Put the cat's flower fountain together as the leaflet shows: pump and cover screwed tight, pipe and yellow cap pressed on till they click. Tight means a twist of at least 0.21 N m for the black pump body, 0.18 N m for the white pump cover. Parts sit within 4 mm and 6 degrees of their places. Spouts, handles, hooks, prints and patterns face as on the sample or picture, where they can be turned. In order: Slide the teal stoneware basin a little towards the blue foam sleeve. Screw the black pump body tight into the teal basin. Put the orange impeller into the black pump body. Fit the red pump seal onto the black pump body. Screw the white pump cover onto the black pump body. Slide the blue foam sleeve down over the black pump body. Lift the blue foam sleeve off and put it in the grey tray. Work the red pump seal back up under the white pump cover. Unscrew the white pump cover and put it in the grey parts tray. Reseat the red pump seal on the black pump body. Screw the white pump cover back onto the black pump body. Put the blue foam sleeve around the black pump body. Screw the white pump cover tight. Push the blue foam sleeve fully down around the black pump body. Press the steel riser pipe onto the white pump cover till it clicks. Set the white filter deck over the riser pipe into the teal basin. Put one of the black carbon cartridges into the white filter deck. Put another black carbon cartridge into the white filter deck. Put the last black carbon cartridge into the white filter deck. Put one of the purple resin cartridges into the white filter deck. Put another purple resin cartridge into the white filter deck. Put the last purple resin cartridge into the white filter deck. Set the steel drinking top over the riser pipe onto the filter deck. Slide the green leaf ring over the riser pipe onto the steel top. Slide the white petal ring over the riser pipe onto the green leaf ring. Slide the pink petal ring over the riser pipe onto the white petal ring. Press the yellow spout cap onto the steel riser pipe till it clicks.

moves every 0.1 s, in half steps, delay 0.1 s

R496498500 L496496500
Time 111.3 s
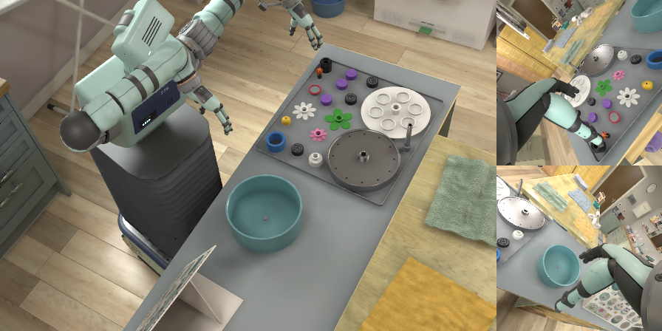C554 R442804511500600500572500431081t513490603i518589604m503590605e371761475 L505824601500600500428500569080t513510603i518411604m503410605e462818675

E490498
E468495
R498496501 L498496501 E446492
E438491
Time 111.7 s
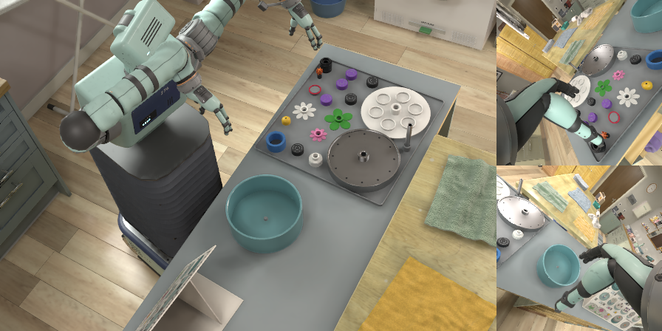C554 R442804511500600500572500431081t513490603i518589604m503590605e371761475 L505824601500600500428500569080t513510603i518411604m503410605e462818675

E452493
hold
hold
hold
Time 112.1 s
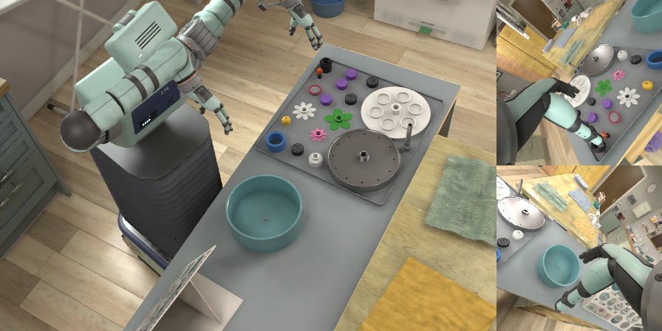C554 R442804511500600500572500431081t513490603i518589604m503590605e371761475 L505824601500600500428500569080t513510603i518411604m503410605e462818675

hold
hold
hold
hold
hold
Li501500500
Li502500500m501500500
Lm502500500
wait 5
B504500508
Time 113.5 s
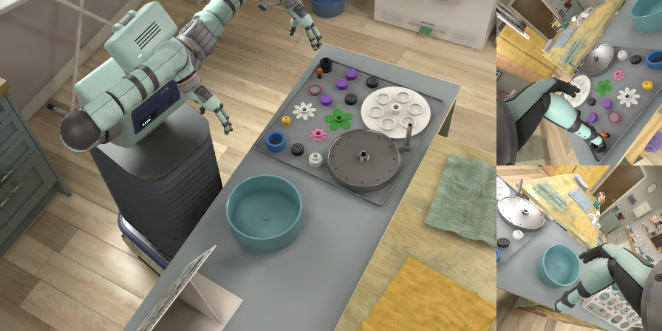C554 R442804511500600500572500431081t513490603i518589604m503590605e371761475 L505824601500600500428500569080t513510603i520411604m505410605e462818675

B511500524
B519501541
B525502552
B527501555
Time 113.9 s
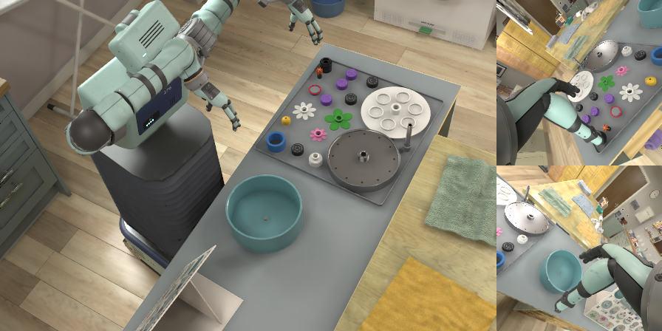C554 R450803513500600500577500436081t513490603i518589604m503590605e382761472 L505824608500600500423500564080t513510603i520411604m505410605e459818678

B523501549
B517501536
B508500517
hold
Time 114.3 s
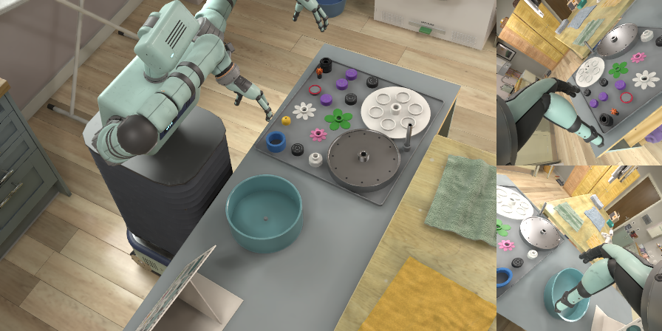C554 R468804519499600500585501448081t513490603i518589604m503590605e405761469 L510824620499600500415500552080t513510603i520411604m505410605e451818684

hold
hold
hold
hold
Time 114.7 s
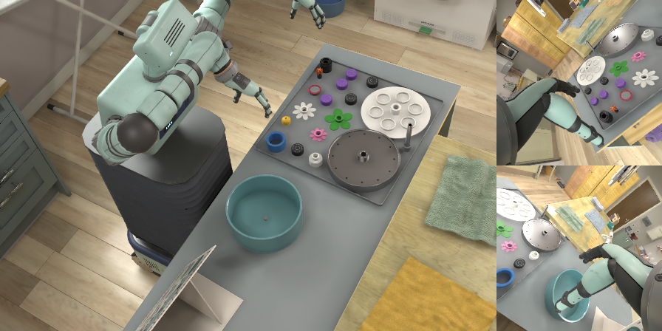C554 R467803520500600500586500449081t513490603i518589604m503590605e406761469 L508824622500600500414500552080t513510603i520411604m505410605e451818684

hold
hold
hold
hold
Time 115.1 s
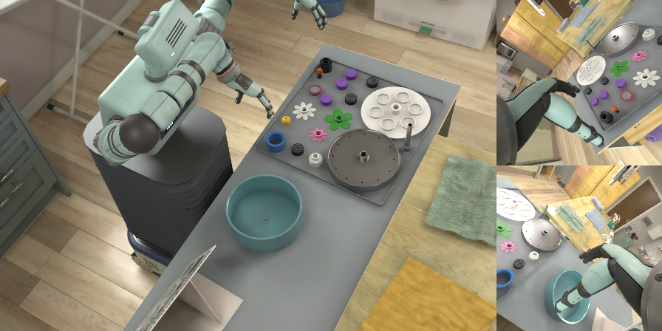C554 R468804520500600500586500449081t513490603i518589604m503590605e406761469 L509824621500600500414500552080t513510603i520411604m505410605e451818684

L497496499
R496488500e495488504 L496486500e496486502
R492468501499500498500e485466511 L494470501499500498500e491464504
R490452502e480450515 L493454503e490448507
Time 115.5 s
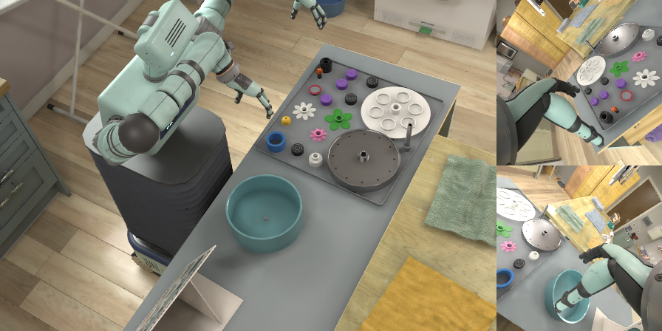C554 R468802520500600500586500449081t513490603i518589604m503590605e404758470 L509822621500600500414500552080t513510603i520411604m505410605e450815684

R492446501e482446514 L493446503e495440504
R497450499e487448514 L496448500e499440503
R503460497e489454511 L500458496e501446502
R505476496e496462506 L504474494e499456503
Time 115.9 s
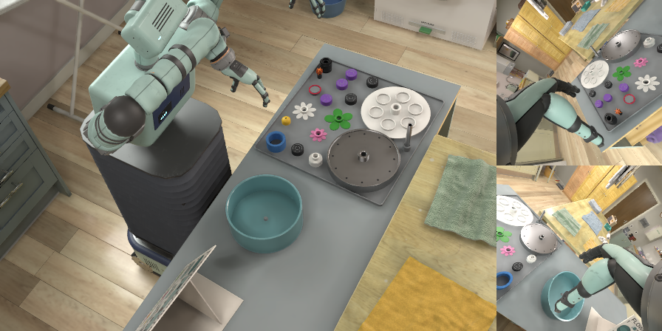C554 R466792520501600499586499449081t513490603i518589604m503590605e400748473 L507812622501600499414501552080t513510603i520411604m505410605e449805685

R504492494501500502500e501480502 L503490497501500502500e501478502
L499498498
R497500499
hold
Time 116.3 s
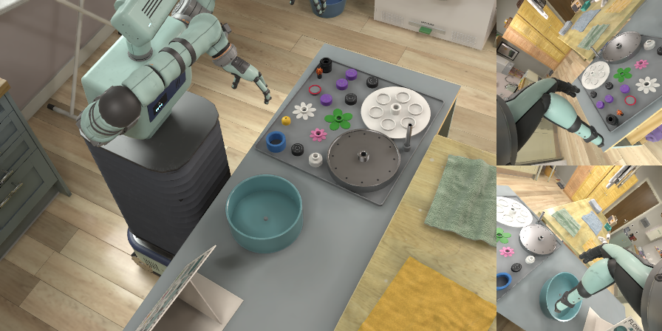C554 R468789520499600500586501449081t513490603i518589604m503590605e400743473 L508810621499600500414500552080t513510603i520411604m505410605e449799686

hold
hold
hold
L498498494500502500500
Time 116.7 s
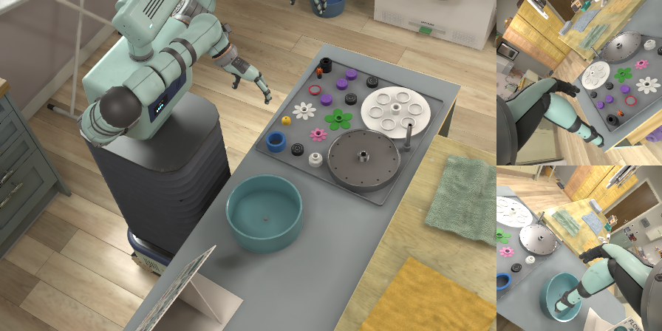C554 R468789520499600500586500449081t513490603i518589604m503590605e400743473 L509810621500600500414500552080t513510603i520411604m505410605e449799686

L499502487500506500500e511504495
L501504482500508500500e518508492
L503504477501510502500e524504490
L503506472503512501500e526502489
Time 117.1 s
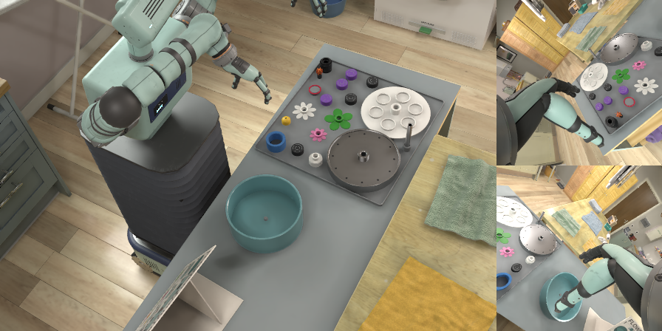C554 R468789520499600500586500449081t513490603i518589604m503590605e400743473 L509811619499600500416499555080t513510603i520411604m505410605e451800685

L501508467503514501500e530502485
L501508462503516501500e532502484
L504508459504518500500e537500480
L503508457506520499500e535496481
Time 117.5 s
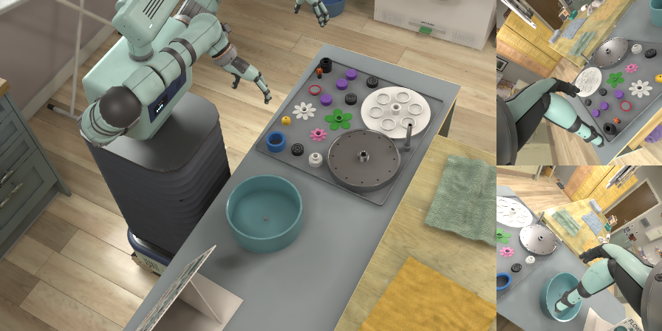C554 R468789520499600500586500449081t513490603i518589604m503590605e400743473 L510813612498600502423497563080t513510603i520411604m505410605e457800682

L503508457508520499500e536494478
L503504457508520499500e537484474
L504502459510522498500e535482474
L507498465513520495500e532478473
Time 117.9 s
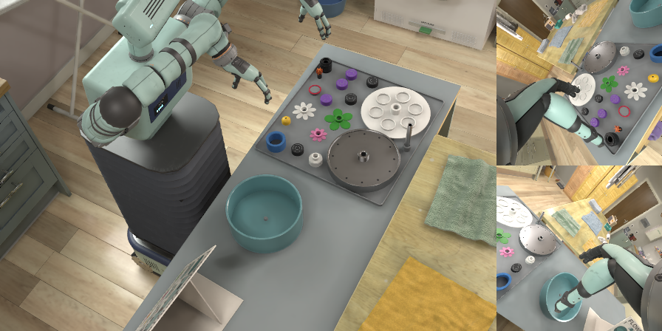C554 R468789520499600500586500449081t513490603i518589604m503590605e400743473 L512816602499600510435492575080t513510603i520411604m505410605e468797675

L507496471515518494500e527474476
L508494477515516494500e520466476
L511488485516514491500e513460479
L513484495518510490500e509460481
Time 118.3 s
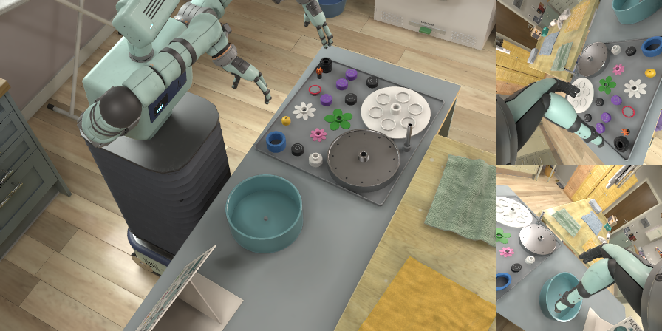C554 R468789520499600500586500449081t513490603i518589604m503590605e400743473 L515815596506598521445485582080t513510603i520411604m505410605e472789670

L516480506516506491500e499460487
L517476519515504489500e489460494
L517476530513500490500e482464499
L517474540511498491500e478470505
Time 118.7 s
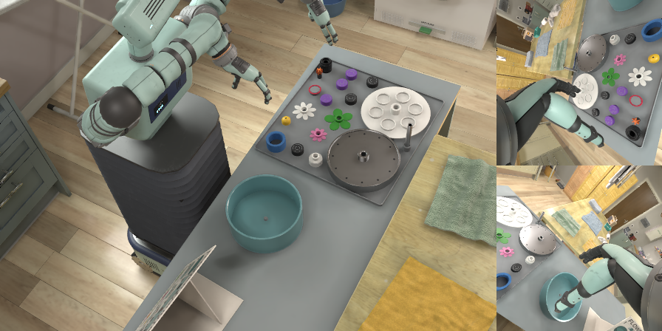C554 R468789520499600500586500449081t513490603i518589604m503590605e400743474 L520811599514593533447479582080t513510603i520411604m505410605e470780668

L517472549509496492500e473478509
L515474555506492493500e471486514
L511480561503490497500e468494518
L507486562499490498500e465504524
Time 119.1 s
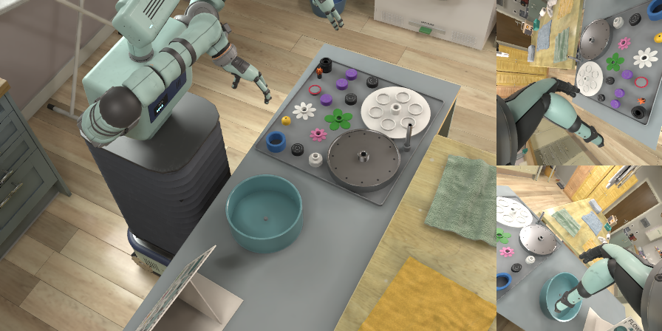C554 R468789520499600500586500449081t513490603i518589604m503590605e400743473 L524807609517591538444477579080t513510603i520411604m505410605e464776670

L503494564496490500500e466512523
L500502561492492501500e469522524
L499510553490494502500e473532524
L497518545487496505500e480534519
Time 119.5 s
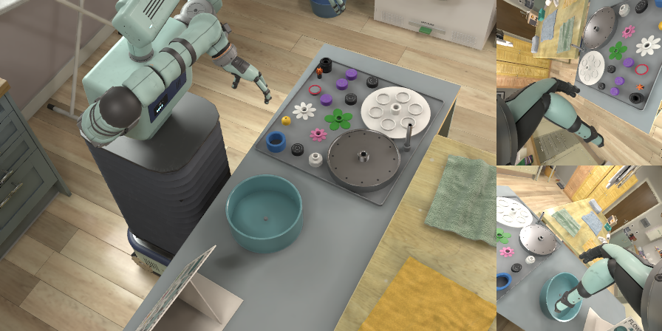C554 R468789520499600500586500449081t513490603i518589604m503590605e400743473 L525806623515592536438480576080t513510603i520411604m505410605e456778676

L494528537485498506500e482542519
L494534527485500506500e486546517
L493538514483502507500e492548512
L493540503483504507500e497550508
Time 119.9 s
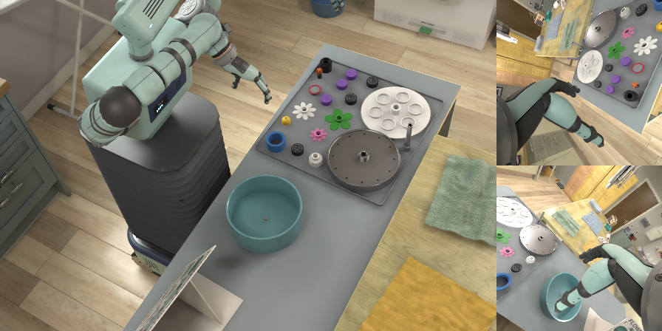C554 R468789520500600500586500449081t513490603i518589604m503590605e400743473 L525814631510597524438487578080t513510603i520411604m505410605e451790681

L493540494484506509500e503548503
L495540487484508509500e508542499
L494536481485508506500e506540499
L494532476487508505500e510542498
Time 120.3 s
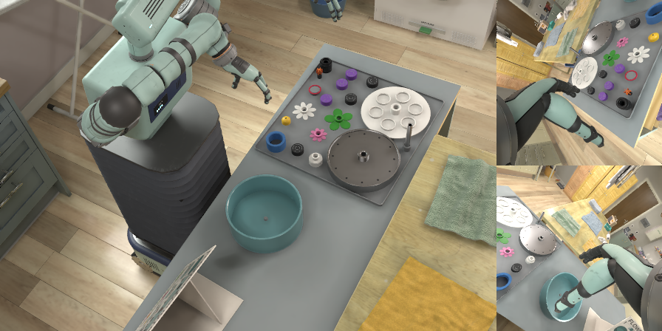C554 R468789520499600500586500449081t513490603i518589604m503590605e400743473 L524823630505599513442492581080t513510603i520411604m505410605e451798681

L493528475489510505500e509530492
L494526476491510504500e508528494
L495516478491508504500e508524494
L494512481493506503500e508518494
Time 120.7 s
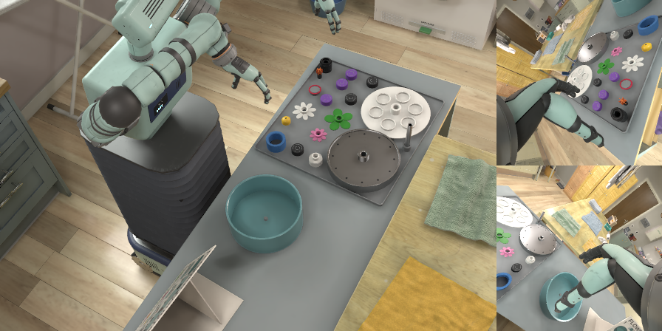C554 R468789520499600500586500449081t513490603i518589604m503590605e400743473 L523831624501600503449498586080t513510603i520411604m505410605e453807680

L494508485496504502500e508514494
L494504492498502501500
hold
hold
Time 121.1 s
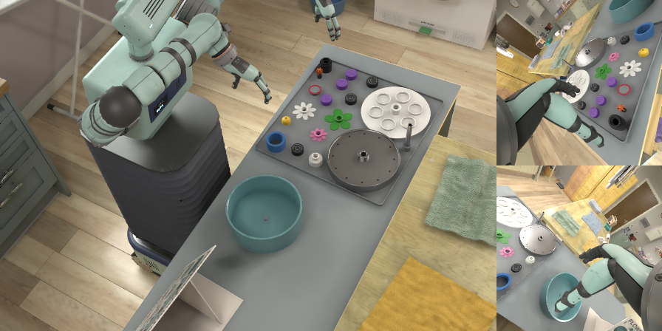C554 R468789520499600500586500449081t513490603i518589604m503590605e400743473 L523833621500600500451500587080t513510603i520411604m505410605e454809679

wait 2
L497494499
L496492500
hold
L496496500
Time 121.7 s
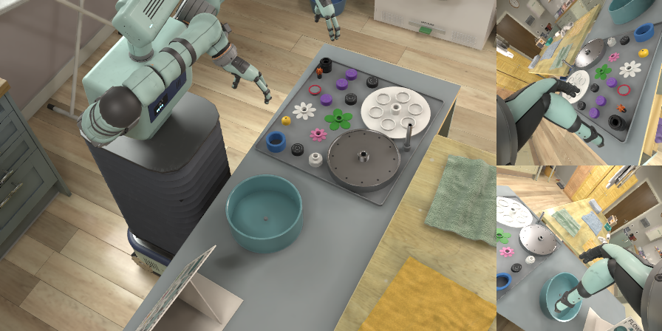C554 R468789520499600500586500449081t513490603i518589604m503590605e400743473 L522832621500600500451500587080t513510603i520411604m505410605e454809679

hold
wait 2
R496500502504500498500
R498504510511502500500e504502498
R497508519518504501500e504502500
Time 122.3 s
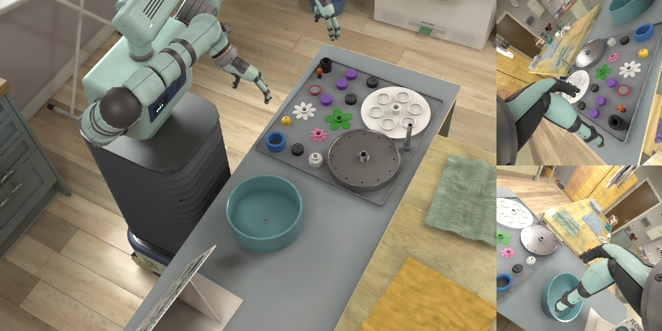C554 R468790520500600502586501448081t513490603i518589604m503590605e400743473 L522832621500600500451500587080t513510603i520411604m505410605e454809679

R495512530527506502500e506506498
R494516542536508504500e508510494
R492516551546512506500e509512492
R489512561556516509500e511514489
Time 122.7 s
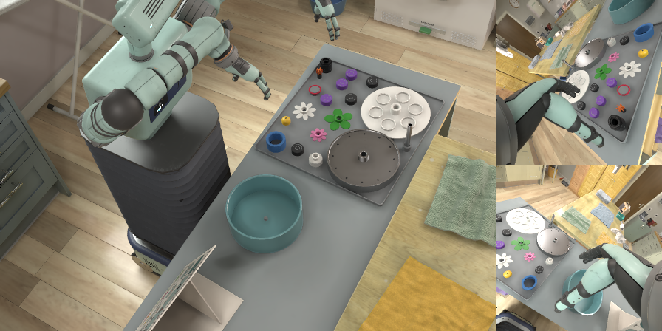C554 R467793529498597525582516446081t513490603i518589604m503590605e401744473 L522832621500600500451500587080t513510603i520411604m505410605e454809679

R488508573566522513500e510516487
R486500580578530519500e512518486
R486486584585536527500e513522484
R488472583594544536500e513522486
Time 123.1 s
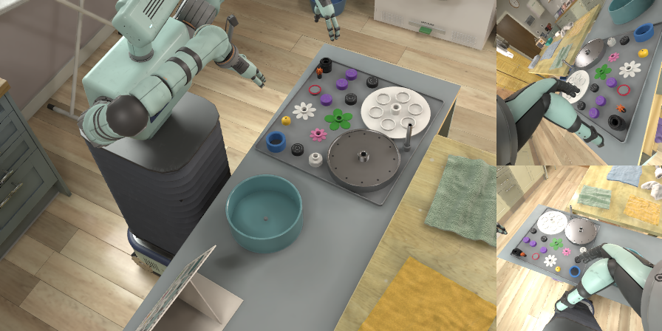C554 R465794547498571571567554449081t513490603i518589604m503590605e403747470 L522832621500600500451500587080t513510603i520411604m505410605e454809679

R494458577601552548500e514526481
R503442564606560559500e516530480
R516432548610564570500e516532480
R531428526613568582500e516532480
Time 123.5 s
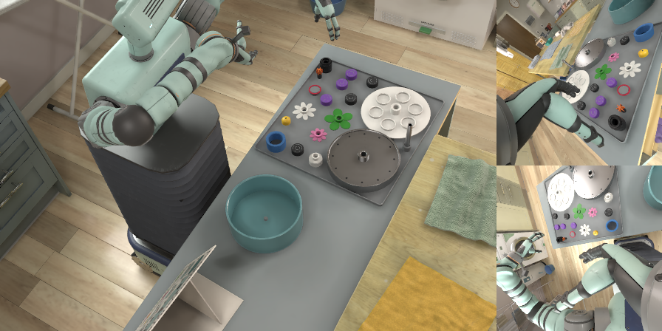C554 R466782564521505598521597490081t513490603i518589604m503590605e405752467 L522832621500600500451500587080t513510603i520411604m505410605e454809679

R546432500616570594500e515534478
R559444475619570601500
R569464449622570607500
R573490426622570609500
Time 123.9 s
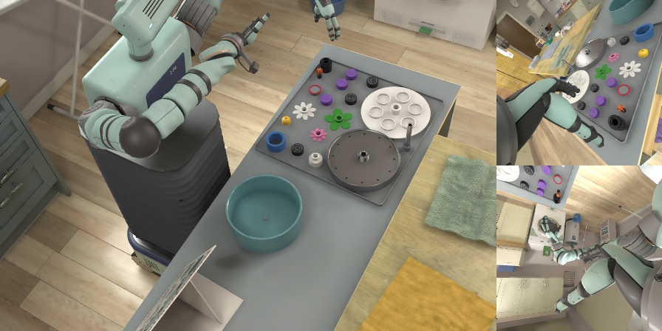C554 R480768562579471554473563573081t513490603i518589604m503590605e408758463 L522832621500600500451500587080t513510603i520411604m505410605e454809679

R568518410625570610500
R558546401624572608500e508540477
R541570398620576603500e506534482
R520588398615580597500e506536484
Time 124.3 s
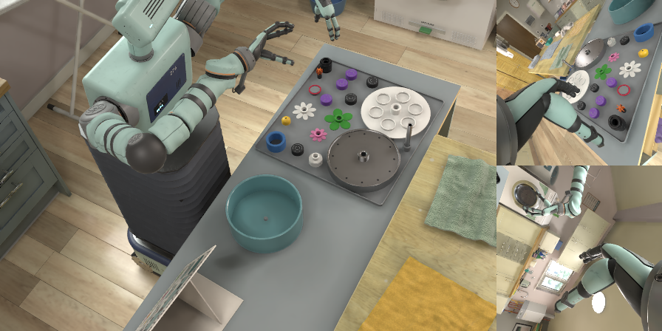C554 R496779537592538494524456586081t513490603i518589604m503590605e410768457 L522832621500600500451500587080t513510603i520411604m505410605e454809679

R499600405608582589500e504534485
R478606412598584582500e500530485
R458604422584586575500e501530487
R445600432568584569500e499534487
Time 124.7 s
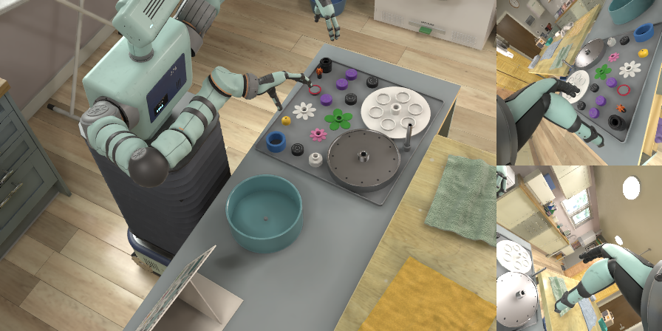C554 R493801520552585497584449518081t513490603i518589604m503590605e410774454 L522832621500600500451500587080t513510603i520411604m505410605e454809679

R434590441555582562500e502528488
R427578451541576556500e501524491
R425564458530568550500e501526491
R428552463521560545500e501526493
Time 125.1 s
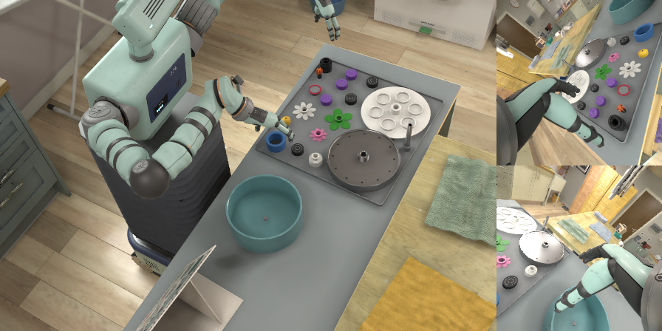C554 R478821508513598515588496452081t513490603i518589604m503590605e409780451 L522832621500600500451500587080t513510603i520411604m505410605e454809679

R433540470514552538500e499520494
R439530474507544532500e500518496
R448522479503536527500e500514496
R456516484501530523500e500512496
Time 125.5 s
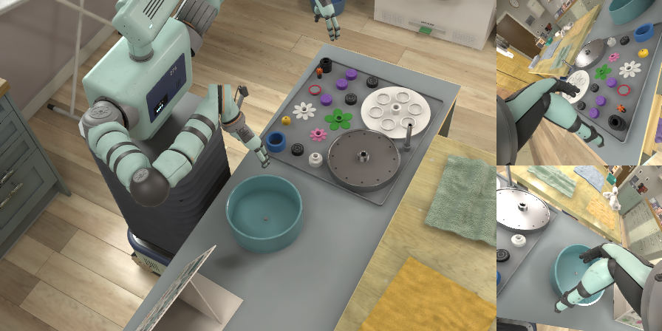C554 R463830502494597524562522425081t513490603i518589604m503590605e408785449 L522832621500600500451500587080t513510603i520411604m505410605e454809679

R466510486501522517500e501514497
R476506489498514512500e502510499
R482504493499510509500e503506501
hold
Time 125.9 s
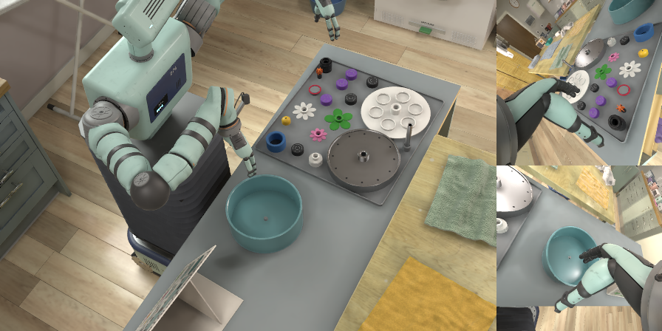C554 R457832500487596526547529416081t513490603i518589604m503590605e408788448 L522832621500600500451500587080t513510603i520411604m505410605e454809679

hold
hold
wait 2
R495496498
R493494499
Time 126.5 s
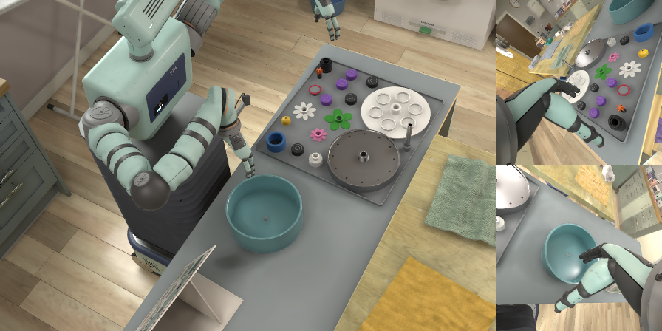C554 R456832499486596526545529416081t513490603i518589604m503590605e407788448 L522832621500600500451500587080t513510603i520411604m505410605e454809679

hold
hold
hold
R497508499t500505501i500495501m500495500
R497520499t500510501i500490501m500489500e502508499
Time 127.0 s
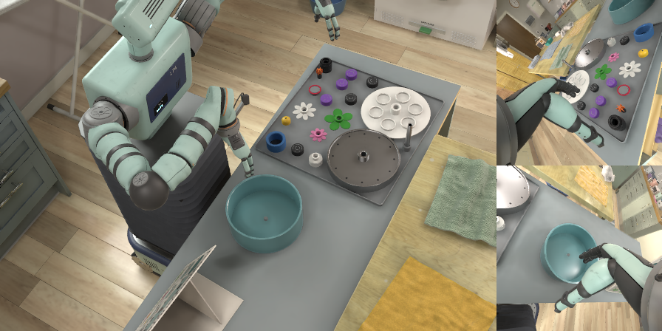C554 R456832499486596526545529416081t513490603i518589604m503590605e407787448 L522832621500600500451500587080t513510603i520411604m505410605e454809679

R497538499t500511501i500488501m500488500e502508499
R497554499t500513500i500488500m500488500e504516500
R497562499t500512500i500489500m500488500e506530498
R497560499t500512500i500489500m500488500e505540496
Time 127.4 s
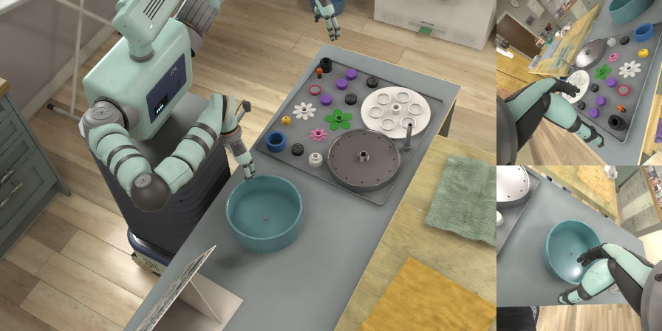C554 R456841499486596526545529416063t513501605i518576606m503577605e408790447 L522832621500600500451500587080t513510603i520411604m505410605e454809679

R497544499t500513500i500489500m500488500e506538499
R496526500t500504500i500498500m500499500
R496510500t501517497i500490498m500495499
R497500499t500501500i500495500m500496500
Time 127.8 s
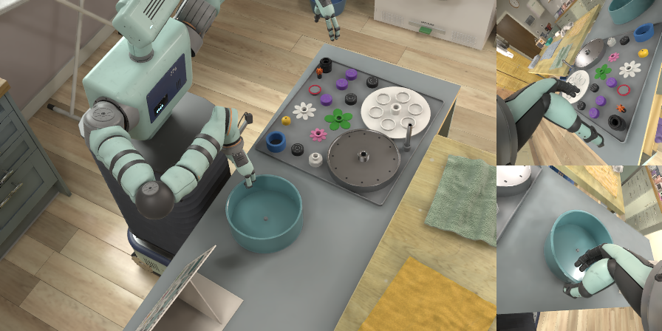C554 R456851499486596526545530416037t513515605i518564606m504565605e409797447 L522832621500600500451500587080t513510603i520411604m505410605e454809679

Rt500502500i500496500
Rt500502500i500498500m500499500
R497498499t500500501i500501500m500498500
R497506499t500509498i500493499m500496499
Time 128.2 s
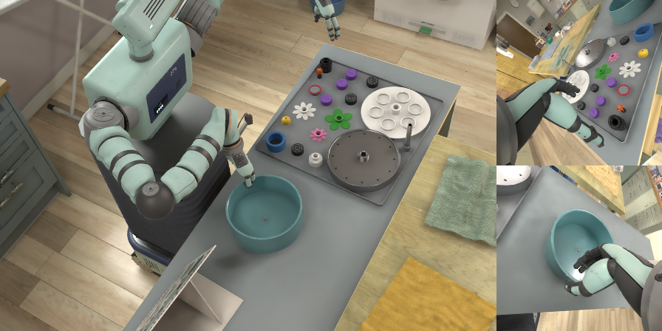C554 R456852499486596526545529416028t513519604i518559605m504561605e409797447 L522832621500600500451500587080t513510603i520411604m505410605e454809679

R497518499t500498500i500501500m500499500
R497530499
R497538499
R496532500
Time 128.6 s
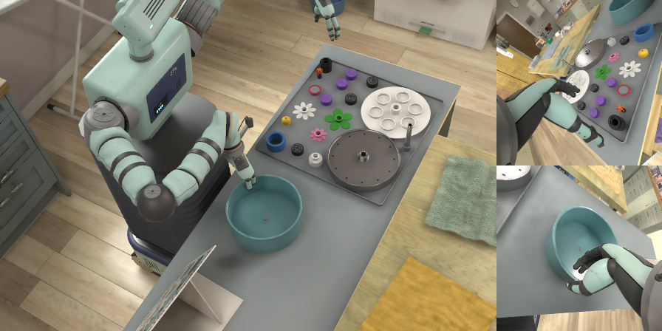C554 R456856499486596526545530416025t513522604i518558605m504559605e409800447 L522832621500600500451500587080t513510603i520411604m505410605e454809679

R496522502
R498512501
R497502499
hold
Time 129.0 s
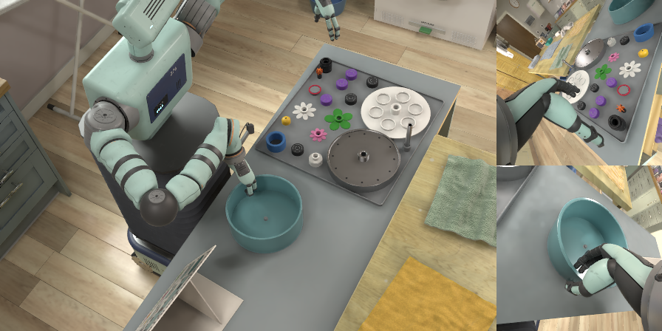C554 R456862499486596526545529416028t513519604i518560605m504560605e409804447 L522832621500600500451500587080t513510603i520411604m505410605e454809679

Rt500502500i500498500m500498500
Rt500504500i500496500m500495500
hold
Rt500503500i500496500m500495500
Rt500503500i500496500m500495500
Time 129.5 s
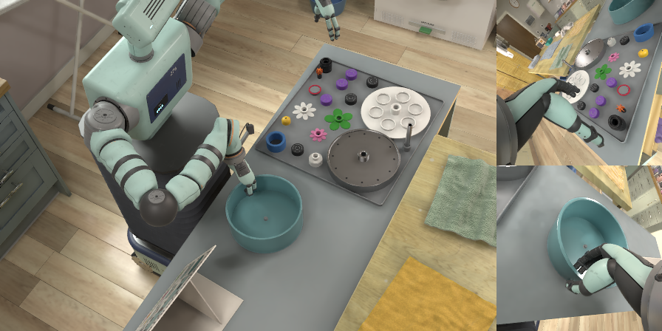C554 R456862499486596526545529416022t513522604i518557605m504556605e409804447 L522832621500600500451500587080t513510603i520411604m505410605e454809679

Rt500503500i500496500m500495500
Rt500503500i500496500m500495500
Rt499503500i500496500m500495500
Rt499503500i500496500m500495500
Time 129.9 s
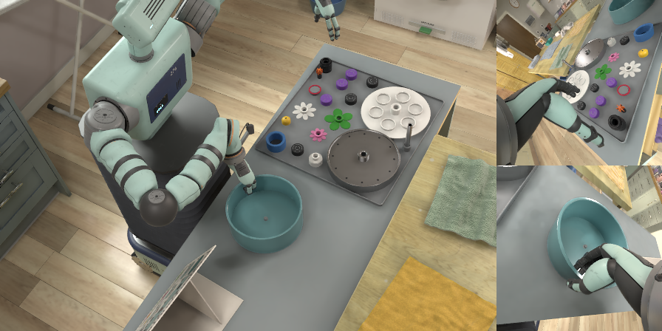C554 R456862499486596526545529416013t513526604i518552605m504550605e409804447 L522832621500600500451500587080t513510603i520411604m505410605e454809679

Rt500504500i500496500m500499500
Rt500504500i500495500m500501499
Rt500504500i500495500
Rt500504500i500495500
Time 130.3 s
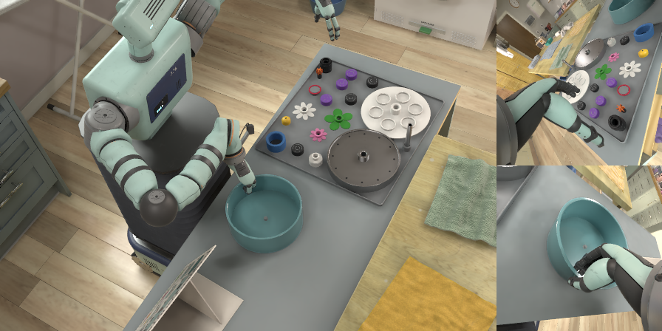C554 R456862499486596526545529416006t513529604i518547605m504549605e409804447 L522832621500600500451500587080t513510603i520411604m505410605e454809679

Rt500502500i500500499
Rt502514494i499489495m500495498
Rt504529485i498480489m500490496
Rt506537475i498473483m501487493
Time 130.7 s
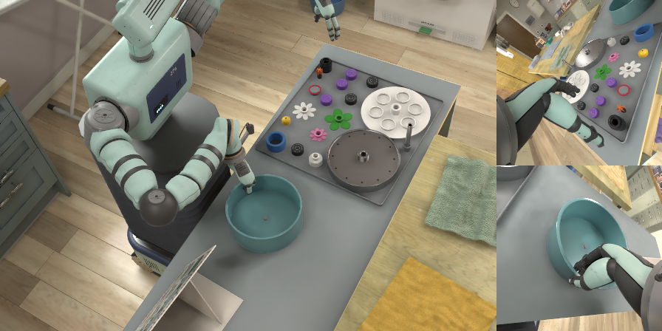C554 R456862499486596526545529416003t513531604i518546605m504549604e409804447 L522832621500600500451500587080t513510603i520411604m505410605e454809679

Rt506536476
Rt506536476i497474484
R497496499500498500500t506536476m498489495
hold
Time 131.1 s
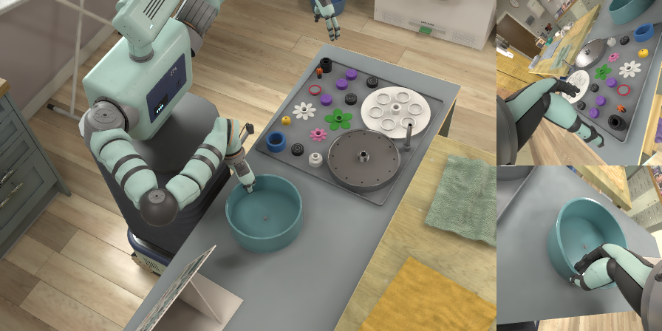C554 R456862499486596526545529416000t513533604i518544605m506546603e409804447 L522832621500600500451500587080t513510603i520411604m505410605e454809679

R499498498500500500500
hold
R497498499
hold
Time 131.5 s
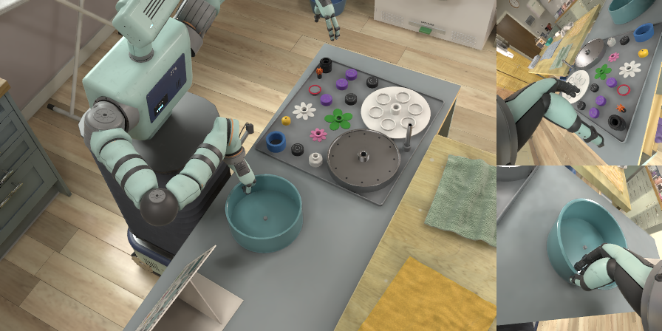C554 R456862499487596525546528416000t512532604i518544605m501547604e409804447 L522832621500600500451500587080t513510603i520411604m505410605e454809679

hold
R494498502
R492498508
R487498516m503488493e507506506
R482498525 L496496500
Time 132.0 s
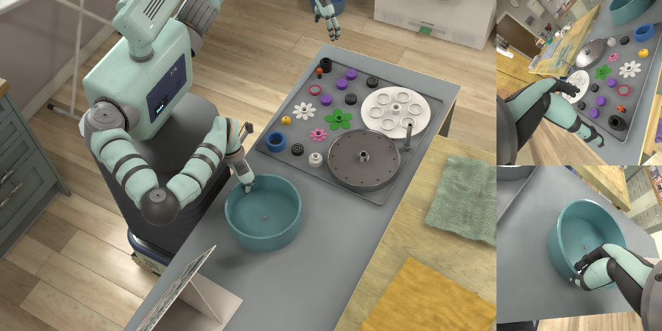C554 R455862500487596524546528416000t512533604i518544605m501547604e410804447 L522832621500600500451500587080t513510603i520411604m505410605e454809679

R479498533
R477498538e522480515
R476498536e523454518
R479498528e523436523
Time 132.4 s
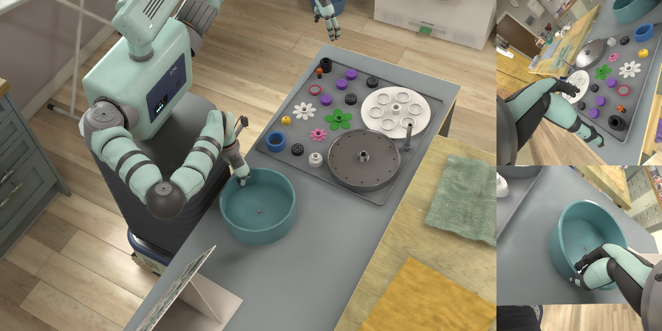C554 R451862508487596524546528416000t512533604i518544605m501547604e415799451 L522832621500600500451500587080t513510603i520411604m505410605e454809679

R486498519e518446521
R489496511t504529484i498480489m503490495e507466512
Rt501511496i499493497m501497499e503486507
R495498504t500499500i500501500m499501500
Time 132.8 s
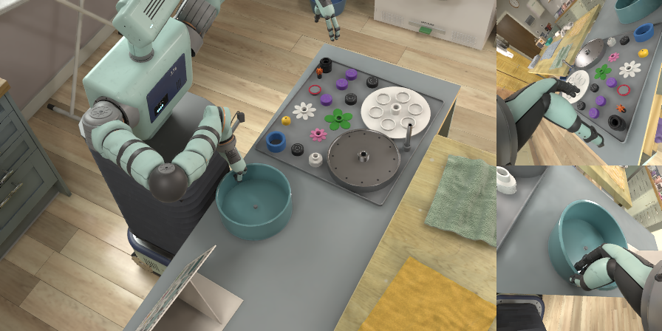C554 R450862510487596525546528416000t513533604i518545605m502547604e417790454 L522832621500600500451500587080t513510603i520411604m505410605e454809679

R496498502t500499500m499502500
Rt500498500i500501500m499502500
Rt500498500i500502500m499503500
Rt500494500i500507500m499506501
Rt500490500i500513500m501510501
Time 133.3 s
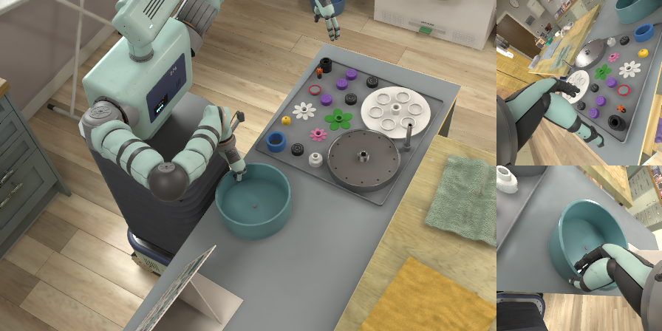C554 R449862511486596525546529416007t512529604i518548605m501550604e417790455 L522832621500600500451500587080t513510603i520411604m505410605e454809679

Ri500511500m501507501
Ri500506500m502505500
Rm502502500
hold
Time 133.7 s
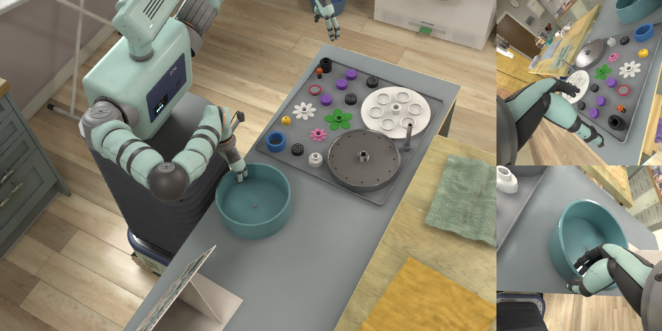C554 R449862511486596525546529416025t512521604i518559605m501558605e417790455 L522832621500600500451500587080t513510603i520411604m505410605e454809679

hold
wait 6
L497492503502500499500
L499486509506498498500
L503480516510496493500e501478502
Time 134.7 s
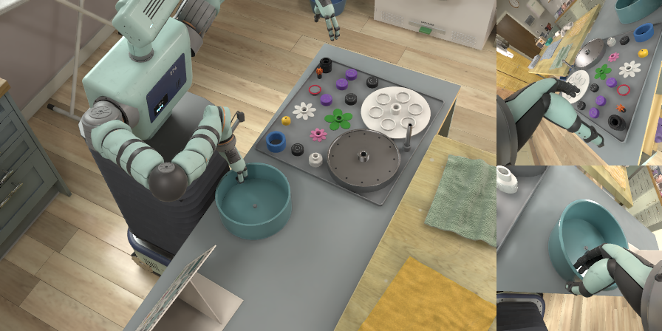C554 R449862511486596525546529416026t512520604i518559605m503559605e417790454 L522832622500600501451499587080t513510603i520411604m505410605e454808680

L504472520514494492500e500464504
Re499502498 L504466520518494492500e502454504
L507460517522496491500e504454500
L510454513524496490500e509444496
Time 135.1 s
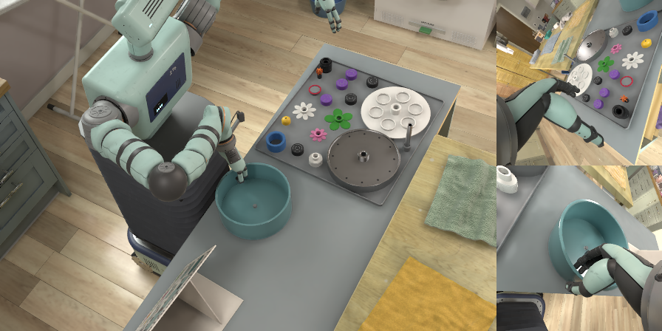C554 R449862511486596525546529416026t512520604i518559605m503559605e417790455 L524827626505599511448493585080t513510603i520411604m505410605e453802680

L511452506528496488500e512442493
L512450493529500487500e520438485
L512452477529504486500e527438477
L511458460529506486500e536446472
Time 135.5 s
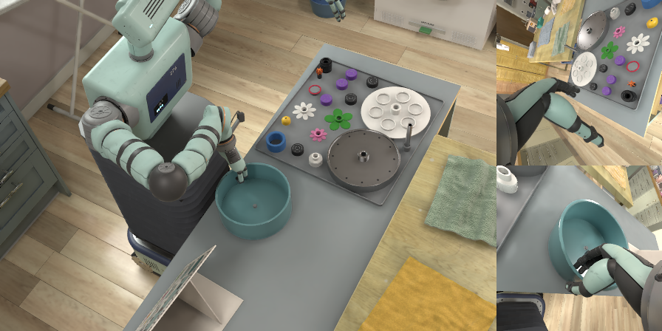C554 R449862511486596525546529416026t512520604i518559605m503559605e417790454 L527817628513594531445481581080t513510603i520411604m505410605e456790679

L511466445527510486500e545454463
L511480430524514490500e554464458
L509494418520516491500e561480454
L500508409512518493500e564498455
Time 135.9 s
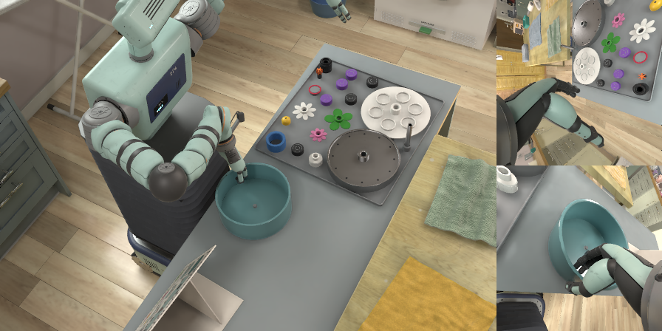C554 R449862511486596525546529416026t512520604i518559605m503559605e417790454 L531810617524584548449469580080t513510603i520411604m505410605e466779671

L492522405507518495500e564518455
L487536408499518498500e562534456
L483542414492516501500e558556462
L478546427485512506500e550576470
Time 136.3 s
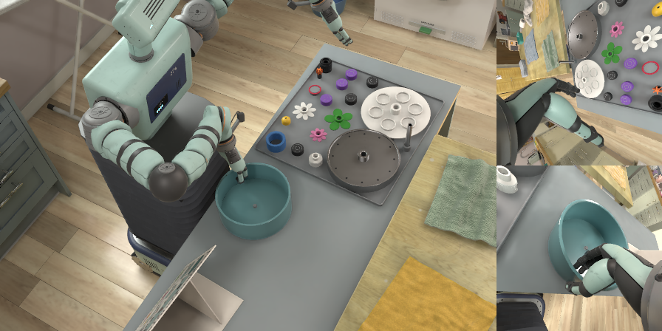C554 R449862511486596525546529416026t512520604i518559605m503559605e417790455 L531815596534581549459466584080t513510603i520411604m505410605e479782661

Re500502500 L476548443478506509500e537588480
L478548459474500511500e523596488
L480544478472494512500e508604499
L484540498471486513500e492606508
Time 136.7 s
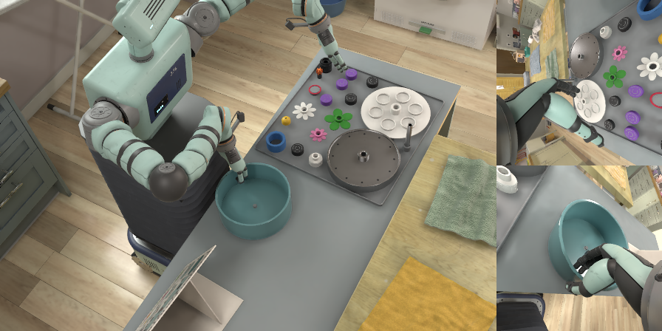C554 R449862511486596525546529416026t512520604i518559605m503559605e417790455 L526827582530589535465477591080t513510603i520411604m505410605e488800656

L491538519471480514500e479604513
L497536538473474514500e465600519
L499536555475468513500e454590524
L500532567479464511500e446578527
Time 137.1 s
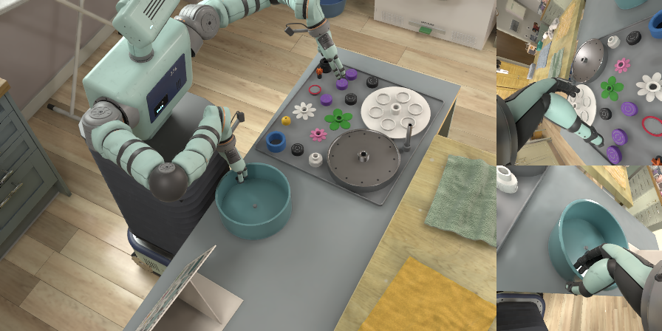C554 R449862511486596525546529416026t512520604i518559605m503559605e417790455 L524836585516597517453493588080t513510603i520411604m505410605e483823660

L497530575482464510500e442566527
L497528580488464507500e439552526
L495524580491466508500e441542525
L494520577494468507500e447532523
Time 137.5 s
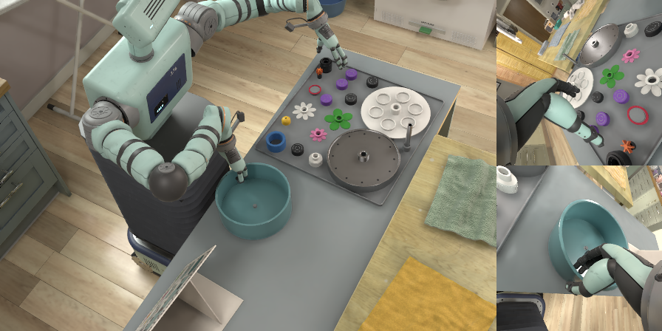C554 R449862511486596525546529416026t512520604i518559605m503559605e417790455 L524844601505600505431500573080t513510603i520411604m505410605e469839666

L490516569495472504500e451524519
L489510557497476503500e459516515
L493508544499482503500
L493504529501490502500
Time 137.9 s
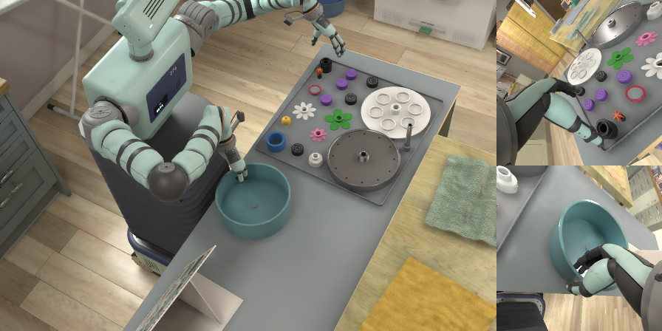C554 R449862511486596525546529416026t512520604i518559605m503559605e417790455 L522849618500600500416501554080t513510603i520411604m505410605e456845671

L495500513502496499500
L496496502502498499500
hold
L497496499
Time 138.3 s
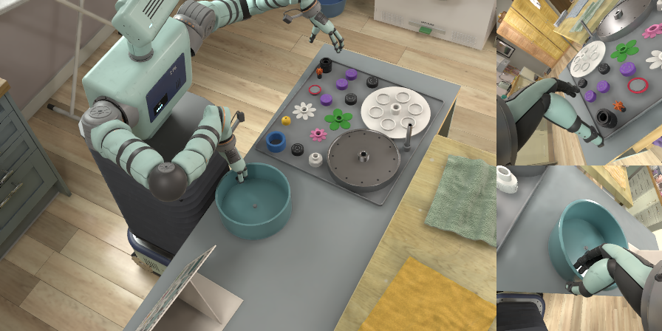C554 R449862511486596525546529416026t512520604i518559605m503559605e417790455 L522850621500600500414500551080t513510603i520411604m505410605e454845672

hold
R497492499 L497492499
R497480499 L497484499
R498472501500494500500 L497484499500494500500
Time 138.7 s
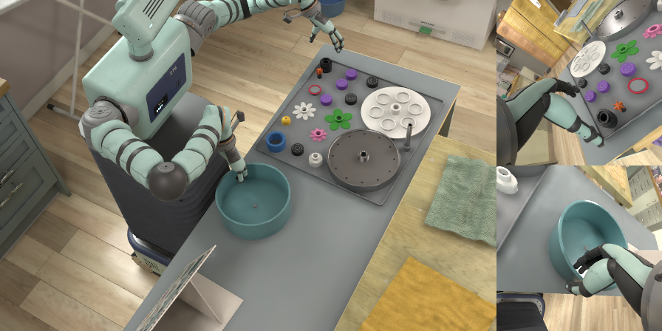C554 R449861511486596525546529416026t512520604i518559605m503559605e417790455 L522849621500600500414500551080t513510603i520411604m505410605e455845672

R498470501501484497500 L497496499500484500500
R497472497500476496500 L497516499500476500500
R496472491499470494500 L497540499500472500500e486530488
R496478484499466494500 L497550499500470500500t500496501i500508501m500505500
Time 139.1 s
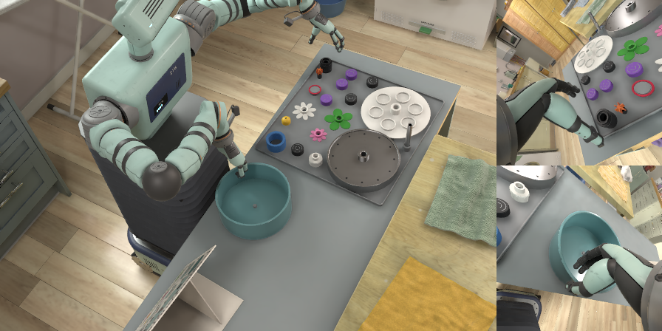C554 R449855510485596523558528423026t512520604i518559605m503559605e414787453 L522851621500600500408500539080t513510603i520411604m505410605e454844673

R496488480499464494500 L497546499499472498500t500490501i500513501m500511500
R497494477499466494500 L497536499499480498500t500489501i500514501m500512500
R497496473499466494500 L497524499500486500500t500487500i500510500m500512500
R496496471499466494500 L497512499502492499500t500494500i500504500m500505500
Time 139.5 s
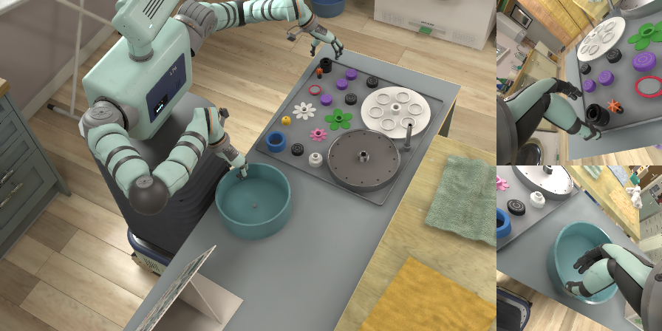C554 R449853506484597519577524441026t512520604i518559605m503559605e406790446 L522861621500600499402500522065t513500605i520425606m505421605e450851670

R496496469499466494500 Lt500496500i500502500m500505500
R496498469502466495500 L497496499500500500500t500496500i500502500
R496498469502464495500 Lt500485499i500507499m500508499
R497496468499464494500 Lt500498500i500501500m500501500
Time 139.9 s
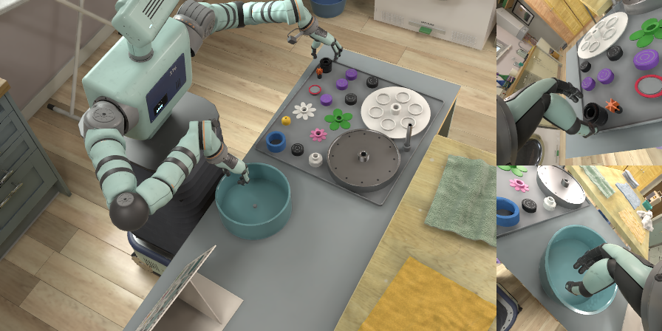C554 R449853499483597515591521464026t512520604i518559605m503559605e394796440 L522863621500600500402500519053t513494605i520429606m505427605e450852670

R497496468499466494500
R496498469499466494500
R496498469499466494500 Li500498500m500499500
R496496471499466494500
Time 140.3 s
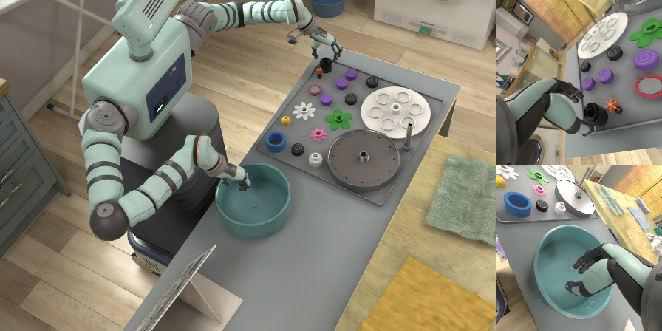C554 R449853492485598510598516489026t512520604i518559605m503559605e382799436 L522862621500600500402500519050t513492605i520429606m505428605e450852670

R496496471499464494500
R496496469499464494500
R496498469499466494500
R496498469499466494500
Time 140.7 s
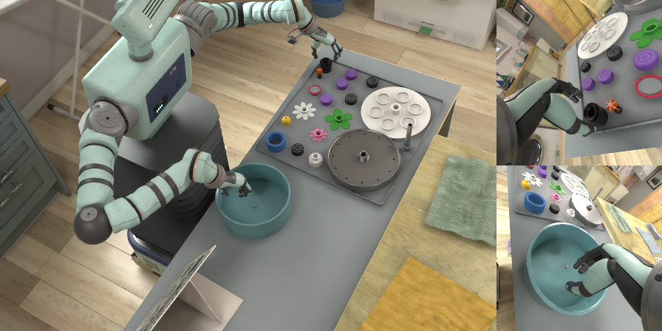C554 R448852484488599506598511519026t512520604i518559605m503559605e371800434 L522862621500600500402500519052t513493605i520428605m505428605e450852670

R496496469499464494500
R496496469499464494500
R496498471499466494500
R496496471499466494500
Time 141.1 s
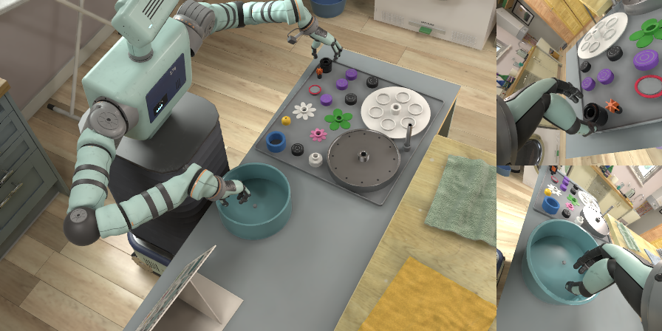C554 R448852478491600503591507541026t512520604i518559605m503559605e366800434 L522862621500600500402500519052t513493605i520428605m505428605e450852670

R496496471499464494500
R496500471499464494500
R496502471499466494500
R496506471499466494500
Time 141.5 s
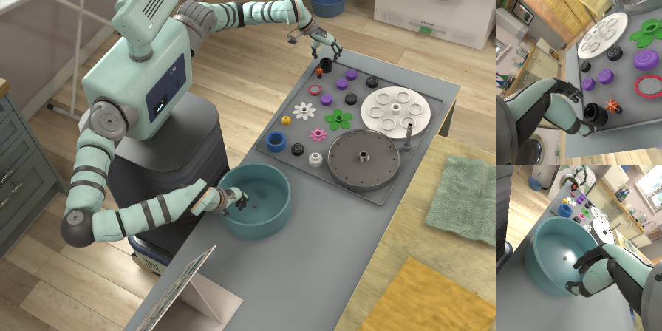C554 R448852471495600501577503564026t512520604i518559605m503559605e364801434 L522862621500600500402500519052t513493605i520428605m505428605e450852670

R496512476499464494500
R497518482498466494500
R497526493498472496500
R497528499498480496500
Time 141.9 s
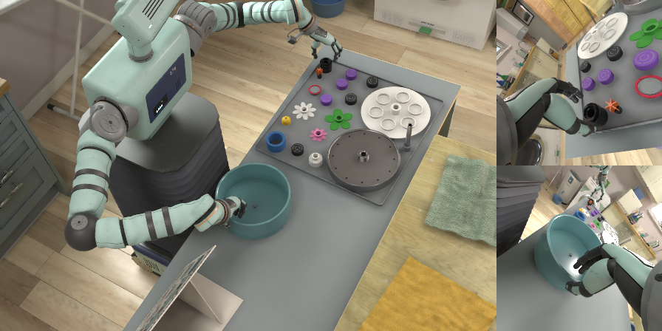C554 R448856466499600500558500581026t512520604i518559605m503559605e365806434 L522862621500600500402500519052t513493605i520428605m505428605e450852670

R498528501
R498520501500498500500
hold
hold
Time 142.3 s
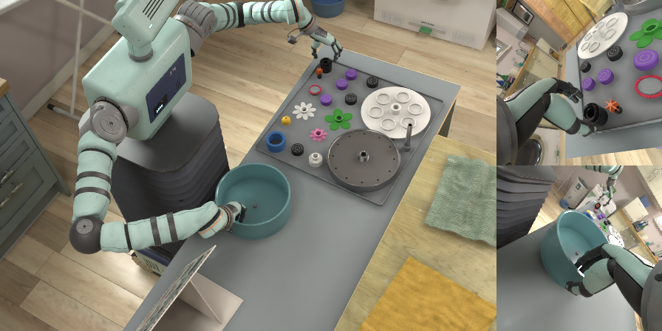C554 R448862466500600500553500585026t512520604i518559605m503559605e366810434 L522862621500600500402500519052t513493605i520428605m505428605e450852670

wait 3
L499498503
R499498503
hold
hold
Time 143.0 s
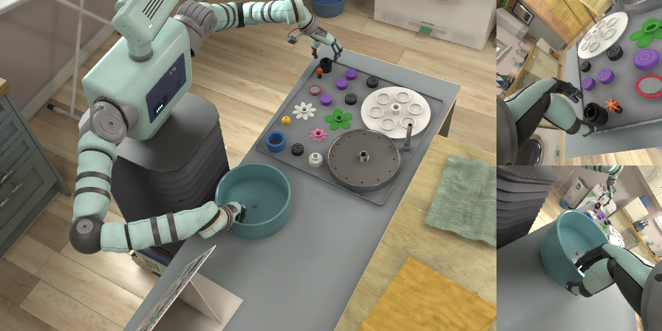C554 R448862467500600500553500585026t512520604i518559605m503559605e366810434 L522863621500600500402500519052t513493605i520428605m505428605e450852670

hold
L498506501
L498516501
L497526499e489524485
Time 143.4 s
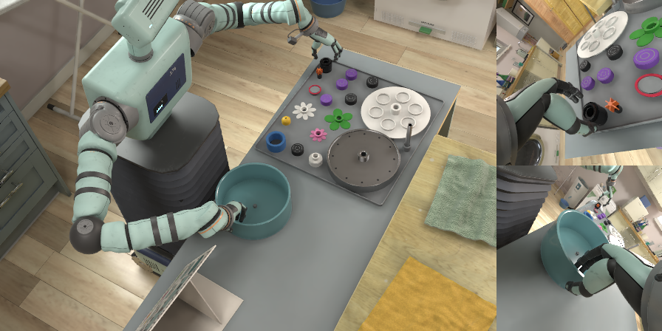C554 R448862467500600500553500585026t512520604i518559605m503559605e366810434 L522865621500600500402500519052t513493605i520428605m505428605e449853669

L497532499
L498526501
L498516501
L498506501
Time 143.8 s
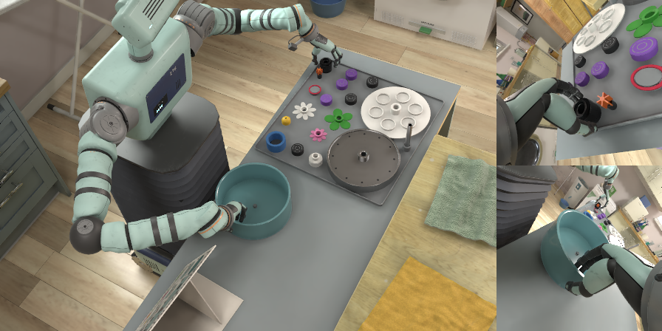C554 R448862467500600500553500585026t512520604i518559605m503559605e366810434 L522870621500600500402500519052t513493605i520428605m505428605e446857667

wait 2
Lt500497500i500502500m500503500
Lt500495500i500505500m500505500
Lm500505500
Lt500496500i500505500m500505500
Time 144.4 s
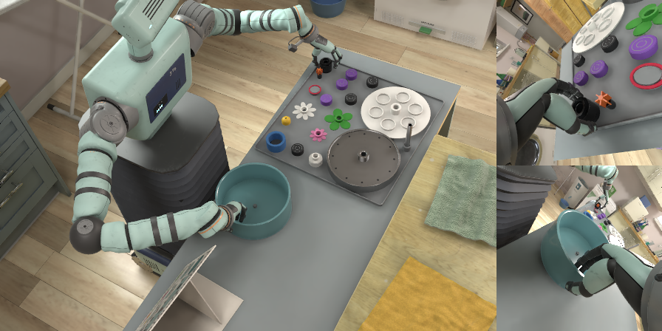C554 R448862467500600500553500585026t512520604i518559605m503559605e366810434 L522871621500600500402500519046t513490605i520431605m505431605e446857667

Lt500496500i500505500m500505500
Lt500496500i500505500m500505500
Lt500496500i500505500m500505500
Lt500499500i500505500m500502500
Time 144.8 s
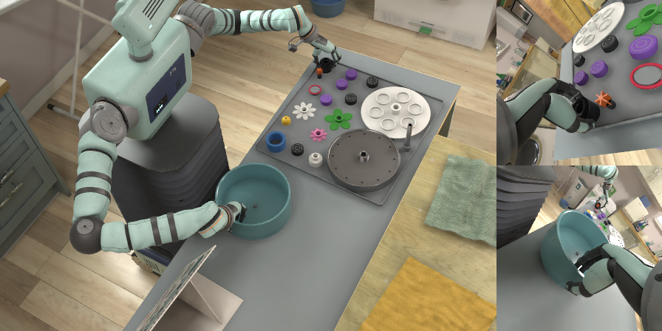C554 R448862467500600500553500585026t512520604i518559605m503559605e366810434 L522871621500600500402500519036t513486605i520437606m505437605e446857667

Lt500494499i500503499m500503499
Lt501478495i499509498m500509497
Lt503465488i498516496m499516494
Lt504462485i498518495m499518493
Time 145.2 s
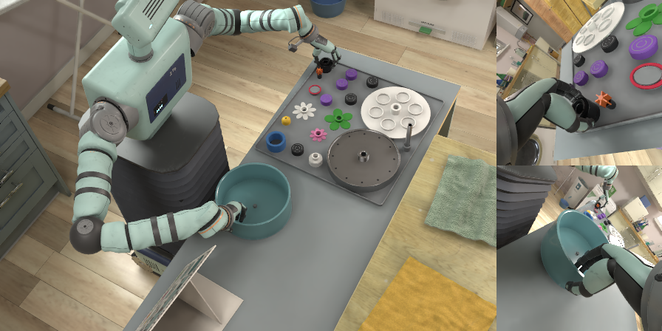C554 R448862467500600500553500585026t512520604i518559605m503559605e366810434 L522871621500600500402500519033t513484604i520439605m505438605e446857667

Lt504463485i498520494m499520493
Li498521494
hold
Li498520494m500520492
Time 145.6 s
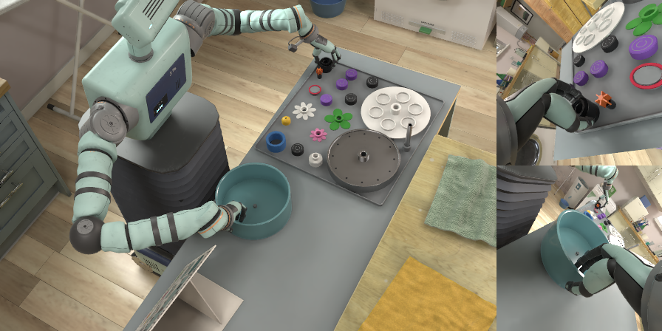C554 R448862467500600500553500585026t512520604i518559605m503559605e366810434 L522871621500600500402500519031t513483604i520439605m504439605e446857667

L498498501
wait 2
L498484501
L498468501
L497444499
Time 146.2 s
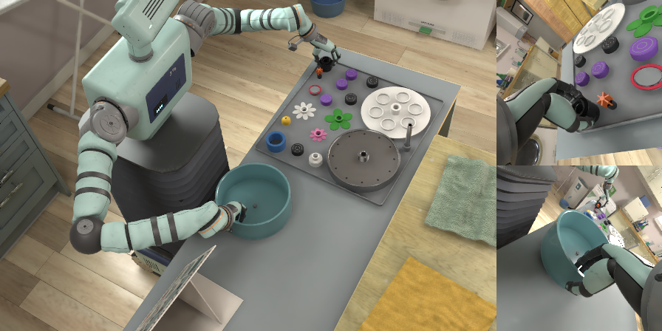C554 R448862467500600500553500585026t512520604i518559605m503559605e366810434 L522869621500600500402500519031t513483605i520439605m504439605e446857667

L494424492500502500500
L480436458e546458511
L463462424500504500500e549468497
L456478406e556468489
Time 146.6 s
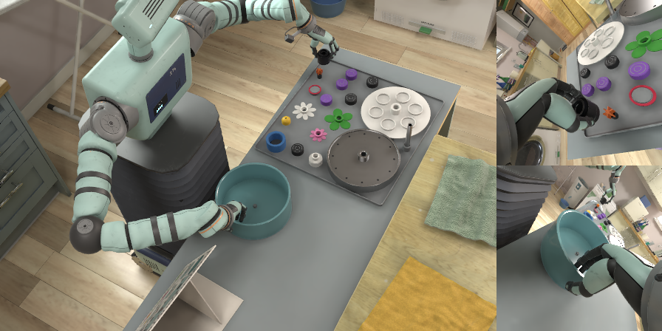C554 R448862467500600500553500585026t512520604i518559605m503559605e366810434 L519857614500600500402500521031t513483605i520439605m504439605e454848671

L454484402500504500500e566464481
L454488402498504501500e573462471
L453488405498504501500e578462458
L452488403498504501500e583464441
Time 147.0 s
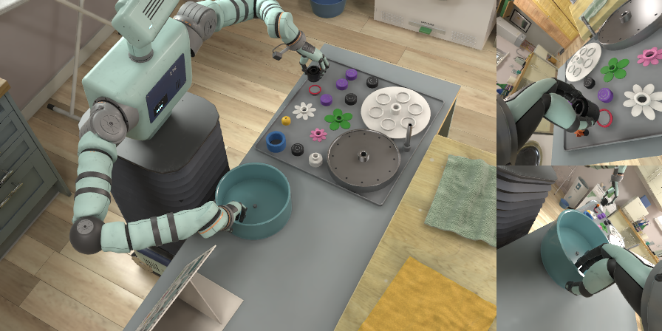C554 R448862467500600500553500585026t512520604i518559605m503559605e366810434 L510854593500600501403500523031t513483605i520439605m504439605e468840667

L452486403e585468425
L452486403498504501500e581474409
L454486402e575476396
L453486400498504501500e570468388
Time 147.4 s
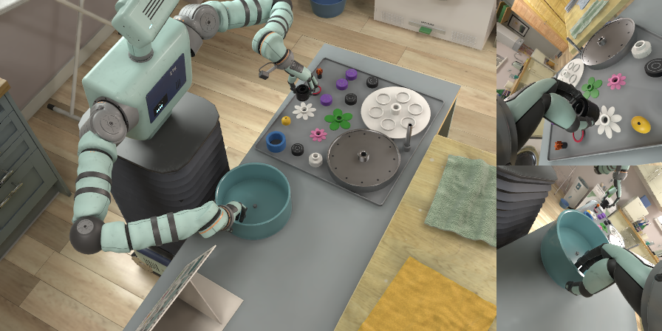C554 R448862467500600500553500585026t512520604i518559605m503559605e366810434 L500852572500600501403500525031t513483605i520439605m504439605e486832651

L451486399498506501500e564448384
L451486401t503463484m501519492e554430381
L451486401498504501500e540424379
L449486402498504501500e524424377
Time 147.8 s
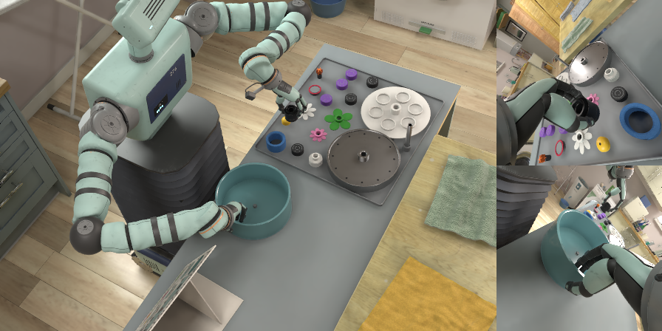C554 R448862467500600500553500585026t512520604i518559605m503559605e366810434 L490850551501600501404500528031t513483604i520439605m505439605e500820626

L450486404498504501500e507430379
L452484403498504501500e494454383
L452486403498504501500e483466388
L452488403498506501500e474470394
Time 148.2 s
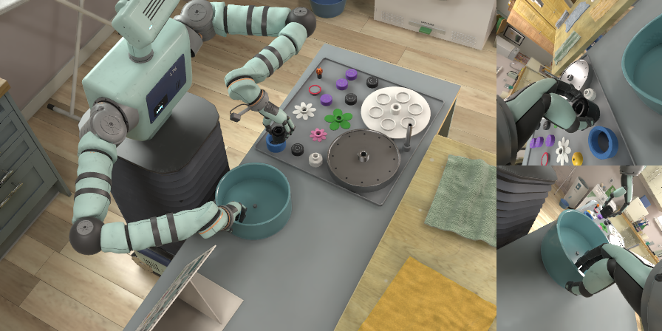C554 R448862466500600500553500585026t512520604i518559605m503559605e366810434 L480848529501600501404500530031t512483604i521440605m506439605e502805599

L452490403e465484398
L450500404498504501500e462508405
L452514407498504501500
R499496503 L458538416498506501500
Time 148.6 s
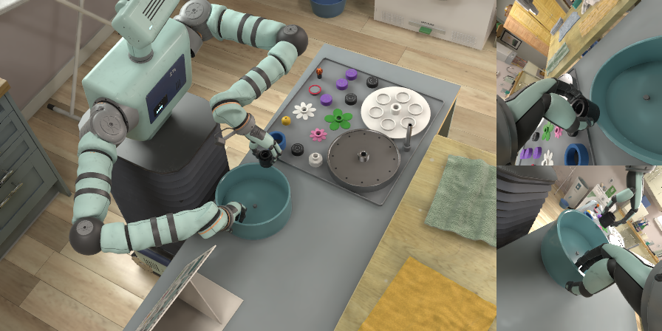C554 R448862466500600500553500585026t512520604i518559605m503559605e366810434 L469849505500600501405500532031t512483604i521440605m506439605e492802571

L462558427
L467564438496504502500e455574452
L471560447
L479544466497504499500
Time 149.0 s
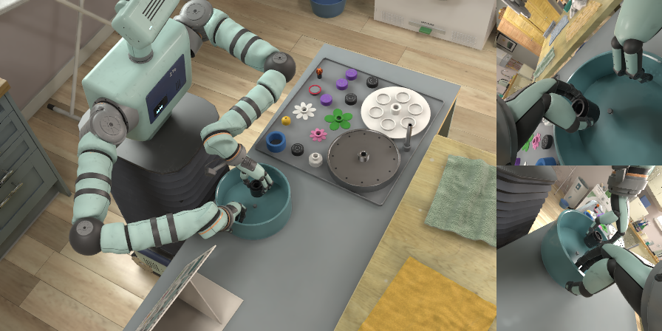C554 R448862466500600500553500585026t512520604i518559605m503559605e366810434 L462862491500600501406499534031t512483604i521440605m506439605e483814560

L487528484
L494514496
Lt505463484
hold
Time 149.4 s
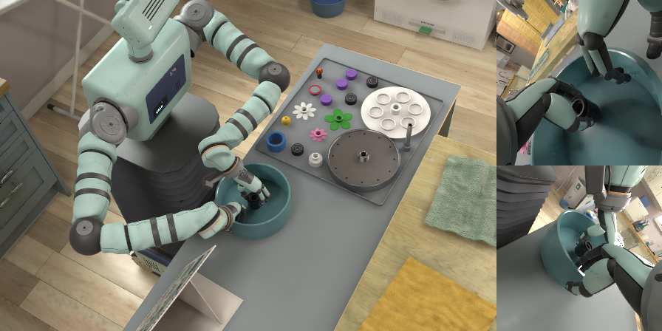C554 R448862466500600500553500585026t512520604i518559605m503559605e366810434 L461866488500600500407500535031t512483604i521440605m506439605e481818559

hold
hold
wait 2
L500496504
hold
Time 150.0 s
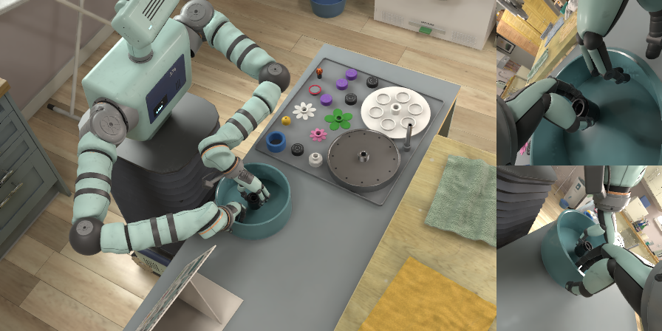C554 R448862466500600500553500585026t512520604i518559605m503559605e366810434 L461866488500600500407500536031t513483604i521440605m506439605e481818559

hold
hold
L499502503
Rt500502500i500497500m500498500 L496508502
Rt500504500i500495500m500496500 L496510502500504500500
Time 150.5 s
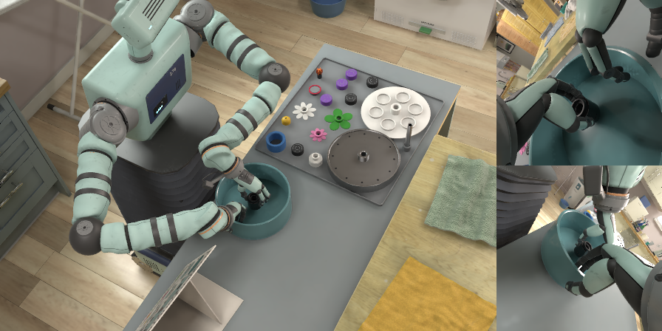C554 R448862466500600500553500585026t512520604i518559605m503559605e366810434 L461867488500600500407500536031t513483604i521440605m506439605e481818559

Rm500495500 L497510503500508500500
Rt500503500i500495500m500495500 L499506503500512500500
Rt500503500i500495500m500495500 L499500503500516500500
R499498503i500495500m500495500
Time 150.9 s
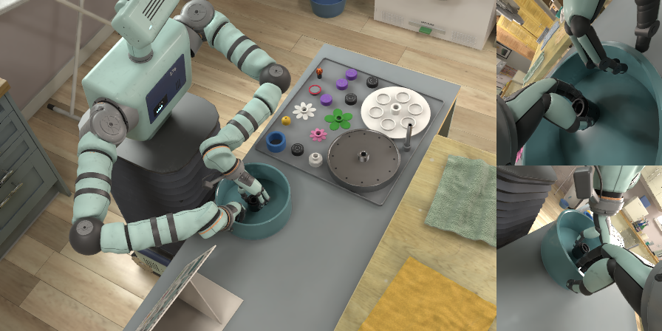C554 R448862466500600500553500585016t513524604i518552605m503553605e366810434 L461869488500600500410500544031t513483604i521439605m506439605e482821560

Rt500503500i500495500m500495500
Rt500503500i500495500m500495500
Rt500503500i500495500m500495500
Rt500503500i500494500m500497500
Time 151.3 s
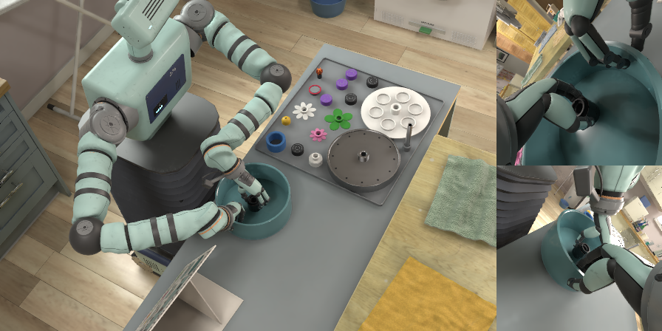C554 R447862466500600500553500585008t513527604i518547606m503548605e366810434 L461869488500600500411500545031t513483604i521440605m506439605e482821561

Rt500503501i500499500m501500500
Rt500504500i500500499m500501499 L499496503
Rt500504500i500500498
Rt500506500i500501499
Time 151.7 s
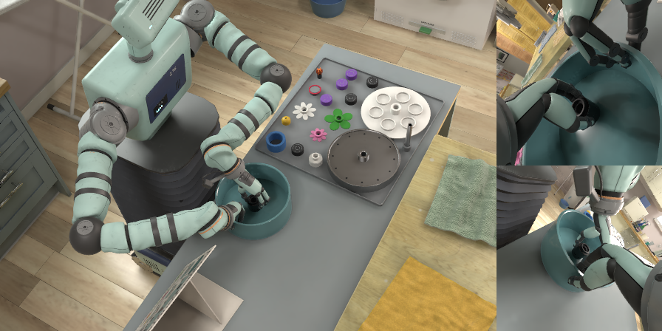C554 R448862467500600500553500585004t513530605i518546606m503548605e366810434 L461869488500600500411500545031t514483604i521440605m506439605e482821561

Rt500501500i500495498m500499500
Rt501506498i499488497m501497499
Rt503521489i497477491m501491496 L499498503500514500500
Rt505534478i496469483m501487493 L499500503500530500500
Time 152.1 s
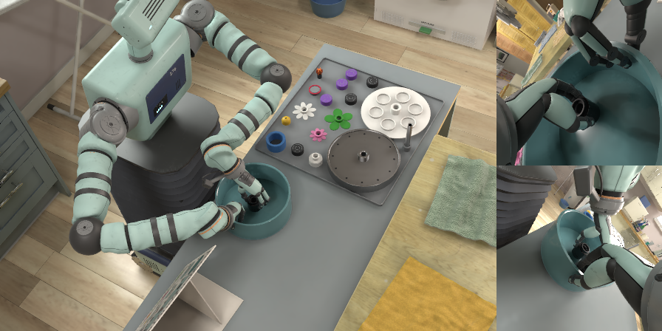C554 R448862466500600500553500585002t513532605i519545606m504547605e366810434 L461869488500600500411500546031t514483604i521440605m506439605e482821561

Rt506537474i495468480m500487492 L499500503498548501500
Rt506538474m500488493 L500500504500562500500
Rt506538475m499489494 L500500504500570500500
L500500504501574502500t504463484i497521493
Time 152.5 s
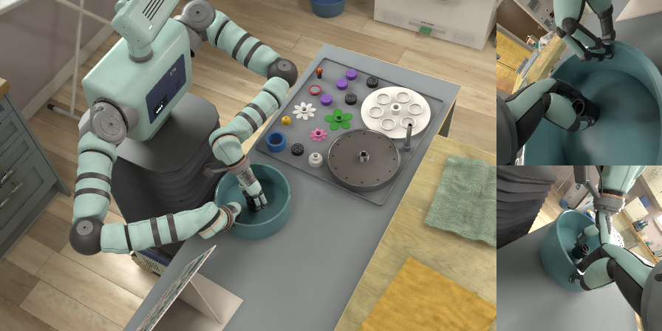C554 R448862466500600500553500585000t513533604i518543606m508544604e366810434 L460869488500600500441500581031t514483604i521439605m506439605e488824570

Rm497489494 L500500504501574502500
L500500504500572500500
L502500504498572501500
L502500504498572501500
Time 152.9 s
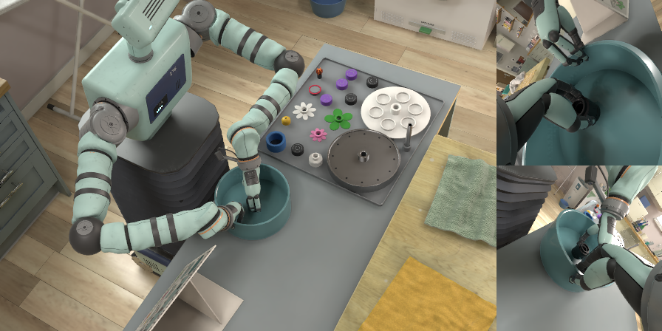C554 R447862466500600500553500585000t512532604i518543606m503545604e366810434 L460869488500600500486500599031t516483604i520439605m506439605e492824576

L502500504500574500500
Rt508538474m502490494 L500500504500574500500t501463485
L500498504501572502500
L502498504501572502500
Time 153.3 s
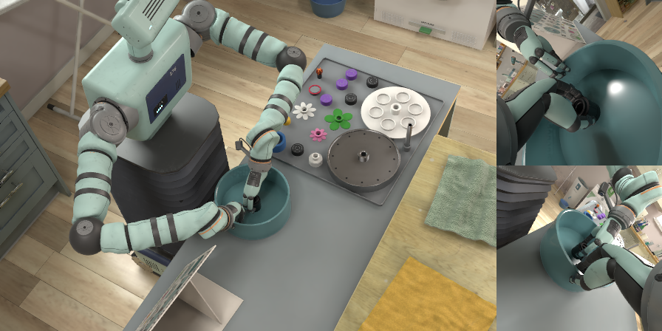C554 R448862466500600501553500585000t513533604i518543606m504545604e366810434 L460869488500600500546500589031t516483604i520439605m506439605e493823578

L502500504500572500500
L500498504500572500500
L500498504500574500500t500463485
Rm499488494 L502498504500574500500
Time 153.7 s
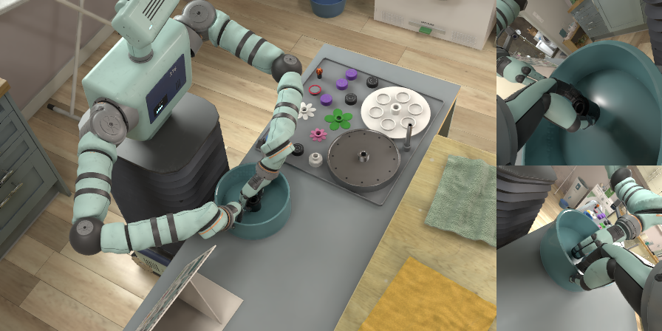C554 R448862466500600500553500585000t513533604i518543606m505545604e366810434 L461869488500600500582500557031t516483604i520439605m506439605e490825573

L501498502500572500500
L499498503500570500500
L500498504499560498500
L500498504501548497500t501468489i498518495m499517494
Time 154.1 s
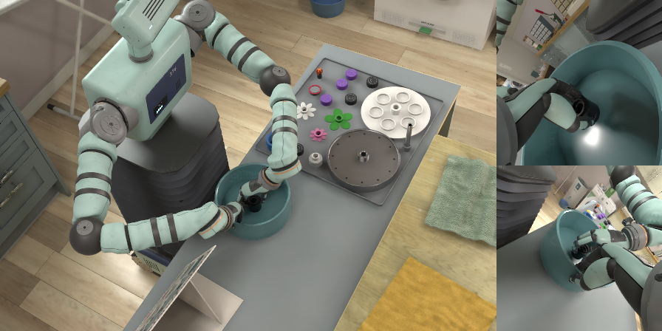C554 R448862466500600500553500585000t513533604i518543606m505545604e366810434 L461870488499600500600501507031t514483604i520439605m506439605e481823561

L500498504502530499500t501486497i499508499m500507498
L499498503500514500500t501500500i500499500m501500500
L500498504499502498500t501501500i500498500m500499500
L500498504499496498500t501501500i500498500m500499500
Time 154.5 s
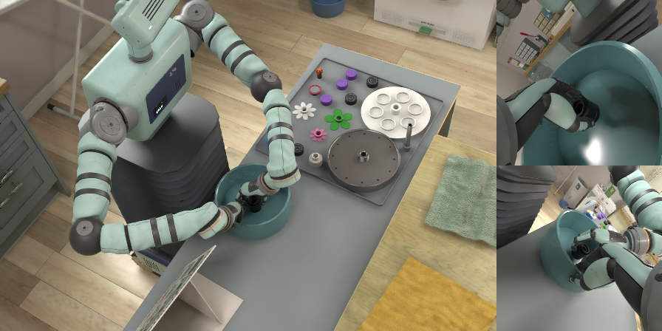C554 R448862466500600500553500585000t513533604i518543606m505545604e366810434 L461870488500600500599500487034t513485605i520438606m506437605e475821554

L500498504500482500500t501501500i500498500m500498500
L500498504500466500500t501504500i500496500m500496500
L500498504500442500500t500507500i500492500m500492500
L499498503500420500500t499505500i500495500m500492500
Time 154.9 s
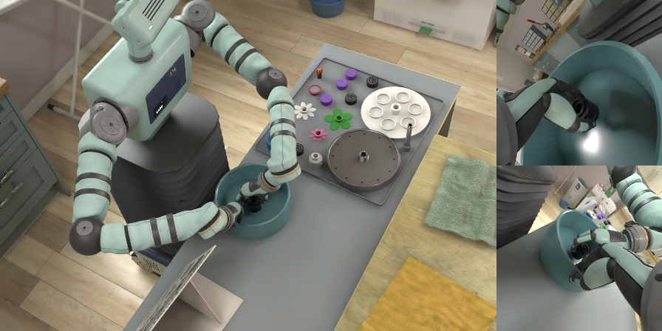C554 R448862466500600500553500585000t513533604i518543606m505545604e366810434 L461870488500600500600500507040t514487605i521434606m506434605e478822558

L499496503500408500500t499502500i499499500m500497500
L500496504498404501500t499499500m500502500
L499496503498404501500e540488557
L497496503498406501500
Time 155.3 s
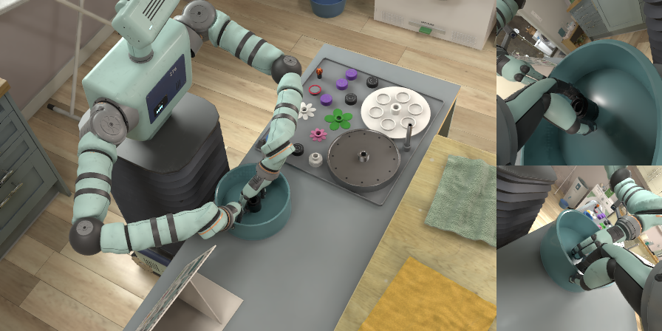C554 R448862466500600500553500585000t513533604i518543606m505545604e366810434 L461870488501600501565499576046t513490605i520432606m506430605e491824575

L497496503498408501500
L497496503498406501500e508484508
L499496503498406501500
L500496500498404501500
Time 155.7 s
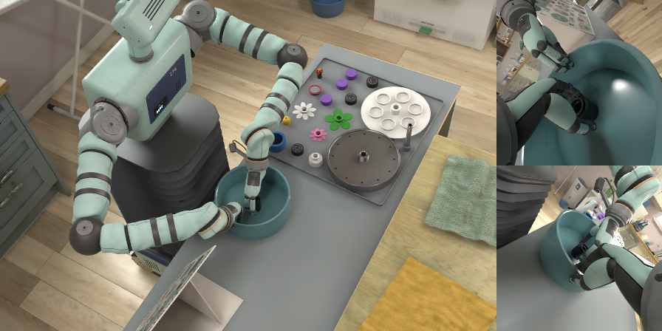C554 R448862466500600500553500585000t513533604i518543606m505545604e366810434 L461870488500600501509499600045t513490605i520432606m506431605e494820579

L500496500500404500500
Rt508538474i495470481 L499496503499404498500
L499496503499404498500
L501496502501406497500t500499500i500501500m500502500
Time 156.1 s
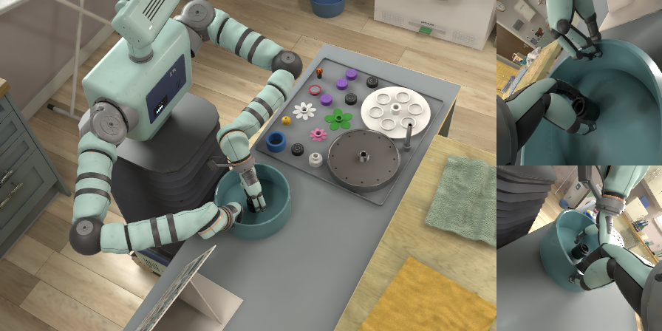C554 R448862466500600500553500585000t513533604i519543606m505545604e366810434 L461870488499600500433500574045t513490605i520432606m506431605e488819568

L501496502501422497500t500493500i500507500m500507500
L499496503501440497500t500488500i500512500m500512500
L499496503500466500500t500488500i500512500m500512500
L499496503500494500500t501497499i500501499m500500499
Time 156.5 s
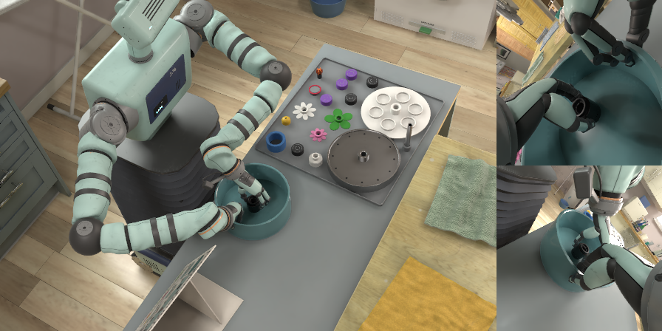C554 R447862466500600500553500585000t513533604i519543606m505545604e366810434 L461870488500600500408500539034t512485605i520438606m506439606e482817559

L500498504500510500500t503482496i499507498m499505497
L500498504500516500500t504472491i498512496m499510495
L499496503500512500500
Lt503471490i499515496m500511496
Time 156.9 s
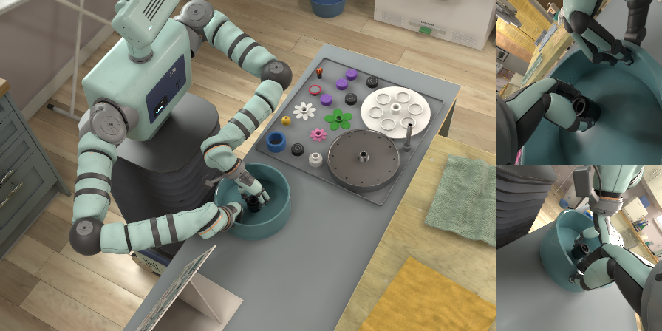C554 R448862466500600500553500585000t514532604i519543606m505544604e366810434 L461870488500600500411500545032t513483604i520438605m505439605e483817560

Lt503470490i499516496m500512496
Lt503467488i498518495m500514495
Lt504466486i498519494m500515494
L499498503500512500500t503471490i498516496m500512496
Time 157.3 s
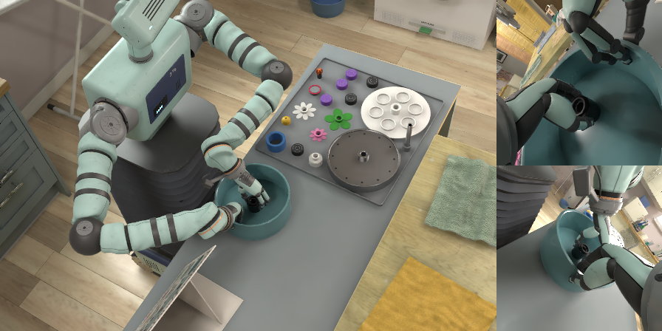C554 R447862466500600500553500585000t514532604i519543606m505544604e366810434 L461870488500600500411500546031t513483604i520438605m505439605e483818560

L499500503500528500500t502476493i499513497m500509497
L499500503500546500500
L499500503500560500500t503472491i498515496m500511496
L500500504500552500500t504469488i498517495m500513495
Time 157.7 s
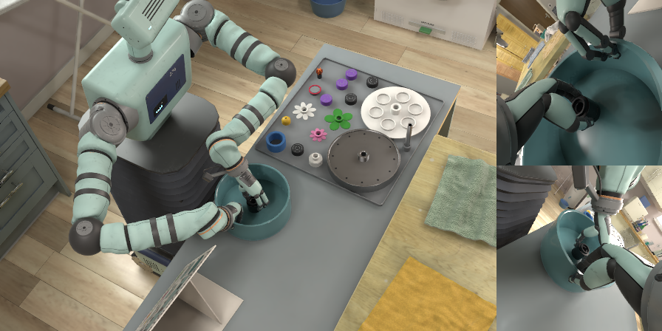C554 R447862466500600500553500585000t514532604i519543606m505544604e366810434 L461870488500600500426500567032t512483604i520437605m505439605e485819564

L500500504500534500500t504466486i498519494m500515494
L499500503500526500500
L499498503500524500500
L499498503500524500500i498519495
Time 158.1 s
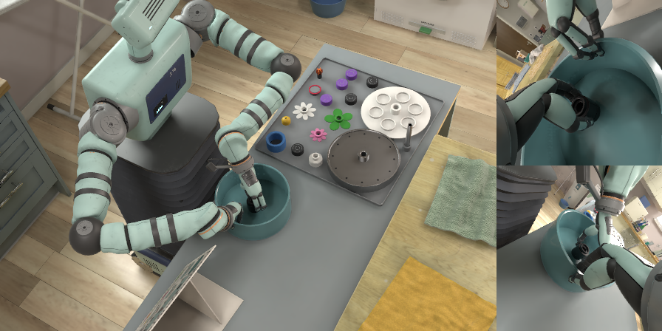C554 R447862466500600500553500585000t514532604i519543606m505544604e366810434 L461870488501600500447500585031t512482604i520438605m506439604e489821570

L499498503498524501500t504468487i498518495m499514495
L499500503501538502500t504475492i498514497m499511497
L497500503501556502500t503477493m499510497
L499498503500552500500t504473491i498515496m500511496
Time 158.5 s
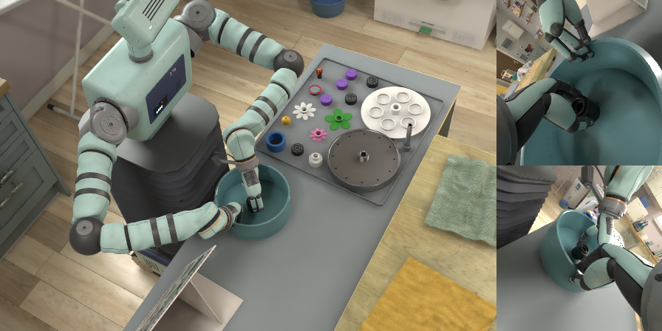C554 R447862466500600500553500585000t514532604i519543606m505544604e366810434 L461870488500600500476500597032t512483604i520437605m505439605e492821576

L499498503500536500500t504469489i498518495m500513495e507494512
L499498503500524500500t504466487i498520495m500515495
L499498503500522500500t503471490i498517496m500512496
L499498503500524500500t503477493i498514497m500509497
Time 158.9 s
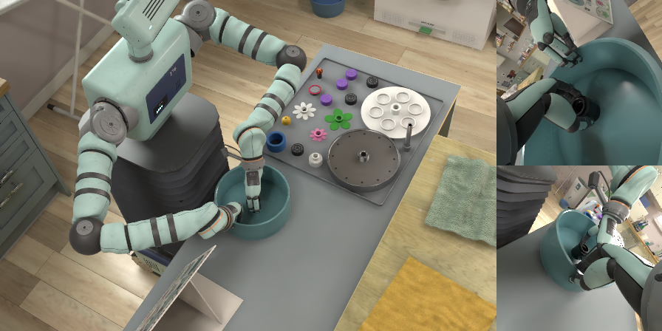C554 R447862466500600500553500585000t514532604i519543606m505544604e366810434 L461870488501600500497500600031t513482604i520437605m505439604e493820577

Rt509538474i495471482m499488493 L499498503501524502500
L500498504501538502500i499514497
L500500504500558500500t502473491i499516496m500511496
Rm500489494 L499500503500568500500t502470489i499518495m500513496
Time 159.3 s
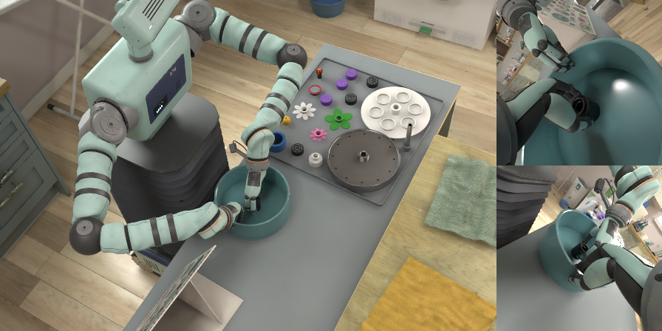C554 R447862466500600500553500585000t514532604i519543606m504544604e366810434 L461870488500600500529500596032t513482604i520437605m505439604e494820579

L499498503500568500500t503467487i498520494m500515495
L499498503500560500500
L499498503500550500500
Rm499488493 L500498504500544500500
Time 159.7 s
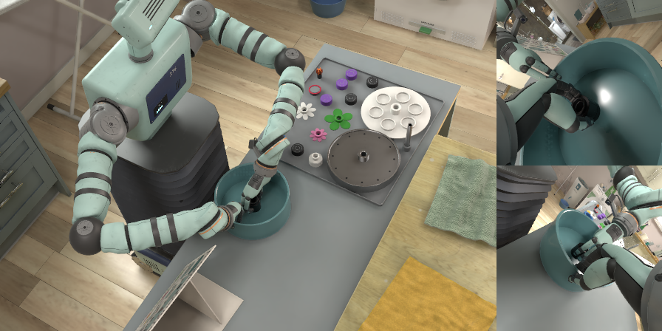C554 R448862466500600500553500585000t514532604i519543606m505545605e366810434 L461870488500600500565500576031t513482604i520437605m505439604e492822576

L500498504499540498500
L500498504499540498500
Rt508538474m499487492 L500498504500542500500t503470489i498518495m500513495
L500498504500542500500t504467487i498520495m500515495
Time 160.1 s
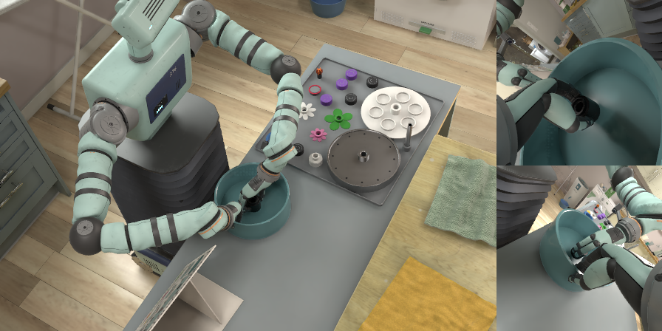C554 R448862467500600500553500585000t514533604i519543606m506545604e366810434 L461870488499600500586501552031t512482604i520437605m505439605e489824571

L500498504501540497500t504468488i498519495
Rm502492496 L500498504501540497500t504469488
Rm502493496 L500498504499540498500t504467487i499520494
L500498504499538498500
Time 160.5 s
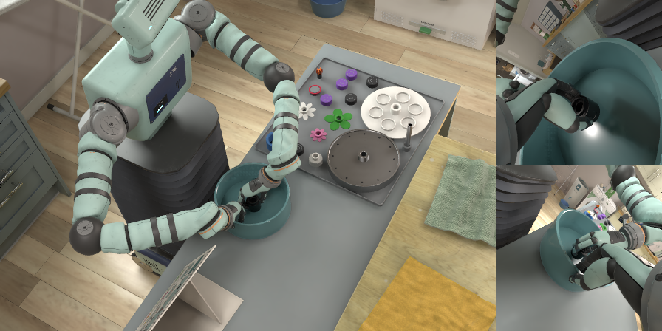C554 R448862467500600501553500585000t514533604i519543606m503545605e366810434 L461870488499600500598501519031t512482604i519437605m505439605e482823562

Rm501489494 L500498504502538499500
Rm502490495 L500498504502526499500
hold
Rm501489494
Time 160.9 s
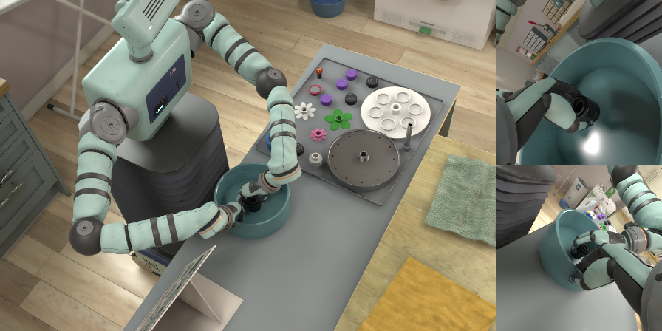C554 R448862466500600501553500585000t514533604i519544606m504545605e366810434 L460870488499600500600501500031t512482604i520437605m505439605e478822557

Rm500488493
Lt504471490i498517496m500513496
Rm501490494 L502494504499502498500t502487498i499507499m500506499
Rm503492496 L502492506499504498500t500501500i500499500m500499500
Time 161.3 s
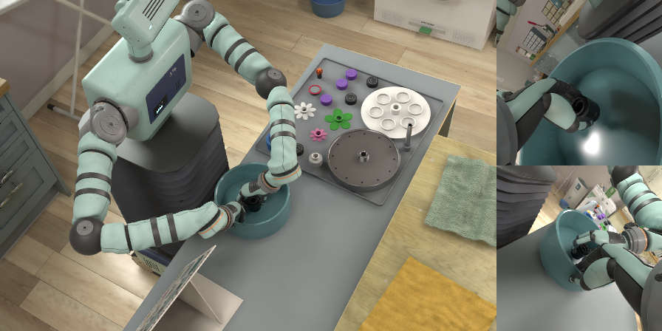C554 R448862467500600501553500585000t513533604i519543606m501545604e366810434 L460870488499600500600501499032t512482604i520437605m505438605e478822557

L501492506501500497500i500499500
Rt508537475m502490495 L500494504501496497500t500501500i500499500m500499500
Rm501488494 L500494504500484500500t500502500i500499500m500498500
L500494504500466500500t500504500i500496500m500496500
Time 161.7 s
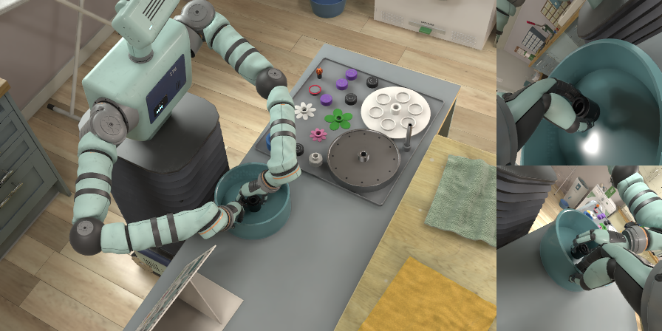C554 R448862466500600501553500585000t514533604i519544606m504545605e366810434 L461870488500600500600500501036t512485604i520435605m505436605e478821557

Rm499487492 L500496504499436498500t500506500i500494500m500494500
Rm497485490 L502498504499410498500t501505500i500496500e554506570
L500498504500398500500t501502500i500499500m500499500
Rm500488493 L499496503498394501500i500502500
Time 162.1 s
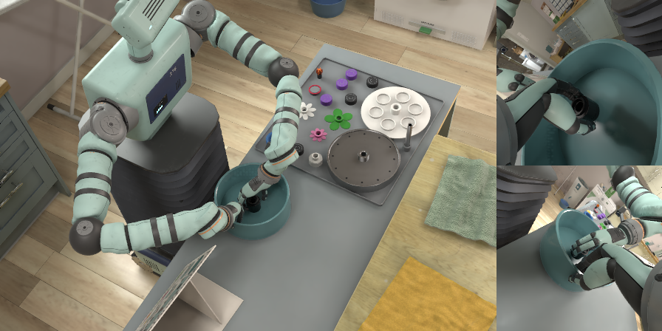C554 R448862466500600500553500585000t514533604i519543606m504545604e366810434 L461870488501600501579499561047t512490604i520430605m505430605e490822572

Rm500489494 L499496503498394501500
Rm501491495 L497496503498394501500
Rm503493497 L497496503498396501500e505482502
L499496503498396501500
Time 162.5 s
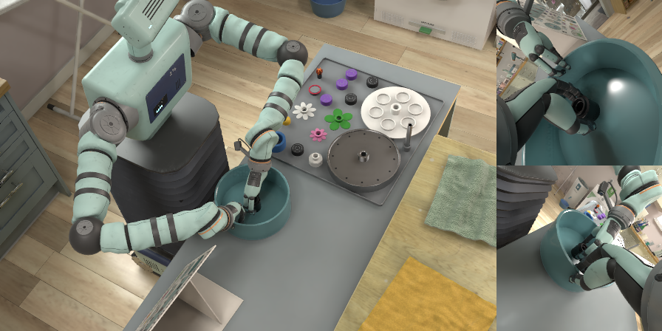C554 R447862466500600500553500585000t513533604i518543606m502545604e366810434 L461870489501600501521499598045t513490604i520431605m505432605e494816578

Rm501490495 L498496501498394501500
Rm501489494 L500496500497392499500
L500496500499392498500
L501496502501394497500t500498500i500502500m500502500e452480427
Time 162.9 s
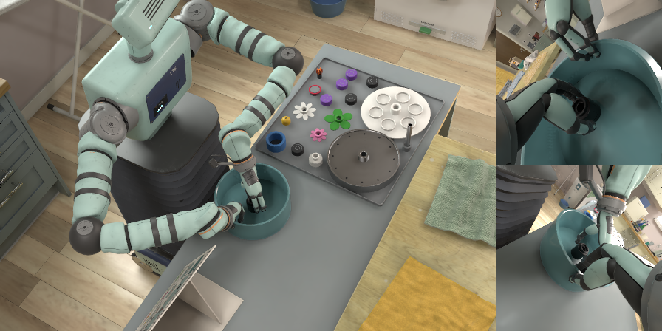C554 R448862466500600500553500585000t514533604i519543606m504545605e366810434 L461870488499600500444499583045t513490604i520432605m505432605e491816571

Rm500488493 L499496503501412497500t500492500i500507500m500507500
Rm499487492 L499494503501436497500t500488500i500512500m500512500
Rm500489494 L500496504501468497500t500492500i500512500m500512500
Rm502493496 L502496504500494500500t501494499i499501499m500501499
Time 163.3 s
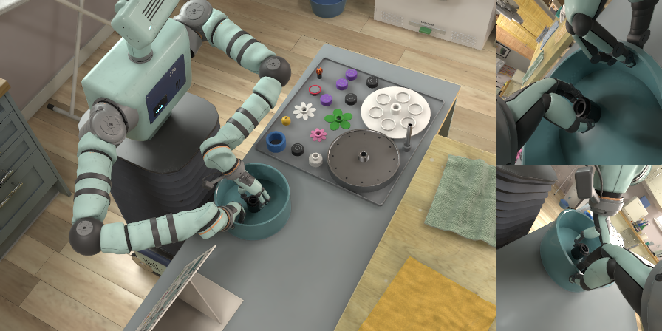C554 R447862466500600500553500585000t513533604i518543606m502545604e366810434 L461870488500600500408500539034t511485605i521438606m505439606e482811558

Rm502491495 L499498503500510500500t503478494i498507497m500505496
L499498503500516500500t505465487i497513495m500511494
L499496503500510500500t505464486i498516495m500514494
Rm501489494 L501494502500504500500t505463485i498520495m500517494
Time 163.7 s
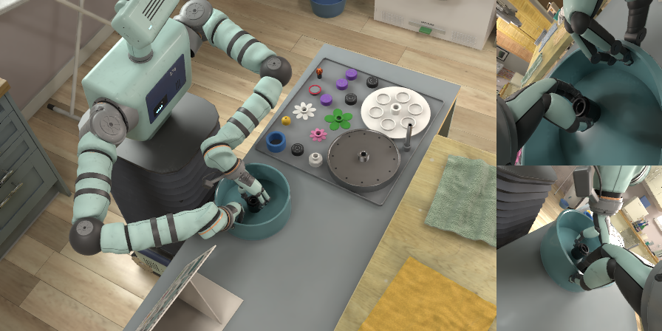C554 R448862466500600500553500585000t514533604i519543606m504545604e366810434 L461870488500600500410500544031t512483604i520438605m505439604e482812559

Li498521494
Rm499488493 L499496503
Rm497485491
L499498503500512500500
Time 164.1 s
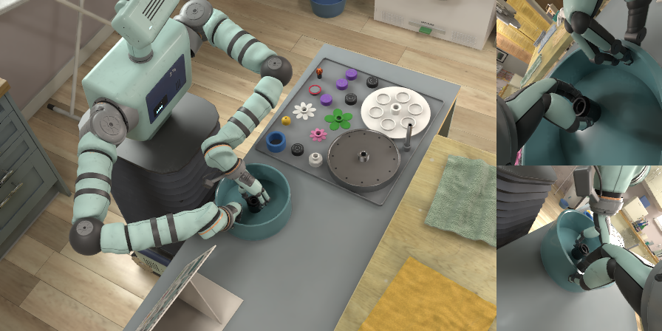C554 R447862466500600500553500585000t515532604i519543606m506544604e366810434 L461870488500600500411500545031t512482604i520438605m505439605e483812559

Rm499487493 L499500503500528500500
Rm500490494 L499502503500536500500
Rm501491495 L497502503500540500500
L497500503500542500500
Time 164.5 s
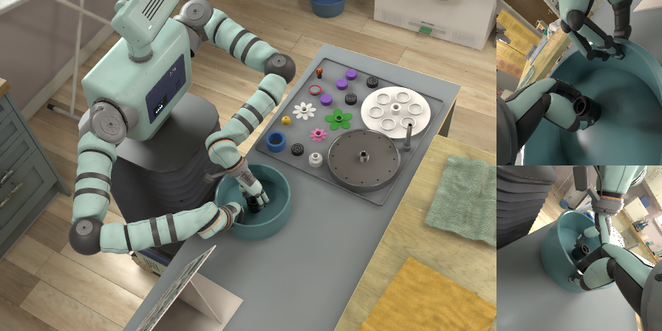C554 R447862466500600500553500585000t514532604i519543606m505544604e366810434 L461870488501600500424500565031t515482604i519438605m505440605e486814564

Rm500489494 L497500503501544502500
L497500503501544502500
L496500502498544501500t499464485
Rm501492495 L494500502498544501500
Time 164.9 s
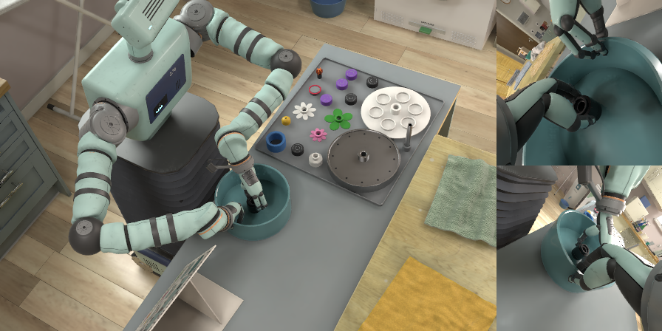C554 R447862466500600500553500585000t514532604i519543606m502544604e366810434 L461870488500600500445500584031t518482604i519437605m505441604e490816569

Rm502493496 L494500502501544502500t495463484
R499496503 L499498503500488500500
Lt490464485i500523494m501513495
Rt507538474m501491495 Lt490464484i500522494
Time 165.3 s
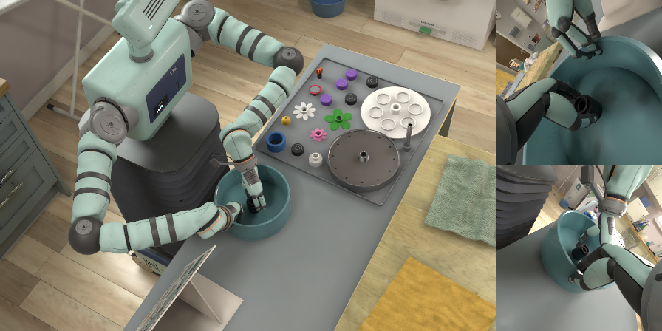C554 R447862466500600500553500585000t514532604i518543606m504544604e366810434 L461870488501600500450501587030t519482604i519437605m505441605e491817571

L499498503
Rm500490494
Rm499489493 L499498503t497478493i499514497m500510496
L499498503500506500500t499496500i500502500m500502500
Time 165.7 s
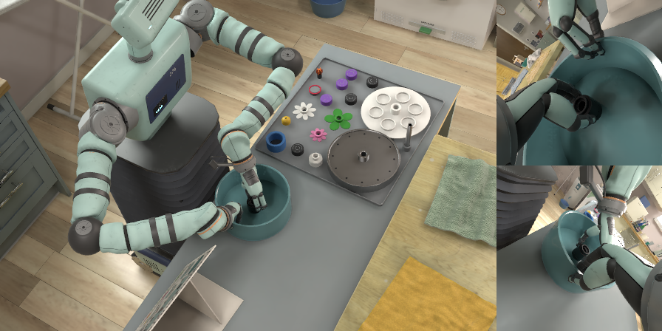C554 R447862466500600500553500585000t514532604i518543606m504544604e366810434 L462870488501600500449501586030t518482604i520437605m505441605e491817571

L499496503500510500500t500501500i500499500m500499500
Rt506538474m498488493 L497496503500510500500t499501500i500499500m500498500
L497496503500508500500t499501500i500498500m500498500
Lt499502500i500498500m500497500
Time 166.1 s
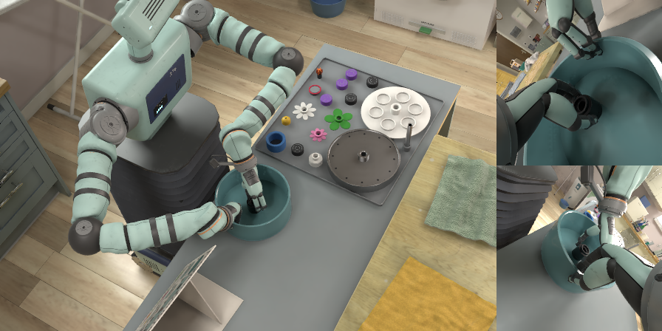C554 R447862466500600500553500585000t515532604i519543606m506544604e366810434 L462870488501600500454500589035t520484604i519434606m504439605e491817572

Lt497509500i500493500m501492500
Rt506538475m499489494 Lt496509500i501490500m501488500
Lt495506500i501493500m501491500
Lt496502500i500499500m501497500
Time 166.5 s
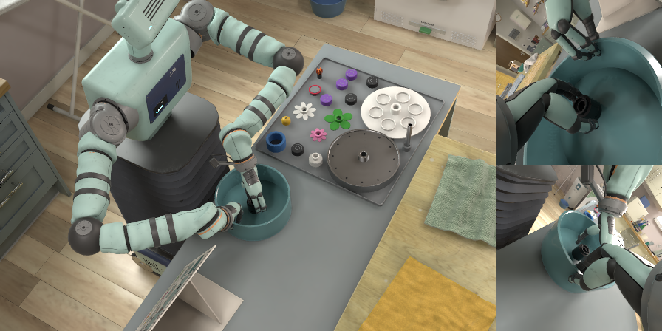C554 R447862466500600500553500585000t514532604i518543606m504544604e366810434 L461870488501600500455500589051t516491605i520426606m505430605e491817572

Rt507538474m501492495 Li500504500m500501500e496530506
Rm501493496 L499496503i500505500m500502500e488574512
Lt499499500e475596513
Ri495471482m500491495 Le463600511
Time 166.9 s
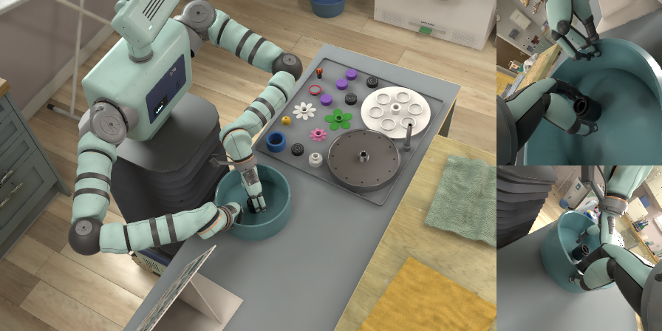C554 R447862466500600500553500585000t513532604i518543606m503544604e366810434 L461869488500600500455500589050t513492605i520429606m505430605e489829574

L499498503e454598509
Rm501493496 Le443594505
Rm502494497 Le444576500
hold
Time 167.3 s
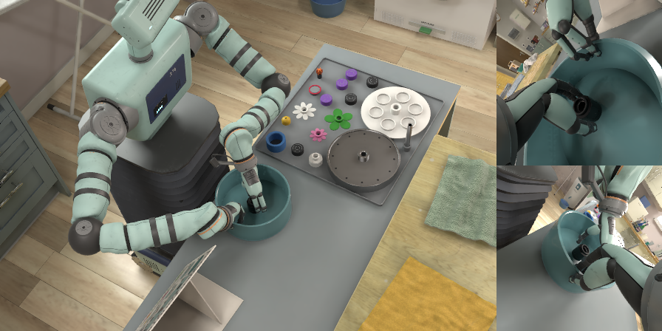C554 R447862466500600500553500585000t513532604i518543606m502544604e366810434 L461869488500600500455500589049t513492605i520430606m505430605e480845575

hold
Rt507538475m502492496
hold
Rt507537476i495472483
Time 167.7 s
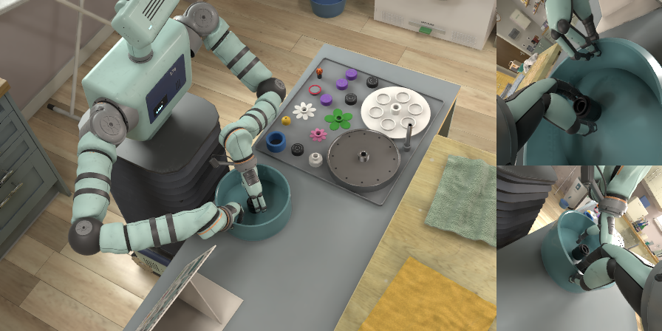C554 R447862466500600500553500585000t513533604i519543606m503545604e366810434 L461870488501600500455500589049t513492605i520430606m505430605e476850575

Rt503520492i498486494m500496498 L500488504
R499498503t499500500i499500500m499500500 L500476504500498500500e517476495
Rt500499500i501501500m499501500 L502456510500494500500e525464493
Rt501499499i502501500m499502500 L509436522500488500500e522466495
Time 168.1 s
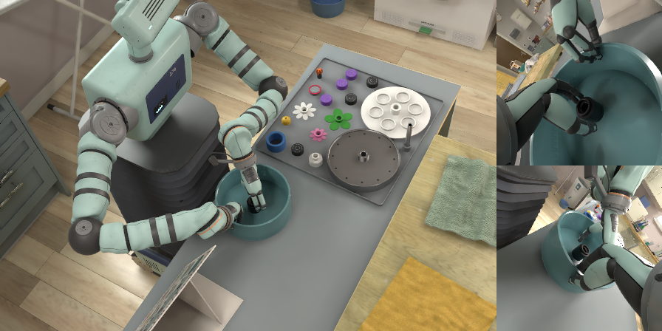C554 R447862466500600500553500585002t512530604i517545606m503546605e366810434 L462864489501600500453501588049t513492605i520430606m505430605e480846574

Rt501499499i501502500m499502500 L520432546500484500500
Rt501498500i501506501m499503500 L531440574500482500500
Rt500492500i500510498m500509500 L538458590500482500500t500495500i500504500m500505500
Rt500490500i500517498m501509500 L542474599501484502500
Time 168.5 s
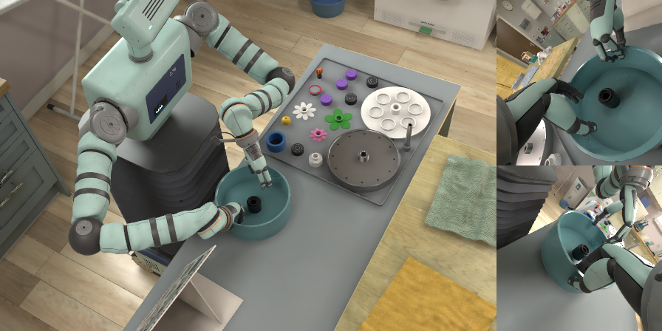C554 R447862466500600500553500585006t513528604i518546606m502548605e366810434 L467853500501600499444501583049t513492605i520430606m505430605e484842578

Rt500494501i500513498m501507501 L543488601501484502500i500504500m500505500
Ri500506500 L543500601502482499500t500496500i500505500m500504500
Rt500501500 L543504601502480499500i500502500m500502500e520502594
Ri500497500 L543508601503482501500t501484497i499509499m500508498e509506598
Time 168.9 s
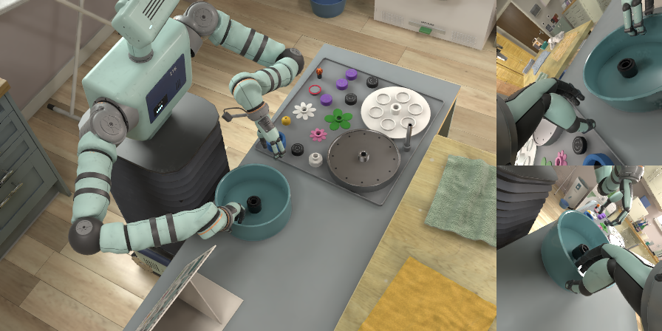C554 R447862466500600500553500585024t513521605i518559605m503556605e366810434 L477852522501600499434501575038t513486605i520436606m505436605e492841596

L543510601503482501500t500498500i500503500m500501500e504504605
L544510603503482501500t501487497i499508498m500507498e494502609
L544510603502482499500t499506501i501497500m500497501e484502611
L544510603502482499500e476500612
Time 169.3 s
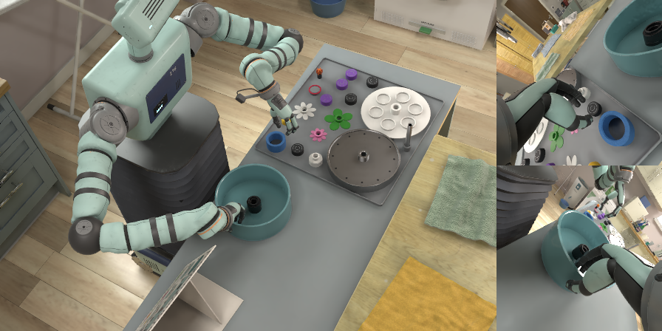C554 R447862466500600500553500585022t513522604i518557605m503556605e366810434 L486854544500600499424501565022t513477603i519442605m505441604e493842619

L544510603502482499500e465498611
L543510601502482499500e455496608
L543508601500482500500e444494604
L543510601501482502500e439494596
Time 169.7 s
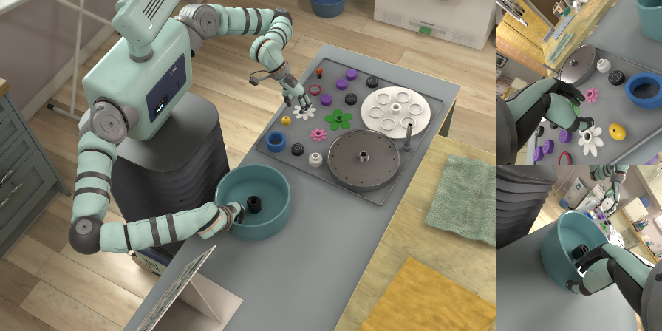C554 R447862466500600500553500585022t513522604i518556605m503556605e366810434 L496856566500600499416501554033t512484604i520438605m505437605e485842644

L545510600502482499500e434494585
L545510600502482499500e431498573
L543510601502480499500e429502563
L543510601502480499500e430508550
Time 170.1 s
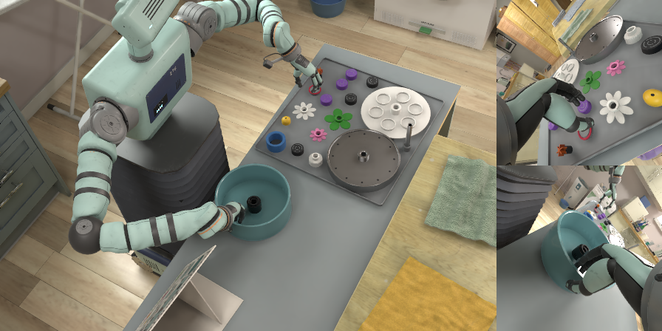C554 R447862466500600500553500585022t513522604i518556605m503556605e366810434 L506859587500600499409500543033t512484604i520438605m505437605e470841664

L542508597502482499500e437510536
L538508588502484499500e447512525
L530506570502488499500
L519504549502492499500
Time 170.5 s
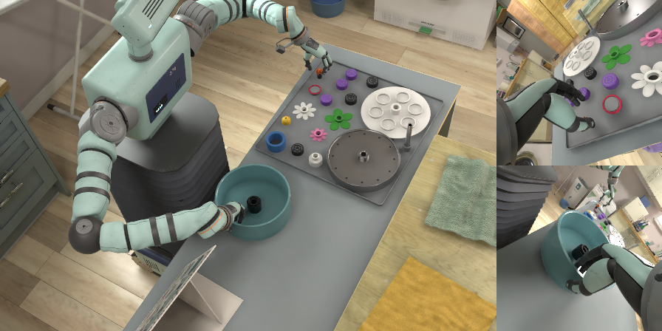C554 R447862466500600500553500585022t513522604i518556605m503556605e366810434 L515861607500600499405500531033t512484604i520438605m505437605e456843673

L509502527502494499500
hold
hold
L498498501
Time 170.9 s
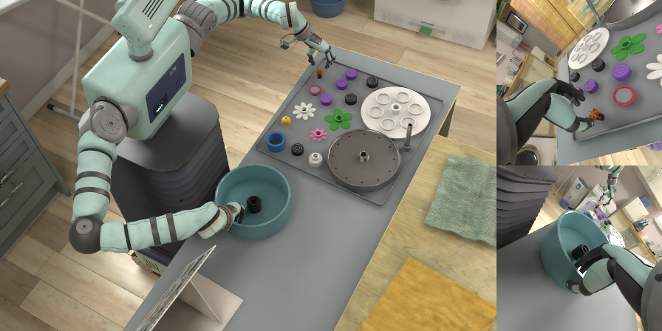C554 R447862466500600500553500585022t513522604i518556605m503556605e366810434 L517861612500600500404500528033t512484604i520438605m505437605e452843674

hold
hold
L496504500
L494512501
L494520501
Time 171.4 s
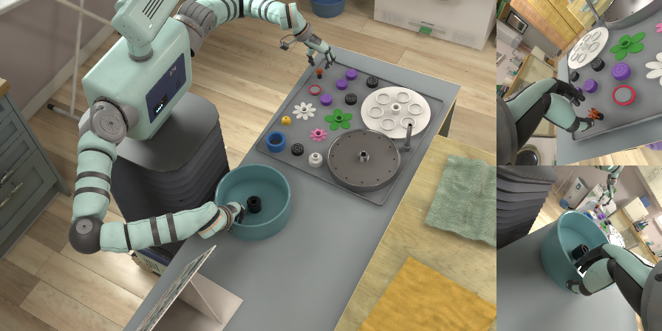C554 R447862466500600500553500585022t513522604i518556605m503556605e366810434 L517862612500600500404500528033t512484604i520438605m505437605e452844674

L496524500
L496520500
L496512502
L498504501
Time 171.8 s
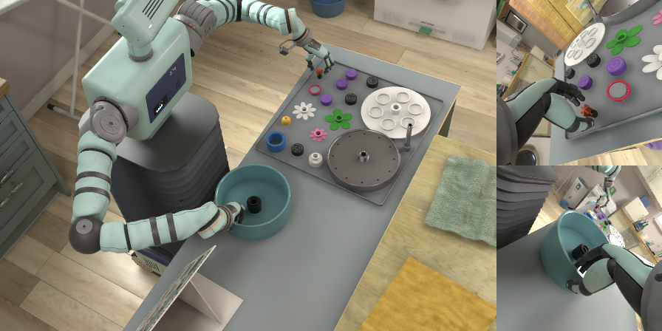C554 R447862466500600500553500585022t513522604i518556605m503556605e366810434 L516867612500600500404500528033t512484604i520438605m505437605e449847673

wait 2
Lt500496500i500503500m500503500
Lt500494500i500505500m500505500
Lm500505500
Lt500495500i500505500m500505500
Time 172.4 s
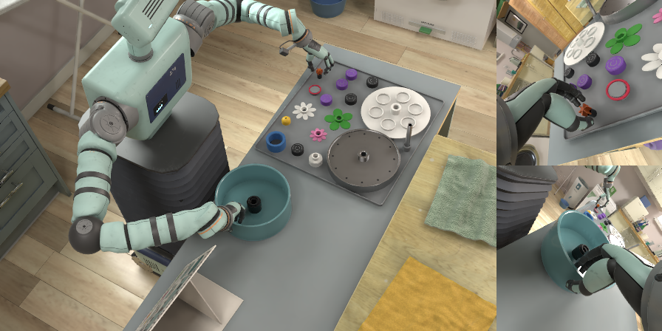C554 R447862466500600500553500585022t513522604i518556605m503556605e366810434 L516868612500600500404500528029t512481604i520440605m505440605e449848673

Lt500496500i500505500m500505500
Lt500496500i500505500m500505500
Lt500496500i500505500m500505500
Lt500496500i500505500m500505500
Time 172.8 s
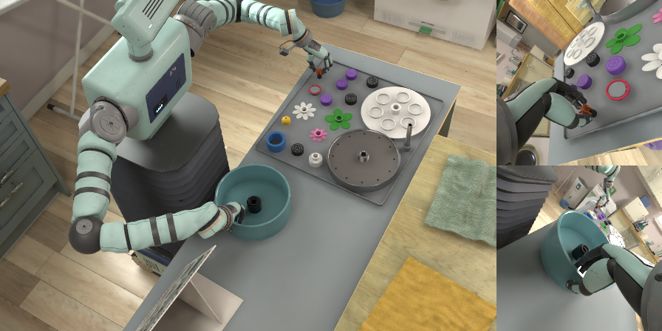C554 R447862466500600500553500585022t513522604i518556605m503556605e366810434 L516868612500600500404500528017t512476605i520446605m505446605e449848673

Lt500501500i499500500m500503500
Lt500496499i499502499m500501499
Lt501491497i499503499m500503498
Lt501486496i499505499m500504498
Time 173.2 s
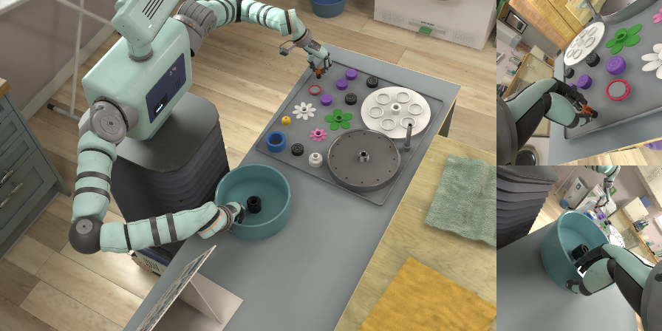C554 R447862466500600500553500585022t513522604i518556605m503556605e366810434 L516868612500600500404500528015t513476605i520448605m505449606e449848673

Lt501488496i499505498
Lt500492497
Lt501493498i499506498
Li499507498
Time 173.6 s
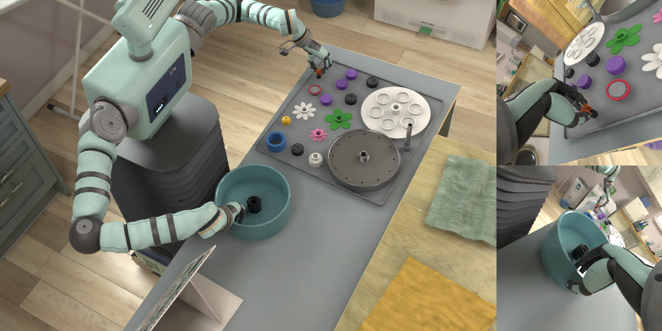C554 R447862466500600500553500585022t513522604i518556605m503556605e366810434 L516868612500600500404500528010t512472604i520447605m505450605e449848673

hold
hold
hold
hold
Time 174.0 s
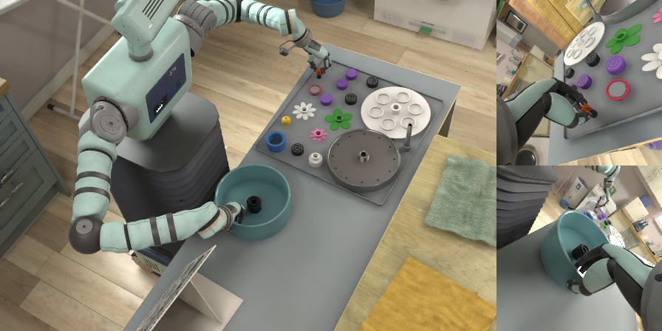C554 R447862466500600500553500585022t513522604i518556605m503556605e366810434 L516868612500600500404500528010t512472604i520448605m505451604e449848673

hold
L497498499
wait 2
L498494501
L498484501
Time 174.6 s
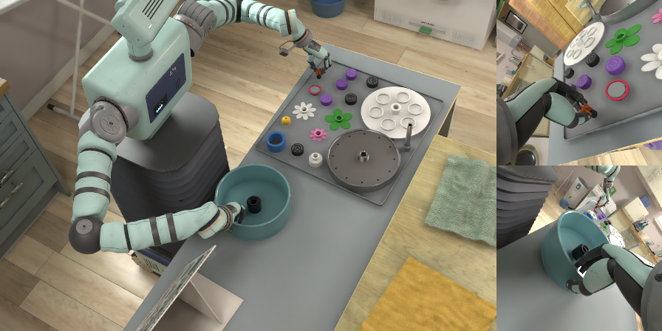C554 R447862466500600500553500585022t513522604i518556605m503556605e366810434 L516868612500600500404500528010t512472604i520448605m505451604e449848673

L496472495500504500500
L484466468500510500500e529486496
L470466441500514500500e545484487
L462472421500518500500t502492498e557482480
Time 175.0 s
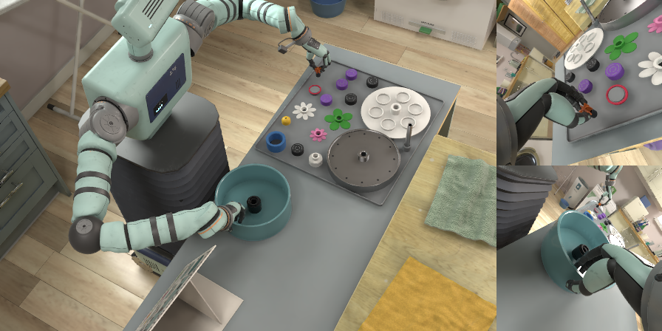C554 R447862466500600500553500585022t513522604i518556605m503556605e366810434 L515863608500600500405500531010t512472604i520448605m505451604e453845673

L457476410500520500500t502490497i499507498e564482473
L456478406498522501500t502489497i499508498e570482461
L455480404498522501500m500502499e576486448
L454480402498522501500t502489497i499509497e578492434
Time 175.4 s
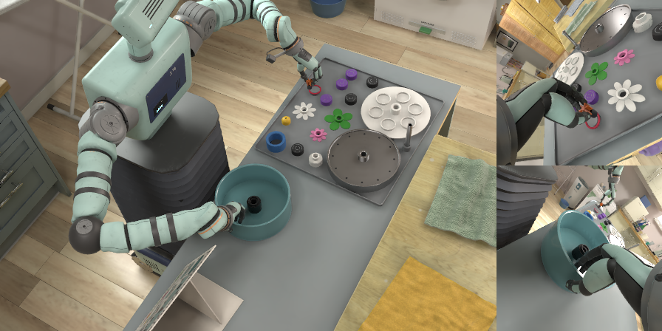C554 R447862466500600500553500585022t513522604i518556605m503556605e366810434 L506858589500600500410500545009t512471604i520448605m505451604e466841667

L454478402498522501500i498510497m500503499e575496420
L454480402498522501500e570500409
L453480400498522501500e563502399
L454478402498522501500e556502391
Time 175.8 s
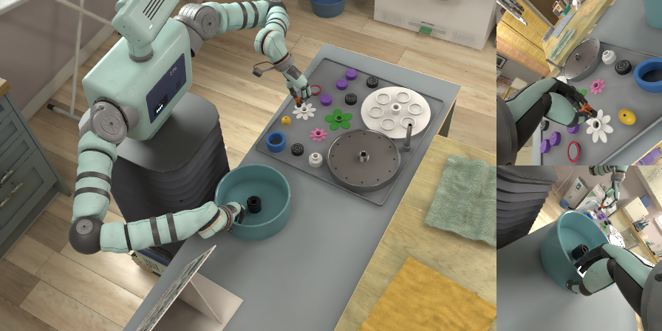C554 R447862466500600500553500585022t513522604i518556605m503556605e366810434 L495854565500600500420500560008t512471604i520449605m505452604e486839645

L454478402498522501500t502488496e545500387
L451480401498522501500e536500385
L451478401498522501500e523498386
L452480403498522501500e513498388
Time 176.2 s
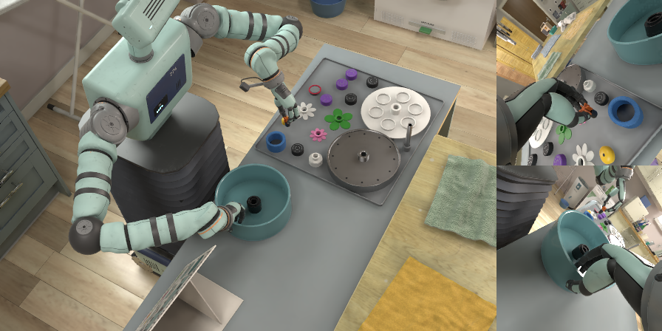C554 R447862466500600500553500585022t513522604i518556605m503556605e366810434 L487851546500600500429500571008t512471604i520449605m505452604e494838626

L452480403498522501500e502498388
L454480402498520501500e495500391
L454480402498520501500e486500395
L453486405498522501500e475504402
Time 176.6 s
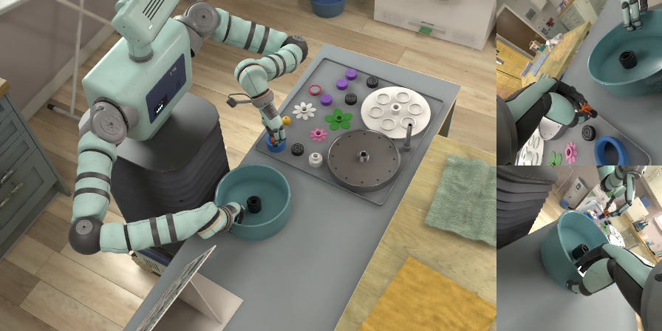C554 R447862466500600500553500585022t513522604i518556605m503556605e366810434 L477847525500600500441500581008t512471604i520449605m505452604e495837602

L454492409498522501500e467508412
L455510410498520501500e458520422
L455524410497520499500
L459530415497520499500
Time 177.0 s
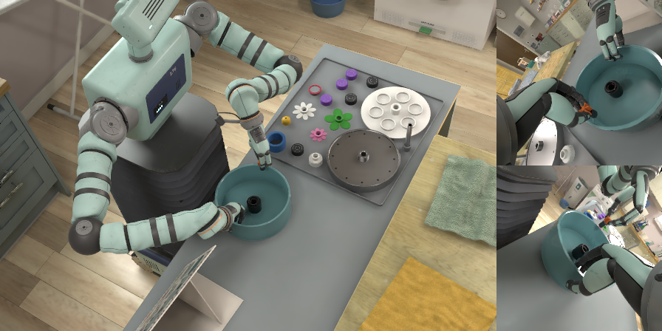C554 R447862466500600500553500585022t513522604i518556605m503556605e366810434 L467847504500600501454499589008t512471604i520449605m505452604e489837582

L464528426498518501500e468506455
L476526454496514502500e485498476
L490520481496508500500t504488496e498498496
L497510497
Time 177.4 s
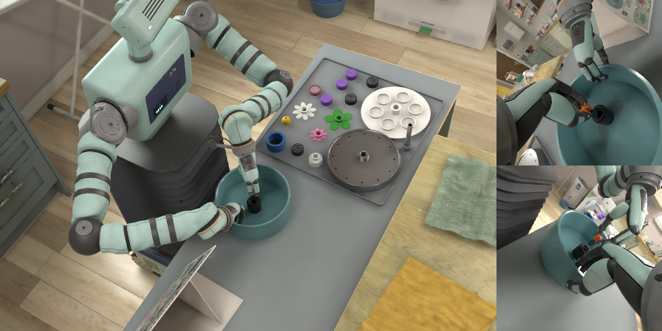C554 R447862466500600500553500585022t513522604i518556605m503556605e366810434 L460854488500600501466499594008t512471604i520449605m505452604e482838572

hold
Lt503490497i499509497m500501500
Lt502492498i499508497
L501498502
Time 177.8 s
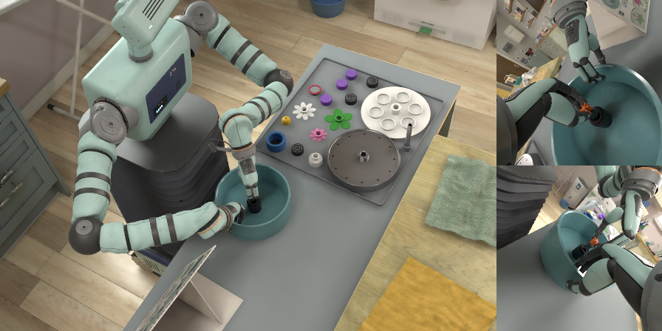C554 R447862466500600500553500585022t513522604i518556605m503556605e366810434 L460855487500600500468500595008t513471604i520449605m505451605e483839572

L503500503499500503500
L506502504497500503500i499507498
L504508505
L502514504498500501500
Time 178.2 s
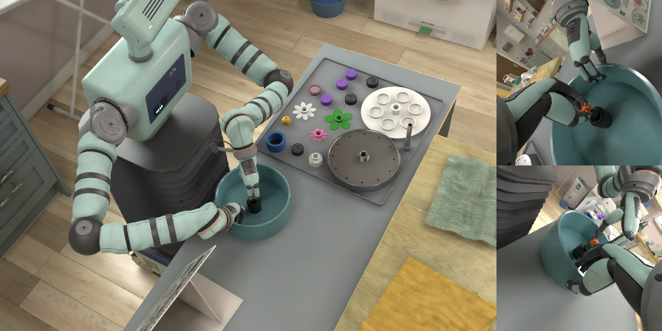C554 R447862466500600500553500585022t513522604i518556605m503556605e366810434 L461856487499600499468501595009t512472604i520449605m505452605e483839573

L501520502
L499526503
L499522503
L499514503t502493498i499506498
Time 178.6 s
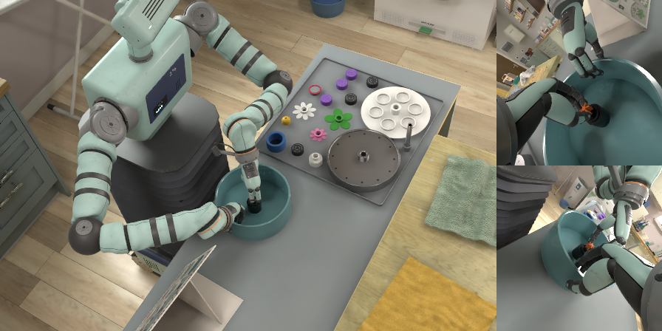C554 R447862466500600500553500585022t513522604i518556605m503556605e366810434 L461861487499600498468501595009t513472604i521449606m505452605e482843575

L499506503t501498499i500502499m500501500
Lt500501500i500499500m500499500
Li500499500m500498500
Lt500502500i500498500m500497500
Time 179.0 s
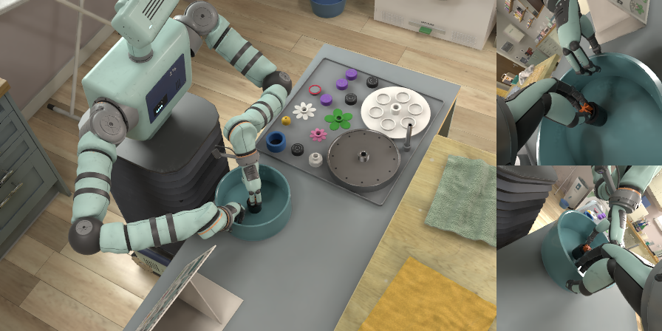C554 R447862466500600500553500585022t513522604i518556605m503556605e366810434 L461863487499600498468501595010t512472604i521447606m505451605e481844575

Lt500503500i500498500m500497500
Lt500507500i500495499m500493500
Lt501511501i499494500m500491501
Lt501512501
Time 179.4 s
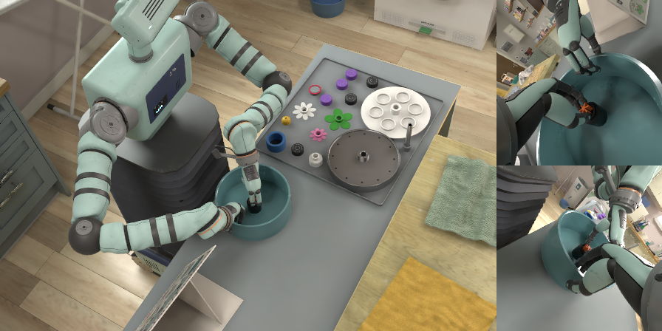C554 R447862466500600500553500585022t513522604i518556605m503556605e366810434 L461863487499600498468501595015t512474604i521445605m505448605e481844575

Lt501506500
Lt500501500m500498500
Lt500498500
hold
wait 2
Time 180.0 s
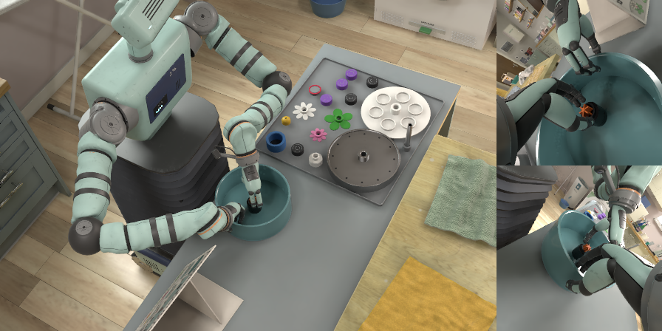C554 R447862466500600500553500585022t513522604i518556605m503556605e366810434 L461863487499600498468501595029t513482605i520440606m505440605e481844575

hold
hold
hold
L500496504
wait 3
L499486503
L501474508500496500500t500502500i500498500m500498500
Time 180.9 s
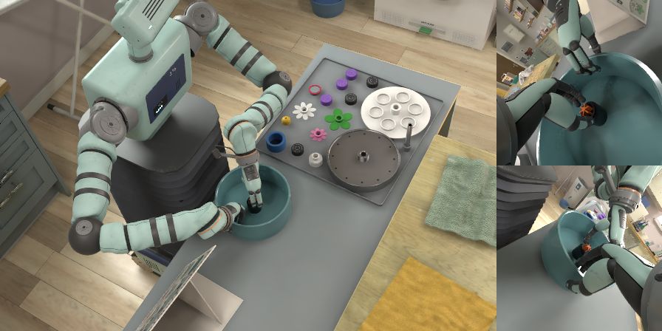C554 R447862466500600500553500585022t513522604i518556605m503556605e366810434 L461863487499600498468501595029t513482605i520440606m505440605e482844576

L513466529500490500500t500507500i500492500m500492500
L523462553500484500500t500510500i500490500m500490500
L531460574500478500500
L538466588502474499500
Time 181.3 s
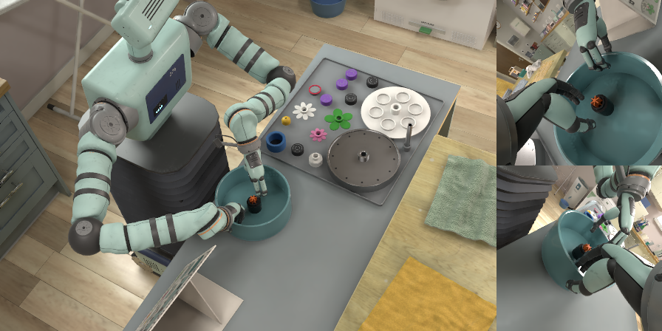C554 R447862466500600500553500585022t513522604i518556605m503556605e366810434 L465856495499600498459502591044t513489605i520432606m506432606e485842578

L540478594502476499500
L543492595503476501500
L541502591503476501500
L538508590502476499500e515504581
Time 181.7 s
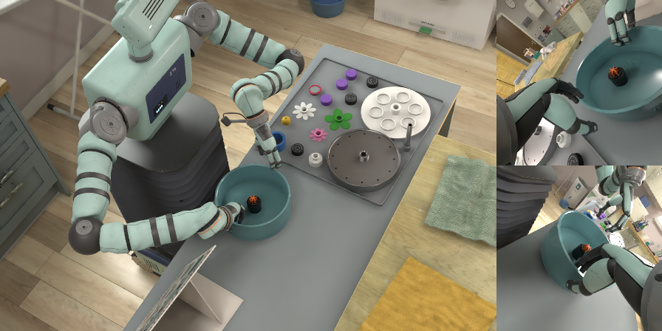C554 R447862466500600500553500585022t513522604i518556605m503556605e366810434 L474853515499600498443501582049t513492605i520430606m506430605e492840593

L539512592502474499500e508506586
L542514593503474501500e502502592
L543514595503474501500e498498597
L541514596502474499500
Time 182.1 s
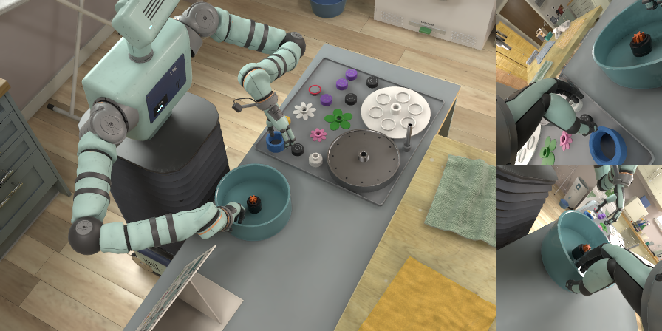C554 R447862466500600500553500585022t513522604i518556605m503556605e366810434 L484856537499600498427501568050t513492605i520430606m506430605e494840618

L543516595502474499500
L543516595502474499500
L543514595502474499500e469488600
L543514595502476499500e461486597
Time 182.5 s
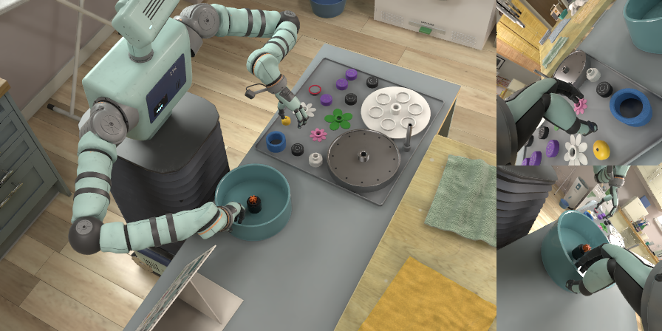C554 R447862466500600500553500585022t513522604i518556605m503556605e366810434 L493860555500600499416501554050t513492605i520430606m506430605e491838636

L541514596502476499500e456478595
L540514594502474499500
L542514593502474499500
L541514591502474499500
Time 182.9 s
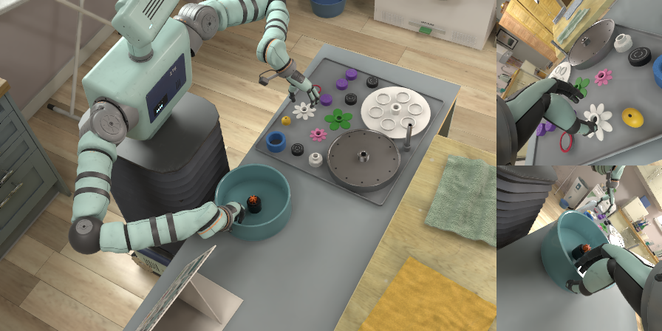C554 R447862466500600500553500585022t513522604i518556605m503556605e366810434 L502863576500600499407500537050t513492605i520430606m506430605e481833657

L538512584502476499500e453468559
L531512574502480499500
L523508553502486499500
L511502532502492499500
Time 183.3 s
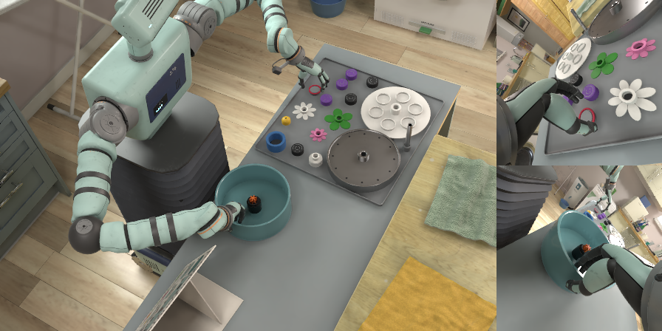C554 R447862466500600500553500585022t513522604i518556605m503556605e366810434 L510867593500600500402500522050t513492605i520430606m506430605e471825671

L504500516
hold
hold
L498496501
L498498501
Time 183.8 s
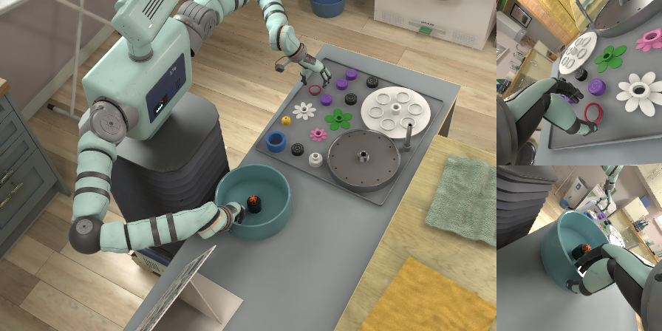C554 R447862466500600500553500585022t513522604i518556605m503556605e366810434 L511867596500600500402500519050t513492605i520430606m506430605e468823673

L498504501
L497512499
L497520499
L497524499
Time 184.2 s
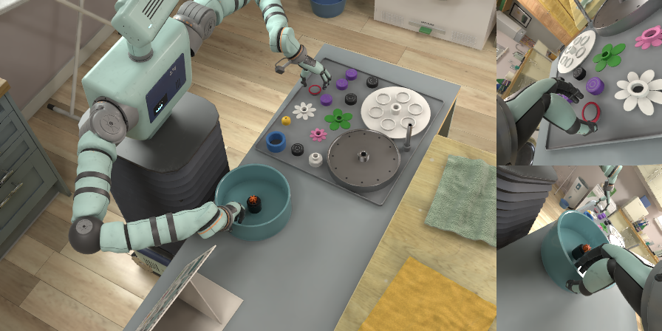C554 R447862466500600500553500585022t513522604i518556605m503556605e366810434 L511869596500600500402500519050t513492605i520430606m506430605e468824673

L496522502
L498512501
L498504501498498501500
hold
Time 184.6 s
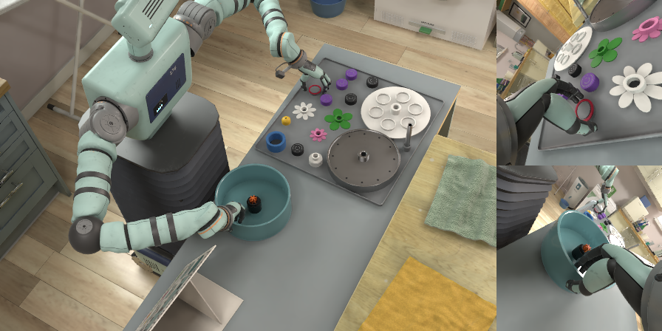C554 R447862466500600500553500585022t513522604i518556605m503556605e366810434 L511874596500600500402500519050t513492605i520430606m506430605e467828673

hold
Lt500497500i500502500m500503500
Lt500495500i500504500m500505500
L498498501t500495500i500504500m500505500
Lt500495500i500505500m500505500
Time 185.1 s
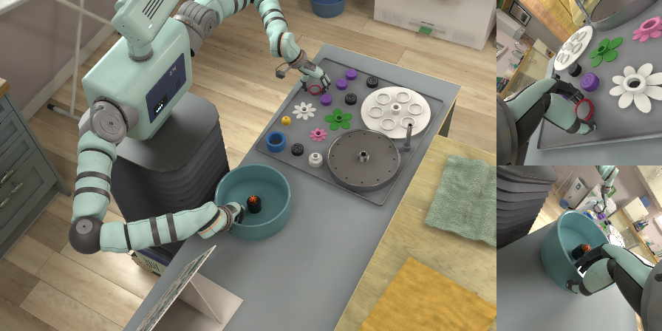C554 R447862466500600500553500585022t513522604i518556605m503556605e366810434 L511874596500600500402500519044t513489605i520432606m506433606e467828673

Lt500496500i500505500m500504500
Lt500499500i500501500m500501500
Lt500495499i500503499m500503499
Lt500490498i500505499m500506498
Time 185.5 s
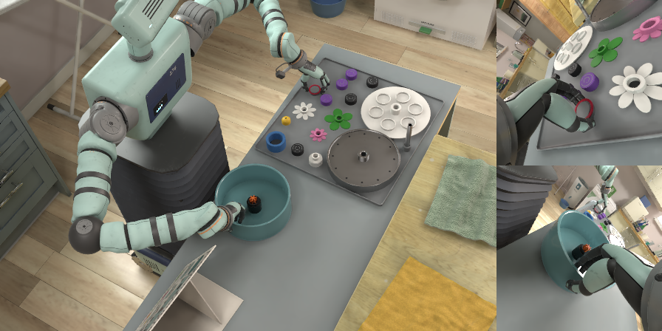C554 R447862466500600500553500585022t513522604i518556605m503556605e366810434 L511874596500600500402500519036t513485605i520436605m505437605e467829673

Lt500486497i499507499m500508498
Li499506499
Li499506499
Lt500490498i500505499
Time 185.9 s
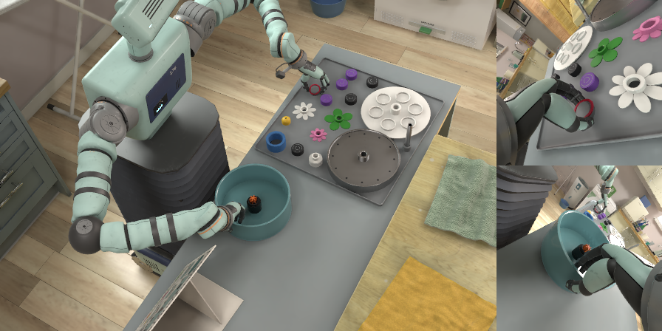C554 R447862466500600500553500585022t513522604i518556605m503556605e366810434 L511874596500600500402500519031t513482604i520439605m506439605e467829673

Lt500492499i500504500m500505499
Lt500494500i500503500
Lt500496500i500502500m500504500
Lm500503500
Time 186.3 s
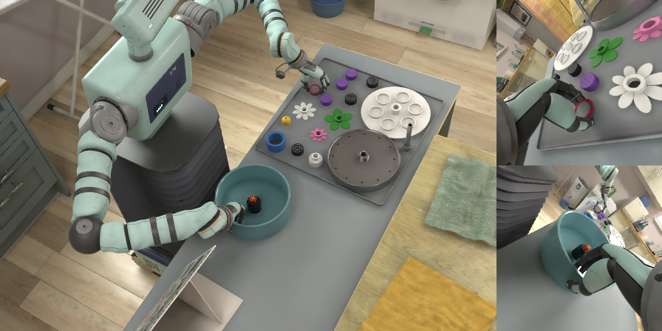C554 R447862466500600500553500585022t513522604i518556605m503556605e366810434 L511874596500600500402500519031t513483604i520439605m506439605e467829673

Lt500497500
hold
L496498500
Lt500497500
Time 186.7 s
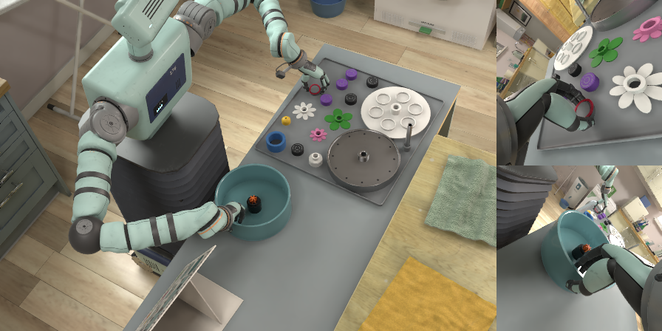C554 R447862466500600500553500585022t513522604i518556605m503556605e366810434 L511874596500600500402500519032t513483605i520439605m506438606e467829673

Li500502500
hold
Lt500498499
L498492501
L498480501
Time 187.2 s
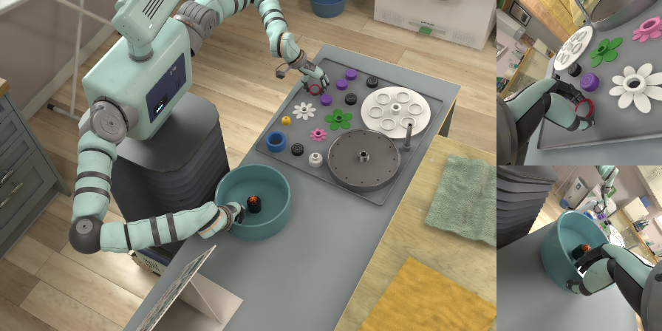C554 R447862466500600500553500585022t513522604i518556605m503556605e366810434 L511874596500600500402500519032t513483605i520439606m506438606e467829673

L490468487500506500500
L481462465499514498500
L470464441500520500500
L462472421500524500500t499501500i500498500m500498500
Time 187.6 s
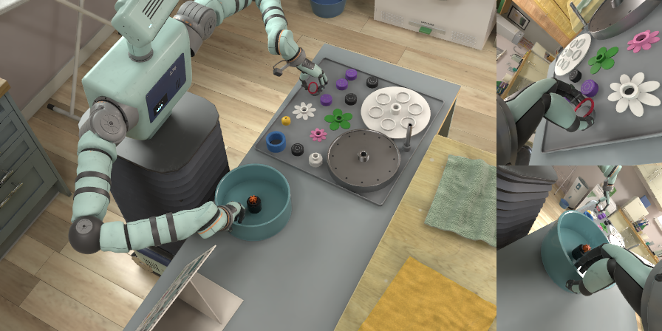C554 R447862466500600500553500585022t513522604i518556605m503556605e366810434 L509868592500600500403500524028t513482604i520441605m506441605e470826671

L456476408500526500500t499503500i500497500m500496500
L453478405500526500500i500496500m500495500
L453478405500524500500e554542407
L453478405498524501500e548536399
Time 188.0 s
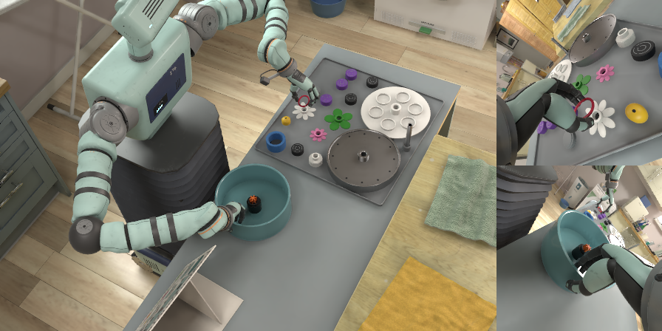C554 R447862466500600500553500585022t513522604i518556605m503556605e366810434 L501864573500600500409500541033t513484604i520438606m506438605e482833657

L454478407498526501500e541526398
L454478407498526501500e536518396
L454478407498526501500e528512392
L454476407500526500500e520506394
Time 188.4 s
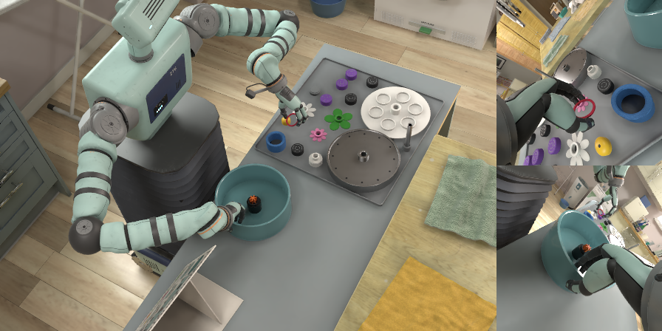C554 R447862466500600500553500585022t513522604i518556605m503556605e366810434 L489859549501600500420500560035t512485604i520436606m506436605e493839628

L452476407498526501500e512502395
L452478407498524501500e504502398
L454480409498526501500e497504401
L458480411498528501500e489502409
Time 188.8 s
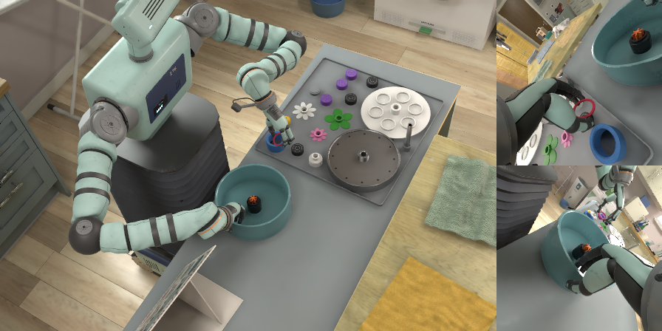C554 R447862466500600500553500585022t513522604i518556605m503556605e366810434 L479854528501600501433500574035t512485604i520436606m506436605e495838604

L459486413498526501500e481504415
L455492410498522501500e473506416
L454500409498520501500e465510419
L454512409498524501500
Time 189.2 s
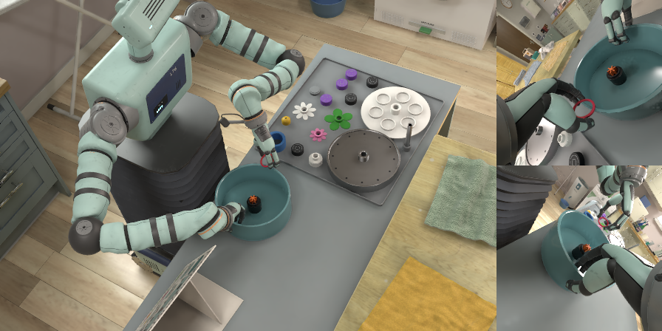C554 R447862466500600500553500585022t513522604i518556605m503556605e366810434 L471852510501600501447500585035t512485604i520436606m506436605e492838589

L459520413496524502500
L463524424496522502500
L475526447496518502500
L491526478496510502500
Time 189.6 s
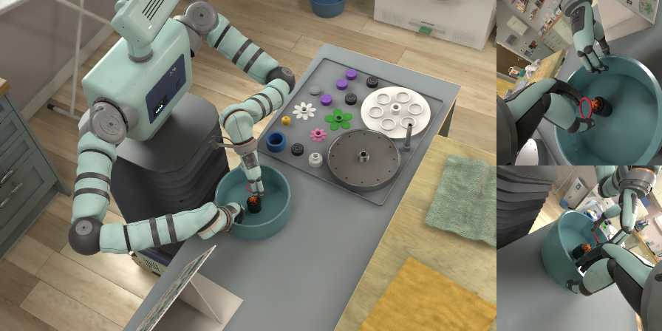C554 R447862466500600500553500585022t513522604i518556605m503556605e366810434 L461857490501600501463499593035t512485604i520436606m506436605e483839574

L499520498498504501500
L502508504
hold
hold
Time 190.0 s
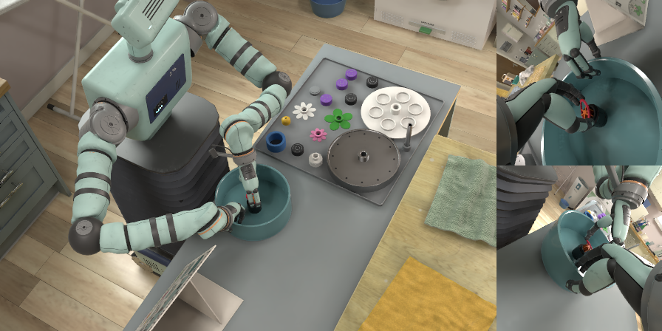C554 R447862466500600500553500585022t513522604i518556605m503556605e366810434 L460861487500600500467500595035t512485604i520436606m506436605e481842573

hold
hold
L502498504
L502496506
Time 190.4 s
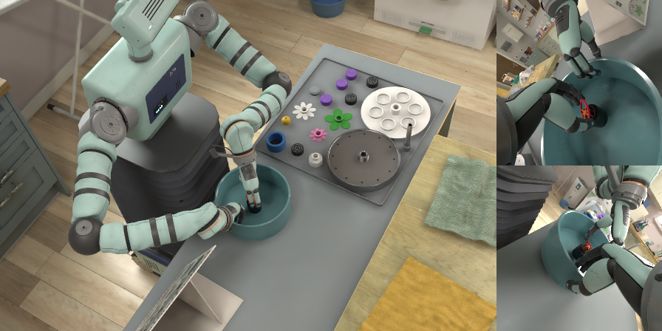C554 R447862466500600500553500585022t513522604i518556605m503556605e366810434 L460861487500600500467500594035t512485604i520436606m506436605e481842573

hold
hold
L499498503
hold
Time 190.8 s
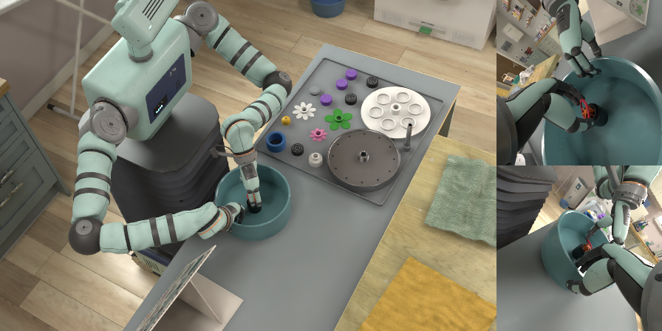C554 R447862466500600500553500585022t513522604i518556605m503556605e366810434 L460861487500600500467500594035t512485604i520436606m506436605e482842574

hold
L502496506
L503498507
hold
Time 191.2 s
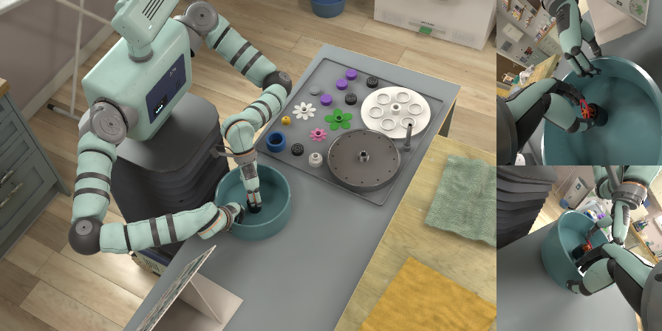C554 R447862466500600500553500585022t513522604i518556605m503556605e366810434 L461861487500600500467500594035t512485604i520436606m506436605e482842574

L502500504
hold
L499500503
L496502502
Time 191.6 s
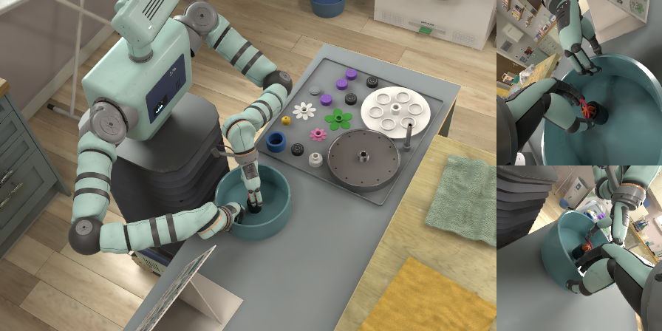C554 R447862466500600500553500585022t513522604i518556605m503556605e366810434 L461862488500600500467500594036t512485604i520436606m506436605e482842574

L496502502
L496500502
L496500502
L496502502
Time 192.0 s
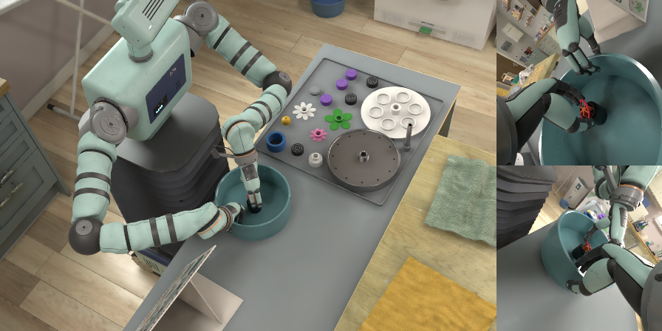C554 R447862466500600500553500585022t513522604i518556605m503556605e366810434 L461863488500600500467500594036t512485604i520436606m506436605e481843574

hold
hold
hold
L502500504
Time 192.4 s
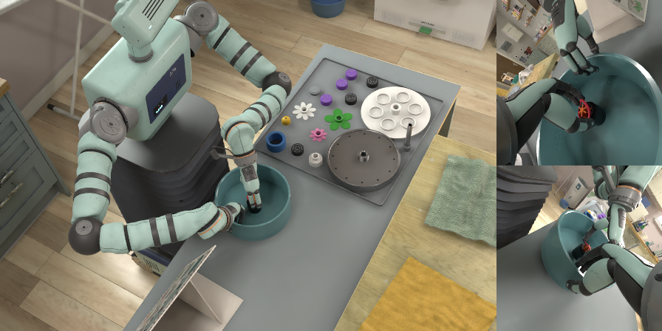C554 R447862466500600500553500585022t513522604i518556605m503556605e366810434 L460863487500600500467500594036t512485604i520436606m506436605e481843574

L503504503
L502508504
L500508504t500503500i500497500m500498500
Lt500506500i500494500m500494500
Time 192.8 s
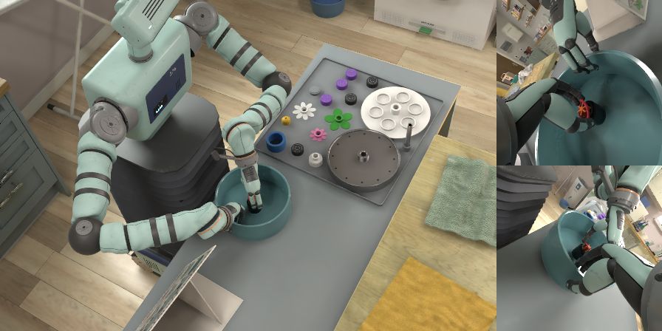C554 R447862466500600500553500585022t513522604i518556605m503556605e366810434 L461865487500600500467500594036t512485604i520436606m506436605e481844575

Lm500493500
L499498503m499494500
Lm500498500
Lm500501500
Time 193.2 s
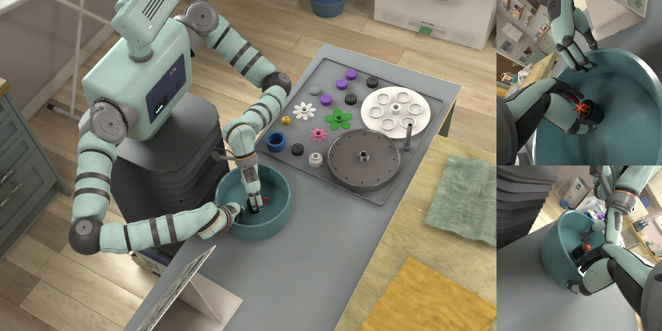C554 R447862466500600500553500585022t513522604i518556605m503556605e366810434 L461866488500600500467500594047t512490604i520431606m506429605e481844575

hold
hold
hold
hold
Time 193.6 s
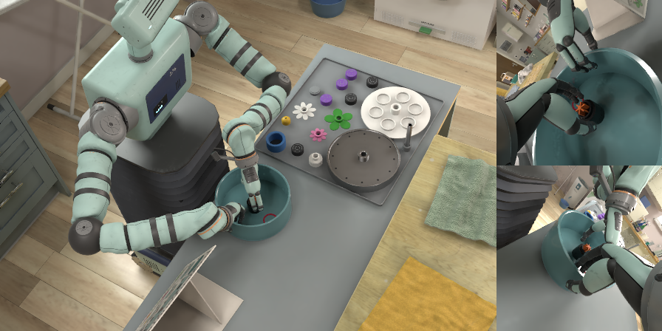C554 R447862466500600500553500585022t513522604i518556605m503556605e366810434 L461866488500600500467500594047t512490604i520431606m506430605e481844575

L499486503
L499474503500502500500
L499474503500512500500
L501478502500522500500
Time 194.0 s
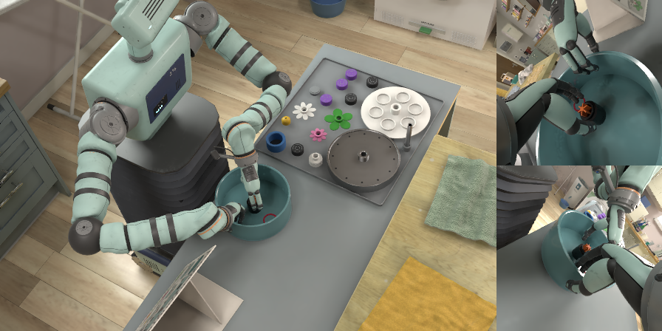C554 R447862466500600500553500585022t513522604i518556605m503556605e366810434 L461863487500600500469500595047t512490604i520431606m506430605e482842575

L501480502498528501500
L503484501498532501500t500503500i500498500m500498500
L504488498500534500500t500507500i500494500m500494500
L505492496500534500500
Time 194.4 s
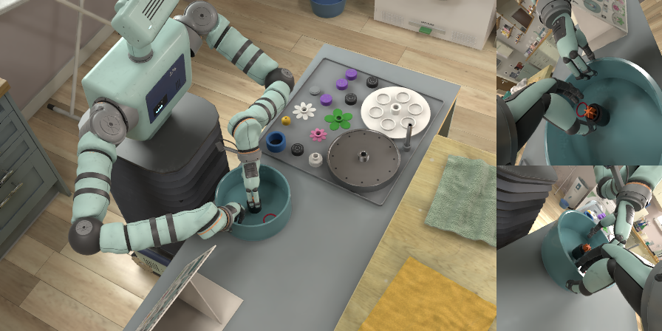C554 R447862466500600500553500585022t513522604i518556605m503556605e366810434 L461859487500600500488500599048t512491604i520430606m506430605e484841576

L508494494500534500500
L510496493500534500500
L509498492500534500500
L509500492500534500500
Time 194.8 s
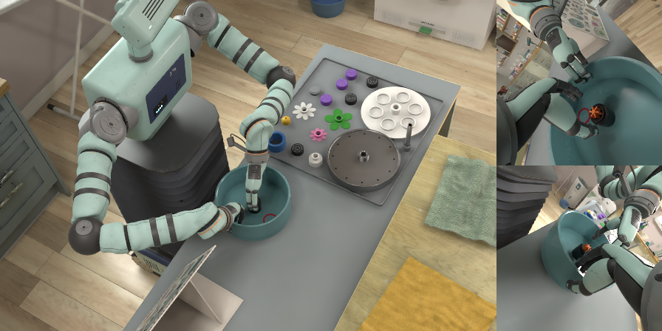C554 R447862466500600500553500585022t513522604i518556605m503556605e366810434 L463859485500600500514500599060t512497604i520425606m506425605e485839575

L509500492498536501500
L509498492498536501500
L509498492500534500500
L509498492499534498500
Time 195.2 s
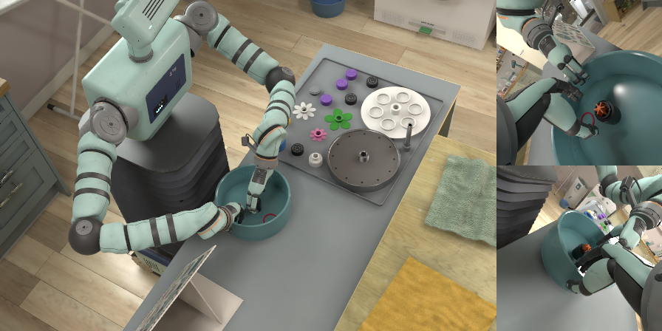C554 R447862466500600500553500585022t513522604i518556605m503556605e366810434 L465859482499600500543500590060t512497604i520425606m506424605e484836571

L509500492499534498500
L509498490500532500500
L509498492500530500500
L507498495499528498500
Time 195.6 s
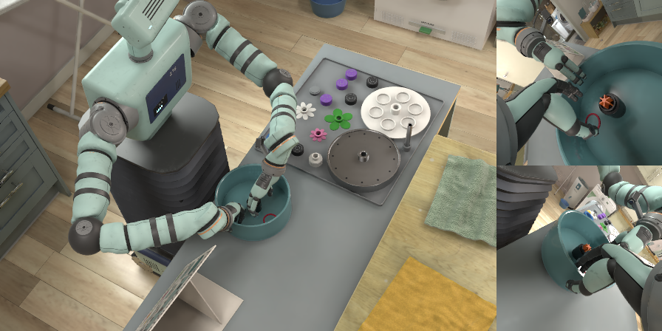C554 R447862466500600500553500585022t513522604i518556605m503556605e366810434 L468860480499600500565500576060t512497604i520425606m506424605e481833566

L506498498499520498500
L504496498500510500500
L501496502500504500500
hold
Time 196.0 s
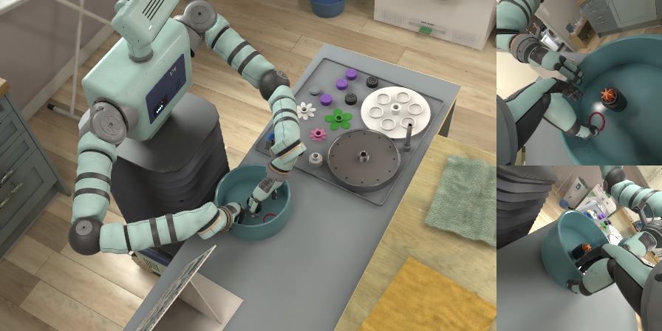C554 R447862466500600500553500585022t513522604i518556605m503556605e366810434 L469860479500600500574500567060t512497604i520425606m506424605e480831563

hold
Li499499500m500501500
Lt500503500i498495500m499510499
Lt500508501i495491500m498529485
Lt500511500i494489499m499534469
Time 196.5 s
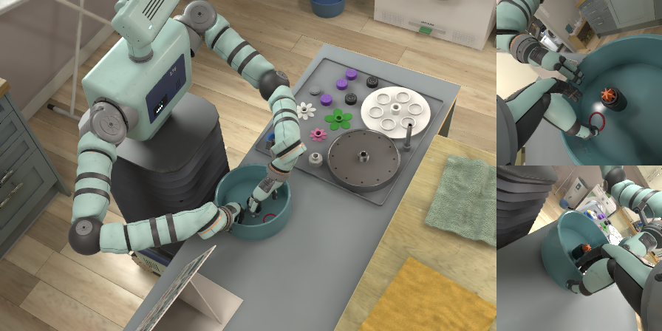C554 R447862466500600500553500585022t513522604i518556605m503556605e366810434 L469860479500600500574500567060t512499604i519422606m505430604e480831563

Lt501510499i495491498m501528464
Lm501512474
Lm501504488
Lm500501494
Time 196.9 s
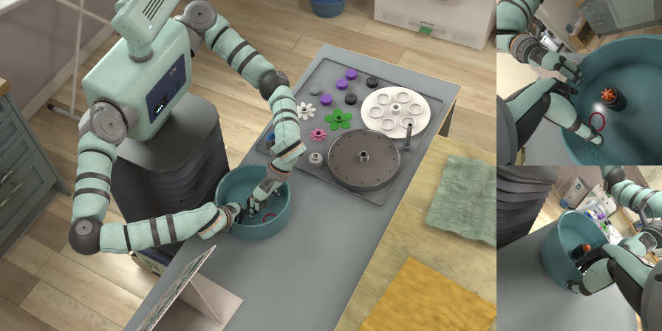C554 R447862466500600500553500585022t513522604i518556605m503556605e366810434 L469860479500600500574500567060t513510604i513411604m505463567e480831563

Lm500500496
L499500503t500495501i500505501
L500504500t500491500i500510499
L502508499500502500500t500488496i500511496
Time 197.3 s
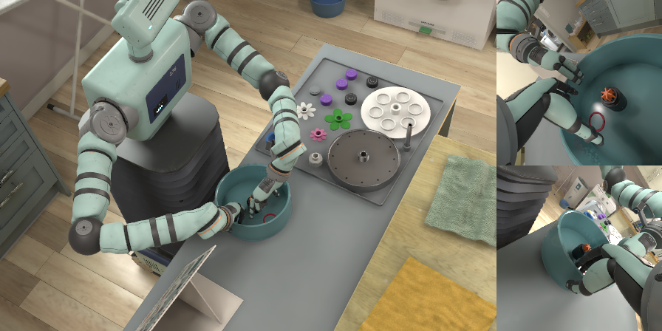C554 R447862466500600500553500585022t513522604i518556605m503556605e366810434 L469860478500600500574500567056t513508604i513414605m505463563e480831563

L503510501t499487489i499512489
L503510501t500489490i499509492
L503510501t500497499i500504499m500500499
L502510499t500501498i500500498m501500500
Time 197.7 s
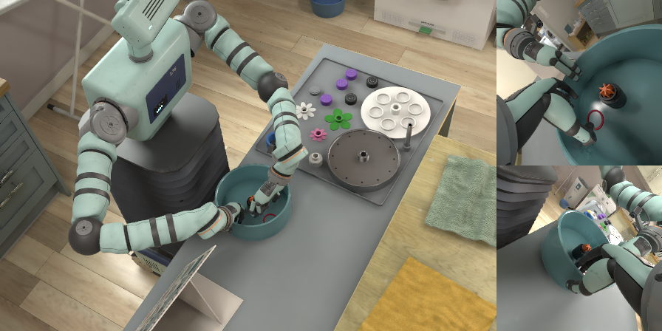C554 R447862466500600500553500585022t513522604i518556605m503556605e366810434 L470863478500600500575500566033t513492595i513429596m505463562e479831562

L502510499t500499496i500501496m501500500
L502510499t500497498i500502499
L500510500t500500498i500500498m499500500
L502510499500502500500t500499498i500500499m499500500
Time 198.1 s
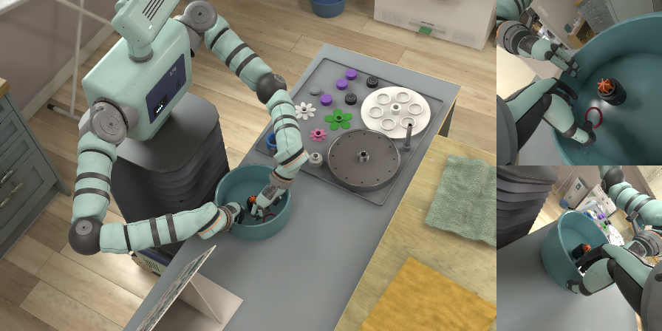C554 R447862466500600500553500585022t513522604i518556605m503556605e366810434 L470866477500600500575500566032t513491594i513430595m506463562e478832561

L503510501t500497498i501502498
L503508501t500499498i500500498
L500508500t500498500i500501500
L500506500t500496499i500504499m500500498
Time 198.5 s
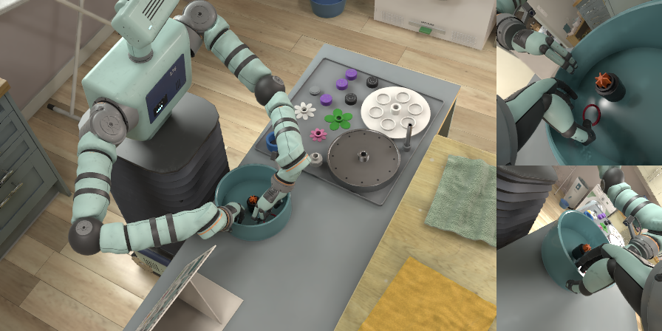C554 R447862466500600500553500585022t513522604i518556605m503556605e366810434 L471870476500600500575500566030t513490592i513431592m505463562e476833560

Lt499500500i500501500m501500500
Lt500498500i500503499m500500499
Lt500502499i500498499m500500501
L500500504t500502499
L500508504
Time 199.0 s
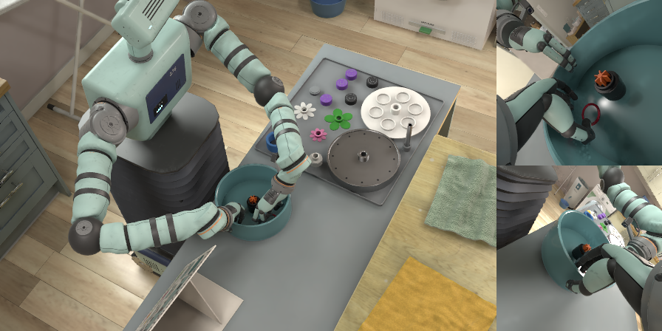C554 R447862466500600500553500585022t513522604i518556605m503556605e366810434 L471870476500600500575500566027t513488591i513433592m505463561e476833560

L499514503
L499516503
L497518503
L498516505
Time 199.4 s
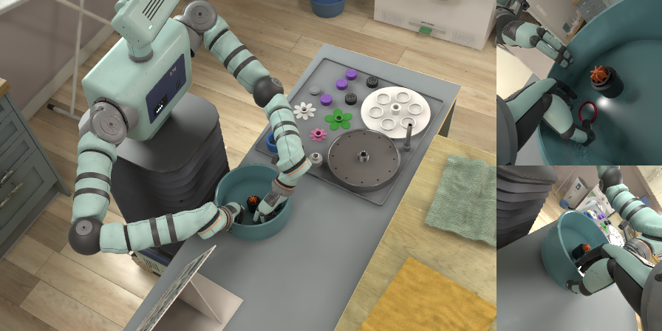C554 R447862466500600500553500585022t513522604i518556605m503556605e366810434 L471873476500600500575500566030t513490591i513431591m505463562e475834560

L500510504
hold
hold
hold
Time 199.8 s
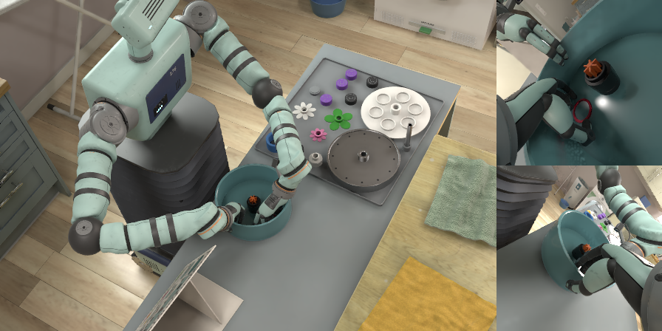C554 R447862466500600500553500585022t513522604i518556605m503556605e366810434 L471876476500600500575500566030t513490591i513431591m505463562e474835560

hold
hold
L499498503
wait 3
L498498505
Lt500498500i500503500
Lt500495500i500505500
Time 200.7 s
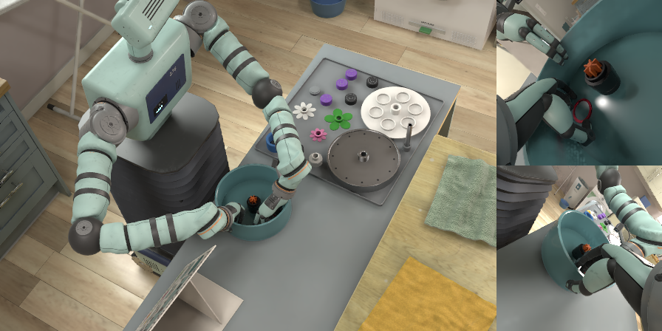C554 R447862466500600500553500585022t513522604i518556605m503556605e366810434 L471877476500600500575500566030t513490591i513431591m505463562e474835560

L499498503t501495500
Lt501495500i501505500
Li501505501
hold
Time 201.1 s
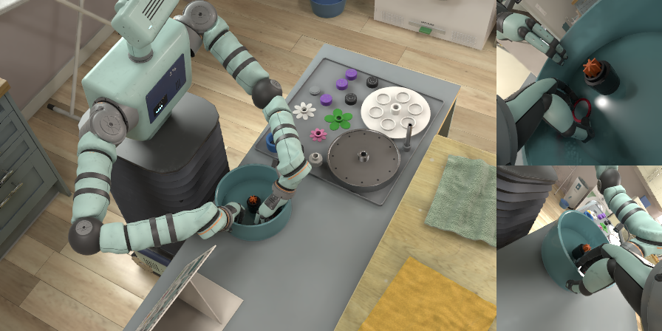C554 R447862466500600500553500585022t513522604i518556605m503556605e366810434 L471877476500600500575500566023t513485591i513436591m505463562e474835560

Lt500498500i500505500
Li500505500
Lt500498500i500505500
Lt501496500i501505500
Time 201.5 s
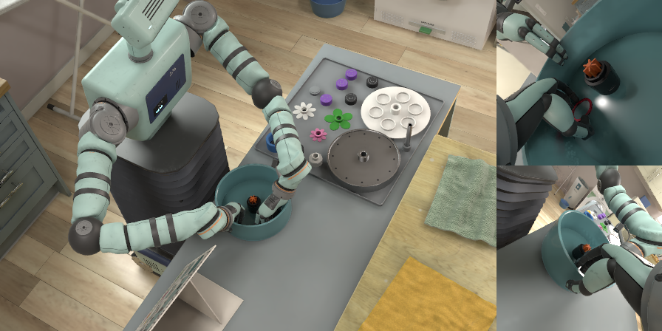C554 R447862466500600500553500585022t513522604i518556605m503556605e366810434 L471877476500600500575500566017t514483591i514442591m505463562e474835560

L499498503t501496500i501505500
Lt501496499i501505500
Lt500496500i500505501
L500498504t500496500i500505501
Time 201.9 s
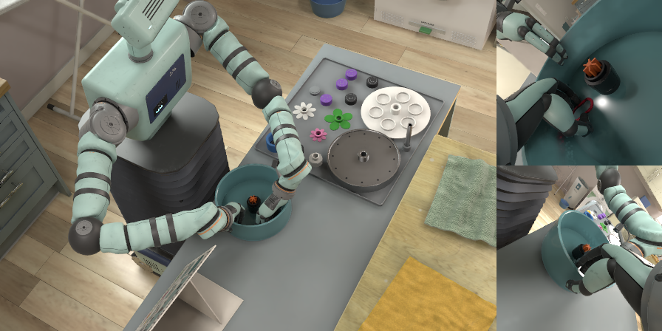C554 R447862466500600500553500585022t513522604i518556605m503556605e366810434 L471877476500600500575500566011t514479591i515447591m505463562e474835560

L500500504t500496500i500505500
L500500504t500496500i500505500
Lt500496500i500505500
Lt500496500
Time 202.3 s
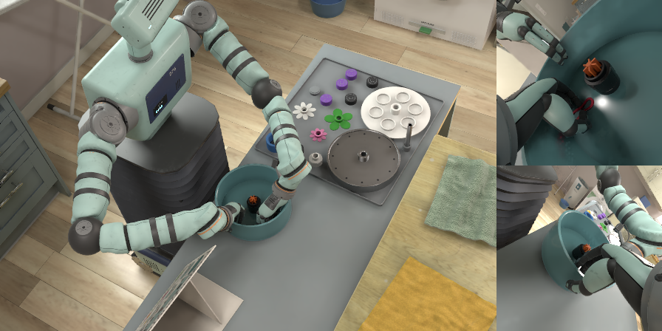C554 R447862466500600500553500585022t513522604i518556605m503556605e366810434 L471877476500600500575500566003t514474591i515453591m505463562e474835560

Lt500496500i500504500
Lt500496500i500504500
Lt500496500
Lt500495500i500504499
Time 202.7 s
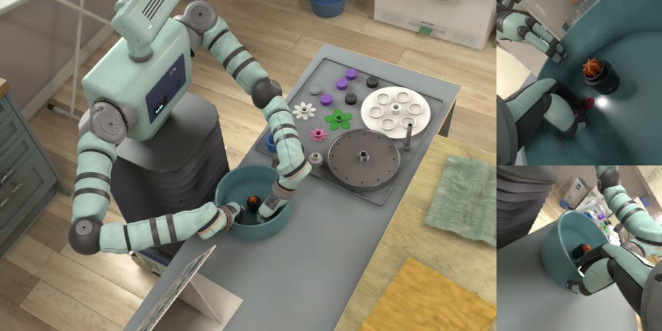C554 R447862466500600500553500585022t513522604i518556605m503556605e366810434 L471877476500600500575500566000t514470591i516457591m505463562e474835560

L499498503t500495500
Lt500495500
Lt501498498i501502498
Lt501497498i501503498m500500498
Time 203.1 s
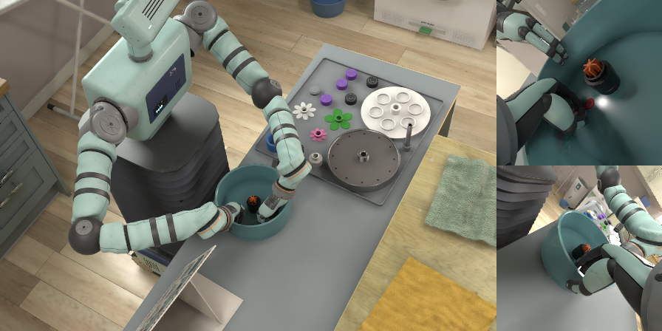C554 R447862466500600500553500585022t513522604i518556605m503556605e366810434 L471877476500600500575500566000t514468591i516458592m505463562e474835560

Lm500500497
hold
L498498505m500500497
hold
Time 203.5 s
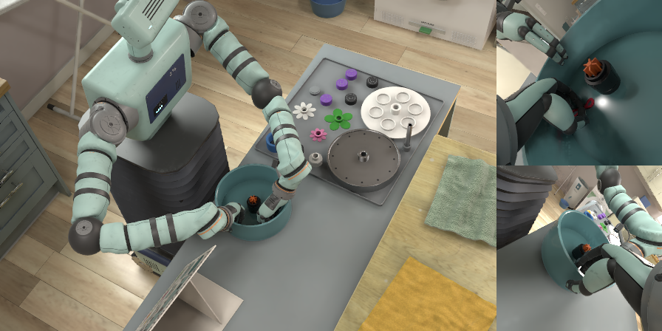C554 R447862466500600500553500585022t513522604i518556605m503556605e366810434 L471877476500600500575500566000t515468591i517459591m505463559e474835560

hold
hold
hold
hold
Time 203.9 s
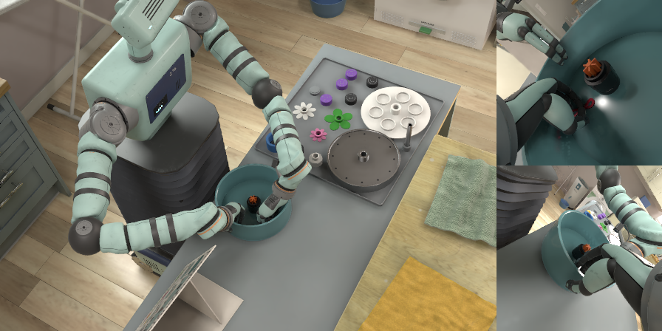C554 R447862466500600500553500585022t513522604i518556605m503556605e366810434 L471877476500600500575500566000t515468591i517459591m505463558e474835560

L499500503
hold
hold
L500498504
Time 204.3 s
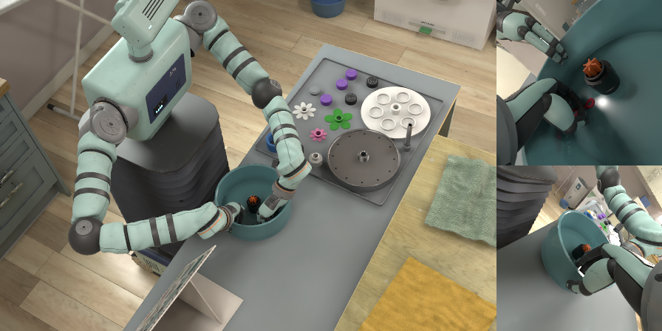C554 R447862466500600500553500585022t513522604i518556605m503556605e366810434 L471877476500600500575500566000t515468591i517459591m505463558e474835560

hold
hold
hold
hold
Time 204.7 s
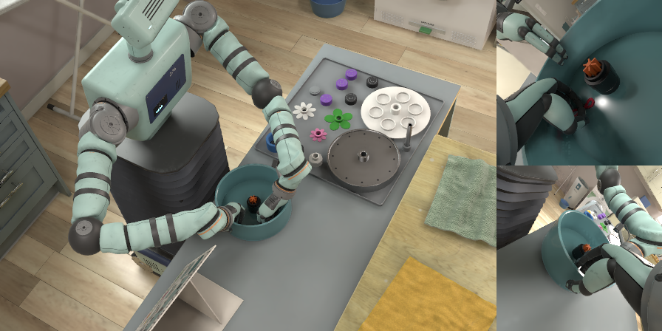C554 R447862466500600500553500585022t513522604i518556605m503556605e366810434 L471877476500600500575500566000t515468591i517459591m505463558e474835560

L499494503
L499488503
L497484503
L498482505
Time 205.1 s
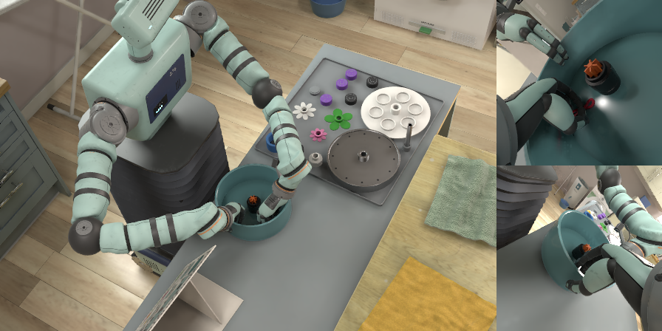C554 R447862466500600500553500585022t513522604i518556605m503556605e366810434 L471876476500600500575500566000t515468591i517458592m505463558e474835560

L500482504
L499482503
L499482503
L500482504
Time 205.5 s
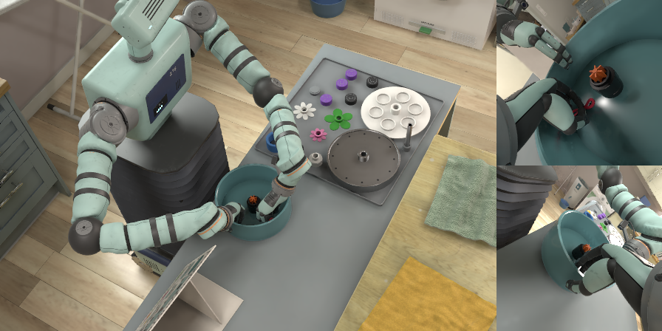C554 R447862466500600500553500585022t513522604i518556605m503556605e366810434 L471873476500600500575500566000t515468591i517458592m505463558e475834560

L500484504
L499484503
hold
hold
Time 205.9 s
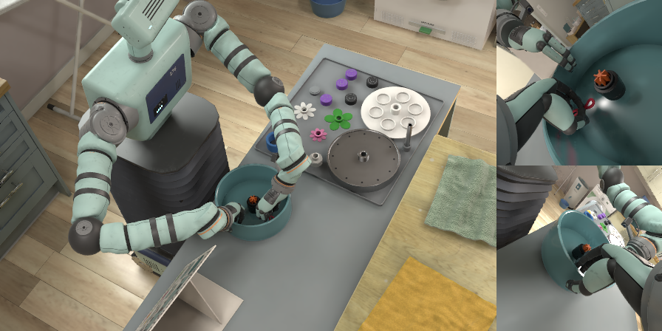C554 R447862466500600500553500585022t513522604i518556605m503556605e366810434 L471870476500600500575500566000t515468591i517458592m505463558e476833560

hold
L498488505
L496476506
L494460507
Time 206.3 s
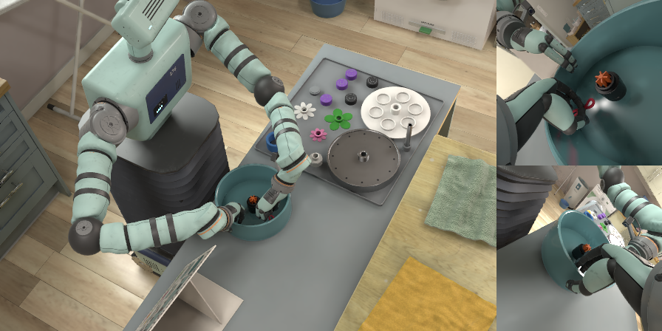C554 R447862466500600500553500585022t513522604i518556605m503556605e366810434 L471869476500600500575500566000t515468591i517458592m505463558e476832560

L493446509
L492434512500498500500
L494430518498494501500
L505448543498490501500
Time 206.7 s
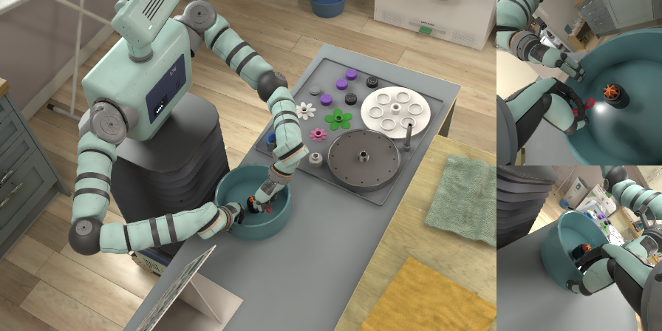C554 R447862466500600500553500585022t513522604i518556605m503556605e366810434 L470858477500600500575500566000t515468591i517458592m505463558e479829561

L519470570500486500500
L528486586501486502500
L531494593501488502500
L531496593501488502500
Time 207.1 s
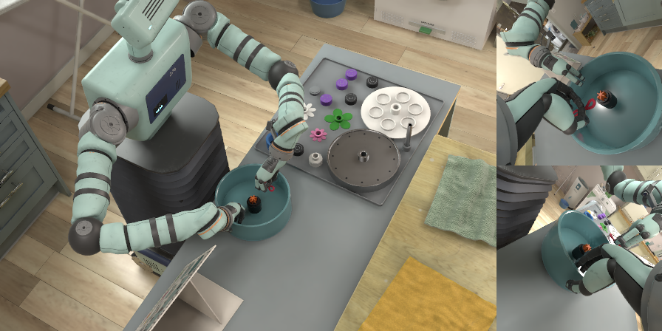C554 R447862466500600500553500585022t513522604i518556605m503556605e366810434 L473851490500600499568501573000t515468591i517458592m505463558e488831574

L531496593503486501500
L533498592503486501500
L533498592501488502500
L533498592500488500500e510510589
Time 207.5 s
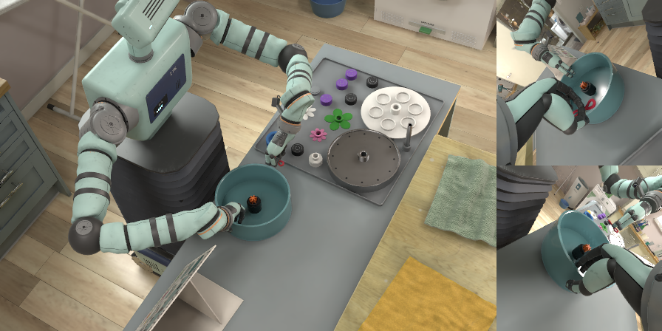C554 R447862466500600500553500585022t513522604i518556605m503556605e366810434 L480850510500600499560500580000t515468591i517458592m505463558e495834595

L533500592502486499500e505510587
L531504593503486501500
L533506592501488502500
L532508591501488502500
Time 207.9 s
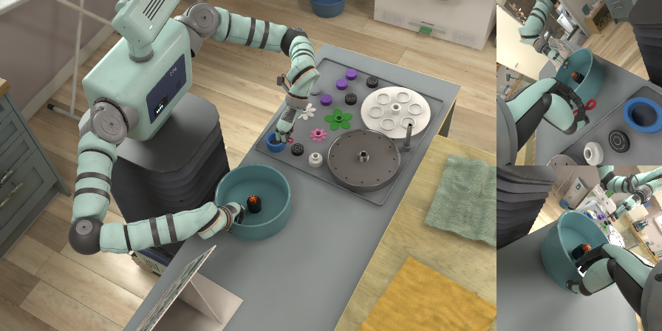C554 R447862466500600500553500585022t513522604i518556605m503556605e366810434 L488851533500600499551501586000t515468591i517459592m505463557e496836621

L532510591503486501500
L532512591502486499500e473502585
L531514589500486500500
L531514589500486500500
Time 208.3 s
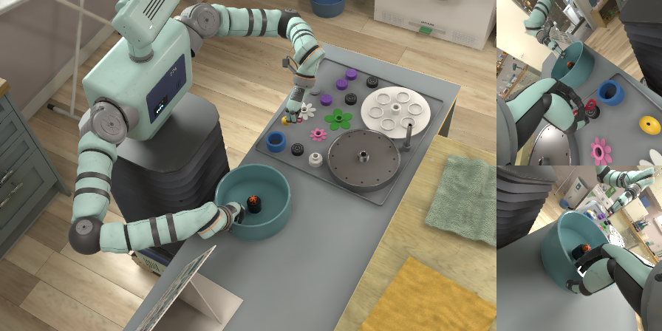C554 R447862466500600500553500585022t513522604i518556605m503556605e366810434 L495853550500600499543501590000t515468591i517459592m505463557e492836636

L532514591502486499500
L530512591503488501500e460492569
L530512590503488501500
L531514589502486499500
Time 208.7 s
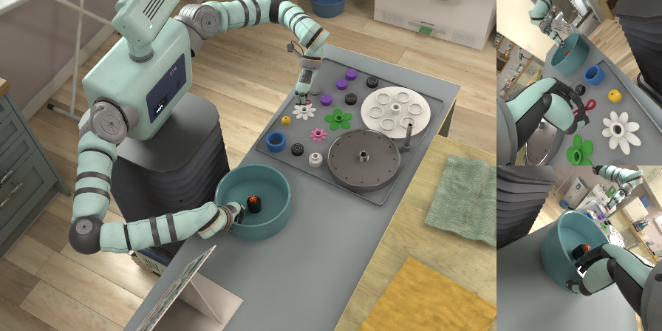C554 R447862466500600500553500585022t513522604i518556605m503556605e366810434 L502856569500600499533501594000t515468591i517459592m505463557e483834654

L531514587500486500500
L528512581500486500500e459498541
L524512570502488499500
L518522551502492499500
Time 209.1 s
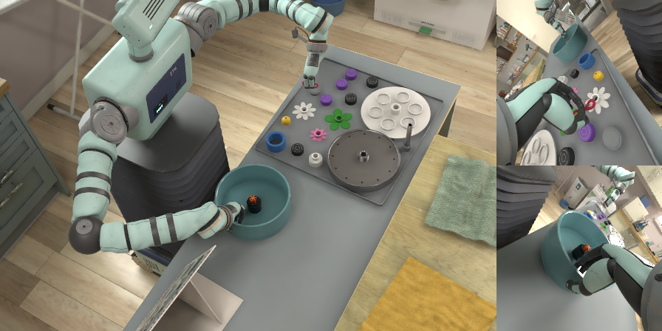C554 R447862466500600500553500585022t513522604i518556605m503556605e366810434 L509860588500600499523501597000t515468591i517459592m505463557e473832666

L512532532
L504528516
L501520506
L498510501
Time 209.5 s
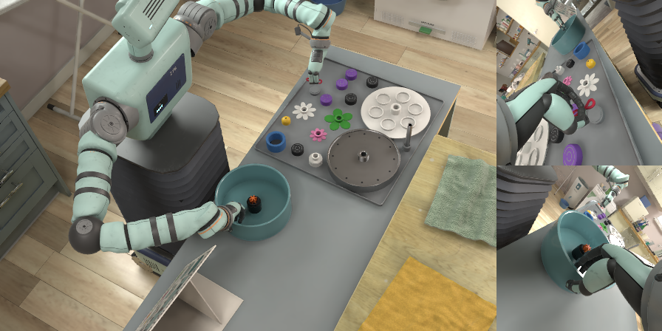C554 R447862466500600500553500585022t513522604i518556605m503556605e366810434 L512866596500600499519501598000t515468591i517459592m505463557e468835669

hold
hold
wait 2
L497496499
hold
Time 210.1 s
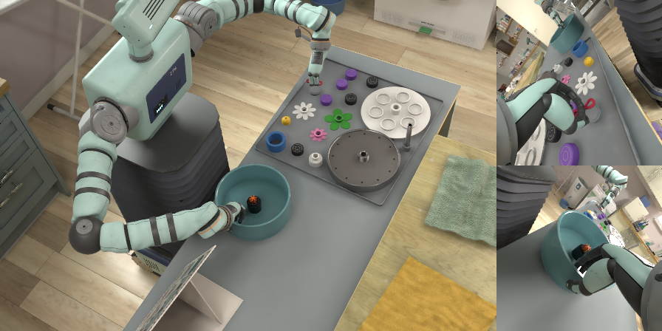C554 R447862466500600500553500585022t513522604i518556605m503556605e366810434 L512867596500600500519500598000t515468591i517459592m505463557e468836669

hold
L497498499
hold
hold
L498506501
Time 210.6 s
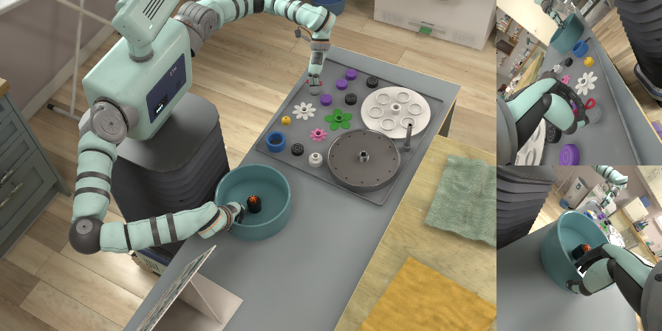C554 R447862466500600500553500585022t513522604i518556605m503556605e366810434 L511867596500600500519500598000t515468591i517459592m505463557e468836669

L499516498
L499520498
L499520498
L498518501
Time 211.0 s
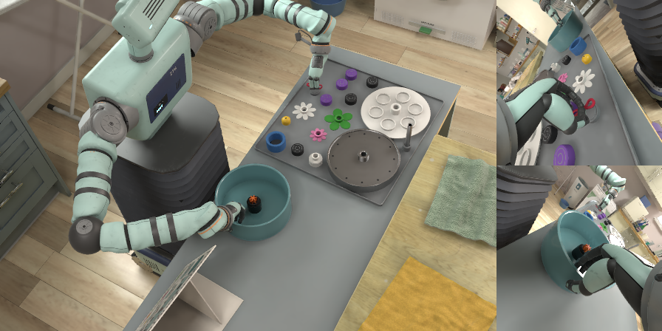C554 R447862466500600500553500585022t513522604i518556605m503556605e366810434 L512872595500600499519500598000t515468591i517459592m505463557e467839668

L498514501
L498508501t500498499i500501499m500500501
L498500501t500500499i499496499m500500503
Lt500501500i499493500m500500505
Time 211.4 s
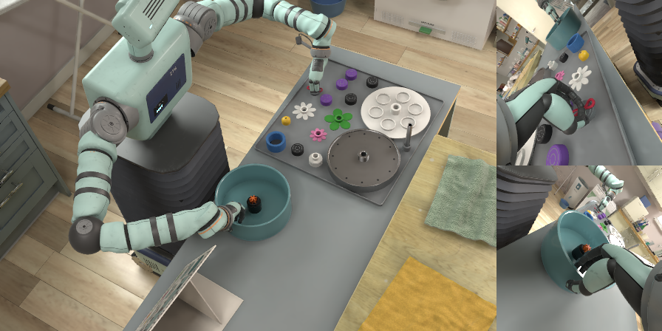C554 R447862466500600500553500585022t513522604i518556605m503556605e366810434 L512875595500600499519500598000t515468591i517458592m505463558e467840667

Lt500502500
Li499496501m500500502
Lt500502500i499497500
Lt500503500i499497500
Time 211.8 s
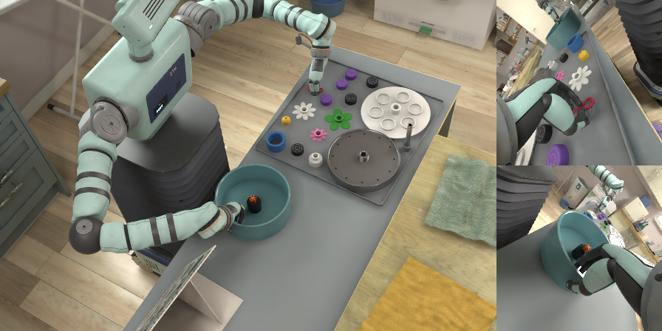C554 R447862466500600500553500585022t513522604i518556605m503556605e366810434 L512874595500600500519500598000t514470591i515451592m505463562e467840667

Lt500502500
Li500499500
Lt500502500i500498500
Lt500503500i500498500
hold
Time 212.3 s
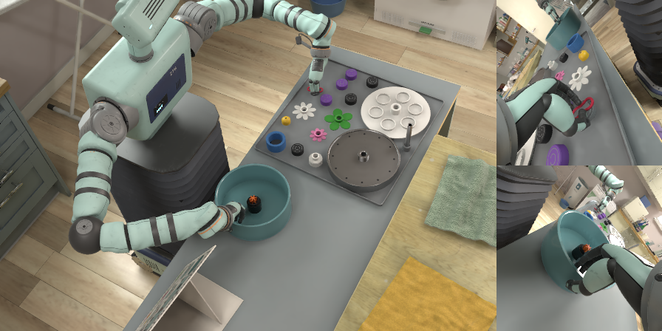C554 R447862466500600500553500585022t513522604i518556605m503556605e366810434 L512874596500600500519500598003t514472591i515449592m505463562e467840667

hold
Lt500502500i499498500
Lt500503500i499497500
Lt500502500
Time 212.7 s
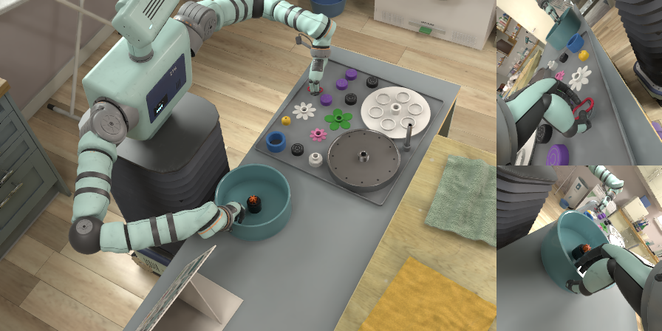C554 R447862466500600500553500585022t513522604i518556605m503556605e366810434 L512874596500600500519500598007t514475591i515447592m505463562e467840667

hold
Lt500502500i500498500
Lt500503500i500498500
hold
hold
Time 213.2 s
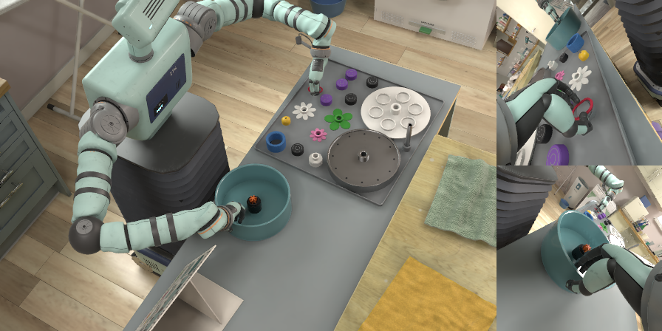C554 R447862466500600500553500585022t513522604i518556605m503556605e366810434 L512874596500600500519500598012t514478590i514443592m505463562e467840667

Lt500502500i500498499
Lt500503500i500497499
hold
hold
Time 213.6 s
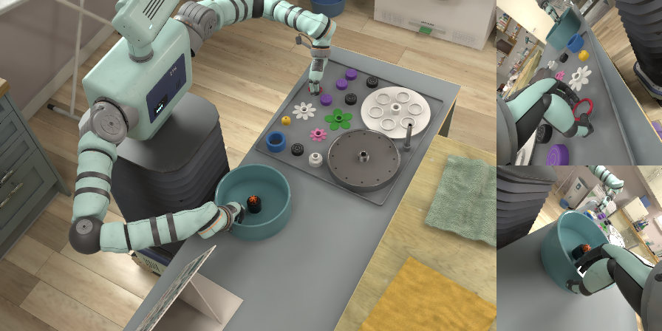C554 R447862466500600500553500585022t513522604i518556605m503556605e366810434 L512874596500600500519500598017t514481590i514440591m505463562e467840667

Lt499503500i499497500
hold
hold
Lt500501500
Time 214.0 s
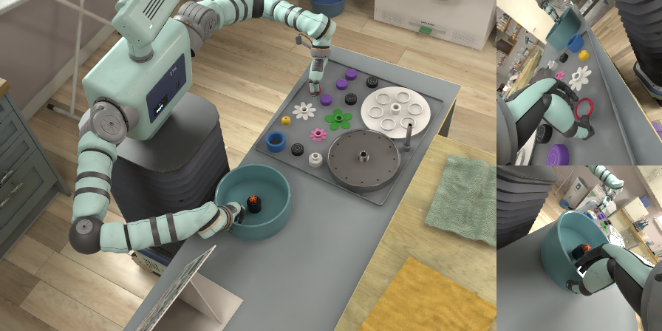C554 R447862466500600500553500585022t513522604i518556605m503556605e366810434 L512874596500600500519500598020t513484590i514438591m505463562e467840667

Lt500503500i500497500
hold
hold
hold
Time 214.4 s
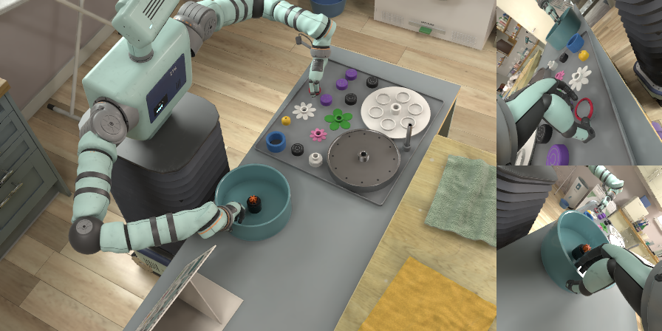C554 R447862466500600500553500585022t513522604i518556605m503556605e366810434 L512874595500600500519500598025t513487590i514435591m505463562e467840667

Lt500502500i500498500
hold
Lt499503500i499497500
hold
L498496501
L498488501t500501500
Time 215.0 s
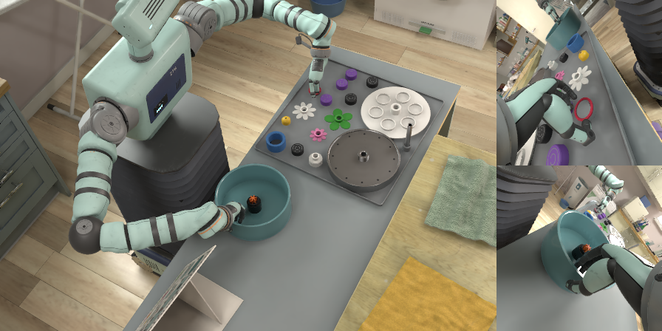C554 R447862466500600500553500585022t513522604i518556605m503556605e366810434 L512874596500600500519500598030t513490591i513431591m505463562e467840667

L498478501
L498470501e506490499
L498466501
L498470501
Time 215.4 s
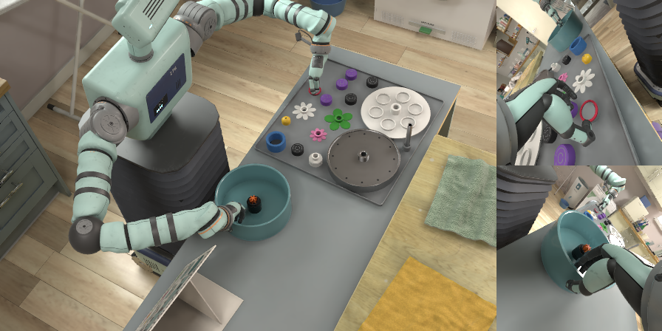C554 R447862466500600500553500585022t513522604i518556605m503556605e366810434 L512870596500600500520500598030t513490591i513431591m505463562e467838668

L497476499
L497484499
hold
hold
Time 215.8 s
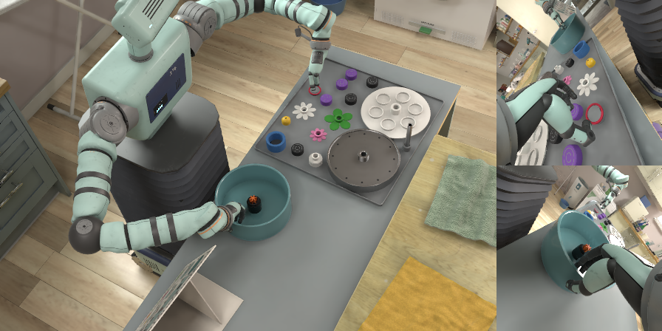C554 R447862466500600500553500585022t513522604i518556605m503556605e366810434 L512866595500600500519500598030t513490591i513431591m505463562e469835669

hold
Lt500500501i500499502m500500501
Lt501503506i501495508m499499510
Lt502510511i502487512m499489528
Lt501516512i505483511m499463540
Lt500517507i504486505m501451532
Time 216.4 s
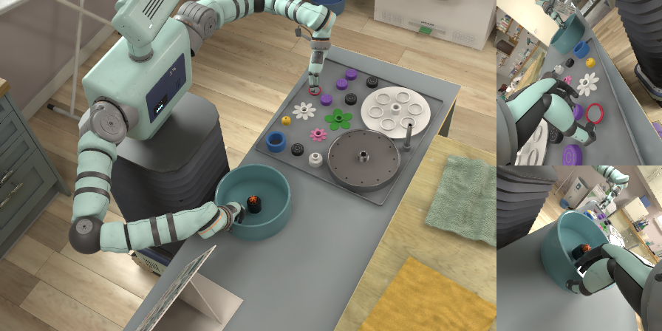C554 R447862466500600500553500585022t513522604i518556605m503556605e366810434 L512866595500600500519500598043t514496599i514421602m504460581e469835669

Lt500511501i505494501m501459515
Lt499505499m501476502
hold
Li501500500
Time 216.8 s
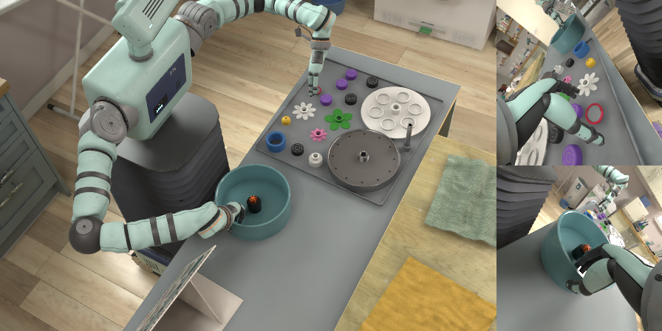C554 R447862466500600500553500585022t513522604i518556605m503556605e366810434 L512866595500600500519500598080t514510603i519411604m505413606e469835669

hold
Lt500492501i501502501m500503500
L496500502t500487501i500508501m500508500
L496502502t500484501i500512501m500512500
L498502501t500488500i500512500m500512500
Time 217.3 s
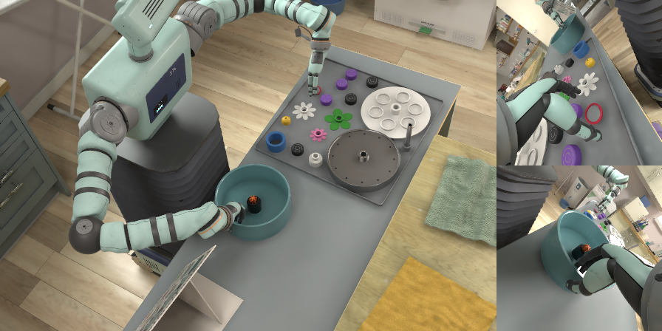C554 R447862466500600500553500585022t513522604i518556605m503556605e366810434 L512866596500600500519500598073t513502604i520417606m505416605e468835669

L498502501t500494500i500510500m500511500
L496502502t500496500i501500500m500502500
L496502502t500491500i500503500m500504500
L496502502t500499500i500499500m501500500
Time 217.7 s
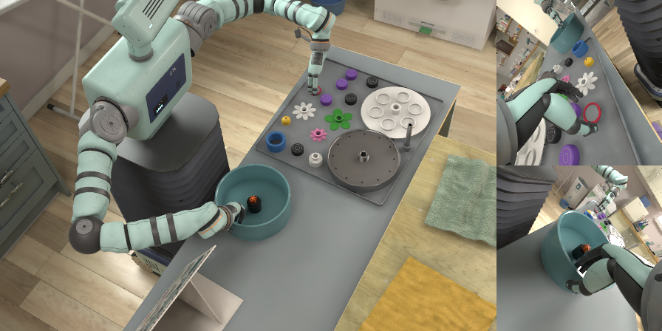C554 R447862466500600500553500585022t513522604i518556605m503556605e366810434 L511868596500600500519500598054t513492604i520426606m505426605e468836669

L496504502t500495500i500503500m500503500
L497504499t500503500i500503500m500502500
L497504499
L498510501
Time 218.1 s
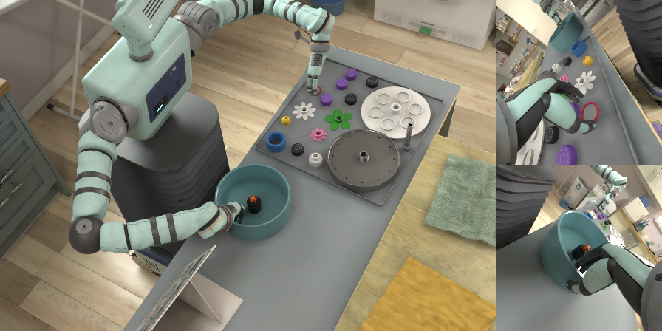C554 R447862466500600500553500585022t513522604i518556605m503556605e366810434 L511869596500600500520500598048t513489605i520429606m505429605e467837669

L496518502
L496520502
L498516501
L498508501t500501500
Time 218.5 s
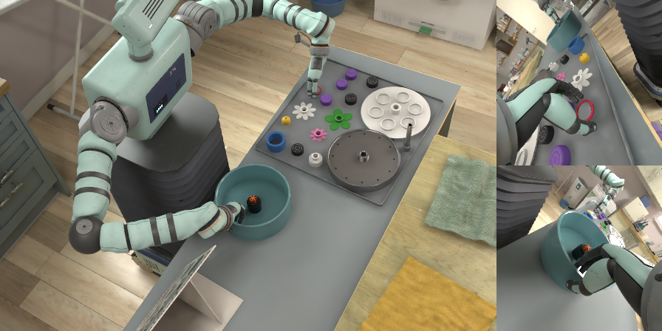C554 R447862466500600500553500585022t513522604i518556605m503556605e366810434 L511873596500600499519501598049t513491604i520430606m505429605e466839668

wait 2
Lt500497500i500502500m500503500
Lt500495500i500504500m500505500
Li500504500m500505500
Lt500495500i500505500m500505500
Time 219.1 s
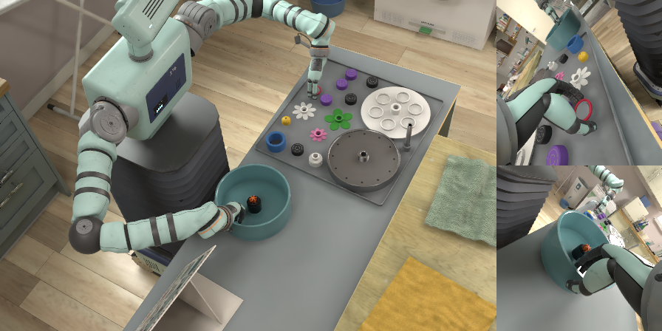C554 R447862466500600500553500585022t513522604i518556605m503556605e366810434 L511874596500600500519500598044t513489605i520432606m505432605e466840668

Lt500496500i500505500m500505500
Lt500499500i500502500m500501500
Lt500496499i500503499m500503499
Lt500490499i500505499m500505499
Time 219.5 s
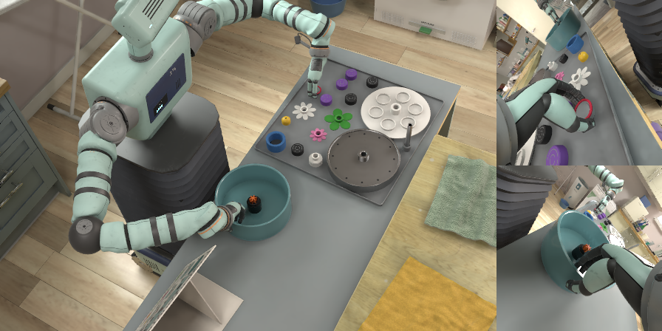C554 R447862466500600500553500585022t513522604i518556605m503556605e366810434 L511874596500600500519500598036t513486605i520436606m505436606e466840668

Lt501486498i499507499m500508498
Lt500489498m500506499
Lt500489498m500506499
Lt500492498m500505499
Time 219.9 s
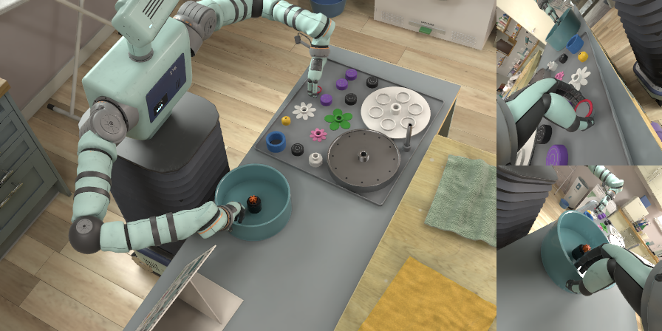C554 R447862466500600500553500585022t513522604i518556605m503556605e366810434 L511874596500600500519500598031t513483604i520440605m505439605e466840668

Lt500494499i500502500m500503499
Lt500495500
Lt500496500i500501500m500502500
hold
hold
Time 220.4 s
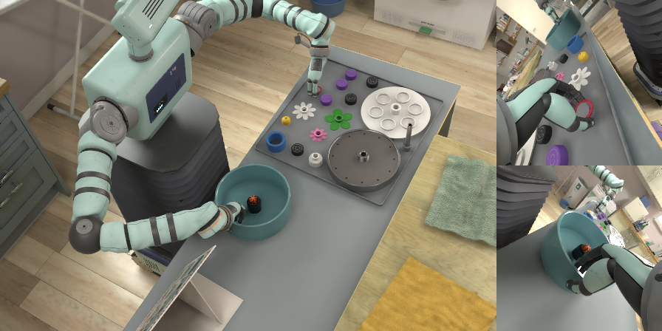C554 R447862466500600500553500585022t513522604i518556605m503556605e366810434 L511874596500600500519500598032t513484605i520440605m505439605e466840668

L498494501t500497500
L498488501
L498482501i500501500
L498476501
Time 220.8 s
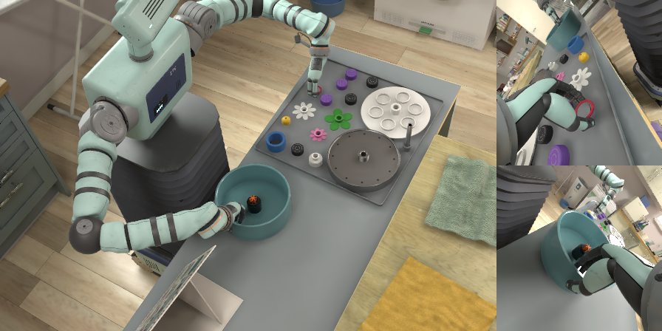C554 R447862466500600500553500585022t513522604i518556605m503556605e366810434 L511873596500600500519500598031t513484605i520440605m505439606e466839668

L497476499t500499500i500499500m500499500
L498480501t500502500i500497500m500497500
L498488501t500503500i500496500m500496500
hold
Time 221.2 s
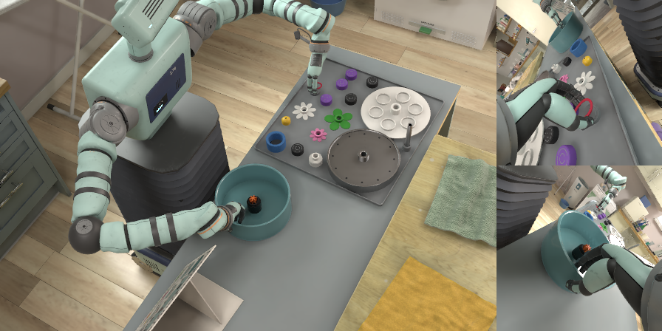C554 R447862466500600500553500585022t513522604i518556605m503556605e366810434 L511869596500600500519500598031t513483605i520439605m505439605e467837669

L498496501
L498496501
hold
hold
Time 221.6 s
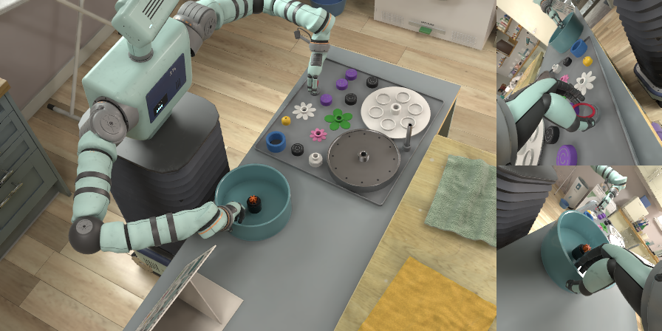C554 R447862466500600500553500585022t513522604i518556605m503556605e366810434 L511869596500600500519500598035t513485605i520437605m505437605e467836669

L498492501
L498484501
L494472492500498500500e509492496
L490462481
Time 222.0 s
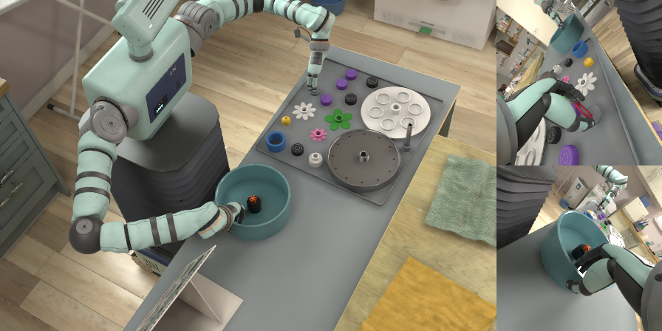C554 R447862466500600500553500585022t513522604i518556605m503556605e366810434 L511867596500600500519500598035t513485605i520436605m505437605e468835669

L482464464499496507500
L473474446497494512500
L468480431496492515500
L465480424494490516500
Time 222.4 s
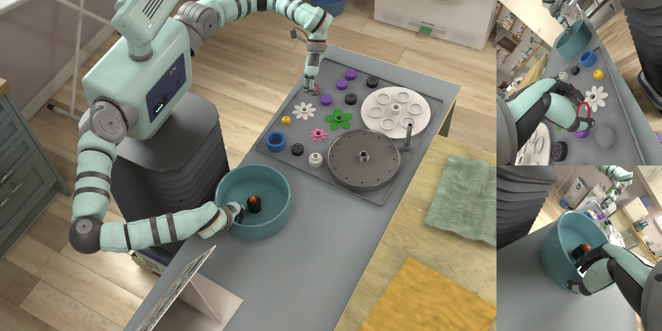C554 R447862466500600500553500585022t513522604i518556605m503556605e366810434 L506860586494600498515502599035t513485605i520436605m505437605e472833667

L464480422494490516500e533516460
L462482421494492516500e532520454
L462480421494492516500e533518451
L462480421494490516500e532516447
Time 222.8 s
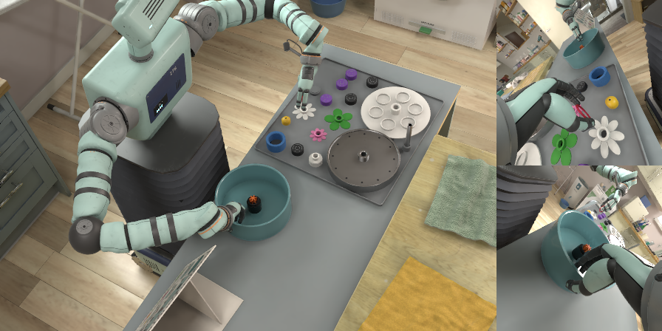C554 R447862466500600500553500585022t513522604i518556605m503556605e366810434 L498857568482598494508507599035t513485605i520436605m505437605e479835658

L463482422494490516500e528518444
L462480421494490516500e527518441
L462482421494490516500e525520437
L462484421493490514500e522522434
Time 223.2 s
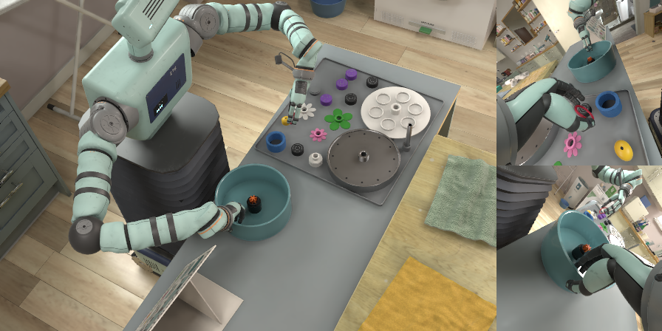C554 R447862466500600500553500585022t513522604i518556605m503556605e366810434 L490853551471595489499511599035t513485605i520436605m505437605e486837647

L464486420494490516500e517522432
L464488420494490516500e513522429
L462490421493492514500e509522429
L460494421495492513500e506522428
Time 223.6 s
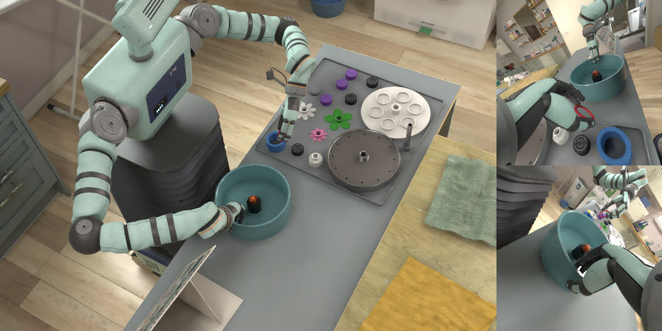C554 R447862466500600500553500585022t513522604i518556605m503556605e366810434 L482851532461591484491514599035t513485605i520436605m505437605e490841632

L462494421496490515500e501522426
L462496421494490516500
L462498421493490514500
L462500421493490514500
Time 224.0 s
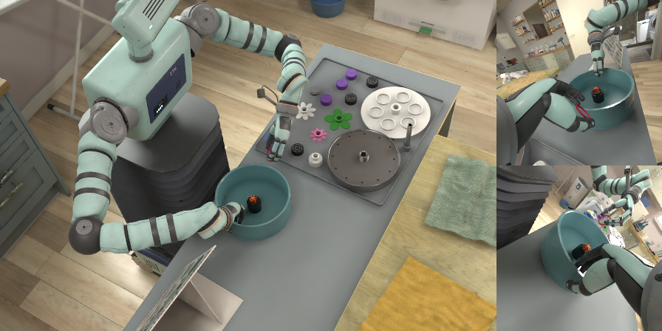C554 R447862466500600500553500585022t513522604i518556605m503556605e366810434 L473850514452585478483516597035t513485605i520436605m505437605e491846616

L463498422494490516500
L463498422496490515500e476522428
L466500430495490513500
L473502442495490513500
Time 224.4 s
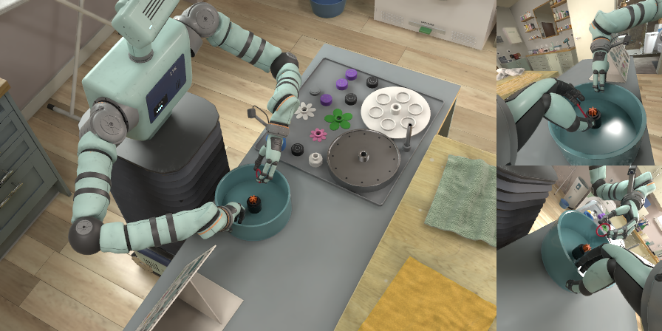C554 R447862466500600500553500585022t513522604i518556605m503556605e366810434 L465850497445578472475516595035t513485605i520436605m505437605e488849601

L479510457495494509500
L484520472495498504500
L491528484
L496532495500498500500
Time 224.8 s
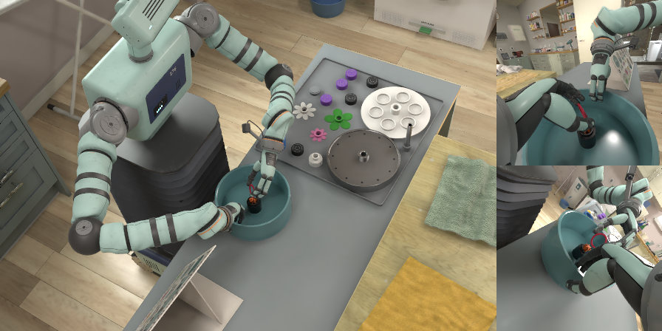C554 R447862466500600500553500585022t513522604i518556605m503556605e366810434 L461853488441574468470517594035t513485605i520436605m505437605e483853592

L498530501
L499522503
L499510503
hold
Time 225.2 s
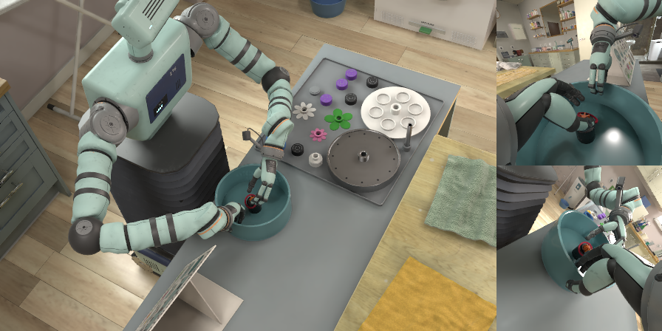C554 R447862466500600500553500585022t513522604i518556605m503556605e366810434 L461860487441574468470517594035t513485605i520436605m505437605e480856593

L499498503
hold
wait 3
L500496504
hold
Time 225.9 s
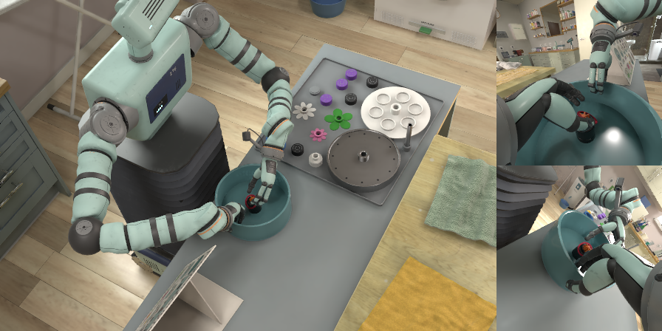C554 R447862466500600500553500585022t513522604i518556605m503556605e366810434 L461860487442574468470517594035t513485605i520436605m505437605e480857593

hold
L499494503
L499492503t500506500i500494500m500494500
L499492503499504498500t500510500i500490500m500490500
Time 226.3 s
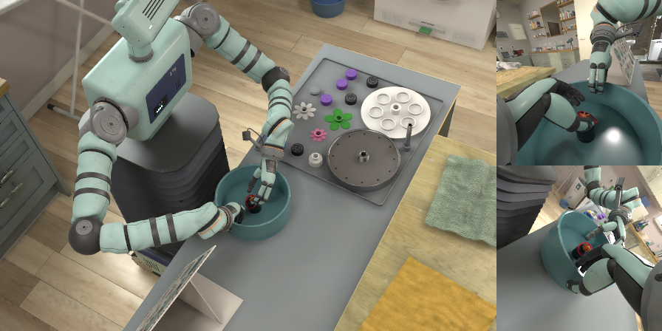C554 R447862466500600500553500585022t513522604i518556605m503556605e366810434 L461859487442574468470517594036t513485605i520436605m505436605e480856593

L499496503498508496500
L499500503498514490500
L498500501498520486500
L498500501499524483500
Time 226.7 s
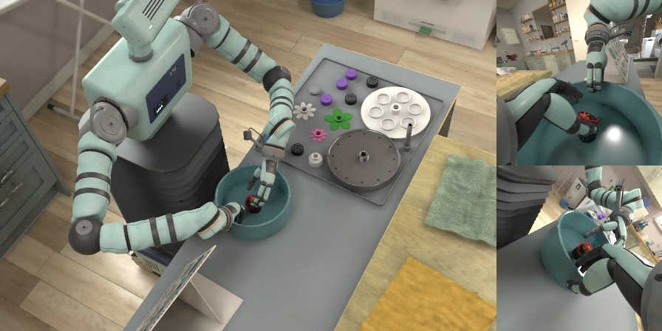C554 R447862466500600500553500585022t513522604i518556605m503556605e366810434 L461860487443577472479519596054t513494605i520427605m505427605e481855592

L498502501498528481500
L498502501498528479500
L496502502498528479500
L496502502498528481500
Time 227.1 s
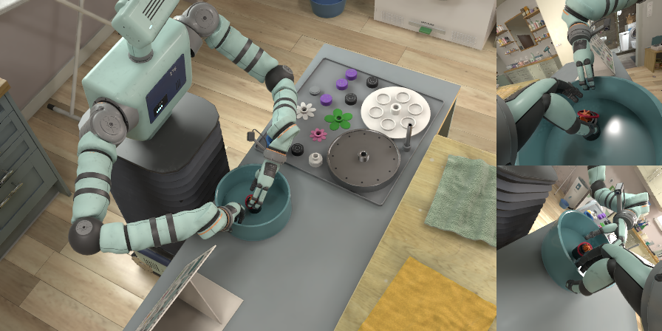C554 R447862466500600500553500585022t513522604i518556605m503556605e366810434 L461861487451585482502522598055t513495605i520427605m505427605e483851589

L498502501500528480500
L499502503500528478500
L497502503498528479500
L496502502498528481500
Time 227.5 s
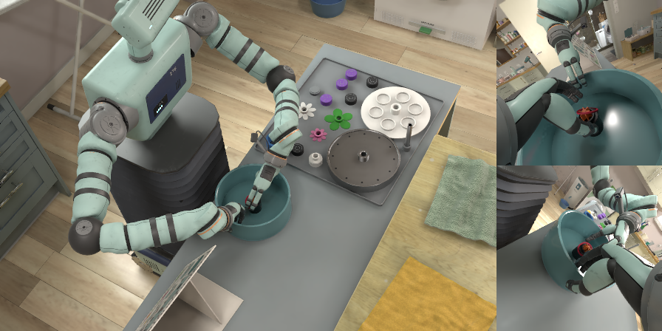C554 R447862466500600500553500585022t513522604i518556605m503556605e366810434 L461862487461592491526520594055t513495605i520427605m505427605e484846584

L496502502498528481500
L498502501498528481500
L496502502498528479500
L494502502498528479500
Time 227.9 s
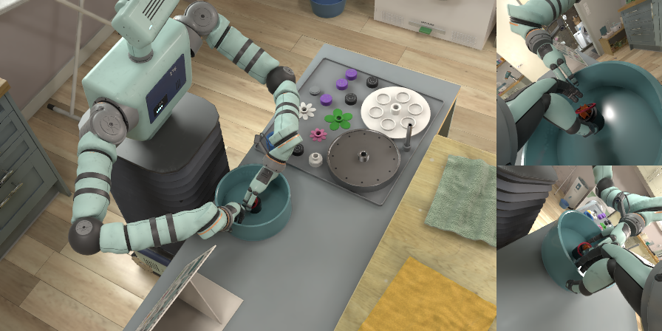C554 R447862466500600500553500585022t513522604i518556605m503556605e366810434 L461864487474596497549516586055t513495605i520427605m505427605e484843579

L496504502498528481500
L496502502498528481500
L497502503500528478500
L497502503498526481500
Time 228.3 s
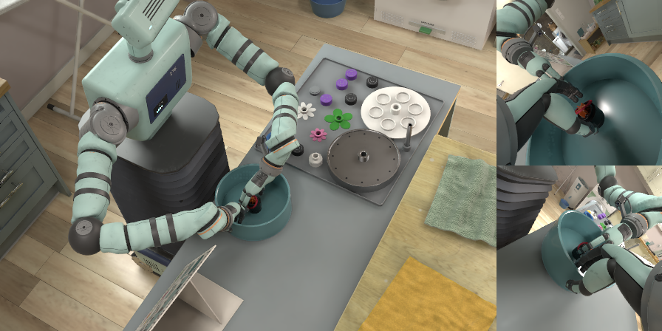C554 R447862466500600500553500585022t513522604i518556605m503556605e366810434 L460865487489599500568508573055t513495605i520427605m505427605e484839574

L497502503498522486500
L497506503500516489500
L499510503499508494500
L499514503500504496500
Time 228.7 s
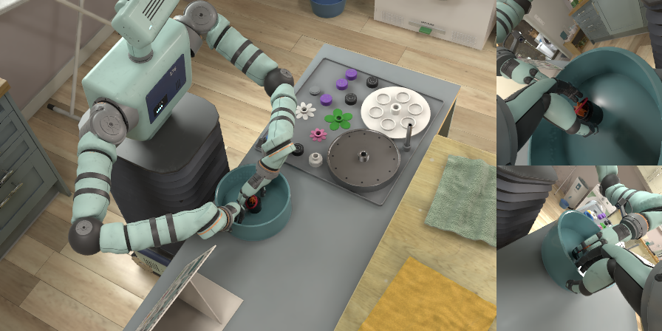C554 R447862466500600500553500585022t513522604i518556605m503556605e366810434 L460867487499600500579501562055t513495605i520427605m505427605e483837571

L499516503e488516497
L499510503e490514498
hold
hold
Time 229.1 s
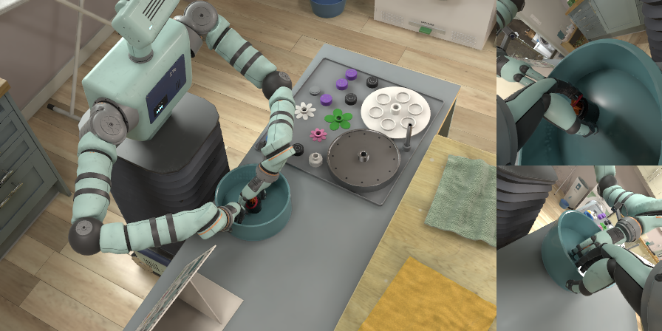C554 R447862466500600500553500585022t513522604i518556605m503556605e366810434 L460870487500600500580500561055t513495605i520427605m505427605e482839571

hold
L502496506
L506496508
L506496508
L505496507
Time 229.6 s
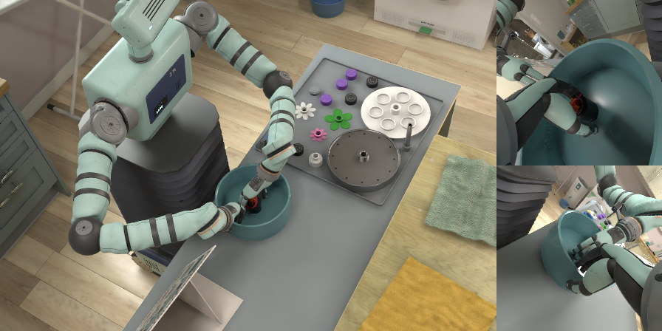C554 R447862466500600500553500585022t513522604i518556605m503556605e366810434 L461870488500600500579500561055t513495605i520427605m505427605e482839571

L502494506
L500490504
L500488504
L499488503
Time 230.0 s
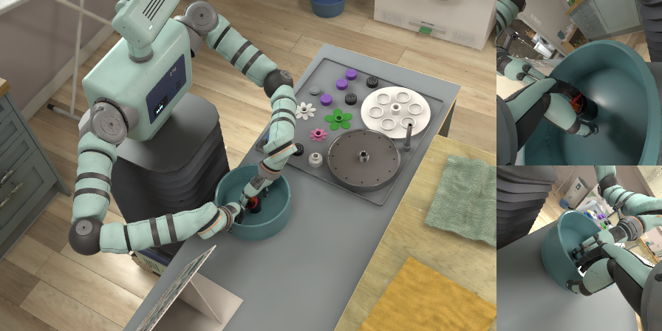C554 R447862466500600500553500585022t513522604i518556605m503556605e366810434 L462869488500600500579500561055t513495605i520427605m505427605e483839572

L499488503
L499488503
L499490503
L499490503
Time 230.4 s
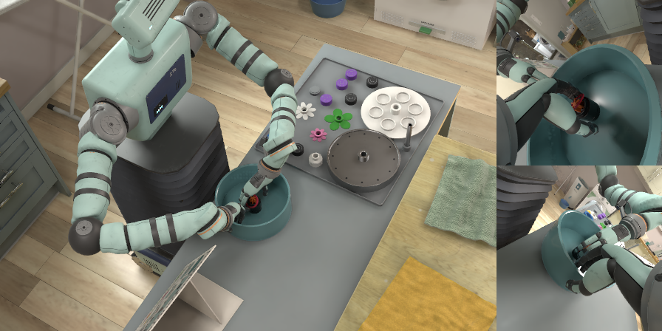C554 R447862466500600500553500585022t513522604i518556605m503556605e366810434 L462867488500600500579500561055t513495605i520427605m505427605e483838572

L502490504
L502492504
L499494503
L499494503
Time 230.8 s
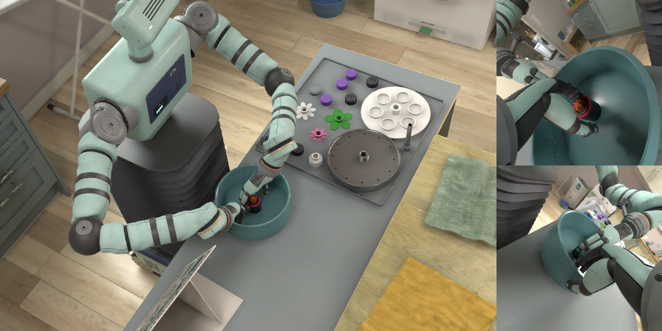C554 R447862466500600500553500585022t513522604i518556605m503556605e366810434 L462866488500600500579500561055t513495605i520427605m505427605e483837572

hold
hold
hold
hold
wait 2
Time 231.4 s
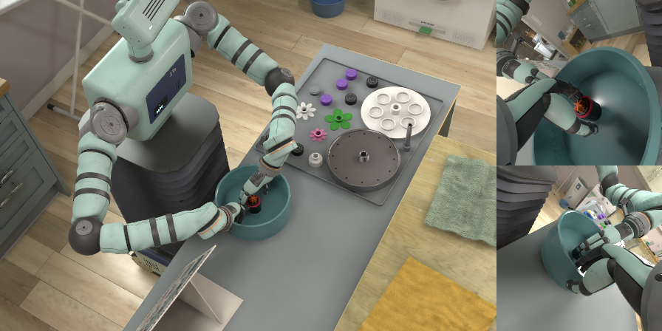C554 R447862466500600500553500585022t513522604i518556605m503556605e366810434 L462866488500600500579500561055t513495605i520427605m505427605e484837572

hold
L496496502
L493496499
L490494498
L492492497
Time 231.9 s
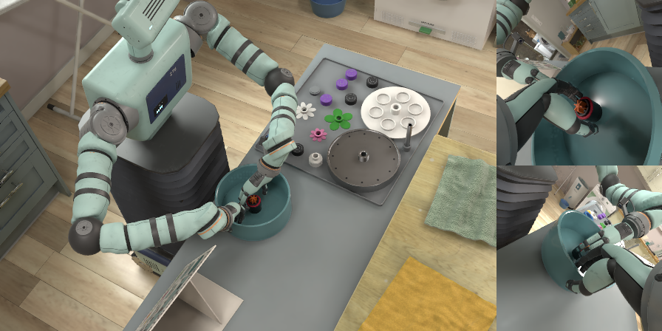C554 R447862466500600500553500585022t513522604i518556605m503556605e366810434 L462866488500600500579500561055t513495605i520427605m505427605e483837571

L496484500498498501500
L500476504498496501500
L510466513500488500500
L520460522500478500500
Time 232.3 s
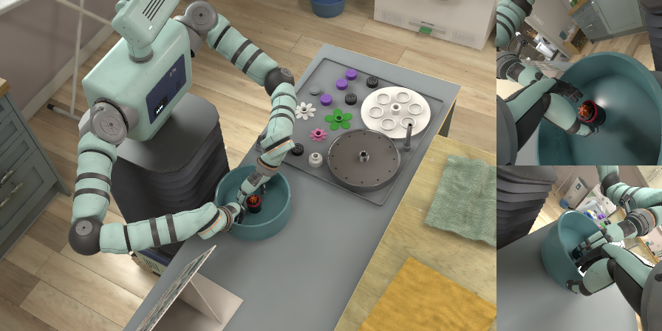C554 R447862466500600500553500585022t513522604i518556605m503556605e366810434 L461863487500600500579500562055t513495605i520427605m505427605e484835571

L532460530500470500500
L542464537500466500500
L546470541500466500500
L549478544500468500500t500499500i500502500m500502500
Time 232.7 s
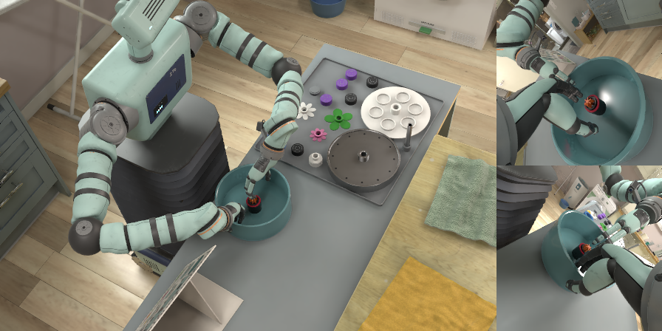C554 R447862466500600500553500585022t513522604i518556605m503556605e366810434 L467855493500600500564500577055t513495605i520427605m505427605e490832579

L549484544500468500500t500498500
L549492544500466500500t500493500i500504500m500504500
L551500543501466502500t500501500i500501500m500501500
L552504545501468502500t500495500i500503500m500503500
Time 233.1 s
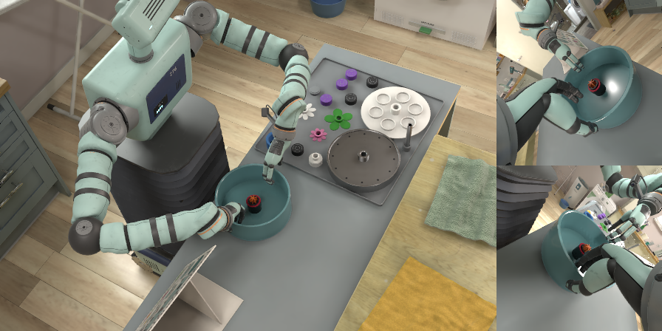C554 R447862466500600500553500585022t513522604i518556605m503556605e366810434 L479852502500600499542500591051t513493605i520429605m505429605e496831592

L552508545500466500500t500502500i500499500m500499500e505512552
L549512542500466500500
L546518541500466500500
L546522541502466499500
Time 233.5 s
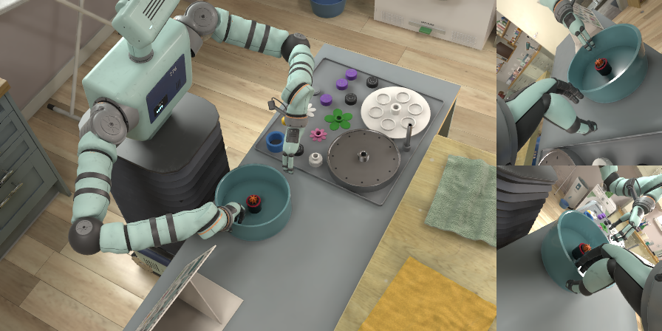C554 R447862466500600500553500585022t513522604i518556605m503556605e366810434 L490855512499600499517501599049t513492605i520429605m505429605e497833604

L545526539502468499500
L543526540499468498500
L540524537499470498500
L536520533500474500500
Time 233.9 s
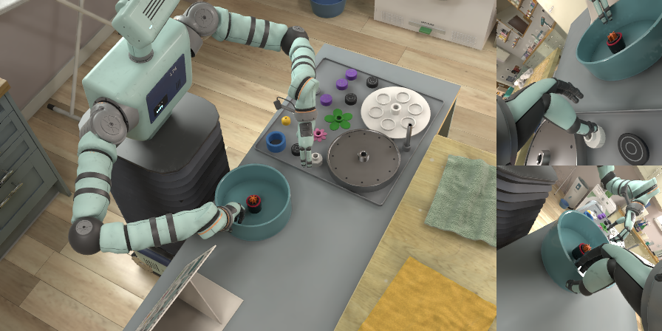C554 R447862466500600500553500585022t513522604i518556605m503556605e366810434 L500861520500600499491501600051t513493605i520429605m505429605e497835615

L525512524500480500500
L514506513502488499500
L505502507
hold
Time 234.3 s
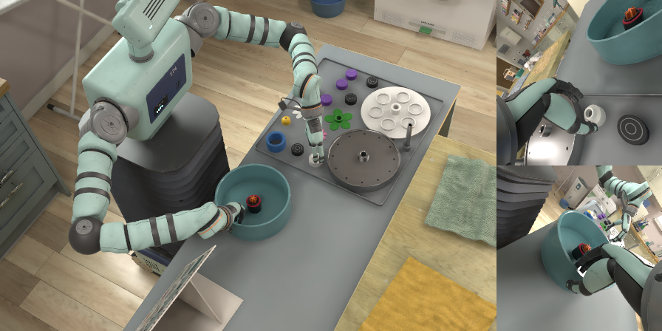C554 R447862466500600500553500585022t513522604i518556605m503556605e366810434 L507864525499600500476500597051t513493605i520429605m505429605e496836620

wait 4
L498498501
hold
hold
hold
L498506501
L498516501
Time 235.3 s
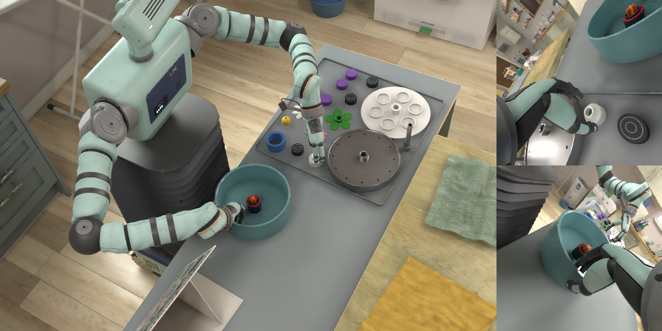C554 R447862466500600500553500585022t513522604i518556605m503556605e366810434 L507865525500600500476500597051t513493605i520429605m505429605e496837620

L498526501
L500532500
L498526501
L499516503
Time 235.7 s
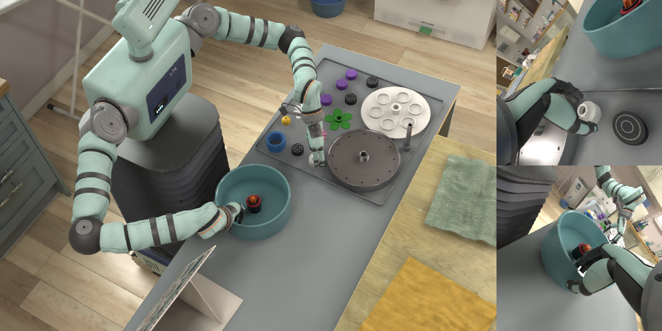C554 R447862466500600500553500585022t513522604i518556605m503556605e366810434 L507870525500600500476500597051t513493605i520429605m505429605e494840620

L499506503
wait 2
Lt500499500i500503500m500503500
Lt500497500i500505500m500505500
Lm500505500
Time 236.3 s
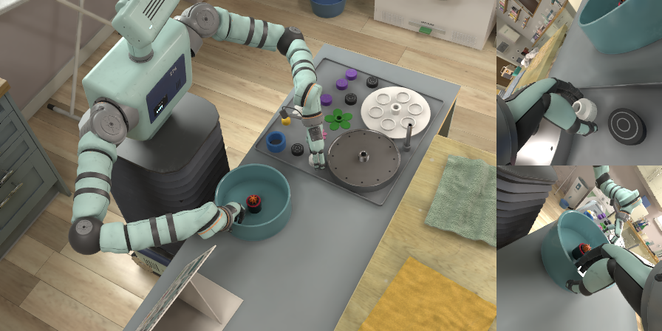C554 R447862466500600500553500585022t513522604i518556605m503556605e366810434 L507873525500600500476500597051t513493605i520429605m505429605e493841620

Lt500497500i500505500m500505500
Lt500496500i500505500m500505500
Li500505500m500505500
Lt500496500i500505500m500505500
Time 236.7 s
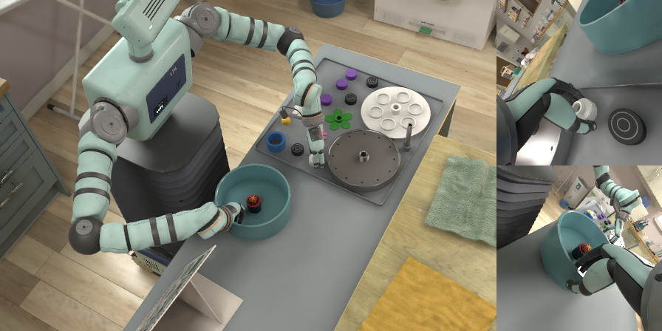C554 R447862466500600500553500585022t513522604i518556605m503556605e366810434 L507873525500600500476500597041t513489605i520435605m505436605e493841620

Lt500495500i500505500m500505500
Lt500500499i500503500m500501500
Lt501485497i499506499m500506498
Lt502471492i499512496m500512495
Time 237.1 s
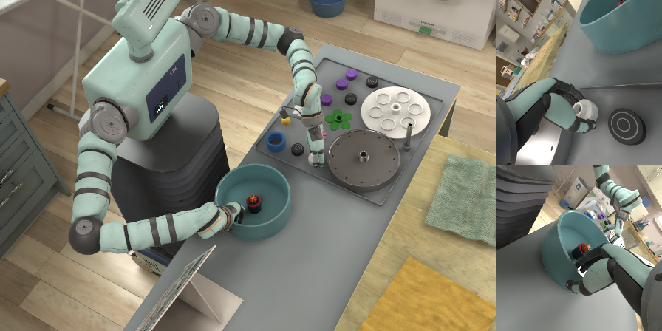C554 R447862466500600500553500585022t513522604i518556605m503556605e366810434 L507873525500600500476500597036t513488605i520440606m505439606e493841620

Lt503461486i498518494m499518493
Lm499518493
Lt504462485i497520494m499519492
hold
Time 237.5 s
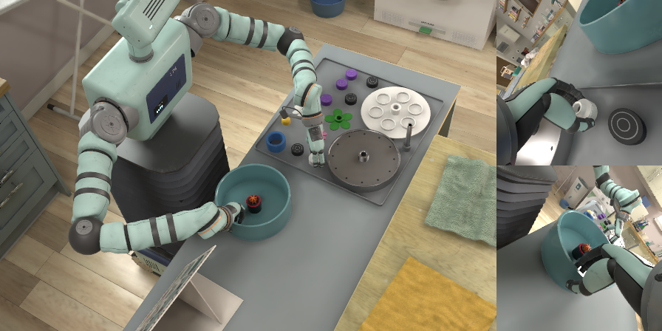C554 R447862466500600500553500585022t513522604i518556605m503556605e366810434 L507873525500600500476500597032t513485604i520440605m504440605e493841620

hold
L498486501497498499500e498502496
L498470501497494499500e502496495
L492452497500484500500
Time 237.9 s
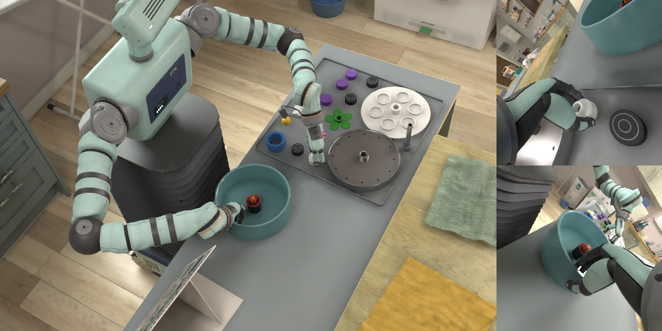C554 R447862466500600500553500585022t513522604i518556605m503556605e366810434 L507871525500600499475501597031t514484604i519440605m503440605e493841620

L483438490500476500500
L462442473500470500500t502463485i498521493
L444452456500466500500
L434456448500464500500
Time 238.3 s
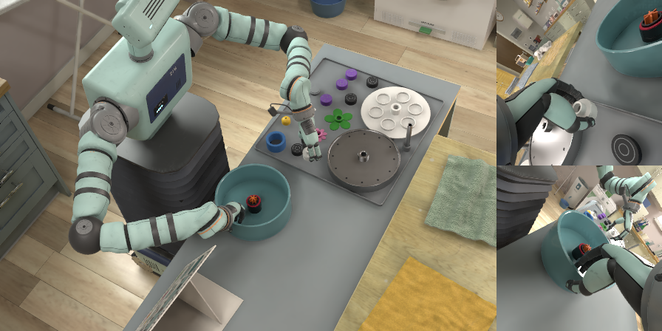C554 R447862466500600500553500585022t513522604i518556605m503556605e366810434 L501860520500600500456500590031t514484604i519440605m503440605e496836615

L432456447500464500500
L435462449500464500500
L435468449498464501500
L429480446499464503500
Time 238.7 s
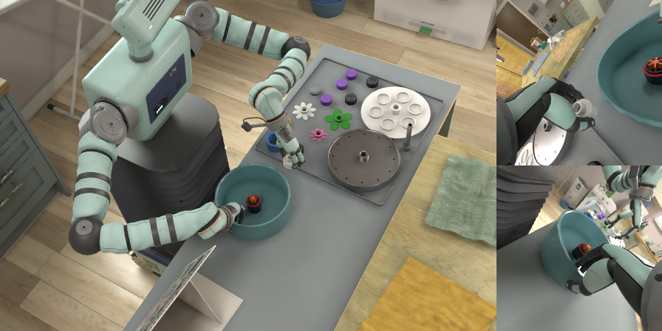C554 R447862466500600500553500585022t513522604i518556605m503556605e366810434 L487852509500600500433500575031t514484604i519440605m503440605e497830596

L423494442501464502500
L424506443500464500500t501463485e457478399
L430512447497464499500e450484408
L436514451498466501500e449474417
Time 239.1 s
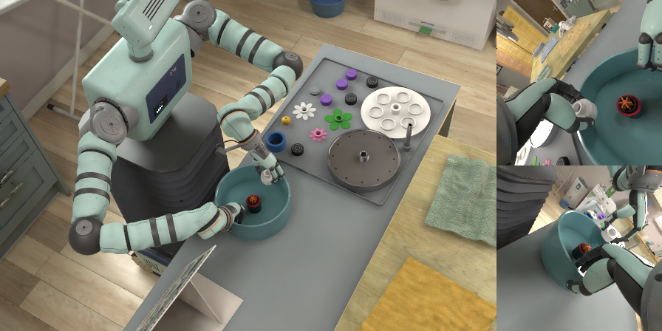C554 R447862466500600500553500585022t513522604i518556605m503556605e366810434 L470852495500600500416500554031t513484604i519440605m503440605e491823573

L443516457498470501500e454460428
L463516474498480501500e468472455
L485514491498490501500
L496506502498496501500
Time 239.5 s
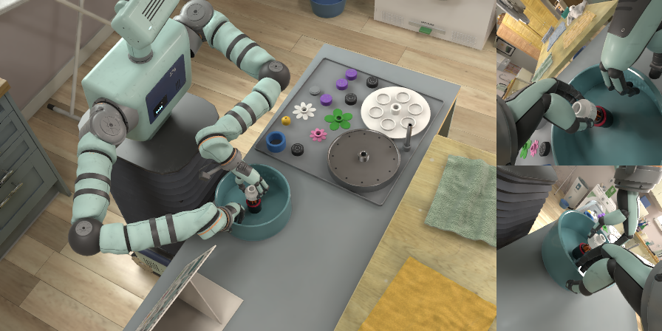C554 R447862466500600500553500585022t513522604i518556605m503556605e366810434 L460856487500600500407500537031t512484604i519440605m503440605e481816558

hold
hold
hold
R499494498 L498504501
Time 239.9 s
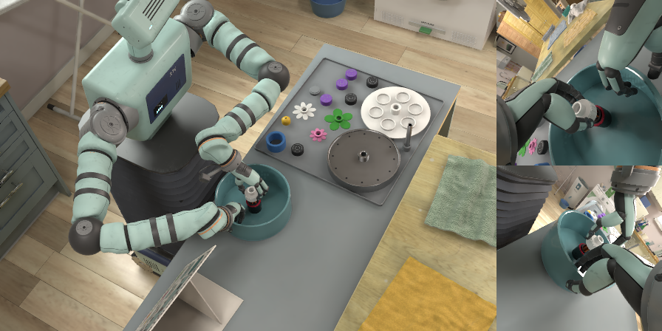C554 R447862466500600500553500585022t513522604i518556605m503556605e366810434 L460857487500600500407500536031t512484604i519440605m503440605e480816558

R498494496t500501500i500498500m500497500 L499510498
R499494498t500504500i500496500m500495500 L500514500
Rm500494499 L499516503
Ri500496500m500494499 L500514504500504500500
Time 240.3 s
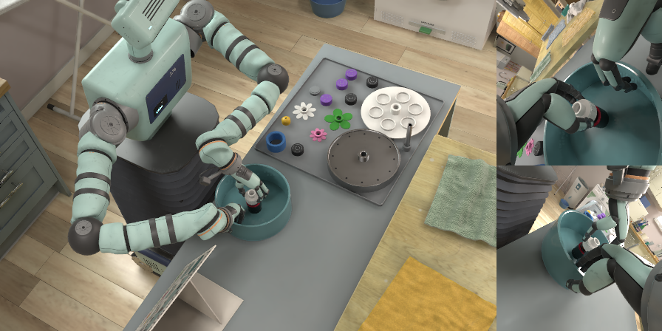C554 R447862465500600500553500585017t513524604i518554605m503553605e366810434 L460860486500600500407500536031t512484604i519440605m503440605e480818558

R499498503t500503500i500496500m500495500 L500512504500508500500
Rt499503500i500496500m500496500 L499506503500512500500
Rt499503500i500496500m500496500 L499500503500514500500
Rt500504500i500496500m501500500 L499500503500510500500
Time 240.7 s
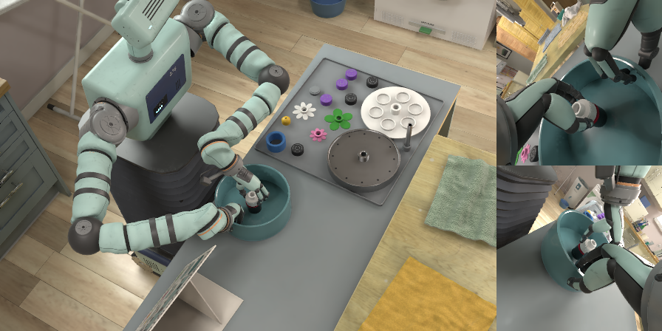C554 R447862465500600500553500585008t513528604i518549605m503548605e366810434 L460862487500600500410500543031t511484604i519440605m503440605e481821560

Rt500504500i500496500m500501500
Rt500504500i500495500
Rt500504500i499500500
Rt500502500 L499496503
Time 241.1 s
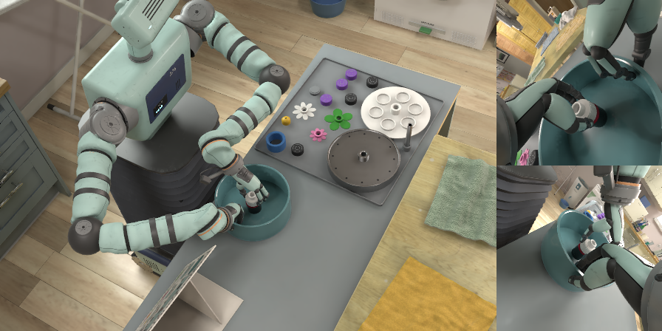C554 R447862465500600500553500585004t513531604i518547606m503548605e366810434 L460863486500600500411500545031t511484604i519440605m503440605e481821560

Rt500503499i499496498m500498499
L499498503
Ri500494499
Rt500503499i500495499 L499496503
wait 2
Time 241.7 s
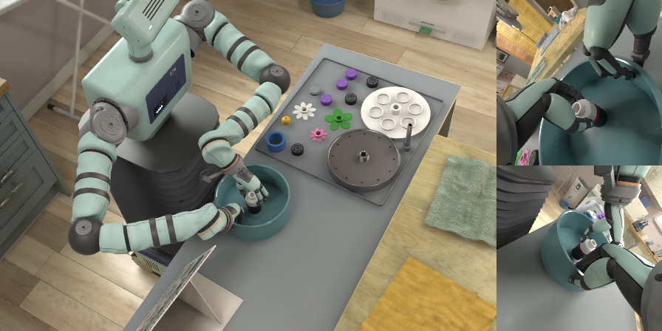C554 R447862465500600500553500585002t513532604i518546606m503548605e366810434 L460862486500600500411500545031t511484604i519440605m503440605e481821560

hold
L499498503500502500500
Rt502518493i499487494m501494498 L500500504500516500500
Rt504532482i498477488m501489495 L500500504500532500500t505463486i498521493m502520492
Rt506538475i497472483m501487493 L500502504500550500500
L500502504500566500500
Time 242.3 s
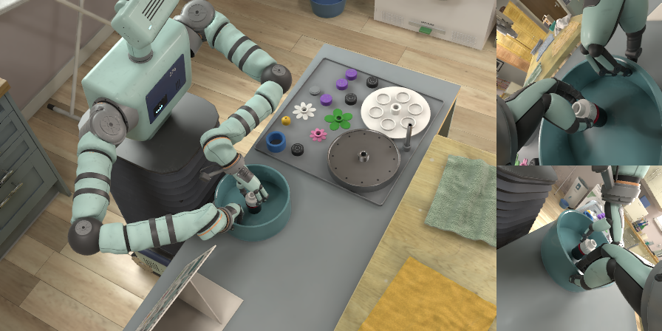C554 R447862465500600500553500585000t513533604i518545605m504546605e366810434 L460862486500600500417500555032t511484604i519440605m504440605e482823562

Rt506537475m500488493 L499500503500572500500
L499502503500572500500
Rm498488493 L499502503498574501500
L500500504498574501500
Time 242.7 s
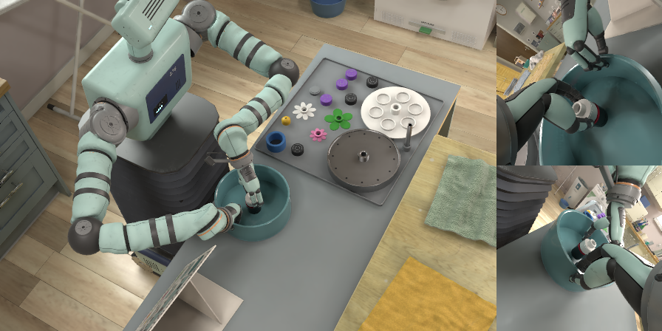C554 R447862465500600500553500585000t513534604i518545605m507545604e366810434 L460863486501600500455500589032t512485604i520441605m507440605e488826571

L500500504500572500500
L502502504500572500500
L501502502501574502500
L501500502500574500500t505462485m498519492
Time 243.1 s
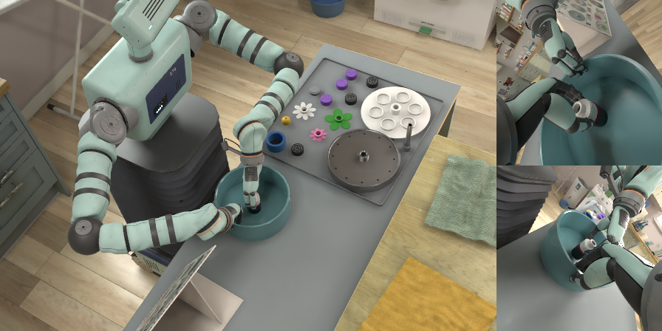C554 R447862465500600500553500585000t513534604i518545605m504546604e366810434 L460863487500600500516500599032t512485604i520441605m507440605e492827577

L502500504500572500500
L502500504500572500500
L501502502500572500500
L501500502500572500500
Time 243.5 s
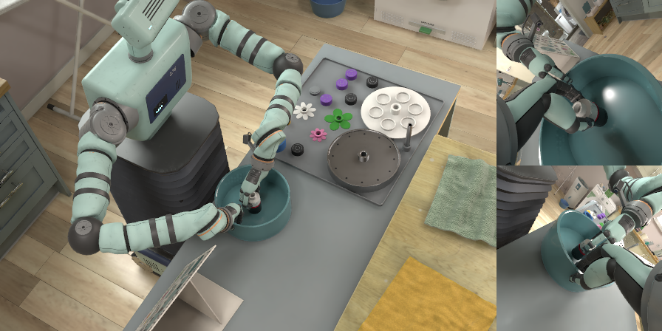C554 R447862465500600500553500585000t513534604i518545605m504546604e366810434 L460863487500600500565500576032t513485604i520440605m506440605e489827573

L501500502500574500500
L501500502500574500500
L499500503500572500500
L499500503500570500500
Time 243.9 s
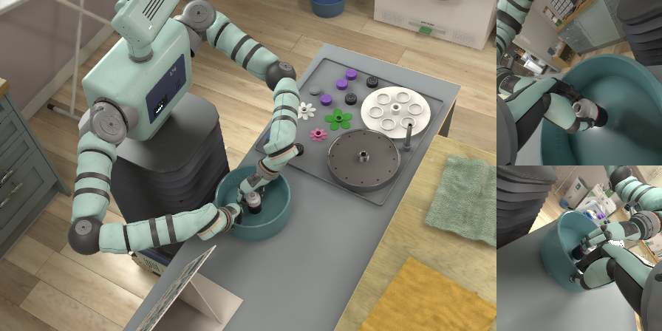C554 R447862465500600500553500585000t513534604i518545605m504546604e366810434 L460863487500600500593500537032t513485604i520440605m506440605e484825565

L499500503499560498500
L499500503499546498500t503470491i498516496m499514495
L500500504500526500500t500489498i499505499m500505499
L500500504500510500500t499500500i500499500m500499500
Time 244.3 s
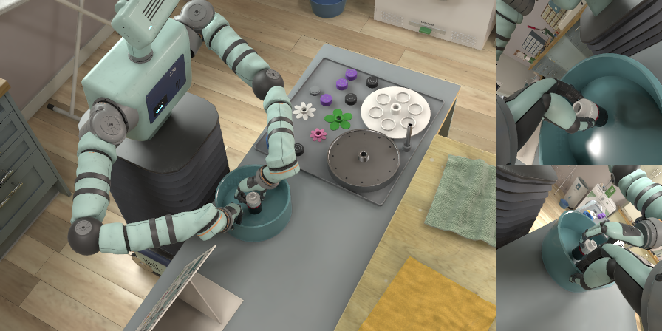C554 R447862465500600500553500585000t513534604i518545605m504546604e366810434 L460863486500600500600500493032t514485605i520440605m506440605e475820554

Lt499501500i500499500
L500500504499496498500t499502500i500499500m500498500
L499500503500480500500i500498500m500498500
L499498503500462500500t499506499i500494500m500494500
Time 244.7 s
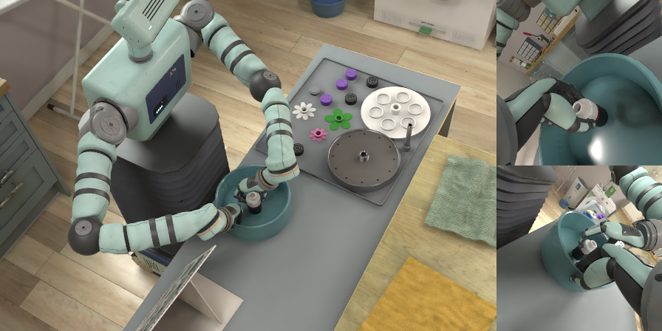C554 R447862465500600500553500585000t513534604i518545605m504546604e366810434 L460863486500600500599500490037t514488605i520438605m506438605e474820553

Rt507537474m500489494 L500498504500438500500t499506499i500491499m500492500
L500498504500416500500t500503500i500494500m500495500
L500498504498406501500t500499500i500498500
L500496504498406501500
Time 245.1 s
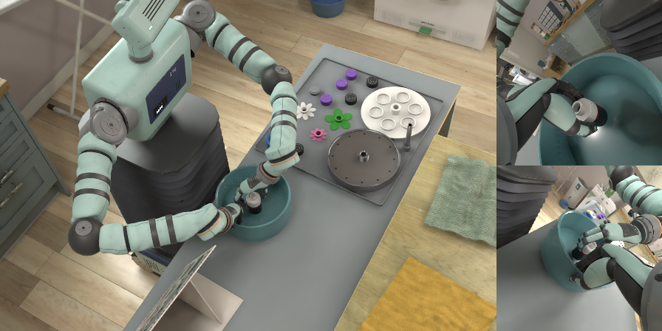C554 R447862465500600500553500585000t513534604i518545605m504546604e366810434 L460863486501600500594499535049t513493604i520431605m506432605e484825564

L500496504498406501500
L499496503498406501500t500498500i500501500e524498540
L497498503498406501500
L497498503498406501500
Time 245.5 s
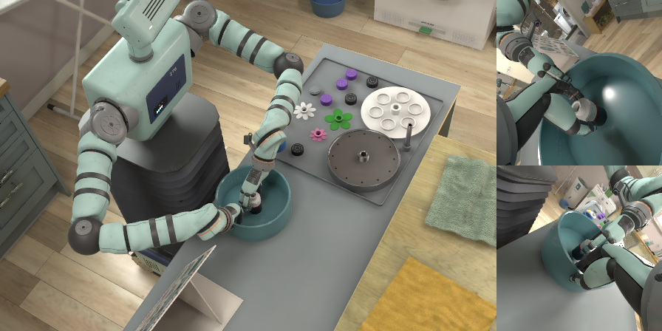C554 R447862465500600500553500585000t513534604i518545605m504546604e365810434 L461863487501600500547499588047t513491604i520431605m506431605e491826576

L499496503499406503500
L500496500499406503500e486496473
L498496501500404500500
L499496503500404500500
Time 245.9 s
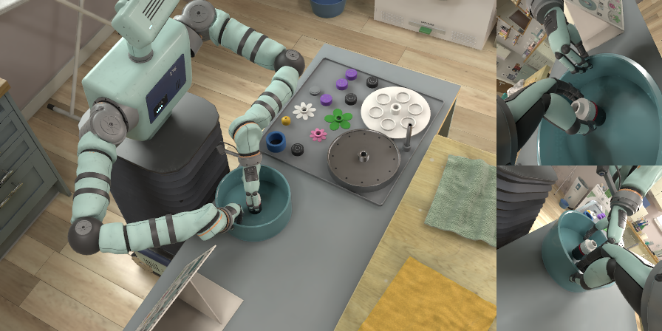C554 R447862465500600500553500585000t513534604i518545605m504546604e366810434 L460863487499600500478500598046t513490604i520432605m506431605e491823575

L499496503499404498500
L501496502499408498500t500497500i500503500m500503500
L501496502500424500500t500491500i500508500m500508500
L499496503502444499500t500488500i500512500m500512500
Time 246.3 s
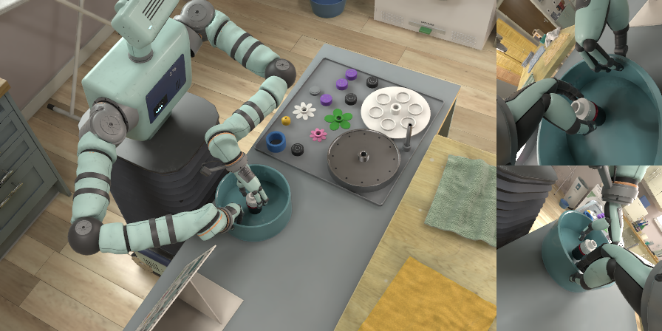C554 R447862465500600500553500585000t513534604i518545605m504546604e366810434 L460863486500600499419500559045t513489604i520432605m506432605e484820563

Lt500492500i500508500m500508500
L500498504500498500500t501492498i499503499m499504498
L498498505500512500500t502476493i499508497m499510495
L498496505500516500500t504464486i498515495m499516493
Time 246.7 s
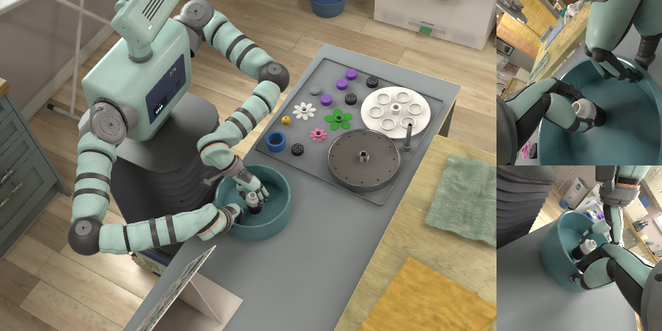C554 R447862465500600500553500585000t513534604i518545605m504546604e366810434 L460863486500600499408500540034t513485604i520438605m505437605e481818559

L500496504500510500500i498517495
Lt503464485i498520495m500520493
hold
hold
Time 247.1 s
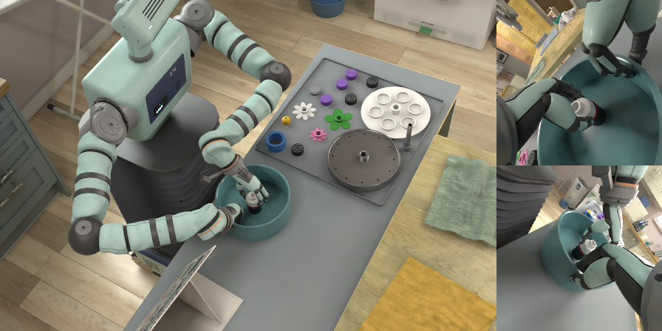C554 R447862465500600500553500585000t513534604i518545605m504546604e366810434 L460863487500600499411500545032t514482604i520438605m505437605e482818560

L499496503
hold
L499496503500508500500
L499496503500524500500
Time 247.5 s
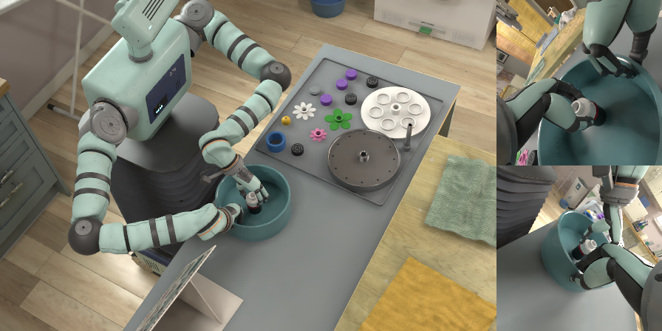C554 R447862465500600500553500585000t513534604i518545605m504546604e366810434 L460863487500600499411500545032t513483604i521439605m506437605e482818560

L499496503500542500500
L500496504500558500500
L500496504500568500500
L499496503500572500500
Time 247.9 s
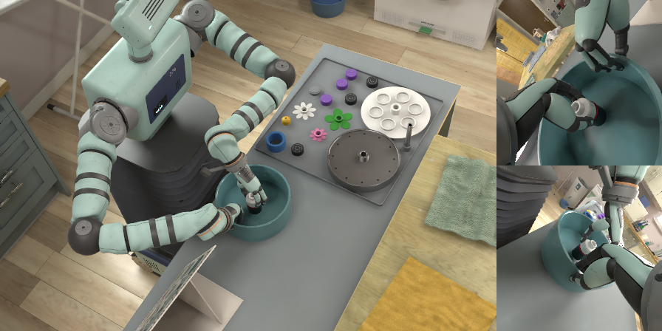C554 R447862465500600500553500585000t513534604i518545605m504546604e366810434 L460863487500600500428500570032t513483604i521439605m506437605e486822566

L499496503498572501500
L499496503498572501500
L499496503500572500500
L499496503500572500500
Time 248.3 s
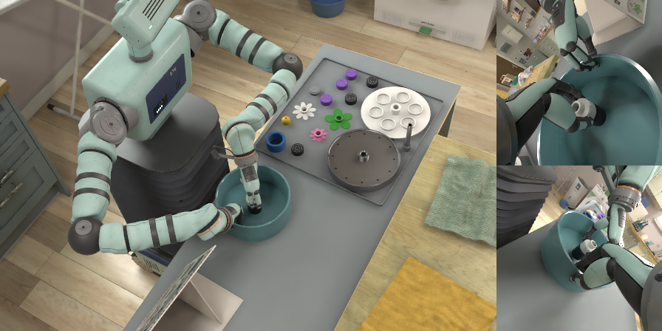C554 R447862465500600500553500585000t513534604i518545605m504546604e366810434 L460863487500600500475500597032t513483604i521439605m506437605e491825575

L499496503500572500500
L499496503500572500500
L499496503500572500500
L498496501500572500500t505463484m499519493
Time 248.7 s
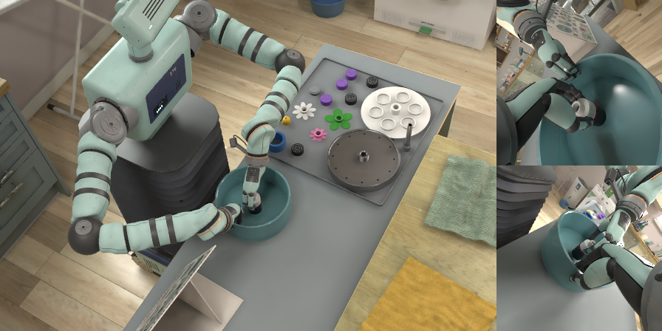C554 R447862465500600500553500585000t513534604i518545605m504546604e365810434 L460863487500600500536500593032t513483604i521439605m506438605e492825577

L498496501499572498500
Rt506537475i497472483m500490495 L499496503499574498500
L497496503500574500500
L496496502500574500500
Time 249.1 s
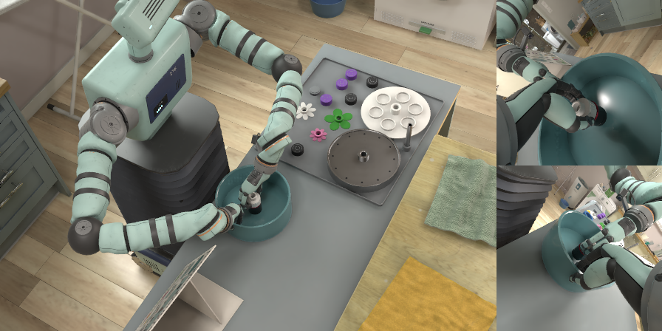C554 R447862465500600500553500585000t513534604i518545605m503546604e365810434 L461863487500600500575500566032t515483604i521439605m505438605e489825572

L496496502500572500500
L497496503500572500500
Rt507537475m502491496 L497496503501566497500
L497496503501554497500t501463484m500517493
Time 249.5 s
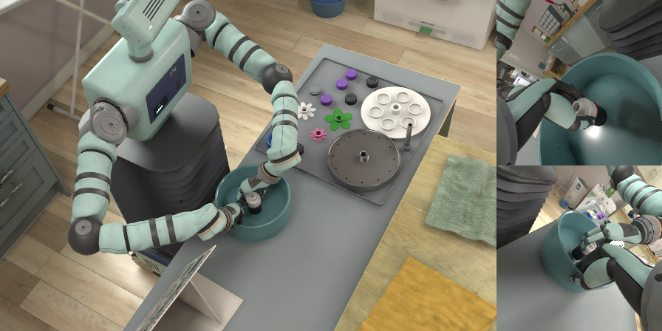C554 R447862465500600500553500585000t513534604i518545606m502546604e365809434 L461863486499600499598501517031t516483604i521439605m505439605e481822561

L497496503501538497500t499480495i498510498m500509498
Ri497472482m501490495 L497496503499520498500t499500500i500501500m500501500
Lt500501500i500499500m500499500
L498496505502500499500t499501500i500499500m500498500
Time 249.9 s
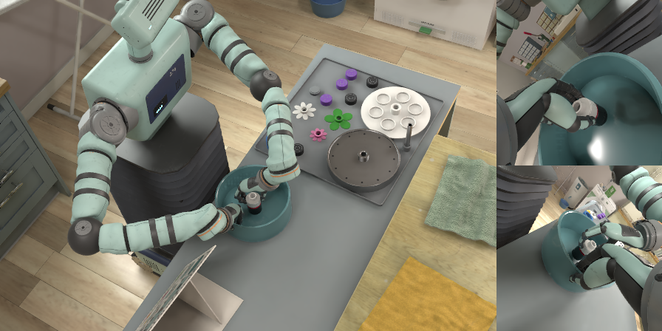C554 R447862465500600500553500585000t513534604i518545606m504546605e366809434 L461863486499600499599500489033t516484605i521438606m505438605e474819553

L498496505502488499500t499501500i500498500m500498500
L498496505499472498500t499501500i500497500m500497500
L500498504499450498500t498507500i500493500m500493500
L500498504500426500500t497506500i499495500m500495500
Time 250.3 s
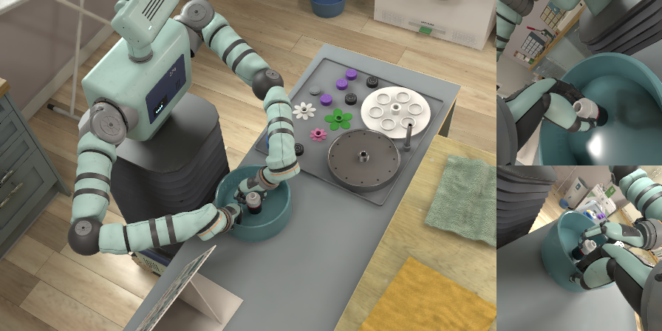C554 R447862465500600500553500585000t513534604i518545606m504546605e366810434 L460863486500600499600500504040t516488605i521436606m505435605e479822559

L501498506501410502500t497503500m500498500
L501498506501406502500t498499500
L500496504498406501500
L497496503498406501500
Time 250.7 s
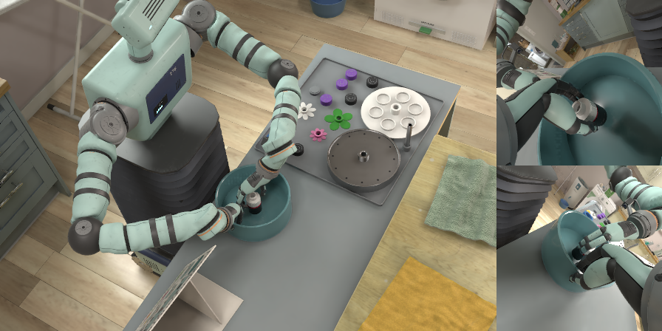C554 R447862465500600500553500585000t513534604i518545606m504546605e366810434 L461863487501600500581499559048t513492605i520431606m505432605e488825570

Rm500489494 L497496503498406501500t500499500
L498498501498406501500
L498498501499406503500e500492496
L499496503498406501500
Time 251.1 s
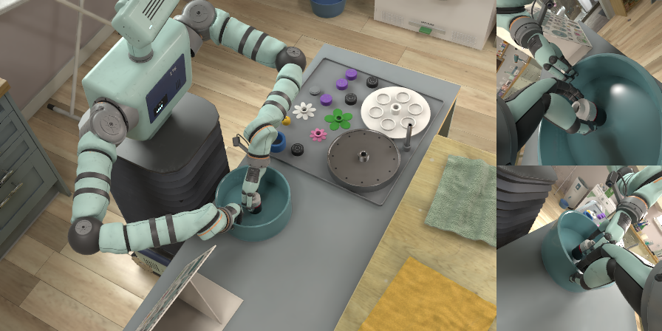C554 R447862465500600500553500585000t513534604i518545606m504546605e366810434 L460863487500600500514500599046t513491605i520431606m505432605e493821577

L499496503500404500500
L501496502500404500500
L501496502500404500500
L501496502500404500500
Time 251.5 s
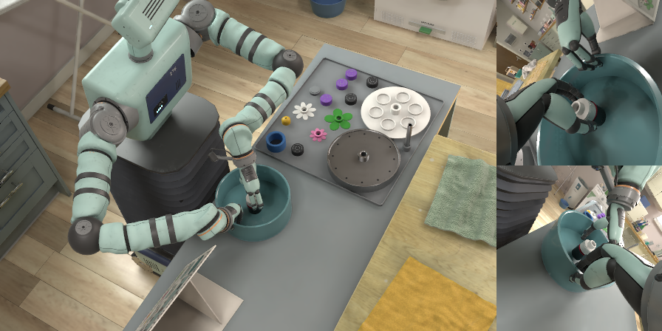C554 R447862465500600500553500585000t513534604i518545606m504546605e366810434 L460863487499600500452500588046t513491605i520431606m505432605e490819571

L501496502501416497500t500494500i500505500m500506500
L499496503501434497500t500489500i500511500m500511500
L499496503502458499500t500488500i500512500m500512500
L499496503500486500500t500498499i500501499m500501499
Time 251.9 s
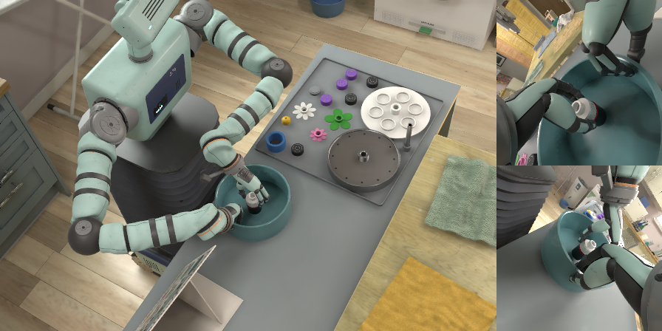C554 R447862465500600500553500585000t513534604i518545606m504546605e366810434 L460863487500600499410500544037t513486605i520436606m505436606e482814559

L500496504500506500500t501484496i499505498m500507496
L500496504500516500500t503470490i498512496m500514494
L499496503500514500500t504463486i498517495m499518493
Lt503465486
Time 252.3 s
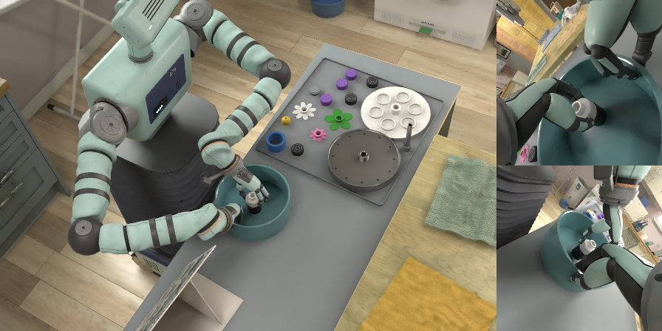C554 R447862465500600500553500585000t513534604i518545606m504546605e366810434 L460863487500600500410500543033t513484604i520438605m505438605e482814559

Lt503463485i498520495m499520493
Lt503466487i498518495m500519493
Lt502473492i498514497m501515496
hold
Lt502473491
L500496504m500515495
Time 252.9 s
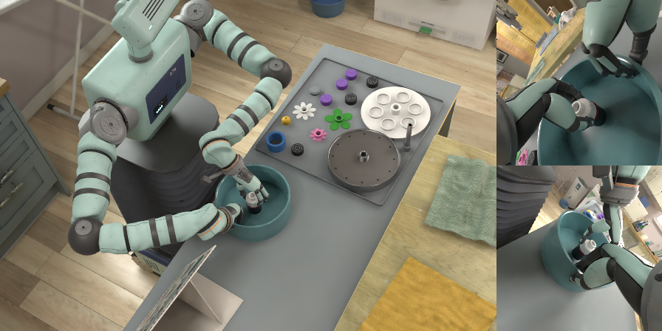C554 R447862465500600500553500585000t513534604i518545606m504546605e366810434 L460863487500600500411500545032t513483604i520439605m505438606e482815559

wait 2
L500494504500516500500
L500494504500534500500
L500496504500550500500
L500496504500564500500t501469489i499516496m500516494
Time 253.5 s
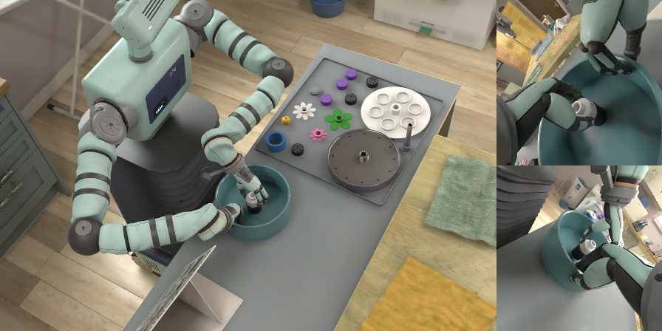C554 R447862465500600500553500585000t513534604i518545606m504546605e366810434 L460863487500600500420500560032t514483604i520438605m504438606e486818564

L500496504500572500500t501466487i498518495m500518493
L499496503498572501500t502463484i498520494m500520492
L499496503498572501500
L499496503500572500500
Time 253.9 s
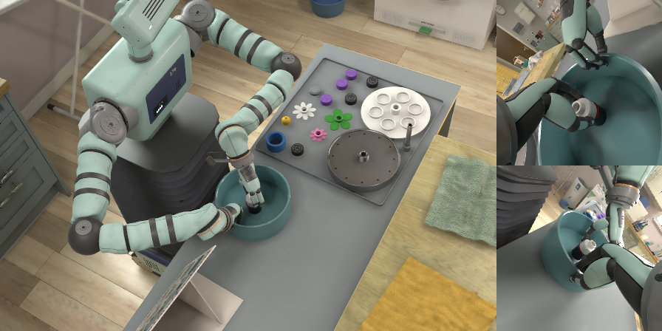C554 R447862465500600500553500585000t513534604i518545606m504546605e366810434 L460863487500600500455500589032t514483604i520439605m504438605e490821572

L499496503500574500500
L499494503498574501500
L499494503498572501500
L501496502500572500500
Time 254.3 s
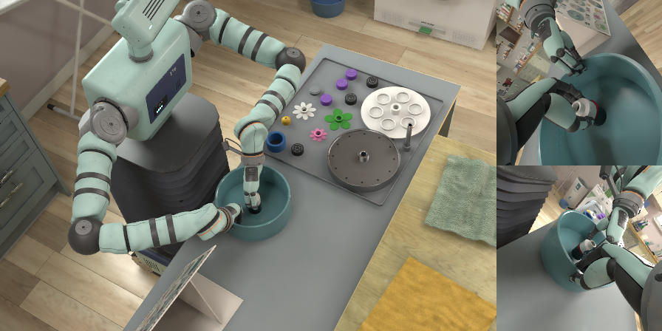C554 R447862465500600500553500585000t513534604i518545606m504546605e366810434 L460863487500600500516500599031t514483604i520439605m504438605e493823578

L499496503500572500500
L499494503500572500500
L499494503500572500500
L499494503500572500500
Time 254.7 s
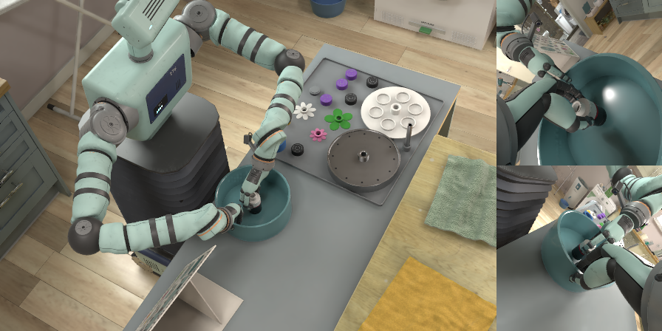C554 R447862465500600500553500585000t513534604i518545606m504546605e366810434 L460863487500600500560500580031t514483604i520439605m504438605e492823575

L499494503500572500500
L499494503499572498500
L496494502499572498500t501463485
L496494502499572498500
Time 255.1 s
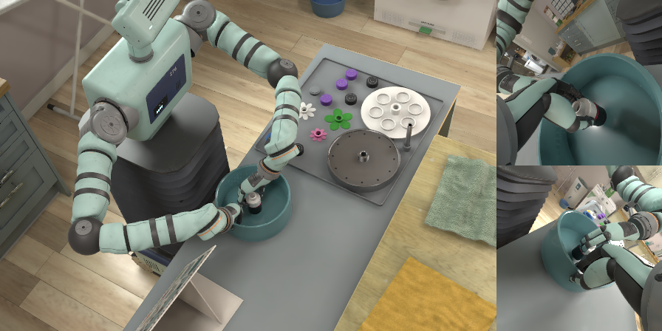C554 R447862465500600500553500585000t513534604i518545606m504546605e366810434 L461863487500600499593501537031t514483604i520439605m504438605e485823566

L497494503499560498500
L497494503501544497500t499471490i498515496m500515494
L497494503501528497500t499490498i499505499m500505499
Lt500501500i500499500m500499500
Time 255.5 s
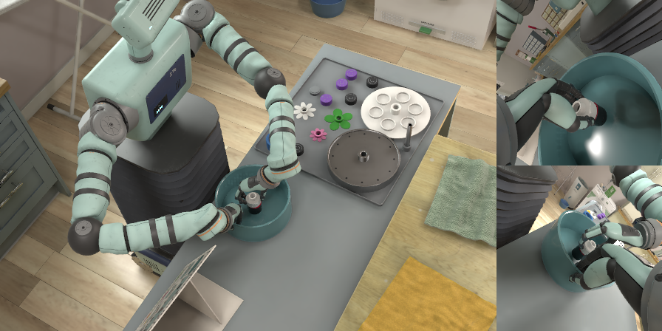C554 R447862465500600500553500585000t513534604i518545605m504546605e366809434 L461863487499600499600501494032t514483605i520439605m504439605e476819555

Lt500501500
L500496504502496499500t500501500i500498500m500498500
L500496504500480500500t499501500i500498500m500498500
L500496504499462498500t499505499i500494500m500495500
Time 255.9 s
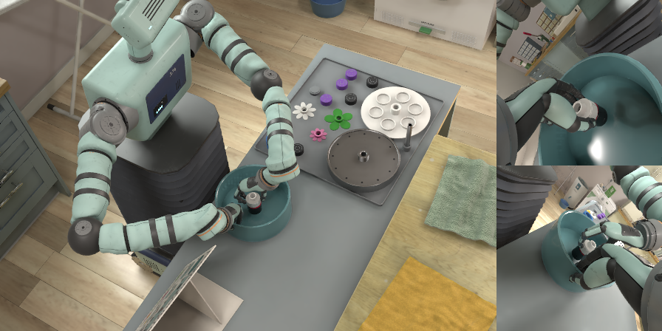C554 R447862465500600500553500585000t513534604i518545605m504546605e366810434 L460863486500600500600500492037t515487605i520437605m504437606e476819555

L500496504500438500500t498507499i500493500m501493500
L500498504500416500500t498504500i500495500m501496500
L500498504500406500500t499501500i500499500
L500498504498406501500t499498500
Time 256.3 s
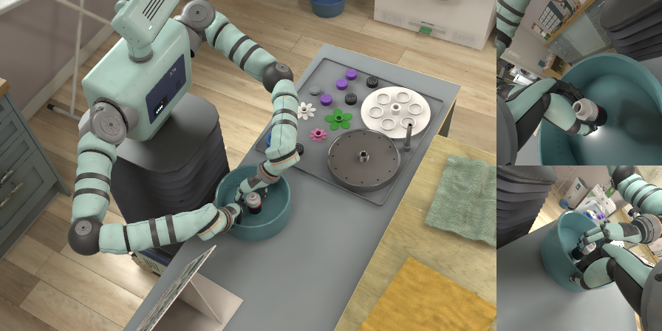C554 R447862465500600500553500585000t513534604i518545605m504546605e366810434 L461863487501600500594499535048t514492604i520431605m505431606e485823565

L500496504498406501500
L497496503498406501500
L497496503499406503500
L499496503499406503500
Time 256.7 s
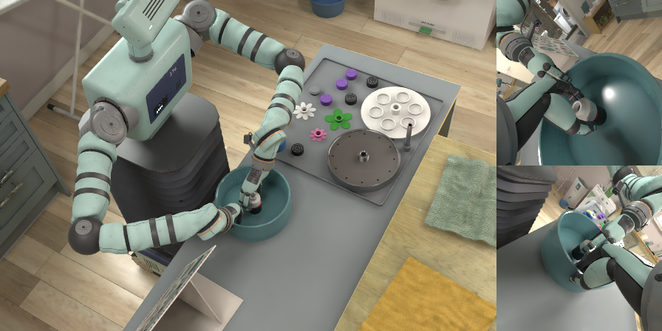C554 R447862465500600500553500585000t513534604i518545606m504546605e366810434 L461863487501600500547499588046t513490604i520431605m505431606e493822577

L499498503500406500500
L498496501500406500500e487494471
L498496501498404501500
Ri496473483 L501496502498404501500
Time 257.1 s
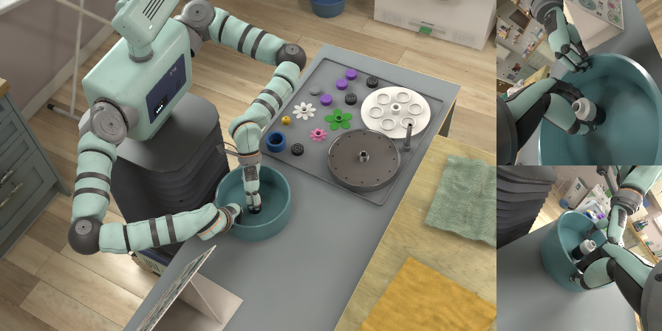C554 R447862465500600500553500585000t513534604i518545606m504546605e366810434 L460863487500600500478500598046t513490604i520431605m505431606e493818575

L501496502499404498500
L501496502501408497500t500497501i500503500m500503500
L499496503502424499500t500491501i500508500m500509500
L499496503502444499500t500488500i500512500m500513499
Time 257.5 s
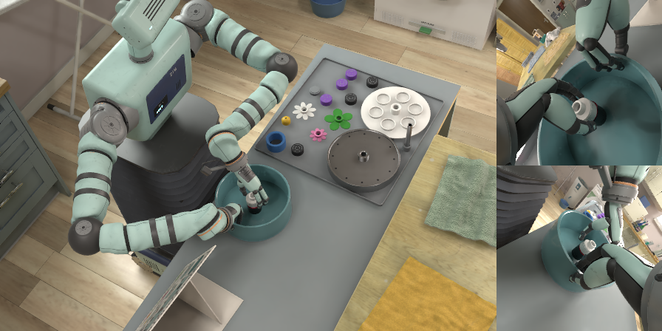C554 R447862465500600500553500585000t513534604i519545606m504546605e366810434 L460863487500600499419500559045t513490604i520432605m505432606e485813562

Lt500489500i500511500m500508500
L500496504500498500500t501491498i499503499m500504498
L498496505500512500500t503476493i498508497m500510495
L500498504500516500500t504467488i497513496m500515494
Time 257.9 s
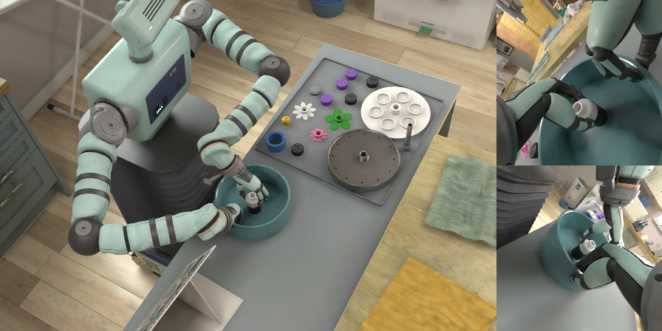C554 R447862465500600500553500585000t513534604i519545606m504546605e366810434 L461863487500600499408500538034t512485605i521439606m505438606e481810558

L501496502t502475492i498512497m500512495
Lt502471490i498516496m500516495
Lt502469489i498517496m500517494
hold
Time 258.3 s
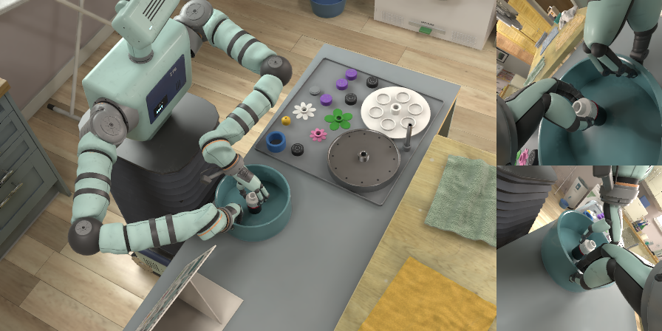C554 R447862465500600500553500585000t513534604i519545606m504546605e366810434 L461863487500600500411500545032t514483605i520438605m505438605e483811559

hold
L497498503499516498500
L497500503499534498500
L499500503500550500500
L500500504501562502500t502465487i498518495m499518494
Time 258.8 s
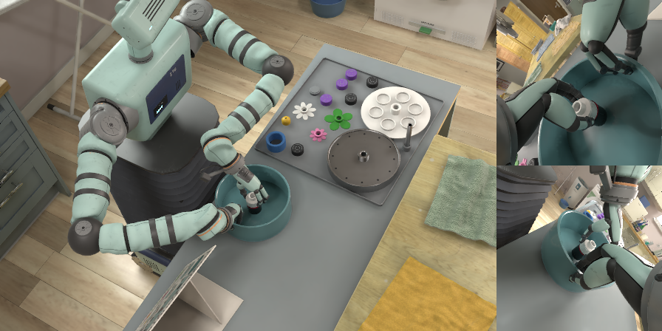C554 R447862465500600500553500585000t513534604i519545606m504546605e366810434 L460863487501600499417501556032t514483605i520438605m505438605e484813561

L500500504500570500500t503462484i498520494m499520493
L499500503500568500500
L499500503500552500500t502462484
L499500503498534501500
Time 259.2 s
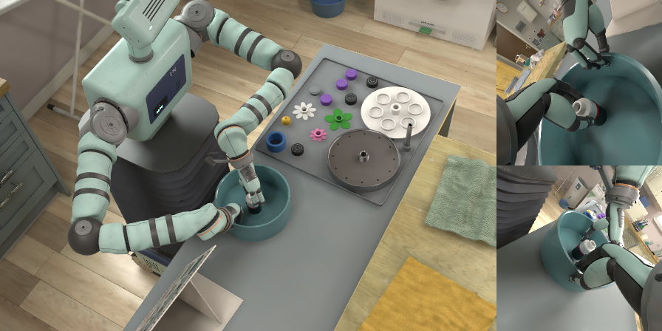C554 R447862465500600500553500585000t514534604i519545606m504545605e366810434 L460863487500600500453500588031t515483605i520438605m503439605e490818571

L499498503500494500500
hold
hold
L499498503
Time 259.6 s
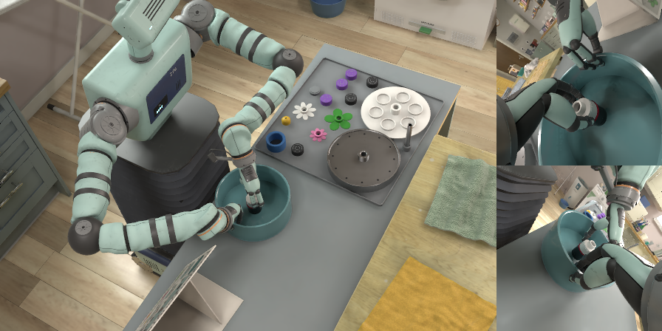C554 R447862465500600500553500585000t514534604i519545606m504546605e366810434 L461863487500600500458500591031t514483605i520439605m503439605e491818572

Lt501463484m501519492
hold
L499498503500508500500
L499500503500524500500
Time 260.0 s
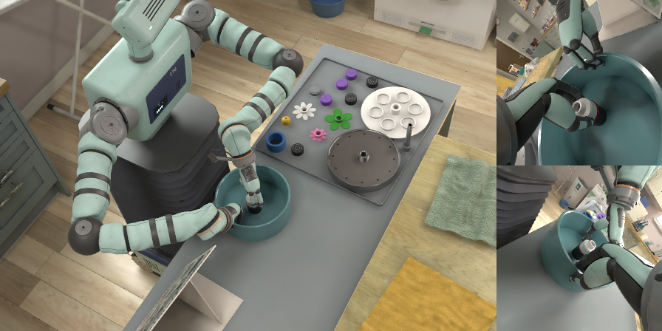C554 R447862465500600500553500585000t514534604i519545606m504546605e366810434 L461863487500600500460500592031t513483605i520439605m504439605e491818572

L499502503500534500500
L499502503500540500500
L499502503500542500500
L499502503500542500500
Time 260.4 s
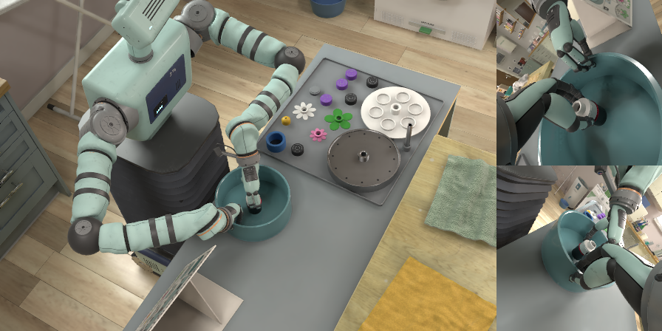C554 R447862465500600500553500585000t514534604i519545606m504545605e366810434 L460863487501600500487500599031t513483604i520439605m504439605e493820576

L499498503500496500500
hold
L499498503
hold
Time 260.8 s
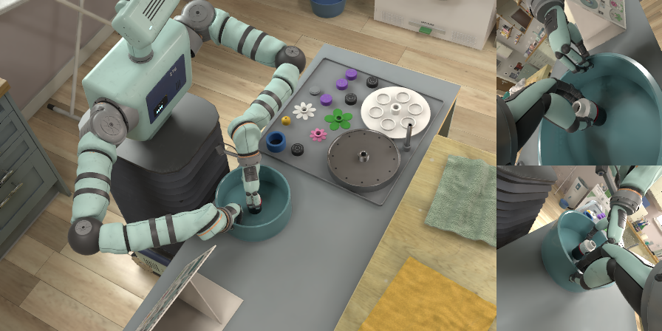C554 R447862465500600500553500585000t514534604i519545606m504546605e366810434 L460863487501600500485500599031t512483604i521439605m504439605e493819575

hold
L499500503500514500500
L499502503500528500500
L499502503500534500500
L499502503500534500500
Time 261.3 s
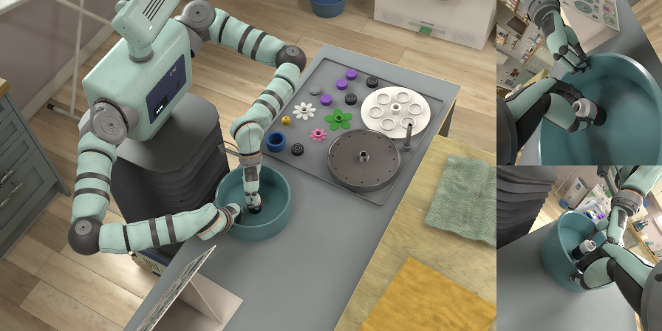C554 R447862465500600500553500585000t514534604i519545606m504545605e366810434 L461863487501600500498500600031t513483604i520439605m504439605e493820577

L499502503500522500500
hold
hold
hold
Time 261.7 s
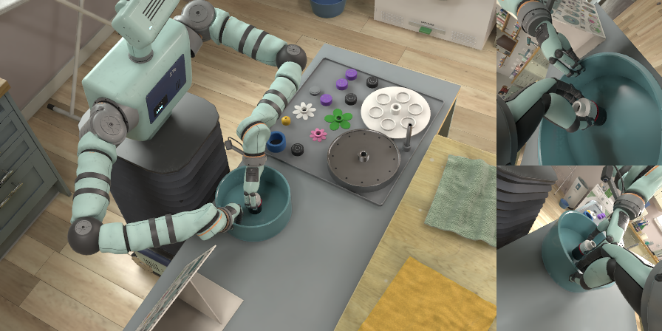C554 R447862465500600500553500585000t514534604i519545606m504545605e366810434 L461863487501600500510500599031t513483604i520439605m504439605e494820577

L497502503500516500500
L497502503500532500500
L497502503500538500500
L499502503501540502500
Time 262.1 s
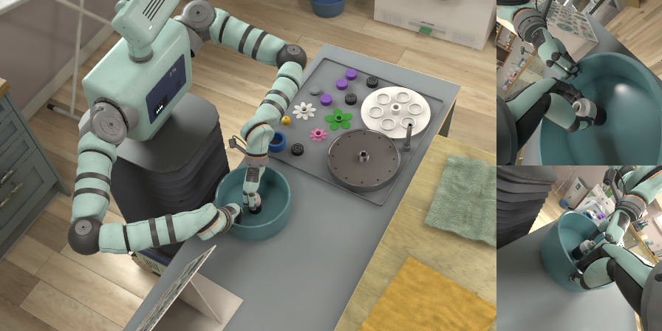C554 R447862465500600500553500585000t514534604i519545606m504545605e366810434 L461863487501600499525500597031t514483604i520439605m504439605e494820578

L499502503501540502500t500462484m501519493
L497502503500542500500
L497502503502542499500
L497502503502542499500
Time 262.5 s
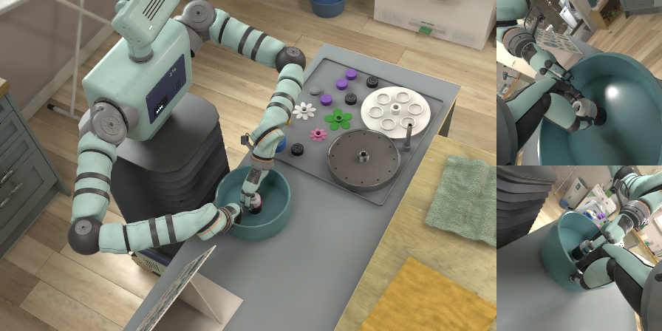C554 R447862465500600500553500585000t514534604i519545606m504545605e366810434 L461863487501600500555500584031t514483605i520439605m505439605e492822576

L497502503500542500500
L497502503500542500500
L497502503500542500500
L497502503500542500500t498462484
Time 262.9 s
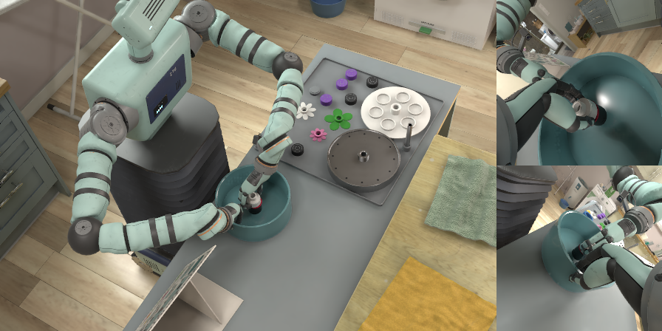C554 R447862465500600500553500585000t514534604i519545606m504545605e366810434 L461863487501600500577500563032t514483605i520439605m505439605e490823572

L497502503500542500500
L497502503502542499500
L497502503502542499500
L497502503500542500500
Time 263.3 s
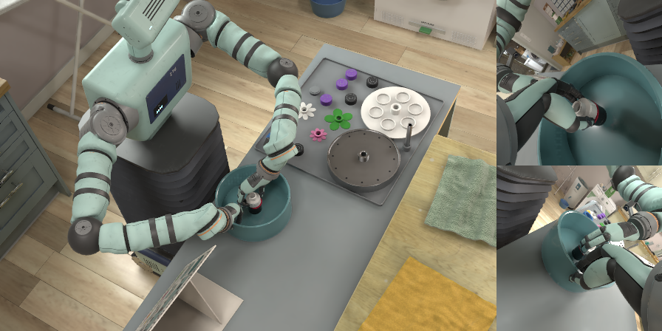C554 R447862465500600500553500585000t514534604i519545606m504545605e366810434 L461863487501600500591499541032t513483605i520439605m505439605e487823567

L497502503500540500500
L497502503500540500500
L499502503500540500500
L499502503501538497500
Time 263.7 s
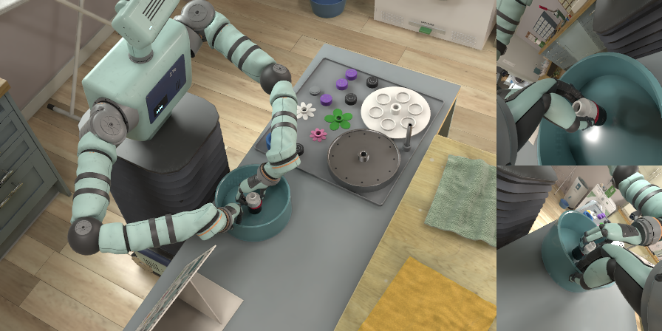C554 R447862465500600500553500585000t514534604i519545606m504545605e366810434 L461863487500600500599500513032t513483605i520439605m505439605e482821560

L497502503501524497500
Rt506536476 L497502503500510500500
hold
hold
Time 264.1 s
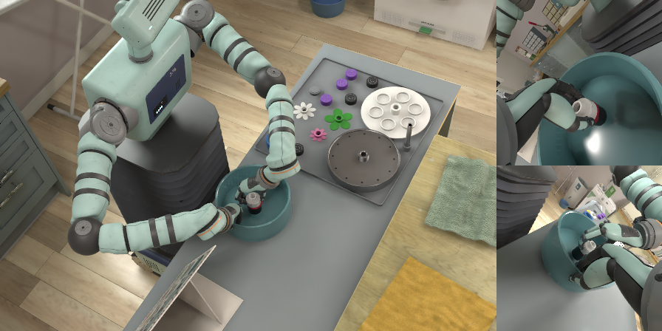C554 R447862465500600500553500585000t514534604i519545606m504545605e366810434 L461863487500600500600500500032t513483605i520439605m505439605e478819556

L497502503500512500500
L497502503500522500500
L497502503500526500500
L498502505499528498500
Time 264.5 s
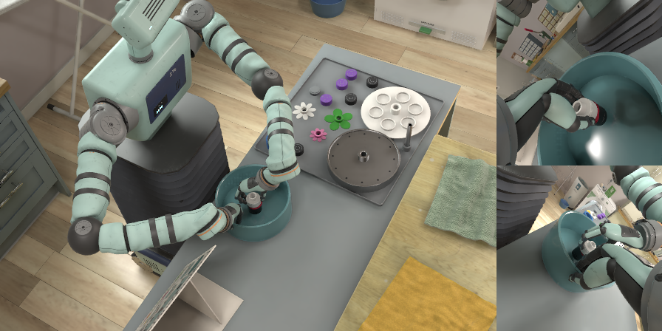C554 R447862465500600500553500585000t514534604i519545606m504545605e366810434 L461863486500600500600500491032t515484605i520439605m505439605e476819554

L498502505t495462483m500518493
L498502505500508500500
L498502505
L500498504500500500500
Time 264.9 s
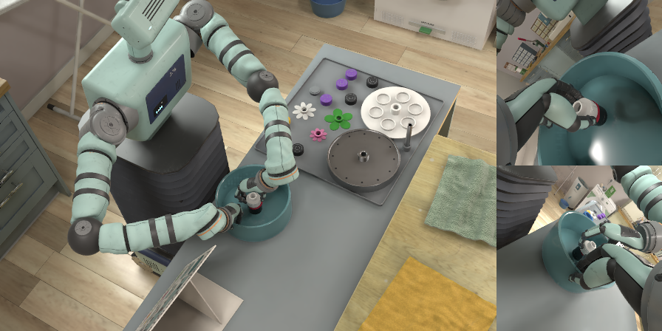C554 R447862465500600500553500585000t514534604i519545606m504545605e366810434 L461863486500600499598499482032t517484604i519439605m505440605e472817551

Lt492461484m500517494
hold
R499496503
hold
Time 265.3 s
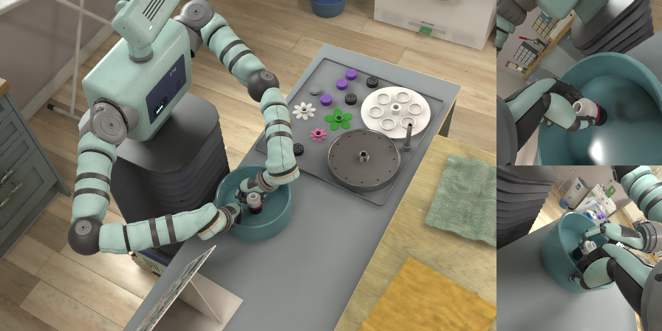C554 R447862465500600500553500585000t514534604i519545606m504545605e366810434 L461863486500600500599499483032t516484605i519439605m504440605e473818551

hold
L498498505500512500500t492461483
L498498505500520500500t495469489i499514496m501513495
L495498504499520498500t496489498i500505499m501505499
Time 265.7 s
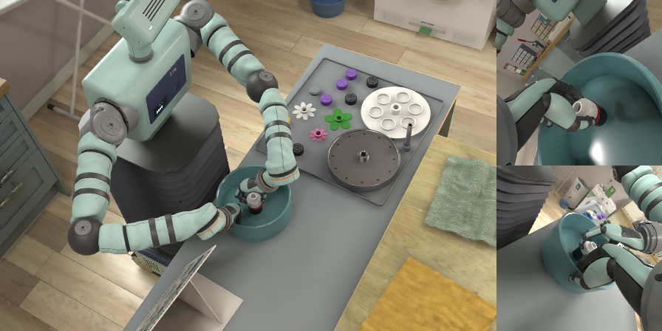C554 R447862466500600500553500585000t515534604i519545606m504545605e365810434 L461863486500600500598500479032t516484605i519439605m504440605e472817551

L495496504499516498500t499500500i500499500m500499500e482484484
L496496506500512500500t498501500m500498500
Rt504536476 L499496507500508500500t497501500i500498500m500497500
L498496505500506500500t497501500i500498500m500497500
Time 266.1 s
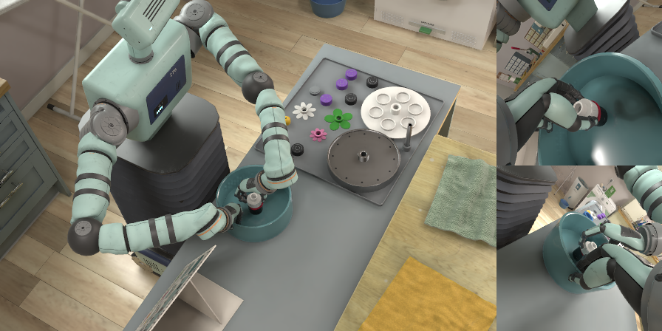C554 R447862465500600500553500585000t515534604i519545606m504545605e365810434 L461863486501600500596499471036t519487605i519437605m504439605e469815548

Lt496506499i500494500m500494500
Lt494509499i501491500m501491500
L498496505t493508499i501493500m501494500
Lt497503500i501498500
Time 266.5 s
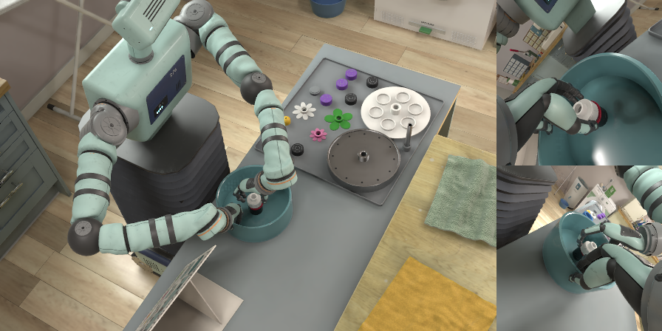C554 R447862465500600500553500585000t514534604i519545606m504545605e365810434 L461863486501600500595499469049t514493604i519430605m504431605e468814547

Lt499499500
L499496507t500497501i500501500
L499496509
hold
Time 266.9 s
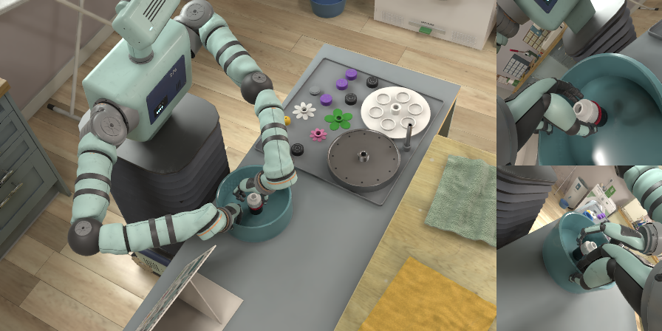C554 R447862465500600500553500585000t514534604i519545606m504545605e365810434 L461863486501600500595499469050t512493604i520430605m505430605e468814547

hold
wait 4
L498498505
hold
hold
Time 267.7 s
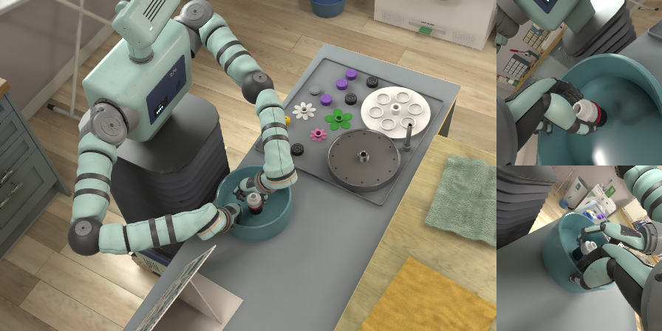C554 R447862465500600500553500585000t514534604i519545606m504545605e365810434 L461863487501600500595499469049t512492605i520430605m505430605e469815548

L498496505
hold
hold
hold
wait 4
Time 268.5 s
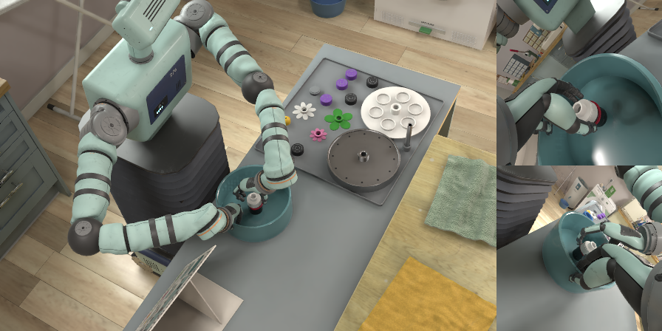C554 R447862465500600500553500585000t514534604i519545606m504545605e365810434 L461863487501600500595499469049t512492605i520430605m505430605e469815548

hold
hold
hold
hold
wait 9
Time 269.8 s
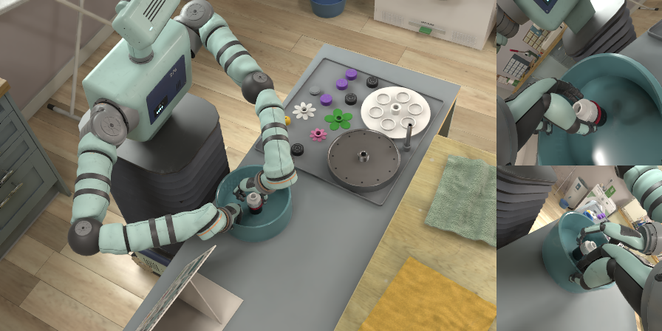C554 R447862465500600500553500585000t514534604i519545606m504545605e365810434 L461863487501600500595499469049t512492605i520430605m505430605e469815548

hold
Rt502524488i497483492m499494497 L498486505
Rt500504499i500497499m500499500 L499476507500496500500t500503500i500496500m500496500
R499498503t500499500i500501500m500501500 L504472520500486500500t500509500i500491500m500490500
R499496503t500499500i500501500m501501500 L509472535498478501500t500510500i500490500m500490500
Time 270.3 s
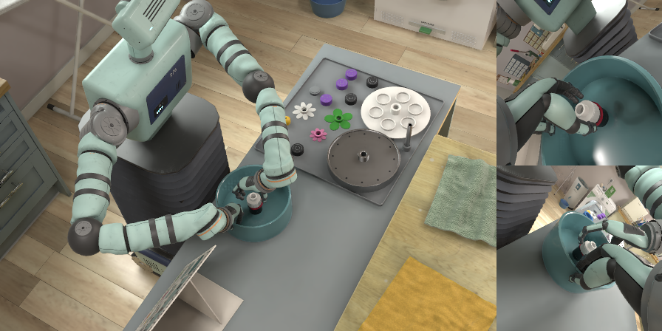C554 R447862465500600500553500585001t514532604i519546606m504546605e366810434 L461860487501600500596499471052t512493605i520428605m505428605e473814551

R500488504500502500500t500499499i500502499m501502499 L513474551498472501500
R500476504500504500500t500498499i500502499m500503499 L517476560500466500500
R499458503500508500500t500494500i499508500m500507500 L516478563501466502500
R496450500500512500500t500490500i499510500m499509501 L516480563501466502500
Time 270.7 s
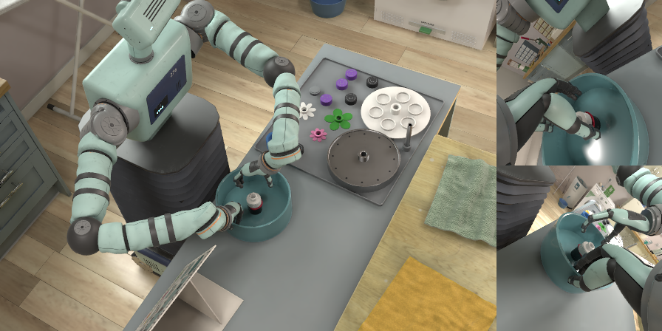C554 R447860465500600500554500584005t514530604i519547605m505548604e365809434 L464856496502600499600498490070t512502605i520420605m505420605e486815564

R485460485500512500500t499492501 L517482565501466502500
R471478469500514500500t499496500i499504500 L517488566501466502500
R463494459500514500500 L520496568501466502500
R460504456498514501500 L521502569501466502500
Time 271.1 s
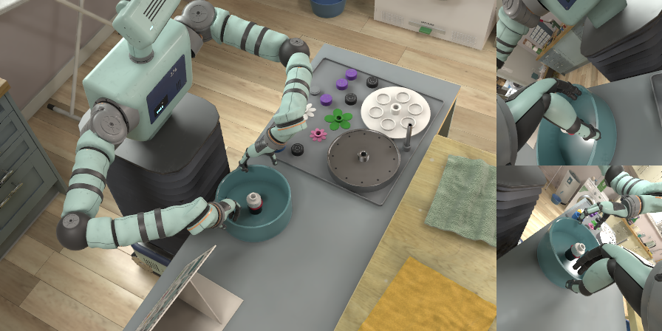C554 R443852460500600501563499577023t513522604i518557605m504557605e356802435 L468852512501600499598499519070t512502605i520419605m505420605e499817588

R463516459498514501500 L519510566501466502500
R471524467500512500500 L517514560501466502500
R479522476500508500500 L517518560501466502500
R486516487498506501500 L517520560501466502500
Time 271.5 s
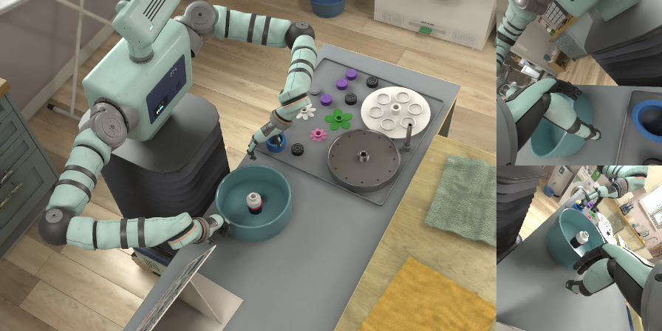C554 R436856452500600501570499571023t513522604i518557605m504557605e349800436 L472855525501600499589500545070t512502605i520419605m505420605e501820608

R494506496 L517522560501468502500
R496500502 L516524558500468500500
R499498503 L515522555500470500500
L511518547501474502500
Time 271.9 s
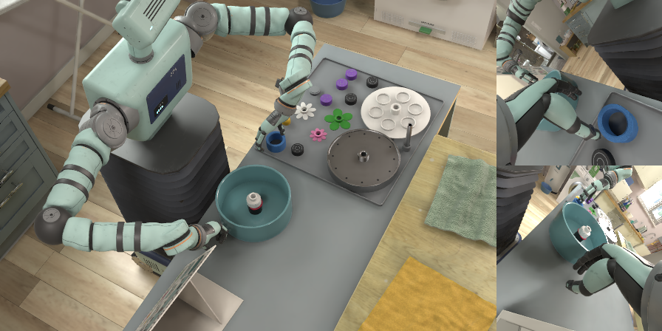C554 R434858450500600500572500570023t513522604i518557605m504557605e348800436 L476860536500600499577500564070t512502605i520419605m505420605e500822622

L508512534503482501500
L507506521502488499500
hold
hold
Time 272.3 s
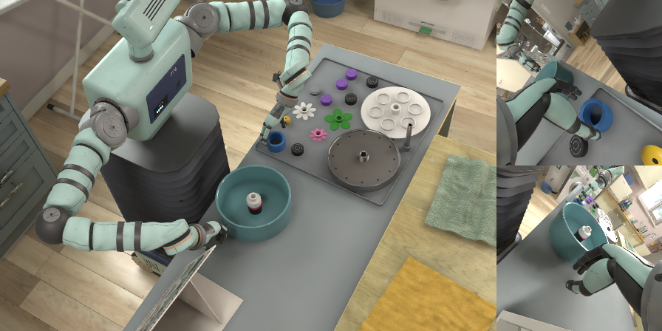C554 R434858450500600500572500570023t513522604i518557605m504557605e348800436 L478863544500600500566500575070t512502605i520419605m505420605e498822632

L499498503
hold
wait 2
L497498499
R500496504 L498498496
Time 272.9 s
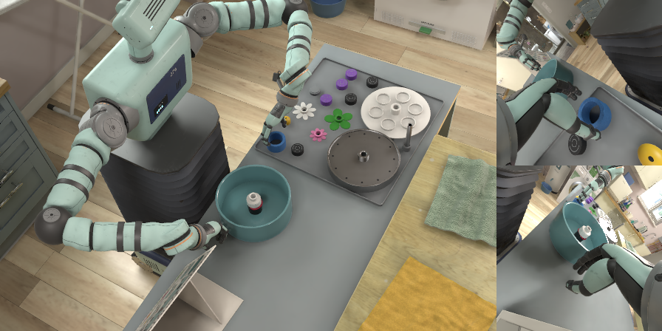C554 R435858450500600500572500570023t513522604i518557605m504557605e348800436 L478863544500600500566500575070t512502605i520419605m505420605e498822633

hold
hold
hold
L497504503
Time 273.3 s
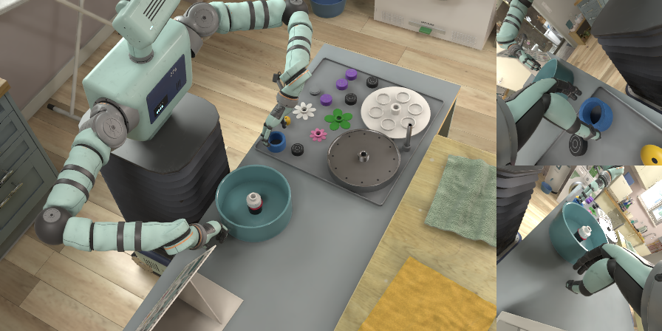C554 R435858451500600500572500570023t513522604i518557605m504557605e349800436 L478864544500600500566500575070t512502605i520419605m505420605e498822632

L497512503
L497520503
R498498501 L497526503
L496520502
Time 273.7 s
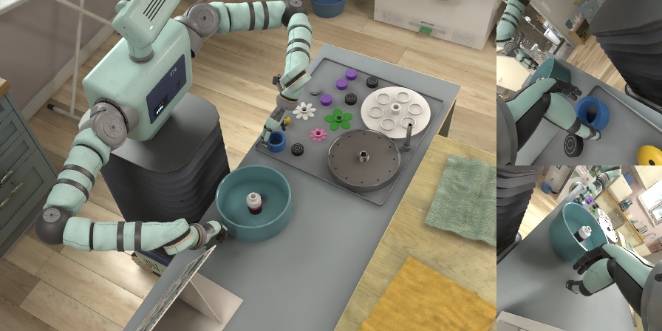C554 R435858451500600500572500570023t513522604i518557605m504557605e349800436 L478867544500600500566500575070t512502605i520419605m505420605e498824632

L498512501
hold
L499500503
Lt500499500i500503500m500503500
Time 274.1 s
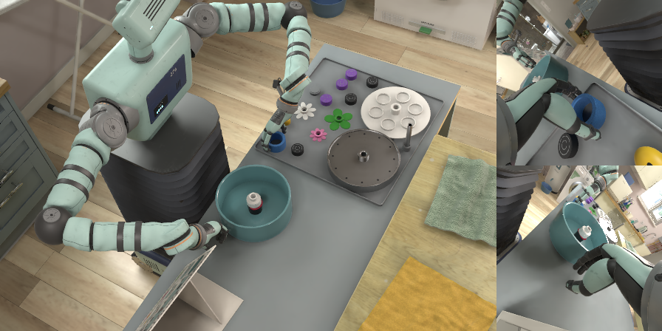C554 R435858450500600500572500570023t513522604i518557605m504557605e349800436 L478870544500600500566500575070t512502605i520419605m505420605e497826632

Lt500493500i500505500m500505500
Lt500491500i500505500
Lt500495500i500505500m500505500
Lt500498500i500505500m500505500
Lt500502500i500501500m501500500
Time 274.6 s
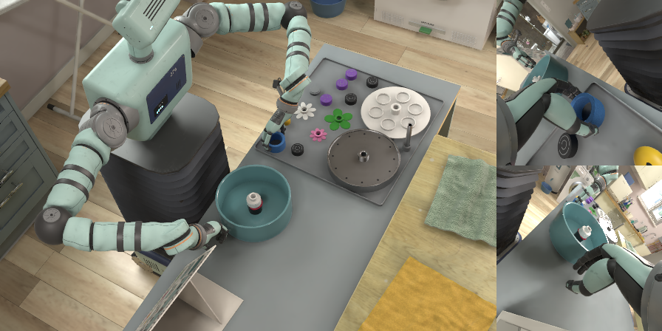C554 R435858450500600500572500570023t513522604i518557605m504557605e349800436 L478870544500600500566500575057t512495605i520426605m505425605e497826632

Lt500495500i500502500m500501500
Lt501489499i500504500m500503499
Lt501486499i500506500m500506499
hold
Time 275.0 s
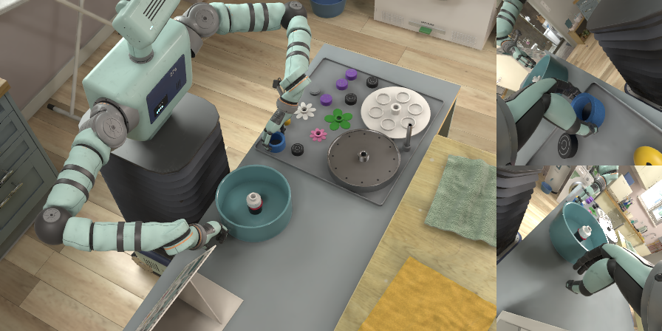C554 R435858450500600500572500570023t513522604i518557605m504557605e349800436 L478870544500600500566500575054t513494605i520427605m505426605e497826632

Lt500487499i499510500m500509499
Lm500509499
Lt500489499
Lt500492500i500505500m500505500
Lt500494500i500503500m500503500
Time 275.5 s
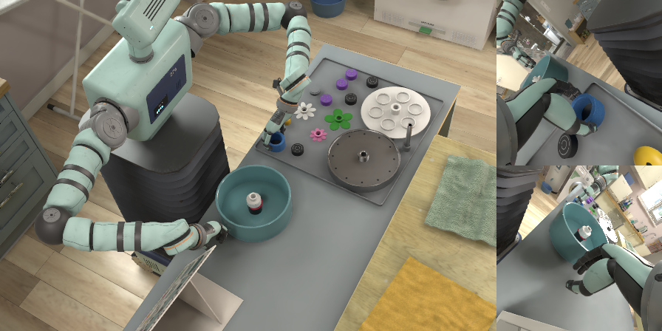C554 R435858450500600500572500570023t513522604i518557605m504557605e349800436 L478870544500600500566500575050t512492604i520430606m505429605e497826632

Lt500496500i500501500m500502500
Lt500498500m500501500
L498496501t500499500i500500499
L498486501498498501500m500501500
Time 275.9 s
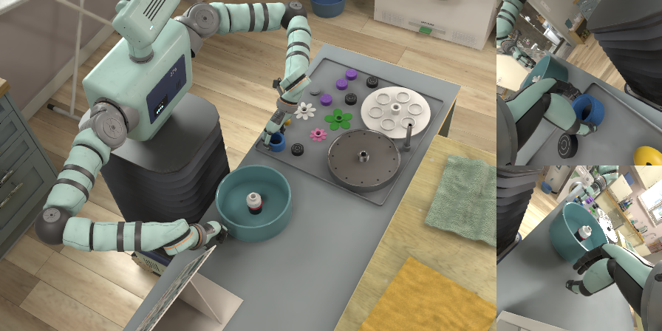C554 R435858450500600500572500570023t513522604i518557605m504557605e349800436 L478870544500600500566500575049t512492605i520430606m505429605e497826632

L498474501498496501500t500499500m500500499
L495460489500488500500t501500500m500499500
L491450473500478500500i500500501
L483444451500472500500t500501500
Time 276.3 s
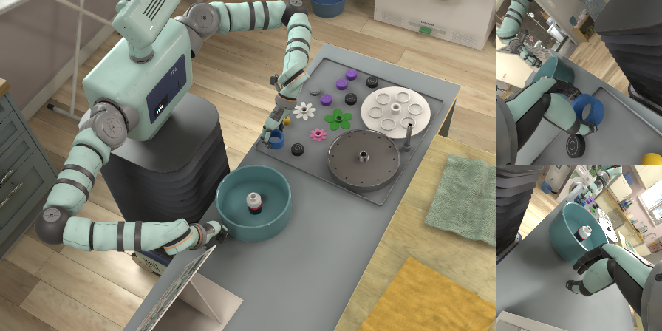C554 R435858451500600500572500570023t513522604i518557605m504557605e349800436 L477864542500600500561500579050t513492605i520430605m505429605e498824632

L478442433500468500500t500499500m500502500
L477444425500466500500i500501500
L476448423497466499500t500498500
L473458422497466499500
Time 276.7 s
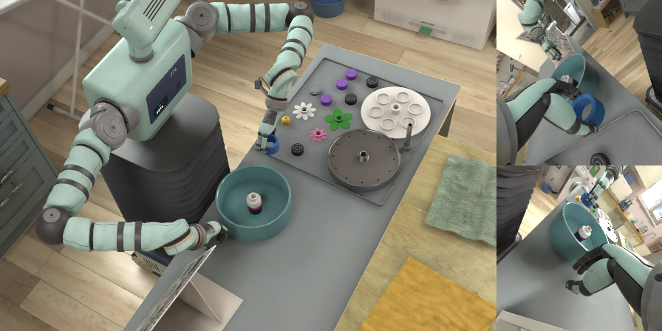C554 R435858450500600500572500570023t513522604i518557605m504557605e349800436 L473852527500600500540500592051t513493605i520430606m505429605e502817620

L473468420500466500500m500501500
L473478416498466501500
L474490413497466499500
L473498411497466499500
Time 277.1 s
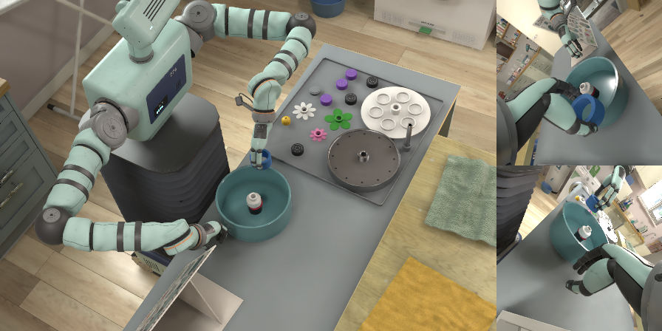C554 R435858450500600500572500570023t513522604i518557605m504557605e349800436 L466846506500600500512500599051t513493605i520430605m505429605e501810595

L473500411498466501500
L475502421498470501500t500499500
L480506439499474498500
L489512468499482498500
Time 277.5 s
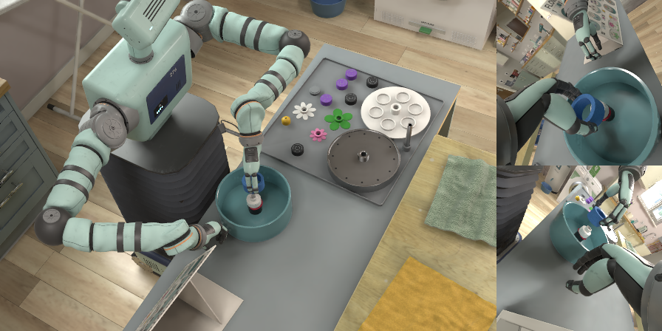C554 R434859450500600500572500570023t513522604i518557605m504557605e349800436 L461847488500600500488500599050t513493605i520430605m505429605e495808576

L495518493497492499500
L499512503
R500496504
hold
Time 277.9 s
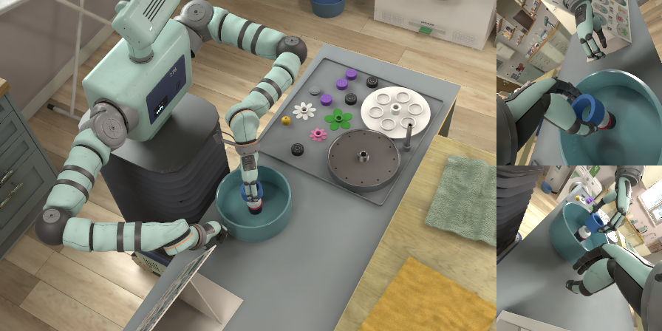C554 R435858450500600500572500570023t513522604i518557605m504557605e349800436 L460850486500600499485501599050t513493605i520430605m505429605e494809575

L499498503
hold
L501502502500498500500
L503508501
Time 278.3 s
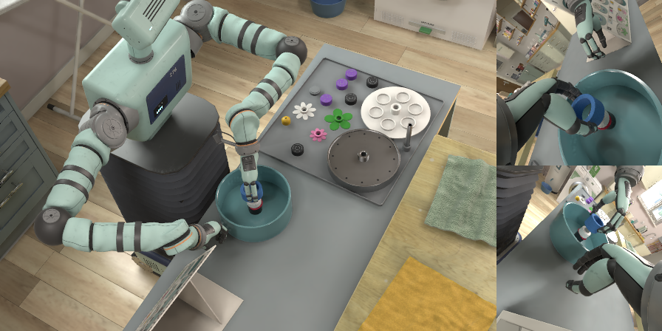C554 R434858450500600500572500570023t513522604i518557605m504557605e348800436 L460850486500600499485501599050t513493605i520430605m505429605e494809575

L501512502500502500500
L499514503
L499518503500502500500
L499524503500502500500
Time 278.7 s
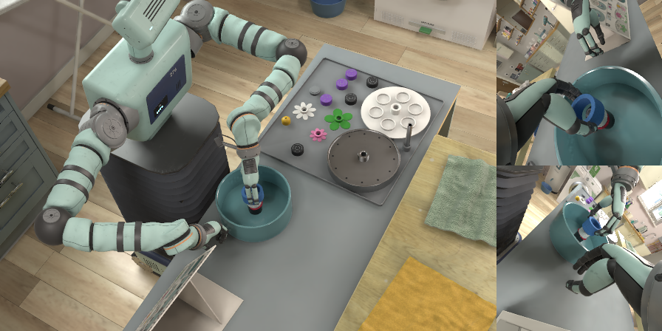C554 R434858450500600500572500570023t513522604i518557605m504557605e348800436 L461854486500600500485500599050t513493605i520430605m505429605e494812575

L499530503
L500532504500502500500
L500528504500504500500
L499518503m500501500
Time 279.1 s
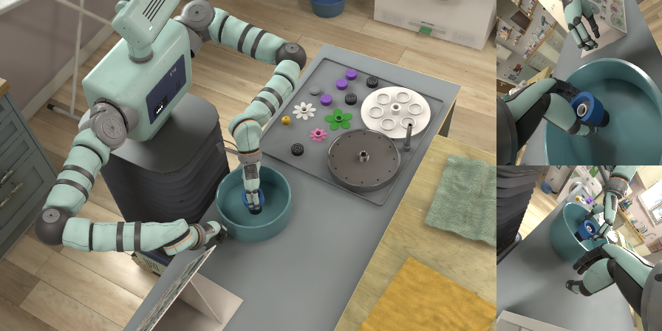C554 R434858450500600500572500570023t513522604i518557605m504557605e348800436 L461861486500600500487500599053t513494604i520428605m505428605e493817575

Lt500499500i500501500
Lt500499500i500499500m500499500
Lt501500500
L499498503t500501500i500498500m500498500
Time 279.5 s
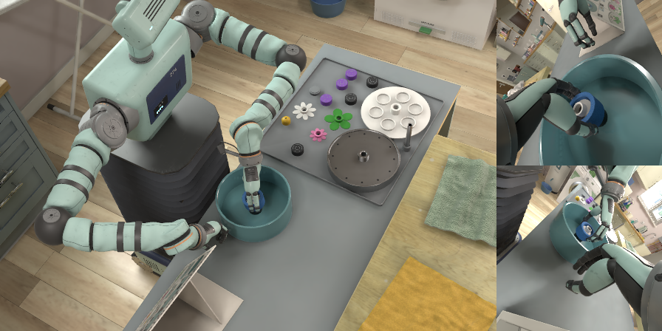C554 R434858450500600500572500570023t513522604i518557605m504557605e348800436 L461862486500600500488500599055t513495604i520428605m505427605e493818575

Lt500502500i500497500m500497500
Lt500505500i500494500m500494500
Lt500505500
hold
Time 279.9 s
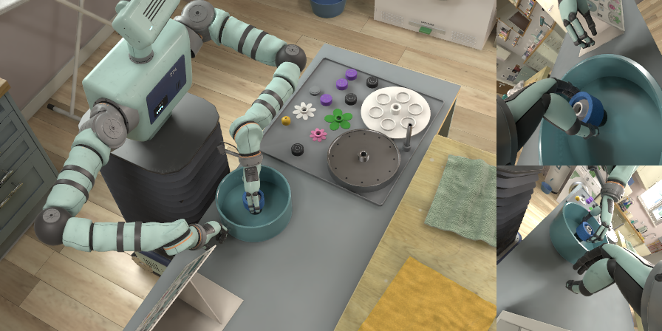C554 R434858450500600500572500570023t513522604i518557605m504557605e348800436 L461863486500600500488500599064t513499604i520422605m505422605e493818575

Lt500501500
hold
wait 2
L500492504
L500484504
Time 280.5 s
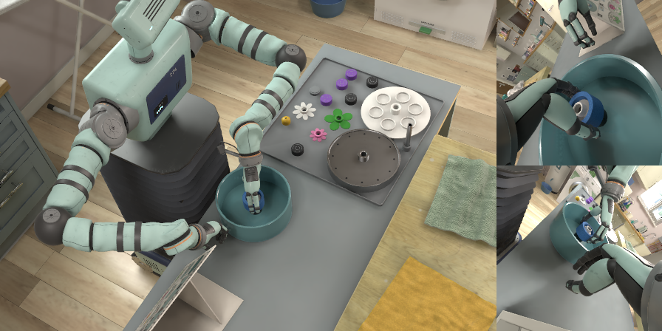C554 R434858450500600500572500570023t513522604i518557605m504557605e348800436 L461862486500600500488500599066t513501604i520421605m505421605e493818575

L499474503
L499466503
L499470503
L497480503
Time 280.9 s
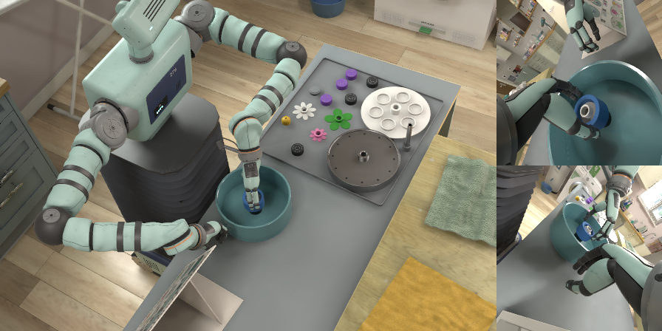C554 R434858450500600500572500570023t513522604i518557605m504557605e348800436 L461857486500600500488500599066t513501604i520421605m505421605e494815575

L499488503
hold
hold
hold
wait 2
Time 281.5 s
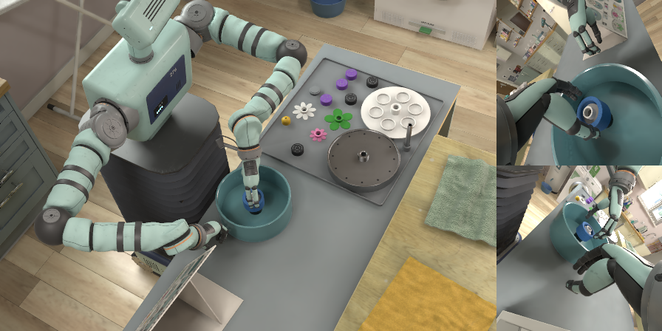C554 R434858450500600500572500570023t513522604i518557605m504557605e348800436 L461856486500600500488500599066t513501604i520421605m505421605e494813575

hold
hold
hold
hold
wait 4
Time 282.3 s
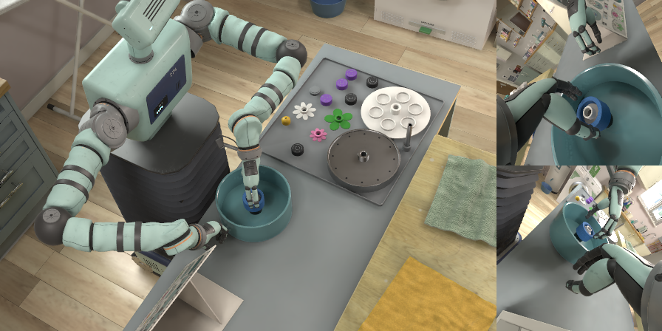C554 R434858450500600500572500570023t513522604i518557605m504557605e348800436 L461856486500600500488500599066t513501604i520421605m505421605e494813575

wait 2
L500498504t500496500i500503500m500503500
L498498505t500491500i500509500m500509500
Lt500498500i500501500m500501500
Lt500493500i499503500m500503500
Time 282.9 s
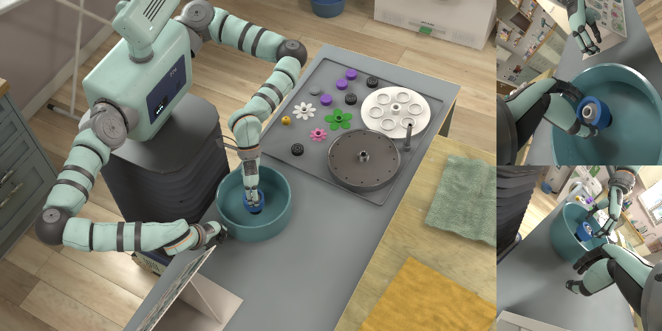C554 R434858450500600500572500570023t513522604i518557605m504557605e348800436 L461856486500600500488500599056t513496604i520427605m505426605e494813575

Lt500497500i500503500m500504500
Lt500495500m500505500
Lt500496500i500505500m500505500
L500498504t500499500i500501500m500501500
L500506504500502500500t500494500i500503500m500503500
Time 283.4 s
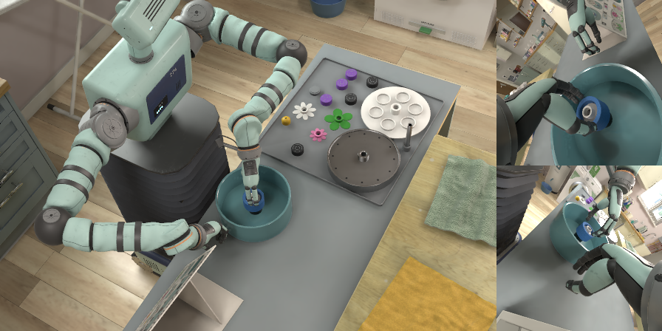C554 R434858450500600500572500570023t513522604i518557605m504557605e348800436 L461856486500600500488500599047t513490605i520431605m505431605e494813575

L499516503500504500500t500499500
L499524503500504500500t500497500
L499528503500504500500t500491499i499505499m500505499
L499532503500504500500t501486498i499507499m500507499
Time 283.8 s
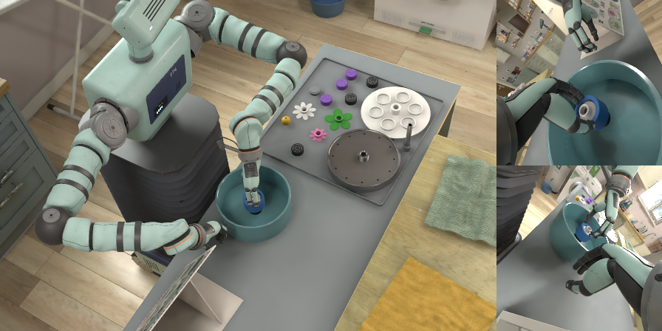C554 R434858451500600500572500570023t513522604i518557605m504557605e348800436 L461859487500600500490500599044t513489605i520432605m505432605e494815576

L499532503500504500500
L499530503500504500500t501491499
L499528503500504500500t501497500i500501501m500501501
L499522503501504502500t501501500i500499501m500499501
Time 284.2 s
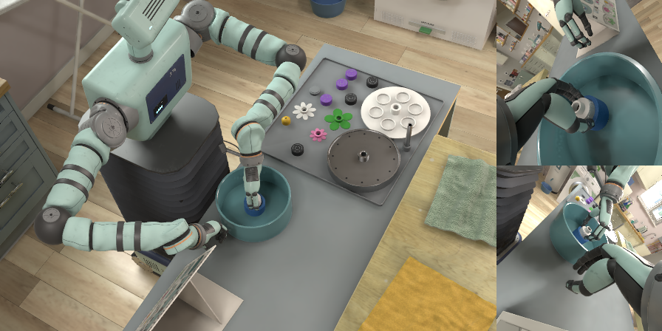C554 R434858451500600500572500570023t513522604i518557605m504557605e349800436 L461864487500600499493501600036t512485604i519436605m505436604e493820576

L499514503503504501500
L499504503502504499500
L499494503500504500500
L500488504500504500500t500501500i500498500m500499500
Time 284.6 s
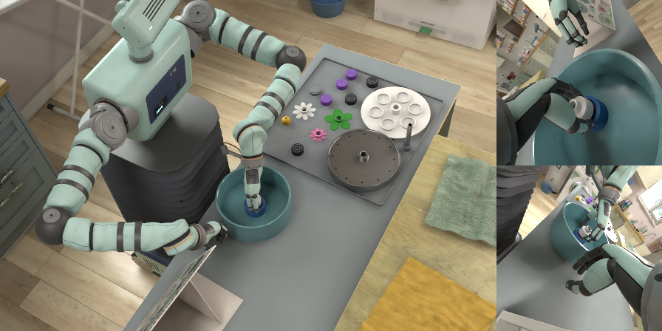C554 R434859450500600500572500570023t513522604i518557605m504557605e349800436 L461866486500600500497500600039t513487604i520435605m505435605e493820577

R500496504500500500500 L498484505500504500500t500503500i500496500m500497500
L497486503t500504500i500495500m500495500
R497496503 Lt500504500
hold
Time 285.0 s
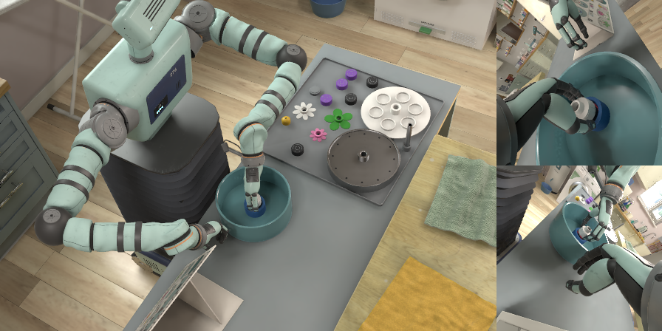C554 R435858451500600500572500570023t513522604i518557605m504557605e348800436 L461864487500600500499500600045t513489604i520431606m505431605e494819577

hold
hold
hold
R499494503
R499484503 Lt500506500i500494500m500495500
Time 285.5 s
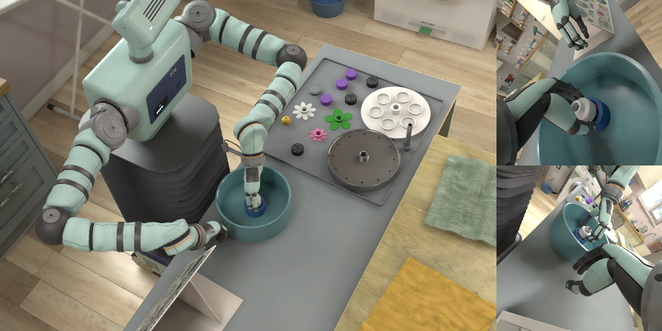C554 R434858451500600500572500570023t513522604i518557605m504557605e348800436 L461864487500600500499500600048t513491604i520430606m505430605e494819577

R502474506500498500500t500498500i500501500m500502500 Lt500511500i500489500m500489500
R514466518500492500500
R530462535500484500500 Lt500507500
R550474555500478500500i500501500e564522488 L501502502
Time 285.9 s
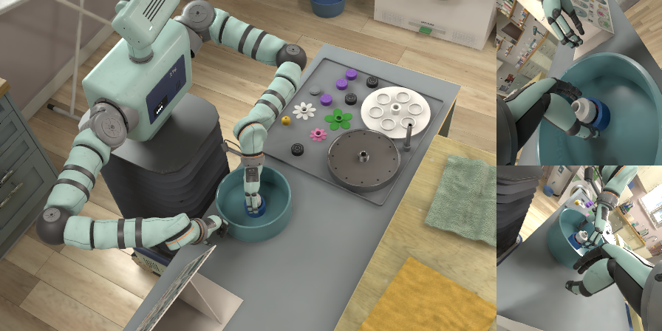C554 R437853453500600500569500573025t513521604i518558605m504558605e350799436 L461864487500600500499500600067t512500604i520420606m505420605e494819577

R561494566500476500500 L501510502500498500500
R546526552500478500500 L501516502
R524552531499482498500 L499520503
R508546514499490498500 L498520501
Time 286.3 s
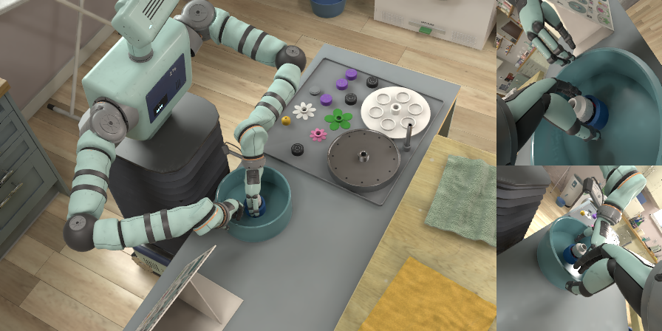C554 R447856464499600500555500583026t512520604i518559605m504559605e364805434 L461867486500600500498500600071t512503604i520419606m505419605e493820577

R500530504t500502501i500497500m500497500 L496522502
R499514503t500504501i500494500m500495500 L497520503
Rm500495500 L499516503
Rt500506500i500494500m500495500 L500508504
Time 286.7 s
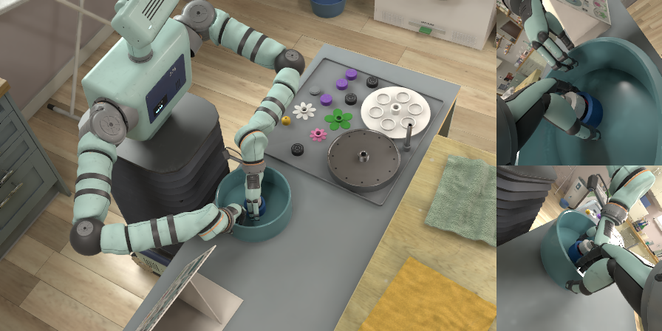C554 R448862465500600500553500585020t513522605i518555606m504555605e366810434 L461872486500600500498500600071t512503604i520419606m505419605e492824577

Rt500506500i500494500m500495500
Rt500506500i500494500m500495500
Rt500506500i500494500m500494500
Rt500506500i500494500m500494500
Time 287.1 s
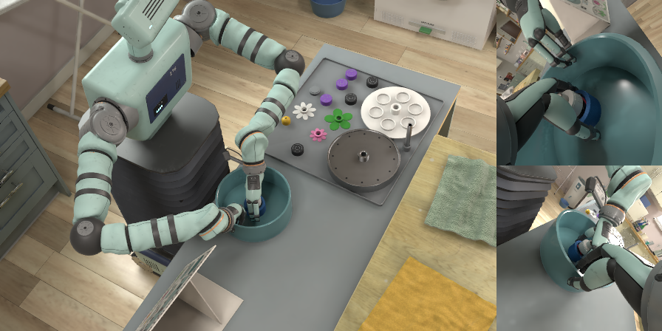C554 R448862465500600500553500585006t513529605i518547606m504549606e366810434 L461873486500600500498500600071t512503604i520419606m505419605e492824577

Rt500506500i500494500m500494500
R499498503t500503499i500497499m500499499
Rt502519492i499488494m500495497
Rt504533481i498479488m500490493 Lt500496500i500502500m500503500
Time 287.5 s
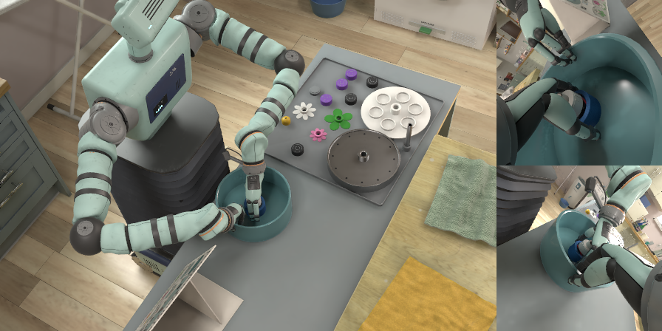C554 R448862465500600500553500585002t513531606i518545606m504546606e366810434 L461873486500600500498500600071t512503604i520419606m505419605e492824577

Rt507541472i497473482m501487492 Lt500494500i500504500m500505500
hold
Ri497472482m503486492 Li501500500m500501500
Ri497473483 Lt500493500i500503500m500504500
Lt500497500i500504500
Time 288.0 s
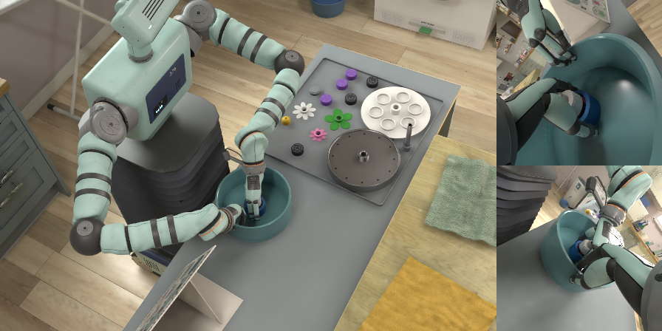C554 R448862465500600500553500585000t512533604i518544605m502545605e366811434 L461873486500600500498500600060t512496604i520423606m505424605e492824577

hold
Lt500498500i500499500m500501500
Lt500493500i500501500m500502500
Lt501488500i500502500m500504500
Lt501488500i500504500m500505500
Lt501488499i500505500m500507499
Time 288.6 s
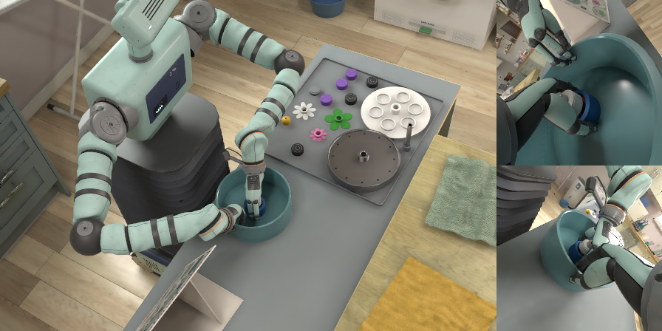C554 R448862465500600500553500585000t512533604i518544605m502545605e366811434 L461873486500600500498500600054t513492604i520426605m505425605e492824577

Lm500508499
hold
Lt500490499
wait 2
L500494500
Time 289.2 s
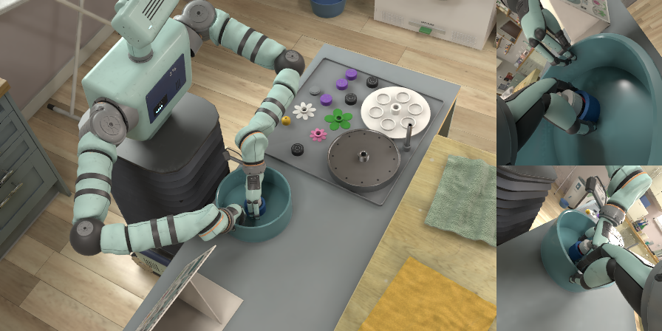C554 R448862465500600500553500585000t512533604i518544605m502545605e366811434 L461873486500600500498500600050t513491604i520428605m505428605e492824577

hold
L499490503
L499488503
L499486503
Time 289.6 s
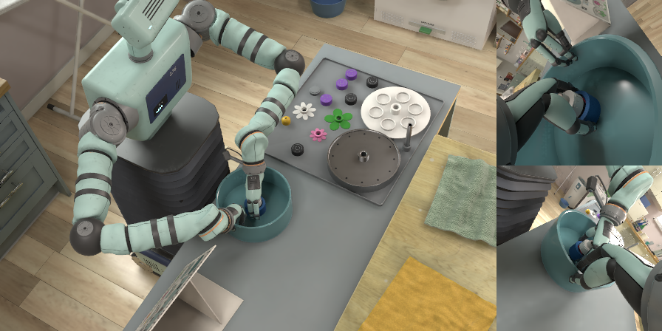C554 R448862465500600500553500585000t512533604i518544605m502545605e366811434 L461872486500600500498500600050t513491604i520428606m505428605e492824577

L499486503
L499484503
Rt506540473i497472482 L499484503
L499484503
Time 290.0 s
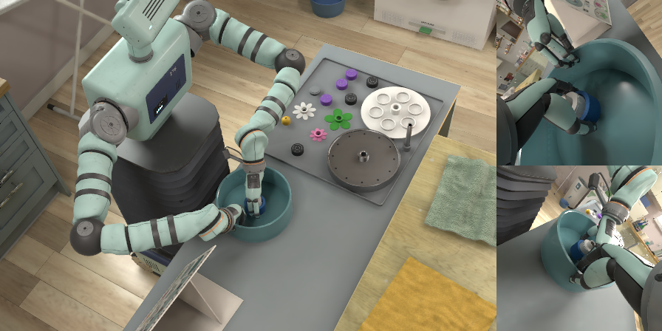C554 R448862465500600500553500585000t512533604i518544605m502545605e366811434 L461870486500600500498500600050t513491604i520428606m505428605e492823577

L499488503
L499490503
hold
hold
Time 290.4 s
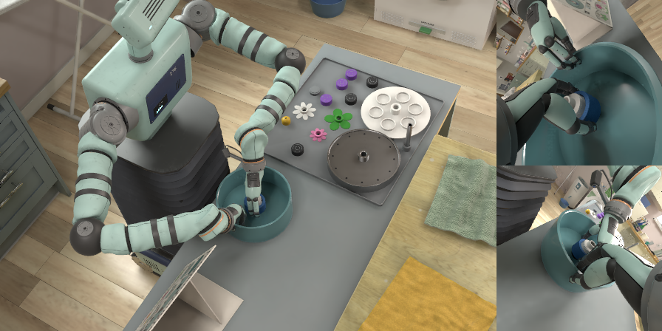C554 R448862465500600500553500585000t512533604i518544605m502544605e366811434 L461869486500600500498500600050t513491604i520428606m505428605e493822577

hold
hold
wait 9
L497490503
L497484503t499492500i500502500m500504500
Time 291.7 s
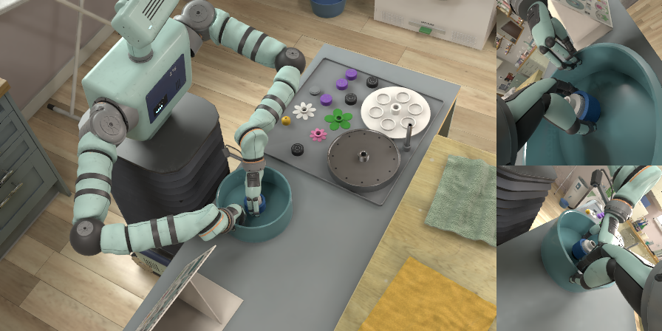C554 R448862465500600500553500585000t512533604i518544605m502544605e366811434 L461869486500600500498500600050t513491604i520428606m505428605e493822577

L499478503t500497500i500501500m500501500
L499476503t500501500i500499500m500499500
L499478503
L499480503
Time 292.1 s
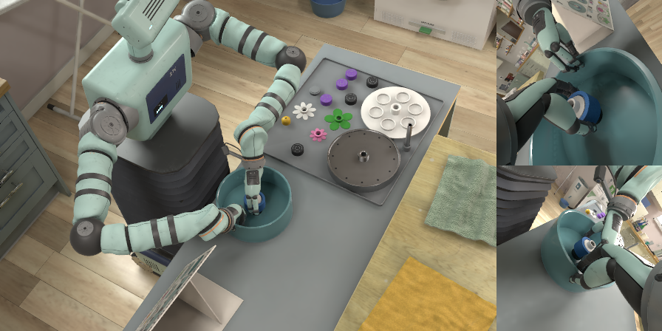C554 R448862465500600500553500585000t512533604i518544605m502544605e366810434 L461866486500600500498500600052t512492605i520428606m505427605e493820577

L499480503m500501500
L499480503t501498500
L500482504
L500482504t501493500i500502500m500503500
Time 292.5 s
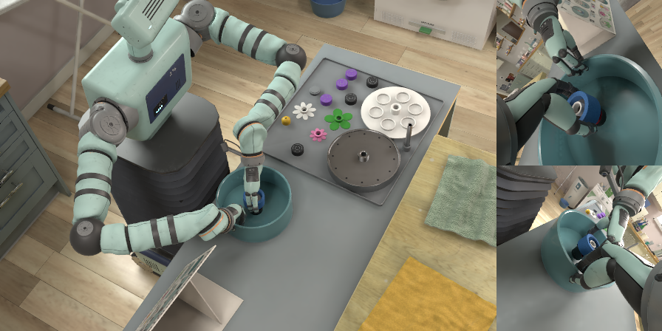C554 R448862465500600500553500585000t512533604i518544605m502544605e366811434 L461862486500600500498500600053t512493604i520427606m505427605e494817576

L499480503t500489500i500505500m500505500
L499480503t500489499m500506499
L499480503i500505500
L497480503t500493500i500503500m500504500
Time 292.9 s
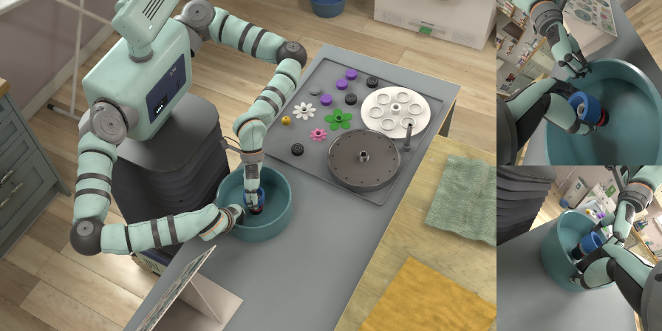C554 R448862465500600500553500585000t512533604i518544605m502544605e366811434 L461859486500600500498500600050t512491605i520428606m505427606e494815576

L497480503t500495500i500502500m500503500
L499482503t500497500i500501500m500502500
L502482504t500498500m500501500
L502484504t500499500
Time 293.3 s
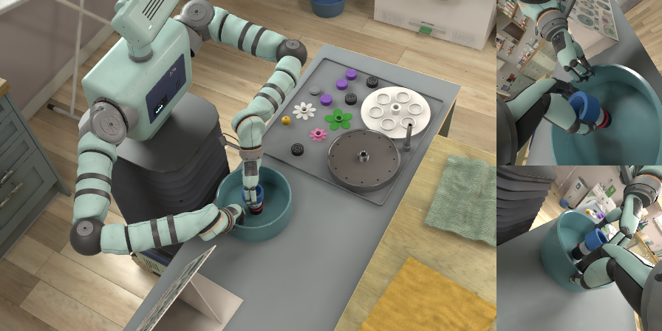C554 R448862465500600500553500585000t512533604i518544605m502545605e366811434 L461855486500600500498500600049t512490605i520429606m505428606e494813576

L499488503
Li499500500
Lt500499500m501500500
Rt505539474i498471481m502486492
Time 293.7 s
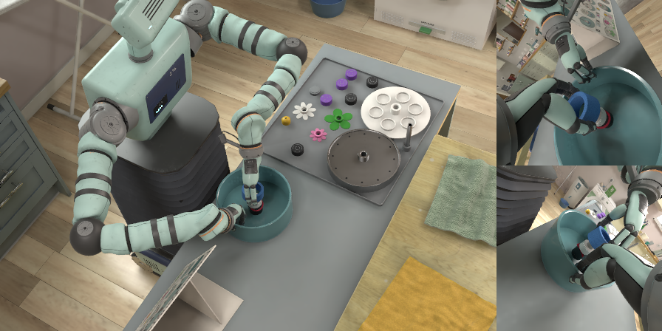C554 R448862465500600500553500585000t512533604i518544605m502545605e366811434 L461853486500600500498500600050t512491605i520428606m505428606e494812576

Lt499500500
L501492506i501500500
Rm500489494 L503482512
Rm499490495 L507480532499500498500t501500500
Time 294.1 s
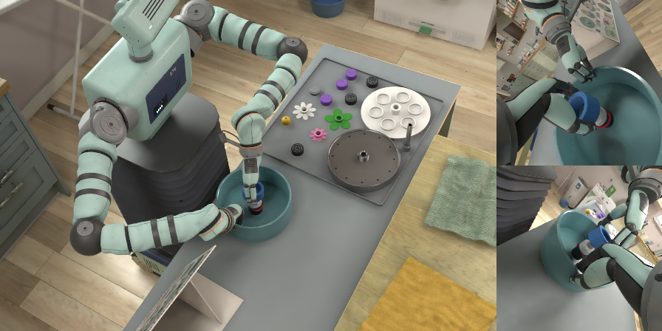C554 R448862465500600500553500585000t512533604i517544605m505544604e366811434 L461853487500600500498500600050t512491605i520428606m506427606e494811576

L514486559498500496500t501499500
Rm501487493 L524492581
L528494597499500498500m499501500
L529498603500500496500
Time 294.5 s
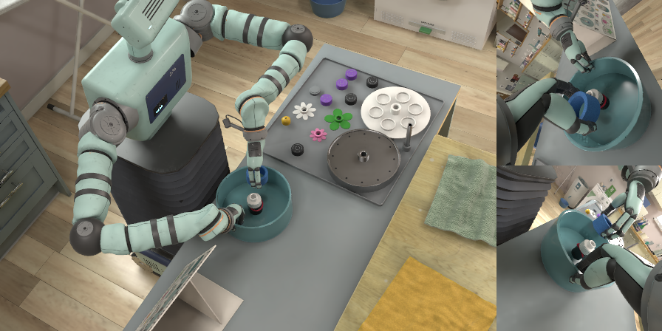C554 R448862465500600500553500585000t512533604i517544605m504544605e366811434 L465850500502600499498501600050t513491605i520428606m506427606e499810587

Rm499489494 L531504602
L529518599501500497500
Rm498490495 L527534595500500496500
Rt505540473m497492495 L526546591500500496500
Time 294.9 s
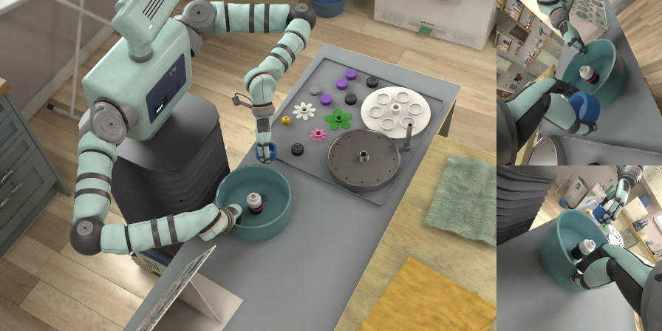C554 R448862465500600500553500585000t512533604i517544605m507544605e366811434 L472853522505600498498502600050t513491605i520428606m505428606e503810609

Rm499490494 L524554587501500497500
Rm502487492 L524554581503500497500
Rm501488493 L521550576500500496500
Rm498490495 L516542558
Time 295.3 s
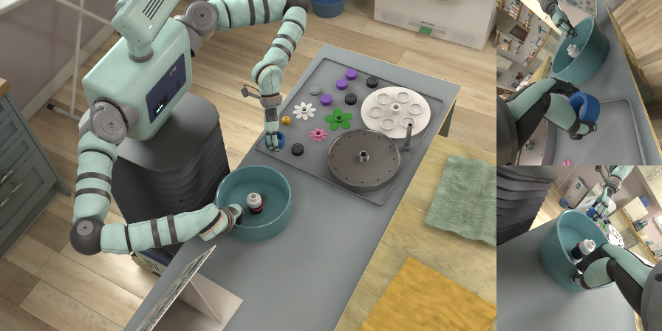C554 R448862465500600500553500585000t512533604i517544605m505544605e366811434 L478865540508600498498502600050t513491605i520428606m505428606e499814631

Rm501488493 L508530534501500497500
Rt507540473m503485491 L502524514
L500518504
Rt507539474m502487493 L499512503t500501500i500499500m500499500
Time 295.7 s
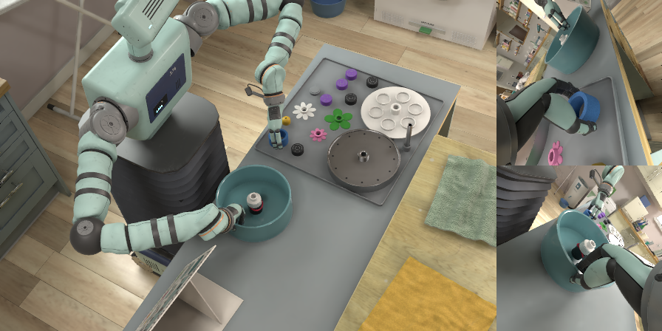C554 R448862465500600500553500585000t511533604i517544605m503544605e366811434 L479873546509600498498502600050t513491605i520428606m505428606e496817641

Rm500489494 Lt500505500i500496500m500497500
L498498501t500509500i500493500m500493500
Rm502487492 Lt500510500i500493500m500493500
Rm503485491
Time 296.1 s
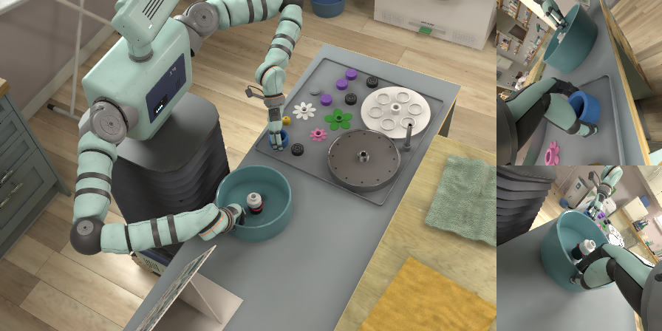C554 R448862465500600500553500585000t511533604i517544605m501545605e366811434 L480874546509600498498502600061t512497605i520423606m505423606e496818641

hold
Rm501488493 Lt500501500
Rm500489494
hold
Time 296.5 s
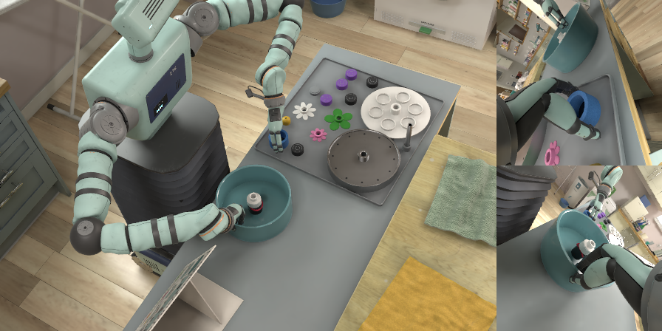C554 R448862465500600500553500585000t511533604i517544605m501544605e366811434 L480874546509600498498502600069t512502605i520420606m505420606e496818640

Rm503486491
L499494503
L499484503
Rm501488493 L499470503
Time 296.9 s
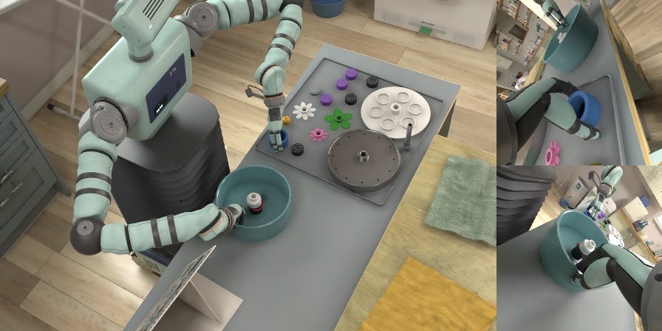C554 R448862465500600500553500585000t511533604i517544605m503544604e366811434 L480873546509600498498502600069t512502605i520420606m505420606e496818641

L498456501
Rm500489494 L498456501
Rm498491495 L499464503
L499478503
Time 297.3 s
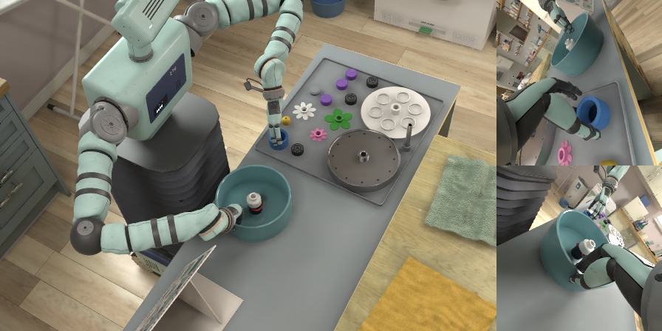C554 R448862465500600500553500585000t512533604i517544605m507544605e366811434 L480865546510600498498502600069t512502605i520420606m505420606e496813641

L499490503
Rm500488494
hold
L498498501
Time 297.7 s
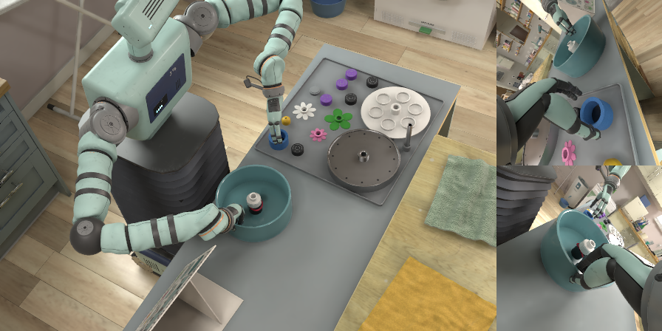C554 R448862465500600500553500585000t512533604i517544605m505544605e366811434 L480863546510600498498502600069t512502605i520420606m505420606e496811641

Rt507540473m498491495 L497494497t500496500i500504500m500504500
L494488492500504500500
L489480474501508502500m500504500
Rm499489494 L484472452501512502500t500497500i500504500m500505500
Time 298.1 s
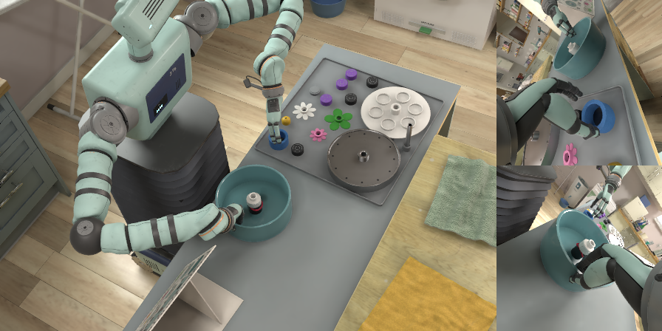C554 R448862465500600500553500585000t512533604i517544605m505545605e366811434 L479862545509600498500502600062t512498605i520424606m505423606e497810640

L480464432501518502500t500497500
L475460421502522504500t500497500
Ri498471481m497490495 L472462414500522504500t501500500i499500500
L471468412500522504500t500496500i499502500m500503499
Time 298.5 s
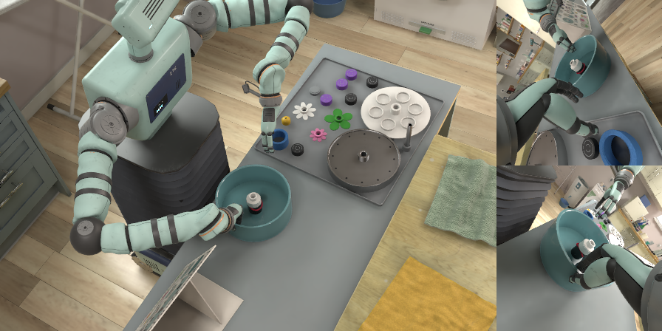C554 R448862465500600500553500585000t513533604i517544605m507544605e366811434 L474854529507600499514500599056t513496605i520427606m505427606e502809624

L470478410502522504500t500501500i500499500m501500500
Rm502487493 L470486409500522504500t500497500i500501500m500502500
L472494408499522503500t500500499m500499500
Rm503486492 L472500408499522503500t500498500m500501500
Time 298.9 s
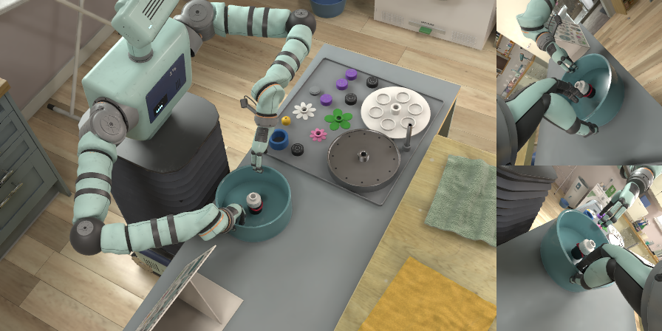C554 R448862465500600500553500585000t511533604i517544605m501545605e366811434 L468851508503600499531500595054t513494605i520427606m505429605e502808601

L472508414499520503500t500501500m500499500
L475518426499518503500m500499500
Rm501488493 L481520445499514503500
L488516466499510503500
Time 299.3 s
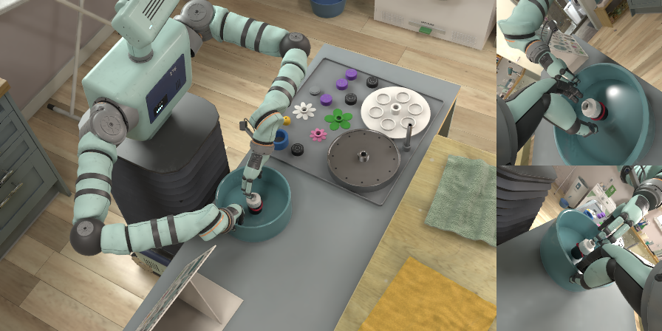C554 R448862465500600500553500585000t512533604i517544605m504544605e366811434 L462854490500600500545500589054t513494605i520428606m505428605e497812581

L496510484
Rm503487492 L498502496
hold
hold
hold
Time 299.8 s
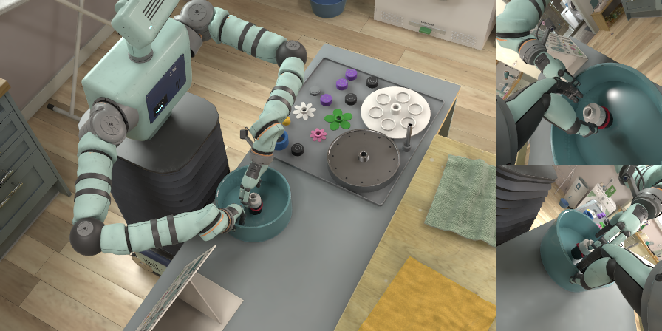C554 R448862465500600500553500585000t511533604i517544605m502544605e366811434 L461856486500600500548500588054t513494605i520428606m505428605e494814576

hold
L500496504
hold
L502496504
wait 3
L499498503500496500500i500499500m500499500
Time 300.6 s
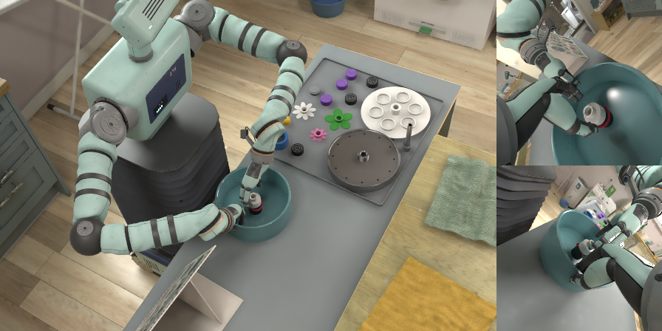C554 R448862465500600500553500585000t511533604i517544605m502544605e366811434 L461856486500600500548500588054t513494605i520428606m505428605e494814576

L497500503500492500500
L497502503499484498500
L500504504499478498500
L500506504498472501500
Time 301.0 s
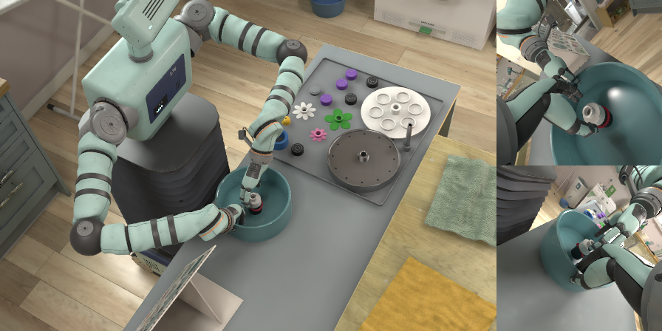C554 R448862465500600500553500585000t511533604i517544605m502544605e366811434 L461856486500600500541500591055t513495605i520427606m505427605e494814577

L497508503498468501500
L497510503500466500500
L499510503500466500500
L497508503500468500500
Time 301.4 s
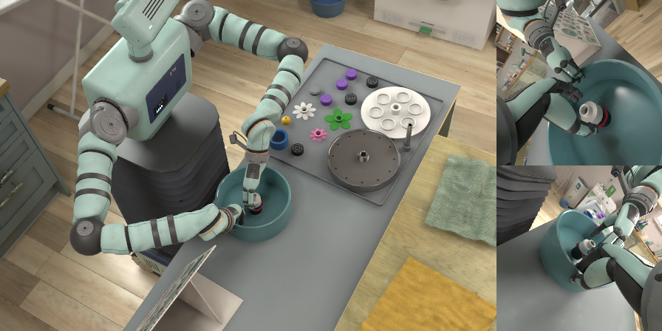C554 R448862465500600500553500585000t511533604i517544605m502544605e366811434 L461859486500600499519501598055t513495605i520427606m505427605e495813577

L497508503500468500500
L499510503500466500500
L499508503500466500500
L497508503500466500500
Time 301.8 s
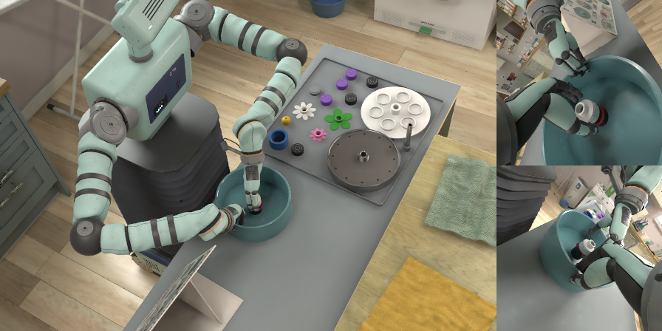C554 R448862465500600500553500585000t511533604i517544605m502544605e366811434 L461862486500600500493500600055t513495605i520427606m505427605e494813576

L497508503500468500500
L499506503500472500500
L499504503500478500500
L497510503499486498500
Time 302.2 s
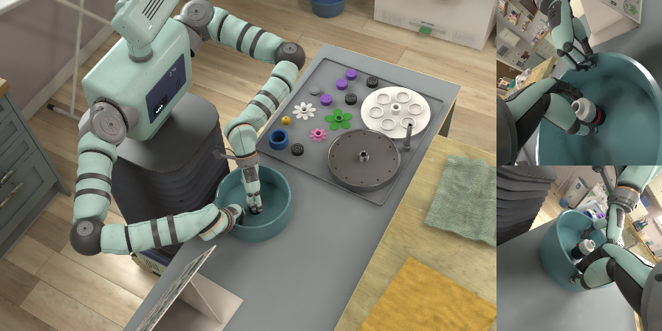C554 R448862465500600500553500585000t511533604i517544605m502544605e366811434 L461864486500600500470500595055t513495605i520427606m505427605e492813573

L497516503
L499518503
L502516504
L500510504
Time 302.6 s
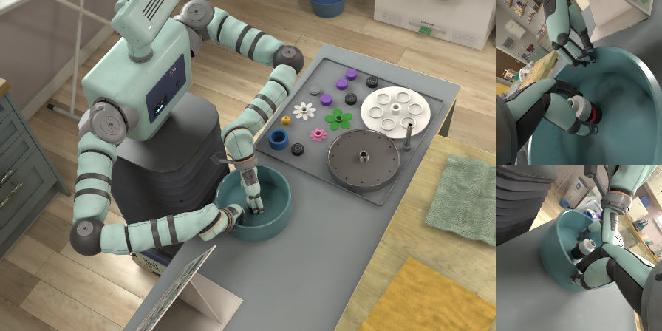C554 R448862465500600500553500585000t511533604i517544605m502544605e366811434 L460868486500600500464500593055t513495605i520427606m505427605e491816572

hold
hold
Lt500498500i500502500m500503500
Lt500496500i500504500m500505500
Lm500505500
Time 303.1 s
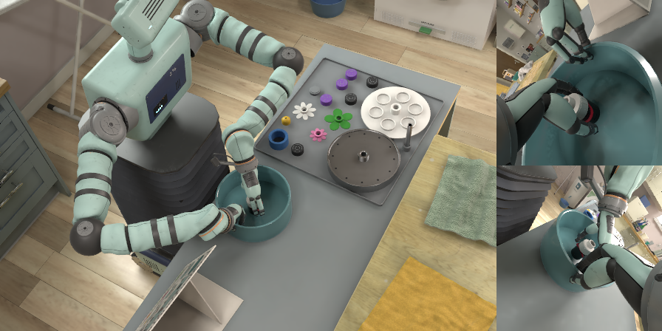C554 R448862465500600500553500585000t511533604i517544605m502544605e366811434 L461869486500600500464500593055t513494605i520427606m505427605e491817572

Lt500496500i500504500m500504500
Lt500496500i500504500
Lt500496500i500502500m500502500
Lt500499500i500501500
Lt500496499i500502499m500503499
Lt500489498i500506499m500507498
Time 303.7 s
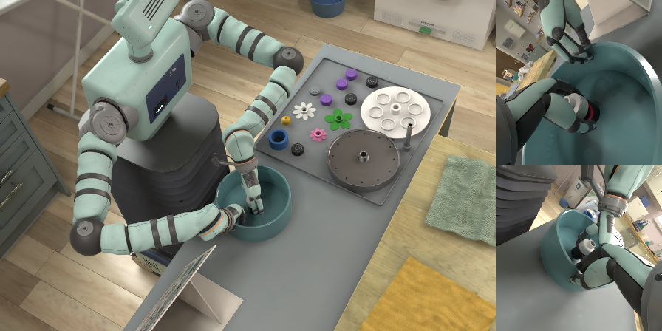C554 R448862465500600500553500585000t511533604i517544605m502544605e366811434 L461869486500600500464500593043t513489605i520433606m505432605e491817572

Lt501483497i500509499m500510498
Lt501487499i500507500m500508499
Lt500492499i500504500m500506499
Lt500499500i500501500m500503500
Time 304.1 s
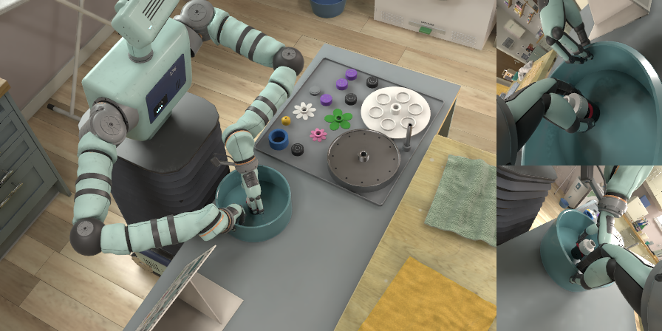C554 R448862465500600500553500585000t511533604i517544605m502544605e366811434 L461869486500600500464500593038t513486604i520436605m506434605e491817572

L499496503t499500500
Rt509539474m502486492 Lt500499500i500501500
Lm500503500
hold
Ri498470480m500488493
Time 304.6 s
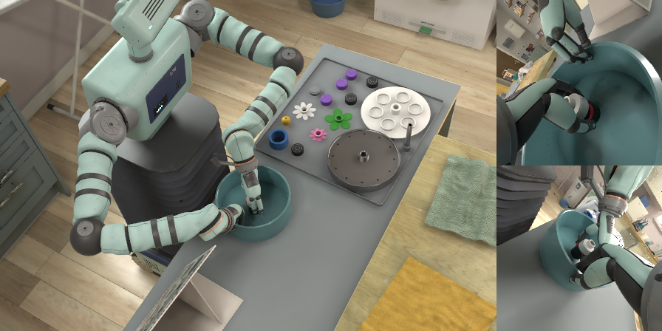C554 R448862465500600500553500585000t513533604i517544605m504544605e366811434 L461869486500600500464500593040t513488605i520435606m506434606e491817572

hold
Rm499489494
Rm498491495 L499494503
L499492503
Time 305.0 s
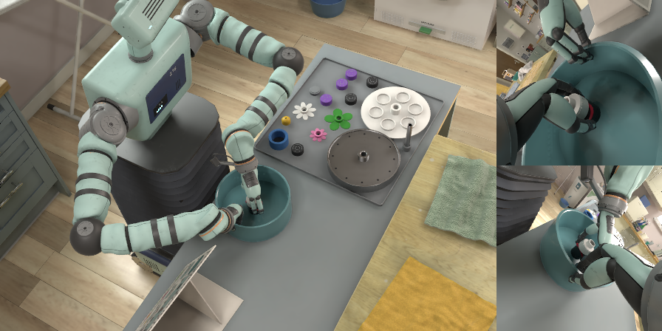C554 R448862465500600500553500585000t513533604i517544605m506544605e366811434 L461869486500600500464500593040t513488605i520435606m506435606e491817572

Rm499490494 L499490503
L499488503
L499488503
Rm497491495 L500488504
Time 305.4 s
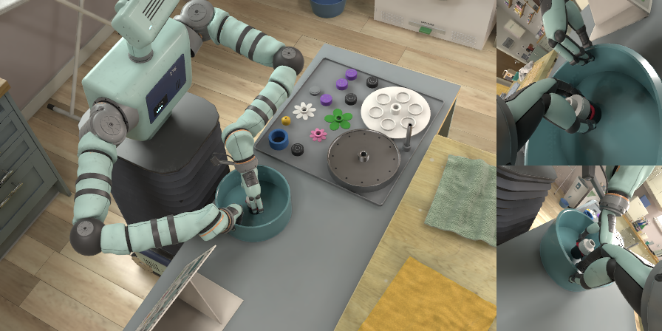C554 R448862465500600500553500585000t513533604i517544605m507544605e366811434 L461868486500600500464500593040t513488605i520435606m506435606e491816572

L500490504
L499490503
Rm501488493
Rm502487492
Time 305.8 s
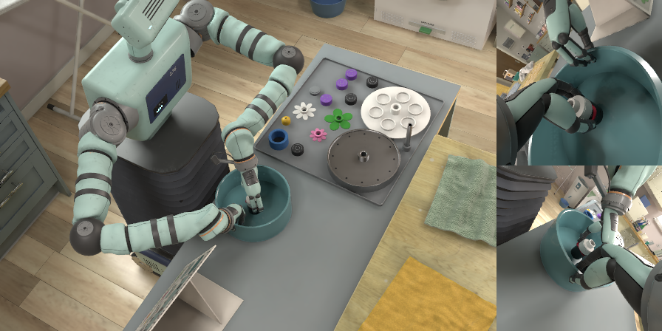C554 R448862465500600500553500585000t512533604i517544605m502545605e366811434 L461867486500600500464500593039t513488605i520435606m506436606e491815572

hold
Ri498471481m503486492
hold
Lt499500500i499500500m500499500
Rm501487493 Lt500503500i500496500m500495500
L499496503501498502500t500505500i500494500m500493500
Lt500505500i500494500
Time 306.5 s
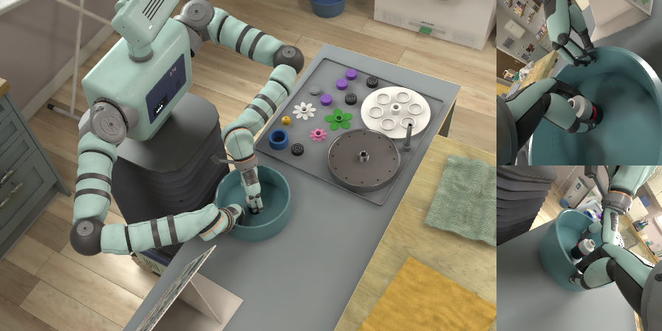C554 R448862465500600500553500585000t513533604i517544605m504544605e366811434 L461867486500600500464500593043t513489605i520433606m506433606e491815572

Rm499489494 L499504503
L500512504i500499500
L500516504
L499516503
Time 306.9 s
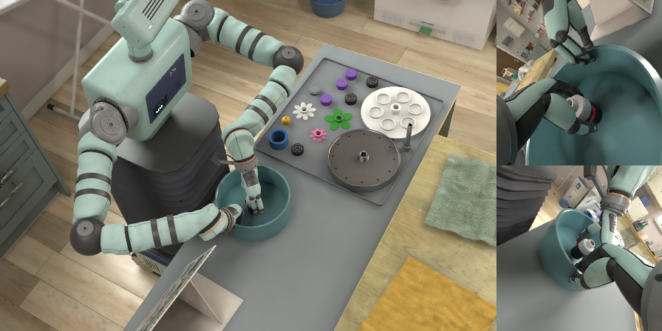C554 R448862465500600500553500585000t513533604i518544605m505544605e366811434 L461868486500600500463500593051t513492605i520428606m506429606e491816572

L497510503
hold
L499496503
Lt500497500i500501500m500503500
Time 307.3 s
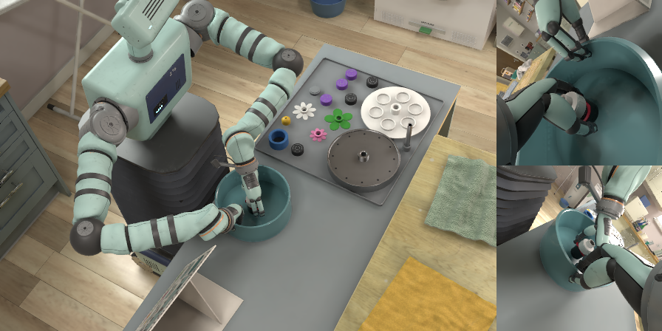C554 R448862465500600500553500585000t513533604i518544605m505544605e366811434 L460871486500600500463499593051t513493605i520428606m506429606e491818572

Lt500495500i500504500m500505500
Lm500505500
Lt500496500i500504500m500505500
Lt500496500i500505500
Lt500499500i500501500
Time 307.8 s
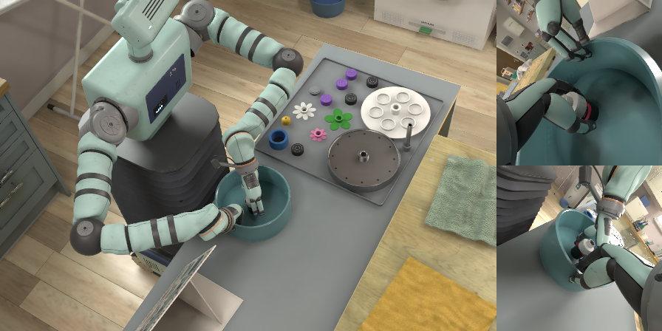C554 R448862465500600500553500585000t513533604i518544605m505544605e366811434 L461871486500600500463499593042t513488605i520432606m506434606e491818572

Lt500492499i500504499m500505499
Lt501485497i499507498m500508497
Lt501480496i499510498m499510497
Lt501483496i499507499
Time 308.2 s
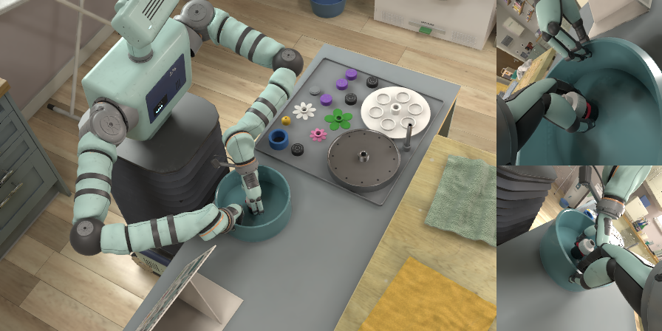C554 R448862465500600500553500585000t513533604i518544605m505544605e366811434 L460871486500600500463499593035t513485604i520437605m506438605e491818572

Lt500487498i500505500m500507499
Lt500491499i500503500m500506499
Lt500496499i500501500m500504499
L499498503t500496500m500504499
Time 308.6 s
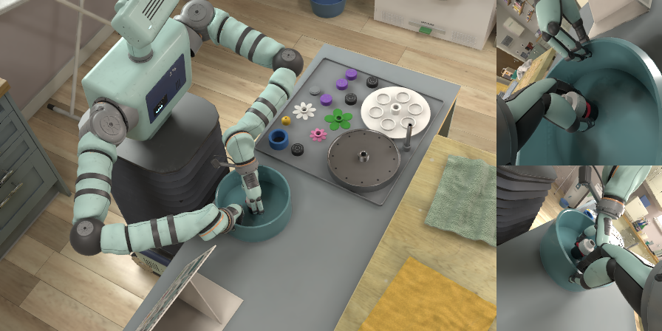C554 R448862465500600500553500585000t513533604i518544605m505544605e366811434 L461871486500600500463500593034t513484604i520438605m505438605e491818572

hold
Li500501500
Lt500496500m500503500
hold
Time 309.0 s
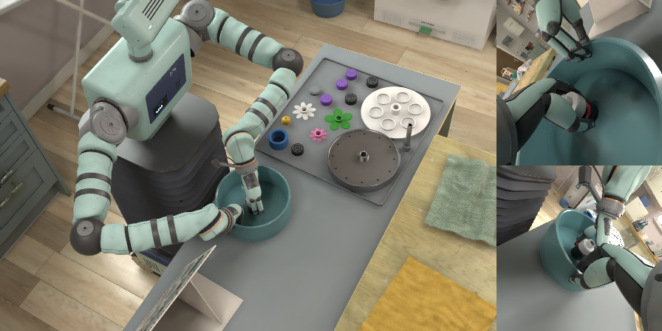C554 R448862465500600500553500585000t513533604i518544605m505544605e366811434 L461871486500600500463500593035t513486605i520438605m505438605e491818572

Lt500497500i500501500
L499496503i500501500
L499494503i499500500
L499492503i499500500
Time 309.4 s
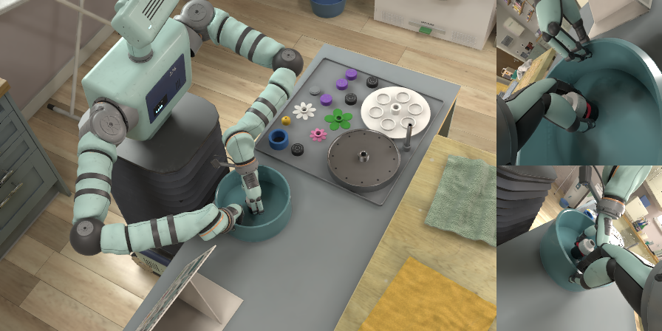C554 R448862465500600500553500585000t513533604i518544605m505544605e366811434 L460871486500600500463499593036t513486605i520437605m505438606e491818572

L499490503i500501500
L499488503t500497499i501500500
L499486503m500503499
L499484503
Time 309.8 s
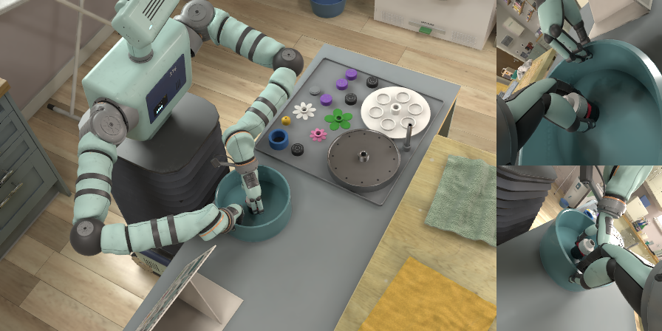C554 R448862465500600500553500585000t513533604i518544605m505544605e366811434 L461870486499600500463499593036t513486605i520437605m505438606e491817572

L499486503499502498500
L500488504
L500484504
L499484503
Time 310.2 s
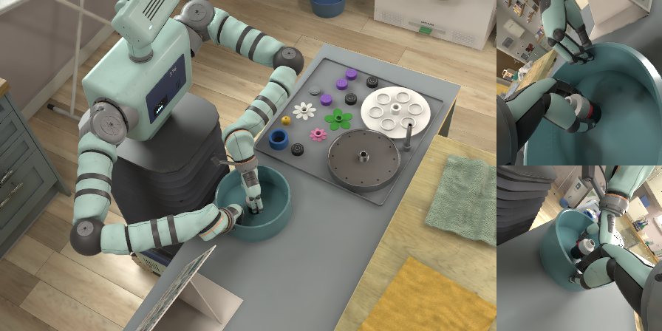C554 R448862465500600500553500585000t513533604i518544605m505544605e366810434 L461868486500600500464500593036t513486604i520437605m505437606e491816572

hold
hold
L499496503t500497500
Lt500499500i500499500m500500499
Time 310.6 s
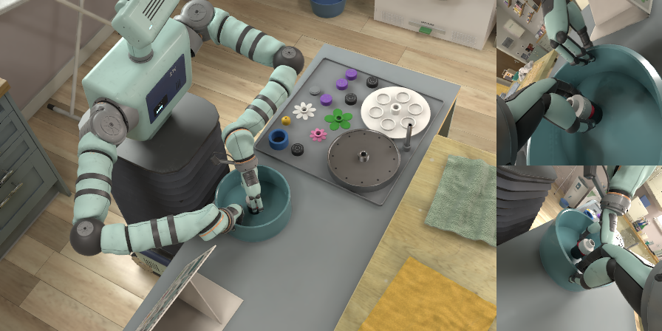C554 R448862465500600500553500585000t513533604i518544605m505544605e366810434 L461868486500600500464500593037t513487604i520437605m505438606e491816572

Lt500502500i500496500m500496499
L499492503t500504500i500494500m500493499
L499488503t500505500i500494500m500493500
L500488504t500496500i500504500m500504500
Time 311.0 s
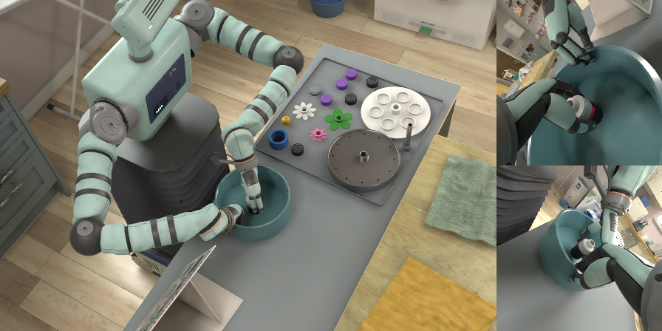C554 R448862465500600500553500585000t513533604i518544605m505544605e366811434 L460867486500600500464500593044t513489605i520432605m505433605e491816572

L500490504t500494500i500505500m500505500
L499492503
Lt500495500i499505500m500504500
Lt500495500
hold
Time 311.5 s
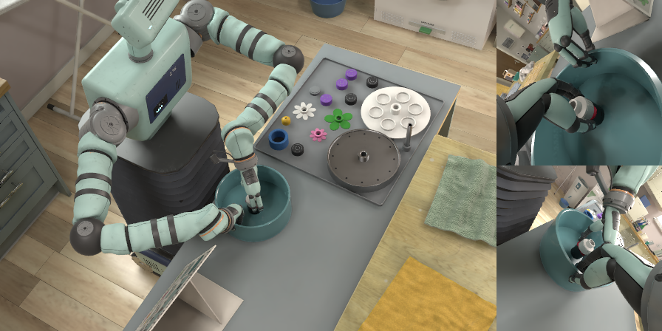C554 R448862465500600500553500585000t513533604i518544605m505544605e366811434 L461866486500600500464500593040t513488605i520435606m505436606e491815572

Lt500495499m500503499
Lt501487498i500507499m500507498
Lt501480496i499511498m500511497
Lt501478495i499511497
Li499512497m500511496
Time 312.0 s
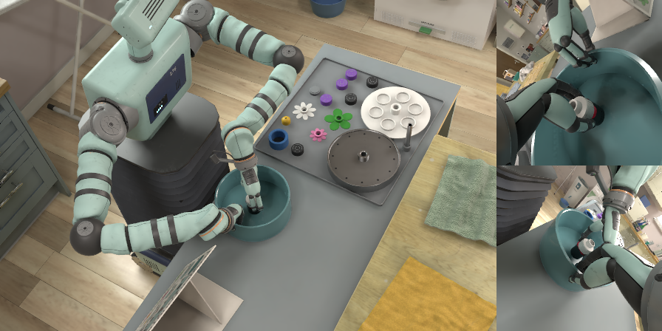C554 R448862465500600500553500585000t513533604i518544605m505544605e366811434 L461866486500600500464500593036t513486605i520437606m506438605e491815572

Lm499511497
Lt501482496i499509498m499509497
L499496503498498501500t500492499i499502500m500501499
L499496503498500501500t500503500i500494500m500493500
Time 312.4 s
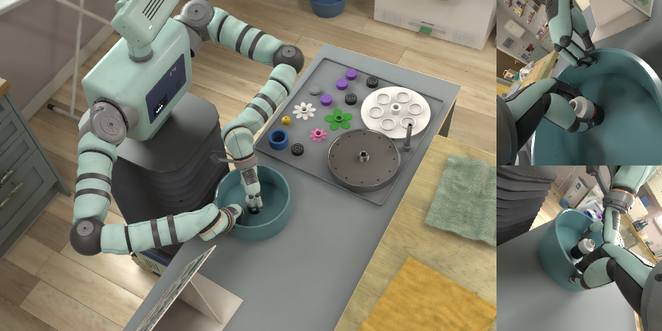C554 R448862465500600500553500585000t513533604i518544605m505544605e366811434 L460866486500600500464500593035t513486605i520438605m505438605e491815572

L500496504500506500500t500507500i500491500m500491500
L499496503500524500500t500507500i500491500m500491500
Rm499488493 L499498503500550500500t500506500i500495500m500495500
L500498504500568500500t500502500
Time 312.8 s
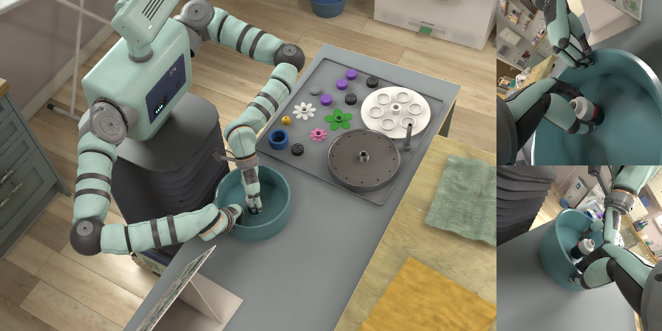C554 R448862465500600500553500585000t513533604i518544605m505544605e366811434 L460866486500600500476500597050t513492605i520429605m505429605e492815573

L502498504500576500500
L499496503498560501500
L499494503498528501500
L499496503
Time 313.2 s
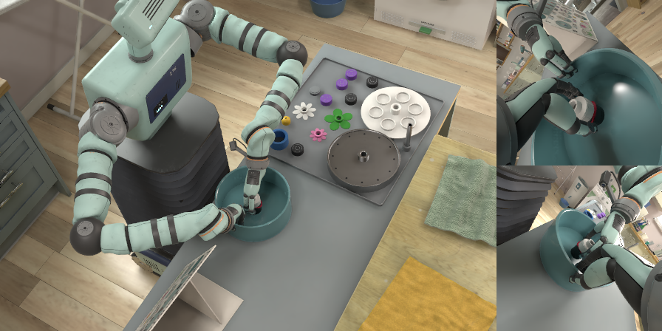C554 R448862465500600500553500585000t513533604i517544605m503544605e366811434 L460866486500600499522501597052t513493605i520429605m505428605e494816577

hold
hold
hold
L499498503500526500500
L499498503500554500500
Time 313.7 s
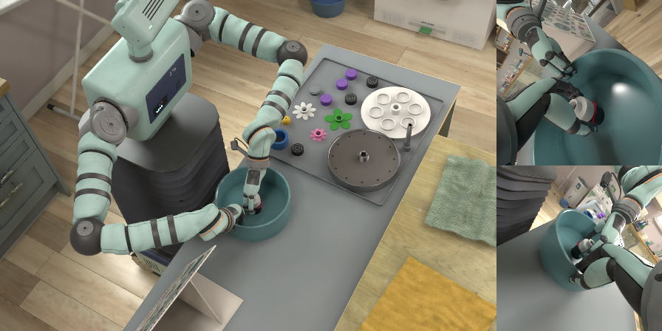C554 R448862465500600500553500585000t513533604i517544605m503544605e366811434 L460866486500600499523501597052t513493605i520429605m505428605e494816577

L499496503500564500500
L500498504500560500500
L499506503500538500500
L497516503
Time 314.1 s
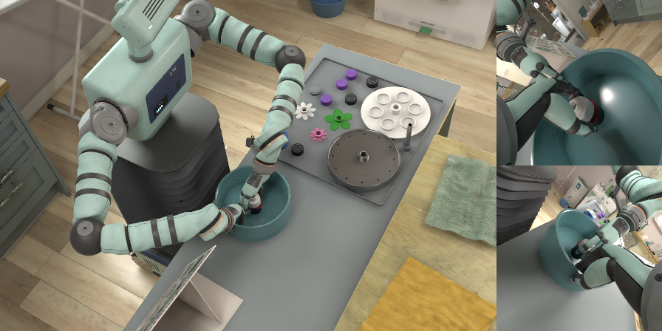C554 R448862465500600500553500585000t513533604i517544605m503544605e366811434 L461866486499600500562500578052t513493605i520429605m505428605e492819575

L498522505
L498520505
L499510503
hold
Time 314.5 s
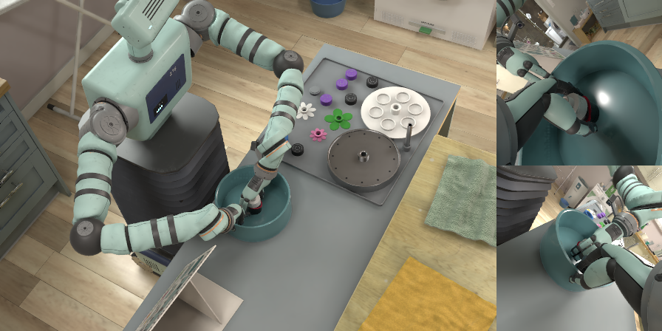C554 R448862465500600500553500585000t513533604i517544605m503544605e366811434 L460871487499600500566500575052t513493605i520428605m505428605e491822574

hold
Lt500497500i500502500m500503500
Lt500495500i500505500m500505500
Lt500495500
Lt500496500i500505500m500505500
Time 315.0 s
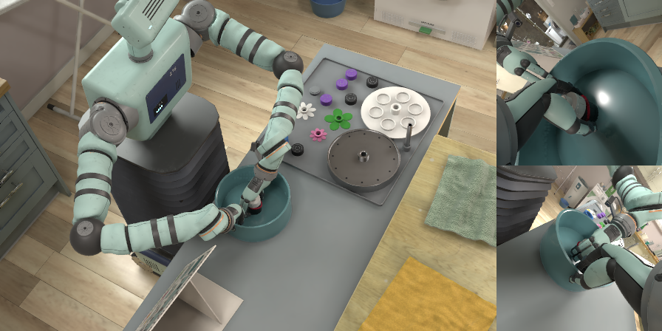C554 R448862465500600500553500585000t513533604i517544605m503544605e366811434 L460871486500600500566500575048t513491605i520430605m505431605e491823574

Lt500496500i500504500m500504500
Lt500496500i500502500m500502500
Lt500499500i500502500m500502500
Lt500496500i500503500m500502500
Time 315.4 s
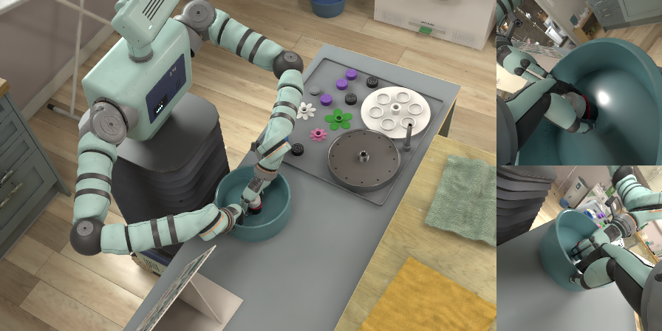C554 R448862465500600500553500585000t513533604i517544605m503544605e366811434 L460871486500600500566500575038t513487605i520436605m505436605e491823574

Lt501489498i499506499m500505499
Lt501481496i499509498m500509498
L499498503t501484497m500508498
Lt500489498i500505499m500505499
L499496503t500492499i500504500m500504499
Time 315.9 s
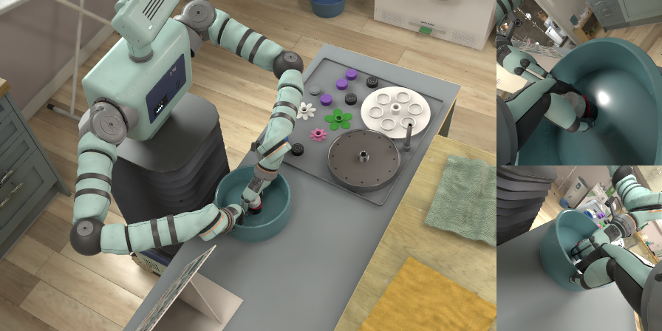C554 R448862465500600500553500585000t513533604i517544605m503544605e366811434 L460871486500600500566500575034t513485604i520439605m505438605e491823574

L499494503t500494499i500503500m500503500
L499490503t500495500i500502500m500502500
L499488503t500496500
L499488503
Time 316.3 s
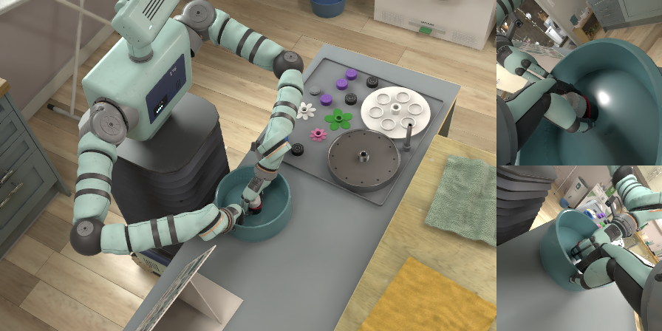C554 R448862465500600500553500585000t513533604i517544605m503544605e366811434 L460871486499600500566500575036t513486605i520438605m505437606e491822574

L497486503t500496499
L497486503
L499486503
L499486503t500496500
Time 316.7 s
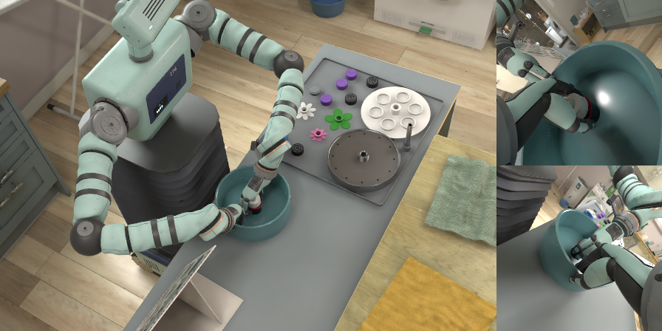C554 R448862465500600500553500585000t513533604i517544605m503544605e366810434 L460870486500600500566500575036t513487605i521438605m505437606e491822574

L498486505i499502500
L498486505m500501500
L499488503t500499500i500499500m500499500
Lt500503500i500494500m500495500
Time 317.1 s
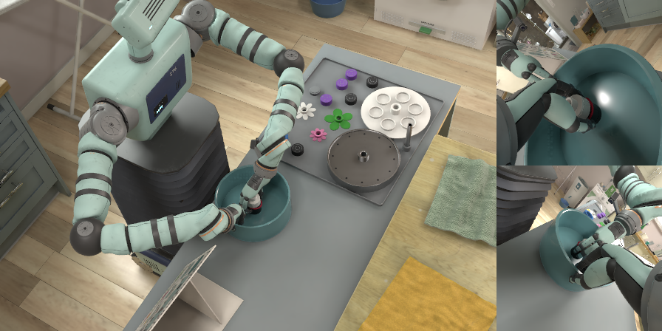C554 R448862465500600500553500585000t513533604i517544605m503544605e366810434 L460868487500600500566500575037t512487605i520438606m505437606e491821574

Lt501506500i500491500m500492500
hold
Lt501505499m500495499
Lt500502499
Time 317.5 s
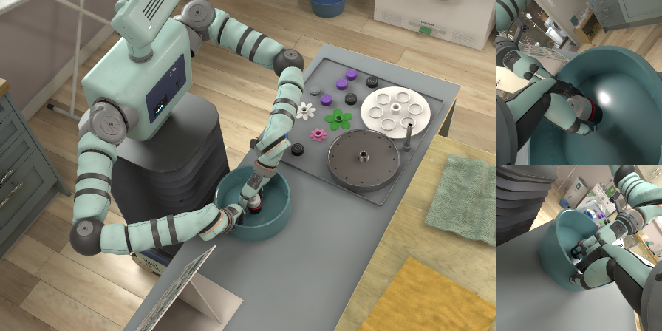C554 R448862465500600500553500585000t513533604i517544605m503544605e366811434 L460867486500600500566500575050t513492605i520429606m505430606e491820574

hold
hold
hold
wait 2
L500496504499460498500
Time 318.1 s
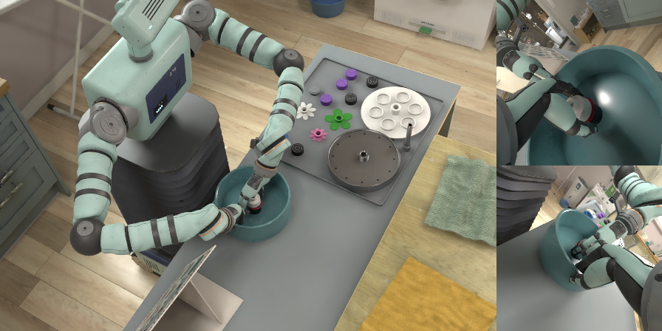C554 R448862465500600500553500585000t513533604i517544605m503544605e366811434 L460868486500600500566500575052t513494604i520429606m505428605e491821574

L500498504499420498500e520474522
L497496503498408501500
L496496502498406501500
L498494501498404501500
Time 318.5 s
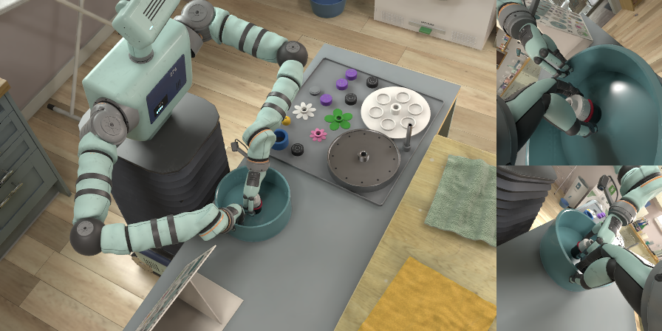C554 R448862465500600500553500585000t513533604i517544605m503544605e366811434 L460868487500600500516500599052t513494604i520429606m505428605e494816577

L499496503498404501500
L501496502500406500500
L501496502500404500500
L499496503500404500500
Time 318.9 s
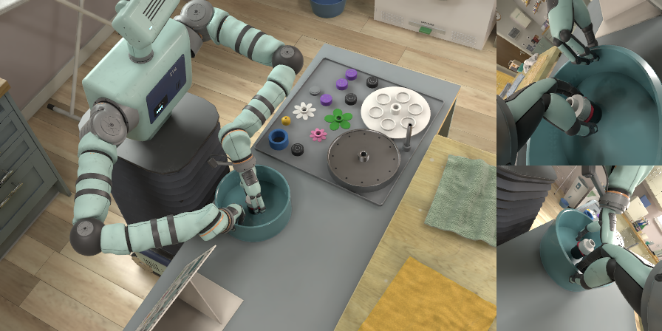C554 R448862465500600500553500585000t513533604i517544605m503544605e366811434 L460868487499600500447500585052t513494604i520429606m505428605e491813570

L499496503502406499500
L499496503502406499500
L497498503502412499500
L497504503502444499500
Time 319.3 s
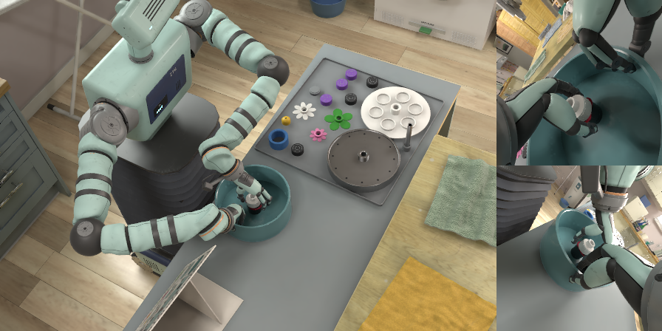C554 R448862465500600500553500585000t513533604i517544605m503544605e366811434 L460868486499600499404499529052t513494604i520429606m505428605e481809556

L499508503
L500512504
L500512504500500500500
L499506503
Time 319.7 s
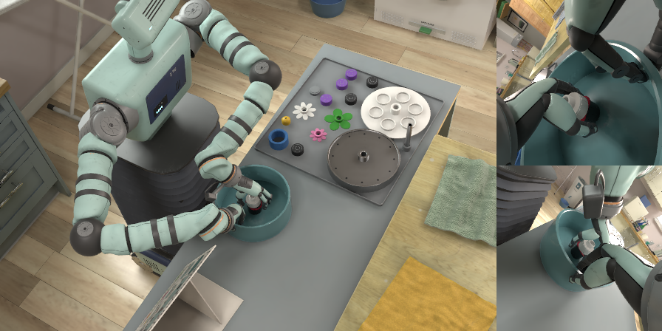C554 R448862465500600500553500585000t513533604i517544605m503544605e366811434 L460870487500600500401500513052t513494604i520429606m505428605e475808552

hold
hold
Lt500495500i500501499m500503500
Lt500493500i500503499m500505500
Li500504500
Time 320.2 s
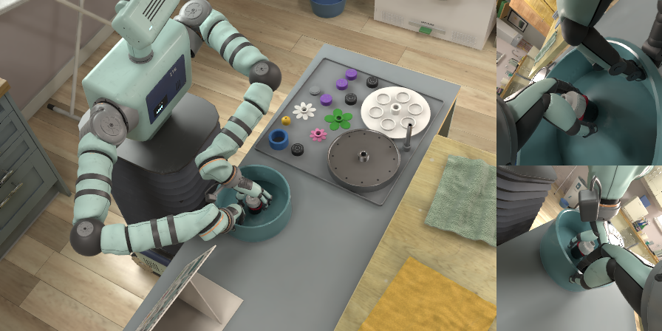C554 R448862465500600500553500585000t513533604i517544605m503544605e366811434 L460871486500600500401500513051t513493604i520429606m505429605e475808551

Lt500495500i500505500m500505500
Li500505500m500504500
Lt500496500i500502500m500502500
Lt500499500i500502500m500501500
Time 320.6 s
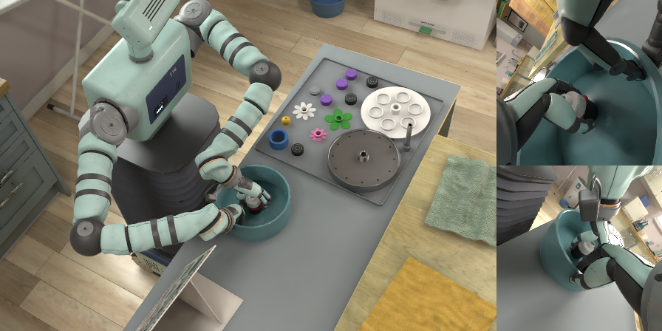C554 R448862465500600500553500585000t513533604i517544605m503544605e366811434 L460871486500600500401500513038t513486604i520435605m505435605e475808551

Lt500496500i500502500m500502500
Lt500489498i499506499m500506499
Lt501481496i499510498m500510497
Rt507539474 Lt501486497i499508499m500508498
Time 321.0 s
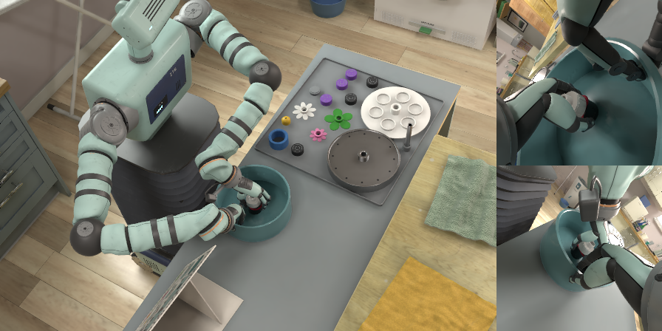C554 R448862465500600500553500585000t513533604i517544605m503544605e366811434 L460871486500600500401500513034t513483604i520437605m505436605e475808551

Lt500490499i500506500m500506499
Lt500492499i500504500m500504499
Lt500494500m500504500
Lt500495500i500503500m500503500
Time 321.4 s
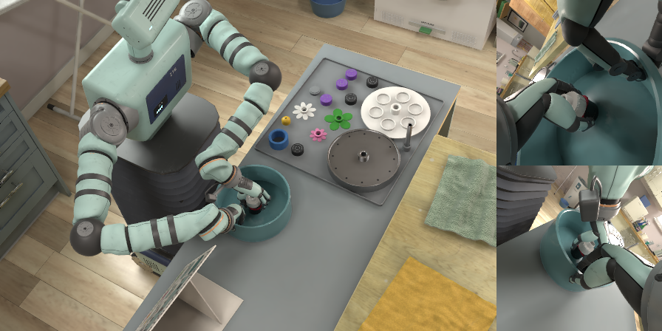C554 R448862465500600500553500585000t512533604i517544605m503544605e366811434 L460871486500600500401500513034t513484604i520437605m505437605e475808551

L499496503t500496500
L499492503
L499490503t500497499
L499488503
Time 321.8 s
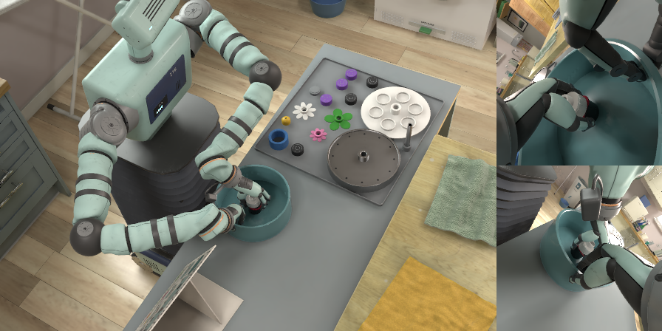C554 R448862465500600500553500585000t512533604i517544605m503544605e366811434 L460870486500600500401500513035t513484605i520437606m505437606e475808551

L499488503
L497486503i499502499m500502499
L498484505t500497500
L500484504
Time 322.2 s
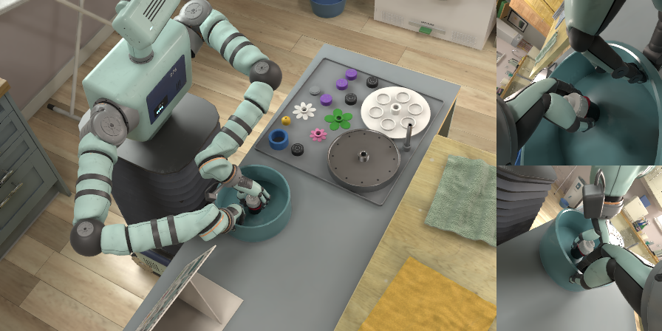C554 R448862465500600500553500585000t512533604i517544605m503544605e366811434 L460869486500600500401500513035t513485604i520437606m505437606e475807551

L499486503t499497500i500502500
L499486503
Lt499499500i500499500m500499500
Lt499504500i500495500m500495500
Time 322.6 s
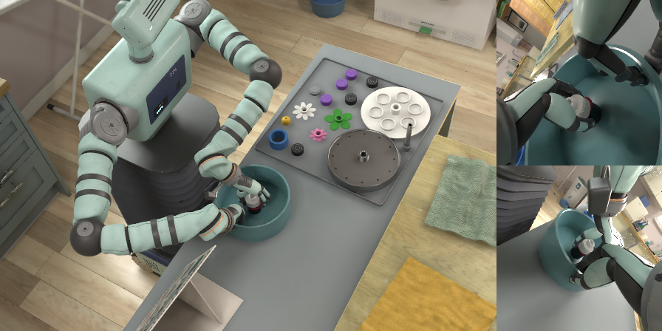C554 R448862465500600500553500585000t512533604i517544605m503544605e366811434 L460868486500600500401500513036t513486605i520437606m505437606e475806552

Lt499507500i500492500m500492500
Li500493500
hold
hold
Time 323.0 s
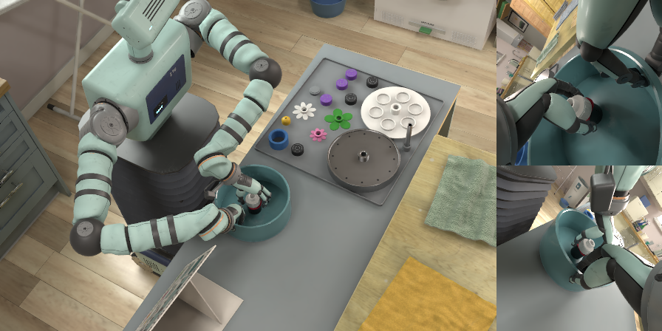C554 R448862465500600500553500585000t512533604i517544605m503544605e366811434 L460867486500600500401500513050t512492605i520429606m505429606e475806552

hold
hold
hold
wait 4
L497492503499488498500
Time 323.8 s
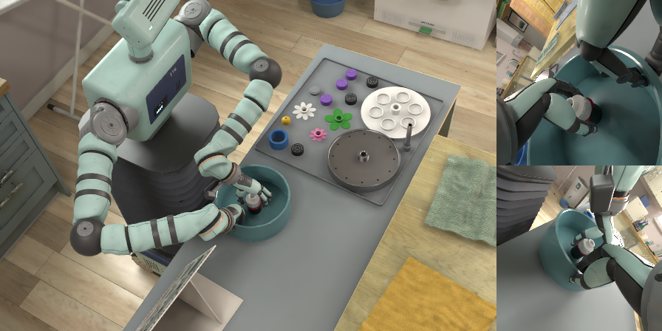C554 R448862465500600500553500585000t512533604i517544605m503544605e366811434 L460867486500600500401500513051t512493605i520429606m505429606e475806552

L498488505499478498500i500502500m500503500
L497490503500484500500t501494500i500504500m500505500
L499492503t501491500i500504500m500505500
Li500505500m500505500
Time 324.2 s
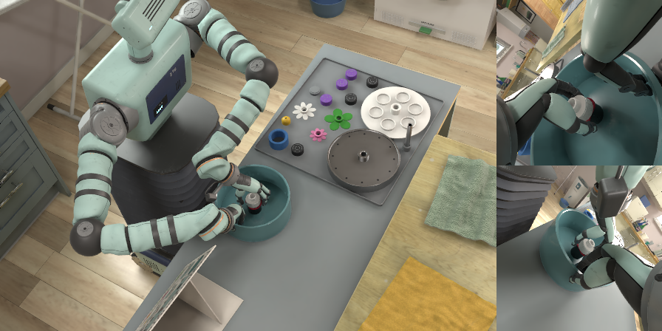C554 R448862465500600500553500585000t512533604i517544605m503544605e366811434 L460866486500600500400500502046t513491605i520431606m505432606e473803550

Lt500497500i500505500m500505500
Lt500497500i500505500
Lt500496499i500502500m500503499
Rm501487492 Lt500488498i499505499m500506498
Lt501480496i499509499m500510497
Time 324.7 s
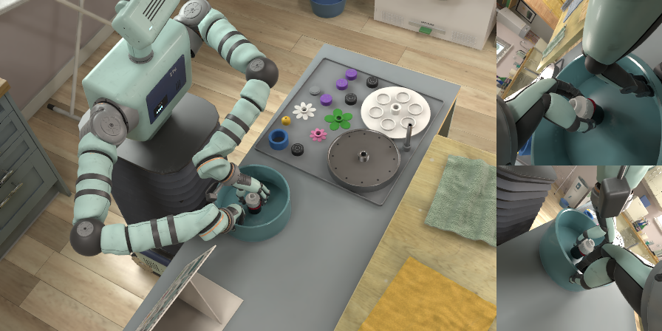C554 R448862465500600500553500585000t512533604i517544605m503544605e366811434 L460866487500600500400500502040t513487605i520433606m505434606e473803550

Lt501480495i499510498m500511497
Lt501480495i499510498m500511497
Lt501482496
L500498504500516500500t501484497i499508499m500509498
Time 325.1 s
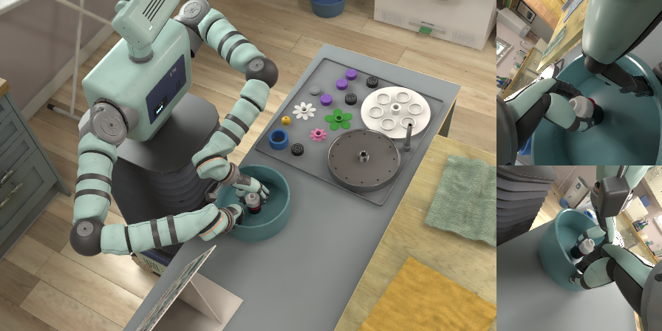C554 R448862465500600500553500585000t513533604i517544605m504544605e366811434 L460866487500600500400500502035t513484605i520436605m506436605e473803550

L500498504500538500500t501486497i500507499m500508498
L499498503501550502500t500488498i500505500m500506499
L499498503501554502500t498490498i500505500m500505499
L498498501498556501500t497492499i500504500m500504500
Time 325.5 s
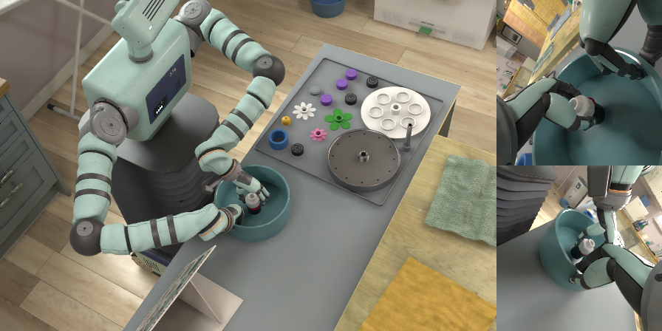C554 R448862465500600500553500585000t513532604i517543605m504544605e366811434 L460866487500600501405500530035t517484605i519435605m505438605e478806554

L496498502498558501500t495493499m501503500
L496498502500558500500t494494499i501504500m501502500
L496498502501558502500t493496499
R499496503 L499498503500486500500
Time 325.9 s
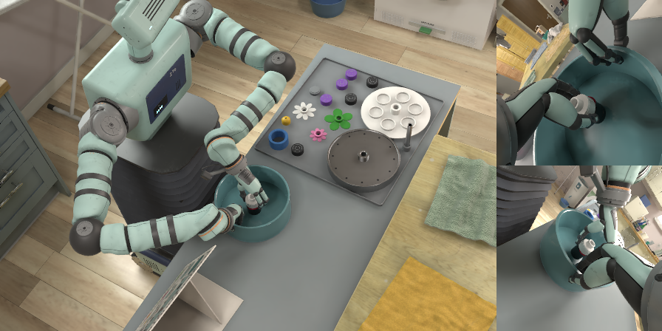C554 R448862464500600500553500585000t513532605i517543605m504544605e366811434 L461866487501600500428500570034t522483604i519434606m504439605e487812564

Rm500489493
Li500504499
hold
hold
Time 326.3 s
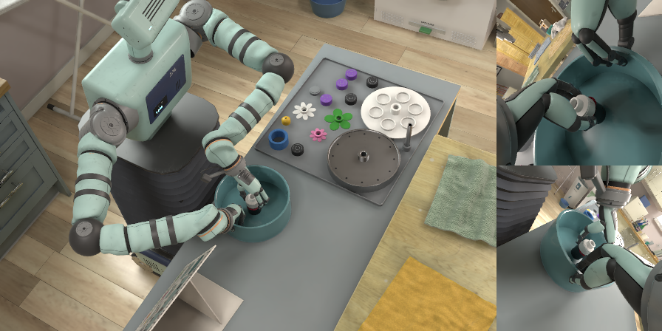C554 R447862464500600500553500585000t512532604i517543605m502544605e366811434 L461866487501600500418501557036t517485604i520434606m505438605e484811561

Lt496492499i499505499m501504499
Lt496488498i499507499m501505498
Lt496487497i499508499m500506498
Lt497485497i499509499m500507498
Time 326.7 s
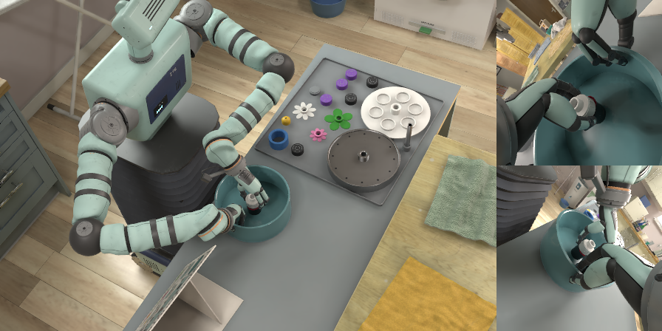C554 R448862464500600500553500585000t512532604i517543605m501544605e366811434 L461866487501600500418501557035t517484604i520434605m505438605e484811561

Rm503487492
Lt496491499i500506500m501503500
Lt496499500i500501500m501498500
Lt496504500i500499500m501496500
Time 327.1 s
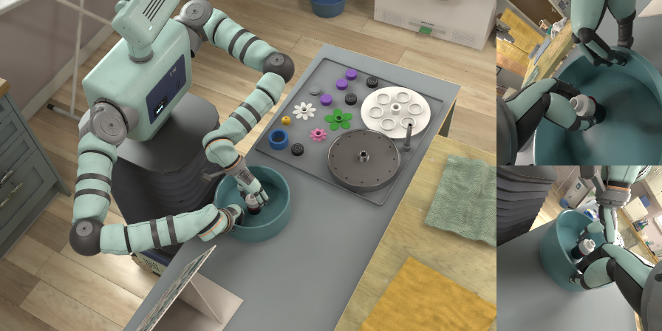C554 R448862464500600500553500585000t512532604i517543605m504544605e366811434 L461866487501600500418501557035t517484604i520434605m505438605e484811561

L499498503t495504500i500499500m501495500
Rm500488493 Lt495504500
L499498503498498501500m500497501
L496500500499486503500t500501500m500499500
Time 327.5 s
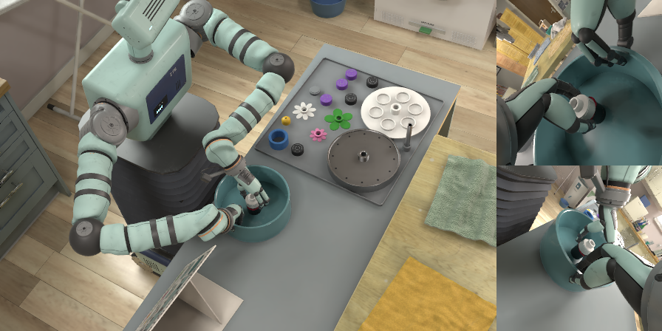C554 R448862464500600500553500585000t513532604i517543605m505544605e366811434 L461866487501600500418501557042t512488605i520433605m506433605e484811561

L495500498499480503500t501500500m500501500
L496498500498488501500t501499500i501501500
L499496503500496500500
L500496504
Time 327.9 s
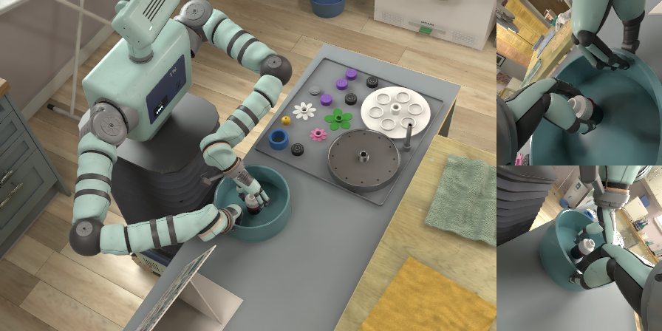C554 R448862464500600500553500585000t513532604i518543605m506544605e366811434 L460866486500600500412500548043t513488605i520433606m506433605e482810559

Lt500496500i500504500m500504500
Lt500497500i499502500m500502500
Lt500499500m500501500
hold
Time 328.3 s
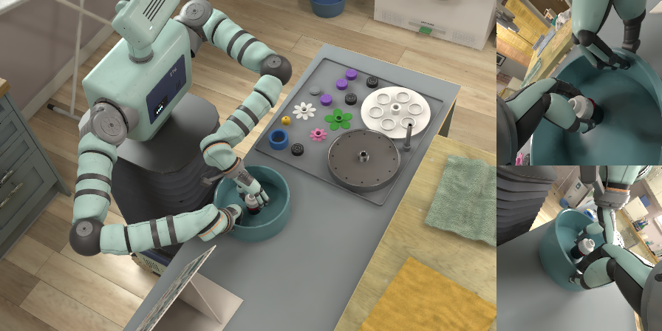C554 R448862464500600500553500585000t513532604i518543605m506544605e366811434 L460866486500600500412500548041t513487605i520434606m506434605e482810559

L499496503t500496499i500503499m500503499
hold
hold
hold
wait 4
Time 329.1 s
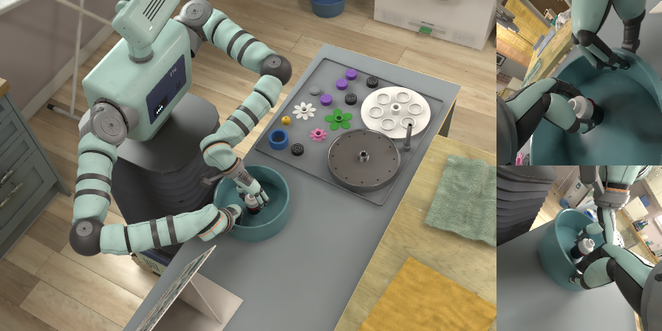C554 R448862464500600500553500585000t513532604i518543605m506544605e366811434 L460866486500600500412500548039t513487604i520435605m506435605e482810558

L499496503500522500500
L499496503500544500500
L500496504498550501500t500496500
L500496504498552501500
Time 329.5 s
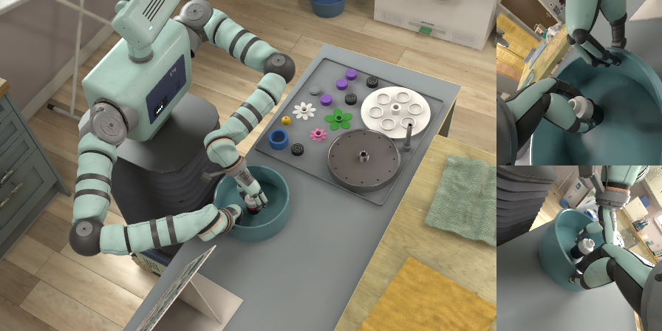C554 R448862464500600500553500585000t513532604i518543605m506544605e366811434 L460866486500600500428500569038t515486604i520435605m505435605e486813564

L499496503500552500500
L499498503500552500500
L499498503500552500500i500502500
L499498503500552500500e516502528
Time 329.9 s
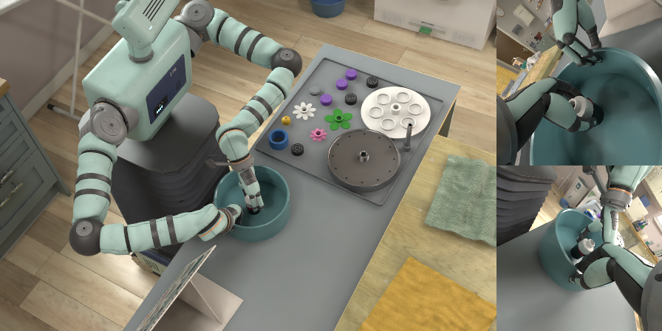C554 R448862464500600500553500585000t513532604i518543605m506544605e366811434 L460866486500600500455500589038t517486605i520436605m505435605e490815569

L501498502500552500500
L502498504500552500500t496496499
L500498504500552500500
L502498504500552500500t494497500m500502500
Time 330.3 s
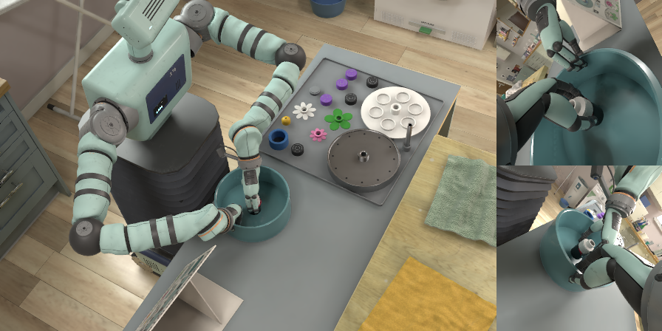C554 R448862465500600500553500585000t513532604i518543605m506544605e366811434 L460866486500600500493500600036t519485604i520436605m505435605e493816575

L502498504501552502500i500502500
L501498502501552502500
L499498503500554500500t493498500m501502500
L500500504500550500500t493497499i500502500
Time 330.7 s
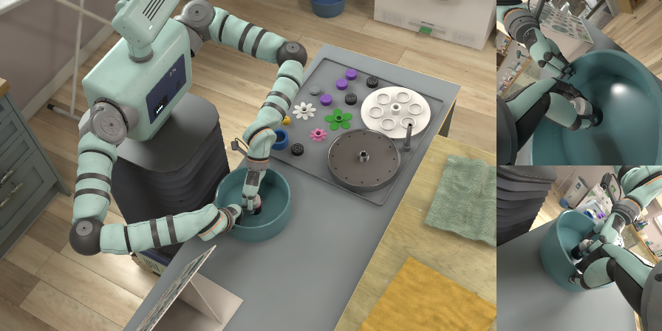C554 R448862465500600500553500585000t513533604i518543605m506544605e366811434 L460866486500600500531500595034t520484605i520438605m505436605e494816577

Rt508540473i497472481 L502500504500530500500
L502498504500512500500m500502500
Lt493498500
hold
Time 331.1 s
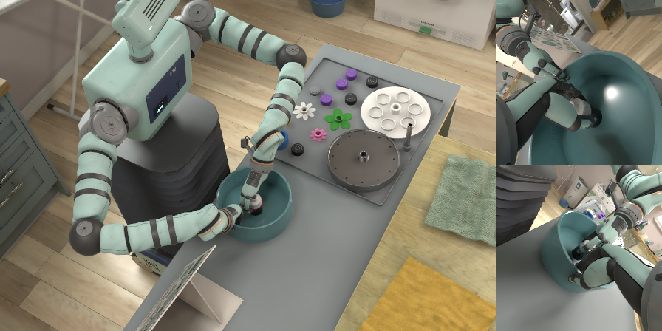C554 R448862464500600500553500585000t514533604i518544605m506544605e366811434 L460866486499600499548501588033t520483604i520438605m505436605e493818576

hold
Lt494499500i499500500m501501500
Lt494504500i500496500m501497500
Lt494509500i500492500m501494500
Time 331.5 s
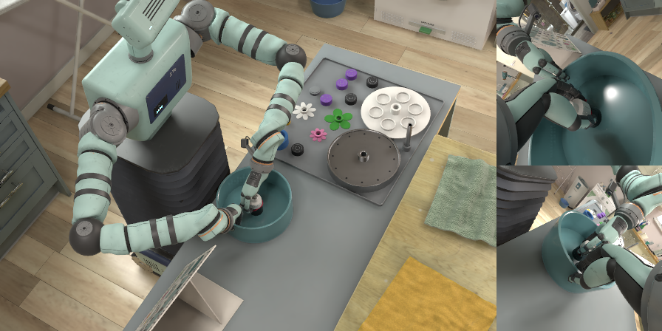C554 R448862464500600500553500585000t514533604i518544605m506544605e366811434 L460866486499600499548501588033t519483604i520438605m505436605e493818576

Lt494510500i501491500m500493500
Lt496509500i500492500
Lt498504500i500496500m500497500
Lt500501500i500499500
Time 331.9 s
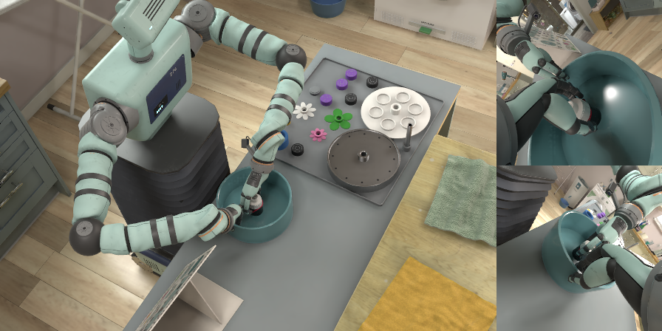C554 R448862464500600500553500585000t514533604i518544605m506544605e366811434 L460866486499600499549501587051t513493604i520428605m505429605e493818576

hold
hold
L499498503
hold
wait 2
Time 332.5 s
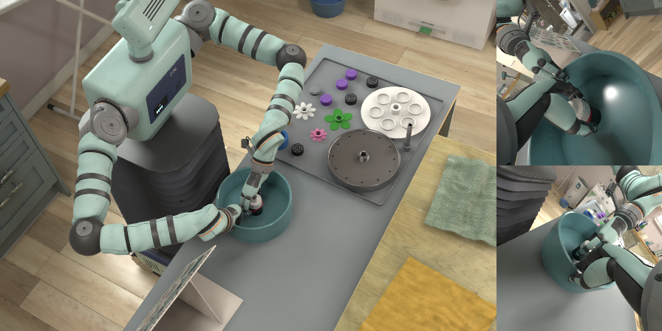C554 R448862464500600500553500585000t514533604i518544605m506544605e366811434 L460866486499600500549501587052t513493604i520428605m505428605e493818576

L501490502t500501500
L503484501
L504482500502500499500
L504482500502506499500
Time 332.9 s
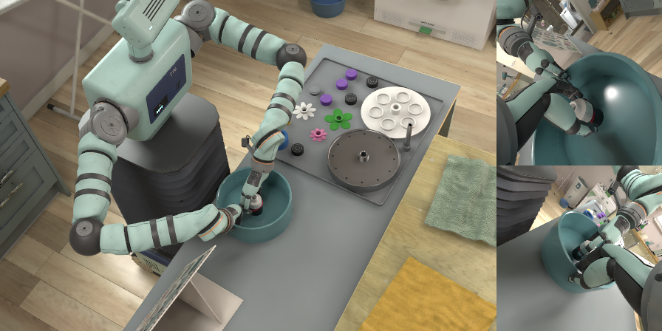C554 R448862464500600500553500585000t514533605i518544605m506544605e366811434 L461865486500600500549501587052t513493604i520428605m505428605e493817576

L501488502500540500500
L499494503500574500500
L499498503500590500500
L499498503500594500500
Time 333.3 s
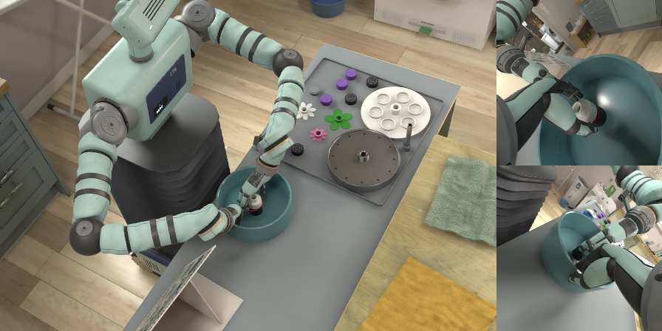C554 R448862464500600500553500585000t514533605i518544605m506544605e366811434 L461863486500600501583500556053t513494604i520428605m505428605e489819569

L498496501498594501500
L499496503498588501500
L497496503499554498500
L497496503501518497500
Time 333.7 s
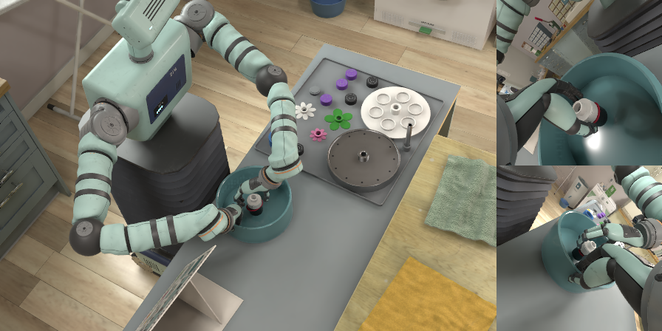C554 R448862464500600500553500585000t514533604i518544605m506544605e366811434 L461863485499600500600501500053t513494604i520428605m505428605e477817555

hold
L501496506499500498500t500497500i500503500m500503500
Lt500491500i500509500m500508500
Lt500488500i500512500m500512500
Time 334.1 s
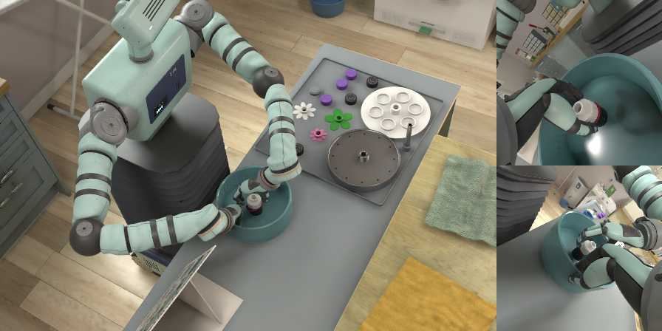C554 R448862464500600500553500585000t514533605i518544605m506544604e366811434 L461863485500600500600500498050t513492604i520429605m505430605e476817554

L499498503t500488500i500512500m500512500
Lt500499500i500505500m500505500
Lt500491498i499502499m500502498
Lt502475493i498509497m499508496
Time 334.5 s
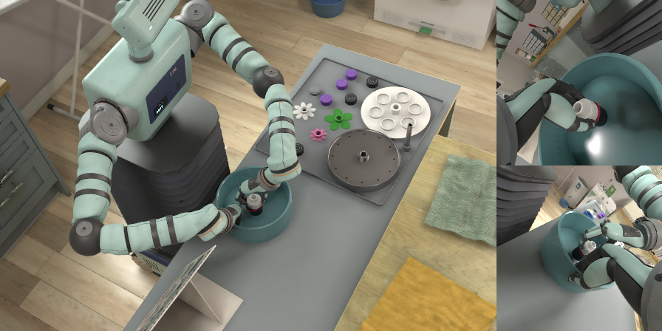C554 R448862464500600500553500585000t514533605i518544605m506544605e366811434 L461863485500600500600500498036t513487605i520439606m505438606e476817554

Lt503462486i498516495m499515493
hold
Lt503463486i498519495m500518494
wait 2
Rt506540473i496473482m498488493 Lt502465487i498517495m499517494
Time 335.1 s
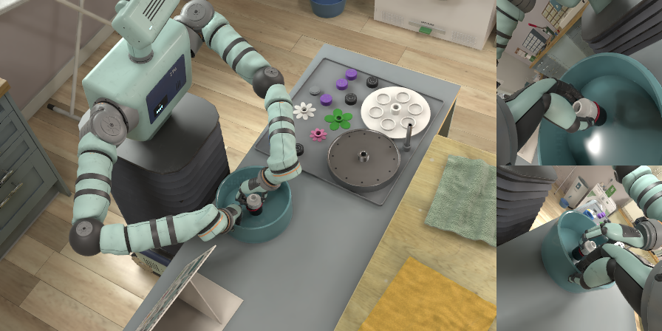C554 R448862464500600500553500585000t514532605i518543605m506544604e366811434 L461863485500600500600500498032t514484604i520439605m505439605e476817554

Lt502468489i499516496m499515495
hold
Rm500491496 Lt502464486i498518495m500517494
Rm500492496 Lt501470490i498514496m500514495
L500496504500498500500t501467489i498516496m500515495
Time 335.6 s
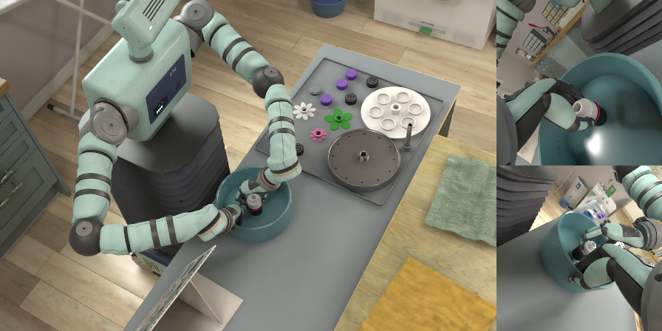C554 R448862464500600500553500585000t514533604i518544605m504544605e366811434 L461863485500600500600500498032t514484604i520439605m505439605e476817554

L499496503500488500500t502464486i498518495m500517494
Rm501493496 L497498503500474500500t502465487i498517495m500516494
L498498505500464500500t501471490i498514496m500514495
L498496505500456500500t502467489i498515496m499516495
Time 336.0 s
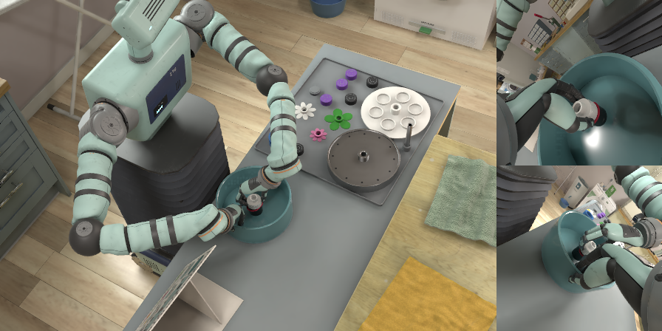C554 R448862464500600500553500585000t513533604i518544605m502544605e366811434 L461863485500600500599500516032t511484604i520440605m505438605e481819559

L499496503498444501500t504464486i498517495m499518493
L499496503498434501500t506464486
L499496503500430500500t507463485i497517495e536494548
L499496503500430500500t508463485i497518495m500519493
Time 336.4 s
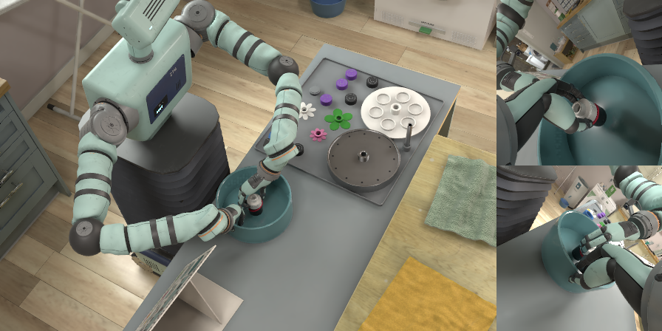C554 R448862464500600500553500585000t513533604i518544605m503544605e366811434 L461863486500600500584500554032t510484604i521440605m505438605e487820567

L499496503498430501500
L499496503498430501500
L499498503500430500500
Rt506539474i496472482 L499498503500430500500
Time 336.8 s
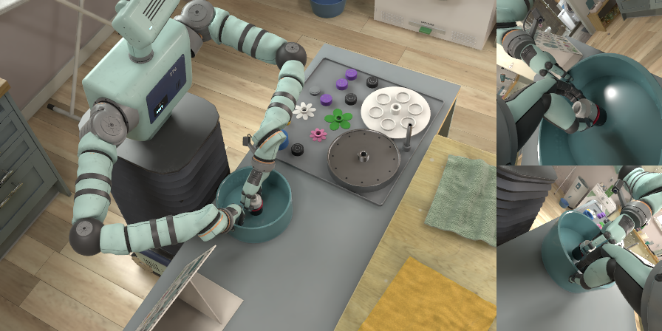C554 R448862464500600500553500585000t513533604i518544605m503544605e366811434 L461863485500600500545500589032t510484604i522440605m506438605e493815575

L499496503500430500500t509462485
L499496503500428500500
L499496503498428501500
L499496503498428501500
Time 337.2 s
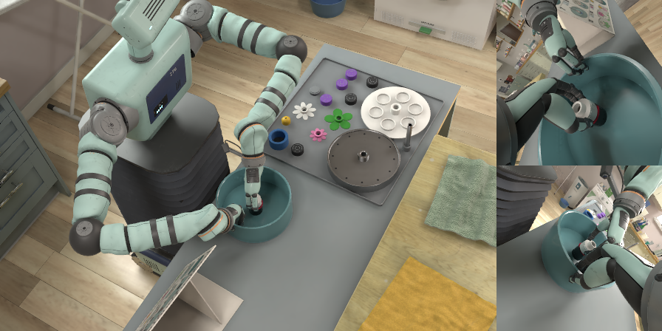C554 R448862464500600500553500585000t513533604i518544605m503544605e366811434 L461863486500600500493500600032t510484604i522440605m506438605e494808575

L499496503500428500500
L498496501502428499500t510462484i496518494
L498496501500428500500
L499496503500430500500
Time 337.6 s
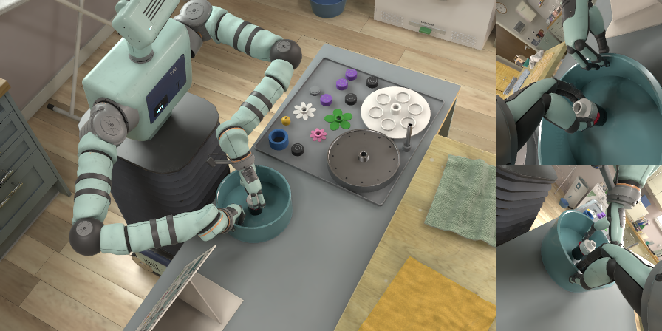C554 R448862464500600500553500585000t513533604i518544605m503544605e366811434 L461863486500600500443500582032t512484604i522440605m506439605e490805568

L499496503502438499500
L498496501502446499500t505459483i496522494m498522492
L499496503500452500500
L499496503500460500500
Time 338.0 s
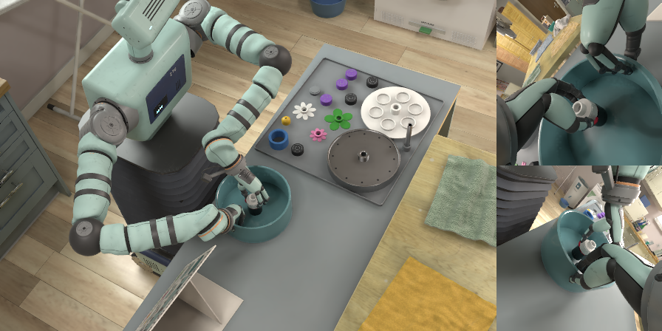C554 R448862464500600500553500585000t513533604i518544605m503544605e366811434 L461863485500600500413500549032t511484604i521440605m505439605e483801558

L499498503502476499500t506458482i496523492m500523491
Lt506459484i497522493
Lt506461485i497521493m500521492
Lt506462486i497520494
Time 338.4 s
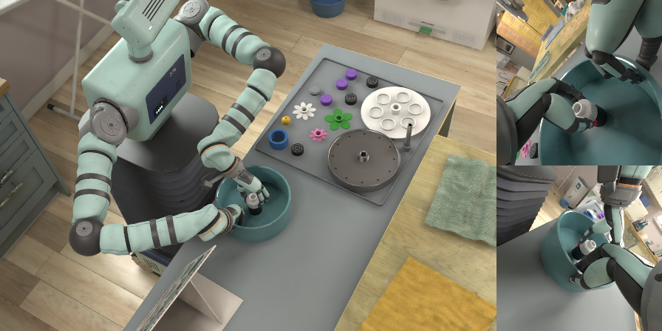C554 R448862464500600500553500585000t513533604i518544605m503544605e366811434 L461863485500600500407500536031t510485604i521441606m506439606e479799555

Lt506464487i496518494m498520493
Lt506465489i497517495m499519494
Lt506466489i497517495
Rt506539474m501491495 Lt506467490m499518493
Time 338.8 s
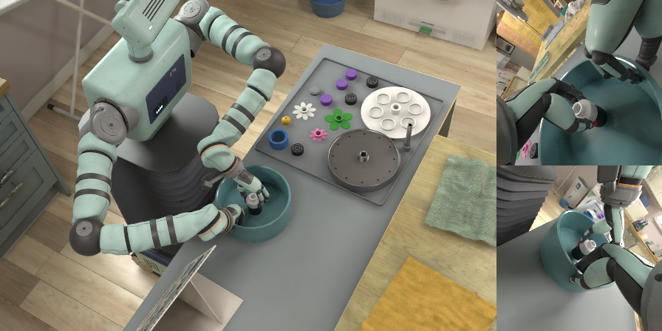C554 R448862464500600500553500585000t513533604i518544605m502544605e366811434 L461863485500600500407500536032t509485605i522441606m506440606e479799555

Lt506468491i497516496m499517494
L499498503498498501500t505476495i497510498m499511496
Ri496472481m502492496 L499498503498496501500t504492499i499498499m500500498
L499498503500500500500t504504500i499490499m500492499
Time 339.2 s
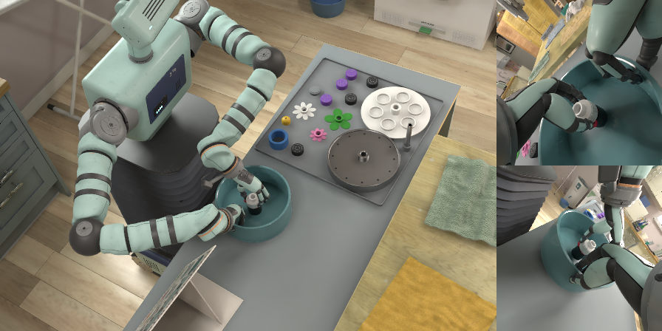C554 R448862464500600500553500585000t512533604i518544605m501545605e366811434 L461863485500600500406500535032t509486605i521441606m505440606e479799555

L499498503500512500500t504506499i500489499m500491499
L501498502500544500500i499490500m500492500
L500498504500574500500i499496500m500496500
Rm502491495 L501496506500588500500t500501500i499500500m500499500
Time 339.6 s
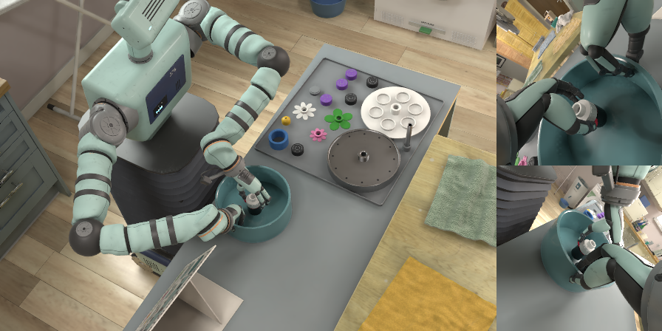C554 R448862464500600500553500585000t512533604i518544605m502545605e366811434 L461863485500600500422500562049t513491604i520429605m505430605e485803561

L500496504498590501500
L499496503498590501500m500501500
Rm500490494 L499498503500592500500
L501498502501592502500
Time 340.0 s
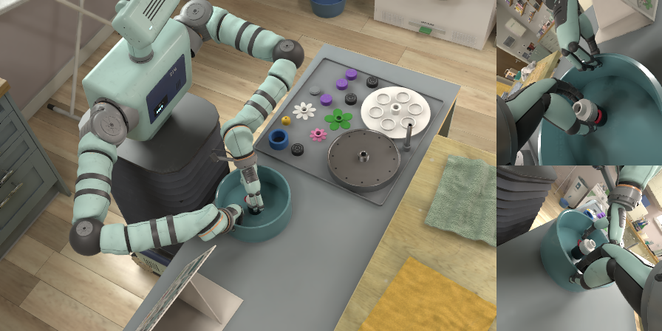C554 R448862464500600500553500585000t513533604i518544605m504544605e366811434 L461863486500600501471500596048t513491604i520431605m505430605e492808570

L501496502499590503500
Rm502491496 L501496502498590501500
L501496502498590501500
L499496503501590502500
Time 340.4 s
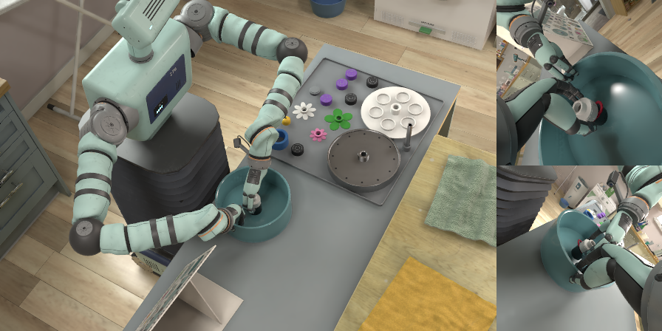C554 R448862464500600500553500585000t512533604i518544605m502544605e366811434 L461863486501600501539499592048t513491604i520431605m505431605e494812576

L499496503500592500500
L499496503498592501500
Rm501490494 L499496503498590501500
L497496503500590500500
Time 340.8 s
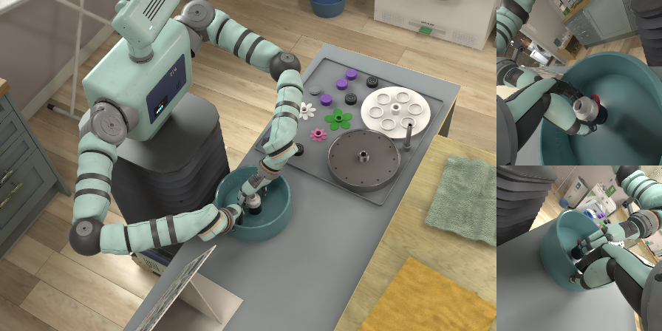C554 R448862464500600500553500585000t512533604i518544605m503544605e366811434 L461863485500600500589500546048t513491604i520431605m505431605e489818568

L497496503500584500500
L497496503499552498500
L498498505499518498500
hold
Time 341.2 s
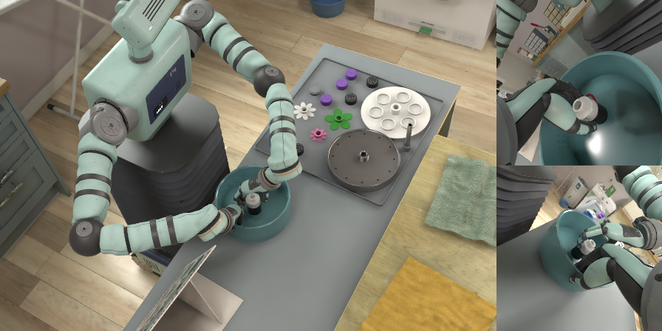C554 R448862464500600500553500585000t513533604i518544605m504544605e366811434 L461863485499600499600501498048t513491604i520431605m505431605e477817555

L500496504t500497500i500503500m500503500
L499496503501500497500t500491500i500508500m500508500
Lt500488500i500512500m500512500
Lt500488500i500506500m500512500
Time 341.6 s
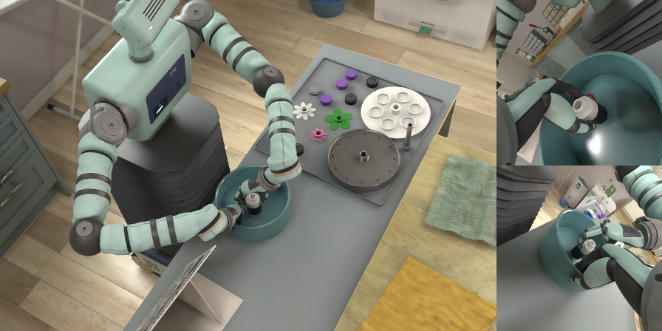C554 R448862464500600500553500585000t513533604i518544605m504544605e366811434 L461863485500600500600500498039t513487604i520434605m505435605e476816554

Lt500499500i500501500m500501500
Lt501484496i499508498m500506497
Lt503470490i498515496m499513494
Lt503473491
Li498517496m500514495
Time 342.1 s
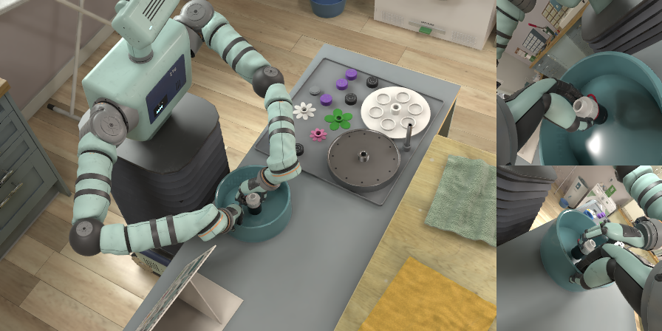C554 R448862464500600500553500585000t513533604i518544605m504544605e366811434 L461863485500600500600500498032t512482604i520436605m505438605e476816554

hold
hold
Lt504471490i498518496m500516495
Lt505467488i497520495m499517494
Lt505464485i497522494m499519493
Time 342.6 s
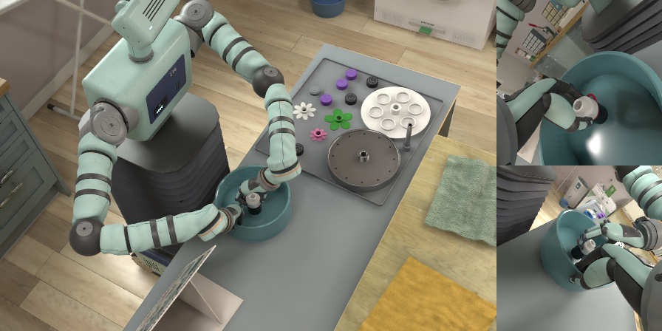C554 R448862464500600500553500585000t513533604i518544605m504544605e366811434 L461863485500600500600500498032t512482604i521436605m505439605e476816554

hold
Lt505470489i498518495m500515494
Li498518496m501515495
Lt505469488i498519495m501516494
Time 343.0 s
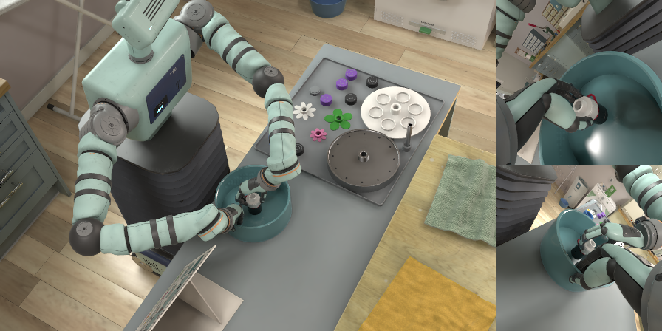C554 R448862464500600500553500585000t513533604i518544605m504544605e366811434 L461863485500600500600500498031t512482604i520437605m504439605e476816554

Lt505466486i497521494m500517493
Lt505464485i497522494m499518493
hold
hold
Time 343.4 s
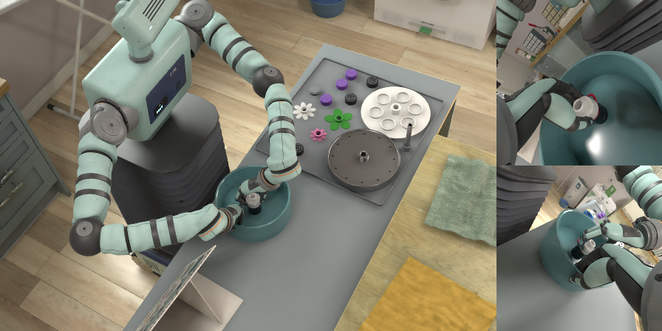C554 R448862464500600500553500585000t513533604i518544605m504544605e366811434 L461863485500600500600500498031t512482604i520436605m504439605e476816554

hold
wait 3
Rt507539474i496471481m500489494
hold
hold
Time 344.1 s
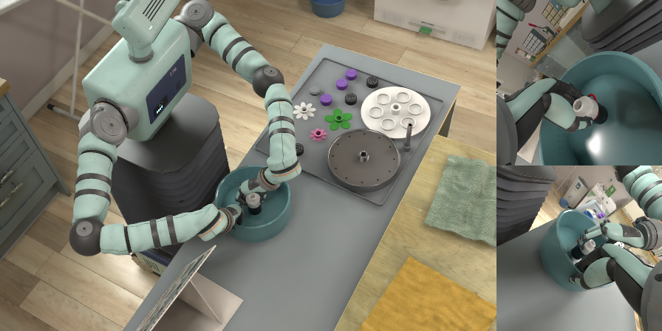C554 R448862464500600500553500585000t513533604i518544605m506544605e366811434 L461863485500600500600500498031t512482604i521437605m504439605e476816554

Rm498487493
hold
hold
Rm501491495 L500498504500486500500
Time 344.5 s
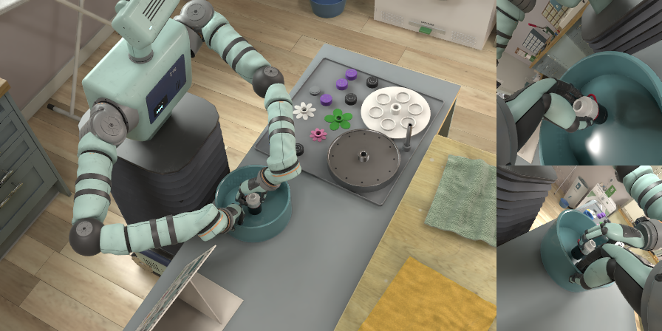C554 R448862465500600500553500585000t512533604i518544605m502544605e366811434 L461863485500600500600500498031t512482604i521437605m504439605e476816554

L500498504500472500500
L500496504500464500500
L500496504500456500500
L498498505498444501500e542504547
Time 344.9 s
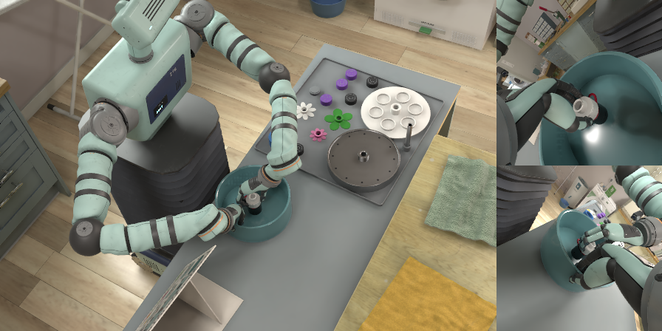C554 R448862464500600500553500585000t512533604i518544605m503545605e366811434 L461863485500600501598500520031t512482604i521437605m504439605e481818558

L498498505498434501500
L497496503500430500500t507464484
L499496503500428500500
L497498503498428501500
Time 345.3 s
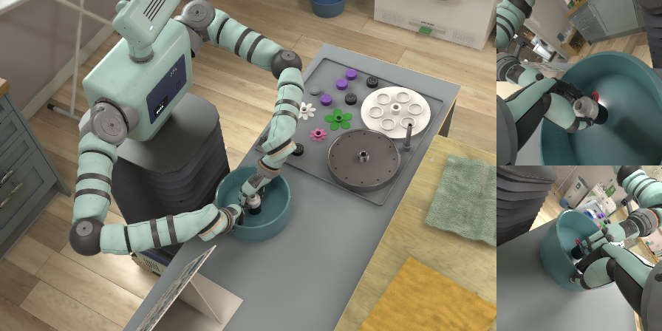C554 R448862464500600500553500585000t512533604i518544605m503545605e366811434 L461863485500600501576499564031t512482604i521437605m504440605e490817569

L497498503498430501500
L496496502498430501500
L496496502500430500500
L496496502500430500500
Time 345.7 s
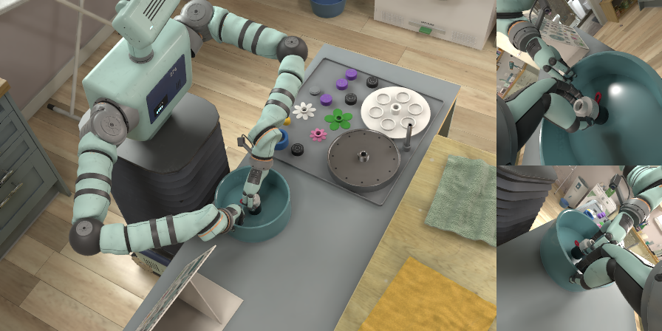C554 R448862464500600500553500585000t512533604i518544605m503544605e366811434 L461863486500600500532500595031t513483604i521438605m504441605e494810575

L498496501500430500500
L498496501498428501500
L498496501500428500500
L498496501500430500500
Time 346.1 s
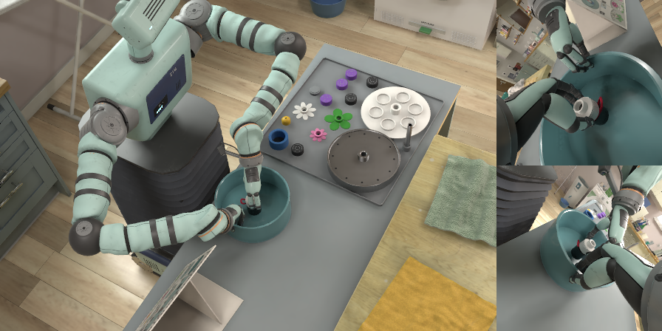C554 R447862464500600500553500585000t512533604i518543605m503544605e366811434 L461863486499600500473500596031t512483604i520438605m504441605e492803571

L498496501499430498500
L497496499499428498500t505459482i497523493m500520492
L497496499500430500500
L500496500502438499500
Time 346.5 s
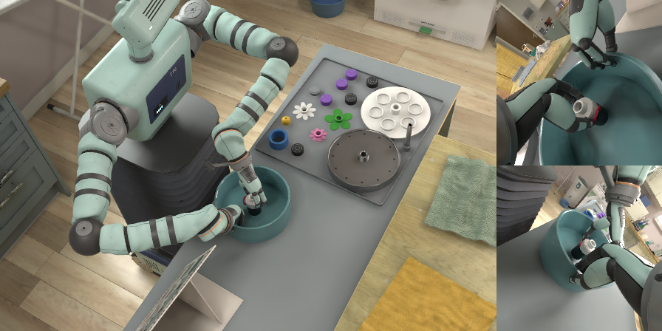C554 R447862464500600500553500585000t512533604i518543605m503544605e366811434 L461863486499600499428500569030t509484604i520439605m503441605e486799562

L500496500501446497500
L498496501501452497500
L499496503500460500500
L499496503500478500500
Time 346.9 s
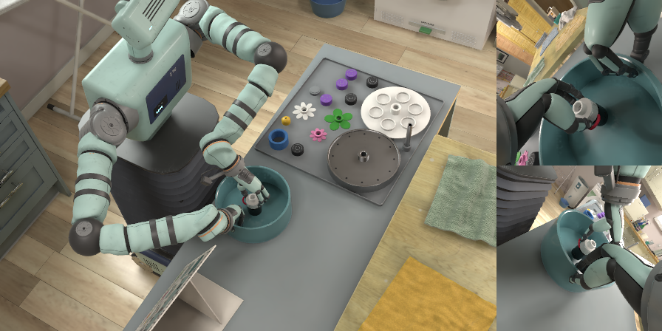C554 R447862464500600500553500585000t512533604i518543605m503544605e366811434 L461863486500600500409500542030t508484604i520439605m503441605e480796556

L499496503502492499500
hold
hold
L498496501
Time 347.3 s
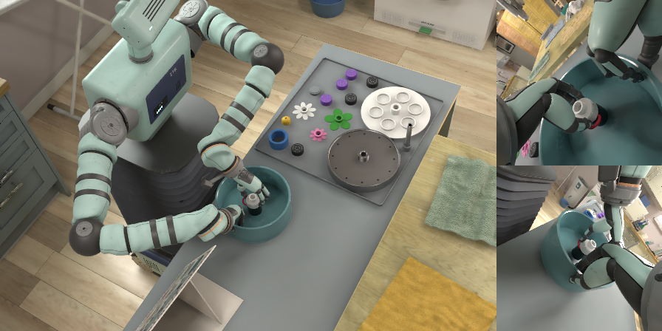C554 R448862464500600500553500585000t512533604i518544605m503544605e366811434 L461863486500600500407500535030t508483604i520439605m503441605e478794554

hold
hold
hold
hold
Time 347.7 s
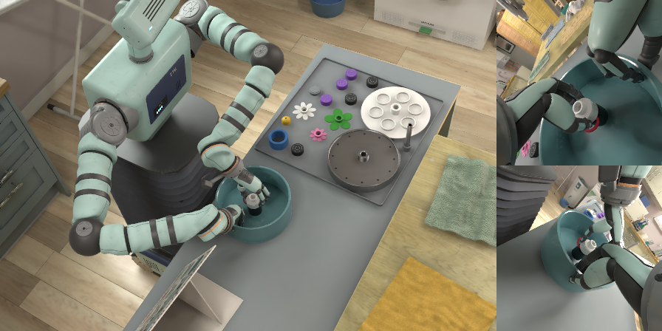C554 R448862464500600500553500585000t512533604i518544605m503544605e366811434 L461863486500600500406500535030t508483604i520439605m503441605e478794554

hold
hold
hold
hold
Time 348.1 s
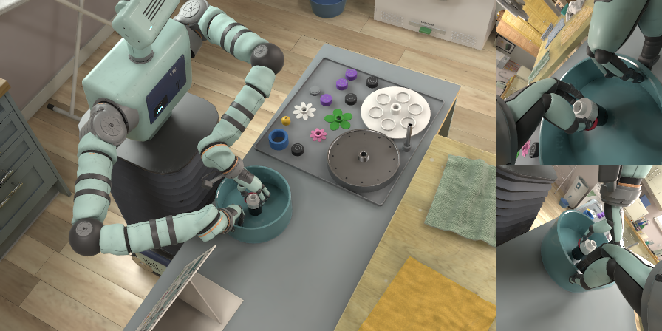C554 R448862464500600500553500585000t513533604i518544605m503544605e366811434 L461863486500600500406500535030t508483604i520439605m503441605e478794554

hold
hold
hold
L498496501500502500500t508460483
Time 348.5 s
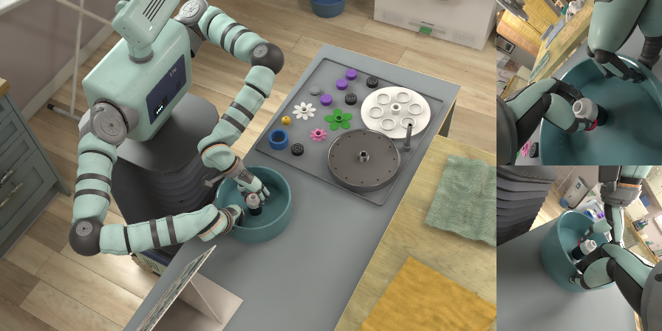C554 R448862464500600500553500585000t513533604i518544605m503544605e366811434 L461863486500600500406500535030t508483604i520439605m503441605e478794554

Lt507468489i498516496m502515494
L497496503500502500500t505488498i499503499m501502498
L497496503502506499500t504505500i500493500m501491500
L498498501502520499500t504508501i500492500m501490500
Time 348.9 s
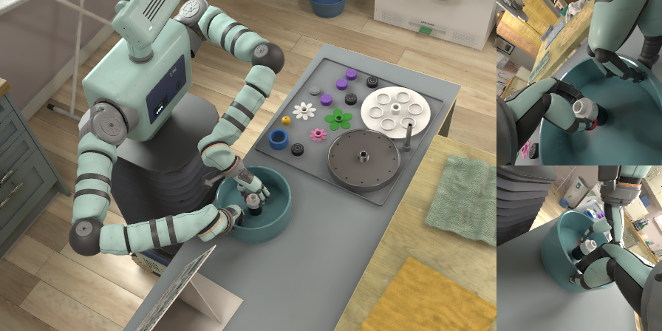C554 R448862464500600500553500585000t513533604i518544605m503544605e366811434 L461863486500600499407500537033t510484604i520437606m504439605e478795554

L498498501501538502500t503508500i500493500m502490500
Ri497470480m502490495 L500498504501568502500t503506500i500496500m502494500
L500496504500592500500t501503500i500499500m501499500
L500496504500602500500t500502500
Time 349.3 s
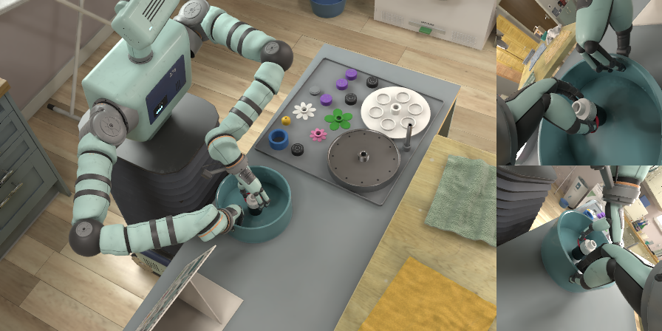C554 R448862464500600500553500585000t513533604i518544605m506544605e366811434 L461863485500600500435500576049t514492604i520430605m505429605e487800564

Rm498489494 L500498504500606500500t499500500
L500498504500606500500t499499500
L501496502498606501500
L501496502499606503500
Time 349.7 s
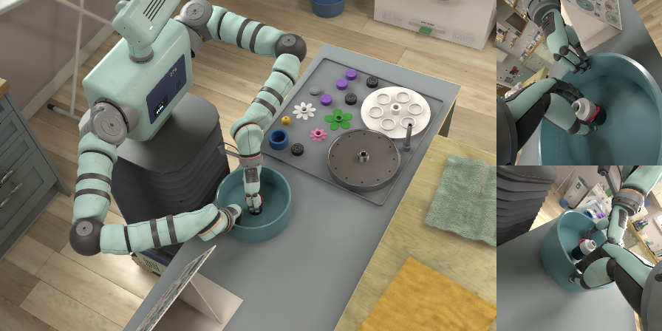C554 R448862464500600500553500585000t514533604i518544605m506544605e366811434 L461863486501600501500499600049t513492605i520430606m505430605e493805573

L501496502499606503500t500499500
L500496500499604503500
L498496501499604503500
L497496503498606501500
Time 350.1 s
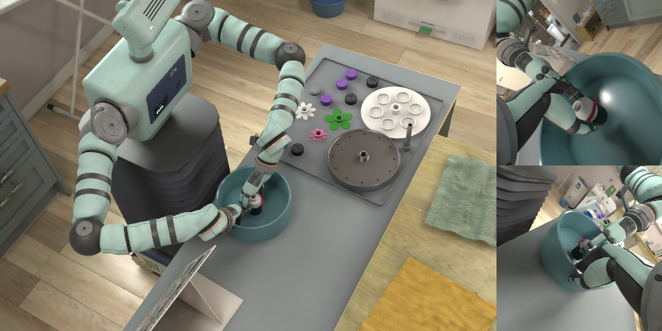C554 R448862464500600500553500585000t514533604i518544605m506544605e366811434 L461863485500600501571499570048t513491605i520430606m505430605e493813573

L497496503500604500500
L497496503500586500500
L497496503499562498500
L500496504499532498500
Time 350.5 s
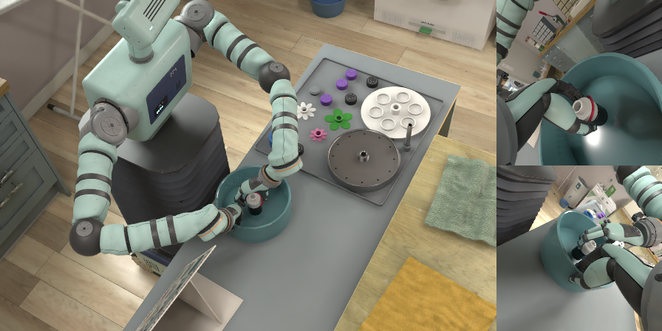C554 R448862464500600500553500585000t514533604i518544605m506544605e366811434 L461863485499600500600501508048t513491605i520430606m505430605e481817558

Rm498488493 L500496504499510498500
hold
hold
Rm500490494
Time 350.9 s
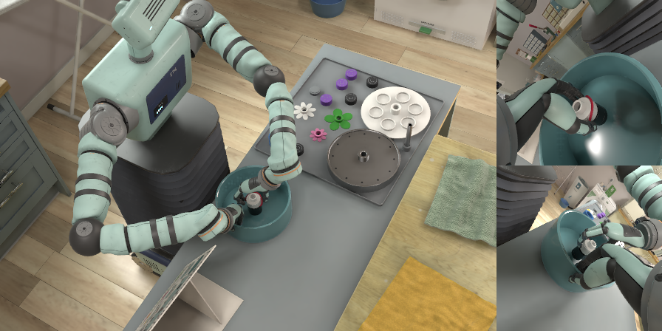C554 R448862464500600500553500585000t513533604i518544605m504544605e366811434 L461863485499600500600501498048t513491605i520430606m505430605e477816554

hold
hold
hold
hold
hold
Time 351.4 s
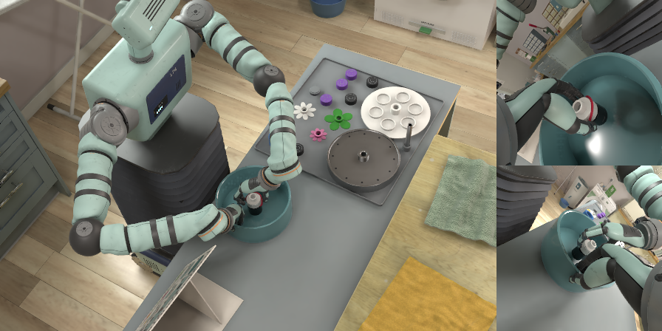C554 R448862464500600500553500585000t513533604i518544605m503544605e366811434 L461863485500600500600500498048t513491605i520430606m505430605e477816554

hold
hold
hold
hold
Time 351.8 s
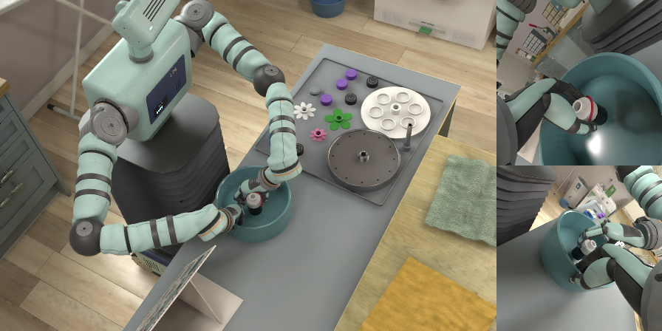C554 R448862464500600500553500585000t513533604i518544605m503544605e366811434 L461863485500600500600500498048t513491605i520430606m505430605e477816554

hold
hold
hold
hold
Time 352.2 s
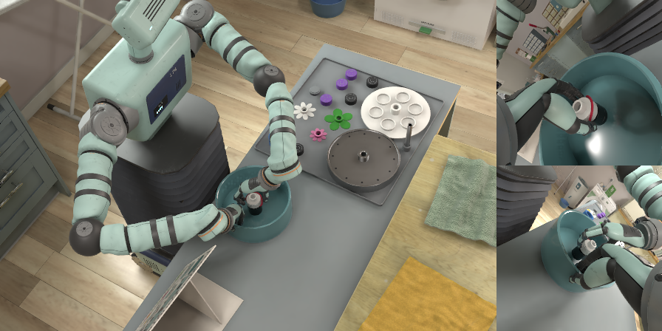C554 R448862464500600500553500585000t513533604i518544605m503544605e366811434 L461863485500600500600500498048t513491605i520430606m505430605e477816554

hold
hold
hold
hold
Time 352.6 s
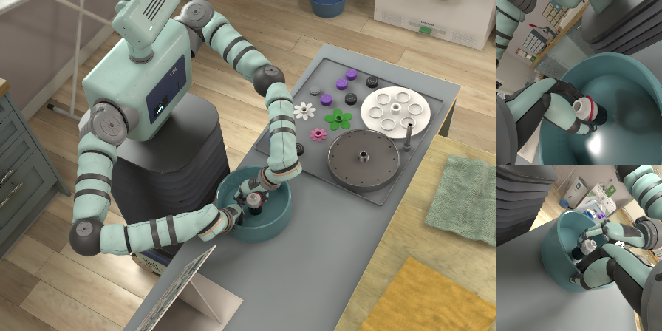C554 R448862464500600500553500585000t513533604i518544605m503544605e366811434 L461863485500600500600500498048t513491605i520430606m505430605e477816554

hold
hold
hold
hold
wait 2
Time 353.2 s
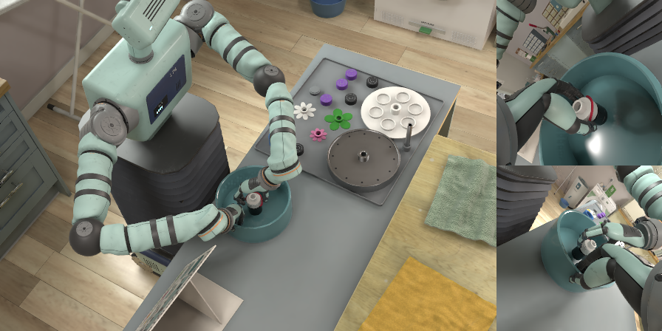C554 R448862464500600500553500585000t513533604i518544605m503544605e366811434 L461863485500600500600500498048t513491605i520430606m505430605e477816554

hold
hold
hold
hold
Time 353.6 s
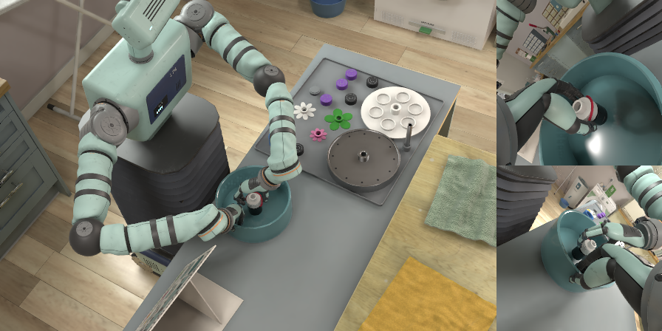C554 R448862464500600500553500585000t513533604i518544605m503544605e366811434 L461863485500600500600500498048t513491605i520430606m505430605e477816554

hold
hold
Lt500502500i500498500m500498500
Rt506539475i497470480 L497496503t500504500i500497500m500497500
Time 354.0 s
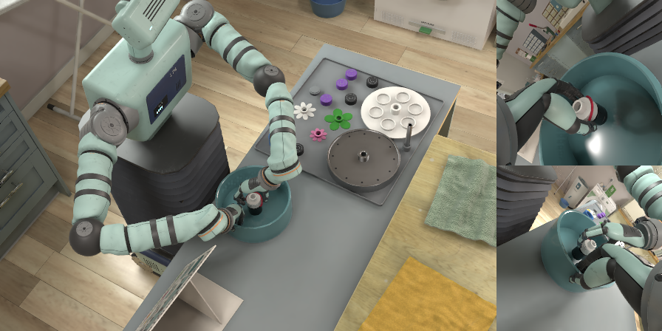C554 R448862464500600500553500585000t513533604i518544605m503544605e366811434 L461863485500600500600500498048t513491605i520430606m505430605e477816554

Lm500497500
Lt500502500
hold
L500494504
L500492504
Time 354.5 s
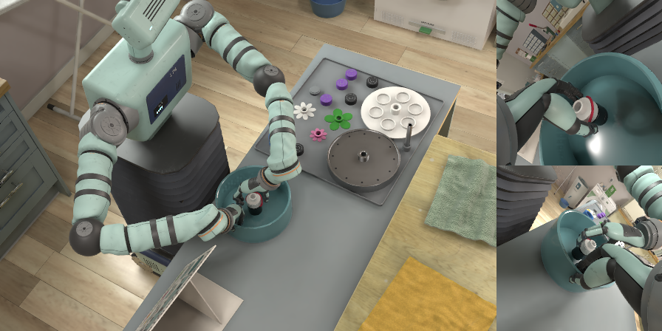C554 R448862464500600500553500585000t512533604i518544605m503544605e366811434 L461863485500600500600500498054t513494605i520427606m506427605e477816554

L500486504
L497480503t500498500i500502500m500502500
L497480503t500495500i500504500m500505500
L500484504i500504500
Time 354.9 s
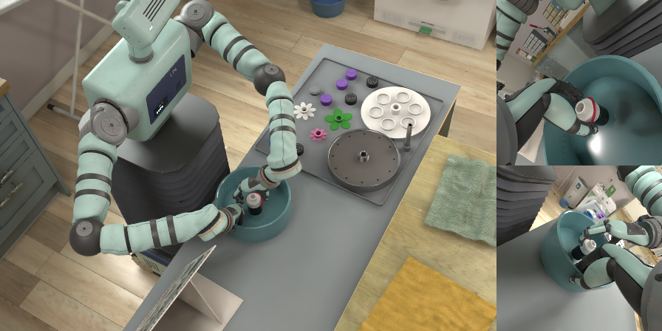C554 R448862464500600500553500585000t512533604i518544605m503544605e366811434 L461860485500600500600500498054t513494605i520428606m506427605e477815554

Lt500495500i500505500m500505500
Lt500496500i500505500m500505500
Lt500496500i500505500m500505500
Lt500496500i500505500m500505500
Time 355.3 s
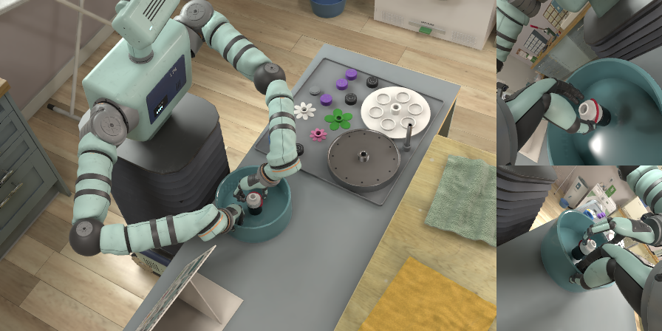C554 R448862464500600500553500585000t512533604i518544605m503544605e366811434 L461859485500600500600500498042t513489605i520433606m505434605e478814554

Lt500496500i500506500m500505500
Lt500496500i500506500m500505500
Lt500496500i500506500m500505500
Lt500496500i500506500m500505500
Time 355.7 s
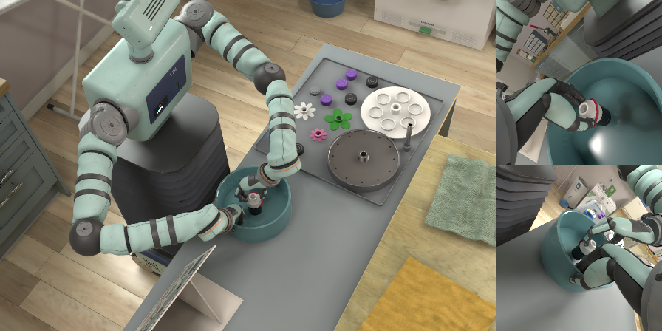C554 R448862464500600500553500585000t512533604i518544605m503544605e366811434 L461859485500600500600500498032t513484605i520440606m505440605e478814554

Lt500495500i500504500m500505500
Lt500495500i500501500m500505500
Lt500495500i500500499m500505500
Lt500495500m500505500
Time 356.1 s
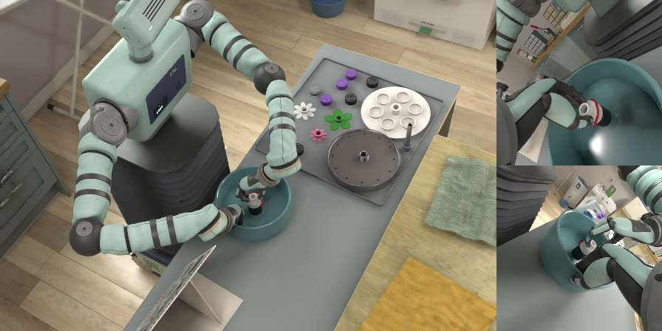C554 R448862464500600500553500585000t512533604i518544605m503544605e366811434 L461859485500600500600500498022t513479605i520443606m505446605e478814554

Lt500495500m500505500
Lt500495500m500501500
L500498504500498500500t500492498i499504500m500505498
L500498504500488500500t501482493i499509498m499509495
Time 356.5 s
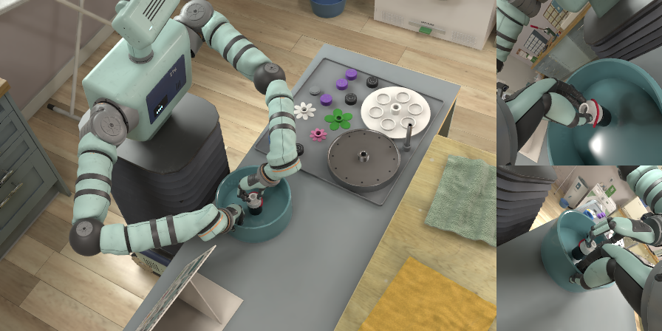C554 R448862464500600500553500585000t512533604i518544605m503544605e366811434 L461859485500600500600500498017t513475605i520443605m506448606e478814554

L497498503500476500500t503474488i498513496m499514492
L497498503500464500500m499514493
L498496505500456500500t504475489m499515493e532500534
L498496505500446500500
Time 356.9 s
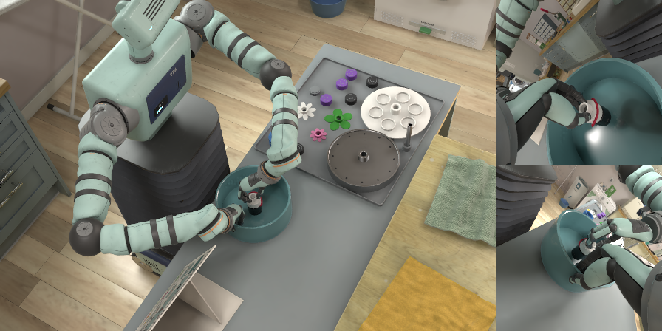C554 R448862464500600500553500585000t512533604i518544605m503544605e366811434 L461859485500600500598500520012t512473604i520447605m505449605e482815559

L499496503500436500500
L499496503500432500500
L497496503498430501500
L497496503498430501500t502475489m501512494
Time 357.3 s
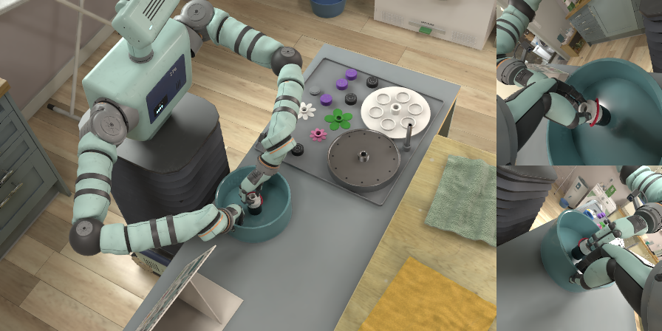C554 R448862464500600500553500585000t512532604i518543605m503544605e366810434 L461859485500600501577499564012t513473604i519447605m504451605e490814569

L499496503500430500500e519456524
L499496503500430500500
L497496503498430501500
L497496503499430503500
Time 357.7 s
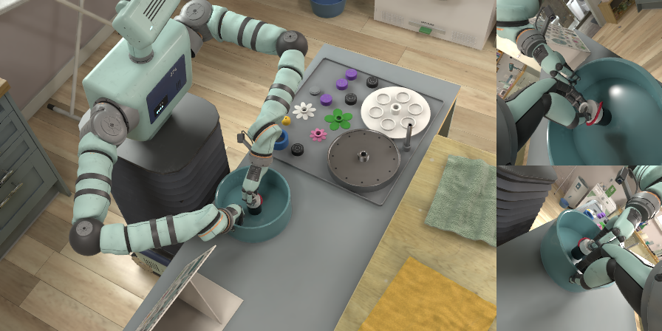C554 R448862464500600500553500585000t512532604i518543605m503544605e366811434 L461859486500600500534500594012t513474604i520447604m506450605e495804575

L498496501501428502500
L498496501502428499500
L498496501500430500500
L500496500500428500500
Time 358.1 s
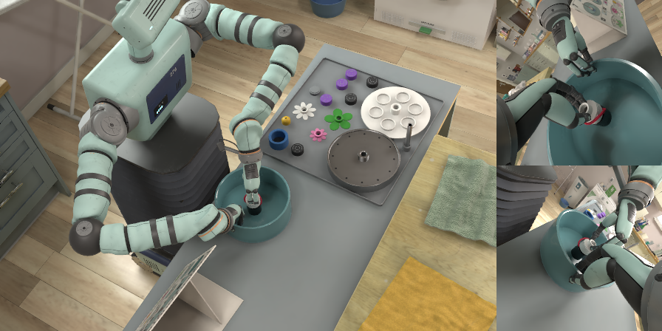C554 R448862464500600500553500585000t512532604i518543605m503544605e366811434 L461859486500600500481500598012t512474604i519447604m506450605e493796572

L500496500502428499500
L500496500502428499500
L500496500499430498500t505474489m498514493
L500496500499438498500
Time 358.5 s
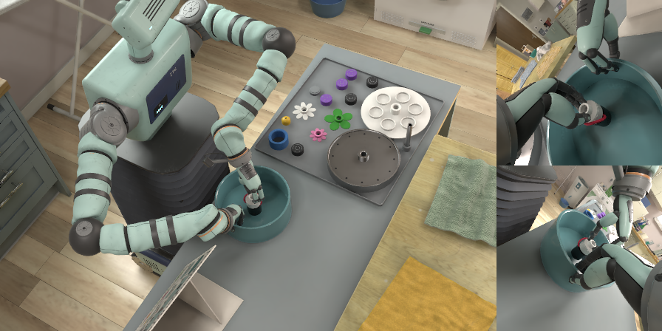C554 R447862464500600500553500585000t512532605i518543605m503544605e366811434 L461859486499600500433500574012t511474604i519448604m506450605e486791564

L500496500502446499500
L501496502502452499500
L501496502500458500500
L501496502500474500500
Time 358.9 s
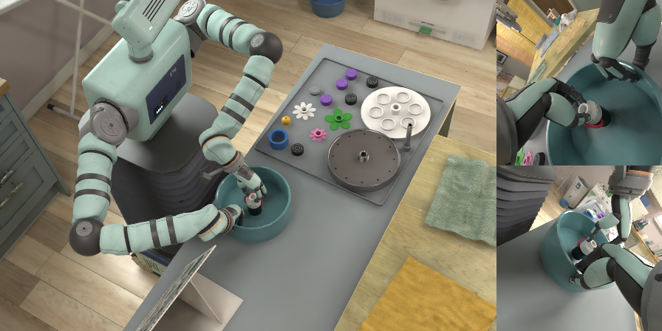C554 R448862464500600500553500585000t512532605i518543605m503544605e366811434 L461859486499600499408499539012t511474604i519447604m503451605e476786554

hold
hold
hold
hold
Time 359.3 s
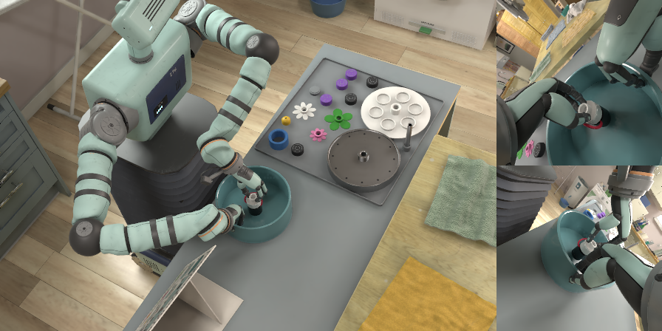C554 R448862464500600500553500585000t512532605i518543605m503544605e366811434 L461859486499600499407499536012t512474604i519447604m503451605e475785554

L498496501
hold
Lt504478492i499508498m502510495
Lt502492498i500503500m501504499
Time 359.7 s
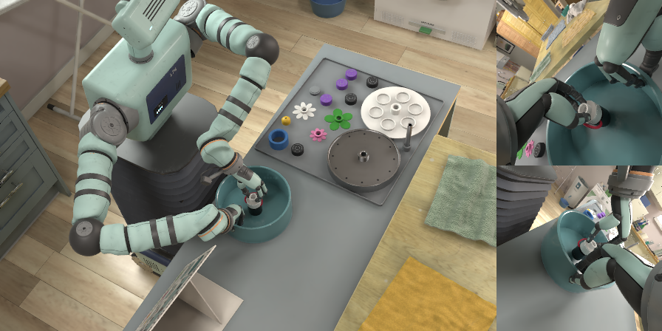C554 R448862464500600500553500585000t512532605i518543605m503544605e366811434 L461859486499600499407500536012t512474604i519447604m503451605e475785554

L499496503502502499500t500501500i500499500m499500500
Lt500501500m499499500
L498498501500502500500t500501499i500498499m499499499
L499498503500502500500t500502500i500498500m500498500
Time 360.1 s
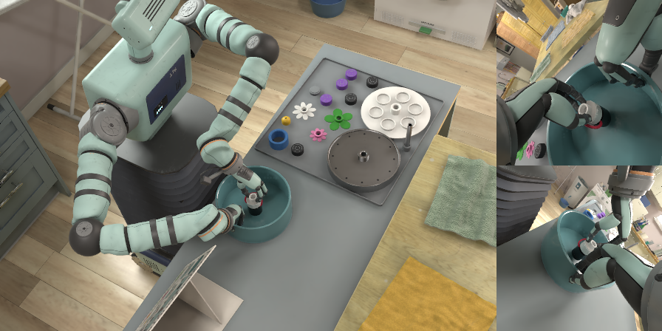C554 R448862464500600500553500585000t512532605i518543605m503544605e366811434 L461859485500600500407500537016t512476604i519446605m503449605e475785554

L499496503500504500500t500505500i500495500m499494500
L499496503500516500500t501507500i500494501m500490500
L499496503500534500500t501505500m502491500
L500498504500564500500t501502500i501499500m503496500
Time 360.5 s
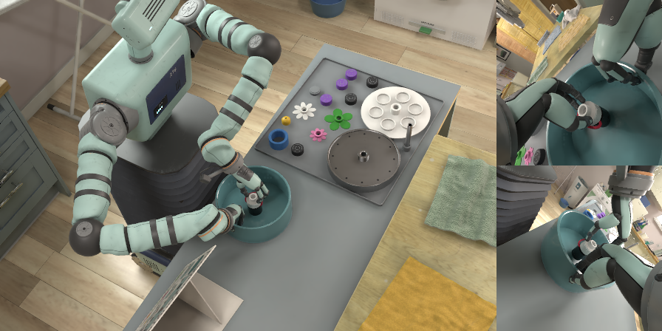C554 R448862464500600500553500585000t512532604i518543605m503544605e366811434 L461859485500600500411500546027t512481604i519440605m502442605e476786555

L500498504500590500500
L500498504500602500500i501501500
L502498504500604500500
L502498504498604501500
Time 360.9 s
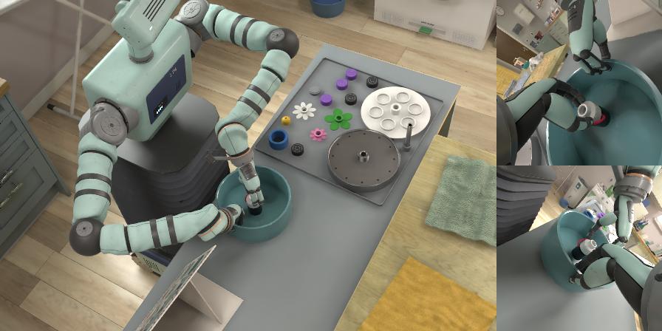C554 R448862464500600500553500585000t512532605i518543605m503544605e366811434 L461859486500600501459499591030t512482604i520440605m505439605e488793566

L499496503499602503500
L499496503499600503500
L501496502498600501500t500499500
L500498500498602501500
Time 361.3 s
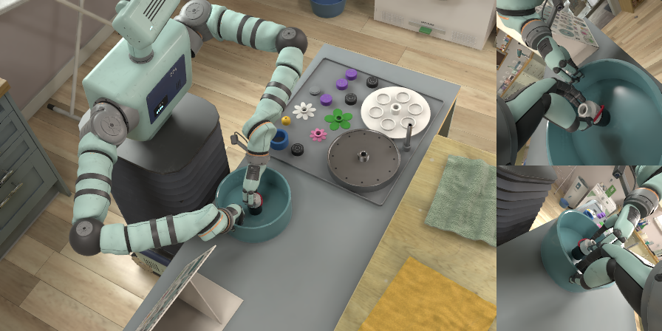C554 R448862464500600500553500585000t512532604i518543605m503544605e366811434 L461859486500600501534499594029t512482604i520440605m505439605e494801575

L499498503500604500500
L497496503500606500500
L497496503499606503500
L497498503499590503500t500496500i500504500
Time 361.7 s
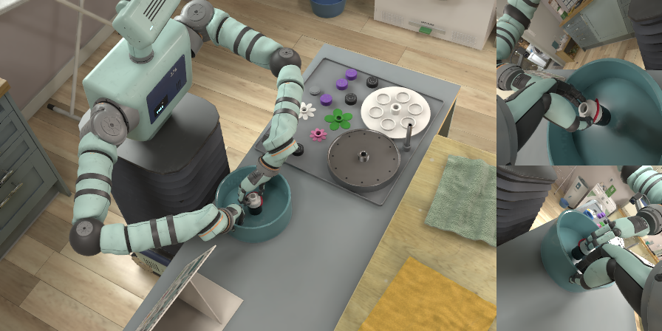C554 R448862464500600500553500585000t512532604i518543605m503544605e366811434 L461859485500600501591500541029t512481604i520440605m505439605e489813567

L497498503499568498500
L498496505499540498500t500496500i500504500
L498496505501514497500t500497500i500499500
Lt500497500
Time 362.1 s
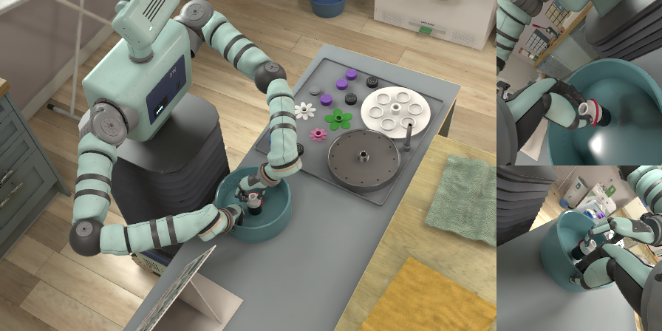C554 R448862464500600500553500585000t512532604i518543605m503544605e366811434 L461859485499600500600501499023t513478604i520444605m505440605e478813555

L500498504499498498500t500497500
Li499503500m500501500
L499496503500498500500t501488496i499509498m500506498
Lt502482494i498512497m500509497
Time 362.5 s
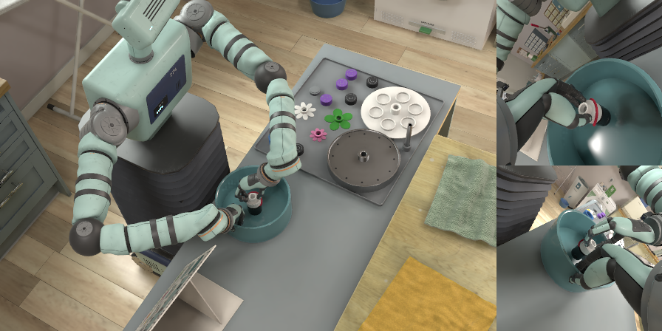C554 R448862464500600500553500585000t512532604i518543605m503544605e366811434 L461859485500600500600500500022t513476604i520442606m505440605e478813555

Lt502485495i499508498
Lt501484495i499510498m500506499
Lt501483494i499510497m500505499
L498496505500494500500t502481493i498511496m500506498
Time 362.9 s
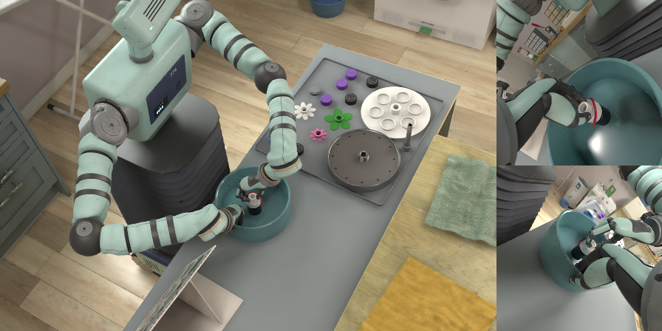C554 R448862464500600500553500585000t512532604i518543605m503544605e366811434 L461859485500600500600500500014t513473604i520445605m505446604e478813555

L498498505500482500500t502479492i498512496m500507498
L497498503500470500500i498513496
L499496503500460500500t502481493i498511497m500505498e529500531
L499496503500452500500t503482493i498510497
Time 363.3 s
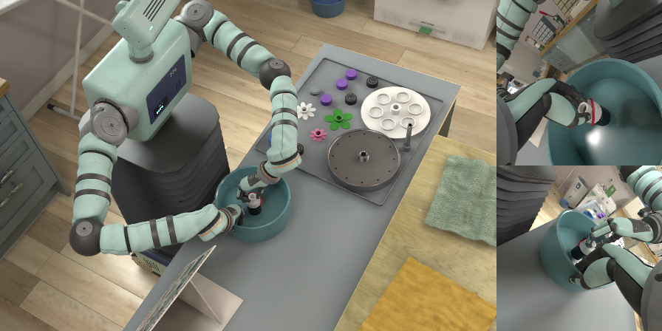C554 R448862464500600500553500585000t512532605i518543605m503544605e366811434 L461859485500600501599500517013t512473604i521447605m505447604e481814558

L499496503500440500500
L499498503498432501500t503483494i498509497
L499498503498430501500t503480493i498511497m500507498
L499496503500430500500t503477491i497513496m500508497e526468535
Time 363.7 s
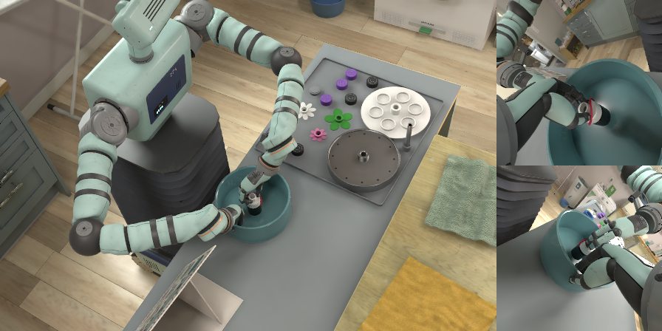C554 R448862464500600500553500585000t512532605i518543605m503544605e366811434 L461859486500600500576500565013t512473604i521447605m505447604e492812571

L499498503500430500500t504475489i497514495m500510496
L498498501500438500500t505474489
L500498500498458501500t505474489m499510496
L501496502498472501500
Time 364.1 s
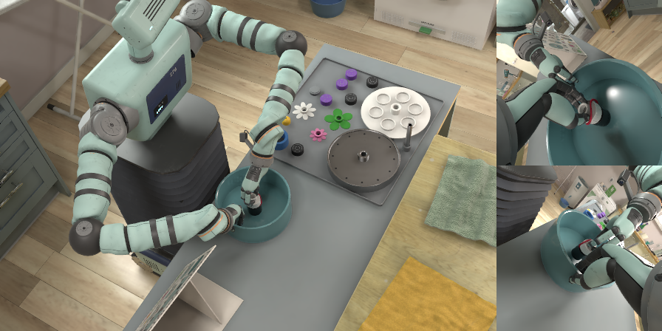C554 R448862464500600500553500585000t512532605i518543605m503544605e366811434 L461859486500600500543500590013t510473604i521448605m506447604e494804574

L501496502500476500500
L500496500500478500500
L500496500500476500500e495480493
L501496502500466500500
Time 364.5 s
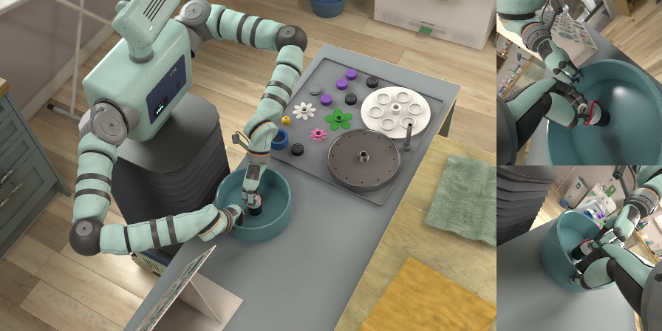C554 R448862464500600500553500585000t512532605i518543605m503544605e366811434 L461859486500600500526501596012t508473604i521448605m505447604e494799575

L501498502502448499500
L501498502502434499500
L500496500500430500500
L500496500500428500500
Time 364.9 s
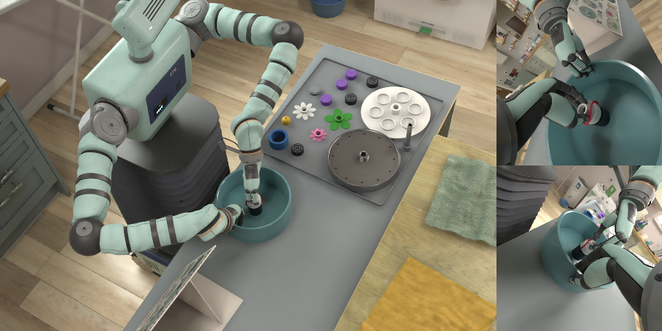C554 R448862464500600500553500585000t512532605i518543605m503544605e366811434 L461859486500600500486500599012t507472604i521449605m505447604e492793572

L501496502500428500500
L501496502500438500500
L499496503500456500500
Ri497470479 L499496503500470500500
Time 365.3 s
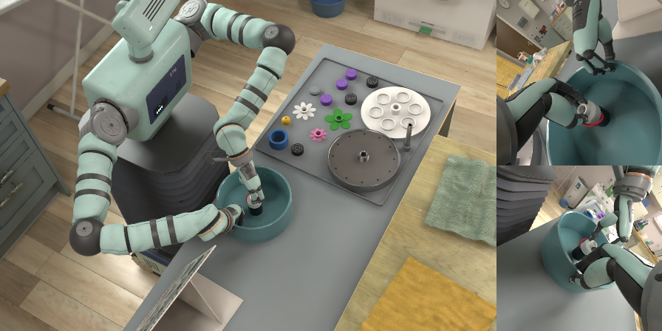C554 R448862464500600500553500585000t512532605i518543605m503544605e366811434 L461858485500600500441500581012t507472604i521449605m505447604e486788565

L499496503500476500500
L499496503500478500500
L499496503500476500500
L500496504500472500500
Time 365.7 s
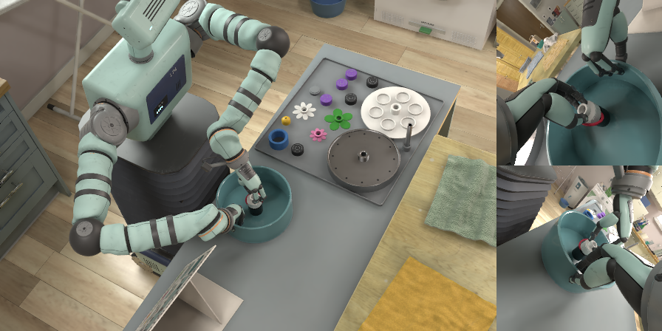C554 R448862464500600500553500585000t512532605i518543605m503544605e366811434 L461858485500600500427500568012t507472604i521449605m504447604e482786561

L499496503500462500500
L499496503500456500500
L499496503499458498500
L499496503500468500500
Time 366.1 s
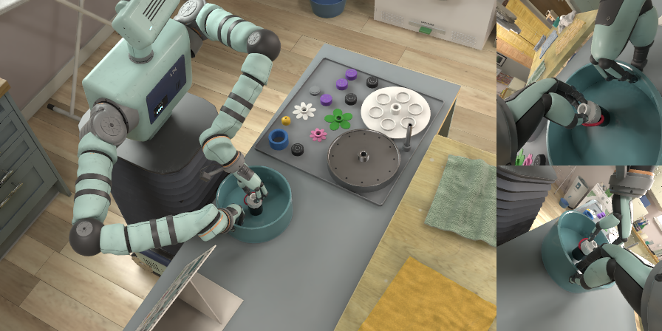C554 R448862464500600500553500585000t512532605i518543605m503544605e366811434 L461858485500600500410500544012t507472604i521449605m504447604e476783555

L500496504500484500500
hold
hold
hold
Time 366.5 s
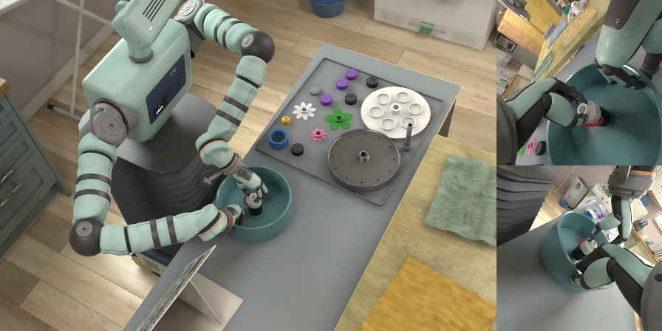C554 R448862464500600500553500585000t512532604i518543605m503544605e366811434 L461858485500600500406500534012t507472604i521449605m504447604e472782553

hold
hold
hold
hold
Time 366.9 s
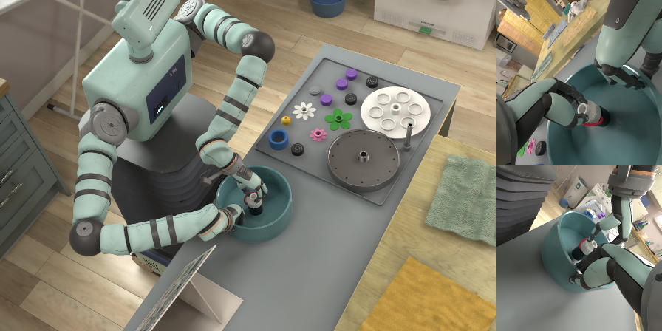C554 R448862464500600500553500585000t512532604i518543605m503544605e366811434 L461858485500600500406500534012t507472604i521449605m504447604e472782553

hold
hold
hold
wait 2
L499494503500498500500
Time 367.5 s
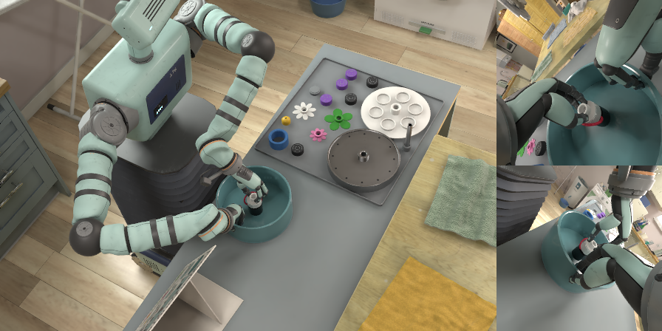C554 R448862464500600500553500585000t512532604i518543605m503544605e366811434 L461858485500600500406500534012t508472604i521449605m504447604e472782553

L499492503
L499490503500498500500
L499486503
L499484503498498501500
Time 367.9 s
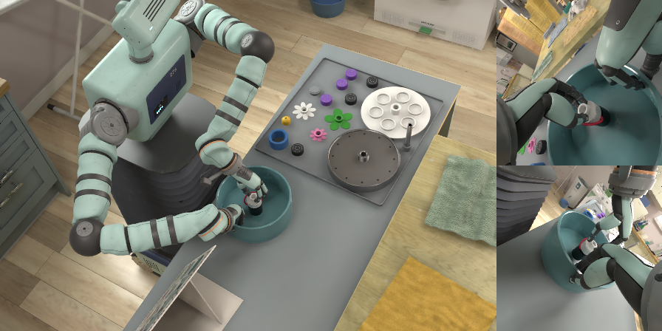C554 R448862464500600500553500585000t512532605i518543605m503544605e366811434 L461858485500600500406500533012t508472604i521448605m504447605e472782552

L500496504500500500500
Lt507475489i497514495m500511495
hold
hold
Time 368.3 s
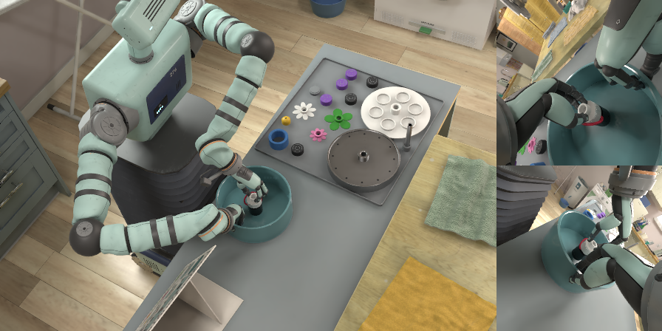C554 R448862464500600500553500585000t512532604i518543605m503544605e366811434 L461858485500600501406500533012t508472604i521448605m504447604e472782552

hold
hold
hold
hold
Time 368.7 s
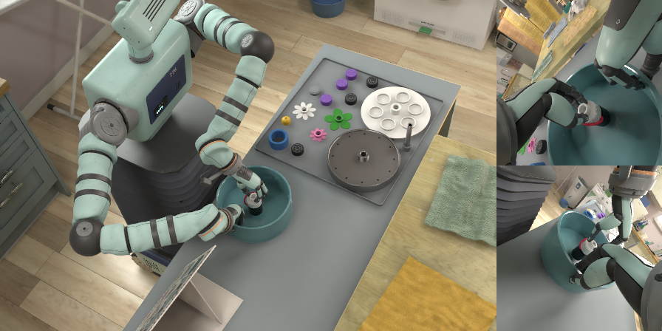C554 R448862464500600500553500585000t512532604i518543605m503544605e366811434 L461858485500600501406500533012t508472604i521448605m504447604e472782552

hold
hold
L499496503
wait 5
Lt506475489
hold
hold
Lt503486496i498508498m500506498
Lt500499500i500501500m500501500
Lt500501500i500499500m500499500
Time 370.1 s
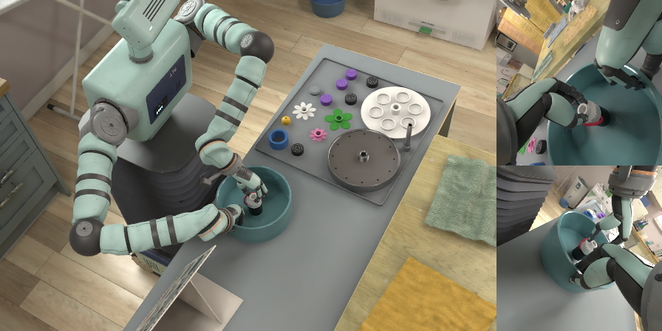C554 R448862464500600500553500585000t512532605i518543605m503544605e366811434 L461858485500600501406500533012t507473604i521448605m504447605e472782552

Lt501501500i500498500m500498500
Lt501501500i500498500m500498500
Lt501502500i500497500m500497500
Lt503508500i500493500m500493500
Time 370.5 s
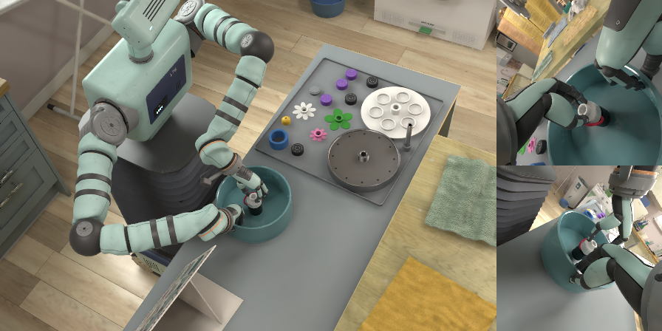C554 R448862464500600500553500585000t512532605i518543605m503544605e366811434 L461858485500600501406500533017t507475604i521446606m504445605e472782552

Lt504507500i499493499
L499498503t504505500i499496499m501497500
Rt505539474i497469478m501490495 Lt503501500i499499500m501501500
hold
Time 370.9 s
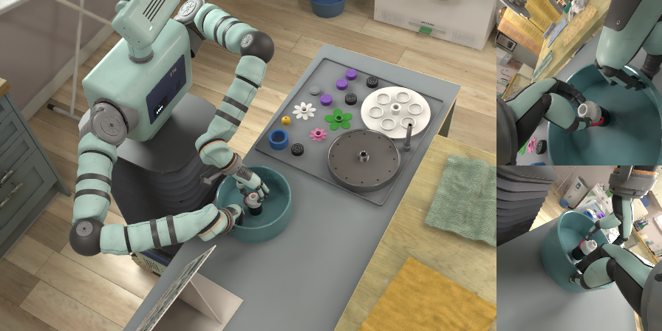C554 R448862464500600500553500585000t512532605i518543605m503544605e366811434 L461858485500600501406499533030t510482604i520440605m505439605e472782552

L502496506497502499500
Rm503488493 L502496506497504499500
hold
L499496503500510500500
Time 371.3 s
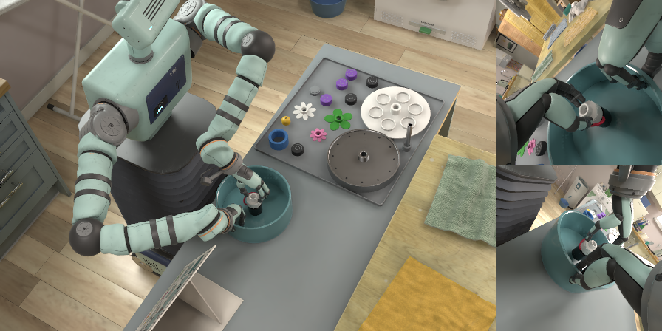C554 R448862464500600500553500585000t512532604i518543605m502544605e366811434 L461858486500600500406500534028t512481604i520440605m505440605e473782553

Rt505539475m500492496 L499496503500524500500
L500496504500546500500
L500498504500578500500
L499498503498598501500
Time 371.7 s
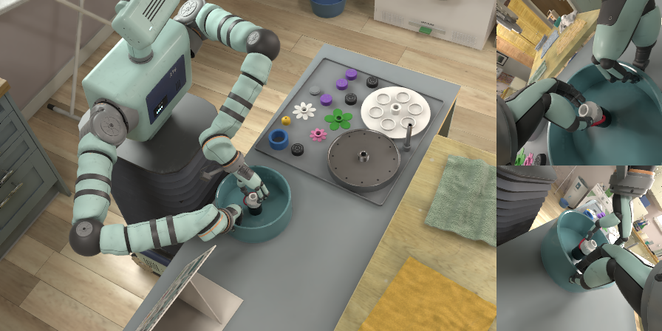C554 R448862464500600500553500585000t512532604i518543605m505544605e366811434 L461858486500600500415500552028t512481604i520440605m505440605e477783556

L500498504498604501500
L500496504500604500500
L499496503500602500500
L499496503498600501500
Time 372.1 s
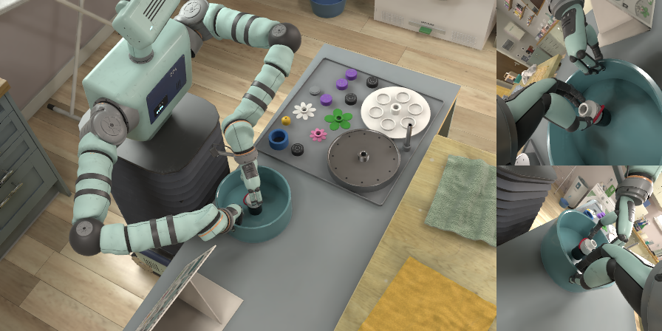C554 R448862464500600500553500585000t512532604i518543605m505544605e366811434 L461858486501600501484499599028t512481604i520440605m505440605e493794573

L501496502498598501500e514560518
L500496500498596501500
L501498502501600502500
L499498503500604500500
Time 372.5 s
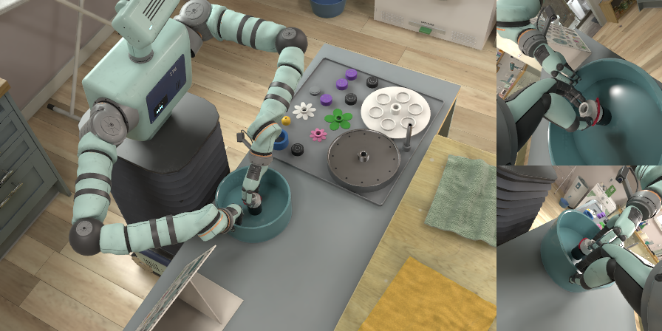C554 R448862464500600500553500585000t512532604i518543605m505544605e366810434 L461858486501600500547500588028t512481604i520440605m505440605e494803575

L496496502498606501500
L497496503500602500500t501497500i500503500m500502500
Rt506539474m499491495 L497496503500582500500t501496500i500505500m500504500
L497496503499558498500t501496500i500505500
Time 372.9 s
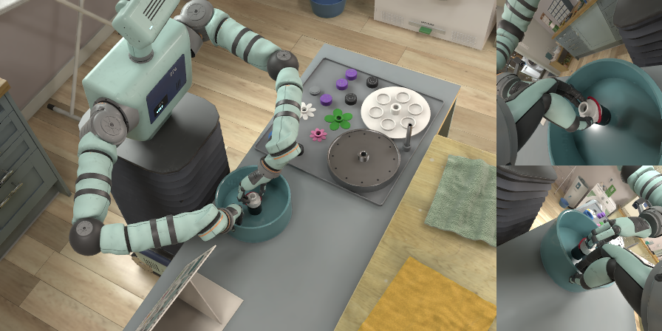C554 R448862464500600500553500585000t512532604i518543605m505544605e366810434 L462858486500600500596500529028t512481604i520440605m505441605e485813563

L498496505499530498500t500496500i500505500m500504500
Li500506500m500504501
L500498504501498497500t500497501i500501500m500504501
Lt500497500m500499500
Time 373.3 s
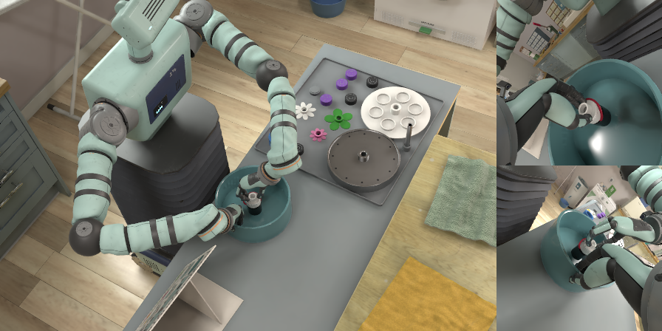C554 R448862464500600500553500585000t512532604i518543605m503544605e366810434 L461858486499600499600501502018t513476604i520445606m505445605e479812556

Rm501490494 Lt500499500i500503499m500501499
Lt501488496i499510497m500507497
Lt502477491i498516495m499514495
Lt503471486i497518493m499516492
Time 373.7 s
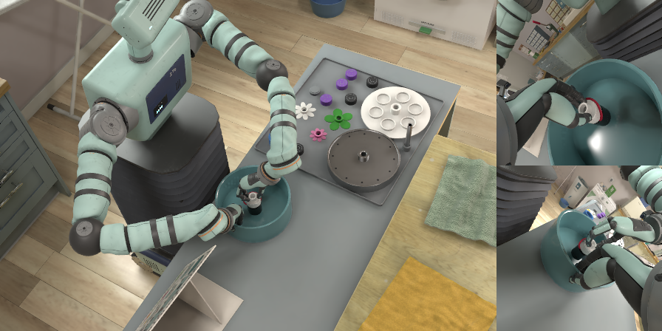C554 R448862464500600500553500585000t512532604i518543605m505544605e366811434 L461858486500600500600500503016t513475604i520446606m506446605e479812556

Rm499491495 Lt503472487m499515493
Lt503472487i497517494m499516493
Lt502476490i497515495m499514494
L499496503t501481492i498513496m500511495
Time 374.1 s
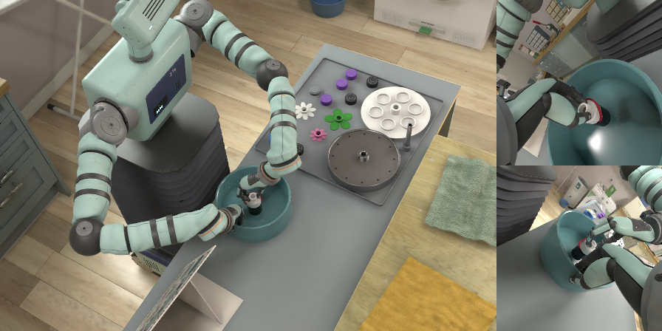C554 R448862464500600500553500585000t512532604i518543605m503544605e366811434 L461858486500600500600500503013t513473604i520448605m505447605e479812556

Rm501490494
Lt501480492
Li498512496
Rm503488493 L500496504500498500500
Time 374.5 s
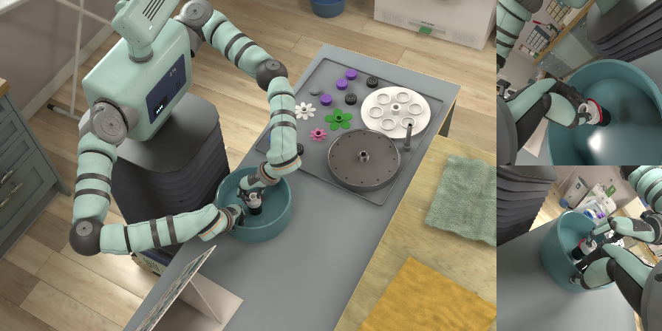C554 R448862464500600500553500585000t512532604i518543605m501544605e366811434 L461858486500600500600500503013t513474604i521449606m506448605e479812556

L500496504498490501500
Rm502489494 L500494504498478501500
Rm498492496 L500494504500468500500t502478491i497512495m499512495
L500496504500462500500t504475489i497513495m498514494
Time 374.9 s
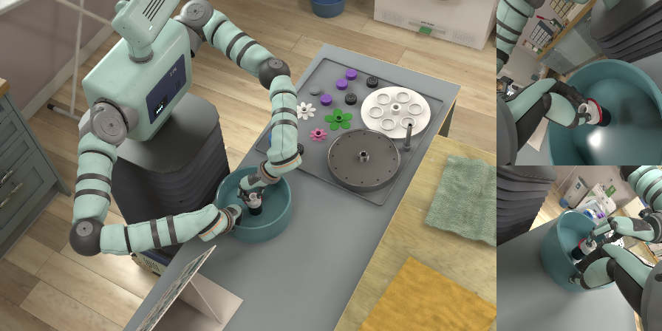C554 R448862464500600500553500585000t513532605i518543605m507544605e366811434 L461858486500600499599500512013t512474604i521449606m506447605e482813558

L500494504500454500500t505472487i496515494m498515493
Rm500490495 L499494503500448500500t506471486m499516492e532492539
L499494503498444501500m500515493
L500496504498442501500
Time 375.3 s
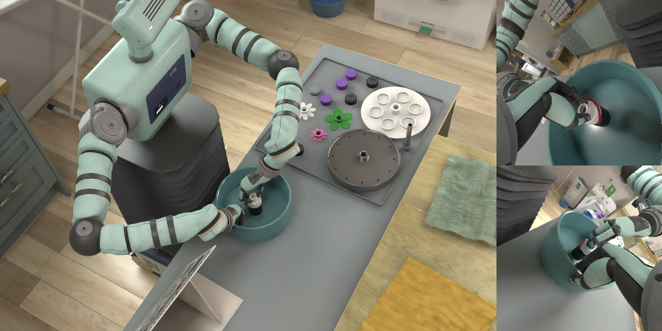C554 R448862464500600500553500585000t512532604i518543605m503544605e366811434 L461858486500600500590500544012t511473604i520449606m505448605e488812566

L500496504500440500500
L499496503500440500500
Rm502489494 L499496503498442501500
L500496504498442501500
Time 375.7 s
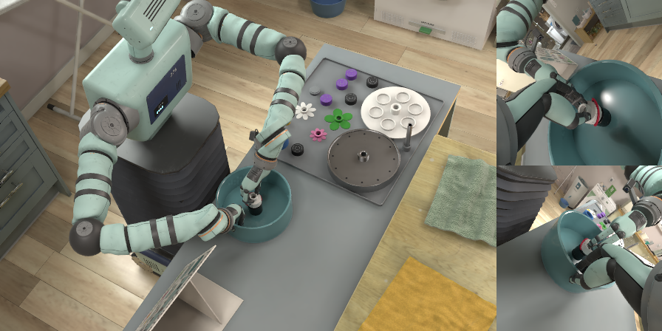C554 R448862464500600500553500585000t512532604i518543605m502544605e366811434 L461858486501600500561500579013t513473604i519448606m506447605e494807574

L500496504500442500500e498446501
L499496503501446502500
L499496503500450500500
L499496503500454500500
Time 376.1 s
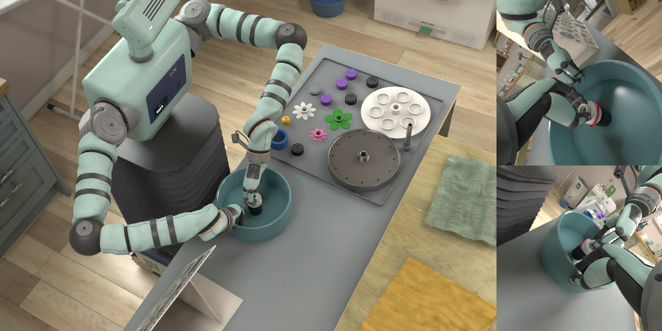C554 R448862464500600500553500585000t512532604i518543605m502544605e366810434 L461858486500600500523500597013t513473604i519448606m506447605e494796575

L499496503498470501500
Lt504474488
Lt503480492i499512495m499511495
hold
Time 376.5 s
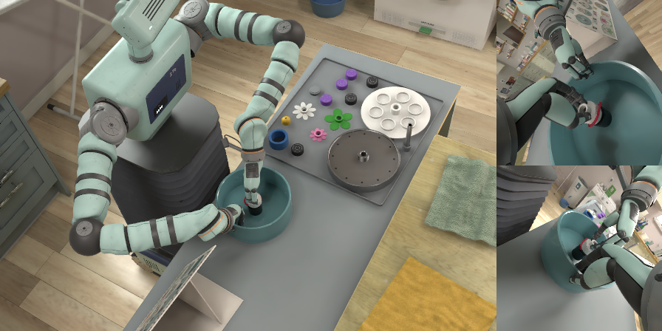C554 R448862464500600500553500585000t512532604i518543605m502544605e366811434 L461858486500600499500501600013t513473604i519448606m506447605e493793574

hold
Lt502479492i497511496
hold
L497498503
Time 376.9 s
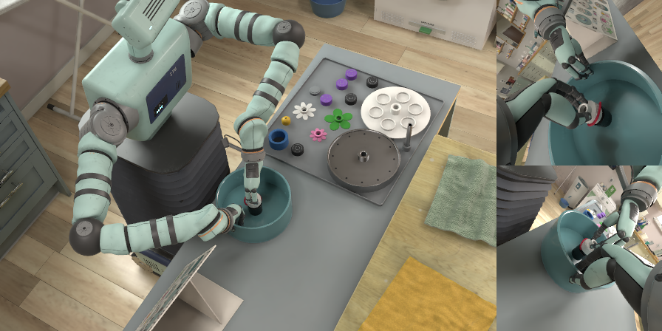C554 R448862464500600500553500585000t512532604i518543605m502544605e366811434 L461858486500600499500501600013t513474604i520448605m505448605e493793574

hold
hold
hold
L499494503
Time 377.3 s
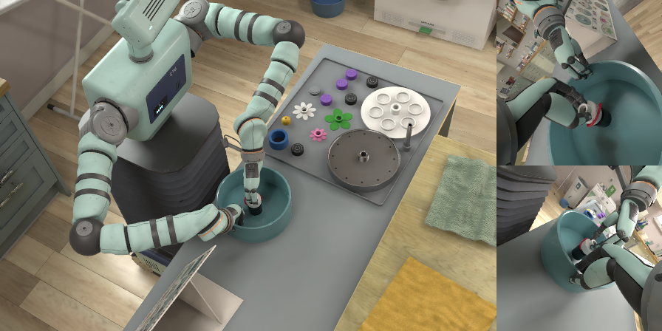C554 R448862464500600500553500585000t512532604i518543605m502544605e366811434 L461858486500600499500501600013t513474604i519448605m505448605e493793574

L499490503
L500488504
L500486504
L499486503
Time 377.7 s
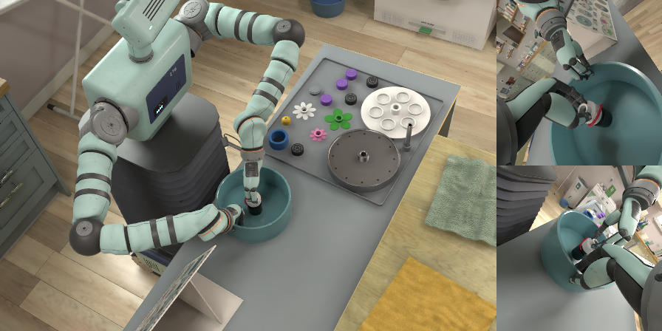C554 R448862464500600500553500585000t512532604i518543605m502544605e366811434 L461856486500600499500501600013t513474604i519448605m505448605e493792574

L499486503
L499484503
L499484503
L499486503
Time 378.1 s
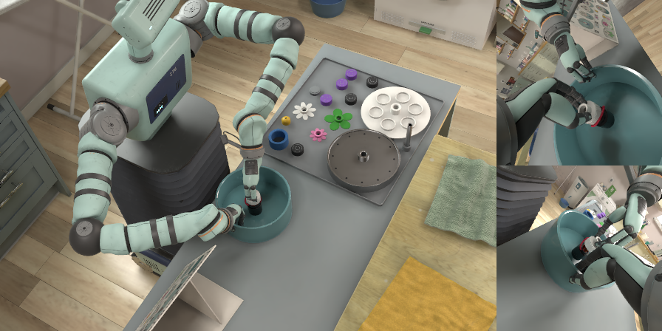C554 R448862464500600500553500585000t512532604i518543605m502544605e366811434 L461854486500600499500501600013t513474604i519448605m505448605e493791574

L500488504
L500490504
L499492503t501479492i499512496
hold
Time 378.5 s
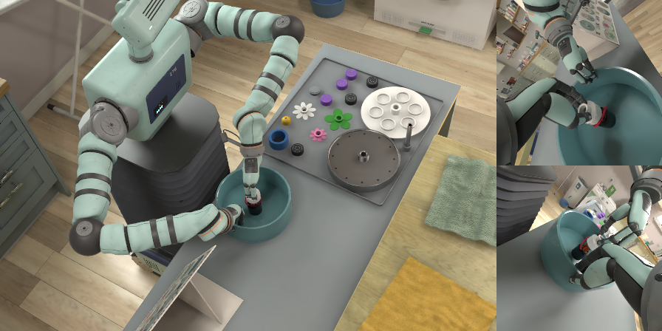C554 R448862464500600500553500585000t512532604i518543605m502544605e366811434 L461852486500600499500501600013t513474604i520448605m505448605e493790575

hold
hold
hold
L499484503
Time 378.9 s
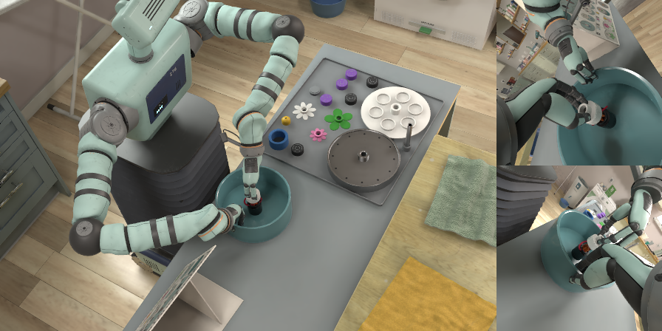C554 R448862464500600500553500585000t512532604i518543605m502544605e366811434 L461852486500600499500501600013t512474604i521449605m505448605e493789574

Rt506539475i498469478m502488493 L501472506
L518468521500496500500t504478491m500511495
L540468537502492499500t504477491i497512496m500512495
Rm501490494 L558476556500492500500
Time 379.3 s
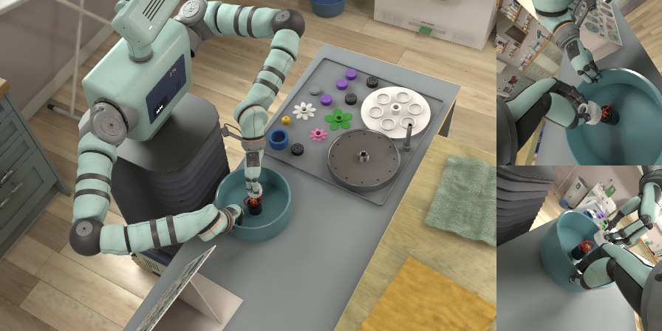C554 R448862464500600500553500585000t512532604i517543605m504544605e366811434 L464847488500600499498501600012t511474604i521449605m505448605e493786577

L572486567500492500500t505475490i496513495m499513494
Rm499491495 L578494571501492502500t505474488i496514494m499514493
Rm497494497 L576502570503492501500t506471486i496516493m499515492
Rm498493496 L572518567502492499500
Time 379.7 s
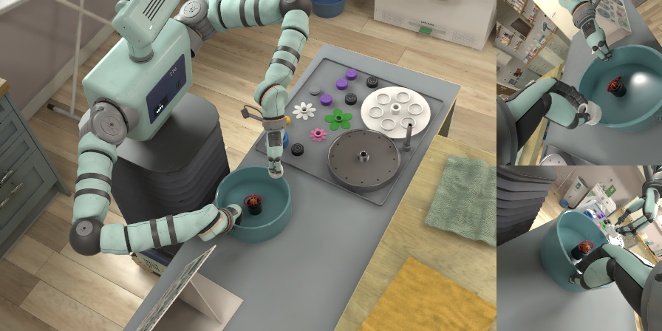C554 R448862464500600500553500585000t513532604i517543605m505544605e366811434 L480845502500600499492501600012t511473604i520449606m505448605e499785593

Rm500490494 L569534564502490499500t506472487e511518563
L566548559500490500500e509524557
L562554554500492500500
Ri498470479m504486492 L554556551502492499500
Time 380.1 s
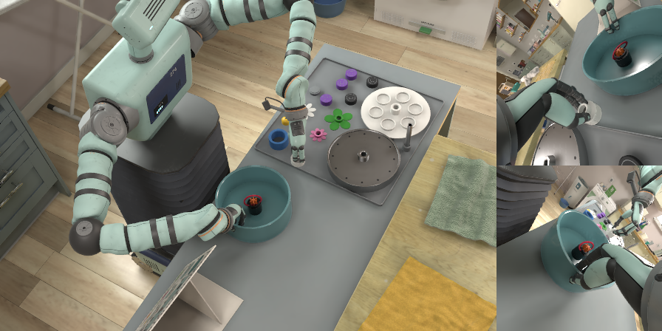C554 R448862465500600500553500585000t511532604i517543605m501544605e366811434 L495854515500600499485501599012t511473604i521449605m505448605e502789608

L544552542502492499500
L524540527500494500500
Rm502488493 L507528512
L502520504
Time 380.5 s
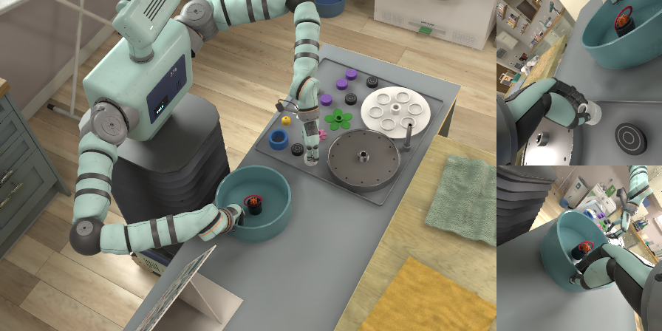C554 R448862464500600500553500585000t512532604i517543605m502544605e366811434 L504864523499600500481500598012t512473604i521449605m505448605e503796615

Rm501489494 L498514501
Rm499492496 L498512501
L498512501t505478491i497512495m500511495
Lt502492498i499504499m500504499
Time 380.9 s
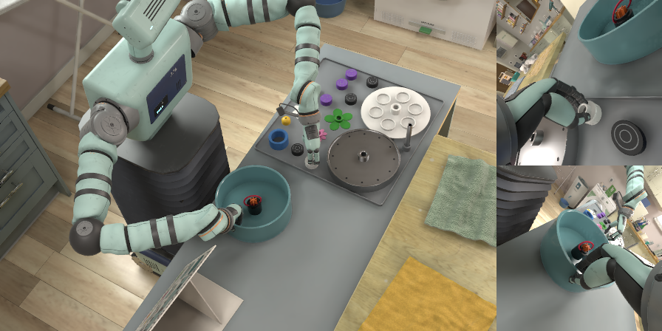C554 R448862464500600500553500585000t512532604i517543605m505544605e366811434 L504868523500600500480500598012t512473604i521449605m505448605e503798615

Rm500490494 L497500503t500501500i500499500m500499500
Lt499501500i500499500
Lt500501500i500498500m500498500
Lt500501500i500498500m500498500
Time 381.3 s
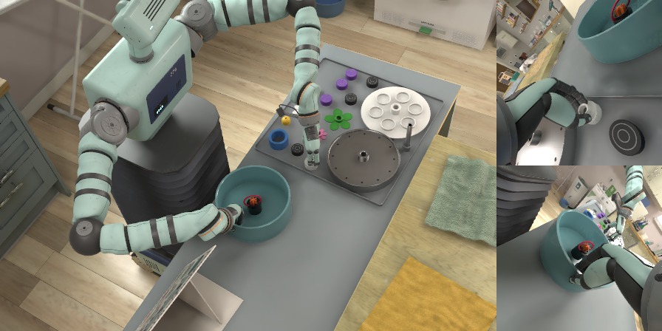C554 R448862464500600500553500585000t512532604i517543605m505544605e366811434 L504869523500600500480500598017t512476604i521447606m505446605e503799615

Lt500505500i500493500m500494500
Lt500507500i500491499m500491499
Lt501506500i499493499m500493499
Lt501503500i499497500m500498500
hold
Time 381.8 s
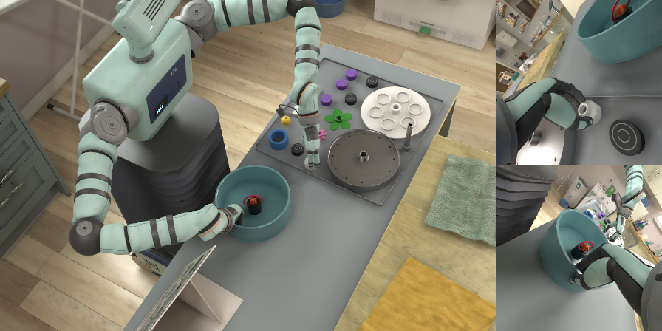C554 R448862464500600500553500585000t512532604i517543605m505544605e366811434 L504869523500600500480500598030t512482604i521439605m505438605e503799615

Li500501500
Li500501500
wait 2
L498490501
L498482501
L499472503
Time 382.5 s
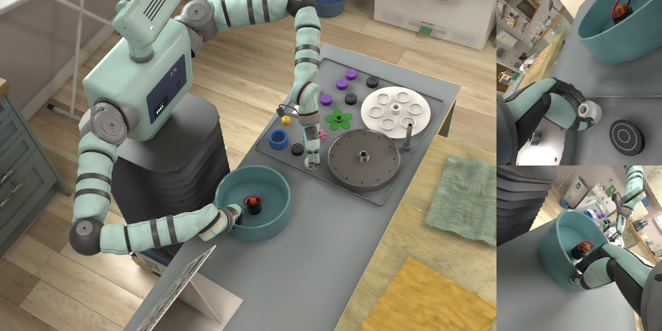C554 R448862464500600500553500585000t512532604i517543605m505544605e366811434 L504869523500600500480500598031t512483604i520439605m505439605e503799615

L499466503
L499470503
L499478503
hold
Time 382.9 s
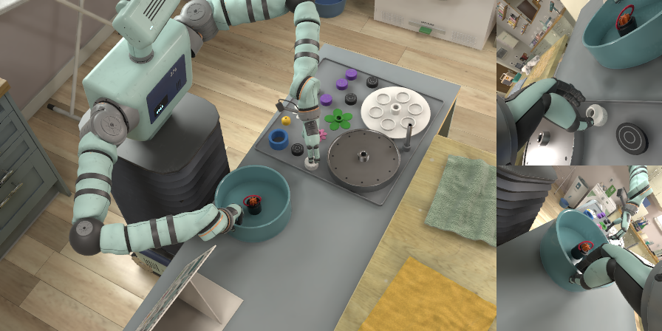C554 R448862464500600500553500585000t512532604i517543605m505544605e366811434 L504863523500600500480500598031t512483604i520439605m505439605e502795616

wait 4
Rt507539475 L498496501
hold
hold
hold
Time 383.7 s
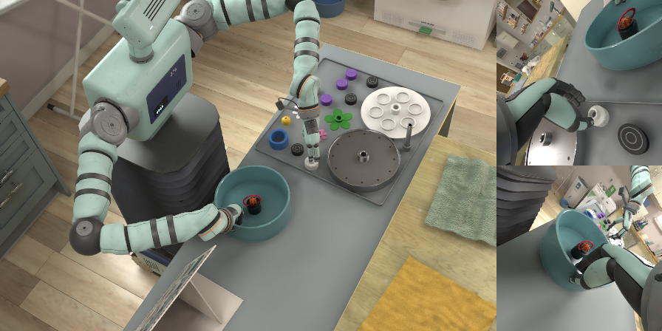C554 R448862464500600500553500585000t513532605i517543605m505544605e366811434 L504862522500600500480500598031t512483604i520439605m505439605e502795616

L499486503
L493474499500498500500t500498500i500503500m501502500
L471470482t500496500i500505500m501505500
L447472462499496498500t500496500i500505500
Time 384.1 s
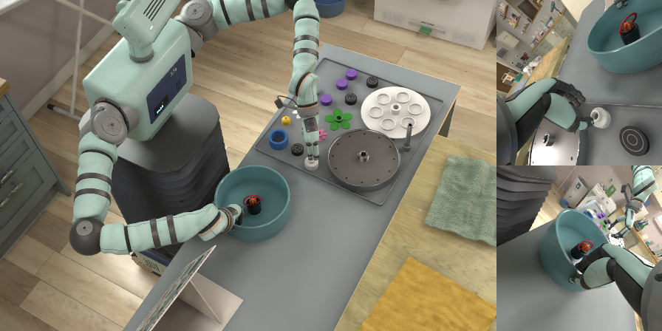C554 R448862465500600500553500585000t513532605i517543605m505544605e366811434 L503858522499600500480500598029t512482604i520440605m505440605e502793616

L432474447t500496500i500504500m500505500
L420476441500496500500t500497500e494482424
L418480439500494500500t501494499i499504499m499503499
L418486439500496500500t500499500i500501500m500501500
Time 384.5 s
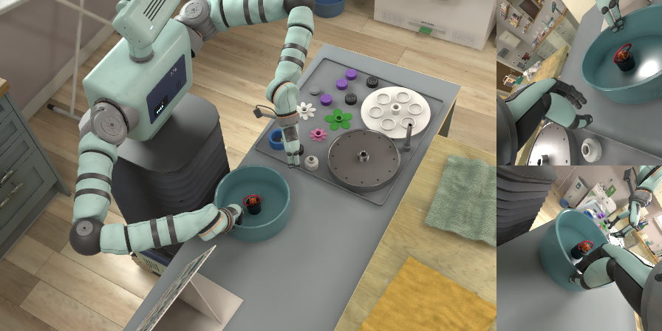C554 R448862464500600500553500585000t513532605i518543605m505544605e366811434 L487853509500600500476500597020t513477604i520445605m506445605e502790603

L418492439500496500500t500495499i500503499m500503499
L418496439498496501500t501487496i499507498m500507498
L422498444498496501500t500501500i500499500m500499500
L434498452t500504501m500497501
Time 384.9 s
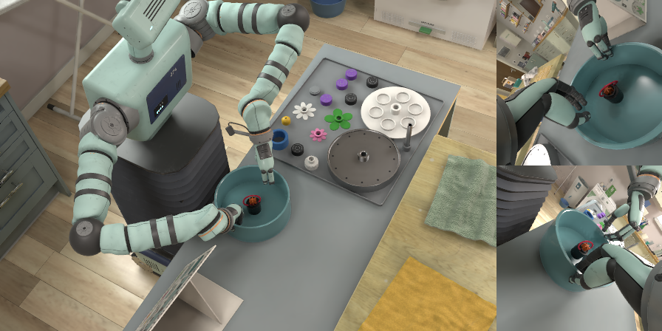C554 R448862464500600500553500585000t513532604i518543605m505544605e366811434 L467853494500600500473500596005t513468602i519450604m505450604e495788580

L451498467498498501500
L471498482
L486498493
hold
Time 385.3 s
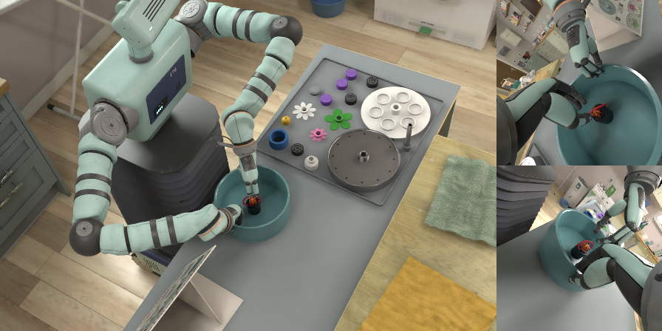C554 R448862464500600500553500585000t513532605i518543605m505544605e366811434 L460853488500600500472500596017t513475604i520446605m505446605e492788573

hold
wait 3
L500496504
hold
hold
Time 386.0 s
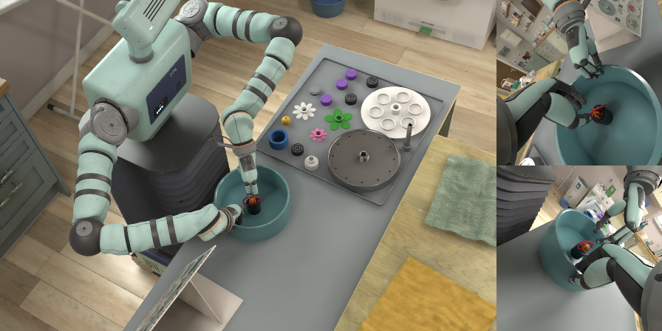C554 R448862464500600500553500585000t513532605i518543605m505544605e366811434 L460853488500600500472500596017t513476604i520446605m505445605e491788572

hold
L499500503499504498500
L499504503499508498500
L498510501500516500500
L496514500500520500500
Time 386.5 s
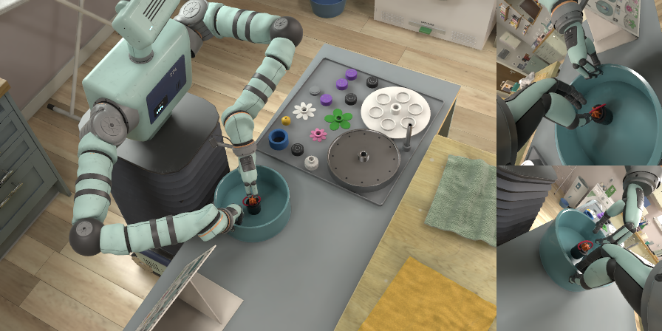C554 R448862464500600500553500585000t513532605i518543605m505544605e366811434 L460854488500600500475500597017t513476604i520446605m505445605e492789572

L496514500500518500500
L498514501500514500500
L499514503
L497514503
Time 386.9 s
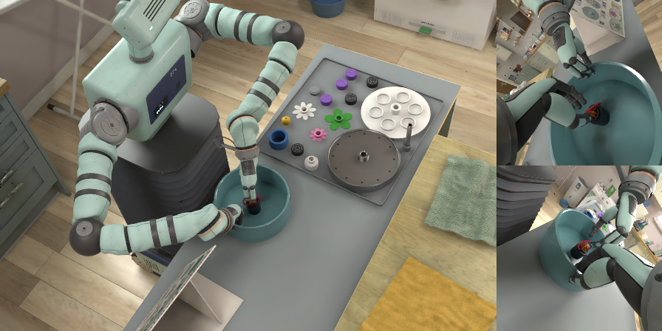C554 R448862464500600500553500585000t513532605i518543605m505544605e366811434 L459857487500600500488500599017t513476604i520446605m505445605e493793573

L497508503
hold
hold
Lt500496500i500504500m500505500
hold
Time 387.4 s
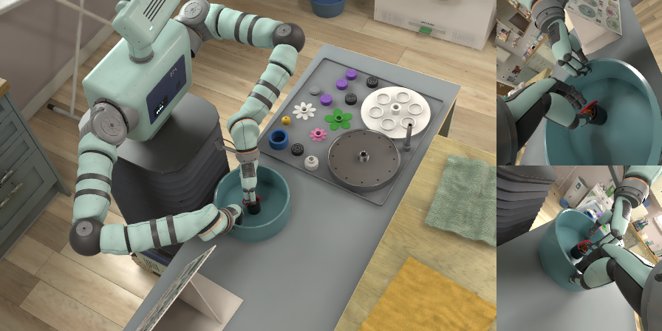C554 R448862464500600500553500585000t513532605i518543605m505544605e366811434 L459860487500600500489500599017t513476604i520446605m505445605e493795573

Li500504500m500505500
Rt507540474 Lt500497500i500504500m500505500
Lt500497500i500504500m500505500
Li500504500m500505500
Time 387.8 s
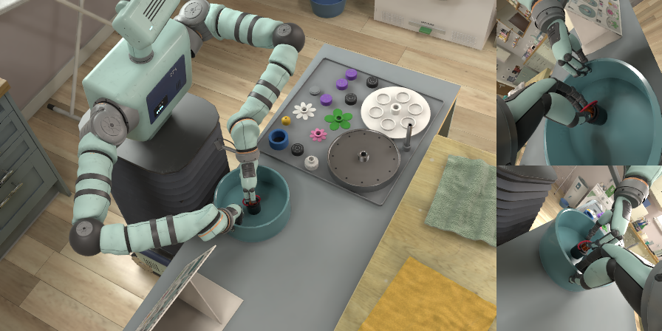C554 R448862464500600500553500585000t513532605i518543605m505544605e366811434 L459860487500600500489500599008t513472604i520450605m505451605e493795573

Lt500497500i500505500m500505500
Lt500497500i500505500m500505500
Lt499497501i500505500m500505500
Lt499496500i500506499m500506499
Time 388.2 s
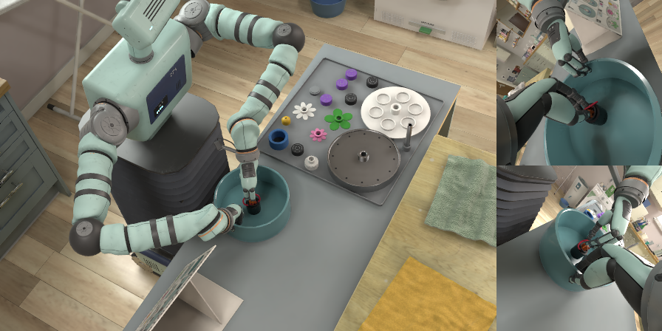C554 R448862464500600500553500585000t513532604i518543605m505544605e366811434 L459860487500600500489500599000t513469604i520456606m506457606e493795573

Lt500495500i500506498m500505499
Lt500492499
Lt500493498i498503499m499505498
Lt501488496i498504498m498507496
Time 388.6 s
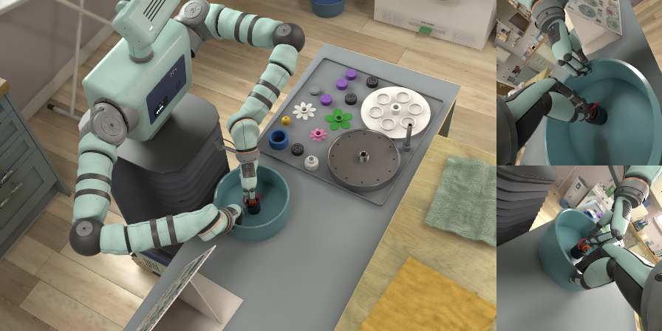C554 R448862464500600500553500585000t513532604i518543605m505544605e366811434 L459860487500600500489500599000t513469606i521459605m506458607e493795573

Lt501484494i497507497m498509495
hold
hold
L500498504
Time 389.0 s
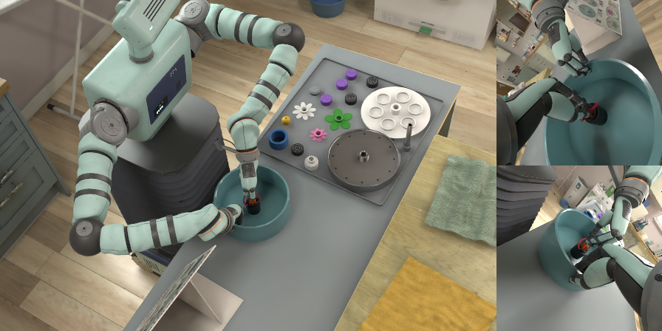C554 R448862464500600500553500585000t513532604i518543605m505544605e366811434 L459860487500600500489500599000t513468605i521460605m506459606e493795573

hold
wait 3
L499498503
hold
hold
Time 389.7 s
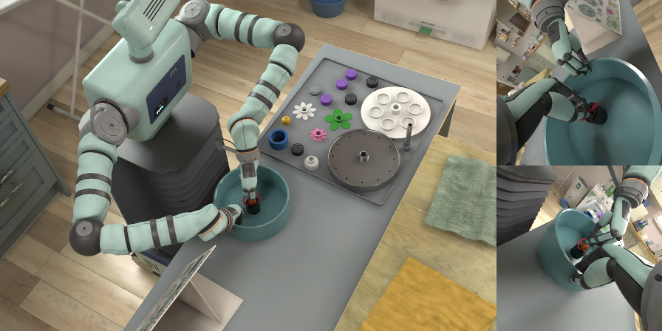C554 R448862464500600500553500585000t513532604i518543605m505544605e366811434 L459860488500600500489500599000t513468605i521460605m506459606e493795573

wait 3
L499496503
L499494503
L499492503
L499490503
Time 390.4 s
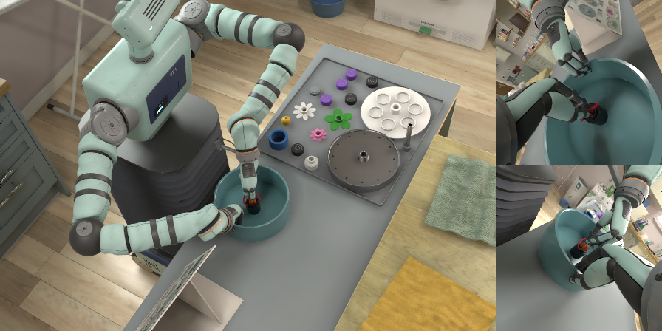C554 R448862464500600500553500585000t513532604i518543605m505544605e366811434 L459860487500600500489500599000t513468605i521460605m506459606e493795573

L499490503
L499490503
Rt508540474i497471480 L499490503i497506498
L499490503
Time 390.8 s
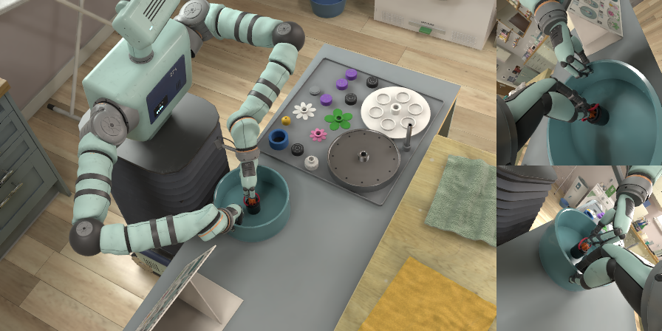C554 R448862464500600500553500585000t513532604i518543605m505544605e366811434 L459858487500600500489500599000t513468605i521460605m506459606e493794573

L499490503
L499490503
L499490503
hold
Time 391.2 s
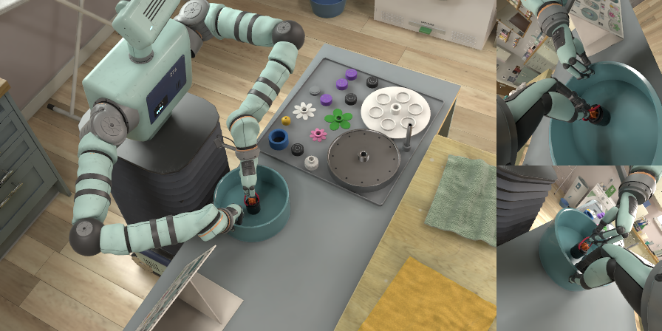C554 R448862464500600500553500585000t513532605i518543605m505544605e366811434 L459857487500600500488500599000t513468605i520460605m506459606e493793573

hold
hold
hold
L497494503
L496492502
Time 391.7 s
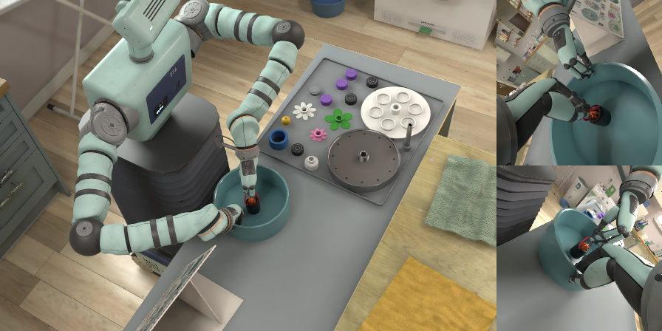C554 R448862464500600500553500585000t513532605i518543605m505544605e366811434 L459856487500600500489500599000t513468605i520460605m506459606e493793573

L498490501
L498492501
L498492501e496492495
L496492500
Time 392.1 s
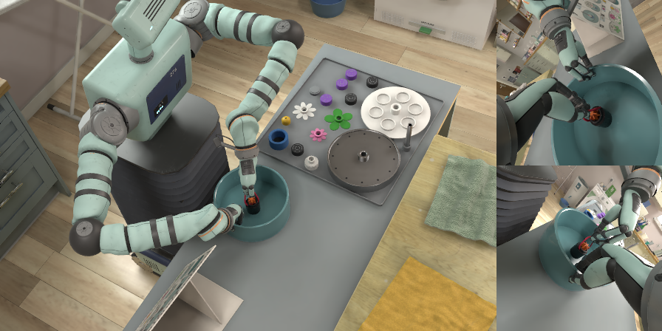C554 R448862464500600500553500585000t513532605i518543605m505544605e366811434 L459855487500600500489500599000t513468605i520460605m506459606e492792573

L496492500
L498492501
L498490501
L498490501
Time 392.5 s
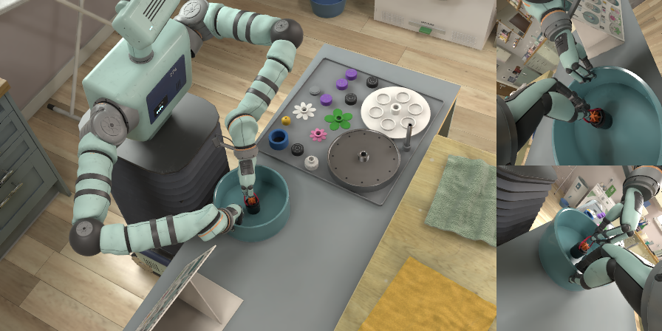C554 R448862464500600500553500585000t513532605i518543605m505544605e366811434 L458854486500600500489500599000t513468605i520460605m506459606e492791572

hold
hold
L499496503
L502498499497498499500
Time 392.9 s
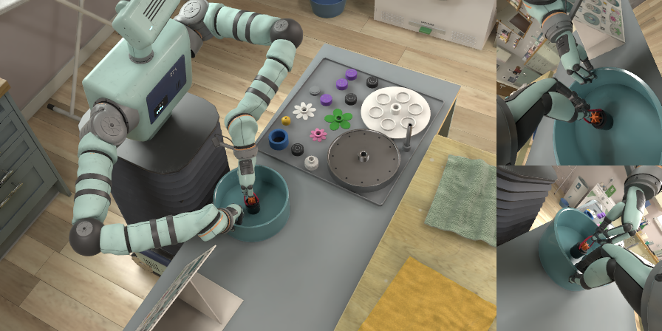C554 R448862464500600500553500585000t513532605i518543605m505544605e366811434 L458854486500600500489500599000t513468605i520460605m506459606e491790572

L505502496493496499500
L508506492488492498500
L509510492488490497500
L511512489486490497500
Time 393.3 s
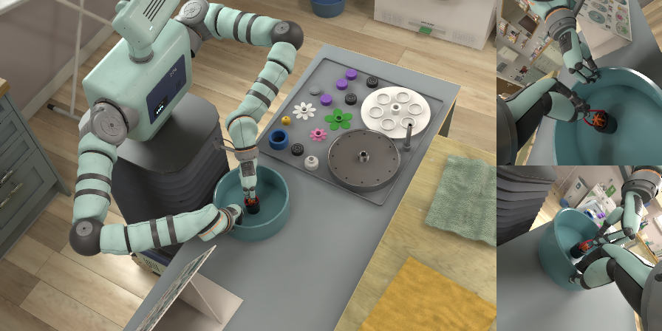C554 R448862464500600500553500585000t513532605i518543605m505544605e366811434 L460855484502600494484506599000t513468605i520460605m506459606e492792572

L510512487485490496500
L508512488485488496500
L509512490485488496500
L507512491485490496500
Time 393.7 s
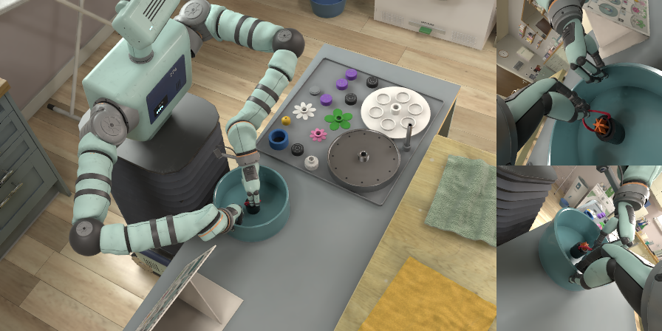C554 R448862464500600500553500585000t513532605i518543605m505544605e366811434 L463859480506598482475518595000t513468605i520460605m506460606e492800571

L505514491486490497500
L505512491488490497500
Rm499489493 L503510492488492498500
L502510495490494498500
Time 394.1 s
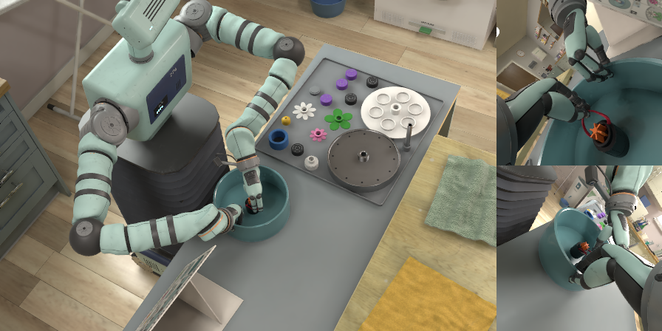C554 R448862464500600500553500585000t513532605i518543605m505544605e366811434 L464862477509596475470527592000t513468605i520460605m506460606e492806571

L503510497490494498500
Rt508540474m497487493 L503510497490494498500
L501508497492494497500e496514495
Le496504495
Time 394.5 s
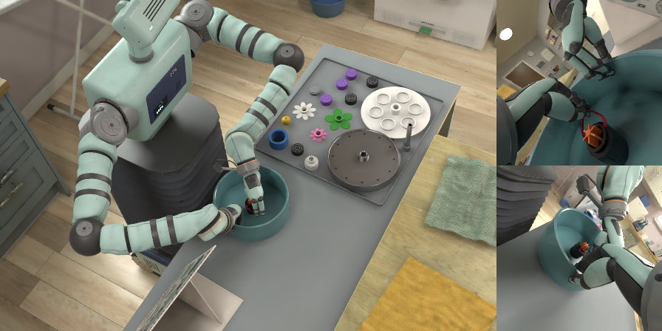C554 R448862464500600500553500585000t513532605i518543605m505544605e366811434 L465865475512594468466534588000t513468605i520460605m506460606e491812570

Rm500489494
hold
Rm501490494
hold
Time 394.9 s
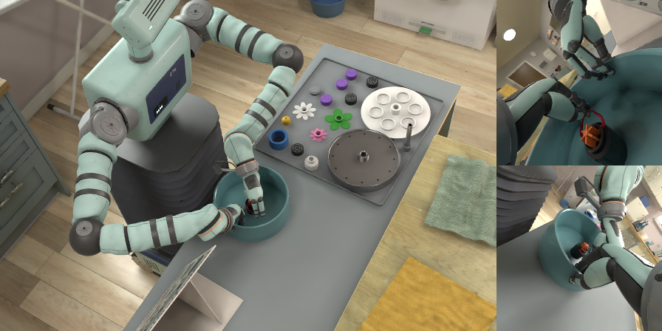C554 R448862464500600500553500585000t512532605i518543605m502544605e366811434 L465865475513594468466534587000t513468605i520460605m506460606e491813570

hold
hold
hold
hold
L500498500
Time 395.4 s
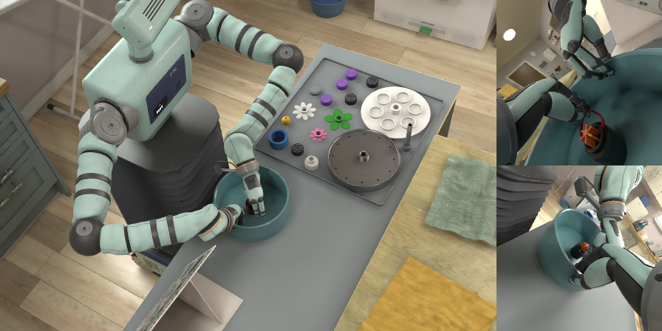C554 R448862464500600500553500585000t513532605i518543605m503544605e366811434 L465865475513594468466534587000t513468605i520460605m506460606e491813570

L501498497
L503496497
L503496497
L501498497
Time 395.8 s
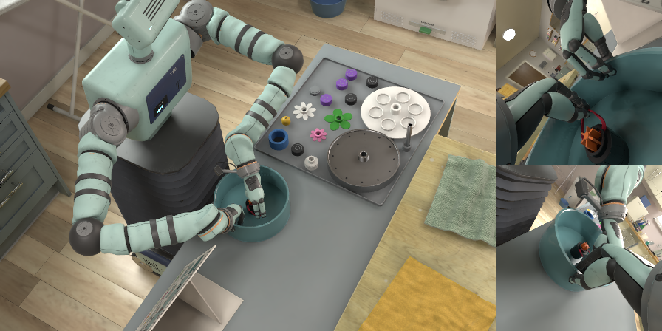C554 R448862464500600500553500585000t513532605i518543605m503544605e366811434 L465865474513594468465534587000t513468605i520460605m506460606e491813570

L501498497
L501496497
L501496497
L503496497
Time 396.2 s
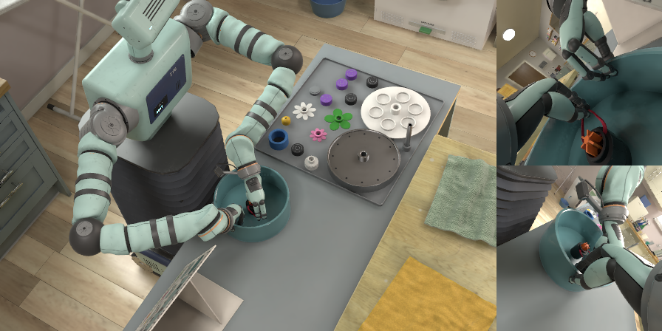C554 R448862464500600500553500585000t513532605i518543605m503544605e366811434 L466865473513594468466534587000t513468605i520460605m506460606e490813569

L503496497
hold
hold
hold
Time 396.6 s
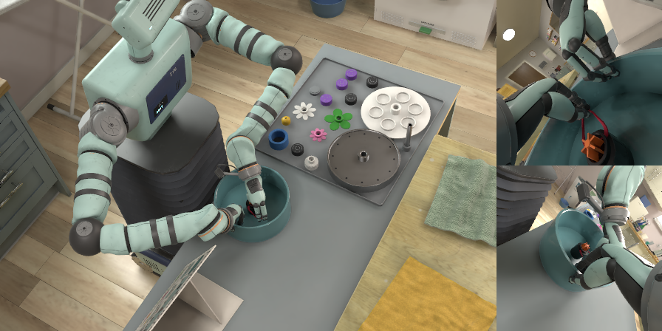C554 R448862464500600500553500585000t513532605i518543605m503544605e366811434 L466865472513594468466534587000t513468605i520460605m506460606e490813569

hold
hold
hold
L498496505503500503500
L497496508508500503500
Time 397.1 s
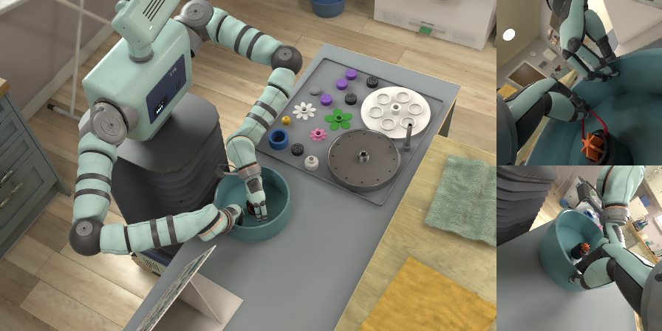C554 R448862464500600500553500585000t513532605i518543605m503544605e366811434 L466865472512594469465534588000t513468605i520460605m506460606e490813569

L494494511515500504500
L492494517523500508500
L493494518526500511500
L493494518524500509500
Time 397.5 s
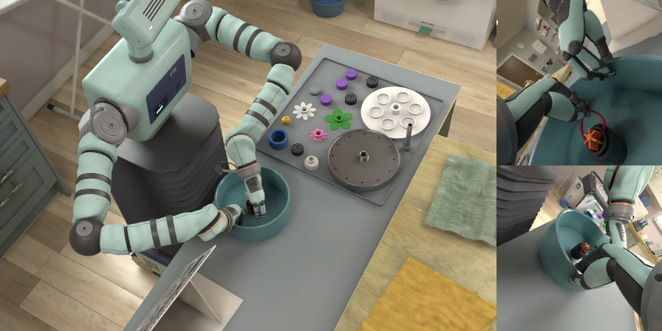C554 R448862464500600500553500585000t513532605i518543605m503544605e366811434 L465865475508598481464520591000t513468605i520460605m506460606e490808568

L493494514518500507500
L495494509511500506500t501486495
L498496505t501490496i499502499m499503497
Lt500498499i500494501m500495499
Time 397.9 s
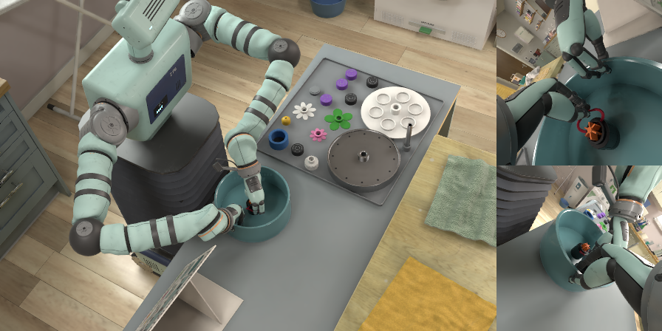C554 R448862464500600500553500585000t513532605i518543605m503544605e366811434 L464864477502600493463507593000t513468605i520460605m506460606e489802566

Lt500504499i500490500m500490499
Lt500505499i501488501m500490499
Lt500506500i500487500m500492500
Lt500503500i500495499m500497500
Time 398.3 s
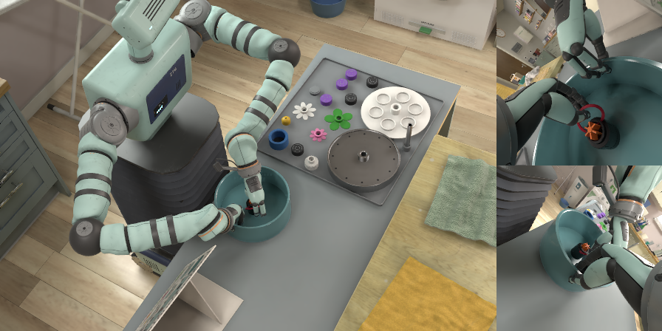C554 R448862464500600500553500585000t513532605i518543605m503544605e366811434 L464865477502600493463507593007t513471604i521451606m505450605e489802566

Li499500499
hold
hold
hold
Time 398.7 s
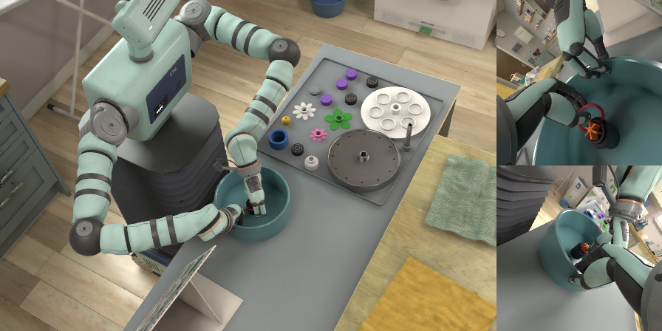C554 R448862464500600500553500585000t513532605i518543605m503544605e366811434 L464865477502600493463507593011t513473604i520449605m505448605e489803566

hold
hold
L500492504502504499500
L498486505502508499500e500486500
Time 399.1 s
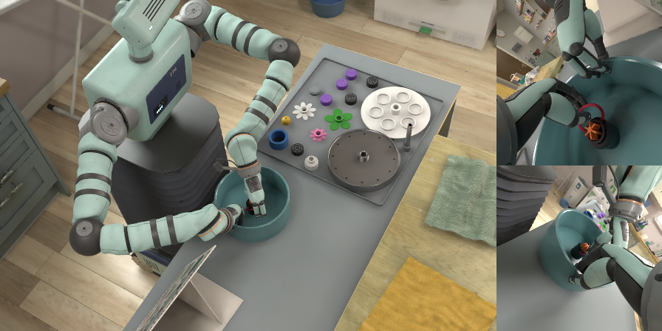C554 R448862464500600500553500585000t513532605i518543605m503544605e366811434 L464864478502600493464507593011t513473604i520449605m505448605e489803566

L498478505503514501500
L501470506503520501500
L507472517504524500500
L511478526505528502500
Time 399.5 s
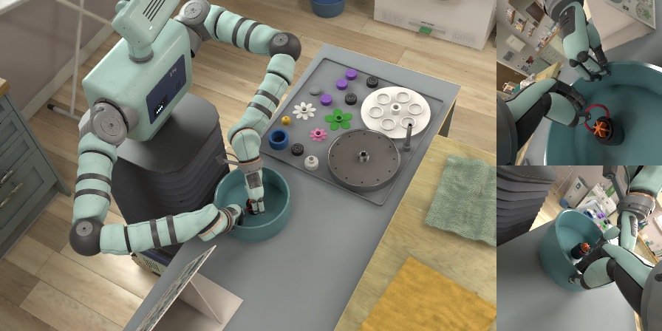C554 R448862464500600500553500585000t513532605i518543605m503544605e366811434 L464860478502600495476505597011t513473604i520449605m505448605e490799568

L513484531505526502500
L513488531504522500500
Rt507540473m501490495 L510492524504518500500
L504494516503510501500
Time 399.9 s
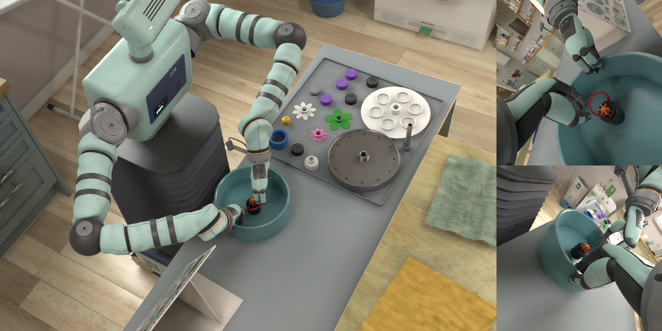C554 R448862464500600500553500585000t513532605i518543605m503544605e366811434 L467857484500600499494501600011t513473604i520449605m505448605e494796574

L501496508501504502500
hold
hold
hold
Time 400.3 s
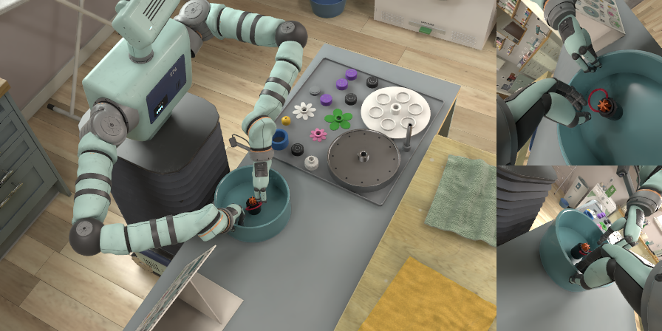C554 R448862464500600500553500585000t512532604i518543605m502544605e366811434 L467857486500600500498500600011t513473604i520449605m505448605e495796576

hold
hold
hold
hold
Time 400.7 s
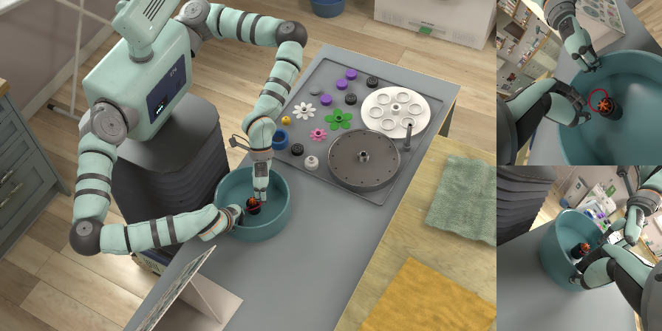C554 R448862464500600500553500585000t512532604i518543605m502544605e366811434 L467857486500600500498500600011t513473604i520449605m505448605e495796576

hold
hold
hold
hold
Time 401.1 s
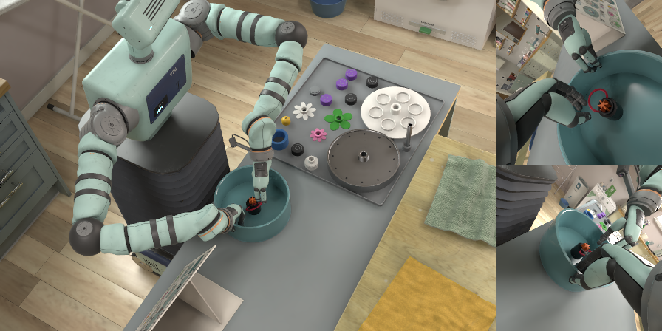C554 R448862464500600500553500585000t512532604i518543605m502544605e366811434 L467857486500600500497500600011t513473604i520449605m505448605e495796576

hold
hold
hold
hold
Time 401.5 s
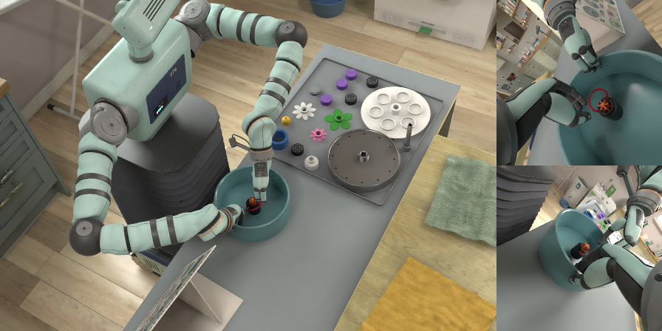C554 R448862464500600500553500585000t512532604i518543605m502544605e366811434 L467857486500600500497500600011t513473604i520449605m505448605e495796576

hold
hold
hold
hold
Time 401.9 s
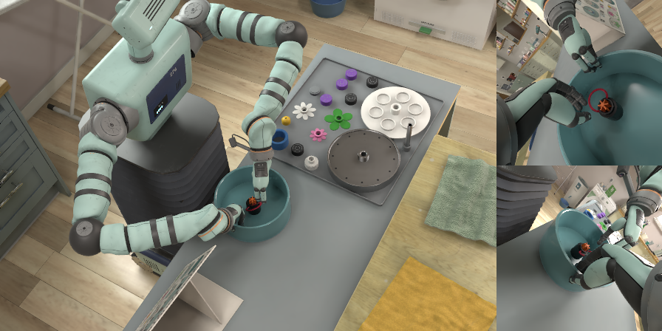C554 R448862464500600500553500585000t512532604i518543605m502544605e366811434 L467857486500600500497500600011t513473604i520449605m505448605e495796576

hold
hold
Rm502489494
hold
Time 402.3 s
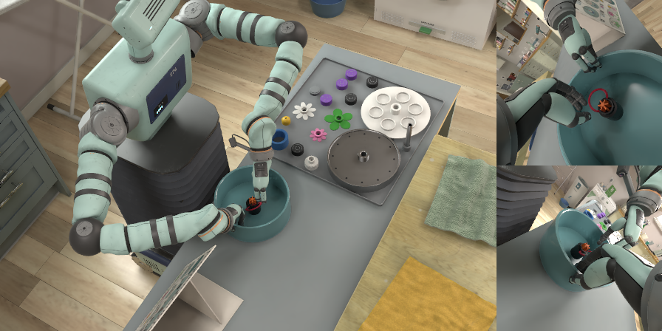C554 R448862464500600500553500585000t512532604i518543605m502544605e366811434 L467857486500600500497500600011t513473604i520449605m505448605e495796576

hold
hold
hold
hold
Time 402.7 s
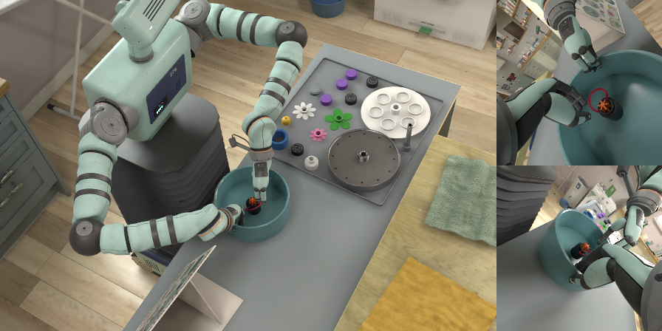C554 R448862464500600500553500585000t512532604i518543605m502544605e366811434 L467857486500600500497500600011t513473604i520449605m505448605e495796576

hold
hold
hold
hold
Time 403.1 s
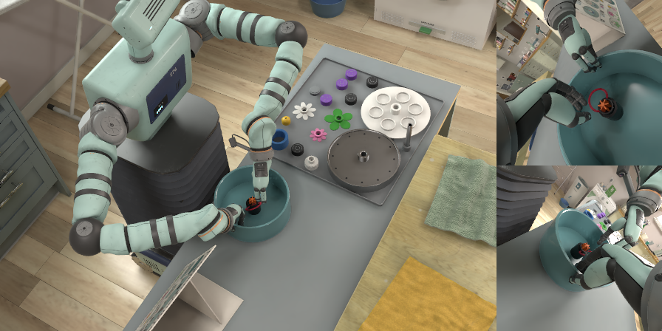C554 R448862464500600500553500585000t512532604i518543605m502544605e366811434 L467857486500600500497500600011t513473604i520449605m505448605e495796576

hold
hold
L499496503500496500500t500499500i500499500
L499496503502490499500t500494499i500502500m500503499
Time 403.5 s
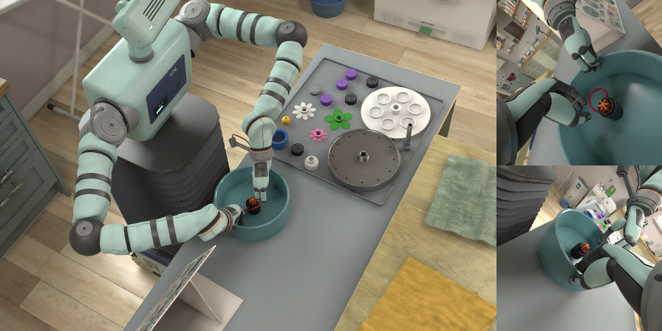C554 R448862464500600500553500585000t512532604i518543605m502544605e366811434 L467857486499600500497500600011t513473604i520449605m505448605e495796576

L498498501503484501500t500499500i500499500m500501500
L499498498503476501500t500494498i500502499m500503499
L500498500503470501500t500502501i500501501m500500501
L498498501503466501500t500497499i500501500m500501499
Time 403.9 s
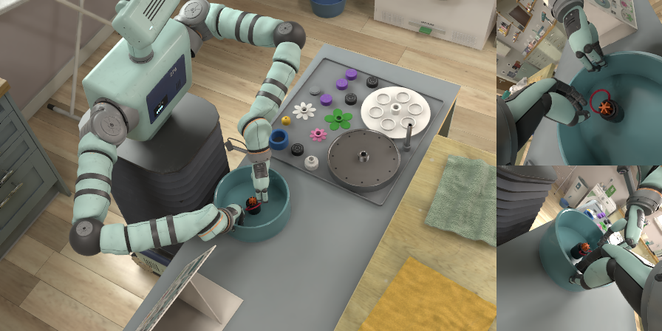C554 R448862464500600500553500585000t512532604i518543605m502544605e366811434 L467857485499600502482498598006t513468603i520449604m505450605e493795574

L497500499503466503500t501492497i499503499m500503498
L499498498503466503500t500502500i501500500m500499500
L499498498503466501500i501499501
L499498498503464501500t499507502m500498502
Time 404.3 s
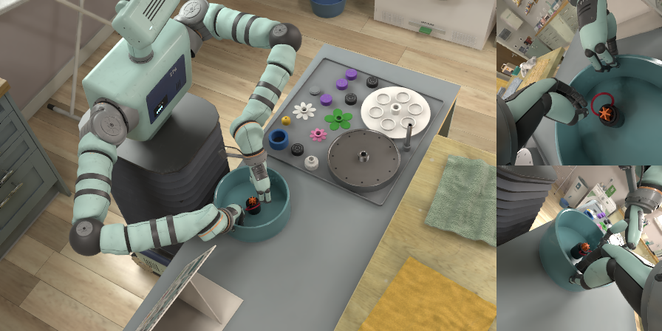C554 R448862464500600500553500585000t512532604i518543605m502544605e366811434 L467858484496600504457495590002t513466603i520451605m506451604e490792570

L497498499503464503500
L497498499503466503500
Rm502488493 L497498499504466500500
L499498498504466500500
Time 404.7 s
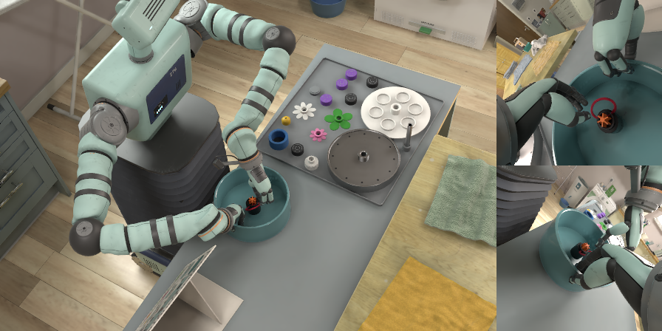C554 R448862464500600500553500585000t512532604i518543605m502544605e366811434 L467858483493600505435491575009t512471604i520450606m506450605e486789564

L499498498503466503500
L498500501503466503500e474488474
L498498501503468501500
L500498500503468501500
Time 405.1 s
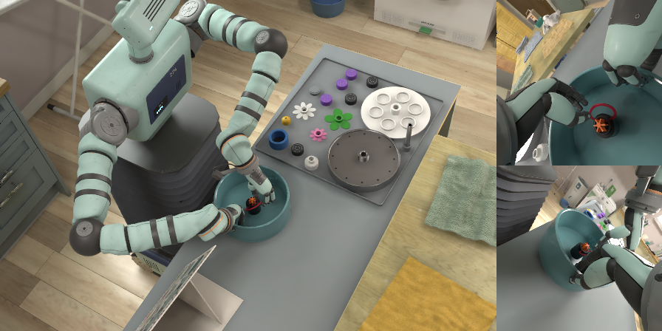C554 R448862464500600500553500585000t512532604i518543605m502544605e366811434 L466859483489599506417488555009t512471604i520450606m506450605e481786559

L498498501503474501500
L498500501503482501500
L499508503
L499514503
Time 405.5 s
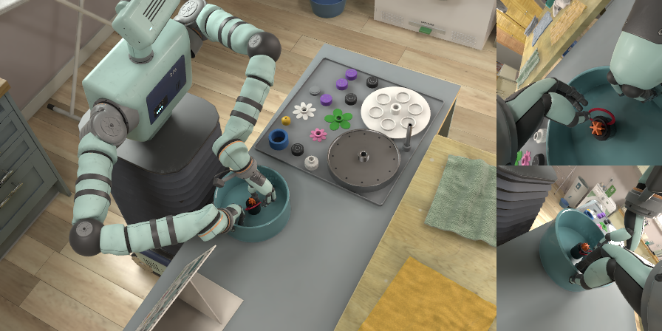C554 R448862464500600500553500585000t512532604i518543605m502544605e366811434 L466859482487599506409486540009t512471604i520450606m506450605e476785555

L499516503
L499514503
hold
hold
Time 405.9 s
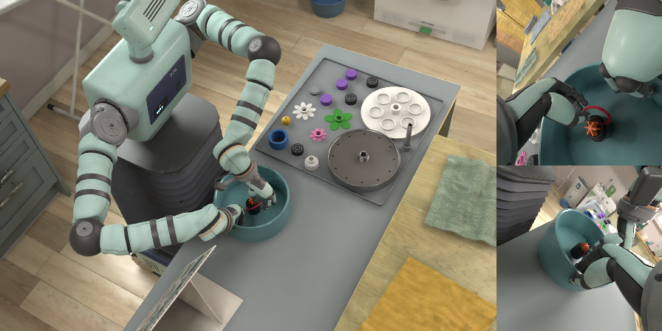C554 R448862464500600500553500585000t512532605i518543605m502544605e366811434 L466863482487599506409486540009t512471604i520450606m506450605e476788554

Lt500498501i500504500m500503500
L499498503t500496501i500506500m500505500
Lt500495500i499506500m500506500
Lt500494500i499507500m500506500
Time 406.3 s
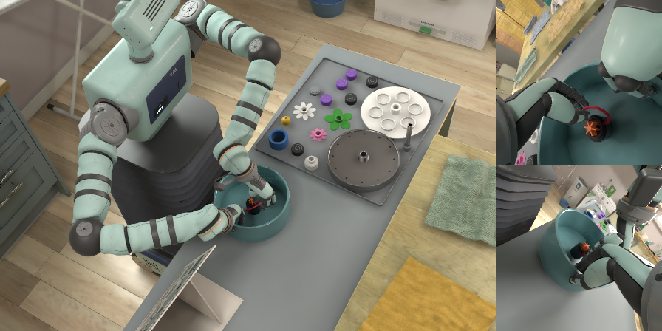C554 R448862464500600500553500585000t512532605i518543605m502544605e366811434 L466863482487599506409486540003t512470605i521453606m506453606e476788554

Lt500494500i500507499m500506500
Lt500494499i500506498m500507499
Lt500492499
Lt501489497i498503499m499506497
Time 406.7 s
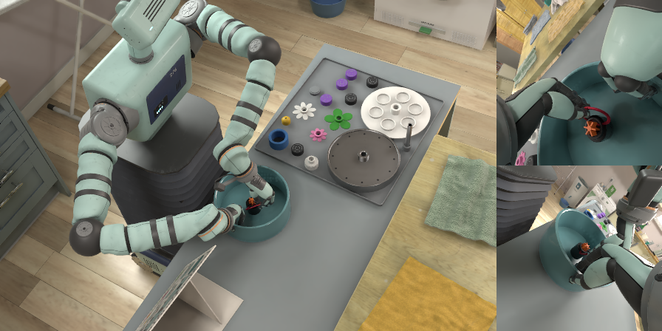C554 R448862464500600500553500585000t512532605i518543605m502544605e366811434 L466863482487599506409486540000t513467606i521460605m506457607e476788554

Lt501483494i497506498m498508495
Lt502476491i496510496m497512493
hold
Lt502478492
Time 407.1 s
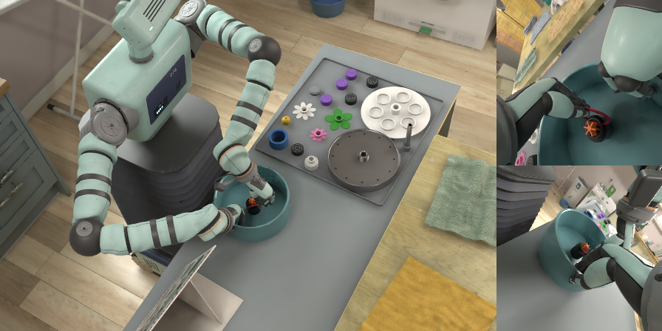C554 R448862464500600500553500585000t512532605i518543605m502544605e366811434 L466863482487599506409486540000t513465606i520461605m508457607e476788554

hold
Lm496513494
hold
hold
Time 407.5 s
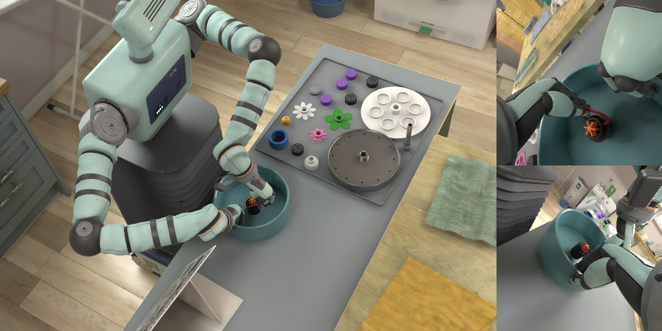C554 R448862464500600500553500585000t512532605i518543605m502544605e366811434 L466863482487599506409486540000t513465606i520461605m508457607e476788554

Lt502477491
L498496505498502501500
L498496505498506501500
L498492505499514498500
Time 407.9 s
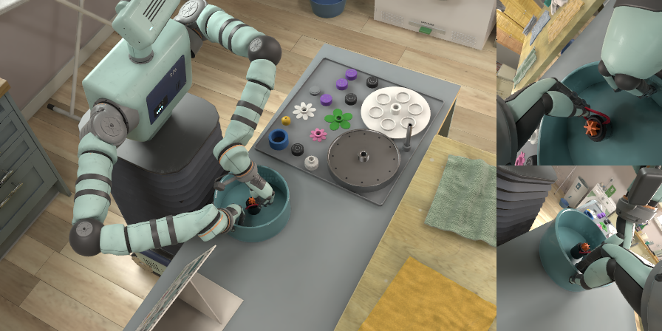C554 R448862464500600500553500585000t512532605i518543605m502544605e366811434 L466863482487599505410486542000t513465606i520461605m508457607e477788555

Rt508540474i498471481m502487492 L494488507497522497500
L493486509494530496500
L496486510496534495500
Rm501488493 L493486509497536497500
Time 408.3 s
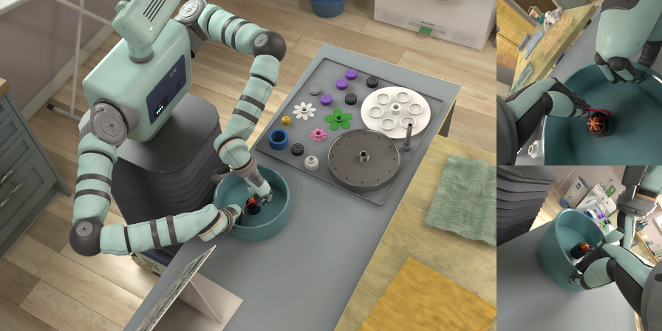C554 R448862464500600500553500585000t512532605i517543605m504544605e366811434 L465861483491599505419490558000t513465606i520461604m508457607e480787557

L491486508497536497500
L491486510494536496500m496513493
L491488510494536496500
L491488508497536497500
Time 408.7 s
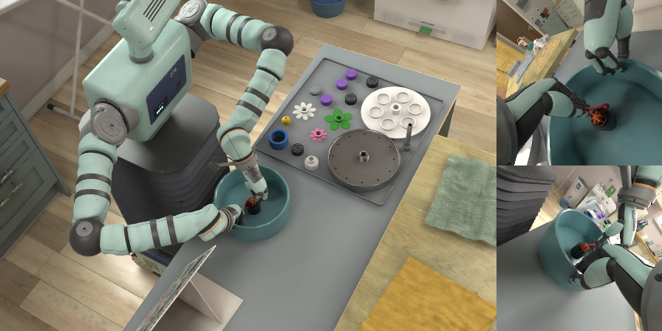C554 R448862464500600500553500585000t512532605i517543605m503544605e366811434 L464859484495600504438494578000t512465606i520461604m508457608e485788563

L489488509497536497500
L487488510496534495500
L487488510494532496500
L491490508497526497500
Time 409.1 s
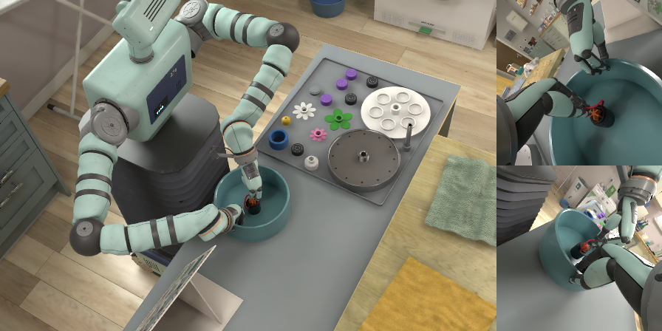C554 R448862464500600500553500585000t512532605i517543605m503544605e366811434 L461857486499600501464499593000t511465606i520462604m508456608e490790569

L494492507499516498500
L495492504498508501500
L495494504498504501500
hold
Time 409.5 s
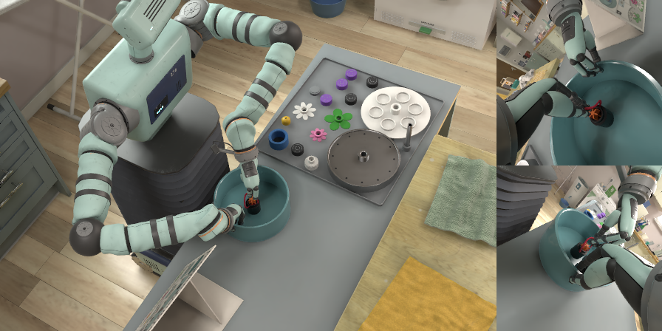C554 R448862464500600500553500585000t512532605i517543605m503544605e366811434 L461857486500600500471500596000t511465606i520462604m508456608e491791570

hold
hold
L499494503
hold
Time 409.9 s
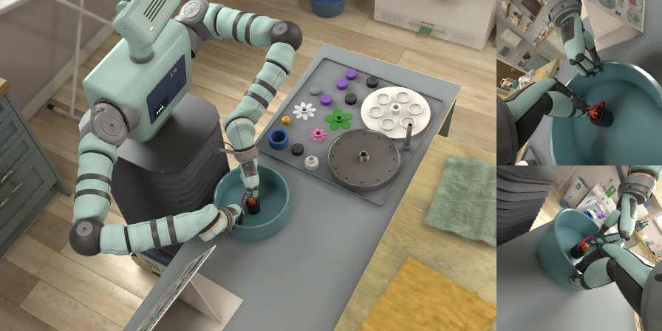C554 R448862464500600500553500585000t512532605i517543605m503544605e366811434 L461857486500600499472500596000t511465606i520462604m508456608e491791571

hold
L500492504
L500490504
L499490503
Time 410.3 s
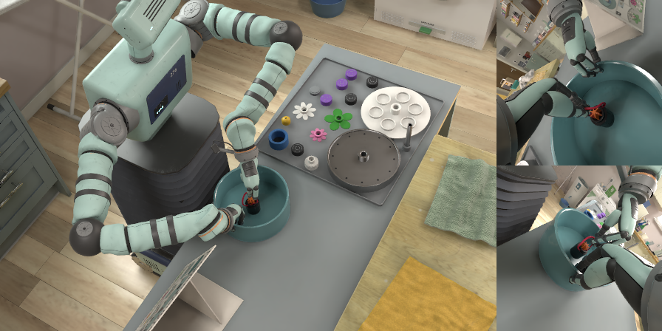C554 R448862464500600500553500585000t512532605i517543605m503544605e366811434 L461857486500600499472500596000t511465606i520462604m508456608e491791571

L499490503
L500488504
L500488504
L500488504
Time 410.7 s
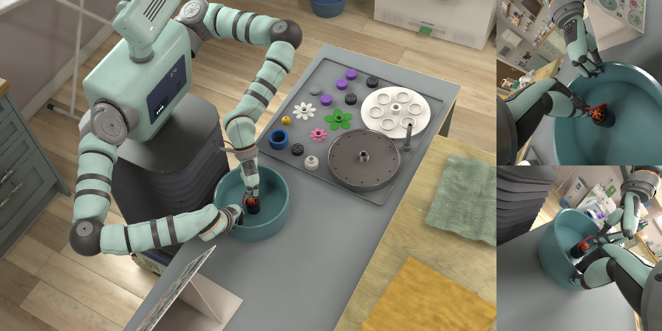C554 R448862464500600500553500585000t512532604i517543605m503544605e366811434 L461855486500600499472500596000t511465606i520462604m508456608e491790571

L502488504
L502488504
hold
L500492504
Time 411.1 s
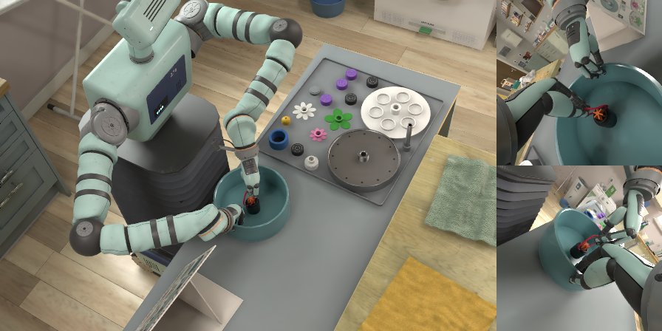C554 R448862464500600500553500585000t512532604i517543605m503544605e366811434 L461854486500600499472500596000t511465606i520462604m508456608e491789571

hold
L499496503
hold
hold
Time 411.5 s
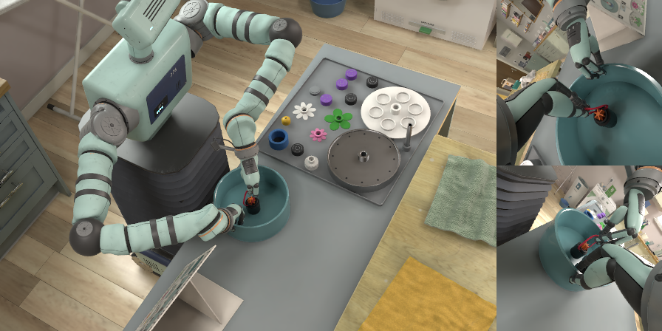C554 R448862464500600500553500585000t512532604i517543605m503544605e366811434 L461854486500600499472500596000t511465606i520462604m508456608e491789571

hold
hold
hold
L499496503500496500500
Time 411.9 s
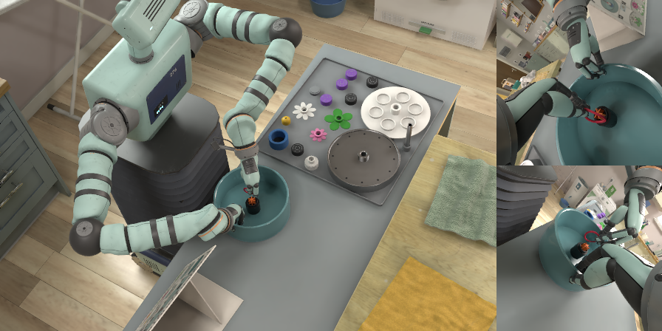C554 R448862464500600500553500585000t512532604i517543605m503544605e366811434 L461854486500600500472500596000t511465606i520462604m508456608e491789571

L496496502500492500500
L493496499500486500500
L490494496500480500500
L485494496500476500500
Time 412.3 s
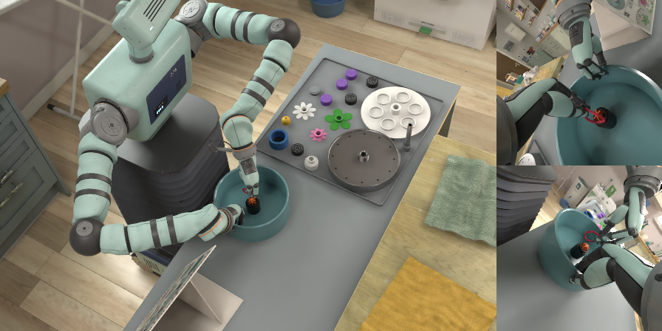C554 R448862464500600500553500585000t512532604i517543605m503544605e366811434 L460853485500600500462500592000t511465606i520462604m508456608e489787568

L487492495500472500500
L488494497500474500500
L488494498500478500500
L493494499500484500500
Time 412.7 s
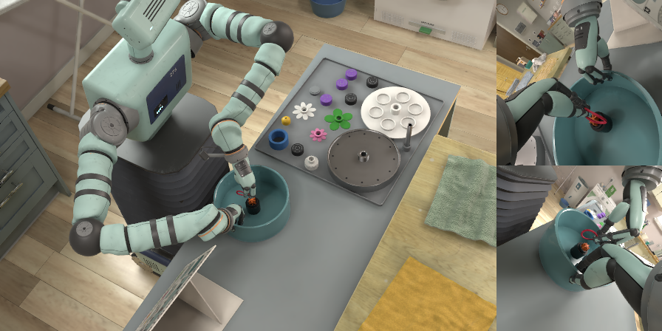C554 R448862464500600500553500585000t512532604i517543605m503544605e366811434 L458853484500600500446500584000t511465606i520462604m508457608e485785564

L496496500500490500500
L496496502500494500500
hold
hold
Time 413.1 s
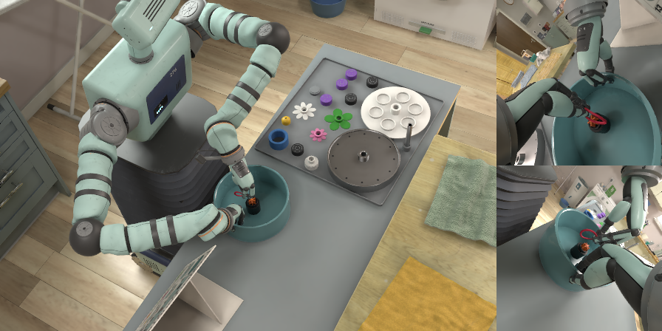C554 R448862464500600500553500585000t512532604i517543605m503544605e366811434 L457853483500600500440500580000t512465606i520462604m508457608e483784562

hold
L505496507499508498500
L509494511499518498500
L513494514500526500500e525510528
L512494512500536500500e526512530
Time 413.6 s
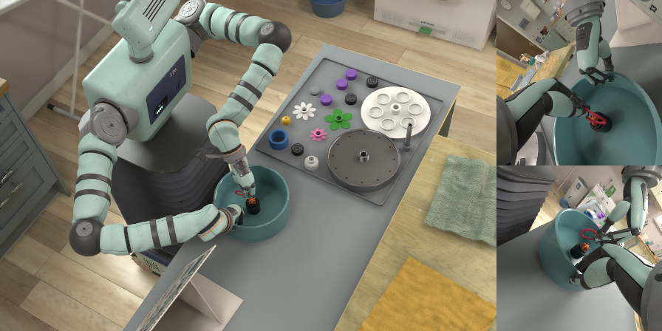C554 R448862464500600500553500585000t512532604i517543605m503544605e366811434 L458852484500600500446500584000t511465606i520462604m508457608e485784564

L508496508500554500500
L502496506501574502500
L500496504501588502500t504478492
L499496503500596500500i497507497
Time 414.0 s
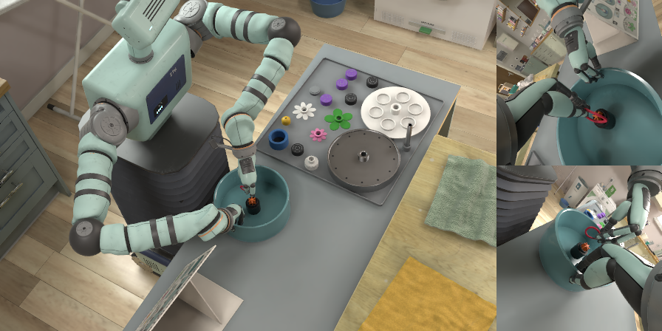C554 R448862464500600500553500585000t512532605i517543605m503544605e366811434 L460852486500600501493499600000t510465605i520462604m508456608e493791574

L501496502498600501500
L501496502498600501500
L499498503500600500500
L497498503501598502500
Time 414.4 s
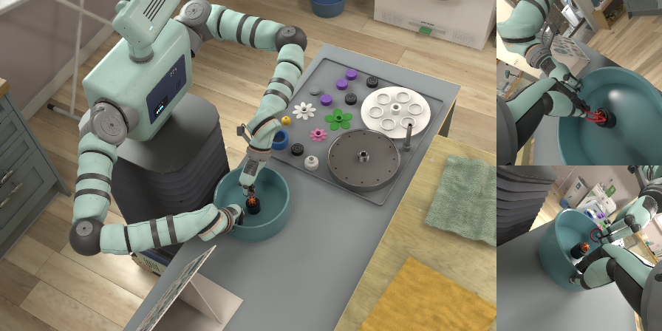C554 R448862464500600500553500585000t512532605i517543605m503544605e366811434 L460852486501600501555499584000t509465605i519463604m508456608e494801574

L497496503499590503500
L497498503498576501500
L495498504498546496500
L495498504494518492500
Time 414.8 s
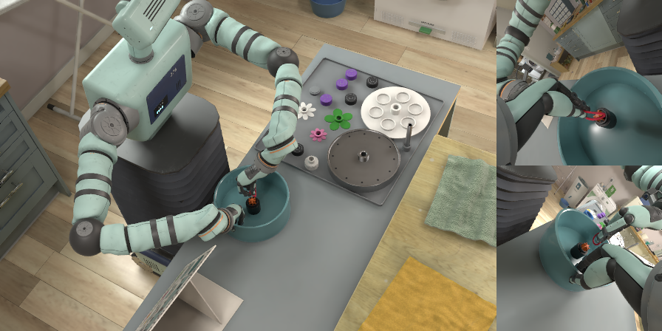C554 R448862464500600500553500585000t512532604i517543605m503544605e366811434 L460852486499600500595501531000t507465605i519464603m508456608e486810563

L493500505490506487500
L492504506486506482500
L489506505484508478500
L487506505482508477500
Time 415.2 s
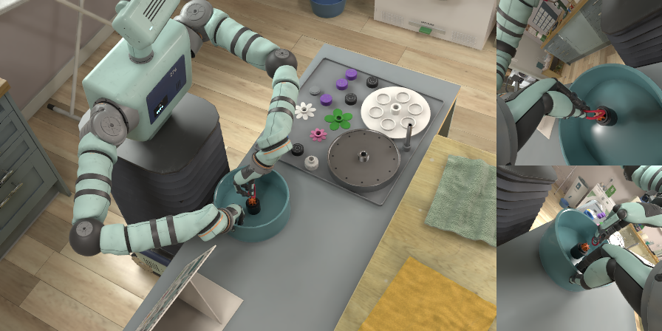C554 R448862464500600500553500585000t512532605i517543605m503544605e366811434 L459853486508599493597493522000t507465605i519464603m508456608e487809563

L489506505481508476500
L489508505480510474500
L487508505481510476500e507498510
L487508505481510476500e507498510
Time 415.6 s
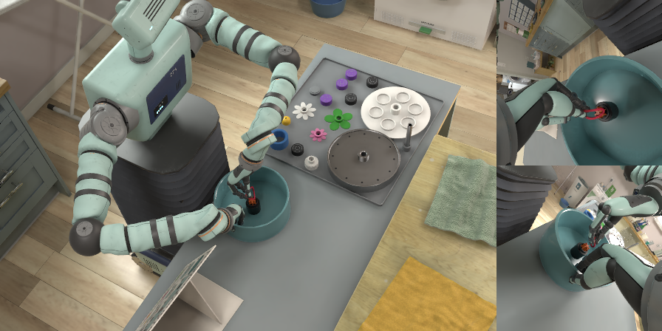C554 R448862464500600500553500585000t512532604i517543605m503544605e366811434 L457855485526594478596478517000t507464605i519464603m508456608e489809566

L487508505479510476500e506502508
L489508505479510476500
L490508507482508477500
L489506505486506482500
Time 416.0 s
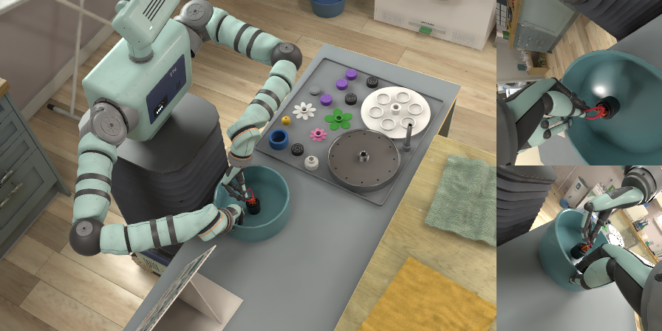C554 R448862464500600500553500585000t512532604i517543605m503544605e366811434 L455857485540583462592463515000t507464605i519464603m508456608e490809568

L493502503490506487500
L497500503494504492500
L499500503496502495500
L497498503
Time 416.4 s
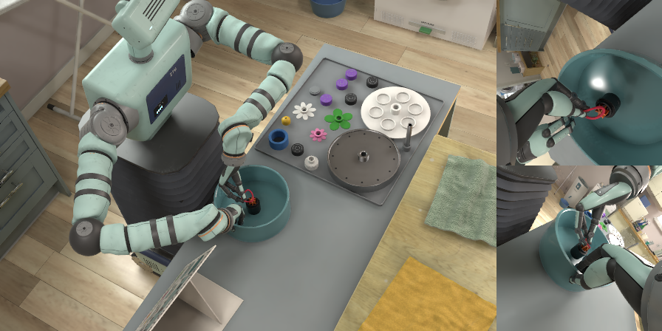C554 R448862464500600500553500585000t512532604i517543605m503544605e366811434 L454858485547575453588454515000t507464605i519464603m508455608e491810569

L497496503500500500500
hold
hold
L502496506
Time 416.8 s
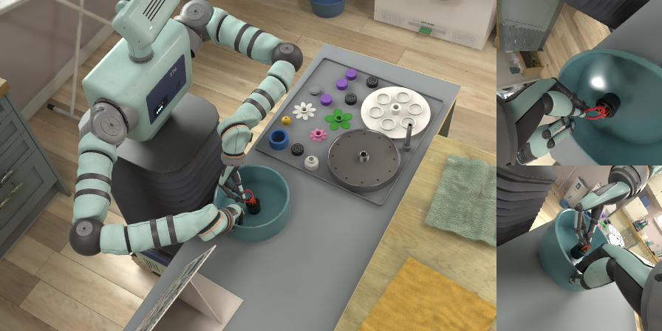C554 R448862464500600500553500585000t512532604i517543605m503544605e366811434 L454858485547574453587454515000t507464605i519464603m508455608e491810569

L507494506
L509494507
L512496508
L510500509
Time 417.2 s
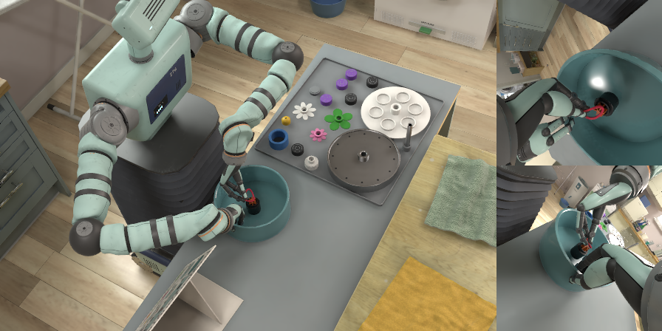C554 R448862464500600500553500585000t512532604i517543605m503544605e366811434 L455858486547574453588454515000t507464605i519464603m508455608e491810570

L508504508
L502506506
L499506503
L496504502
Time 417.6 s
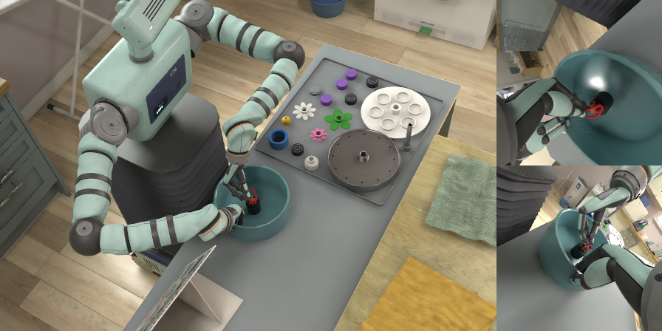C554 R448862464500600500553500585000t512532604i517543605m503544605e366811434 L457859487547574453587454515000t507464605i519464603m508455608e492811572

L496502500
hold
L499498503
hold
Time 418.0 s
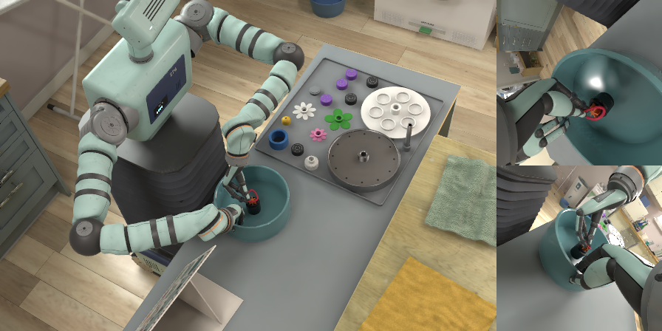C554 R448862464500600500553500585000t512532604i517543605m503544605e366811434 L456860486547574453587454515000t507464605i519464603m508455608e492811571

hold
hold
hold
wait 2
L499498503
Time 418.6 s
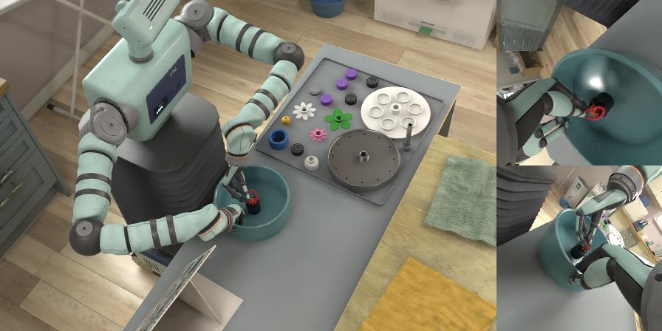C554 R448862464500600500553500585000t512532604i517543605m503544605e366811434 L456860486547574453587454515000t507464605i519464603m508455608e492811571

Lt506486496i500500499m497510494
L499498503t506498499i501493502m497502496
Lt505505500i502488503m498498497
Lt506506500i501488502m498498497
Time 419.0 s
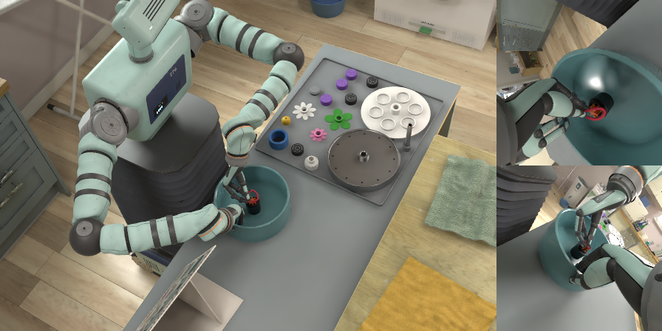C554 R448862464500600500553500585000t512532605i517543605m503544605e366811434 L456861486547574453587454515000t507463605i519463604m507454608e492812571

Lt508507500i501490501m498499497
L501500502t506504498i502486500
Lt501501499i501487500m499500500
Lt499502500i501485501m500498501
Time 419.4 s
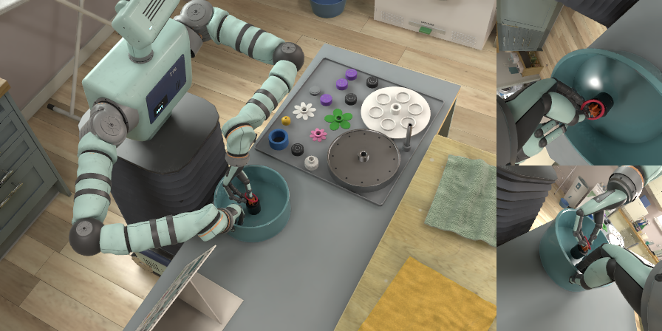C554 R448862464500600500553500585000t512532605i517543605m503544605e366811434 L456860486547574453587454515004t515470604i520454604m505452604e492811571

L498498501t498501501i500497501
Li500503501
hold
Lt500502500i500502500m500498500
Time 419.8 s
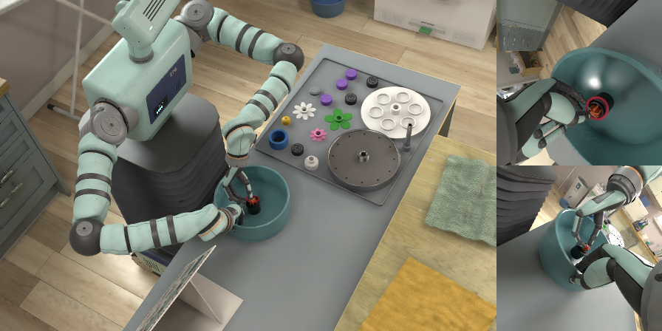C554 R448862464500600500553500585000t512532604i517543605m503544605e366811434 L456861486547574453587454515010t513471605i520447605m505450605e492812571

hold
Lt500503500i500498500m500497500
Rt507540474m502487492 Li500498500m500497500
Lt500502500
hold
Lt500503500i500497500m500497500
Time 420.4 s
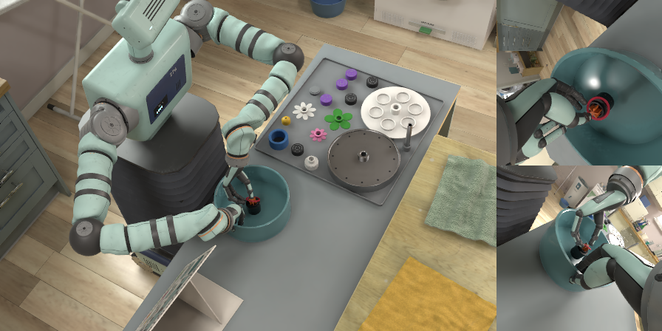C554 R448862464500600500553500585000t511532604i517543605m502544605e366811434 L456861486547574453587454515016t513475605i520447605m505446605e492812571

hold
hold
hold
Lt500503500i500497500m500497500
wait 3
Lt500503500i500497500m500498500
Lm500498500
hold
hold
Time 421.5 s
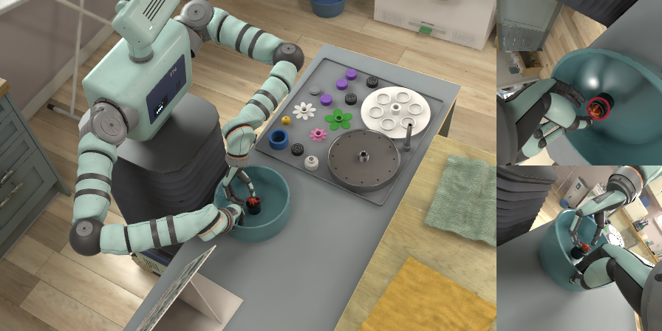C554 R448862464500600500553500585000t511532604i517543605m502544605e366811434 L456861486547574453587454515029t512482605i520439605m505440605e492812571

Lt500503500i500498500m500497500
Ri499472481m502486491 Li500498500
Li500498500
hold
Rm500489494
hold
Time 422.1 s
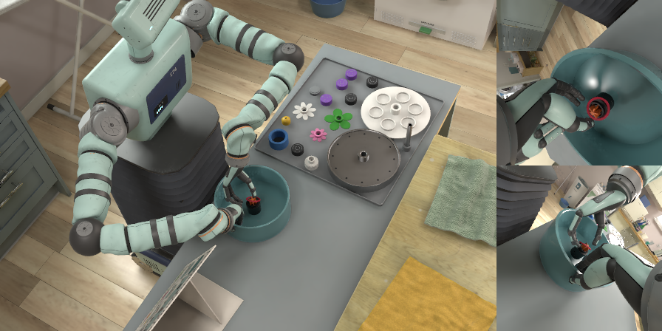C554 R448862464500600500553500585000t512532605i517543605m505544605e366811434 L456861486547574453587454515035t512484605i520437605m505437605e492812571

Rm499491495
Rm497492496
hold
Rm499489494 L500496504t500503500i500497500m500497500
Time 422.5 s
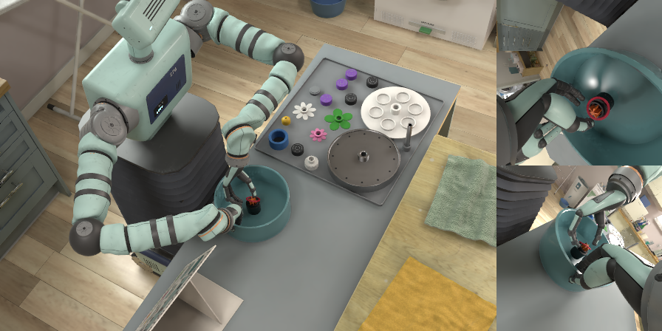C554 R448862464500600500553500585000t512532605i517543605m504544605e366811434 L456861486547574453587454515035t512485605i520437605m505437605e492812571

Rm501487493 L503490507t500507500i500493500m500493500
Rm502487492 L504484509501498502500
Rm503486491 L501486506501490506500
L500492504500482511500
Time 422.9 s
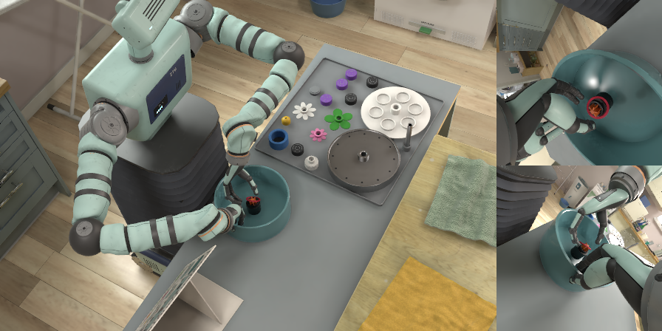C554 R448862464500600500553500585000t512532604i517543605m503544605e366811434 L457859487547575453588454515045t512489605i520431605m505431606e492811572

Rm501488492 L501496502500476515500
L501496502501472517500
L502496504501470517500
Rm500490494 L502496504501470517500
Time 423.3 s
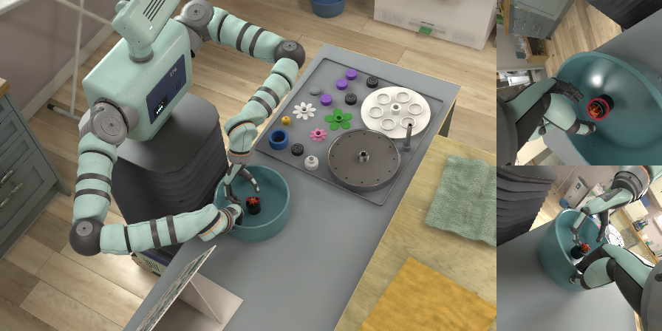C554 R448862464500600500553500585000t512532605i517543605m505544605e366811434 L457859487546580462588463530049t512491605i520430605m505430605e493811572

L503496503502470519500
Rt507540473m498491495 L503496503503470518500
Rm497493496 L502496504503470516500
L502496504501470517500
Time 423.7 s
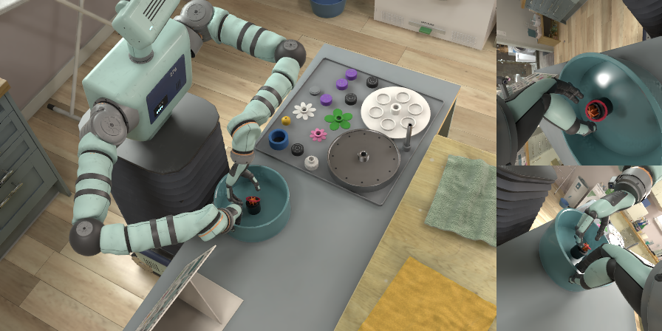C554 R448862464500600500553500585000t513532605i517543605m507544605e366811434 L458859488542587474583475550049t512491605i520430605m505430605e493811573

Rm499489494 L503498503501470517500
L504498505501472517500
L504496505502472519500
Rm503486492 L503496503502470519500
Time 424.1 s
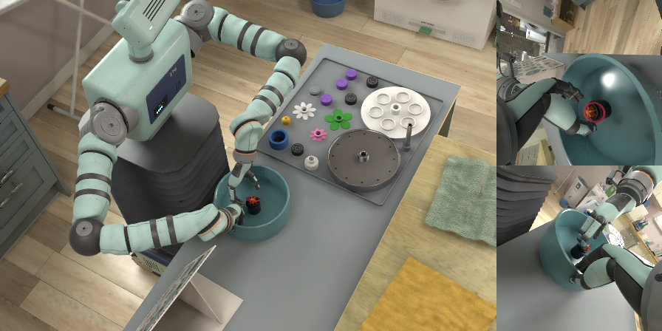C554 R448862464500600500553500585000t512533604i517543605m502545605e366811434 L458859488535592484572484568049t512491605i520430605m505430605e494811574

L503496503501470517500
L504496505501470517500
L504498505501470517500
L504498505501470517500
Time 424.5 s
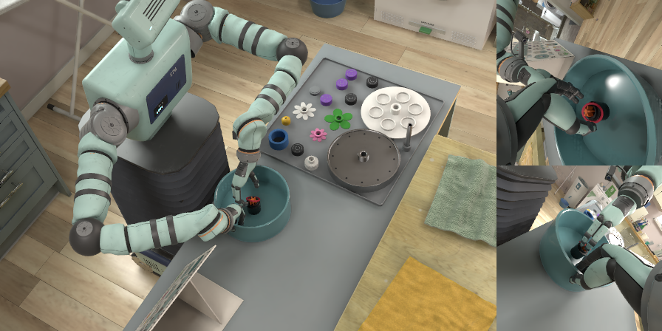C554 R448862464500600500553500585000t511533604i517543605m502544605e366811434 L459859489524597492556492582049t512491605i520430605m505430605e494812576

L503498503501470517500
L503498503502470519500
L504498505502470519500
L504498505501472517500t501503500i500497500m500497500
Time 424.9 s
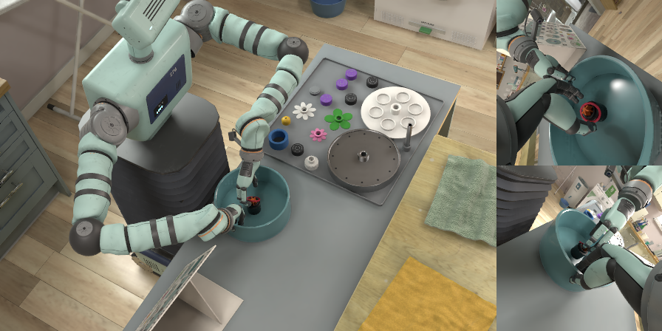C554 R448862464500600500553500585000t511533604i517543605m502544605e366811434 L460859489510599498533498594049t512491605i520430605m505430605e495813578

L503498503502476514500t501504500
L501502502500480511500i500497500m500497500
L500512500t500502500
L498522496501498502500
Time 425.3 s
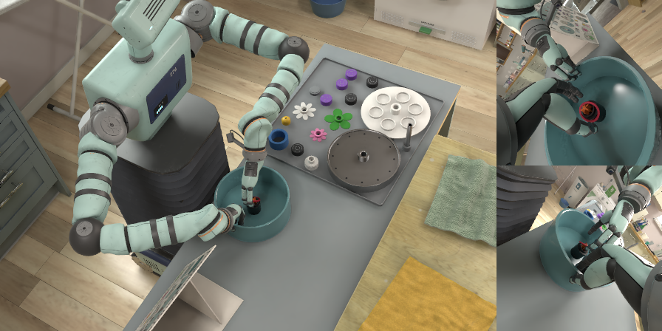C554 R448862464500600500553500585000t511533604i517543605m502544605e366811434 L460860489501600500518500598054t513494605i520427605m505427605e496814579

L498528494500500500500
L499528494
L498524494
L497518497
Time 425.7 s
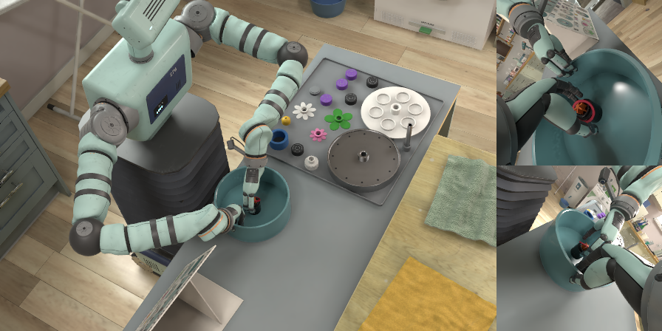C554 R448862464500600500553500585000t511533604i517543605m502544605e366811434 L460866487500600500517500599056t513495605i520427605m505426605e494818578

L498510501
hold
hold
Li500501500m500501500
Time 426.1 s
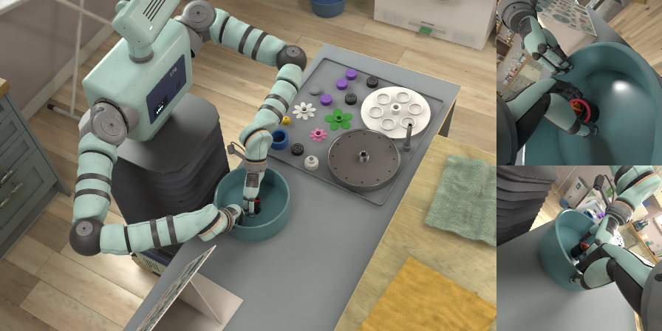C554 R448862464500600500553500585000t512533604i517543605m502544605e366811434 L460869487500600500517500599056t513495605i520427605m505427605e494820577

Lt500495500i500506500m500505500
L500496500
Lm500505500
L498496501t499500500i500501500m500501500
L498496501t500495500i500503500m500503499
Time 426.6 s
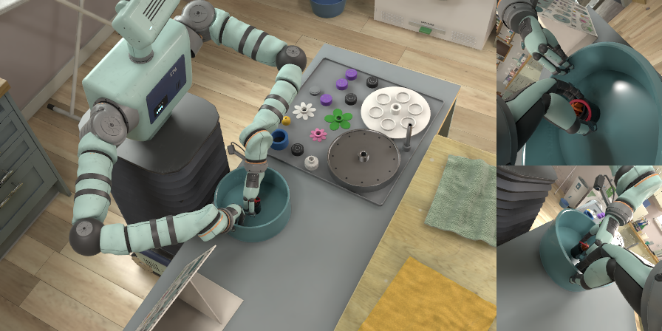C554 R448862464500600500553500585000t512533604i517543605m502544605e366811434 L460869486500600500517500599046t513491605i520432605m505432606e493820577

L497496499t500499500i500501500m500501500
L498494501t500496500i500502500m500502500
L499490503t500499500i500499500m500500501
L499488503t500498500m500499500
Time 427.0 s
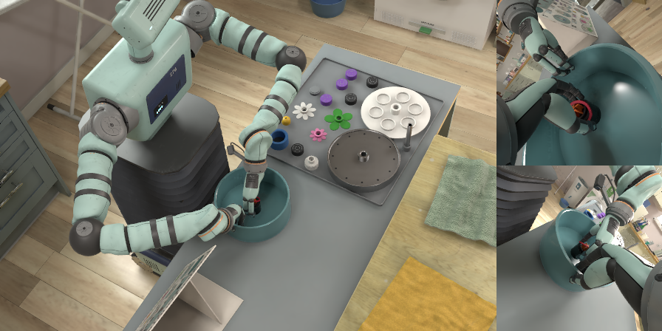C554 R448862464500600500553500585000t512533604i517543605m502544605e366811434 L460868486500600500517500599043t513490605i520434605m505433605e493820576

L499488503m500499500
L499488503
L499488503
L499490503t500498499
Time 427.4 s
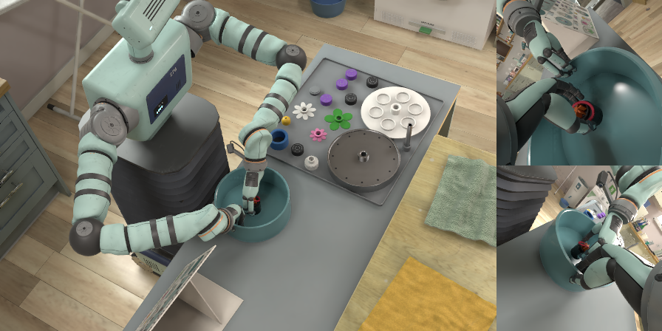C554 R448862464500600500553500585000t512533604i517543605m502544605e366811434 L460867486500600500517500599044t513489605i520433605m505432605e493819576

L499490503t500499500
L499490503
L499490503
L498492501
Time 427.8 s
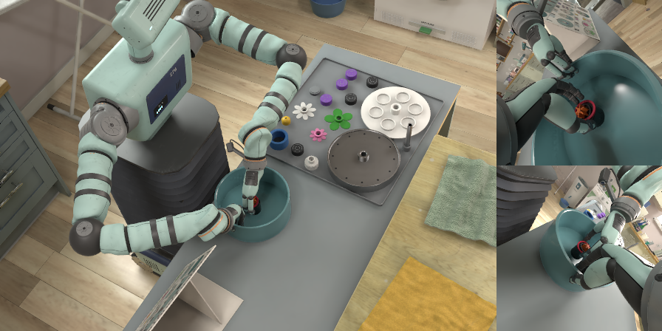C554 R448862464500600500553500585000t512533604i517543605m502544605e366811434 L460865486500600500517500599043t513488605i520433605m505432605e494817576

L498494501
Lt500501500
hold
hold
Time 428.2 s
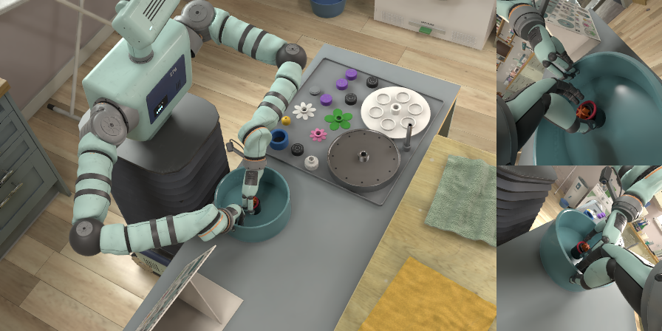C554 R448862464500600500553500585000t512533604i517543605m502544605e366811434 L459865485500600500517500599043t513488605i520433605m505432605e493817576

L501496506t500503500i500498500m500498500
L501498508i500497500
L501500508t500505500i500495500m500495500
L501504508500502500500
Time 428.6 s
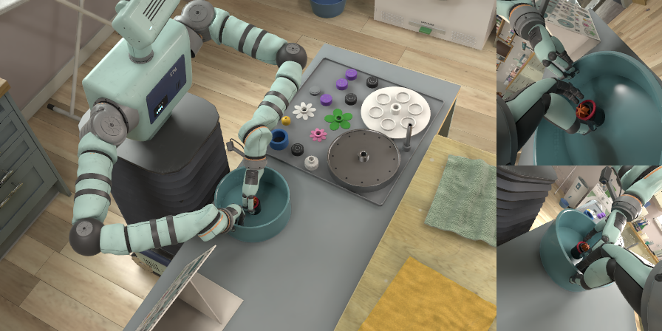C554 R448862464500600500553500585000t512533604i517543605m502544605e366811434 L460865486500600500517500599047t513491605i520431605m505431605e494817576

L502506506500512500500
L502506504500526500500
L499502503500548500500
L499498503500570500500
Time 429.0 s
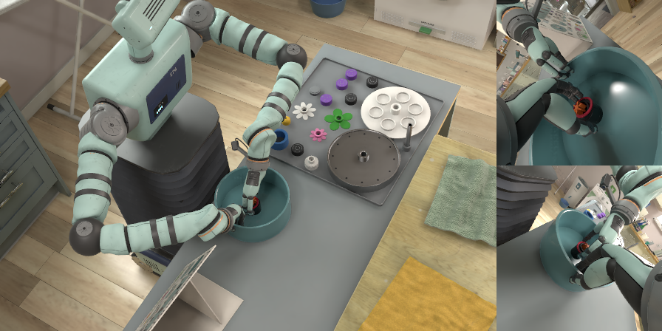C554 R448862464500600500553500585000t512533604i517543605m502544605e366811434 L460867487500600500531499595053t513494605i520428605m505427605e494819577

L499498503498576501500
L499498503498572501500
L496500502500554500500
L496504502500536500500
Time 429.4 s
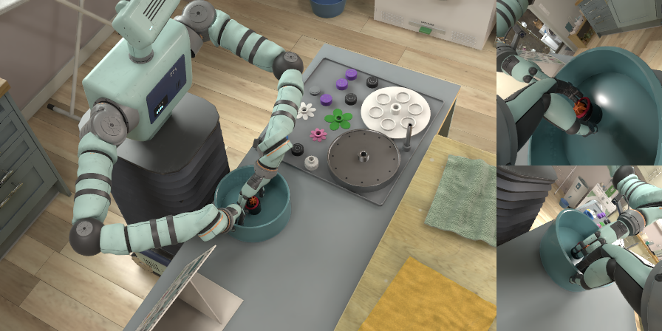C554 R448862464500600500553500585000t512533604i517543605m502544605e366811434 L460867486500600500576500566053t513494605i520428605m505427605e491822573

L499506503500520500500
L499504503500508500500
L499502503
hold
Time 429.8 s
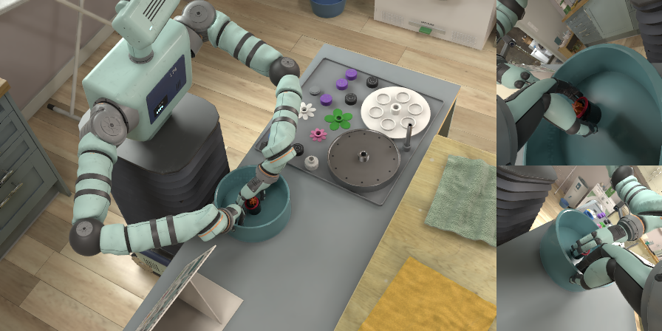C554 R448862464500600500553500585000t512533604i517543605m502544605e366811434 L460869486499600500584501555053t513494605i520428605m505427605e488824569

hold
hold
L502492504
L502490506
L503490507
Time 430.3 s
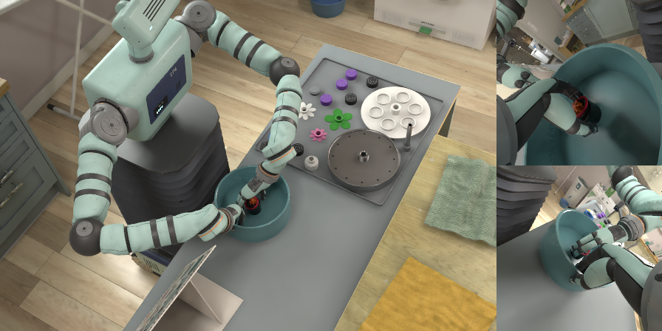C554 R448862464500600500553500585000t512533604i517543605m502544605e366811434 L460868486499600500583500555053t513494605i520428605m505427605e488824569

L505490507
L504490505
L502490506
hold
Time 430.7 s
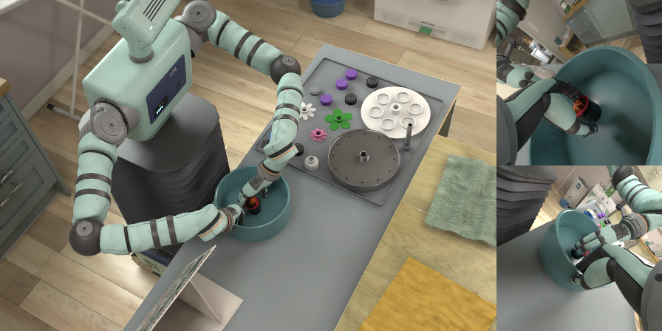C554 R448862464500600500553500585000t512533604i517543605m502544605e366811434 L461867487499600500583500555053t513494605i520428605m505427605e489823570

L502492504
L502492504
L502492506
L500492504
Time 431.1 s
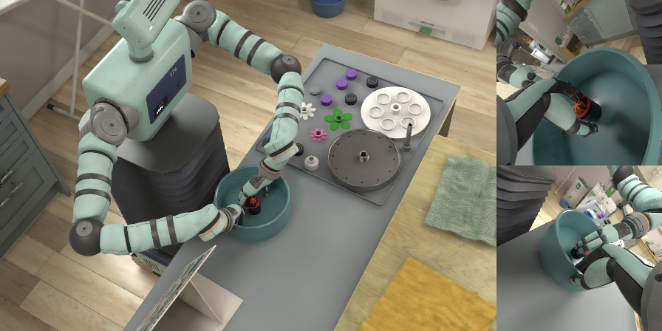C554 R448862464500600500553500585000t512533604i517543605m502544605e366811434 L462866487499600500583500555054t513494605i520428605m505427605e489822570

L500492504
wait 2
L499498503
hold
L499496503
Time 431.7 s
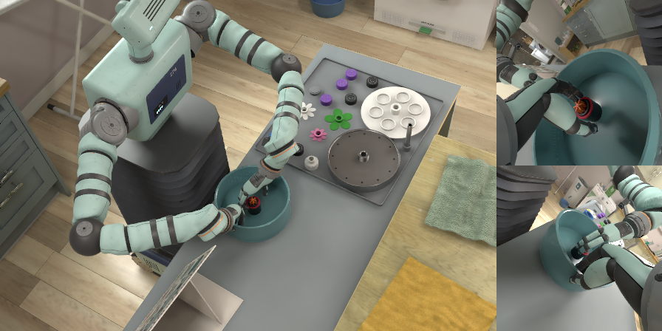C554 R448862464500600500553500585000t512533604i517543605m502544605e366811434 L462865487499600500583500555054t513494605i520428605m505427605e489822571

L499486503
L500478504499496498500
L501470506499486498500
L506466508500476500500
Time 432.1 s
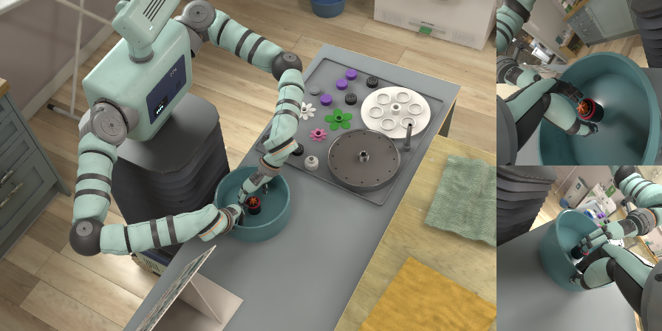C554 R448862464500600500553500585000t512533604i517543605m502544605e366811434 L462862488500600500582500558054t513494605i520428605m505427605e490821571

L513468516501470502500
L520474522498466501500
L526476526498464501500
L530478529500464500500
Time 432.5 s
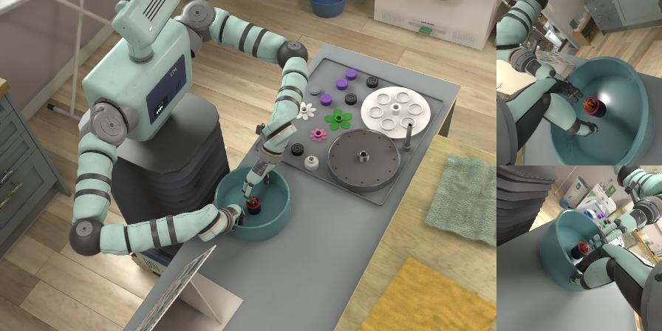C554 R448862464500600500553500585000t512533604i517543605m502544605e366811434 L466856491500600500566500575054t513494605i520428605m505427605e495816577

L530480529500466500500
L530484531500466500500i500501500
L530488531500466500500t500499500m500502500
L531490528500466500500
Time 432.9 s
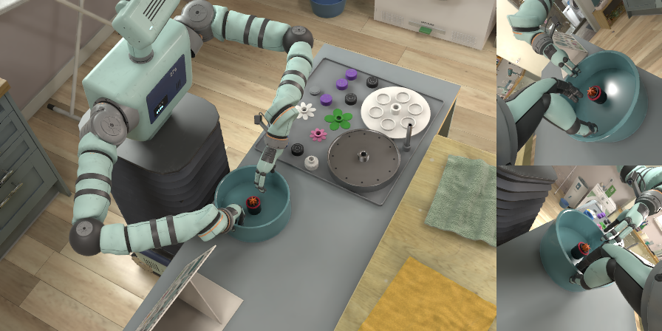C554 R448862464500600500553500585000t512533604i517543605m502544605e366811434 L473853497500600500543500590054t513494605i520428605m505427605e499812587

L531494528500466500500
L532496530500464500500
L533498532500464500500
L533500532500466500500
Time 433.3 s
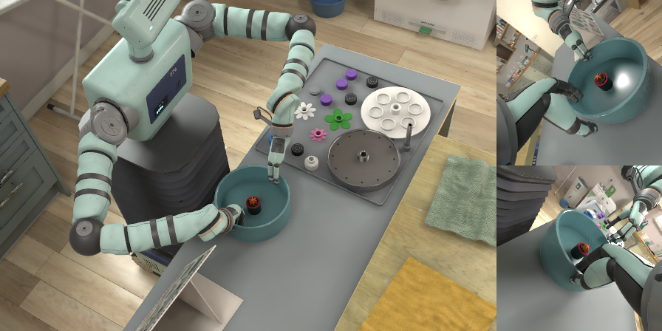C554 R448862464500600500553500585000t512533604i517543605m502544605e366811434 L481852503500600499514501599052t513493605i520428605m505429606e502807598

L533504532500466500500
L533506532500466500500
L530508529502466499500
L527510528502464499500
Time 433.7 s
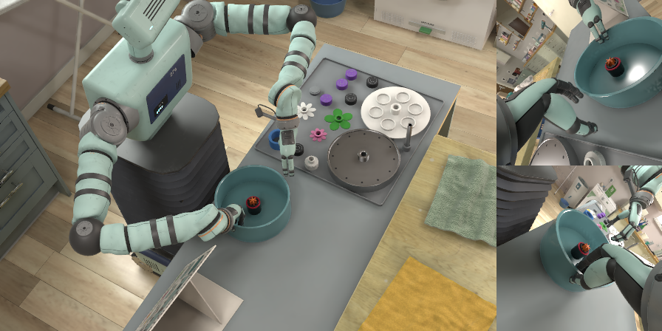C554 R448862464500600500553500585000t512533604i517543605m502544605e366811434 L488854509500600500488500599052t513493605i520428605m505429606e503806605

L527512528500464500500
L527514528500466500500
L529516527500466500500
L529518527500464500500
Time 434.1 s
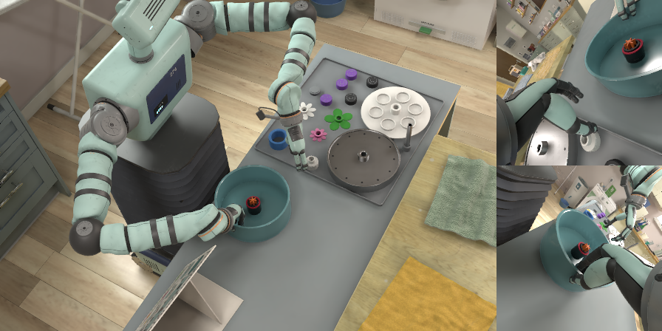C554 R448862464500600500553500585000t512533604i517543605m502544605e366811434 L494858514500600500464500593052t513493605i520428605m505429606e503806608

L529518527500464500500
L527516528500466500500
L525514524499470498500
L522514521499472498500
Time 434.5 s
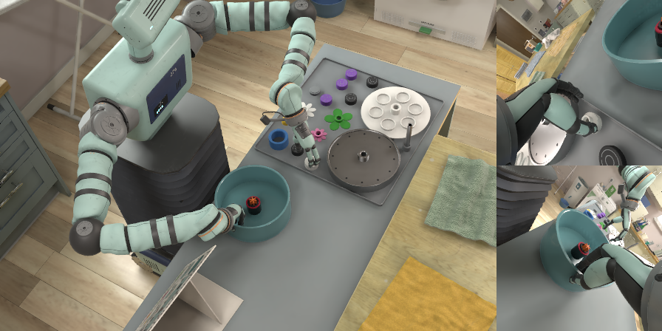C554 R448862464500600500553500585000t512533604i517543605m502544605e366811434 L500862520500600500441500581052t513493605i520428605m505429606e503808612

L516510517500480500500
L509504511502488499500
hold
L499498503500498500500
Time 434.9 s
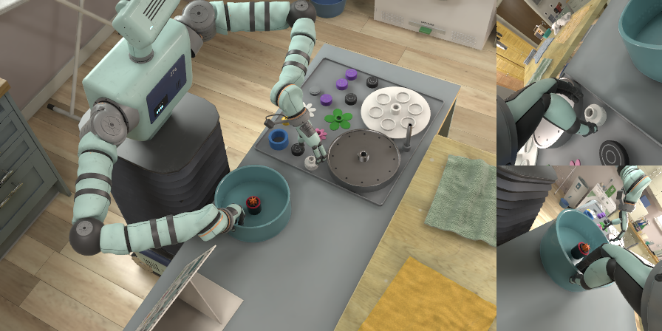C554 R448862464500600500553500585000t512533604i517543605m502544605e366811434 L504864522500600500431500572052t513493605i520428605m505429606e503809612

hold
hold
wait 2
L499506503
L499516503
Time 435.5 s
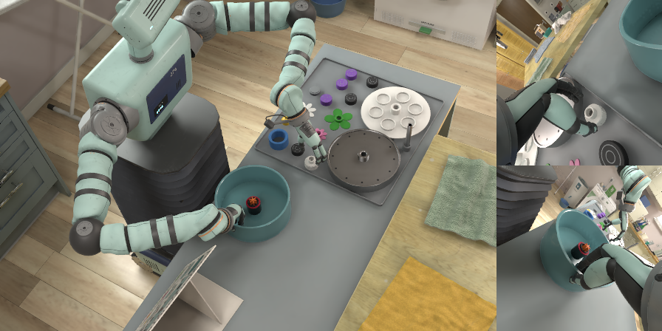C554 R448862464500600500553500585000t512533604i517543605m502544605e366811434 L504865522500600500430500572052t513493605i520428605m505429606e503809612

L499528503
L499534503
L499526503
L499516503
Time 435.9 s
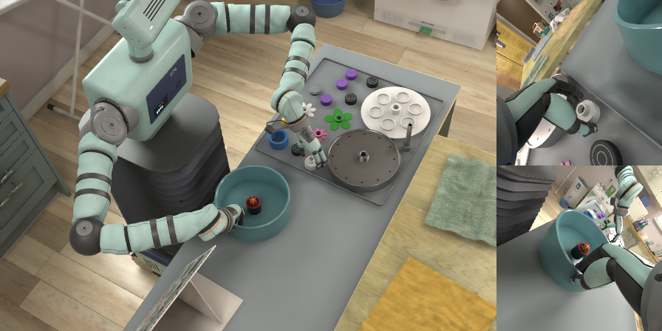C554 R448862464500600500553500585000t512533604i517543605m502544605e366811434 L504871522500600500430500572052t513493605i520428605m505429606e503813612

hold
Rt507539474i499471480m502486491
Lt500498500i500503500m500503500
L499498503t500496500i500505500m500505500
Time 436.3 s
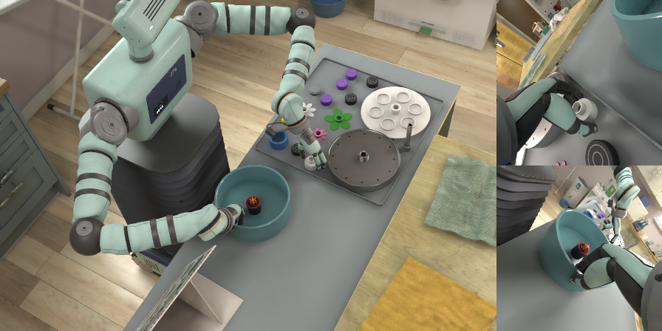C554 R448862464500600500553500585000t512532604i517543605m503544605e366811434 L504873522500600500430500572052t513493605i520428605m505429606e502815612

Rm501488493 Lt500496500i500505500m500505500
Lt500496500i500505500m500505500
Lt500496500i500505500m500506500
Rm502486492 Lt500496500i500505500m500506500
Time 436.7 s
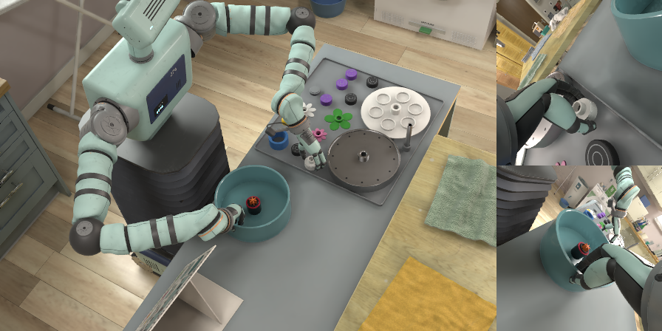C554 R448862464500600500553500585000t512532604i517543605m502544605e366811434 L504873523500600500430500572041t513489605i520434605m505435606e502815612

Lt500496500i500505500m500506500
Lt500501500i500505500m500501500
Rt507540474i499471481m501488493 Li500502500
Lt501485497i499505499m500507497
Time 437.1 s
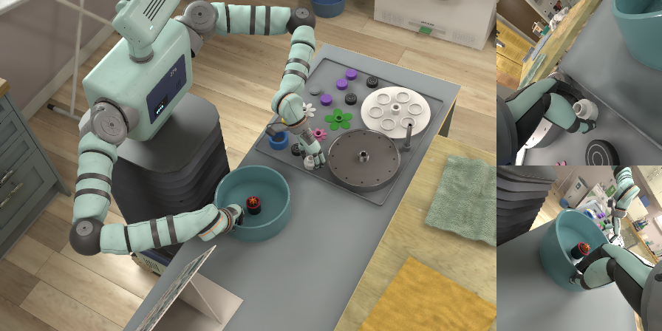C554 R448862464500600500553500585000t512532604i517543605m503544605e366811434 L504873522500600500430500572037t513488605i520439605m505439606e502815612

Lt502470492i498511497m500514495
Rm500489494 Lt502470492i498512497
Li499513497m499515495
Li499514497
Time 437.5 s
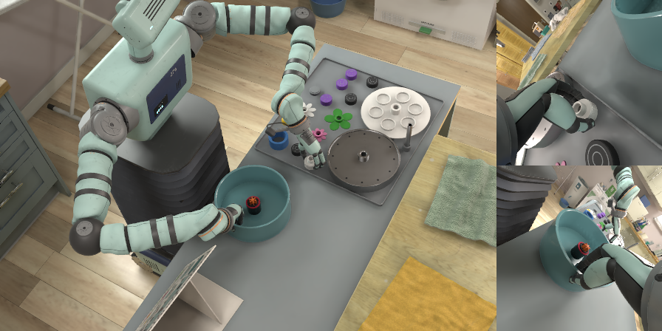C554 R448862464500600500553500585000t512532604i517543605m504544605e366811434 L504873523500600500430500572033t513485604i520440605m506439605e502815612

Rm501487492
Lt503472492
hold
Rm500489494
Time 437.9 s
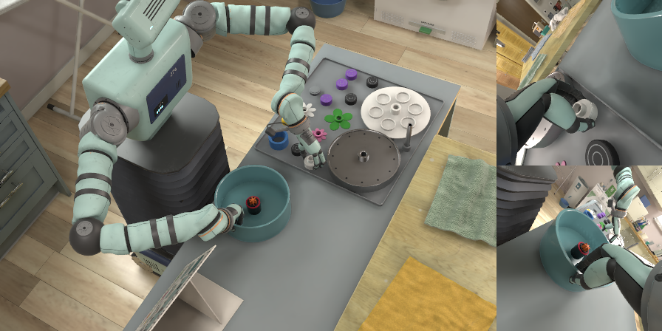C554 R448862464500600500553500585000t512532604i517543605m504544605e366811434 L504873523500600500430500572033t513486604i521441605m505440605e502815612

hold
L499496503
Ri499471480m498491495 L499484503
L496470500500498500500
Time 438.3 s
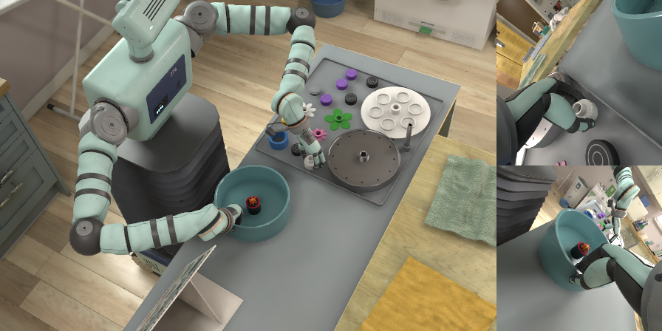C554 R448862464500600500553500585000t512532604i517543605m506544605e366811434 L504873523500600500430500572033t513486604i521441605m505440605e502815612

L483454490500492500500e503470477
Rm501487492 L468440477500486500500
Rt508540474i499471481m502486491 L451434462500484500500
L438436451500482500500
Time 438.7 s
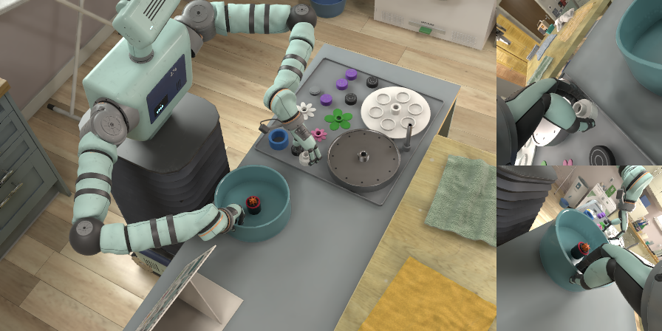C554 R448862465500600500553500585000t512532604i517543605m504544605e366811434 L499862519500600500425500566032t513486604i521441605m505440605e503809607

Rm500489494 L431438445500480500500t502470491i498514496m500515495
L428444444500480500500t503466489i498516495m500517494
L423462442500480500500t503463486i497518494m500519493
Ri499471480m499491495 L419480439500482500500t504461485m499520492
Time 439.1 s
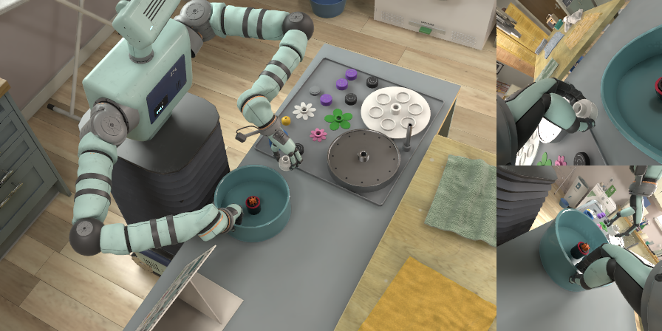C554 R448862464500600500553500585000t512532604i517543605m506544605e366811434 L484850506500600500416500554032t513486605i521441605m505440605e500799588

L419500437500482500500
L421514438498482501500i498518494
L428520444497484499500
L439520454497486499500
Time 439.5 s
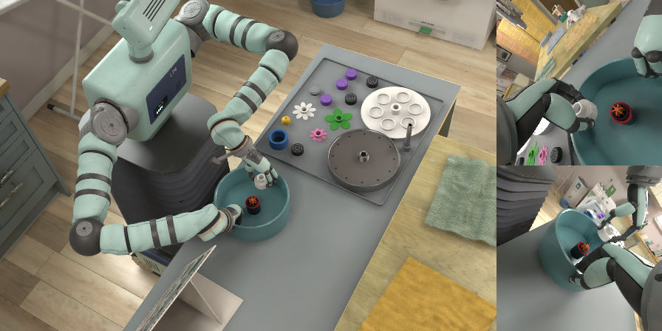C554 R448862464500600500553500585000t513532604i517543605m505544605e366811434 L466852491500600500409500542032t513485605i520441605m503441605e488794565

L465522474498490501500
L489524494498494501500
L499514503
hold
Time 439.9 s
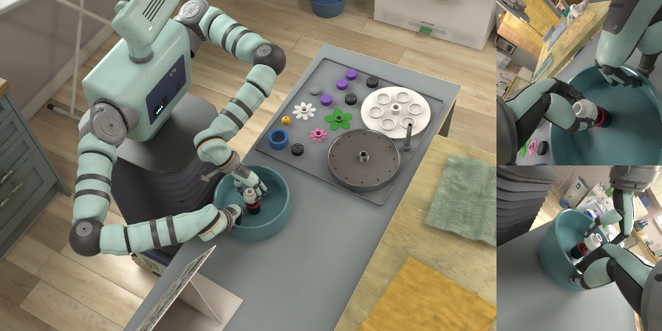C554 R448862464500600500553500585000t513532604i517543605m505544605e366811434 L460857486500600500407500536032t513485605i520441605m503441605e479796555

L500496504
hold
hold
L499502503
L501508502
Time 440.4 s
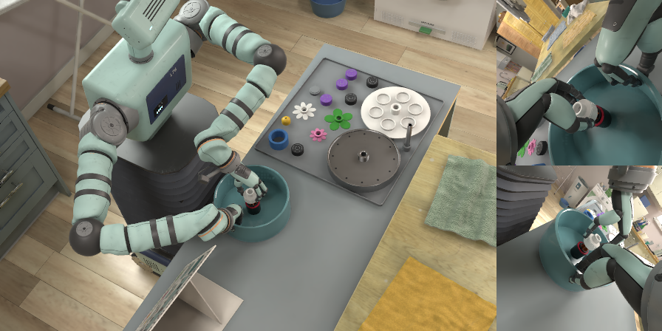C554 R448862464500600500553500585000t512532604i517543605m505544605e366811434 L460858486500600500407500536032t513485605i520441605m503441605e479797555

L501512502
L499514503t503462485i497519494
L500514504500504500500
L500512504500508500500
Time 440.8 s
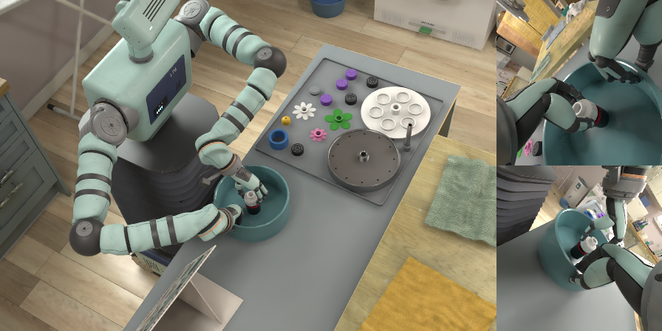C554 R448862464500600500553500585000t512532604i517543605m505544605e366811434 L460861486500600500407500536032t513485605i520441605m503441605e479799555

L499504503500512500500
Rm499490495 L499498503500516500500
hold
hold
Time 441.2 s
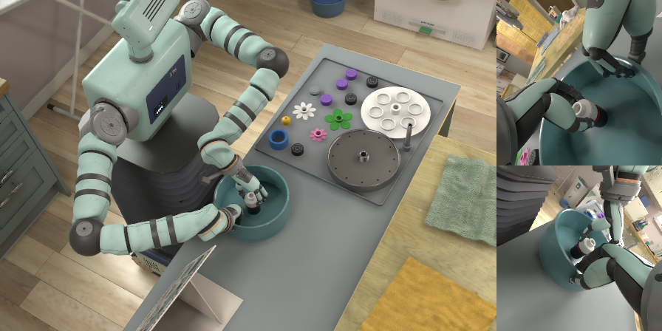C554 R448862464500600500553500585000t513532604i517543605m506544605e366811434 L460862486500600500411500545032t513485604i519440605m503441605e481801556

hold
L499498503500516500500
L499498503500534500500t502462485m502519492
L500500504500552500500
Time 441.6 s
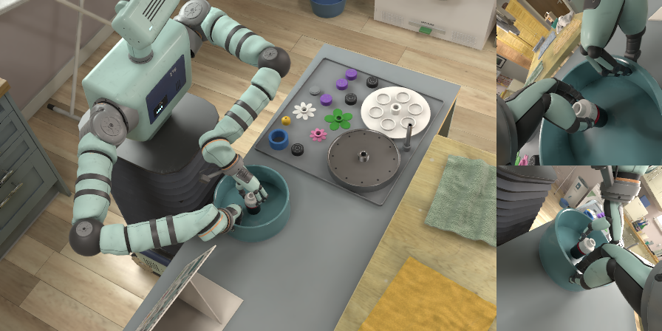C554 R448862464500600500553500585000t513532604i517543605m506544605e366811434 L460862486500600500415500553032t513485604i519440605m503441605e482802558

L500500504500566500500
L500498504500570500500
L500498504500572500500
L502500504500574500500
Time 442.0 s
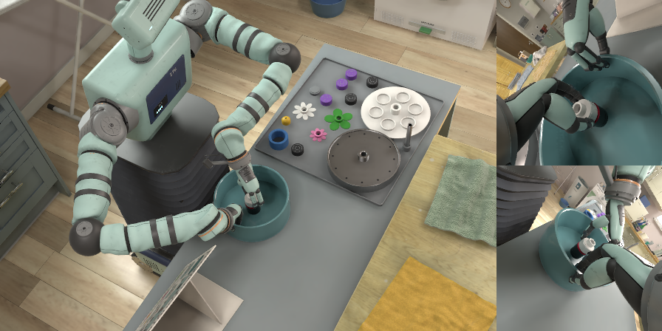C554 R448862465500600500553500585000t513532604i517543605m506544605e366811434 L460862486501600500449500586032t512485604i519441605m506440605e489807566

L502500504500574500500
L502498504500572500500
Rt508540474i498471481m498489494 L501498502501572502500
L502500504501572502500
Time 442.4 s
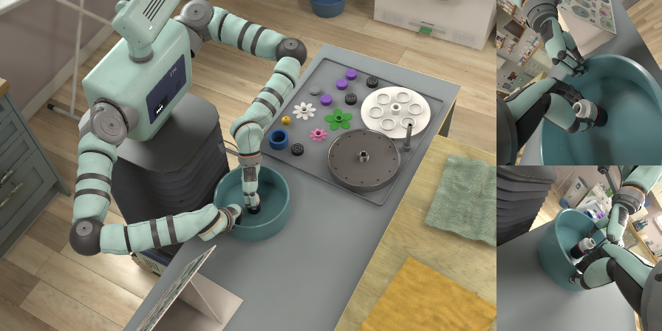C554 R448862465500600500553500585000t513533604i517543605m506544605e366811434 L460862486501600500503500600032t512485604i519441605m506440605e494811575

L502498504498572501500
Rm500488493 L503498501498572501500
L503498501500572500500
L501498502500572500500
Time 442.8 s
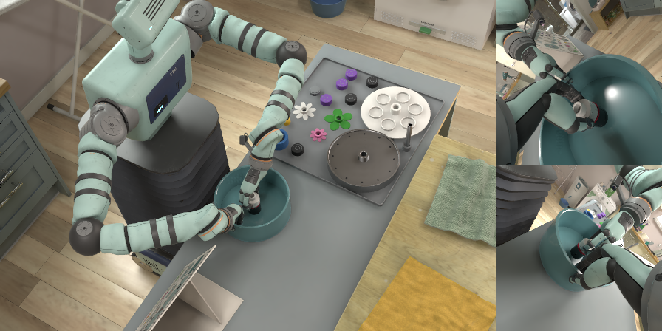C554 R448862464500600500553500585000t513533604i518544605m506544605e366811434 L460862486500600500554500584032t512485604i519440605m506440606e494815576

Rm497489494 L501498502500572500500
L501498502502572499500
L499498503502574499500
L499498503500574500500
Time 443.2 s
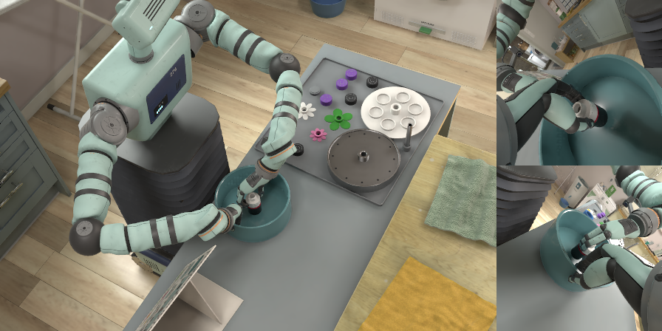C554 R448862464500600500553500585000t514533604i518543605m507544605e366811434 L460862486500600500590500543032t512485604i519441605m506440605e488819568

L499498503500570500500
L499498503500558500500
L499498503500546500500t502470491i499514496m499515495
L499498503499528498500t500489499i500505499m500505499
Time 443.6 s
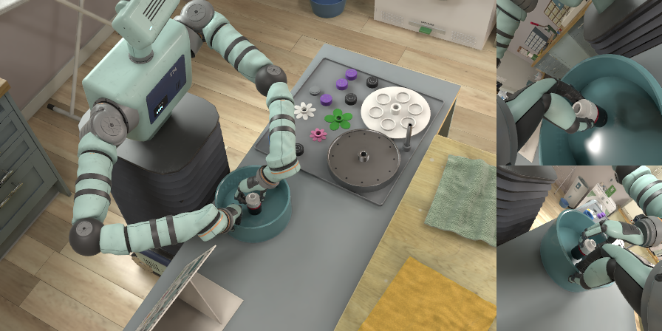C554 R448862464500600500553500585000t514532605i518543605m507544605e366811434 L460862486499600500600501493032t512485604i519441605m506440606e476817554

L497498503501512497500t500501500i500499500m500499500
L497498503502502499500t500501500i499499500m500499500
L499498503500494500500t500501500i499498500m500498500
L499498503500480500500t500501500i499498500m500498500
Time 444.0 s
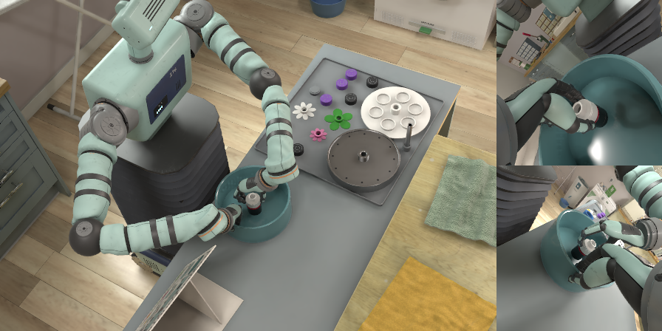C554 R448862464500600500553500585000t514532605i518543605m507544605e366811434 L460863486500600500599500490037t512488605i519439605m506438606e475816553

L500498504500462500500t500504499i500494500m500494500
L500498504499436498500t500505499i500491499m500493499
L500496504499416498500t501503500i501494500m500495500
L500496504498408501500t501500500i501498500m500498500e556502570
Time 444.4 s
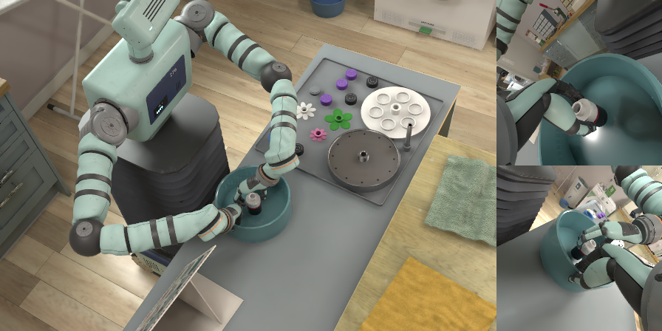C554 R448862464500600500553500585000t514533605i518543605m507544605e366811434 L460863486501600501596499526047t512492604i519432605m506432605e482818560

Rt507540473m497488493 L498496505498406501500t501498500
L499496503498406501500
L499496503498406501500
L497496503498406501500
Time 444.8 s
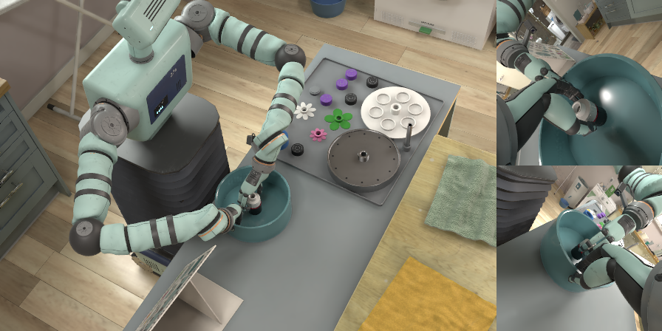C554 R448862464500600500553500585000t514533604i518543605m506544605e366811434 L460863486501600501555499583047t513491604i520431605m506431606e493816573

L497496503498406501500
L499496503498406501500e494480485
L500496500498404501500
L500496500498404501500
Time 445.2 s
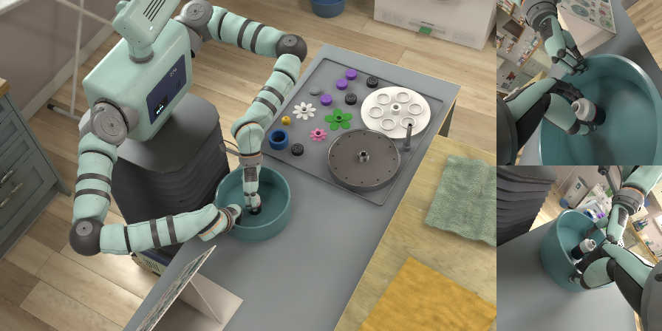C554 R448862464500600500553500585000t514533604i518543605m506544605e366811434 L460863486500600501478499598046t513491604i520431605m506431606e493806572

L501496502498404501500
L499496503499404498500
L498496501501408497500t500497501i500503500m499503500
L499496503501424497500t500491501i500508500m499509500
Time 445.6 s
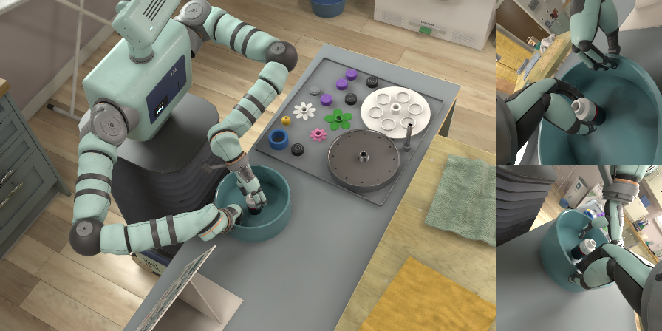C554 R448862464500600500553500585000t514533604i518543605m506544605e366811434 L460863486500600500425500566046t513491604i520432605m506431606e487802563

L499496503500444500500t500488500i500512500m500513499
L499496503500472500500t500488500i500511500m500506500
L500496504502498499500t501493498i499503499m500504498
L498496505500512500500t502477493i498509497m499511495
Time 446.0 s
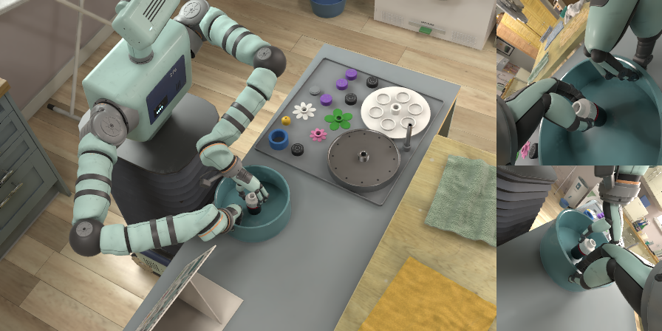C554 R448862464500600500553500585000t514533604i518543605m506544605e366811434 L460863486500600500407500538034t512485605i521439606m506437606e479798555

L498498505500516500500t503468488i498514495m499516493
Lt502476492i499512497m500513495
L499496503500504500500t501474492i498515497m500516496
Lt501472491i498516496m500516495
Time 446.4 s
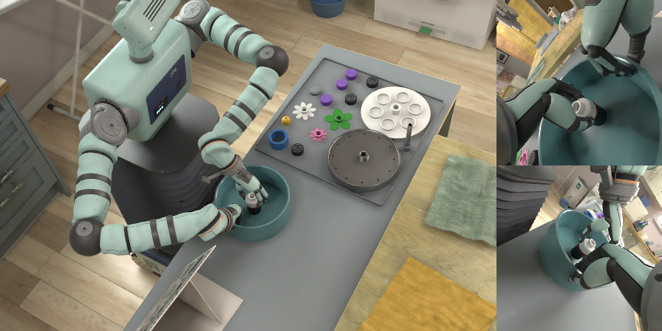C554 R448862464500600500553500585000t514533604i518543605m506544605e366811434 L460863486500600500411500545032t514483604i520438605m505437605e481799556

hold
L499496503500502500500
L499496503500514500500
L499496503500532500500
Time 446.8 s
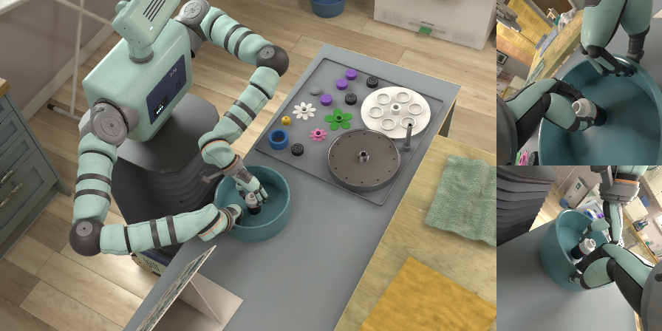C554 R448862464500600500553500585000t514533604i518543605m506544605e366811434 L460863486500600500413500550032t513483604i520439605m506437605e482800557

L500496504500550500500
L500496504500564500500
L500496504500570500500t502468488i498517496m499518494
L499496503500572500500t503464486i498518495m499519493e534520549
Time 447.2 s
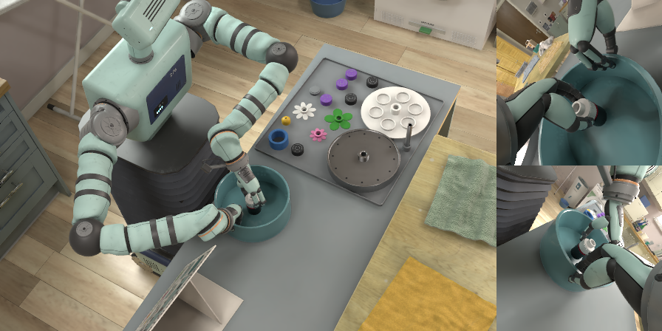C554 R448862464500600500553500585000t514533604i518543605m506544605e366811434 L460863486500600500438500579032t513483604i520439605m506438605e487804564

L501496502500572500500t503463484i498519494m499520492
L501496502500572500500
L501496502499572503500
L499496503499572503500
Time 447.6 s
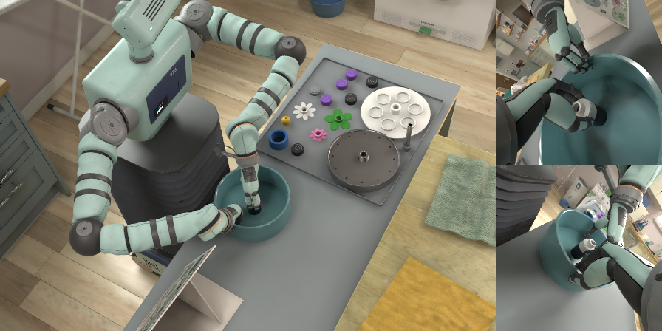C554 R448862464500600500553500585000t514533604i518543605m506544605e366811434 L460863486501600500489500599032t513483604i521440605m505438605e493807573

Ri497472481m498487492 L501496502500572500500
L501496502500572500500
L499496503500572500500
Rm499488493 L499496503501572502500
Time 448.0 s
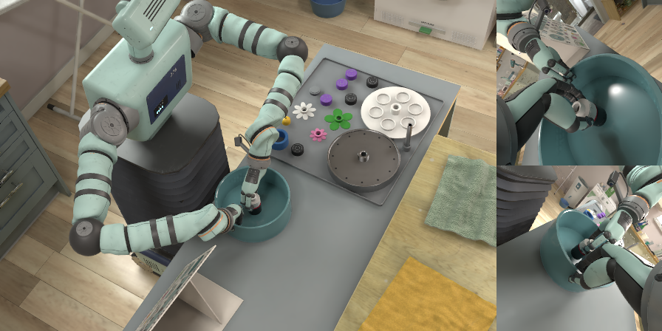C554 R448862464500600500553500585000t514532604i518543605m505544605e366811434 L460863486501600500548500588032t513483604i521440605m505438605e494812575

L499496503501572502500
L498496501500572500500
L496496502500572500500
L497496503500572500500
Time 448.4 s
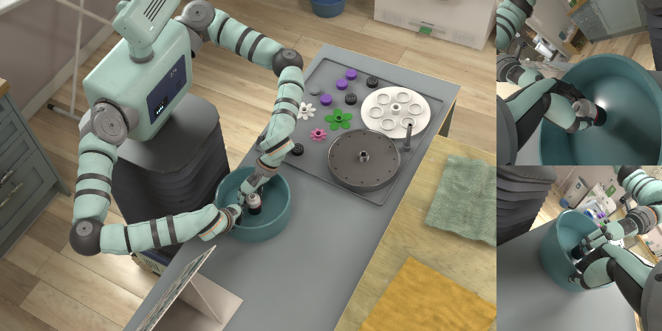C554 R448862464500600500553500585000t514532605i518543605m506544605e366811434 L460863486500600500587500549032t513483604i521440605m505438605e489818568

L497494503500572500500
L496494502502570499500
L496494502502560499500
L495494504500546500500t502470490i497514496m499515495
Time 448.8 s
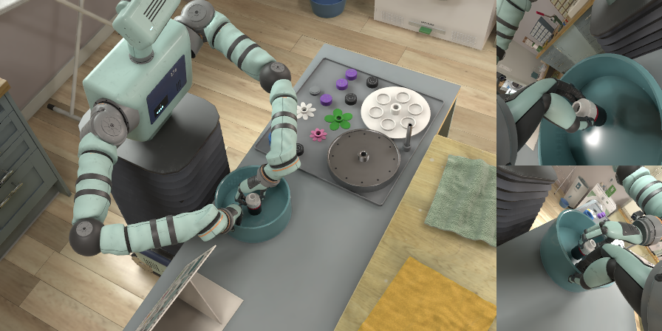C554 R448862464500600500553500585000t514532605i518543605m506544605e366811434 L460863486500600500600500506032t513483604i521440605m505438605e481817558

L495494504500526500500t500489498i499505499m500505499
L497494503499512498500t500501500i500499500m500499500
L497494503501502497500t499501500i501499500
L497496503502494499500t499501500i500498500m500498500
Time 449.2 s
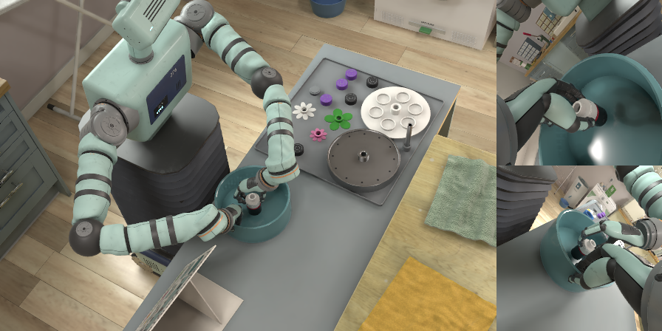C554 R448862464500600500553500585000t514532605i518543605m506544605e366811434 L460863486500600499599500488035t514486605i521438605m505437606e475816553

L497496503500480500500t499501500i500498500m500498500
L498496505500464500500t499505499i500495500m500494500
Ri497473482m498487492 L500496504500438500500t499506499i499494500m500494500
L500496504500416500500i499496500m500497499e558506571
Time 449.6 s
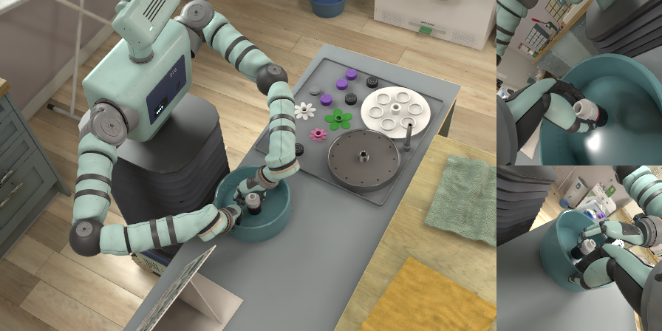C554 R448862464500600500553500585000t514532605i518543605m506544605e366811434 L460863486500600500599500510043t513489604i521435605m505433606e479817556

L501498506498406501500t500501500m500499500
Rm499488493 L500498504498406501500t500498501
L499498503498406501500
L499496503498406501500
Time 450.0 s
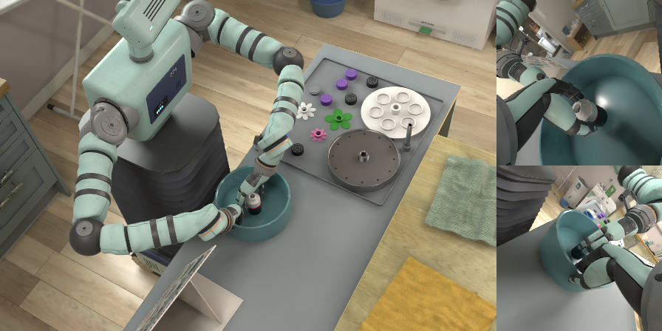C554 R448862464500600500553500585000t514533604i518543605m504544605e366811434 L460863486501600500569499572047t513491604i520432605m505431605e491816571

Rm500489494 L497496503498406501500t500499500
L497496503500406500500
L499496503498406501500
Rm498487492 L501496502498406501500
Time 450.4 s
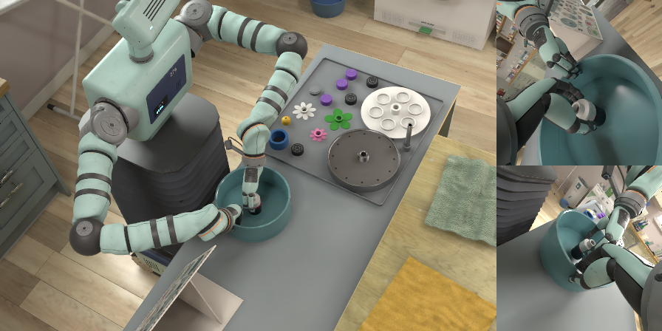C554 R448862464500600500553500585000t514533604i518544605m506544605e366811434 L460863486501600501505499600046t513490605i520432605m505431606e494805575

Rm498486491 L500494500498404501500
L500496500500404500500
Rm499488493 L499496503500404500500
Rm500490494 L499496503499408498500t500497500i500503500m500503500
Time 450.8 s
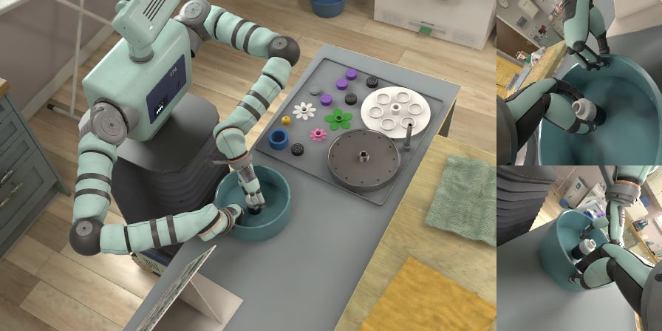C554 R448862464500600500553500585000t513533604i518543605m504544605e366811434 L460863486499600500437499578046t513490605i520432605m505431606e489801566

L499496503501424497500t500492500i500509500m500509500
L499496503501444497500t500488500i500512500m500512500
Rm503492496 L499496503500472500500t500492500i500505500m500506500
L500496504500498500500t500492498i499503499m500504498
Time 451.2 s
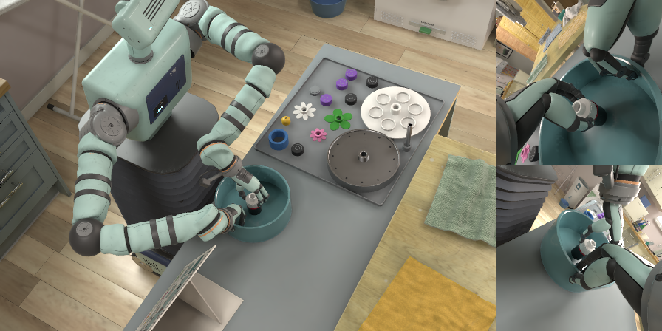C554 R448862464500600500553500585000t512533604i518543605m501545605e366811434 L460863486501600499408501538034t513484605i521438606m505436606e478795555

L498498505500512500500t502477493i498510497m499511495
Ri497472482m502490495 L498498505500514500500t504465486i497517495m499517493
L499496503500510500500t503466486i498518495m499518493
Lt503464485i498521494m500521492
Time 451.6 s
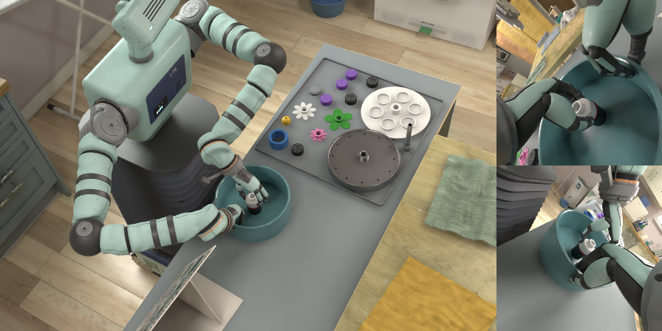C554 R448862464500600500553500585000t513533604i518544605m504545605e366811434 L460863486500600499410501544032t514482604i520437605m505437605e479795555

Rm500488493
hold
Lt501472490i498515496m500515495
L500496504500502500500t500490498i499505499m500505499
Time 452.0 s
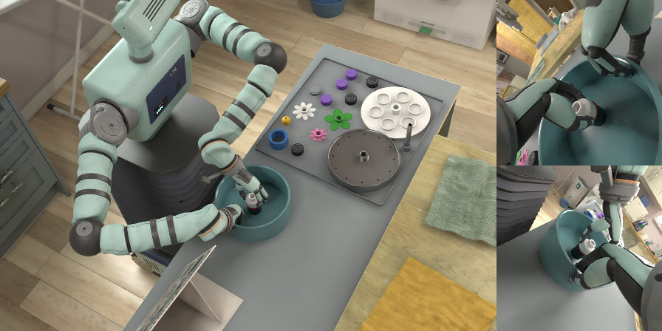C554 R448862464500600500553500585000t513533604i518544605m504544605e366811434 L460863486500600499411501545031t514482604i521439605m505437605e480796556

L500496504500506500500t500501500i499499500m500499500
L499496503500508500500i499498500m500499500
L499496503500510500500t500501500i500498500m500498500
L499496503500524500500t500501500i500498500m500498500
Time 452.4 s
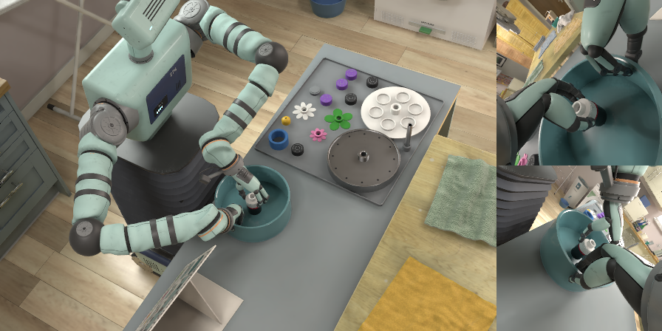C554 R448862464500600500553500585000t513533604i518544605m504544605e366811434 L460863486500600500413500549036t514485605i521436605m505435605e480796556

L499496503500544500500t500506500i500495500m500494500
L500498504500566500500t499510499i500493500m500492500e541524546
L500498504500580500500t499507500i499495500m500495500
L500498504500574500500t499503500m500499500
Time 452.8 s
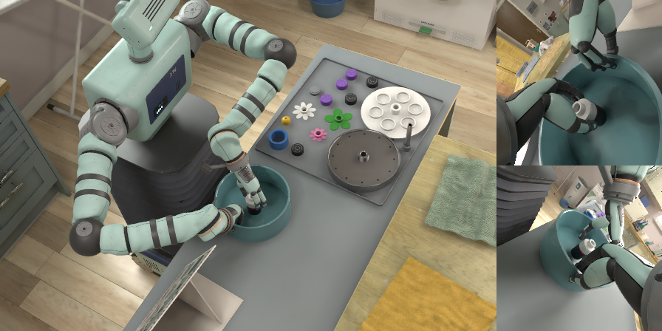C554 R448862464500600500553500585000t513533604i518544605m504544605e366811434 L460863486500600500445500584051t514492604i521430605m505428605e489801566

L501496502498560501500
L499502503498538501500
L500508504500520500500
L500512504
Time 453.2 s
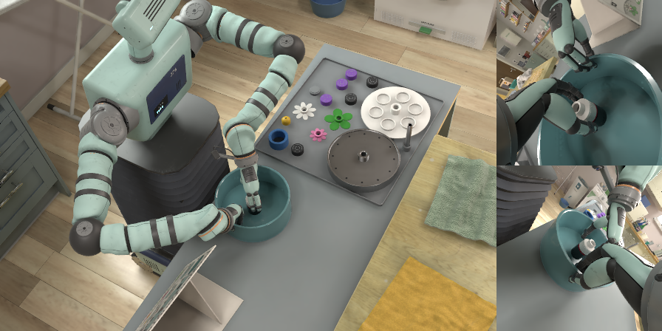C554 R448862464500600500553500585000t513533604i518544605m504544605e366811434 L460863486500600500473501596050t513493605i520429605m505429606e492804571

L499512503501502502500
hold
hold
Lt500497500i500503500m500503500
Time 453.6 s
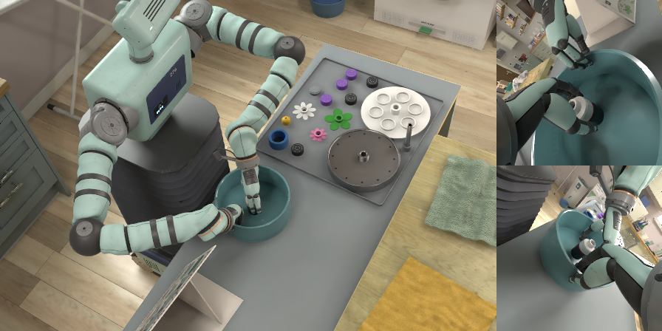C554 R448862464500600500553500585000t513533604i518544605m504544605e366811434 L460866486500600500475500597050t513492605i520429605m505429606e493806572

L500498504t500495500i500505500m500505500
Li500505500m500505500
Lt500495500i500504500m500505500
L499496503t500498500i500501500m500502499
Lt500494499i500503500m500503499
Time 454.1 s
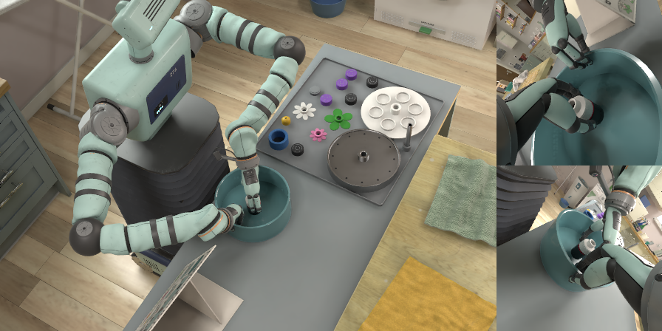C554 R448862464500600500553500585000t513533604i518544605m504544605e366811434 L460866486500600500475500597041t513488605i520434605m505434606e493806572

Lt499500500i500501500m500501500
Lt500496500i500502500m500503500
Lt500492499i500504499m500505499
Lt500489498i500506499m500507498
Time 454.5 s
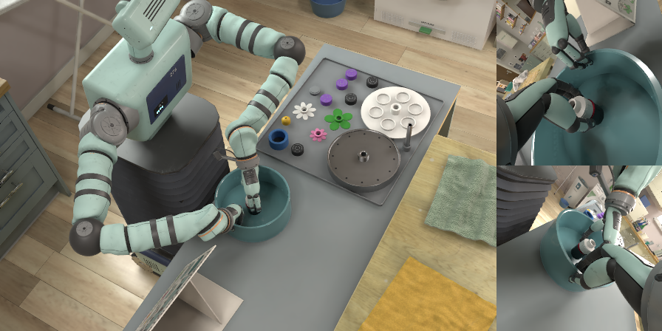C554 R448862464500600500553500585000t513533604i518544605m504544605e366811434 L460866486500600500475500597037t513486604i520436605m505436605e493806572

Lm500506499
Lt500495499i500502500m500502499
Lt500502500i500496500m500497500
Lt500507500i500493500m500493500
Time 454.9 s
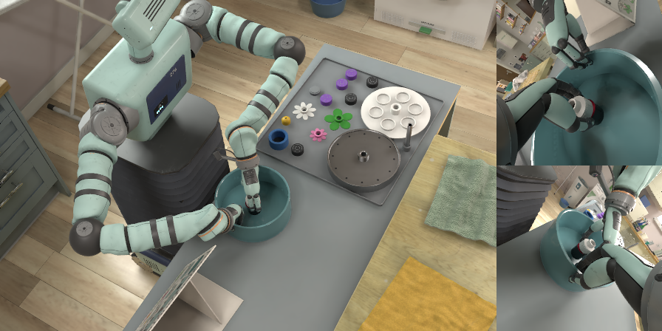C554 R448862464500600500553500585000t513533604i518544605m504544605e366811434 L460866486500600500475500597035t513484604i520437605m505437605e493806572

Lt500508500i500493500m500493500
L499498503
hold
Rt507539474m500489494 Lt500501500
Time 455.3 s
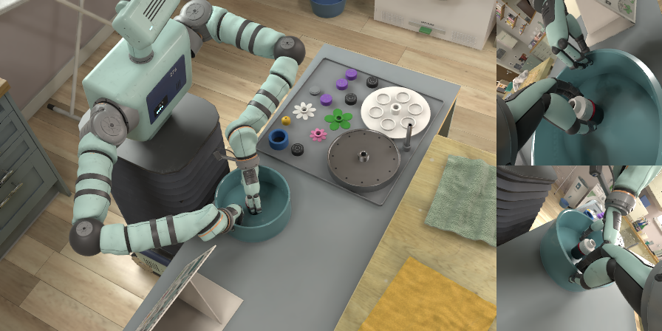C554 R448862464500600500553500585000t513533604i518544605m504544605e366811434 L460866486500600500475500597049t513491604i520430605m505430605e493806572

hold
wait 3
L499490503500496500500
L499484503500490500500
L497482503500482500500
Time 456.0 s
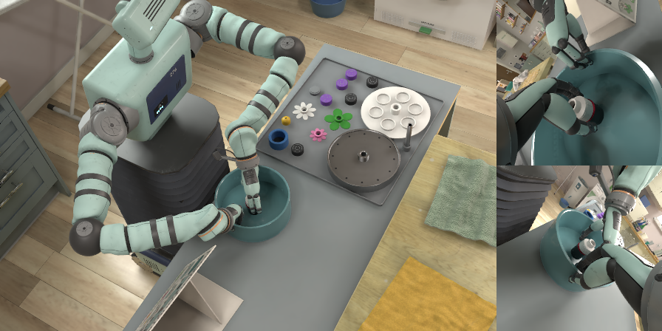C554 R448862464500600500553500585000t513533604i518544605m505544605e366811434 L460865486500600500473500596050t513492604i520430605m505429605e492805571

L497484503500470500500t500497500i500502500m500502500
L499488503499450498500t500493500i499504500m500503500
L499494503499432498500t500498500i500502500m500502500
L499496503500422500500t500493500i500504500m500503500e458472446
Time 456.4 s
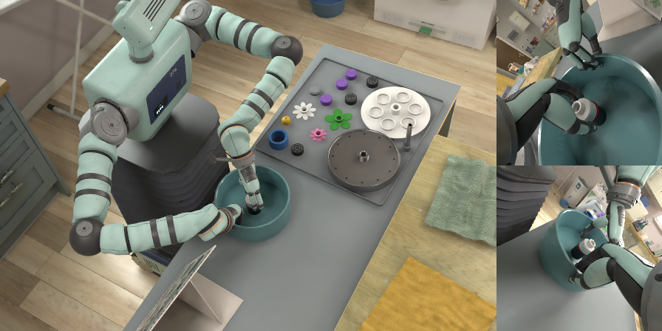C554 R448862464500600500553500585000t513533604i518544605m505544605e366811434 L460863486500600500445500584044t513489604i520432605m505431605e488801565

Rm499488493 L499496503500420500500t500498500
L499496503499432498500t500493500i500508500m500508500
L499496503499448498500t500490500i500511500m500512500
Rm498485491 Lt500498500i500501500m500502500
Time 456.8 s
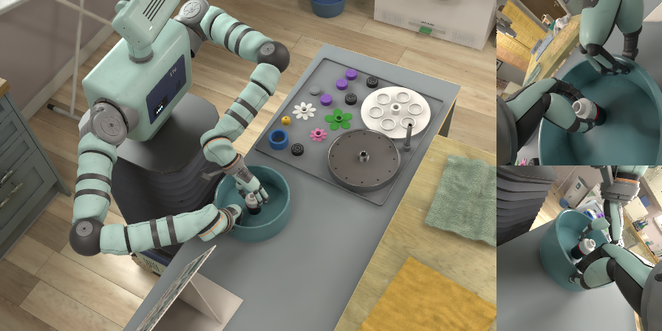C554 R448862464500600500553500585000t514533604i518544605m507544605e366811434 L460863486500600500412500548038t513485604i520435605m505434605e481796557

L499496503502498499500t501484497i499506499m500505498
L500498504502512499500t503470490i498512497m500511495
Rm500490495 L500498504500518500500t504463485i498517495m500516493
Rm501491495 L499496503498526501500i498518495
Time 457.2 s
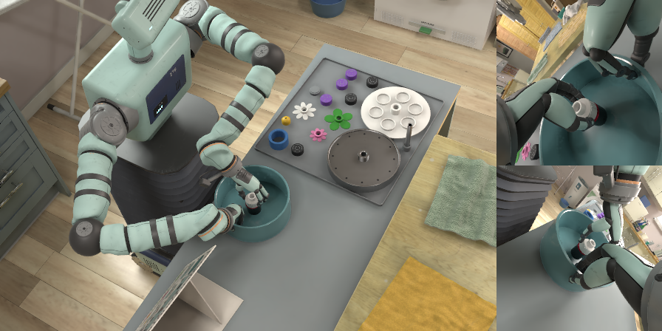C554 R448862464500600500553500585000t513533604i518543605m503544605e366811434 L460863486500600501409500541033t513483605i520437605m505437605e479795555

L501496502500536500500t503463484i497521494m499520493
Rm502492496 L500496504500550500500
L500496504500564500500
L500496504500572500500
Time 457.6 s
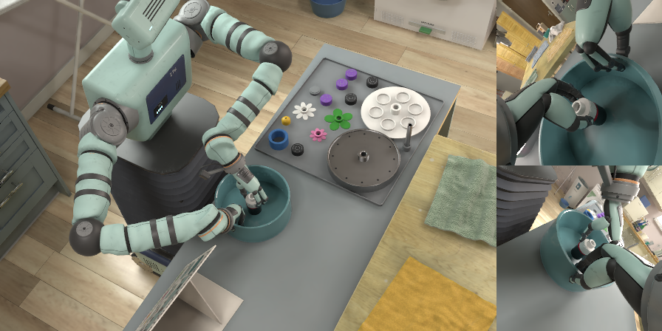C554 R448862464500600500553500585000t512533604i518544605m502545605e366811434 L460863486500600500424500564032t513482604i520437605m504437605e484799560

L499496503498574501500
L499498503498574501500
L499498503500572500500
L499496503501572502500
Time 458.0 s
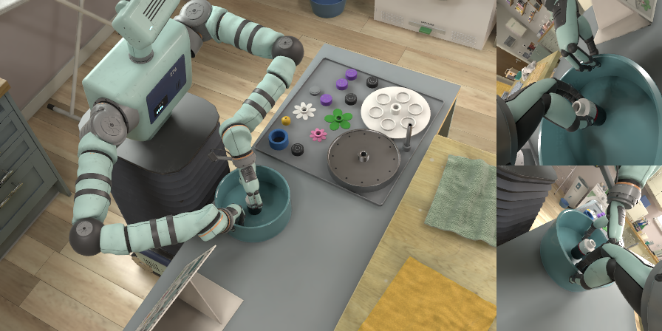C554 R448862464500600500553500585000t512533604i518544605m502545605e366811434 L460863486500600500475500597032t513482604i519438605m504437605e493805573

Rm502491495 L499498503501572502500
L499498503500572500500
L499496503500572500500
L501498502500574500500
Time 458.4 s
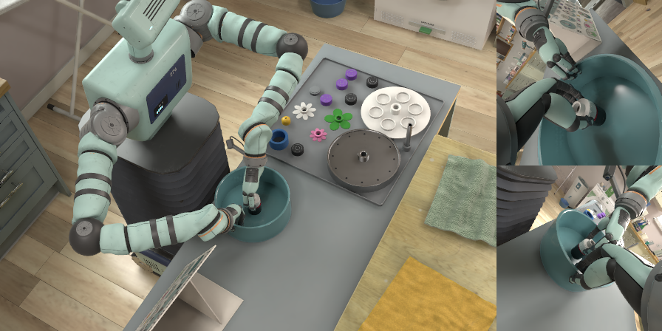C554 R448862464500600500553500585000t512533604i518544605m502544605e366811434 L460863486500600501529499596032t513482605i519438605m504437605e495808575

L499498503498572501500
L497496503498560501500
L496496502500550500500
L496496502500546500500t501463483i499520494m501518493
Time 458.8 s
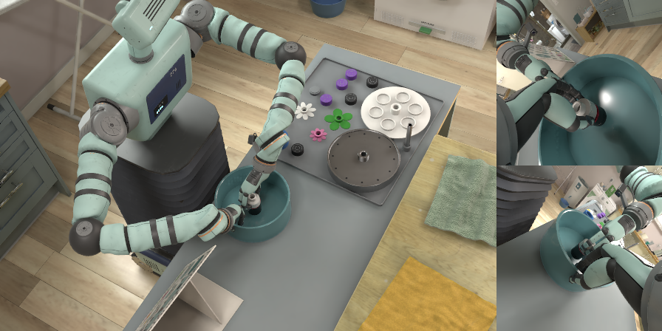C554 R448862464500600500553500585000t512533604i518543605m502544605e366811434 L460863486499600500567500574032t514482605i519438605m504438605e493814573

L497496503499544498500
L497496503499544498500
L497496503500544500500
L497496503500544500500
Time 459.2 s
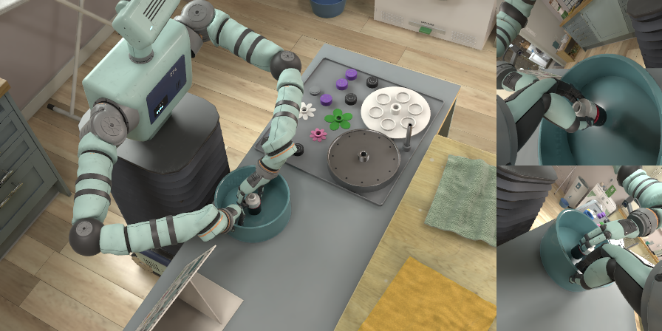C554 R448862464500600500553500585000t512533604i518543605m502544605e366811434 L460863486500600500588500547032t513483604i520439605m505438605e489817567

L497496503501544497500
L497496503501544497500
L497496503499544498500
L497496503499542498500
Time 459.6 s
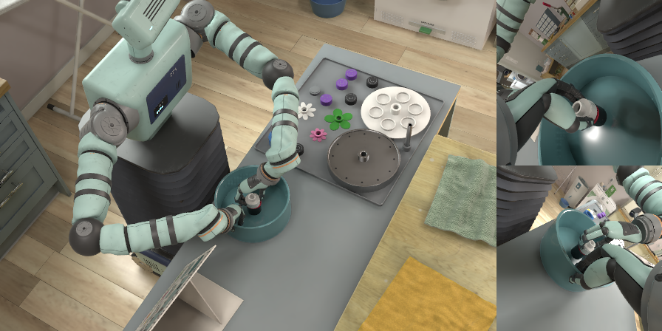C554 R448862464500600500553500585000t512533604i518543605m502544605e366811434 L460863486499600500599501517032t512483604i521439605m505438605e482817560

L497496503502540499500
L497496503502526499500
hold
Rt507539474m502490495
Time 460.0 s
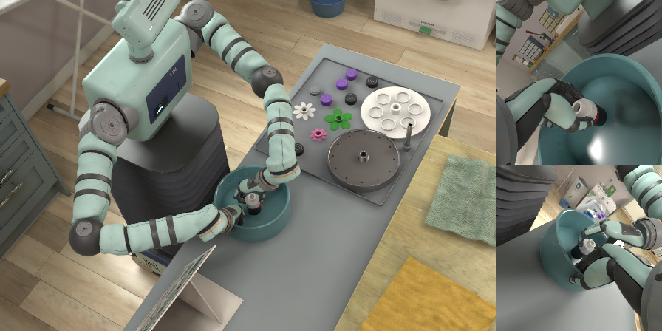C554 R447862464500600500553500585000t512533604i518543605m502544605e366811434 L460863486499600500600501491032t513483604i521439605m505438605e475816553

hold
hold
Rm499488493
hold
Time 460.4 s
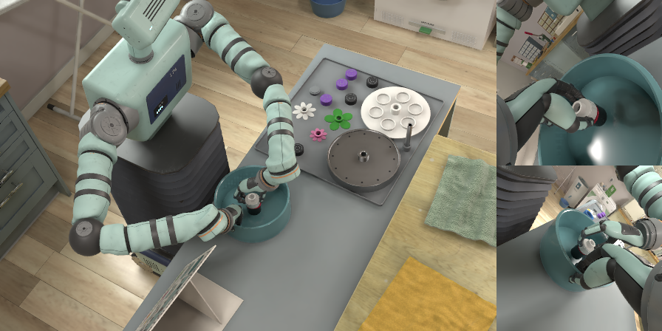C554 R448862464500600500553500585000t513532604i518543605m505544605e366811434 L460863486499600500600501490032t513483604i521439605m505438605e475816553

Rm498487492
Rm497486491 Lt502470490i498514497m499513496
L497496503499504498500t500489498i499505499m500505499
Rm499488493 L497496503499506498500t500501500i500499500m500499500
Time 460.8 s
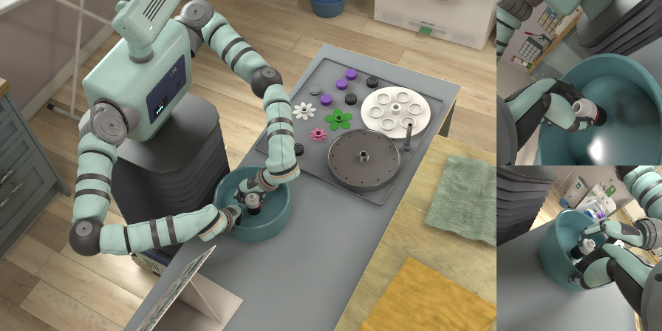C554 R447862464500600500553500585000t513532605i518543605m505544605e366811434 L460863486499600500599501490032t513483604i521439605m505438605e475816553

L498496505501508497500i500499500
Rm500490494 L498496505501508497500t499501500i500498500m500498500
L498502505t499501500i500498500m500498500
Rm501491495 L498508505500504500500t499505499i500495500m500494500
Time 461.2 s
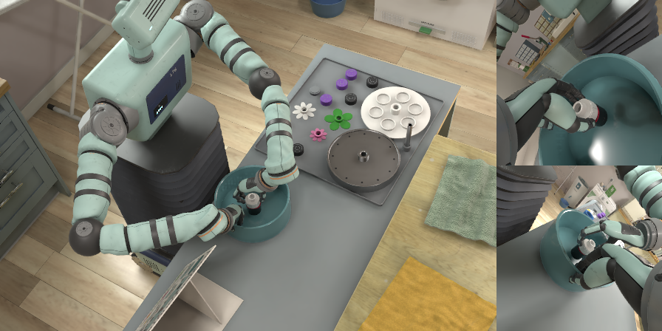C554 R447862464500600500553500585000t512532604i518543605m503544605e366811434 L460863486500600500599500485037t514486605i521437605m505436605e474815551

L497512503t498509499i500492500m500491500
L497512503i499494500m500494500
Lt499503500m500498500
Lt500499501
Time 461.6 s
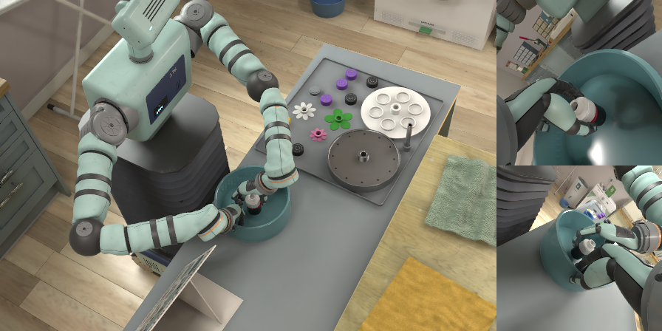C554 R448862464500600500553500585000t512533604i518543605m501544605e366811434 L460866486500600500599500483051t512493604i521430605m505429605e472817551

Lt500496501i500503500m500503500
Lt501494500i500505500m500505500
Lm500505500
Lt500495500i500505500m500505500
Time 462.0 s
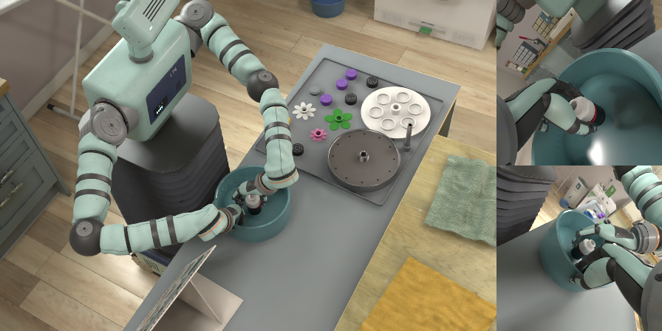C554 R448862464500600500553500585000t512533604i518543605m501544605e366811434 L460866486500600500599500483047t512491605i520432605m505431605e472817551

Lt500495500i500505500m500505500
Lm500504500
Lt500495500
Lt500495500
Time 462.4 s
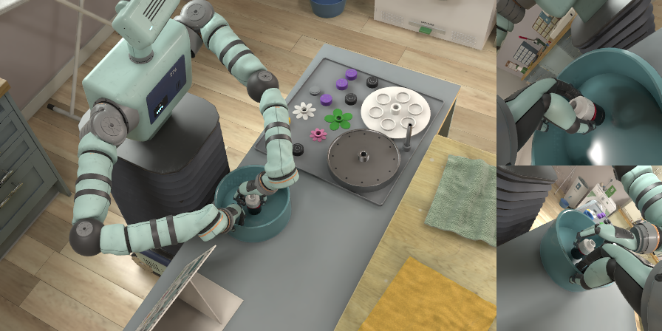C554 R448862464500600500553500585000t512533604i518543605m501545605e366811434 L460866486500600500599500483038t513488605i520438605m505437605e472817551

hold
Lt500493499i500504499m500503499
Lt501485498i499508499m500507498
Lt501479496i499511498m500510497
hold
Li499510498m500509498
L498498505t501482496
Lt501485497i499508498m500507498
Lt501487498i499507499m500506499
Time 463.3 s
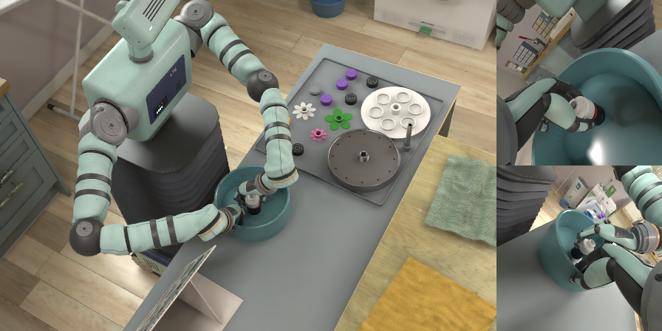C554 R448862464500600500553500585000t512533604i518543605m501545605e366811434 L460866486500600500599500483034t513487605i520439605m506440605e472817551

Lt501490499i499506499m500505499
Lt501490499i499505499m500504499
Lt500494499i500502499m500501499
Lt500500499i500495500m500495500
Ri497472481m503489494 Lt500504500i500491500m500491500
Lt500505500i500491500m500491500
Li500494500
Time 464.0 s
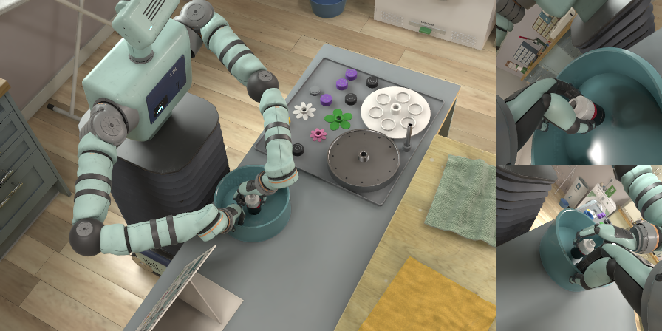C554 R448862464500600500553500585000t512533604i518543605m504544605e366811434 L460866486500600500599500483042t513489604i520433605m506434605e472817551

Rt506539474m499488493 Li500498500
hold
hold
hold
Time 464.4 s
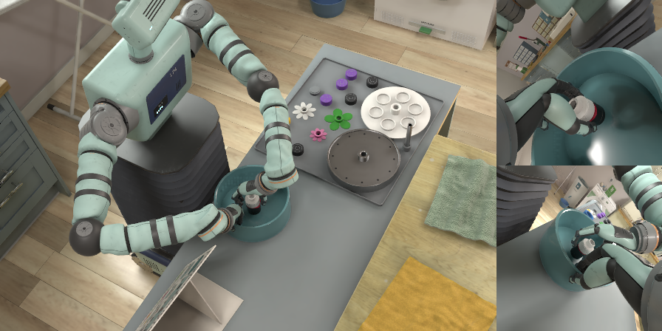C554 R448862464500600500553500585000t512533604i518543605m504544605e366811434 L460866486500600500599500483049t512492604i520430605m506429605e473817551

hold
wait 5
L500492504
L498484505t500496500i500503500m500503500
L498482505t500491500i500508500m500508500
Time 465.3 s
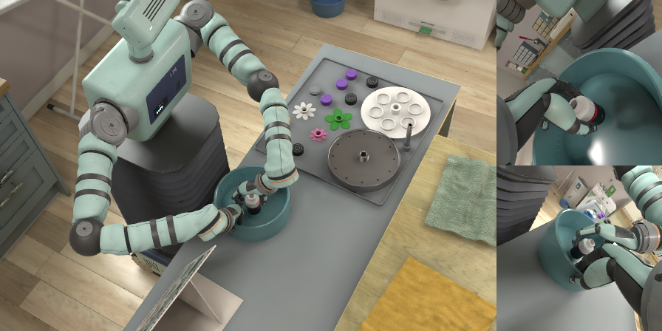C554 R448862464500600500553500585000t512533604i518543605m504544605e366811434 L460865486500600500599500483049t512492604i520430605m506429605e473817551

L498484505t500487500i500512500m500512500
L498488505499498498500t500488500i500512500m500512500
L498494505500496500500t500498500i499500500m499500500
L498496505500494500500t501486497i499504499m499503498
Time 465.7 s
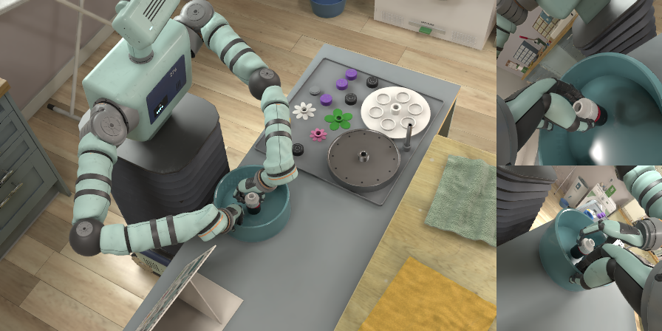C554 R448862464500600500553500585000t512533604i518543605m504544605e366811434 L460863486500600500599500484035t512486605i521438606m506438606e474815552

L498496505500490500500t503473492i498510497m499509496
L498494505500480500500t504468489i499514496m500513495
L497494503500468500500
L497494503500458500500t505468488i498518495m500517494
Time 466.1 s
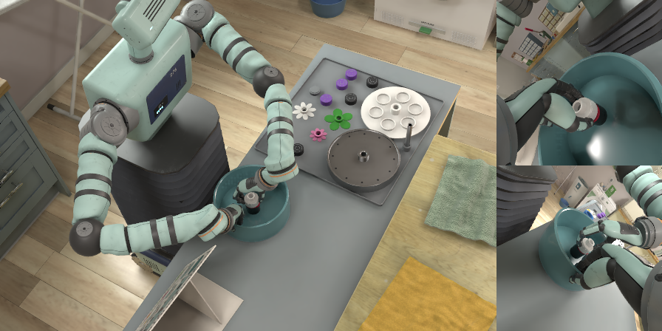C554 R448862464500600500553500585000t512533604i518543605m504544605e366811434 L460863486500600500600500497032t511483604i520437605m505438605e476816554

L500494504500452500500
L500494504498446501500
Rt508539474 L500494504497442499500
L500494504499440498500
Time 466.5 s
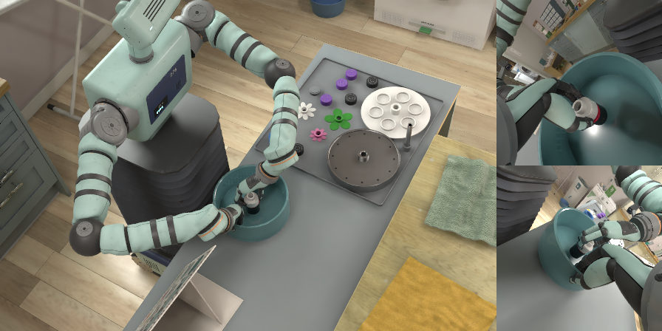C554 R448862464500600500553500585000t512533604i518543605m504544605e366811434 L460863486500600500594500534032t512483604i521438605m506438605e485819563

L499494503500438500500
L499494503498434501500
L499494503498432501500e522490532
L497494503500430500500
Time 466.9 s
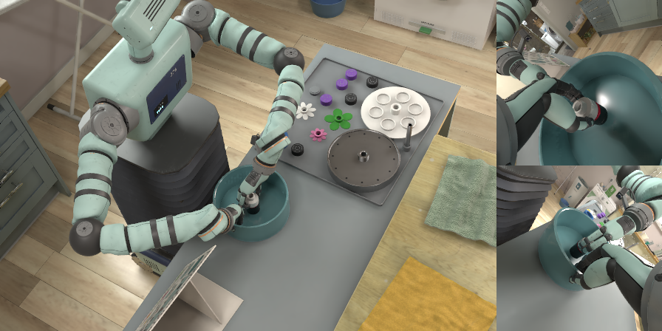C554 R448862464500600500553500585000t512533604i518543605m504544605e366811434 L460863486501600500562500579032t513483604i520438605m506439605e493817574

L497494503500428500500
L499494503498428501500
L499494503498428501500
L499494503500426500500e493486483
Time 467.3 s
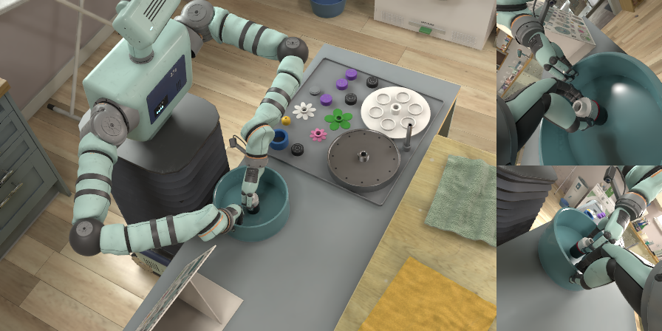C554 R448862464500600500553500585000t512533604i518543605m504544605e366811434 L460863486500600500518500598032t513484604i520438605m506439605e495811576

L498494501500426500500
L498494501500426500500
L498494501499428498500t504467488m499515495
L498494501499430498500
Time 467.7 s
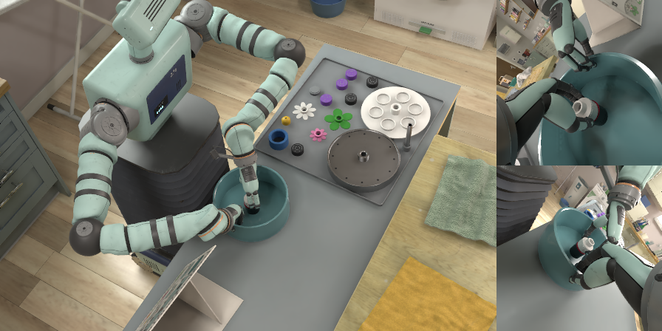C554 R448862464500600500553500585000t512532604i518543605m504544605e366811434 L459863487500600500463500593032t512484604i520439605m506439605e493808572

L498494501500434500500
L501494502502442499500
L501494502501450497500
L501494502499470498500
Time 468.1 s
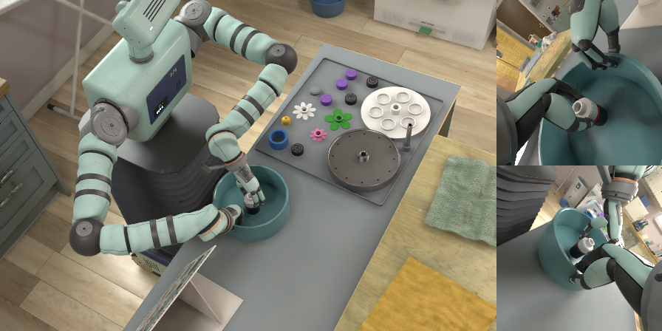C554 R448862464500600500553500585000t512532604i518543605m504544605e366811434 L459863486500600500423500563032t511484604i520439605m506439605e485803561

hold
L499494503502498499500
Lt507467488
hold
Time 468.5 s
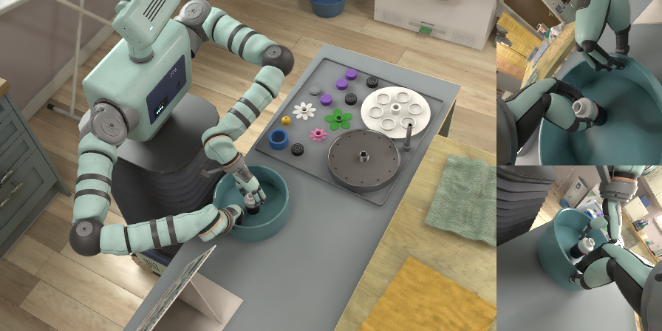C554 R448862464500600500553500585000t512532604i518543605m504544605e366811434 L459863486500600500420500560032t511484604i520439605m506439605e484803560

Lt505474492i498513497m499512496
L498494501500502500500t501491498i500504499m500504499
L498492501500506500500t499500500i500499500m500499500
L499492503500506500500t499501500m501498500
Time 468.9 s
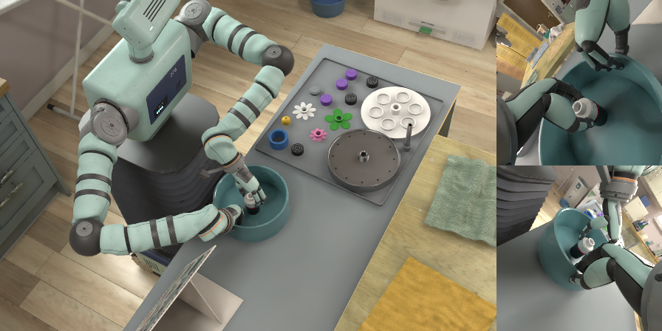C554 R448862464500600500553500585000t512532604i518543605m504544605e366811434 L459863486501600500421501561034t512485604i520438605m505438605e484803560

L499492503500506500500t500501500i500498500m500498500
Lt500501500i500498500m500498500
Lt500505500i500495500m500495500
Lt501508500i500492500m500493500
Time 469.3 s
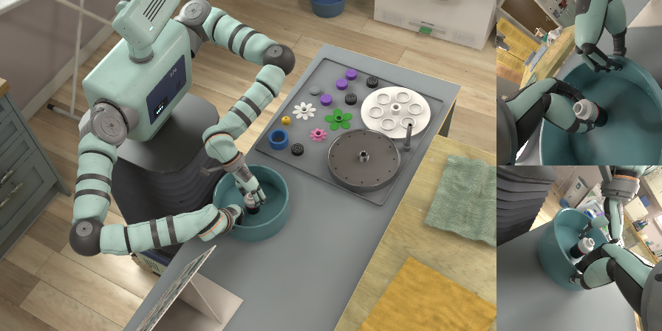C554 R448862464500600500553500585000t512533604i518543605m504544605e366811434 L459862486500600499423501564040t511488605i520435605m505435605e485803561

Lt501506500i500495500
Lt501502500i500497500
L500492504500502500500
L499478503t501499500
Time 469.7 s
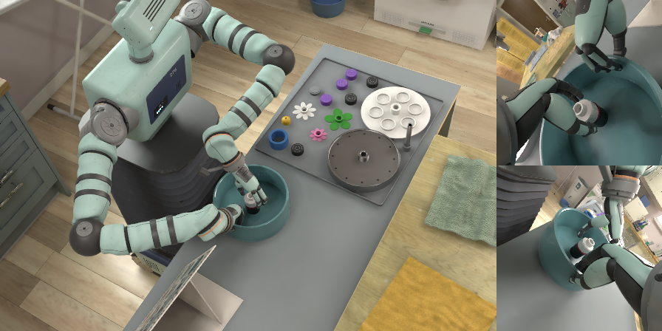C554 R448862464500600500553500585000t512533604i518543605m504544605e366811434 L459862486500600500423501564051t512493605i520430605m505429605e485803561

L504466516500506500500t501505500i500494500m500494500
L513458540500516500500t501509500i500490500m500490500
L521458565500522500500t500509500
L528464586503526501500
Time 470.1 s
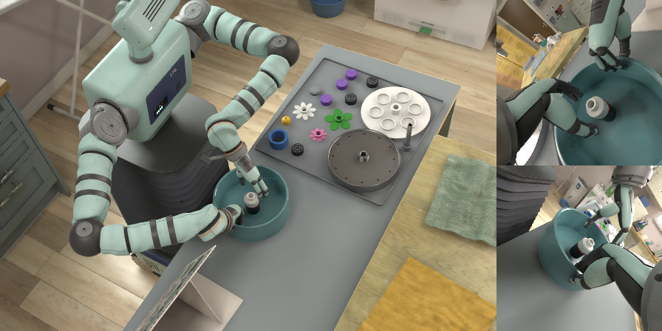C554 R448862464500600500553500585000t512533604i518543605m504544605e366811434 L461855492501600499429501570063t513498605i520422606m506422606e489799566

L531474598503528501500
L533488603500528500500
L533500603500526500500
L533514603503526501500
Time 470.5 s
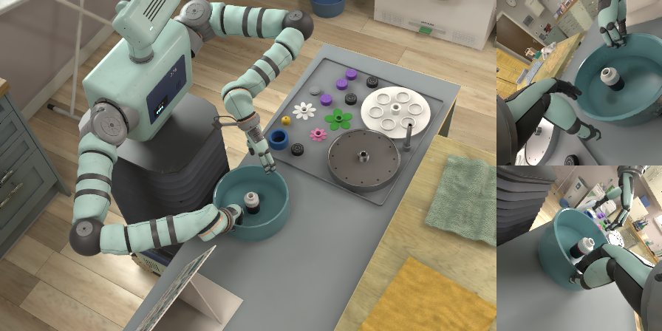C554 R448862464500600500553500585000t512533604i518543605m504544605e366811434 L469851513501600499445501583070t512502605i520420605m506420605e500798588

Rt509540474i497472482 L532524600503528501500
L531532598503528501500
L529534594503526501500
L526532587500524500500
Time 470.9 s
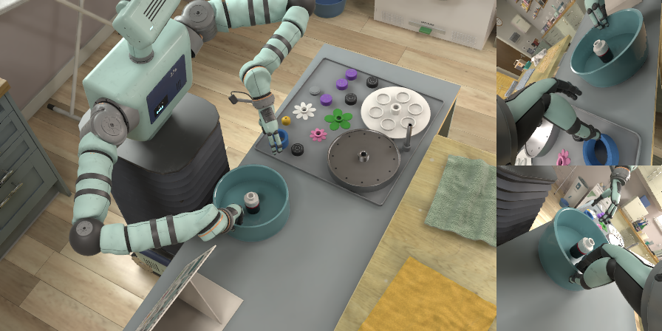C554 R448862464500600500553500585000t513533604i518543605m504544605e366811434 L476857534500600500463500593070t512502605i520420605m506419605e503803618

L520526568500520500500
L513518540502512499500
L505510517503506501500
hold
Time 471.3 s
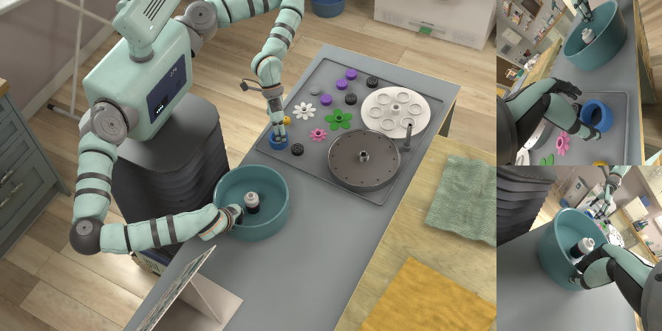C554 R448862465500600500553500585000t513533604i518543605m504544605e366811434 L480863546501600500475500597070t512502605i520420605m506419605e498804637

L499498503500500500500
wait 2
L498498501
hold
L498506501
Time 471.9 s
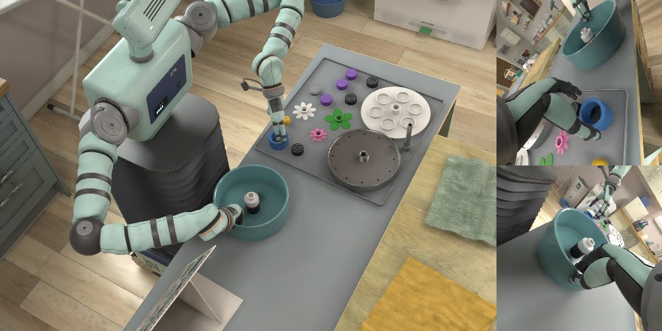C554 R448862465500600500553500585000t513533604i518543605m504544605e366811434 L480863546500600500476500597070t512502605i520420605m506419605e498804638

L497514499
L497522499
L498526501
L499522503
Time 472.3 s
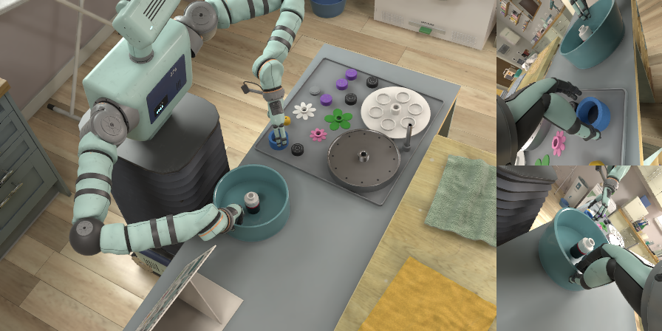C554 R448862465500600500553500585000t513533604i518543605m504544605e366811434 L480866546500600500476500597070t512502605i520420605m506419605e498807637

L498514501
L498506501
hold
hold
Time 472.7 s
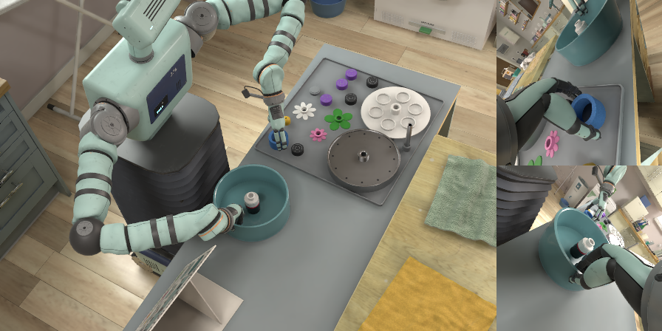C554 R448862465500600500553500585000t513533604i518543605m504544605e366811434 L480870546500600500476500597070t512502605i520420605m506420605e498810637

Lt500498500i500503500m500503500
Lt500492500i500505500m500505500
Lt500494500i500505500
Li500505500m500505500
Lt500496500i500505500m500505500
Lt500498500i500501500m500501500
Lt501493500i500503500m500503500
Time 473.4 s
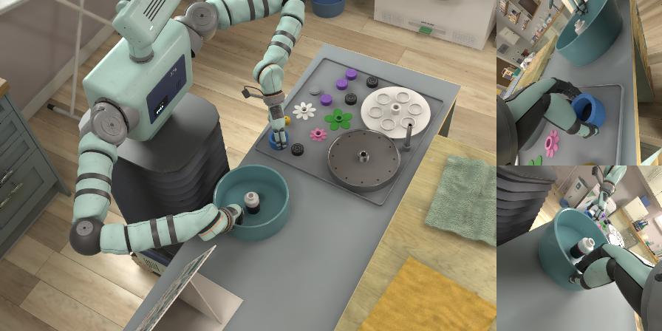C554 R448862465500600500553500585000t513533604i518543605m504544605e366811434 L480870546500600500476500597057t512496605i520427605m505426605e498810637

Lt501488499i499505500m500505499
Lt501487499i499506500m500506499
Lt500486499i499508500m500508499
Li500509500m500508499
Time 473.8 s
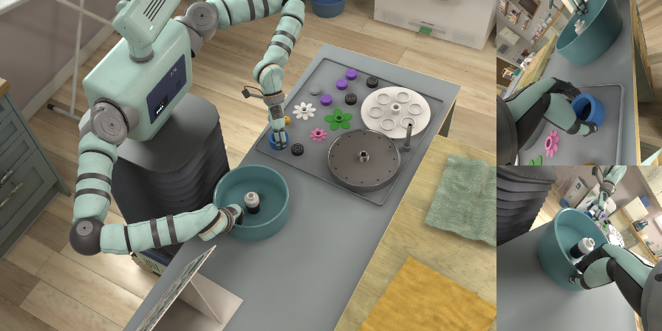C554 R448862465500600500553500585000t513533604i518543605m504544605e366811434 L480870546500600500476500597052t513492604i520427605m505427605e498810637

Lt500491500i500506500m500506500
Lt500494500i500504500m500504500
Lt500496500i500502500m500502500
Lt500497500
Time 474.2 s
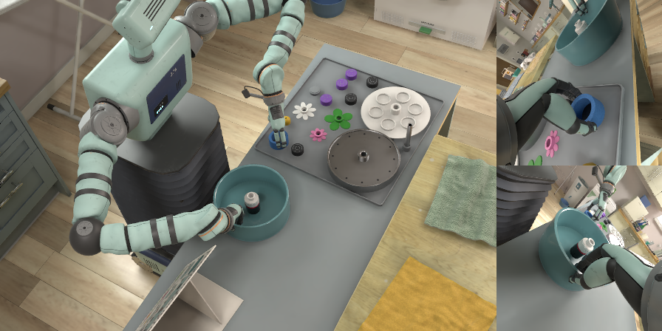C554 R448862465500600500553500585000t513533604i518543605m504544605e366811434 L480870546500600500476500597049t513492605i520429606m506429605e498810637

Lt500498500i500501500m500501500
Lt500499500
Lm499500500
Lt499500500
L498498501
hold
L498498501t500499500m501501500
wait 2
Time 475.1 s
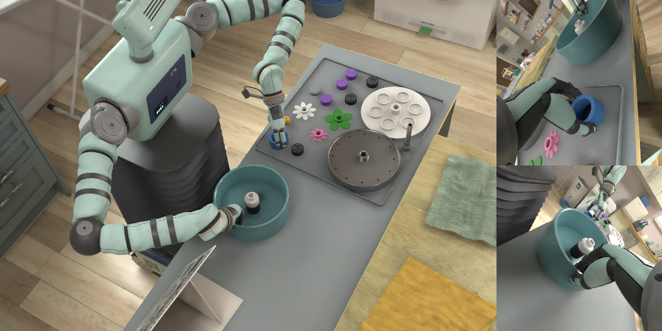C554 R448862465500600500553500585000t513533604i518543605m504544605e366811434 L480870546500600500476500597050t512492605i520430606m506429605e498810637

L499486503500498500500
L497470499500496500500t501499500
L491458484500486500500
L486448467500476500500
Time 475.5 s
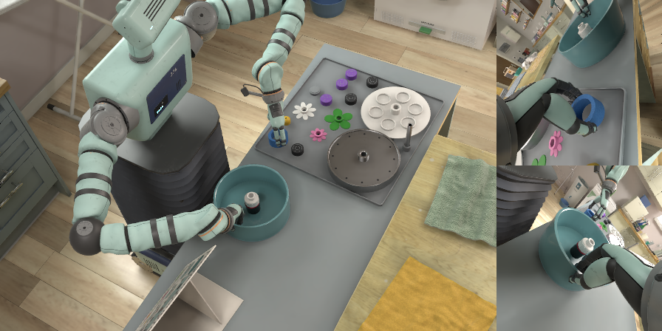C554 R448862465500600500553500585000t513533604i518543605m504544605e366811434 L480866545500600501473500596050t512492605i520430606m506429605e499808636

L479444446500468500500
L475444430500466500500e519472387
L472446425499464498500e513462377
L472448423497464499500e499456374
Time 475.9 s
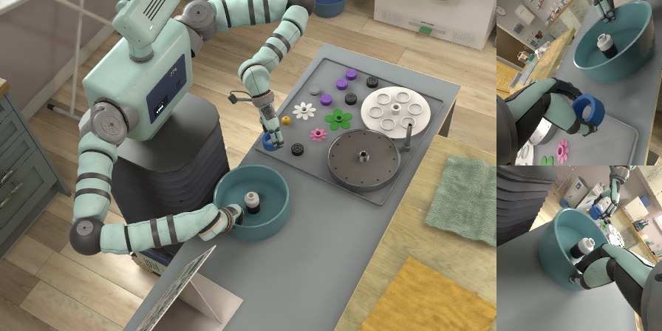C554 R448862465500600500553500585000t513533604i518543605m504544605e366811434 L475855532500600501450499587050t513492605i520430606m506430605e503803619

L469458422498464501500e486458375
L469466417500464500500
L468480416499464498500
L468488414497464499500
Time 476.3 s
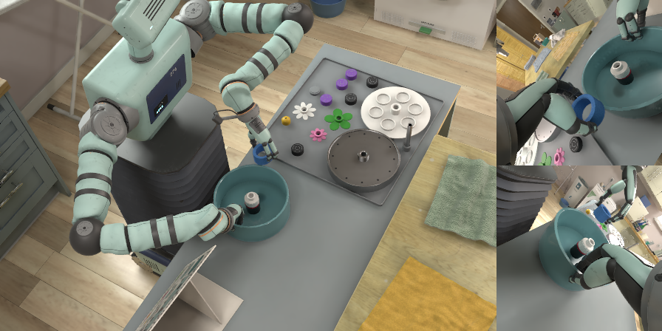C554 R448862464500600500553500585000t513533604i518543605m504544605e366811434 L469847513500600501428499570050t513492605i520430606m506430605e500793591

L467494412498464501500
L468500414498464501500
L471502421497466499500
L477504436497472499500
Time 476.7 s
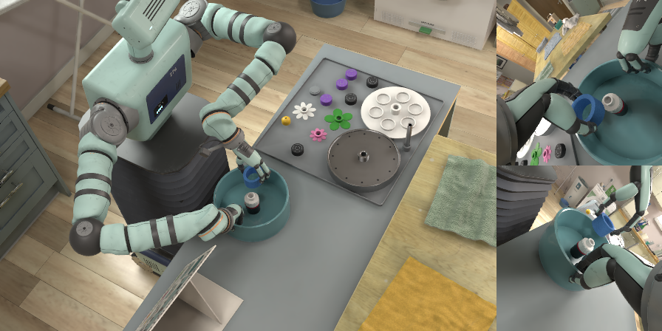C554 R448862464500600500553500585000t513533604i518543605m504544605e366811434 L461847494500600501412499547050t513492605i520430606m506430605e487787566

L487514464498482501500
L496520491498490501500
L501514502
hold
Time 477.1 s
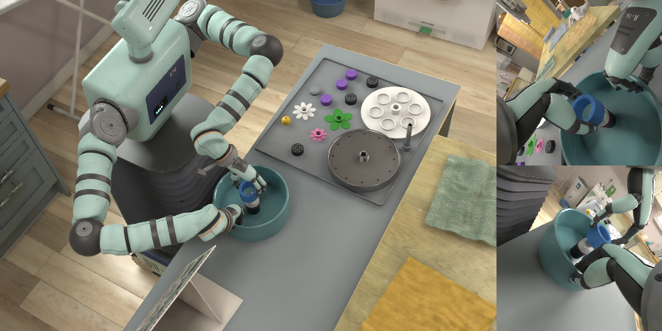C554 R448862464500600500553500585000t513533604i518543605m504544605e366811434 L459850486500600501407500536050t513492605i520430606m506430605e478788555

L500498504497500499500
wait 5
L500496504
hold
hold
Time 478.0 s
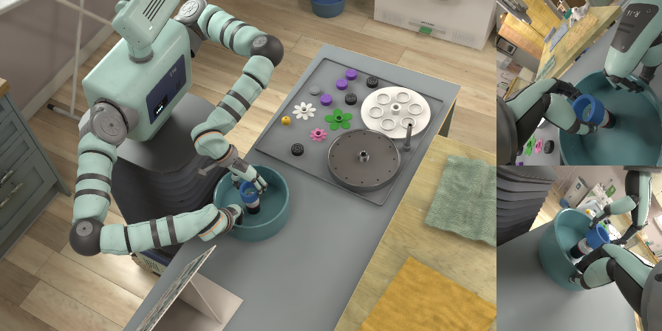C554 R448862464500600500553500585000t513533604i518543605m504544605e366811434 L459851487500600500407500536049t513492605i520430606m506430605e478788555

hold
L501502502
L503508501
L501510502
L499514503e500520496
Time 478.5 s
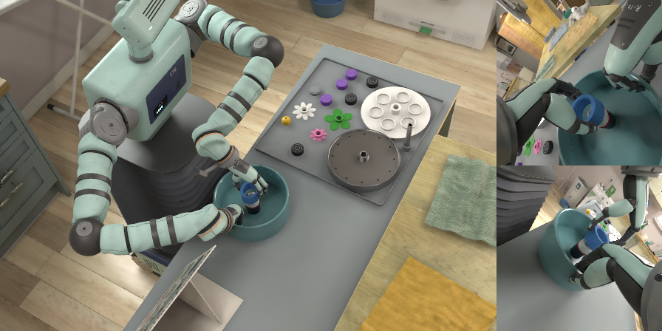C554 R448862464500600500553500585000t513533604i518543605m504544605e366811434 L460852486500600500407500536049t513492605i520430606m506430605e478789555

L499524503e503530497
L499532503
L499534503
Rt508539474m500489494 L499536503
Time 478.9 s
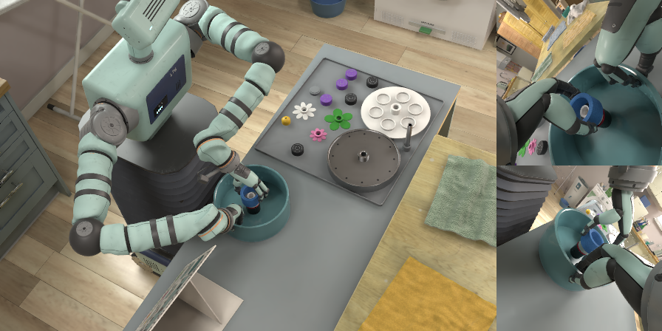C554 R448862464500600500553500585000t513533604i518543605m504544605e366811434 L459858486500600500407500536051t513494605i520430606m506430605e478794555

L500528504
L500516504
Rm502490495 Lt500494500i500503500m500503500
L499502503500500500500t500491500i499505500m499504500
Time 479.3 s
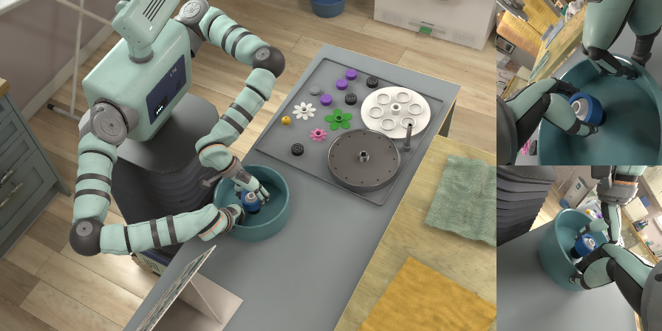C554 R448862464500600500553500585000t512533604i518543605m502545605e366811434 L460863486500600500407500536053t513494604i520429606m506428606e478798554

Lt500490500m499505499
Rt507539474i497472481m500488493 Lt500491500
Lt500494500i500503500m500503500
Lt500495500
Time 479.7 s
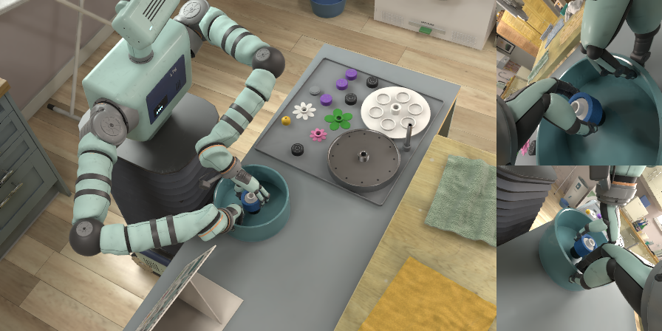C554 R448862465500600500553500585000t512533604i518543605m502545605e366811434 L459864486500600500407500536051t513493605i520429606m505429605e478798554

Rt509540474m503491496 Lt499496500
Li499503500m500503499
hold
Rm503490494
L500496504500500500500i500502500
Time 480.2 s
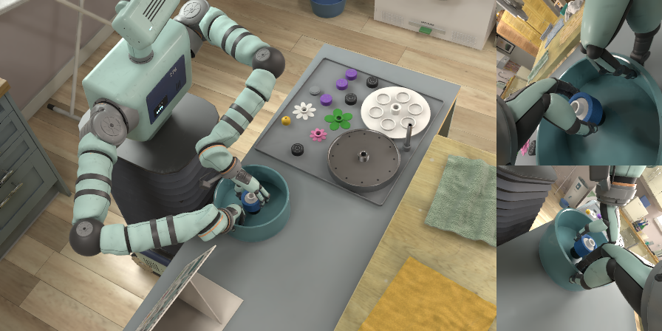C554 R448862464500600500553500585000t512533604i518543605m502545606e366811434 L460864486500600500407500536052t513493605i520429606m505428605e478798554

Lt500499500i500501500m500501500
Rm500488493 Lt500501500i500499500m500499500
Lt500501500
Lt500502500i500498500m500498500
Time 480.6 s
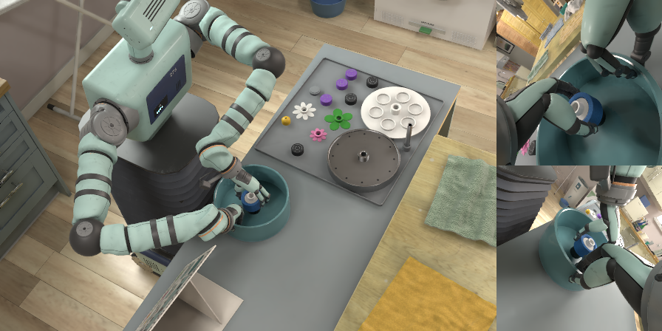C554 R448862465500600500553500585000t513533604i518543605m502545605e366811434 L460864486500600500407500536054t513494605i520428606m505427605e478798554

Rm503490495 Lt500502500i500497500m500497500
Lt500505500i500494500m500494500
Lt500505500
hold
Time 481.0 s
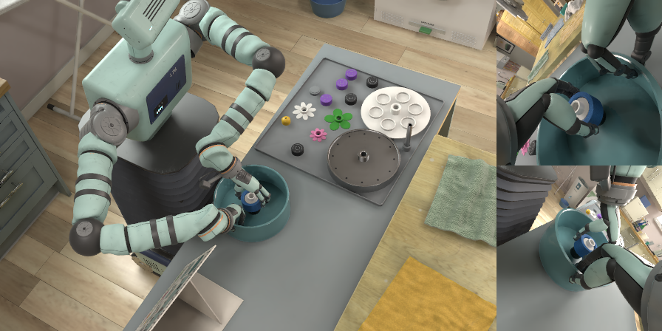C554 R448862464500600500553500585000t512533604i518543605m503545605e366811434 L460864486500600500407500536059t513497605i520425606m505424605e478798554

Rm501489494
Li500499500
hold
hold
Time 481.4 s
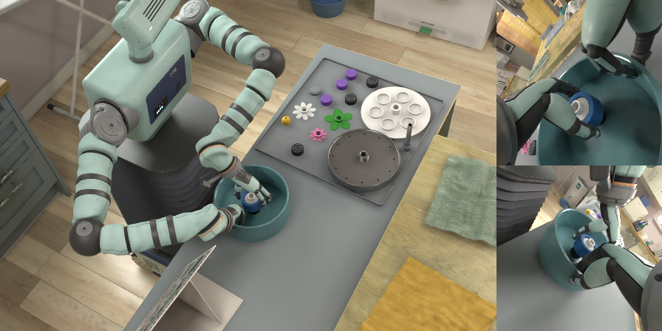C554 R448862464500600500553500585000t512532604i518543605m502545605e366811434 L460864486500600500407500536066t513500605i520421606m505421605e478798554

L499490503
L497482503
L498470505
L498462505
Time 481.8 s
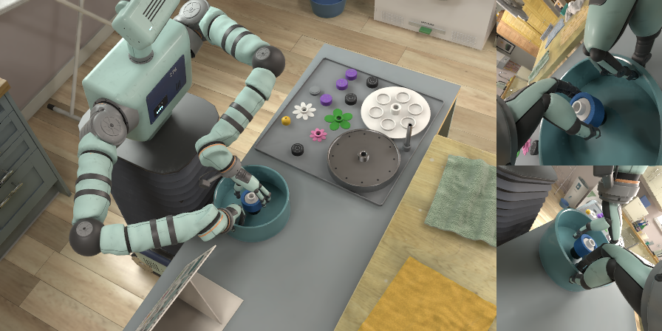C554 R448862464500600500553500585000t512532604i518543605m501545605e366811434 L459862486500600500407500536067t513500605i520421606m505421605e478797554

L500466504
L500476504
L500486504
hold
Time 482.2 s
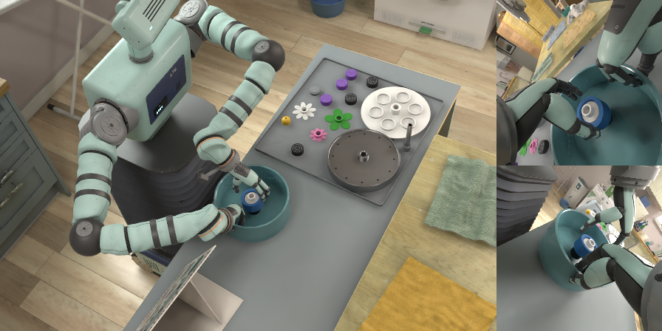C554 R448862464500600500553500585000t512532604i518543605m501545605e366811434 L459856487500600500407500536067t513500605i520421606m505421605e479792555

hold
L498502501t499498500i500501500m500502500
L499506498t499492500i500506500m500508500
L500504500t500488500i500510500m500512500
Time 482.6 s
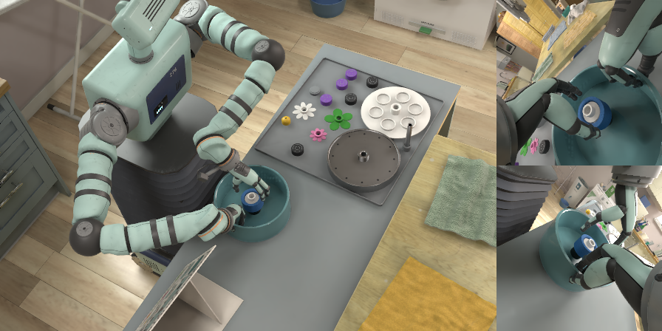C554 R448862464500600500553500585000t512532604i518543605m501545605e366811434 L459856486500600500407500536065t513500605i520421606m505422605e478793555

Lt500490500i500510500m500507500
Lt500496500i500503500m500505500
Lt500498500i500503500
Lt500497500m500503500
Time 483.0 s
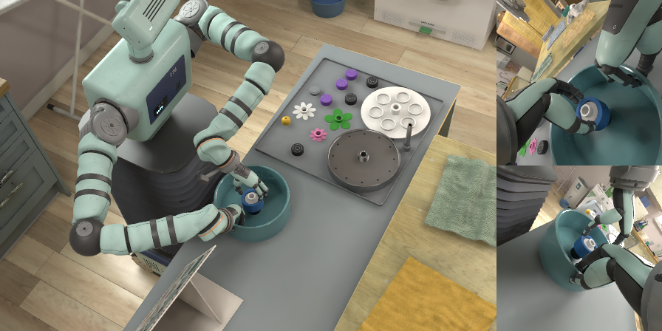C554 R448862464500600500553500585000t512532604i518543605m501545605e366811434 L459857486500600500407500536046t513490605i520431606m505431605e478793555

L499498503t500499500i500501500m500501500
L499504503500502500500t500497500i500502500m500502500
Rt507540474 L500510504500504500500t500501500i500501500m500500499
L500512504500504500500m500500499
L499514503500504500500t500501500m500499500
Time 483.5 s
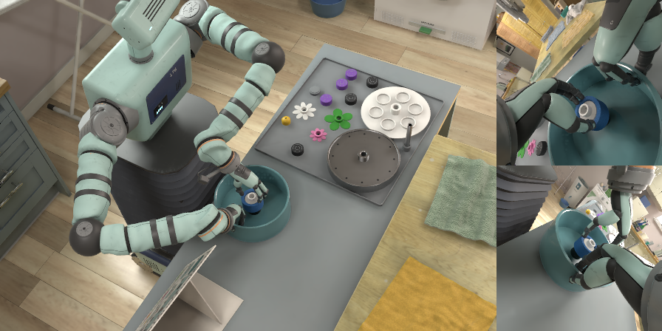C554 R448862464500600500553500585000t512532604i518543605m501545605e366811434 L459859486500600500407500537042t513488605i520432606m505434605e479795555

L499516503500504500500
L498516505500504500500i499501499
L497514503498504501500
Rm503488493 L499512503498504501500
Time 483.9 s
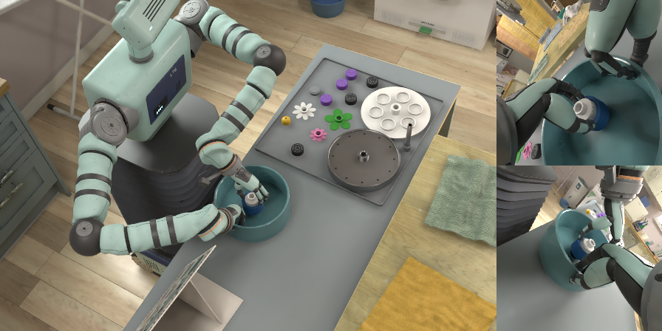C554 R448862464500600500553500585000t512532604i518543605m501545605e366811434 L459862486500600501408500540043t513488605i520432606m505433605e479797555

L499508503500502500500i500502500
hold
hold
L500496504
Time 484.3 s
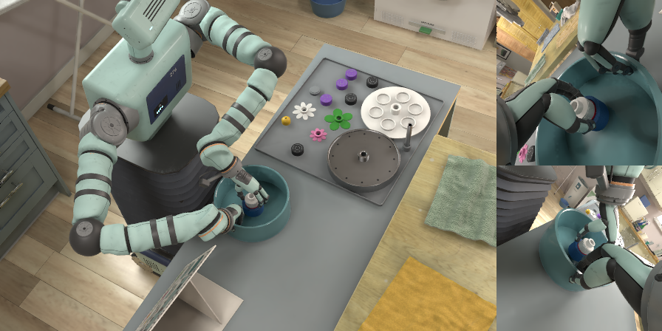C554 R448862464500600500553500585000t512533604i518543605m505544605e366811434 L459864486500600500409500541042t513488605i520434605m505433605e479799555

Lt500503500i500497500m500497500
L499494503t500509500i500491500m500492500
L499492503t500512500i500488500m500488500
Li500490500m500491500
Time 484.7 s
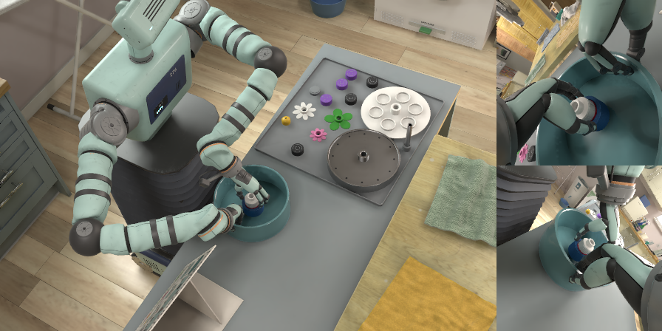C554 R448862464500600500553500585000t513533605i518543605m505544605e366811434 L459864486500600500409500541052t513493605i520428605m505428605e479799555

hold
hold
hold
L499498503
L499500503
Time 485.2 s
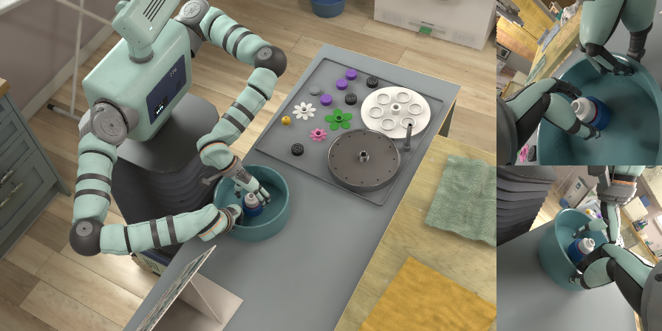C554 R448862464500600500553500585000t513533605i518543605m505544605e366811434 L459864486500600500409500541067t513501605i520421605m505421605e479798555

L499506503
L500514504
L500520504
L499524503
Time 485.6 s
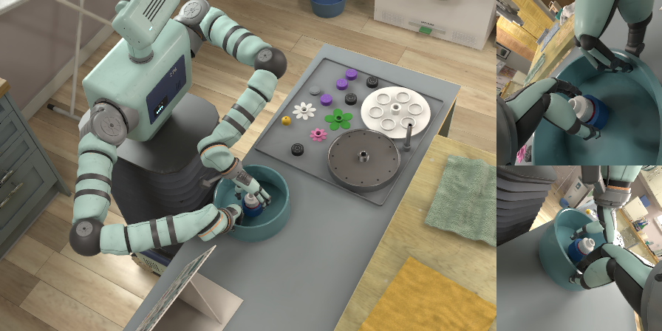C554 R448862464500600500553500585000t513532605i518543605m505544605e366811434 L459866486500600500409500541067t513501605i520421605m505421605e479800555

L499522503
L500516504
L500506504
hold
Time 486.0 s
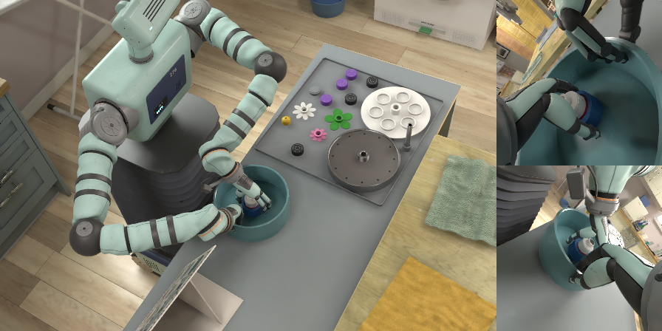C554 R448862464500600500553500585000t513533605i518543605m505544605e366811434 L459871487500600500409500541067t513501605i520421605m505421605e479803555

Rt508540474m499488493
Lt500496500i500505500m500505500
L501498502
Lt500496500i500505500m500505500
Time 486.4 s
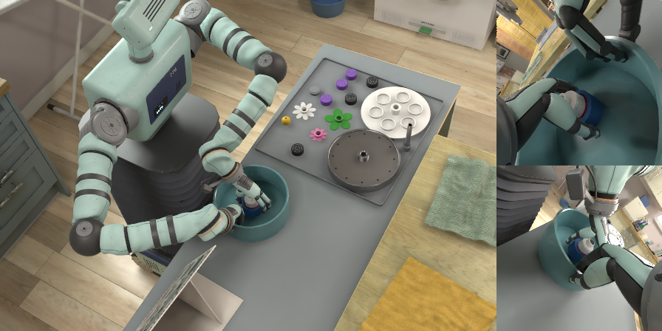C554 R448862464500600500553500585000t513532605i518543605m503544605e366811434 L459871487500600500409500541063t513499605i520423605m505423605e479804555

Lt500496500i500505500m500504500
Lt500496500m500503500
Lt500501500i500501500m500501500
Lt500496500i500502500m500502500
Lt500492500i500504500m500504499
Lt500488500i500505500m500505499
hold
Lt500488500i499507500m500506500
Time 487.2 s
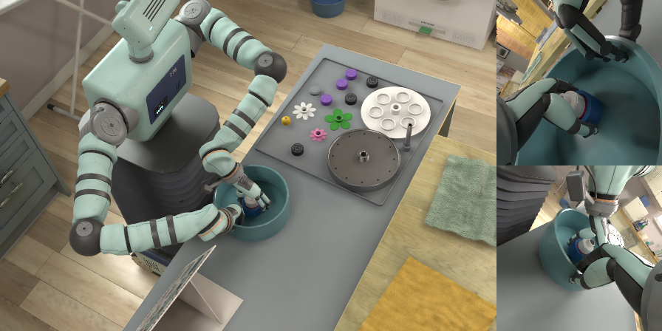C554 R448862464500600500553500585000t513532605i518543605m503544605e366811434 L460872486500600500409500541054t513495605i520428605m505429605e479804555

hold
hold
Lt501490499
hold
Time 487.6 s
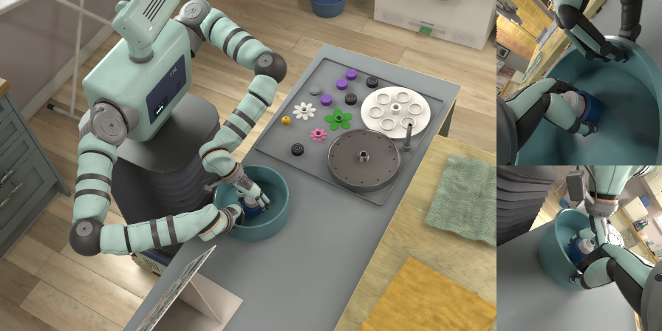C554 R448862464500600500553500585000t513532605i518543605m503544605e366811434 L460872486500600500409500541050t512493605i520430605m505430605e479804555

hold
Lt501494500i500503500m500503500
L499494503t501496500i500502500m500502500
L499490503t501497500m500501500
L499488503t500498500i500501500
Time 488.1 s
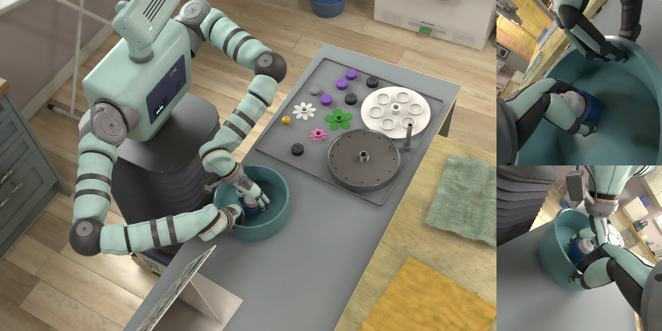C554 R448862464500600500553500585000t513532605i518543605m503544605e366811434 L460871486500600500409500541050t513493605i520430605m505430606e479804555

L499488503t500499500m500501500
L499488503
Lt500496500i500502500
Lt501492500i500504500m500503499
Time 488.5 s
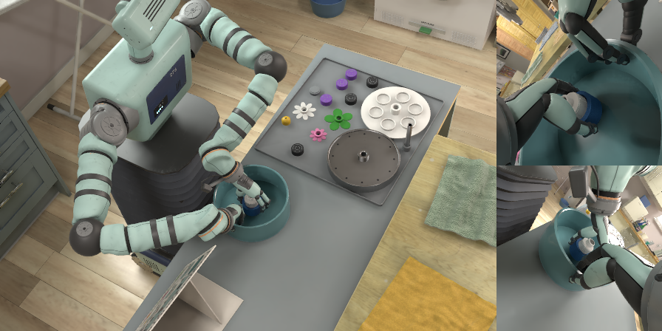C554 R448862464500600500553500585000t513532605i518543605m503544605e366811434 L460870486500600500409500541052t513494605i520430605m505430606e479803555

Lt501491500m500504499
hold
Li500504500
Lt500494500
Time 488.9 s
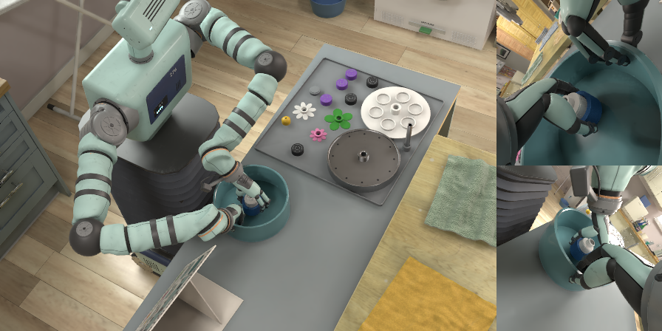C554 R448862464500600500553500585000t513532605i518543605m503544605e366811434 L460870486500600500409500541050t513493605i520430606m505430605e479803555

Lt500495500i500503500m500503500
Lm500502500
hold
Lt500497500i500502500m500501500
Lt500499500i500501500
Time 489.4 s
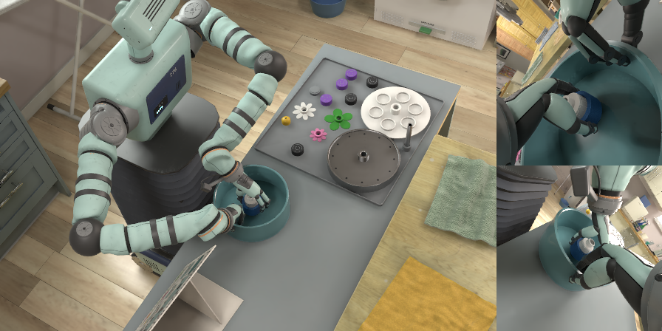C554 R448862464500600500553500585000t513532605i518543605m503544605e366811434 L460870486500600500409500541050t513493605i520430606m505430606e479802555

Lt500501500i500499500m500499500
Lt500501500i500498500m500498500
Lt500502500i500497500m500497500
Lt500503500i500497500m500497500
L500496504t500506500i500493500m500493500
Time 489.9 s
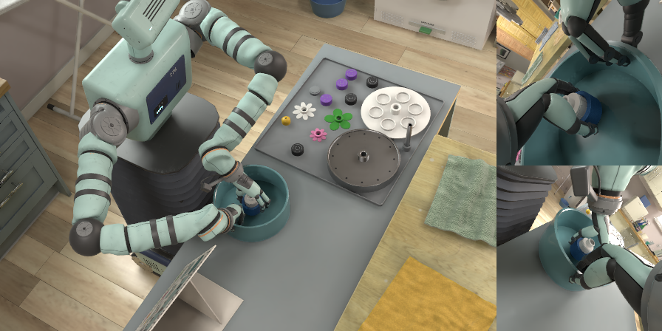C554 R448862464500600500553500585000t513532605i518543605m503544605e366811434 L460870486500600500409500541054t513495605i520428606m505428606e479802555

Lt500505500
Lt500502500
hold
hold
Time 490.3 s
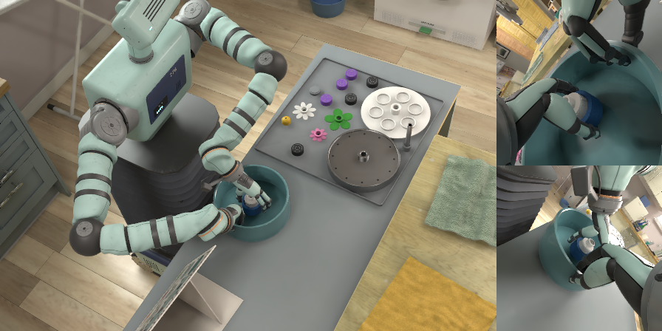C554 R448862464500600500553500585000t513532605i518543605m503544605e366811434 L460870487500600500409500541066t513500605i521422606m505422606e479802555

hold
hold
hold
L499494503
L497488503500498500500
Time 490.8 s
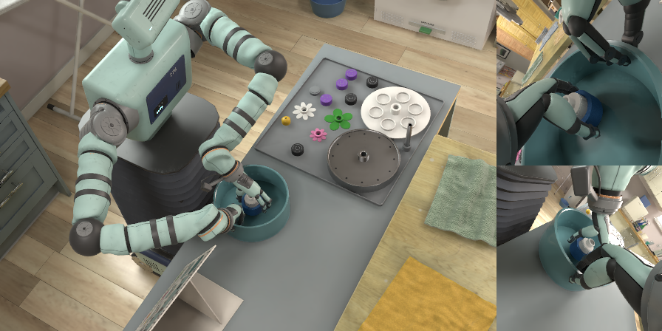C554 R448862464500600500553500585000t513532605i518543605m503544605e366811434 L460870487500600500409500541066t513500605i521421606m505421606e479802555

L497480503500496500500
L497470503500494500500
L497464503500492500500
L497470503500494500500
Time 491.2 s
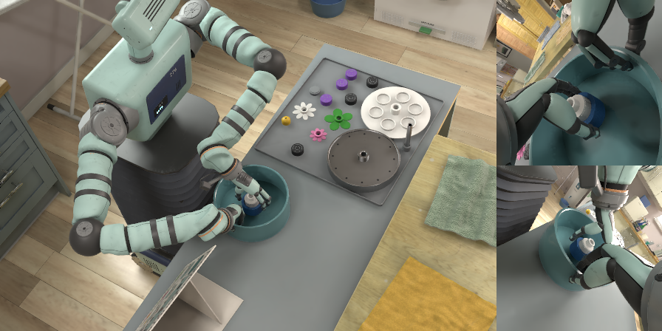C554 R448862464500600500553500585000t513532605i518543605m503544605e366811434 L459866487500600500408500539066t513500605i521421606m505421606e479799555

L499482503500496500500
L500490504
hold
hold
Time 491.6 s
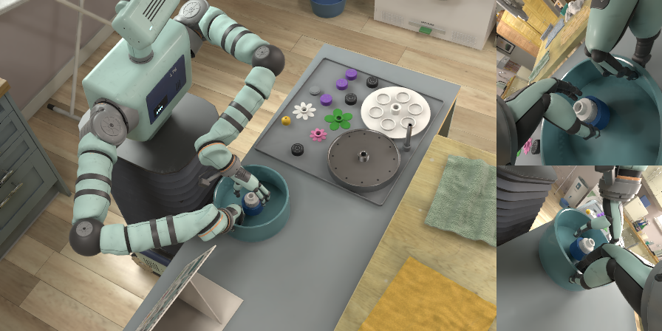C554 R448862464500600500553500585000t513532605i518543605m503544605e366811434 L459862487500600500407500536066t513500605i521421606m505421606e478796554

Lt500497500i499503500m500504500
Lt500491500i499509500m500510500
Lt500494500i499502500m500503499
Lt500501500i500499500m500501500
Lt500498500i500502500m500503500
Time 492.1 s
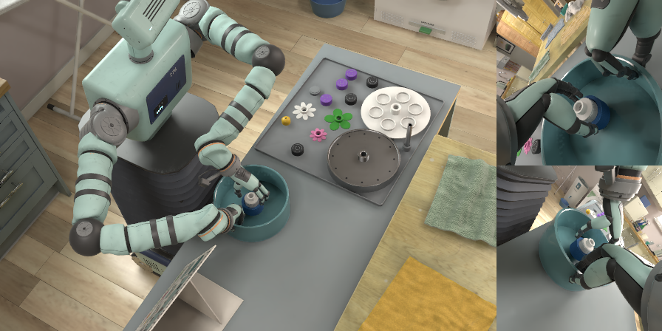C554 R448862464500600500553500585000t513532605i518543605m503544605e366811434 L459862487500600500407500536053t513494605i520427606m505428605e478796554

Lt500497500i500503500
Lt500497500
Lt500497500i500503500
hold
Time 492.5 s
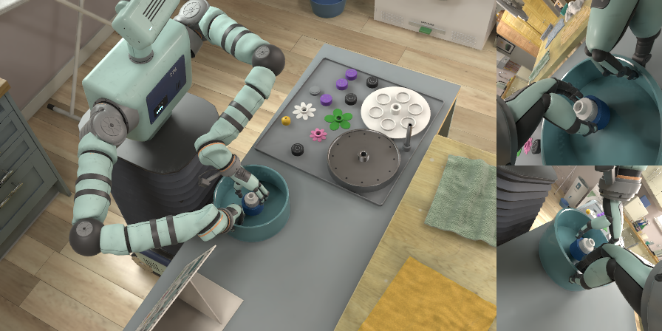C554 R448862464500600500553500585000t513532605i518543605m503544605e366811434 L459862487500600500407500536050t513492605i520428606m505430605e478796554

Li500500499m500502500
Lt501483498i500507499m500509498
Lt500500499i501500500m500501500
Lt500502500i500501500m500498500
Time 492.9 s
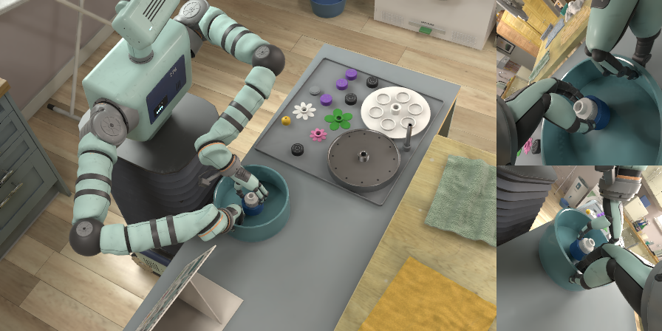C554 R448862464500600500553500585000t513532605i518543605m503544605e366811434 L459862487500600501407500536037t513484604i520433605m505435605e478796554

Lt500507500i500498500m500496500
Lt500503500
Lm500499500
L499498503
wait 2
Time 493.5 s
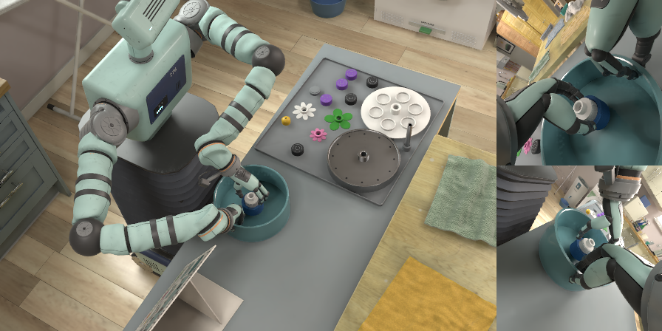C554 R448862464500600500553500585000t513532605i518543605m503544605e366811434 L459862487500600500407500536046t513490604i520431605m505431605e478796554

L501498502t500498500i500502500m500501500
Lt500492500i500507500m500507500
L501498502498502501500t500488500i500512500m500512500
L499498503498504501500t500488500i500512500m500512500
L499498503500510500500t500494499i500502499m500501499
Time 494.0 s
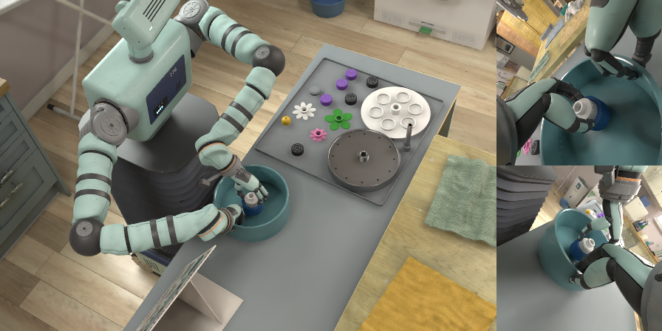C554 R448862464500600500553500585000t513532605i518543605m503544605e366811434 L460862486500600500407500536036t513485604i520436605m505436605e479797554

L497498503500516500500t502479495i499508498m500507497
L497498503500526500500t503466487i498515496m499513494
L499496503499534498500t504464485i498518495m499516493
L501496502500542500500t504463484i498521494m499519493
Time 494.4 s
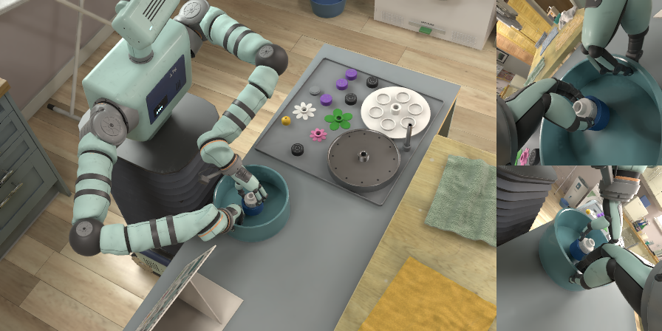C554 R448862464500600500553500585000t513532605i518543605m503544605e366811434 L459862487500600500412500548033t513483604i520437605m505437605e481798557

L501496502498548501500t504464485
L501496502498552501500i497521494
L499496503500552500500
L499496503500554500500
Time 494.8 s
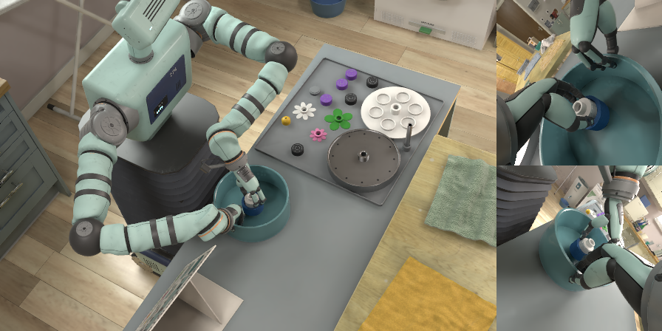C554 R448862464500600500553500585000t513532605i518543605m503544605e366811434 L459862486500600500435500576031t513482604i521438605m504438605e488803564

L499498503500554500500
L499498503500554500500
L499496503498554501500
L499496503498554501500
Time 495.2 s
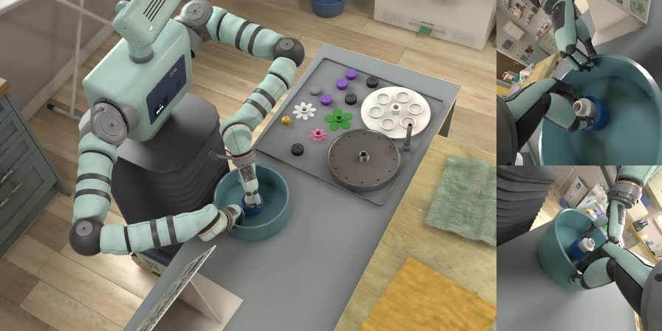C554 R448862464500600500553500585000t513532605i518543605m503544605e366811434 L459862486500600500470500596032t513482604i520438605m504438605e492807571

L499496503500556500500
L499498503500556500500
L499498503500554500500t503463484
L499496503499554498500
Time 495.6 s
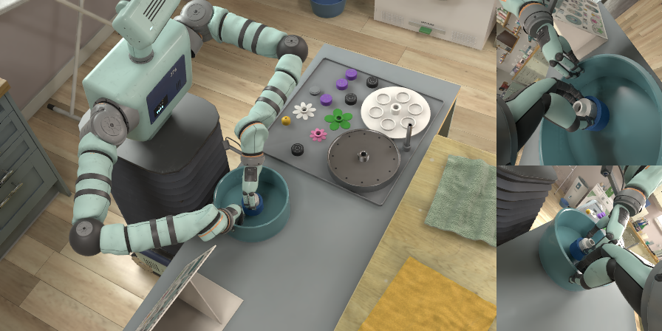C554 R448862464500600500553500585000t513532605i518543605m503544605e366811434 L459862486500600500512500599032t513482605i520438605m504438605e495809576

L499498503499556498500
L499498503500556500500
L499498503500554500500
L497498503500554500500
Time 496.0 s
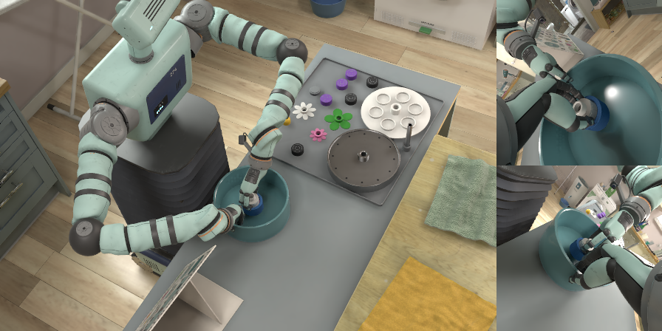C554 R448862464500600500553500585000t513532605i518543605m503544605e366811434 L460862486500600500551500586031t513482605i520438605m504438605e494813575

L497496503500556500500
L497498503500556500500t502463484
L497498503500556500500
L497496503499556498500
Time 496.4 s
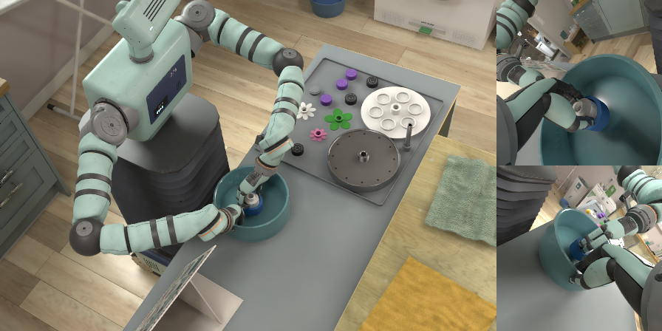C554 R448862464500600500553500585000t513532605i518543605m503544605e366811434 L460862486499600500584500554031t514482605i520438605m504439605e489818568

Rt507540473i497473482 L497496503499556498500
L497498503500556500500
L497498503500554500500
L497496503499550498500t501463484m501517494
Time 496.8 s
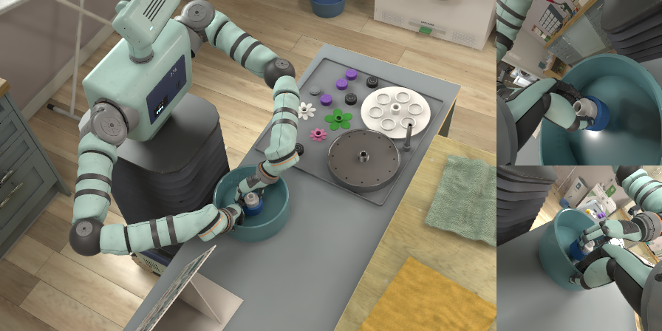C554 R448862464500600500553500585000t512532605i518543605m503544605e366811434 L460862486499600500598501520031t514483605i520438605m504439605e483818561

L498496505501542497500
L498496505501526497500
hold
hold
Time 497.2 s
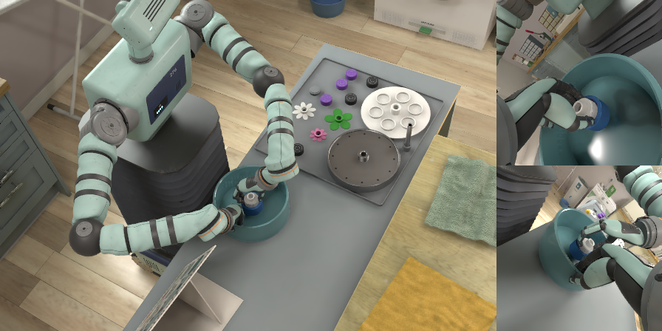C554 R447862464500600500553500585000t512532605i518543605m503544605e366811434 L459862486499600500600501490032t514482605i520438605m504438605e476816554

hold
hold
Lt500463484
hold
Lt499471490i498516497m501514496
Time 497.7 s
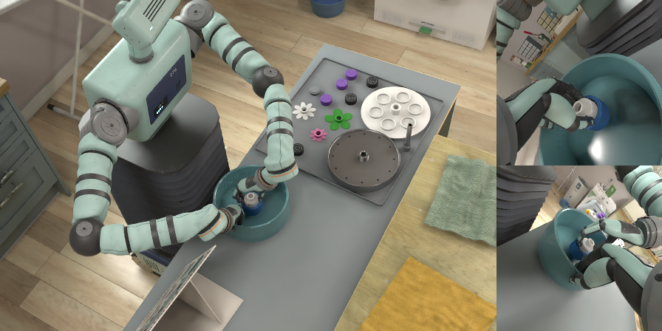C554 R448862464500600500553500585000t512532604i518543605m503544605e366811434 L460862486500600500600500490032t513482605i520438605m504438605e476816553

L499496503500504500500t500490498i499505499m501505499
Lt501500500i500499500m499500500
Lt500501500i500499500m499499500
L498498505500496500500t500501500i500499500m499498500
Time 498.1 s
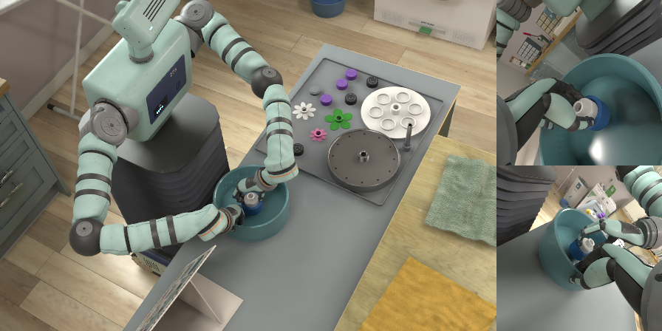C554 R448862464500600500553500585000t512532604i518543605m503544605e366811434 L460862486500600500599500489034t514484605i520437605m505437605e475816553

L498498505500480500500t499502500i500498500m500498500
L500498504500462500500t499505500i500495500m500495500
L500498504500438500500t499507499i500493500m501494500
L500496504500416500500t499506499i500496500m501494500e557506567
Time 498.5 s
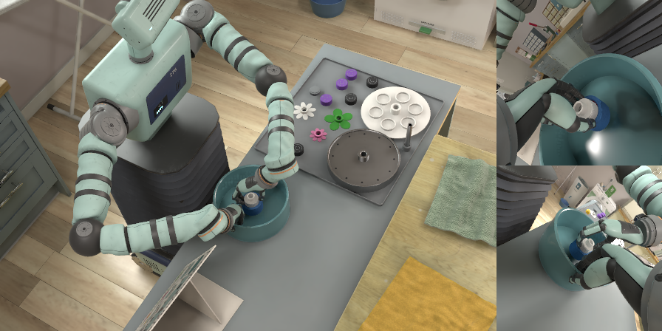C554 R448862464500600500553500585000t512532604i518543605m503544605e366811434 L459863486500600500600500504040t514487605i520434605m504435605e479817557

L500496504498408501500t499502500i500499500m502496500
L500498504498406501500t500499500i500502500m501499500
L499498503498406501500m500502500
L499496503498406501500t500498500
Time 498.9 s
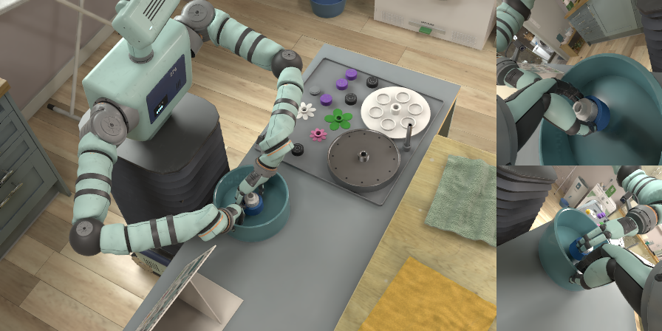C554 R448862464500600500553500585000t512532604i518543605m503544605e366811434 L460863487501600501576499565049t513492604i520430605m505429605e491817571

L497496503498406501500m500502500
L499496503500406500500
L499496503500406500500
L499496503498404501500
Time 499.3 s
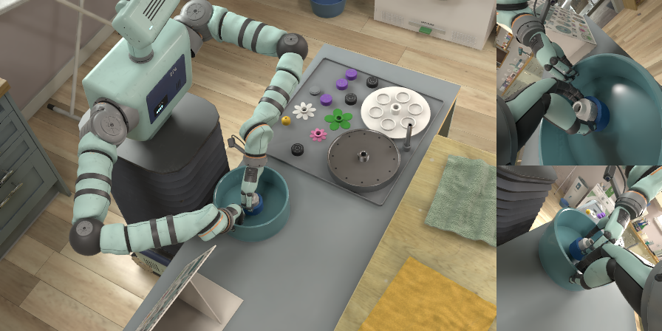C554 R448862464500600500553500585000t512532604i518543605m503544605e366811434 L459863487500600501514499599046t513490604i520432605m505431606e494806575

L501496502498404501500
L501496502500406500500
L498496501500404500500
L498496501499408498500t500497500i500503500m500503500
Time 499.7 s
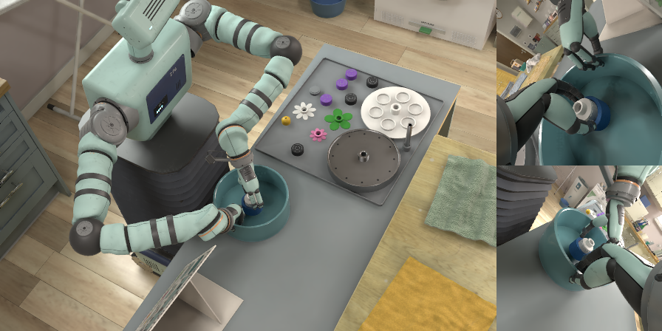C554 R448862464500600500553500585000t512532604i518543605m503544605e366811434 L459863487499600500445499584046t513490604i520432605m505431606e489801566

L499496503499424498500t500492500i500508500m500509500
L500496504502444499500t500488500i500512500m500513500
L500496504502472499500t500489500i500511500m500508500
L499496503500498500500t500494499i499503499m500503498
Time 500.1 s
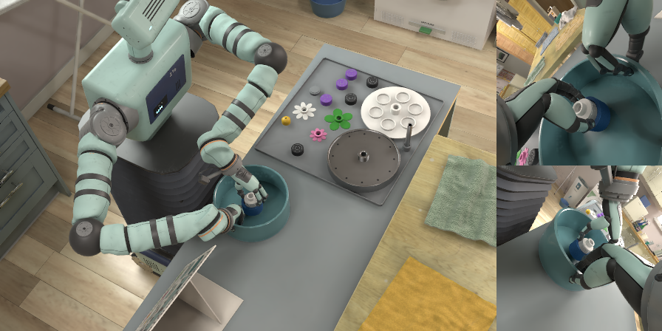C554 R448862464500600500553500585000t512532604i518543605m503544605e366811434 L459862486500600500409500541035t513486605i520438606m506438606e479796555

L499498503500512500500t503479494i498509497m499509495
L500498504500514500500t504466488i498515495m499516493
L499496503500510500500t505462485i498518494m499518493
Lt504462484i498520494m500519493
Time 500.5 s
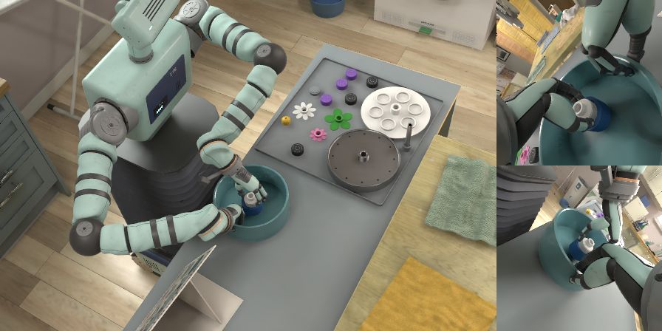C554 R448862464500600500553500585000t512532604i518543605m503544605e366811434 L459863487500600500410500544032t513484604i520439605m505439605e480796556

hold
hold
L499496503500502500500i497520494
L499496503500516500500
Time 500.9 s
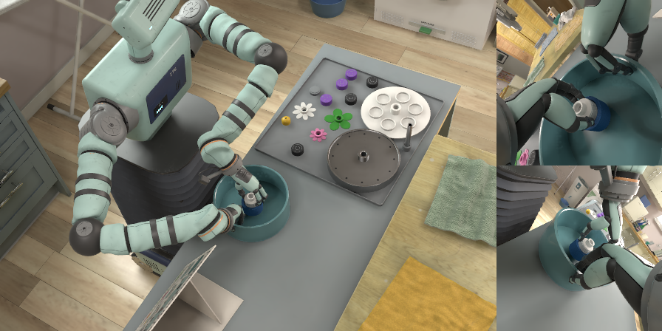C554 R448862464500600500553500585000t512532604i518543605m503544605e366811434 L459863486500600500411500546032t513483604i521439605m506439605e480796556

L499496503500530500500
L499496503498538501500
L499496503498542501500
L499498503500544500500
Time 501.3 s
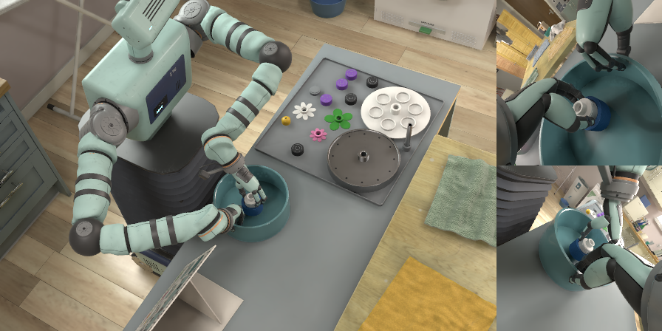C554 R448862464500600500553500585000t512532604i518543605m503544605e366811434 L459863486500600500421500562032t514483604i520439605m506439605e484799560

L497496503500544500500
L497496503500544500500
L497498503500544500500
L497496503498542501500
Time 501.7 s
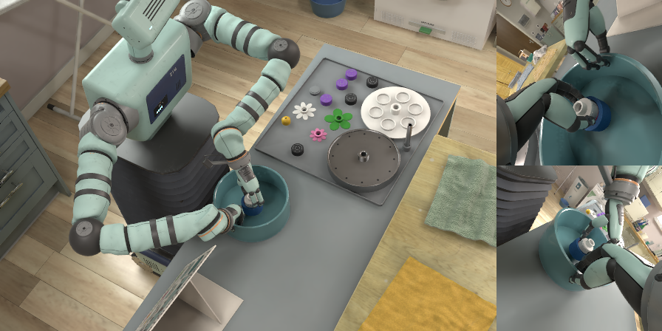C554 R448862464500600500553500585000t512532604i518543605m503544605e366811434 L460863486500600500449500586032t516483604i520438605m505439605e490803568

L499496503498540501500
L499496503500532500500t500463485
L497496503500522500500
L496496502500516500500
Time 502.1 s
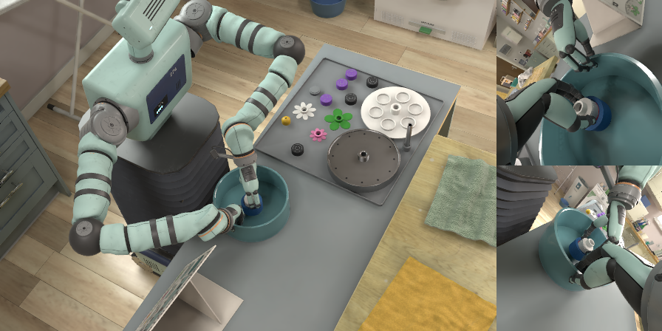C554 R448862464500600500553500585000t512532604i518543605m503544605e366811434 L460863487500600500472500596031t517483604i520438605m505439605e493805572

L497496503500514500500t498463485
L497496503500514500500
L499496503500516500500
L499496503501516502500
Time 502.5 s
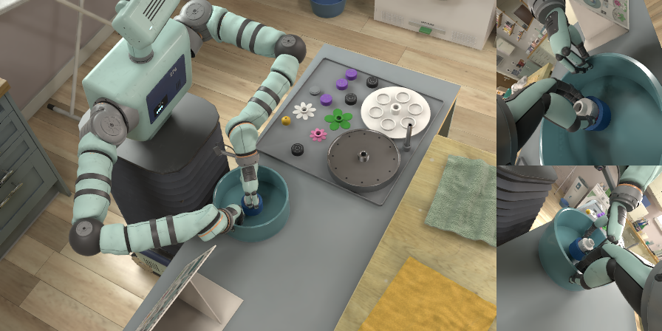C554 R447862464500600500553500585000t512532604i518543605m503544605e366811434 L460863486501600500483500598031t516483604i520439605m505439605e493806573

L499496503500514500500e502498504
L497496503498514501500t497463484
L497496503500516500500
L497496503500516500500
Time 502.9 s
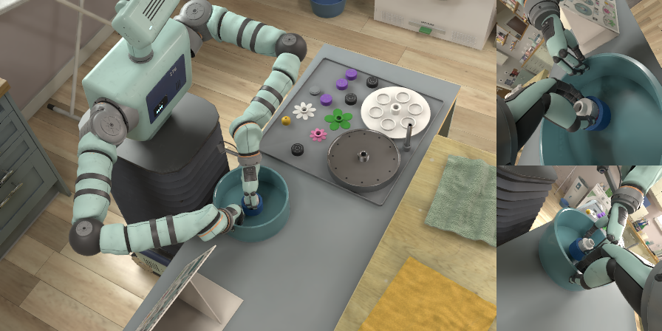C554 R447862464500600500553500585000t512532604i518543605m503544605e366810434 L460863486500600500493500600032t516483604i520439605m505439605e494806574

L499496503500518500500
L499496503500528500500
L499496503500536500500
L499496503500532500500
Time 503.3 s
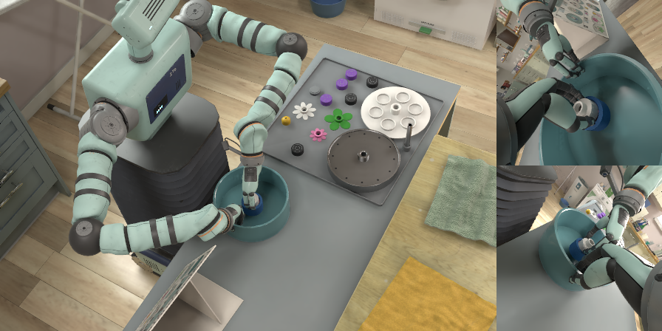C554 R447862464500600500553500585000t512532604i518543605m503544605e366810434 L460863486500600500512500599032t515483604i520439605m505439605e495807575

L497496503500522500500
L497496503500516500500
L497496503500516500500
L497496503500516500500
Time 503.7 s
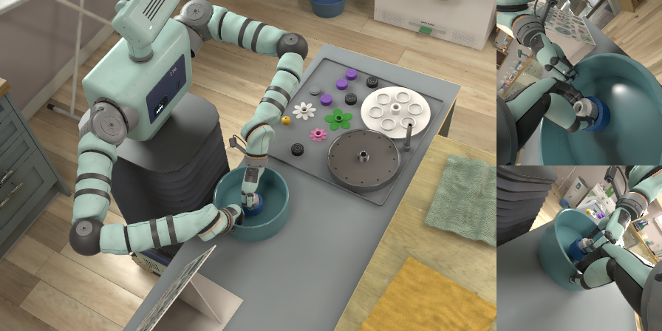C554 R448862464500600500553500585000t512532604i518543605m503544605e366810434 L460863486500600500526500597032t515483604i520439605m505439605e495807576

L497496503500516500500
L497496503500516500500
L497496503500516500500t497463484
L497496503500516500500
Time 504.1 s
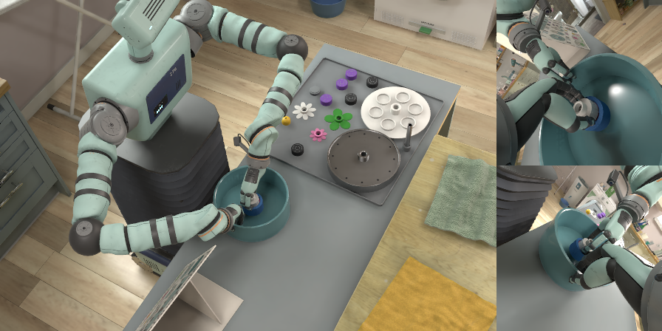C554 R448862464500600500553500585000t512532604i518543605m503544605e366810434 L460863486500600500538500593032t515483604i520439605m505439605e494809576

L497496503500516500500
L497496503500516500500
L497496503500516500500
R499496503 L499496503500498500500
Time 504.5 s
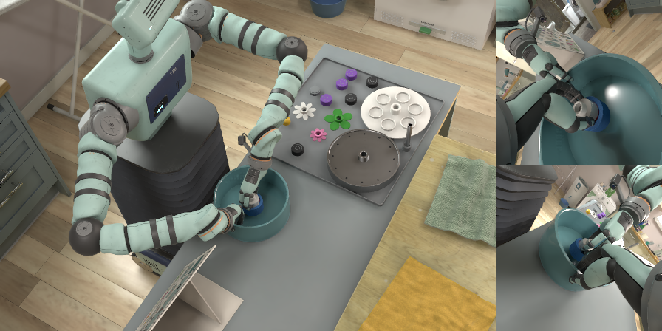C554 R447862464500600500553500585000t512532604i518543605m503544605e366810434 L460863486500600500548500588032t513483604i520439605m505439605e494811575

hold
hold
hold
hold
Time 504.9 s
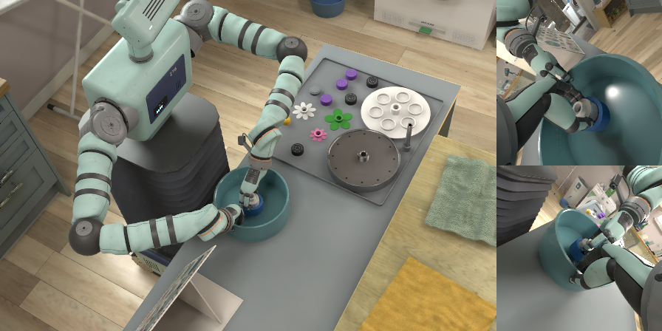C554 R447862464500600500553500585000t512532604i518543605m503544605e366810434 L460863486500600500545500589032t512483604i520439605m505439605e494810575

hold
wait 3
L498496505500516500500
L498496505500532500500
L498496505500538500500
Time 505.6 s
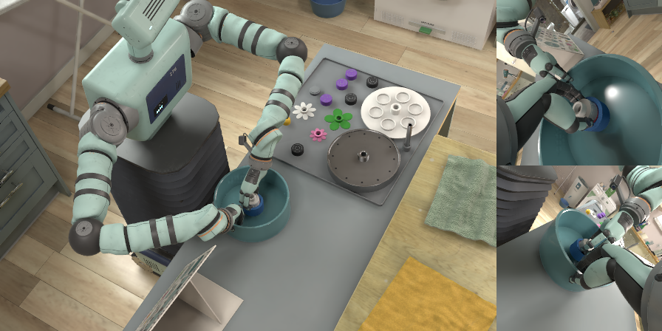C554 R447862464500600500553500585000t513533604i518543605m503544605e366810434 L460863486500600500549500587032t511483604i520439605m505439605e494811575

L497498503500540500500
Rm501487492 L495496504500542500500
L496496506500542500500
R499496503 L499496503500500500500
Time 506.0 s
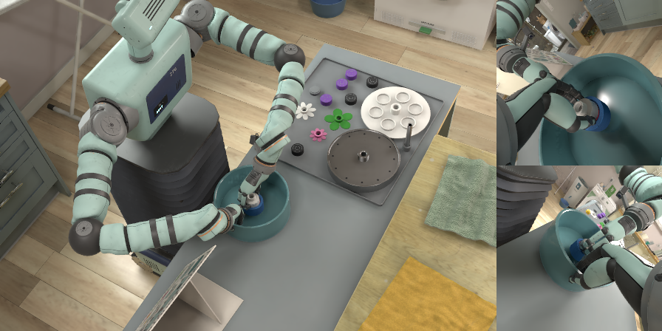C554 R447862465500600500553500585000t513533604i518543605m504544605e366810434 L460863486500600500574500568031t518484604i519439605m504440605e491816571

hold
L498496505t492462484m500516494
hold
hold
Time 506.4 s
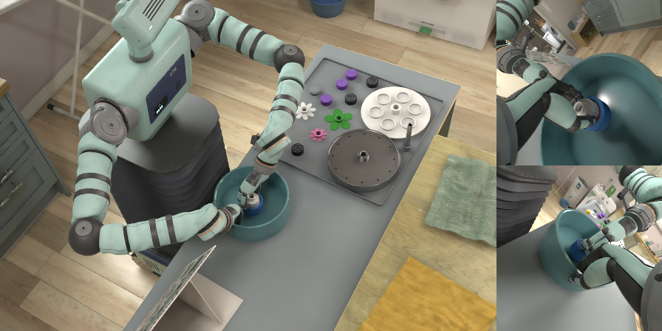C554 R447862465500600500553500585000t513533604i518543605m505544605e366810434 L460863486500600500570500571031t518484604i519439605m504440605e492815573

Lt492462484
hold
Rm500488493
Lt492462484i499520494m501517493
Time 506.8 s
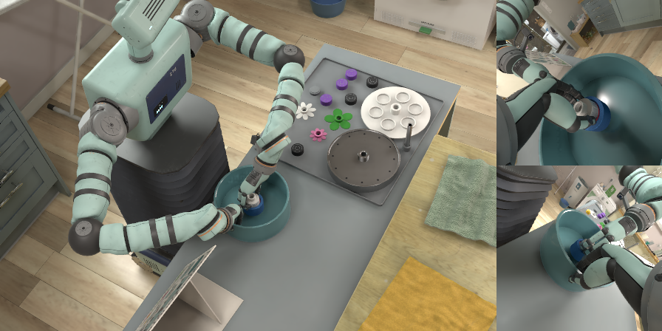C554 R447862465500600500553500585000t513533604i518543605m505544605e366810434 L460863486500600500570500571031t516483604i519439605m504440605e492815573

Lt493463484i499519494
Rm502487492 L497496503500504500500t495482495i500509498m501508497
L496496506500506500500t501500500i499500500m500501500
L494496507t500501500i500499500m500499500
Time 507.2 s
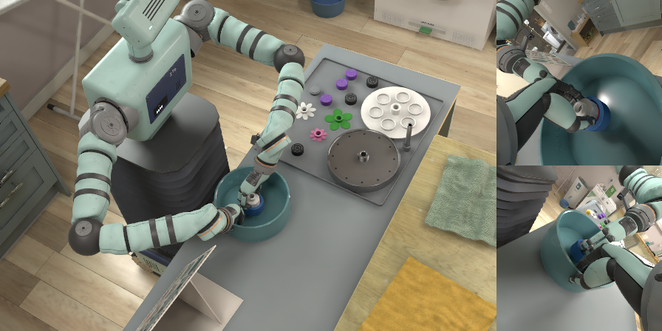C554 R447862465500600500553500585000t513533604i518543605m502544605e366810434 L460863486500600500570500571032t516484604i519439605m504440605e492815573

L495496504500502500500t499501500i500498500m500498500
L495496504500490500500t498501500i500498500m500498500
L498496505500472500500t499502500i500497500m500497500
L502498504500448500500t497507500i500493500m501492500
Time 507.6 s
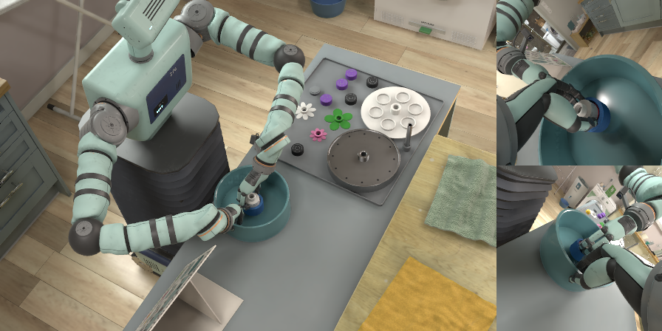C554 R447862465500600500553500585000t513533604i518543605m504544605e366810434 L459862486500600500569500573037t517487605i519437605m503438605e492815573

L501496502499426498500t497505500i501495500m502492500
L499496503500416500500t497502500i501498500
L497496503498412501500i501500500m501499500
L499496503498410501500m501501500
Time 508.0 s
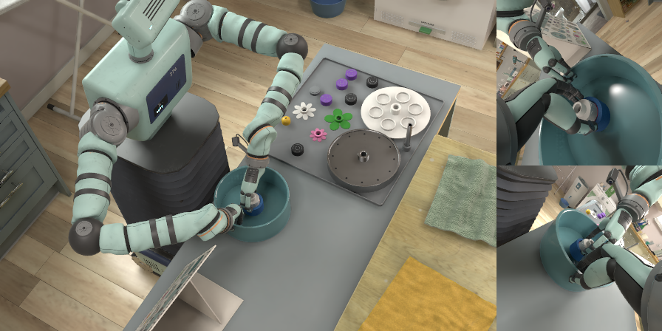C554 R447862465500600500553500585000t513533604i518543605m504544605e366810434 L459863486500600501525499597048t514492605i520431605m505430606e495806575

L499496503498410501500t499499500m500502500
L499496503500410500500
L500496500500408500500m500501500
L501496502499420498500t500494500i500506500m500506500
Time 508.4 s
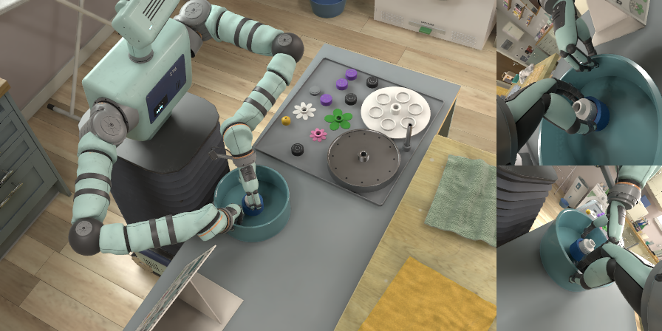C554 R447862465500600500553500585000t513533604i518543605m504544605e366810434 L459863487499600500450500587046t513490605i520431605m505431606e488800565

L499496503499436498500t500488500i500512500m500511500
L499496503500462500500t500488500i500512500m500512500
Lt500500499i500500499m500500499
L498498505502506499500t502486497i499506498m500507497
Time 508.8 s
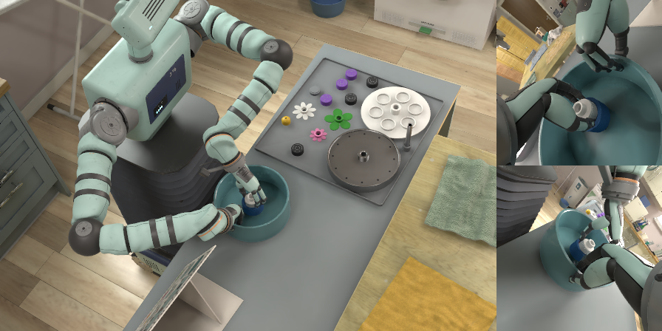C554 R447862465500600500553500585000t513533604i518543605m504544605e366810434 L460862486500600499421500562034t512485605i521438606m505437606e484797560

L498498505502516499500t503471490i498513496m500513494
L499496503500514500500t504464486i498518495m499518493
hold
Lt503464485i497521494m499520493
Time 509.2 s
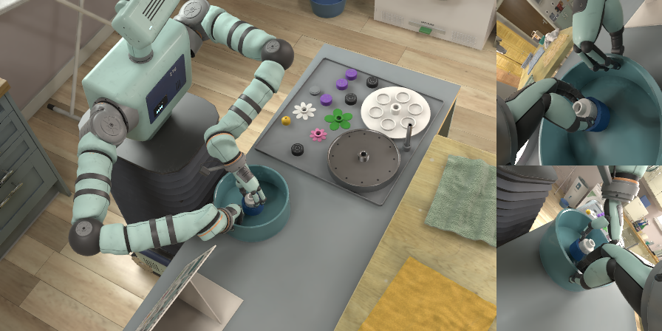C554 R447862465500600500553500585000t513533604i518543605m504544605e366810434 L459863486500600500426500567032t514483604i520438605m505437605e485798561

Li497521494
Lt501471490i498517496m501516495
Lt501474492i499515497m501514496
L498496505500504500500
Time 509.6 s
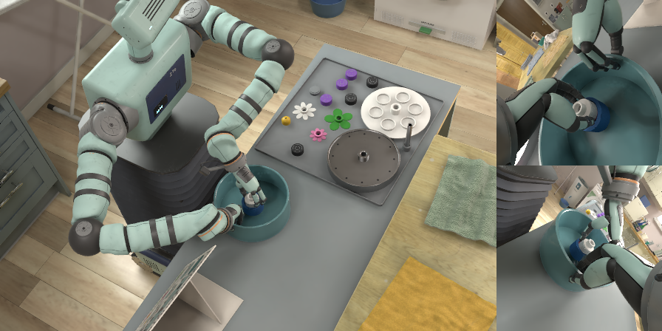C554 R447862465500600500553500585000t513533604i518543605m504544605e366810434 L459863486500600500426500568032t514483604i520438605m504438605e485798561

L498498505500514500500t501472491i498516496m500515495
L499498503500524500500t501469489i498518495m500517494
L499498503500532500500t501465486i498520494m500519493
L500498504500530500500t500464485i498520494m500519492
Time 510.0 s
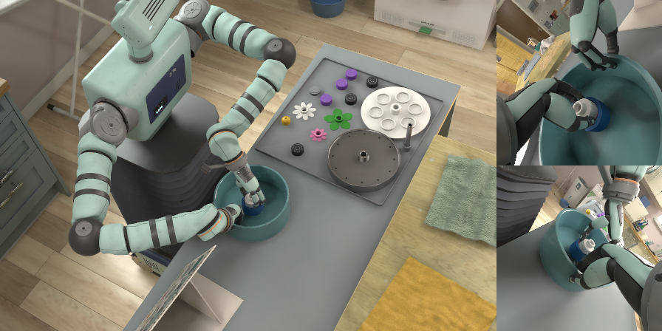C554 R447862465500600500553500585000t513533604i518543605m504544605e366810434 L459863486500600500433500574032t515483604i520438605m505438605e486799563

L497498503498518501500
L496498502498508501500t496464485i497520494m500518493
hold
R499496503t506540473m501488493 L499496503500498500500
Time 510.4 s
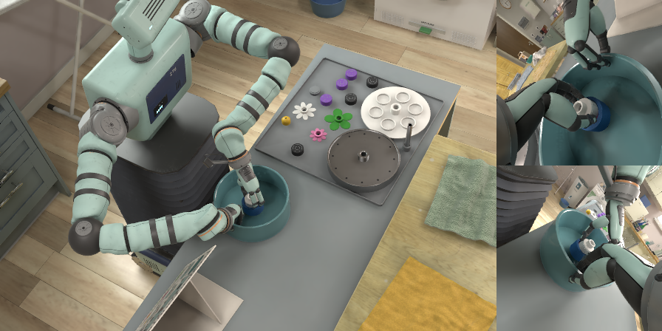C554 R447862465500600500553500585000t513533604i518543605m504544605e366810434 L460863486500600500444501583031t519482604i520438605m504439605e489801566

hold
Lt494464485
Rm503486491
hold
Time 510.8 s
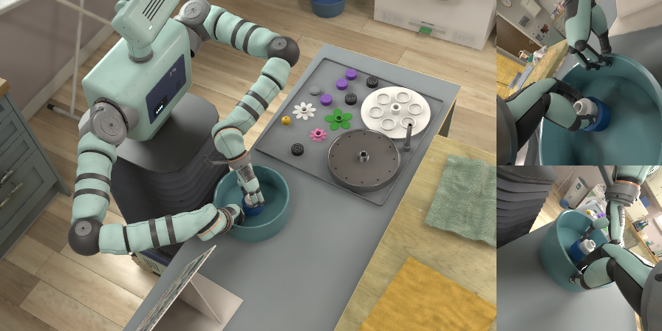C554 R447862465500600500553500585000t512533604i518543605m501545605e365810434 L460863486500600500443500582031t518482604i520438605m504439605e489801566

Lt493464485
Rm501487493
hold
Rm500488494
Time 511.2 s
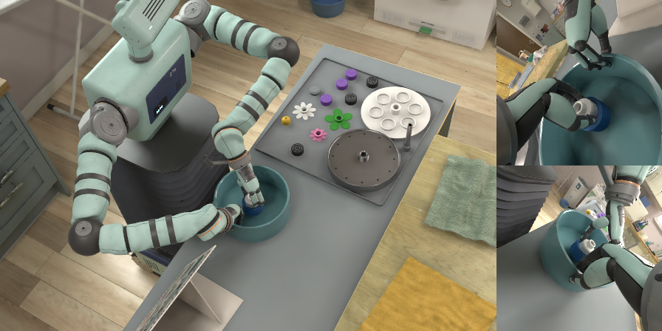C554 R447862465500600500553500585000t513533604i518544605m504544605e365810434 L460863486500600500443500582031t517482604i520438605m504439605e489801566

L497498503500506500500t492464485
L497498503500512500500
Rm498490494 L497500503500516500500
L497500503500516500500
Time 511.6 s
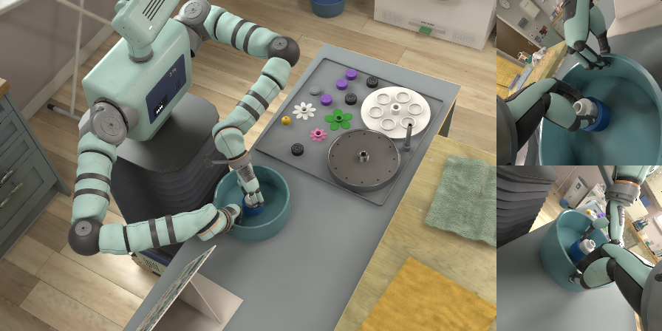C554 R447862465500600500553500585000t514533604i518544605m506544605e365810434 L460863486500600500445500584031t517482604i519438605m504439605e489801566

L497500503500514500500
Rm502487492 L497500503498510501500t492464484i499521494
hold
hold
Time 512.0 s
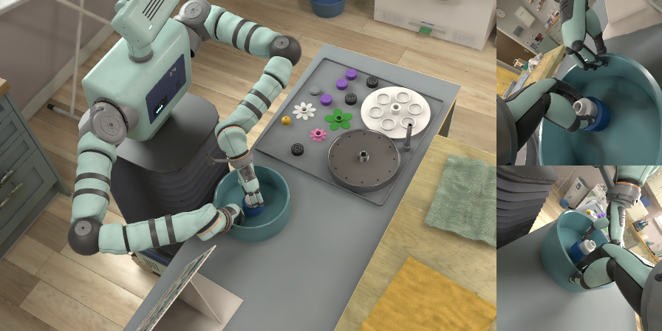C554 R447862465500600500553500585000t513533604i518543605m502544605e365810434 L460863486501600499452501587031t516482604i519438605m504439605e490802568

Lt491465484
Rt505540473m500489493 L499496503500500500500
hold
L499498503t490465484
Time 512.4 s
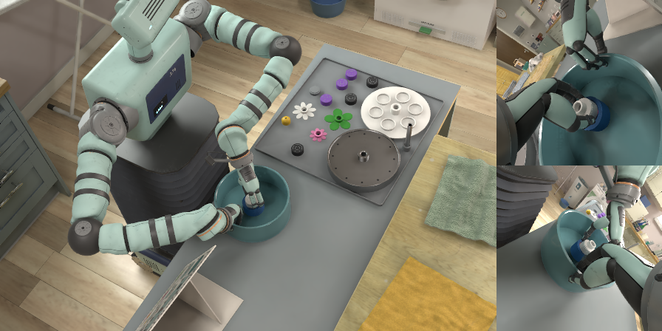C554 R447862465500600500553500585000t514533604i518544605m505544605e365810434 L460863486500600499450501587031t516482604i520438605m504439605e490802568

Rm497491495
hold
L499496503500500500500
Rm502488493
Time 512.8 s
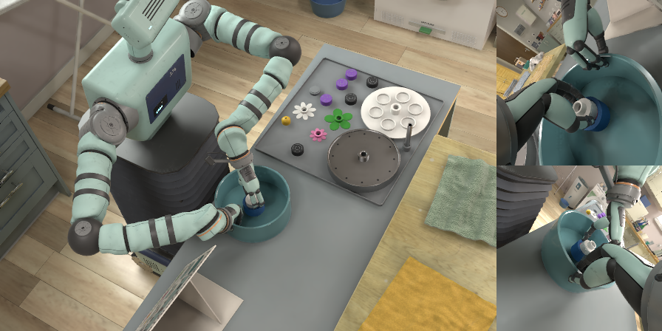C554 R447862465500600500553500585000t513533604i518544605m503544605e365810434 L460863486501600499450501587031t514482604i520438605m504438605e490802567

Rm503486492
hold
Lt493466486i498519495
Rm501489493 L496498506500510500500t495483495i499510498m501509497
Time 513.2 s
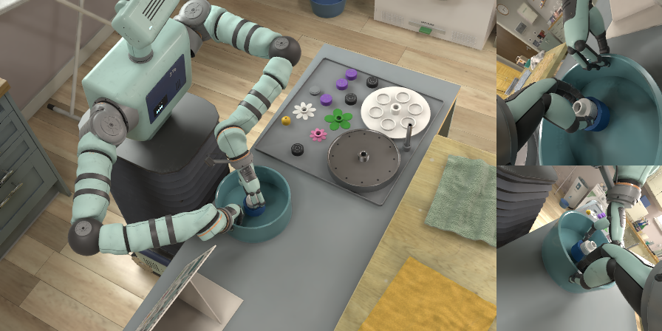C554 R447862465500600500553500585000t513533604i518544605m503544605e365810434 L460863486501600499448501586031t514482604i520438605m504438605e490802567

L492498508500516500500t500501500i500500501m500501500
L492498506500518500500i500499500m500499500
L493496505501514502500t498502500m500499500
L495496504501508502500t498503500i500500499m501499500
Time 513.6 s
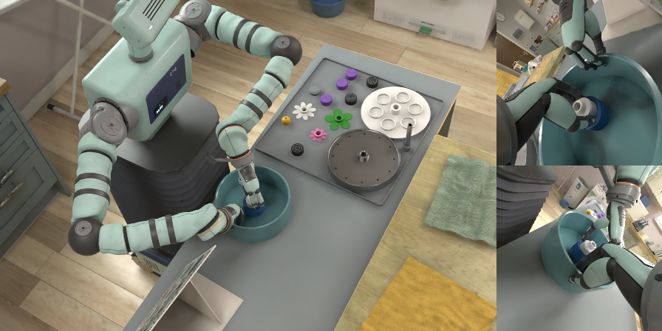C554 R447862465500600500553500585000t513532604i518543605m502544605e365810434 L460863486501600499455501589035t516483604i520435606m503436606e490802568

Rt505540473m502487493 L494498502t499504500i500499500m501497500
Lt499509500i500494500m501492500
L496496502500502500500t499506500i500493499m502492499
L499496503i500496499m502494499
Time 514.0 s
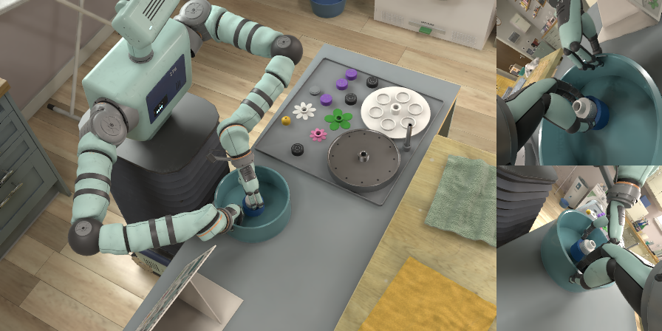C554 R447862464500600500553500585000t513533604i518544605m504544605e365810434 L459863486500600499458501591045t514489604i520431606m503431606e491802569

Rm501488493 Li500501500m502500500
Li500503500m501503500
hold
Rm503486491
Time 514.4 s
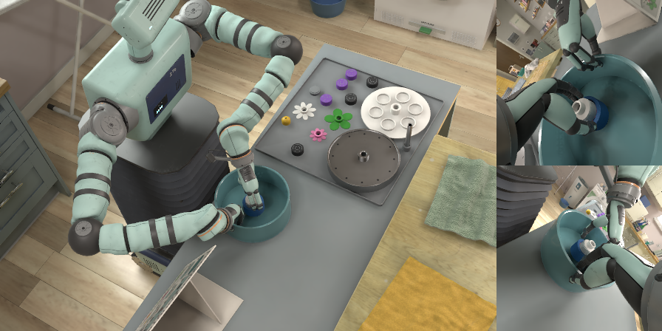C554 R447862465500600500553500585000t512533604i518543605m501544605e365810434 L459863486500600500458501591049t513491604i520430605m505429605e491802569

L499500503500502500500
L501504502500504500500
Rm502487492 L501506502
Rm501488493 L501506502500504500500
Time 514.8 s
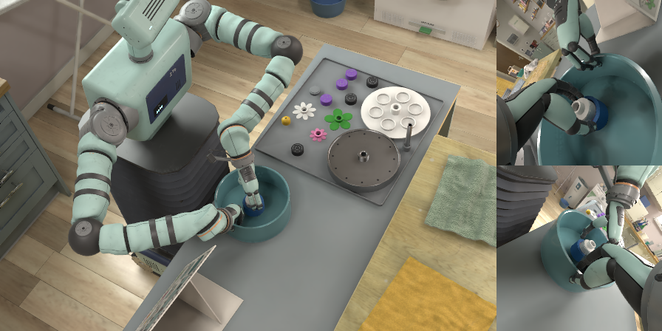C554 R447862465500600500553500585000t512533604i518544605m503544605e365810434 L460863486501600500459501591048t513491604i520431605m505431605e491803569

L501508502501504502500
L501510502501504502500t499499501
L501508502500504500500m500500501
Rm500489494 L501504502500504500500
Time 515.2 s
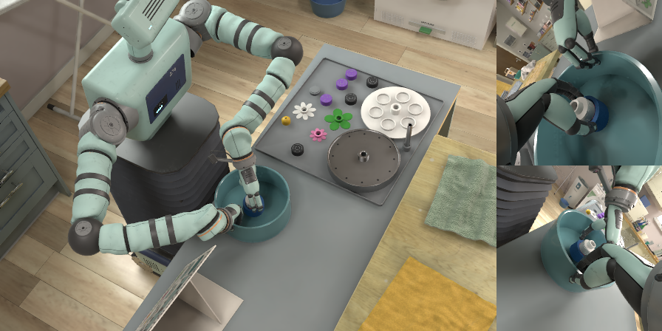C554 R447862465500600500553500585000t513533604i518544605m505544605e365810434 L460865486500600500462500593048t513492604i520431605m505431605e491805569

L499498503500504500500t499497500m500499501
L499490503500504500500i500502500m500501500
Rm503486491 L499484503500504500500t500492499i500505500m500504499
L499480503500504500500t501500500i500500501m500499500
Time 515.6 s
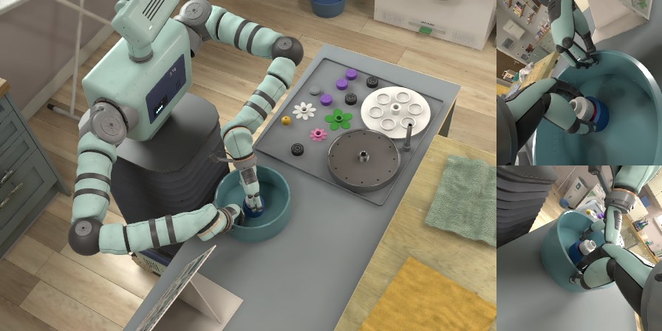C554 R447862465500600500553500585000t512533604i518543605m501544605e365810434 L460864486500600500465500594045t512490605i520432605m505432605e491804570

L499484503i500498500m500498500
Ri498472482m502487493 L500492504500502500500
L500496504t500502500
hold
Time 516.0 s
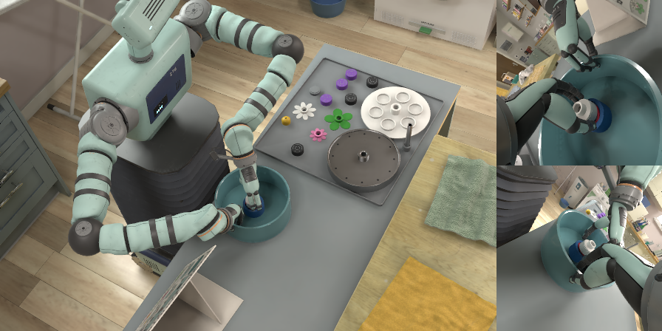C554 R447862465500600500553500585000t512533604i518544605m503544605e365810434 L460862486500600500467500594046t513490605i520431605m505431605e492803570

hold
hold
Rm502486491
hold
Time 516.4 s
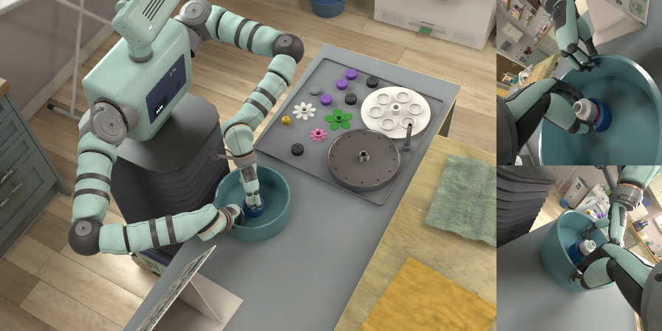C554 R447862465500600500553500585000t512533604i517544605m502544605e365810434 L460862486500600500467500594047t513491605i520431605m506431605e492803570

Rm502487492
Rm500489493 L499494503500506500500
L500492500498514501500
L501494502498534501500
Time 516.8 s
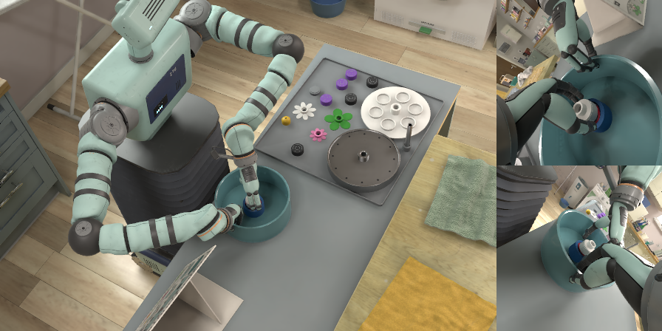C554 R447862465500600500553500585000t512533604i517544605m505544605e365810434 L460862486500600500470500595047t513491605i520431605m506431605e492803571

Rm498491496 L499496503500556500500
L500496504500576500500
L502496504500588500500
Rm499489494 L501498502500594500500
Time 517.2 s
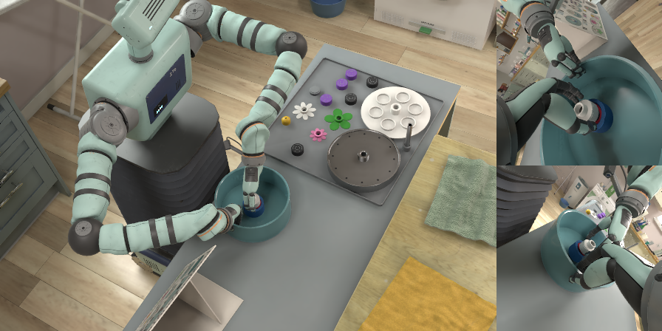C554 R447862465500600500553500585000t513533604i517544605m505544605e365810434 L460862486500600501517499599047t513491605i520431605m505431605e494805575

L500498500500596500500
L499498503498596501500
Rm497491495 L497496503498596501500
L497496503500596500500
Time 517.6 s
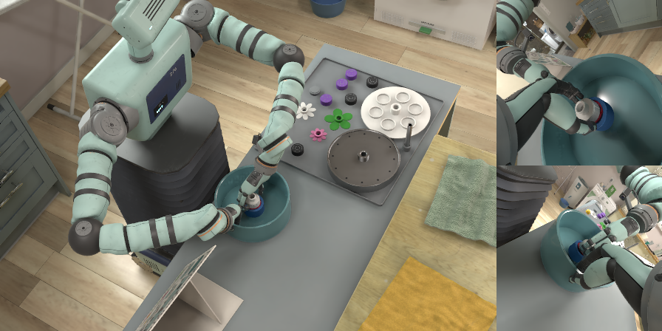C554 R447862465500600500553500585000t513533604i517544605m506544605e365810434 L461862486500600500583500555047t513491605i520431605m505431605e489815569

L497496503500594500500
Rm500488493 L497496503500580500500
L497496503499560498500
L498496505499536498500
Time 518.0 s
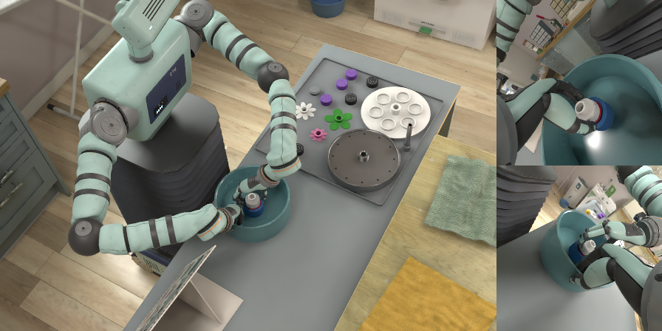C554 R447862465500600500553500585000t512533604i517544605m502544605e365810434 L460862485499600500600501499047t513491605i520431605m505431605e477815555

Ri498472482m502487492
hold
hold
hold
hold
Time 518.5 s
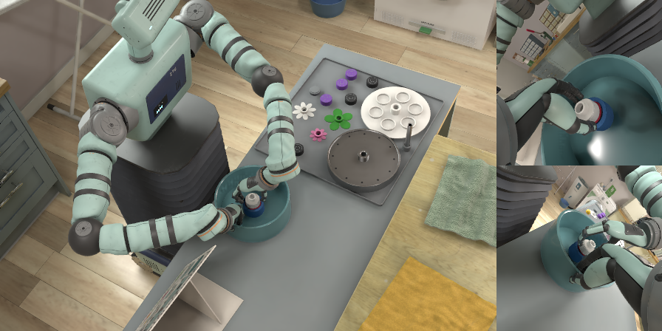C554 R447862465500600500553500585000t512533604i517544605m503544605e365810434 L460862486500600500600500493047t513491605i520431605m505431605e476815553

hold
hold
hold
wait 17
Rt506535479i498475485m501490494 L499498503500478500500
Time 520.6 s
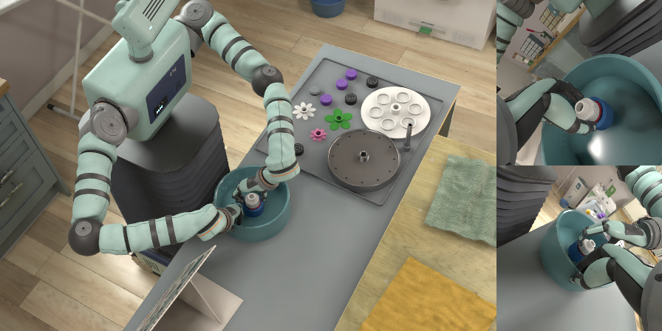C554 R447862465500600500553500585000t512533604i518544605m503544605e365810434 L460862486500600500600500493047t513491605i520431605m505431605e476815553

Rt502516494i499489495m500496498 L499498503500452500500
Rt500499500i500501500m499500500 L500496504500434500500
Rt499499500m498501500 L500496504500426500500e552500560
R499488503500502500500t499499500i500502500m499502500 L500498504498428501500
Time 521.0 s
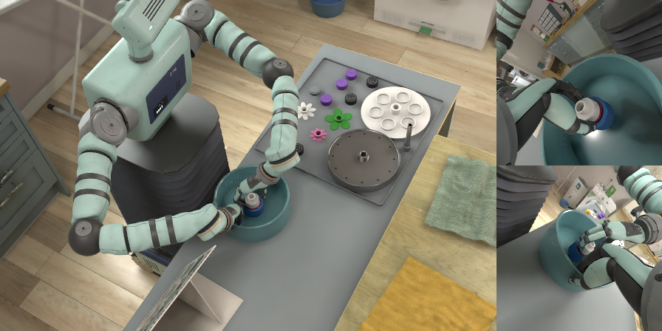C554 R447862465500600500553500585002t512531605i517545606m504545605e365810434 L460862486500600501595500531047t513491605i520431605m505431605e483816561

R499476503500504500500t500499500i500502500m500502500 L499494503498436501500
R499458503500508500500t500497499i500505500m500504500 L497484503498460501500
R496446500500512500500t501492499i500510500m500510500 L500472504498484501500
R483458486500512500500 L513462510500486500500
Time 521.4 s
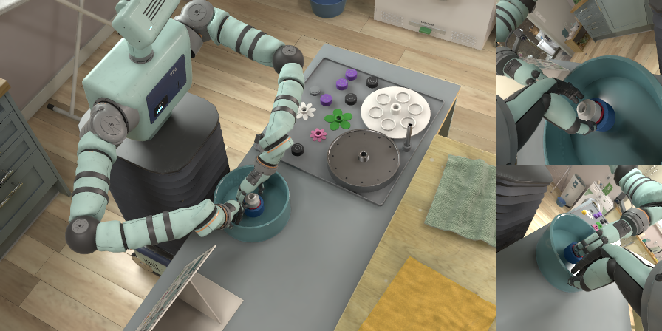C554 R447856465500600500557500582008t512528605i517548605m503548605e364808434 L460860486500600500576500565047t513491605i520431605m505431605e491814571

R470478469500514500500 L530458515500476500500
R459492461500516500500t500498500i500503500 L553468523500470500500
R457504460500514500500 L572482532500466500500t500497500i500503500m500503500
R462516462498512501500 L581490537500464500500t500495500i500505500m500505500
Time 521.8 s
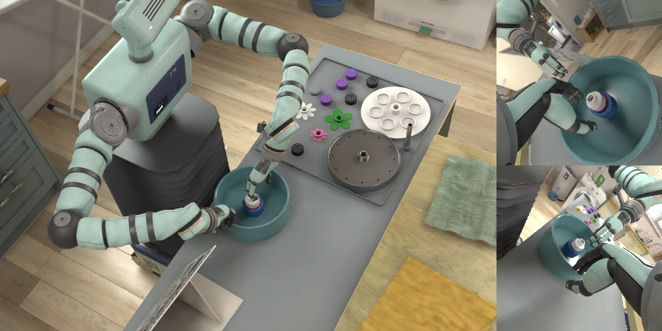C554 R439853456500600500566499575022t513522604i517556605m503556605e353801435 L472853490500600500559500580046t513490605i520431605m505431605e497807580

R469524468498512501500 L583492536500464500500t500495500i500505500
R477522477500510500500 L582492535500464500500t500496500i500505500m500505500e516482548
R484516487500506500500 L580490535500464500500t500496500i500505500m500505500
R491508495 L580488535500464500500t500496500i500504500m500505500
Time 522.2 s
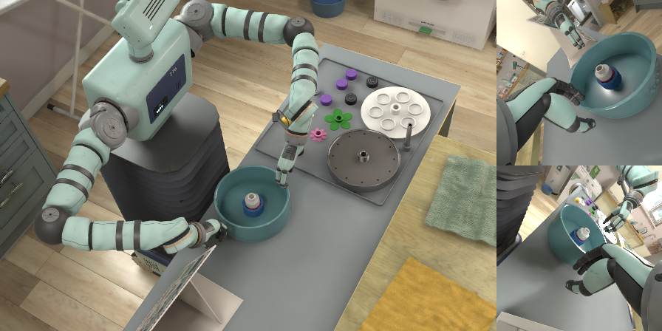C554 R434857450500600500571500570022t513522604i517557605m503556605e348799436 L488852497500600500538500593036t513486605i520437605m505436605e500805589

L580490535500464500500t499500500i500499500m499500500
L583490536499464498500t500490498i500504500m500504499
L583490536499464498500t500498500i500501500m500501500
L580490535502464499500t501491498i500504499m500505499
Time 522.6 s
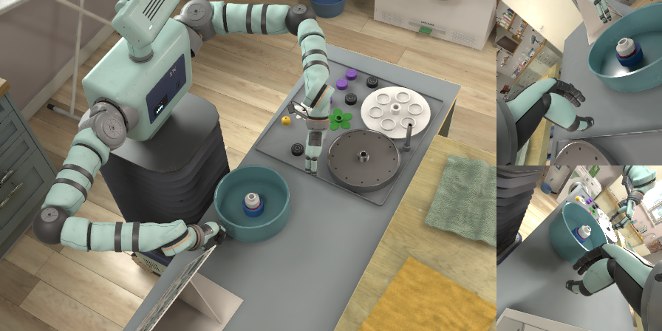C554 R434858450500600500572500570022t513522604i517557605m503556605e347799437 L506850504500600499511501599027t513480604i520440605m505440605e502802599

L580490535502464499500t500502500i500500501m500499500
L580490535499464498500i500499500
L580490535499464498500m500498501
L582490535500464500500t500502501e499490509
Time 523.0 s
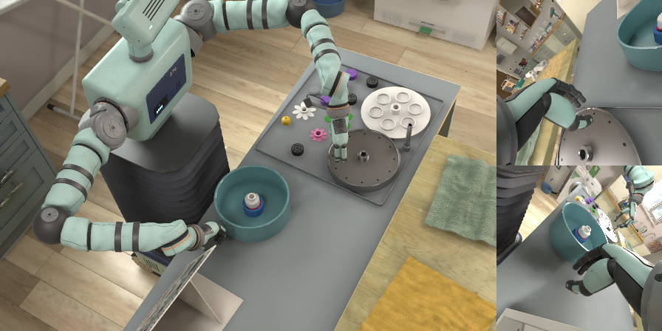C554 R433858450500600500572500570022t513522604i517557605m503556605e347799437 L525848511500600500483500599026t513480604i520441605m505441605e503800605

L580490533500464500500e499488503
L580490535499464498500
L580488535501464497500
L580490535502464499500
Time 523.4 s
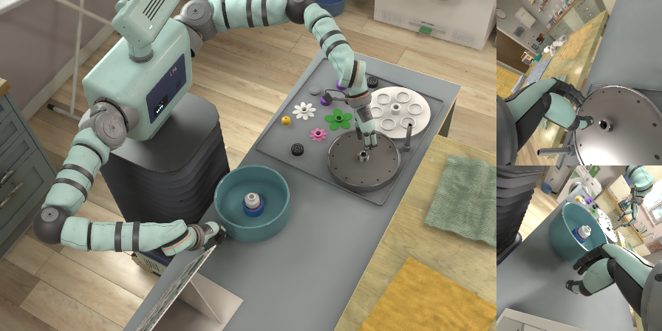C554 R434858450500600500572500570022t513522604i517557605m503556605e347799437 L543847519500600500457500590028t513481605i520440605m505440605e503797607

L580490535499464498500
L580492533499464498500
L580492533499464498500
L572490532501466497500
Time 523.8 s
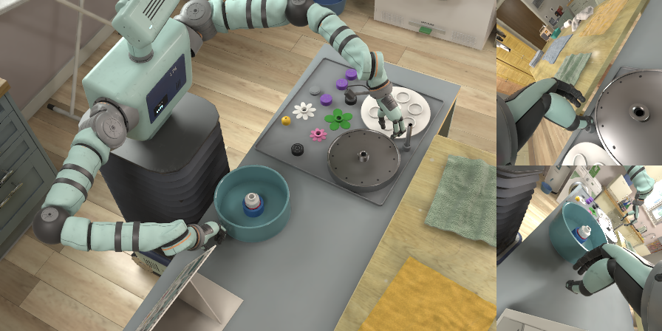C554 R434858450500600500572500570022t513522604i517557605m503556605e347799437 L561845526499600500433500575028t513481605i520440605m505440605e503797604

L564490527502472499500
L547492519499478498500
L527496512499486498500
L510496509
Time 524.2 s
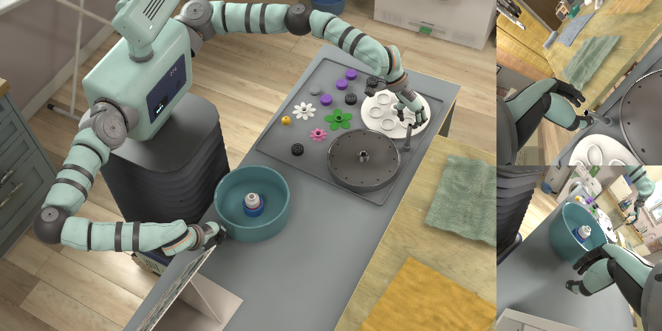C554 R434858450500600500572500570022t513522604i517557605m503556605e347799437 L575844531500600499420500559028t513481605i520440605m505440605e501799595

hold
hold
hold
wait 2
L494498502
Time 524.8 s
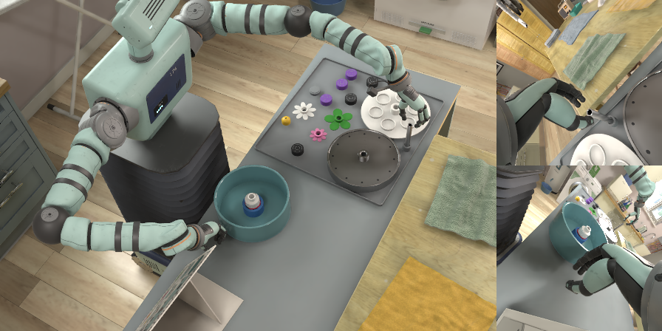C554 R434858450500600500572500570022t513522604i517557605m503556605e347799437 L575844531500600500419500559028t513481605i520440605m505440605e501799595

hold
hold
hold
L496504502
L494516502
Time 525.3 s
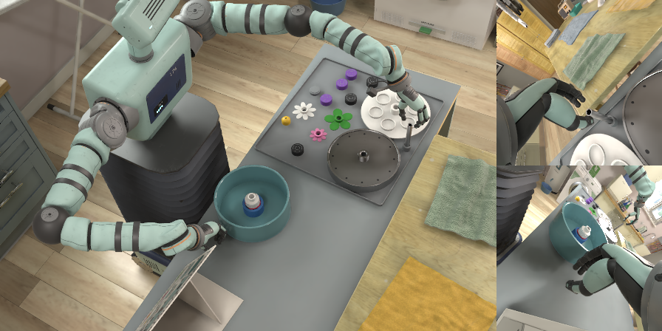C554 R434858450500600500572500570022t513522604i517557605m503556605e347799437 L575844531500600500419500559028t513481605i520440605m505440605e501799595

L495528504500498500500
L498538505
L497540503
L497534503
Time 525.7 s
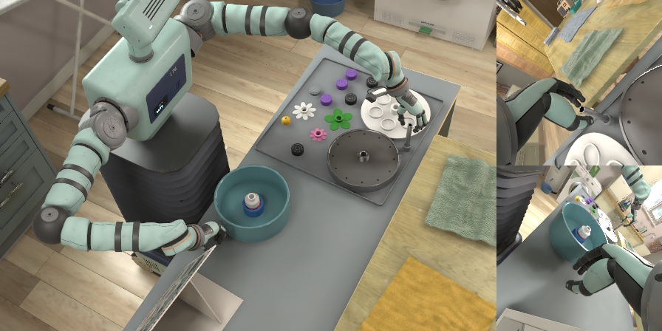C554 R434858450500600500572500570022t513522604i517557605m503556605e347799437 L575851531500600500419500559028t513481605i520440605m505440605e502802595

L497526503
L496514502
hold
L495500504
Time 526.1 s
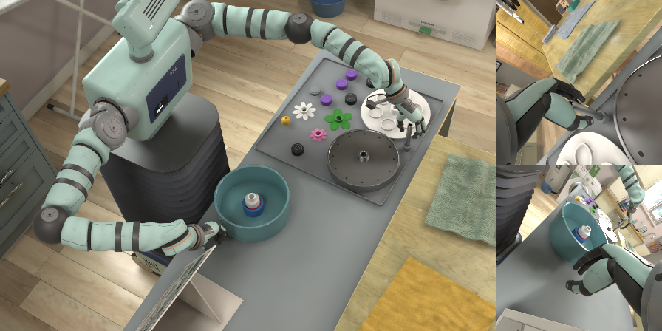C554 R434858450500600500572500570022t513522604i517557605m503556605e347799437 L575857531500600500419500559028t513481605i520440605m505440605e501806595

Lt500496500i500501501m500503500
Lt500491500i500507501m500509500
L497496503t500489500i500511500m500511500
Lt500495500i500507500m500506500
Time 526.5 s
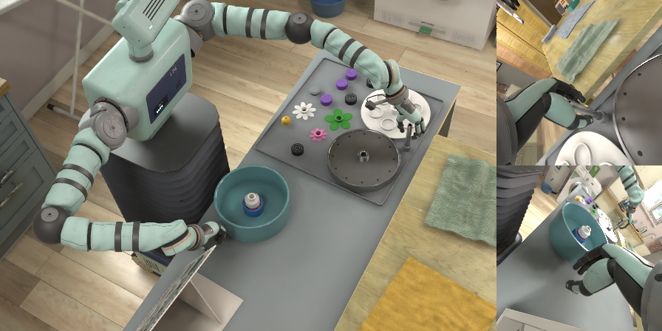C554 R434858450500600500572500570022t513522604i517557605m503556605e347799437 L575858531500600500419500559019t513476605i520443606m505445606e501806595

Lt500495500i500507500m500505500
Lt500496499i500502499m500502499
Lt500493497i499503498m500503498
Lt500494498i499502499
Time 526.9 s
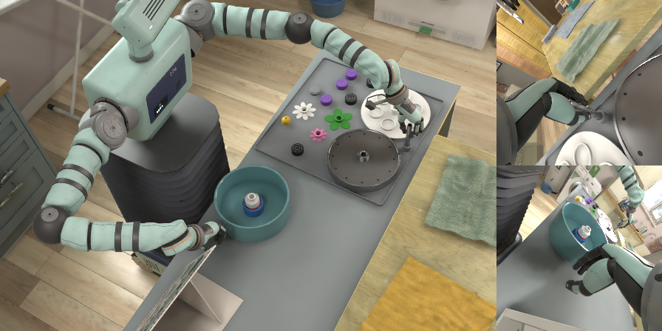C554 R434858450500600500572500570022t513522604i517557605m503556605e347799437 L575857531500600500419500559009t513472605i520450606m505450606e501806595

Lt500494498i499502499m500503498
Lt500493498i500503499m500504498
hold
Li500504499
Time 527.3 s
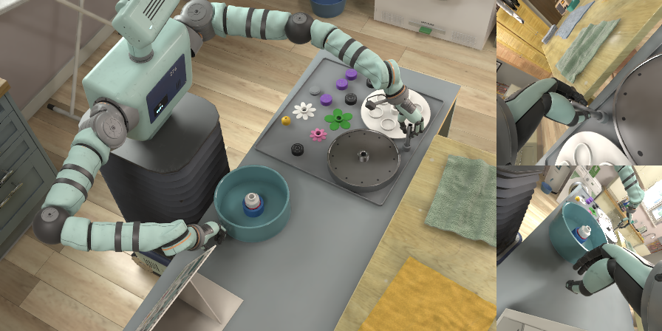C554 R434858450500600500572500570022t513522604i517557605m503556605e347799437 L575858531500600500419500559008t513470604i520450605m505450605e501806595

Lt501492498m500504499
hold
Lt501491497i499504499m500505498
L497494503m499506498
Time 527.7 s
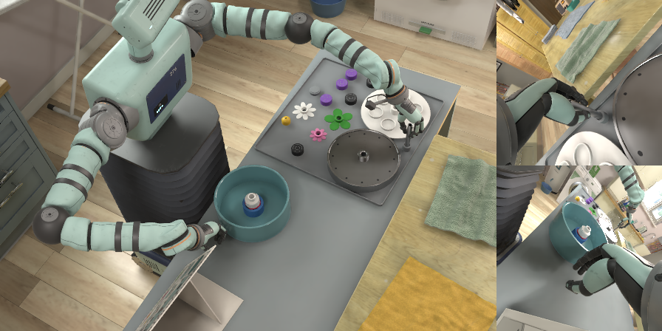C554 R434858450500600500572500570022t513522604i517557605m503556605e347799437 L575858531500600500419500559007t513470604i520450605m506450605e501806595

L497484503t500491497i499505499
L497470503e499482494
L494446502500504500500t500490497
L488426498500506500500i499505498
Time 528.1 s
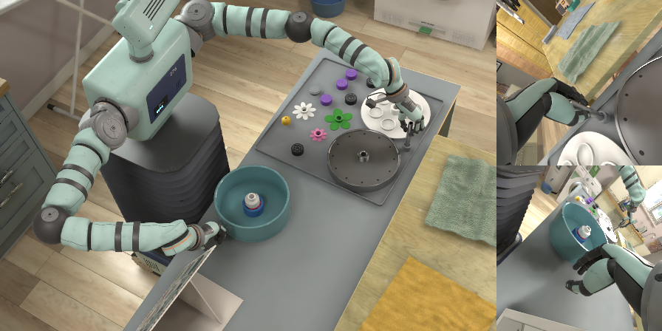C554 R434858450500600500572500570022t513522604i517557605m503556605e347799437 L575853532500600500419500559006t513470604i520451605m505451605e502802595

L458438488500510500500
L424462474500514500500
L408478468500514500500
L403484465500514500500t501489496m500506497
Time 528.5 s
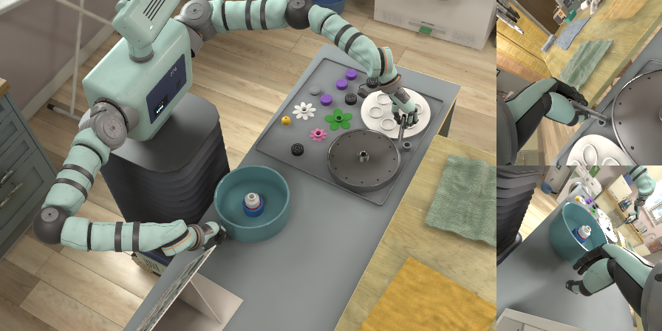C554 R434858450500600500572500570022t513522604i517557605m503556605e347799437 L564842527501600500424500566006t513470604i520451605m505451605e502794603

L400488464501514502500e497472512
L402488464499514503500
L402488464499514503500
L400490464501514502500
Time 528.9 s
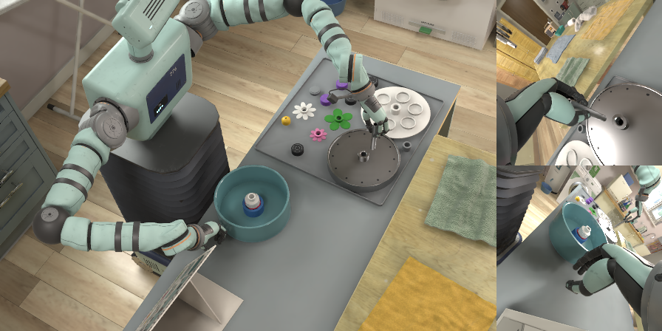C554 R434858450500600500572500570022t513522604i517557605m503556605e347799437 L545840520501600500431500572006t513470604i520451605m505451605e502789606

L400488464500514500500
L402488464498514501500
L402488464499514503500
L402488464501514502500
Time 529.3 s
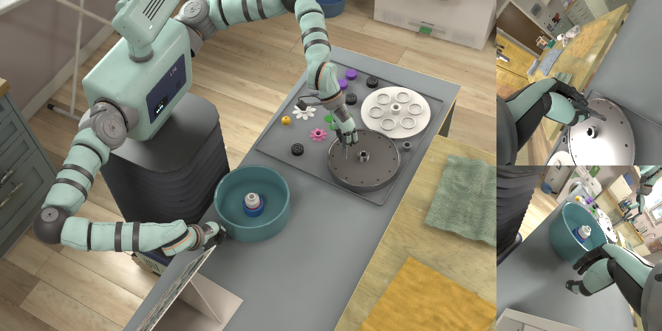C554 R434858450500600500572500570022t513522604i517557605m503556605e347799437 L524838512501600500439501579006t513470604i520451605m505451605e501785604

L403488465500514500500
L403488465500514500500e489484459
L403488465501516502500e486480458
L404490465499516503500
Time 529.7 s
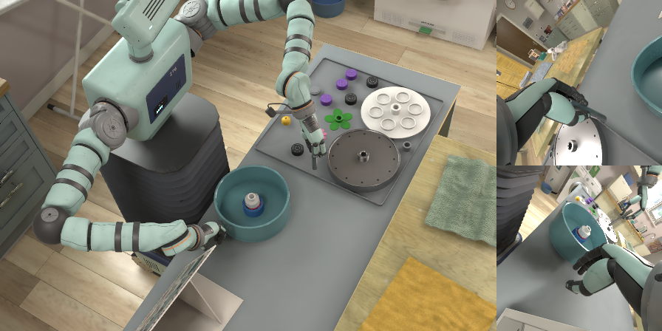C554 R434858450500600500572500570022t513522604i517557605m503556605e347799437 L502836503501600500447500585006t513470604i520451605m505451605e499781597

L404490465498514501500
L404492465500512500500
L403496465500512500500
L403498467499514503500
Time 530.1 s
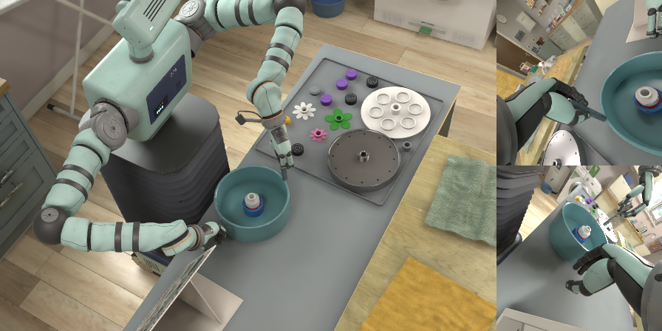C554 R434858450500600500572500570022t513522604i517557605m503556605e347799437 L481835494501600500457500590006t513470604i520451605m505451605e495778586

L413498470499514503500
L425500473500510500500
L452508484500508500500
L479514496
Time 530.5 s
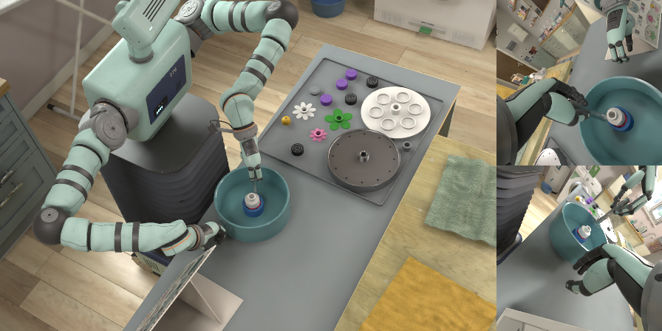C554 R433858450500600500572500570022t513522604i517557605m503556605e347799437 L462836487501600501465500594006t513470604i520451605m505451605e489776574

L494508502
hold
hold
hold
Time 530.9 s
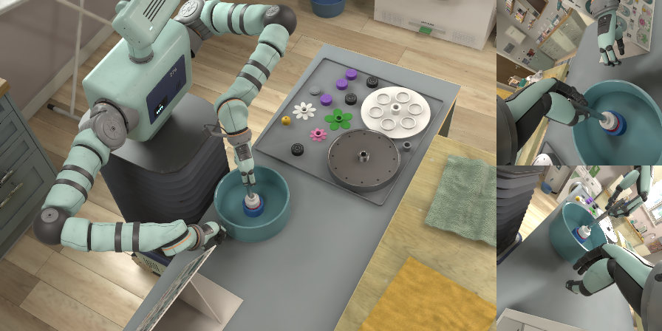C554 R434858450500600500572500570022t513522604i517557605m503556605e348800437 L459838486500600501467499594006t513470604i520451605m505451605e488778572

hold
hold
L502498504
L503496503
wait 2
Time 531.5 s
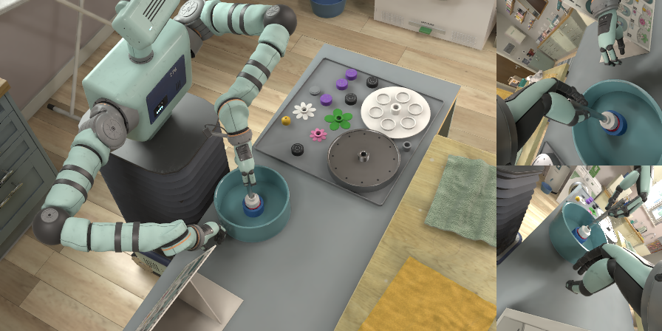C554 R434858450500600500572500570022t513522604i517557605m503556605e347799437 L460838486500600501467499594006t513470604i520451605m505451605e488778572

hold
L500498504497500499500
L501500506495500498500
L499504509494500501500
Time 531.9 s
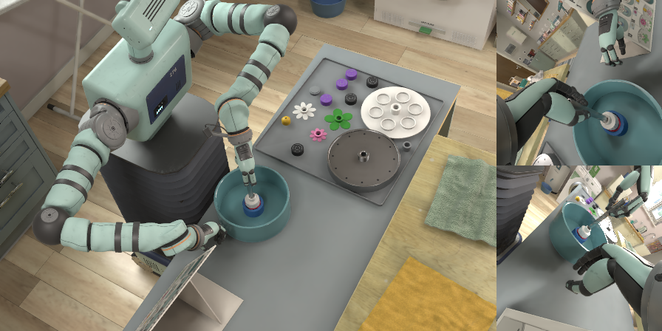C554 R433858450500600500572500570022t513522604i517557605m503556605e347799437 L460838486500600499467501594006t513470604i520451605m505451605e488778572

L499506507494500501500
L500510504
L499512503
L499512503
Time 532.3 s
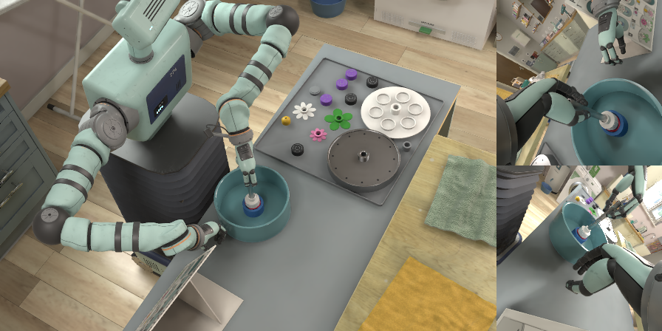C554 R434858450500600500572500570022t513522604i517557605m503556605e347799437 L460841487500600496467504594006t513470604i520451605m505451605e490780573

L499508503
hold
hold
L500498504
hold
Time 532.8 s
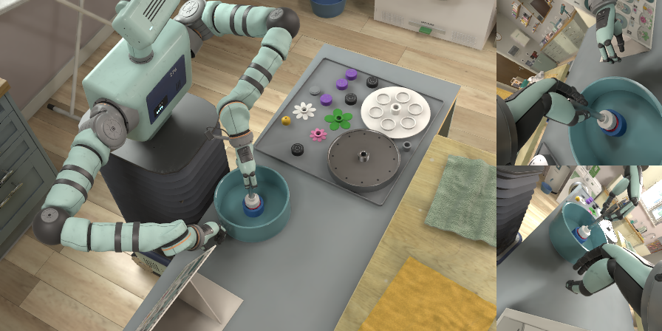C554 R433858450500600500572500570022t513522604i517557605m503556605e347799437 L460842487501600496467504594006t513470604i520451605m505451605e490781573

hold
Lt499489496i498505498
L499498503t500495498i499503499m500503498
Lt501500500i501500500m500501500
Lt500501500i501499500m500499500
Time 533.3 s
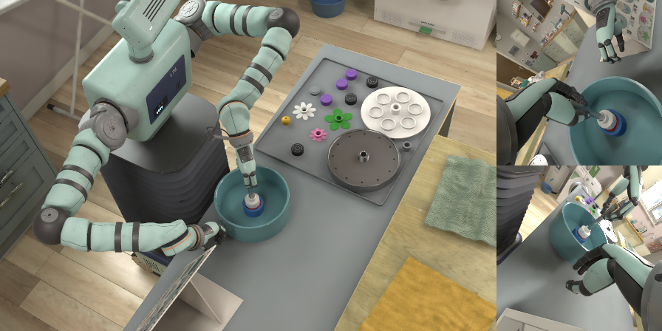C554 R433858450500600500572500570022t513522604i517557605m503556605e347800437 L460842487501600496467504594007t513470604i520451605m505451605e490781573

Lt500501500i500498500m500498500
Lt500502500i500497500m500497500
Lt500502500i500497500m500497500
Lt500503500i500497500m500497500
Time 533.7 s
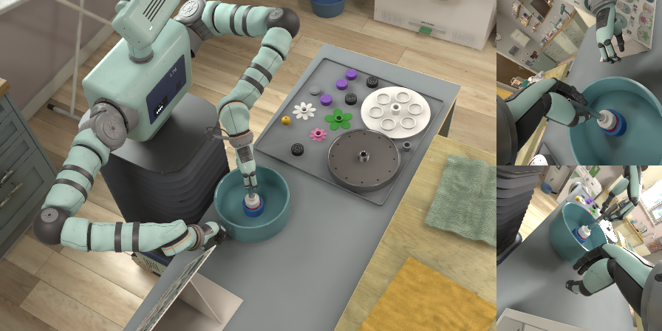C554 R433858450500600500572500570022t513522604i517557605m503556605e347800437 L460842487501600496467504594010t513472604i521449605m505449605e490781573

hold
Lt500502500
hold
Lt500501500
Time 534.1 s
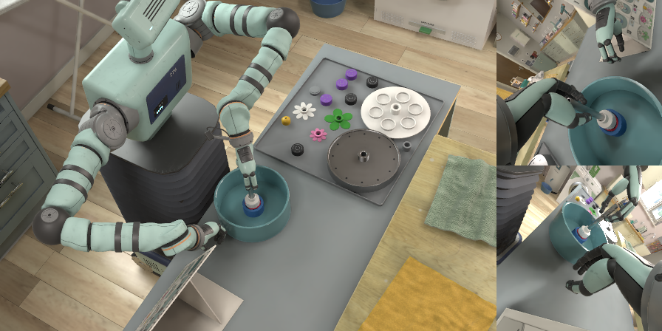C554 R434858450500600500572500570022t513522604i517557605m503556605e347799437 L460842487501600496467504594016t513475604i521446605m505446605e490781573

Lm501499500
L499492503
L499482503502500499500i499499500
L499466503t500501500
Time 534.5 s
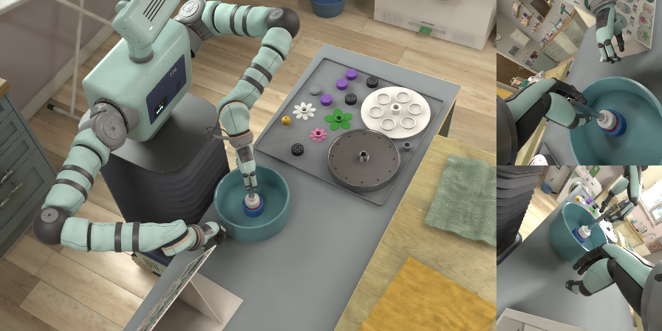C554 R434858450500600500572500570022t513522604i517557605m503556605e347799437 L460842487500600496467504594017t513475604i521446605m505445605e490781573

L499448503504500500500
L498448501505500502500t500496500i500504500m500505500
L498460501
L498476501502500499500i500504500m500505500
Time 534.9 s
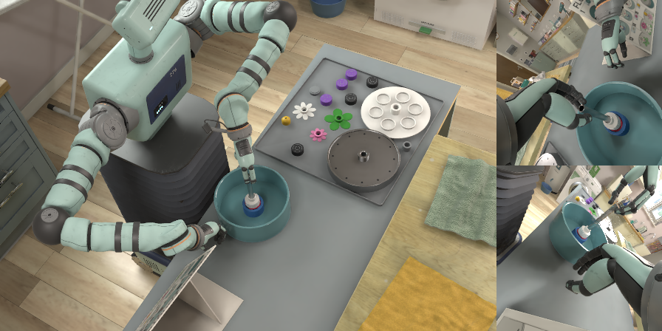C554 R433858450500600500572500570022t513522604i517557605m503556605e347799437 L460833487500600499467501594017t513476604i520446605m506446605e488775574

L499488503t500496500i500505500m500505500
Li500505500m500505500
Lt500496500i500505500m500505500
Lt500496500i500505500m500505500
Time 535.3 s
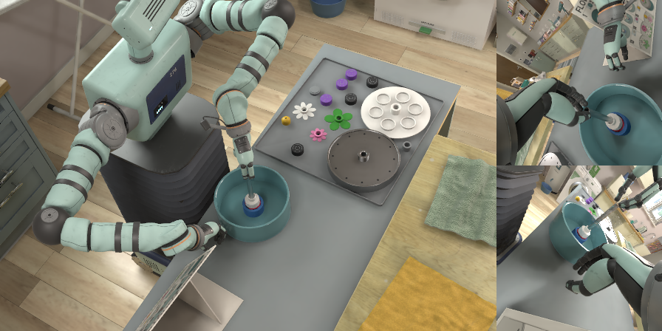C554 R434858450500600500572500570022t513522604i517557605m503556605e347800437 L460830486500600500467500595004t513470604i520452605m506453605e487774574

L499498503t500496500i500505500m500504500
L499500503t500496500
L499502503t500496500
L499506503t501491497i499505498m499505498
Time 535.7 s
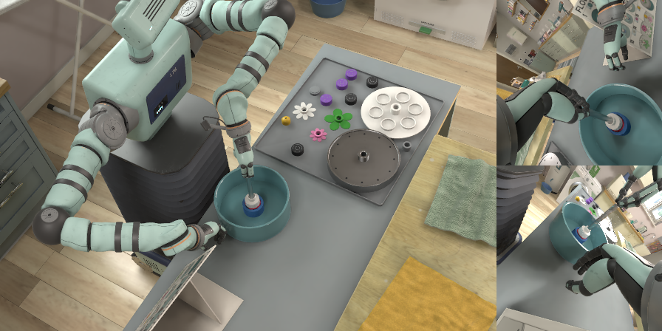C554 R433858450500600500572500570022t513522604i517557605m503556605e347799437 L460831486500600500467500594000t513466604i520457606m506457605e487774574

L499508503500502500500t503477489i496513495m498511494
L500512504t505466479i494518491m498516490
L499514503500502500500t504472483i495515492m498513492
L501518502500504500500t503477488i496513494m498509495
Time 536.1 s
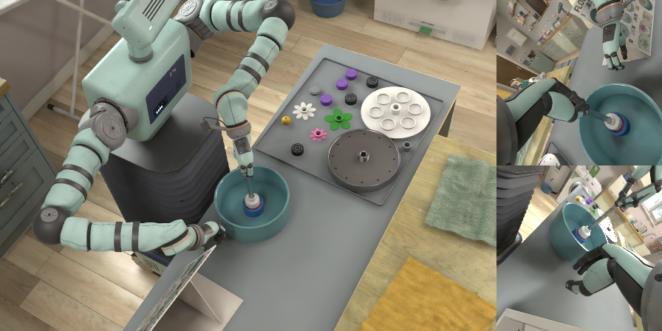C554 R433858450500600500572500570022t513522604i517557605m503556605e348800437 L459832486501600500468500595000t513463604i519458605m505462603e488775573

L503522501501506502500t502483492i497508496m499507497
L503524501t502488495i498504498m499504498
L503524501501504502500t501493497i498502499m500502499
L503520501502504499500t501496499i499501500m500500501
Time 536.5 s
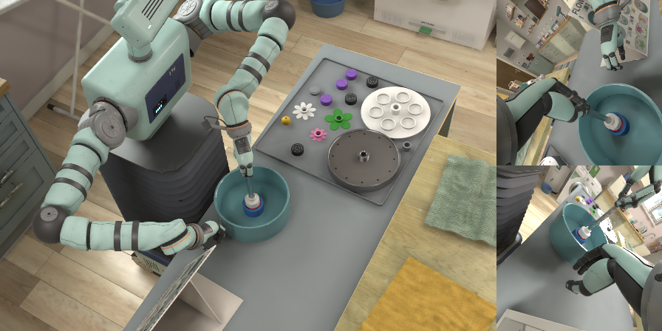C554 R433858450500600500572500570022t513522604i517557605m503556605e348800437 L459832487500600499471501596000t513463603i520460605m505462603e488776574

L503514501502504499500
L503506501
L501500502
L501492502500502500500t500497499i499502499m500499500
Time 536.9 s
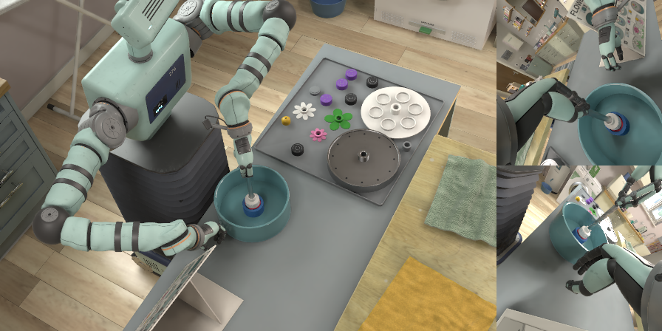C554 R433858450500600500572500570022t513522604i517557605m503556605e348800437 L459832486500600500474500596000t513463604i520459605m505462604e488776574

L500484504t500504500i500496500m501492501
L498482505t499510500i500489500m501486501
Lt499513501i501489500m500485501
L499494503i500489500
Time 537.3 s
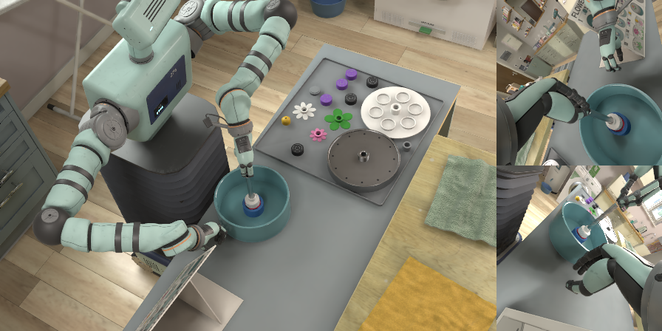C554 R434858450500600500572500570022t513522604i517557605m503556605e347799437 L460829486500600500474500597004t513469604i520453605m506452605e488775575

hold
Lm500498500
L499496503
L500484504498498501500
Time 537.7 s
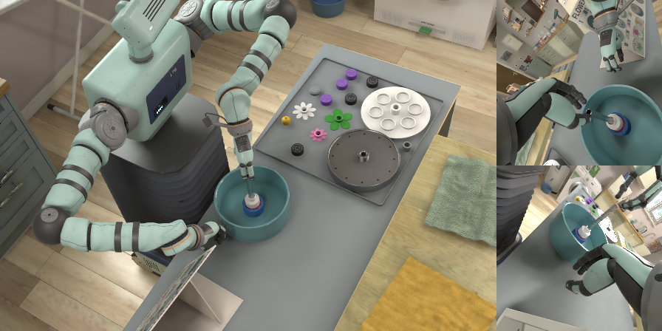C554 R433858450500600500572500570022t513522604i517557605m503556605e347799437 L460829486500600500474500597019t512477605i520445605m505445605e488775575

L503474507t500502500i500498500m500498500
L528488525499494503500t500507500i500493500m500493500
L556508544496488506500t500511500i500489500m500489500
L574520557494484507500e535516566
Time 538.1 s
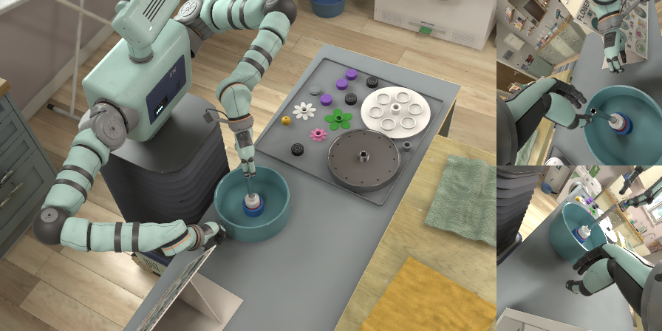C554 R433858450500600500572500570022t513522604i517557605m503556605e347799437 L464827490499600499471501596027t512480605i520440605m505440605e492775582

L583524562496484506500
L584526564496484506500
L584526564496484506500
L584526564494484507500
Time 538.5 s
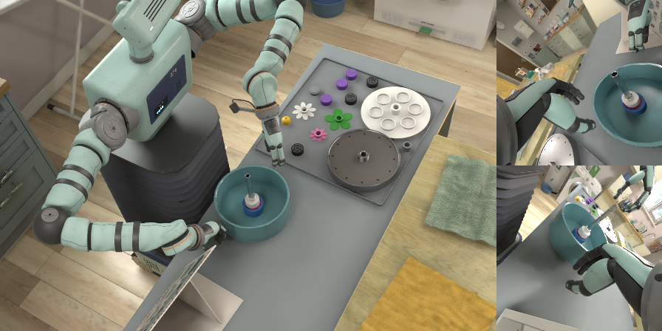C554 R434858450500600500572500570022t513522604i517557605m503556605e347800437 L480832501494600495460502592042t512488605i520433605m505433605e497778595

L584526564494484507500
L584528564496484506500
L584528564496484506500
L583526562496482506500
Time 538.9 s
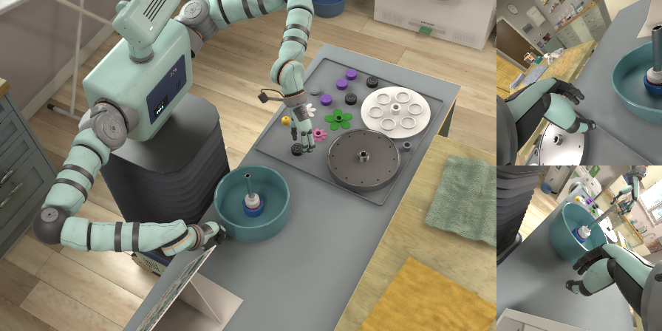C554 R434858450500600500572500570022t513522604i517557605m503556605e347799437 L499839514490599490449504586042t512488605i520433605m505433605e501785613

L584526564496482506500
L584526564496484506500
L586526563496484506500e493516544
L583528562494484507500e493516535
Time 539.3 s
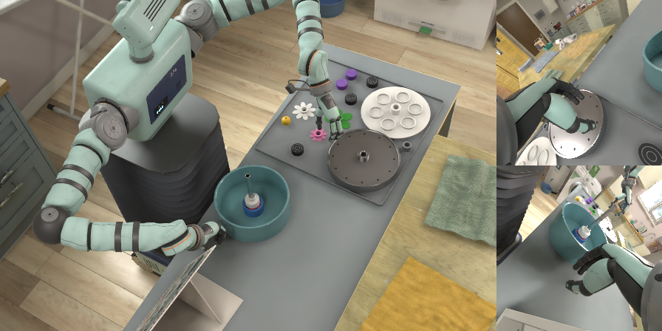C554 R434858450500600500572500570022t513522604i517557605m503556605e347799437 L520846530486598484437503578042t512488605i520433605m505433605e500791629

L583528562493484505500e494518531
L583528562495484504500
L583524562496482506500
L583526562496482506500
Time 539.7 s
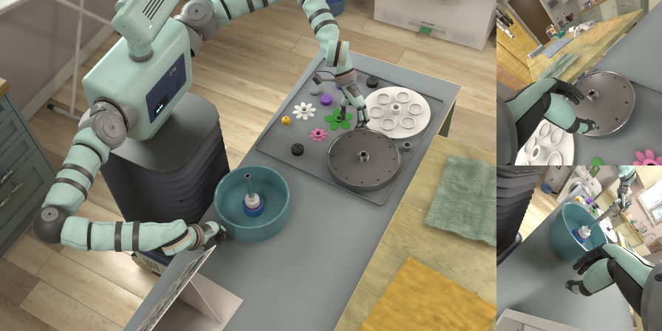C554 R434858450500600500572500570022t513522604i517557605m503556605e347799437 L537852542484596479429503571042t512488605i520433605m505433605e499794634

L583526562494484507500
L583526562493484505500
L581526563495484504500
L574524557495484504500
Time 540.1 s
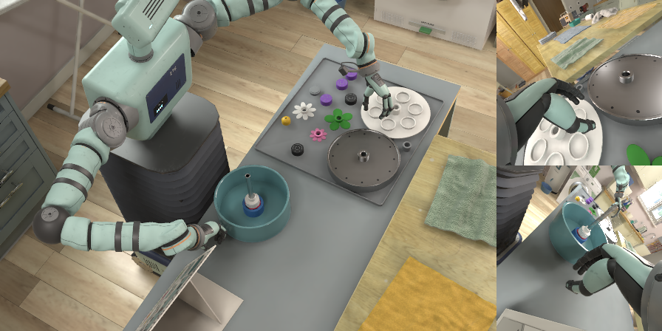C554 R434858450500600500572500570022t513522604i517557605m503556605e347799437 L556858555481594473421502561042t512488605i520433605m505433605e498801636

L567520550497486503500
L548516536499490503500
L526508521499494503500
L511502511
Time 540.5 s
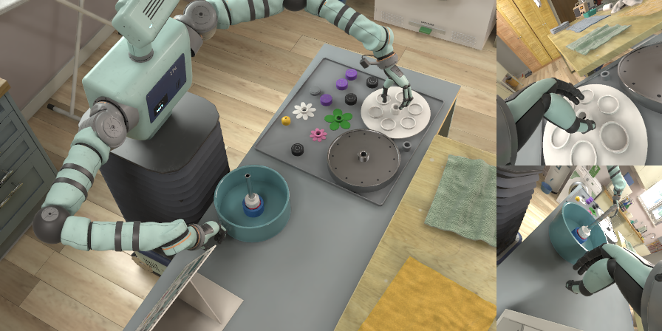C554 R434858450500600500572500570022t513522604i517557605m503556605e347799437 L570863566481593469415500553042t512488605i520433605m505433605e499808633

hold
hold
hold
hold
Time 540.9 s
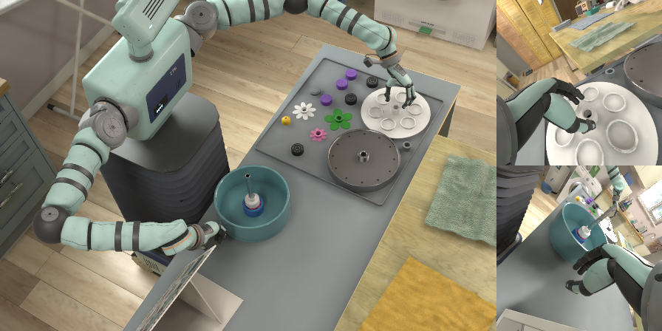C554 R434858450500600500572500570022t513522604i517557605m503556605e347799437 L572864567480593468414500552042t512488605i520433605m505433605e500810632

L497496499
L497494497
hold
hold
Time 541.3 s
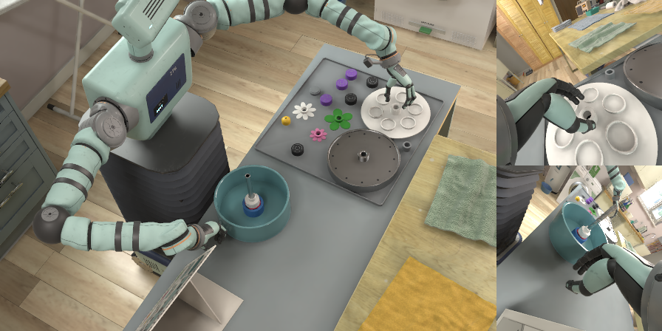C554 R434858450500600500572500570022t513522604i517557605m503556605e347799437 L572864567480593468414500552042t512488605i520433605m505433605e500809632

hold
L496504502
L496514502
L498522501
L499526503
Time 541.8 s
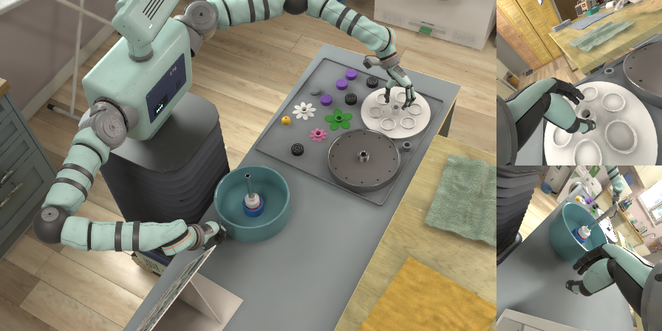C554 R434858450500600500572500570022t513522604i517557605m503556605e347799437 L572865567480593468414500552042t512488605i520433605m505433605e500810632

L497522503
L496512502
L498504501499498498500
hold
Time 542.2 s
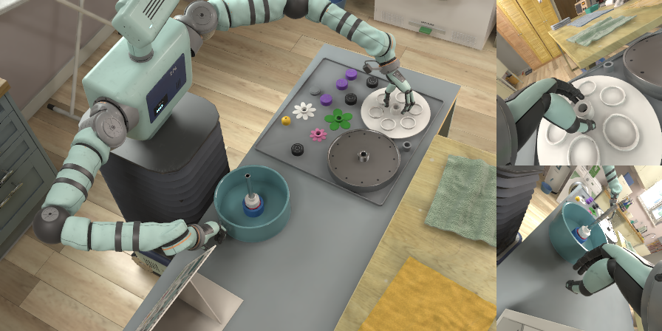C554 R434858450500600500572500570022t513522604i517557605m503556605e347799437 L572870567480593468414500552042t512488605i520433605m505433605e500813631

L496496502500500500500
Lt501495500i500503500m500503500
Lt501493500i500505500m500505500
L498498501i500505500m500505500
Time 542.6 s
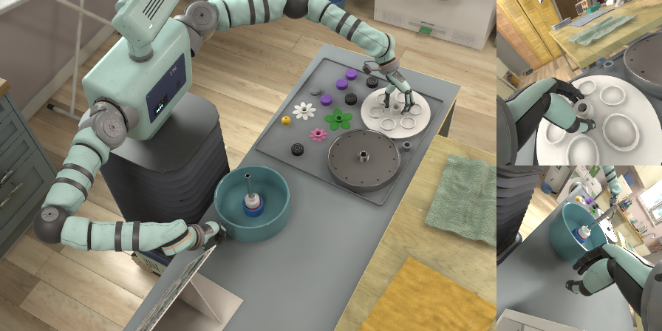C554 R434858450500600500572500570022t513522604i517557605m503556605e347799437 L572871567481593468414500551039t513486605i520434605m505434605e500813631

Lt500494500i500505500m500505500
Lt500495500i500505500m500505500
Lt500495500i500505500m500505500
Lt500499500i500501500m500501500
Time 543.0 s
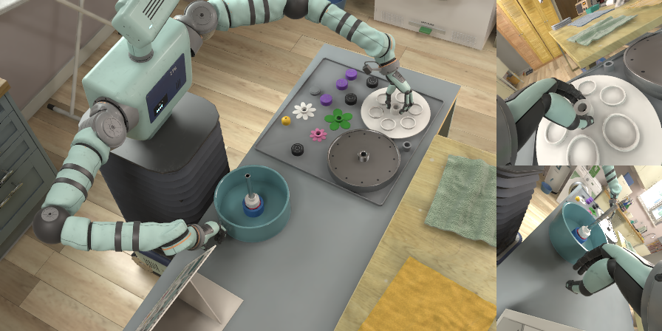C554 R434858450500600500572500570022t513522604i517557605m503556605e347799437 L572871567481593468414500551028t513480605i520440606m505440606e500814631

Lt500489497i499505499m500504498
Lt502478493i498509497m500509496
Lt502472489i498513496m500513495
Lt502474490
Lt502474490i499514496m499514495
Lt501481494i499510498m499510497
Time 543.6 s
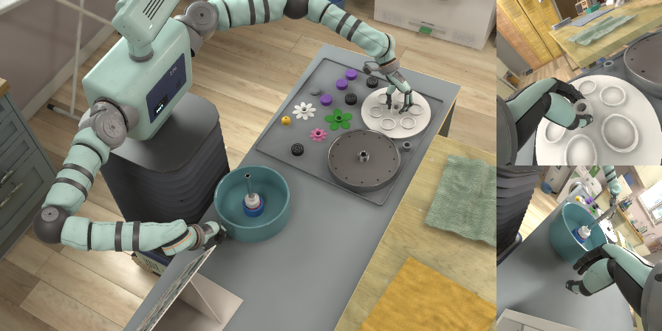C554 R434858450500600500572500570022t513522604i517557605m503556605e347799437 L572871567481593468414500551024t513478604i520441605m506440605e500814631

Lt501482494
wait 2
L498488501
L498476501
L496456502500504500500e504476498
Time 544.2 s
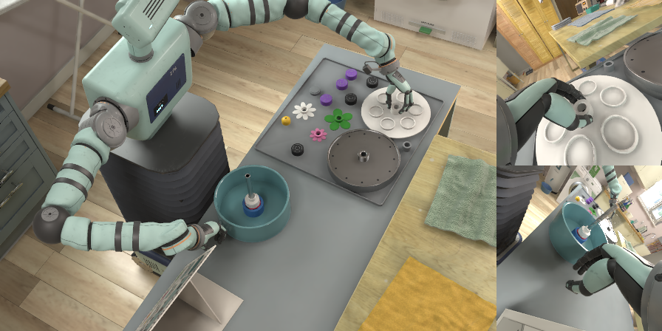C554 R434858450500600500572500570022t513522604i517557605m503556605e347799437 L572870567481593468414500551025t513478604i520441605m505440605e500813631

L493442499500506500500
L477436486500508500500t503479493i498511497m500511496
L458438472500512500500t503476492i498512497m500512496
L444450461500512500500t503474490i498513496m500514495
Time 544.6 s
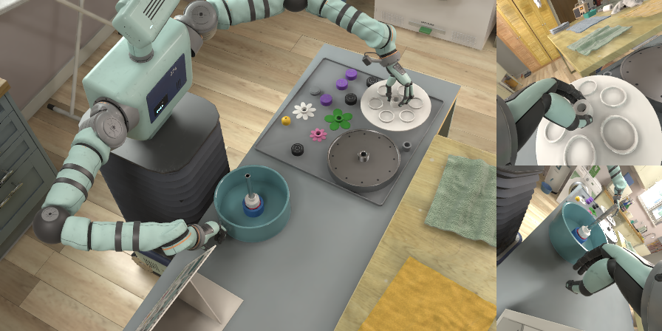C554 R434858450500600500572500570022t513522604i517557605m503556605e347799437 L570860565480593469416500555025t512478604i520441605m505440605e500807633

L434462452500512500500
L429468450498512501500
L429468450498512501500
L429468450500512500500e501474493
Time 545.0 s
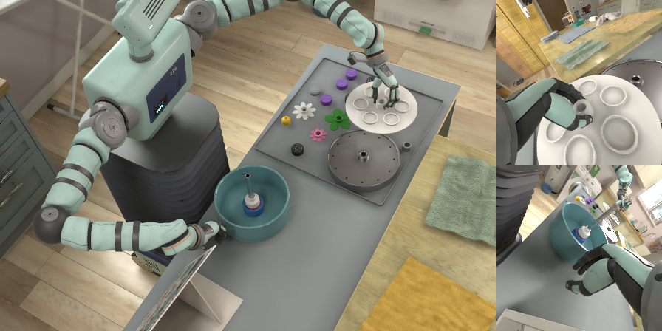C554 R434858450500600500572500570022t513522604i517557605m503556605e347799437 L556851556477593471422500562024t513478604i520442605m505441605e498800637

L429468450500512500500e501472491
L429468450499512503500
L428468453501514502500
L429468452500514500500
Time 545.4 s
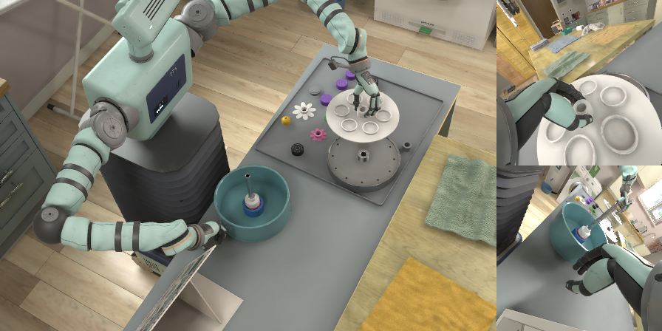C554 R434858450500600500572500570022t513522604i517557605m503556605e347799437 L541845544475593473427500569024t513478604i520442605m505441605e498794636

L429468450498512501500
L429468450498512501500
L429468452500512500500
L429468452500512500500
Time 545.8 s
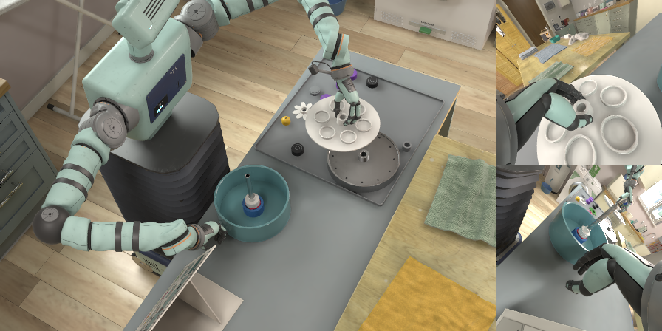C554 R434858450500600500572500570022t513522604i517557605m503556605e347799437 L525839533472593475434500575024t513478604i520442605m505441605e499791632

L429468452500512500500
L429470452498512501500e505480456
L431470451498512501500
L430468454500512500500
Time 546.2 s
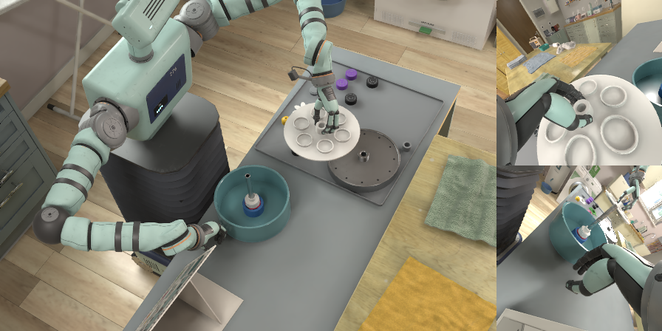C554 R434858450500600500572500570022t513522604i517557605m503556605e347799437 L510833522470593478441500581024t513478604i520442605m505441605e500787625

L429468452500512500500
L429468452500512500500
L429470452498512501500
L429474452498512501500
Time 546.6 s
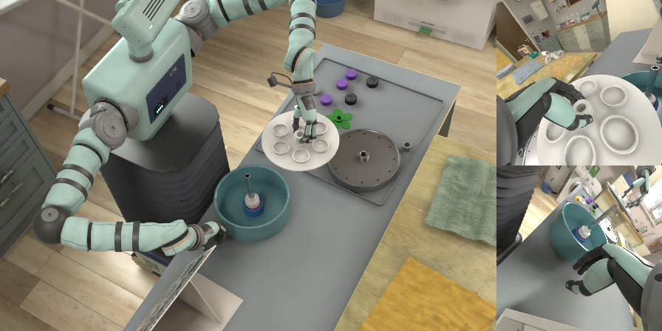C554 R434858450500600500572500570022t513522604i517557605m503556605e347799437 L494827511468593481449500586024t513478604i520442605m505441605e500782614

L429478452500512500500
L428484453500512500500
L427490451498510501500
L429494450498510501500e484490433
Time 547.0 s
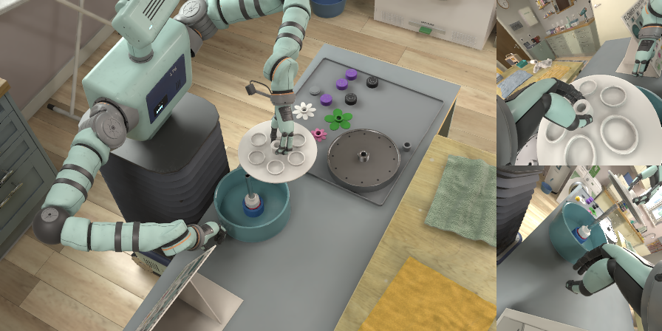C554 R434858450500600500572500570022t513522604i517557605m503556605e347799437 L479823500467593484457500590024t513478604i520442605m505441605e499779601

L430498454500512500500
L437498459500510500500
L449500467498508501500
L471506484498506501500
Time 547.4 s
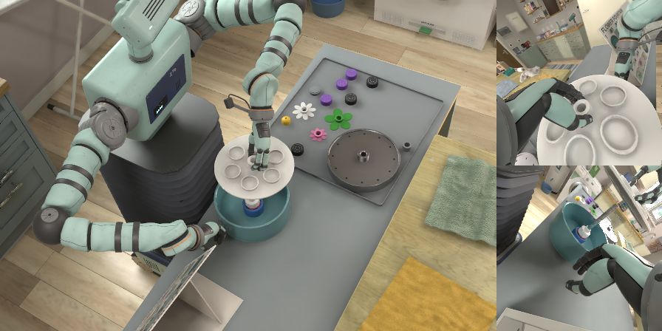C554 R433858450500600500572500570022t513522604i517557605m503556605e347799437 L463823489465593488465499594024t513478604i520442605m505441605e495777587

L490510498
L500506504
hold
hold
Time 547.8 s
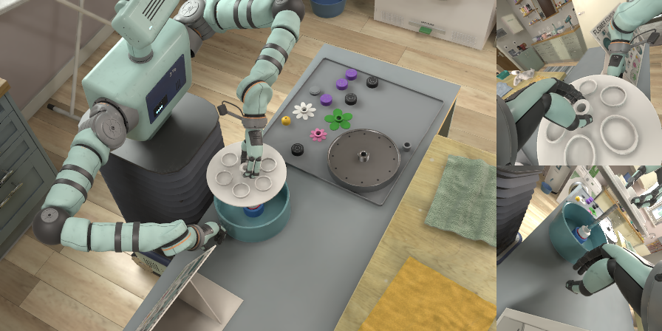C554 R434858450500600500572500570022t513522604i517557605m503556605e347799437 L460825486465593488467500595024t513478604i520442605m505441605e494779583

hold
hold
hold
L500498504
L501498506
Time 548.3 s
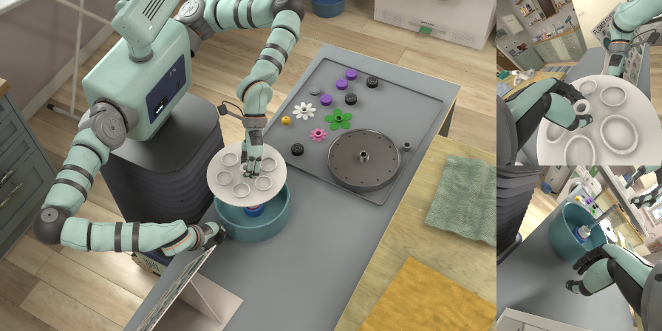C554 R433858450500600500572500570022t513522604i517557605m503556605e347799437 L460825486465593488467500594024t513478604i520442605m505441605e494779583

hold
hold
hold
L497498503499500498500
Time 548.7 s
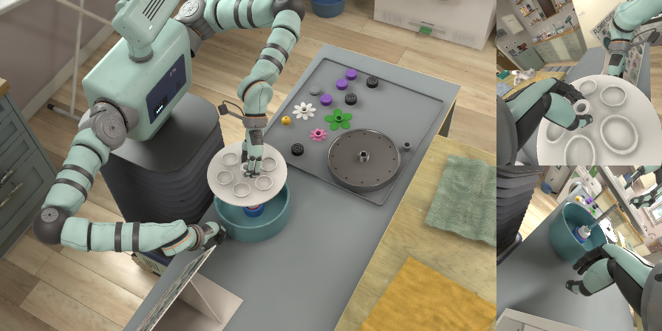C554 R434858450500600500572500570022t513522604i517557605m503556605e347799437 L460825486465593488467500594024t513478604i520442605m505441605e494779584

L498500505500500496500
L500506504500500496500
L499510503498500496500
L499514503
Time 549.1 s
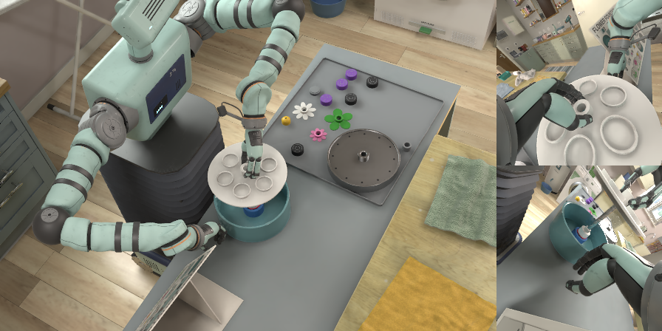C554 R433858450500600500572500570022t513522604i517557605m503556605e347799437 L460827486468594488467501595024t513478604i520442605m505441605e494779583

L500520504
L498530505
L497538503
L499544503
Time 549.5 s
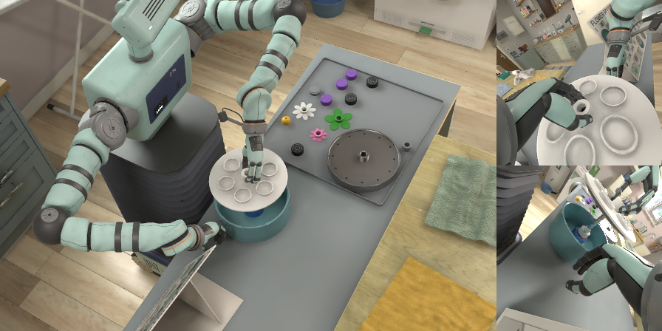C554 R434858450500600500572500570022t513522604i517557605m503556605e347799437 L460833487468594487467501594024t513478604i520442605m505441605e495782583

L499548503
L499548503t504474491i499513496
L500548504
L500544504
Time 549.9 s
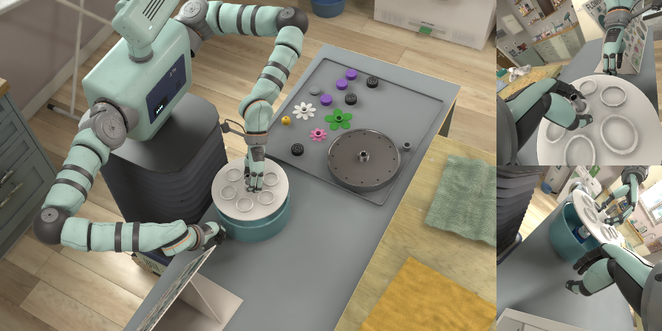C554 R434858450500600500572500570022t513522604i517557605m503556605e347799437 L460845486468594488467501595024t513478604i520442605m505441605e496789581

L497538503
L499526503
L499514503t502480494i498509498m499510497
L499504503t501493498i499503499m500503499
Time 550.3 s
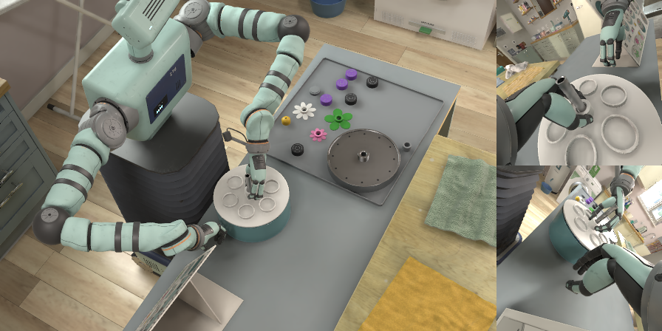C554 R434858450500600500572500570022t513522604i517557605m503556605e347799437 L460853486468594487467501595024t513478605i521442605m506441605e497795581

Lt500501500i500499500m500499500
Lt500501500
Lt500502500i500499500m500498500
Lt500502500i500498500m500498500
Lt500507500i500494500m500494500
Li500494500
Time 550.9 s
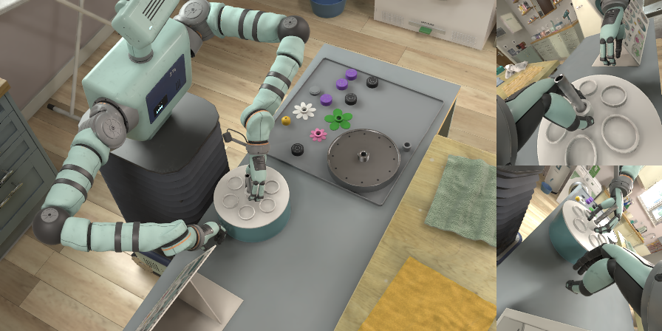C554 R434858450500600500572500570022t513522604i517557605m503556605e347799437 L460853486468594487467501594033t513483605i521438605m505437605e497796581

Li500497500m500498500
Lt500501500
hold
Li499500500
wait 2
L497486503e497486497
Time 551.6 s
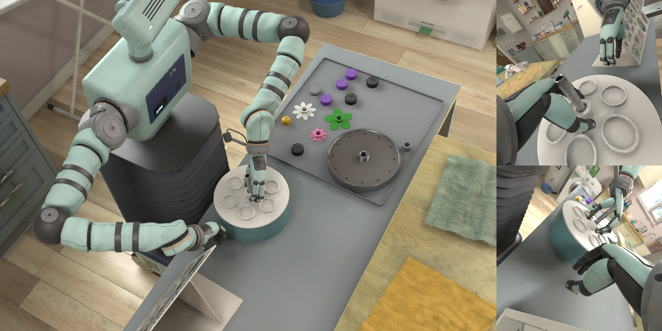C554 R434858450500600500572500570022t513522604i517557605m503556605e347799437 L460853486468594487467501594039t513487605i520435605m505435605e497796581

L498472505t500503500i500497500m500497500
L501448506502498495500t500505500i500495500m500495500
L503428507503498492500m500495500
L506412515505498491500
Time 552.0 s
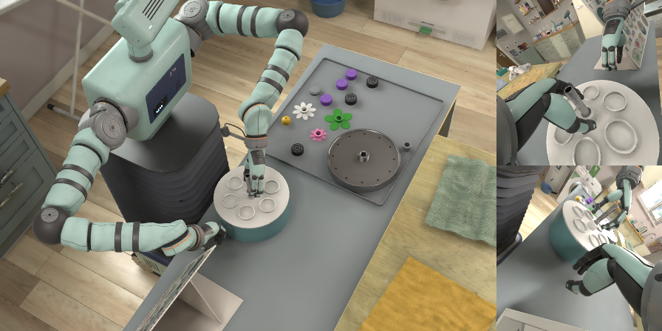C554 R434858450500600500572500570022t513522604i517557605m503556605e347799437 L460845487470595488467501594045t513490605i520431605m505431605e496790581

L514414527504498490500
L529458548504498490500
L541508565506496489500
L546536572506496489500
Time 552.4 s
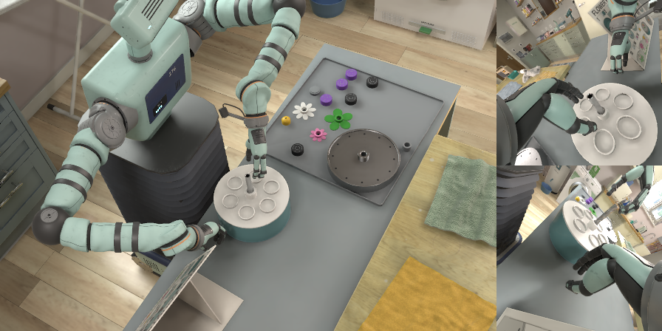C554 R433858450500600500572500570022t513522604i517557605m503556605e348799437 L466834496479597491464501593049t513491605i520430605m505430605e496778590

L546548572504498490500
L545552570504498490500
L545554570506498489500
L543552571506498489500
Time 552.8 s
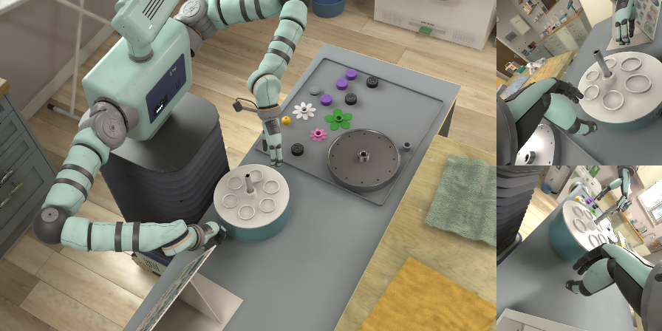C554 R434858450500600500572500570022t513522604i517557605m503556605e347799437 L477846512487599494463501593049t513491605i520430605m505430605e500784604

L543552571507496491500
L545552570506496489500e505524552
L544552568504498490500e502520556
L540546563505498491500
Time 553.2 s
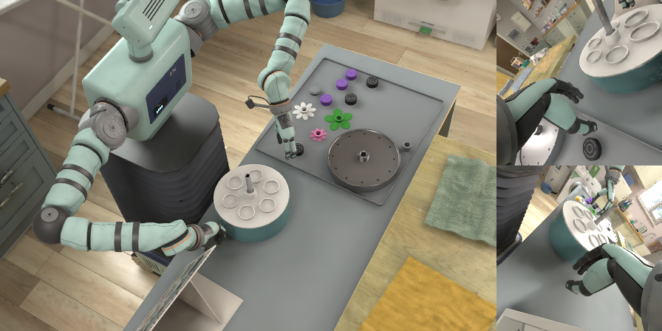C554 R433858450500600500572500570022t513522604i517557605m503556605e347799437 L486857525494600497461500592049t513491605i520430605m505430605e501788614

L534538555505498491500
L524528540503498492500
L515516524
hold
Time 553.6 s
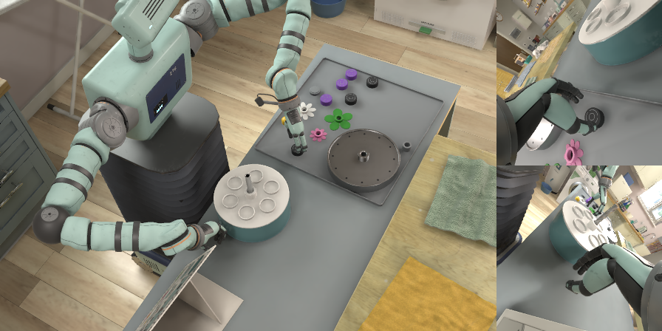C554 R434858450500600500572500570022t513522604i517557605m503556605e347799437 L494865536500600500460500591049t513491605i520430605m505430605e501793624

L500500504
hold
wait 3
L500496500
hold
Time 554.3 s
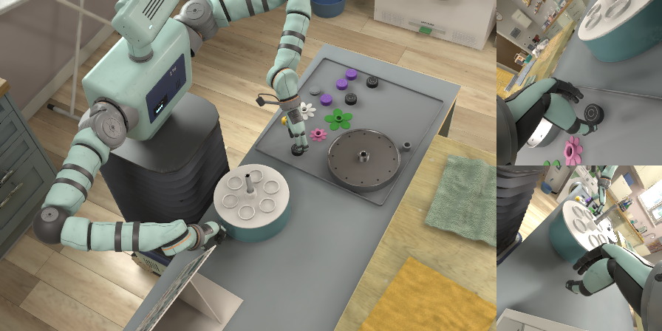C554 R434858450500600500572500570022t513522604i517557605m503556605e347799437 L494866536500600500459500591049t513491605i520430605m505430605e501793625

hold
L498498501
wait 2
L499504503
L499512503
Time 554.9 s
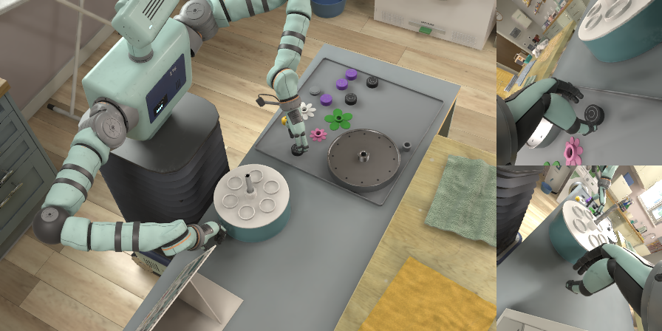C554 R434858450500600500572500570022t513522604i517557605m503556605e347799437 L494866536500600500459500591049t513491605i520430605m505430605e501793624

L499522503
L499526503
L499520503
L497514503
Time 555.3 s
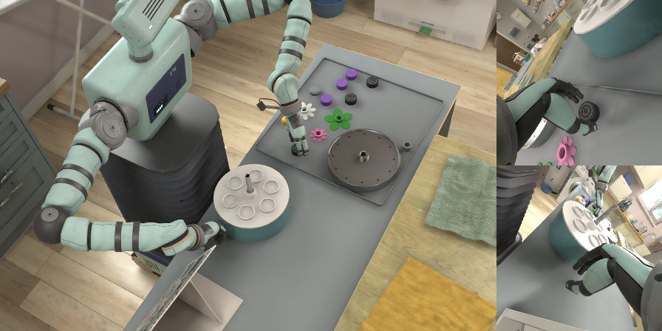C554 R434858450500600500572500570022t513522604i517557605m503556605e347799437 L494871536500600500459500591049t513491605i520430605m505430605e502796624

hold
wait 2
Lt500494500i500505500m500505500
hold
Li500505500m500505500
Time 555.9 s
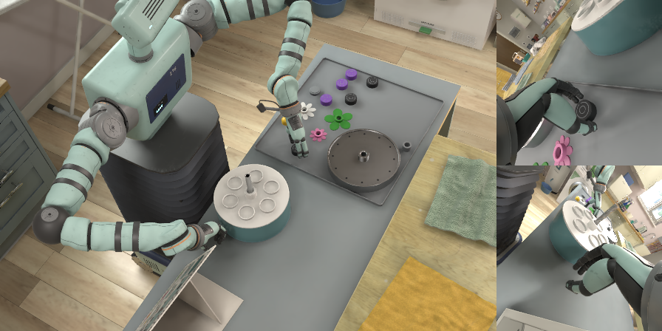C554 R434858450500600500572500570022t513522604i517557605m503556605e347799437 L494873536500600500459500591047t513491605i520431605m505430605e502798624

Lt500495500i500505500m500505500
Li500505500m500505500
Lt500496500i500505500m500505500
Lt500501500i500502500m500501500
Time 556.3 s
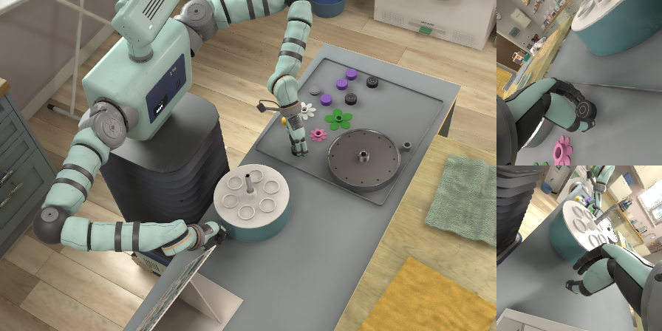C554 R434858450500600500572500570022t513522604i517557605m503556605e347799437 L494873536500600500459500591035t513485605i520437605m505437605e502798624

Lt500495499m500502499
Lt500489498i500503500m500504499
Lt501484497i500506499m500506498
Lt501486497
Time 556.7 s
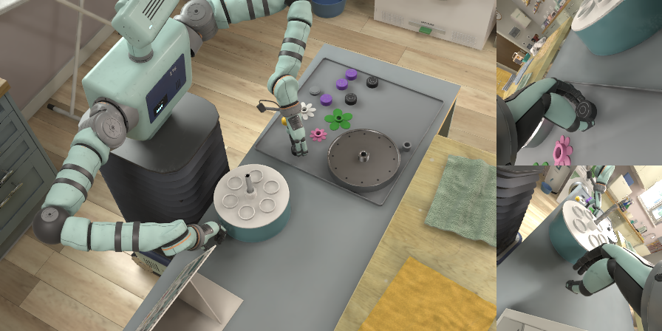C554 R434858450500600500572500570022t513522604i517557605m503556605e347799437 L494873536500600500459500591032t513483604i520438606m505438605e502798624

Lt501486497i499508498m500508498
hold
hold
L498484501
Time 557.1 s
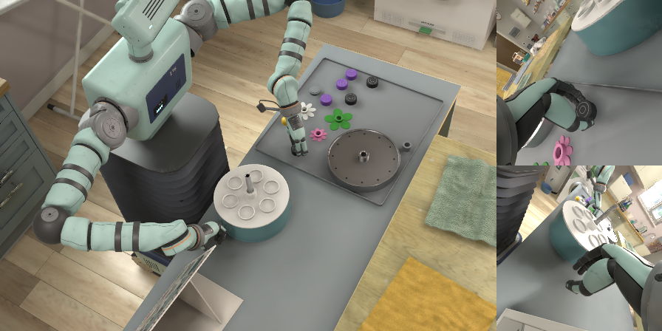C554 R434858450500600500572500570022t513522604i517557605m503556605e347799437 L494873536500600500459500591031t513483604i520439605m506438605e502798624

L497470497
L488458472
L478448444500502500500
L470440426500504500500
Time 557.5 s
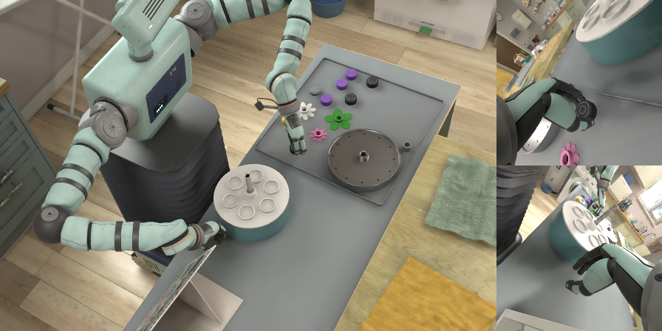C554 R434858450500600500572500570022t513522604i517557605m503556605e347799437 L492866532500600500460500592031t513483604i520439605m506438605e502795621

L467438416500504500500e496460415
L466438415500504500500
L464440415499504498500
L463450414499504498500
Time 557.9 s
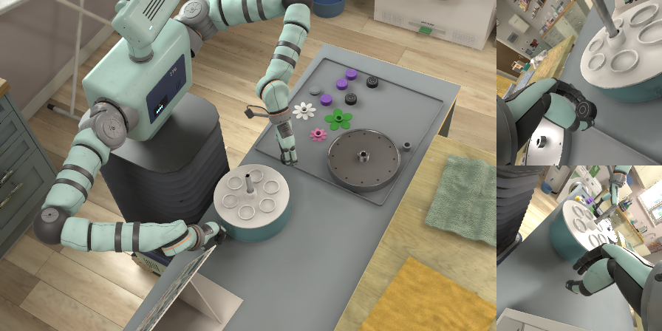C554 R434858450500600500572500570022t513522604i517557605m503556605e347799437 L484851510500600501463500593031t513483604i520439605m506438605e500785599

L463466407498504501500
L461482404498504501500
L461494404
L463498407497504499500
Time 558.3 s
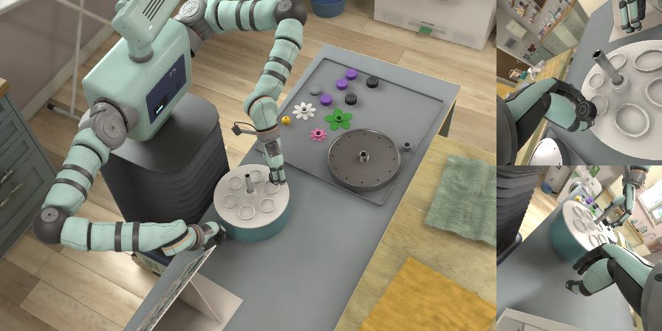C554 R434858450500600500572500570022t513522604i517557605m503556605e347799437 L476847489500600501465499594031t513483604i520439605m506438605e493784578

L468498420
L481506450497502499500
L491512478
L498508496
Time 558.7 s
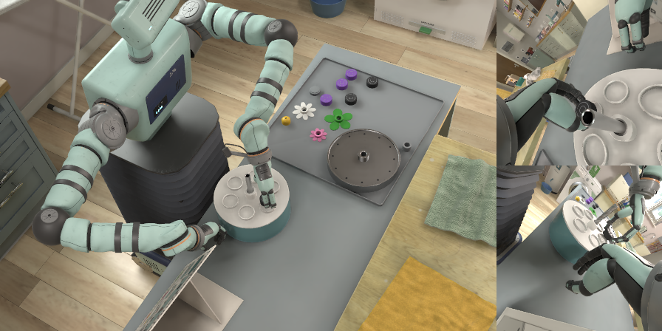C554 R433858450500600500572500570022t513522604i517557605m503556605e347799437 L470849476500600501467499594031t513483604i520439605m506438605e488788567

hold
hold
L499498503
Le497496497
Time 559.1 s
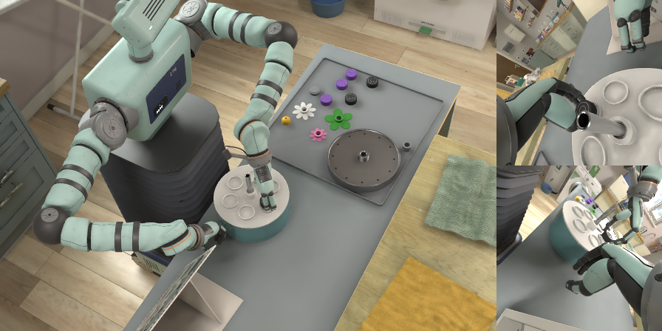C554 R434858450500600500572500570022t513522604i517557605m503556605e347799437 L471849476500600500467500594031t513483604i520439605m506438605e488788567

L499502503
L499508503
L500512504
L500510504t501489498i499505499m500506499
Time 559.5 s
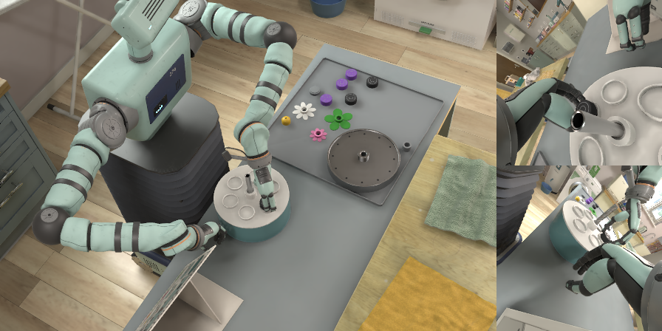C554 R433858450500600500572500570022t513522604i517557605m503556605e347799437 L471852476500600500467500594031t513483604i520439605m506438605e487788566

L499506503t500496500i500502500m500502500
Lt500501500i500499500m500499500
Lt500501500m500498500
Lt500501500i500498500m500498500
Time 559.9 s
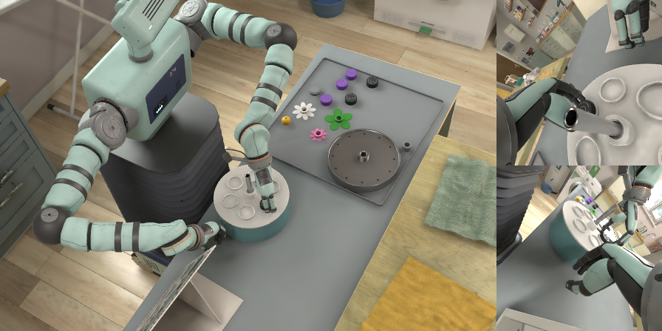C554 R433858450500600500572500570022t513522604i517557605m503556605e347799437 L471853476500600500467500594035t513485605i520438605m505437605e487789566

Lt500502500i500497500m500497500
Lt500505500i500494500m500493500
Lt500505500m500492500
Lm500494500
Lm500499500
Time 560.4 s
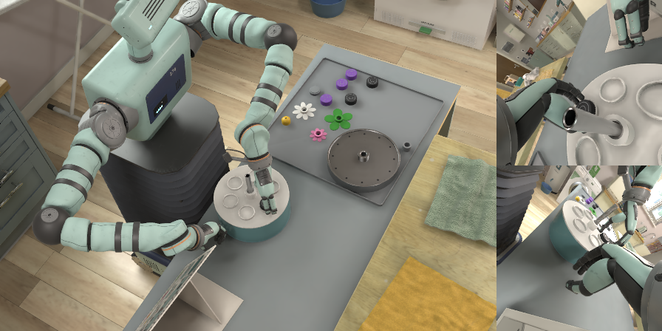C554 R434858450500600500572500570022t513522604i517557605m503556605e347799437 L471853476500600500467500594045t513489605i520432605m506431605e488789566

hold
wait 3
Le505522502
Le514562507
Le514594507
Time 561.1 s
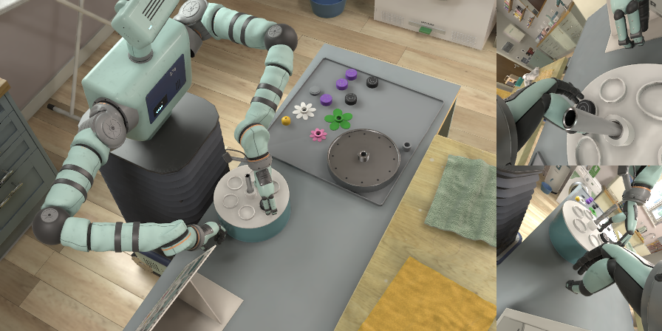C554 R433858450500600500572500570022t513522604i517557605m503556605e347799437 L471853476500600500467500594046t513490605i520432605m506431605e488791566

L499498503e507604506
Le494604502
Le483604496
Le471602493
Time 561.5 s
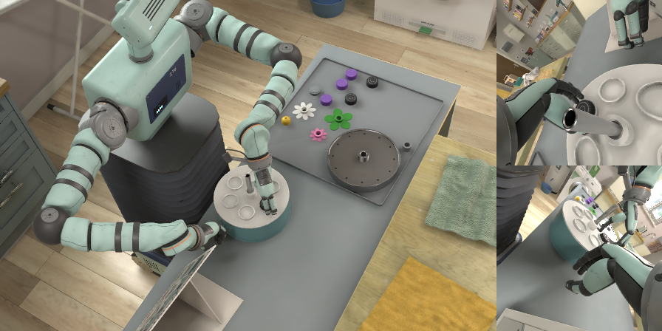C554 R434858450500600500572500570022t513522604i517557605m503556605e347799437 L471853476500600500467500594046t513491605i520432605m506431605e490812568

Le459600489
Le451586486
L500498504e465552489
Le487518495
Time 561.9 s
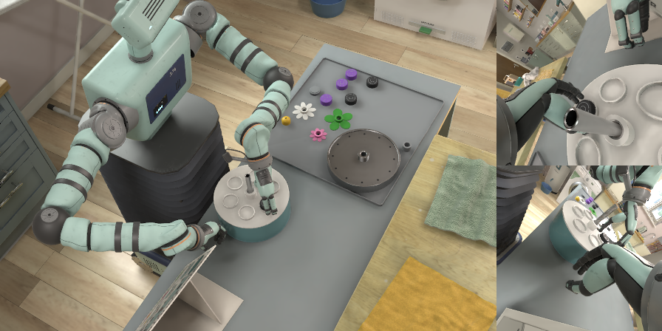C554 R433858450500600500572500570022t513522604i517557605m503556605e347799437 L471853476500600500467500594046t513491605i520432605m506431605e482833566

hold
hold
hold
L499484503e507480497
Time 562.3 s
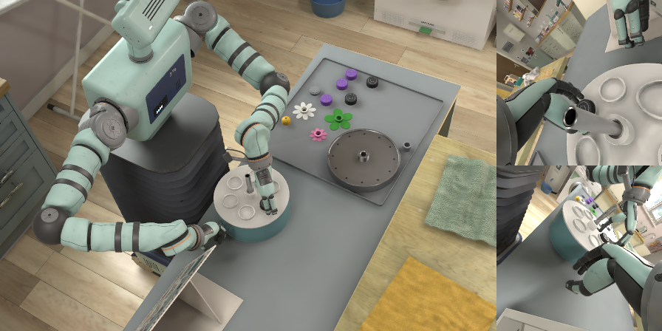C554 R434858450500600500572500570022t513522604i517557605m503556605e348799437 L471853476500600500467500594046t513491605i520432605m506431605e480835566

L499468503500498500500e518460497
L501446506500494500500e527436497
L508432518500490500500t500502500i500498500m500498500e529434503
L526454545500486500500
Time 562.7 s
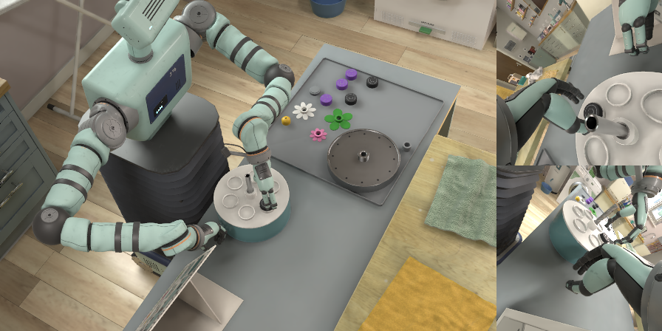C554 R434858450500600500572500570022t513522604i517557605m503556605e347799437 L472843477501600500463500593047t513491605i520431605m506431605e486823566

L544488573500484500500m500499500
L552510586501484502500
L554518590501484502500
L556520589500484500500
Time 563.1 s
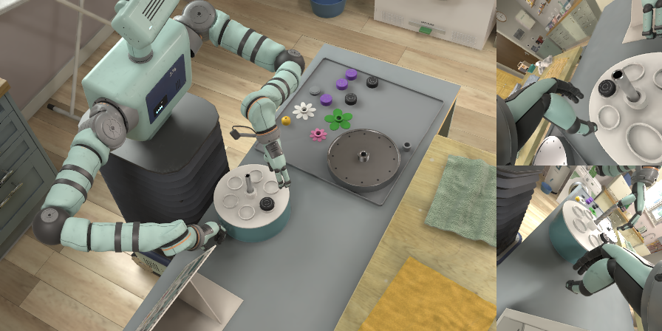C554 R434858450500600500572500570022t513522604i517557605m503556605e347799437 L481843492500600500453500588050t513492605i520430605m506429605e492824577

L556520589500484500500
L554520590502486499500
L554520590503486501500
L556520589501484502500e505520587
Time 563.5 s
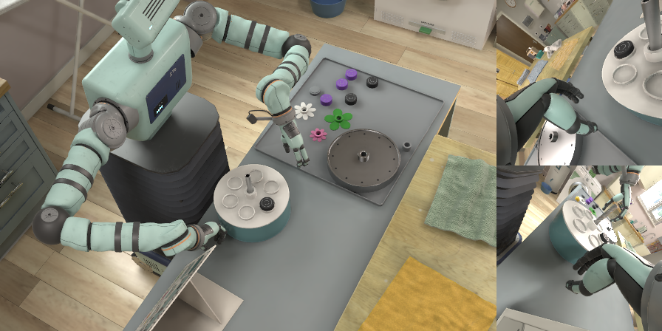C554 R433858450500600500572500570022t513522604i517557605m503556605e347799437 L493848511500600500444501583050t513492605i520430605m506429605e498828596

L556520589502484499500e497520586
L553520588502486499500
L553520588500486500500
L553520588500484500500
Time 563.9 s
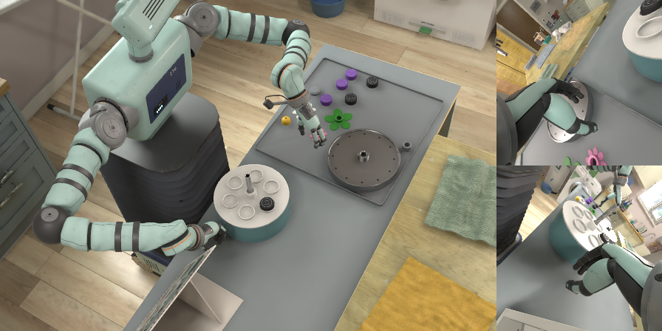C554 R434858450500600500572500570022t513522604i517557605m503556605e347799437 L505852530500600500434500576050t513492605i520430605m506429605e498832616

L555518588502484499500
L555518588502486499500
L553518588500486500500
L553518588500484500500e473498568
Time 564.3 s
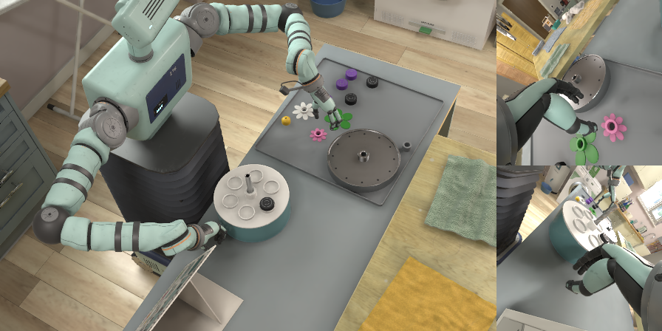C554 R434858450500600500572500570022t513522604i517557605m503556605e347799437 L518857550500600500426500568050t513492605i520430605m506429605e494831636

L552520586502484499500
L554520586502484499500
L554518586500486500500
L547516580500486500500
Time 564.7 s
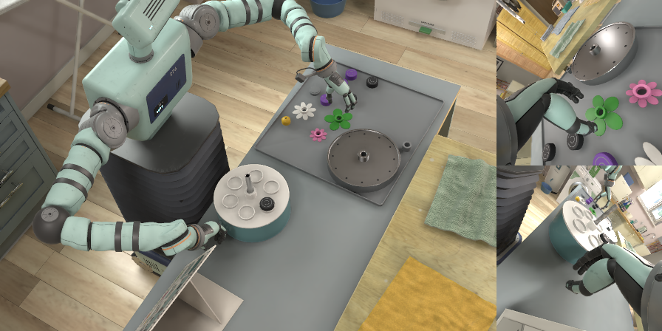C554 R434858450500600500572500570022t513522604i517557605m503556605e347799437 L530862569500600500419500558050t513492605i520430605m506429605e487829651

L541514572502488499500
L530510550502492499500
L517504530500494500500
L506502515
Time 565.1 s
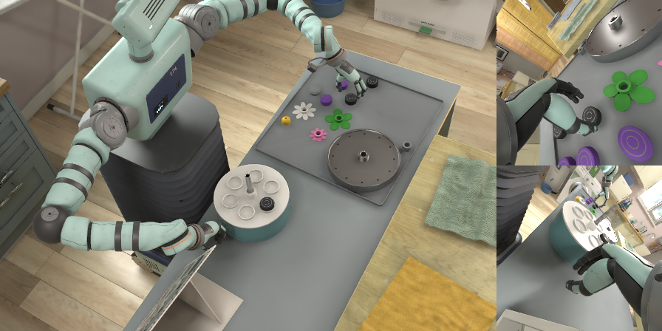C554 R434858450500600500572500570022t513522604i517557605m503556605e347800437 L538865582500600500415500552050t513492605i520430605m506429605e483826659

hold
L498496501
hold
L498498501
L498504501
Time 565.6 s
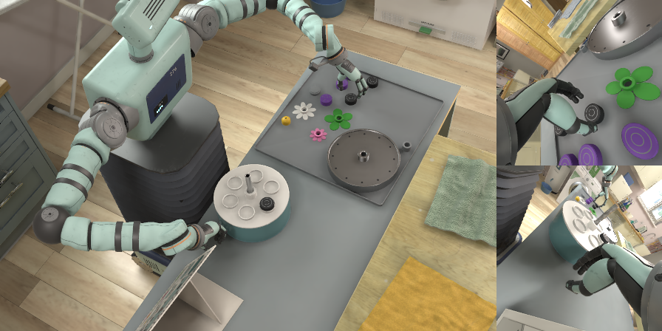C554 R434858450500600500572500570022t513522604i517557605m503556605e348800437 L539865583499600500414500551050t513492605i520430605m506429605e482826660

L499512498
L500522500
L498526501499500498500
L498520501
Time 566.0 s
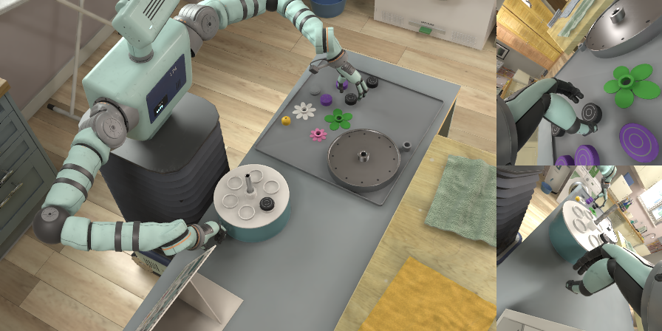C554 R434858450500600500572500570022t513522604i517557605m503556605e348800437 L539869583499600500414500551050t513492605i520430605m506429605e482828659

L498512501
L498506501
hold
hold
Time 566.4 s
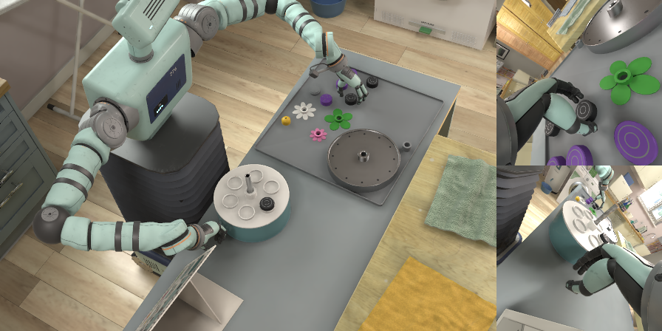C554 R434858450500600500572500570022t513522604i517557605m503556605e348800437 L539873583500600500414500551050t513492605i520430605m506429605e481830659

Lt500498500i500503500m500503500
Lt500496500i500505500m500505500
Li500505500m500505500
Lt500496500i500505500m500505500
Lt500496500i500505500m500505500
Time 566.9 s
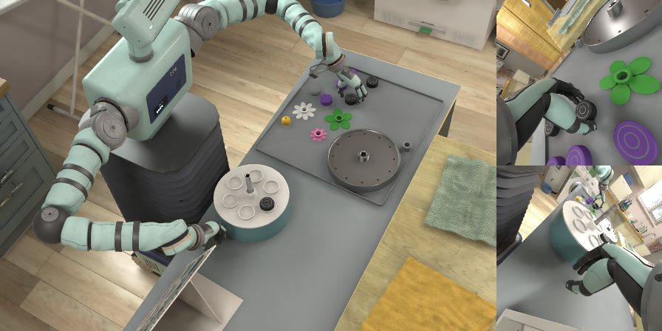C554 R434858450500600500572500570022t513522604i517557605m503556605e348800437 L539873583500600500414500551042t513489605i520434605m506434605e481830659

Lt500496500i500505500m500505500
Lt500496500i500505500m500505500
Lt500495500i500505500m500505500
Lt500499500i500501500m500501500
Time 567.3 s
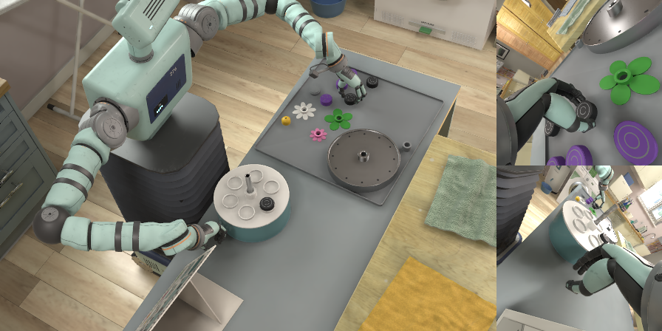C554 R434858450500600500572500570022t513522604i517557605m503556605e348800437 L539873583500600500414500551034t513486605i520439605m506439605e481830659

Lt500494499i499502499m500502499
Lt500488498i499504499m500504499
Lt501485497i499506499m500506498
hold
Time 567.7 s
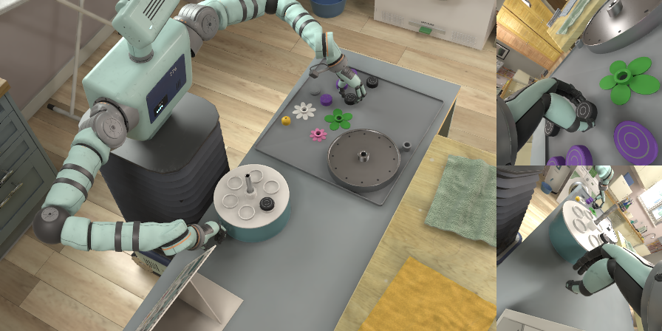C554 R434858450500600500572500570022t513522604i517557605m503556605e348800437 L539873583500600500414500551032t513485605i520440605m506439605e481830659

Lt501485497i499508499m500508498
hold
Li499508498
hold
hold
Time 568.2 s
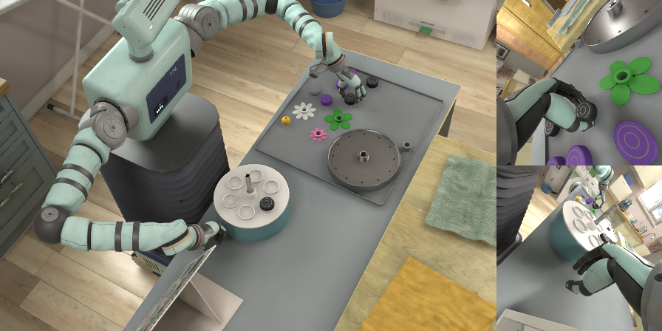C554 R434858450500600500572500570022t513522604i517557605m503556605e348800437 L539873583500600500414500551031t513484605i520440606m506440605e481830659

L498486501
L495472498500502500500
L477466477500506500500
L457464455500510500500e514502481
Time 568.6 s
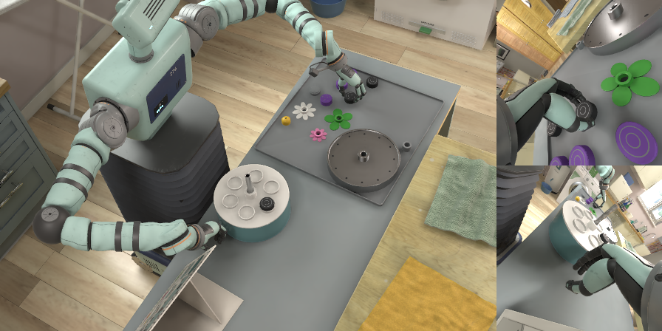C554 R434858450500600500572500570022t513522604i517557605m503556605e348800437 L539870582500600500414500552031t513484605i520441605m506440605e481829659

L442462440500512500500
L433462431500512500500
L432462427500512500500
L432462427500512500500
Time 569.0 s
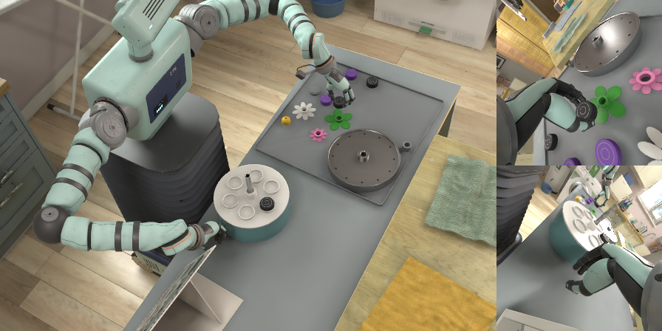C554 R434858450500600500572500570022t513522604i517557605m503556605e348799437 L525862568501600500420500560031t513484605i520441605m506440605e487829652

L433462429499514503500
L431462429499514503500
L431462429500514500500
L430462428500514500500
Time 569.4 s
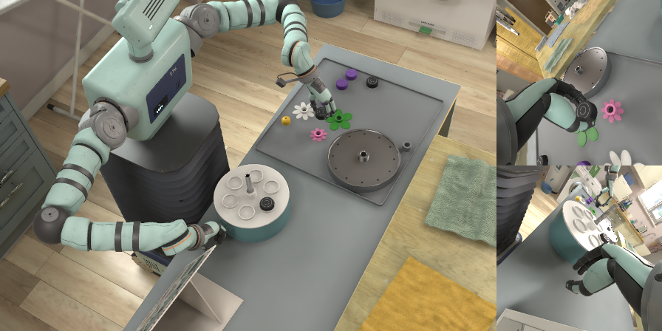C554 R434858450500600500572500570022t513522604i517557605m503556605e348799437 L512855554500600500425500566031t513484605i520441605m506440605e493828642

L433462429498512501500e527496415
L433462429498512501500e523492412
L431462429499514503500e520482409
L431462429501514502500e515476407
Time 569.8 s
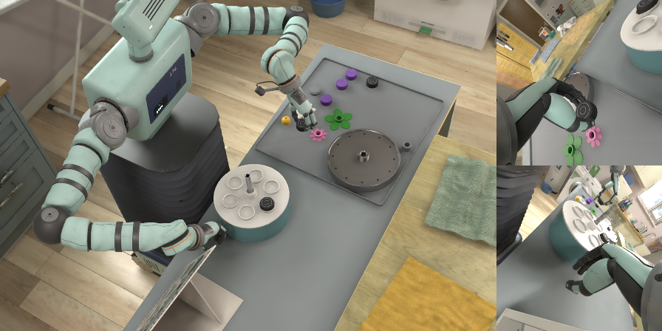C554 R434858450500600500572500570022t513522604i517557605m503556605e348799437 L497847537501600500432500573031t513484605i520441605m506440605e499826624

L431462429500514500500e508474405
L431462429498512501500e501472406
L432462431498512501500e495472407
L433462431498514501500e489472407
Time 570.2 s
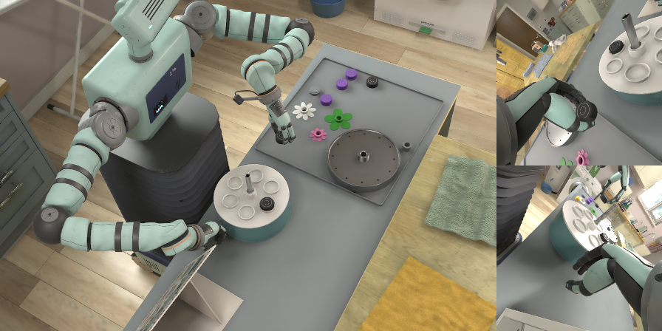C554 R434858450500600500572500570022t513522604i517557605m503556605e347799437 L482839521500600501440500580031t513484605i520441605m506440605e501819602

L433462431498514501500e480472408
L432462431498514501500e473472411
L432460431498514501500e466474415
L432464431498514501500e461480419
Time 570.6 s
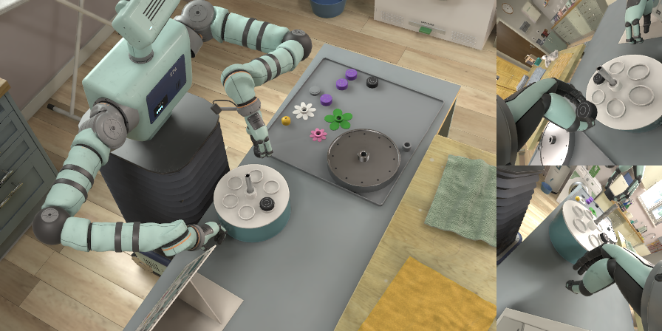C554 R434858450500600500572500570022t513522604i517557605m503556605e347799437 L467831505500600501448499586031t513484605i520441605m506440605e497812582

L431478429498514501500e454488422
L434498432498512501500e450504430
L449536448498512501500e460538452
L465574465498512501500
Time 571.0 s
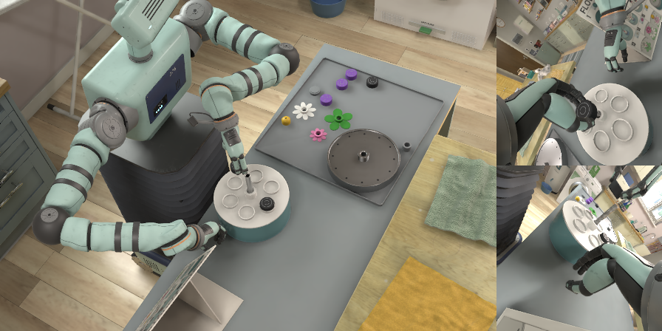C554 R433858450500600500572500570022t513522604i517557605m503556605e348799437 L452827489500600501457499590031t513484605i520441605m506440605e487808564

L477584477498512501500
L482578484496512502500
L488558492
L496534500497504499500
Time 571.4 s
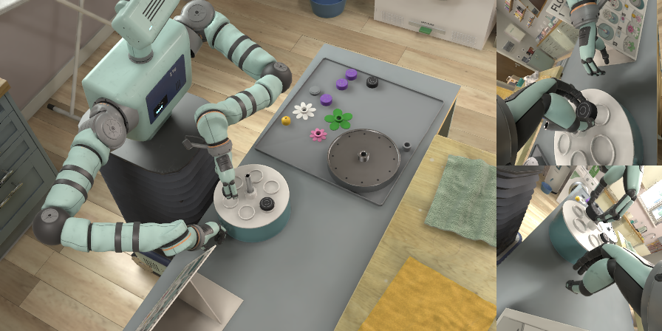C554 R434858450500600500572500570022t513522604i517557605m503556605e348799437 L446845482500600501466499594031t513484605i520441605m506440605e482821561

L499514503499502498500
hold
hold
L499496503
hold
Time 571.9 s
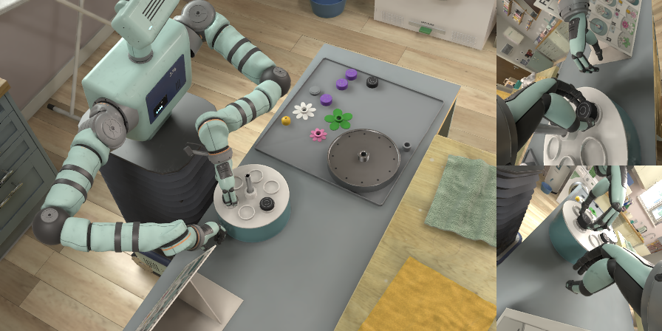C554 R433858450500600500572500570022t513522604i517557605m503556605e347799437 L445850481500600500467500594031t513484605i520441605m506440605e481825561

L499502503
L501508502t502486497m499508497
L502510504
L500510504t501489498i499506499m499506498
Lt500496500i500502500m500502500
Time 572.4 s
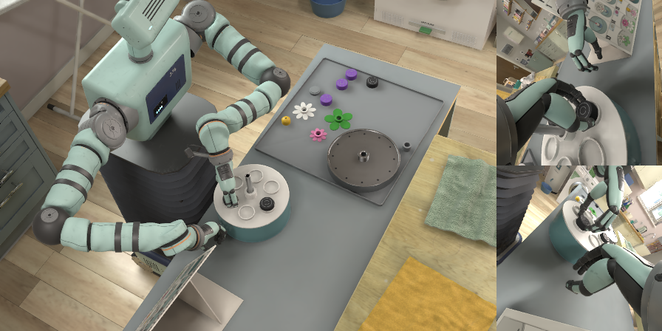C554 R433858450500600500572500570022t513522604i517557605m503556605e348799437 L445851481501600500467500594031t514485605i520441605m505440605e481826562

Lt499500500i500499500m501499500
L499498503t499501500i500498500m501498500
Lt499501500i500498500m501497500
Lt500502500i500497500m500497500
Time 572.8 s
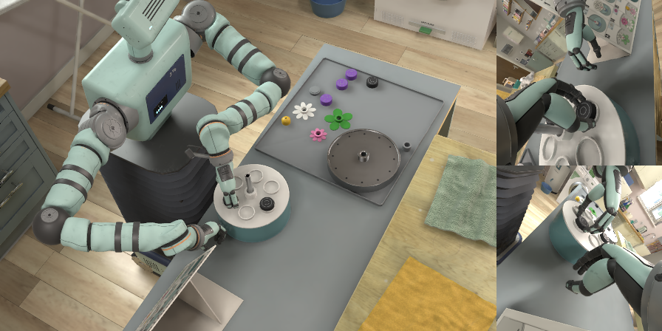C554 R433858450500600500572500570022t513522604i517557605m503556605e348799437 L445852481500600500467500594034t513486605i520439605m506439605e481827562

Lt500505500i500493500m500493500
Li500493500m500491500
L499496503t500503500m500494500
Lm500498500
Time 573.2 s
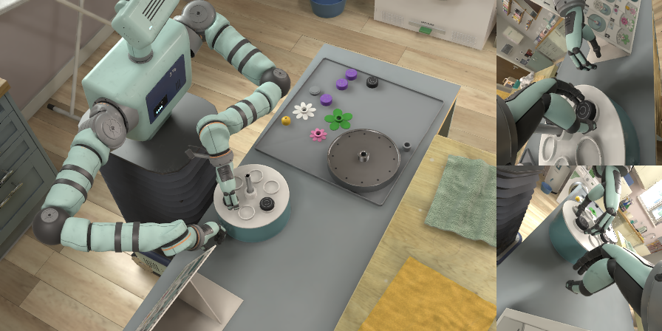C554 R434858450500600500572500570022t513522604i517557605m503556605e348799437 L445853481500600500467500594044t513490605i520433605m506432605e481827562

hold
hold
Lt500499500
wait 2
L499484503
L500466504500498500500t500502500i500498500m500499500
L507442512500494500500
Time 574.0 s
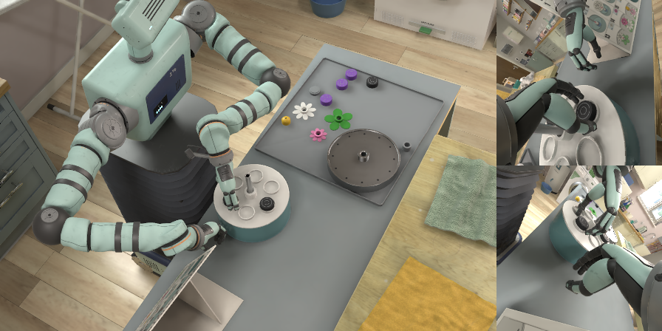C554 R434858450500600500572500570022t513522604i517557605m503556605e348799437 L445850481500600500467500594047t513490605i520431605m506430605e481825561

L518420521500490500500
L526408530500488500500
L534408540500486500500e528440519
L550436557500486500500e537462541
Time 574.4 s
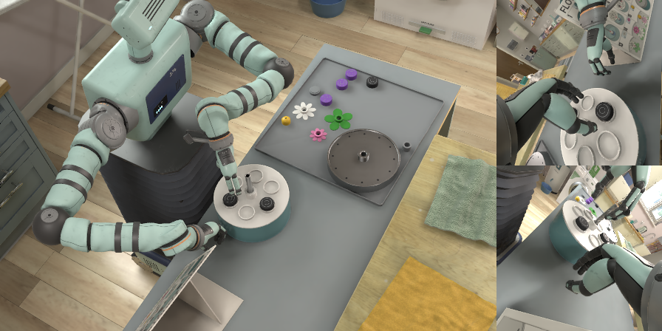C554 R433858450500600500572500570022t513522604i517557605m503556605e348799437 L450833486500600500460500592050t513492605i520430605m506430605e486812563

L566470572500488500500e547486565
L573498580501488502500e547506580
L574518582503486501500e541520585
L573526580502484499500e533526588
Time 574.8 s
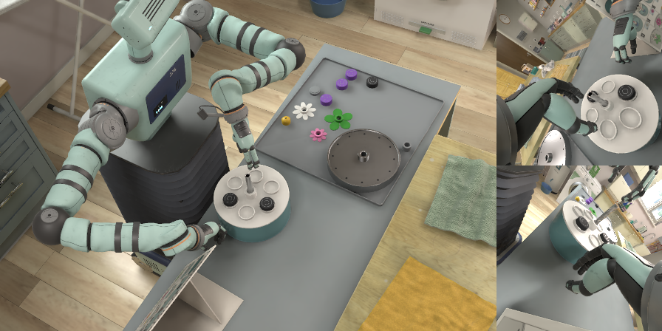C554 R434858450500600500572500570022t513522604i517557605m503556605e347799437 L464828501500600499451500587050t513492605i520430605m506430605e496812580

L571528580502486499500e528530592
L571528580502486499500e521532595
L573530580502486499500e513534597
L575528579502486499500e507532597
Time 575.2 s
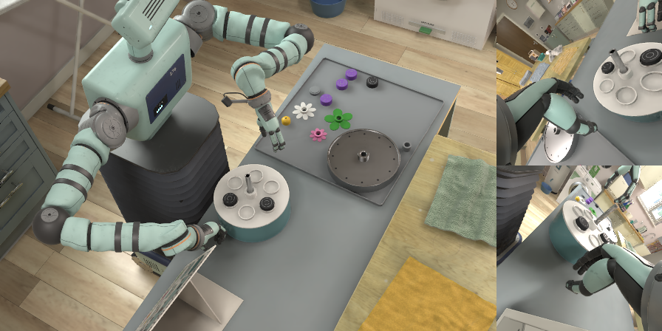C554 R433858450500600500572500570022t513522604i517557605m503556605e347799437 L478834516500600500443500582050t513492605i520430605m506430605e501816596

L574528582500486500500e499532598
L571528580500486500500e491530595
L571528580502486499500e485524591
L571526580502486499500e479520587
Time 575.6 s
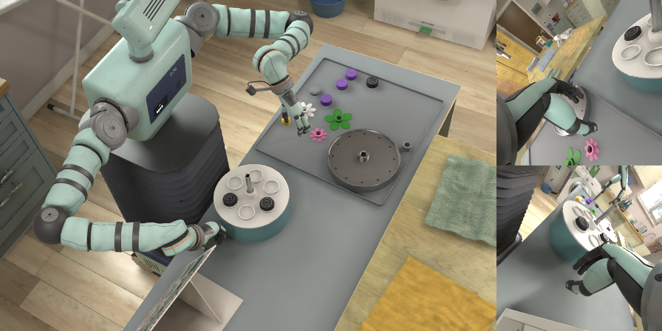C554 R434858450500600500572500570022t513522604i517557605m503556605e347799437 L495841533500600499435500576050t513492605i520430605m506430605e500823618

L572526578502486499500e474518583
L572526578502486499500e472514577
L572528578500486500500e470512572
L571526579500486500500e468510563
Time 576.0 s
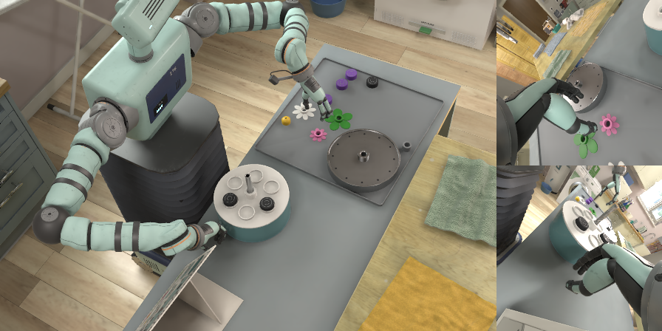C554 R434858450500600500572500570022t513522604i517557605m503556605e347799437 L513848552499600500426500567050t513492605i520430605m506430605e493828641

L571526579501486497500
L572526576501486497500
L570526577500486500500
L570526577500486500500
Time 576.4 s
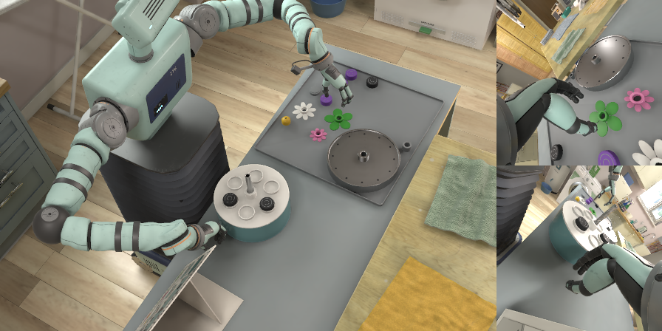C554 R434858450500600500572500570022t513522604i517557605m503556605e347799437 L528854567500600500420500560050t513492605i520430605m506429605e488828651

L571526579502486499500
L571528579502486499500e484510518
L570526577501486497500e487514510
L565524570501488497500
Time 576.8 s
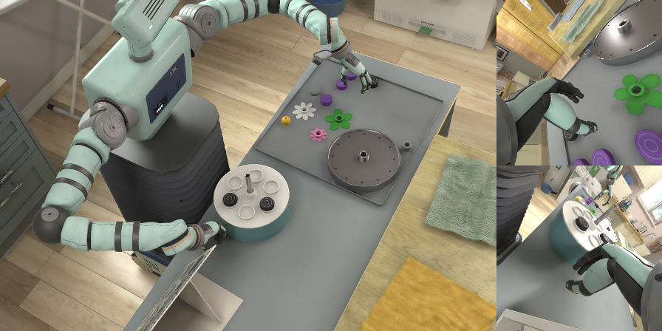C554 R434858450500600500572500570022t513522604i517557605m503556605e348799437 L544860585499600500414499552050t513492605i520430605m506429605e483828657

L557520563499490498500
L541514546500492500500
L524508527502494499500
L511502511
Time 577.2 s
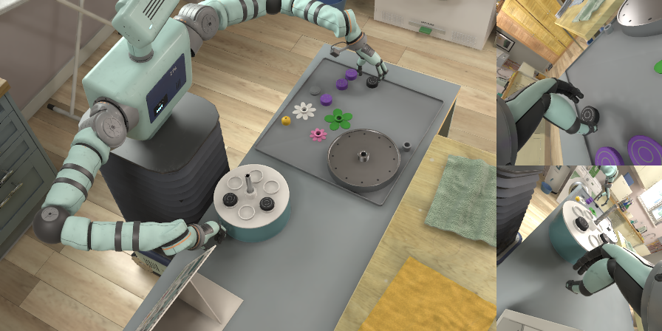C554 R434858450500600500572500570022t513522604i517557605m503556605e348799437 L556865598499600500411499545050t513492605i520430605m506430605e482830658

hold
hold
hold
hold
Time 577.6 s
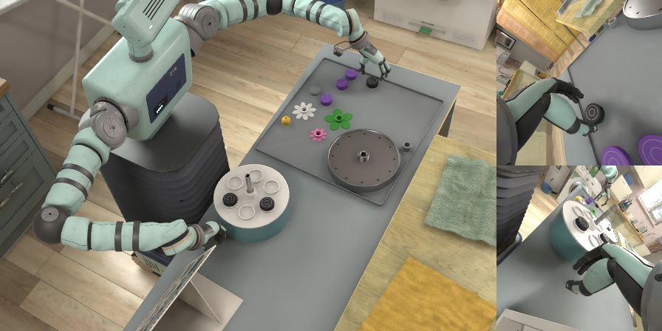C554 R434858450500600500572500570022t513522604i517557605m503556605e348799437 L558866600500600501410500544050t513492605i520430605m506430605e482830658

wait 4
L497504499
L497512499
L498520501
L498524501
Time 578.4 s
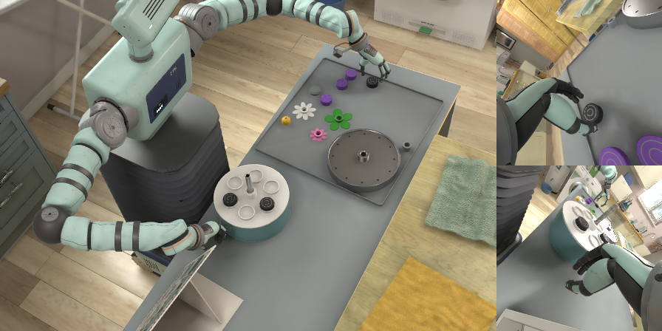C554 R434858450500600500572500570022t513522604i517557605m503556605e348799437 L558867599500600501410500544050t513492605i520430605m506430605e482831658

L496520502
L496512502
L498504501
hold
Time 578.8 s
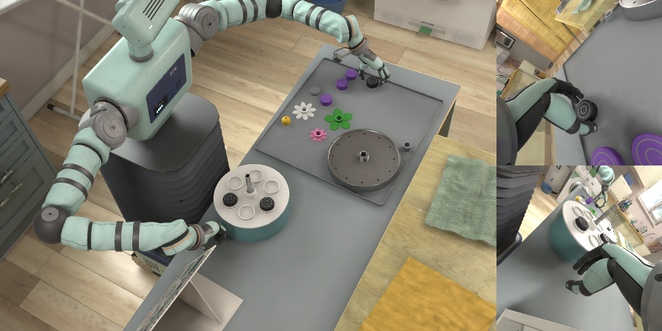C554 R434858450500600500572500570022t513522604i517557605m503556605e348799437 L558872599500600500410500544050t513492605i520430605m506430605e481833657

hold
Lt500498500i500503500m500503500
Lt500496500i500505500m500505500
hold
Lt500496500i500505500m500505500
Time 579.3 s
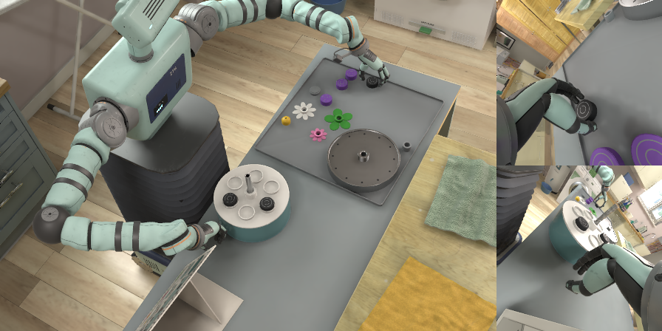C554 R434858450500600500572500570022t513522604i517557605m503556605e348799437 L558872599500600501410500544043t513489605i520434605m506433605e481833657

Lt500496500i500505500m500505500
Lt500496500i500505500m500505500
Lt500496500i500506500m500505500
Lt500495500i500506500m500505500
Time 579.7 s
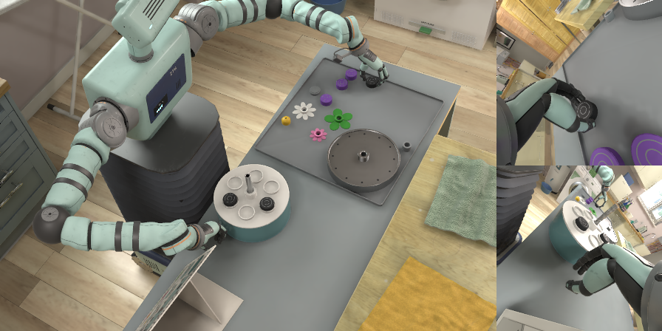C554 R434858450500600500572500570022t513522604i517557605m503556605e348799437 L558872599500600501410500544035t513486605i520438606m506438605e481833657

Lt500498500i499501500m500501500
Lt500492499i499502499m500502499
L498498501t501486497i499505498m499504498
Lt501485497i499507498m499506498
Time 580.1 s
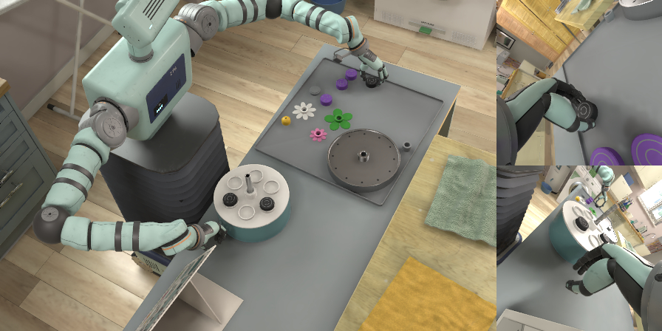C554 R434858450500600500572500570022t513522604i517557605m503556605e348799437 L558872599500600501410500544033t513485605i520439605m506439605e481833657

Lt501485497i499508499m500508498
hold
hold
Li499508498
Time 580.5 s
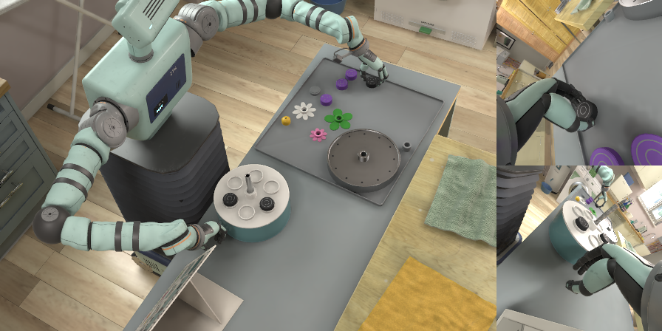C554 R434858450500600500572500570022t513522604i517557605m503556605e348799437 L558872599500600501410500544032t513484605i520440606m506440605e481834657

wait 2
L498486501
L495474498
L479466481498506501500
L459466459498510501500
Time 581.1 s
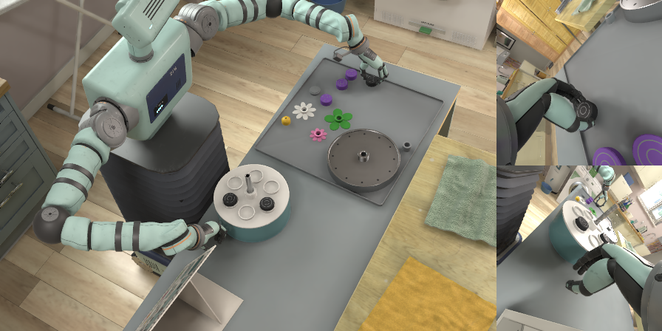C554 R434858450500600500572500570022t513522604i517557605m503556605e348799437 L557869599500600500410500544031t513484605i520440605m506440605e481831658

L441470443500512500500
L432474433500514500500
L430476428500514500500e509508485
L427478427498514501500
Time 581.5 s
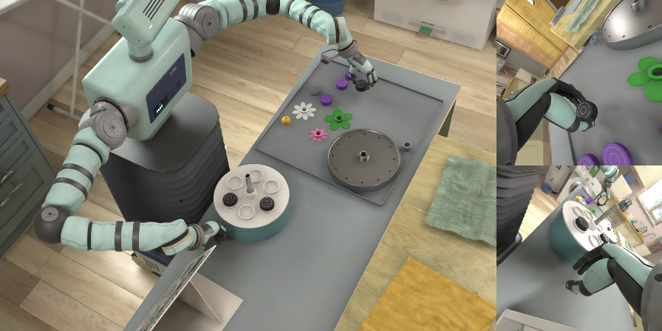C554 R434858450500600500572500570022t513522604i517557605m503556605e348799437 L546864587500600500414500552031t513484605i520440605m506440605e482830658

L427478427498514501500
L427476427498514501500
L428476428498514501500
L428476428500514500500
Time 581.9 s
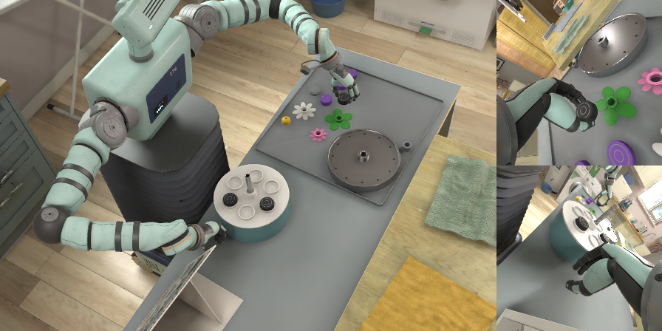C554 R434858450500600500572500570022t513522604i517557605m503556605e348799437 L531860571500600500420500560031t513484605i520440605m506440605e485831653

L427478427501514502500
L428478428499514503500e527510441
L428476428498516501500e525512435
L428476428498516501500
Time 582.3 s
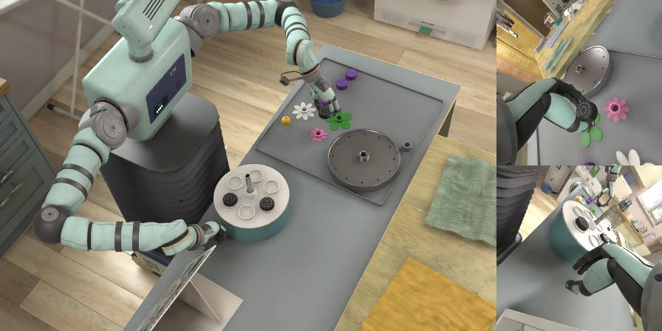C554 R434858450500600500572500570022t513522604i517557605m503556605e348799437 L515855555500600500427500568031t513484605i520440605m506440605e491832642

L428476428498514501500
L428478428500514500500
L428478428500514500500
L428478428498514501500e512496410
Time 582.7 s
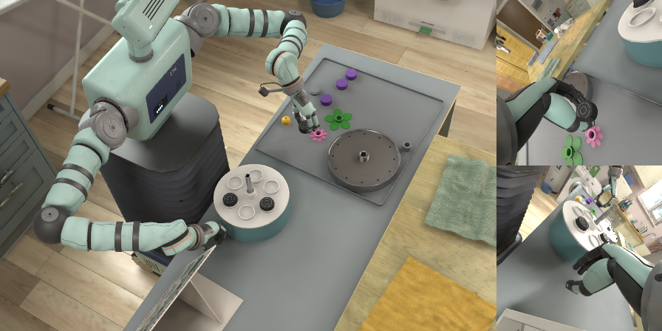C554 R434858450500600500572500570022t513522604i517557605m503556605e348799437 L499851538501600500435500576031t513484605i520440605m506440605e497832626

L429476430498514501500e506496408
L429476430499514503500e501490406
L429476430498514501500e497486406
L429476430500514500500e489484407
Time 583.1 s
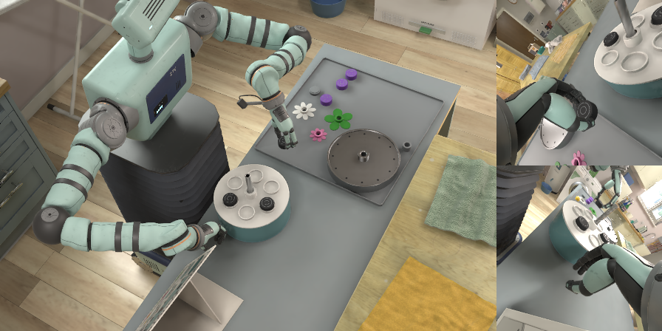C554 R434858450500600500572500570022t513522604i517557605m503556605e347799437 L483847522500600500444500583031t513484605i520440605m506440605e499829605

L429478430498514501500
L432482431498514501500
L444502446498514501500
L461522464498512501500t499486497
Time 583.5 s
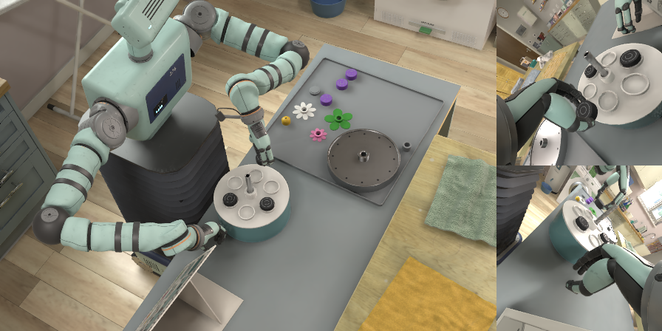C554 R433858450500600500572500570022t513522604i517557605m503556605e347799437 L468843506500600501453500588031t513484605i520440605m506440605e495825585

L480528484498508501500
L496524500498504501500
L500514504498502501500
hold
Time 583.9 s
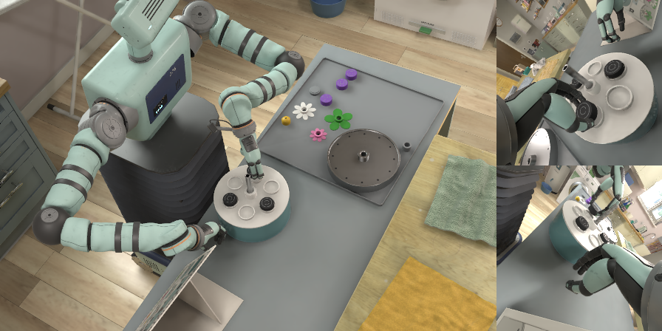C554 R434858450500600500572500570022t513522604i517557605m503556605e348799437 L463849500500600500459500591032t512485604i520440605m506440605e492830581

Lt502485497m499507498
hold
hold
hold
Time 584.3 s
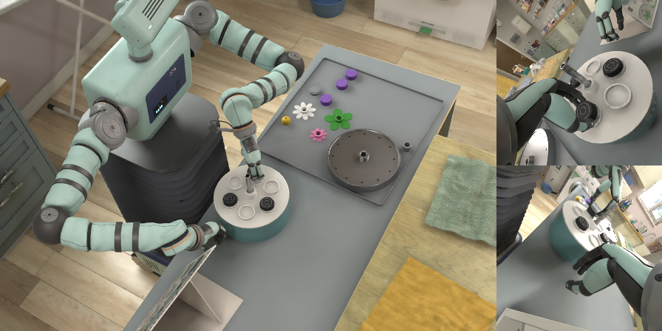C554 R433858450500600500572500570022t513522604i517557605m503556605e347799437 L463849500500600500459500591031t512484605i520440605m505440605e492830581

L500496504
L501496506
hold
hold
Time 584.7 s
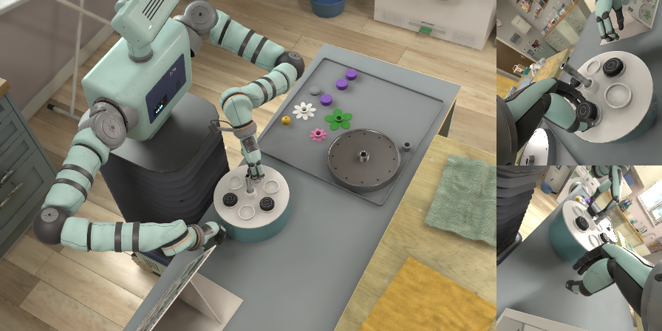C554 R434858450500600500572500570022t513522604i517557605m503556605e348799437 L463849501500600500459500591031t512484605i520440605m505440605e492830581

hold
L501500502
L502504499e495514498
L500508500
L499510503
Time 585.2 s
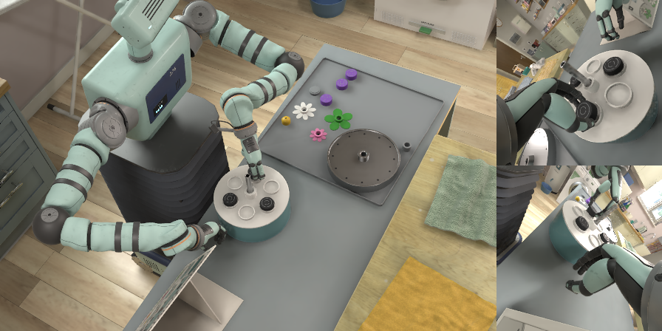C554 R433858450500600500572500570022t513522604i517557605m503556605e347799437 L463850500500600500459500591031t512484605i520440605m505440605e492832581

L499508503
L499506503t501489498i500505499m500505498
Lt500496500i500502500m500502500
L499500503t500501500i500499500m500499500
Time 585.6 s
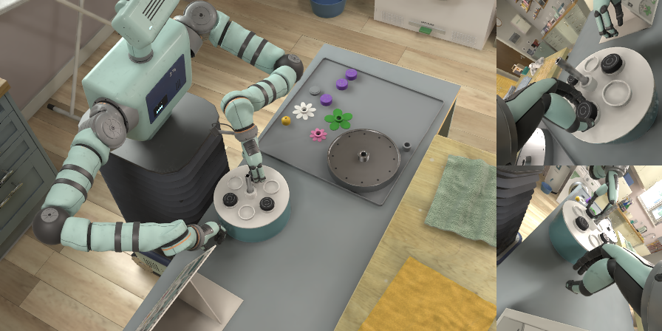C554 R434858450500600500572500570022t513522604i517557605m503556605e347799437 L463852500500600500459500591032t512485605i520440605m505440605e491834582

Lt500501500i500499500m500499500
Lt500502500i500498500m500498500
Lt500502500i500497500m500497500
Lt500505500i500494500m500493500
Li500493500m500493500
Lt500503500
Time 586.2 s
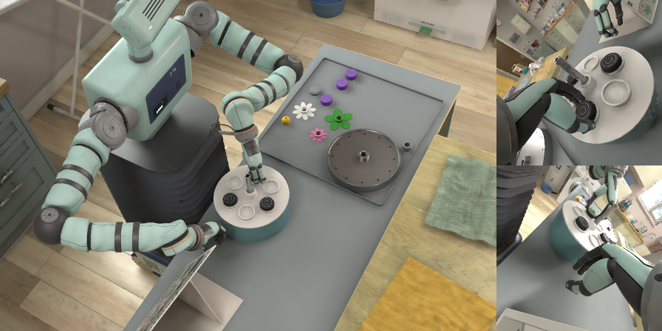C554 R434858450500600500572500570022t513522604i517557605m503556605e347799437 L463853500500600500459500591040t512488605i520436605m505436605e491834582

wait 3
Lt501500500
hold
hold
L499484503
L501472508500498500500t500501500i500498500m501498500
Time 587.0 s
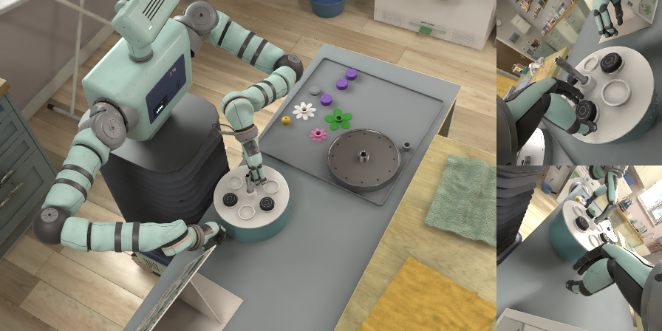C554 R433858450500600500572500570022t513522604i517557605m503556605e347799437 L463853500500600500459500591047t513491605i520431605m505431605e491834582

L517472530500490500500
L534478553500484500500
L546494572500480500500
L552508582500478500500e521508580
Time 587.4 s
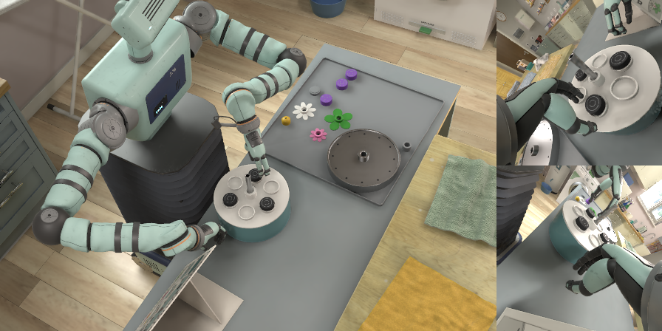C554 R433858450500600500572500570022t513522604i517557605m503556605e347799437 L467848506500600500453500588050t513492605i520429605m506429605e494830586

L557514587500478500500e514514590
L557518589502478499500e510510596
L557520589502476499500e503506599
L558520590502476499500e496506602
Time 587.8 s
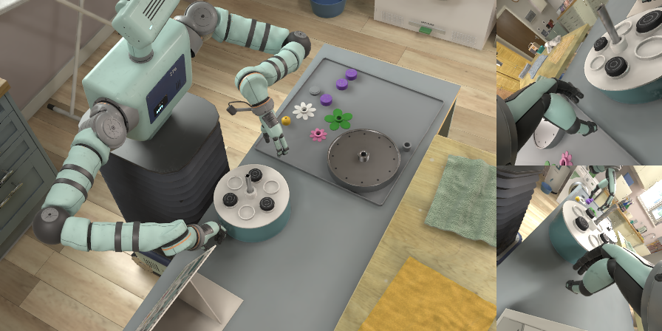C554 R434858450500600500572500570022t513522604i517557605m503556605e347799437 L479851524500600499439501579050t513492605i520429605m506429605e498831606

L558518590502478499500e489504602
L557520589502478499500
L557520589500476500500
L557518589500476500500
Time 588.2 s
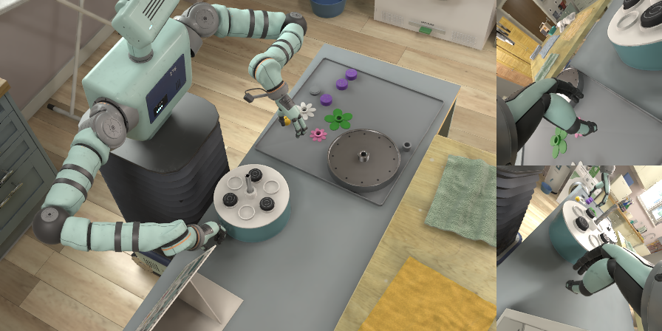C554 R433858450500600500572500570022t513522604i517557605m503556605e347799437 L492856544500600500426500567050t513492605i520429605m506429605e496832629

L557518589502478499500
L557518589502478499500
L555518588502476499500e460482576
L554518586502478499500
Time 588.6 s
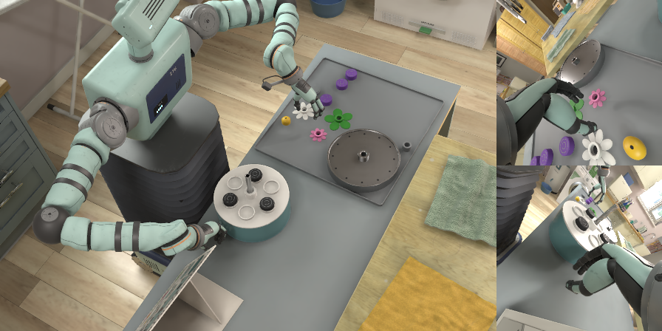C554 R434858450500600500572500570022t513522604i517557605m503556605e347799437 L505860563500600499415500553050t513492605i520429605m506429605e488828650

L552518580500480500500
L545514570500482500500
L533508551502486499500
L520504531501490497500
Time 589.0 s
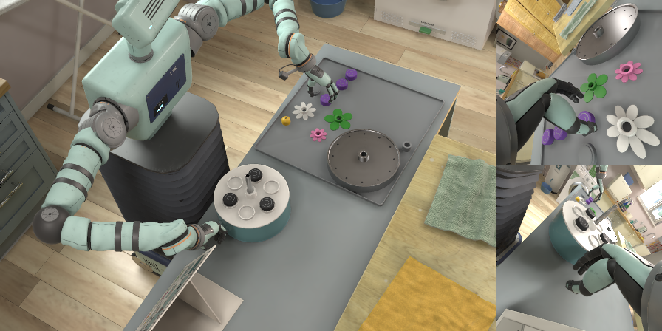C554 R434858450500600500572500570022t513522604i517557605m503556605e348800437 L517865580499600500408500540050t513492605i520429605m506429605e480822663

L508502514
hold
L499498503500500500500
hold
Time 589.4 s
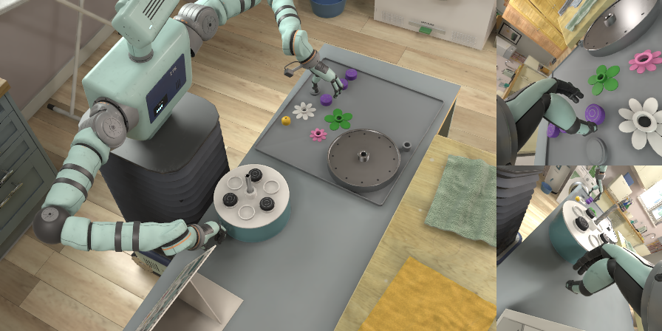C554 R434858450500600500572500570022t513522604i517557605m503556605e348800437 L520866584500600500407500536050t513492605i520429605m506429605e478820666

L498496501
L498498501
L498504501
L496512500
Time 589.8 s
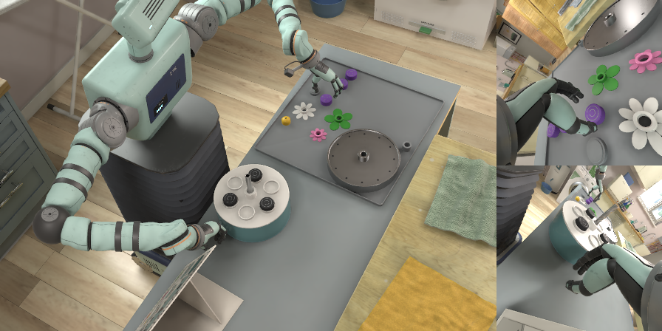C554 R434858450500600500572500570022t513522604i517557605m503556605e348799437 L520866584500600500407500536050t513492605i520429605m506429605e478820666

L496520500
L498526501
L498522501
L498512501
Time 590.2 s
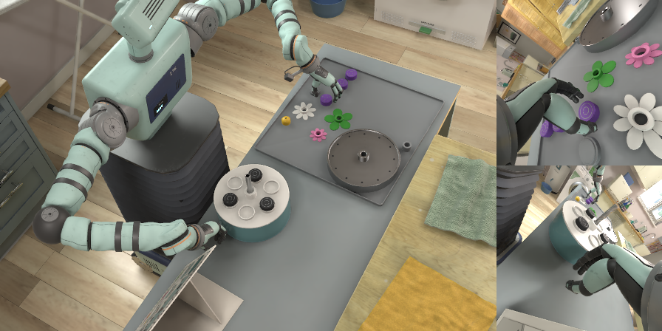C554 R434858450500600500572500570022t513522604i517557605m503556605e348800437 L519871584500600500407500536050t513492605i520429605m506429605e478824665

L498504501
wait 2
Lt500497500i500503500m500503500
Lt500495500i500505500m500505500
hold
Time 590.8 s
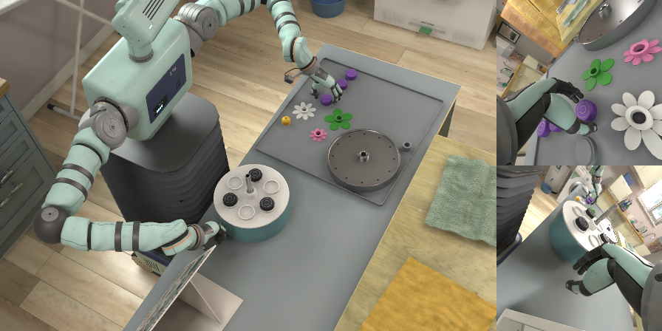C554 R434858450500600500572500570022t513522604i517557605m503556605e348799437 L519872584500600500407500536049t513492605i520430605m506429605e477825665

Lt500496500i500505500m500505500
Lt500496500i500505500m500505500
Lt500496500i500505500m500505500
Lt500496500i500506500m500505500
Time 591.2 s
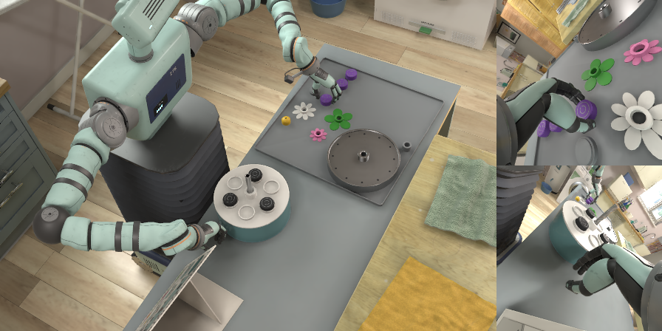C554 R434858450500600500572500570022t513522604i517557605m503556605e348800437 L519872584500600500407500536036t513486605i520437605m506436605e477825665

Lt500501500i500506500m500505500
Lt500498500i499501500m500501500
Lt500491499i499502499m499502499
Lt501485497i499503499m499504498
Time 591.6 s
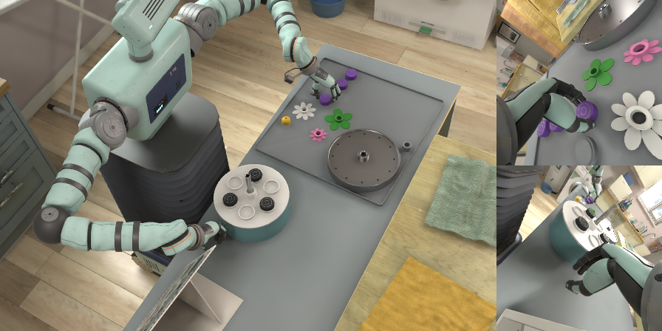C554 R434858450500600500572500570022t513522604i517557605m503556605e348800437 L519872584500600500407500536034t513487605i520440606m506440606e477825665

Lt501484497i499506499m500506498
Lt501485497i499508499m500508498
Li499509498
L498498501
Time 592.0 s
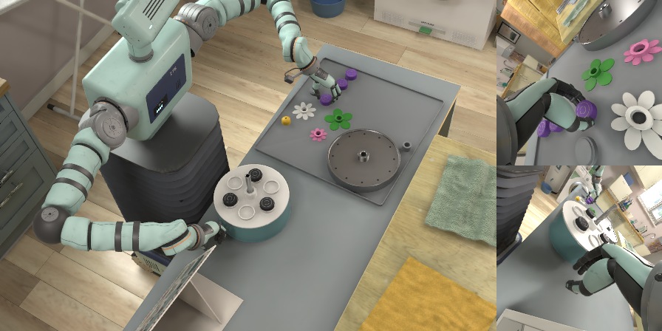C554 R434858450500600500572500570022t513522604i517557605m503556605e348800437 L519872584500600500407500536032t513483605i520439606m505438605e477825665

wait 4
L498498501
hold
L497498499
hold
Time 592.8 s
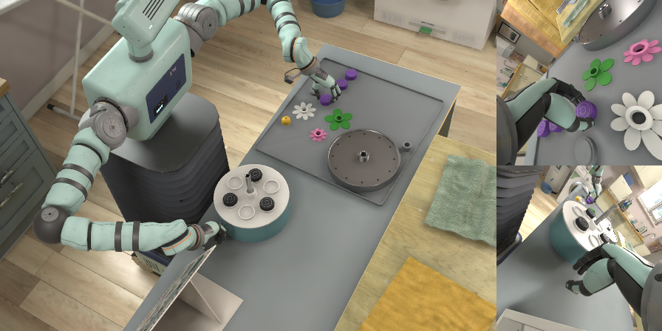C554 R434858450500600500572500570022t513522604i517557605m503556605e348800437 L519873584500600500407500536031t513484605i520440605m505439605e477825665

hold
hold
L499484503
L495470498500502500500
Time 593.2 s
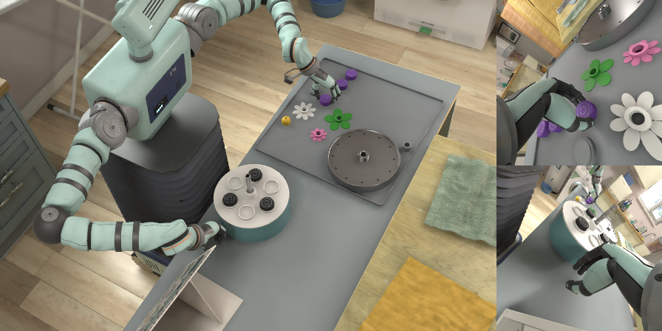C554 R434858450500600500572500570022t513522604i517557605m503556605e348800437 L519871584500600500407500536031t513484605i520440605m505439605e478824665

L483460475500508500500
L470454450500512500500
L459454428500516500500
L453456416500518500500
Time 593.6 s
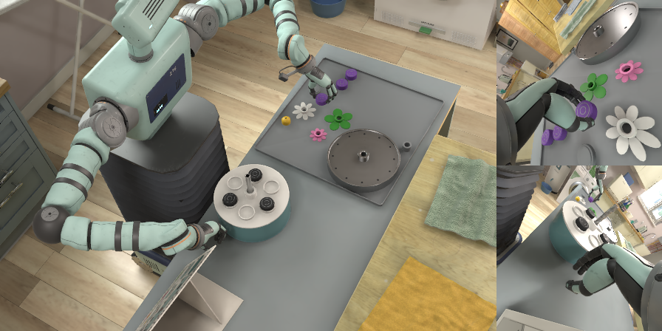C554 R434858450500600500572500570022t513522604i517557605m503556605e348800437 L515864576500600500409500542031t513484605i520440605m505439605e481823662

L452456412500518500500
L450456413498518501500
L448456414499518503500
L448456414500516500500
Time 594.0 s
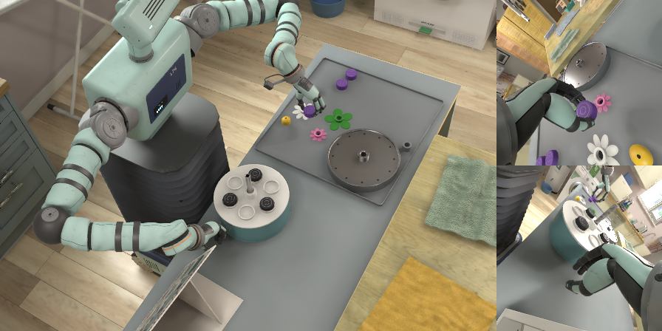C554 R434858450500600500572500570022t513522604i517557605m503556605e348799437 L504855556500600500416500554031t513484605i520440605m505439605e492826645

L450458413500516500500e533496394
L449456411498518501500e524492394
L450456413498518501500e519484396
L449458415498518501500e513478397
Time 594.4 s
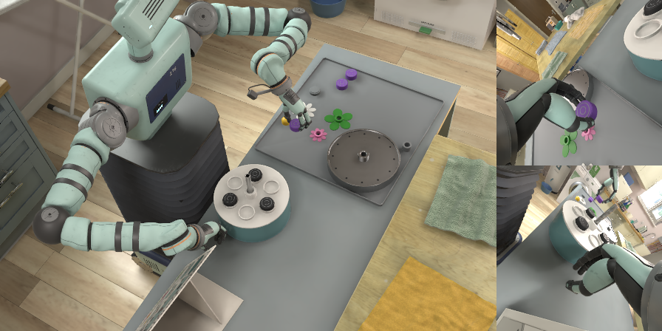C554 R434858450500600500572500570022t513522604i517557605m503556605e348799437 L493846536501600500424500564031t513484605i520440605m505439605e500824622

L448458414498518501500e504476398
L450456413498518501500e494476400
L451454415498518501500e486478401
L449456415498516501500t500486497i500507499e480480406
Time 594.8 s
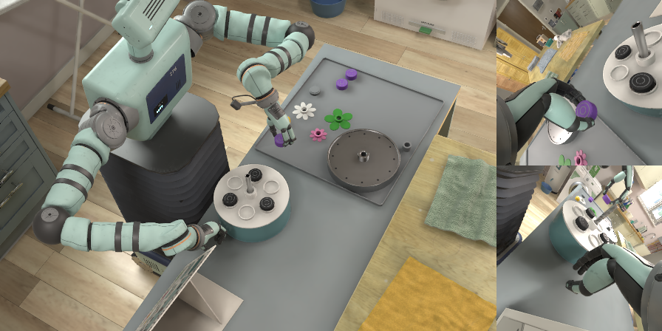C554 R434858450500600500572500570022t513522604i517557605m503556605e347799437 L482837516500600501433500574031t513484605i520440605m505439605e501818598

L451458415498516501500e474480409
L451458415498518501500e467482412
L451460415498518501500e460486417
L452464414496518500500e455488419
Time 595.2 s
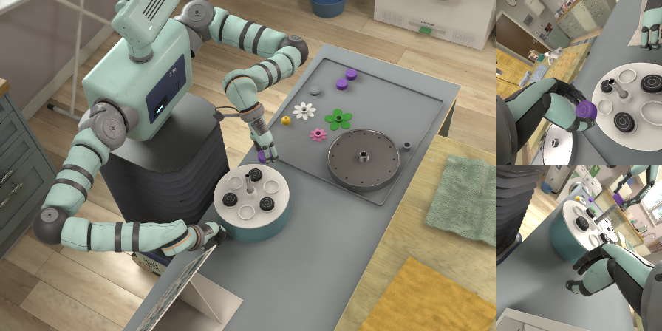C554 R434858450500600500572500570022t513522604i517557605m503556605e347799437 L471828497500600502443499582031t512484605i521440606m505439605e495812577

L450480413496518500500e448500424
L451502415498518501500e450498434
L461540430498518501500e462512457
L474576450496516500500e474544479
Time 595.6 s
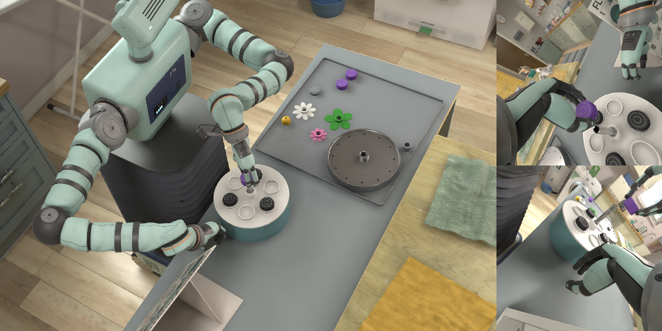C554 R433858450500600500572500570022t513522604i517557605m503556605e347799437 L459827477500600502455498589031t512484605i521440606m505439605e484809560

L486588473496516500500
L493586490498514501500
L499564498498510501500
L501538502498506501500
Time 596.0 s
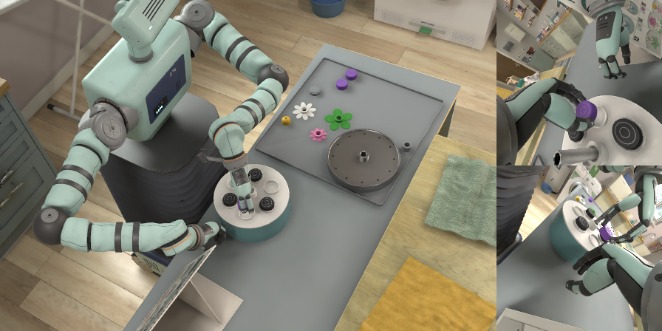C554 R434858450500600500572500570022t513522604i517557605m503556605e348799437 L456845471500600501465499594031t512484605i521440606m505439605e480819558

L500518504
hold
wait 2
L499496503
hold
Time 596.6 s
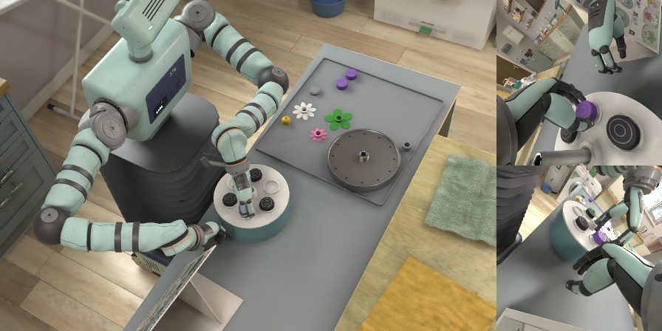C554 R434858450500600500572500570022t513522604i517557605m503556605e347799437 L456849471500600500467500594031t512484605i521440606m505439605e480823559

L500494504
Lt502485497i498507498
hold
hold
L499504503
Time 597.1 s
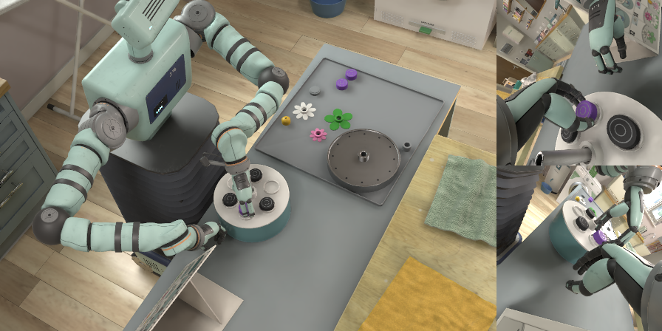C554 R433858450500600500572500570022t513522604i517557605m503556605e347799437 L457849471500600500467500594032t513484605i520440605m505439605e480823559

L498510501
L498510501
L499510503t501489498i500506499m500506498
Lt500496500i500502500m500502500
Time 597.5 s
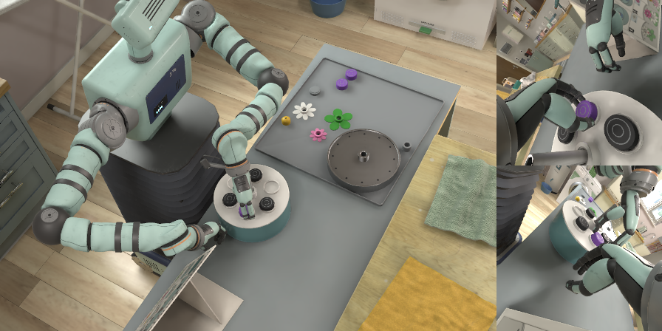C554 R433858450500600500572500570022t513522604i517557605m503556605e347799437 L456852471500600500467500594032t513484605i520440605m505439605e479824559

Lt500501500i500499500m500499500
Lt500501500i500499500
L499498503t500501500i500498500m500498500
Lt500502500i500497500m500497500
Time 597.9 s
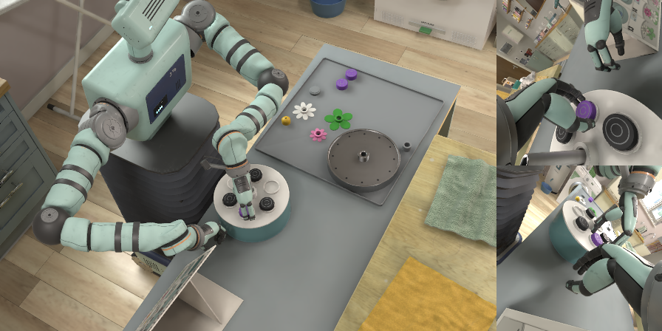C554 R433858450500600500572500570022t513522604i517557605m503556605e347799437 L456852471500600500467500594035t513486605i520439605m505438606e479825559

Lt500505500i500494500m500494500
Li500494500m500494500
Lt500503500
hold
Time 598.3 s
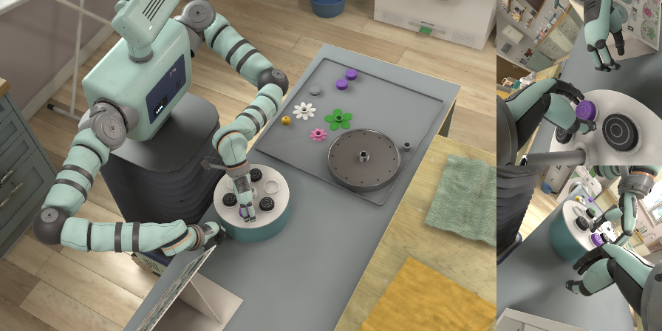C554 R433858450500600500572500570022t513522604i517557605m503556605e348799437 L456852471500600500467500594046t512491605i520432605m505431606e479825559

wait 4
Le491516499
Le477540497
Le465554495
Le462554492
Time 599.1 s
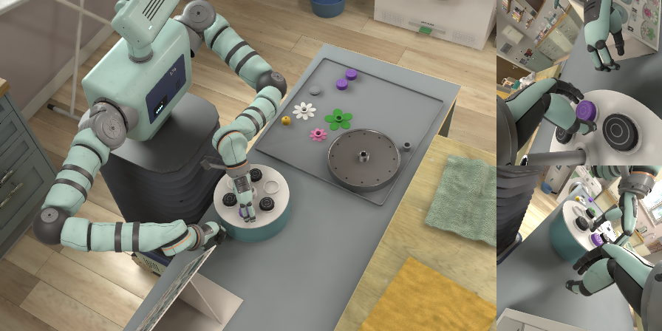C554 R434858450500600500572500570022t513522604i517557605m503556605e348799437 L457852471500600500467500594046t512491605i520432605m505431606e477829559

hold
Le490512498
hold
hold
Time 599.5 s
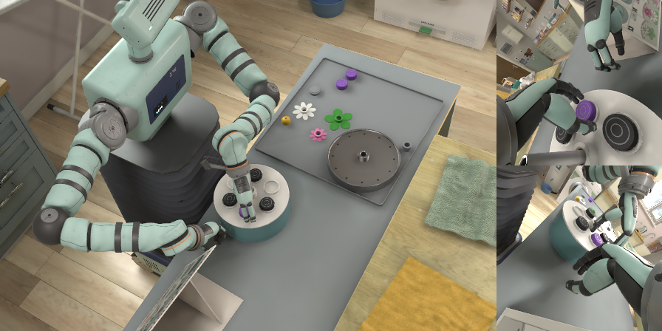C554 R433858450500600500572500570022t513522604i517557605m503556605e348799437 L457852471500600500467500594046t512491605i520432605m505431606e472836558

hold
L499484503e508482499
L499468503500498500500t500501500i500498500m500498500e521460498
L501444506500494500500e533430495
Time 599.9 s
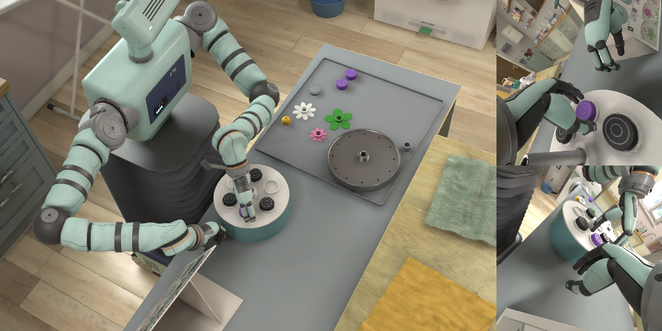C554 R434858450500600500572500570022t513522604i517557605m503556605e348799437 L456850471500600500467500594047t512491605i520432605m505431606e474832558

L504422509500490500500i500498500e539402494
L507406517500486500500e537388500
L512404528498484501500e529406507
L527432554500484500500
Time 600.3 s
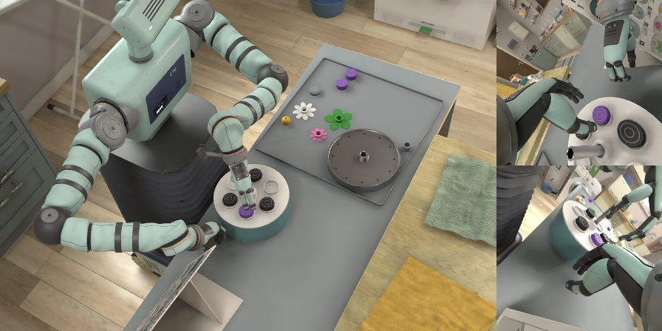C554 R434858450500600500572500570022t513522604i517557605m503556605e347799437 L458833473500600500459500591049t512491605i520430605m505429606e482811558

L543468575500486500500
L552500586500486500500
L554520590501484502500
L551528589503484501500
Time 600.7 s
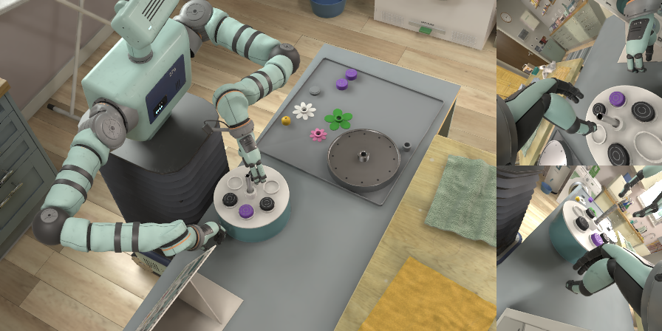C554 R434858450500600500572500570022t513522604i517557605m503556605e348799437 L467829489500600499449501586049t512491605i520430605m505429606e493810573

L551528589502486499500e535526581
L550528592502486499500e531528587
L552528591503486501500e525524589
L552530591503484501500e520524592
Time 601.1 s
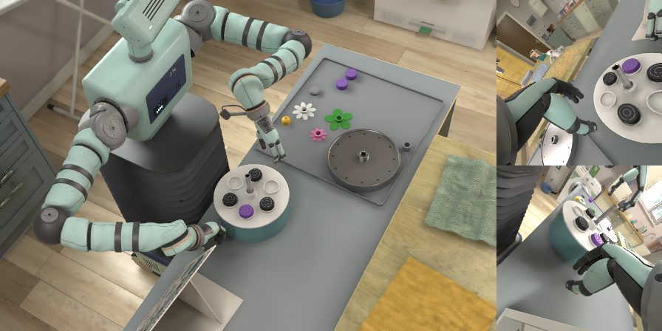C554 R433858450500600500572500570022t513522604i517557605m503556605e347799437 L477834506500600499440501580049t512491605i520430605m505429606e499813587

L552528591502484499500
L551528589502484499500
L551528589500484500500
L552528591500486500500e489522601
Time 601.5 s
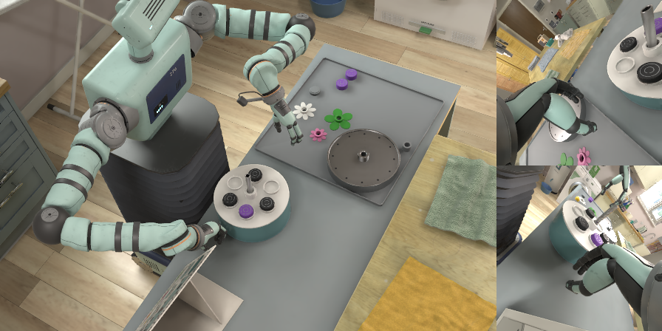C554 R434858450500600500572500570022t513522604i517557605m503556605e347799437 L490841528500600499430501572049t512491605i520430605m505429606e502818614

L552528591502486499500e481530597
L551528589502484499500e475526593
L551528589503484501500e470514593
L551526589502484499500e465504591
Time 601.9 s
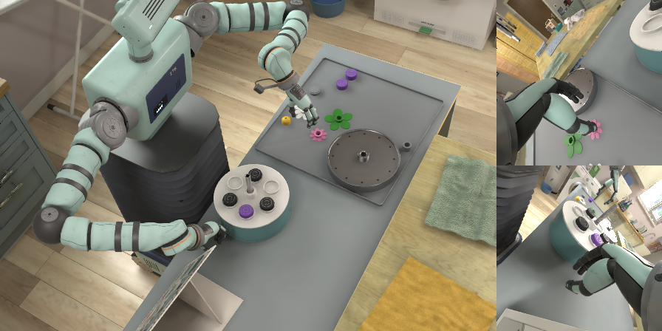C554 R434858450500600500572500570022t513522604i517557605m503556605e347799437 L500847545500600499423501564049t512491605i520430605m505429606e498822631

L550526587500486500500
L550526587500486500500
L551526589502484499500
L550526587502484499500
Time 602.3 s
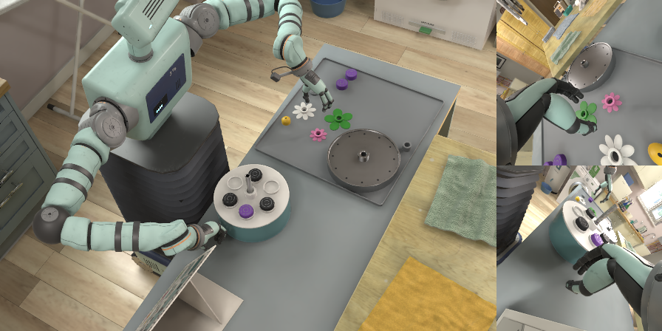C554 R434858450500600500572500570022t513522604i517557605m503556605e347799437 L513854566500600499416500554049t512491605i520430605m505429606e487820656

L550526587500484500500
L550526587499484498500
L548526586501486497500e462480542
L545524581502486499500
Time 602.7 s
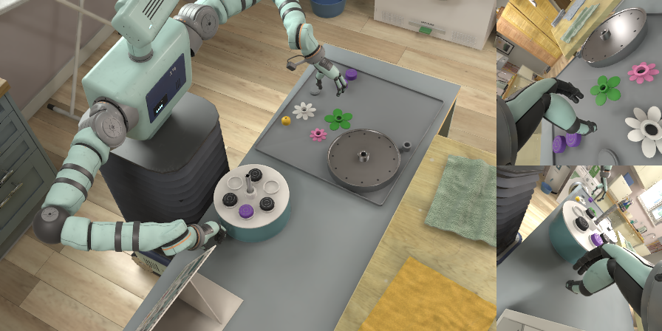C554 R434858450500600500572500570022t513522604i517557605m503556605e348799437 L525861586500600499410500544049t512491605i520430605m505429606e477814668

L541520570500488500500
L528514551500490500500
L516508532
L506502515
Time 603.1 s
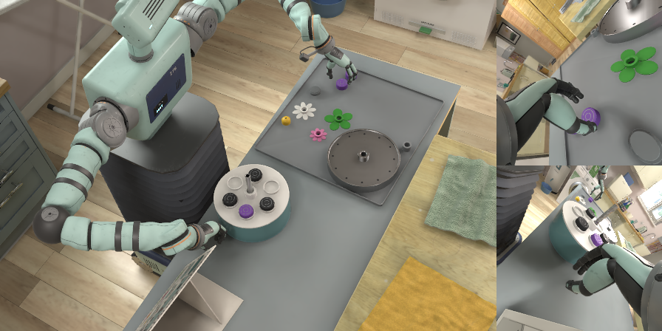C554 R434858450500600500572500570022t513522604i517557605m503556605e348800437 L533865598500600499407500537049t512491605i520430605m505429606e473811671

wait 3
L498496501
hold
hold
L497496499500498500500
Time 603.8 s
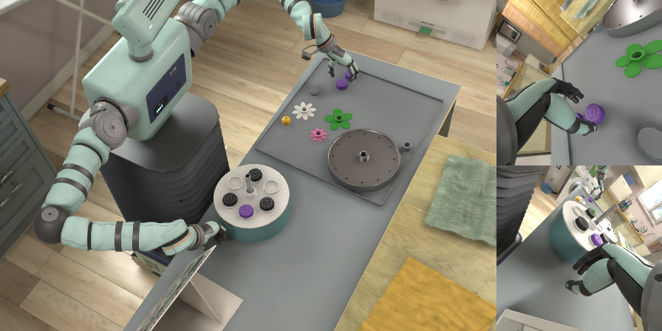C554 R434858450500600500572500570022t513522604i517557605m503556605e348800437 L534866600500600500407500536049t512491605i520430605m505429606e473810672

hold
L496498502
hold
L498500501
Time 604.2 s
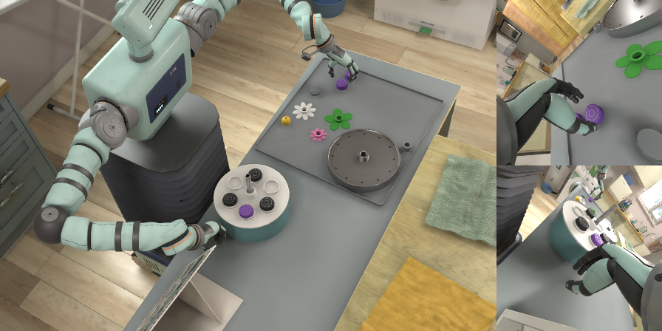C554 R434858450500600500572500570022t513522604i517557605m503556605e348800437 L533866600500600500406500535049t512491605i520430605m505429606e473810672

L498508501
L498518501
L498524501
L499524503
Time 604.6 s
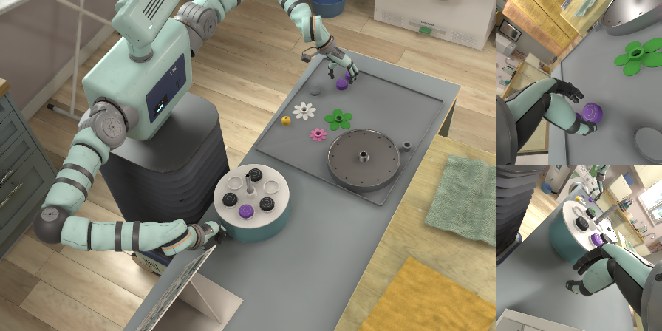C554 R434858450500600500572500570022t513522604i517557605m503556605e348800437 L533868600500600500406500535049t512491605i520430605m505429606e473812671

L499518503
L498508501
hold
hold
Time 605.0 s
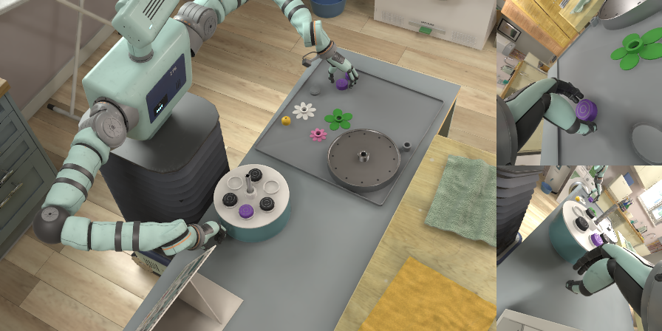C554 R434858450500600500572500570022t513522604i517557605m503556605e348800437 L534873600500600500406500535049t512491605i520430605m505429606e473816671

Lt500498500i500503500m500503500
L498498501t500496500i500505500m500505500
Lm500505500
Lt500496500i500505500m500506500
Lt500496500i500505500m500506500
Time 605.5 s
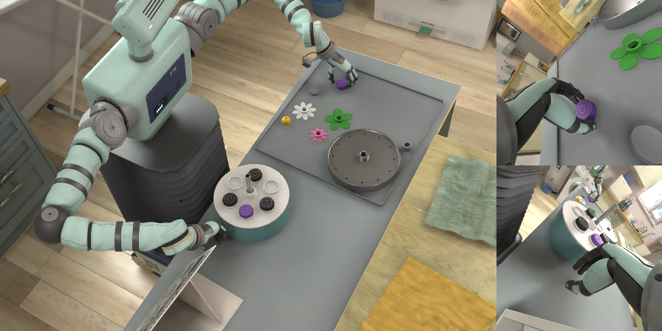C554 R434858450500600500572500570022t513522604i517557605m503556605e348800437 L533873600500600500406500535043t513489605i520434605m505433606e473816671

Lt500496500i500505500m500506500
Lt500496500i500506500m500506500
Lt500500499i500506500m500501500
Lt500497499i500501499m500502499
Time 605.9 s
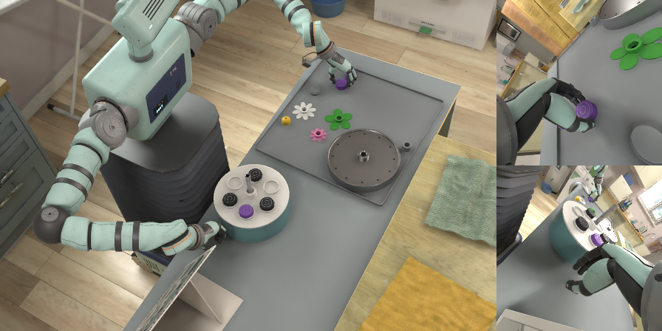C554 R434858450500600500572500570022t513522604i517557605m503556605e348800437 L533873600500600500406500535034t513486605i520439606m505439606e473816671

Lt501490498i499502499m500504498
Lt501485498i499504499m500506498
Lt501484498i499506499m500507498
Li499507499
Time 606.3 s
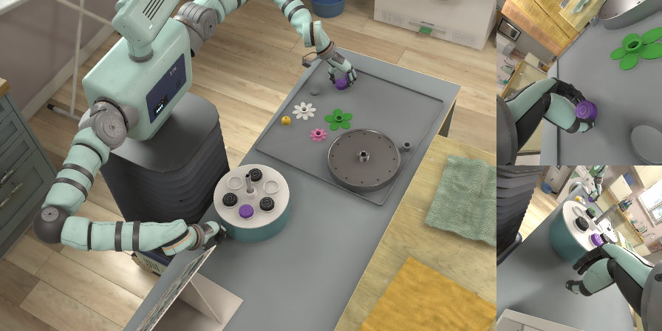C554 R434858450500600500572500570022t513522604i517557605m503556605e348800437 L533873600500600500406500535032t513485604i520439605m506440605e473816671

hold
hold
Lt501486497
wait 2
L498484501500502500500
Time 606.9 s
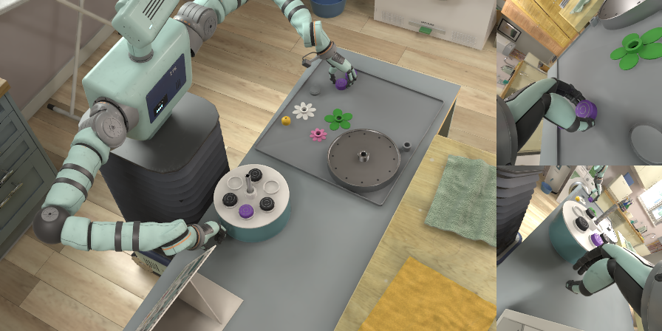C554 R434858450500600500572500570022t513522604i517557605m503556605e348800437 L533873600500600500406500535032t513484605i520440605m506440605e473816671

L494472496500504500500
L481470471499508498500
L467474442500514500500
L456476423500518500500
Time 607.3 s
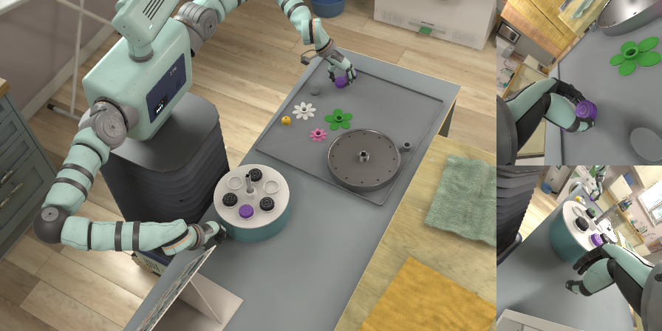C554 R434858450500600500572500570022t513522604i517557605m503556605e348800437 L531868595500600500408500540032t513484605i520440605m506440605e475815670

L450476413500520500500
L448476409500522500500
L448476409500522500500
L448476409498520501500
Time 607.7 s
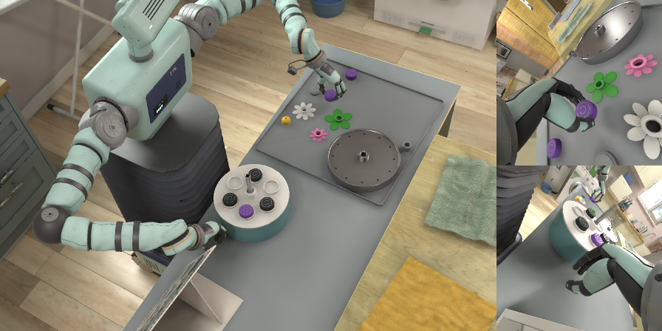C554 R434858450500600500572500570022t513522604i517557605m503556605e348800437 L522864578500600500415500552032t513484605i520440605m506440605e481821663

L448478409498520501500
L448478409500522500500
L448476409500522500500
L448476409498520501500
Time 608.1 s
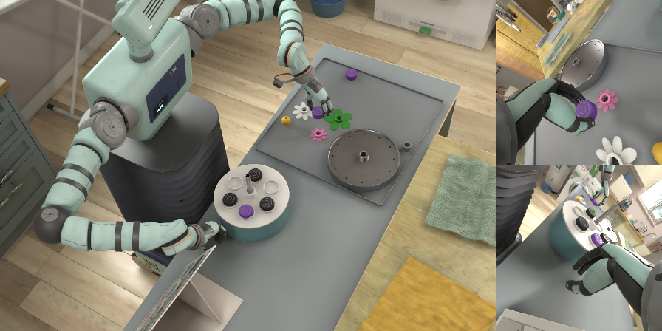C554 R434858450500600500572500570022t513522604i517557605m503556605e348799437 L509859555501600501425500566032t513484605i520440605m506440605e492828642

L448476409498520501500e527522406
L447476412498522501500
L449478411498522501500
L448478409500520500500
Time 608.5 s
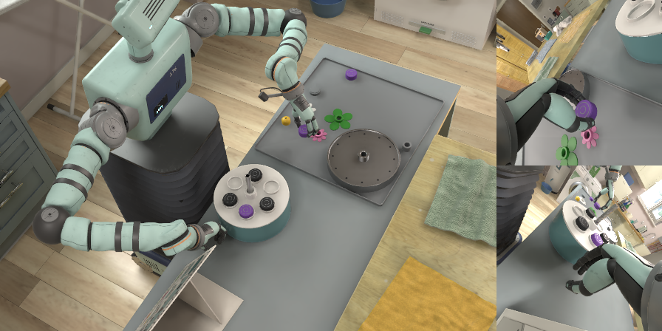C554 R434858450500600500572500570022t513522604i517557605m503556605e348799437 L499855537500600500435500576032t513484605i520440605m506440605e497831626

L448476409500520500500
L449476411498522501500
L450476413498522501500e490500406
L451478415498520501500
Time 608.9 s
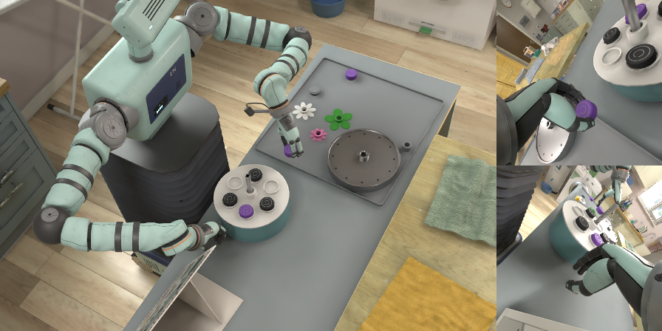C554 R434858450500600500572500570022t513522604i517557605m503556605e347799437 L488851516500600501449499586032t513484605i520440605m506440605e499829604

L451482416497520499500
L453488420497518499500
L459496428498516501500t500486497i500507498
L475506456498510501500
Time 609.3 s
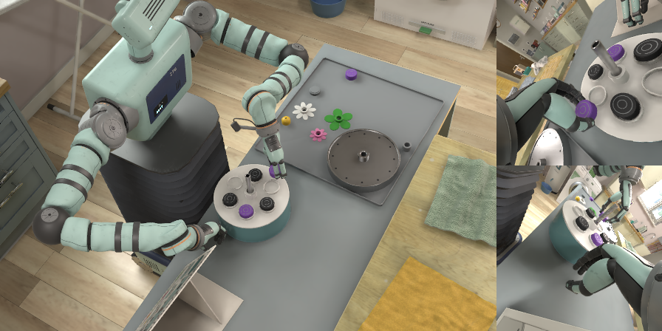C554 R433858450500600500572500570022t513522604i517557605m503556605e347799437 L477847497501600501462499592032t513484605i520440605m506440605e494827584

L491512484496506502500
L497508499
hold
hold
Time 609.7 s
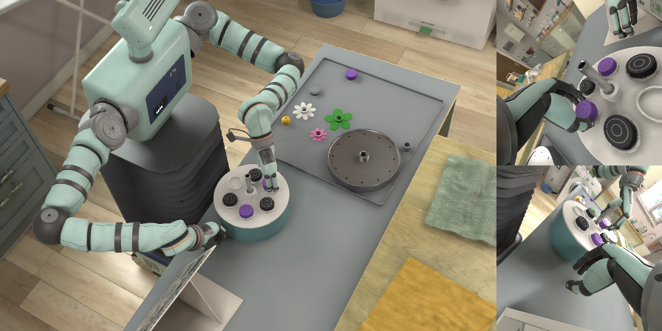C554 R434858450500600500572500570022t513522604i517557605m503556605e347799437 L473850491500600500468500595032t512484604i521440605m506440605e492829579

hold
hold
hold
L502498504
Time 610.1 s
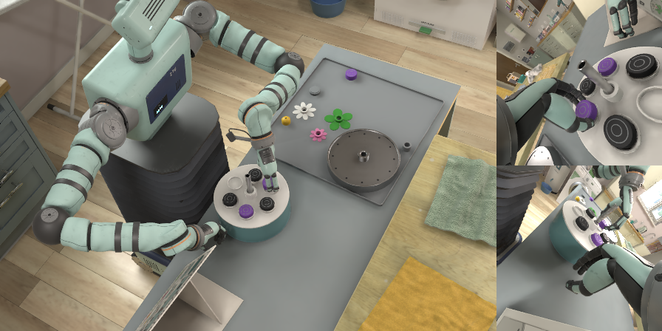C554 R433858450500600500572500570022t513522604i517557605m503556605e347799437 L473850491500600500467500595032t512484604i521440605m506440605e492829579

L502498506
hold
hold
hold
L499496503503500497500
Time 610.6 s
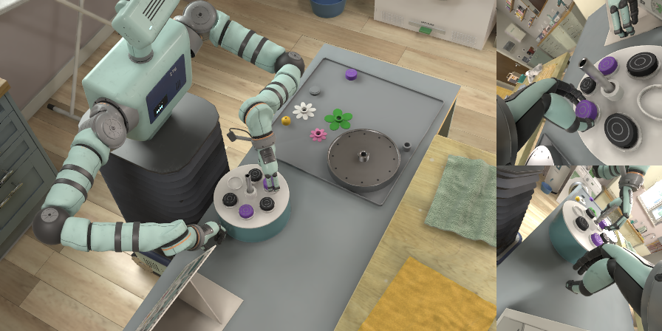C554 R434858450500600500572500570022t513522604i517557605m503556605e347799437 L474850491500600500467500595032t512484604i521440605m506440605e492829579

L499496503504500494500
L498496501507500491500t502486497i499506499m499508498
L496496502512500486500
L497498503510500487500
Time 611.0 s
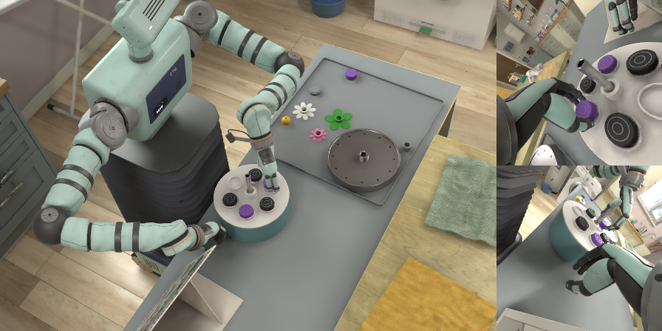C554 R434858450500600500572500570022t513522604i517557605m503556605e347799437 L474850491504600503467498594032t512484604i521440605m506440605e492827578

L497500503507500491500
L497506503
L499508503t501490498i499505499m500506498
L499506503t500496500i500502500m500502500
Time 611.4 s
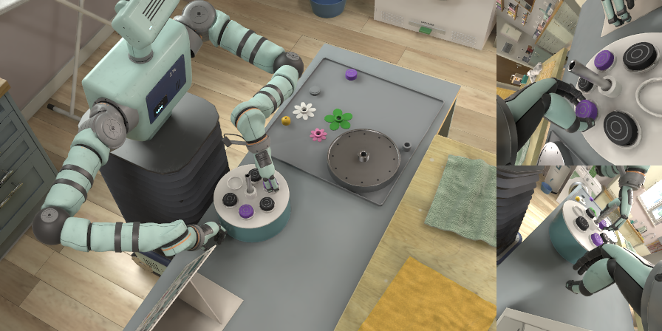C554 R433858450500600500572500570022t513522604i517557605m503556605e347799437 L474851491511599509467495594032t513484604i520440605m505440606e491825575

Lt500501500i500499500m500499500
Lt500501500i500499500m500499500
Lt501502500i500498500m500498500
Lt501502500i500498500m500498500
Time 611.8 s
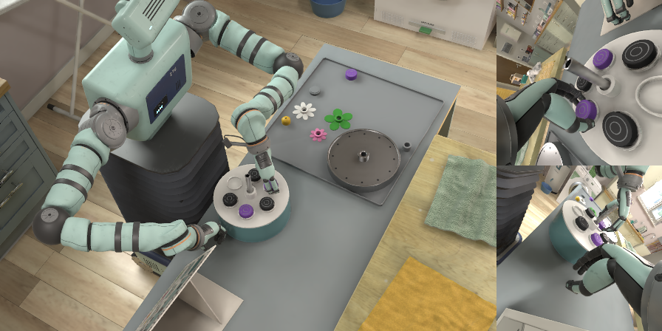C554 R434858450500600500572500570022t513522604i517557605m503556605e347799437 L474852491511599509467495594035t512486604i520438605m505438606e491826575

Lt500506500i500494500m500493500
Lt500505500i500493500m500493499
Lt500503500m500495499
hold
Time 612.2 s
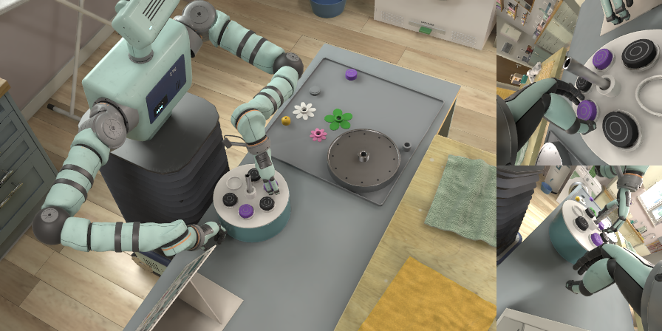C554 R434858450500600500572500570022t513522604i517557605m503556605e347799437 L474852491511599509467495594045t513490604i520433605m505432606e491826575

hold
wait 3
Le490522496
Le475548491
Le465562489
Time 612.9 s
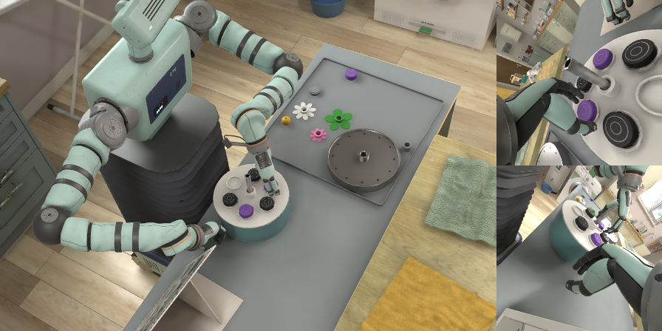C554 R434858450500600500572500570022t513522604i517557605m503556605e347799437 L474852491511599509467495594048t513491604i520431605m505430605e490828575

Le461558486
hold
Le490512496
hold
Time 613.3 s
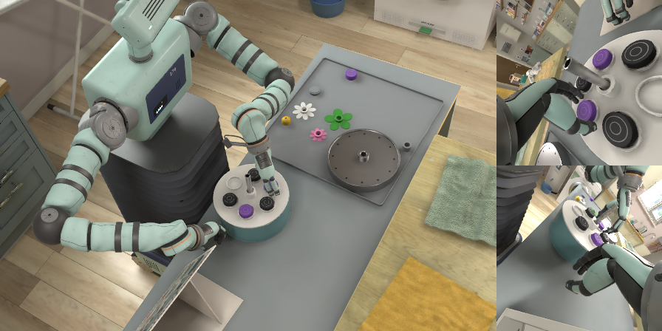C554 R433858450500600500572500570022t513522604i517557605m503556605e347799437 L474852491511599509467495594048t513491604i520431605m505430605e483839573

hold
L499494503
L499484503
L501474508500498500500t500501500i500499500m500499500
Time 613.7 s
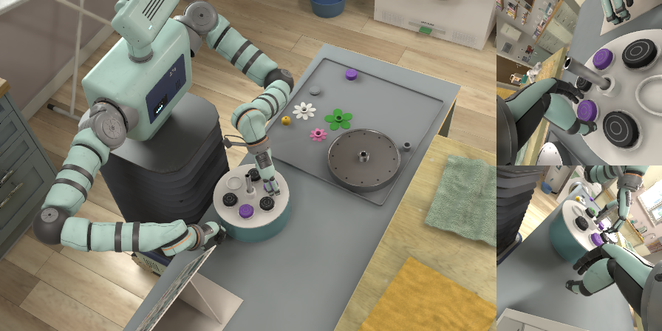C554 R434858450500600500572500570022t513522604i517557605m503556605e348799437 L474851491511599509467495594048t513491604i520431605m505430605e483838572

L516472532498492501500
L532478560498488501500
L544492579498486501500
L549504590496484502500
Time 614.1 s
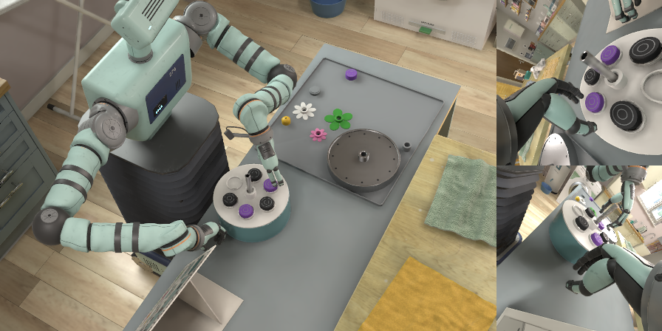C554 R433858450500600500572500570022t513522604i517557605m503556605e348799437 L477847497511599509462496593049t513492604i521430605m505430605e487837577

L551510594498482501500e521524585
L553514593499482503500e513524586
L553514593499482503500e509520592
L551514594498484501500e505518593
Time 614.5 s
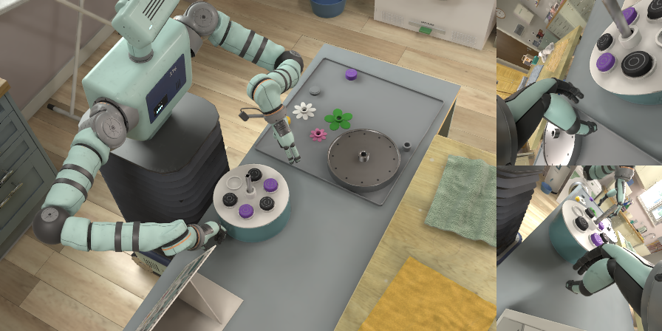C554 R434858450500600500572500570022t513522604i517557605m503556605e347799437 L489849517508599507451498587049t513492604i521430605m505430605e492842596

L552514595498484501500e499516594
L553514595499482503500e492514593
L553514595499482503500e483510592
L552514595498482501500e478510590
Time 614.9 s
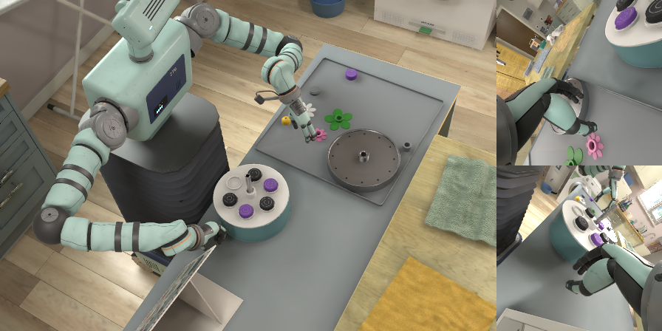C554 R434858450500600500572500570022t513522604i517557605m503556605e347799437 L500853537506600506440499580049t513492604i521430605m505430605e491846617

L551512594498482501500e473508585
L552512591498484501500e470506578
L553514593498484501500e466504573
L551514594498482501500e462504568
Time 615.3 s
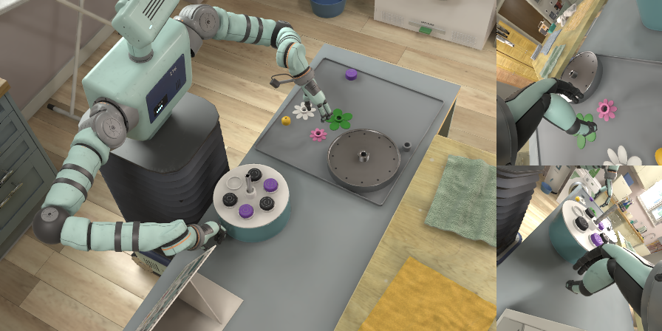C554 R434858450500600500572500570022t513522604i517557605m503556605e347799437 L512856557504600504430500572049t513492604i521430605m505430605e485847637

L550512592498482501500e462502560
L552514591500482500500e463502551
L552514591500482500500e462504544
L550514592498482501500e466504538
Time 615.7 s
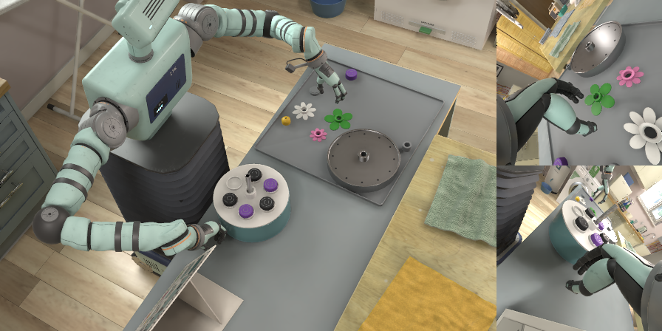C554 R434858450500600500572500570022t513522604i517557605m503556605e348799437 L525860580502600503420500560049t513492604i521430605m505430605e474848654

L550514592498484501500e468504533
L551512589498484501500e473502524
L547510584498484501500e479502518
L540512574498486501500
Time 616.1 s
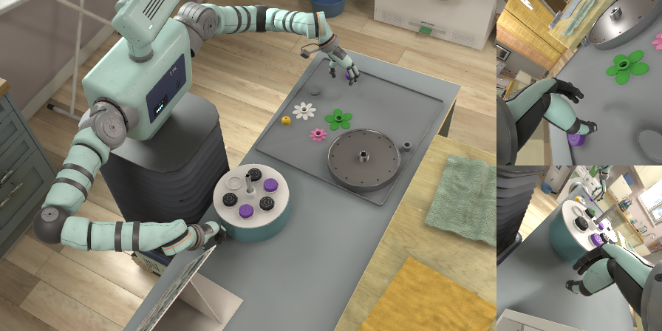C554 R434858450500600500572500570022t513522604i517557605m503556605e348799437 L535863598501600501414500552049t513492604i521430605m505430605e469848659

L529508553500490500500
L518502532502492499500
L505500513
L499498503
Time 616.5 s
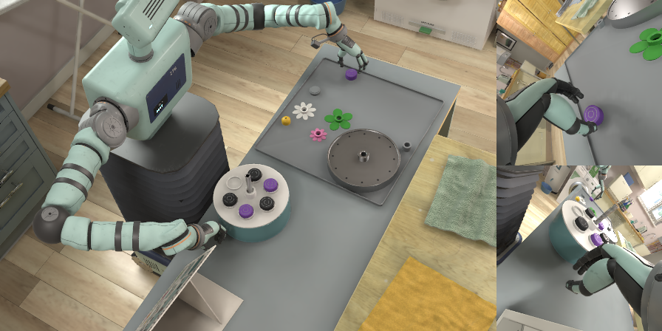C554 R434858450500600500572500570022t513522604i517557605m503556605e348800437 L542865610500600500410500544049t513492604i520430605m505430605e467848661

hold
hold
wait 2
L497496499
hold
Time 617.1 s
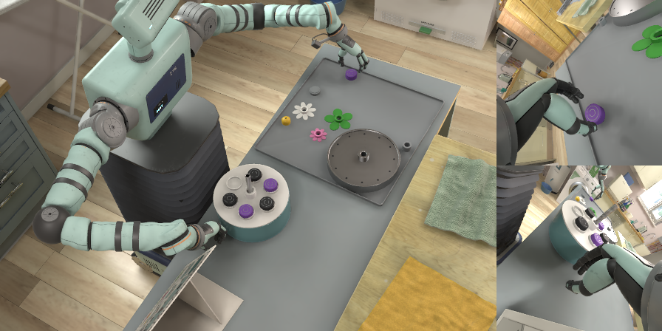C554 R434858450500600500572500570022t513522604i517557605m503556605e348800437 L542866610500600501410500544049t513492604i520430605m505430605e467848662

L497498499
hold
hold
L498504501
L496512502
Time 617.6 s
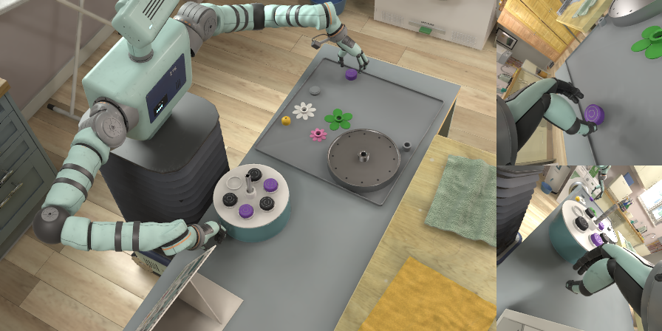C554 R434858450500600500572500570022t513522604i517557605m503556605e348800437 L542866610500600501410500544049t513492604i520430605m505430605e467848661

L497520503
L499526503498500501500
L498522501
L498512501
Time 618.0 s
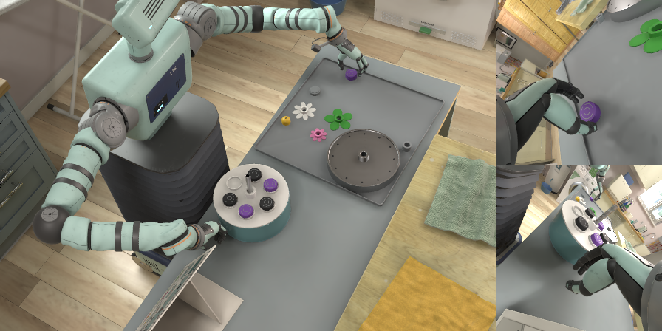C554 R434858450500600500572500570022t513522604i517557605m503556605e348800437 L542870610500600500410500544049t513492604i520430605m505430605e465851661

L498504501
hold
hold
Lt500497500i499503500m500503500
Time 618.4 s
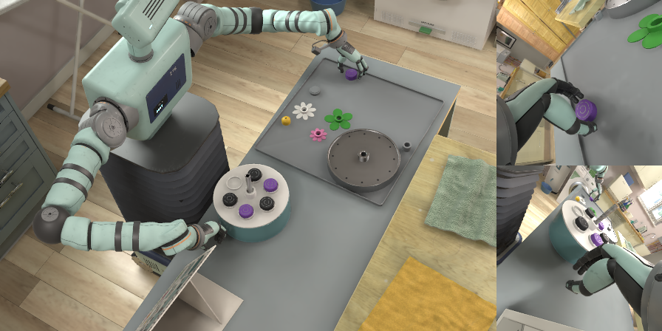C554 R434858450500600500572500570022t513522604i517557605m503556605e348800437 L542873610500600500410500544049t513492604i520430605m505430605e464852661

Lt500495500i499505500m500505500
Lt500495500i500505500
Lt500495500i500505500m500505500
Lt500496500i500505500m500505500
Lt500496500i500505500m500505500
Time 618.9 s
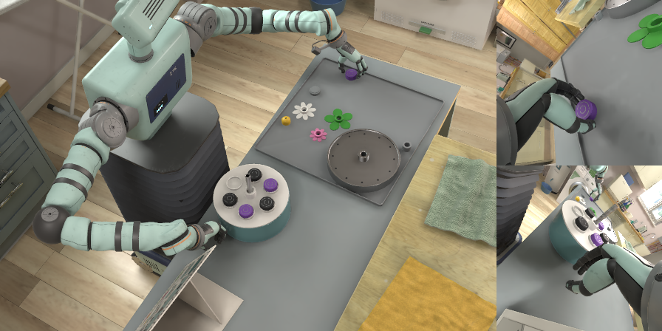C554 R434858450500600500572500570022t513522604i517557605m503556605e348800437 L542873610500600500410500544039t513487604i520435605m505435605e464852661

Lt500496500i500505500m500505500
Lt500501500i500501500m500502500
Lt500495499i500502499
Lt500489498i499504499m500503499
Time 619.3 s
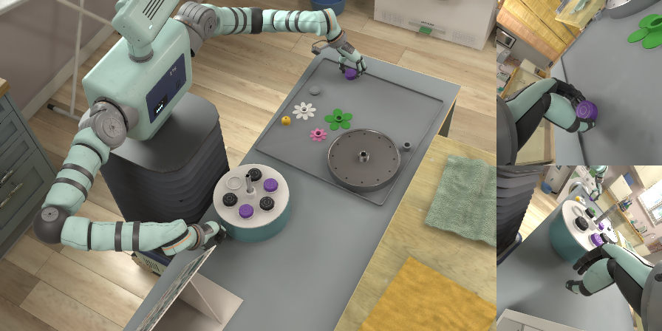C554 R434858450500600500572500570022t513522604i517557605m503556605e348800437 L542872610500600500410500544034t513486605i520439605m505439605e464852660

Lt501485497i499506499m500505498
Lm500506498
Lt501486498i499508499m500507498
hold
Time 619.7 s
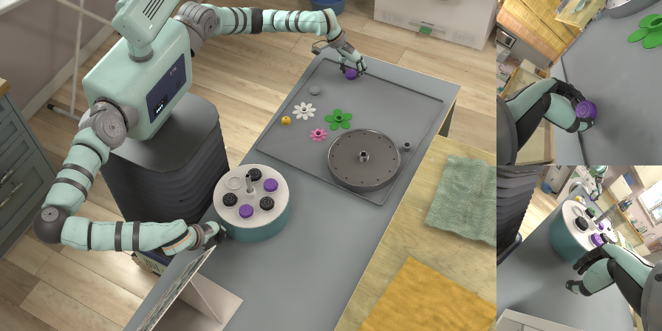C554 R434858450500600500572500570022t513522604i517557605m503556605e348800437 L542873610500600500410500544032t513483604i520439605m505439605e464852661

hold
hold
hold
L498486501
L494472496500502500500
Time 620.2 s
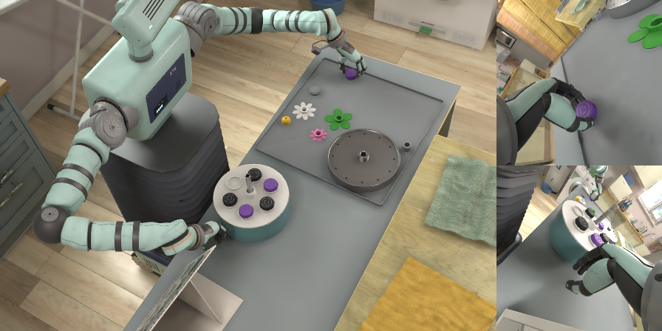C554 R434858450500600500572500570022t513522604i517557605m503556605e348800437 L542873610500600500410500544031t513484605i520440606m505439605e464852660

L479466476499506498500e508492499
L461466456499510498500e509496496
L445468437500514500500e511494495
L436474427501514502500e516494491
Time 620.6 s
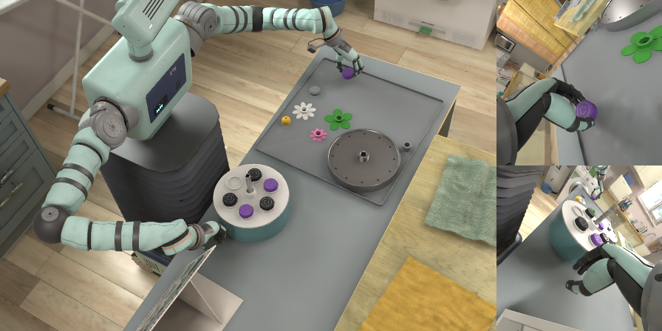C554 R434858450500600500572500570022t513522604i517557605m503556605e348800437 L536866603501600500413501549031t513484605i520440606m505439605e466850661

L432476422500514500500e521494487
L433476420498516501500e525494483
L433474420498516501500e531490476
L431474421498514501500e537490469
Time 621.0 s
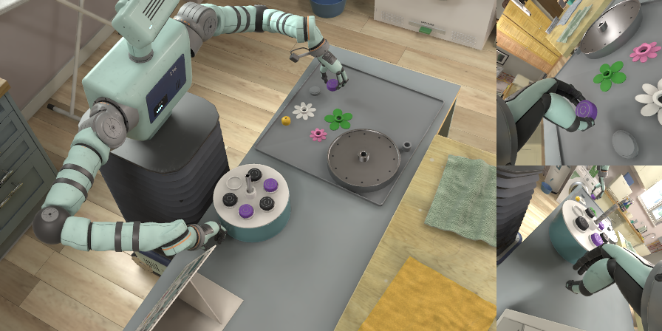C554 R434858450500600500572500570022t513522604i517557605m503556605e348799437 L522861585501600500419500558031t513484605i520440606m505439605e471848657

L431476421499514503500e542490460
L431476421499516503500e545490453
L431474421498516501500e547488443
L431474421500516500500e550488433
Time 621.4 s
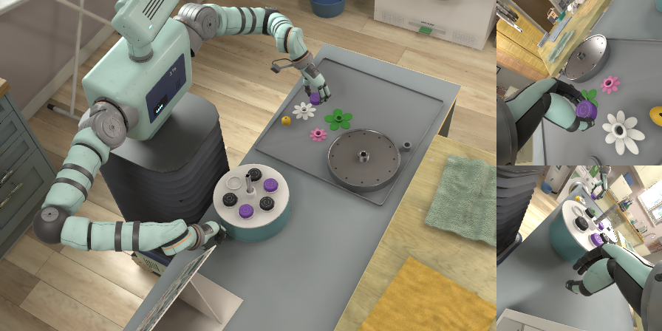C554 R434858450500600500572500570022t513522604i517557605m503556605e348800437 L507856568500600500426500567031t513484605i520440606m505439605e481845647

L433474420498516501500e548486425
L433474420498514501500e545484416
L431476421499514503500e541484408
L431474421499516503500e535482403
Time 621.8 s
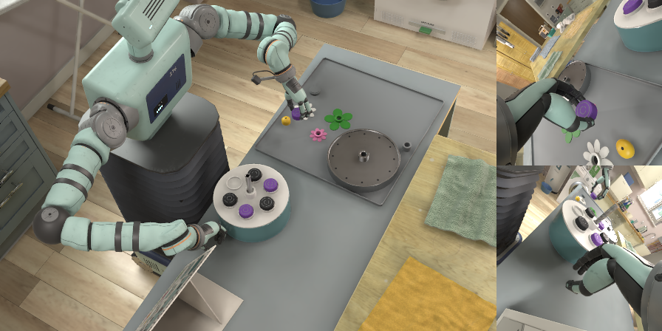C554 R434858450500600500572500570022t513522604i517557605m503556605e348799437 L494852552501600500432500574031t513484605i520440606m505439605e489843635

L431474421498516501500e529480399
L431474421498516501500e521476396
L432474422500514500500e511476393
L432474422500514500500e500478393
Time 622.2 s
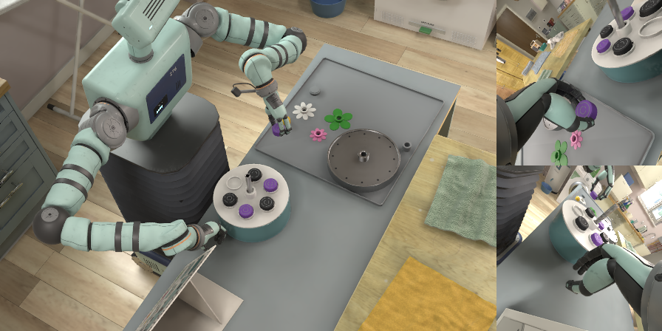C554 R434858450500600500572500570022t513522604i517557605m503556605e348799437 L479847534501600500442500581031t513484605i520440606m505439605e496837612

L431474421498516501500e491478397
L432476422498516501500e484480400
L433474424498514501500e476482404
L432474422498514501500e467486408
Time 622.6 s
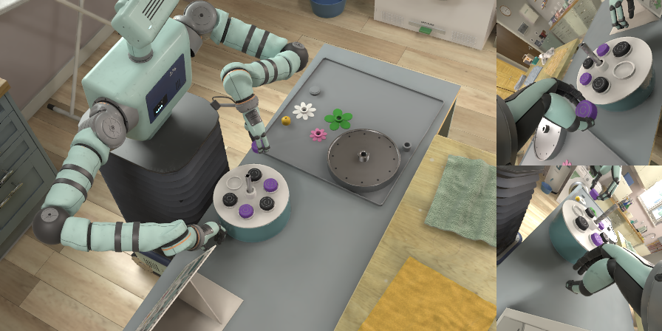C554 R433858450500600500572500570022t513522604i517557605m503556605e347799437 L465842517501600501451500587031t513484605i520440606m505439605e495831589

L432478422498516501500e459490413
L437488429498514501500e455500426
L458522453498514501500
L480552478496514502500e478552499
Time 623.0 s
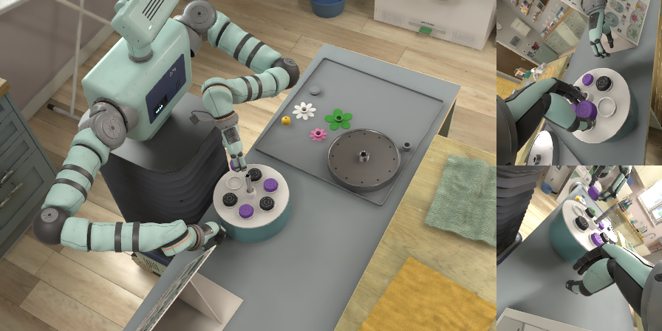C554 R433858450500600500572500570022t513522604i517557605m503556605e348799437 L450838499501600501461499592031t513484605i520440606m505439605e487827569

L494552496e496534517
L501534502498504501500e502518514
L499514503
hold
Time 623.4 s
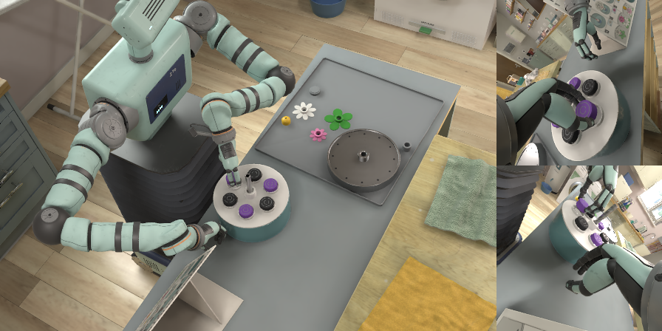C554 R434858450500600500572500570022t513522604i517557605m503556605e348799437 L448849496501600500467500595031t513484605i520440606m505439605e484835571

hold
hold
hold
hold
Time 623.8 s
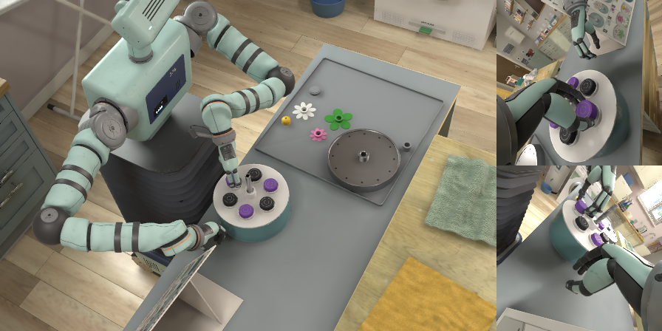C554 R433858450500600500572500570022t513522604i517557605m503556605e347799437 L447849496501600500467500595031t513484605i520440606m505439605e484835571

L502496506
hold
hold
hold
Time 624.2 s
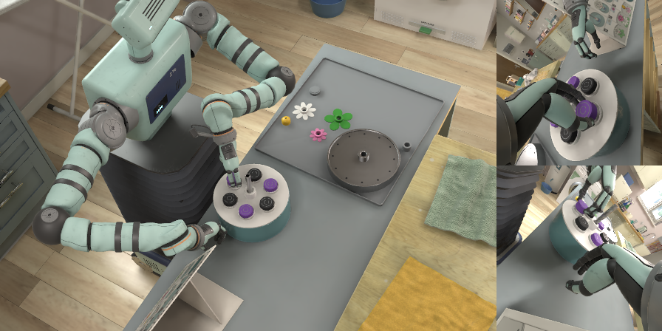C554 R434858450500600500572500570022t513522604i517557605m503556605e348799437 L448849496501600500467500595031t513484605i520440606m505439605e484835571

L499504503
L499510503
L499510503
L497510503t502490498i500505499m500505499
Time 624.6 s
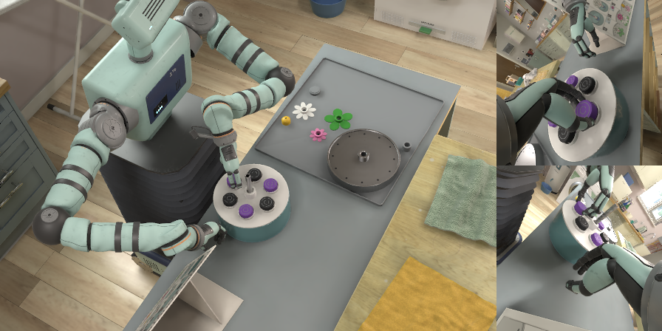C554 R433858450500600500572500570022t513522604i517557605m503556605e348799437 L448851496501600500467500595031t513484605i520440606m505439605e484836571

Lt501496500i500502500m500502500
Lt500501500i500499500m500499500
L499498503t500501500i500499500m500499500
Lt500502500i500498500m500498500
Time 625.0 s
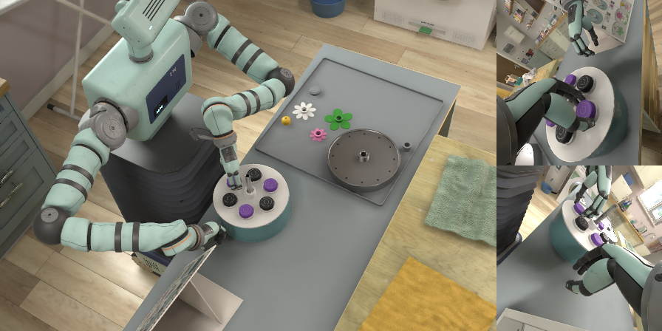C554 R434858450500600500572500570022t513522604i517557605m503556605e348799437 L448852496501600500467500595034t513485605i520438606m505438606e484837572

Lt500502500i500498500m500498500
Lt500506500i499494500m500494500
Lt500505500i500494500m500493500
Lt500503500m500493500
Lm500498500
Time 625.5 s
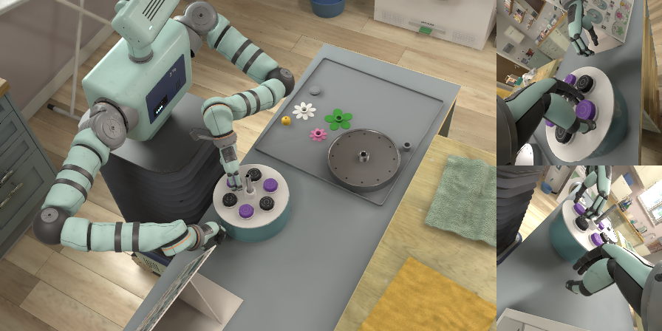C554 R433858450500600500572500570022t513522604i517557605m503556605e348799437 L448853496501600500467500595044t513489605i520433606m505433605e484837572

hold
hold
Lm500501500
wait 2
L500484504
L500466504499498503500
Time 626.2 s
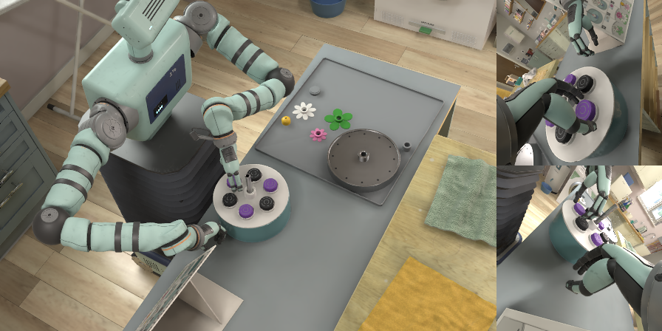C554 R433858450500600500572500570022t513522604i517557605m503556605e348799437 L448853496501600500467500595046t513490605i520431606m505431605e484837572

L501440502497496503500
L502418504497492503500
L515406509498490505500e517432488
L536412513496490506500e522444506
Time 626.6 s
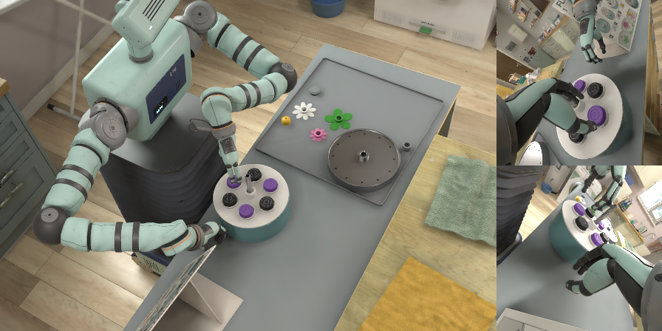C554 R434858450500600500572500570022t513522604i517557605m503556605e347799437 L448838497498600498463501593046t513490605i520431606m505431605e487824569

L565450520496488506500e528482534
L592490528496488506500t500498500i500502500m500502500e525522554
L602516530496488506500t500496500e519548564
L600532531498488505500t500498500e511556563
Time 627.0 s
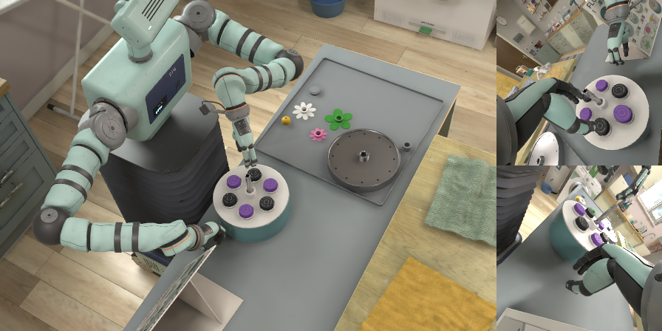C554 R433858450500600500572500570022t513522604i517557605m503556605e348799437 L462830500494600495456501590046t513490605i520431606m505431605e492823576

L598536530497490503500t500496499i500502499m500503499e504554559
L597534528497490503500t500501500i500500499m500501500e500548556
L598534530495488504500t500501500e498542551
L598536530495488504500i500499500m500499500e496536547
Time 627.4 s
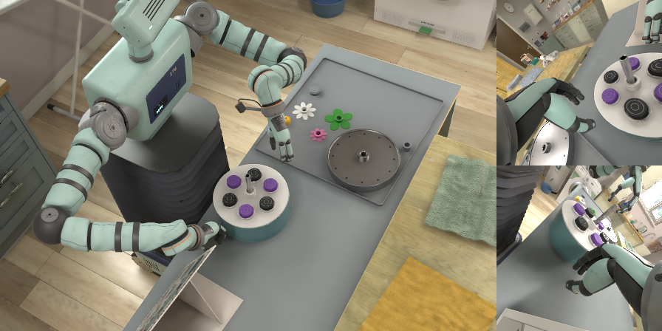C554 R434858450500600500572500570022t513522604i517557605m503556605e347799437 L484837506490599493449501586040t513487604i520434605m505434605e494834590

L598534530498488505500e495528539
L598534530498488505500
L595536529495488504500
L597534528495488504500
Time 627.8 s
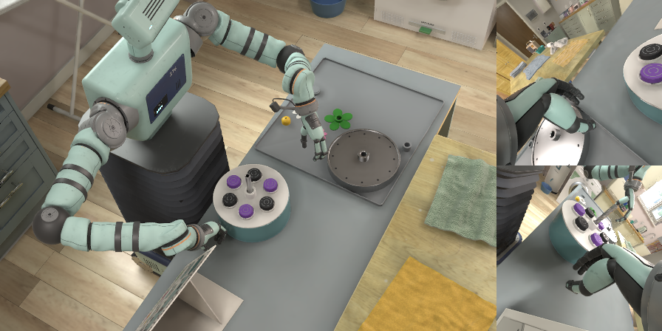C554 R434858450500600500572500570022t513522604i517557605m503556605e347799437 L506846512486598489441500581042t513488605i520433605m505433605e493841599

L598534530497488503500
L595534529497488503500
L590530527495490504500
L580526525495490504500
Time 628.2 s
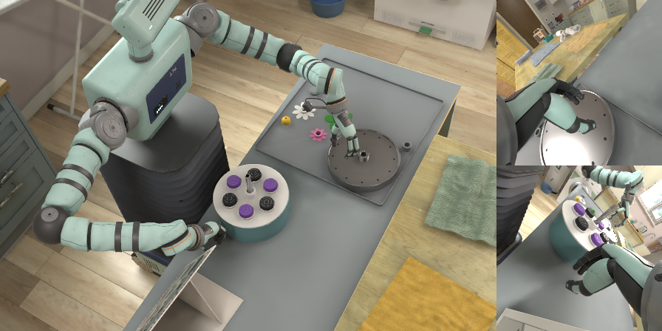C554 R434858450500600500572500570022t513522604i517557605m503556605e347799437 L530855519482597485434500575042t513488605i520433605m505433605e493842604

L557518517
L533510510498496501500
L513502505
hold
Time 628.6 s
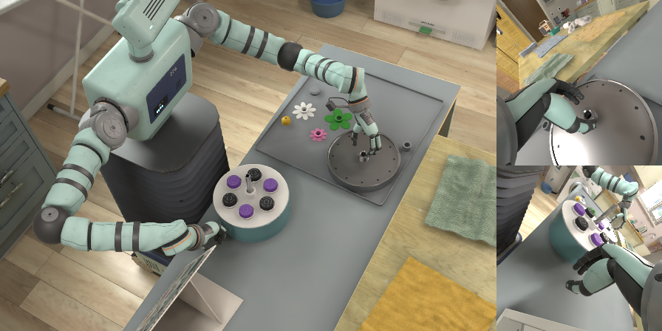C554 R434858450500600500572500570022t513522604i517557605m503556605e347799437 L541859522481596482431500572042t513488605i520433605m505433605e493841603

hold
L498496501
L498498501
L498504501
L498512501
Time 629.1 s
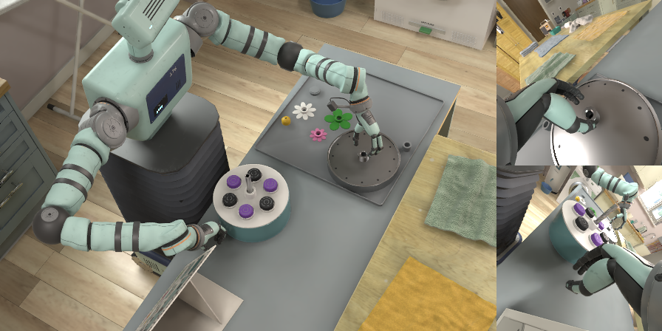C554 R434858450500600500572500570022t513522604i517557605m503556605e347799437 L542859522481597482431500572042t513488605i520433605m505433605e493841603

L498520501
L498524501
L498520501
L499512503
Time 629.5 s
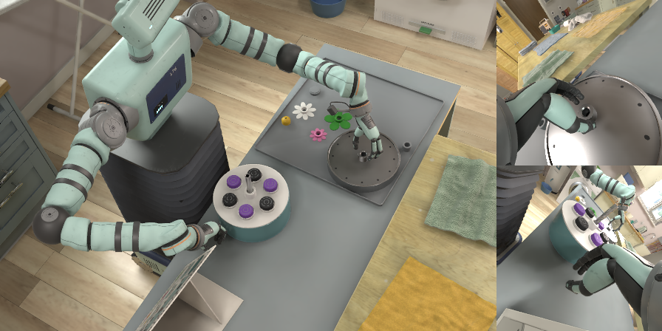C554 R434858450500600500572500570022t513522604i517557605m503556605e347799437 L542864521481597482431500572042t513488605i520433605m505433605e492843603

L499504503
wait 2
Lt500497500i500502500m500502500
Lt500495500i500505500m500505500
Lt500495500
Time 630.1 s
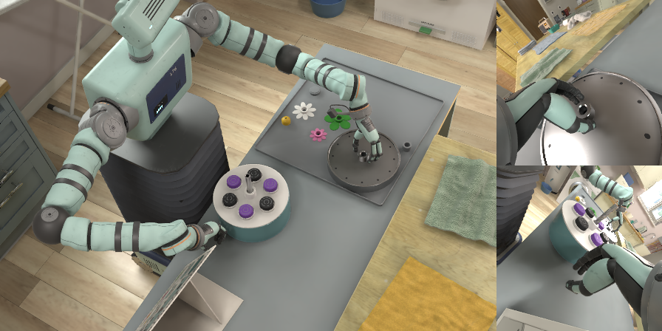C554 R434858450500600500572500570022t513522604i517557605m503556605e347799437 L542866521481597482431500572042t513488605i520433605m505433605e492844603

Lt500495500i500505500m500505500
Lt500495499i500504500m500505500
Li500504500m500505500
L499498503t500501500i500504500m500505500
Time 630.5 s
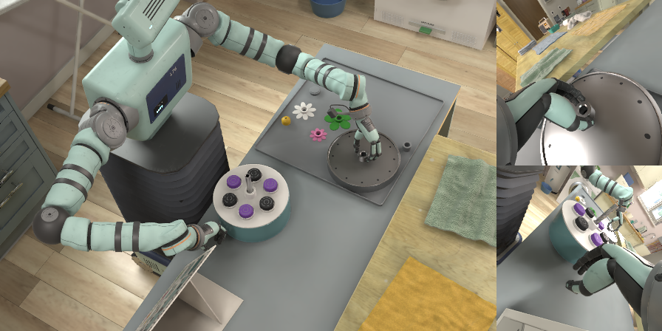C554 R434858450500600500572500570022t513522604i517557605m503556605e347799437 L542866521481597482431500572029t513482604i520440605m505440605e492844603

Li500504500m500499500
Lt500495499i500501500m500502499
Lt501481496i499505499m500506498
Lt502477494i499507498m500510497
Lt502480494i499508498
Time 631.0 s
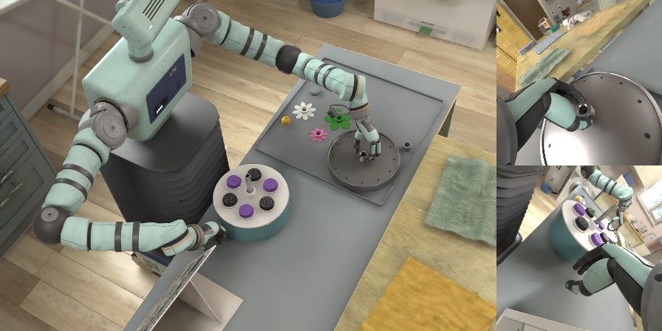C554 R434858450500600500572500570022t513522604i517557605m503556605e347799437 L542866521481597482431500572026t513480604i520442605m505442605e492844603

Lt502480494i499510497m500512496
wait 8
L496498502
hold
hold
hold
L499488503
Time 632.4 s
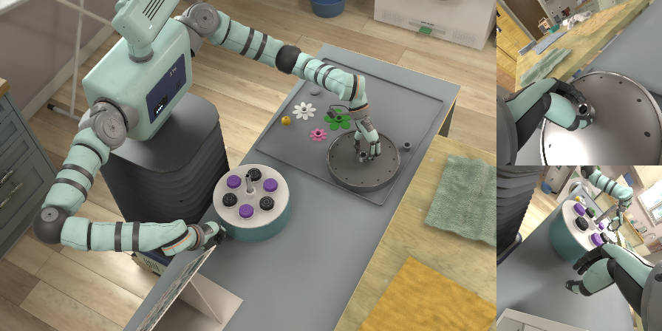C554 R433858450500600500572500570022t513522604i517557605m503556605e347799437 L542866521481597482431500572024t513480604i521443605m506442605e492844603

L499476503
L493458499500502500500t503478493i498510498
L482444494500506500500t503475491i498511497m499513495
L460438487500510500500t503473490i497513497m499514495
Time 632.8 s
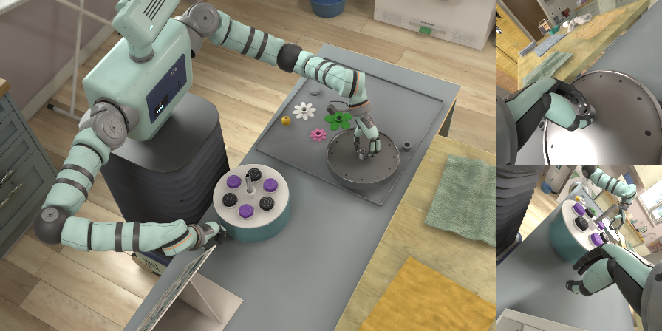C554 R434858450500600500572500570022t513522604i517557605m503556605e347799437 L540859520481597483432500573024t514479604i521442605m506442605e493841603

L439440478500514500500t503472489i497514496m499515494
L430442473500514500500
L429442472500514500500e502490475
L429444472500516500500e502486473
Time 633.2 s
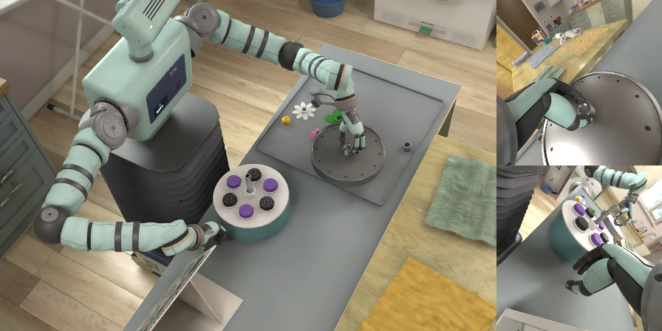C554 R434858450500600500572500570022t513522604i517557605m503556605e347799437 L528848515480597484439500579024t514479604i520442605m505442605e494839601

L429444472498516501500
L429442472498514501500
L429444472501514502500
L429442472501514502500t501473489
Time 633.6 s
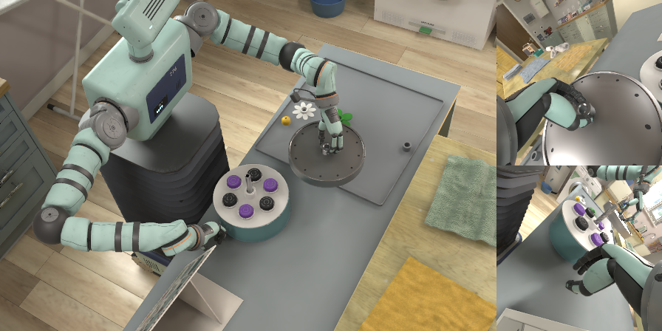C554 R434858450500600500572500570022t513522604i517557605m503556605e347799437 L510835508478597487449500586024t515479604i519442605m505442605e496833595

L429442472500514500500
L430444473500514500500
L428446474498516501500
L425452473498516501500e492474456
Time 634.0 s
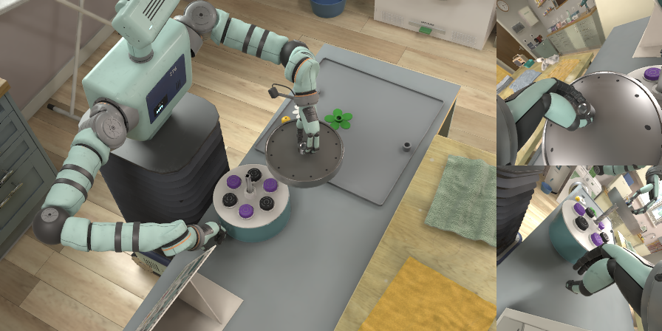C554 R434858450500600500572500570022t513522604i517557605m503556605e347799437 L497825502477597490458500591024t514479604i519442605m505442605e496827589

L422460470499516503500
L419472467501514502500t500473490
L419482467500512500500
L417488468498514501500
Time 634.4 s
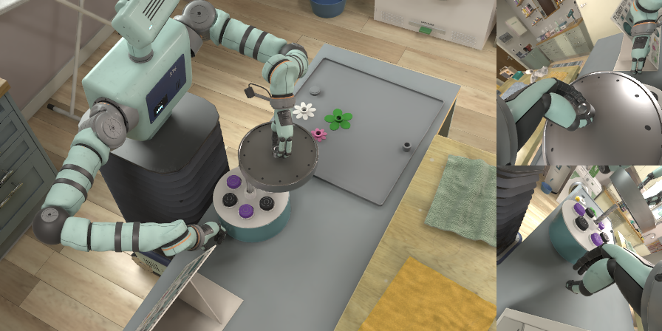C554 R434858450500600500572500570022t513522604i517557605m503556605e347799437 L477818493476597493469499595024t513479604i519442605m504442605e493820577

L417492468498514501500e473500453
L427496472500512500500
L441498479500510500500
L466504491498506501500
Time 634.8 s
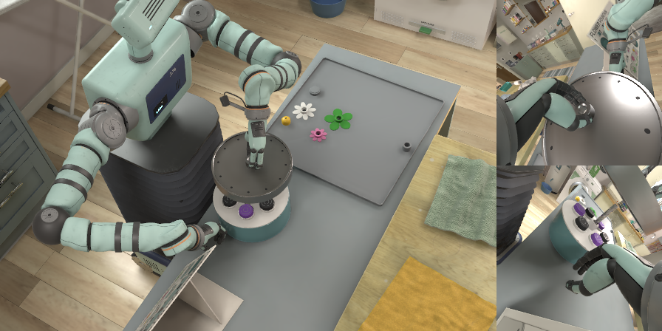C554 R433858450500600500572500570022t513522604i517557605m503556605e347799437 L462818487475597495478499597024t513479604i519442605m505442605e489819570

L488512498498504501500
L499508503
hold
hold
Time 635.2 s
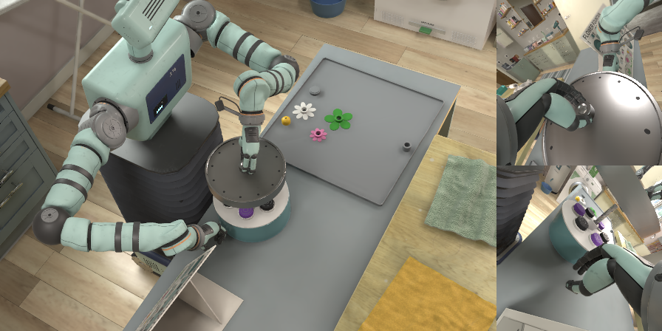C554 R434858450500600500572500570022t513522604i517557605m503556605e348799437 L460821486475597495480500598024t513479604i519442605m504442605e488821568

hold
L500496504499502498500
L501498506498504496500
L501500506498504494500
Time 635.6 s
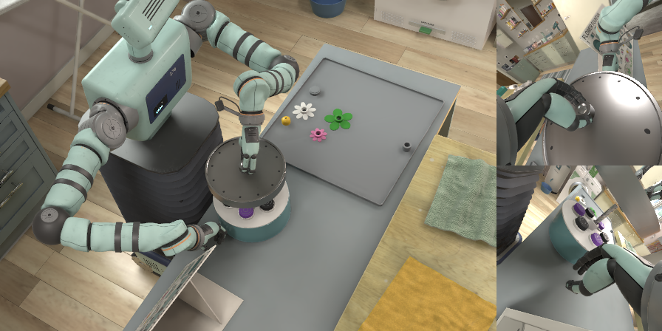C554 R433858450500600500572500570022t513522604i517557605m503556605e347799437 L460821486476597495481500598024t513479604i519442605m504442605e488821568

L499502507498506494500
L498506505
L499512503
L499520503
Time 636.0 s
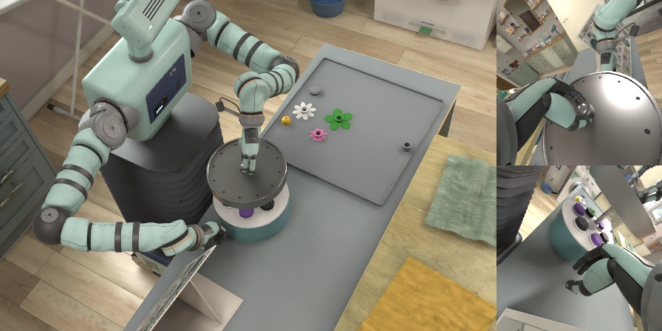C554 R434858450500600500572500570022t513522604i517557605m503556605e347799437 L460823486478597494484502599024t512479604i519442605m504442605e488823569

L500530504
L500538504e489540505
L497544503
L497548503
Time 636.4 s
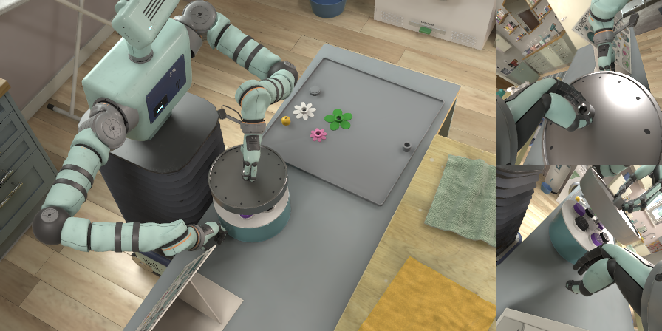C554 R434858450500600500572500570022t513522604i517557605m503556605e347799437 L460831486478597494484502599024t512479604i519442605m504442605e486829570

L500546504
L500542504
L499538503
L499526503
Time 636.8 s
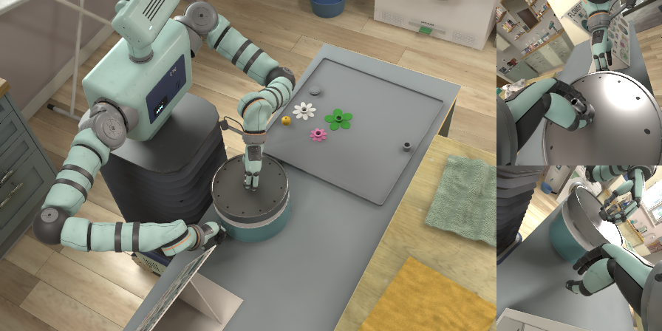C554 R434858450500600500572500570022t513522604i517557605m503556605e347799437 L460842487478597494484502599024t512479604i519442605m505442605e484837573

L499514503t500479493i499511497m500511496
L499504503t500493498i500504499m500504499
Lt500501500i500499500m500499500
Li500498500m500499500
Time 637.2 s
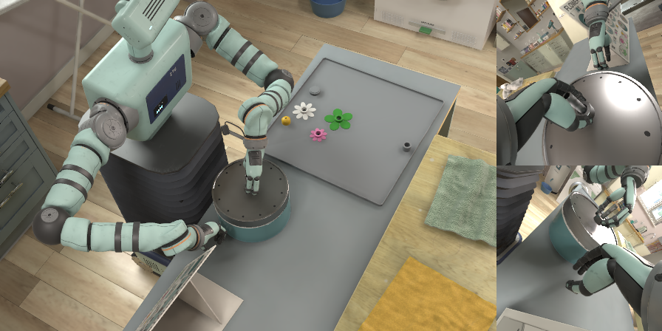C554 R434858450500600500572500570022t513522604i517557605m503556605e347799437 L460846486478597494484502599025t512480604i520442605m504442606e483840574

Lt500501500i499498500m500498500
Lt500501500i499498500m500498500
Lt500506500i500495500m500495500
Lt501507500i500494500m501494500
Lt501505500i501496500m501496500
Lt500502500
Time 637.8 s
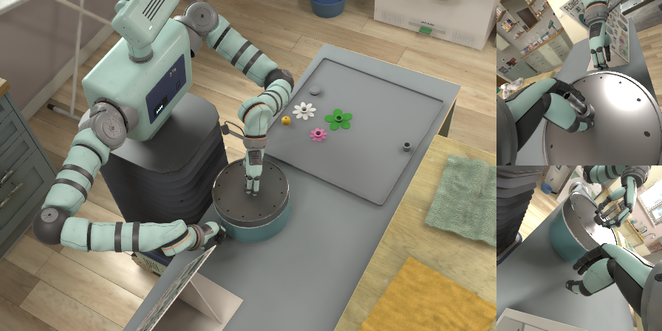C554 R433858450500600500572500570022t513522604i517557605m503556605e347799437 L460846486478597494484502599037t512486604i519436606m505436606e483840574

hold
L499496503t500499500
L499494503
hold
hold
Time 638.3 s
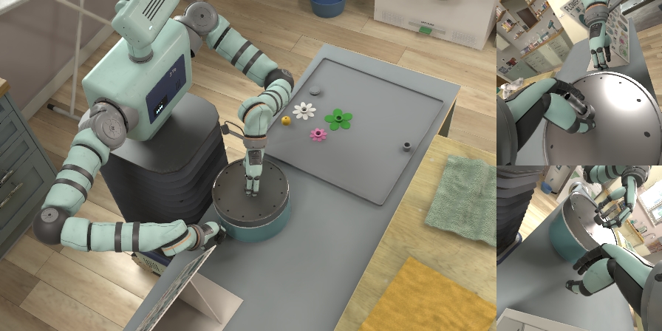C554 R434858450500600500572500570022t513522604i517557605m503556605e347799437 L460845486478597495484502599040t513487604i520434606m505434606e483840574

hold
L500484504
L500468504500496500500
L499446503501490497500e507464482
L502428506503484497500
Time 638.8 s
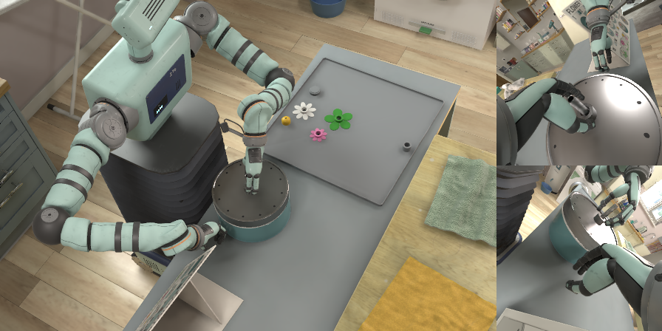C554 R434858450500600500572500570022t513522604i517557605m503556605e347799437 L460842487478597494483502599039t513487604i520434606m505434606e484838573

L517432525503480497500
L536452548503476497500
L550486561503474497500
L555516568505476496500t500498500i500502500m500502500e527510558
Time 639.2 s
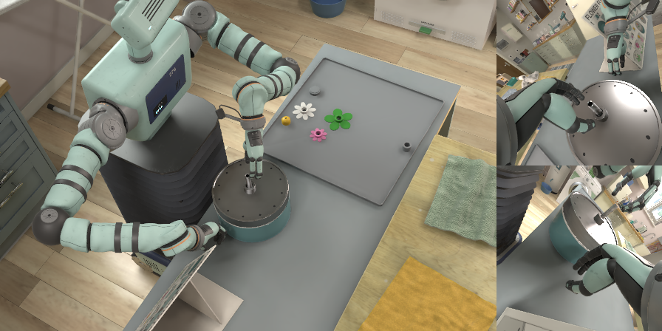C554 R433858450500600500572500570022t513522604i517557605m503556605e347799437 L464829491482598493468500595039t513487604i520434606m505434606e490827574

L558532571505476496500t500494500i500504500m500504499e522524567
L561536572505476496500t500498500i500502500m500502500e518524573
L560536574505476496500e515522576
L560536574505474496500e511520576
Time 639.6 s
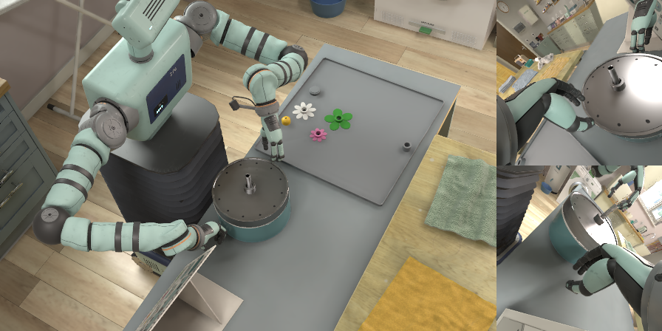C554 R434858450500600500572500570022t513522604i517557605m503556605e347799437 L477836506486599493451499587033t513483604i520437606m505437605e495831589

L562536574505474496500t500501500e504520576
L560536574505476496500e499520574
L560536574507476495500e495520574
L562536574507476495500e491518571
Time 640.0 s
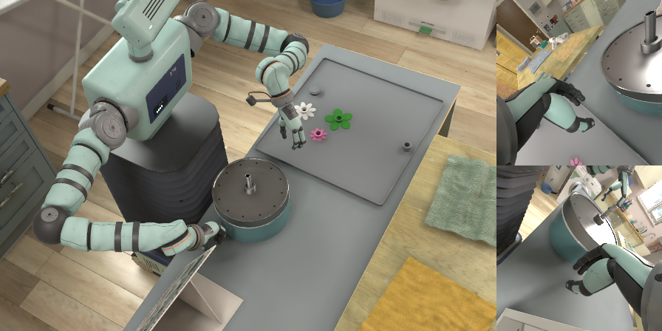C554 R434858450500600500572500570022t513522604i517557605m503556605e347799437 L491844522490599493435499576035t513484604i520437606m505436606e496836607

L562536574505476496500e489518570
L560536574505474496500e485518567
L562534574505474496500
L561536572505476496500
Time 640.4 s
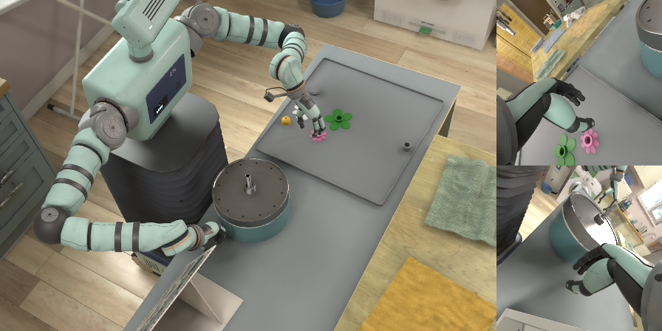C554 R434858450500600500572500570022t513522604i517557605m503556605e347799437 L505853539494600496422498562035t513485604i520437606m505436606e494840623

L559538573505476496500
L559536573504476494500
L555532568504478494500
L548528558505480496500
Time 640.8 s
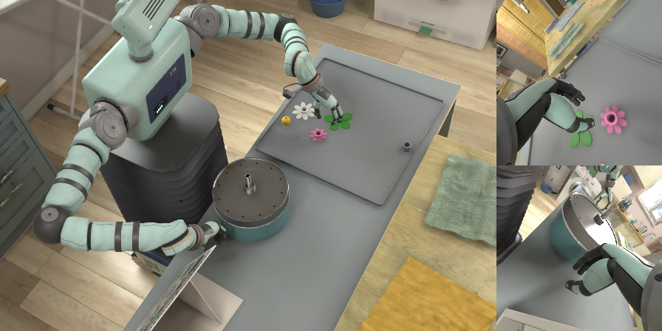C554 R434858450500600500572500570022t513522604i517557605m503556605e347799437 L519861555498600498411499546035t513485604i520437606m505436606e489841637

L535518542503486497500
L519510524501492497500
L507504512502496499500
hold
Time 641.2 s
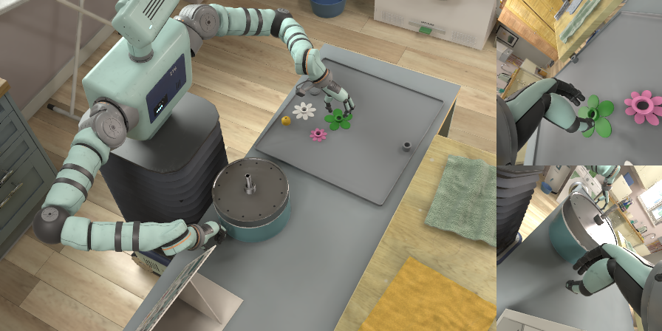C554 R434858450500600500572500570022t513522604i517557605m503556605e347799437 L528867564500600500407500536035t513485604i520437606m505436606e486841643

hold
hold
hold
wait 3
L498504501
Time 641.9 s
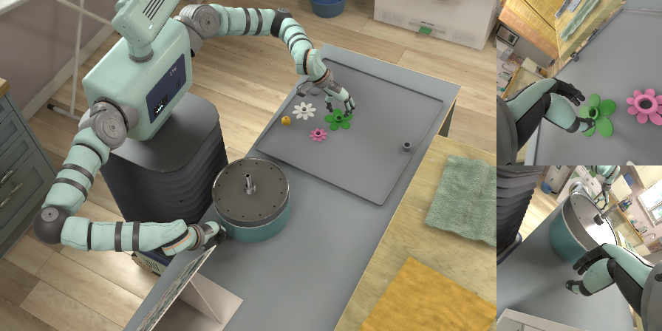C554 R434858450500600500572500570022t513522604i517557605m503556605e348799437 L528867564500600500407500536035t513485604i520437606m505436606e486841643

L497512499
L498522501
L498526501e488524497
L498522501e490520496
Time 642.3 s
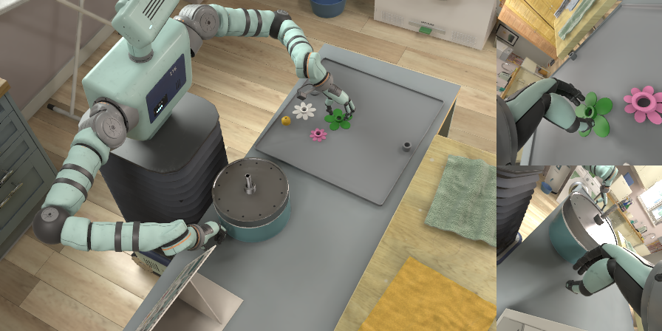C554 R434858450500600500572500570022t513522604i517557605m503556605e347799437 L528871564500600500407500536035t513485604i520437606m505436606e485843643

L500512500499498498500
L499504503
L499500503500500500500
L498498501
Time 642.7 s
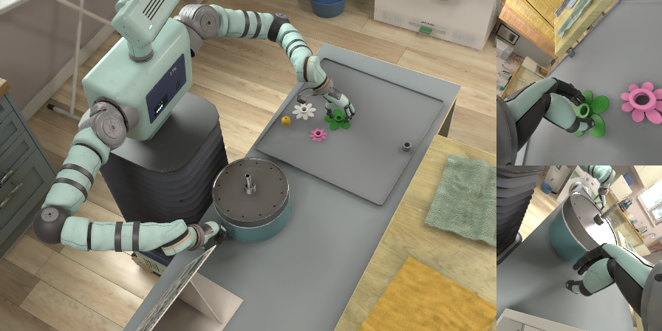C554 R434858450500600500572500570022t513522604i517557605m503556605e347799437 L528874564500600500406500535035t513485604i520437606m505437606e484846642

Lt500498500i500504500m500504500
Lt500495500i500506500m500506500
Li500506500
Lt500496500i500506500m500506500
Lt500501500i500506500m500506500
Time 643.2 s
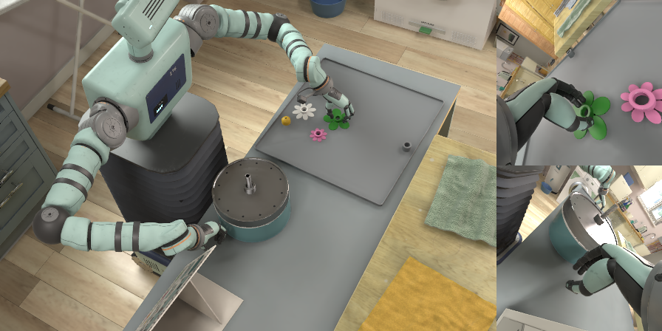C554 R434858450500600500572500570022t513522604i517557605m503556605e348799437 L528874564500600500406500535026t513481604i520442606m505442606e484846642

Lt500502500i500506500m500506500
Li500506500m500506500
Li500506500m500504500
Li500506500m500500499
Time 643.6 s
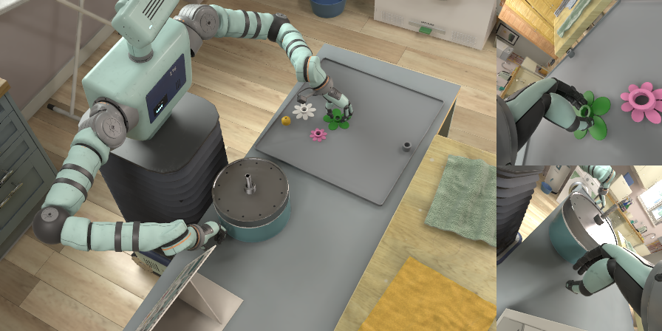C554 R434858450500600500572500570022t513522604i517557605m503556605e348799437 L528874564500600500406500535022t513483605i520448606m505448606e484846642

Li500507500
Lt501493499i499503499m500503499
Lt501487498i499504498m500506499
Lt502482496i498505496m500508497
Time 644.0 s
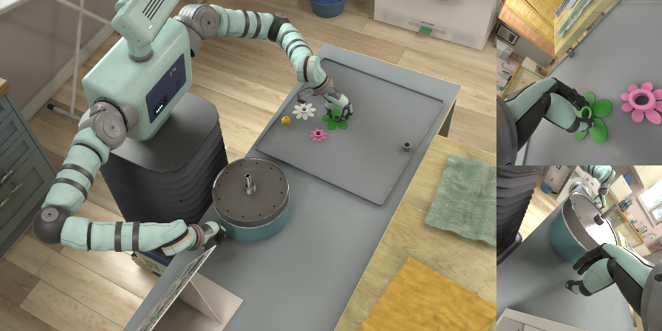C554 R433858450500600500572500570022t513522604i517557605m503556605e348799437 L528873564500600500406500535021t512485605i521453607m505449605e484846642

Li498506497
Lt501483496i498508497m499507497
Lt501484497
hold
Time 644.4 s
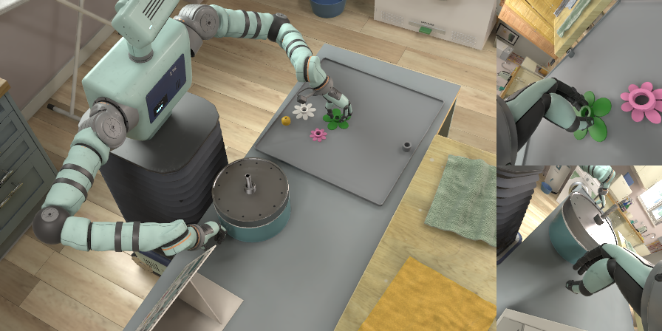C554 R434858450500600500572500570022t513522604i517557605m503556605e348799437 L528874564500600500406500535018t513482604i520452606m505450605e484846642

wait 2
L499486503500502500500
L495472498500504500500
L481462480500512500500
L460456458500520500500
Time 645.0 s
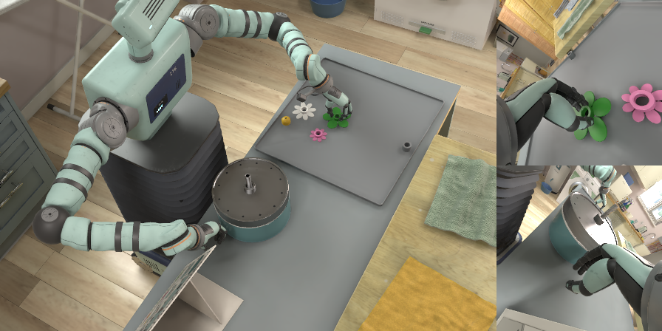C554 R434858450500600500572500570022t513522604i517557605m503556605e348799437 L527871564500600500407500537018t512482605i520452606m505450605e485844642

L446454440500524500500
L439452433500526500500
L435452430498528501500
L434450428498530501500
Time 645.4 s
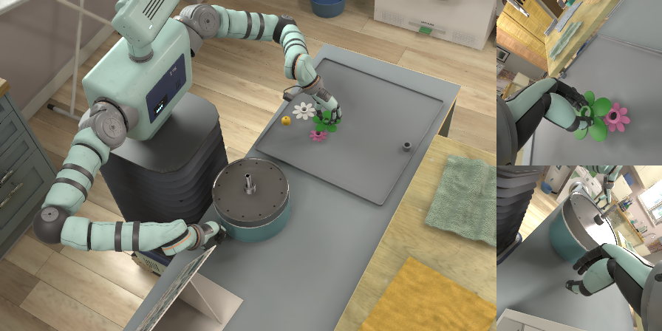C554 R434858450500600500572500570022t513522604i517557605m503556605e348799437 L517862551500600501415500552018t512482605i520452606m505450605e490842634

L437450429500530500500
L435450430498530501500
L435450430499528503500e516482421
L435450430501528502500e512480417
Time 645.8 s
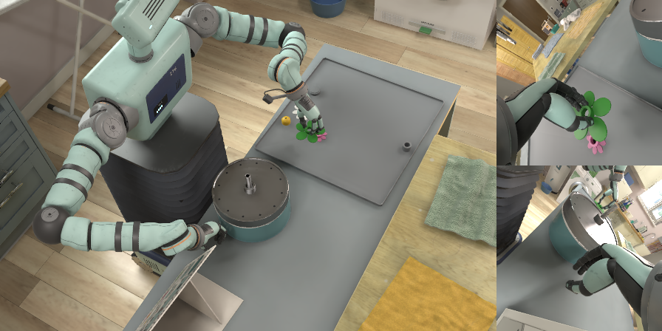C554 R434858450500600500572500570022t513522604i517557605m503556605e348799437 L503851535501600500429501570018t512482605i520452606m505450605e495838620

L435450430498528501500e509476418
L438450431498528501500e505472420
L436452432498530501500e500472418
L436450432498530501500e493472416
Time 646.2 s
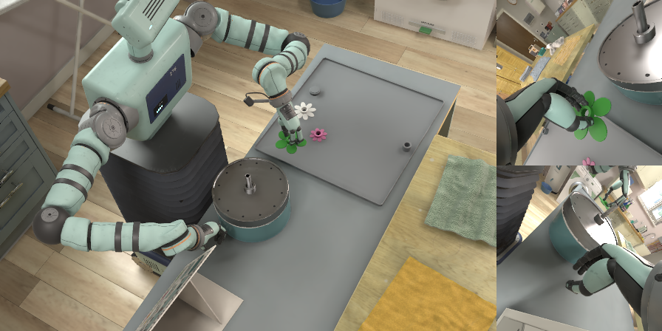C554 R434858450500600500572500570022t513522604i517557605m503556605e347799437 L487840517500600500448500585018t512482605i520452606m505450605e497830596

L436450432498528501500e486470417
L436452432498528501500e479472420
L439462435498528501500e474478424
L440470436498526501500e469486428
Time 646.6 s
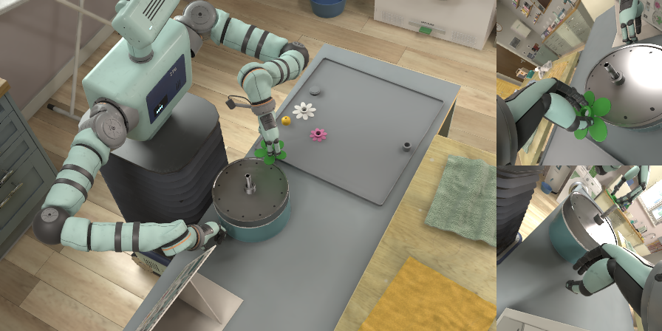C554 R434858450500600500572500570022t513522604i517557605m503556605e347799437 L474831503500600500466500594018t512482605i520452606m505450605e495824582

L443482437498524501500e463494433
L447492442497522499500e462500440
L465502463497516499500e472508464
L483508486498508501500e485514485
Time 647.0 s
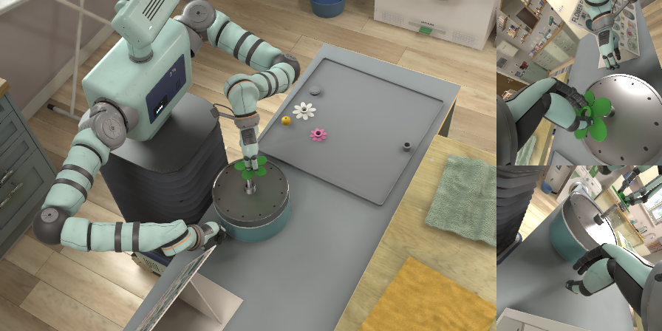C554 R434858450500600500572500570022t513522604i517557605m503556605e347799437 L462827488500600501484500599018t512482605i520452606m505450605e487821568

L495506498
hold
hold
hold
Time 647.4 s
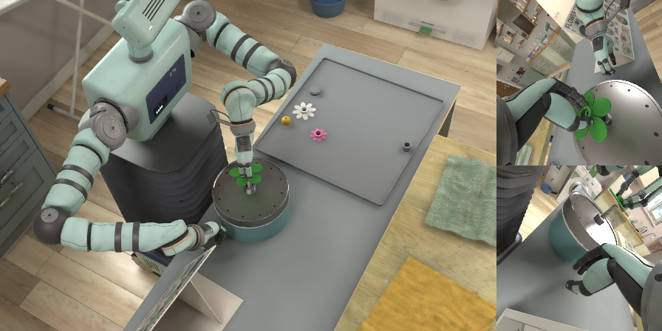C554 R434858450500600500572500570022t513522604i517557605m503556605e348799437 L460829486500600500488500599018t512482605i520452606m505450605e485823566

hold
hold
L501496506
hold
hold
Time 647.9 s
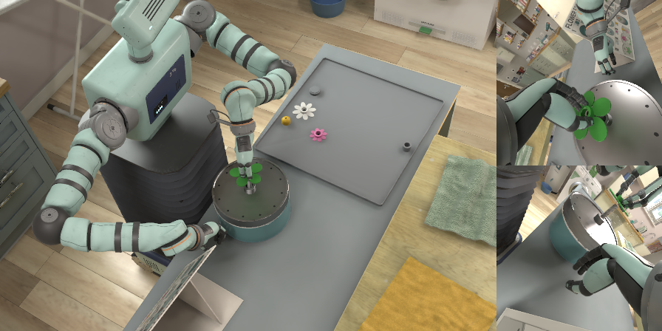C554 R433858450500600500572500570022t513522604i517557605m503556605e347799437 L460828486500600500488500599018t512482605i520452606m505450605e486823566

hold
L500500500500498500500
L499502498500496500500
L500508500
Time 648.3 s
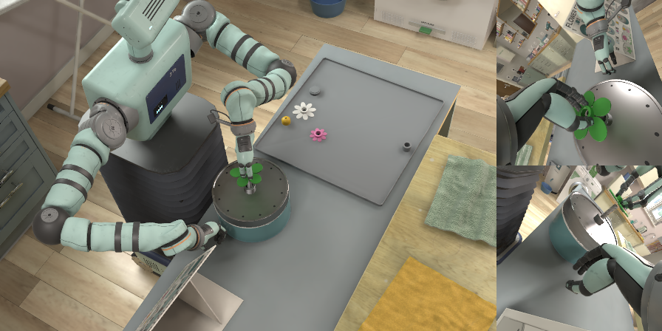C554 R433858450500600500572500570022t513522604i517557605m503556605e347799437 L460829486500600500486500599018t512482605i520452606m505450605e486823566

L501514502499498498500
L499522503t501484496m500508497
L497528503500500500500
L499534503
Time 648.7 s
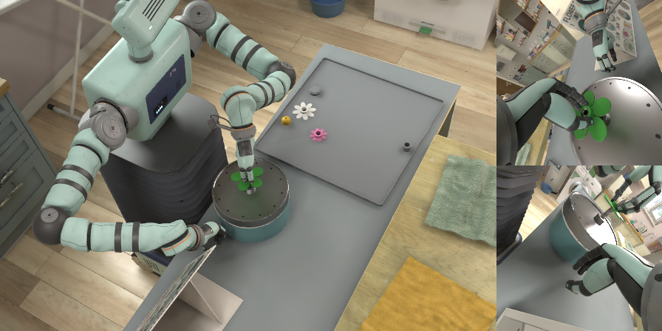C554 R433858450500600500572500570022t513522604i517557605m503556605e347799437 L460834485500600500485500599018t512482605i520452606m505450605e485827567

L500538504
L500528504
L499516503t501488498i498507498m500507497
L499506503t500496499i499502499m500502499
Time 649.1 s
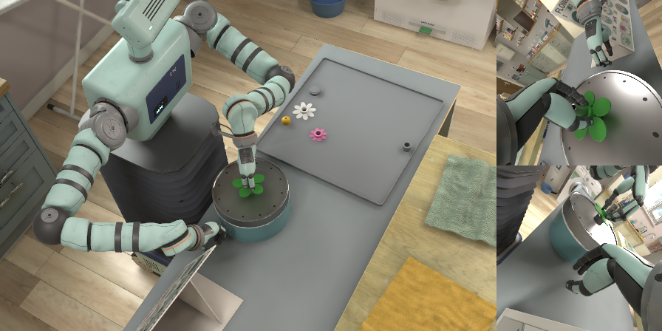C554 R434858450500600500572500570022t513522604i517557605m503556605e347799437 L460841485500600500485500599018t512482605i521452606m505450606e484831568

Lt500501500i500499500m500499500
Lt500501500
Lt500502500i500498500m500498500
Lt500502500i500498500m500498500
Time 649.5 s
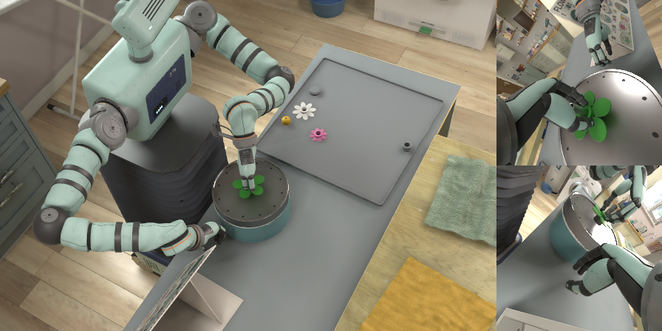C554 R433858450500600500572500570022t513522604i517557605m503556605e347799437 L460842485500600500485500599022t512484605i521450606m505449606e484832568

Lt500505500i500493500m500492500
Lt500507500i500486500m500487500
Lt501504500
Lt501500499i500492499
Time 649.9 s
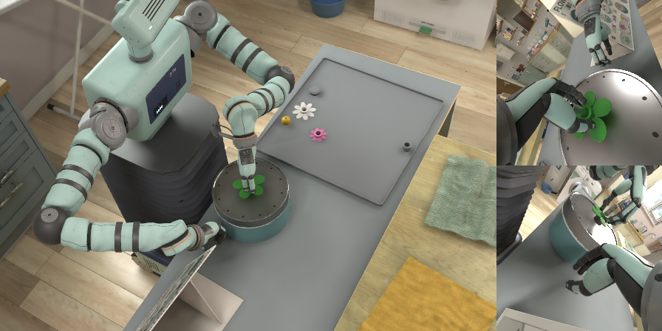C554 R434858450500600500572500570022t513522604i517557605m503556605e347799437 L460842485500600500485500599037t512489605i521440606m505439606e484832568

Lt500497499
Lt500497500
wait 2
L500494504
hold
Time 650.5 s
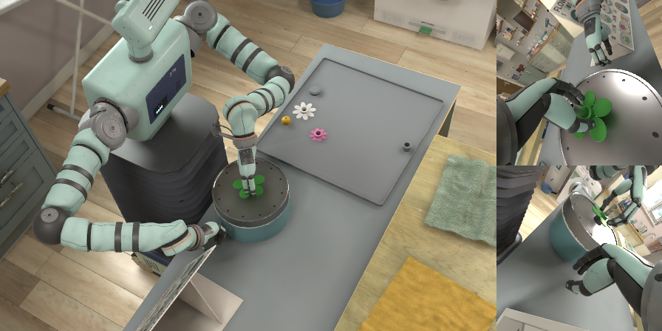C554 R433858450500600500572500570022t513522604i517557605m503556605e347799437 L460841485500600500485500599039t513487604i521435605m505435606e484832568

L499496503
hold
hold
L499484503
L500468504500498500500
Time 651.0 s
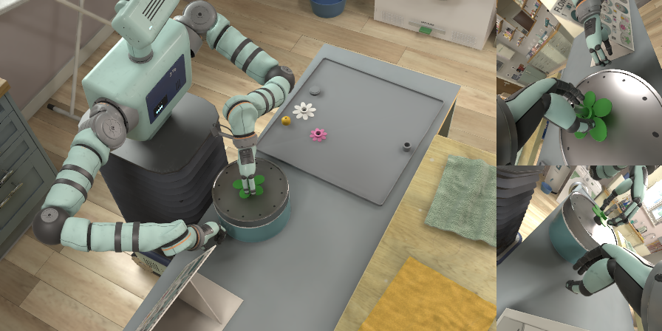C554 R434858450500600500572500570022t513522604i517557605m503556605e347799437 L460841485500600500485500599039t513486604i521435605m505435606e484831568

L500442504500494500500e503464486
L503426512500492500500
L517448545500490500500
L532482580500490500500i499500500m500501499
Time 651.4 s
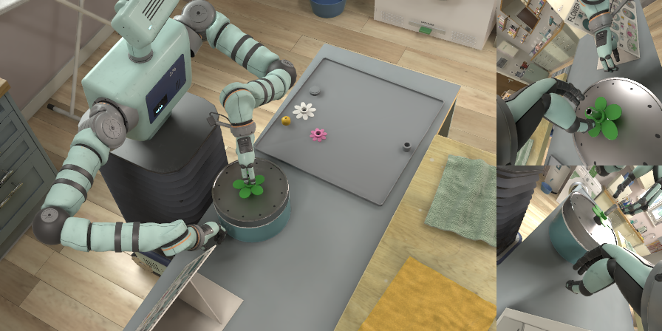C554 R433858450500600500572500570022t513522604i517557605m503556605e348799437 L462828489500600500479500598039t513486605i521435605m505435606e488822569

L543512595500490500500t500495500i499502500m500503499e540522579
L543532597500488500500t500498500i500501500m500502500e532538586
L540540594501488502500t500495500i500502500m500502500e525540589
L539542592503488501500t500501500i500500501m500499500e518540594
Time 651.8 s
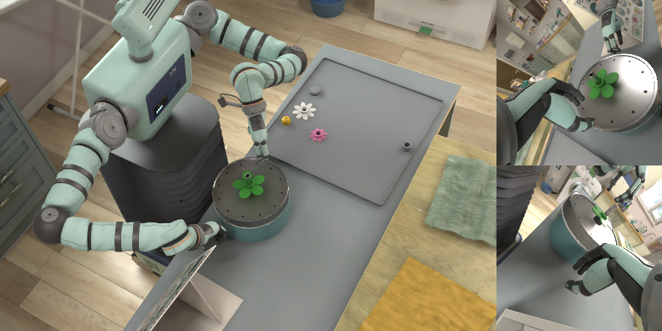C554 R434858450500600500572500570022t513522604i517557605m503556605e348799437 L470833507500600499472501596034t513484605i520436605m505437605e494827582

L539542592502488499500i500500501m500499500e509540598
L539542592502488499500i500499500e500540602
L539542592502488499500i500500499e490540604
L540544594503488501500e481540608
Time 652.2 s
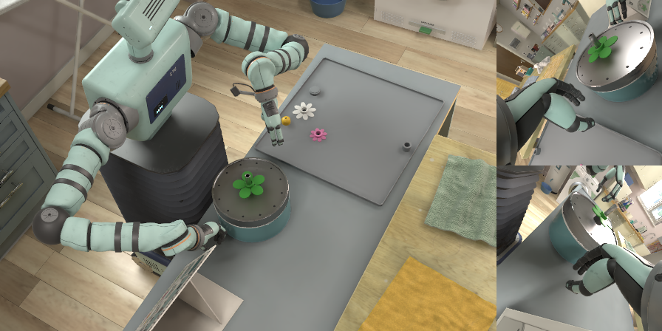C554 R433858450500600500572500570022t513522604i517557605m503556605e347799437 L480843529500600499463501593035t513485605i520436605m505436605e496838610

L540544594503488501500e472538608
L542544593502488499500e463536607
L541542591502488499500e453532605
L539542592502488499500e445528602
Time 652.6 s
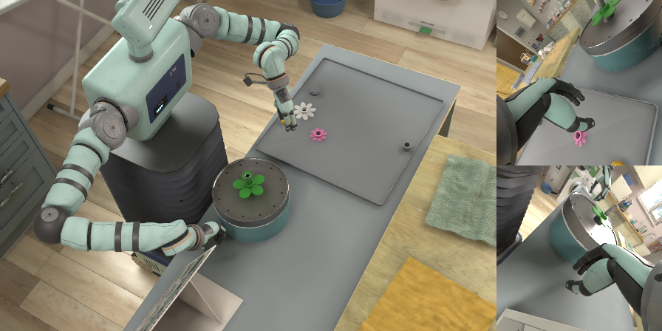C554 R434858450500600500572500570022t513522604i517557605m503556605e347799437 L488852546500600499455501590036t513485605i520436605m505436605e490844628

L539542592502488499500e437526597
L538542590500488500500e431522588
L536540585500490500500e432518575
L532536575502490499500e439514556
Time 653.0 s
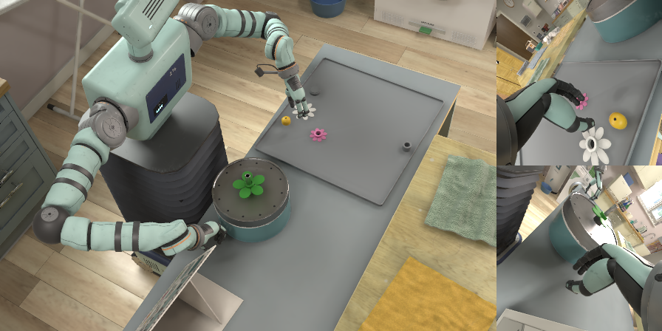C554 R434858450500600500572500570022t513522604i517557605m503556605e347799437 L497861566500600499448501585036t513485605i520436605m505436605e476849650

L523524553e457510536
L514514533502496499500
L505506517
hold
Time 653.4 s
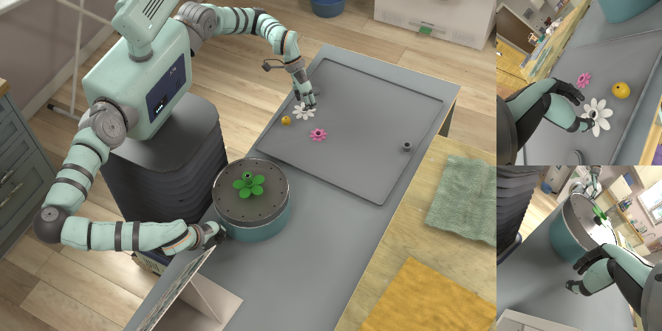C554 R434858450500600500572500570022t513522604i517557605m503556605e348800437 L501867576500600500444500583036t513485605i520436605m505436605e466852659

hold
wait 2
L497498499
hold
hold
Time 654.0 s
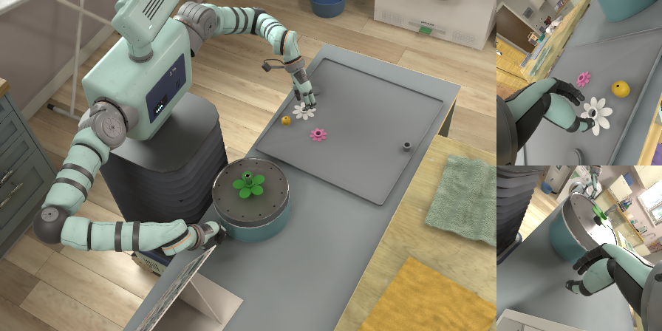C554 R434858450500600500572500570022t513522604i517557605m503556605e348800437 L501867576500600500444500583036t513485605i520436605m505436605e466852659

hold
L498504501
L498512501
L500520500
L500526500
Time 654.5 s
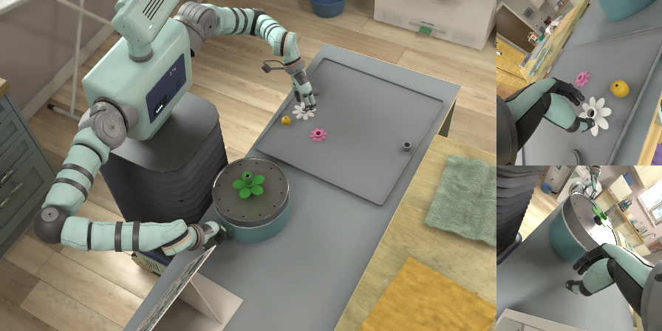C554 R434858450500600500572500570022t513522604i517557605m503556605e348800437 L501868576500600500444500583036t513485605i520436605m505436605e465853659

L498522501
L498512501
L499504503
hold
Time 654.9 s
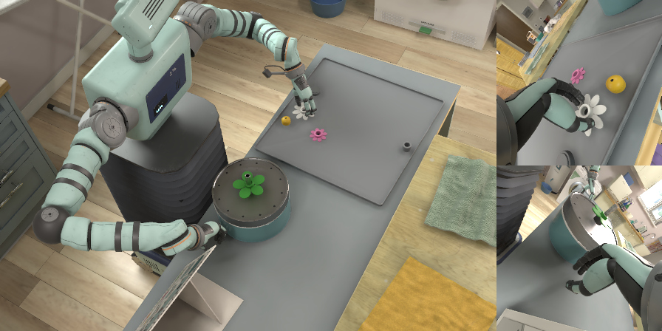C554 R434858450500600500572500570022t513522604i517557605m503556605e348800437 L501873576500600500444500583036t513485605i520436605m505436605e462856659

L498498501
Lt500497500i500502500m500503500
Lt500495500i500504500m500505500
Lt500495500
Lt500495500i500504500m500505500
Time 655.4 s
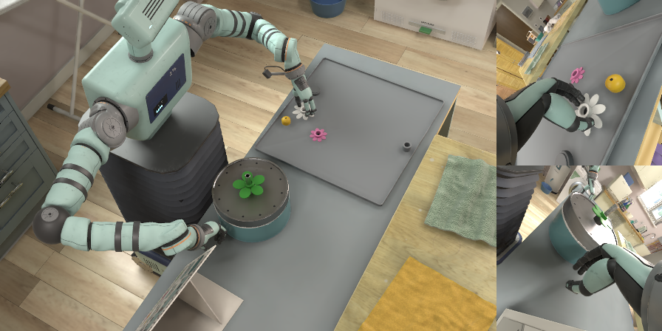C554 R434858450500600500572500570022t513522604i517557605m503556605e348800437 L501874576500600500444500583032t513483605i520438605m505439605e462856659

Lt500496500i500504500m500505500
Lt500496500m500505500
Lt500495500i500504500m500503500
Lt500500499i500504501m500499500
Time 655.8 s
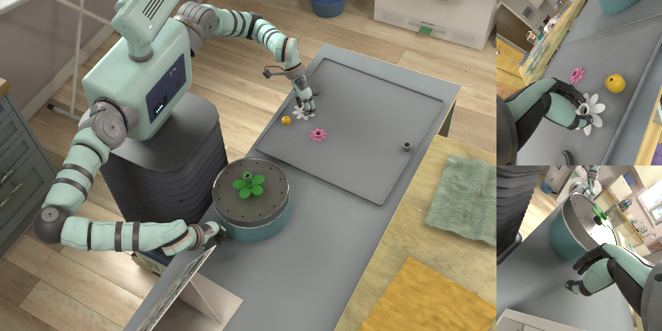C554 R434858450500600500572500570022t513522604i517557605m503556605e348800437 L501874576500600500444500583023t513479605i520443605m505443606e462856659

Li500504500
Lt500494499i500501500m500504499
Lt501488498i499502499m500507498
Lt501489498i499501499m500505498
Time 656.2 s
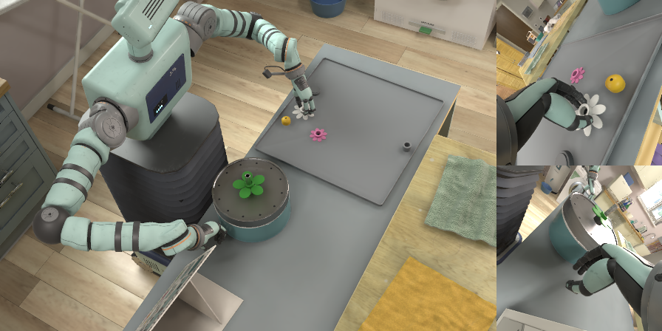C554 R434858450500600500572500570022t513522604i517557605m503556605e348800437 L501874576500600500444500583022t513479604i520445606m505443605e462856659

Lt501490498i499503499
Lm500506498
hold
hold
L498486501
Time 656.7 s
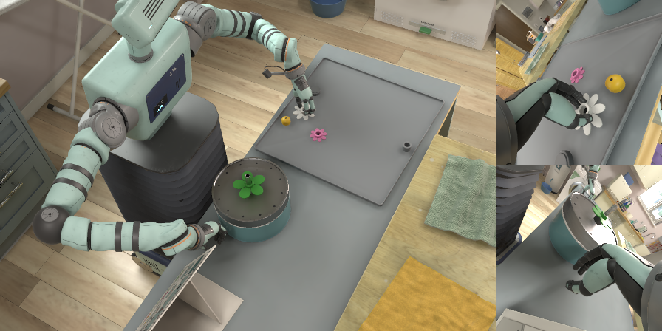C554 R434858450500600500572500570022t513522604i517557605m503556605e348800437 L501874576500600500444500583020t513477605i520444605m505444605e462856659

L497472499
L490458482e533486486
L480446458
L469446437t500490497i500504499
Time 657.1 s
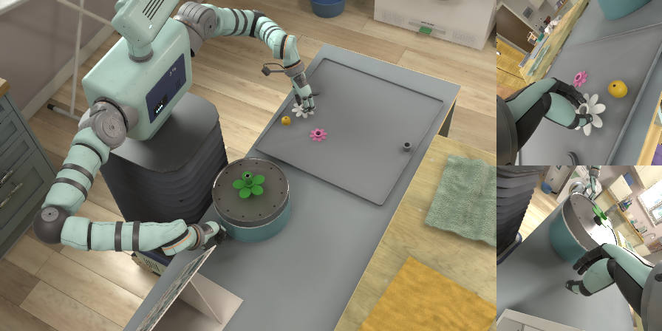C554 R434858450500600500572500570022t513522604i517557605m503556605e348800437 L500868574500600500444500583020t513477605i520444605m505444605e466853657

L463452424t500488497m500507498e572478430
L460454417t500487496i499505498e571482416
L459452415t500487496m500508497e568476406
L458452418498502501500e562470400
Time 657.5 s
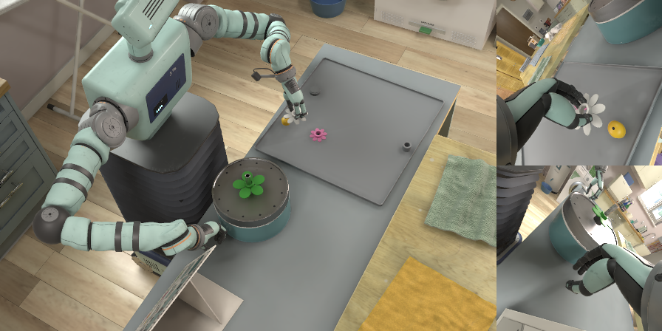C554 R434858450500600500572500570022t513522604i517557605m503556605e348799437 L492857555500600501444500583019t513476604i520445605m506444606e486846637

L460454417e554464397
L460454417e544460394
L459452420e534456392
L459452420e524454394
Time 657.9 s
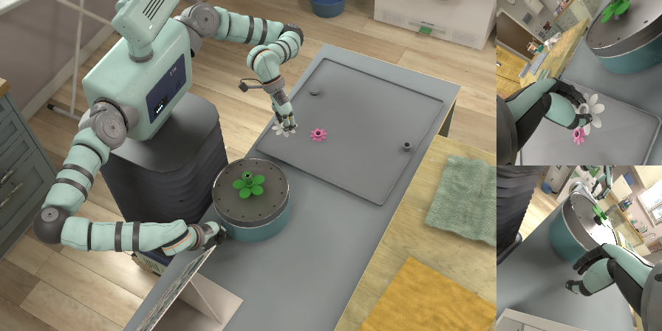C554 R434858450500600500572500570022t513522604i517557605m503556605e348799437 L484848539500600501445500583019t513476604i520445605m506444605e494839620

L461454419e513454397
L461454419e503454399
L459454420498502501500e493456403
L459454420e486458406
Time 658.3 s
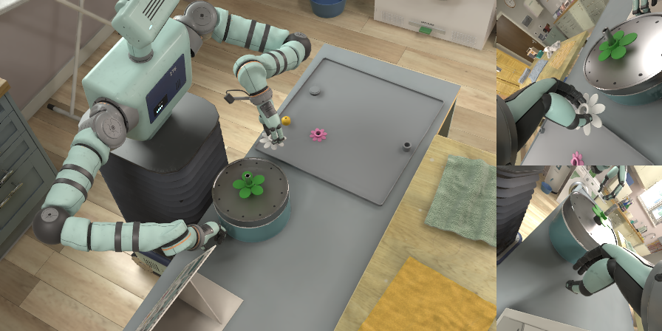C554 R434858450500600500572500570022t513522604i517557605m503556605e347799437 L476839520500600501445499583019t513476604i520445605m506444605e498828597

L459454420e479460409
L460458417e469466411
L460464417497502499500e460474417
L463476422e458484427
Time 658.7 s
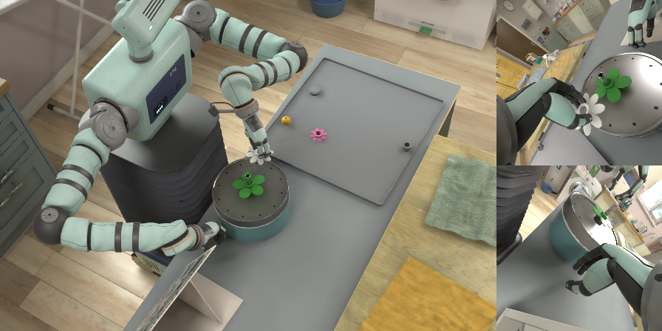C554 R434858450500600500572500570022t513522604i517557605m503556605e347799437 L466829499500600501445499584019t513476604i520445605m506444605e491815571

L467488432e459496439
L479500457
L490508482
Lt501489497i500504499
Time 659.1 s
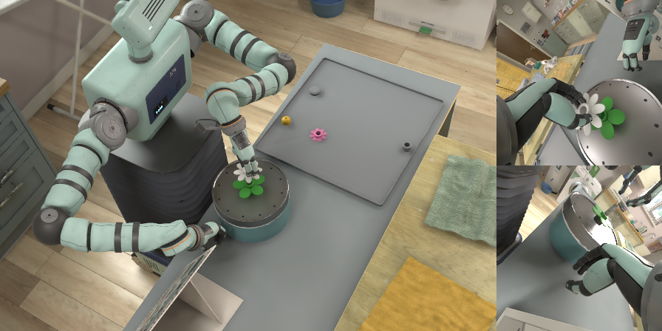C554 R433858450500600500572500570022t513522604i517557605m503556605e348799437 L460827486501600501446499584019t513476604i520445605m506444605e485814563

L500500504t500491498i500503500m499506498
hold
L499496503498500501500
L499498503
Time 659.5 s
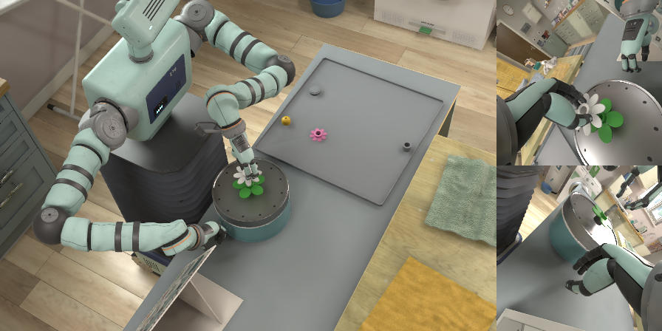C554 R434858450500600500572500570022t513522604i517557605m503556605e347799437 L460829486500600500446500584020t513477604i520445605m505444605e485815562

L499504503500502500500
L500508504
L500512504500502500500
L500518504
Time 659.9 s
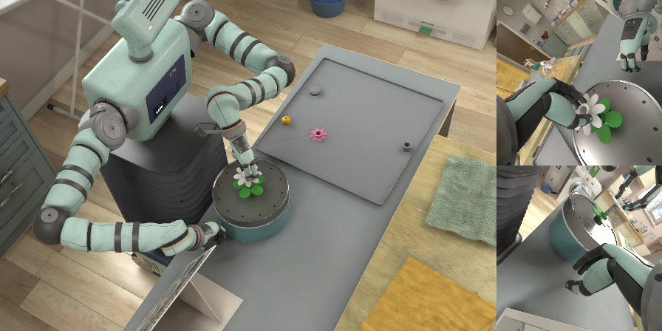C554 R433858450500600500572500570022t513522604i517557605m503556605e347799437 L460830486500600500447500585020t513477604i520445605m505444605e485817563

L499528503
L499534503
L499528503
L499518503t500493498i500502499m500505498
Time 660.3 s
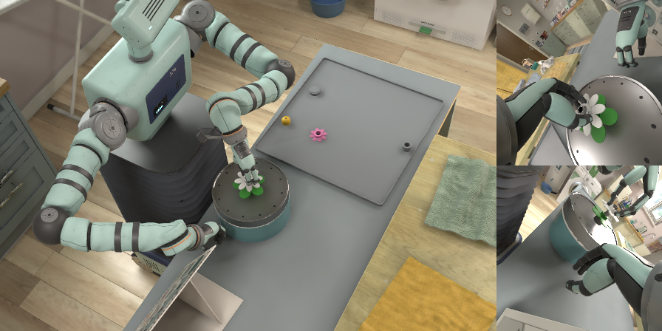C554 R433858450500600500572500570022t513522604i517557605m503556605e348799437 L460836486500600500447500585020t513477605i520445605m505444605e485821564

Lt500498500i500501500m500502500
L501500502t500501500i500499500m500499500
Lt500501500i500498500m500498500
L500498504t500501500i500498500m500497500
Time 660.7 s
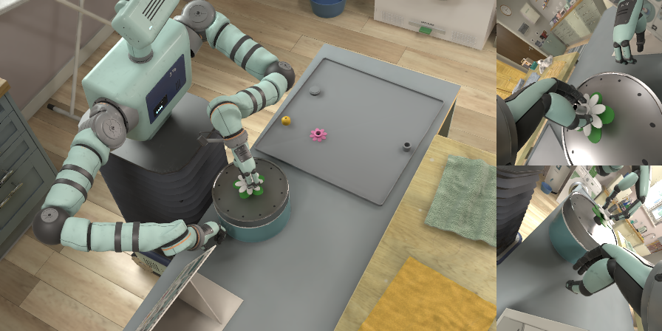C554 R433858450500600500572500570022t513522604i517557605m503556605e348799437 L460839486500600500447500585022t513479605i520444605m505444606e484823564

Lt500502500i500497500m500497500
Lt500506500i500494500m500495500
L499498503i500495500m500495500
Lt500506500m500495500
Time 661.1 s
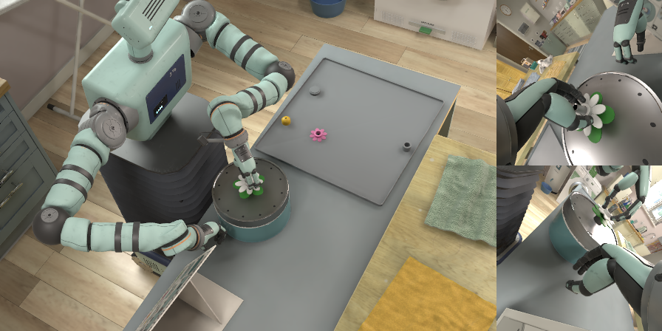C554 R434858450500600500572500570022t513522604i517557605m503556605e348799437 L460839486500600500447500585031t513482605i520439605m505439605e484823564

Lm501496500
Lt500503500
hold
L499496503
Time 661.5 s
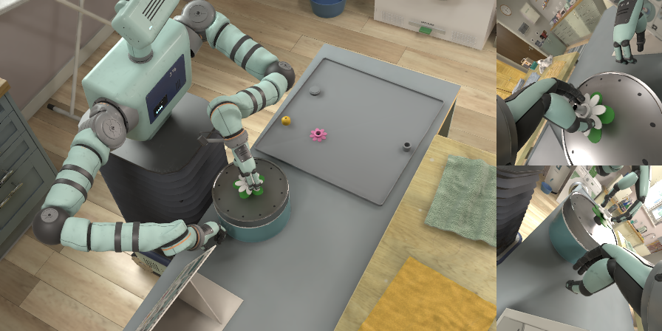C554 R433858450500600500572500570022t513522604i517557605m503556605e348799437 L460839486500600500447500585036t513486605i520438605m506436605e484823564

Lm500501500
Lt500498500m500500499
Lt501492499i499503500m500503499
Lt500498500i499500500m500501500
Lt500495499i500502500m500502500
Lt499502500i500498500m500500501
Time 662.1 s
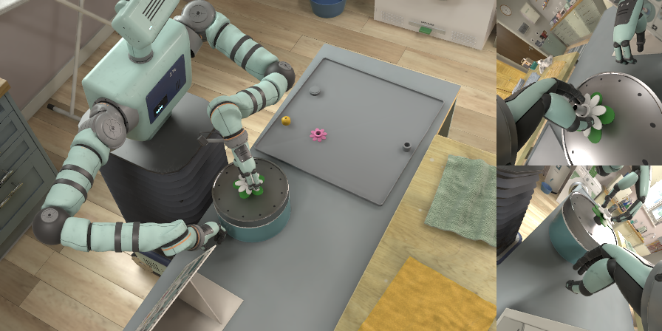C554 R433858450500600500572500570022t513522604i517557605m503556605e347799437 L460839486500600500447500585030t513481604i520439605m506438605e484823564

L500496504t500502500
L501496506
hold
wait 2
L499484503
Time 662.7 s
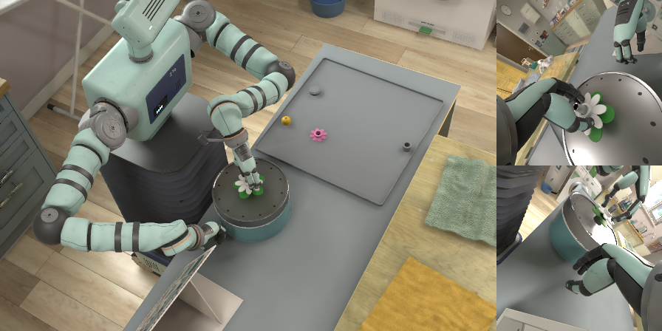C554 R434858450500600500572500570022t513522604i517557605m503556605e347799437 L460839486500600500447500585034t513484604i520437605m506437605e485823565

L501470506t500501500i500499500m500499500e500488496
L512458519e509482507
L526458537e523480523
L542490558500498500500e533506551
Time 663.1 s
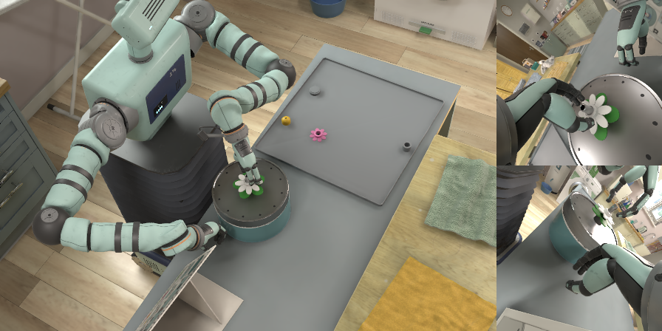C554 R433858450500600500572500570022t513522604i517557605m503556605e347799437 L461833488500600500447500585035t513484604i520437605m506437605e486820565

L556526574e535538572
L560540579500498500500e530552585
L560544579e522554588
L558544580e515554591
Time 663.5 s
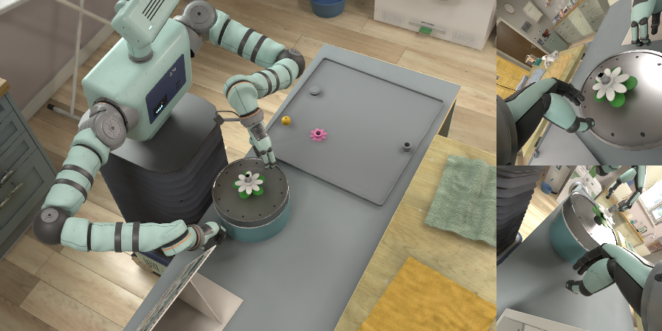C554 R434858450500600500572500570022t513522604i517557605m503556605e348799437 L472837502500600499446501584035t513484604i520436605m506436605e493826580

L560546579502498499500e507552593
L559544577e499548594
L559544577e491544595
L558546580500498500500e486540595
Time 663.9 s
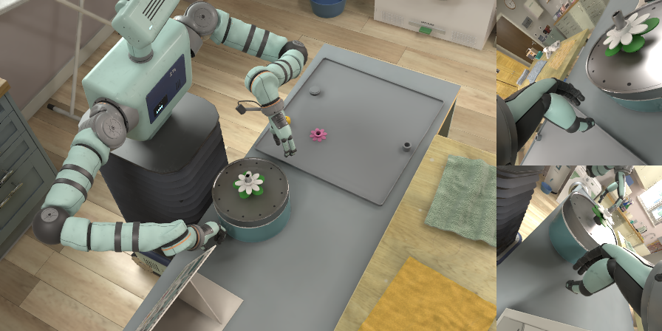C554 R434858450500600500572500570022t513522604i517557605m503556605e347799437 L486847519500600499446501584035t513484604i520436605m506436605e495838601

L560544579e481536593
L559544577e474530587
L558544575502498499500e470524582
L555540572e468518572
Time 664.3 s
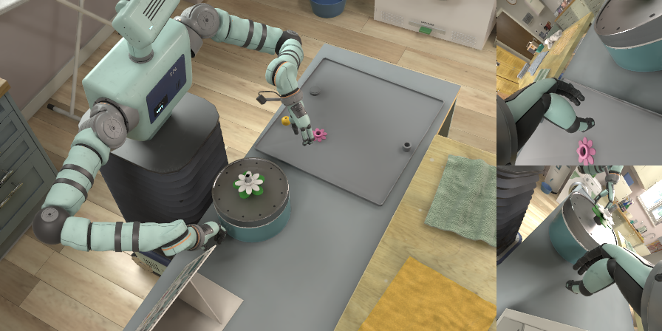C554 R434858450500600500572500570022t513522604i517557605m503556605e347799437 L499858536500600499445501583035t513484604i520436605m506436605e491846623

L547536565
L533526547
L521514528500498500500
L510504513
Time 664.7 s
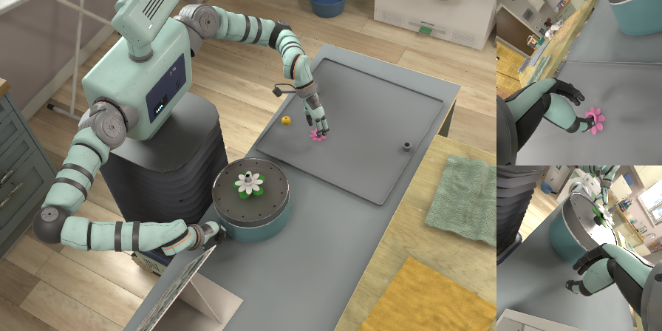C554 R434858450500600500572500570022t513522604i517557605m503556605e347799437 L510866550500600500444500583035t513484604i520436605m506436605e484849638

hold
L498498501
hold
hold
hold
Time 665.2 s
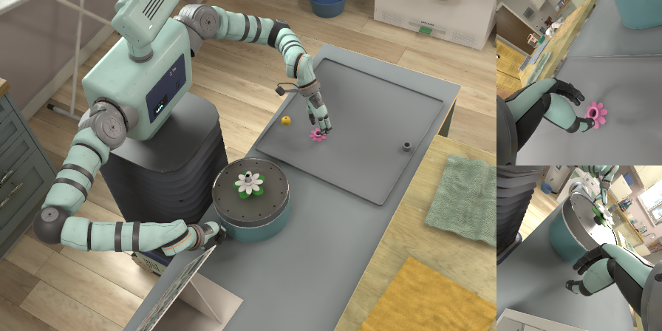C554 R434858450500600500572500570022t513522604i517557605m503556605e348799437 L511867551500600500444500583035t513484604i520436605m506436605e484849638

L498496501
L497496499
hold
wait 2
L499504503
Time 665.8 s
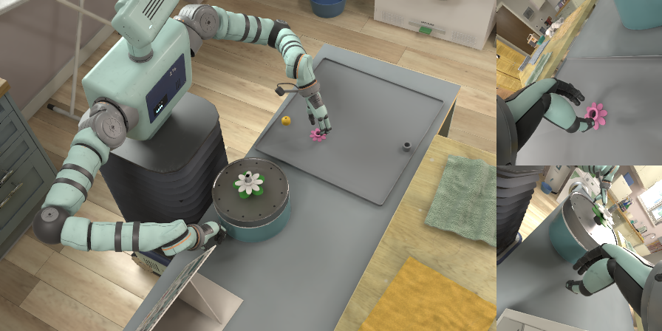C554 R434858450500600500572500570022t513522604i517557605m503556605e348799437 L511867550500600500444500583035t513484604i520436605m506436605e484849638

L499514503
L499522503
L499526503
L498522501
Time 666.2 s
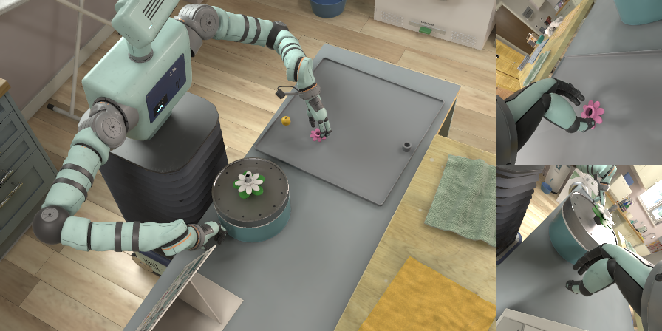C554 R434858450500600500572500570022t513522604i517557605m503556605e348799437 L511871550500600500444500583035t513484604i520436605m506436605e482850638

L498514501
hold
hold
Lt500498500i500502500m500503500
Lt500495500i500505500m500505500
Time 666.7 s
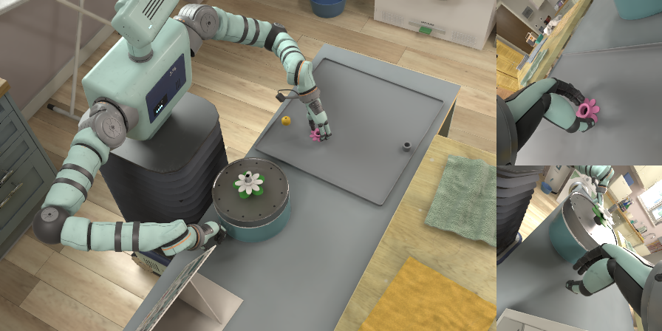C554 R434858450500600500572500570022t513522604i517557605m503556605e348799437 L511874550500600500444500583035t513484604i520436605m506436605e481852638

Lm500505500
Lt500496500i500505500m500505500
Lt500496500i500505500m500505500
Li500505500m500505500
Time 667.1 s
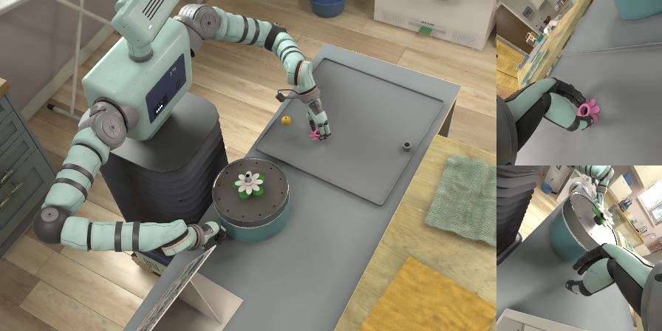C554 R434858450500600500572500570022t513522604i517557605m503556605e348799437 L511874550500600500444500583026t513480604i520441605m506442605e481852638

Lt500496500i500505500m500505500
Lt499500500i500501500m500501500
Lt500494499i500502499m500502499
Lt501488497i500504499m499504498
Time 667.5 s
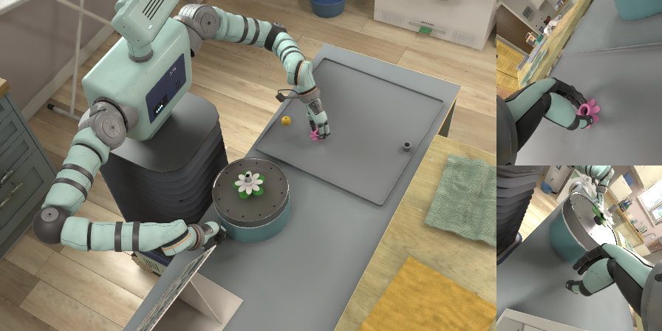C554 R434858450500600500572500570022t513522604i517557605m503556605e348799437 L511874550500600500444500583022t513480605i520445606m506445606e481852638

Lt501485496i499505498m499506497
hold
Li499507498m500507497
Lm500507498
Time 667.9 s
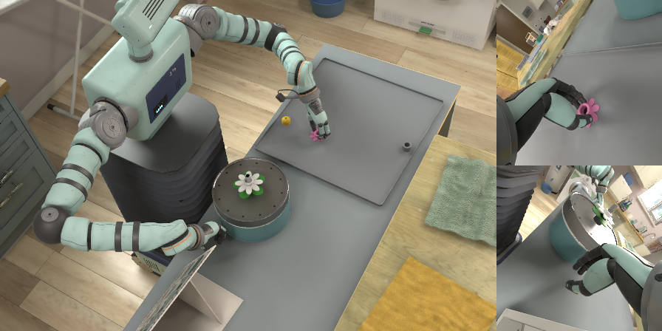C554 R434858450500600500572500570022t513522604i517557605m503556605e348799437 L511874550500600500444500583019t513477604i520445605m505445605e481852638

hold
hold
L498486501
L495470498
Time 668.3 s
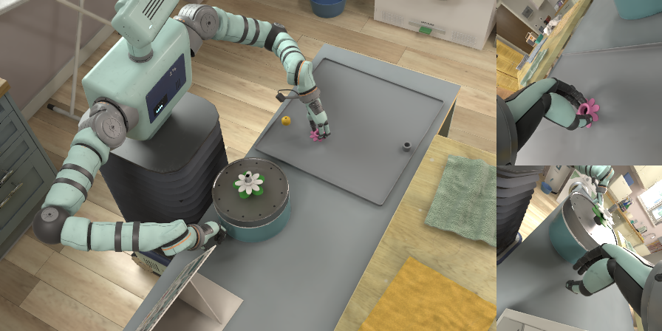C554 R434858450500600500572500570022t513522604i517557605m503556605e348799437 L511874550500600500444500583019t513477604i520446605m505446605e481852638

L480458478500502500500
L461450454e530490448
L449444437e533488429
L443442428500502500500e535478418
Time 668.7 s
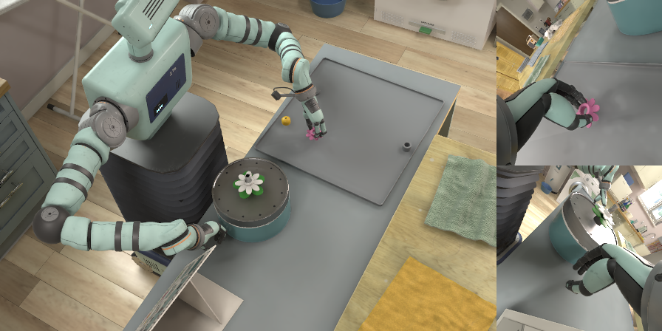C554 R434858450500600500572500570022t513522604i517557605m503556605e348800437 L505864543500600500444500583019t513477604i520446605m505446605e487849629

L441442427e534470412
L440442430e531466409
L441442432500502500500e525460407
L442442429e518454405
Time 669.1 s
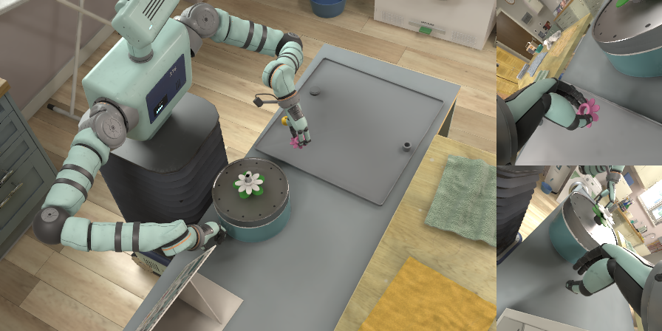C554 R434858450500600500572500570022t513522604i517557605m503556605e347799437 L492852527500600500445500584019t513477604i520446605m505446605e494841608

L442442429e511452404
L442440429498502501500e503448405
L440440430e496446408
L441442432498502501500e488444410
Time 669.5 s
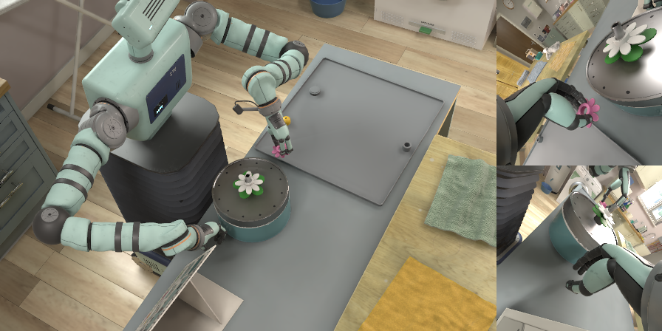C554 R434858450500600500572500570022t513522604i517557605m503556605e347799437 L481841512501600501446500584019t513477604i520446605m505446605e496832592

L441444432e478446414
L442446431498502501500e470448415
L442460431e463462422
L445480438498502501500e458480433
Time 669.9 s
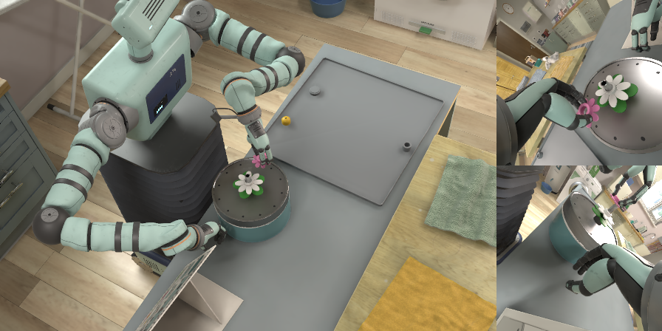C554 R434858450500600500572500570022t513522604i517557605m503556605e347799437 L468829496500600501447500585019t513477604i520446605m505446605e491818573

L463496459
L484508483
L497506497
hold
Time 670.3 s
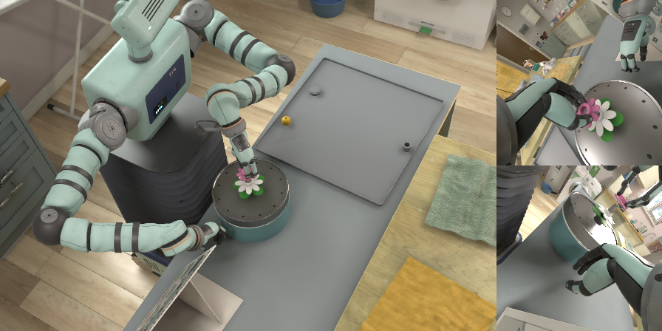C554 R433858450500600500572500570022t513522604i517557605m503556605e348799437 L460828486500600501448500585019t513477604i520446605m505446605e485815563

hold
hold
L497498503500504500500
L500498504500506500500
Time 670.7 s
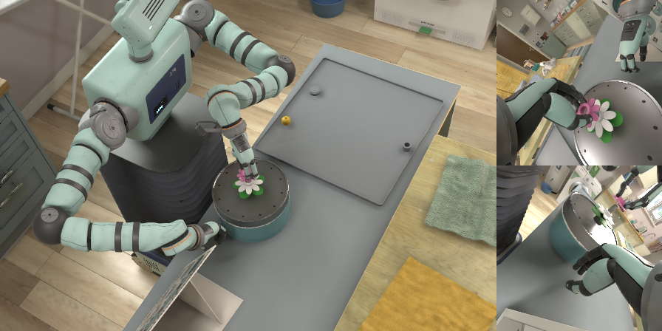C554 R434858450500600500572500570022t513522604i517557605m503556605e347799437 L460829486500600500448500585019t513477604i520446605m505446605e485816563

L500500504500510500500
L500502504500514500500
L500504504500512500500
L499508503
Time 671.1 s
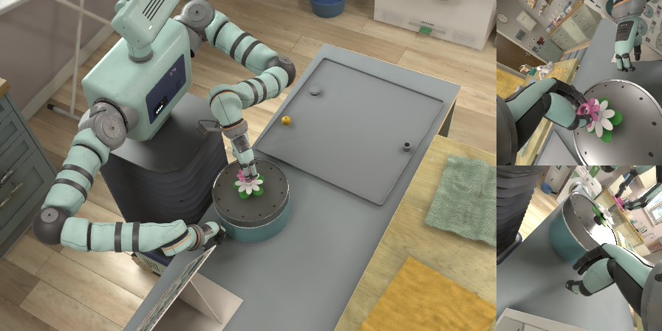C554 R434858450500600500572500570022t513522604i517557605m503556605e347799437 L460829486500600500454500589019t513477604i520446605m505446605e485818564

L499516503500502500500
L499522503
L497520503
L497514503t501490498i499505499m500505498
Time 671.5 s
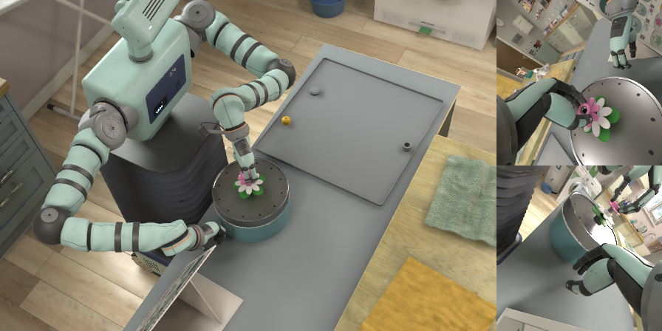C554 R433858450500600500572500570022t513522604i517557605m503556605e347799437 L460833486500600500457500590019t513477604i520446605m505446605e485822565

L500506504t500497499i500502499m500502499
Lt500501500i500499500m500499500
Lt500501500
L499496503t500501500i500498500m500498500
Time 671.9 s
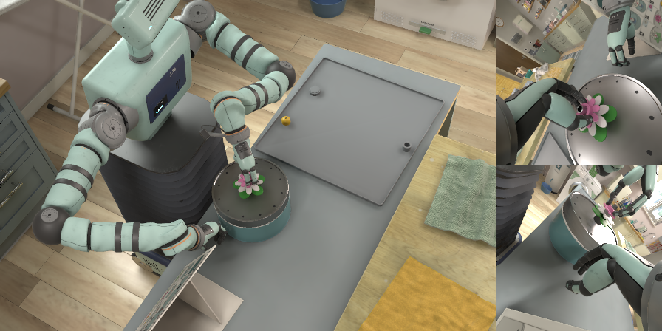C554 R434858450500600500572500570022t513522604i517557605m503556605e347799437 L460836486500600500457500590021t513479604i520445605m505445605e485823565

Lt500502500i500497500m500497500
Lt500505500i500494500m500493500
hold
Lt500503500m500496500
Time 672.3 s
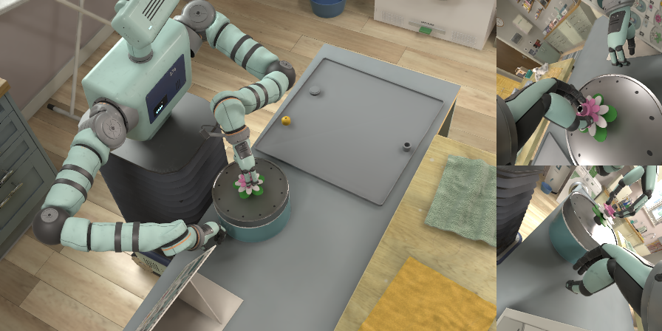C554 R433858450500600500572500570022t513522604i517557605m503556605e347799437 L460836486500600501457500590027t513481604i520442605m505441605e485823565

hold
Li500499500
L499496503
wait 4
L500496504
hold
L500496504
hold
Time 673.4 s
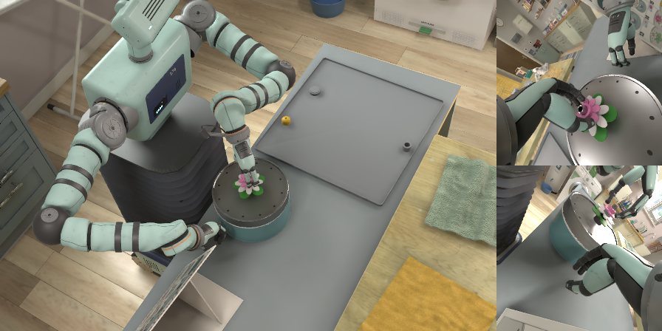C554 R433858450500600500572500570022t513522604i517557605m503556605e347799437 L460835486500600500457500590034t513484604i520438605m505437605e485823565

hold
L499484503
L499472507500502500500t500502500i500497500m500497500
L505460522499508498500
L514458542497512499500t500502500m500498500e521490524
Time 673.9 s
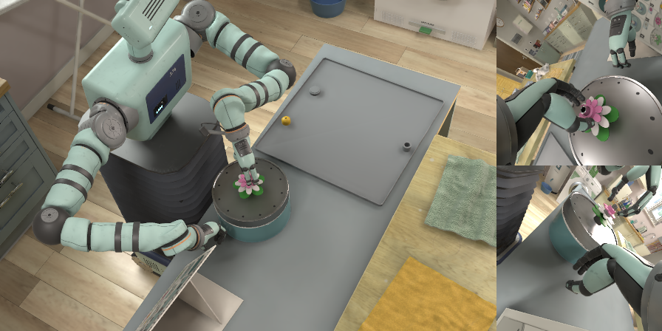C554 R434858450500600500572500570022t513522604i517557605m503556605e347799437 L460833487500600501457499590035t513484604i520437605m505437605e485821565

L521484565498514501500e529516548
L527514584501514502500e532538569
L528534590503514501500e526552580
L528542590502516499500e518560588
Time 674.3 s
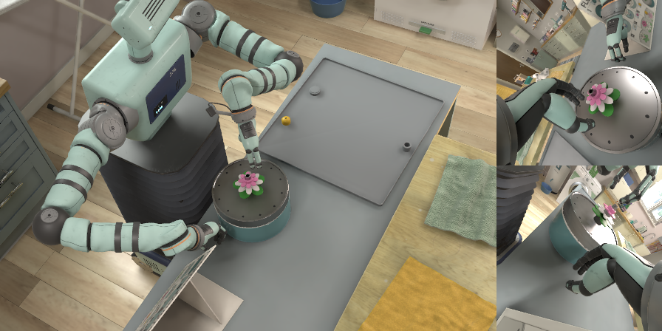C554 R434858450500600500572500570022t513522604i517557605m503556605e347799437 L465831502500600499468501595038t513486604i520435605m505435605e493827580

L527544589502516499500e511562591
L527544589502516499500e501562595
L529544588501516502500e492560599
L529546588503516501500e484558600
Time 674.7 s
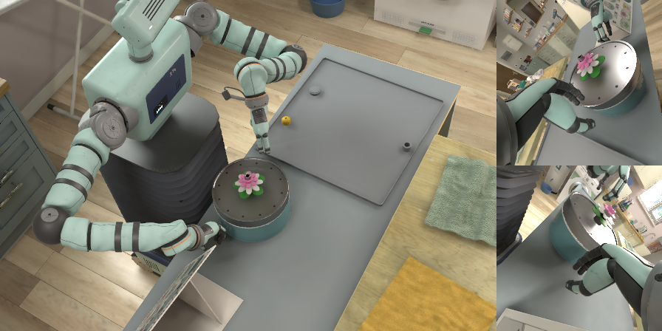C554 R433858450500600500572500570022t513522604i517557605m503556605e347799437 L470840518501600499478501598039t513486604i520435605m505435605e494837596

L527546589502516499500e475554600
L527544589502516499500e465550602
L529544588502516499500e455544599
L529546588503516501500e450540597
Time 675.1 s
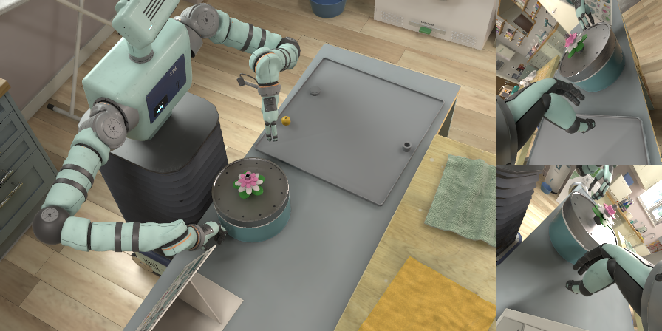C554 R434858450500600500572500570022t513522604i517557605m503556605e347799437 L477850537500600499491501600039t513486604i520435605m505435605e489849618

L527546589503516501500e443536592
L527546589500516500500e440530584
L526542580500514500500e442522573
L523536569502512499500e451514553
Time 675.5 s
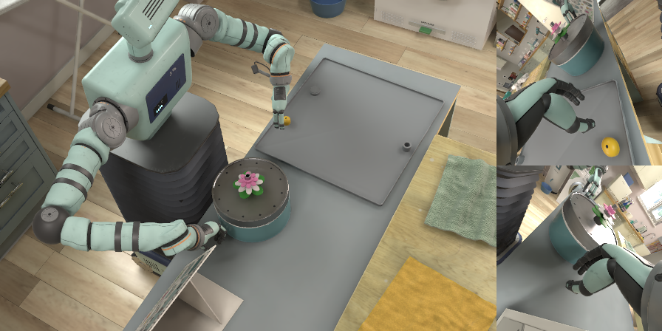C554 R434858450500600500572500570022t513522604i517557605m503556605e347799437 L483860556500600499503501600039t513486604i520435605m505435605e476857639

L515528546502508499500
L505522522502506499500
hold
L499502503
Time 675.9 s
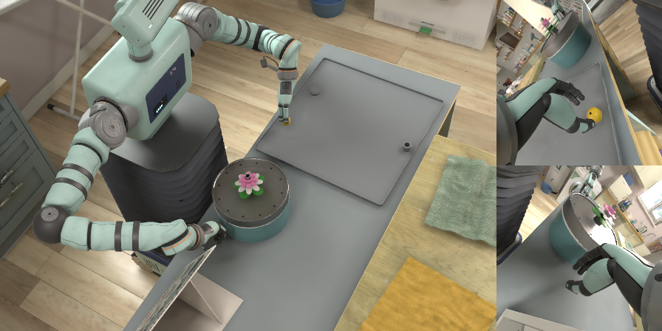C554 R434858450500600500572500570022t513522604i517557605m503556605e348799437 L486867566500600499510501599039t513486604i520435605m505435605e468860647

hold
hold
L498504501
L500512500
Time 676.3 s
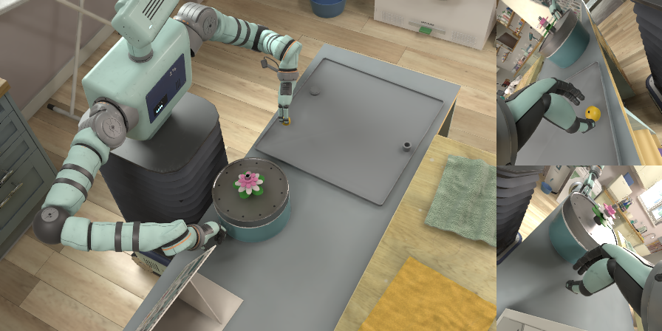C554 R434858450500600500572500570022t513522604i517557605m503556605e348799437 L486867566500600500511500599039t513486604i520435605m505435605e467860647

L500520500
L497524499
L497520499
L498512501
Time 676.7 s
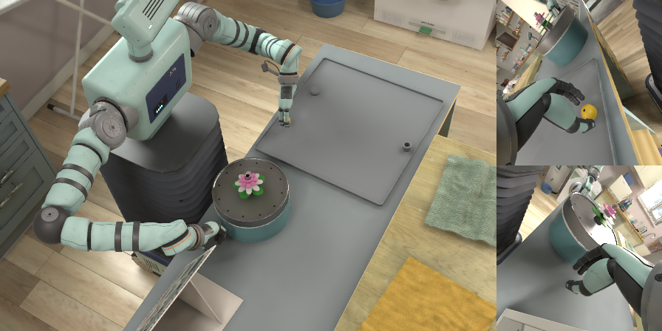C554 R434858450500600500572500570022t513522604i517557605m503556605e348799437 L486872566500600500511500599039t513486604i520435605m505435605e464863647

L499504503e493510494
hold
hold
Lt500497500i500503500m500503500
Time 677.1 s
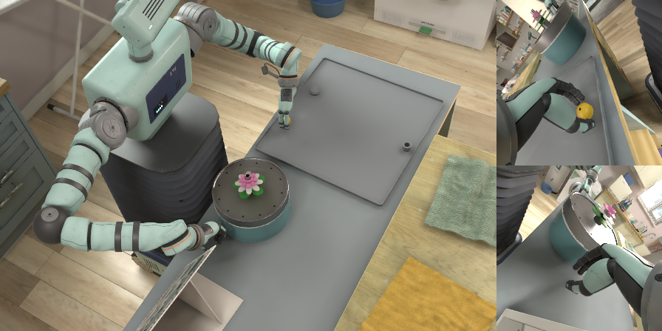C554 R434858450500600500572500570022t513522604i517557605m503556605e348800437 L486874566500600500511500599039t513486604i520435605m505435605e463865646

Lt500495500i500505500m500505500
Lt500495500m500505500
Lt500496500i500505500m500505500
Lt500496500i500505500m500505500
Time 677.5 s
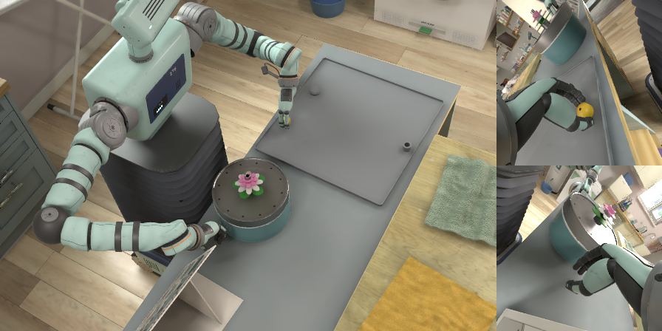C554 R434858450500600500572500570022t513522604i517557605m503556605e348800437 L486874566500600500511500599030t513482604i520439605m505439605e463865646

Lt500496500i500505500m500505500
Lt500496500i500505500m500505500
Lt500501500i500505500m500500499
Lt500495499i499501500m500502499
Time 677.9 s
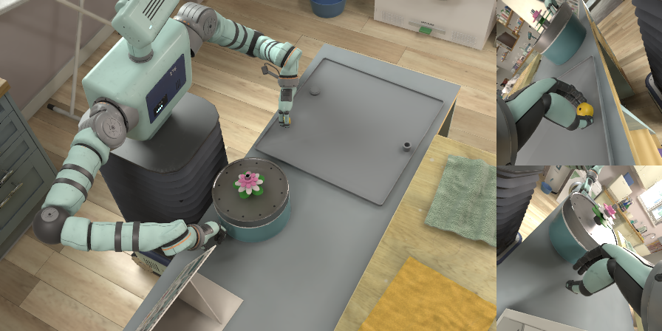C554 R434858450500600500572500570022t513522604i517557605m503556605e348800437 L486874566500600500511500599023t513480605i521445606m505444606e463865646

Lt501489497i499502499m500504498
hold
Li499504499m500505499
Lm500506498
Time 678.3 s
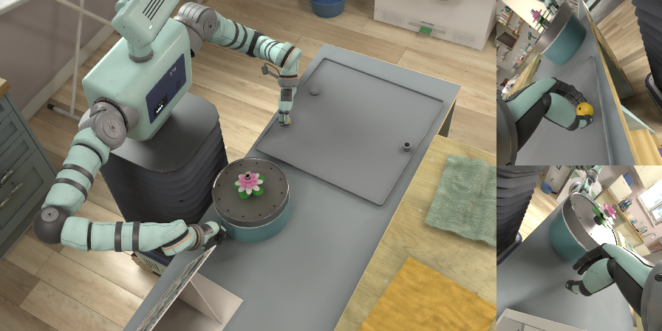C554 R434858450500600500572500570022t513522604i517557605m503556605e348800437 L486874566500600500511500599022t513478604i520444605m505443605e463865646

Li499505499
hold
hold
Lt500490498m500506498
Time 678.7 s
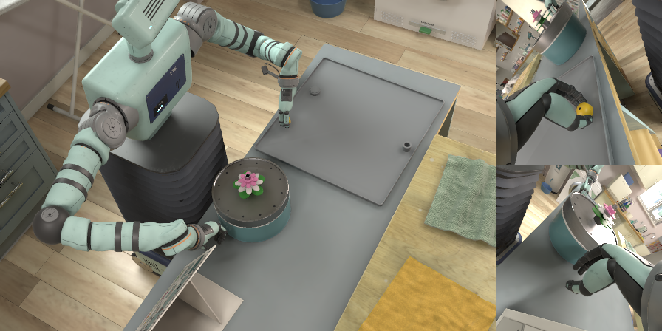C554 R434858450500600500572500570022t513522604i517557605m503556605e348800437 L486874566500600500511500599022t513479604i520444605m505444605e463865646

Li499505499
L498498501
Lt501489498m500507498
L500498500
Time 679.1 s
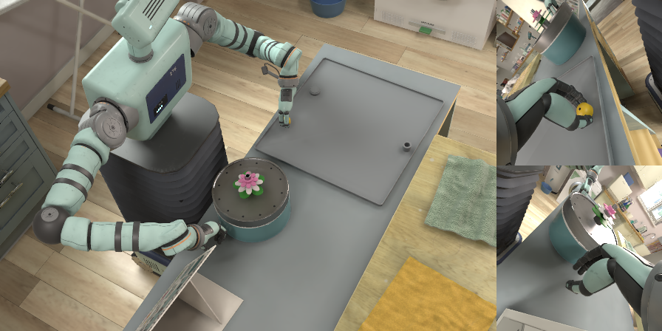C554 R434858450500600500572500570022t513522604i517557605m503556605e348800437 L486874566500600500511500599022t513479604i520445605m505444605e463865646

Lt501488497i500505498
L498498501
L498496501t501487497
L499484503i499505499
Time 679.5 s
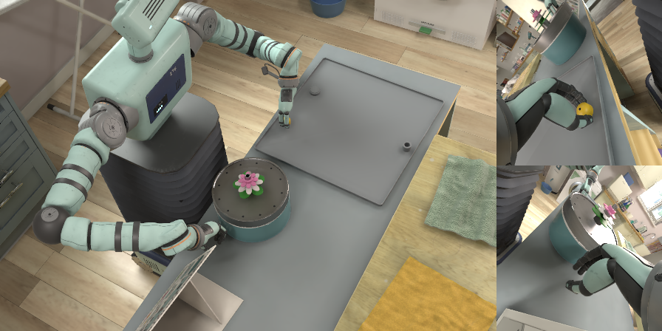C554 R434858450500600500572500570022t513522604i517557605m503556605e348800437 L486874566500600500511500599021t513479604i520445605m506444605e463865646

L497470497500498500500
L489460470500496500500
L479454441500494500500t501487496i499506498m499508497e552484449
L473448422500492500500e561482428
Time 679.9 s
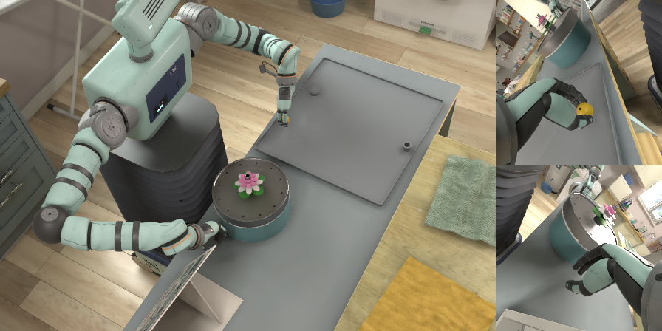C554 R434858450500600500572500570022t513522604i517557605m503556605e348800437 L484866559500600500508500600021t513479604i520445605m506444605e471861641

L469444413498492501500e566474415
L466444410498492501500e562468406
L468444409498492501500e555462400
L469442411498492501500e547458395
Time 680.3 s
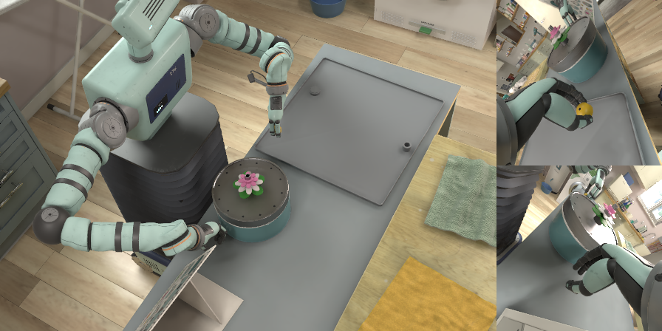C554 R434858450500600500572500570022t513522604i517557605m503556605e348800437 L478856541500600501502499600021t513479604i520445605m505444605e482856626

L467442412498490501500e538456395
L469444411498490501500e527452395
L469444411498492501500e516448395
L467442412498492501500e506448397
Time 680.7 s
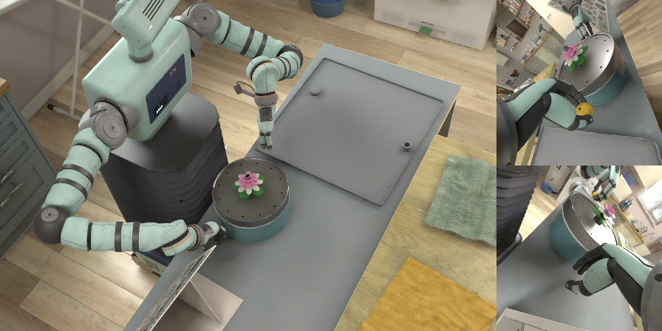C554 R434858450500600500572500570022t513522604i517557605m503556605e348799437 L472844521500600501495499600021t513479604i520445605m505444605e491844603

L467442412497492499500e496446399
L469444411497492499500e487446403
L469446413498492501500e479448409
L470456415498492501500e469456417
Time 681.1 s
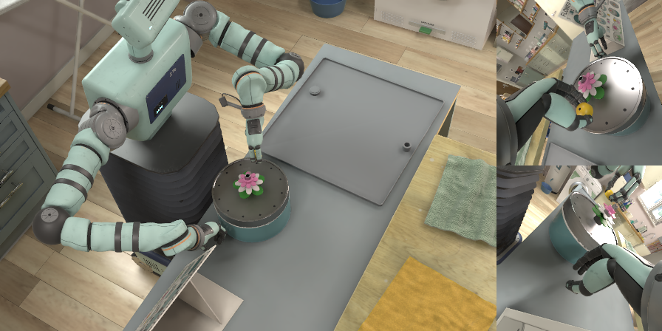C554 R433858450500600500572500570022t513522604i517557605m503556605e347799437 L465832501500600501489499599021t513479604i520445605m505444605e492831581

L472470423497494499500
L481490450497496499500
L490504476e489498485
L497506493e498502496
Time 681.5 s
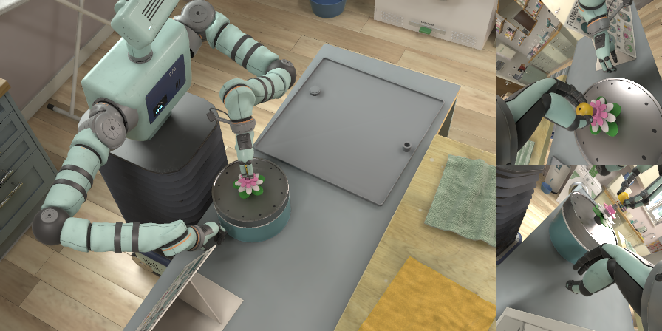C554 R433858450500600500572500570022t513522604i517557605m503556605e348799437 L460828487500600501485499599021t513479604i520445605m505444605e486823566

hold
L499498503498500501500
hold
hold
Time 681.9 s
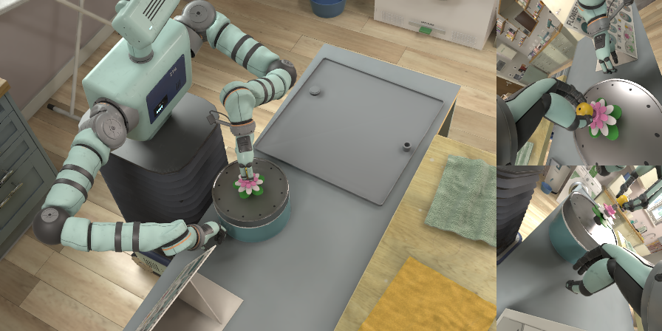C554 R434858450500600500572500570022t513522604i517557605m503556605e347799437 L460829486500600500485500599021t513479604i520445605m505444605e485823566

L497500503
L496504506
L498508505
L499510503
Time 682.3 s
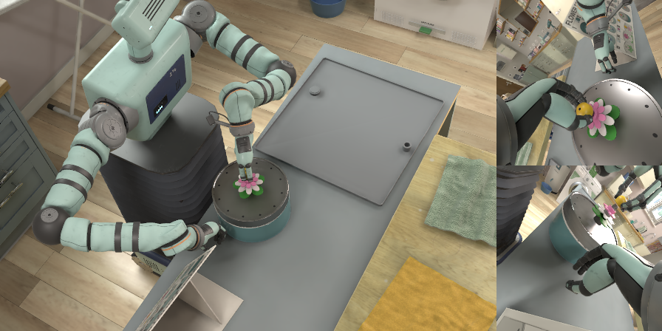C554 R433858450500600500572500570022t513522604i517557605m503556605e347799437 L459830486500600500485500599021t513479604i520445605m505444605e485824566

L499510503t500487497i499505499
L499506503
L499502503
hold
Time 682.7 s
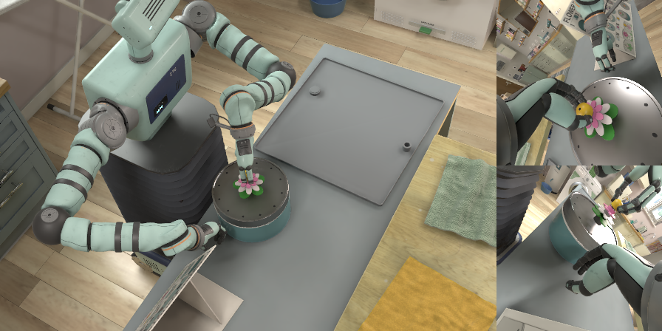C554 R434858450500600500572500570022t513522604i517557605m503556605e347799437 L459832486500600500485500599021t512479604i520445605m505444605e485826566

hold
Lt500490498i500504499m500506498
Lt500497500i500501500m500502500
Lt500501500i500499500m500499500
Lt500501500i500498500m500499500
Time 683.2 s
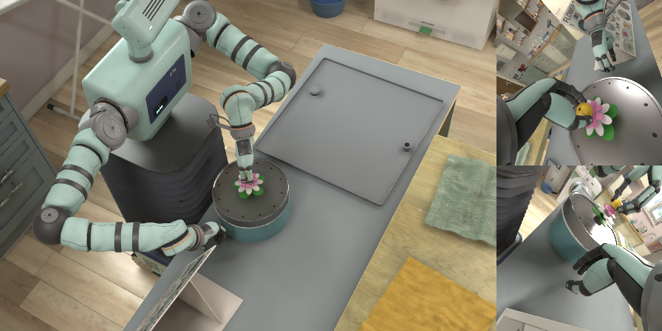C554 R433858450500600500572500570022t513522604i517557605m503556605e347799437 L459832486500600500485500599022t512479604i520445605m505444605e485826566

Lt500502500i500498500m500498500
Lt500502500i500497500m500497500
Lt500503500i500496500m500496500
Lm500496500
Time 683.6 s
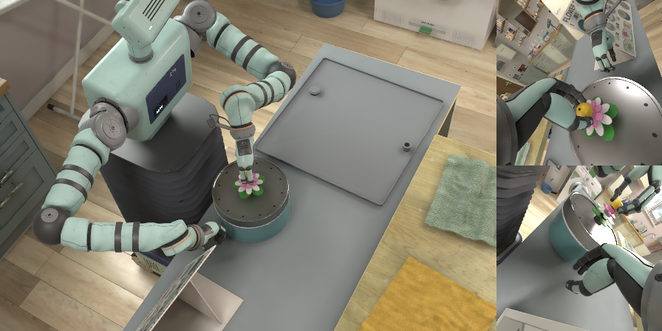C554 R434858450500600500572500570022t513522604i517557605m503556605e347799437 L459833486500600500485500599027t512481605i520442605m505442606e485826566

hold
Li500498500
Lt501500500
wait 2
L500488504
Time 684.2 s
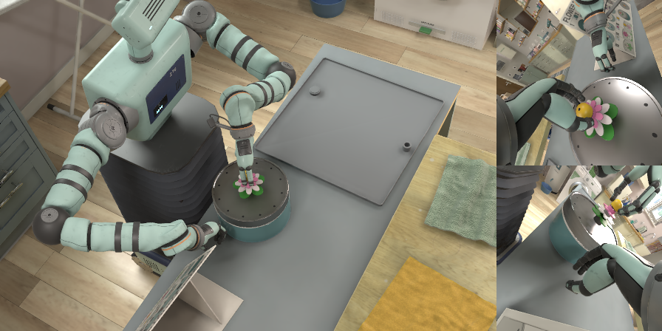C554 R433858450500600500572500570022t513522604i517557605m503556605e347799437 L459833486500600500485500599033t513483604i520438605m505438606e485826566

L500480504t500497500i500502500m500503500
L500476504t500491500i500508500m500509500
L500476504t500495500i500505501m501504500
Lt501488497i499505499m500506498
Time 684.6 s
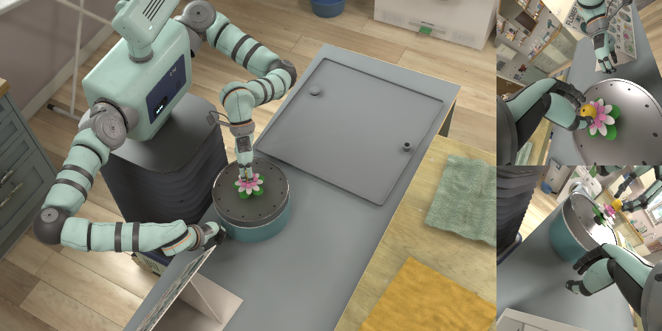C554 R433858450500600500572500570022t513522604i517557605m503556605e347799437 L460829486500600500485500599024t513479605i520442605m505443606e486823566

L500494504t500499500i500502500m500503500
Lt500498500i500506500m500505500
Lt499500501i500504500
Lt500498501i500504500
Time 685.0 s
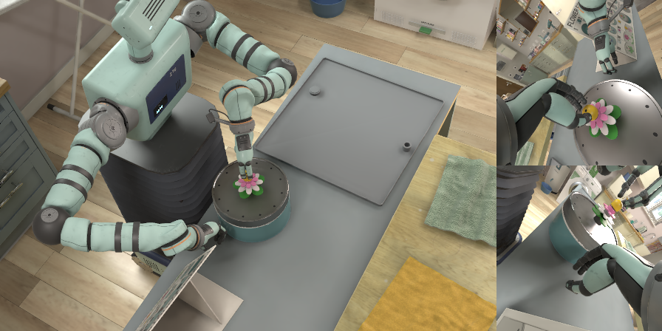C554 R434858450500600500572500570022t513522604i517557605m503556605e347799437 L460828486500600500485500599015t513475604i520447606m505447605e486822566

Lt500492498i499505498m500505498
Lt502477491i498512496m499512495
L499498503t499500500i500499500m500500501
L499502503t499506502i501496502m500496502
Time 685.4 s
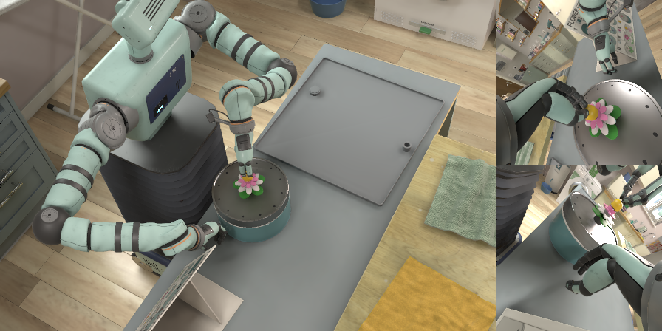C554 R433858450500600500572500570022t513522604i517557605m503556605e347799437 L460828486500600500485500599000t513462601i519454604m505455603e486822566

L499504503i501495502
L500506504500502500500
L499510503500504500500m501495502
L499514503501508502500
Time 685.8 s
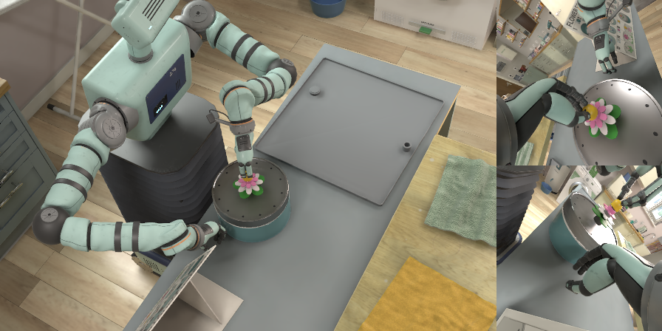C554 R433858450500600500572500570022t513522604i517557605m503556605e347799437 L460829486500600500486501599007t512472604i520450605m505453603e486823566

L499516503501510502500m501494504
L499518503500512500500m501493505
L499522503500514500500m501491506
L499522503503514501500m501490506
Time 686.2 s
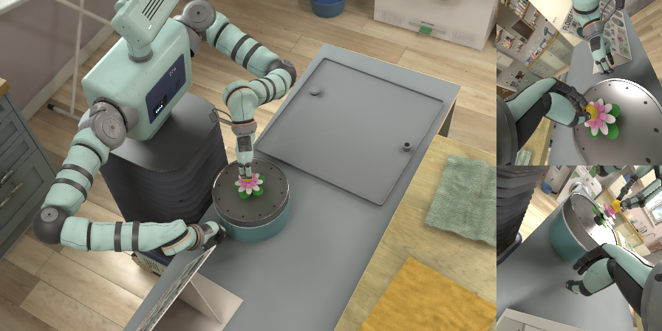C554 R433858450500600500572500570022t513522604i517557605m503556605e348800437 L460829486500600499493501600008t513472604i520450605m505454602e486824567

L499522503503514501500m501489507
L499516503503512501500m501488508
L497508503503510501500m501487508
L497502503
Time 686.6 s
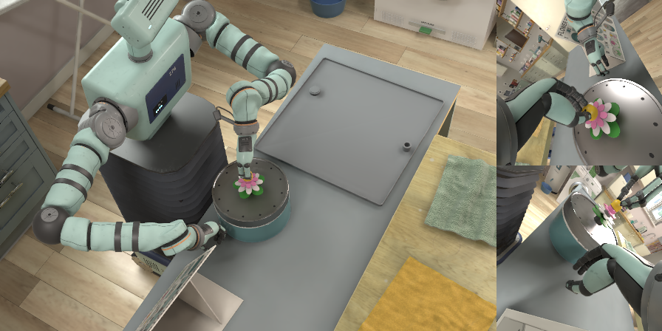C554 R433858450500600500572500570022t513522604i517557605m503556605e348800437 L460829486500600499503501600009t513472604i520449606m505452603e486825567

L498496505501504502500t499503500i500496499m501483506
L497490503t500505500i500495500m501481505e496500495
L496484502m500488502
Lm499504497
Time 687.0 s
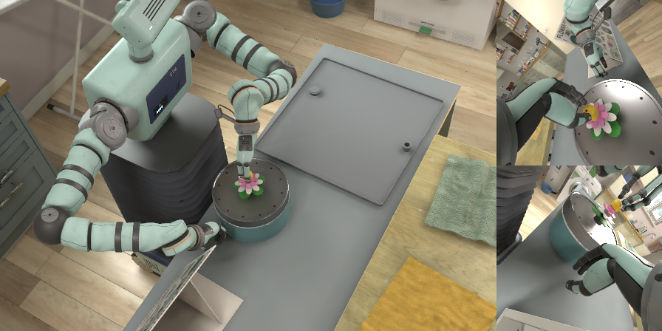C554 R434858450500600500572500570022t513522604i517557605m503556605e348800437 L460828486500600500505500600022t512475604i520446605m506436609e486825566

L500492504m499509496
Lm500508497
L500496504
R499496503t500497500i500503500m500503500 L499496503
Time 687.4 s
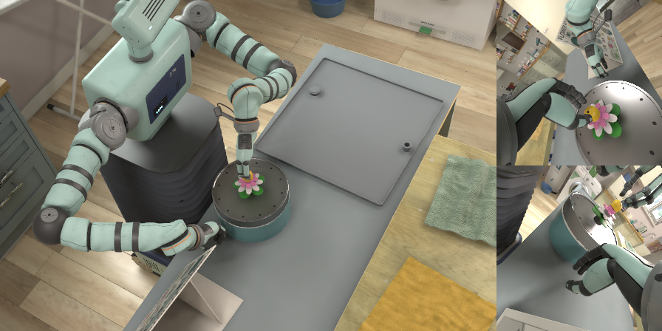C554 R433858450500600500572500570022t513522604i517557605m503556605e347799437 L460827486500600500505500600020t513477604i520445605m505443606e486823566

R493492499t500492500i500508500m500509500 L499486503m500501500
R485486496t500487500i500514500m500514500 L500474504t500503500i500497500m500498500
R477480492t500486500i500514500m500514500 L499454509t500509500i500491500m500492500
R473476488i500509500 L503440516t500514500i500486500m500486500
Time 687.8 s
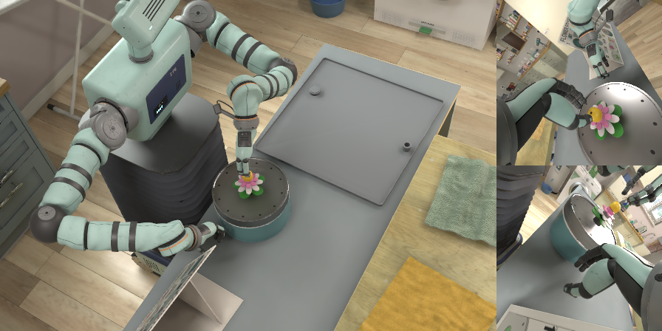C554 R431856448500600500572500570046t513511604i518569606m503569605e345797438 L460821487500600500505500600026t512480604i520442606m506441606e487819566

R470476487 L514452544t500517500i500483500m500483500
R473478488 L525474574t500518500i500483500m500483500e535494550
R479480492 L532486591e537506567
R482482494 L534490594e538506573
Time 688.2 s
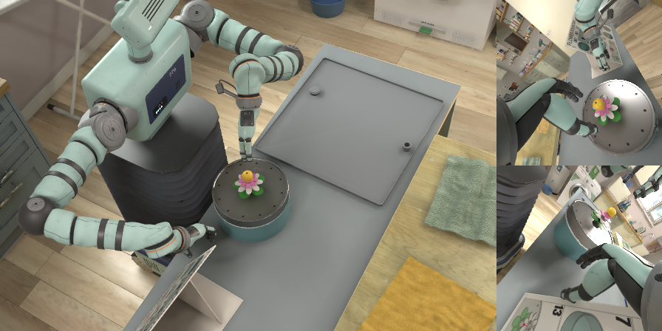C554 R425852445500600500572500570055t512506604i518573606m503573605e341792440 L464815498500600499505501600061t512497605i520423606m506424606e491815571

L531492587e532502569
R496496500 L525494574e524500561
L516494554e513500547
L510494533
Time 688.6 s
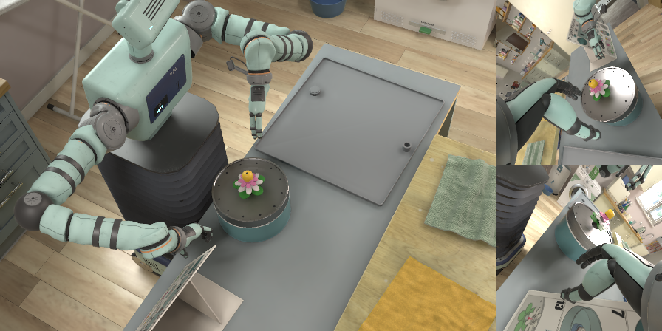C554 R424851445500600500572500570055t512505604i518573606m503573605e340790441 L470813515500600499505501600069t512502604i520420606m506420606e499816587

L505496517
hold
hold
L499498503
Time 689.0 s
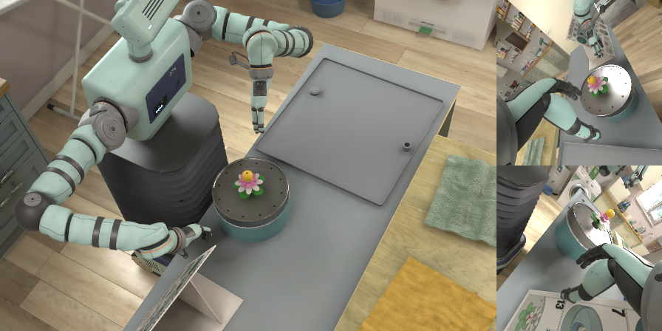C554 R424851444500600500572500570055t512505604i518573606m503573605e340790441 L471813517500600500505500600070t512502604i520420606m506420606e500815591

hold
hold
hold
hold
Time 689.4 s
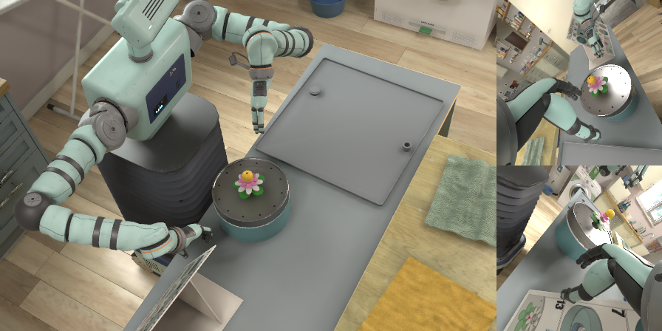C554 R424851445500600500572500570055t512505604i518573606m503573605e340790441 L471813518500600500505500600070t512502604i520420606m506420606e500815591

hold
hold
hold
hold
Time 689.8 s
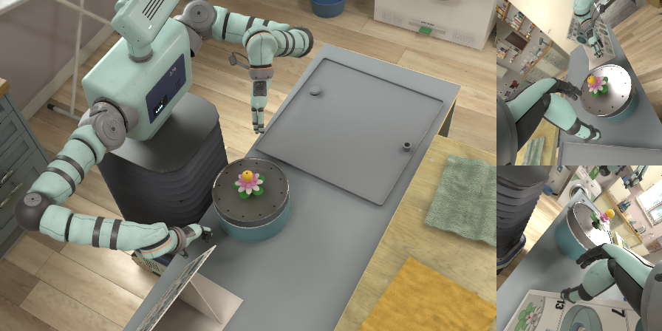C554 R424851444500600500572500570055t512505604i518573606m503573605e340790441 L471813517500600500505500600070t512502604i520420606m506420606e500815591

done
